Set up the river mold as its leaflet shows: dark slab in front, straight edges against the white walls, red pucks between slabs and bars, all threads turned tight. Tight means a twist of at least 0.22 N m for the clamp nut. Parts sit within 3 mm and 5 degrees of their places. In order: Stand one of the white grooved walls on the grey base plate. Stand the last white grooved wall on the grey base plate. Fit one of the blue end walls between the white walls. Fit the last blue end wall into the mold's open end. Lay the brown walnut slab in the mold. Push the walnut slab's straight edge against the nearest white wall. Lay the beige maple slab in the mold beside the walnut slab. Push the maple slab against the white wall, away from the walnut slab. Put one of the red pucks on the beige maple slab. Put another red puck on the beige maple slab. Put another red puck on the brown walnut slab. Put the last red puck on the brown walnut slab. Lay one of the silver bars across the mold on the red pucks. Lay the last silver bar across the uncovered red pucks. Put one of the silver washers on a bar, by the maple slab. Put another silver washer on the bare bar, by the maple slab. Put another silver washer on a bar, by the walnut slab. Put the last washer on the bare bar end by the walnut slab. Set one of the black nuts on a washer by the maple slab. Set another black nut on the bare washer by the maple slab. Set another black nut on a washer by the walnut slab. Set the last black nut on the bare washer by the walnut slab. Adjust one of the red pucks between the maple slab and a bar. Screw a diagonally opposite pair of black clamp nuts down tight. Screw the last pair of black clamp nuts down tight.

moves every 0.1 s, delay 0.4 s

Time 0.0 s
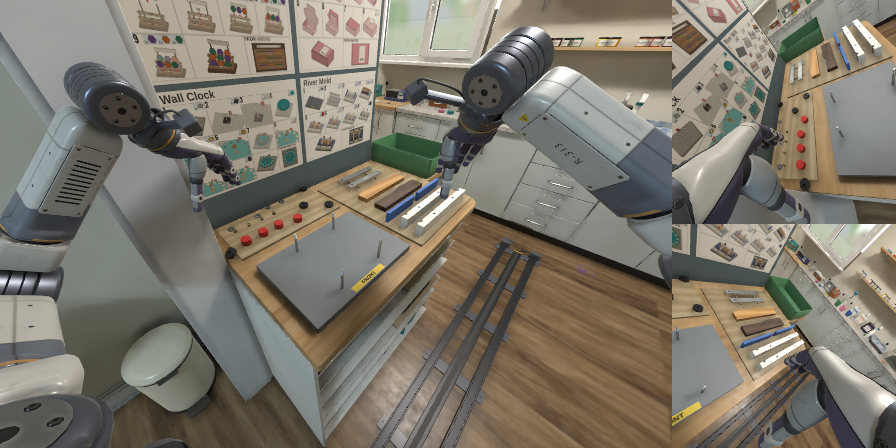C538 R555557360500600500532500595096t515488623i521606624m504606625r487607622l472604602e601546284 L435564360500600500468500405096t515512623i521394624m504394625r487393622l472396602e379572301 E518538

hold
L502499495e496496496
L506499487e491491491
L510497475e487486486
L514496464e485480482
L517495458e487483484
L518496457e493489491
L515497464e497493496
L512497473e497492497
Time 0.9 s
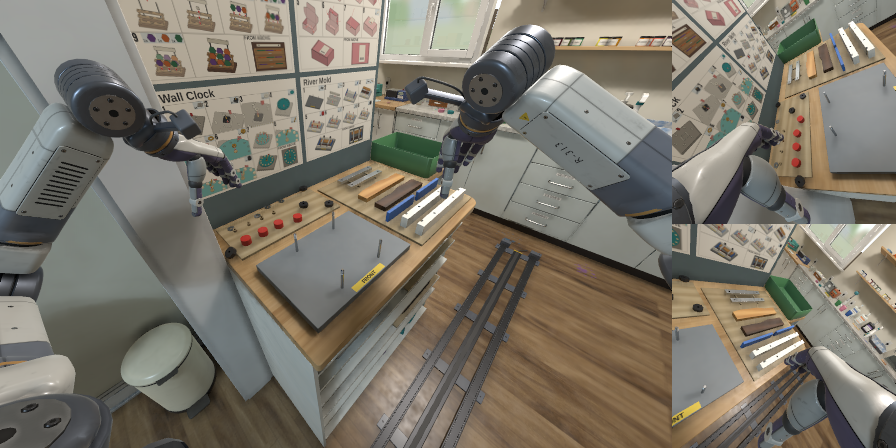C538 R555556359500600500532500595096t515488623i521606624m504606625r487607622l472604602e601546284 L439563352500600500468500405096t515512623i521394624m504394625r487393622l472396602e375567296 E518538

L507499484e498492497
Le499495498
hold
L500500500
hold
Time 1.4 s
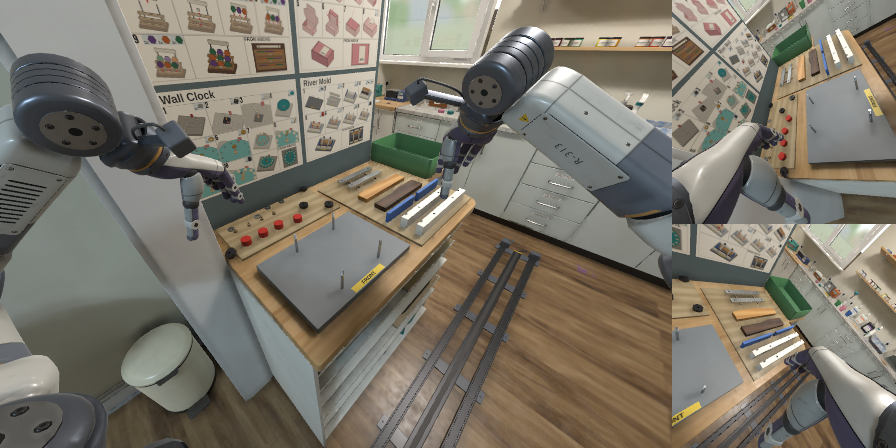C538 R555557360500600500532500595096t515488623i521606624m504606625r487607622l472604602e601546284 L445562336500600501468500405096t515512623i521394624m504394625r487393622l472396602e373562293 E518538

R500499500 L500499500
R500494500e500494500 L500494500e500495500
R500486500e500486500 L500486500e500486500
R500478500e500478500 L500478500e501479501
R500474499e500475500 L500474500e502477503
R500473499e500474500 L500473500e501476502
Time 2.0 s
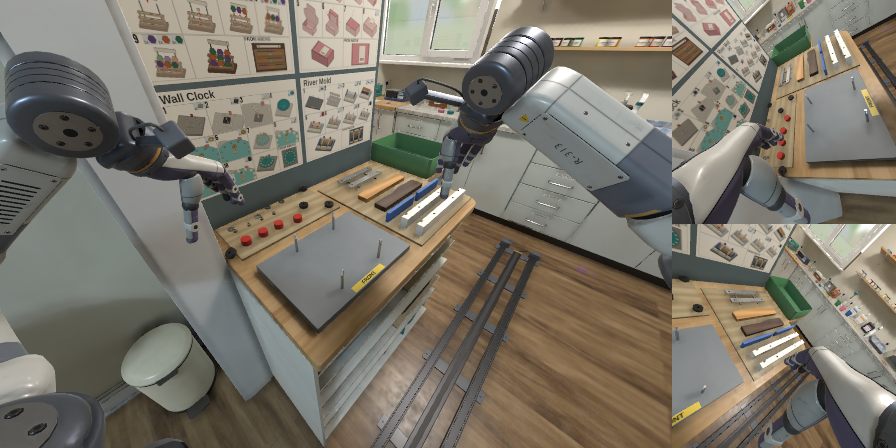C538 R555557360500600500532500595096t515488623i521606624m504606625r487607622l472604602e601545284 L445562335500600500468500405096t515512623i521394624m504394625r487393622l472396602e372561293 E518538

R500478500e500477500 L500477500e498474497
R500485501e501483500 L500485500e497480496
Le498490497
R500499500
hold
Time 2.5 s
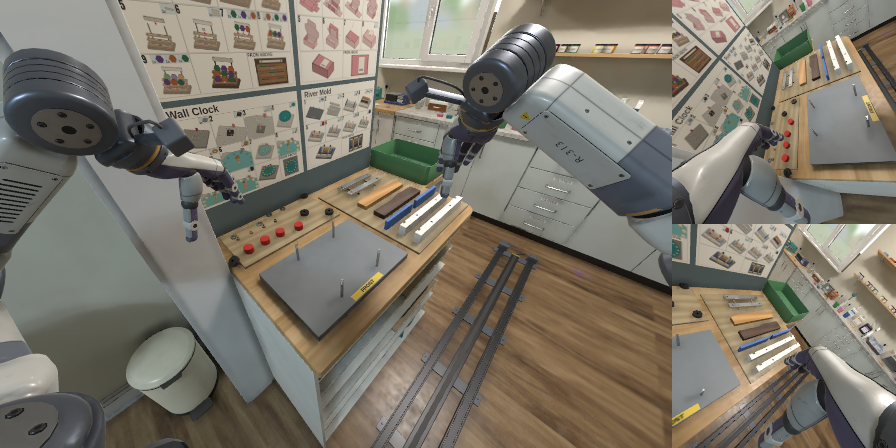C538 R555556359500600500532500595096t515488623i521606624m504606625r487607622l472604602e601544284 L445561335500600500468500405096t515512623i521394624m504394625r487393622l472396602e373561293 E518538

L500499501
hold
hold
B502499503
B507496511
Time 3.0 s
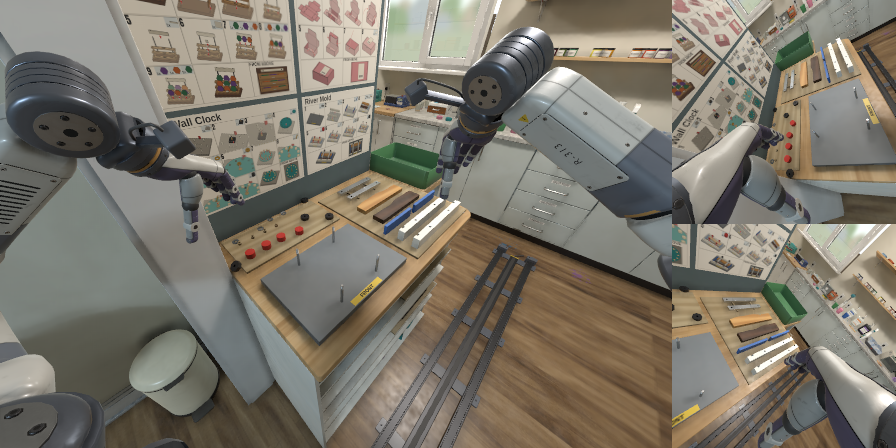C538 R555557359500600500532500595096t515488623i521606624m504606625r487607622l472604602e601546284 L445562335500600500468500405096t515512623i521394624m504394625r487393622l472396602e372561293 E518538

B514493522
B522489532
B528484541
B534480550
B539476558
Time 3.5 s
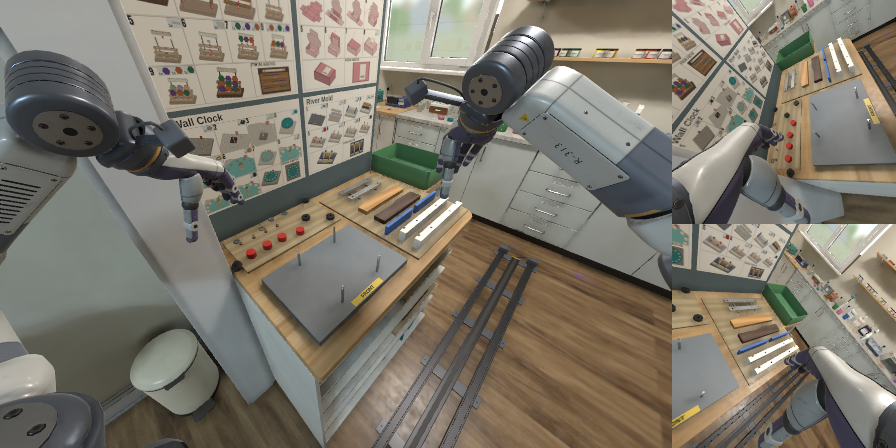C538 R555556360500600500532500595096t515488623i521606624m504606625r487607622l472604602e601546287 L445561335500600500468500405096t515512623i521394624m504394625r487393622l472396602e373561293 E518538

B544470566
B546465572
B547460576
B548455579
B548451581
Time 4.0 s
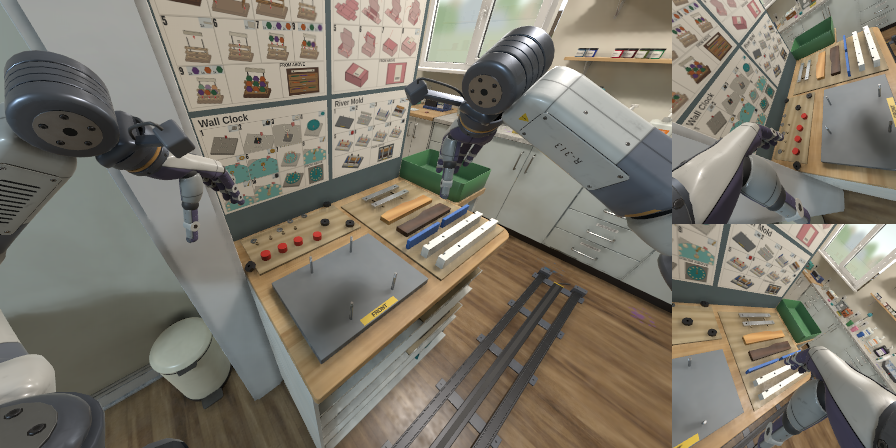C538 R555556360500600500532500595096t515488623i521606624m504606625r487607622l472604602e602546289 L445562335500600500468500405096t515512623i521394624m504394625r487393622l472396602e373561291 E518538

B545448582
B539446581
B536445580
B531447576
B526448572
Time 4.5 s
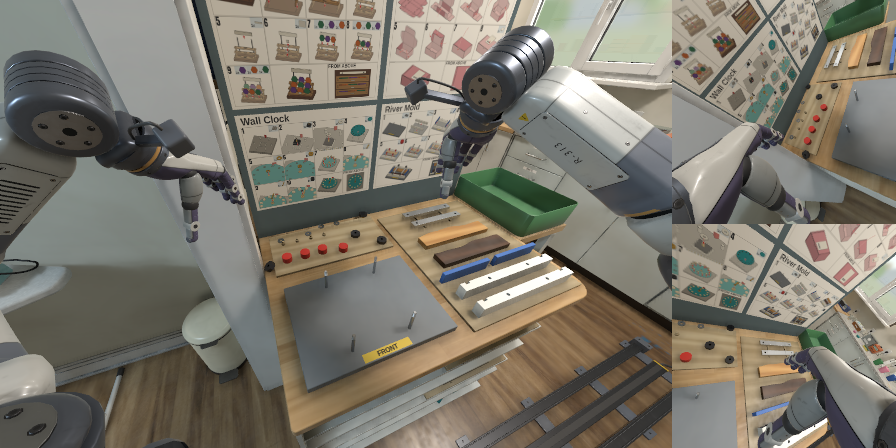C538 R555557360500600500532500595096t515488623i521606624m504606625r487607622l472604602e602546288 L445561335500600500468500405096t515512623i521394624m504394625r487393622l472396602e373561290 E518538

B521451566
B516456559
B512463550
B508470541
B505476532
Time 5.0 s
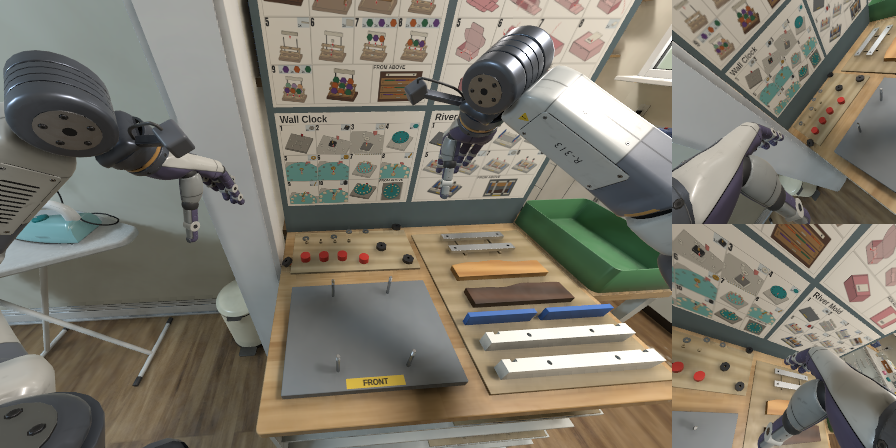C538 R555557359500600500532500595096t515488623i521606624m504606625r487607622l472604602e602546286 L445562335500600500468500405096t515512623i521394624m504394625r487393622l472396602e373561290 E518538

B503484522
B502492512
hold
hold
hold
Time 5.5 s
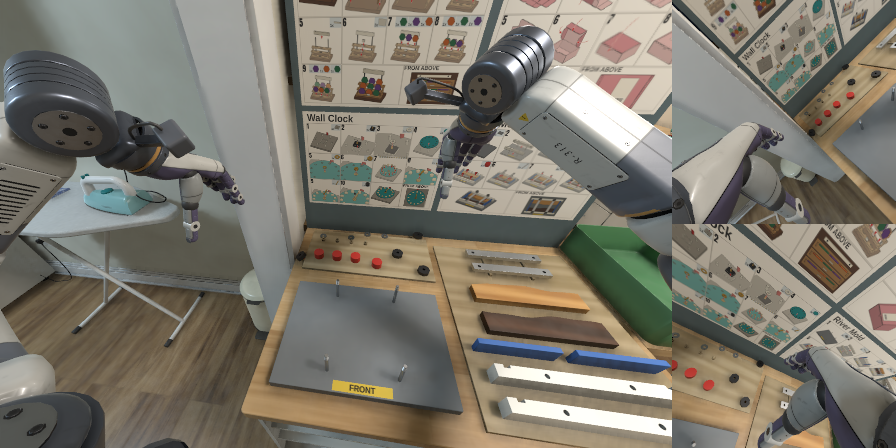C538 R555557360500600500532500595096t515488623i521606624m504606625r487607622l472604602e601546285 L445561335500600500468500405096t515512623i521394624m504394625r487393622l472396602e372561292 E518538

hold
hold
hold
hold
hold
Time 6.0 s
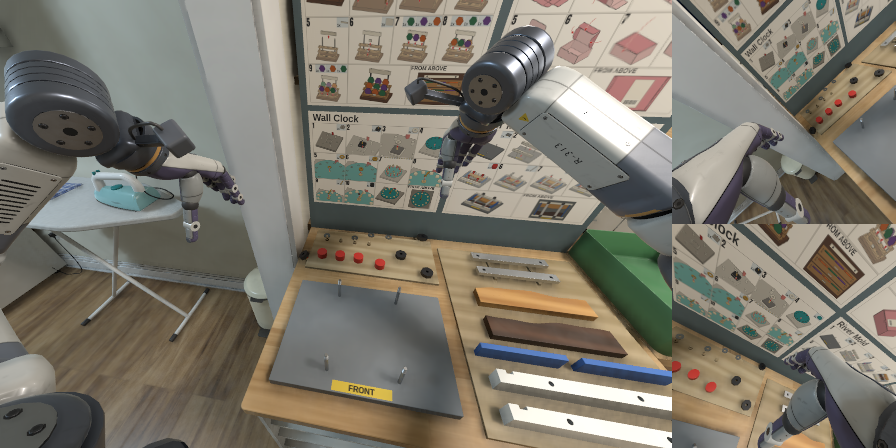C538 R555557359500600500532500595096t515488623i521606624m504606625r487607622l472604602e601546284 L445562335500600500468500405096t515512623i521394624m504394625r487393622l472396602e373561293 E518538

hold
hold
E498501
E481507
E452518
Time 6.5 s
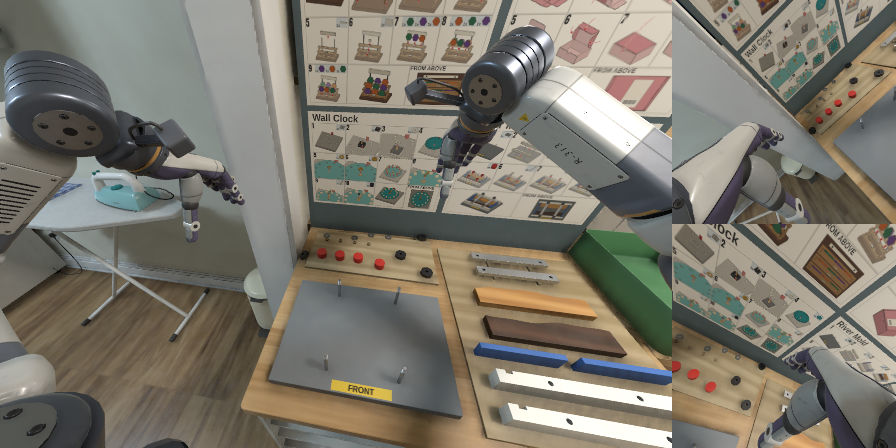C538 R555557359500600500532500595096t515488623i521606624m504606625r487607622l472604602e601546284 L445562335500600500468500405096t515512623i521394624m504394625r487393622l472396602e373561293 E518538

E420529
E401536
E402536
E425528
hold
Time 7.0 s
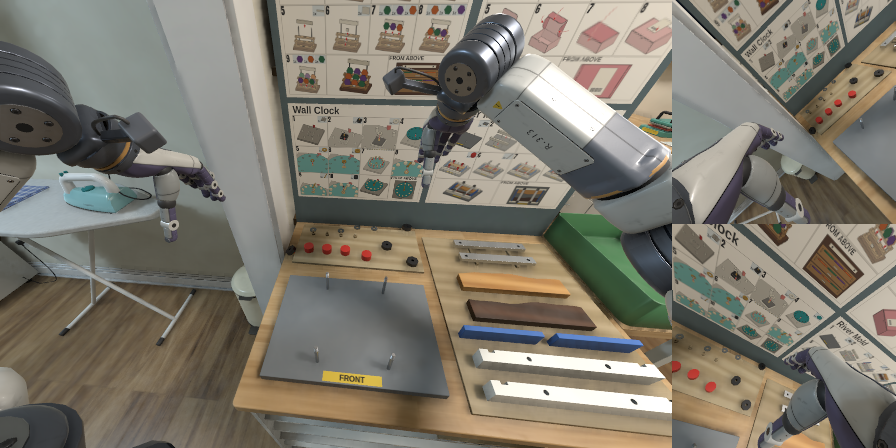C540 R541556365500600500521500598096t515488623i521606624m504606625r487607622l472604602e594545295 L434561329500600500479500402096t515512623i521394624m504394625r487393622l472396602e366560279 E512540

hold
hold
hold
hold
hold
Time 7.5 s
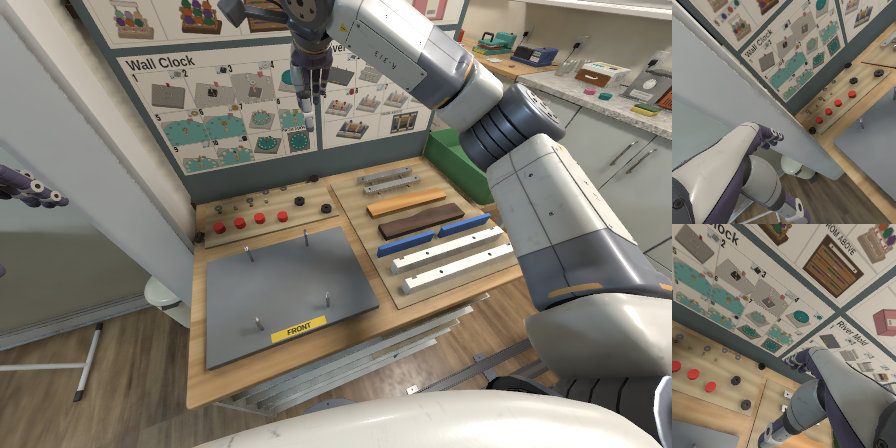C549 R481552372500600500480500598096t515488623i521606624m504606625r487607622l472604602e559542330 L399557296500600500520500402096t515512623i521394624m504394625r487393622l472396602e357557223 E488549

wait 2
Ri501500500r500492501l500499501
Ri502500500m501500500r500462496l502480507
Rm502500500r502437471l505448498
Ri502500500m502500500r502448450l507438471
Rr502475452l505460452
Rr501496474l502487463
Rl500501486
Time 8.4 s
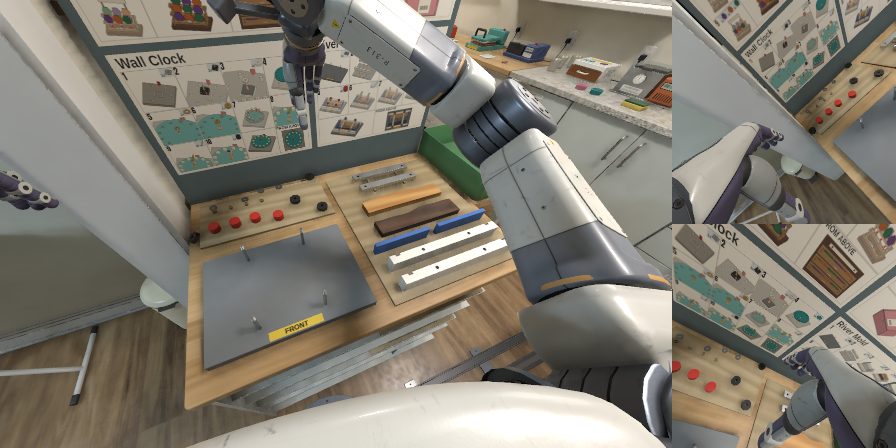C549 R480552372500600500479500598096t515488623i523605624m505606625r487579621l473591608e558542330 L398557296500600500521500402096t515512623i521394624m504394625r487393622l472396602e357557222 E488549

Rl501500497
Rr500500499l501500498
R499501499499500502500r500500499
R498504498497500504500
R497506497495501507500l500500499e507505500
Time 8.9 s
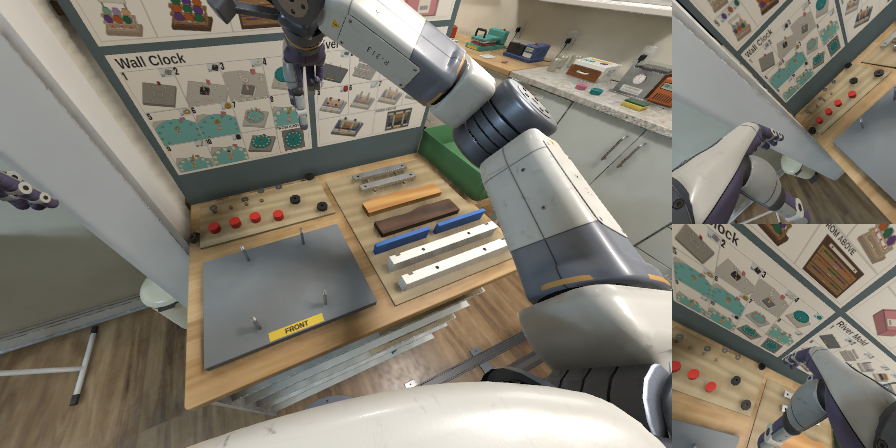C549 R480552372500600500479500598096t515488623i524605624m506606625r490540567l479538562e558542330 L398557296500600500521500402096t515512623i521394624m504394625r487393622l472396602e357557222 E488549

R495508495493501511500e510506500
R494509493491502514500e512510500
R493510490488503517500l500501499e516513499
R492509488485504520500e517514499
R492508486482504523500e520516498 Le500501501
R492504484479506525500e524517496
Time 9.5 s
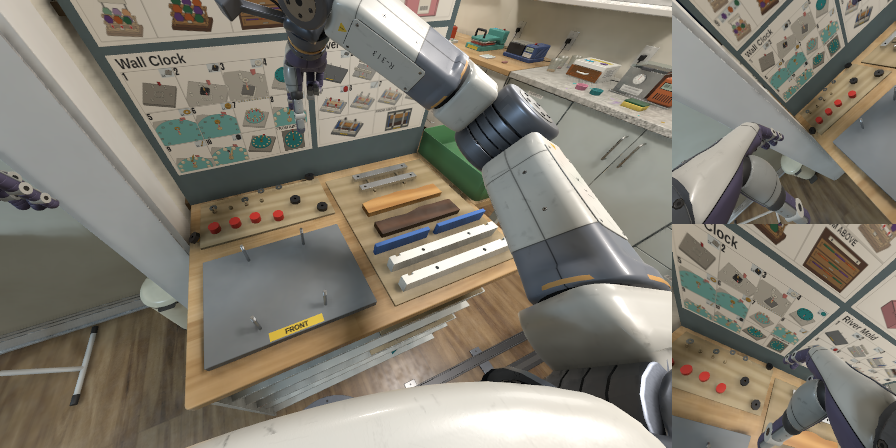C549 R479555371491599494480504598096t515488623i524605624m506606625r490540566l479538561e560544330 L398558296500600500521500402096t515512623i521394624m504394625r487393622l472396602e357557222 E488549

R494501482475508527500e525519495
R496496481471510529500e528521493
R499490481467511530500e530521491
R503484482463513531500e531521489
R508478485459514532500e533523486
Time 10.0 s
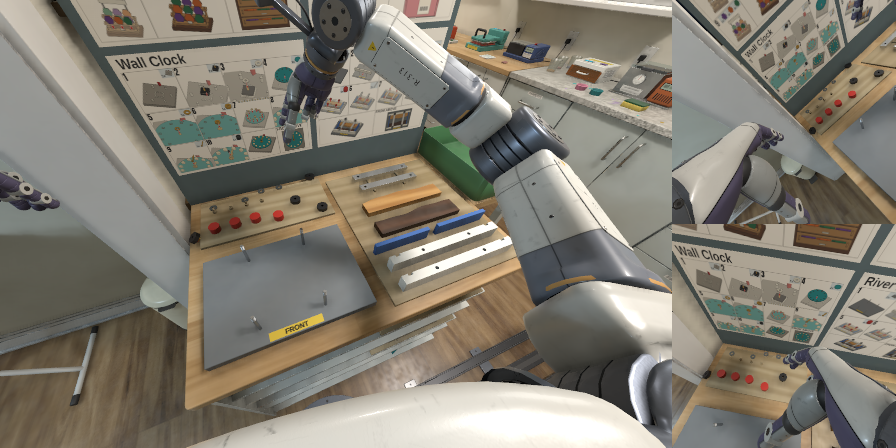C549 R473558362451581468482527595096t515488623i524605624m506606625r490540566l479539560e572553329 L398558296500600500521500402096t515512623i521394624m504394625r487393622l472396602e357557222 E488549

R514474489455514532500e533522484
R520470495451515531500e534521481
R527468502447515531500e536517478
R534468508444514531500e535517476
R541471515441514531500e535517473
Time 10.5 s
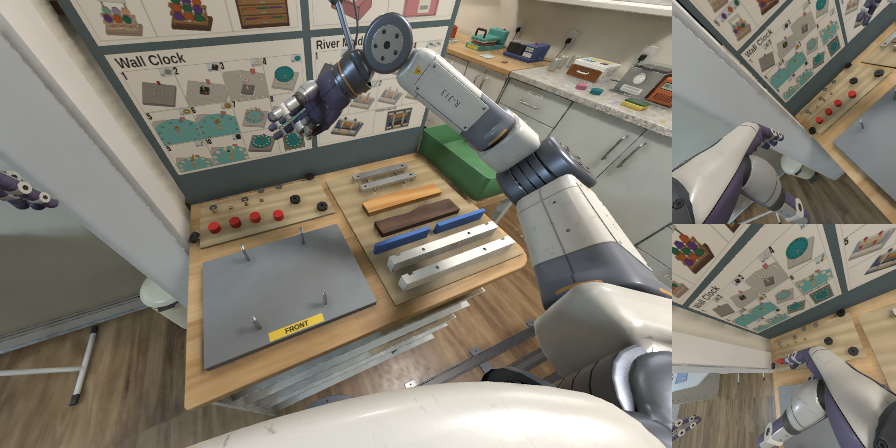C549 R472548353414516452475568569096t515488623i524605624m506606625r490540566l479539560e587563323 L398557296500600500521500402096t515512623i521394624m504394625r487393622l472396602e357557223 E488549

R547476521439513530500e534513471
R552483527437512531500e534508469
R556490530437511531500
R558498532438511532500
R558506531440511532500
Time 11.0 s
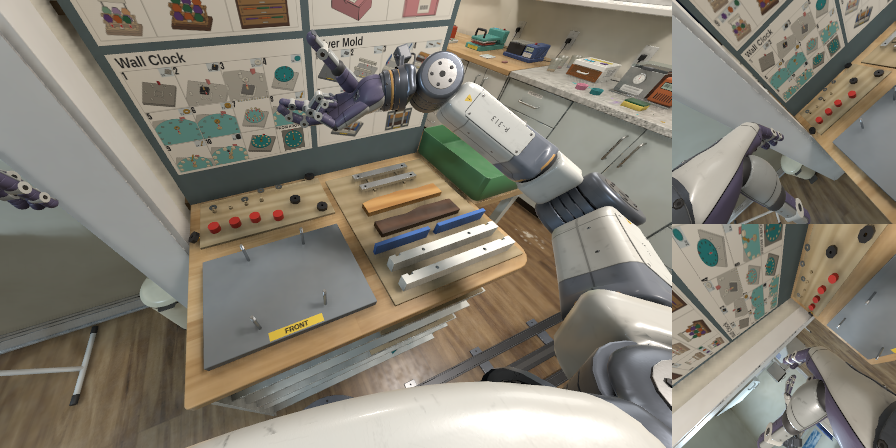C549 R488530358419441500441581502096t515488623i524605624m506606625r490540566l479539560e605571310 L398557296500600500521500402096t515512623i521394624m504394625r487393622l472396602e357557223 E488549

R558514529440512533500
R557520524442512533500
R554527518445512532500
R550532512448513531500
R546536506450515529500e517485473
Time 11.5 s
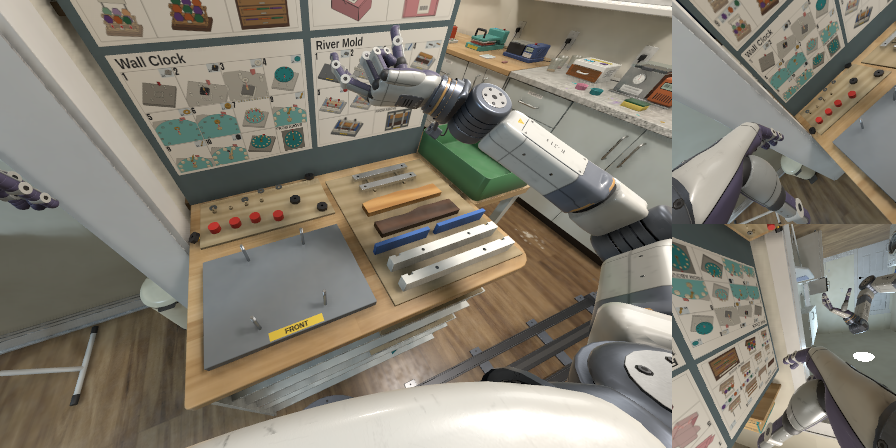C549 R518528376461453579408511462096t515488623i524605624m506606625r490540566l479539560e620571294 L398557296500600500521500402096t515512623i521394624m504394625r487393622l472396602e357557222 E488549

R540537498453515526500e514485475
R535541492455516524500e513483476
R530542486459516520500e511479479
R527543481462516516500e509479480
R525542477464515512500
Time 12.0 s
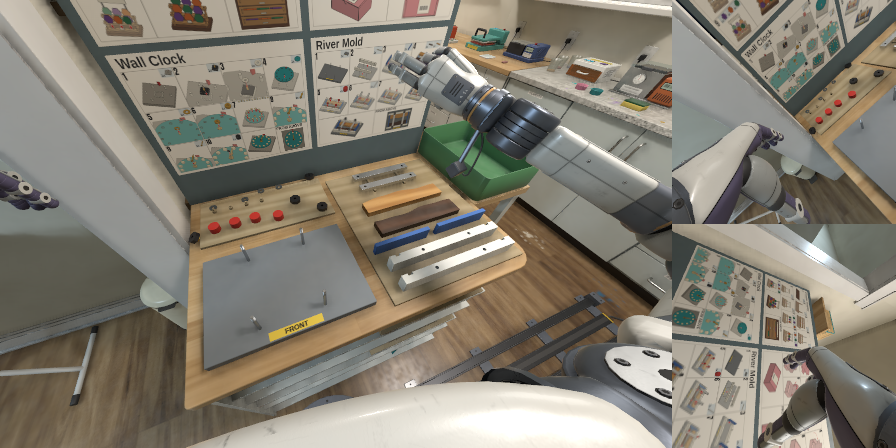C549 R545546383490527596419442508096t515488623i524605624m506606625r490540566l479539560e629564280 L398557296500600500521500402096t515512623i521394624m504394625r487393622l472396602e357557223 E488549

R522540474467513508500
R520538472471511504500
R518535471473510502500
R517531471475508500500
R515528472478506499500
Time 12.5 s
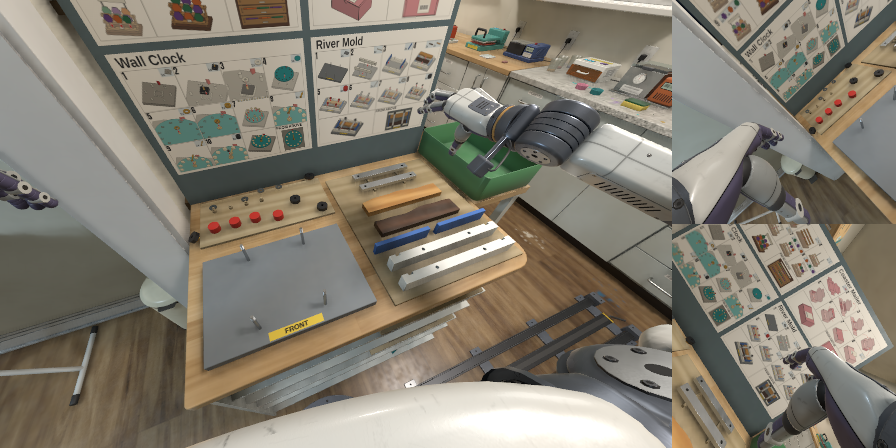C549 R559567374494577564446444562096t515488623i524605624m506606625r490540566l479539560e633555271 L398557296500600500521500402096t515512623i521394624m504394625r487393622l472396602e357557223 E488549

R514523474481504499500
R511519476484504499500
R509515479486503499500
R507512483489502499500
R506508487492501500500
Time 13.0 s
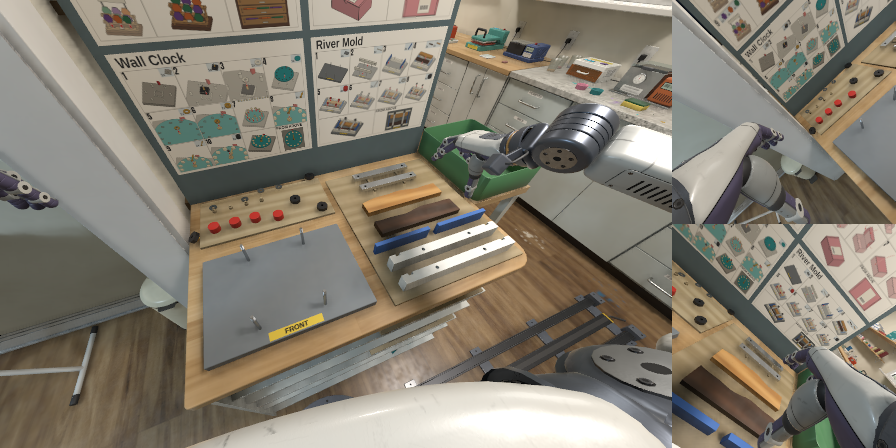C549 R568586357499598522461480590096t515488623i524605624m506606625r490540566l479539560e635546263 L398557296500600500521500402096t515512623i521394624m504394625r487393622l472396602e357557223 E488549

R504505491495501500500
hold
hold
R500500500499500500500
hold
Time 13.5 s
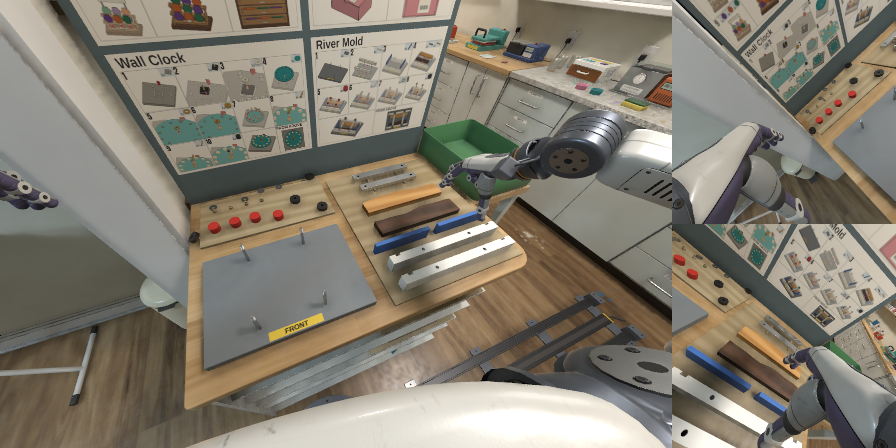C549 R572593347500600502464498593096t515488623i524605624m506606625r490540566l479539560e635542260 L398557296500600500521500402096t515512623i521394624m504394625r487393622l472396602e357557223 E488549

hold
R502502496t500504501i500494501m500495500 L499502500500503500500
R504506491t500512501i500485501m500488500 L497506500500506500500
R506517485i500486501m500488500 L495518500500511500500
R507528480t500513500i500489500m500488500 L495530500500516500500e511452432
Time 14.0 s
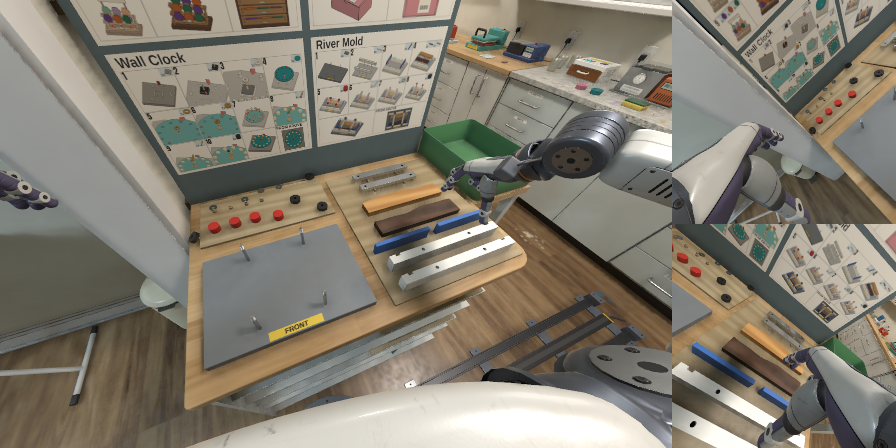C549 R573593346500600500465500594096t515488623i524605624m506606625r490540566l479539560e635542260 L398557296500600500521500402096t515512623i521394624m504394625r487393622l472396602e357557223 E488549

R509537477t500512500i500489500m500488500 L494539500500519500500e517446437
R510540476t500513500i500489500m500488500 L493541501501519499500e516462457
R509540479t500513500i500489500m500488500 L492543502501518499500e512477475
R507536482t500511500i500495500m500488500 L492542502501516500500
R504528487t500504500i500494500m500495500 L494535501501512500500
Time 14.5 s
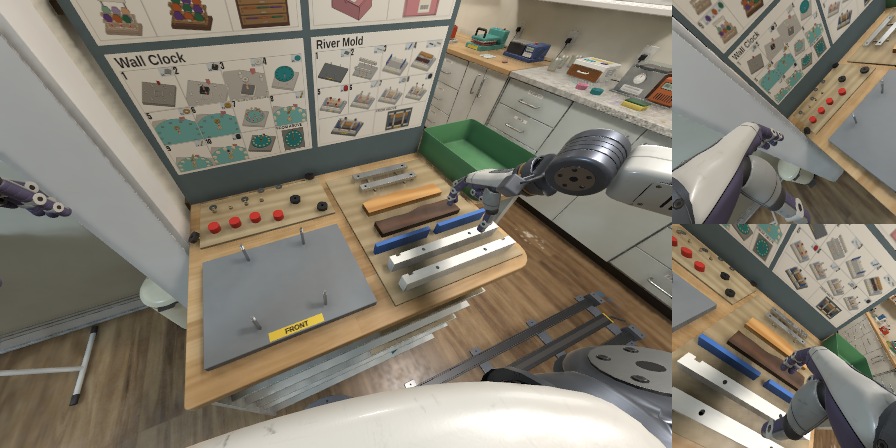C549 R575601340500600500465500594071t515503624i524588626m506591625r490540566l479539560e635534254 L397566296499600499503499400096t515512623i521394624m504394625r487393622l472396602e360543202 E488549

R503521491t500502500m500496500 L497527500501508500500
R502512496t500499500i500499500m500499500 L499515500500504500500
Rt500508499i499496499m500495499r500500499l500500499
R500500500500500499500t500503500i500499500m500499500l501500500
Rt500508499i500495499m500496499l500500499
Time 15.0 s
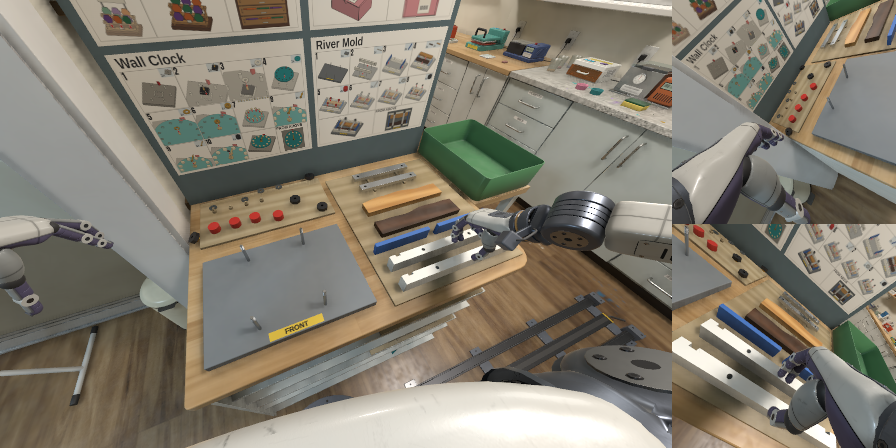C549 R579619331500600500465500594041t515518624i524575626m506575625r490540566l479539560e634532251 L393585297500600500476500403096t515512623i521394624m504394625r487393622l472396602e363537194 E488549

Rt500498500i500501500m500501500l500500501
hold
Rr500500501
hold
hold
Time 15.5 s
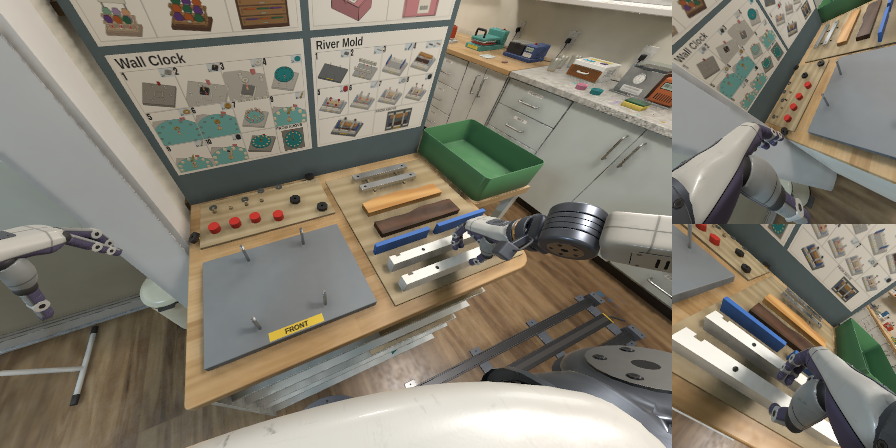C549 R579621330500600500465500594031t515524624i524570625m506571625r490540566l479539559e634533252 L393588297500600500474500403096t515512623i521394624m504394625r487393622l472396602e363537195 E488549

R500510500
R500520500
R500523500
R500518501
R500510500
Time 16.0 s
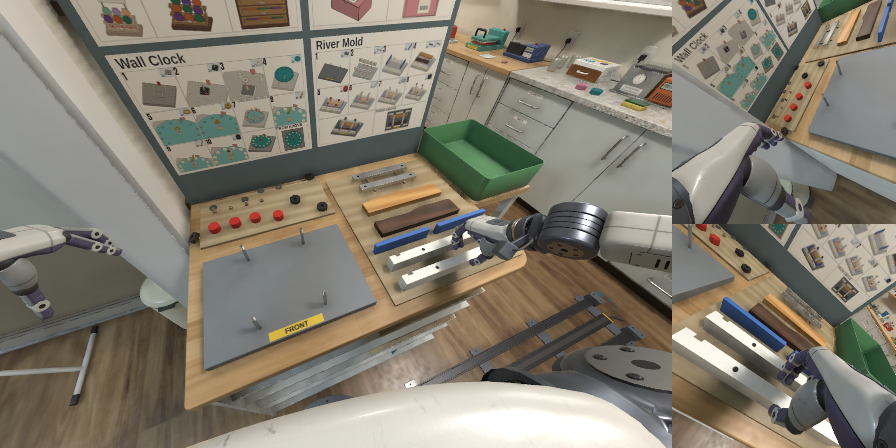C549 R579621330500600500465500593036t515521624i523572625m506572625r490540566l478539560e634533252 L393588297500600500474500403096t515512623i521394624m504394625r487393622l472396602e363537195 E488549

hold
R500501500m500502501
hold
Rm501502501
hold
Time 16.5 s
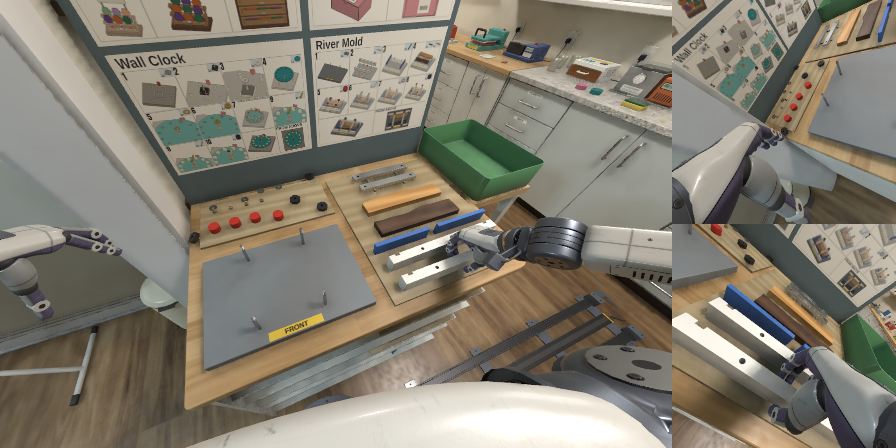C549 R579629330500600500465500593036t515521624i523572625m506572625r490540566l478539560e635538255 L393588297500600500474500403096t515512623i521394624m504394625r487393622l472396602e363537195 E488549

Rt501506500i498492500m498501499
Rt501511501i498493501m497492500
Ri498492500m497491500
Ri499495500
Rt500505499
Rt500507498i500494499m499497500
Rt501510497i500492498m499495500
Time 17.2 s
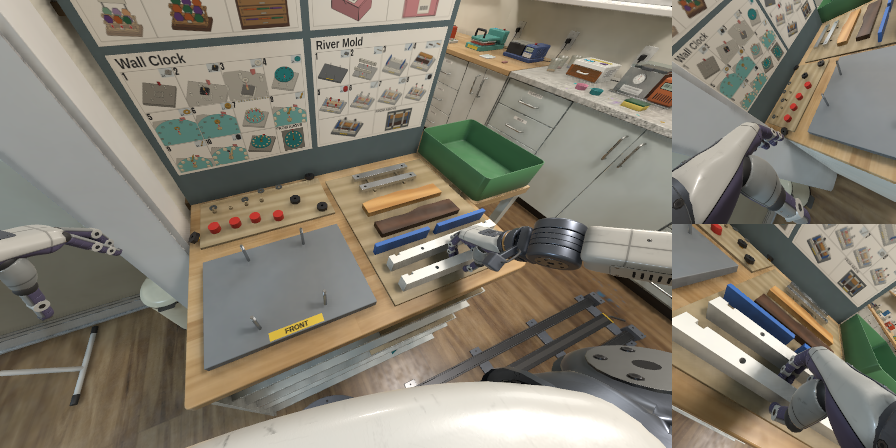C549 R579629330500600500465500593025t516528625i522566626m504569626r490540566l478539560e635538255 L393588297500600500474500403096t515512623i521394624m504394625r487393622l472396602e363537195 E488549

Rt501511496i499490497
Rt501513496i499489496m500495499
Rt501515495
Rt501518495i500489496
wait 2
R500498500
R500494500
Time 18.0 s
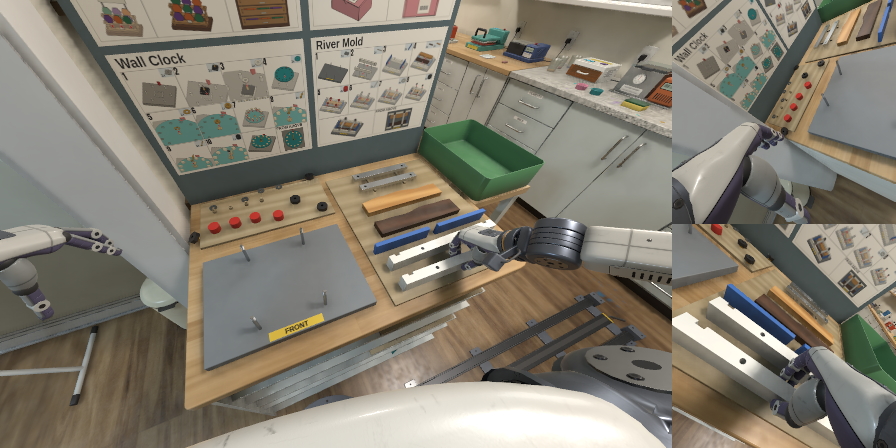C549 R579629330501600500464500593019t516529624i521563625m502563626r490540566l478539560e635538255 L393588297500600500474500403096t515512623i521394624m504394625r487393622l472396602e363537195 E488549

R499485500
R496476500
R486470501
R473468504
R459471506
R451478508
R447485508
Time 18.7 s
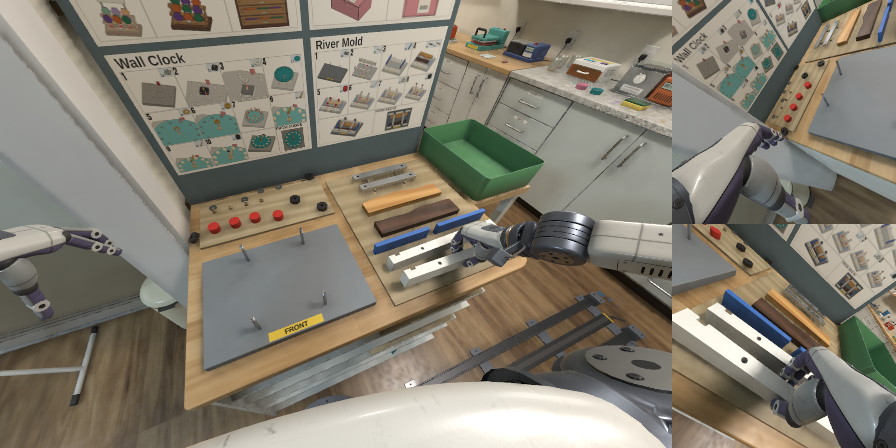C549 R578623330501600500465500594019t516529624i521563625m502564627r490540566l478539560e634534253 L393588297500600500474500403096t515512623i521394624m504394625r487393622l472396602e363537195 E488549

R444488509
R444490508
R443492506
R442493503e458556560
R442494500e451545558
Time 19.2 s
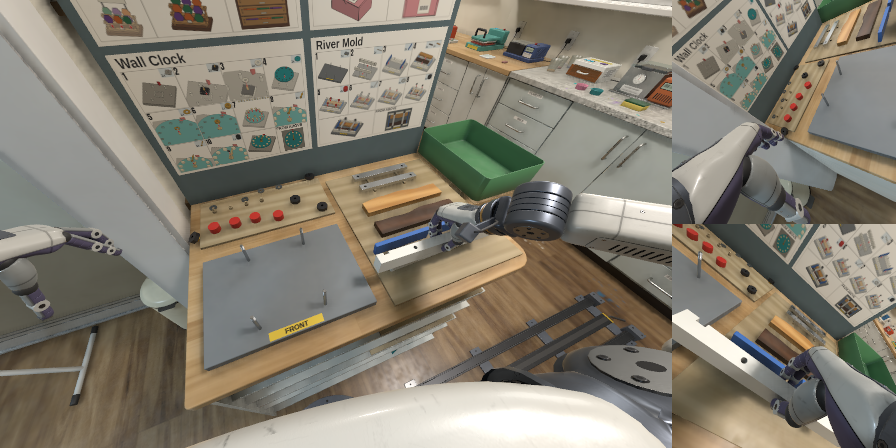C549 R556611334500600500465500594019t516529624i521563625m502564627r490540566l478539560e634555269 L393588297500600500474500403096t515512623i521394624m504394625r487393622l472396602e363537195 E488549

R443493495
R444493489
R446492482
R448493477
R451493471e441506534
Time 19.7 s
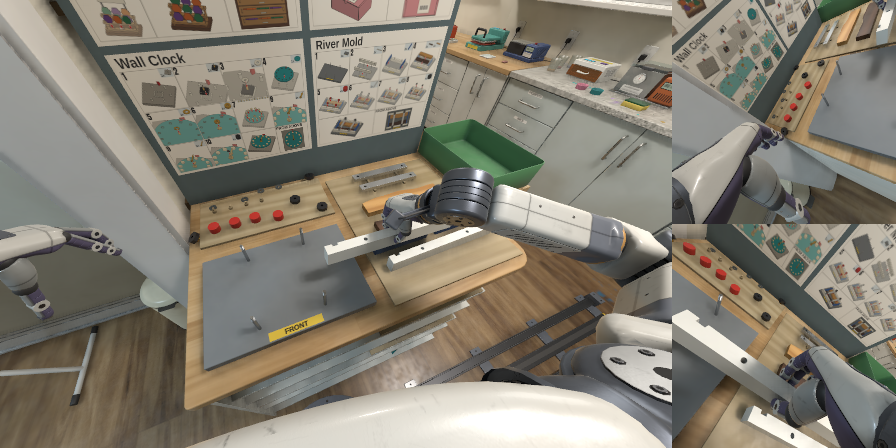C549 R527608336500600500465500594019t516530624i521563625m502564627r490540566l478539560e613582298 L393588297500600500474500403096t515512623i521394624m504394625r487393622l472396602e363538195 E488549

R454493465e444489534
R458493460e446476533
R461494458e444469530
R463496457e440467525
R463497457e436466520
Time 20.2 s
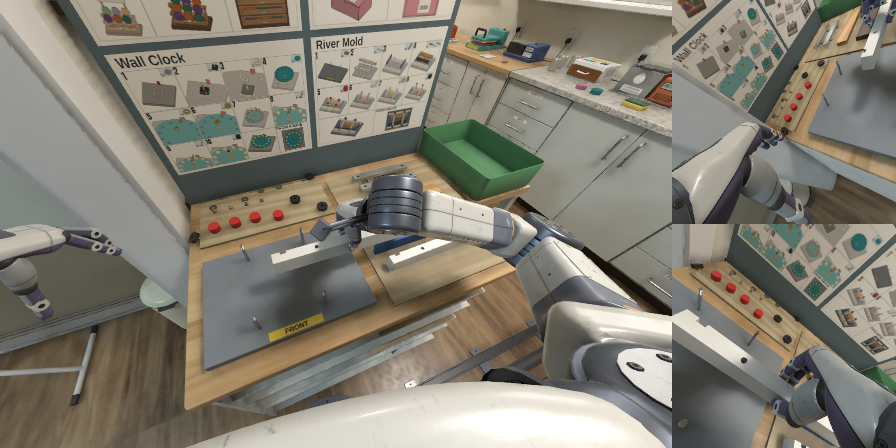C549 R501605325500600500465500594019t516530624i521563625m502564627r490540566l478539560e583587317 L393588297500600500474500403096t515512623i521394624m504394625r487393622l472396602e363537195 E488549

R468500462e441467512
R474504469e453470507
R483509479e469476503
R491511489e485484502
R497508496e495492501
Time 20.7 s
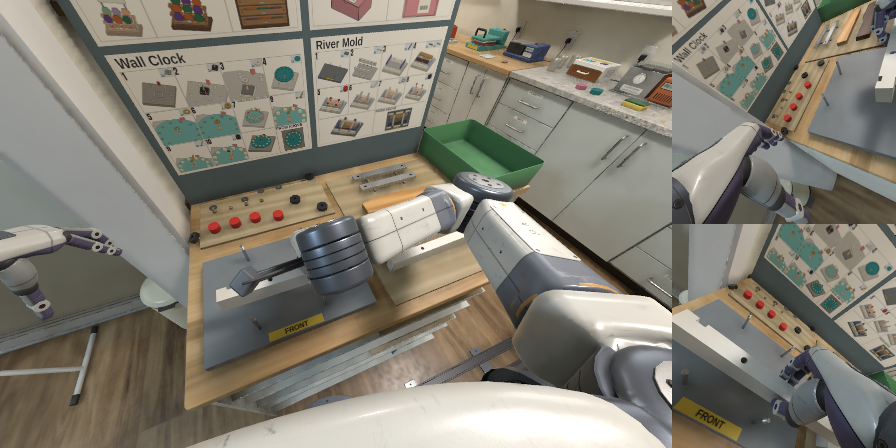C549 R482603304501600501465500593019t516530624i521563625m502564627r490540566l478539560e553571329 L393588297500600500474500403096t515512623i521394624m504394625r487393622l472396602e363538195 E488549

R499503499e498496500
hold
hold
hold
hold
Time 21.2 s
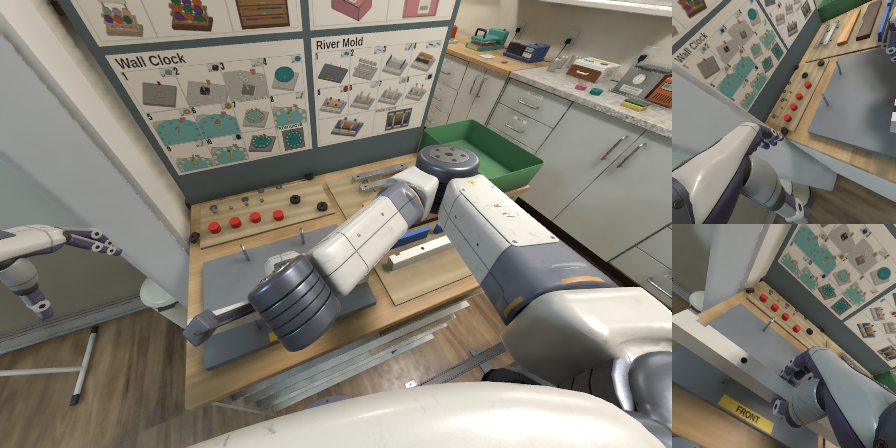C549 R475607297501600500465500594019t516530624i521563625m502564627r490540566l478539560e544564330 L393588297500600500474500403096t515512623i521394624m504394625r487393622l472396602e363538195 E488549

R500500500502500499500e495494500 L500500500
R499501500503499497500e491489500
R499502499e491487499
R499501499e496488500
R500501500e500490501
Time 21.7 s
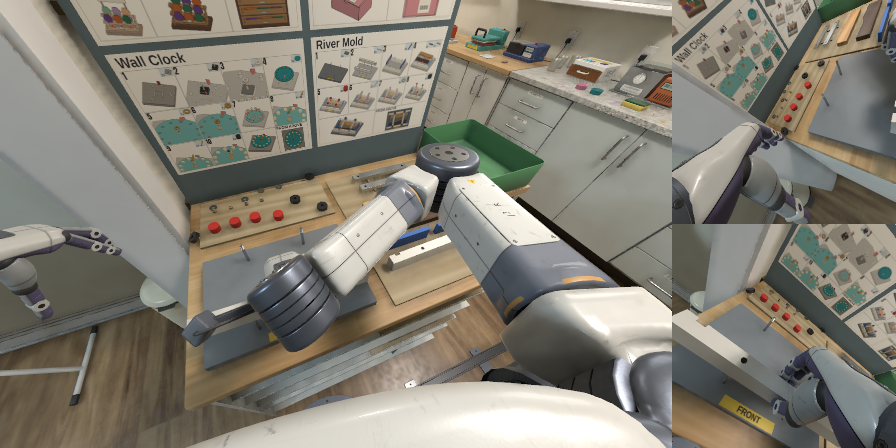C549 R475607297501600501465500594019t516530624i521563625m502564627r490540566l478539560e544563330 L393588297500600500474500403096t515512623i521394624m504394625r487393622l472396602e363537195 E488549

R500501501e500488501
R500502500e498488500
R500502500e497489499
R500503499e498490499
R500503500e500491501
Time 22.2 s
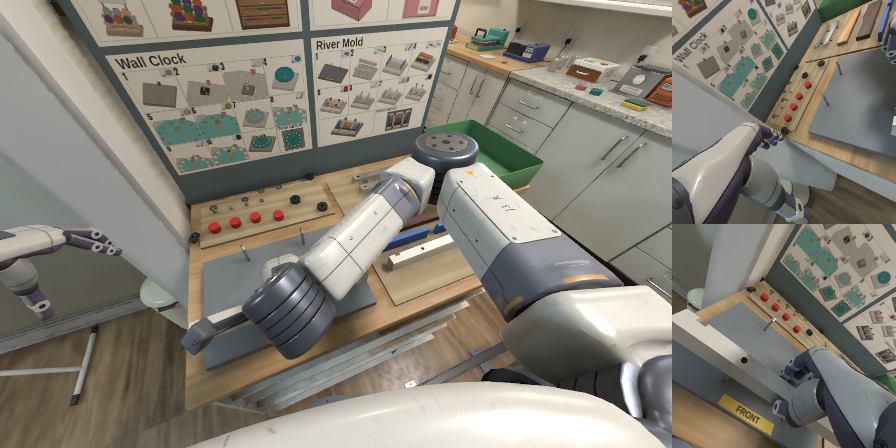C549 R475609297503600503464499593019t516530624i521563625m502564627r490540566l478539560e542558330 L393588297500600500474500403096t515512623i521394624m504394625r487393622l472396602e363537195 E488549

Re499494500
R501501500
hold
hold
hold
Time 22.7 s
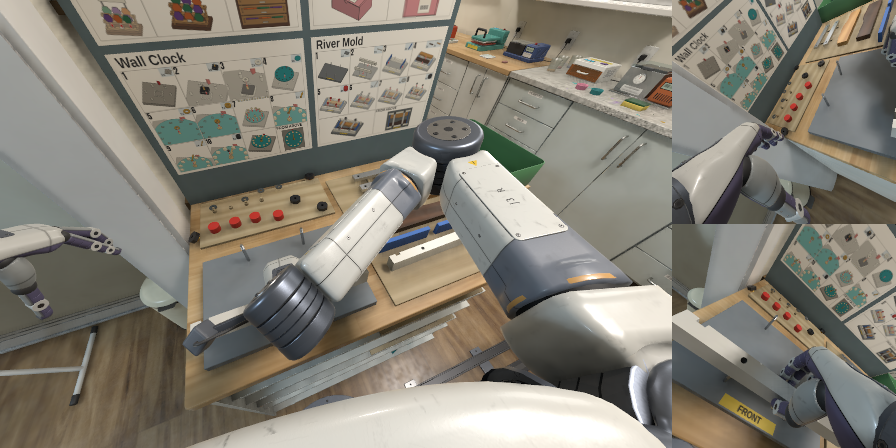C549 R475610297503600503464499593019t516530624i521563625m502564627r490540566l478539560e541553330 L393588297500600500474500403096t515512623i521394624m504394625r487393622l472396602e363538195 E488549

R500507500
R500515500
R500522500
R500523500e497513498
R500524500e497512498
R500521500e497510498
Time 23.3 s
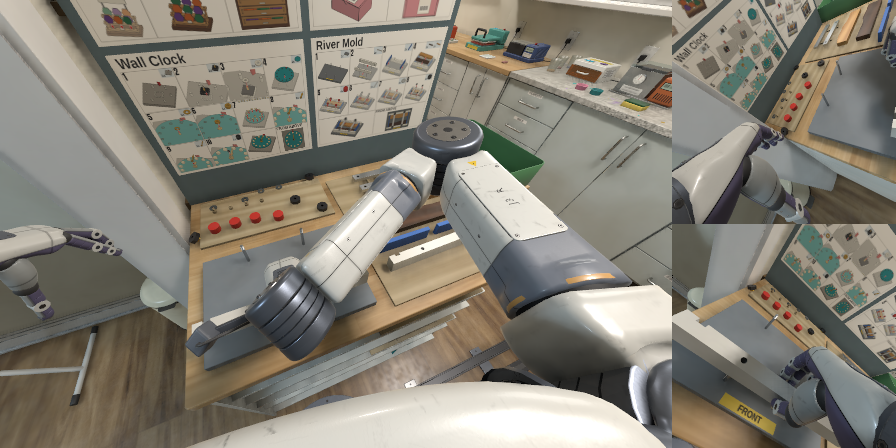C549 R475613297503600503464499593019t516530624i521563625m502564627r490540566l478539560e541555331 L393588297500600500474500403096t515512623i521394624m504394625r487393622l472396602e363537195 E488549

R500515499e498507499
R501508498
R501503498
hold
hold
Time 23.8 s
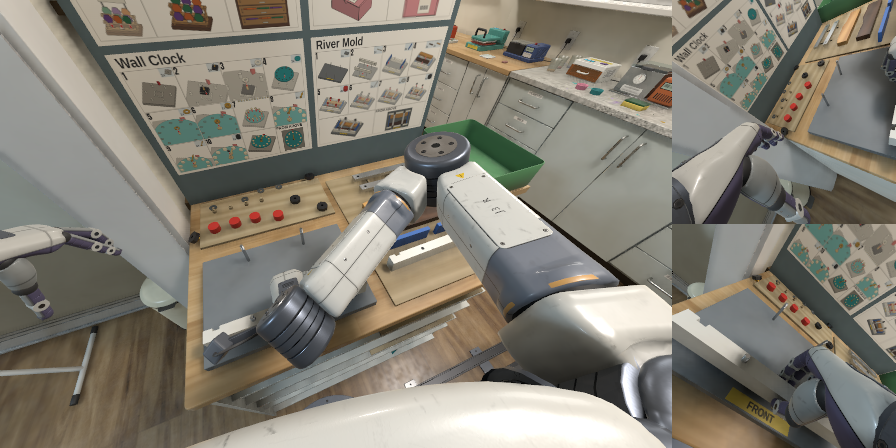C549 R475624297503600503464499593019t516530624i521563625m502564627r490540566l478539560e540561330 L393588297500600500474500403096t515512623i521394624m504394625r487393622l472396602e363537195 E488549

Rt499501500i500499500m500496499
R500499500m500499500
Rt500499500i500501500m500501500
R500498500t500498500i500502500m500503500
R500495499t500496500i499504500m499505500
R500492500t500492500i501509500m502509499
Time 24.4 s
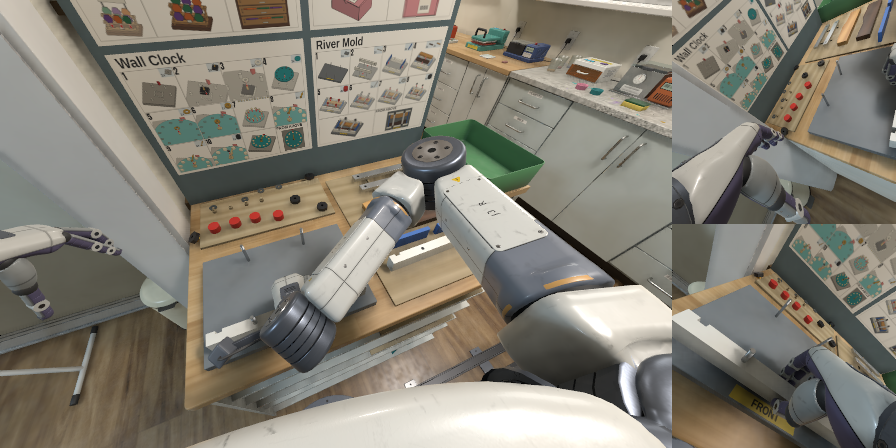C549 R475625296503600503464499593020t515529625i521565626m502564627r490540566l478539560e540561330 L393588297500600500474500403096t515512623i521394624m504394625r487393622l472396602e363537195 E488549

R500485501i502506499m503506498
R502477503t500496499
R508473509m503500500
R515473517m502500500
R524478528e549479503
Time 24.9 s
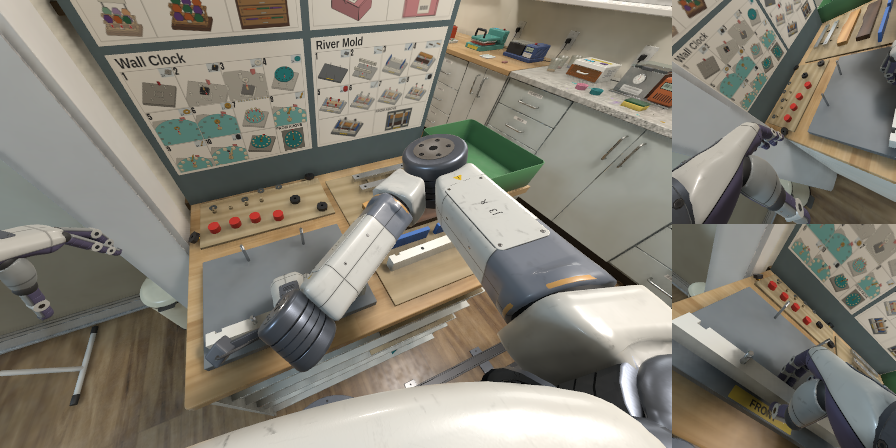C549 R475622296503600503464499593036t515521625i522573626m503573626r490540566l478539560e540559330 L393588297500600500474500403096t515512623i521394624m504394625r487393622l472396602e363537195 E488549

R531485537e563482499
R535492543500501501500e570486493
R536498543
R537500542
R539503539499500500500
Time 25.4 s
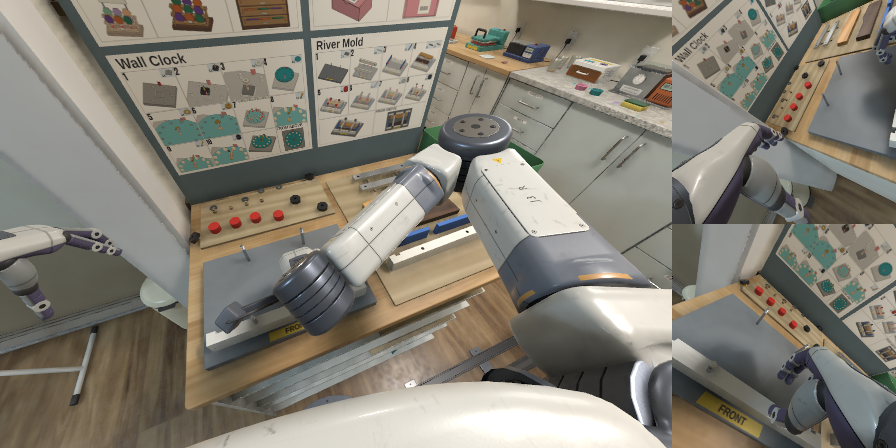C549 R484611307503600503464499593037t515520624i523573625m506573625r490540566l478539560e559551331 L393588297500600500474500403096t515512623i521394624m504394625r487393622l472396602e363537195 E488549

R542503536
R545503533e561500467
R549503528e557499462 Le500499500
R550502524500500501500e555501457
R552502520e549501454
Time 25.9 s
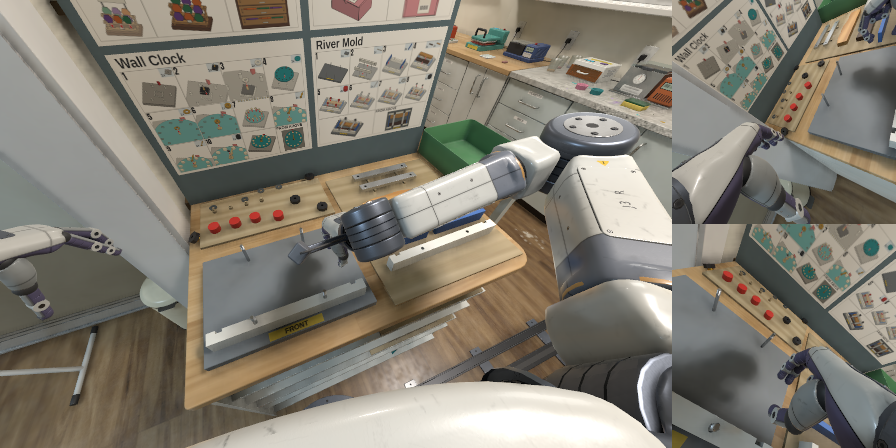C549 R501610325502600501464500593037t515520624i523573625m506573625r490540566l478539560e586549324 L393588297500600500474500403096t515512623i521394624m504394625r487393622l472396602e363537195 E488549

R553504516
R555503512
R555504508
R555503507
R556504506499500501500
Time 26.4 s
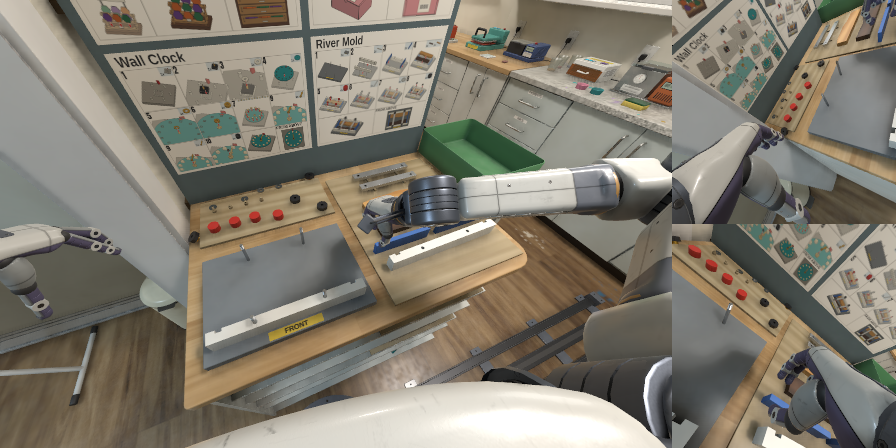C549 R526612338501600501464499593037t515520624i523573625m506573625r490540566l478539560e614550304 L393588297500600500474500403096t515512623i521394624m504394625r487393622l472396602e363538195 E488549

R555505506
R551506505
R545508505
R537511504
R525513503
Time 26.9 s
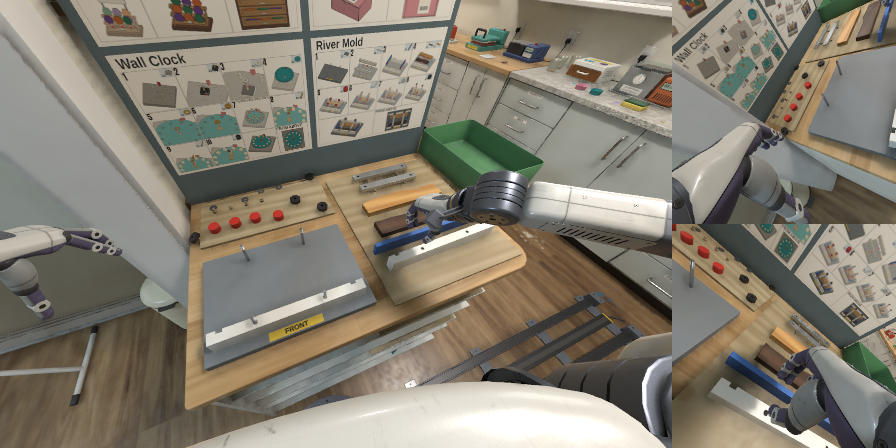C549 R554614342500600500464500593037t515520624i523573625m506573625r490540566l478539560e631553277 L393588297500600500474500403096t515512623i521394624m504394625r487393622l472396602e363537195 E488549

R514515501
R506510500
hold
hold
hold
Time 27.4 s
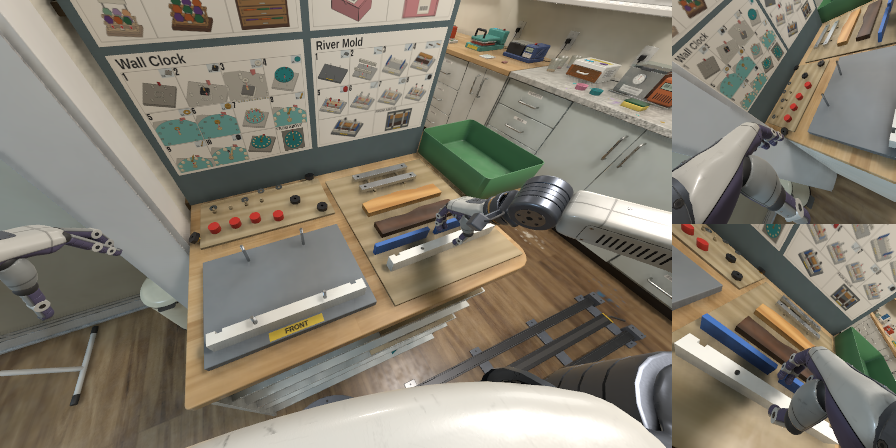C549 R573619344500600500464500593037t515520624i523573625m506573625r490540566l478539560e636555260 L393588297500600500474500403096t515512623i521394624m504394625r487393622l472396602e363537195 E488549

hold
R499510502
R499520504500499500500
R500523503
R500518502
R500510500
hold
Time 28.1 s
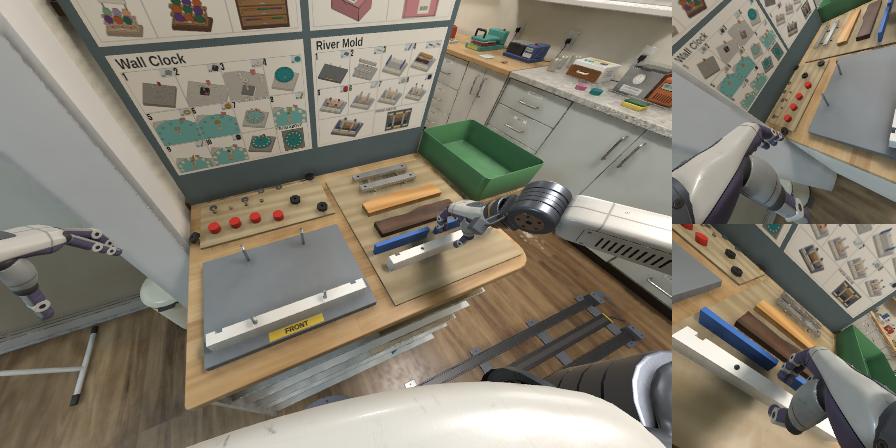C549 R574623344501600500464500593037t515520624i523573625m506573625r490540566l478539560e636555262 L393588297500600500474500403096t515512623i521394624m504394625r487393622l472396602e363537195 E488549

hold
R500500500
hold
Rt501511501i498493501m498490500
hold
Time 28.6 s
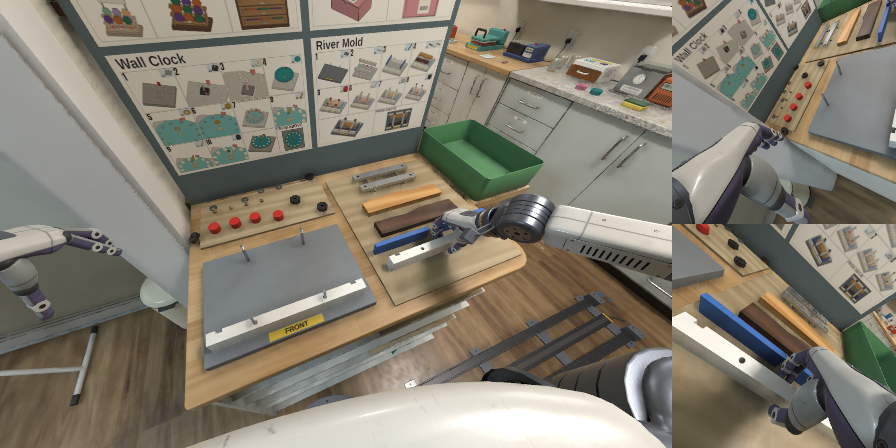C549 R574629345500600500463500593037t515520624i523573625m506573625r490540566l478539560e635555263 L393588297500600500474500403096t515512623i521394624m504394625r487393622l472396602e363537195 E488549

Ri498492500
Ri499494500
Rt500505499m500496499
Rt500507498i500494499m500494498
Rt500509497i500492498m500493498
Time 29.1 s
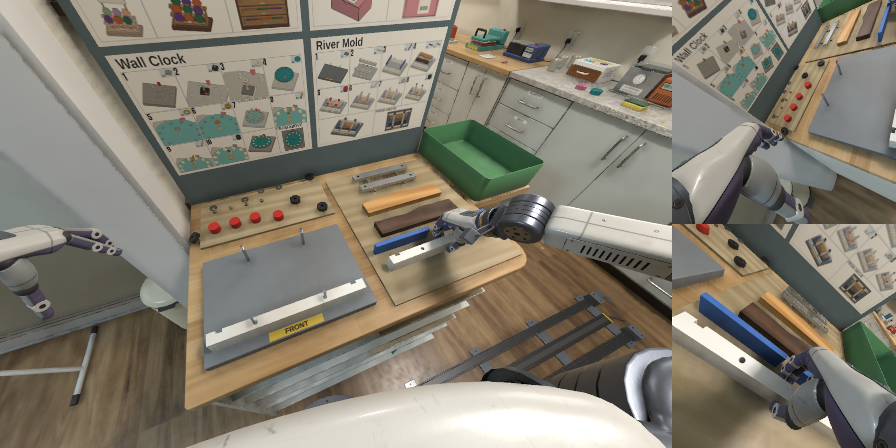C549 R574629345500600500463500593022t516529625i521567626m504566626r490540566l478539560e635555263 L393588297500600500474500403096t515512623i521394624m504394625r487393622l472396602e363537195 E488549

Rt501510496i500492497m500492497
Rt501512496
Rt501515496m500493497
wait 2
R500498500
R500494500
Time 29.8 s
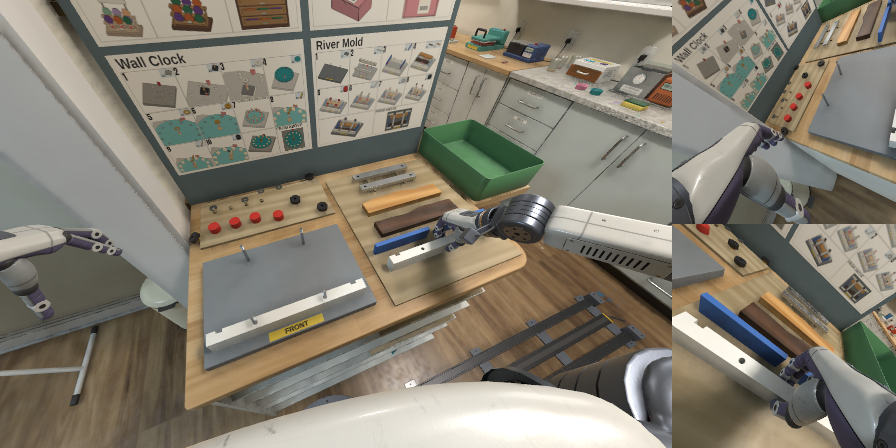C549 R574629345500600500463500593019t516529625i521563625m503563625r490540566l478539560e635555263 L393588297500600500474500403096t515512623i521394624m504394625r487393622l472396602e363537195 E488549

R499484500
R498474500500498500500
R491467500500493500500
R484466499500488500500
R478472499500483500500
R476479499500481500500
R474485499500480500500
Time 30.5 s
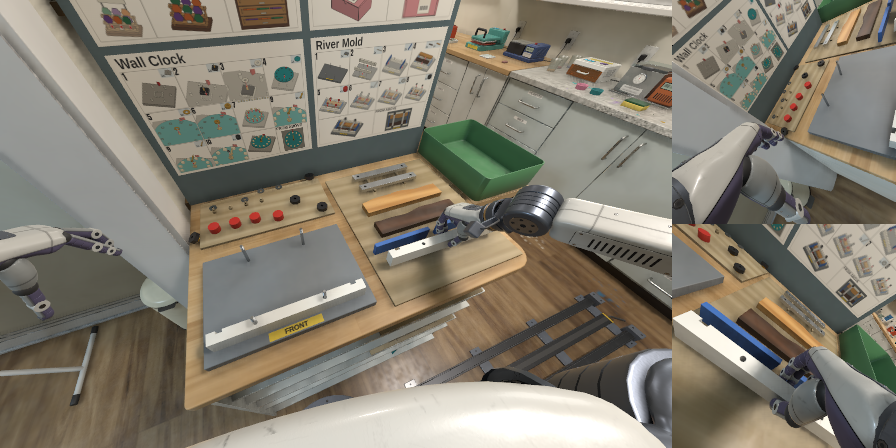C549 R572621345501600500460500592019t517529625i521563625m503563625r490540566l478539560e635554262 L393588297500600500474500403096t515512623i521394624m504394625r487393622l472396602e363537195 E488549

R474488499500480500500
R474490499500480501500
R474491499500480501500
R474492499500480500500
R474493498500480500500e491494525 Le500501500
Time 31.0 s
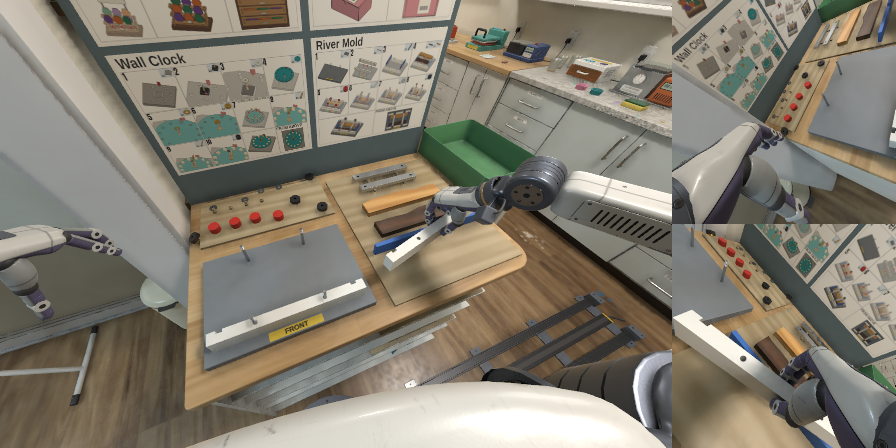C549 R562611344501600500435500576019t517529625i521564625m503563625r490540566l478539560e635554266 L393588297500600500474500403096t515512623i521394624m504394625r487393622l472396602e363537195 E488549

R474494498499480500500
R474494499500480500500
R474496499500480500500
R474497499500480500500
R474497498499480500500
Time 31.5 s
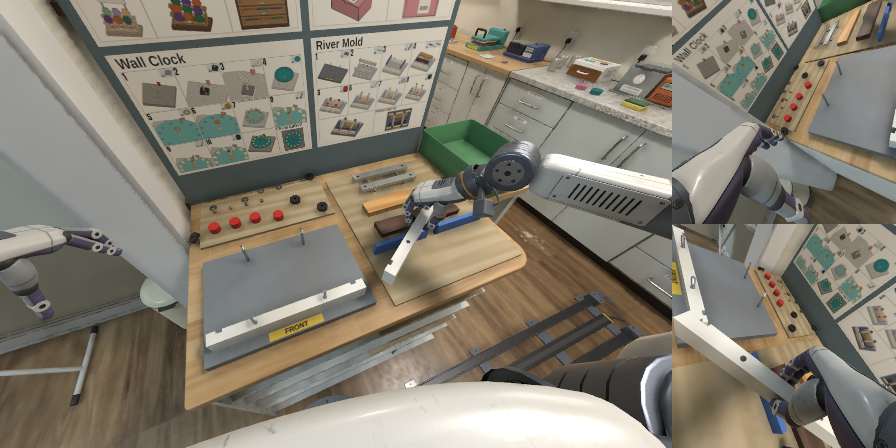C549 R547607343500600500411500546019t517529625i521563625m503563625r490540566l478539560e630552280 L393588297500600500474500403096t515512623i521394624m504394625r487393622l472396602e363537195 E488549

R474496498500480500500
R474497498500480500500e482495526
R474497498500480500500e479494527
R474497499500479500500
R474497499500479500500
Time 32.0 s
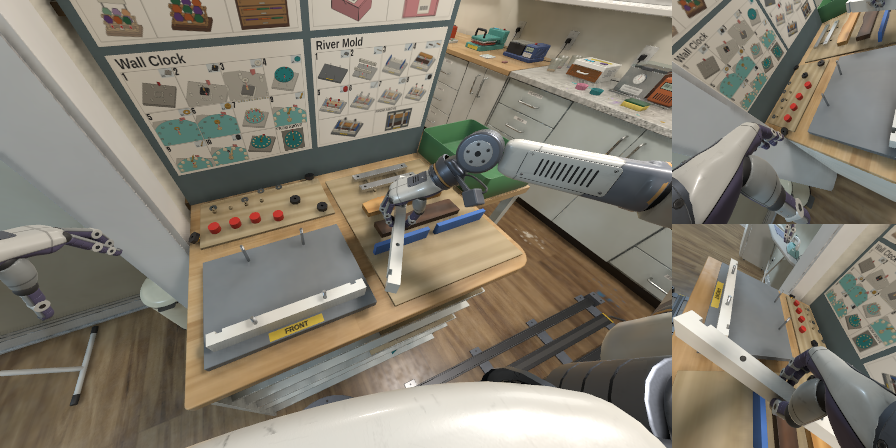C549 R534606343501600500401501513019t517529625i521564625m503563625r490540566l478539560e623550293 L393588297500600500474500403096t515512623i521394624m504394625r487393622l472396602e363537195 E488549

R474497499499480501500
R474498498499481500500
R474498498500480500500
R474497498500480500500
R474497499500480500500e468499523
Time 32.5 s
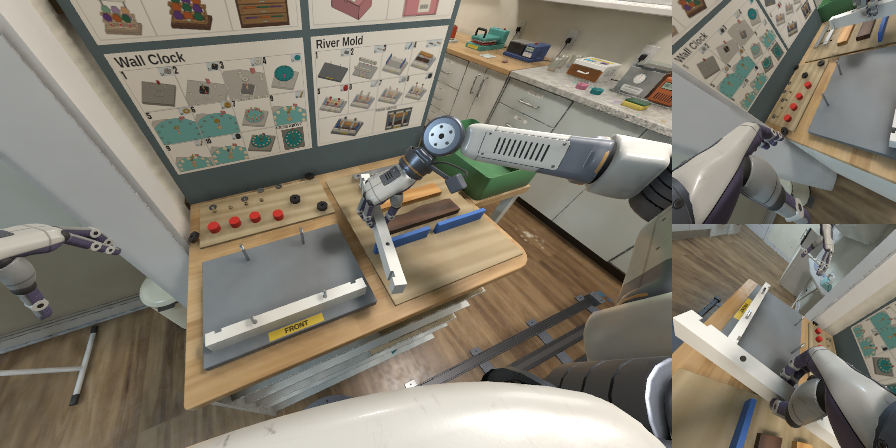C549 R521604342500600500403500477019t517529625i521563625m503563625r490540566l478539560e612548307 L393587297500600500474500403096t515512623i521394624m504394625r487393622l472396602e363537195 E488549

R474497499500480500500e468497521
R475498499500480500500
R474498498500480500500
R474498498500480500500
R474497498500480500500
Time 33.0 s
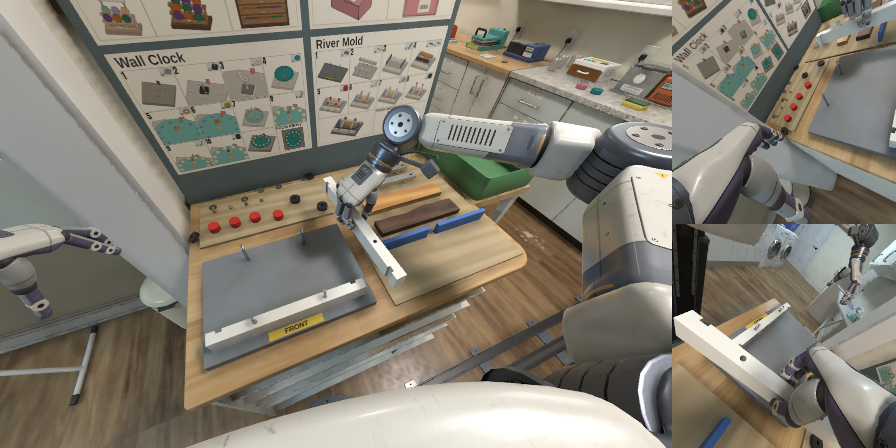C549 R508604342500600500417500445019t517529625i521563625m503563625r490540566l478539560e597549318 L393588297500600500474500403096t515512623i521394624m504394625r487393622l472396602e363537195 E488549

R474498499500480500500
R474498499501480500500e461499512
R474498498500480500500e460498510
R474497498500480500500e457498509
R474498498500480500500e456500507
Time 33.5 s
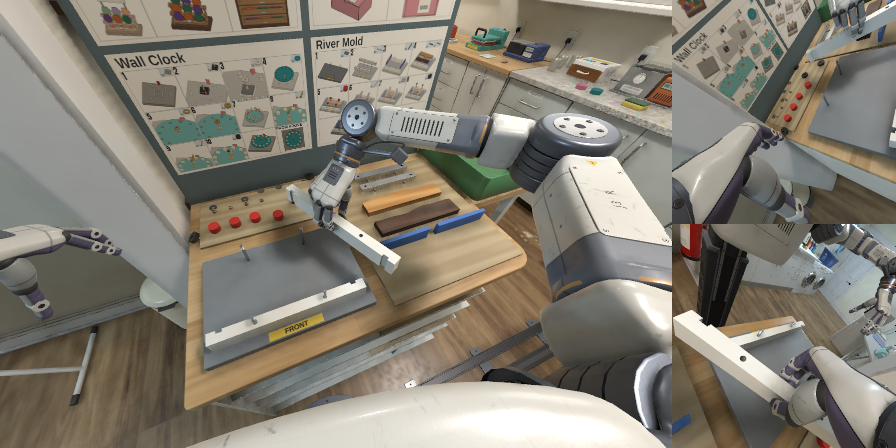C549 R495603341500600500441500419019t517529625i521564625m503563625r490540566l478539560e578550327 L393588297500600500474500403096t515512623i521394624m504394625r487393622l472396602e363537195 E488549

R474498499501479500500e455500505
R474499499501480500500e457500502
R474499498500480500500e455499500
R475500498500480499500
R475499498500481499500
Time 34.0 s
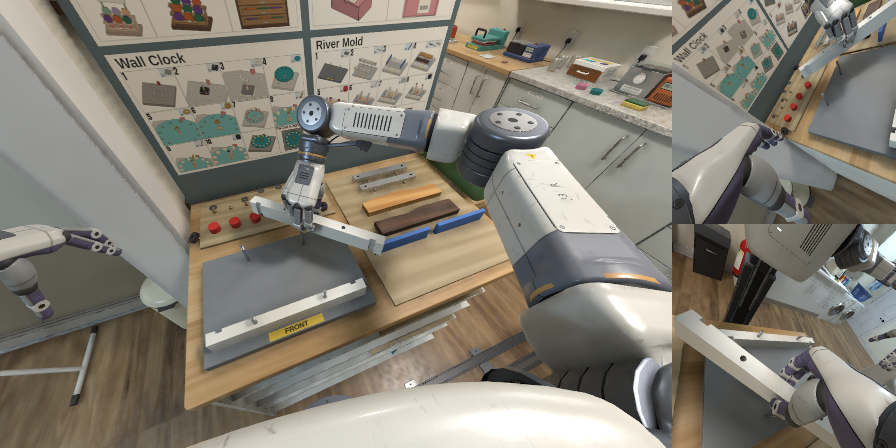C549 R484603341500600500469500405019t517529625i521564625m503563625r490540566l478539560e562550331 L393588297500600500474500403096t515512623i521394624m504394625r487393622l472396602e363537195 E488549

R478500498500483500500
R481500499500485500500
R483500499501486500500
R483501499501487500500
R483502499501487500500
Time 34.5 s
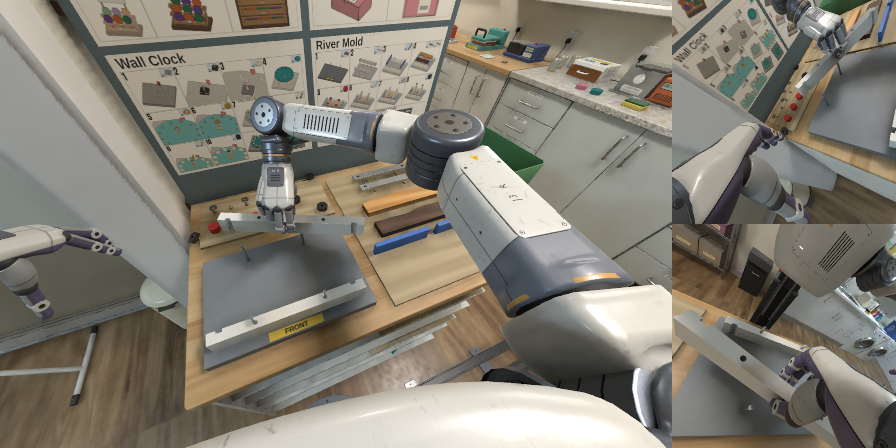C549 R470603340500600500506500400019t517529625i521564625m503563625r490540566l478539560e536551330 L393588297500600500474500403096t515512623i521394624m504394625r487393622l472396602e363537195 E488549

R484504499500487500500
R487507499500490500500
R491510499500493500500
R495507500
R499503500501498500500
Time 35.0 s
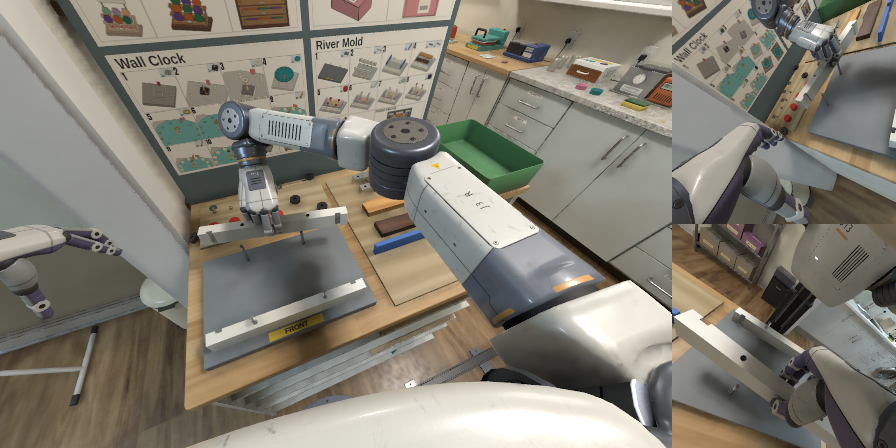C549 R461604340500600500529500404019t517529625i521564625m503563625r490540566l478539560e520552325 L393588297500600500474500403096t515512623i521394624m504394625r487393622l472396602e363537195 E488549

hold
hold
hold
R498501499500497499500
R498502498500495499500
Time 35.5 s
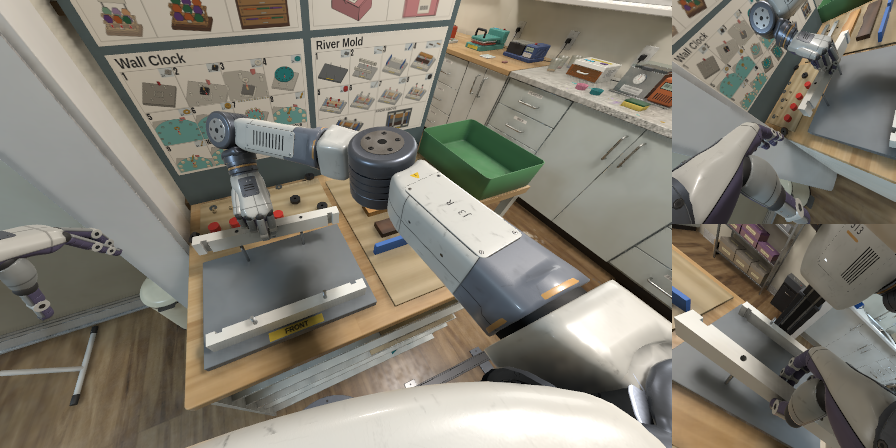C549 R459607340500600500536500407019t517529625i521564625m503563625r490540566l478539560e515554323 L393588297500600500474500403096t515512623i521394624m504394625r487393622l472396602e363537195 E488549

R498503497
R499502499500498500500
Re499497499
R500501500
R500501500
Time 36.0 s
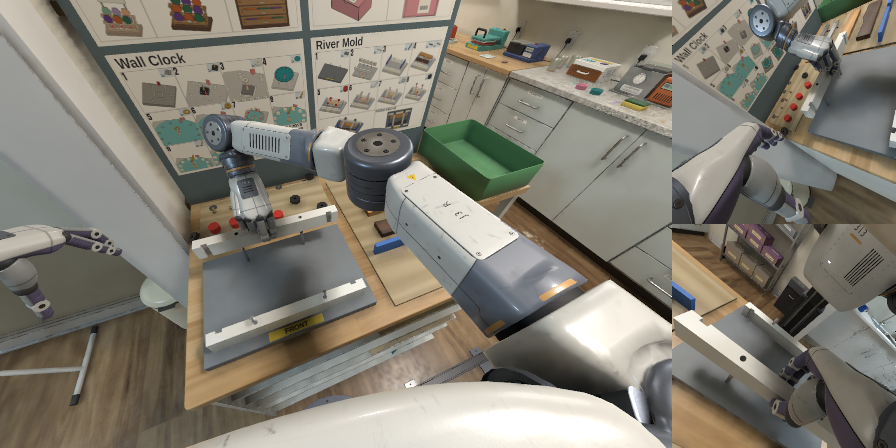C549 R458608339501600501540500408019t517529625i521564625m503563625r490540566l478539560e514554322 L393588297500600500474500403096t515512623i521394624m504394625r487393622l472396602e363537195 E488549

R500502499
R501503500
R501504500
hold
hold
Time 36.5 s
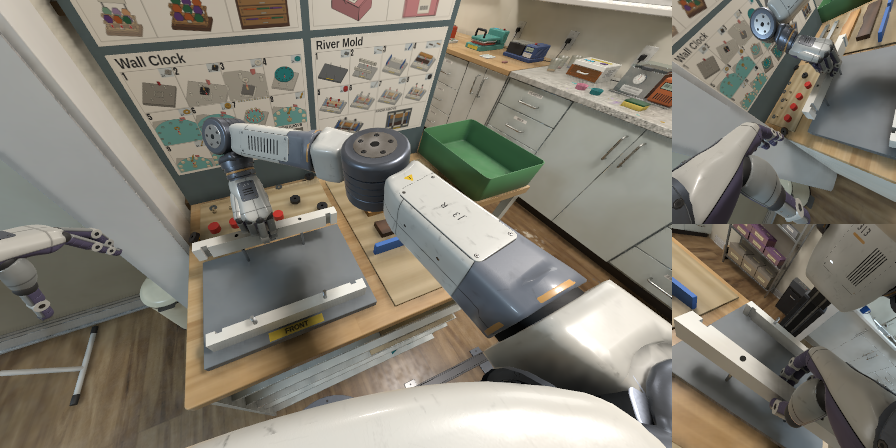C549 R458610339501600500541500409019t517529625i521564625m503563625r490540566l478539560e513554322 L393588297500600500474500403096t515512623i521394624m504394625r487393622l472396602e363537195 E488549

hold
R500507500
R500515500
R500522500
R501524500
R501523500
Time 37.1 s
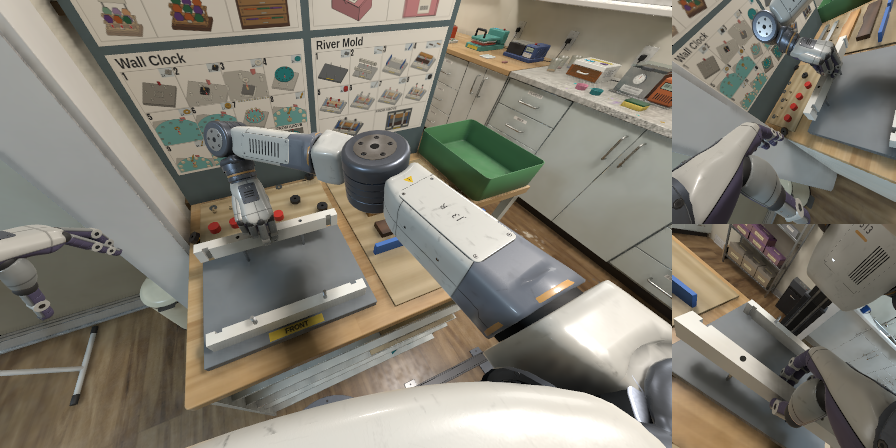C549 R458611339501600500541500409019t517529625i521564625m503563625r490540566l478539560e513555322 L393588297500600500474500403096t515512623i521394624m504394625r487393622l472396602e363537195 E488549

R501521500
R500515501
R500509501
R500503502
hold
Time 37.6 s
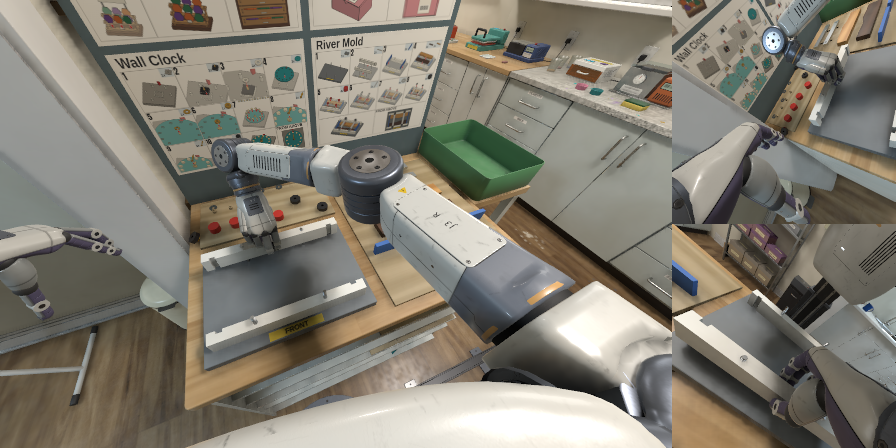C549 R458622339501600500540500409019t516529625i521564625m503563625r490540566l478539560e512562321 L393588297500600500474500403096t515512623i521394624m504394625r487393622l472396602e363537195 E488549

hold
hold
Rt499502500i500494498m501500500
R500500501t499500500i500498500m501500500
R500499501t500499500i500501500m500501500
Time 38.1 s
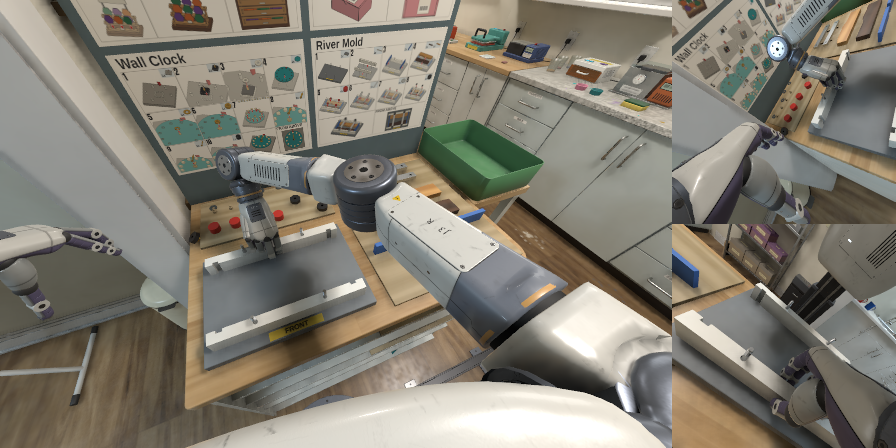C549 R458626340501600500541500409019t517529625i521564626m503563625r490540566l478539560e511563320 L393588297500600500474500403096t515512623i521394624m504394625r487393622l472396602e363537195 E488549

R500498501t500498500i500503500m499502500
R500496501t500496500i500504500m499504500
R500492500
R501483500e505487503
R503475500i501501500m501501500e507483506
R511470501t499500500i502500500m502501500e517481511
R521470501m503501500e531481515
R538475504500501500500e547483521
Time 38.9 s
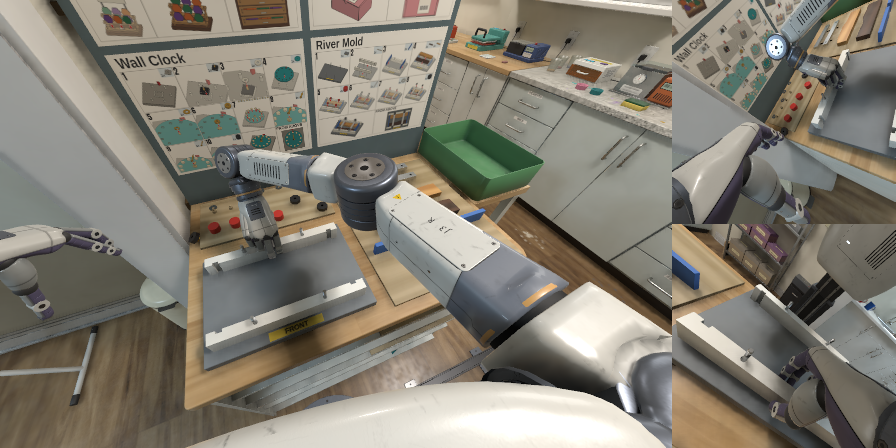C549 R458624340501600500540500409028t516525625i521568626m503568626r490540566l478539560e511562320 L393588297500600500474500403096t515512623i521394624m504394625r487393622l472396602e363537195 E488549

R550484506e556487519
R558493507e562493516
R560499507499501500500e562497511
R560504506499502500500e557492507
R558506506e553488502
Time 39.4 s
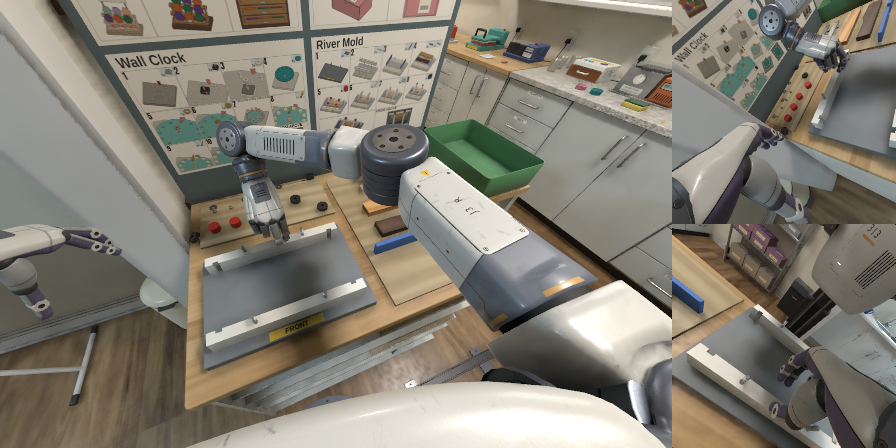C549 R466611340501600501540501409030t515524625i523569626m506569626r490540566l478539560e523553326 L393588297500600500474500403096t515512623i521394624m504394625r487393622l472396602e363537195 E488549

R558508506e550491499
R559509506499501500500e550497496
R559511506
R558510507500501500500
R556510507500501499500e542501489
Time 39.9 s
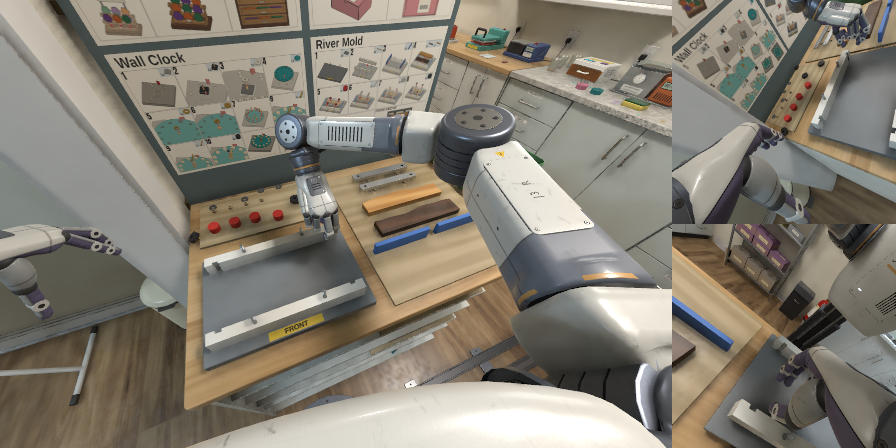C549 R495610343500600501538501408030t515524625i523569626m506569626r490540566l478539560e553548331 L393588297500600500474500403096t515512623i521394624m504394625r487393622l472396602e363537195 E488549

R555510506
R548510505
R541509504500501500500
R531510503
R524510503
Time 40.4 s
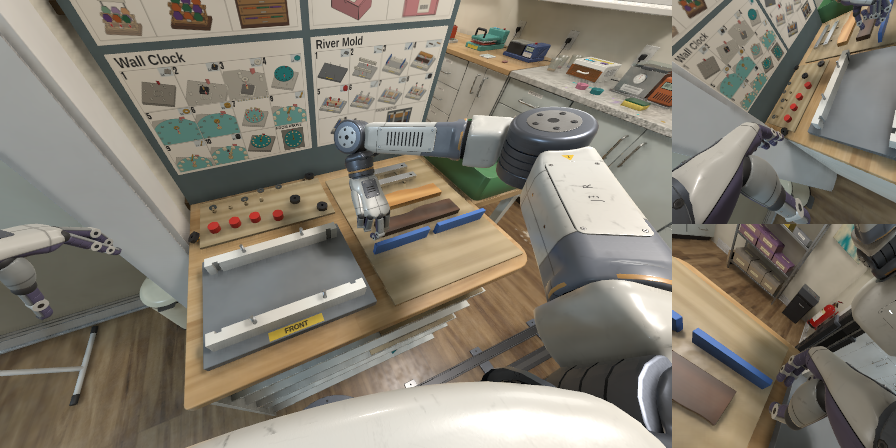C549 R525615346500600501537501407030t515524625i523569626m506569626r490540566l478539560e578549327 L393588297500600500474500403096t515512623i521394624m504394625r487393622l472396602e363537195 E488549

R513507502
hold
R500500500
hold
hold
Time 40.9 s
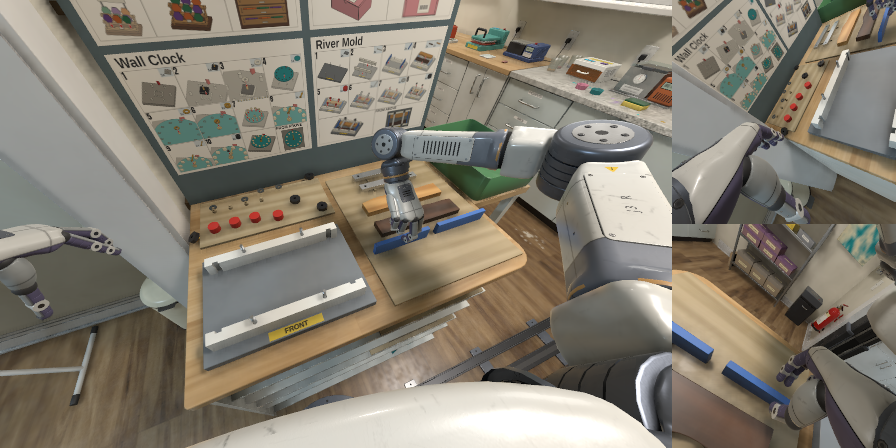C549 R545620348500600500536500407030t515524625i523569626m506569626r490540566l478539560e592551321 L393588297500600500474500403096t515512623i521394624m504394625r487393622l472396602e363537195 E488549

R499510499e498501501
R498519498500501500500e496504502
R498522499
R499517500
R500510500
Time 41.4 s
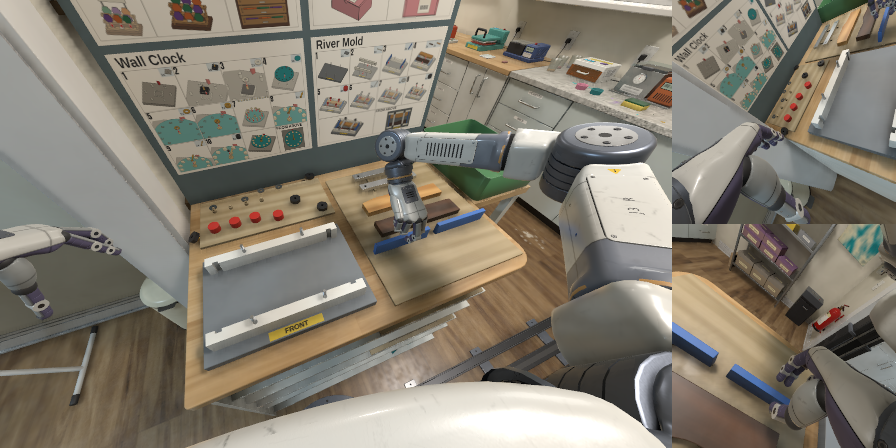C549 R545622348500600501536501407030t515524625i523569626m506569626r490540566l478539560e592551321 L393588297500600500474500403096t515512623i521394624m504394625r487393622l472396602e363537195 E488549

hold
hold
hold
Rt501510500i498493500m498493500
Rt501512499m498491500
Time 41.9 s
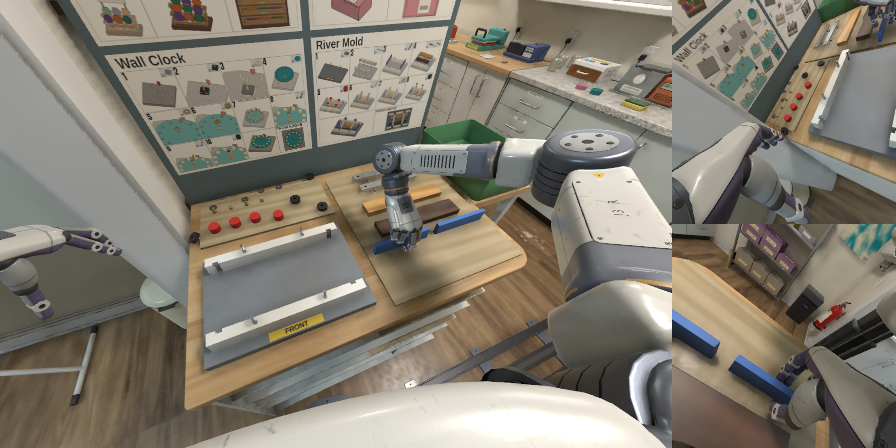C549 R545629348500600500535500406030t515524625i523569626m506569626r490540566l478539560e590554322 L393588297500600500474500403096t515512623i521394624m504394625r487393622l472396602e363537195 E488549

Ri499493500m498491499
Rt500505500i500492500m500494500
Ri500493499m500497500
Rt499503500m500497500
Rt499505499i499493498m500496499
Rt499508498i499491498
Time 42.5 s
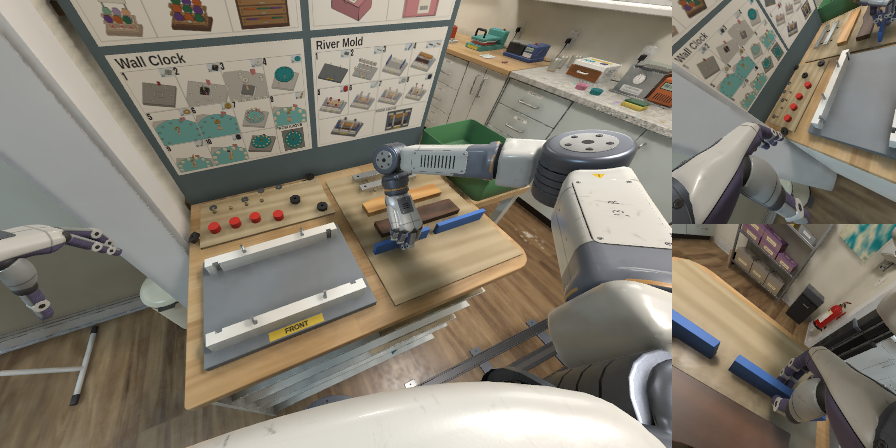C549 R545629348500600500535500406011t516535624i521561626m504561625r490540566l478539560e590554322 L393588297500600500474500403096t515512623i521394624m504394625r487393622l472396602e363537195 E488549

Rt499510497i498490497m500496498
Rt500512496i499489496m500497498
Rt500514495i499490496m500498497
hold
hold
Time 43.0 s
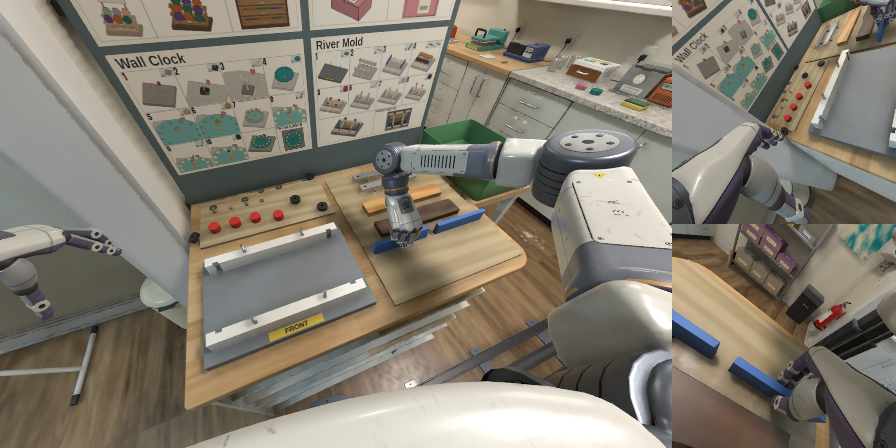C549 R545629348500600500535500406008t515534625i521557626m504558626r490540566l478539560e590554322 L393588297500600500474500403096t515512623i521394624m504394625r487393622l472396602e363537195 E488549

R500498500
R499495499
R495489498500502500500
R488484495500505500500
R474481490500511500500
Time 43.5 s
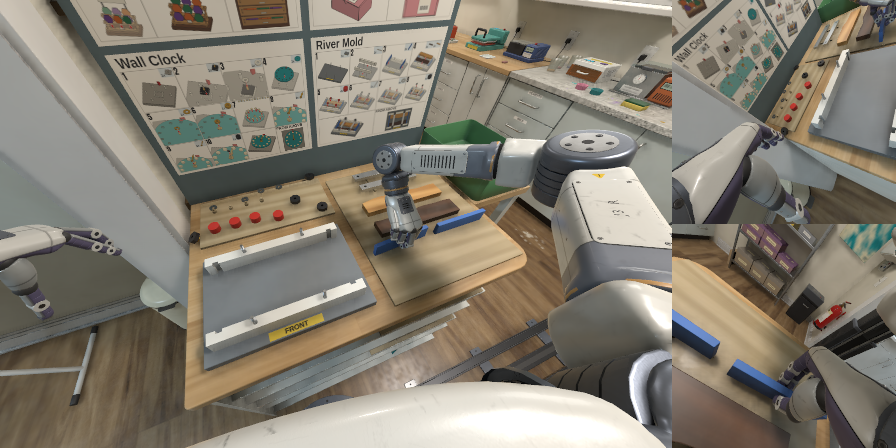C549 R545629348500600500535500406007t514535625i520556626m504559624r490540566l478539560e590554322 L393588297500600500474500403096t515512623i521394624m504394625r487393622l472396602e363537195 E488549

R460481485500516500500e489495505
R452483482500518500500e486494506
R450484481500519500500e484495507
R451485481499520501500e485496506
R450486480499521501500e484496506
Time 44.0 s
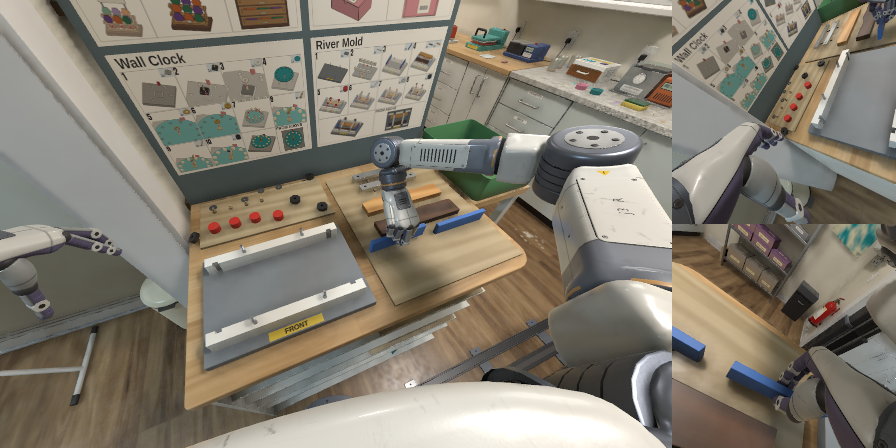C549 R538622345500600500525500403007t514535625i520556626m504559624r490540566l478539560e588552323 L393588297500600500474500403096t515512623i521394624m504394625r487393622l472396602e363537195 E488549

R450487480500521501500e483495506
R450487481500520500500e482496506
R450487481500520501500e483495505
R451489481500520501500e481494505
R450489480500520501500
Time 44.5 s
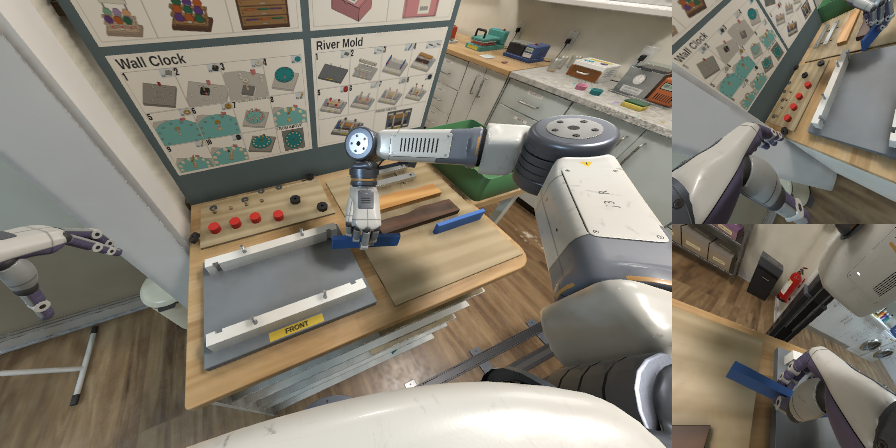C549 R515615337501600500495500400007t514535625i520556626m504559624r490540566l478539560e582550326 L393588297500600500474500403096t515512623i521394624m504394625r487393622l472396602e363537195 E488549

R449489480500521501500
R450490481500520501500e477492504
R450490481500520501500e475487503
R450491481501520501500
R450492481501521501500
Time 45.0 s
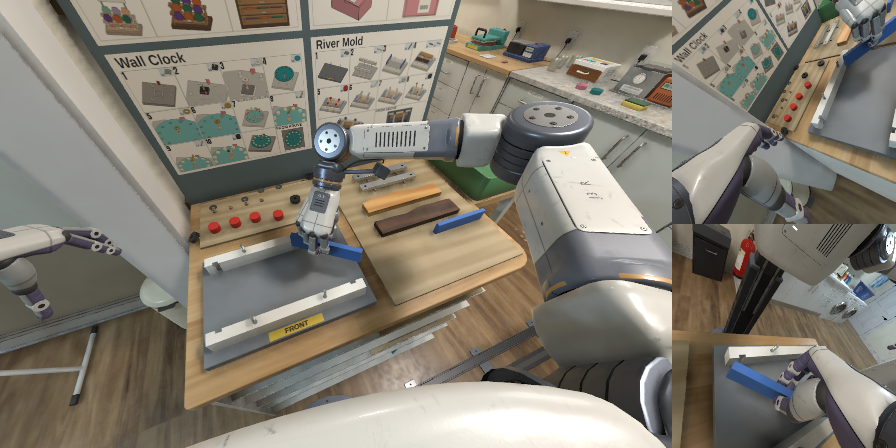C549 R490609327501600500461500408007t514535625i520556626m504559624r490540566l478539560e572547329 L393588297500600500474500403096t515512623i521394624m504394625r487393622l472396602e363537195 E488549

R450493481500520501500e468486500
R451494481500520501500e466483498
R454497482501519501500e465481496
R458499484501517501500e466481494
R463503487501515501500e467482492
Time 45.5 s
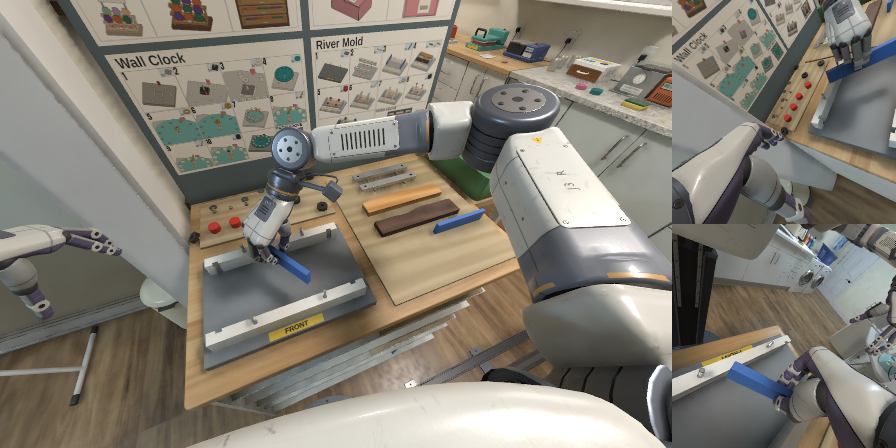C549 R463604317501600500429501430007t514535625i520556626m504559624r490540566l478539560e555540330 L393588297500600500474500403096t515512623i521394624m504394625r487393622l472396602e363537195 E488549

R466506488500514501500e467484491
R471512490500512501500
R476518491500510501500
R485523495501506500500
R494523498
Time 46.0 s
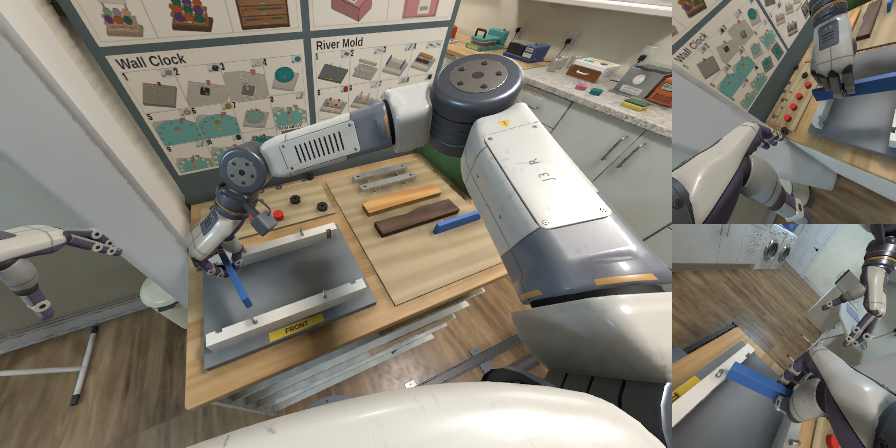C549 R443604309501600500413501451007t514535625i520556626m504559624r490540566l478539560e541533328 L393588297500600500474500403096t515512623i521394624m504394625r487393622l472396602e363537195 E488549

R499515500
hold
R500500500
hold
hold
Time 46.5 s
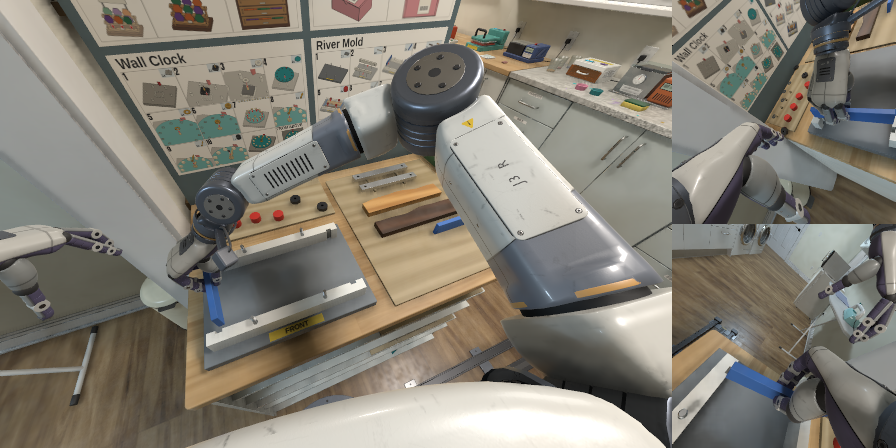C549 R433614305501600500407501464007t514535625i520556626m504559624r490540566l478539560e529533325 L393588297500600500474500403096t515512623i521394624m504394625r487393622l472396602e363537195 E488549

hold
hold
R500500500500503500500
R500500499500506500500
R499500498500508499500e495488495
R499500497500508499500
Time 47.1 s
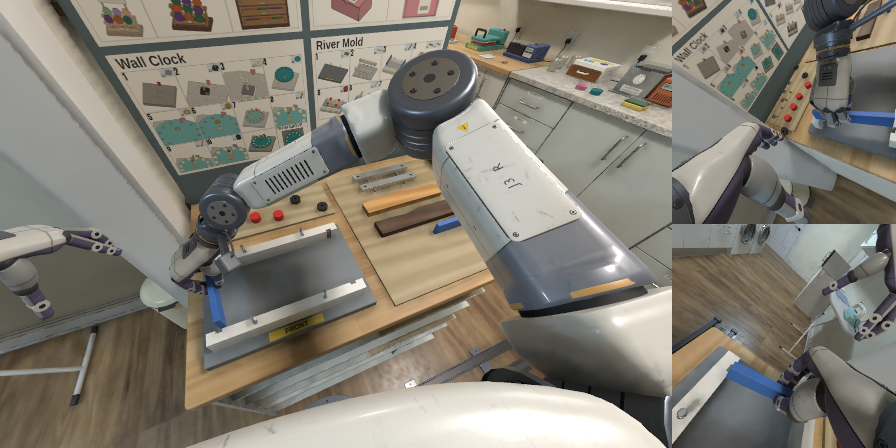C549 R433614305500600500407501464007t514535625i520556626m504559624r490540566l478539560e529533325 L393588297500600500474500403096t515512623i521394624m504394625r487393622l472396602e363537195 E488549

R499501498e497497498
R500502500e501505502
Re502508503
R500502501501501500500e502505502
R500502498500500500500e501506502
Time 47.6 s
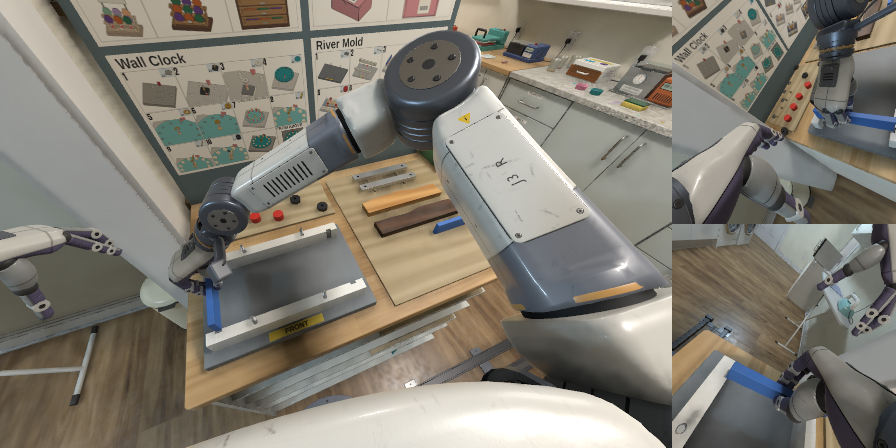C549 R432614305501600500403501475007t514535625i520556626m504559624r490540566l478539560e527528324 L393588297500600500474500403096t515512623i521394624m504394625r487393622l472396602e363537195 E488549

R501501497e503508503
R501501498499500500500e504510504
R500502500499501499500e503512504
R500502501498500499500e501511503
R500503501
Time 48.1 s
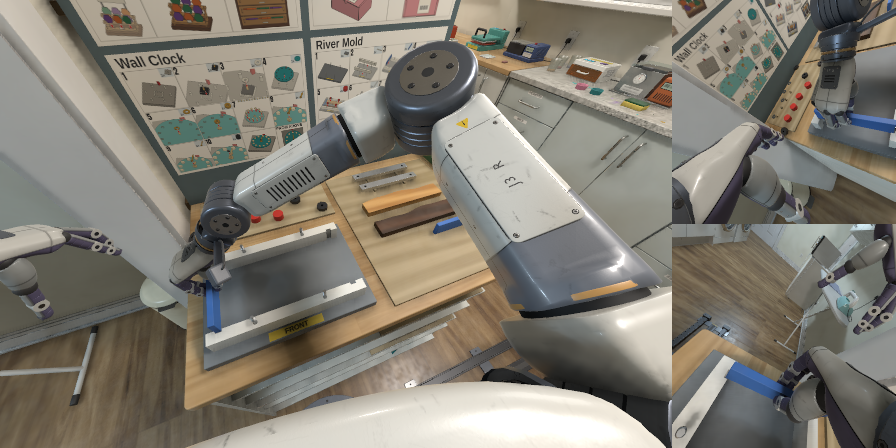C549 R433615304501600500403501475007t514535625i520556626m504559624r490540566l478539560e527531325 L393588297500600500474500403096t515512623i521394624m504394625r487393622l472396602e363537195 E488549

R500503501498500500500
R499503501499500500500
R500502501
R500501500
hold
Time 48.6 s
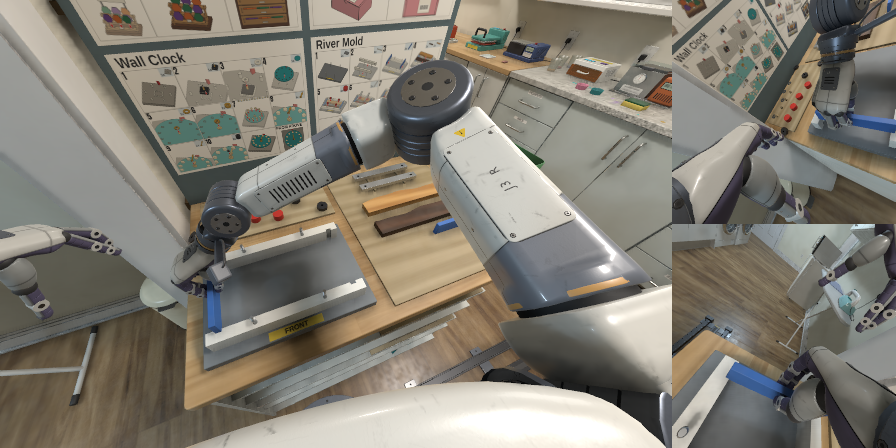C549 R433616304502600498403502475007t513535625i520556626m504559624r490540566l478539560e529536326 L393588297500600500474500403096t515512623i521394624m504394625r487393622l472396602e363537195 E488549

hold
R500506500
R500513500
R500518500
R500517500
R500513500e499515502
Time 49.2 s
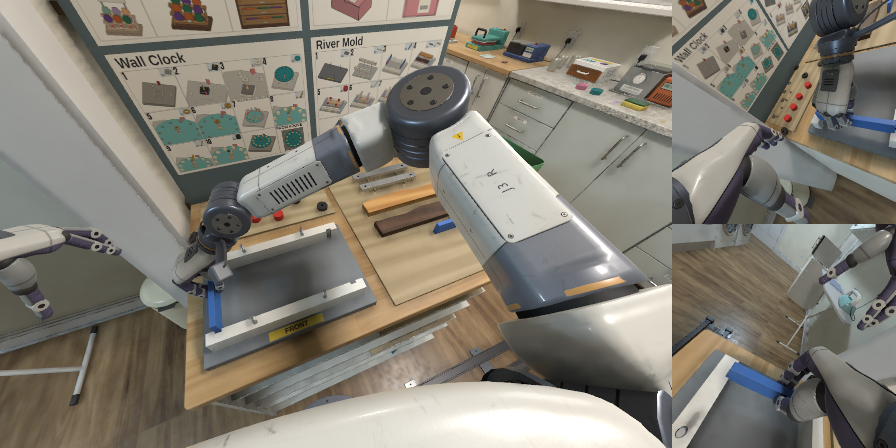C549 R433617305502600497403501475007t513535625i520556626m504559624r490540566l478539560e529537326 L393588297500600500474500403096t515512623i521394624m504394625r487393622l472396602e363537195 E488549

R500507500e503515503
R500503500e502510502
Re500501500
hold
R500500500
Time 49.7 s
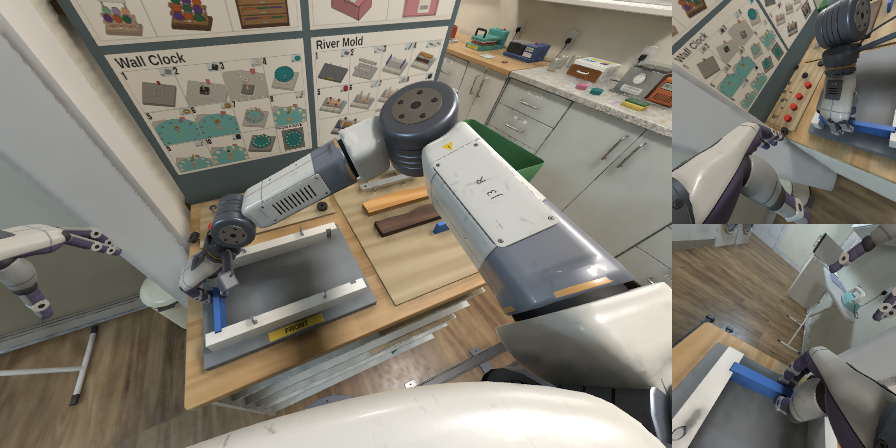C549 R433625305502600497403502475007t513535625i520556626m504559624r490540566l478539560e528544327 L393588297500600500474500403096t515512623i521394624m504394625r487393622l472396602e363537195 E488549

hold
Rt500501500i501500500m500500501
Rt499500500i500499500m500500501
R500499500t500498500i499502500m500502500
R500499500t500496499i499503499m500504499
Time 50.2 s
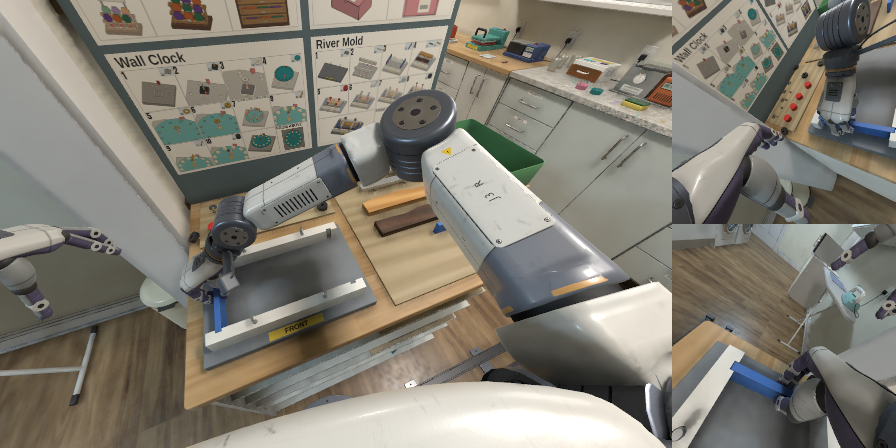C549 R433625305502600497403502475007t513535625i520556626m504559624r490540566l478539560e528544327 L393588297500600500474500403096t515512623i521394624m504394625r487393622l472396602e363537195 E488549

R500497500t501491500i499513500m500511500
R500494500t501492500i502511500m501508501
R501489500t501495500i503507500m502503501
R502482501i503501499
R510478504500503500500t501500500m501499500
R524478509500506500500i501500500m501500500
R538482515500510500500e537471502
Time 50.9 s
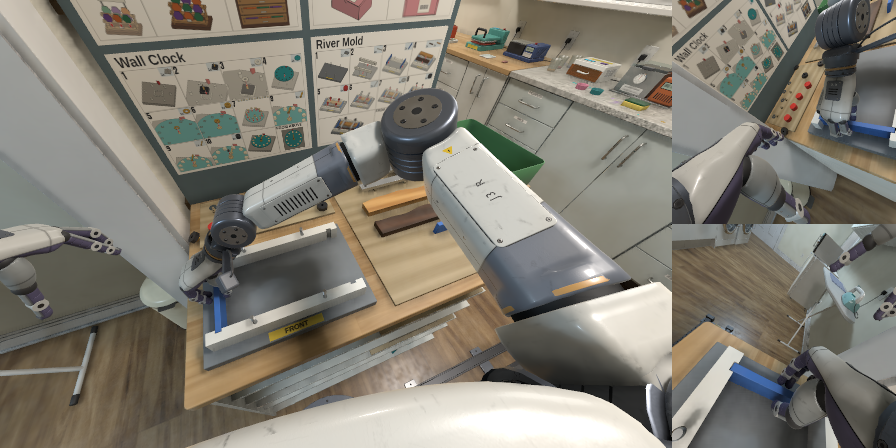C549 R433623305502600497403502475028t514525625i521568626m504569625r490540566l478539560e529543327 L393588297500600500474500403096t515512623i521394624m504394625r487393622l472396602e363537195 E488549

R548487519500512500500e545469500
R554491521500514500500
R556495521500515500500
R554497521500515500500e550481492
R555498522500514500500
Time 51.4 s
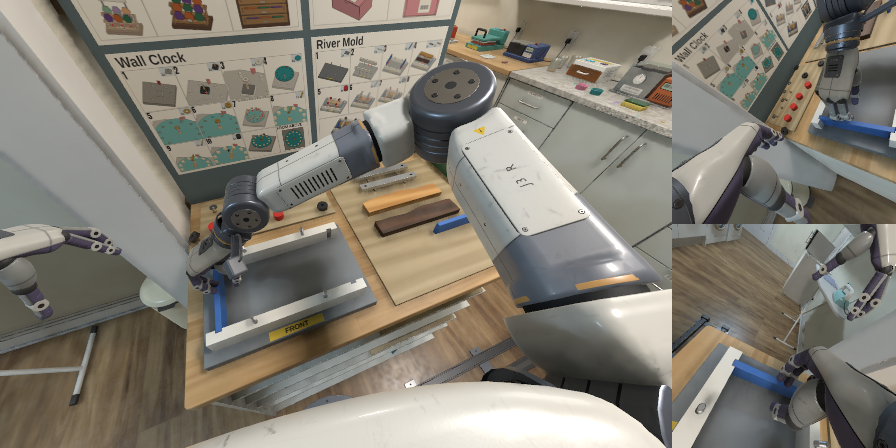C549 R441614308502600497402501482028t515525625i523569625m506568625r490540566l478539560e539535328 L393588297500600500474500403096t515512623i521394624m504394625r487393622l472396602e363537195 E488549

R555499521500514500500
R555501521500514499500e558506488
R555502522500515499500e560513485
R555502522501515499500e563520481
R556502522501514499500e560523476
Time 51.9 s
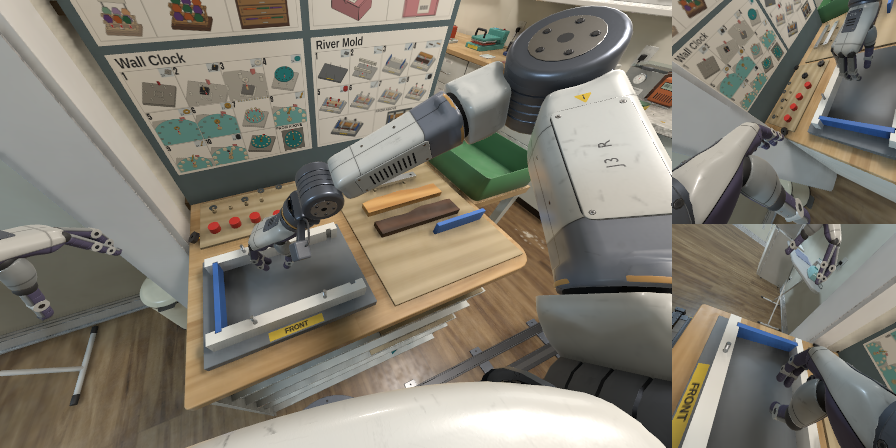C549 R471611320500600498400500510028t515525625i523569625m506568625r490540566l478539560e571523324 L393588297500600500474500403096t515512623i521394624m504394625r487393622l472396602e363537195 E488549

R555503522500514499500e558525472
R554503521500514500500e552524468
R555503522501515500500e546521465
R555504521501514499500e543524463
R556504522500514499500
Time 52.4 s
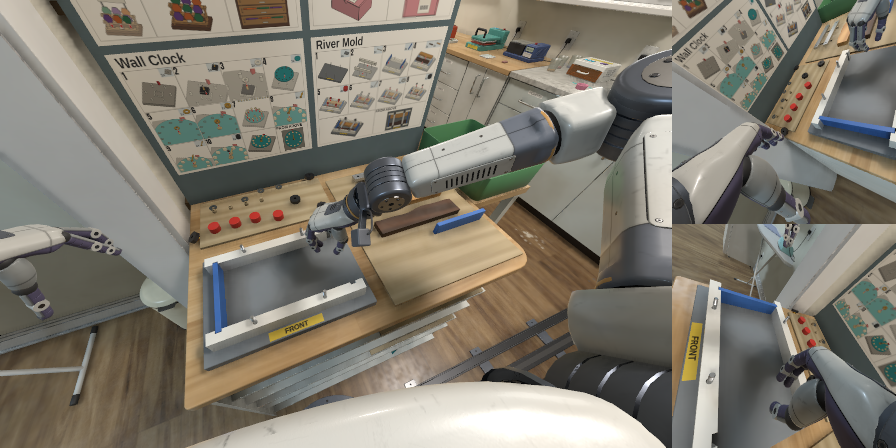C549 R497612329500600498405501533028t515525625i523569625m506568625r490540566l478539560e595531316 L393588297500600500474500403096t515512623i521394624m504394625r487393622l472396602e363537195 E488549

R556504522500515499500
R554503522500515500500
R554504522501515500500
R554504522501514500500
R556504522500514499500
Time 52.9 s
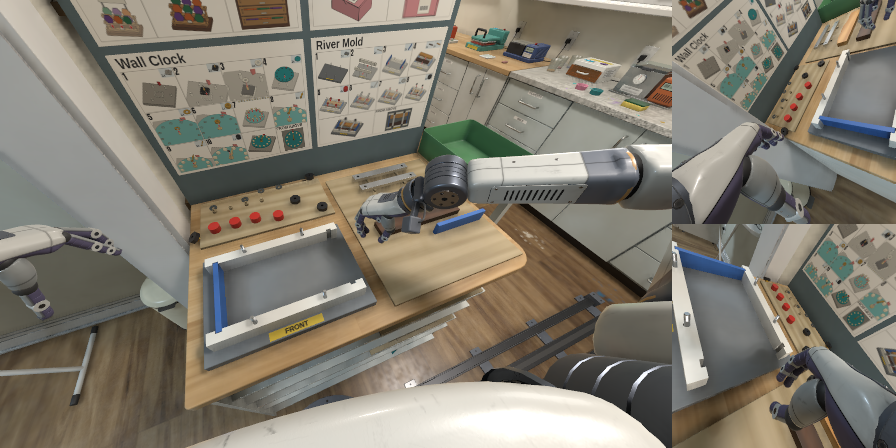C549 R527614341500600499418500557028t515525625i523569625m506568625r490540566l478539560e622545294 L393588297500600500474500403096t515512623i521394624m504394625r487393622l472396602e363537195 E488549

R555504522500514499500
R553504521500514499500
R550504520501514499500
R546504518501512500500
R541504516501511500500
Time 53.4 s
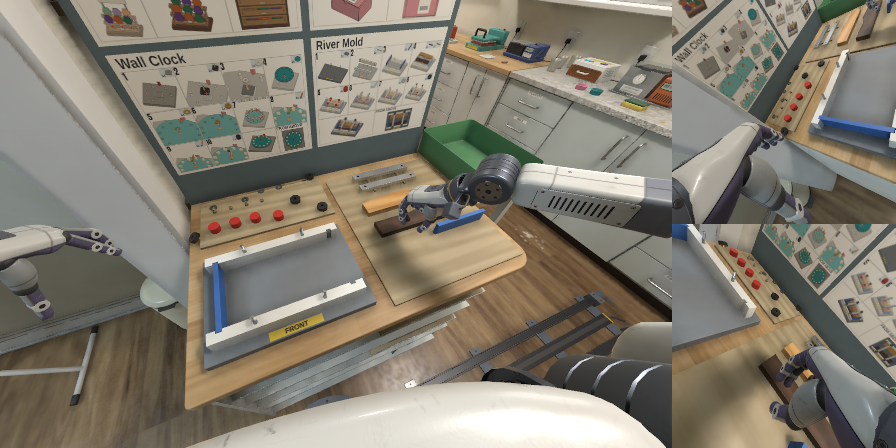C549 R555616352499600499435500576028t515525625i523569625m506568625r490540566l478539560e631551278 L393588297500600500474500403096t515512623i521394624m504394625r487393622l472396602e363537195 E488549

R537503515500510499500
R535503514500509499500
R532505513500508499500
R527507511500507500500
R518506507500505500500
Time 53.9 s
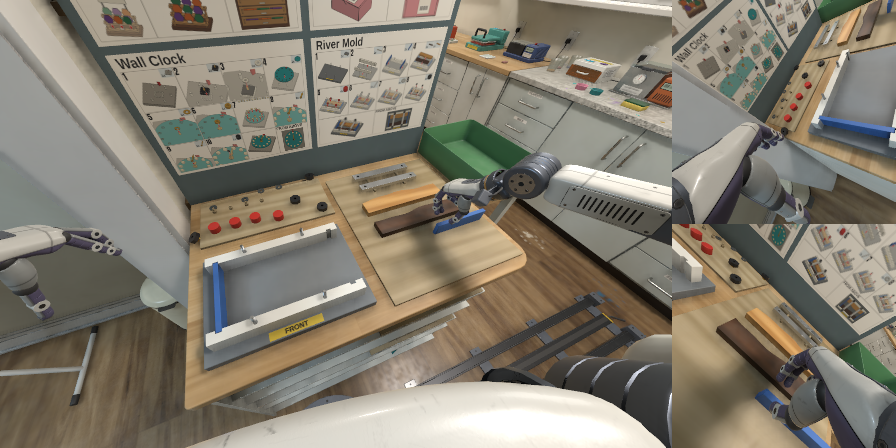C549 R579618361499600500453499588028t515525625i523569625m506568625r490540566l478539560e633553271 L393588297500600500474500403096t515512623i521394624m504394625r487393622l472396602e363537195 E488549

R509503503
hold
hold
hold
hold
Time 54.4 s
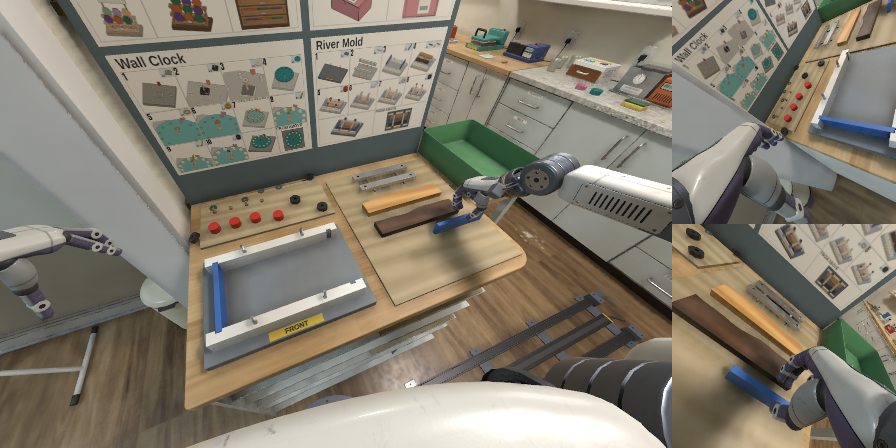C549 R592621366500600500464500593028t515525625i523569625m506568625r490540566l478539560e633554270 L393588297500600500474500403096t515512623i521394624m504394625r487393622l472396602e363537195 E488549

R500510500
R500519500500501500500
R500523500
R500518500
R500510500
hold
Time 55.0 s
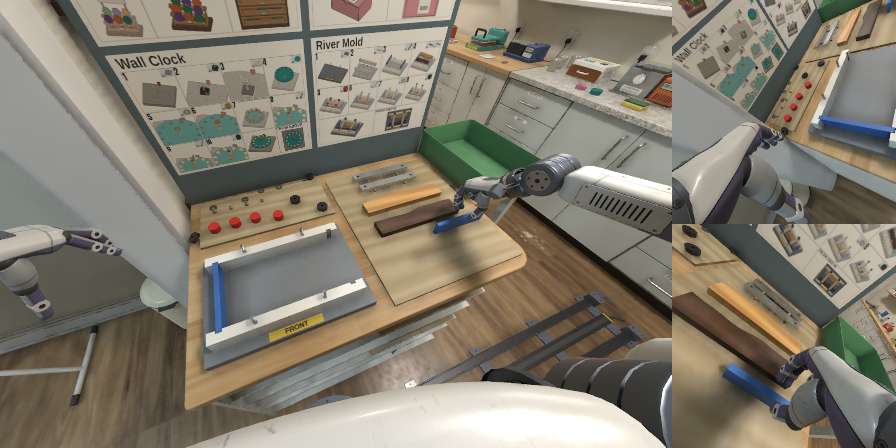C549 R592623366500600500464500593028t515525625i523569625m506568625r490540566l478539560e633554271 L393588297500600500474500403096t515512623i521394624m504394625r487393622l472396602e363537195 E488549

hold
hold
Rt501512500i498493500m498491500
hold
Ri499493500m498492500
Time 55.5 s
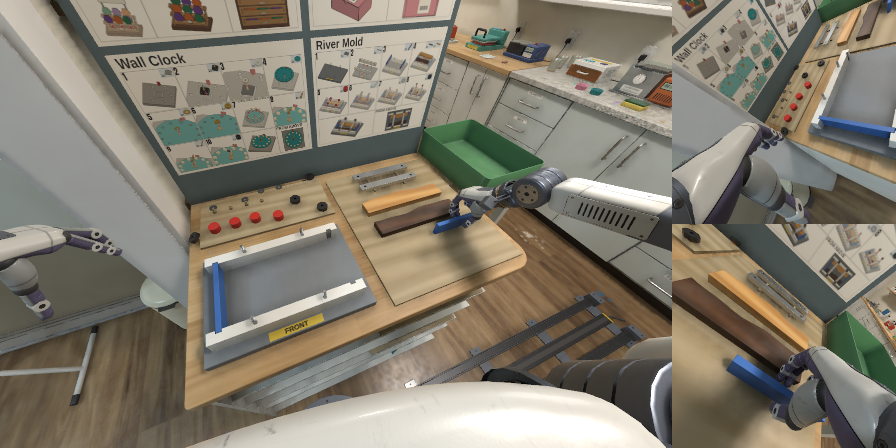C549 R592629366500600500465500594028t515525625i523569625m506568625r490540566l478539560e633554273 L393588297500600500474500403096t515512623i521394624m504394625r487393622l472396602e363537195 E488549

Ri499493500
Rt500503499i500494500m500497499
Rt500505498i500495499m500496498
Rt500507498i500493499m500496498
Rt500509497i499490498
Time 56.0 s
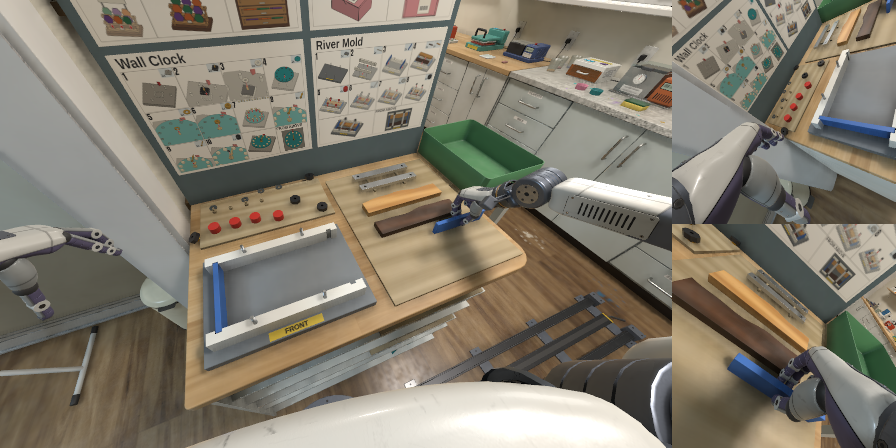C549 R592629366500600500465500594010t516535625i521561626m504560626r490540566l478539560e633554273 L393588297500600500474500403096t515512623i521394624m504394625r487393622l472396602e363537195 E488549

Rt500510497i499489497m501496498
Rt500512496i499488495m501497498
hold
hold
hold
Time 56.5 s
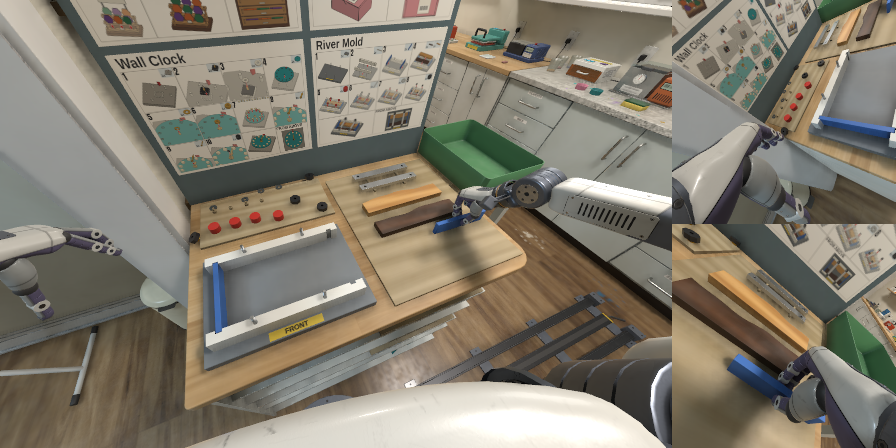C549 R592629366500600500465500594007t515534625i521557627m504558625r490540566l478539560e633554273 L393588297500600500474500403096t515512623i521394624m504394625r487393622l472396602e363537195 E488549

R500497500
R499495500
R495489498501497500500
R489485496501494500500
R477483491500489500500
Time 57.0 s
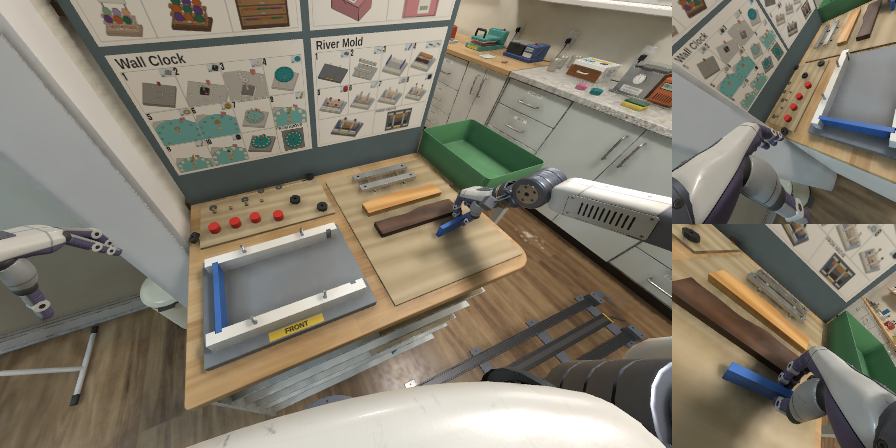C549 R592629366500600500465500594007t514534625i521555625m504558625r490540566l478539560e633554272 L393588297500600500474500403096t515512623i521394624m504394625r487393622l472396602e363537195 E488549

R466484487499484500500
R460487484499480500500
R458489484500479500500
R459491484500480500500
R459491484500480500500e495493514 Le500501500
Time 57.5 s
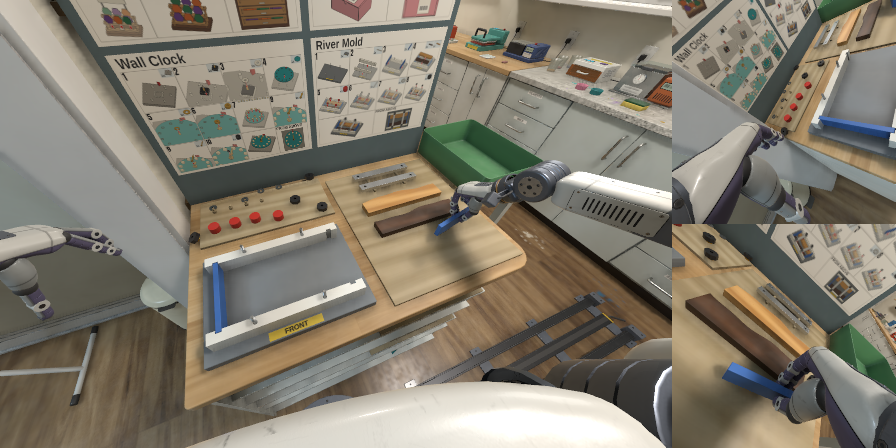C549 R586623364500600500455500589007t514534625i521555625m504558625r490540566l478539560e633554271 L393588297500600500474500403096t515512623i521394624m504394625r487393622l472396602e363537195 E488549

R459492484500479500500
R459492484500479500500
R459494484499480500500
R458493484499479500500
R458493484500479501500
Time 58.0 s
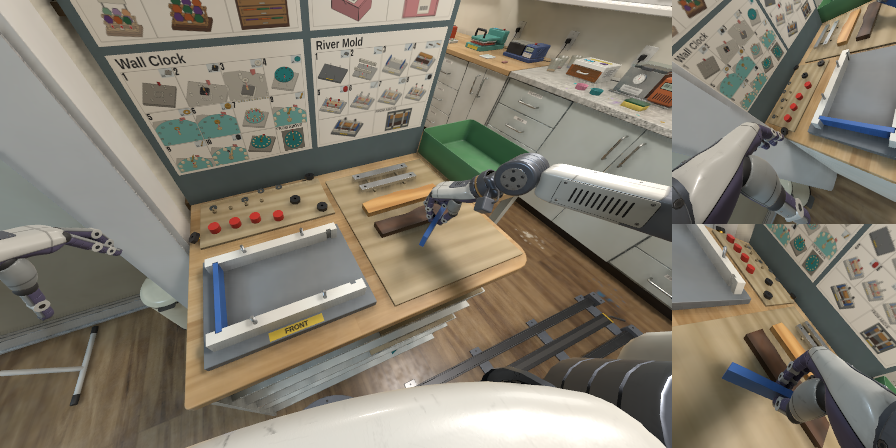C549 R563617355501600501424500565007t514534625i521555625m504558625r490540566l478539560e631551277 L393588297500600500474500403096t515512623i521394624m504394625r487393622l472396602e363538195 E488549

R458493483500479501500e485490525
R458493484500480500500e483490527
R458493484500480500500e481491528
R458495484499480500500e479495529
R459496484499479500500e476495530
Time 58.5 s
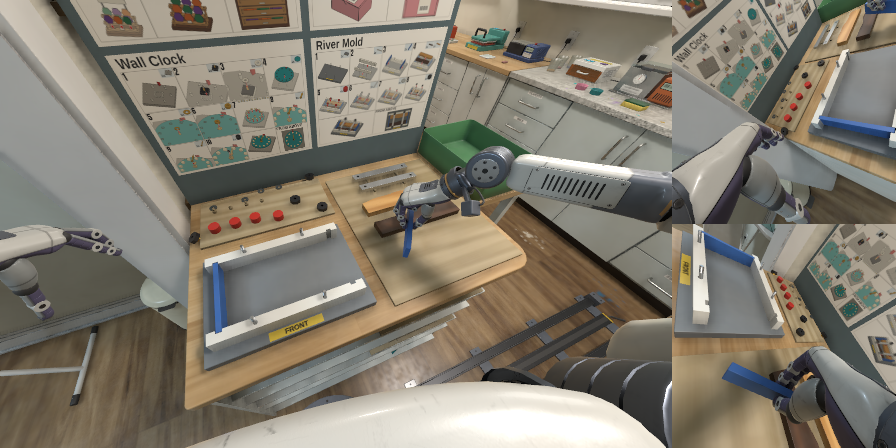C549 R542614347500600501406500533007t514534625i521555625m504558625r490540566l478539560e625548288 L393588297500600500474500403096t515512623i521394624m504394625r487393622l472396602e363538195 E488549

R459496484500479500500e473494530
R460496484500480501500e472494528
R463497486500482501500
R468498488500485500500
R472500489500486500500
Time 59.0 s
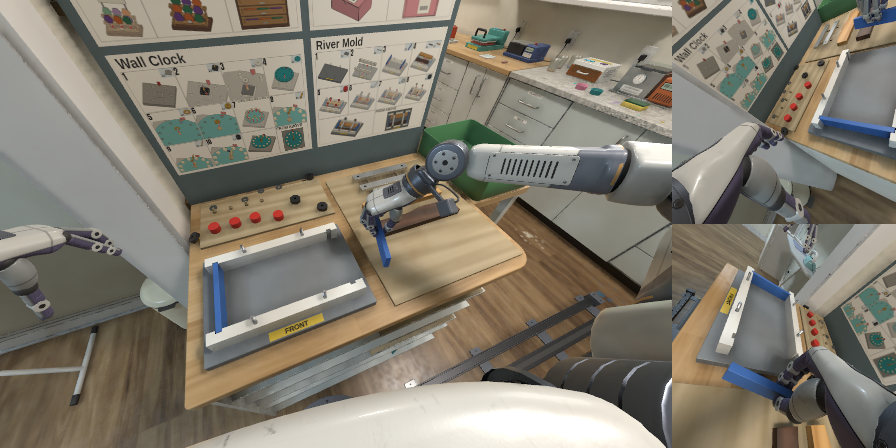C549 R523612340501600500400501501007t514534625i521555625m504558625r490540566l478539560e617545301 L393588297500600500474500403096t515512623i521394624m504394625r487393622l472396602e363538195 E488549

R474502490500487500500
R480506492500490501500
R486510494500493501500
R493508497
R498503499500499500500
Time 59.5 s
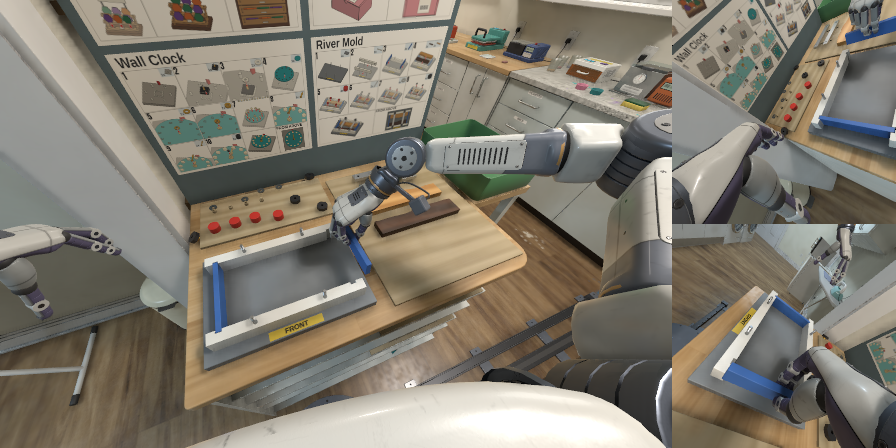C549 R505611333500600501404501471007t514534625i521555625m504558625r490540566l478539560e601544315 L393588297500600500474500403096t515512623i521394624m504394625r487393622l472396602e363538195 E488549

hold
hold
R500500500
hold
hold
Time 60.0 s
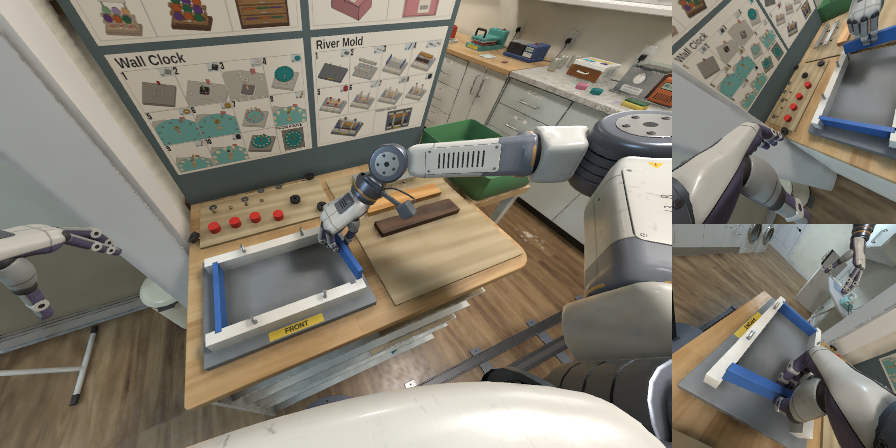C549 R501614331500600501406500465007t514534625i521555625m504558625r490540566l478539560e597545318 L393588297500600500474500403096t515512623i521394624m504394625r487393622l472396602e363538195 E488549

hold
R499500500500502500500
R498500500501505500500
R498500500502507500500e502491498
R498500500502507500500
R499500499502507500500
R499501499502506500500
R499501500
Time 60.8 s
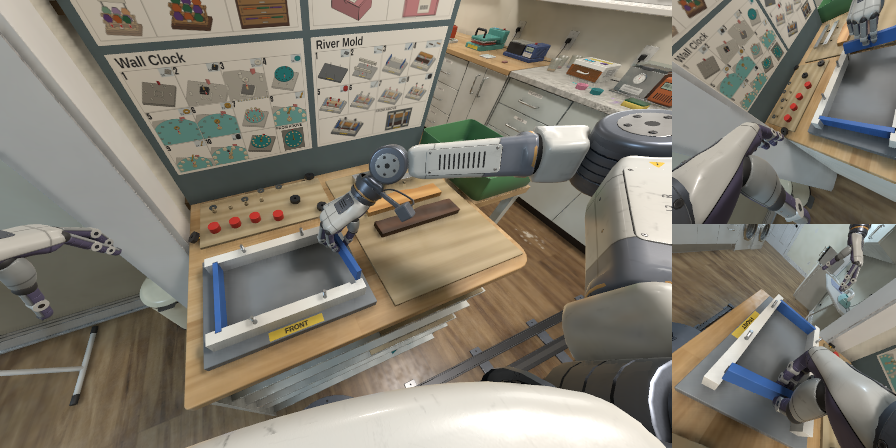C549 R501614331500600502405501470007t514534625i521555625m504558625r490540566l478539560e598544317 L393588297500600500474500403096t515512623i521394624m504394625r487393622l472396602e363538195 E488549

R499502500
R500503500
R500503499500501500500
R501502499
R501501498499500500500
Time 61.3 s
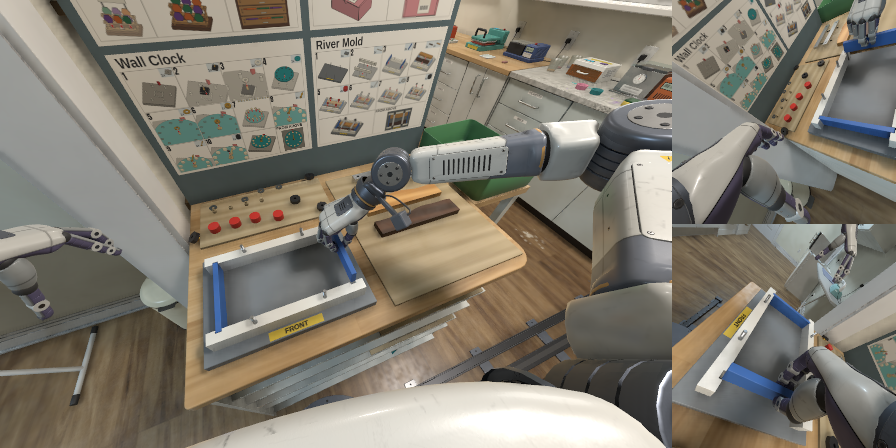C549 R500614331500600504403501478007t514534625i521555625m504558625r490540566l478539560e598542317 L393588297500600500474500403096t515512623i521394624m504394625r487393622l472396602e363538195 E488549

hold
R500501500498500500500
R500502501498500499500
R499503501498500499500
R499504501
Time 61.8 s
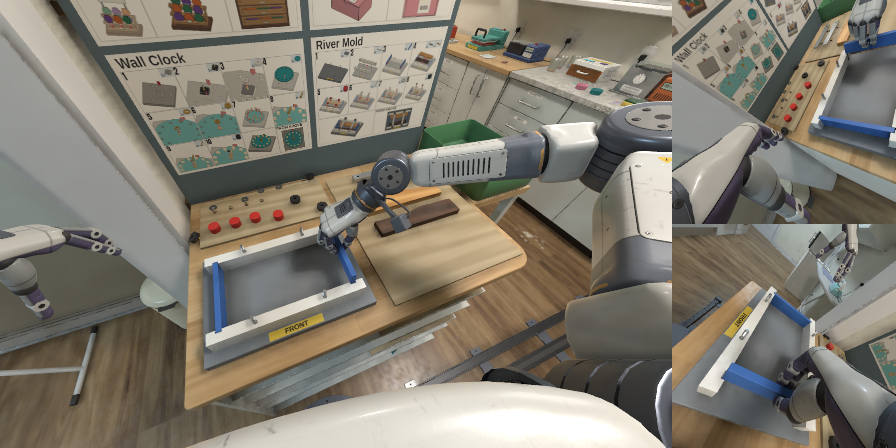C549 R500615331500600503402501478007t514534625i521555625m504558625r490540566l478539560e598543317 L393588297500600500474500403096t515512623i521394624m504394625r487393622l472396602e363538195 E488549

R500504501
hold
hold
hold
R500507500
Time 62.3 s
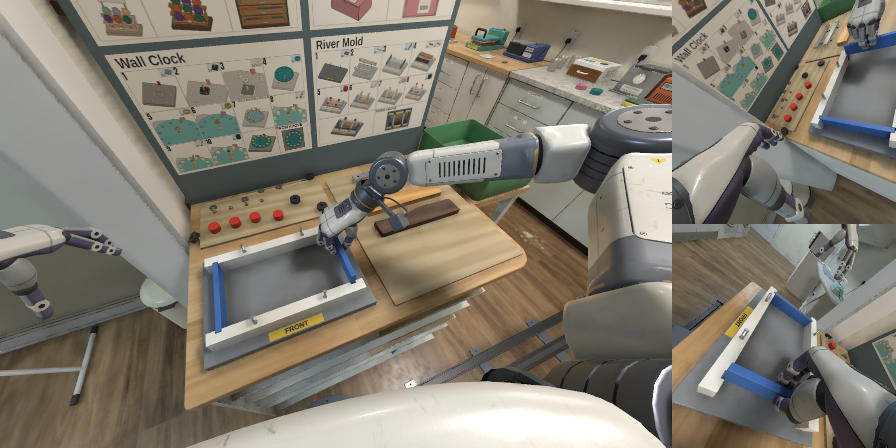C549 R500617331501600501402501478007t514534625i521555625m504558625r490540566l478539560e597544317 L393588297500600500474500403096t515512623i521394624m504394625r487393622l472396602e363538195 E488549

R500513500
R500518499
R500516500
R500512500e497503502
R500508500
hold
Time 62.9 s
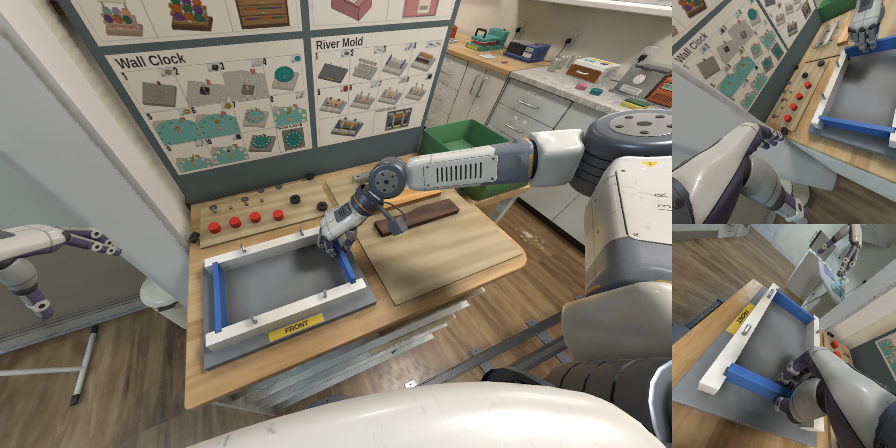C549 R500622331501600501402501478007t514534625i521555625m504558625r490540566l478539560e597546318 L393588297500600500474500403096t515512623i521394624m504394625r487393622l472396602e363538195 E488549

hold
R500501500
hold
hold
R500500500t500502500i500501500m500500501
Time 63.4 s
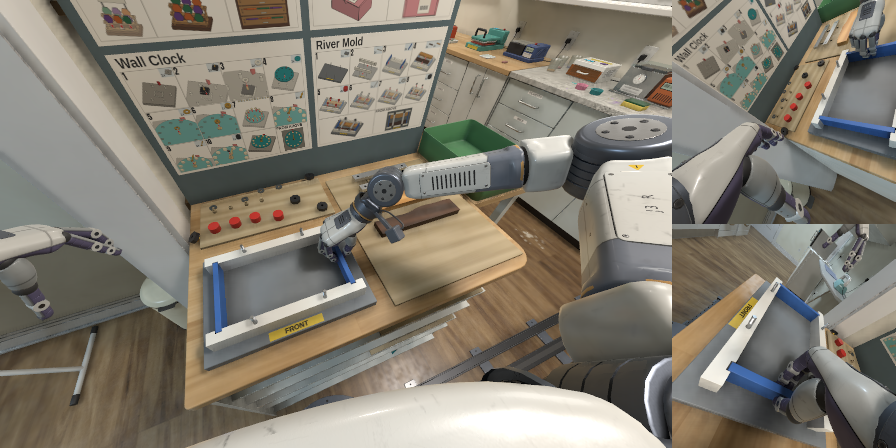C549 R500625331501600501402501478007t514534625i521555625m504558624r490540566l478539560e596547319 L393588297500600500474500403096t515512623i521394624m504394625r487393622l472396602e363538195 E488549

Rt500501500i500500501m500500501
R500499500t500498500i500502500m500502500
R500498500t500496499i499503499m500504499
R500496500t501490499i500513500m500511499
R500492500t501480499i500523499m500521500
R501485500t501475500i501527500m501524501
R502478502500502500500t501482500i502521500m501519501
R508476506500506500500i502511500m501510500
R516480511499511500500e515488488
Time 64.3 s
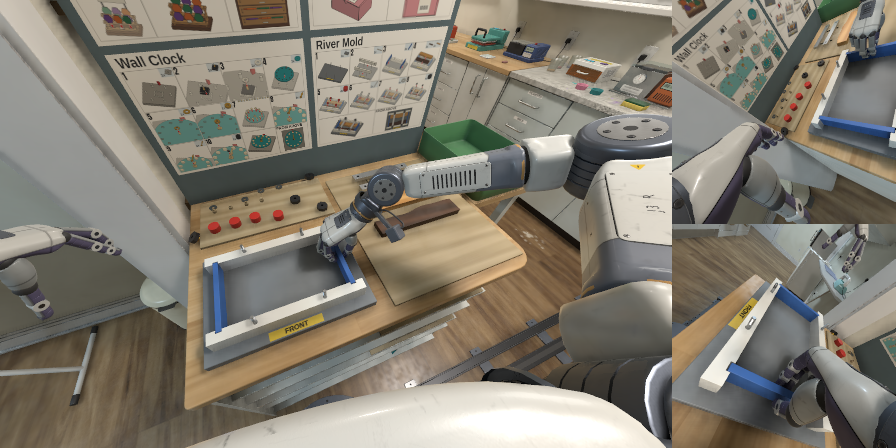C549 R500624331501600501402501478024t514526624i521564626m504566624r490540566l478539560e596547318 L393588297500600500474500403096t515512623i521394624m504394625r487393622l472396602e363538195 E488549

R524486515499515500500m501501500e522489483
R528492518500518500500
R530497520500519500500
R529500521500519500500
R530502521500519500500
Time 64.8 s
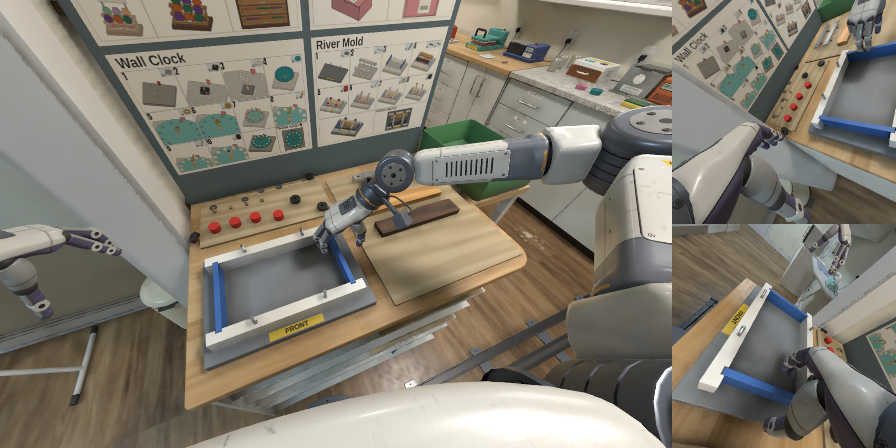C549 R505614334501600500401501489070t515504624i523589625m506589625r490540566l478539560e603542313 L393588297500600500474500403096t515512623i521394624m504394625r487393622l472396602e363538195 E488549

R530503520500519500500e518499482
R530504520501520500500
R529505520501520500500
R529506520500519500500
R529507520500519500500e513510486
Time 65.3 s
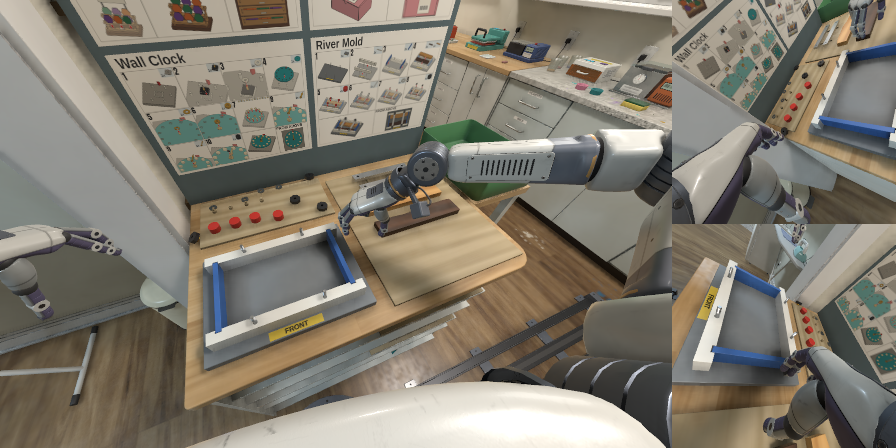C549 R518613343501600500402501518070t515504624i523589625m506590625r490540566l478539560e611542306 L393588297500600500474500403096t515512623i521394624m504394625r487393622l472396602e363538195 E488549

R529507520500519500500
R530507520500520500500
R530507520501519500500
R529507520501519499500
R529508520500519499500
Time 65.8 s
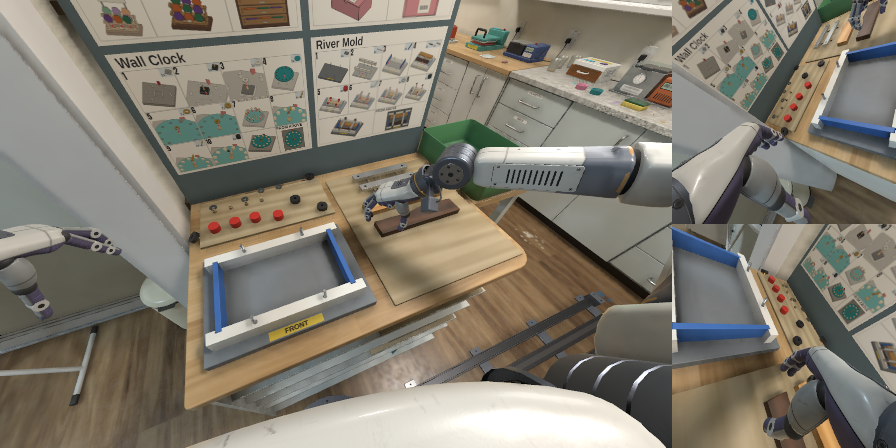C549 R534616354500600500415500553070t515504624i523589625m506590625r490540566l478539560e620545296 L393588297500600500474500403096t515512623i521394624m504394625r487393622l472396602e363538195 E488549

R528508519500519500500
R527508518500518500500
R524506516501516500500
R522506515501514500500
R519507513500512500500
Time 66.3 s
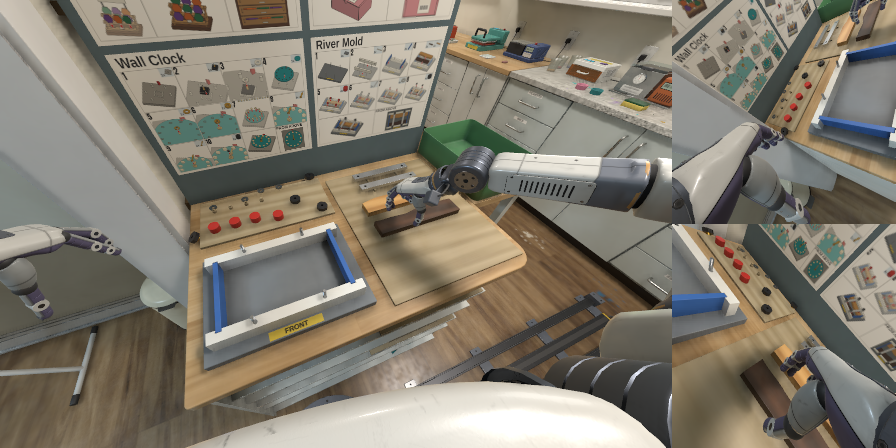C549 R549620364500600500438500578070t515504624i523589625m506590625r490540566l478539560e623547292 L393588297500600500474500403096t515512623i521394624m504394625r487393622l472396602e363538195 E488549

R516508511500510499500e498500503
R512509508500508499500e498498503
R507506505500505500500
hold
hold
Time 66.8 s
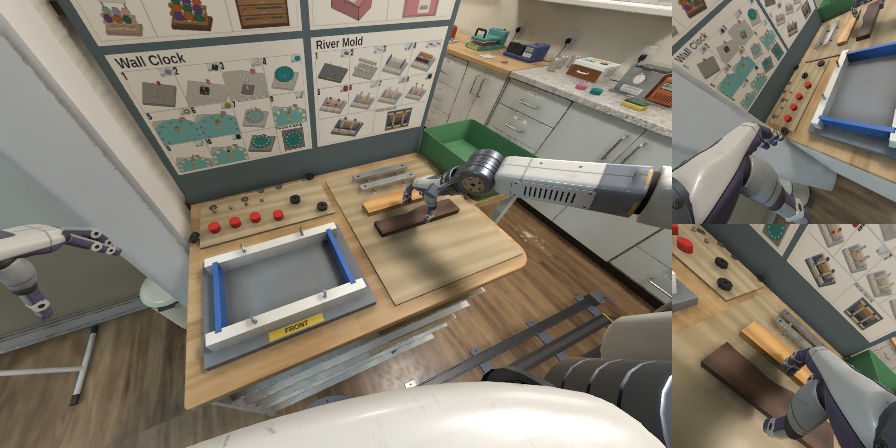C549 R560623371500600500459500591070t515504624i523589625m506590625r490540566l478539560e624549292 L393588297500600500474500403096t515512623i521394624m504394625r487393622l472396602e363538195 E488549

hold
hold
R499508501
R500515502
R500517502
R501514501
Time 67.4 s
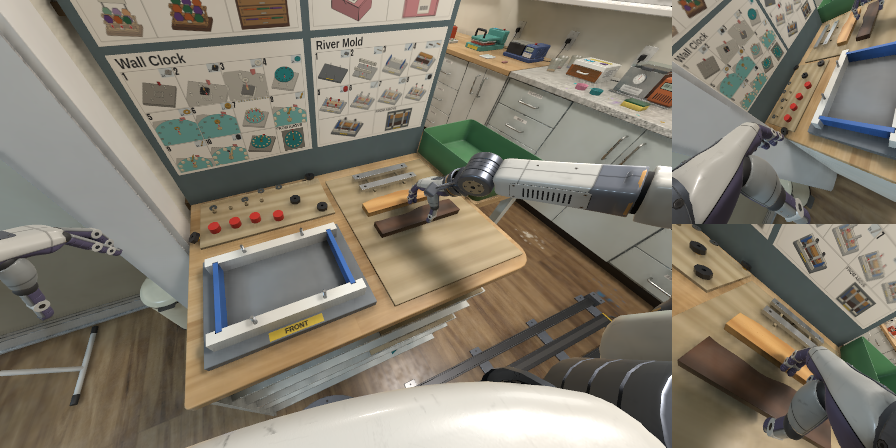C549 R563626373500600500465500594070t515504624i523589625m506590625r490540566l478539560e623548292 L393588297500600500474500403096t515512623i521394624m504394625r487393622l472396602e363538195 E488549

R500508500
R500503499
hold
hold
hold
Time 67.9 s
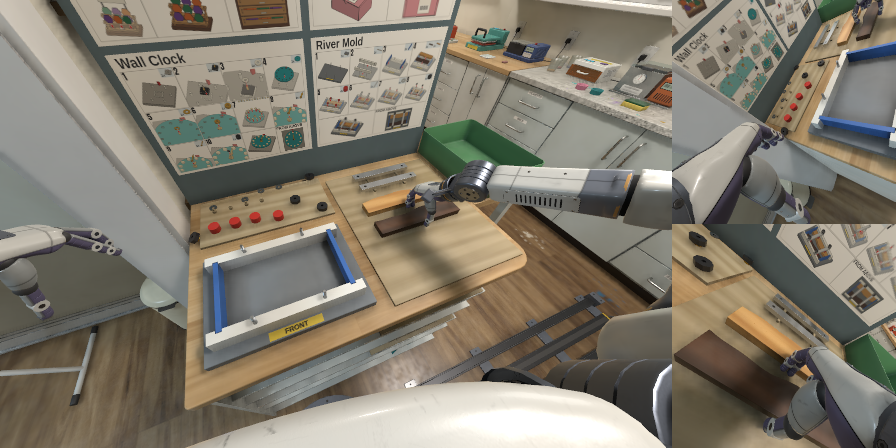C549 R563632374500600500465500594070t515504624i523589625m506589625r490540566l478539560e622550294 L393588297500600500474500403096t515512623i521394624m504394625r487393622l472396602e363538195 E488549

Rt502513500i498486500m498498500
Rm497487499
Ri498488500
Rt501509500
Rt501512500i499493500
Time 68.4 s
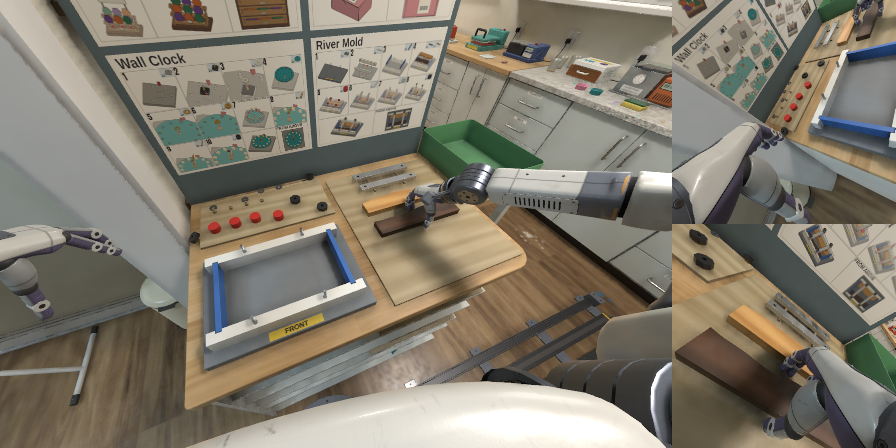C549 R563632374500600500465500594069t515504624i523589625m506589625r490540566l478539560e622550294 L393588297500600500474500403096t515512623i521394624m504394625r487393622l472396602e363538195 E488549

Rt502513499i499491499
Ri499489498
Ri500488498
Rt501512499
Ri500488498
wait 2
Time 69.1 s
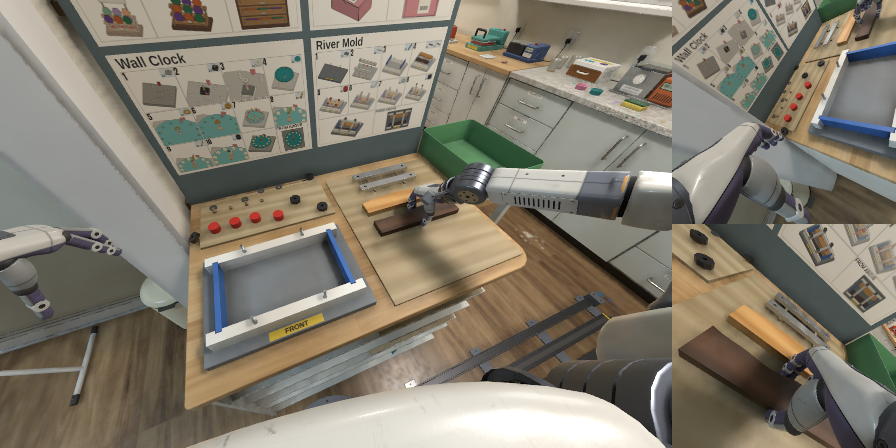C549 R563632374500600500465500594049t517513625i521575626m503580625r490540566l478539560e622550294 L393588297500600500474500403096t515512623i521394624m504394625r487393622l472396602e363538195 E488549

R500498500
R500495500
R499486500
R496477498
R485472490
R473472482
R461475475e497491504
R455481471e491491511
R452486468e487492516
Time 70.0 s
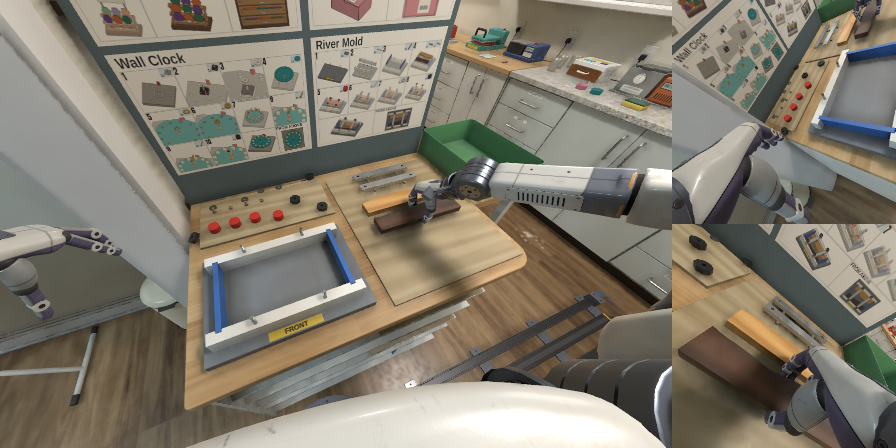C549 R562626373500600500465500594049t517512625i521575626m503579625r490540566l478539560e623549292 L393588297500600500474500403096t515512623i521394624m504394625r487393622l472396602e363538195 E488549

R451490467e485494519
R451492468500500500500e480493524
R450494467e475493528
R450495467e469493531
R450495468e465493532
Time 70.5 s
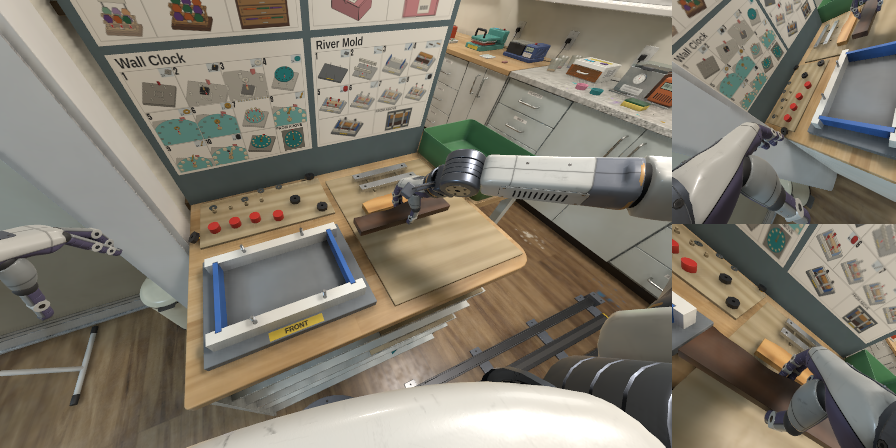C549 R541616359500600500465500594049t517512625i521575626m503579625r490540566l478539560e619545298 L393588297500600500474500403096t515512623i521394624m504394625r487393622l472396602e363538195 E488549

R450496467e459494533
R450497467e454495533
R451497467e447495532
R451497468e443496529
R451499468e439498525
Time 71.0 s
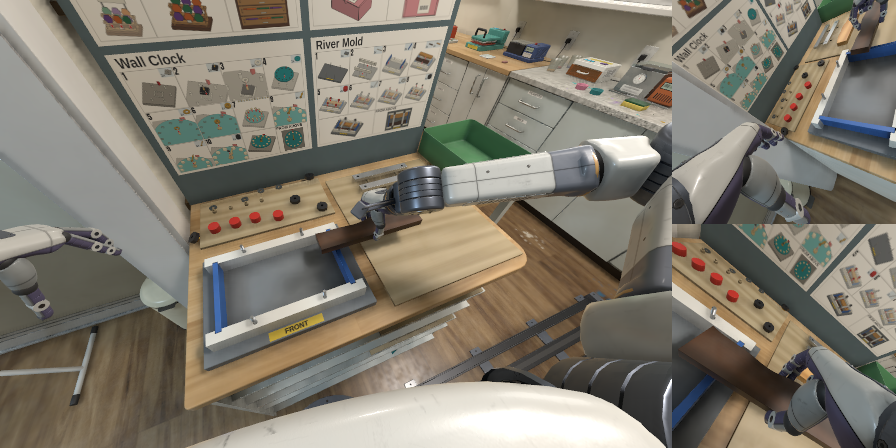C549 R516613343500600501465499594049t517512625i521575626m503579625r490540566l478539560e603542313 L393588297500600500474500403096t515512623i521394624m504394625r487393622l472396602e363538195 E488549

R451500467e436501521
R454499470500499500500e439501515
R459500473e445503510
R464502476e449504505
R468505478e455506503
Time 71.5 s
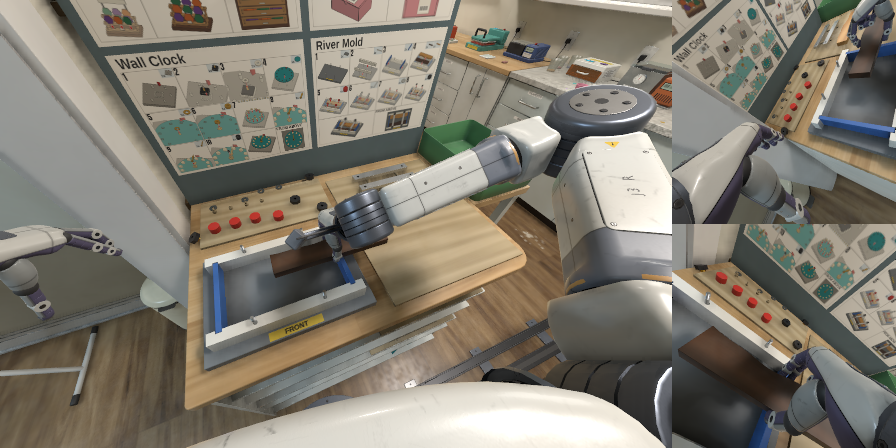C549 R491612327500600501465500594049t517512625i521575626m503579625r490540566l478539560e574540327 L393588297500600500474500403096t515512623i521394624m504394625r487393622l472396602e363538195 E488549

R476509484e466508501
R485511490
R494508496
hold
hold
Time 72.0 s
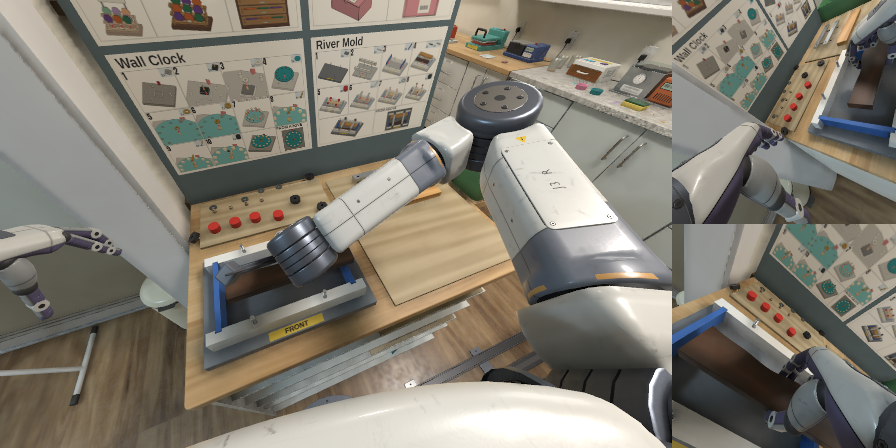C549 R472614315500600501464500593049t517512625i521575626m503579625r490540566l478539560e549543331 L393588297500600500474500403096t515512623i521394624m504394625r487393622l472396602e363538195 E488549

hold
hold
R500502500498499500500
R501506500497499500500
R502510500
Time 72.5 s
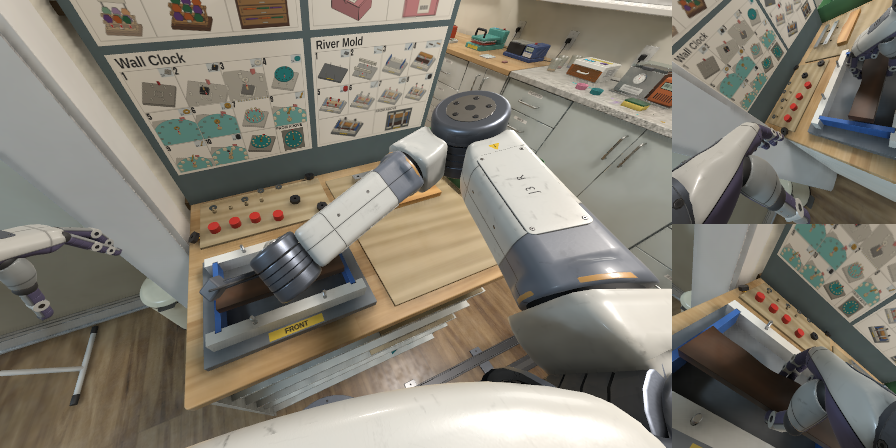C549 R469617313500600501464500593049t517512625i521575626m503579625r490540566l478539560e547545331 L393588297500600500474500403096t515512623i521394624m504394625r487393622l472396602e363538195 E488549

R501512500
R500518500
R500522500
R500520500e496511500
R500514500e497507500
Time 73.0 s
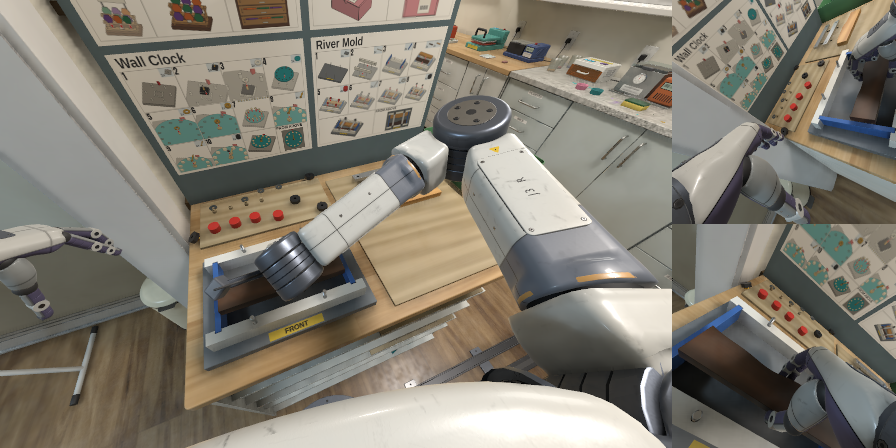C549 R470620313500600498463502593049t517512625i521575626m503579625r490540566l478539560e548547331 L393588297500600500474500403096t515512623i521394624m504394625r487393622l472396602e363538195 E488549

Re498501500
hold
hold
hold
R500500500
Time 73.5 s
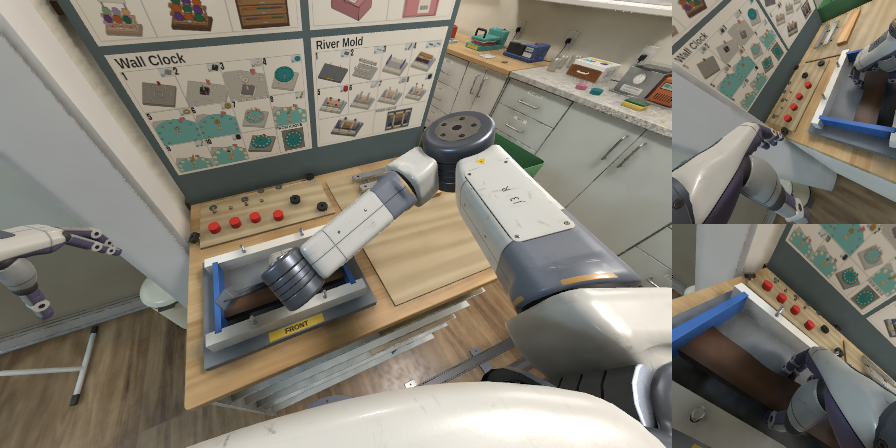C549 R470628313500600498463502593049t517512625i521575626m503579625r490540566l478539560e547552331 L393588297500600500474500403096t515512623i521394624m504394625r487393622l472396602e363538195 E488549

R500501500t500507500i500499500m500498500
Rt500501500i500500501m500499500
Rt500498500i500502500m500502500
Rt500496500i500503500m500504500
Rt500495500i500504499m500505500
Rt500497500i500505500m500502500
Rt499500500i501506500m501501500
Rt499502499i502504500m502500500
R500499500498500499500
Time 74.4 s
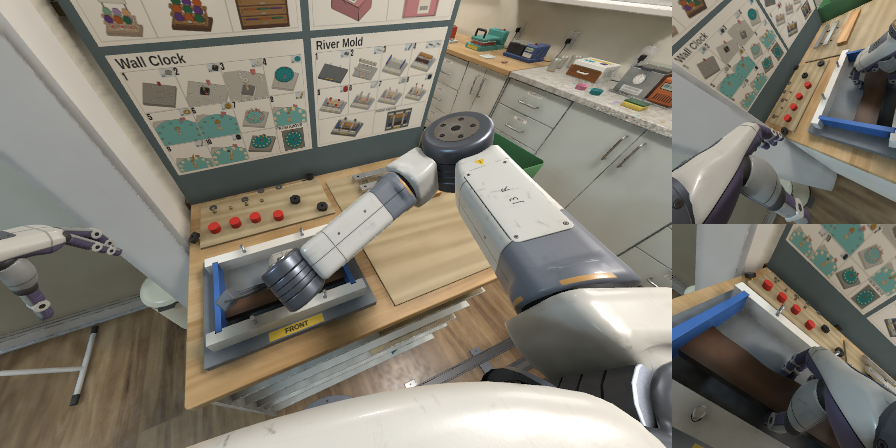C549 R470629313500600498463502593055t517509625i521578626m503582625r490540566l478539560e546552331 L393588297500600500474500403096t515512623i521394624m504394625r487393622l472396602e363538195 E488549

R500498501495500498500m502501500
R500496502491500497500
R500494502488500495500t499500500
R499493501485500494500
R499492501483500493500
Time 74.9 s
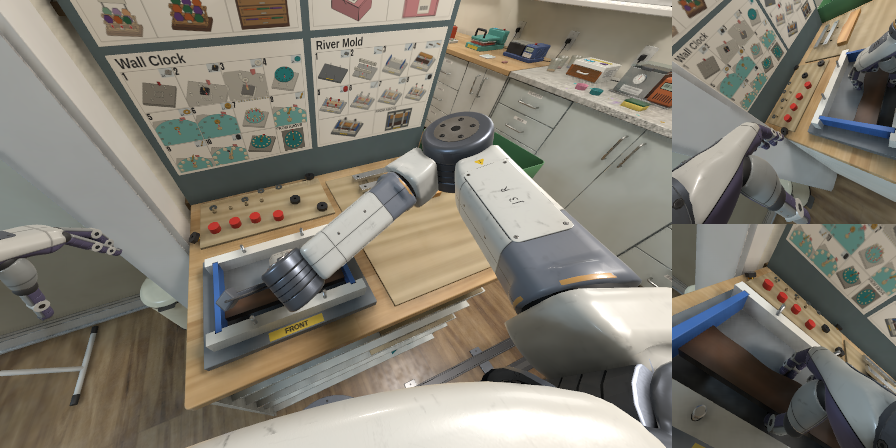C549 R470629313501600497463503593059t516509624i523584626m505584625r490540566l478539560e547552331 L393588297500600500474500403096t515512623i521394624m504394625r487393622l472396602e363538195 E488549

R500493501483500493500
R500493500483500493500
R500495498484499494500m500499500e500499500
R501496496487499495500
R503497493491500497500
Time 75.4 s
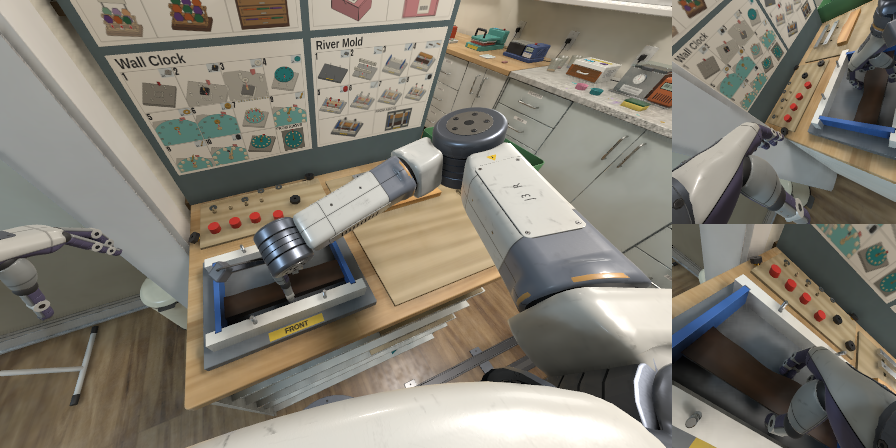C549 R470626312509597476465526590060t515509624i523584626m506584625r490540566l478539560e550550331 L393588297500600500474500403096t515512623i521394624m504394625r487393622l472396602e363538195 E488549

R505499489m500498500
R505500490498500499500
hold
hold
hold
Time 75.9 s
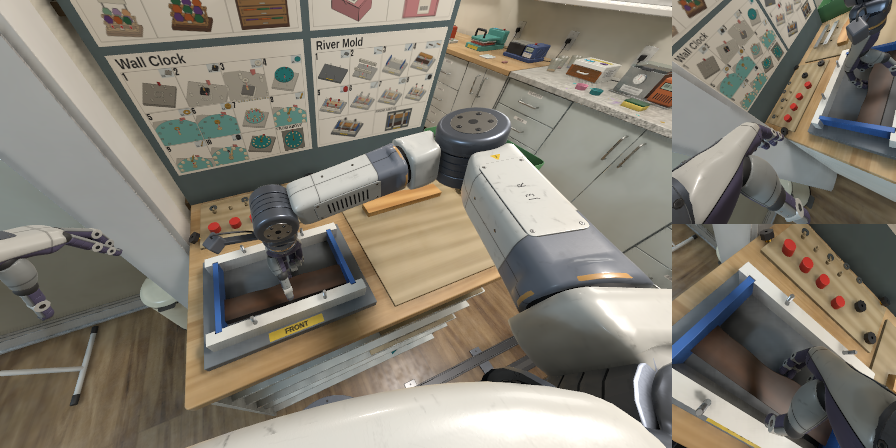C549 R471623310518587453468550580060t515509624i523584626m506585625r490540566l478539560e550551331 L393588297500600500474500403096t515512623i521394624m504394625r487393622l472396602e363538195 E488549

Rt500494500i501506500m500505500
R499499500m500507500
R499498501m500506500
R499498502m500502500
R500496502
R500492501
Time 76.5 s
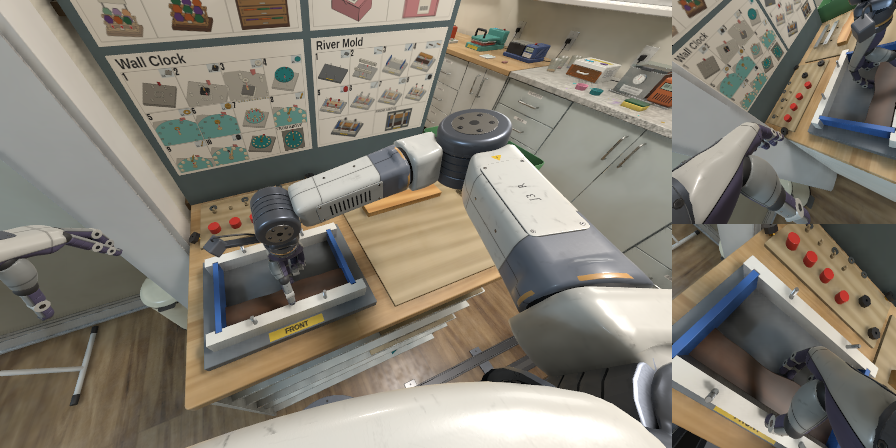C549 R472623308519585452468552579065t515506624i524587626m506587625r490540566l478539560e550551331 L393588297500600500474500403096t515512623i521394624m504394625r487393622l472396602e363538195 E488549

R501485501
R503479502501500500500
R511477511502500501500
R521478522504500502500
R531484533505500502500
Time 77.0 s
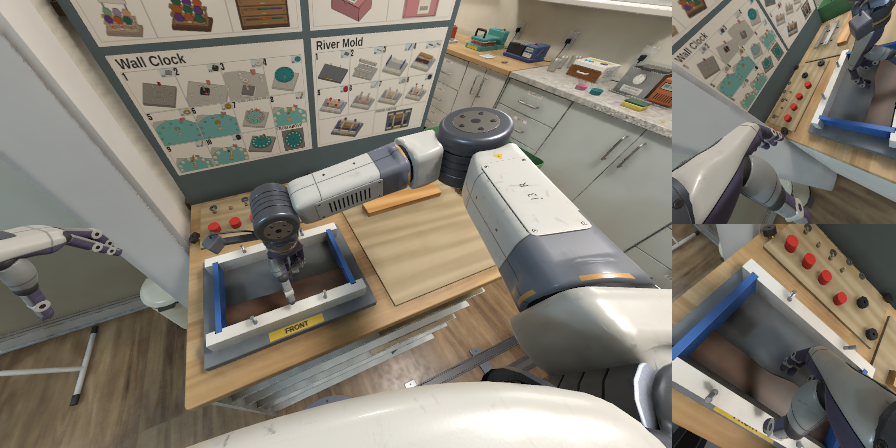C549 R472620308519585452468552579072t515503624i524590626m506590625r490540566l478539560e551549331 L393588297500600500474500403096t515512623i521394624m504394625r487393622l472396602e363538195 E488549

R538491538506500502500e545490493
R541496541507500502500
R540498541507500503500
R540500542507500503500
R540503542507500502500
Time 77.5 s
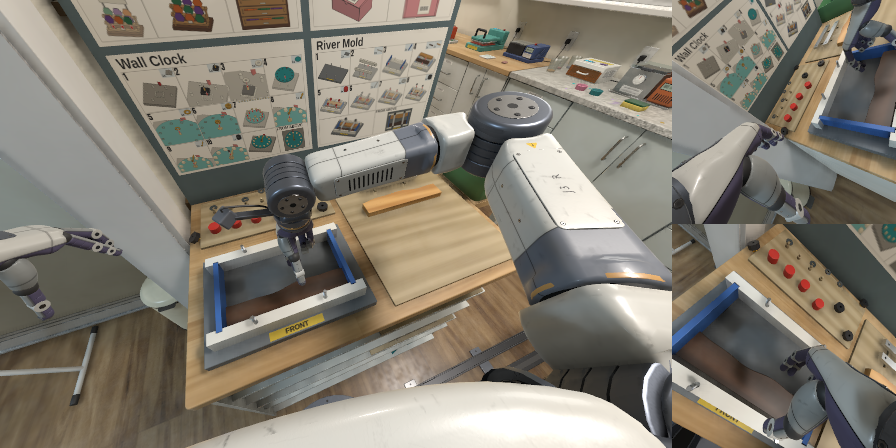C549 R479611316517588456467547582072t515503624i524590626m506590625r490540566l478539560e561544330 L393588297500600500474500403096t515512623i521394624m504394625r487393622l472396602e363538195 E488549

R541505541508501502500e540505484
R540505541508501503500e536504483
R540506542507500503500e535505482
R540506541507500502500e530508483
R541507541507500502500e527508483
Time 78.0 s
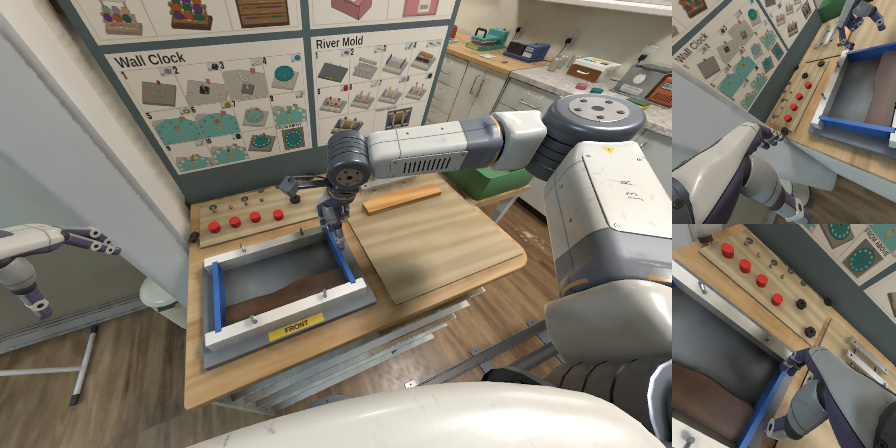C549 R501610340512594468465534587072t515503624i524590626m506590625r490540566l478539560e588544323 L393587297500600500474500403096t515512623i521394624m504394625r487393622l472396602e363538195 E488549

R540507541508500503500e525507483
R540508541508500503500e520507485
R541507542508501503500e518508486
R540509540507501503500e515509488
R539509540507500503500e512508490
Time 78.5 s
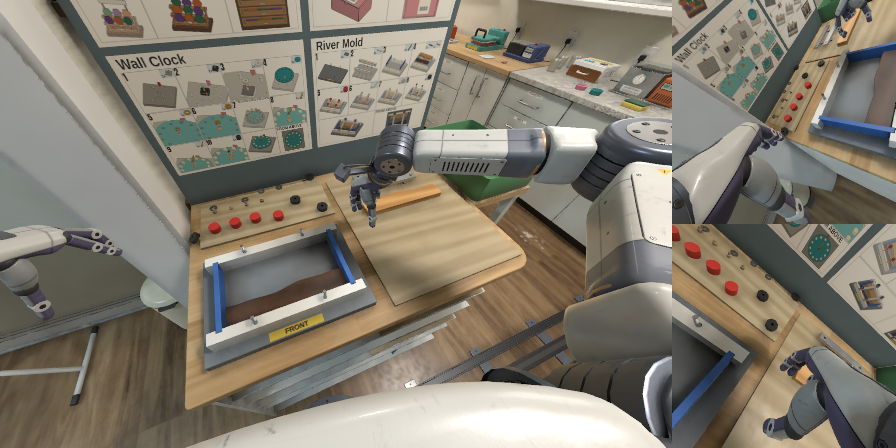C549 R522614361508598479464522591072t515503624i524590626m506590625r490540566l478539560e603548314 L393588297500600500474500403096t515512623i521394624m504394625r487393622l472396602e363538195 E488549

R534509535507500502500e508507493
R530508531506500502500e505507495
R527509528505500502500e503506498
R525511525505500501500
R519513519504501501500
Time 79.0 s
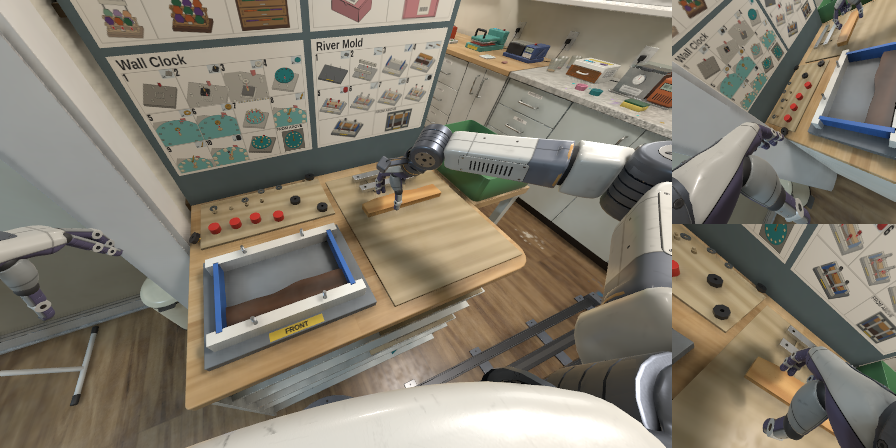C549 R542619381503600492464509593072t515503624i524590626m506590625r490540566l478539560e610552308 L393589297500600500474500403096t515512623i521394624m504394625r487393622l472396602e363538195 E488549

R512514512503501501500
R505510506
hold
hold
hold
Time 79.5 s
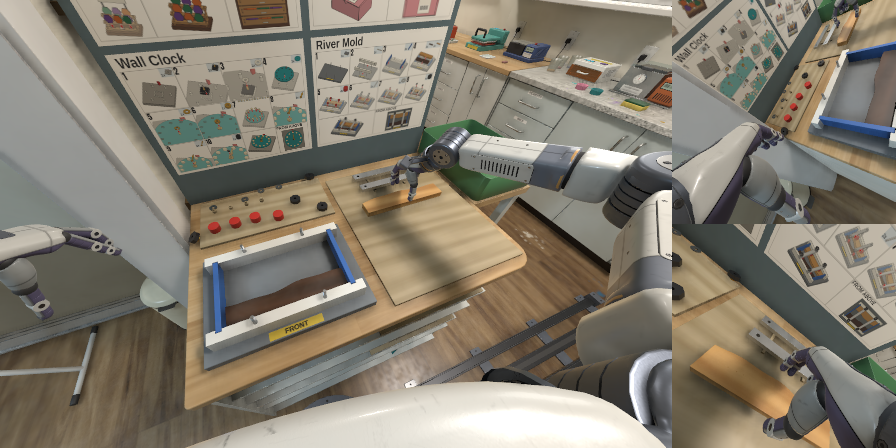C549 R553623393501600499464501593072t515503624i524590626m506590625r490540566l478539560e611554307 L393588297500600500474500403096t515512623i521394624m504394625r487393622l472396602e363538195 E488549

hold
hold
R500508499
R499515499
R499518499
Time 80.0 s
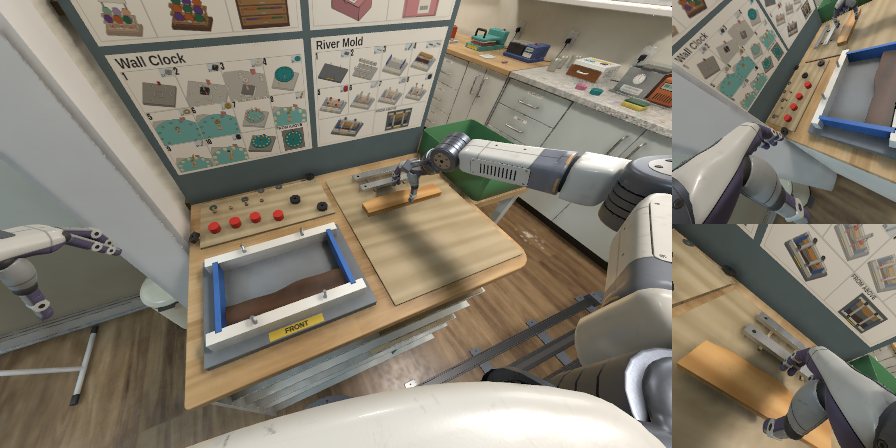C549 R554625395500600500465500594072t515503624i524590626m506590625r490540566l478539560e611556308 L393588297500600500474500403096t515512623i521394624m504394625r487393622l472396602e363538195 E488549

R500514500
hold
R500503500
hold
hold
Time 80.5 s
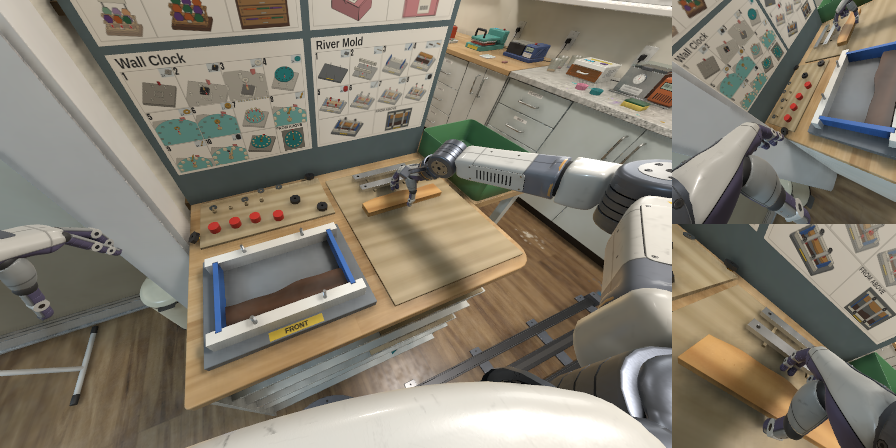C549 R554631394500600500465500594072t515503624i524590626m506590625r490540566l478539560e610557308 L393588297500600500474500403096t515512623i521394624m504394625r487393622l472396602e363538195 E488549

Rt502513500i497487500m498490500
hold
hold
Rt501509500i499494499
Rt502512500i499491499
Ri499489498m499498499
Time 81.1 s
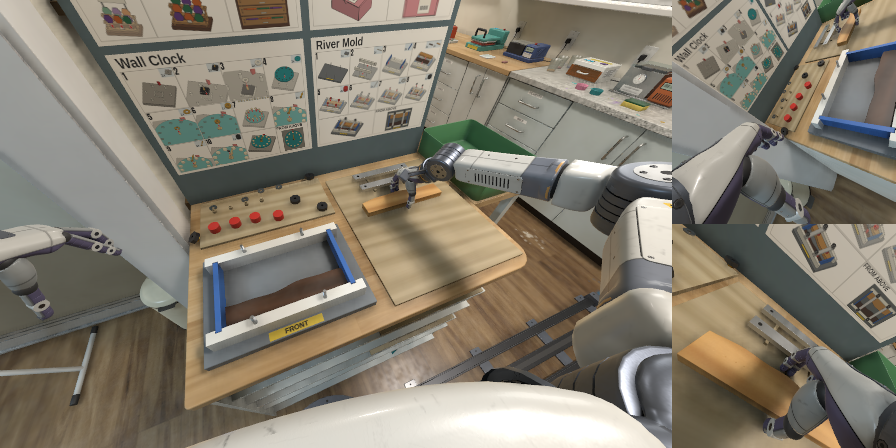C549 R554632394500600500465500594066t515506624i523587626m506588626r490540566l478539560e610558308 L393588297500600500474500403096t515512623i521394624m504394625r487393622l472396602e363538195 E488549

Ri499486498m499497499
Ri499485498
Ri499485498m500497500
hold
hold
R500498500
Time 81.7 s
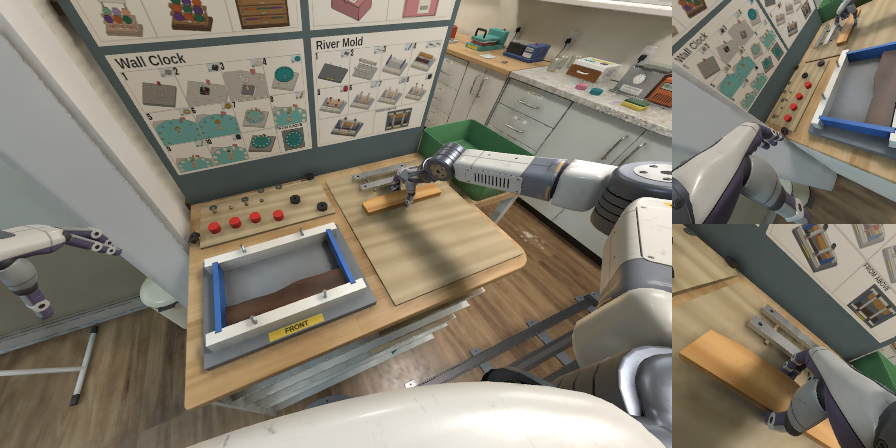C549 R554632394500600500464500593053t516511625i521579626m503580625r490540566l478539560e610558308 L393588297500600500474500403096t515512623i521394624m504394625r487393622l472396602e363538195 E488549

R500496500500499500500
R497492497500496500500
R493489494500493500500
R487488489500487500500
R482488486500483500500
R480490485500480500500e502495498
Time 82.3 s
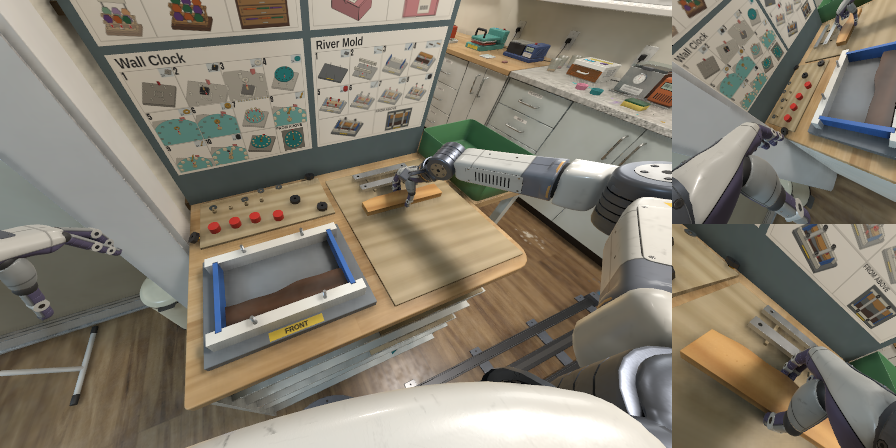C549 R554631394500600500463500593053t517510625i520578626m503579625r490540566l478539560e610558308 L393588297500600500474500403096t515512623i521394624m504394625r487393622l472396602e363538195 E488549

R480491484500480500500e501496499
R480492484500480500500e500498500
R480492484500480500500e498501502
R480492485500480500500e496501504
R479492484499479500500
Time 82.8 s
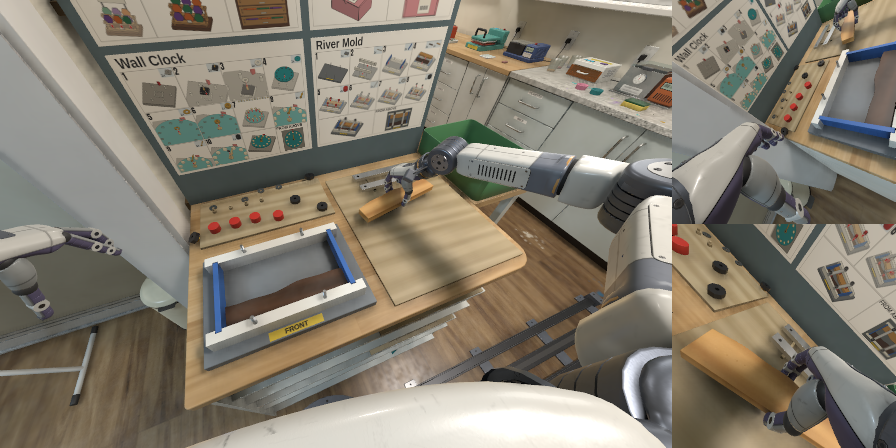C549 R545626388501600500438500578053t517510625i520578626m503579625r490540566l478539560e611556307 L393588297500600500474500403096t515512623i521394624m504394625r487393622l472396602e363538195 E488549

R480492484499480500500
R480493484500480500500
R480493484500480501500
R480493484499480500500
R481493484499480500500
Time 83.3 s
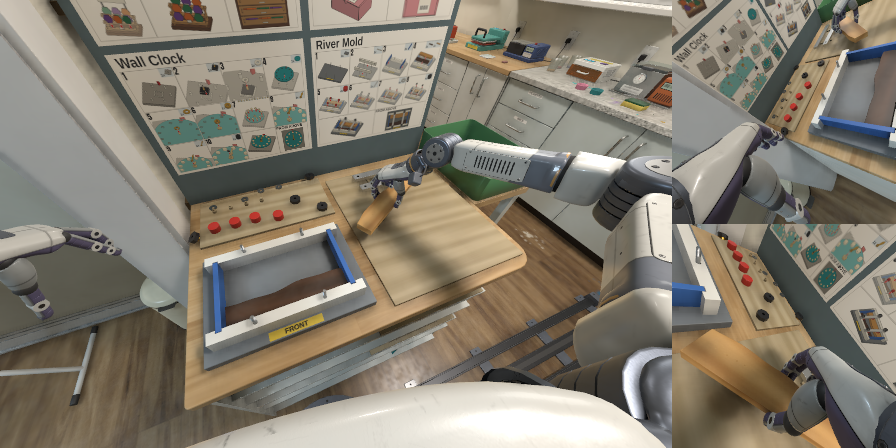C549 R535622380501600500415500552053t517510625i520578626m503579625r490540566l478539560e609557309 L393588297500600500474500403096t515512623i521394624m504394625r487393622l472396602e363538195 E488549

R480493484500480500500
R480493484500480500500
R480493484500480500500e487499510
R480493484499480500500e485499511
R480492484499479500500e484499511
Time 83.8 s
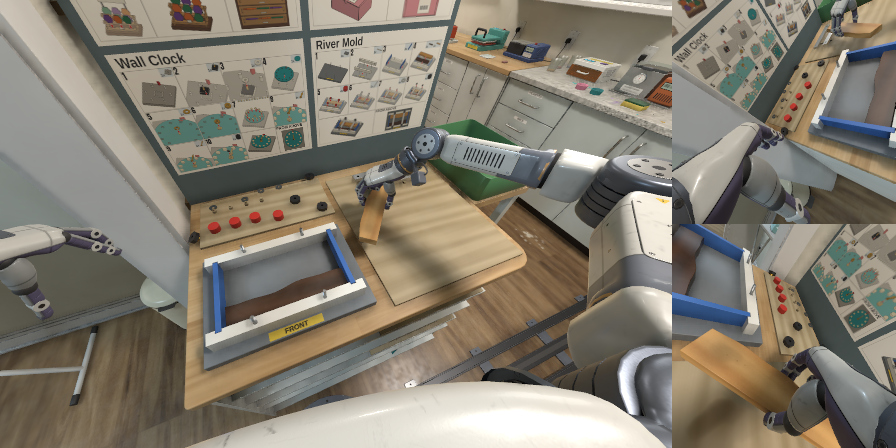C549 R525619372500600500402500519053t517510625i520578626m503579625r490540566l478539560e605558312 L393588297500600500474500403096t515512623i521394624m504394625r487393622l472396602e363538195 E488549

R480493484500480500500e484500511
R480493484500480500500e483501511
R480493484500480500500e482500511
R480492484500480500500e481498511
R480493484500480500500
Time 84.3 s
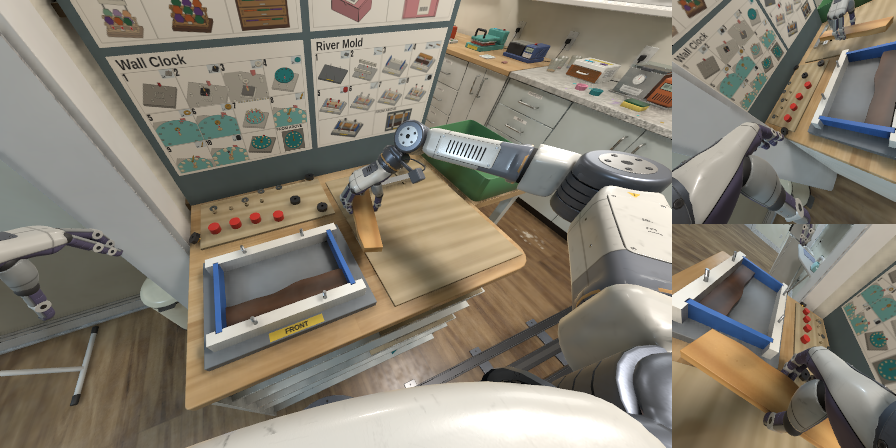C549 R515616364500600500401500484053t517510625i520578626m503579625r490540566l478539560e598559317 L393588297500600500474500403096t515512623i521394624m504394625r487393622l472396602e363538195 E488549

R480493484499480500500
R480493485499480500500
R480493484500480500500
R480493484500480500500
R480493484500480500500e475497509
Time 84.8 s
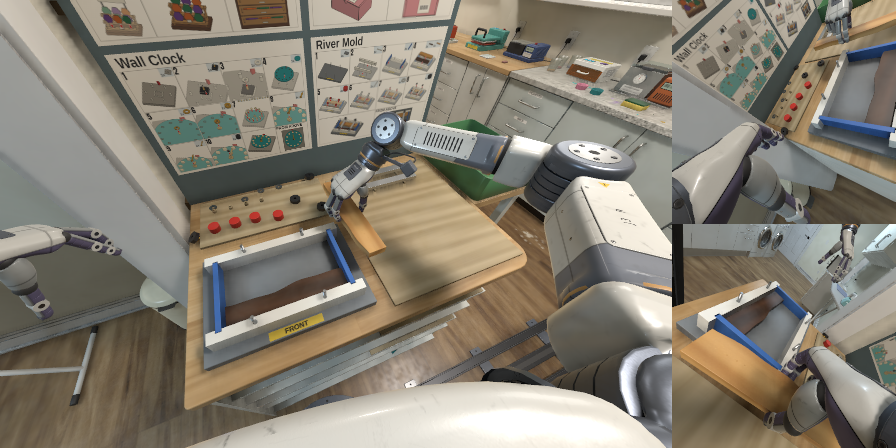C549 R505612356500600500413500451053t517510625i520578626m503579625r490540566l478539560e589558322 L393588297500600500474500403096t515512623i521394624m504394625r487393622l472396602e363538195 E488549

R480493484500480499500e473495509
R480493484500480499500e473494508
R480494484500480500500
R480494484500480500500
R480495484500480500500
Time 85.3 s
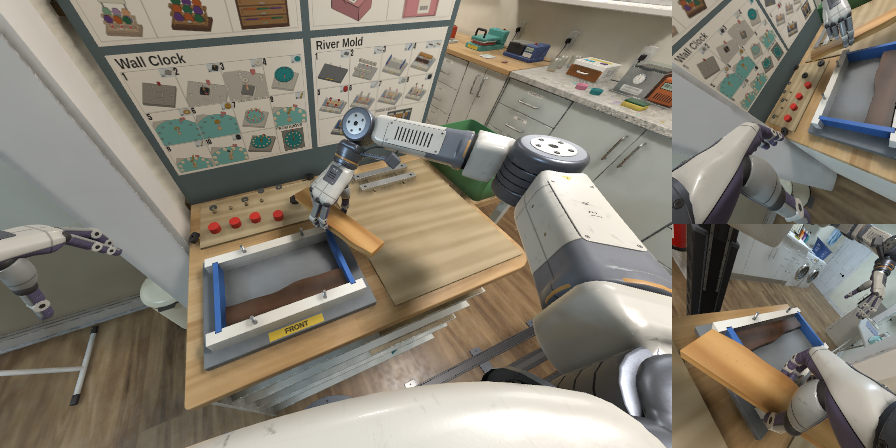C549 R495609348500600500435500424053t517510625i520578626m503579625r490540566l478539560e577558327 L393588297500600500474500403096t515512623i521394624m504394625r487393622l472396602e363538195 E488549

R480495484500480500500
R480496484500480500500
R480496484500480500500e467496503
R480497484500480499500e467496501
R481497485500480499500e467495500
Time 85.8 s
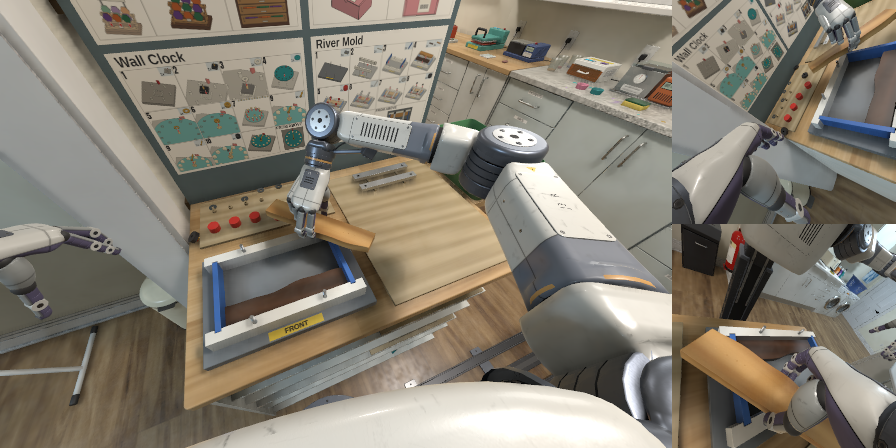C549 R485606340500600500466500406053t517510625i520578626m503579625r490540566l478539560e562556330 L393587297500600500474500403096t515512623i521394624m504394625r487393622l472396602e363538195 E488549

R481499485500481500500
R483500486500483500500
R485501488500485500500
R487502489500487500500
R487504489500487500500
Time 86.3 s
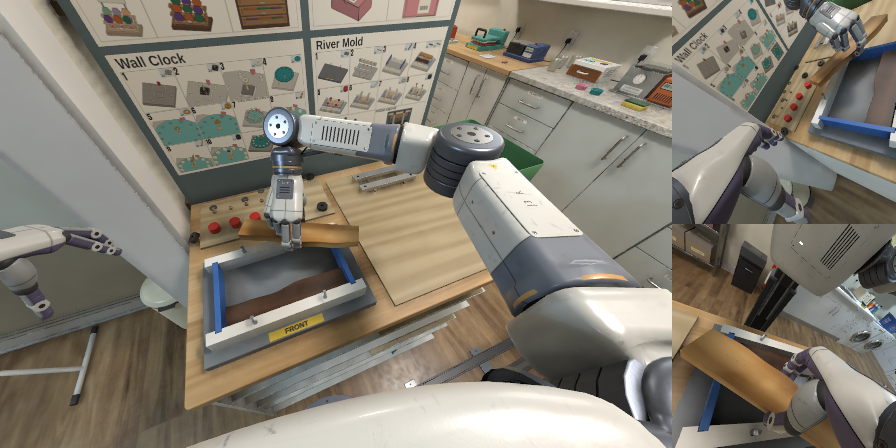C549 R476605333501600500497500400053t517510625i520578626m503579625r490540566l478539560e549556331 L393588297500600500474500403096t515512623i521394624m504394625r487393622l472396602e363538195 E488549

R487506490500487500500
R487511490500487500500
R489517491500489500500e482506495
R493522494500493500500e488508496
R497522497500497500500e493508498
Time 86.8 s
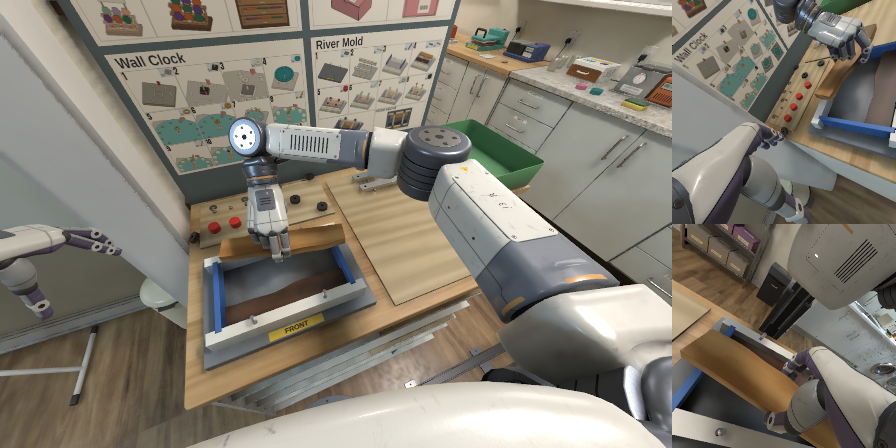C549 R468607327500600500525500403053t517510625i520578626m503579625r490540566l478539560e535557329 L393588297500600500474500403096t515512623i521394624m504394625r487393622l472396602e363538195 E488549

R500515499
R500505500
hold
hold
hold
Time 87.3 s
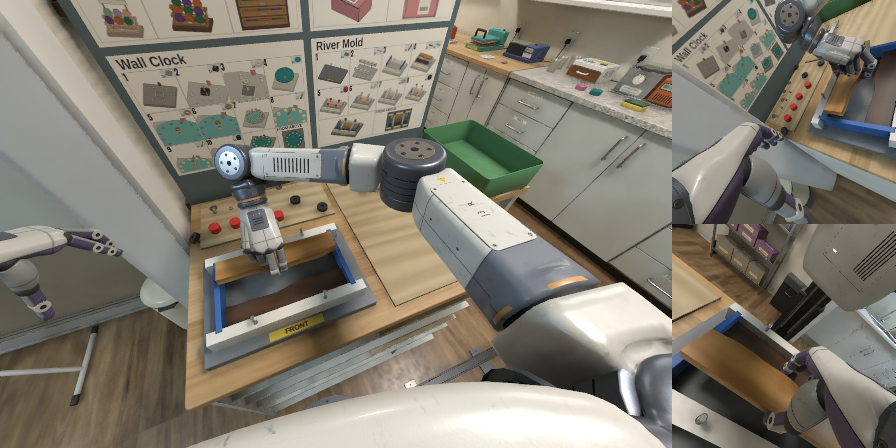C549 R465616324500600500535500406053t517510625i520578626m503579625r490540566l478539560e529560328 L393588296500600500474500403096t515512623i521394624m504394625r487393622l472396602e363538195 E488549

R500502499501498501500
R500505498501496502500
R500508498501497502500
R500511499
R500518500
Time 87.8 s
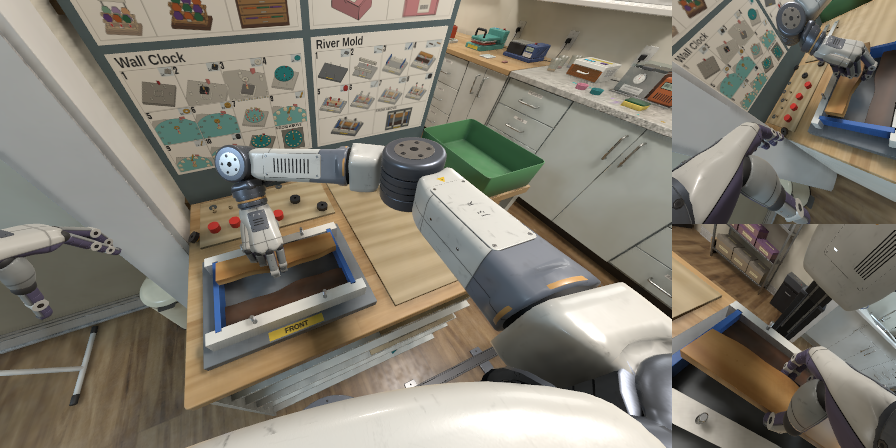C549 R465617324500600501536501407053t517510625i520578626m503579625r490540566l478539560e529560328 L393588297500600500474500403096t515512623i521394624m504394625r487393622l472396602e363538195 E488549

R500524500
R500522500
R500515500
hold
R500502499
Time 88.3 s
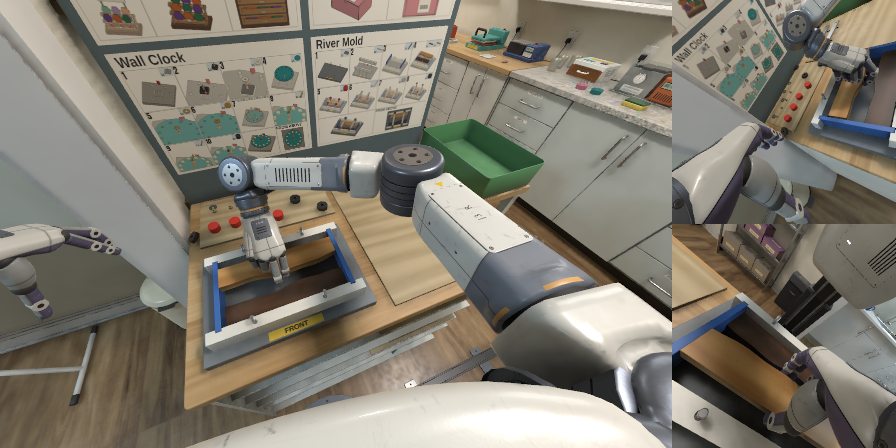C549 R465623324498600501539502408053t517510625i520578626m503579625r490540566l478539560e530563328 L393588297500600500474500403096t515512623i521394624m504394625r487393622l472396602e363538195 E488549

hold
hold
R500501500t500507500i500499500m500501500
Rt500501500i500501500m500501500
Rt500498500i500502500m500502500
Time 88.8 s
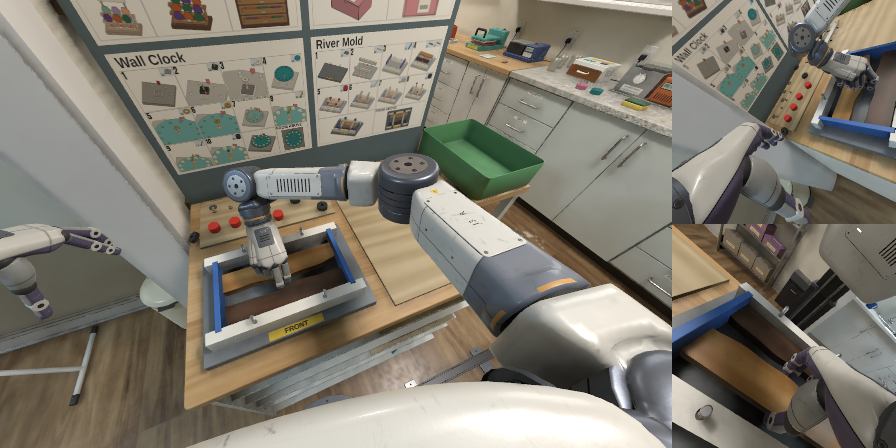C549 R464628324498600501538502408054t517509625i520579626m503579625r490540566l478539560e529567327 L393588297500600500474500403096t515512623i521394624m504394625r487393622l472396602e363538195 E488549

Rt500497500i500502500m500503500
R500500500502500501500
R500498500505500502500
R501495499509500504500t500502500e511488505
R501493498513500506500t500503500
R501492498516500507500m500502500
R501492498517500508500
R500493499517500508500
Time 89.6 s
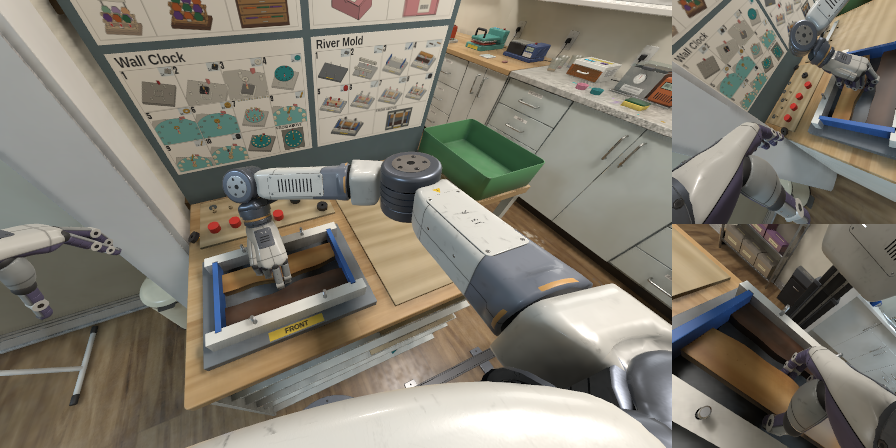C549 R464627324495600508538509408059t517507625i520581626m504580625r490540566l478539560e531565328 L393588297500600500474500403096t515512623i521394624m504394625r487393622l472396602e363538195 E488549

R500494500516500507500
R499495502515500506500
R498496506513500505500
R496498509508500504500m500499500
R495499511504500502500
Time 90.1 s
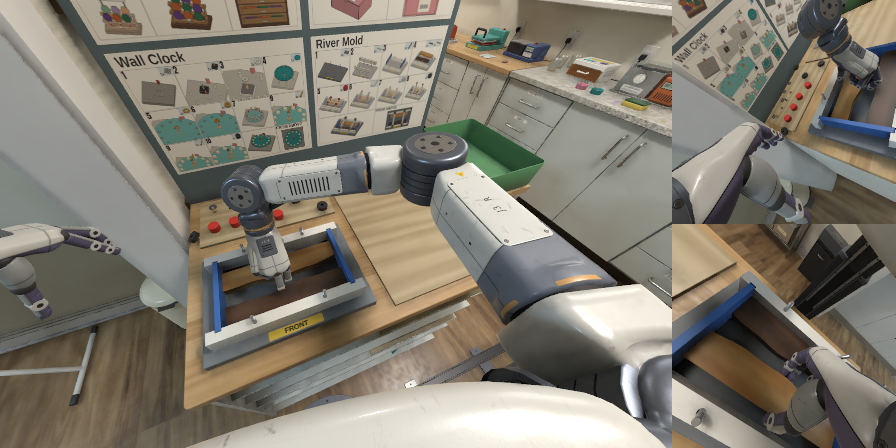C549 R464623324483592535535539415057t517509625i520582626m503582625r490540566l478539560e539558330 L393587297500600500474500403096t515512623i521394624m504394625r487393622l472396602e363538195 E488549

R496500510e498495500
Re498496500 Le500497500
Ri499497500
Ri499495500
hold
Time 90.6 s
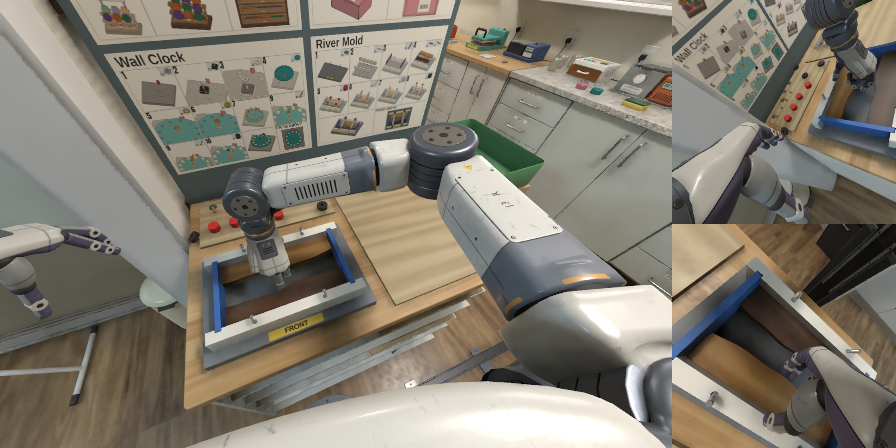C549 R462622328479586547533552421058t517509625i520583626m503582625r490540566l478539560e540555330 L393587297500600500474500403096t515512623i521394624m504394625r487393622l472396602e363538195 E488549

Ri500494500
Ri500494500m500497500
Rt499494500i501503500m500507500
Ri502505500m501509500
R499499502t498495499i503506500m502509500
R500499500t499497499i503504500m502504500
R501498498i503503500m502500500
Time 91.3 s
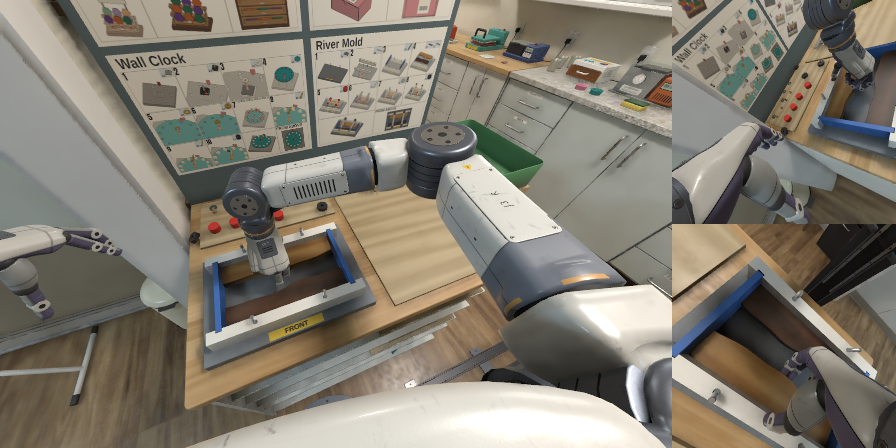C549 R462623329479586547533551421059t517509625i520584626m503583625r490540566l478539560e540555331 L393588297500600500474500403096t515512623i521394624m504394625r487393622l472396602e363538195 E488549

R501496498t499499500i501501500
R500492499
R499486501499501500500
R499482503499503500500
R498483507498508499500
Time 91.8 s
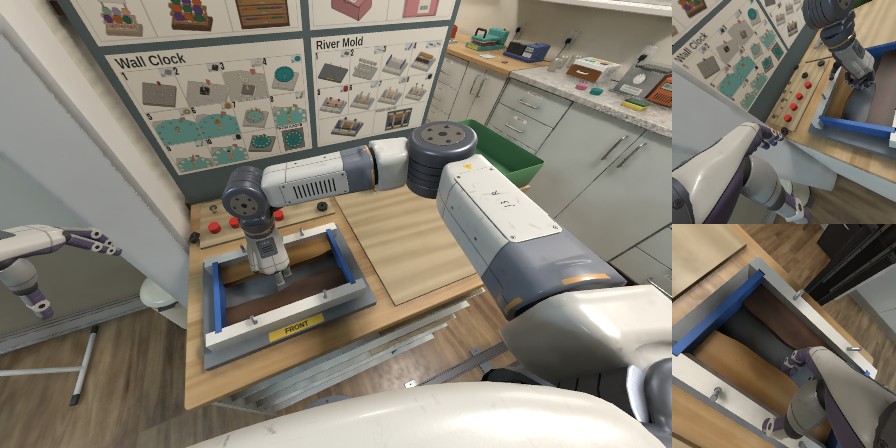C549 R462622329479586547533552421074t516503624i524591626m506592625r490540566l478539560e540555330 L393588297500600500474500403096t515512623i521394624m504394625r487393622l472396602e363538195 E488549

R497487511497513498500
R496491514495516498500
R496494515495517499500
R496495516495518499500
R496496516495518500500
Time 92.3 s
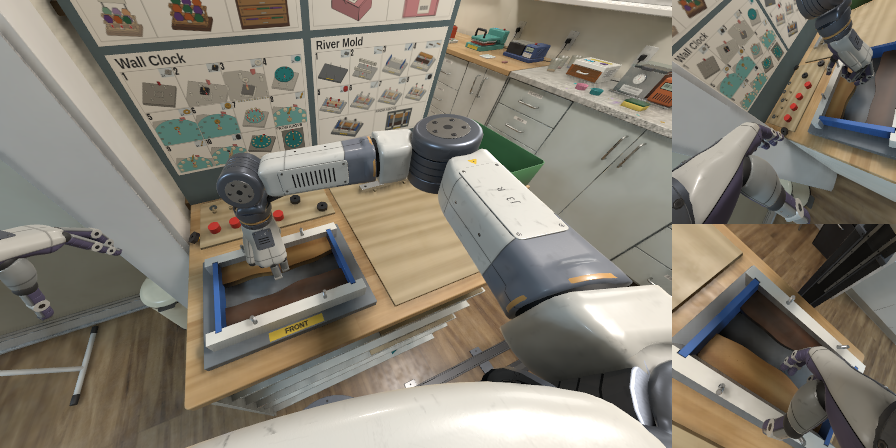C549 R462615331483587547527550418074t515502625i524591626m506591625r490540566l478539560e539552330 L393588297500600500474500403096t515512623i521394624m504394625r487393622l472396602e363538195 E488549

R496498516495517500500e495501499
R496499515495517500500e495501500
R496499516496518500500e495501500
R496500516496518500500e496503499
R496500516495518501500e497504499
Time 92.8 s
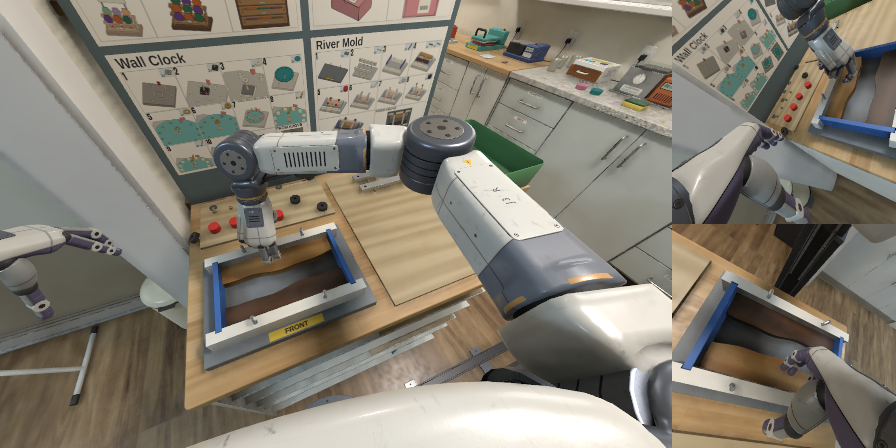C549 R461612338498591542502542409074t515502625i524591626m506591625r490540566l478539560e537553330 L393588297500600500474500403096t515512623i521394624m504394625r487393622l472396602e363538195 E488549

R496500515495517502500e496504500
R496500516496517502500
R497500516496517502500
R497501516496517502500
R497501516496517502500
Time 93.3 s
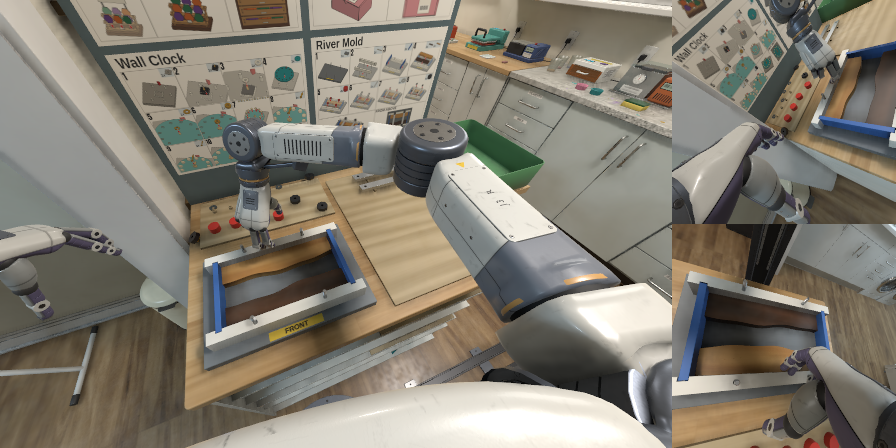C549 R459612346509594532473534410074t515502625i524591626m506591625r490540566l478539560e534554329 L393588297500600500474500403096t515512623i521394624m504394625r487393622l472396602e363538195 E488549

R497501516496517503500
R497502516496518503500
R498502517496518503500
R497502517496517504500
R497502516497517504500e504502500
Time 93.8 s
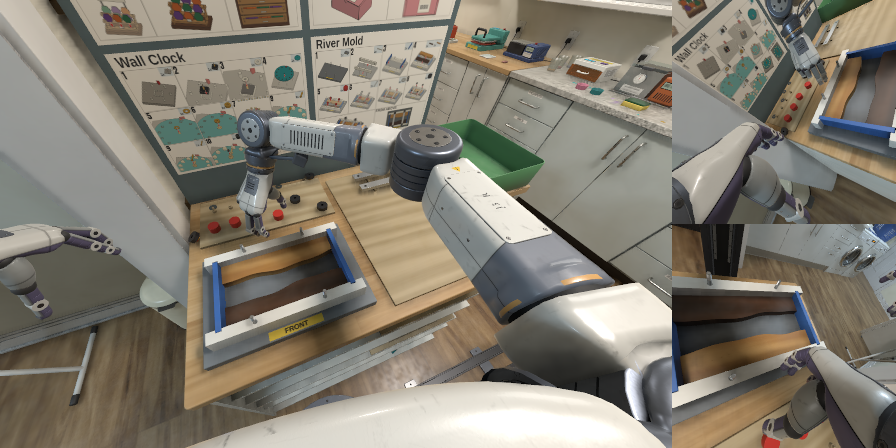C549 R458612353514597522446526420074t515502625i524591626m506591625r490540566l478539560e533556329 L393587297500600500474500403096t515512623i521394624m504394625r487393622l472396602e363538195 E488549

R498503515497517504500e505501501
R498503516497517504500
R498504516497518504500
R497504515498517505500
R498505515498517505500
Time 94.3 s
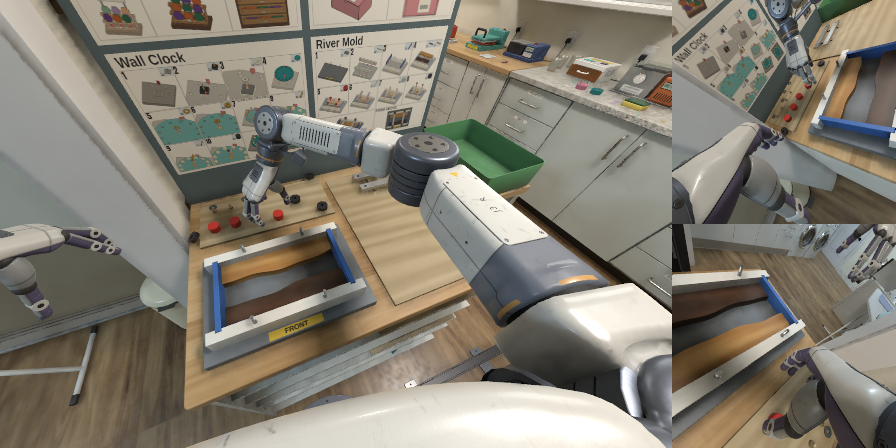C549 R456613361513599511423517439074t515502625i524591626m506591625r490540566l478539560e534558329 L393588297500600500474500403096t515512623i521394624m504394625r487393622l472396602e363538195 E488549

R499506514499515504500
R499506512499514504500
R498505511499512504500
R498506510499511503500
R499510510500511503500
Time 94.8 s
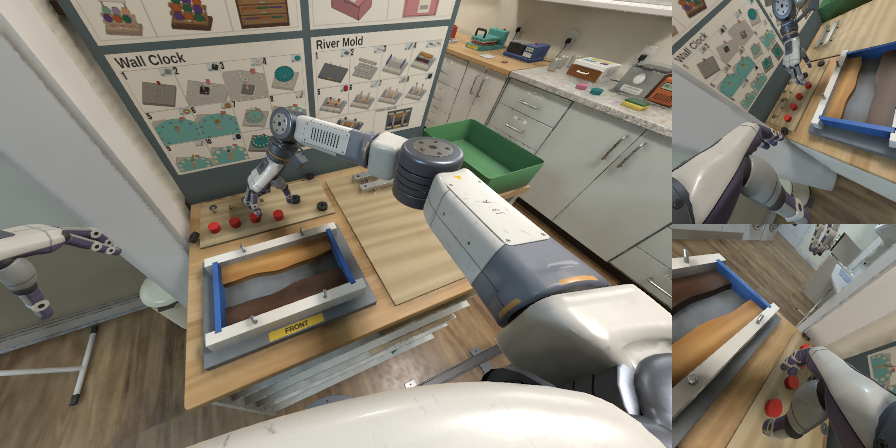C549 R455615368508600503408509461074t515502625i524591626m506591625r490540566l478539560e536561329 L393588297500600500474500403096t515512623i521394624m504394625r487393622l472396602e363538195 E488549

R499513509500511503500
R500517507500508502500
R499519504500505501500e500508498
R499514501e498505499
R499506500e499500500
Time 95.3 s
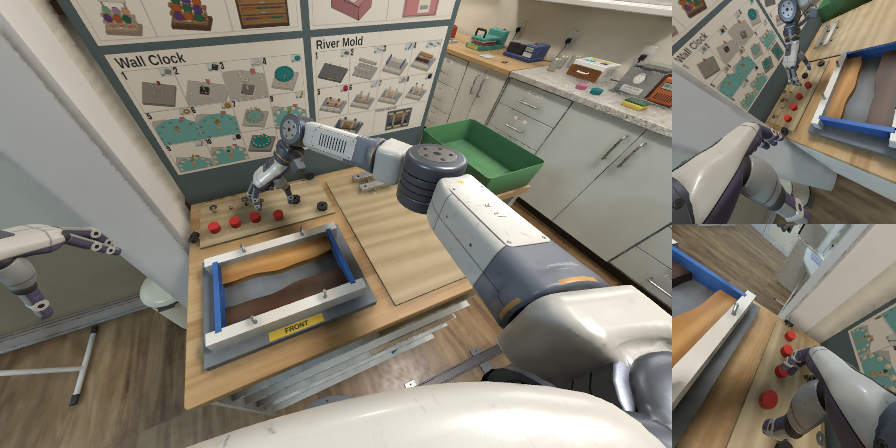C549 R454619374502600500401502484074t515502625i524591626m506591625r490540566l478539560e540565330 L393588297500600500474500403096t515512623i521394624m504394625r487393622l472396602e363538195 E488549

hold
hold
hold
hold
Rt500511500i500489500m500488500
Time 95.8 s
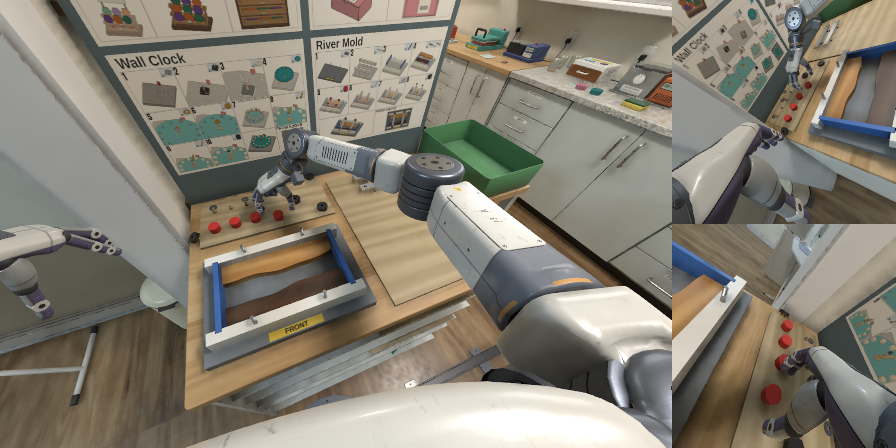C549 R454626375501600500400501490074t515502625i524591626m506591625r490540566l478539560e539567329 L393588297500600500474500403096t515512623i521394624m504394625r487393622l472396602e363538195 E488549

hold
Rt500510500i500489500m500489500
Rt500503500
Rt500502500
Rt500502500
Ri500498500m500498500r500500499l500500499
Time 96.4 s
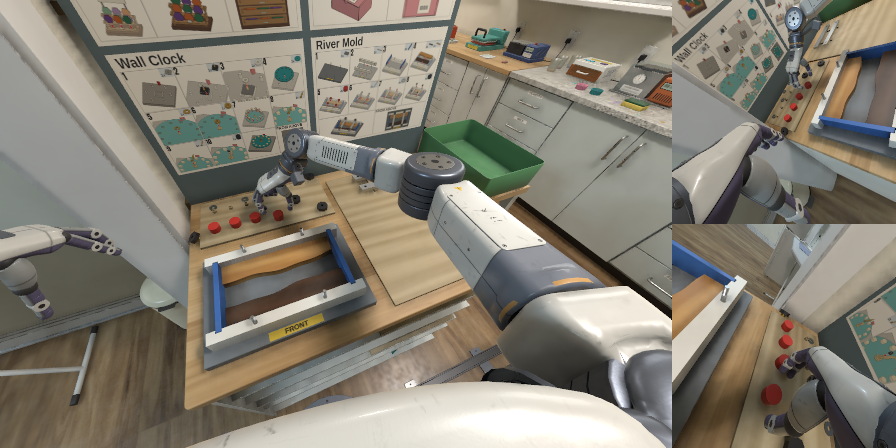C549 R454626375501600500400501490057t515510625i524583626m506582625r490540566l478539560e539567329 L393588297500600500474500403096t515512623i521394624m504394625r487393622l472396602e363538195 E488549

Rt500509499i500494499m500495499r500501498l500500498
R500503500t500501500i500500499m500501500r500501500l501500500
R500510500i500502500m500502500r500500501
R500515500t500497500
R500514500
R500510500
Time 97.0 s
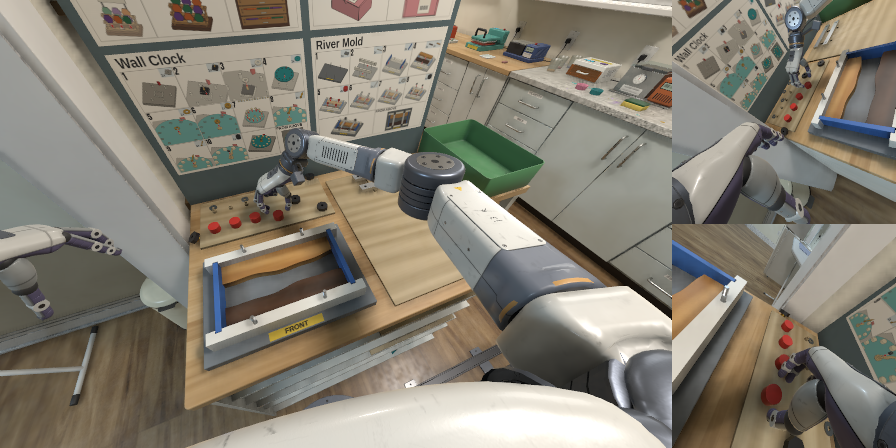C549 R454626375501600500400501490040t515519624i524574625m506575625r490540565l478539559e539567329 L393588297500600500474500403096t515512623i521394624m504394625r487393622l472396602e363538195 E488549

hold
hold
hold
Rt501512500i498491500m498491500
hold
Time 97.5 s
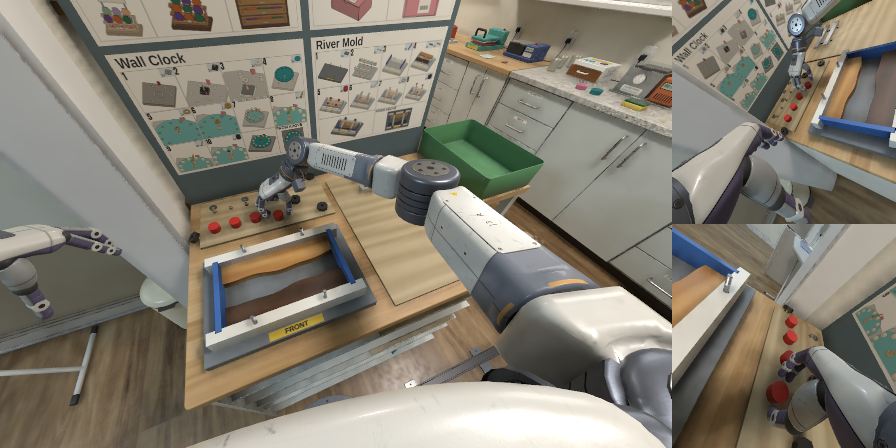C549 R454631375501600500400501490046t515516624i524577625m506577625r490540566l479539560e538570328 L393588297500600500474500403096t515512623i521394624m504394625r487393622l472396602e363538195 E488549

Rt501510500i498491500m498491500
Ri499494500
Rt501504500i499491499
Rt501506499i499490498
R501501500t501509498i499490498
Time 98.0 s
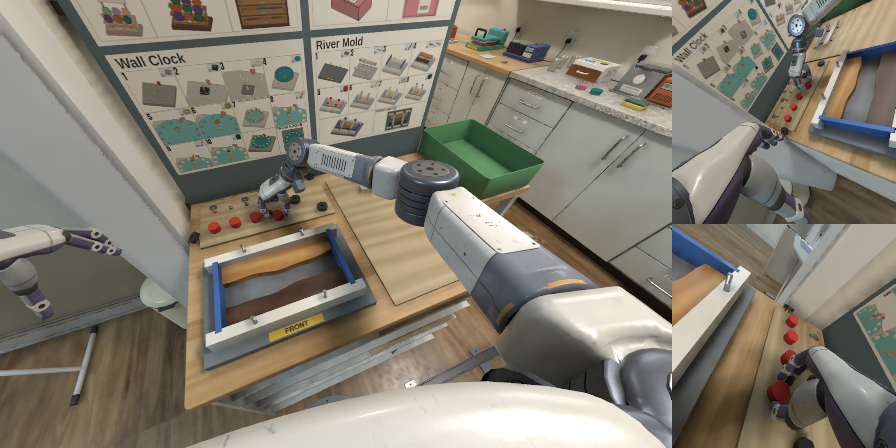C549 R454631375501600500400501490027t516526625i522570626m504569625r490540566l479539560e538570328 L393588297500600500474500403096t515512623i521394624m504394625r487393622l472396602e363538195 E488549

Rt501512497
Rt501515496
Rt502517496m500499500
hold
hold
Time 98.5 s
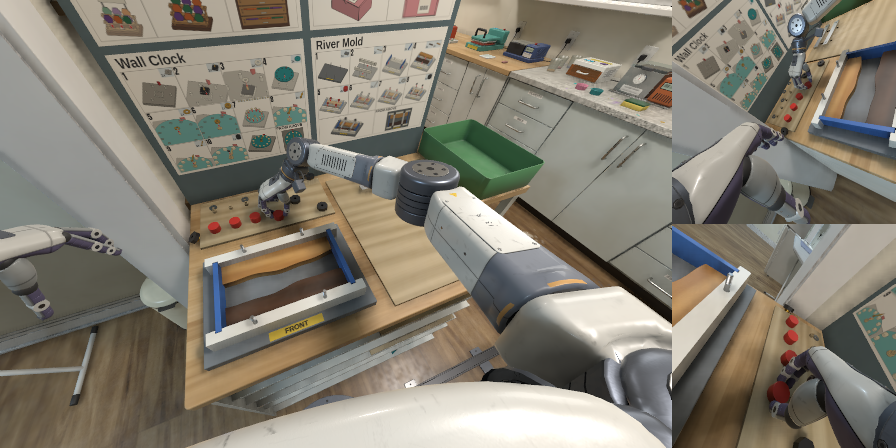C549 R454631375501600500400501490025t516526625i521567626m504567625r490540566l479539560e539570328 L393588297500600500474500403096t515512623i521394624m504394625r487393622l472396602e363538195 E488549

R499499500
R499496500
R500487500
R501478499500499500500
R506468492500497501500
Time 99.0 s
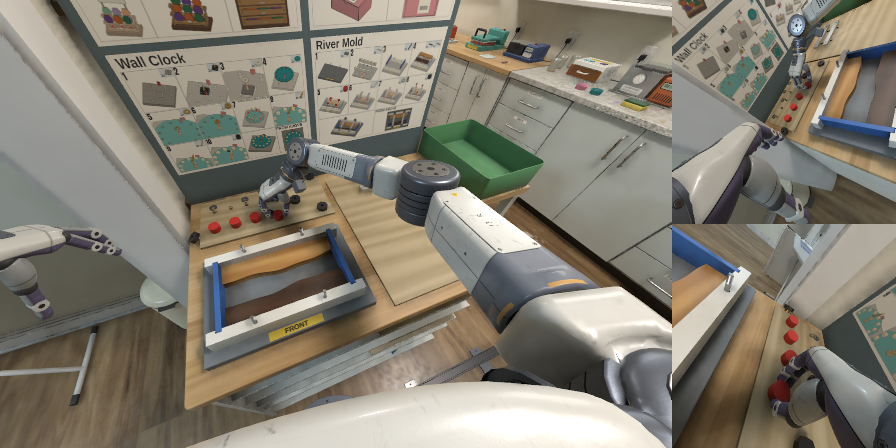C549 R454631375501600500400501490024t516528625i521568627m504567626r490540566l479539560e539570328 L393588297500600500474500403096t515512623i521394624m504394625r487393622l472396602e363538195 E488549

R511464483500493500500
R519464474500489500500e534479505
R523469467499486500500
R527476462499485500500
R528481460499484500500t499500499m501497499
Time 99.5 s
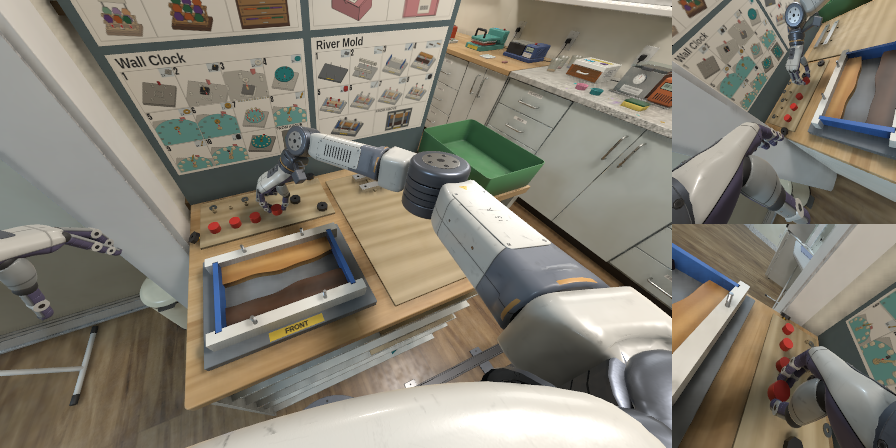C549 R456620372500600501401500486024t516528625i521569627m504568626r490540566l479539560e545565330 L393588297500600500474500403096t515512623i521394624m504394625r487393622l472396602e363538195 E488549

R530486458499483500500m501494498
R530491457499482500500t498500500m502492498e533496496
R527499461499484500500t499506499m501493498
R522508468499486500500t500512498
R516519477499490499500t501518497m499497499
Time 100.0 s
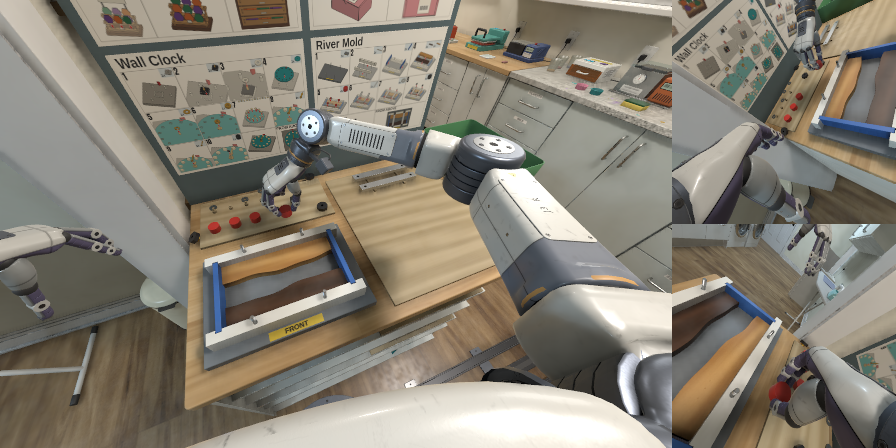C549 R469608353500600501408500461025t515525625i521565626m504567625r490540566l479539560e563560330 L393588297500600500474500403096t515512623i521394624m504394625r487393622l472396602e363538195 E488549

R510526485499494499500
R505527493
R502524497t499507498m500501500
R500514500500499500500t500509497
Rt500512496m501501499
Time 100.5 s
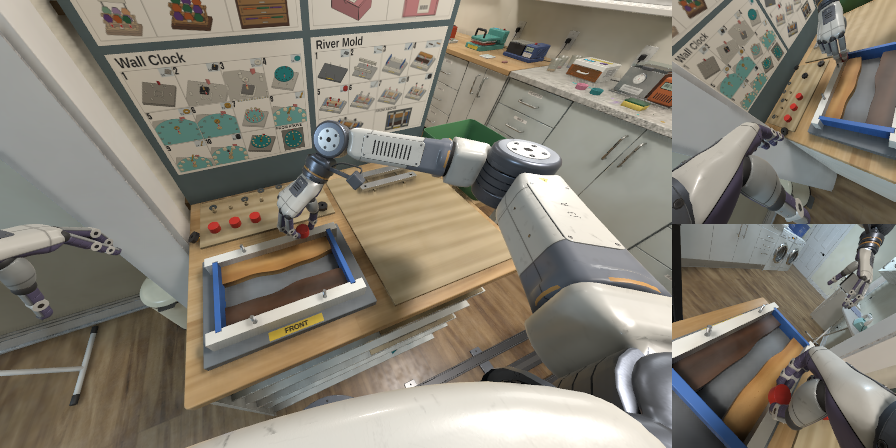C549 R479612339500600501418501443024t515525625i521564626m504566625r490540566l479539560e573562328 L393588297500600500474500403096t515512623i521394624m504394625r487393622l472396602e363538195 E488549

R500500500t502515495m501499499
R500500500t503518495m501497499
Rt503519495m500494499
hold
hold
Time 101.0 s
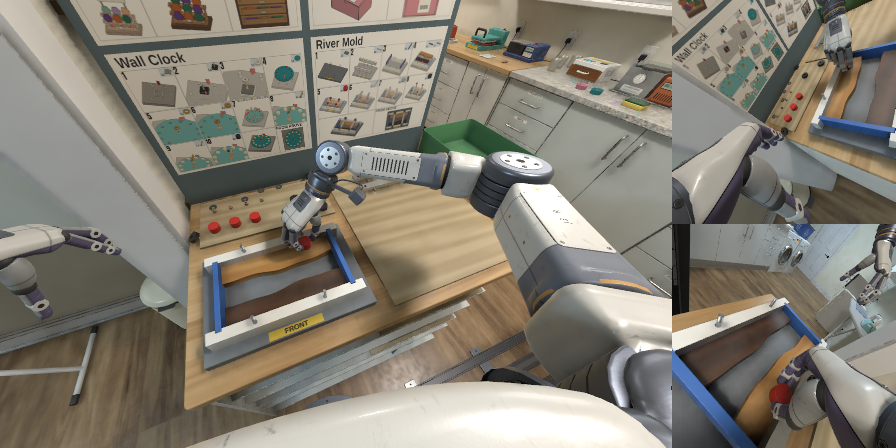C549 R479619338500600500419500441025t514527624i521566626m504569625r490540566l479539560e573566328 L393588297500600500474500403096t515512623i521394624m504394625r487393622l472396602e363538195 E488549

Rt499500501m500494499
Rm500491498
R501501499499500501500m500489497
R501502499498500502500t500508499m500491496
R502504498497500503500t502514498m500494497
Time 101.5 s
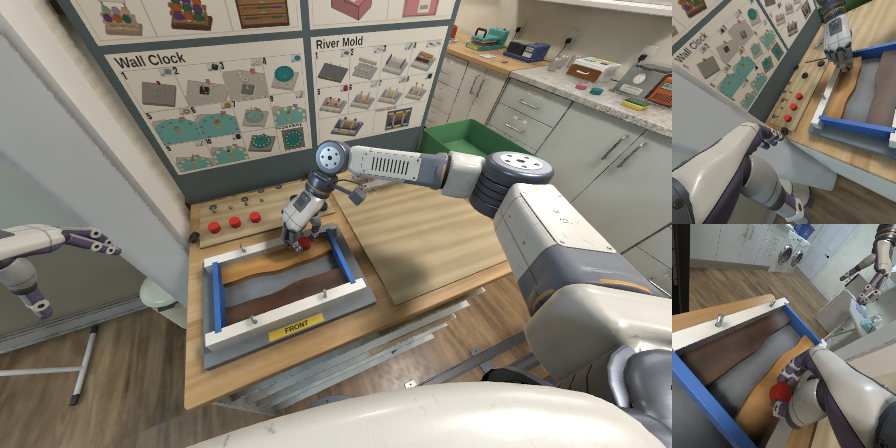C549 R479619338500600500419500441024t514528624i521567626m504569626r490540566l479539560e573566328 L393588297500600500474500403096t515512623i521394624m504394625r487393622l472396602e363538195 E488549

R502506498497500503500t503520496m501497497
R502507499
R501507500499500501500e502501499
R500506500t500507497m500501501
Rt500508496m500501503
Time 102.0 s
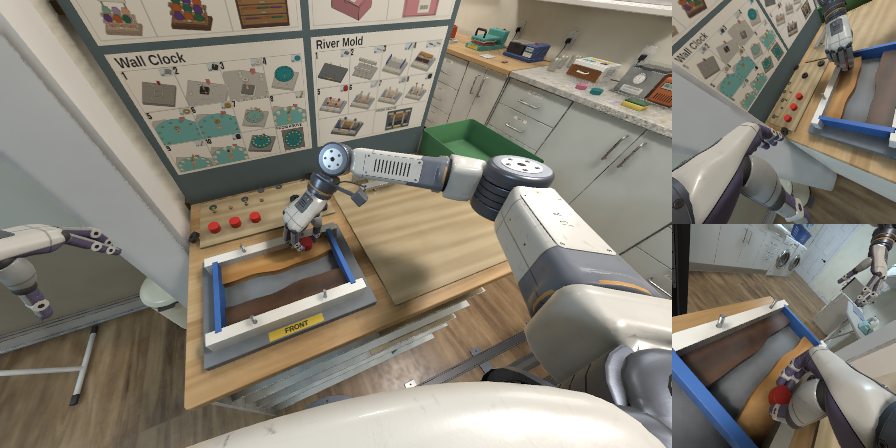C549 R480620337497600497419496441024t514523626i520562625m503564625r490540566l479539560e574567327 L393588297500600500474500403096t515512623i521394624m504394625r487393622l472396602e363538195 E488549

Rt500510495m500499502
R500502500t501513495m500497501
Rt501515496m500495499
Rt501512499i500494499m500496499
R500501500t500504500i500498500m500499500
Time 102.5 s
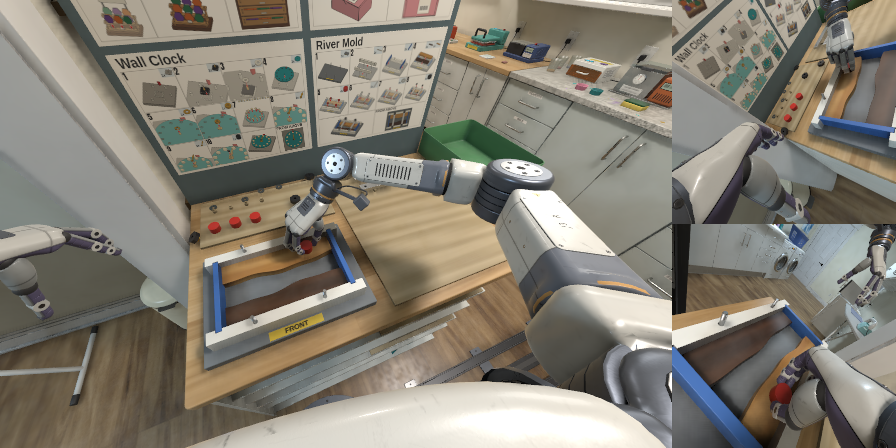C549 R480622337496600496419495441025t515526623i521565626m504568627r490540566l479539560e575569327 L393588297500600500474500403096t515512623i521394624m504394625r487393622l472396602e363538195 E488549

R500500500t500498500i500501500m500501500
R500500500t500496499i499503499m500503499
R500499500t500495499i499505499m500505499
R500496500t501489500i501512499m501511498
R500491500t501493501i502510500m502508499
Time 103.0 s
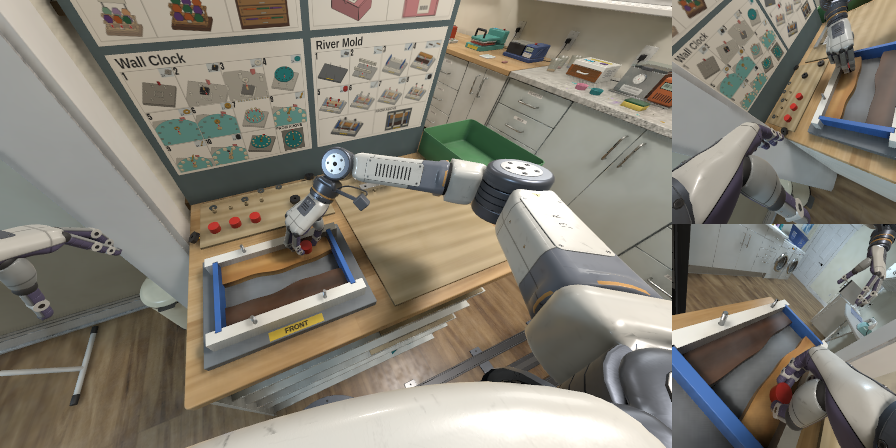C549 R480622337496600496419494442026t514526624i521566626m504569628r490540566l479539560e575569327 L393588297500600500474500403096t515512623i521394624m504394625r487393622l472396602e363538195 E488549

R499482500i503505500m502504499
R498474501500501500500
R493470506500504500500m501499500
R485471512500508499500
R475480520501513499500e479486507
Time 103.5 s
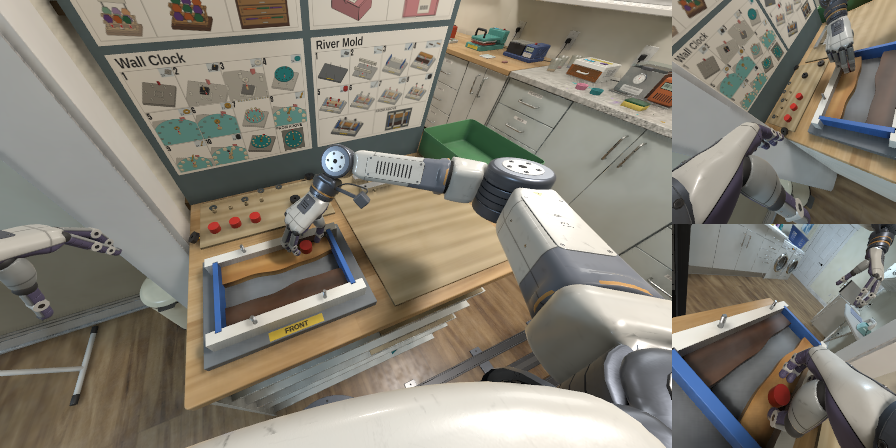C549 R480619337496600496419494442047t515516624i522578625m505579626r490540566l479539560e575567327 L393588297500600500474500403096t515512623i521394624m504394625r487393622l472396602e363538195 E488549

R467492526501517499500e474487507
R462504530501519499500
R460511532501520499500
R461516532501520499500
R461519532501520499500
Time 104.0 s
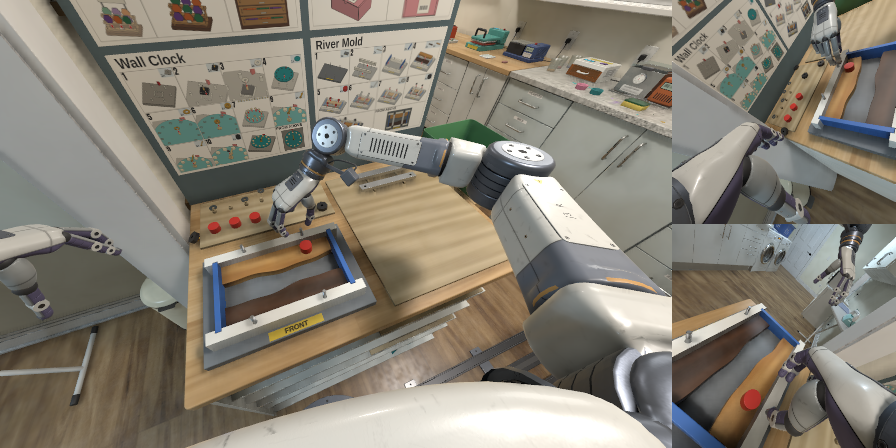C549 R471608344497600497410496456046t515516624i523577625m506578625r490540566l479539560e568561329 L393588297500600500474500403096t515512623i521394624m504394625r487393622l472396602e363538195 E488549

R460521532502521499500
R460522531502521499500e456504497
R463521529501519499500e456502494
R469520525501516499500
R476518520501513500500
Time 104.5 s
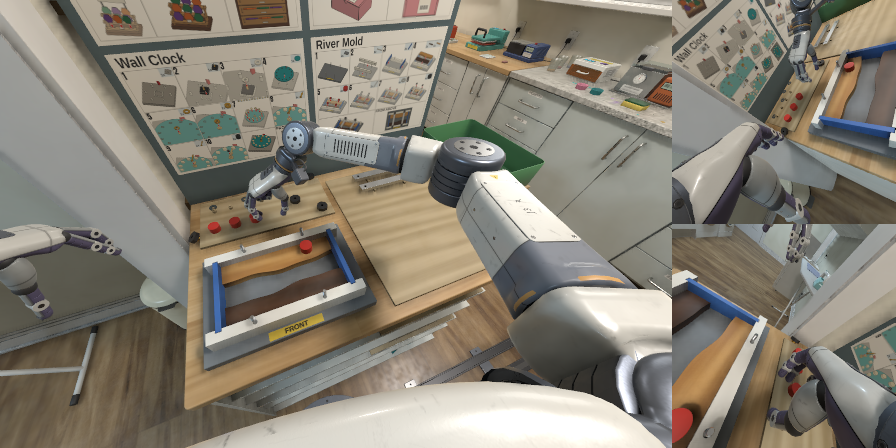C549 R452615361499600499401499489046t515516624i523577625m506578625r490540566l479539560e548562331 L393588297500600500474500403096t515512623i521394624m504394625r487393622l472396602e363538195 E488549

R483516514502509500500
R491511508501505500500
hold
hold
R500500500
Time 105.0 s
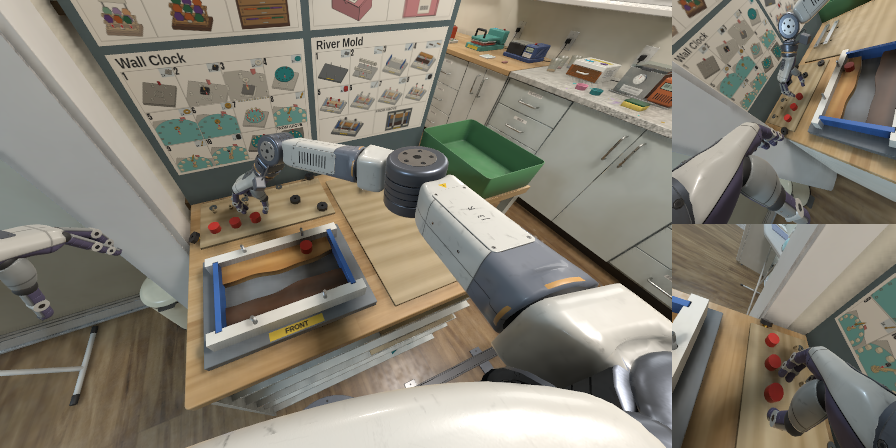C549 R437624372500600499401500515046t515516624i523577625m506578625r490540566l479539560e529565327 L393588297500600500474500403096t515512623i521394624m504394625r487393622l472396602e363538195 E488549

hold
hold
R500507500
R500513500
R500516500
R500512500
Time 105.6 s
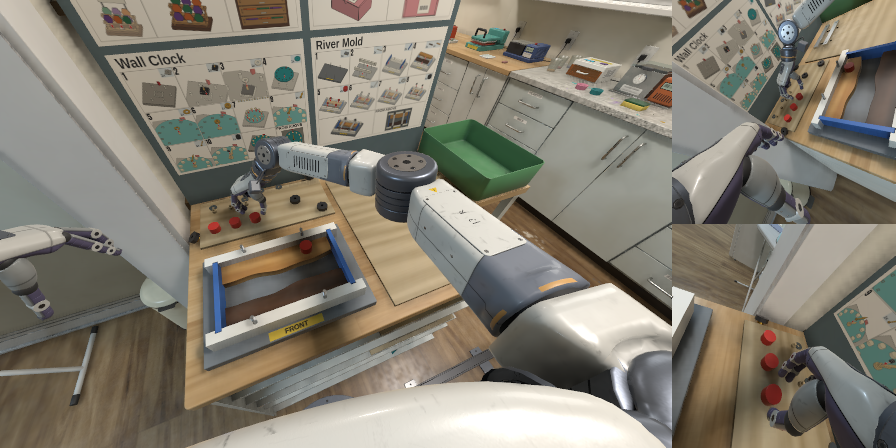C549 R436626373500600500401500516046t515516624i523577625m506578625r490540566l479539560e528565327 L393588297500600500474500403096t515512623i521394624m504394625r487393622l472396602e363538195 E488549

R500507499
hold
hold
hold
Rt501512500i498491500m498490500
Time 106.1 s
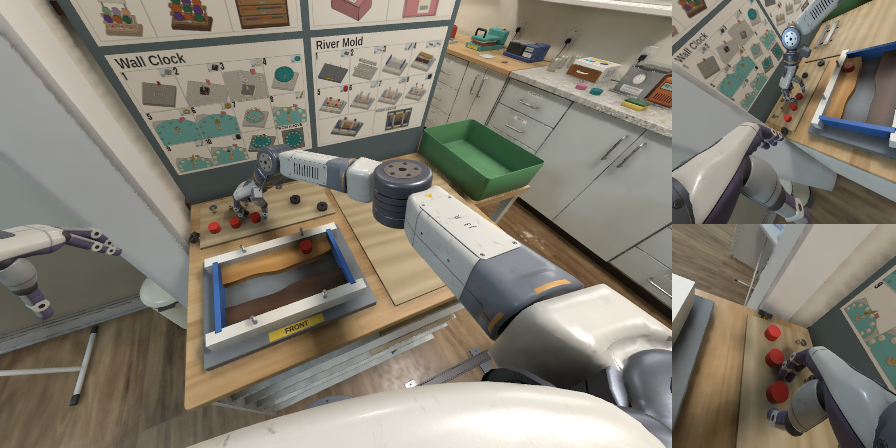C549 R436631373500600500401500516046t515516624i523577625m506578625r490540566l479539560e527569326 L393588297500600500474500403096t515512623i521394624m504394625r487393622l472396602e363538195 E488549

hold
Ri498491500m498491499
Ri499494500m499496500
Rt501504500i499492499
Rt501507500i500490499
Rt501510499i500489498
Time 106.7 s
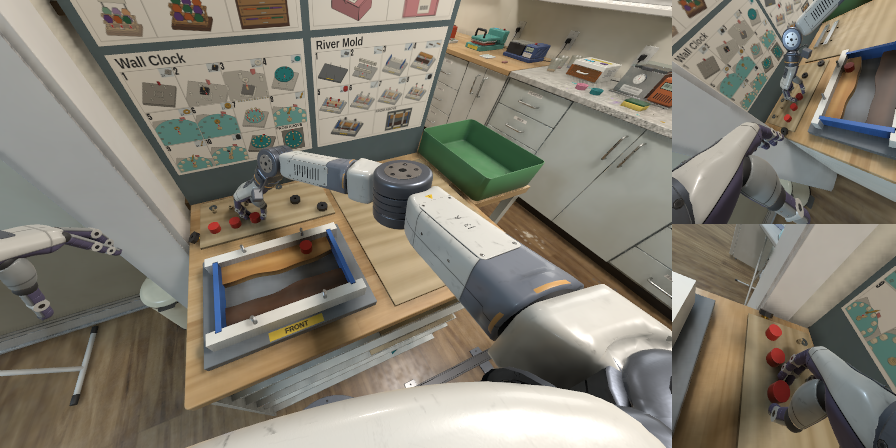C549 R436631373500600500401500516028t516526624i521570626m505569626r490540566l479539560e527569326 L393588297500600500474500403096t515512623i521394624m504394625r487393622l472396602e363538195 E488549

Rt501513498i500488497
Rt501516497i500486496
Rt501518495i499487496
hold
hold
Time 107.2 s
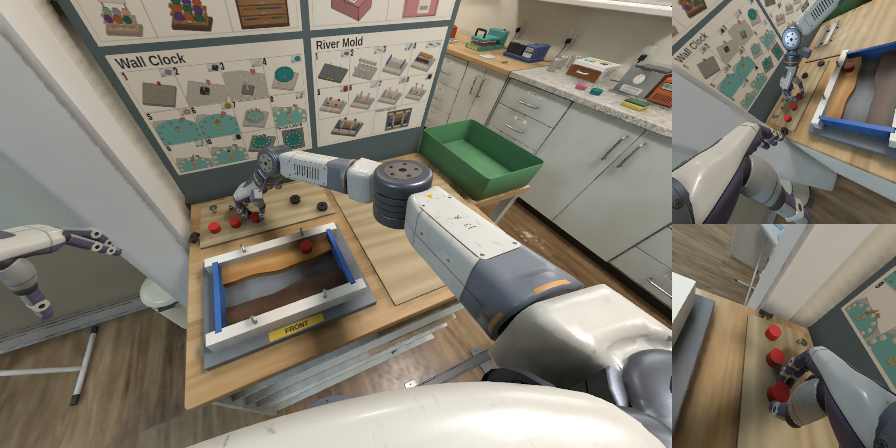C549 R436631373500600500401500516025t516526625i521567626m504566626r490540566l479539560e527569326 L393588297500600500474500403096t515512623i521394624m504394625r487393622l472396602e363538195 E488549

hold
R500499501
R500495501
R500486500
R500477497500499500500
R502468488500496500500e514478507
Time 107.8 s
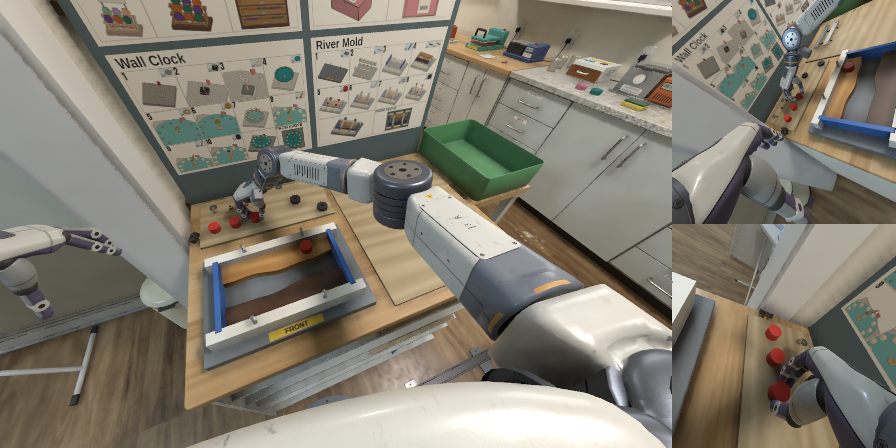C549 R436631373500600500401500516024t515528625i521567626m504567626r490540566l479539560e527569326 L393588297500600500474500403096t515512623i521394624m504394625r487393622l472396602e363538195 E488549

R504464478500493500500e521475508
R506465466500490500500
R508471456500487500500
R509477450500485499500
R509481449499484499500e521490503
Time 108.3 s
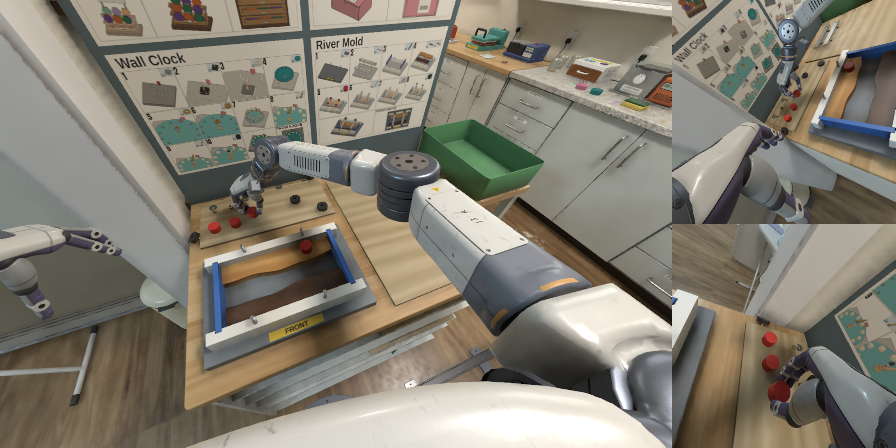C549 R437621370500600500401500513024t515528625i521567626m504567626r490540566l479539560e532561328 L393588297500600500474500403096t515512623i521394624m504394625r487393622l472396602e363538195 E488549

R509485447499483500500e516491503
R509490446499483500500e514493502
R508499451499484500500
R507506458499486500500
R506519469499490500500
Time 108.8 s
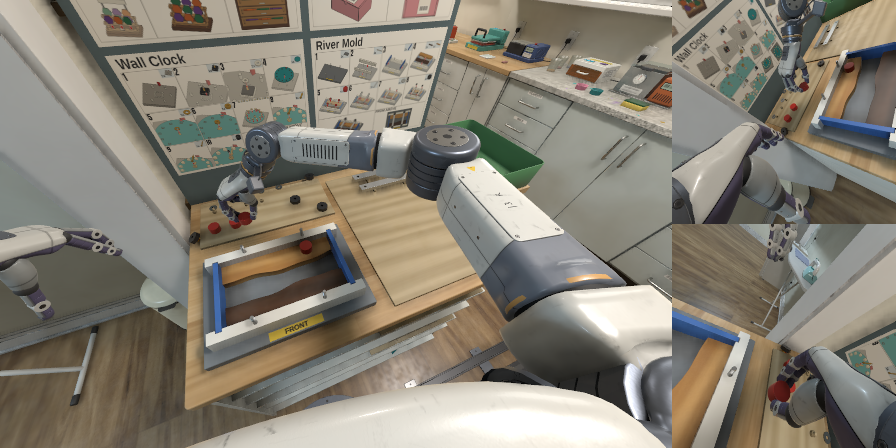C549 R441609347500600501401500489024t515528625i521567626m504567626r490540566l479539560e544555331 L393588297500600500474500403096t515512623i521394624m504394625r487393622l472396602e363538195 E488549

R504526480500493500500
R502528490
R500524496e498510499
R500515499
R500505500
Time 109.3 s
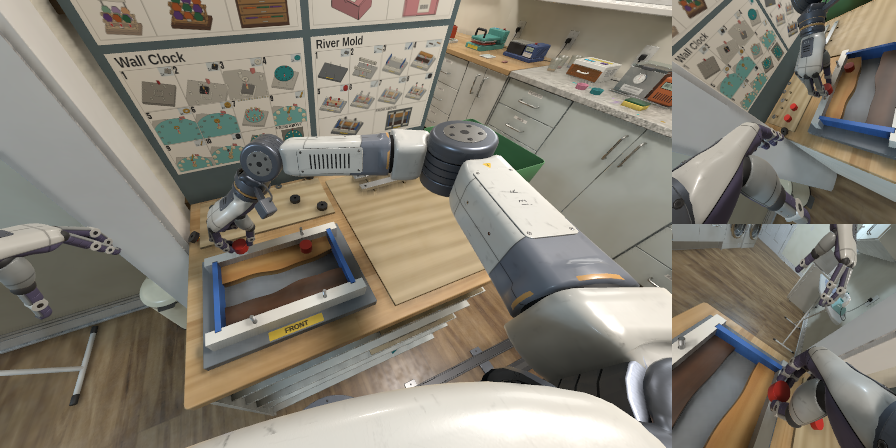C549 R444611327500600501406500467024t515528625i521567626m504567626r490540566l479539560e547557331 L393587297500600500474500403096t515512623i521394624m504394625r487393622l472396602e363538195 E488549

hold
R500500500
hold
hold
R500504499
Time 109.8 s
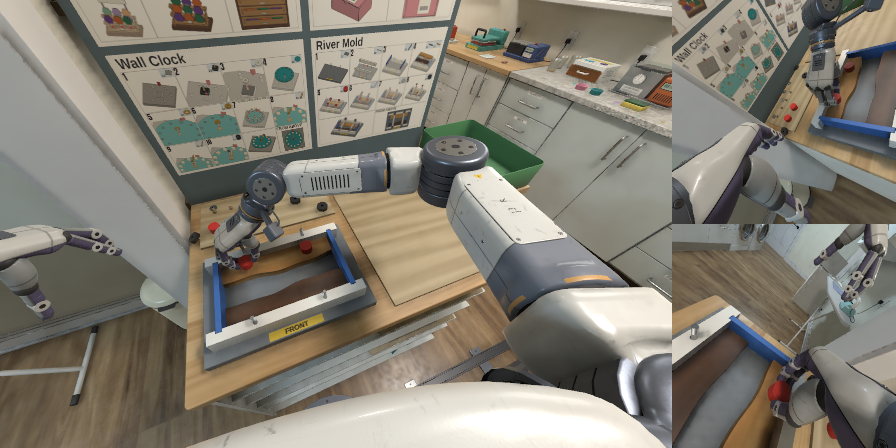C549 R444619325500600501406500465024t515528625i521567626m504567626r490540566l479539560e547561331 L393588297500600500474500403096t515512623i521394624m504394625r487393622l472396602e363538195 E488549

R501507499
R501509499
R500508500
R500505500
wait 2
Rt500501500i500499500
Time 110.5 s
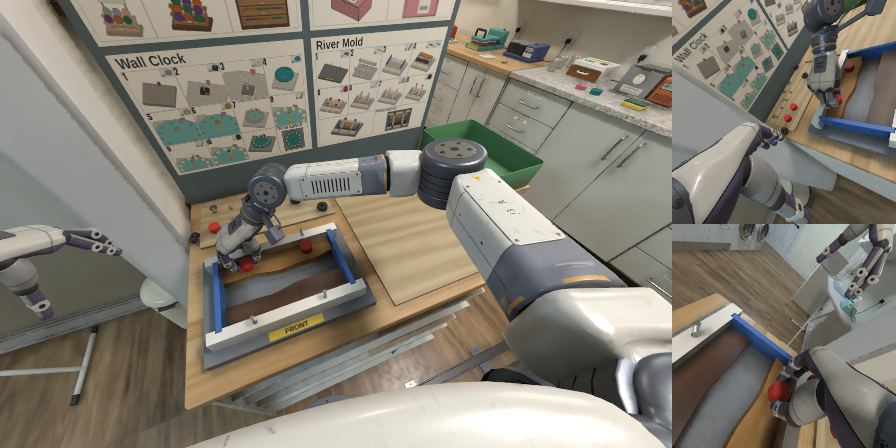C549 R445622324500600501406500465024t515528625i521567626m504567626r490540566l479539560e547563331 L393588297500600500474500403096t515512623i521394624m504394625r487393622l472396602e363538195 E488549

R500500500t501500500i500499500m500499500
Rt500498500i500502500m500502500
R500499500t500497500i499504500m500505500
R500496500t500490499i500510499m500511499
R500491500t500490499i501509499m501509500
R500484501t500493499i502505499m502505499
R499477503500501500500t500498500m502501500
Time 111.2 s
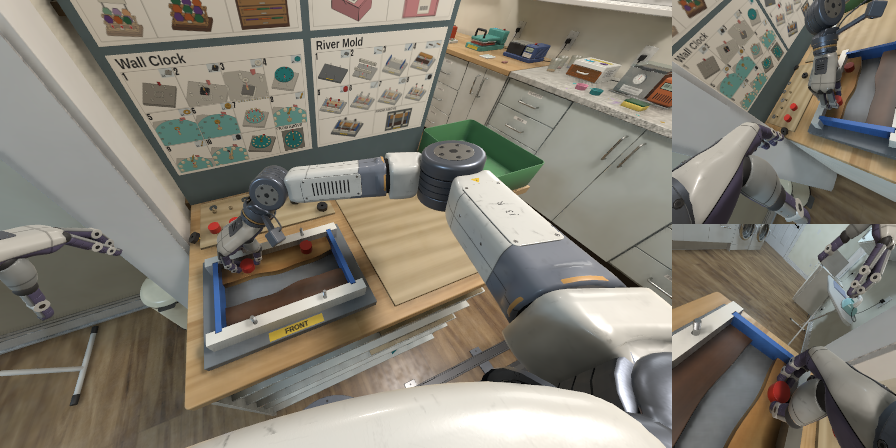C549 R445623324500600501406500465029t515525625i521570626m504569626r490540566l479539560e547563331 L393588297500600500474500403096t515512623i521394624m504394625r487393622l472396602e363538195 E488549

R495476509500505500500
R490479517500509500500m501500500e495484500
R485488527500514500500i501500500e489487500 Le500500500
R482497534500517500500e485491499
R481506537500519500500
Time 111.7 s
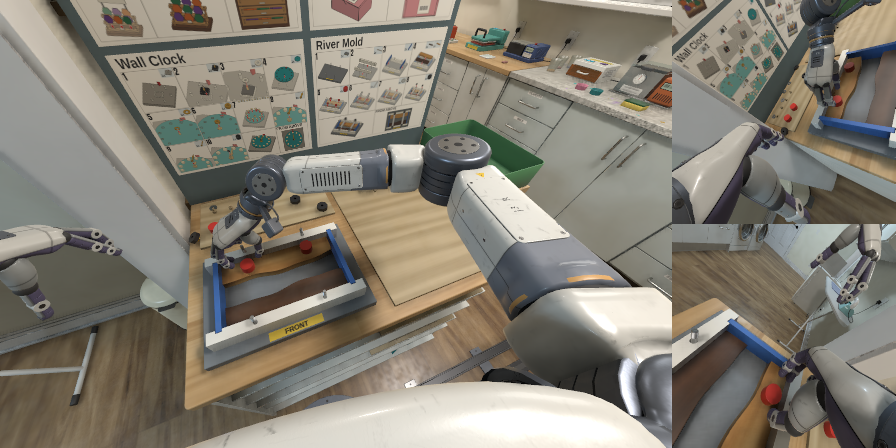C549 R444614326500600501406500467047t515516624i523578625m506578625r490540566l479539560e547559331 L393588297500600500474500403096t515512623i521394624m504394625r487393622l472396602e363538195 E488549

R480508538500520500500
R481513537500520500500
R481515537501520500500
R480516537501520500500
R480517537501519500500
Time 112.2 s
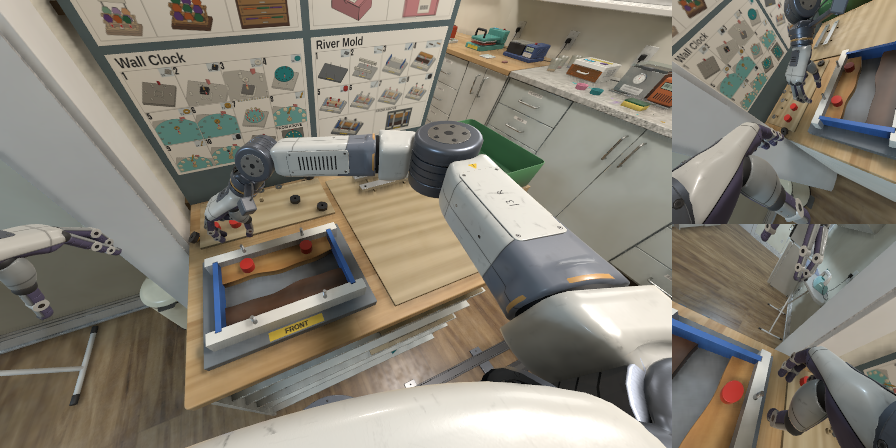C549 R436613342500600500400500496046t515516625i524578625m506577625r490540566l479539560e539555330 L393588297500600500474500403096t515512623i521394624m504394625r487393622l472396602e363538195 E488549

R482516533501517501500e472517491
R485515529501515501500e474521490
R489515522500512500500e478518489
R492514516500509500500
R495510509501505500500
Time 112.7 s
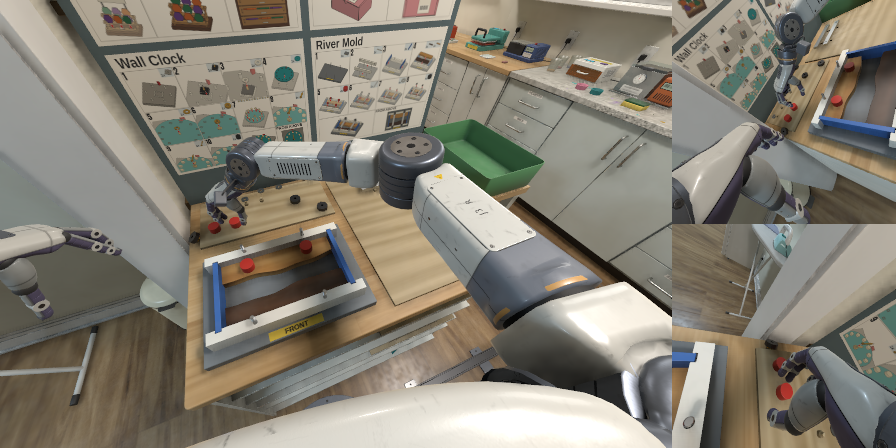C549 R426620361500600500404500528046t515516625i524578625m506577625r490540566l479539560e526560327 L393588297500600500474500403096t515512623i521394624m504394625r487393622l472396602e363538195 E488549

hold
hold
hold
hold
R500507500
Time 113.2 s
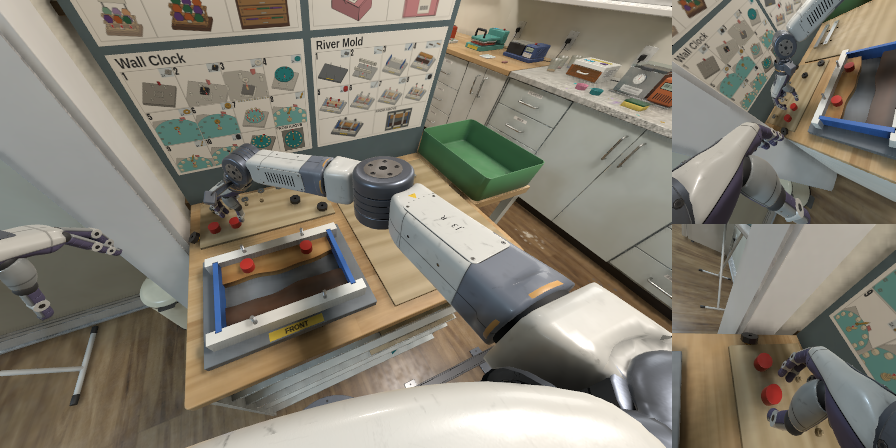C549 R422626368500600500409500541046t515516625i524578625m506577625r490540566l479539560e518566323 L393588297500600500474500403096t515512623i521394624m504394625r487393622l472396602e363538195 E488549

R499513501
R499516500
R499512500
R500507500
hold
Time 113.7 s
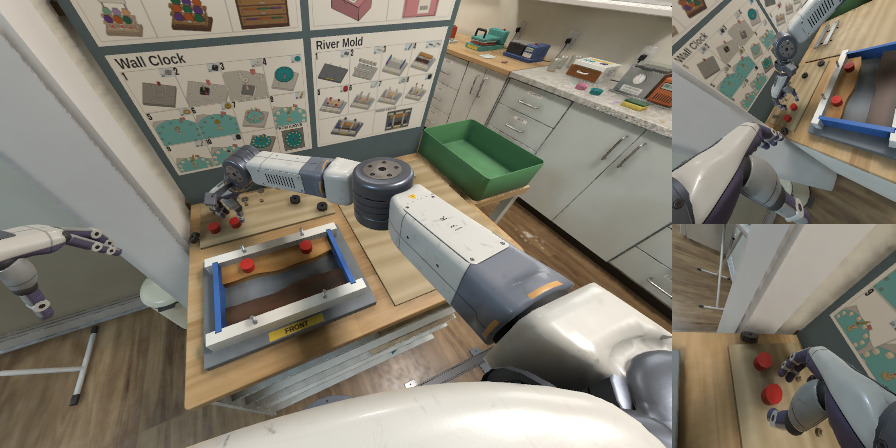C549 R422628368500600500409500541046t515516625i524578625m506577625r490540566l479539560e517567323 L393588297500600500474500403096t515512623i521394624m504394625r487393622l472396602e363538195 E488549

hold
Rt501508500i497493500m498493500
Rt502513500i497491500m498490500
Ri498491500m498490500
Ri500493500
Rt500504500i500493500
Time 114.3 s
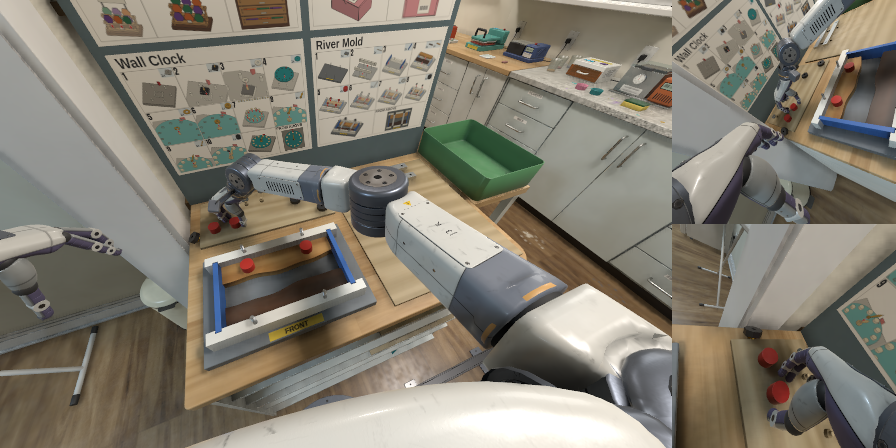C549 R422631368500600500409500541046t515516625i524578625m506577625r490540566l479539560e516569322 L393588297500600500474500403096t515512623i521394624m504394625r487393622l472396602e363538195 E488549

Rt500506499i500490499
Rt501509498i499489498
Rt501511497
Rt502514496
Rt502516495
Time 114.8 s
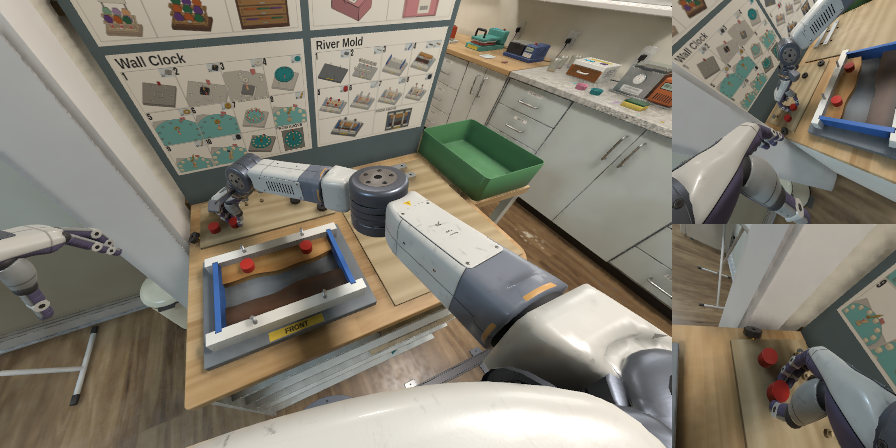C549 R422631368500600500409500541026t516526625i521568626m504566625r490540566l479539560e516569322 L393588297500600500474500403096t515512623i521394624m504394625r487393622l472396602e363538195 E488549

hold
hold
R500499500
R500495500
R500486500
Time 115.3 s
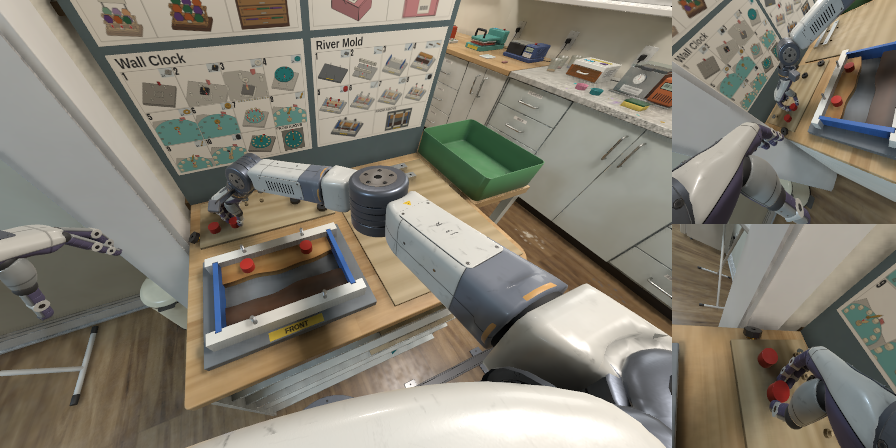C549 R422631368500600500409500541024t516528624i521568627m504567625r490540566l479539560e516569322 L393588297500600500474500403096t515512623i521394624m504394625r487393622l472396602e363538195 E488549

R502476499
R508469493500497500500
R517466486500494500500
R529471477499490500500e545480517
R539479469499488500500
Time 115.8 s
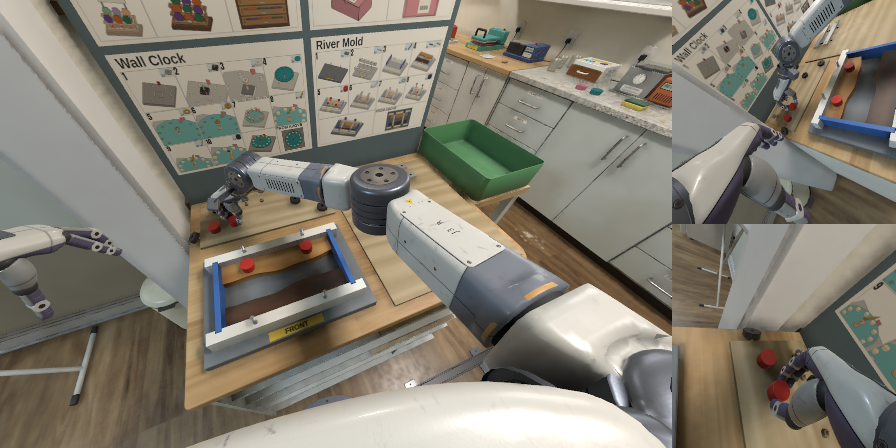C549 R422628368500600500409500541024t516528624i521569627m504567626r490540566l479539560e518566323 L393588297500600500474500403096t515512623i521394624m504394625r487393622l472396602e363538195 E488549

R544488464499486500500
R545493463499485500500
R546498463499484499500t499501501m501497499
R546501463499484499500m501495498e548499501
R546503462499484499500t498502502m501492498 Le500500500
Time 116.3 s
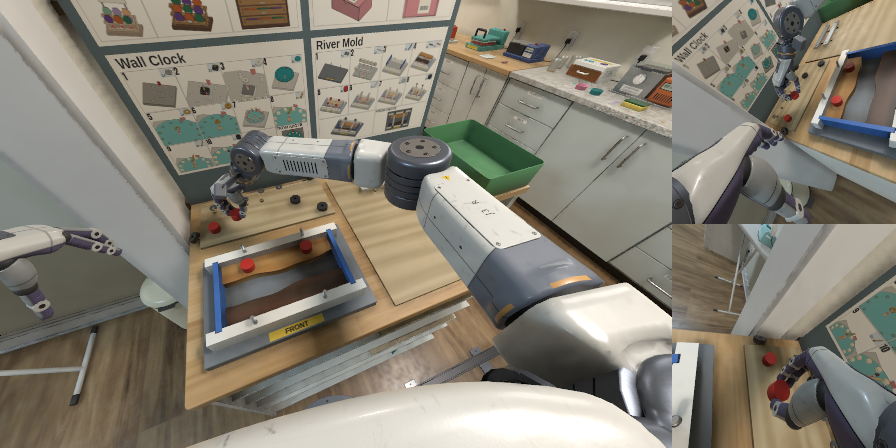C549 R435614357500600501404500528024t516528624i521569627m504567626r490540566l479539560e540559330 L393588297500600500474500403096t515512623i521394624m504394625r487393622l472396602e363538195 E488549

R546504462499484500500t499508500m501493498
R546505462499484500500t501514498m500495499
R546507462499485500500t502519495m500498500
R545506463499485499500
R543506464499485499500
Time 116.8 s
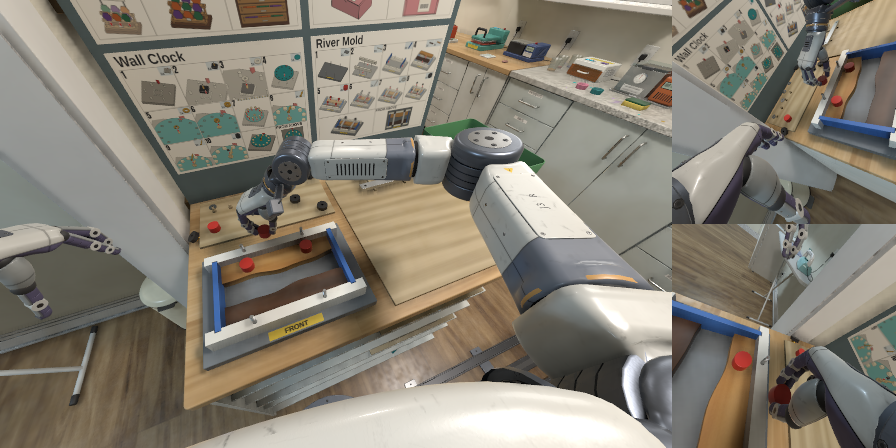C549 R457613339500600501400500501025t514523626i521562626m504564625r490540566l479539560e565558330 L393587297500600500474500403096t515512623i521394624m504394625r487393622l472396602e363537195 E488549

R538506468499486499500t500505497m499500499
R533506473499488500500t500507496m499499498
R525507480499491500500t500509495m499498497
R519508485499494500500t501513495m500497497e515501492
R510506491500497499500t502516496m501496498
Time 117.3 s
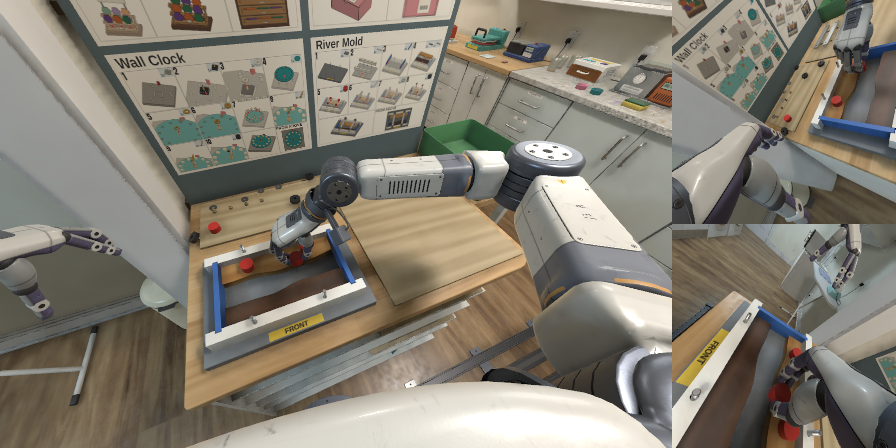C549 R479616320500600501403500476024t515527625i521565626m504567626r490540566l479539560e585561324 L393588297500600500474500403096t515512623i521394624m504394625r487393622l472396602e363537195 E488549

Rt502515497m502495499
hold
hold
Rm499497501
Rm499496502
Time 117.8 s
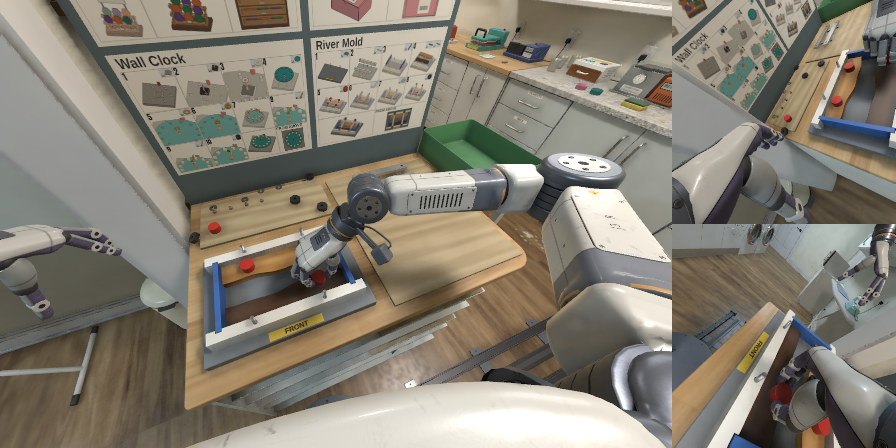C549 R489619312500600501406500465024t514527623i521565626m504567624r490540566l479539560e592562321 L393588297500600500474500403096t515512623i521394624m504394625r487393622l472396602e363537195 E488549

Rm499494501
Rm500492499
Rm500490496
R501501499499500501500m501492496
R502504498497500503500
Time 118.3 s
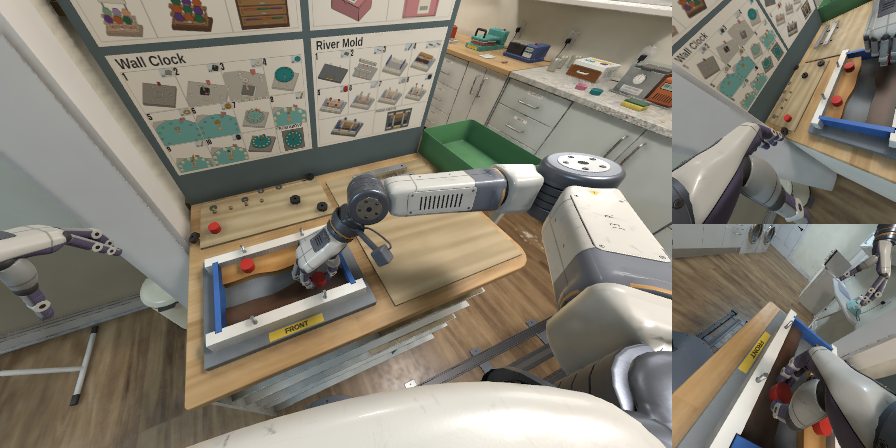C549 R489619312500600501406501465024t515528623i521566626m503568627r490540566l479539560e592562321 L393588297500600500474500403096t515512623i521394624m504394625r487393622l472396602e363537195 E488549

R502507497496500503500
R502510498497500502500
R501508499
hold
hold
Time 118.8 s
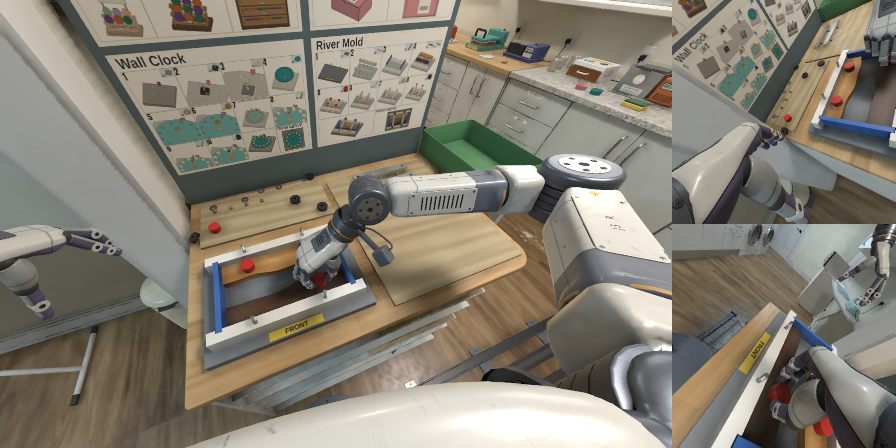C549 R489620312499600499406498465024t516527623i521566626m503567626r490540566l479539560e593563320 L393588297500600500474500403096t515512623i521394624m504394625r487393622l472396602e363537195 E488549

hold
Lr500502500
Li501500500m501500500r500520501l501508504
Li502500500r501552487l503537506
Li502500500m502500500r502562457l507561486
Lr502541448l506552460
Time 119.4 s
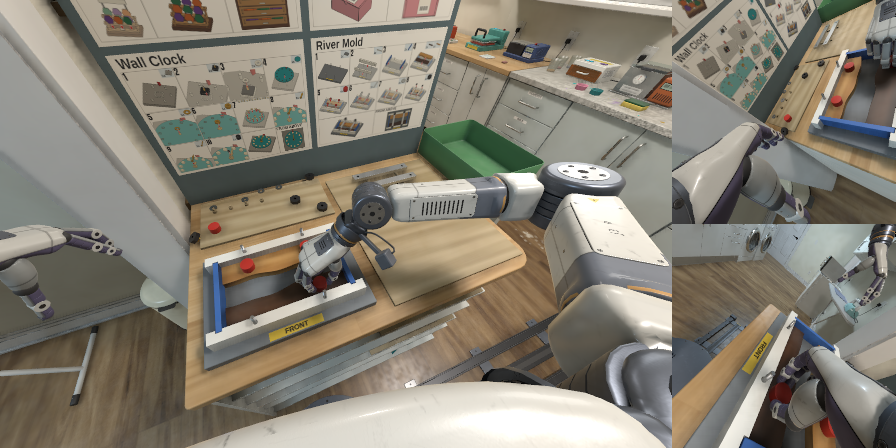C549 R490623311497600497406496465024t516527624i521566626m503566626r490540566l479539560e594566319 L393588297500600500474500403096t515512623i521394624m504394625r487393622l472396602e363537195 E488549

Lr502513462l504526456
Lr501501488l500503475
Lr500500498l501500492
Rt500511497i500494498m501500499 L500499501t500495501i501507501m500506500r500500497l500499495
R500501500t500504500i500498500m501500500 L501493502t500488501i500515501m500512500l500500496
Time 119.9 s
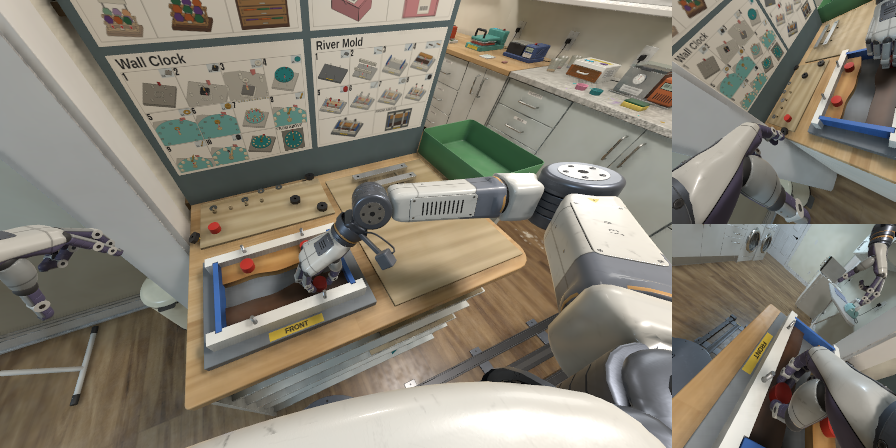C549 R490623311497600497406496465024t516527624i521566626m503566626r490540566l479539560e594566319 L393588297500600500474500403096t515512623i523394624m506394625r490460571l479462571e363537195 E488549

Rt500499500i500501500m500501500 L503488506t500487501i500514501m500512500
R500499500t500497500i499503500m499502500 L508492517500497500500t500487500i500511500m500512500
Rt500495500i499505500m499504500 L513502529500495500500t500488500i500511500m500512500
R499496501t500488500i500513499m501510499 L518513540500493500500t500487500i500511500m500512500
R500493501t500492500i502509499 L520520546500492500500t500494500i500499500
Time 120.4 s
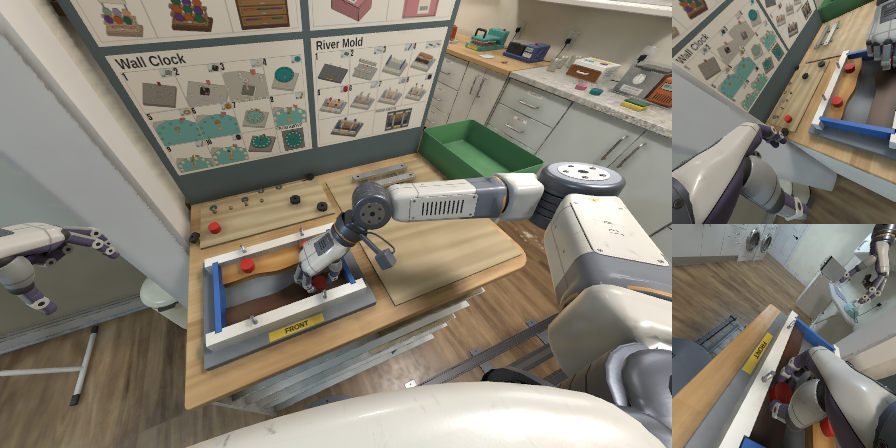C549 R490623311497600497406496465026t516526624i521567626m504568626r490540566l479539560e594566319 L394586298500600500474500403080t515501624i523408626m506405625r490460567l478461560e362539196 E488549

R504488504500503500500t500496500m502505499 L522524547500492500500t500490499i500503499m500504499r500499499l500500499
R511484508500506500500i502500500m502501500 L522525546500492500500t500498500i500504500m500504500r500499500
R519479514501512500500 L524527546500492501500t500498500i500505500e513541559
R526476519501516500500 L522527546501492501500t500492500i500504500m500505500r500500499e517533553
R529476522500518499500 L520528545501492501500t501478496i499509499m500510498r500500497l501499498
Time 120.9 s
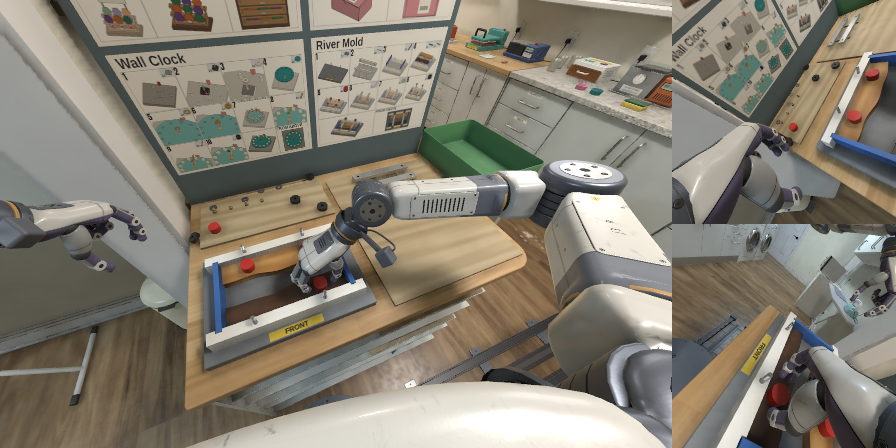C549 R490620311497600496406496466046t515516624i522578625m505578625r490540566l479539560e595564319 L402592316501600500485500401053t515486624i523417626m506419625r490460566l478461560e358565223 E488549

R529477523500518499500 L518530545500492501500t500501500i501500500m501500500r500501500l501500501
R528478523500519499500 L514531545500493501500i501498500m500497501r500500501
R529478523501519499500 L511531544501494501500
R530478523501519499500 L505528538501494500500
R530478523501519499500e520489479 L500525532501495500500m500499500
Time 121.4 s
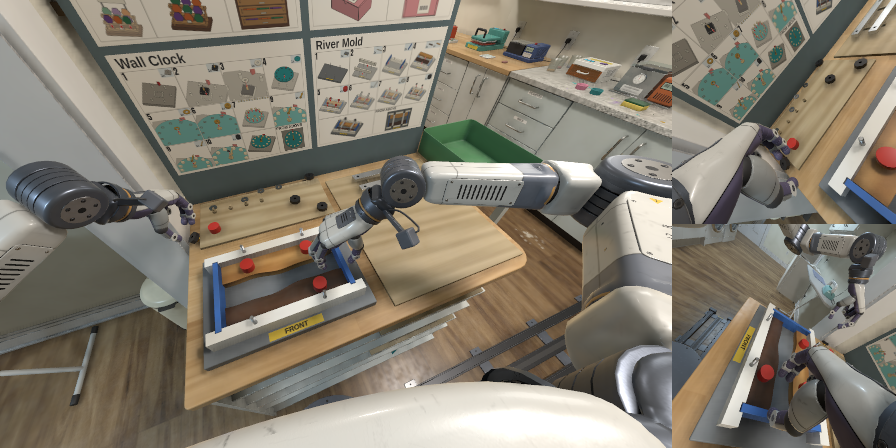C549 R502608321497600498400497491046t515516624i523577626m506578625r490540566l479539560e607558310 L413605339500600499499499400028t516471623i523427625m506428624r490460564l479461558e367582250 E488549

R529479522500518499500e518488479 L492524526501496501500
R528479523500518499500 L486523523
R528480522500518499500 L481520517500499500500
R527481522500518499500 L481515511500499500500
R525484519500516499500 L488508504
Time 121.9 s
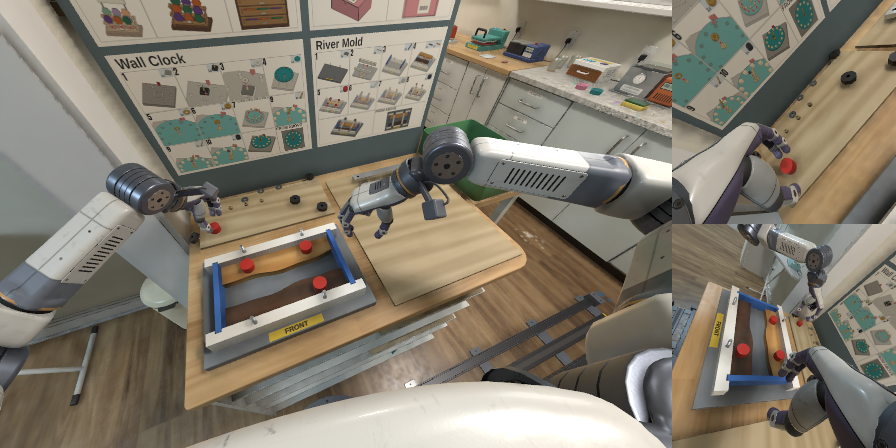C549 R517598332498600500403498524046t515516624i523577626m506578625r490540566l479539560e618552299 L415619357500600500509500400045t515483624i524423625m506423625r490460566l479461560e376590263 E488549

R521487516500513499500 L495503501
R516492513500511499500
R512498510500508499500
R506500506
hold
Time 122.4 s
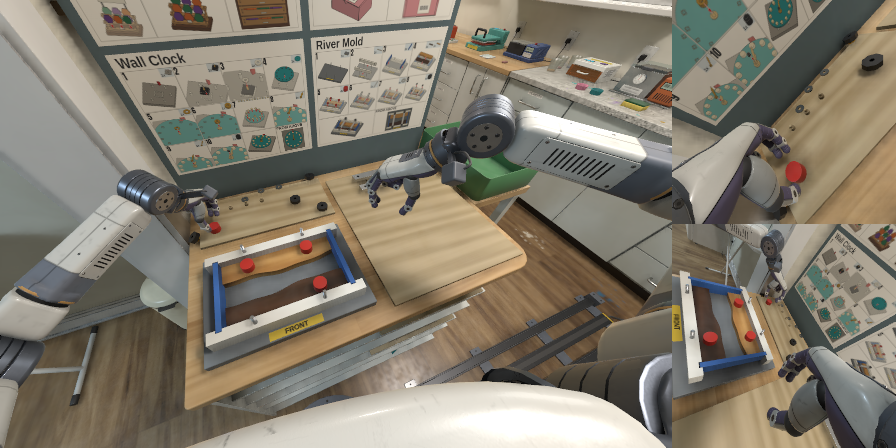C549 R529589342499600500413499549046t515516624i523577626m506578625r490540566l479539560e623550293 L408625362500600499510499401046t515484624i524423625m506423625r490460566l479461560e378591263 E488549

R500500500
hold
hold
L500507500
L500513499
L501516499
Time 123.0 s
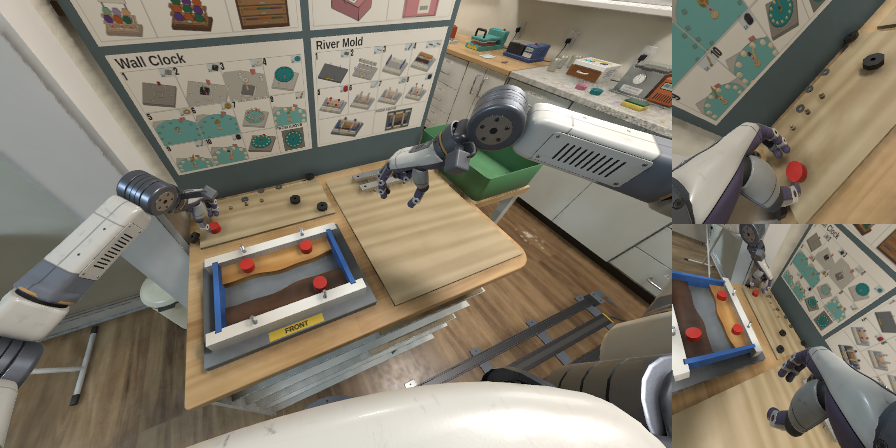C549 R533588345500600500418500557046t515516624i523577626m506578625r490540566l479539560e624550291 L408625363500600500510500401046t515484624i524423625m506423625r490460566l479461560e377591263 E488549

L500512500
L500507500
hold
hold
hold
Lt501488500i497508501m498510500
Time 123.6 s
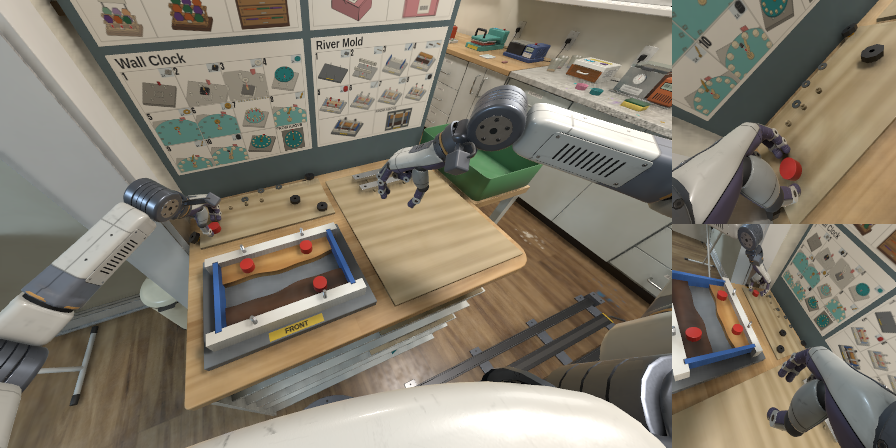C549 R533588345500600500418500557046t515516624i523577626m506578625r490540566l479539560e624550291 L408631362500600500510500401046t515484624i524423625m506423625r490460566l479461560e378594262 E488549

hold
Lt501490500i498509500m498509500
Li499506499
Lt500496500i499509498m500503499
Lt501494500i499512498m500504499
Lt501491499i499512498m501505499
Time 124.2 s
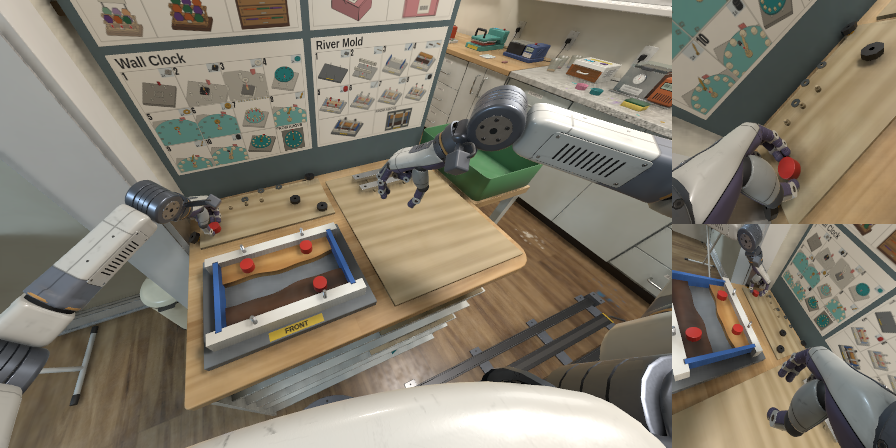C549 R533588345500600500418500557046t515516624i523577626m506578625r490540566l479539560e624550291 L408631362500600500510500401028t516474624i521430626m504431626r490460566l479461560e378594262 E488549

Lt501487498i500513497
Lt502483496i500513496m501502499
Lt502482495i500511496m500501499
hold
hold
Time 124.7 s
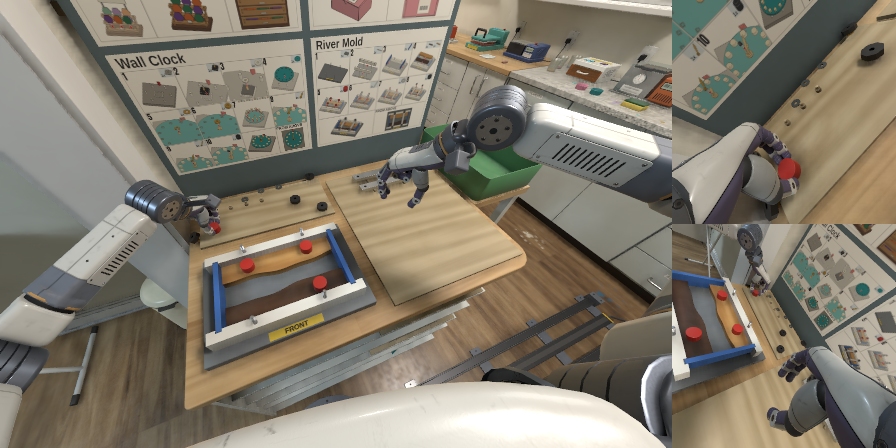C549 R533588345500600500418500557046t515516624i523577626m506578625r490540566l479539560e624550291 L408631362500600500510500401026t516476626i521435626m504435625r490460566l479461560e378594262 E488549

hold
L500498501
L500495501
L500485500
L502474498500501500500
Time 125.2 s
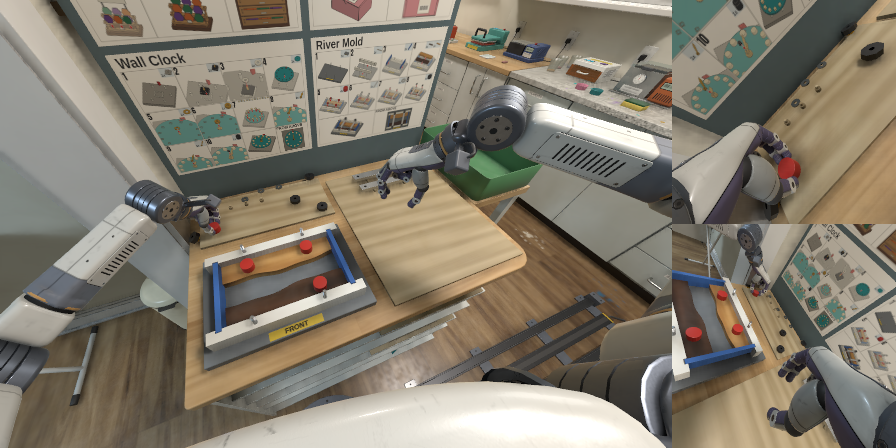C549 R533588345500600500418500557046t515516624i523577626m506578625r490540566l479539560e624550291 L408631362500600500510500401025t516474625i522434626m504434625r490460566l479461560e378594262 E488549

L507465491500506500500
L513464482500511500500e488484494
L519469474500515500500e485485488
L522477469500518500500
L525485466500520500500
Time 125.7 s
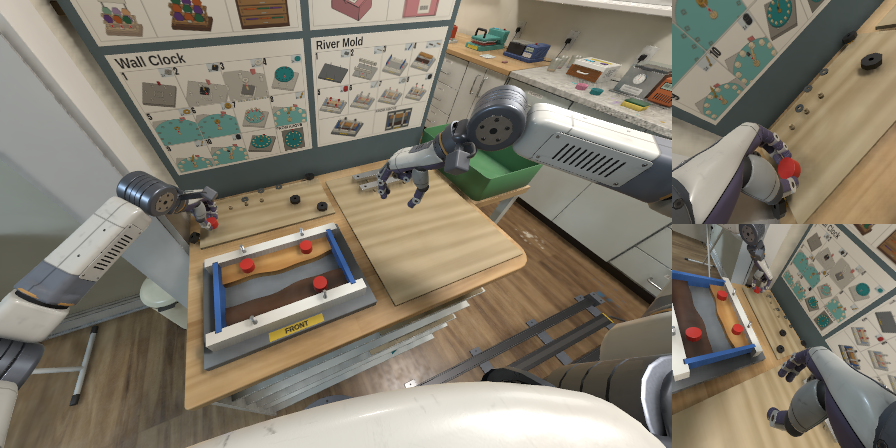C549 R533588345500600500418500557046t515516624i523577626m506578625r490540566l479539560e624550291 L409624362500600500509500400025t516474625i522434626m504434625r490460566l479461560e377592263 E488549

L526489465500521500500
L526492465499521499500
L525495465499521499500
L525496466499521499500
L526498466499521500500
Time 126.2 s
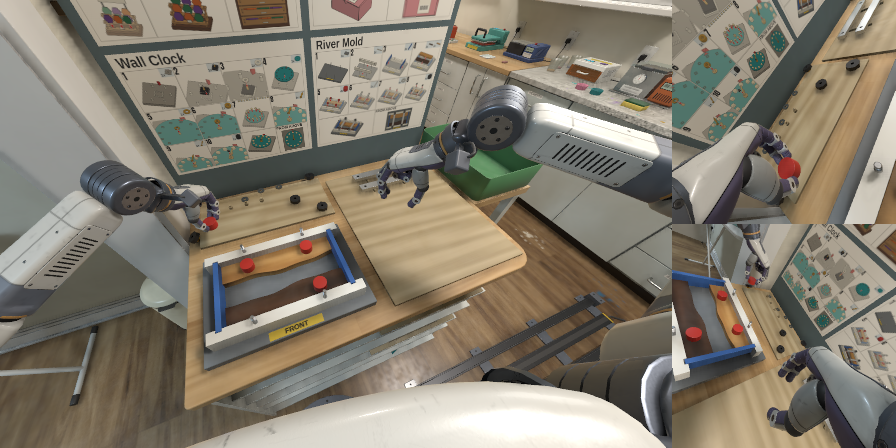C549 R533588345500600500418500557046t515516624i523577626m506578625r490540566l479539560e624550291 L420611346499600501477501403025t516474625i522434626m504434625r490460566l479461560e370585256 E488549

L526499466500521500500
L526500465500521499500
L525500465499520499500
L525501465499521500500
L525502466500521500500
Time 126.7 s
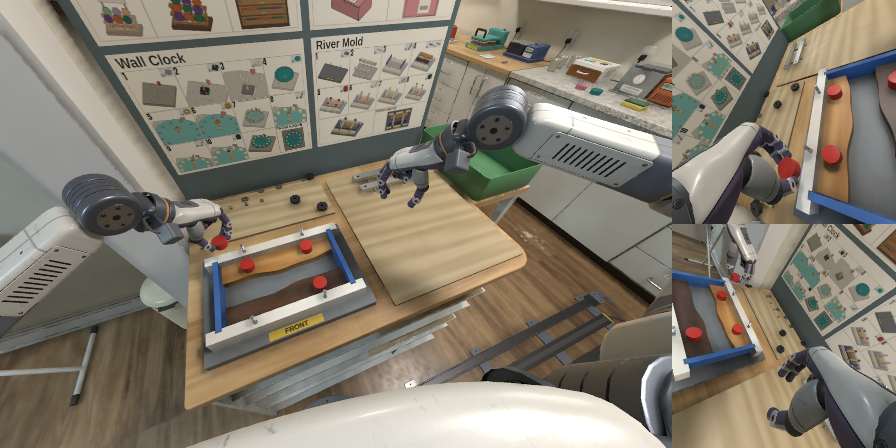C549 R533588345500600500418500557046t515516624i523577626m506578625r490540566l479539560e624550291 L432609330499600500446500416025t516474625i522434626m504434625r490460566l479461560e367584250 E488549

L525504467500520500500
L523505469499518500500
L520507473499516500500
L517510476499514499500
L515514480500513499500
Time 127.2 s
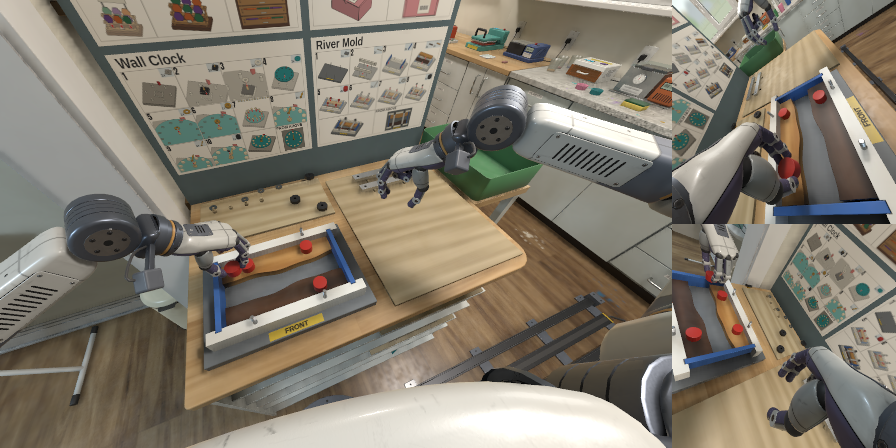C549 R533588345500600500418500557046t515516624i523577626m506578625r490540566l479539560e624550291 L445610311499600501418500443025t516474625i522434626m504434625r490460566l479461560e366584246 E488549

L510518486500509500500
L506520493
L502514497499501500500
hold
hold
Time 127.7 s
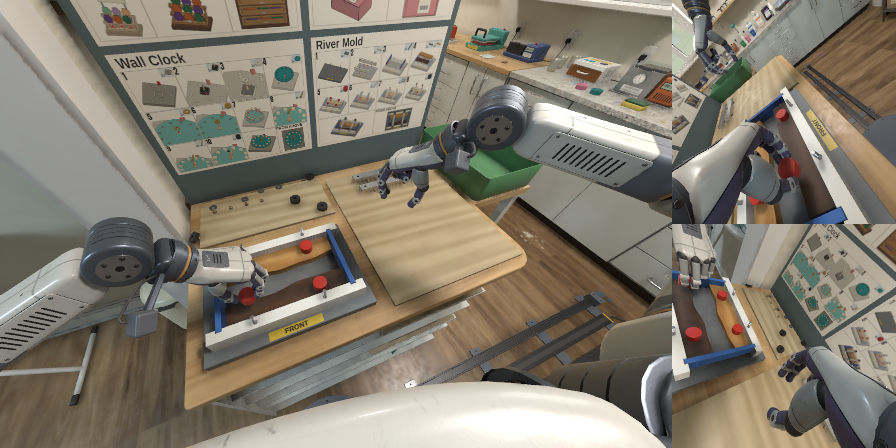C549 R533588345500600500418500557046t515516624i523577626m506578625r490540566l479539560e624550291 L454615299500600500407500464025t516474625i522434626m504434625r490460566l479461560e367587245 E488549

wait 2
L500504500500500499500
L500508500
L500510500499500499500
L500508500
L500505500
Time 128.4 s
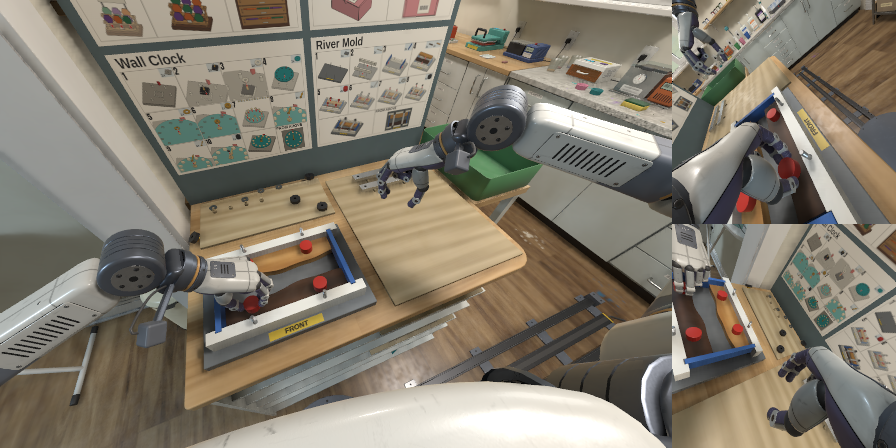C549 R533588345500600500418500557046t515516624i523577626m506578625r490540566l479539560e624550291 L454619299500600500407500464025t516474625i522434626m504434625r490460566l479461560e367589244 E488549

hold
hold
L499500500
hold
L499500499
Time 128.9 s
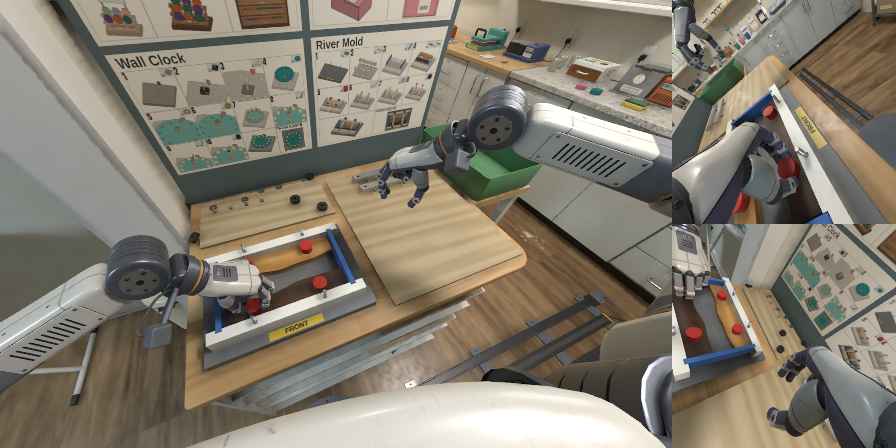C549 R533588345500600500418500557046t515516624i523577626m506578625r490540566l479539560e624550291 L454622299501600499407500464025t516473625i522434626m504434625r490460566l479461560e368590243 E488549

L500500498
L500501498
hold
hold
R501501508500502500500t500504500i501496500m500495500 Lt500498500i499501500m500501500
R503502518500505500500t500509499i500495499m500496499r500500499l500500499 L500500500t500499500i500501500m500501500
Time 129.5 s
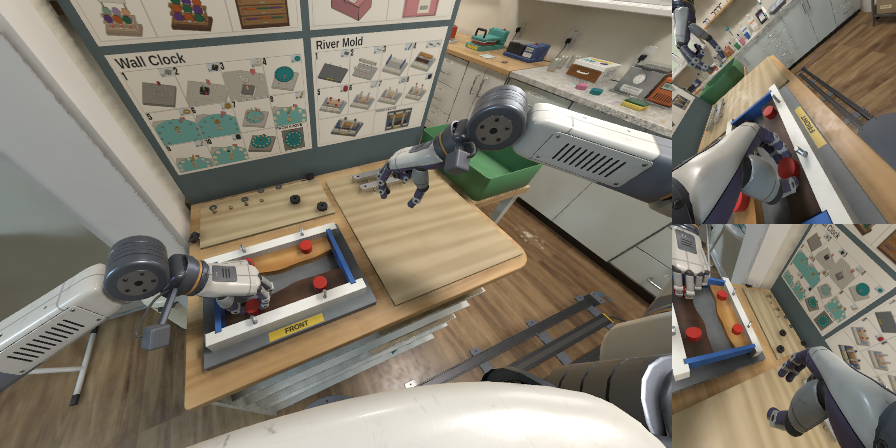C549 R533588345500600500418500557046t515516624i523577626m506578625r490540566l479539560e624550291 L454622298501600499407500464025t516473625i522434626m504434625r490460566l479461560e367590242 E488549

R505509531500508500500t500503500i500497500m500497500 L500499500t500501500i500499500m500499500
R507517540500510500500t500510499i499494499m500495499r500500499 L500498501t500502500i500498500m500497500
R508523546500511500500t500498501i500501501m500501501r500500501e489501515 L500496501t500504500i500495500m500495500
R509525549500512500500i500501500m500501501r500500501l500500501 L499493501t500510499i501490499m501490500
R509524550501512500500 L492487499501497500500t500508499i501492499m501492500
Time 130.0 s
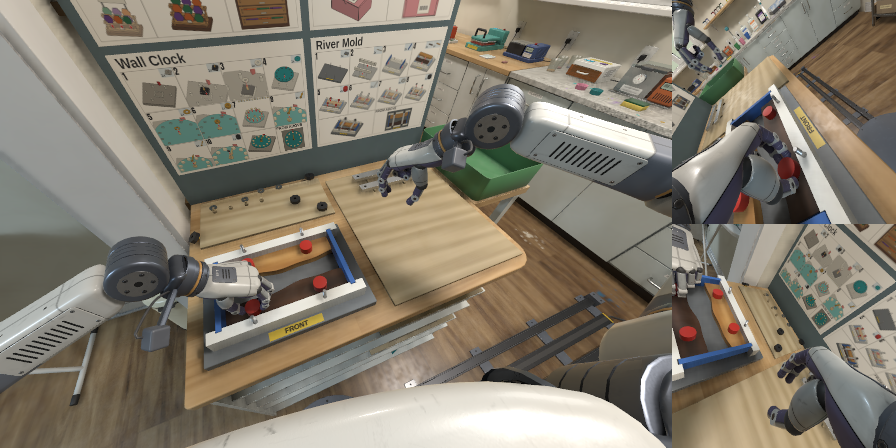C549 R534589350500600500420500560036t515522624i524573625m506574625r490540566l479539559e623550293 L454622298501600499407500464027t515475625i521432626m504433626r490460566l479461560e367589243 E488549

R508525548501512499500 L483482499500492500500i502496500m501495500
R508525547501512499500 L470477499500486500500t500501500i501499500m501499500
R508526547501512500500 L460474499500482500500
R509527548501512500500 L454473498500480500500
R509526548501512500500 L454475498500480500500
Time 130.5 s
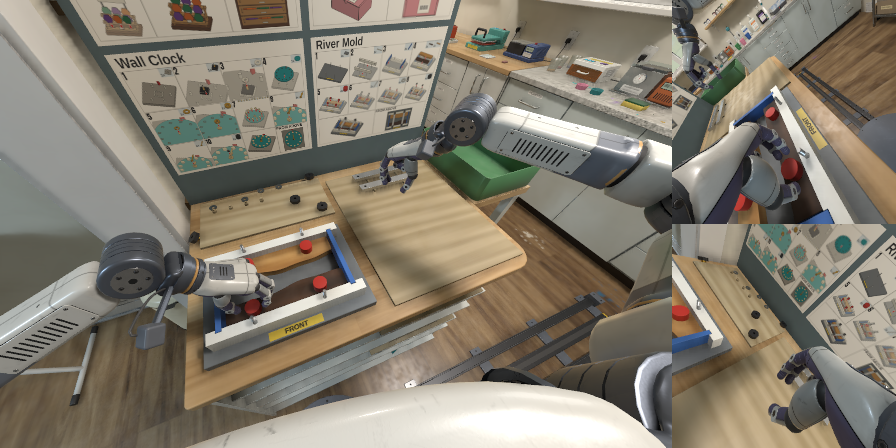C549 R538599371500600499432500573037t515521624i523573625m506574626r490540566l479539560e618551300 L453619298501600499407501463044t515483624i522423625m505424626r490460566l479461560e366588242 E488549

R508525546501511500500e475508520 L454476498500480500500
R507525544501511500500e472509521 L454476499500480501500
R507523540501510500500e473510518 L453475499500479501500
R506520533501508500500e475510516 L454476499500480500500
R505517525501506500500 L454477498500480500500
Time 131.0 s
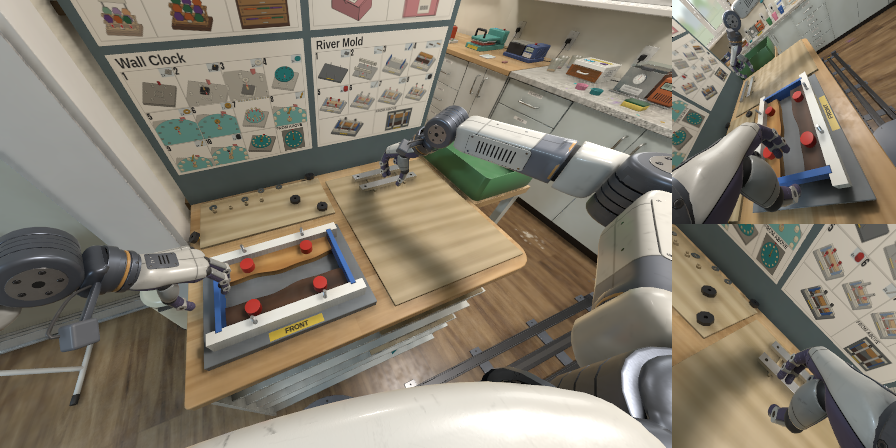C549 R543613397500600499450501587037t515521624i523573625m506574626r490540567l479539560e605557313 L431606297501600500424501435047t515484624i523422625m506423626r490460566l479461560e358565220 E488549

R503515518501505499500 L455477498500480500500
R501510510 L459480499500482501500
L465484499500484501500
R500500501 L473491499500488500500e506490486
L480496499500491500500e504494491
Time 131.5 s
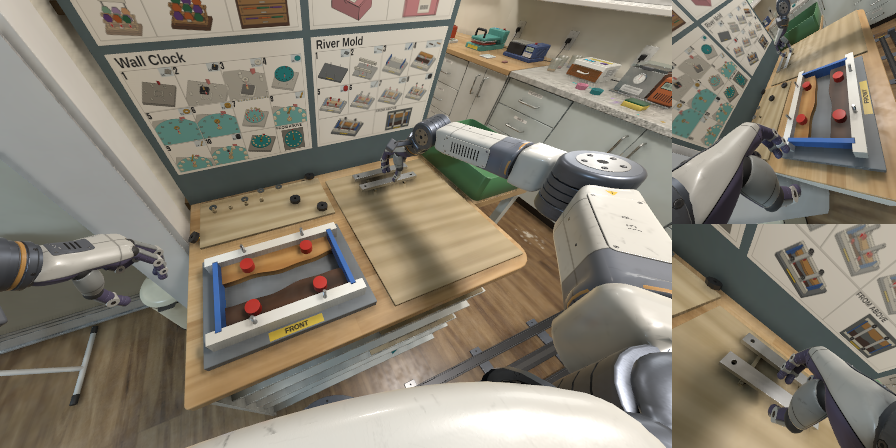C549 R546623414500600500463500593037t515521624i523573625m506574626r490540567l479539560e593562320 L408593297501600500452500412047t515484624i523422625m506423626r490460566l479461560e360541201 E488549

L489499500500495500500
hold
L500501500
hold
hold
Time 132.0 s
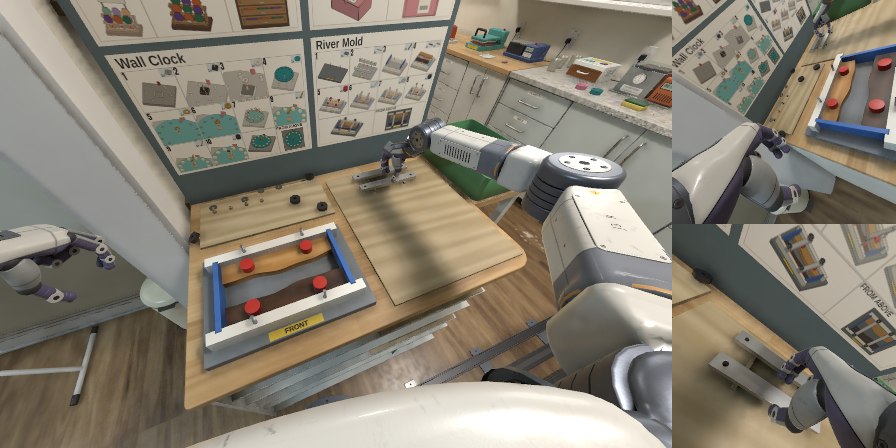C549 R546626416501600500465500594037t515521624i523573625m506574626r490540567l479539560e592562321 L393588297500600500473500404047t515484624i523422625m506423626r490460566l479461560e363535195 E488549

R500506500 L500500500
R500513500
R500516500
R500512500
R500506500
hold
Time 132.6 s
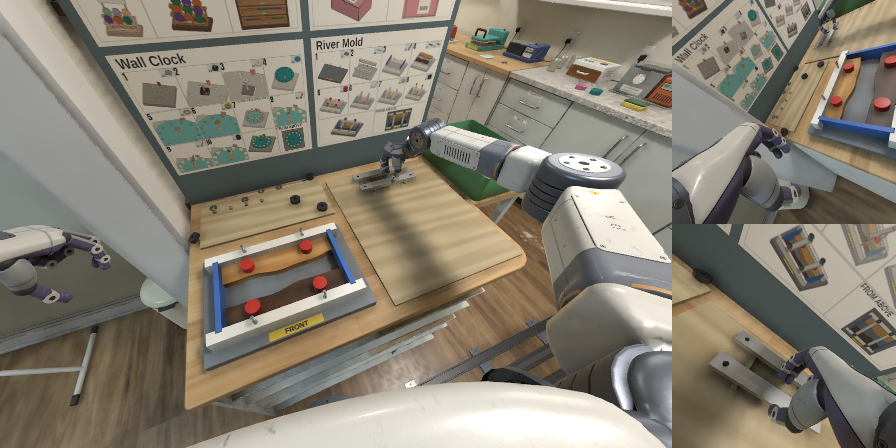C549 R546627416501600500465500594037t515521624i523573625m506574626r490540567l479539560e591564321 L393588297500600500473500404047t515484624i523422625m506423626r490460566l479461560e363535195 E488549

R500501500
hold
hold
Rt501509500i498493501m498496500
Rm497490500
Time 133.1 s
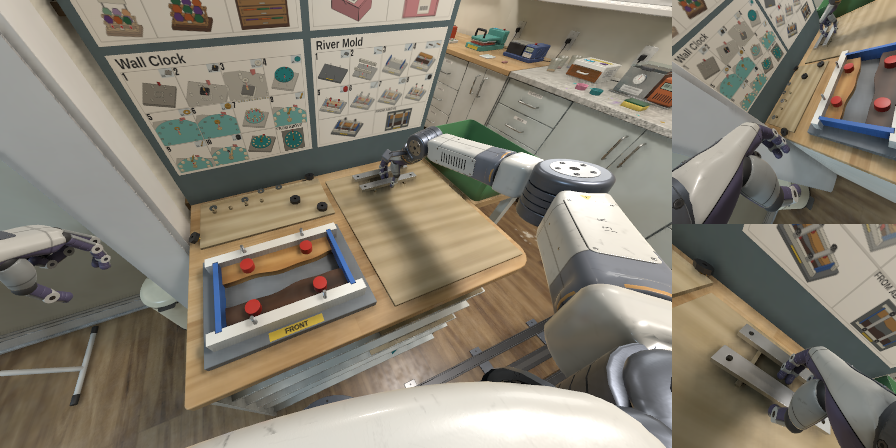C549 R546631416501600500465500594037t515521624i523573625m506574626r490540567l479539560e591565321 L393588297500600500473500404047t515484624i523422625m506423626r490460566l479461560e363535195 E488549

Ri498492500
Rt500506500i499494499
Rt500506499i499492498
Rt500508499i500490498
Rt500510497i500488497
Rt500512497i500488497
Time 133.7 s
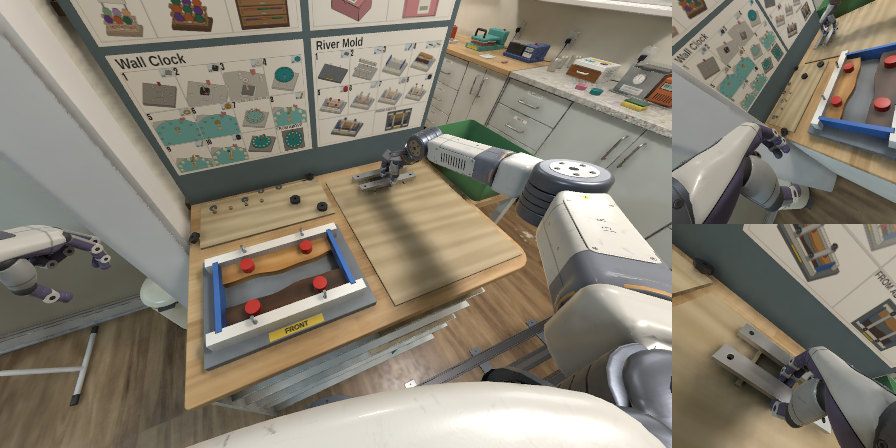C549 R546631416501600500465500594023t516528625i521566626m503566626r490540567l479539560e591565321 L393588297500600500473500404047t515484624i523422625m506423626r490460566l479461560e363535195 E488549

Rt500514496i499486496
Rt501516495
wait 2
R500498500
R500495499
R496489496500498501500
R491484490500495501500
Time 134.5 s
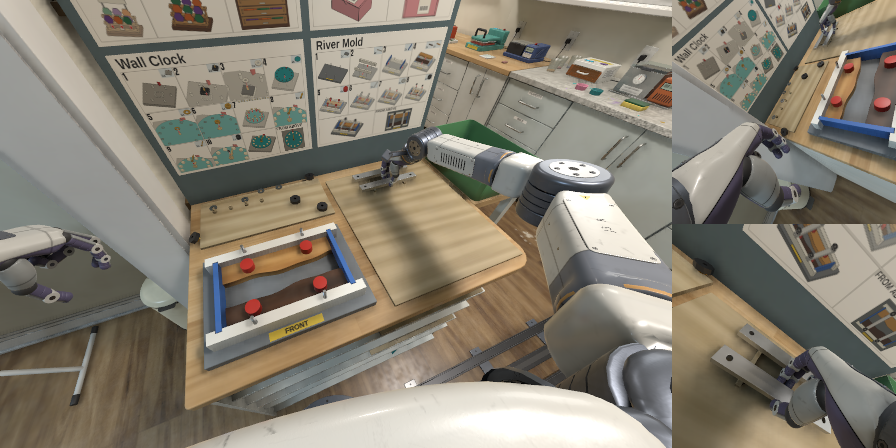C549 R546631416501600500465500594021t516528625i521564626m503565626r490540567l479539560e591565321 L393588297500600500473500404047t515484624i523422625m506423626r490460566l479461560e363535195 E488549

R480481479500491500500
R471481469500487500500
R464484462500484500500e513489494
R462486459500482500500
R461487457499481500500
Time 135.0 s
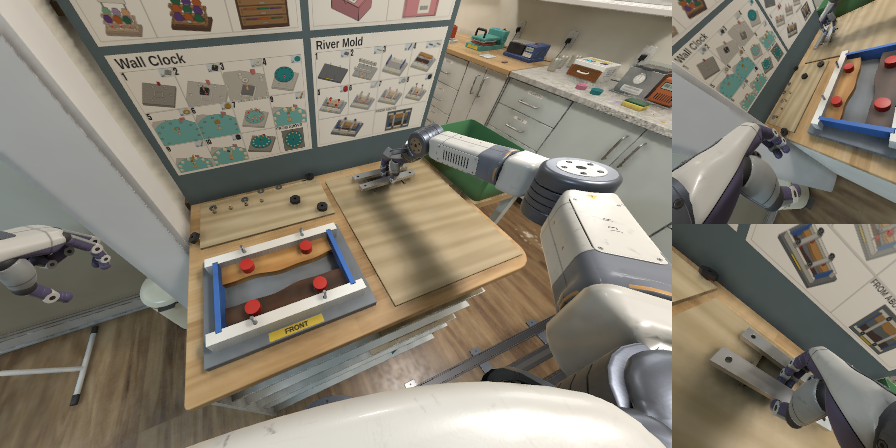C549 R544627413500600500460500592021t515528624i521564626m503566626r490540567l479539560e594563319 L393588297500600500473500404047t515484624i523422625m506423626r490460566l479461560e363535194 E488549

R461487458499481500500
R461488457499482500500
R461488458500482500500
R461489458500481500500e497495502
R460489458499481501500e494495504
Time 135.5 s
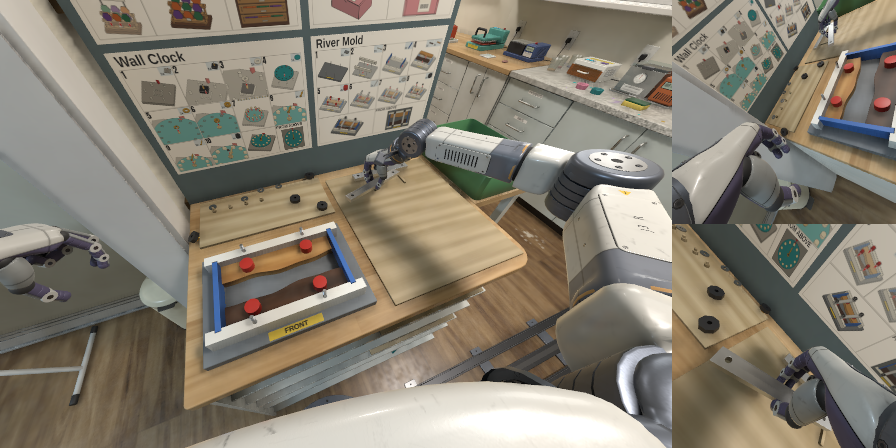C549 R526619393500600500436500577021t515528624i521564626m503566626r490540567l479539560e599559317 L393587297500600500473500404047t515484624i523422625m506423626r490460566l479461560e363535194 E488549

R460490457499482500500e489496507
R461490457499482500500e487497508
R461489457500482500500
R461490458500482500500
R460490457500481500500
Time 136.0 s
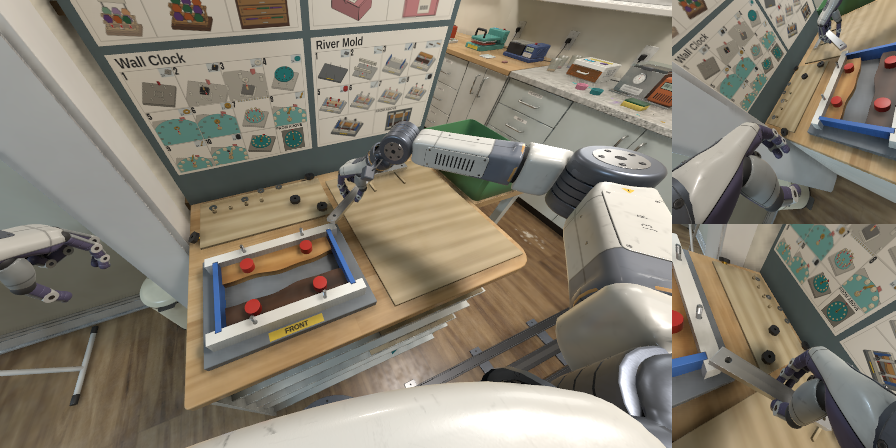C549 R506614372500600501415500553021t515528624i521564626m503566626r490540567l479539560e596558318 L393588297500600500473500404047t515484624i523422625m506423626r490460566l479461560e363536195 E488549

R461491458499481500500
R461492458499482500500e472496512
R461492458499482501500
R460492457500481501500
R461493457500482500500
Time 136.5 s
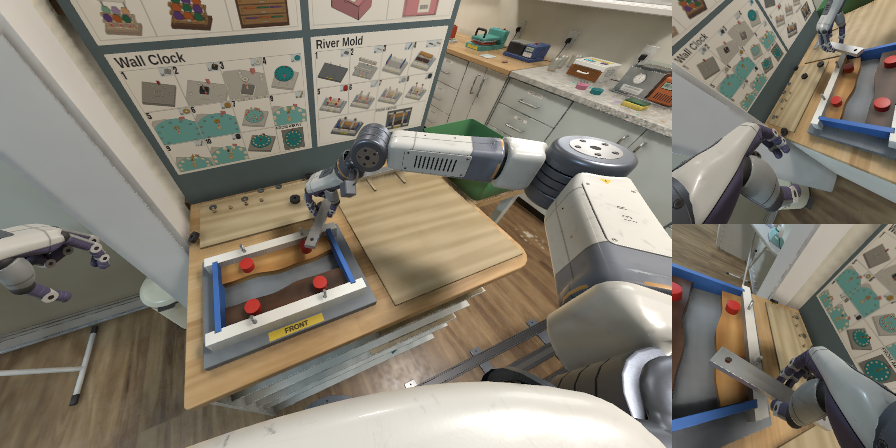C549 R486609351501600501403501523021t515528624i521564626m503566626r490540567l479539560e587556324 L393588297500600500473500404047t515484624i523422625m506423626r490460566l479461560e363535195 E488549

R464495461500483500500
R467497465500485500500
R471499468499486500500e468501505
R474500471499488500500e471498504
R476503473500488501500e471502502 Le500501499
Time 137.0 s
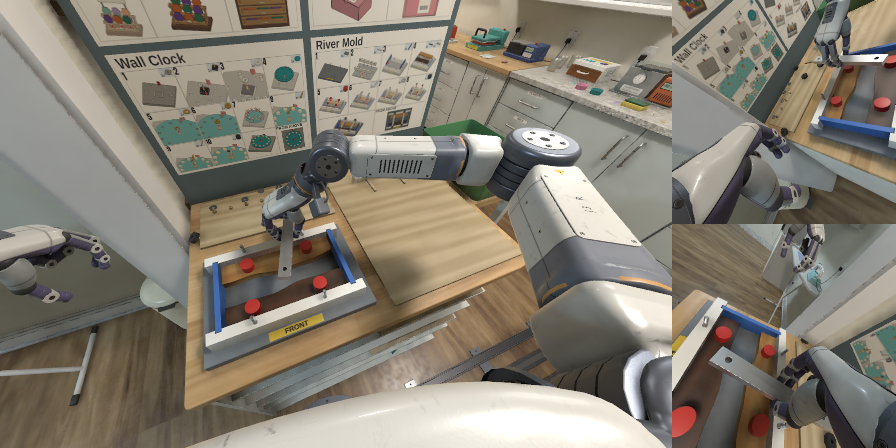C549 R466606330500600501400501491021t515528624i521564626m503566626r490540567l479539560e570556329 L393588297500600500473500404047t515484624i523422625m506423626r490460566l479461560e363535195 E488549

R478508476500490500500
R485512484500493500500
R493517491
R498511498500499501500
R500504500
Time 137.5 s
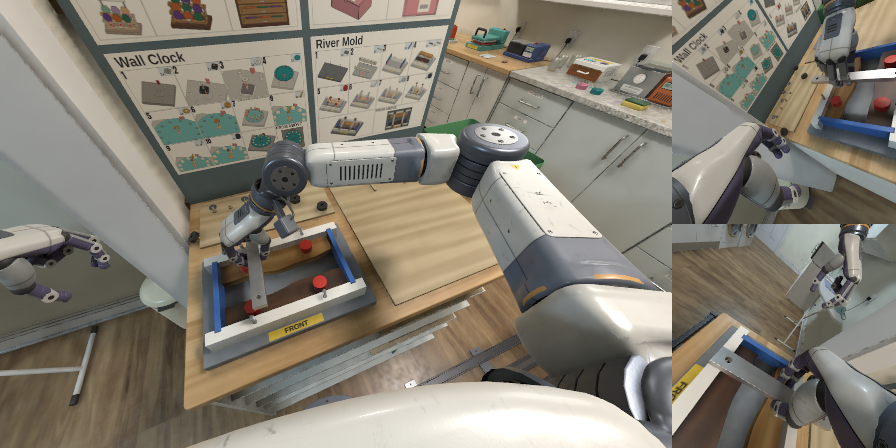C549 R452606315500600501405500469021t515528624i521564626m503566626r490540567l479539560e555557331 L393588297500600500473500404047t515484624i523422625m506423626r490460566l479461560e363535195 E488549

hold
hold
hold
R500500500500503501500
R499501499500505501500
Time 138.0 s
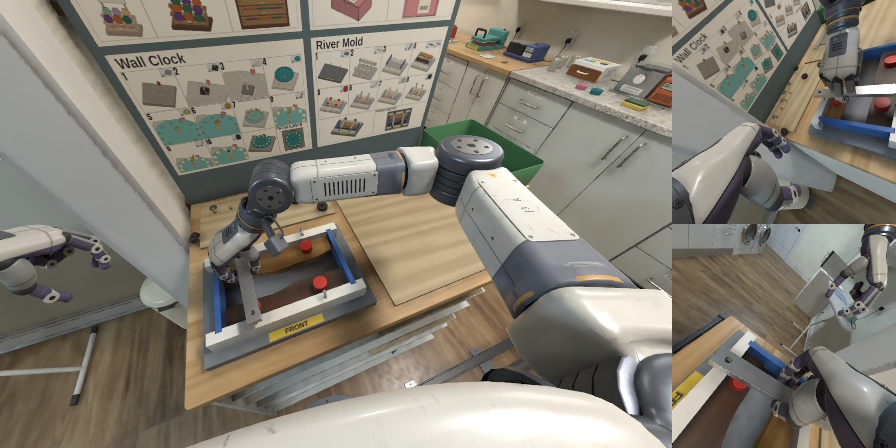C549 R449612312500600500407500464021t515528624i521564626m503566626r490540567l479539560e552561331 L393588297500600500473500404047t515484624i523422625m506423626r490460566l479461560e363536194 E488549

R499502499500504501500
hold
R500501500
R500502500
R501502500
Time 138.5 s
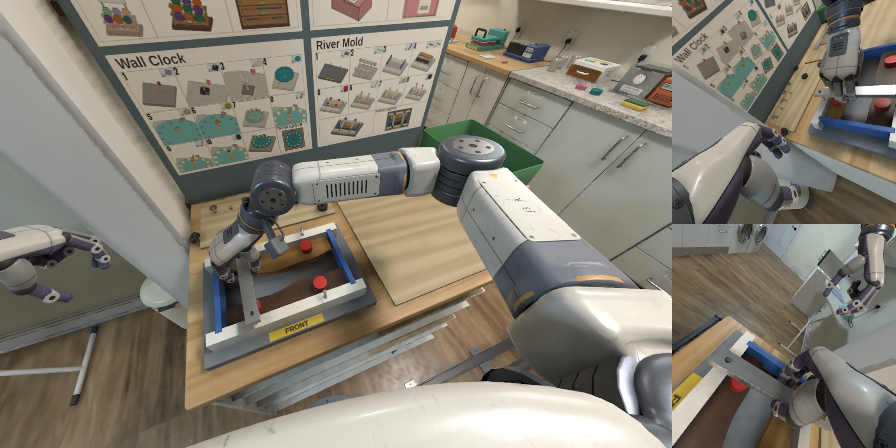C549 R449612312499600500405499468021t515528624i521564626m503566626r490540567l479539560e553561331 L393588297500600500473500404047t515484624i523422625m506423626r490460566l479461560e363536194 E488549

R500503500
R500503500
R500504500
hold
R500501500
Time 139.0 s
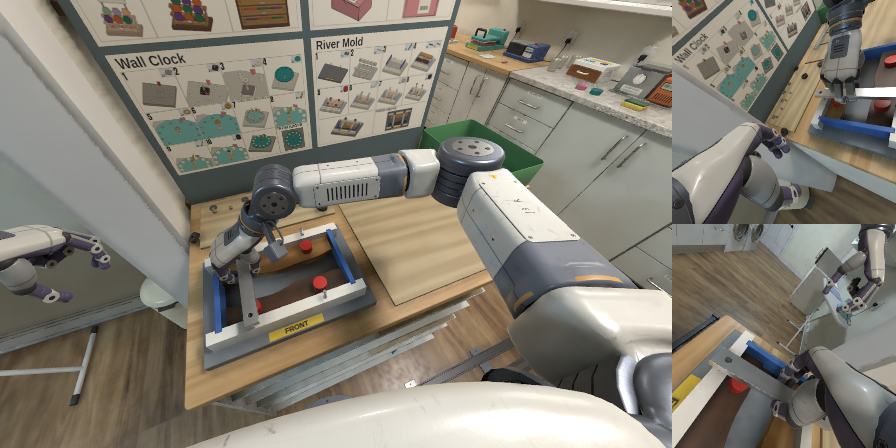C549 R449613312499600501405499469021t515528624i521564626m503566626r490540567l479539560e553561331 L393588297500600500473500404047t515484624i523422625m506423626r490460566l479461560e363536195 E488549

hold
hold
R500506500
R500512500
R500514500
R500509500
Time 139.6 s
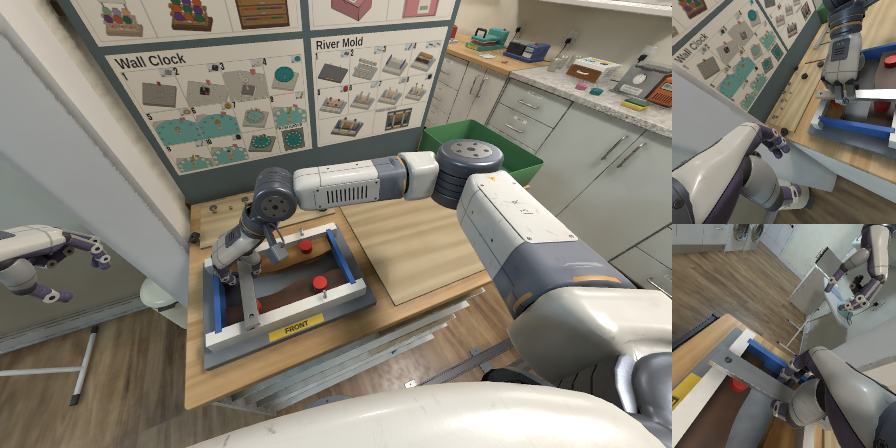C549 R449615312498600501405499469021t515528624i521564626m503566626r490540567l479539560e553562331 L393588297500600500473500404047t515484624i523422625m506423626r490460566l479461560e363536195 E488549

R500504500
hold
hold
Rt500501500i500499500m500499500
Rt501500500i500499500m500499500
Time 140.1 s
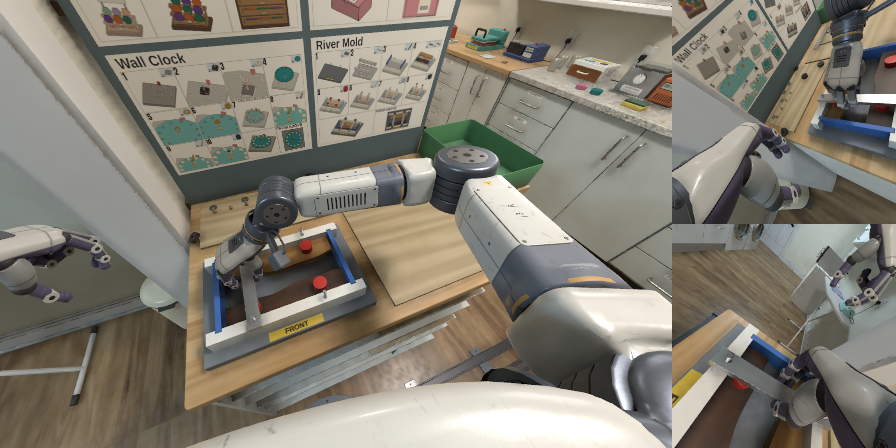C549 R449619312499600500405499469021t515528624i521564626m503566626r490540567l479539560e553565330 L393588297500600500473500404047t515484624i523422625m506423626r490460566l479461560e363536194 E488549

R500499500t500498500i500502500m500502500
R500498500t500497500i499504500m499505500
R500496500t500492499i500511499m500510499
R500492500t500493499i501509499m502506499e500492501
R501485501500501500500t500497500i502505499m503503499
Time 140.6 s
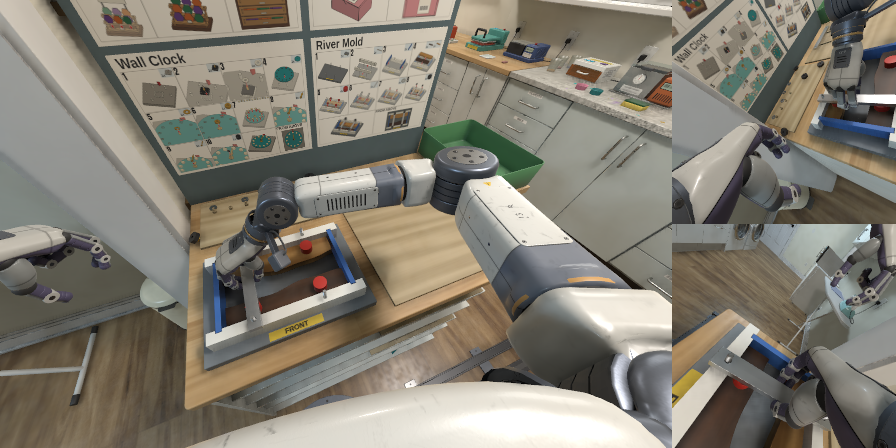C549 R449619312498600501405499469023t515526625i521565627m503566627r490540567l479539560e553565330 L393588297500600500473500404047t515484624i523422625m506423626r490460566l479461560e363536195 E488549

R503479504500502500500i502500500
R511479514500505500500m502499500
R521481526500510500500i501499500
R530487538500514500500
R535493545500516500500e537491496
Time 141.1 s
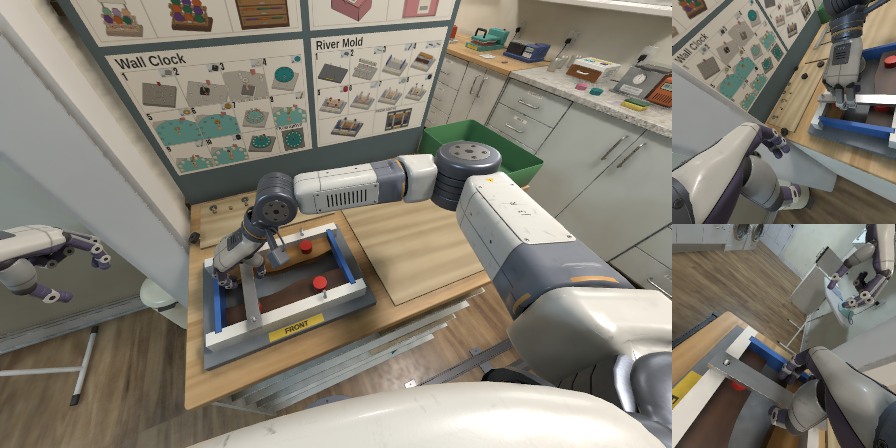C549 R449616312498600501405499469040t515519624i522574625m504574625r490540567l479539560e553562331 L393588297500600500473500404047t515484624i523422625m506423626r490460566l479461560e363536195 E488549

R537498548500517499500 Le500500499
R536501548499518499500
R536502548500518500500
R537506548500518500500
R537505548500517500500
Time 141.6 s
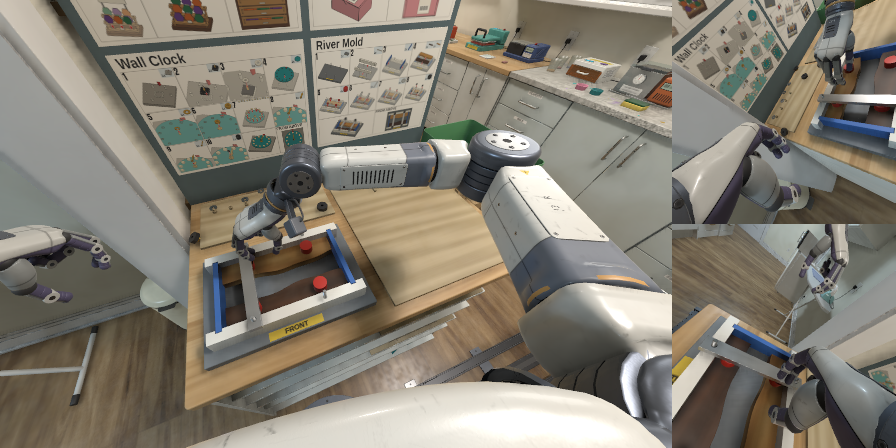C549 R462607328499600501401499490038t515520625i524573625m506573625r490540567l479539560e570556329 L393587297500600500473500404047t515484624i523422625m506423626r490460566l479461560e363535194 E488549

R536506547500517499500
R536507547500518499500
R536507548500518499500
R537507548500518500500e515500493
R536507547501517500500e511499495
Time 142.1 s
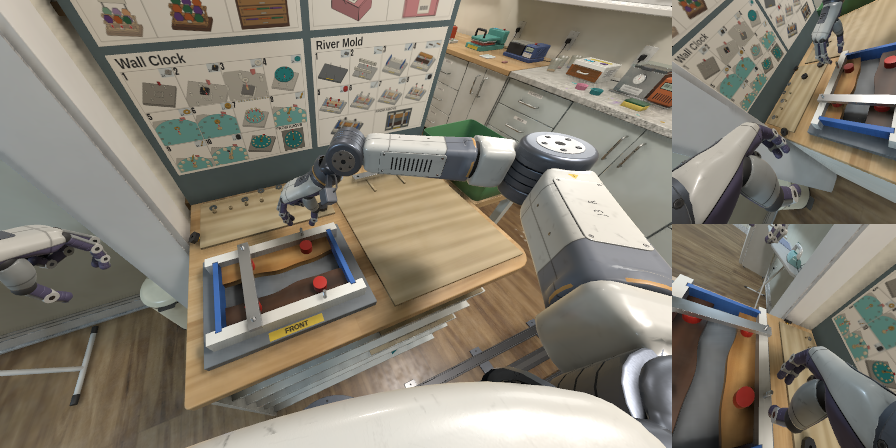C549 R479610350499600500402499518038t515520625i524573625m506573625r490540567l479539560e582557326 L393588297500600500473500404047t515484624i523422625m506423626r490460566l479461560e363535195 E488549

R537508548501517500500e508501496
R536509547501517500500e504503498
R536509547500518500500e500502500
R536509547500518499500
R536508546500517499500
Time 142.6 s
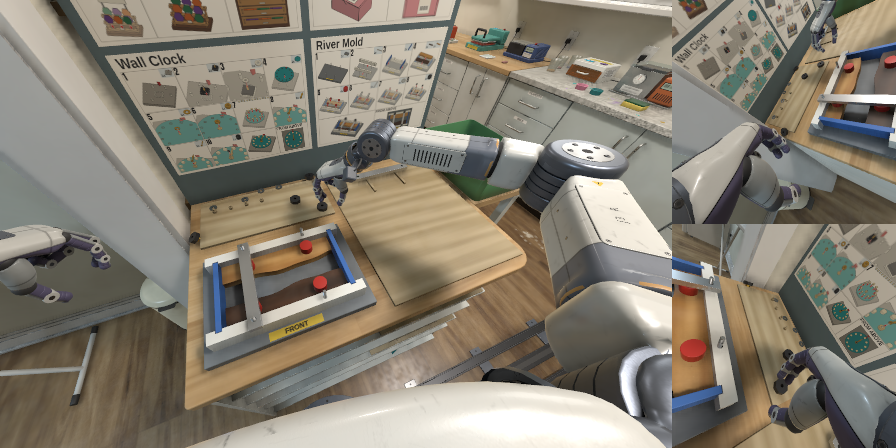C549 R497613374499600500412499547038t515520625i524573625m506573625r490540567l479539560e590558322 L393588297500600500473500404047t515484624i523422625m506423626r490460566l479461560e363535195 E488549

R536509546501517500500
R535509547501517500500
R534509546501517500500
R530508540500515500500
R526507535500513500500
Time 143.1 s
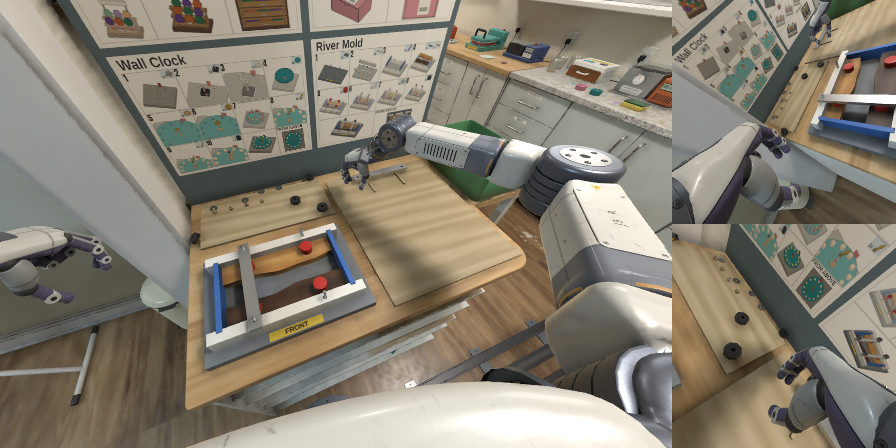C549 R518619399500600500432500573038t515520625i524573625m506573625r490540567l479539560e589561322 L393589297500600500473500404047t515484624i523422625m506423626r490460566l479461560e363535195 E488549

R523506531501512499500
R522507530501511499500
R519508526501509499500
R514509520500507500500
R508506512
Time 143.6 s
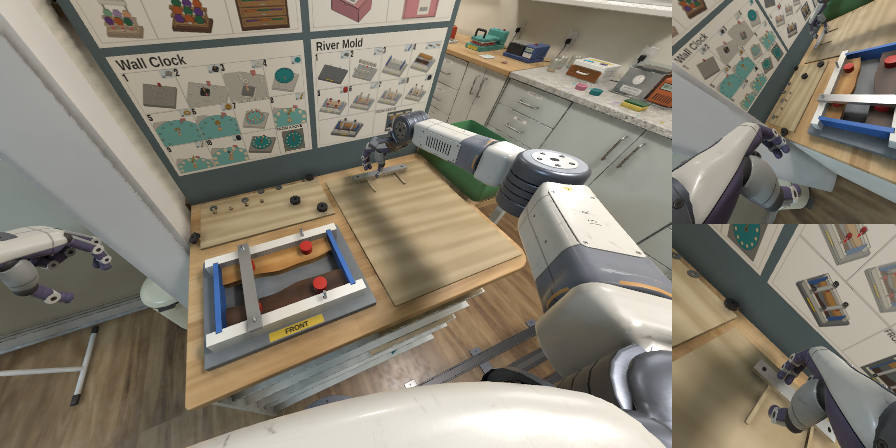C549 R532622418499600500451500587038t515520625i524573625m506573625r490540567l479539560e582564325 L393589297500600500473500404047t515484624i523422625m506423626r490460566l479461560e363535195 E488549

R503502505501502500500
hold
hold
hold
R499501500
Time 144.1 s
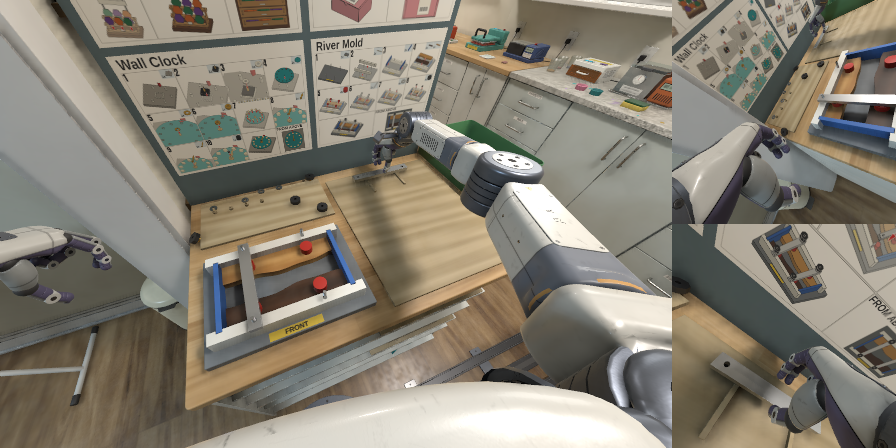C549 R541626430500600500464500593038t515520625i524573625m506573625r490540567l479539560e568566328 L393589297500600500473500404047t515484624i523422625m506423626r490460566l479461560e363535194 E488549

hold
hold
hold
R499506499
R498513499
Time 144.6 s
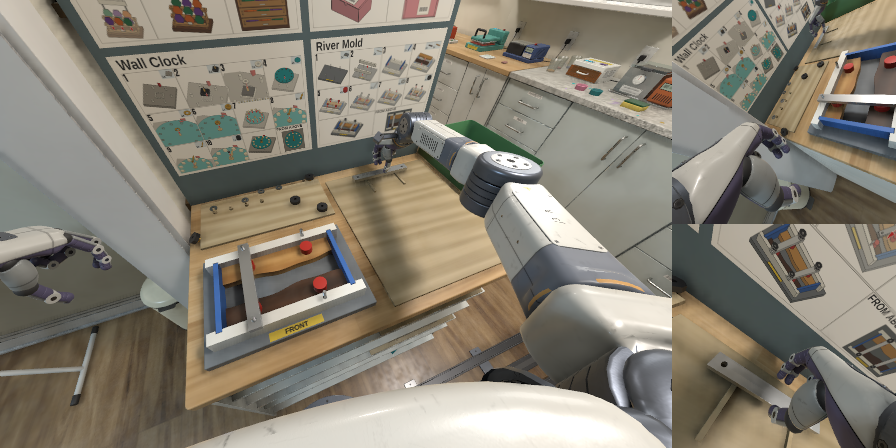C549 R541626430500600501465499594038t515520625i524573625m506573625r490540567l479539560e569566328 L393589297500600500473500404047t515484624i523422625m506423626r490460566l479461560e363535195 E488549

R498516499
R500512500
R501507500
hold
hold
hold
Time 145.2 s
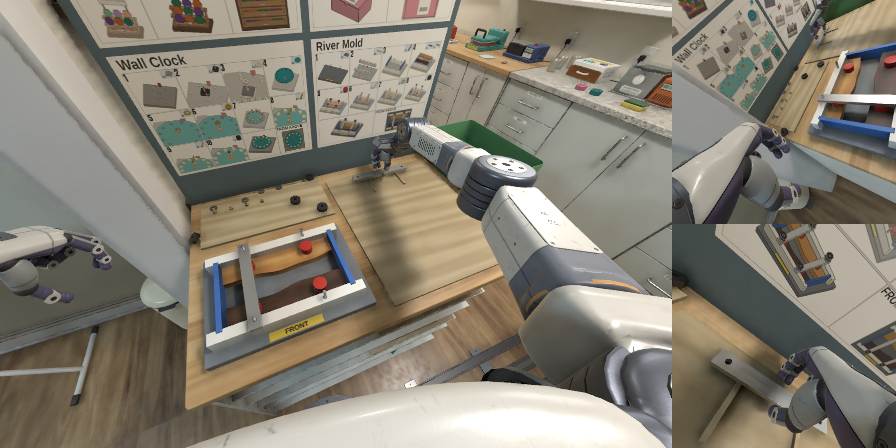C549 R541630429500600501465499594038t515520625i524573625m506573625r490540567l479539560e568569328 L393589297500600500473500404047t515484624i523422625m506423626r490460566l479461560e363535195 E488549

Rt502510500i498492501m498492500
hold
Rt501508500i498491500
Rt500505500
Rt500507499i499493498m499497499
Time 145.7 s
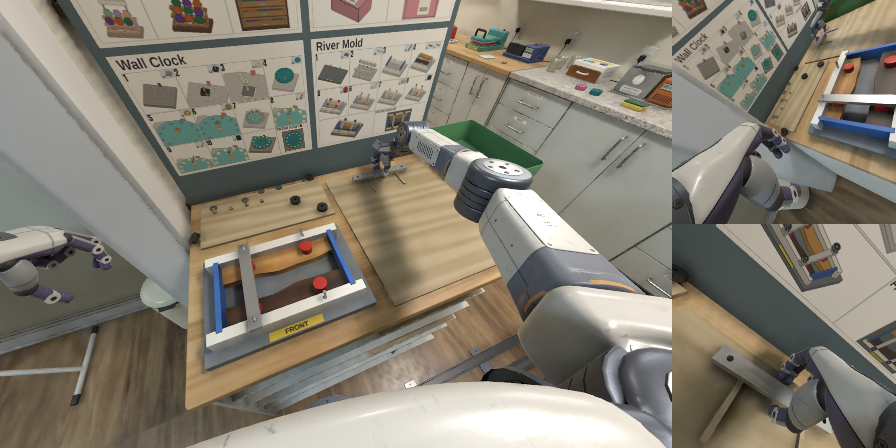C549 R541632429500600501465499594034t515522625i523572626m506571626r490540567l479539560e567570328 L393589297500600500473500404047t515484624i523422625m506423626r490460566l479461560e363535195 E488549

Rt501509498i499491497m499496499
Rt501510497i499490497m499495499
Rt501512496i499488496m500494498
Ri500487496
Rt501515495i500486495m501495498
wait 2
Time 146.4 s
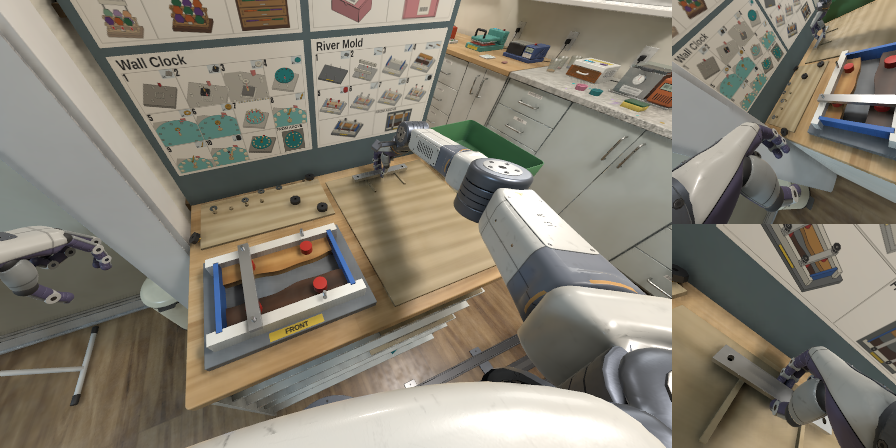C549 R541632429500600501465499594021t516528625i521564626m503565626r490540567l479539560e567570328 L393589297500600500473500404047t515484624i523422625m506423626r490460566l479461560e363535195 E488549

R499497500
R499494500500499500500
R497488496500497500500
R494483488500495500500e526489497
R487481474500489500500e540485493
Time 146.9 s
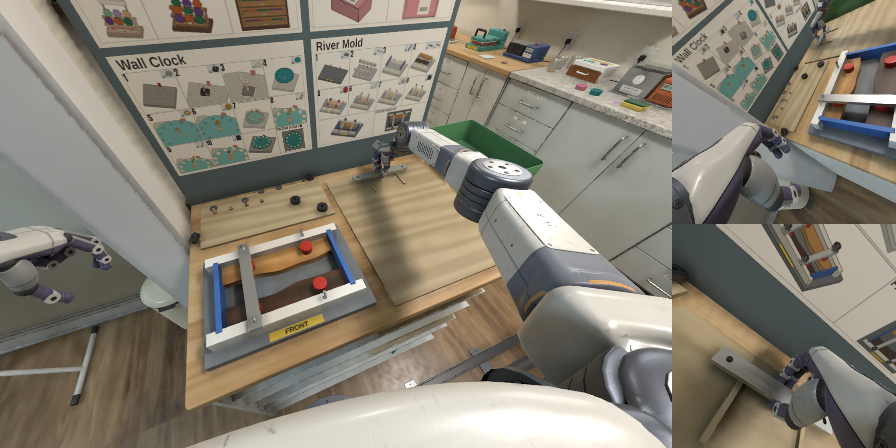C549 R541632429500600501465499594021t515527624i521562625m504563625r490540567l479539560e567570328 L393589297500600500473500404047t515484624i523422625m506423626r490460566l479461560e363535195 E488549

R481482461499484500500
R476484453499480500500
R475486451500479500500
R474488451500479500500
R474488451499479500500
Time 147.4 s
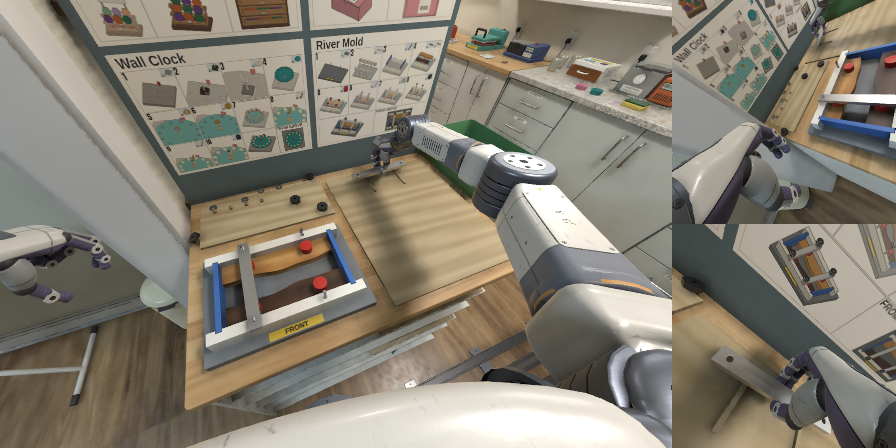C549 R537625423500600501455499589021t515527624i521562625m504563625r490540567l479539560e581564325 L393588297500600500473500404047t515484624i523422625m506423626r490460566l479461560e363535194 E488549

R474488452499479500500e517495491
R474489452499478501500e513495493
R473490451499478501500e511495494
R474490452499479500500
R474491452500479500500
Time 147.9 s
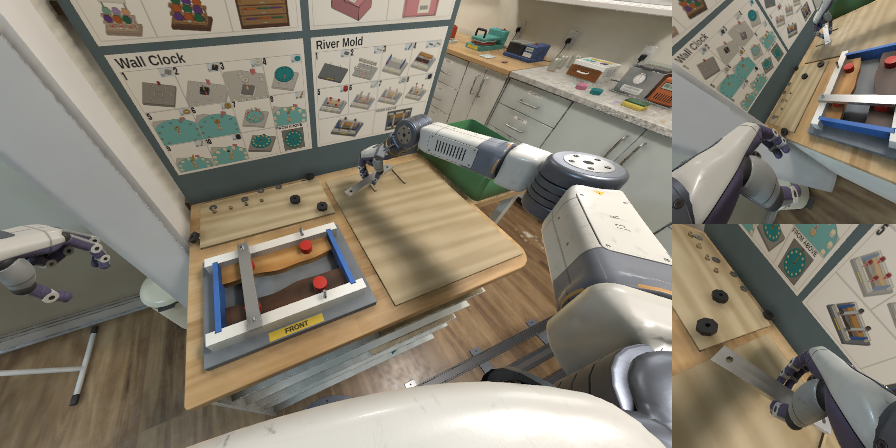C549 R524619398501600501427500568021t515527624i521562625m504563625r490540567l479539560e595561319 L393588297500600500473500404047t515484624i523422625m506423626r490460566l479461560e363535194 E488549

R474490452500479500500
R474491451499479500500
R474491452499479500500
R473492452499479500500
R473492453500479500500e492498505
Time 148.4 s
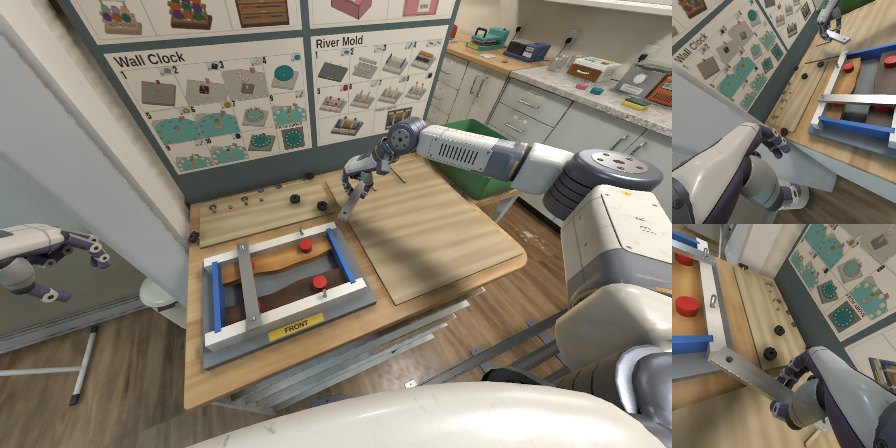C549 R511614374500600501407500537021t515527624i521562625m504563625r490540567l479539560e599560317 L393587297500600500473500404047t515484624i523422625m506423626r490460566l479461560e363535194 E488549

R474493452500479500500e488497507
R475493453499480500500e486498508
R478495458499482500500e486500508
R480496464499484501500e487502507
R483499467500485500500e486502507
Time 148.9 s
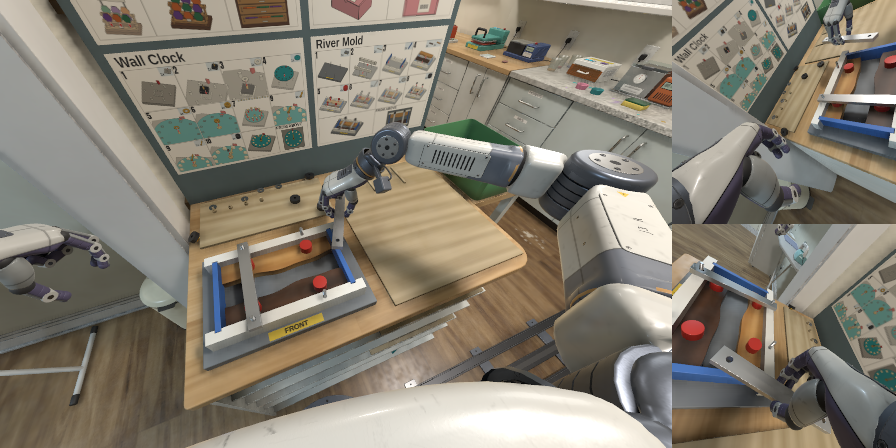C549 R498610350501600501400501502021t515527624i521562625m504563625r490540567l479539560e596560319 L393588297500600500473500404047t515484624i523422625m506423626r490460566l479461560e363535194 E488549

R484500470500487500500e485501507
R488505476500490500500
R491509484499494500500
R496508492499497500500
hold
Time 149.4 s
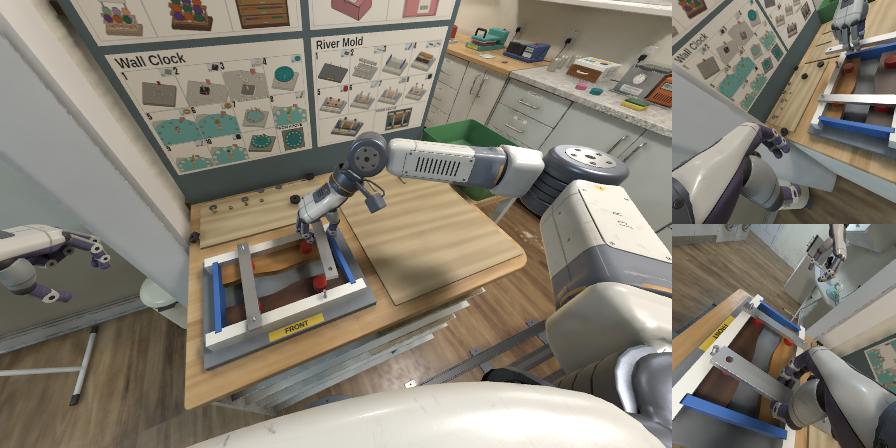C549 R487609331500600501404501472021t515527624i521562625m504563625r490540567l479539560e588560323 L393588297500600500473500404047t515484624i523422625m506423626r490460566l479461560e363535195 E488549

hold
hold
hold
R499501498502501500500
R498502497503502500500
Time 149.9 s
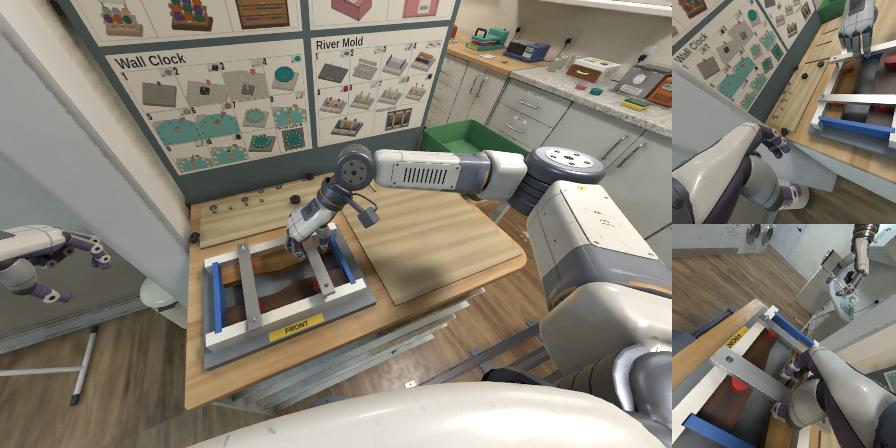C549 R484612325500600500406500465021t515527624i521562625m504563625r490540567l479539560e586562323 L393588297500600500473500404047t515484624i523422625m506423626r490460566l479461560e363535194 E488549

R498503498
R499502499501501500500
R500502500
R500501500
R500502500
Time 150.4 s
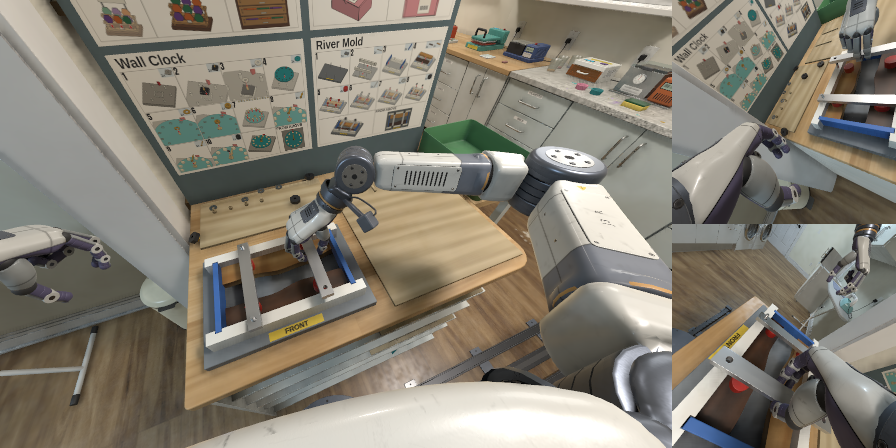C549 R484612324500600503406501466021t515527624i521562625m504563625r490540567l479539560e586562323 L393588297500600500473500404047t515484624i523422625m506423626r490460566l479461560e363535195 E488549

R500503500
R500504500
R500504500
hold
hold
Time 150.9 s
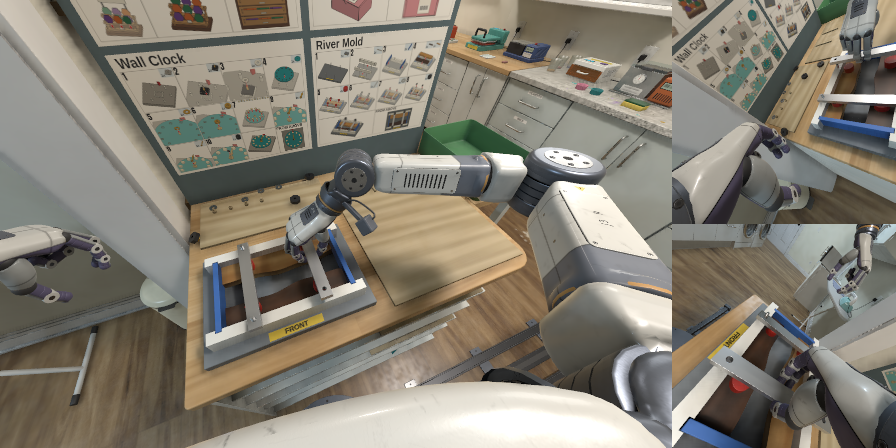C549 R484614324500600503406501467021t515527624i521562625m504563625r490540567l479539560e586562323 L393588297500600500473500404047t515484624i523422625m506423626r490460566l479461560e363535195 E488549

hold
R500506499
R500512500
R500514500
R500509500
R500504500
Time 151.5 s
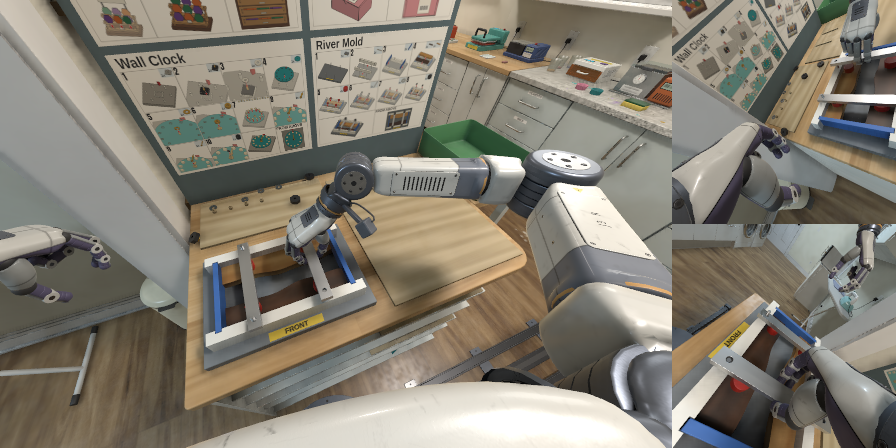C549 R484615324500600503406501467021t515527624i521562625m504563625r490540567l479539560e586563323 L393588297500600500473500404047t515484624i523422625m506423626r490460566l479461560e363535195 E488549

hold
hold
R500503500
R500505500
hold
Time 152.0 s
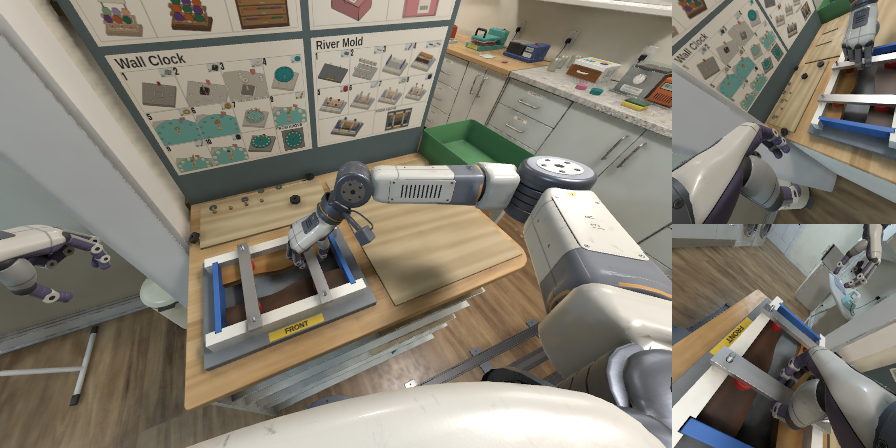C549 R484620324500600503406501467021t515527624i521562625m504563625r490540567l479539560e586565323 L393588297500600500473500404047t515484624i523422625m506423626r490460566l479461560e363535195 E488549

hold
Rt500507500i500501501m500503501
Rt500511500m500505502
Rt500514499i499501501m500506502
Rt501517498i499498500m500503501 Li500499500m500501499
Rt502518496i499495499m500498499 Lt500506501i499492501m500510495
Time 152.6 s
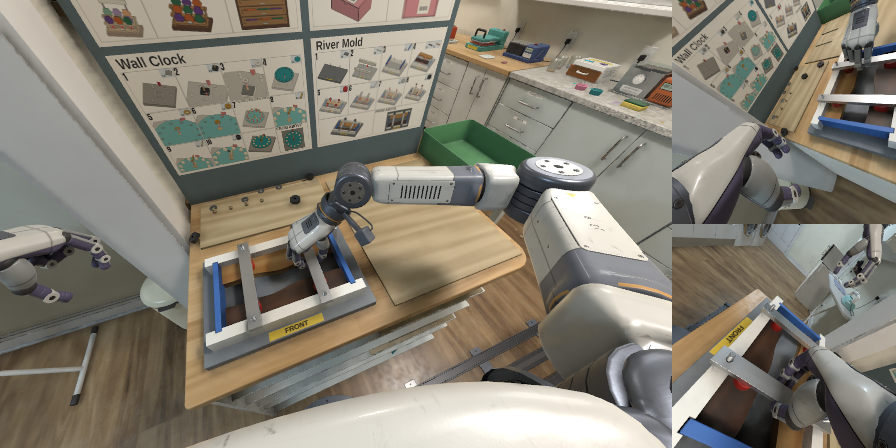C549 R483620325500600504406501467021t515526624i521562625m504563625r490540567l479539560e586566323 L393588297500600500473500404047t515484624i523422625m506423626r490460566l479461560e363535195 E488549

Rt502518494i500491498 Lt500516501i496482501m499525480
R498502499 Lt500524499i494477499m500531461
Lt500521497i494481497m500520462
Rt499501498m500495499 Li496490497m501508475
Rt499501497m500493498 Lm501501488
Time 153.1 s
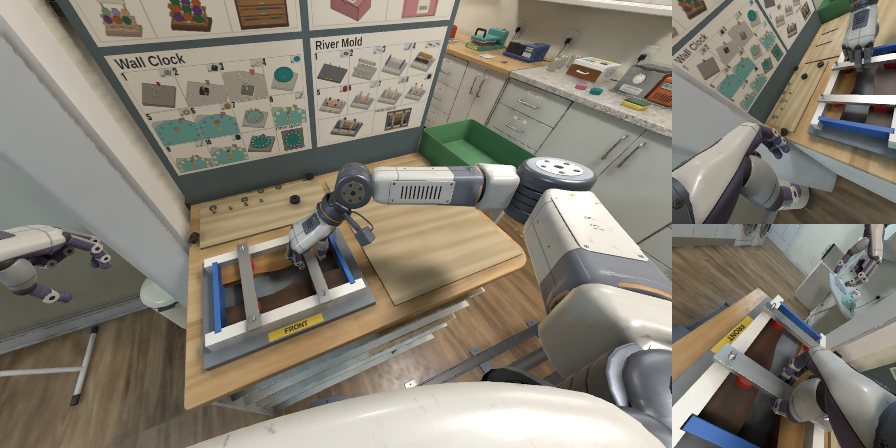C549 R484621325500600504406502467022t515530626i520566627m504568626r490540567l479539560e586566323 L393588297500600500473500404048t515485625i523420626m506426624r490460566l479461560e363535195 E488549

Rt500503496m500492497 Lt500502500m501501494
Rt500508496m500493497 Lm500500496
Rt501513497m501496498
Rt501514498m501498500
hold
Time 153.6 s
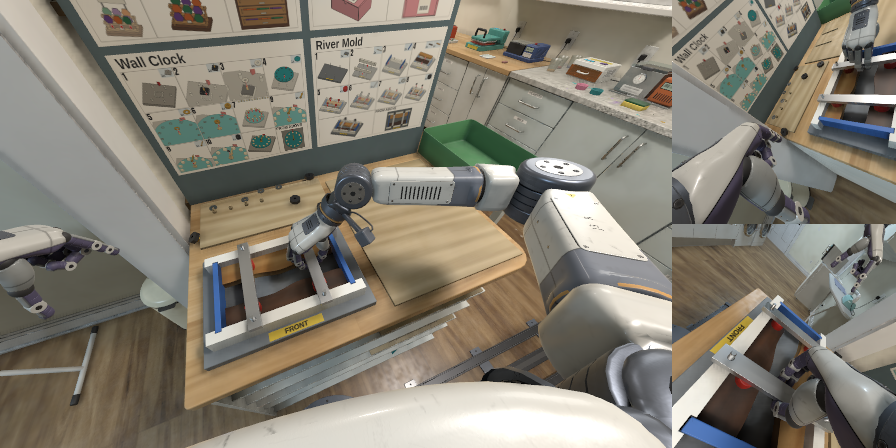C549 R484621324500600503406501467022t514526624i521563626m504565625r490540567l479539560e586566323 L393588297500600500473500404071t515511623i516395624m506456578r490460566l479461560e363535195 E488549

hold
hold
hold
hold
hold
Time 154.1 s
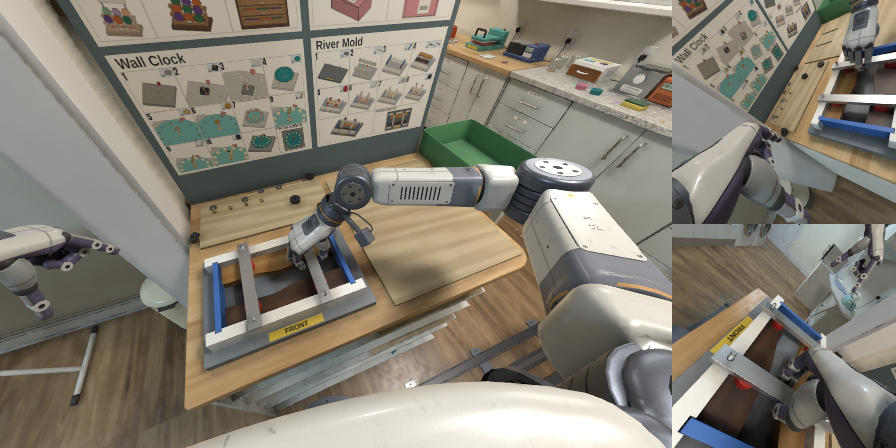C549 R484621324500600503406501467021t514527624i521563626m505564625r490540567l479539560e586566323 L393588297500600500473500404072t515512623i516394624m506456574r490460566l479461560e363535195 E488549

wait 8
Rt500509498i500496499m500501500 L500490501500499500500t500494501i499512502
R500500500t500502500i500499500m500501500 L501481503500498500500t500489502i499518498
R500499500t500499500i500501500m500501500 L504480510500494500500t500487501i500516496
R500498500t500497500i499503500m500503500 L506488518499489500500t500489497i500514485
R500496500t500495500i499506500m500506500 L508498526499484500500t500490492i501511485
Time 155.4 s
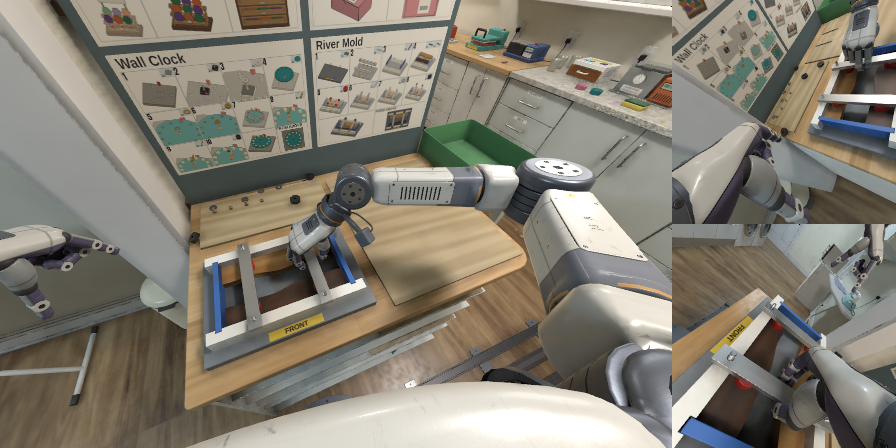C549 R484621324500600503406501467022t514527624i521563626m505564626r490540567l479539560e586566323 L393587297500600500474500403069t515510624i515397624m506456574r490460566l479461560e363535195 E488549

R500493501t501488500i501515499m500511500 L509505530500481500500t500489486i501510489
R503487502500502500500t501492500i502511499m501509500 L510509532501480501500t501490485i502509496
R508480504500504500500t501496500i503507499 L511511533501479501500t501488489i501505499
R518476508500510500500i502501500m501502500e521484492 L511513533500479501500t500494497i500502499
R527474512500515500500e530480487 L512515532500479501500t500492498i501508497m500500498r500500498l500500498
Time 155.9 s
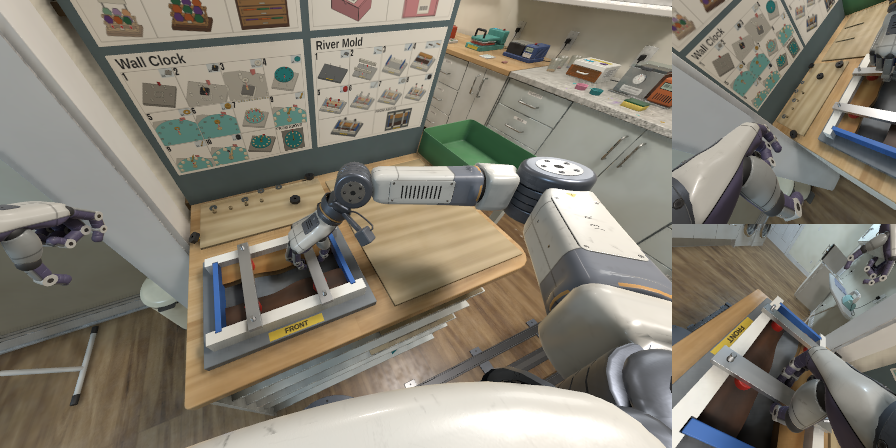C549 R484619324500600503406502467036t514520624i520571626m504572626r490540567l479539560e586565323 L396582306501600499494499400035t515490617i516424608m506456574r490460566l479461560e358551210 E488549

R533476513499517500500 L512517532500480501500t500497499i500501500m501500500r499500500l500500499
R534477513499518500500 L513518532500480501500t501497499i500500501m500500501r500500501
R534479515499519500500 L512518533500480501500m500500501r500500501l500500501
R533480515499519500500 L511519532500480501500t501497499i501505499m500500499r500500499l500500499
R534481515500519500500 L511520532500480501500t500499500i500499500m500500499r499500500l500500501
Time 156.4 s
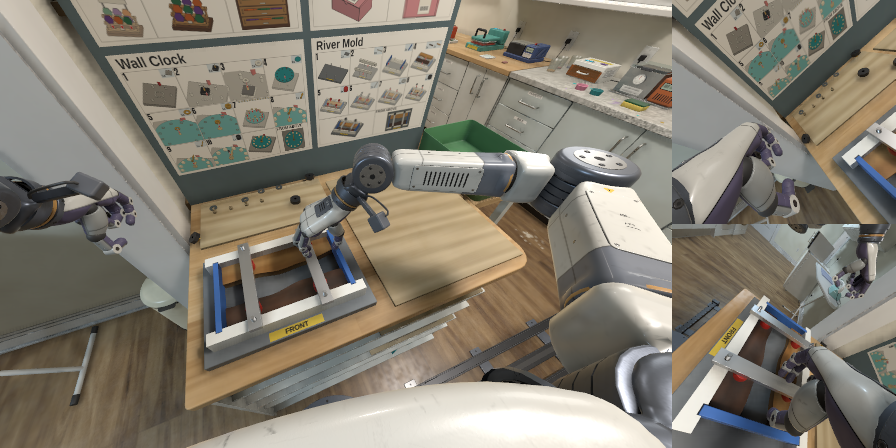C549 R494608329501600503401501485046t515516624i523578626m506577626r490540567l479539560e597558318 L402589322501600500530500405018t516477607i517433606m506456573r490460565l479461559e361576239 E488549

R534481514500519501500 L511520532500480501500m500500501r500500501
R534482514500518501500 L510520533500480501500i499497501m500500501r500500501l500500501
R534482515499518500500 L509521533500480500500t500501500
R534482515499519500500 L508522534500479500500
R533483514499518500500e518491477 L507523535500479500500
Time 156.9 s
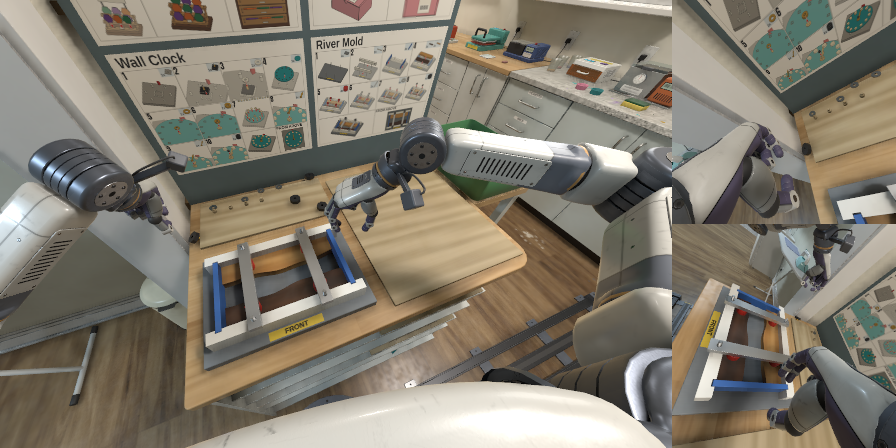C549 R511598336501600502402500518046t515516624i523578626m506577626r490540567l479539560e612553306 L407598338500600500561500421017t517475606i517431607m506456574r490460566l479461560e373585261 E488549

R529486512500516500500 L505524535500480501500
R524489510500513500500 L503524535501480501500
R519495508500511500500 L501524534501481501500e529499526
R514498507500508500500 L499524533500483500500
R508500504 L495523531500486500500
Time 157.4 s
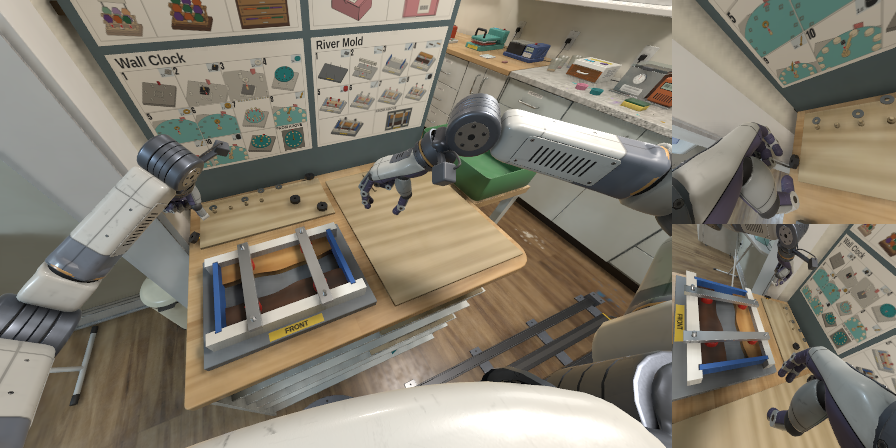C549 R527589343500600500412500547046t515516624i523578626m506577626r490540567l479539560e622550295 L411610356500600499585499447018t517476606i517430608m506456574r490460566l478461560e388590278 E488549

L493523529501487500500
L489522528501489500500
L485523527501491500500
L480522524501494500500
L477521521501496500500
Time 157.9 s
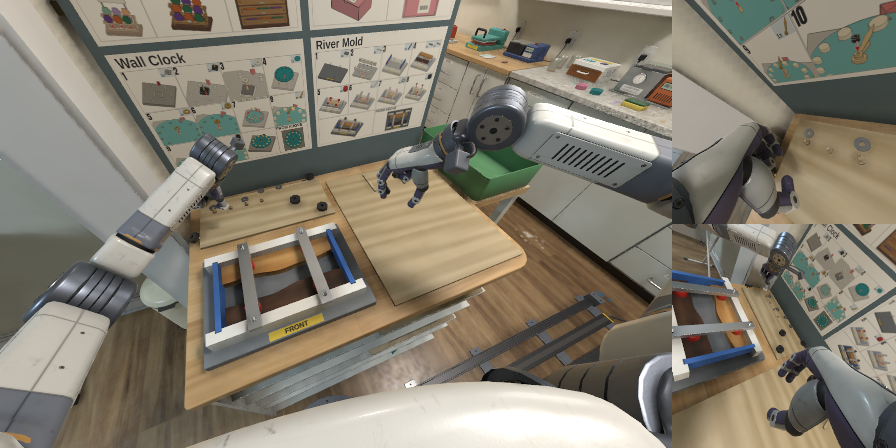C549 R533588345500600500418500557046t515516624i523578626m506577626r490540567l479539560e624550291 L410621372500600499596500473018t517476606i517430608m506456574r490460566l478461560e403589289 E488549

L477518517
L480514513
L487508507
L495503503
L499501500500500501500
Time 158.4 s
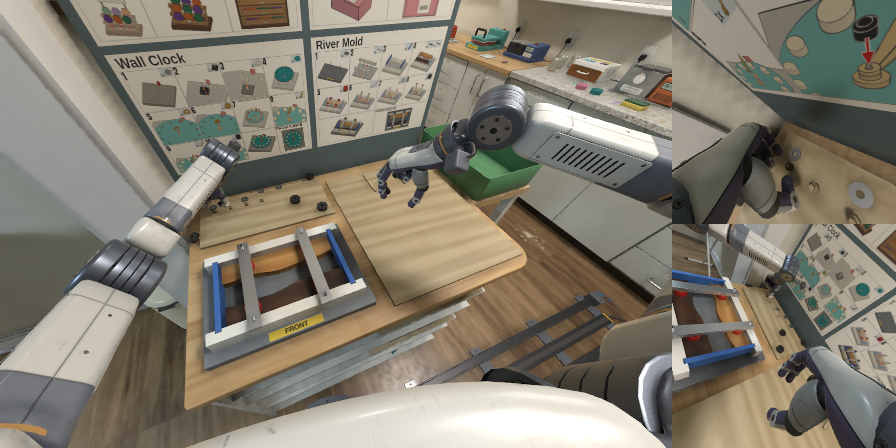C549 R533588345500600500418500557046t515516624i523578626m506577626r490540567l479539560e624550291 L402631382500600500599500484018t517476606i517430608m506456574r490460566l478461560e412586295 E488549

hold
hold
hold
L500504500
L500508500
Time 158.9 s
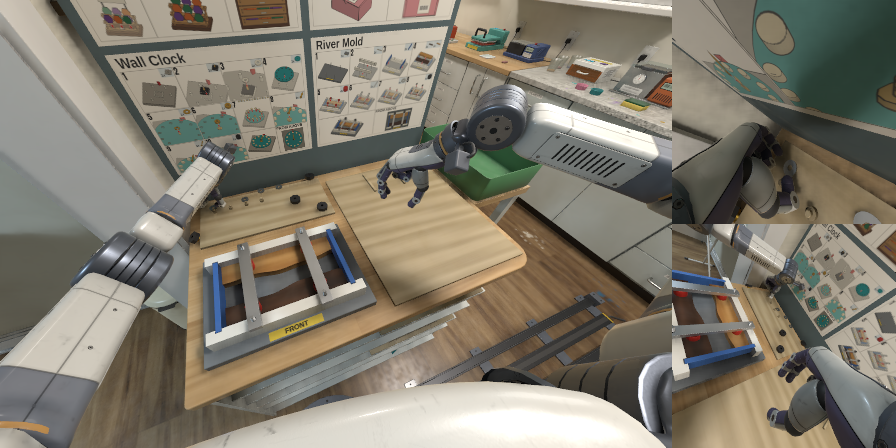C549 R533588345500600500418500557046t515516624i523578626m506577626r490540567l479539560e624550291 L398634385500600500599500484018t517476606i517430608m506456574r490460566l478461560e415583298 E488549

L501510500
L501508500
L500505500
hold
hold
hold
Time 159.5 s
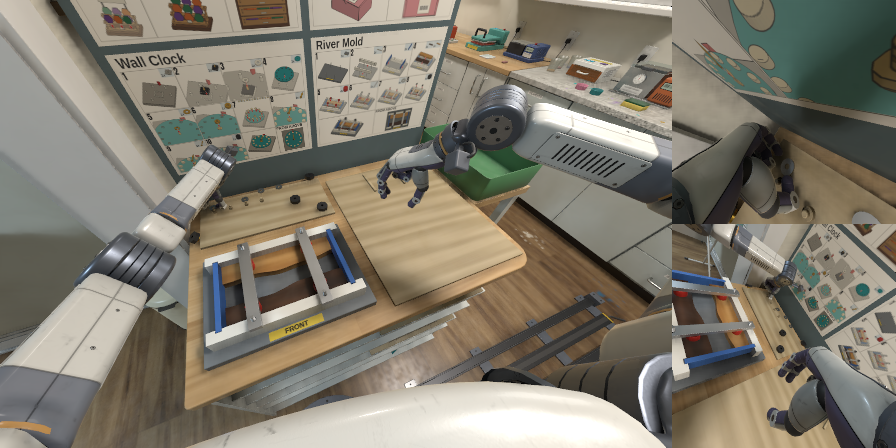C549 R533588345500600500418500557046t515516624i523578626m506577626r490540567l479539560e624550291 L398637385500600500599500484018t517476606i517430608m506456574r490460566l478461560e416584298 E488549

Lt500495500i500504501
hold
Li501504500
Lt501498500i501505500
hold
Lt500503500i500504500
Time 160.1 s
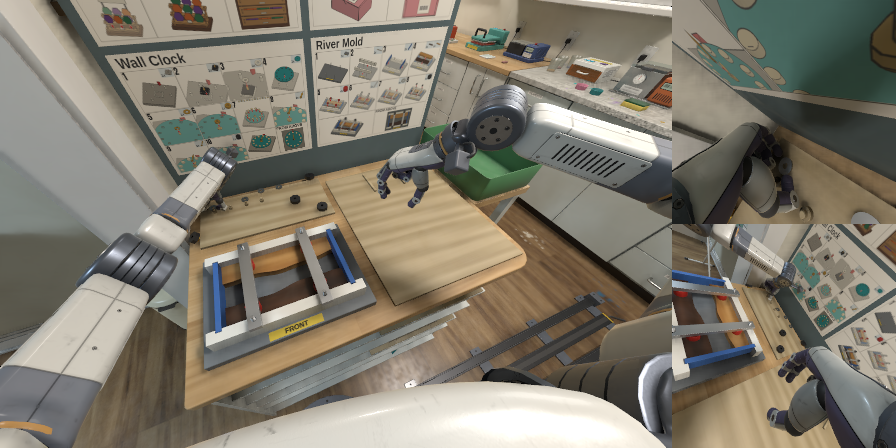C549 R533588345500600500418500557046t515516624i523578626m506577626r490540567l479539560e624550291 L398638385499600500599501484015t517474606i517432607m506456574r490460566l478461560e416584298 E488549

Lt500501500i500501500
Lt500497499i500502499m500500498r500500498l501500498
Lt500497499m500500497r500500497l501500497
Lt500496499i500503499m500500497r500500497
Li501504499m500500497r500500497l500499498
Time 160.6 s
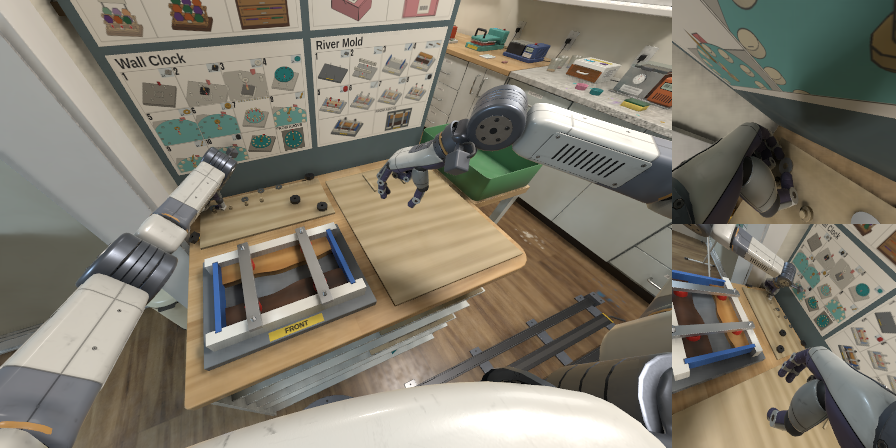C549 R533588345500600500418500557046t515516624i523578626m506577626r490540567l479539560e624550291 L398638385500600500599500484011t517473606i518438607m506456574r490460566l478461560e416584298 E488549

Lm500500497r500499498
Lr500499498l500499499
hold
hold
L500500500
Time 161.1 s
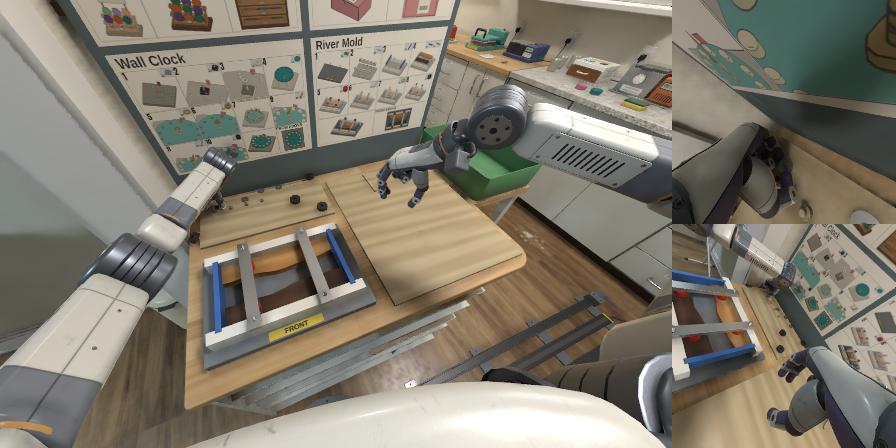C549 R533588345500600500418500557046t515516624i523578626m506577626r490540567l479539560e624550291 L398637385500600500599500484009t518471606i518437607m506456570r490460562l479460556e416584298 E488549

L500498500
L500495501
L500492500t500497498i500505498m500500499r500500499l500500499
L503486497500501500500t501495498i501507497m500500498r500499498
L507481491500504500500
L515479481500509500500t500494497i501508496m500499498r500499498l500499498e471511482
L523479471500513500500e465515476
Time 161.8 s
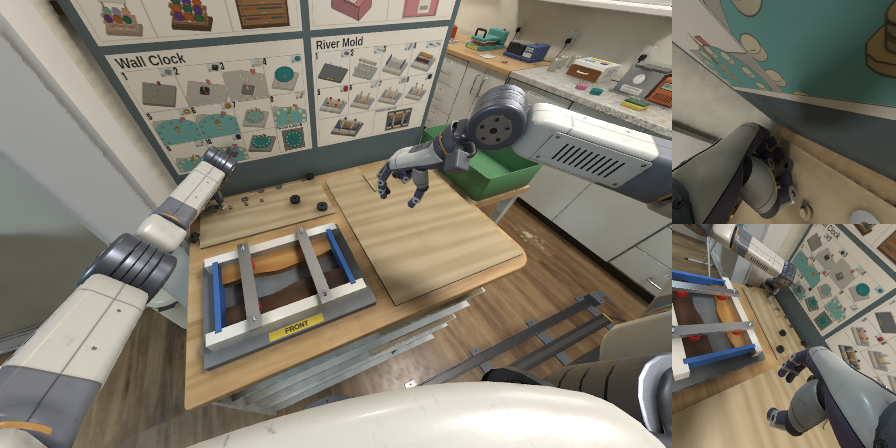C549 R533588345500600500418500557046t515516624i523578626m506577626r490540567l479539560e624550291 L398636385500600500599500484009t517470607i518437608m506456569r490459561l479460556e416584298 E488549

L530479462500516500500t500492496i502509496m500499498r500499498l501499498
L533480458499517499500
L535481457499518499500i502510496m500500498r500499498l500500498
L536483457499519500500
L537483456499520500500
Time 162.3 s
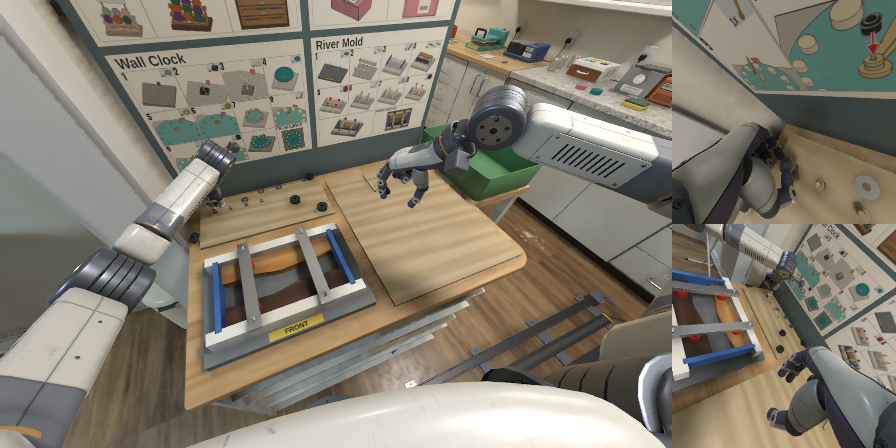C549 R533588345500600500418500557046t515516624i523578626m506577626r490540567l479539560e624550291 L405627377499600501596501471009t518470607i518437608m506455566r490458559l478459553e402590289 E488549

L536484456499519499500e485504484
L536485456499519499500
L535488458499519500500
L533492461499517500500e494502492
L528495467499515500500e493497495
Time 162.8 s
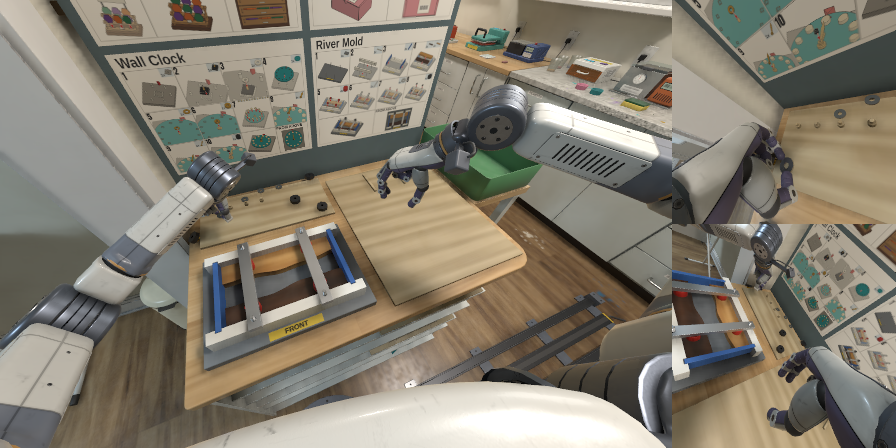C549 R533588345500600500418500557046t515516624i523578626m506577626r490540567l479539560e624550291 L423617355499600501581501442009t518470607i518437608m506455564r490457556l478459551e392595278 E488549

L520502476499511499500e494498495
L512509485499507499500
L506509494
L502505498
hold
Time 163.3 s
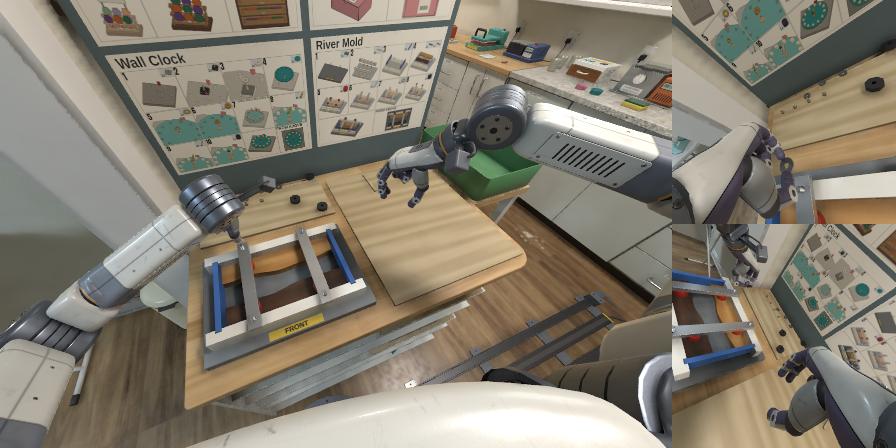C549 R533588345500600500418500557046t515516624i523578626m506577626r490540567l479539560e624550291 L438613336499600501562501421009t518470607i518437608m506455564r490457556l478459551e388595274 E488549

hold
hold
L499502499501500500500
L499503498503500501500
L500504498
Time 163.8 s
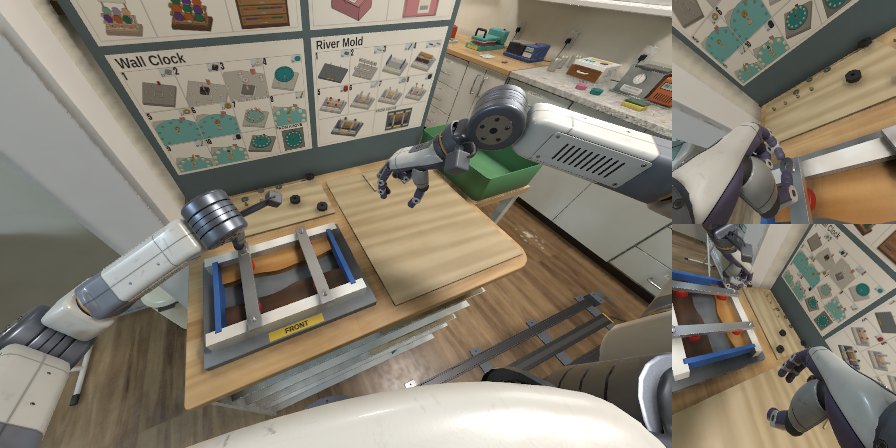C549 R533588345500600500418500557046t515516624i523578626m506577626r490540567l479539560e624550291 L440615333500600500558500419009t518470607i518437608m506455564r490457556l478459551e388596273 E488549

hold
L500502501
L500502501
L500503500
L500503500
hold
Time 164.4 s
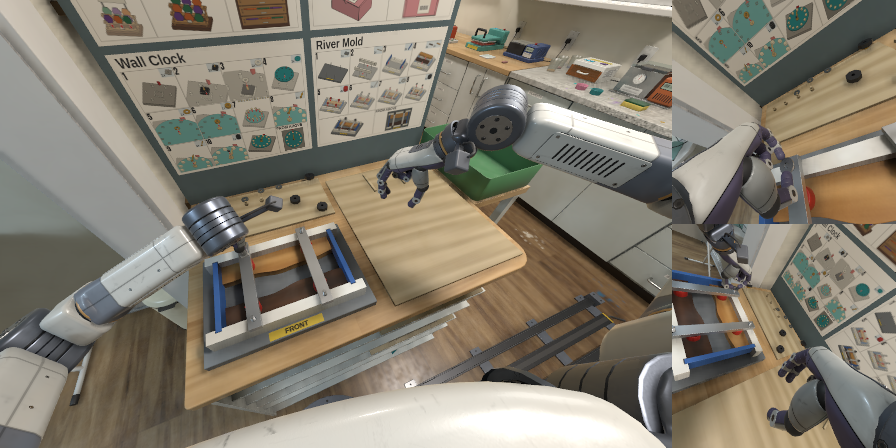C549 R533588345500600500418500557046t515516624i523578626m506577626r490540567l479539560e624550291 L440616332499600503558503419009t518470607i518437608m506455564r490457556l478459551e387597271 E488549

hold
L500504500
L500507500
L500510500
L500512500
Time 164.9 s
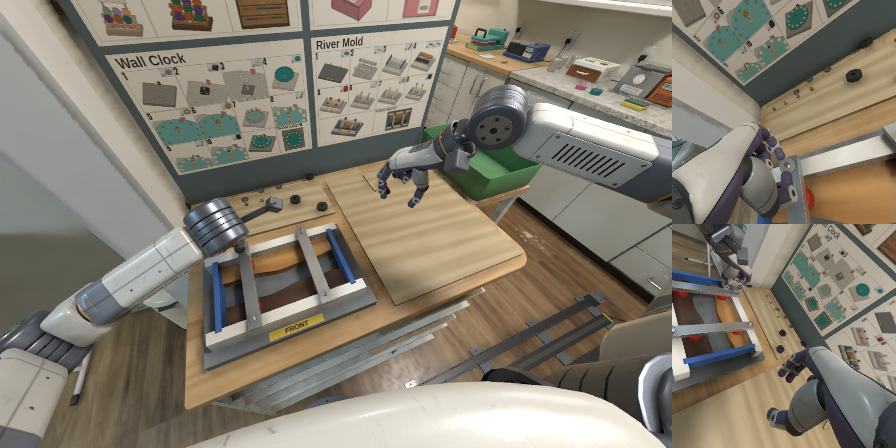C549 R533588345500600500418500557046t515516624i523578626m506577626r490540567l479539560e624550291 L440617333499600503558503419009t518470607i518437608m506455564r490457556l478459551e387597271 E488549

L500510500
L501503501t501496499i501507496m500500499
Lt500499501i500504498m500500501r500501501l501500501
hold
Lm500501503r500501503l501501503
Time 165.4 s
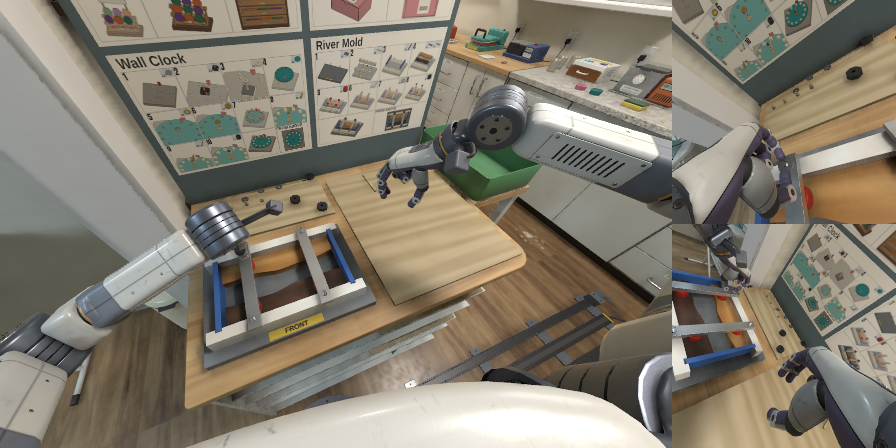C549 R533588345500600500418500557046t515516624i523578626m506577626r490540567l479539560e624550291 L440620332499600503559503419007t517469605i518439608m506455564r490457556l478459551e387598270 E488549

Li500503499m500500501r500500501l500500501
Lt500500499i500501500m500500499r500499499l499500499
L501499500t501502499i500498500
Lt500504501i499496500
L500497501t500505500i499495499m500500499
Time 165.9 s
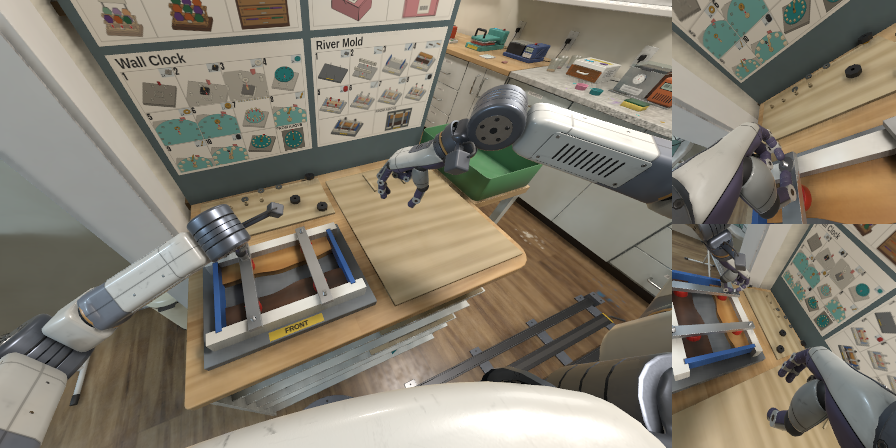C549 R533588345500600500418500557046t515516624i523578626m506577626r490540567l479539560e624550291 L440621332499600503558503419007t517469607i518438608m506456565r490458558l479459552e387598270 E488549

L500494501t500503500i500496500m500500502r500501501l501500501
L500488500m500501505r499500503l501501504
L500481500i500499500m500501507r500502506l501501503
L499476500m500500506r500500504l501501506e498486510
L500475500m500500505r500500502e493477512
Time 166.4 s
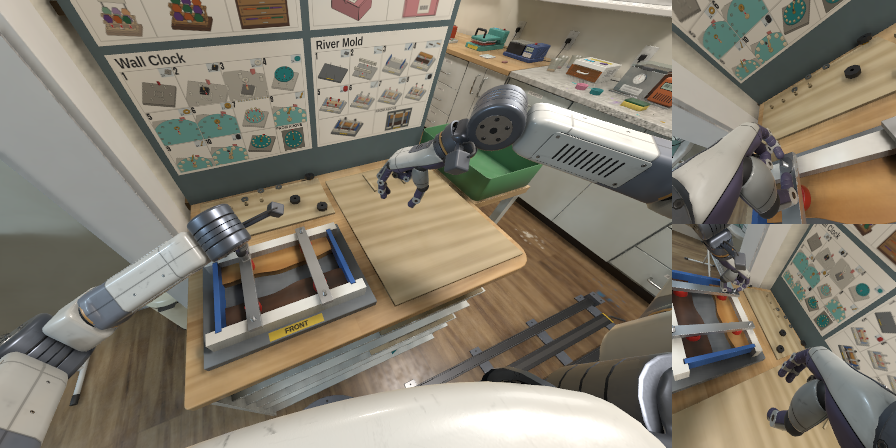C549 R533588345500600500418500557046t515516624i523578626m506577626r490540567l479539560e624550291 L440620332499600503558503419014t517474607i517434608m507456564r490457557l478459552e387598270 E488549

L500481500r500500502e492476510
L500489500e495485506
Lr500500502l500500501
Lr500501501
R500500500 Lr500501501
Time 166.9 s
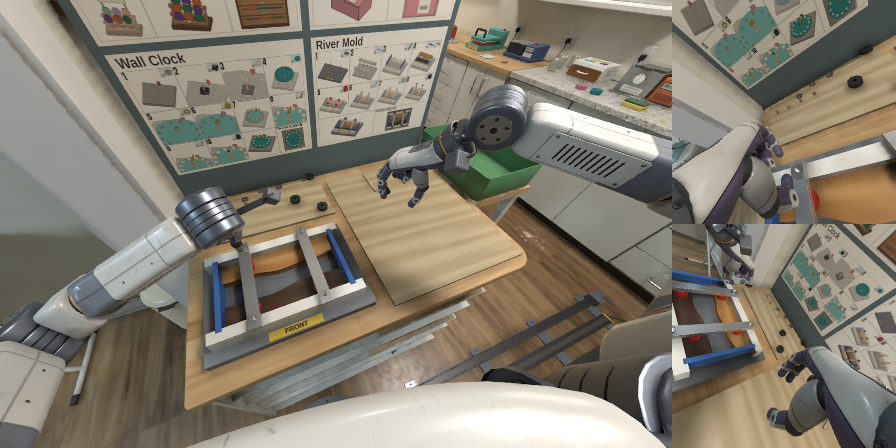C549 R533588345500600500418500557046t515516624i523578626m506577626r490540567l479539560e624550291 L440610332499600503558503419015t517474606i517432608m506457573r490458563l479461558e386590275 E488549

Lr500501501 B500500501
Lm500500501 B500501508
B499503522
Lr500500501 B499506538
B499508552
B499510563
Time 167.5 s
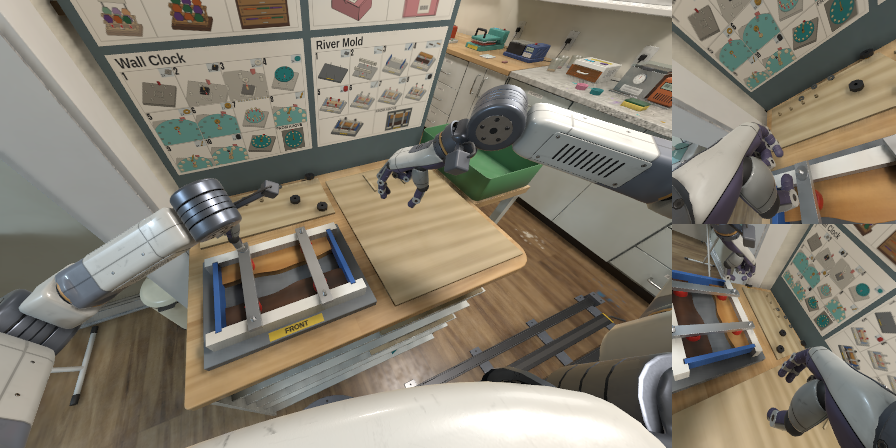C549 R533588345500600500418500557046t515516624i523578626m506577626r490540567l479539560e624550292 L440608332499600503558503419015t517474606i517432608m506457574r490459565l479461559e385589275 E488549

B499511570
B500511572
R500500499500501500500 B501511569
B501510563
B501508555
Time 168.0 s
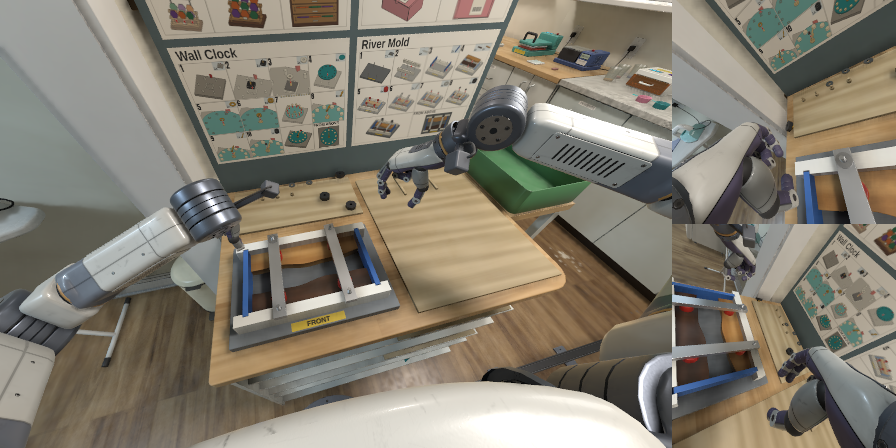C549 R533588345500600500418500557046t515516624i523578626m506577626r490540567l479539560e621550294 L440608332499600503559503419015t517474606i517432608m506457575r490460566l479461560e383589272 E488549

B501506543
B501504528
B501502512
hold
hold
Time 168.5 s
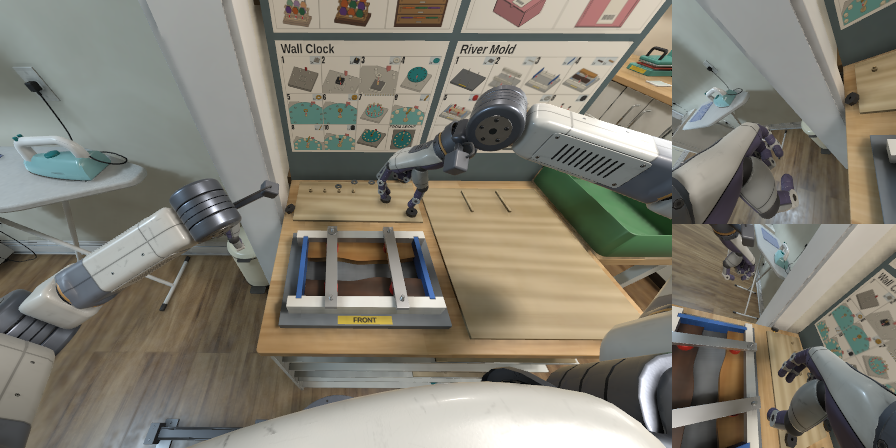C549 R533588345500600500418500557046t515516624i523578626m506577626r490540567l479539560e625550291 L440608332499600503558503419015t517474606i517432608m506457575r490460566l479461560e386589275 E488549

hold
hold
hold
hold
hold
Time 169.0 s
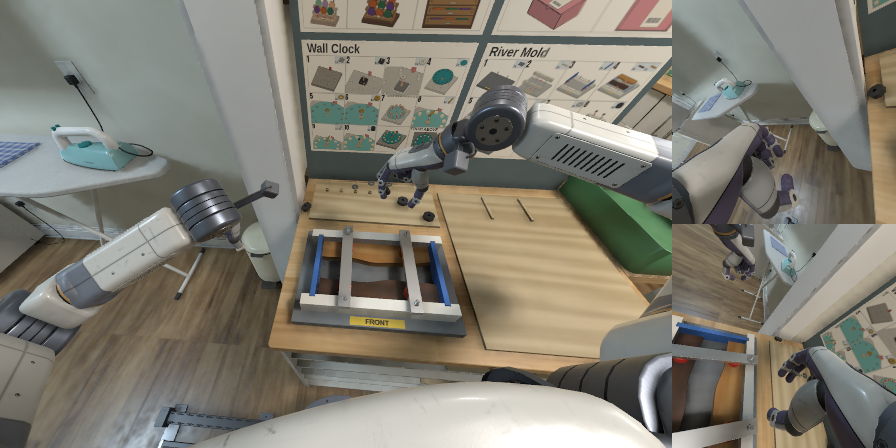C549 R533588345500600500418500557046t515516624i523578626m506577626r490540567l479539560e624550291 L440608332499600503558503419015t517474606i517432608m506457575r490460566l479461560e385589275 E488549

hold
Rt500499500i500501500m501499499
Rt500493501i499508501m500490495
Rt500483501i496518500m499477480
Rt500477500i495523499m499471463
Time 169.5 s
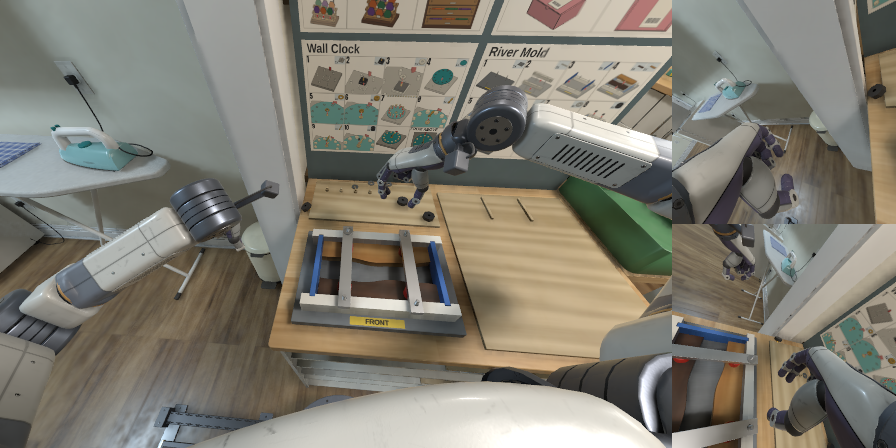C549 R533588345500600500418500557046t515516624i523578626m506577626r490540567l479539560e624550291 L440608332499600503558503419015t517474606i517432608m506457575r490460566l479461560e385589275 E488549

Rt500479498i494518498m501478461
Ri495510497m501491472
hold
Rm500500494
hold
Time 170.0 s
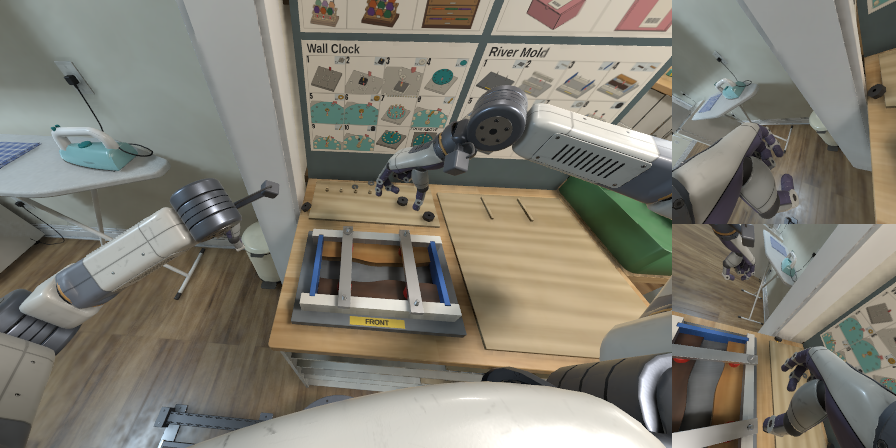C549 R533588345500600500418500557063t515496625i519600626m505548595r490540567l479539560e624550291 L440608332499600503558503419015t517474606i517432608m506457575r490460566l479461560e385589275 E488549

hold
R499500504500503500500t500515501i500483500 L500495500500504500500t499510502i499491500
R497500510500508500500t500516500i500481497 L500489500500508500500e491486499
R495505517500513500500t500513498i500484493 L499485499500513500500t499507500e484478496
R494511521500517500500t500509493i501487484 L499486499500517500500e483480492
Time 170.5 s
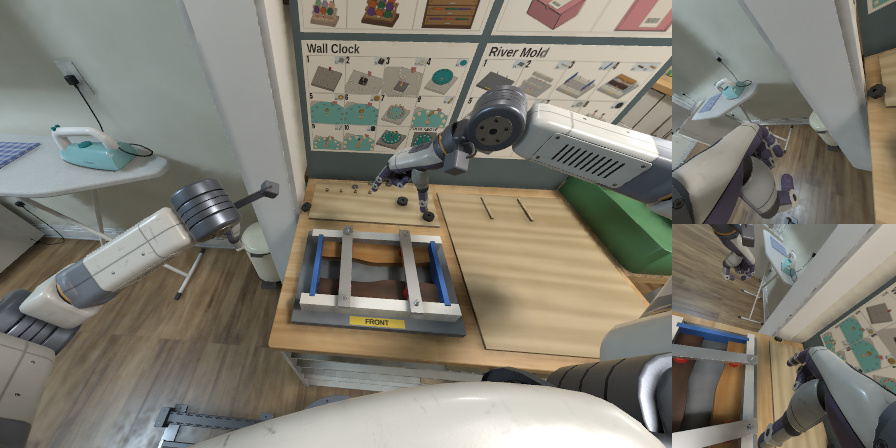C549 R533588345500600500418500557071t515488623i515606623m506544574r490540567l479539560e624550291 L440608332499600503558503419015t517474606i517432608m506457575r490460566l479461560e385589275 E488549

R494515524500519500500t500511485i501489487 L499488499499519500500e483486488
R494515525500520500500t500510485i501490492 L499488499499520500500
R494516525501520500500t501511489i501491498 L499488499499520499500
R493517525501520500500t502511496i501495500 L499488499500520499500
R493517525500520500500t501505499i501497499 L499489500500520500500
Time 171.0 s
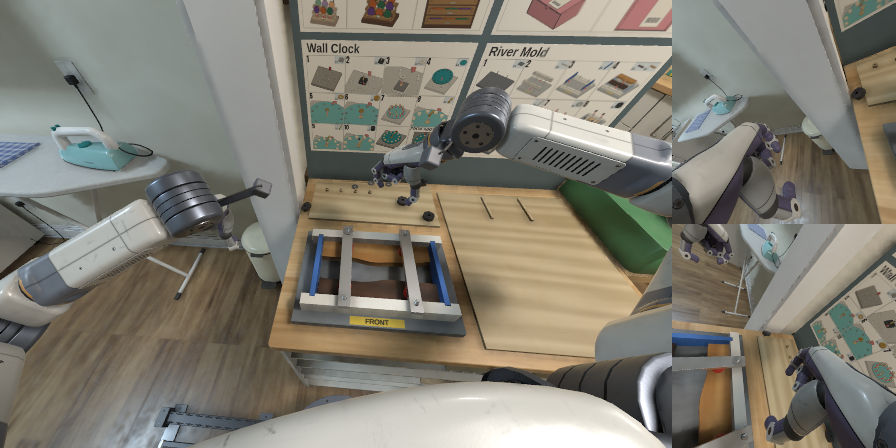C549 R531591353500600500433500575035t516510617i516577609m506544574r490540567l479539560e620550297 L440602332499600502538503408029t516483607i516423608m506457575r490460566l479461560e379581273 E488549

R493517525500520500500t500506498i501492497m500500498r500500498l500500498 L500489500500520500500
R493517525500520500500t500501500i500499500m500499500r500500499l500500499 L500489500499520500500
R493518525501520500500t500501500m500500501 L499489499500520499500e493498489
R493518525501520499500t500503500i500498500m501500500 L499490499500520500500e494500490
R493517525501520499500t500501500i500501500m500501500r500500501l500500501 L499490499500520500500
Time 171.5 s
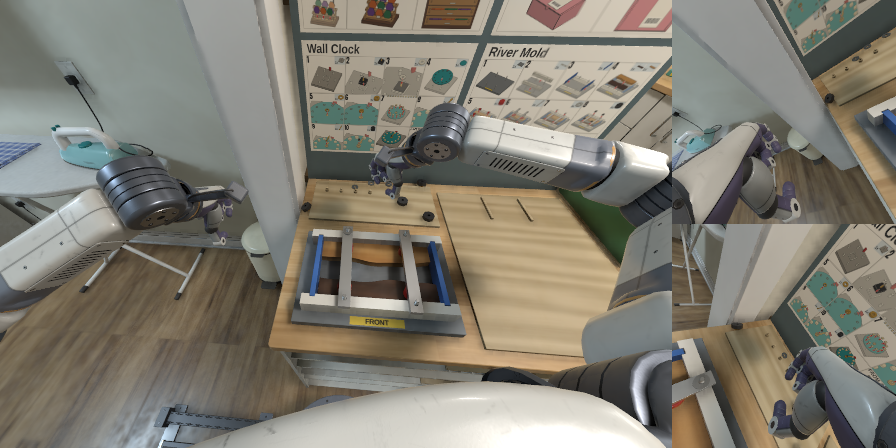C549 R528599365500600499460500591018t517523606i517569607m506544574r490540566l479539560e614552304 L440597332500600502508502400029t516483607i516423608m506457575r490460566l479461560e374578268 E488549

R493517525500520500500 L499490499499520500500
R494518525500520500500m500500501e473505518 L500491499499520500500
R494518525500520500500 L500491499500519500500
R493517525501520500500 L499492499500517500500
R493518524500520500500 L499493499500515500500
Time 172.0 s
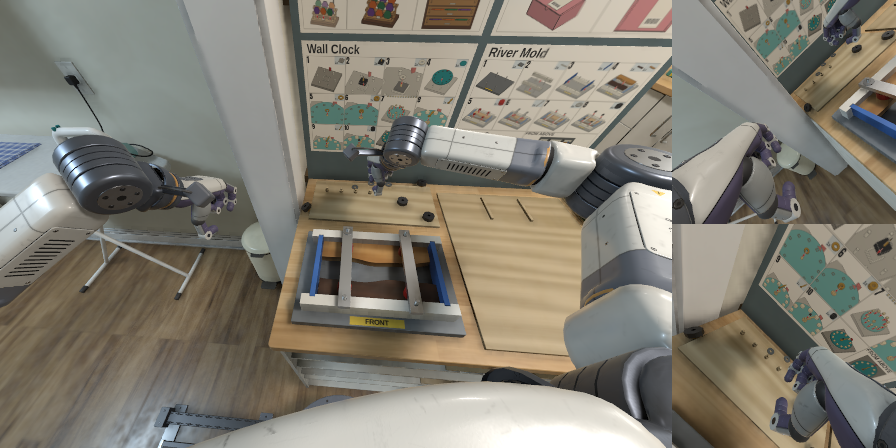C549 R525608377500600500493500600013t517526606i517567607m506544574r490540566l478539559e603556314 L440592331500600501473501404029t516483607i516423608m506457575r490460566l479461560e371576263 E488549

R493518525500520499500 L500495500500513500500
R494519525500520499500 L500499500500511500500
R494518525501520500500 L500502500499509500500
R494518524501520500500
R493517524501519500500e460509509 L500501500500502499500
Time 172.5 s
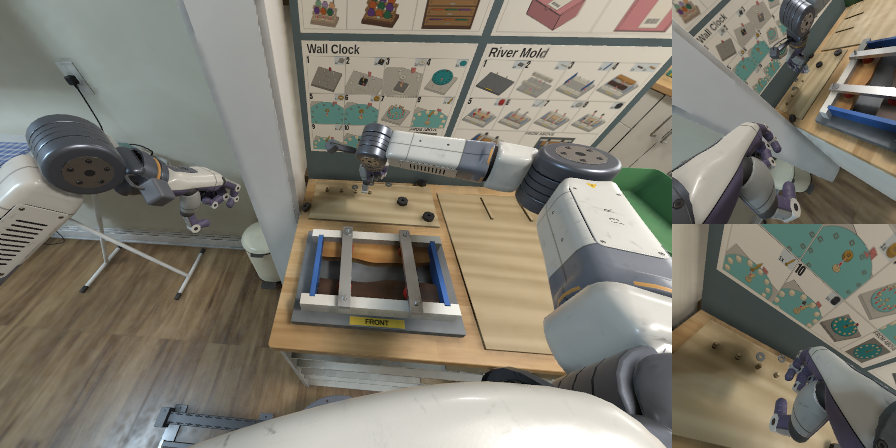C549 R522618391500600499532501595015t517526606i517568607m507544575r490540566l478539560e585561324 L439587331500600501443500418029t516483607i516423608m506457575r490460566l479461560e369574262 E488549

R494515521500516500500e463506507
R495514518500514500500
R496513516501513499500
R496513515501513499500
R496513514501511500500
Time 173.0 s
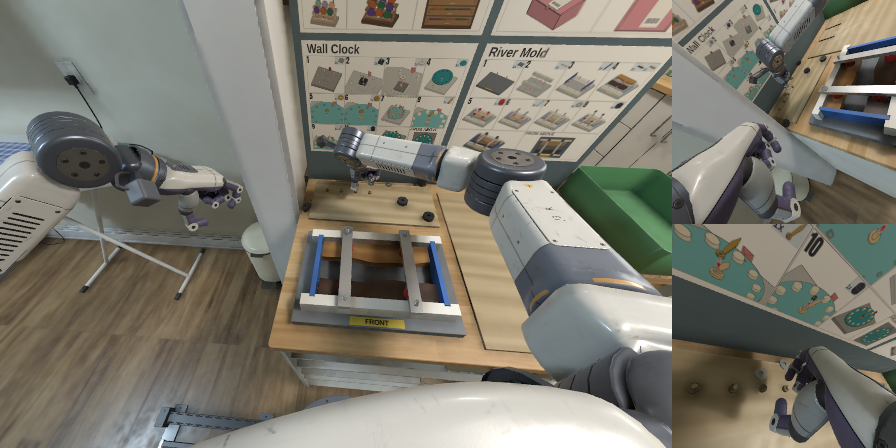C549 R519627403499600500561501579015t517526606i517568607m507544575r490540566l478539560e566565329 L439588331500600500437500423029t516483607i516423608m506457575r490460566l479461560e369575262 E488549

R497512510500508500500
R498508505
R499503502500502500500
hold
R500500500
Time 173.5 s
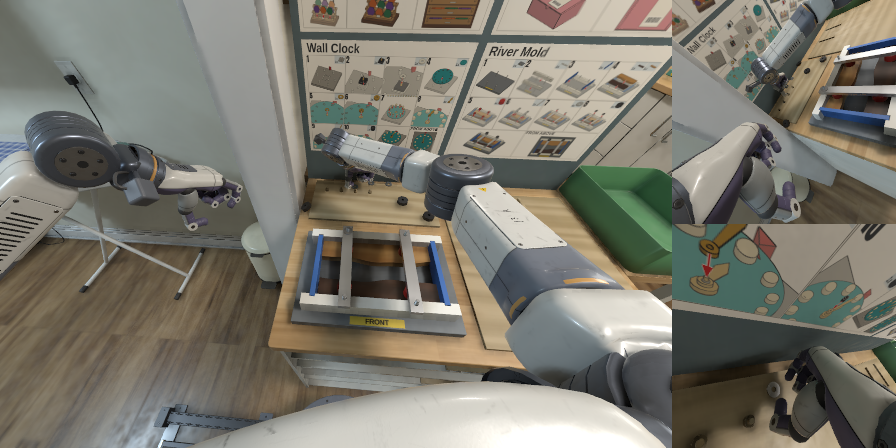C549 R517633411500600500575500566015t517526606i517568607m507544575r490540566l478539560e550569330 L439588331500600500437500423029t516483607i516423608m506457575r490460566l479461560e369575262 E488549

hold
hold
R500500500503500502500t500498500i499502500
R500501501507500505500
R501502501510500508500
R501503501511500510500
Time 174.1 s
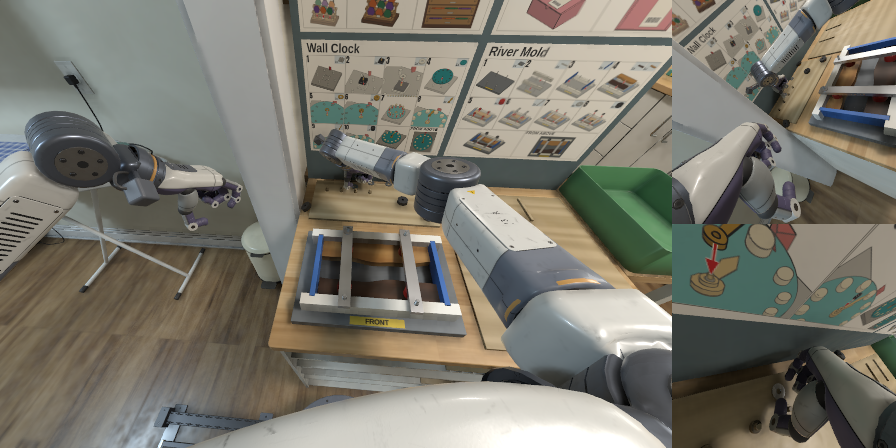C549 R517634411500600500577500564015t517526606i517568607m507544575r490540566l478539560e547570329 L439588331500600500437500423029t516483607i516423608m506457575r490460566l479461560e369575262 E488549

R501507500508500508500
R500511500505500504500
R499508500
hold
hold
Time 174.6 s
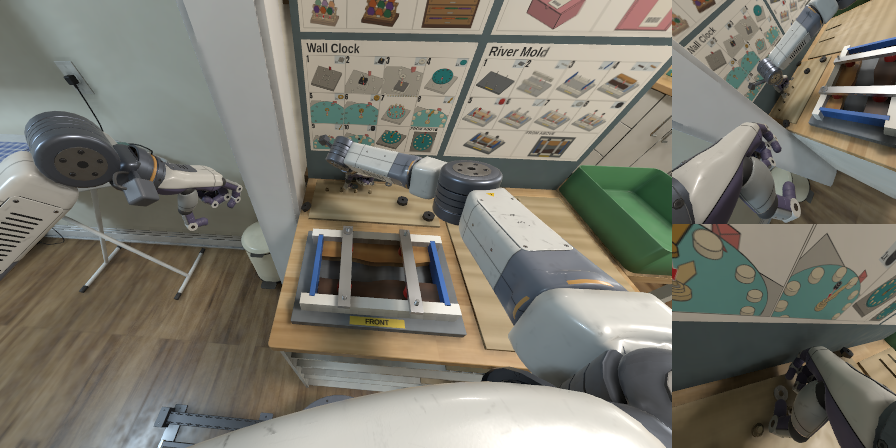C549 R516635412488598514577500564018t517524606i517570607m507544575r490540566l478539560e559572329 L439588331500600500437500423029t516483607i516423608m506457575r490460566l479461560e369575262 E488549

hold
Rt501505500i501496500
hold
Ri500496500
Ri500496500
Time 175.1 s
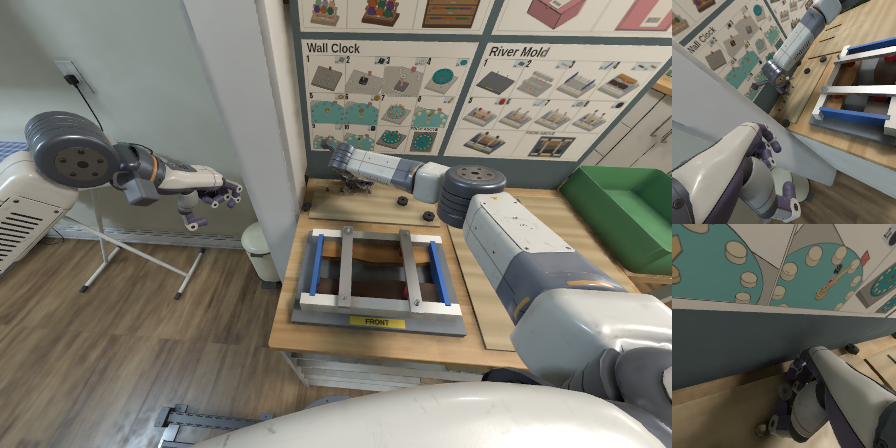C549 R516637412487598516577499564018t517524606i517570607m507544575r490540566l478539560e559573329 L439588331500600500437500423029t516483607i516423608m506457575r490460566l479461560e369575262 E488549

Ri500496500
Rt500501500i501496500
Rt500503500i501496500
Rt500501500i500500501
Rt500502499i500498499m500500499r500500499l501500499
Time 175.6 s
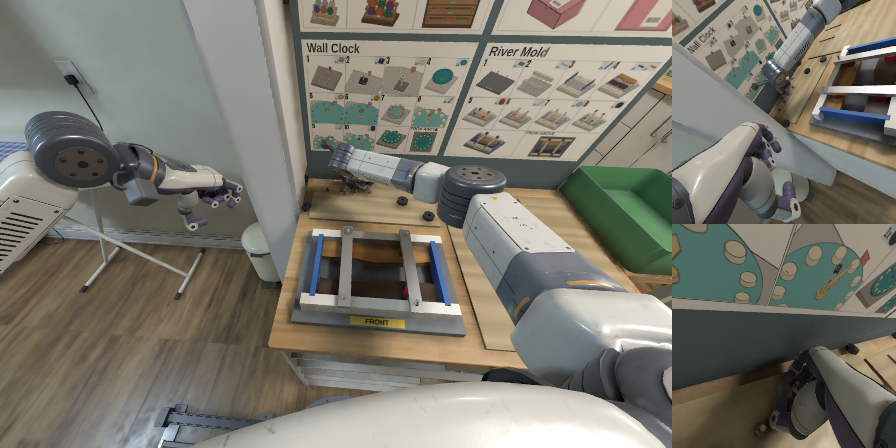C549 R516637412487598516577500564010t518529606i518565607m507544575r490540566l478539560e559573329 L439588331500600500437500423029t516483607i516423608m506457575r490460566l479461560e369575262 E488549

Rt500505497i500494497m500500497r500500497l501500497
Rt500508497i501492496
Rm500500497r500500497l501500497
Rt501509496i502490496m500500497r500500497l501500498
Rm500500497r500500497l500500498
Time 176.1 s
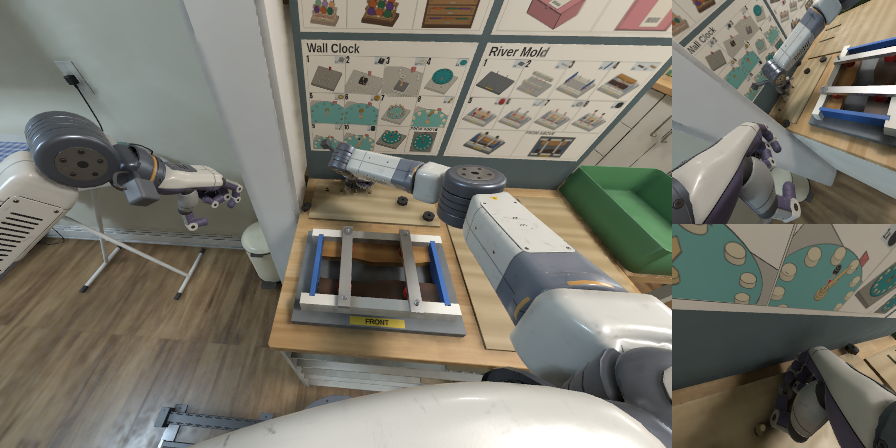C549 R516637412487598516577499564008t518530607i518563608m507544574r490540566l479539559e559573329 L439588331500600500437500423029t516483607i516423608m506457575r490460566l479461560e369575262 E488549

Rm500500497r500500497l500500498
R500501500
Rm500500497r500501497l500501498
hold
R500500500m500500497l500501498
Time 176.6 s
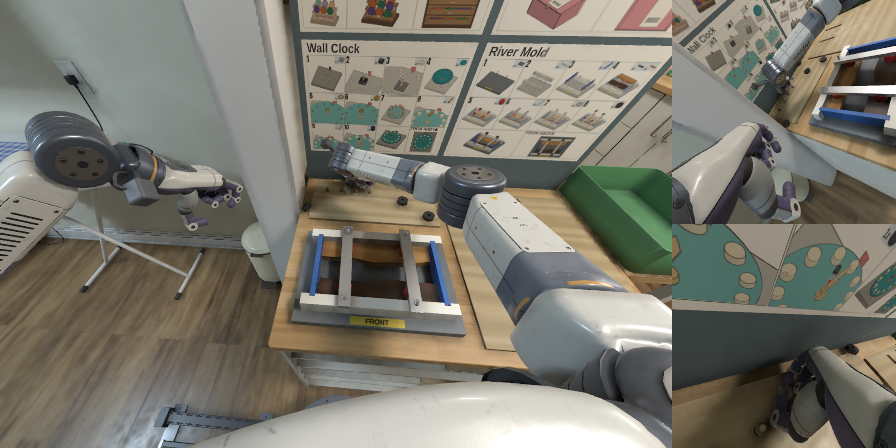C549 R516637412487598516577500564008t518530607i518563608m507544568r491540560l479539554e559573329 L439588331500600500437500423029t516483607i516423608m506457575r490460566l479461560e369575262 E488549

R500499500m500500497r499501498
R500496500
R500493501
R501489498m500501499r500502499l500501499e505492501
R503484493e513488500
R508479481
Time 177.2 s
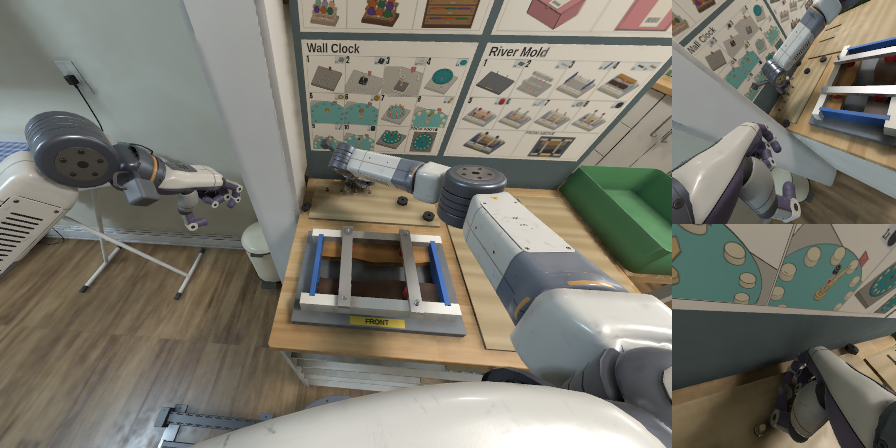C549 R516637412487598516577500564008t518530607i518563608m507544564r490541557l479541552e560573329 L439588331500600500437500423029t516483607i516423608m506457575r490460566l479461560e369575262 E488549

R514478466
R520479455
R522480449e549490488
R522482447e548488485
R522484445
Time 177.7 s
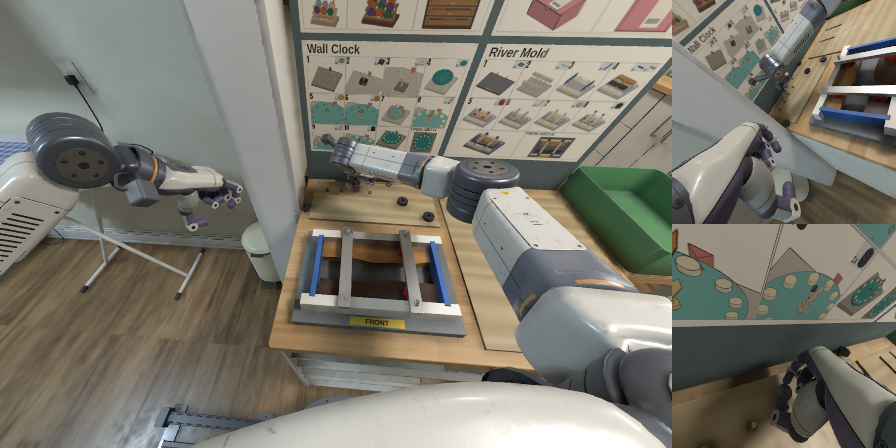C549 R518631409487598516577499564009t518530607i518563608m507545562r490543556l478542551e565569328 L439588331501600500437500423029t516483607i516423608m506457575r490460566l479461560e369575261 E488549

R522485445
R523485446
R523486446499500501500e536492479
R523487446e534491478
R521488448
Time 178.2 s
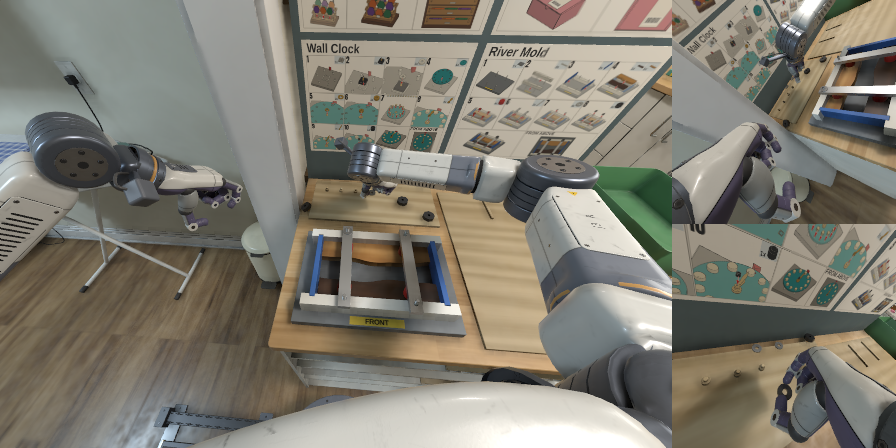C549 R529620381487598517577499564009t518530607i518562608m507545562r490543556l478542551e592564320 L439588331501600500437501423029t516483607i516423608m506457575r490460566l479461560e369575262 E488549

R519490454
R516494462
R512499471
R507501481
R504501491
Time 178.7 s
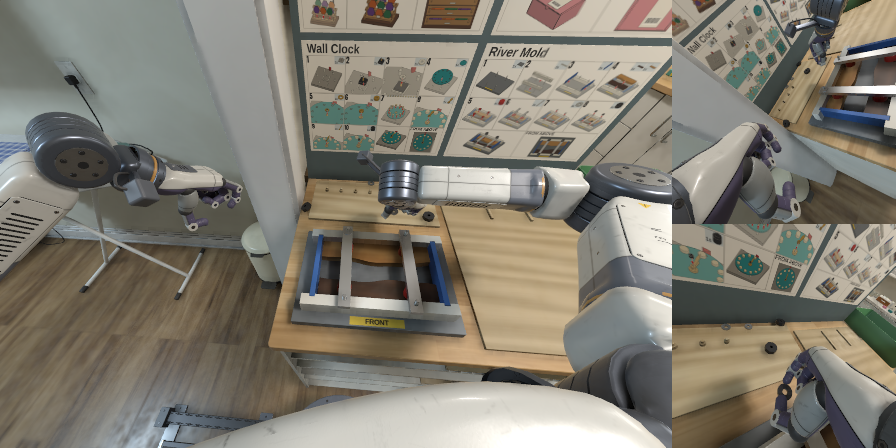C549 R539614355486598517577500564009t518530607i518562608m507545562r490543556l478542551e608561310 L439588331501600500437501423029t516483607i516423608m506457575r490460566l479461560e369575262 E488549

hold
hold
hold
hold
R499506500
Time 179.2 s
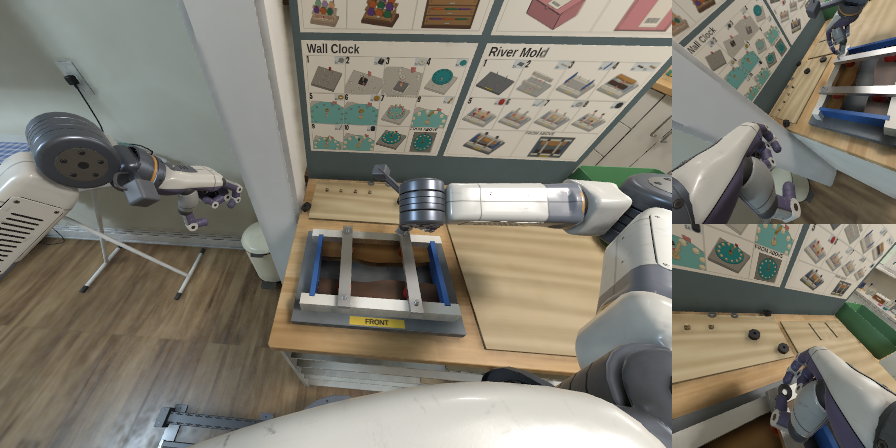C549 R544613344486598516577500564009t518530607i518562608m507545562r490543556l478542551e612562306 L439588331500600500437500423029t516483607i516423608m506457575r490460566l479461560e369575262 E488549

R499510501500500501500
R499509500
R500503500
hold
hold
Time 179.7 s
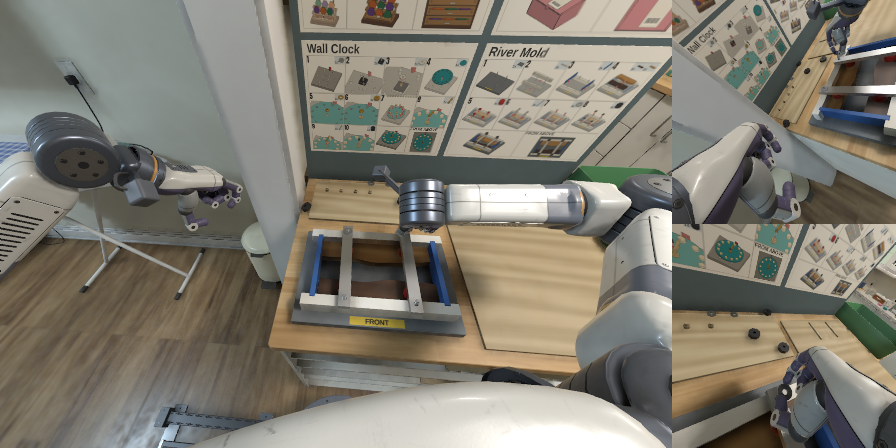C549 R544615344486598516577501564009t518530607i518562608m507545562r490543556l478542551e612563306 L439588331500600500437500423029t516483607i516423608m506457575r490460566l479461560e369575262 E488549

hold
R500501500
R500501500500500499500
R499502500
R499502500
R500502500
R500502500
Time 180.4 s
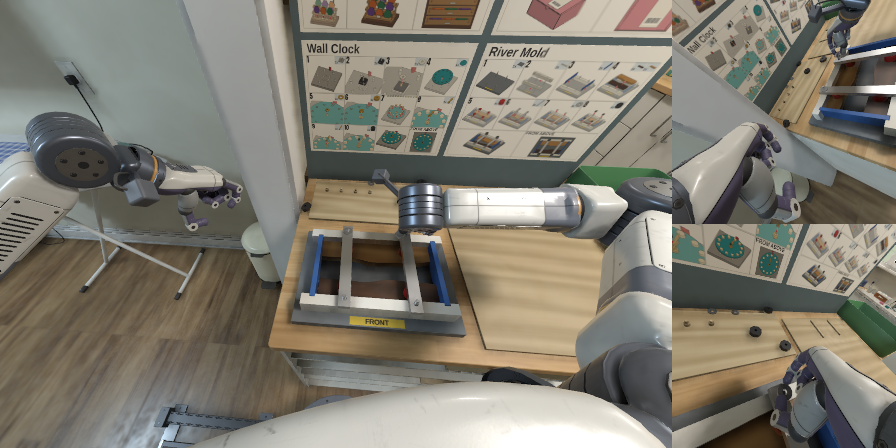C549 R544616344485598516577501564009t518530607i518562608m507545562r490543556l478542551e612563305 L439588331500600500437500423029t516483607i516423608m506457575r490460566l479461560e369575262 E488549

R500502500
R500503500
hold
hold
hold
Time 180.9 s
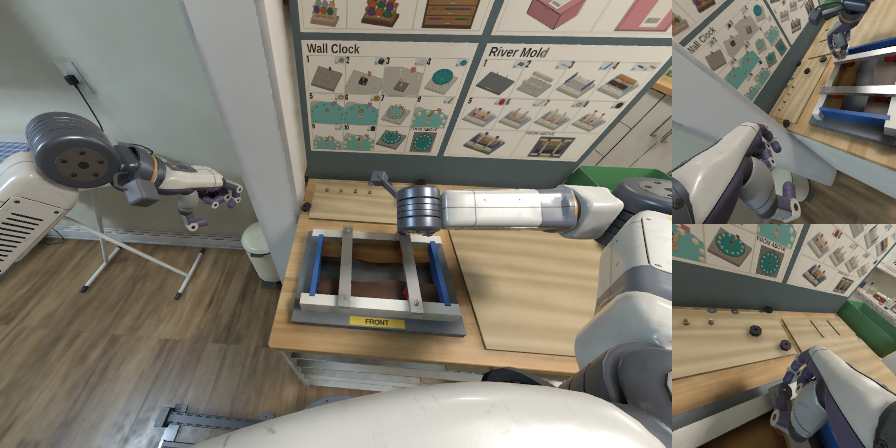C549 R543617344486598516577500564009t518530607i518562608m507545562r490543556l478542551e612563306 L439588331500600500437500423029t516483607i516423608m506457575r490460566l479461560e369575262 E488549

R500503500e500496501
R500506500t502509496i501491495e499498501
R500507500
R500507500
hold
hold
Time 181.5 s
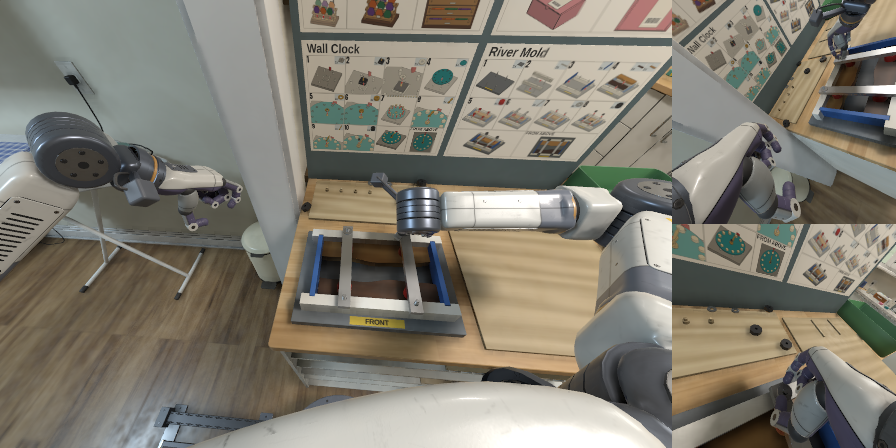C549 R544618344486598516577500564009t518530607i518562608m507545562r490543556l478542551e612563306 L439588331500600500437500423029t516483607i516423608m506457575r490460566l479461560e369575262 E488549

hold
Rt501505498i501495498
R499499500t501500500i500499500
Rt500498500i500502500
R499498500t499495501i499505500
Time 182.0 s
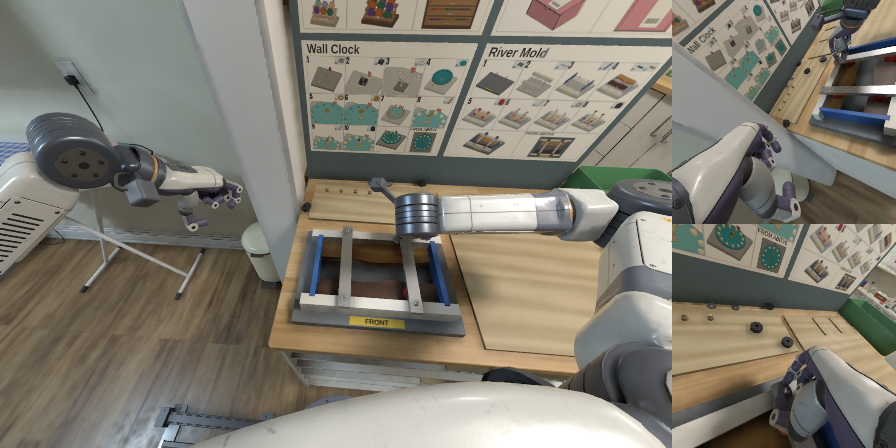C549 R544621344486598516577500564009t519530607i518562608m507545562r490543556l478542551e611564306 L439588331500600500437500423029t516483607i516423608m506457575r490460566l479461560e369575262 E488549

R500496500t499494501i499508500m500499503r500499502l500499501
R500493502t498496500m500499507r500497503l501497503
R499493509500502500500t499498499m500499508r500498506l501498505
R497495519501504501500m500500506r500499504
R494501534502507501500i500500499m500500505l500500502
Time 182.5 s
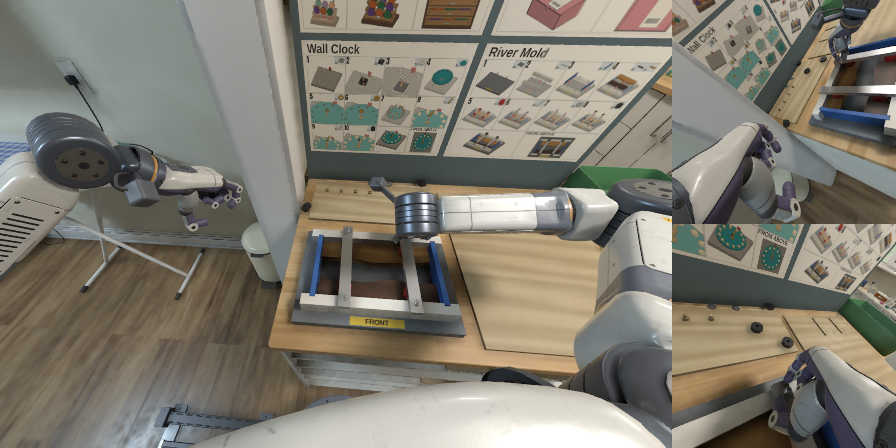C549 R543620344486598516577500564015t518525608i517567608m507544563r490543556l478541551e611564306 L439588331500600500437500423029t516483607i516423608m506457575r490460566l479461560e369575262 E488549

R492506547503510502500r500500502l500500502
R490510554503511502500e475505520
R490511556503511502500t499501499r500500502e471504521
R490511556504512502500r500500502l500500502e467506521
R490512555504512502500r500500502e466509519
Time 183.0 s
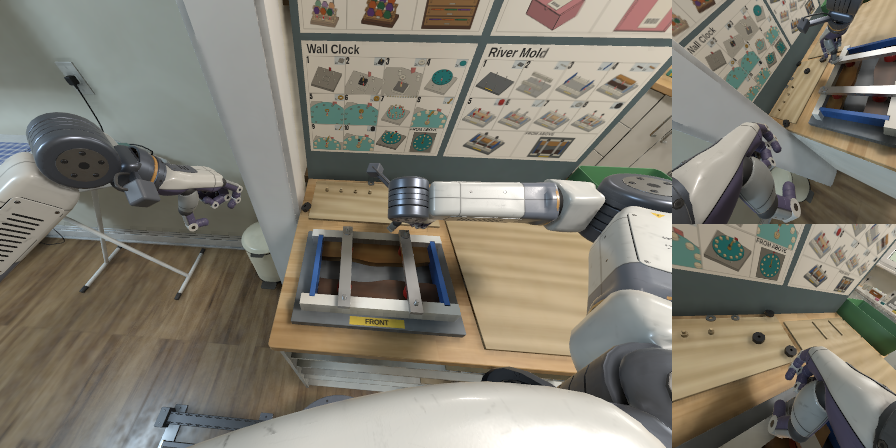C549 R542618354486597519581500559018t517523607i517570608m507543573r490540561l479539556e609564309 L439588331500600500437500423029t516483607i516423608m506457575r490460566l479461560e369575262 E488549

R490513556504512502500r500500502e462509519
R490513556504511501500l501500501e459508518
R490513557505512501500e453508518 L500500500
R490513554505511501500e452507515
R491513548505510501500
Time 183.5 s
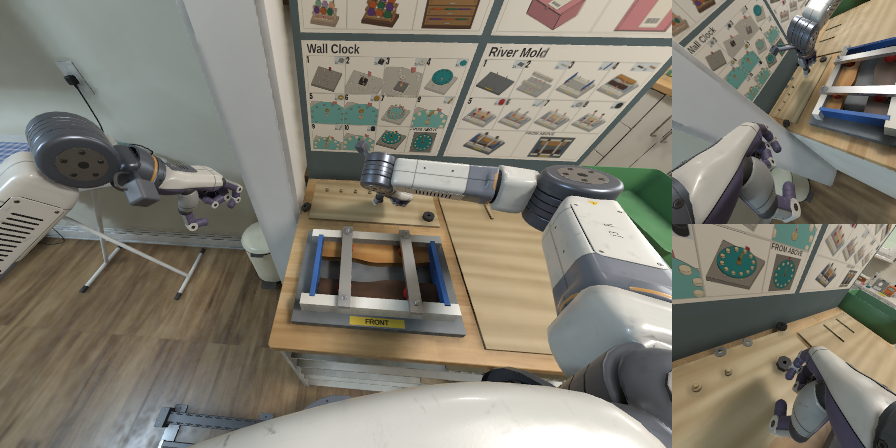C549 R537624382487596526591501541017t517524606i517570607m507543574r490540565l478539559e594567319 L439588331500600500437500423029t516483607i516423608m506457575r490460566l479461560e369575262 E488549

R492511541504508501500
R494512532503507500500
R496511523502505500500
R498508512
R499503505501501500500
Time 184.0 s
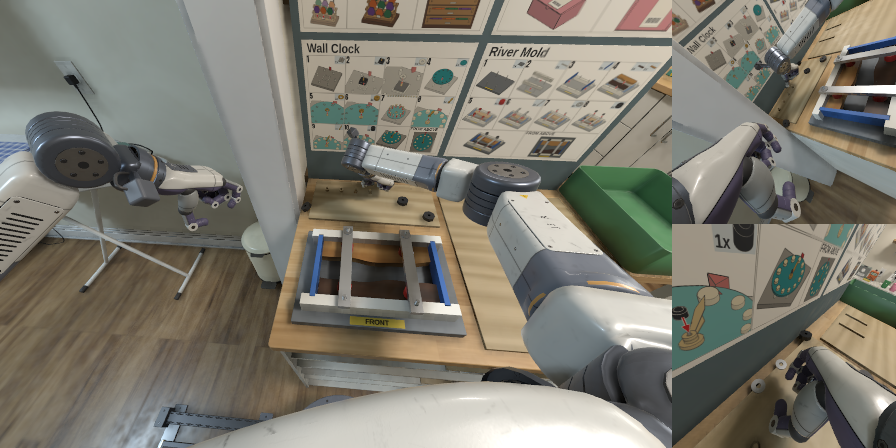C549 R532631411492593535597500522017t517524606i517570607m507543574r490540566l479539559e566571328 L439588331500600500437500423029t516483607i516423608m506457575r490460566l479461560e369575262 E488549

hold
hold
hold
R500506500
R501512500
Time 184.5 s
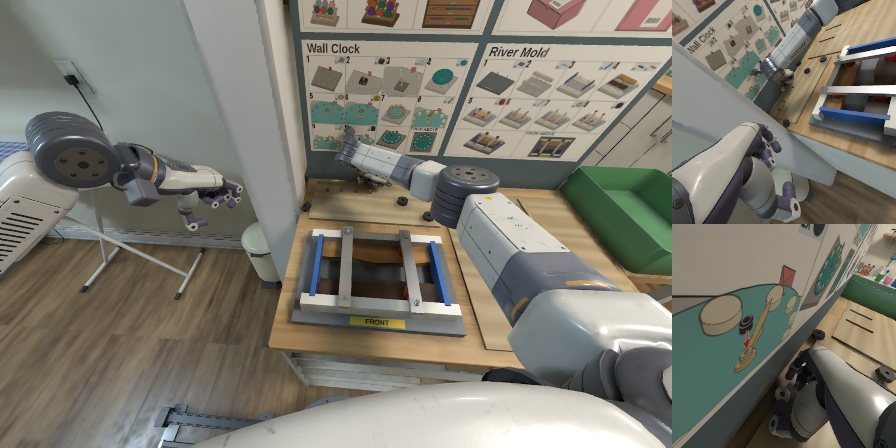C549 R531634417493593536598500518017t517524606i517570607m507543574r490540566l479539559e556573329 L439588331500600500437500423029t516483607i516423608m506457575r490460566l479461560e369575262 E488549

R500511500
R500504501
hold
hold
hold
Rt501504500i501495500
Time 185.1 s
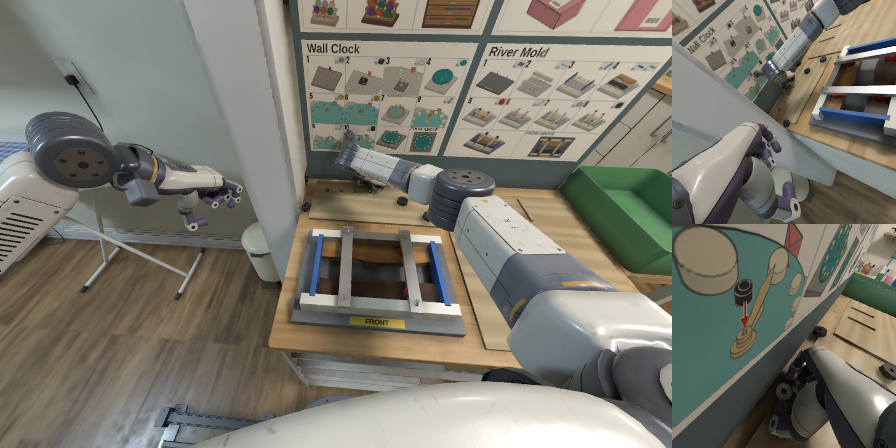C549 R531637417493593537598500518017t517524606i517570607m507543574r490540566l479539559e555575328 L439588331500600500437500423029t516483607i516423608m506457575r490460566l479461560e369575262 E488549

hold
Rt501504500
Ri500495500
Rt500502500
Rt500502500i500495500
Rt500499500i500499500
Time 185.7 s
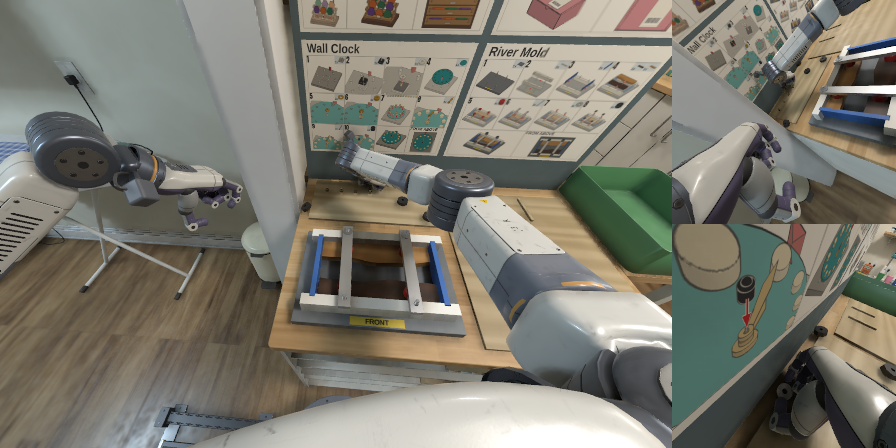C549 R531637417493593537598500518012t517527606i518566607m507543574r490540566l479539559e555575328 L439588331500600500437500423029t516483607i516423608m506457575r490460566l479461560e369575262 E488549

Rt500503498i501497498m500500499r500500499l500500499
R500500500t500506497i501494496m500500497r500500497l500500497
Rt500507497i501493496
Rt501508497i502490496m500500497r500500497l501500497
Rm500500497r500500497l501501498
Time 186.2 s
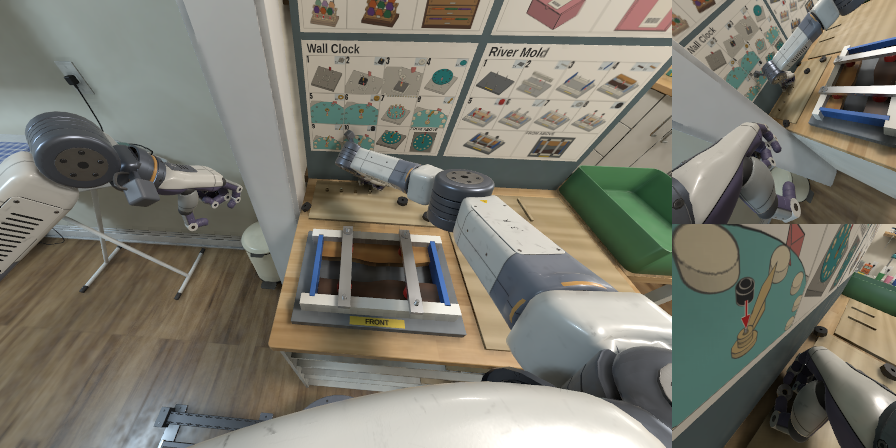C549 R531637417493593537598500518009t517529606i518562608m507543573r490540566l479539559e555575328 L439588331500600500437500423029t516483607i516423608m506457575r490460566l479461560e369575262 E488549

Rm500500497l501501498
Rm500500497r500500497l500500498
hold
Rm500500497r500501497l500500498
hold
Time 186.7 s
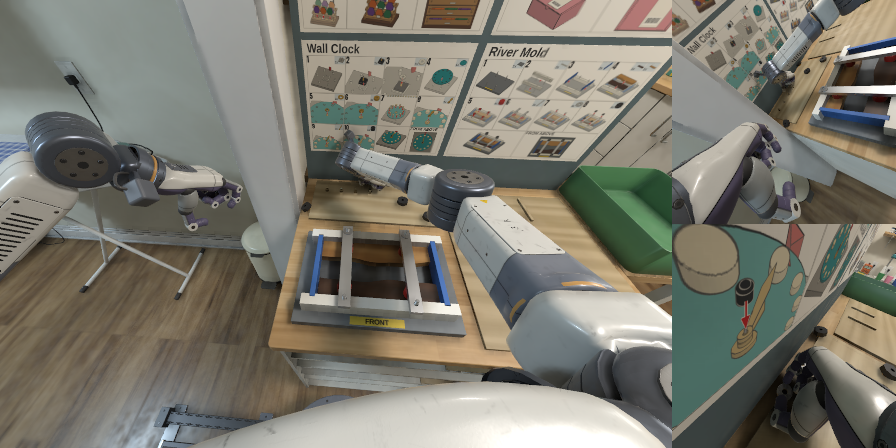C549 R531637417493593537598500518008t518530607i519562608m507544569r490540561l479540555e555575328 L439588331500600500437500423029t516483607i516423608m506457575r490460566l479461560e369575262 E488549

hold
R500499500m500501498r499501499l500501499
R500497500
R500494500
R500492500r500501499l500501499
R499488496500497500500
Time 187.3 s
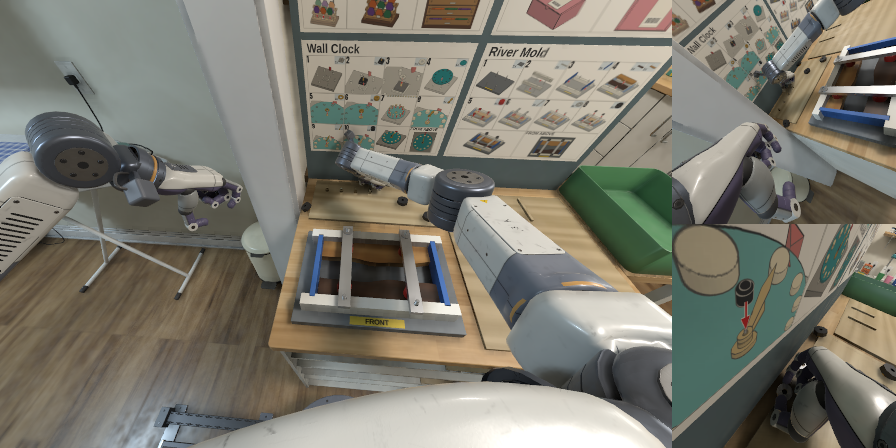C549 R531637417493593537598500518008t518530607i519562608m507544565r490541557l479540552e555575328 L439588331500600500437500423029t516483607i516423608m506457575r490460566l479461560e369575262 E488549

R498485491500494500500
R497485483500489500500e535490498
R495487475500484500500
R494489470500481500500
R494490469500480500500
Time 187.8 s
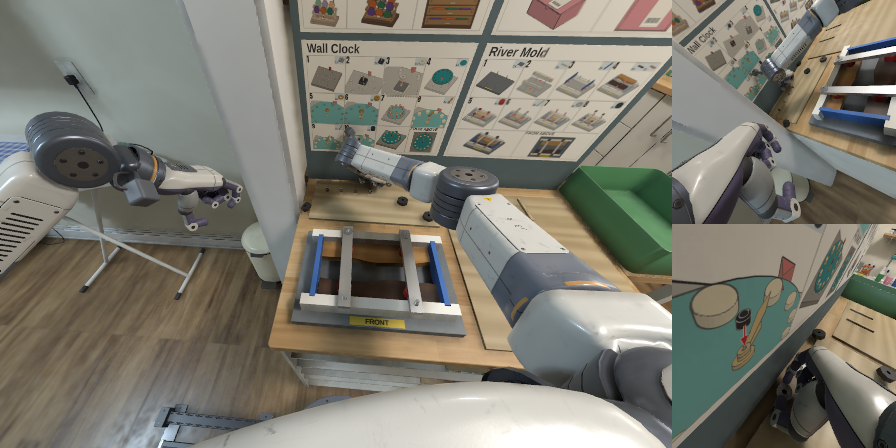C549 R531633416493593536598500520008t518530607i519562608m507545563r490542556l478542551e560573328 L439588331501600500437500423029t516483607i516423608m506457575r490460566l479461560e369575262 E488549

R494491469500479500500
R493492469499479500500
R493493469499480500500e532491488
R493493469500480500500
R494493470500480501500
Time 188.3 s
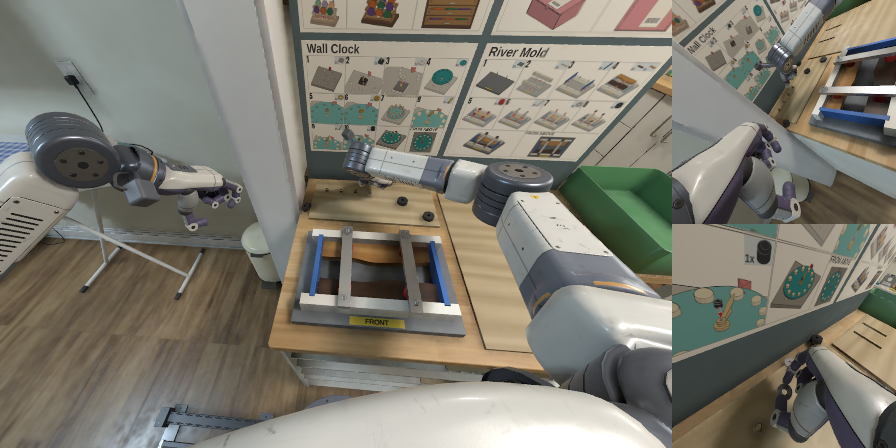C549 R528627403483593533588499547008t518530607i519562608m507545563r490542556l478542551e581569324 L439588331501600500437500423029t516483607i516423608m506457575r490460566l479461560e369575262 E488549

R493493470499480501500
R493493470499480500500
R493494470500480500500
R494494470500479500500e522492486
R493494469499479500500e522490486
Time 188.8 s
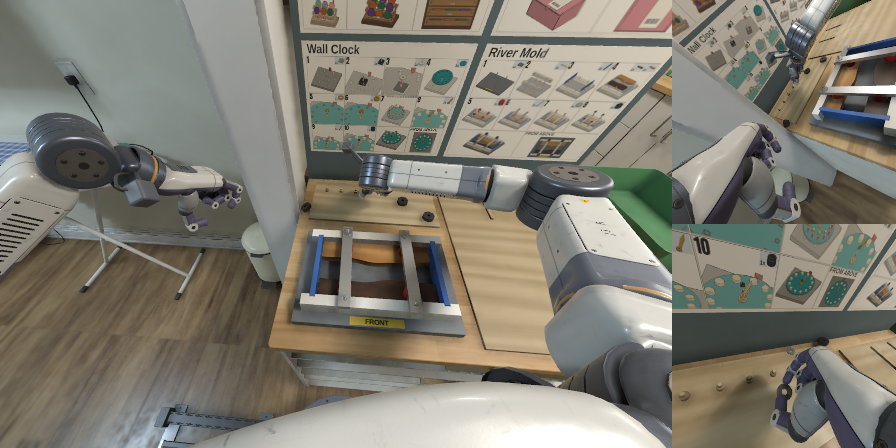C549 R524623387472593525566500575008t518530607i519562608m507545563r490542556l478542551e596566318 L439588331501600500437500423029t516483607i516423608m506457575r490460566l479461560e369575262 E488549

R493494470499480500500
R493494470500480501500
R493494470500480501500
R493494470500480500500
R492494470500480500500
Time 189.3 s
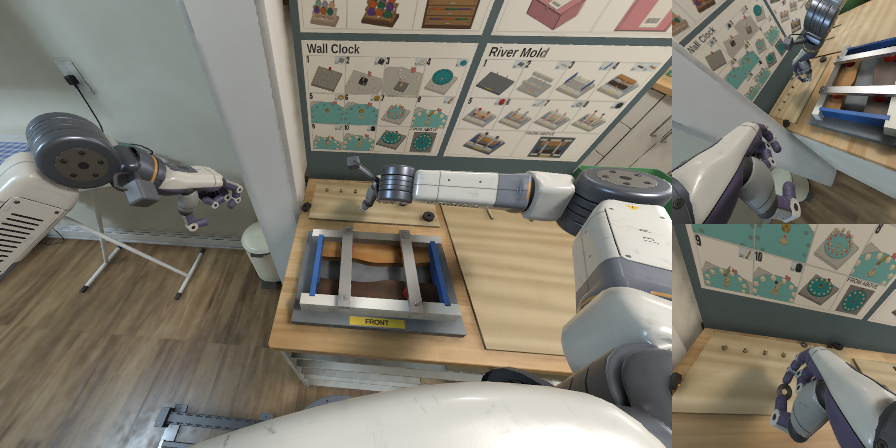C549 R521620373466593515539500592008t518530607i519562608m507545563r490542556l478542551e604563312 L439588331501600500437500423029t516483607i516423608m506457575r490460566l479461560e369575262 E488549

R492494470500480500500
R492494470499479500500
R493494470499479500500
R493495470500480501500e509493490
R492495469500480501500e507492492
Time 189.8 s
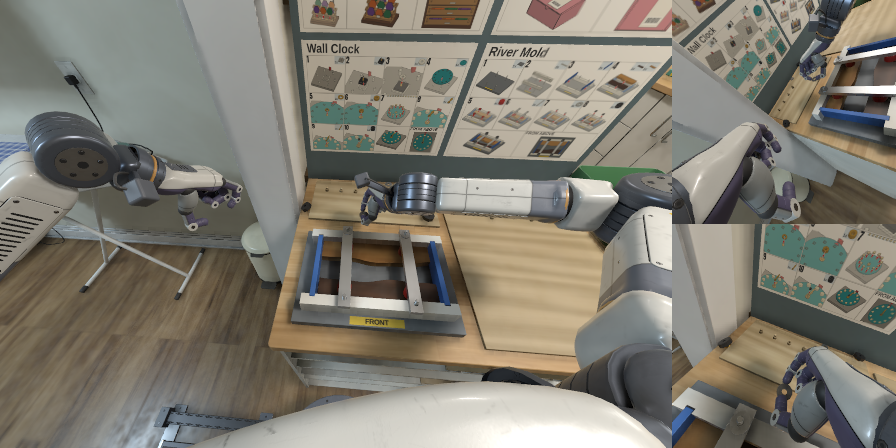C549 R516617356463593501502499600008t518530607i519562608m507545563r490542556l478542551e613561304 L439588331501600500437500423029t516483607i516423608m506457575r490460566l479461560e369575262 E488549

R492495469500480500500
R492494470499480500500
R492495470499480500500
R492495470500479500500
R492495470500479500500
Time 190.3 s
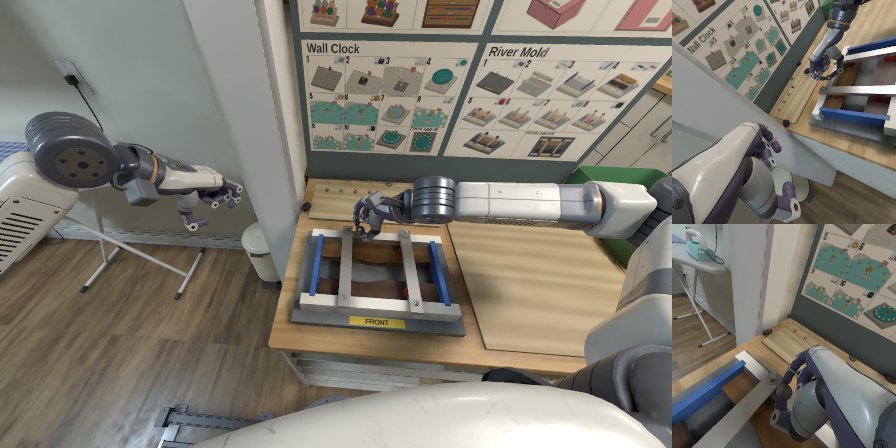C549 R513614341464593489470499595008t518530607i519562608m507545563r490542556l478542551e617558300 L439588331500600500437500423029t516483607i516423608m506457575r490460566l479461560e369575262 E488549

R492495470500480500500
R491496469499480500500
R492497471499481500500
R492498474500482500500
R494498477500485500500e495495506
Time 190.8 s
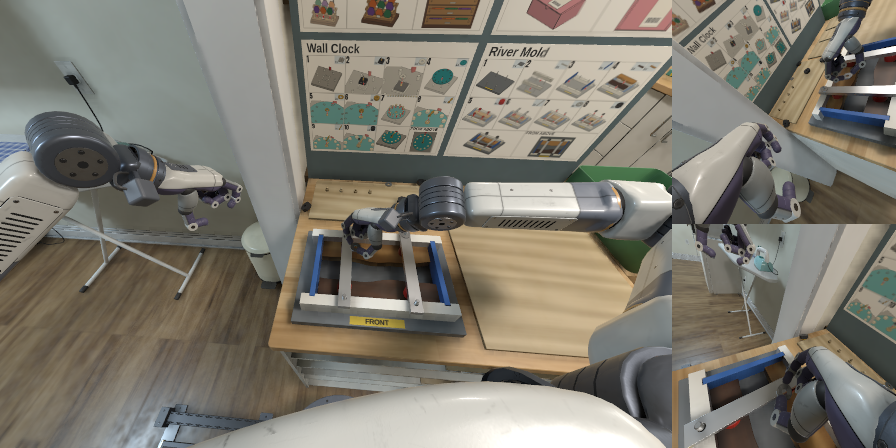C549 R508611324471593477436500577008t518530607i519562608m507545563r490542556l478542551e619556299 L439588331500600500437500423029t516483607i516423608m506457575r490460566l479461560e369575262 E488549

R494498479500486500500
R494499480499487500500
R494501480499487500500
R495502480500487500500
R496506484500490500500
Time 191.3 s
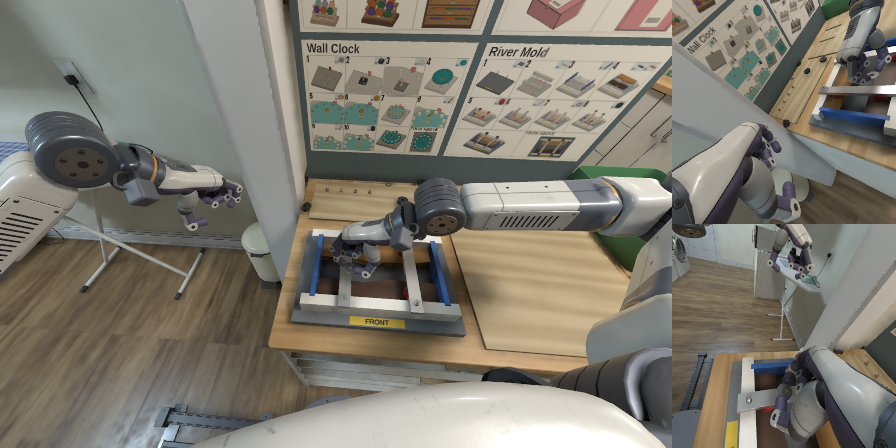C549 R505610310480593469416500554008t518530607i519562608m507545563r490542556l478542551e617554301 L439588331500600500437500423029t516483607i516423608m506457575r490460566l479461560e369575262 E488549

R497509489500493500500
R498508495
hold
R500500500t502508496i501491496
hold
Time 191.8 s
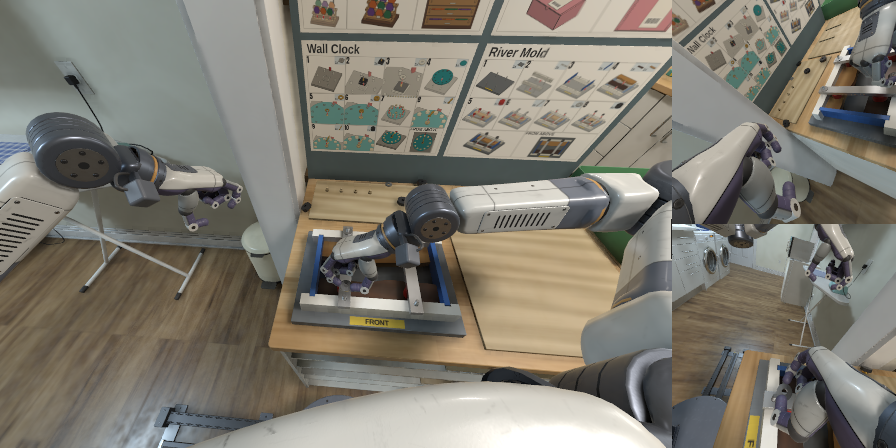C549 R503611302486593466407500537008t518530607i519562608m507545563r490542556l478542551e614555304 L439588331500600500437500423029t516483607i516423608m506457575r490460566l479461560e369575262 E488549

hold
hold
R500503500497499499500
R499506500495498497500
R499508500494498496500
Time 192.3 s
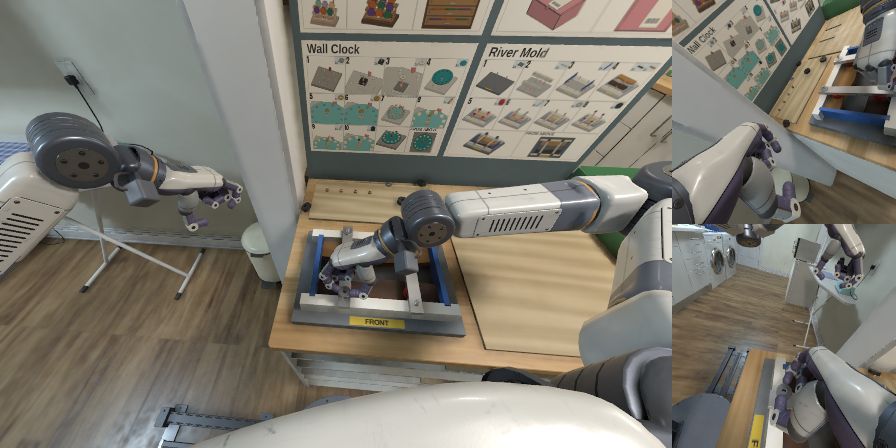C549 R502613300487593465406500534008t519530607i518562609m507545563r490542556l478542551e613556305 L439588331500600500437500423029t516483607i516423608m506457575r490460566l479461560e369575262 E488549

R499507500495499495500
hold
R500501499499500499500
R500500500
hold
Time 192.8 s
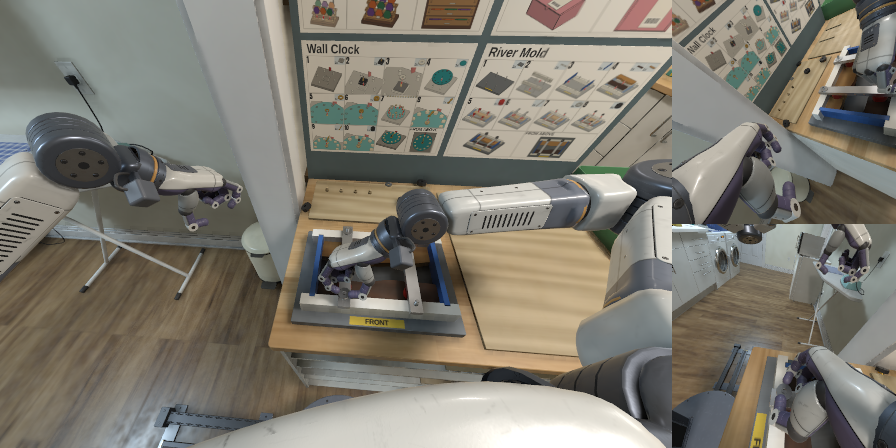C549 R502615300492591459406506532008t519530607i518562609m507545563r490542556l478542551e610557308 L439588331500600500437500423029t516483607i516423608m506457575r490460566l479461560e369575262 E488549

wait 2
R500501500500500499500
R500502500
R500503500
hold
R500502500
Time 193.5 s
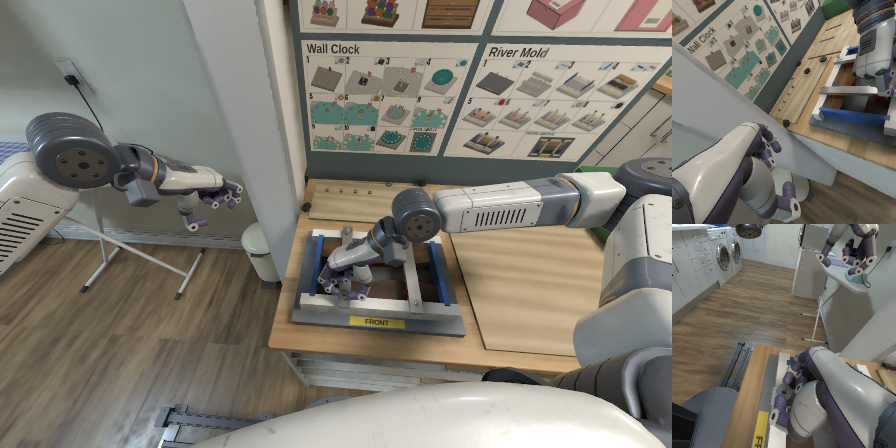C549 R502616300493590457406508532008t519530607i518562609m507545563r490542556l478542551e610557308 L439588331500600500437500423029t516483607i516423608m506457575r490460566l479461560e369575262 E488549

R500502500t500508495
R500503500
R500503500
hold
hold
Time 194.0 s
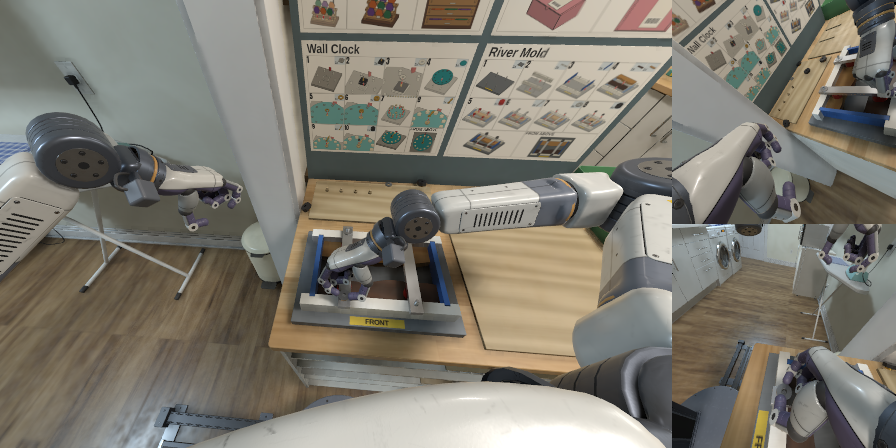C549 R502617300494590457406509532008t519530607i518562609m507545563r490542556l478542551e609557309 L439588331500600500437500423029t516483607i516423608m506457575r490460566l479461560e369575262 E488549

hold
R500503500
R500506500
R500508500
R500507501
hold
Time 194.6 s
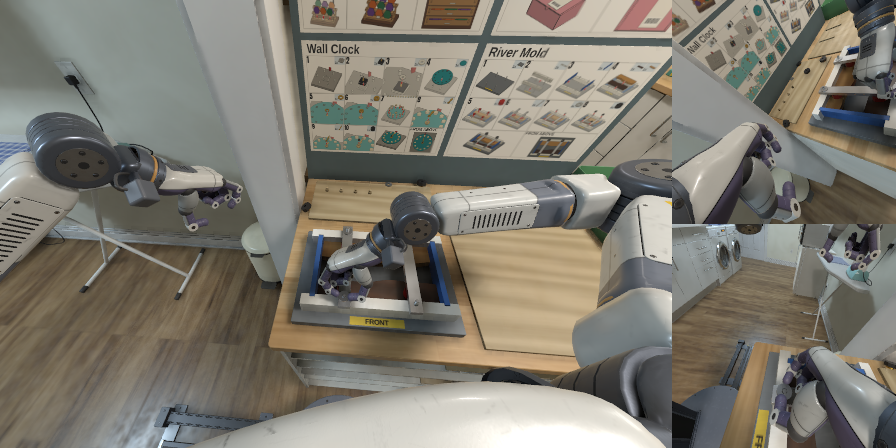C549 R502618300494590457406509532008t519530607i518563609m507545563r490542556l478542551e609557309 L439588331500600500437500423029t516483607i516423608m506457575r490460566l479461560e369575262 E488549

R500502500
hold
R500502500500500499500
hold
hold
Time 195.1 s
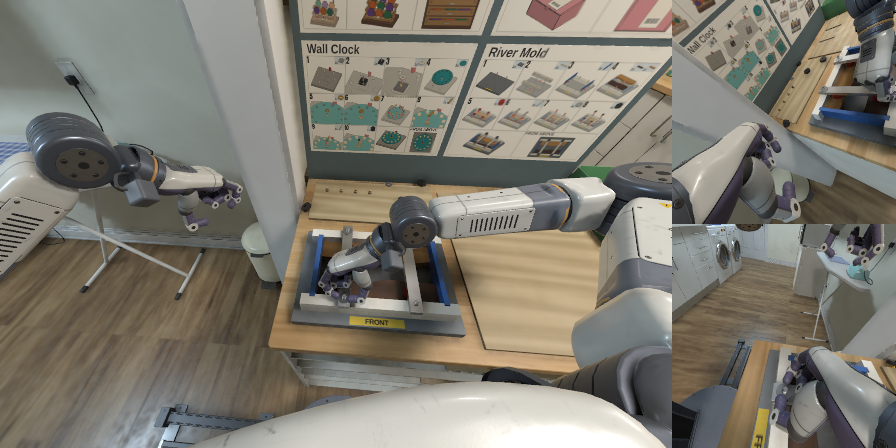C549 R502620300494590458406509532008t519530607i518563609m507545563r490542556l478542551e609559309 L439588331500600500437500423029t516483607i516423608m506457575r490460566l479461560e369575262 E488549

R500501500t500504498i501495498
Rt500501500i500499500
R500500500t500498500i500502500
R500499500t500495500i500505500
R500496500t499493500i499509500m500499503r500499502l500499501
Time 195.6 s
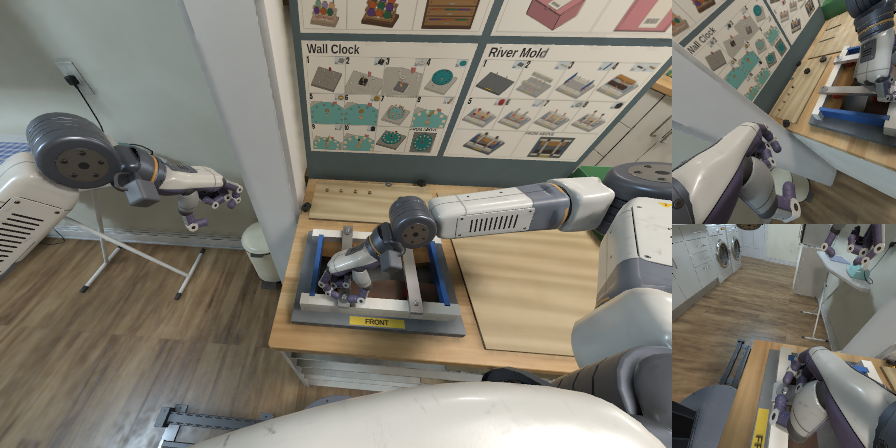C549 R502620300495590458406509532008t519530607i519562608m507545563r490542556l478542551e609559309 L439588331500600500437500423029t516483607i516423608m506457575r490460566l479461560e369575262 E488549

R500492500t499496500m500500506r500497503l501497503
R501487502500501500500i499503499m500499507r500499506l501498505e504492498
R503484506500504500500t499500499m499500506r500499504l500499503e505489496
R506486515500509500500i499499500m499500505r500500503l500500502
R510490522500515501500t499500500r500500502l500501503
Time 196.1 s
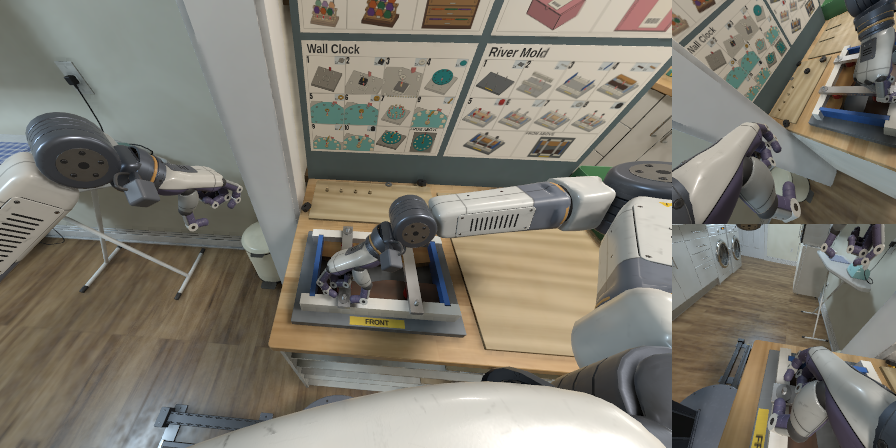C549 R502619300495590458406509532018t518523607i518570608m507544566r490541558l478540552e609558309 L439588331500600500437500423029t516483607i516423608m506457575r490460566l479461560e369575262 E488549

R512495528501518501500m500500502r500500502
R513498530501520500500r500500502l500500503
R513501530501520500500r500500502
R513502530501520500500r500500502
R513503531501521500500l501500501
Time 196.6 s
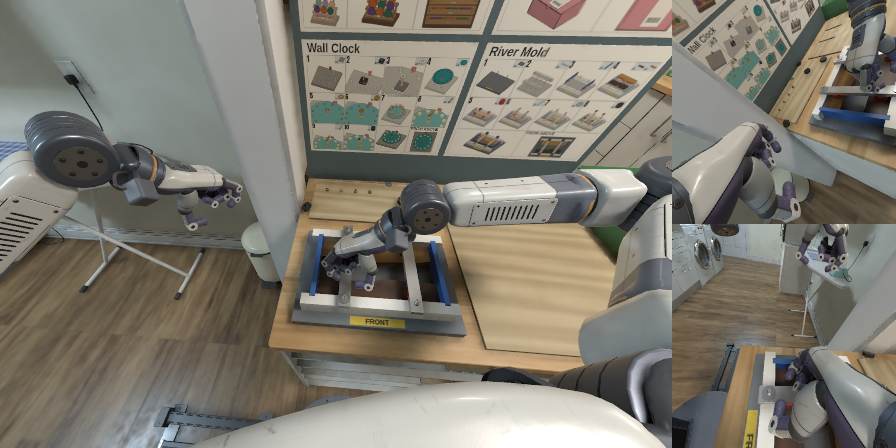C549 R505613307488590459412509546018t517523606i517570608m506544573r490540563l478540557e613554306 L439588331501600500437501423029t516483607i516423608m506457575r490460566l479461560e369575262 E488549

R513503531501521500500
R513504530501520500500
R513505530501520500500
R512505530501520500500
R512505529501520500500e501499499
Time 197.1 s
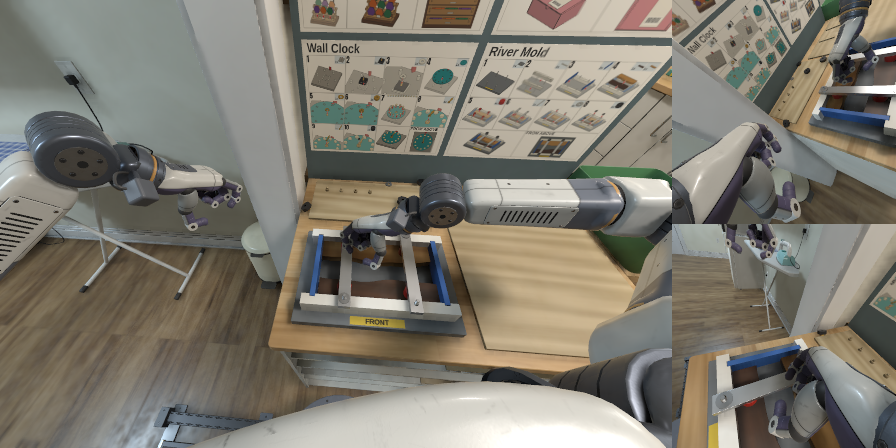C549 R512614324473591468436508576018t517523607i517570608m506544574r490540566l479539560e619555298 L439588331500600500437500423029t516483607i516423608m506457575r490460566l479461560e369575262 E488549

R512505529501520500500
R513505530501520500500
R512506530501521500500
R512506530501521499500
R511506529501520499500
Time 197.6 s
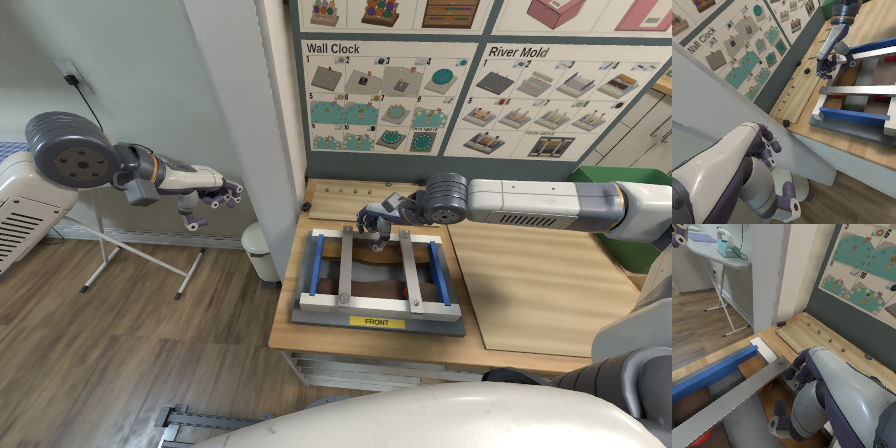C549 R518617339464591480466507594018t517523607i517570608m506544574r490540566l479539560e620556296 L439588331500600500437500423029t516483607i516423608m506457575r490460566l479461560e369575262 E488549

R512506530501520499500
R512506529501520500500
R511506530501520500500
R511506530501521499500
R511507530501521499500e486502515
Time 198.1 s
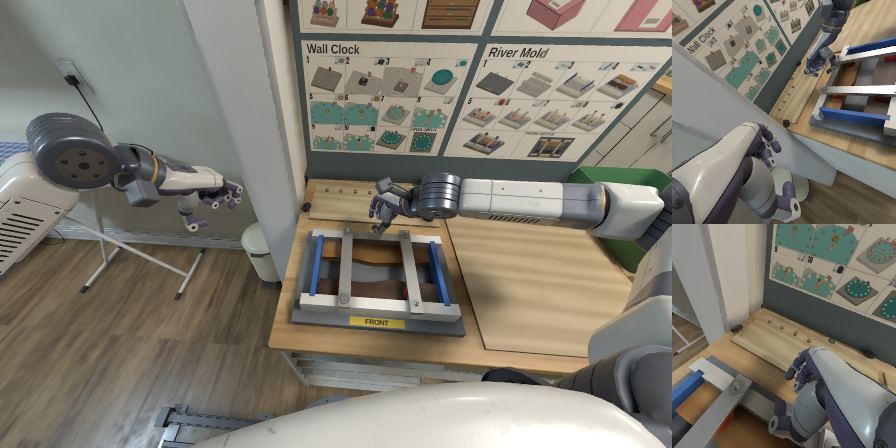C549 R524620355460592495501506600018t517523607i517570608m506544574r490540566l479539560e618559299 L439588331500600500437500423029t516483607i516423608m506457575r490460566l479461560e369575262 E488549

R511507530501521499500
R511506530501520499500
R511506529501520499500
R511506529501520499500
R511506530501520499500
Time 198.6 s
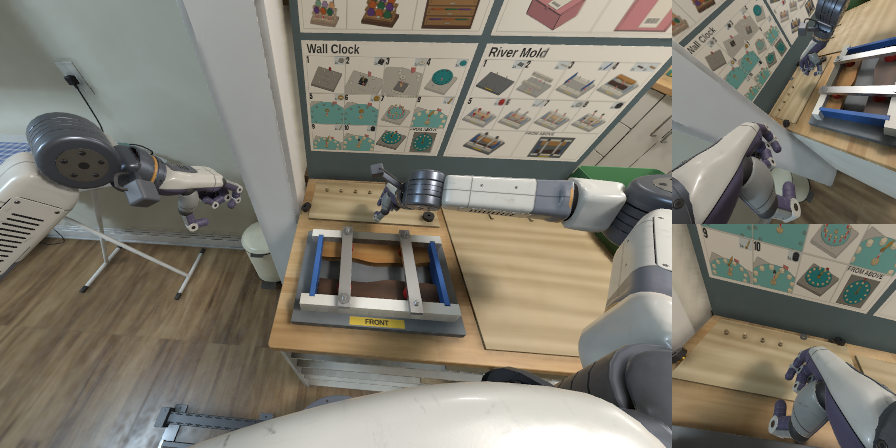C549 R530623371462592511536504593018t517523607i517570608m506544574r490540566l479539560e612560306 L439588331500600500437500423029t516483607i516423608m506457575r490460566l479461560e369575262 E488549

R511506530500520499500
R511507530500520499500
R511507530500521499500e476504516
R510507530501521498500e474503516
R510506529501520498500
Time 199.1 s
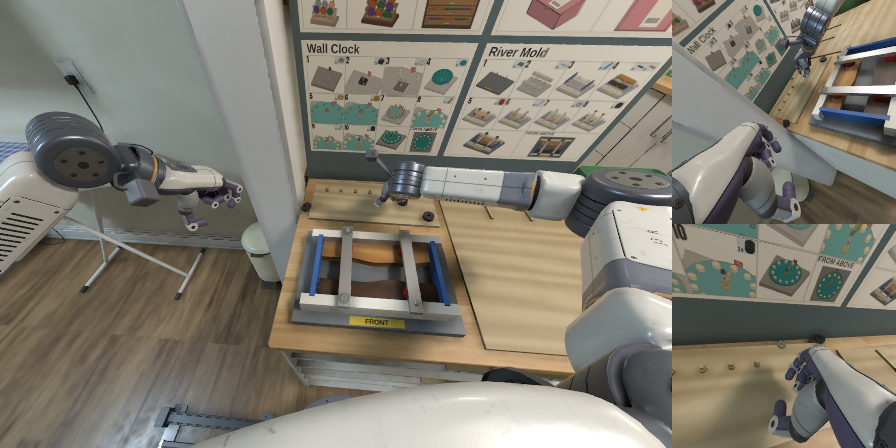C549 R536626386469592524566503575018t517523607i517570608m506544574r490540566l479539560e603564313 L439588331500600500437500423029t516483607i516423608m506457575r490460566l479461560e369575262 E488549

R509506526500518499500
R508506523500516499500
R507505521500514499500
R507505521500514499500
R507505521500513500500
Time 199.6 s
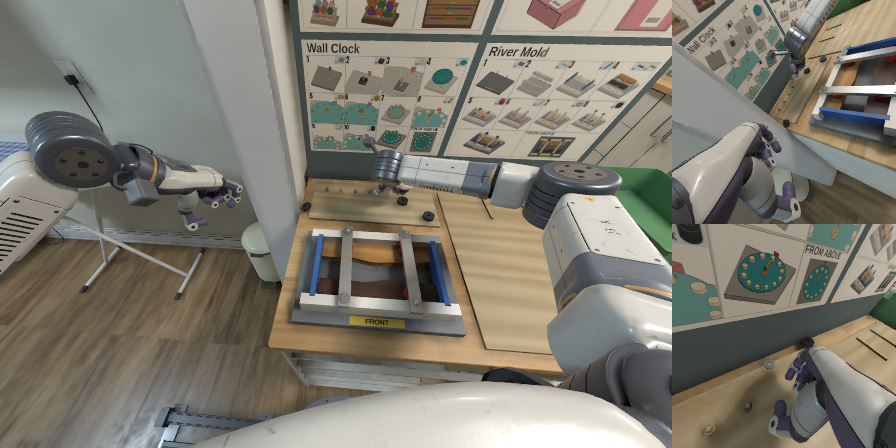C549 R542629401481593533588501548018t517523607i517570608m506544574r490540566l479539560e591566321 L439588331500600500437500423029t516483607i516423608m506457575r490460566l479461560e369575262 E488549

R506506520501513499500
R506507516501511499500
R504508513500509499500
R503505507500505500500
hold
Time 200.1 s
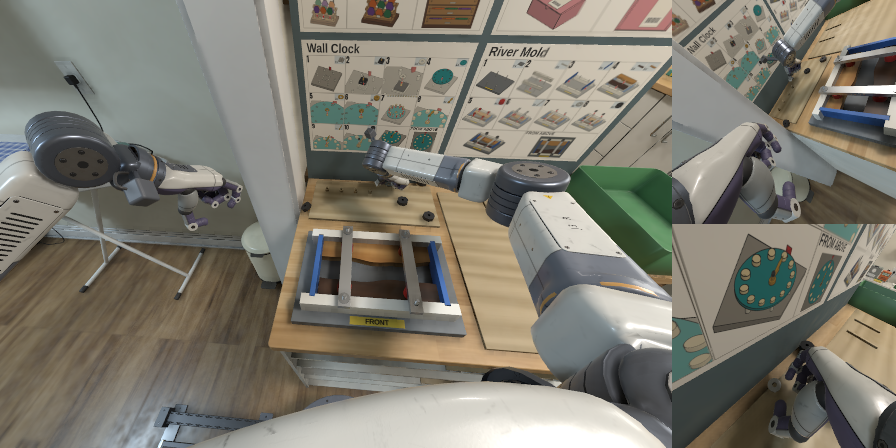C549 R545631411489593536596501528018t517523607i517570608m506544574r490540566l479539560e580569325 L439588331500600500437500423029t516483607i516423608m506457575r490460566l479461560e369575262 E488549

R501500500
hold
hold
hold
R500506500
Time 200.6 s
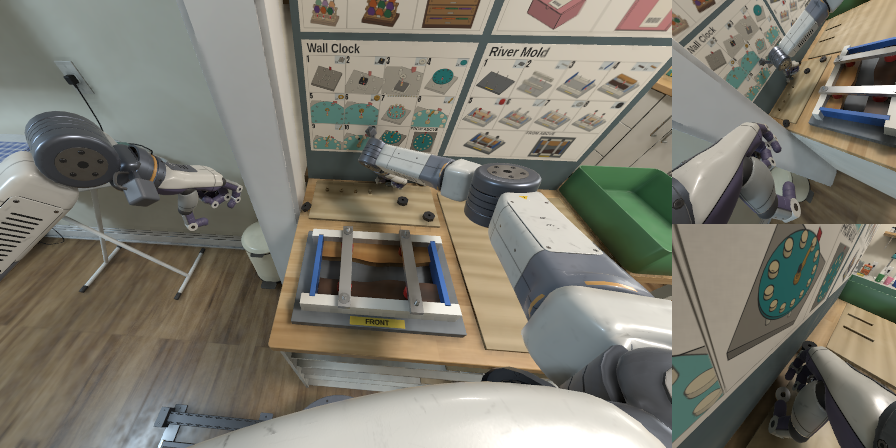C549 R547634416493593537598500518018t517523607i517570608m506544574r490540566l479539560e572571327 L439588331500600500437500423029t516483607i516423608m506457575r490460566l479461560e369575262 E488549

R500511500
R500510500
hold
hold
R500500499
hold
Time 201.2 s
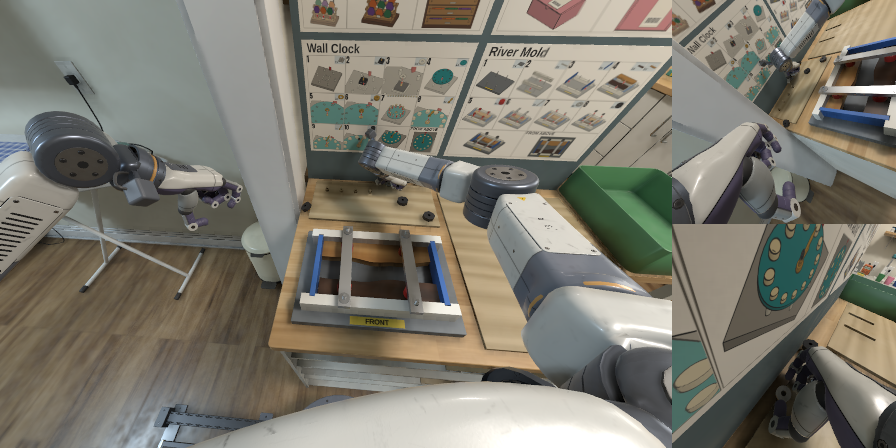C549 R547637416493593537598500518018t517523607i517570608m506544574r490540566l479539560e571573327 L439588331500600500437500423029t516483607i516423608m506457575r490460566l479461560e369575262 E488549

hold
Rt501505500i501495500
hold
Ri501495500
Rt500502500i500495500
Ri500495500
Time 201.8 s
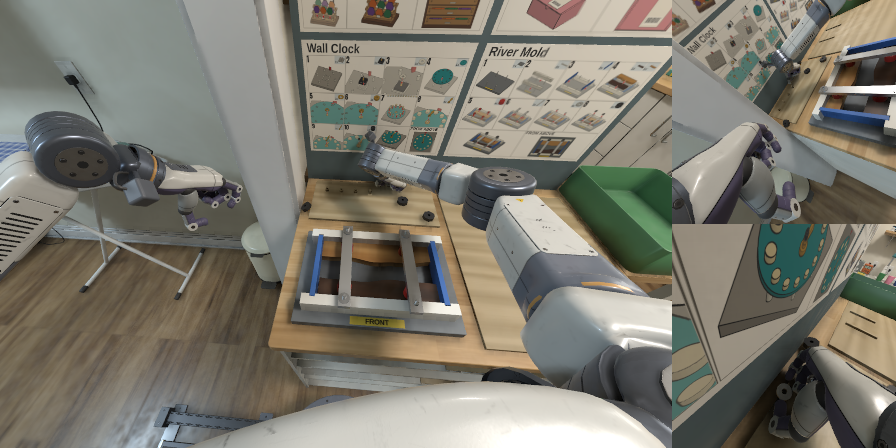C549 R547637416493593537598500518018t517524607i517570608m506544574r490540566l479539560e571573327 L439588331500600500437500423029t516483607i516423608m506457575r490460566l479461560e369575262 E488549

Rt500502500i501495500
Rt500503500i500497500
Rt500502498i500497498l500500499
Rt500505497i501494496m500500497r500500497l500500497
Rt501508496i502491495
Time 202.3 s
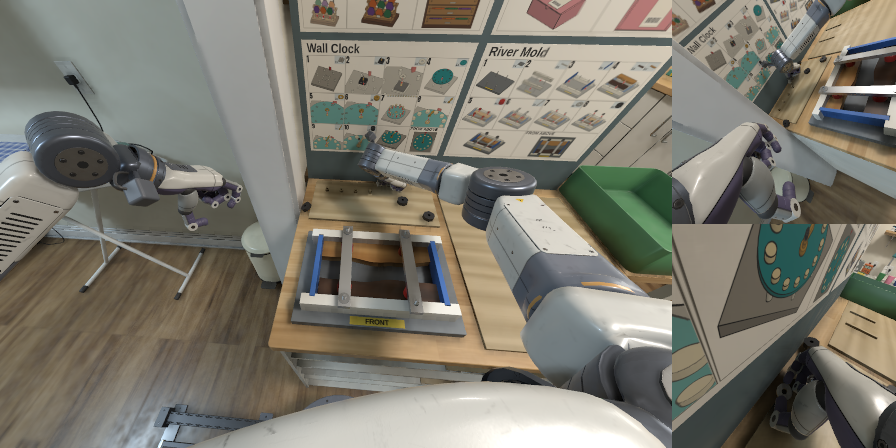C549 R547637416493593537598500518009t517529607i518562608m506544574r490540566l479539560e571573327 L439588331500600500437500423029t516483607i516423608m506457575r490460566l479461560e369575262 E488549

Rm500500497r500500497l501500497
Rt501509496i502489495m500500497r500500497l501501498
Rm500500497l501501498
Rm500500497r500500497l500500498
hold
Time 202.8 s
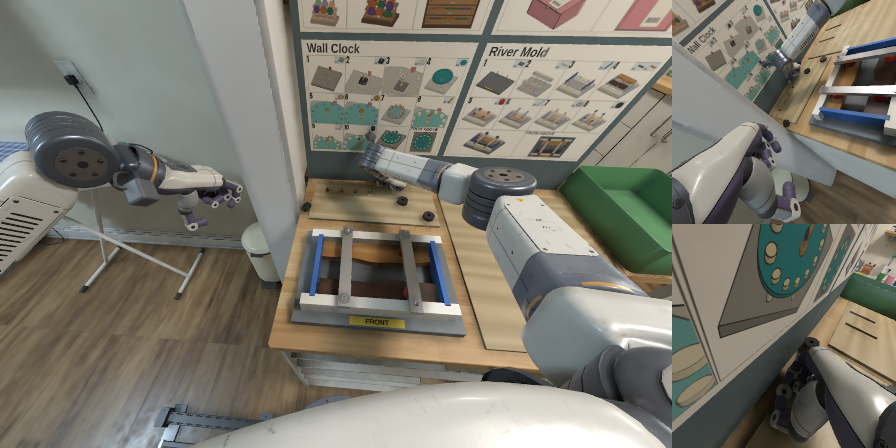C549 R547637416493593537598500518008t518529607i518562608m506544571r490540563l479539557e571573327 L439588331500600500437500423029t516483607i516423608m506457575r490460566l479461560e369575262 E488549

Rt500509495m500500497r500501497l500500498
hold
Rm500500497r500501498l500501498
R500499500
R500497500m500501498r499501499e499496502
R500494500e500494502
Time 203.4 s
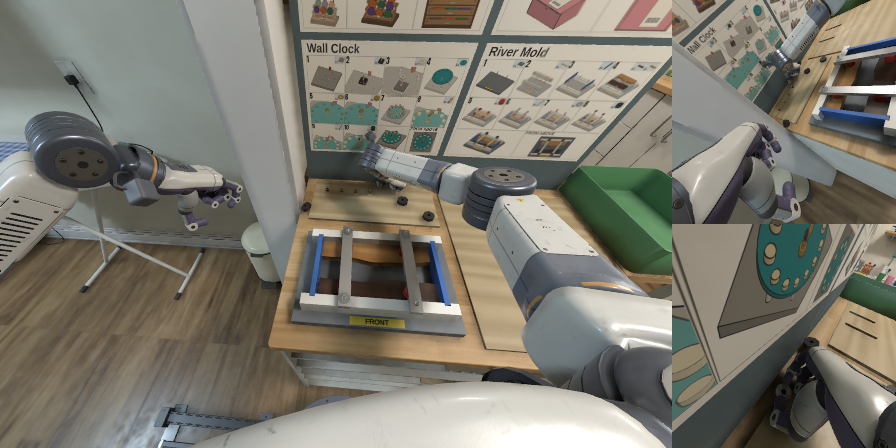C549 R547637416493593537598500518008t518529607i518562609m506544566r490540559l479540553e571573327 L439588331500600500437500423029t516483607i516423608m506457575r490460566l479461560e369575262 E488549

R500491500r499501499l500501499
R500484499
R500477497500498500500
R500474488500492500500
R500476478500486500500
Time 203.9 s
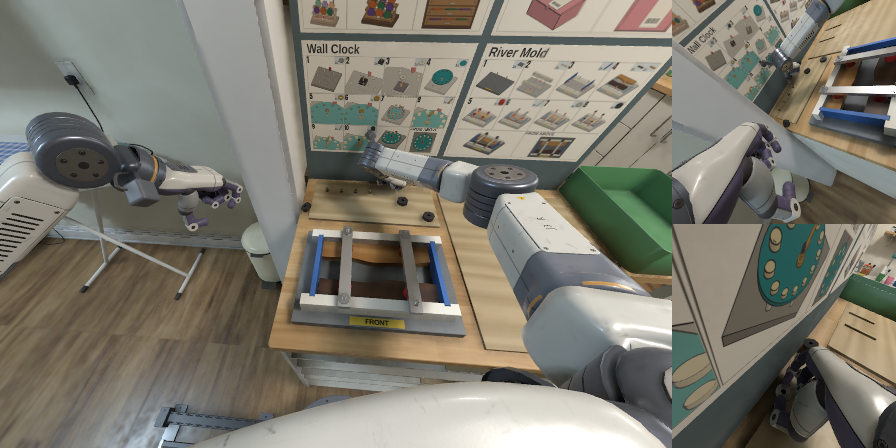C549 R547635415493593537598500518008t518529607i518562609m506545563r490542557l478541552e571571327 L439588331500600500437500423029t516483607i516423608m506457575r490460566l479461560e369575262 E488549

R501479472500482500500
R500483469500480500500e544486483
R499488467499479500500e540487482
R499491468499479500500
R499492468499479500500
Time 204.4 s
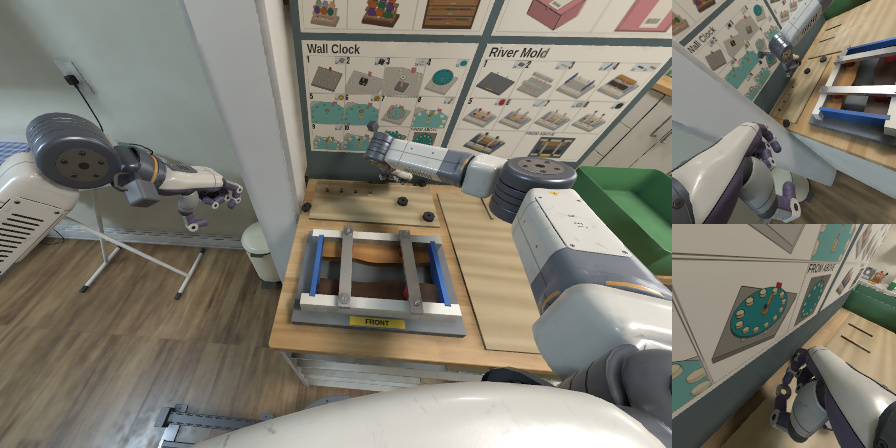C549 R547624408487593536594500533008t518529607i518562609m506545563r490542556l478542551e585566323 L439588331501600500437500423029t516483607i516423608m506457575r490460566l479461560e369575262 E488549

R499492469500480500500
R499492469500479501500
R499494469500479501500
R500495469500479500500
R499495469500480500500
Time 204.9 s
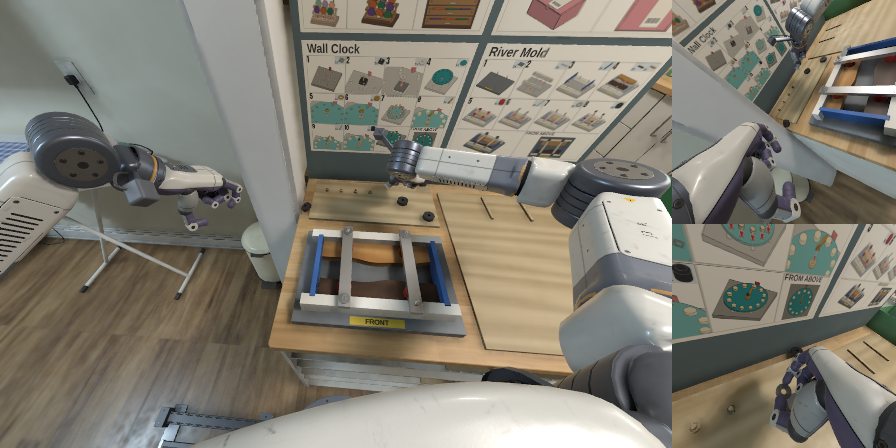C549 R546618392476593529576500565008t518529607i518562609m506545563r490542556l478542551e604561313 L439588331501600500437501423029t516483607i516423608m506457575r490460566l479461560e369575262 E488549

R499495469499480500500e524493474
R499495469499479500500e523492473
R499496469500479500500e522493472
R499497469500480501500
R499496469500480501500
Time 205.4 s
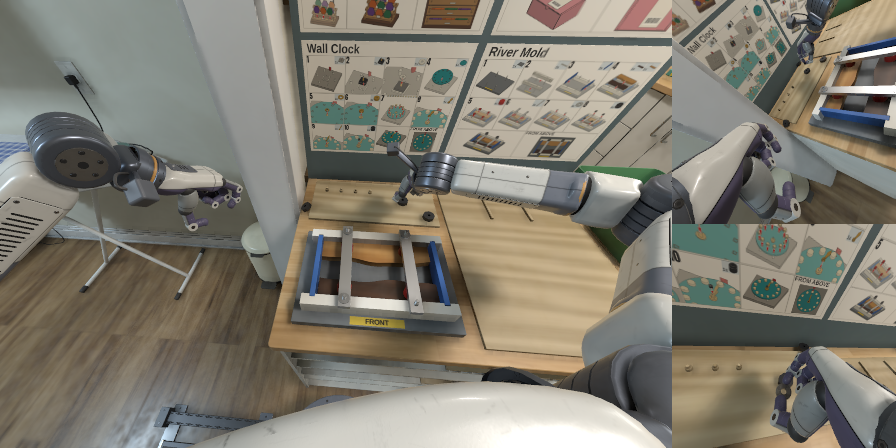C549 R545616375468593519549500587008t518529607i518562609m506545563r490542556l478542551e618559300 L439588331501600500437500423029t516483607i516423608m506457575r490460566l479461560e369575262 E488549

R499496469499479500500
R498496469499479500500
R498497469500479500500
R498497469500480500500
R498497468500479500500
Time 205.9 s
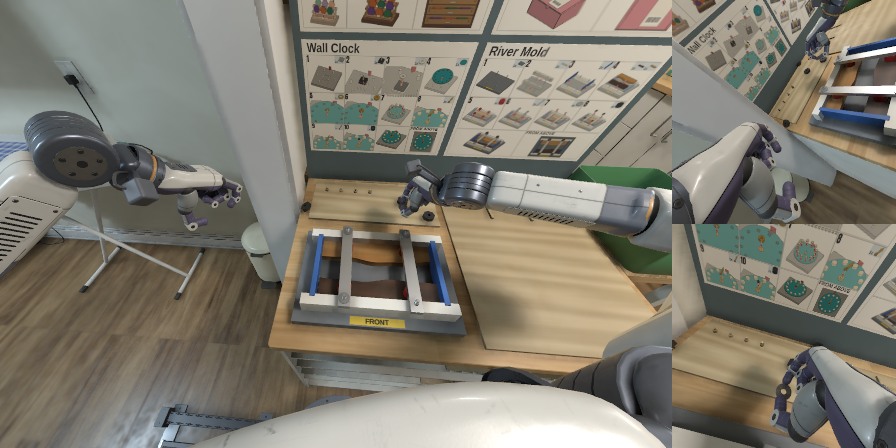C549 R544613359463593506515500599008t518529607i518562609m506545563r490542556l478542551e627556286 L439587331501600500437501423029t516483607i516423608m506457575r490460566l479461560e369575262 E488549

R498496469500479500500
R499496470500479500500
R498497470499480501500
R498497469499480500500
R497498468500479500500
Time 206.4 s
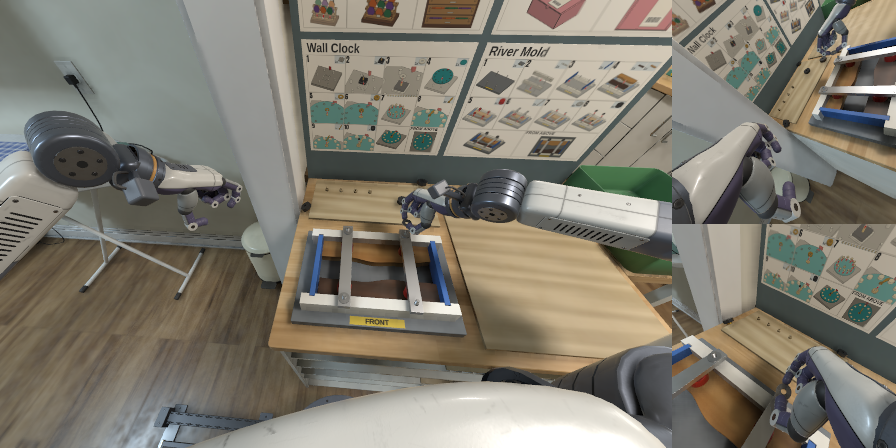C549 R543611343464593493479499598008t518529607i518562609m506545563r490542556l478542551e632555274 L439588331501600500437500423029t516483607i516423608m506457575r490460566l479461560e369575262 E488549

R498498468500479500500
R498498469500479500500
R497498469499479500500
R497498470499479500500
R498499470500480500500
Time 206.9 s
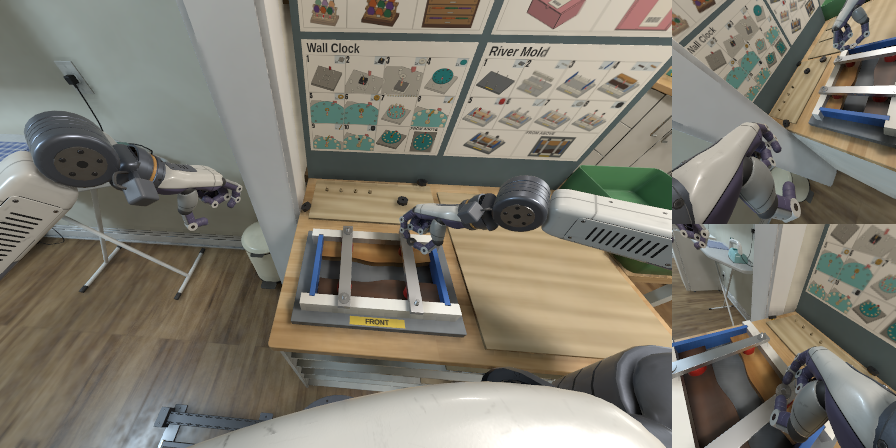C549 R542610327468593480446499584008t518529607i518562609m506545563r490542556l478542551e635554265 L439588331501600500437500423029t516483607i516423608m506457575r490460566l479461560e369575262 E488549

R498499473500482500500
R498499476500484500500
R498500479499486500500
R498501479500486500500
R498502480500487500500
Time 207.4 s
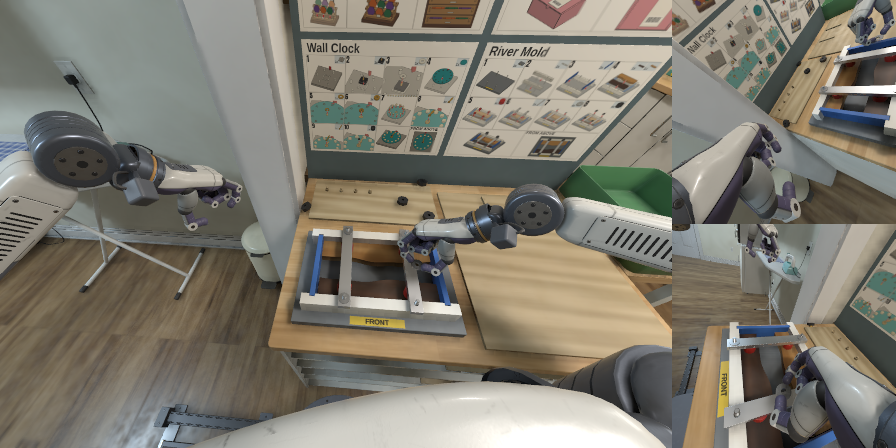C549 R541609311477593471421500561008t518529607i518562609m506545563r490542556l478542551e636553261 L439588331500600500437500423029t516483607i516423608m506457575r490460566l479461560e369575262 E488549

R498503480500487500500
R499507484499490500500
R499511488499492500500
hold
R500503498
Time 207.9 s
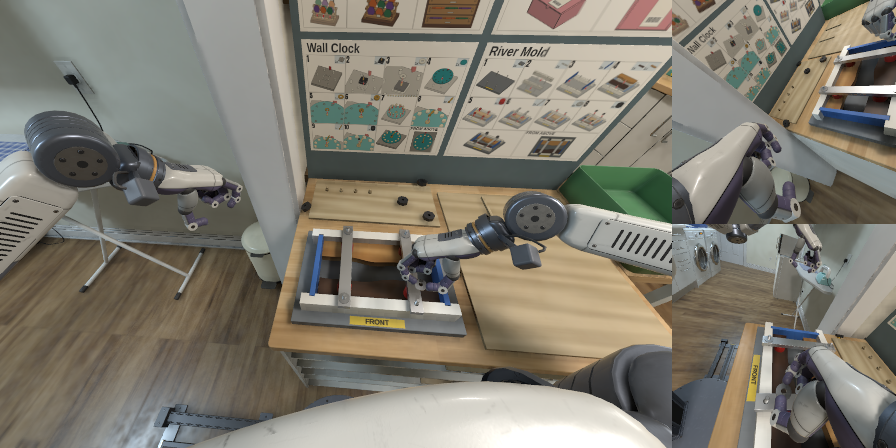C549 R540610301484593467410500543008t518529607i518562609m506545563r490542556l478542551e636553261 L439588331500600500437500423029t516483607i516423608m506457575r490460566l479461560e369575262 E488549

R500500500
hold
hold
hold
R500502500498500500500
R500504500496499500500
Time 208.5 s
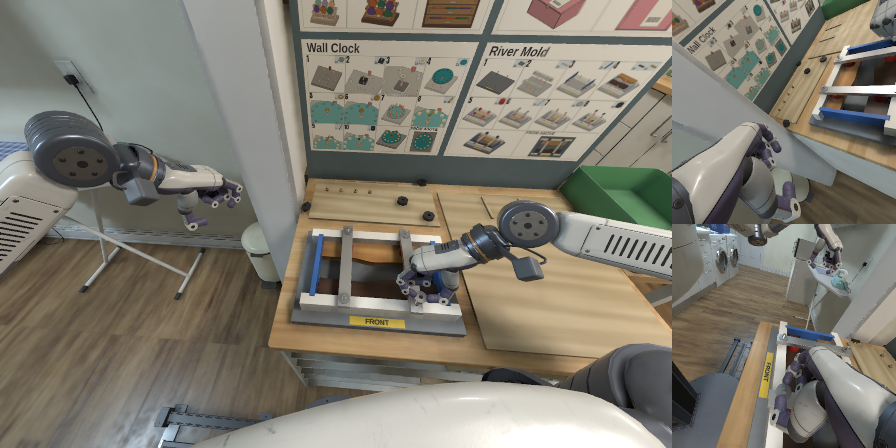C549 R540613297487593465406500534008t518529607i518562609m506545563r490542556l478542551e635553262 L439588331500600500437500423029t516483607i516423608m506457575r490460566l479461560e369575262 E488549

R500505501494499500500
R499505501494500500500
R499505501494500500500
R500505500495500500500
R500503500497499500500
hold
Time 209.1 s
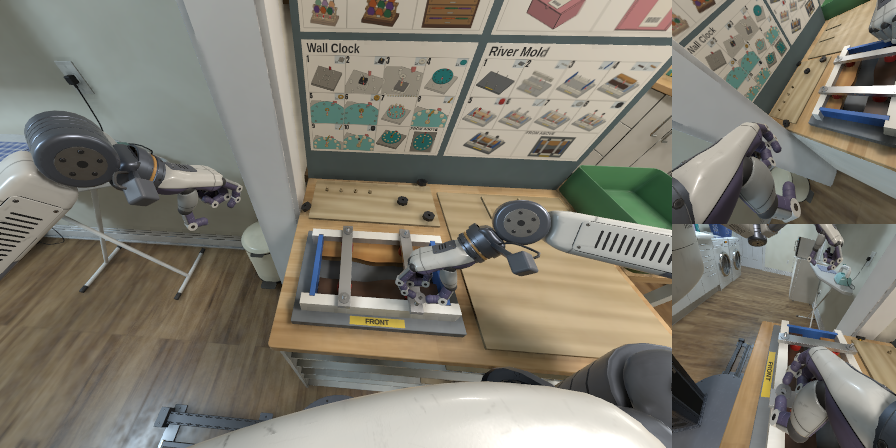C549 R540614297487590458406502533008t518529607i518562609m506545563r490542556l478542551e635554266 L439588331500600500437500423029t516483607i516423608m506457575r490460566l479461560e369575262 E488549

hold
hold
hold
R500500500501500499500
R500501500502500498500
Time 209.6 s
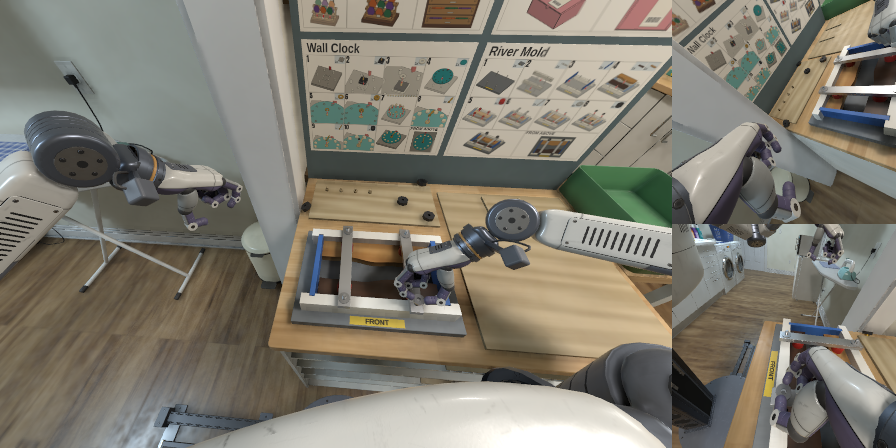C549 R540615297488588454405504532008t518529607i518562609m506545563r490542556l478542551e634554268 L439588331500600500437500423029t516483607i516423608m506457575r490460566l479461560e369575262 E488549

R499502500
R499502500
R500502500
R501502500
R500503500
R500503500
hold
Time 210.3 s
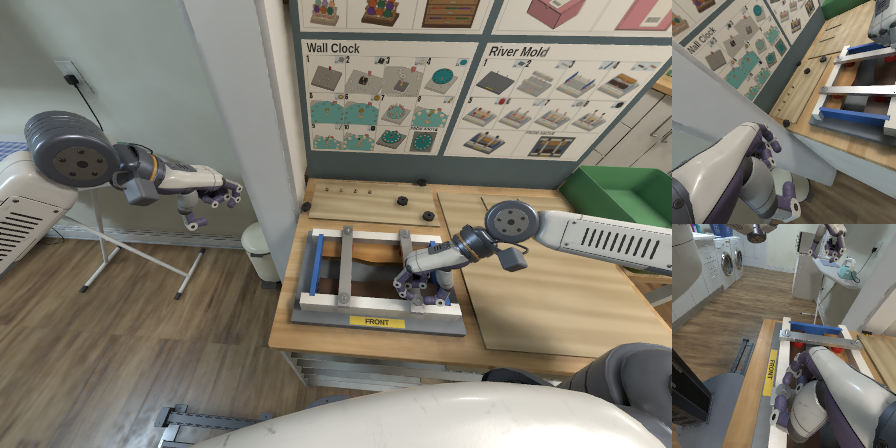C549 R539616297489589455406505533008t518529607i518562609m506545563r490542556l478542551e634555268 L439588331500600500437500423029t516483607i516423608m506457575r490460566l479461560e369575262 E488549

hold
hold
R500503500
R500506500
R500507500
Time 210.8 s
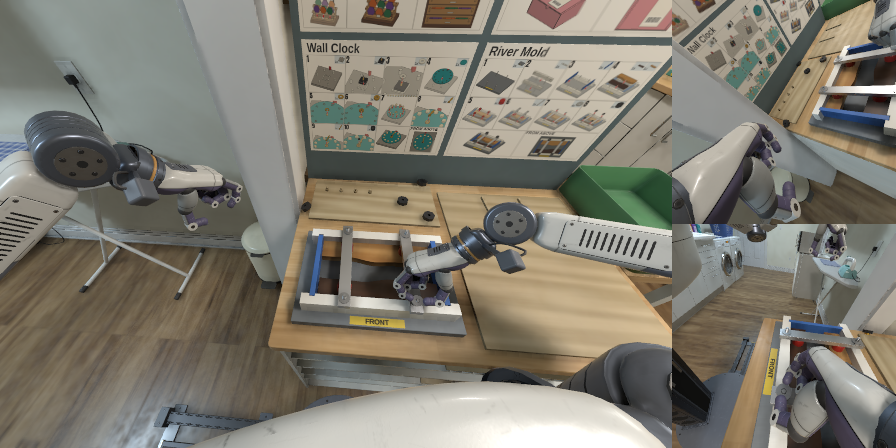C549 R540617297489589455406505533008t518529607i518562609m506545563r490542556l478542551e634555268 L439588331500600500437500423029t516483607i516423608m506457575r490460566l479461560e369575262 E488549

R500507500
R500505500
hold
hold
R500500500t500505498i501495498
Rt500500499i500499500
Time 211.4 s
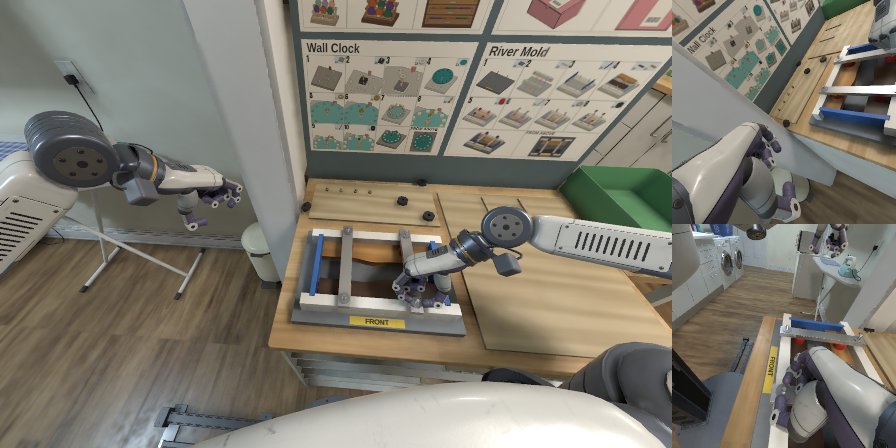C549 R540620297489589455406505533008t518529607i518562609m506545563r490542556l478542551e634555269 L439588331500600500437500423029t516483607i516423608m506457575r490460566l479461560e369575262 E488549

R500499500t500498500i500502500
R500498500t500495500i500505500
R500495500t499495500i499507499m500499503r500499502l500499501
R500492500t499498499m500500506r501497503l500500503
R500486500t499501499i499502499m500500506r500499506l500499504
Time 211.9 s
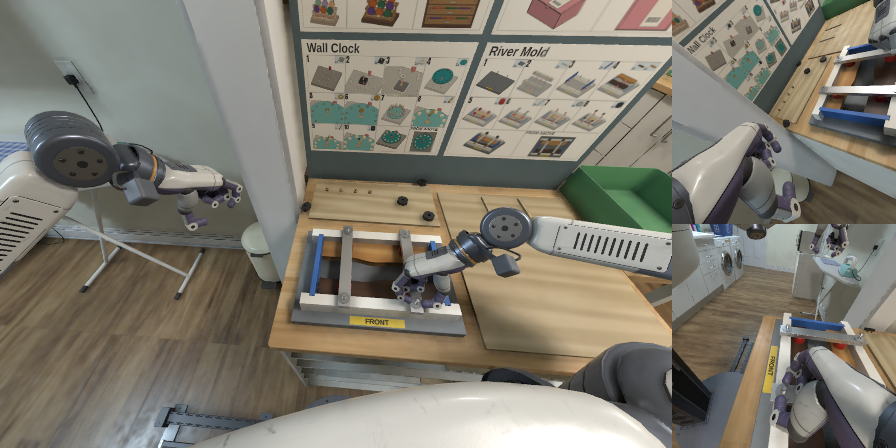C549 R539620297489589455406505533009t518529607i519562609m506545563r490542556l478542551e634555269 L439588331500600500437500423029t516483607i516423608m506457575r490460566l479461560e369575262 E488549

R500480500m500500506r500500504
R500476500m500499505r500500503l501498505
R500478499m500499504r500500502l501498503
R500487499r500500502l501499503
R500495500r500500502
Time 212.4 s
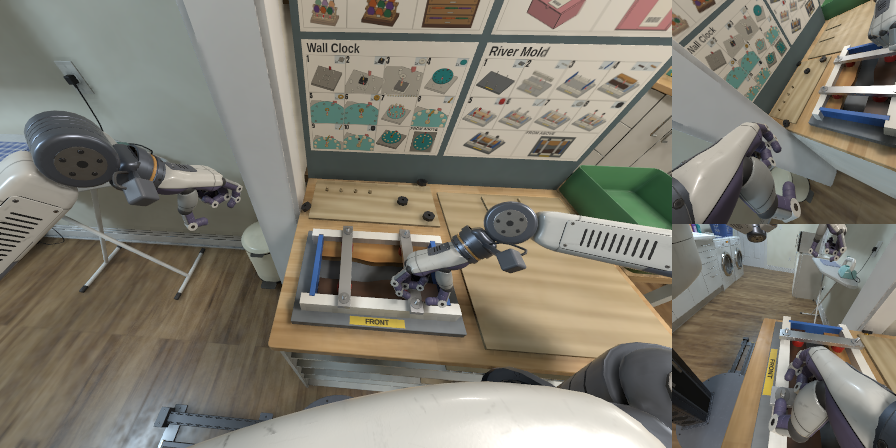C549 R540614297489589455406505533015t517526606i518568608m506544570r490540561l478541555e634554268 L439588331500600500437500423029t516483607i516423608m506457575r490460566l479461560e369575262 E488549

Rr500500502
Rr500500502l500500501
R500500500
Rt500499501i499501502m500500501
Rt501494509i499508511m499501512
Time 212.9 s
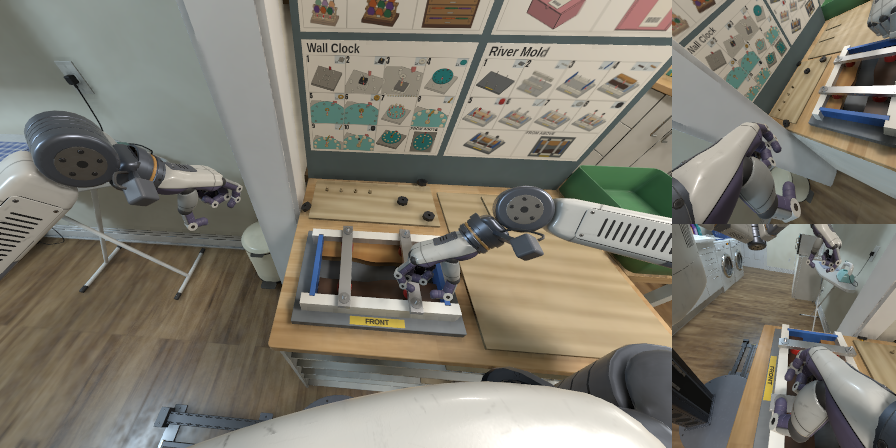C549 R540608297489589455406505533014t517526606i517568607m506543574r490540565l479539559e635554266 L439588331500600500437500423029t516483607i516423608m506457575r490460566l479461560e369575262 E488549

Rt500481516i501522517m499510532
Rt500470515i503531513m499538546
Rt498470507i504523505m501559536
Rt499480501i503511500m501551517
Rt498492499i505506499m501525502
Rt499497499m501509499
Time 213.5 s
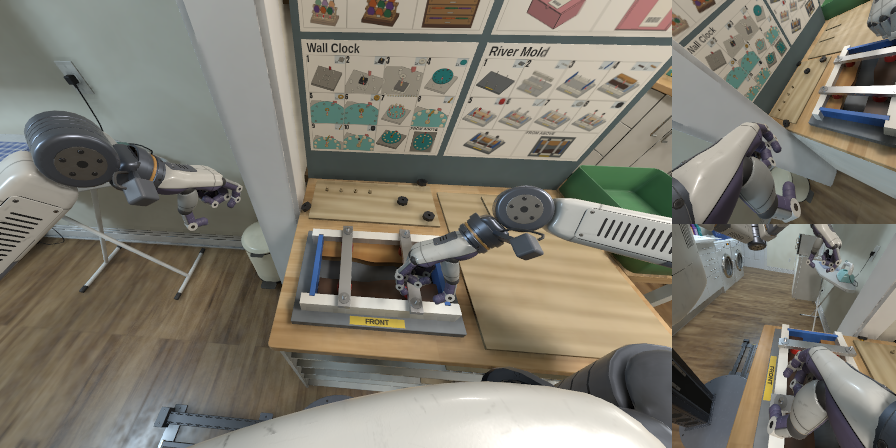C549 R540608297489589455406505533050t517508622i518592625m505554608r490540566l479539560e635554266 L439588331500600500437500423029t516483607i516423608m506457575r490460566l479461560e369575262 E488549

Rm500504500
hold
Rt500506501i500495501m500495500
R501494502501500500500t500518501i500485501m500488500
R502487505t499517501i500486501m500488500
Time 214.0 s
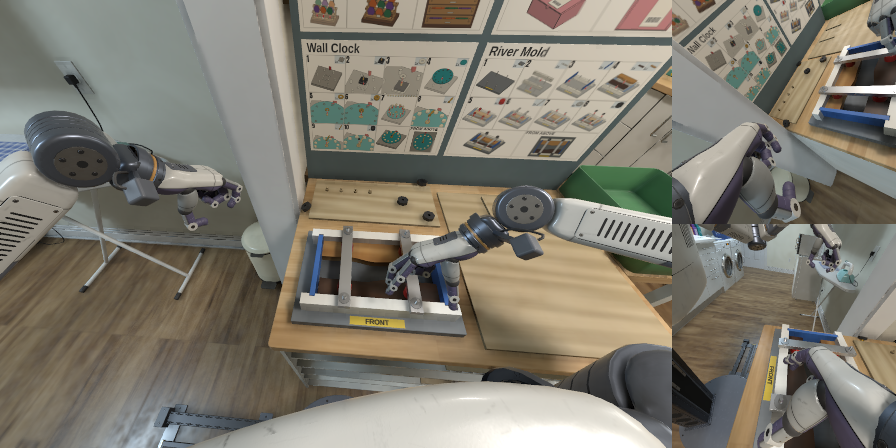C549 R540608297489589455406505533096t516488623i524606624m506605625r490540566l479539560e635554266 L439588331500600500437500423029t516483607i516423608m506457575r490460566l479461560e369575262 E488549

R505485517504498499500t499514500i500488500m500488500
R509488531507496498500t500514500i500488500m500488500
R512495544511495497500t500508500i500488500m500488500
R515500551512495497500t500507500i500490500m500488500
R516504553513495497500m500495500
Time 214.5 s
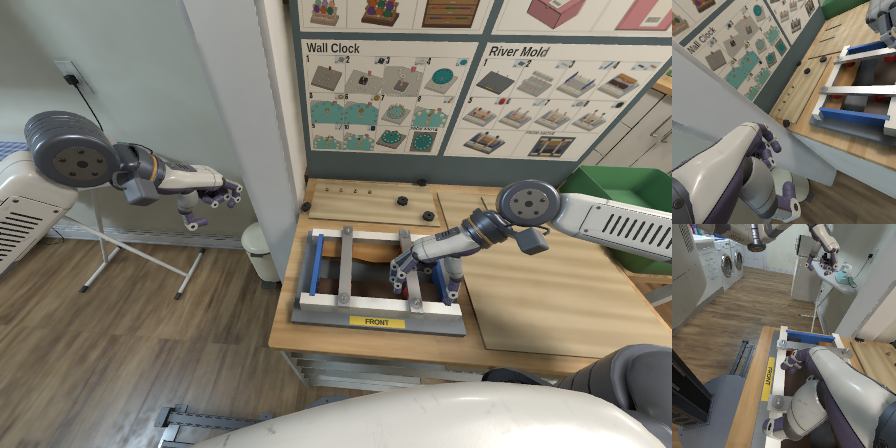C549 R541605300490590458405504532070t515506624i524590626m506593625r490540566l479539560e634553267 L439587331500600500437500423029t516483607i516423608m506457575r490460566l479461560e369575262 E488549

R516506552513494497500t500499500i500499500m500499500
R516507552514494497500t501506500i499496500m500498500r500500499l500500499
R516508552514494497500t500501500i499500500r500501500l501500500
R516509552514494498500t500506500i500497500m500497500
R516510552514494498500t500499500i500502500m500499500r500500501e491502519
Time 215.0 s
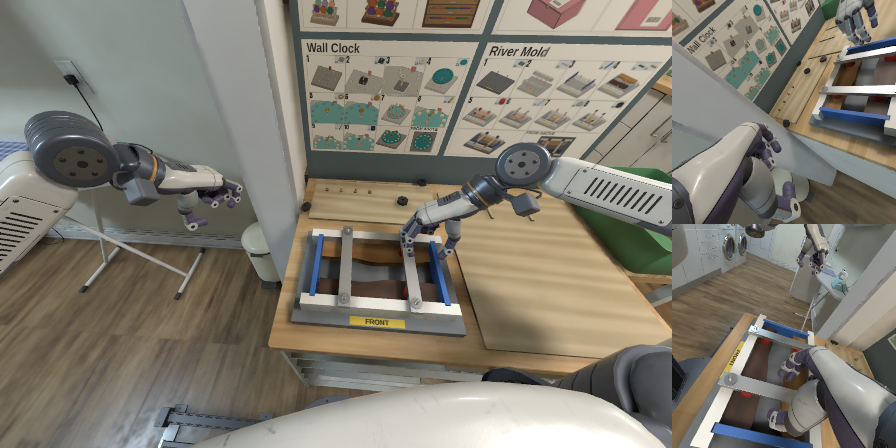C549 R548605325498597476403504524047t515515624i524577626m506579625r490540566l479539560e631554276 L439588331500600500437500423029t516483607i516423608m506457575r490460566l479461560e369575262 E488549

R516510552514495498500e491500518
R517510552514495499500i500502500
R517511552514494499500
R516511551513494499500t500499500
R516511552514495499500
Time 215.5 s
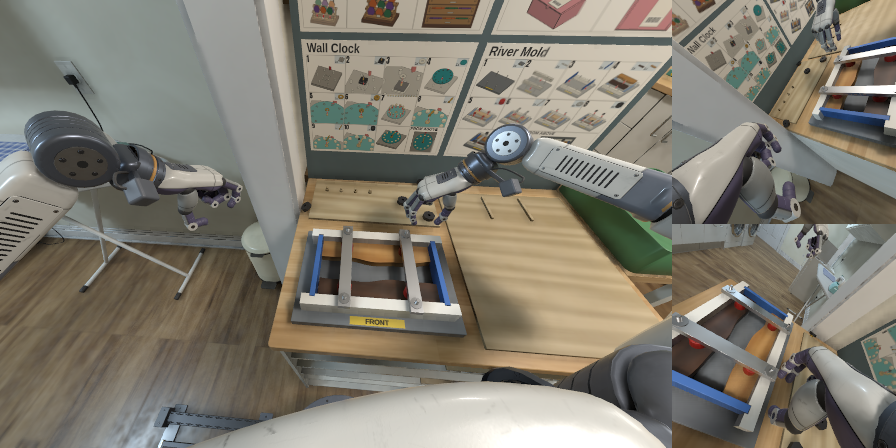C549 R557610352503600499401503515043t515518624i523576626m506576625r490540566l479539560e627556286 L439588331500600500437500423029t516483607i516423608m506457575r490460566l479461560e369575262 E488549

R517512552514495500500
R517512552514494500500
R517512551514494500500e480508524
R515512548513495500500
R514511543512496500500
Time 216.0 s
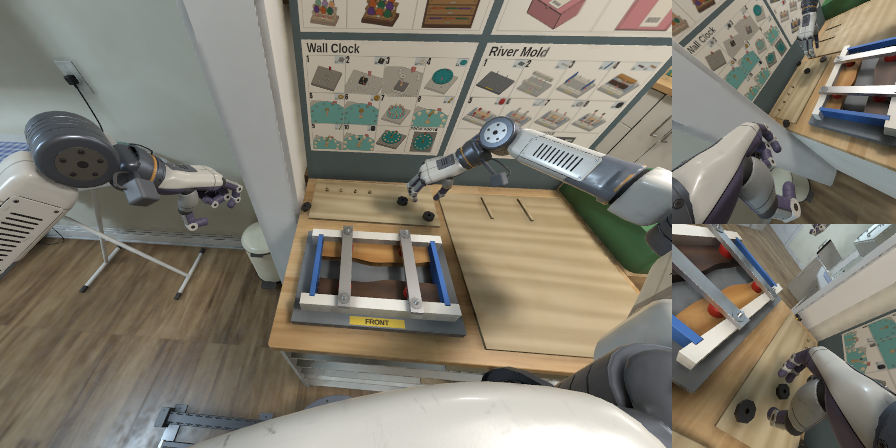C549 R565614377503598520400502506044t515517624i523577626m506576625r490540566l479539560e622558294 L439588331500600500437500423029t516483607i516423608m506457575r490460566l479461560e369575262 E488549

R512510537510496501500
R512509534509496501500
R510510530508497501500
R507511523507498500500
R504508514
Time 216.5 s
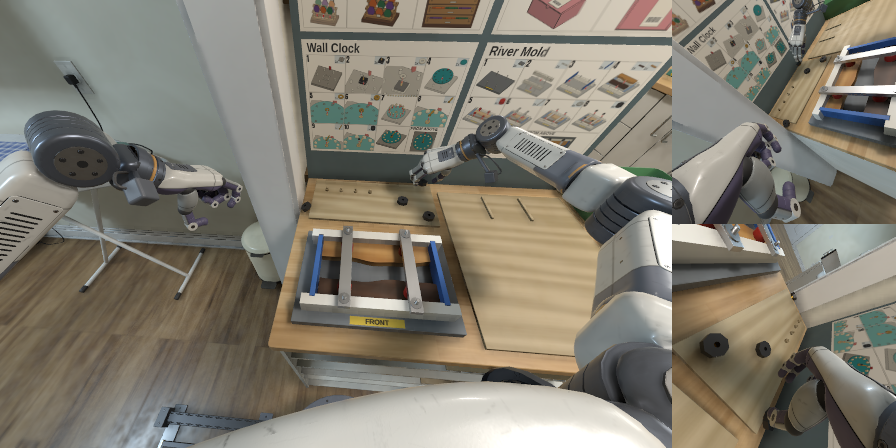C549 R572620401499591540400501497044t515517624i523577626m506576625r490540566l479539560e612563306 L439588331500600500437500423029t516483607i516423608m506457575r490460566l479461560e369574262 E488549

hold
hold
Rl499500500
hold
hold
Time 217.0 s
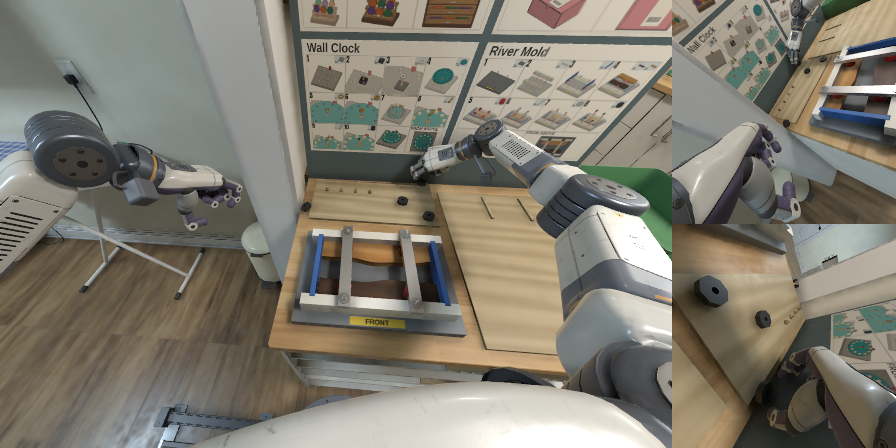C549 R576624413496587550400500493044t515517624i523577626m506576625r490540566l479539560e600569315 L439587331500600500437500423029t516483607i516423608m506457575r490460566l479461560e369574262 E488549

hold
R501503500502500501500
R502507500504499502500
R503513500504499502500
R501517500
R500516500501500500500
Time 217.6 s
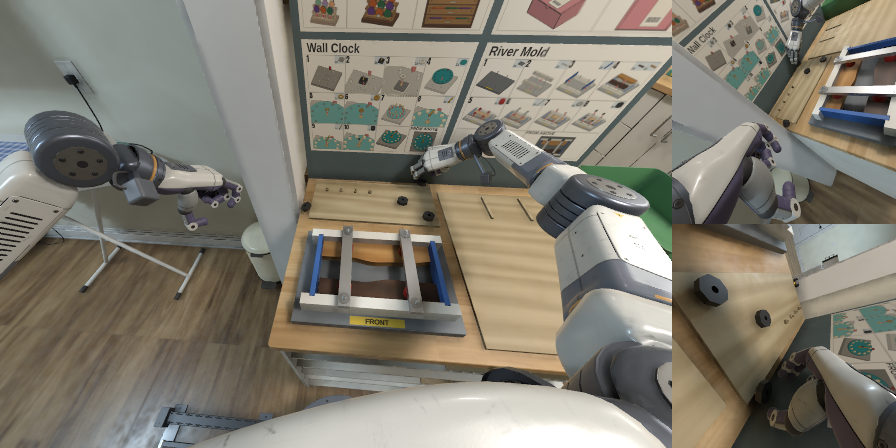C549 R576624413497586550400500493044t515517624i523577626m506576625r490540566l478539560e600569314 L439587331500600500437500423029t516483607i516423608m506457575r490460566l479461560e369575262 E488549

R500512500
R500506500
hold
hold
Rt501507500i498501500m498492500
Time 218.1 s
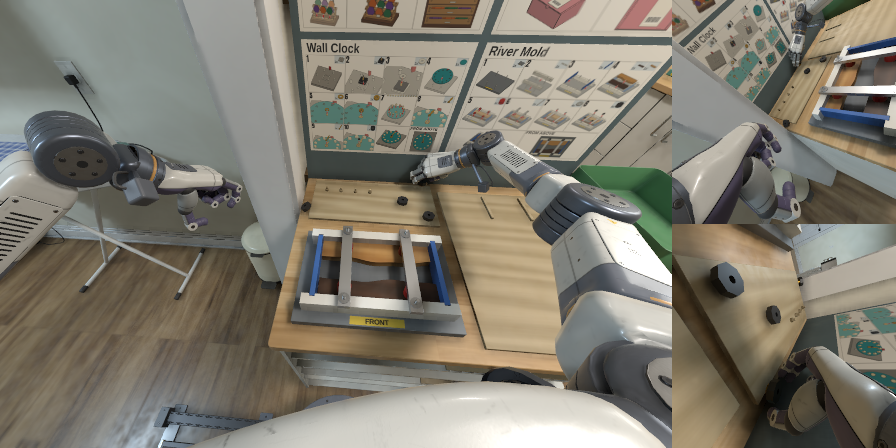C549 R577630413494584554400498492044t515517624i523577626m506576625r490540566l478539560e600573314 L439587331500600500437500423029t516483607i516423608m506457575r490460566l479461560e369575262 E488549

Rt501511500i498490500m498491500
Ri498491500
hold
Rt500506500m500496500
Rt501509499m500495499
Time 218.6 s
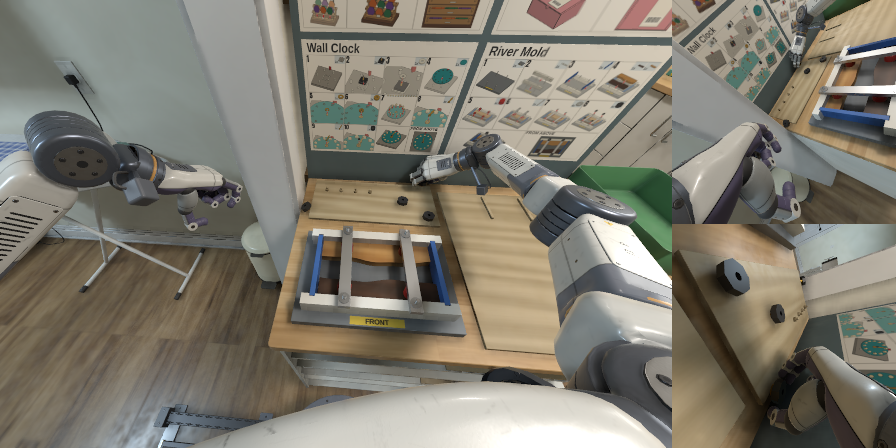C549 R577632413495584554400498492035t516522624i522575626m504570625r490540566l478539560e599574314 L439588331500600500437500423029t516483607i516423608m506457575r490460566l479461560e369575262 E488549

Rt501511499m500494499
Rt501513498m500493498
Rt501514497m501492497
Rt501514496m501492496
hold
Rt499499499m500502500
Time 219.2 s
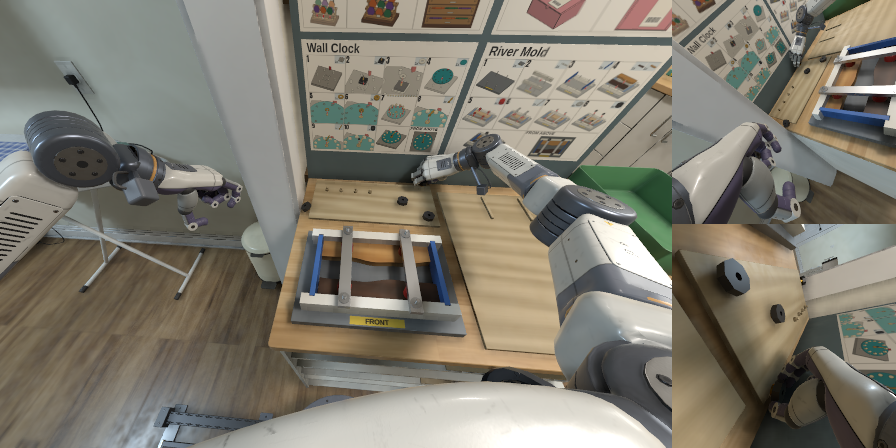C549 R577631413495584554400499492028t516526625i521571626m504568626r490540566l478539560e600573314 L439587331500600500437500423029t516483607i516423608m506457575r490460566l479461560e369575262 E488549

Rt498497499m501503501
R500500499t498496500m501504502
R500498499m501504502
R499494495501499500500t500501500m501503502
R495489489501498500500t500505500m500500501
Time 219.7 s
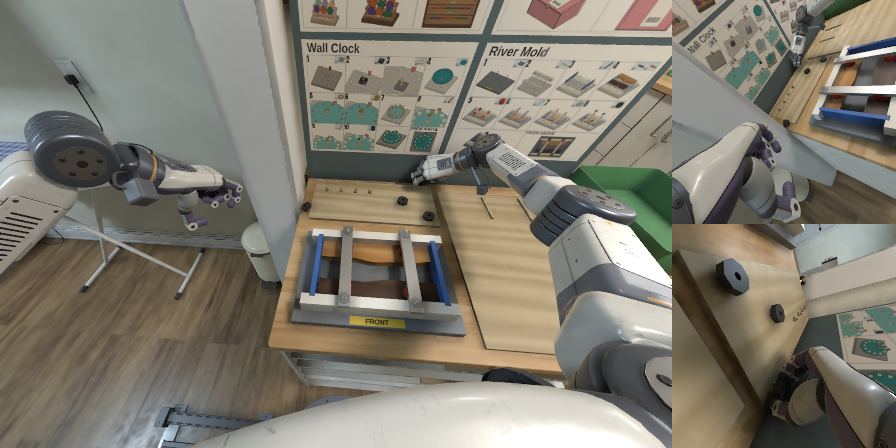C549 R577631413495584554400498492027t516528624i521573626m504566625r490540566l478539560e600573314 L439588331500600500437500423029t516483607i516423608m506457575r490460566l479461560e369575262 E488549

R492485478502496500500e529489479
R486483466504493501500
R482482456505491501500
R479483452505490501500
R479483453505490501500
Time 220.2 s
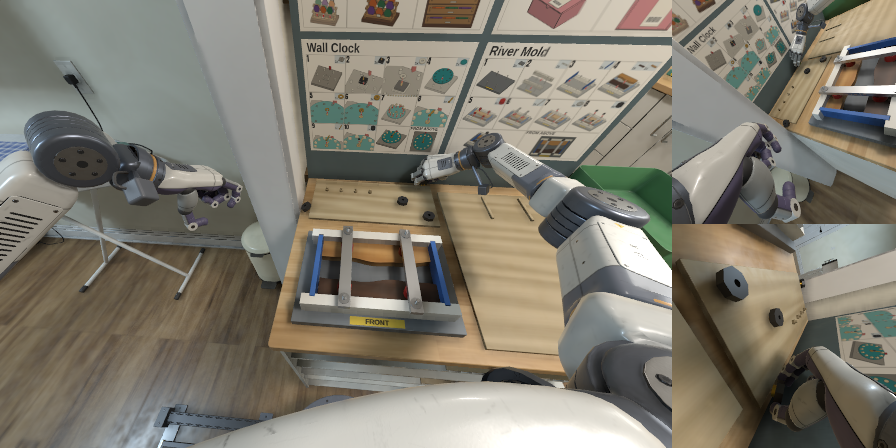C549 R576629411494584555400499491030t514525624i521570626m505571627r490540566l478539560e603573311 L439588331500600500437500423029t516483607i516423608m506457575r490460566l479461560e369575262 E488549

R479485452505489501500
R480485452505489502500
R480485453505489502500
R480485453505490502500
R479486452505490502500
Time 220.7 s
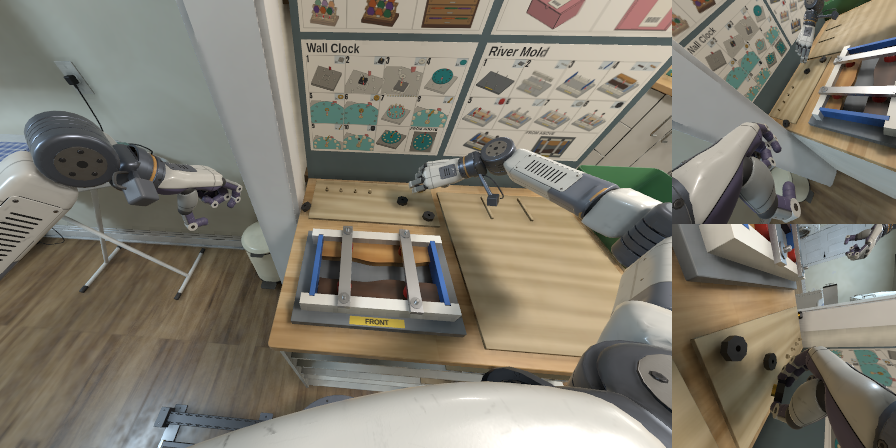C549 R566620389485578560403500475029t514526625i521570626m505570627r490540566l478539560e623566292 L439588331501600500437500423029t516483607i516423608m506457575r490460566l479461560e369575262 E488549

R479486453505490503500
R480487453505489503500
R481488457504490502500
R484491463503492502500
R487494470503493502500
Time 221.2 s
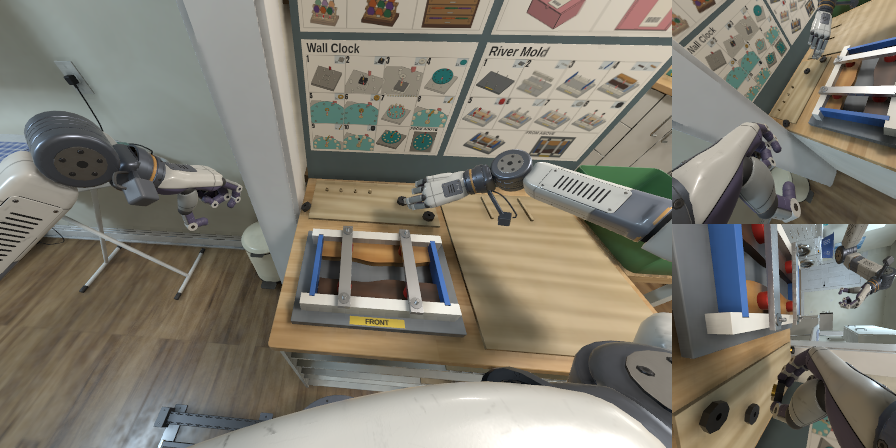C549 R555613365472572563409501459029t514526625i521570626m505570627r490540566l478539560e631560277 L439588331501600500437500423029t516483607i516423608m506457575r490460566l479461560e369575262 E488549

R490499477502495502500
R493501485501496501500
hold
hold
hold
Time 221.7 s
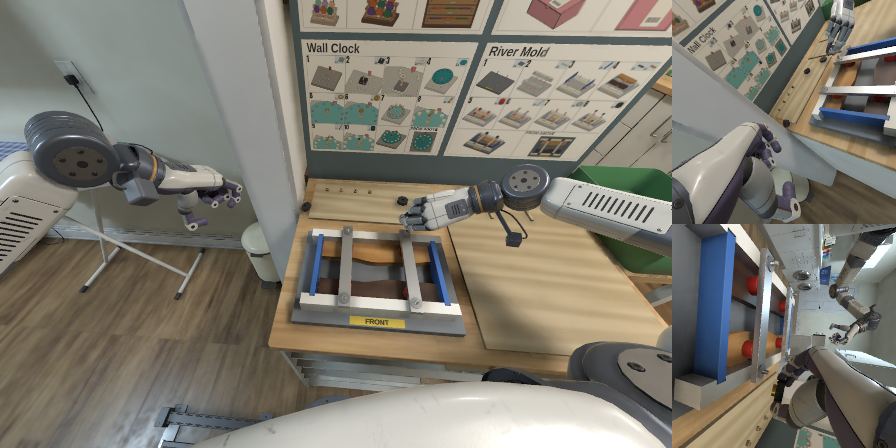C549 R547608347461567563415501447029t514526625i521570626m505570627r490540566l478539560e634555270 L439588331501600500437500423029t516483607i516423608m506457575r490460566l479461560e369575262 E488549

R500500500
hold
hold
R500502500501499503500
R501503499502499505500
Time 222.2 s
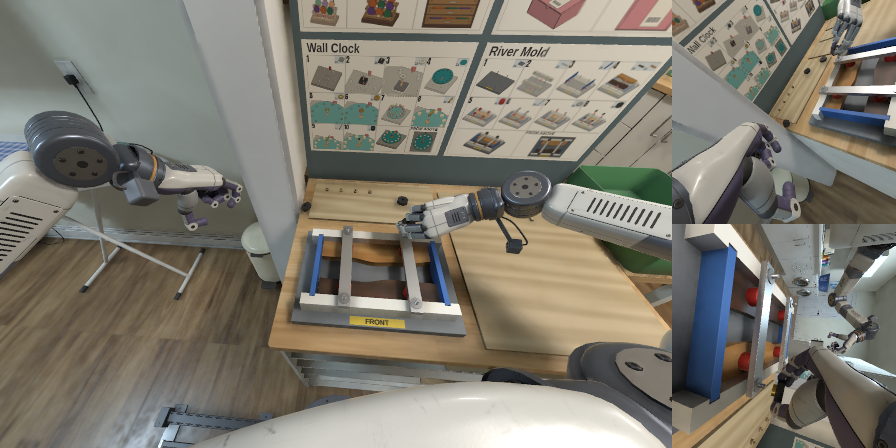C549 R545608343458566563417501444029t514526625i521570626m505570627r490540566l478539560e634554268 L439588331500600500437500423029t516483607i516423608m506457575r490460566l479461560e369575262 E488549

R502504499503498507500
R502504499504498508500
R501504500504498508500
R501504500504498508500
R501504499503498507500
R501503500503499505500
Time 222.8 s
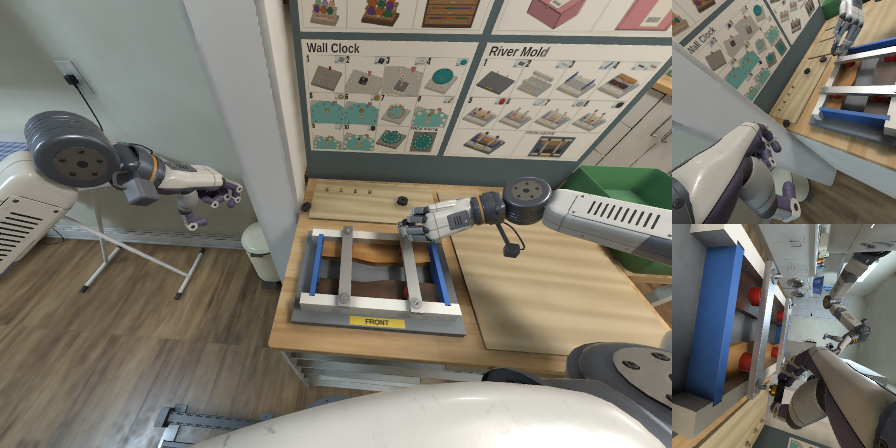C549 R545609343451559564419496442029t514526625i521570626m505570627r490540566l478539560e634554267 L439588331500600500437500423029t516483607i516423608m506457575r490460566l479461560e369575262 E488549

R501502500502499503500
Rm499496497
Rt501505499m499495497
Rt502507498m499495496
Rt502508498m500498499
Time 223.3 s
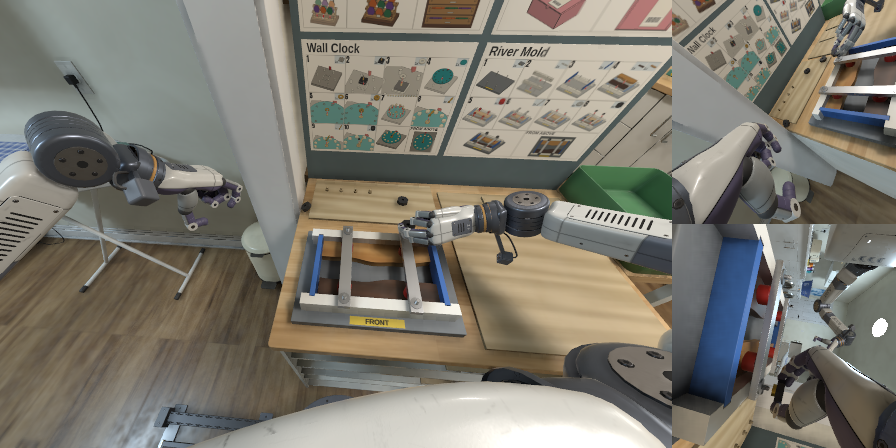C549 R545610343444550566421491440029t514526625i521570626m505570627r490540566l478539560e634554267 L439588331500600500437500423029t516483607i516423608m506457575r490460566l479461560e369575262 E488549

Rt502509497m501500500
Rm501501502
R500499500500498500500
R500499501500494501500
R502500502500489502500t499497502m500499499
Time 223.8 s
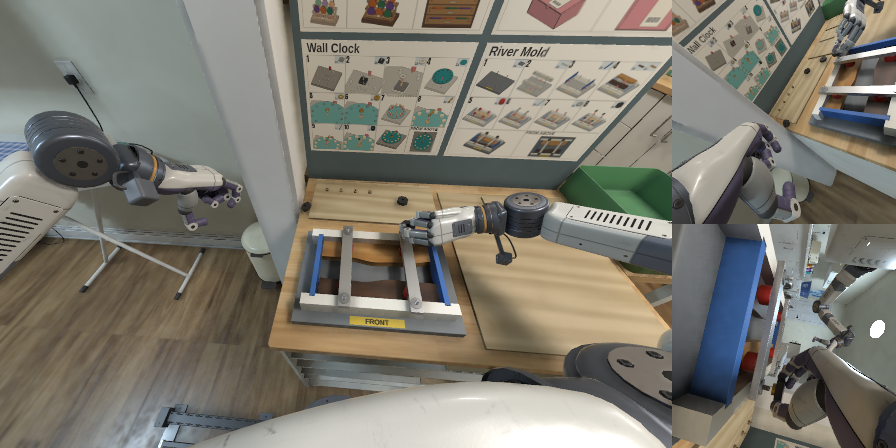C549 R545610343443550565421490439026t515528624i521572626m504567625r490540566l478539560e634554267 L439588331500600500437500423029t516483607i516423608m506457575r490460566l479461560e369575262 E488549

R503501502501485504500t499495503
R503501502501484504500t499494503m499499498
R501500501501487503500t499498501m500500499
R501500501500491502500t500503500i500497500m500501501
Rt501509497i499496500
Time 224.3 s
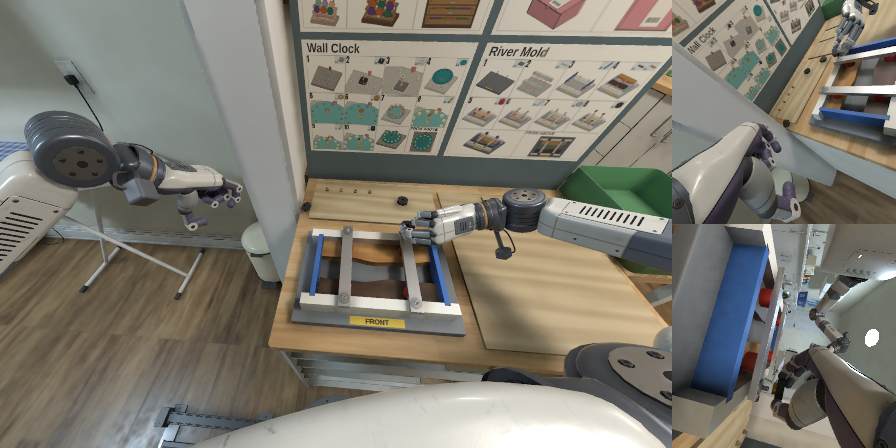C549 R545610343434548557430489429028t515525625i521571626m504567625r490540566l478539560e633557271 L439588331500600500437500423029t516483607i516423608m506457575r490460566l479461560e369575262 E488549

Rt501508496i499495500
Rt501506495
Rt502508495
Rt502510496
Rt502511498
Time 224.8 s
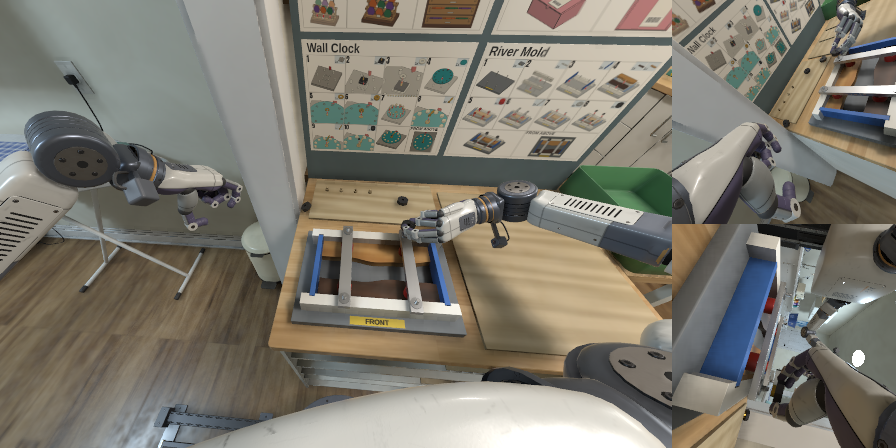C549 R545610343425545548441487420028t514525625i521570626m504568625r490540566l478539560e632561275 L439588331500600500437500423029t516483607i516423608m506457575r490460566l479461560e369575262 E488549

Rt501509499i500493498
hold
hold
R500502501499499500500
R500504501498498501500
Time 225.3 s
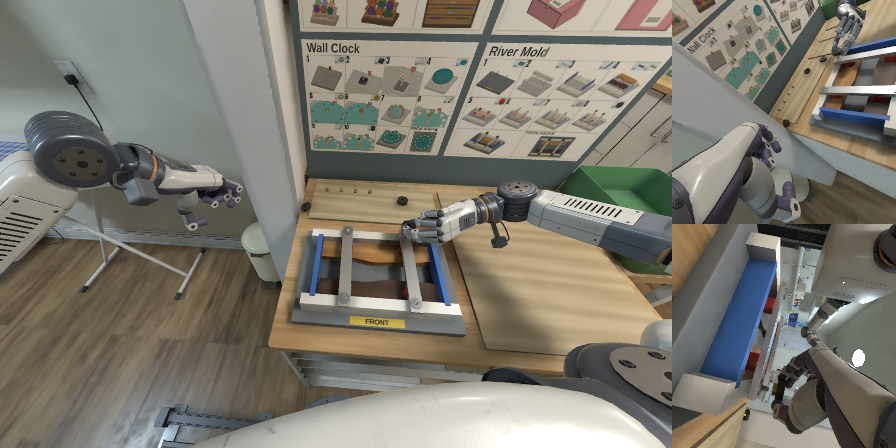C549 R545610343425545548441487420026t515528622i520571627m504568626r490540566l478539560e632561275 L439588331500600500437500423029t516483607i516423608m506457575r490460566l479461560e369575262 E488549

R500504501
R500504501
R500503500
R500503500
R500504500
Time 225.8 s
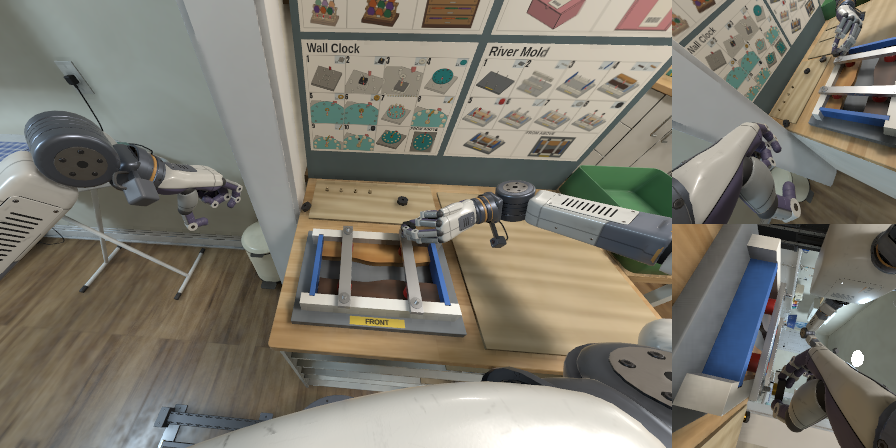C549 R545611343424546546443485420026t515528623i521571627m504568626r490540566l478539560e631562276 L439588331500600500437500423029t516483607i516423608m506457575r490460566l479461560e369575262 E488549

R500505500
R500505500
R500505501
R500504501m500498499
hold
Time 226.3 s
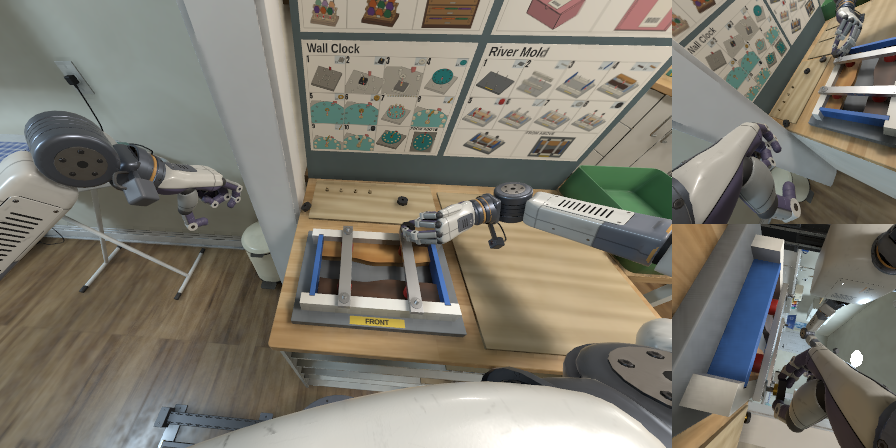C549 R545612343424545546443485419026t513529622i521571627m504568626r490540566l478539560e631562277 L439588331500600500437500423029t516483607i516423608m506457575r490460566l479461560e369575262 E488549

Rm501496498
hold
Rm501495499
R501502501
R501499501
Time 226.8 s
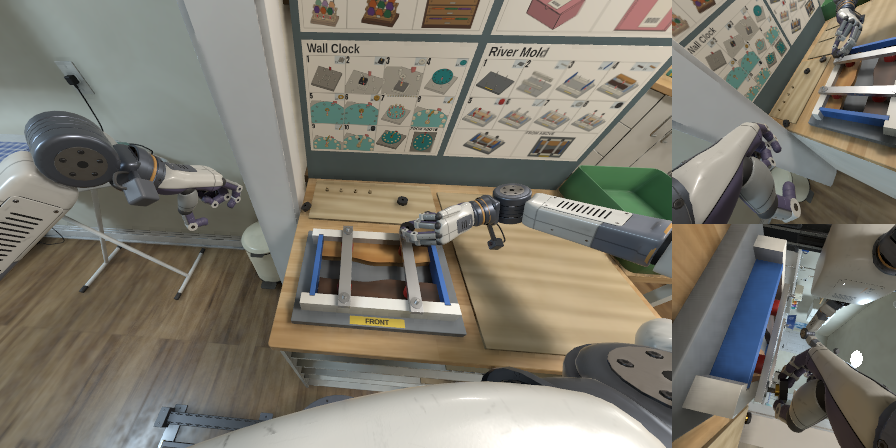C549 R545613343423545546443485419026t512529622i521572627m504568625r490540566l478539560e631562277 L439588331500600500437501423029t516483607i516423608m506457575r490460566l479461560e369575262 E488549

R501497501
R501495501
R500495500
hold
hold
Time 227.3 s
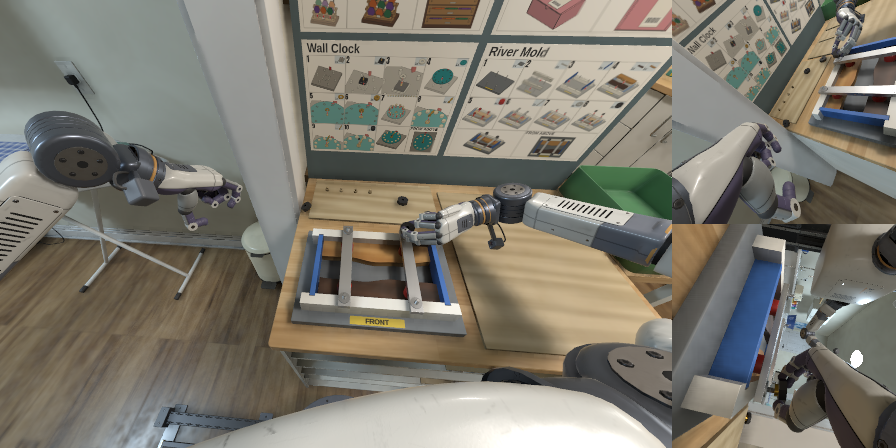C549 R546612343424546546443485419026t514528623i521571626m505567626r490540566l478539560e631562277 L439588331500600500437500423029t516483607i516423608m506457575r490460566l479461560e369575262 E488549

hold
hold
hold
R500499500
Re500507497
hold
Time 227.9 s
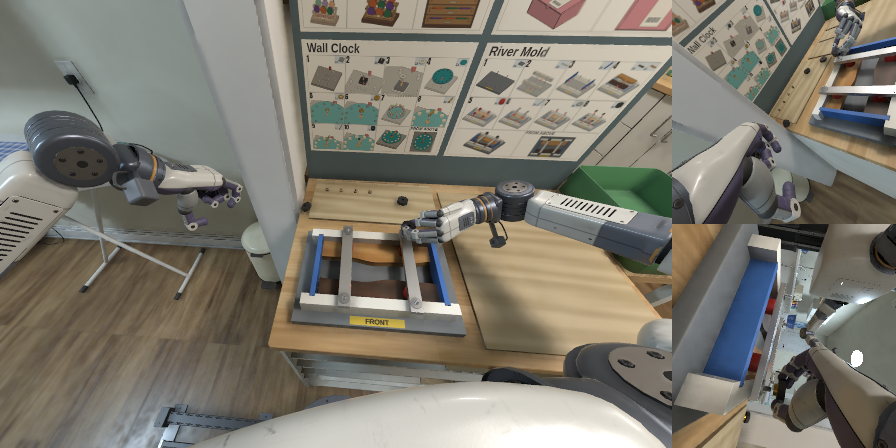C549 R545611343424546546443485420026t515528623i521571626m505567625r490540566l478539560e631562276 L439588331500600500437500423029t516483607i516423608m506457575r490460566l479461560e369575262 E488549

Re500510496
hold
Re500512495
hold
Re499513496
R500499500500500500500e498514497
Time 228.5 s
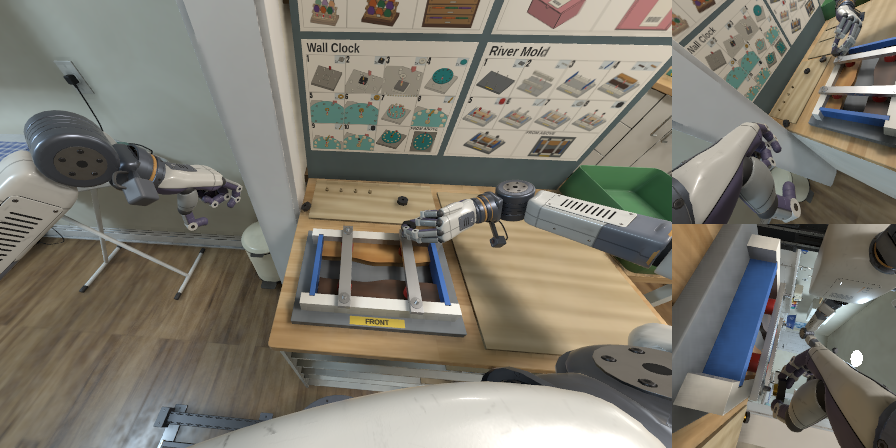C549 R545611343424545546443485419026t515528623i521571626m505567625r490540566l478539560e631564275 L439587331500600500437500423029t516483607i516423608m506457575r490460566l479461560e369574262 E488549

R500501500e498517495
Re497518496
Re496521495
Re495523494
Re496517495
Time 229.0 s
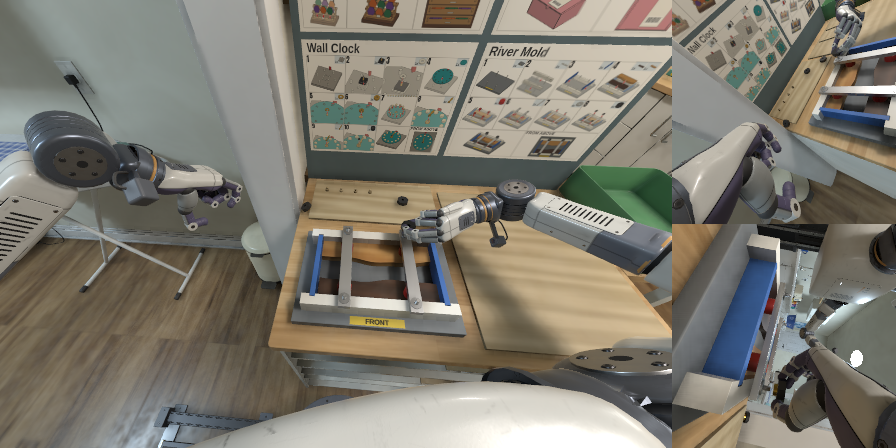C549 R545611343424546546443485419026t515528623i521571626m505567625r490540566l478539560e631572273 L439588331500600500437500423029t516483607i516423608m506457575r490460566l479461560e369575262 E488549

hold
hold
hold
R500500500498499501500e497508501
R501501501496497503500e494514503
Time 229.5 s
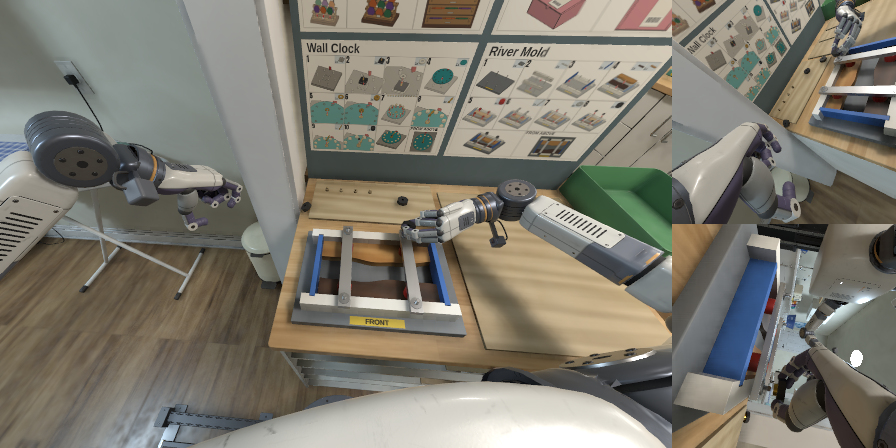C549 R545611343424546546443485420026t515528623i521571626m505567625r490540566l478539560e629580270 L439588331500600500437500423029t516483607i516423608m506457575r490460566l479461560e369575262 E488549

R501501502496497503500e492518504
R501501502496497503500
R500502501e493513502
R500502500e495510500
R500502500e496509498
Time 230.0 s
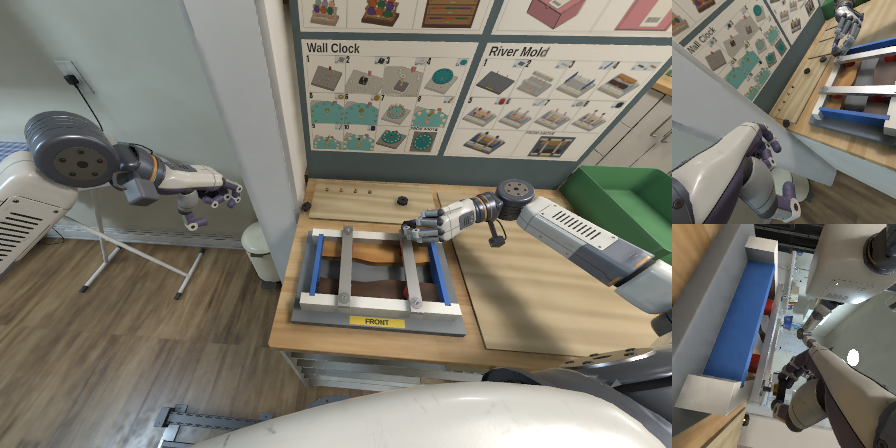C549 R546611343421545542445480419026t515528623i521571626m505567625r490540566l478539560e627584271 L439587331500600500437500423029t516483607i516423608m506457575r490460566l479461560e369574262 E488549

R500502500e497509498
R500502500e496509498
Re496509498
R500502500
Re496508499
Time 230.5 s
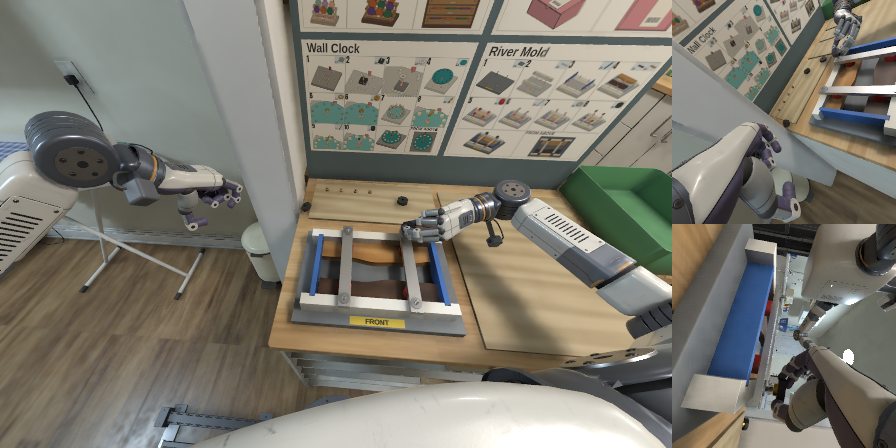C549 R546612343420545540447477418026t515528623i521571626m505567625r490540566l478539560e624590272 L439588331500600500437500423029t516483607i516423608m506457575r490460566l479461560e369575262 E488549

R500501500
hold
hold
R500502500
R500504500
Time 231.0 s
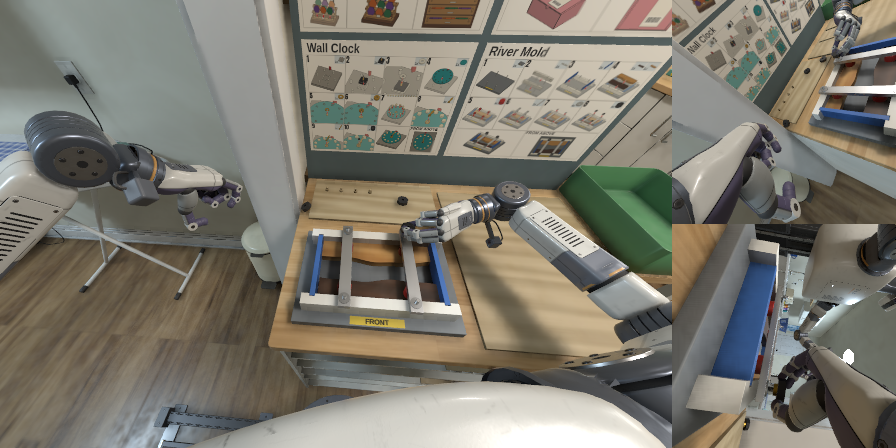C549 R546613343420545540447477418026t515528623i521571626m505567625r490540566l478539560e623594271 L439588331500600500437500423029t516483607i516423608m506457575r490460566l479461560e369575262 E488549

R500504500
hold
hold
Rt501504499i500496499m500501500
R500499500t501500500i500500501m501500500e497506499
Rt500498500i500502500m500502500e495509499
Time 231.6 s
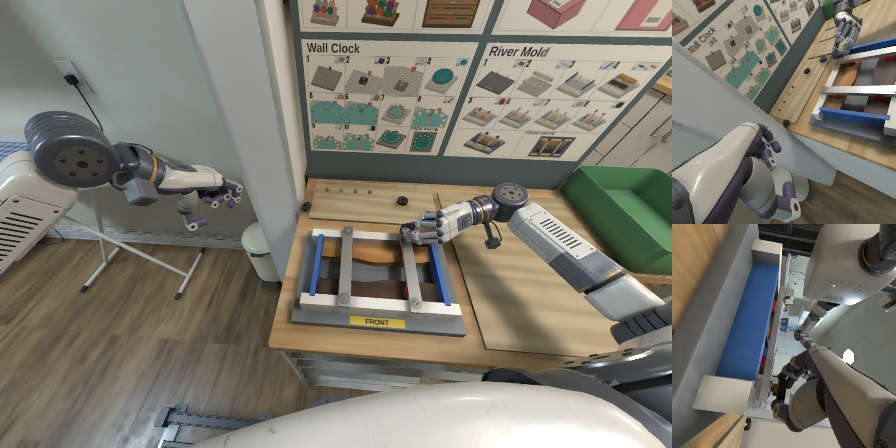C549 R546614343420545540447477418026t515528623i521571626m505567626r490540566l478539560e622594271 L439588331500600500437500423029t516483607i516423608m506457575r490460566l479461560e369575262 E488549

R500498499t500496500i499504499m500504500
R500496499t500493501i500505499m500508500
R500493500t500493501i502503499
R500489500t500496501i503500500m501503500
R500486500
R500490500i501499500
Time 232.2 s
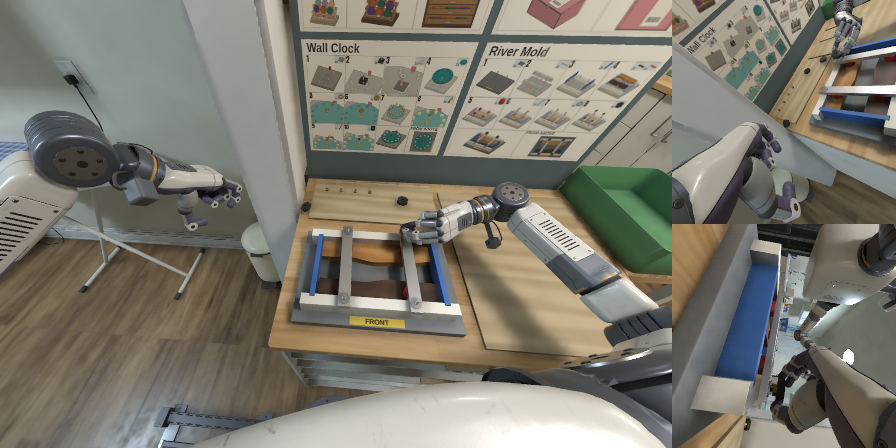C549 R546613343420545540447477418035t515523623i520575626m505571626r490540566l478539560e621596270 L439588331500600500437500423029t516483607i516423608m506457575r490460566l479461560e369575262 E488549

hold
hold
Ri500499500
hold
Rt500499500i500501500
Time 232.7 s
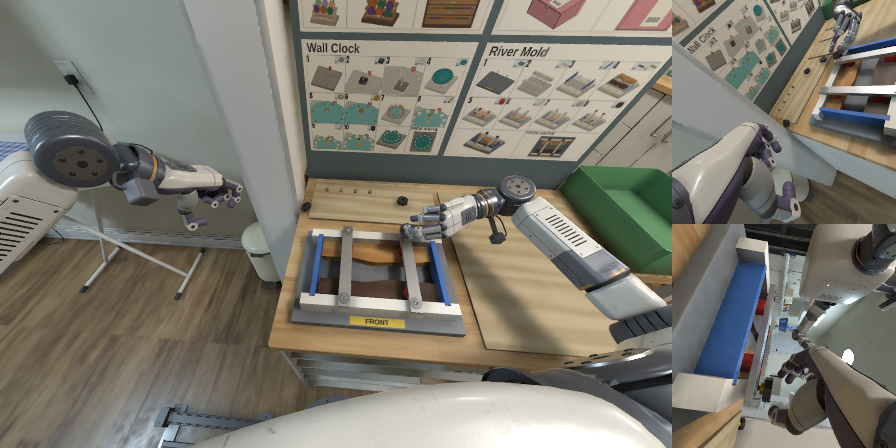C549 R546609343420545540447477418040t515519624i523575626m506575626r490540566l478539560e622595271 L439588331500600500437500423029t516483607i516423608m506457575r490460566l479461560e369575262 E488549

Rt500492501i499509501m500490495
Rt500481502i496520501m499478479
Rt500475500i495525499m500472461
Rt500477498i494520497m501481457
Ri495511497m501492475
Rm501497491
Rm500500496
hold
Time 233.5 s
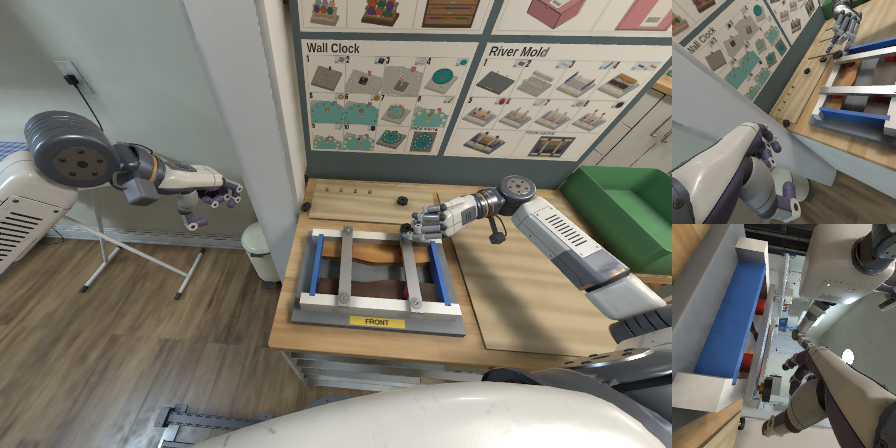C549 R546609343420545540447477418064t515494625i518601625m506545586r490540566l478539560e622595271 L439588331500600500437500423029t516483607i516423608m506457575r490460566l479461560e369575262 E488549

hold
R497497502499503499500t500515501i500490501
R493495503499506497500t500517501i500488501
R488496505498510495500t500515501i500487501
R485498507496514494500t500513500i500488500
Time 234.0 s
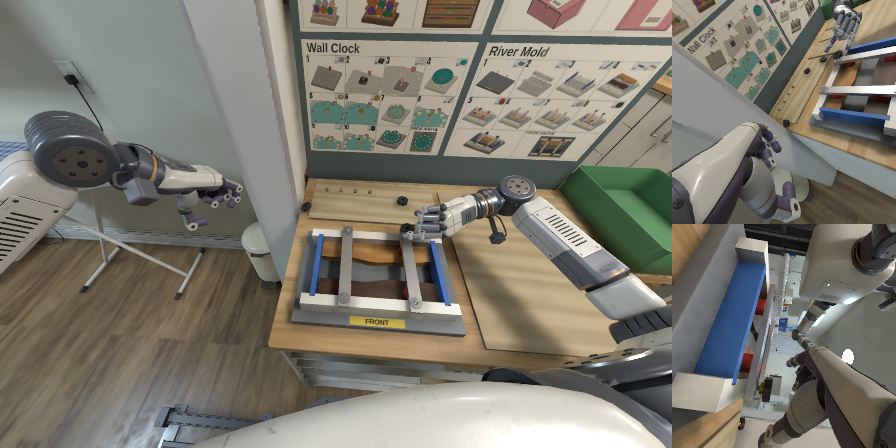C549 R546609343420545540447477418071t515488623i515605624m506544575r490540566l478539560e622595271 L439588331500600500437500423029t516483607i516423608m506457575r490460566l479461560e369575262 E488549

R483500508495516493500t500513500i500488500
R483501508496516493500t500506500i500489500
R482501508496516493500t500504500i500495500
R482502508495516494500t500502500i500496500
R482502509494516495500
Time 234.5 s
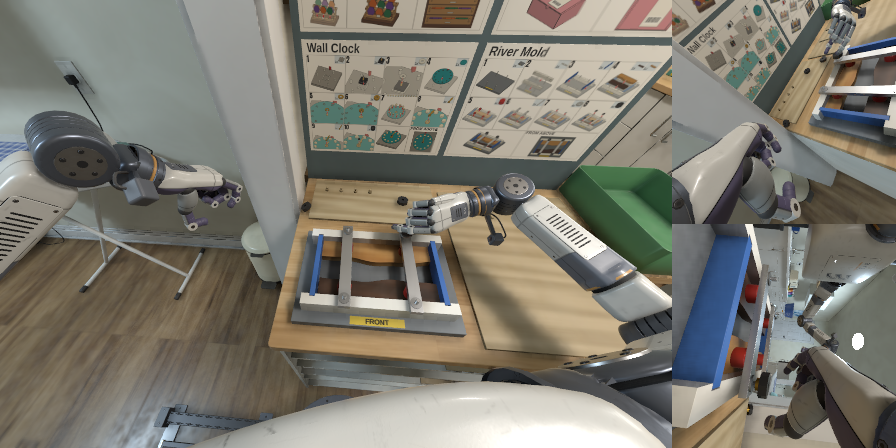C549 R541608346430552549433478429040t515509624i515586626m506544574r490540566l478539560e623593270 L439588331500600500437500423029t516483607i516423608m506457575r490460566l479461560e369575262 E488549

R482502509494516495500t501503500i501495500r500500499
R482502509494516495500t501512499i501486498m500500497r500500497l501500498
R482502509494516495500t500501500i499500500m501500500r500501500l501500500
R482502509493516495500i499505500m500500501r500500501
R481502509493516496500l500500501
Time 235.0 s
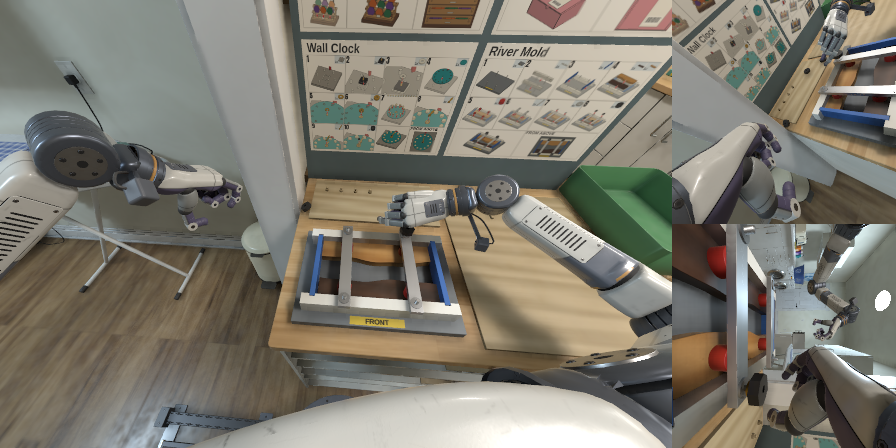C549 R532609351454565561413482454028t515516624i515576625m506544574r490540566l478539560e625587273 L439588331500600500437500423029t516483607i516423608m506457575r490460566l479461560e369575262 E488549

R482503510493516497500t500497500
R482503510492516497500
R483503510492517497500
R482503510492517497500
R482503510493516498500
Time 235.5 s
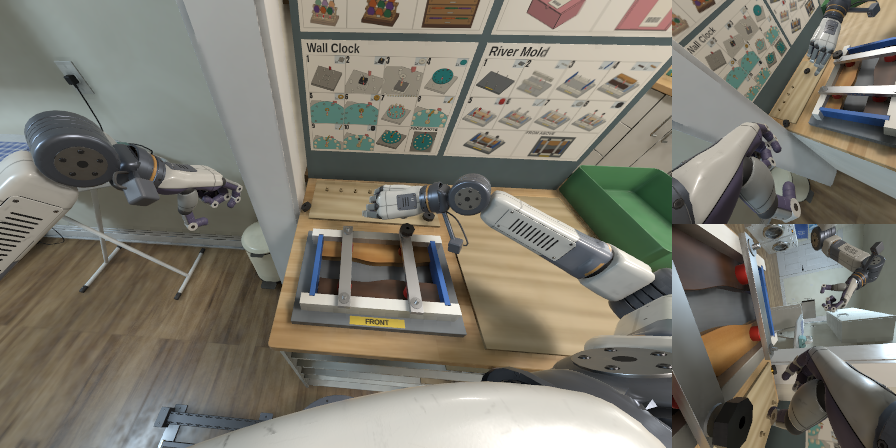C549 R524611356477575562403485482027t515517624i515577625m506544574r490540566l479539560e621588282 L439588331500600500437500423029t516483607i516423608m506457575r490460566l479461560e369575262 E488549

R482502511492516498500
R483503510492516499500
R483503511492516499500
R483503510492516500500
R483502511492516500500
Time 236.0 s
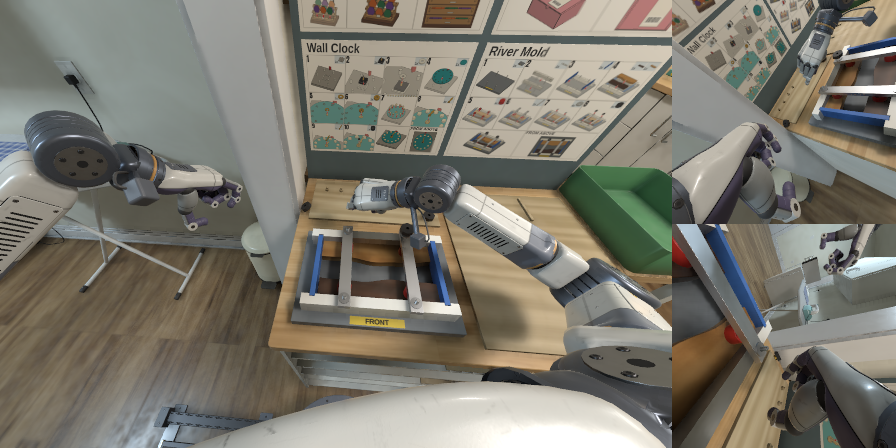C549 R516613361497584554401489512028t515517624i515577625m506544574r490540566l479539560e607597293 L439588331500600500437500423029t516483607i516423608m506457575r490460566l479461560e369575262 E488549

R483503510492516500500
R482504511492516501500
R483504511492516501500
R483503511493516502500
R483503511493516502500
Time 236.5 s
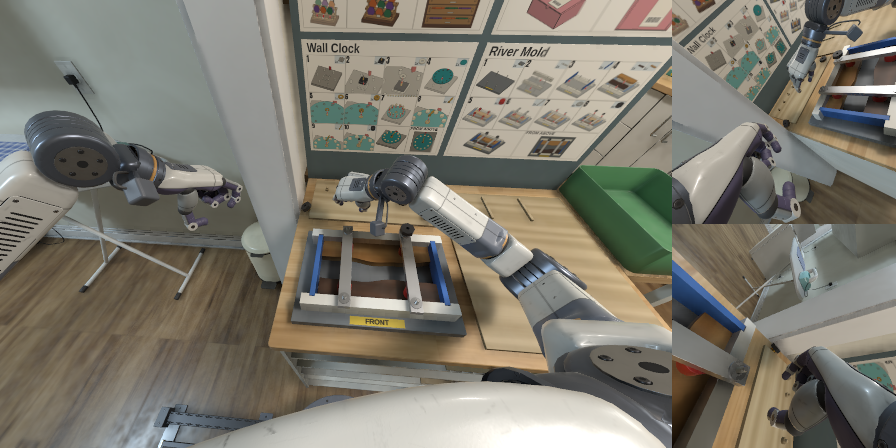C549 R508615366511591540409493540028t515517624i515577625m506544574r490540566l479539560e591603303 L439588331500600500437500423029t516483607i516423608m506457575r490460566l479461560e369575262 E488549

R484503511492516503500
R484503511492516503500
R484504511493516504500
R484504510494516504500
R485504511494516504500
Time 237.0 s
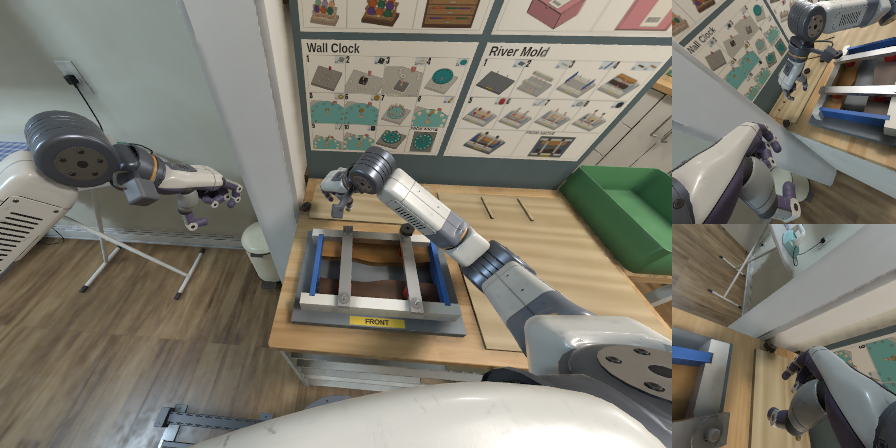C549 R500617371516596523424497564028t515517624i515577625m506544574r490540566l479539560e576605309 L439588331500600500437500423029t516483607i516423608m506457575r490460566l479461560e369575262 E488549

R485503511494515504500
R485504511494515505500
R485504511494516506500
R485505510494516506500
R485505510495516506500
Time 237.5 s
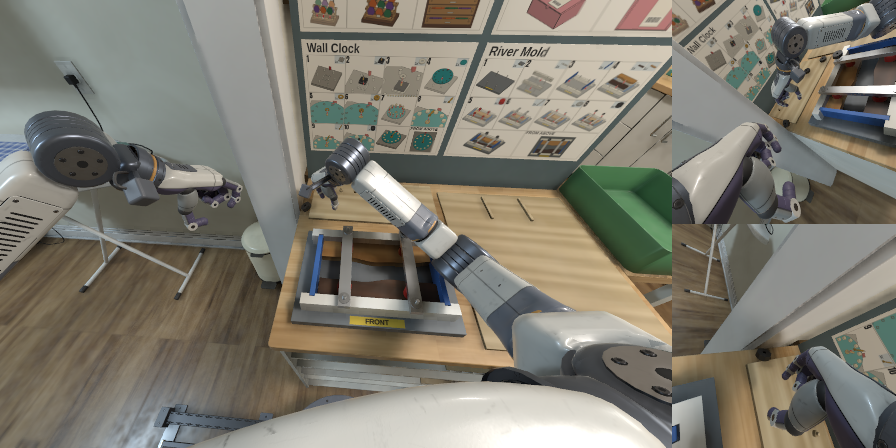C549 R492619376513599507444502583028t515517624i515577625m506544574r490540566l479539560e562605313 L439588331500600500437500423029t516483607i516423608m506457575r490460566l479461560e369575262 E488549

R485504510495516506500
R487504510496514506500
R488504508497512505500
R486506506497511505500
R482506505497510505500
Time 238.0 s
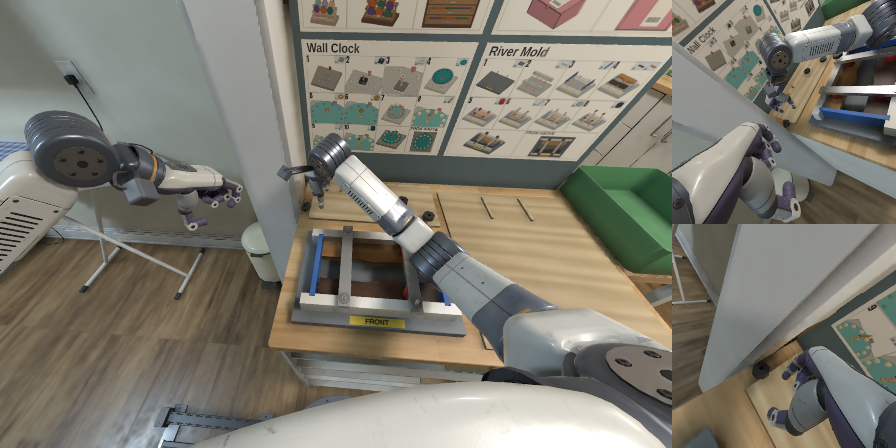C549 R484621381503600494469506595028t515517624i515577625m506544574r490540566l479539560e550604314 L439588331500600500437500423029t516483607i516423608m506457575r490460566l479461560e369575262 E488549

R481508505497510504500
R499501502500498498500 B500500500
hold
R511496500
hold
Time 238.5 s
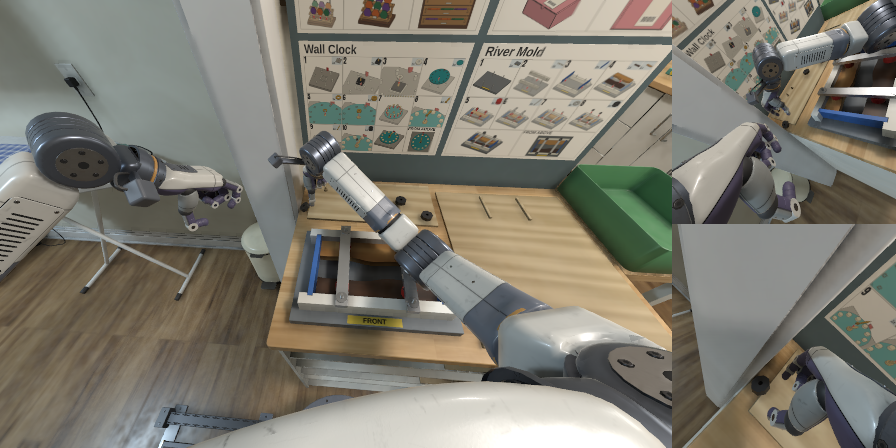C549 R478623385492599490488509599028t515517624i515577625m506544574r490540566l479539560e543604315 L439588331500600500437500423029t516483607i516423608m506457575r490460566l479461560e369575262 E488549

hold
Re504498501
Re512490507
Re521482513
Re524476516
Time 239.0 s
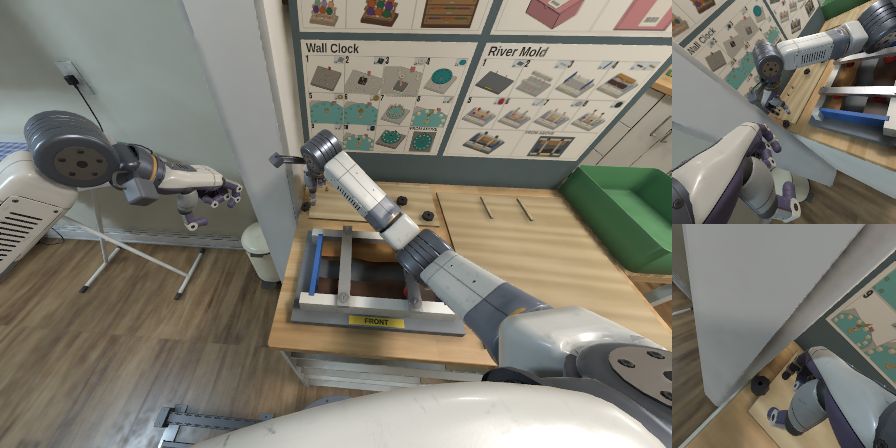C549 R481622385496599491483508598028t515517624i515577625m506544574r490540566l479539560e545603315 L439587331500600500437501423029t516483607i516423608m506457575r490460566l479461560e369575262 E488549

Re523473516
R499499500e520471515
Re518471513
Re516470512
Re514467512
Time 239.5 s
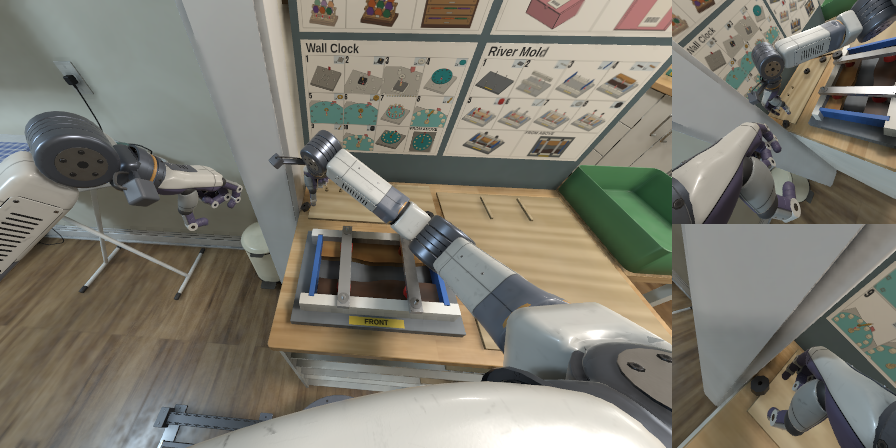C549 R481622384496599491483508598028t515517624i515577625m506544574r490540566l479539560e554595320 L439588331500600500437500423029t516483607i516423608m506457575r490460566l479461560e369575262 E488549

Re511467511
Re508466510
Re507466508
Re504466507
Re501466506
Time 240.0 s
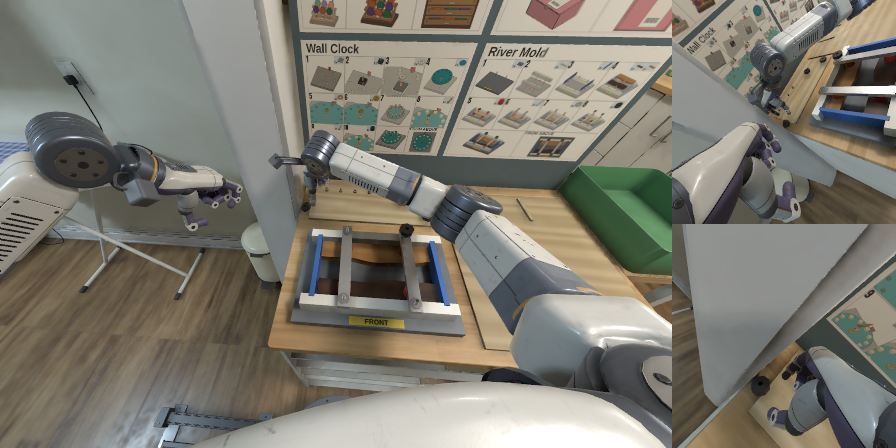C549 R480622384496599491483508598028t515517624i515577625m506544574r490540566l479539560e561579327 L439588331500600500437500423029t516483607i516423608m506457575r490460566l479461560e369575262 E488549

R501500500e500474504
hold
hold
hold
R498501501501503500500
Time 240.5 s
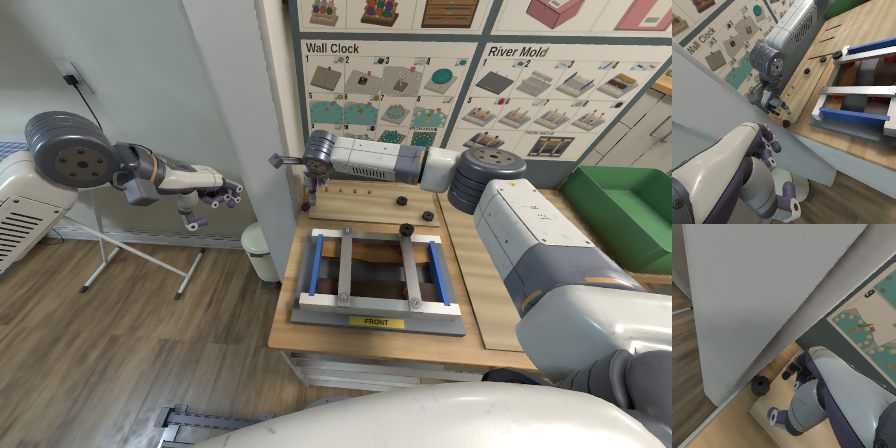C549 R480622384496599491483508598028t515517624i515577625m506544574r490540566l479539560e563565330 L439588331500600500437500423029t516483607i516423608m506457575r490460566l479461560e369575262 E488549

R495503501503507501500
R492506501504512501500
R490508500504515501500
R489508501504515500500
R490509501504513500500
R493514501503509500500
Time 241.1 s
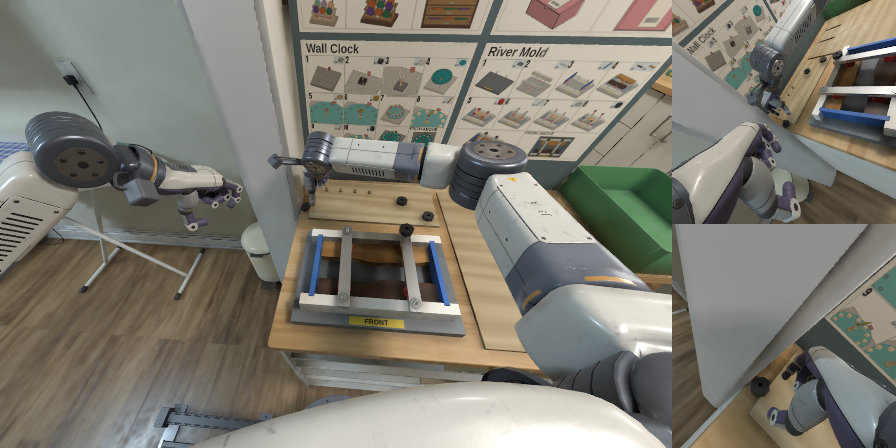C549 R480622385495600492487507599028t515517624i515577625m506544574r490540566l479539560e562563330 L439588331500600500437500423029t516483607i516423608m506457575r490460566l479461560e369575262 E488549

R497520500502506500500
R499520500e493507499
R500516500
R500508500
hold
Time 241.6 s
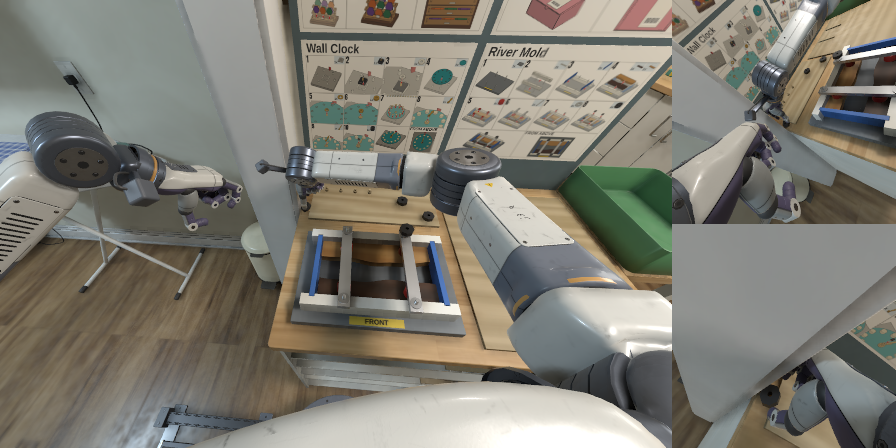C549 R475628386493600500511500599028t515517624i515577625m506544574r490540566l479539560e553568330 L439588331500600500437500423029t516483607i516423608m506457575r490460566l479461560e369575262 E488549

R500500500
hold
hold
Rt500506500i500495500
hold
Ri500495500
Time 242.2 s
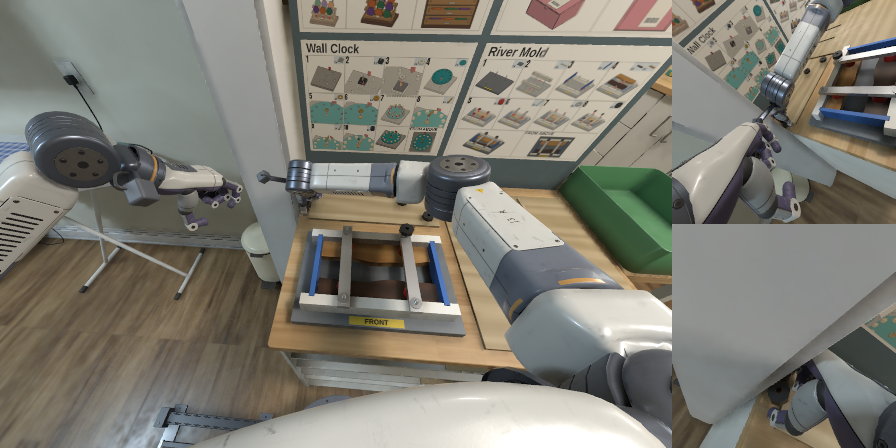C549 R475634385493600501512500599028t515517624i515577625m506544574r490540566l479539560e552569330 L439588331500600500437500423029t516483607i516423608m506457575r490460566l479461560e369575262 E488549

Rt500504500i500495500
Rt500504500
Ri500496500
Rt500499500i500499500
Rt501509498i501490498m500500499r500500499l500500499
Rt502519495i503481495m500500497r500500497l500500497
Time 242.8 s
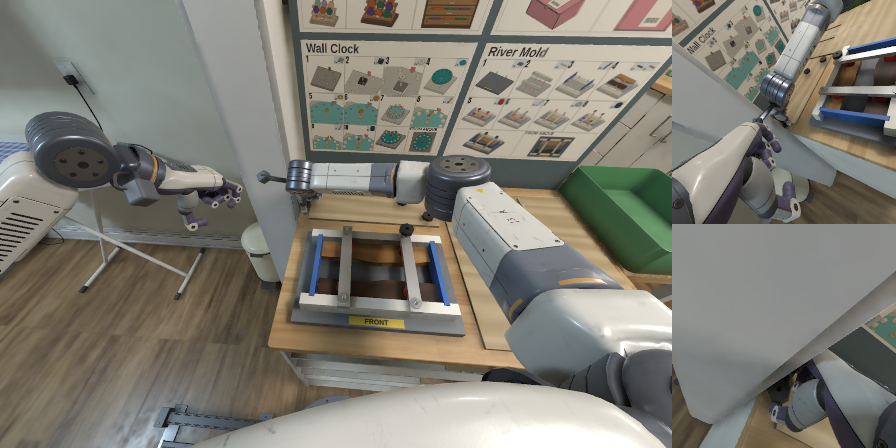C549 R475634385493600501512500599018t515523624i515571625m506544574r490540566l479539560e552569330 L439588331500600500437500423029t516483607i516423608m506457575r490460566l479461560e369575262 E488549

Rt502525492i503476492l501500497
Rm500500497r500500497
Rt502525492i503475492m500500497r500500497l501501497
Rm500500497
Rm500500497r500500497l500500498
Rm500500497r500500497l500500498
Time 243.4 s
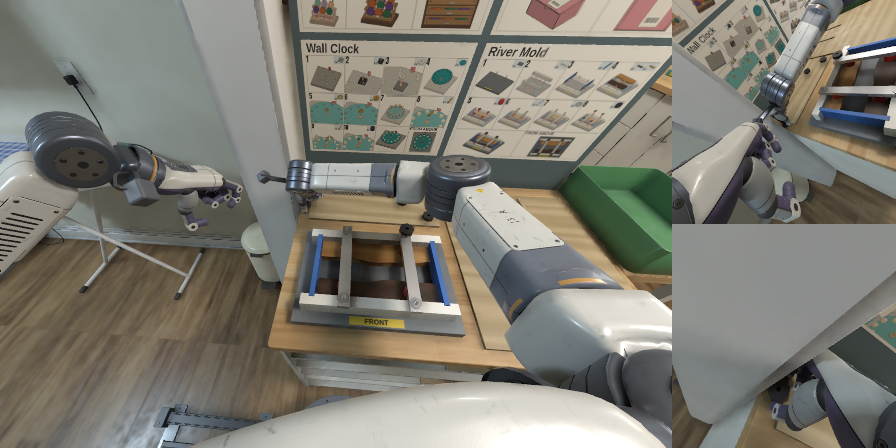C549 R475634385493600501512500599015t515526624i516568625m506544572r490540564l479539557e552569330 L439588331500600500437500423029t516483607i516423608m506457575r490460566l479461560e369575262 E488549

hold
Rm500500497r500501498l500501498
hold
R500498500
R501496499m500501498r499501499l500501499
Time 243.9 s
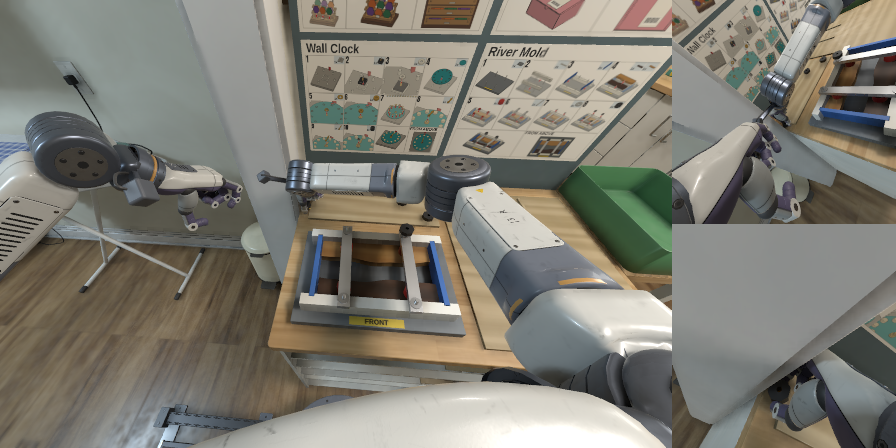C549 R475634386493600501512500599015t515526624i515568625m506544567r490540559l479540553e552569330 L439588331500600500437500423029t516483607i516423608m506457575r490460566l479461560e369575262 E488549

R505490495500500502500
R511485489500501505500
R519480480501503509500r500501499
R526478471502503513500
R531477465502504515500e560498489
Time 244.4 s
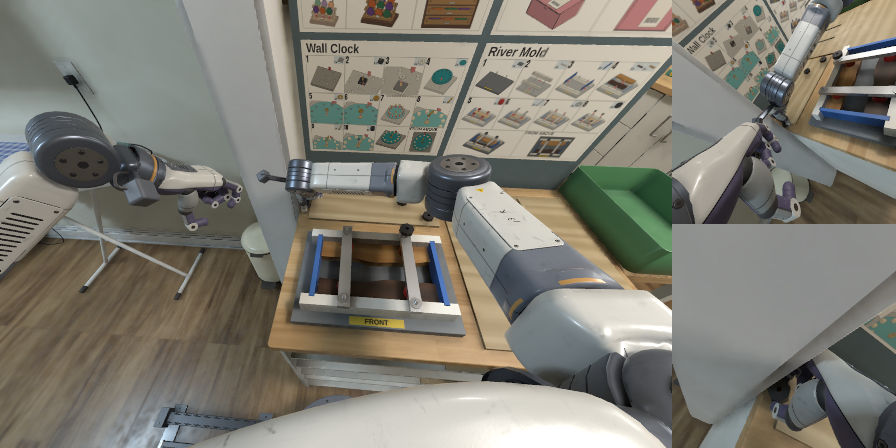C549 R475633385493600501512500599015t515526624i515568625m506544564r490541557l479541552e552569330 L439588331500600500437500423029t516483607i516423608m506457575r490460566l479461560e369575262 E488549

R533478463502504516500e559497485
R532478463502504516500
R532480463502504516500
R532481463503504516500
R531482464503504516500
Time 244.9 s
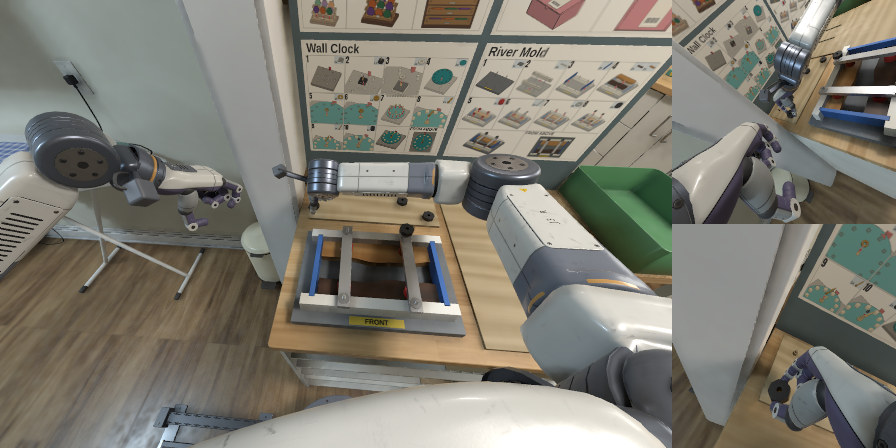C549 R486622373474596505517499598015t515526624i515568625m506545563r490542556l478541551e578567326 L439588331501600500437501423029t516483607i516423608m506457575r490460566l479461560e369575262 E488549

R528484467503503514500e544500470
R524487471502503512500e536496473
R518493478502502509500
R512499485501501507500
R507501492
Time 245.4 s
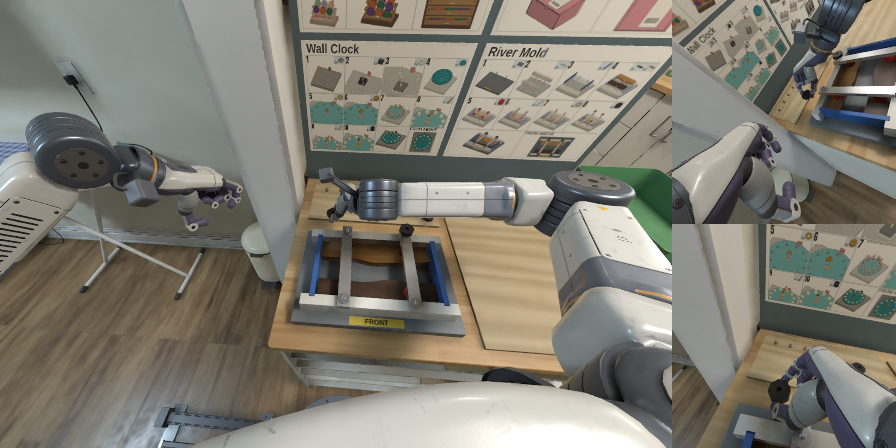C549 R501612354449585513525499597015t515526624i515568625m506545563r490542556l478541551e603568312 L439588331501600500437501423029t516483607i516423608m506457575r490460566l479461560e369575262 E488549

hold
R500500500
hold
hold
hold
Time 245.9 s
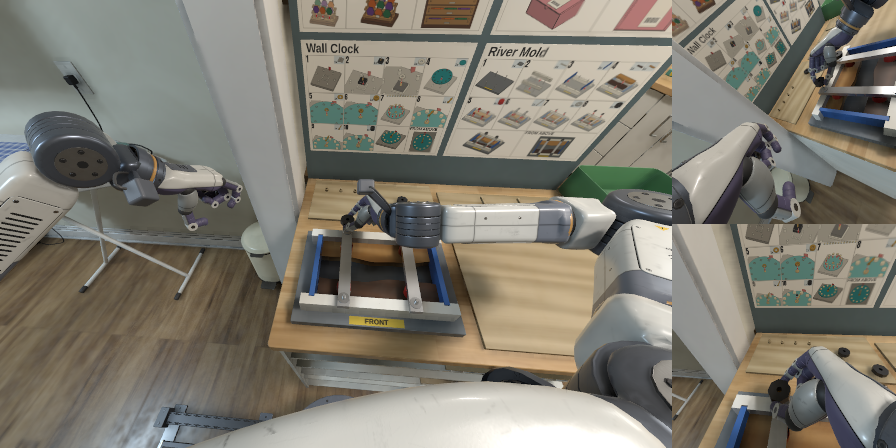C549 R507609346440578517527500596015t515526624i515568625m506545563r490542556l478541551e612568305 L439588331501600500437501423029t516483607i516423608m506457575r490460566l479461560e369575262 E488549

R500505501501501500500
R500510501502501501500
R500510500
R500507500
R500503500
R500503500
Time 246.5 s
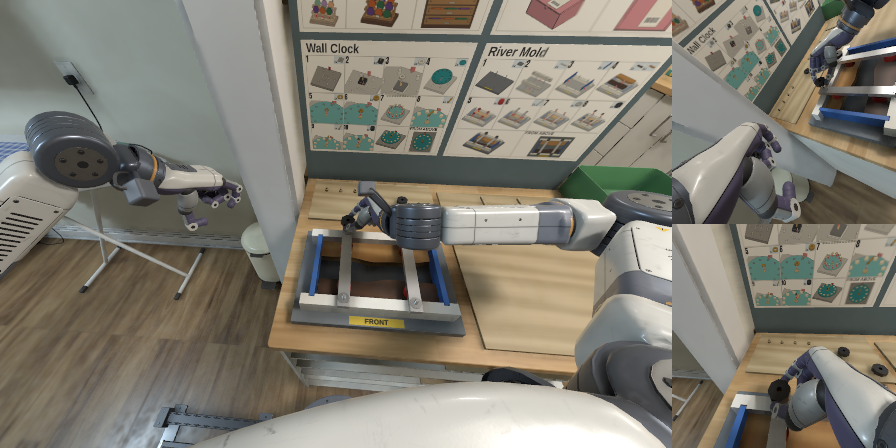C549 R507611346440578518528499596015t515526624i515568625m506545563r490542556l478541551e612569304 L439588331500600500437500423029t516483607i516423608m506457575r490460566l479461560e369575262 E488549

R500504500
R500504500
R500504500
R500503500
hold
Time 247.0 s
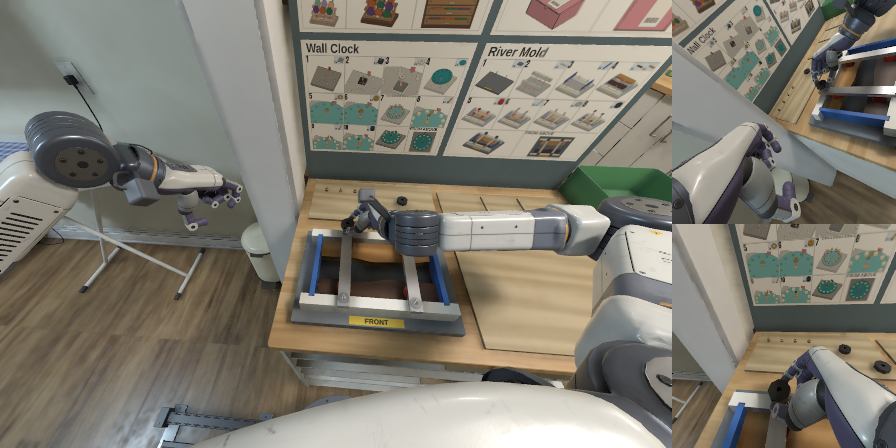C549 R507613346439577519528499596015t515526624i515568625m506545563r490542556l478541551e612570304 L439588331500600500437500423029t516483607i516423608m506457575r490460566l479461560e369575262 E488549

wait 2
Rt500513497i502487497
R500500501t500501500i500499500
R500499501t500498500i500502500
Rt500496500i500504500
R500496500t500496500i500504500
R500493500
R500489500m500499503r500499502l500499501
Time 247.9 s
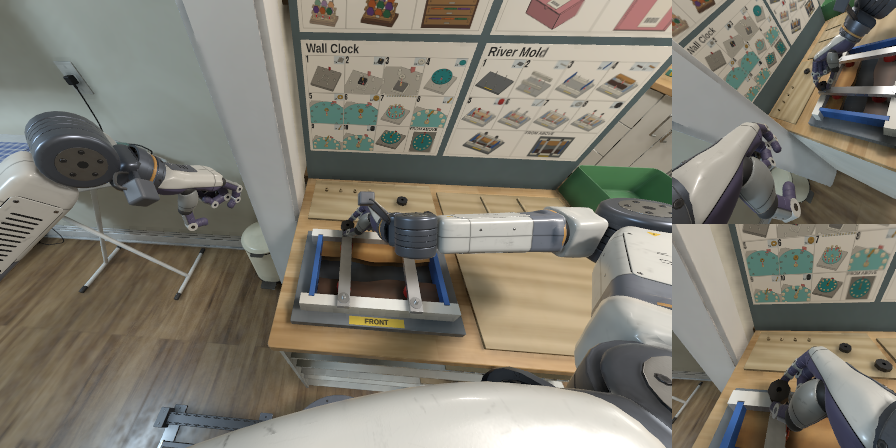C549 R507614346439577519528499596017t515524624i514569626m506545563r490542556l478541551e612571304 L439588331500600500437500423029t516483607i516423608m506457575r490460566l479461560e369575262 E488549

R500488500m500499506r500497503l501497503
R500491500m500500506r500499506l501498505
Rm500500506r500500504
Rm500500502r500499503
Rm500500502r500500502l500500502
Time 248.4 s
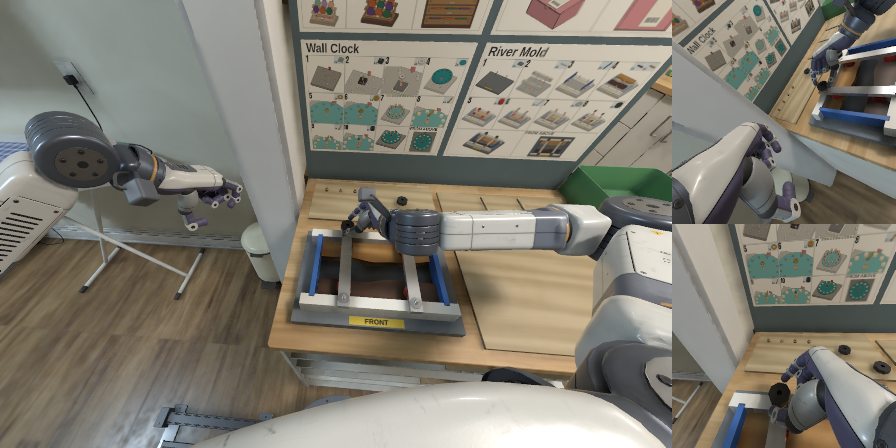C549 R507611346439577519528499596023t515520624i514573626m506544564r490541557l478541552e612569304 L439588331500600500437500423029t516483607i516423608m506457575r490460566l479461560e369575262 E488549

Rm500500502r500500502
Ri501502500m500500503
Rt500493501i501510501m499501513
Rt500481501i501520501m498509533r500500501l500500501
Rt501473499i505525499m499536547
Rt501476498i508520498m498558539r500500502l500500502
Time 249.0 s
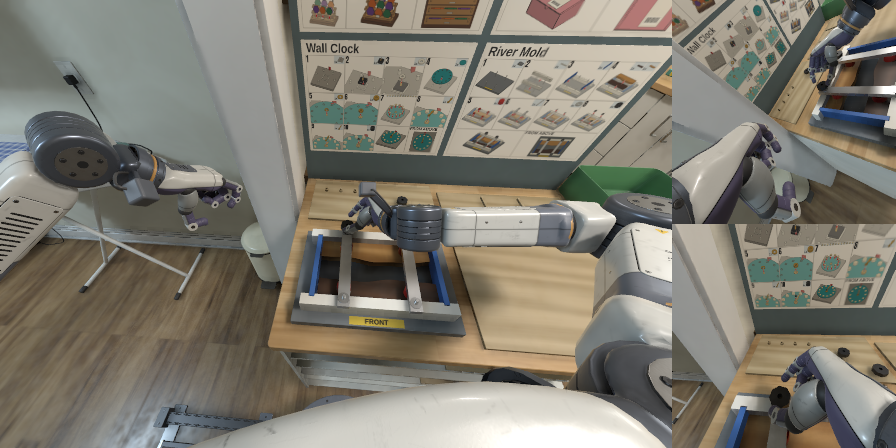C549 R507609346439577519528499596023t515520624i515573626m506543572r490540564l479539557e612569304 L439588331500600500437500423029t516483607i516423608m506457575r490460566l479461560e369575262 E488549

Ri507512497m502545518
Rm502527502
Rm502512499
hold
Rt500502501i501501500m500499500
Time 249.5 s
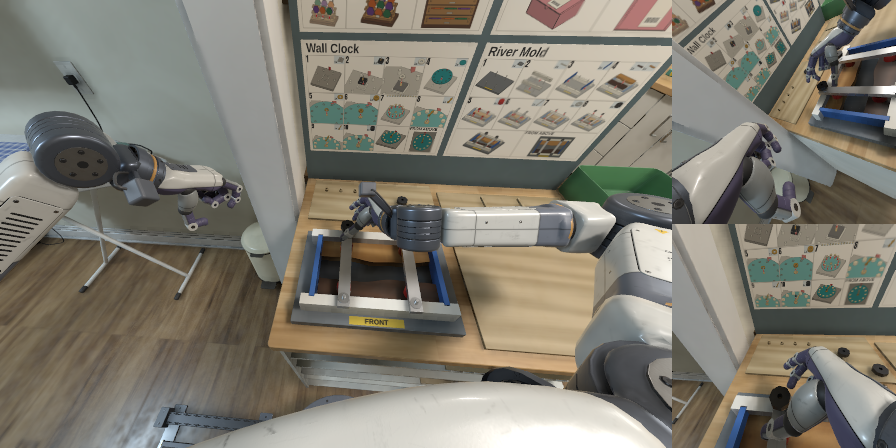C549 R507609346439577519528499596089t515491624i522603625m504588626r490540566l478539559e612569304 L439588331500600500437500423029t516483607i516423608m506457575r490460566l479461560e369575262 E488549

R502496502500500499500t500517501i500491500m500488500
R505491505500500498500t500516501i500491500
R513490513498501494500t500511500i500491499m500488500
R523495524497502490500t500505500i500492499m500488500e506483498
R532502533496502486500t500502499i500490500m500488500
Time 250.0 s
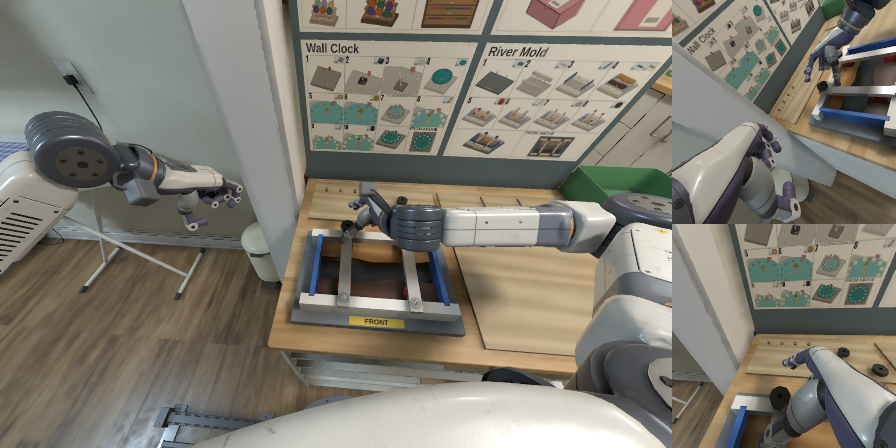C549 R508609346439577519528499596096t515489624i524601626m506603625r490540566l478539560e612569304 L439588331500600500437500423029t516483607i516423608m506457575r490460566l479461560e369575262 E488549

R536507537495502485500t500501498i500488500m500488500
R538511538494503484500t500508499i500495500m500495500
R538512538494503484500t500509500i500495500m500496500
R538514538495503483500t499500500i500499500m500499500
R537514538495502484500t500508499i500492499m500493498r500500499l501500499e493495508
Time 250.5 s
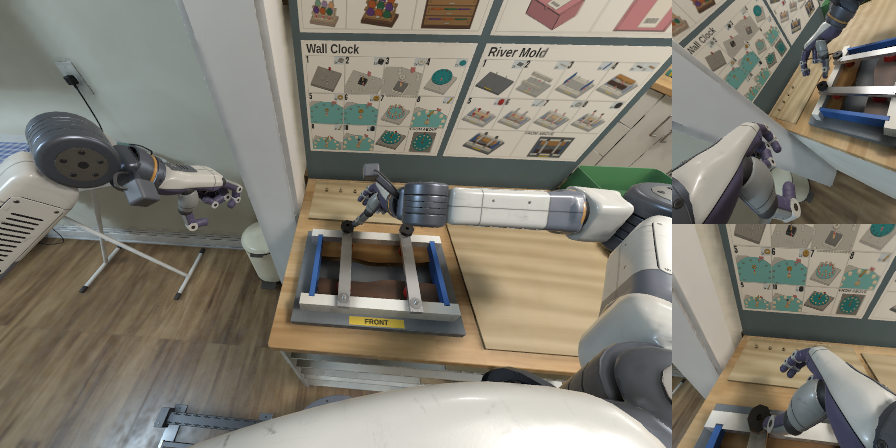C549 R518608357452586516530499595063t515505625i523584626m506583625r490540566l478539560e615562303 L439588331500600500437500423029t516483607i516423608m506457575r490460566l479461560e369575262 E488549

R536515537494502484500t500504500i500499500m500499500r500501500l501500500e490494511
R535516536495503485500t500505500r500501500
R532517533495503486500r500500501
R527518527496502488500
R520518520497501491500
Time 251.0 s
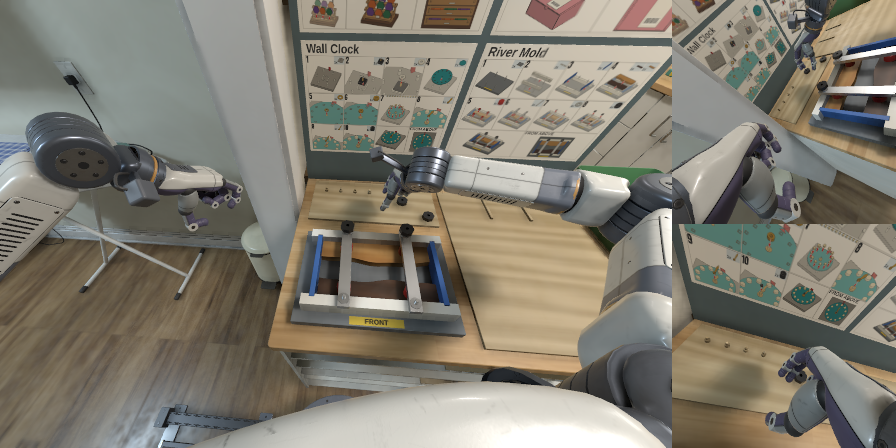C549 R537614374476597509533500594049t515512625i523577625m506576625r490540566l479539560e613560305 L439588331500600500437500423029t516483607i516423608m506457575r490460566l479461560e369575262 E488549

R513519512499501494500
R506514506
R502507502
R500501500500500500500
hold
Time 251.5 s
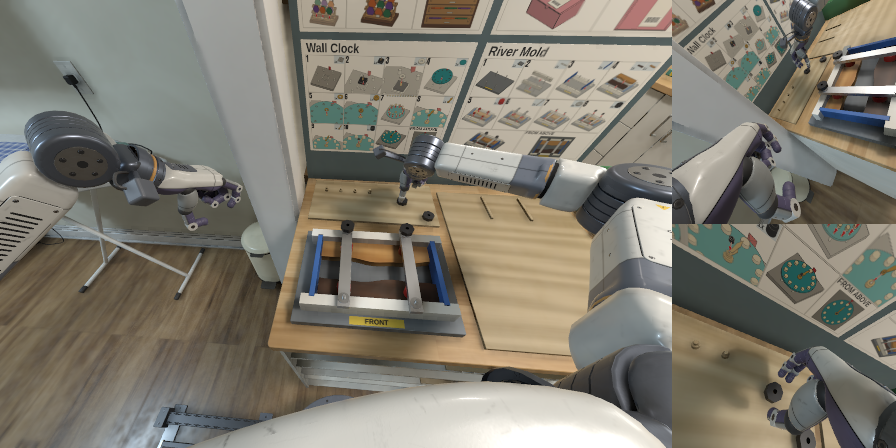C549 R553623389498600500537500593045t515517625i523577625m506577625r490540567l479539560e607561311 L439588331500600500437500423029t516483607i516423608m506457575r490460566l479461560e369575262 E488549

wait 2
R500507500500499500500
R500513500
R500516500500499500500
R500512500
R500508499
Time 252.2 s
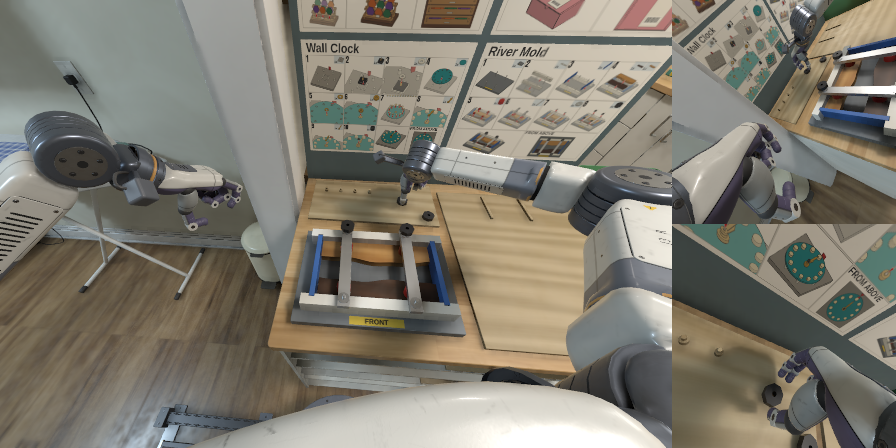C549 R554626390500600500537500593045t515517625i523577625m506577625r490540567l479539560e606562311 L439588331500600500437500423029t516483607i516423608m506457575r490460566l479461560e369575262 E488549

hold
hold
hold
Rt501511500i498491500m498491500
hold
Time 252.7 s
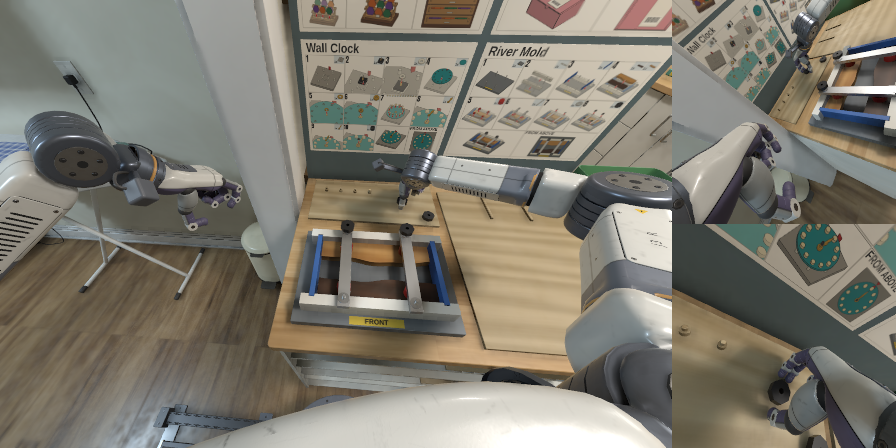C549 R554632390500600500536500593045t515517625i523577625m506577625r490540567l479539560e606564311 L439588331500600500437500423029t516483607i516423608m506457575r490460566l479461560e369575262 E488549

Ri498491500
Rt501504500i499494500
Rt501506499i499491499m500498500
Rt501509498i499490498m499497499
Rt502512497
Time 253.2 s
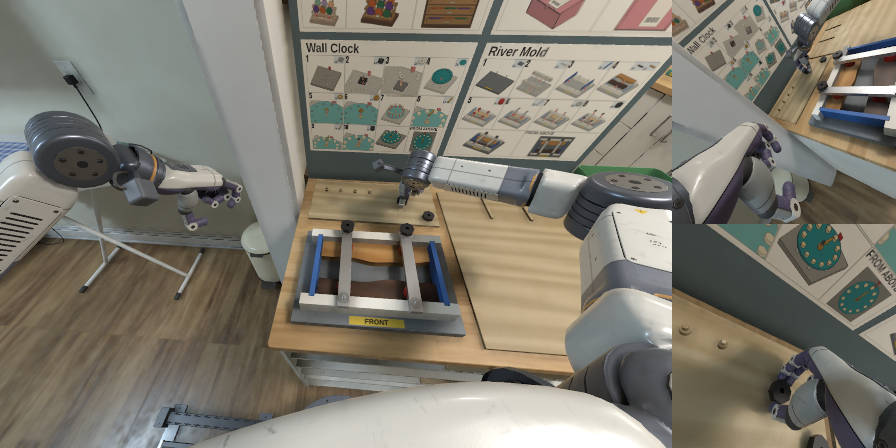C549 R554632390500600500536500593029t516525625i521570626m504569626r490540567l479539560e606564311 L439588331500600500437500423029t516483607i516423608m506457575r490460566l479461560e369575262 E488549

Rt502515496
Rt502517495m501499499
Rt502519495m502500500
hold
hold
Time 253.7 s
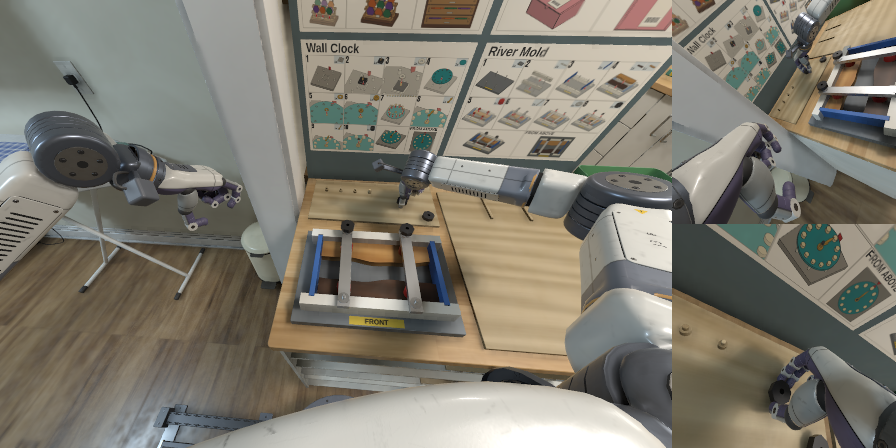C549 R554632390500600500536500593027t516525625i521568626m503567625r490540567l479539560e606564311 L439588331500600500437500423029t516483607i516423608m506457575r490460566l479461560e369575262 E488549

R500498501t499500501m499498500e500494501
R500495501m498496499e500493501
R499485500m498495499e502494499
R499476497500498500500t500507499m500497499e505491497
R496470492500494500500t501513497m501501500
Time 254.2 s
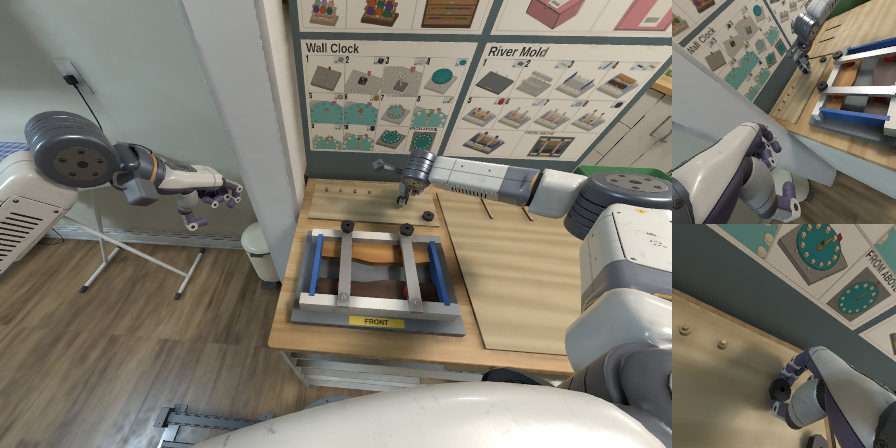C549 R554632390500600500536500593027t516527625i521570627m504569626r490540567l479539560e606564311 L439588331500600500437500423029t516483607i516423608m506457575r490460566l479461560e369575262 E488549

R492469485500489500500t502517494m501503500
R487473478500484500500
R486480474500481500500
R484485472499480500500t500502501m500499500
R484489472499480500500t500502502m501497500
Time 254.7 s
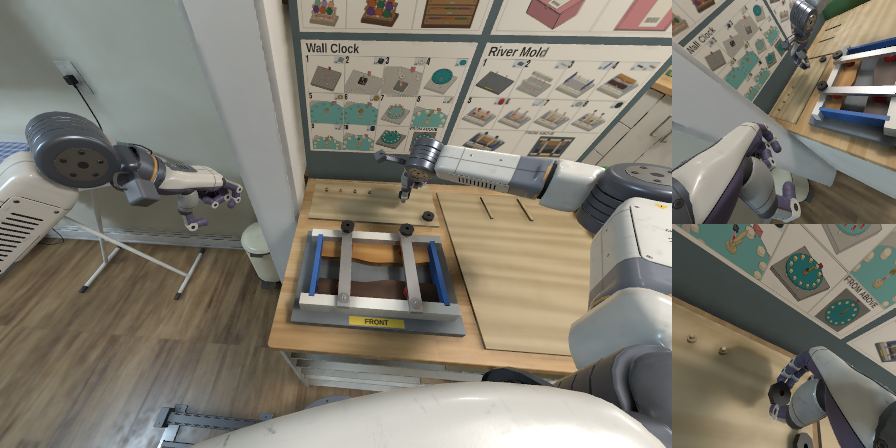C549 R552620387500600501528500596027t514525625i521568626m504567625r490540567l479539560e609559309 L439588331500600500437500423029t516483607i516423608m506457575r490460566l479461560e369575262 E488549

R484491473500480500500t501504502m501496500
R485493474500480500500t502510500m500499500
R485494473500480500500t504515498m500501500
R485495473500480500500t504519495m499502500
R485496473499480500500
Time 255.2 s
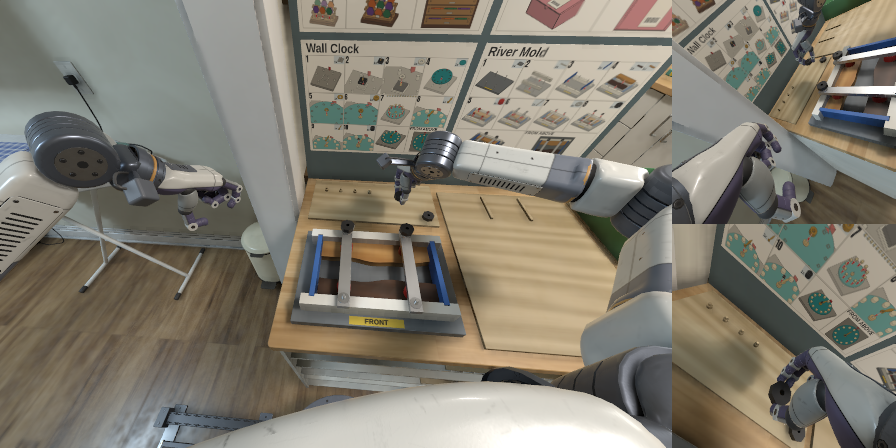C549 R544613373500600501495500600028t513522626i521566626m504566625r490540567l479539560e616556302 L439588331501600500437500423029t516483607i516423608m506457575r490460566l479461560e369575262 E488549

R484497473499480500500e506495493
R484497473500480501500
R485497472500480501500
R485498472499480500500
R485498473499480500500
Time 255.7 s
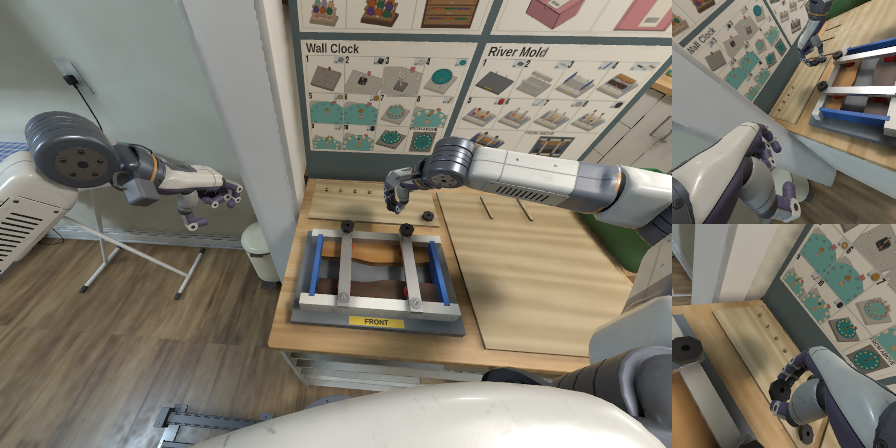C549 R537610360501600500461500592027t515528625i521571627m503569626r490540567l479539560e620555298 L439588331500600500437500423029t516483607i516423608m506457575r490460566l479461560e369575262 E488549

R484499473500480500500
R484499473500481500500
R484499472500480500500
R485499473499480500500
R485499473499480500500
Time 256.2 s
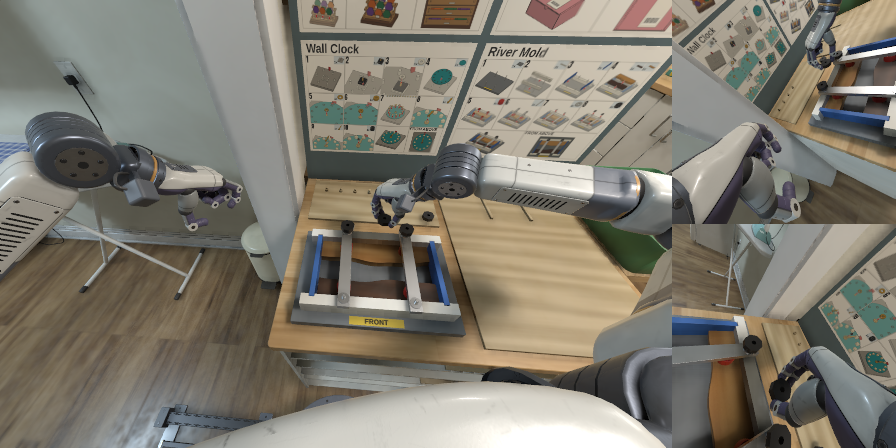C549 R530609347500600500434500575027t515528625i521571627m503569626r490540567l479539560e621555295 L439588331500600500437500423029t516483607i516423608m506457575r490460566l479461560e369575262 E488549

R484499473499480500500
R484499473500480501500
R484500473500480501500e495497507
R485500472500480500500
R484499472500480500500
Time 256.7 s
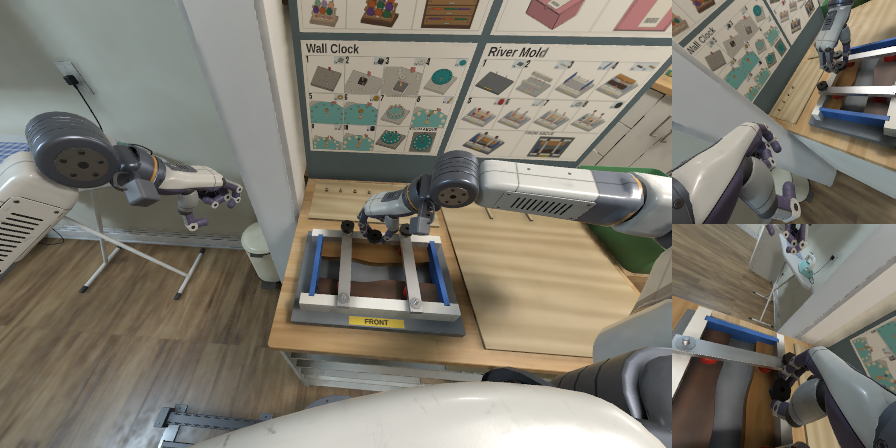C549 R521609332501600500411500545027t515528625i521571627m503569626r490540567l479539560e621555296 L439588331500600500437500423029t516483607i516423608m506457575r490460566l479461560e369575262 E488549

R485500473499480500500
R485500473499481500500
R486500475499482500500
R488500478500484500500
R489500481500486500500
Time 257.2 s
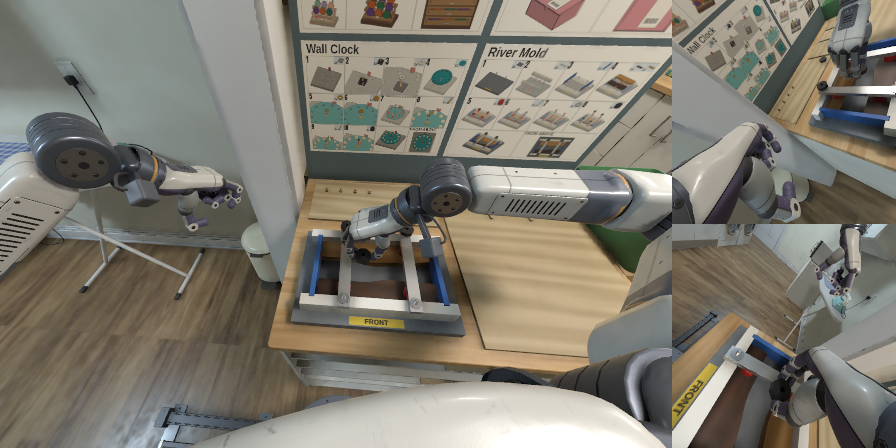C549 R513609318500600501401500512027t515528625i521571627m503569626r490540567l479539560e617555301 L439588331500600500437500423029t516483607i516423608m506457575r490460566l479461560e369575262 E488549

R490501482500487500500
R489501482500487500500
R490501483499487500500
R491503485499489500500
R494504489500492500500
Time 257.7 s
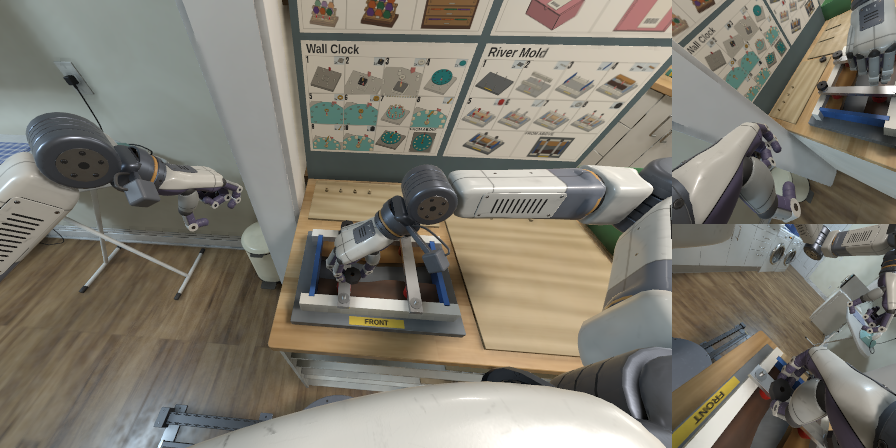C549 R507609307500600501401500484027t515528625i521571627m503569626r490540567l479539560e611556307 L439588331500600500437500423029t516483607i516423608m506457575r490460566l479461560e369575262 E488549

R497504493500495500500
hold
hold
hold
hold
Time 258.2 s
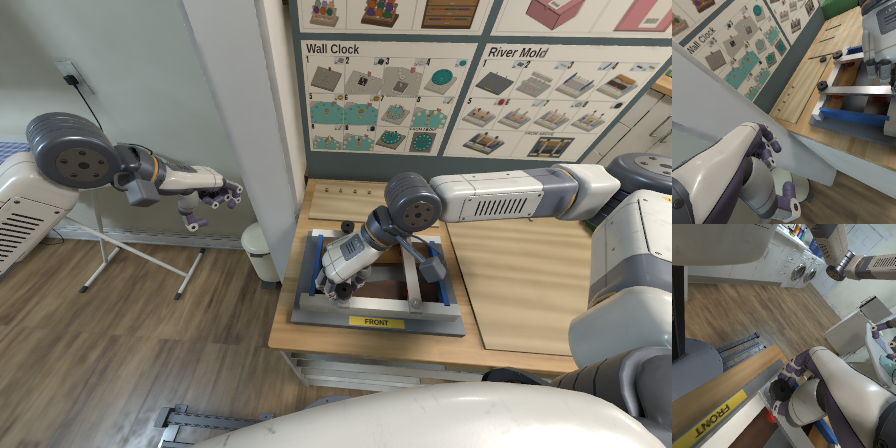C549 R503610301500600500405500467027t515528625i521571627m503569626r490540567l479539560e606557311 L439588331500600500437500423029t516483607i516423608m506457575r490460566l479461560e369575262 E488549

R500501501500500501500
R501502501e504499498
R501503501501500501500e504499498
R501503500e501499499
R500504499
R500503500
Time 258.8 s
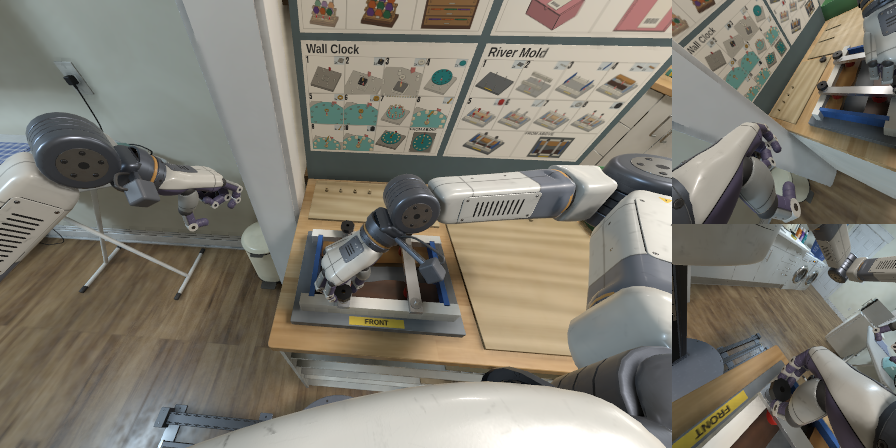C549 R503611301499600500406499467027t515528625i521571627m503569626r490540567l479539560e607557311 L439588331500600500437500423029t516483607i516423608m506457575r490460566l479461560e369575262 E488549

R499503500
R500503500
R500503500
R500503500t500500499m501498499
Rt500499499m501496499
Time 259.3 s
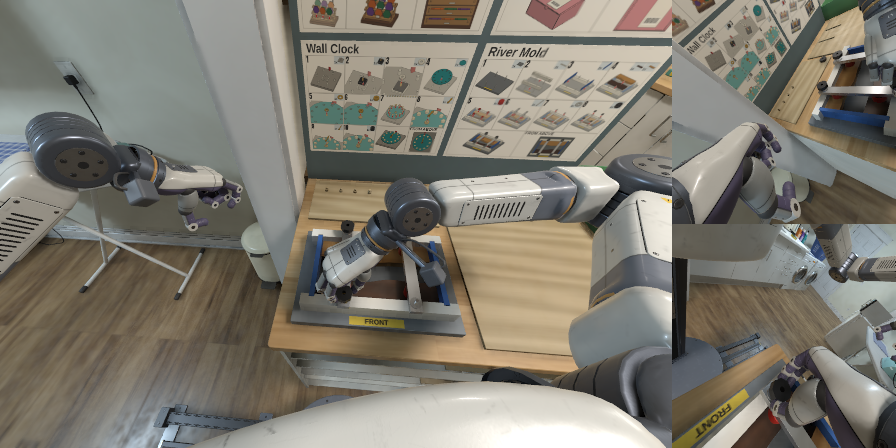C549 R503612301499600501406499467027t515528625i521571627m503569626r490540567l479539560e607557311 L439588331500600500437500423029t516483607i516423608m506457575r490460566l479461560e369575262 E488549

Rt500500498m502495499
Rt500503498m501495499
Rt500507498
Rt501511499m500498500
Rt500505500i500496499m500499500
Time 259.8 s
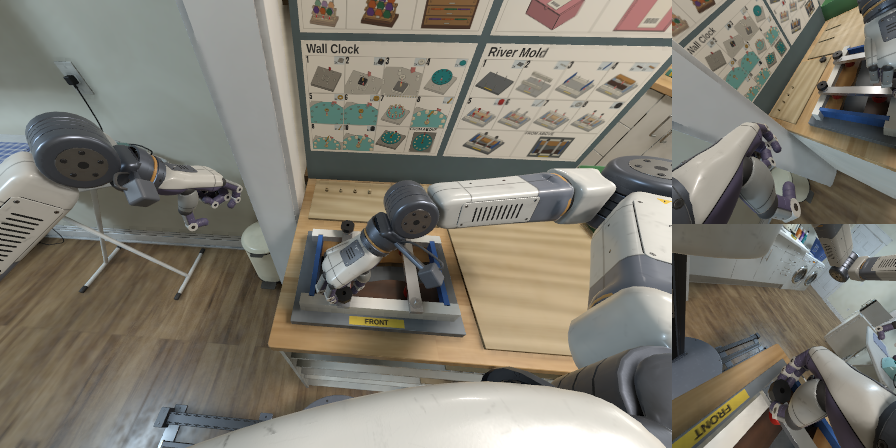C549 R503613301499600501406499467028t515525625i521569626m504567625r490540567l479539560e607558311 L439588331500600500437500423029t516483607i516423608m506457575r490460566l479461560e369575262 E488549

R502500501t500499500i500499500m500499500
Rt500496500i500502500m500502500
R502499500t500495500i499503500m500504500
R501497500t500492500i500509499m500509499
R501495500t500495500i502508499m501510499
R502491502i503505499m502507500
R505486506500499500500i502500500m501502500
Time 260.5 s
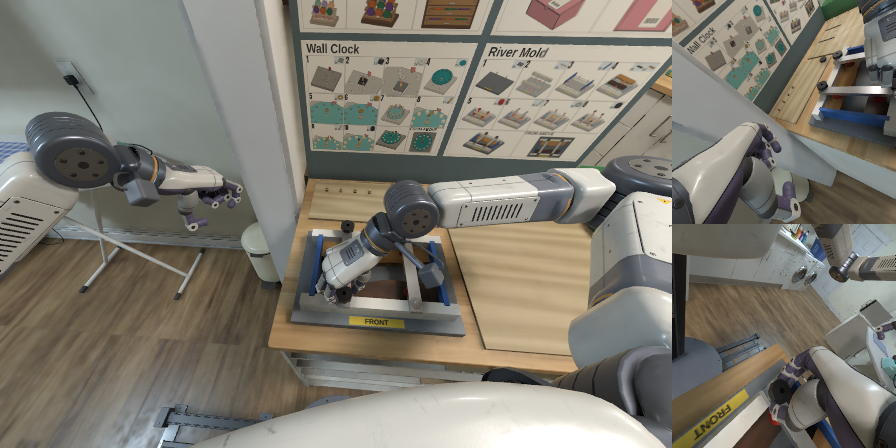C549 R503613301499600501406499467032t515523624i521571626m505568626r490540567l479539560e607558311 L439588331500600500437500423029t516483607i516423608m506457575r490460566l479461560e369575262 E488549

R513485515499497500500m501499500
R525487526499493500500
R534490536500491500500i501499500
R538492541500490500500
R539494542500490499500
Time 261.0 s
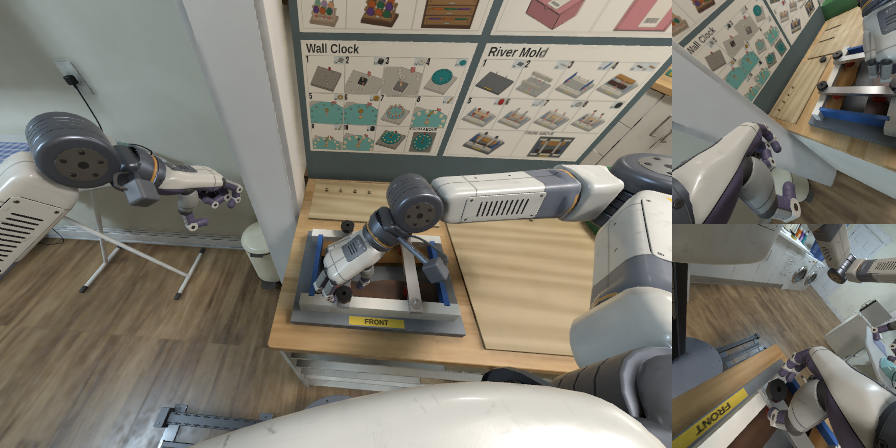C549 R504610302499600501406499467046t515517624i523578625m506578625r490540567l479539560e608556310 L439588331500600500437500423029t516483607i516423608m506457575r490460566l479461560e369575262 E488549

R539495543500489499500e507496493
R539497543500489499500
R540497543500489499500
R540498542500490499500
R540499543500489499500
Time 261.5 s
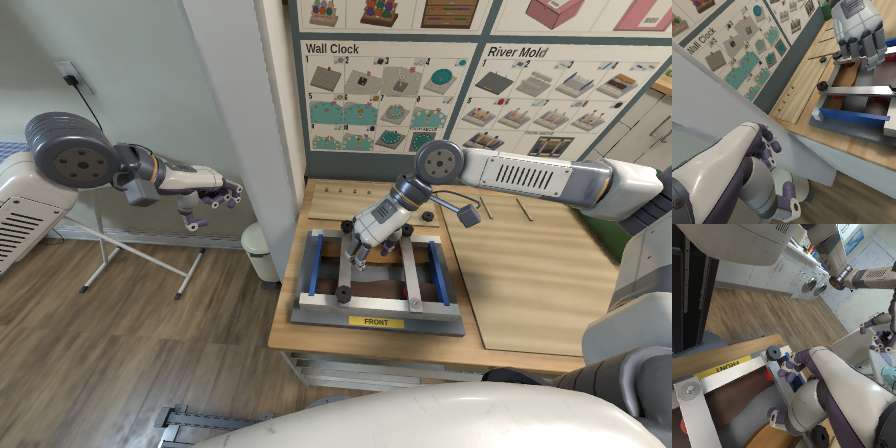C549 R522604321499600500412499452045t515517624i524577626m507577625r490540567l479539560e616555302 L439588331500600500437500423029t516483607i516423608m506457575r490460566l479461560e369575262 E488549

R539501543500489499500
R538503543500489499500e487498514
R539505544501489498500e484498516
R539508543501490498500e481498519
R536511538501491498500
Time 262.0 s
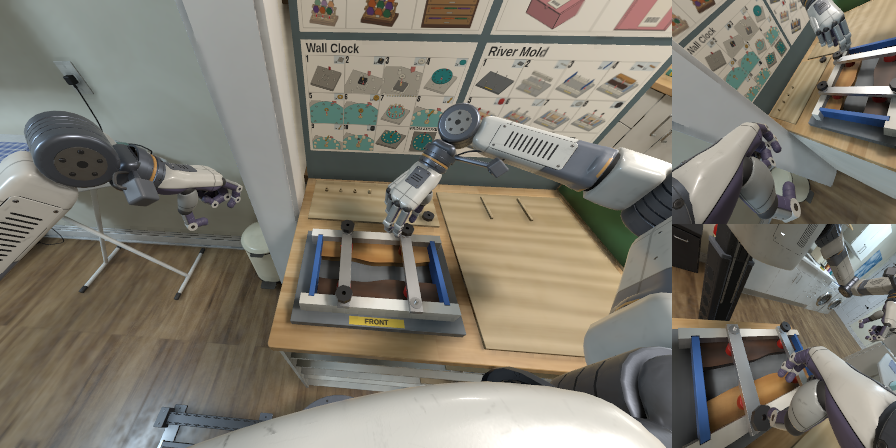C549 R542603342498600500423499436045t515517624i524577626m507577625r490540567l479539560e615556304 L439588331500600500437500423029t516483607i516423608m506457575r490460566l479461560e369575262 E488549

R531514534501492499500
R526518529500492499500
R522523525500493498500
R516527519501495498500
R511532513501497498500
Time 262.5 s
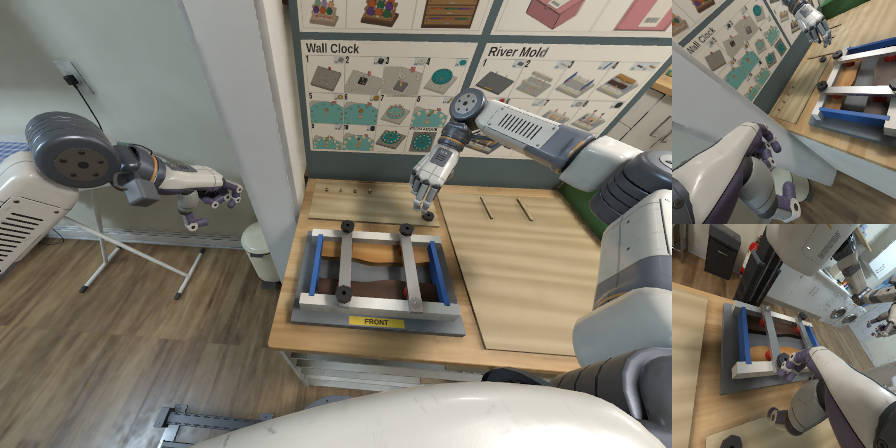C549 R561606362499600500435499424045t515517624i524577626m507577625r490540567l479539560e606556311 L439588331500600500437500423029t516483607i516423608m506457575r490460566l479461560e369575262 E488549

R507534507
R503531504
R501522502
hold
hold
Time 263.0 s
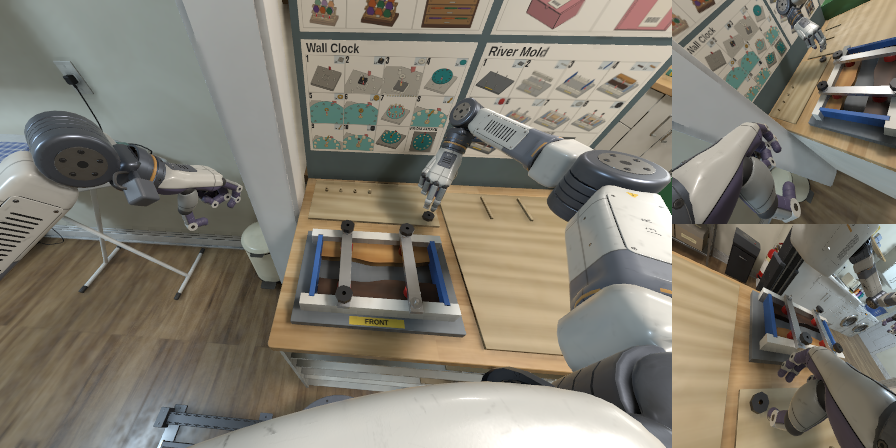C549 R570619372499600500442499419045t515517624i524577626m507577625r490540567l479539560e597561318 L439588331500600500437500423029t516483607i516423608m506457575r490460566l479461560e369575262 E488549

hold
hold
R500501500
hold
hold
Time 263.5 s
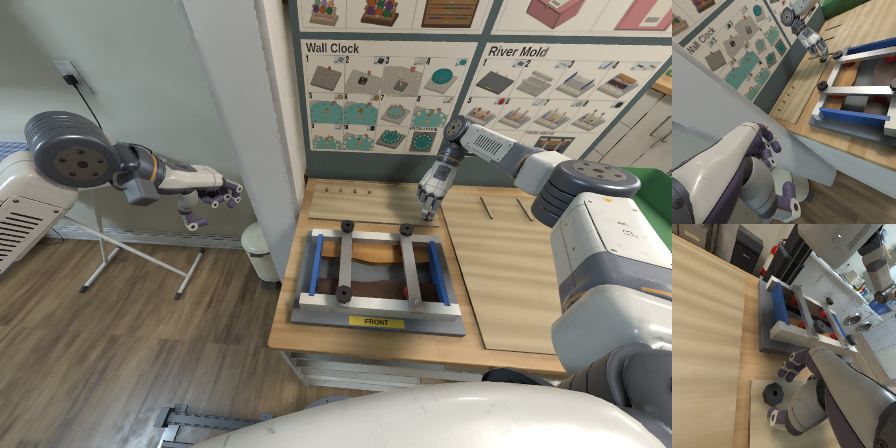C549 R571626373500600500442500419045t515517624i524577626m507577625r490540567l479539560e596564318 L439588331500600500437500423029t516483607i516423608m506457575r490460566l479461560e369575262 E488549

hold
R500506500
R500513500e497502501
R500516500
R501512500
R501507500500501500500
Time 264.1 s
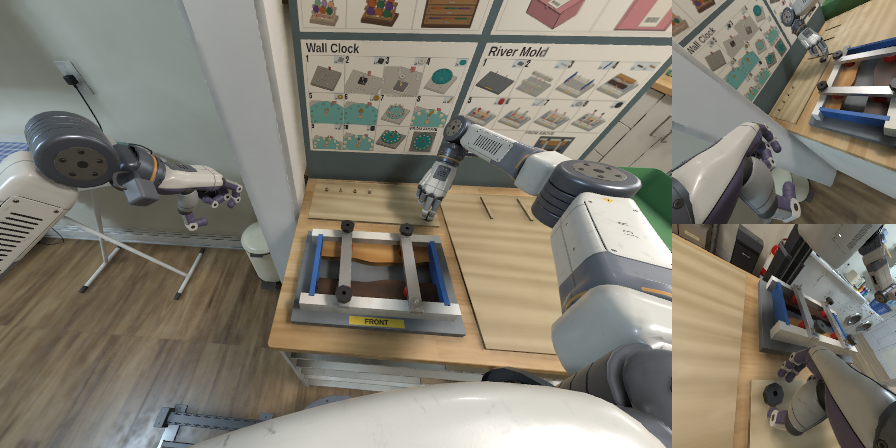C549 R571627373500600500442500419045t515517624i524577626m507577625r490540567l479539560e596564318 L439588331500600500437500423029t516483607i516423608m506457575r490460566l479461560e369575262 E488549

hold
hold
hold
Rt501511500i497490500m497490500
hold
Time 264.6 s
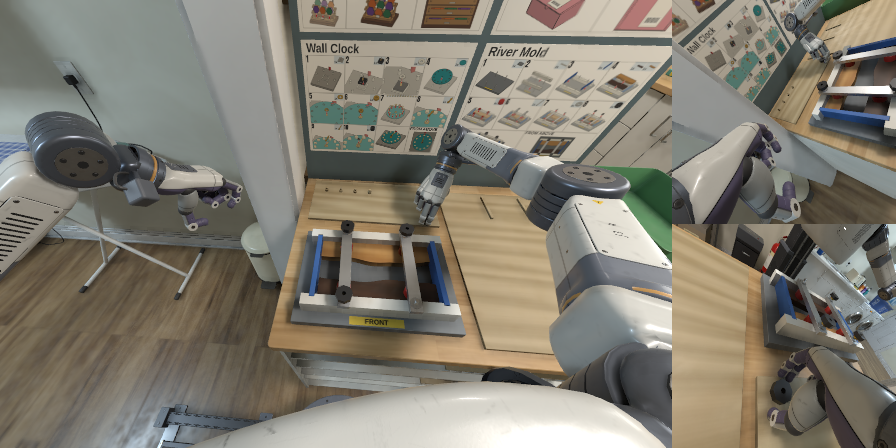C549 R571632373500600500441500419045t515517624i524577626m507577625r490540567l479539560e595566318 L439588331500600500437500423029t516483607i516423608m506457575r490460566l479461560e369575262 E488549

Ri498491500
Rt501504500i499495499m500497500
Rt501507500i499492499m501496500
Rt501511499i499490498m501495500
Rt502514497i499489497
Rt502517496i500488497m500495499
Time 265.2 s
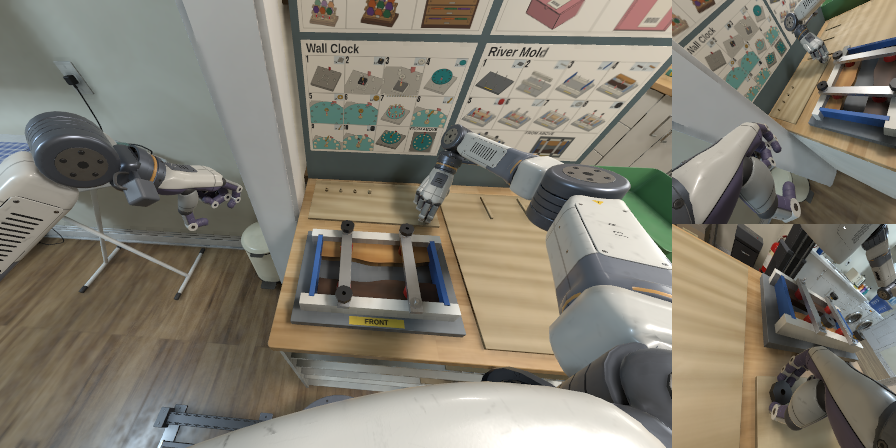C549 R571632373500600500441500419030t516524625i521569626m504569625r490540567l479539560e595566318 L439588331500600500437500423029t516483607i516423608m506457575r490460566l479461560e369575262 E488549

R500501500t502519495m500496498
Rt502519495i500488497m500496497
hold
hold
hold
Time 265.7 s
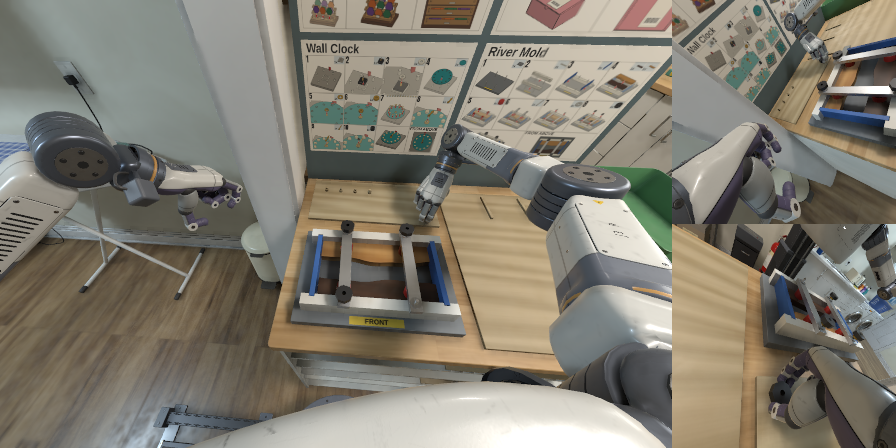C549 R571632373500600500441500419028t516524625i521567626m504567626r490540567l479539560e595566318 L439588331500600500437500423029t516483607i516423608m506457575r490460566l479461560e369575262 E488549

R500498500
R500495500
R500486499500499500500
R498477496500498500500
R494470484500495500500
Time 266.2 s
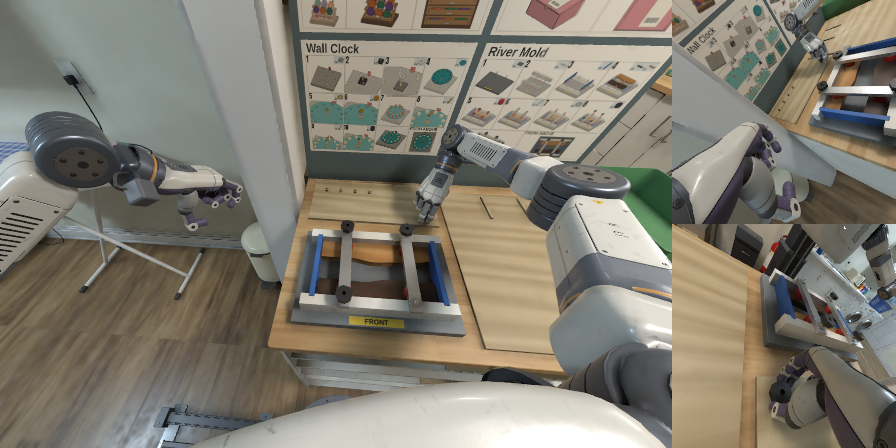C549 R571632373500600500441500419027t516525625i521568626m504567625r490540567l479539560e595566318 L439588331500600500437500423029t516483607i516423608m506457575r490460566l479461560e369575262 E488549

R488469471500491500500
R484472458500486500500e529487480
R480478450500483500500e526487481
R478484446499482500500
R477489445499482501500
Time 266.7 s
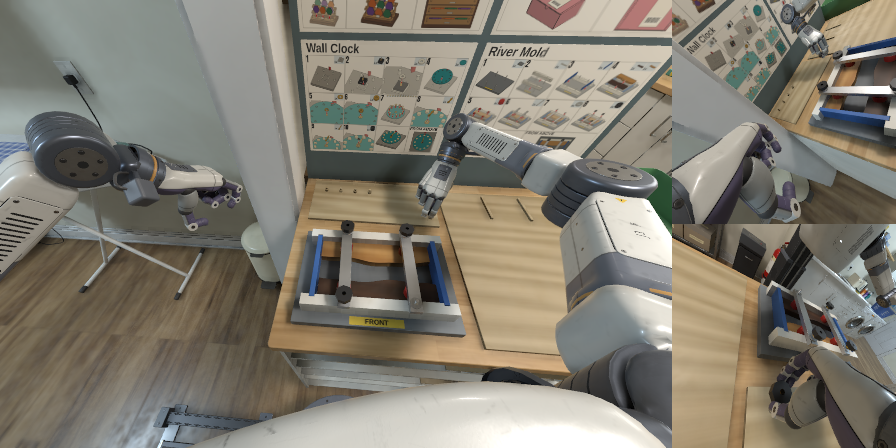C549 R569621367500600500447501415027t516525625i521568626m504567625r490540567l479539560e602561314 L439588331501600500437500423029t516483607i516423608m506457575r490460566l479461560e369575262 E488549

R477491444499482501500
R477493443499482501500
R477494444499482500500
R477494444499481500500e501497499
R478495445499481500500e498496502
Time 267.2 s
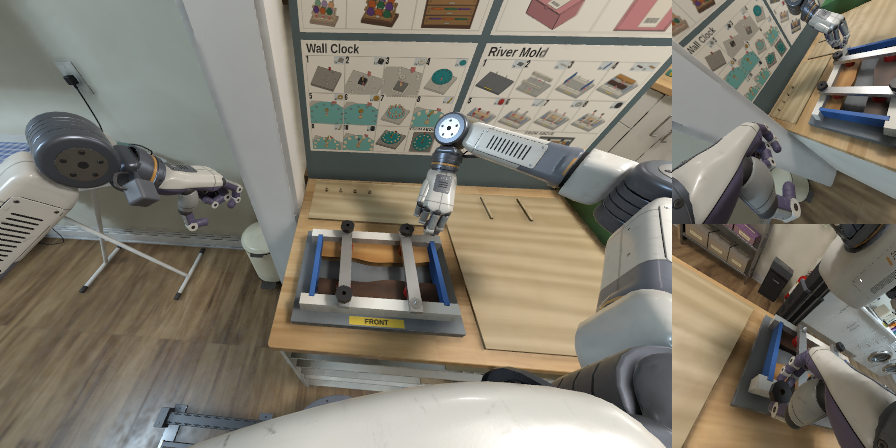C549 R558613341500600501475501403027t516525625i521568626m504567625r490540567l479539560e613557305 L439588331501600500437500423029t516483607i516423608m506457575r490460566l479461560e369575262 E488549

R478495445498482500500
R480497450498484500500
R483499457499486501500
R486502467499489501500
R490504476499492500500
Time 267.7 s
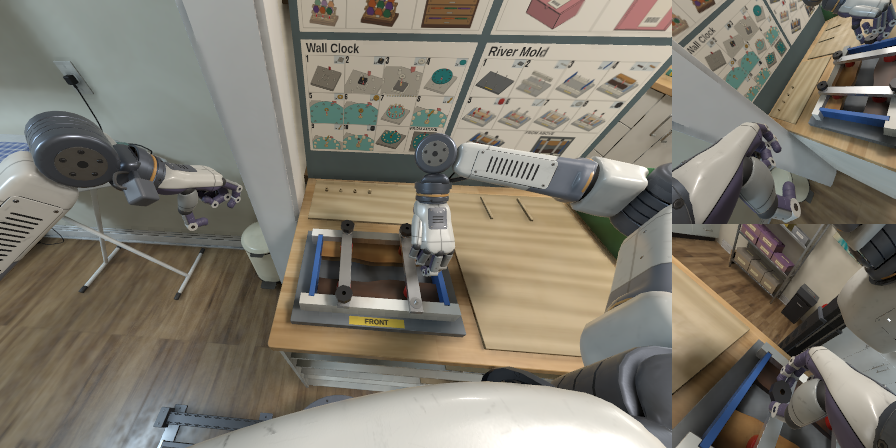C549 R547610313500600501507501400027t516525625i521568626m504567625r490540567l479539560e614557305 L439588331500600500437500423029t516483607i516423608m506457575r490460566l479461560e369575262 E488549

R494503487499496500500
hold
hold
R500500500
hold
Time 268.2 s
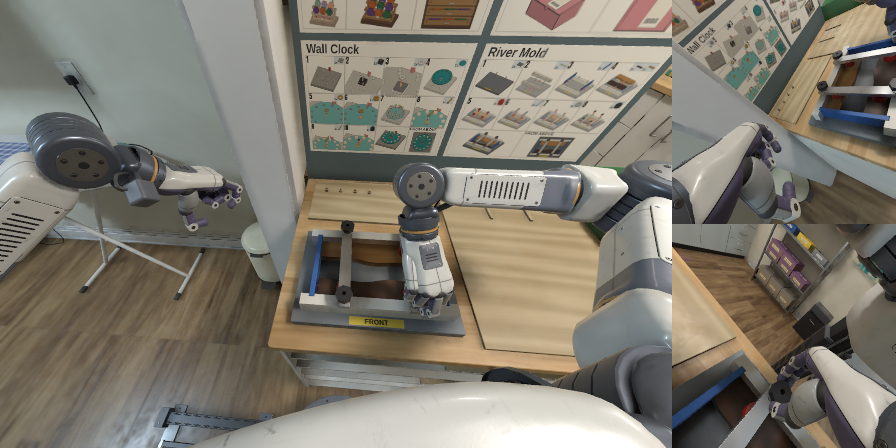C549 R540610298500600501524501403027t516525625i521568626m504567625r490540567l479539560e609558309 L439588331500600500437500423029t516483607i516423608m506457575r490460566l479461560e369575262 E488549

hold
R499502499501500498500
R499503499501500497500
R499503499
R500503500501500499500
R500503500
R500503500
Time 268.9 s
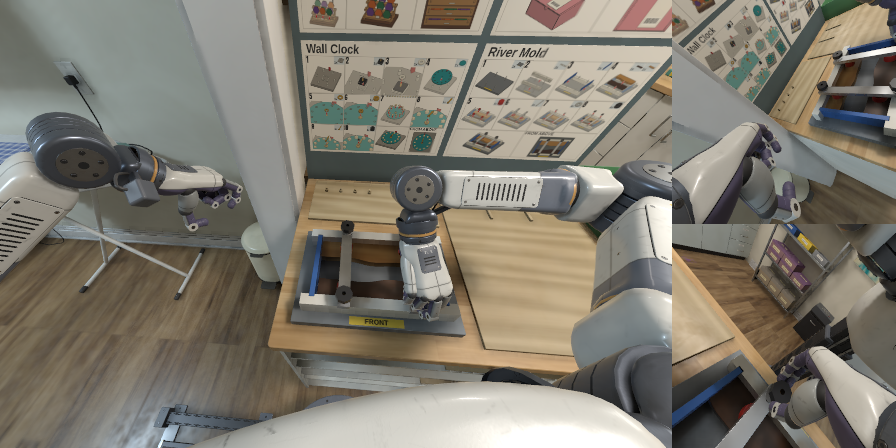C549 R540611297501600501524501403027t516525625i521568626m504567625r490540567l479539560e609559309 L439588331500600500437500423029t516483607i516423608m506457575r490460566l479461560e369575262 E488549

R500503500
R500504500
R500504500
R500503500
hold
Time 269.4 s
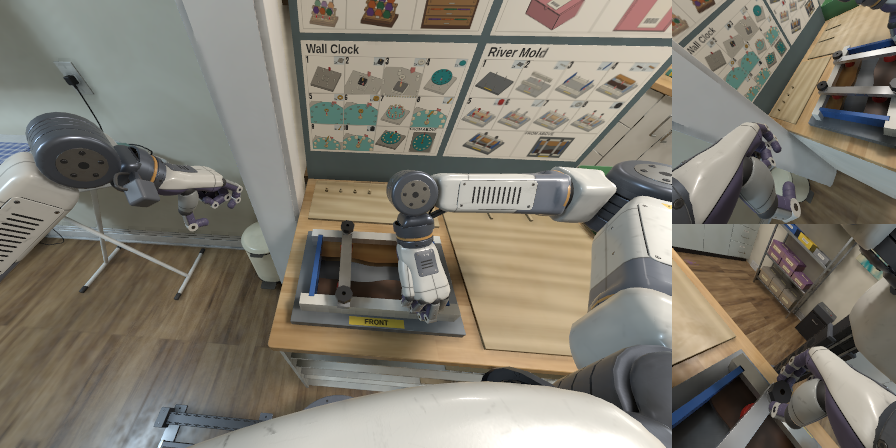C549 R540613297503600502524501403027t516525625i521568626m504567625r490540567l479539560e608559310 L439588331500600500437500423029t516483607i516423608m506457575r490460566l479461560e369575262 E488549

hold
Lt500501501i500499502
Lt501505508i500493510m499499511
Lt502514515i502482516m498486534
Lt498522514i504476512m499463546
Lt499522507i507482505m501443536
Lm502457516
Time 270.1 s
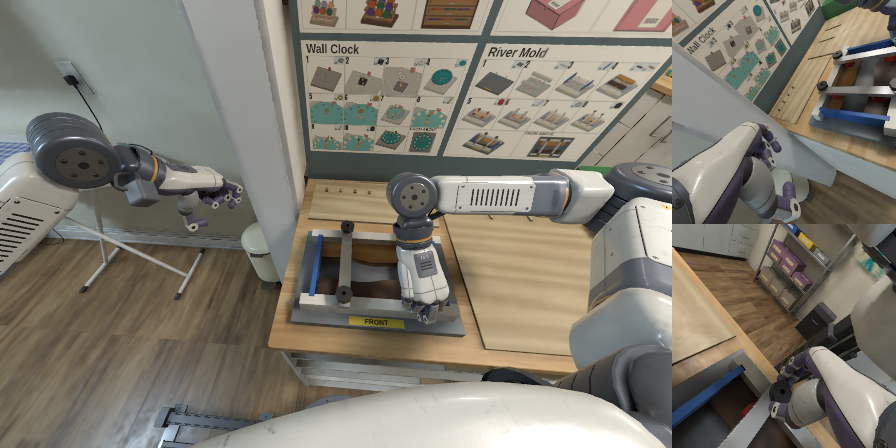C549 R540613297503600502524501403027t516525625i522568626m504567625r490540567l479539560e608560310 L439588331500600500437500423031t516485610i516420612m506457577r490460566l479461560e369575262 E488549

Lt500505500i504497500m501474502
Lt499503500m500489499
hold
hold
Rt499501500i500499500m500500501 L506499497500497500500t500489501i500515501m500512500
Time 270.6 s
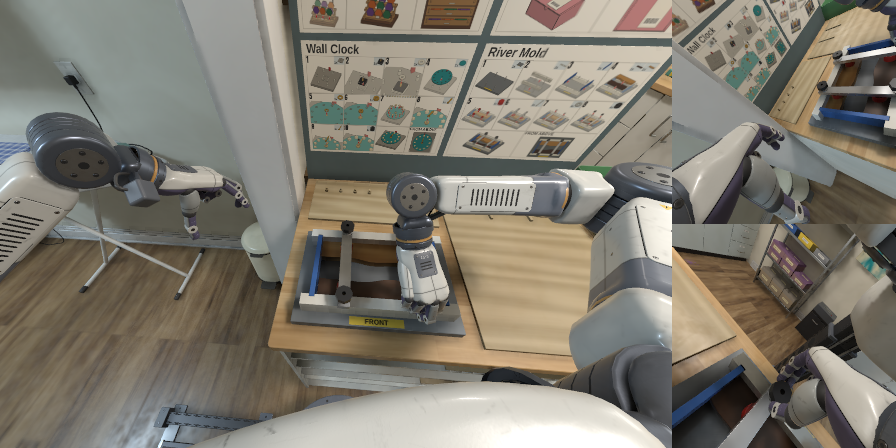C549 R540613297503600502524501403027t516525625i522568626m504567625r490540567l479539560e608560310 L439588331500600500437500423096t516511623i523395624m506400626r490460566l479461560e369575262 E488549

R500500500t500501500i500499500m500500501 L514498494500493500500t500486501i500516501
Rt500498500i500502500m500502500 L524500489500488500500t500486501i500513500m500512500
R500499500t500497499i499504499m500504499 L532504485500485500500i500511500m500512500
R500496500t500493499i500508499m500508499 L537508483500483500500i500513500m500512500
R500492500t499494499i501506499m501507500e499492501 L538510483500481500500t500497498i500512500m500512500
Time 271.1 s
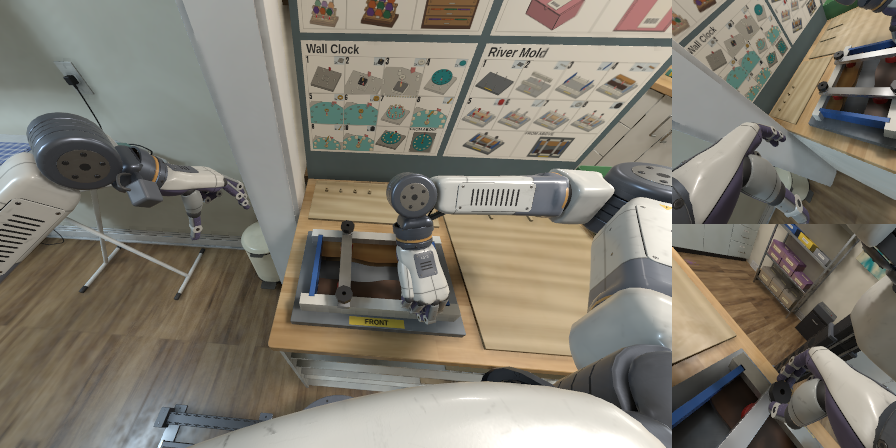C549 R540613297503600502524501403029t516524625i522569626m504568625r490540567l479539560e608560310 L442588330501600500440501420084t515505624i524407626m506404625r490460566l479461560e370575263 E488549

R500488504t499497500i502503500m502502501 L538511483500481500500t500490500i500505500m500510500
R501485509t499501500i502500500m502500501 L539511482500481500500t500488500i500503500m500505500
R502486523i501499500 L538511482500481500500t500489500i500502500m500504500e536502537
R503489538499501501500 L539511483500481500500t501493499i499506499m500505499r500500499l500500499e538492539
R504493549499502501500 L538511483499481500500t500498500i500501500m500501500r499500500l500501500e540483539
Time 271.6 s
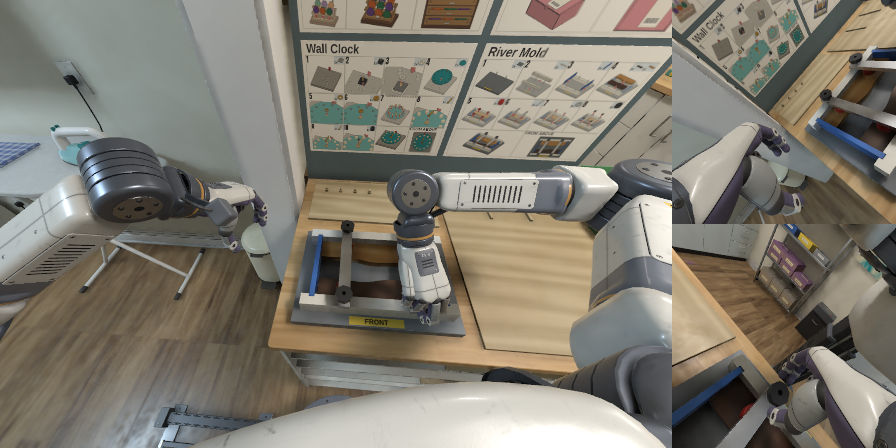C549 R540611297503600502524501403043t516517624i522576625m505576625r490540567l479539560e608558310 L457591322500600500464501407058t515494624i524423625m506420625r490460566l479461560e376576271 E488549

R505496554499502501500 L539512483499481500500t501491499i499505500m500505499r500500499l500500499e545479539
R505499555500502501500e489490509 L538512483499481500500t500499500i500498500m500498500r500500501l500500501e551477536
R504500554500502501500e486484511 L539513482500481500500t500501500i500498500e555473534
R504501551e483481512 L537513483500482500500m500497501e554464529
R504503545501502500500e483483511 L535512484500483500500e553463523
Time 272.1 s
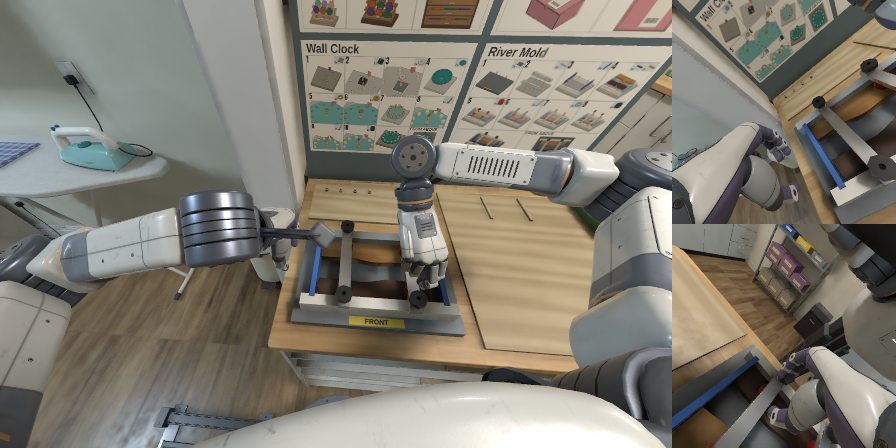C549 R542605316501600500522500402041t515519624i523575625m506575626r490540567l479539560e606555312 L478597312501600500499500400038t515480624i523427625m506427625r490460566l479461559e398573293 E488549

R503505536e485488509 L531511486499484500500e550467516
R502507525501501500500 L527510487499486500500r500500499e544476511
R501506512 L521510490500489499500e535483506
L516510492500492499500e526487503
L508507496e514491501
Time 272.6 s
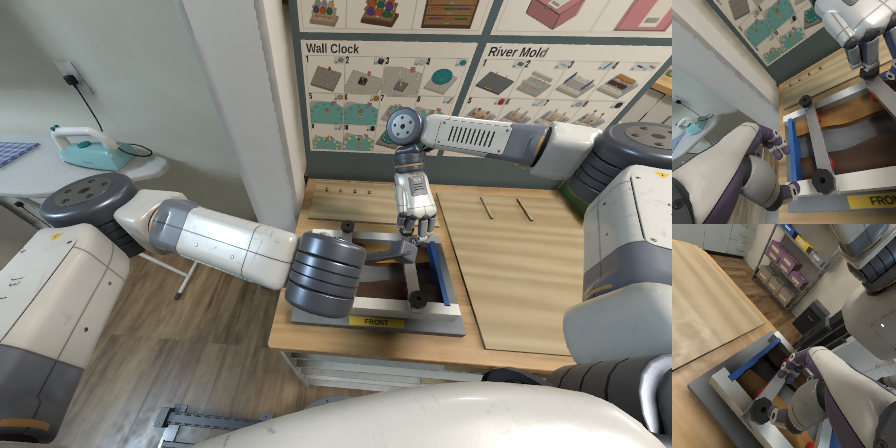C549 R544606340500600500518500402041t515519624i523575625m506575626r490540567l479539560e598548317 L496603304500600500529500404041t515481624i523425625m506425625r490460567l478461560e426557306 E488549

hold
L500499500500500500500
R499501500 L500500500
hold
hold
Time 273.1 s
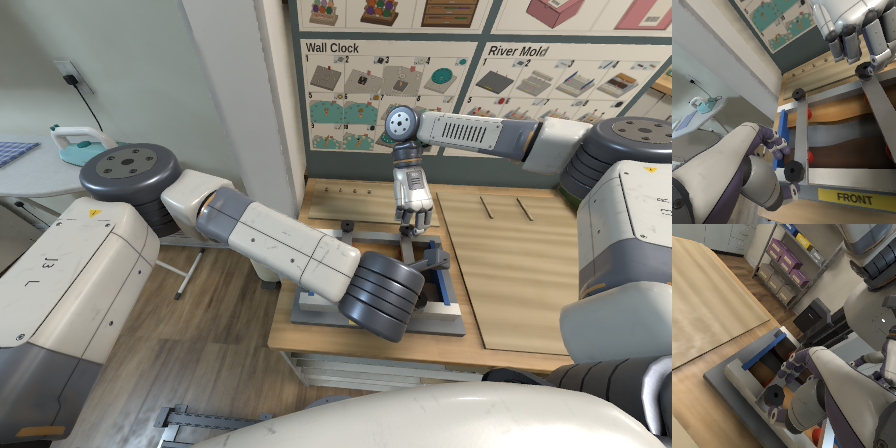C549 R544608343500600500518500402041t515519624i523575625m506575626r490540567l479539560e597548318 L503607301500600501540500409041t515481624i523425625m506425625r490460566l478461560e437551308 E488549

hold
hold
R500494500499502501500t500499500i500501500m500501500
R500489499499505502500
R501489499499509503500
R501492498499513504500t500499500
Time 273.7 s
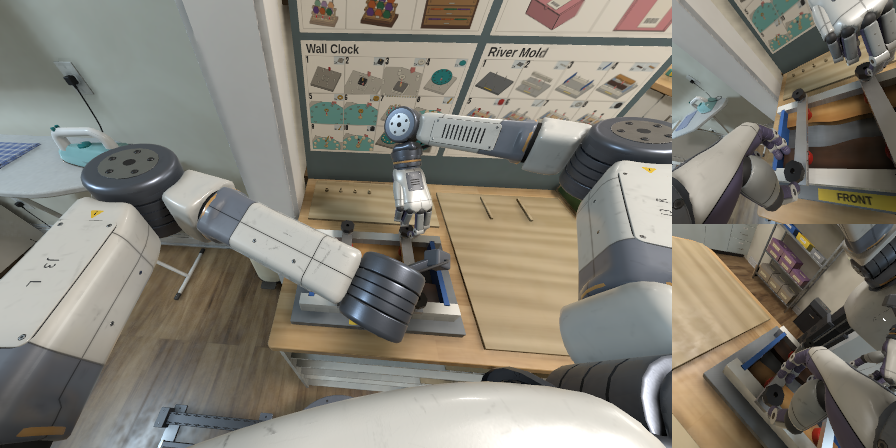C549 R544608343500600500518500402041t515519624i523575625m506575626r490540567l479539560e597548318 L503607301500600500540500409041t515481624i523425625m506425625r490460566l478461560e437551308 E488549

R501496497499516505500
R501498496499517506500
R501499496499517506500
R501500497499517506500
R501501497500517506500
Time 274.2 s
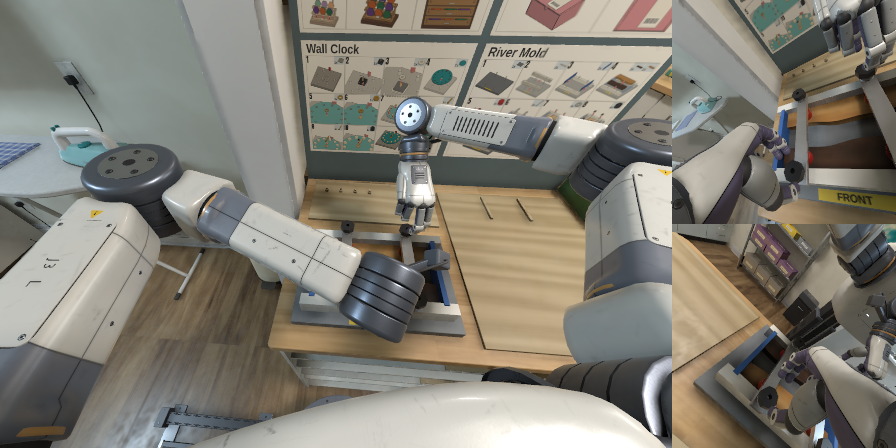C549 R544604343495600499501499400043t515518624i523576625m506576626r490540567l479539560e601548315 L503607301500600500540500409041t515481624i523425625m506425625r490460566l478461560e437551308 E488549

R501501496500517506500e518501484
R501501496501517506500
R501501496501517506500
R501502496501517506500
R501502496501517505500
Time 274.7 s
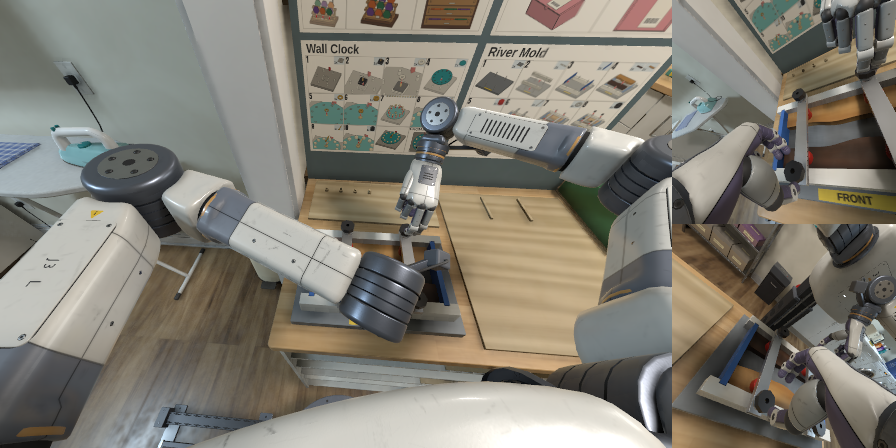C549 R544604341485599502471497404043t515517624i523576625m506576626r490540567l479539560e610550308 L503607301500600500540500409041t515481624i523425625m506425625r490460566l478461560e437551308 E488549

R501502496502517505500
R500502496502517505500
R500503495503517506500
R501503495503517506500
R501503495503517505500
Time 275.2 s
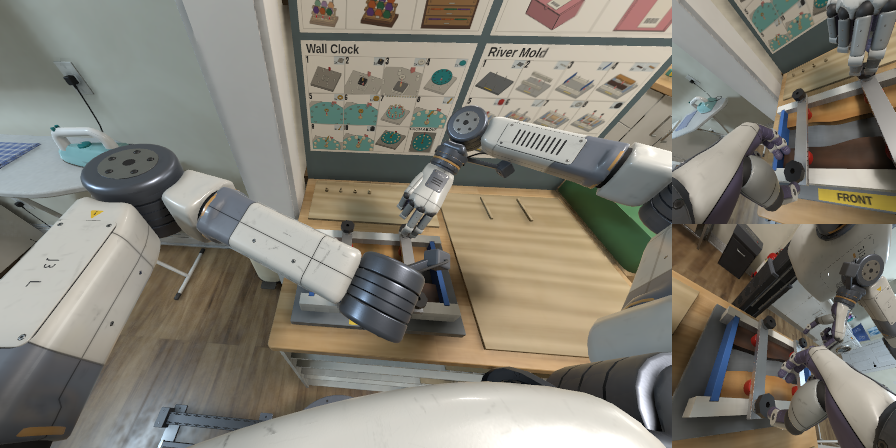C549 R544604339477597510445495417043t515517624i523576625m506576626r490540567l479539560e619552298 L503607301500600500540500409041t515481624i523425625m506425625r490460566l478461560e437551308 E488549

R500503496503516505500
R500503496504516504500
R500503496504517504500
R500504495504517504500
R500505495504517504500
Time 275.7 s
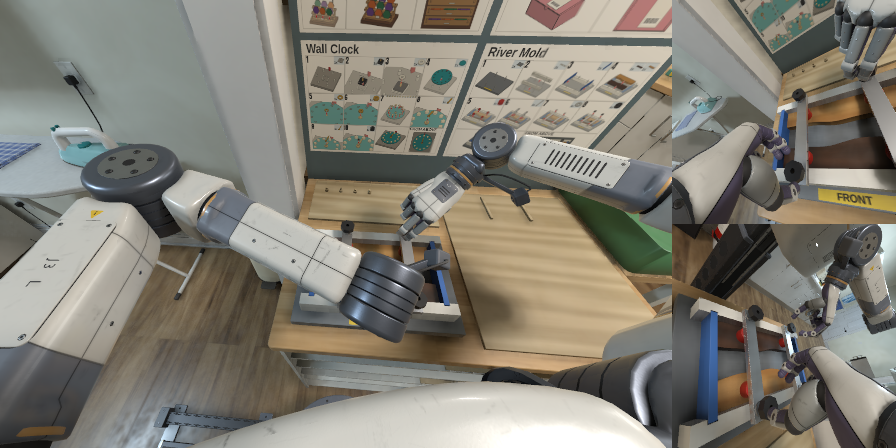C549 R544606337474594522423493436043t515517624i523576625m506576626r490540567l479539560e627553286 L503607301500600500540500409041t515481624i523425625m506425625r490460566l478461560e437551308 E488549

R500505495504516503500
R500505496504515503500
R499504496504513503500
R499504497504512502500
R499506497504511502500
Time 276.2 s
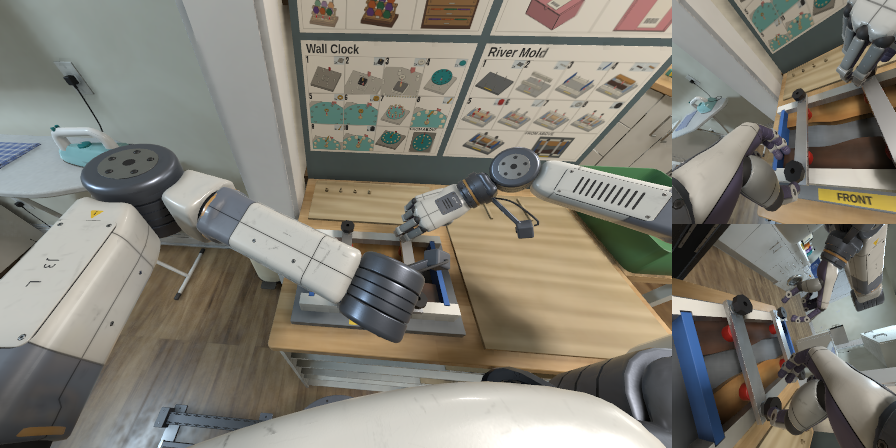C549 R544608336476591534410492458043t515517624i523576625m506576626r490540567l479539560e631554276 L503607301500600500540500409041t515481624i523425625m506425625r490460566l478461560e437551308 E488549

R500508497503510501500
R500511497503508501500
R500513498502506501500
R500509499
hold
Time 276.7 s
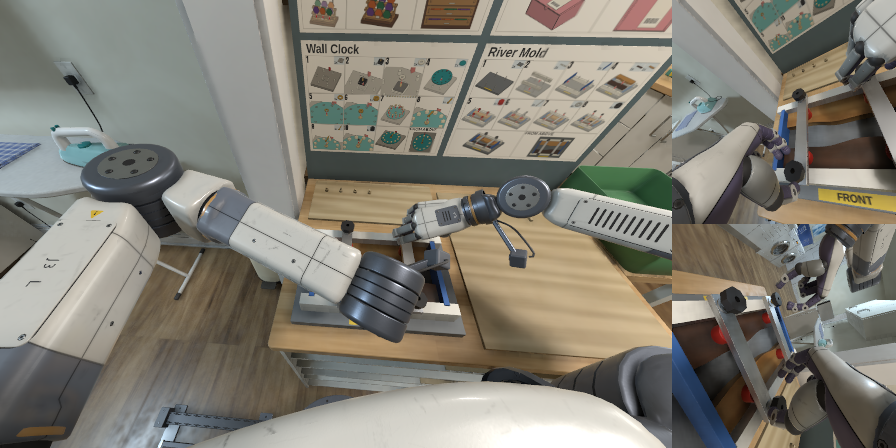C549 R544610335481587545403490478043t515517624i523576625m506576626r490540567l479539560e634554267 L503607301500600500540500409041t515481624i523425625m506425625r490460566l478461560e437551308 E488549

hold
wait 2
R500507500
R500513501
R499517501
R499517500
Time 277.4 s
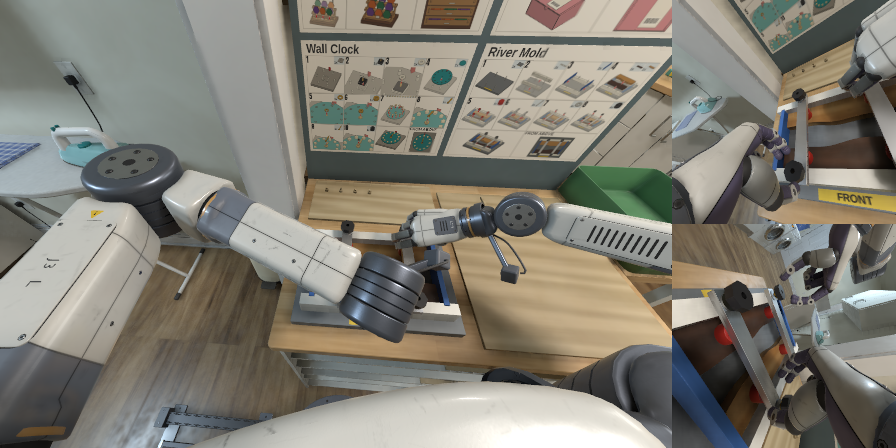C549 R544614334484586548402490485043t515517624i523576625m506576626r490540567l479539560e635554265 L503607301500600500540500409041t515481624i523425625m506425625r490460566l478461560e437551308 E488549

R500514499
R501510500
R500508500
R500507500
R500504500
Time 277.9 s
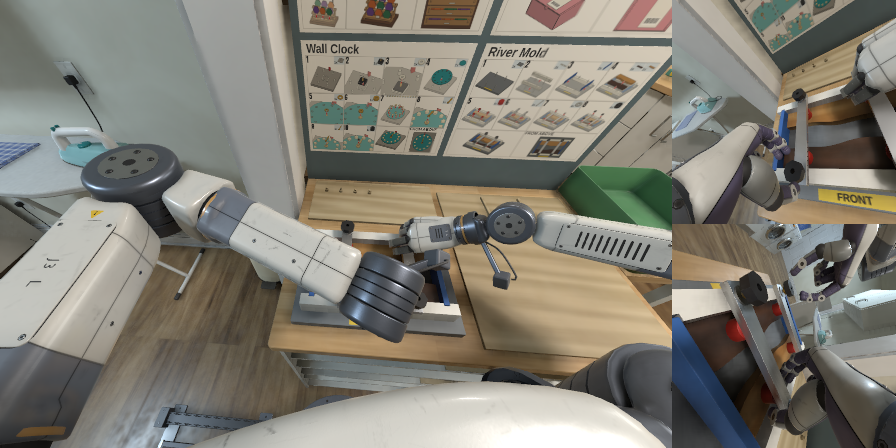C549 R544621334484586548402490485043t515517624i523576625m506576626r490540567l479539560e634555268 L503607301500600500540500409041t515481624i523425625m506425625r490460566l478461560e437551308 E488549

hold
hold
Rt502499500
hold
hold
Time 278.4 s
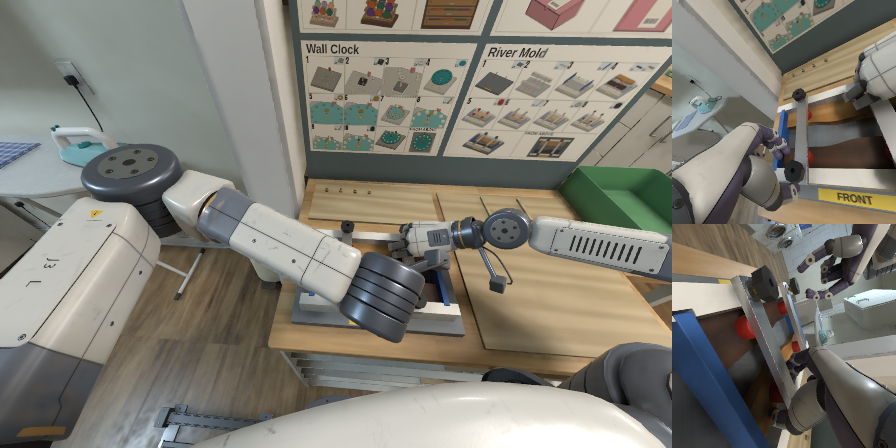C549 R544624334484586548402490485043t514518624i523576625m506576626r490540567l479539560e634555269 L503607301500600501540500409041t515481624i523425625m506425625r490460566l478461560e437551308 E488549

Rt502502500i498491500m498490499
Rt504515500
Ri498491500m498492500
Rm499496500
R499502500i499495500m499496501
Ri499491499m500494500
Ri499489497m501493498
Rt503507499i499487496
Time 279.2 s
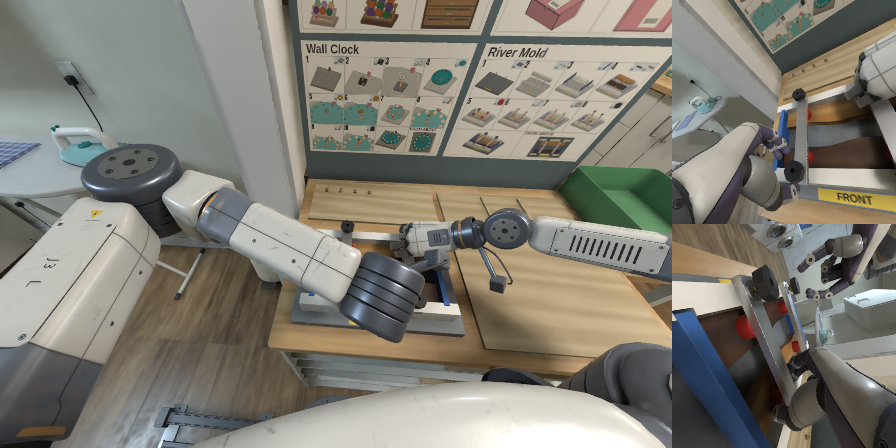C549 R544624334484586549402490485027t514526625i521568626m504568626r490540567l479539560e634555268 L503607301500600501540500409041t515481624i523425625m506425625r490460566l478461560e437551308 E488549

Ri500488496m502496496
Ri500488496m501498497
Rm501499497
Ri500489496m500499498
Rm499499500
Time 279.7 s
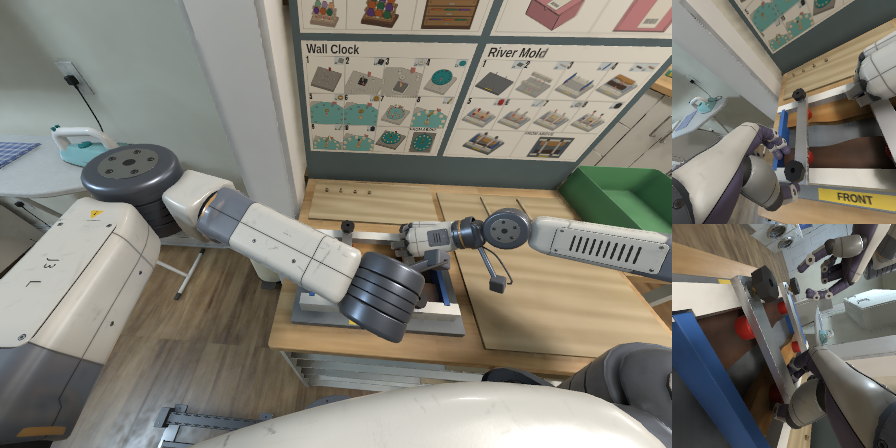C549 R544624334484586549402490485025t514524625i520565626m504565626r490540567l479539560e634555269 L503607301500600501540500409041t515481624i523425625m506425625r490460566l478461560e437551308 E488549

hold
R500502500
R500502499i498501501m499500502
R499502499i497501501
R499502499i496501501m500500503
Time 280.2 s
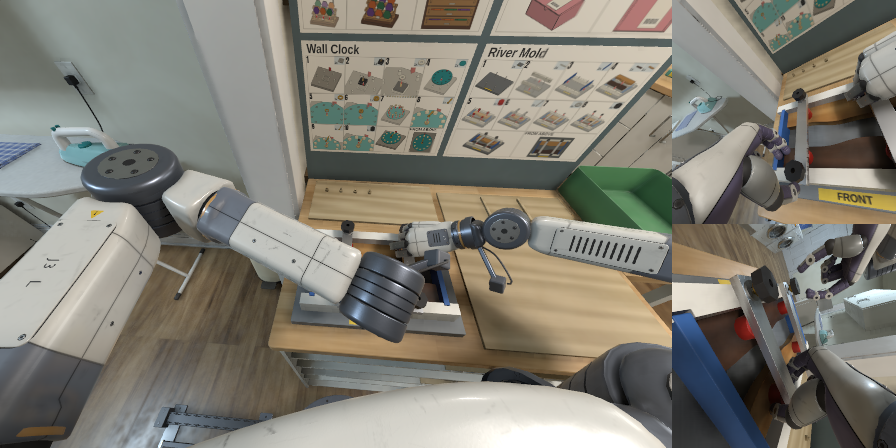C549 R544624334484586549402490485026t514524625i522564625m504566624r490540567l479539560e634555269 L503607301500600501540500409041t515481624i523425625m506425625r490460566l478461560e437551308 E488549

Ri497497500m501498501
Ri500494498m501497499
Ri502492498m501497497
Ri502493498m501499497
Ri500495499
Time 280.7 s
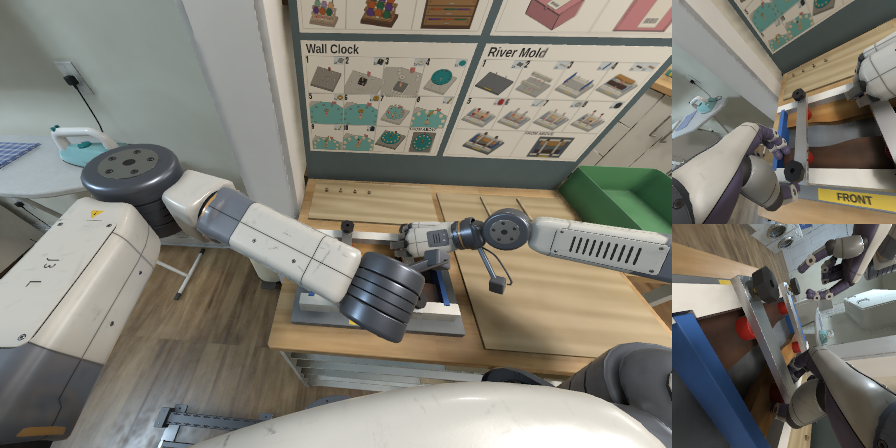C549 R543624334484586549402490485027t514525625i519568626m503568627r490540567l479539560e634555269 L503607301500600501540500409041t515481624i523425625m506425625r490460566l478461560e437551308 E488549

Rm500498497
Rm499497497
Rm499495498
Rm499494499
R500502499m500493501
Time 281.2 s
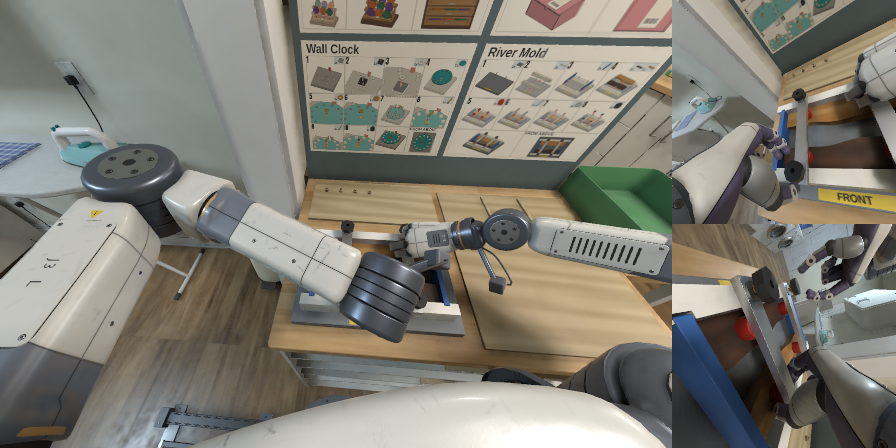C549 R543624334484586549402490485027t514525625i520567626m505568625r490540567l479539560e634555269 L503607301500600501540500409041t515481624i523425625m506425625r490460566l478461560e437551308 E488549

R500502498
hold
R500502498
R500502498
hold
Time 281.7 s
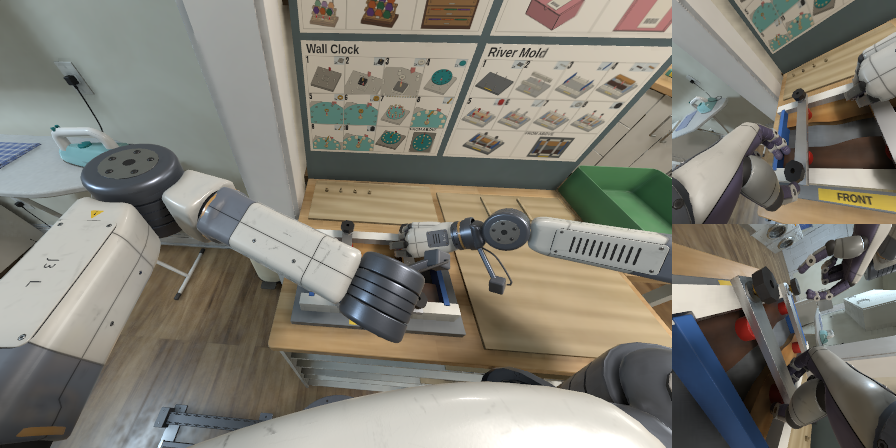C549 R543624334484586549402490485026t514525625i519566626m503566626r490540567l479539560e634555268 L503607301500600501540500409041t515481624i523425625m506425625r490460566l478461560e437551308 E488549

hold
hold
hold
R500502498
R500502497
hold
R500502497
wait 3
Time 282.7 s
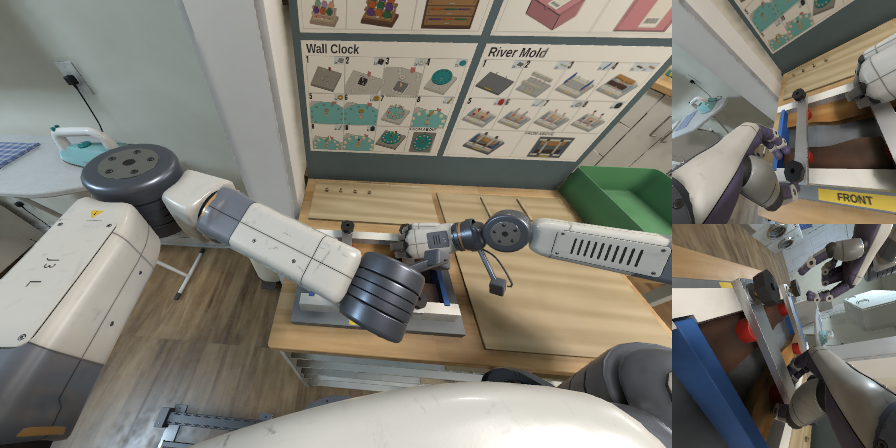C549 R543624333484586549402490485026t513524625i519566626m503565626r490540567l479539560e634555268 L503607301500600500540500409041t515481624i523425625m506425625r490460566l478461560e437551308 E488549

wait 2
R500502500t502504500i500498500m500500499
Rt500499500i500499500m500499500
Rt500498500i500502500m500502500
R500501501t500496500i499504500m500504500
R501497501t501491499i500511499m500511499
R501491501t502491499i502508499m501510499
R500484500t502495499i504505499m502505499
R499481500t501501500m502501500
R500480500i502500500m502499500
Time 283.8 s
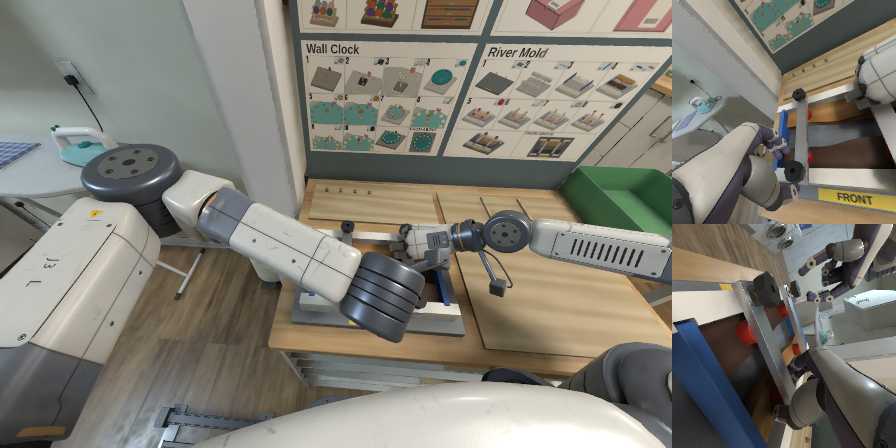C549 R543624333484586548402490485032t513522625i519569626m503569626r490540567l479539560e634555268 L503607301500600500540500409041t515481624i523425625m506425625r490460566l478461560e437551308 E488549

R500482500
R500489500t500501500i501500500
R500496500
hold
R500500500
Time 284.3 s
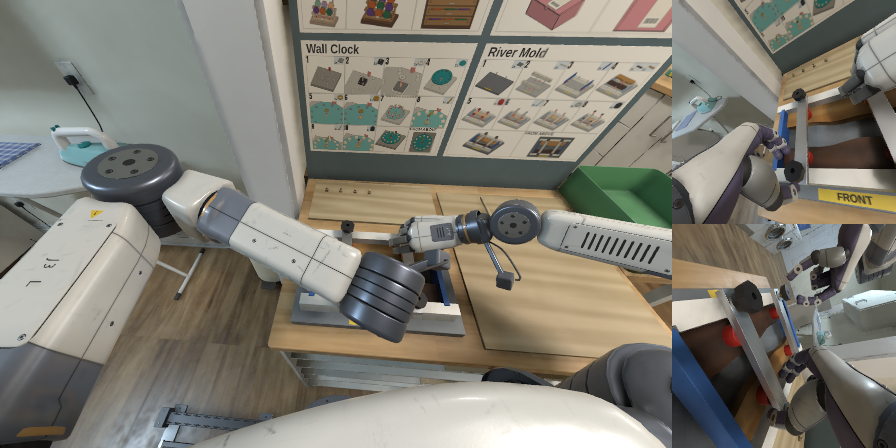C549 R543615333484586548402490485044t515517625i523576625m506576625r490540567l479539560e635554265 L503607301500600500540500409041t515481624i523425625m506425625r490460566l478461560e437551308 E488549

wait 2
R500491500500499500500t500504499i500499500m500498499r500500499
R500483501499497499500t501508499i500497500m500496499r500500498l500500498
R501482503498492499500t500503500i500499500m500499500r500500499l500500499
R501486504496488498500t500498500l500500501
R501490506495484498500r500500501l500500501
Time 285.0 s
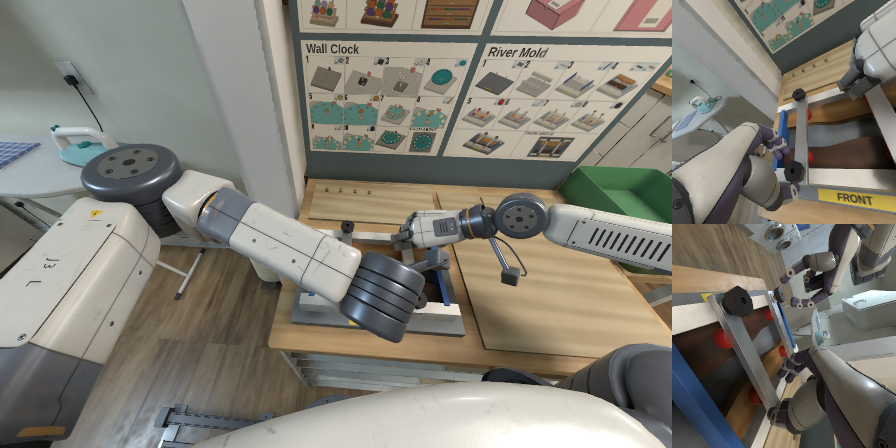C549 R543613333484586548402490485043t515517625i524576625m506576625r490540567l479539560e635554265 L503607301500600500540500409041t515481624i523425625m506425625r490460566l478461560e437551308 E488549

R500493506495483497500m500501500
R501495506495483497500
R501496505495483497500
R501497505495483497500
R500497505496483496500
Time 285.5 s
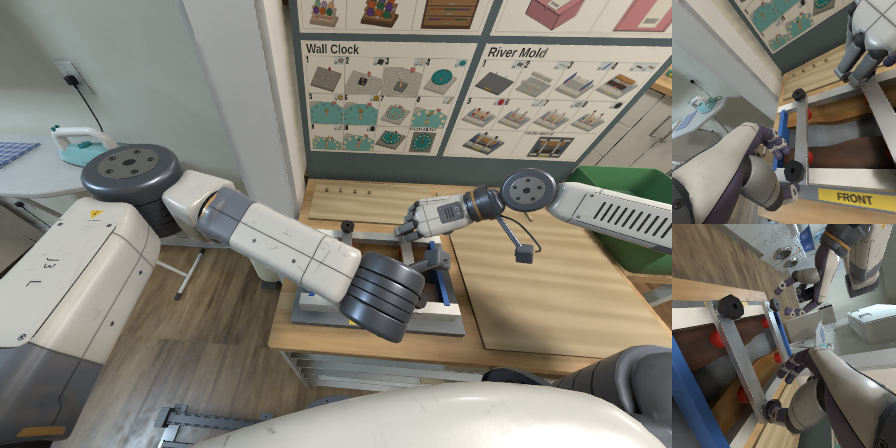C549 R543606334478589540406491468040t515519624i524575625m506574625r490540566l479539560e633554271 L503607301500600501540500409041t515481624i523425625m506425625r490460566l478461560e437551308 E488549

R500498505496483496500
R500499505496483495500
R500500505497483495500
R500500506497483495500
R500500506497483495500
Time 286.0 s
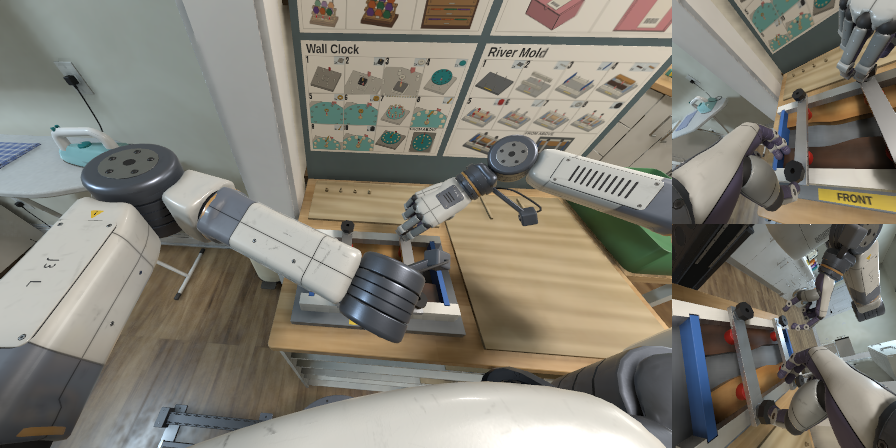C549 R544604336473593526419493442040t515519624i524575625m506575625r490540566l479539560e628555283 L503607301500600501540500409041t515481624i523425625m506425625r490460566l478461560e437551308 E488549

R499500505497483495500
R499501504498483494500
R500501504498483494500
R500501505499483494500
R499501505499483494500
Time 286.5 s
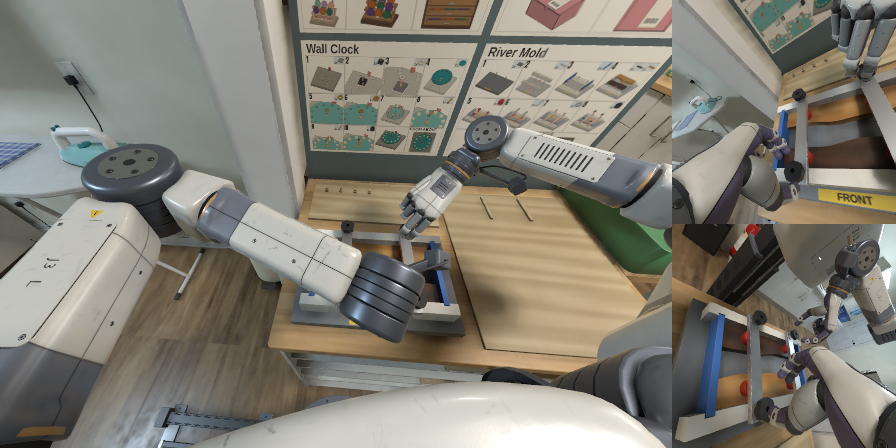C549 R544604338475596512439494421040t515519624i524575625m506575625r490540566l479539560e621555296 L503607301500600501540500409041t515481624i523425625m506425625r490460566l478461560e437551308 E488549

R499501505499483494500
R499501504499483494500
R499501504500483494500
R499501504500483494500
R499501504500484495500
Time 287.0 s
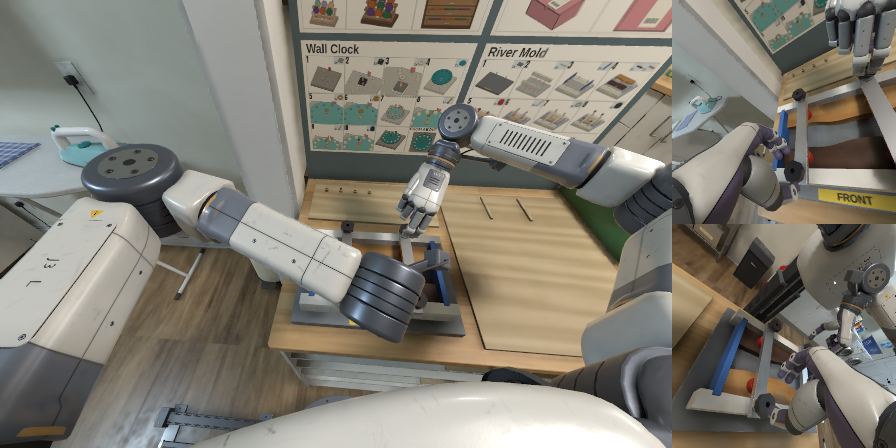C549 R544605340482598503465497406040t515519624i524575625m506575625r490540566l479539560e612555306 L503607301500600501540500409041t515481624i523425625m506425625r490460566l478461560e437551308 E488549

R499502503501485495500e483473512 Le500500501
R500502503501486495500
R500500503501488495500
R499502502501489496500
R500503502501489497500
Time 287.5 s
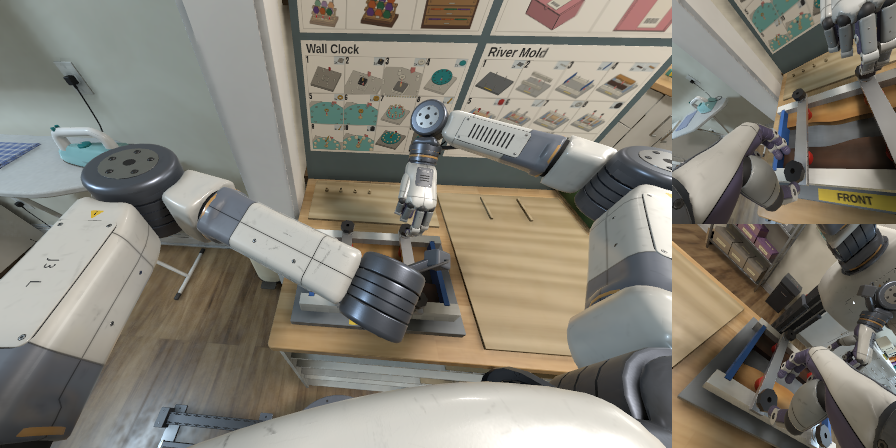C549 R544605342491600499493498400040t515519624i524575625m506575625r490540566l479539560e603552314 L503607301500600500540500409041t515481624i523425625m506425625r490460566l478461560e437551308 E488549

R501505502501491497500
R500506501501493498500
R499504501501496499500
hold
R500500500
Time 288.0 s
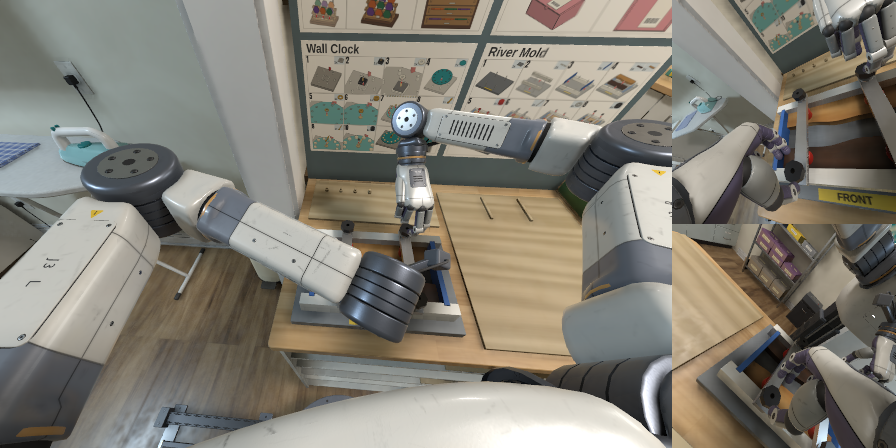C549 R544606343498600499514500401040t515519624i524575625m506575625r490540566l479539560e598548317 L503607301500600500540500409041t515481624i523425625m506425625r490460566l478461560e437551308 E488549

hold
hold
R500506500 L500506500500499500500
R500512500 L500512500
R500515500 L500515500500499500500
R500513500 L500513500
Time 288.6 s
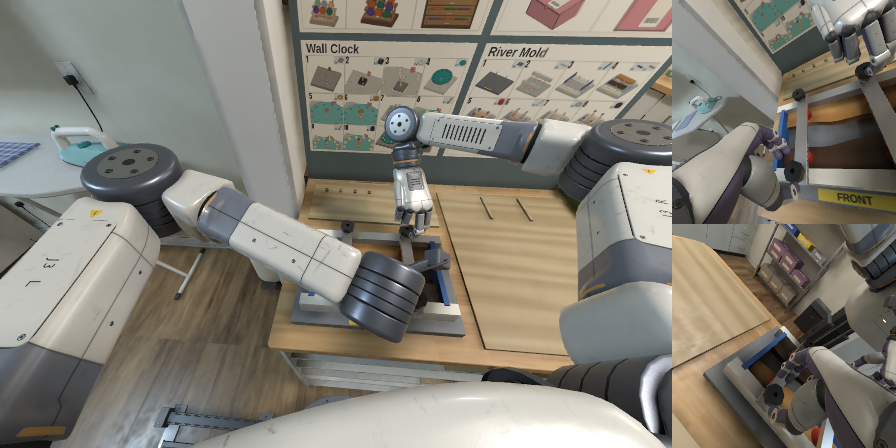C549 R544608343500600500519501402040t515519624i524575625m506575625r490540566l479539560e597549318 L503607301500600500540500409041t515481624i523425625m506425625r490460566l478461560e437551308 E488549

R500508500 L500508500
hold
hold
Rt500505500i500496500m500495500 L500500500t500495500i500504500m500505500
hold
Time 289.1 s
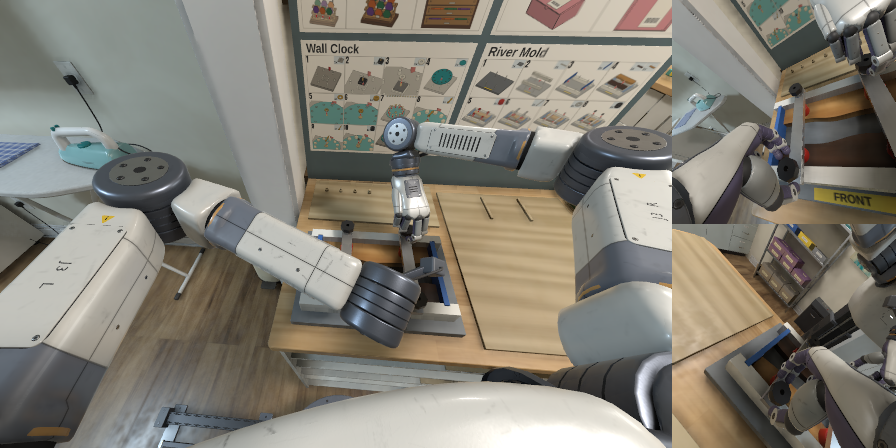C549 R544613343500600500519500402040t515519624i524575625m506575625r490540566l479539560e597551318 L503613301500600500542500409041t515481624i523425625m506425625r490460566l478461560e438555308 E488549

Ri500496500m500495500 Li500504500m500505500
Rt500503500i500496500m500495500 Lt500497500i500504500m500505500
Rt500503500i500496500m500501500 Lt500497500i500504500m500501500
Rt500499500i500498500m500499500 Lt500497500i500504500
Rt501512498i499495499m500493498r500500499l500500499 Lt500495499i500502499m500505498l501500499
Rt502526492i498489497m499486495r500500497l500500497 Lt501481495i499509498m500512496r500500498l501500497
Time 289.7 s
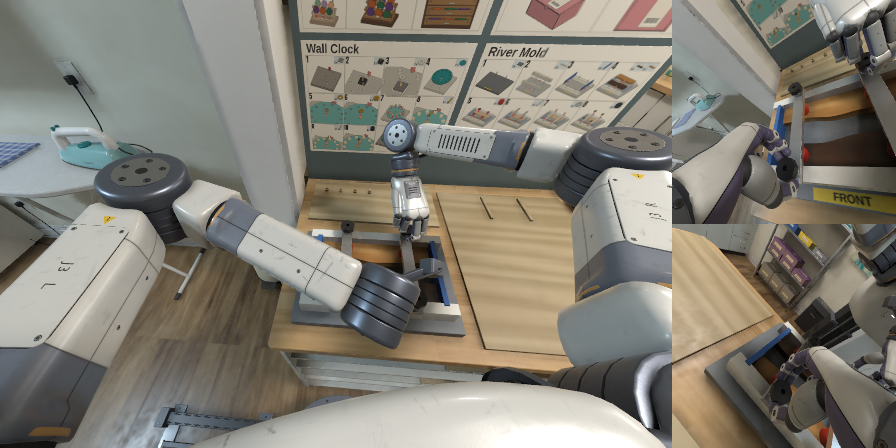C549 R544613343500600500519500402032t515523624i524571625m506570625r490540566l479539560e597551318 L503613301500600501542500409033t515477624i523429625m506429626r490460566l478461560e438555308 E488549

Ri498488497l501500497 Lt503469489i498515495m500518493r500500497
Rt502526491i499487496m500486495r500500497 Lr500500497l501500497
R500500500500503500500t502525492r500500497l501501497 L500500500500502500500t503469488i498514495m499518493r500500497l501500497
R500500500500516500500t502524493i499488497e505498497 L500500500500516500500t503470489i498513496r500500497
R500500500500531500500t502523493i498489497m499487496r500500497l500500498 L500500500500533500500t503472490m499517494r500500497l500500498e471493498
R500500500500546500500t502521493i498490497m499488496r500500497l500500498 L500500500500548500500t502474491i498511497m500515494r500500497l500500498
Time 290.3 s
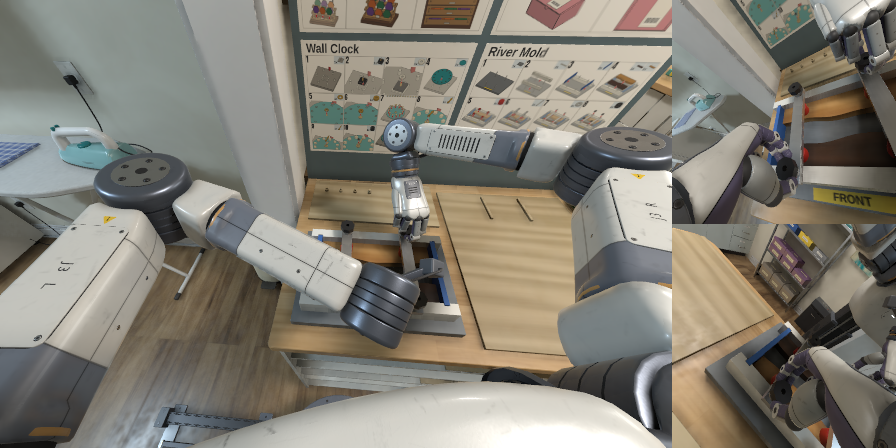C549 R544613343500600500519500402027t515526624i524568625m506569625r490540563l479539557e597551318 L503613301500600500542500409026t515474624i524434625m507431625r490460563l479461557e438555308 E488549

R500500500500554500500l500500498 L500500500500556500500t501476492i499510497m500514495l500500498e443494488
R500500500500557501500t501518495i498492498m500489497r500501498l500501498e536501470 L500500500500559500500t500477493i499509498m500513496r500499498l500499498
R500500500500557501500m500490497 L500500501500560499500t499479494i499508498m500511496
R500500501500555501500t501521494i498490498m500489496r499501499l500501499 L500500501500558499500t499481494i499507498r499499498l500499499
R500500501500551501500t502523493i498489497m499487495r499501499l500501499 L500500501500554499500t499482495i499506499m500509497r499499499l500499499e465479481
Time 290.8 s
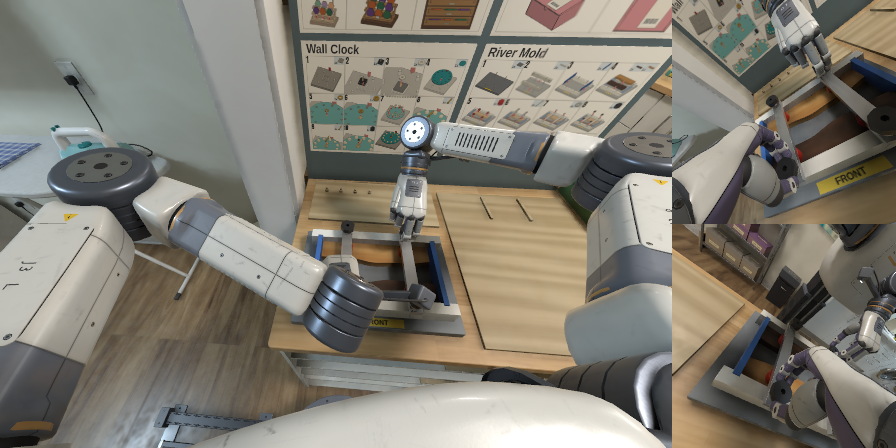C549 R544613344501600501462501408027t516526624i524567625m506569625r491540559l479540553e606552312 L503613301500600500483500401026t517474624i523434625m506432625r491460559l479461553e422550306 E488549

R501500501500545501500t501518495i499492498m499490497 L500500501500547499500t498483496i499505499
R501500501500538501500t501517495r500501499e520497473 L500500502500539499500t498483495i499506498r500498499l500499499e492485492
R501500501500533500500r500501499 L500500502499534499500t498482495i499506498e503478497
R500500501500531500500t501520494i499490497m500488496r500502499 L501500503499532500500t498483495
R501500501500532500500 L502500503500533500500t498480494i499507498m500510496e499514503
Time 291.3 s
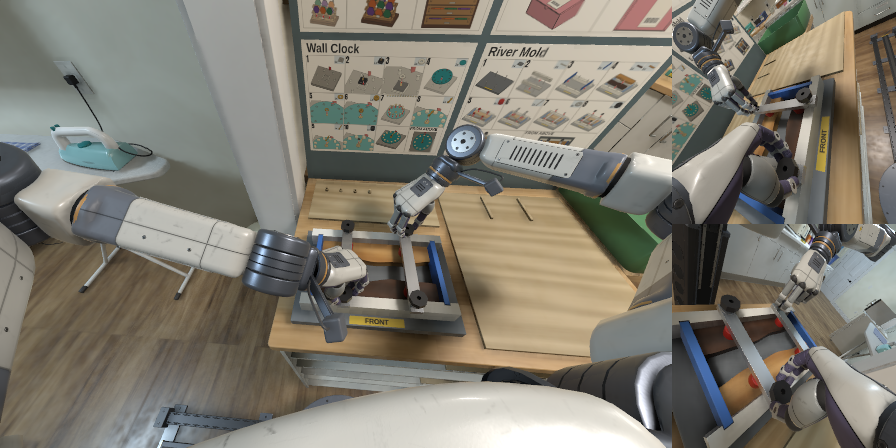C549 R544613343500600500404500473027t516526624i524568625m506568625r490541557l478541551e621552296 L503612300499600501410500457026t517475624i524434625m506432625r490459557l478459551e401541297 E488549

R501500501500533500500t500517496i499492498m500490497 L502500502500534499500t498479493i499508498m499511496e494551504
R501500501500534500500t500519495i498490498m500488496 L501500502499535499500t497477493e500564505
R501500501500535500500t501521493i498489497m500487495 L501500502499537500500t497477493e511561506
R502501501500537500500i498490497m500488495 L502500502499539500500
R501501501500540500500t500517495i498492498m500490496 L502500502499541500500t496479493
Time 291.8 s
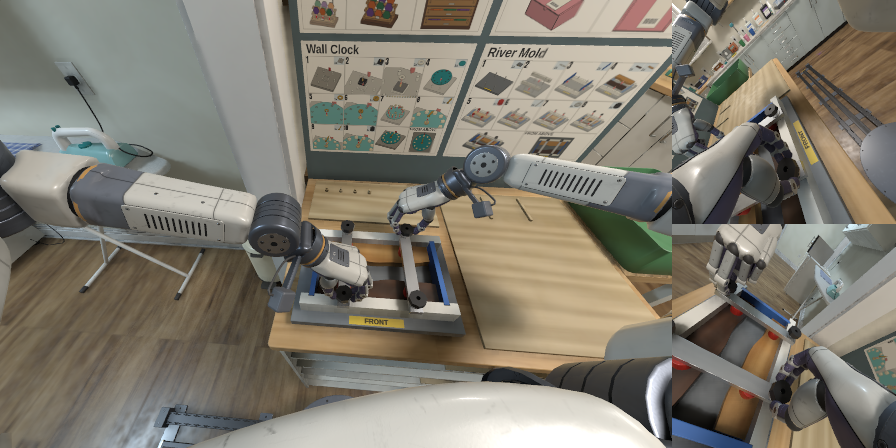C549 R544613344500600500404500529027t516526624i524568625m506569626r490543556l478542551e628551286 L503613301500600501401500514026t518475624i524435625m506433625r490457556l478458551e401545297 E488549

R501500501500542500500t500519495i498491498m499489496 L503499502500540500500
R501500501500544500500t500517495m499490496e494506512 L503499502500538501500e521505509
R502500501500544500500t501521494i498489497m499487496 L503499502500533501500
R502500501500545500500t501522493m500487495 L504499502499522501500
R502500501500541500500 L504499501499510501500
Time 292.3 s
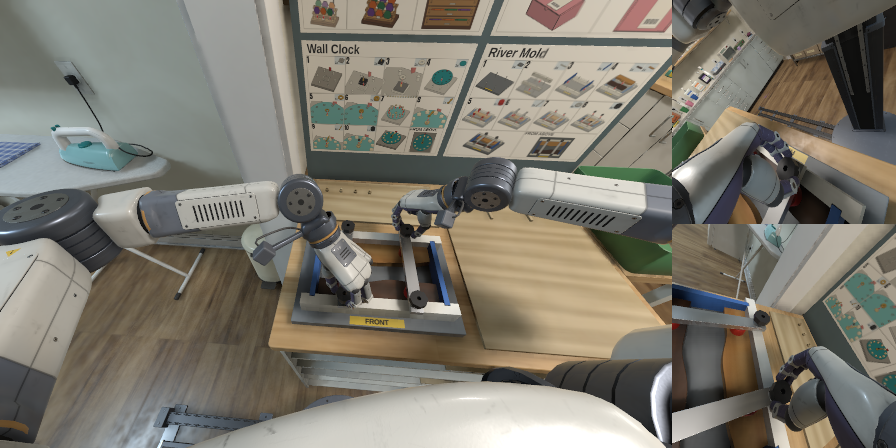C549 R544614343500600500442500582027t515526624i524568625m507569626r490543556l478542551e629552283 L503613301501600501431500573026t518474624i524434625m505433626r490457556l478458551e410564301 E488549

R502500501500528500500
Rt500515496i499492498m500491497 Lt494480494
Ri499493498
Rt500517496i499492498m499490497
Rt500519494i499491497m499489496
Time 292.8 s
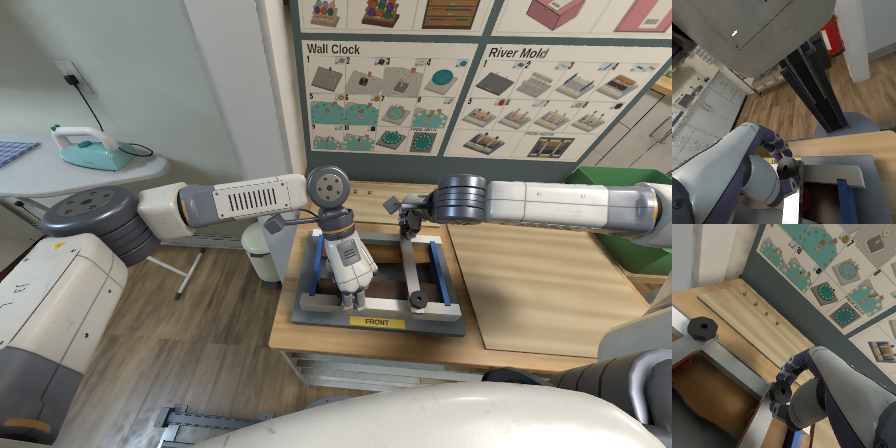C549 R544614343500600500506500600027t516526624i524567625m506568625r490543556l478542551e623554294 L503613301501600500458500591026t518474624i524434625m505432626r490457556l478458551e418565304 E488549

Rt500511498i499495499m500494498 L504499501500499500500t496489497i499505499m500506498
R502500500500499500500t500501500i499500500m501500500 Lt500499500i500501500m500501500
R502500500500496500500t500498500i500502500m501502500 L504499501500496500500t500502500i500498500m500498500
R502500500500491500500t500496500i500504500m500504500 L503500501500491500500t500504500i500496500m500496500
R501500500500480500500t499495500i500506500m500505500r500499502l500499501 L502500500499481501500t499505500i499494500m500494500r500501502l500501501
R500500500499465500500t499495500r500498504l500499503 L501500500499467501500t498505500i499495500m500495500l500502504e474497491
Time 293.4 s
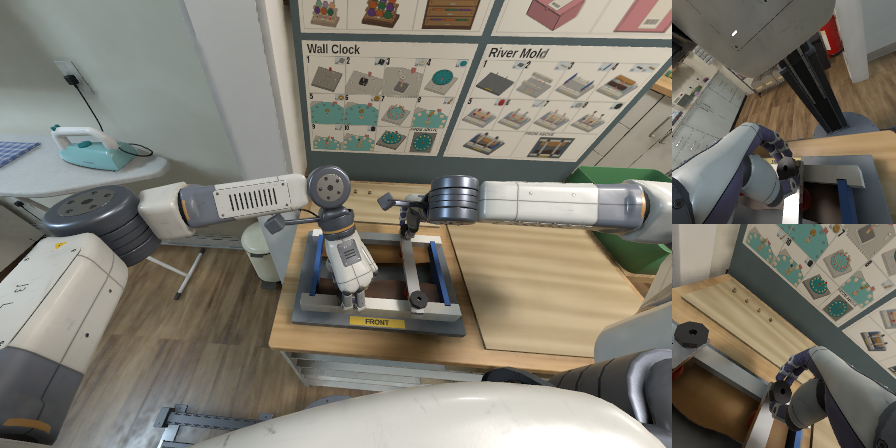C549 R544614344500600500509500600028t516525624i524568625m506569626r490543556l478542551e622554295 L503613301501600500458500591027t518474624i524433625m506432626r490457556l478458551e418564304 E488549

R500500500499455500500t499498500r500497505l500499503 L500499499500457500500t498503500r500502506l500501503
R500499500500454501500r500499506l501499505 L499499499500457499500t498501500r500501504l501501505e468488487
R499499500501457501500i500499500r500500504l500499503 L499500499499460499500m501500499
R500500501501458501500r500501503l500500503 L500500500499461500500r500500502l500500503
R500500501500459501500r500500502l500500502 L500500500500462500500r500500502l500500502
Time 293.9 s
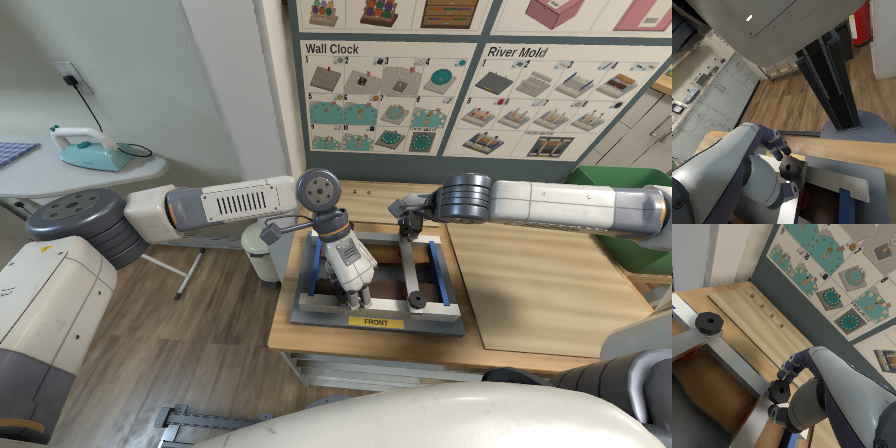C549 R544614343501600499474501596040t516519624i524575626m507574626r490542559l478540553e627554285 L503613301500600500430500571040t517481624i524426625m506425626r490458558l478460553e408563300 E488549

R500500501500459501500r500500502 L500500500500462499500r500500502e488487493
R500500500500459501500l501500501e493498514 L500500499500462499500r500500502e492496495
R500500500500457500500r500499501l501500501 L500500499500460500500r500500502l501500501
R499499501500456500500 L500500500500458500500
R500501500500451500500 L500501500500454500500r500501501
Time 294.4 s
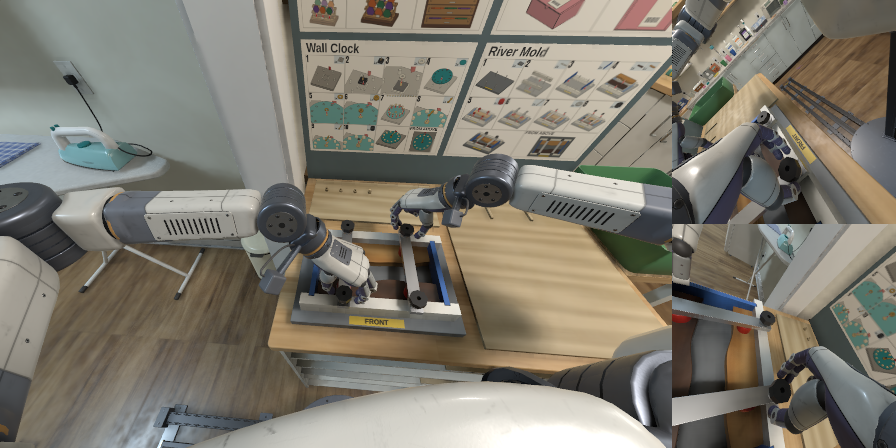C549 R544613343501600500416501554040t515519624i524574626m507575626r490541565l478540558e629554283 L503613301500600500401500510041t516481624i524425625m507425625r490459563l478460558e398556296 E488549

R500501500500446500500 L501500501500449500500
R500501500500442500500 L501499501500445500500
R499500501499440500500e464500542 L501500501500444500500
R500500501499441500500 L501500501500443500500
R500500501500444499500 L500500500500443501500e563498519
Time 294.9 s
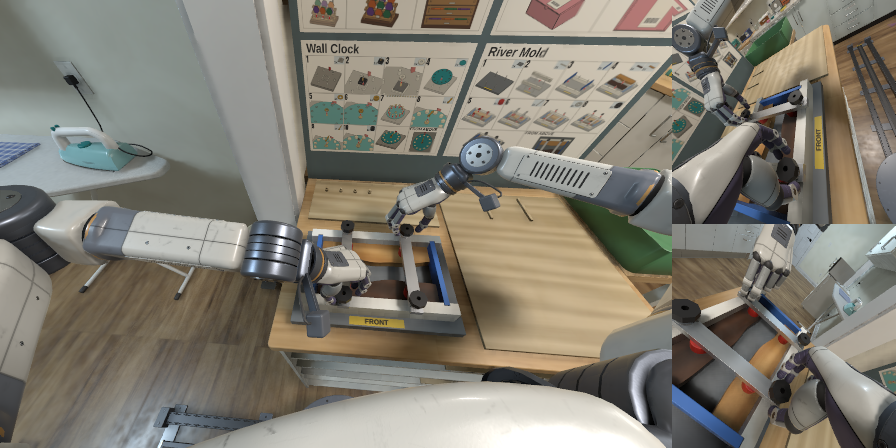C549 R544613344501600501401501488040t515519624i524574626m507575626r490540566l479540559e624554292 L503613300500600500414500449041t516481624i524425625m507425625r490459565l479460559e399559296 E488549

R500501499500453499500 L500500499500443501500e563480517
R501500500500467499500 L500500500500447502500e557471512
R501500500500481499500 L500500500500456502500e544472507
R501500500501492499500 L500499500500469502500e531476503
Re499497501 L500499500500482501500e518483501
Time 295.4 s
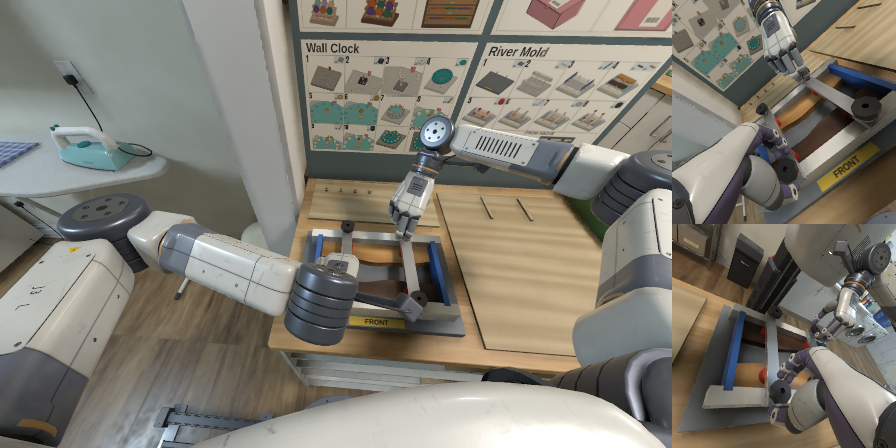C549 R544613343499600500464500407040t515519624i524574626m507575626r490540566l479540559e605555313 L503613300502600499502499400041t516481624i524425625m507425625r490460566l479460559e428564306 E488549

L500500500499492501500
hold
hold
hold
R500500500t500505500i500494500m499494500 Lt499495500i500505500m500504500
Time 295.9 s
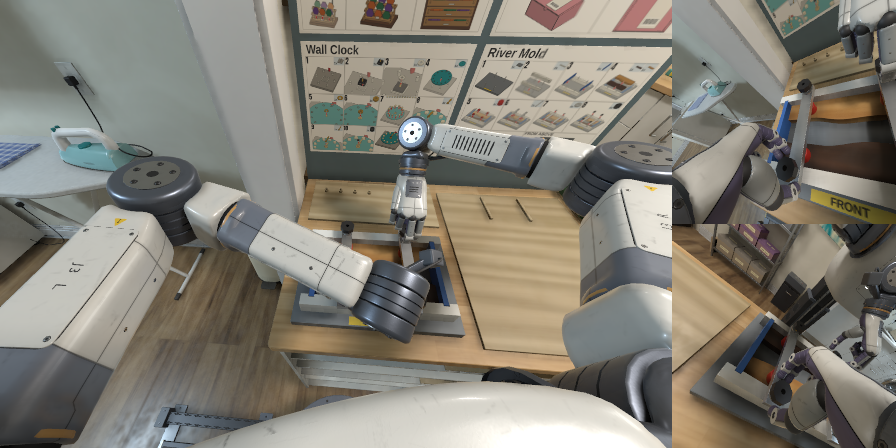C549 R544614343500600500487500401040t515519624i524574626m507575626r490540566l479540559e601555315 L503614301501600501557500418041t516481624i524425625m507425625r490460566l479460559e441555308 E488549

hold
Rt500505500i500494500m500494500 Lt500495500i500505500m500504500
Rt500504500i500496500m500498499 Lt500496500i500505500m500504500
Rt500505499i499496499m500496498 Lt500496500m500499500
Rt501519495i498489497m499489496r500501498l500500499 Lt500496499m500502499
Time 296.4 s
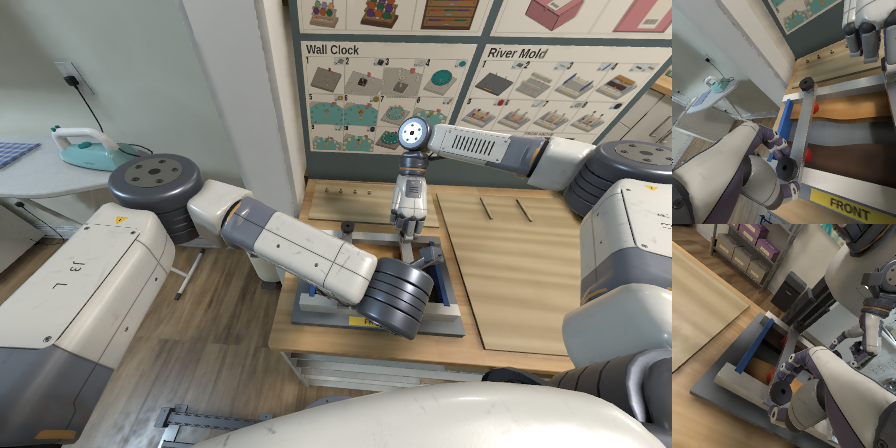C549 R544614343500600500487500401034t515522624i524571626m506572626r490540566l479540559e602554315 L503614301500600500557500418036t515479624i524428625m507427625r490460566l479460559e442555308 E488549

Rt503531489i497484495m499483494r500500497l500500497 Lt502484495i499508497m499508497r500499498l500500498
Rt503531489i498484495m499483494r500500497 Lt503473490i498514495m499515495r500500497
R499500500500509500500t503530489i498484495r500500497l501500498 L500500500500508500500t503469488i498516495m499516494r500500497l500500497
R499500500500524500500t502527490i498485495m500485494r500500497l501501498 L499499500500523500500t503468488i497516495m499517494r500500497
R500500500500540500500t502524492i498487496m500486495r500500497l500501498 L499499500500538500500t503469488r500500497l501499498
R500500500500552500500t501521494i498488497m500488496r500500497l500500498e518504486 L499500500500549499500t503468487m500517494r500500497l501499498e453511495
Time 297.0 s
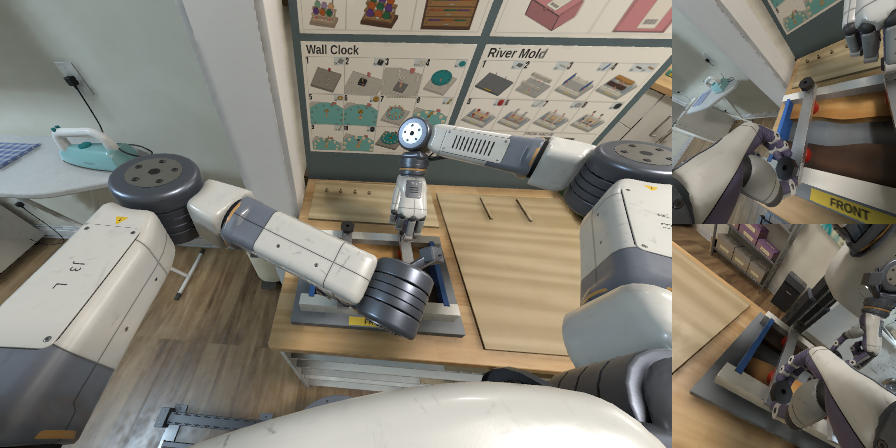C549 R544614343500600500487500401026t515526624i524567625m506568625r490540563l479540557e601554315 L503614301500600500557500418027t515473624i524433625m506430625r490460564l479460558e441555308 E488549

R500500501500557500500t501519494i499489497m500489496r500500497l500500498 L499500501500554499500t501469488m501515495r500500497l500499498
R500500501501561501500t501517495i499490497l500501498 L499500501501557499500t500473490i499513496m501513495l500500498
R501500501501562501500t500515496i498491498m500491497r500501498l500501498e537496457 L500500501501557500500t499475491i499512497m501512496r500499497l500500498e441483483
R501500501501561501500 L500500501501557500500t498478493i499510498m500510497l500499498
R501500502501557501500t500516496m500490497l500501499 L500500502500554499500t498480494i499508498m500509497
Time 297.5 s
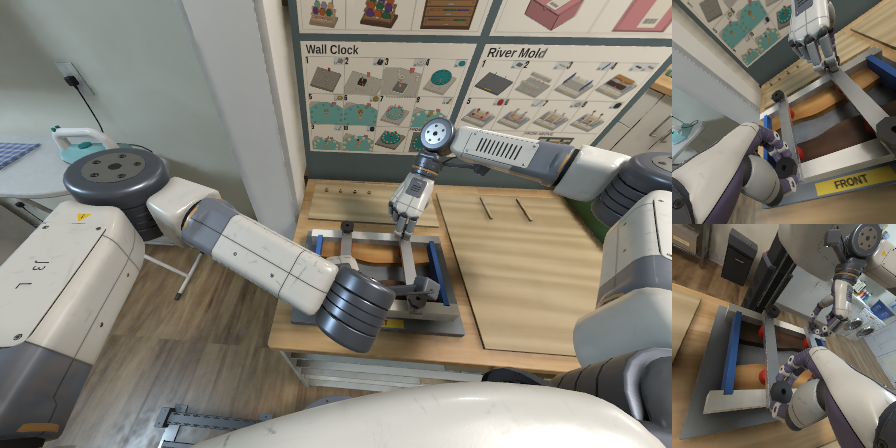C549 R544614344501600499435500424026t516526624i524567625m506568625r490540559l479540554e609555309 L503613301500600499506499400025t517472624i523434625m505431625r490460560l479459554e431552308 E488549

R501500502501551501500t500517495i499490497r499501499 L500500502500548499500t498482495i499507498m500508498r499499499l500499499e468479483
R501500502500545500500 L500500502500542499500t497486496i499506498m501506498
R501500501500542500500r499501499 L501500503500539500500t497485496r499498499
R502500501501538500500t500518495i498490497m500489496r500502499e506497490 L501500503499535499500t498483495m500507497
R502500501501536500500t500519495 L501500503499533499500t498478493i499508498m500509497e502490500
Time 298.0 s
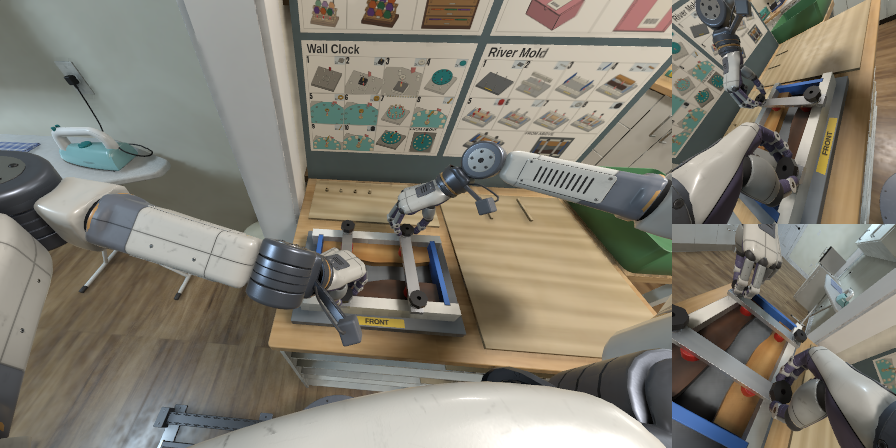C549 R544613344500600500403500523027t516526624i524567626m506569626r490541557l478542551e628554286 L503613300499600500417500444026t516474624i524434625m506431625r490459557l478458552e403546298 E488549

R501500501500536500500i498489497 L502500504500533499500t499476492i499509498m500510497e500519503
R501500501500539500500 L503499503500536500500t499474491i498510497m500511496e497550505
R502500501500543500500e491506516 L502499503500540500500t498475491e505565506
R502500501500544500500t501518495i498490497 L502500503499545500500t497476492i498509497m500509496
R502500501500544500500 L503500503499552500500
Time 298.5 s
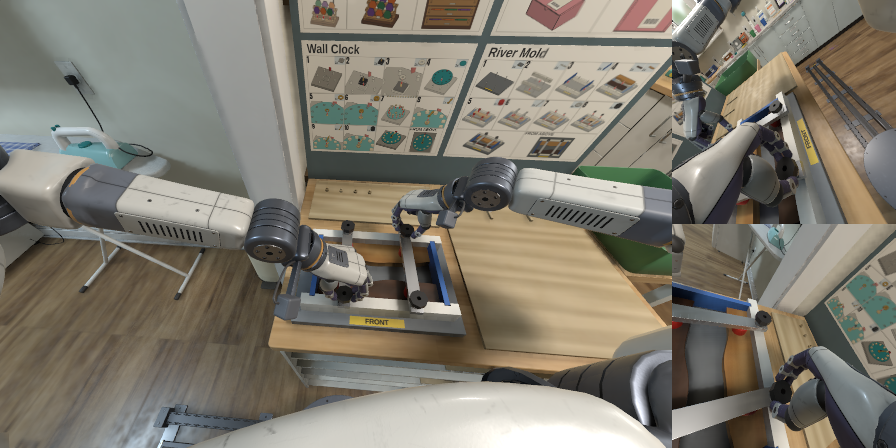C549 R544614343500600500433500575026t516526624i525567625m507569626r490543556l478542551e630554282 L503613300500600500400500497026t516474624i524434625m506432625r490457556l478458551e401538296 E488549

R502500501500534500500t501517495e481507528 L504499502499552500500t497478493
R502499501500518499500 L504499502499546500500
Ri498491498m499490497 L504499501500534500500t496477492
Rt501519495 L504499501500517500500
hold
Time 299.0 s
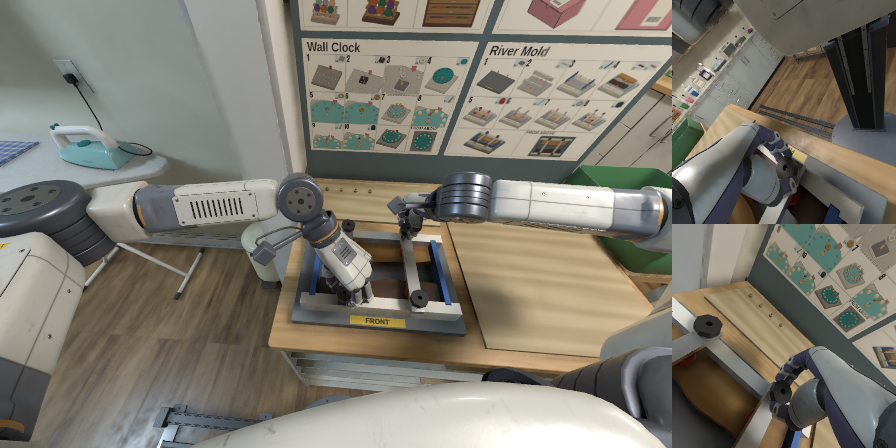C549 R544613343499600500504500600027t515525624i525566625m507568626r490543556l478542551e624556293 L503613300500600501432500573026t517473624i524434625m507431625r490457556l478458551e411561301 E488549

hold
R502500500t500514497i499493498m500493498 Lt497482495i499508498m500509498
R502500500500498501500t500505499i500498499m500497499 L505499500500498500500t499494498i500503499m500503499
R502500500500493500500t500499500i500501500m500501500 L505499500500493500500t500501500i500499500m500499500
R502500500500485500500t500497500i500503500m500503500 L504499500500485500500t500503500i499497500m500497500
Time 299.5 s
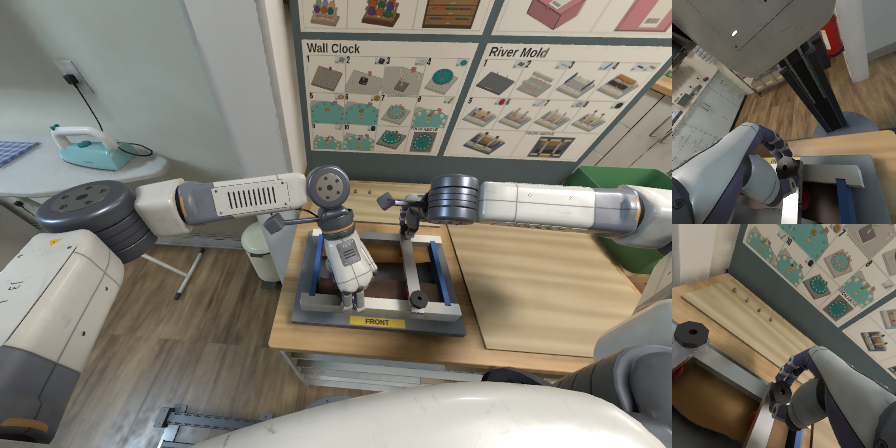C549 R544613344500600500509500600027t516525624i524567626m506568626r490543556l478542551e622557295 L503613301500600500458500591026t517473624i524434625m507431625r490457556l478458551e418563304 E488549

R502500500500471500500t499495500i500505500m500505500 L503499501499470500500t499504500i499495500m500495500e476495492
R501500499499457500500t499494500i499508500m500506500r500498504l501498503 L502500500499455500500t498505500i499494500m500495500r500502504l501502503
R500500499500453500500t499496500i499505500l500499503 L500500500500451500500t497504500m499498500r500501504l500501503
R499499500500455501500t499499500m500501500r500498507l500499504 L499499499500453499500t498502500i500498500r500502507l501502505e470475487
R499499501500458502500t499501500r500500504l500499502 L499499500500456499500l500501503
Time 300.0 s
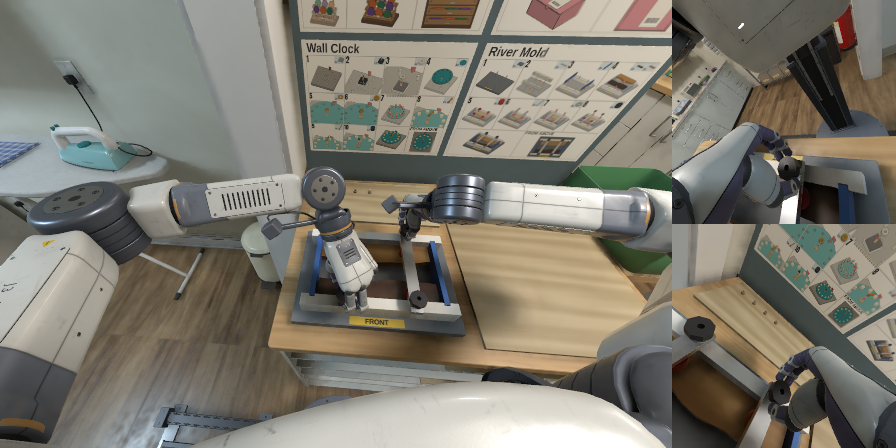C549 R544613344500600500495500600032t517522625i525569626m506570626r490543556l478542551e623557292 L503613301500600501445500584032t518477624i524430625m507429625r490457556l478458551e416563303 E488549

R500499501500461502500m500499499r500500504l500500502 L500499500499460499500r500501505
R501499501501465501500i500499500r500500502l501498503e500496502 L501500500499464499500r500500502l500500502e494472495
R500500501501466501500r500500502 L500500499500465500500r500500502
R499500501500466501500r500500502l501499503 L500500499500464500500
R500501500500464500500 L500501499500462500500l501500501
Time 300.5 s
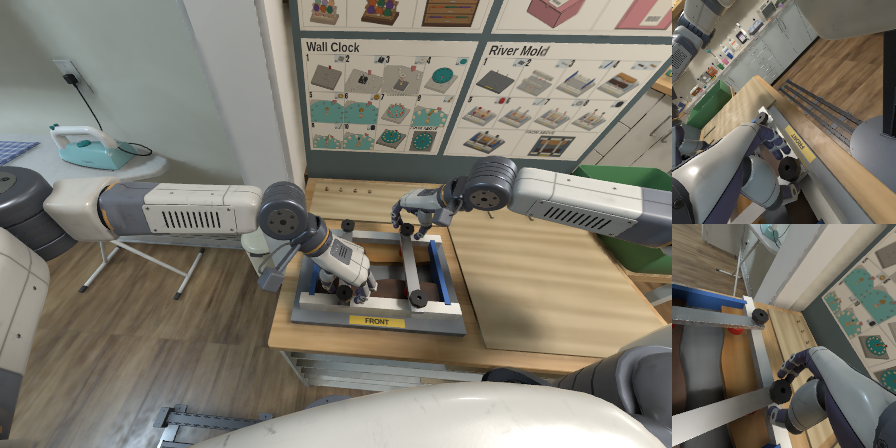C549 R544613343501600500424501565040t515519625i524575626m506574626r490541563l478540556e629555281 L503612301500600501401500514040t515481624i524426625m506426625r490460564l478460557e399550297 E488549

R500500500500462500500r500499501 L500500501500459500500
R500500500500459500500 L501500501500456500500l500500501
R500500501500452500500 L501500501500449499500e530522516
R500500501500445500500e472503539 L501500501500442500500
R500500501500442500500 L500500501500438500500
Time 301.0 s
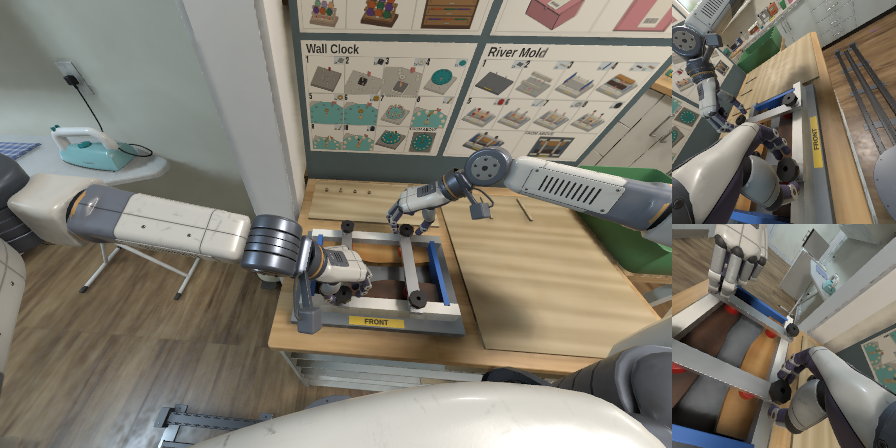C549 R544614343500600500400500510040t515519625i524574626m506574625r490541566l479539559e626556288 L503613300500600500412500452040t515481624i524426625m506426625r490460566l479461559e400548297 E488549

R500500501500441499500 L501499501500437501500e568515519
R500501500500443499500 L500500500500439501500e566505514
R500500500500448499500 L500500500500445502500e555502509
R500501500500460499500 L499500499500458502500e539496505
R500500500500474499500 L500500499500472502500e528491502
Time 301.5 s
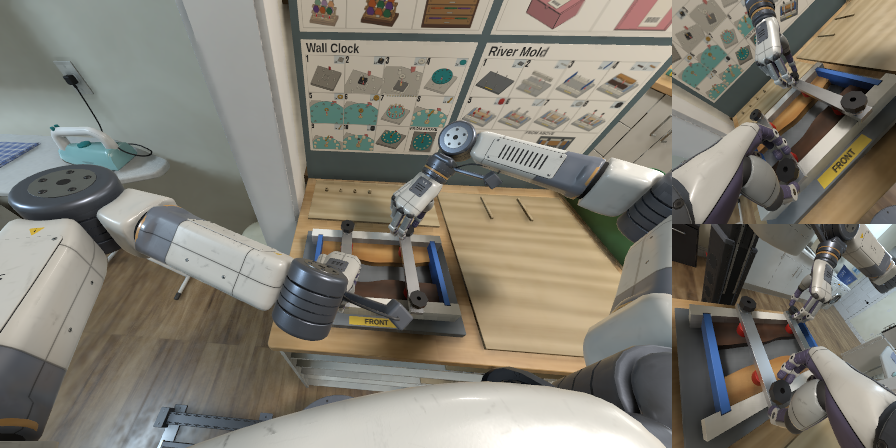C549 R544614343499600500433500426040t515519625i524574626m506574625r490540566l479539559e613558305 L503613301502600499492499400040t515481624i524426625m506426625r490460566l478461559e422558305 E488549

R500500500500487499500 L500500500500486501500
hold
hold
hold
Rt500506500i500494500m500496500 Lt500495500i500504500m500504500
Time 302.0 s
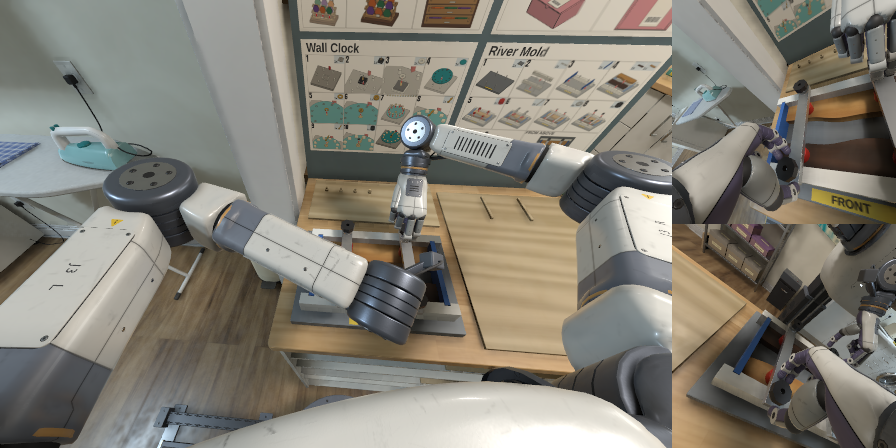C549 R544614343499600500487499401040t515519625i524574626m506574625r490540566l479539559e602558315 L503613301501600501553500415040t515481624i524426625m506426625r490460566l478461559e440556308 E488549

hold
Rt500505500i500494500m500496500 Li500504500m500504500
Rt500505500i500499500m500496500 Lt500497500i500504500m500504500
Rt500502499i500498499m501500500 Lt500497500i500504500m500499500
Rt501515496i499491498m500494498r500500498l500500499 Lt500497500
Rt502527491i498485496m499488496r500500497l500500497 Lt500494499i499502500m500504499
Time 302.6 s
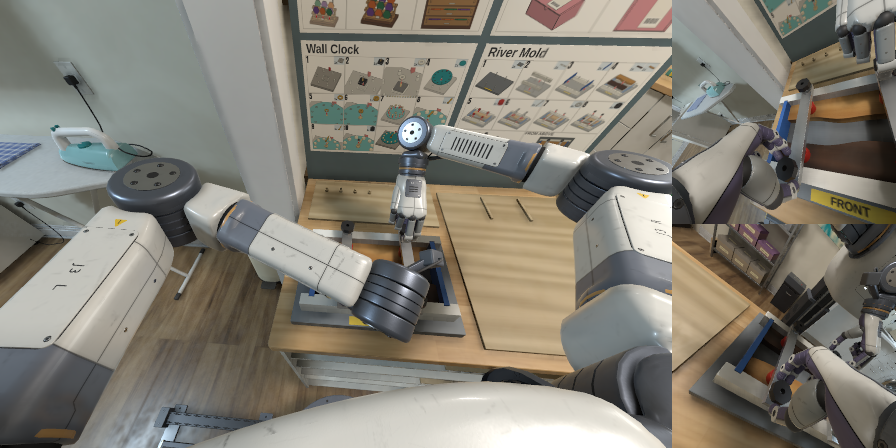C549 R544614343500600500487500401031t515524625i524570626m506571625r490540566l479539559e602558315 L503613301501600500553500415033t515477624i524429625m506429625r490460566l478461559e440556308 E488549

Rt502525492m499488496r500500497 Lt502480495i498509498m500511497r500499498l501500498
R500500500r500500497l501500497 Lt503474491i498512496m500514495r500500497
Rt503523492i498488496m500490496r500500497 Ll501499497
R500500500501503500500t503522493r500500497l501501498 L499500500500503500500t502475491i499513496m499514495r500500497
R500500500501516500500t502521494i499489497m500491497r500500497l500500498 L499500500500517500500t502475492m499514496r500500497l501500498
R500500500500533500500t502520494l500500498 L499500500500534500500r500500497l500500498e473493498
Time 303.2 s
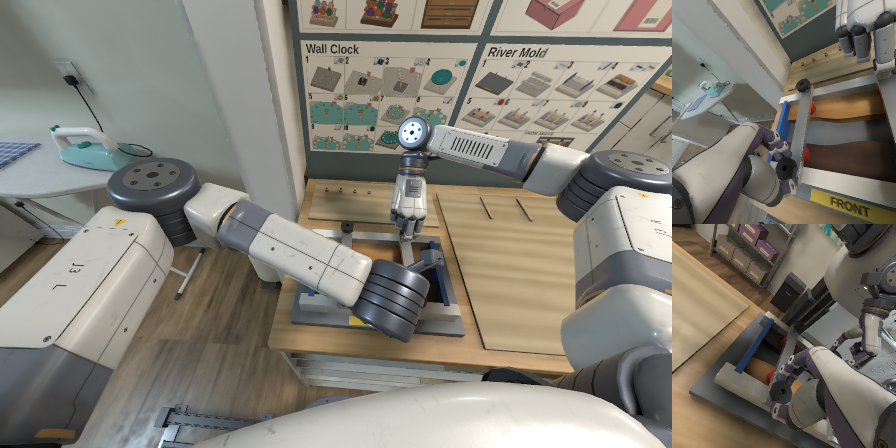C549 R544614343500600500487500401027t515526624i524568625m506569625r490540563l479539557e601558315 L503613301501600500553500415027t515474624i524433625m506430625r490460565l479460558e440556308 E488549

R500500500500547500500r500501497l500500498e528499477 L499500500500549500500t501473490m500514495r500500497l500500498
R500500500500555500500t503523493i498488497m500490496l500501498 L499500500500558500500
R500500500500560500500t503525492i497487497m500489496 L499500500500563500500t500475491i498510497m500513495r500499497l500499498
R500500501500560501500t504527491i497486496m500488495r499501499l500501499 L499500501501563500500t500477492i498509497m500511496l500499498
R500500501500557501500l500501499e532493460 L499500501501561500500t499478493i498508498l500499498
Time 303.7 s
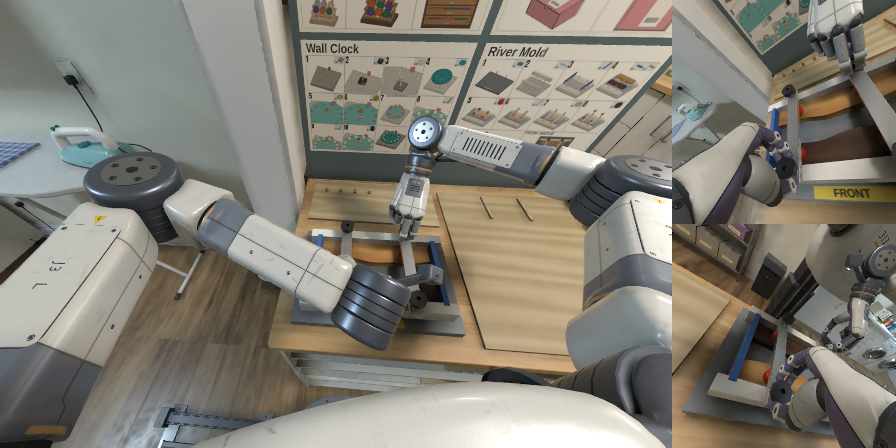C549 R544613344500600500459500409027t515526624i525567625m506569625r491540559l479539553e605558312 L503613301501600500525500403025t517473624i524435625m505432625r490460560l479460554e435554308 E488549

R501500501500552501500t503525492m500488496r499501499 L500500501500556499500t499479494m500510497r500499499
R501500501501545501500m500489496r500502499l500501499 L500500502500548499500e476475485
R501500501501538501500 L500500503500540499500t498480494r500499499
R501500501501532500500t502523492i498487496 L500500503500533499500i499507498m501509497r500499499
R501500501500529500500m499490496 L501500503500530499500t498480494
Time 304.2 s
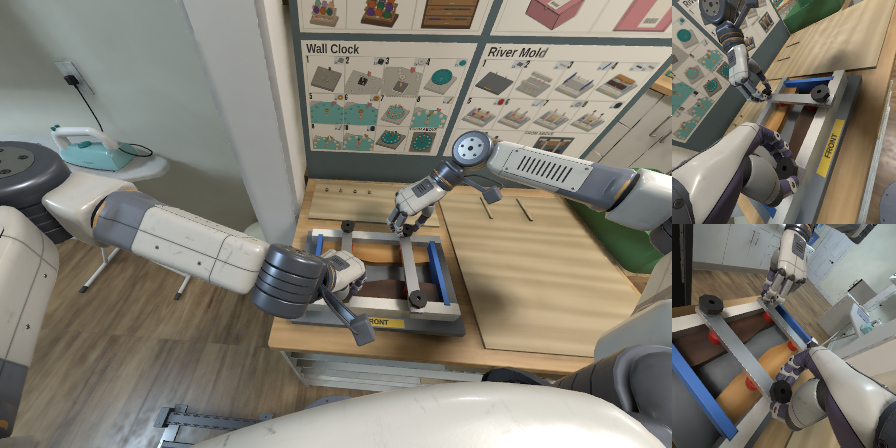C549 R544614344500600500400500493026t515526624i524568625m506569625r490541557l478541551e624556292 L503613300499600500423499437025t517474624i524435625m505432625r490459557l478458551e405544299 E488549

R501500501500529500500t502522493i498488496 L501500504500530499500t498481494r500499499e501499500
R501500501500529500500i498487496 L502499504500531499500e496529503
R501500501500530500500t502523492m500489496 L502499503500532499500e492552504
R501500501500530500500t502524492i498486496m500488496 L502499503500532499500t497477493e498558505
R501500501500533500500 L502500503500535500500e508555506
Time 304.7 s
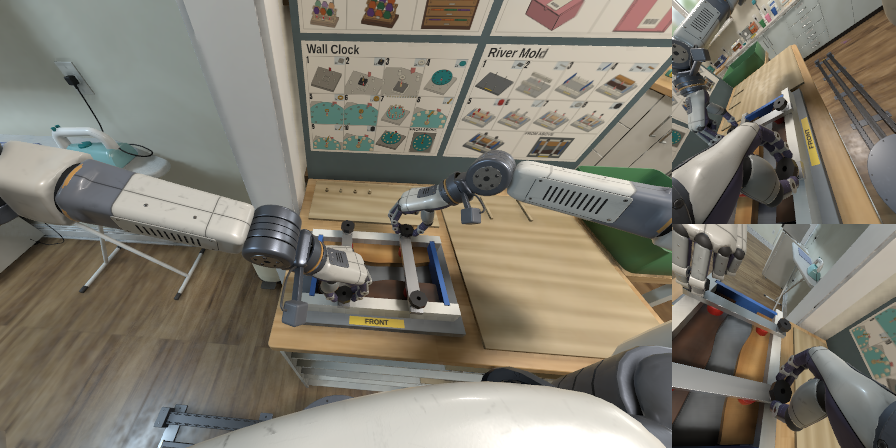C549 R544614343500600500413500549026t516526624i524568625m506569625r490543556l478542551e629555283 L503613300499600501400500492026t517474624i524435625m506432625r490458556l478458551e403535296 E488549

R501500501499538500500t502525492i498485496 L502500503500540500500
R501500501500543500500i498486496e490510518 L503500503500546500500
R501500501500545500500t502524492 L503499502500547500500
R501500501500544501500t502523492m500489496 L504499502500546500500t495478493i498509498m500510497
R501499501500531500500 L504499502499533500500
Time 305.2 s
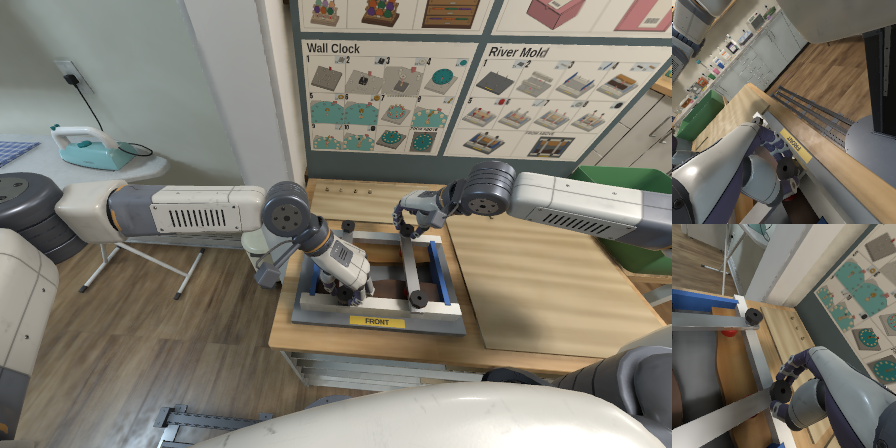C549 R544614343500600500446500584026t516527624i524568625m506569625r490543556l478542551e630555282 L503613300500600501409500542026t517474624i524435625m506432625r490457556l478458551e402555298 E488549

R501499501501515500500t502522493i497487496 L504499501499516500500t495479494
Lt494480494i498509498
Ri498488497 Lt494482495i498508498m499509497
Lt494483495i499507498
Rt502515496i499492498m500493498 Lt496489497i499504499m500506498
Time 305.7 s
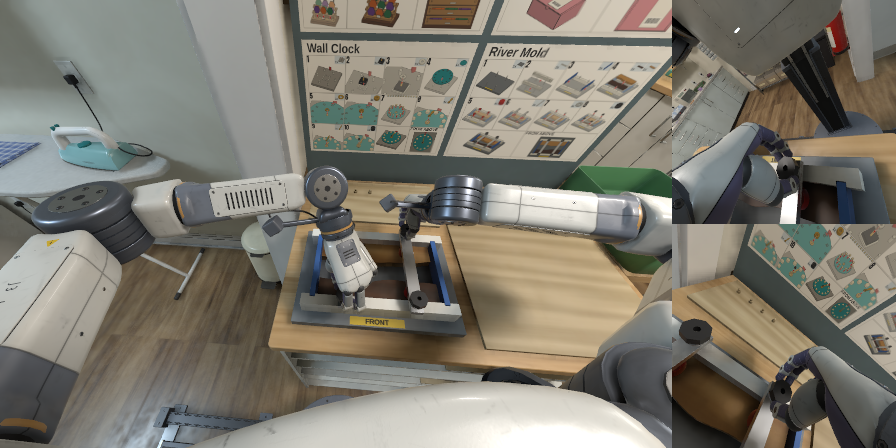C549 R544614343500600500508500600027t515526624i524567625m506569625r490543556l478542551e623560294 L503613301500600500457500590026t517473624i524434625m507432625r490457556l478458551e418563304 E488549

R502500501499499500500t500504499i499498499m500498499 Lt499497500i500501500m501501500
R502500501499497500500t500499500i500502500m500502500 L504500501500498500500t500501500i500498500m501499500
R502500500500492500500t500497500i500504500m500504500 L504500501500492500500t500503500i500496500m500496500
R501500500500484500500t499495500i500505500m500506500r500500501l500500501 L503500501500484500500t499506500i499492500m500493500r500500501l500500501
R501500500500468500500t499495500i499505500m500504500r500498504l500499503 L501500500500470500500t498506500i499493500m499495500r500502504l501502503e474497491
R500500499500456500500r500499503l501497504 L500500500500459500500t498503500i499496500r500503505l501502505
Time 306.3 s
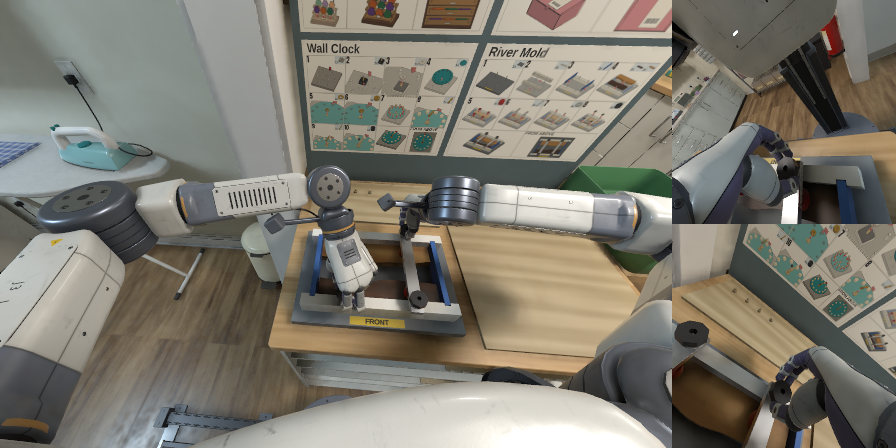C549 R544614344500600500508500600029t516525624i524568625m506569625r490543556l478542551e623560294 L503613301500600500457500590028t517475625i525434626m507431626r490457556l478458551e418563304 E488549

R500500499500454500500t500499500i500501500r500498506l500499504 L499499499500457499500m499500500r500502506l500501503
R499500499500456501500l500499502 L499499499500460499500i500501500m500501500l500500502e470487487
R500500501500458501500r500500504l500500502 L500500500500462499500r500501503l500500502e478478490
R501500501500459501500r500500502 L500500501500462500500r500500502e483471493
R501500500500459501500r500500502l501500502 L500500500500463500500r500500502l500500502
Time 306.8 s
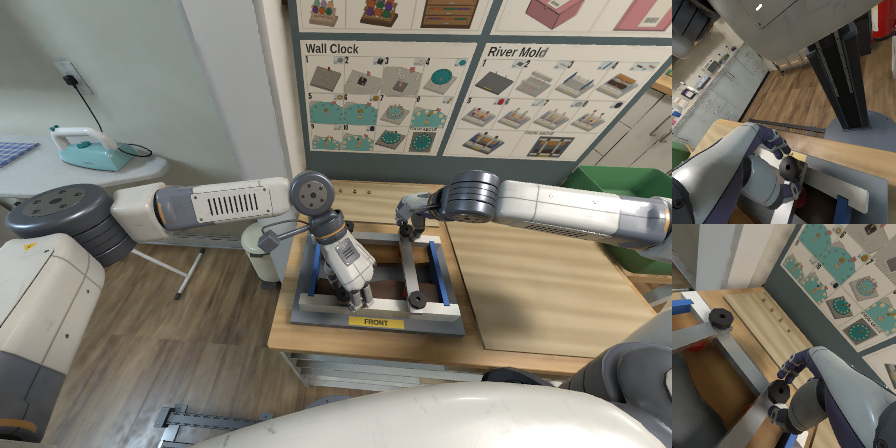C549 R544614343501600500461500592040t515519624i523574625m506575625r490542559l478540554e628557283 L503613301500600500422500562042t516481625i524425626m506425626r490460560l479460555e406561300 E488549

R500500500500457501500r500500502 L500500499500462500500l500500502e490488495
R499501500500456500500r500500502l500500502 L500501499500461500500r500500502
R499500501500455500500l500500502 L500500500500459500500
R499500501500452500500 L500500501500456499500l501501501
R500500500500447500500 L501500501500451499500e518529509
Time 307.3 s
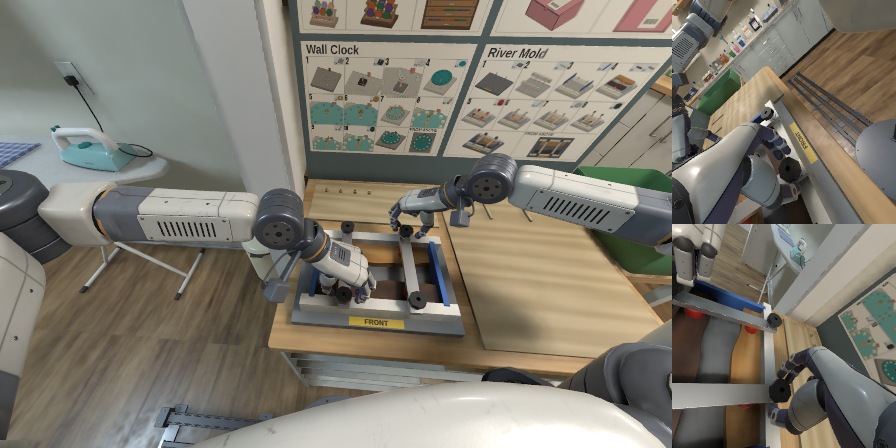C549 R544614343500600500410500543040t515519624i524574625m506575625r490540565l479539557e628557283 L503614301500600500400500501041t515481625i524426626m506426626r490460565l478460558e398551296 E488549

R500500500500443500500 L501499501500447500500
R500500500500440500500e464504542 L501500501500444500500e546522520
R500501500500440499500 L500501501500443500500
R500501501500443499500 L501500500500443501500e563508519
R500500500500450499500 L500499499500445501500e563489516
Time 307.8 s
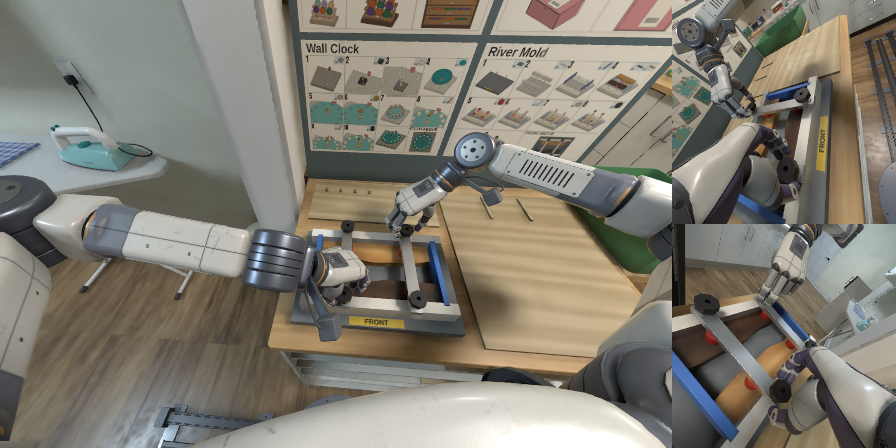C549 R544614343500600501408500461040t515519624i524574625m506575625r490540566l478539559e618561299 L503614301500600500427500431041t515481625i524426626m506426626r490460566l479461560e404560299 E488549

R500500500500463498500 L500500499500447502500e558484512
R501500500500478498500 L500500500500454502500e547483507
R501501500500490499500 L500500500500467502500e532483504
L500500500500479501500e520482502
hold
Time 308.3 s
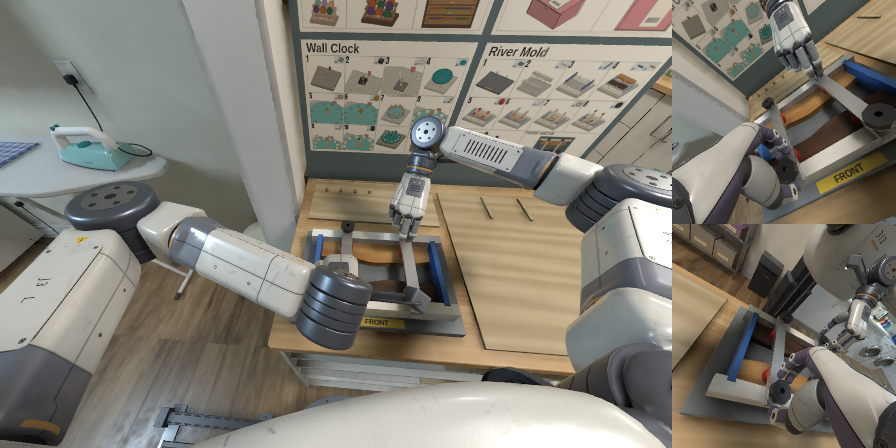C549 R544614343499600500478500402040t515519624i524574625m506575625r490540566l478539559e603562314 L503613301502600500515500401041t515481625i524426626m506426626r490460566l479461560e432561307 E488549

L500500500499497501500
L499500500
hold
Rt500503500i500496500m500497500 Lt500496500i500504500m500504500
Rt500505500i500495500m500496500 Lt500494500i500506500m500506500
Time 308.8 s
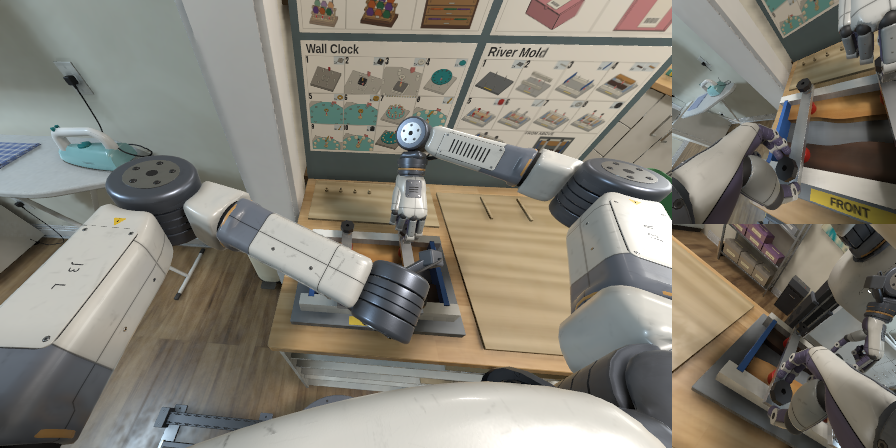C549 R544614343499600500492500400040t515519624i524574625m506575625r490540566l478539559e601562315 L503614301501600501554500416041t515481625i524426626m506426626r490460566l479461560e440556308 E488549

Ri500495500 Li500506500m500506500
Rt500504500i500495500m500496500 Lt500495500i500505500m500501500
Rt500504500m500496500 Lt500496499i499503499m500503499
Ri499500500m500501500 Lt501482495i498509497m500510496r500499498l500499498
Rt501510498i499494499m500496499r500500499 Lt503470489i498515495m499516493r500500497l500500497
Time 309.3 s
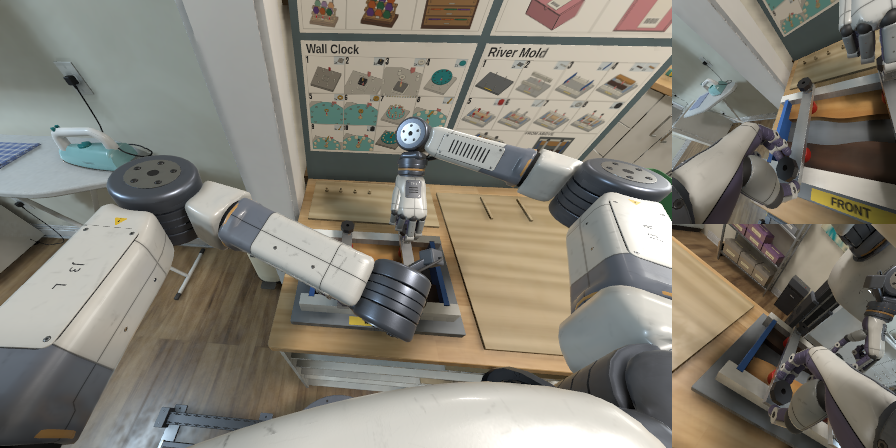C549 R544614343500600500492500400035t515521624i524571625m506572625r490540566l478539559e601562315 L503614301500600500555500416034t515478625i524429626m506429626r490460566l479461560e441556308 E488549

Rt502524492i498487496m499489496r500500497l500500498 Lt503469488i498516495m499517493l501500497
R500500500500501500500t504535486i498480493m499483493l501500497 L500499500500501500500m499517494r500500497l501500497
R500500500500513500500t503532487i498482494m499484494r500500497 L500499500500514500500t502471489r500500497
R499499500500530500500m500483494r500500497l501501498 L500499500500531500500t502472490r500500497l500500498e475498499
R499499499500545500500t503530489m500484494r500500497l501500498 L500500500500547499500t501475492i498512497m500515495r500500497l500500498e458508495
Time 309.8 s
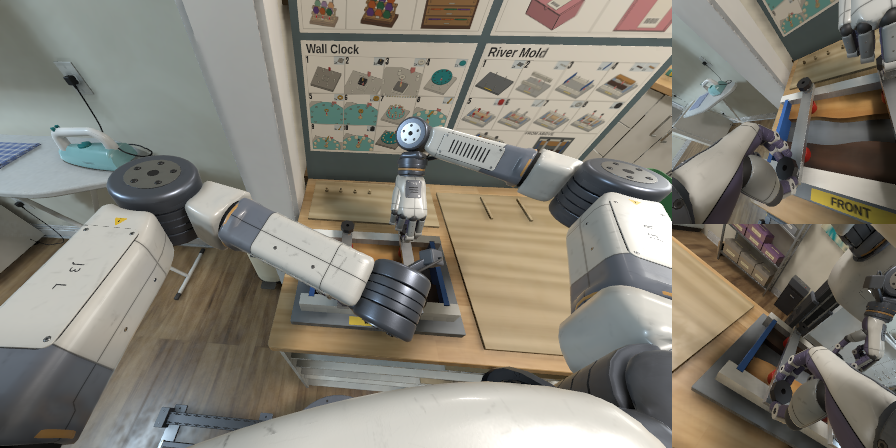C549 R544614343500600500492500400027t515526624i524568626m506569625r490540565l478539559e601562315 L503614301500600500555500416026t516473624i524433625m506431625r491460564l479461557e441556308 E488549

R499499500500555500500t502527491i497485496m500485495r500500497l500500498 L500500500500557499500t500478493i498510497m500512496l500500498
R499500500500559500500t501519494i497489497m500490497r500500497l500500498 L499500500501562499500t500482494i499508498m501510496r499499497l500499498
R500500500501562500500t500513496i498493498m500493498l500500498 L499500500501564500500t499484495i499506498m501508497
R500500501501558501500t500510498i498494499m500495499r500501497l500501498 L500500501500560500500t499486496i499505499m501507498l500499499
R500500502500555501500l500501498 L500500501500557500500t499482495i499506498m500509497r500499499l500499499
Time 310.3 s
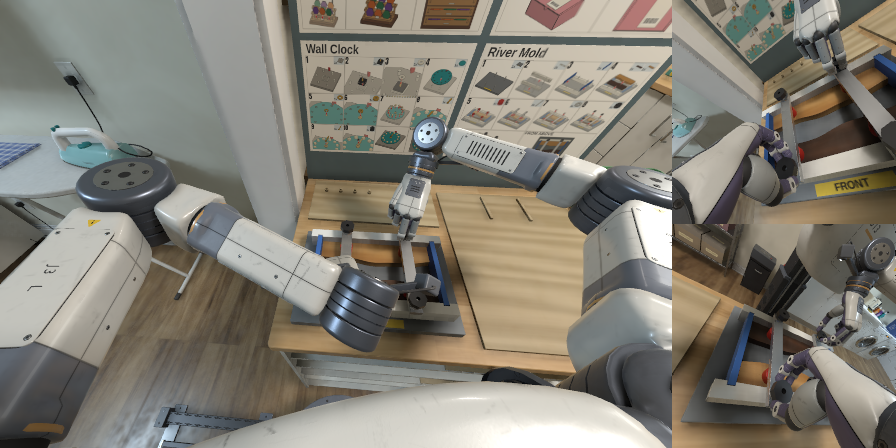C549 R544615343501600500441500420025t516527624i525566625m506569625r490540561l479540555e610562308 L503614301500600499500499400026t516474624i523434625m505432625r491460559l479461553e426556306 E488549

R501499502500548501500t501515496i498492498m500492498 L500500501500551499500t500477493i499509498m500511496e471477484
R501500502500541501500t501518495i498490497m500491497r499501499l500501499 L500500502500543499500t500476493r500499499l500499499
R501500502501534501500 L500499502499536499500t500475492i499510497m500512496r500499499
R501500502501531500500r499501499 L500499503499532499500t499476492
R501500502500532500500m499491497r500502499 L501500503499532500500t499478493i498509497m499511496r500498499e502495500
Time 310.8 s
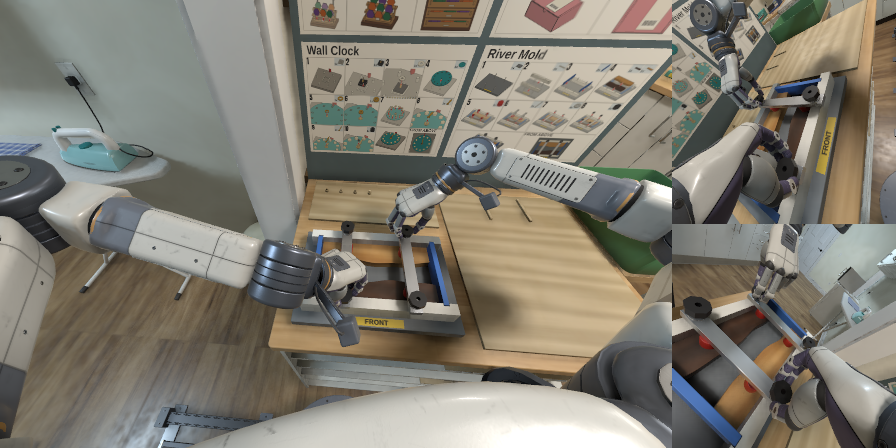C549 R544615343501600500400501504027t516526624i524567626m506569625r490541557l479541552e625560289 L503614300499600501415499447026t516474624i524434625m506432625r490459557l478459552e402547298 E488549

R501500502500532500500e503497492 L502499503500533500500t499479494i498508498e499523502
R501500502500533500500 L502499503500534500500t498479494m499510496e498546504
R501500502500533500500 L502499503499534499500t497480494i499507498m500509497e502556504
R502500501500536500500 L502499503499537500500t496481494m500508497e514557506
R502500501500540499500 L502499502499542500500t495482495i499507498
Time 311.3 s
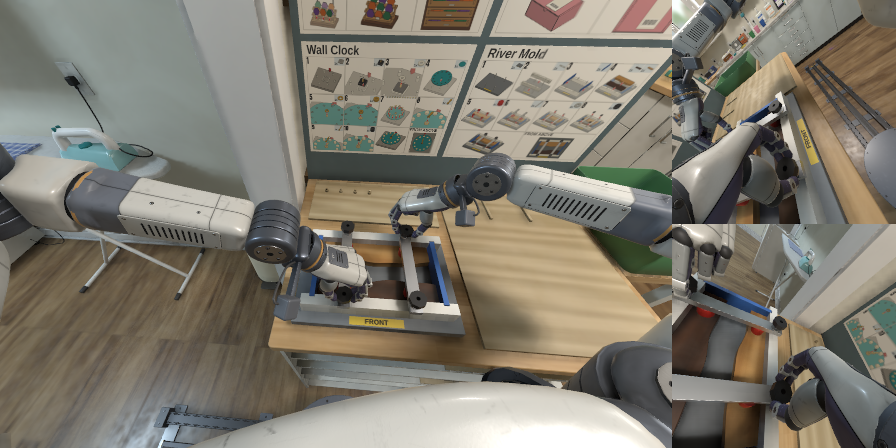C549 R544614343500600500415500553026t516526624i524567626m506569625r490543556l478542551e629557282 L503614301500600501400500498026t517474624i524435625m506433625r490457556l478458551e401539297 E488549

R502500502500544500500e488516520 L503499502499546500500
R502500502500545500500 L503499502500547501500t495481495i499508498
R502500501500541500500 L503499502500543501500
R502499501500527500500t499518495 L504499501499527501500
L504499501499511500500
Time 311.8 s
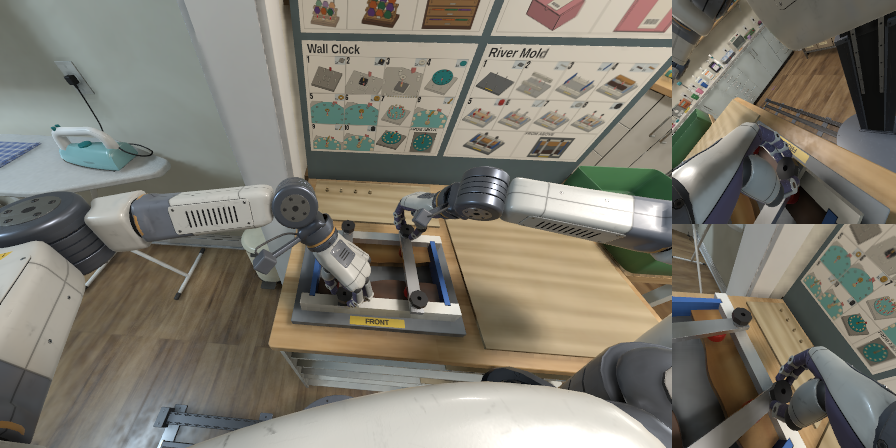C549 R544614343500600500470500595026t516526624i524567625m506569625r490543556l478542551e628559285 L503614301501600501425500566026t518474624i524434625m506432625r490457556l478458551e408564300 E488549

Lt493483495m500509497
Lt493484495i498507498
Lt493485495
Rt499509498i499495499m500496499 Lt497492498i499504499m500505499
R502500501500499500500t500501500i500500501m500499500 Lt501500500i501500500m500501500
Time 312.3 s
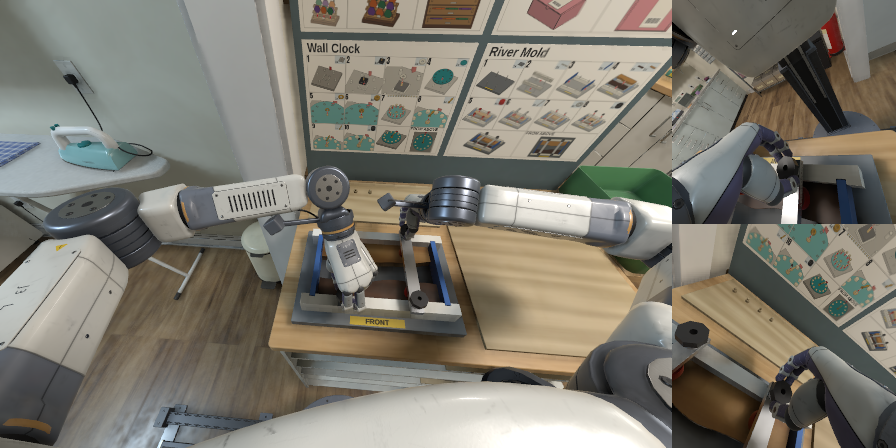C549 R544614343500600500509500600026t516526624i524567625m506568625r490543556l478542551e623564293 L503613301501600501457500590026t518473624i524434625m506432625r490457556l478458551e418566304 E488549

R502500501500495500500t500498500i500502500m500502500 L504499501500496501500t500502500i500498500m500498500
R502500500500490500500t500496500i500504500m500504500 L504499501499491501500t500504500i500496500m500496500
R502500500499478500500t499495500i500508499m500507500r500499502l500499501 L502500500499479501500t498506500i499494500m500494500r500501502l500501501
R501501499499462500500t499496500m500504500r500498505l500499504 L501500499499464500500t497505500i499495500m500496500r500504503l501503503e470498489
R500500499500453500500i499503500r500499504l500499503 L499500499500456500500t498503500i499497500r500501505l501502505
R499500499500453500500t499500500r500498506l501499505 L499499499500456499500m500500499r500501503
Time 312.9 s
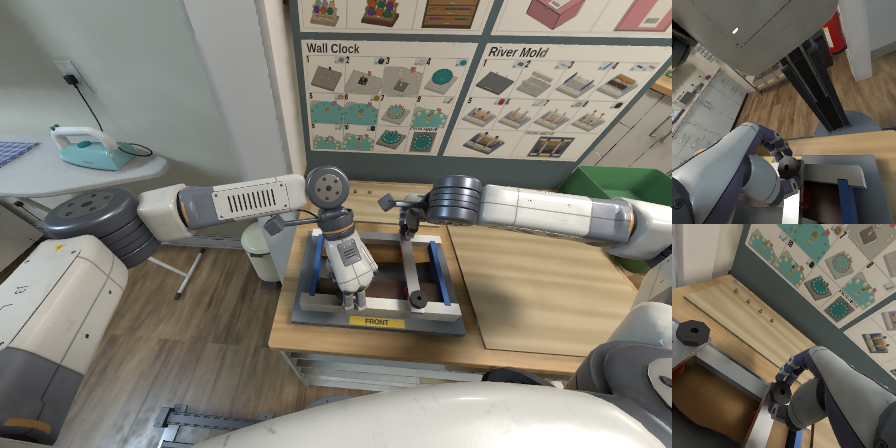C549 R544614344500600501503499600032t516522625i524569626m506570625r490543556l478542551e623563292 L503613301501600501453500588032t518477624i525430626m506429626r490457556l478458551e417565303 E488549

R499500500500456501500r500499505l500500503 L500499499499459499500t499500500r499499505l500500502e473487488
R500500501500457501500r500499504l500500503 L500500500499460499500l500500502
R501499502500457502500r500500502 L500500500500460500500r500499503
R500499501500456502500r500500502 L500500499500459500500r500500502l500500502e487495493
R499499500500456501500r500500501l501500501 L500500499500459500500l500500502
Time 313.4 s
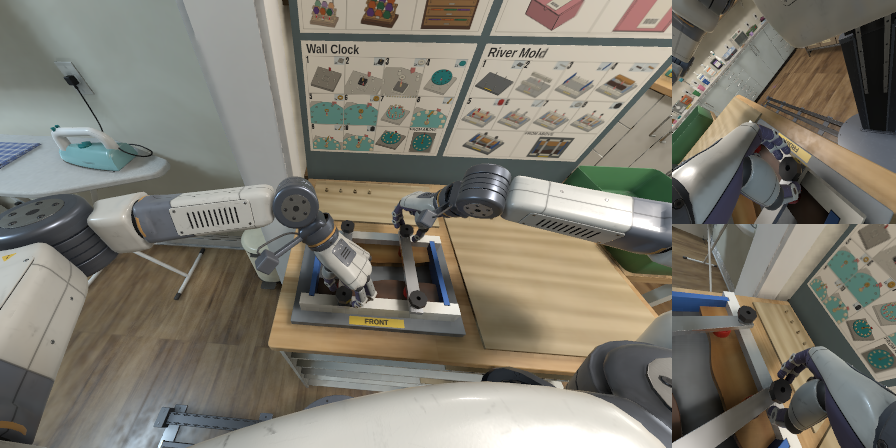C549 R544614343501600499437501577040t515519625i523575626m506575625r490540563l478540557e629559282 L503613301500600500408500539041t516481624i524425625m506426625r490459561l479461556e402563298 E488549

R499500500500454500500 L500501500499457500500
R500500501500452500500 L500500501500455500500r500501501l501500501
R500501501500449500500l500499501e477509534 L501500501500451499500
R500501500500444500500 L501500500500446499500
R500500500500441500500 L501499500500444500500
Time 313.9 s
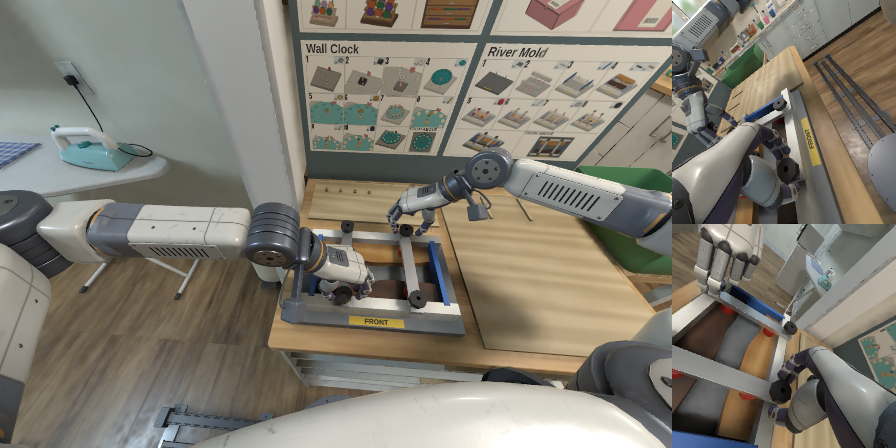C549 R544614343501600500401501512040t515519625i523574626m506575625r490540566l479540559e626561287 L503614301499600500405500469041t515481625i524425625m506426625r490459565l478461559e397560295 E488549

R500500500500441500500e463506540 L500500501500443501500
R500500501500444499500 L501500501500443501500e563505520
R500500501500451499500 L501500500500444501500e563484519
R500500500500463499500 L500499500500447502500e557471516
R501501500500478498500 L500500500500454502500e547464511
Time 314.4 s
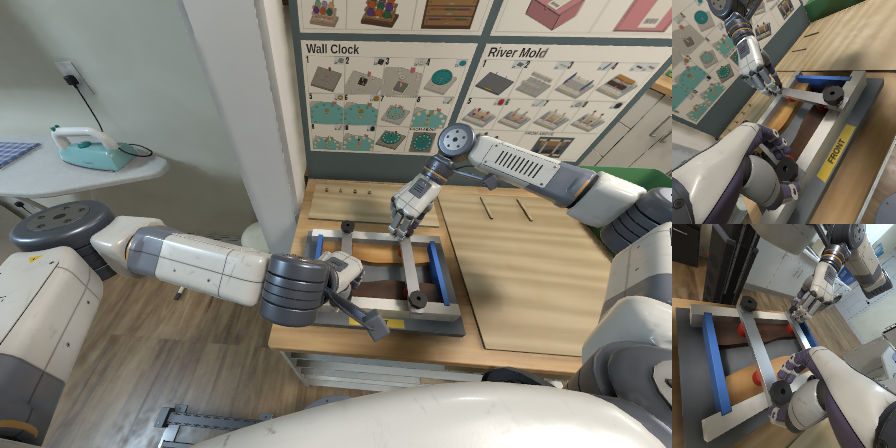C549 R544614343499600500433500426040t515519625i523574626m506575625r490540566l478539559e612565305 L503614301501600499466500406041t515481625i524425625m506426625r490460566l479461559e414570301 E488549

R501500500500489499500 L500500499500465502500e536468506
L500499500500478502500e521478503
R500500500 L499500500499490501500
hold
hold
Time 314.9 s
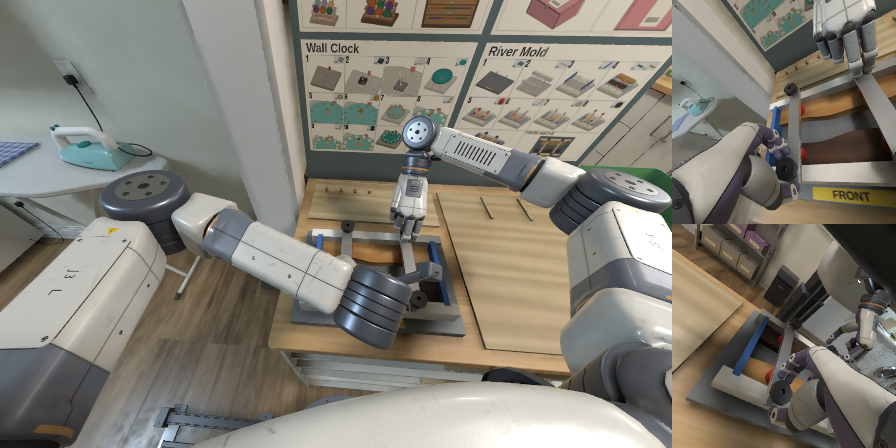C549 R544614343499600500482500402040t515519625i523574626m506575625r490540566l478539559e602565314 L503613301501600501546500411041t515481625i524425625m506426625r490460566l479461559e438558308 E488549

hold
R500500500
hold
Rt500506500i500494500m500495500 Lt500495500i500505500m500504500
hold
Rt500506500i500494500m500495500 Lt500495500i500505500m500504500
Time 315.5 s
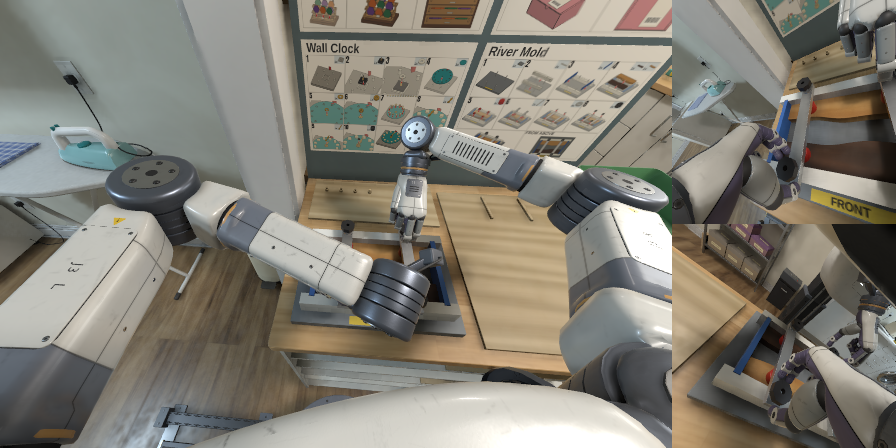C549 R544614343500600500483500402040t515519625i523574626m506575625r490540566l478539559e602565314 L503613301501600500554500416041t515481625i524425625m506426625r490460566l479461559e440556308 E488549

Lt500495500i500505500m500504500
Rt501516496i499491498m500493498r500500498l501500499 Lm500502500
Rt503529489i498485495m500487494r500500497l501500497 Lt501491498i499505499m500504499r500500499
Rt503531488i498484495m500486494 Lt502477493i499511497m500511496r500500497l500500498
Rt503527490i499486495m500488495r500500497l501500497 Lt503468488i498515495m499515494
R500499500500505500500t503526491r500500497 L500500500500504500500t503471489i498514495r500500497l501500497
R500499500500519500500t503525492i498487496l500500498 L500499500500520500500i498515496m499516495r500500497
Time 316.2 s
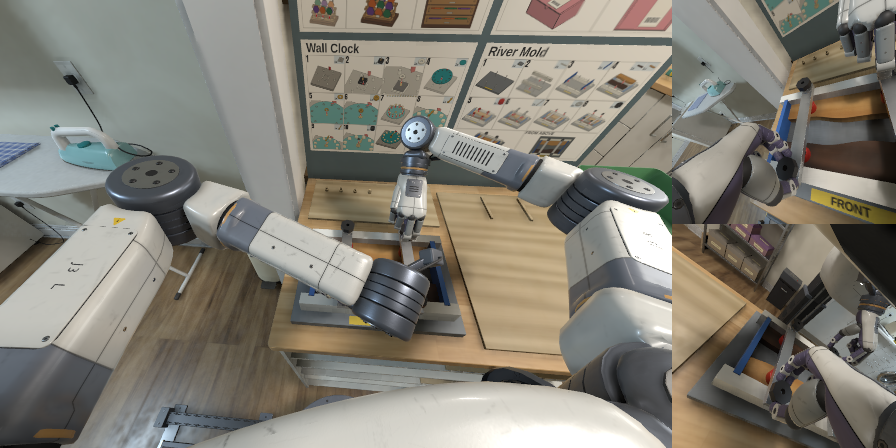C549 R544614343500600500483500402028t515526625i523569626m506569625r490540565l479539559e602565314 L503613301500600500554500416030t515475625i524432626m506430625r490460566l479461559e440556308 E488549

R500499500501535500500t503524492i498488497m500489496r500500497l500500498 L500499500500538500500t502473490i498514496m500515495l501499498e470501497
R500500500501549500500t503522493l500500498 L500499500501552500500t501474491i498513497r500500497l500500498e452508494
R500500500500556500500t503521493i498488497m499490496r500501497l500501498 L499500500501559499500t500476492i498511497m501512496l500500498
R500500500500560500500i498489497m499490497l500501498 L499500501500563500500t500480494i499509498m500510497r500499497l500500498
R500500500500559501500t502520494 L500500501500564500500t499483495i499507498m500507497r500499497l500499498e436479479
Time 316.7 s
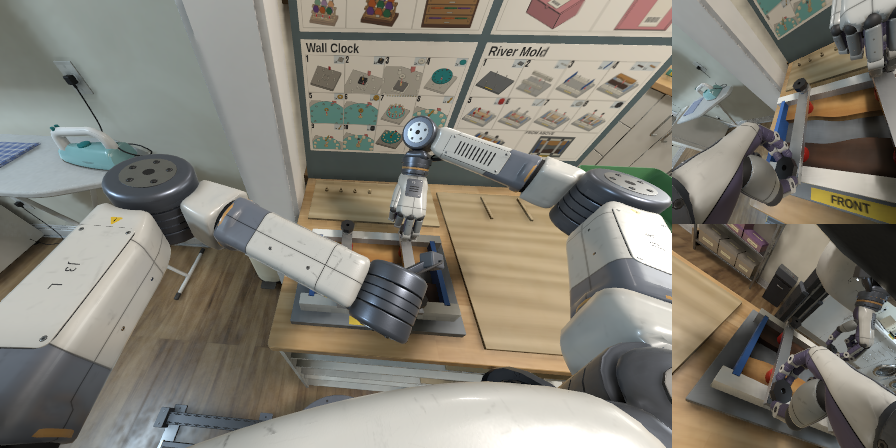C549 R544614343500600500467500406027t515527624i524568625m506569625r490540561l479539555e606565310 L503613301500600500538500408025t517473624i524434625m505431625r490460562l479461556e435554308 E488549

R500499500500555501500t502522493i498488497r499501499l500501499e530489462 L500500501500559499500t498487496i499505498m500506498l500499498
R500499501500551501500 L500500501500555499500t498488497i500503499m501504499r500499498
R500499501500544501500 L500499502500547499500t498486497i500504499m501505499l500499499
R500499501501537501500r500501499l500501499 L500499502500540499500t499479494i499508498m500509497r500498499
R500499501501532500500 L500500502499534499500t499475492i498510497m500510496
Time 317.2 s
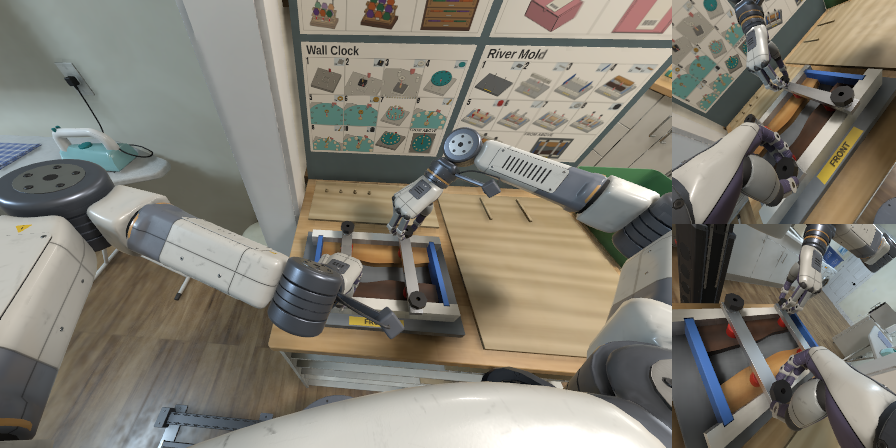C549 R544615344501600500407501464027t515526624i525568625m506569625r490541557l479540552e620564297 L503614301499600500449499414026t517474624i524435625m506432625r490459558l479460553e411552303 E488549

R500499501500530500500 L501500503499532499500t499477493i498509498
R501499501500530500500 L501499503500532499500t499478494i499508498e501503501
R501500501500531500500 L502499503500533499500t498479494m500509497e498531503
R501500501500532500500t502521494r500501500 L502499503500533500500t498480494i499507498m500508497e500550505
R501500501500533500500 L502499503499535500500t497481494e509558506
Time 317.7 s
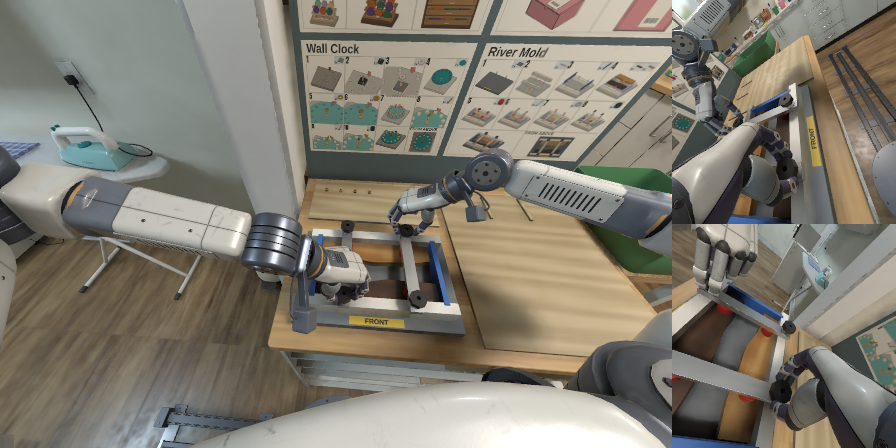C549 R544614343500600500409500541027t516526624i525568625m506569625r490542556l478542551e629559282 L503614300499600500402499481026t516474624i524435625m506432625r490457556l478459551e401540296 E488549

R501500501500538500500 L502499503499541500500t497483495i499506498m499507498e520553508
R501500501500544500500 L502499502499547500500
R501500501500545500500t502519494i497489497m500491497 L503499502500548500500t496483495
R501499501500544501500 L504499502500547500500t496483495i498507498m500508497
R501499501500532500500i498489497 L504499501499535500500t496482495i498508498m500509497
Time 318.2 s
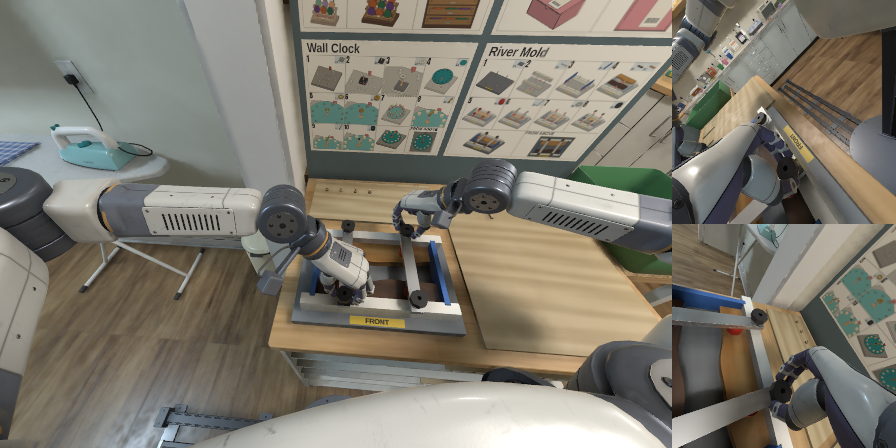C549 R544614343500600500444500583027t516526624i525568625m506569625r490543556l478542551e629559282 L503614301500600501408500539026t517474624i524434625m507432625r490457556l478459551e404561299 E488549

R501499501500516500500t501520494 L504499501499518500500t496481494i498509498
R501499501500505500500t501522493i499488496 Lt495480494
hold
Lt495481494
Rt501516496i498492498m500493498 Lt496487497i499506499m500506498
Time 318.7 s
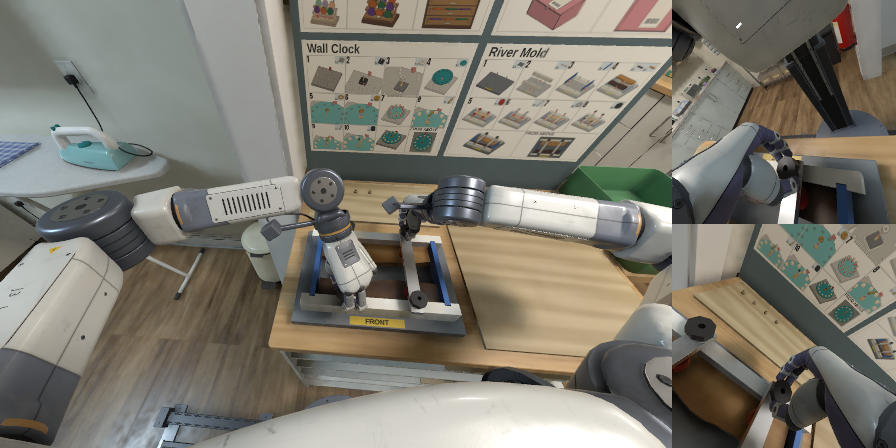C549 R544614343500600500507500600027t516526624i524568625m506569625r490543556l478542551e622564293 L503614301501600500456500590026t518474624i524433625m506432625r490457556l478459551e418566303 E488549

R502499501500499500500t500505499i499498500m500498499 L504499500500499501500t499496499i500502499m500502499
R502499501500497500500t500499500i500501500m500501500 L504499501500497501500t500501500i500499500m500499500
R502499500500493500500t500497500i500503500m500504500 L504499501499492500500t500503500i500497500m500497500e495496499
R501500500500485500500t500495500i500505500m500506500 L503499500499484500500t499505500i499494500m500495500
R501501499499468500500t499495500i500506500m500504500r500500503l500499501 L501500499499470501500t497506500i499494500m500495500r500502503l501502503
R500501499499455500500i500503500r500499504l501498505 L500500499500458500500m500497500r500502506l501502505
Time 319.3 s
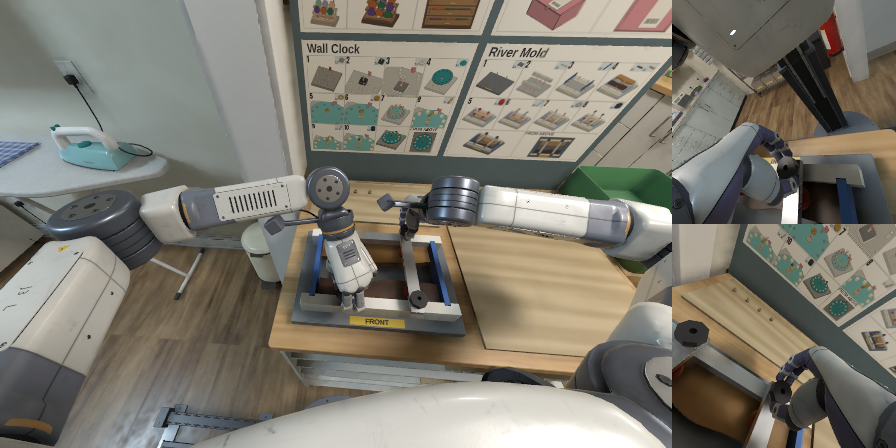C549 R544614344500600500508500600029t515525625i524569625m506569625r490543556l478542551e623564293 L503614301501600501457500591028t519474624i525433625m506431625r490457556l478459551e418566304 E488549

R500500500500452500500t500499500r500496505l500498504 L499499499500456500500t498502500i500499500r500501504e465492486
R500499500501454501500r500498505l501499506 L499499499500458499500t499500500r500500502
R500500500500457501500t500501500r500500504 L500500500499460499500r500500502l500500502
R501500501500458501500r500501503l501499504 L501500500499461499500
R500500501500458501500r500500502l500500502 L500500500500461500500r500500502l500500502
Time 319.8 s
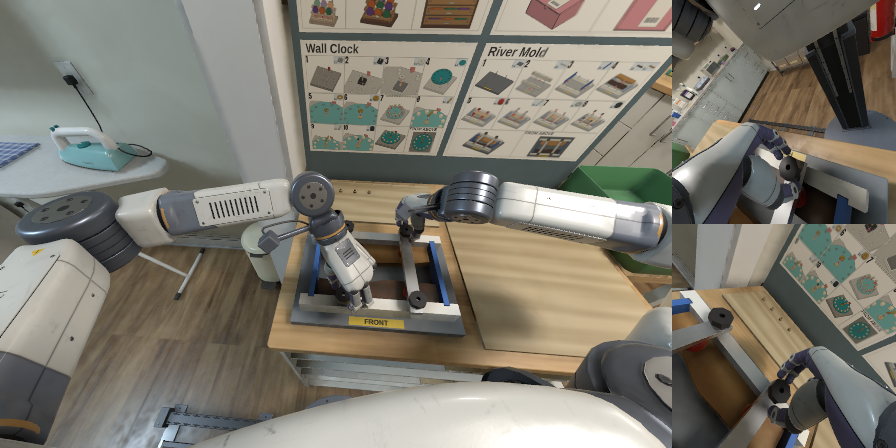C549 R544614343501600499461501592040t515518625i524575625m506574625r490542559l478540554e628560283 L503614301500600501422500562041t516481624i524425626m506425625r490459560l479461555e406564299 E488549

R500500501500457501500l500500501 L500500500500460500500r500500502l500500502e491496495
R500500500500456500500r500499501 L500500499500460500500
R499500500500454500500 L500500500500458500500r500500502
R499500500500451500500 L500500501500455500500
R500501500499447500500 L501500501500450499500r500501501
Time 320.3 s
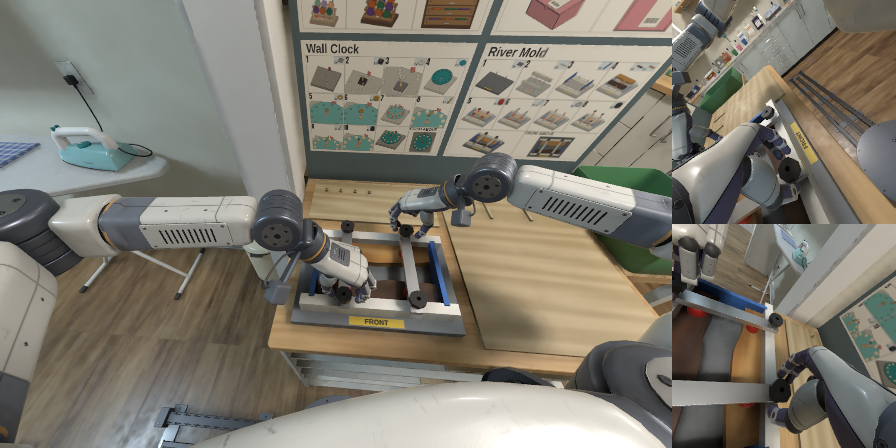C549 R544614344501600500409500541040t515519625i524574625m506574625r490541565l479539559e628560283 L503614301500600501400500498041t516481624i524426626m506425625r490459563l479461558e397559295 E488549

R500501500500443500500e468510540 L501500501500446499500
R500501500500440500500 L501500500500444500500
R500500500500440499500 L501500500500442501500e560510522
R500500500500443499500 L501500500500442501500e566487522
R500500501500453498500e470497526 L500500500500445502500e561473518
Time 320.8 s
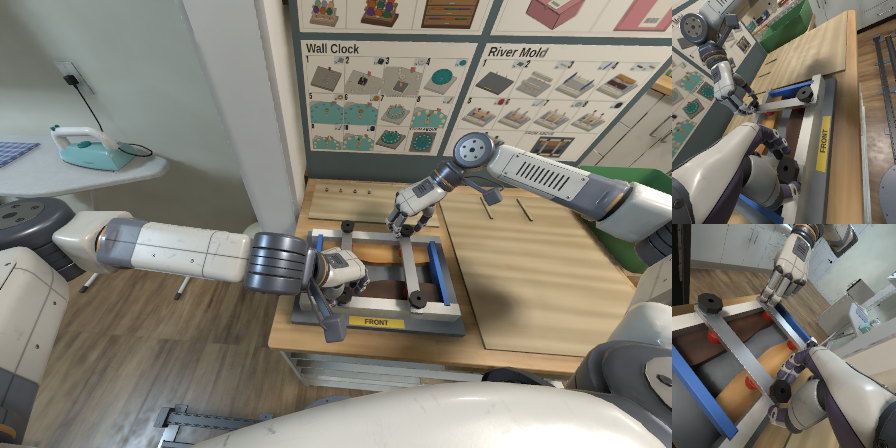C549 R544614344500600500405500468040t515519625i524574625m506574625r490540566l479539559e621564295 L503614301500600500424500435041t516481624i524426626m506425625r490459565l478461559e401564297 E488549

R500500500500466498500e479491518 L500500500500447502500e556471513
R501500500500481498500 L500499500500456502500e543472508
R501500500500492499500 L500499500500469501500e529475504
L499500500500482501500e518483501
Re500498500 L499500500499492501500
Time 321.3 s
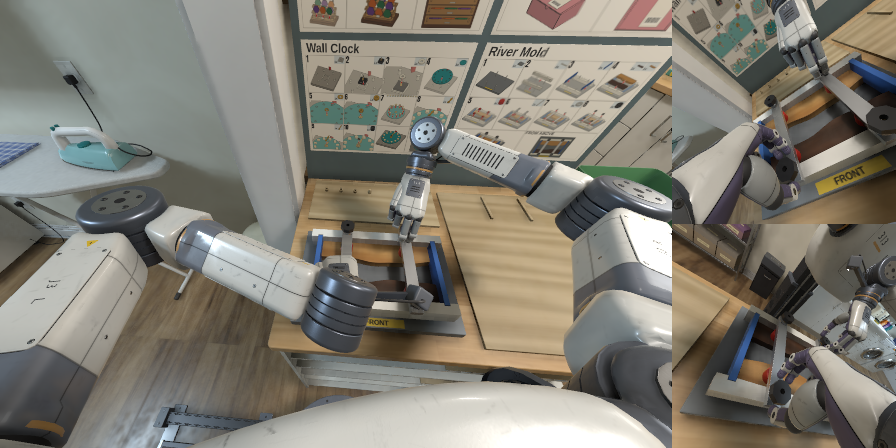C549 R544614343499600500472500404040t515519625i524574625m506574625r490540566l479539559e604567312 L503614301502600500511500401041t516481624i524426626m506425625r490460566l478461559e428565306 E488549

hold
L500500500
L500501500500500500500
Rt500506500i500495500m501495500 Lt499495500i500506500m500505500
hold
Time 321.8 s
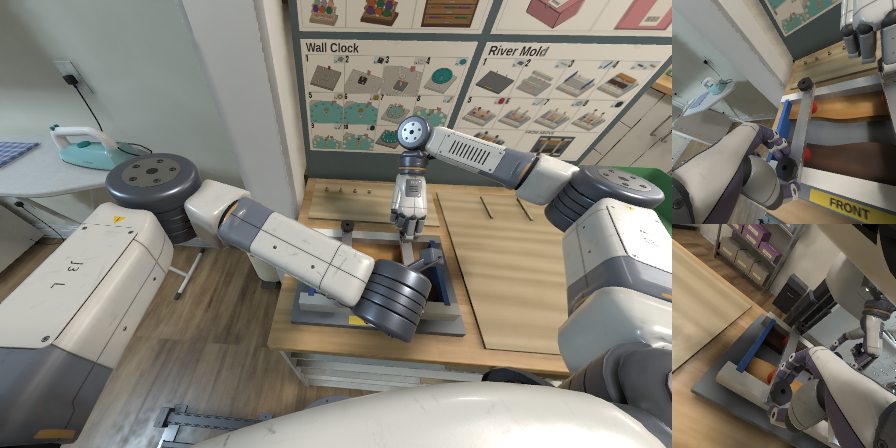C549 R544614343500600500489500401040t515519625i524574625m506574625r490540566l479539559e601565315 L503613301501600501556500417041t516481624i524426626m506425625r490460566l478461559e441555308 E488549

Rt500505500i500495500m500495500 Lt500495500i500506500m500505500
Rm500499500 Lt500495500i500504500
Rt501514497i499494499m499494498r500501499l500500499 Lt500499500i500502500m500501500
Rt502528490i498487496m499487495r500500497l500500497 Lt501488497i499507498m500507498r500500499l500500499
Rt504536485i498483494m499482493l501500497 Lt502477492i498512496m499512495r500500497l501500497
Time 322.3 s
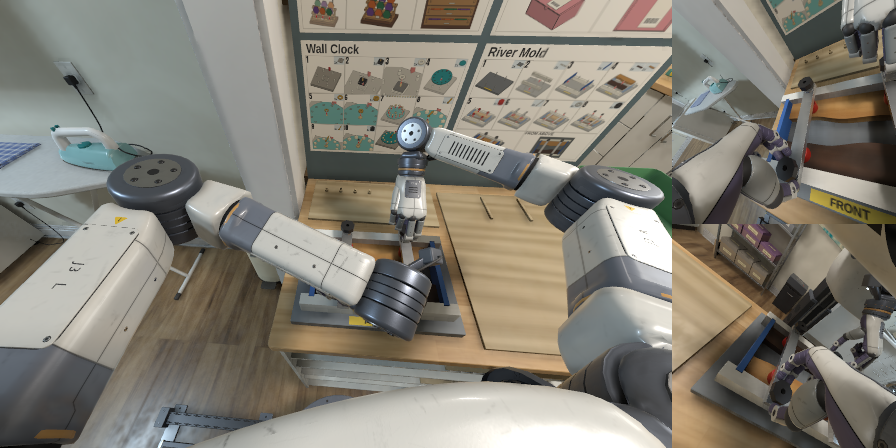C549 R544614343500600500489500401031t515524625i524570625m507571625r490540566l479539559e601565315 L503614301500600500556500417032t515477624i524431626m506429626r490460566l478461559e441555308 E488549

Rt503533487i498484495m500483494r500500497 Lt503472490i498514495m499515494
R500500499500502500500i498483495m500482493r500500497l501501498 L500499499500503500500t503474491i498513496m499513495r500500497l501499497
R500500499500516500500t503531488i497485496m500483494l500500498 L500499499500517500500t503473491i498513496m500514495r500500497
R500500499500533500500t502528490i497487497m500485495r500500497l500500498 L500499500500534500500t502474491l500500498e473501498
R500500499501547500500t502524492i498489497m500487496l500500498e529498476 L500499500500550500500t501475492r500500497l500500498e456507496
R499500500501555500500t501519495i499491498m500490497r500501497l500501498 L500500500500559500500t501477493i498511497m500512496l500500498
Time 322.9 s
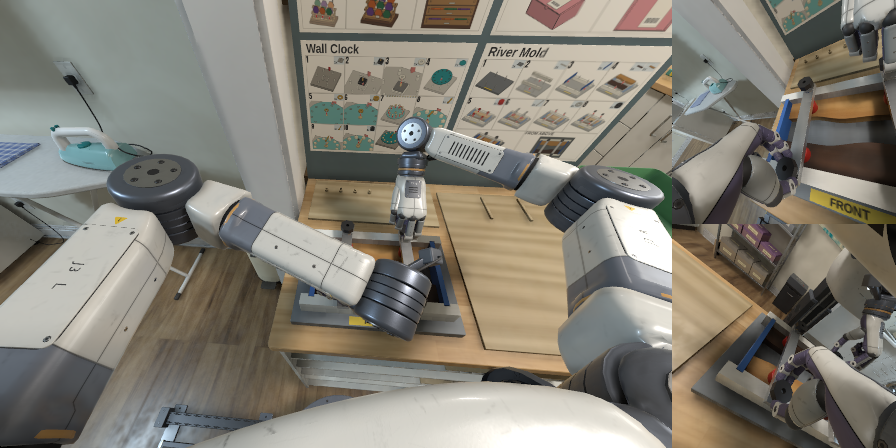C549 R544614343500600500489500401026t515527624i524567625m506569625r490540563l479539556e601565314 L503614301500600500556500417026t515474624i524434625m506431625r491460563l479461557e441555308 E488549

R499500500500560501500t501518495i499492498m499491497l500501498 L500500500501563500500t501478493i498510497m500511496r499499497l500499498
R500500500500561501500t500513497i498494499m499493498r500501498l500501498e538493458 L500499500501564499500t500478493l500499498
R500500501500557501500t500511497i498496499m500494498 L500499501500561499500t500480494i499509498m500509497
R500500501500553501500t501512497i499495499r499501499l500501499 L499500501500556499500t500481494i499508498r500499499l500499499
R501500501501546501500t501515496i499494498m500492498 L500500502500548499500t499481495
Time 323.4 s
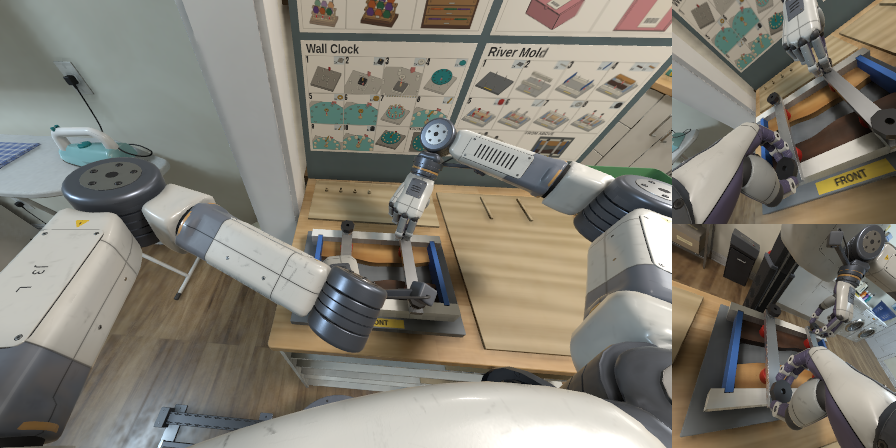C549 R544615343501600500428501430027t516526625i525568625m507569625r490541558l479540553e615564302 L503614301500600499486499401026t516474624i524435625m506432625r491460559l479460553e419553305 E488549

R501500501501539501500t500513497m500493498r499501499 L500499502500540499500t499482495m500509497r500498499e488473490
R501500502500532501500t500516496i498493498m500491497r500502499 L500499502499534499500
R501500502500530500500 L501500503499532500500i499508498
R501500502500530500500t501518495i498491498m499490497 L501500503500531500500e503496501
R501500502500531500500t501520494i498490498m499489496 L501499503500531500500e499522503
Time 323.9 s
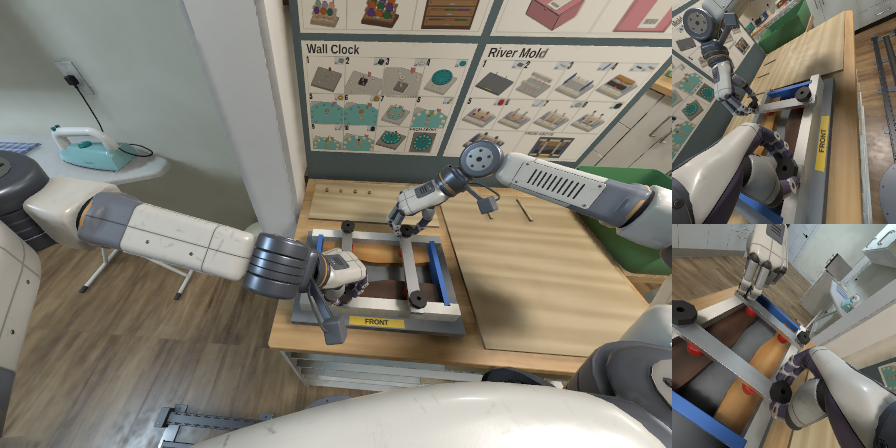C549 R544614343500600500400500508027t516526624i524568625m507569625r490542556l478542551e626561288 L503614300499600500414500449026t516474624i524435625m506432625r490459557l478458551e402546298 E488549

R501500502500531500500t501522493i498489497m499488496 L502499503499532499500e497541504
R501500502500530500500t501523492 L502499503499532499500t497482495m500508497e502548505
R501500501500534500500t500523493e498500505 L502499502499537500500e510550506
R501500501500541500500t500522493 L502499502500543500500
R501500502500545500500t499517495i499491498m500490497e488511521 L502499502499547500500
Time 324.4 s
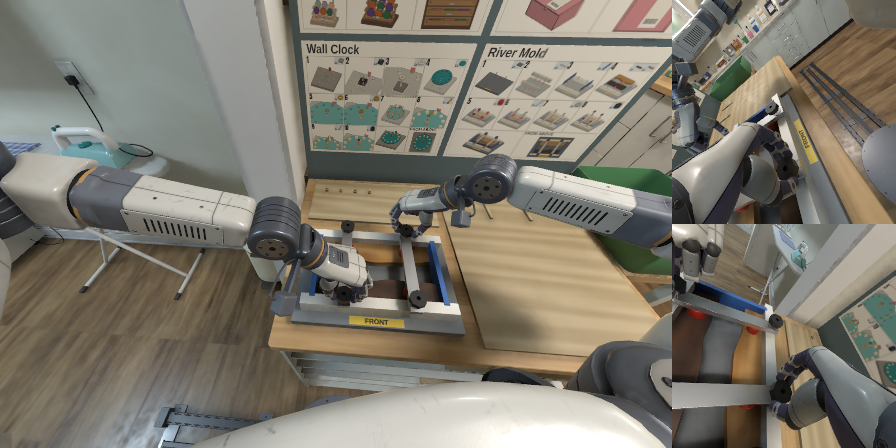C549 R544614344500600500419500559027t516526624i524568625m506569625r490543556l478542551e629558281 L503614301499600501400499504026t517475624i524435625m506432625r490457556l478458551e401541297 E488549

R502500502500546500500m500491497 L503499502499548500500t495482495i498507498
R502500502500542500500t499519494m500490496 L503499502499544501500
R502500501500527500500t499521494i499490497m500489496 L504499502500528500500
R502500501 L504499501
Rt500521494 Lt494483495i499509498
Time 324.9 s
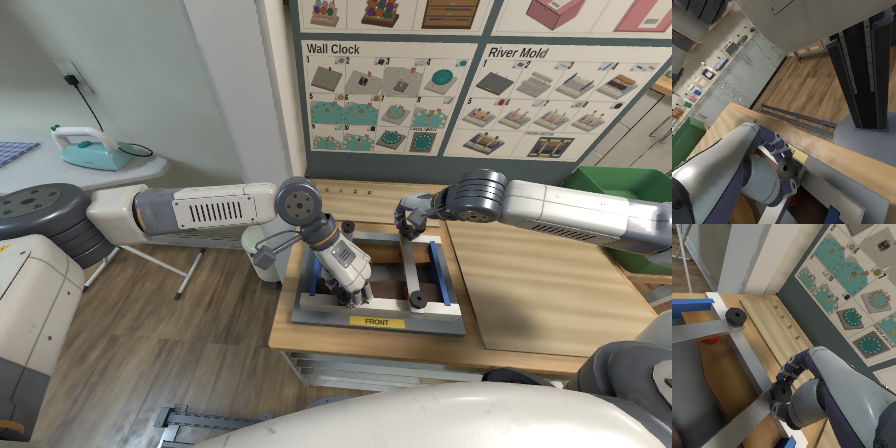C549 R544614343500600500477500597027t516526624i524568625m506569625r490543556l478542551e626562288 L503614301501600501430500572026t517474624i524434625m506432625r490457556l478458551e412562302 E488549

L504499501499500501500
hold
hold
L504499501500500500500
Rt500511497i499496499m500495498 Lt497492498i499504499m500505499
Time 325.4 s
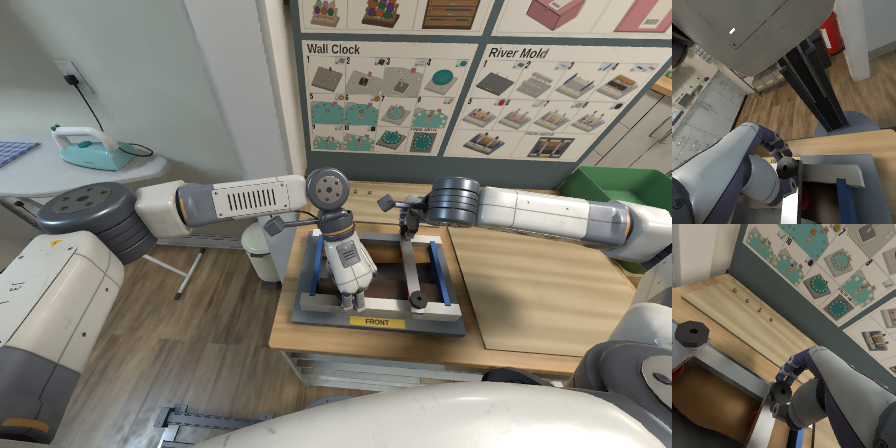C549 R544614344500600500509500600027t515526624i525567625m506569625r490543556l478542551e623565293 L503614301501600501457500590026t517474624i524434625m506432625r490457556l478458551e418563304 E488549

R502500501500499500500t500499500i500499500m500499500 L504499501500499500500t501500500i500500501m500501500
R502500501500496500500t500498500i500502500m500502500 L504499501500495500500t500502500i500498500m500498500
R502500500500490500500t500496500i500504500m500504500 L504499500500490500500t499504500i500496500m500496500
R502500500499478500500t499495500i500507500m500506500r500499502l500499501 L502500500499478500500t498506500i499493499m500494500r500501502l500501501e484496495
R501501499499462500500t499495500i499505500m500504500r500496504l501497503 L501500500499461500500t498506500i499494499m500496500r500501504l500501503
R500500499500452500500t500498500r500499505l500499504 L499500500499450500500t499503500i499496500l500501503
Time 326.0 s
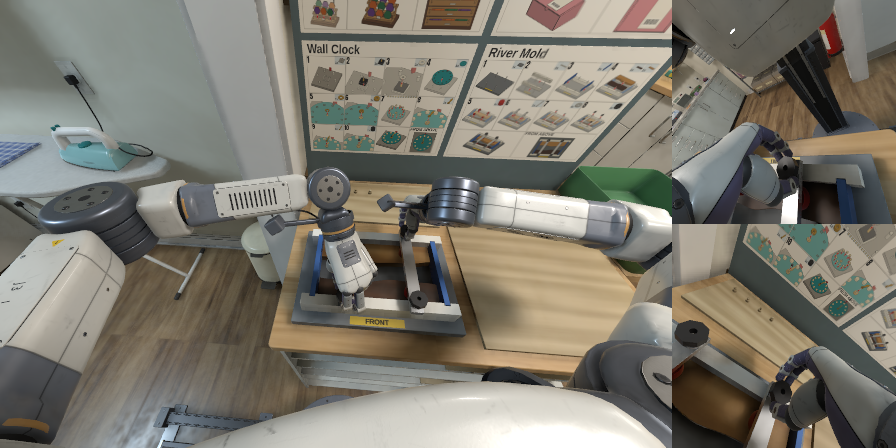C549 R544614344500600501508499600029t516524625i525568625m506569625r490543556l478542551e623565293 L503614301501600501457500590029t517475624i525432626m506430626r490457556l478458551e418563304 E488549

R499499499500452500500r500499503l500499503 L499499498499451500500i499500500r500501506l501502506e467482486
R499499500500455501500t500501500r500501504l500500502 L500499499499454500500t500499500l501501504e474470489
R500500501500459502500r500500504l500500503 L501500500500458499500i500501500r500501505l501501504
R501500502500463502500 L501500500500461499500r500500502e488469493
R500500501500465501500r500500502l501500502 L500500499500464500500r500500502
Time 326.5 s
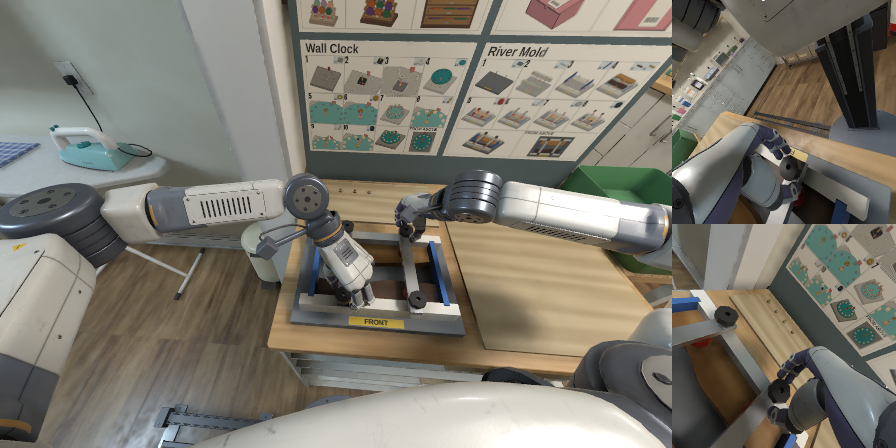C549 R544614343501600500455501589041t515518625i524574625m506575625r490541560l478540554e629560282 L503614301500600501415500553042t515482624i524424625m506425626r490459560l478460554e404559299 E488549

R499500500500465500500r500500502l501500502 L499500499499464500500l500500501
R500500500500464500500r500499501e492501516 L500500499499463500500
R500500501500462500500r500499501l500500501 L500500500500460500500
R500500501500459500500 L501500501501457500500
R500501500500453500500 L501500501501451500500
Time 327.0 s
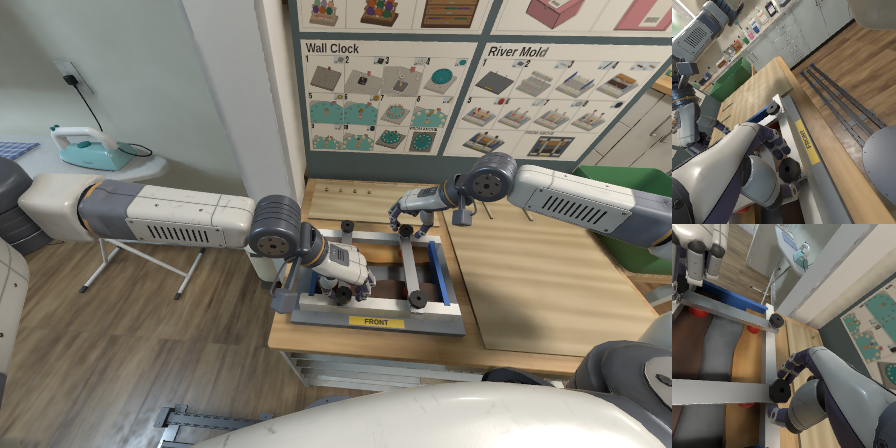C549 R544614343500600500409500542040t515519625i524574625m506575625r490541565l478540558e628560283 L503613301500600501401500487040t515481624i524426625m506425626r490460566l479461559e399546296 E488549

R500501500500447500500 L501500501500444500500e542519520
R500500501500442500500 L501500501500439500500
R500500501500440500500 L500500501500437500500e563517520
R500500500500442499500 L500500500500439501500e564515515
R500500500500445499500 L500500500500443502500e558510510
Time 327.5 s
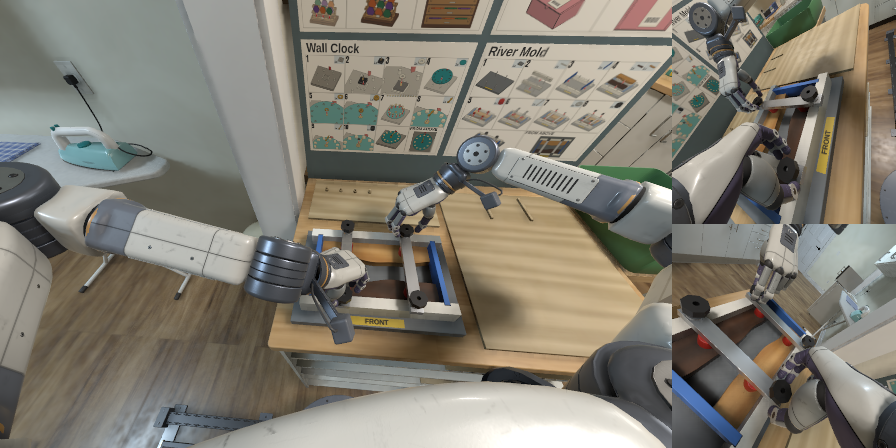C549 R544614343500600500402501481040t515519625i524574625m506575625r490540566l478539559e623562293 L503614301500600500429500430040t515481624i524426625m506425626r490460566l479461560e404553299 E488549

R500500500500458499500 L500500499500456502500e543497506
R500500500500471499500e482497515 L500500499500469502500e530486503
R500500500500485498500 L500499499500484501500
L500500499
Le502496500
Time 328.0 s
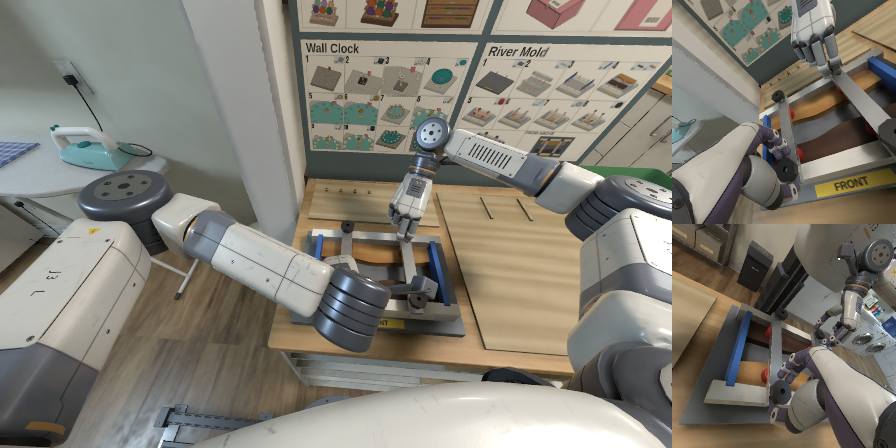C549 R544614343499600500471500404040t515519625i524574625m506575625r490540566l478539559e603566313 L503614301502600500533499405040t515481624i524426625m506425626r490460566l479461560e436560307 E488549

hold
hold
hold
Rt500506500i500496500m500495500 Lt500495500i500505500m500506500
hold
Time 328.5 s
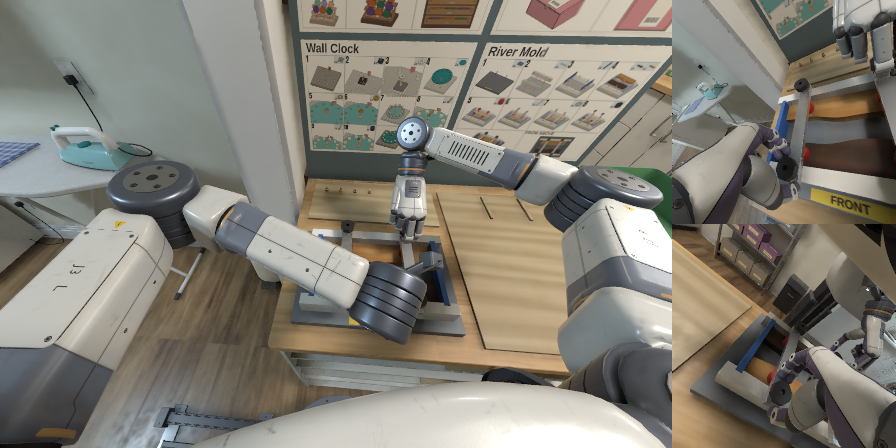C549 R544614343500600500490500401040t515519625i524574625m506575625r490540566l478539559e601565315 L503614301501600501551500414040t515481624i524426625m506425626r490460566l479461560e440556308 E488549

Rt500505500i500496500m500495500 Lt500495500i500506500m500506500
Rt500504500i500496500m500495500 Lt500496500i500505500m500501500
Rt500500499i500496500m500499500 Lt500498500i500502500m500503499
Rt500505499i500499500m500498499 Lt501484496i499508498m500510497r500500498l500500498
Rt501520494i499493498m500491496r500500498l501500499 L500500500t502471490i498514496m499516494r500500497l501500497
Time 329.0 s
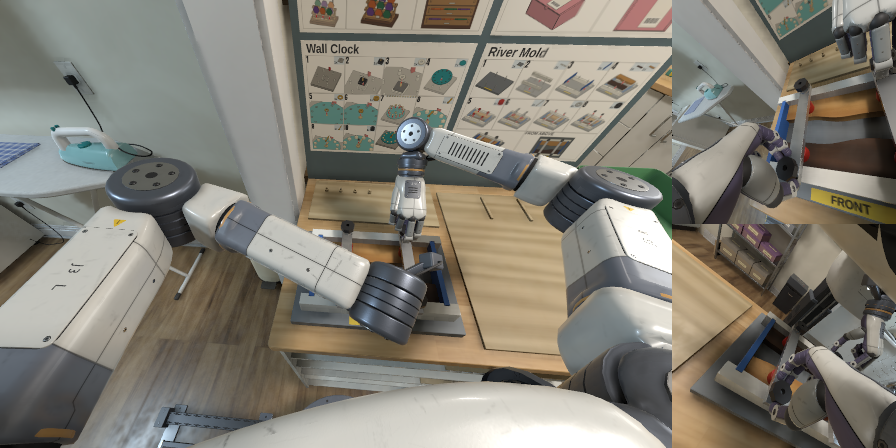C549 R544614343500600500489500401031t515524625i524570625m506570626r490540566l478539559e601565315 L503614301501600500551500414030t516476624i524431626m506430626r490460566l479461560e440556308 E488549

Rt503532489i498487496m500485494r500500497l501500497 Lt503470488i498515495m499517493r500500497
R500500500500506500500t503532488i498486496m499485494r500500497 L500500500500506500500t503471489i498515495m499517493r500500497l501499497
R500500500500521500500i498486496m499484494r500500497l500500497 L500500500500522500500t502474491i498513496m500516494r500500497e484495499
R500500499501538500500t503530489r500500497 L500500500500539500500t501476492i498512497m500515495r500500497l500500498
R500500499501550501500t503528490m500485495r500500497l500501498e532497474 L500500500500552500500t500479493i498510497m501512496r500500497l500500498e453489495
R500500500500557501500t503527491i498488497m500486495r500500497l501501498 L500500500500559500500t500482495i499508498m501511497l500500498
R500500500500560501500m500487495l500501498 L499500500500562500500t499485496i499506498m501509497r500499497l500499498
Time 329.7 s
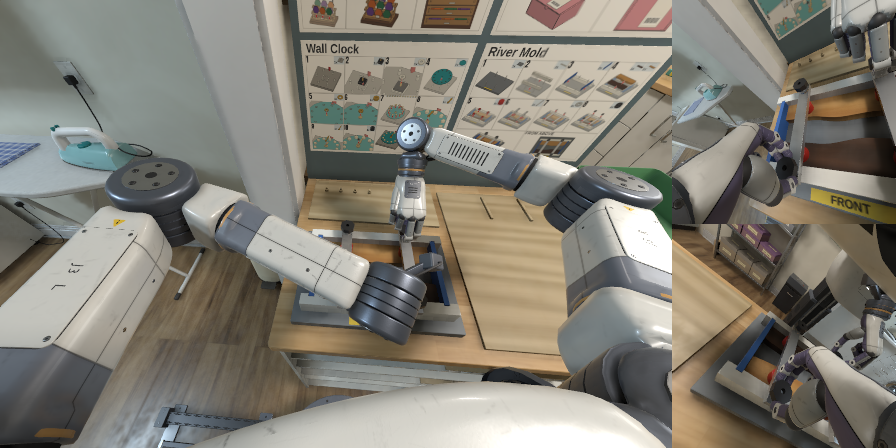C549 R544615343500600500484500401026t515527624i524568625m506569625r490540563l479540556e602565313 L503614301500600500545500411025t517473624i524434625m505432625r490460562l479461556e437555308 E488549

R500500500500560500500t503526491r500501497l500501498 L499500501501562499500t499486497i499505499m500508498l500499498e438483478
R501500500500555501500t502524492i498489497m500488496l500500498 L500500501500558499500t499487497i499504499m500507498
R501500501500552501500t502523493m500489496l500501498 L499500501500554499500r499499499l500499499
R500500501501544501500t502522493i499490497r499501499 L500500502500546499500
R500500501501535500500 L500500502500536499500r500499499l500499499
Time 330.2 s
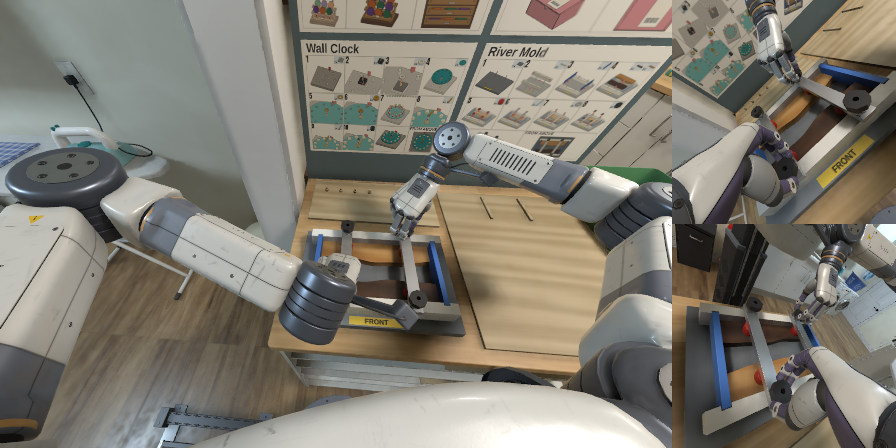C549 R544614343501600500412501453027t516527624i524568625m506569625r490540559l479541553e619563297 L503614301499600500455499411026t516475624i524435625m506432626r490459558l479460553e411549302 E488549

R501500501500531500500t501521494r500502499 L500500502499532499500
R501500501500530500500t501523493i498489497m500488496 L501500503499530500500t498485496r500499499
R501500501500530500500t501524492 L501500503500530500500e501511502
R501500501500531500500 L502500503500531499500e493540503
R500500501500531500500e503496496 L501500502499532499500e495558503
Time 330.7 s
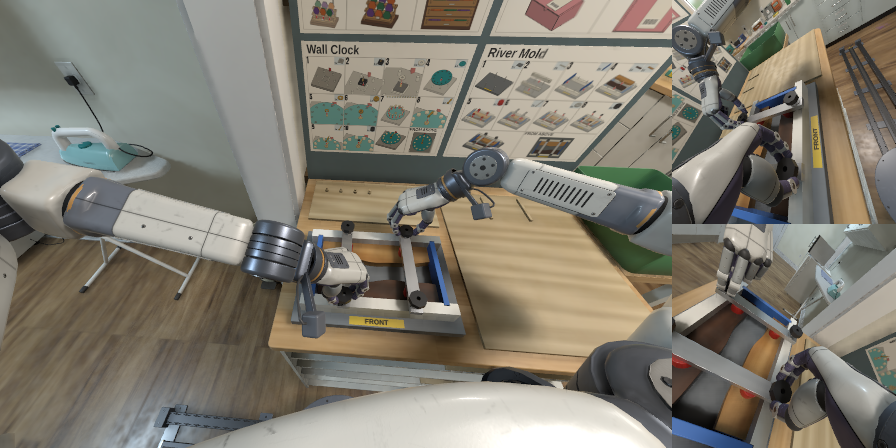C549 R544615344500600500404500528027t516526624i524568625m506569625r490542556l478542551e628560284 L503614300500600501404500472026t517475624i524434625m506432626r490458556l478458551e402537297 E488549

R501500501500532500500t502525492i498488497m500487495 L502499502499533500500e504558505
R501500501500537500500 L502500502500538500500t496485496i499505499m500507497e514551507
R501500501500542500500e492512514 L502500502500544500500
R501500501500545500500 L502500502499547500500t495484496
R501500501500545501500t502524492 L503499502499547501500t495484495i499507498m500508497
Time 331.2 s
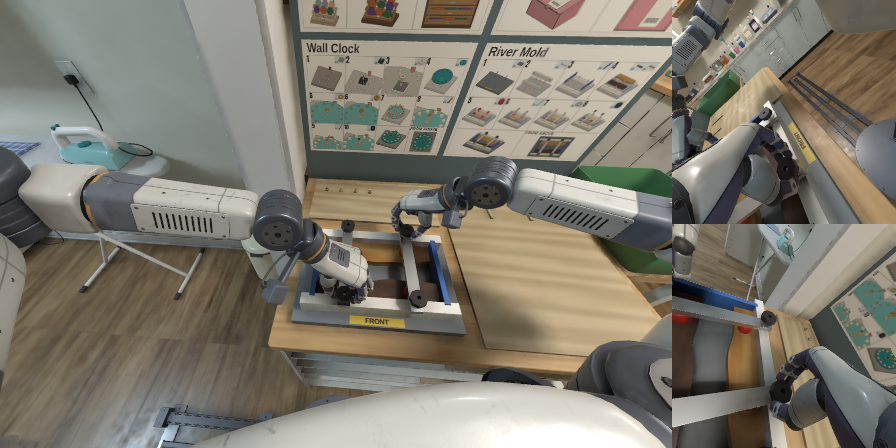C549 R544614343500600500427500569027t515527624i524568625m506569625r490543556l478542551e630558281 L503614301500600501402500520026t518475624i524434625m506433626r490457556l478458551e401547297 E488549

R501499502500538500500 L503499502499539501500
R501499501500522500500 L504499501499523500500
Lt495483495m499509497
R502499501500501500500t502523493i499489497m500488496 L503499500500501500500t495481495i498509498m499510497
hold
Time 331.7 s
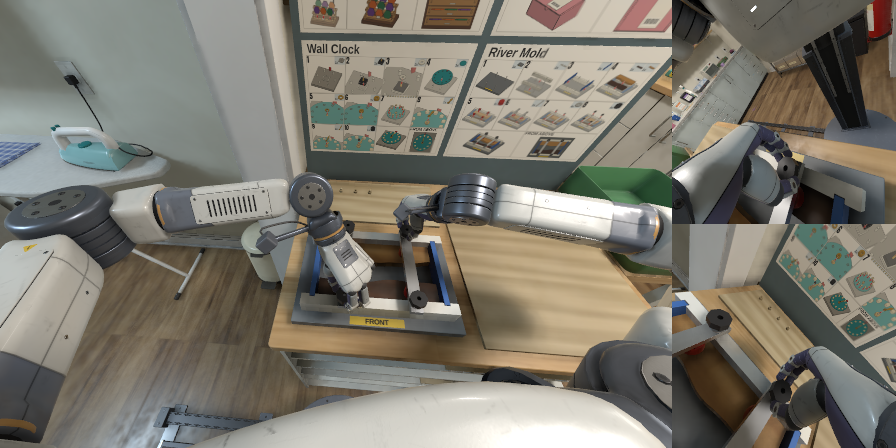C549 R544615343500600500496500600027t515527624i524569625m506569625r490543556l478542551e623564291 L503614301500600501447500585026t518474624i524434625m507432626r490457556l478458551e416564303 E488549

Rt501520494i499491497m500490496 L504499501t496484496i499507498m500509497
Rt500508498i499496499m500496499 Lt498493498i500503499m500504499
R501500501500499500500t500499500i499501500m500501500 L504499501500498500500t500501500i500499500m500499500
R501500501500494500500t500498500i499503500m500503500 L503499501500494500500t500503500i500497500m500497500
R501500500500488500500t500496500i500505500m500505500 L503499500499488500500t499504500i499495500m500495500e493498498
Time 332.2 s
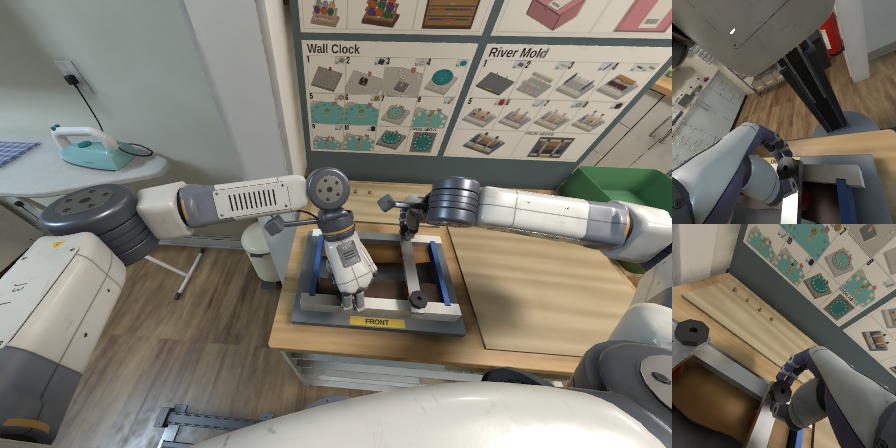C549 R544614343500600500509500600027t516526624i524568625m506569625r490543556l478542551e622565293 L503614301501600500458500591026t518474624i524434626m506432626r490457556l478458551e418564304 E488549

R501500500500473500500t499495500i500506500m500505500r500500503l500499503 L502500500499475501500t498506500i499494500m500494500r500500503l500501503
R500501499499457500500t499495500i500503501m500503500r500499504 L500500500499461501500t497506500i499495500m500496500r500501504
R501500499500451500500t499498500i500501500r500498507l501498506 L499500499500455500500t497503500i500498500m500499499r500502507l501502506e464490486
R500499499501454501500l500499503 L499500499500457499500t498500500l500501504
R500499500500456501500t500501500r499500503l500500503 L500500499500459499500r500499503l500500503e475477489
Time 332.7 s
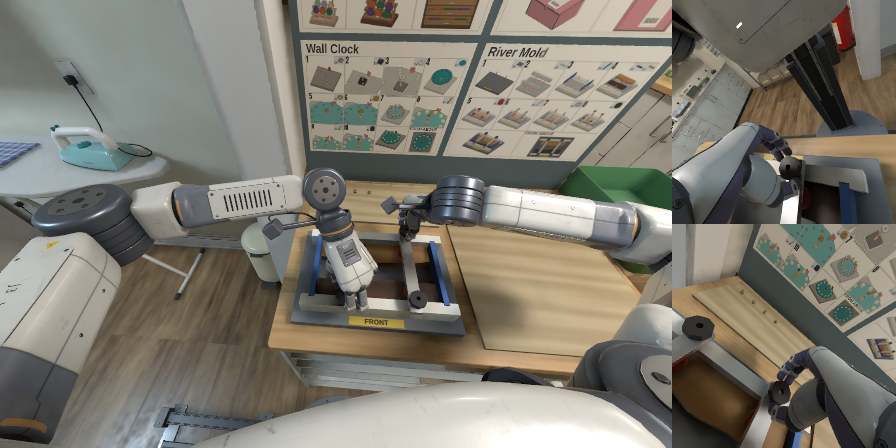C549 R544614343500600500490500600037t516521625i524573625m506574625r490543557l478542551e624563289 L503614301500600500442500582037t518479624i524428626m506427626r490457557l478458551e414563303 E488549

R500500501500457501500r500500502l500500502 L500500500499461499500r500500502l500500502
R500500502500458501500r500500502 L500499500500462500500r500500502e489472494
R500500501500458501500 L500500499499462500500r500501502e491487495
R500500500500457500500r500499501l500500501 L500500499500461500500l501500501e494504497
R500500500500455500500r500499501e487510523 L500501500500459500500r500501501
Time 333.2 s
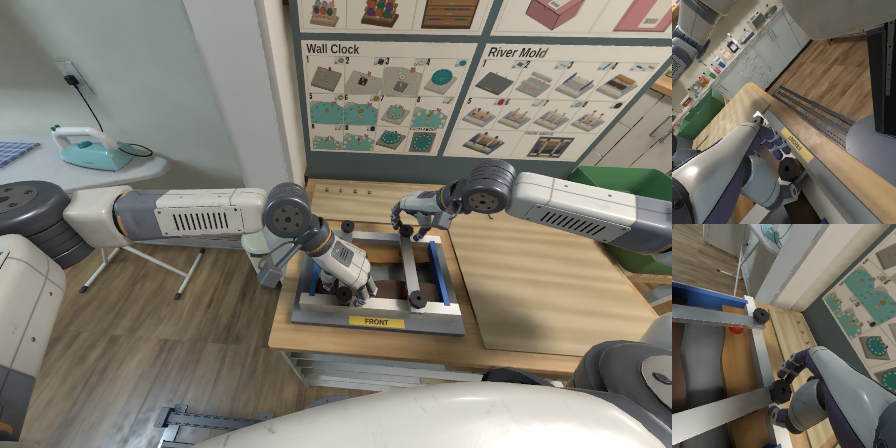C549 R544614343501600500427501568040t515519625i524574625m506575625r490541563l478540557e629559281 L503614301500600501404500529041t515481624i524426626m506426625r490458563l478460557e402558298 E488549

R499499501500452500500 L500499501500456500500
R500500500499448500500l501499501 L501499501500452499500l500501501
R500501500499443500500e469511540 L501501500500447499500
R500500500500440500500 L501500501500445500500
R500501500500438500500 L500500501500443501500
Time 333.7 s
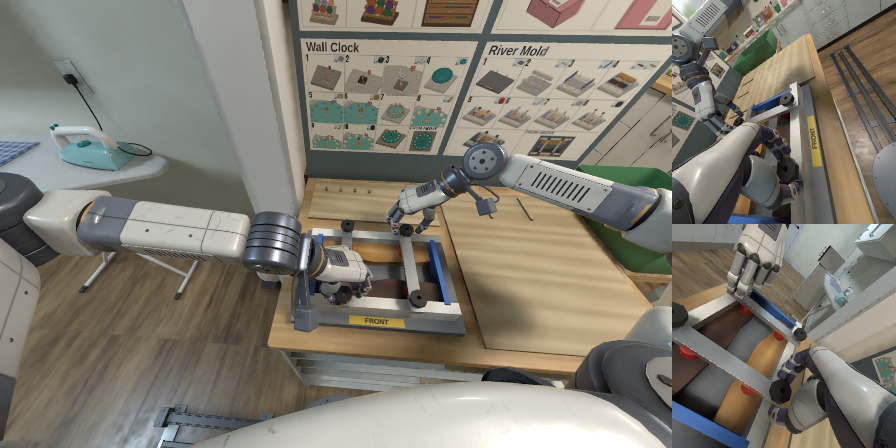C549 R544614344500600501400500500040t515519625i524574625m506575625r490540566l478540559e626562287 L503614301499600500408500462041t515481624i524426626m506426625r490460566l479460559e398554296 E488549

R500501500500442499500e462503535 L500500500500443501500e561508520
R500500500500448498500 L500501500500443501500e564491517
R500500500500461498500e476492520 L500500500500446502500e557489513
R500500500500475499500 L500500500500452502500e548483508
R501500501500488499500 L500500499500465502500e534478505
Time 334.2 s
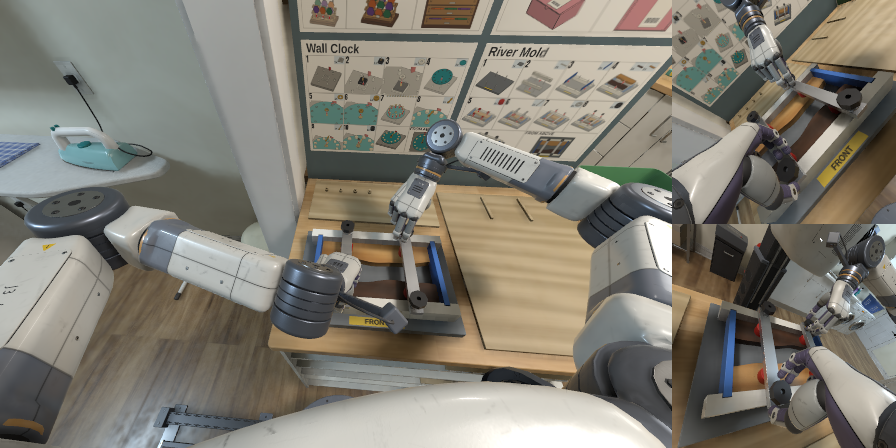C549 R544615343499600500454499411040t515519625i524574625m506575625r490540566l479539560e608567309 L503614300502600499484499401041t515481624i524426626m506426625r490460566l479461560e420565304 E488549

Re498496502 L500500500500477502500e524479502
L500500500499489501500
L500499500
L500500500500499500500
L500500500
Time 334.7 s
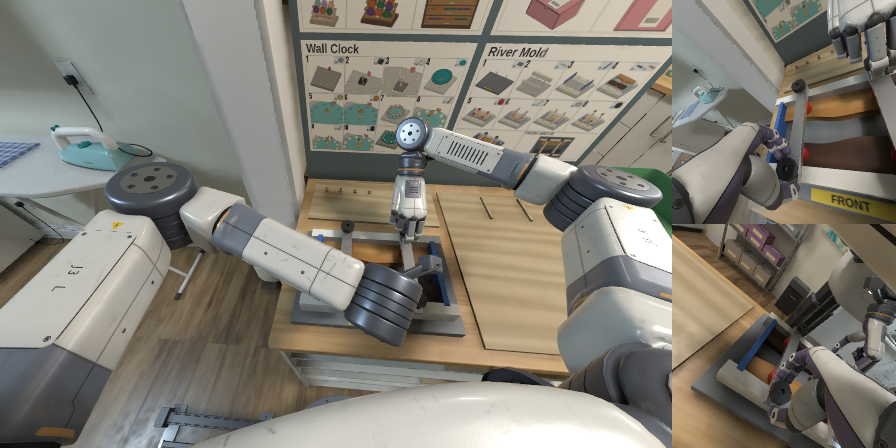C549 R544614343500600500493500400040t515519625i524574625m506575625r490540566l479539560e600564315 L503614301501600501553500415041t515481624i524426626m506426625r490460566l479461560e440556308 E488549

hold
hold
hold
Rt500505500i500496500m500495500 Lt500495500i499506500m500505500
hold
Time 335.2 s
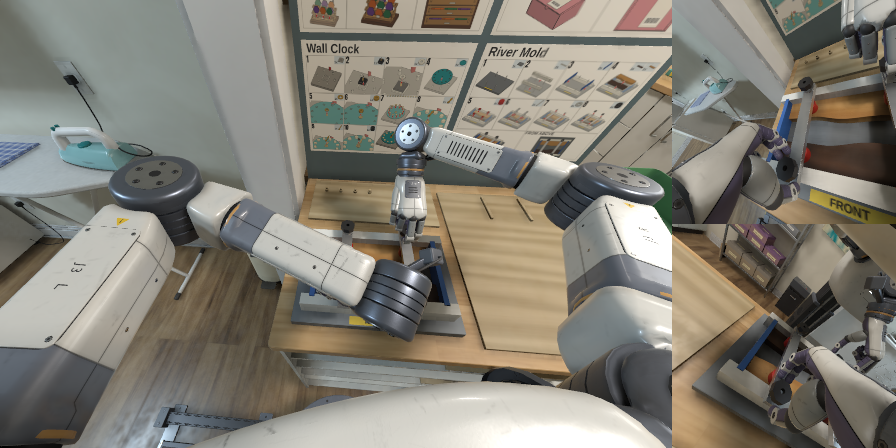C549 R544614344500600500493500400040t515519625i524574625m506575625r490540566l479539560e600564315 L503614301501600501556500417041t515481624i524426626m506426625r490460566l479461560e441556308 E488549

Rt500505500i500496500m500495500 Lt500495500i500506500m500505500
Rt500505500i500496500m500495500 Lt500495500i500504500m499500500
Rm500499500 Lt500500499i500502500m500501500
Rt500501499i499500500m500498499 Lt501488497i499507498m500507498r500500498l500500499
Rt501516496i499494499m500492497r500501498l500500499 Lt502476493i498513496m500513496r500500497l501500497
Rt503528490i498488496m499485494r500500497l500500497 Lt503469489i498516495m499516494r500500497
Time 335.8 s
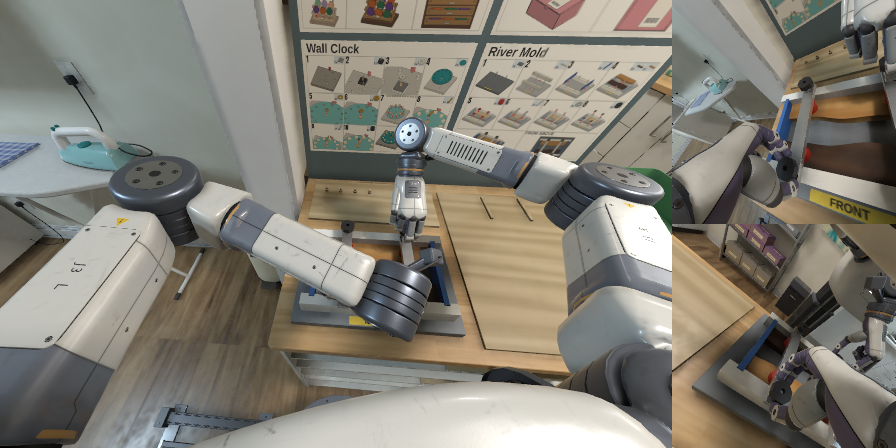C549 R544614343500600500493500400030t515524625i524570625m506570626r490540566l479539560e601564315 L503614301500600501556500417030t515476625i524432626m506429625r490460566l479461560e441556308 E488549

R500500500500504500500t504535486i498483495m499482493r500500497l501500497 L500500499500504500500r500500497l501499497
R500500499501518500500r500500497 L500500499500519500500t503469489i498516495m499517494r500500497l501500497e486495500
R500500499501534500500t503530489i499486496m500483494r500500497l501501497 L499500500500536500500t503472490m500516494r500500497l500500498e470501498
R500500499500548500500t502522493i499489498m500487496r500500497 L499500500500550500500t502473491i498514496m500515495r500500497l500500498e455500495
R500500500500556500500t501521493i499491498m500488496r500500497l500500498e521501483 L499500500500557500500t500478493i498511497m500511496r500499497l500500498e443497491
R500500500500560501500r500500497l500500498 L500500500500562500500t499481495i498509498m500509497l500499498
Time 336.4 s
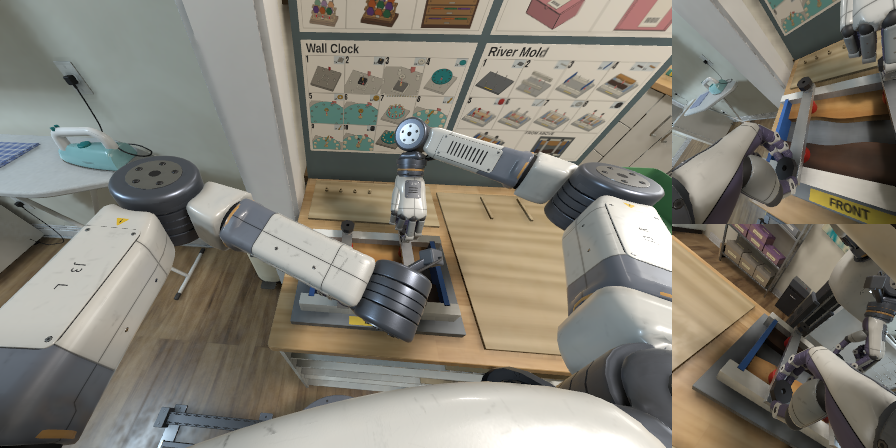C549 R544615344500600500491500400026t515527624i523568625m506569625r490540563l479539557e601564315 L503614301500600501555500416026t515473624i524434625m506431625r490460563l479461557e441556308 E488549

R500500500501561501500t501521494m500489496l500500498e539491458 L500500501500563500500t499484496i499507498m501508498r500499498l500499498
R500500500501558501500t500516496i499493498m500490497r499501498l500501498 L499500501501561499500t498487497i499506499m501506498
R500500501500554501500t501518495 L499500501500557499500t498488497i499504499m501505498r499499499l500499499e456478479
R500500501500547501500l500501499 L500500502500550499500t498489497
R501500501501539501500t500515496i498494499m500491497r500501499l500501499 L500500502500541499500r499499499l500499499
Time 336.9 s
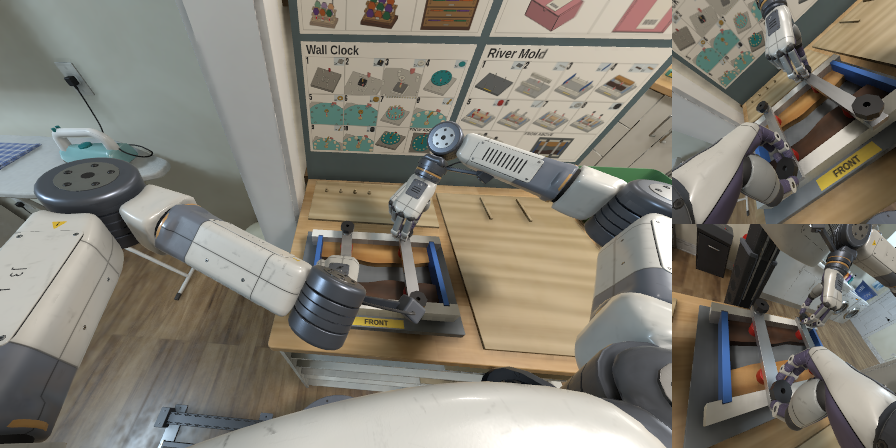C549 R544616343501600500416501445026t516527624i524568625m506569625r491540559l479540553e618563299 L503615300500600499465499406026t516474624i524435625m505432625r490459558l479460553e413553303 E488549

R500500501501533501500t500514496i498495498m500492497 L500500502500534499500t498487496i499505498m500506498r500498499
R500500501500530500500t500516496i499494499m500491497r500502499 L500500503499531499500t499482495i499507498m500507498
R501500501500530500500t500519495i499492498m499489497 L501500504499531500500t499480494i499509497m500509497
R501500502500531500500t500518495m499490496 L501500504500532500500t499476492i499510497m499511496e500519503
R501500502500532500500 L502499503500532499500t499475492i498511497e497546504
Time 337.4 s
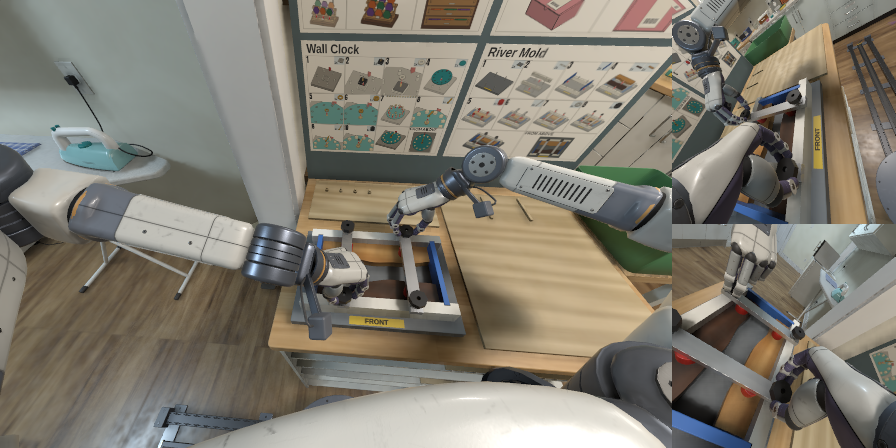C549 R544615343500600500403500524027t516526624i524568625m507569626r490541557l478541551e628559285 L503614300499600501406500467027t516475624i524435625m507432625r490458556l478459551e401541297 E488549

R500500502500531500500t500516495e501499499 L502499503499532499500i498510497e499559504
R501500502500534500500i499493498 L502500503499536499500e509558505
R501500501500540500500 L502500503500542500500t497477493e523545509
R501500501500544500500t500518495i499493498m500490497 L503499503500546500500t496478494i499509498m500509497
R501500502500545501500t500520494i498491498m500488496e484515526 L503500503500547500500t496479494
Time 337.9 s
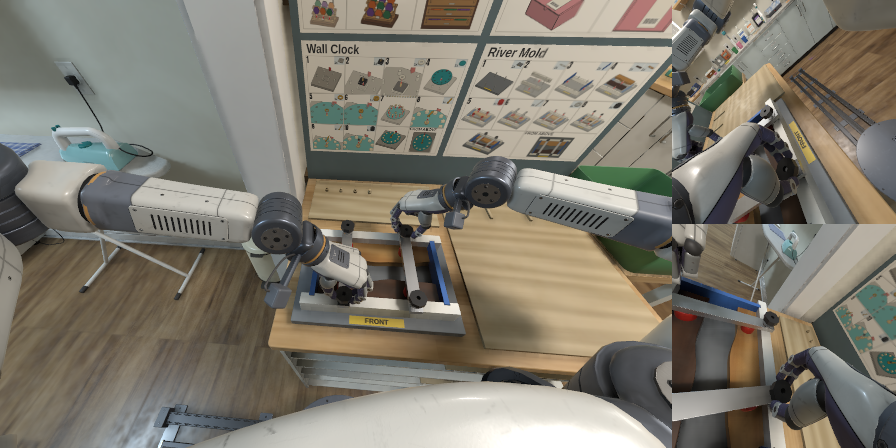C549 R544615344500600500425500566027t516527624i524568625m506569625r490543556l478541551e630558281 L503614300500600501401499515026t517474624i524435625m506433625r490457556l478459551e401546298 E488549

R502500502500542501500t501524492i498489497m500486495 L503499502499544500500t495480494m500508497
R502499501500529500500t501521494i498491498m500488496 L504499502499529500500t495483495i499508498
Rt501520494i498492498m499489496 Lt494485496i499507498m500507498
Rt501522493i498491498m499488496 L504499501500503500500t494487496i499506498
Rt502523493 Lm500506498
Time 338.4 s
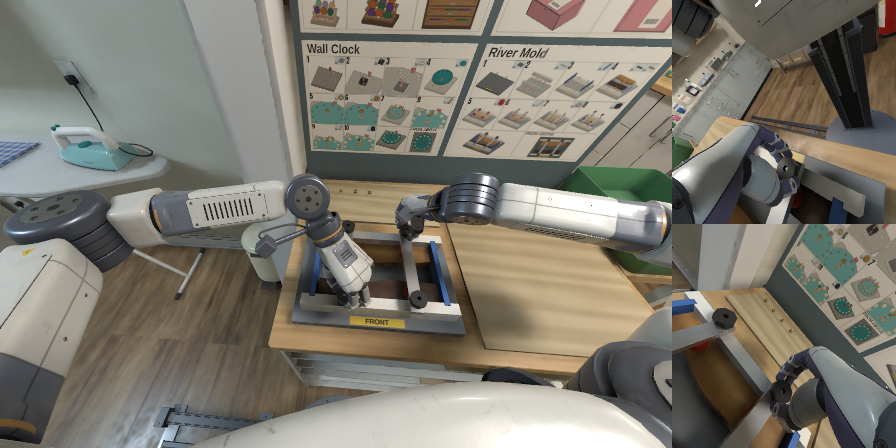C549 R544615343500600500483500599027t515526624i524568625m506569625r490543556l478541551e626561288 L503614301501600501436500577026t517474624i524434625m506432625r490457556l478459551e411565302 E488549

R502500501500500500500t502525492i499489497m500487495 L504500501500500501500t494488497
Rt502524492i499490497 Lt494485496i498507498m500508497
Rt501523493m500488496 Lt494483495i498508498m500509497
Rt500513497i499495499m500493498 L504499501500499500500t497490498i499505499m500505499
R502500501500499500500t500501500i499500500m500499500 Lt500499500i501500500m500501500
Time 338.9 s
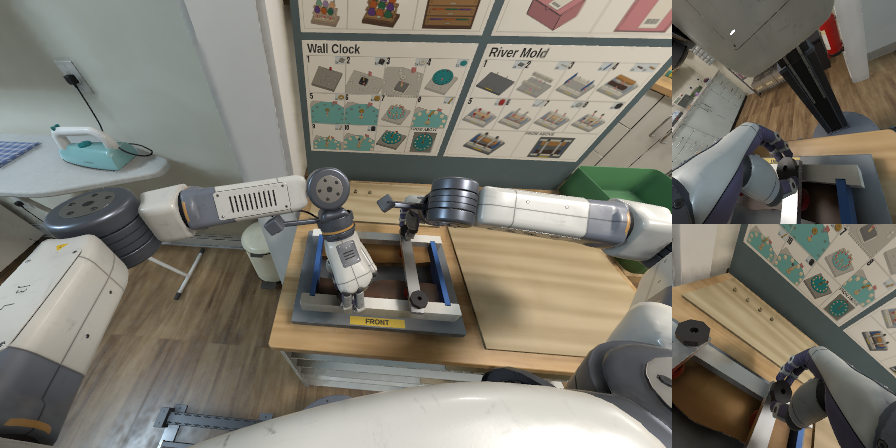C549 R544615343500600500509500600027t515526624i524568625m506569626r490543556l478541551e622564293 L503614301501600500458500591026t517474624i525434625m506432625r490457556l478459551e418565304 E488549

R502500501500496500500t500498500i500502500m500502500 L504500501500496500500t500502500i500498500m500498500
R502500500500491500500t500497500i500504500m500504500 L504500501500491500500t500504500i500496500m500496500
R502500500499479500500t499495500i500506500m500506500r500499502l500499501 L503500501500479500500t499505500i499493500m500494500r500501502l500501501e484497495
R501501500499463500500t499495499m500504499r500499504l500499503 L501500500500462500500t498505500i499493500m500496500r500502504l500501504
R500500499499453500500t499497500m500502500l500499503 L499500500499451500500t498503500i499496500r500503505l500501503
R499500499500452501500t500499500r500499506l501499505 L499499499499450499500t499501500r500501506l501501505e463484485
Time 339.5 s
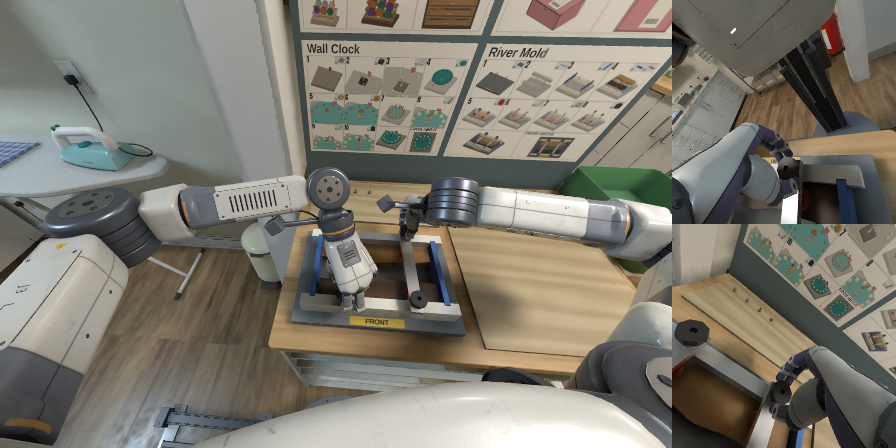C549 R544614344500600501506499600031t516523625i524569625m507570626r490543556l478541551e623564292 L503614301500600501455500589031t517477625i525432626m507430625r490457556l478459551e417565303 E488549

R499499500500456501500 L500499499500453499500i500501500e471473488
R501500501500459501500t500501500r500499505l500500503 L500499500500457500500r500500504l500500503
R501500501500461501500r500500502l500500502 L500499500499460499500l500500502e486475493
R500500501500463502500r500500502l500500502 L500500500500461499500r500500502l500500502e493476496
R499500501500464501500 L500500499500462500500r500500501
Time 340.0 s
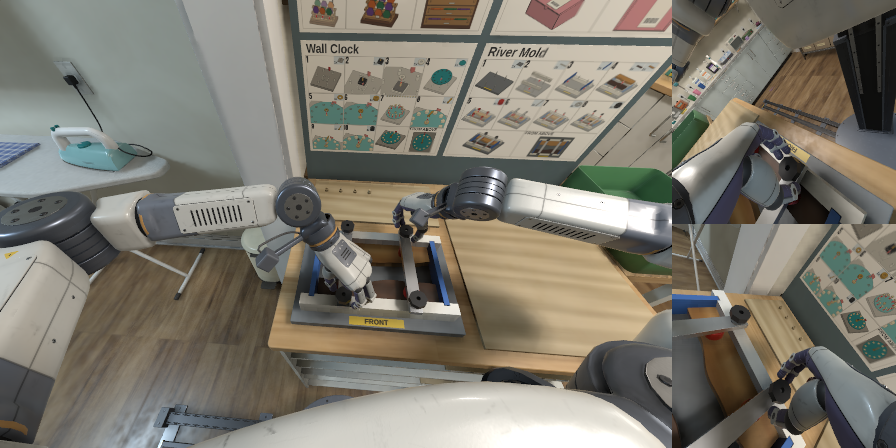C549 R544614343501600500444501583041t515519624i524575625m507575626r490541562l479540556e629559282 L503614301500600501409500540041t515481625i524425626m507426625r490460562l478460556e402559298 E488549

R500500500500462501500 L500501499499460500500
R500500500500460500500 L501500500500458500500
R500500501500458500500e485506525 L501500501500456500500
R500500501500452500500 L501499501500449500500
R500500500500446500500 L500500501500442500500
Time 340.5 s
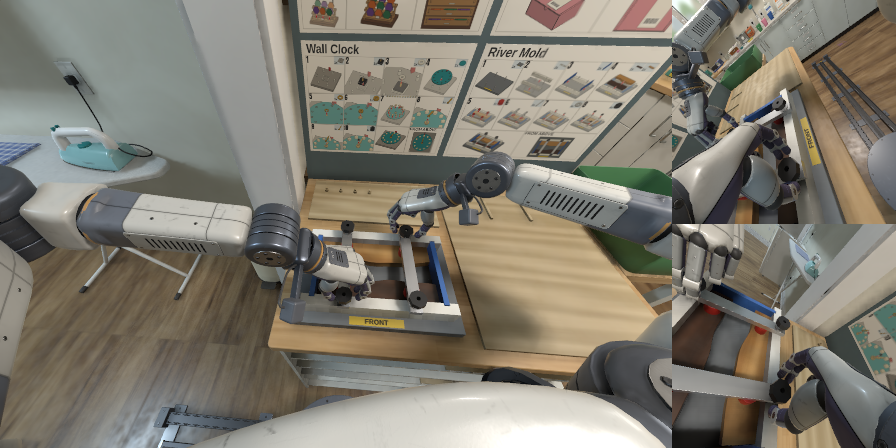C549 R544615344500600500407500537040t515519624i524575625m507575626r490540566l478540559e628559283 L503614301500600500402500479041t515481625i524426626m507426625r490460566l478460559e398550296 E488549

R499501500500441500500 L500501501501437500500e559522522
R500501501500440500500e463506540 L501500501500437501500e566517519
R500500501500442499500 L501500500500439501500e567509514
R500500500500448499500 L500500499500445502500e557489511
R500500499500460499500 L499500499500458502500e543475507
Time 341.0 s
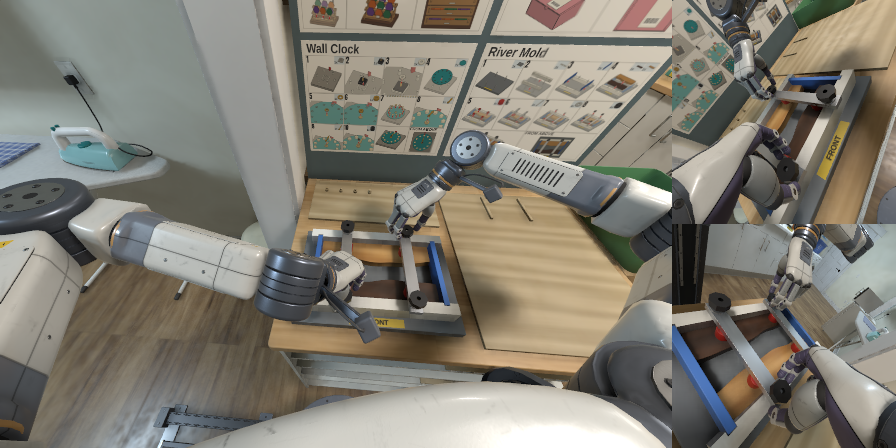C549 R544614343500600500413500451040t515519624i524575625m507575626r490540566l478540559e616565301 L503614301501600499459500409041t515481625i524426626m507426625r490460566l478460559e415562303 E488549

R500500500500474499500e485496512 L499499500500472502500e527475504
R500500501501487499500 L500500499500486501500
hold
hold
hold
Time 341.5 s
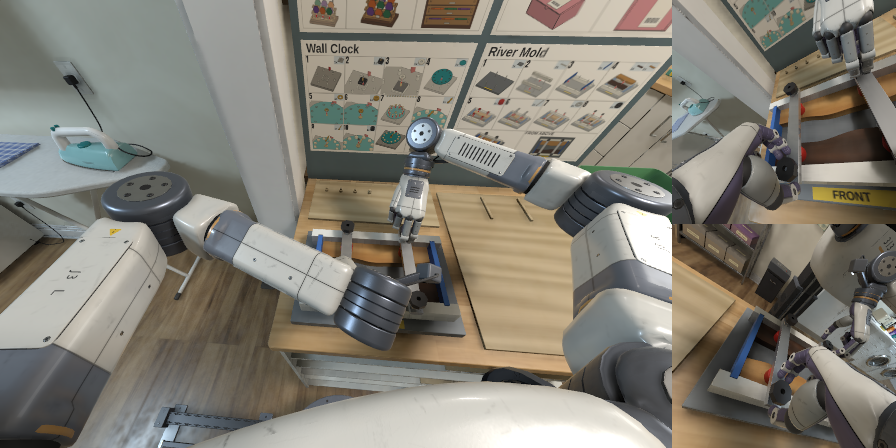C549 R544614343499600500481499402040t515519624i524575625m507575626r490540566l478540559e602565314 L503614301501600500546500411041t515481625i524426626m507426625r490460566l478460559e439557308 E488549

Rt500511500i500489500m500488500 Lt500488500i500511500m500511500
Rt501509499i499496500m500495499r500500499 Lt500491499i499505499m499505499r500500499
Rt500503500i500497500m500496499r500499500 Lt500496500i500505500m500504500r500500501
Rt500508498i499495499m499493498 L500500500t500493498i499505499m499506498r499500500
Rt502522494i499487497m499486496r500500498l501500498 Lt501479494i499513497m499513496r500500498l501500498
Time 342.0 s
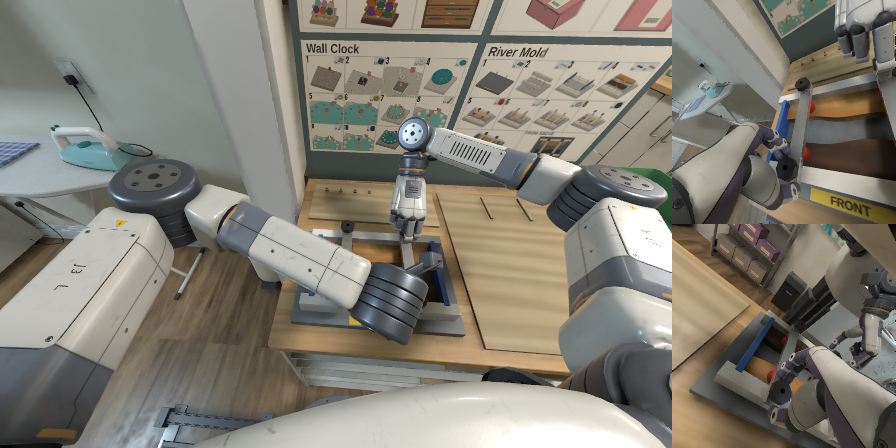C549 R544615344500600500487500401039t515520624i524574625m507575626r490540566l478540559e601564314 L503614301501600501552500415040t515481625i524426626m507426626r490460566l478460559e440557308 E488549

Rt504534486i498481494m499480492r500500497 Lt503466487i498519494m499519493r500500497
R500500500500509500500t504536485i497481494m499480492r500500497l501500497 L500500500500508500500t504463484i497519493m499520491r500500497l501500497
R500500500500524500500t504536485i497481494r500500497 L500500500500523500500i497518494r500500497e484494499
R500500499500538500500m500480491r500500497l500500498 L500499500500539500500m500520492r500500497l500500498e465507497
R500500500500546500500r500500497l500500498 L499499500500549500500r500500497l500500498e451505494
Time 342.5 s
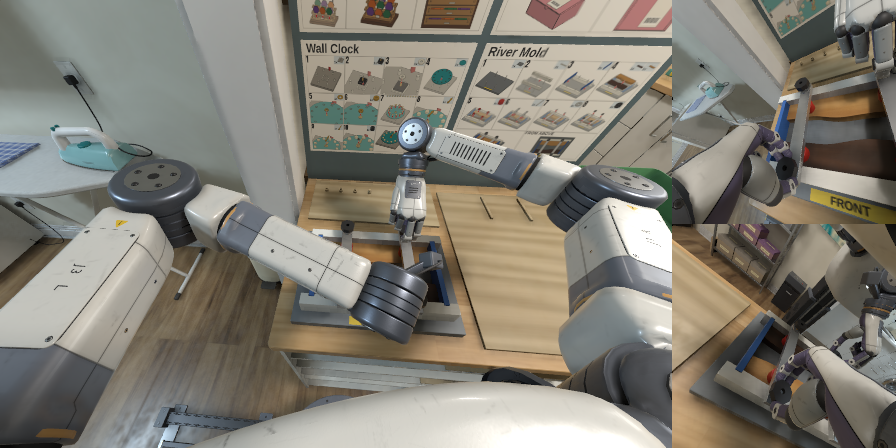C549 R544615344500600500487500401026t515526624i525568625m506569626r490540564l479540558e601564314 L503614301501600501552500415026t515473624i524434625m506431626r490460564l479460558e440557308 E488549

R500500500500548500500m500480492r500500497l500500498e531496472 L499499501500554500500t502465485r500500497l500499498
R500500500500547501500t505534486i496483494m499481492r500501497l500501498 L500499501501555500500t501467487i497516495m500518493r500499497l500499498
R500500500500543501500t505532487i496484495m500482493l500501498 L500499501501552500500t500469488i497514495m500516494r500499497l500499498
R500500501500539501500t506531488m501483493r500501498l500501498 L500500501500547499500t499471489i498513496m500514494l500499498
R500500501500535500500t507530488i497485495r500501498l500501498 L500500502500543499500t498473490i498512496r500499498l500499498e463486483
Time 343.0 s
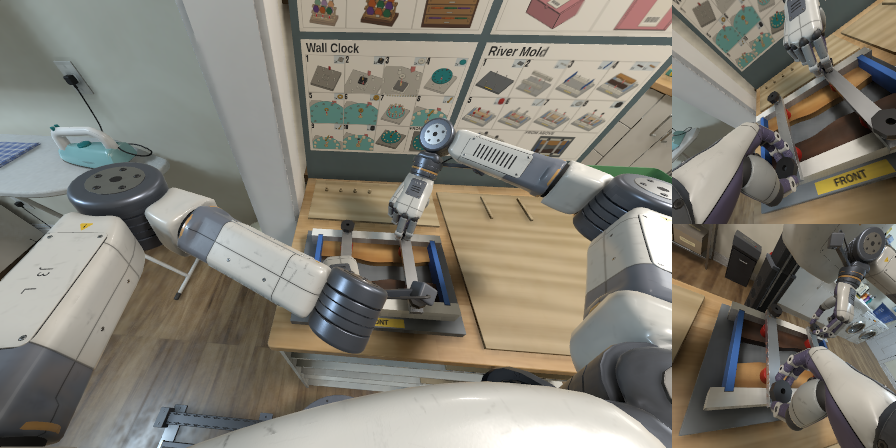C549 R544614344501600500432501427025t514527624i525567625m506568626r490540560l479540554e612563305 L503614301500600500489500401024t518473624i524435625m506432625r490460560l479460554e423555306 E488549

R500500501500532500500t508530489e517492477 L500499502500539499500t498475491m500513495
R500500501500528501500m498484494r499501499 L501499502500535500500t497475492i498511497m500512496r500499499
R501500501500524501500t510530489r499502500 L501500502499531500500r499498499
R501500501500518500500 L501499502500528499500t496474491
Rt511530489r500501500 L501499502500524499500t495474492m500510496
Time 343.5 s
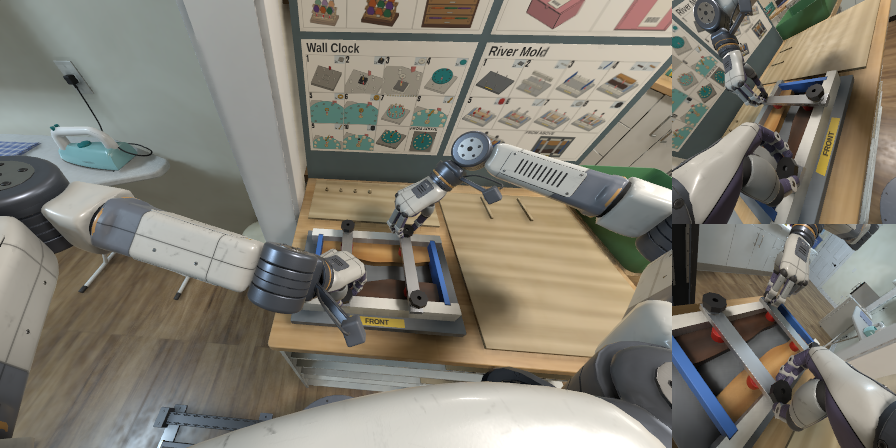C549 R544614343501600500401501484025t511527624i524567625m508568625r491541556l478541551e623561292 L503614300500600501421500439025t518474624i524435625m506433625r490459556l478458551e403548299 E488549

L501499502500517499500
Lt493474490m500511495
Rt512529489 L501499503499503500500
Lt491474491m501510496
Lt492471489i499513496m501512495
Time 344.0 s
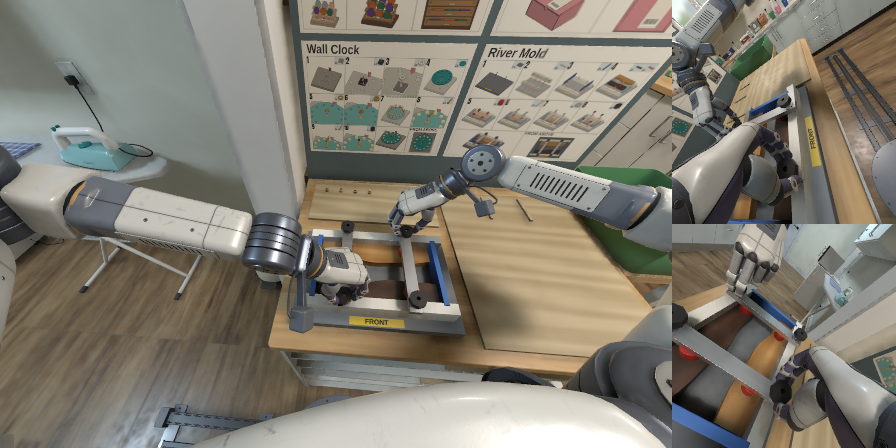C549 R544615343500600500400500508025t510527624i524567625m506567625r490543556l478542551e626560288 L503614300500600501402500479024t520474625i523435625m506434625r489457556l478458551e401541296 E488549

Lt492469487i499514495m500513494
Rt513530489 Lt491470489i498513496m500512495
Lt490471489i498512496
hold
R501500501 Lt489473490i498511497m500511496
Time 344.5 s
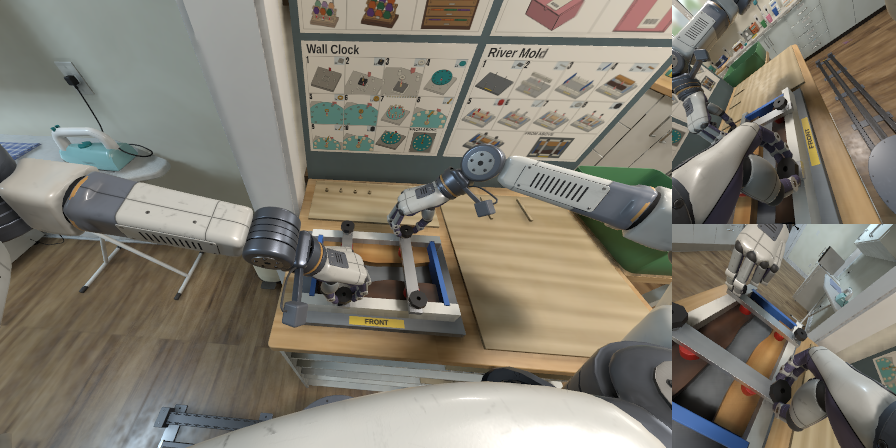C549 R544615344500600500400500508025t511527624i524567625m506567625r490543556l478542551e626560288 L503614300500600500402500481024t520474624i524435625m506434625r489457556l478458551e401541296 E488549

Lt489474490i498510497m500510496
Lt489475491
Lt489476491i499510497m500510496
hold
R501500501500503500500 L501500503500502500500
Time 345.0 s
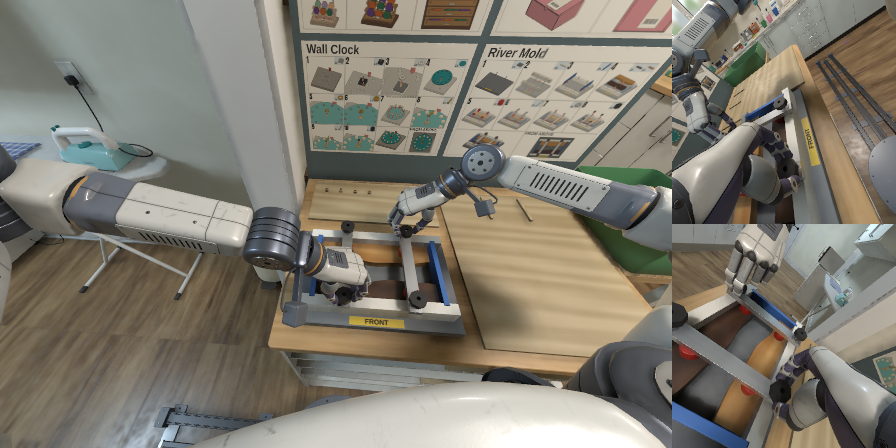C549 R544615344500600500400500508025t512527624i524567625m506567625r490543556l478542551e626560288 L503614300500600500402500481024t519474624i524435625m506434625r489457556l478458551e401541296 E488549

R501500501500511500500t513530488i497484495 L501500503500510500500
R501500500500520500500 L501500503500520500500t489474490m500511496
R501500500500528500500 L501500503500528500500t489473490i498511497
R501500500500531500500 L502499503500532500500t489472489i498511496m500512495
R501500501500529500500 L502499503500530500500t489471489
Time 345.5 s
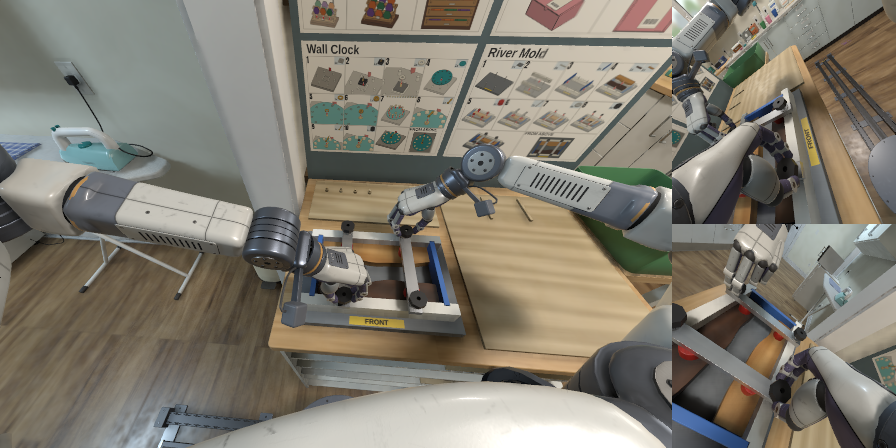C549 R544615344500600500401500513025t513527624i524567625m506567625r490543556l478542551e626560287 L503614300501600500401501486025t518474624i524436625m506433625r489457556l478458551e401540296 E488549

R501500501500525500500 L502499503500526500500t488471489
R501500500500520500500 L503499503500521500500t488471488i499512496
R500500500500516500500t515530489i497483495m500487495 L503499503500516500500t488469488i498513496m500513495
R500500500500510500500 L503499503499510500500
hold
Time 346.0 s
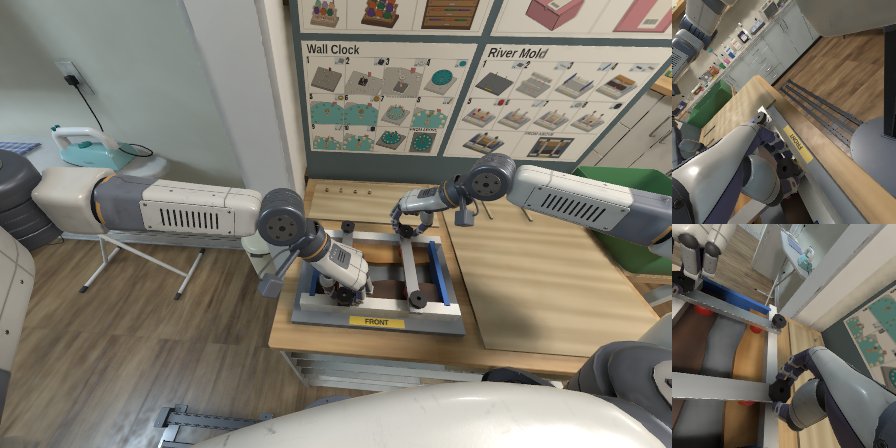C549 R544615344500600500417500556024t512527624i524567625m506566625r490543556l478542551e629558282 L503614300500600501406500533024t518474624i524435625m506433625r489457556l478458551e402549298 E488549

Rt517529489i496485495
Rt518528490m499487495
R501500500t517527490m499488495
R501500500500504500500t517526491i497486496 L503499502500505500500t487471488i499513496m501512495
R501500501500510500500 L503499502500512500500e510504505
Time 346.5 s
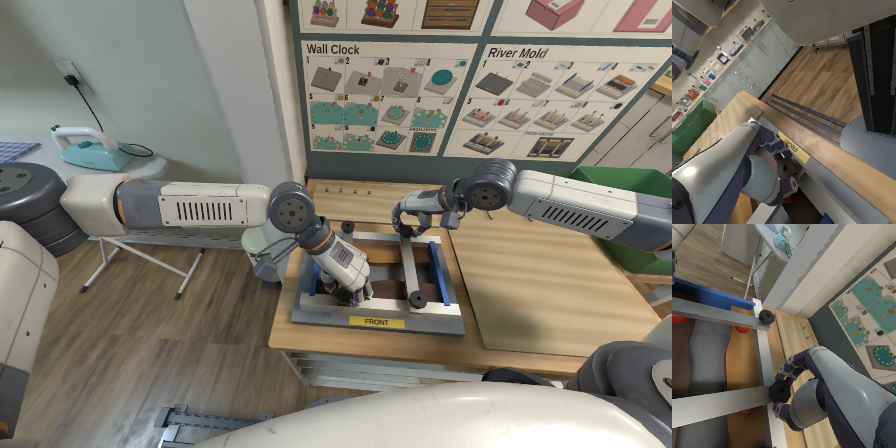C549 R544615344500600500425500566024t511527624i525567625m507567625r490543556l478542551e630558281 L503614300501600500411501546025t519474624i524435625m506434625r489457556l478458551e404552299 E488549

R501500500500516500500 L503499502500519500500
R501500500500519500500 L503499502500524500500
R501500500500519500500 L503499502500524500500i498512497m500511496
R500500500500517500500 L503499501500521500500e520505508
R500500500500514500500 L503499501500518500500t486472489i498513496
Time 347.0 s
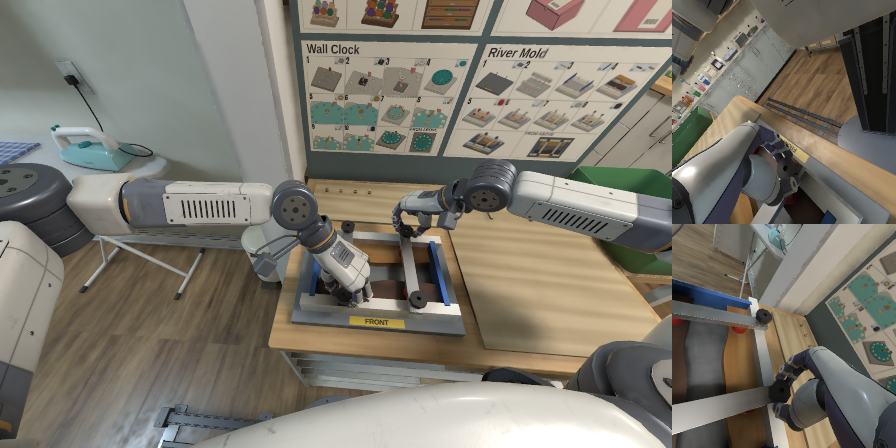C549 R544615344500600500432500574025t511527624i524567625m506567625r490543556l478542551e630558281 L503614301501600500418500557025t519474624i525435625m507433625r489457556l478458551e406553300 E488549

R500500500500512500500 L503499501500514500500
R501500500500509500500 L503499500500510501500
L502499500499506501500
Rt518525491m499489496
R500500500 Lt484473490m501510497
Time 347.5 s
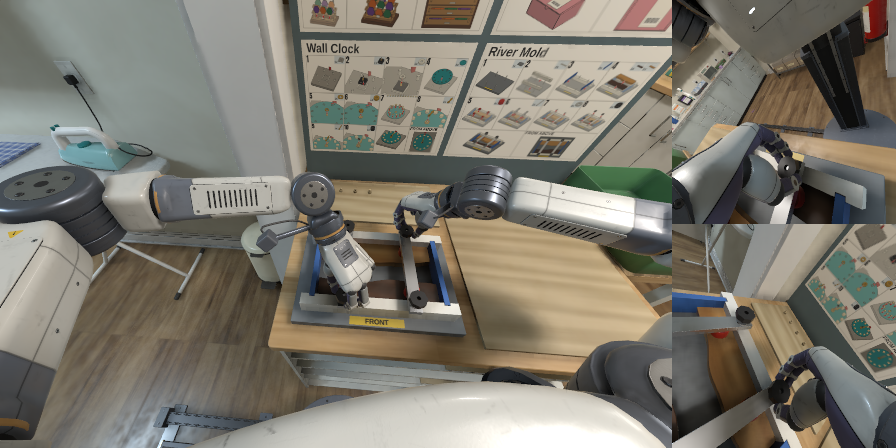C549 R544615344500600501452499588025t509527624i525567625m506567625r490543556l478542551e629559282 L503614301501600501439500579025t523473624i524433626m506434625r489457556l478458551e412556303 E488549

L502499500500502500500
Rt513519495i497489497m500492497 Lt490479493i499510497m500507497
R500499500t505507499i499496499m500497499 Lt495493498i500504499m500502499
Rt500499500i500501500m500501500 Lt499501500i500499500m500499500
R500498500t501497500i500503500m500503500 L502498500t498504500i500497500m500497500
R501497500t502495500i500505500m500505500 L501497500t498505500i500495500m500495500
R500495500 L501495500t493504500i499496500m500495500r500502504l501502503
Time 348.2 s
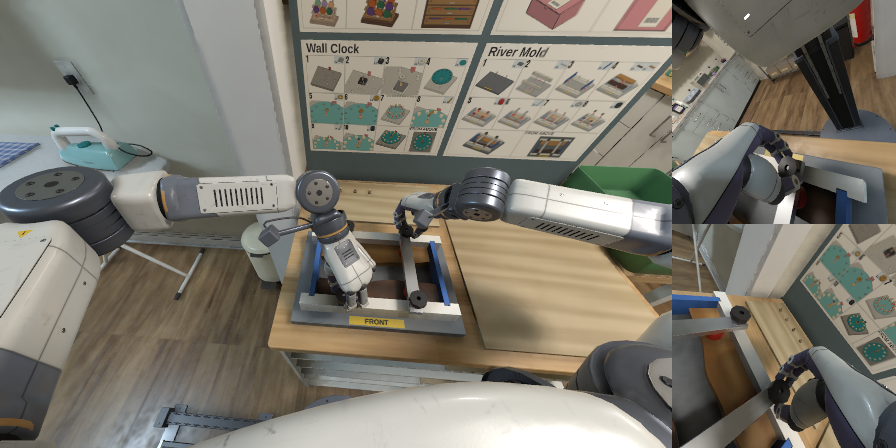C549 R544615344500600501455499589025t509527624i525567625m506567625r490543556l478542551e629559282 L503614301501600501442500581024t525473624i525433626m506434625r489457556l478458551e413556303 E488549

R500492500m500502500 L500492499t491502500i499498500m500497500r500501504l500501503
R500485499t503499500i499500500r500499502l500500503 L500485499t492500500i499500500r500502507l501502505e501489501
R500478500t504500501i499499500r500498506l500499503e501497499 L499478500i500501500r500500504l500501503e500485500
R500475500t504501501i499499500r500500505l501498506e500492501 L500474500r500500504
R500477500r500499503l500499503e501490501 L500476500r500500502l500500502
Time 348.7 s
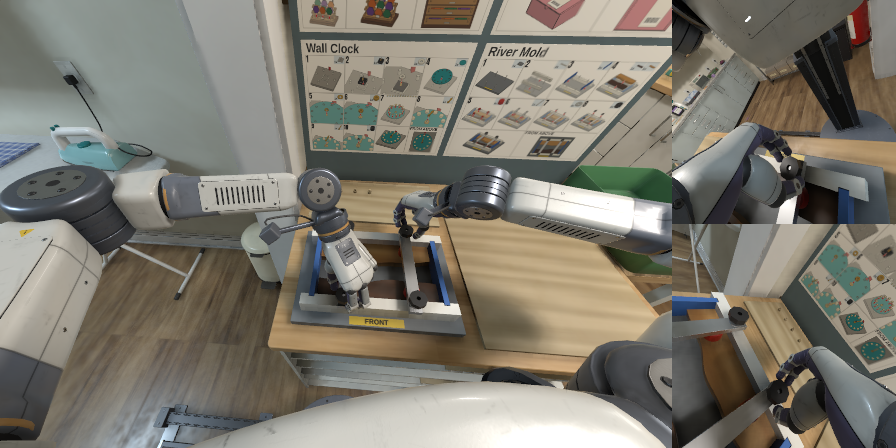C549 R544613344500600501456499590035t509522624i525572625m506572625r490543556l478542551e629559282 L503613301501600500443500582036t522479624i524427626m506428625r490458558l478459552e414555303 E488549

R500485500t502501500r500500502l500500503e500494500 L500485500r500500502
Rr500500502l500500502 Lr500500502l501500502
R501500500499500500500r500500502 Ll501500502
Rr500500502 Lr500501501
Rl501500501
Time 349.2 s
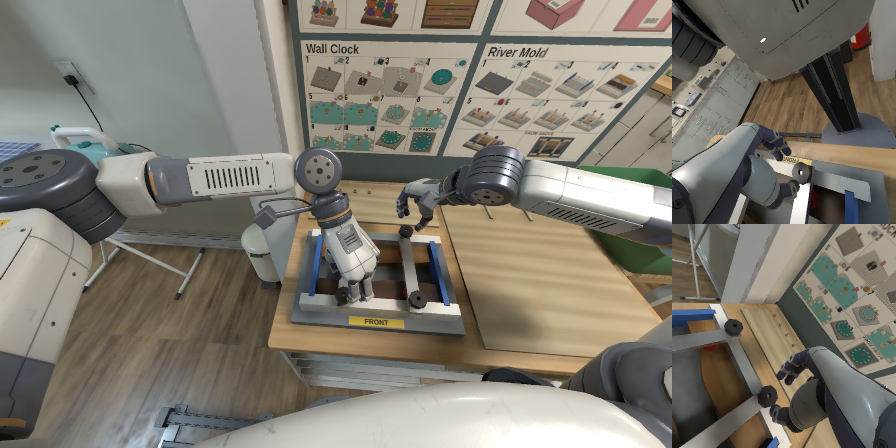C549 R544603344500600501456499590034t514522625i524572625m506572625r490541562l478540556e629556282 L503602301501600500443500582035t515479624i524428626m506428625r490459564l478461557e414549303 E488549

Rr500500502
Rr500499501
Rr500499501l500499501
R499500500
hold
hold
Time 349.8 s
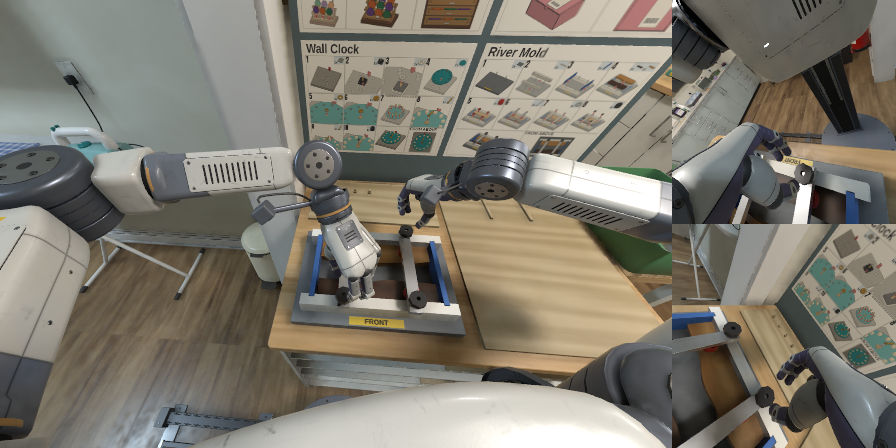C549 R544602344500600500456500590034t515522624i524572625m506572625r490541566l479540559e629556282 L503602301500600500443500582035t515479624i524428626m506428625r490460566l479461559e414549303 E488549

hold
B500501497
B501504490
B502507480
B503512469
B504516458
B505520449
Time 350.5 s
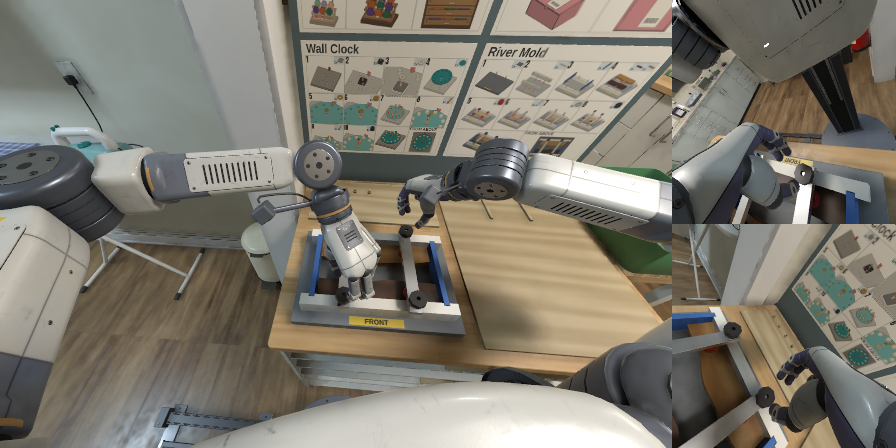C549 R544602343500600500456500590034t515522624i524572625m506572625r490540566l479539560e629556282 L503602301500600500443500582035t515479624i524428626m506428625r490460566l479461559e414549304 E488549

B505524441
B505527435
B504530428
B502532423
B500533421
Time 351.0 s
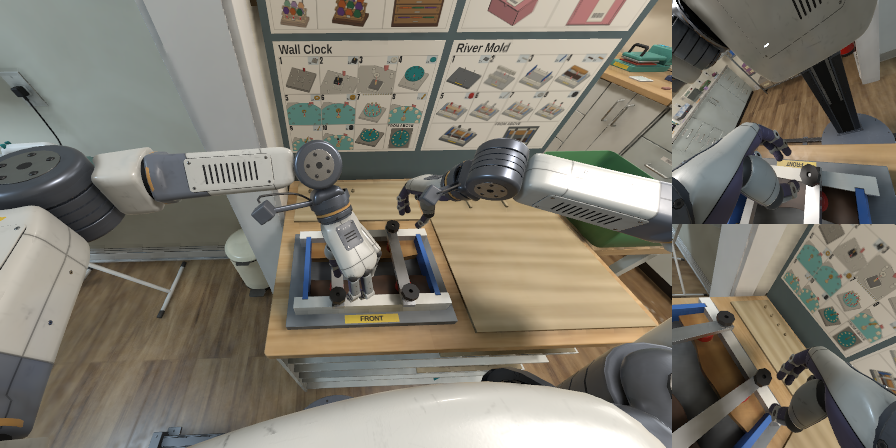C549 R544602344500600500456500590034t515522624i524572625m506572625r490540566l479539560e629556282 L503602301500600500443500582035t515479624i524428626m506428625r490460566l479461559e414549303 E488549

B498534420
B496534420
B495534421
B493532423
B491528429
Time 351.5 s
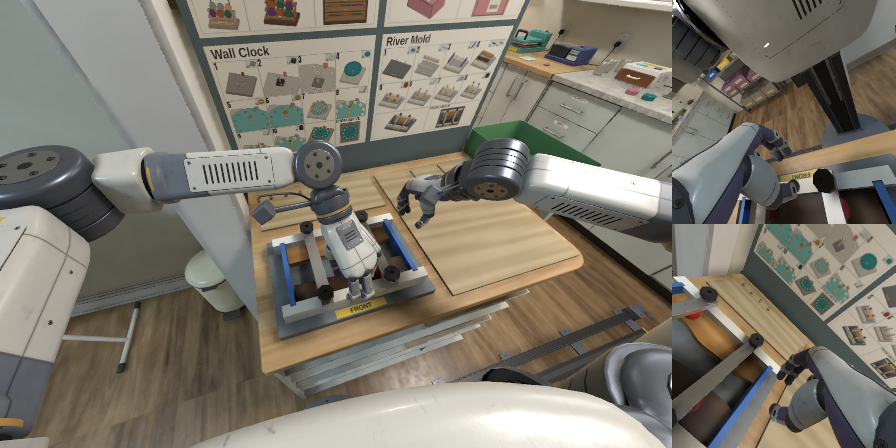C549 R544602343500600500456500590034t515522624i524572625m506572625r490540566l479539560e629556282 L503602301500600500443500582035t515479624i524428626m506428625r490460566l479461559e414549303 E488549

B491525435
B491522441
B491518450
B492515459
B494511470
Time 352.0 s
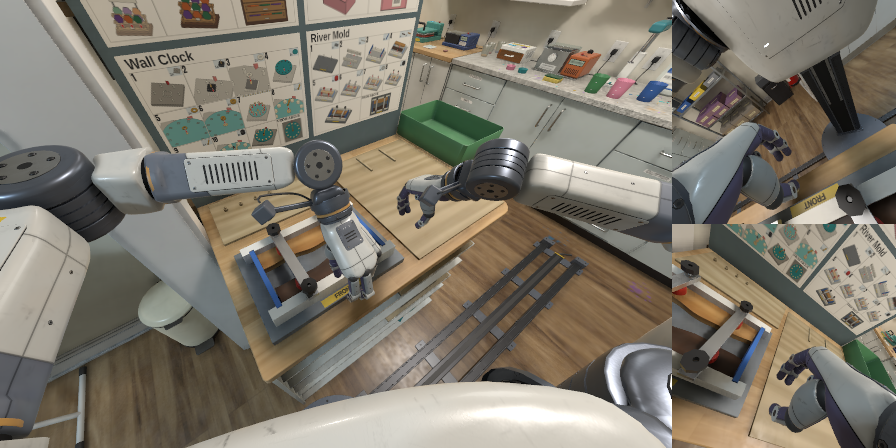C549 R544602344500600500456500590034t515522624i524572625m506572625r490540566l479539560e629556279 L503602301500600500443500582035t515479624i524428626m506428625r490460566l479461559e415549305 E488549

B496507480
B498503490
hold
hold
hold
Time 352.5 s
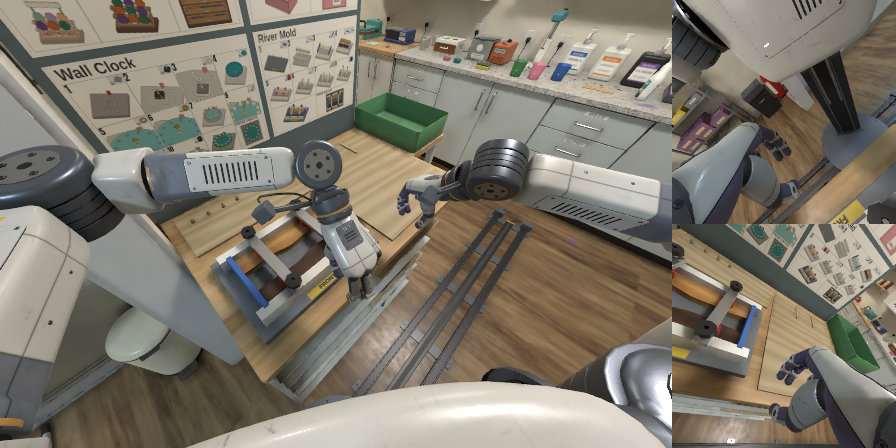C549 R544602344500600500456500590034t515522624i524572625m506572625r490540566l479539560e629556282 L503602301500600500443500582035t515479624i524428626m506428625r490460566l479461559e414549304 E488549

hold
hold
E506500
E526500
E553500
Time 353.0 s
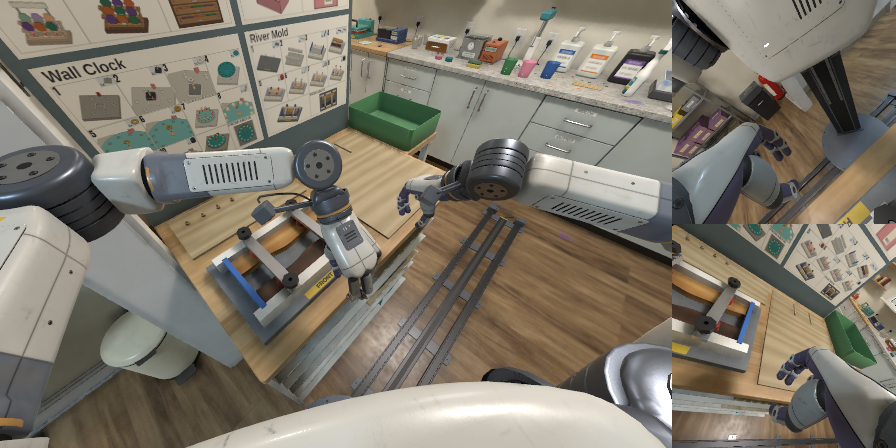C549 R544602343500600500456500590034t515522624i524572625m506572625r490540566l479539560e629556282 L503602301500600500443500582035t515479624i524428626m506428625r490460566l479461559e414549303 E488549

E572500
E572500
E550500
hold
hold
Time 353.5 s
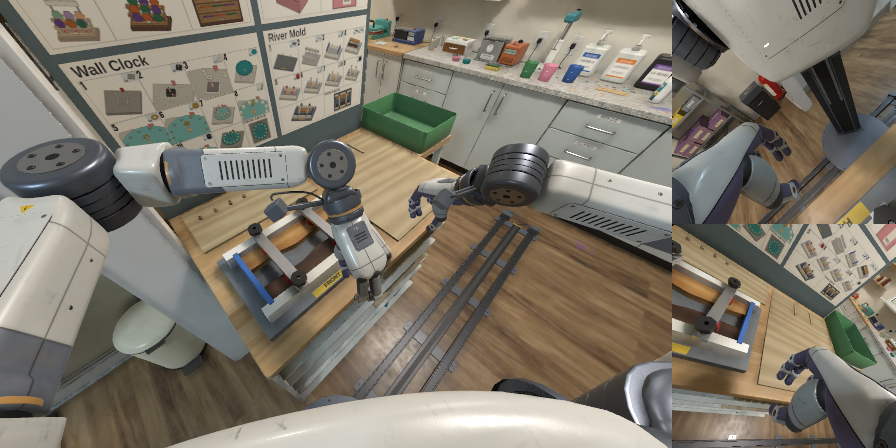C549 R558602337500600500468500595034t515522624i524572625m506572625r490540566l479539560e634556265 L512602300500600500454500589035t515479624i524428626m506428625r490460566l479461559e424549313 E495549

hold
hold
hold
hold
R498497500500496500500t500496500i500503500m500503500 L498497502500496500500t500503500i500497500m500497500
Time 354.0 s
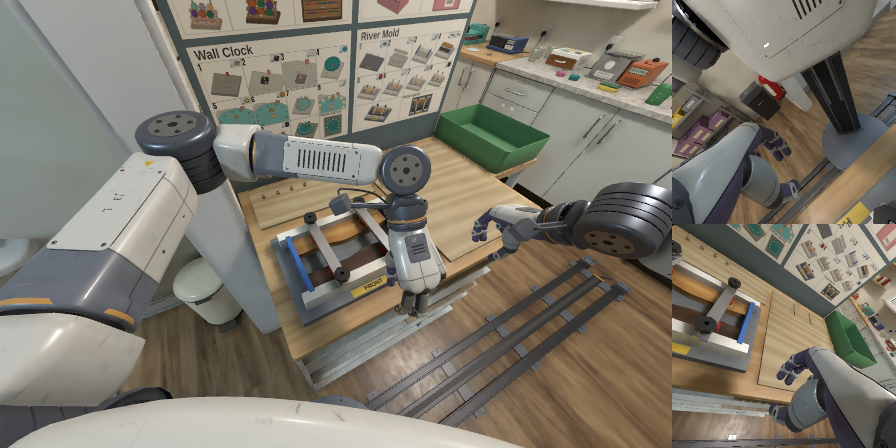C549 R580602321500600500489500599034t515522624i524572625m506572625r490540566l479539560e639556235 L527602295500600500474500596035t515479624i524428626m506428625r490460566l479461559e443549327 E507549

R496495501500492500500 L496495505500492500500
R493494502500487500500 L493495509500487500500
R491497502500483500500 L491497512500483500500
R490499502500481500500 L490498514500480500500
R490500501500480500500 L489499514500479500500e472492496
R490500501500480500500 L489500513500480500500e473490495
R490500502500480500500 L490501513500480500500
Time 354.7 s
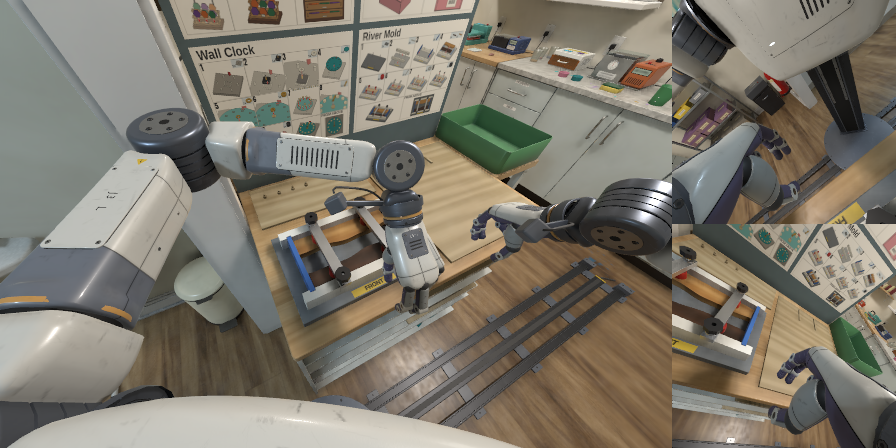C549 R578601322500600500479500598040t515519624i524574625m506575625r490540566l479539560e639556235 L525600297500600500464500593041t515481624i524425626m506425625r490460566l479461559e439548327 E507549

R490500502500480500500 L490501513500480500500
R490500502500480500500 L490501514500480500500
R491501502500480501500 L490500514500480500500
R491501502500480501500 L490500513500480500500
R490501502500480500500 L490501513500480500500e479490492
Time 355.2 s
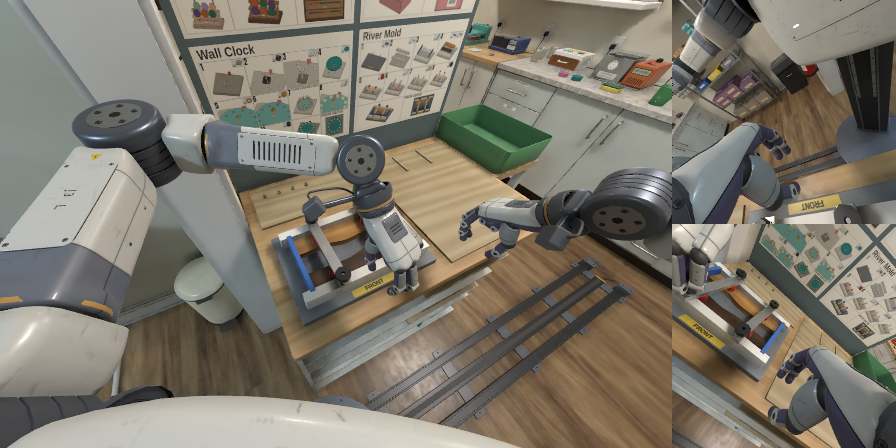C549 R573600323500600500445500583041t515519624i524575625m506575625r490540566l479539560e638557240 L520600304500600500432500573041t515481624i524425626m506425625r490460566l479461559e424544325 E507549

R490501502500480500500 L490501513500480500500e479487491
R490501502500480500500 L489501513500480500500
R490502501500480500500 L489502513500479500500
R490501501500480500500 L490501513500480500500
R490502502499480500500e493502521 L490501514500480500500
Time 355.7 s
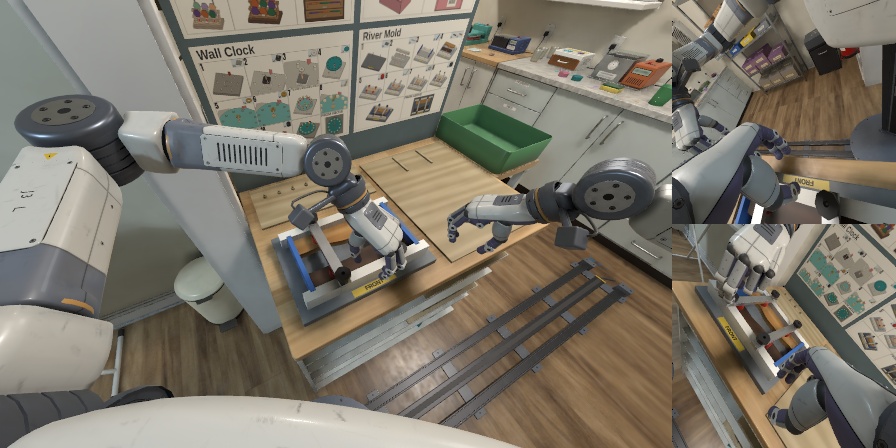C549 R569601323500600500421500562041t515519624i524575625m506575625r490540566l479539560e637558245 L515600310500600500412500548041t515481624i524425626m506425625r490460566l479461559e415542322 E507549

R490501502499480500500e492501522 L490501514501480500500
R490501502500480500500e491502522 L490501514501480500500
R490501502500480500500e491504521 L490502513500480500500
R490501502500480500500 L490501513500479500500
R490502502500480500500 L490501513500479500500
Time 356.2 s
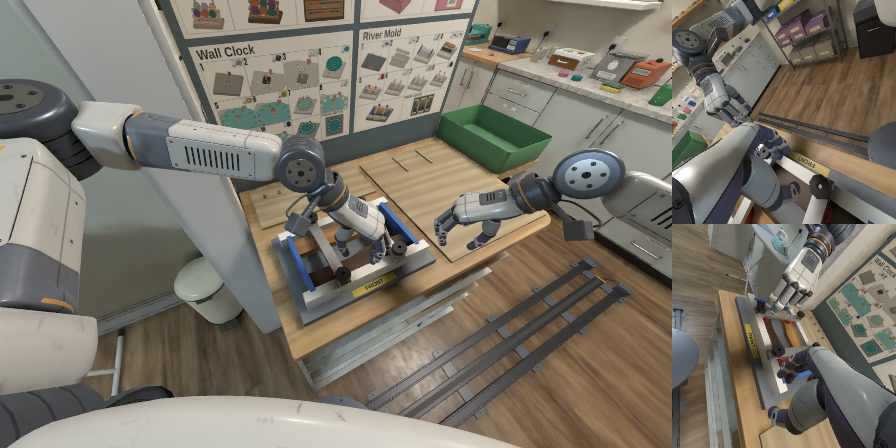C549 R563602324500600500404500527041t515519624i524575625m506575625r490540566l479539560e634560256 L510601318500600500401500511041t515481624i524425626m506425625r490460566l479461559e406535317 E507549

R490502502500480500500 L490501514500480500500
R490501502500480500500 L490502513500480500500e495494495
R490501502500480500500 L489502513500480500500
R490501502500480500500 L490501513500480500500
R490502502500481499500 L490501513500480500500
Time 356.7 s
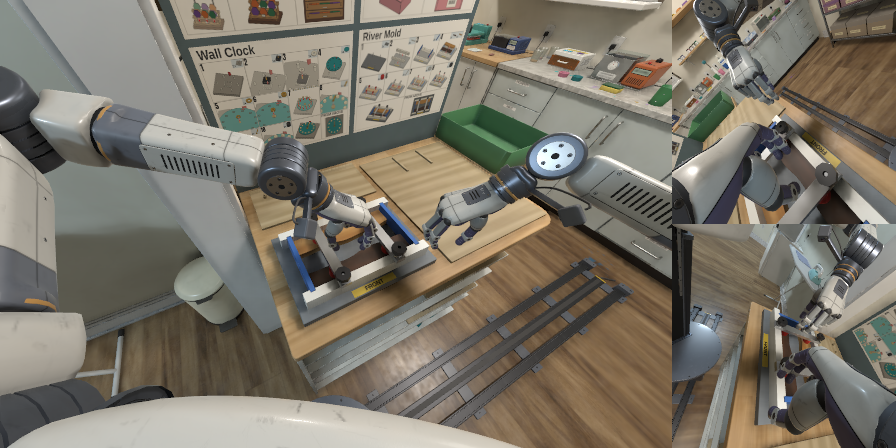C549 R558602325500600500400500492041t515519624i524575625m506575625r490540566l479539560e629563267 L505602325500600500403500475041t515481624i524425626m506425625r490460566l479461559e402531313 E507549

R490501502500481499500e484499522 L490501514500480500500
R490501501500480500500e485497520 L490502514500480500500
R490501501500480500500 L490502513500479501500
R490502502500480500500 L490501512500480501500
R490502502500480500500 L490501513500480500500
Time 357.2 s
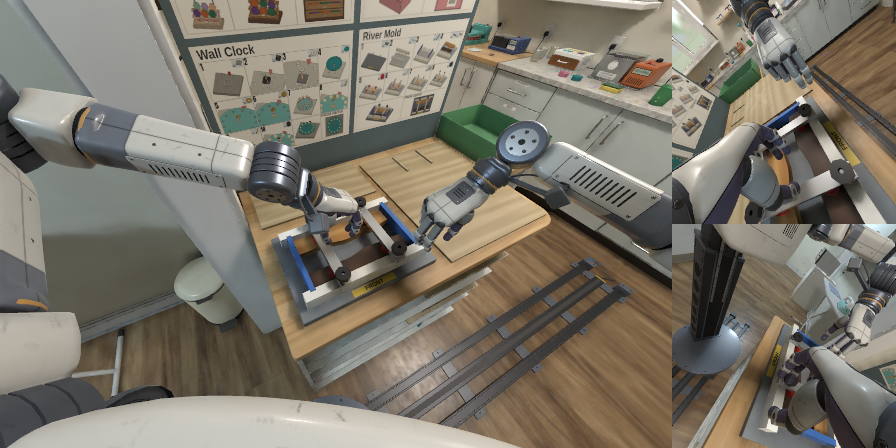C549 R553603326500600500409500459041t515519624i524575625m506575625r490540566l479539560e622564277 L500602331500600500417500444041t515481624i524425626m506425625r490460566l479461559e399530312 E507549

R490502502500480500500 L490502514501480500500e503499502
R490501502500480499500 L490502514501479500500
R490501502500480499500 L490501513500480500500
R490501502500481500500 L490501513500480500500
R490502502500480500500e482493515 L490502513500480501500
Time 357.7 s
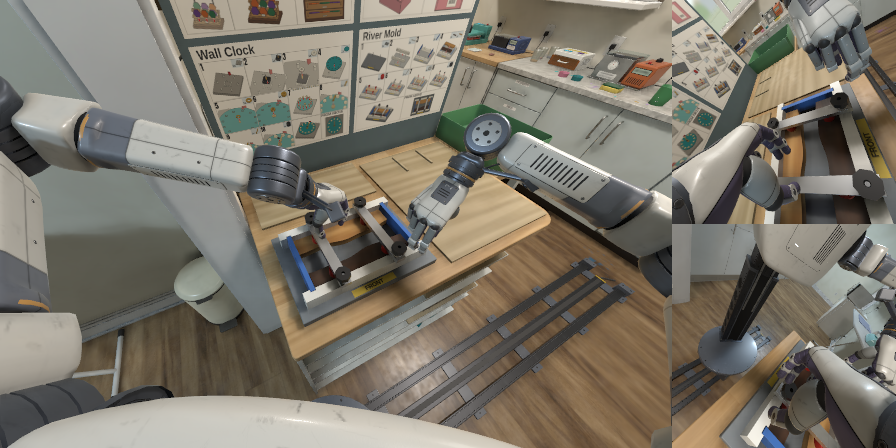C549 R548603327500600500429500430041t515519624i524575625m506575625r490540566l479539560e613564287 L494603338500600500442500418041t515481624i524425626m506425625r490460566l479461559e400531312 E507549

R490502502500480500500e483484515 L490503513500480501500
R490502502500480500500e483482514 L490503513500480500500
R491502501500482500500e483484513 L491502512500482500500
R492501501500485500500e486484510 L492501510500484500500
R493502501500487500500e488484508 L493502509500486501500
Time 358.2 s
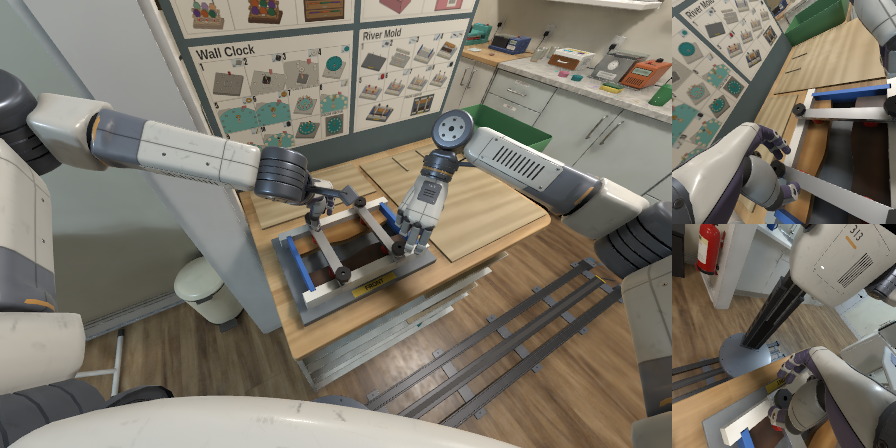C549 R543604328500600500457500410041t515519624i524575625m506575625r490540566l479539560e604562295 L489604345500600500474500403041t515481624i524425626m506425625r490460566l479461559e403532314 E507549

R494502501500487500500e488485508 L493502509500487501500
R493502501500486500500e486484508 L494502509500487500500e505499503
R494503501500487500500e487486507 L494504509500487500500
R494504501500489500500e489488505 L494505507500489500500
R496505501500492500500e491491504 L496505506500491500500
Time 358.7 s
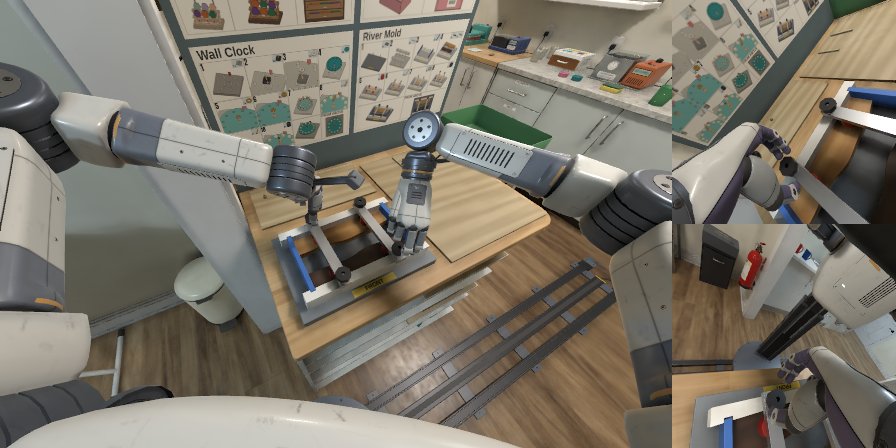C549 R539605329500600500484500401041t515519624i524575625m506575625r490540566l479539560e597554301 L485605350500600500503500400041t515481624i524425626m506425625r490460566l479461559e407532316 E507549

R498505500500495500500 L498504503
hold
R500500500 L500500500
hold
hold
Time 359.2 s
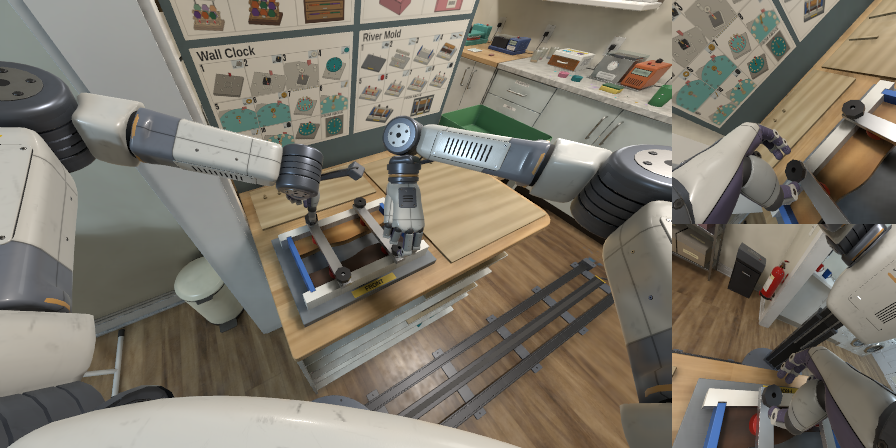C549 R536607329500600500503500400041t515519624i524575625m506575625r490540566l479539560e592549303 L482607354500600500522500403041t515481624i524425626m506425625r490460566l479461559e409533318 E507549

hold
R500506500500501500500 L500505500500498500500
R500512500500502500500 L500511500500497500500
R501515500 L500515500
R501513500500501500500 L500514500
R500509500 L500509500
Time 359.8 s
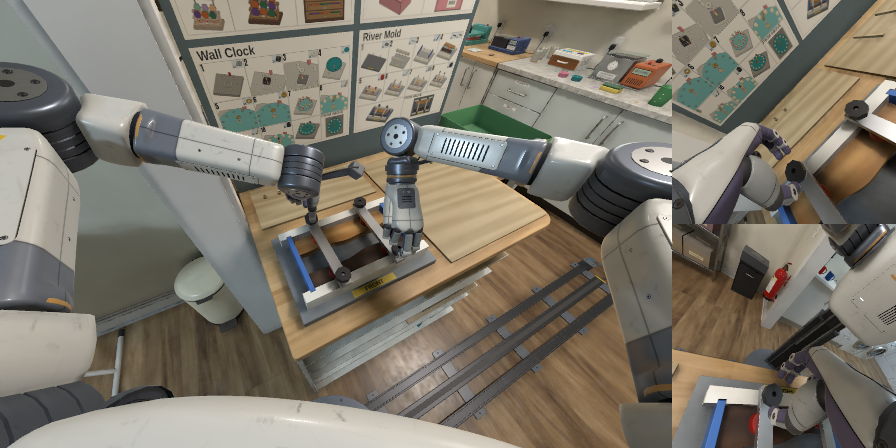C549 R536608329500600500504500400041t515519624i524575625m506575625r490540566l479539560e592549303 L482608354500600500523500403041t515481624i524425626m506425625r490460566l479461559e410533318 E507549

hold
hold
hold
Rt500506500i500495500m500495500 Lt500495500i500507500m500505500
hold
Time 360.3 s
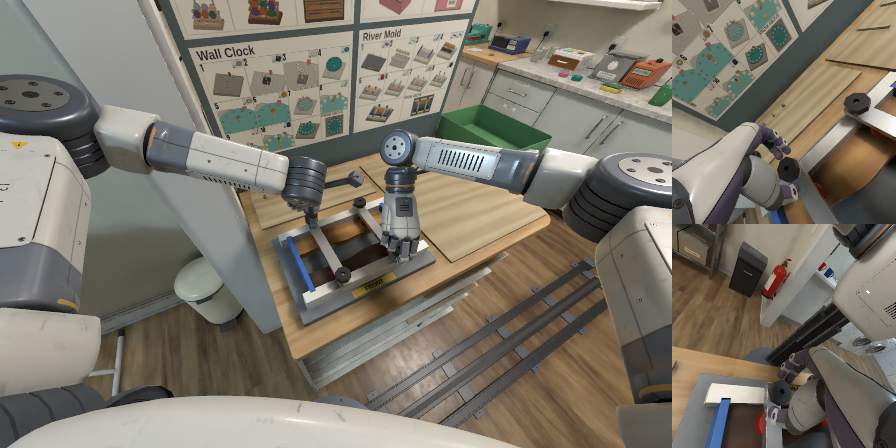C549 R536614329500600500502500400041t515519624i524575625m506575625r490540566l479539560e592552303 L482613354500600500525500403041t515481624i524425626m506425625r490460566l479461559e411536319 E507549

Rt500506500i500495500m500495500 Lt500495500i500507499m500505500
Rt500505500i500495500m500495500 Lt500496500m500505500
Rt501506499i499496499m500497499 Lt500496499i499504499m500502499
Rt502520494i498490497m500491496r500500498l500501498 Lt501486497i499509498m500506498r500500498l500500498
R500500500t504532488i498484495m500485494r500500497l501500497 Lt502476493i498514497m500510496r500500497
Rt504532488i498484495m500485494r500500497l501500497 Lt502475492i498514496m500511496l501500497
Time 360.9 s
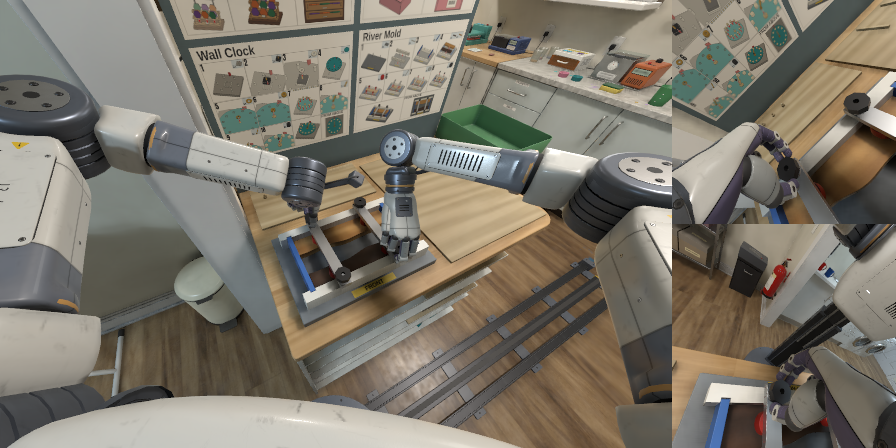C549 R536613329500600500502500400029t515525625i524569626m506569626r490540566l479539560e592552303 L482613354500600500525500403030t515476624i524432625m506431625r490460566l479461559e411536319 E507549

R500499499500509500500t504532488i498482495m499484494r500500497l501501497 L500500500500508500500t502474492i498515496m500512496r500500497
R500499499500524500500t503531488i497483495m499484494r500500497l501500497 L500500500500523500500r500500497l501499498
R500499499500540500500t503529490i497484496m500486495r500500497l500500498e525499486 L499500500500539500500t502475492i498514496l500500498e468498483
R500500500500551500500t503525491i497487496m500489496r500500497l500500498 L499500499500551500500t502476492i498512496r500500497l500500498
R500499500500552500500t503522493i498489497m500490497r500501497l500500498e537499476 L499500499501552500500e465498478
R500499500500547501500t504518495i498491498m500492498l500501498 L499500499500547499500t501476493m499511496r500499497l500499498e478492483
R500499500500540501500t503516496i499492498m500493498r500501498l500501498 L499500500500540499500t500479494i497512497m499510496l500499498
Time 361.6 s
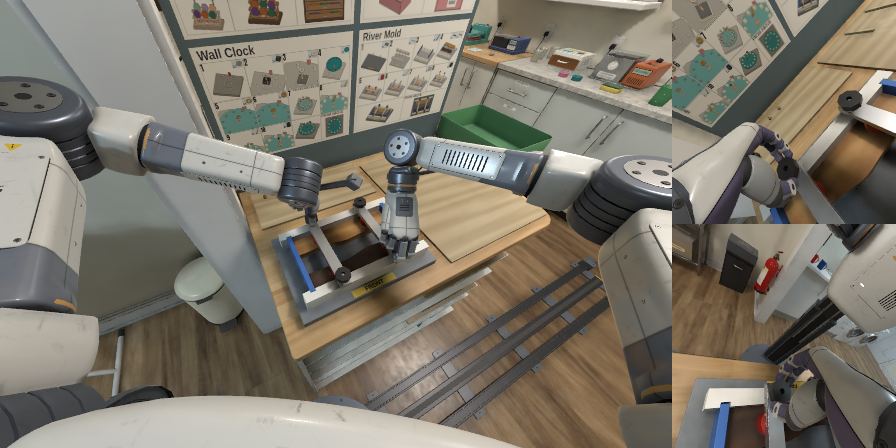C549 R536614329500600500481500402026t514526624i524568625m505568625r490540561l479540555e597553300 L482613354500600499505499400027t515475624i525435625m507433625r490460561l479460555e404536316 E507549

R500499500500536500500t503509498i499495499m500496499 L499500500500536500500t500480495r500499498
R500500500500533500500r499501499l500501499e522494480 L499500500500533500500t500481495i498511497m500509497r500499498l500499498e497497497
R500500500501531500500t503511497i499494498m500495498 L499500501500531500500t500483495e495509499
R500499500501530500500t503515496i498492498m500493497r499501499 L499500501500530499500t499484495i499511497m500508497r500499499e491526500
R500499500500531500500t503520494i498489497m500491496r500502499 L499500501500531499500t499485496i498510498r500498500e490540501
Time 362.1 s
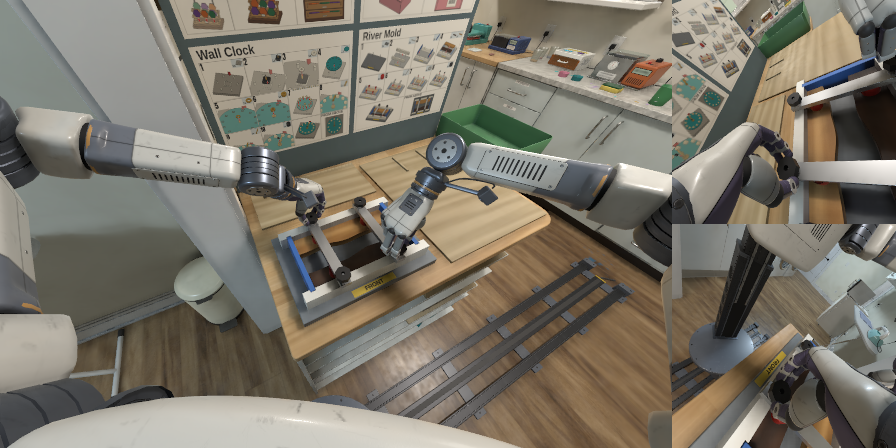C549 R536613329500600500416500446027t514526624i524568626m506568625r490541557l479541552e612552289 L482613354500600500432500427026t517474624i524434626m506433625r490459558l478459552e394533309 E507549

R500500500500535500500t503525492i498487496m500488496e514484482 L499500501499536500500t498484495i498510497e497547505
R500500500500540500500t503521494i498489497m500491497 L499500501499540500500t499482495i498511497e505548509
R500499500500540500500t503519495e507472486 L500500501500540499500
R500499500500537500500t504522494i498488497 L499500501500537499500t498481495m500509497
R500499500500534500500t504524492i498487496m500489496e501483494 L500500501500534500500i498512497
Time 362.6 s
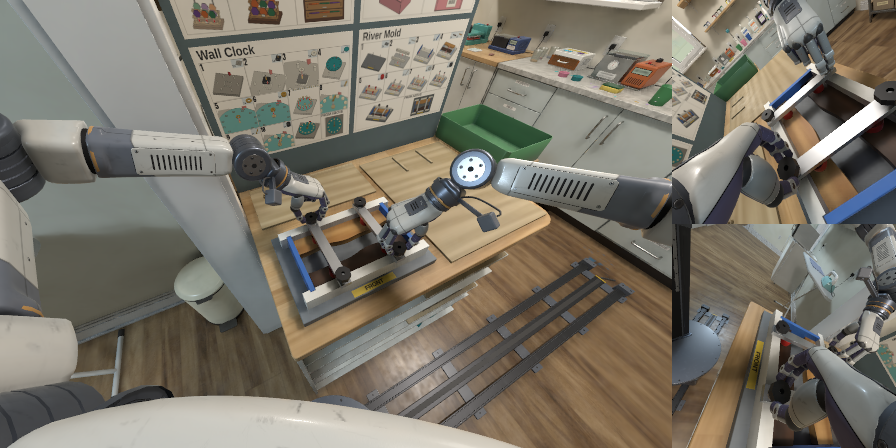C549 R536613329500600500400500492027t515526624i524568625m506568625r490542556l478541551e619549282 L482613354500600501405500467027t517475624i525434626m506432625r490458556l478458551e391541309 E507549

R499500499500532500500t503522493i499488497m500490497e502502497 L500500501499533500500
R499500499500535500500t503519495i499490498m500492498e504521499 L500500501499535500500t498482495
R499500500500538500500t504521494i498489497m500491497e504533502 L500500501500538501500
R500500500500541500500t506522493i498488497m500489496e499539507 L500500501500540501500t497484496i498511497m501508497
R500499501500543500500t506521494i498489497m500490496 L500500501500541501500e538499516
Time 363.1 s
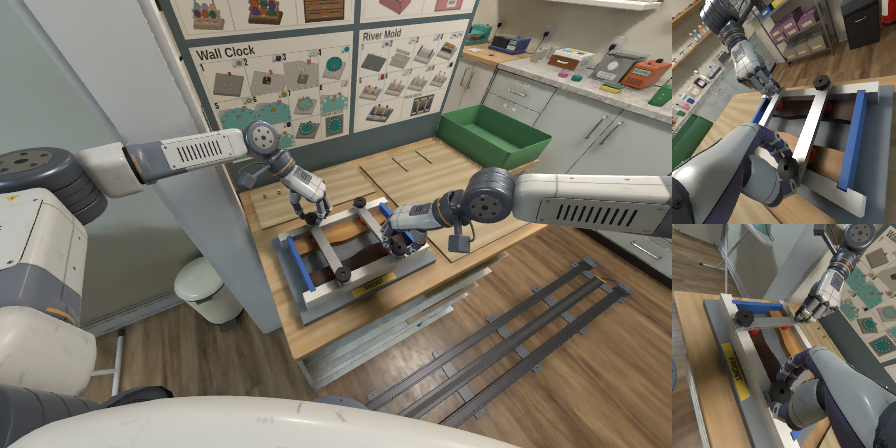C549 R536613329500600500419501558026t514526624i524568625m506568625r490543556l478541551e623538275 L482613354500600501407500536027t517474624i524433626m506432625r490457556l478459551e400556316 E507549

R500499501500541500500t506520494 L500500501500540500500t498485496i498510497e537495514
R499499501501528500500e486508518 L500499501500528500500
hold
R500499500500503499500
hold
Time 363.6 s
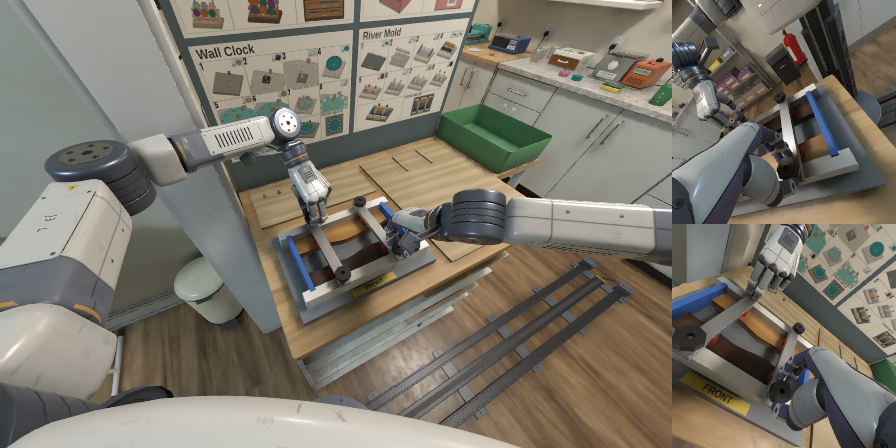C549 R536613329500600500473500596027t514526624i524568625m506568625r490543556l478541551e621551280 L482612354500600500449500586027t516475624i525433626m507432625r490457556l478459551e416556323 E507549

Rt504515496i499492498m500494498 Lt498484495
Rt502508498i499496499m500497499 Lt499491498i499506499m500505499
R499499500499499500500t500501500i500499500m500499500 Lt500499500i500501500m500501500
R499499500499496500500t500498500i500502500m500502500 L501499501500497501500t500502500i500498500m500498500
R500499500500491500500t500497500i500504500m500504500 L501500501500491501500t500504500i500496500m500496500
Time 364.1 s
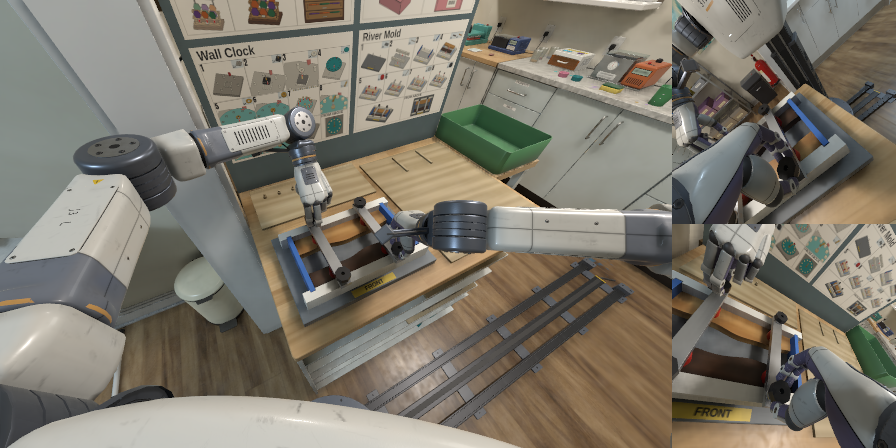C549 R536614329500600500490500599027t514526624i524568625m506568625r490543556l478541551e619553282 L482613354501600500464500593027t516474624i524433626m507432625r490457556l478459551e419556324 E507549

R500500500500481500500t501495500i500506500m500506500r500499502l500499501 L500500500500481500500t500506500i499492499m500494499r500501502l500501501
R500501500500467500500t501495500i500504500r500497503l500499503 L500500500500466500500t499504500r500502503l500501503
R500501500500457500500t501497500m500502500r500497505e514485481 L500500500500457500500i499496499m500498500r500503505l501502506e460497484
R501500500500457500500r500499506l501499505 L499500499500457499500i499500500r500501506
R501499500500461500500r500500505 L499499499500460499500i500501500r500501504l500500502
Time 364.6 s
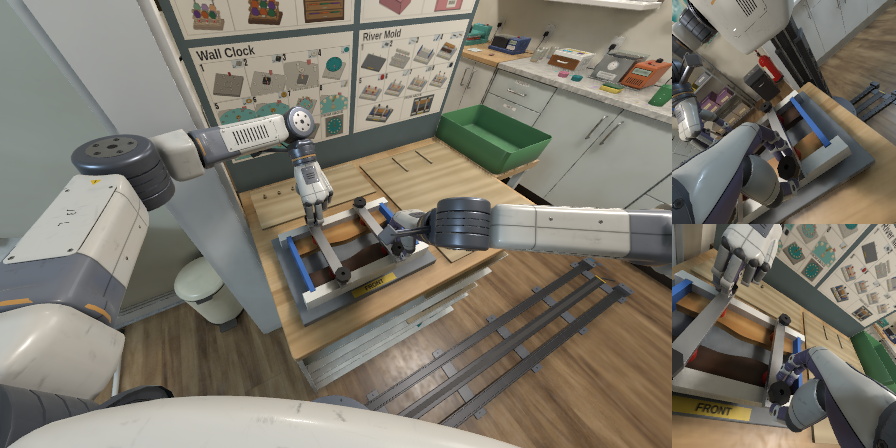C549 R536613329500600500481500598034t514522624i524572626m506571625r490543556l478541551e620553281 L482613354500600500457500590034t516478624i525429626m507428626r490457556l478459551e419556324 E507549

R501500500500463501500r500500504l500500503 L500500500500462499500r500500504l500500502
R501500501500462501500l500500502 L500500500500462499500i500501500e472491484
R501500501500462501500r500500502l500500502e494502508 L500500500500462499500l501501503
R500500500500462500500 L500499500500462500500l500500502e481480486
R499500500500462500500 L500500499500463500500l500500501
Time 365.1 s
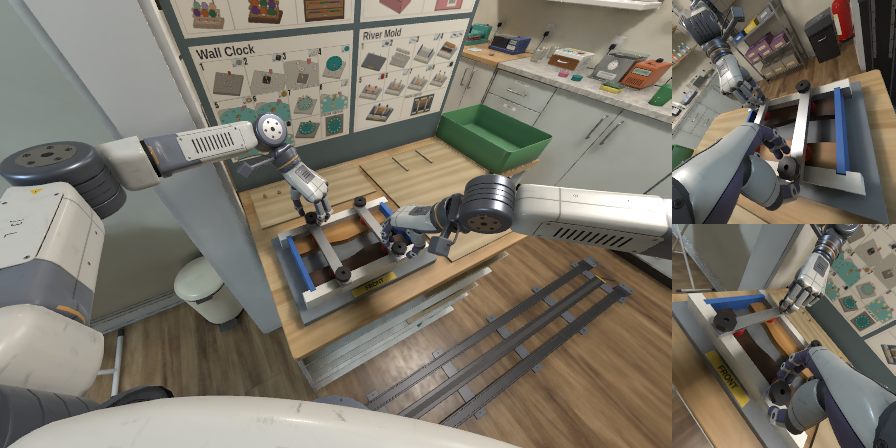C549 R536613329501600500419501559040t515519624i524575626m506575625r490540564l479540557e625547274 L482613354500600500407499536041t515481624i524425625m507425625r490460564l478460557e399555315 E507549

R499500500500464500500 L500499500500465499500e491475491
R500501500500465500500 L500501500500465499500
R500500500500466500500 L500500500500466500500e499485497
R500500500499465500500 L501500499500465500500e498502499
R500500500499463500500 L500500499500463500500e499514501
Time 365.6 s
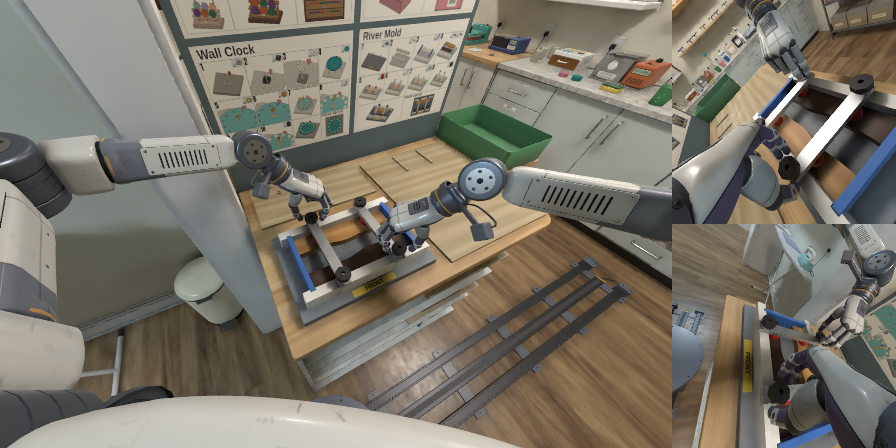C549 R536613329500600500400500505040t515519624i524575626m506575625r490540566l478540559e622549278 L482613354499600500402500478040t515481624i523426625m507425625r490460566l478461559e391548310 E507549

R499501500500462500500 L499500501500461500500
R500501500500458500500 L500500502500457500500
R500500501500451499500 L501499501500451500500
R500501501500446499500e460497527 L501500500500446500500
R499501500500445499500 L501500501501444500500
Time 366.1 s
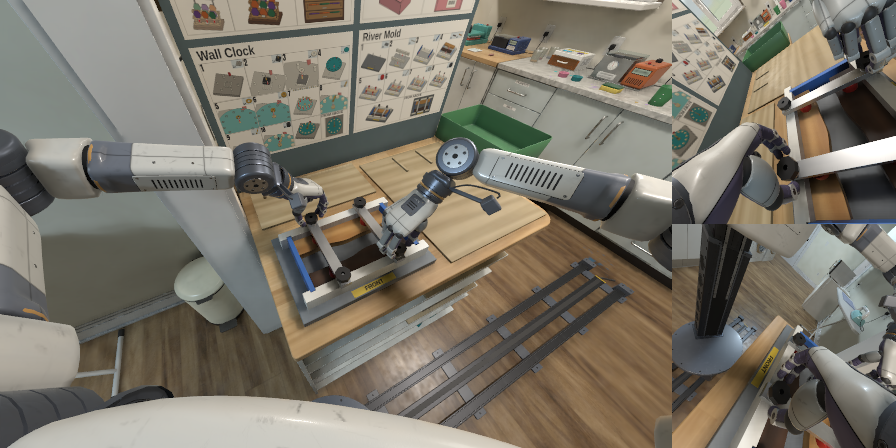C549 R536613329500600500420500440040t515519624i524575626m506575625r490540566l478540559e611555291 L482613354500600499438499422040t515481624i523426625m507425625r490460566l478461559e390546309 E507549

R500500500500450499500e467490519 L500500501501449501500
R500500500500463499500e476488512 L500501499500462501500
R501499501501476499500e483484508 L500500499499476501500
R500500500500489500500 L500500499499489501500e513497505
R500500500500496500500 L500500500
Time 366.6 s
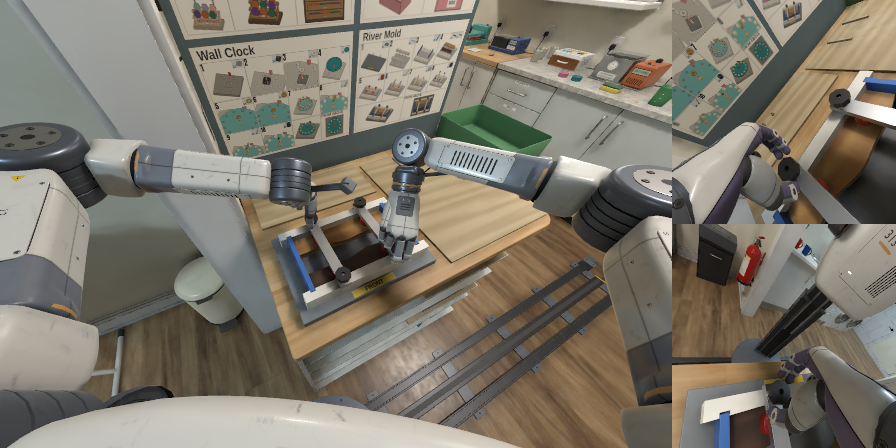C549 R536614329500600499495499400040t515519624i524575626m506575625r490540566l478540559e593554302 L482613354501600501521500402040t515481624i523426625m507425625r490460566l478461559e406549319 E507549

L500500501500499501500
hold
Rt500502500i500497500m501497500 Lt500498500i500502500m500503500
Rt500505500i500494500m501495500 Lt500495500i500504500m500505500
Rm500495500 Li500504500m500505500
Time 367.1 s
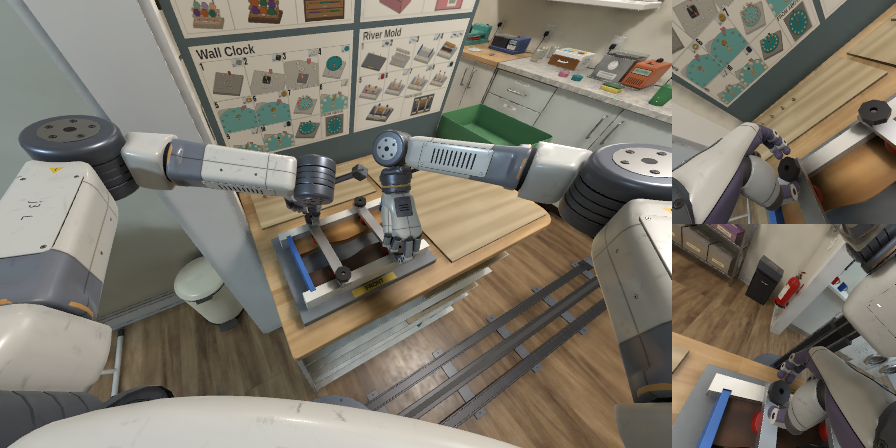C549 R536613329500600500517500402040t515519624i524575626m506575625r490540566l478540559e589550305 L482613354500600500542500409040t515481624i523426625m507425625r490460566l478461559e412548321 E507549

Rt500504500i500494500m500495500 Lt500496500i500504500m500505500
Rt500504500i499499500m500495500 Lt500501500i500504500m500505500
Rt500501500i499498500m500499500 Lt500499500i500501500m500501500
Rt501515496i499491498m499493497r500500498l501500499 L500500500t501483496i499507498m499508497r500500499l501500499
Rt502528491i498484495m499486494r500500497l501500497 Lt503470490i498513496m499514494r500500497l501500497
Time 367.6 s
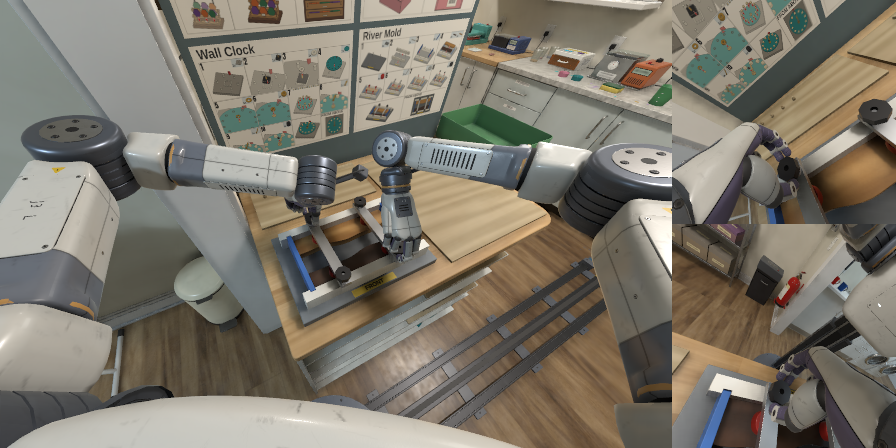C549 R536613329500600500517500401032t515523624i524570626m506570626r490540566l478540559e589550305 L482613354500600500542500409032t515477624i523430625m507430625r490460566l478461559e412548321 E507549

R500500500500501500500t503531488i498482494m499484493 L500500500500501500500t504464486i498517495m499518492
R500500500500512500500t503530489i498482494m500484494r500500497l500500498 L500499500500512500500r500500497l501500497
R500500500500529500500t503529490i498483495r500500497l500500498 L500499501500528499500t504465486i498518494m499518492r500500497l501500498
R500500500500545500500t503527491i497484495m500486495l500500498 L500500500500545499500t503467487i498517495m499517493l500500498
R500500500500555500500t504525492i497486496m499487495r500500497l501501498e536500480 L500500500500556500500t503470489i498515495m500515494r500500497l500500498e456496475
R500500500500556500500t504521494i497488497m499489497l501501498 L500499500500557500500t502474491i499513496m501513495l500500498
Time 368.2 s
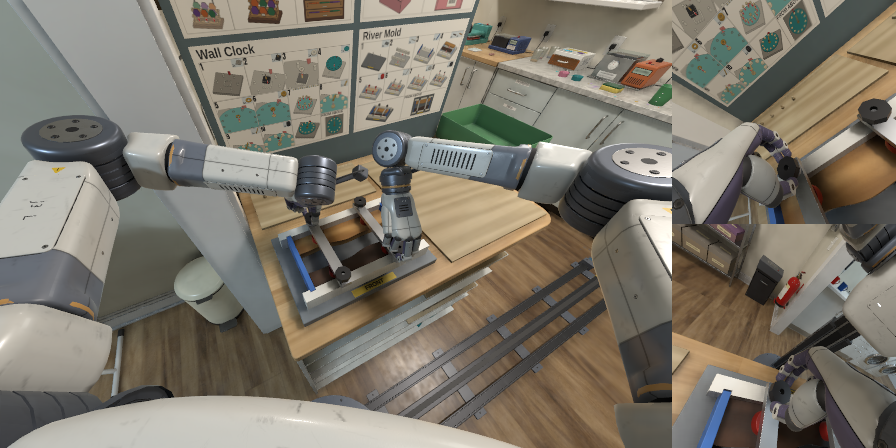C549 R536613329500600500516500401026t515526624i524567625m506568625r490540563l479540557e590550304 L482613354500600500541500409027t515474624i523432625m506433625r490460563l479461557e411548321 E507549

R500500500500550500500t503517495i497490497m500492497r500501497l500501498e535496475 L500499500500551500500t501477493i499511497m501511496r500499497l500499498e470491479
R500500500500546501500t503514497i498491498m501493498l500500498 L500500500500546499500t501480495i499510498m500510497
R500500500501542501500t502513497m500494498r500501498l500501498 L500500500500542499500t500482495i499509498m500509497l500499499e489490490
R501500500501538500500t502515497 L500500500500538499500t500484496i499508498m500508497r499499499l500499499
R501500500500536500500t503516496m500493498r499501499l500501499e522492478 L500500500500536499500t500485496r499499499e498497498
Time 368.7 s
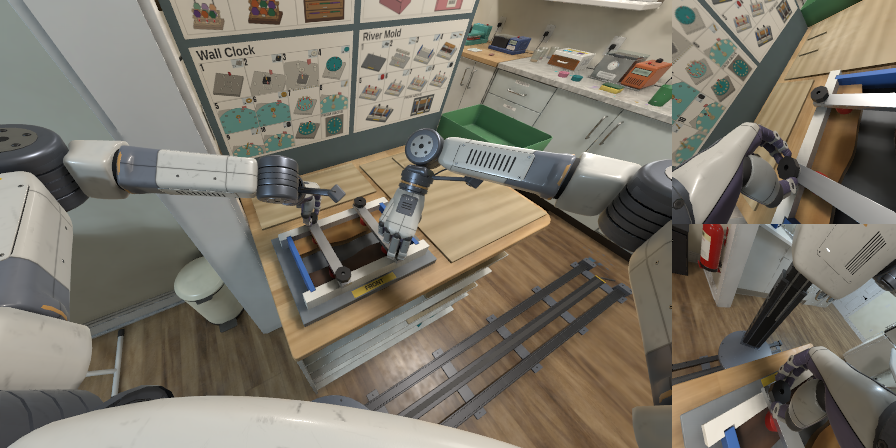C549 R536613329501600500439500421026t515526624i525568626m505567625r490540559l479541553e606551295 L482613354499600500462499408027t515474624i524432625m506433625r491460559l479461553e393547311 E507549

R500500500500536500500t503514497m500494498 L500500500500536499500t501483496i498509498m500509497l500499499e498514500
R500500500500537500500t503515496m500493497r500501499 L500500500500538500500t501480494i498510497m500510496r500499499e502525504
R500500500500537500500t503513497m500494498r500502499 L499500500500539500500t501478494i498511497m500511496
R500500500500538501500t503512497i498492498m500495498e508475485 L499500500500539500500r500499499
R501500500501536500500t503514497i498491498m500494498 L500499500500536500500t501478493
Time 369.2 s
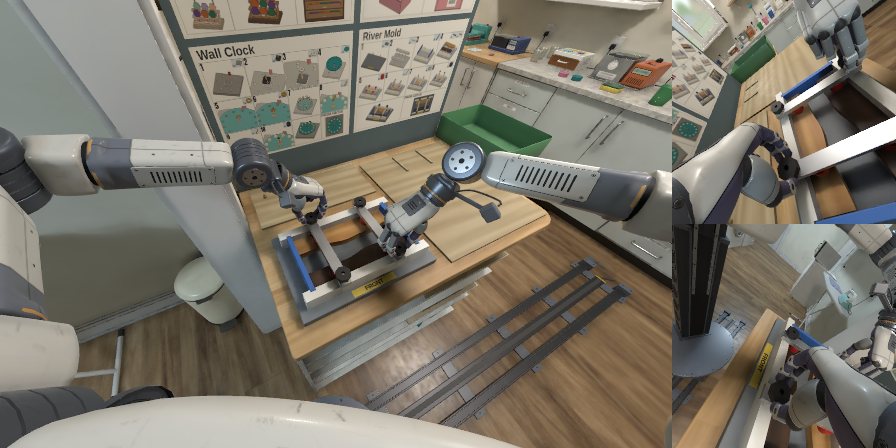C549 R536613329500600500402500479027t515525624i525567626m506567625r490542557l478542551e618548283 L482613354500600500411500453028t515475624i524432625m506432625r490458557l478459552e390546308 E507549

R501500499500533500500t502514497e501476492 L500499500500533500500
R500500499500531500500t502517496i498489497m500493498e503493494 L500500500500532500500
R500500499500532500500t503518495m500492497e505511496 L500500500500533500500
R500500499500535500500e508529497 L500499500500536500500
R500500500500539500500t504517495e504540502 L500499500500539500500
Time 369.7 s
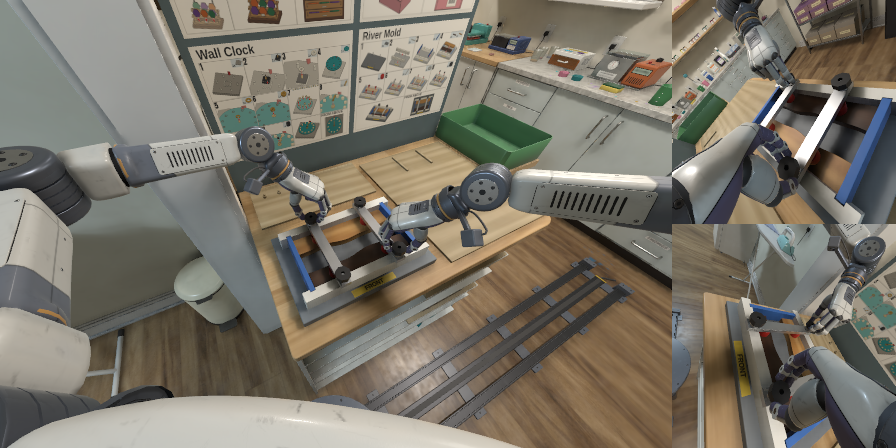C549 R536613329500600500409500541027t515525624i524568626m506567625r490543556l478542551e622537276 L482613354500600500401500515027t515475624i523432625m507432625r490457556l478458551e396555313 E507549

R500500500500542500500e497540509 L500499500500540501500
R500500500500543500500 L500499500501541501500
R500499500500540500500 L499499500501539500500
R500499500501526499500t504519495i498488497 L499499500500525500500
hold
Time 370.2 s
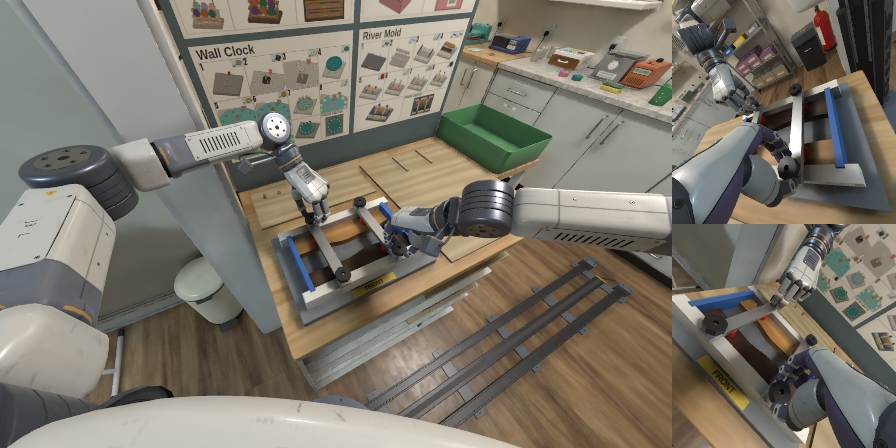C549 R536613329500600500448500585027t514525624i524567626m506567625r490543556l478542551e624550276 L482613354501600500428501570027t515474624i523432625m507432626r490457556l478458551e410557320 E507549

Rt504517496i498490497m500493498
Rt504513497i498491497m500494498
hold
Rt503513497
Rt503515497
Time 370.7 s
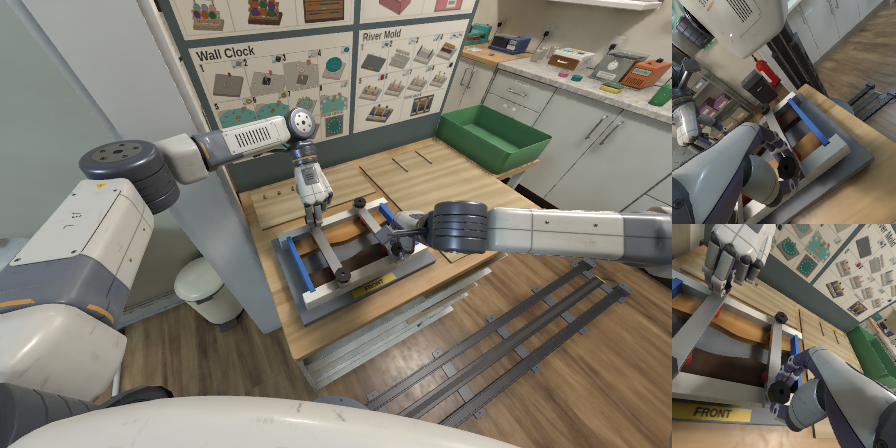C549 R536614329500600501490499599027t515525624i524567626m506567625r490543556l478542551e619554282 L482614354501600500464501593027t515474624i523432625m507432626r490457556l478458551e419558324 E507549

R499499499t503516496i499490498
Rm500493498
hold
Rt502516496
Rt502515496i498490497m500494498
Rt502513497i498491497 Lt502480494m499511496
Rt501506499i499496499m500497499 Lt501490498i499505499m500505498
R499499500499499500500t501500500i501500500m500501500 Lt500501500i500499500m501500500
R499499500499495500500t500498500i500502500m500502500 L500499500500496500500t500502500i500498500m500498500
R499499500500490500500t500496500i500504500m500504500 L500500500500490500500t500504500i500496500m500496500
R499500499500479500500t500494500i499508500m500507500r500498502l500499502 L499500500500479500500t500505500i500495500m500494500r500501502l500501501e480498493
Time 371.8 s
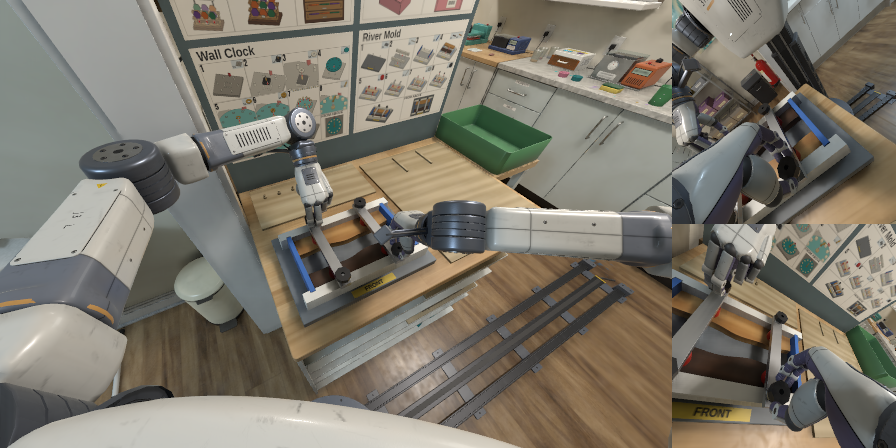C549 R536614329500600500490500599028t515525624i524568626m506567626r490543556l478542551e619554282 L482614354500600500464500593028t515474624i523432625m506432626r490457556l478458551e419558324 E507549

R500500499500466500500i499505500r500499504l500499503 L499500500500466500500i500497500m500495500r500501504l500501503
R501500499500458500500t500499500m501503500r500498507l501498506 L500500500500458500500m500498499r500503505l501503504
R501499500500458501500m501500500l500499504e509485486 L500500499500459500500r500501506l501501505e462498482
R501500501500460501500i500499500r500500504l500500503 L500500499500461499500
R500499502500462501500r500500502l500500502 L500500500500462499500r500499503l500500503
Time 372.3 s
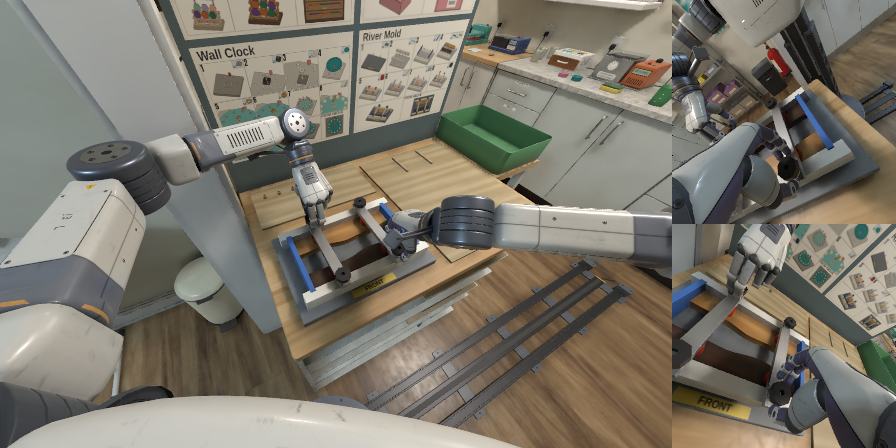C549 R536613329501600499462501592041t515518624i524575626m506575626r490542558l478541552e623553277 L482613354500600500440500580040t515480624i523426625m507425626r490458558l478459552e413557322 E507549

R500500501500462501500r500500502 L500500500500463499500r500500502e472492483
R500500501500462501500e495503508 L500500500500463500500r500500502l500500502
R501500500500461500500r500499501l500500501 L500500500500463500500
R500500500500462500500r500499501 L500500499500464499500e485480488
R500501500500463500500e486513519 L500500499501464499500
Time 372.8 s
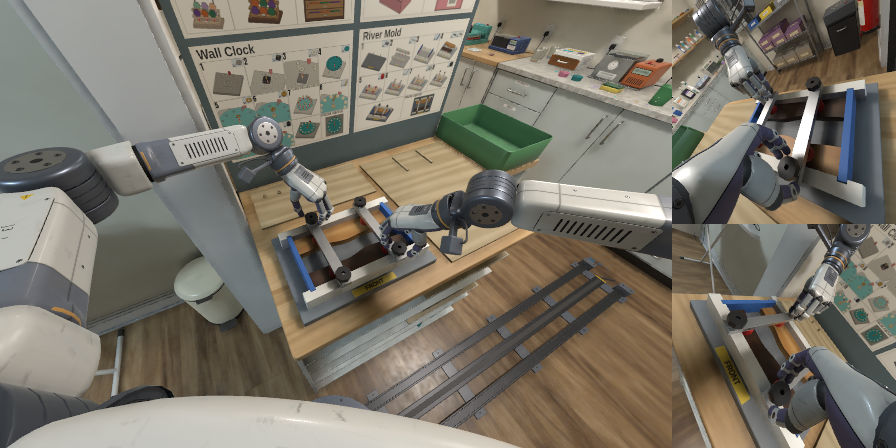C549 R536613329501600500415501552040t515519624i524574626m507575626r490541564l478540558e625548274 L482613354500600500404500530040t515481624i523426625m507425625r490459564l479461558e399556315 E507549

R500500500500463500500l501499501 L500499500501464500500
R500499500500464500500 L501499500500465500500e498488497
R500501500500463500500 L500501499499464500500e498507499
R500501501500462500500 L500500500500462500500e499518501
R499501501500460500500 L499500501500460500500
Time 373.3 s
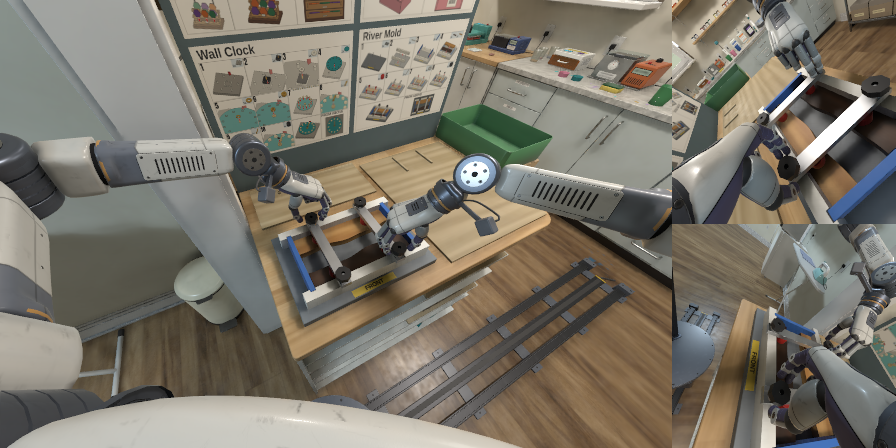C549 R536613329500600500401500483040t515519624i524574626m507575626r490540566l478540559e619554282 L482613354500600500408500462040t515481624i523426625m507425625r490459566l478461559e390545308 E507549

R499501500500455499500 L500500501501455500500
R500500500500449499500e464496526 L501500501500450500500
R500500500500447499500 L502500501501447500500
R500500501500447499500e464493521 L501500501500447500500
R500501500500455499500e470490517 L500500500500455501500
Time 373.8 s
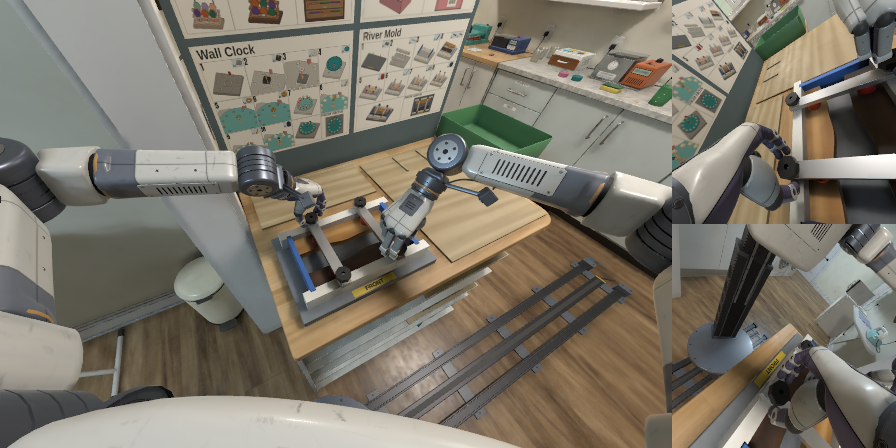C549 R536613329499600500429500430040t515519624i524574626m507575626r490540566l479539560e610556292 L482613354500600499445499417041t515481624i523426625m507425625r490459566l478461559e390549309 E507549

R500500500500468499500e478485511 L500500500500468501500
R500499500500482499500 L500500499500482501500
hold
hold
hold
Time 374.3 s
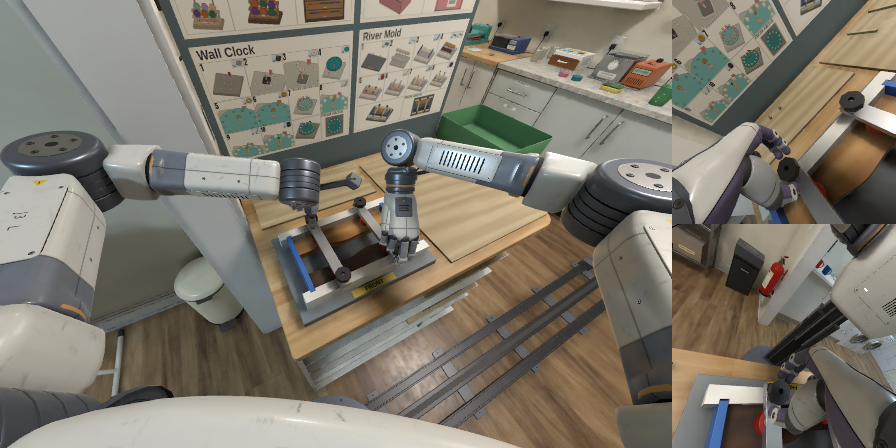C549 R536613329500600500509500400040t515519624i524574626m507575626r490540566l479539560e591553304 L482613354501600500528500404041t515481624i523426625m507425625r490459566l478461559e407552319 E507549

hold
hold
R501501500500499500500
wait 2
L500500500500499500500
hold
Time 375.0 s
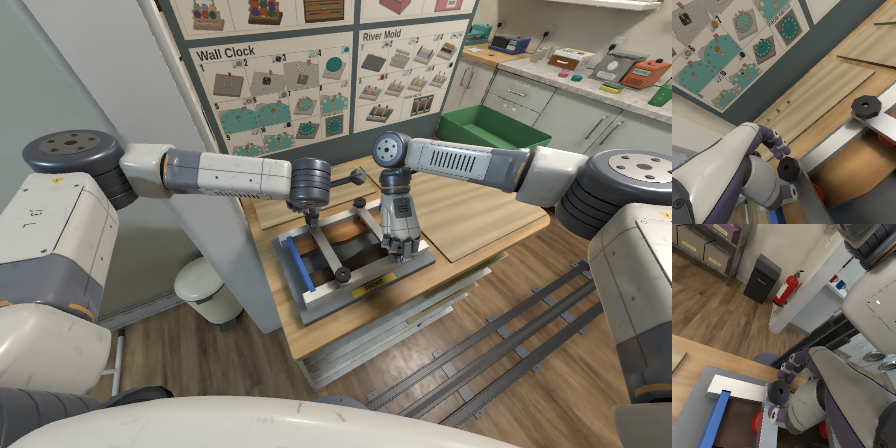C549 R536614329500600500515500401040t515519624i524574626m507575626r490540566l479539560e589552304 L482614354500600500534500406041t515481624i523426625m507425625r490459566l478461559e409553320 E507549

hold
Rt500505500i500494500m500494500 Lt500495500i500505500m500504500
hold
Rt500505500i500493500m500494500 Lt500495500i500505500m500504500
Rt500504500m500496500 Lt500496500i500505500m500504500
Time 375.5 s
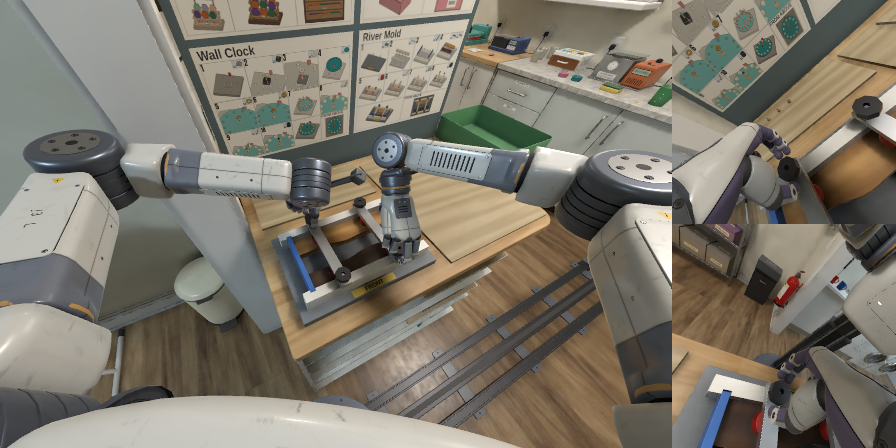C549 R536614329500600500516500401040t515519624i524574626m507575626r490540566l479539560e589552304 L482614354500600500535500406041t515481624i523426625m507425625r490459566l478461559e409553320 E507549

Rt500508498i499494498m500495498 Lt500501500i500501500m500504500
R500500501t502522493i498488496m499489495r500501498l500500498 Lt500499500i500502500m499500500
Rt503532488i498483494m499484493r500500497 Lt501484496i499508498m499506498r500500499l501500499
Rt503529489i498484495m499486494r500500497l501500497 Lt503470490i498515495m499512495r500500497l501500497
R500499500501504500500t503530489i498482495m500484494r500500497e502496499 L500500500500504500500t504463485i498520493m500516493
R500499500501519500500t503529490i498483495m500485494r500500497l501501497e511499495 L500500501500518500500t504465486m500515494r500500497l501500497
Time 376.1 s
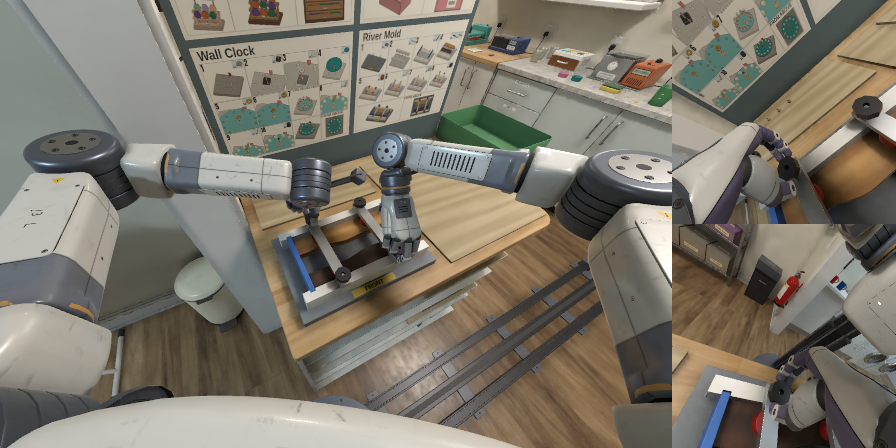C549 R536614329500600499516499401028t515525624i523568625m506568625r490540565l479539559e589552304 L482614354500600500535500406031t515477624i524431626m507431625r490459566l478461559e409553320 E507549

R500499500500535500500t503527490r500500497 L500500501500535500500m500515494r500500497l500500498
R500500500500550501500t504525492i497486496m499487495r500500497l500500498 L500500501500549500500t505467487i497518494m499515495l500500498
R500500500500556501500t504520495i497488497m499490497r500501497l500500498e538501478 L500500500500555500500t505470489i497516495m499513496r500500497l500500498e460493474
R500500500500554500500t504511497i498493498m499494498l500500498 L500500500500554500500t504474491i497514496m500510496l500499498e469488478
R500499500500550500500m500495498r500501498l500501498 L500500500500549499500t504478493i497512497m500509497r500499497l500499498
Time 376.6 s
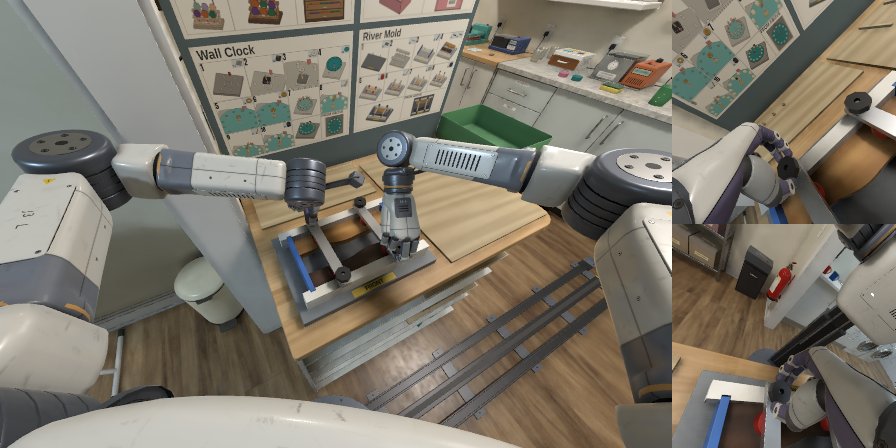C549 R536614329501600500492500400026t513526624i525567625m507568625r490540561l479540555e593552303 L482614354500600500512500401026t514474624i525433625m506432624r490459561l479461555e403552318 E507549

R500500500500546501500t503512497 L500500500500545499500t503482495i498510498m500507498l500499498
R501500500500541501500t503517496i498490498m500493498r499501499l500501499e529496474 L500500500500540499500t503484496m500506498e494499494
R501499500500538501500t503525492i498487496m500490496l500501499 L500500500500538499500t502485496r499499499l500499499e498498498
R500499500501538500500r499501499 L500500500500538499500i498510497
R500499500501540500500t505526492i498485496m499488496r500502499 L500500500500539500500t501482495i498511497r500499499e504520505
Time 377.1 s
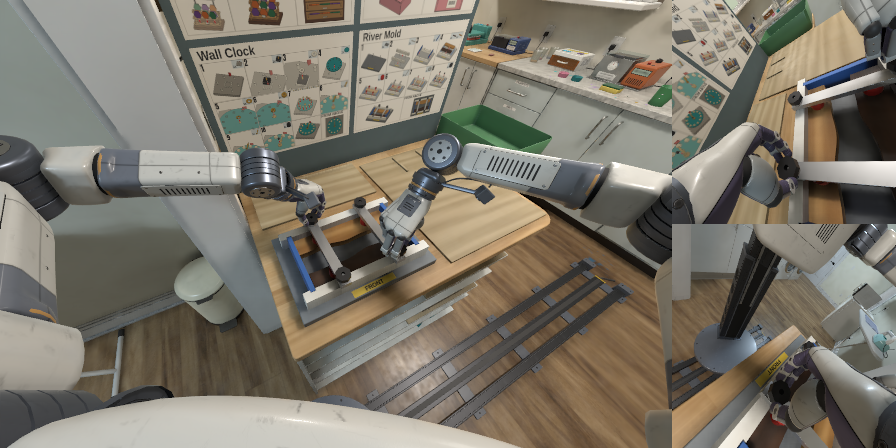C549 R536614329501600500417500444027t515524624i524567625m506567625r491541557l479540552e611553290 L482614354499600500432499427027t515474624i524432626m506432625r490459558l479460552e390548308 E507549

R500499500500541500500t504522494i498488497m499491497 L500500500500541500500t501479493i498513496m500508497r500499499
R500499500500541500500t504518495i498490497m500493497e511476483 L500500500500542500500t501475492i498514496m500510497
R500499500500537500500m500493498e504470489 L500500500500537499500t502474491i498515495m500510496
R500499499500534500500t503514497i498491498m500495499 L500500500500533500500
R500500499500531500500e501488495 L500499500500531500500t501474492
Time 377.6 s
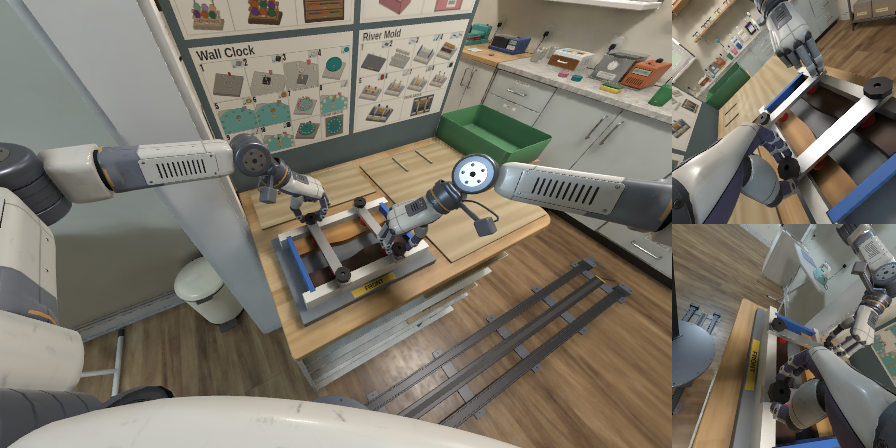C549 R536614329500600500401500510026t514525624i524567626m506566625r490543556l478541551e621546279 L482613354500600500401499486027t516475624i524432626m506432625r490458556l478459551e391554310 E507549

R499500499500531500500e505509496 L500499500501532500500
R499500499500535500500t504516496m500494498e507529498 L500500500501535500500
R500500499500539500500t505517495e504538502 L500500500500537501500t501476492i498515496m500510497
R500500500500542500500t505517496e499544508 L500500500500539501500t501477493i498514496m500509497
R500500500500542500500t505516496 L500499500500540500500t501478493
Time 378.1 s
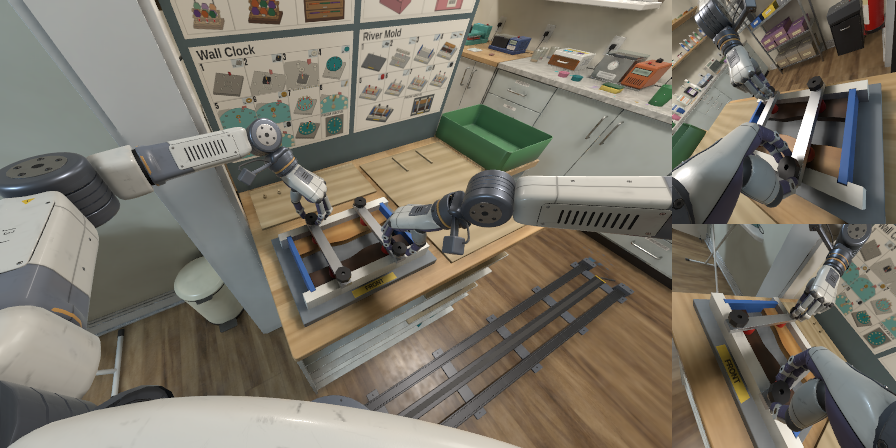C549 R536613329500600500423500564027t514525624i524567626m506567625r490543556l478541551e623539275 L482613354500600500410500544027t515474624i524432625m506432624r490457556l478459551e401559316 E507549

R499499500500540500500 L500499500500539500500
R499499500500526499500 L500500500500525501500t501479494i498513496m500508497
R499499500500511499500
hold
hold
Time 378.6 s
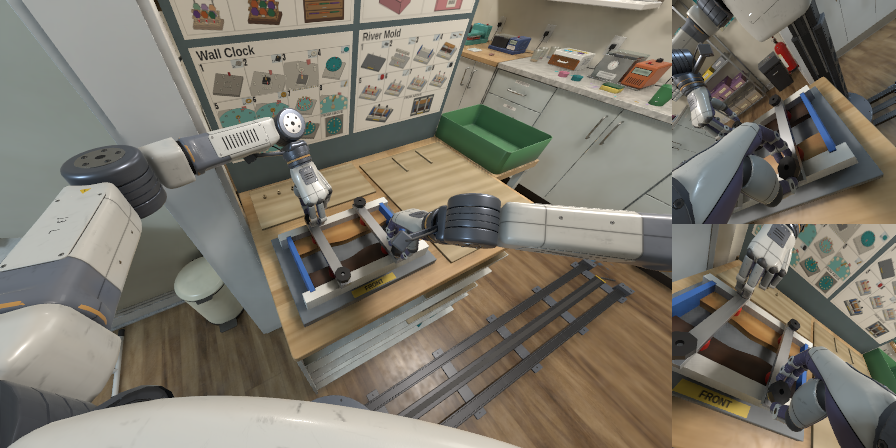C549 R536614329499600500480500598027t514525624i523567626m506567625r490543556l478541551e621554280 L482614354501600500457501590027t515474624i524432625m506432625r490457556l478459551e417560323 E507549

Rt503512497i499493498m500496498 Lt501485496i499509498m500506498
R499500500500498500500t501503500i500498500m500499500 L499499500500498500500t500496499i500503499m500502499
R499499500500493500500t500499500i500501500m500501500 L499499500500493500500t500501500i500499500m500499500e493496498
R499499499499486499500t500497500i500504500m500504500 L499500500500487500500t500503500i500497500m500497500
R499500499499472499500t500495500i500507500m500506500 L499500500500473500500t500506500i499495500m500495500r500500501
R500501499499459499500t501495500i500507500m501507500r500500503l501498503 L499500500500461500500t501506500i499495500m500494500r500502504l500501504
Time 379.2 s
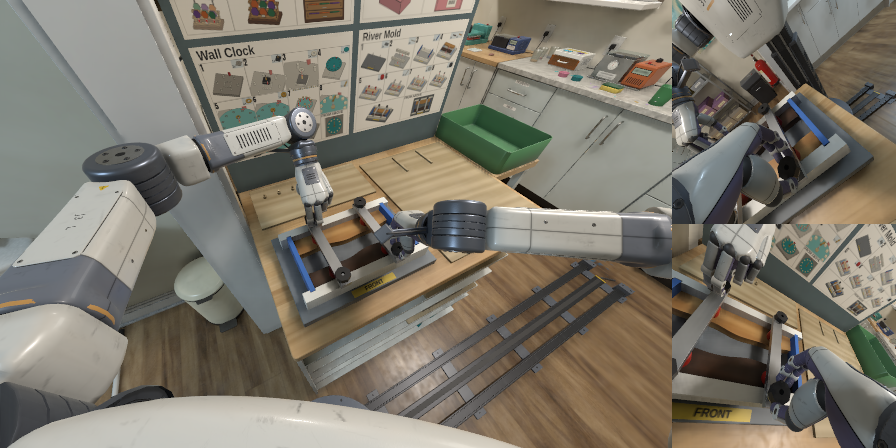C549 R536614329500600501489499599028t514524624i524567626m505567625r490543556l478541551e619555282 L482614354500600500463500593028t515475624i524431625m506432625r490457556l478459551e419559324 E507549

R501501500500456500500t501498500i500504500m501504500r500498506l500498505e514486481 L499499500500457499500t500503500i500497500m500497500r500501504l500501503e462499484
R501500500500458501500i500500499r500496505l500499504 L500500500500459499500i500499500r500501506l501502506
R501500501500460501500r500498505l500500502 L500500500500461500500r500501505
R501501501500461501500r500501503l500500502 L500501500500462500500r500501505l500500503
R501500501500461500500r500501503 L500500500501462499500r500500502l500500502e471491482
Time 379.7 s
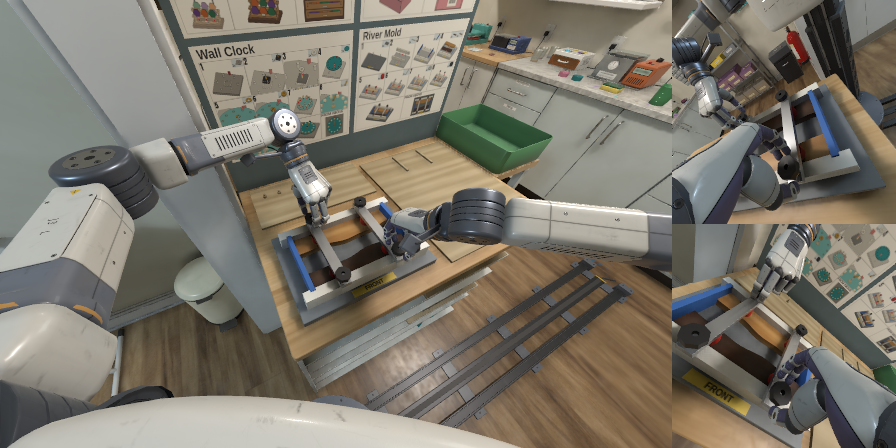C549 R536613329501600500442501581041t514518624i524576626m506575626r490543559l479540554e625552275 L482613354500600500424500565041t515481624i524426625m506425625r490459559l478459554e407559319 E507549

R500500501500461500500r500500502e492506512 L500500500501462499500r500500502e476483485
R500500500499460500500l501500502 L500499499500462499500r500500501
R500499500499461500500r500499501 L500499499500462500500
R500501500500462500500 L499501499500463500500e491483492
R500500501500462501500l500500501 L500500500500464499500
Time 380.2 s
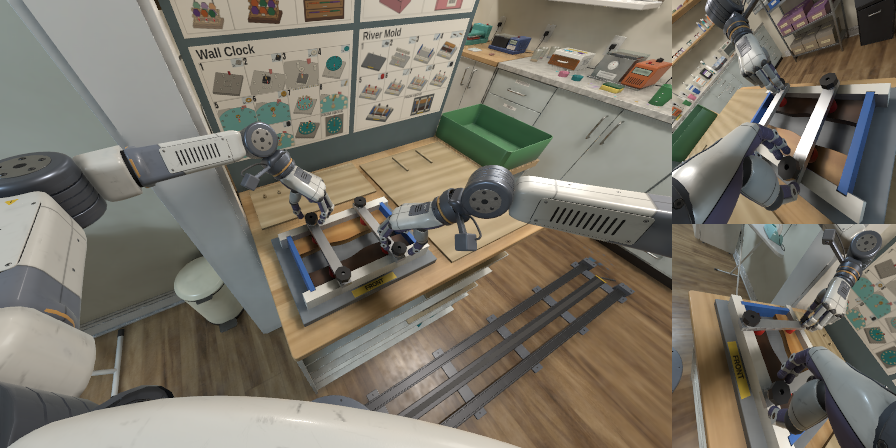C549 R536613329501600500404501527040t515519624i524574625m506575625r490541565l478540557e624551276 L482613354500600500400500504041t515481624i524425625m506426625r490460565l478461559e393554311 E507549

R500501500500461500500e477504524 L500500500500463499500e497497497
R500501500500460500500 L501500500500462500500e500515501
R499500500500459500500 L500500501500460500500
R499500500500455499500 L500500501500455500500
R500501500500448499500 L501500500500449500500
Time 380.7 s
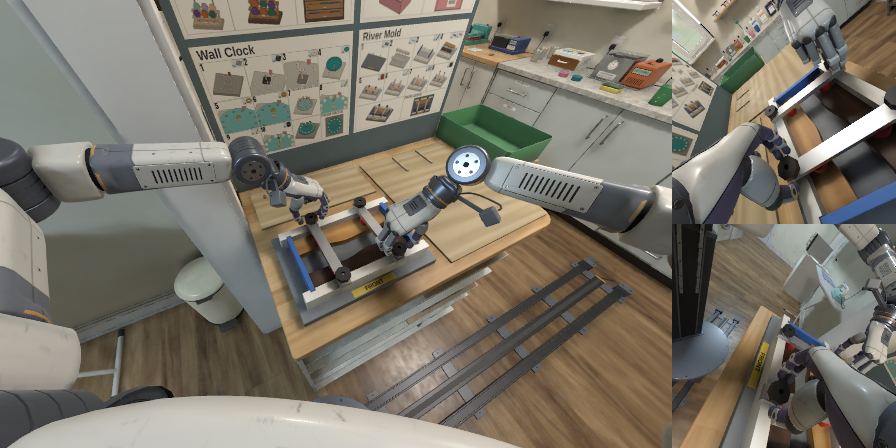C549 R536613329500600500405500468040t515519624i524574625m506575625r490540566l479539559e617556284 L482613354500600500414500449040t515481624i524425625m506426625r490460566l478461559e389548308 E507549

R501500501500444499500e459496527 L501499500500445500500
R500501501500445499500 L500500501500446501500
R500500501500453499500e468484518 L500500501501453501500e540503523
R500500500500466499500 L500501500500466501500
R501499500501480499500e487483506 L500500500500480501500
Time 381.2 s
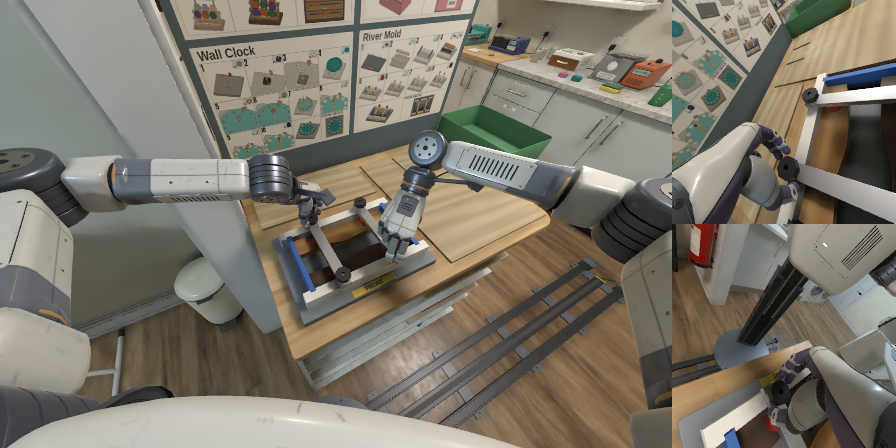C549 R536614329499600500466500406040t515519624i524574625m506575625r490540566l479539559e599557299 L482614354501600499483499402040t515481624i524425625m506426625r490460566l478461559e396555313 E507549

hold
R500500500500498500500
hold
R500500501500500500500
Rt500505500i500496500m500495500 Lt500495500i500505500m500504500
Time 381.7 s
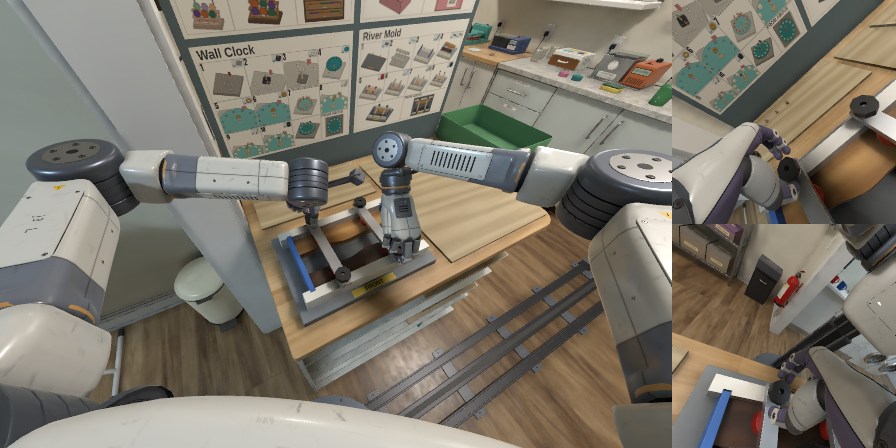C549 R536614329500600500518500402040t515519624i524574625m506575625r490540566l479539559e589551305 L483614354501600501534500406040t515481624i524425625m506426625r490460566l478461559e408556320 E507549

R500500500
Rt500505500i500496500m500495500 Li500505500m500504500
Rt500504500i500496500m500495500 Lt500496500i500505500m500504500
Rt500504500i500496500m500498500 Lt500501500m500504501
Rt501506499i500498500m500496499 Lt501495499i500503499m500502500
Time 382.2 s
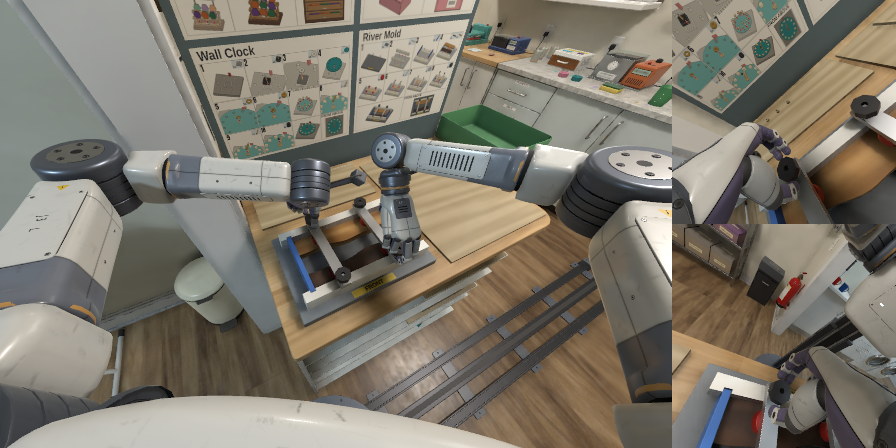C549 R536614329500600500518500402033t515522624i524571625m506571626r490540566l479539559e589551305 L482614354500600500534500406034t515478624i524429625m506429625r490460566l478461559e408556320 E507549

Rt502520494i499492498m499490496r500501498l500500498 Lt502480495i499510497m500507497r500500498l501500498
Rt503532488i498485495m499484493r500500497 Lt503467488i498516495m500513494r500500497
R500500500500503500500t503532488i498484495m499484493r500500497l501500497 L500500500500502500500t504464485i497518494m500515493r500500497l501500497
R500500500500517500500i498483495m500483494r500500497 L500500500500516500500t504464486i497519494m500516494r500500497
R500500500500534500500m500484494r500500497l501501498 L500500500500533500500t504466487i497518494r500500497l500500498
R500500499500548500500t504529490i498485496m500486495r500500497l501501498e531501484 L499500500500547500500t503468488i498517495m499515494r500500497l500500498e462494479
R500500500500556500500t505526491i498487496m500488495r500500497l500500498 L500500500500555500500t502472490i498514496m499512495r500500497l500499498
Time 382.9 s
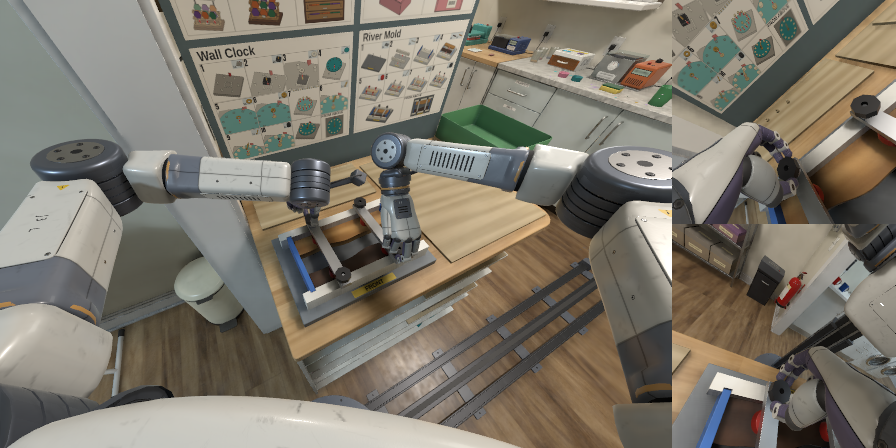C549 R536614329500600500518500402026t515527624i524569625m506568625r490540564l478539557e589551305 L482614354500600500533500406027t515474624i524433625m506432625r490460564l479461557e408556320 E507549

R500500500500555500500t504522493i498490497m500490496l500500498 L500500500500554500500t501476493i498512497m500510497l500499498
R500500500500551501500t504519495i498491498m500491497r500501497l500500498 L500500500500550499500t500480494i498510497m500508497r500499497l500499498
R500500500500546501500t504516496i498493499m500493498l500501498 L500500500500545499500t499483496i499509498m500507498l500499498
R500500499500543501500t503515496m500494498 L499500500500542499500t499485496i499508498m500506498
R500500499500540500500t503514496i498493498r499501499l500501499e519501484 L499500500500539499500t499483496i499509498m501507498r500499499l500499499e498491498
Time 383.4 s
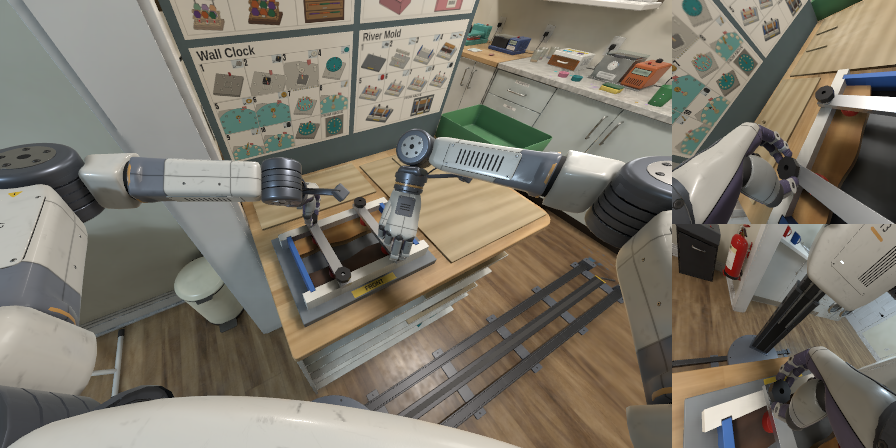C549 R536614329501600500450500414026t514526624i525568625m506567625r490540559l479540554e603552297 L482614354499600500467499406026t516474624i524433625m505433625r490460560l479460554e392554311 E507549

R500500499500539500500m500494498l500501499e521480477 L499500501500539499500t499483495m501508497e500492501
R500500499501540500500t503516496m500493498r499501499 L500500501500539500500t499481494i498511497m500509496r499499499
R500500499501541500500t504522494i499491498m500491498r500502499 L500500501500540500500t499480494r499499499
R500500500500541501500t504526492i499488497m500488496e511474482 L500500501499540500500
R500500500500537501500t505527491i498487497 L500500501499537499500t500477493i498513496m500511496r500499499
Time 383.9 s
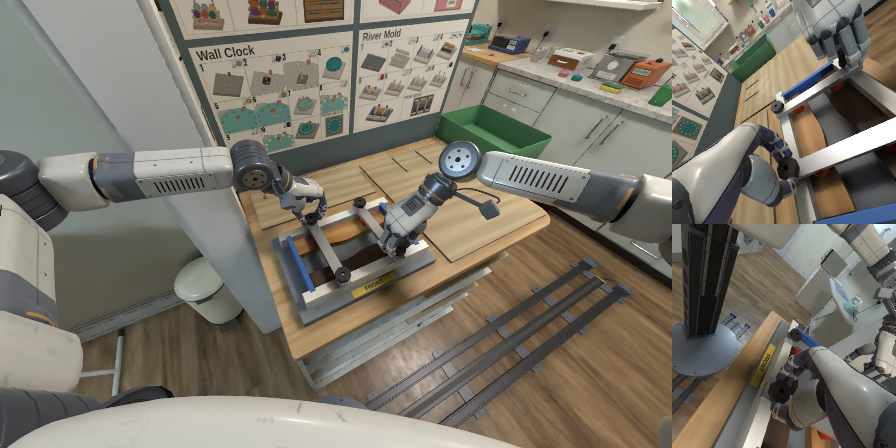C549 R536614329501600499404501473027t514525624i524568625m506567625r490541557l478541552e617551284 L482614354499600500412500453027t516474624i524432626m506432625r490459557l478459551e388551308 E507549

R499500500500533500500 L500499501500533499500t500476492e519506513
R499500499500530499500t505524493i498488497e499482496 L500499501500531500500t500475492i498514496
R499500499500531499500t505522494i499490497m500491497e502499497 L500499501500531500500m500512496
R499501499500534499500t505520494i499491497m500492497e505522499 L500500501499533500500t499476492
R499500499500537499500t505517496i499493498m500493498e506536501 L500500500500536500500
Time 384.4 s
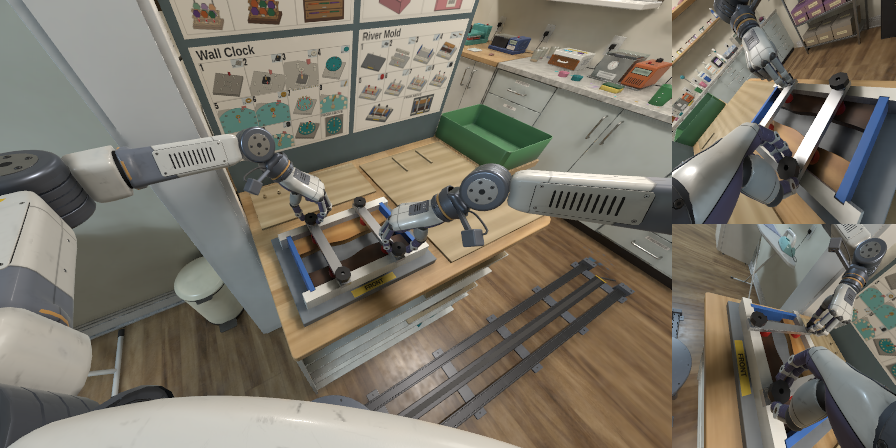C549 R536614329500600500408500539026t514526624i524568625m506567625r490543556l478542551e621537277 L482613354500600500401500517027t516474624i524433625m506432625r490457556l478458551e396556313 E507549

R499500500501539500500t506514497i499494499m500494498e502542505 L500499500500538500500t499478493i498513496m500511496
R499500500501541500500t506515497m500493498e493538513 L500499500500540500500
R499500500501542499500 L500499501500541501500
R499500500500531499500 L500499500500530501500t499479494i498512497
R498500500500515499500t505513497m500494498 L500499500
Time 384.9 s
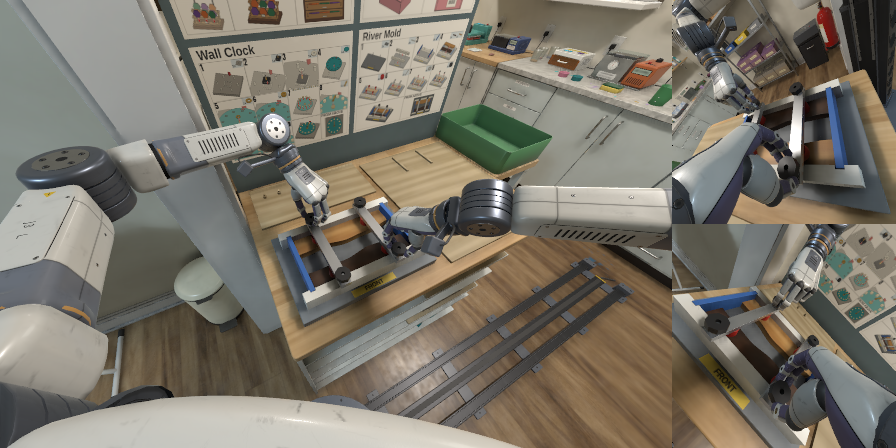C549 R536613329500600499445501583026t513526624i524568625m506567626r490543556l478542551e623547276 L482613354500600500426500567027t516474624i524433625m506432625r490457556l478458551e408558320 E507549

Rt505512497i499494498 L500499500500504500500t499480494
Rt505511497m500495498 Li498511497m500510497
Lt499481494
Rt503507499i499497499m500497499 Lt499488497i499507498m500506498
R499500500500499499500t501501500i500499500m500499500 L500500500500499500500t500498500i500501500m500501500
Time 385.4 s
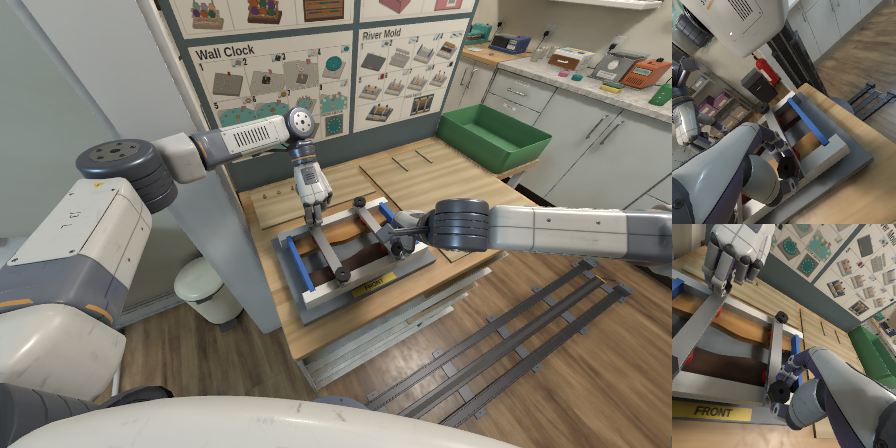C549 R536613329499600500490500600027t514525625i524568626m506567626r490543556l478542551e619553282 L482613354500600500464500593027t516474624i524433626m506432625r490457556l478458551e419558324 E507549

R499500500500496499500t500498500i500502500m500502500 L500500500500497500500t500502500i500498500m500498500
R499500500500491499500t500497500i500504500m500504500 L500500500500492500500t500504500i500496500m500496500
R499500500500482499500t501494500i500507500m500507500r500499501l500499501 L500500500500481500500t500506500i499494500m500494500r500501501l500501501
R500500500500467500500i500505500m500506500r500499502 L499500500500464500500t499505500i499494500r500501502l500500503e470499490
R501500500500458500500t501497500i500502500m500503500r500498506l501498505 L499500500500453500500t499502500i499497500m500498500r500502506l500501503
R501499501500457500500t501500500r500499504l500499503 L499499500500452500500r500501504l501503504
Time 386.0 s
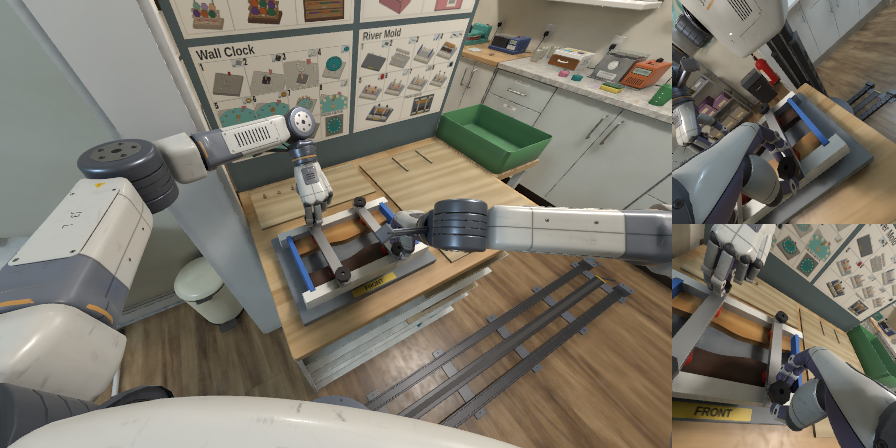C549 R536614329500600500487500599031t513523624i524570625m506569626r490543556l478542551e620553281 L482613354500600500462500593031t516476624i525431626m506430625r490457556l478458551e418558324 E507549

R500500501500460500500m500499500r500499507l501499506e504485493 L500500499500456499500i500501500m500501500l501502505e464495481
R501500502500462500500r500499505 L500500500500457499500r500500502l500500503
R501500502500463501500r500499503l501499504 L500500500500458499500l500499503
R500500501500463501500r500500502e497515505 L500500500500458499500r500500502e475483483
R500500500500463501500r500500501 L500499500500459499500r500500502
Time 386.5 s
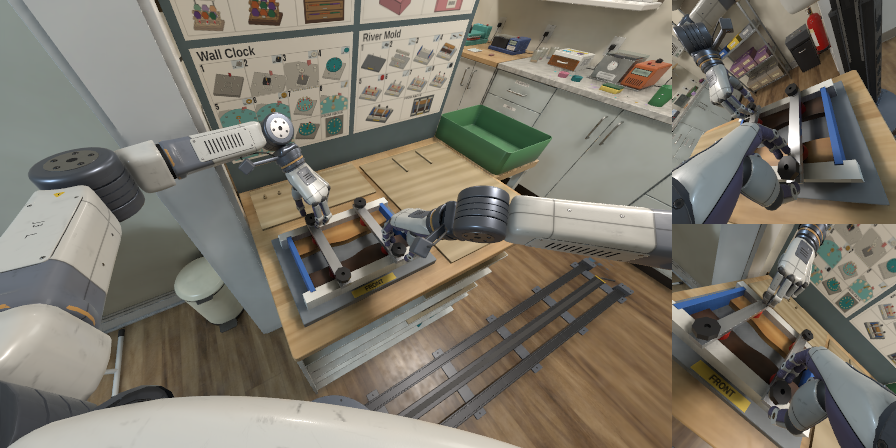C549 R536614329501600499433501575041t515519624i524575625m506575626r490541561l478540555e625549275 L482614355499600500413499550041t515481624i524425626m506425625r490459561l478461555e401558316 E507549

R500500499500464500500 L500499499500461499500r500500502
R500500500500466500500 L500500499500463500500r500500502l501501501
R500500500500467500500 L500501499500464500500
R500501500500466500500 L500500500500462500500r500500501e499496499
R500501500500465500500 L500500500500461500500
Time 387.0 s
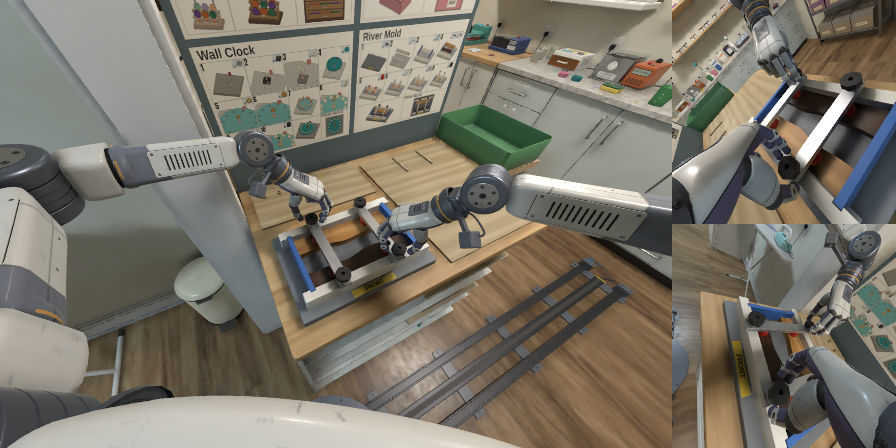C549 R536614329500600500402500520040t515519624i524575625m506575626r490540566l479539560e622554278 L482614355500600500402500480040t515481624i524426626m506426625r490459564l478460559e390550309 E507549

R500500501500464500500 L501500501500459500500
R500500500500460500500e473503525 L501500501500455500500
R500500500500454500500 L501500501500448500500
R500501500500450499500e463498529 L500500501501445500500
R500501501500446499500 L500500501501444501500e544504526
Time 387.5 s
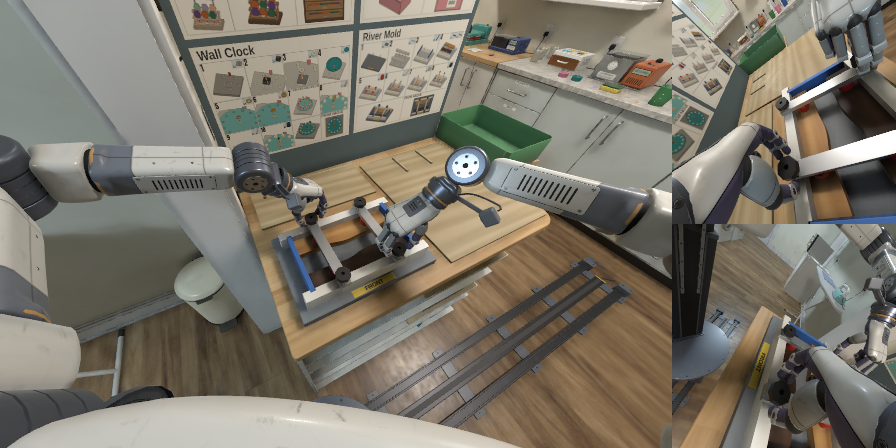C549 R536614329500600500408500461040t515519624i524575625m506575626r490540566l479539560e614558287 L482614354500600499434499425040t515481624i524426626m506426625r490459566l479461560e390548309 E507549

R500500501500445499500 L500500501500452501500
R499500501500448499500e465482520 L500499500500465501500
R500500500501458499500e471471515 L500501499499480501500
R500499500501470499500e480471509 L500500499500491501500
R500500499500483499500
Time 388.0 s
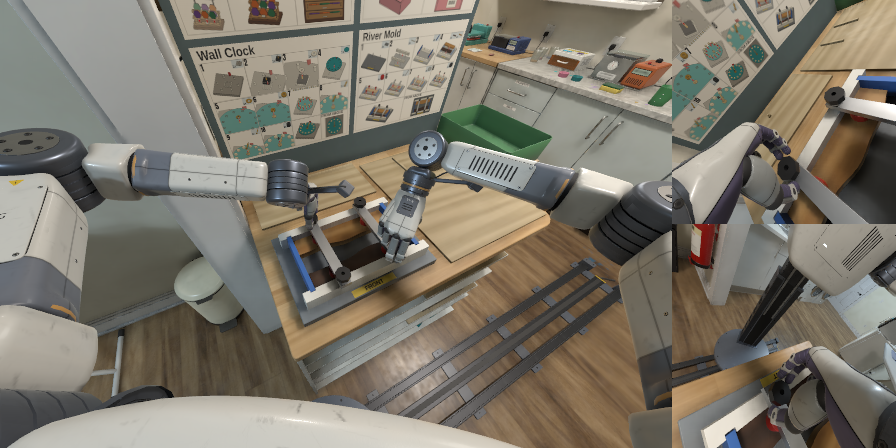C549 R536613329499600500468500405040t515519624i524575625m506575626r490540566l479539560e597558301 L482613354501600500517500402040t515481624i524426626m506426625r490459566l479461560e406550319 E507549

Re494491502
R501501500500498500500
hold
hold
Rt500505500i500495500m500494500 Lt500495500i500506500m500505500
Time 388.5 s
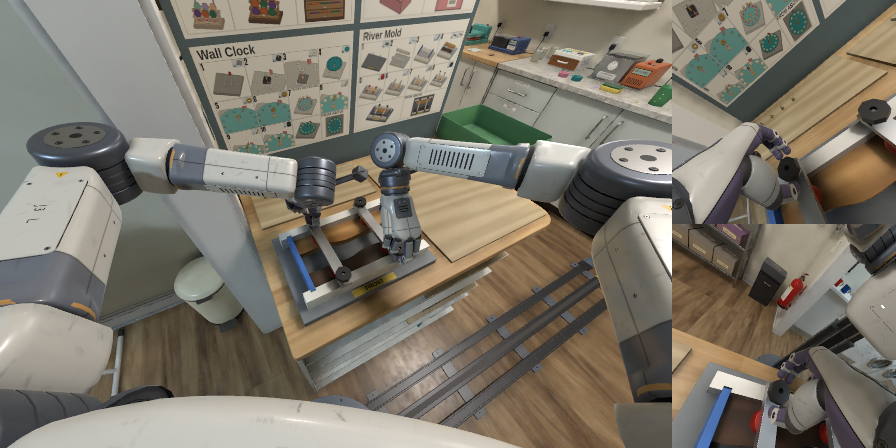C549 R536614329500600500523500403040t515519624i524575625m506575626r490540566l479539560e588548305 L482614354500600501542501409040t515481624i524426626m506426625r490459566l479461560e412551321 E507549

hold
Rt500505500i500495500m500494500 Lt500495500i500506500m500505500
Rt500504500i500495500m500496500 Lt500496500i500504500m500505500
Rt500501500i500499500m500498499 Lt501493499i499505499m500504499l500500499
Rt501514496i499494498m500492496r500500498l500501499 Lt502479494i498511497m499510496r500500498l500500498
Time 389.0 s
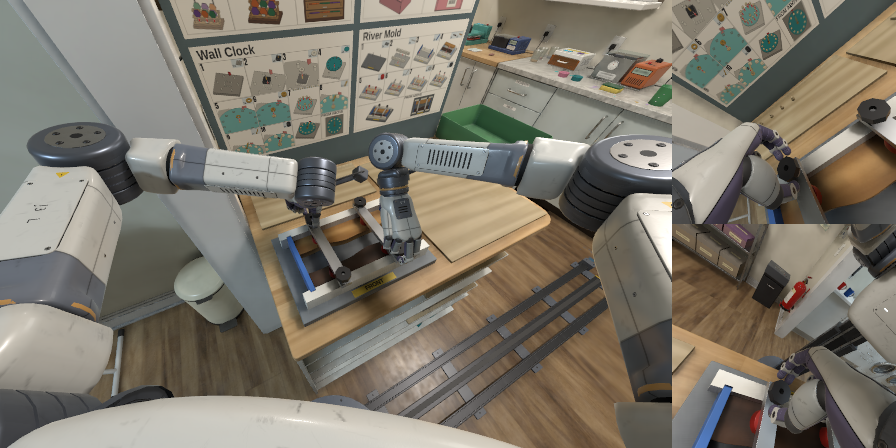C549 R536614329500600500524500403033t515523624i524571625m506570626r490540566l479539560e588548305 L482613354500600500542500409033t515477624i524430626m506429625r490459566l479461560e411550321 E507549

Rt503528491i498487496m499486494r500500497l500500497 Lt503467487i498517494m499515493r500500497l501500497
Rt503533487i498484495m499483493r500500497 Lt503470489i498515495m499513494
R500500500500503500500t504533487i498484495r500500497l501500497 L499500500500503500500t503471490i498516495m500514495r500500497l501499497
R500500500500517500500t504534487i498482495m500483493r500500497 L499500500500517500500t503472490r500500497
R500499500500535500500t503532488i497483495r500500497l501501498 L499500500499533500500t503474492i498514496m500513496l500500498
R501500500500550500500t503530489i497484496m500485495r500500497l500500498e531503485 L499500500499548500500t501477493i498513497m500511496r500500497l500500498e461493479
R500500500500558500500t504525492i497487497m500488496l500500498 L500500500500557500500t500479494i498511497m500510497l500500498
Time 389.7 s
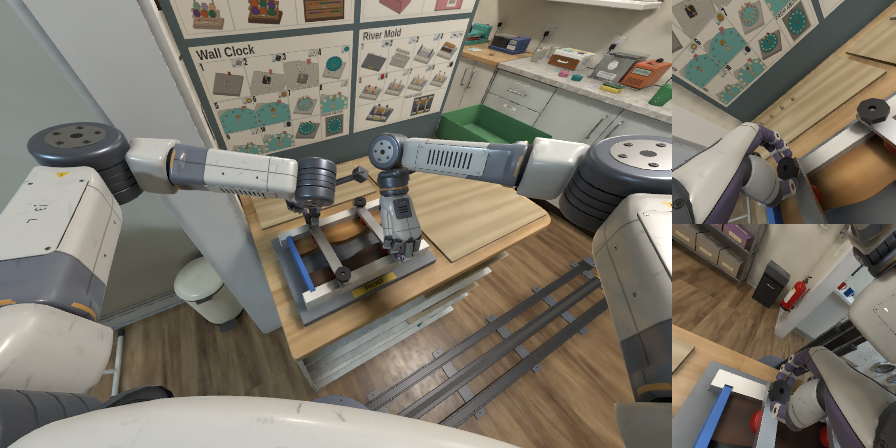C549 R536614329500600500523500403026t515526624i524568625m505567625r490540563l479539557e588548305 L483614354500600500541500409027t515474624i524433625m505432625r490460563l479461557e411550321 E507549

R500500500500555500500t504521493i498489497m500490496r500501497l500500498e539501476 L500500500501555499500t499482495i498510497m500508497r500499497l500499498
R500500500500550501500t504518495i499491498m501491497l500501498 L499500500500550499500t499484496i499509498m500507498l500499498e473492480
R500500500500546501500t503514496i499493498m501494498e534497474 L499500500500546499500t499486496i499508498m500506498
R500500500500541501500t503513497i499494498r499501499l500501499 L499500500500541499500t499484496i499509498m500507498r499499499l500499499
R500500499501537500500t503514497l500501499e525494477 L499500500500537499500l500499499
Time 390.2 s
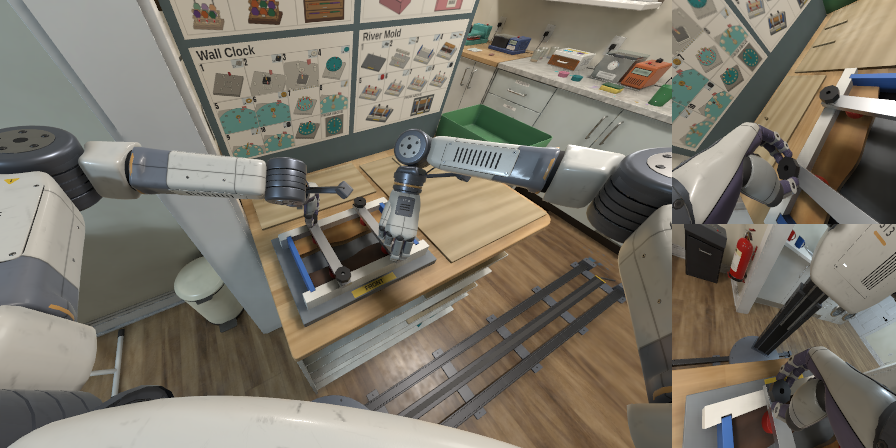C549 R536614329501600500453500412026t514526624i524568625m505567625r490540559l479539553e602550298 L482614354499600500473499404027t516475624i524433626m506433625r490460559l479460553e394549312 E507549

R500500499501537500500t503518495i498492498m500492497r500501499 L499500500500536499500t499482495i498510497m500508497r500499499
R500500499500537500500t504523493i498489497m499489496r500501499e520487478 L499500501500537499500r500499499e501514501
R500499499500538500500t505525492i498488497 L500500501500537500500e503525504
R500499500500538500500t505526492i498487497m499487496r500501499 L499500501500538500500t498481495m501509497
R499499500501537500500 L499499501500537499500t498480494i499511497r500499500
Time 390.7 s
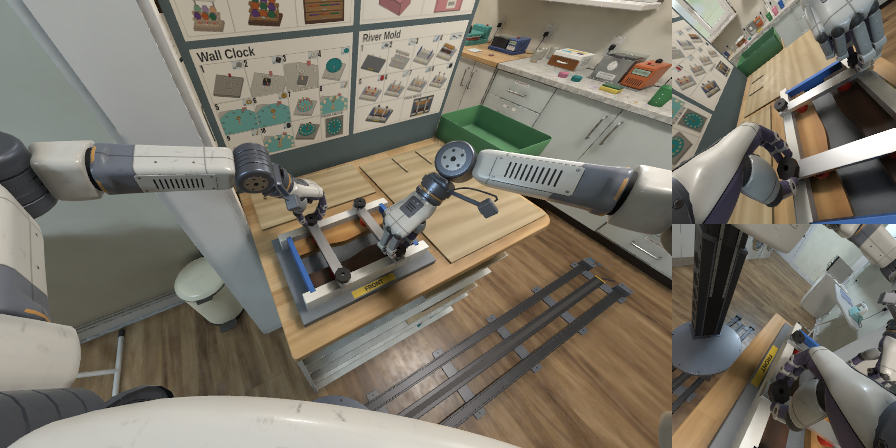C549 R536615329501600500406501466027t514525624i524568625m506567625r490542557l478541551e616548285 L482615354499600500416499446027t516475624i524433626m506432625r490458557l478459551e389546308 E507549

R499500499501532500500m500489496e500468491 L500499501500533499500
R499500499500529500500t504523493i499489497m501490496 L500500501500529500500
R500500499500527500500t504520494i499490497m501492497l500501500e492470498 L500500501500527500500
R500500499500528500500t504517496i499492498m500494498e498489498 L500499501500528500500t498482495
R499500498500530500500t504516496i498493498e505513498 L500499501500530500500
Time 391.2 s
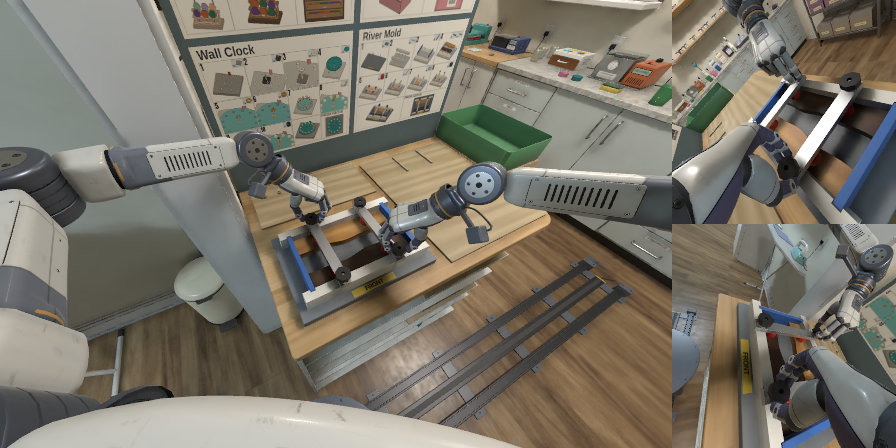C549 R536614329500600500405500530026t514526624i523568625m505566625r490543556l478541551e620537278 L482614354500600500400500506027t516475624i524433625m507432625r490457556l478459551e394555312 E507549

R499500499500533500500t505515496e510532499 L500500501500533500500
R499500499500535500500e508541502 L500499501500534501500
R499500500500537499500e501541509 L500499501500536501500
R499500500500541499500t506518495i499491498m500492497 L500499501500539500500i498510498m499509497
R499499500500538500500t505520495i499490498m500491497 L500499501500537500500
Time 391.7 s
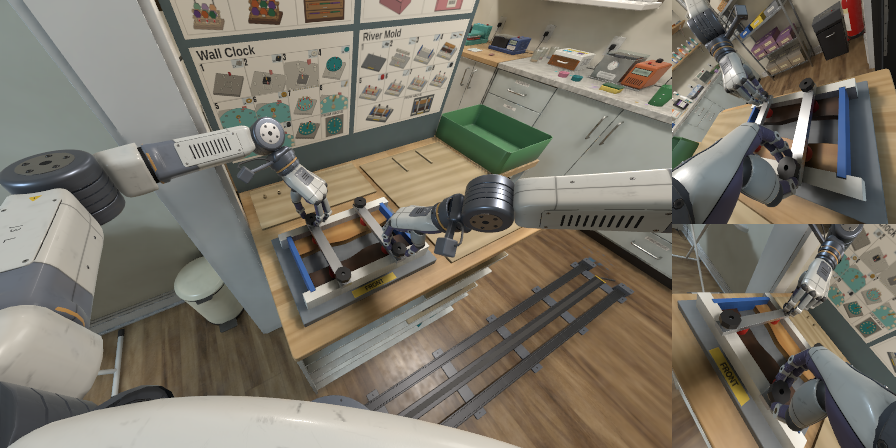C549 R536614329500600500430500572026t513525624i524568625m506567626r490543556l478542551e621536276 L482614354500600500415500553027t515475624i525433625m507432625r490457556l478459551e404558318 E507549

R499499500501524500500t505521494i499490497 L500499501500524500500t499483496
Rt505520494 L500499501500510501500t499484496i498510497
R498499500500502499500t505519495 Lt498485496i498509497m500508497
Lt498486496
hold
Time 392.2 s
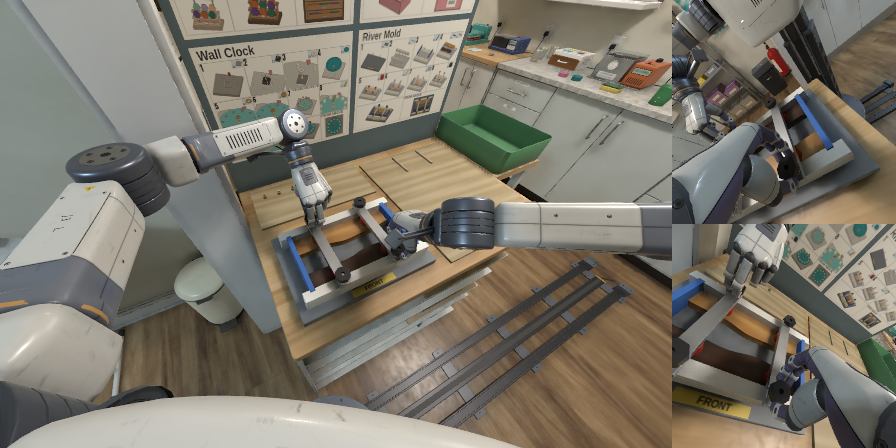C549 R536614329499600500486500599026t514526624i524568625m505567625r490543556l478542551e619548282 L482614354501600500461500592027t515474624i525433626m506432625r490457556l478459551e419559324 E507549

Rt505517495i499491498m500492497 Lt499487497i498509498
Rt502508498i499496499m500497499 Lt499494499i499504499m500504499
R499500500500499499500t500499500i500501500m500501500 L500499500500499500500t500501500i500499500m500499500
R499500500500495499500t500498500i500503500m500503500 L500499500500495500500t500502500i500498500m500497500
R499500500500489499500t500496500i500504500m500504500 L500500500500489500500t500504500i500496500m500496500e492498498
R499500500499477500500t501495500i500506500m500507500r500499502l500499501 L500500500500477500500t500506500i500494500m500495500r500501502l500501502
R500500500499463500500i500503500m501506499r500498506l501498505 L500500500500464500500t500504500m500497500r500502506l501503503e469498489
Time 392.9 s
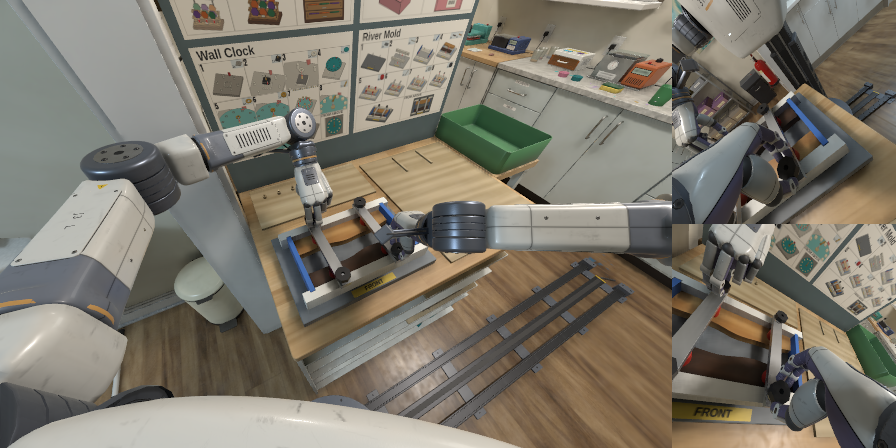C549 R536614329499600500490500600027t514525624i524568625m505567626r490543556l478542551e618548283 L482614354500600500465500594028t515475624i524432626m506431625r490457556l478459551e419559324 E507549

R501500500500457500500t501498500m501503500r500499504l501497505e513487481 L500500500500458500500i500498500r500501504l501502505
R501499501500459500500r500497504l501498505 L500499500500460499500r500503504
R501499501500464500500m500499500r500499505l500500503 L499500500500464499500r500502504l500500502
R501500501500465500500l500500503 L499500500500465499500l500500502e471495484
R501501501500465501500r500501503 L500500500500465500500
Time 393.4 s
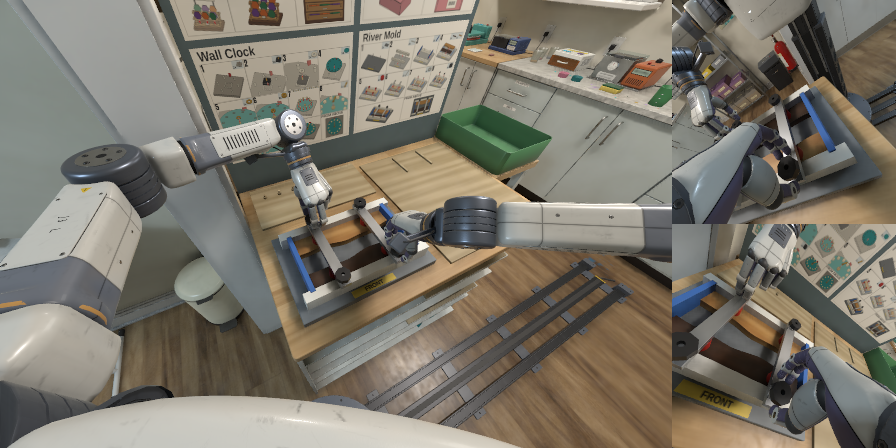C549 R536615329500600499461501592039t514519624i524574625m506574625r490542558l478541553e622547278 L482614354499600500438500579040t515481625i524425626m506425626r490458558l478460553e412559321 E507549

R500500501500464501500r500500502e497507506 L501499500501465500500r500500502l500500502
R500500500500464501500 L500500499500465500500r500499501e479485487
R499499500500464500500 L500500500500465499500r500499501l501500502
R499500500500463500500l500500501 L500500500500464499500e488479490
R500501500500463500500 L500501500500464499500
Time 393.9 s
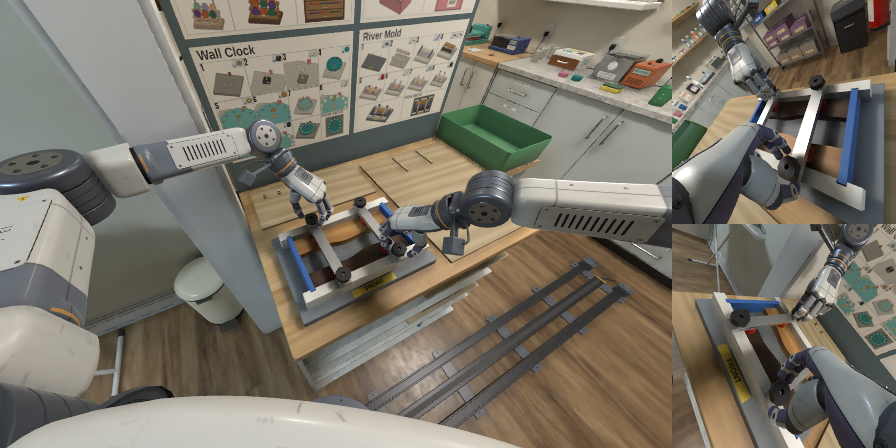C549 R536614329500600500410501543040t515519624i524574625m506574625r490540565l478539559e623544276 L482614354499600500402499519041t515481624i524425626m506425626r490461564l478461558e395555312 E507549

R500500500500463500500e483512520 L500500499500464500500
R500500500500462500500 L500500499500463500500e498499498
R500500500500461500500e476505524 L500500499500461500500
R500501500500460500500 L499501501500460500500
R499500501500455500500e468501527 L501499502500455500500
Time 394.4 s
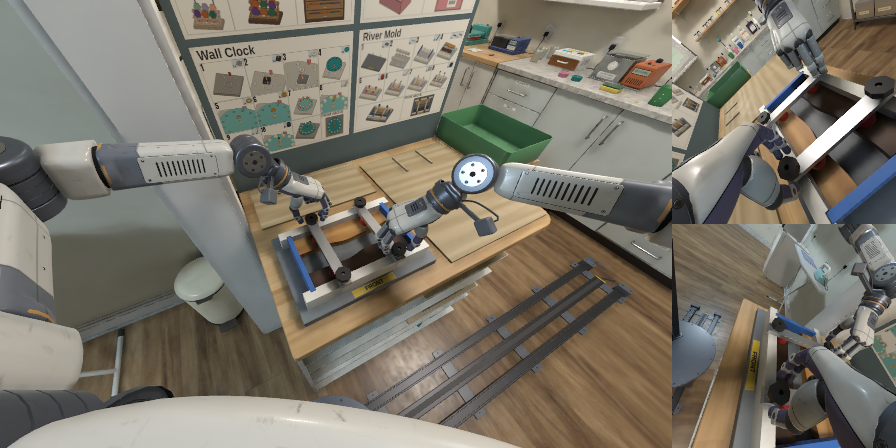C549 R536614329500600500402500482040t515519624i524574625m506574625r490540566l478539560e617551284 L482614354500600500409500459041t515481624i524425626m506425626r490460566l479461560e389546308 E507549

R500501500500449499500 L501499501500449500500
R500501500500445499500e459496527 L501500500501445500500
R500500501500444499500 L500500501501444501500e542503526
R500500501500451499500 L500500501500451501500
R500499501500463499500 L501499500500463501500
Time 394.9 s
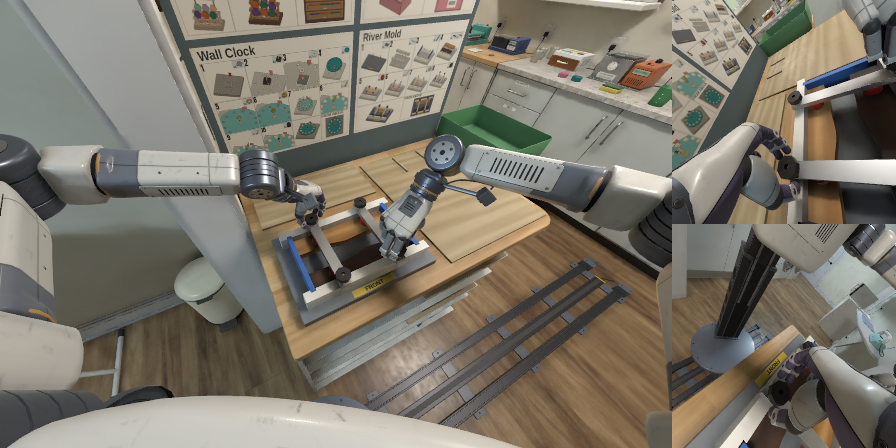C549 R536614329499600500438500422040t515519624i524574625m506574625r490540566l478539560e603553297 L482614354500600499457499410041t515481624i524425626m506425626r490460566l479461560e394549312 E507549

R501501500500478499500e486493506 L500501499499477501500
R501500500501490499500
hold
R500500500500500500500
R500500500
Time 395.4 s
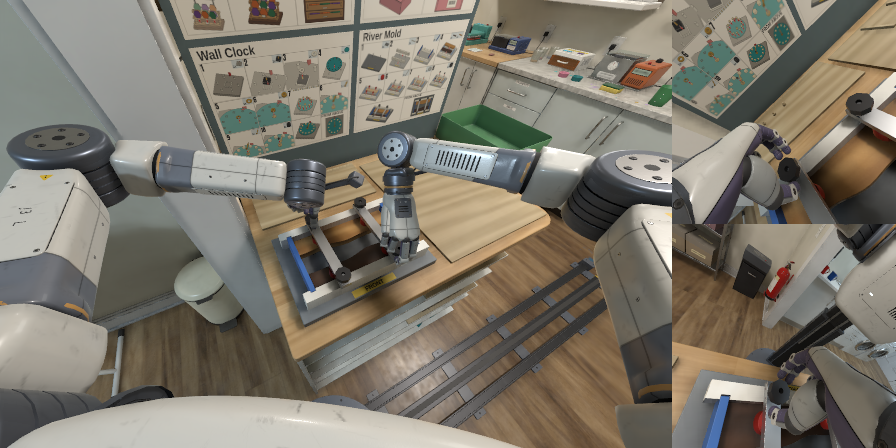C549 R536614329499600499510499401040t515519624i524574625m506574625r490540566l478539560e590552304 L482614354501600500532500405041t515481624i524425626m506425626r490460566l479461560e408551320 E507549

Rt500503500i500497500m500497500 Lt500496500i499505500m500504500
Rt500505500i500495500m500495500 Lt500495500i499507500m500506500
Rm500495500 Lt500495500i500507500
Rt500504500i500495500m500495500 Lt500495500i500505500m500505500
Rt500504500i500501500m500496500 Lt500496499i500503499m500502499
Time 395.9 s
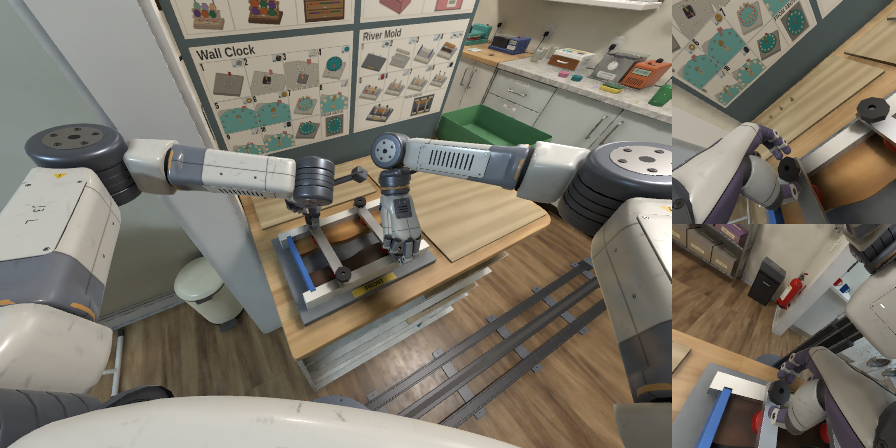C549 R536614329500600500519500402040t515519624i524574625m506574625r490540566l478539560e588549305 L482614354500600500540500408040t515481624i524425626m506426626r490460566l479461560e411551321 E507549

Rt501502500i500498500m500498500 Lt501482495i499510497m500508497r500500498l500500498
Rt502517496i499491498m500492497r500501498l501500498 Lt503470489i498516495m500514494r500500497l500500497
Rt503530490i498484496m500486494r500500497 Lt503469489i498516495m500514494
R500500500500501500500t502525492i498488497m500488495l501500497 Lt503469489i497517495m499515494r500500497l501500497
R500500500500514500500t502525492i498486496m500487495r500500497 L500500500500513500500t502471490m499514495r500500497
R500500500500530500500t502524493r500500497l501500497 L500500500500530500500t502473491i497516495m499513495l501499498e475493488
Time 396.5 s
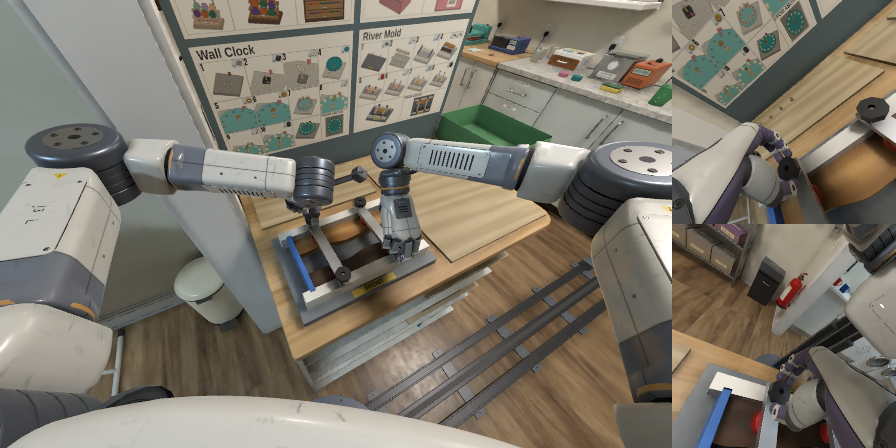C549 R536614329500600500519500402030t515524625i524570625m506569626r490540566l478539560e588549305 L482614354500600500540500408029t515476624i524432626m506432625r490460565l479461559e411551321 E507549

R500500500500546500500t503522493i499488497m499488496r500500497e528504486 L500500500500546500500t502476492i498514496m500511496r500500497l500500498
R500500500500556500500t504521494i499489497m499489496r500500497l500500498 L500500500500556500500t501479494i499512497m501509497l500500498
R500500500500556500500i498489497r499500497l500500498e539499475 L500500500500556499500t501480494i499511497m501508497r500499497l500500498
R500500500500551500500t505522493l500500498 L500500499500551499500t500482495l500499498e471493479
R500500500500546501500 L500500499500546499500t500483496i498510498m500507498
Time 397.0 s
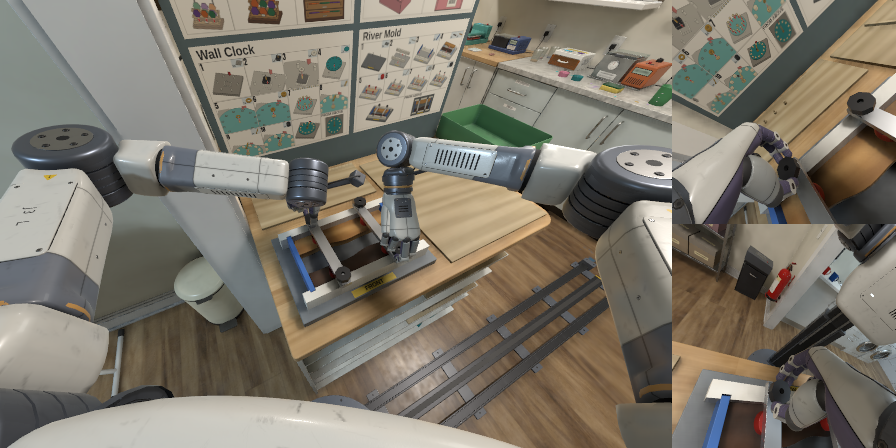C549 R536614329500600500492500400026t513526624i524568625m507568625r491540561l479539556e594551302 L482614354500600500515500401027t516475624i523433625m505433625r490460561l479460555e403549317 E507549

R500500500501542501500t504520494m500491497r500501498l500501498e530497474 L500500499500542499500t500484496r499499499l500499499e488491490
R500500499501538501500 L500500500500539499500t501483495i498511497m500508497r499499499l500499499
R500500499500536500500l500501499 L499500500500536499500t501483496
R500500500500537500500i498490497r500502499l500501499e520490478 L499500500500536499500t501484496i499510497r500499499l500499499e499516501
R500500500500539500500 L499500500500538500500t501482495i499511497
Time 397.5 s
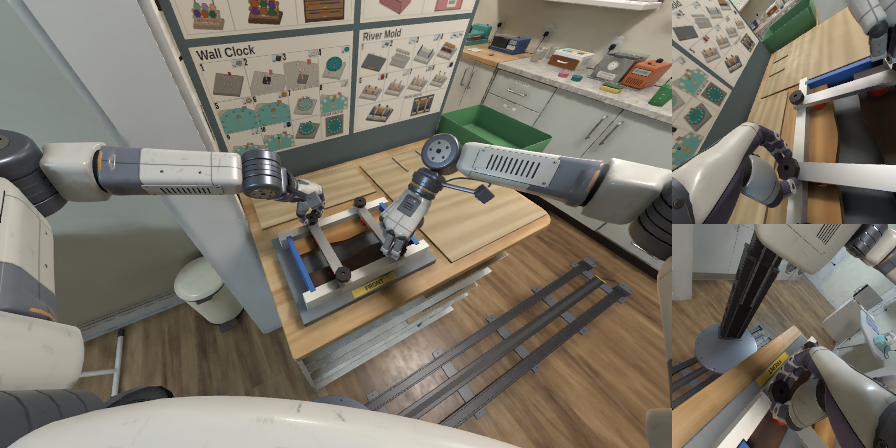C549 R536614329500600499418500443026t514526624i524568625m506567625r490540558l479539553e611550290 L482614354499600500434499425028t516475624i524432626m506432625r491459557l479460552e390546308 E507549

R500500499501540500500e513478481 L499500500500540500500t501481495r500499499
R499500499500538500500t504522494i498489498m500490497r499501500l500501500e507471486 L500500500500538500500t501481495i498512497m500509497
R499500500500534500500t504520494m500491497 L500499500500535499500t501480495
R499500500500531500500t505523493i498488497m500490496 L499499500500532500500
R500500499500529500500t504521494i499489497m500491497e498482496 L499500500500529500500
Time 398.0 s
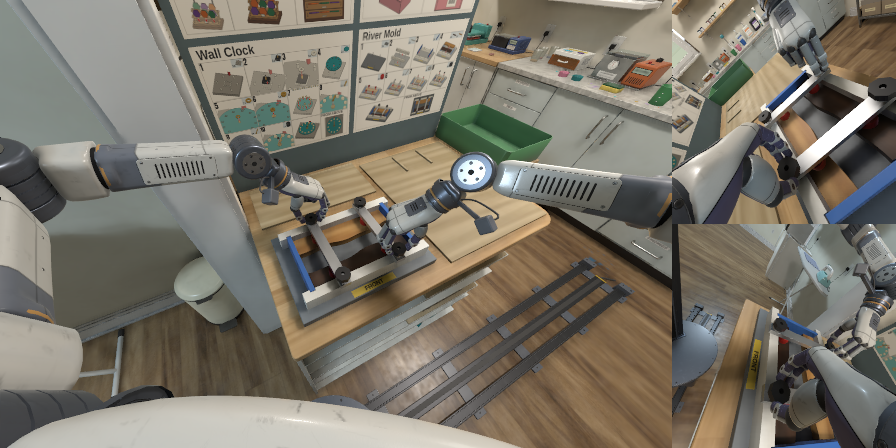C549 R536614329501600500400501499026t514526624i524568625m506567625r490542556l478541551e619546281 L482614354500600500403500474028t516475624i524432626m506432625r490458556l478458551e390550309 E507549

R499500498500529500500t504520494i499490497m500492497e502501497 L500500500500530500500t500482495
R499500499500532499500t504519495i499491498e506523499 L500500500500533500500t500484495m500508497
R499500499500537499500t506517495m500492497e506538502 L500500500500536501500t500485496i498511497
R499500500501539500500i498492498e502542506 L500500500500537501500t500486496i498510497
R499500500501541500500t506516496m500492498e494537513 L499500500500539500500t500483496i498511497
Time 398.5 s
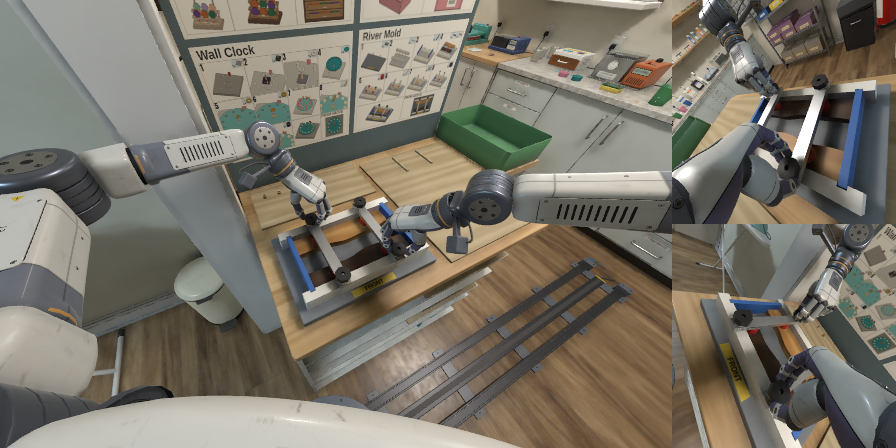C549 R536614329500600500419500559026t514526624i524567626m506567625r489543556l478542551e621534276 L482614354500600500407500536027t516475624i524432626m506432625r490457556l478458550e400557316 E507549

R499500500500542500500t506517496 L499500501500541500500t500482495i498512497m499508497
R499500500500531499500t505519495i499491497m500492497 L499499501500530500500t501480494m499509497
hold
Rt505518495 L500499500501503501500t500481495i498513496
Rt505520494i498490497m500492497 L500499500
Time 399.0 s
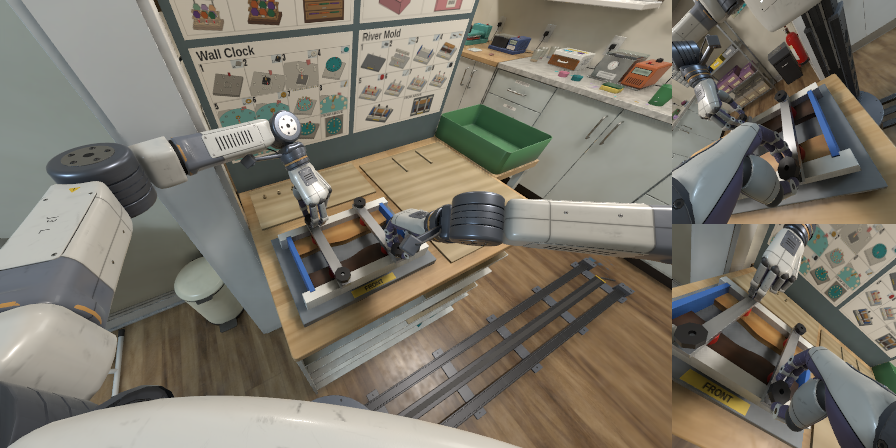C549 R536614329500600500463500593027t514525624i524568626m506567625r489543556l478542551e622549278 L482614354500600500441500581028t516475624i524432626m507432625r490457556l478458550e412558322 E507549

Rt506522493i498489497m500491496
Rt503513497i499493499m500494498 Lt500489497i499508498m500505498
Rt500502500i500499500m500499500 L499499501500499500500t500498500i500501500m500501500
R498499500500497500500t500498500i500502500m500502500 L499500501500497500500t500502500i500498500m500498500
R499500500500492500500t500496500i500504500m500504500 L499500501500492500500t500503500i500496500m500496500
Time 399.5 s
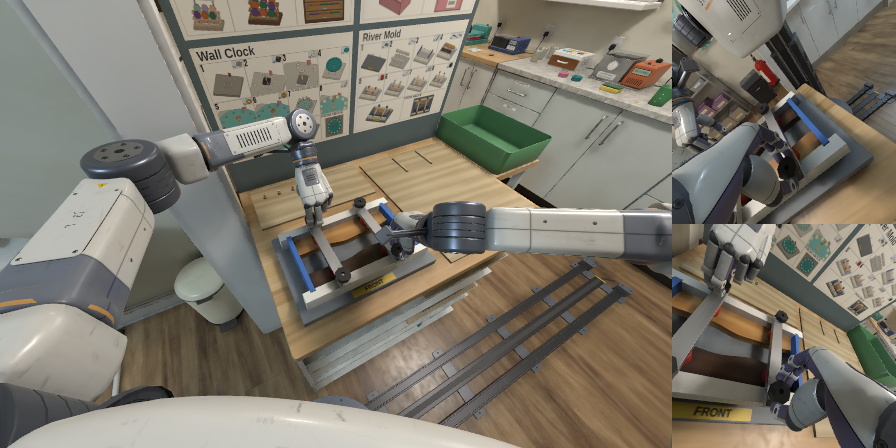C549 R536615329500600500490500599026t514526624i524568625m506567625r489543556l478542551e619552282 L482614354500600500465500594027t516475624i524432626m505433625r490457556l478458550e420558324 E507549

R499500500500483499500t501495500i500506500m500506500r500499501l500499501 L500500500500483500500t500506500i499493500m500494500r500501501l500501501
R500500500499469499500t501495500i500504500m500506500r500499504l500500503 L500500499500469500500t499504500i499494500r500501502l501503503
R500500500499458499500t501498500m500503500l500499504e514486481 L499500499500459500500i500498500m501498500r500500505l500501504e461499484
R501500500500457500500r500499507l501498506 L499500500500458499500r500501504l500501503
R501499501501460501500 L500500500500461499500i500502499r500501507l501500506
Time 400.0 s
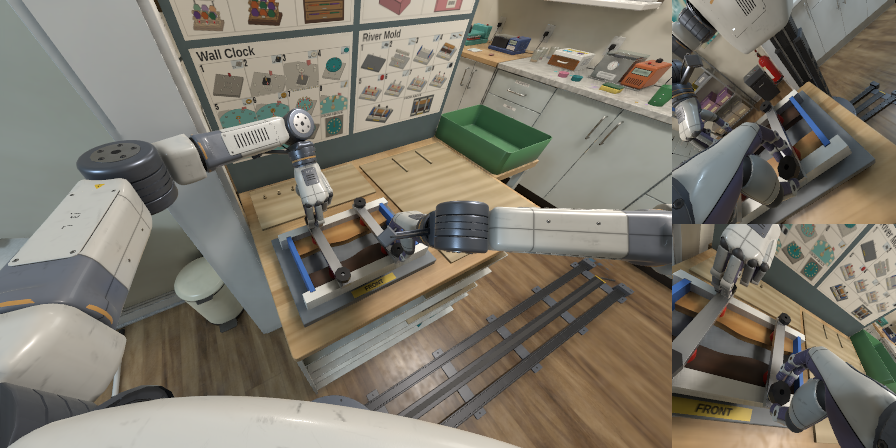C549 R536614329500600500478500598035t514521624i524572626m506571625r489542556l478542551e620552280 L482614354500600500454500589036t516478624i524427626m505428626r490458556l478458551e417559323 E507549

R501500501500463501500r500499505l501500502 L500500500500463499500l501501504e470495484
R501500502500463501500r500500502l501500502 L500500500500464500500r500501504l501500504
R500500501500463500500e494501508 L500500500500464500500
R500500501500463500500 L500500499500464499500r500500501l500500501e478486486
R500500500500462500500 L499500499501463499500
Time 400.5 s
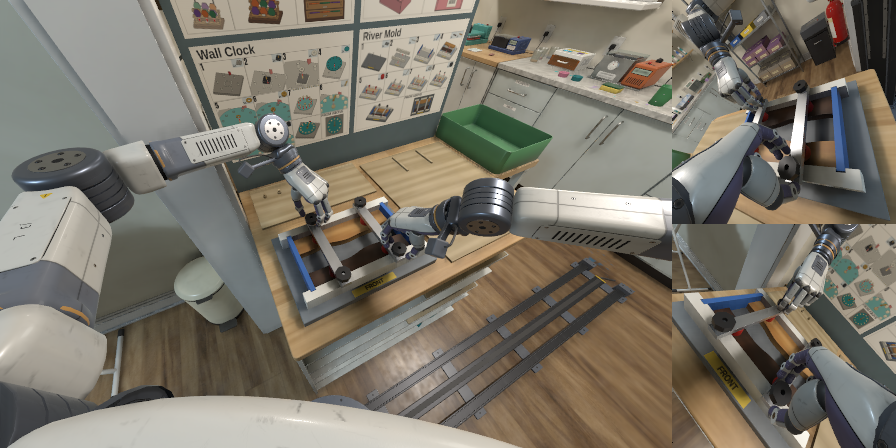C549 R536614329500600500421501561040t515519624i524574626m506575625r490540565l478540558e625547274 L482614354500600500408500540040t515481624i523426625m506426626r490459564l479461558e400557316 E507549

R500500500500462501500 L499499500501464500500
R500501499500463500500 L500501499500464500500e493480493
R500500500500463500500 L501500500500464499500
R500500500500462500500e478506524 L500500500500463500500e497495497
R500500501500461500500 L500500500499461500500
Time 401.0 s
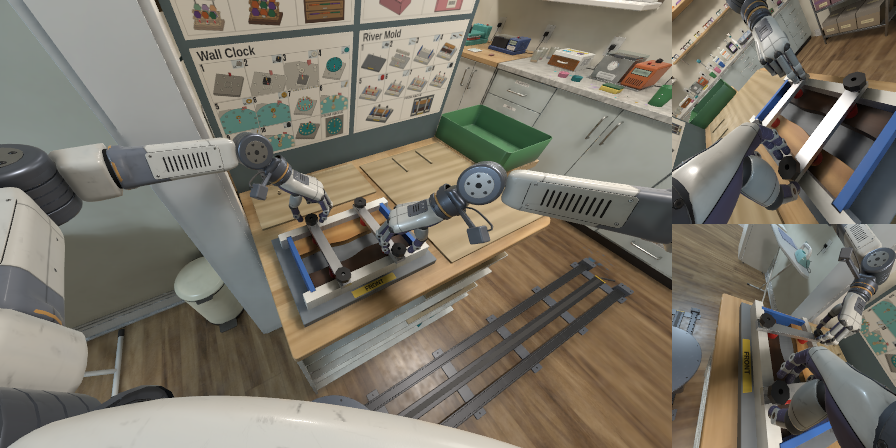C549 R536614329500600500400500502040t515519624i524574626m506575625r490541566l479540559e621551280 L482614354499600500402500478040t515481624i523426625m506426626r490460566l479461559e390551309 E507549

R499500501500460499500 L500500500500460500500
R499500500500456499500 L501499501501457500500
R500501500500450499500 L501500501500451500500
R501501500500445500500e461495526 L501500501500446500500
R500501501500444499500 L500500500500444500500
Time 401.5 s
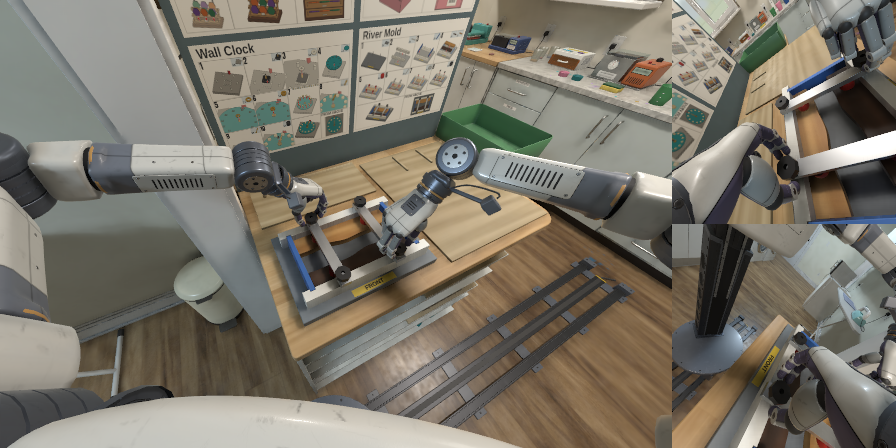C549 R536613329500600500420500439040t515519624i524574626m506575625r490541566l479540559e610554291 L482613354500600499436499424040t515481624i523426625m506426626r490460566l479461559e390546309 E507549

R500500501500450499500e466491519 L500500500501449501500
R500500500500461499500e475487512 L500501500500461501500
R501500500500476499500e484484507 L501500500500476501500
R500500500500488499500 L500500499
L500500499500496501500
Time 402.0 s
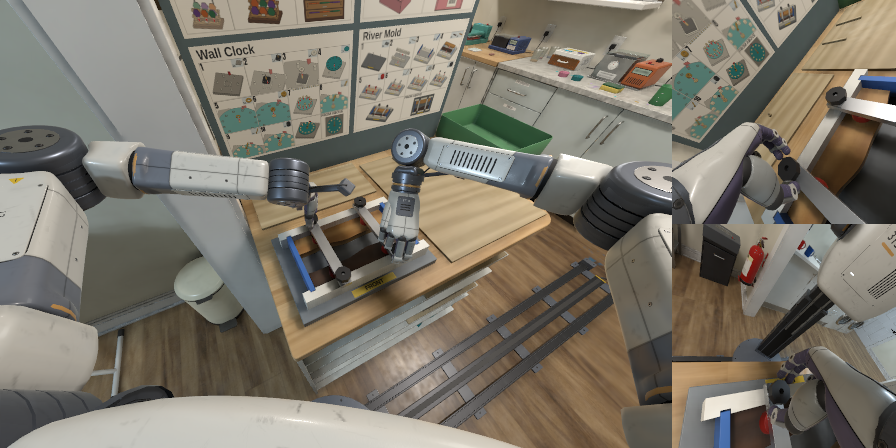C549 R536614329499600500498500400040t515519624i524574626m506575625r490541566l479540559e593554303 L482614354501600500518500402040t515481624i523426625m506426626r490460566l479461559e405550318 E507549

R500500500
hold
hold
hold
Rt500505500i499494500m500495500 Lt500495500i500504500m500506500
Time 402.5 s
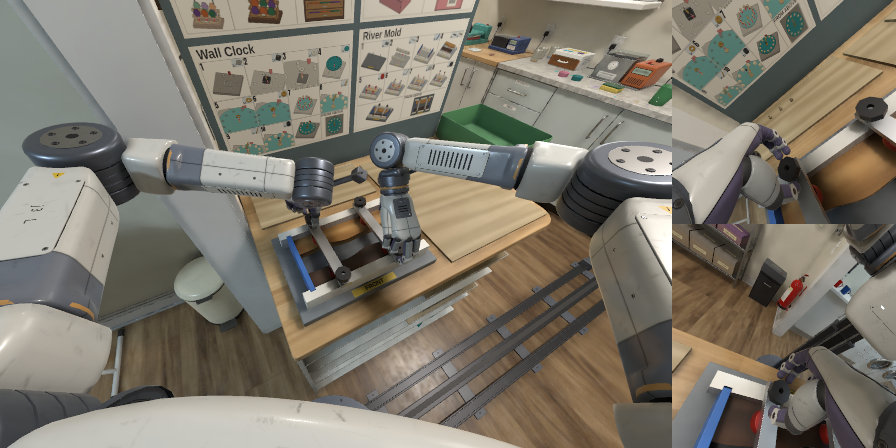C549 R536614329500600499520499402040t515519624i524574626m506575625r490541566l479540559e588549305 L482613354500600501539501408040t515481624i523426625m506426626r490460566l479461559e411550321 E507549

hold
Ri500494500m500495500 Lt500495500i500504500m500506500
Rt500504500i500499500m500495500 Lt500496500i500504500m500504500
Rt500501500i500498500m500499500 Lt500501500i500504500m500501499
Rt502516496i499491497m500493497r500500499l500500499 Lt500497499i500501500m500503499
Rt503529490i498484495m500487494r500500497l500500497 Lt501482495i499506498m500510496r500500498l500500499
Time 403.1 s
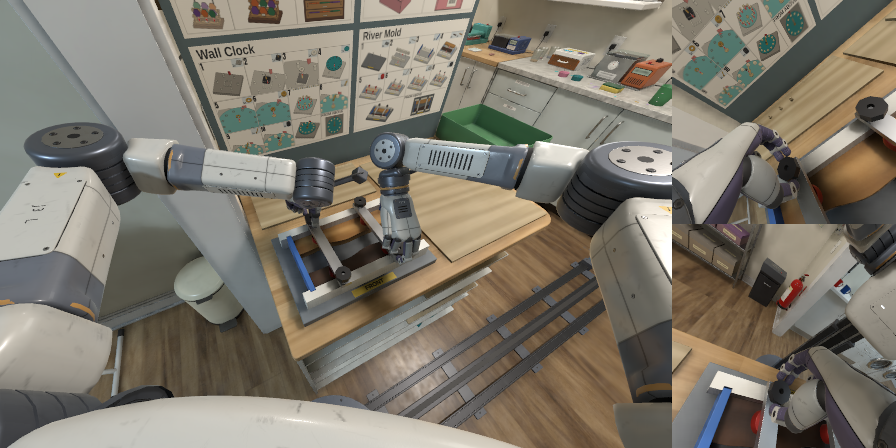C549 R536614329500600500520500402032t515523624i524570626m506571625r490541566l479540559e588549305 L482614354500600500539501408033t515477624i523429625m506430626r490460566l479461559e411550321 E507549

Rt503529490i498484495m500486494 Lt503469489i498513496m499516494r500500497l501500497
R500500500500505500500t503529490i498483495m500486495r500500497l501501497 L500500500500505500500t504463485i498517495m499519492r500500497
R501500500500520500500t503528490m500487495r500500497l501501498 L500500500499520500500r500500497l501499497
R501500500501537500500t503522494i498486497m499490497l501501498e521502491 L500500501499537500500r500500497e467494484
R500500500501552500500i498488497r500500497l500500498 L500500500500551500500t503466487i498516495m499517493r500500497l500500498
R500500500500558500500l500500498e539501478 L500500500500556499500t502469489i498514496m499515494r500500497l500500498e458495474
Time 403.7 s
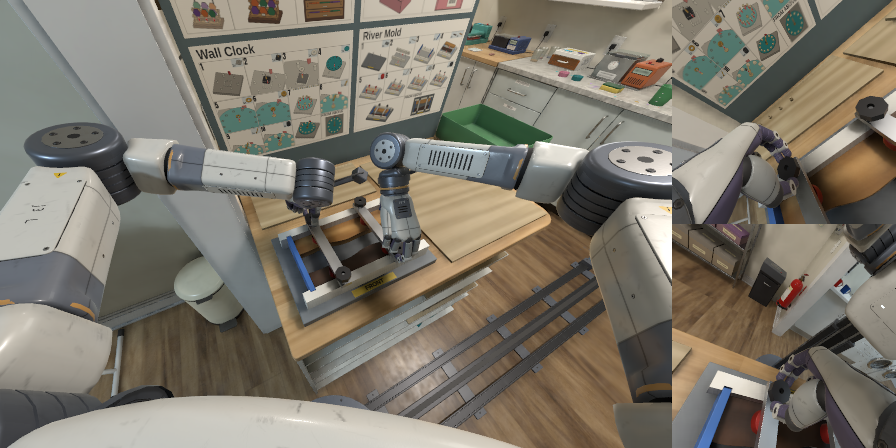C549 R536614329500600500518500402026t515526624i524568625m506567624r490540563l479540556e588550305 L482614354500600500537501407027t516474624i523432625m506433625r490460563l479461557e410550321 E507549

R500500500500555501500t505521494m500492497r500501497l500500498 L500500500500554499500t501473491i499512497m500513495l500500498
R500500500500549501500t505519494i498489497l500501498e535498475 L500500500500548499500t500478493i499510497m501511496r500499497l500499498e476489482
R500500500500545501500t505516496i498491498m501494498r500501498 L500500500500544499500t499481495i499508498m501510497l500499498
R500500500500541501500t505515496m500495498r500501498l500501499 L500500500500540500500t499483496i499507498m500509497
R500500499500537501500t504516495i498490497e524493476 L500500500500537499500r499499499l500499499
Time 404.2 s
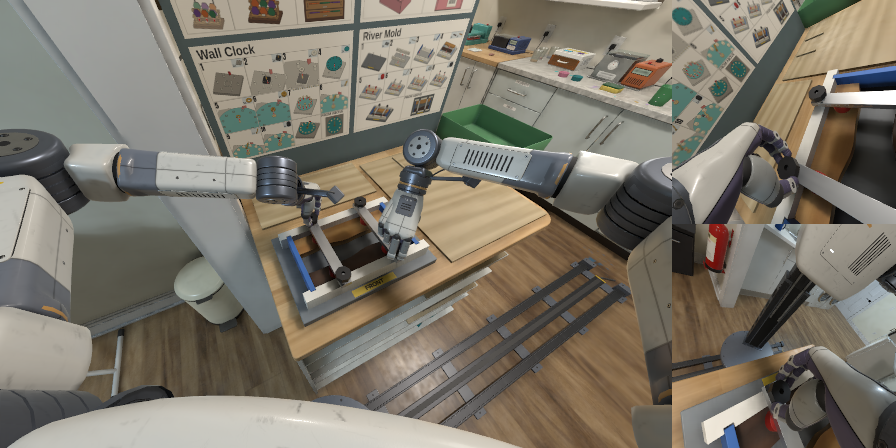C549 R536614329501600500441501419026t513526624i524568626m505567625r490541559l478541553e603551296 L482614354499600499460499409027t517474624i523432625m505433625r490460559l479460554e393549311 E507549

R500500499500536500500m500494498r500501499 L500500500500535499500t499482495l500499499
R500500499500538500500t504519495i498489497m500493498r500501499 L500500500500537499500t499487497i499505499m500507498r500499499e502519503
R500500499501540500500t505524493i498487496m500491497 L500500500500539500500t499483495i499507498m500509497r500498499
R500500499501540500500t506527491i498485495m500490496e513477481 L500500500500540500500t500479494i499509498m500511496
R500500499501537500500t506526492i498486496e505469487 L500500500500537500500t500476492i499511497m500513495
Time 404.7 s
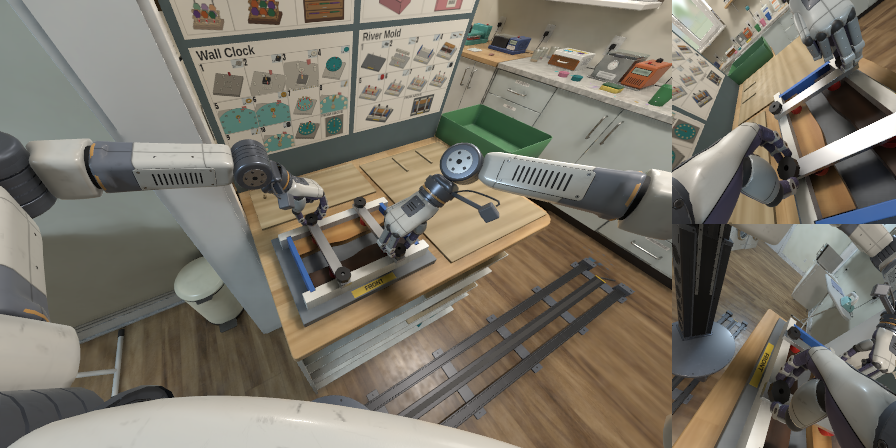C549 R536614329500600499403500476026t514525624i524568625m506567625r490542556l478542551e616548285 L482614354500600500411500455028t516475624i524432625m506432626r490458557l478458551e389546308 E507549

R499500499500533500500t506525492 L500500500500533500500t500476492
R499500499500530500500m500491497 L500500500500530500500i498511497
R499500499500529500500t505523492i497487496m500492497e502492496 L500500500500529500500t499482495i498508498m500510496
R499500498500531500500t505522493e507514496 L500499500500531500500t499483495
R499500498500534500500i498488497m500493498e510531497 L500500500500534500500t498484496i499507499m500509497
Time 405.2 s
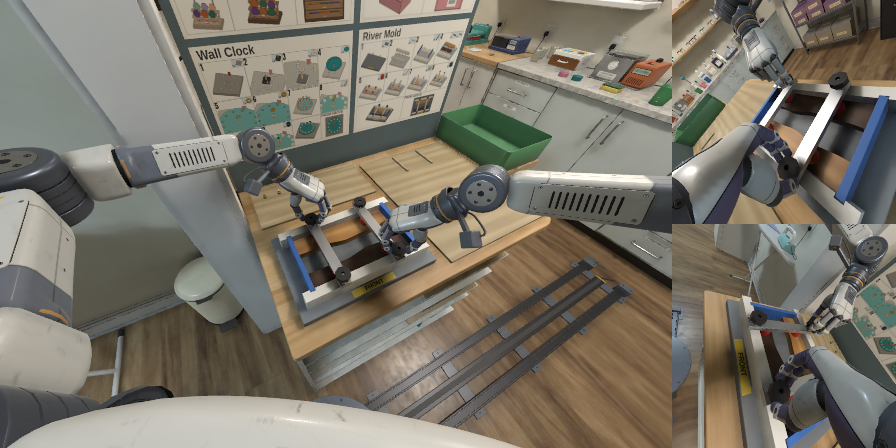C549 R536614329501600500406501535026t514526624i525567625m506566624r490543556l478542551e621540278 L482614354500600500401500511027t516474624i524432625m506432626r490457556l478458551e393554311 E507549

R499500499501537500500e505538502 L500500500500536500500t499482495i499508498m500511496
R499499499501540500500m500492497e500542507 L500500500500538501500t499478493i499510497m500512495
R499499500501542500500 L500500501501540501500t499477493
R498499500501538500500t506521494m500492497 L500499501500537501500m500512496e533497511
R498499500501524499500 L500499500500524500500t499476492i498510497
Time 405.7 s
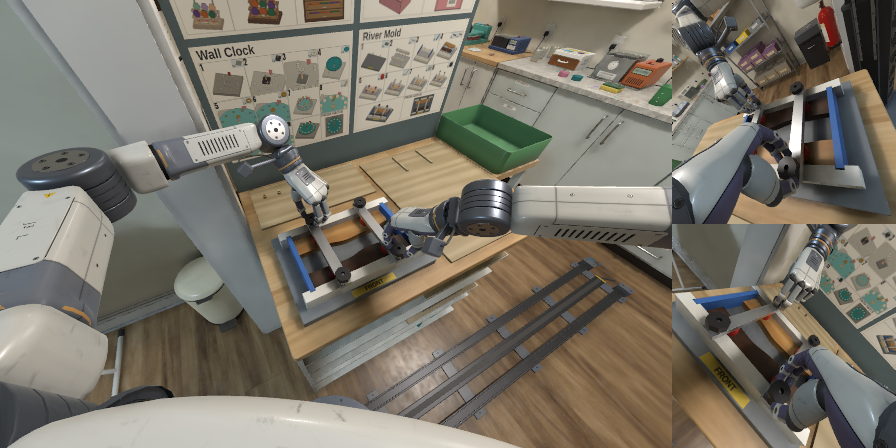C549 R536614329500600499443501582026t514526624i524568625m506567625r490543556l478542551e623544276 L482614354501600500425501566027t516475624i524432625m506432626r490457556l478458551e407558319 E507549

Rt506520494m500493498 Li498511497m500513495
Lm500513495
R498499500500500500500 Lt499478493i498510497
Lt498484496i499507499m500509497
Rt505518495i498489497m500494498 Lt498486496i499506498m500508497
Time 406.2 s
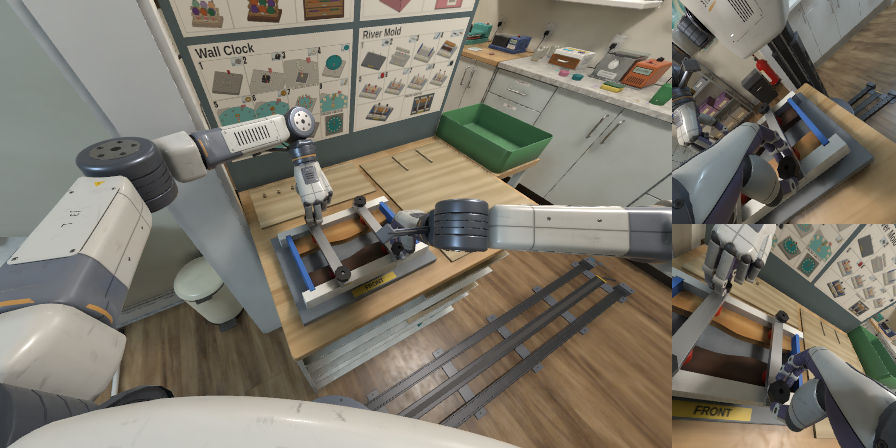C549 R536613329500600500490500599026t514526624i524568625m506567625r490543556l478542551e619551282 L482613354501600499464501593027t516474624i524432625m506432626r490457556l478458551e419557324 E507549

R498499500500499500500t502508498i499495499m500497499 Lt499493499i499503500m500504499
R498499500500498500500t500499500i500501500m500501500 L500500500500499500500t500500499i500500499m500499500
R498499500500494500500t500498500i500503500m500503500 L500500500500495500500t500502500i500498500m500498500
R498499500500489500500t500496500i500505500m500505500 L500500500500489500500t500504500i500496500m500496500
R499500500500477499500t501495500i500506500m500506500r500498502l500499501 L499500500500477500500t499505500i500494500m500494499r500501502l500501501
R500501499500464499500i500504500m500505500r500498506l501498505e515492481 L499500500500464500500r500502506l501502505e469499489
R501501499500457500500t501498500r500499505l500499503 L499500500500457500500i500499500m500498500r500501504l500501504
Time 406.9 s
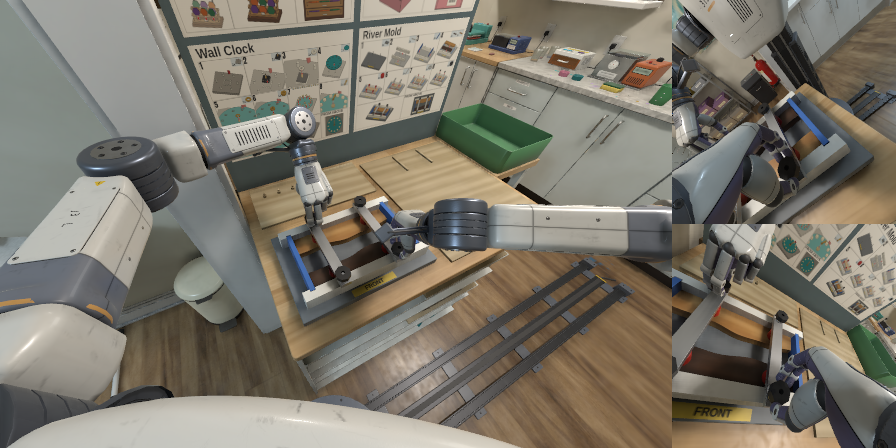C549 R536613329500600500489500599029t514524624i524569626m506568625r490543556l478542551e619551282 L482613354500600500463500593030t516476624i524431625m506431626r490457556l478458551e419557324 E507549

R500499500500458501500r500500503l501499505e510486486 L499500500500458500500r500503504l501502504
R500500501500461501500r500501504l500499504 L499501500500462500500r500502504l501502503
R500499502500463501500 L500500500500463500500l501501503e470494483
R501500501500463501500r500500502 L500500500501463500500t500499500
R501500500500462500500r500500502l501500501e495505508 L500500500501462499500r500500502l500500501e476484485
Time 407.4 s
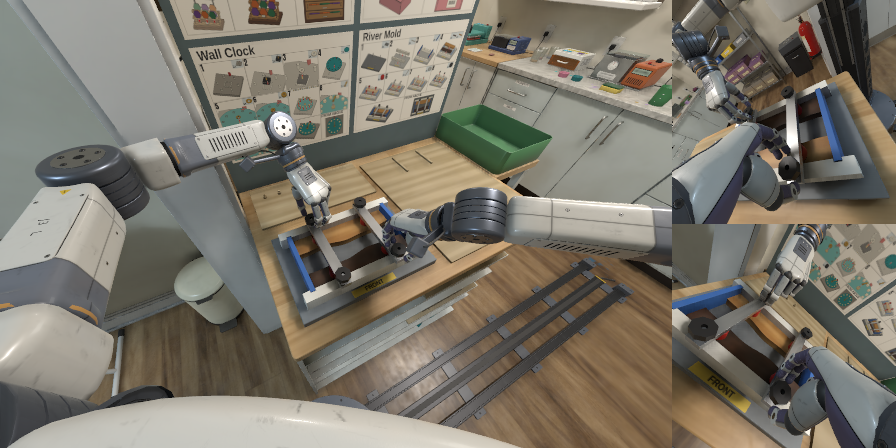C549 R536615329501600499441501581041t515519624i524575626m506575625r490541561l478540555e624550276 L482614354500600500422500563041t515481624i524425625m506425625r490458561l478460555e408558320 E507549

R500500499500461500500r500499501 L500500500500462499500l500500501
R499499500500462501500r500499501 L500499500500462499500r500499501
R499500500500463501500r500499501e486513517 L500500500500464500500r500499501e491480492
R500501500500464500500 L500500500500464500500
R500500500500464500500 L500500499500464500500e496489496
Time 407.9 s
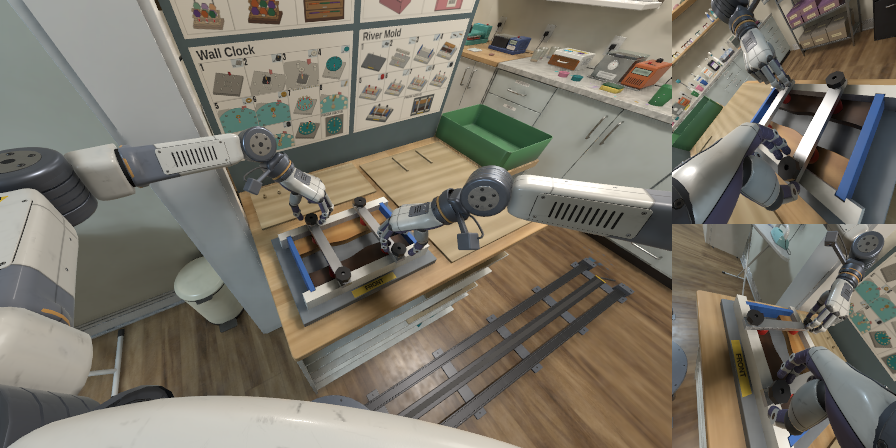C549 R536614329501600500402501522041t515519624i524575626m506575625r490541565l479539559e623549278 L482614355500600500400500496040t515481624i524426625m506425626r490461565l479462559e392552311 E507549

R500500500500463500500 L500500499500462500500e498502499
R499500501500461500500 L500500500500461500500
R499501501500459499500 L500500501500458499500
R500501500500454499500e466502527 L500500501500454500500
R500501500500448500500 L501500501500447500500e530503521
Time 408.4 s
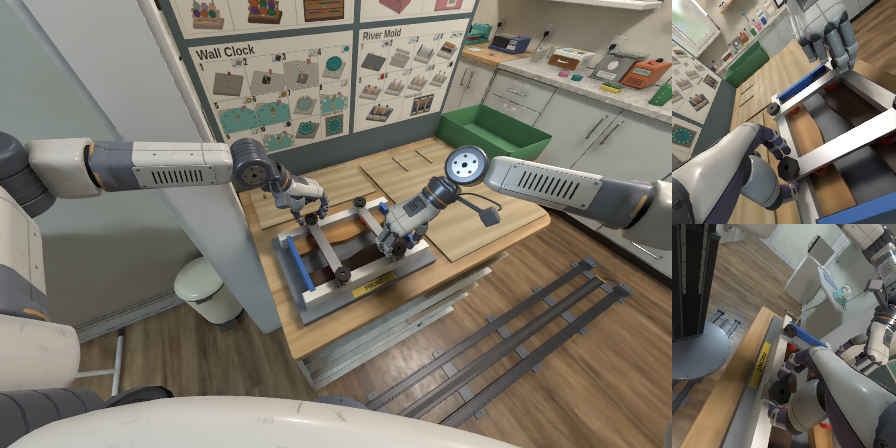C549 R536614329500600500408500460041t515519624i524575626m506575625r490540566l479539559e615554287 L482614354499600500422499438040t515481624i524426625m506425626r490460566l479461559e389547308 E507549

R500500500500445500500e461496525 L501500501501444501500
R500500500500445499500 L500500501501444501500
R501499501501453499500e468489517 L500499500500453501500
R500500501500467499500 L500500499500467501500
R501500500501482499500e487485506 L500500499500481501500
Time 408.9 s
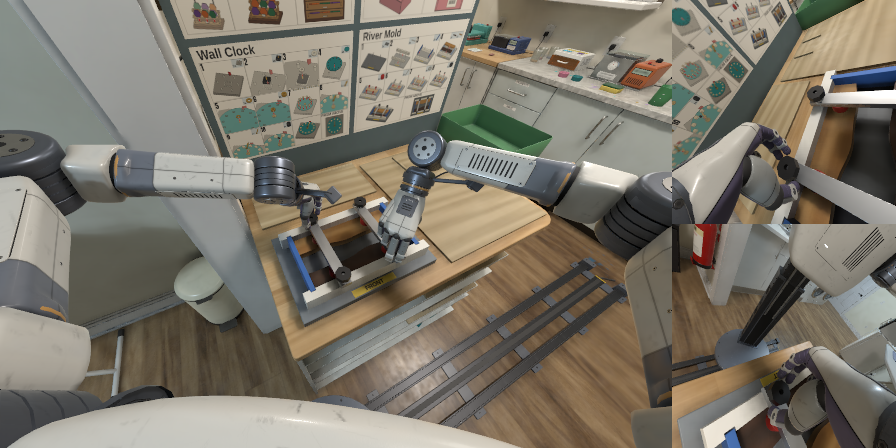C549 R536614329499600500459499409041t515519624i524575626m506575625r490540566l479539559e602555297 L482614354501600499484499401040t515481624i524426625m506425626r490460566l479461559e395549313 E507549

R500501499
hold
R500500500500500500500
hold
hold
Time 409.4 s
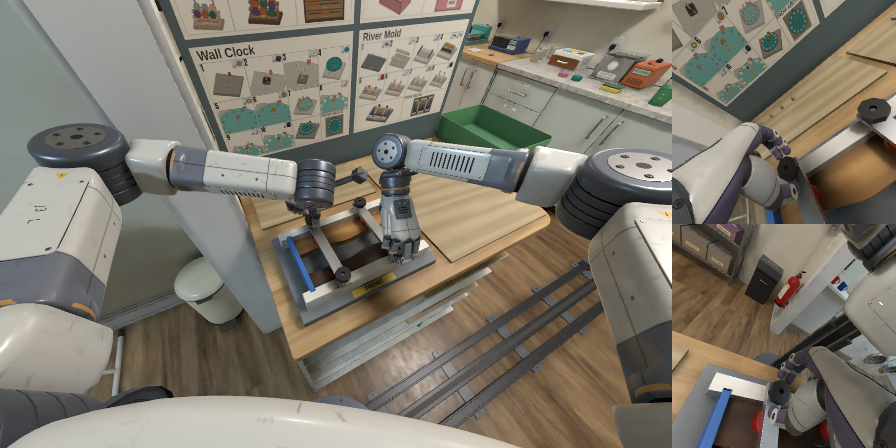C549 R536614329500600500518500402041t515519624i524575626m506575625r490540566l479539559e589550305 L482614354500600501543501410040t515481624i524426625m506425626r490460566l479461559e412551321 E507549

Rt500504500i500494500m501496500 Lt500495500i500504500m500505500
hold
Rt500504500i500494500m500495500 Li500504500m500506500
Rt500503500i500495500m500495500 Lt500496500i500504500m500505500
Rt500503500i499499499m500495500 Lt500501500i500504500m500501499
Rt500503500m500501500 Lt500492498i499503499m500505498r500500499
Rt500507499i499493499m500497499 Lt502478493i498509497m500511495r500500497l500499498
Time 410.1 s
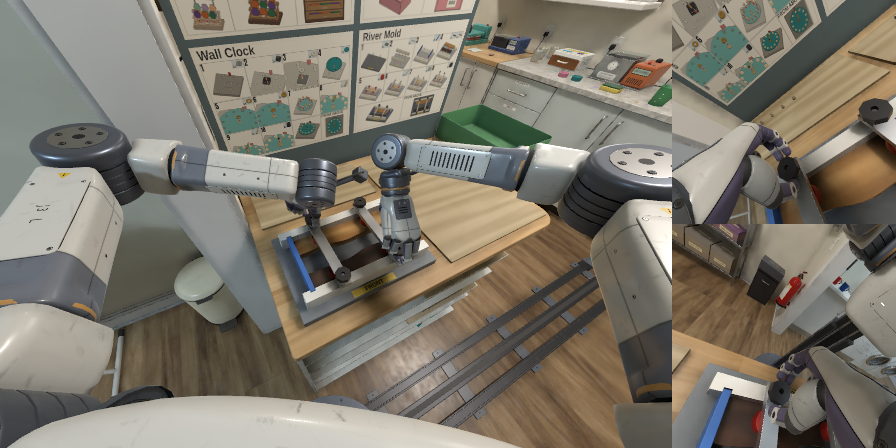C549 R536614329500600500518500402033t515522624i524570626m507571625r490540566l479539559e589550305 L482614354500600500543500410032t515477624i524430625m506430626r490460566l479461559e412551321 E507549

Rt501521494i499486497m499489496r500500498l500500498 Lt503468489i498514496m500516494l501500497
Rt503532488i498479494m499482493r500500497 Lt502475492i499511497m500512495r500500497l501499497
Rt504534486i497479493m499482492l501500497 Lt502475492i499512497m500513495r500500497l501499498
R500500501500504500500m500483493r500500497 L500500501500504500500i498513497r500500497l500500498
R500500500500518500500t503531488i496481494m500484494r500500497l501500498 L500500501500518500500t502474492r500500497l500500498
R500500500500535500500t503528490i497482494m500486494r500500497l500500498e519502491 L500500501500535500500
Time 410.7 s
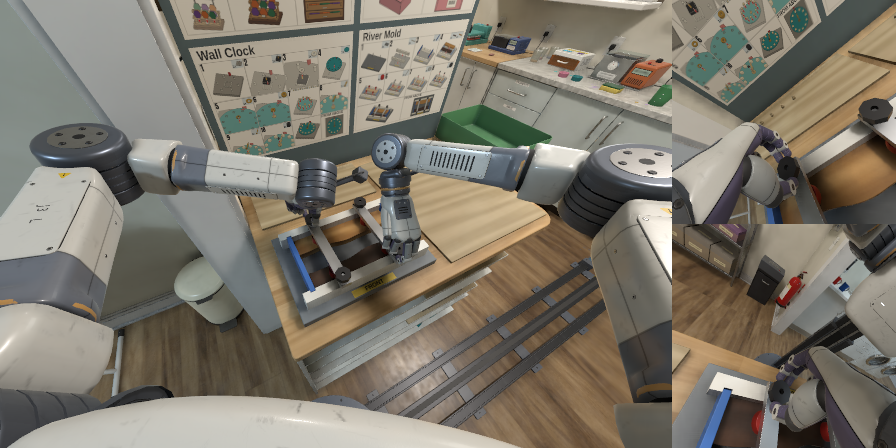C549 R536614329500600500518500402027t515525624i524568626m506568625r490540565l479539558e589550305 L482614354500600500543500410027t515474624i524432625m506432625r490460563l479461557e412551321 E507549

R500500500500550500500t503524493i497484496m500488496r500500497l500500498 L500500500499550500500t502475492i498511497m499512496r500499497l500499498e458494478
R500500501500557500500t503519495i498487497m500490497r500500497l500500498 L500500500500557500500
R500500500500554501500t503515496i498489497m500492497l500501498e538503475 L500500500500555500500e463493476
R500500500500548501500t502512497i498491498m500494498r499501498l500501498 L500500500500549499500t503473491i499512496m500513495r499499498l500499498e475488481
R500500501500544501500t502509498i498493498m500496498 L500500500500544499500t502475492m500512496
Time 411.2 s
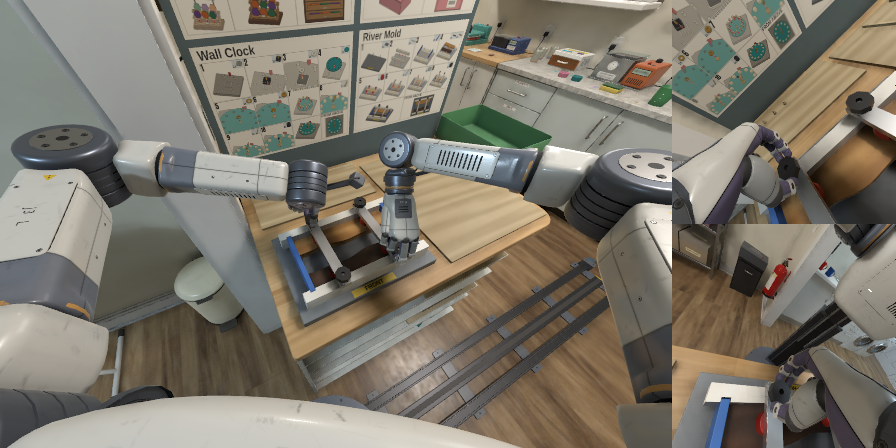C549 R536614329500600500486500401026t514526624i525567626m506567625r491540560l479539555e596550301 L482614354500600500512500401027t515474624i524432625m507432625r490460559l479460554e402549317 E507549

R501500501500541500500t503512497i498492498m500495498l500501499e528495476 L500500500500540499500e491496492
R501500500500537500500t503517496i498489497m500493498r500502499 L500500500500537500500t502476492i498511497r500498499
R500500500501536500500t503521494i498487496m499490497l500501499 L500500500500537499500
R501500500501536501500t503523493i497486496m499489496e518489479 L500500501500537499500
R501500500500537501500m500490496r500501499 L500500501500537500500e504523505
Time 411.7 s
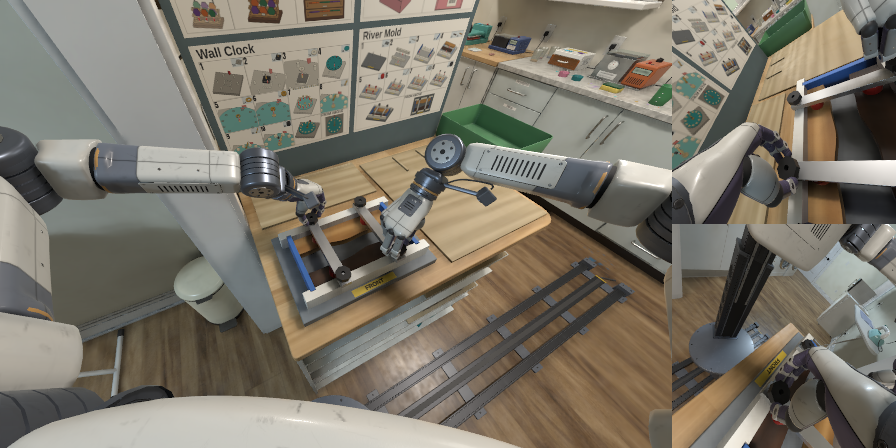C549 R536614329500600500415500447028t514524624i525567626m506567625r490540557l479540552e612550289 L482613354499600500432500427027t515474624i524432625m506432625r490458556l478459551e390545308 E507549

R500500500500538500500t504522494m500491497 L500500500500539500500
R500500500500536500500 L500500500500537500500
R500500500501533500500e500471492 L500500500500534500500
R501500500500531500500t503514497i499491498m500495498 L500500500500532500500
R500500499500530500500t503513497e499486497 L500500500500530500500e519505514
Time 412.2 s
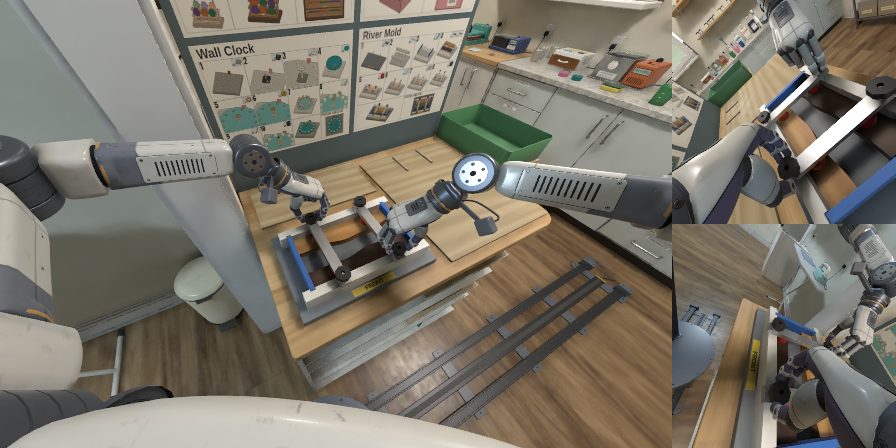C549 R536614329500600500400500509026t514525624i524567626m506567625r490543556l478542551e621543279 L482614354500600500402500482027t516474624i523432625m506433625r490457556l478459551e391553310 E507549

R500501499499531500500i499491498e506511496 L500500500500531500500
R500501499500534500500t504515496e508530498 L500500500500534501500
R500501499500537500500t505516496i498490497m500494498e505540502 L500500500500537501500t500477493i499512497
R500500500500539500500t505518496i498489497m500492498e501544506 L500500500500538500500
R500500500500541500500t505519495i498488497m500491497 L500500500500540500500
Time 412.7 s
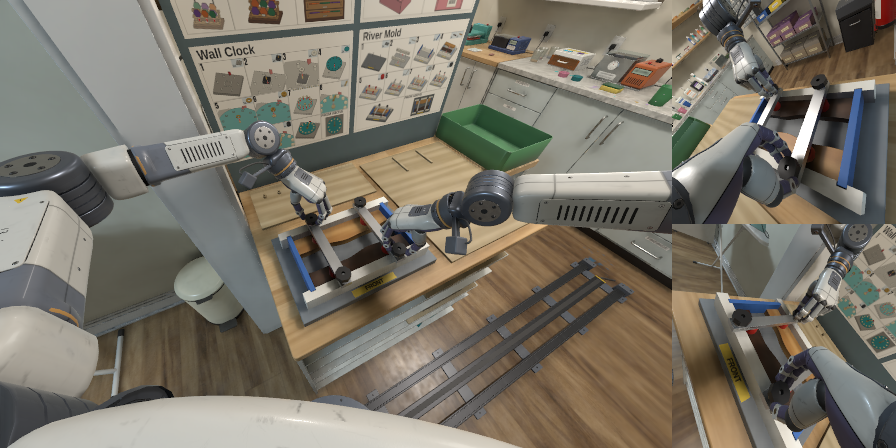C549 R536614329500600500420500560027t514524624i524567626m506567625r490543556l478542551e622536276 L483614354501600500407501538027t516474624i523431625m505432625r490457556l478459551e401557316 E507549

R500500500500541500500t505520495 L500500500500540500500
R499500500500528499500t505519495 L500500500500527501500
R499500499500512499500t505518495m500493497
Rt505517496i498490497 L499500500501502501500t499478493i498511497m500511496
Rt505516496m500494498
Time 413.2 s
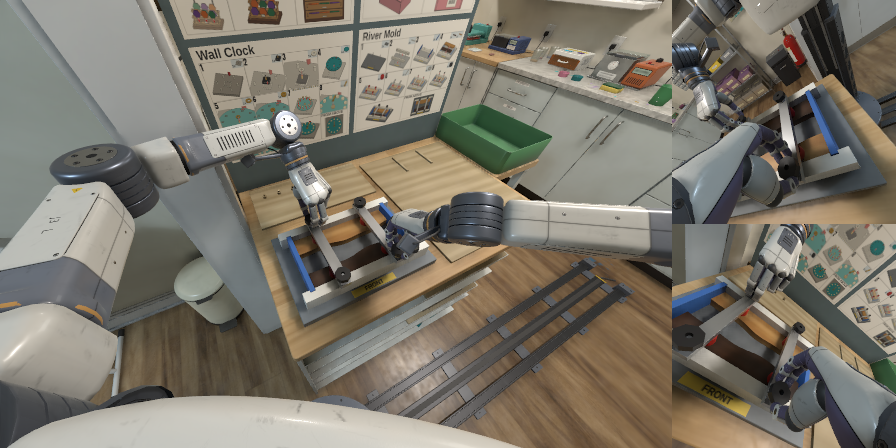C549 R536614329499600500473500596027t514525624i524567626m506567625r490543556l478542551e620552280 L482614354501600500449501586027t516474624i524432625m505433625r490457556l478459551e417559323 E507549

hold
Rt502508499i499495499m500497499 Lt500489497i499506499m500505498
R499500500499499500500t499500500i501500500m500499500 L500500500500499500500t501500500i501500500m500501500
R499500500499496500500t500498500i500502500m500502500 L500500500500496500500t500502500i500498500m500498500e498496500
R500500499500491500500t501496500i500504500m500504500 L500500500500491500500t500504500i500496500m500496500
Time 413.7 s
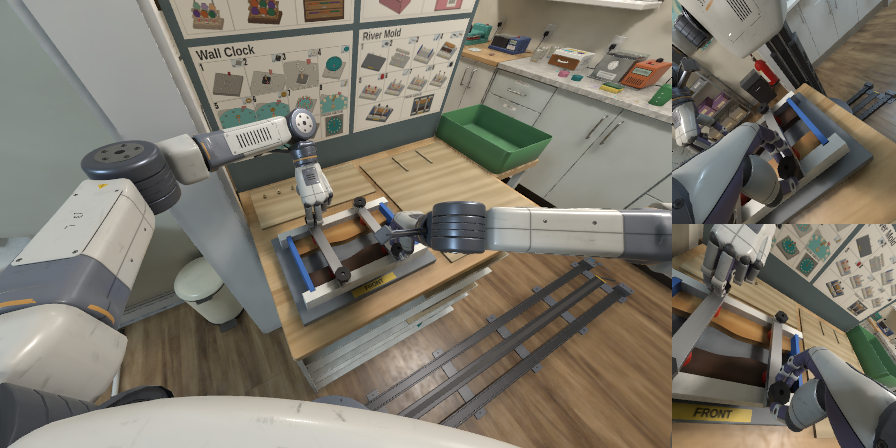C549 R536614329500600501490499599027t514525624i524567626m506567625r490543556l478542551e619552282 L482614354500600500465500594027t516474624i524432625m505432625r490457556l478459551e420559324 E507549

R500500499500480499500t501494500i499509500m500507500r500499502l500499501 L499500500500480500500t500505500i500494500m500494500r500501502l500501501
R500501499499466499500t501496500i500506500r500497503l501497503 L499500500500467500500i500495500m501495500r500504504l500502505
R500501500499457500500t501499500i500503499r500498506l500498505e514489481 L499500500500458500500t500502500i500499500m501498500r500501505e461500484
R501500500500458501500r500499504 L500500500500458499500r500501503
R501499501500461501500m501500500l500500502 L500499500500460499500t499500500r500499504l501500502
R501499501500462501500r500500502l500501503 L500499500500462499500l501500502e469494483
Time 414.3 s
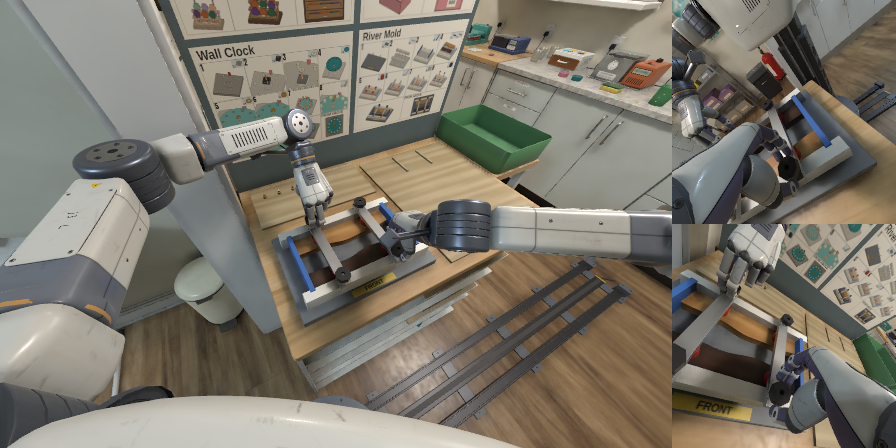C549 R536614329501600500470500595039t514519624i524574626m506573626r490542557l478541551e622552278 L482614354499600500447500585038t516479624i524426625m505427626r490457557l478459551e413558322 E507549

R501500502500463501500i500499500 L500500500501463500500r500499503
R500500501501462501500r500500502l501500502e494502508 L500500500501463500500r500500502l500500502
R500500500500461500500r500500502l501500501 L501500499500463499500
R500500500500461500500r500500502 L500500500500463499500r500501501l500500502e483479487
R500500500500462500500r500500502l500499501 L500500500500463499500r500501501
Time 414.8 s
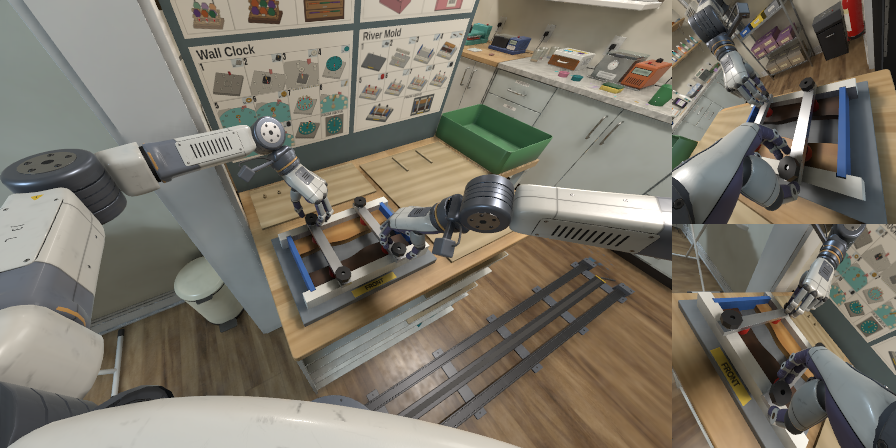C549 R536614329500600499416501554041t515519624i524575625m507575626r490540562l478540557e624548275 L482614354500600500405500531040t515481624i524426625m506426626r490459563l479461557e397556314 E507549

R500500500500463500500 L500499500500464500500
R500501500500464500500 L500501498500465500500r500501501
R499500500500462500500 L500500499500463500500e496505497
R499501500500460500500e474504525 L500500500500461500500e500517501
R499500501500459500500 L500500502500459500500
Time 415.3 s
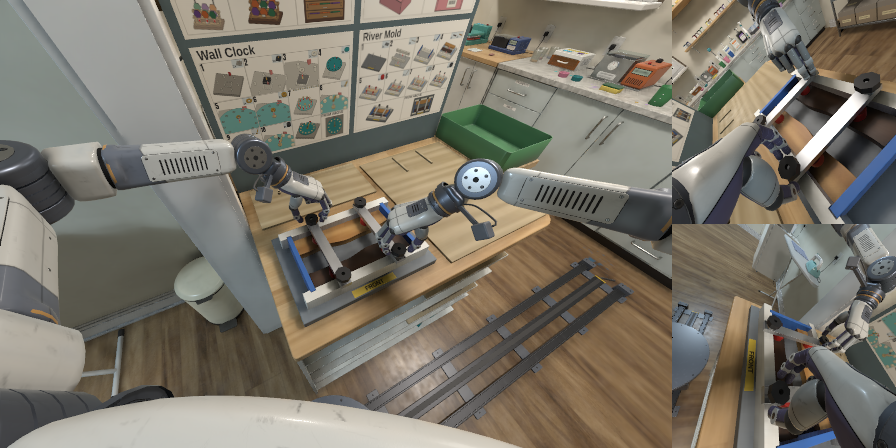C549 R536615329500600500400500491040t515519624i524574625m507575626r490540565l479539559e619553282 L482615354500600500405500468040t515481624i524426625m506426626r490459565l478461559e390548308 E507549

R500499501500454499500 L500499502500454500500
R501501500500448499500e461499528 L501500501500448500500
R500501500500445499500 L501500500501445500500
R500501500500445499500e462494522 L501500500501445501500e542505527
R500501500500454499500e471492516 L500501500500454501500
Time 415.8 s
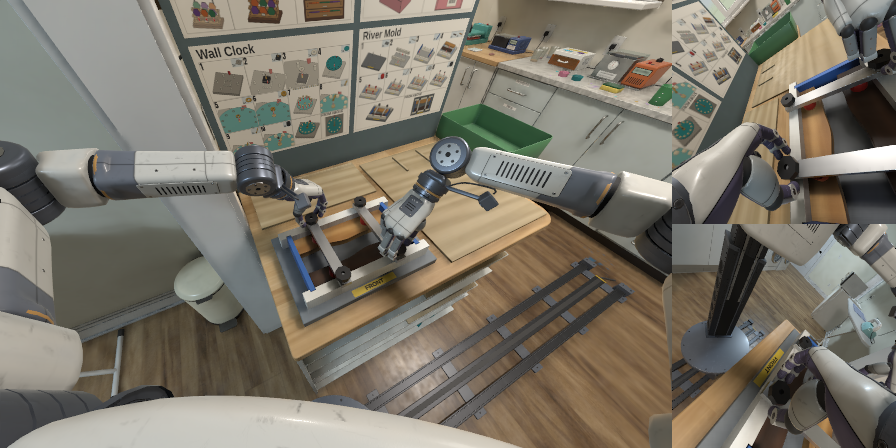C549 R536614329499600500428500430040t515519624i524574625m507575626r490540566l478539559e606555294 L482614354500600499445499416040t515481624i524426625m506426626r490460566l478461560e391551310 E507549

R500500501500468499500 L500500500500468501500
R500499500500482499500 L500500500500482501500
R500500500e494489502
R500500500500498500500e497488501 L500500500499498501500
hold
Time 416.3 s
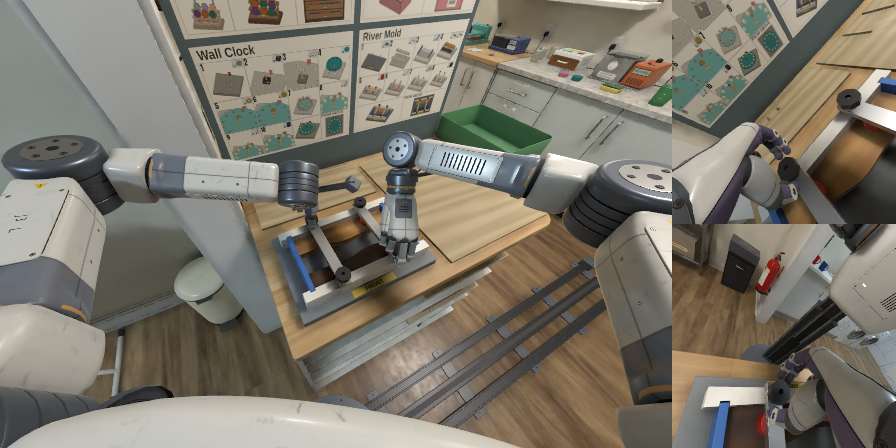C549 R536614329500600500507500400040t515519624i524574625m507575626r490540566l478539559e590553304 L482614354501600500528500404040t515481624i524426625m506426626r490460566l478461560e408554320 E507549

hold
Rt500507500i500493500m500492500 Lt500493500i500507500m500508500
Rt500504499i499498500m500497499 Lt500496500i499502500m500503499
Rt501517497i499493499m499492498r500501498l501501498 Lt501484497i499508499m500508498r500499498l501500498
Rt500504500i500501500m500499500r499500500l501500500 Lt500501500i500505500m500505500r500499500l501500500
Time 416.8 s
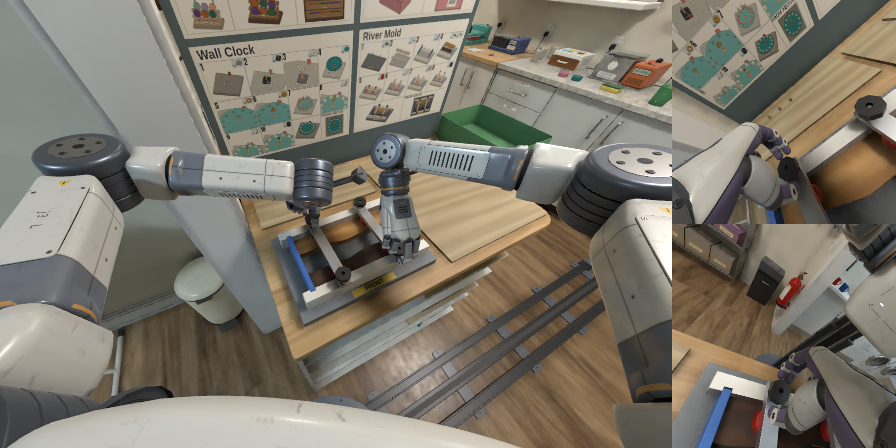C549 R536614329500600500518500402040t515519624i524574625m507575626r490540566l478539559e589550305 L482614354500600500538500408040t515481624i524426625m506426626r490460566l478461560e410554321 E507549

Rt500504500i500497500m500497500 Li500501500m500499500
Rt501517495i499490498m500491497r500500499l500500499 Lt501487497i499505499m500505498r500500499l500500499
Rt503531488i498483495m499484493r500500497l500500497 Lt503470491i498511497m499511495r500500497l500500497
Rt503528489m499486494 Lt504462485i498516494m499516493
R500500500500503500500t503530489i498483495m499484494r500500497l501501497 L500500500500503500500t504464486i498517495r500500497l500500497
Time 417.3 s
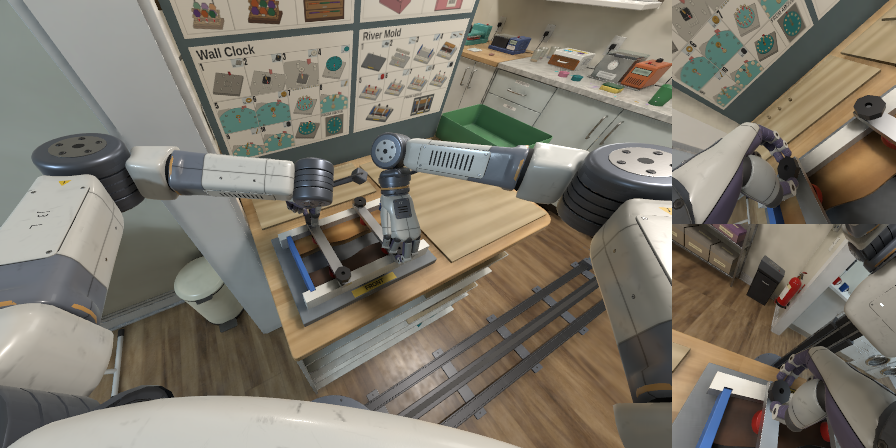C549 R536614329500600500518500402030t515525624i524571625m506570625r490540565l479539559e589550305 L482614354500600500538500407030t515477624i524432626m506432626r490459565l479461559e410554321 E507549

R500500500500517500500t503531488i498482495r500500497 L500500501500517500500t504464485i498518494m500517493r500500497e485495494
R501500500500533500500l501501498 L500500501500532500500m500517494l501499498
R501500500500548500500t504528490i497485496m501488496r500501497l500500498 L500500501500546500500r500500497l501499498
R500500500500554500500t505525492i497487497m501490497l500500498 L500500500500553499500l500499498
R500500500500555500500t507528490i497485496m500488496r500501497l500500498 L500501500500555499500r500499497l500500498
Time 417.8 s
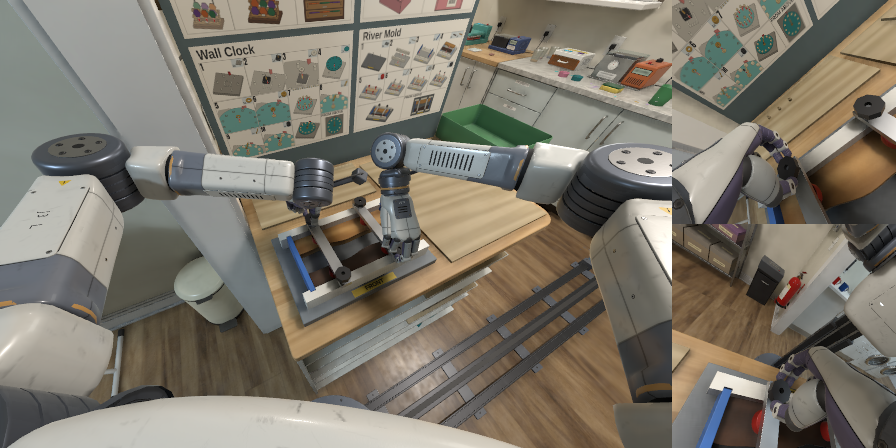C549 R536614329500600500517500401026t515527624i524569625m505567624r490540562l479539556e589550305 L482614354500600500537500407027t515474624i523432625m505432624r490459563l479461556e410554321 E507549

R500500500500553500500t507532488i497484495m499485495l500501498 L500501500500552499500
R500500499500548501500t508535485i497482493m499484493r500501498 L500500500501547499500t502464485i498518494l500499498
R500500499501544501500l500501499e522502482 L500500500500542499500r499499499e491488492
R500500500501540501500i497482494r500501499 L500500501500539499500t499467487i498517495m500515494r499499499
R500500500501537501500m500485494r499502499 L500500501500536499500t498473490i498513496m500512495r499499499l500499499
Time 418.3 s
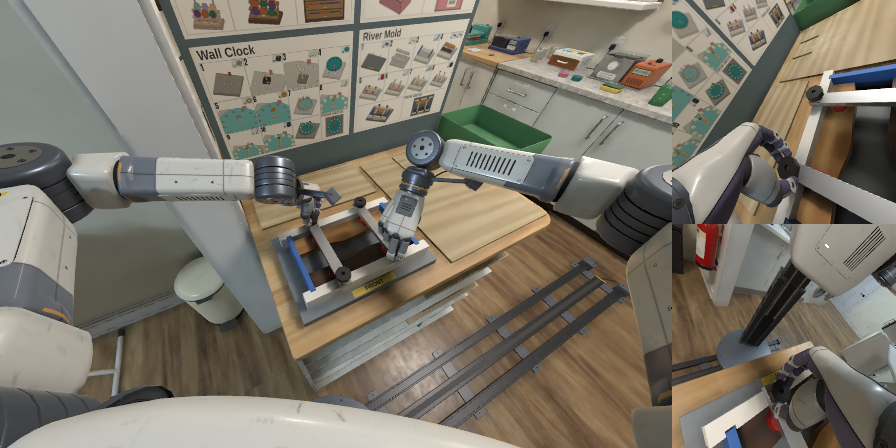C549 R536614329501600500436500423025t513527624i524568625m506567625r490541558l479540552e607554294 L482614354499600499455499411026t517474624i524432625m505433625r491459558l479460553e391553310 E507549

R500500500500534501500e516476481 L500500500500533499500t497473490r500499499e501504502
R499500500500531500500 L501500500500531500500t497470489i498515496m501514495
R499500500500527500500t510534486i497483494m500486494 L500500500500527500500t498466486i498516495m501515494
R499500500500522500500t511533487i497484495 L500500500500522499500t498464485i497517494m501516493
R499500500500514500500 L501500500500514499500t497465485
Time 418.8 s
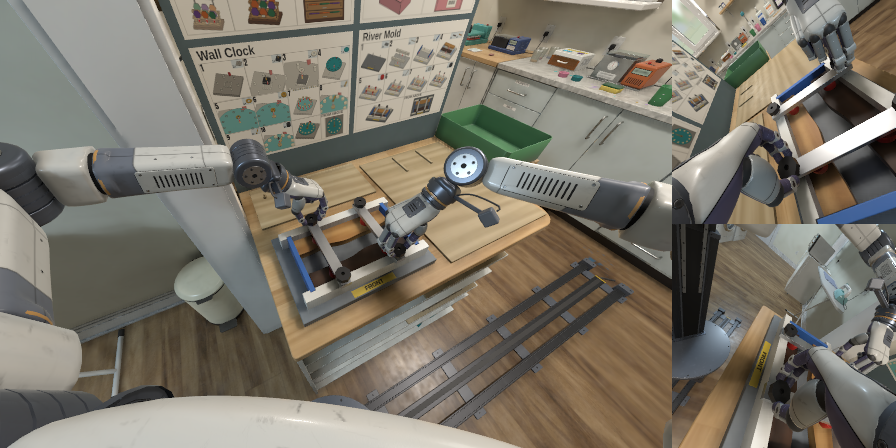C549 R536615329500600500401500484024t512527624i524567625m505566624r490543556l478541551e619551282 L482614354500600500409500459026t518473624i524433625m505433625r490458556l478458551e389551308 E507549

Rt512532488i498485495m500487495 L501500500500507500500
hold
hold
R499500500500511500500t513531488e501490497 L500500500500509500500t495465485i499517495m500515494
R499500500500522500500 L500500500501518500500
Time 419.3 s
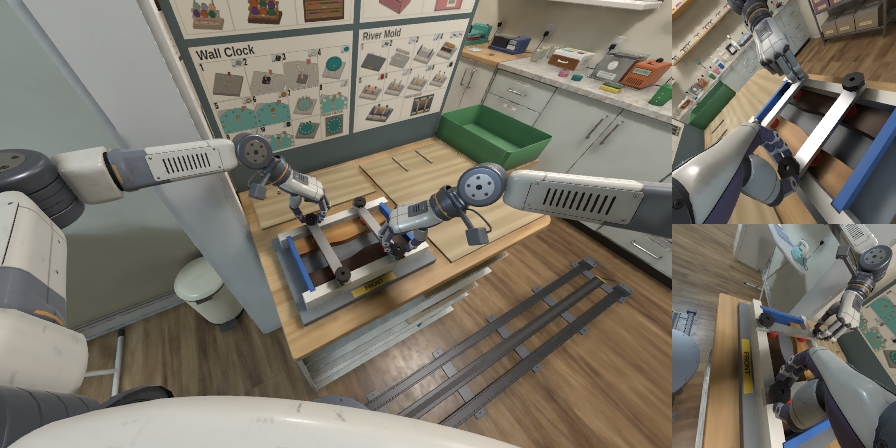C549 R536614329500600500402500519024t511527624i523567625m505566625r490543556l478541551e621545278 L482614354501600500400501493025t519473624i523433625m506433624r490457556l478458550e391554310 E507549

R500500500500529500500m500488495 L500500500500524500500
R500500500500532500500t514531488e501488495 L500500500500526500500
R499500500500530500500 L500500500500525500500t494466486i497516495
R499500500500527500500 L500500500500522500500
R499500500500522500500 L500500500500518501500t492467486m499515494
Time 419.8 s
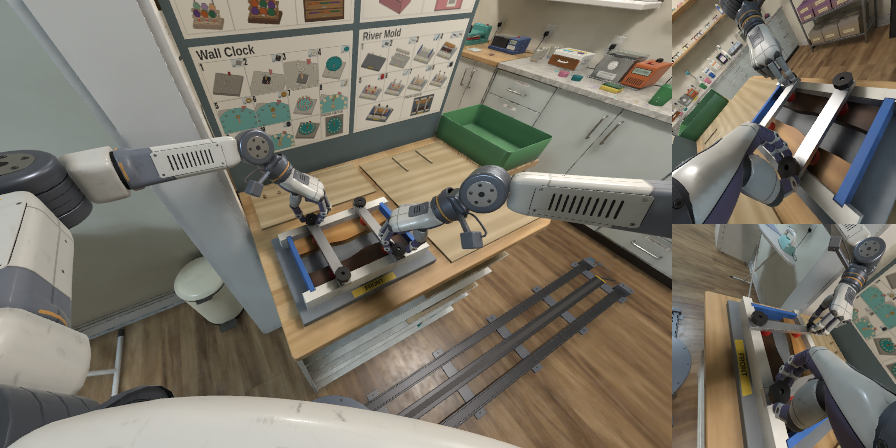C549 R536614329500600500408500538024t511527624i524566625m506566625r490543556l478541551e622539276 L482614354500600500400500509025t519473624i524433625m507433625r490457556l478458550e394556312 E507549

R499500500501518499500t518531488m499487495 L500500500500515501500
R499499501501512499500 L500500500501510501500
L500500500500505500500
Rt520531488 Lt490467486
hold
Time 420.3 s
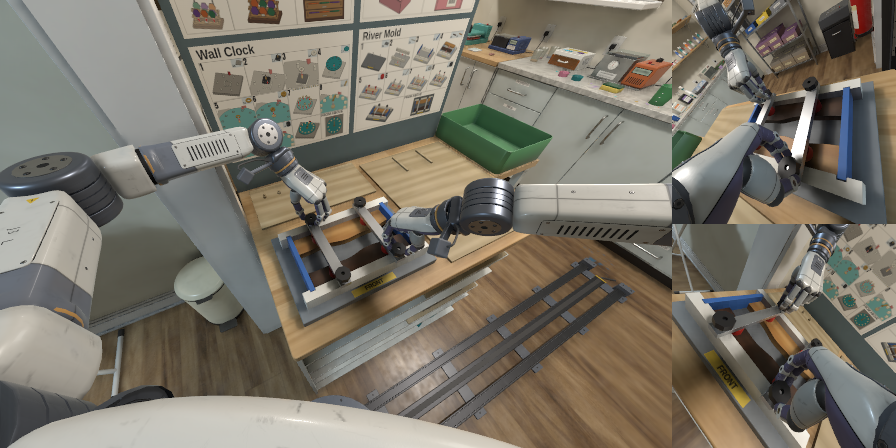C549 R536614329499600500433500574024t508527623i524566625m507567625r490543556l478541551e623539276 L482614354500600500410500544025t520473624i523433625m506434625r490457556l478458550e401559316 E507549

Rt521531487 Lt489467486i499516495
R499500500500504500500 L501500500501504501500
R499500500500510500500 L501500500501510500500e510497506
R499500500500516500500 L500500500500516500500t488467486i498515495m501514494
R499500500500520499500 L500500501500521500500
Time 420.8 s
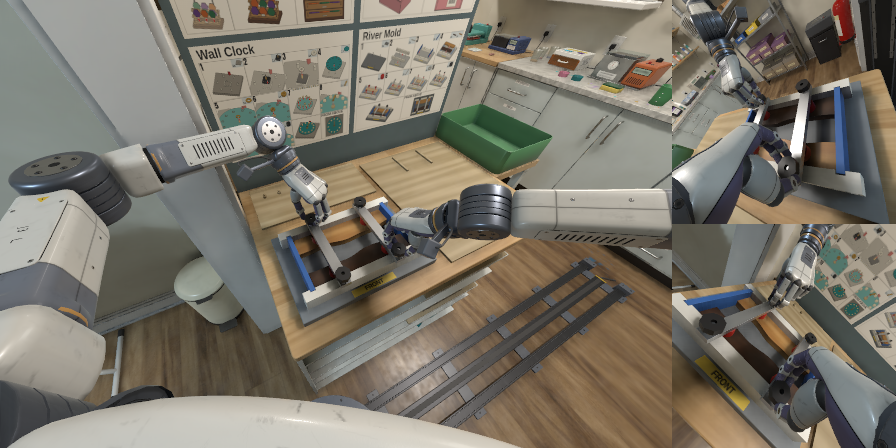C549 R536614329500600500438500578024t508527623i525566625m506567625r490543556l478541551e622539276 L482614354501600499412501548025t520473624i523433625m505434624r490457556l478458550e402559317 E507549

R499500500500522499500i496485495 L501500500500522501500
R499500501500520499500 L501500500500521501500
R499499500500517500500 L500500500500517500500t487468486
R499499500500514500500 L501500500501514500500
R498500500500511500500 L501500500501511501500
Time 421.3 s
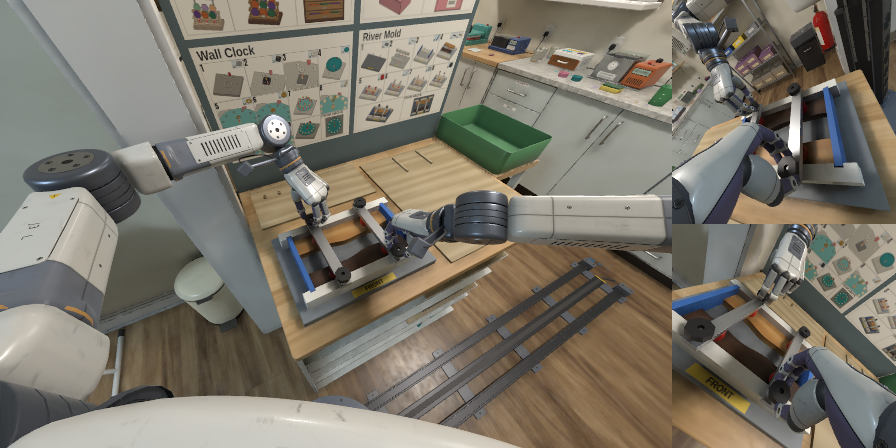C549 R536615329500600500455500589024t509527623i525566625m506567625r490543556l478541551e621542278 L482614354501600500425501566024t520473624i524433625m505434625r490457556l478458550e408559320 E507549

hold
R499499501
Rt523531487i496484495m499485494 L500500501500502500500
hold
hold
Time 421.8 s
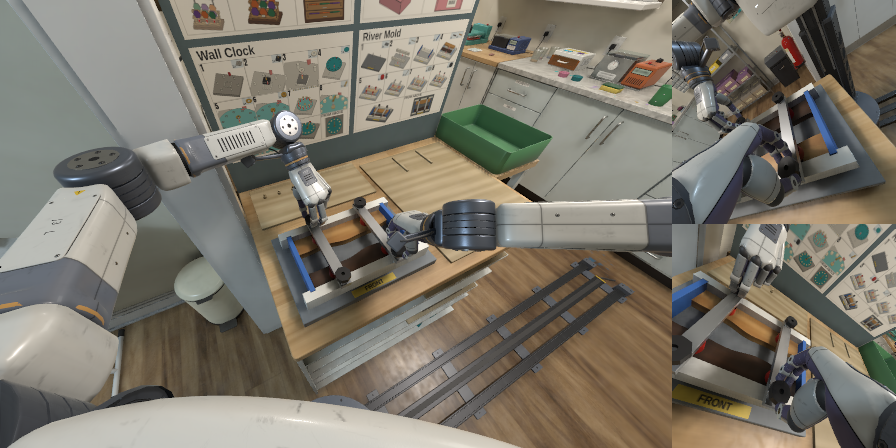C549 R536615329499600500475499597024t507527623i524566625m506567625r490543556l478541551e620544280 L482614354501600500440500580024t521473624i524433625m505434624r490457556l478458550e412560321 E507549

Rt519527491i498486496m499488495 Lt494471489i499513496m501512495
Rt509512498i499494499m500495499 L501499500t494488497i500505499m501505499
R499498500t500499500i500501500m500501500 L500498500t499501500i500499500m500499500
R499497500t500497500i500503500m500503500 L500497500t498503500i499497500m499497500
R500495500t502496500i500505500m500505500 L500495500t498504500i499496500m499495500
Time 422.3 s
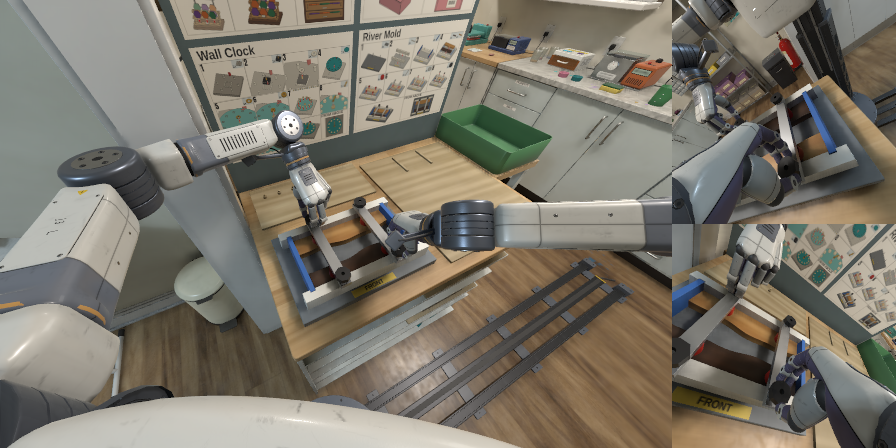C549 R536615329499600500476499597024t507527623i523566625m506567625r490543556l478541551e620544281 L482614354501600500441501581024t522473624i524433625m506434625r490457556l478458550e413560322 E507549

R501492501t505487500i500514500m500513500r500498504l500500502 L499493499t495513500i500488500m500487500r500500503l500502503
R503488505500498499500t508487500i500510500m501510500r500499503l500499503 L497489496500497501500t493513500i500490500m501490500r500501504l500501503e493491498
R506485510500494499500t507492501m501505500r500498507l501498506e503487493 L495486492500493501500t495508500i500494500m501494500r500502507l501502505
R510482517499489499500t504499501r500500504 L491483485500488500500t497501500l500501503
R513480523500485500500r500500504l500500503 L488482479500484500500r500499503l501502503
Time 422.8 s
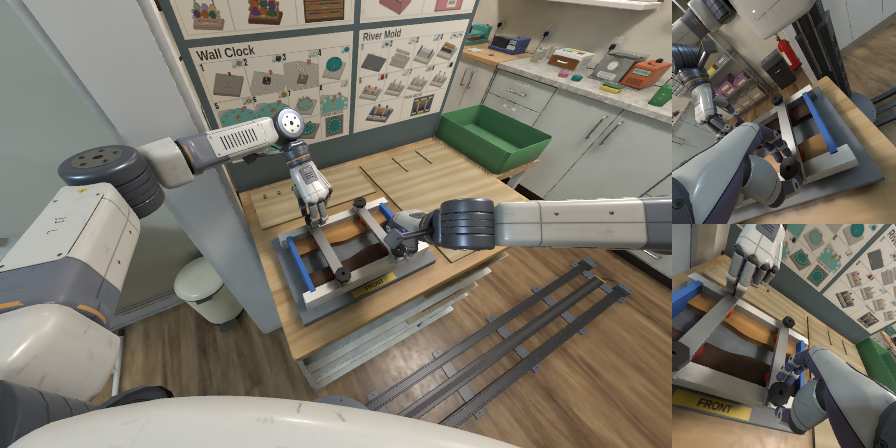C549 R536613329499600500477500597038t508521623i524573625m506574625r490543557l478541551e619543281 L482613354501600500442500582038t521479624i524427625m505427625r490457556l478458551e413559322 E507549

R515480526500482500500t501502500r500500502l500500502 L486482476500481500500r500500502l501501503
R516480528500482500500t501501500r500500502 L486483476500480500500r500500502
R516481528500482500500 L487484477500481499500r500501503l500500502
R515482528500482500500r500499501l501500501 L487484477499481499500r500501501
R516482528501481500500r500499501e500500500 L486484476499481500500r500501501l500500501e469490473
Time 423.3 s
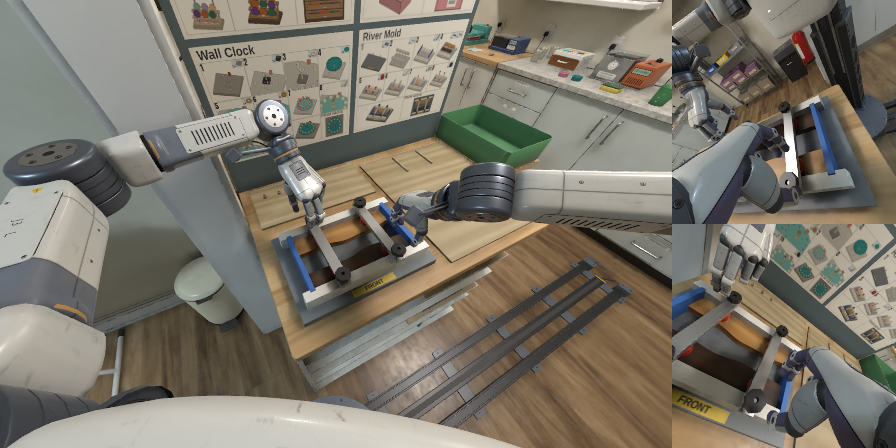C549 R540605337500600500461500592050t514513624i524579625m507579625r490541563l478540557e621538277 L479605348500600500428499570051t515486624i524421625m506421625r490459563l479461556e404555318 E507549

R516482528501481500500 L486484476499481500500e471490472
R516483527500481500500r500500501 L486485476500481500500e473492471
R514484526500482500500 L487486477500481500500e473493469
R513486524500483500500 L486486477500481500500
R511490520500486500500 L487487477500482499500
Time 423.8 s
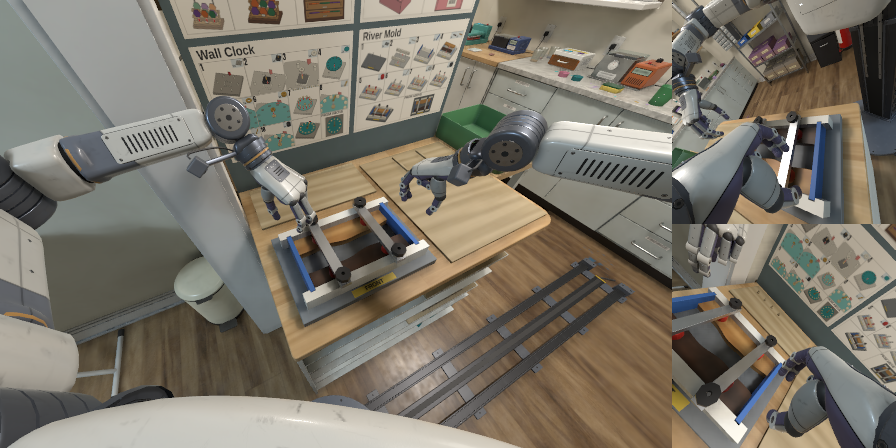C549 R549594352500600500432500573050t515514624i524579625m507579625r490540565l479539559e622536275 L471596334500600500408500539051t515486624i524421625m506421625r490460566l479461559e383549302 E507549

R509495515500489500500 L489489480500484499500
R506499511500492500500 L491491483499486500500
R504501506 L493496487499489500500
L495499490500492500500
L497501495500496500500
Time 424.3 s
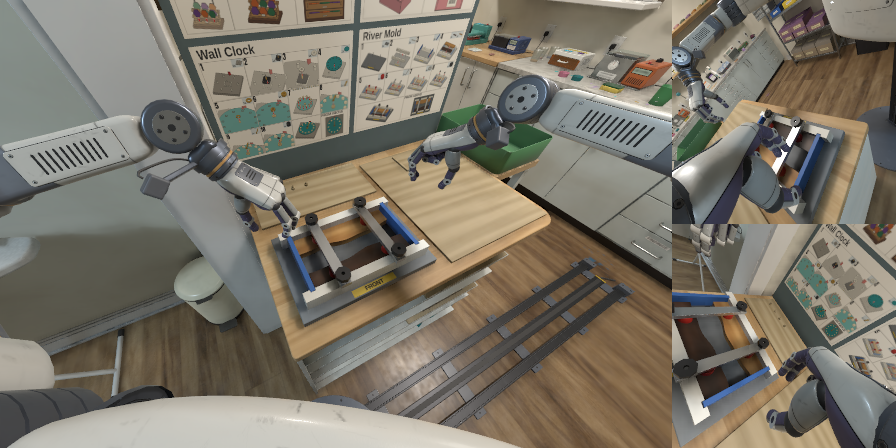C549 R555588363500600500415500553050t515514624i524579625m507579625r490541566l479539559e618540282 L465589323500600501400500508051t515486624i524421625m506421625r490460566l479461559e371548287 E507549

hold
hold
L500500500
hold
hold
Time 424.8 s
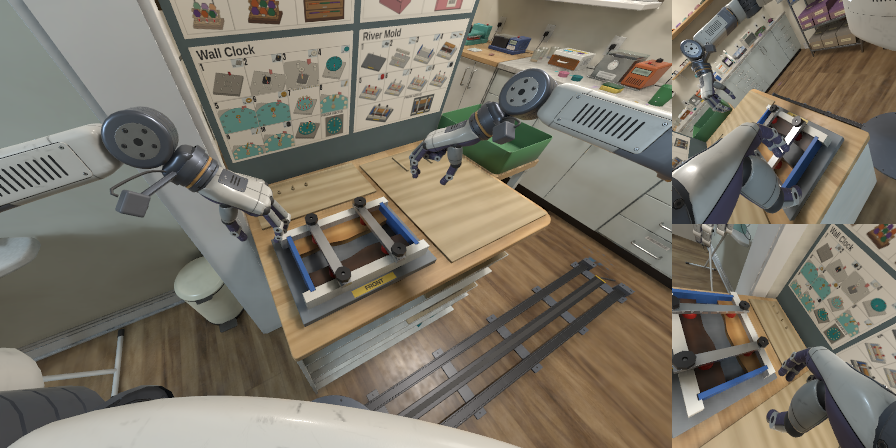C549 R556588365500600500413500550050t515514624i524579625m507579625r490541566l479539559e617541283 L462588319500600500400500496051t515486624i524421625m506421625r490460566l479461559e367548281 E507549

hold
hold
hold
hold
hold
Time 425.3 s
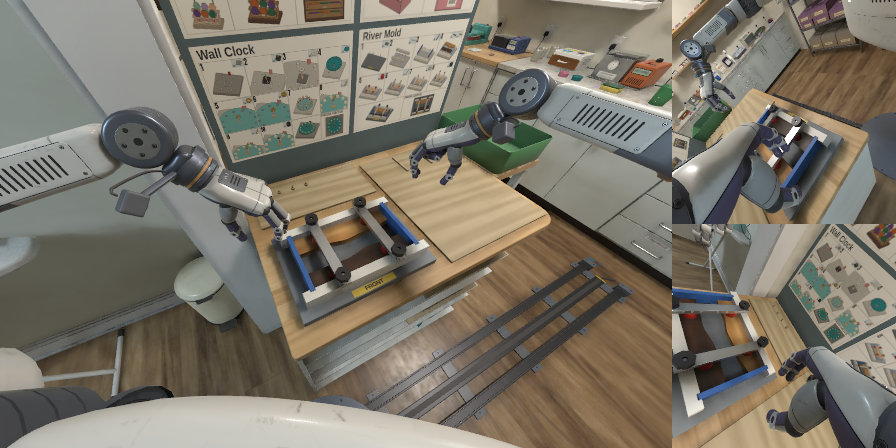C549 R556588364500600500413500550050t515514624i524579625m507579625r490541566l479539559e617541283 L462588319500600500400500496051t515486624i524421625m506421625r490460566l479461559e367548281 E507549

hold
hold
hold
hold
hold
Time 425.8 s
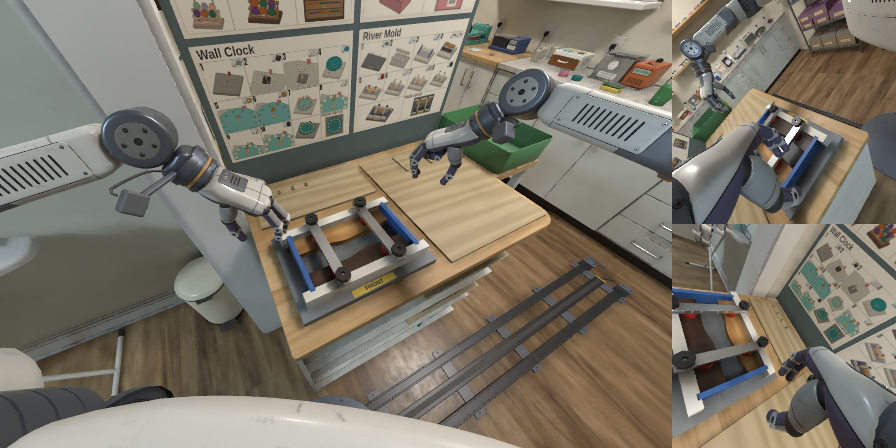C549 R556588364500600500413500550050t515514624i524579625m507579625r490541566l479539559e617541283 L462588319500600500400500496051t515486624i524421625m506421625r490460566l479461559e367548281 E507549

done
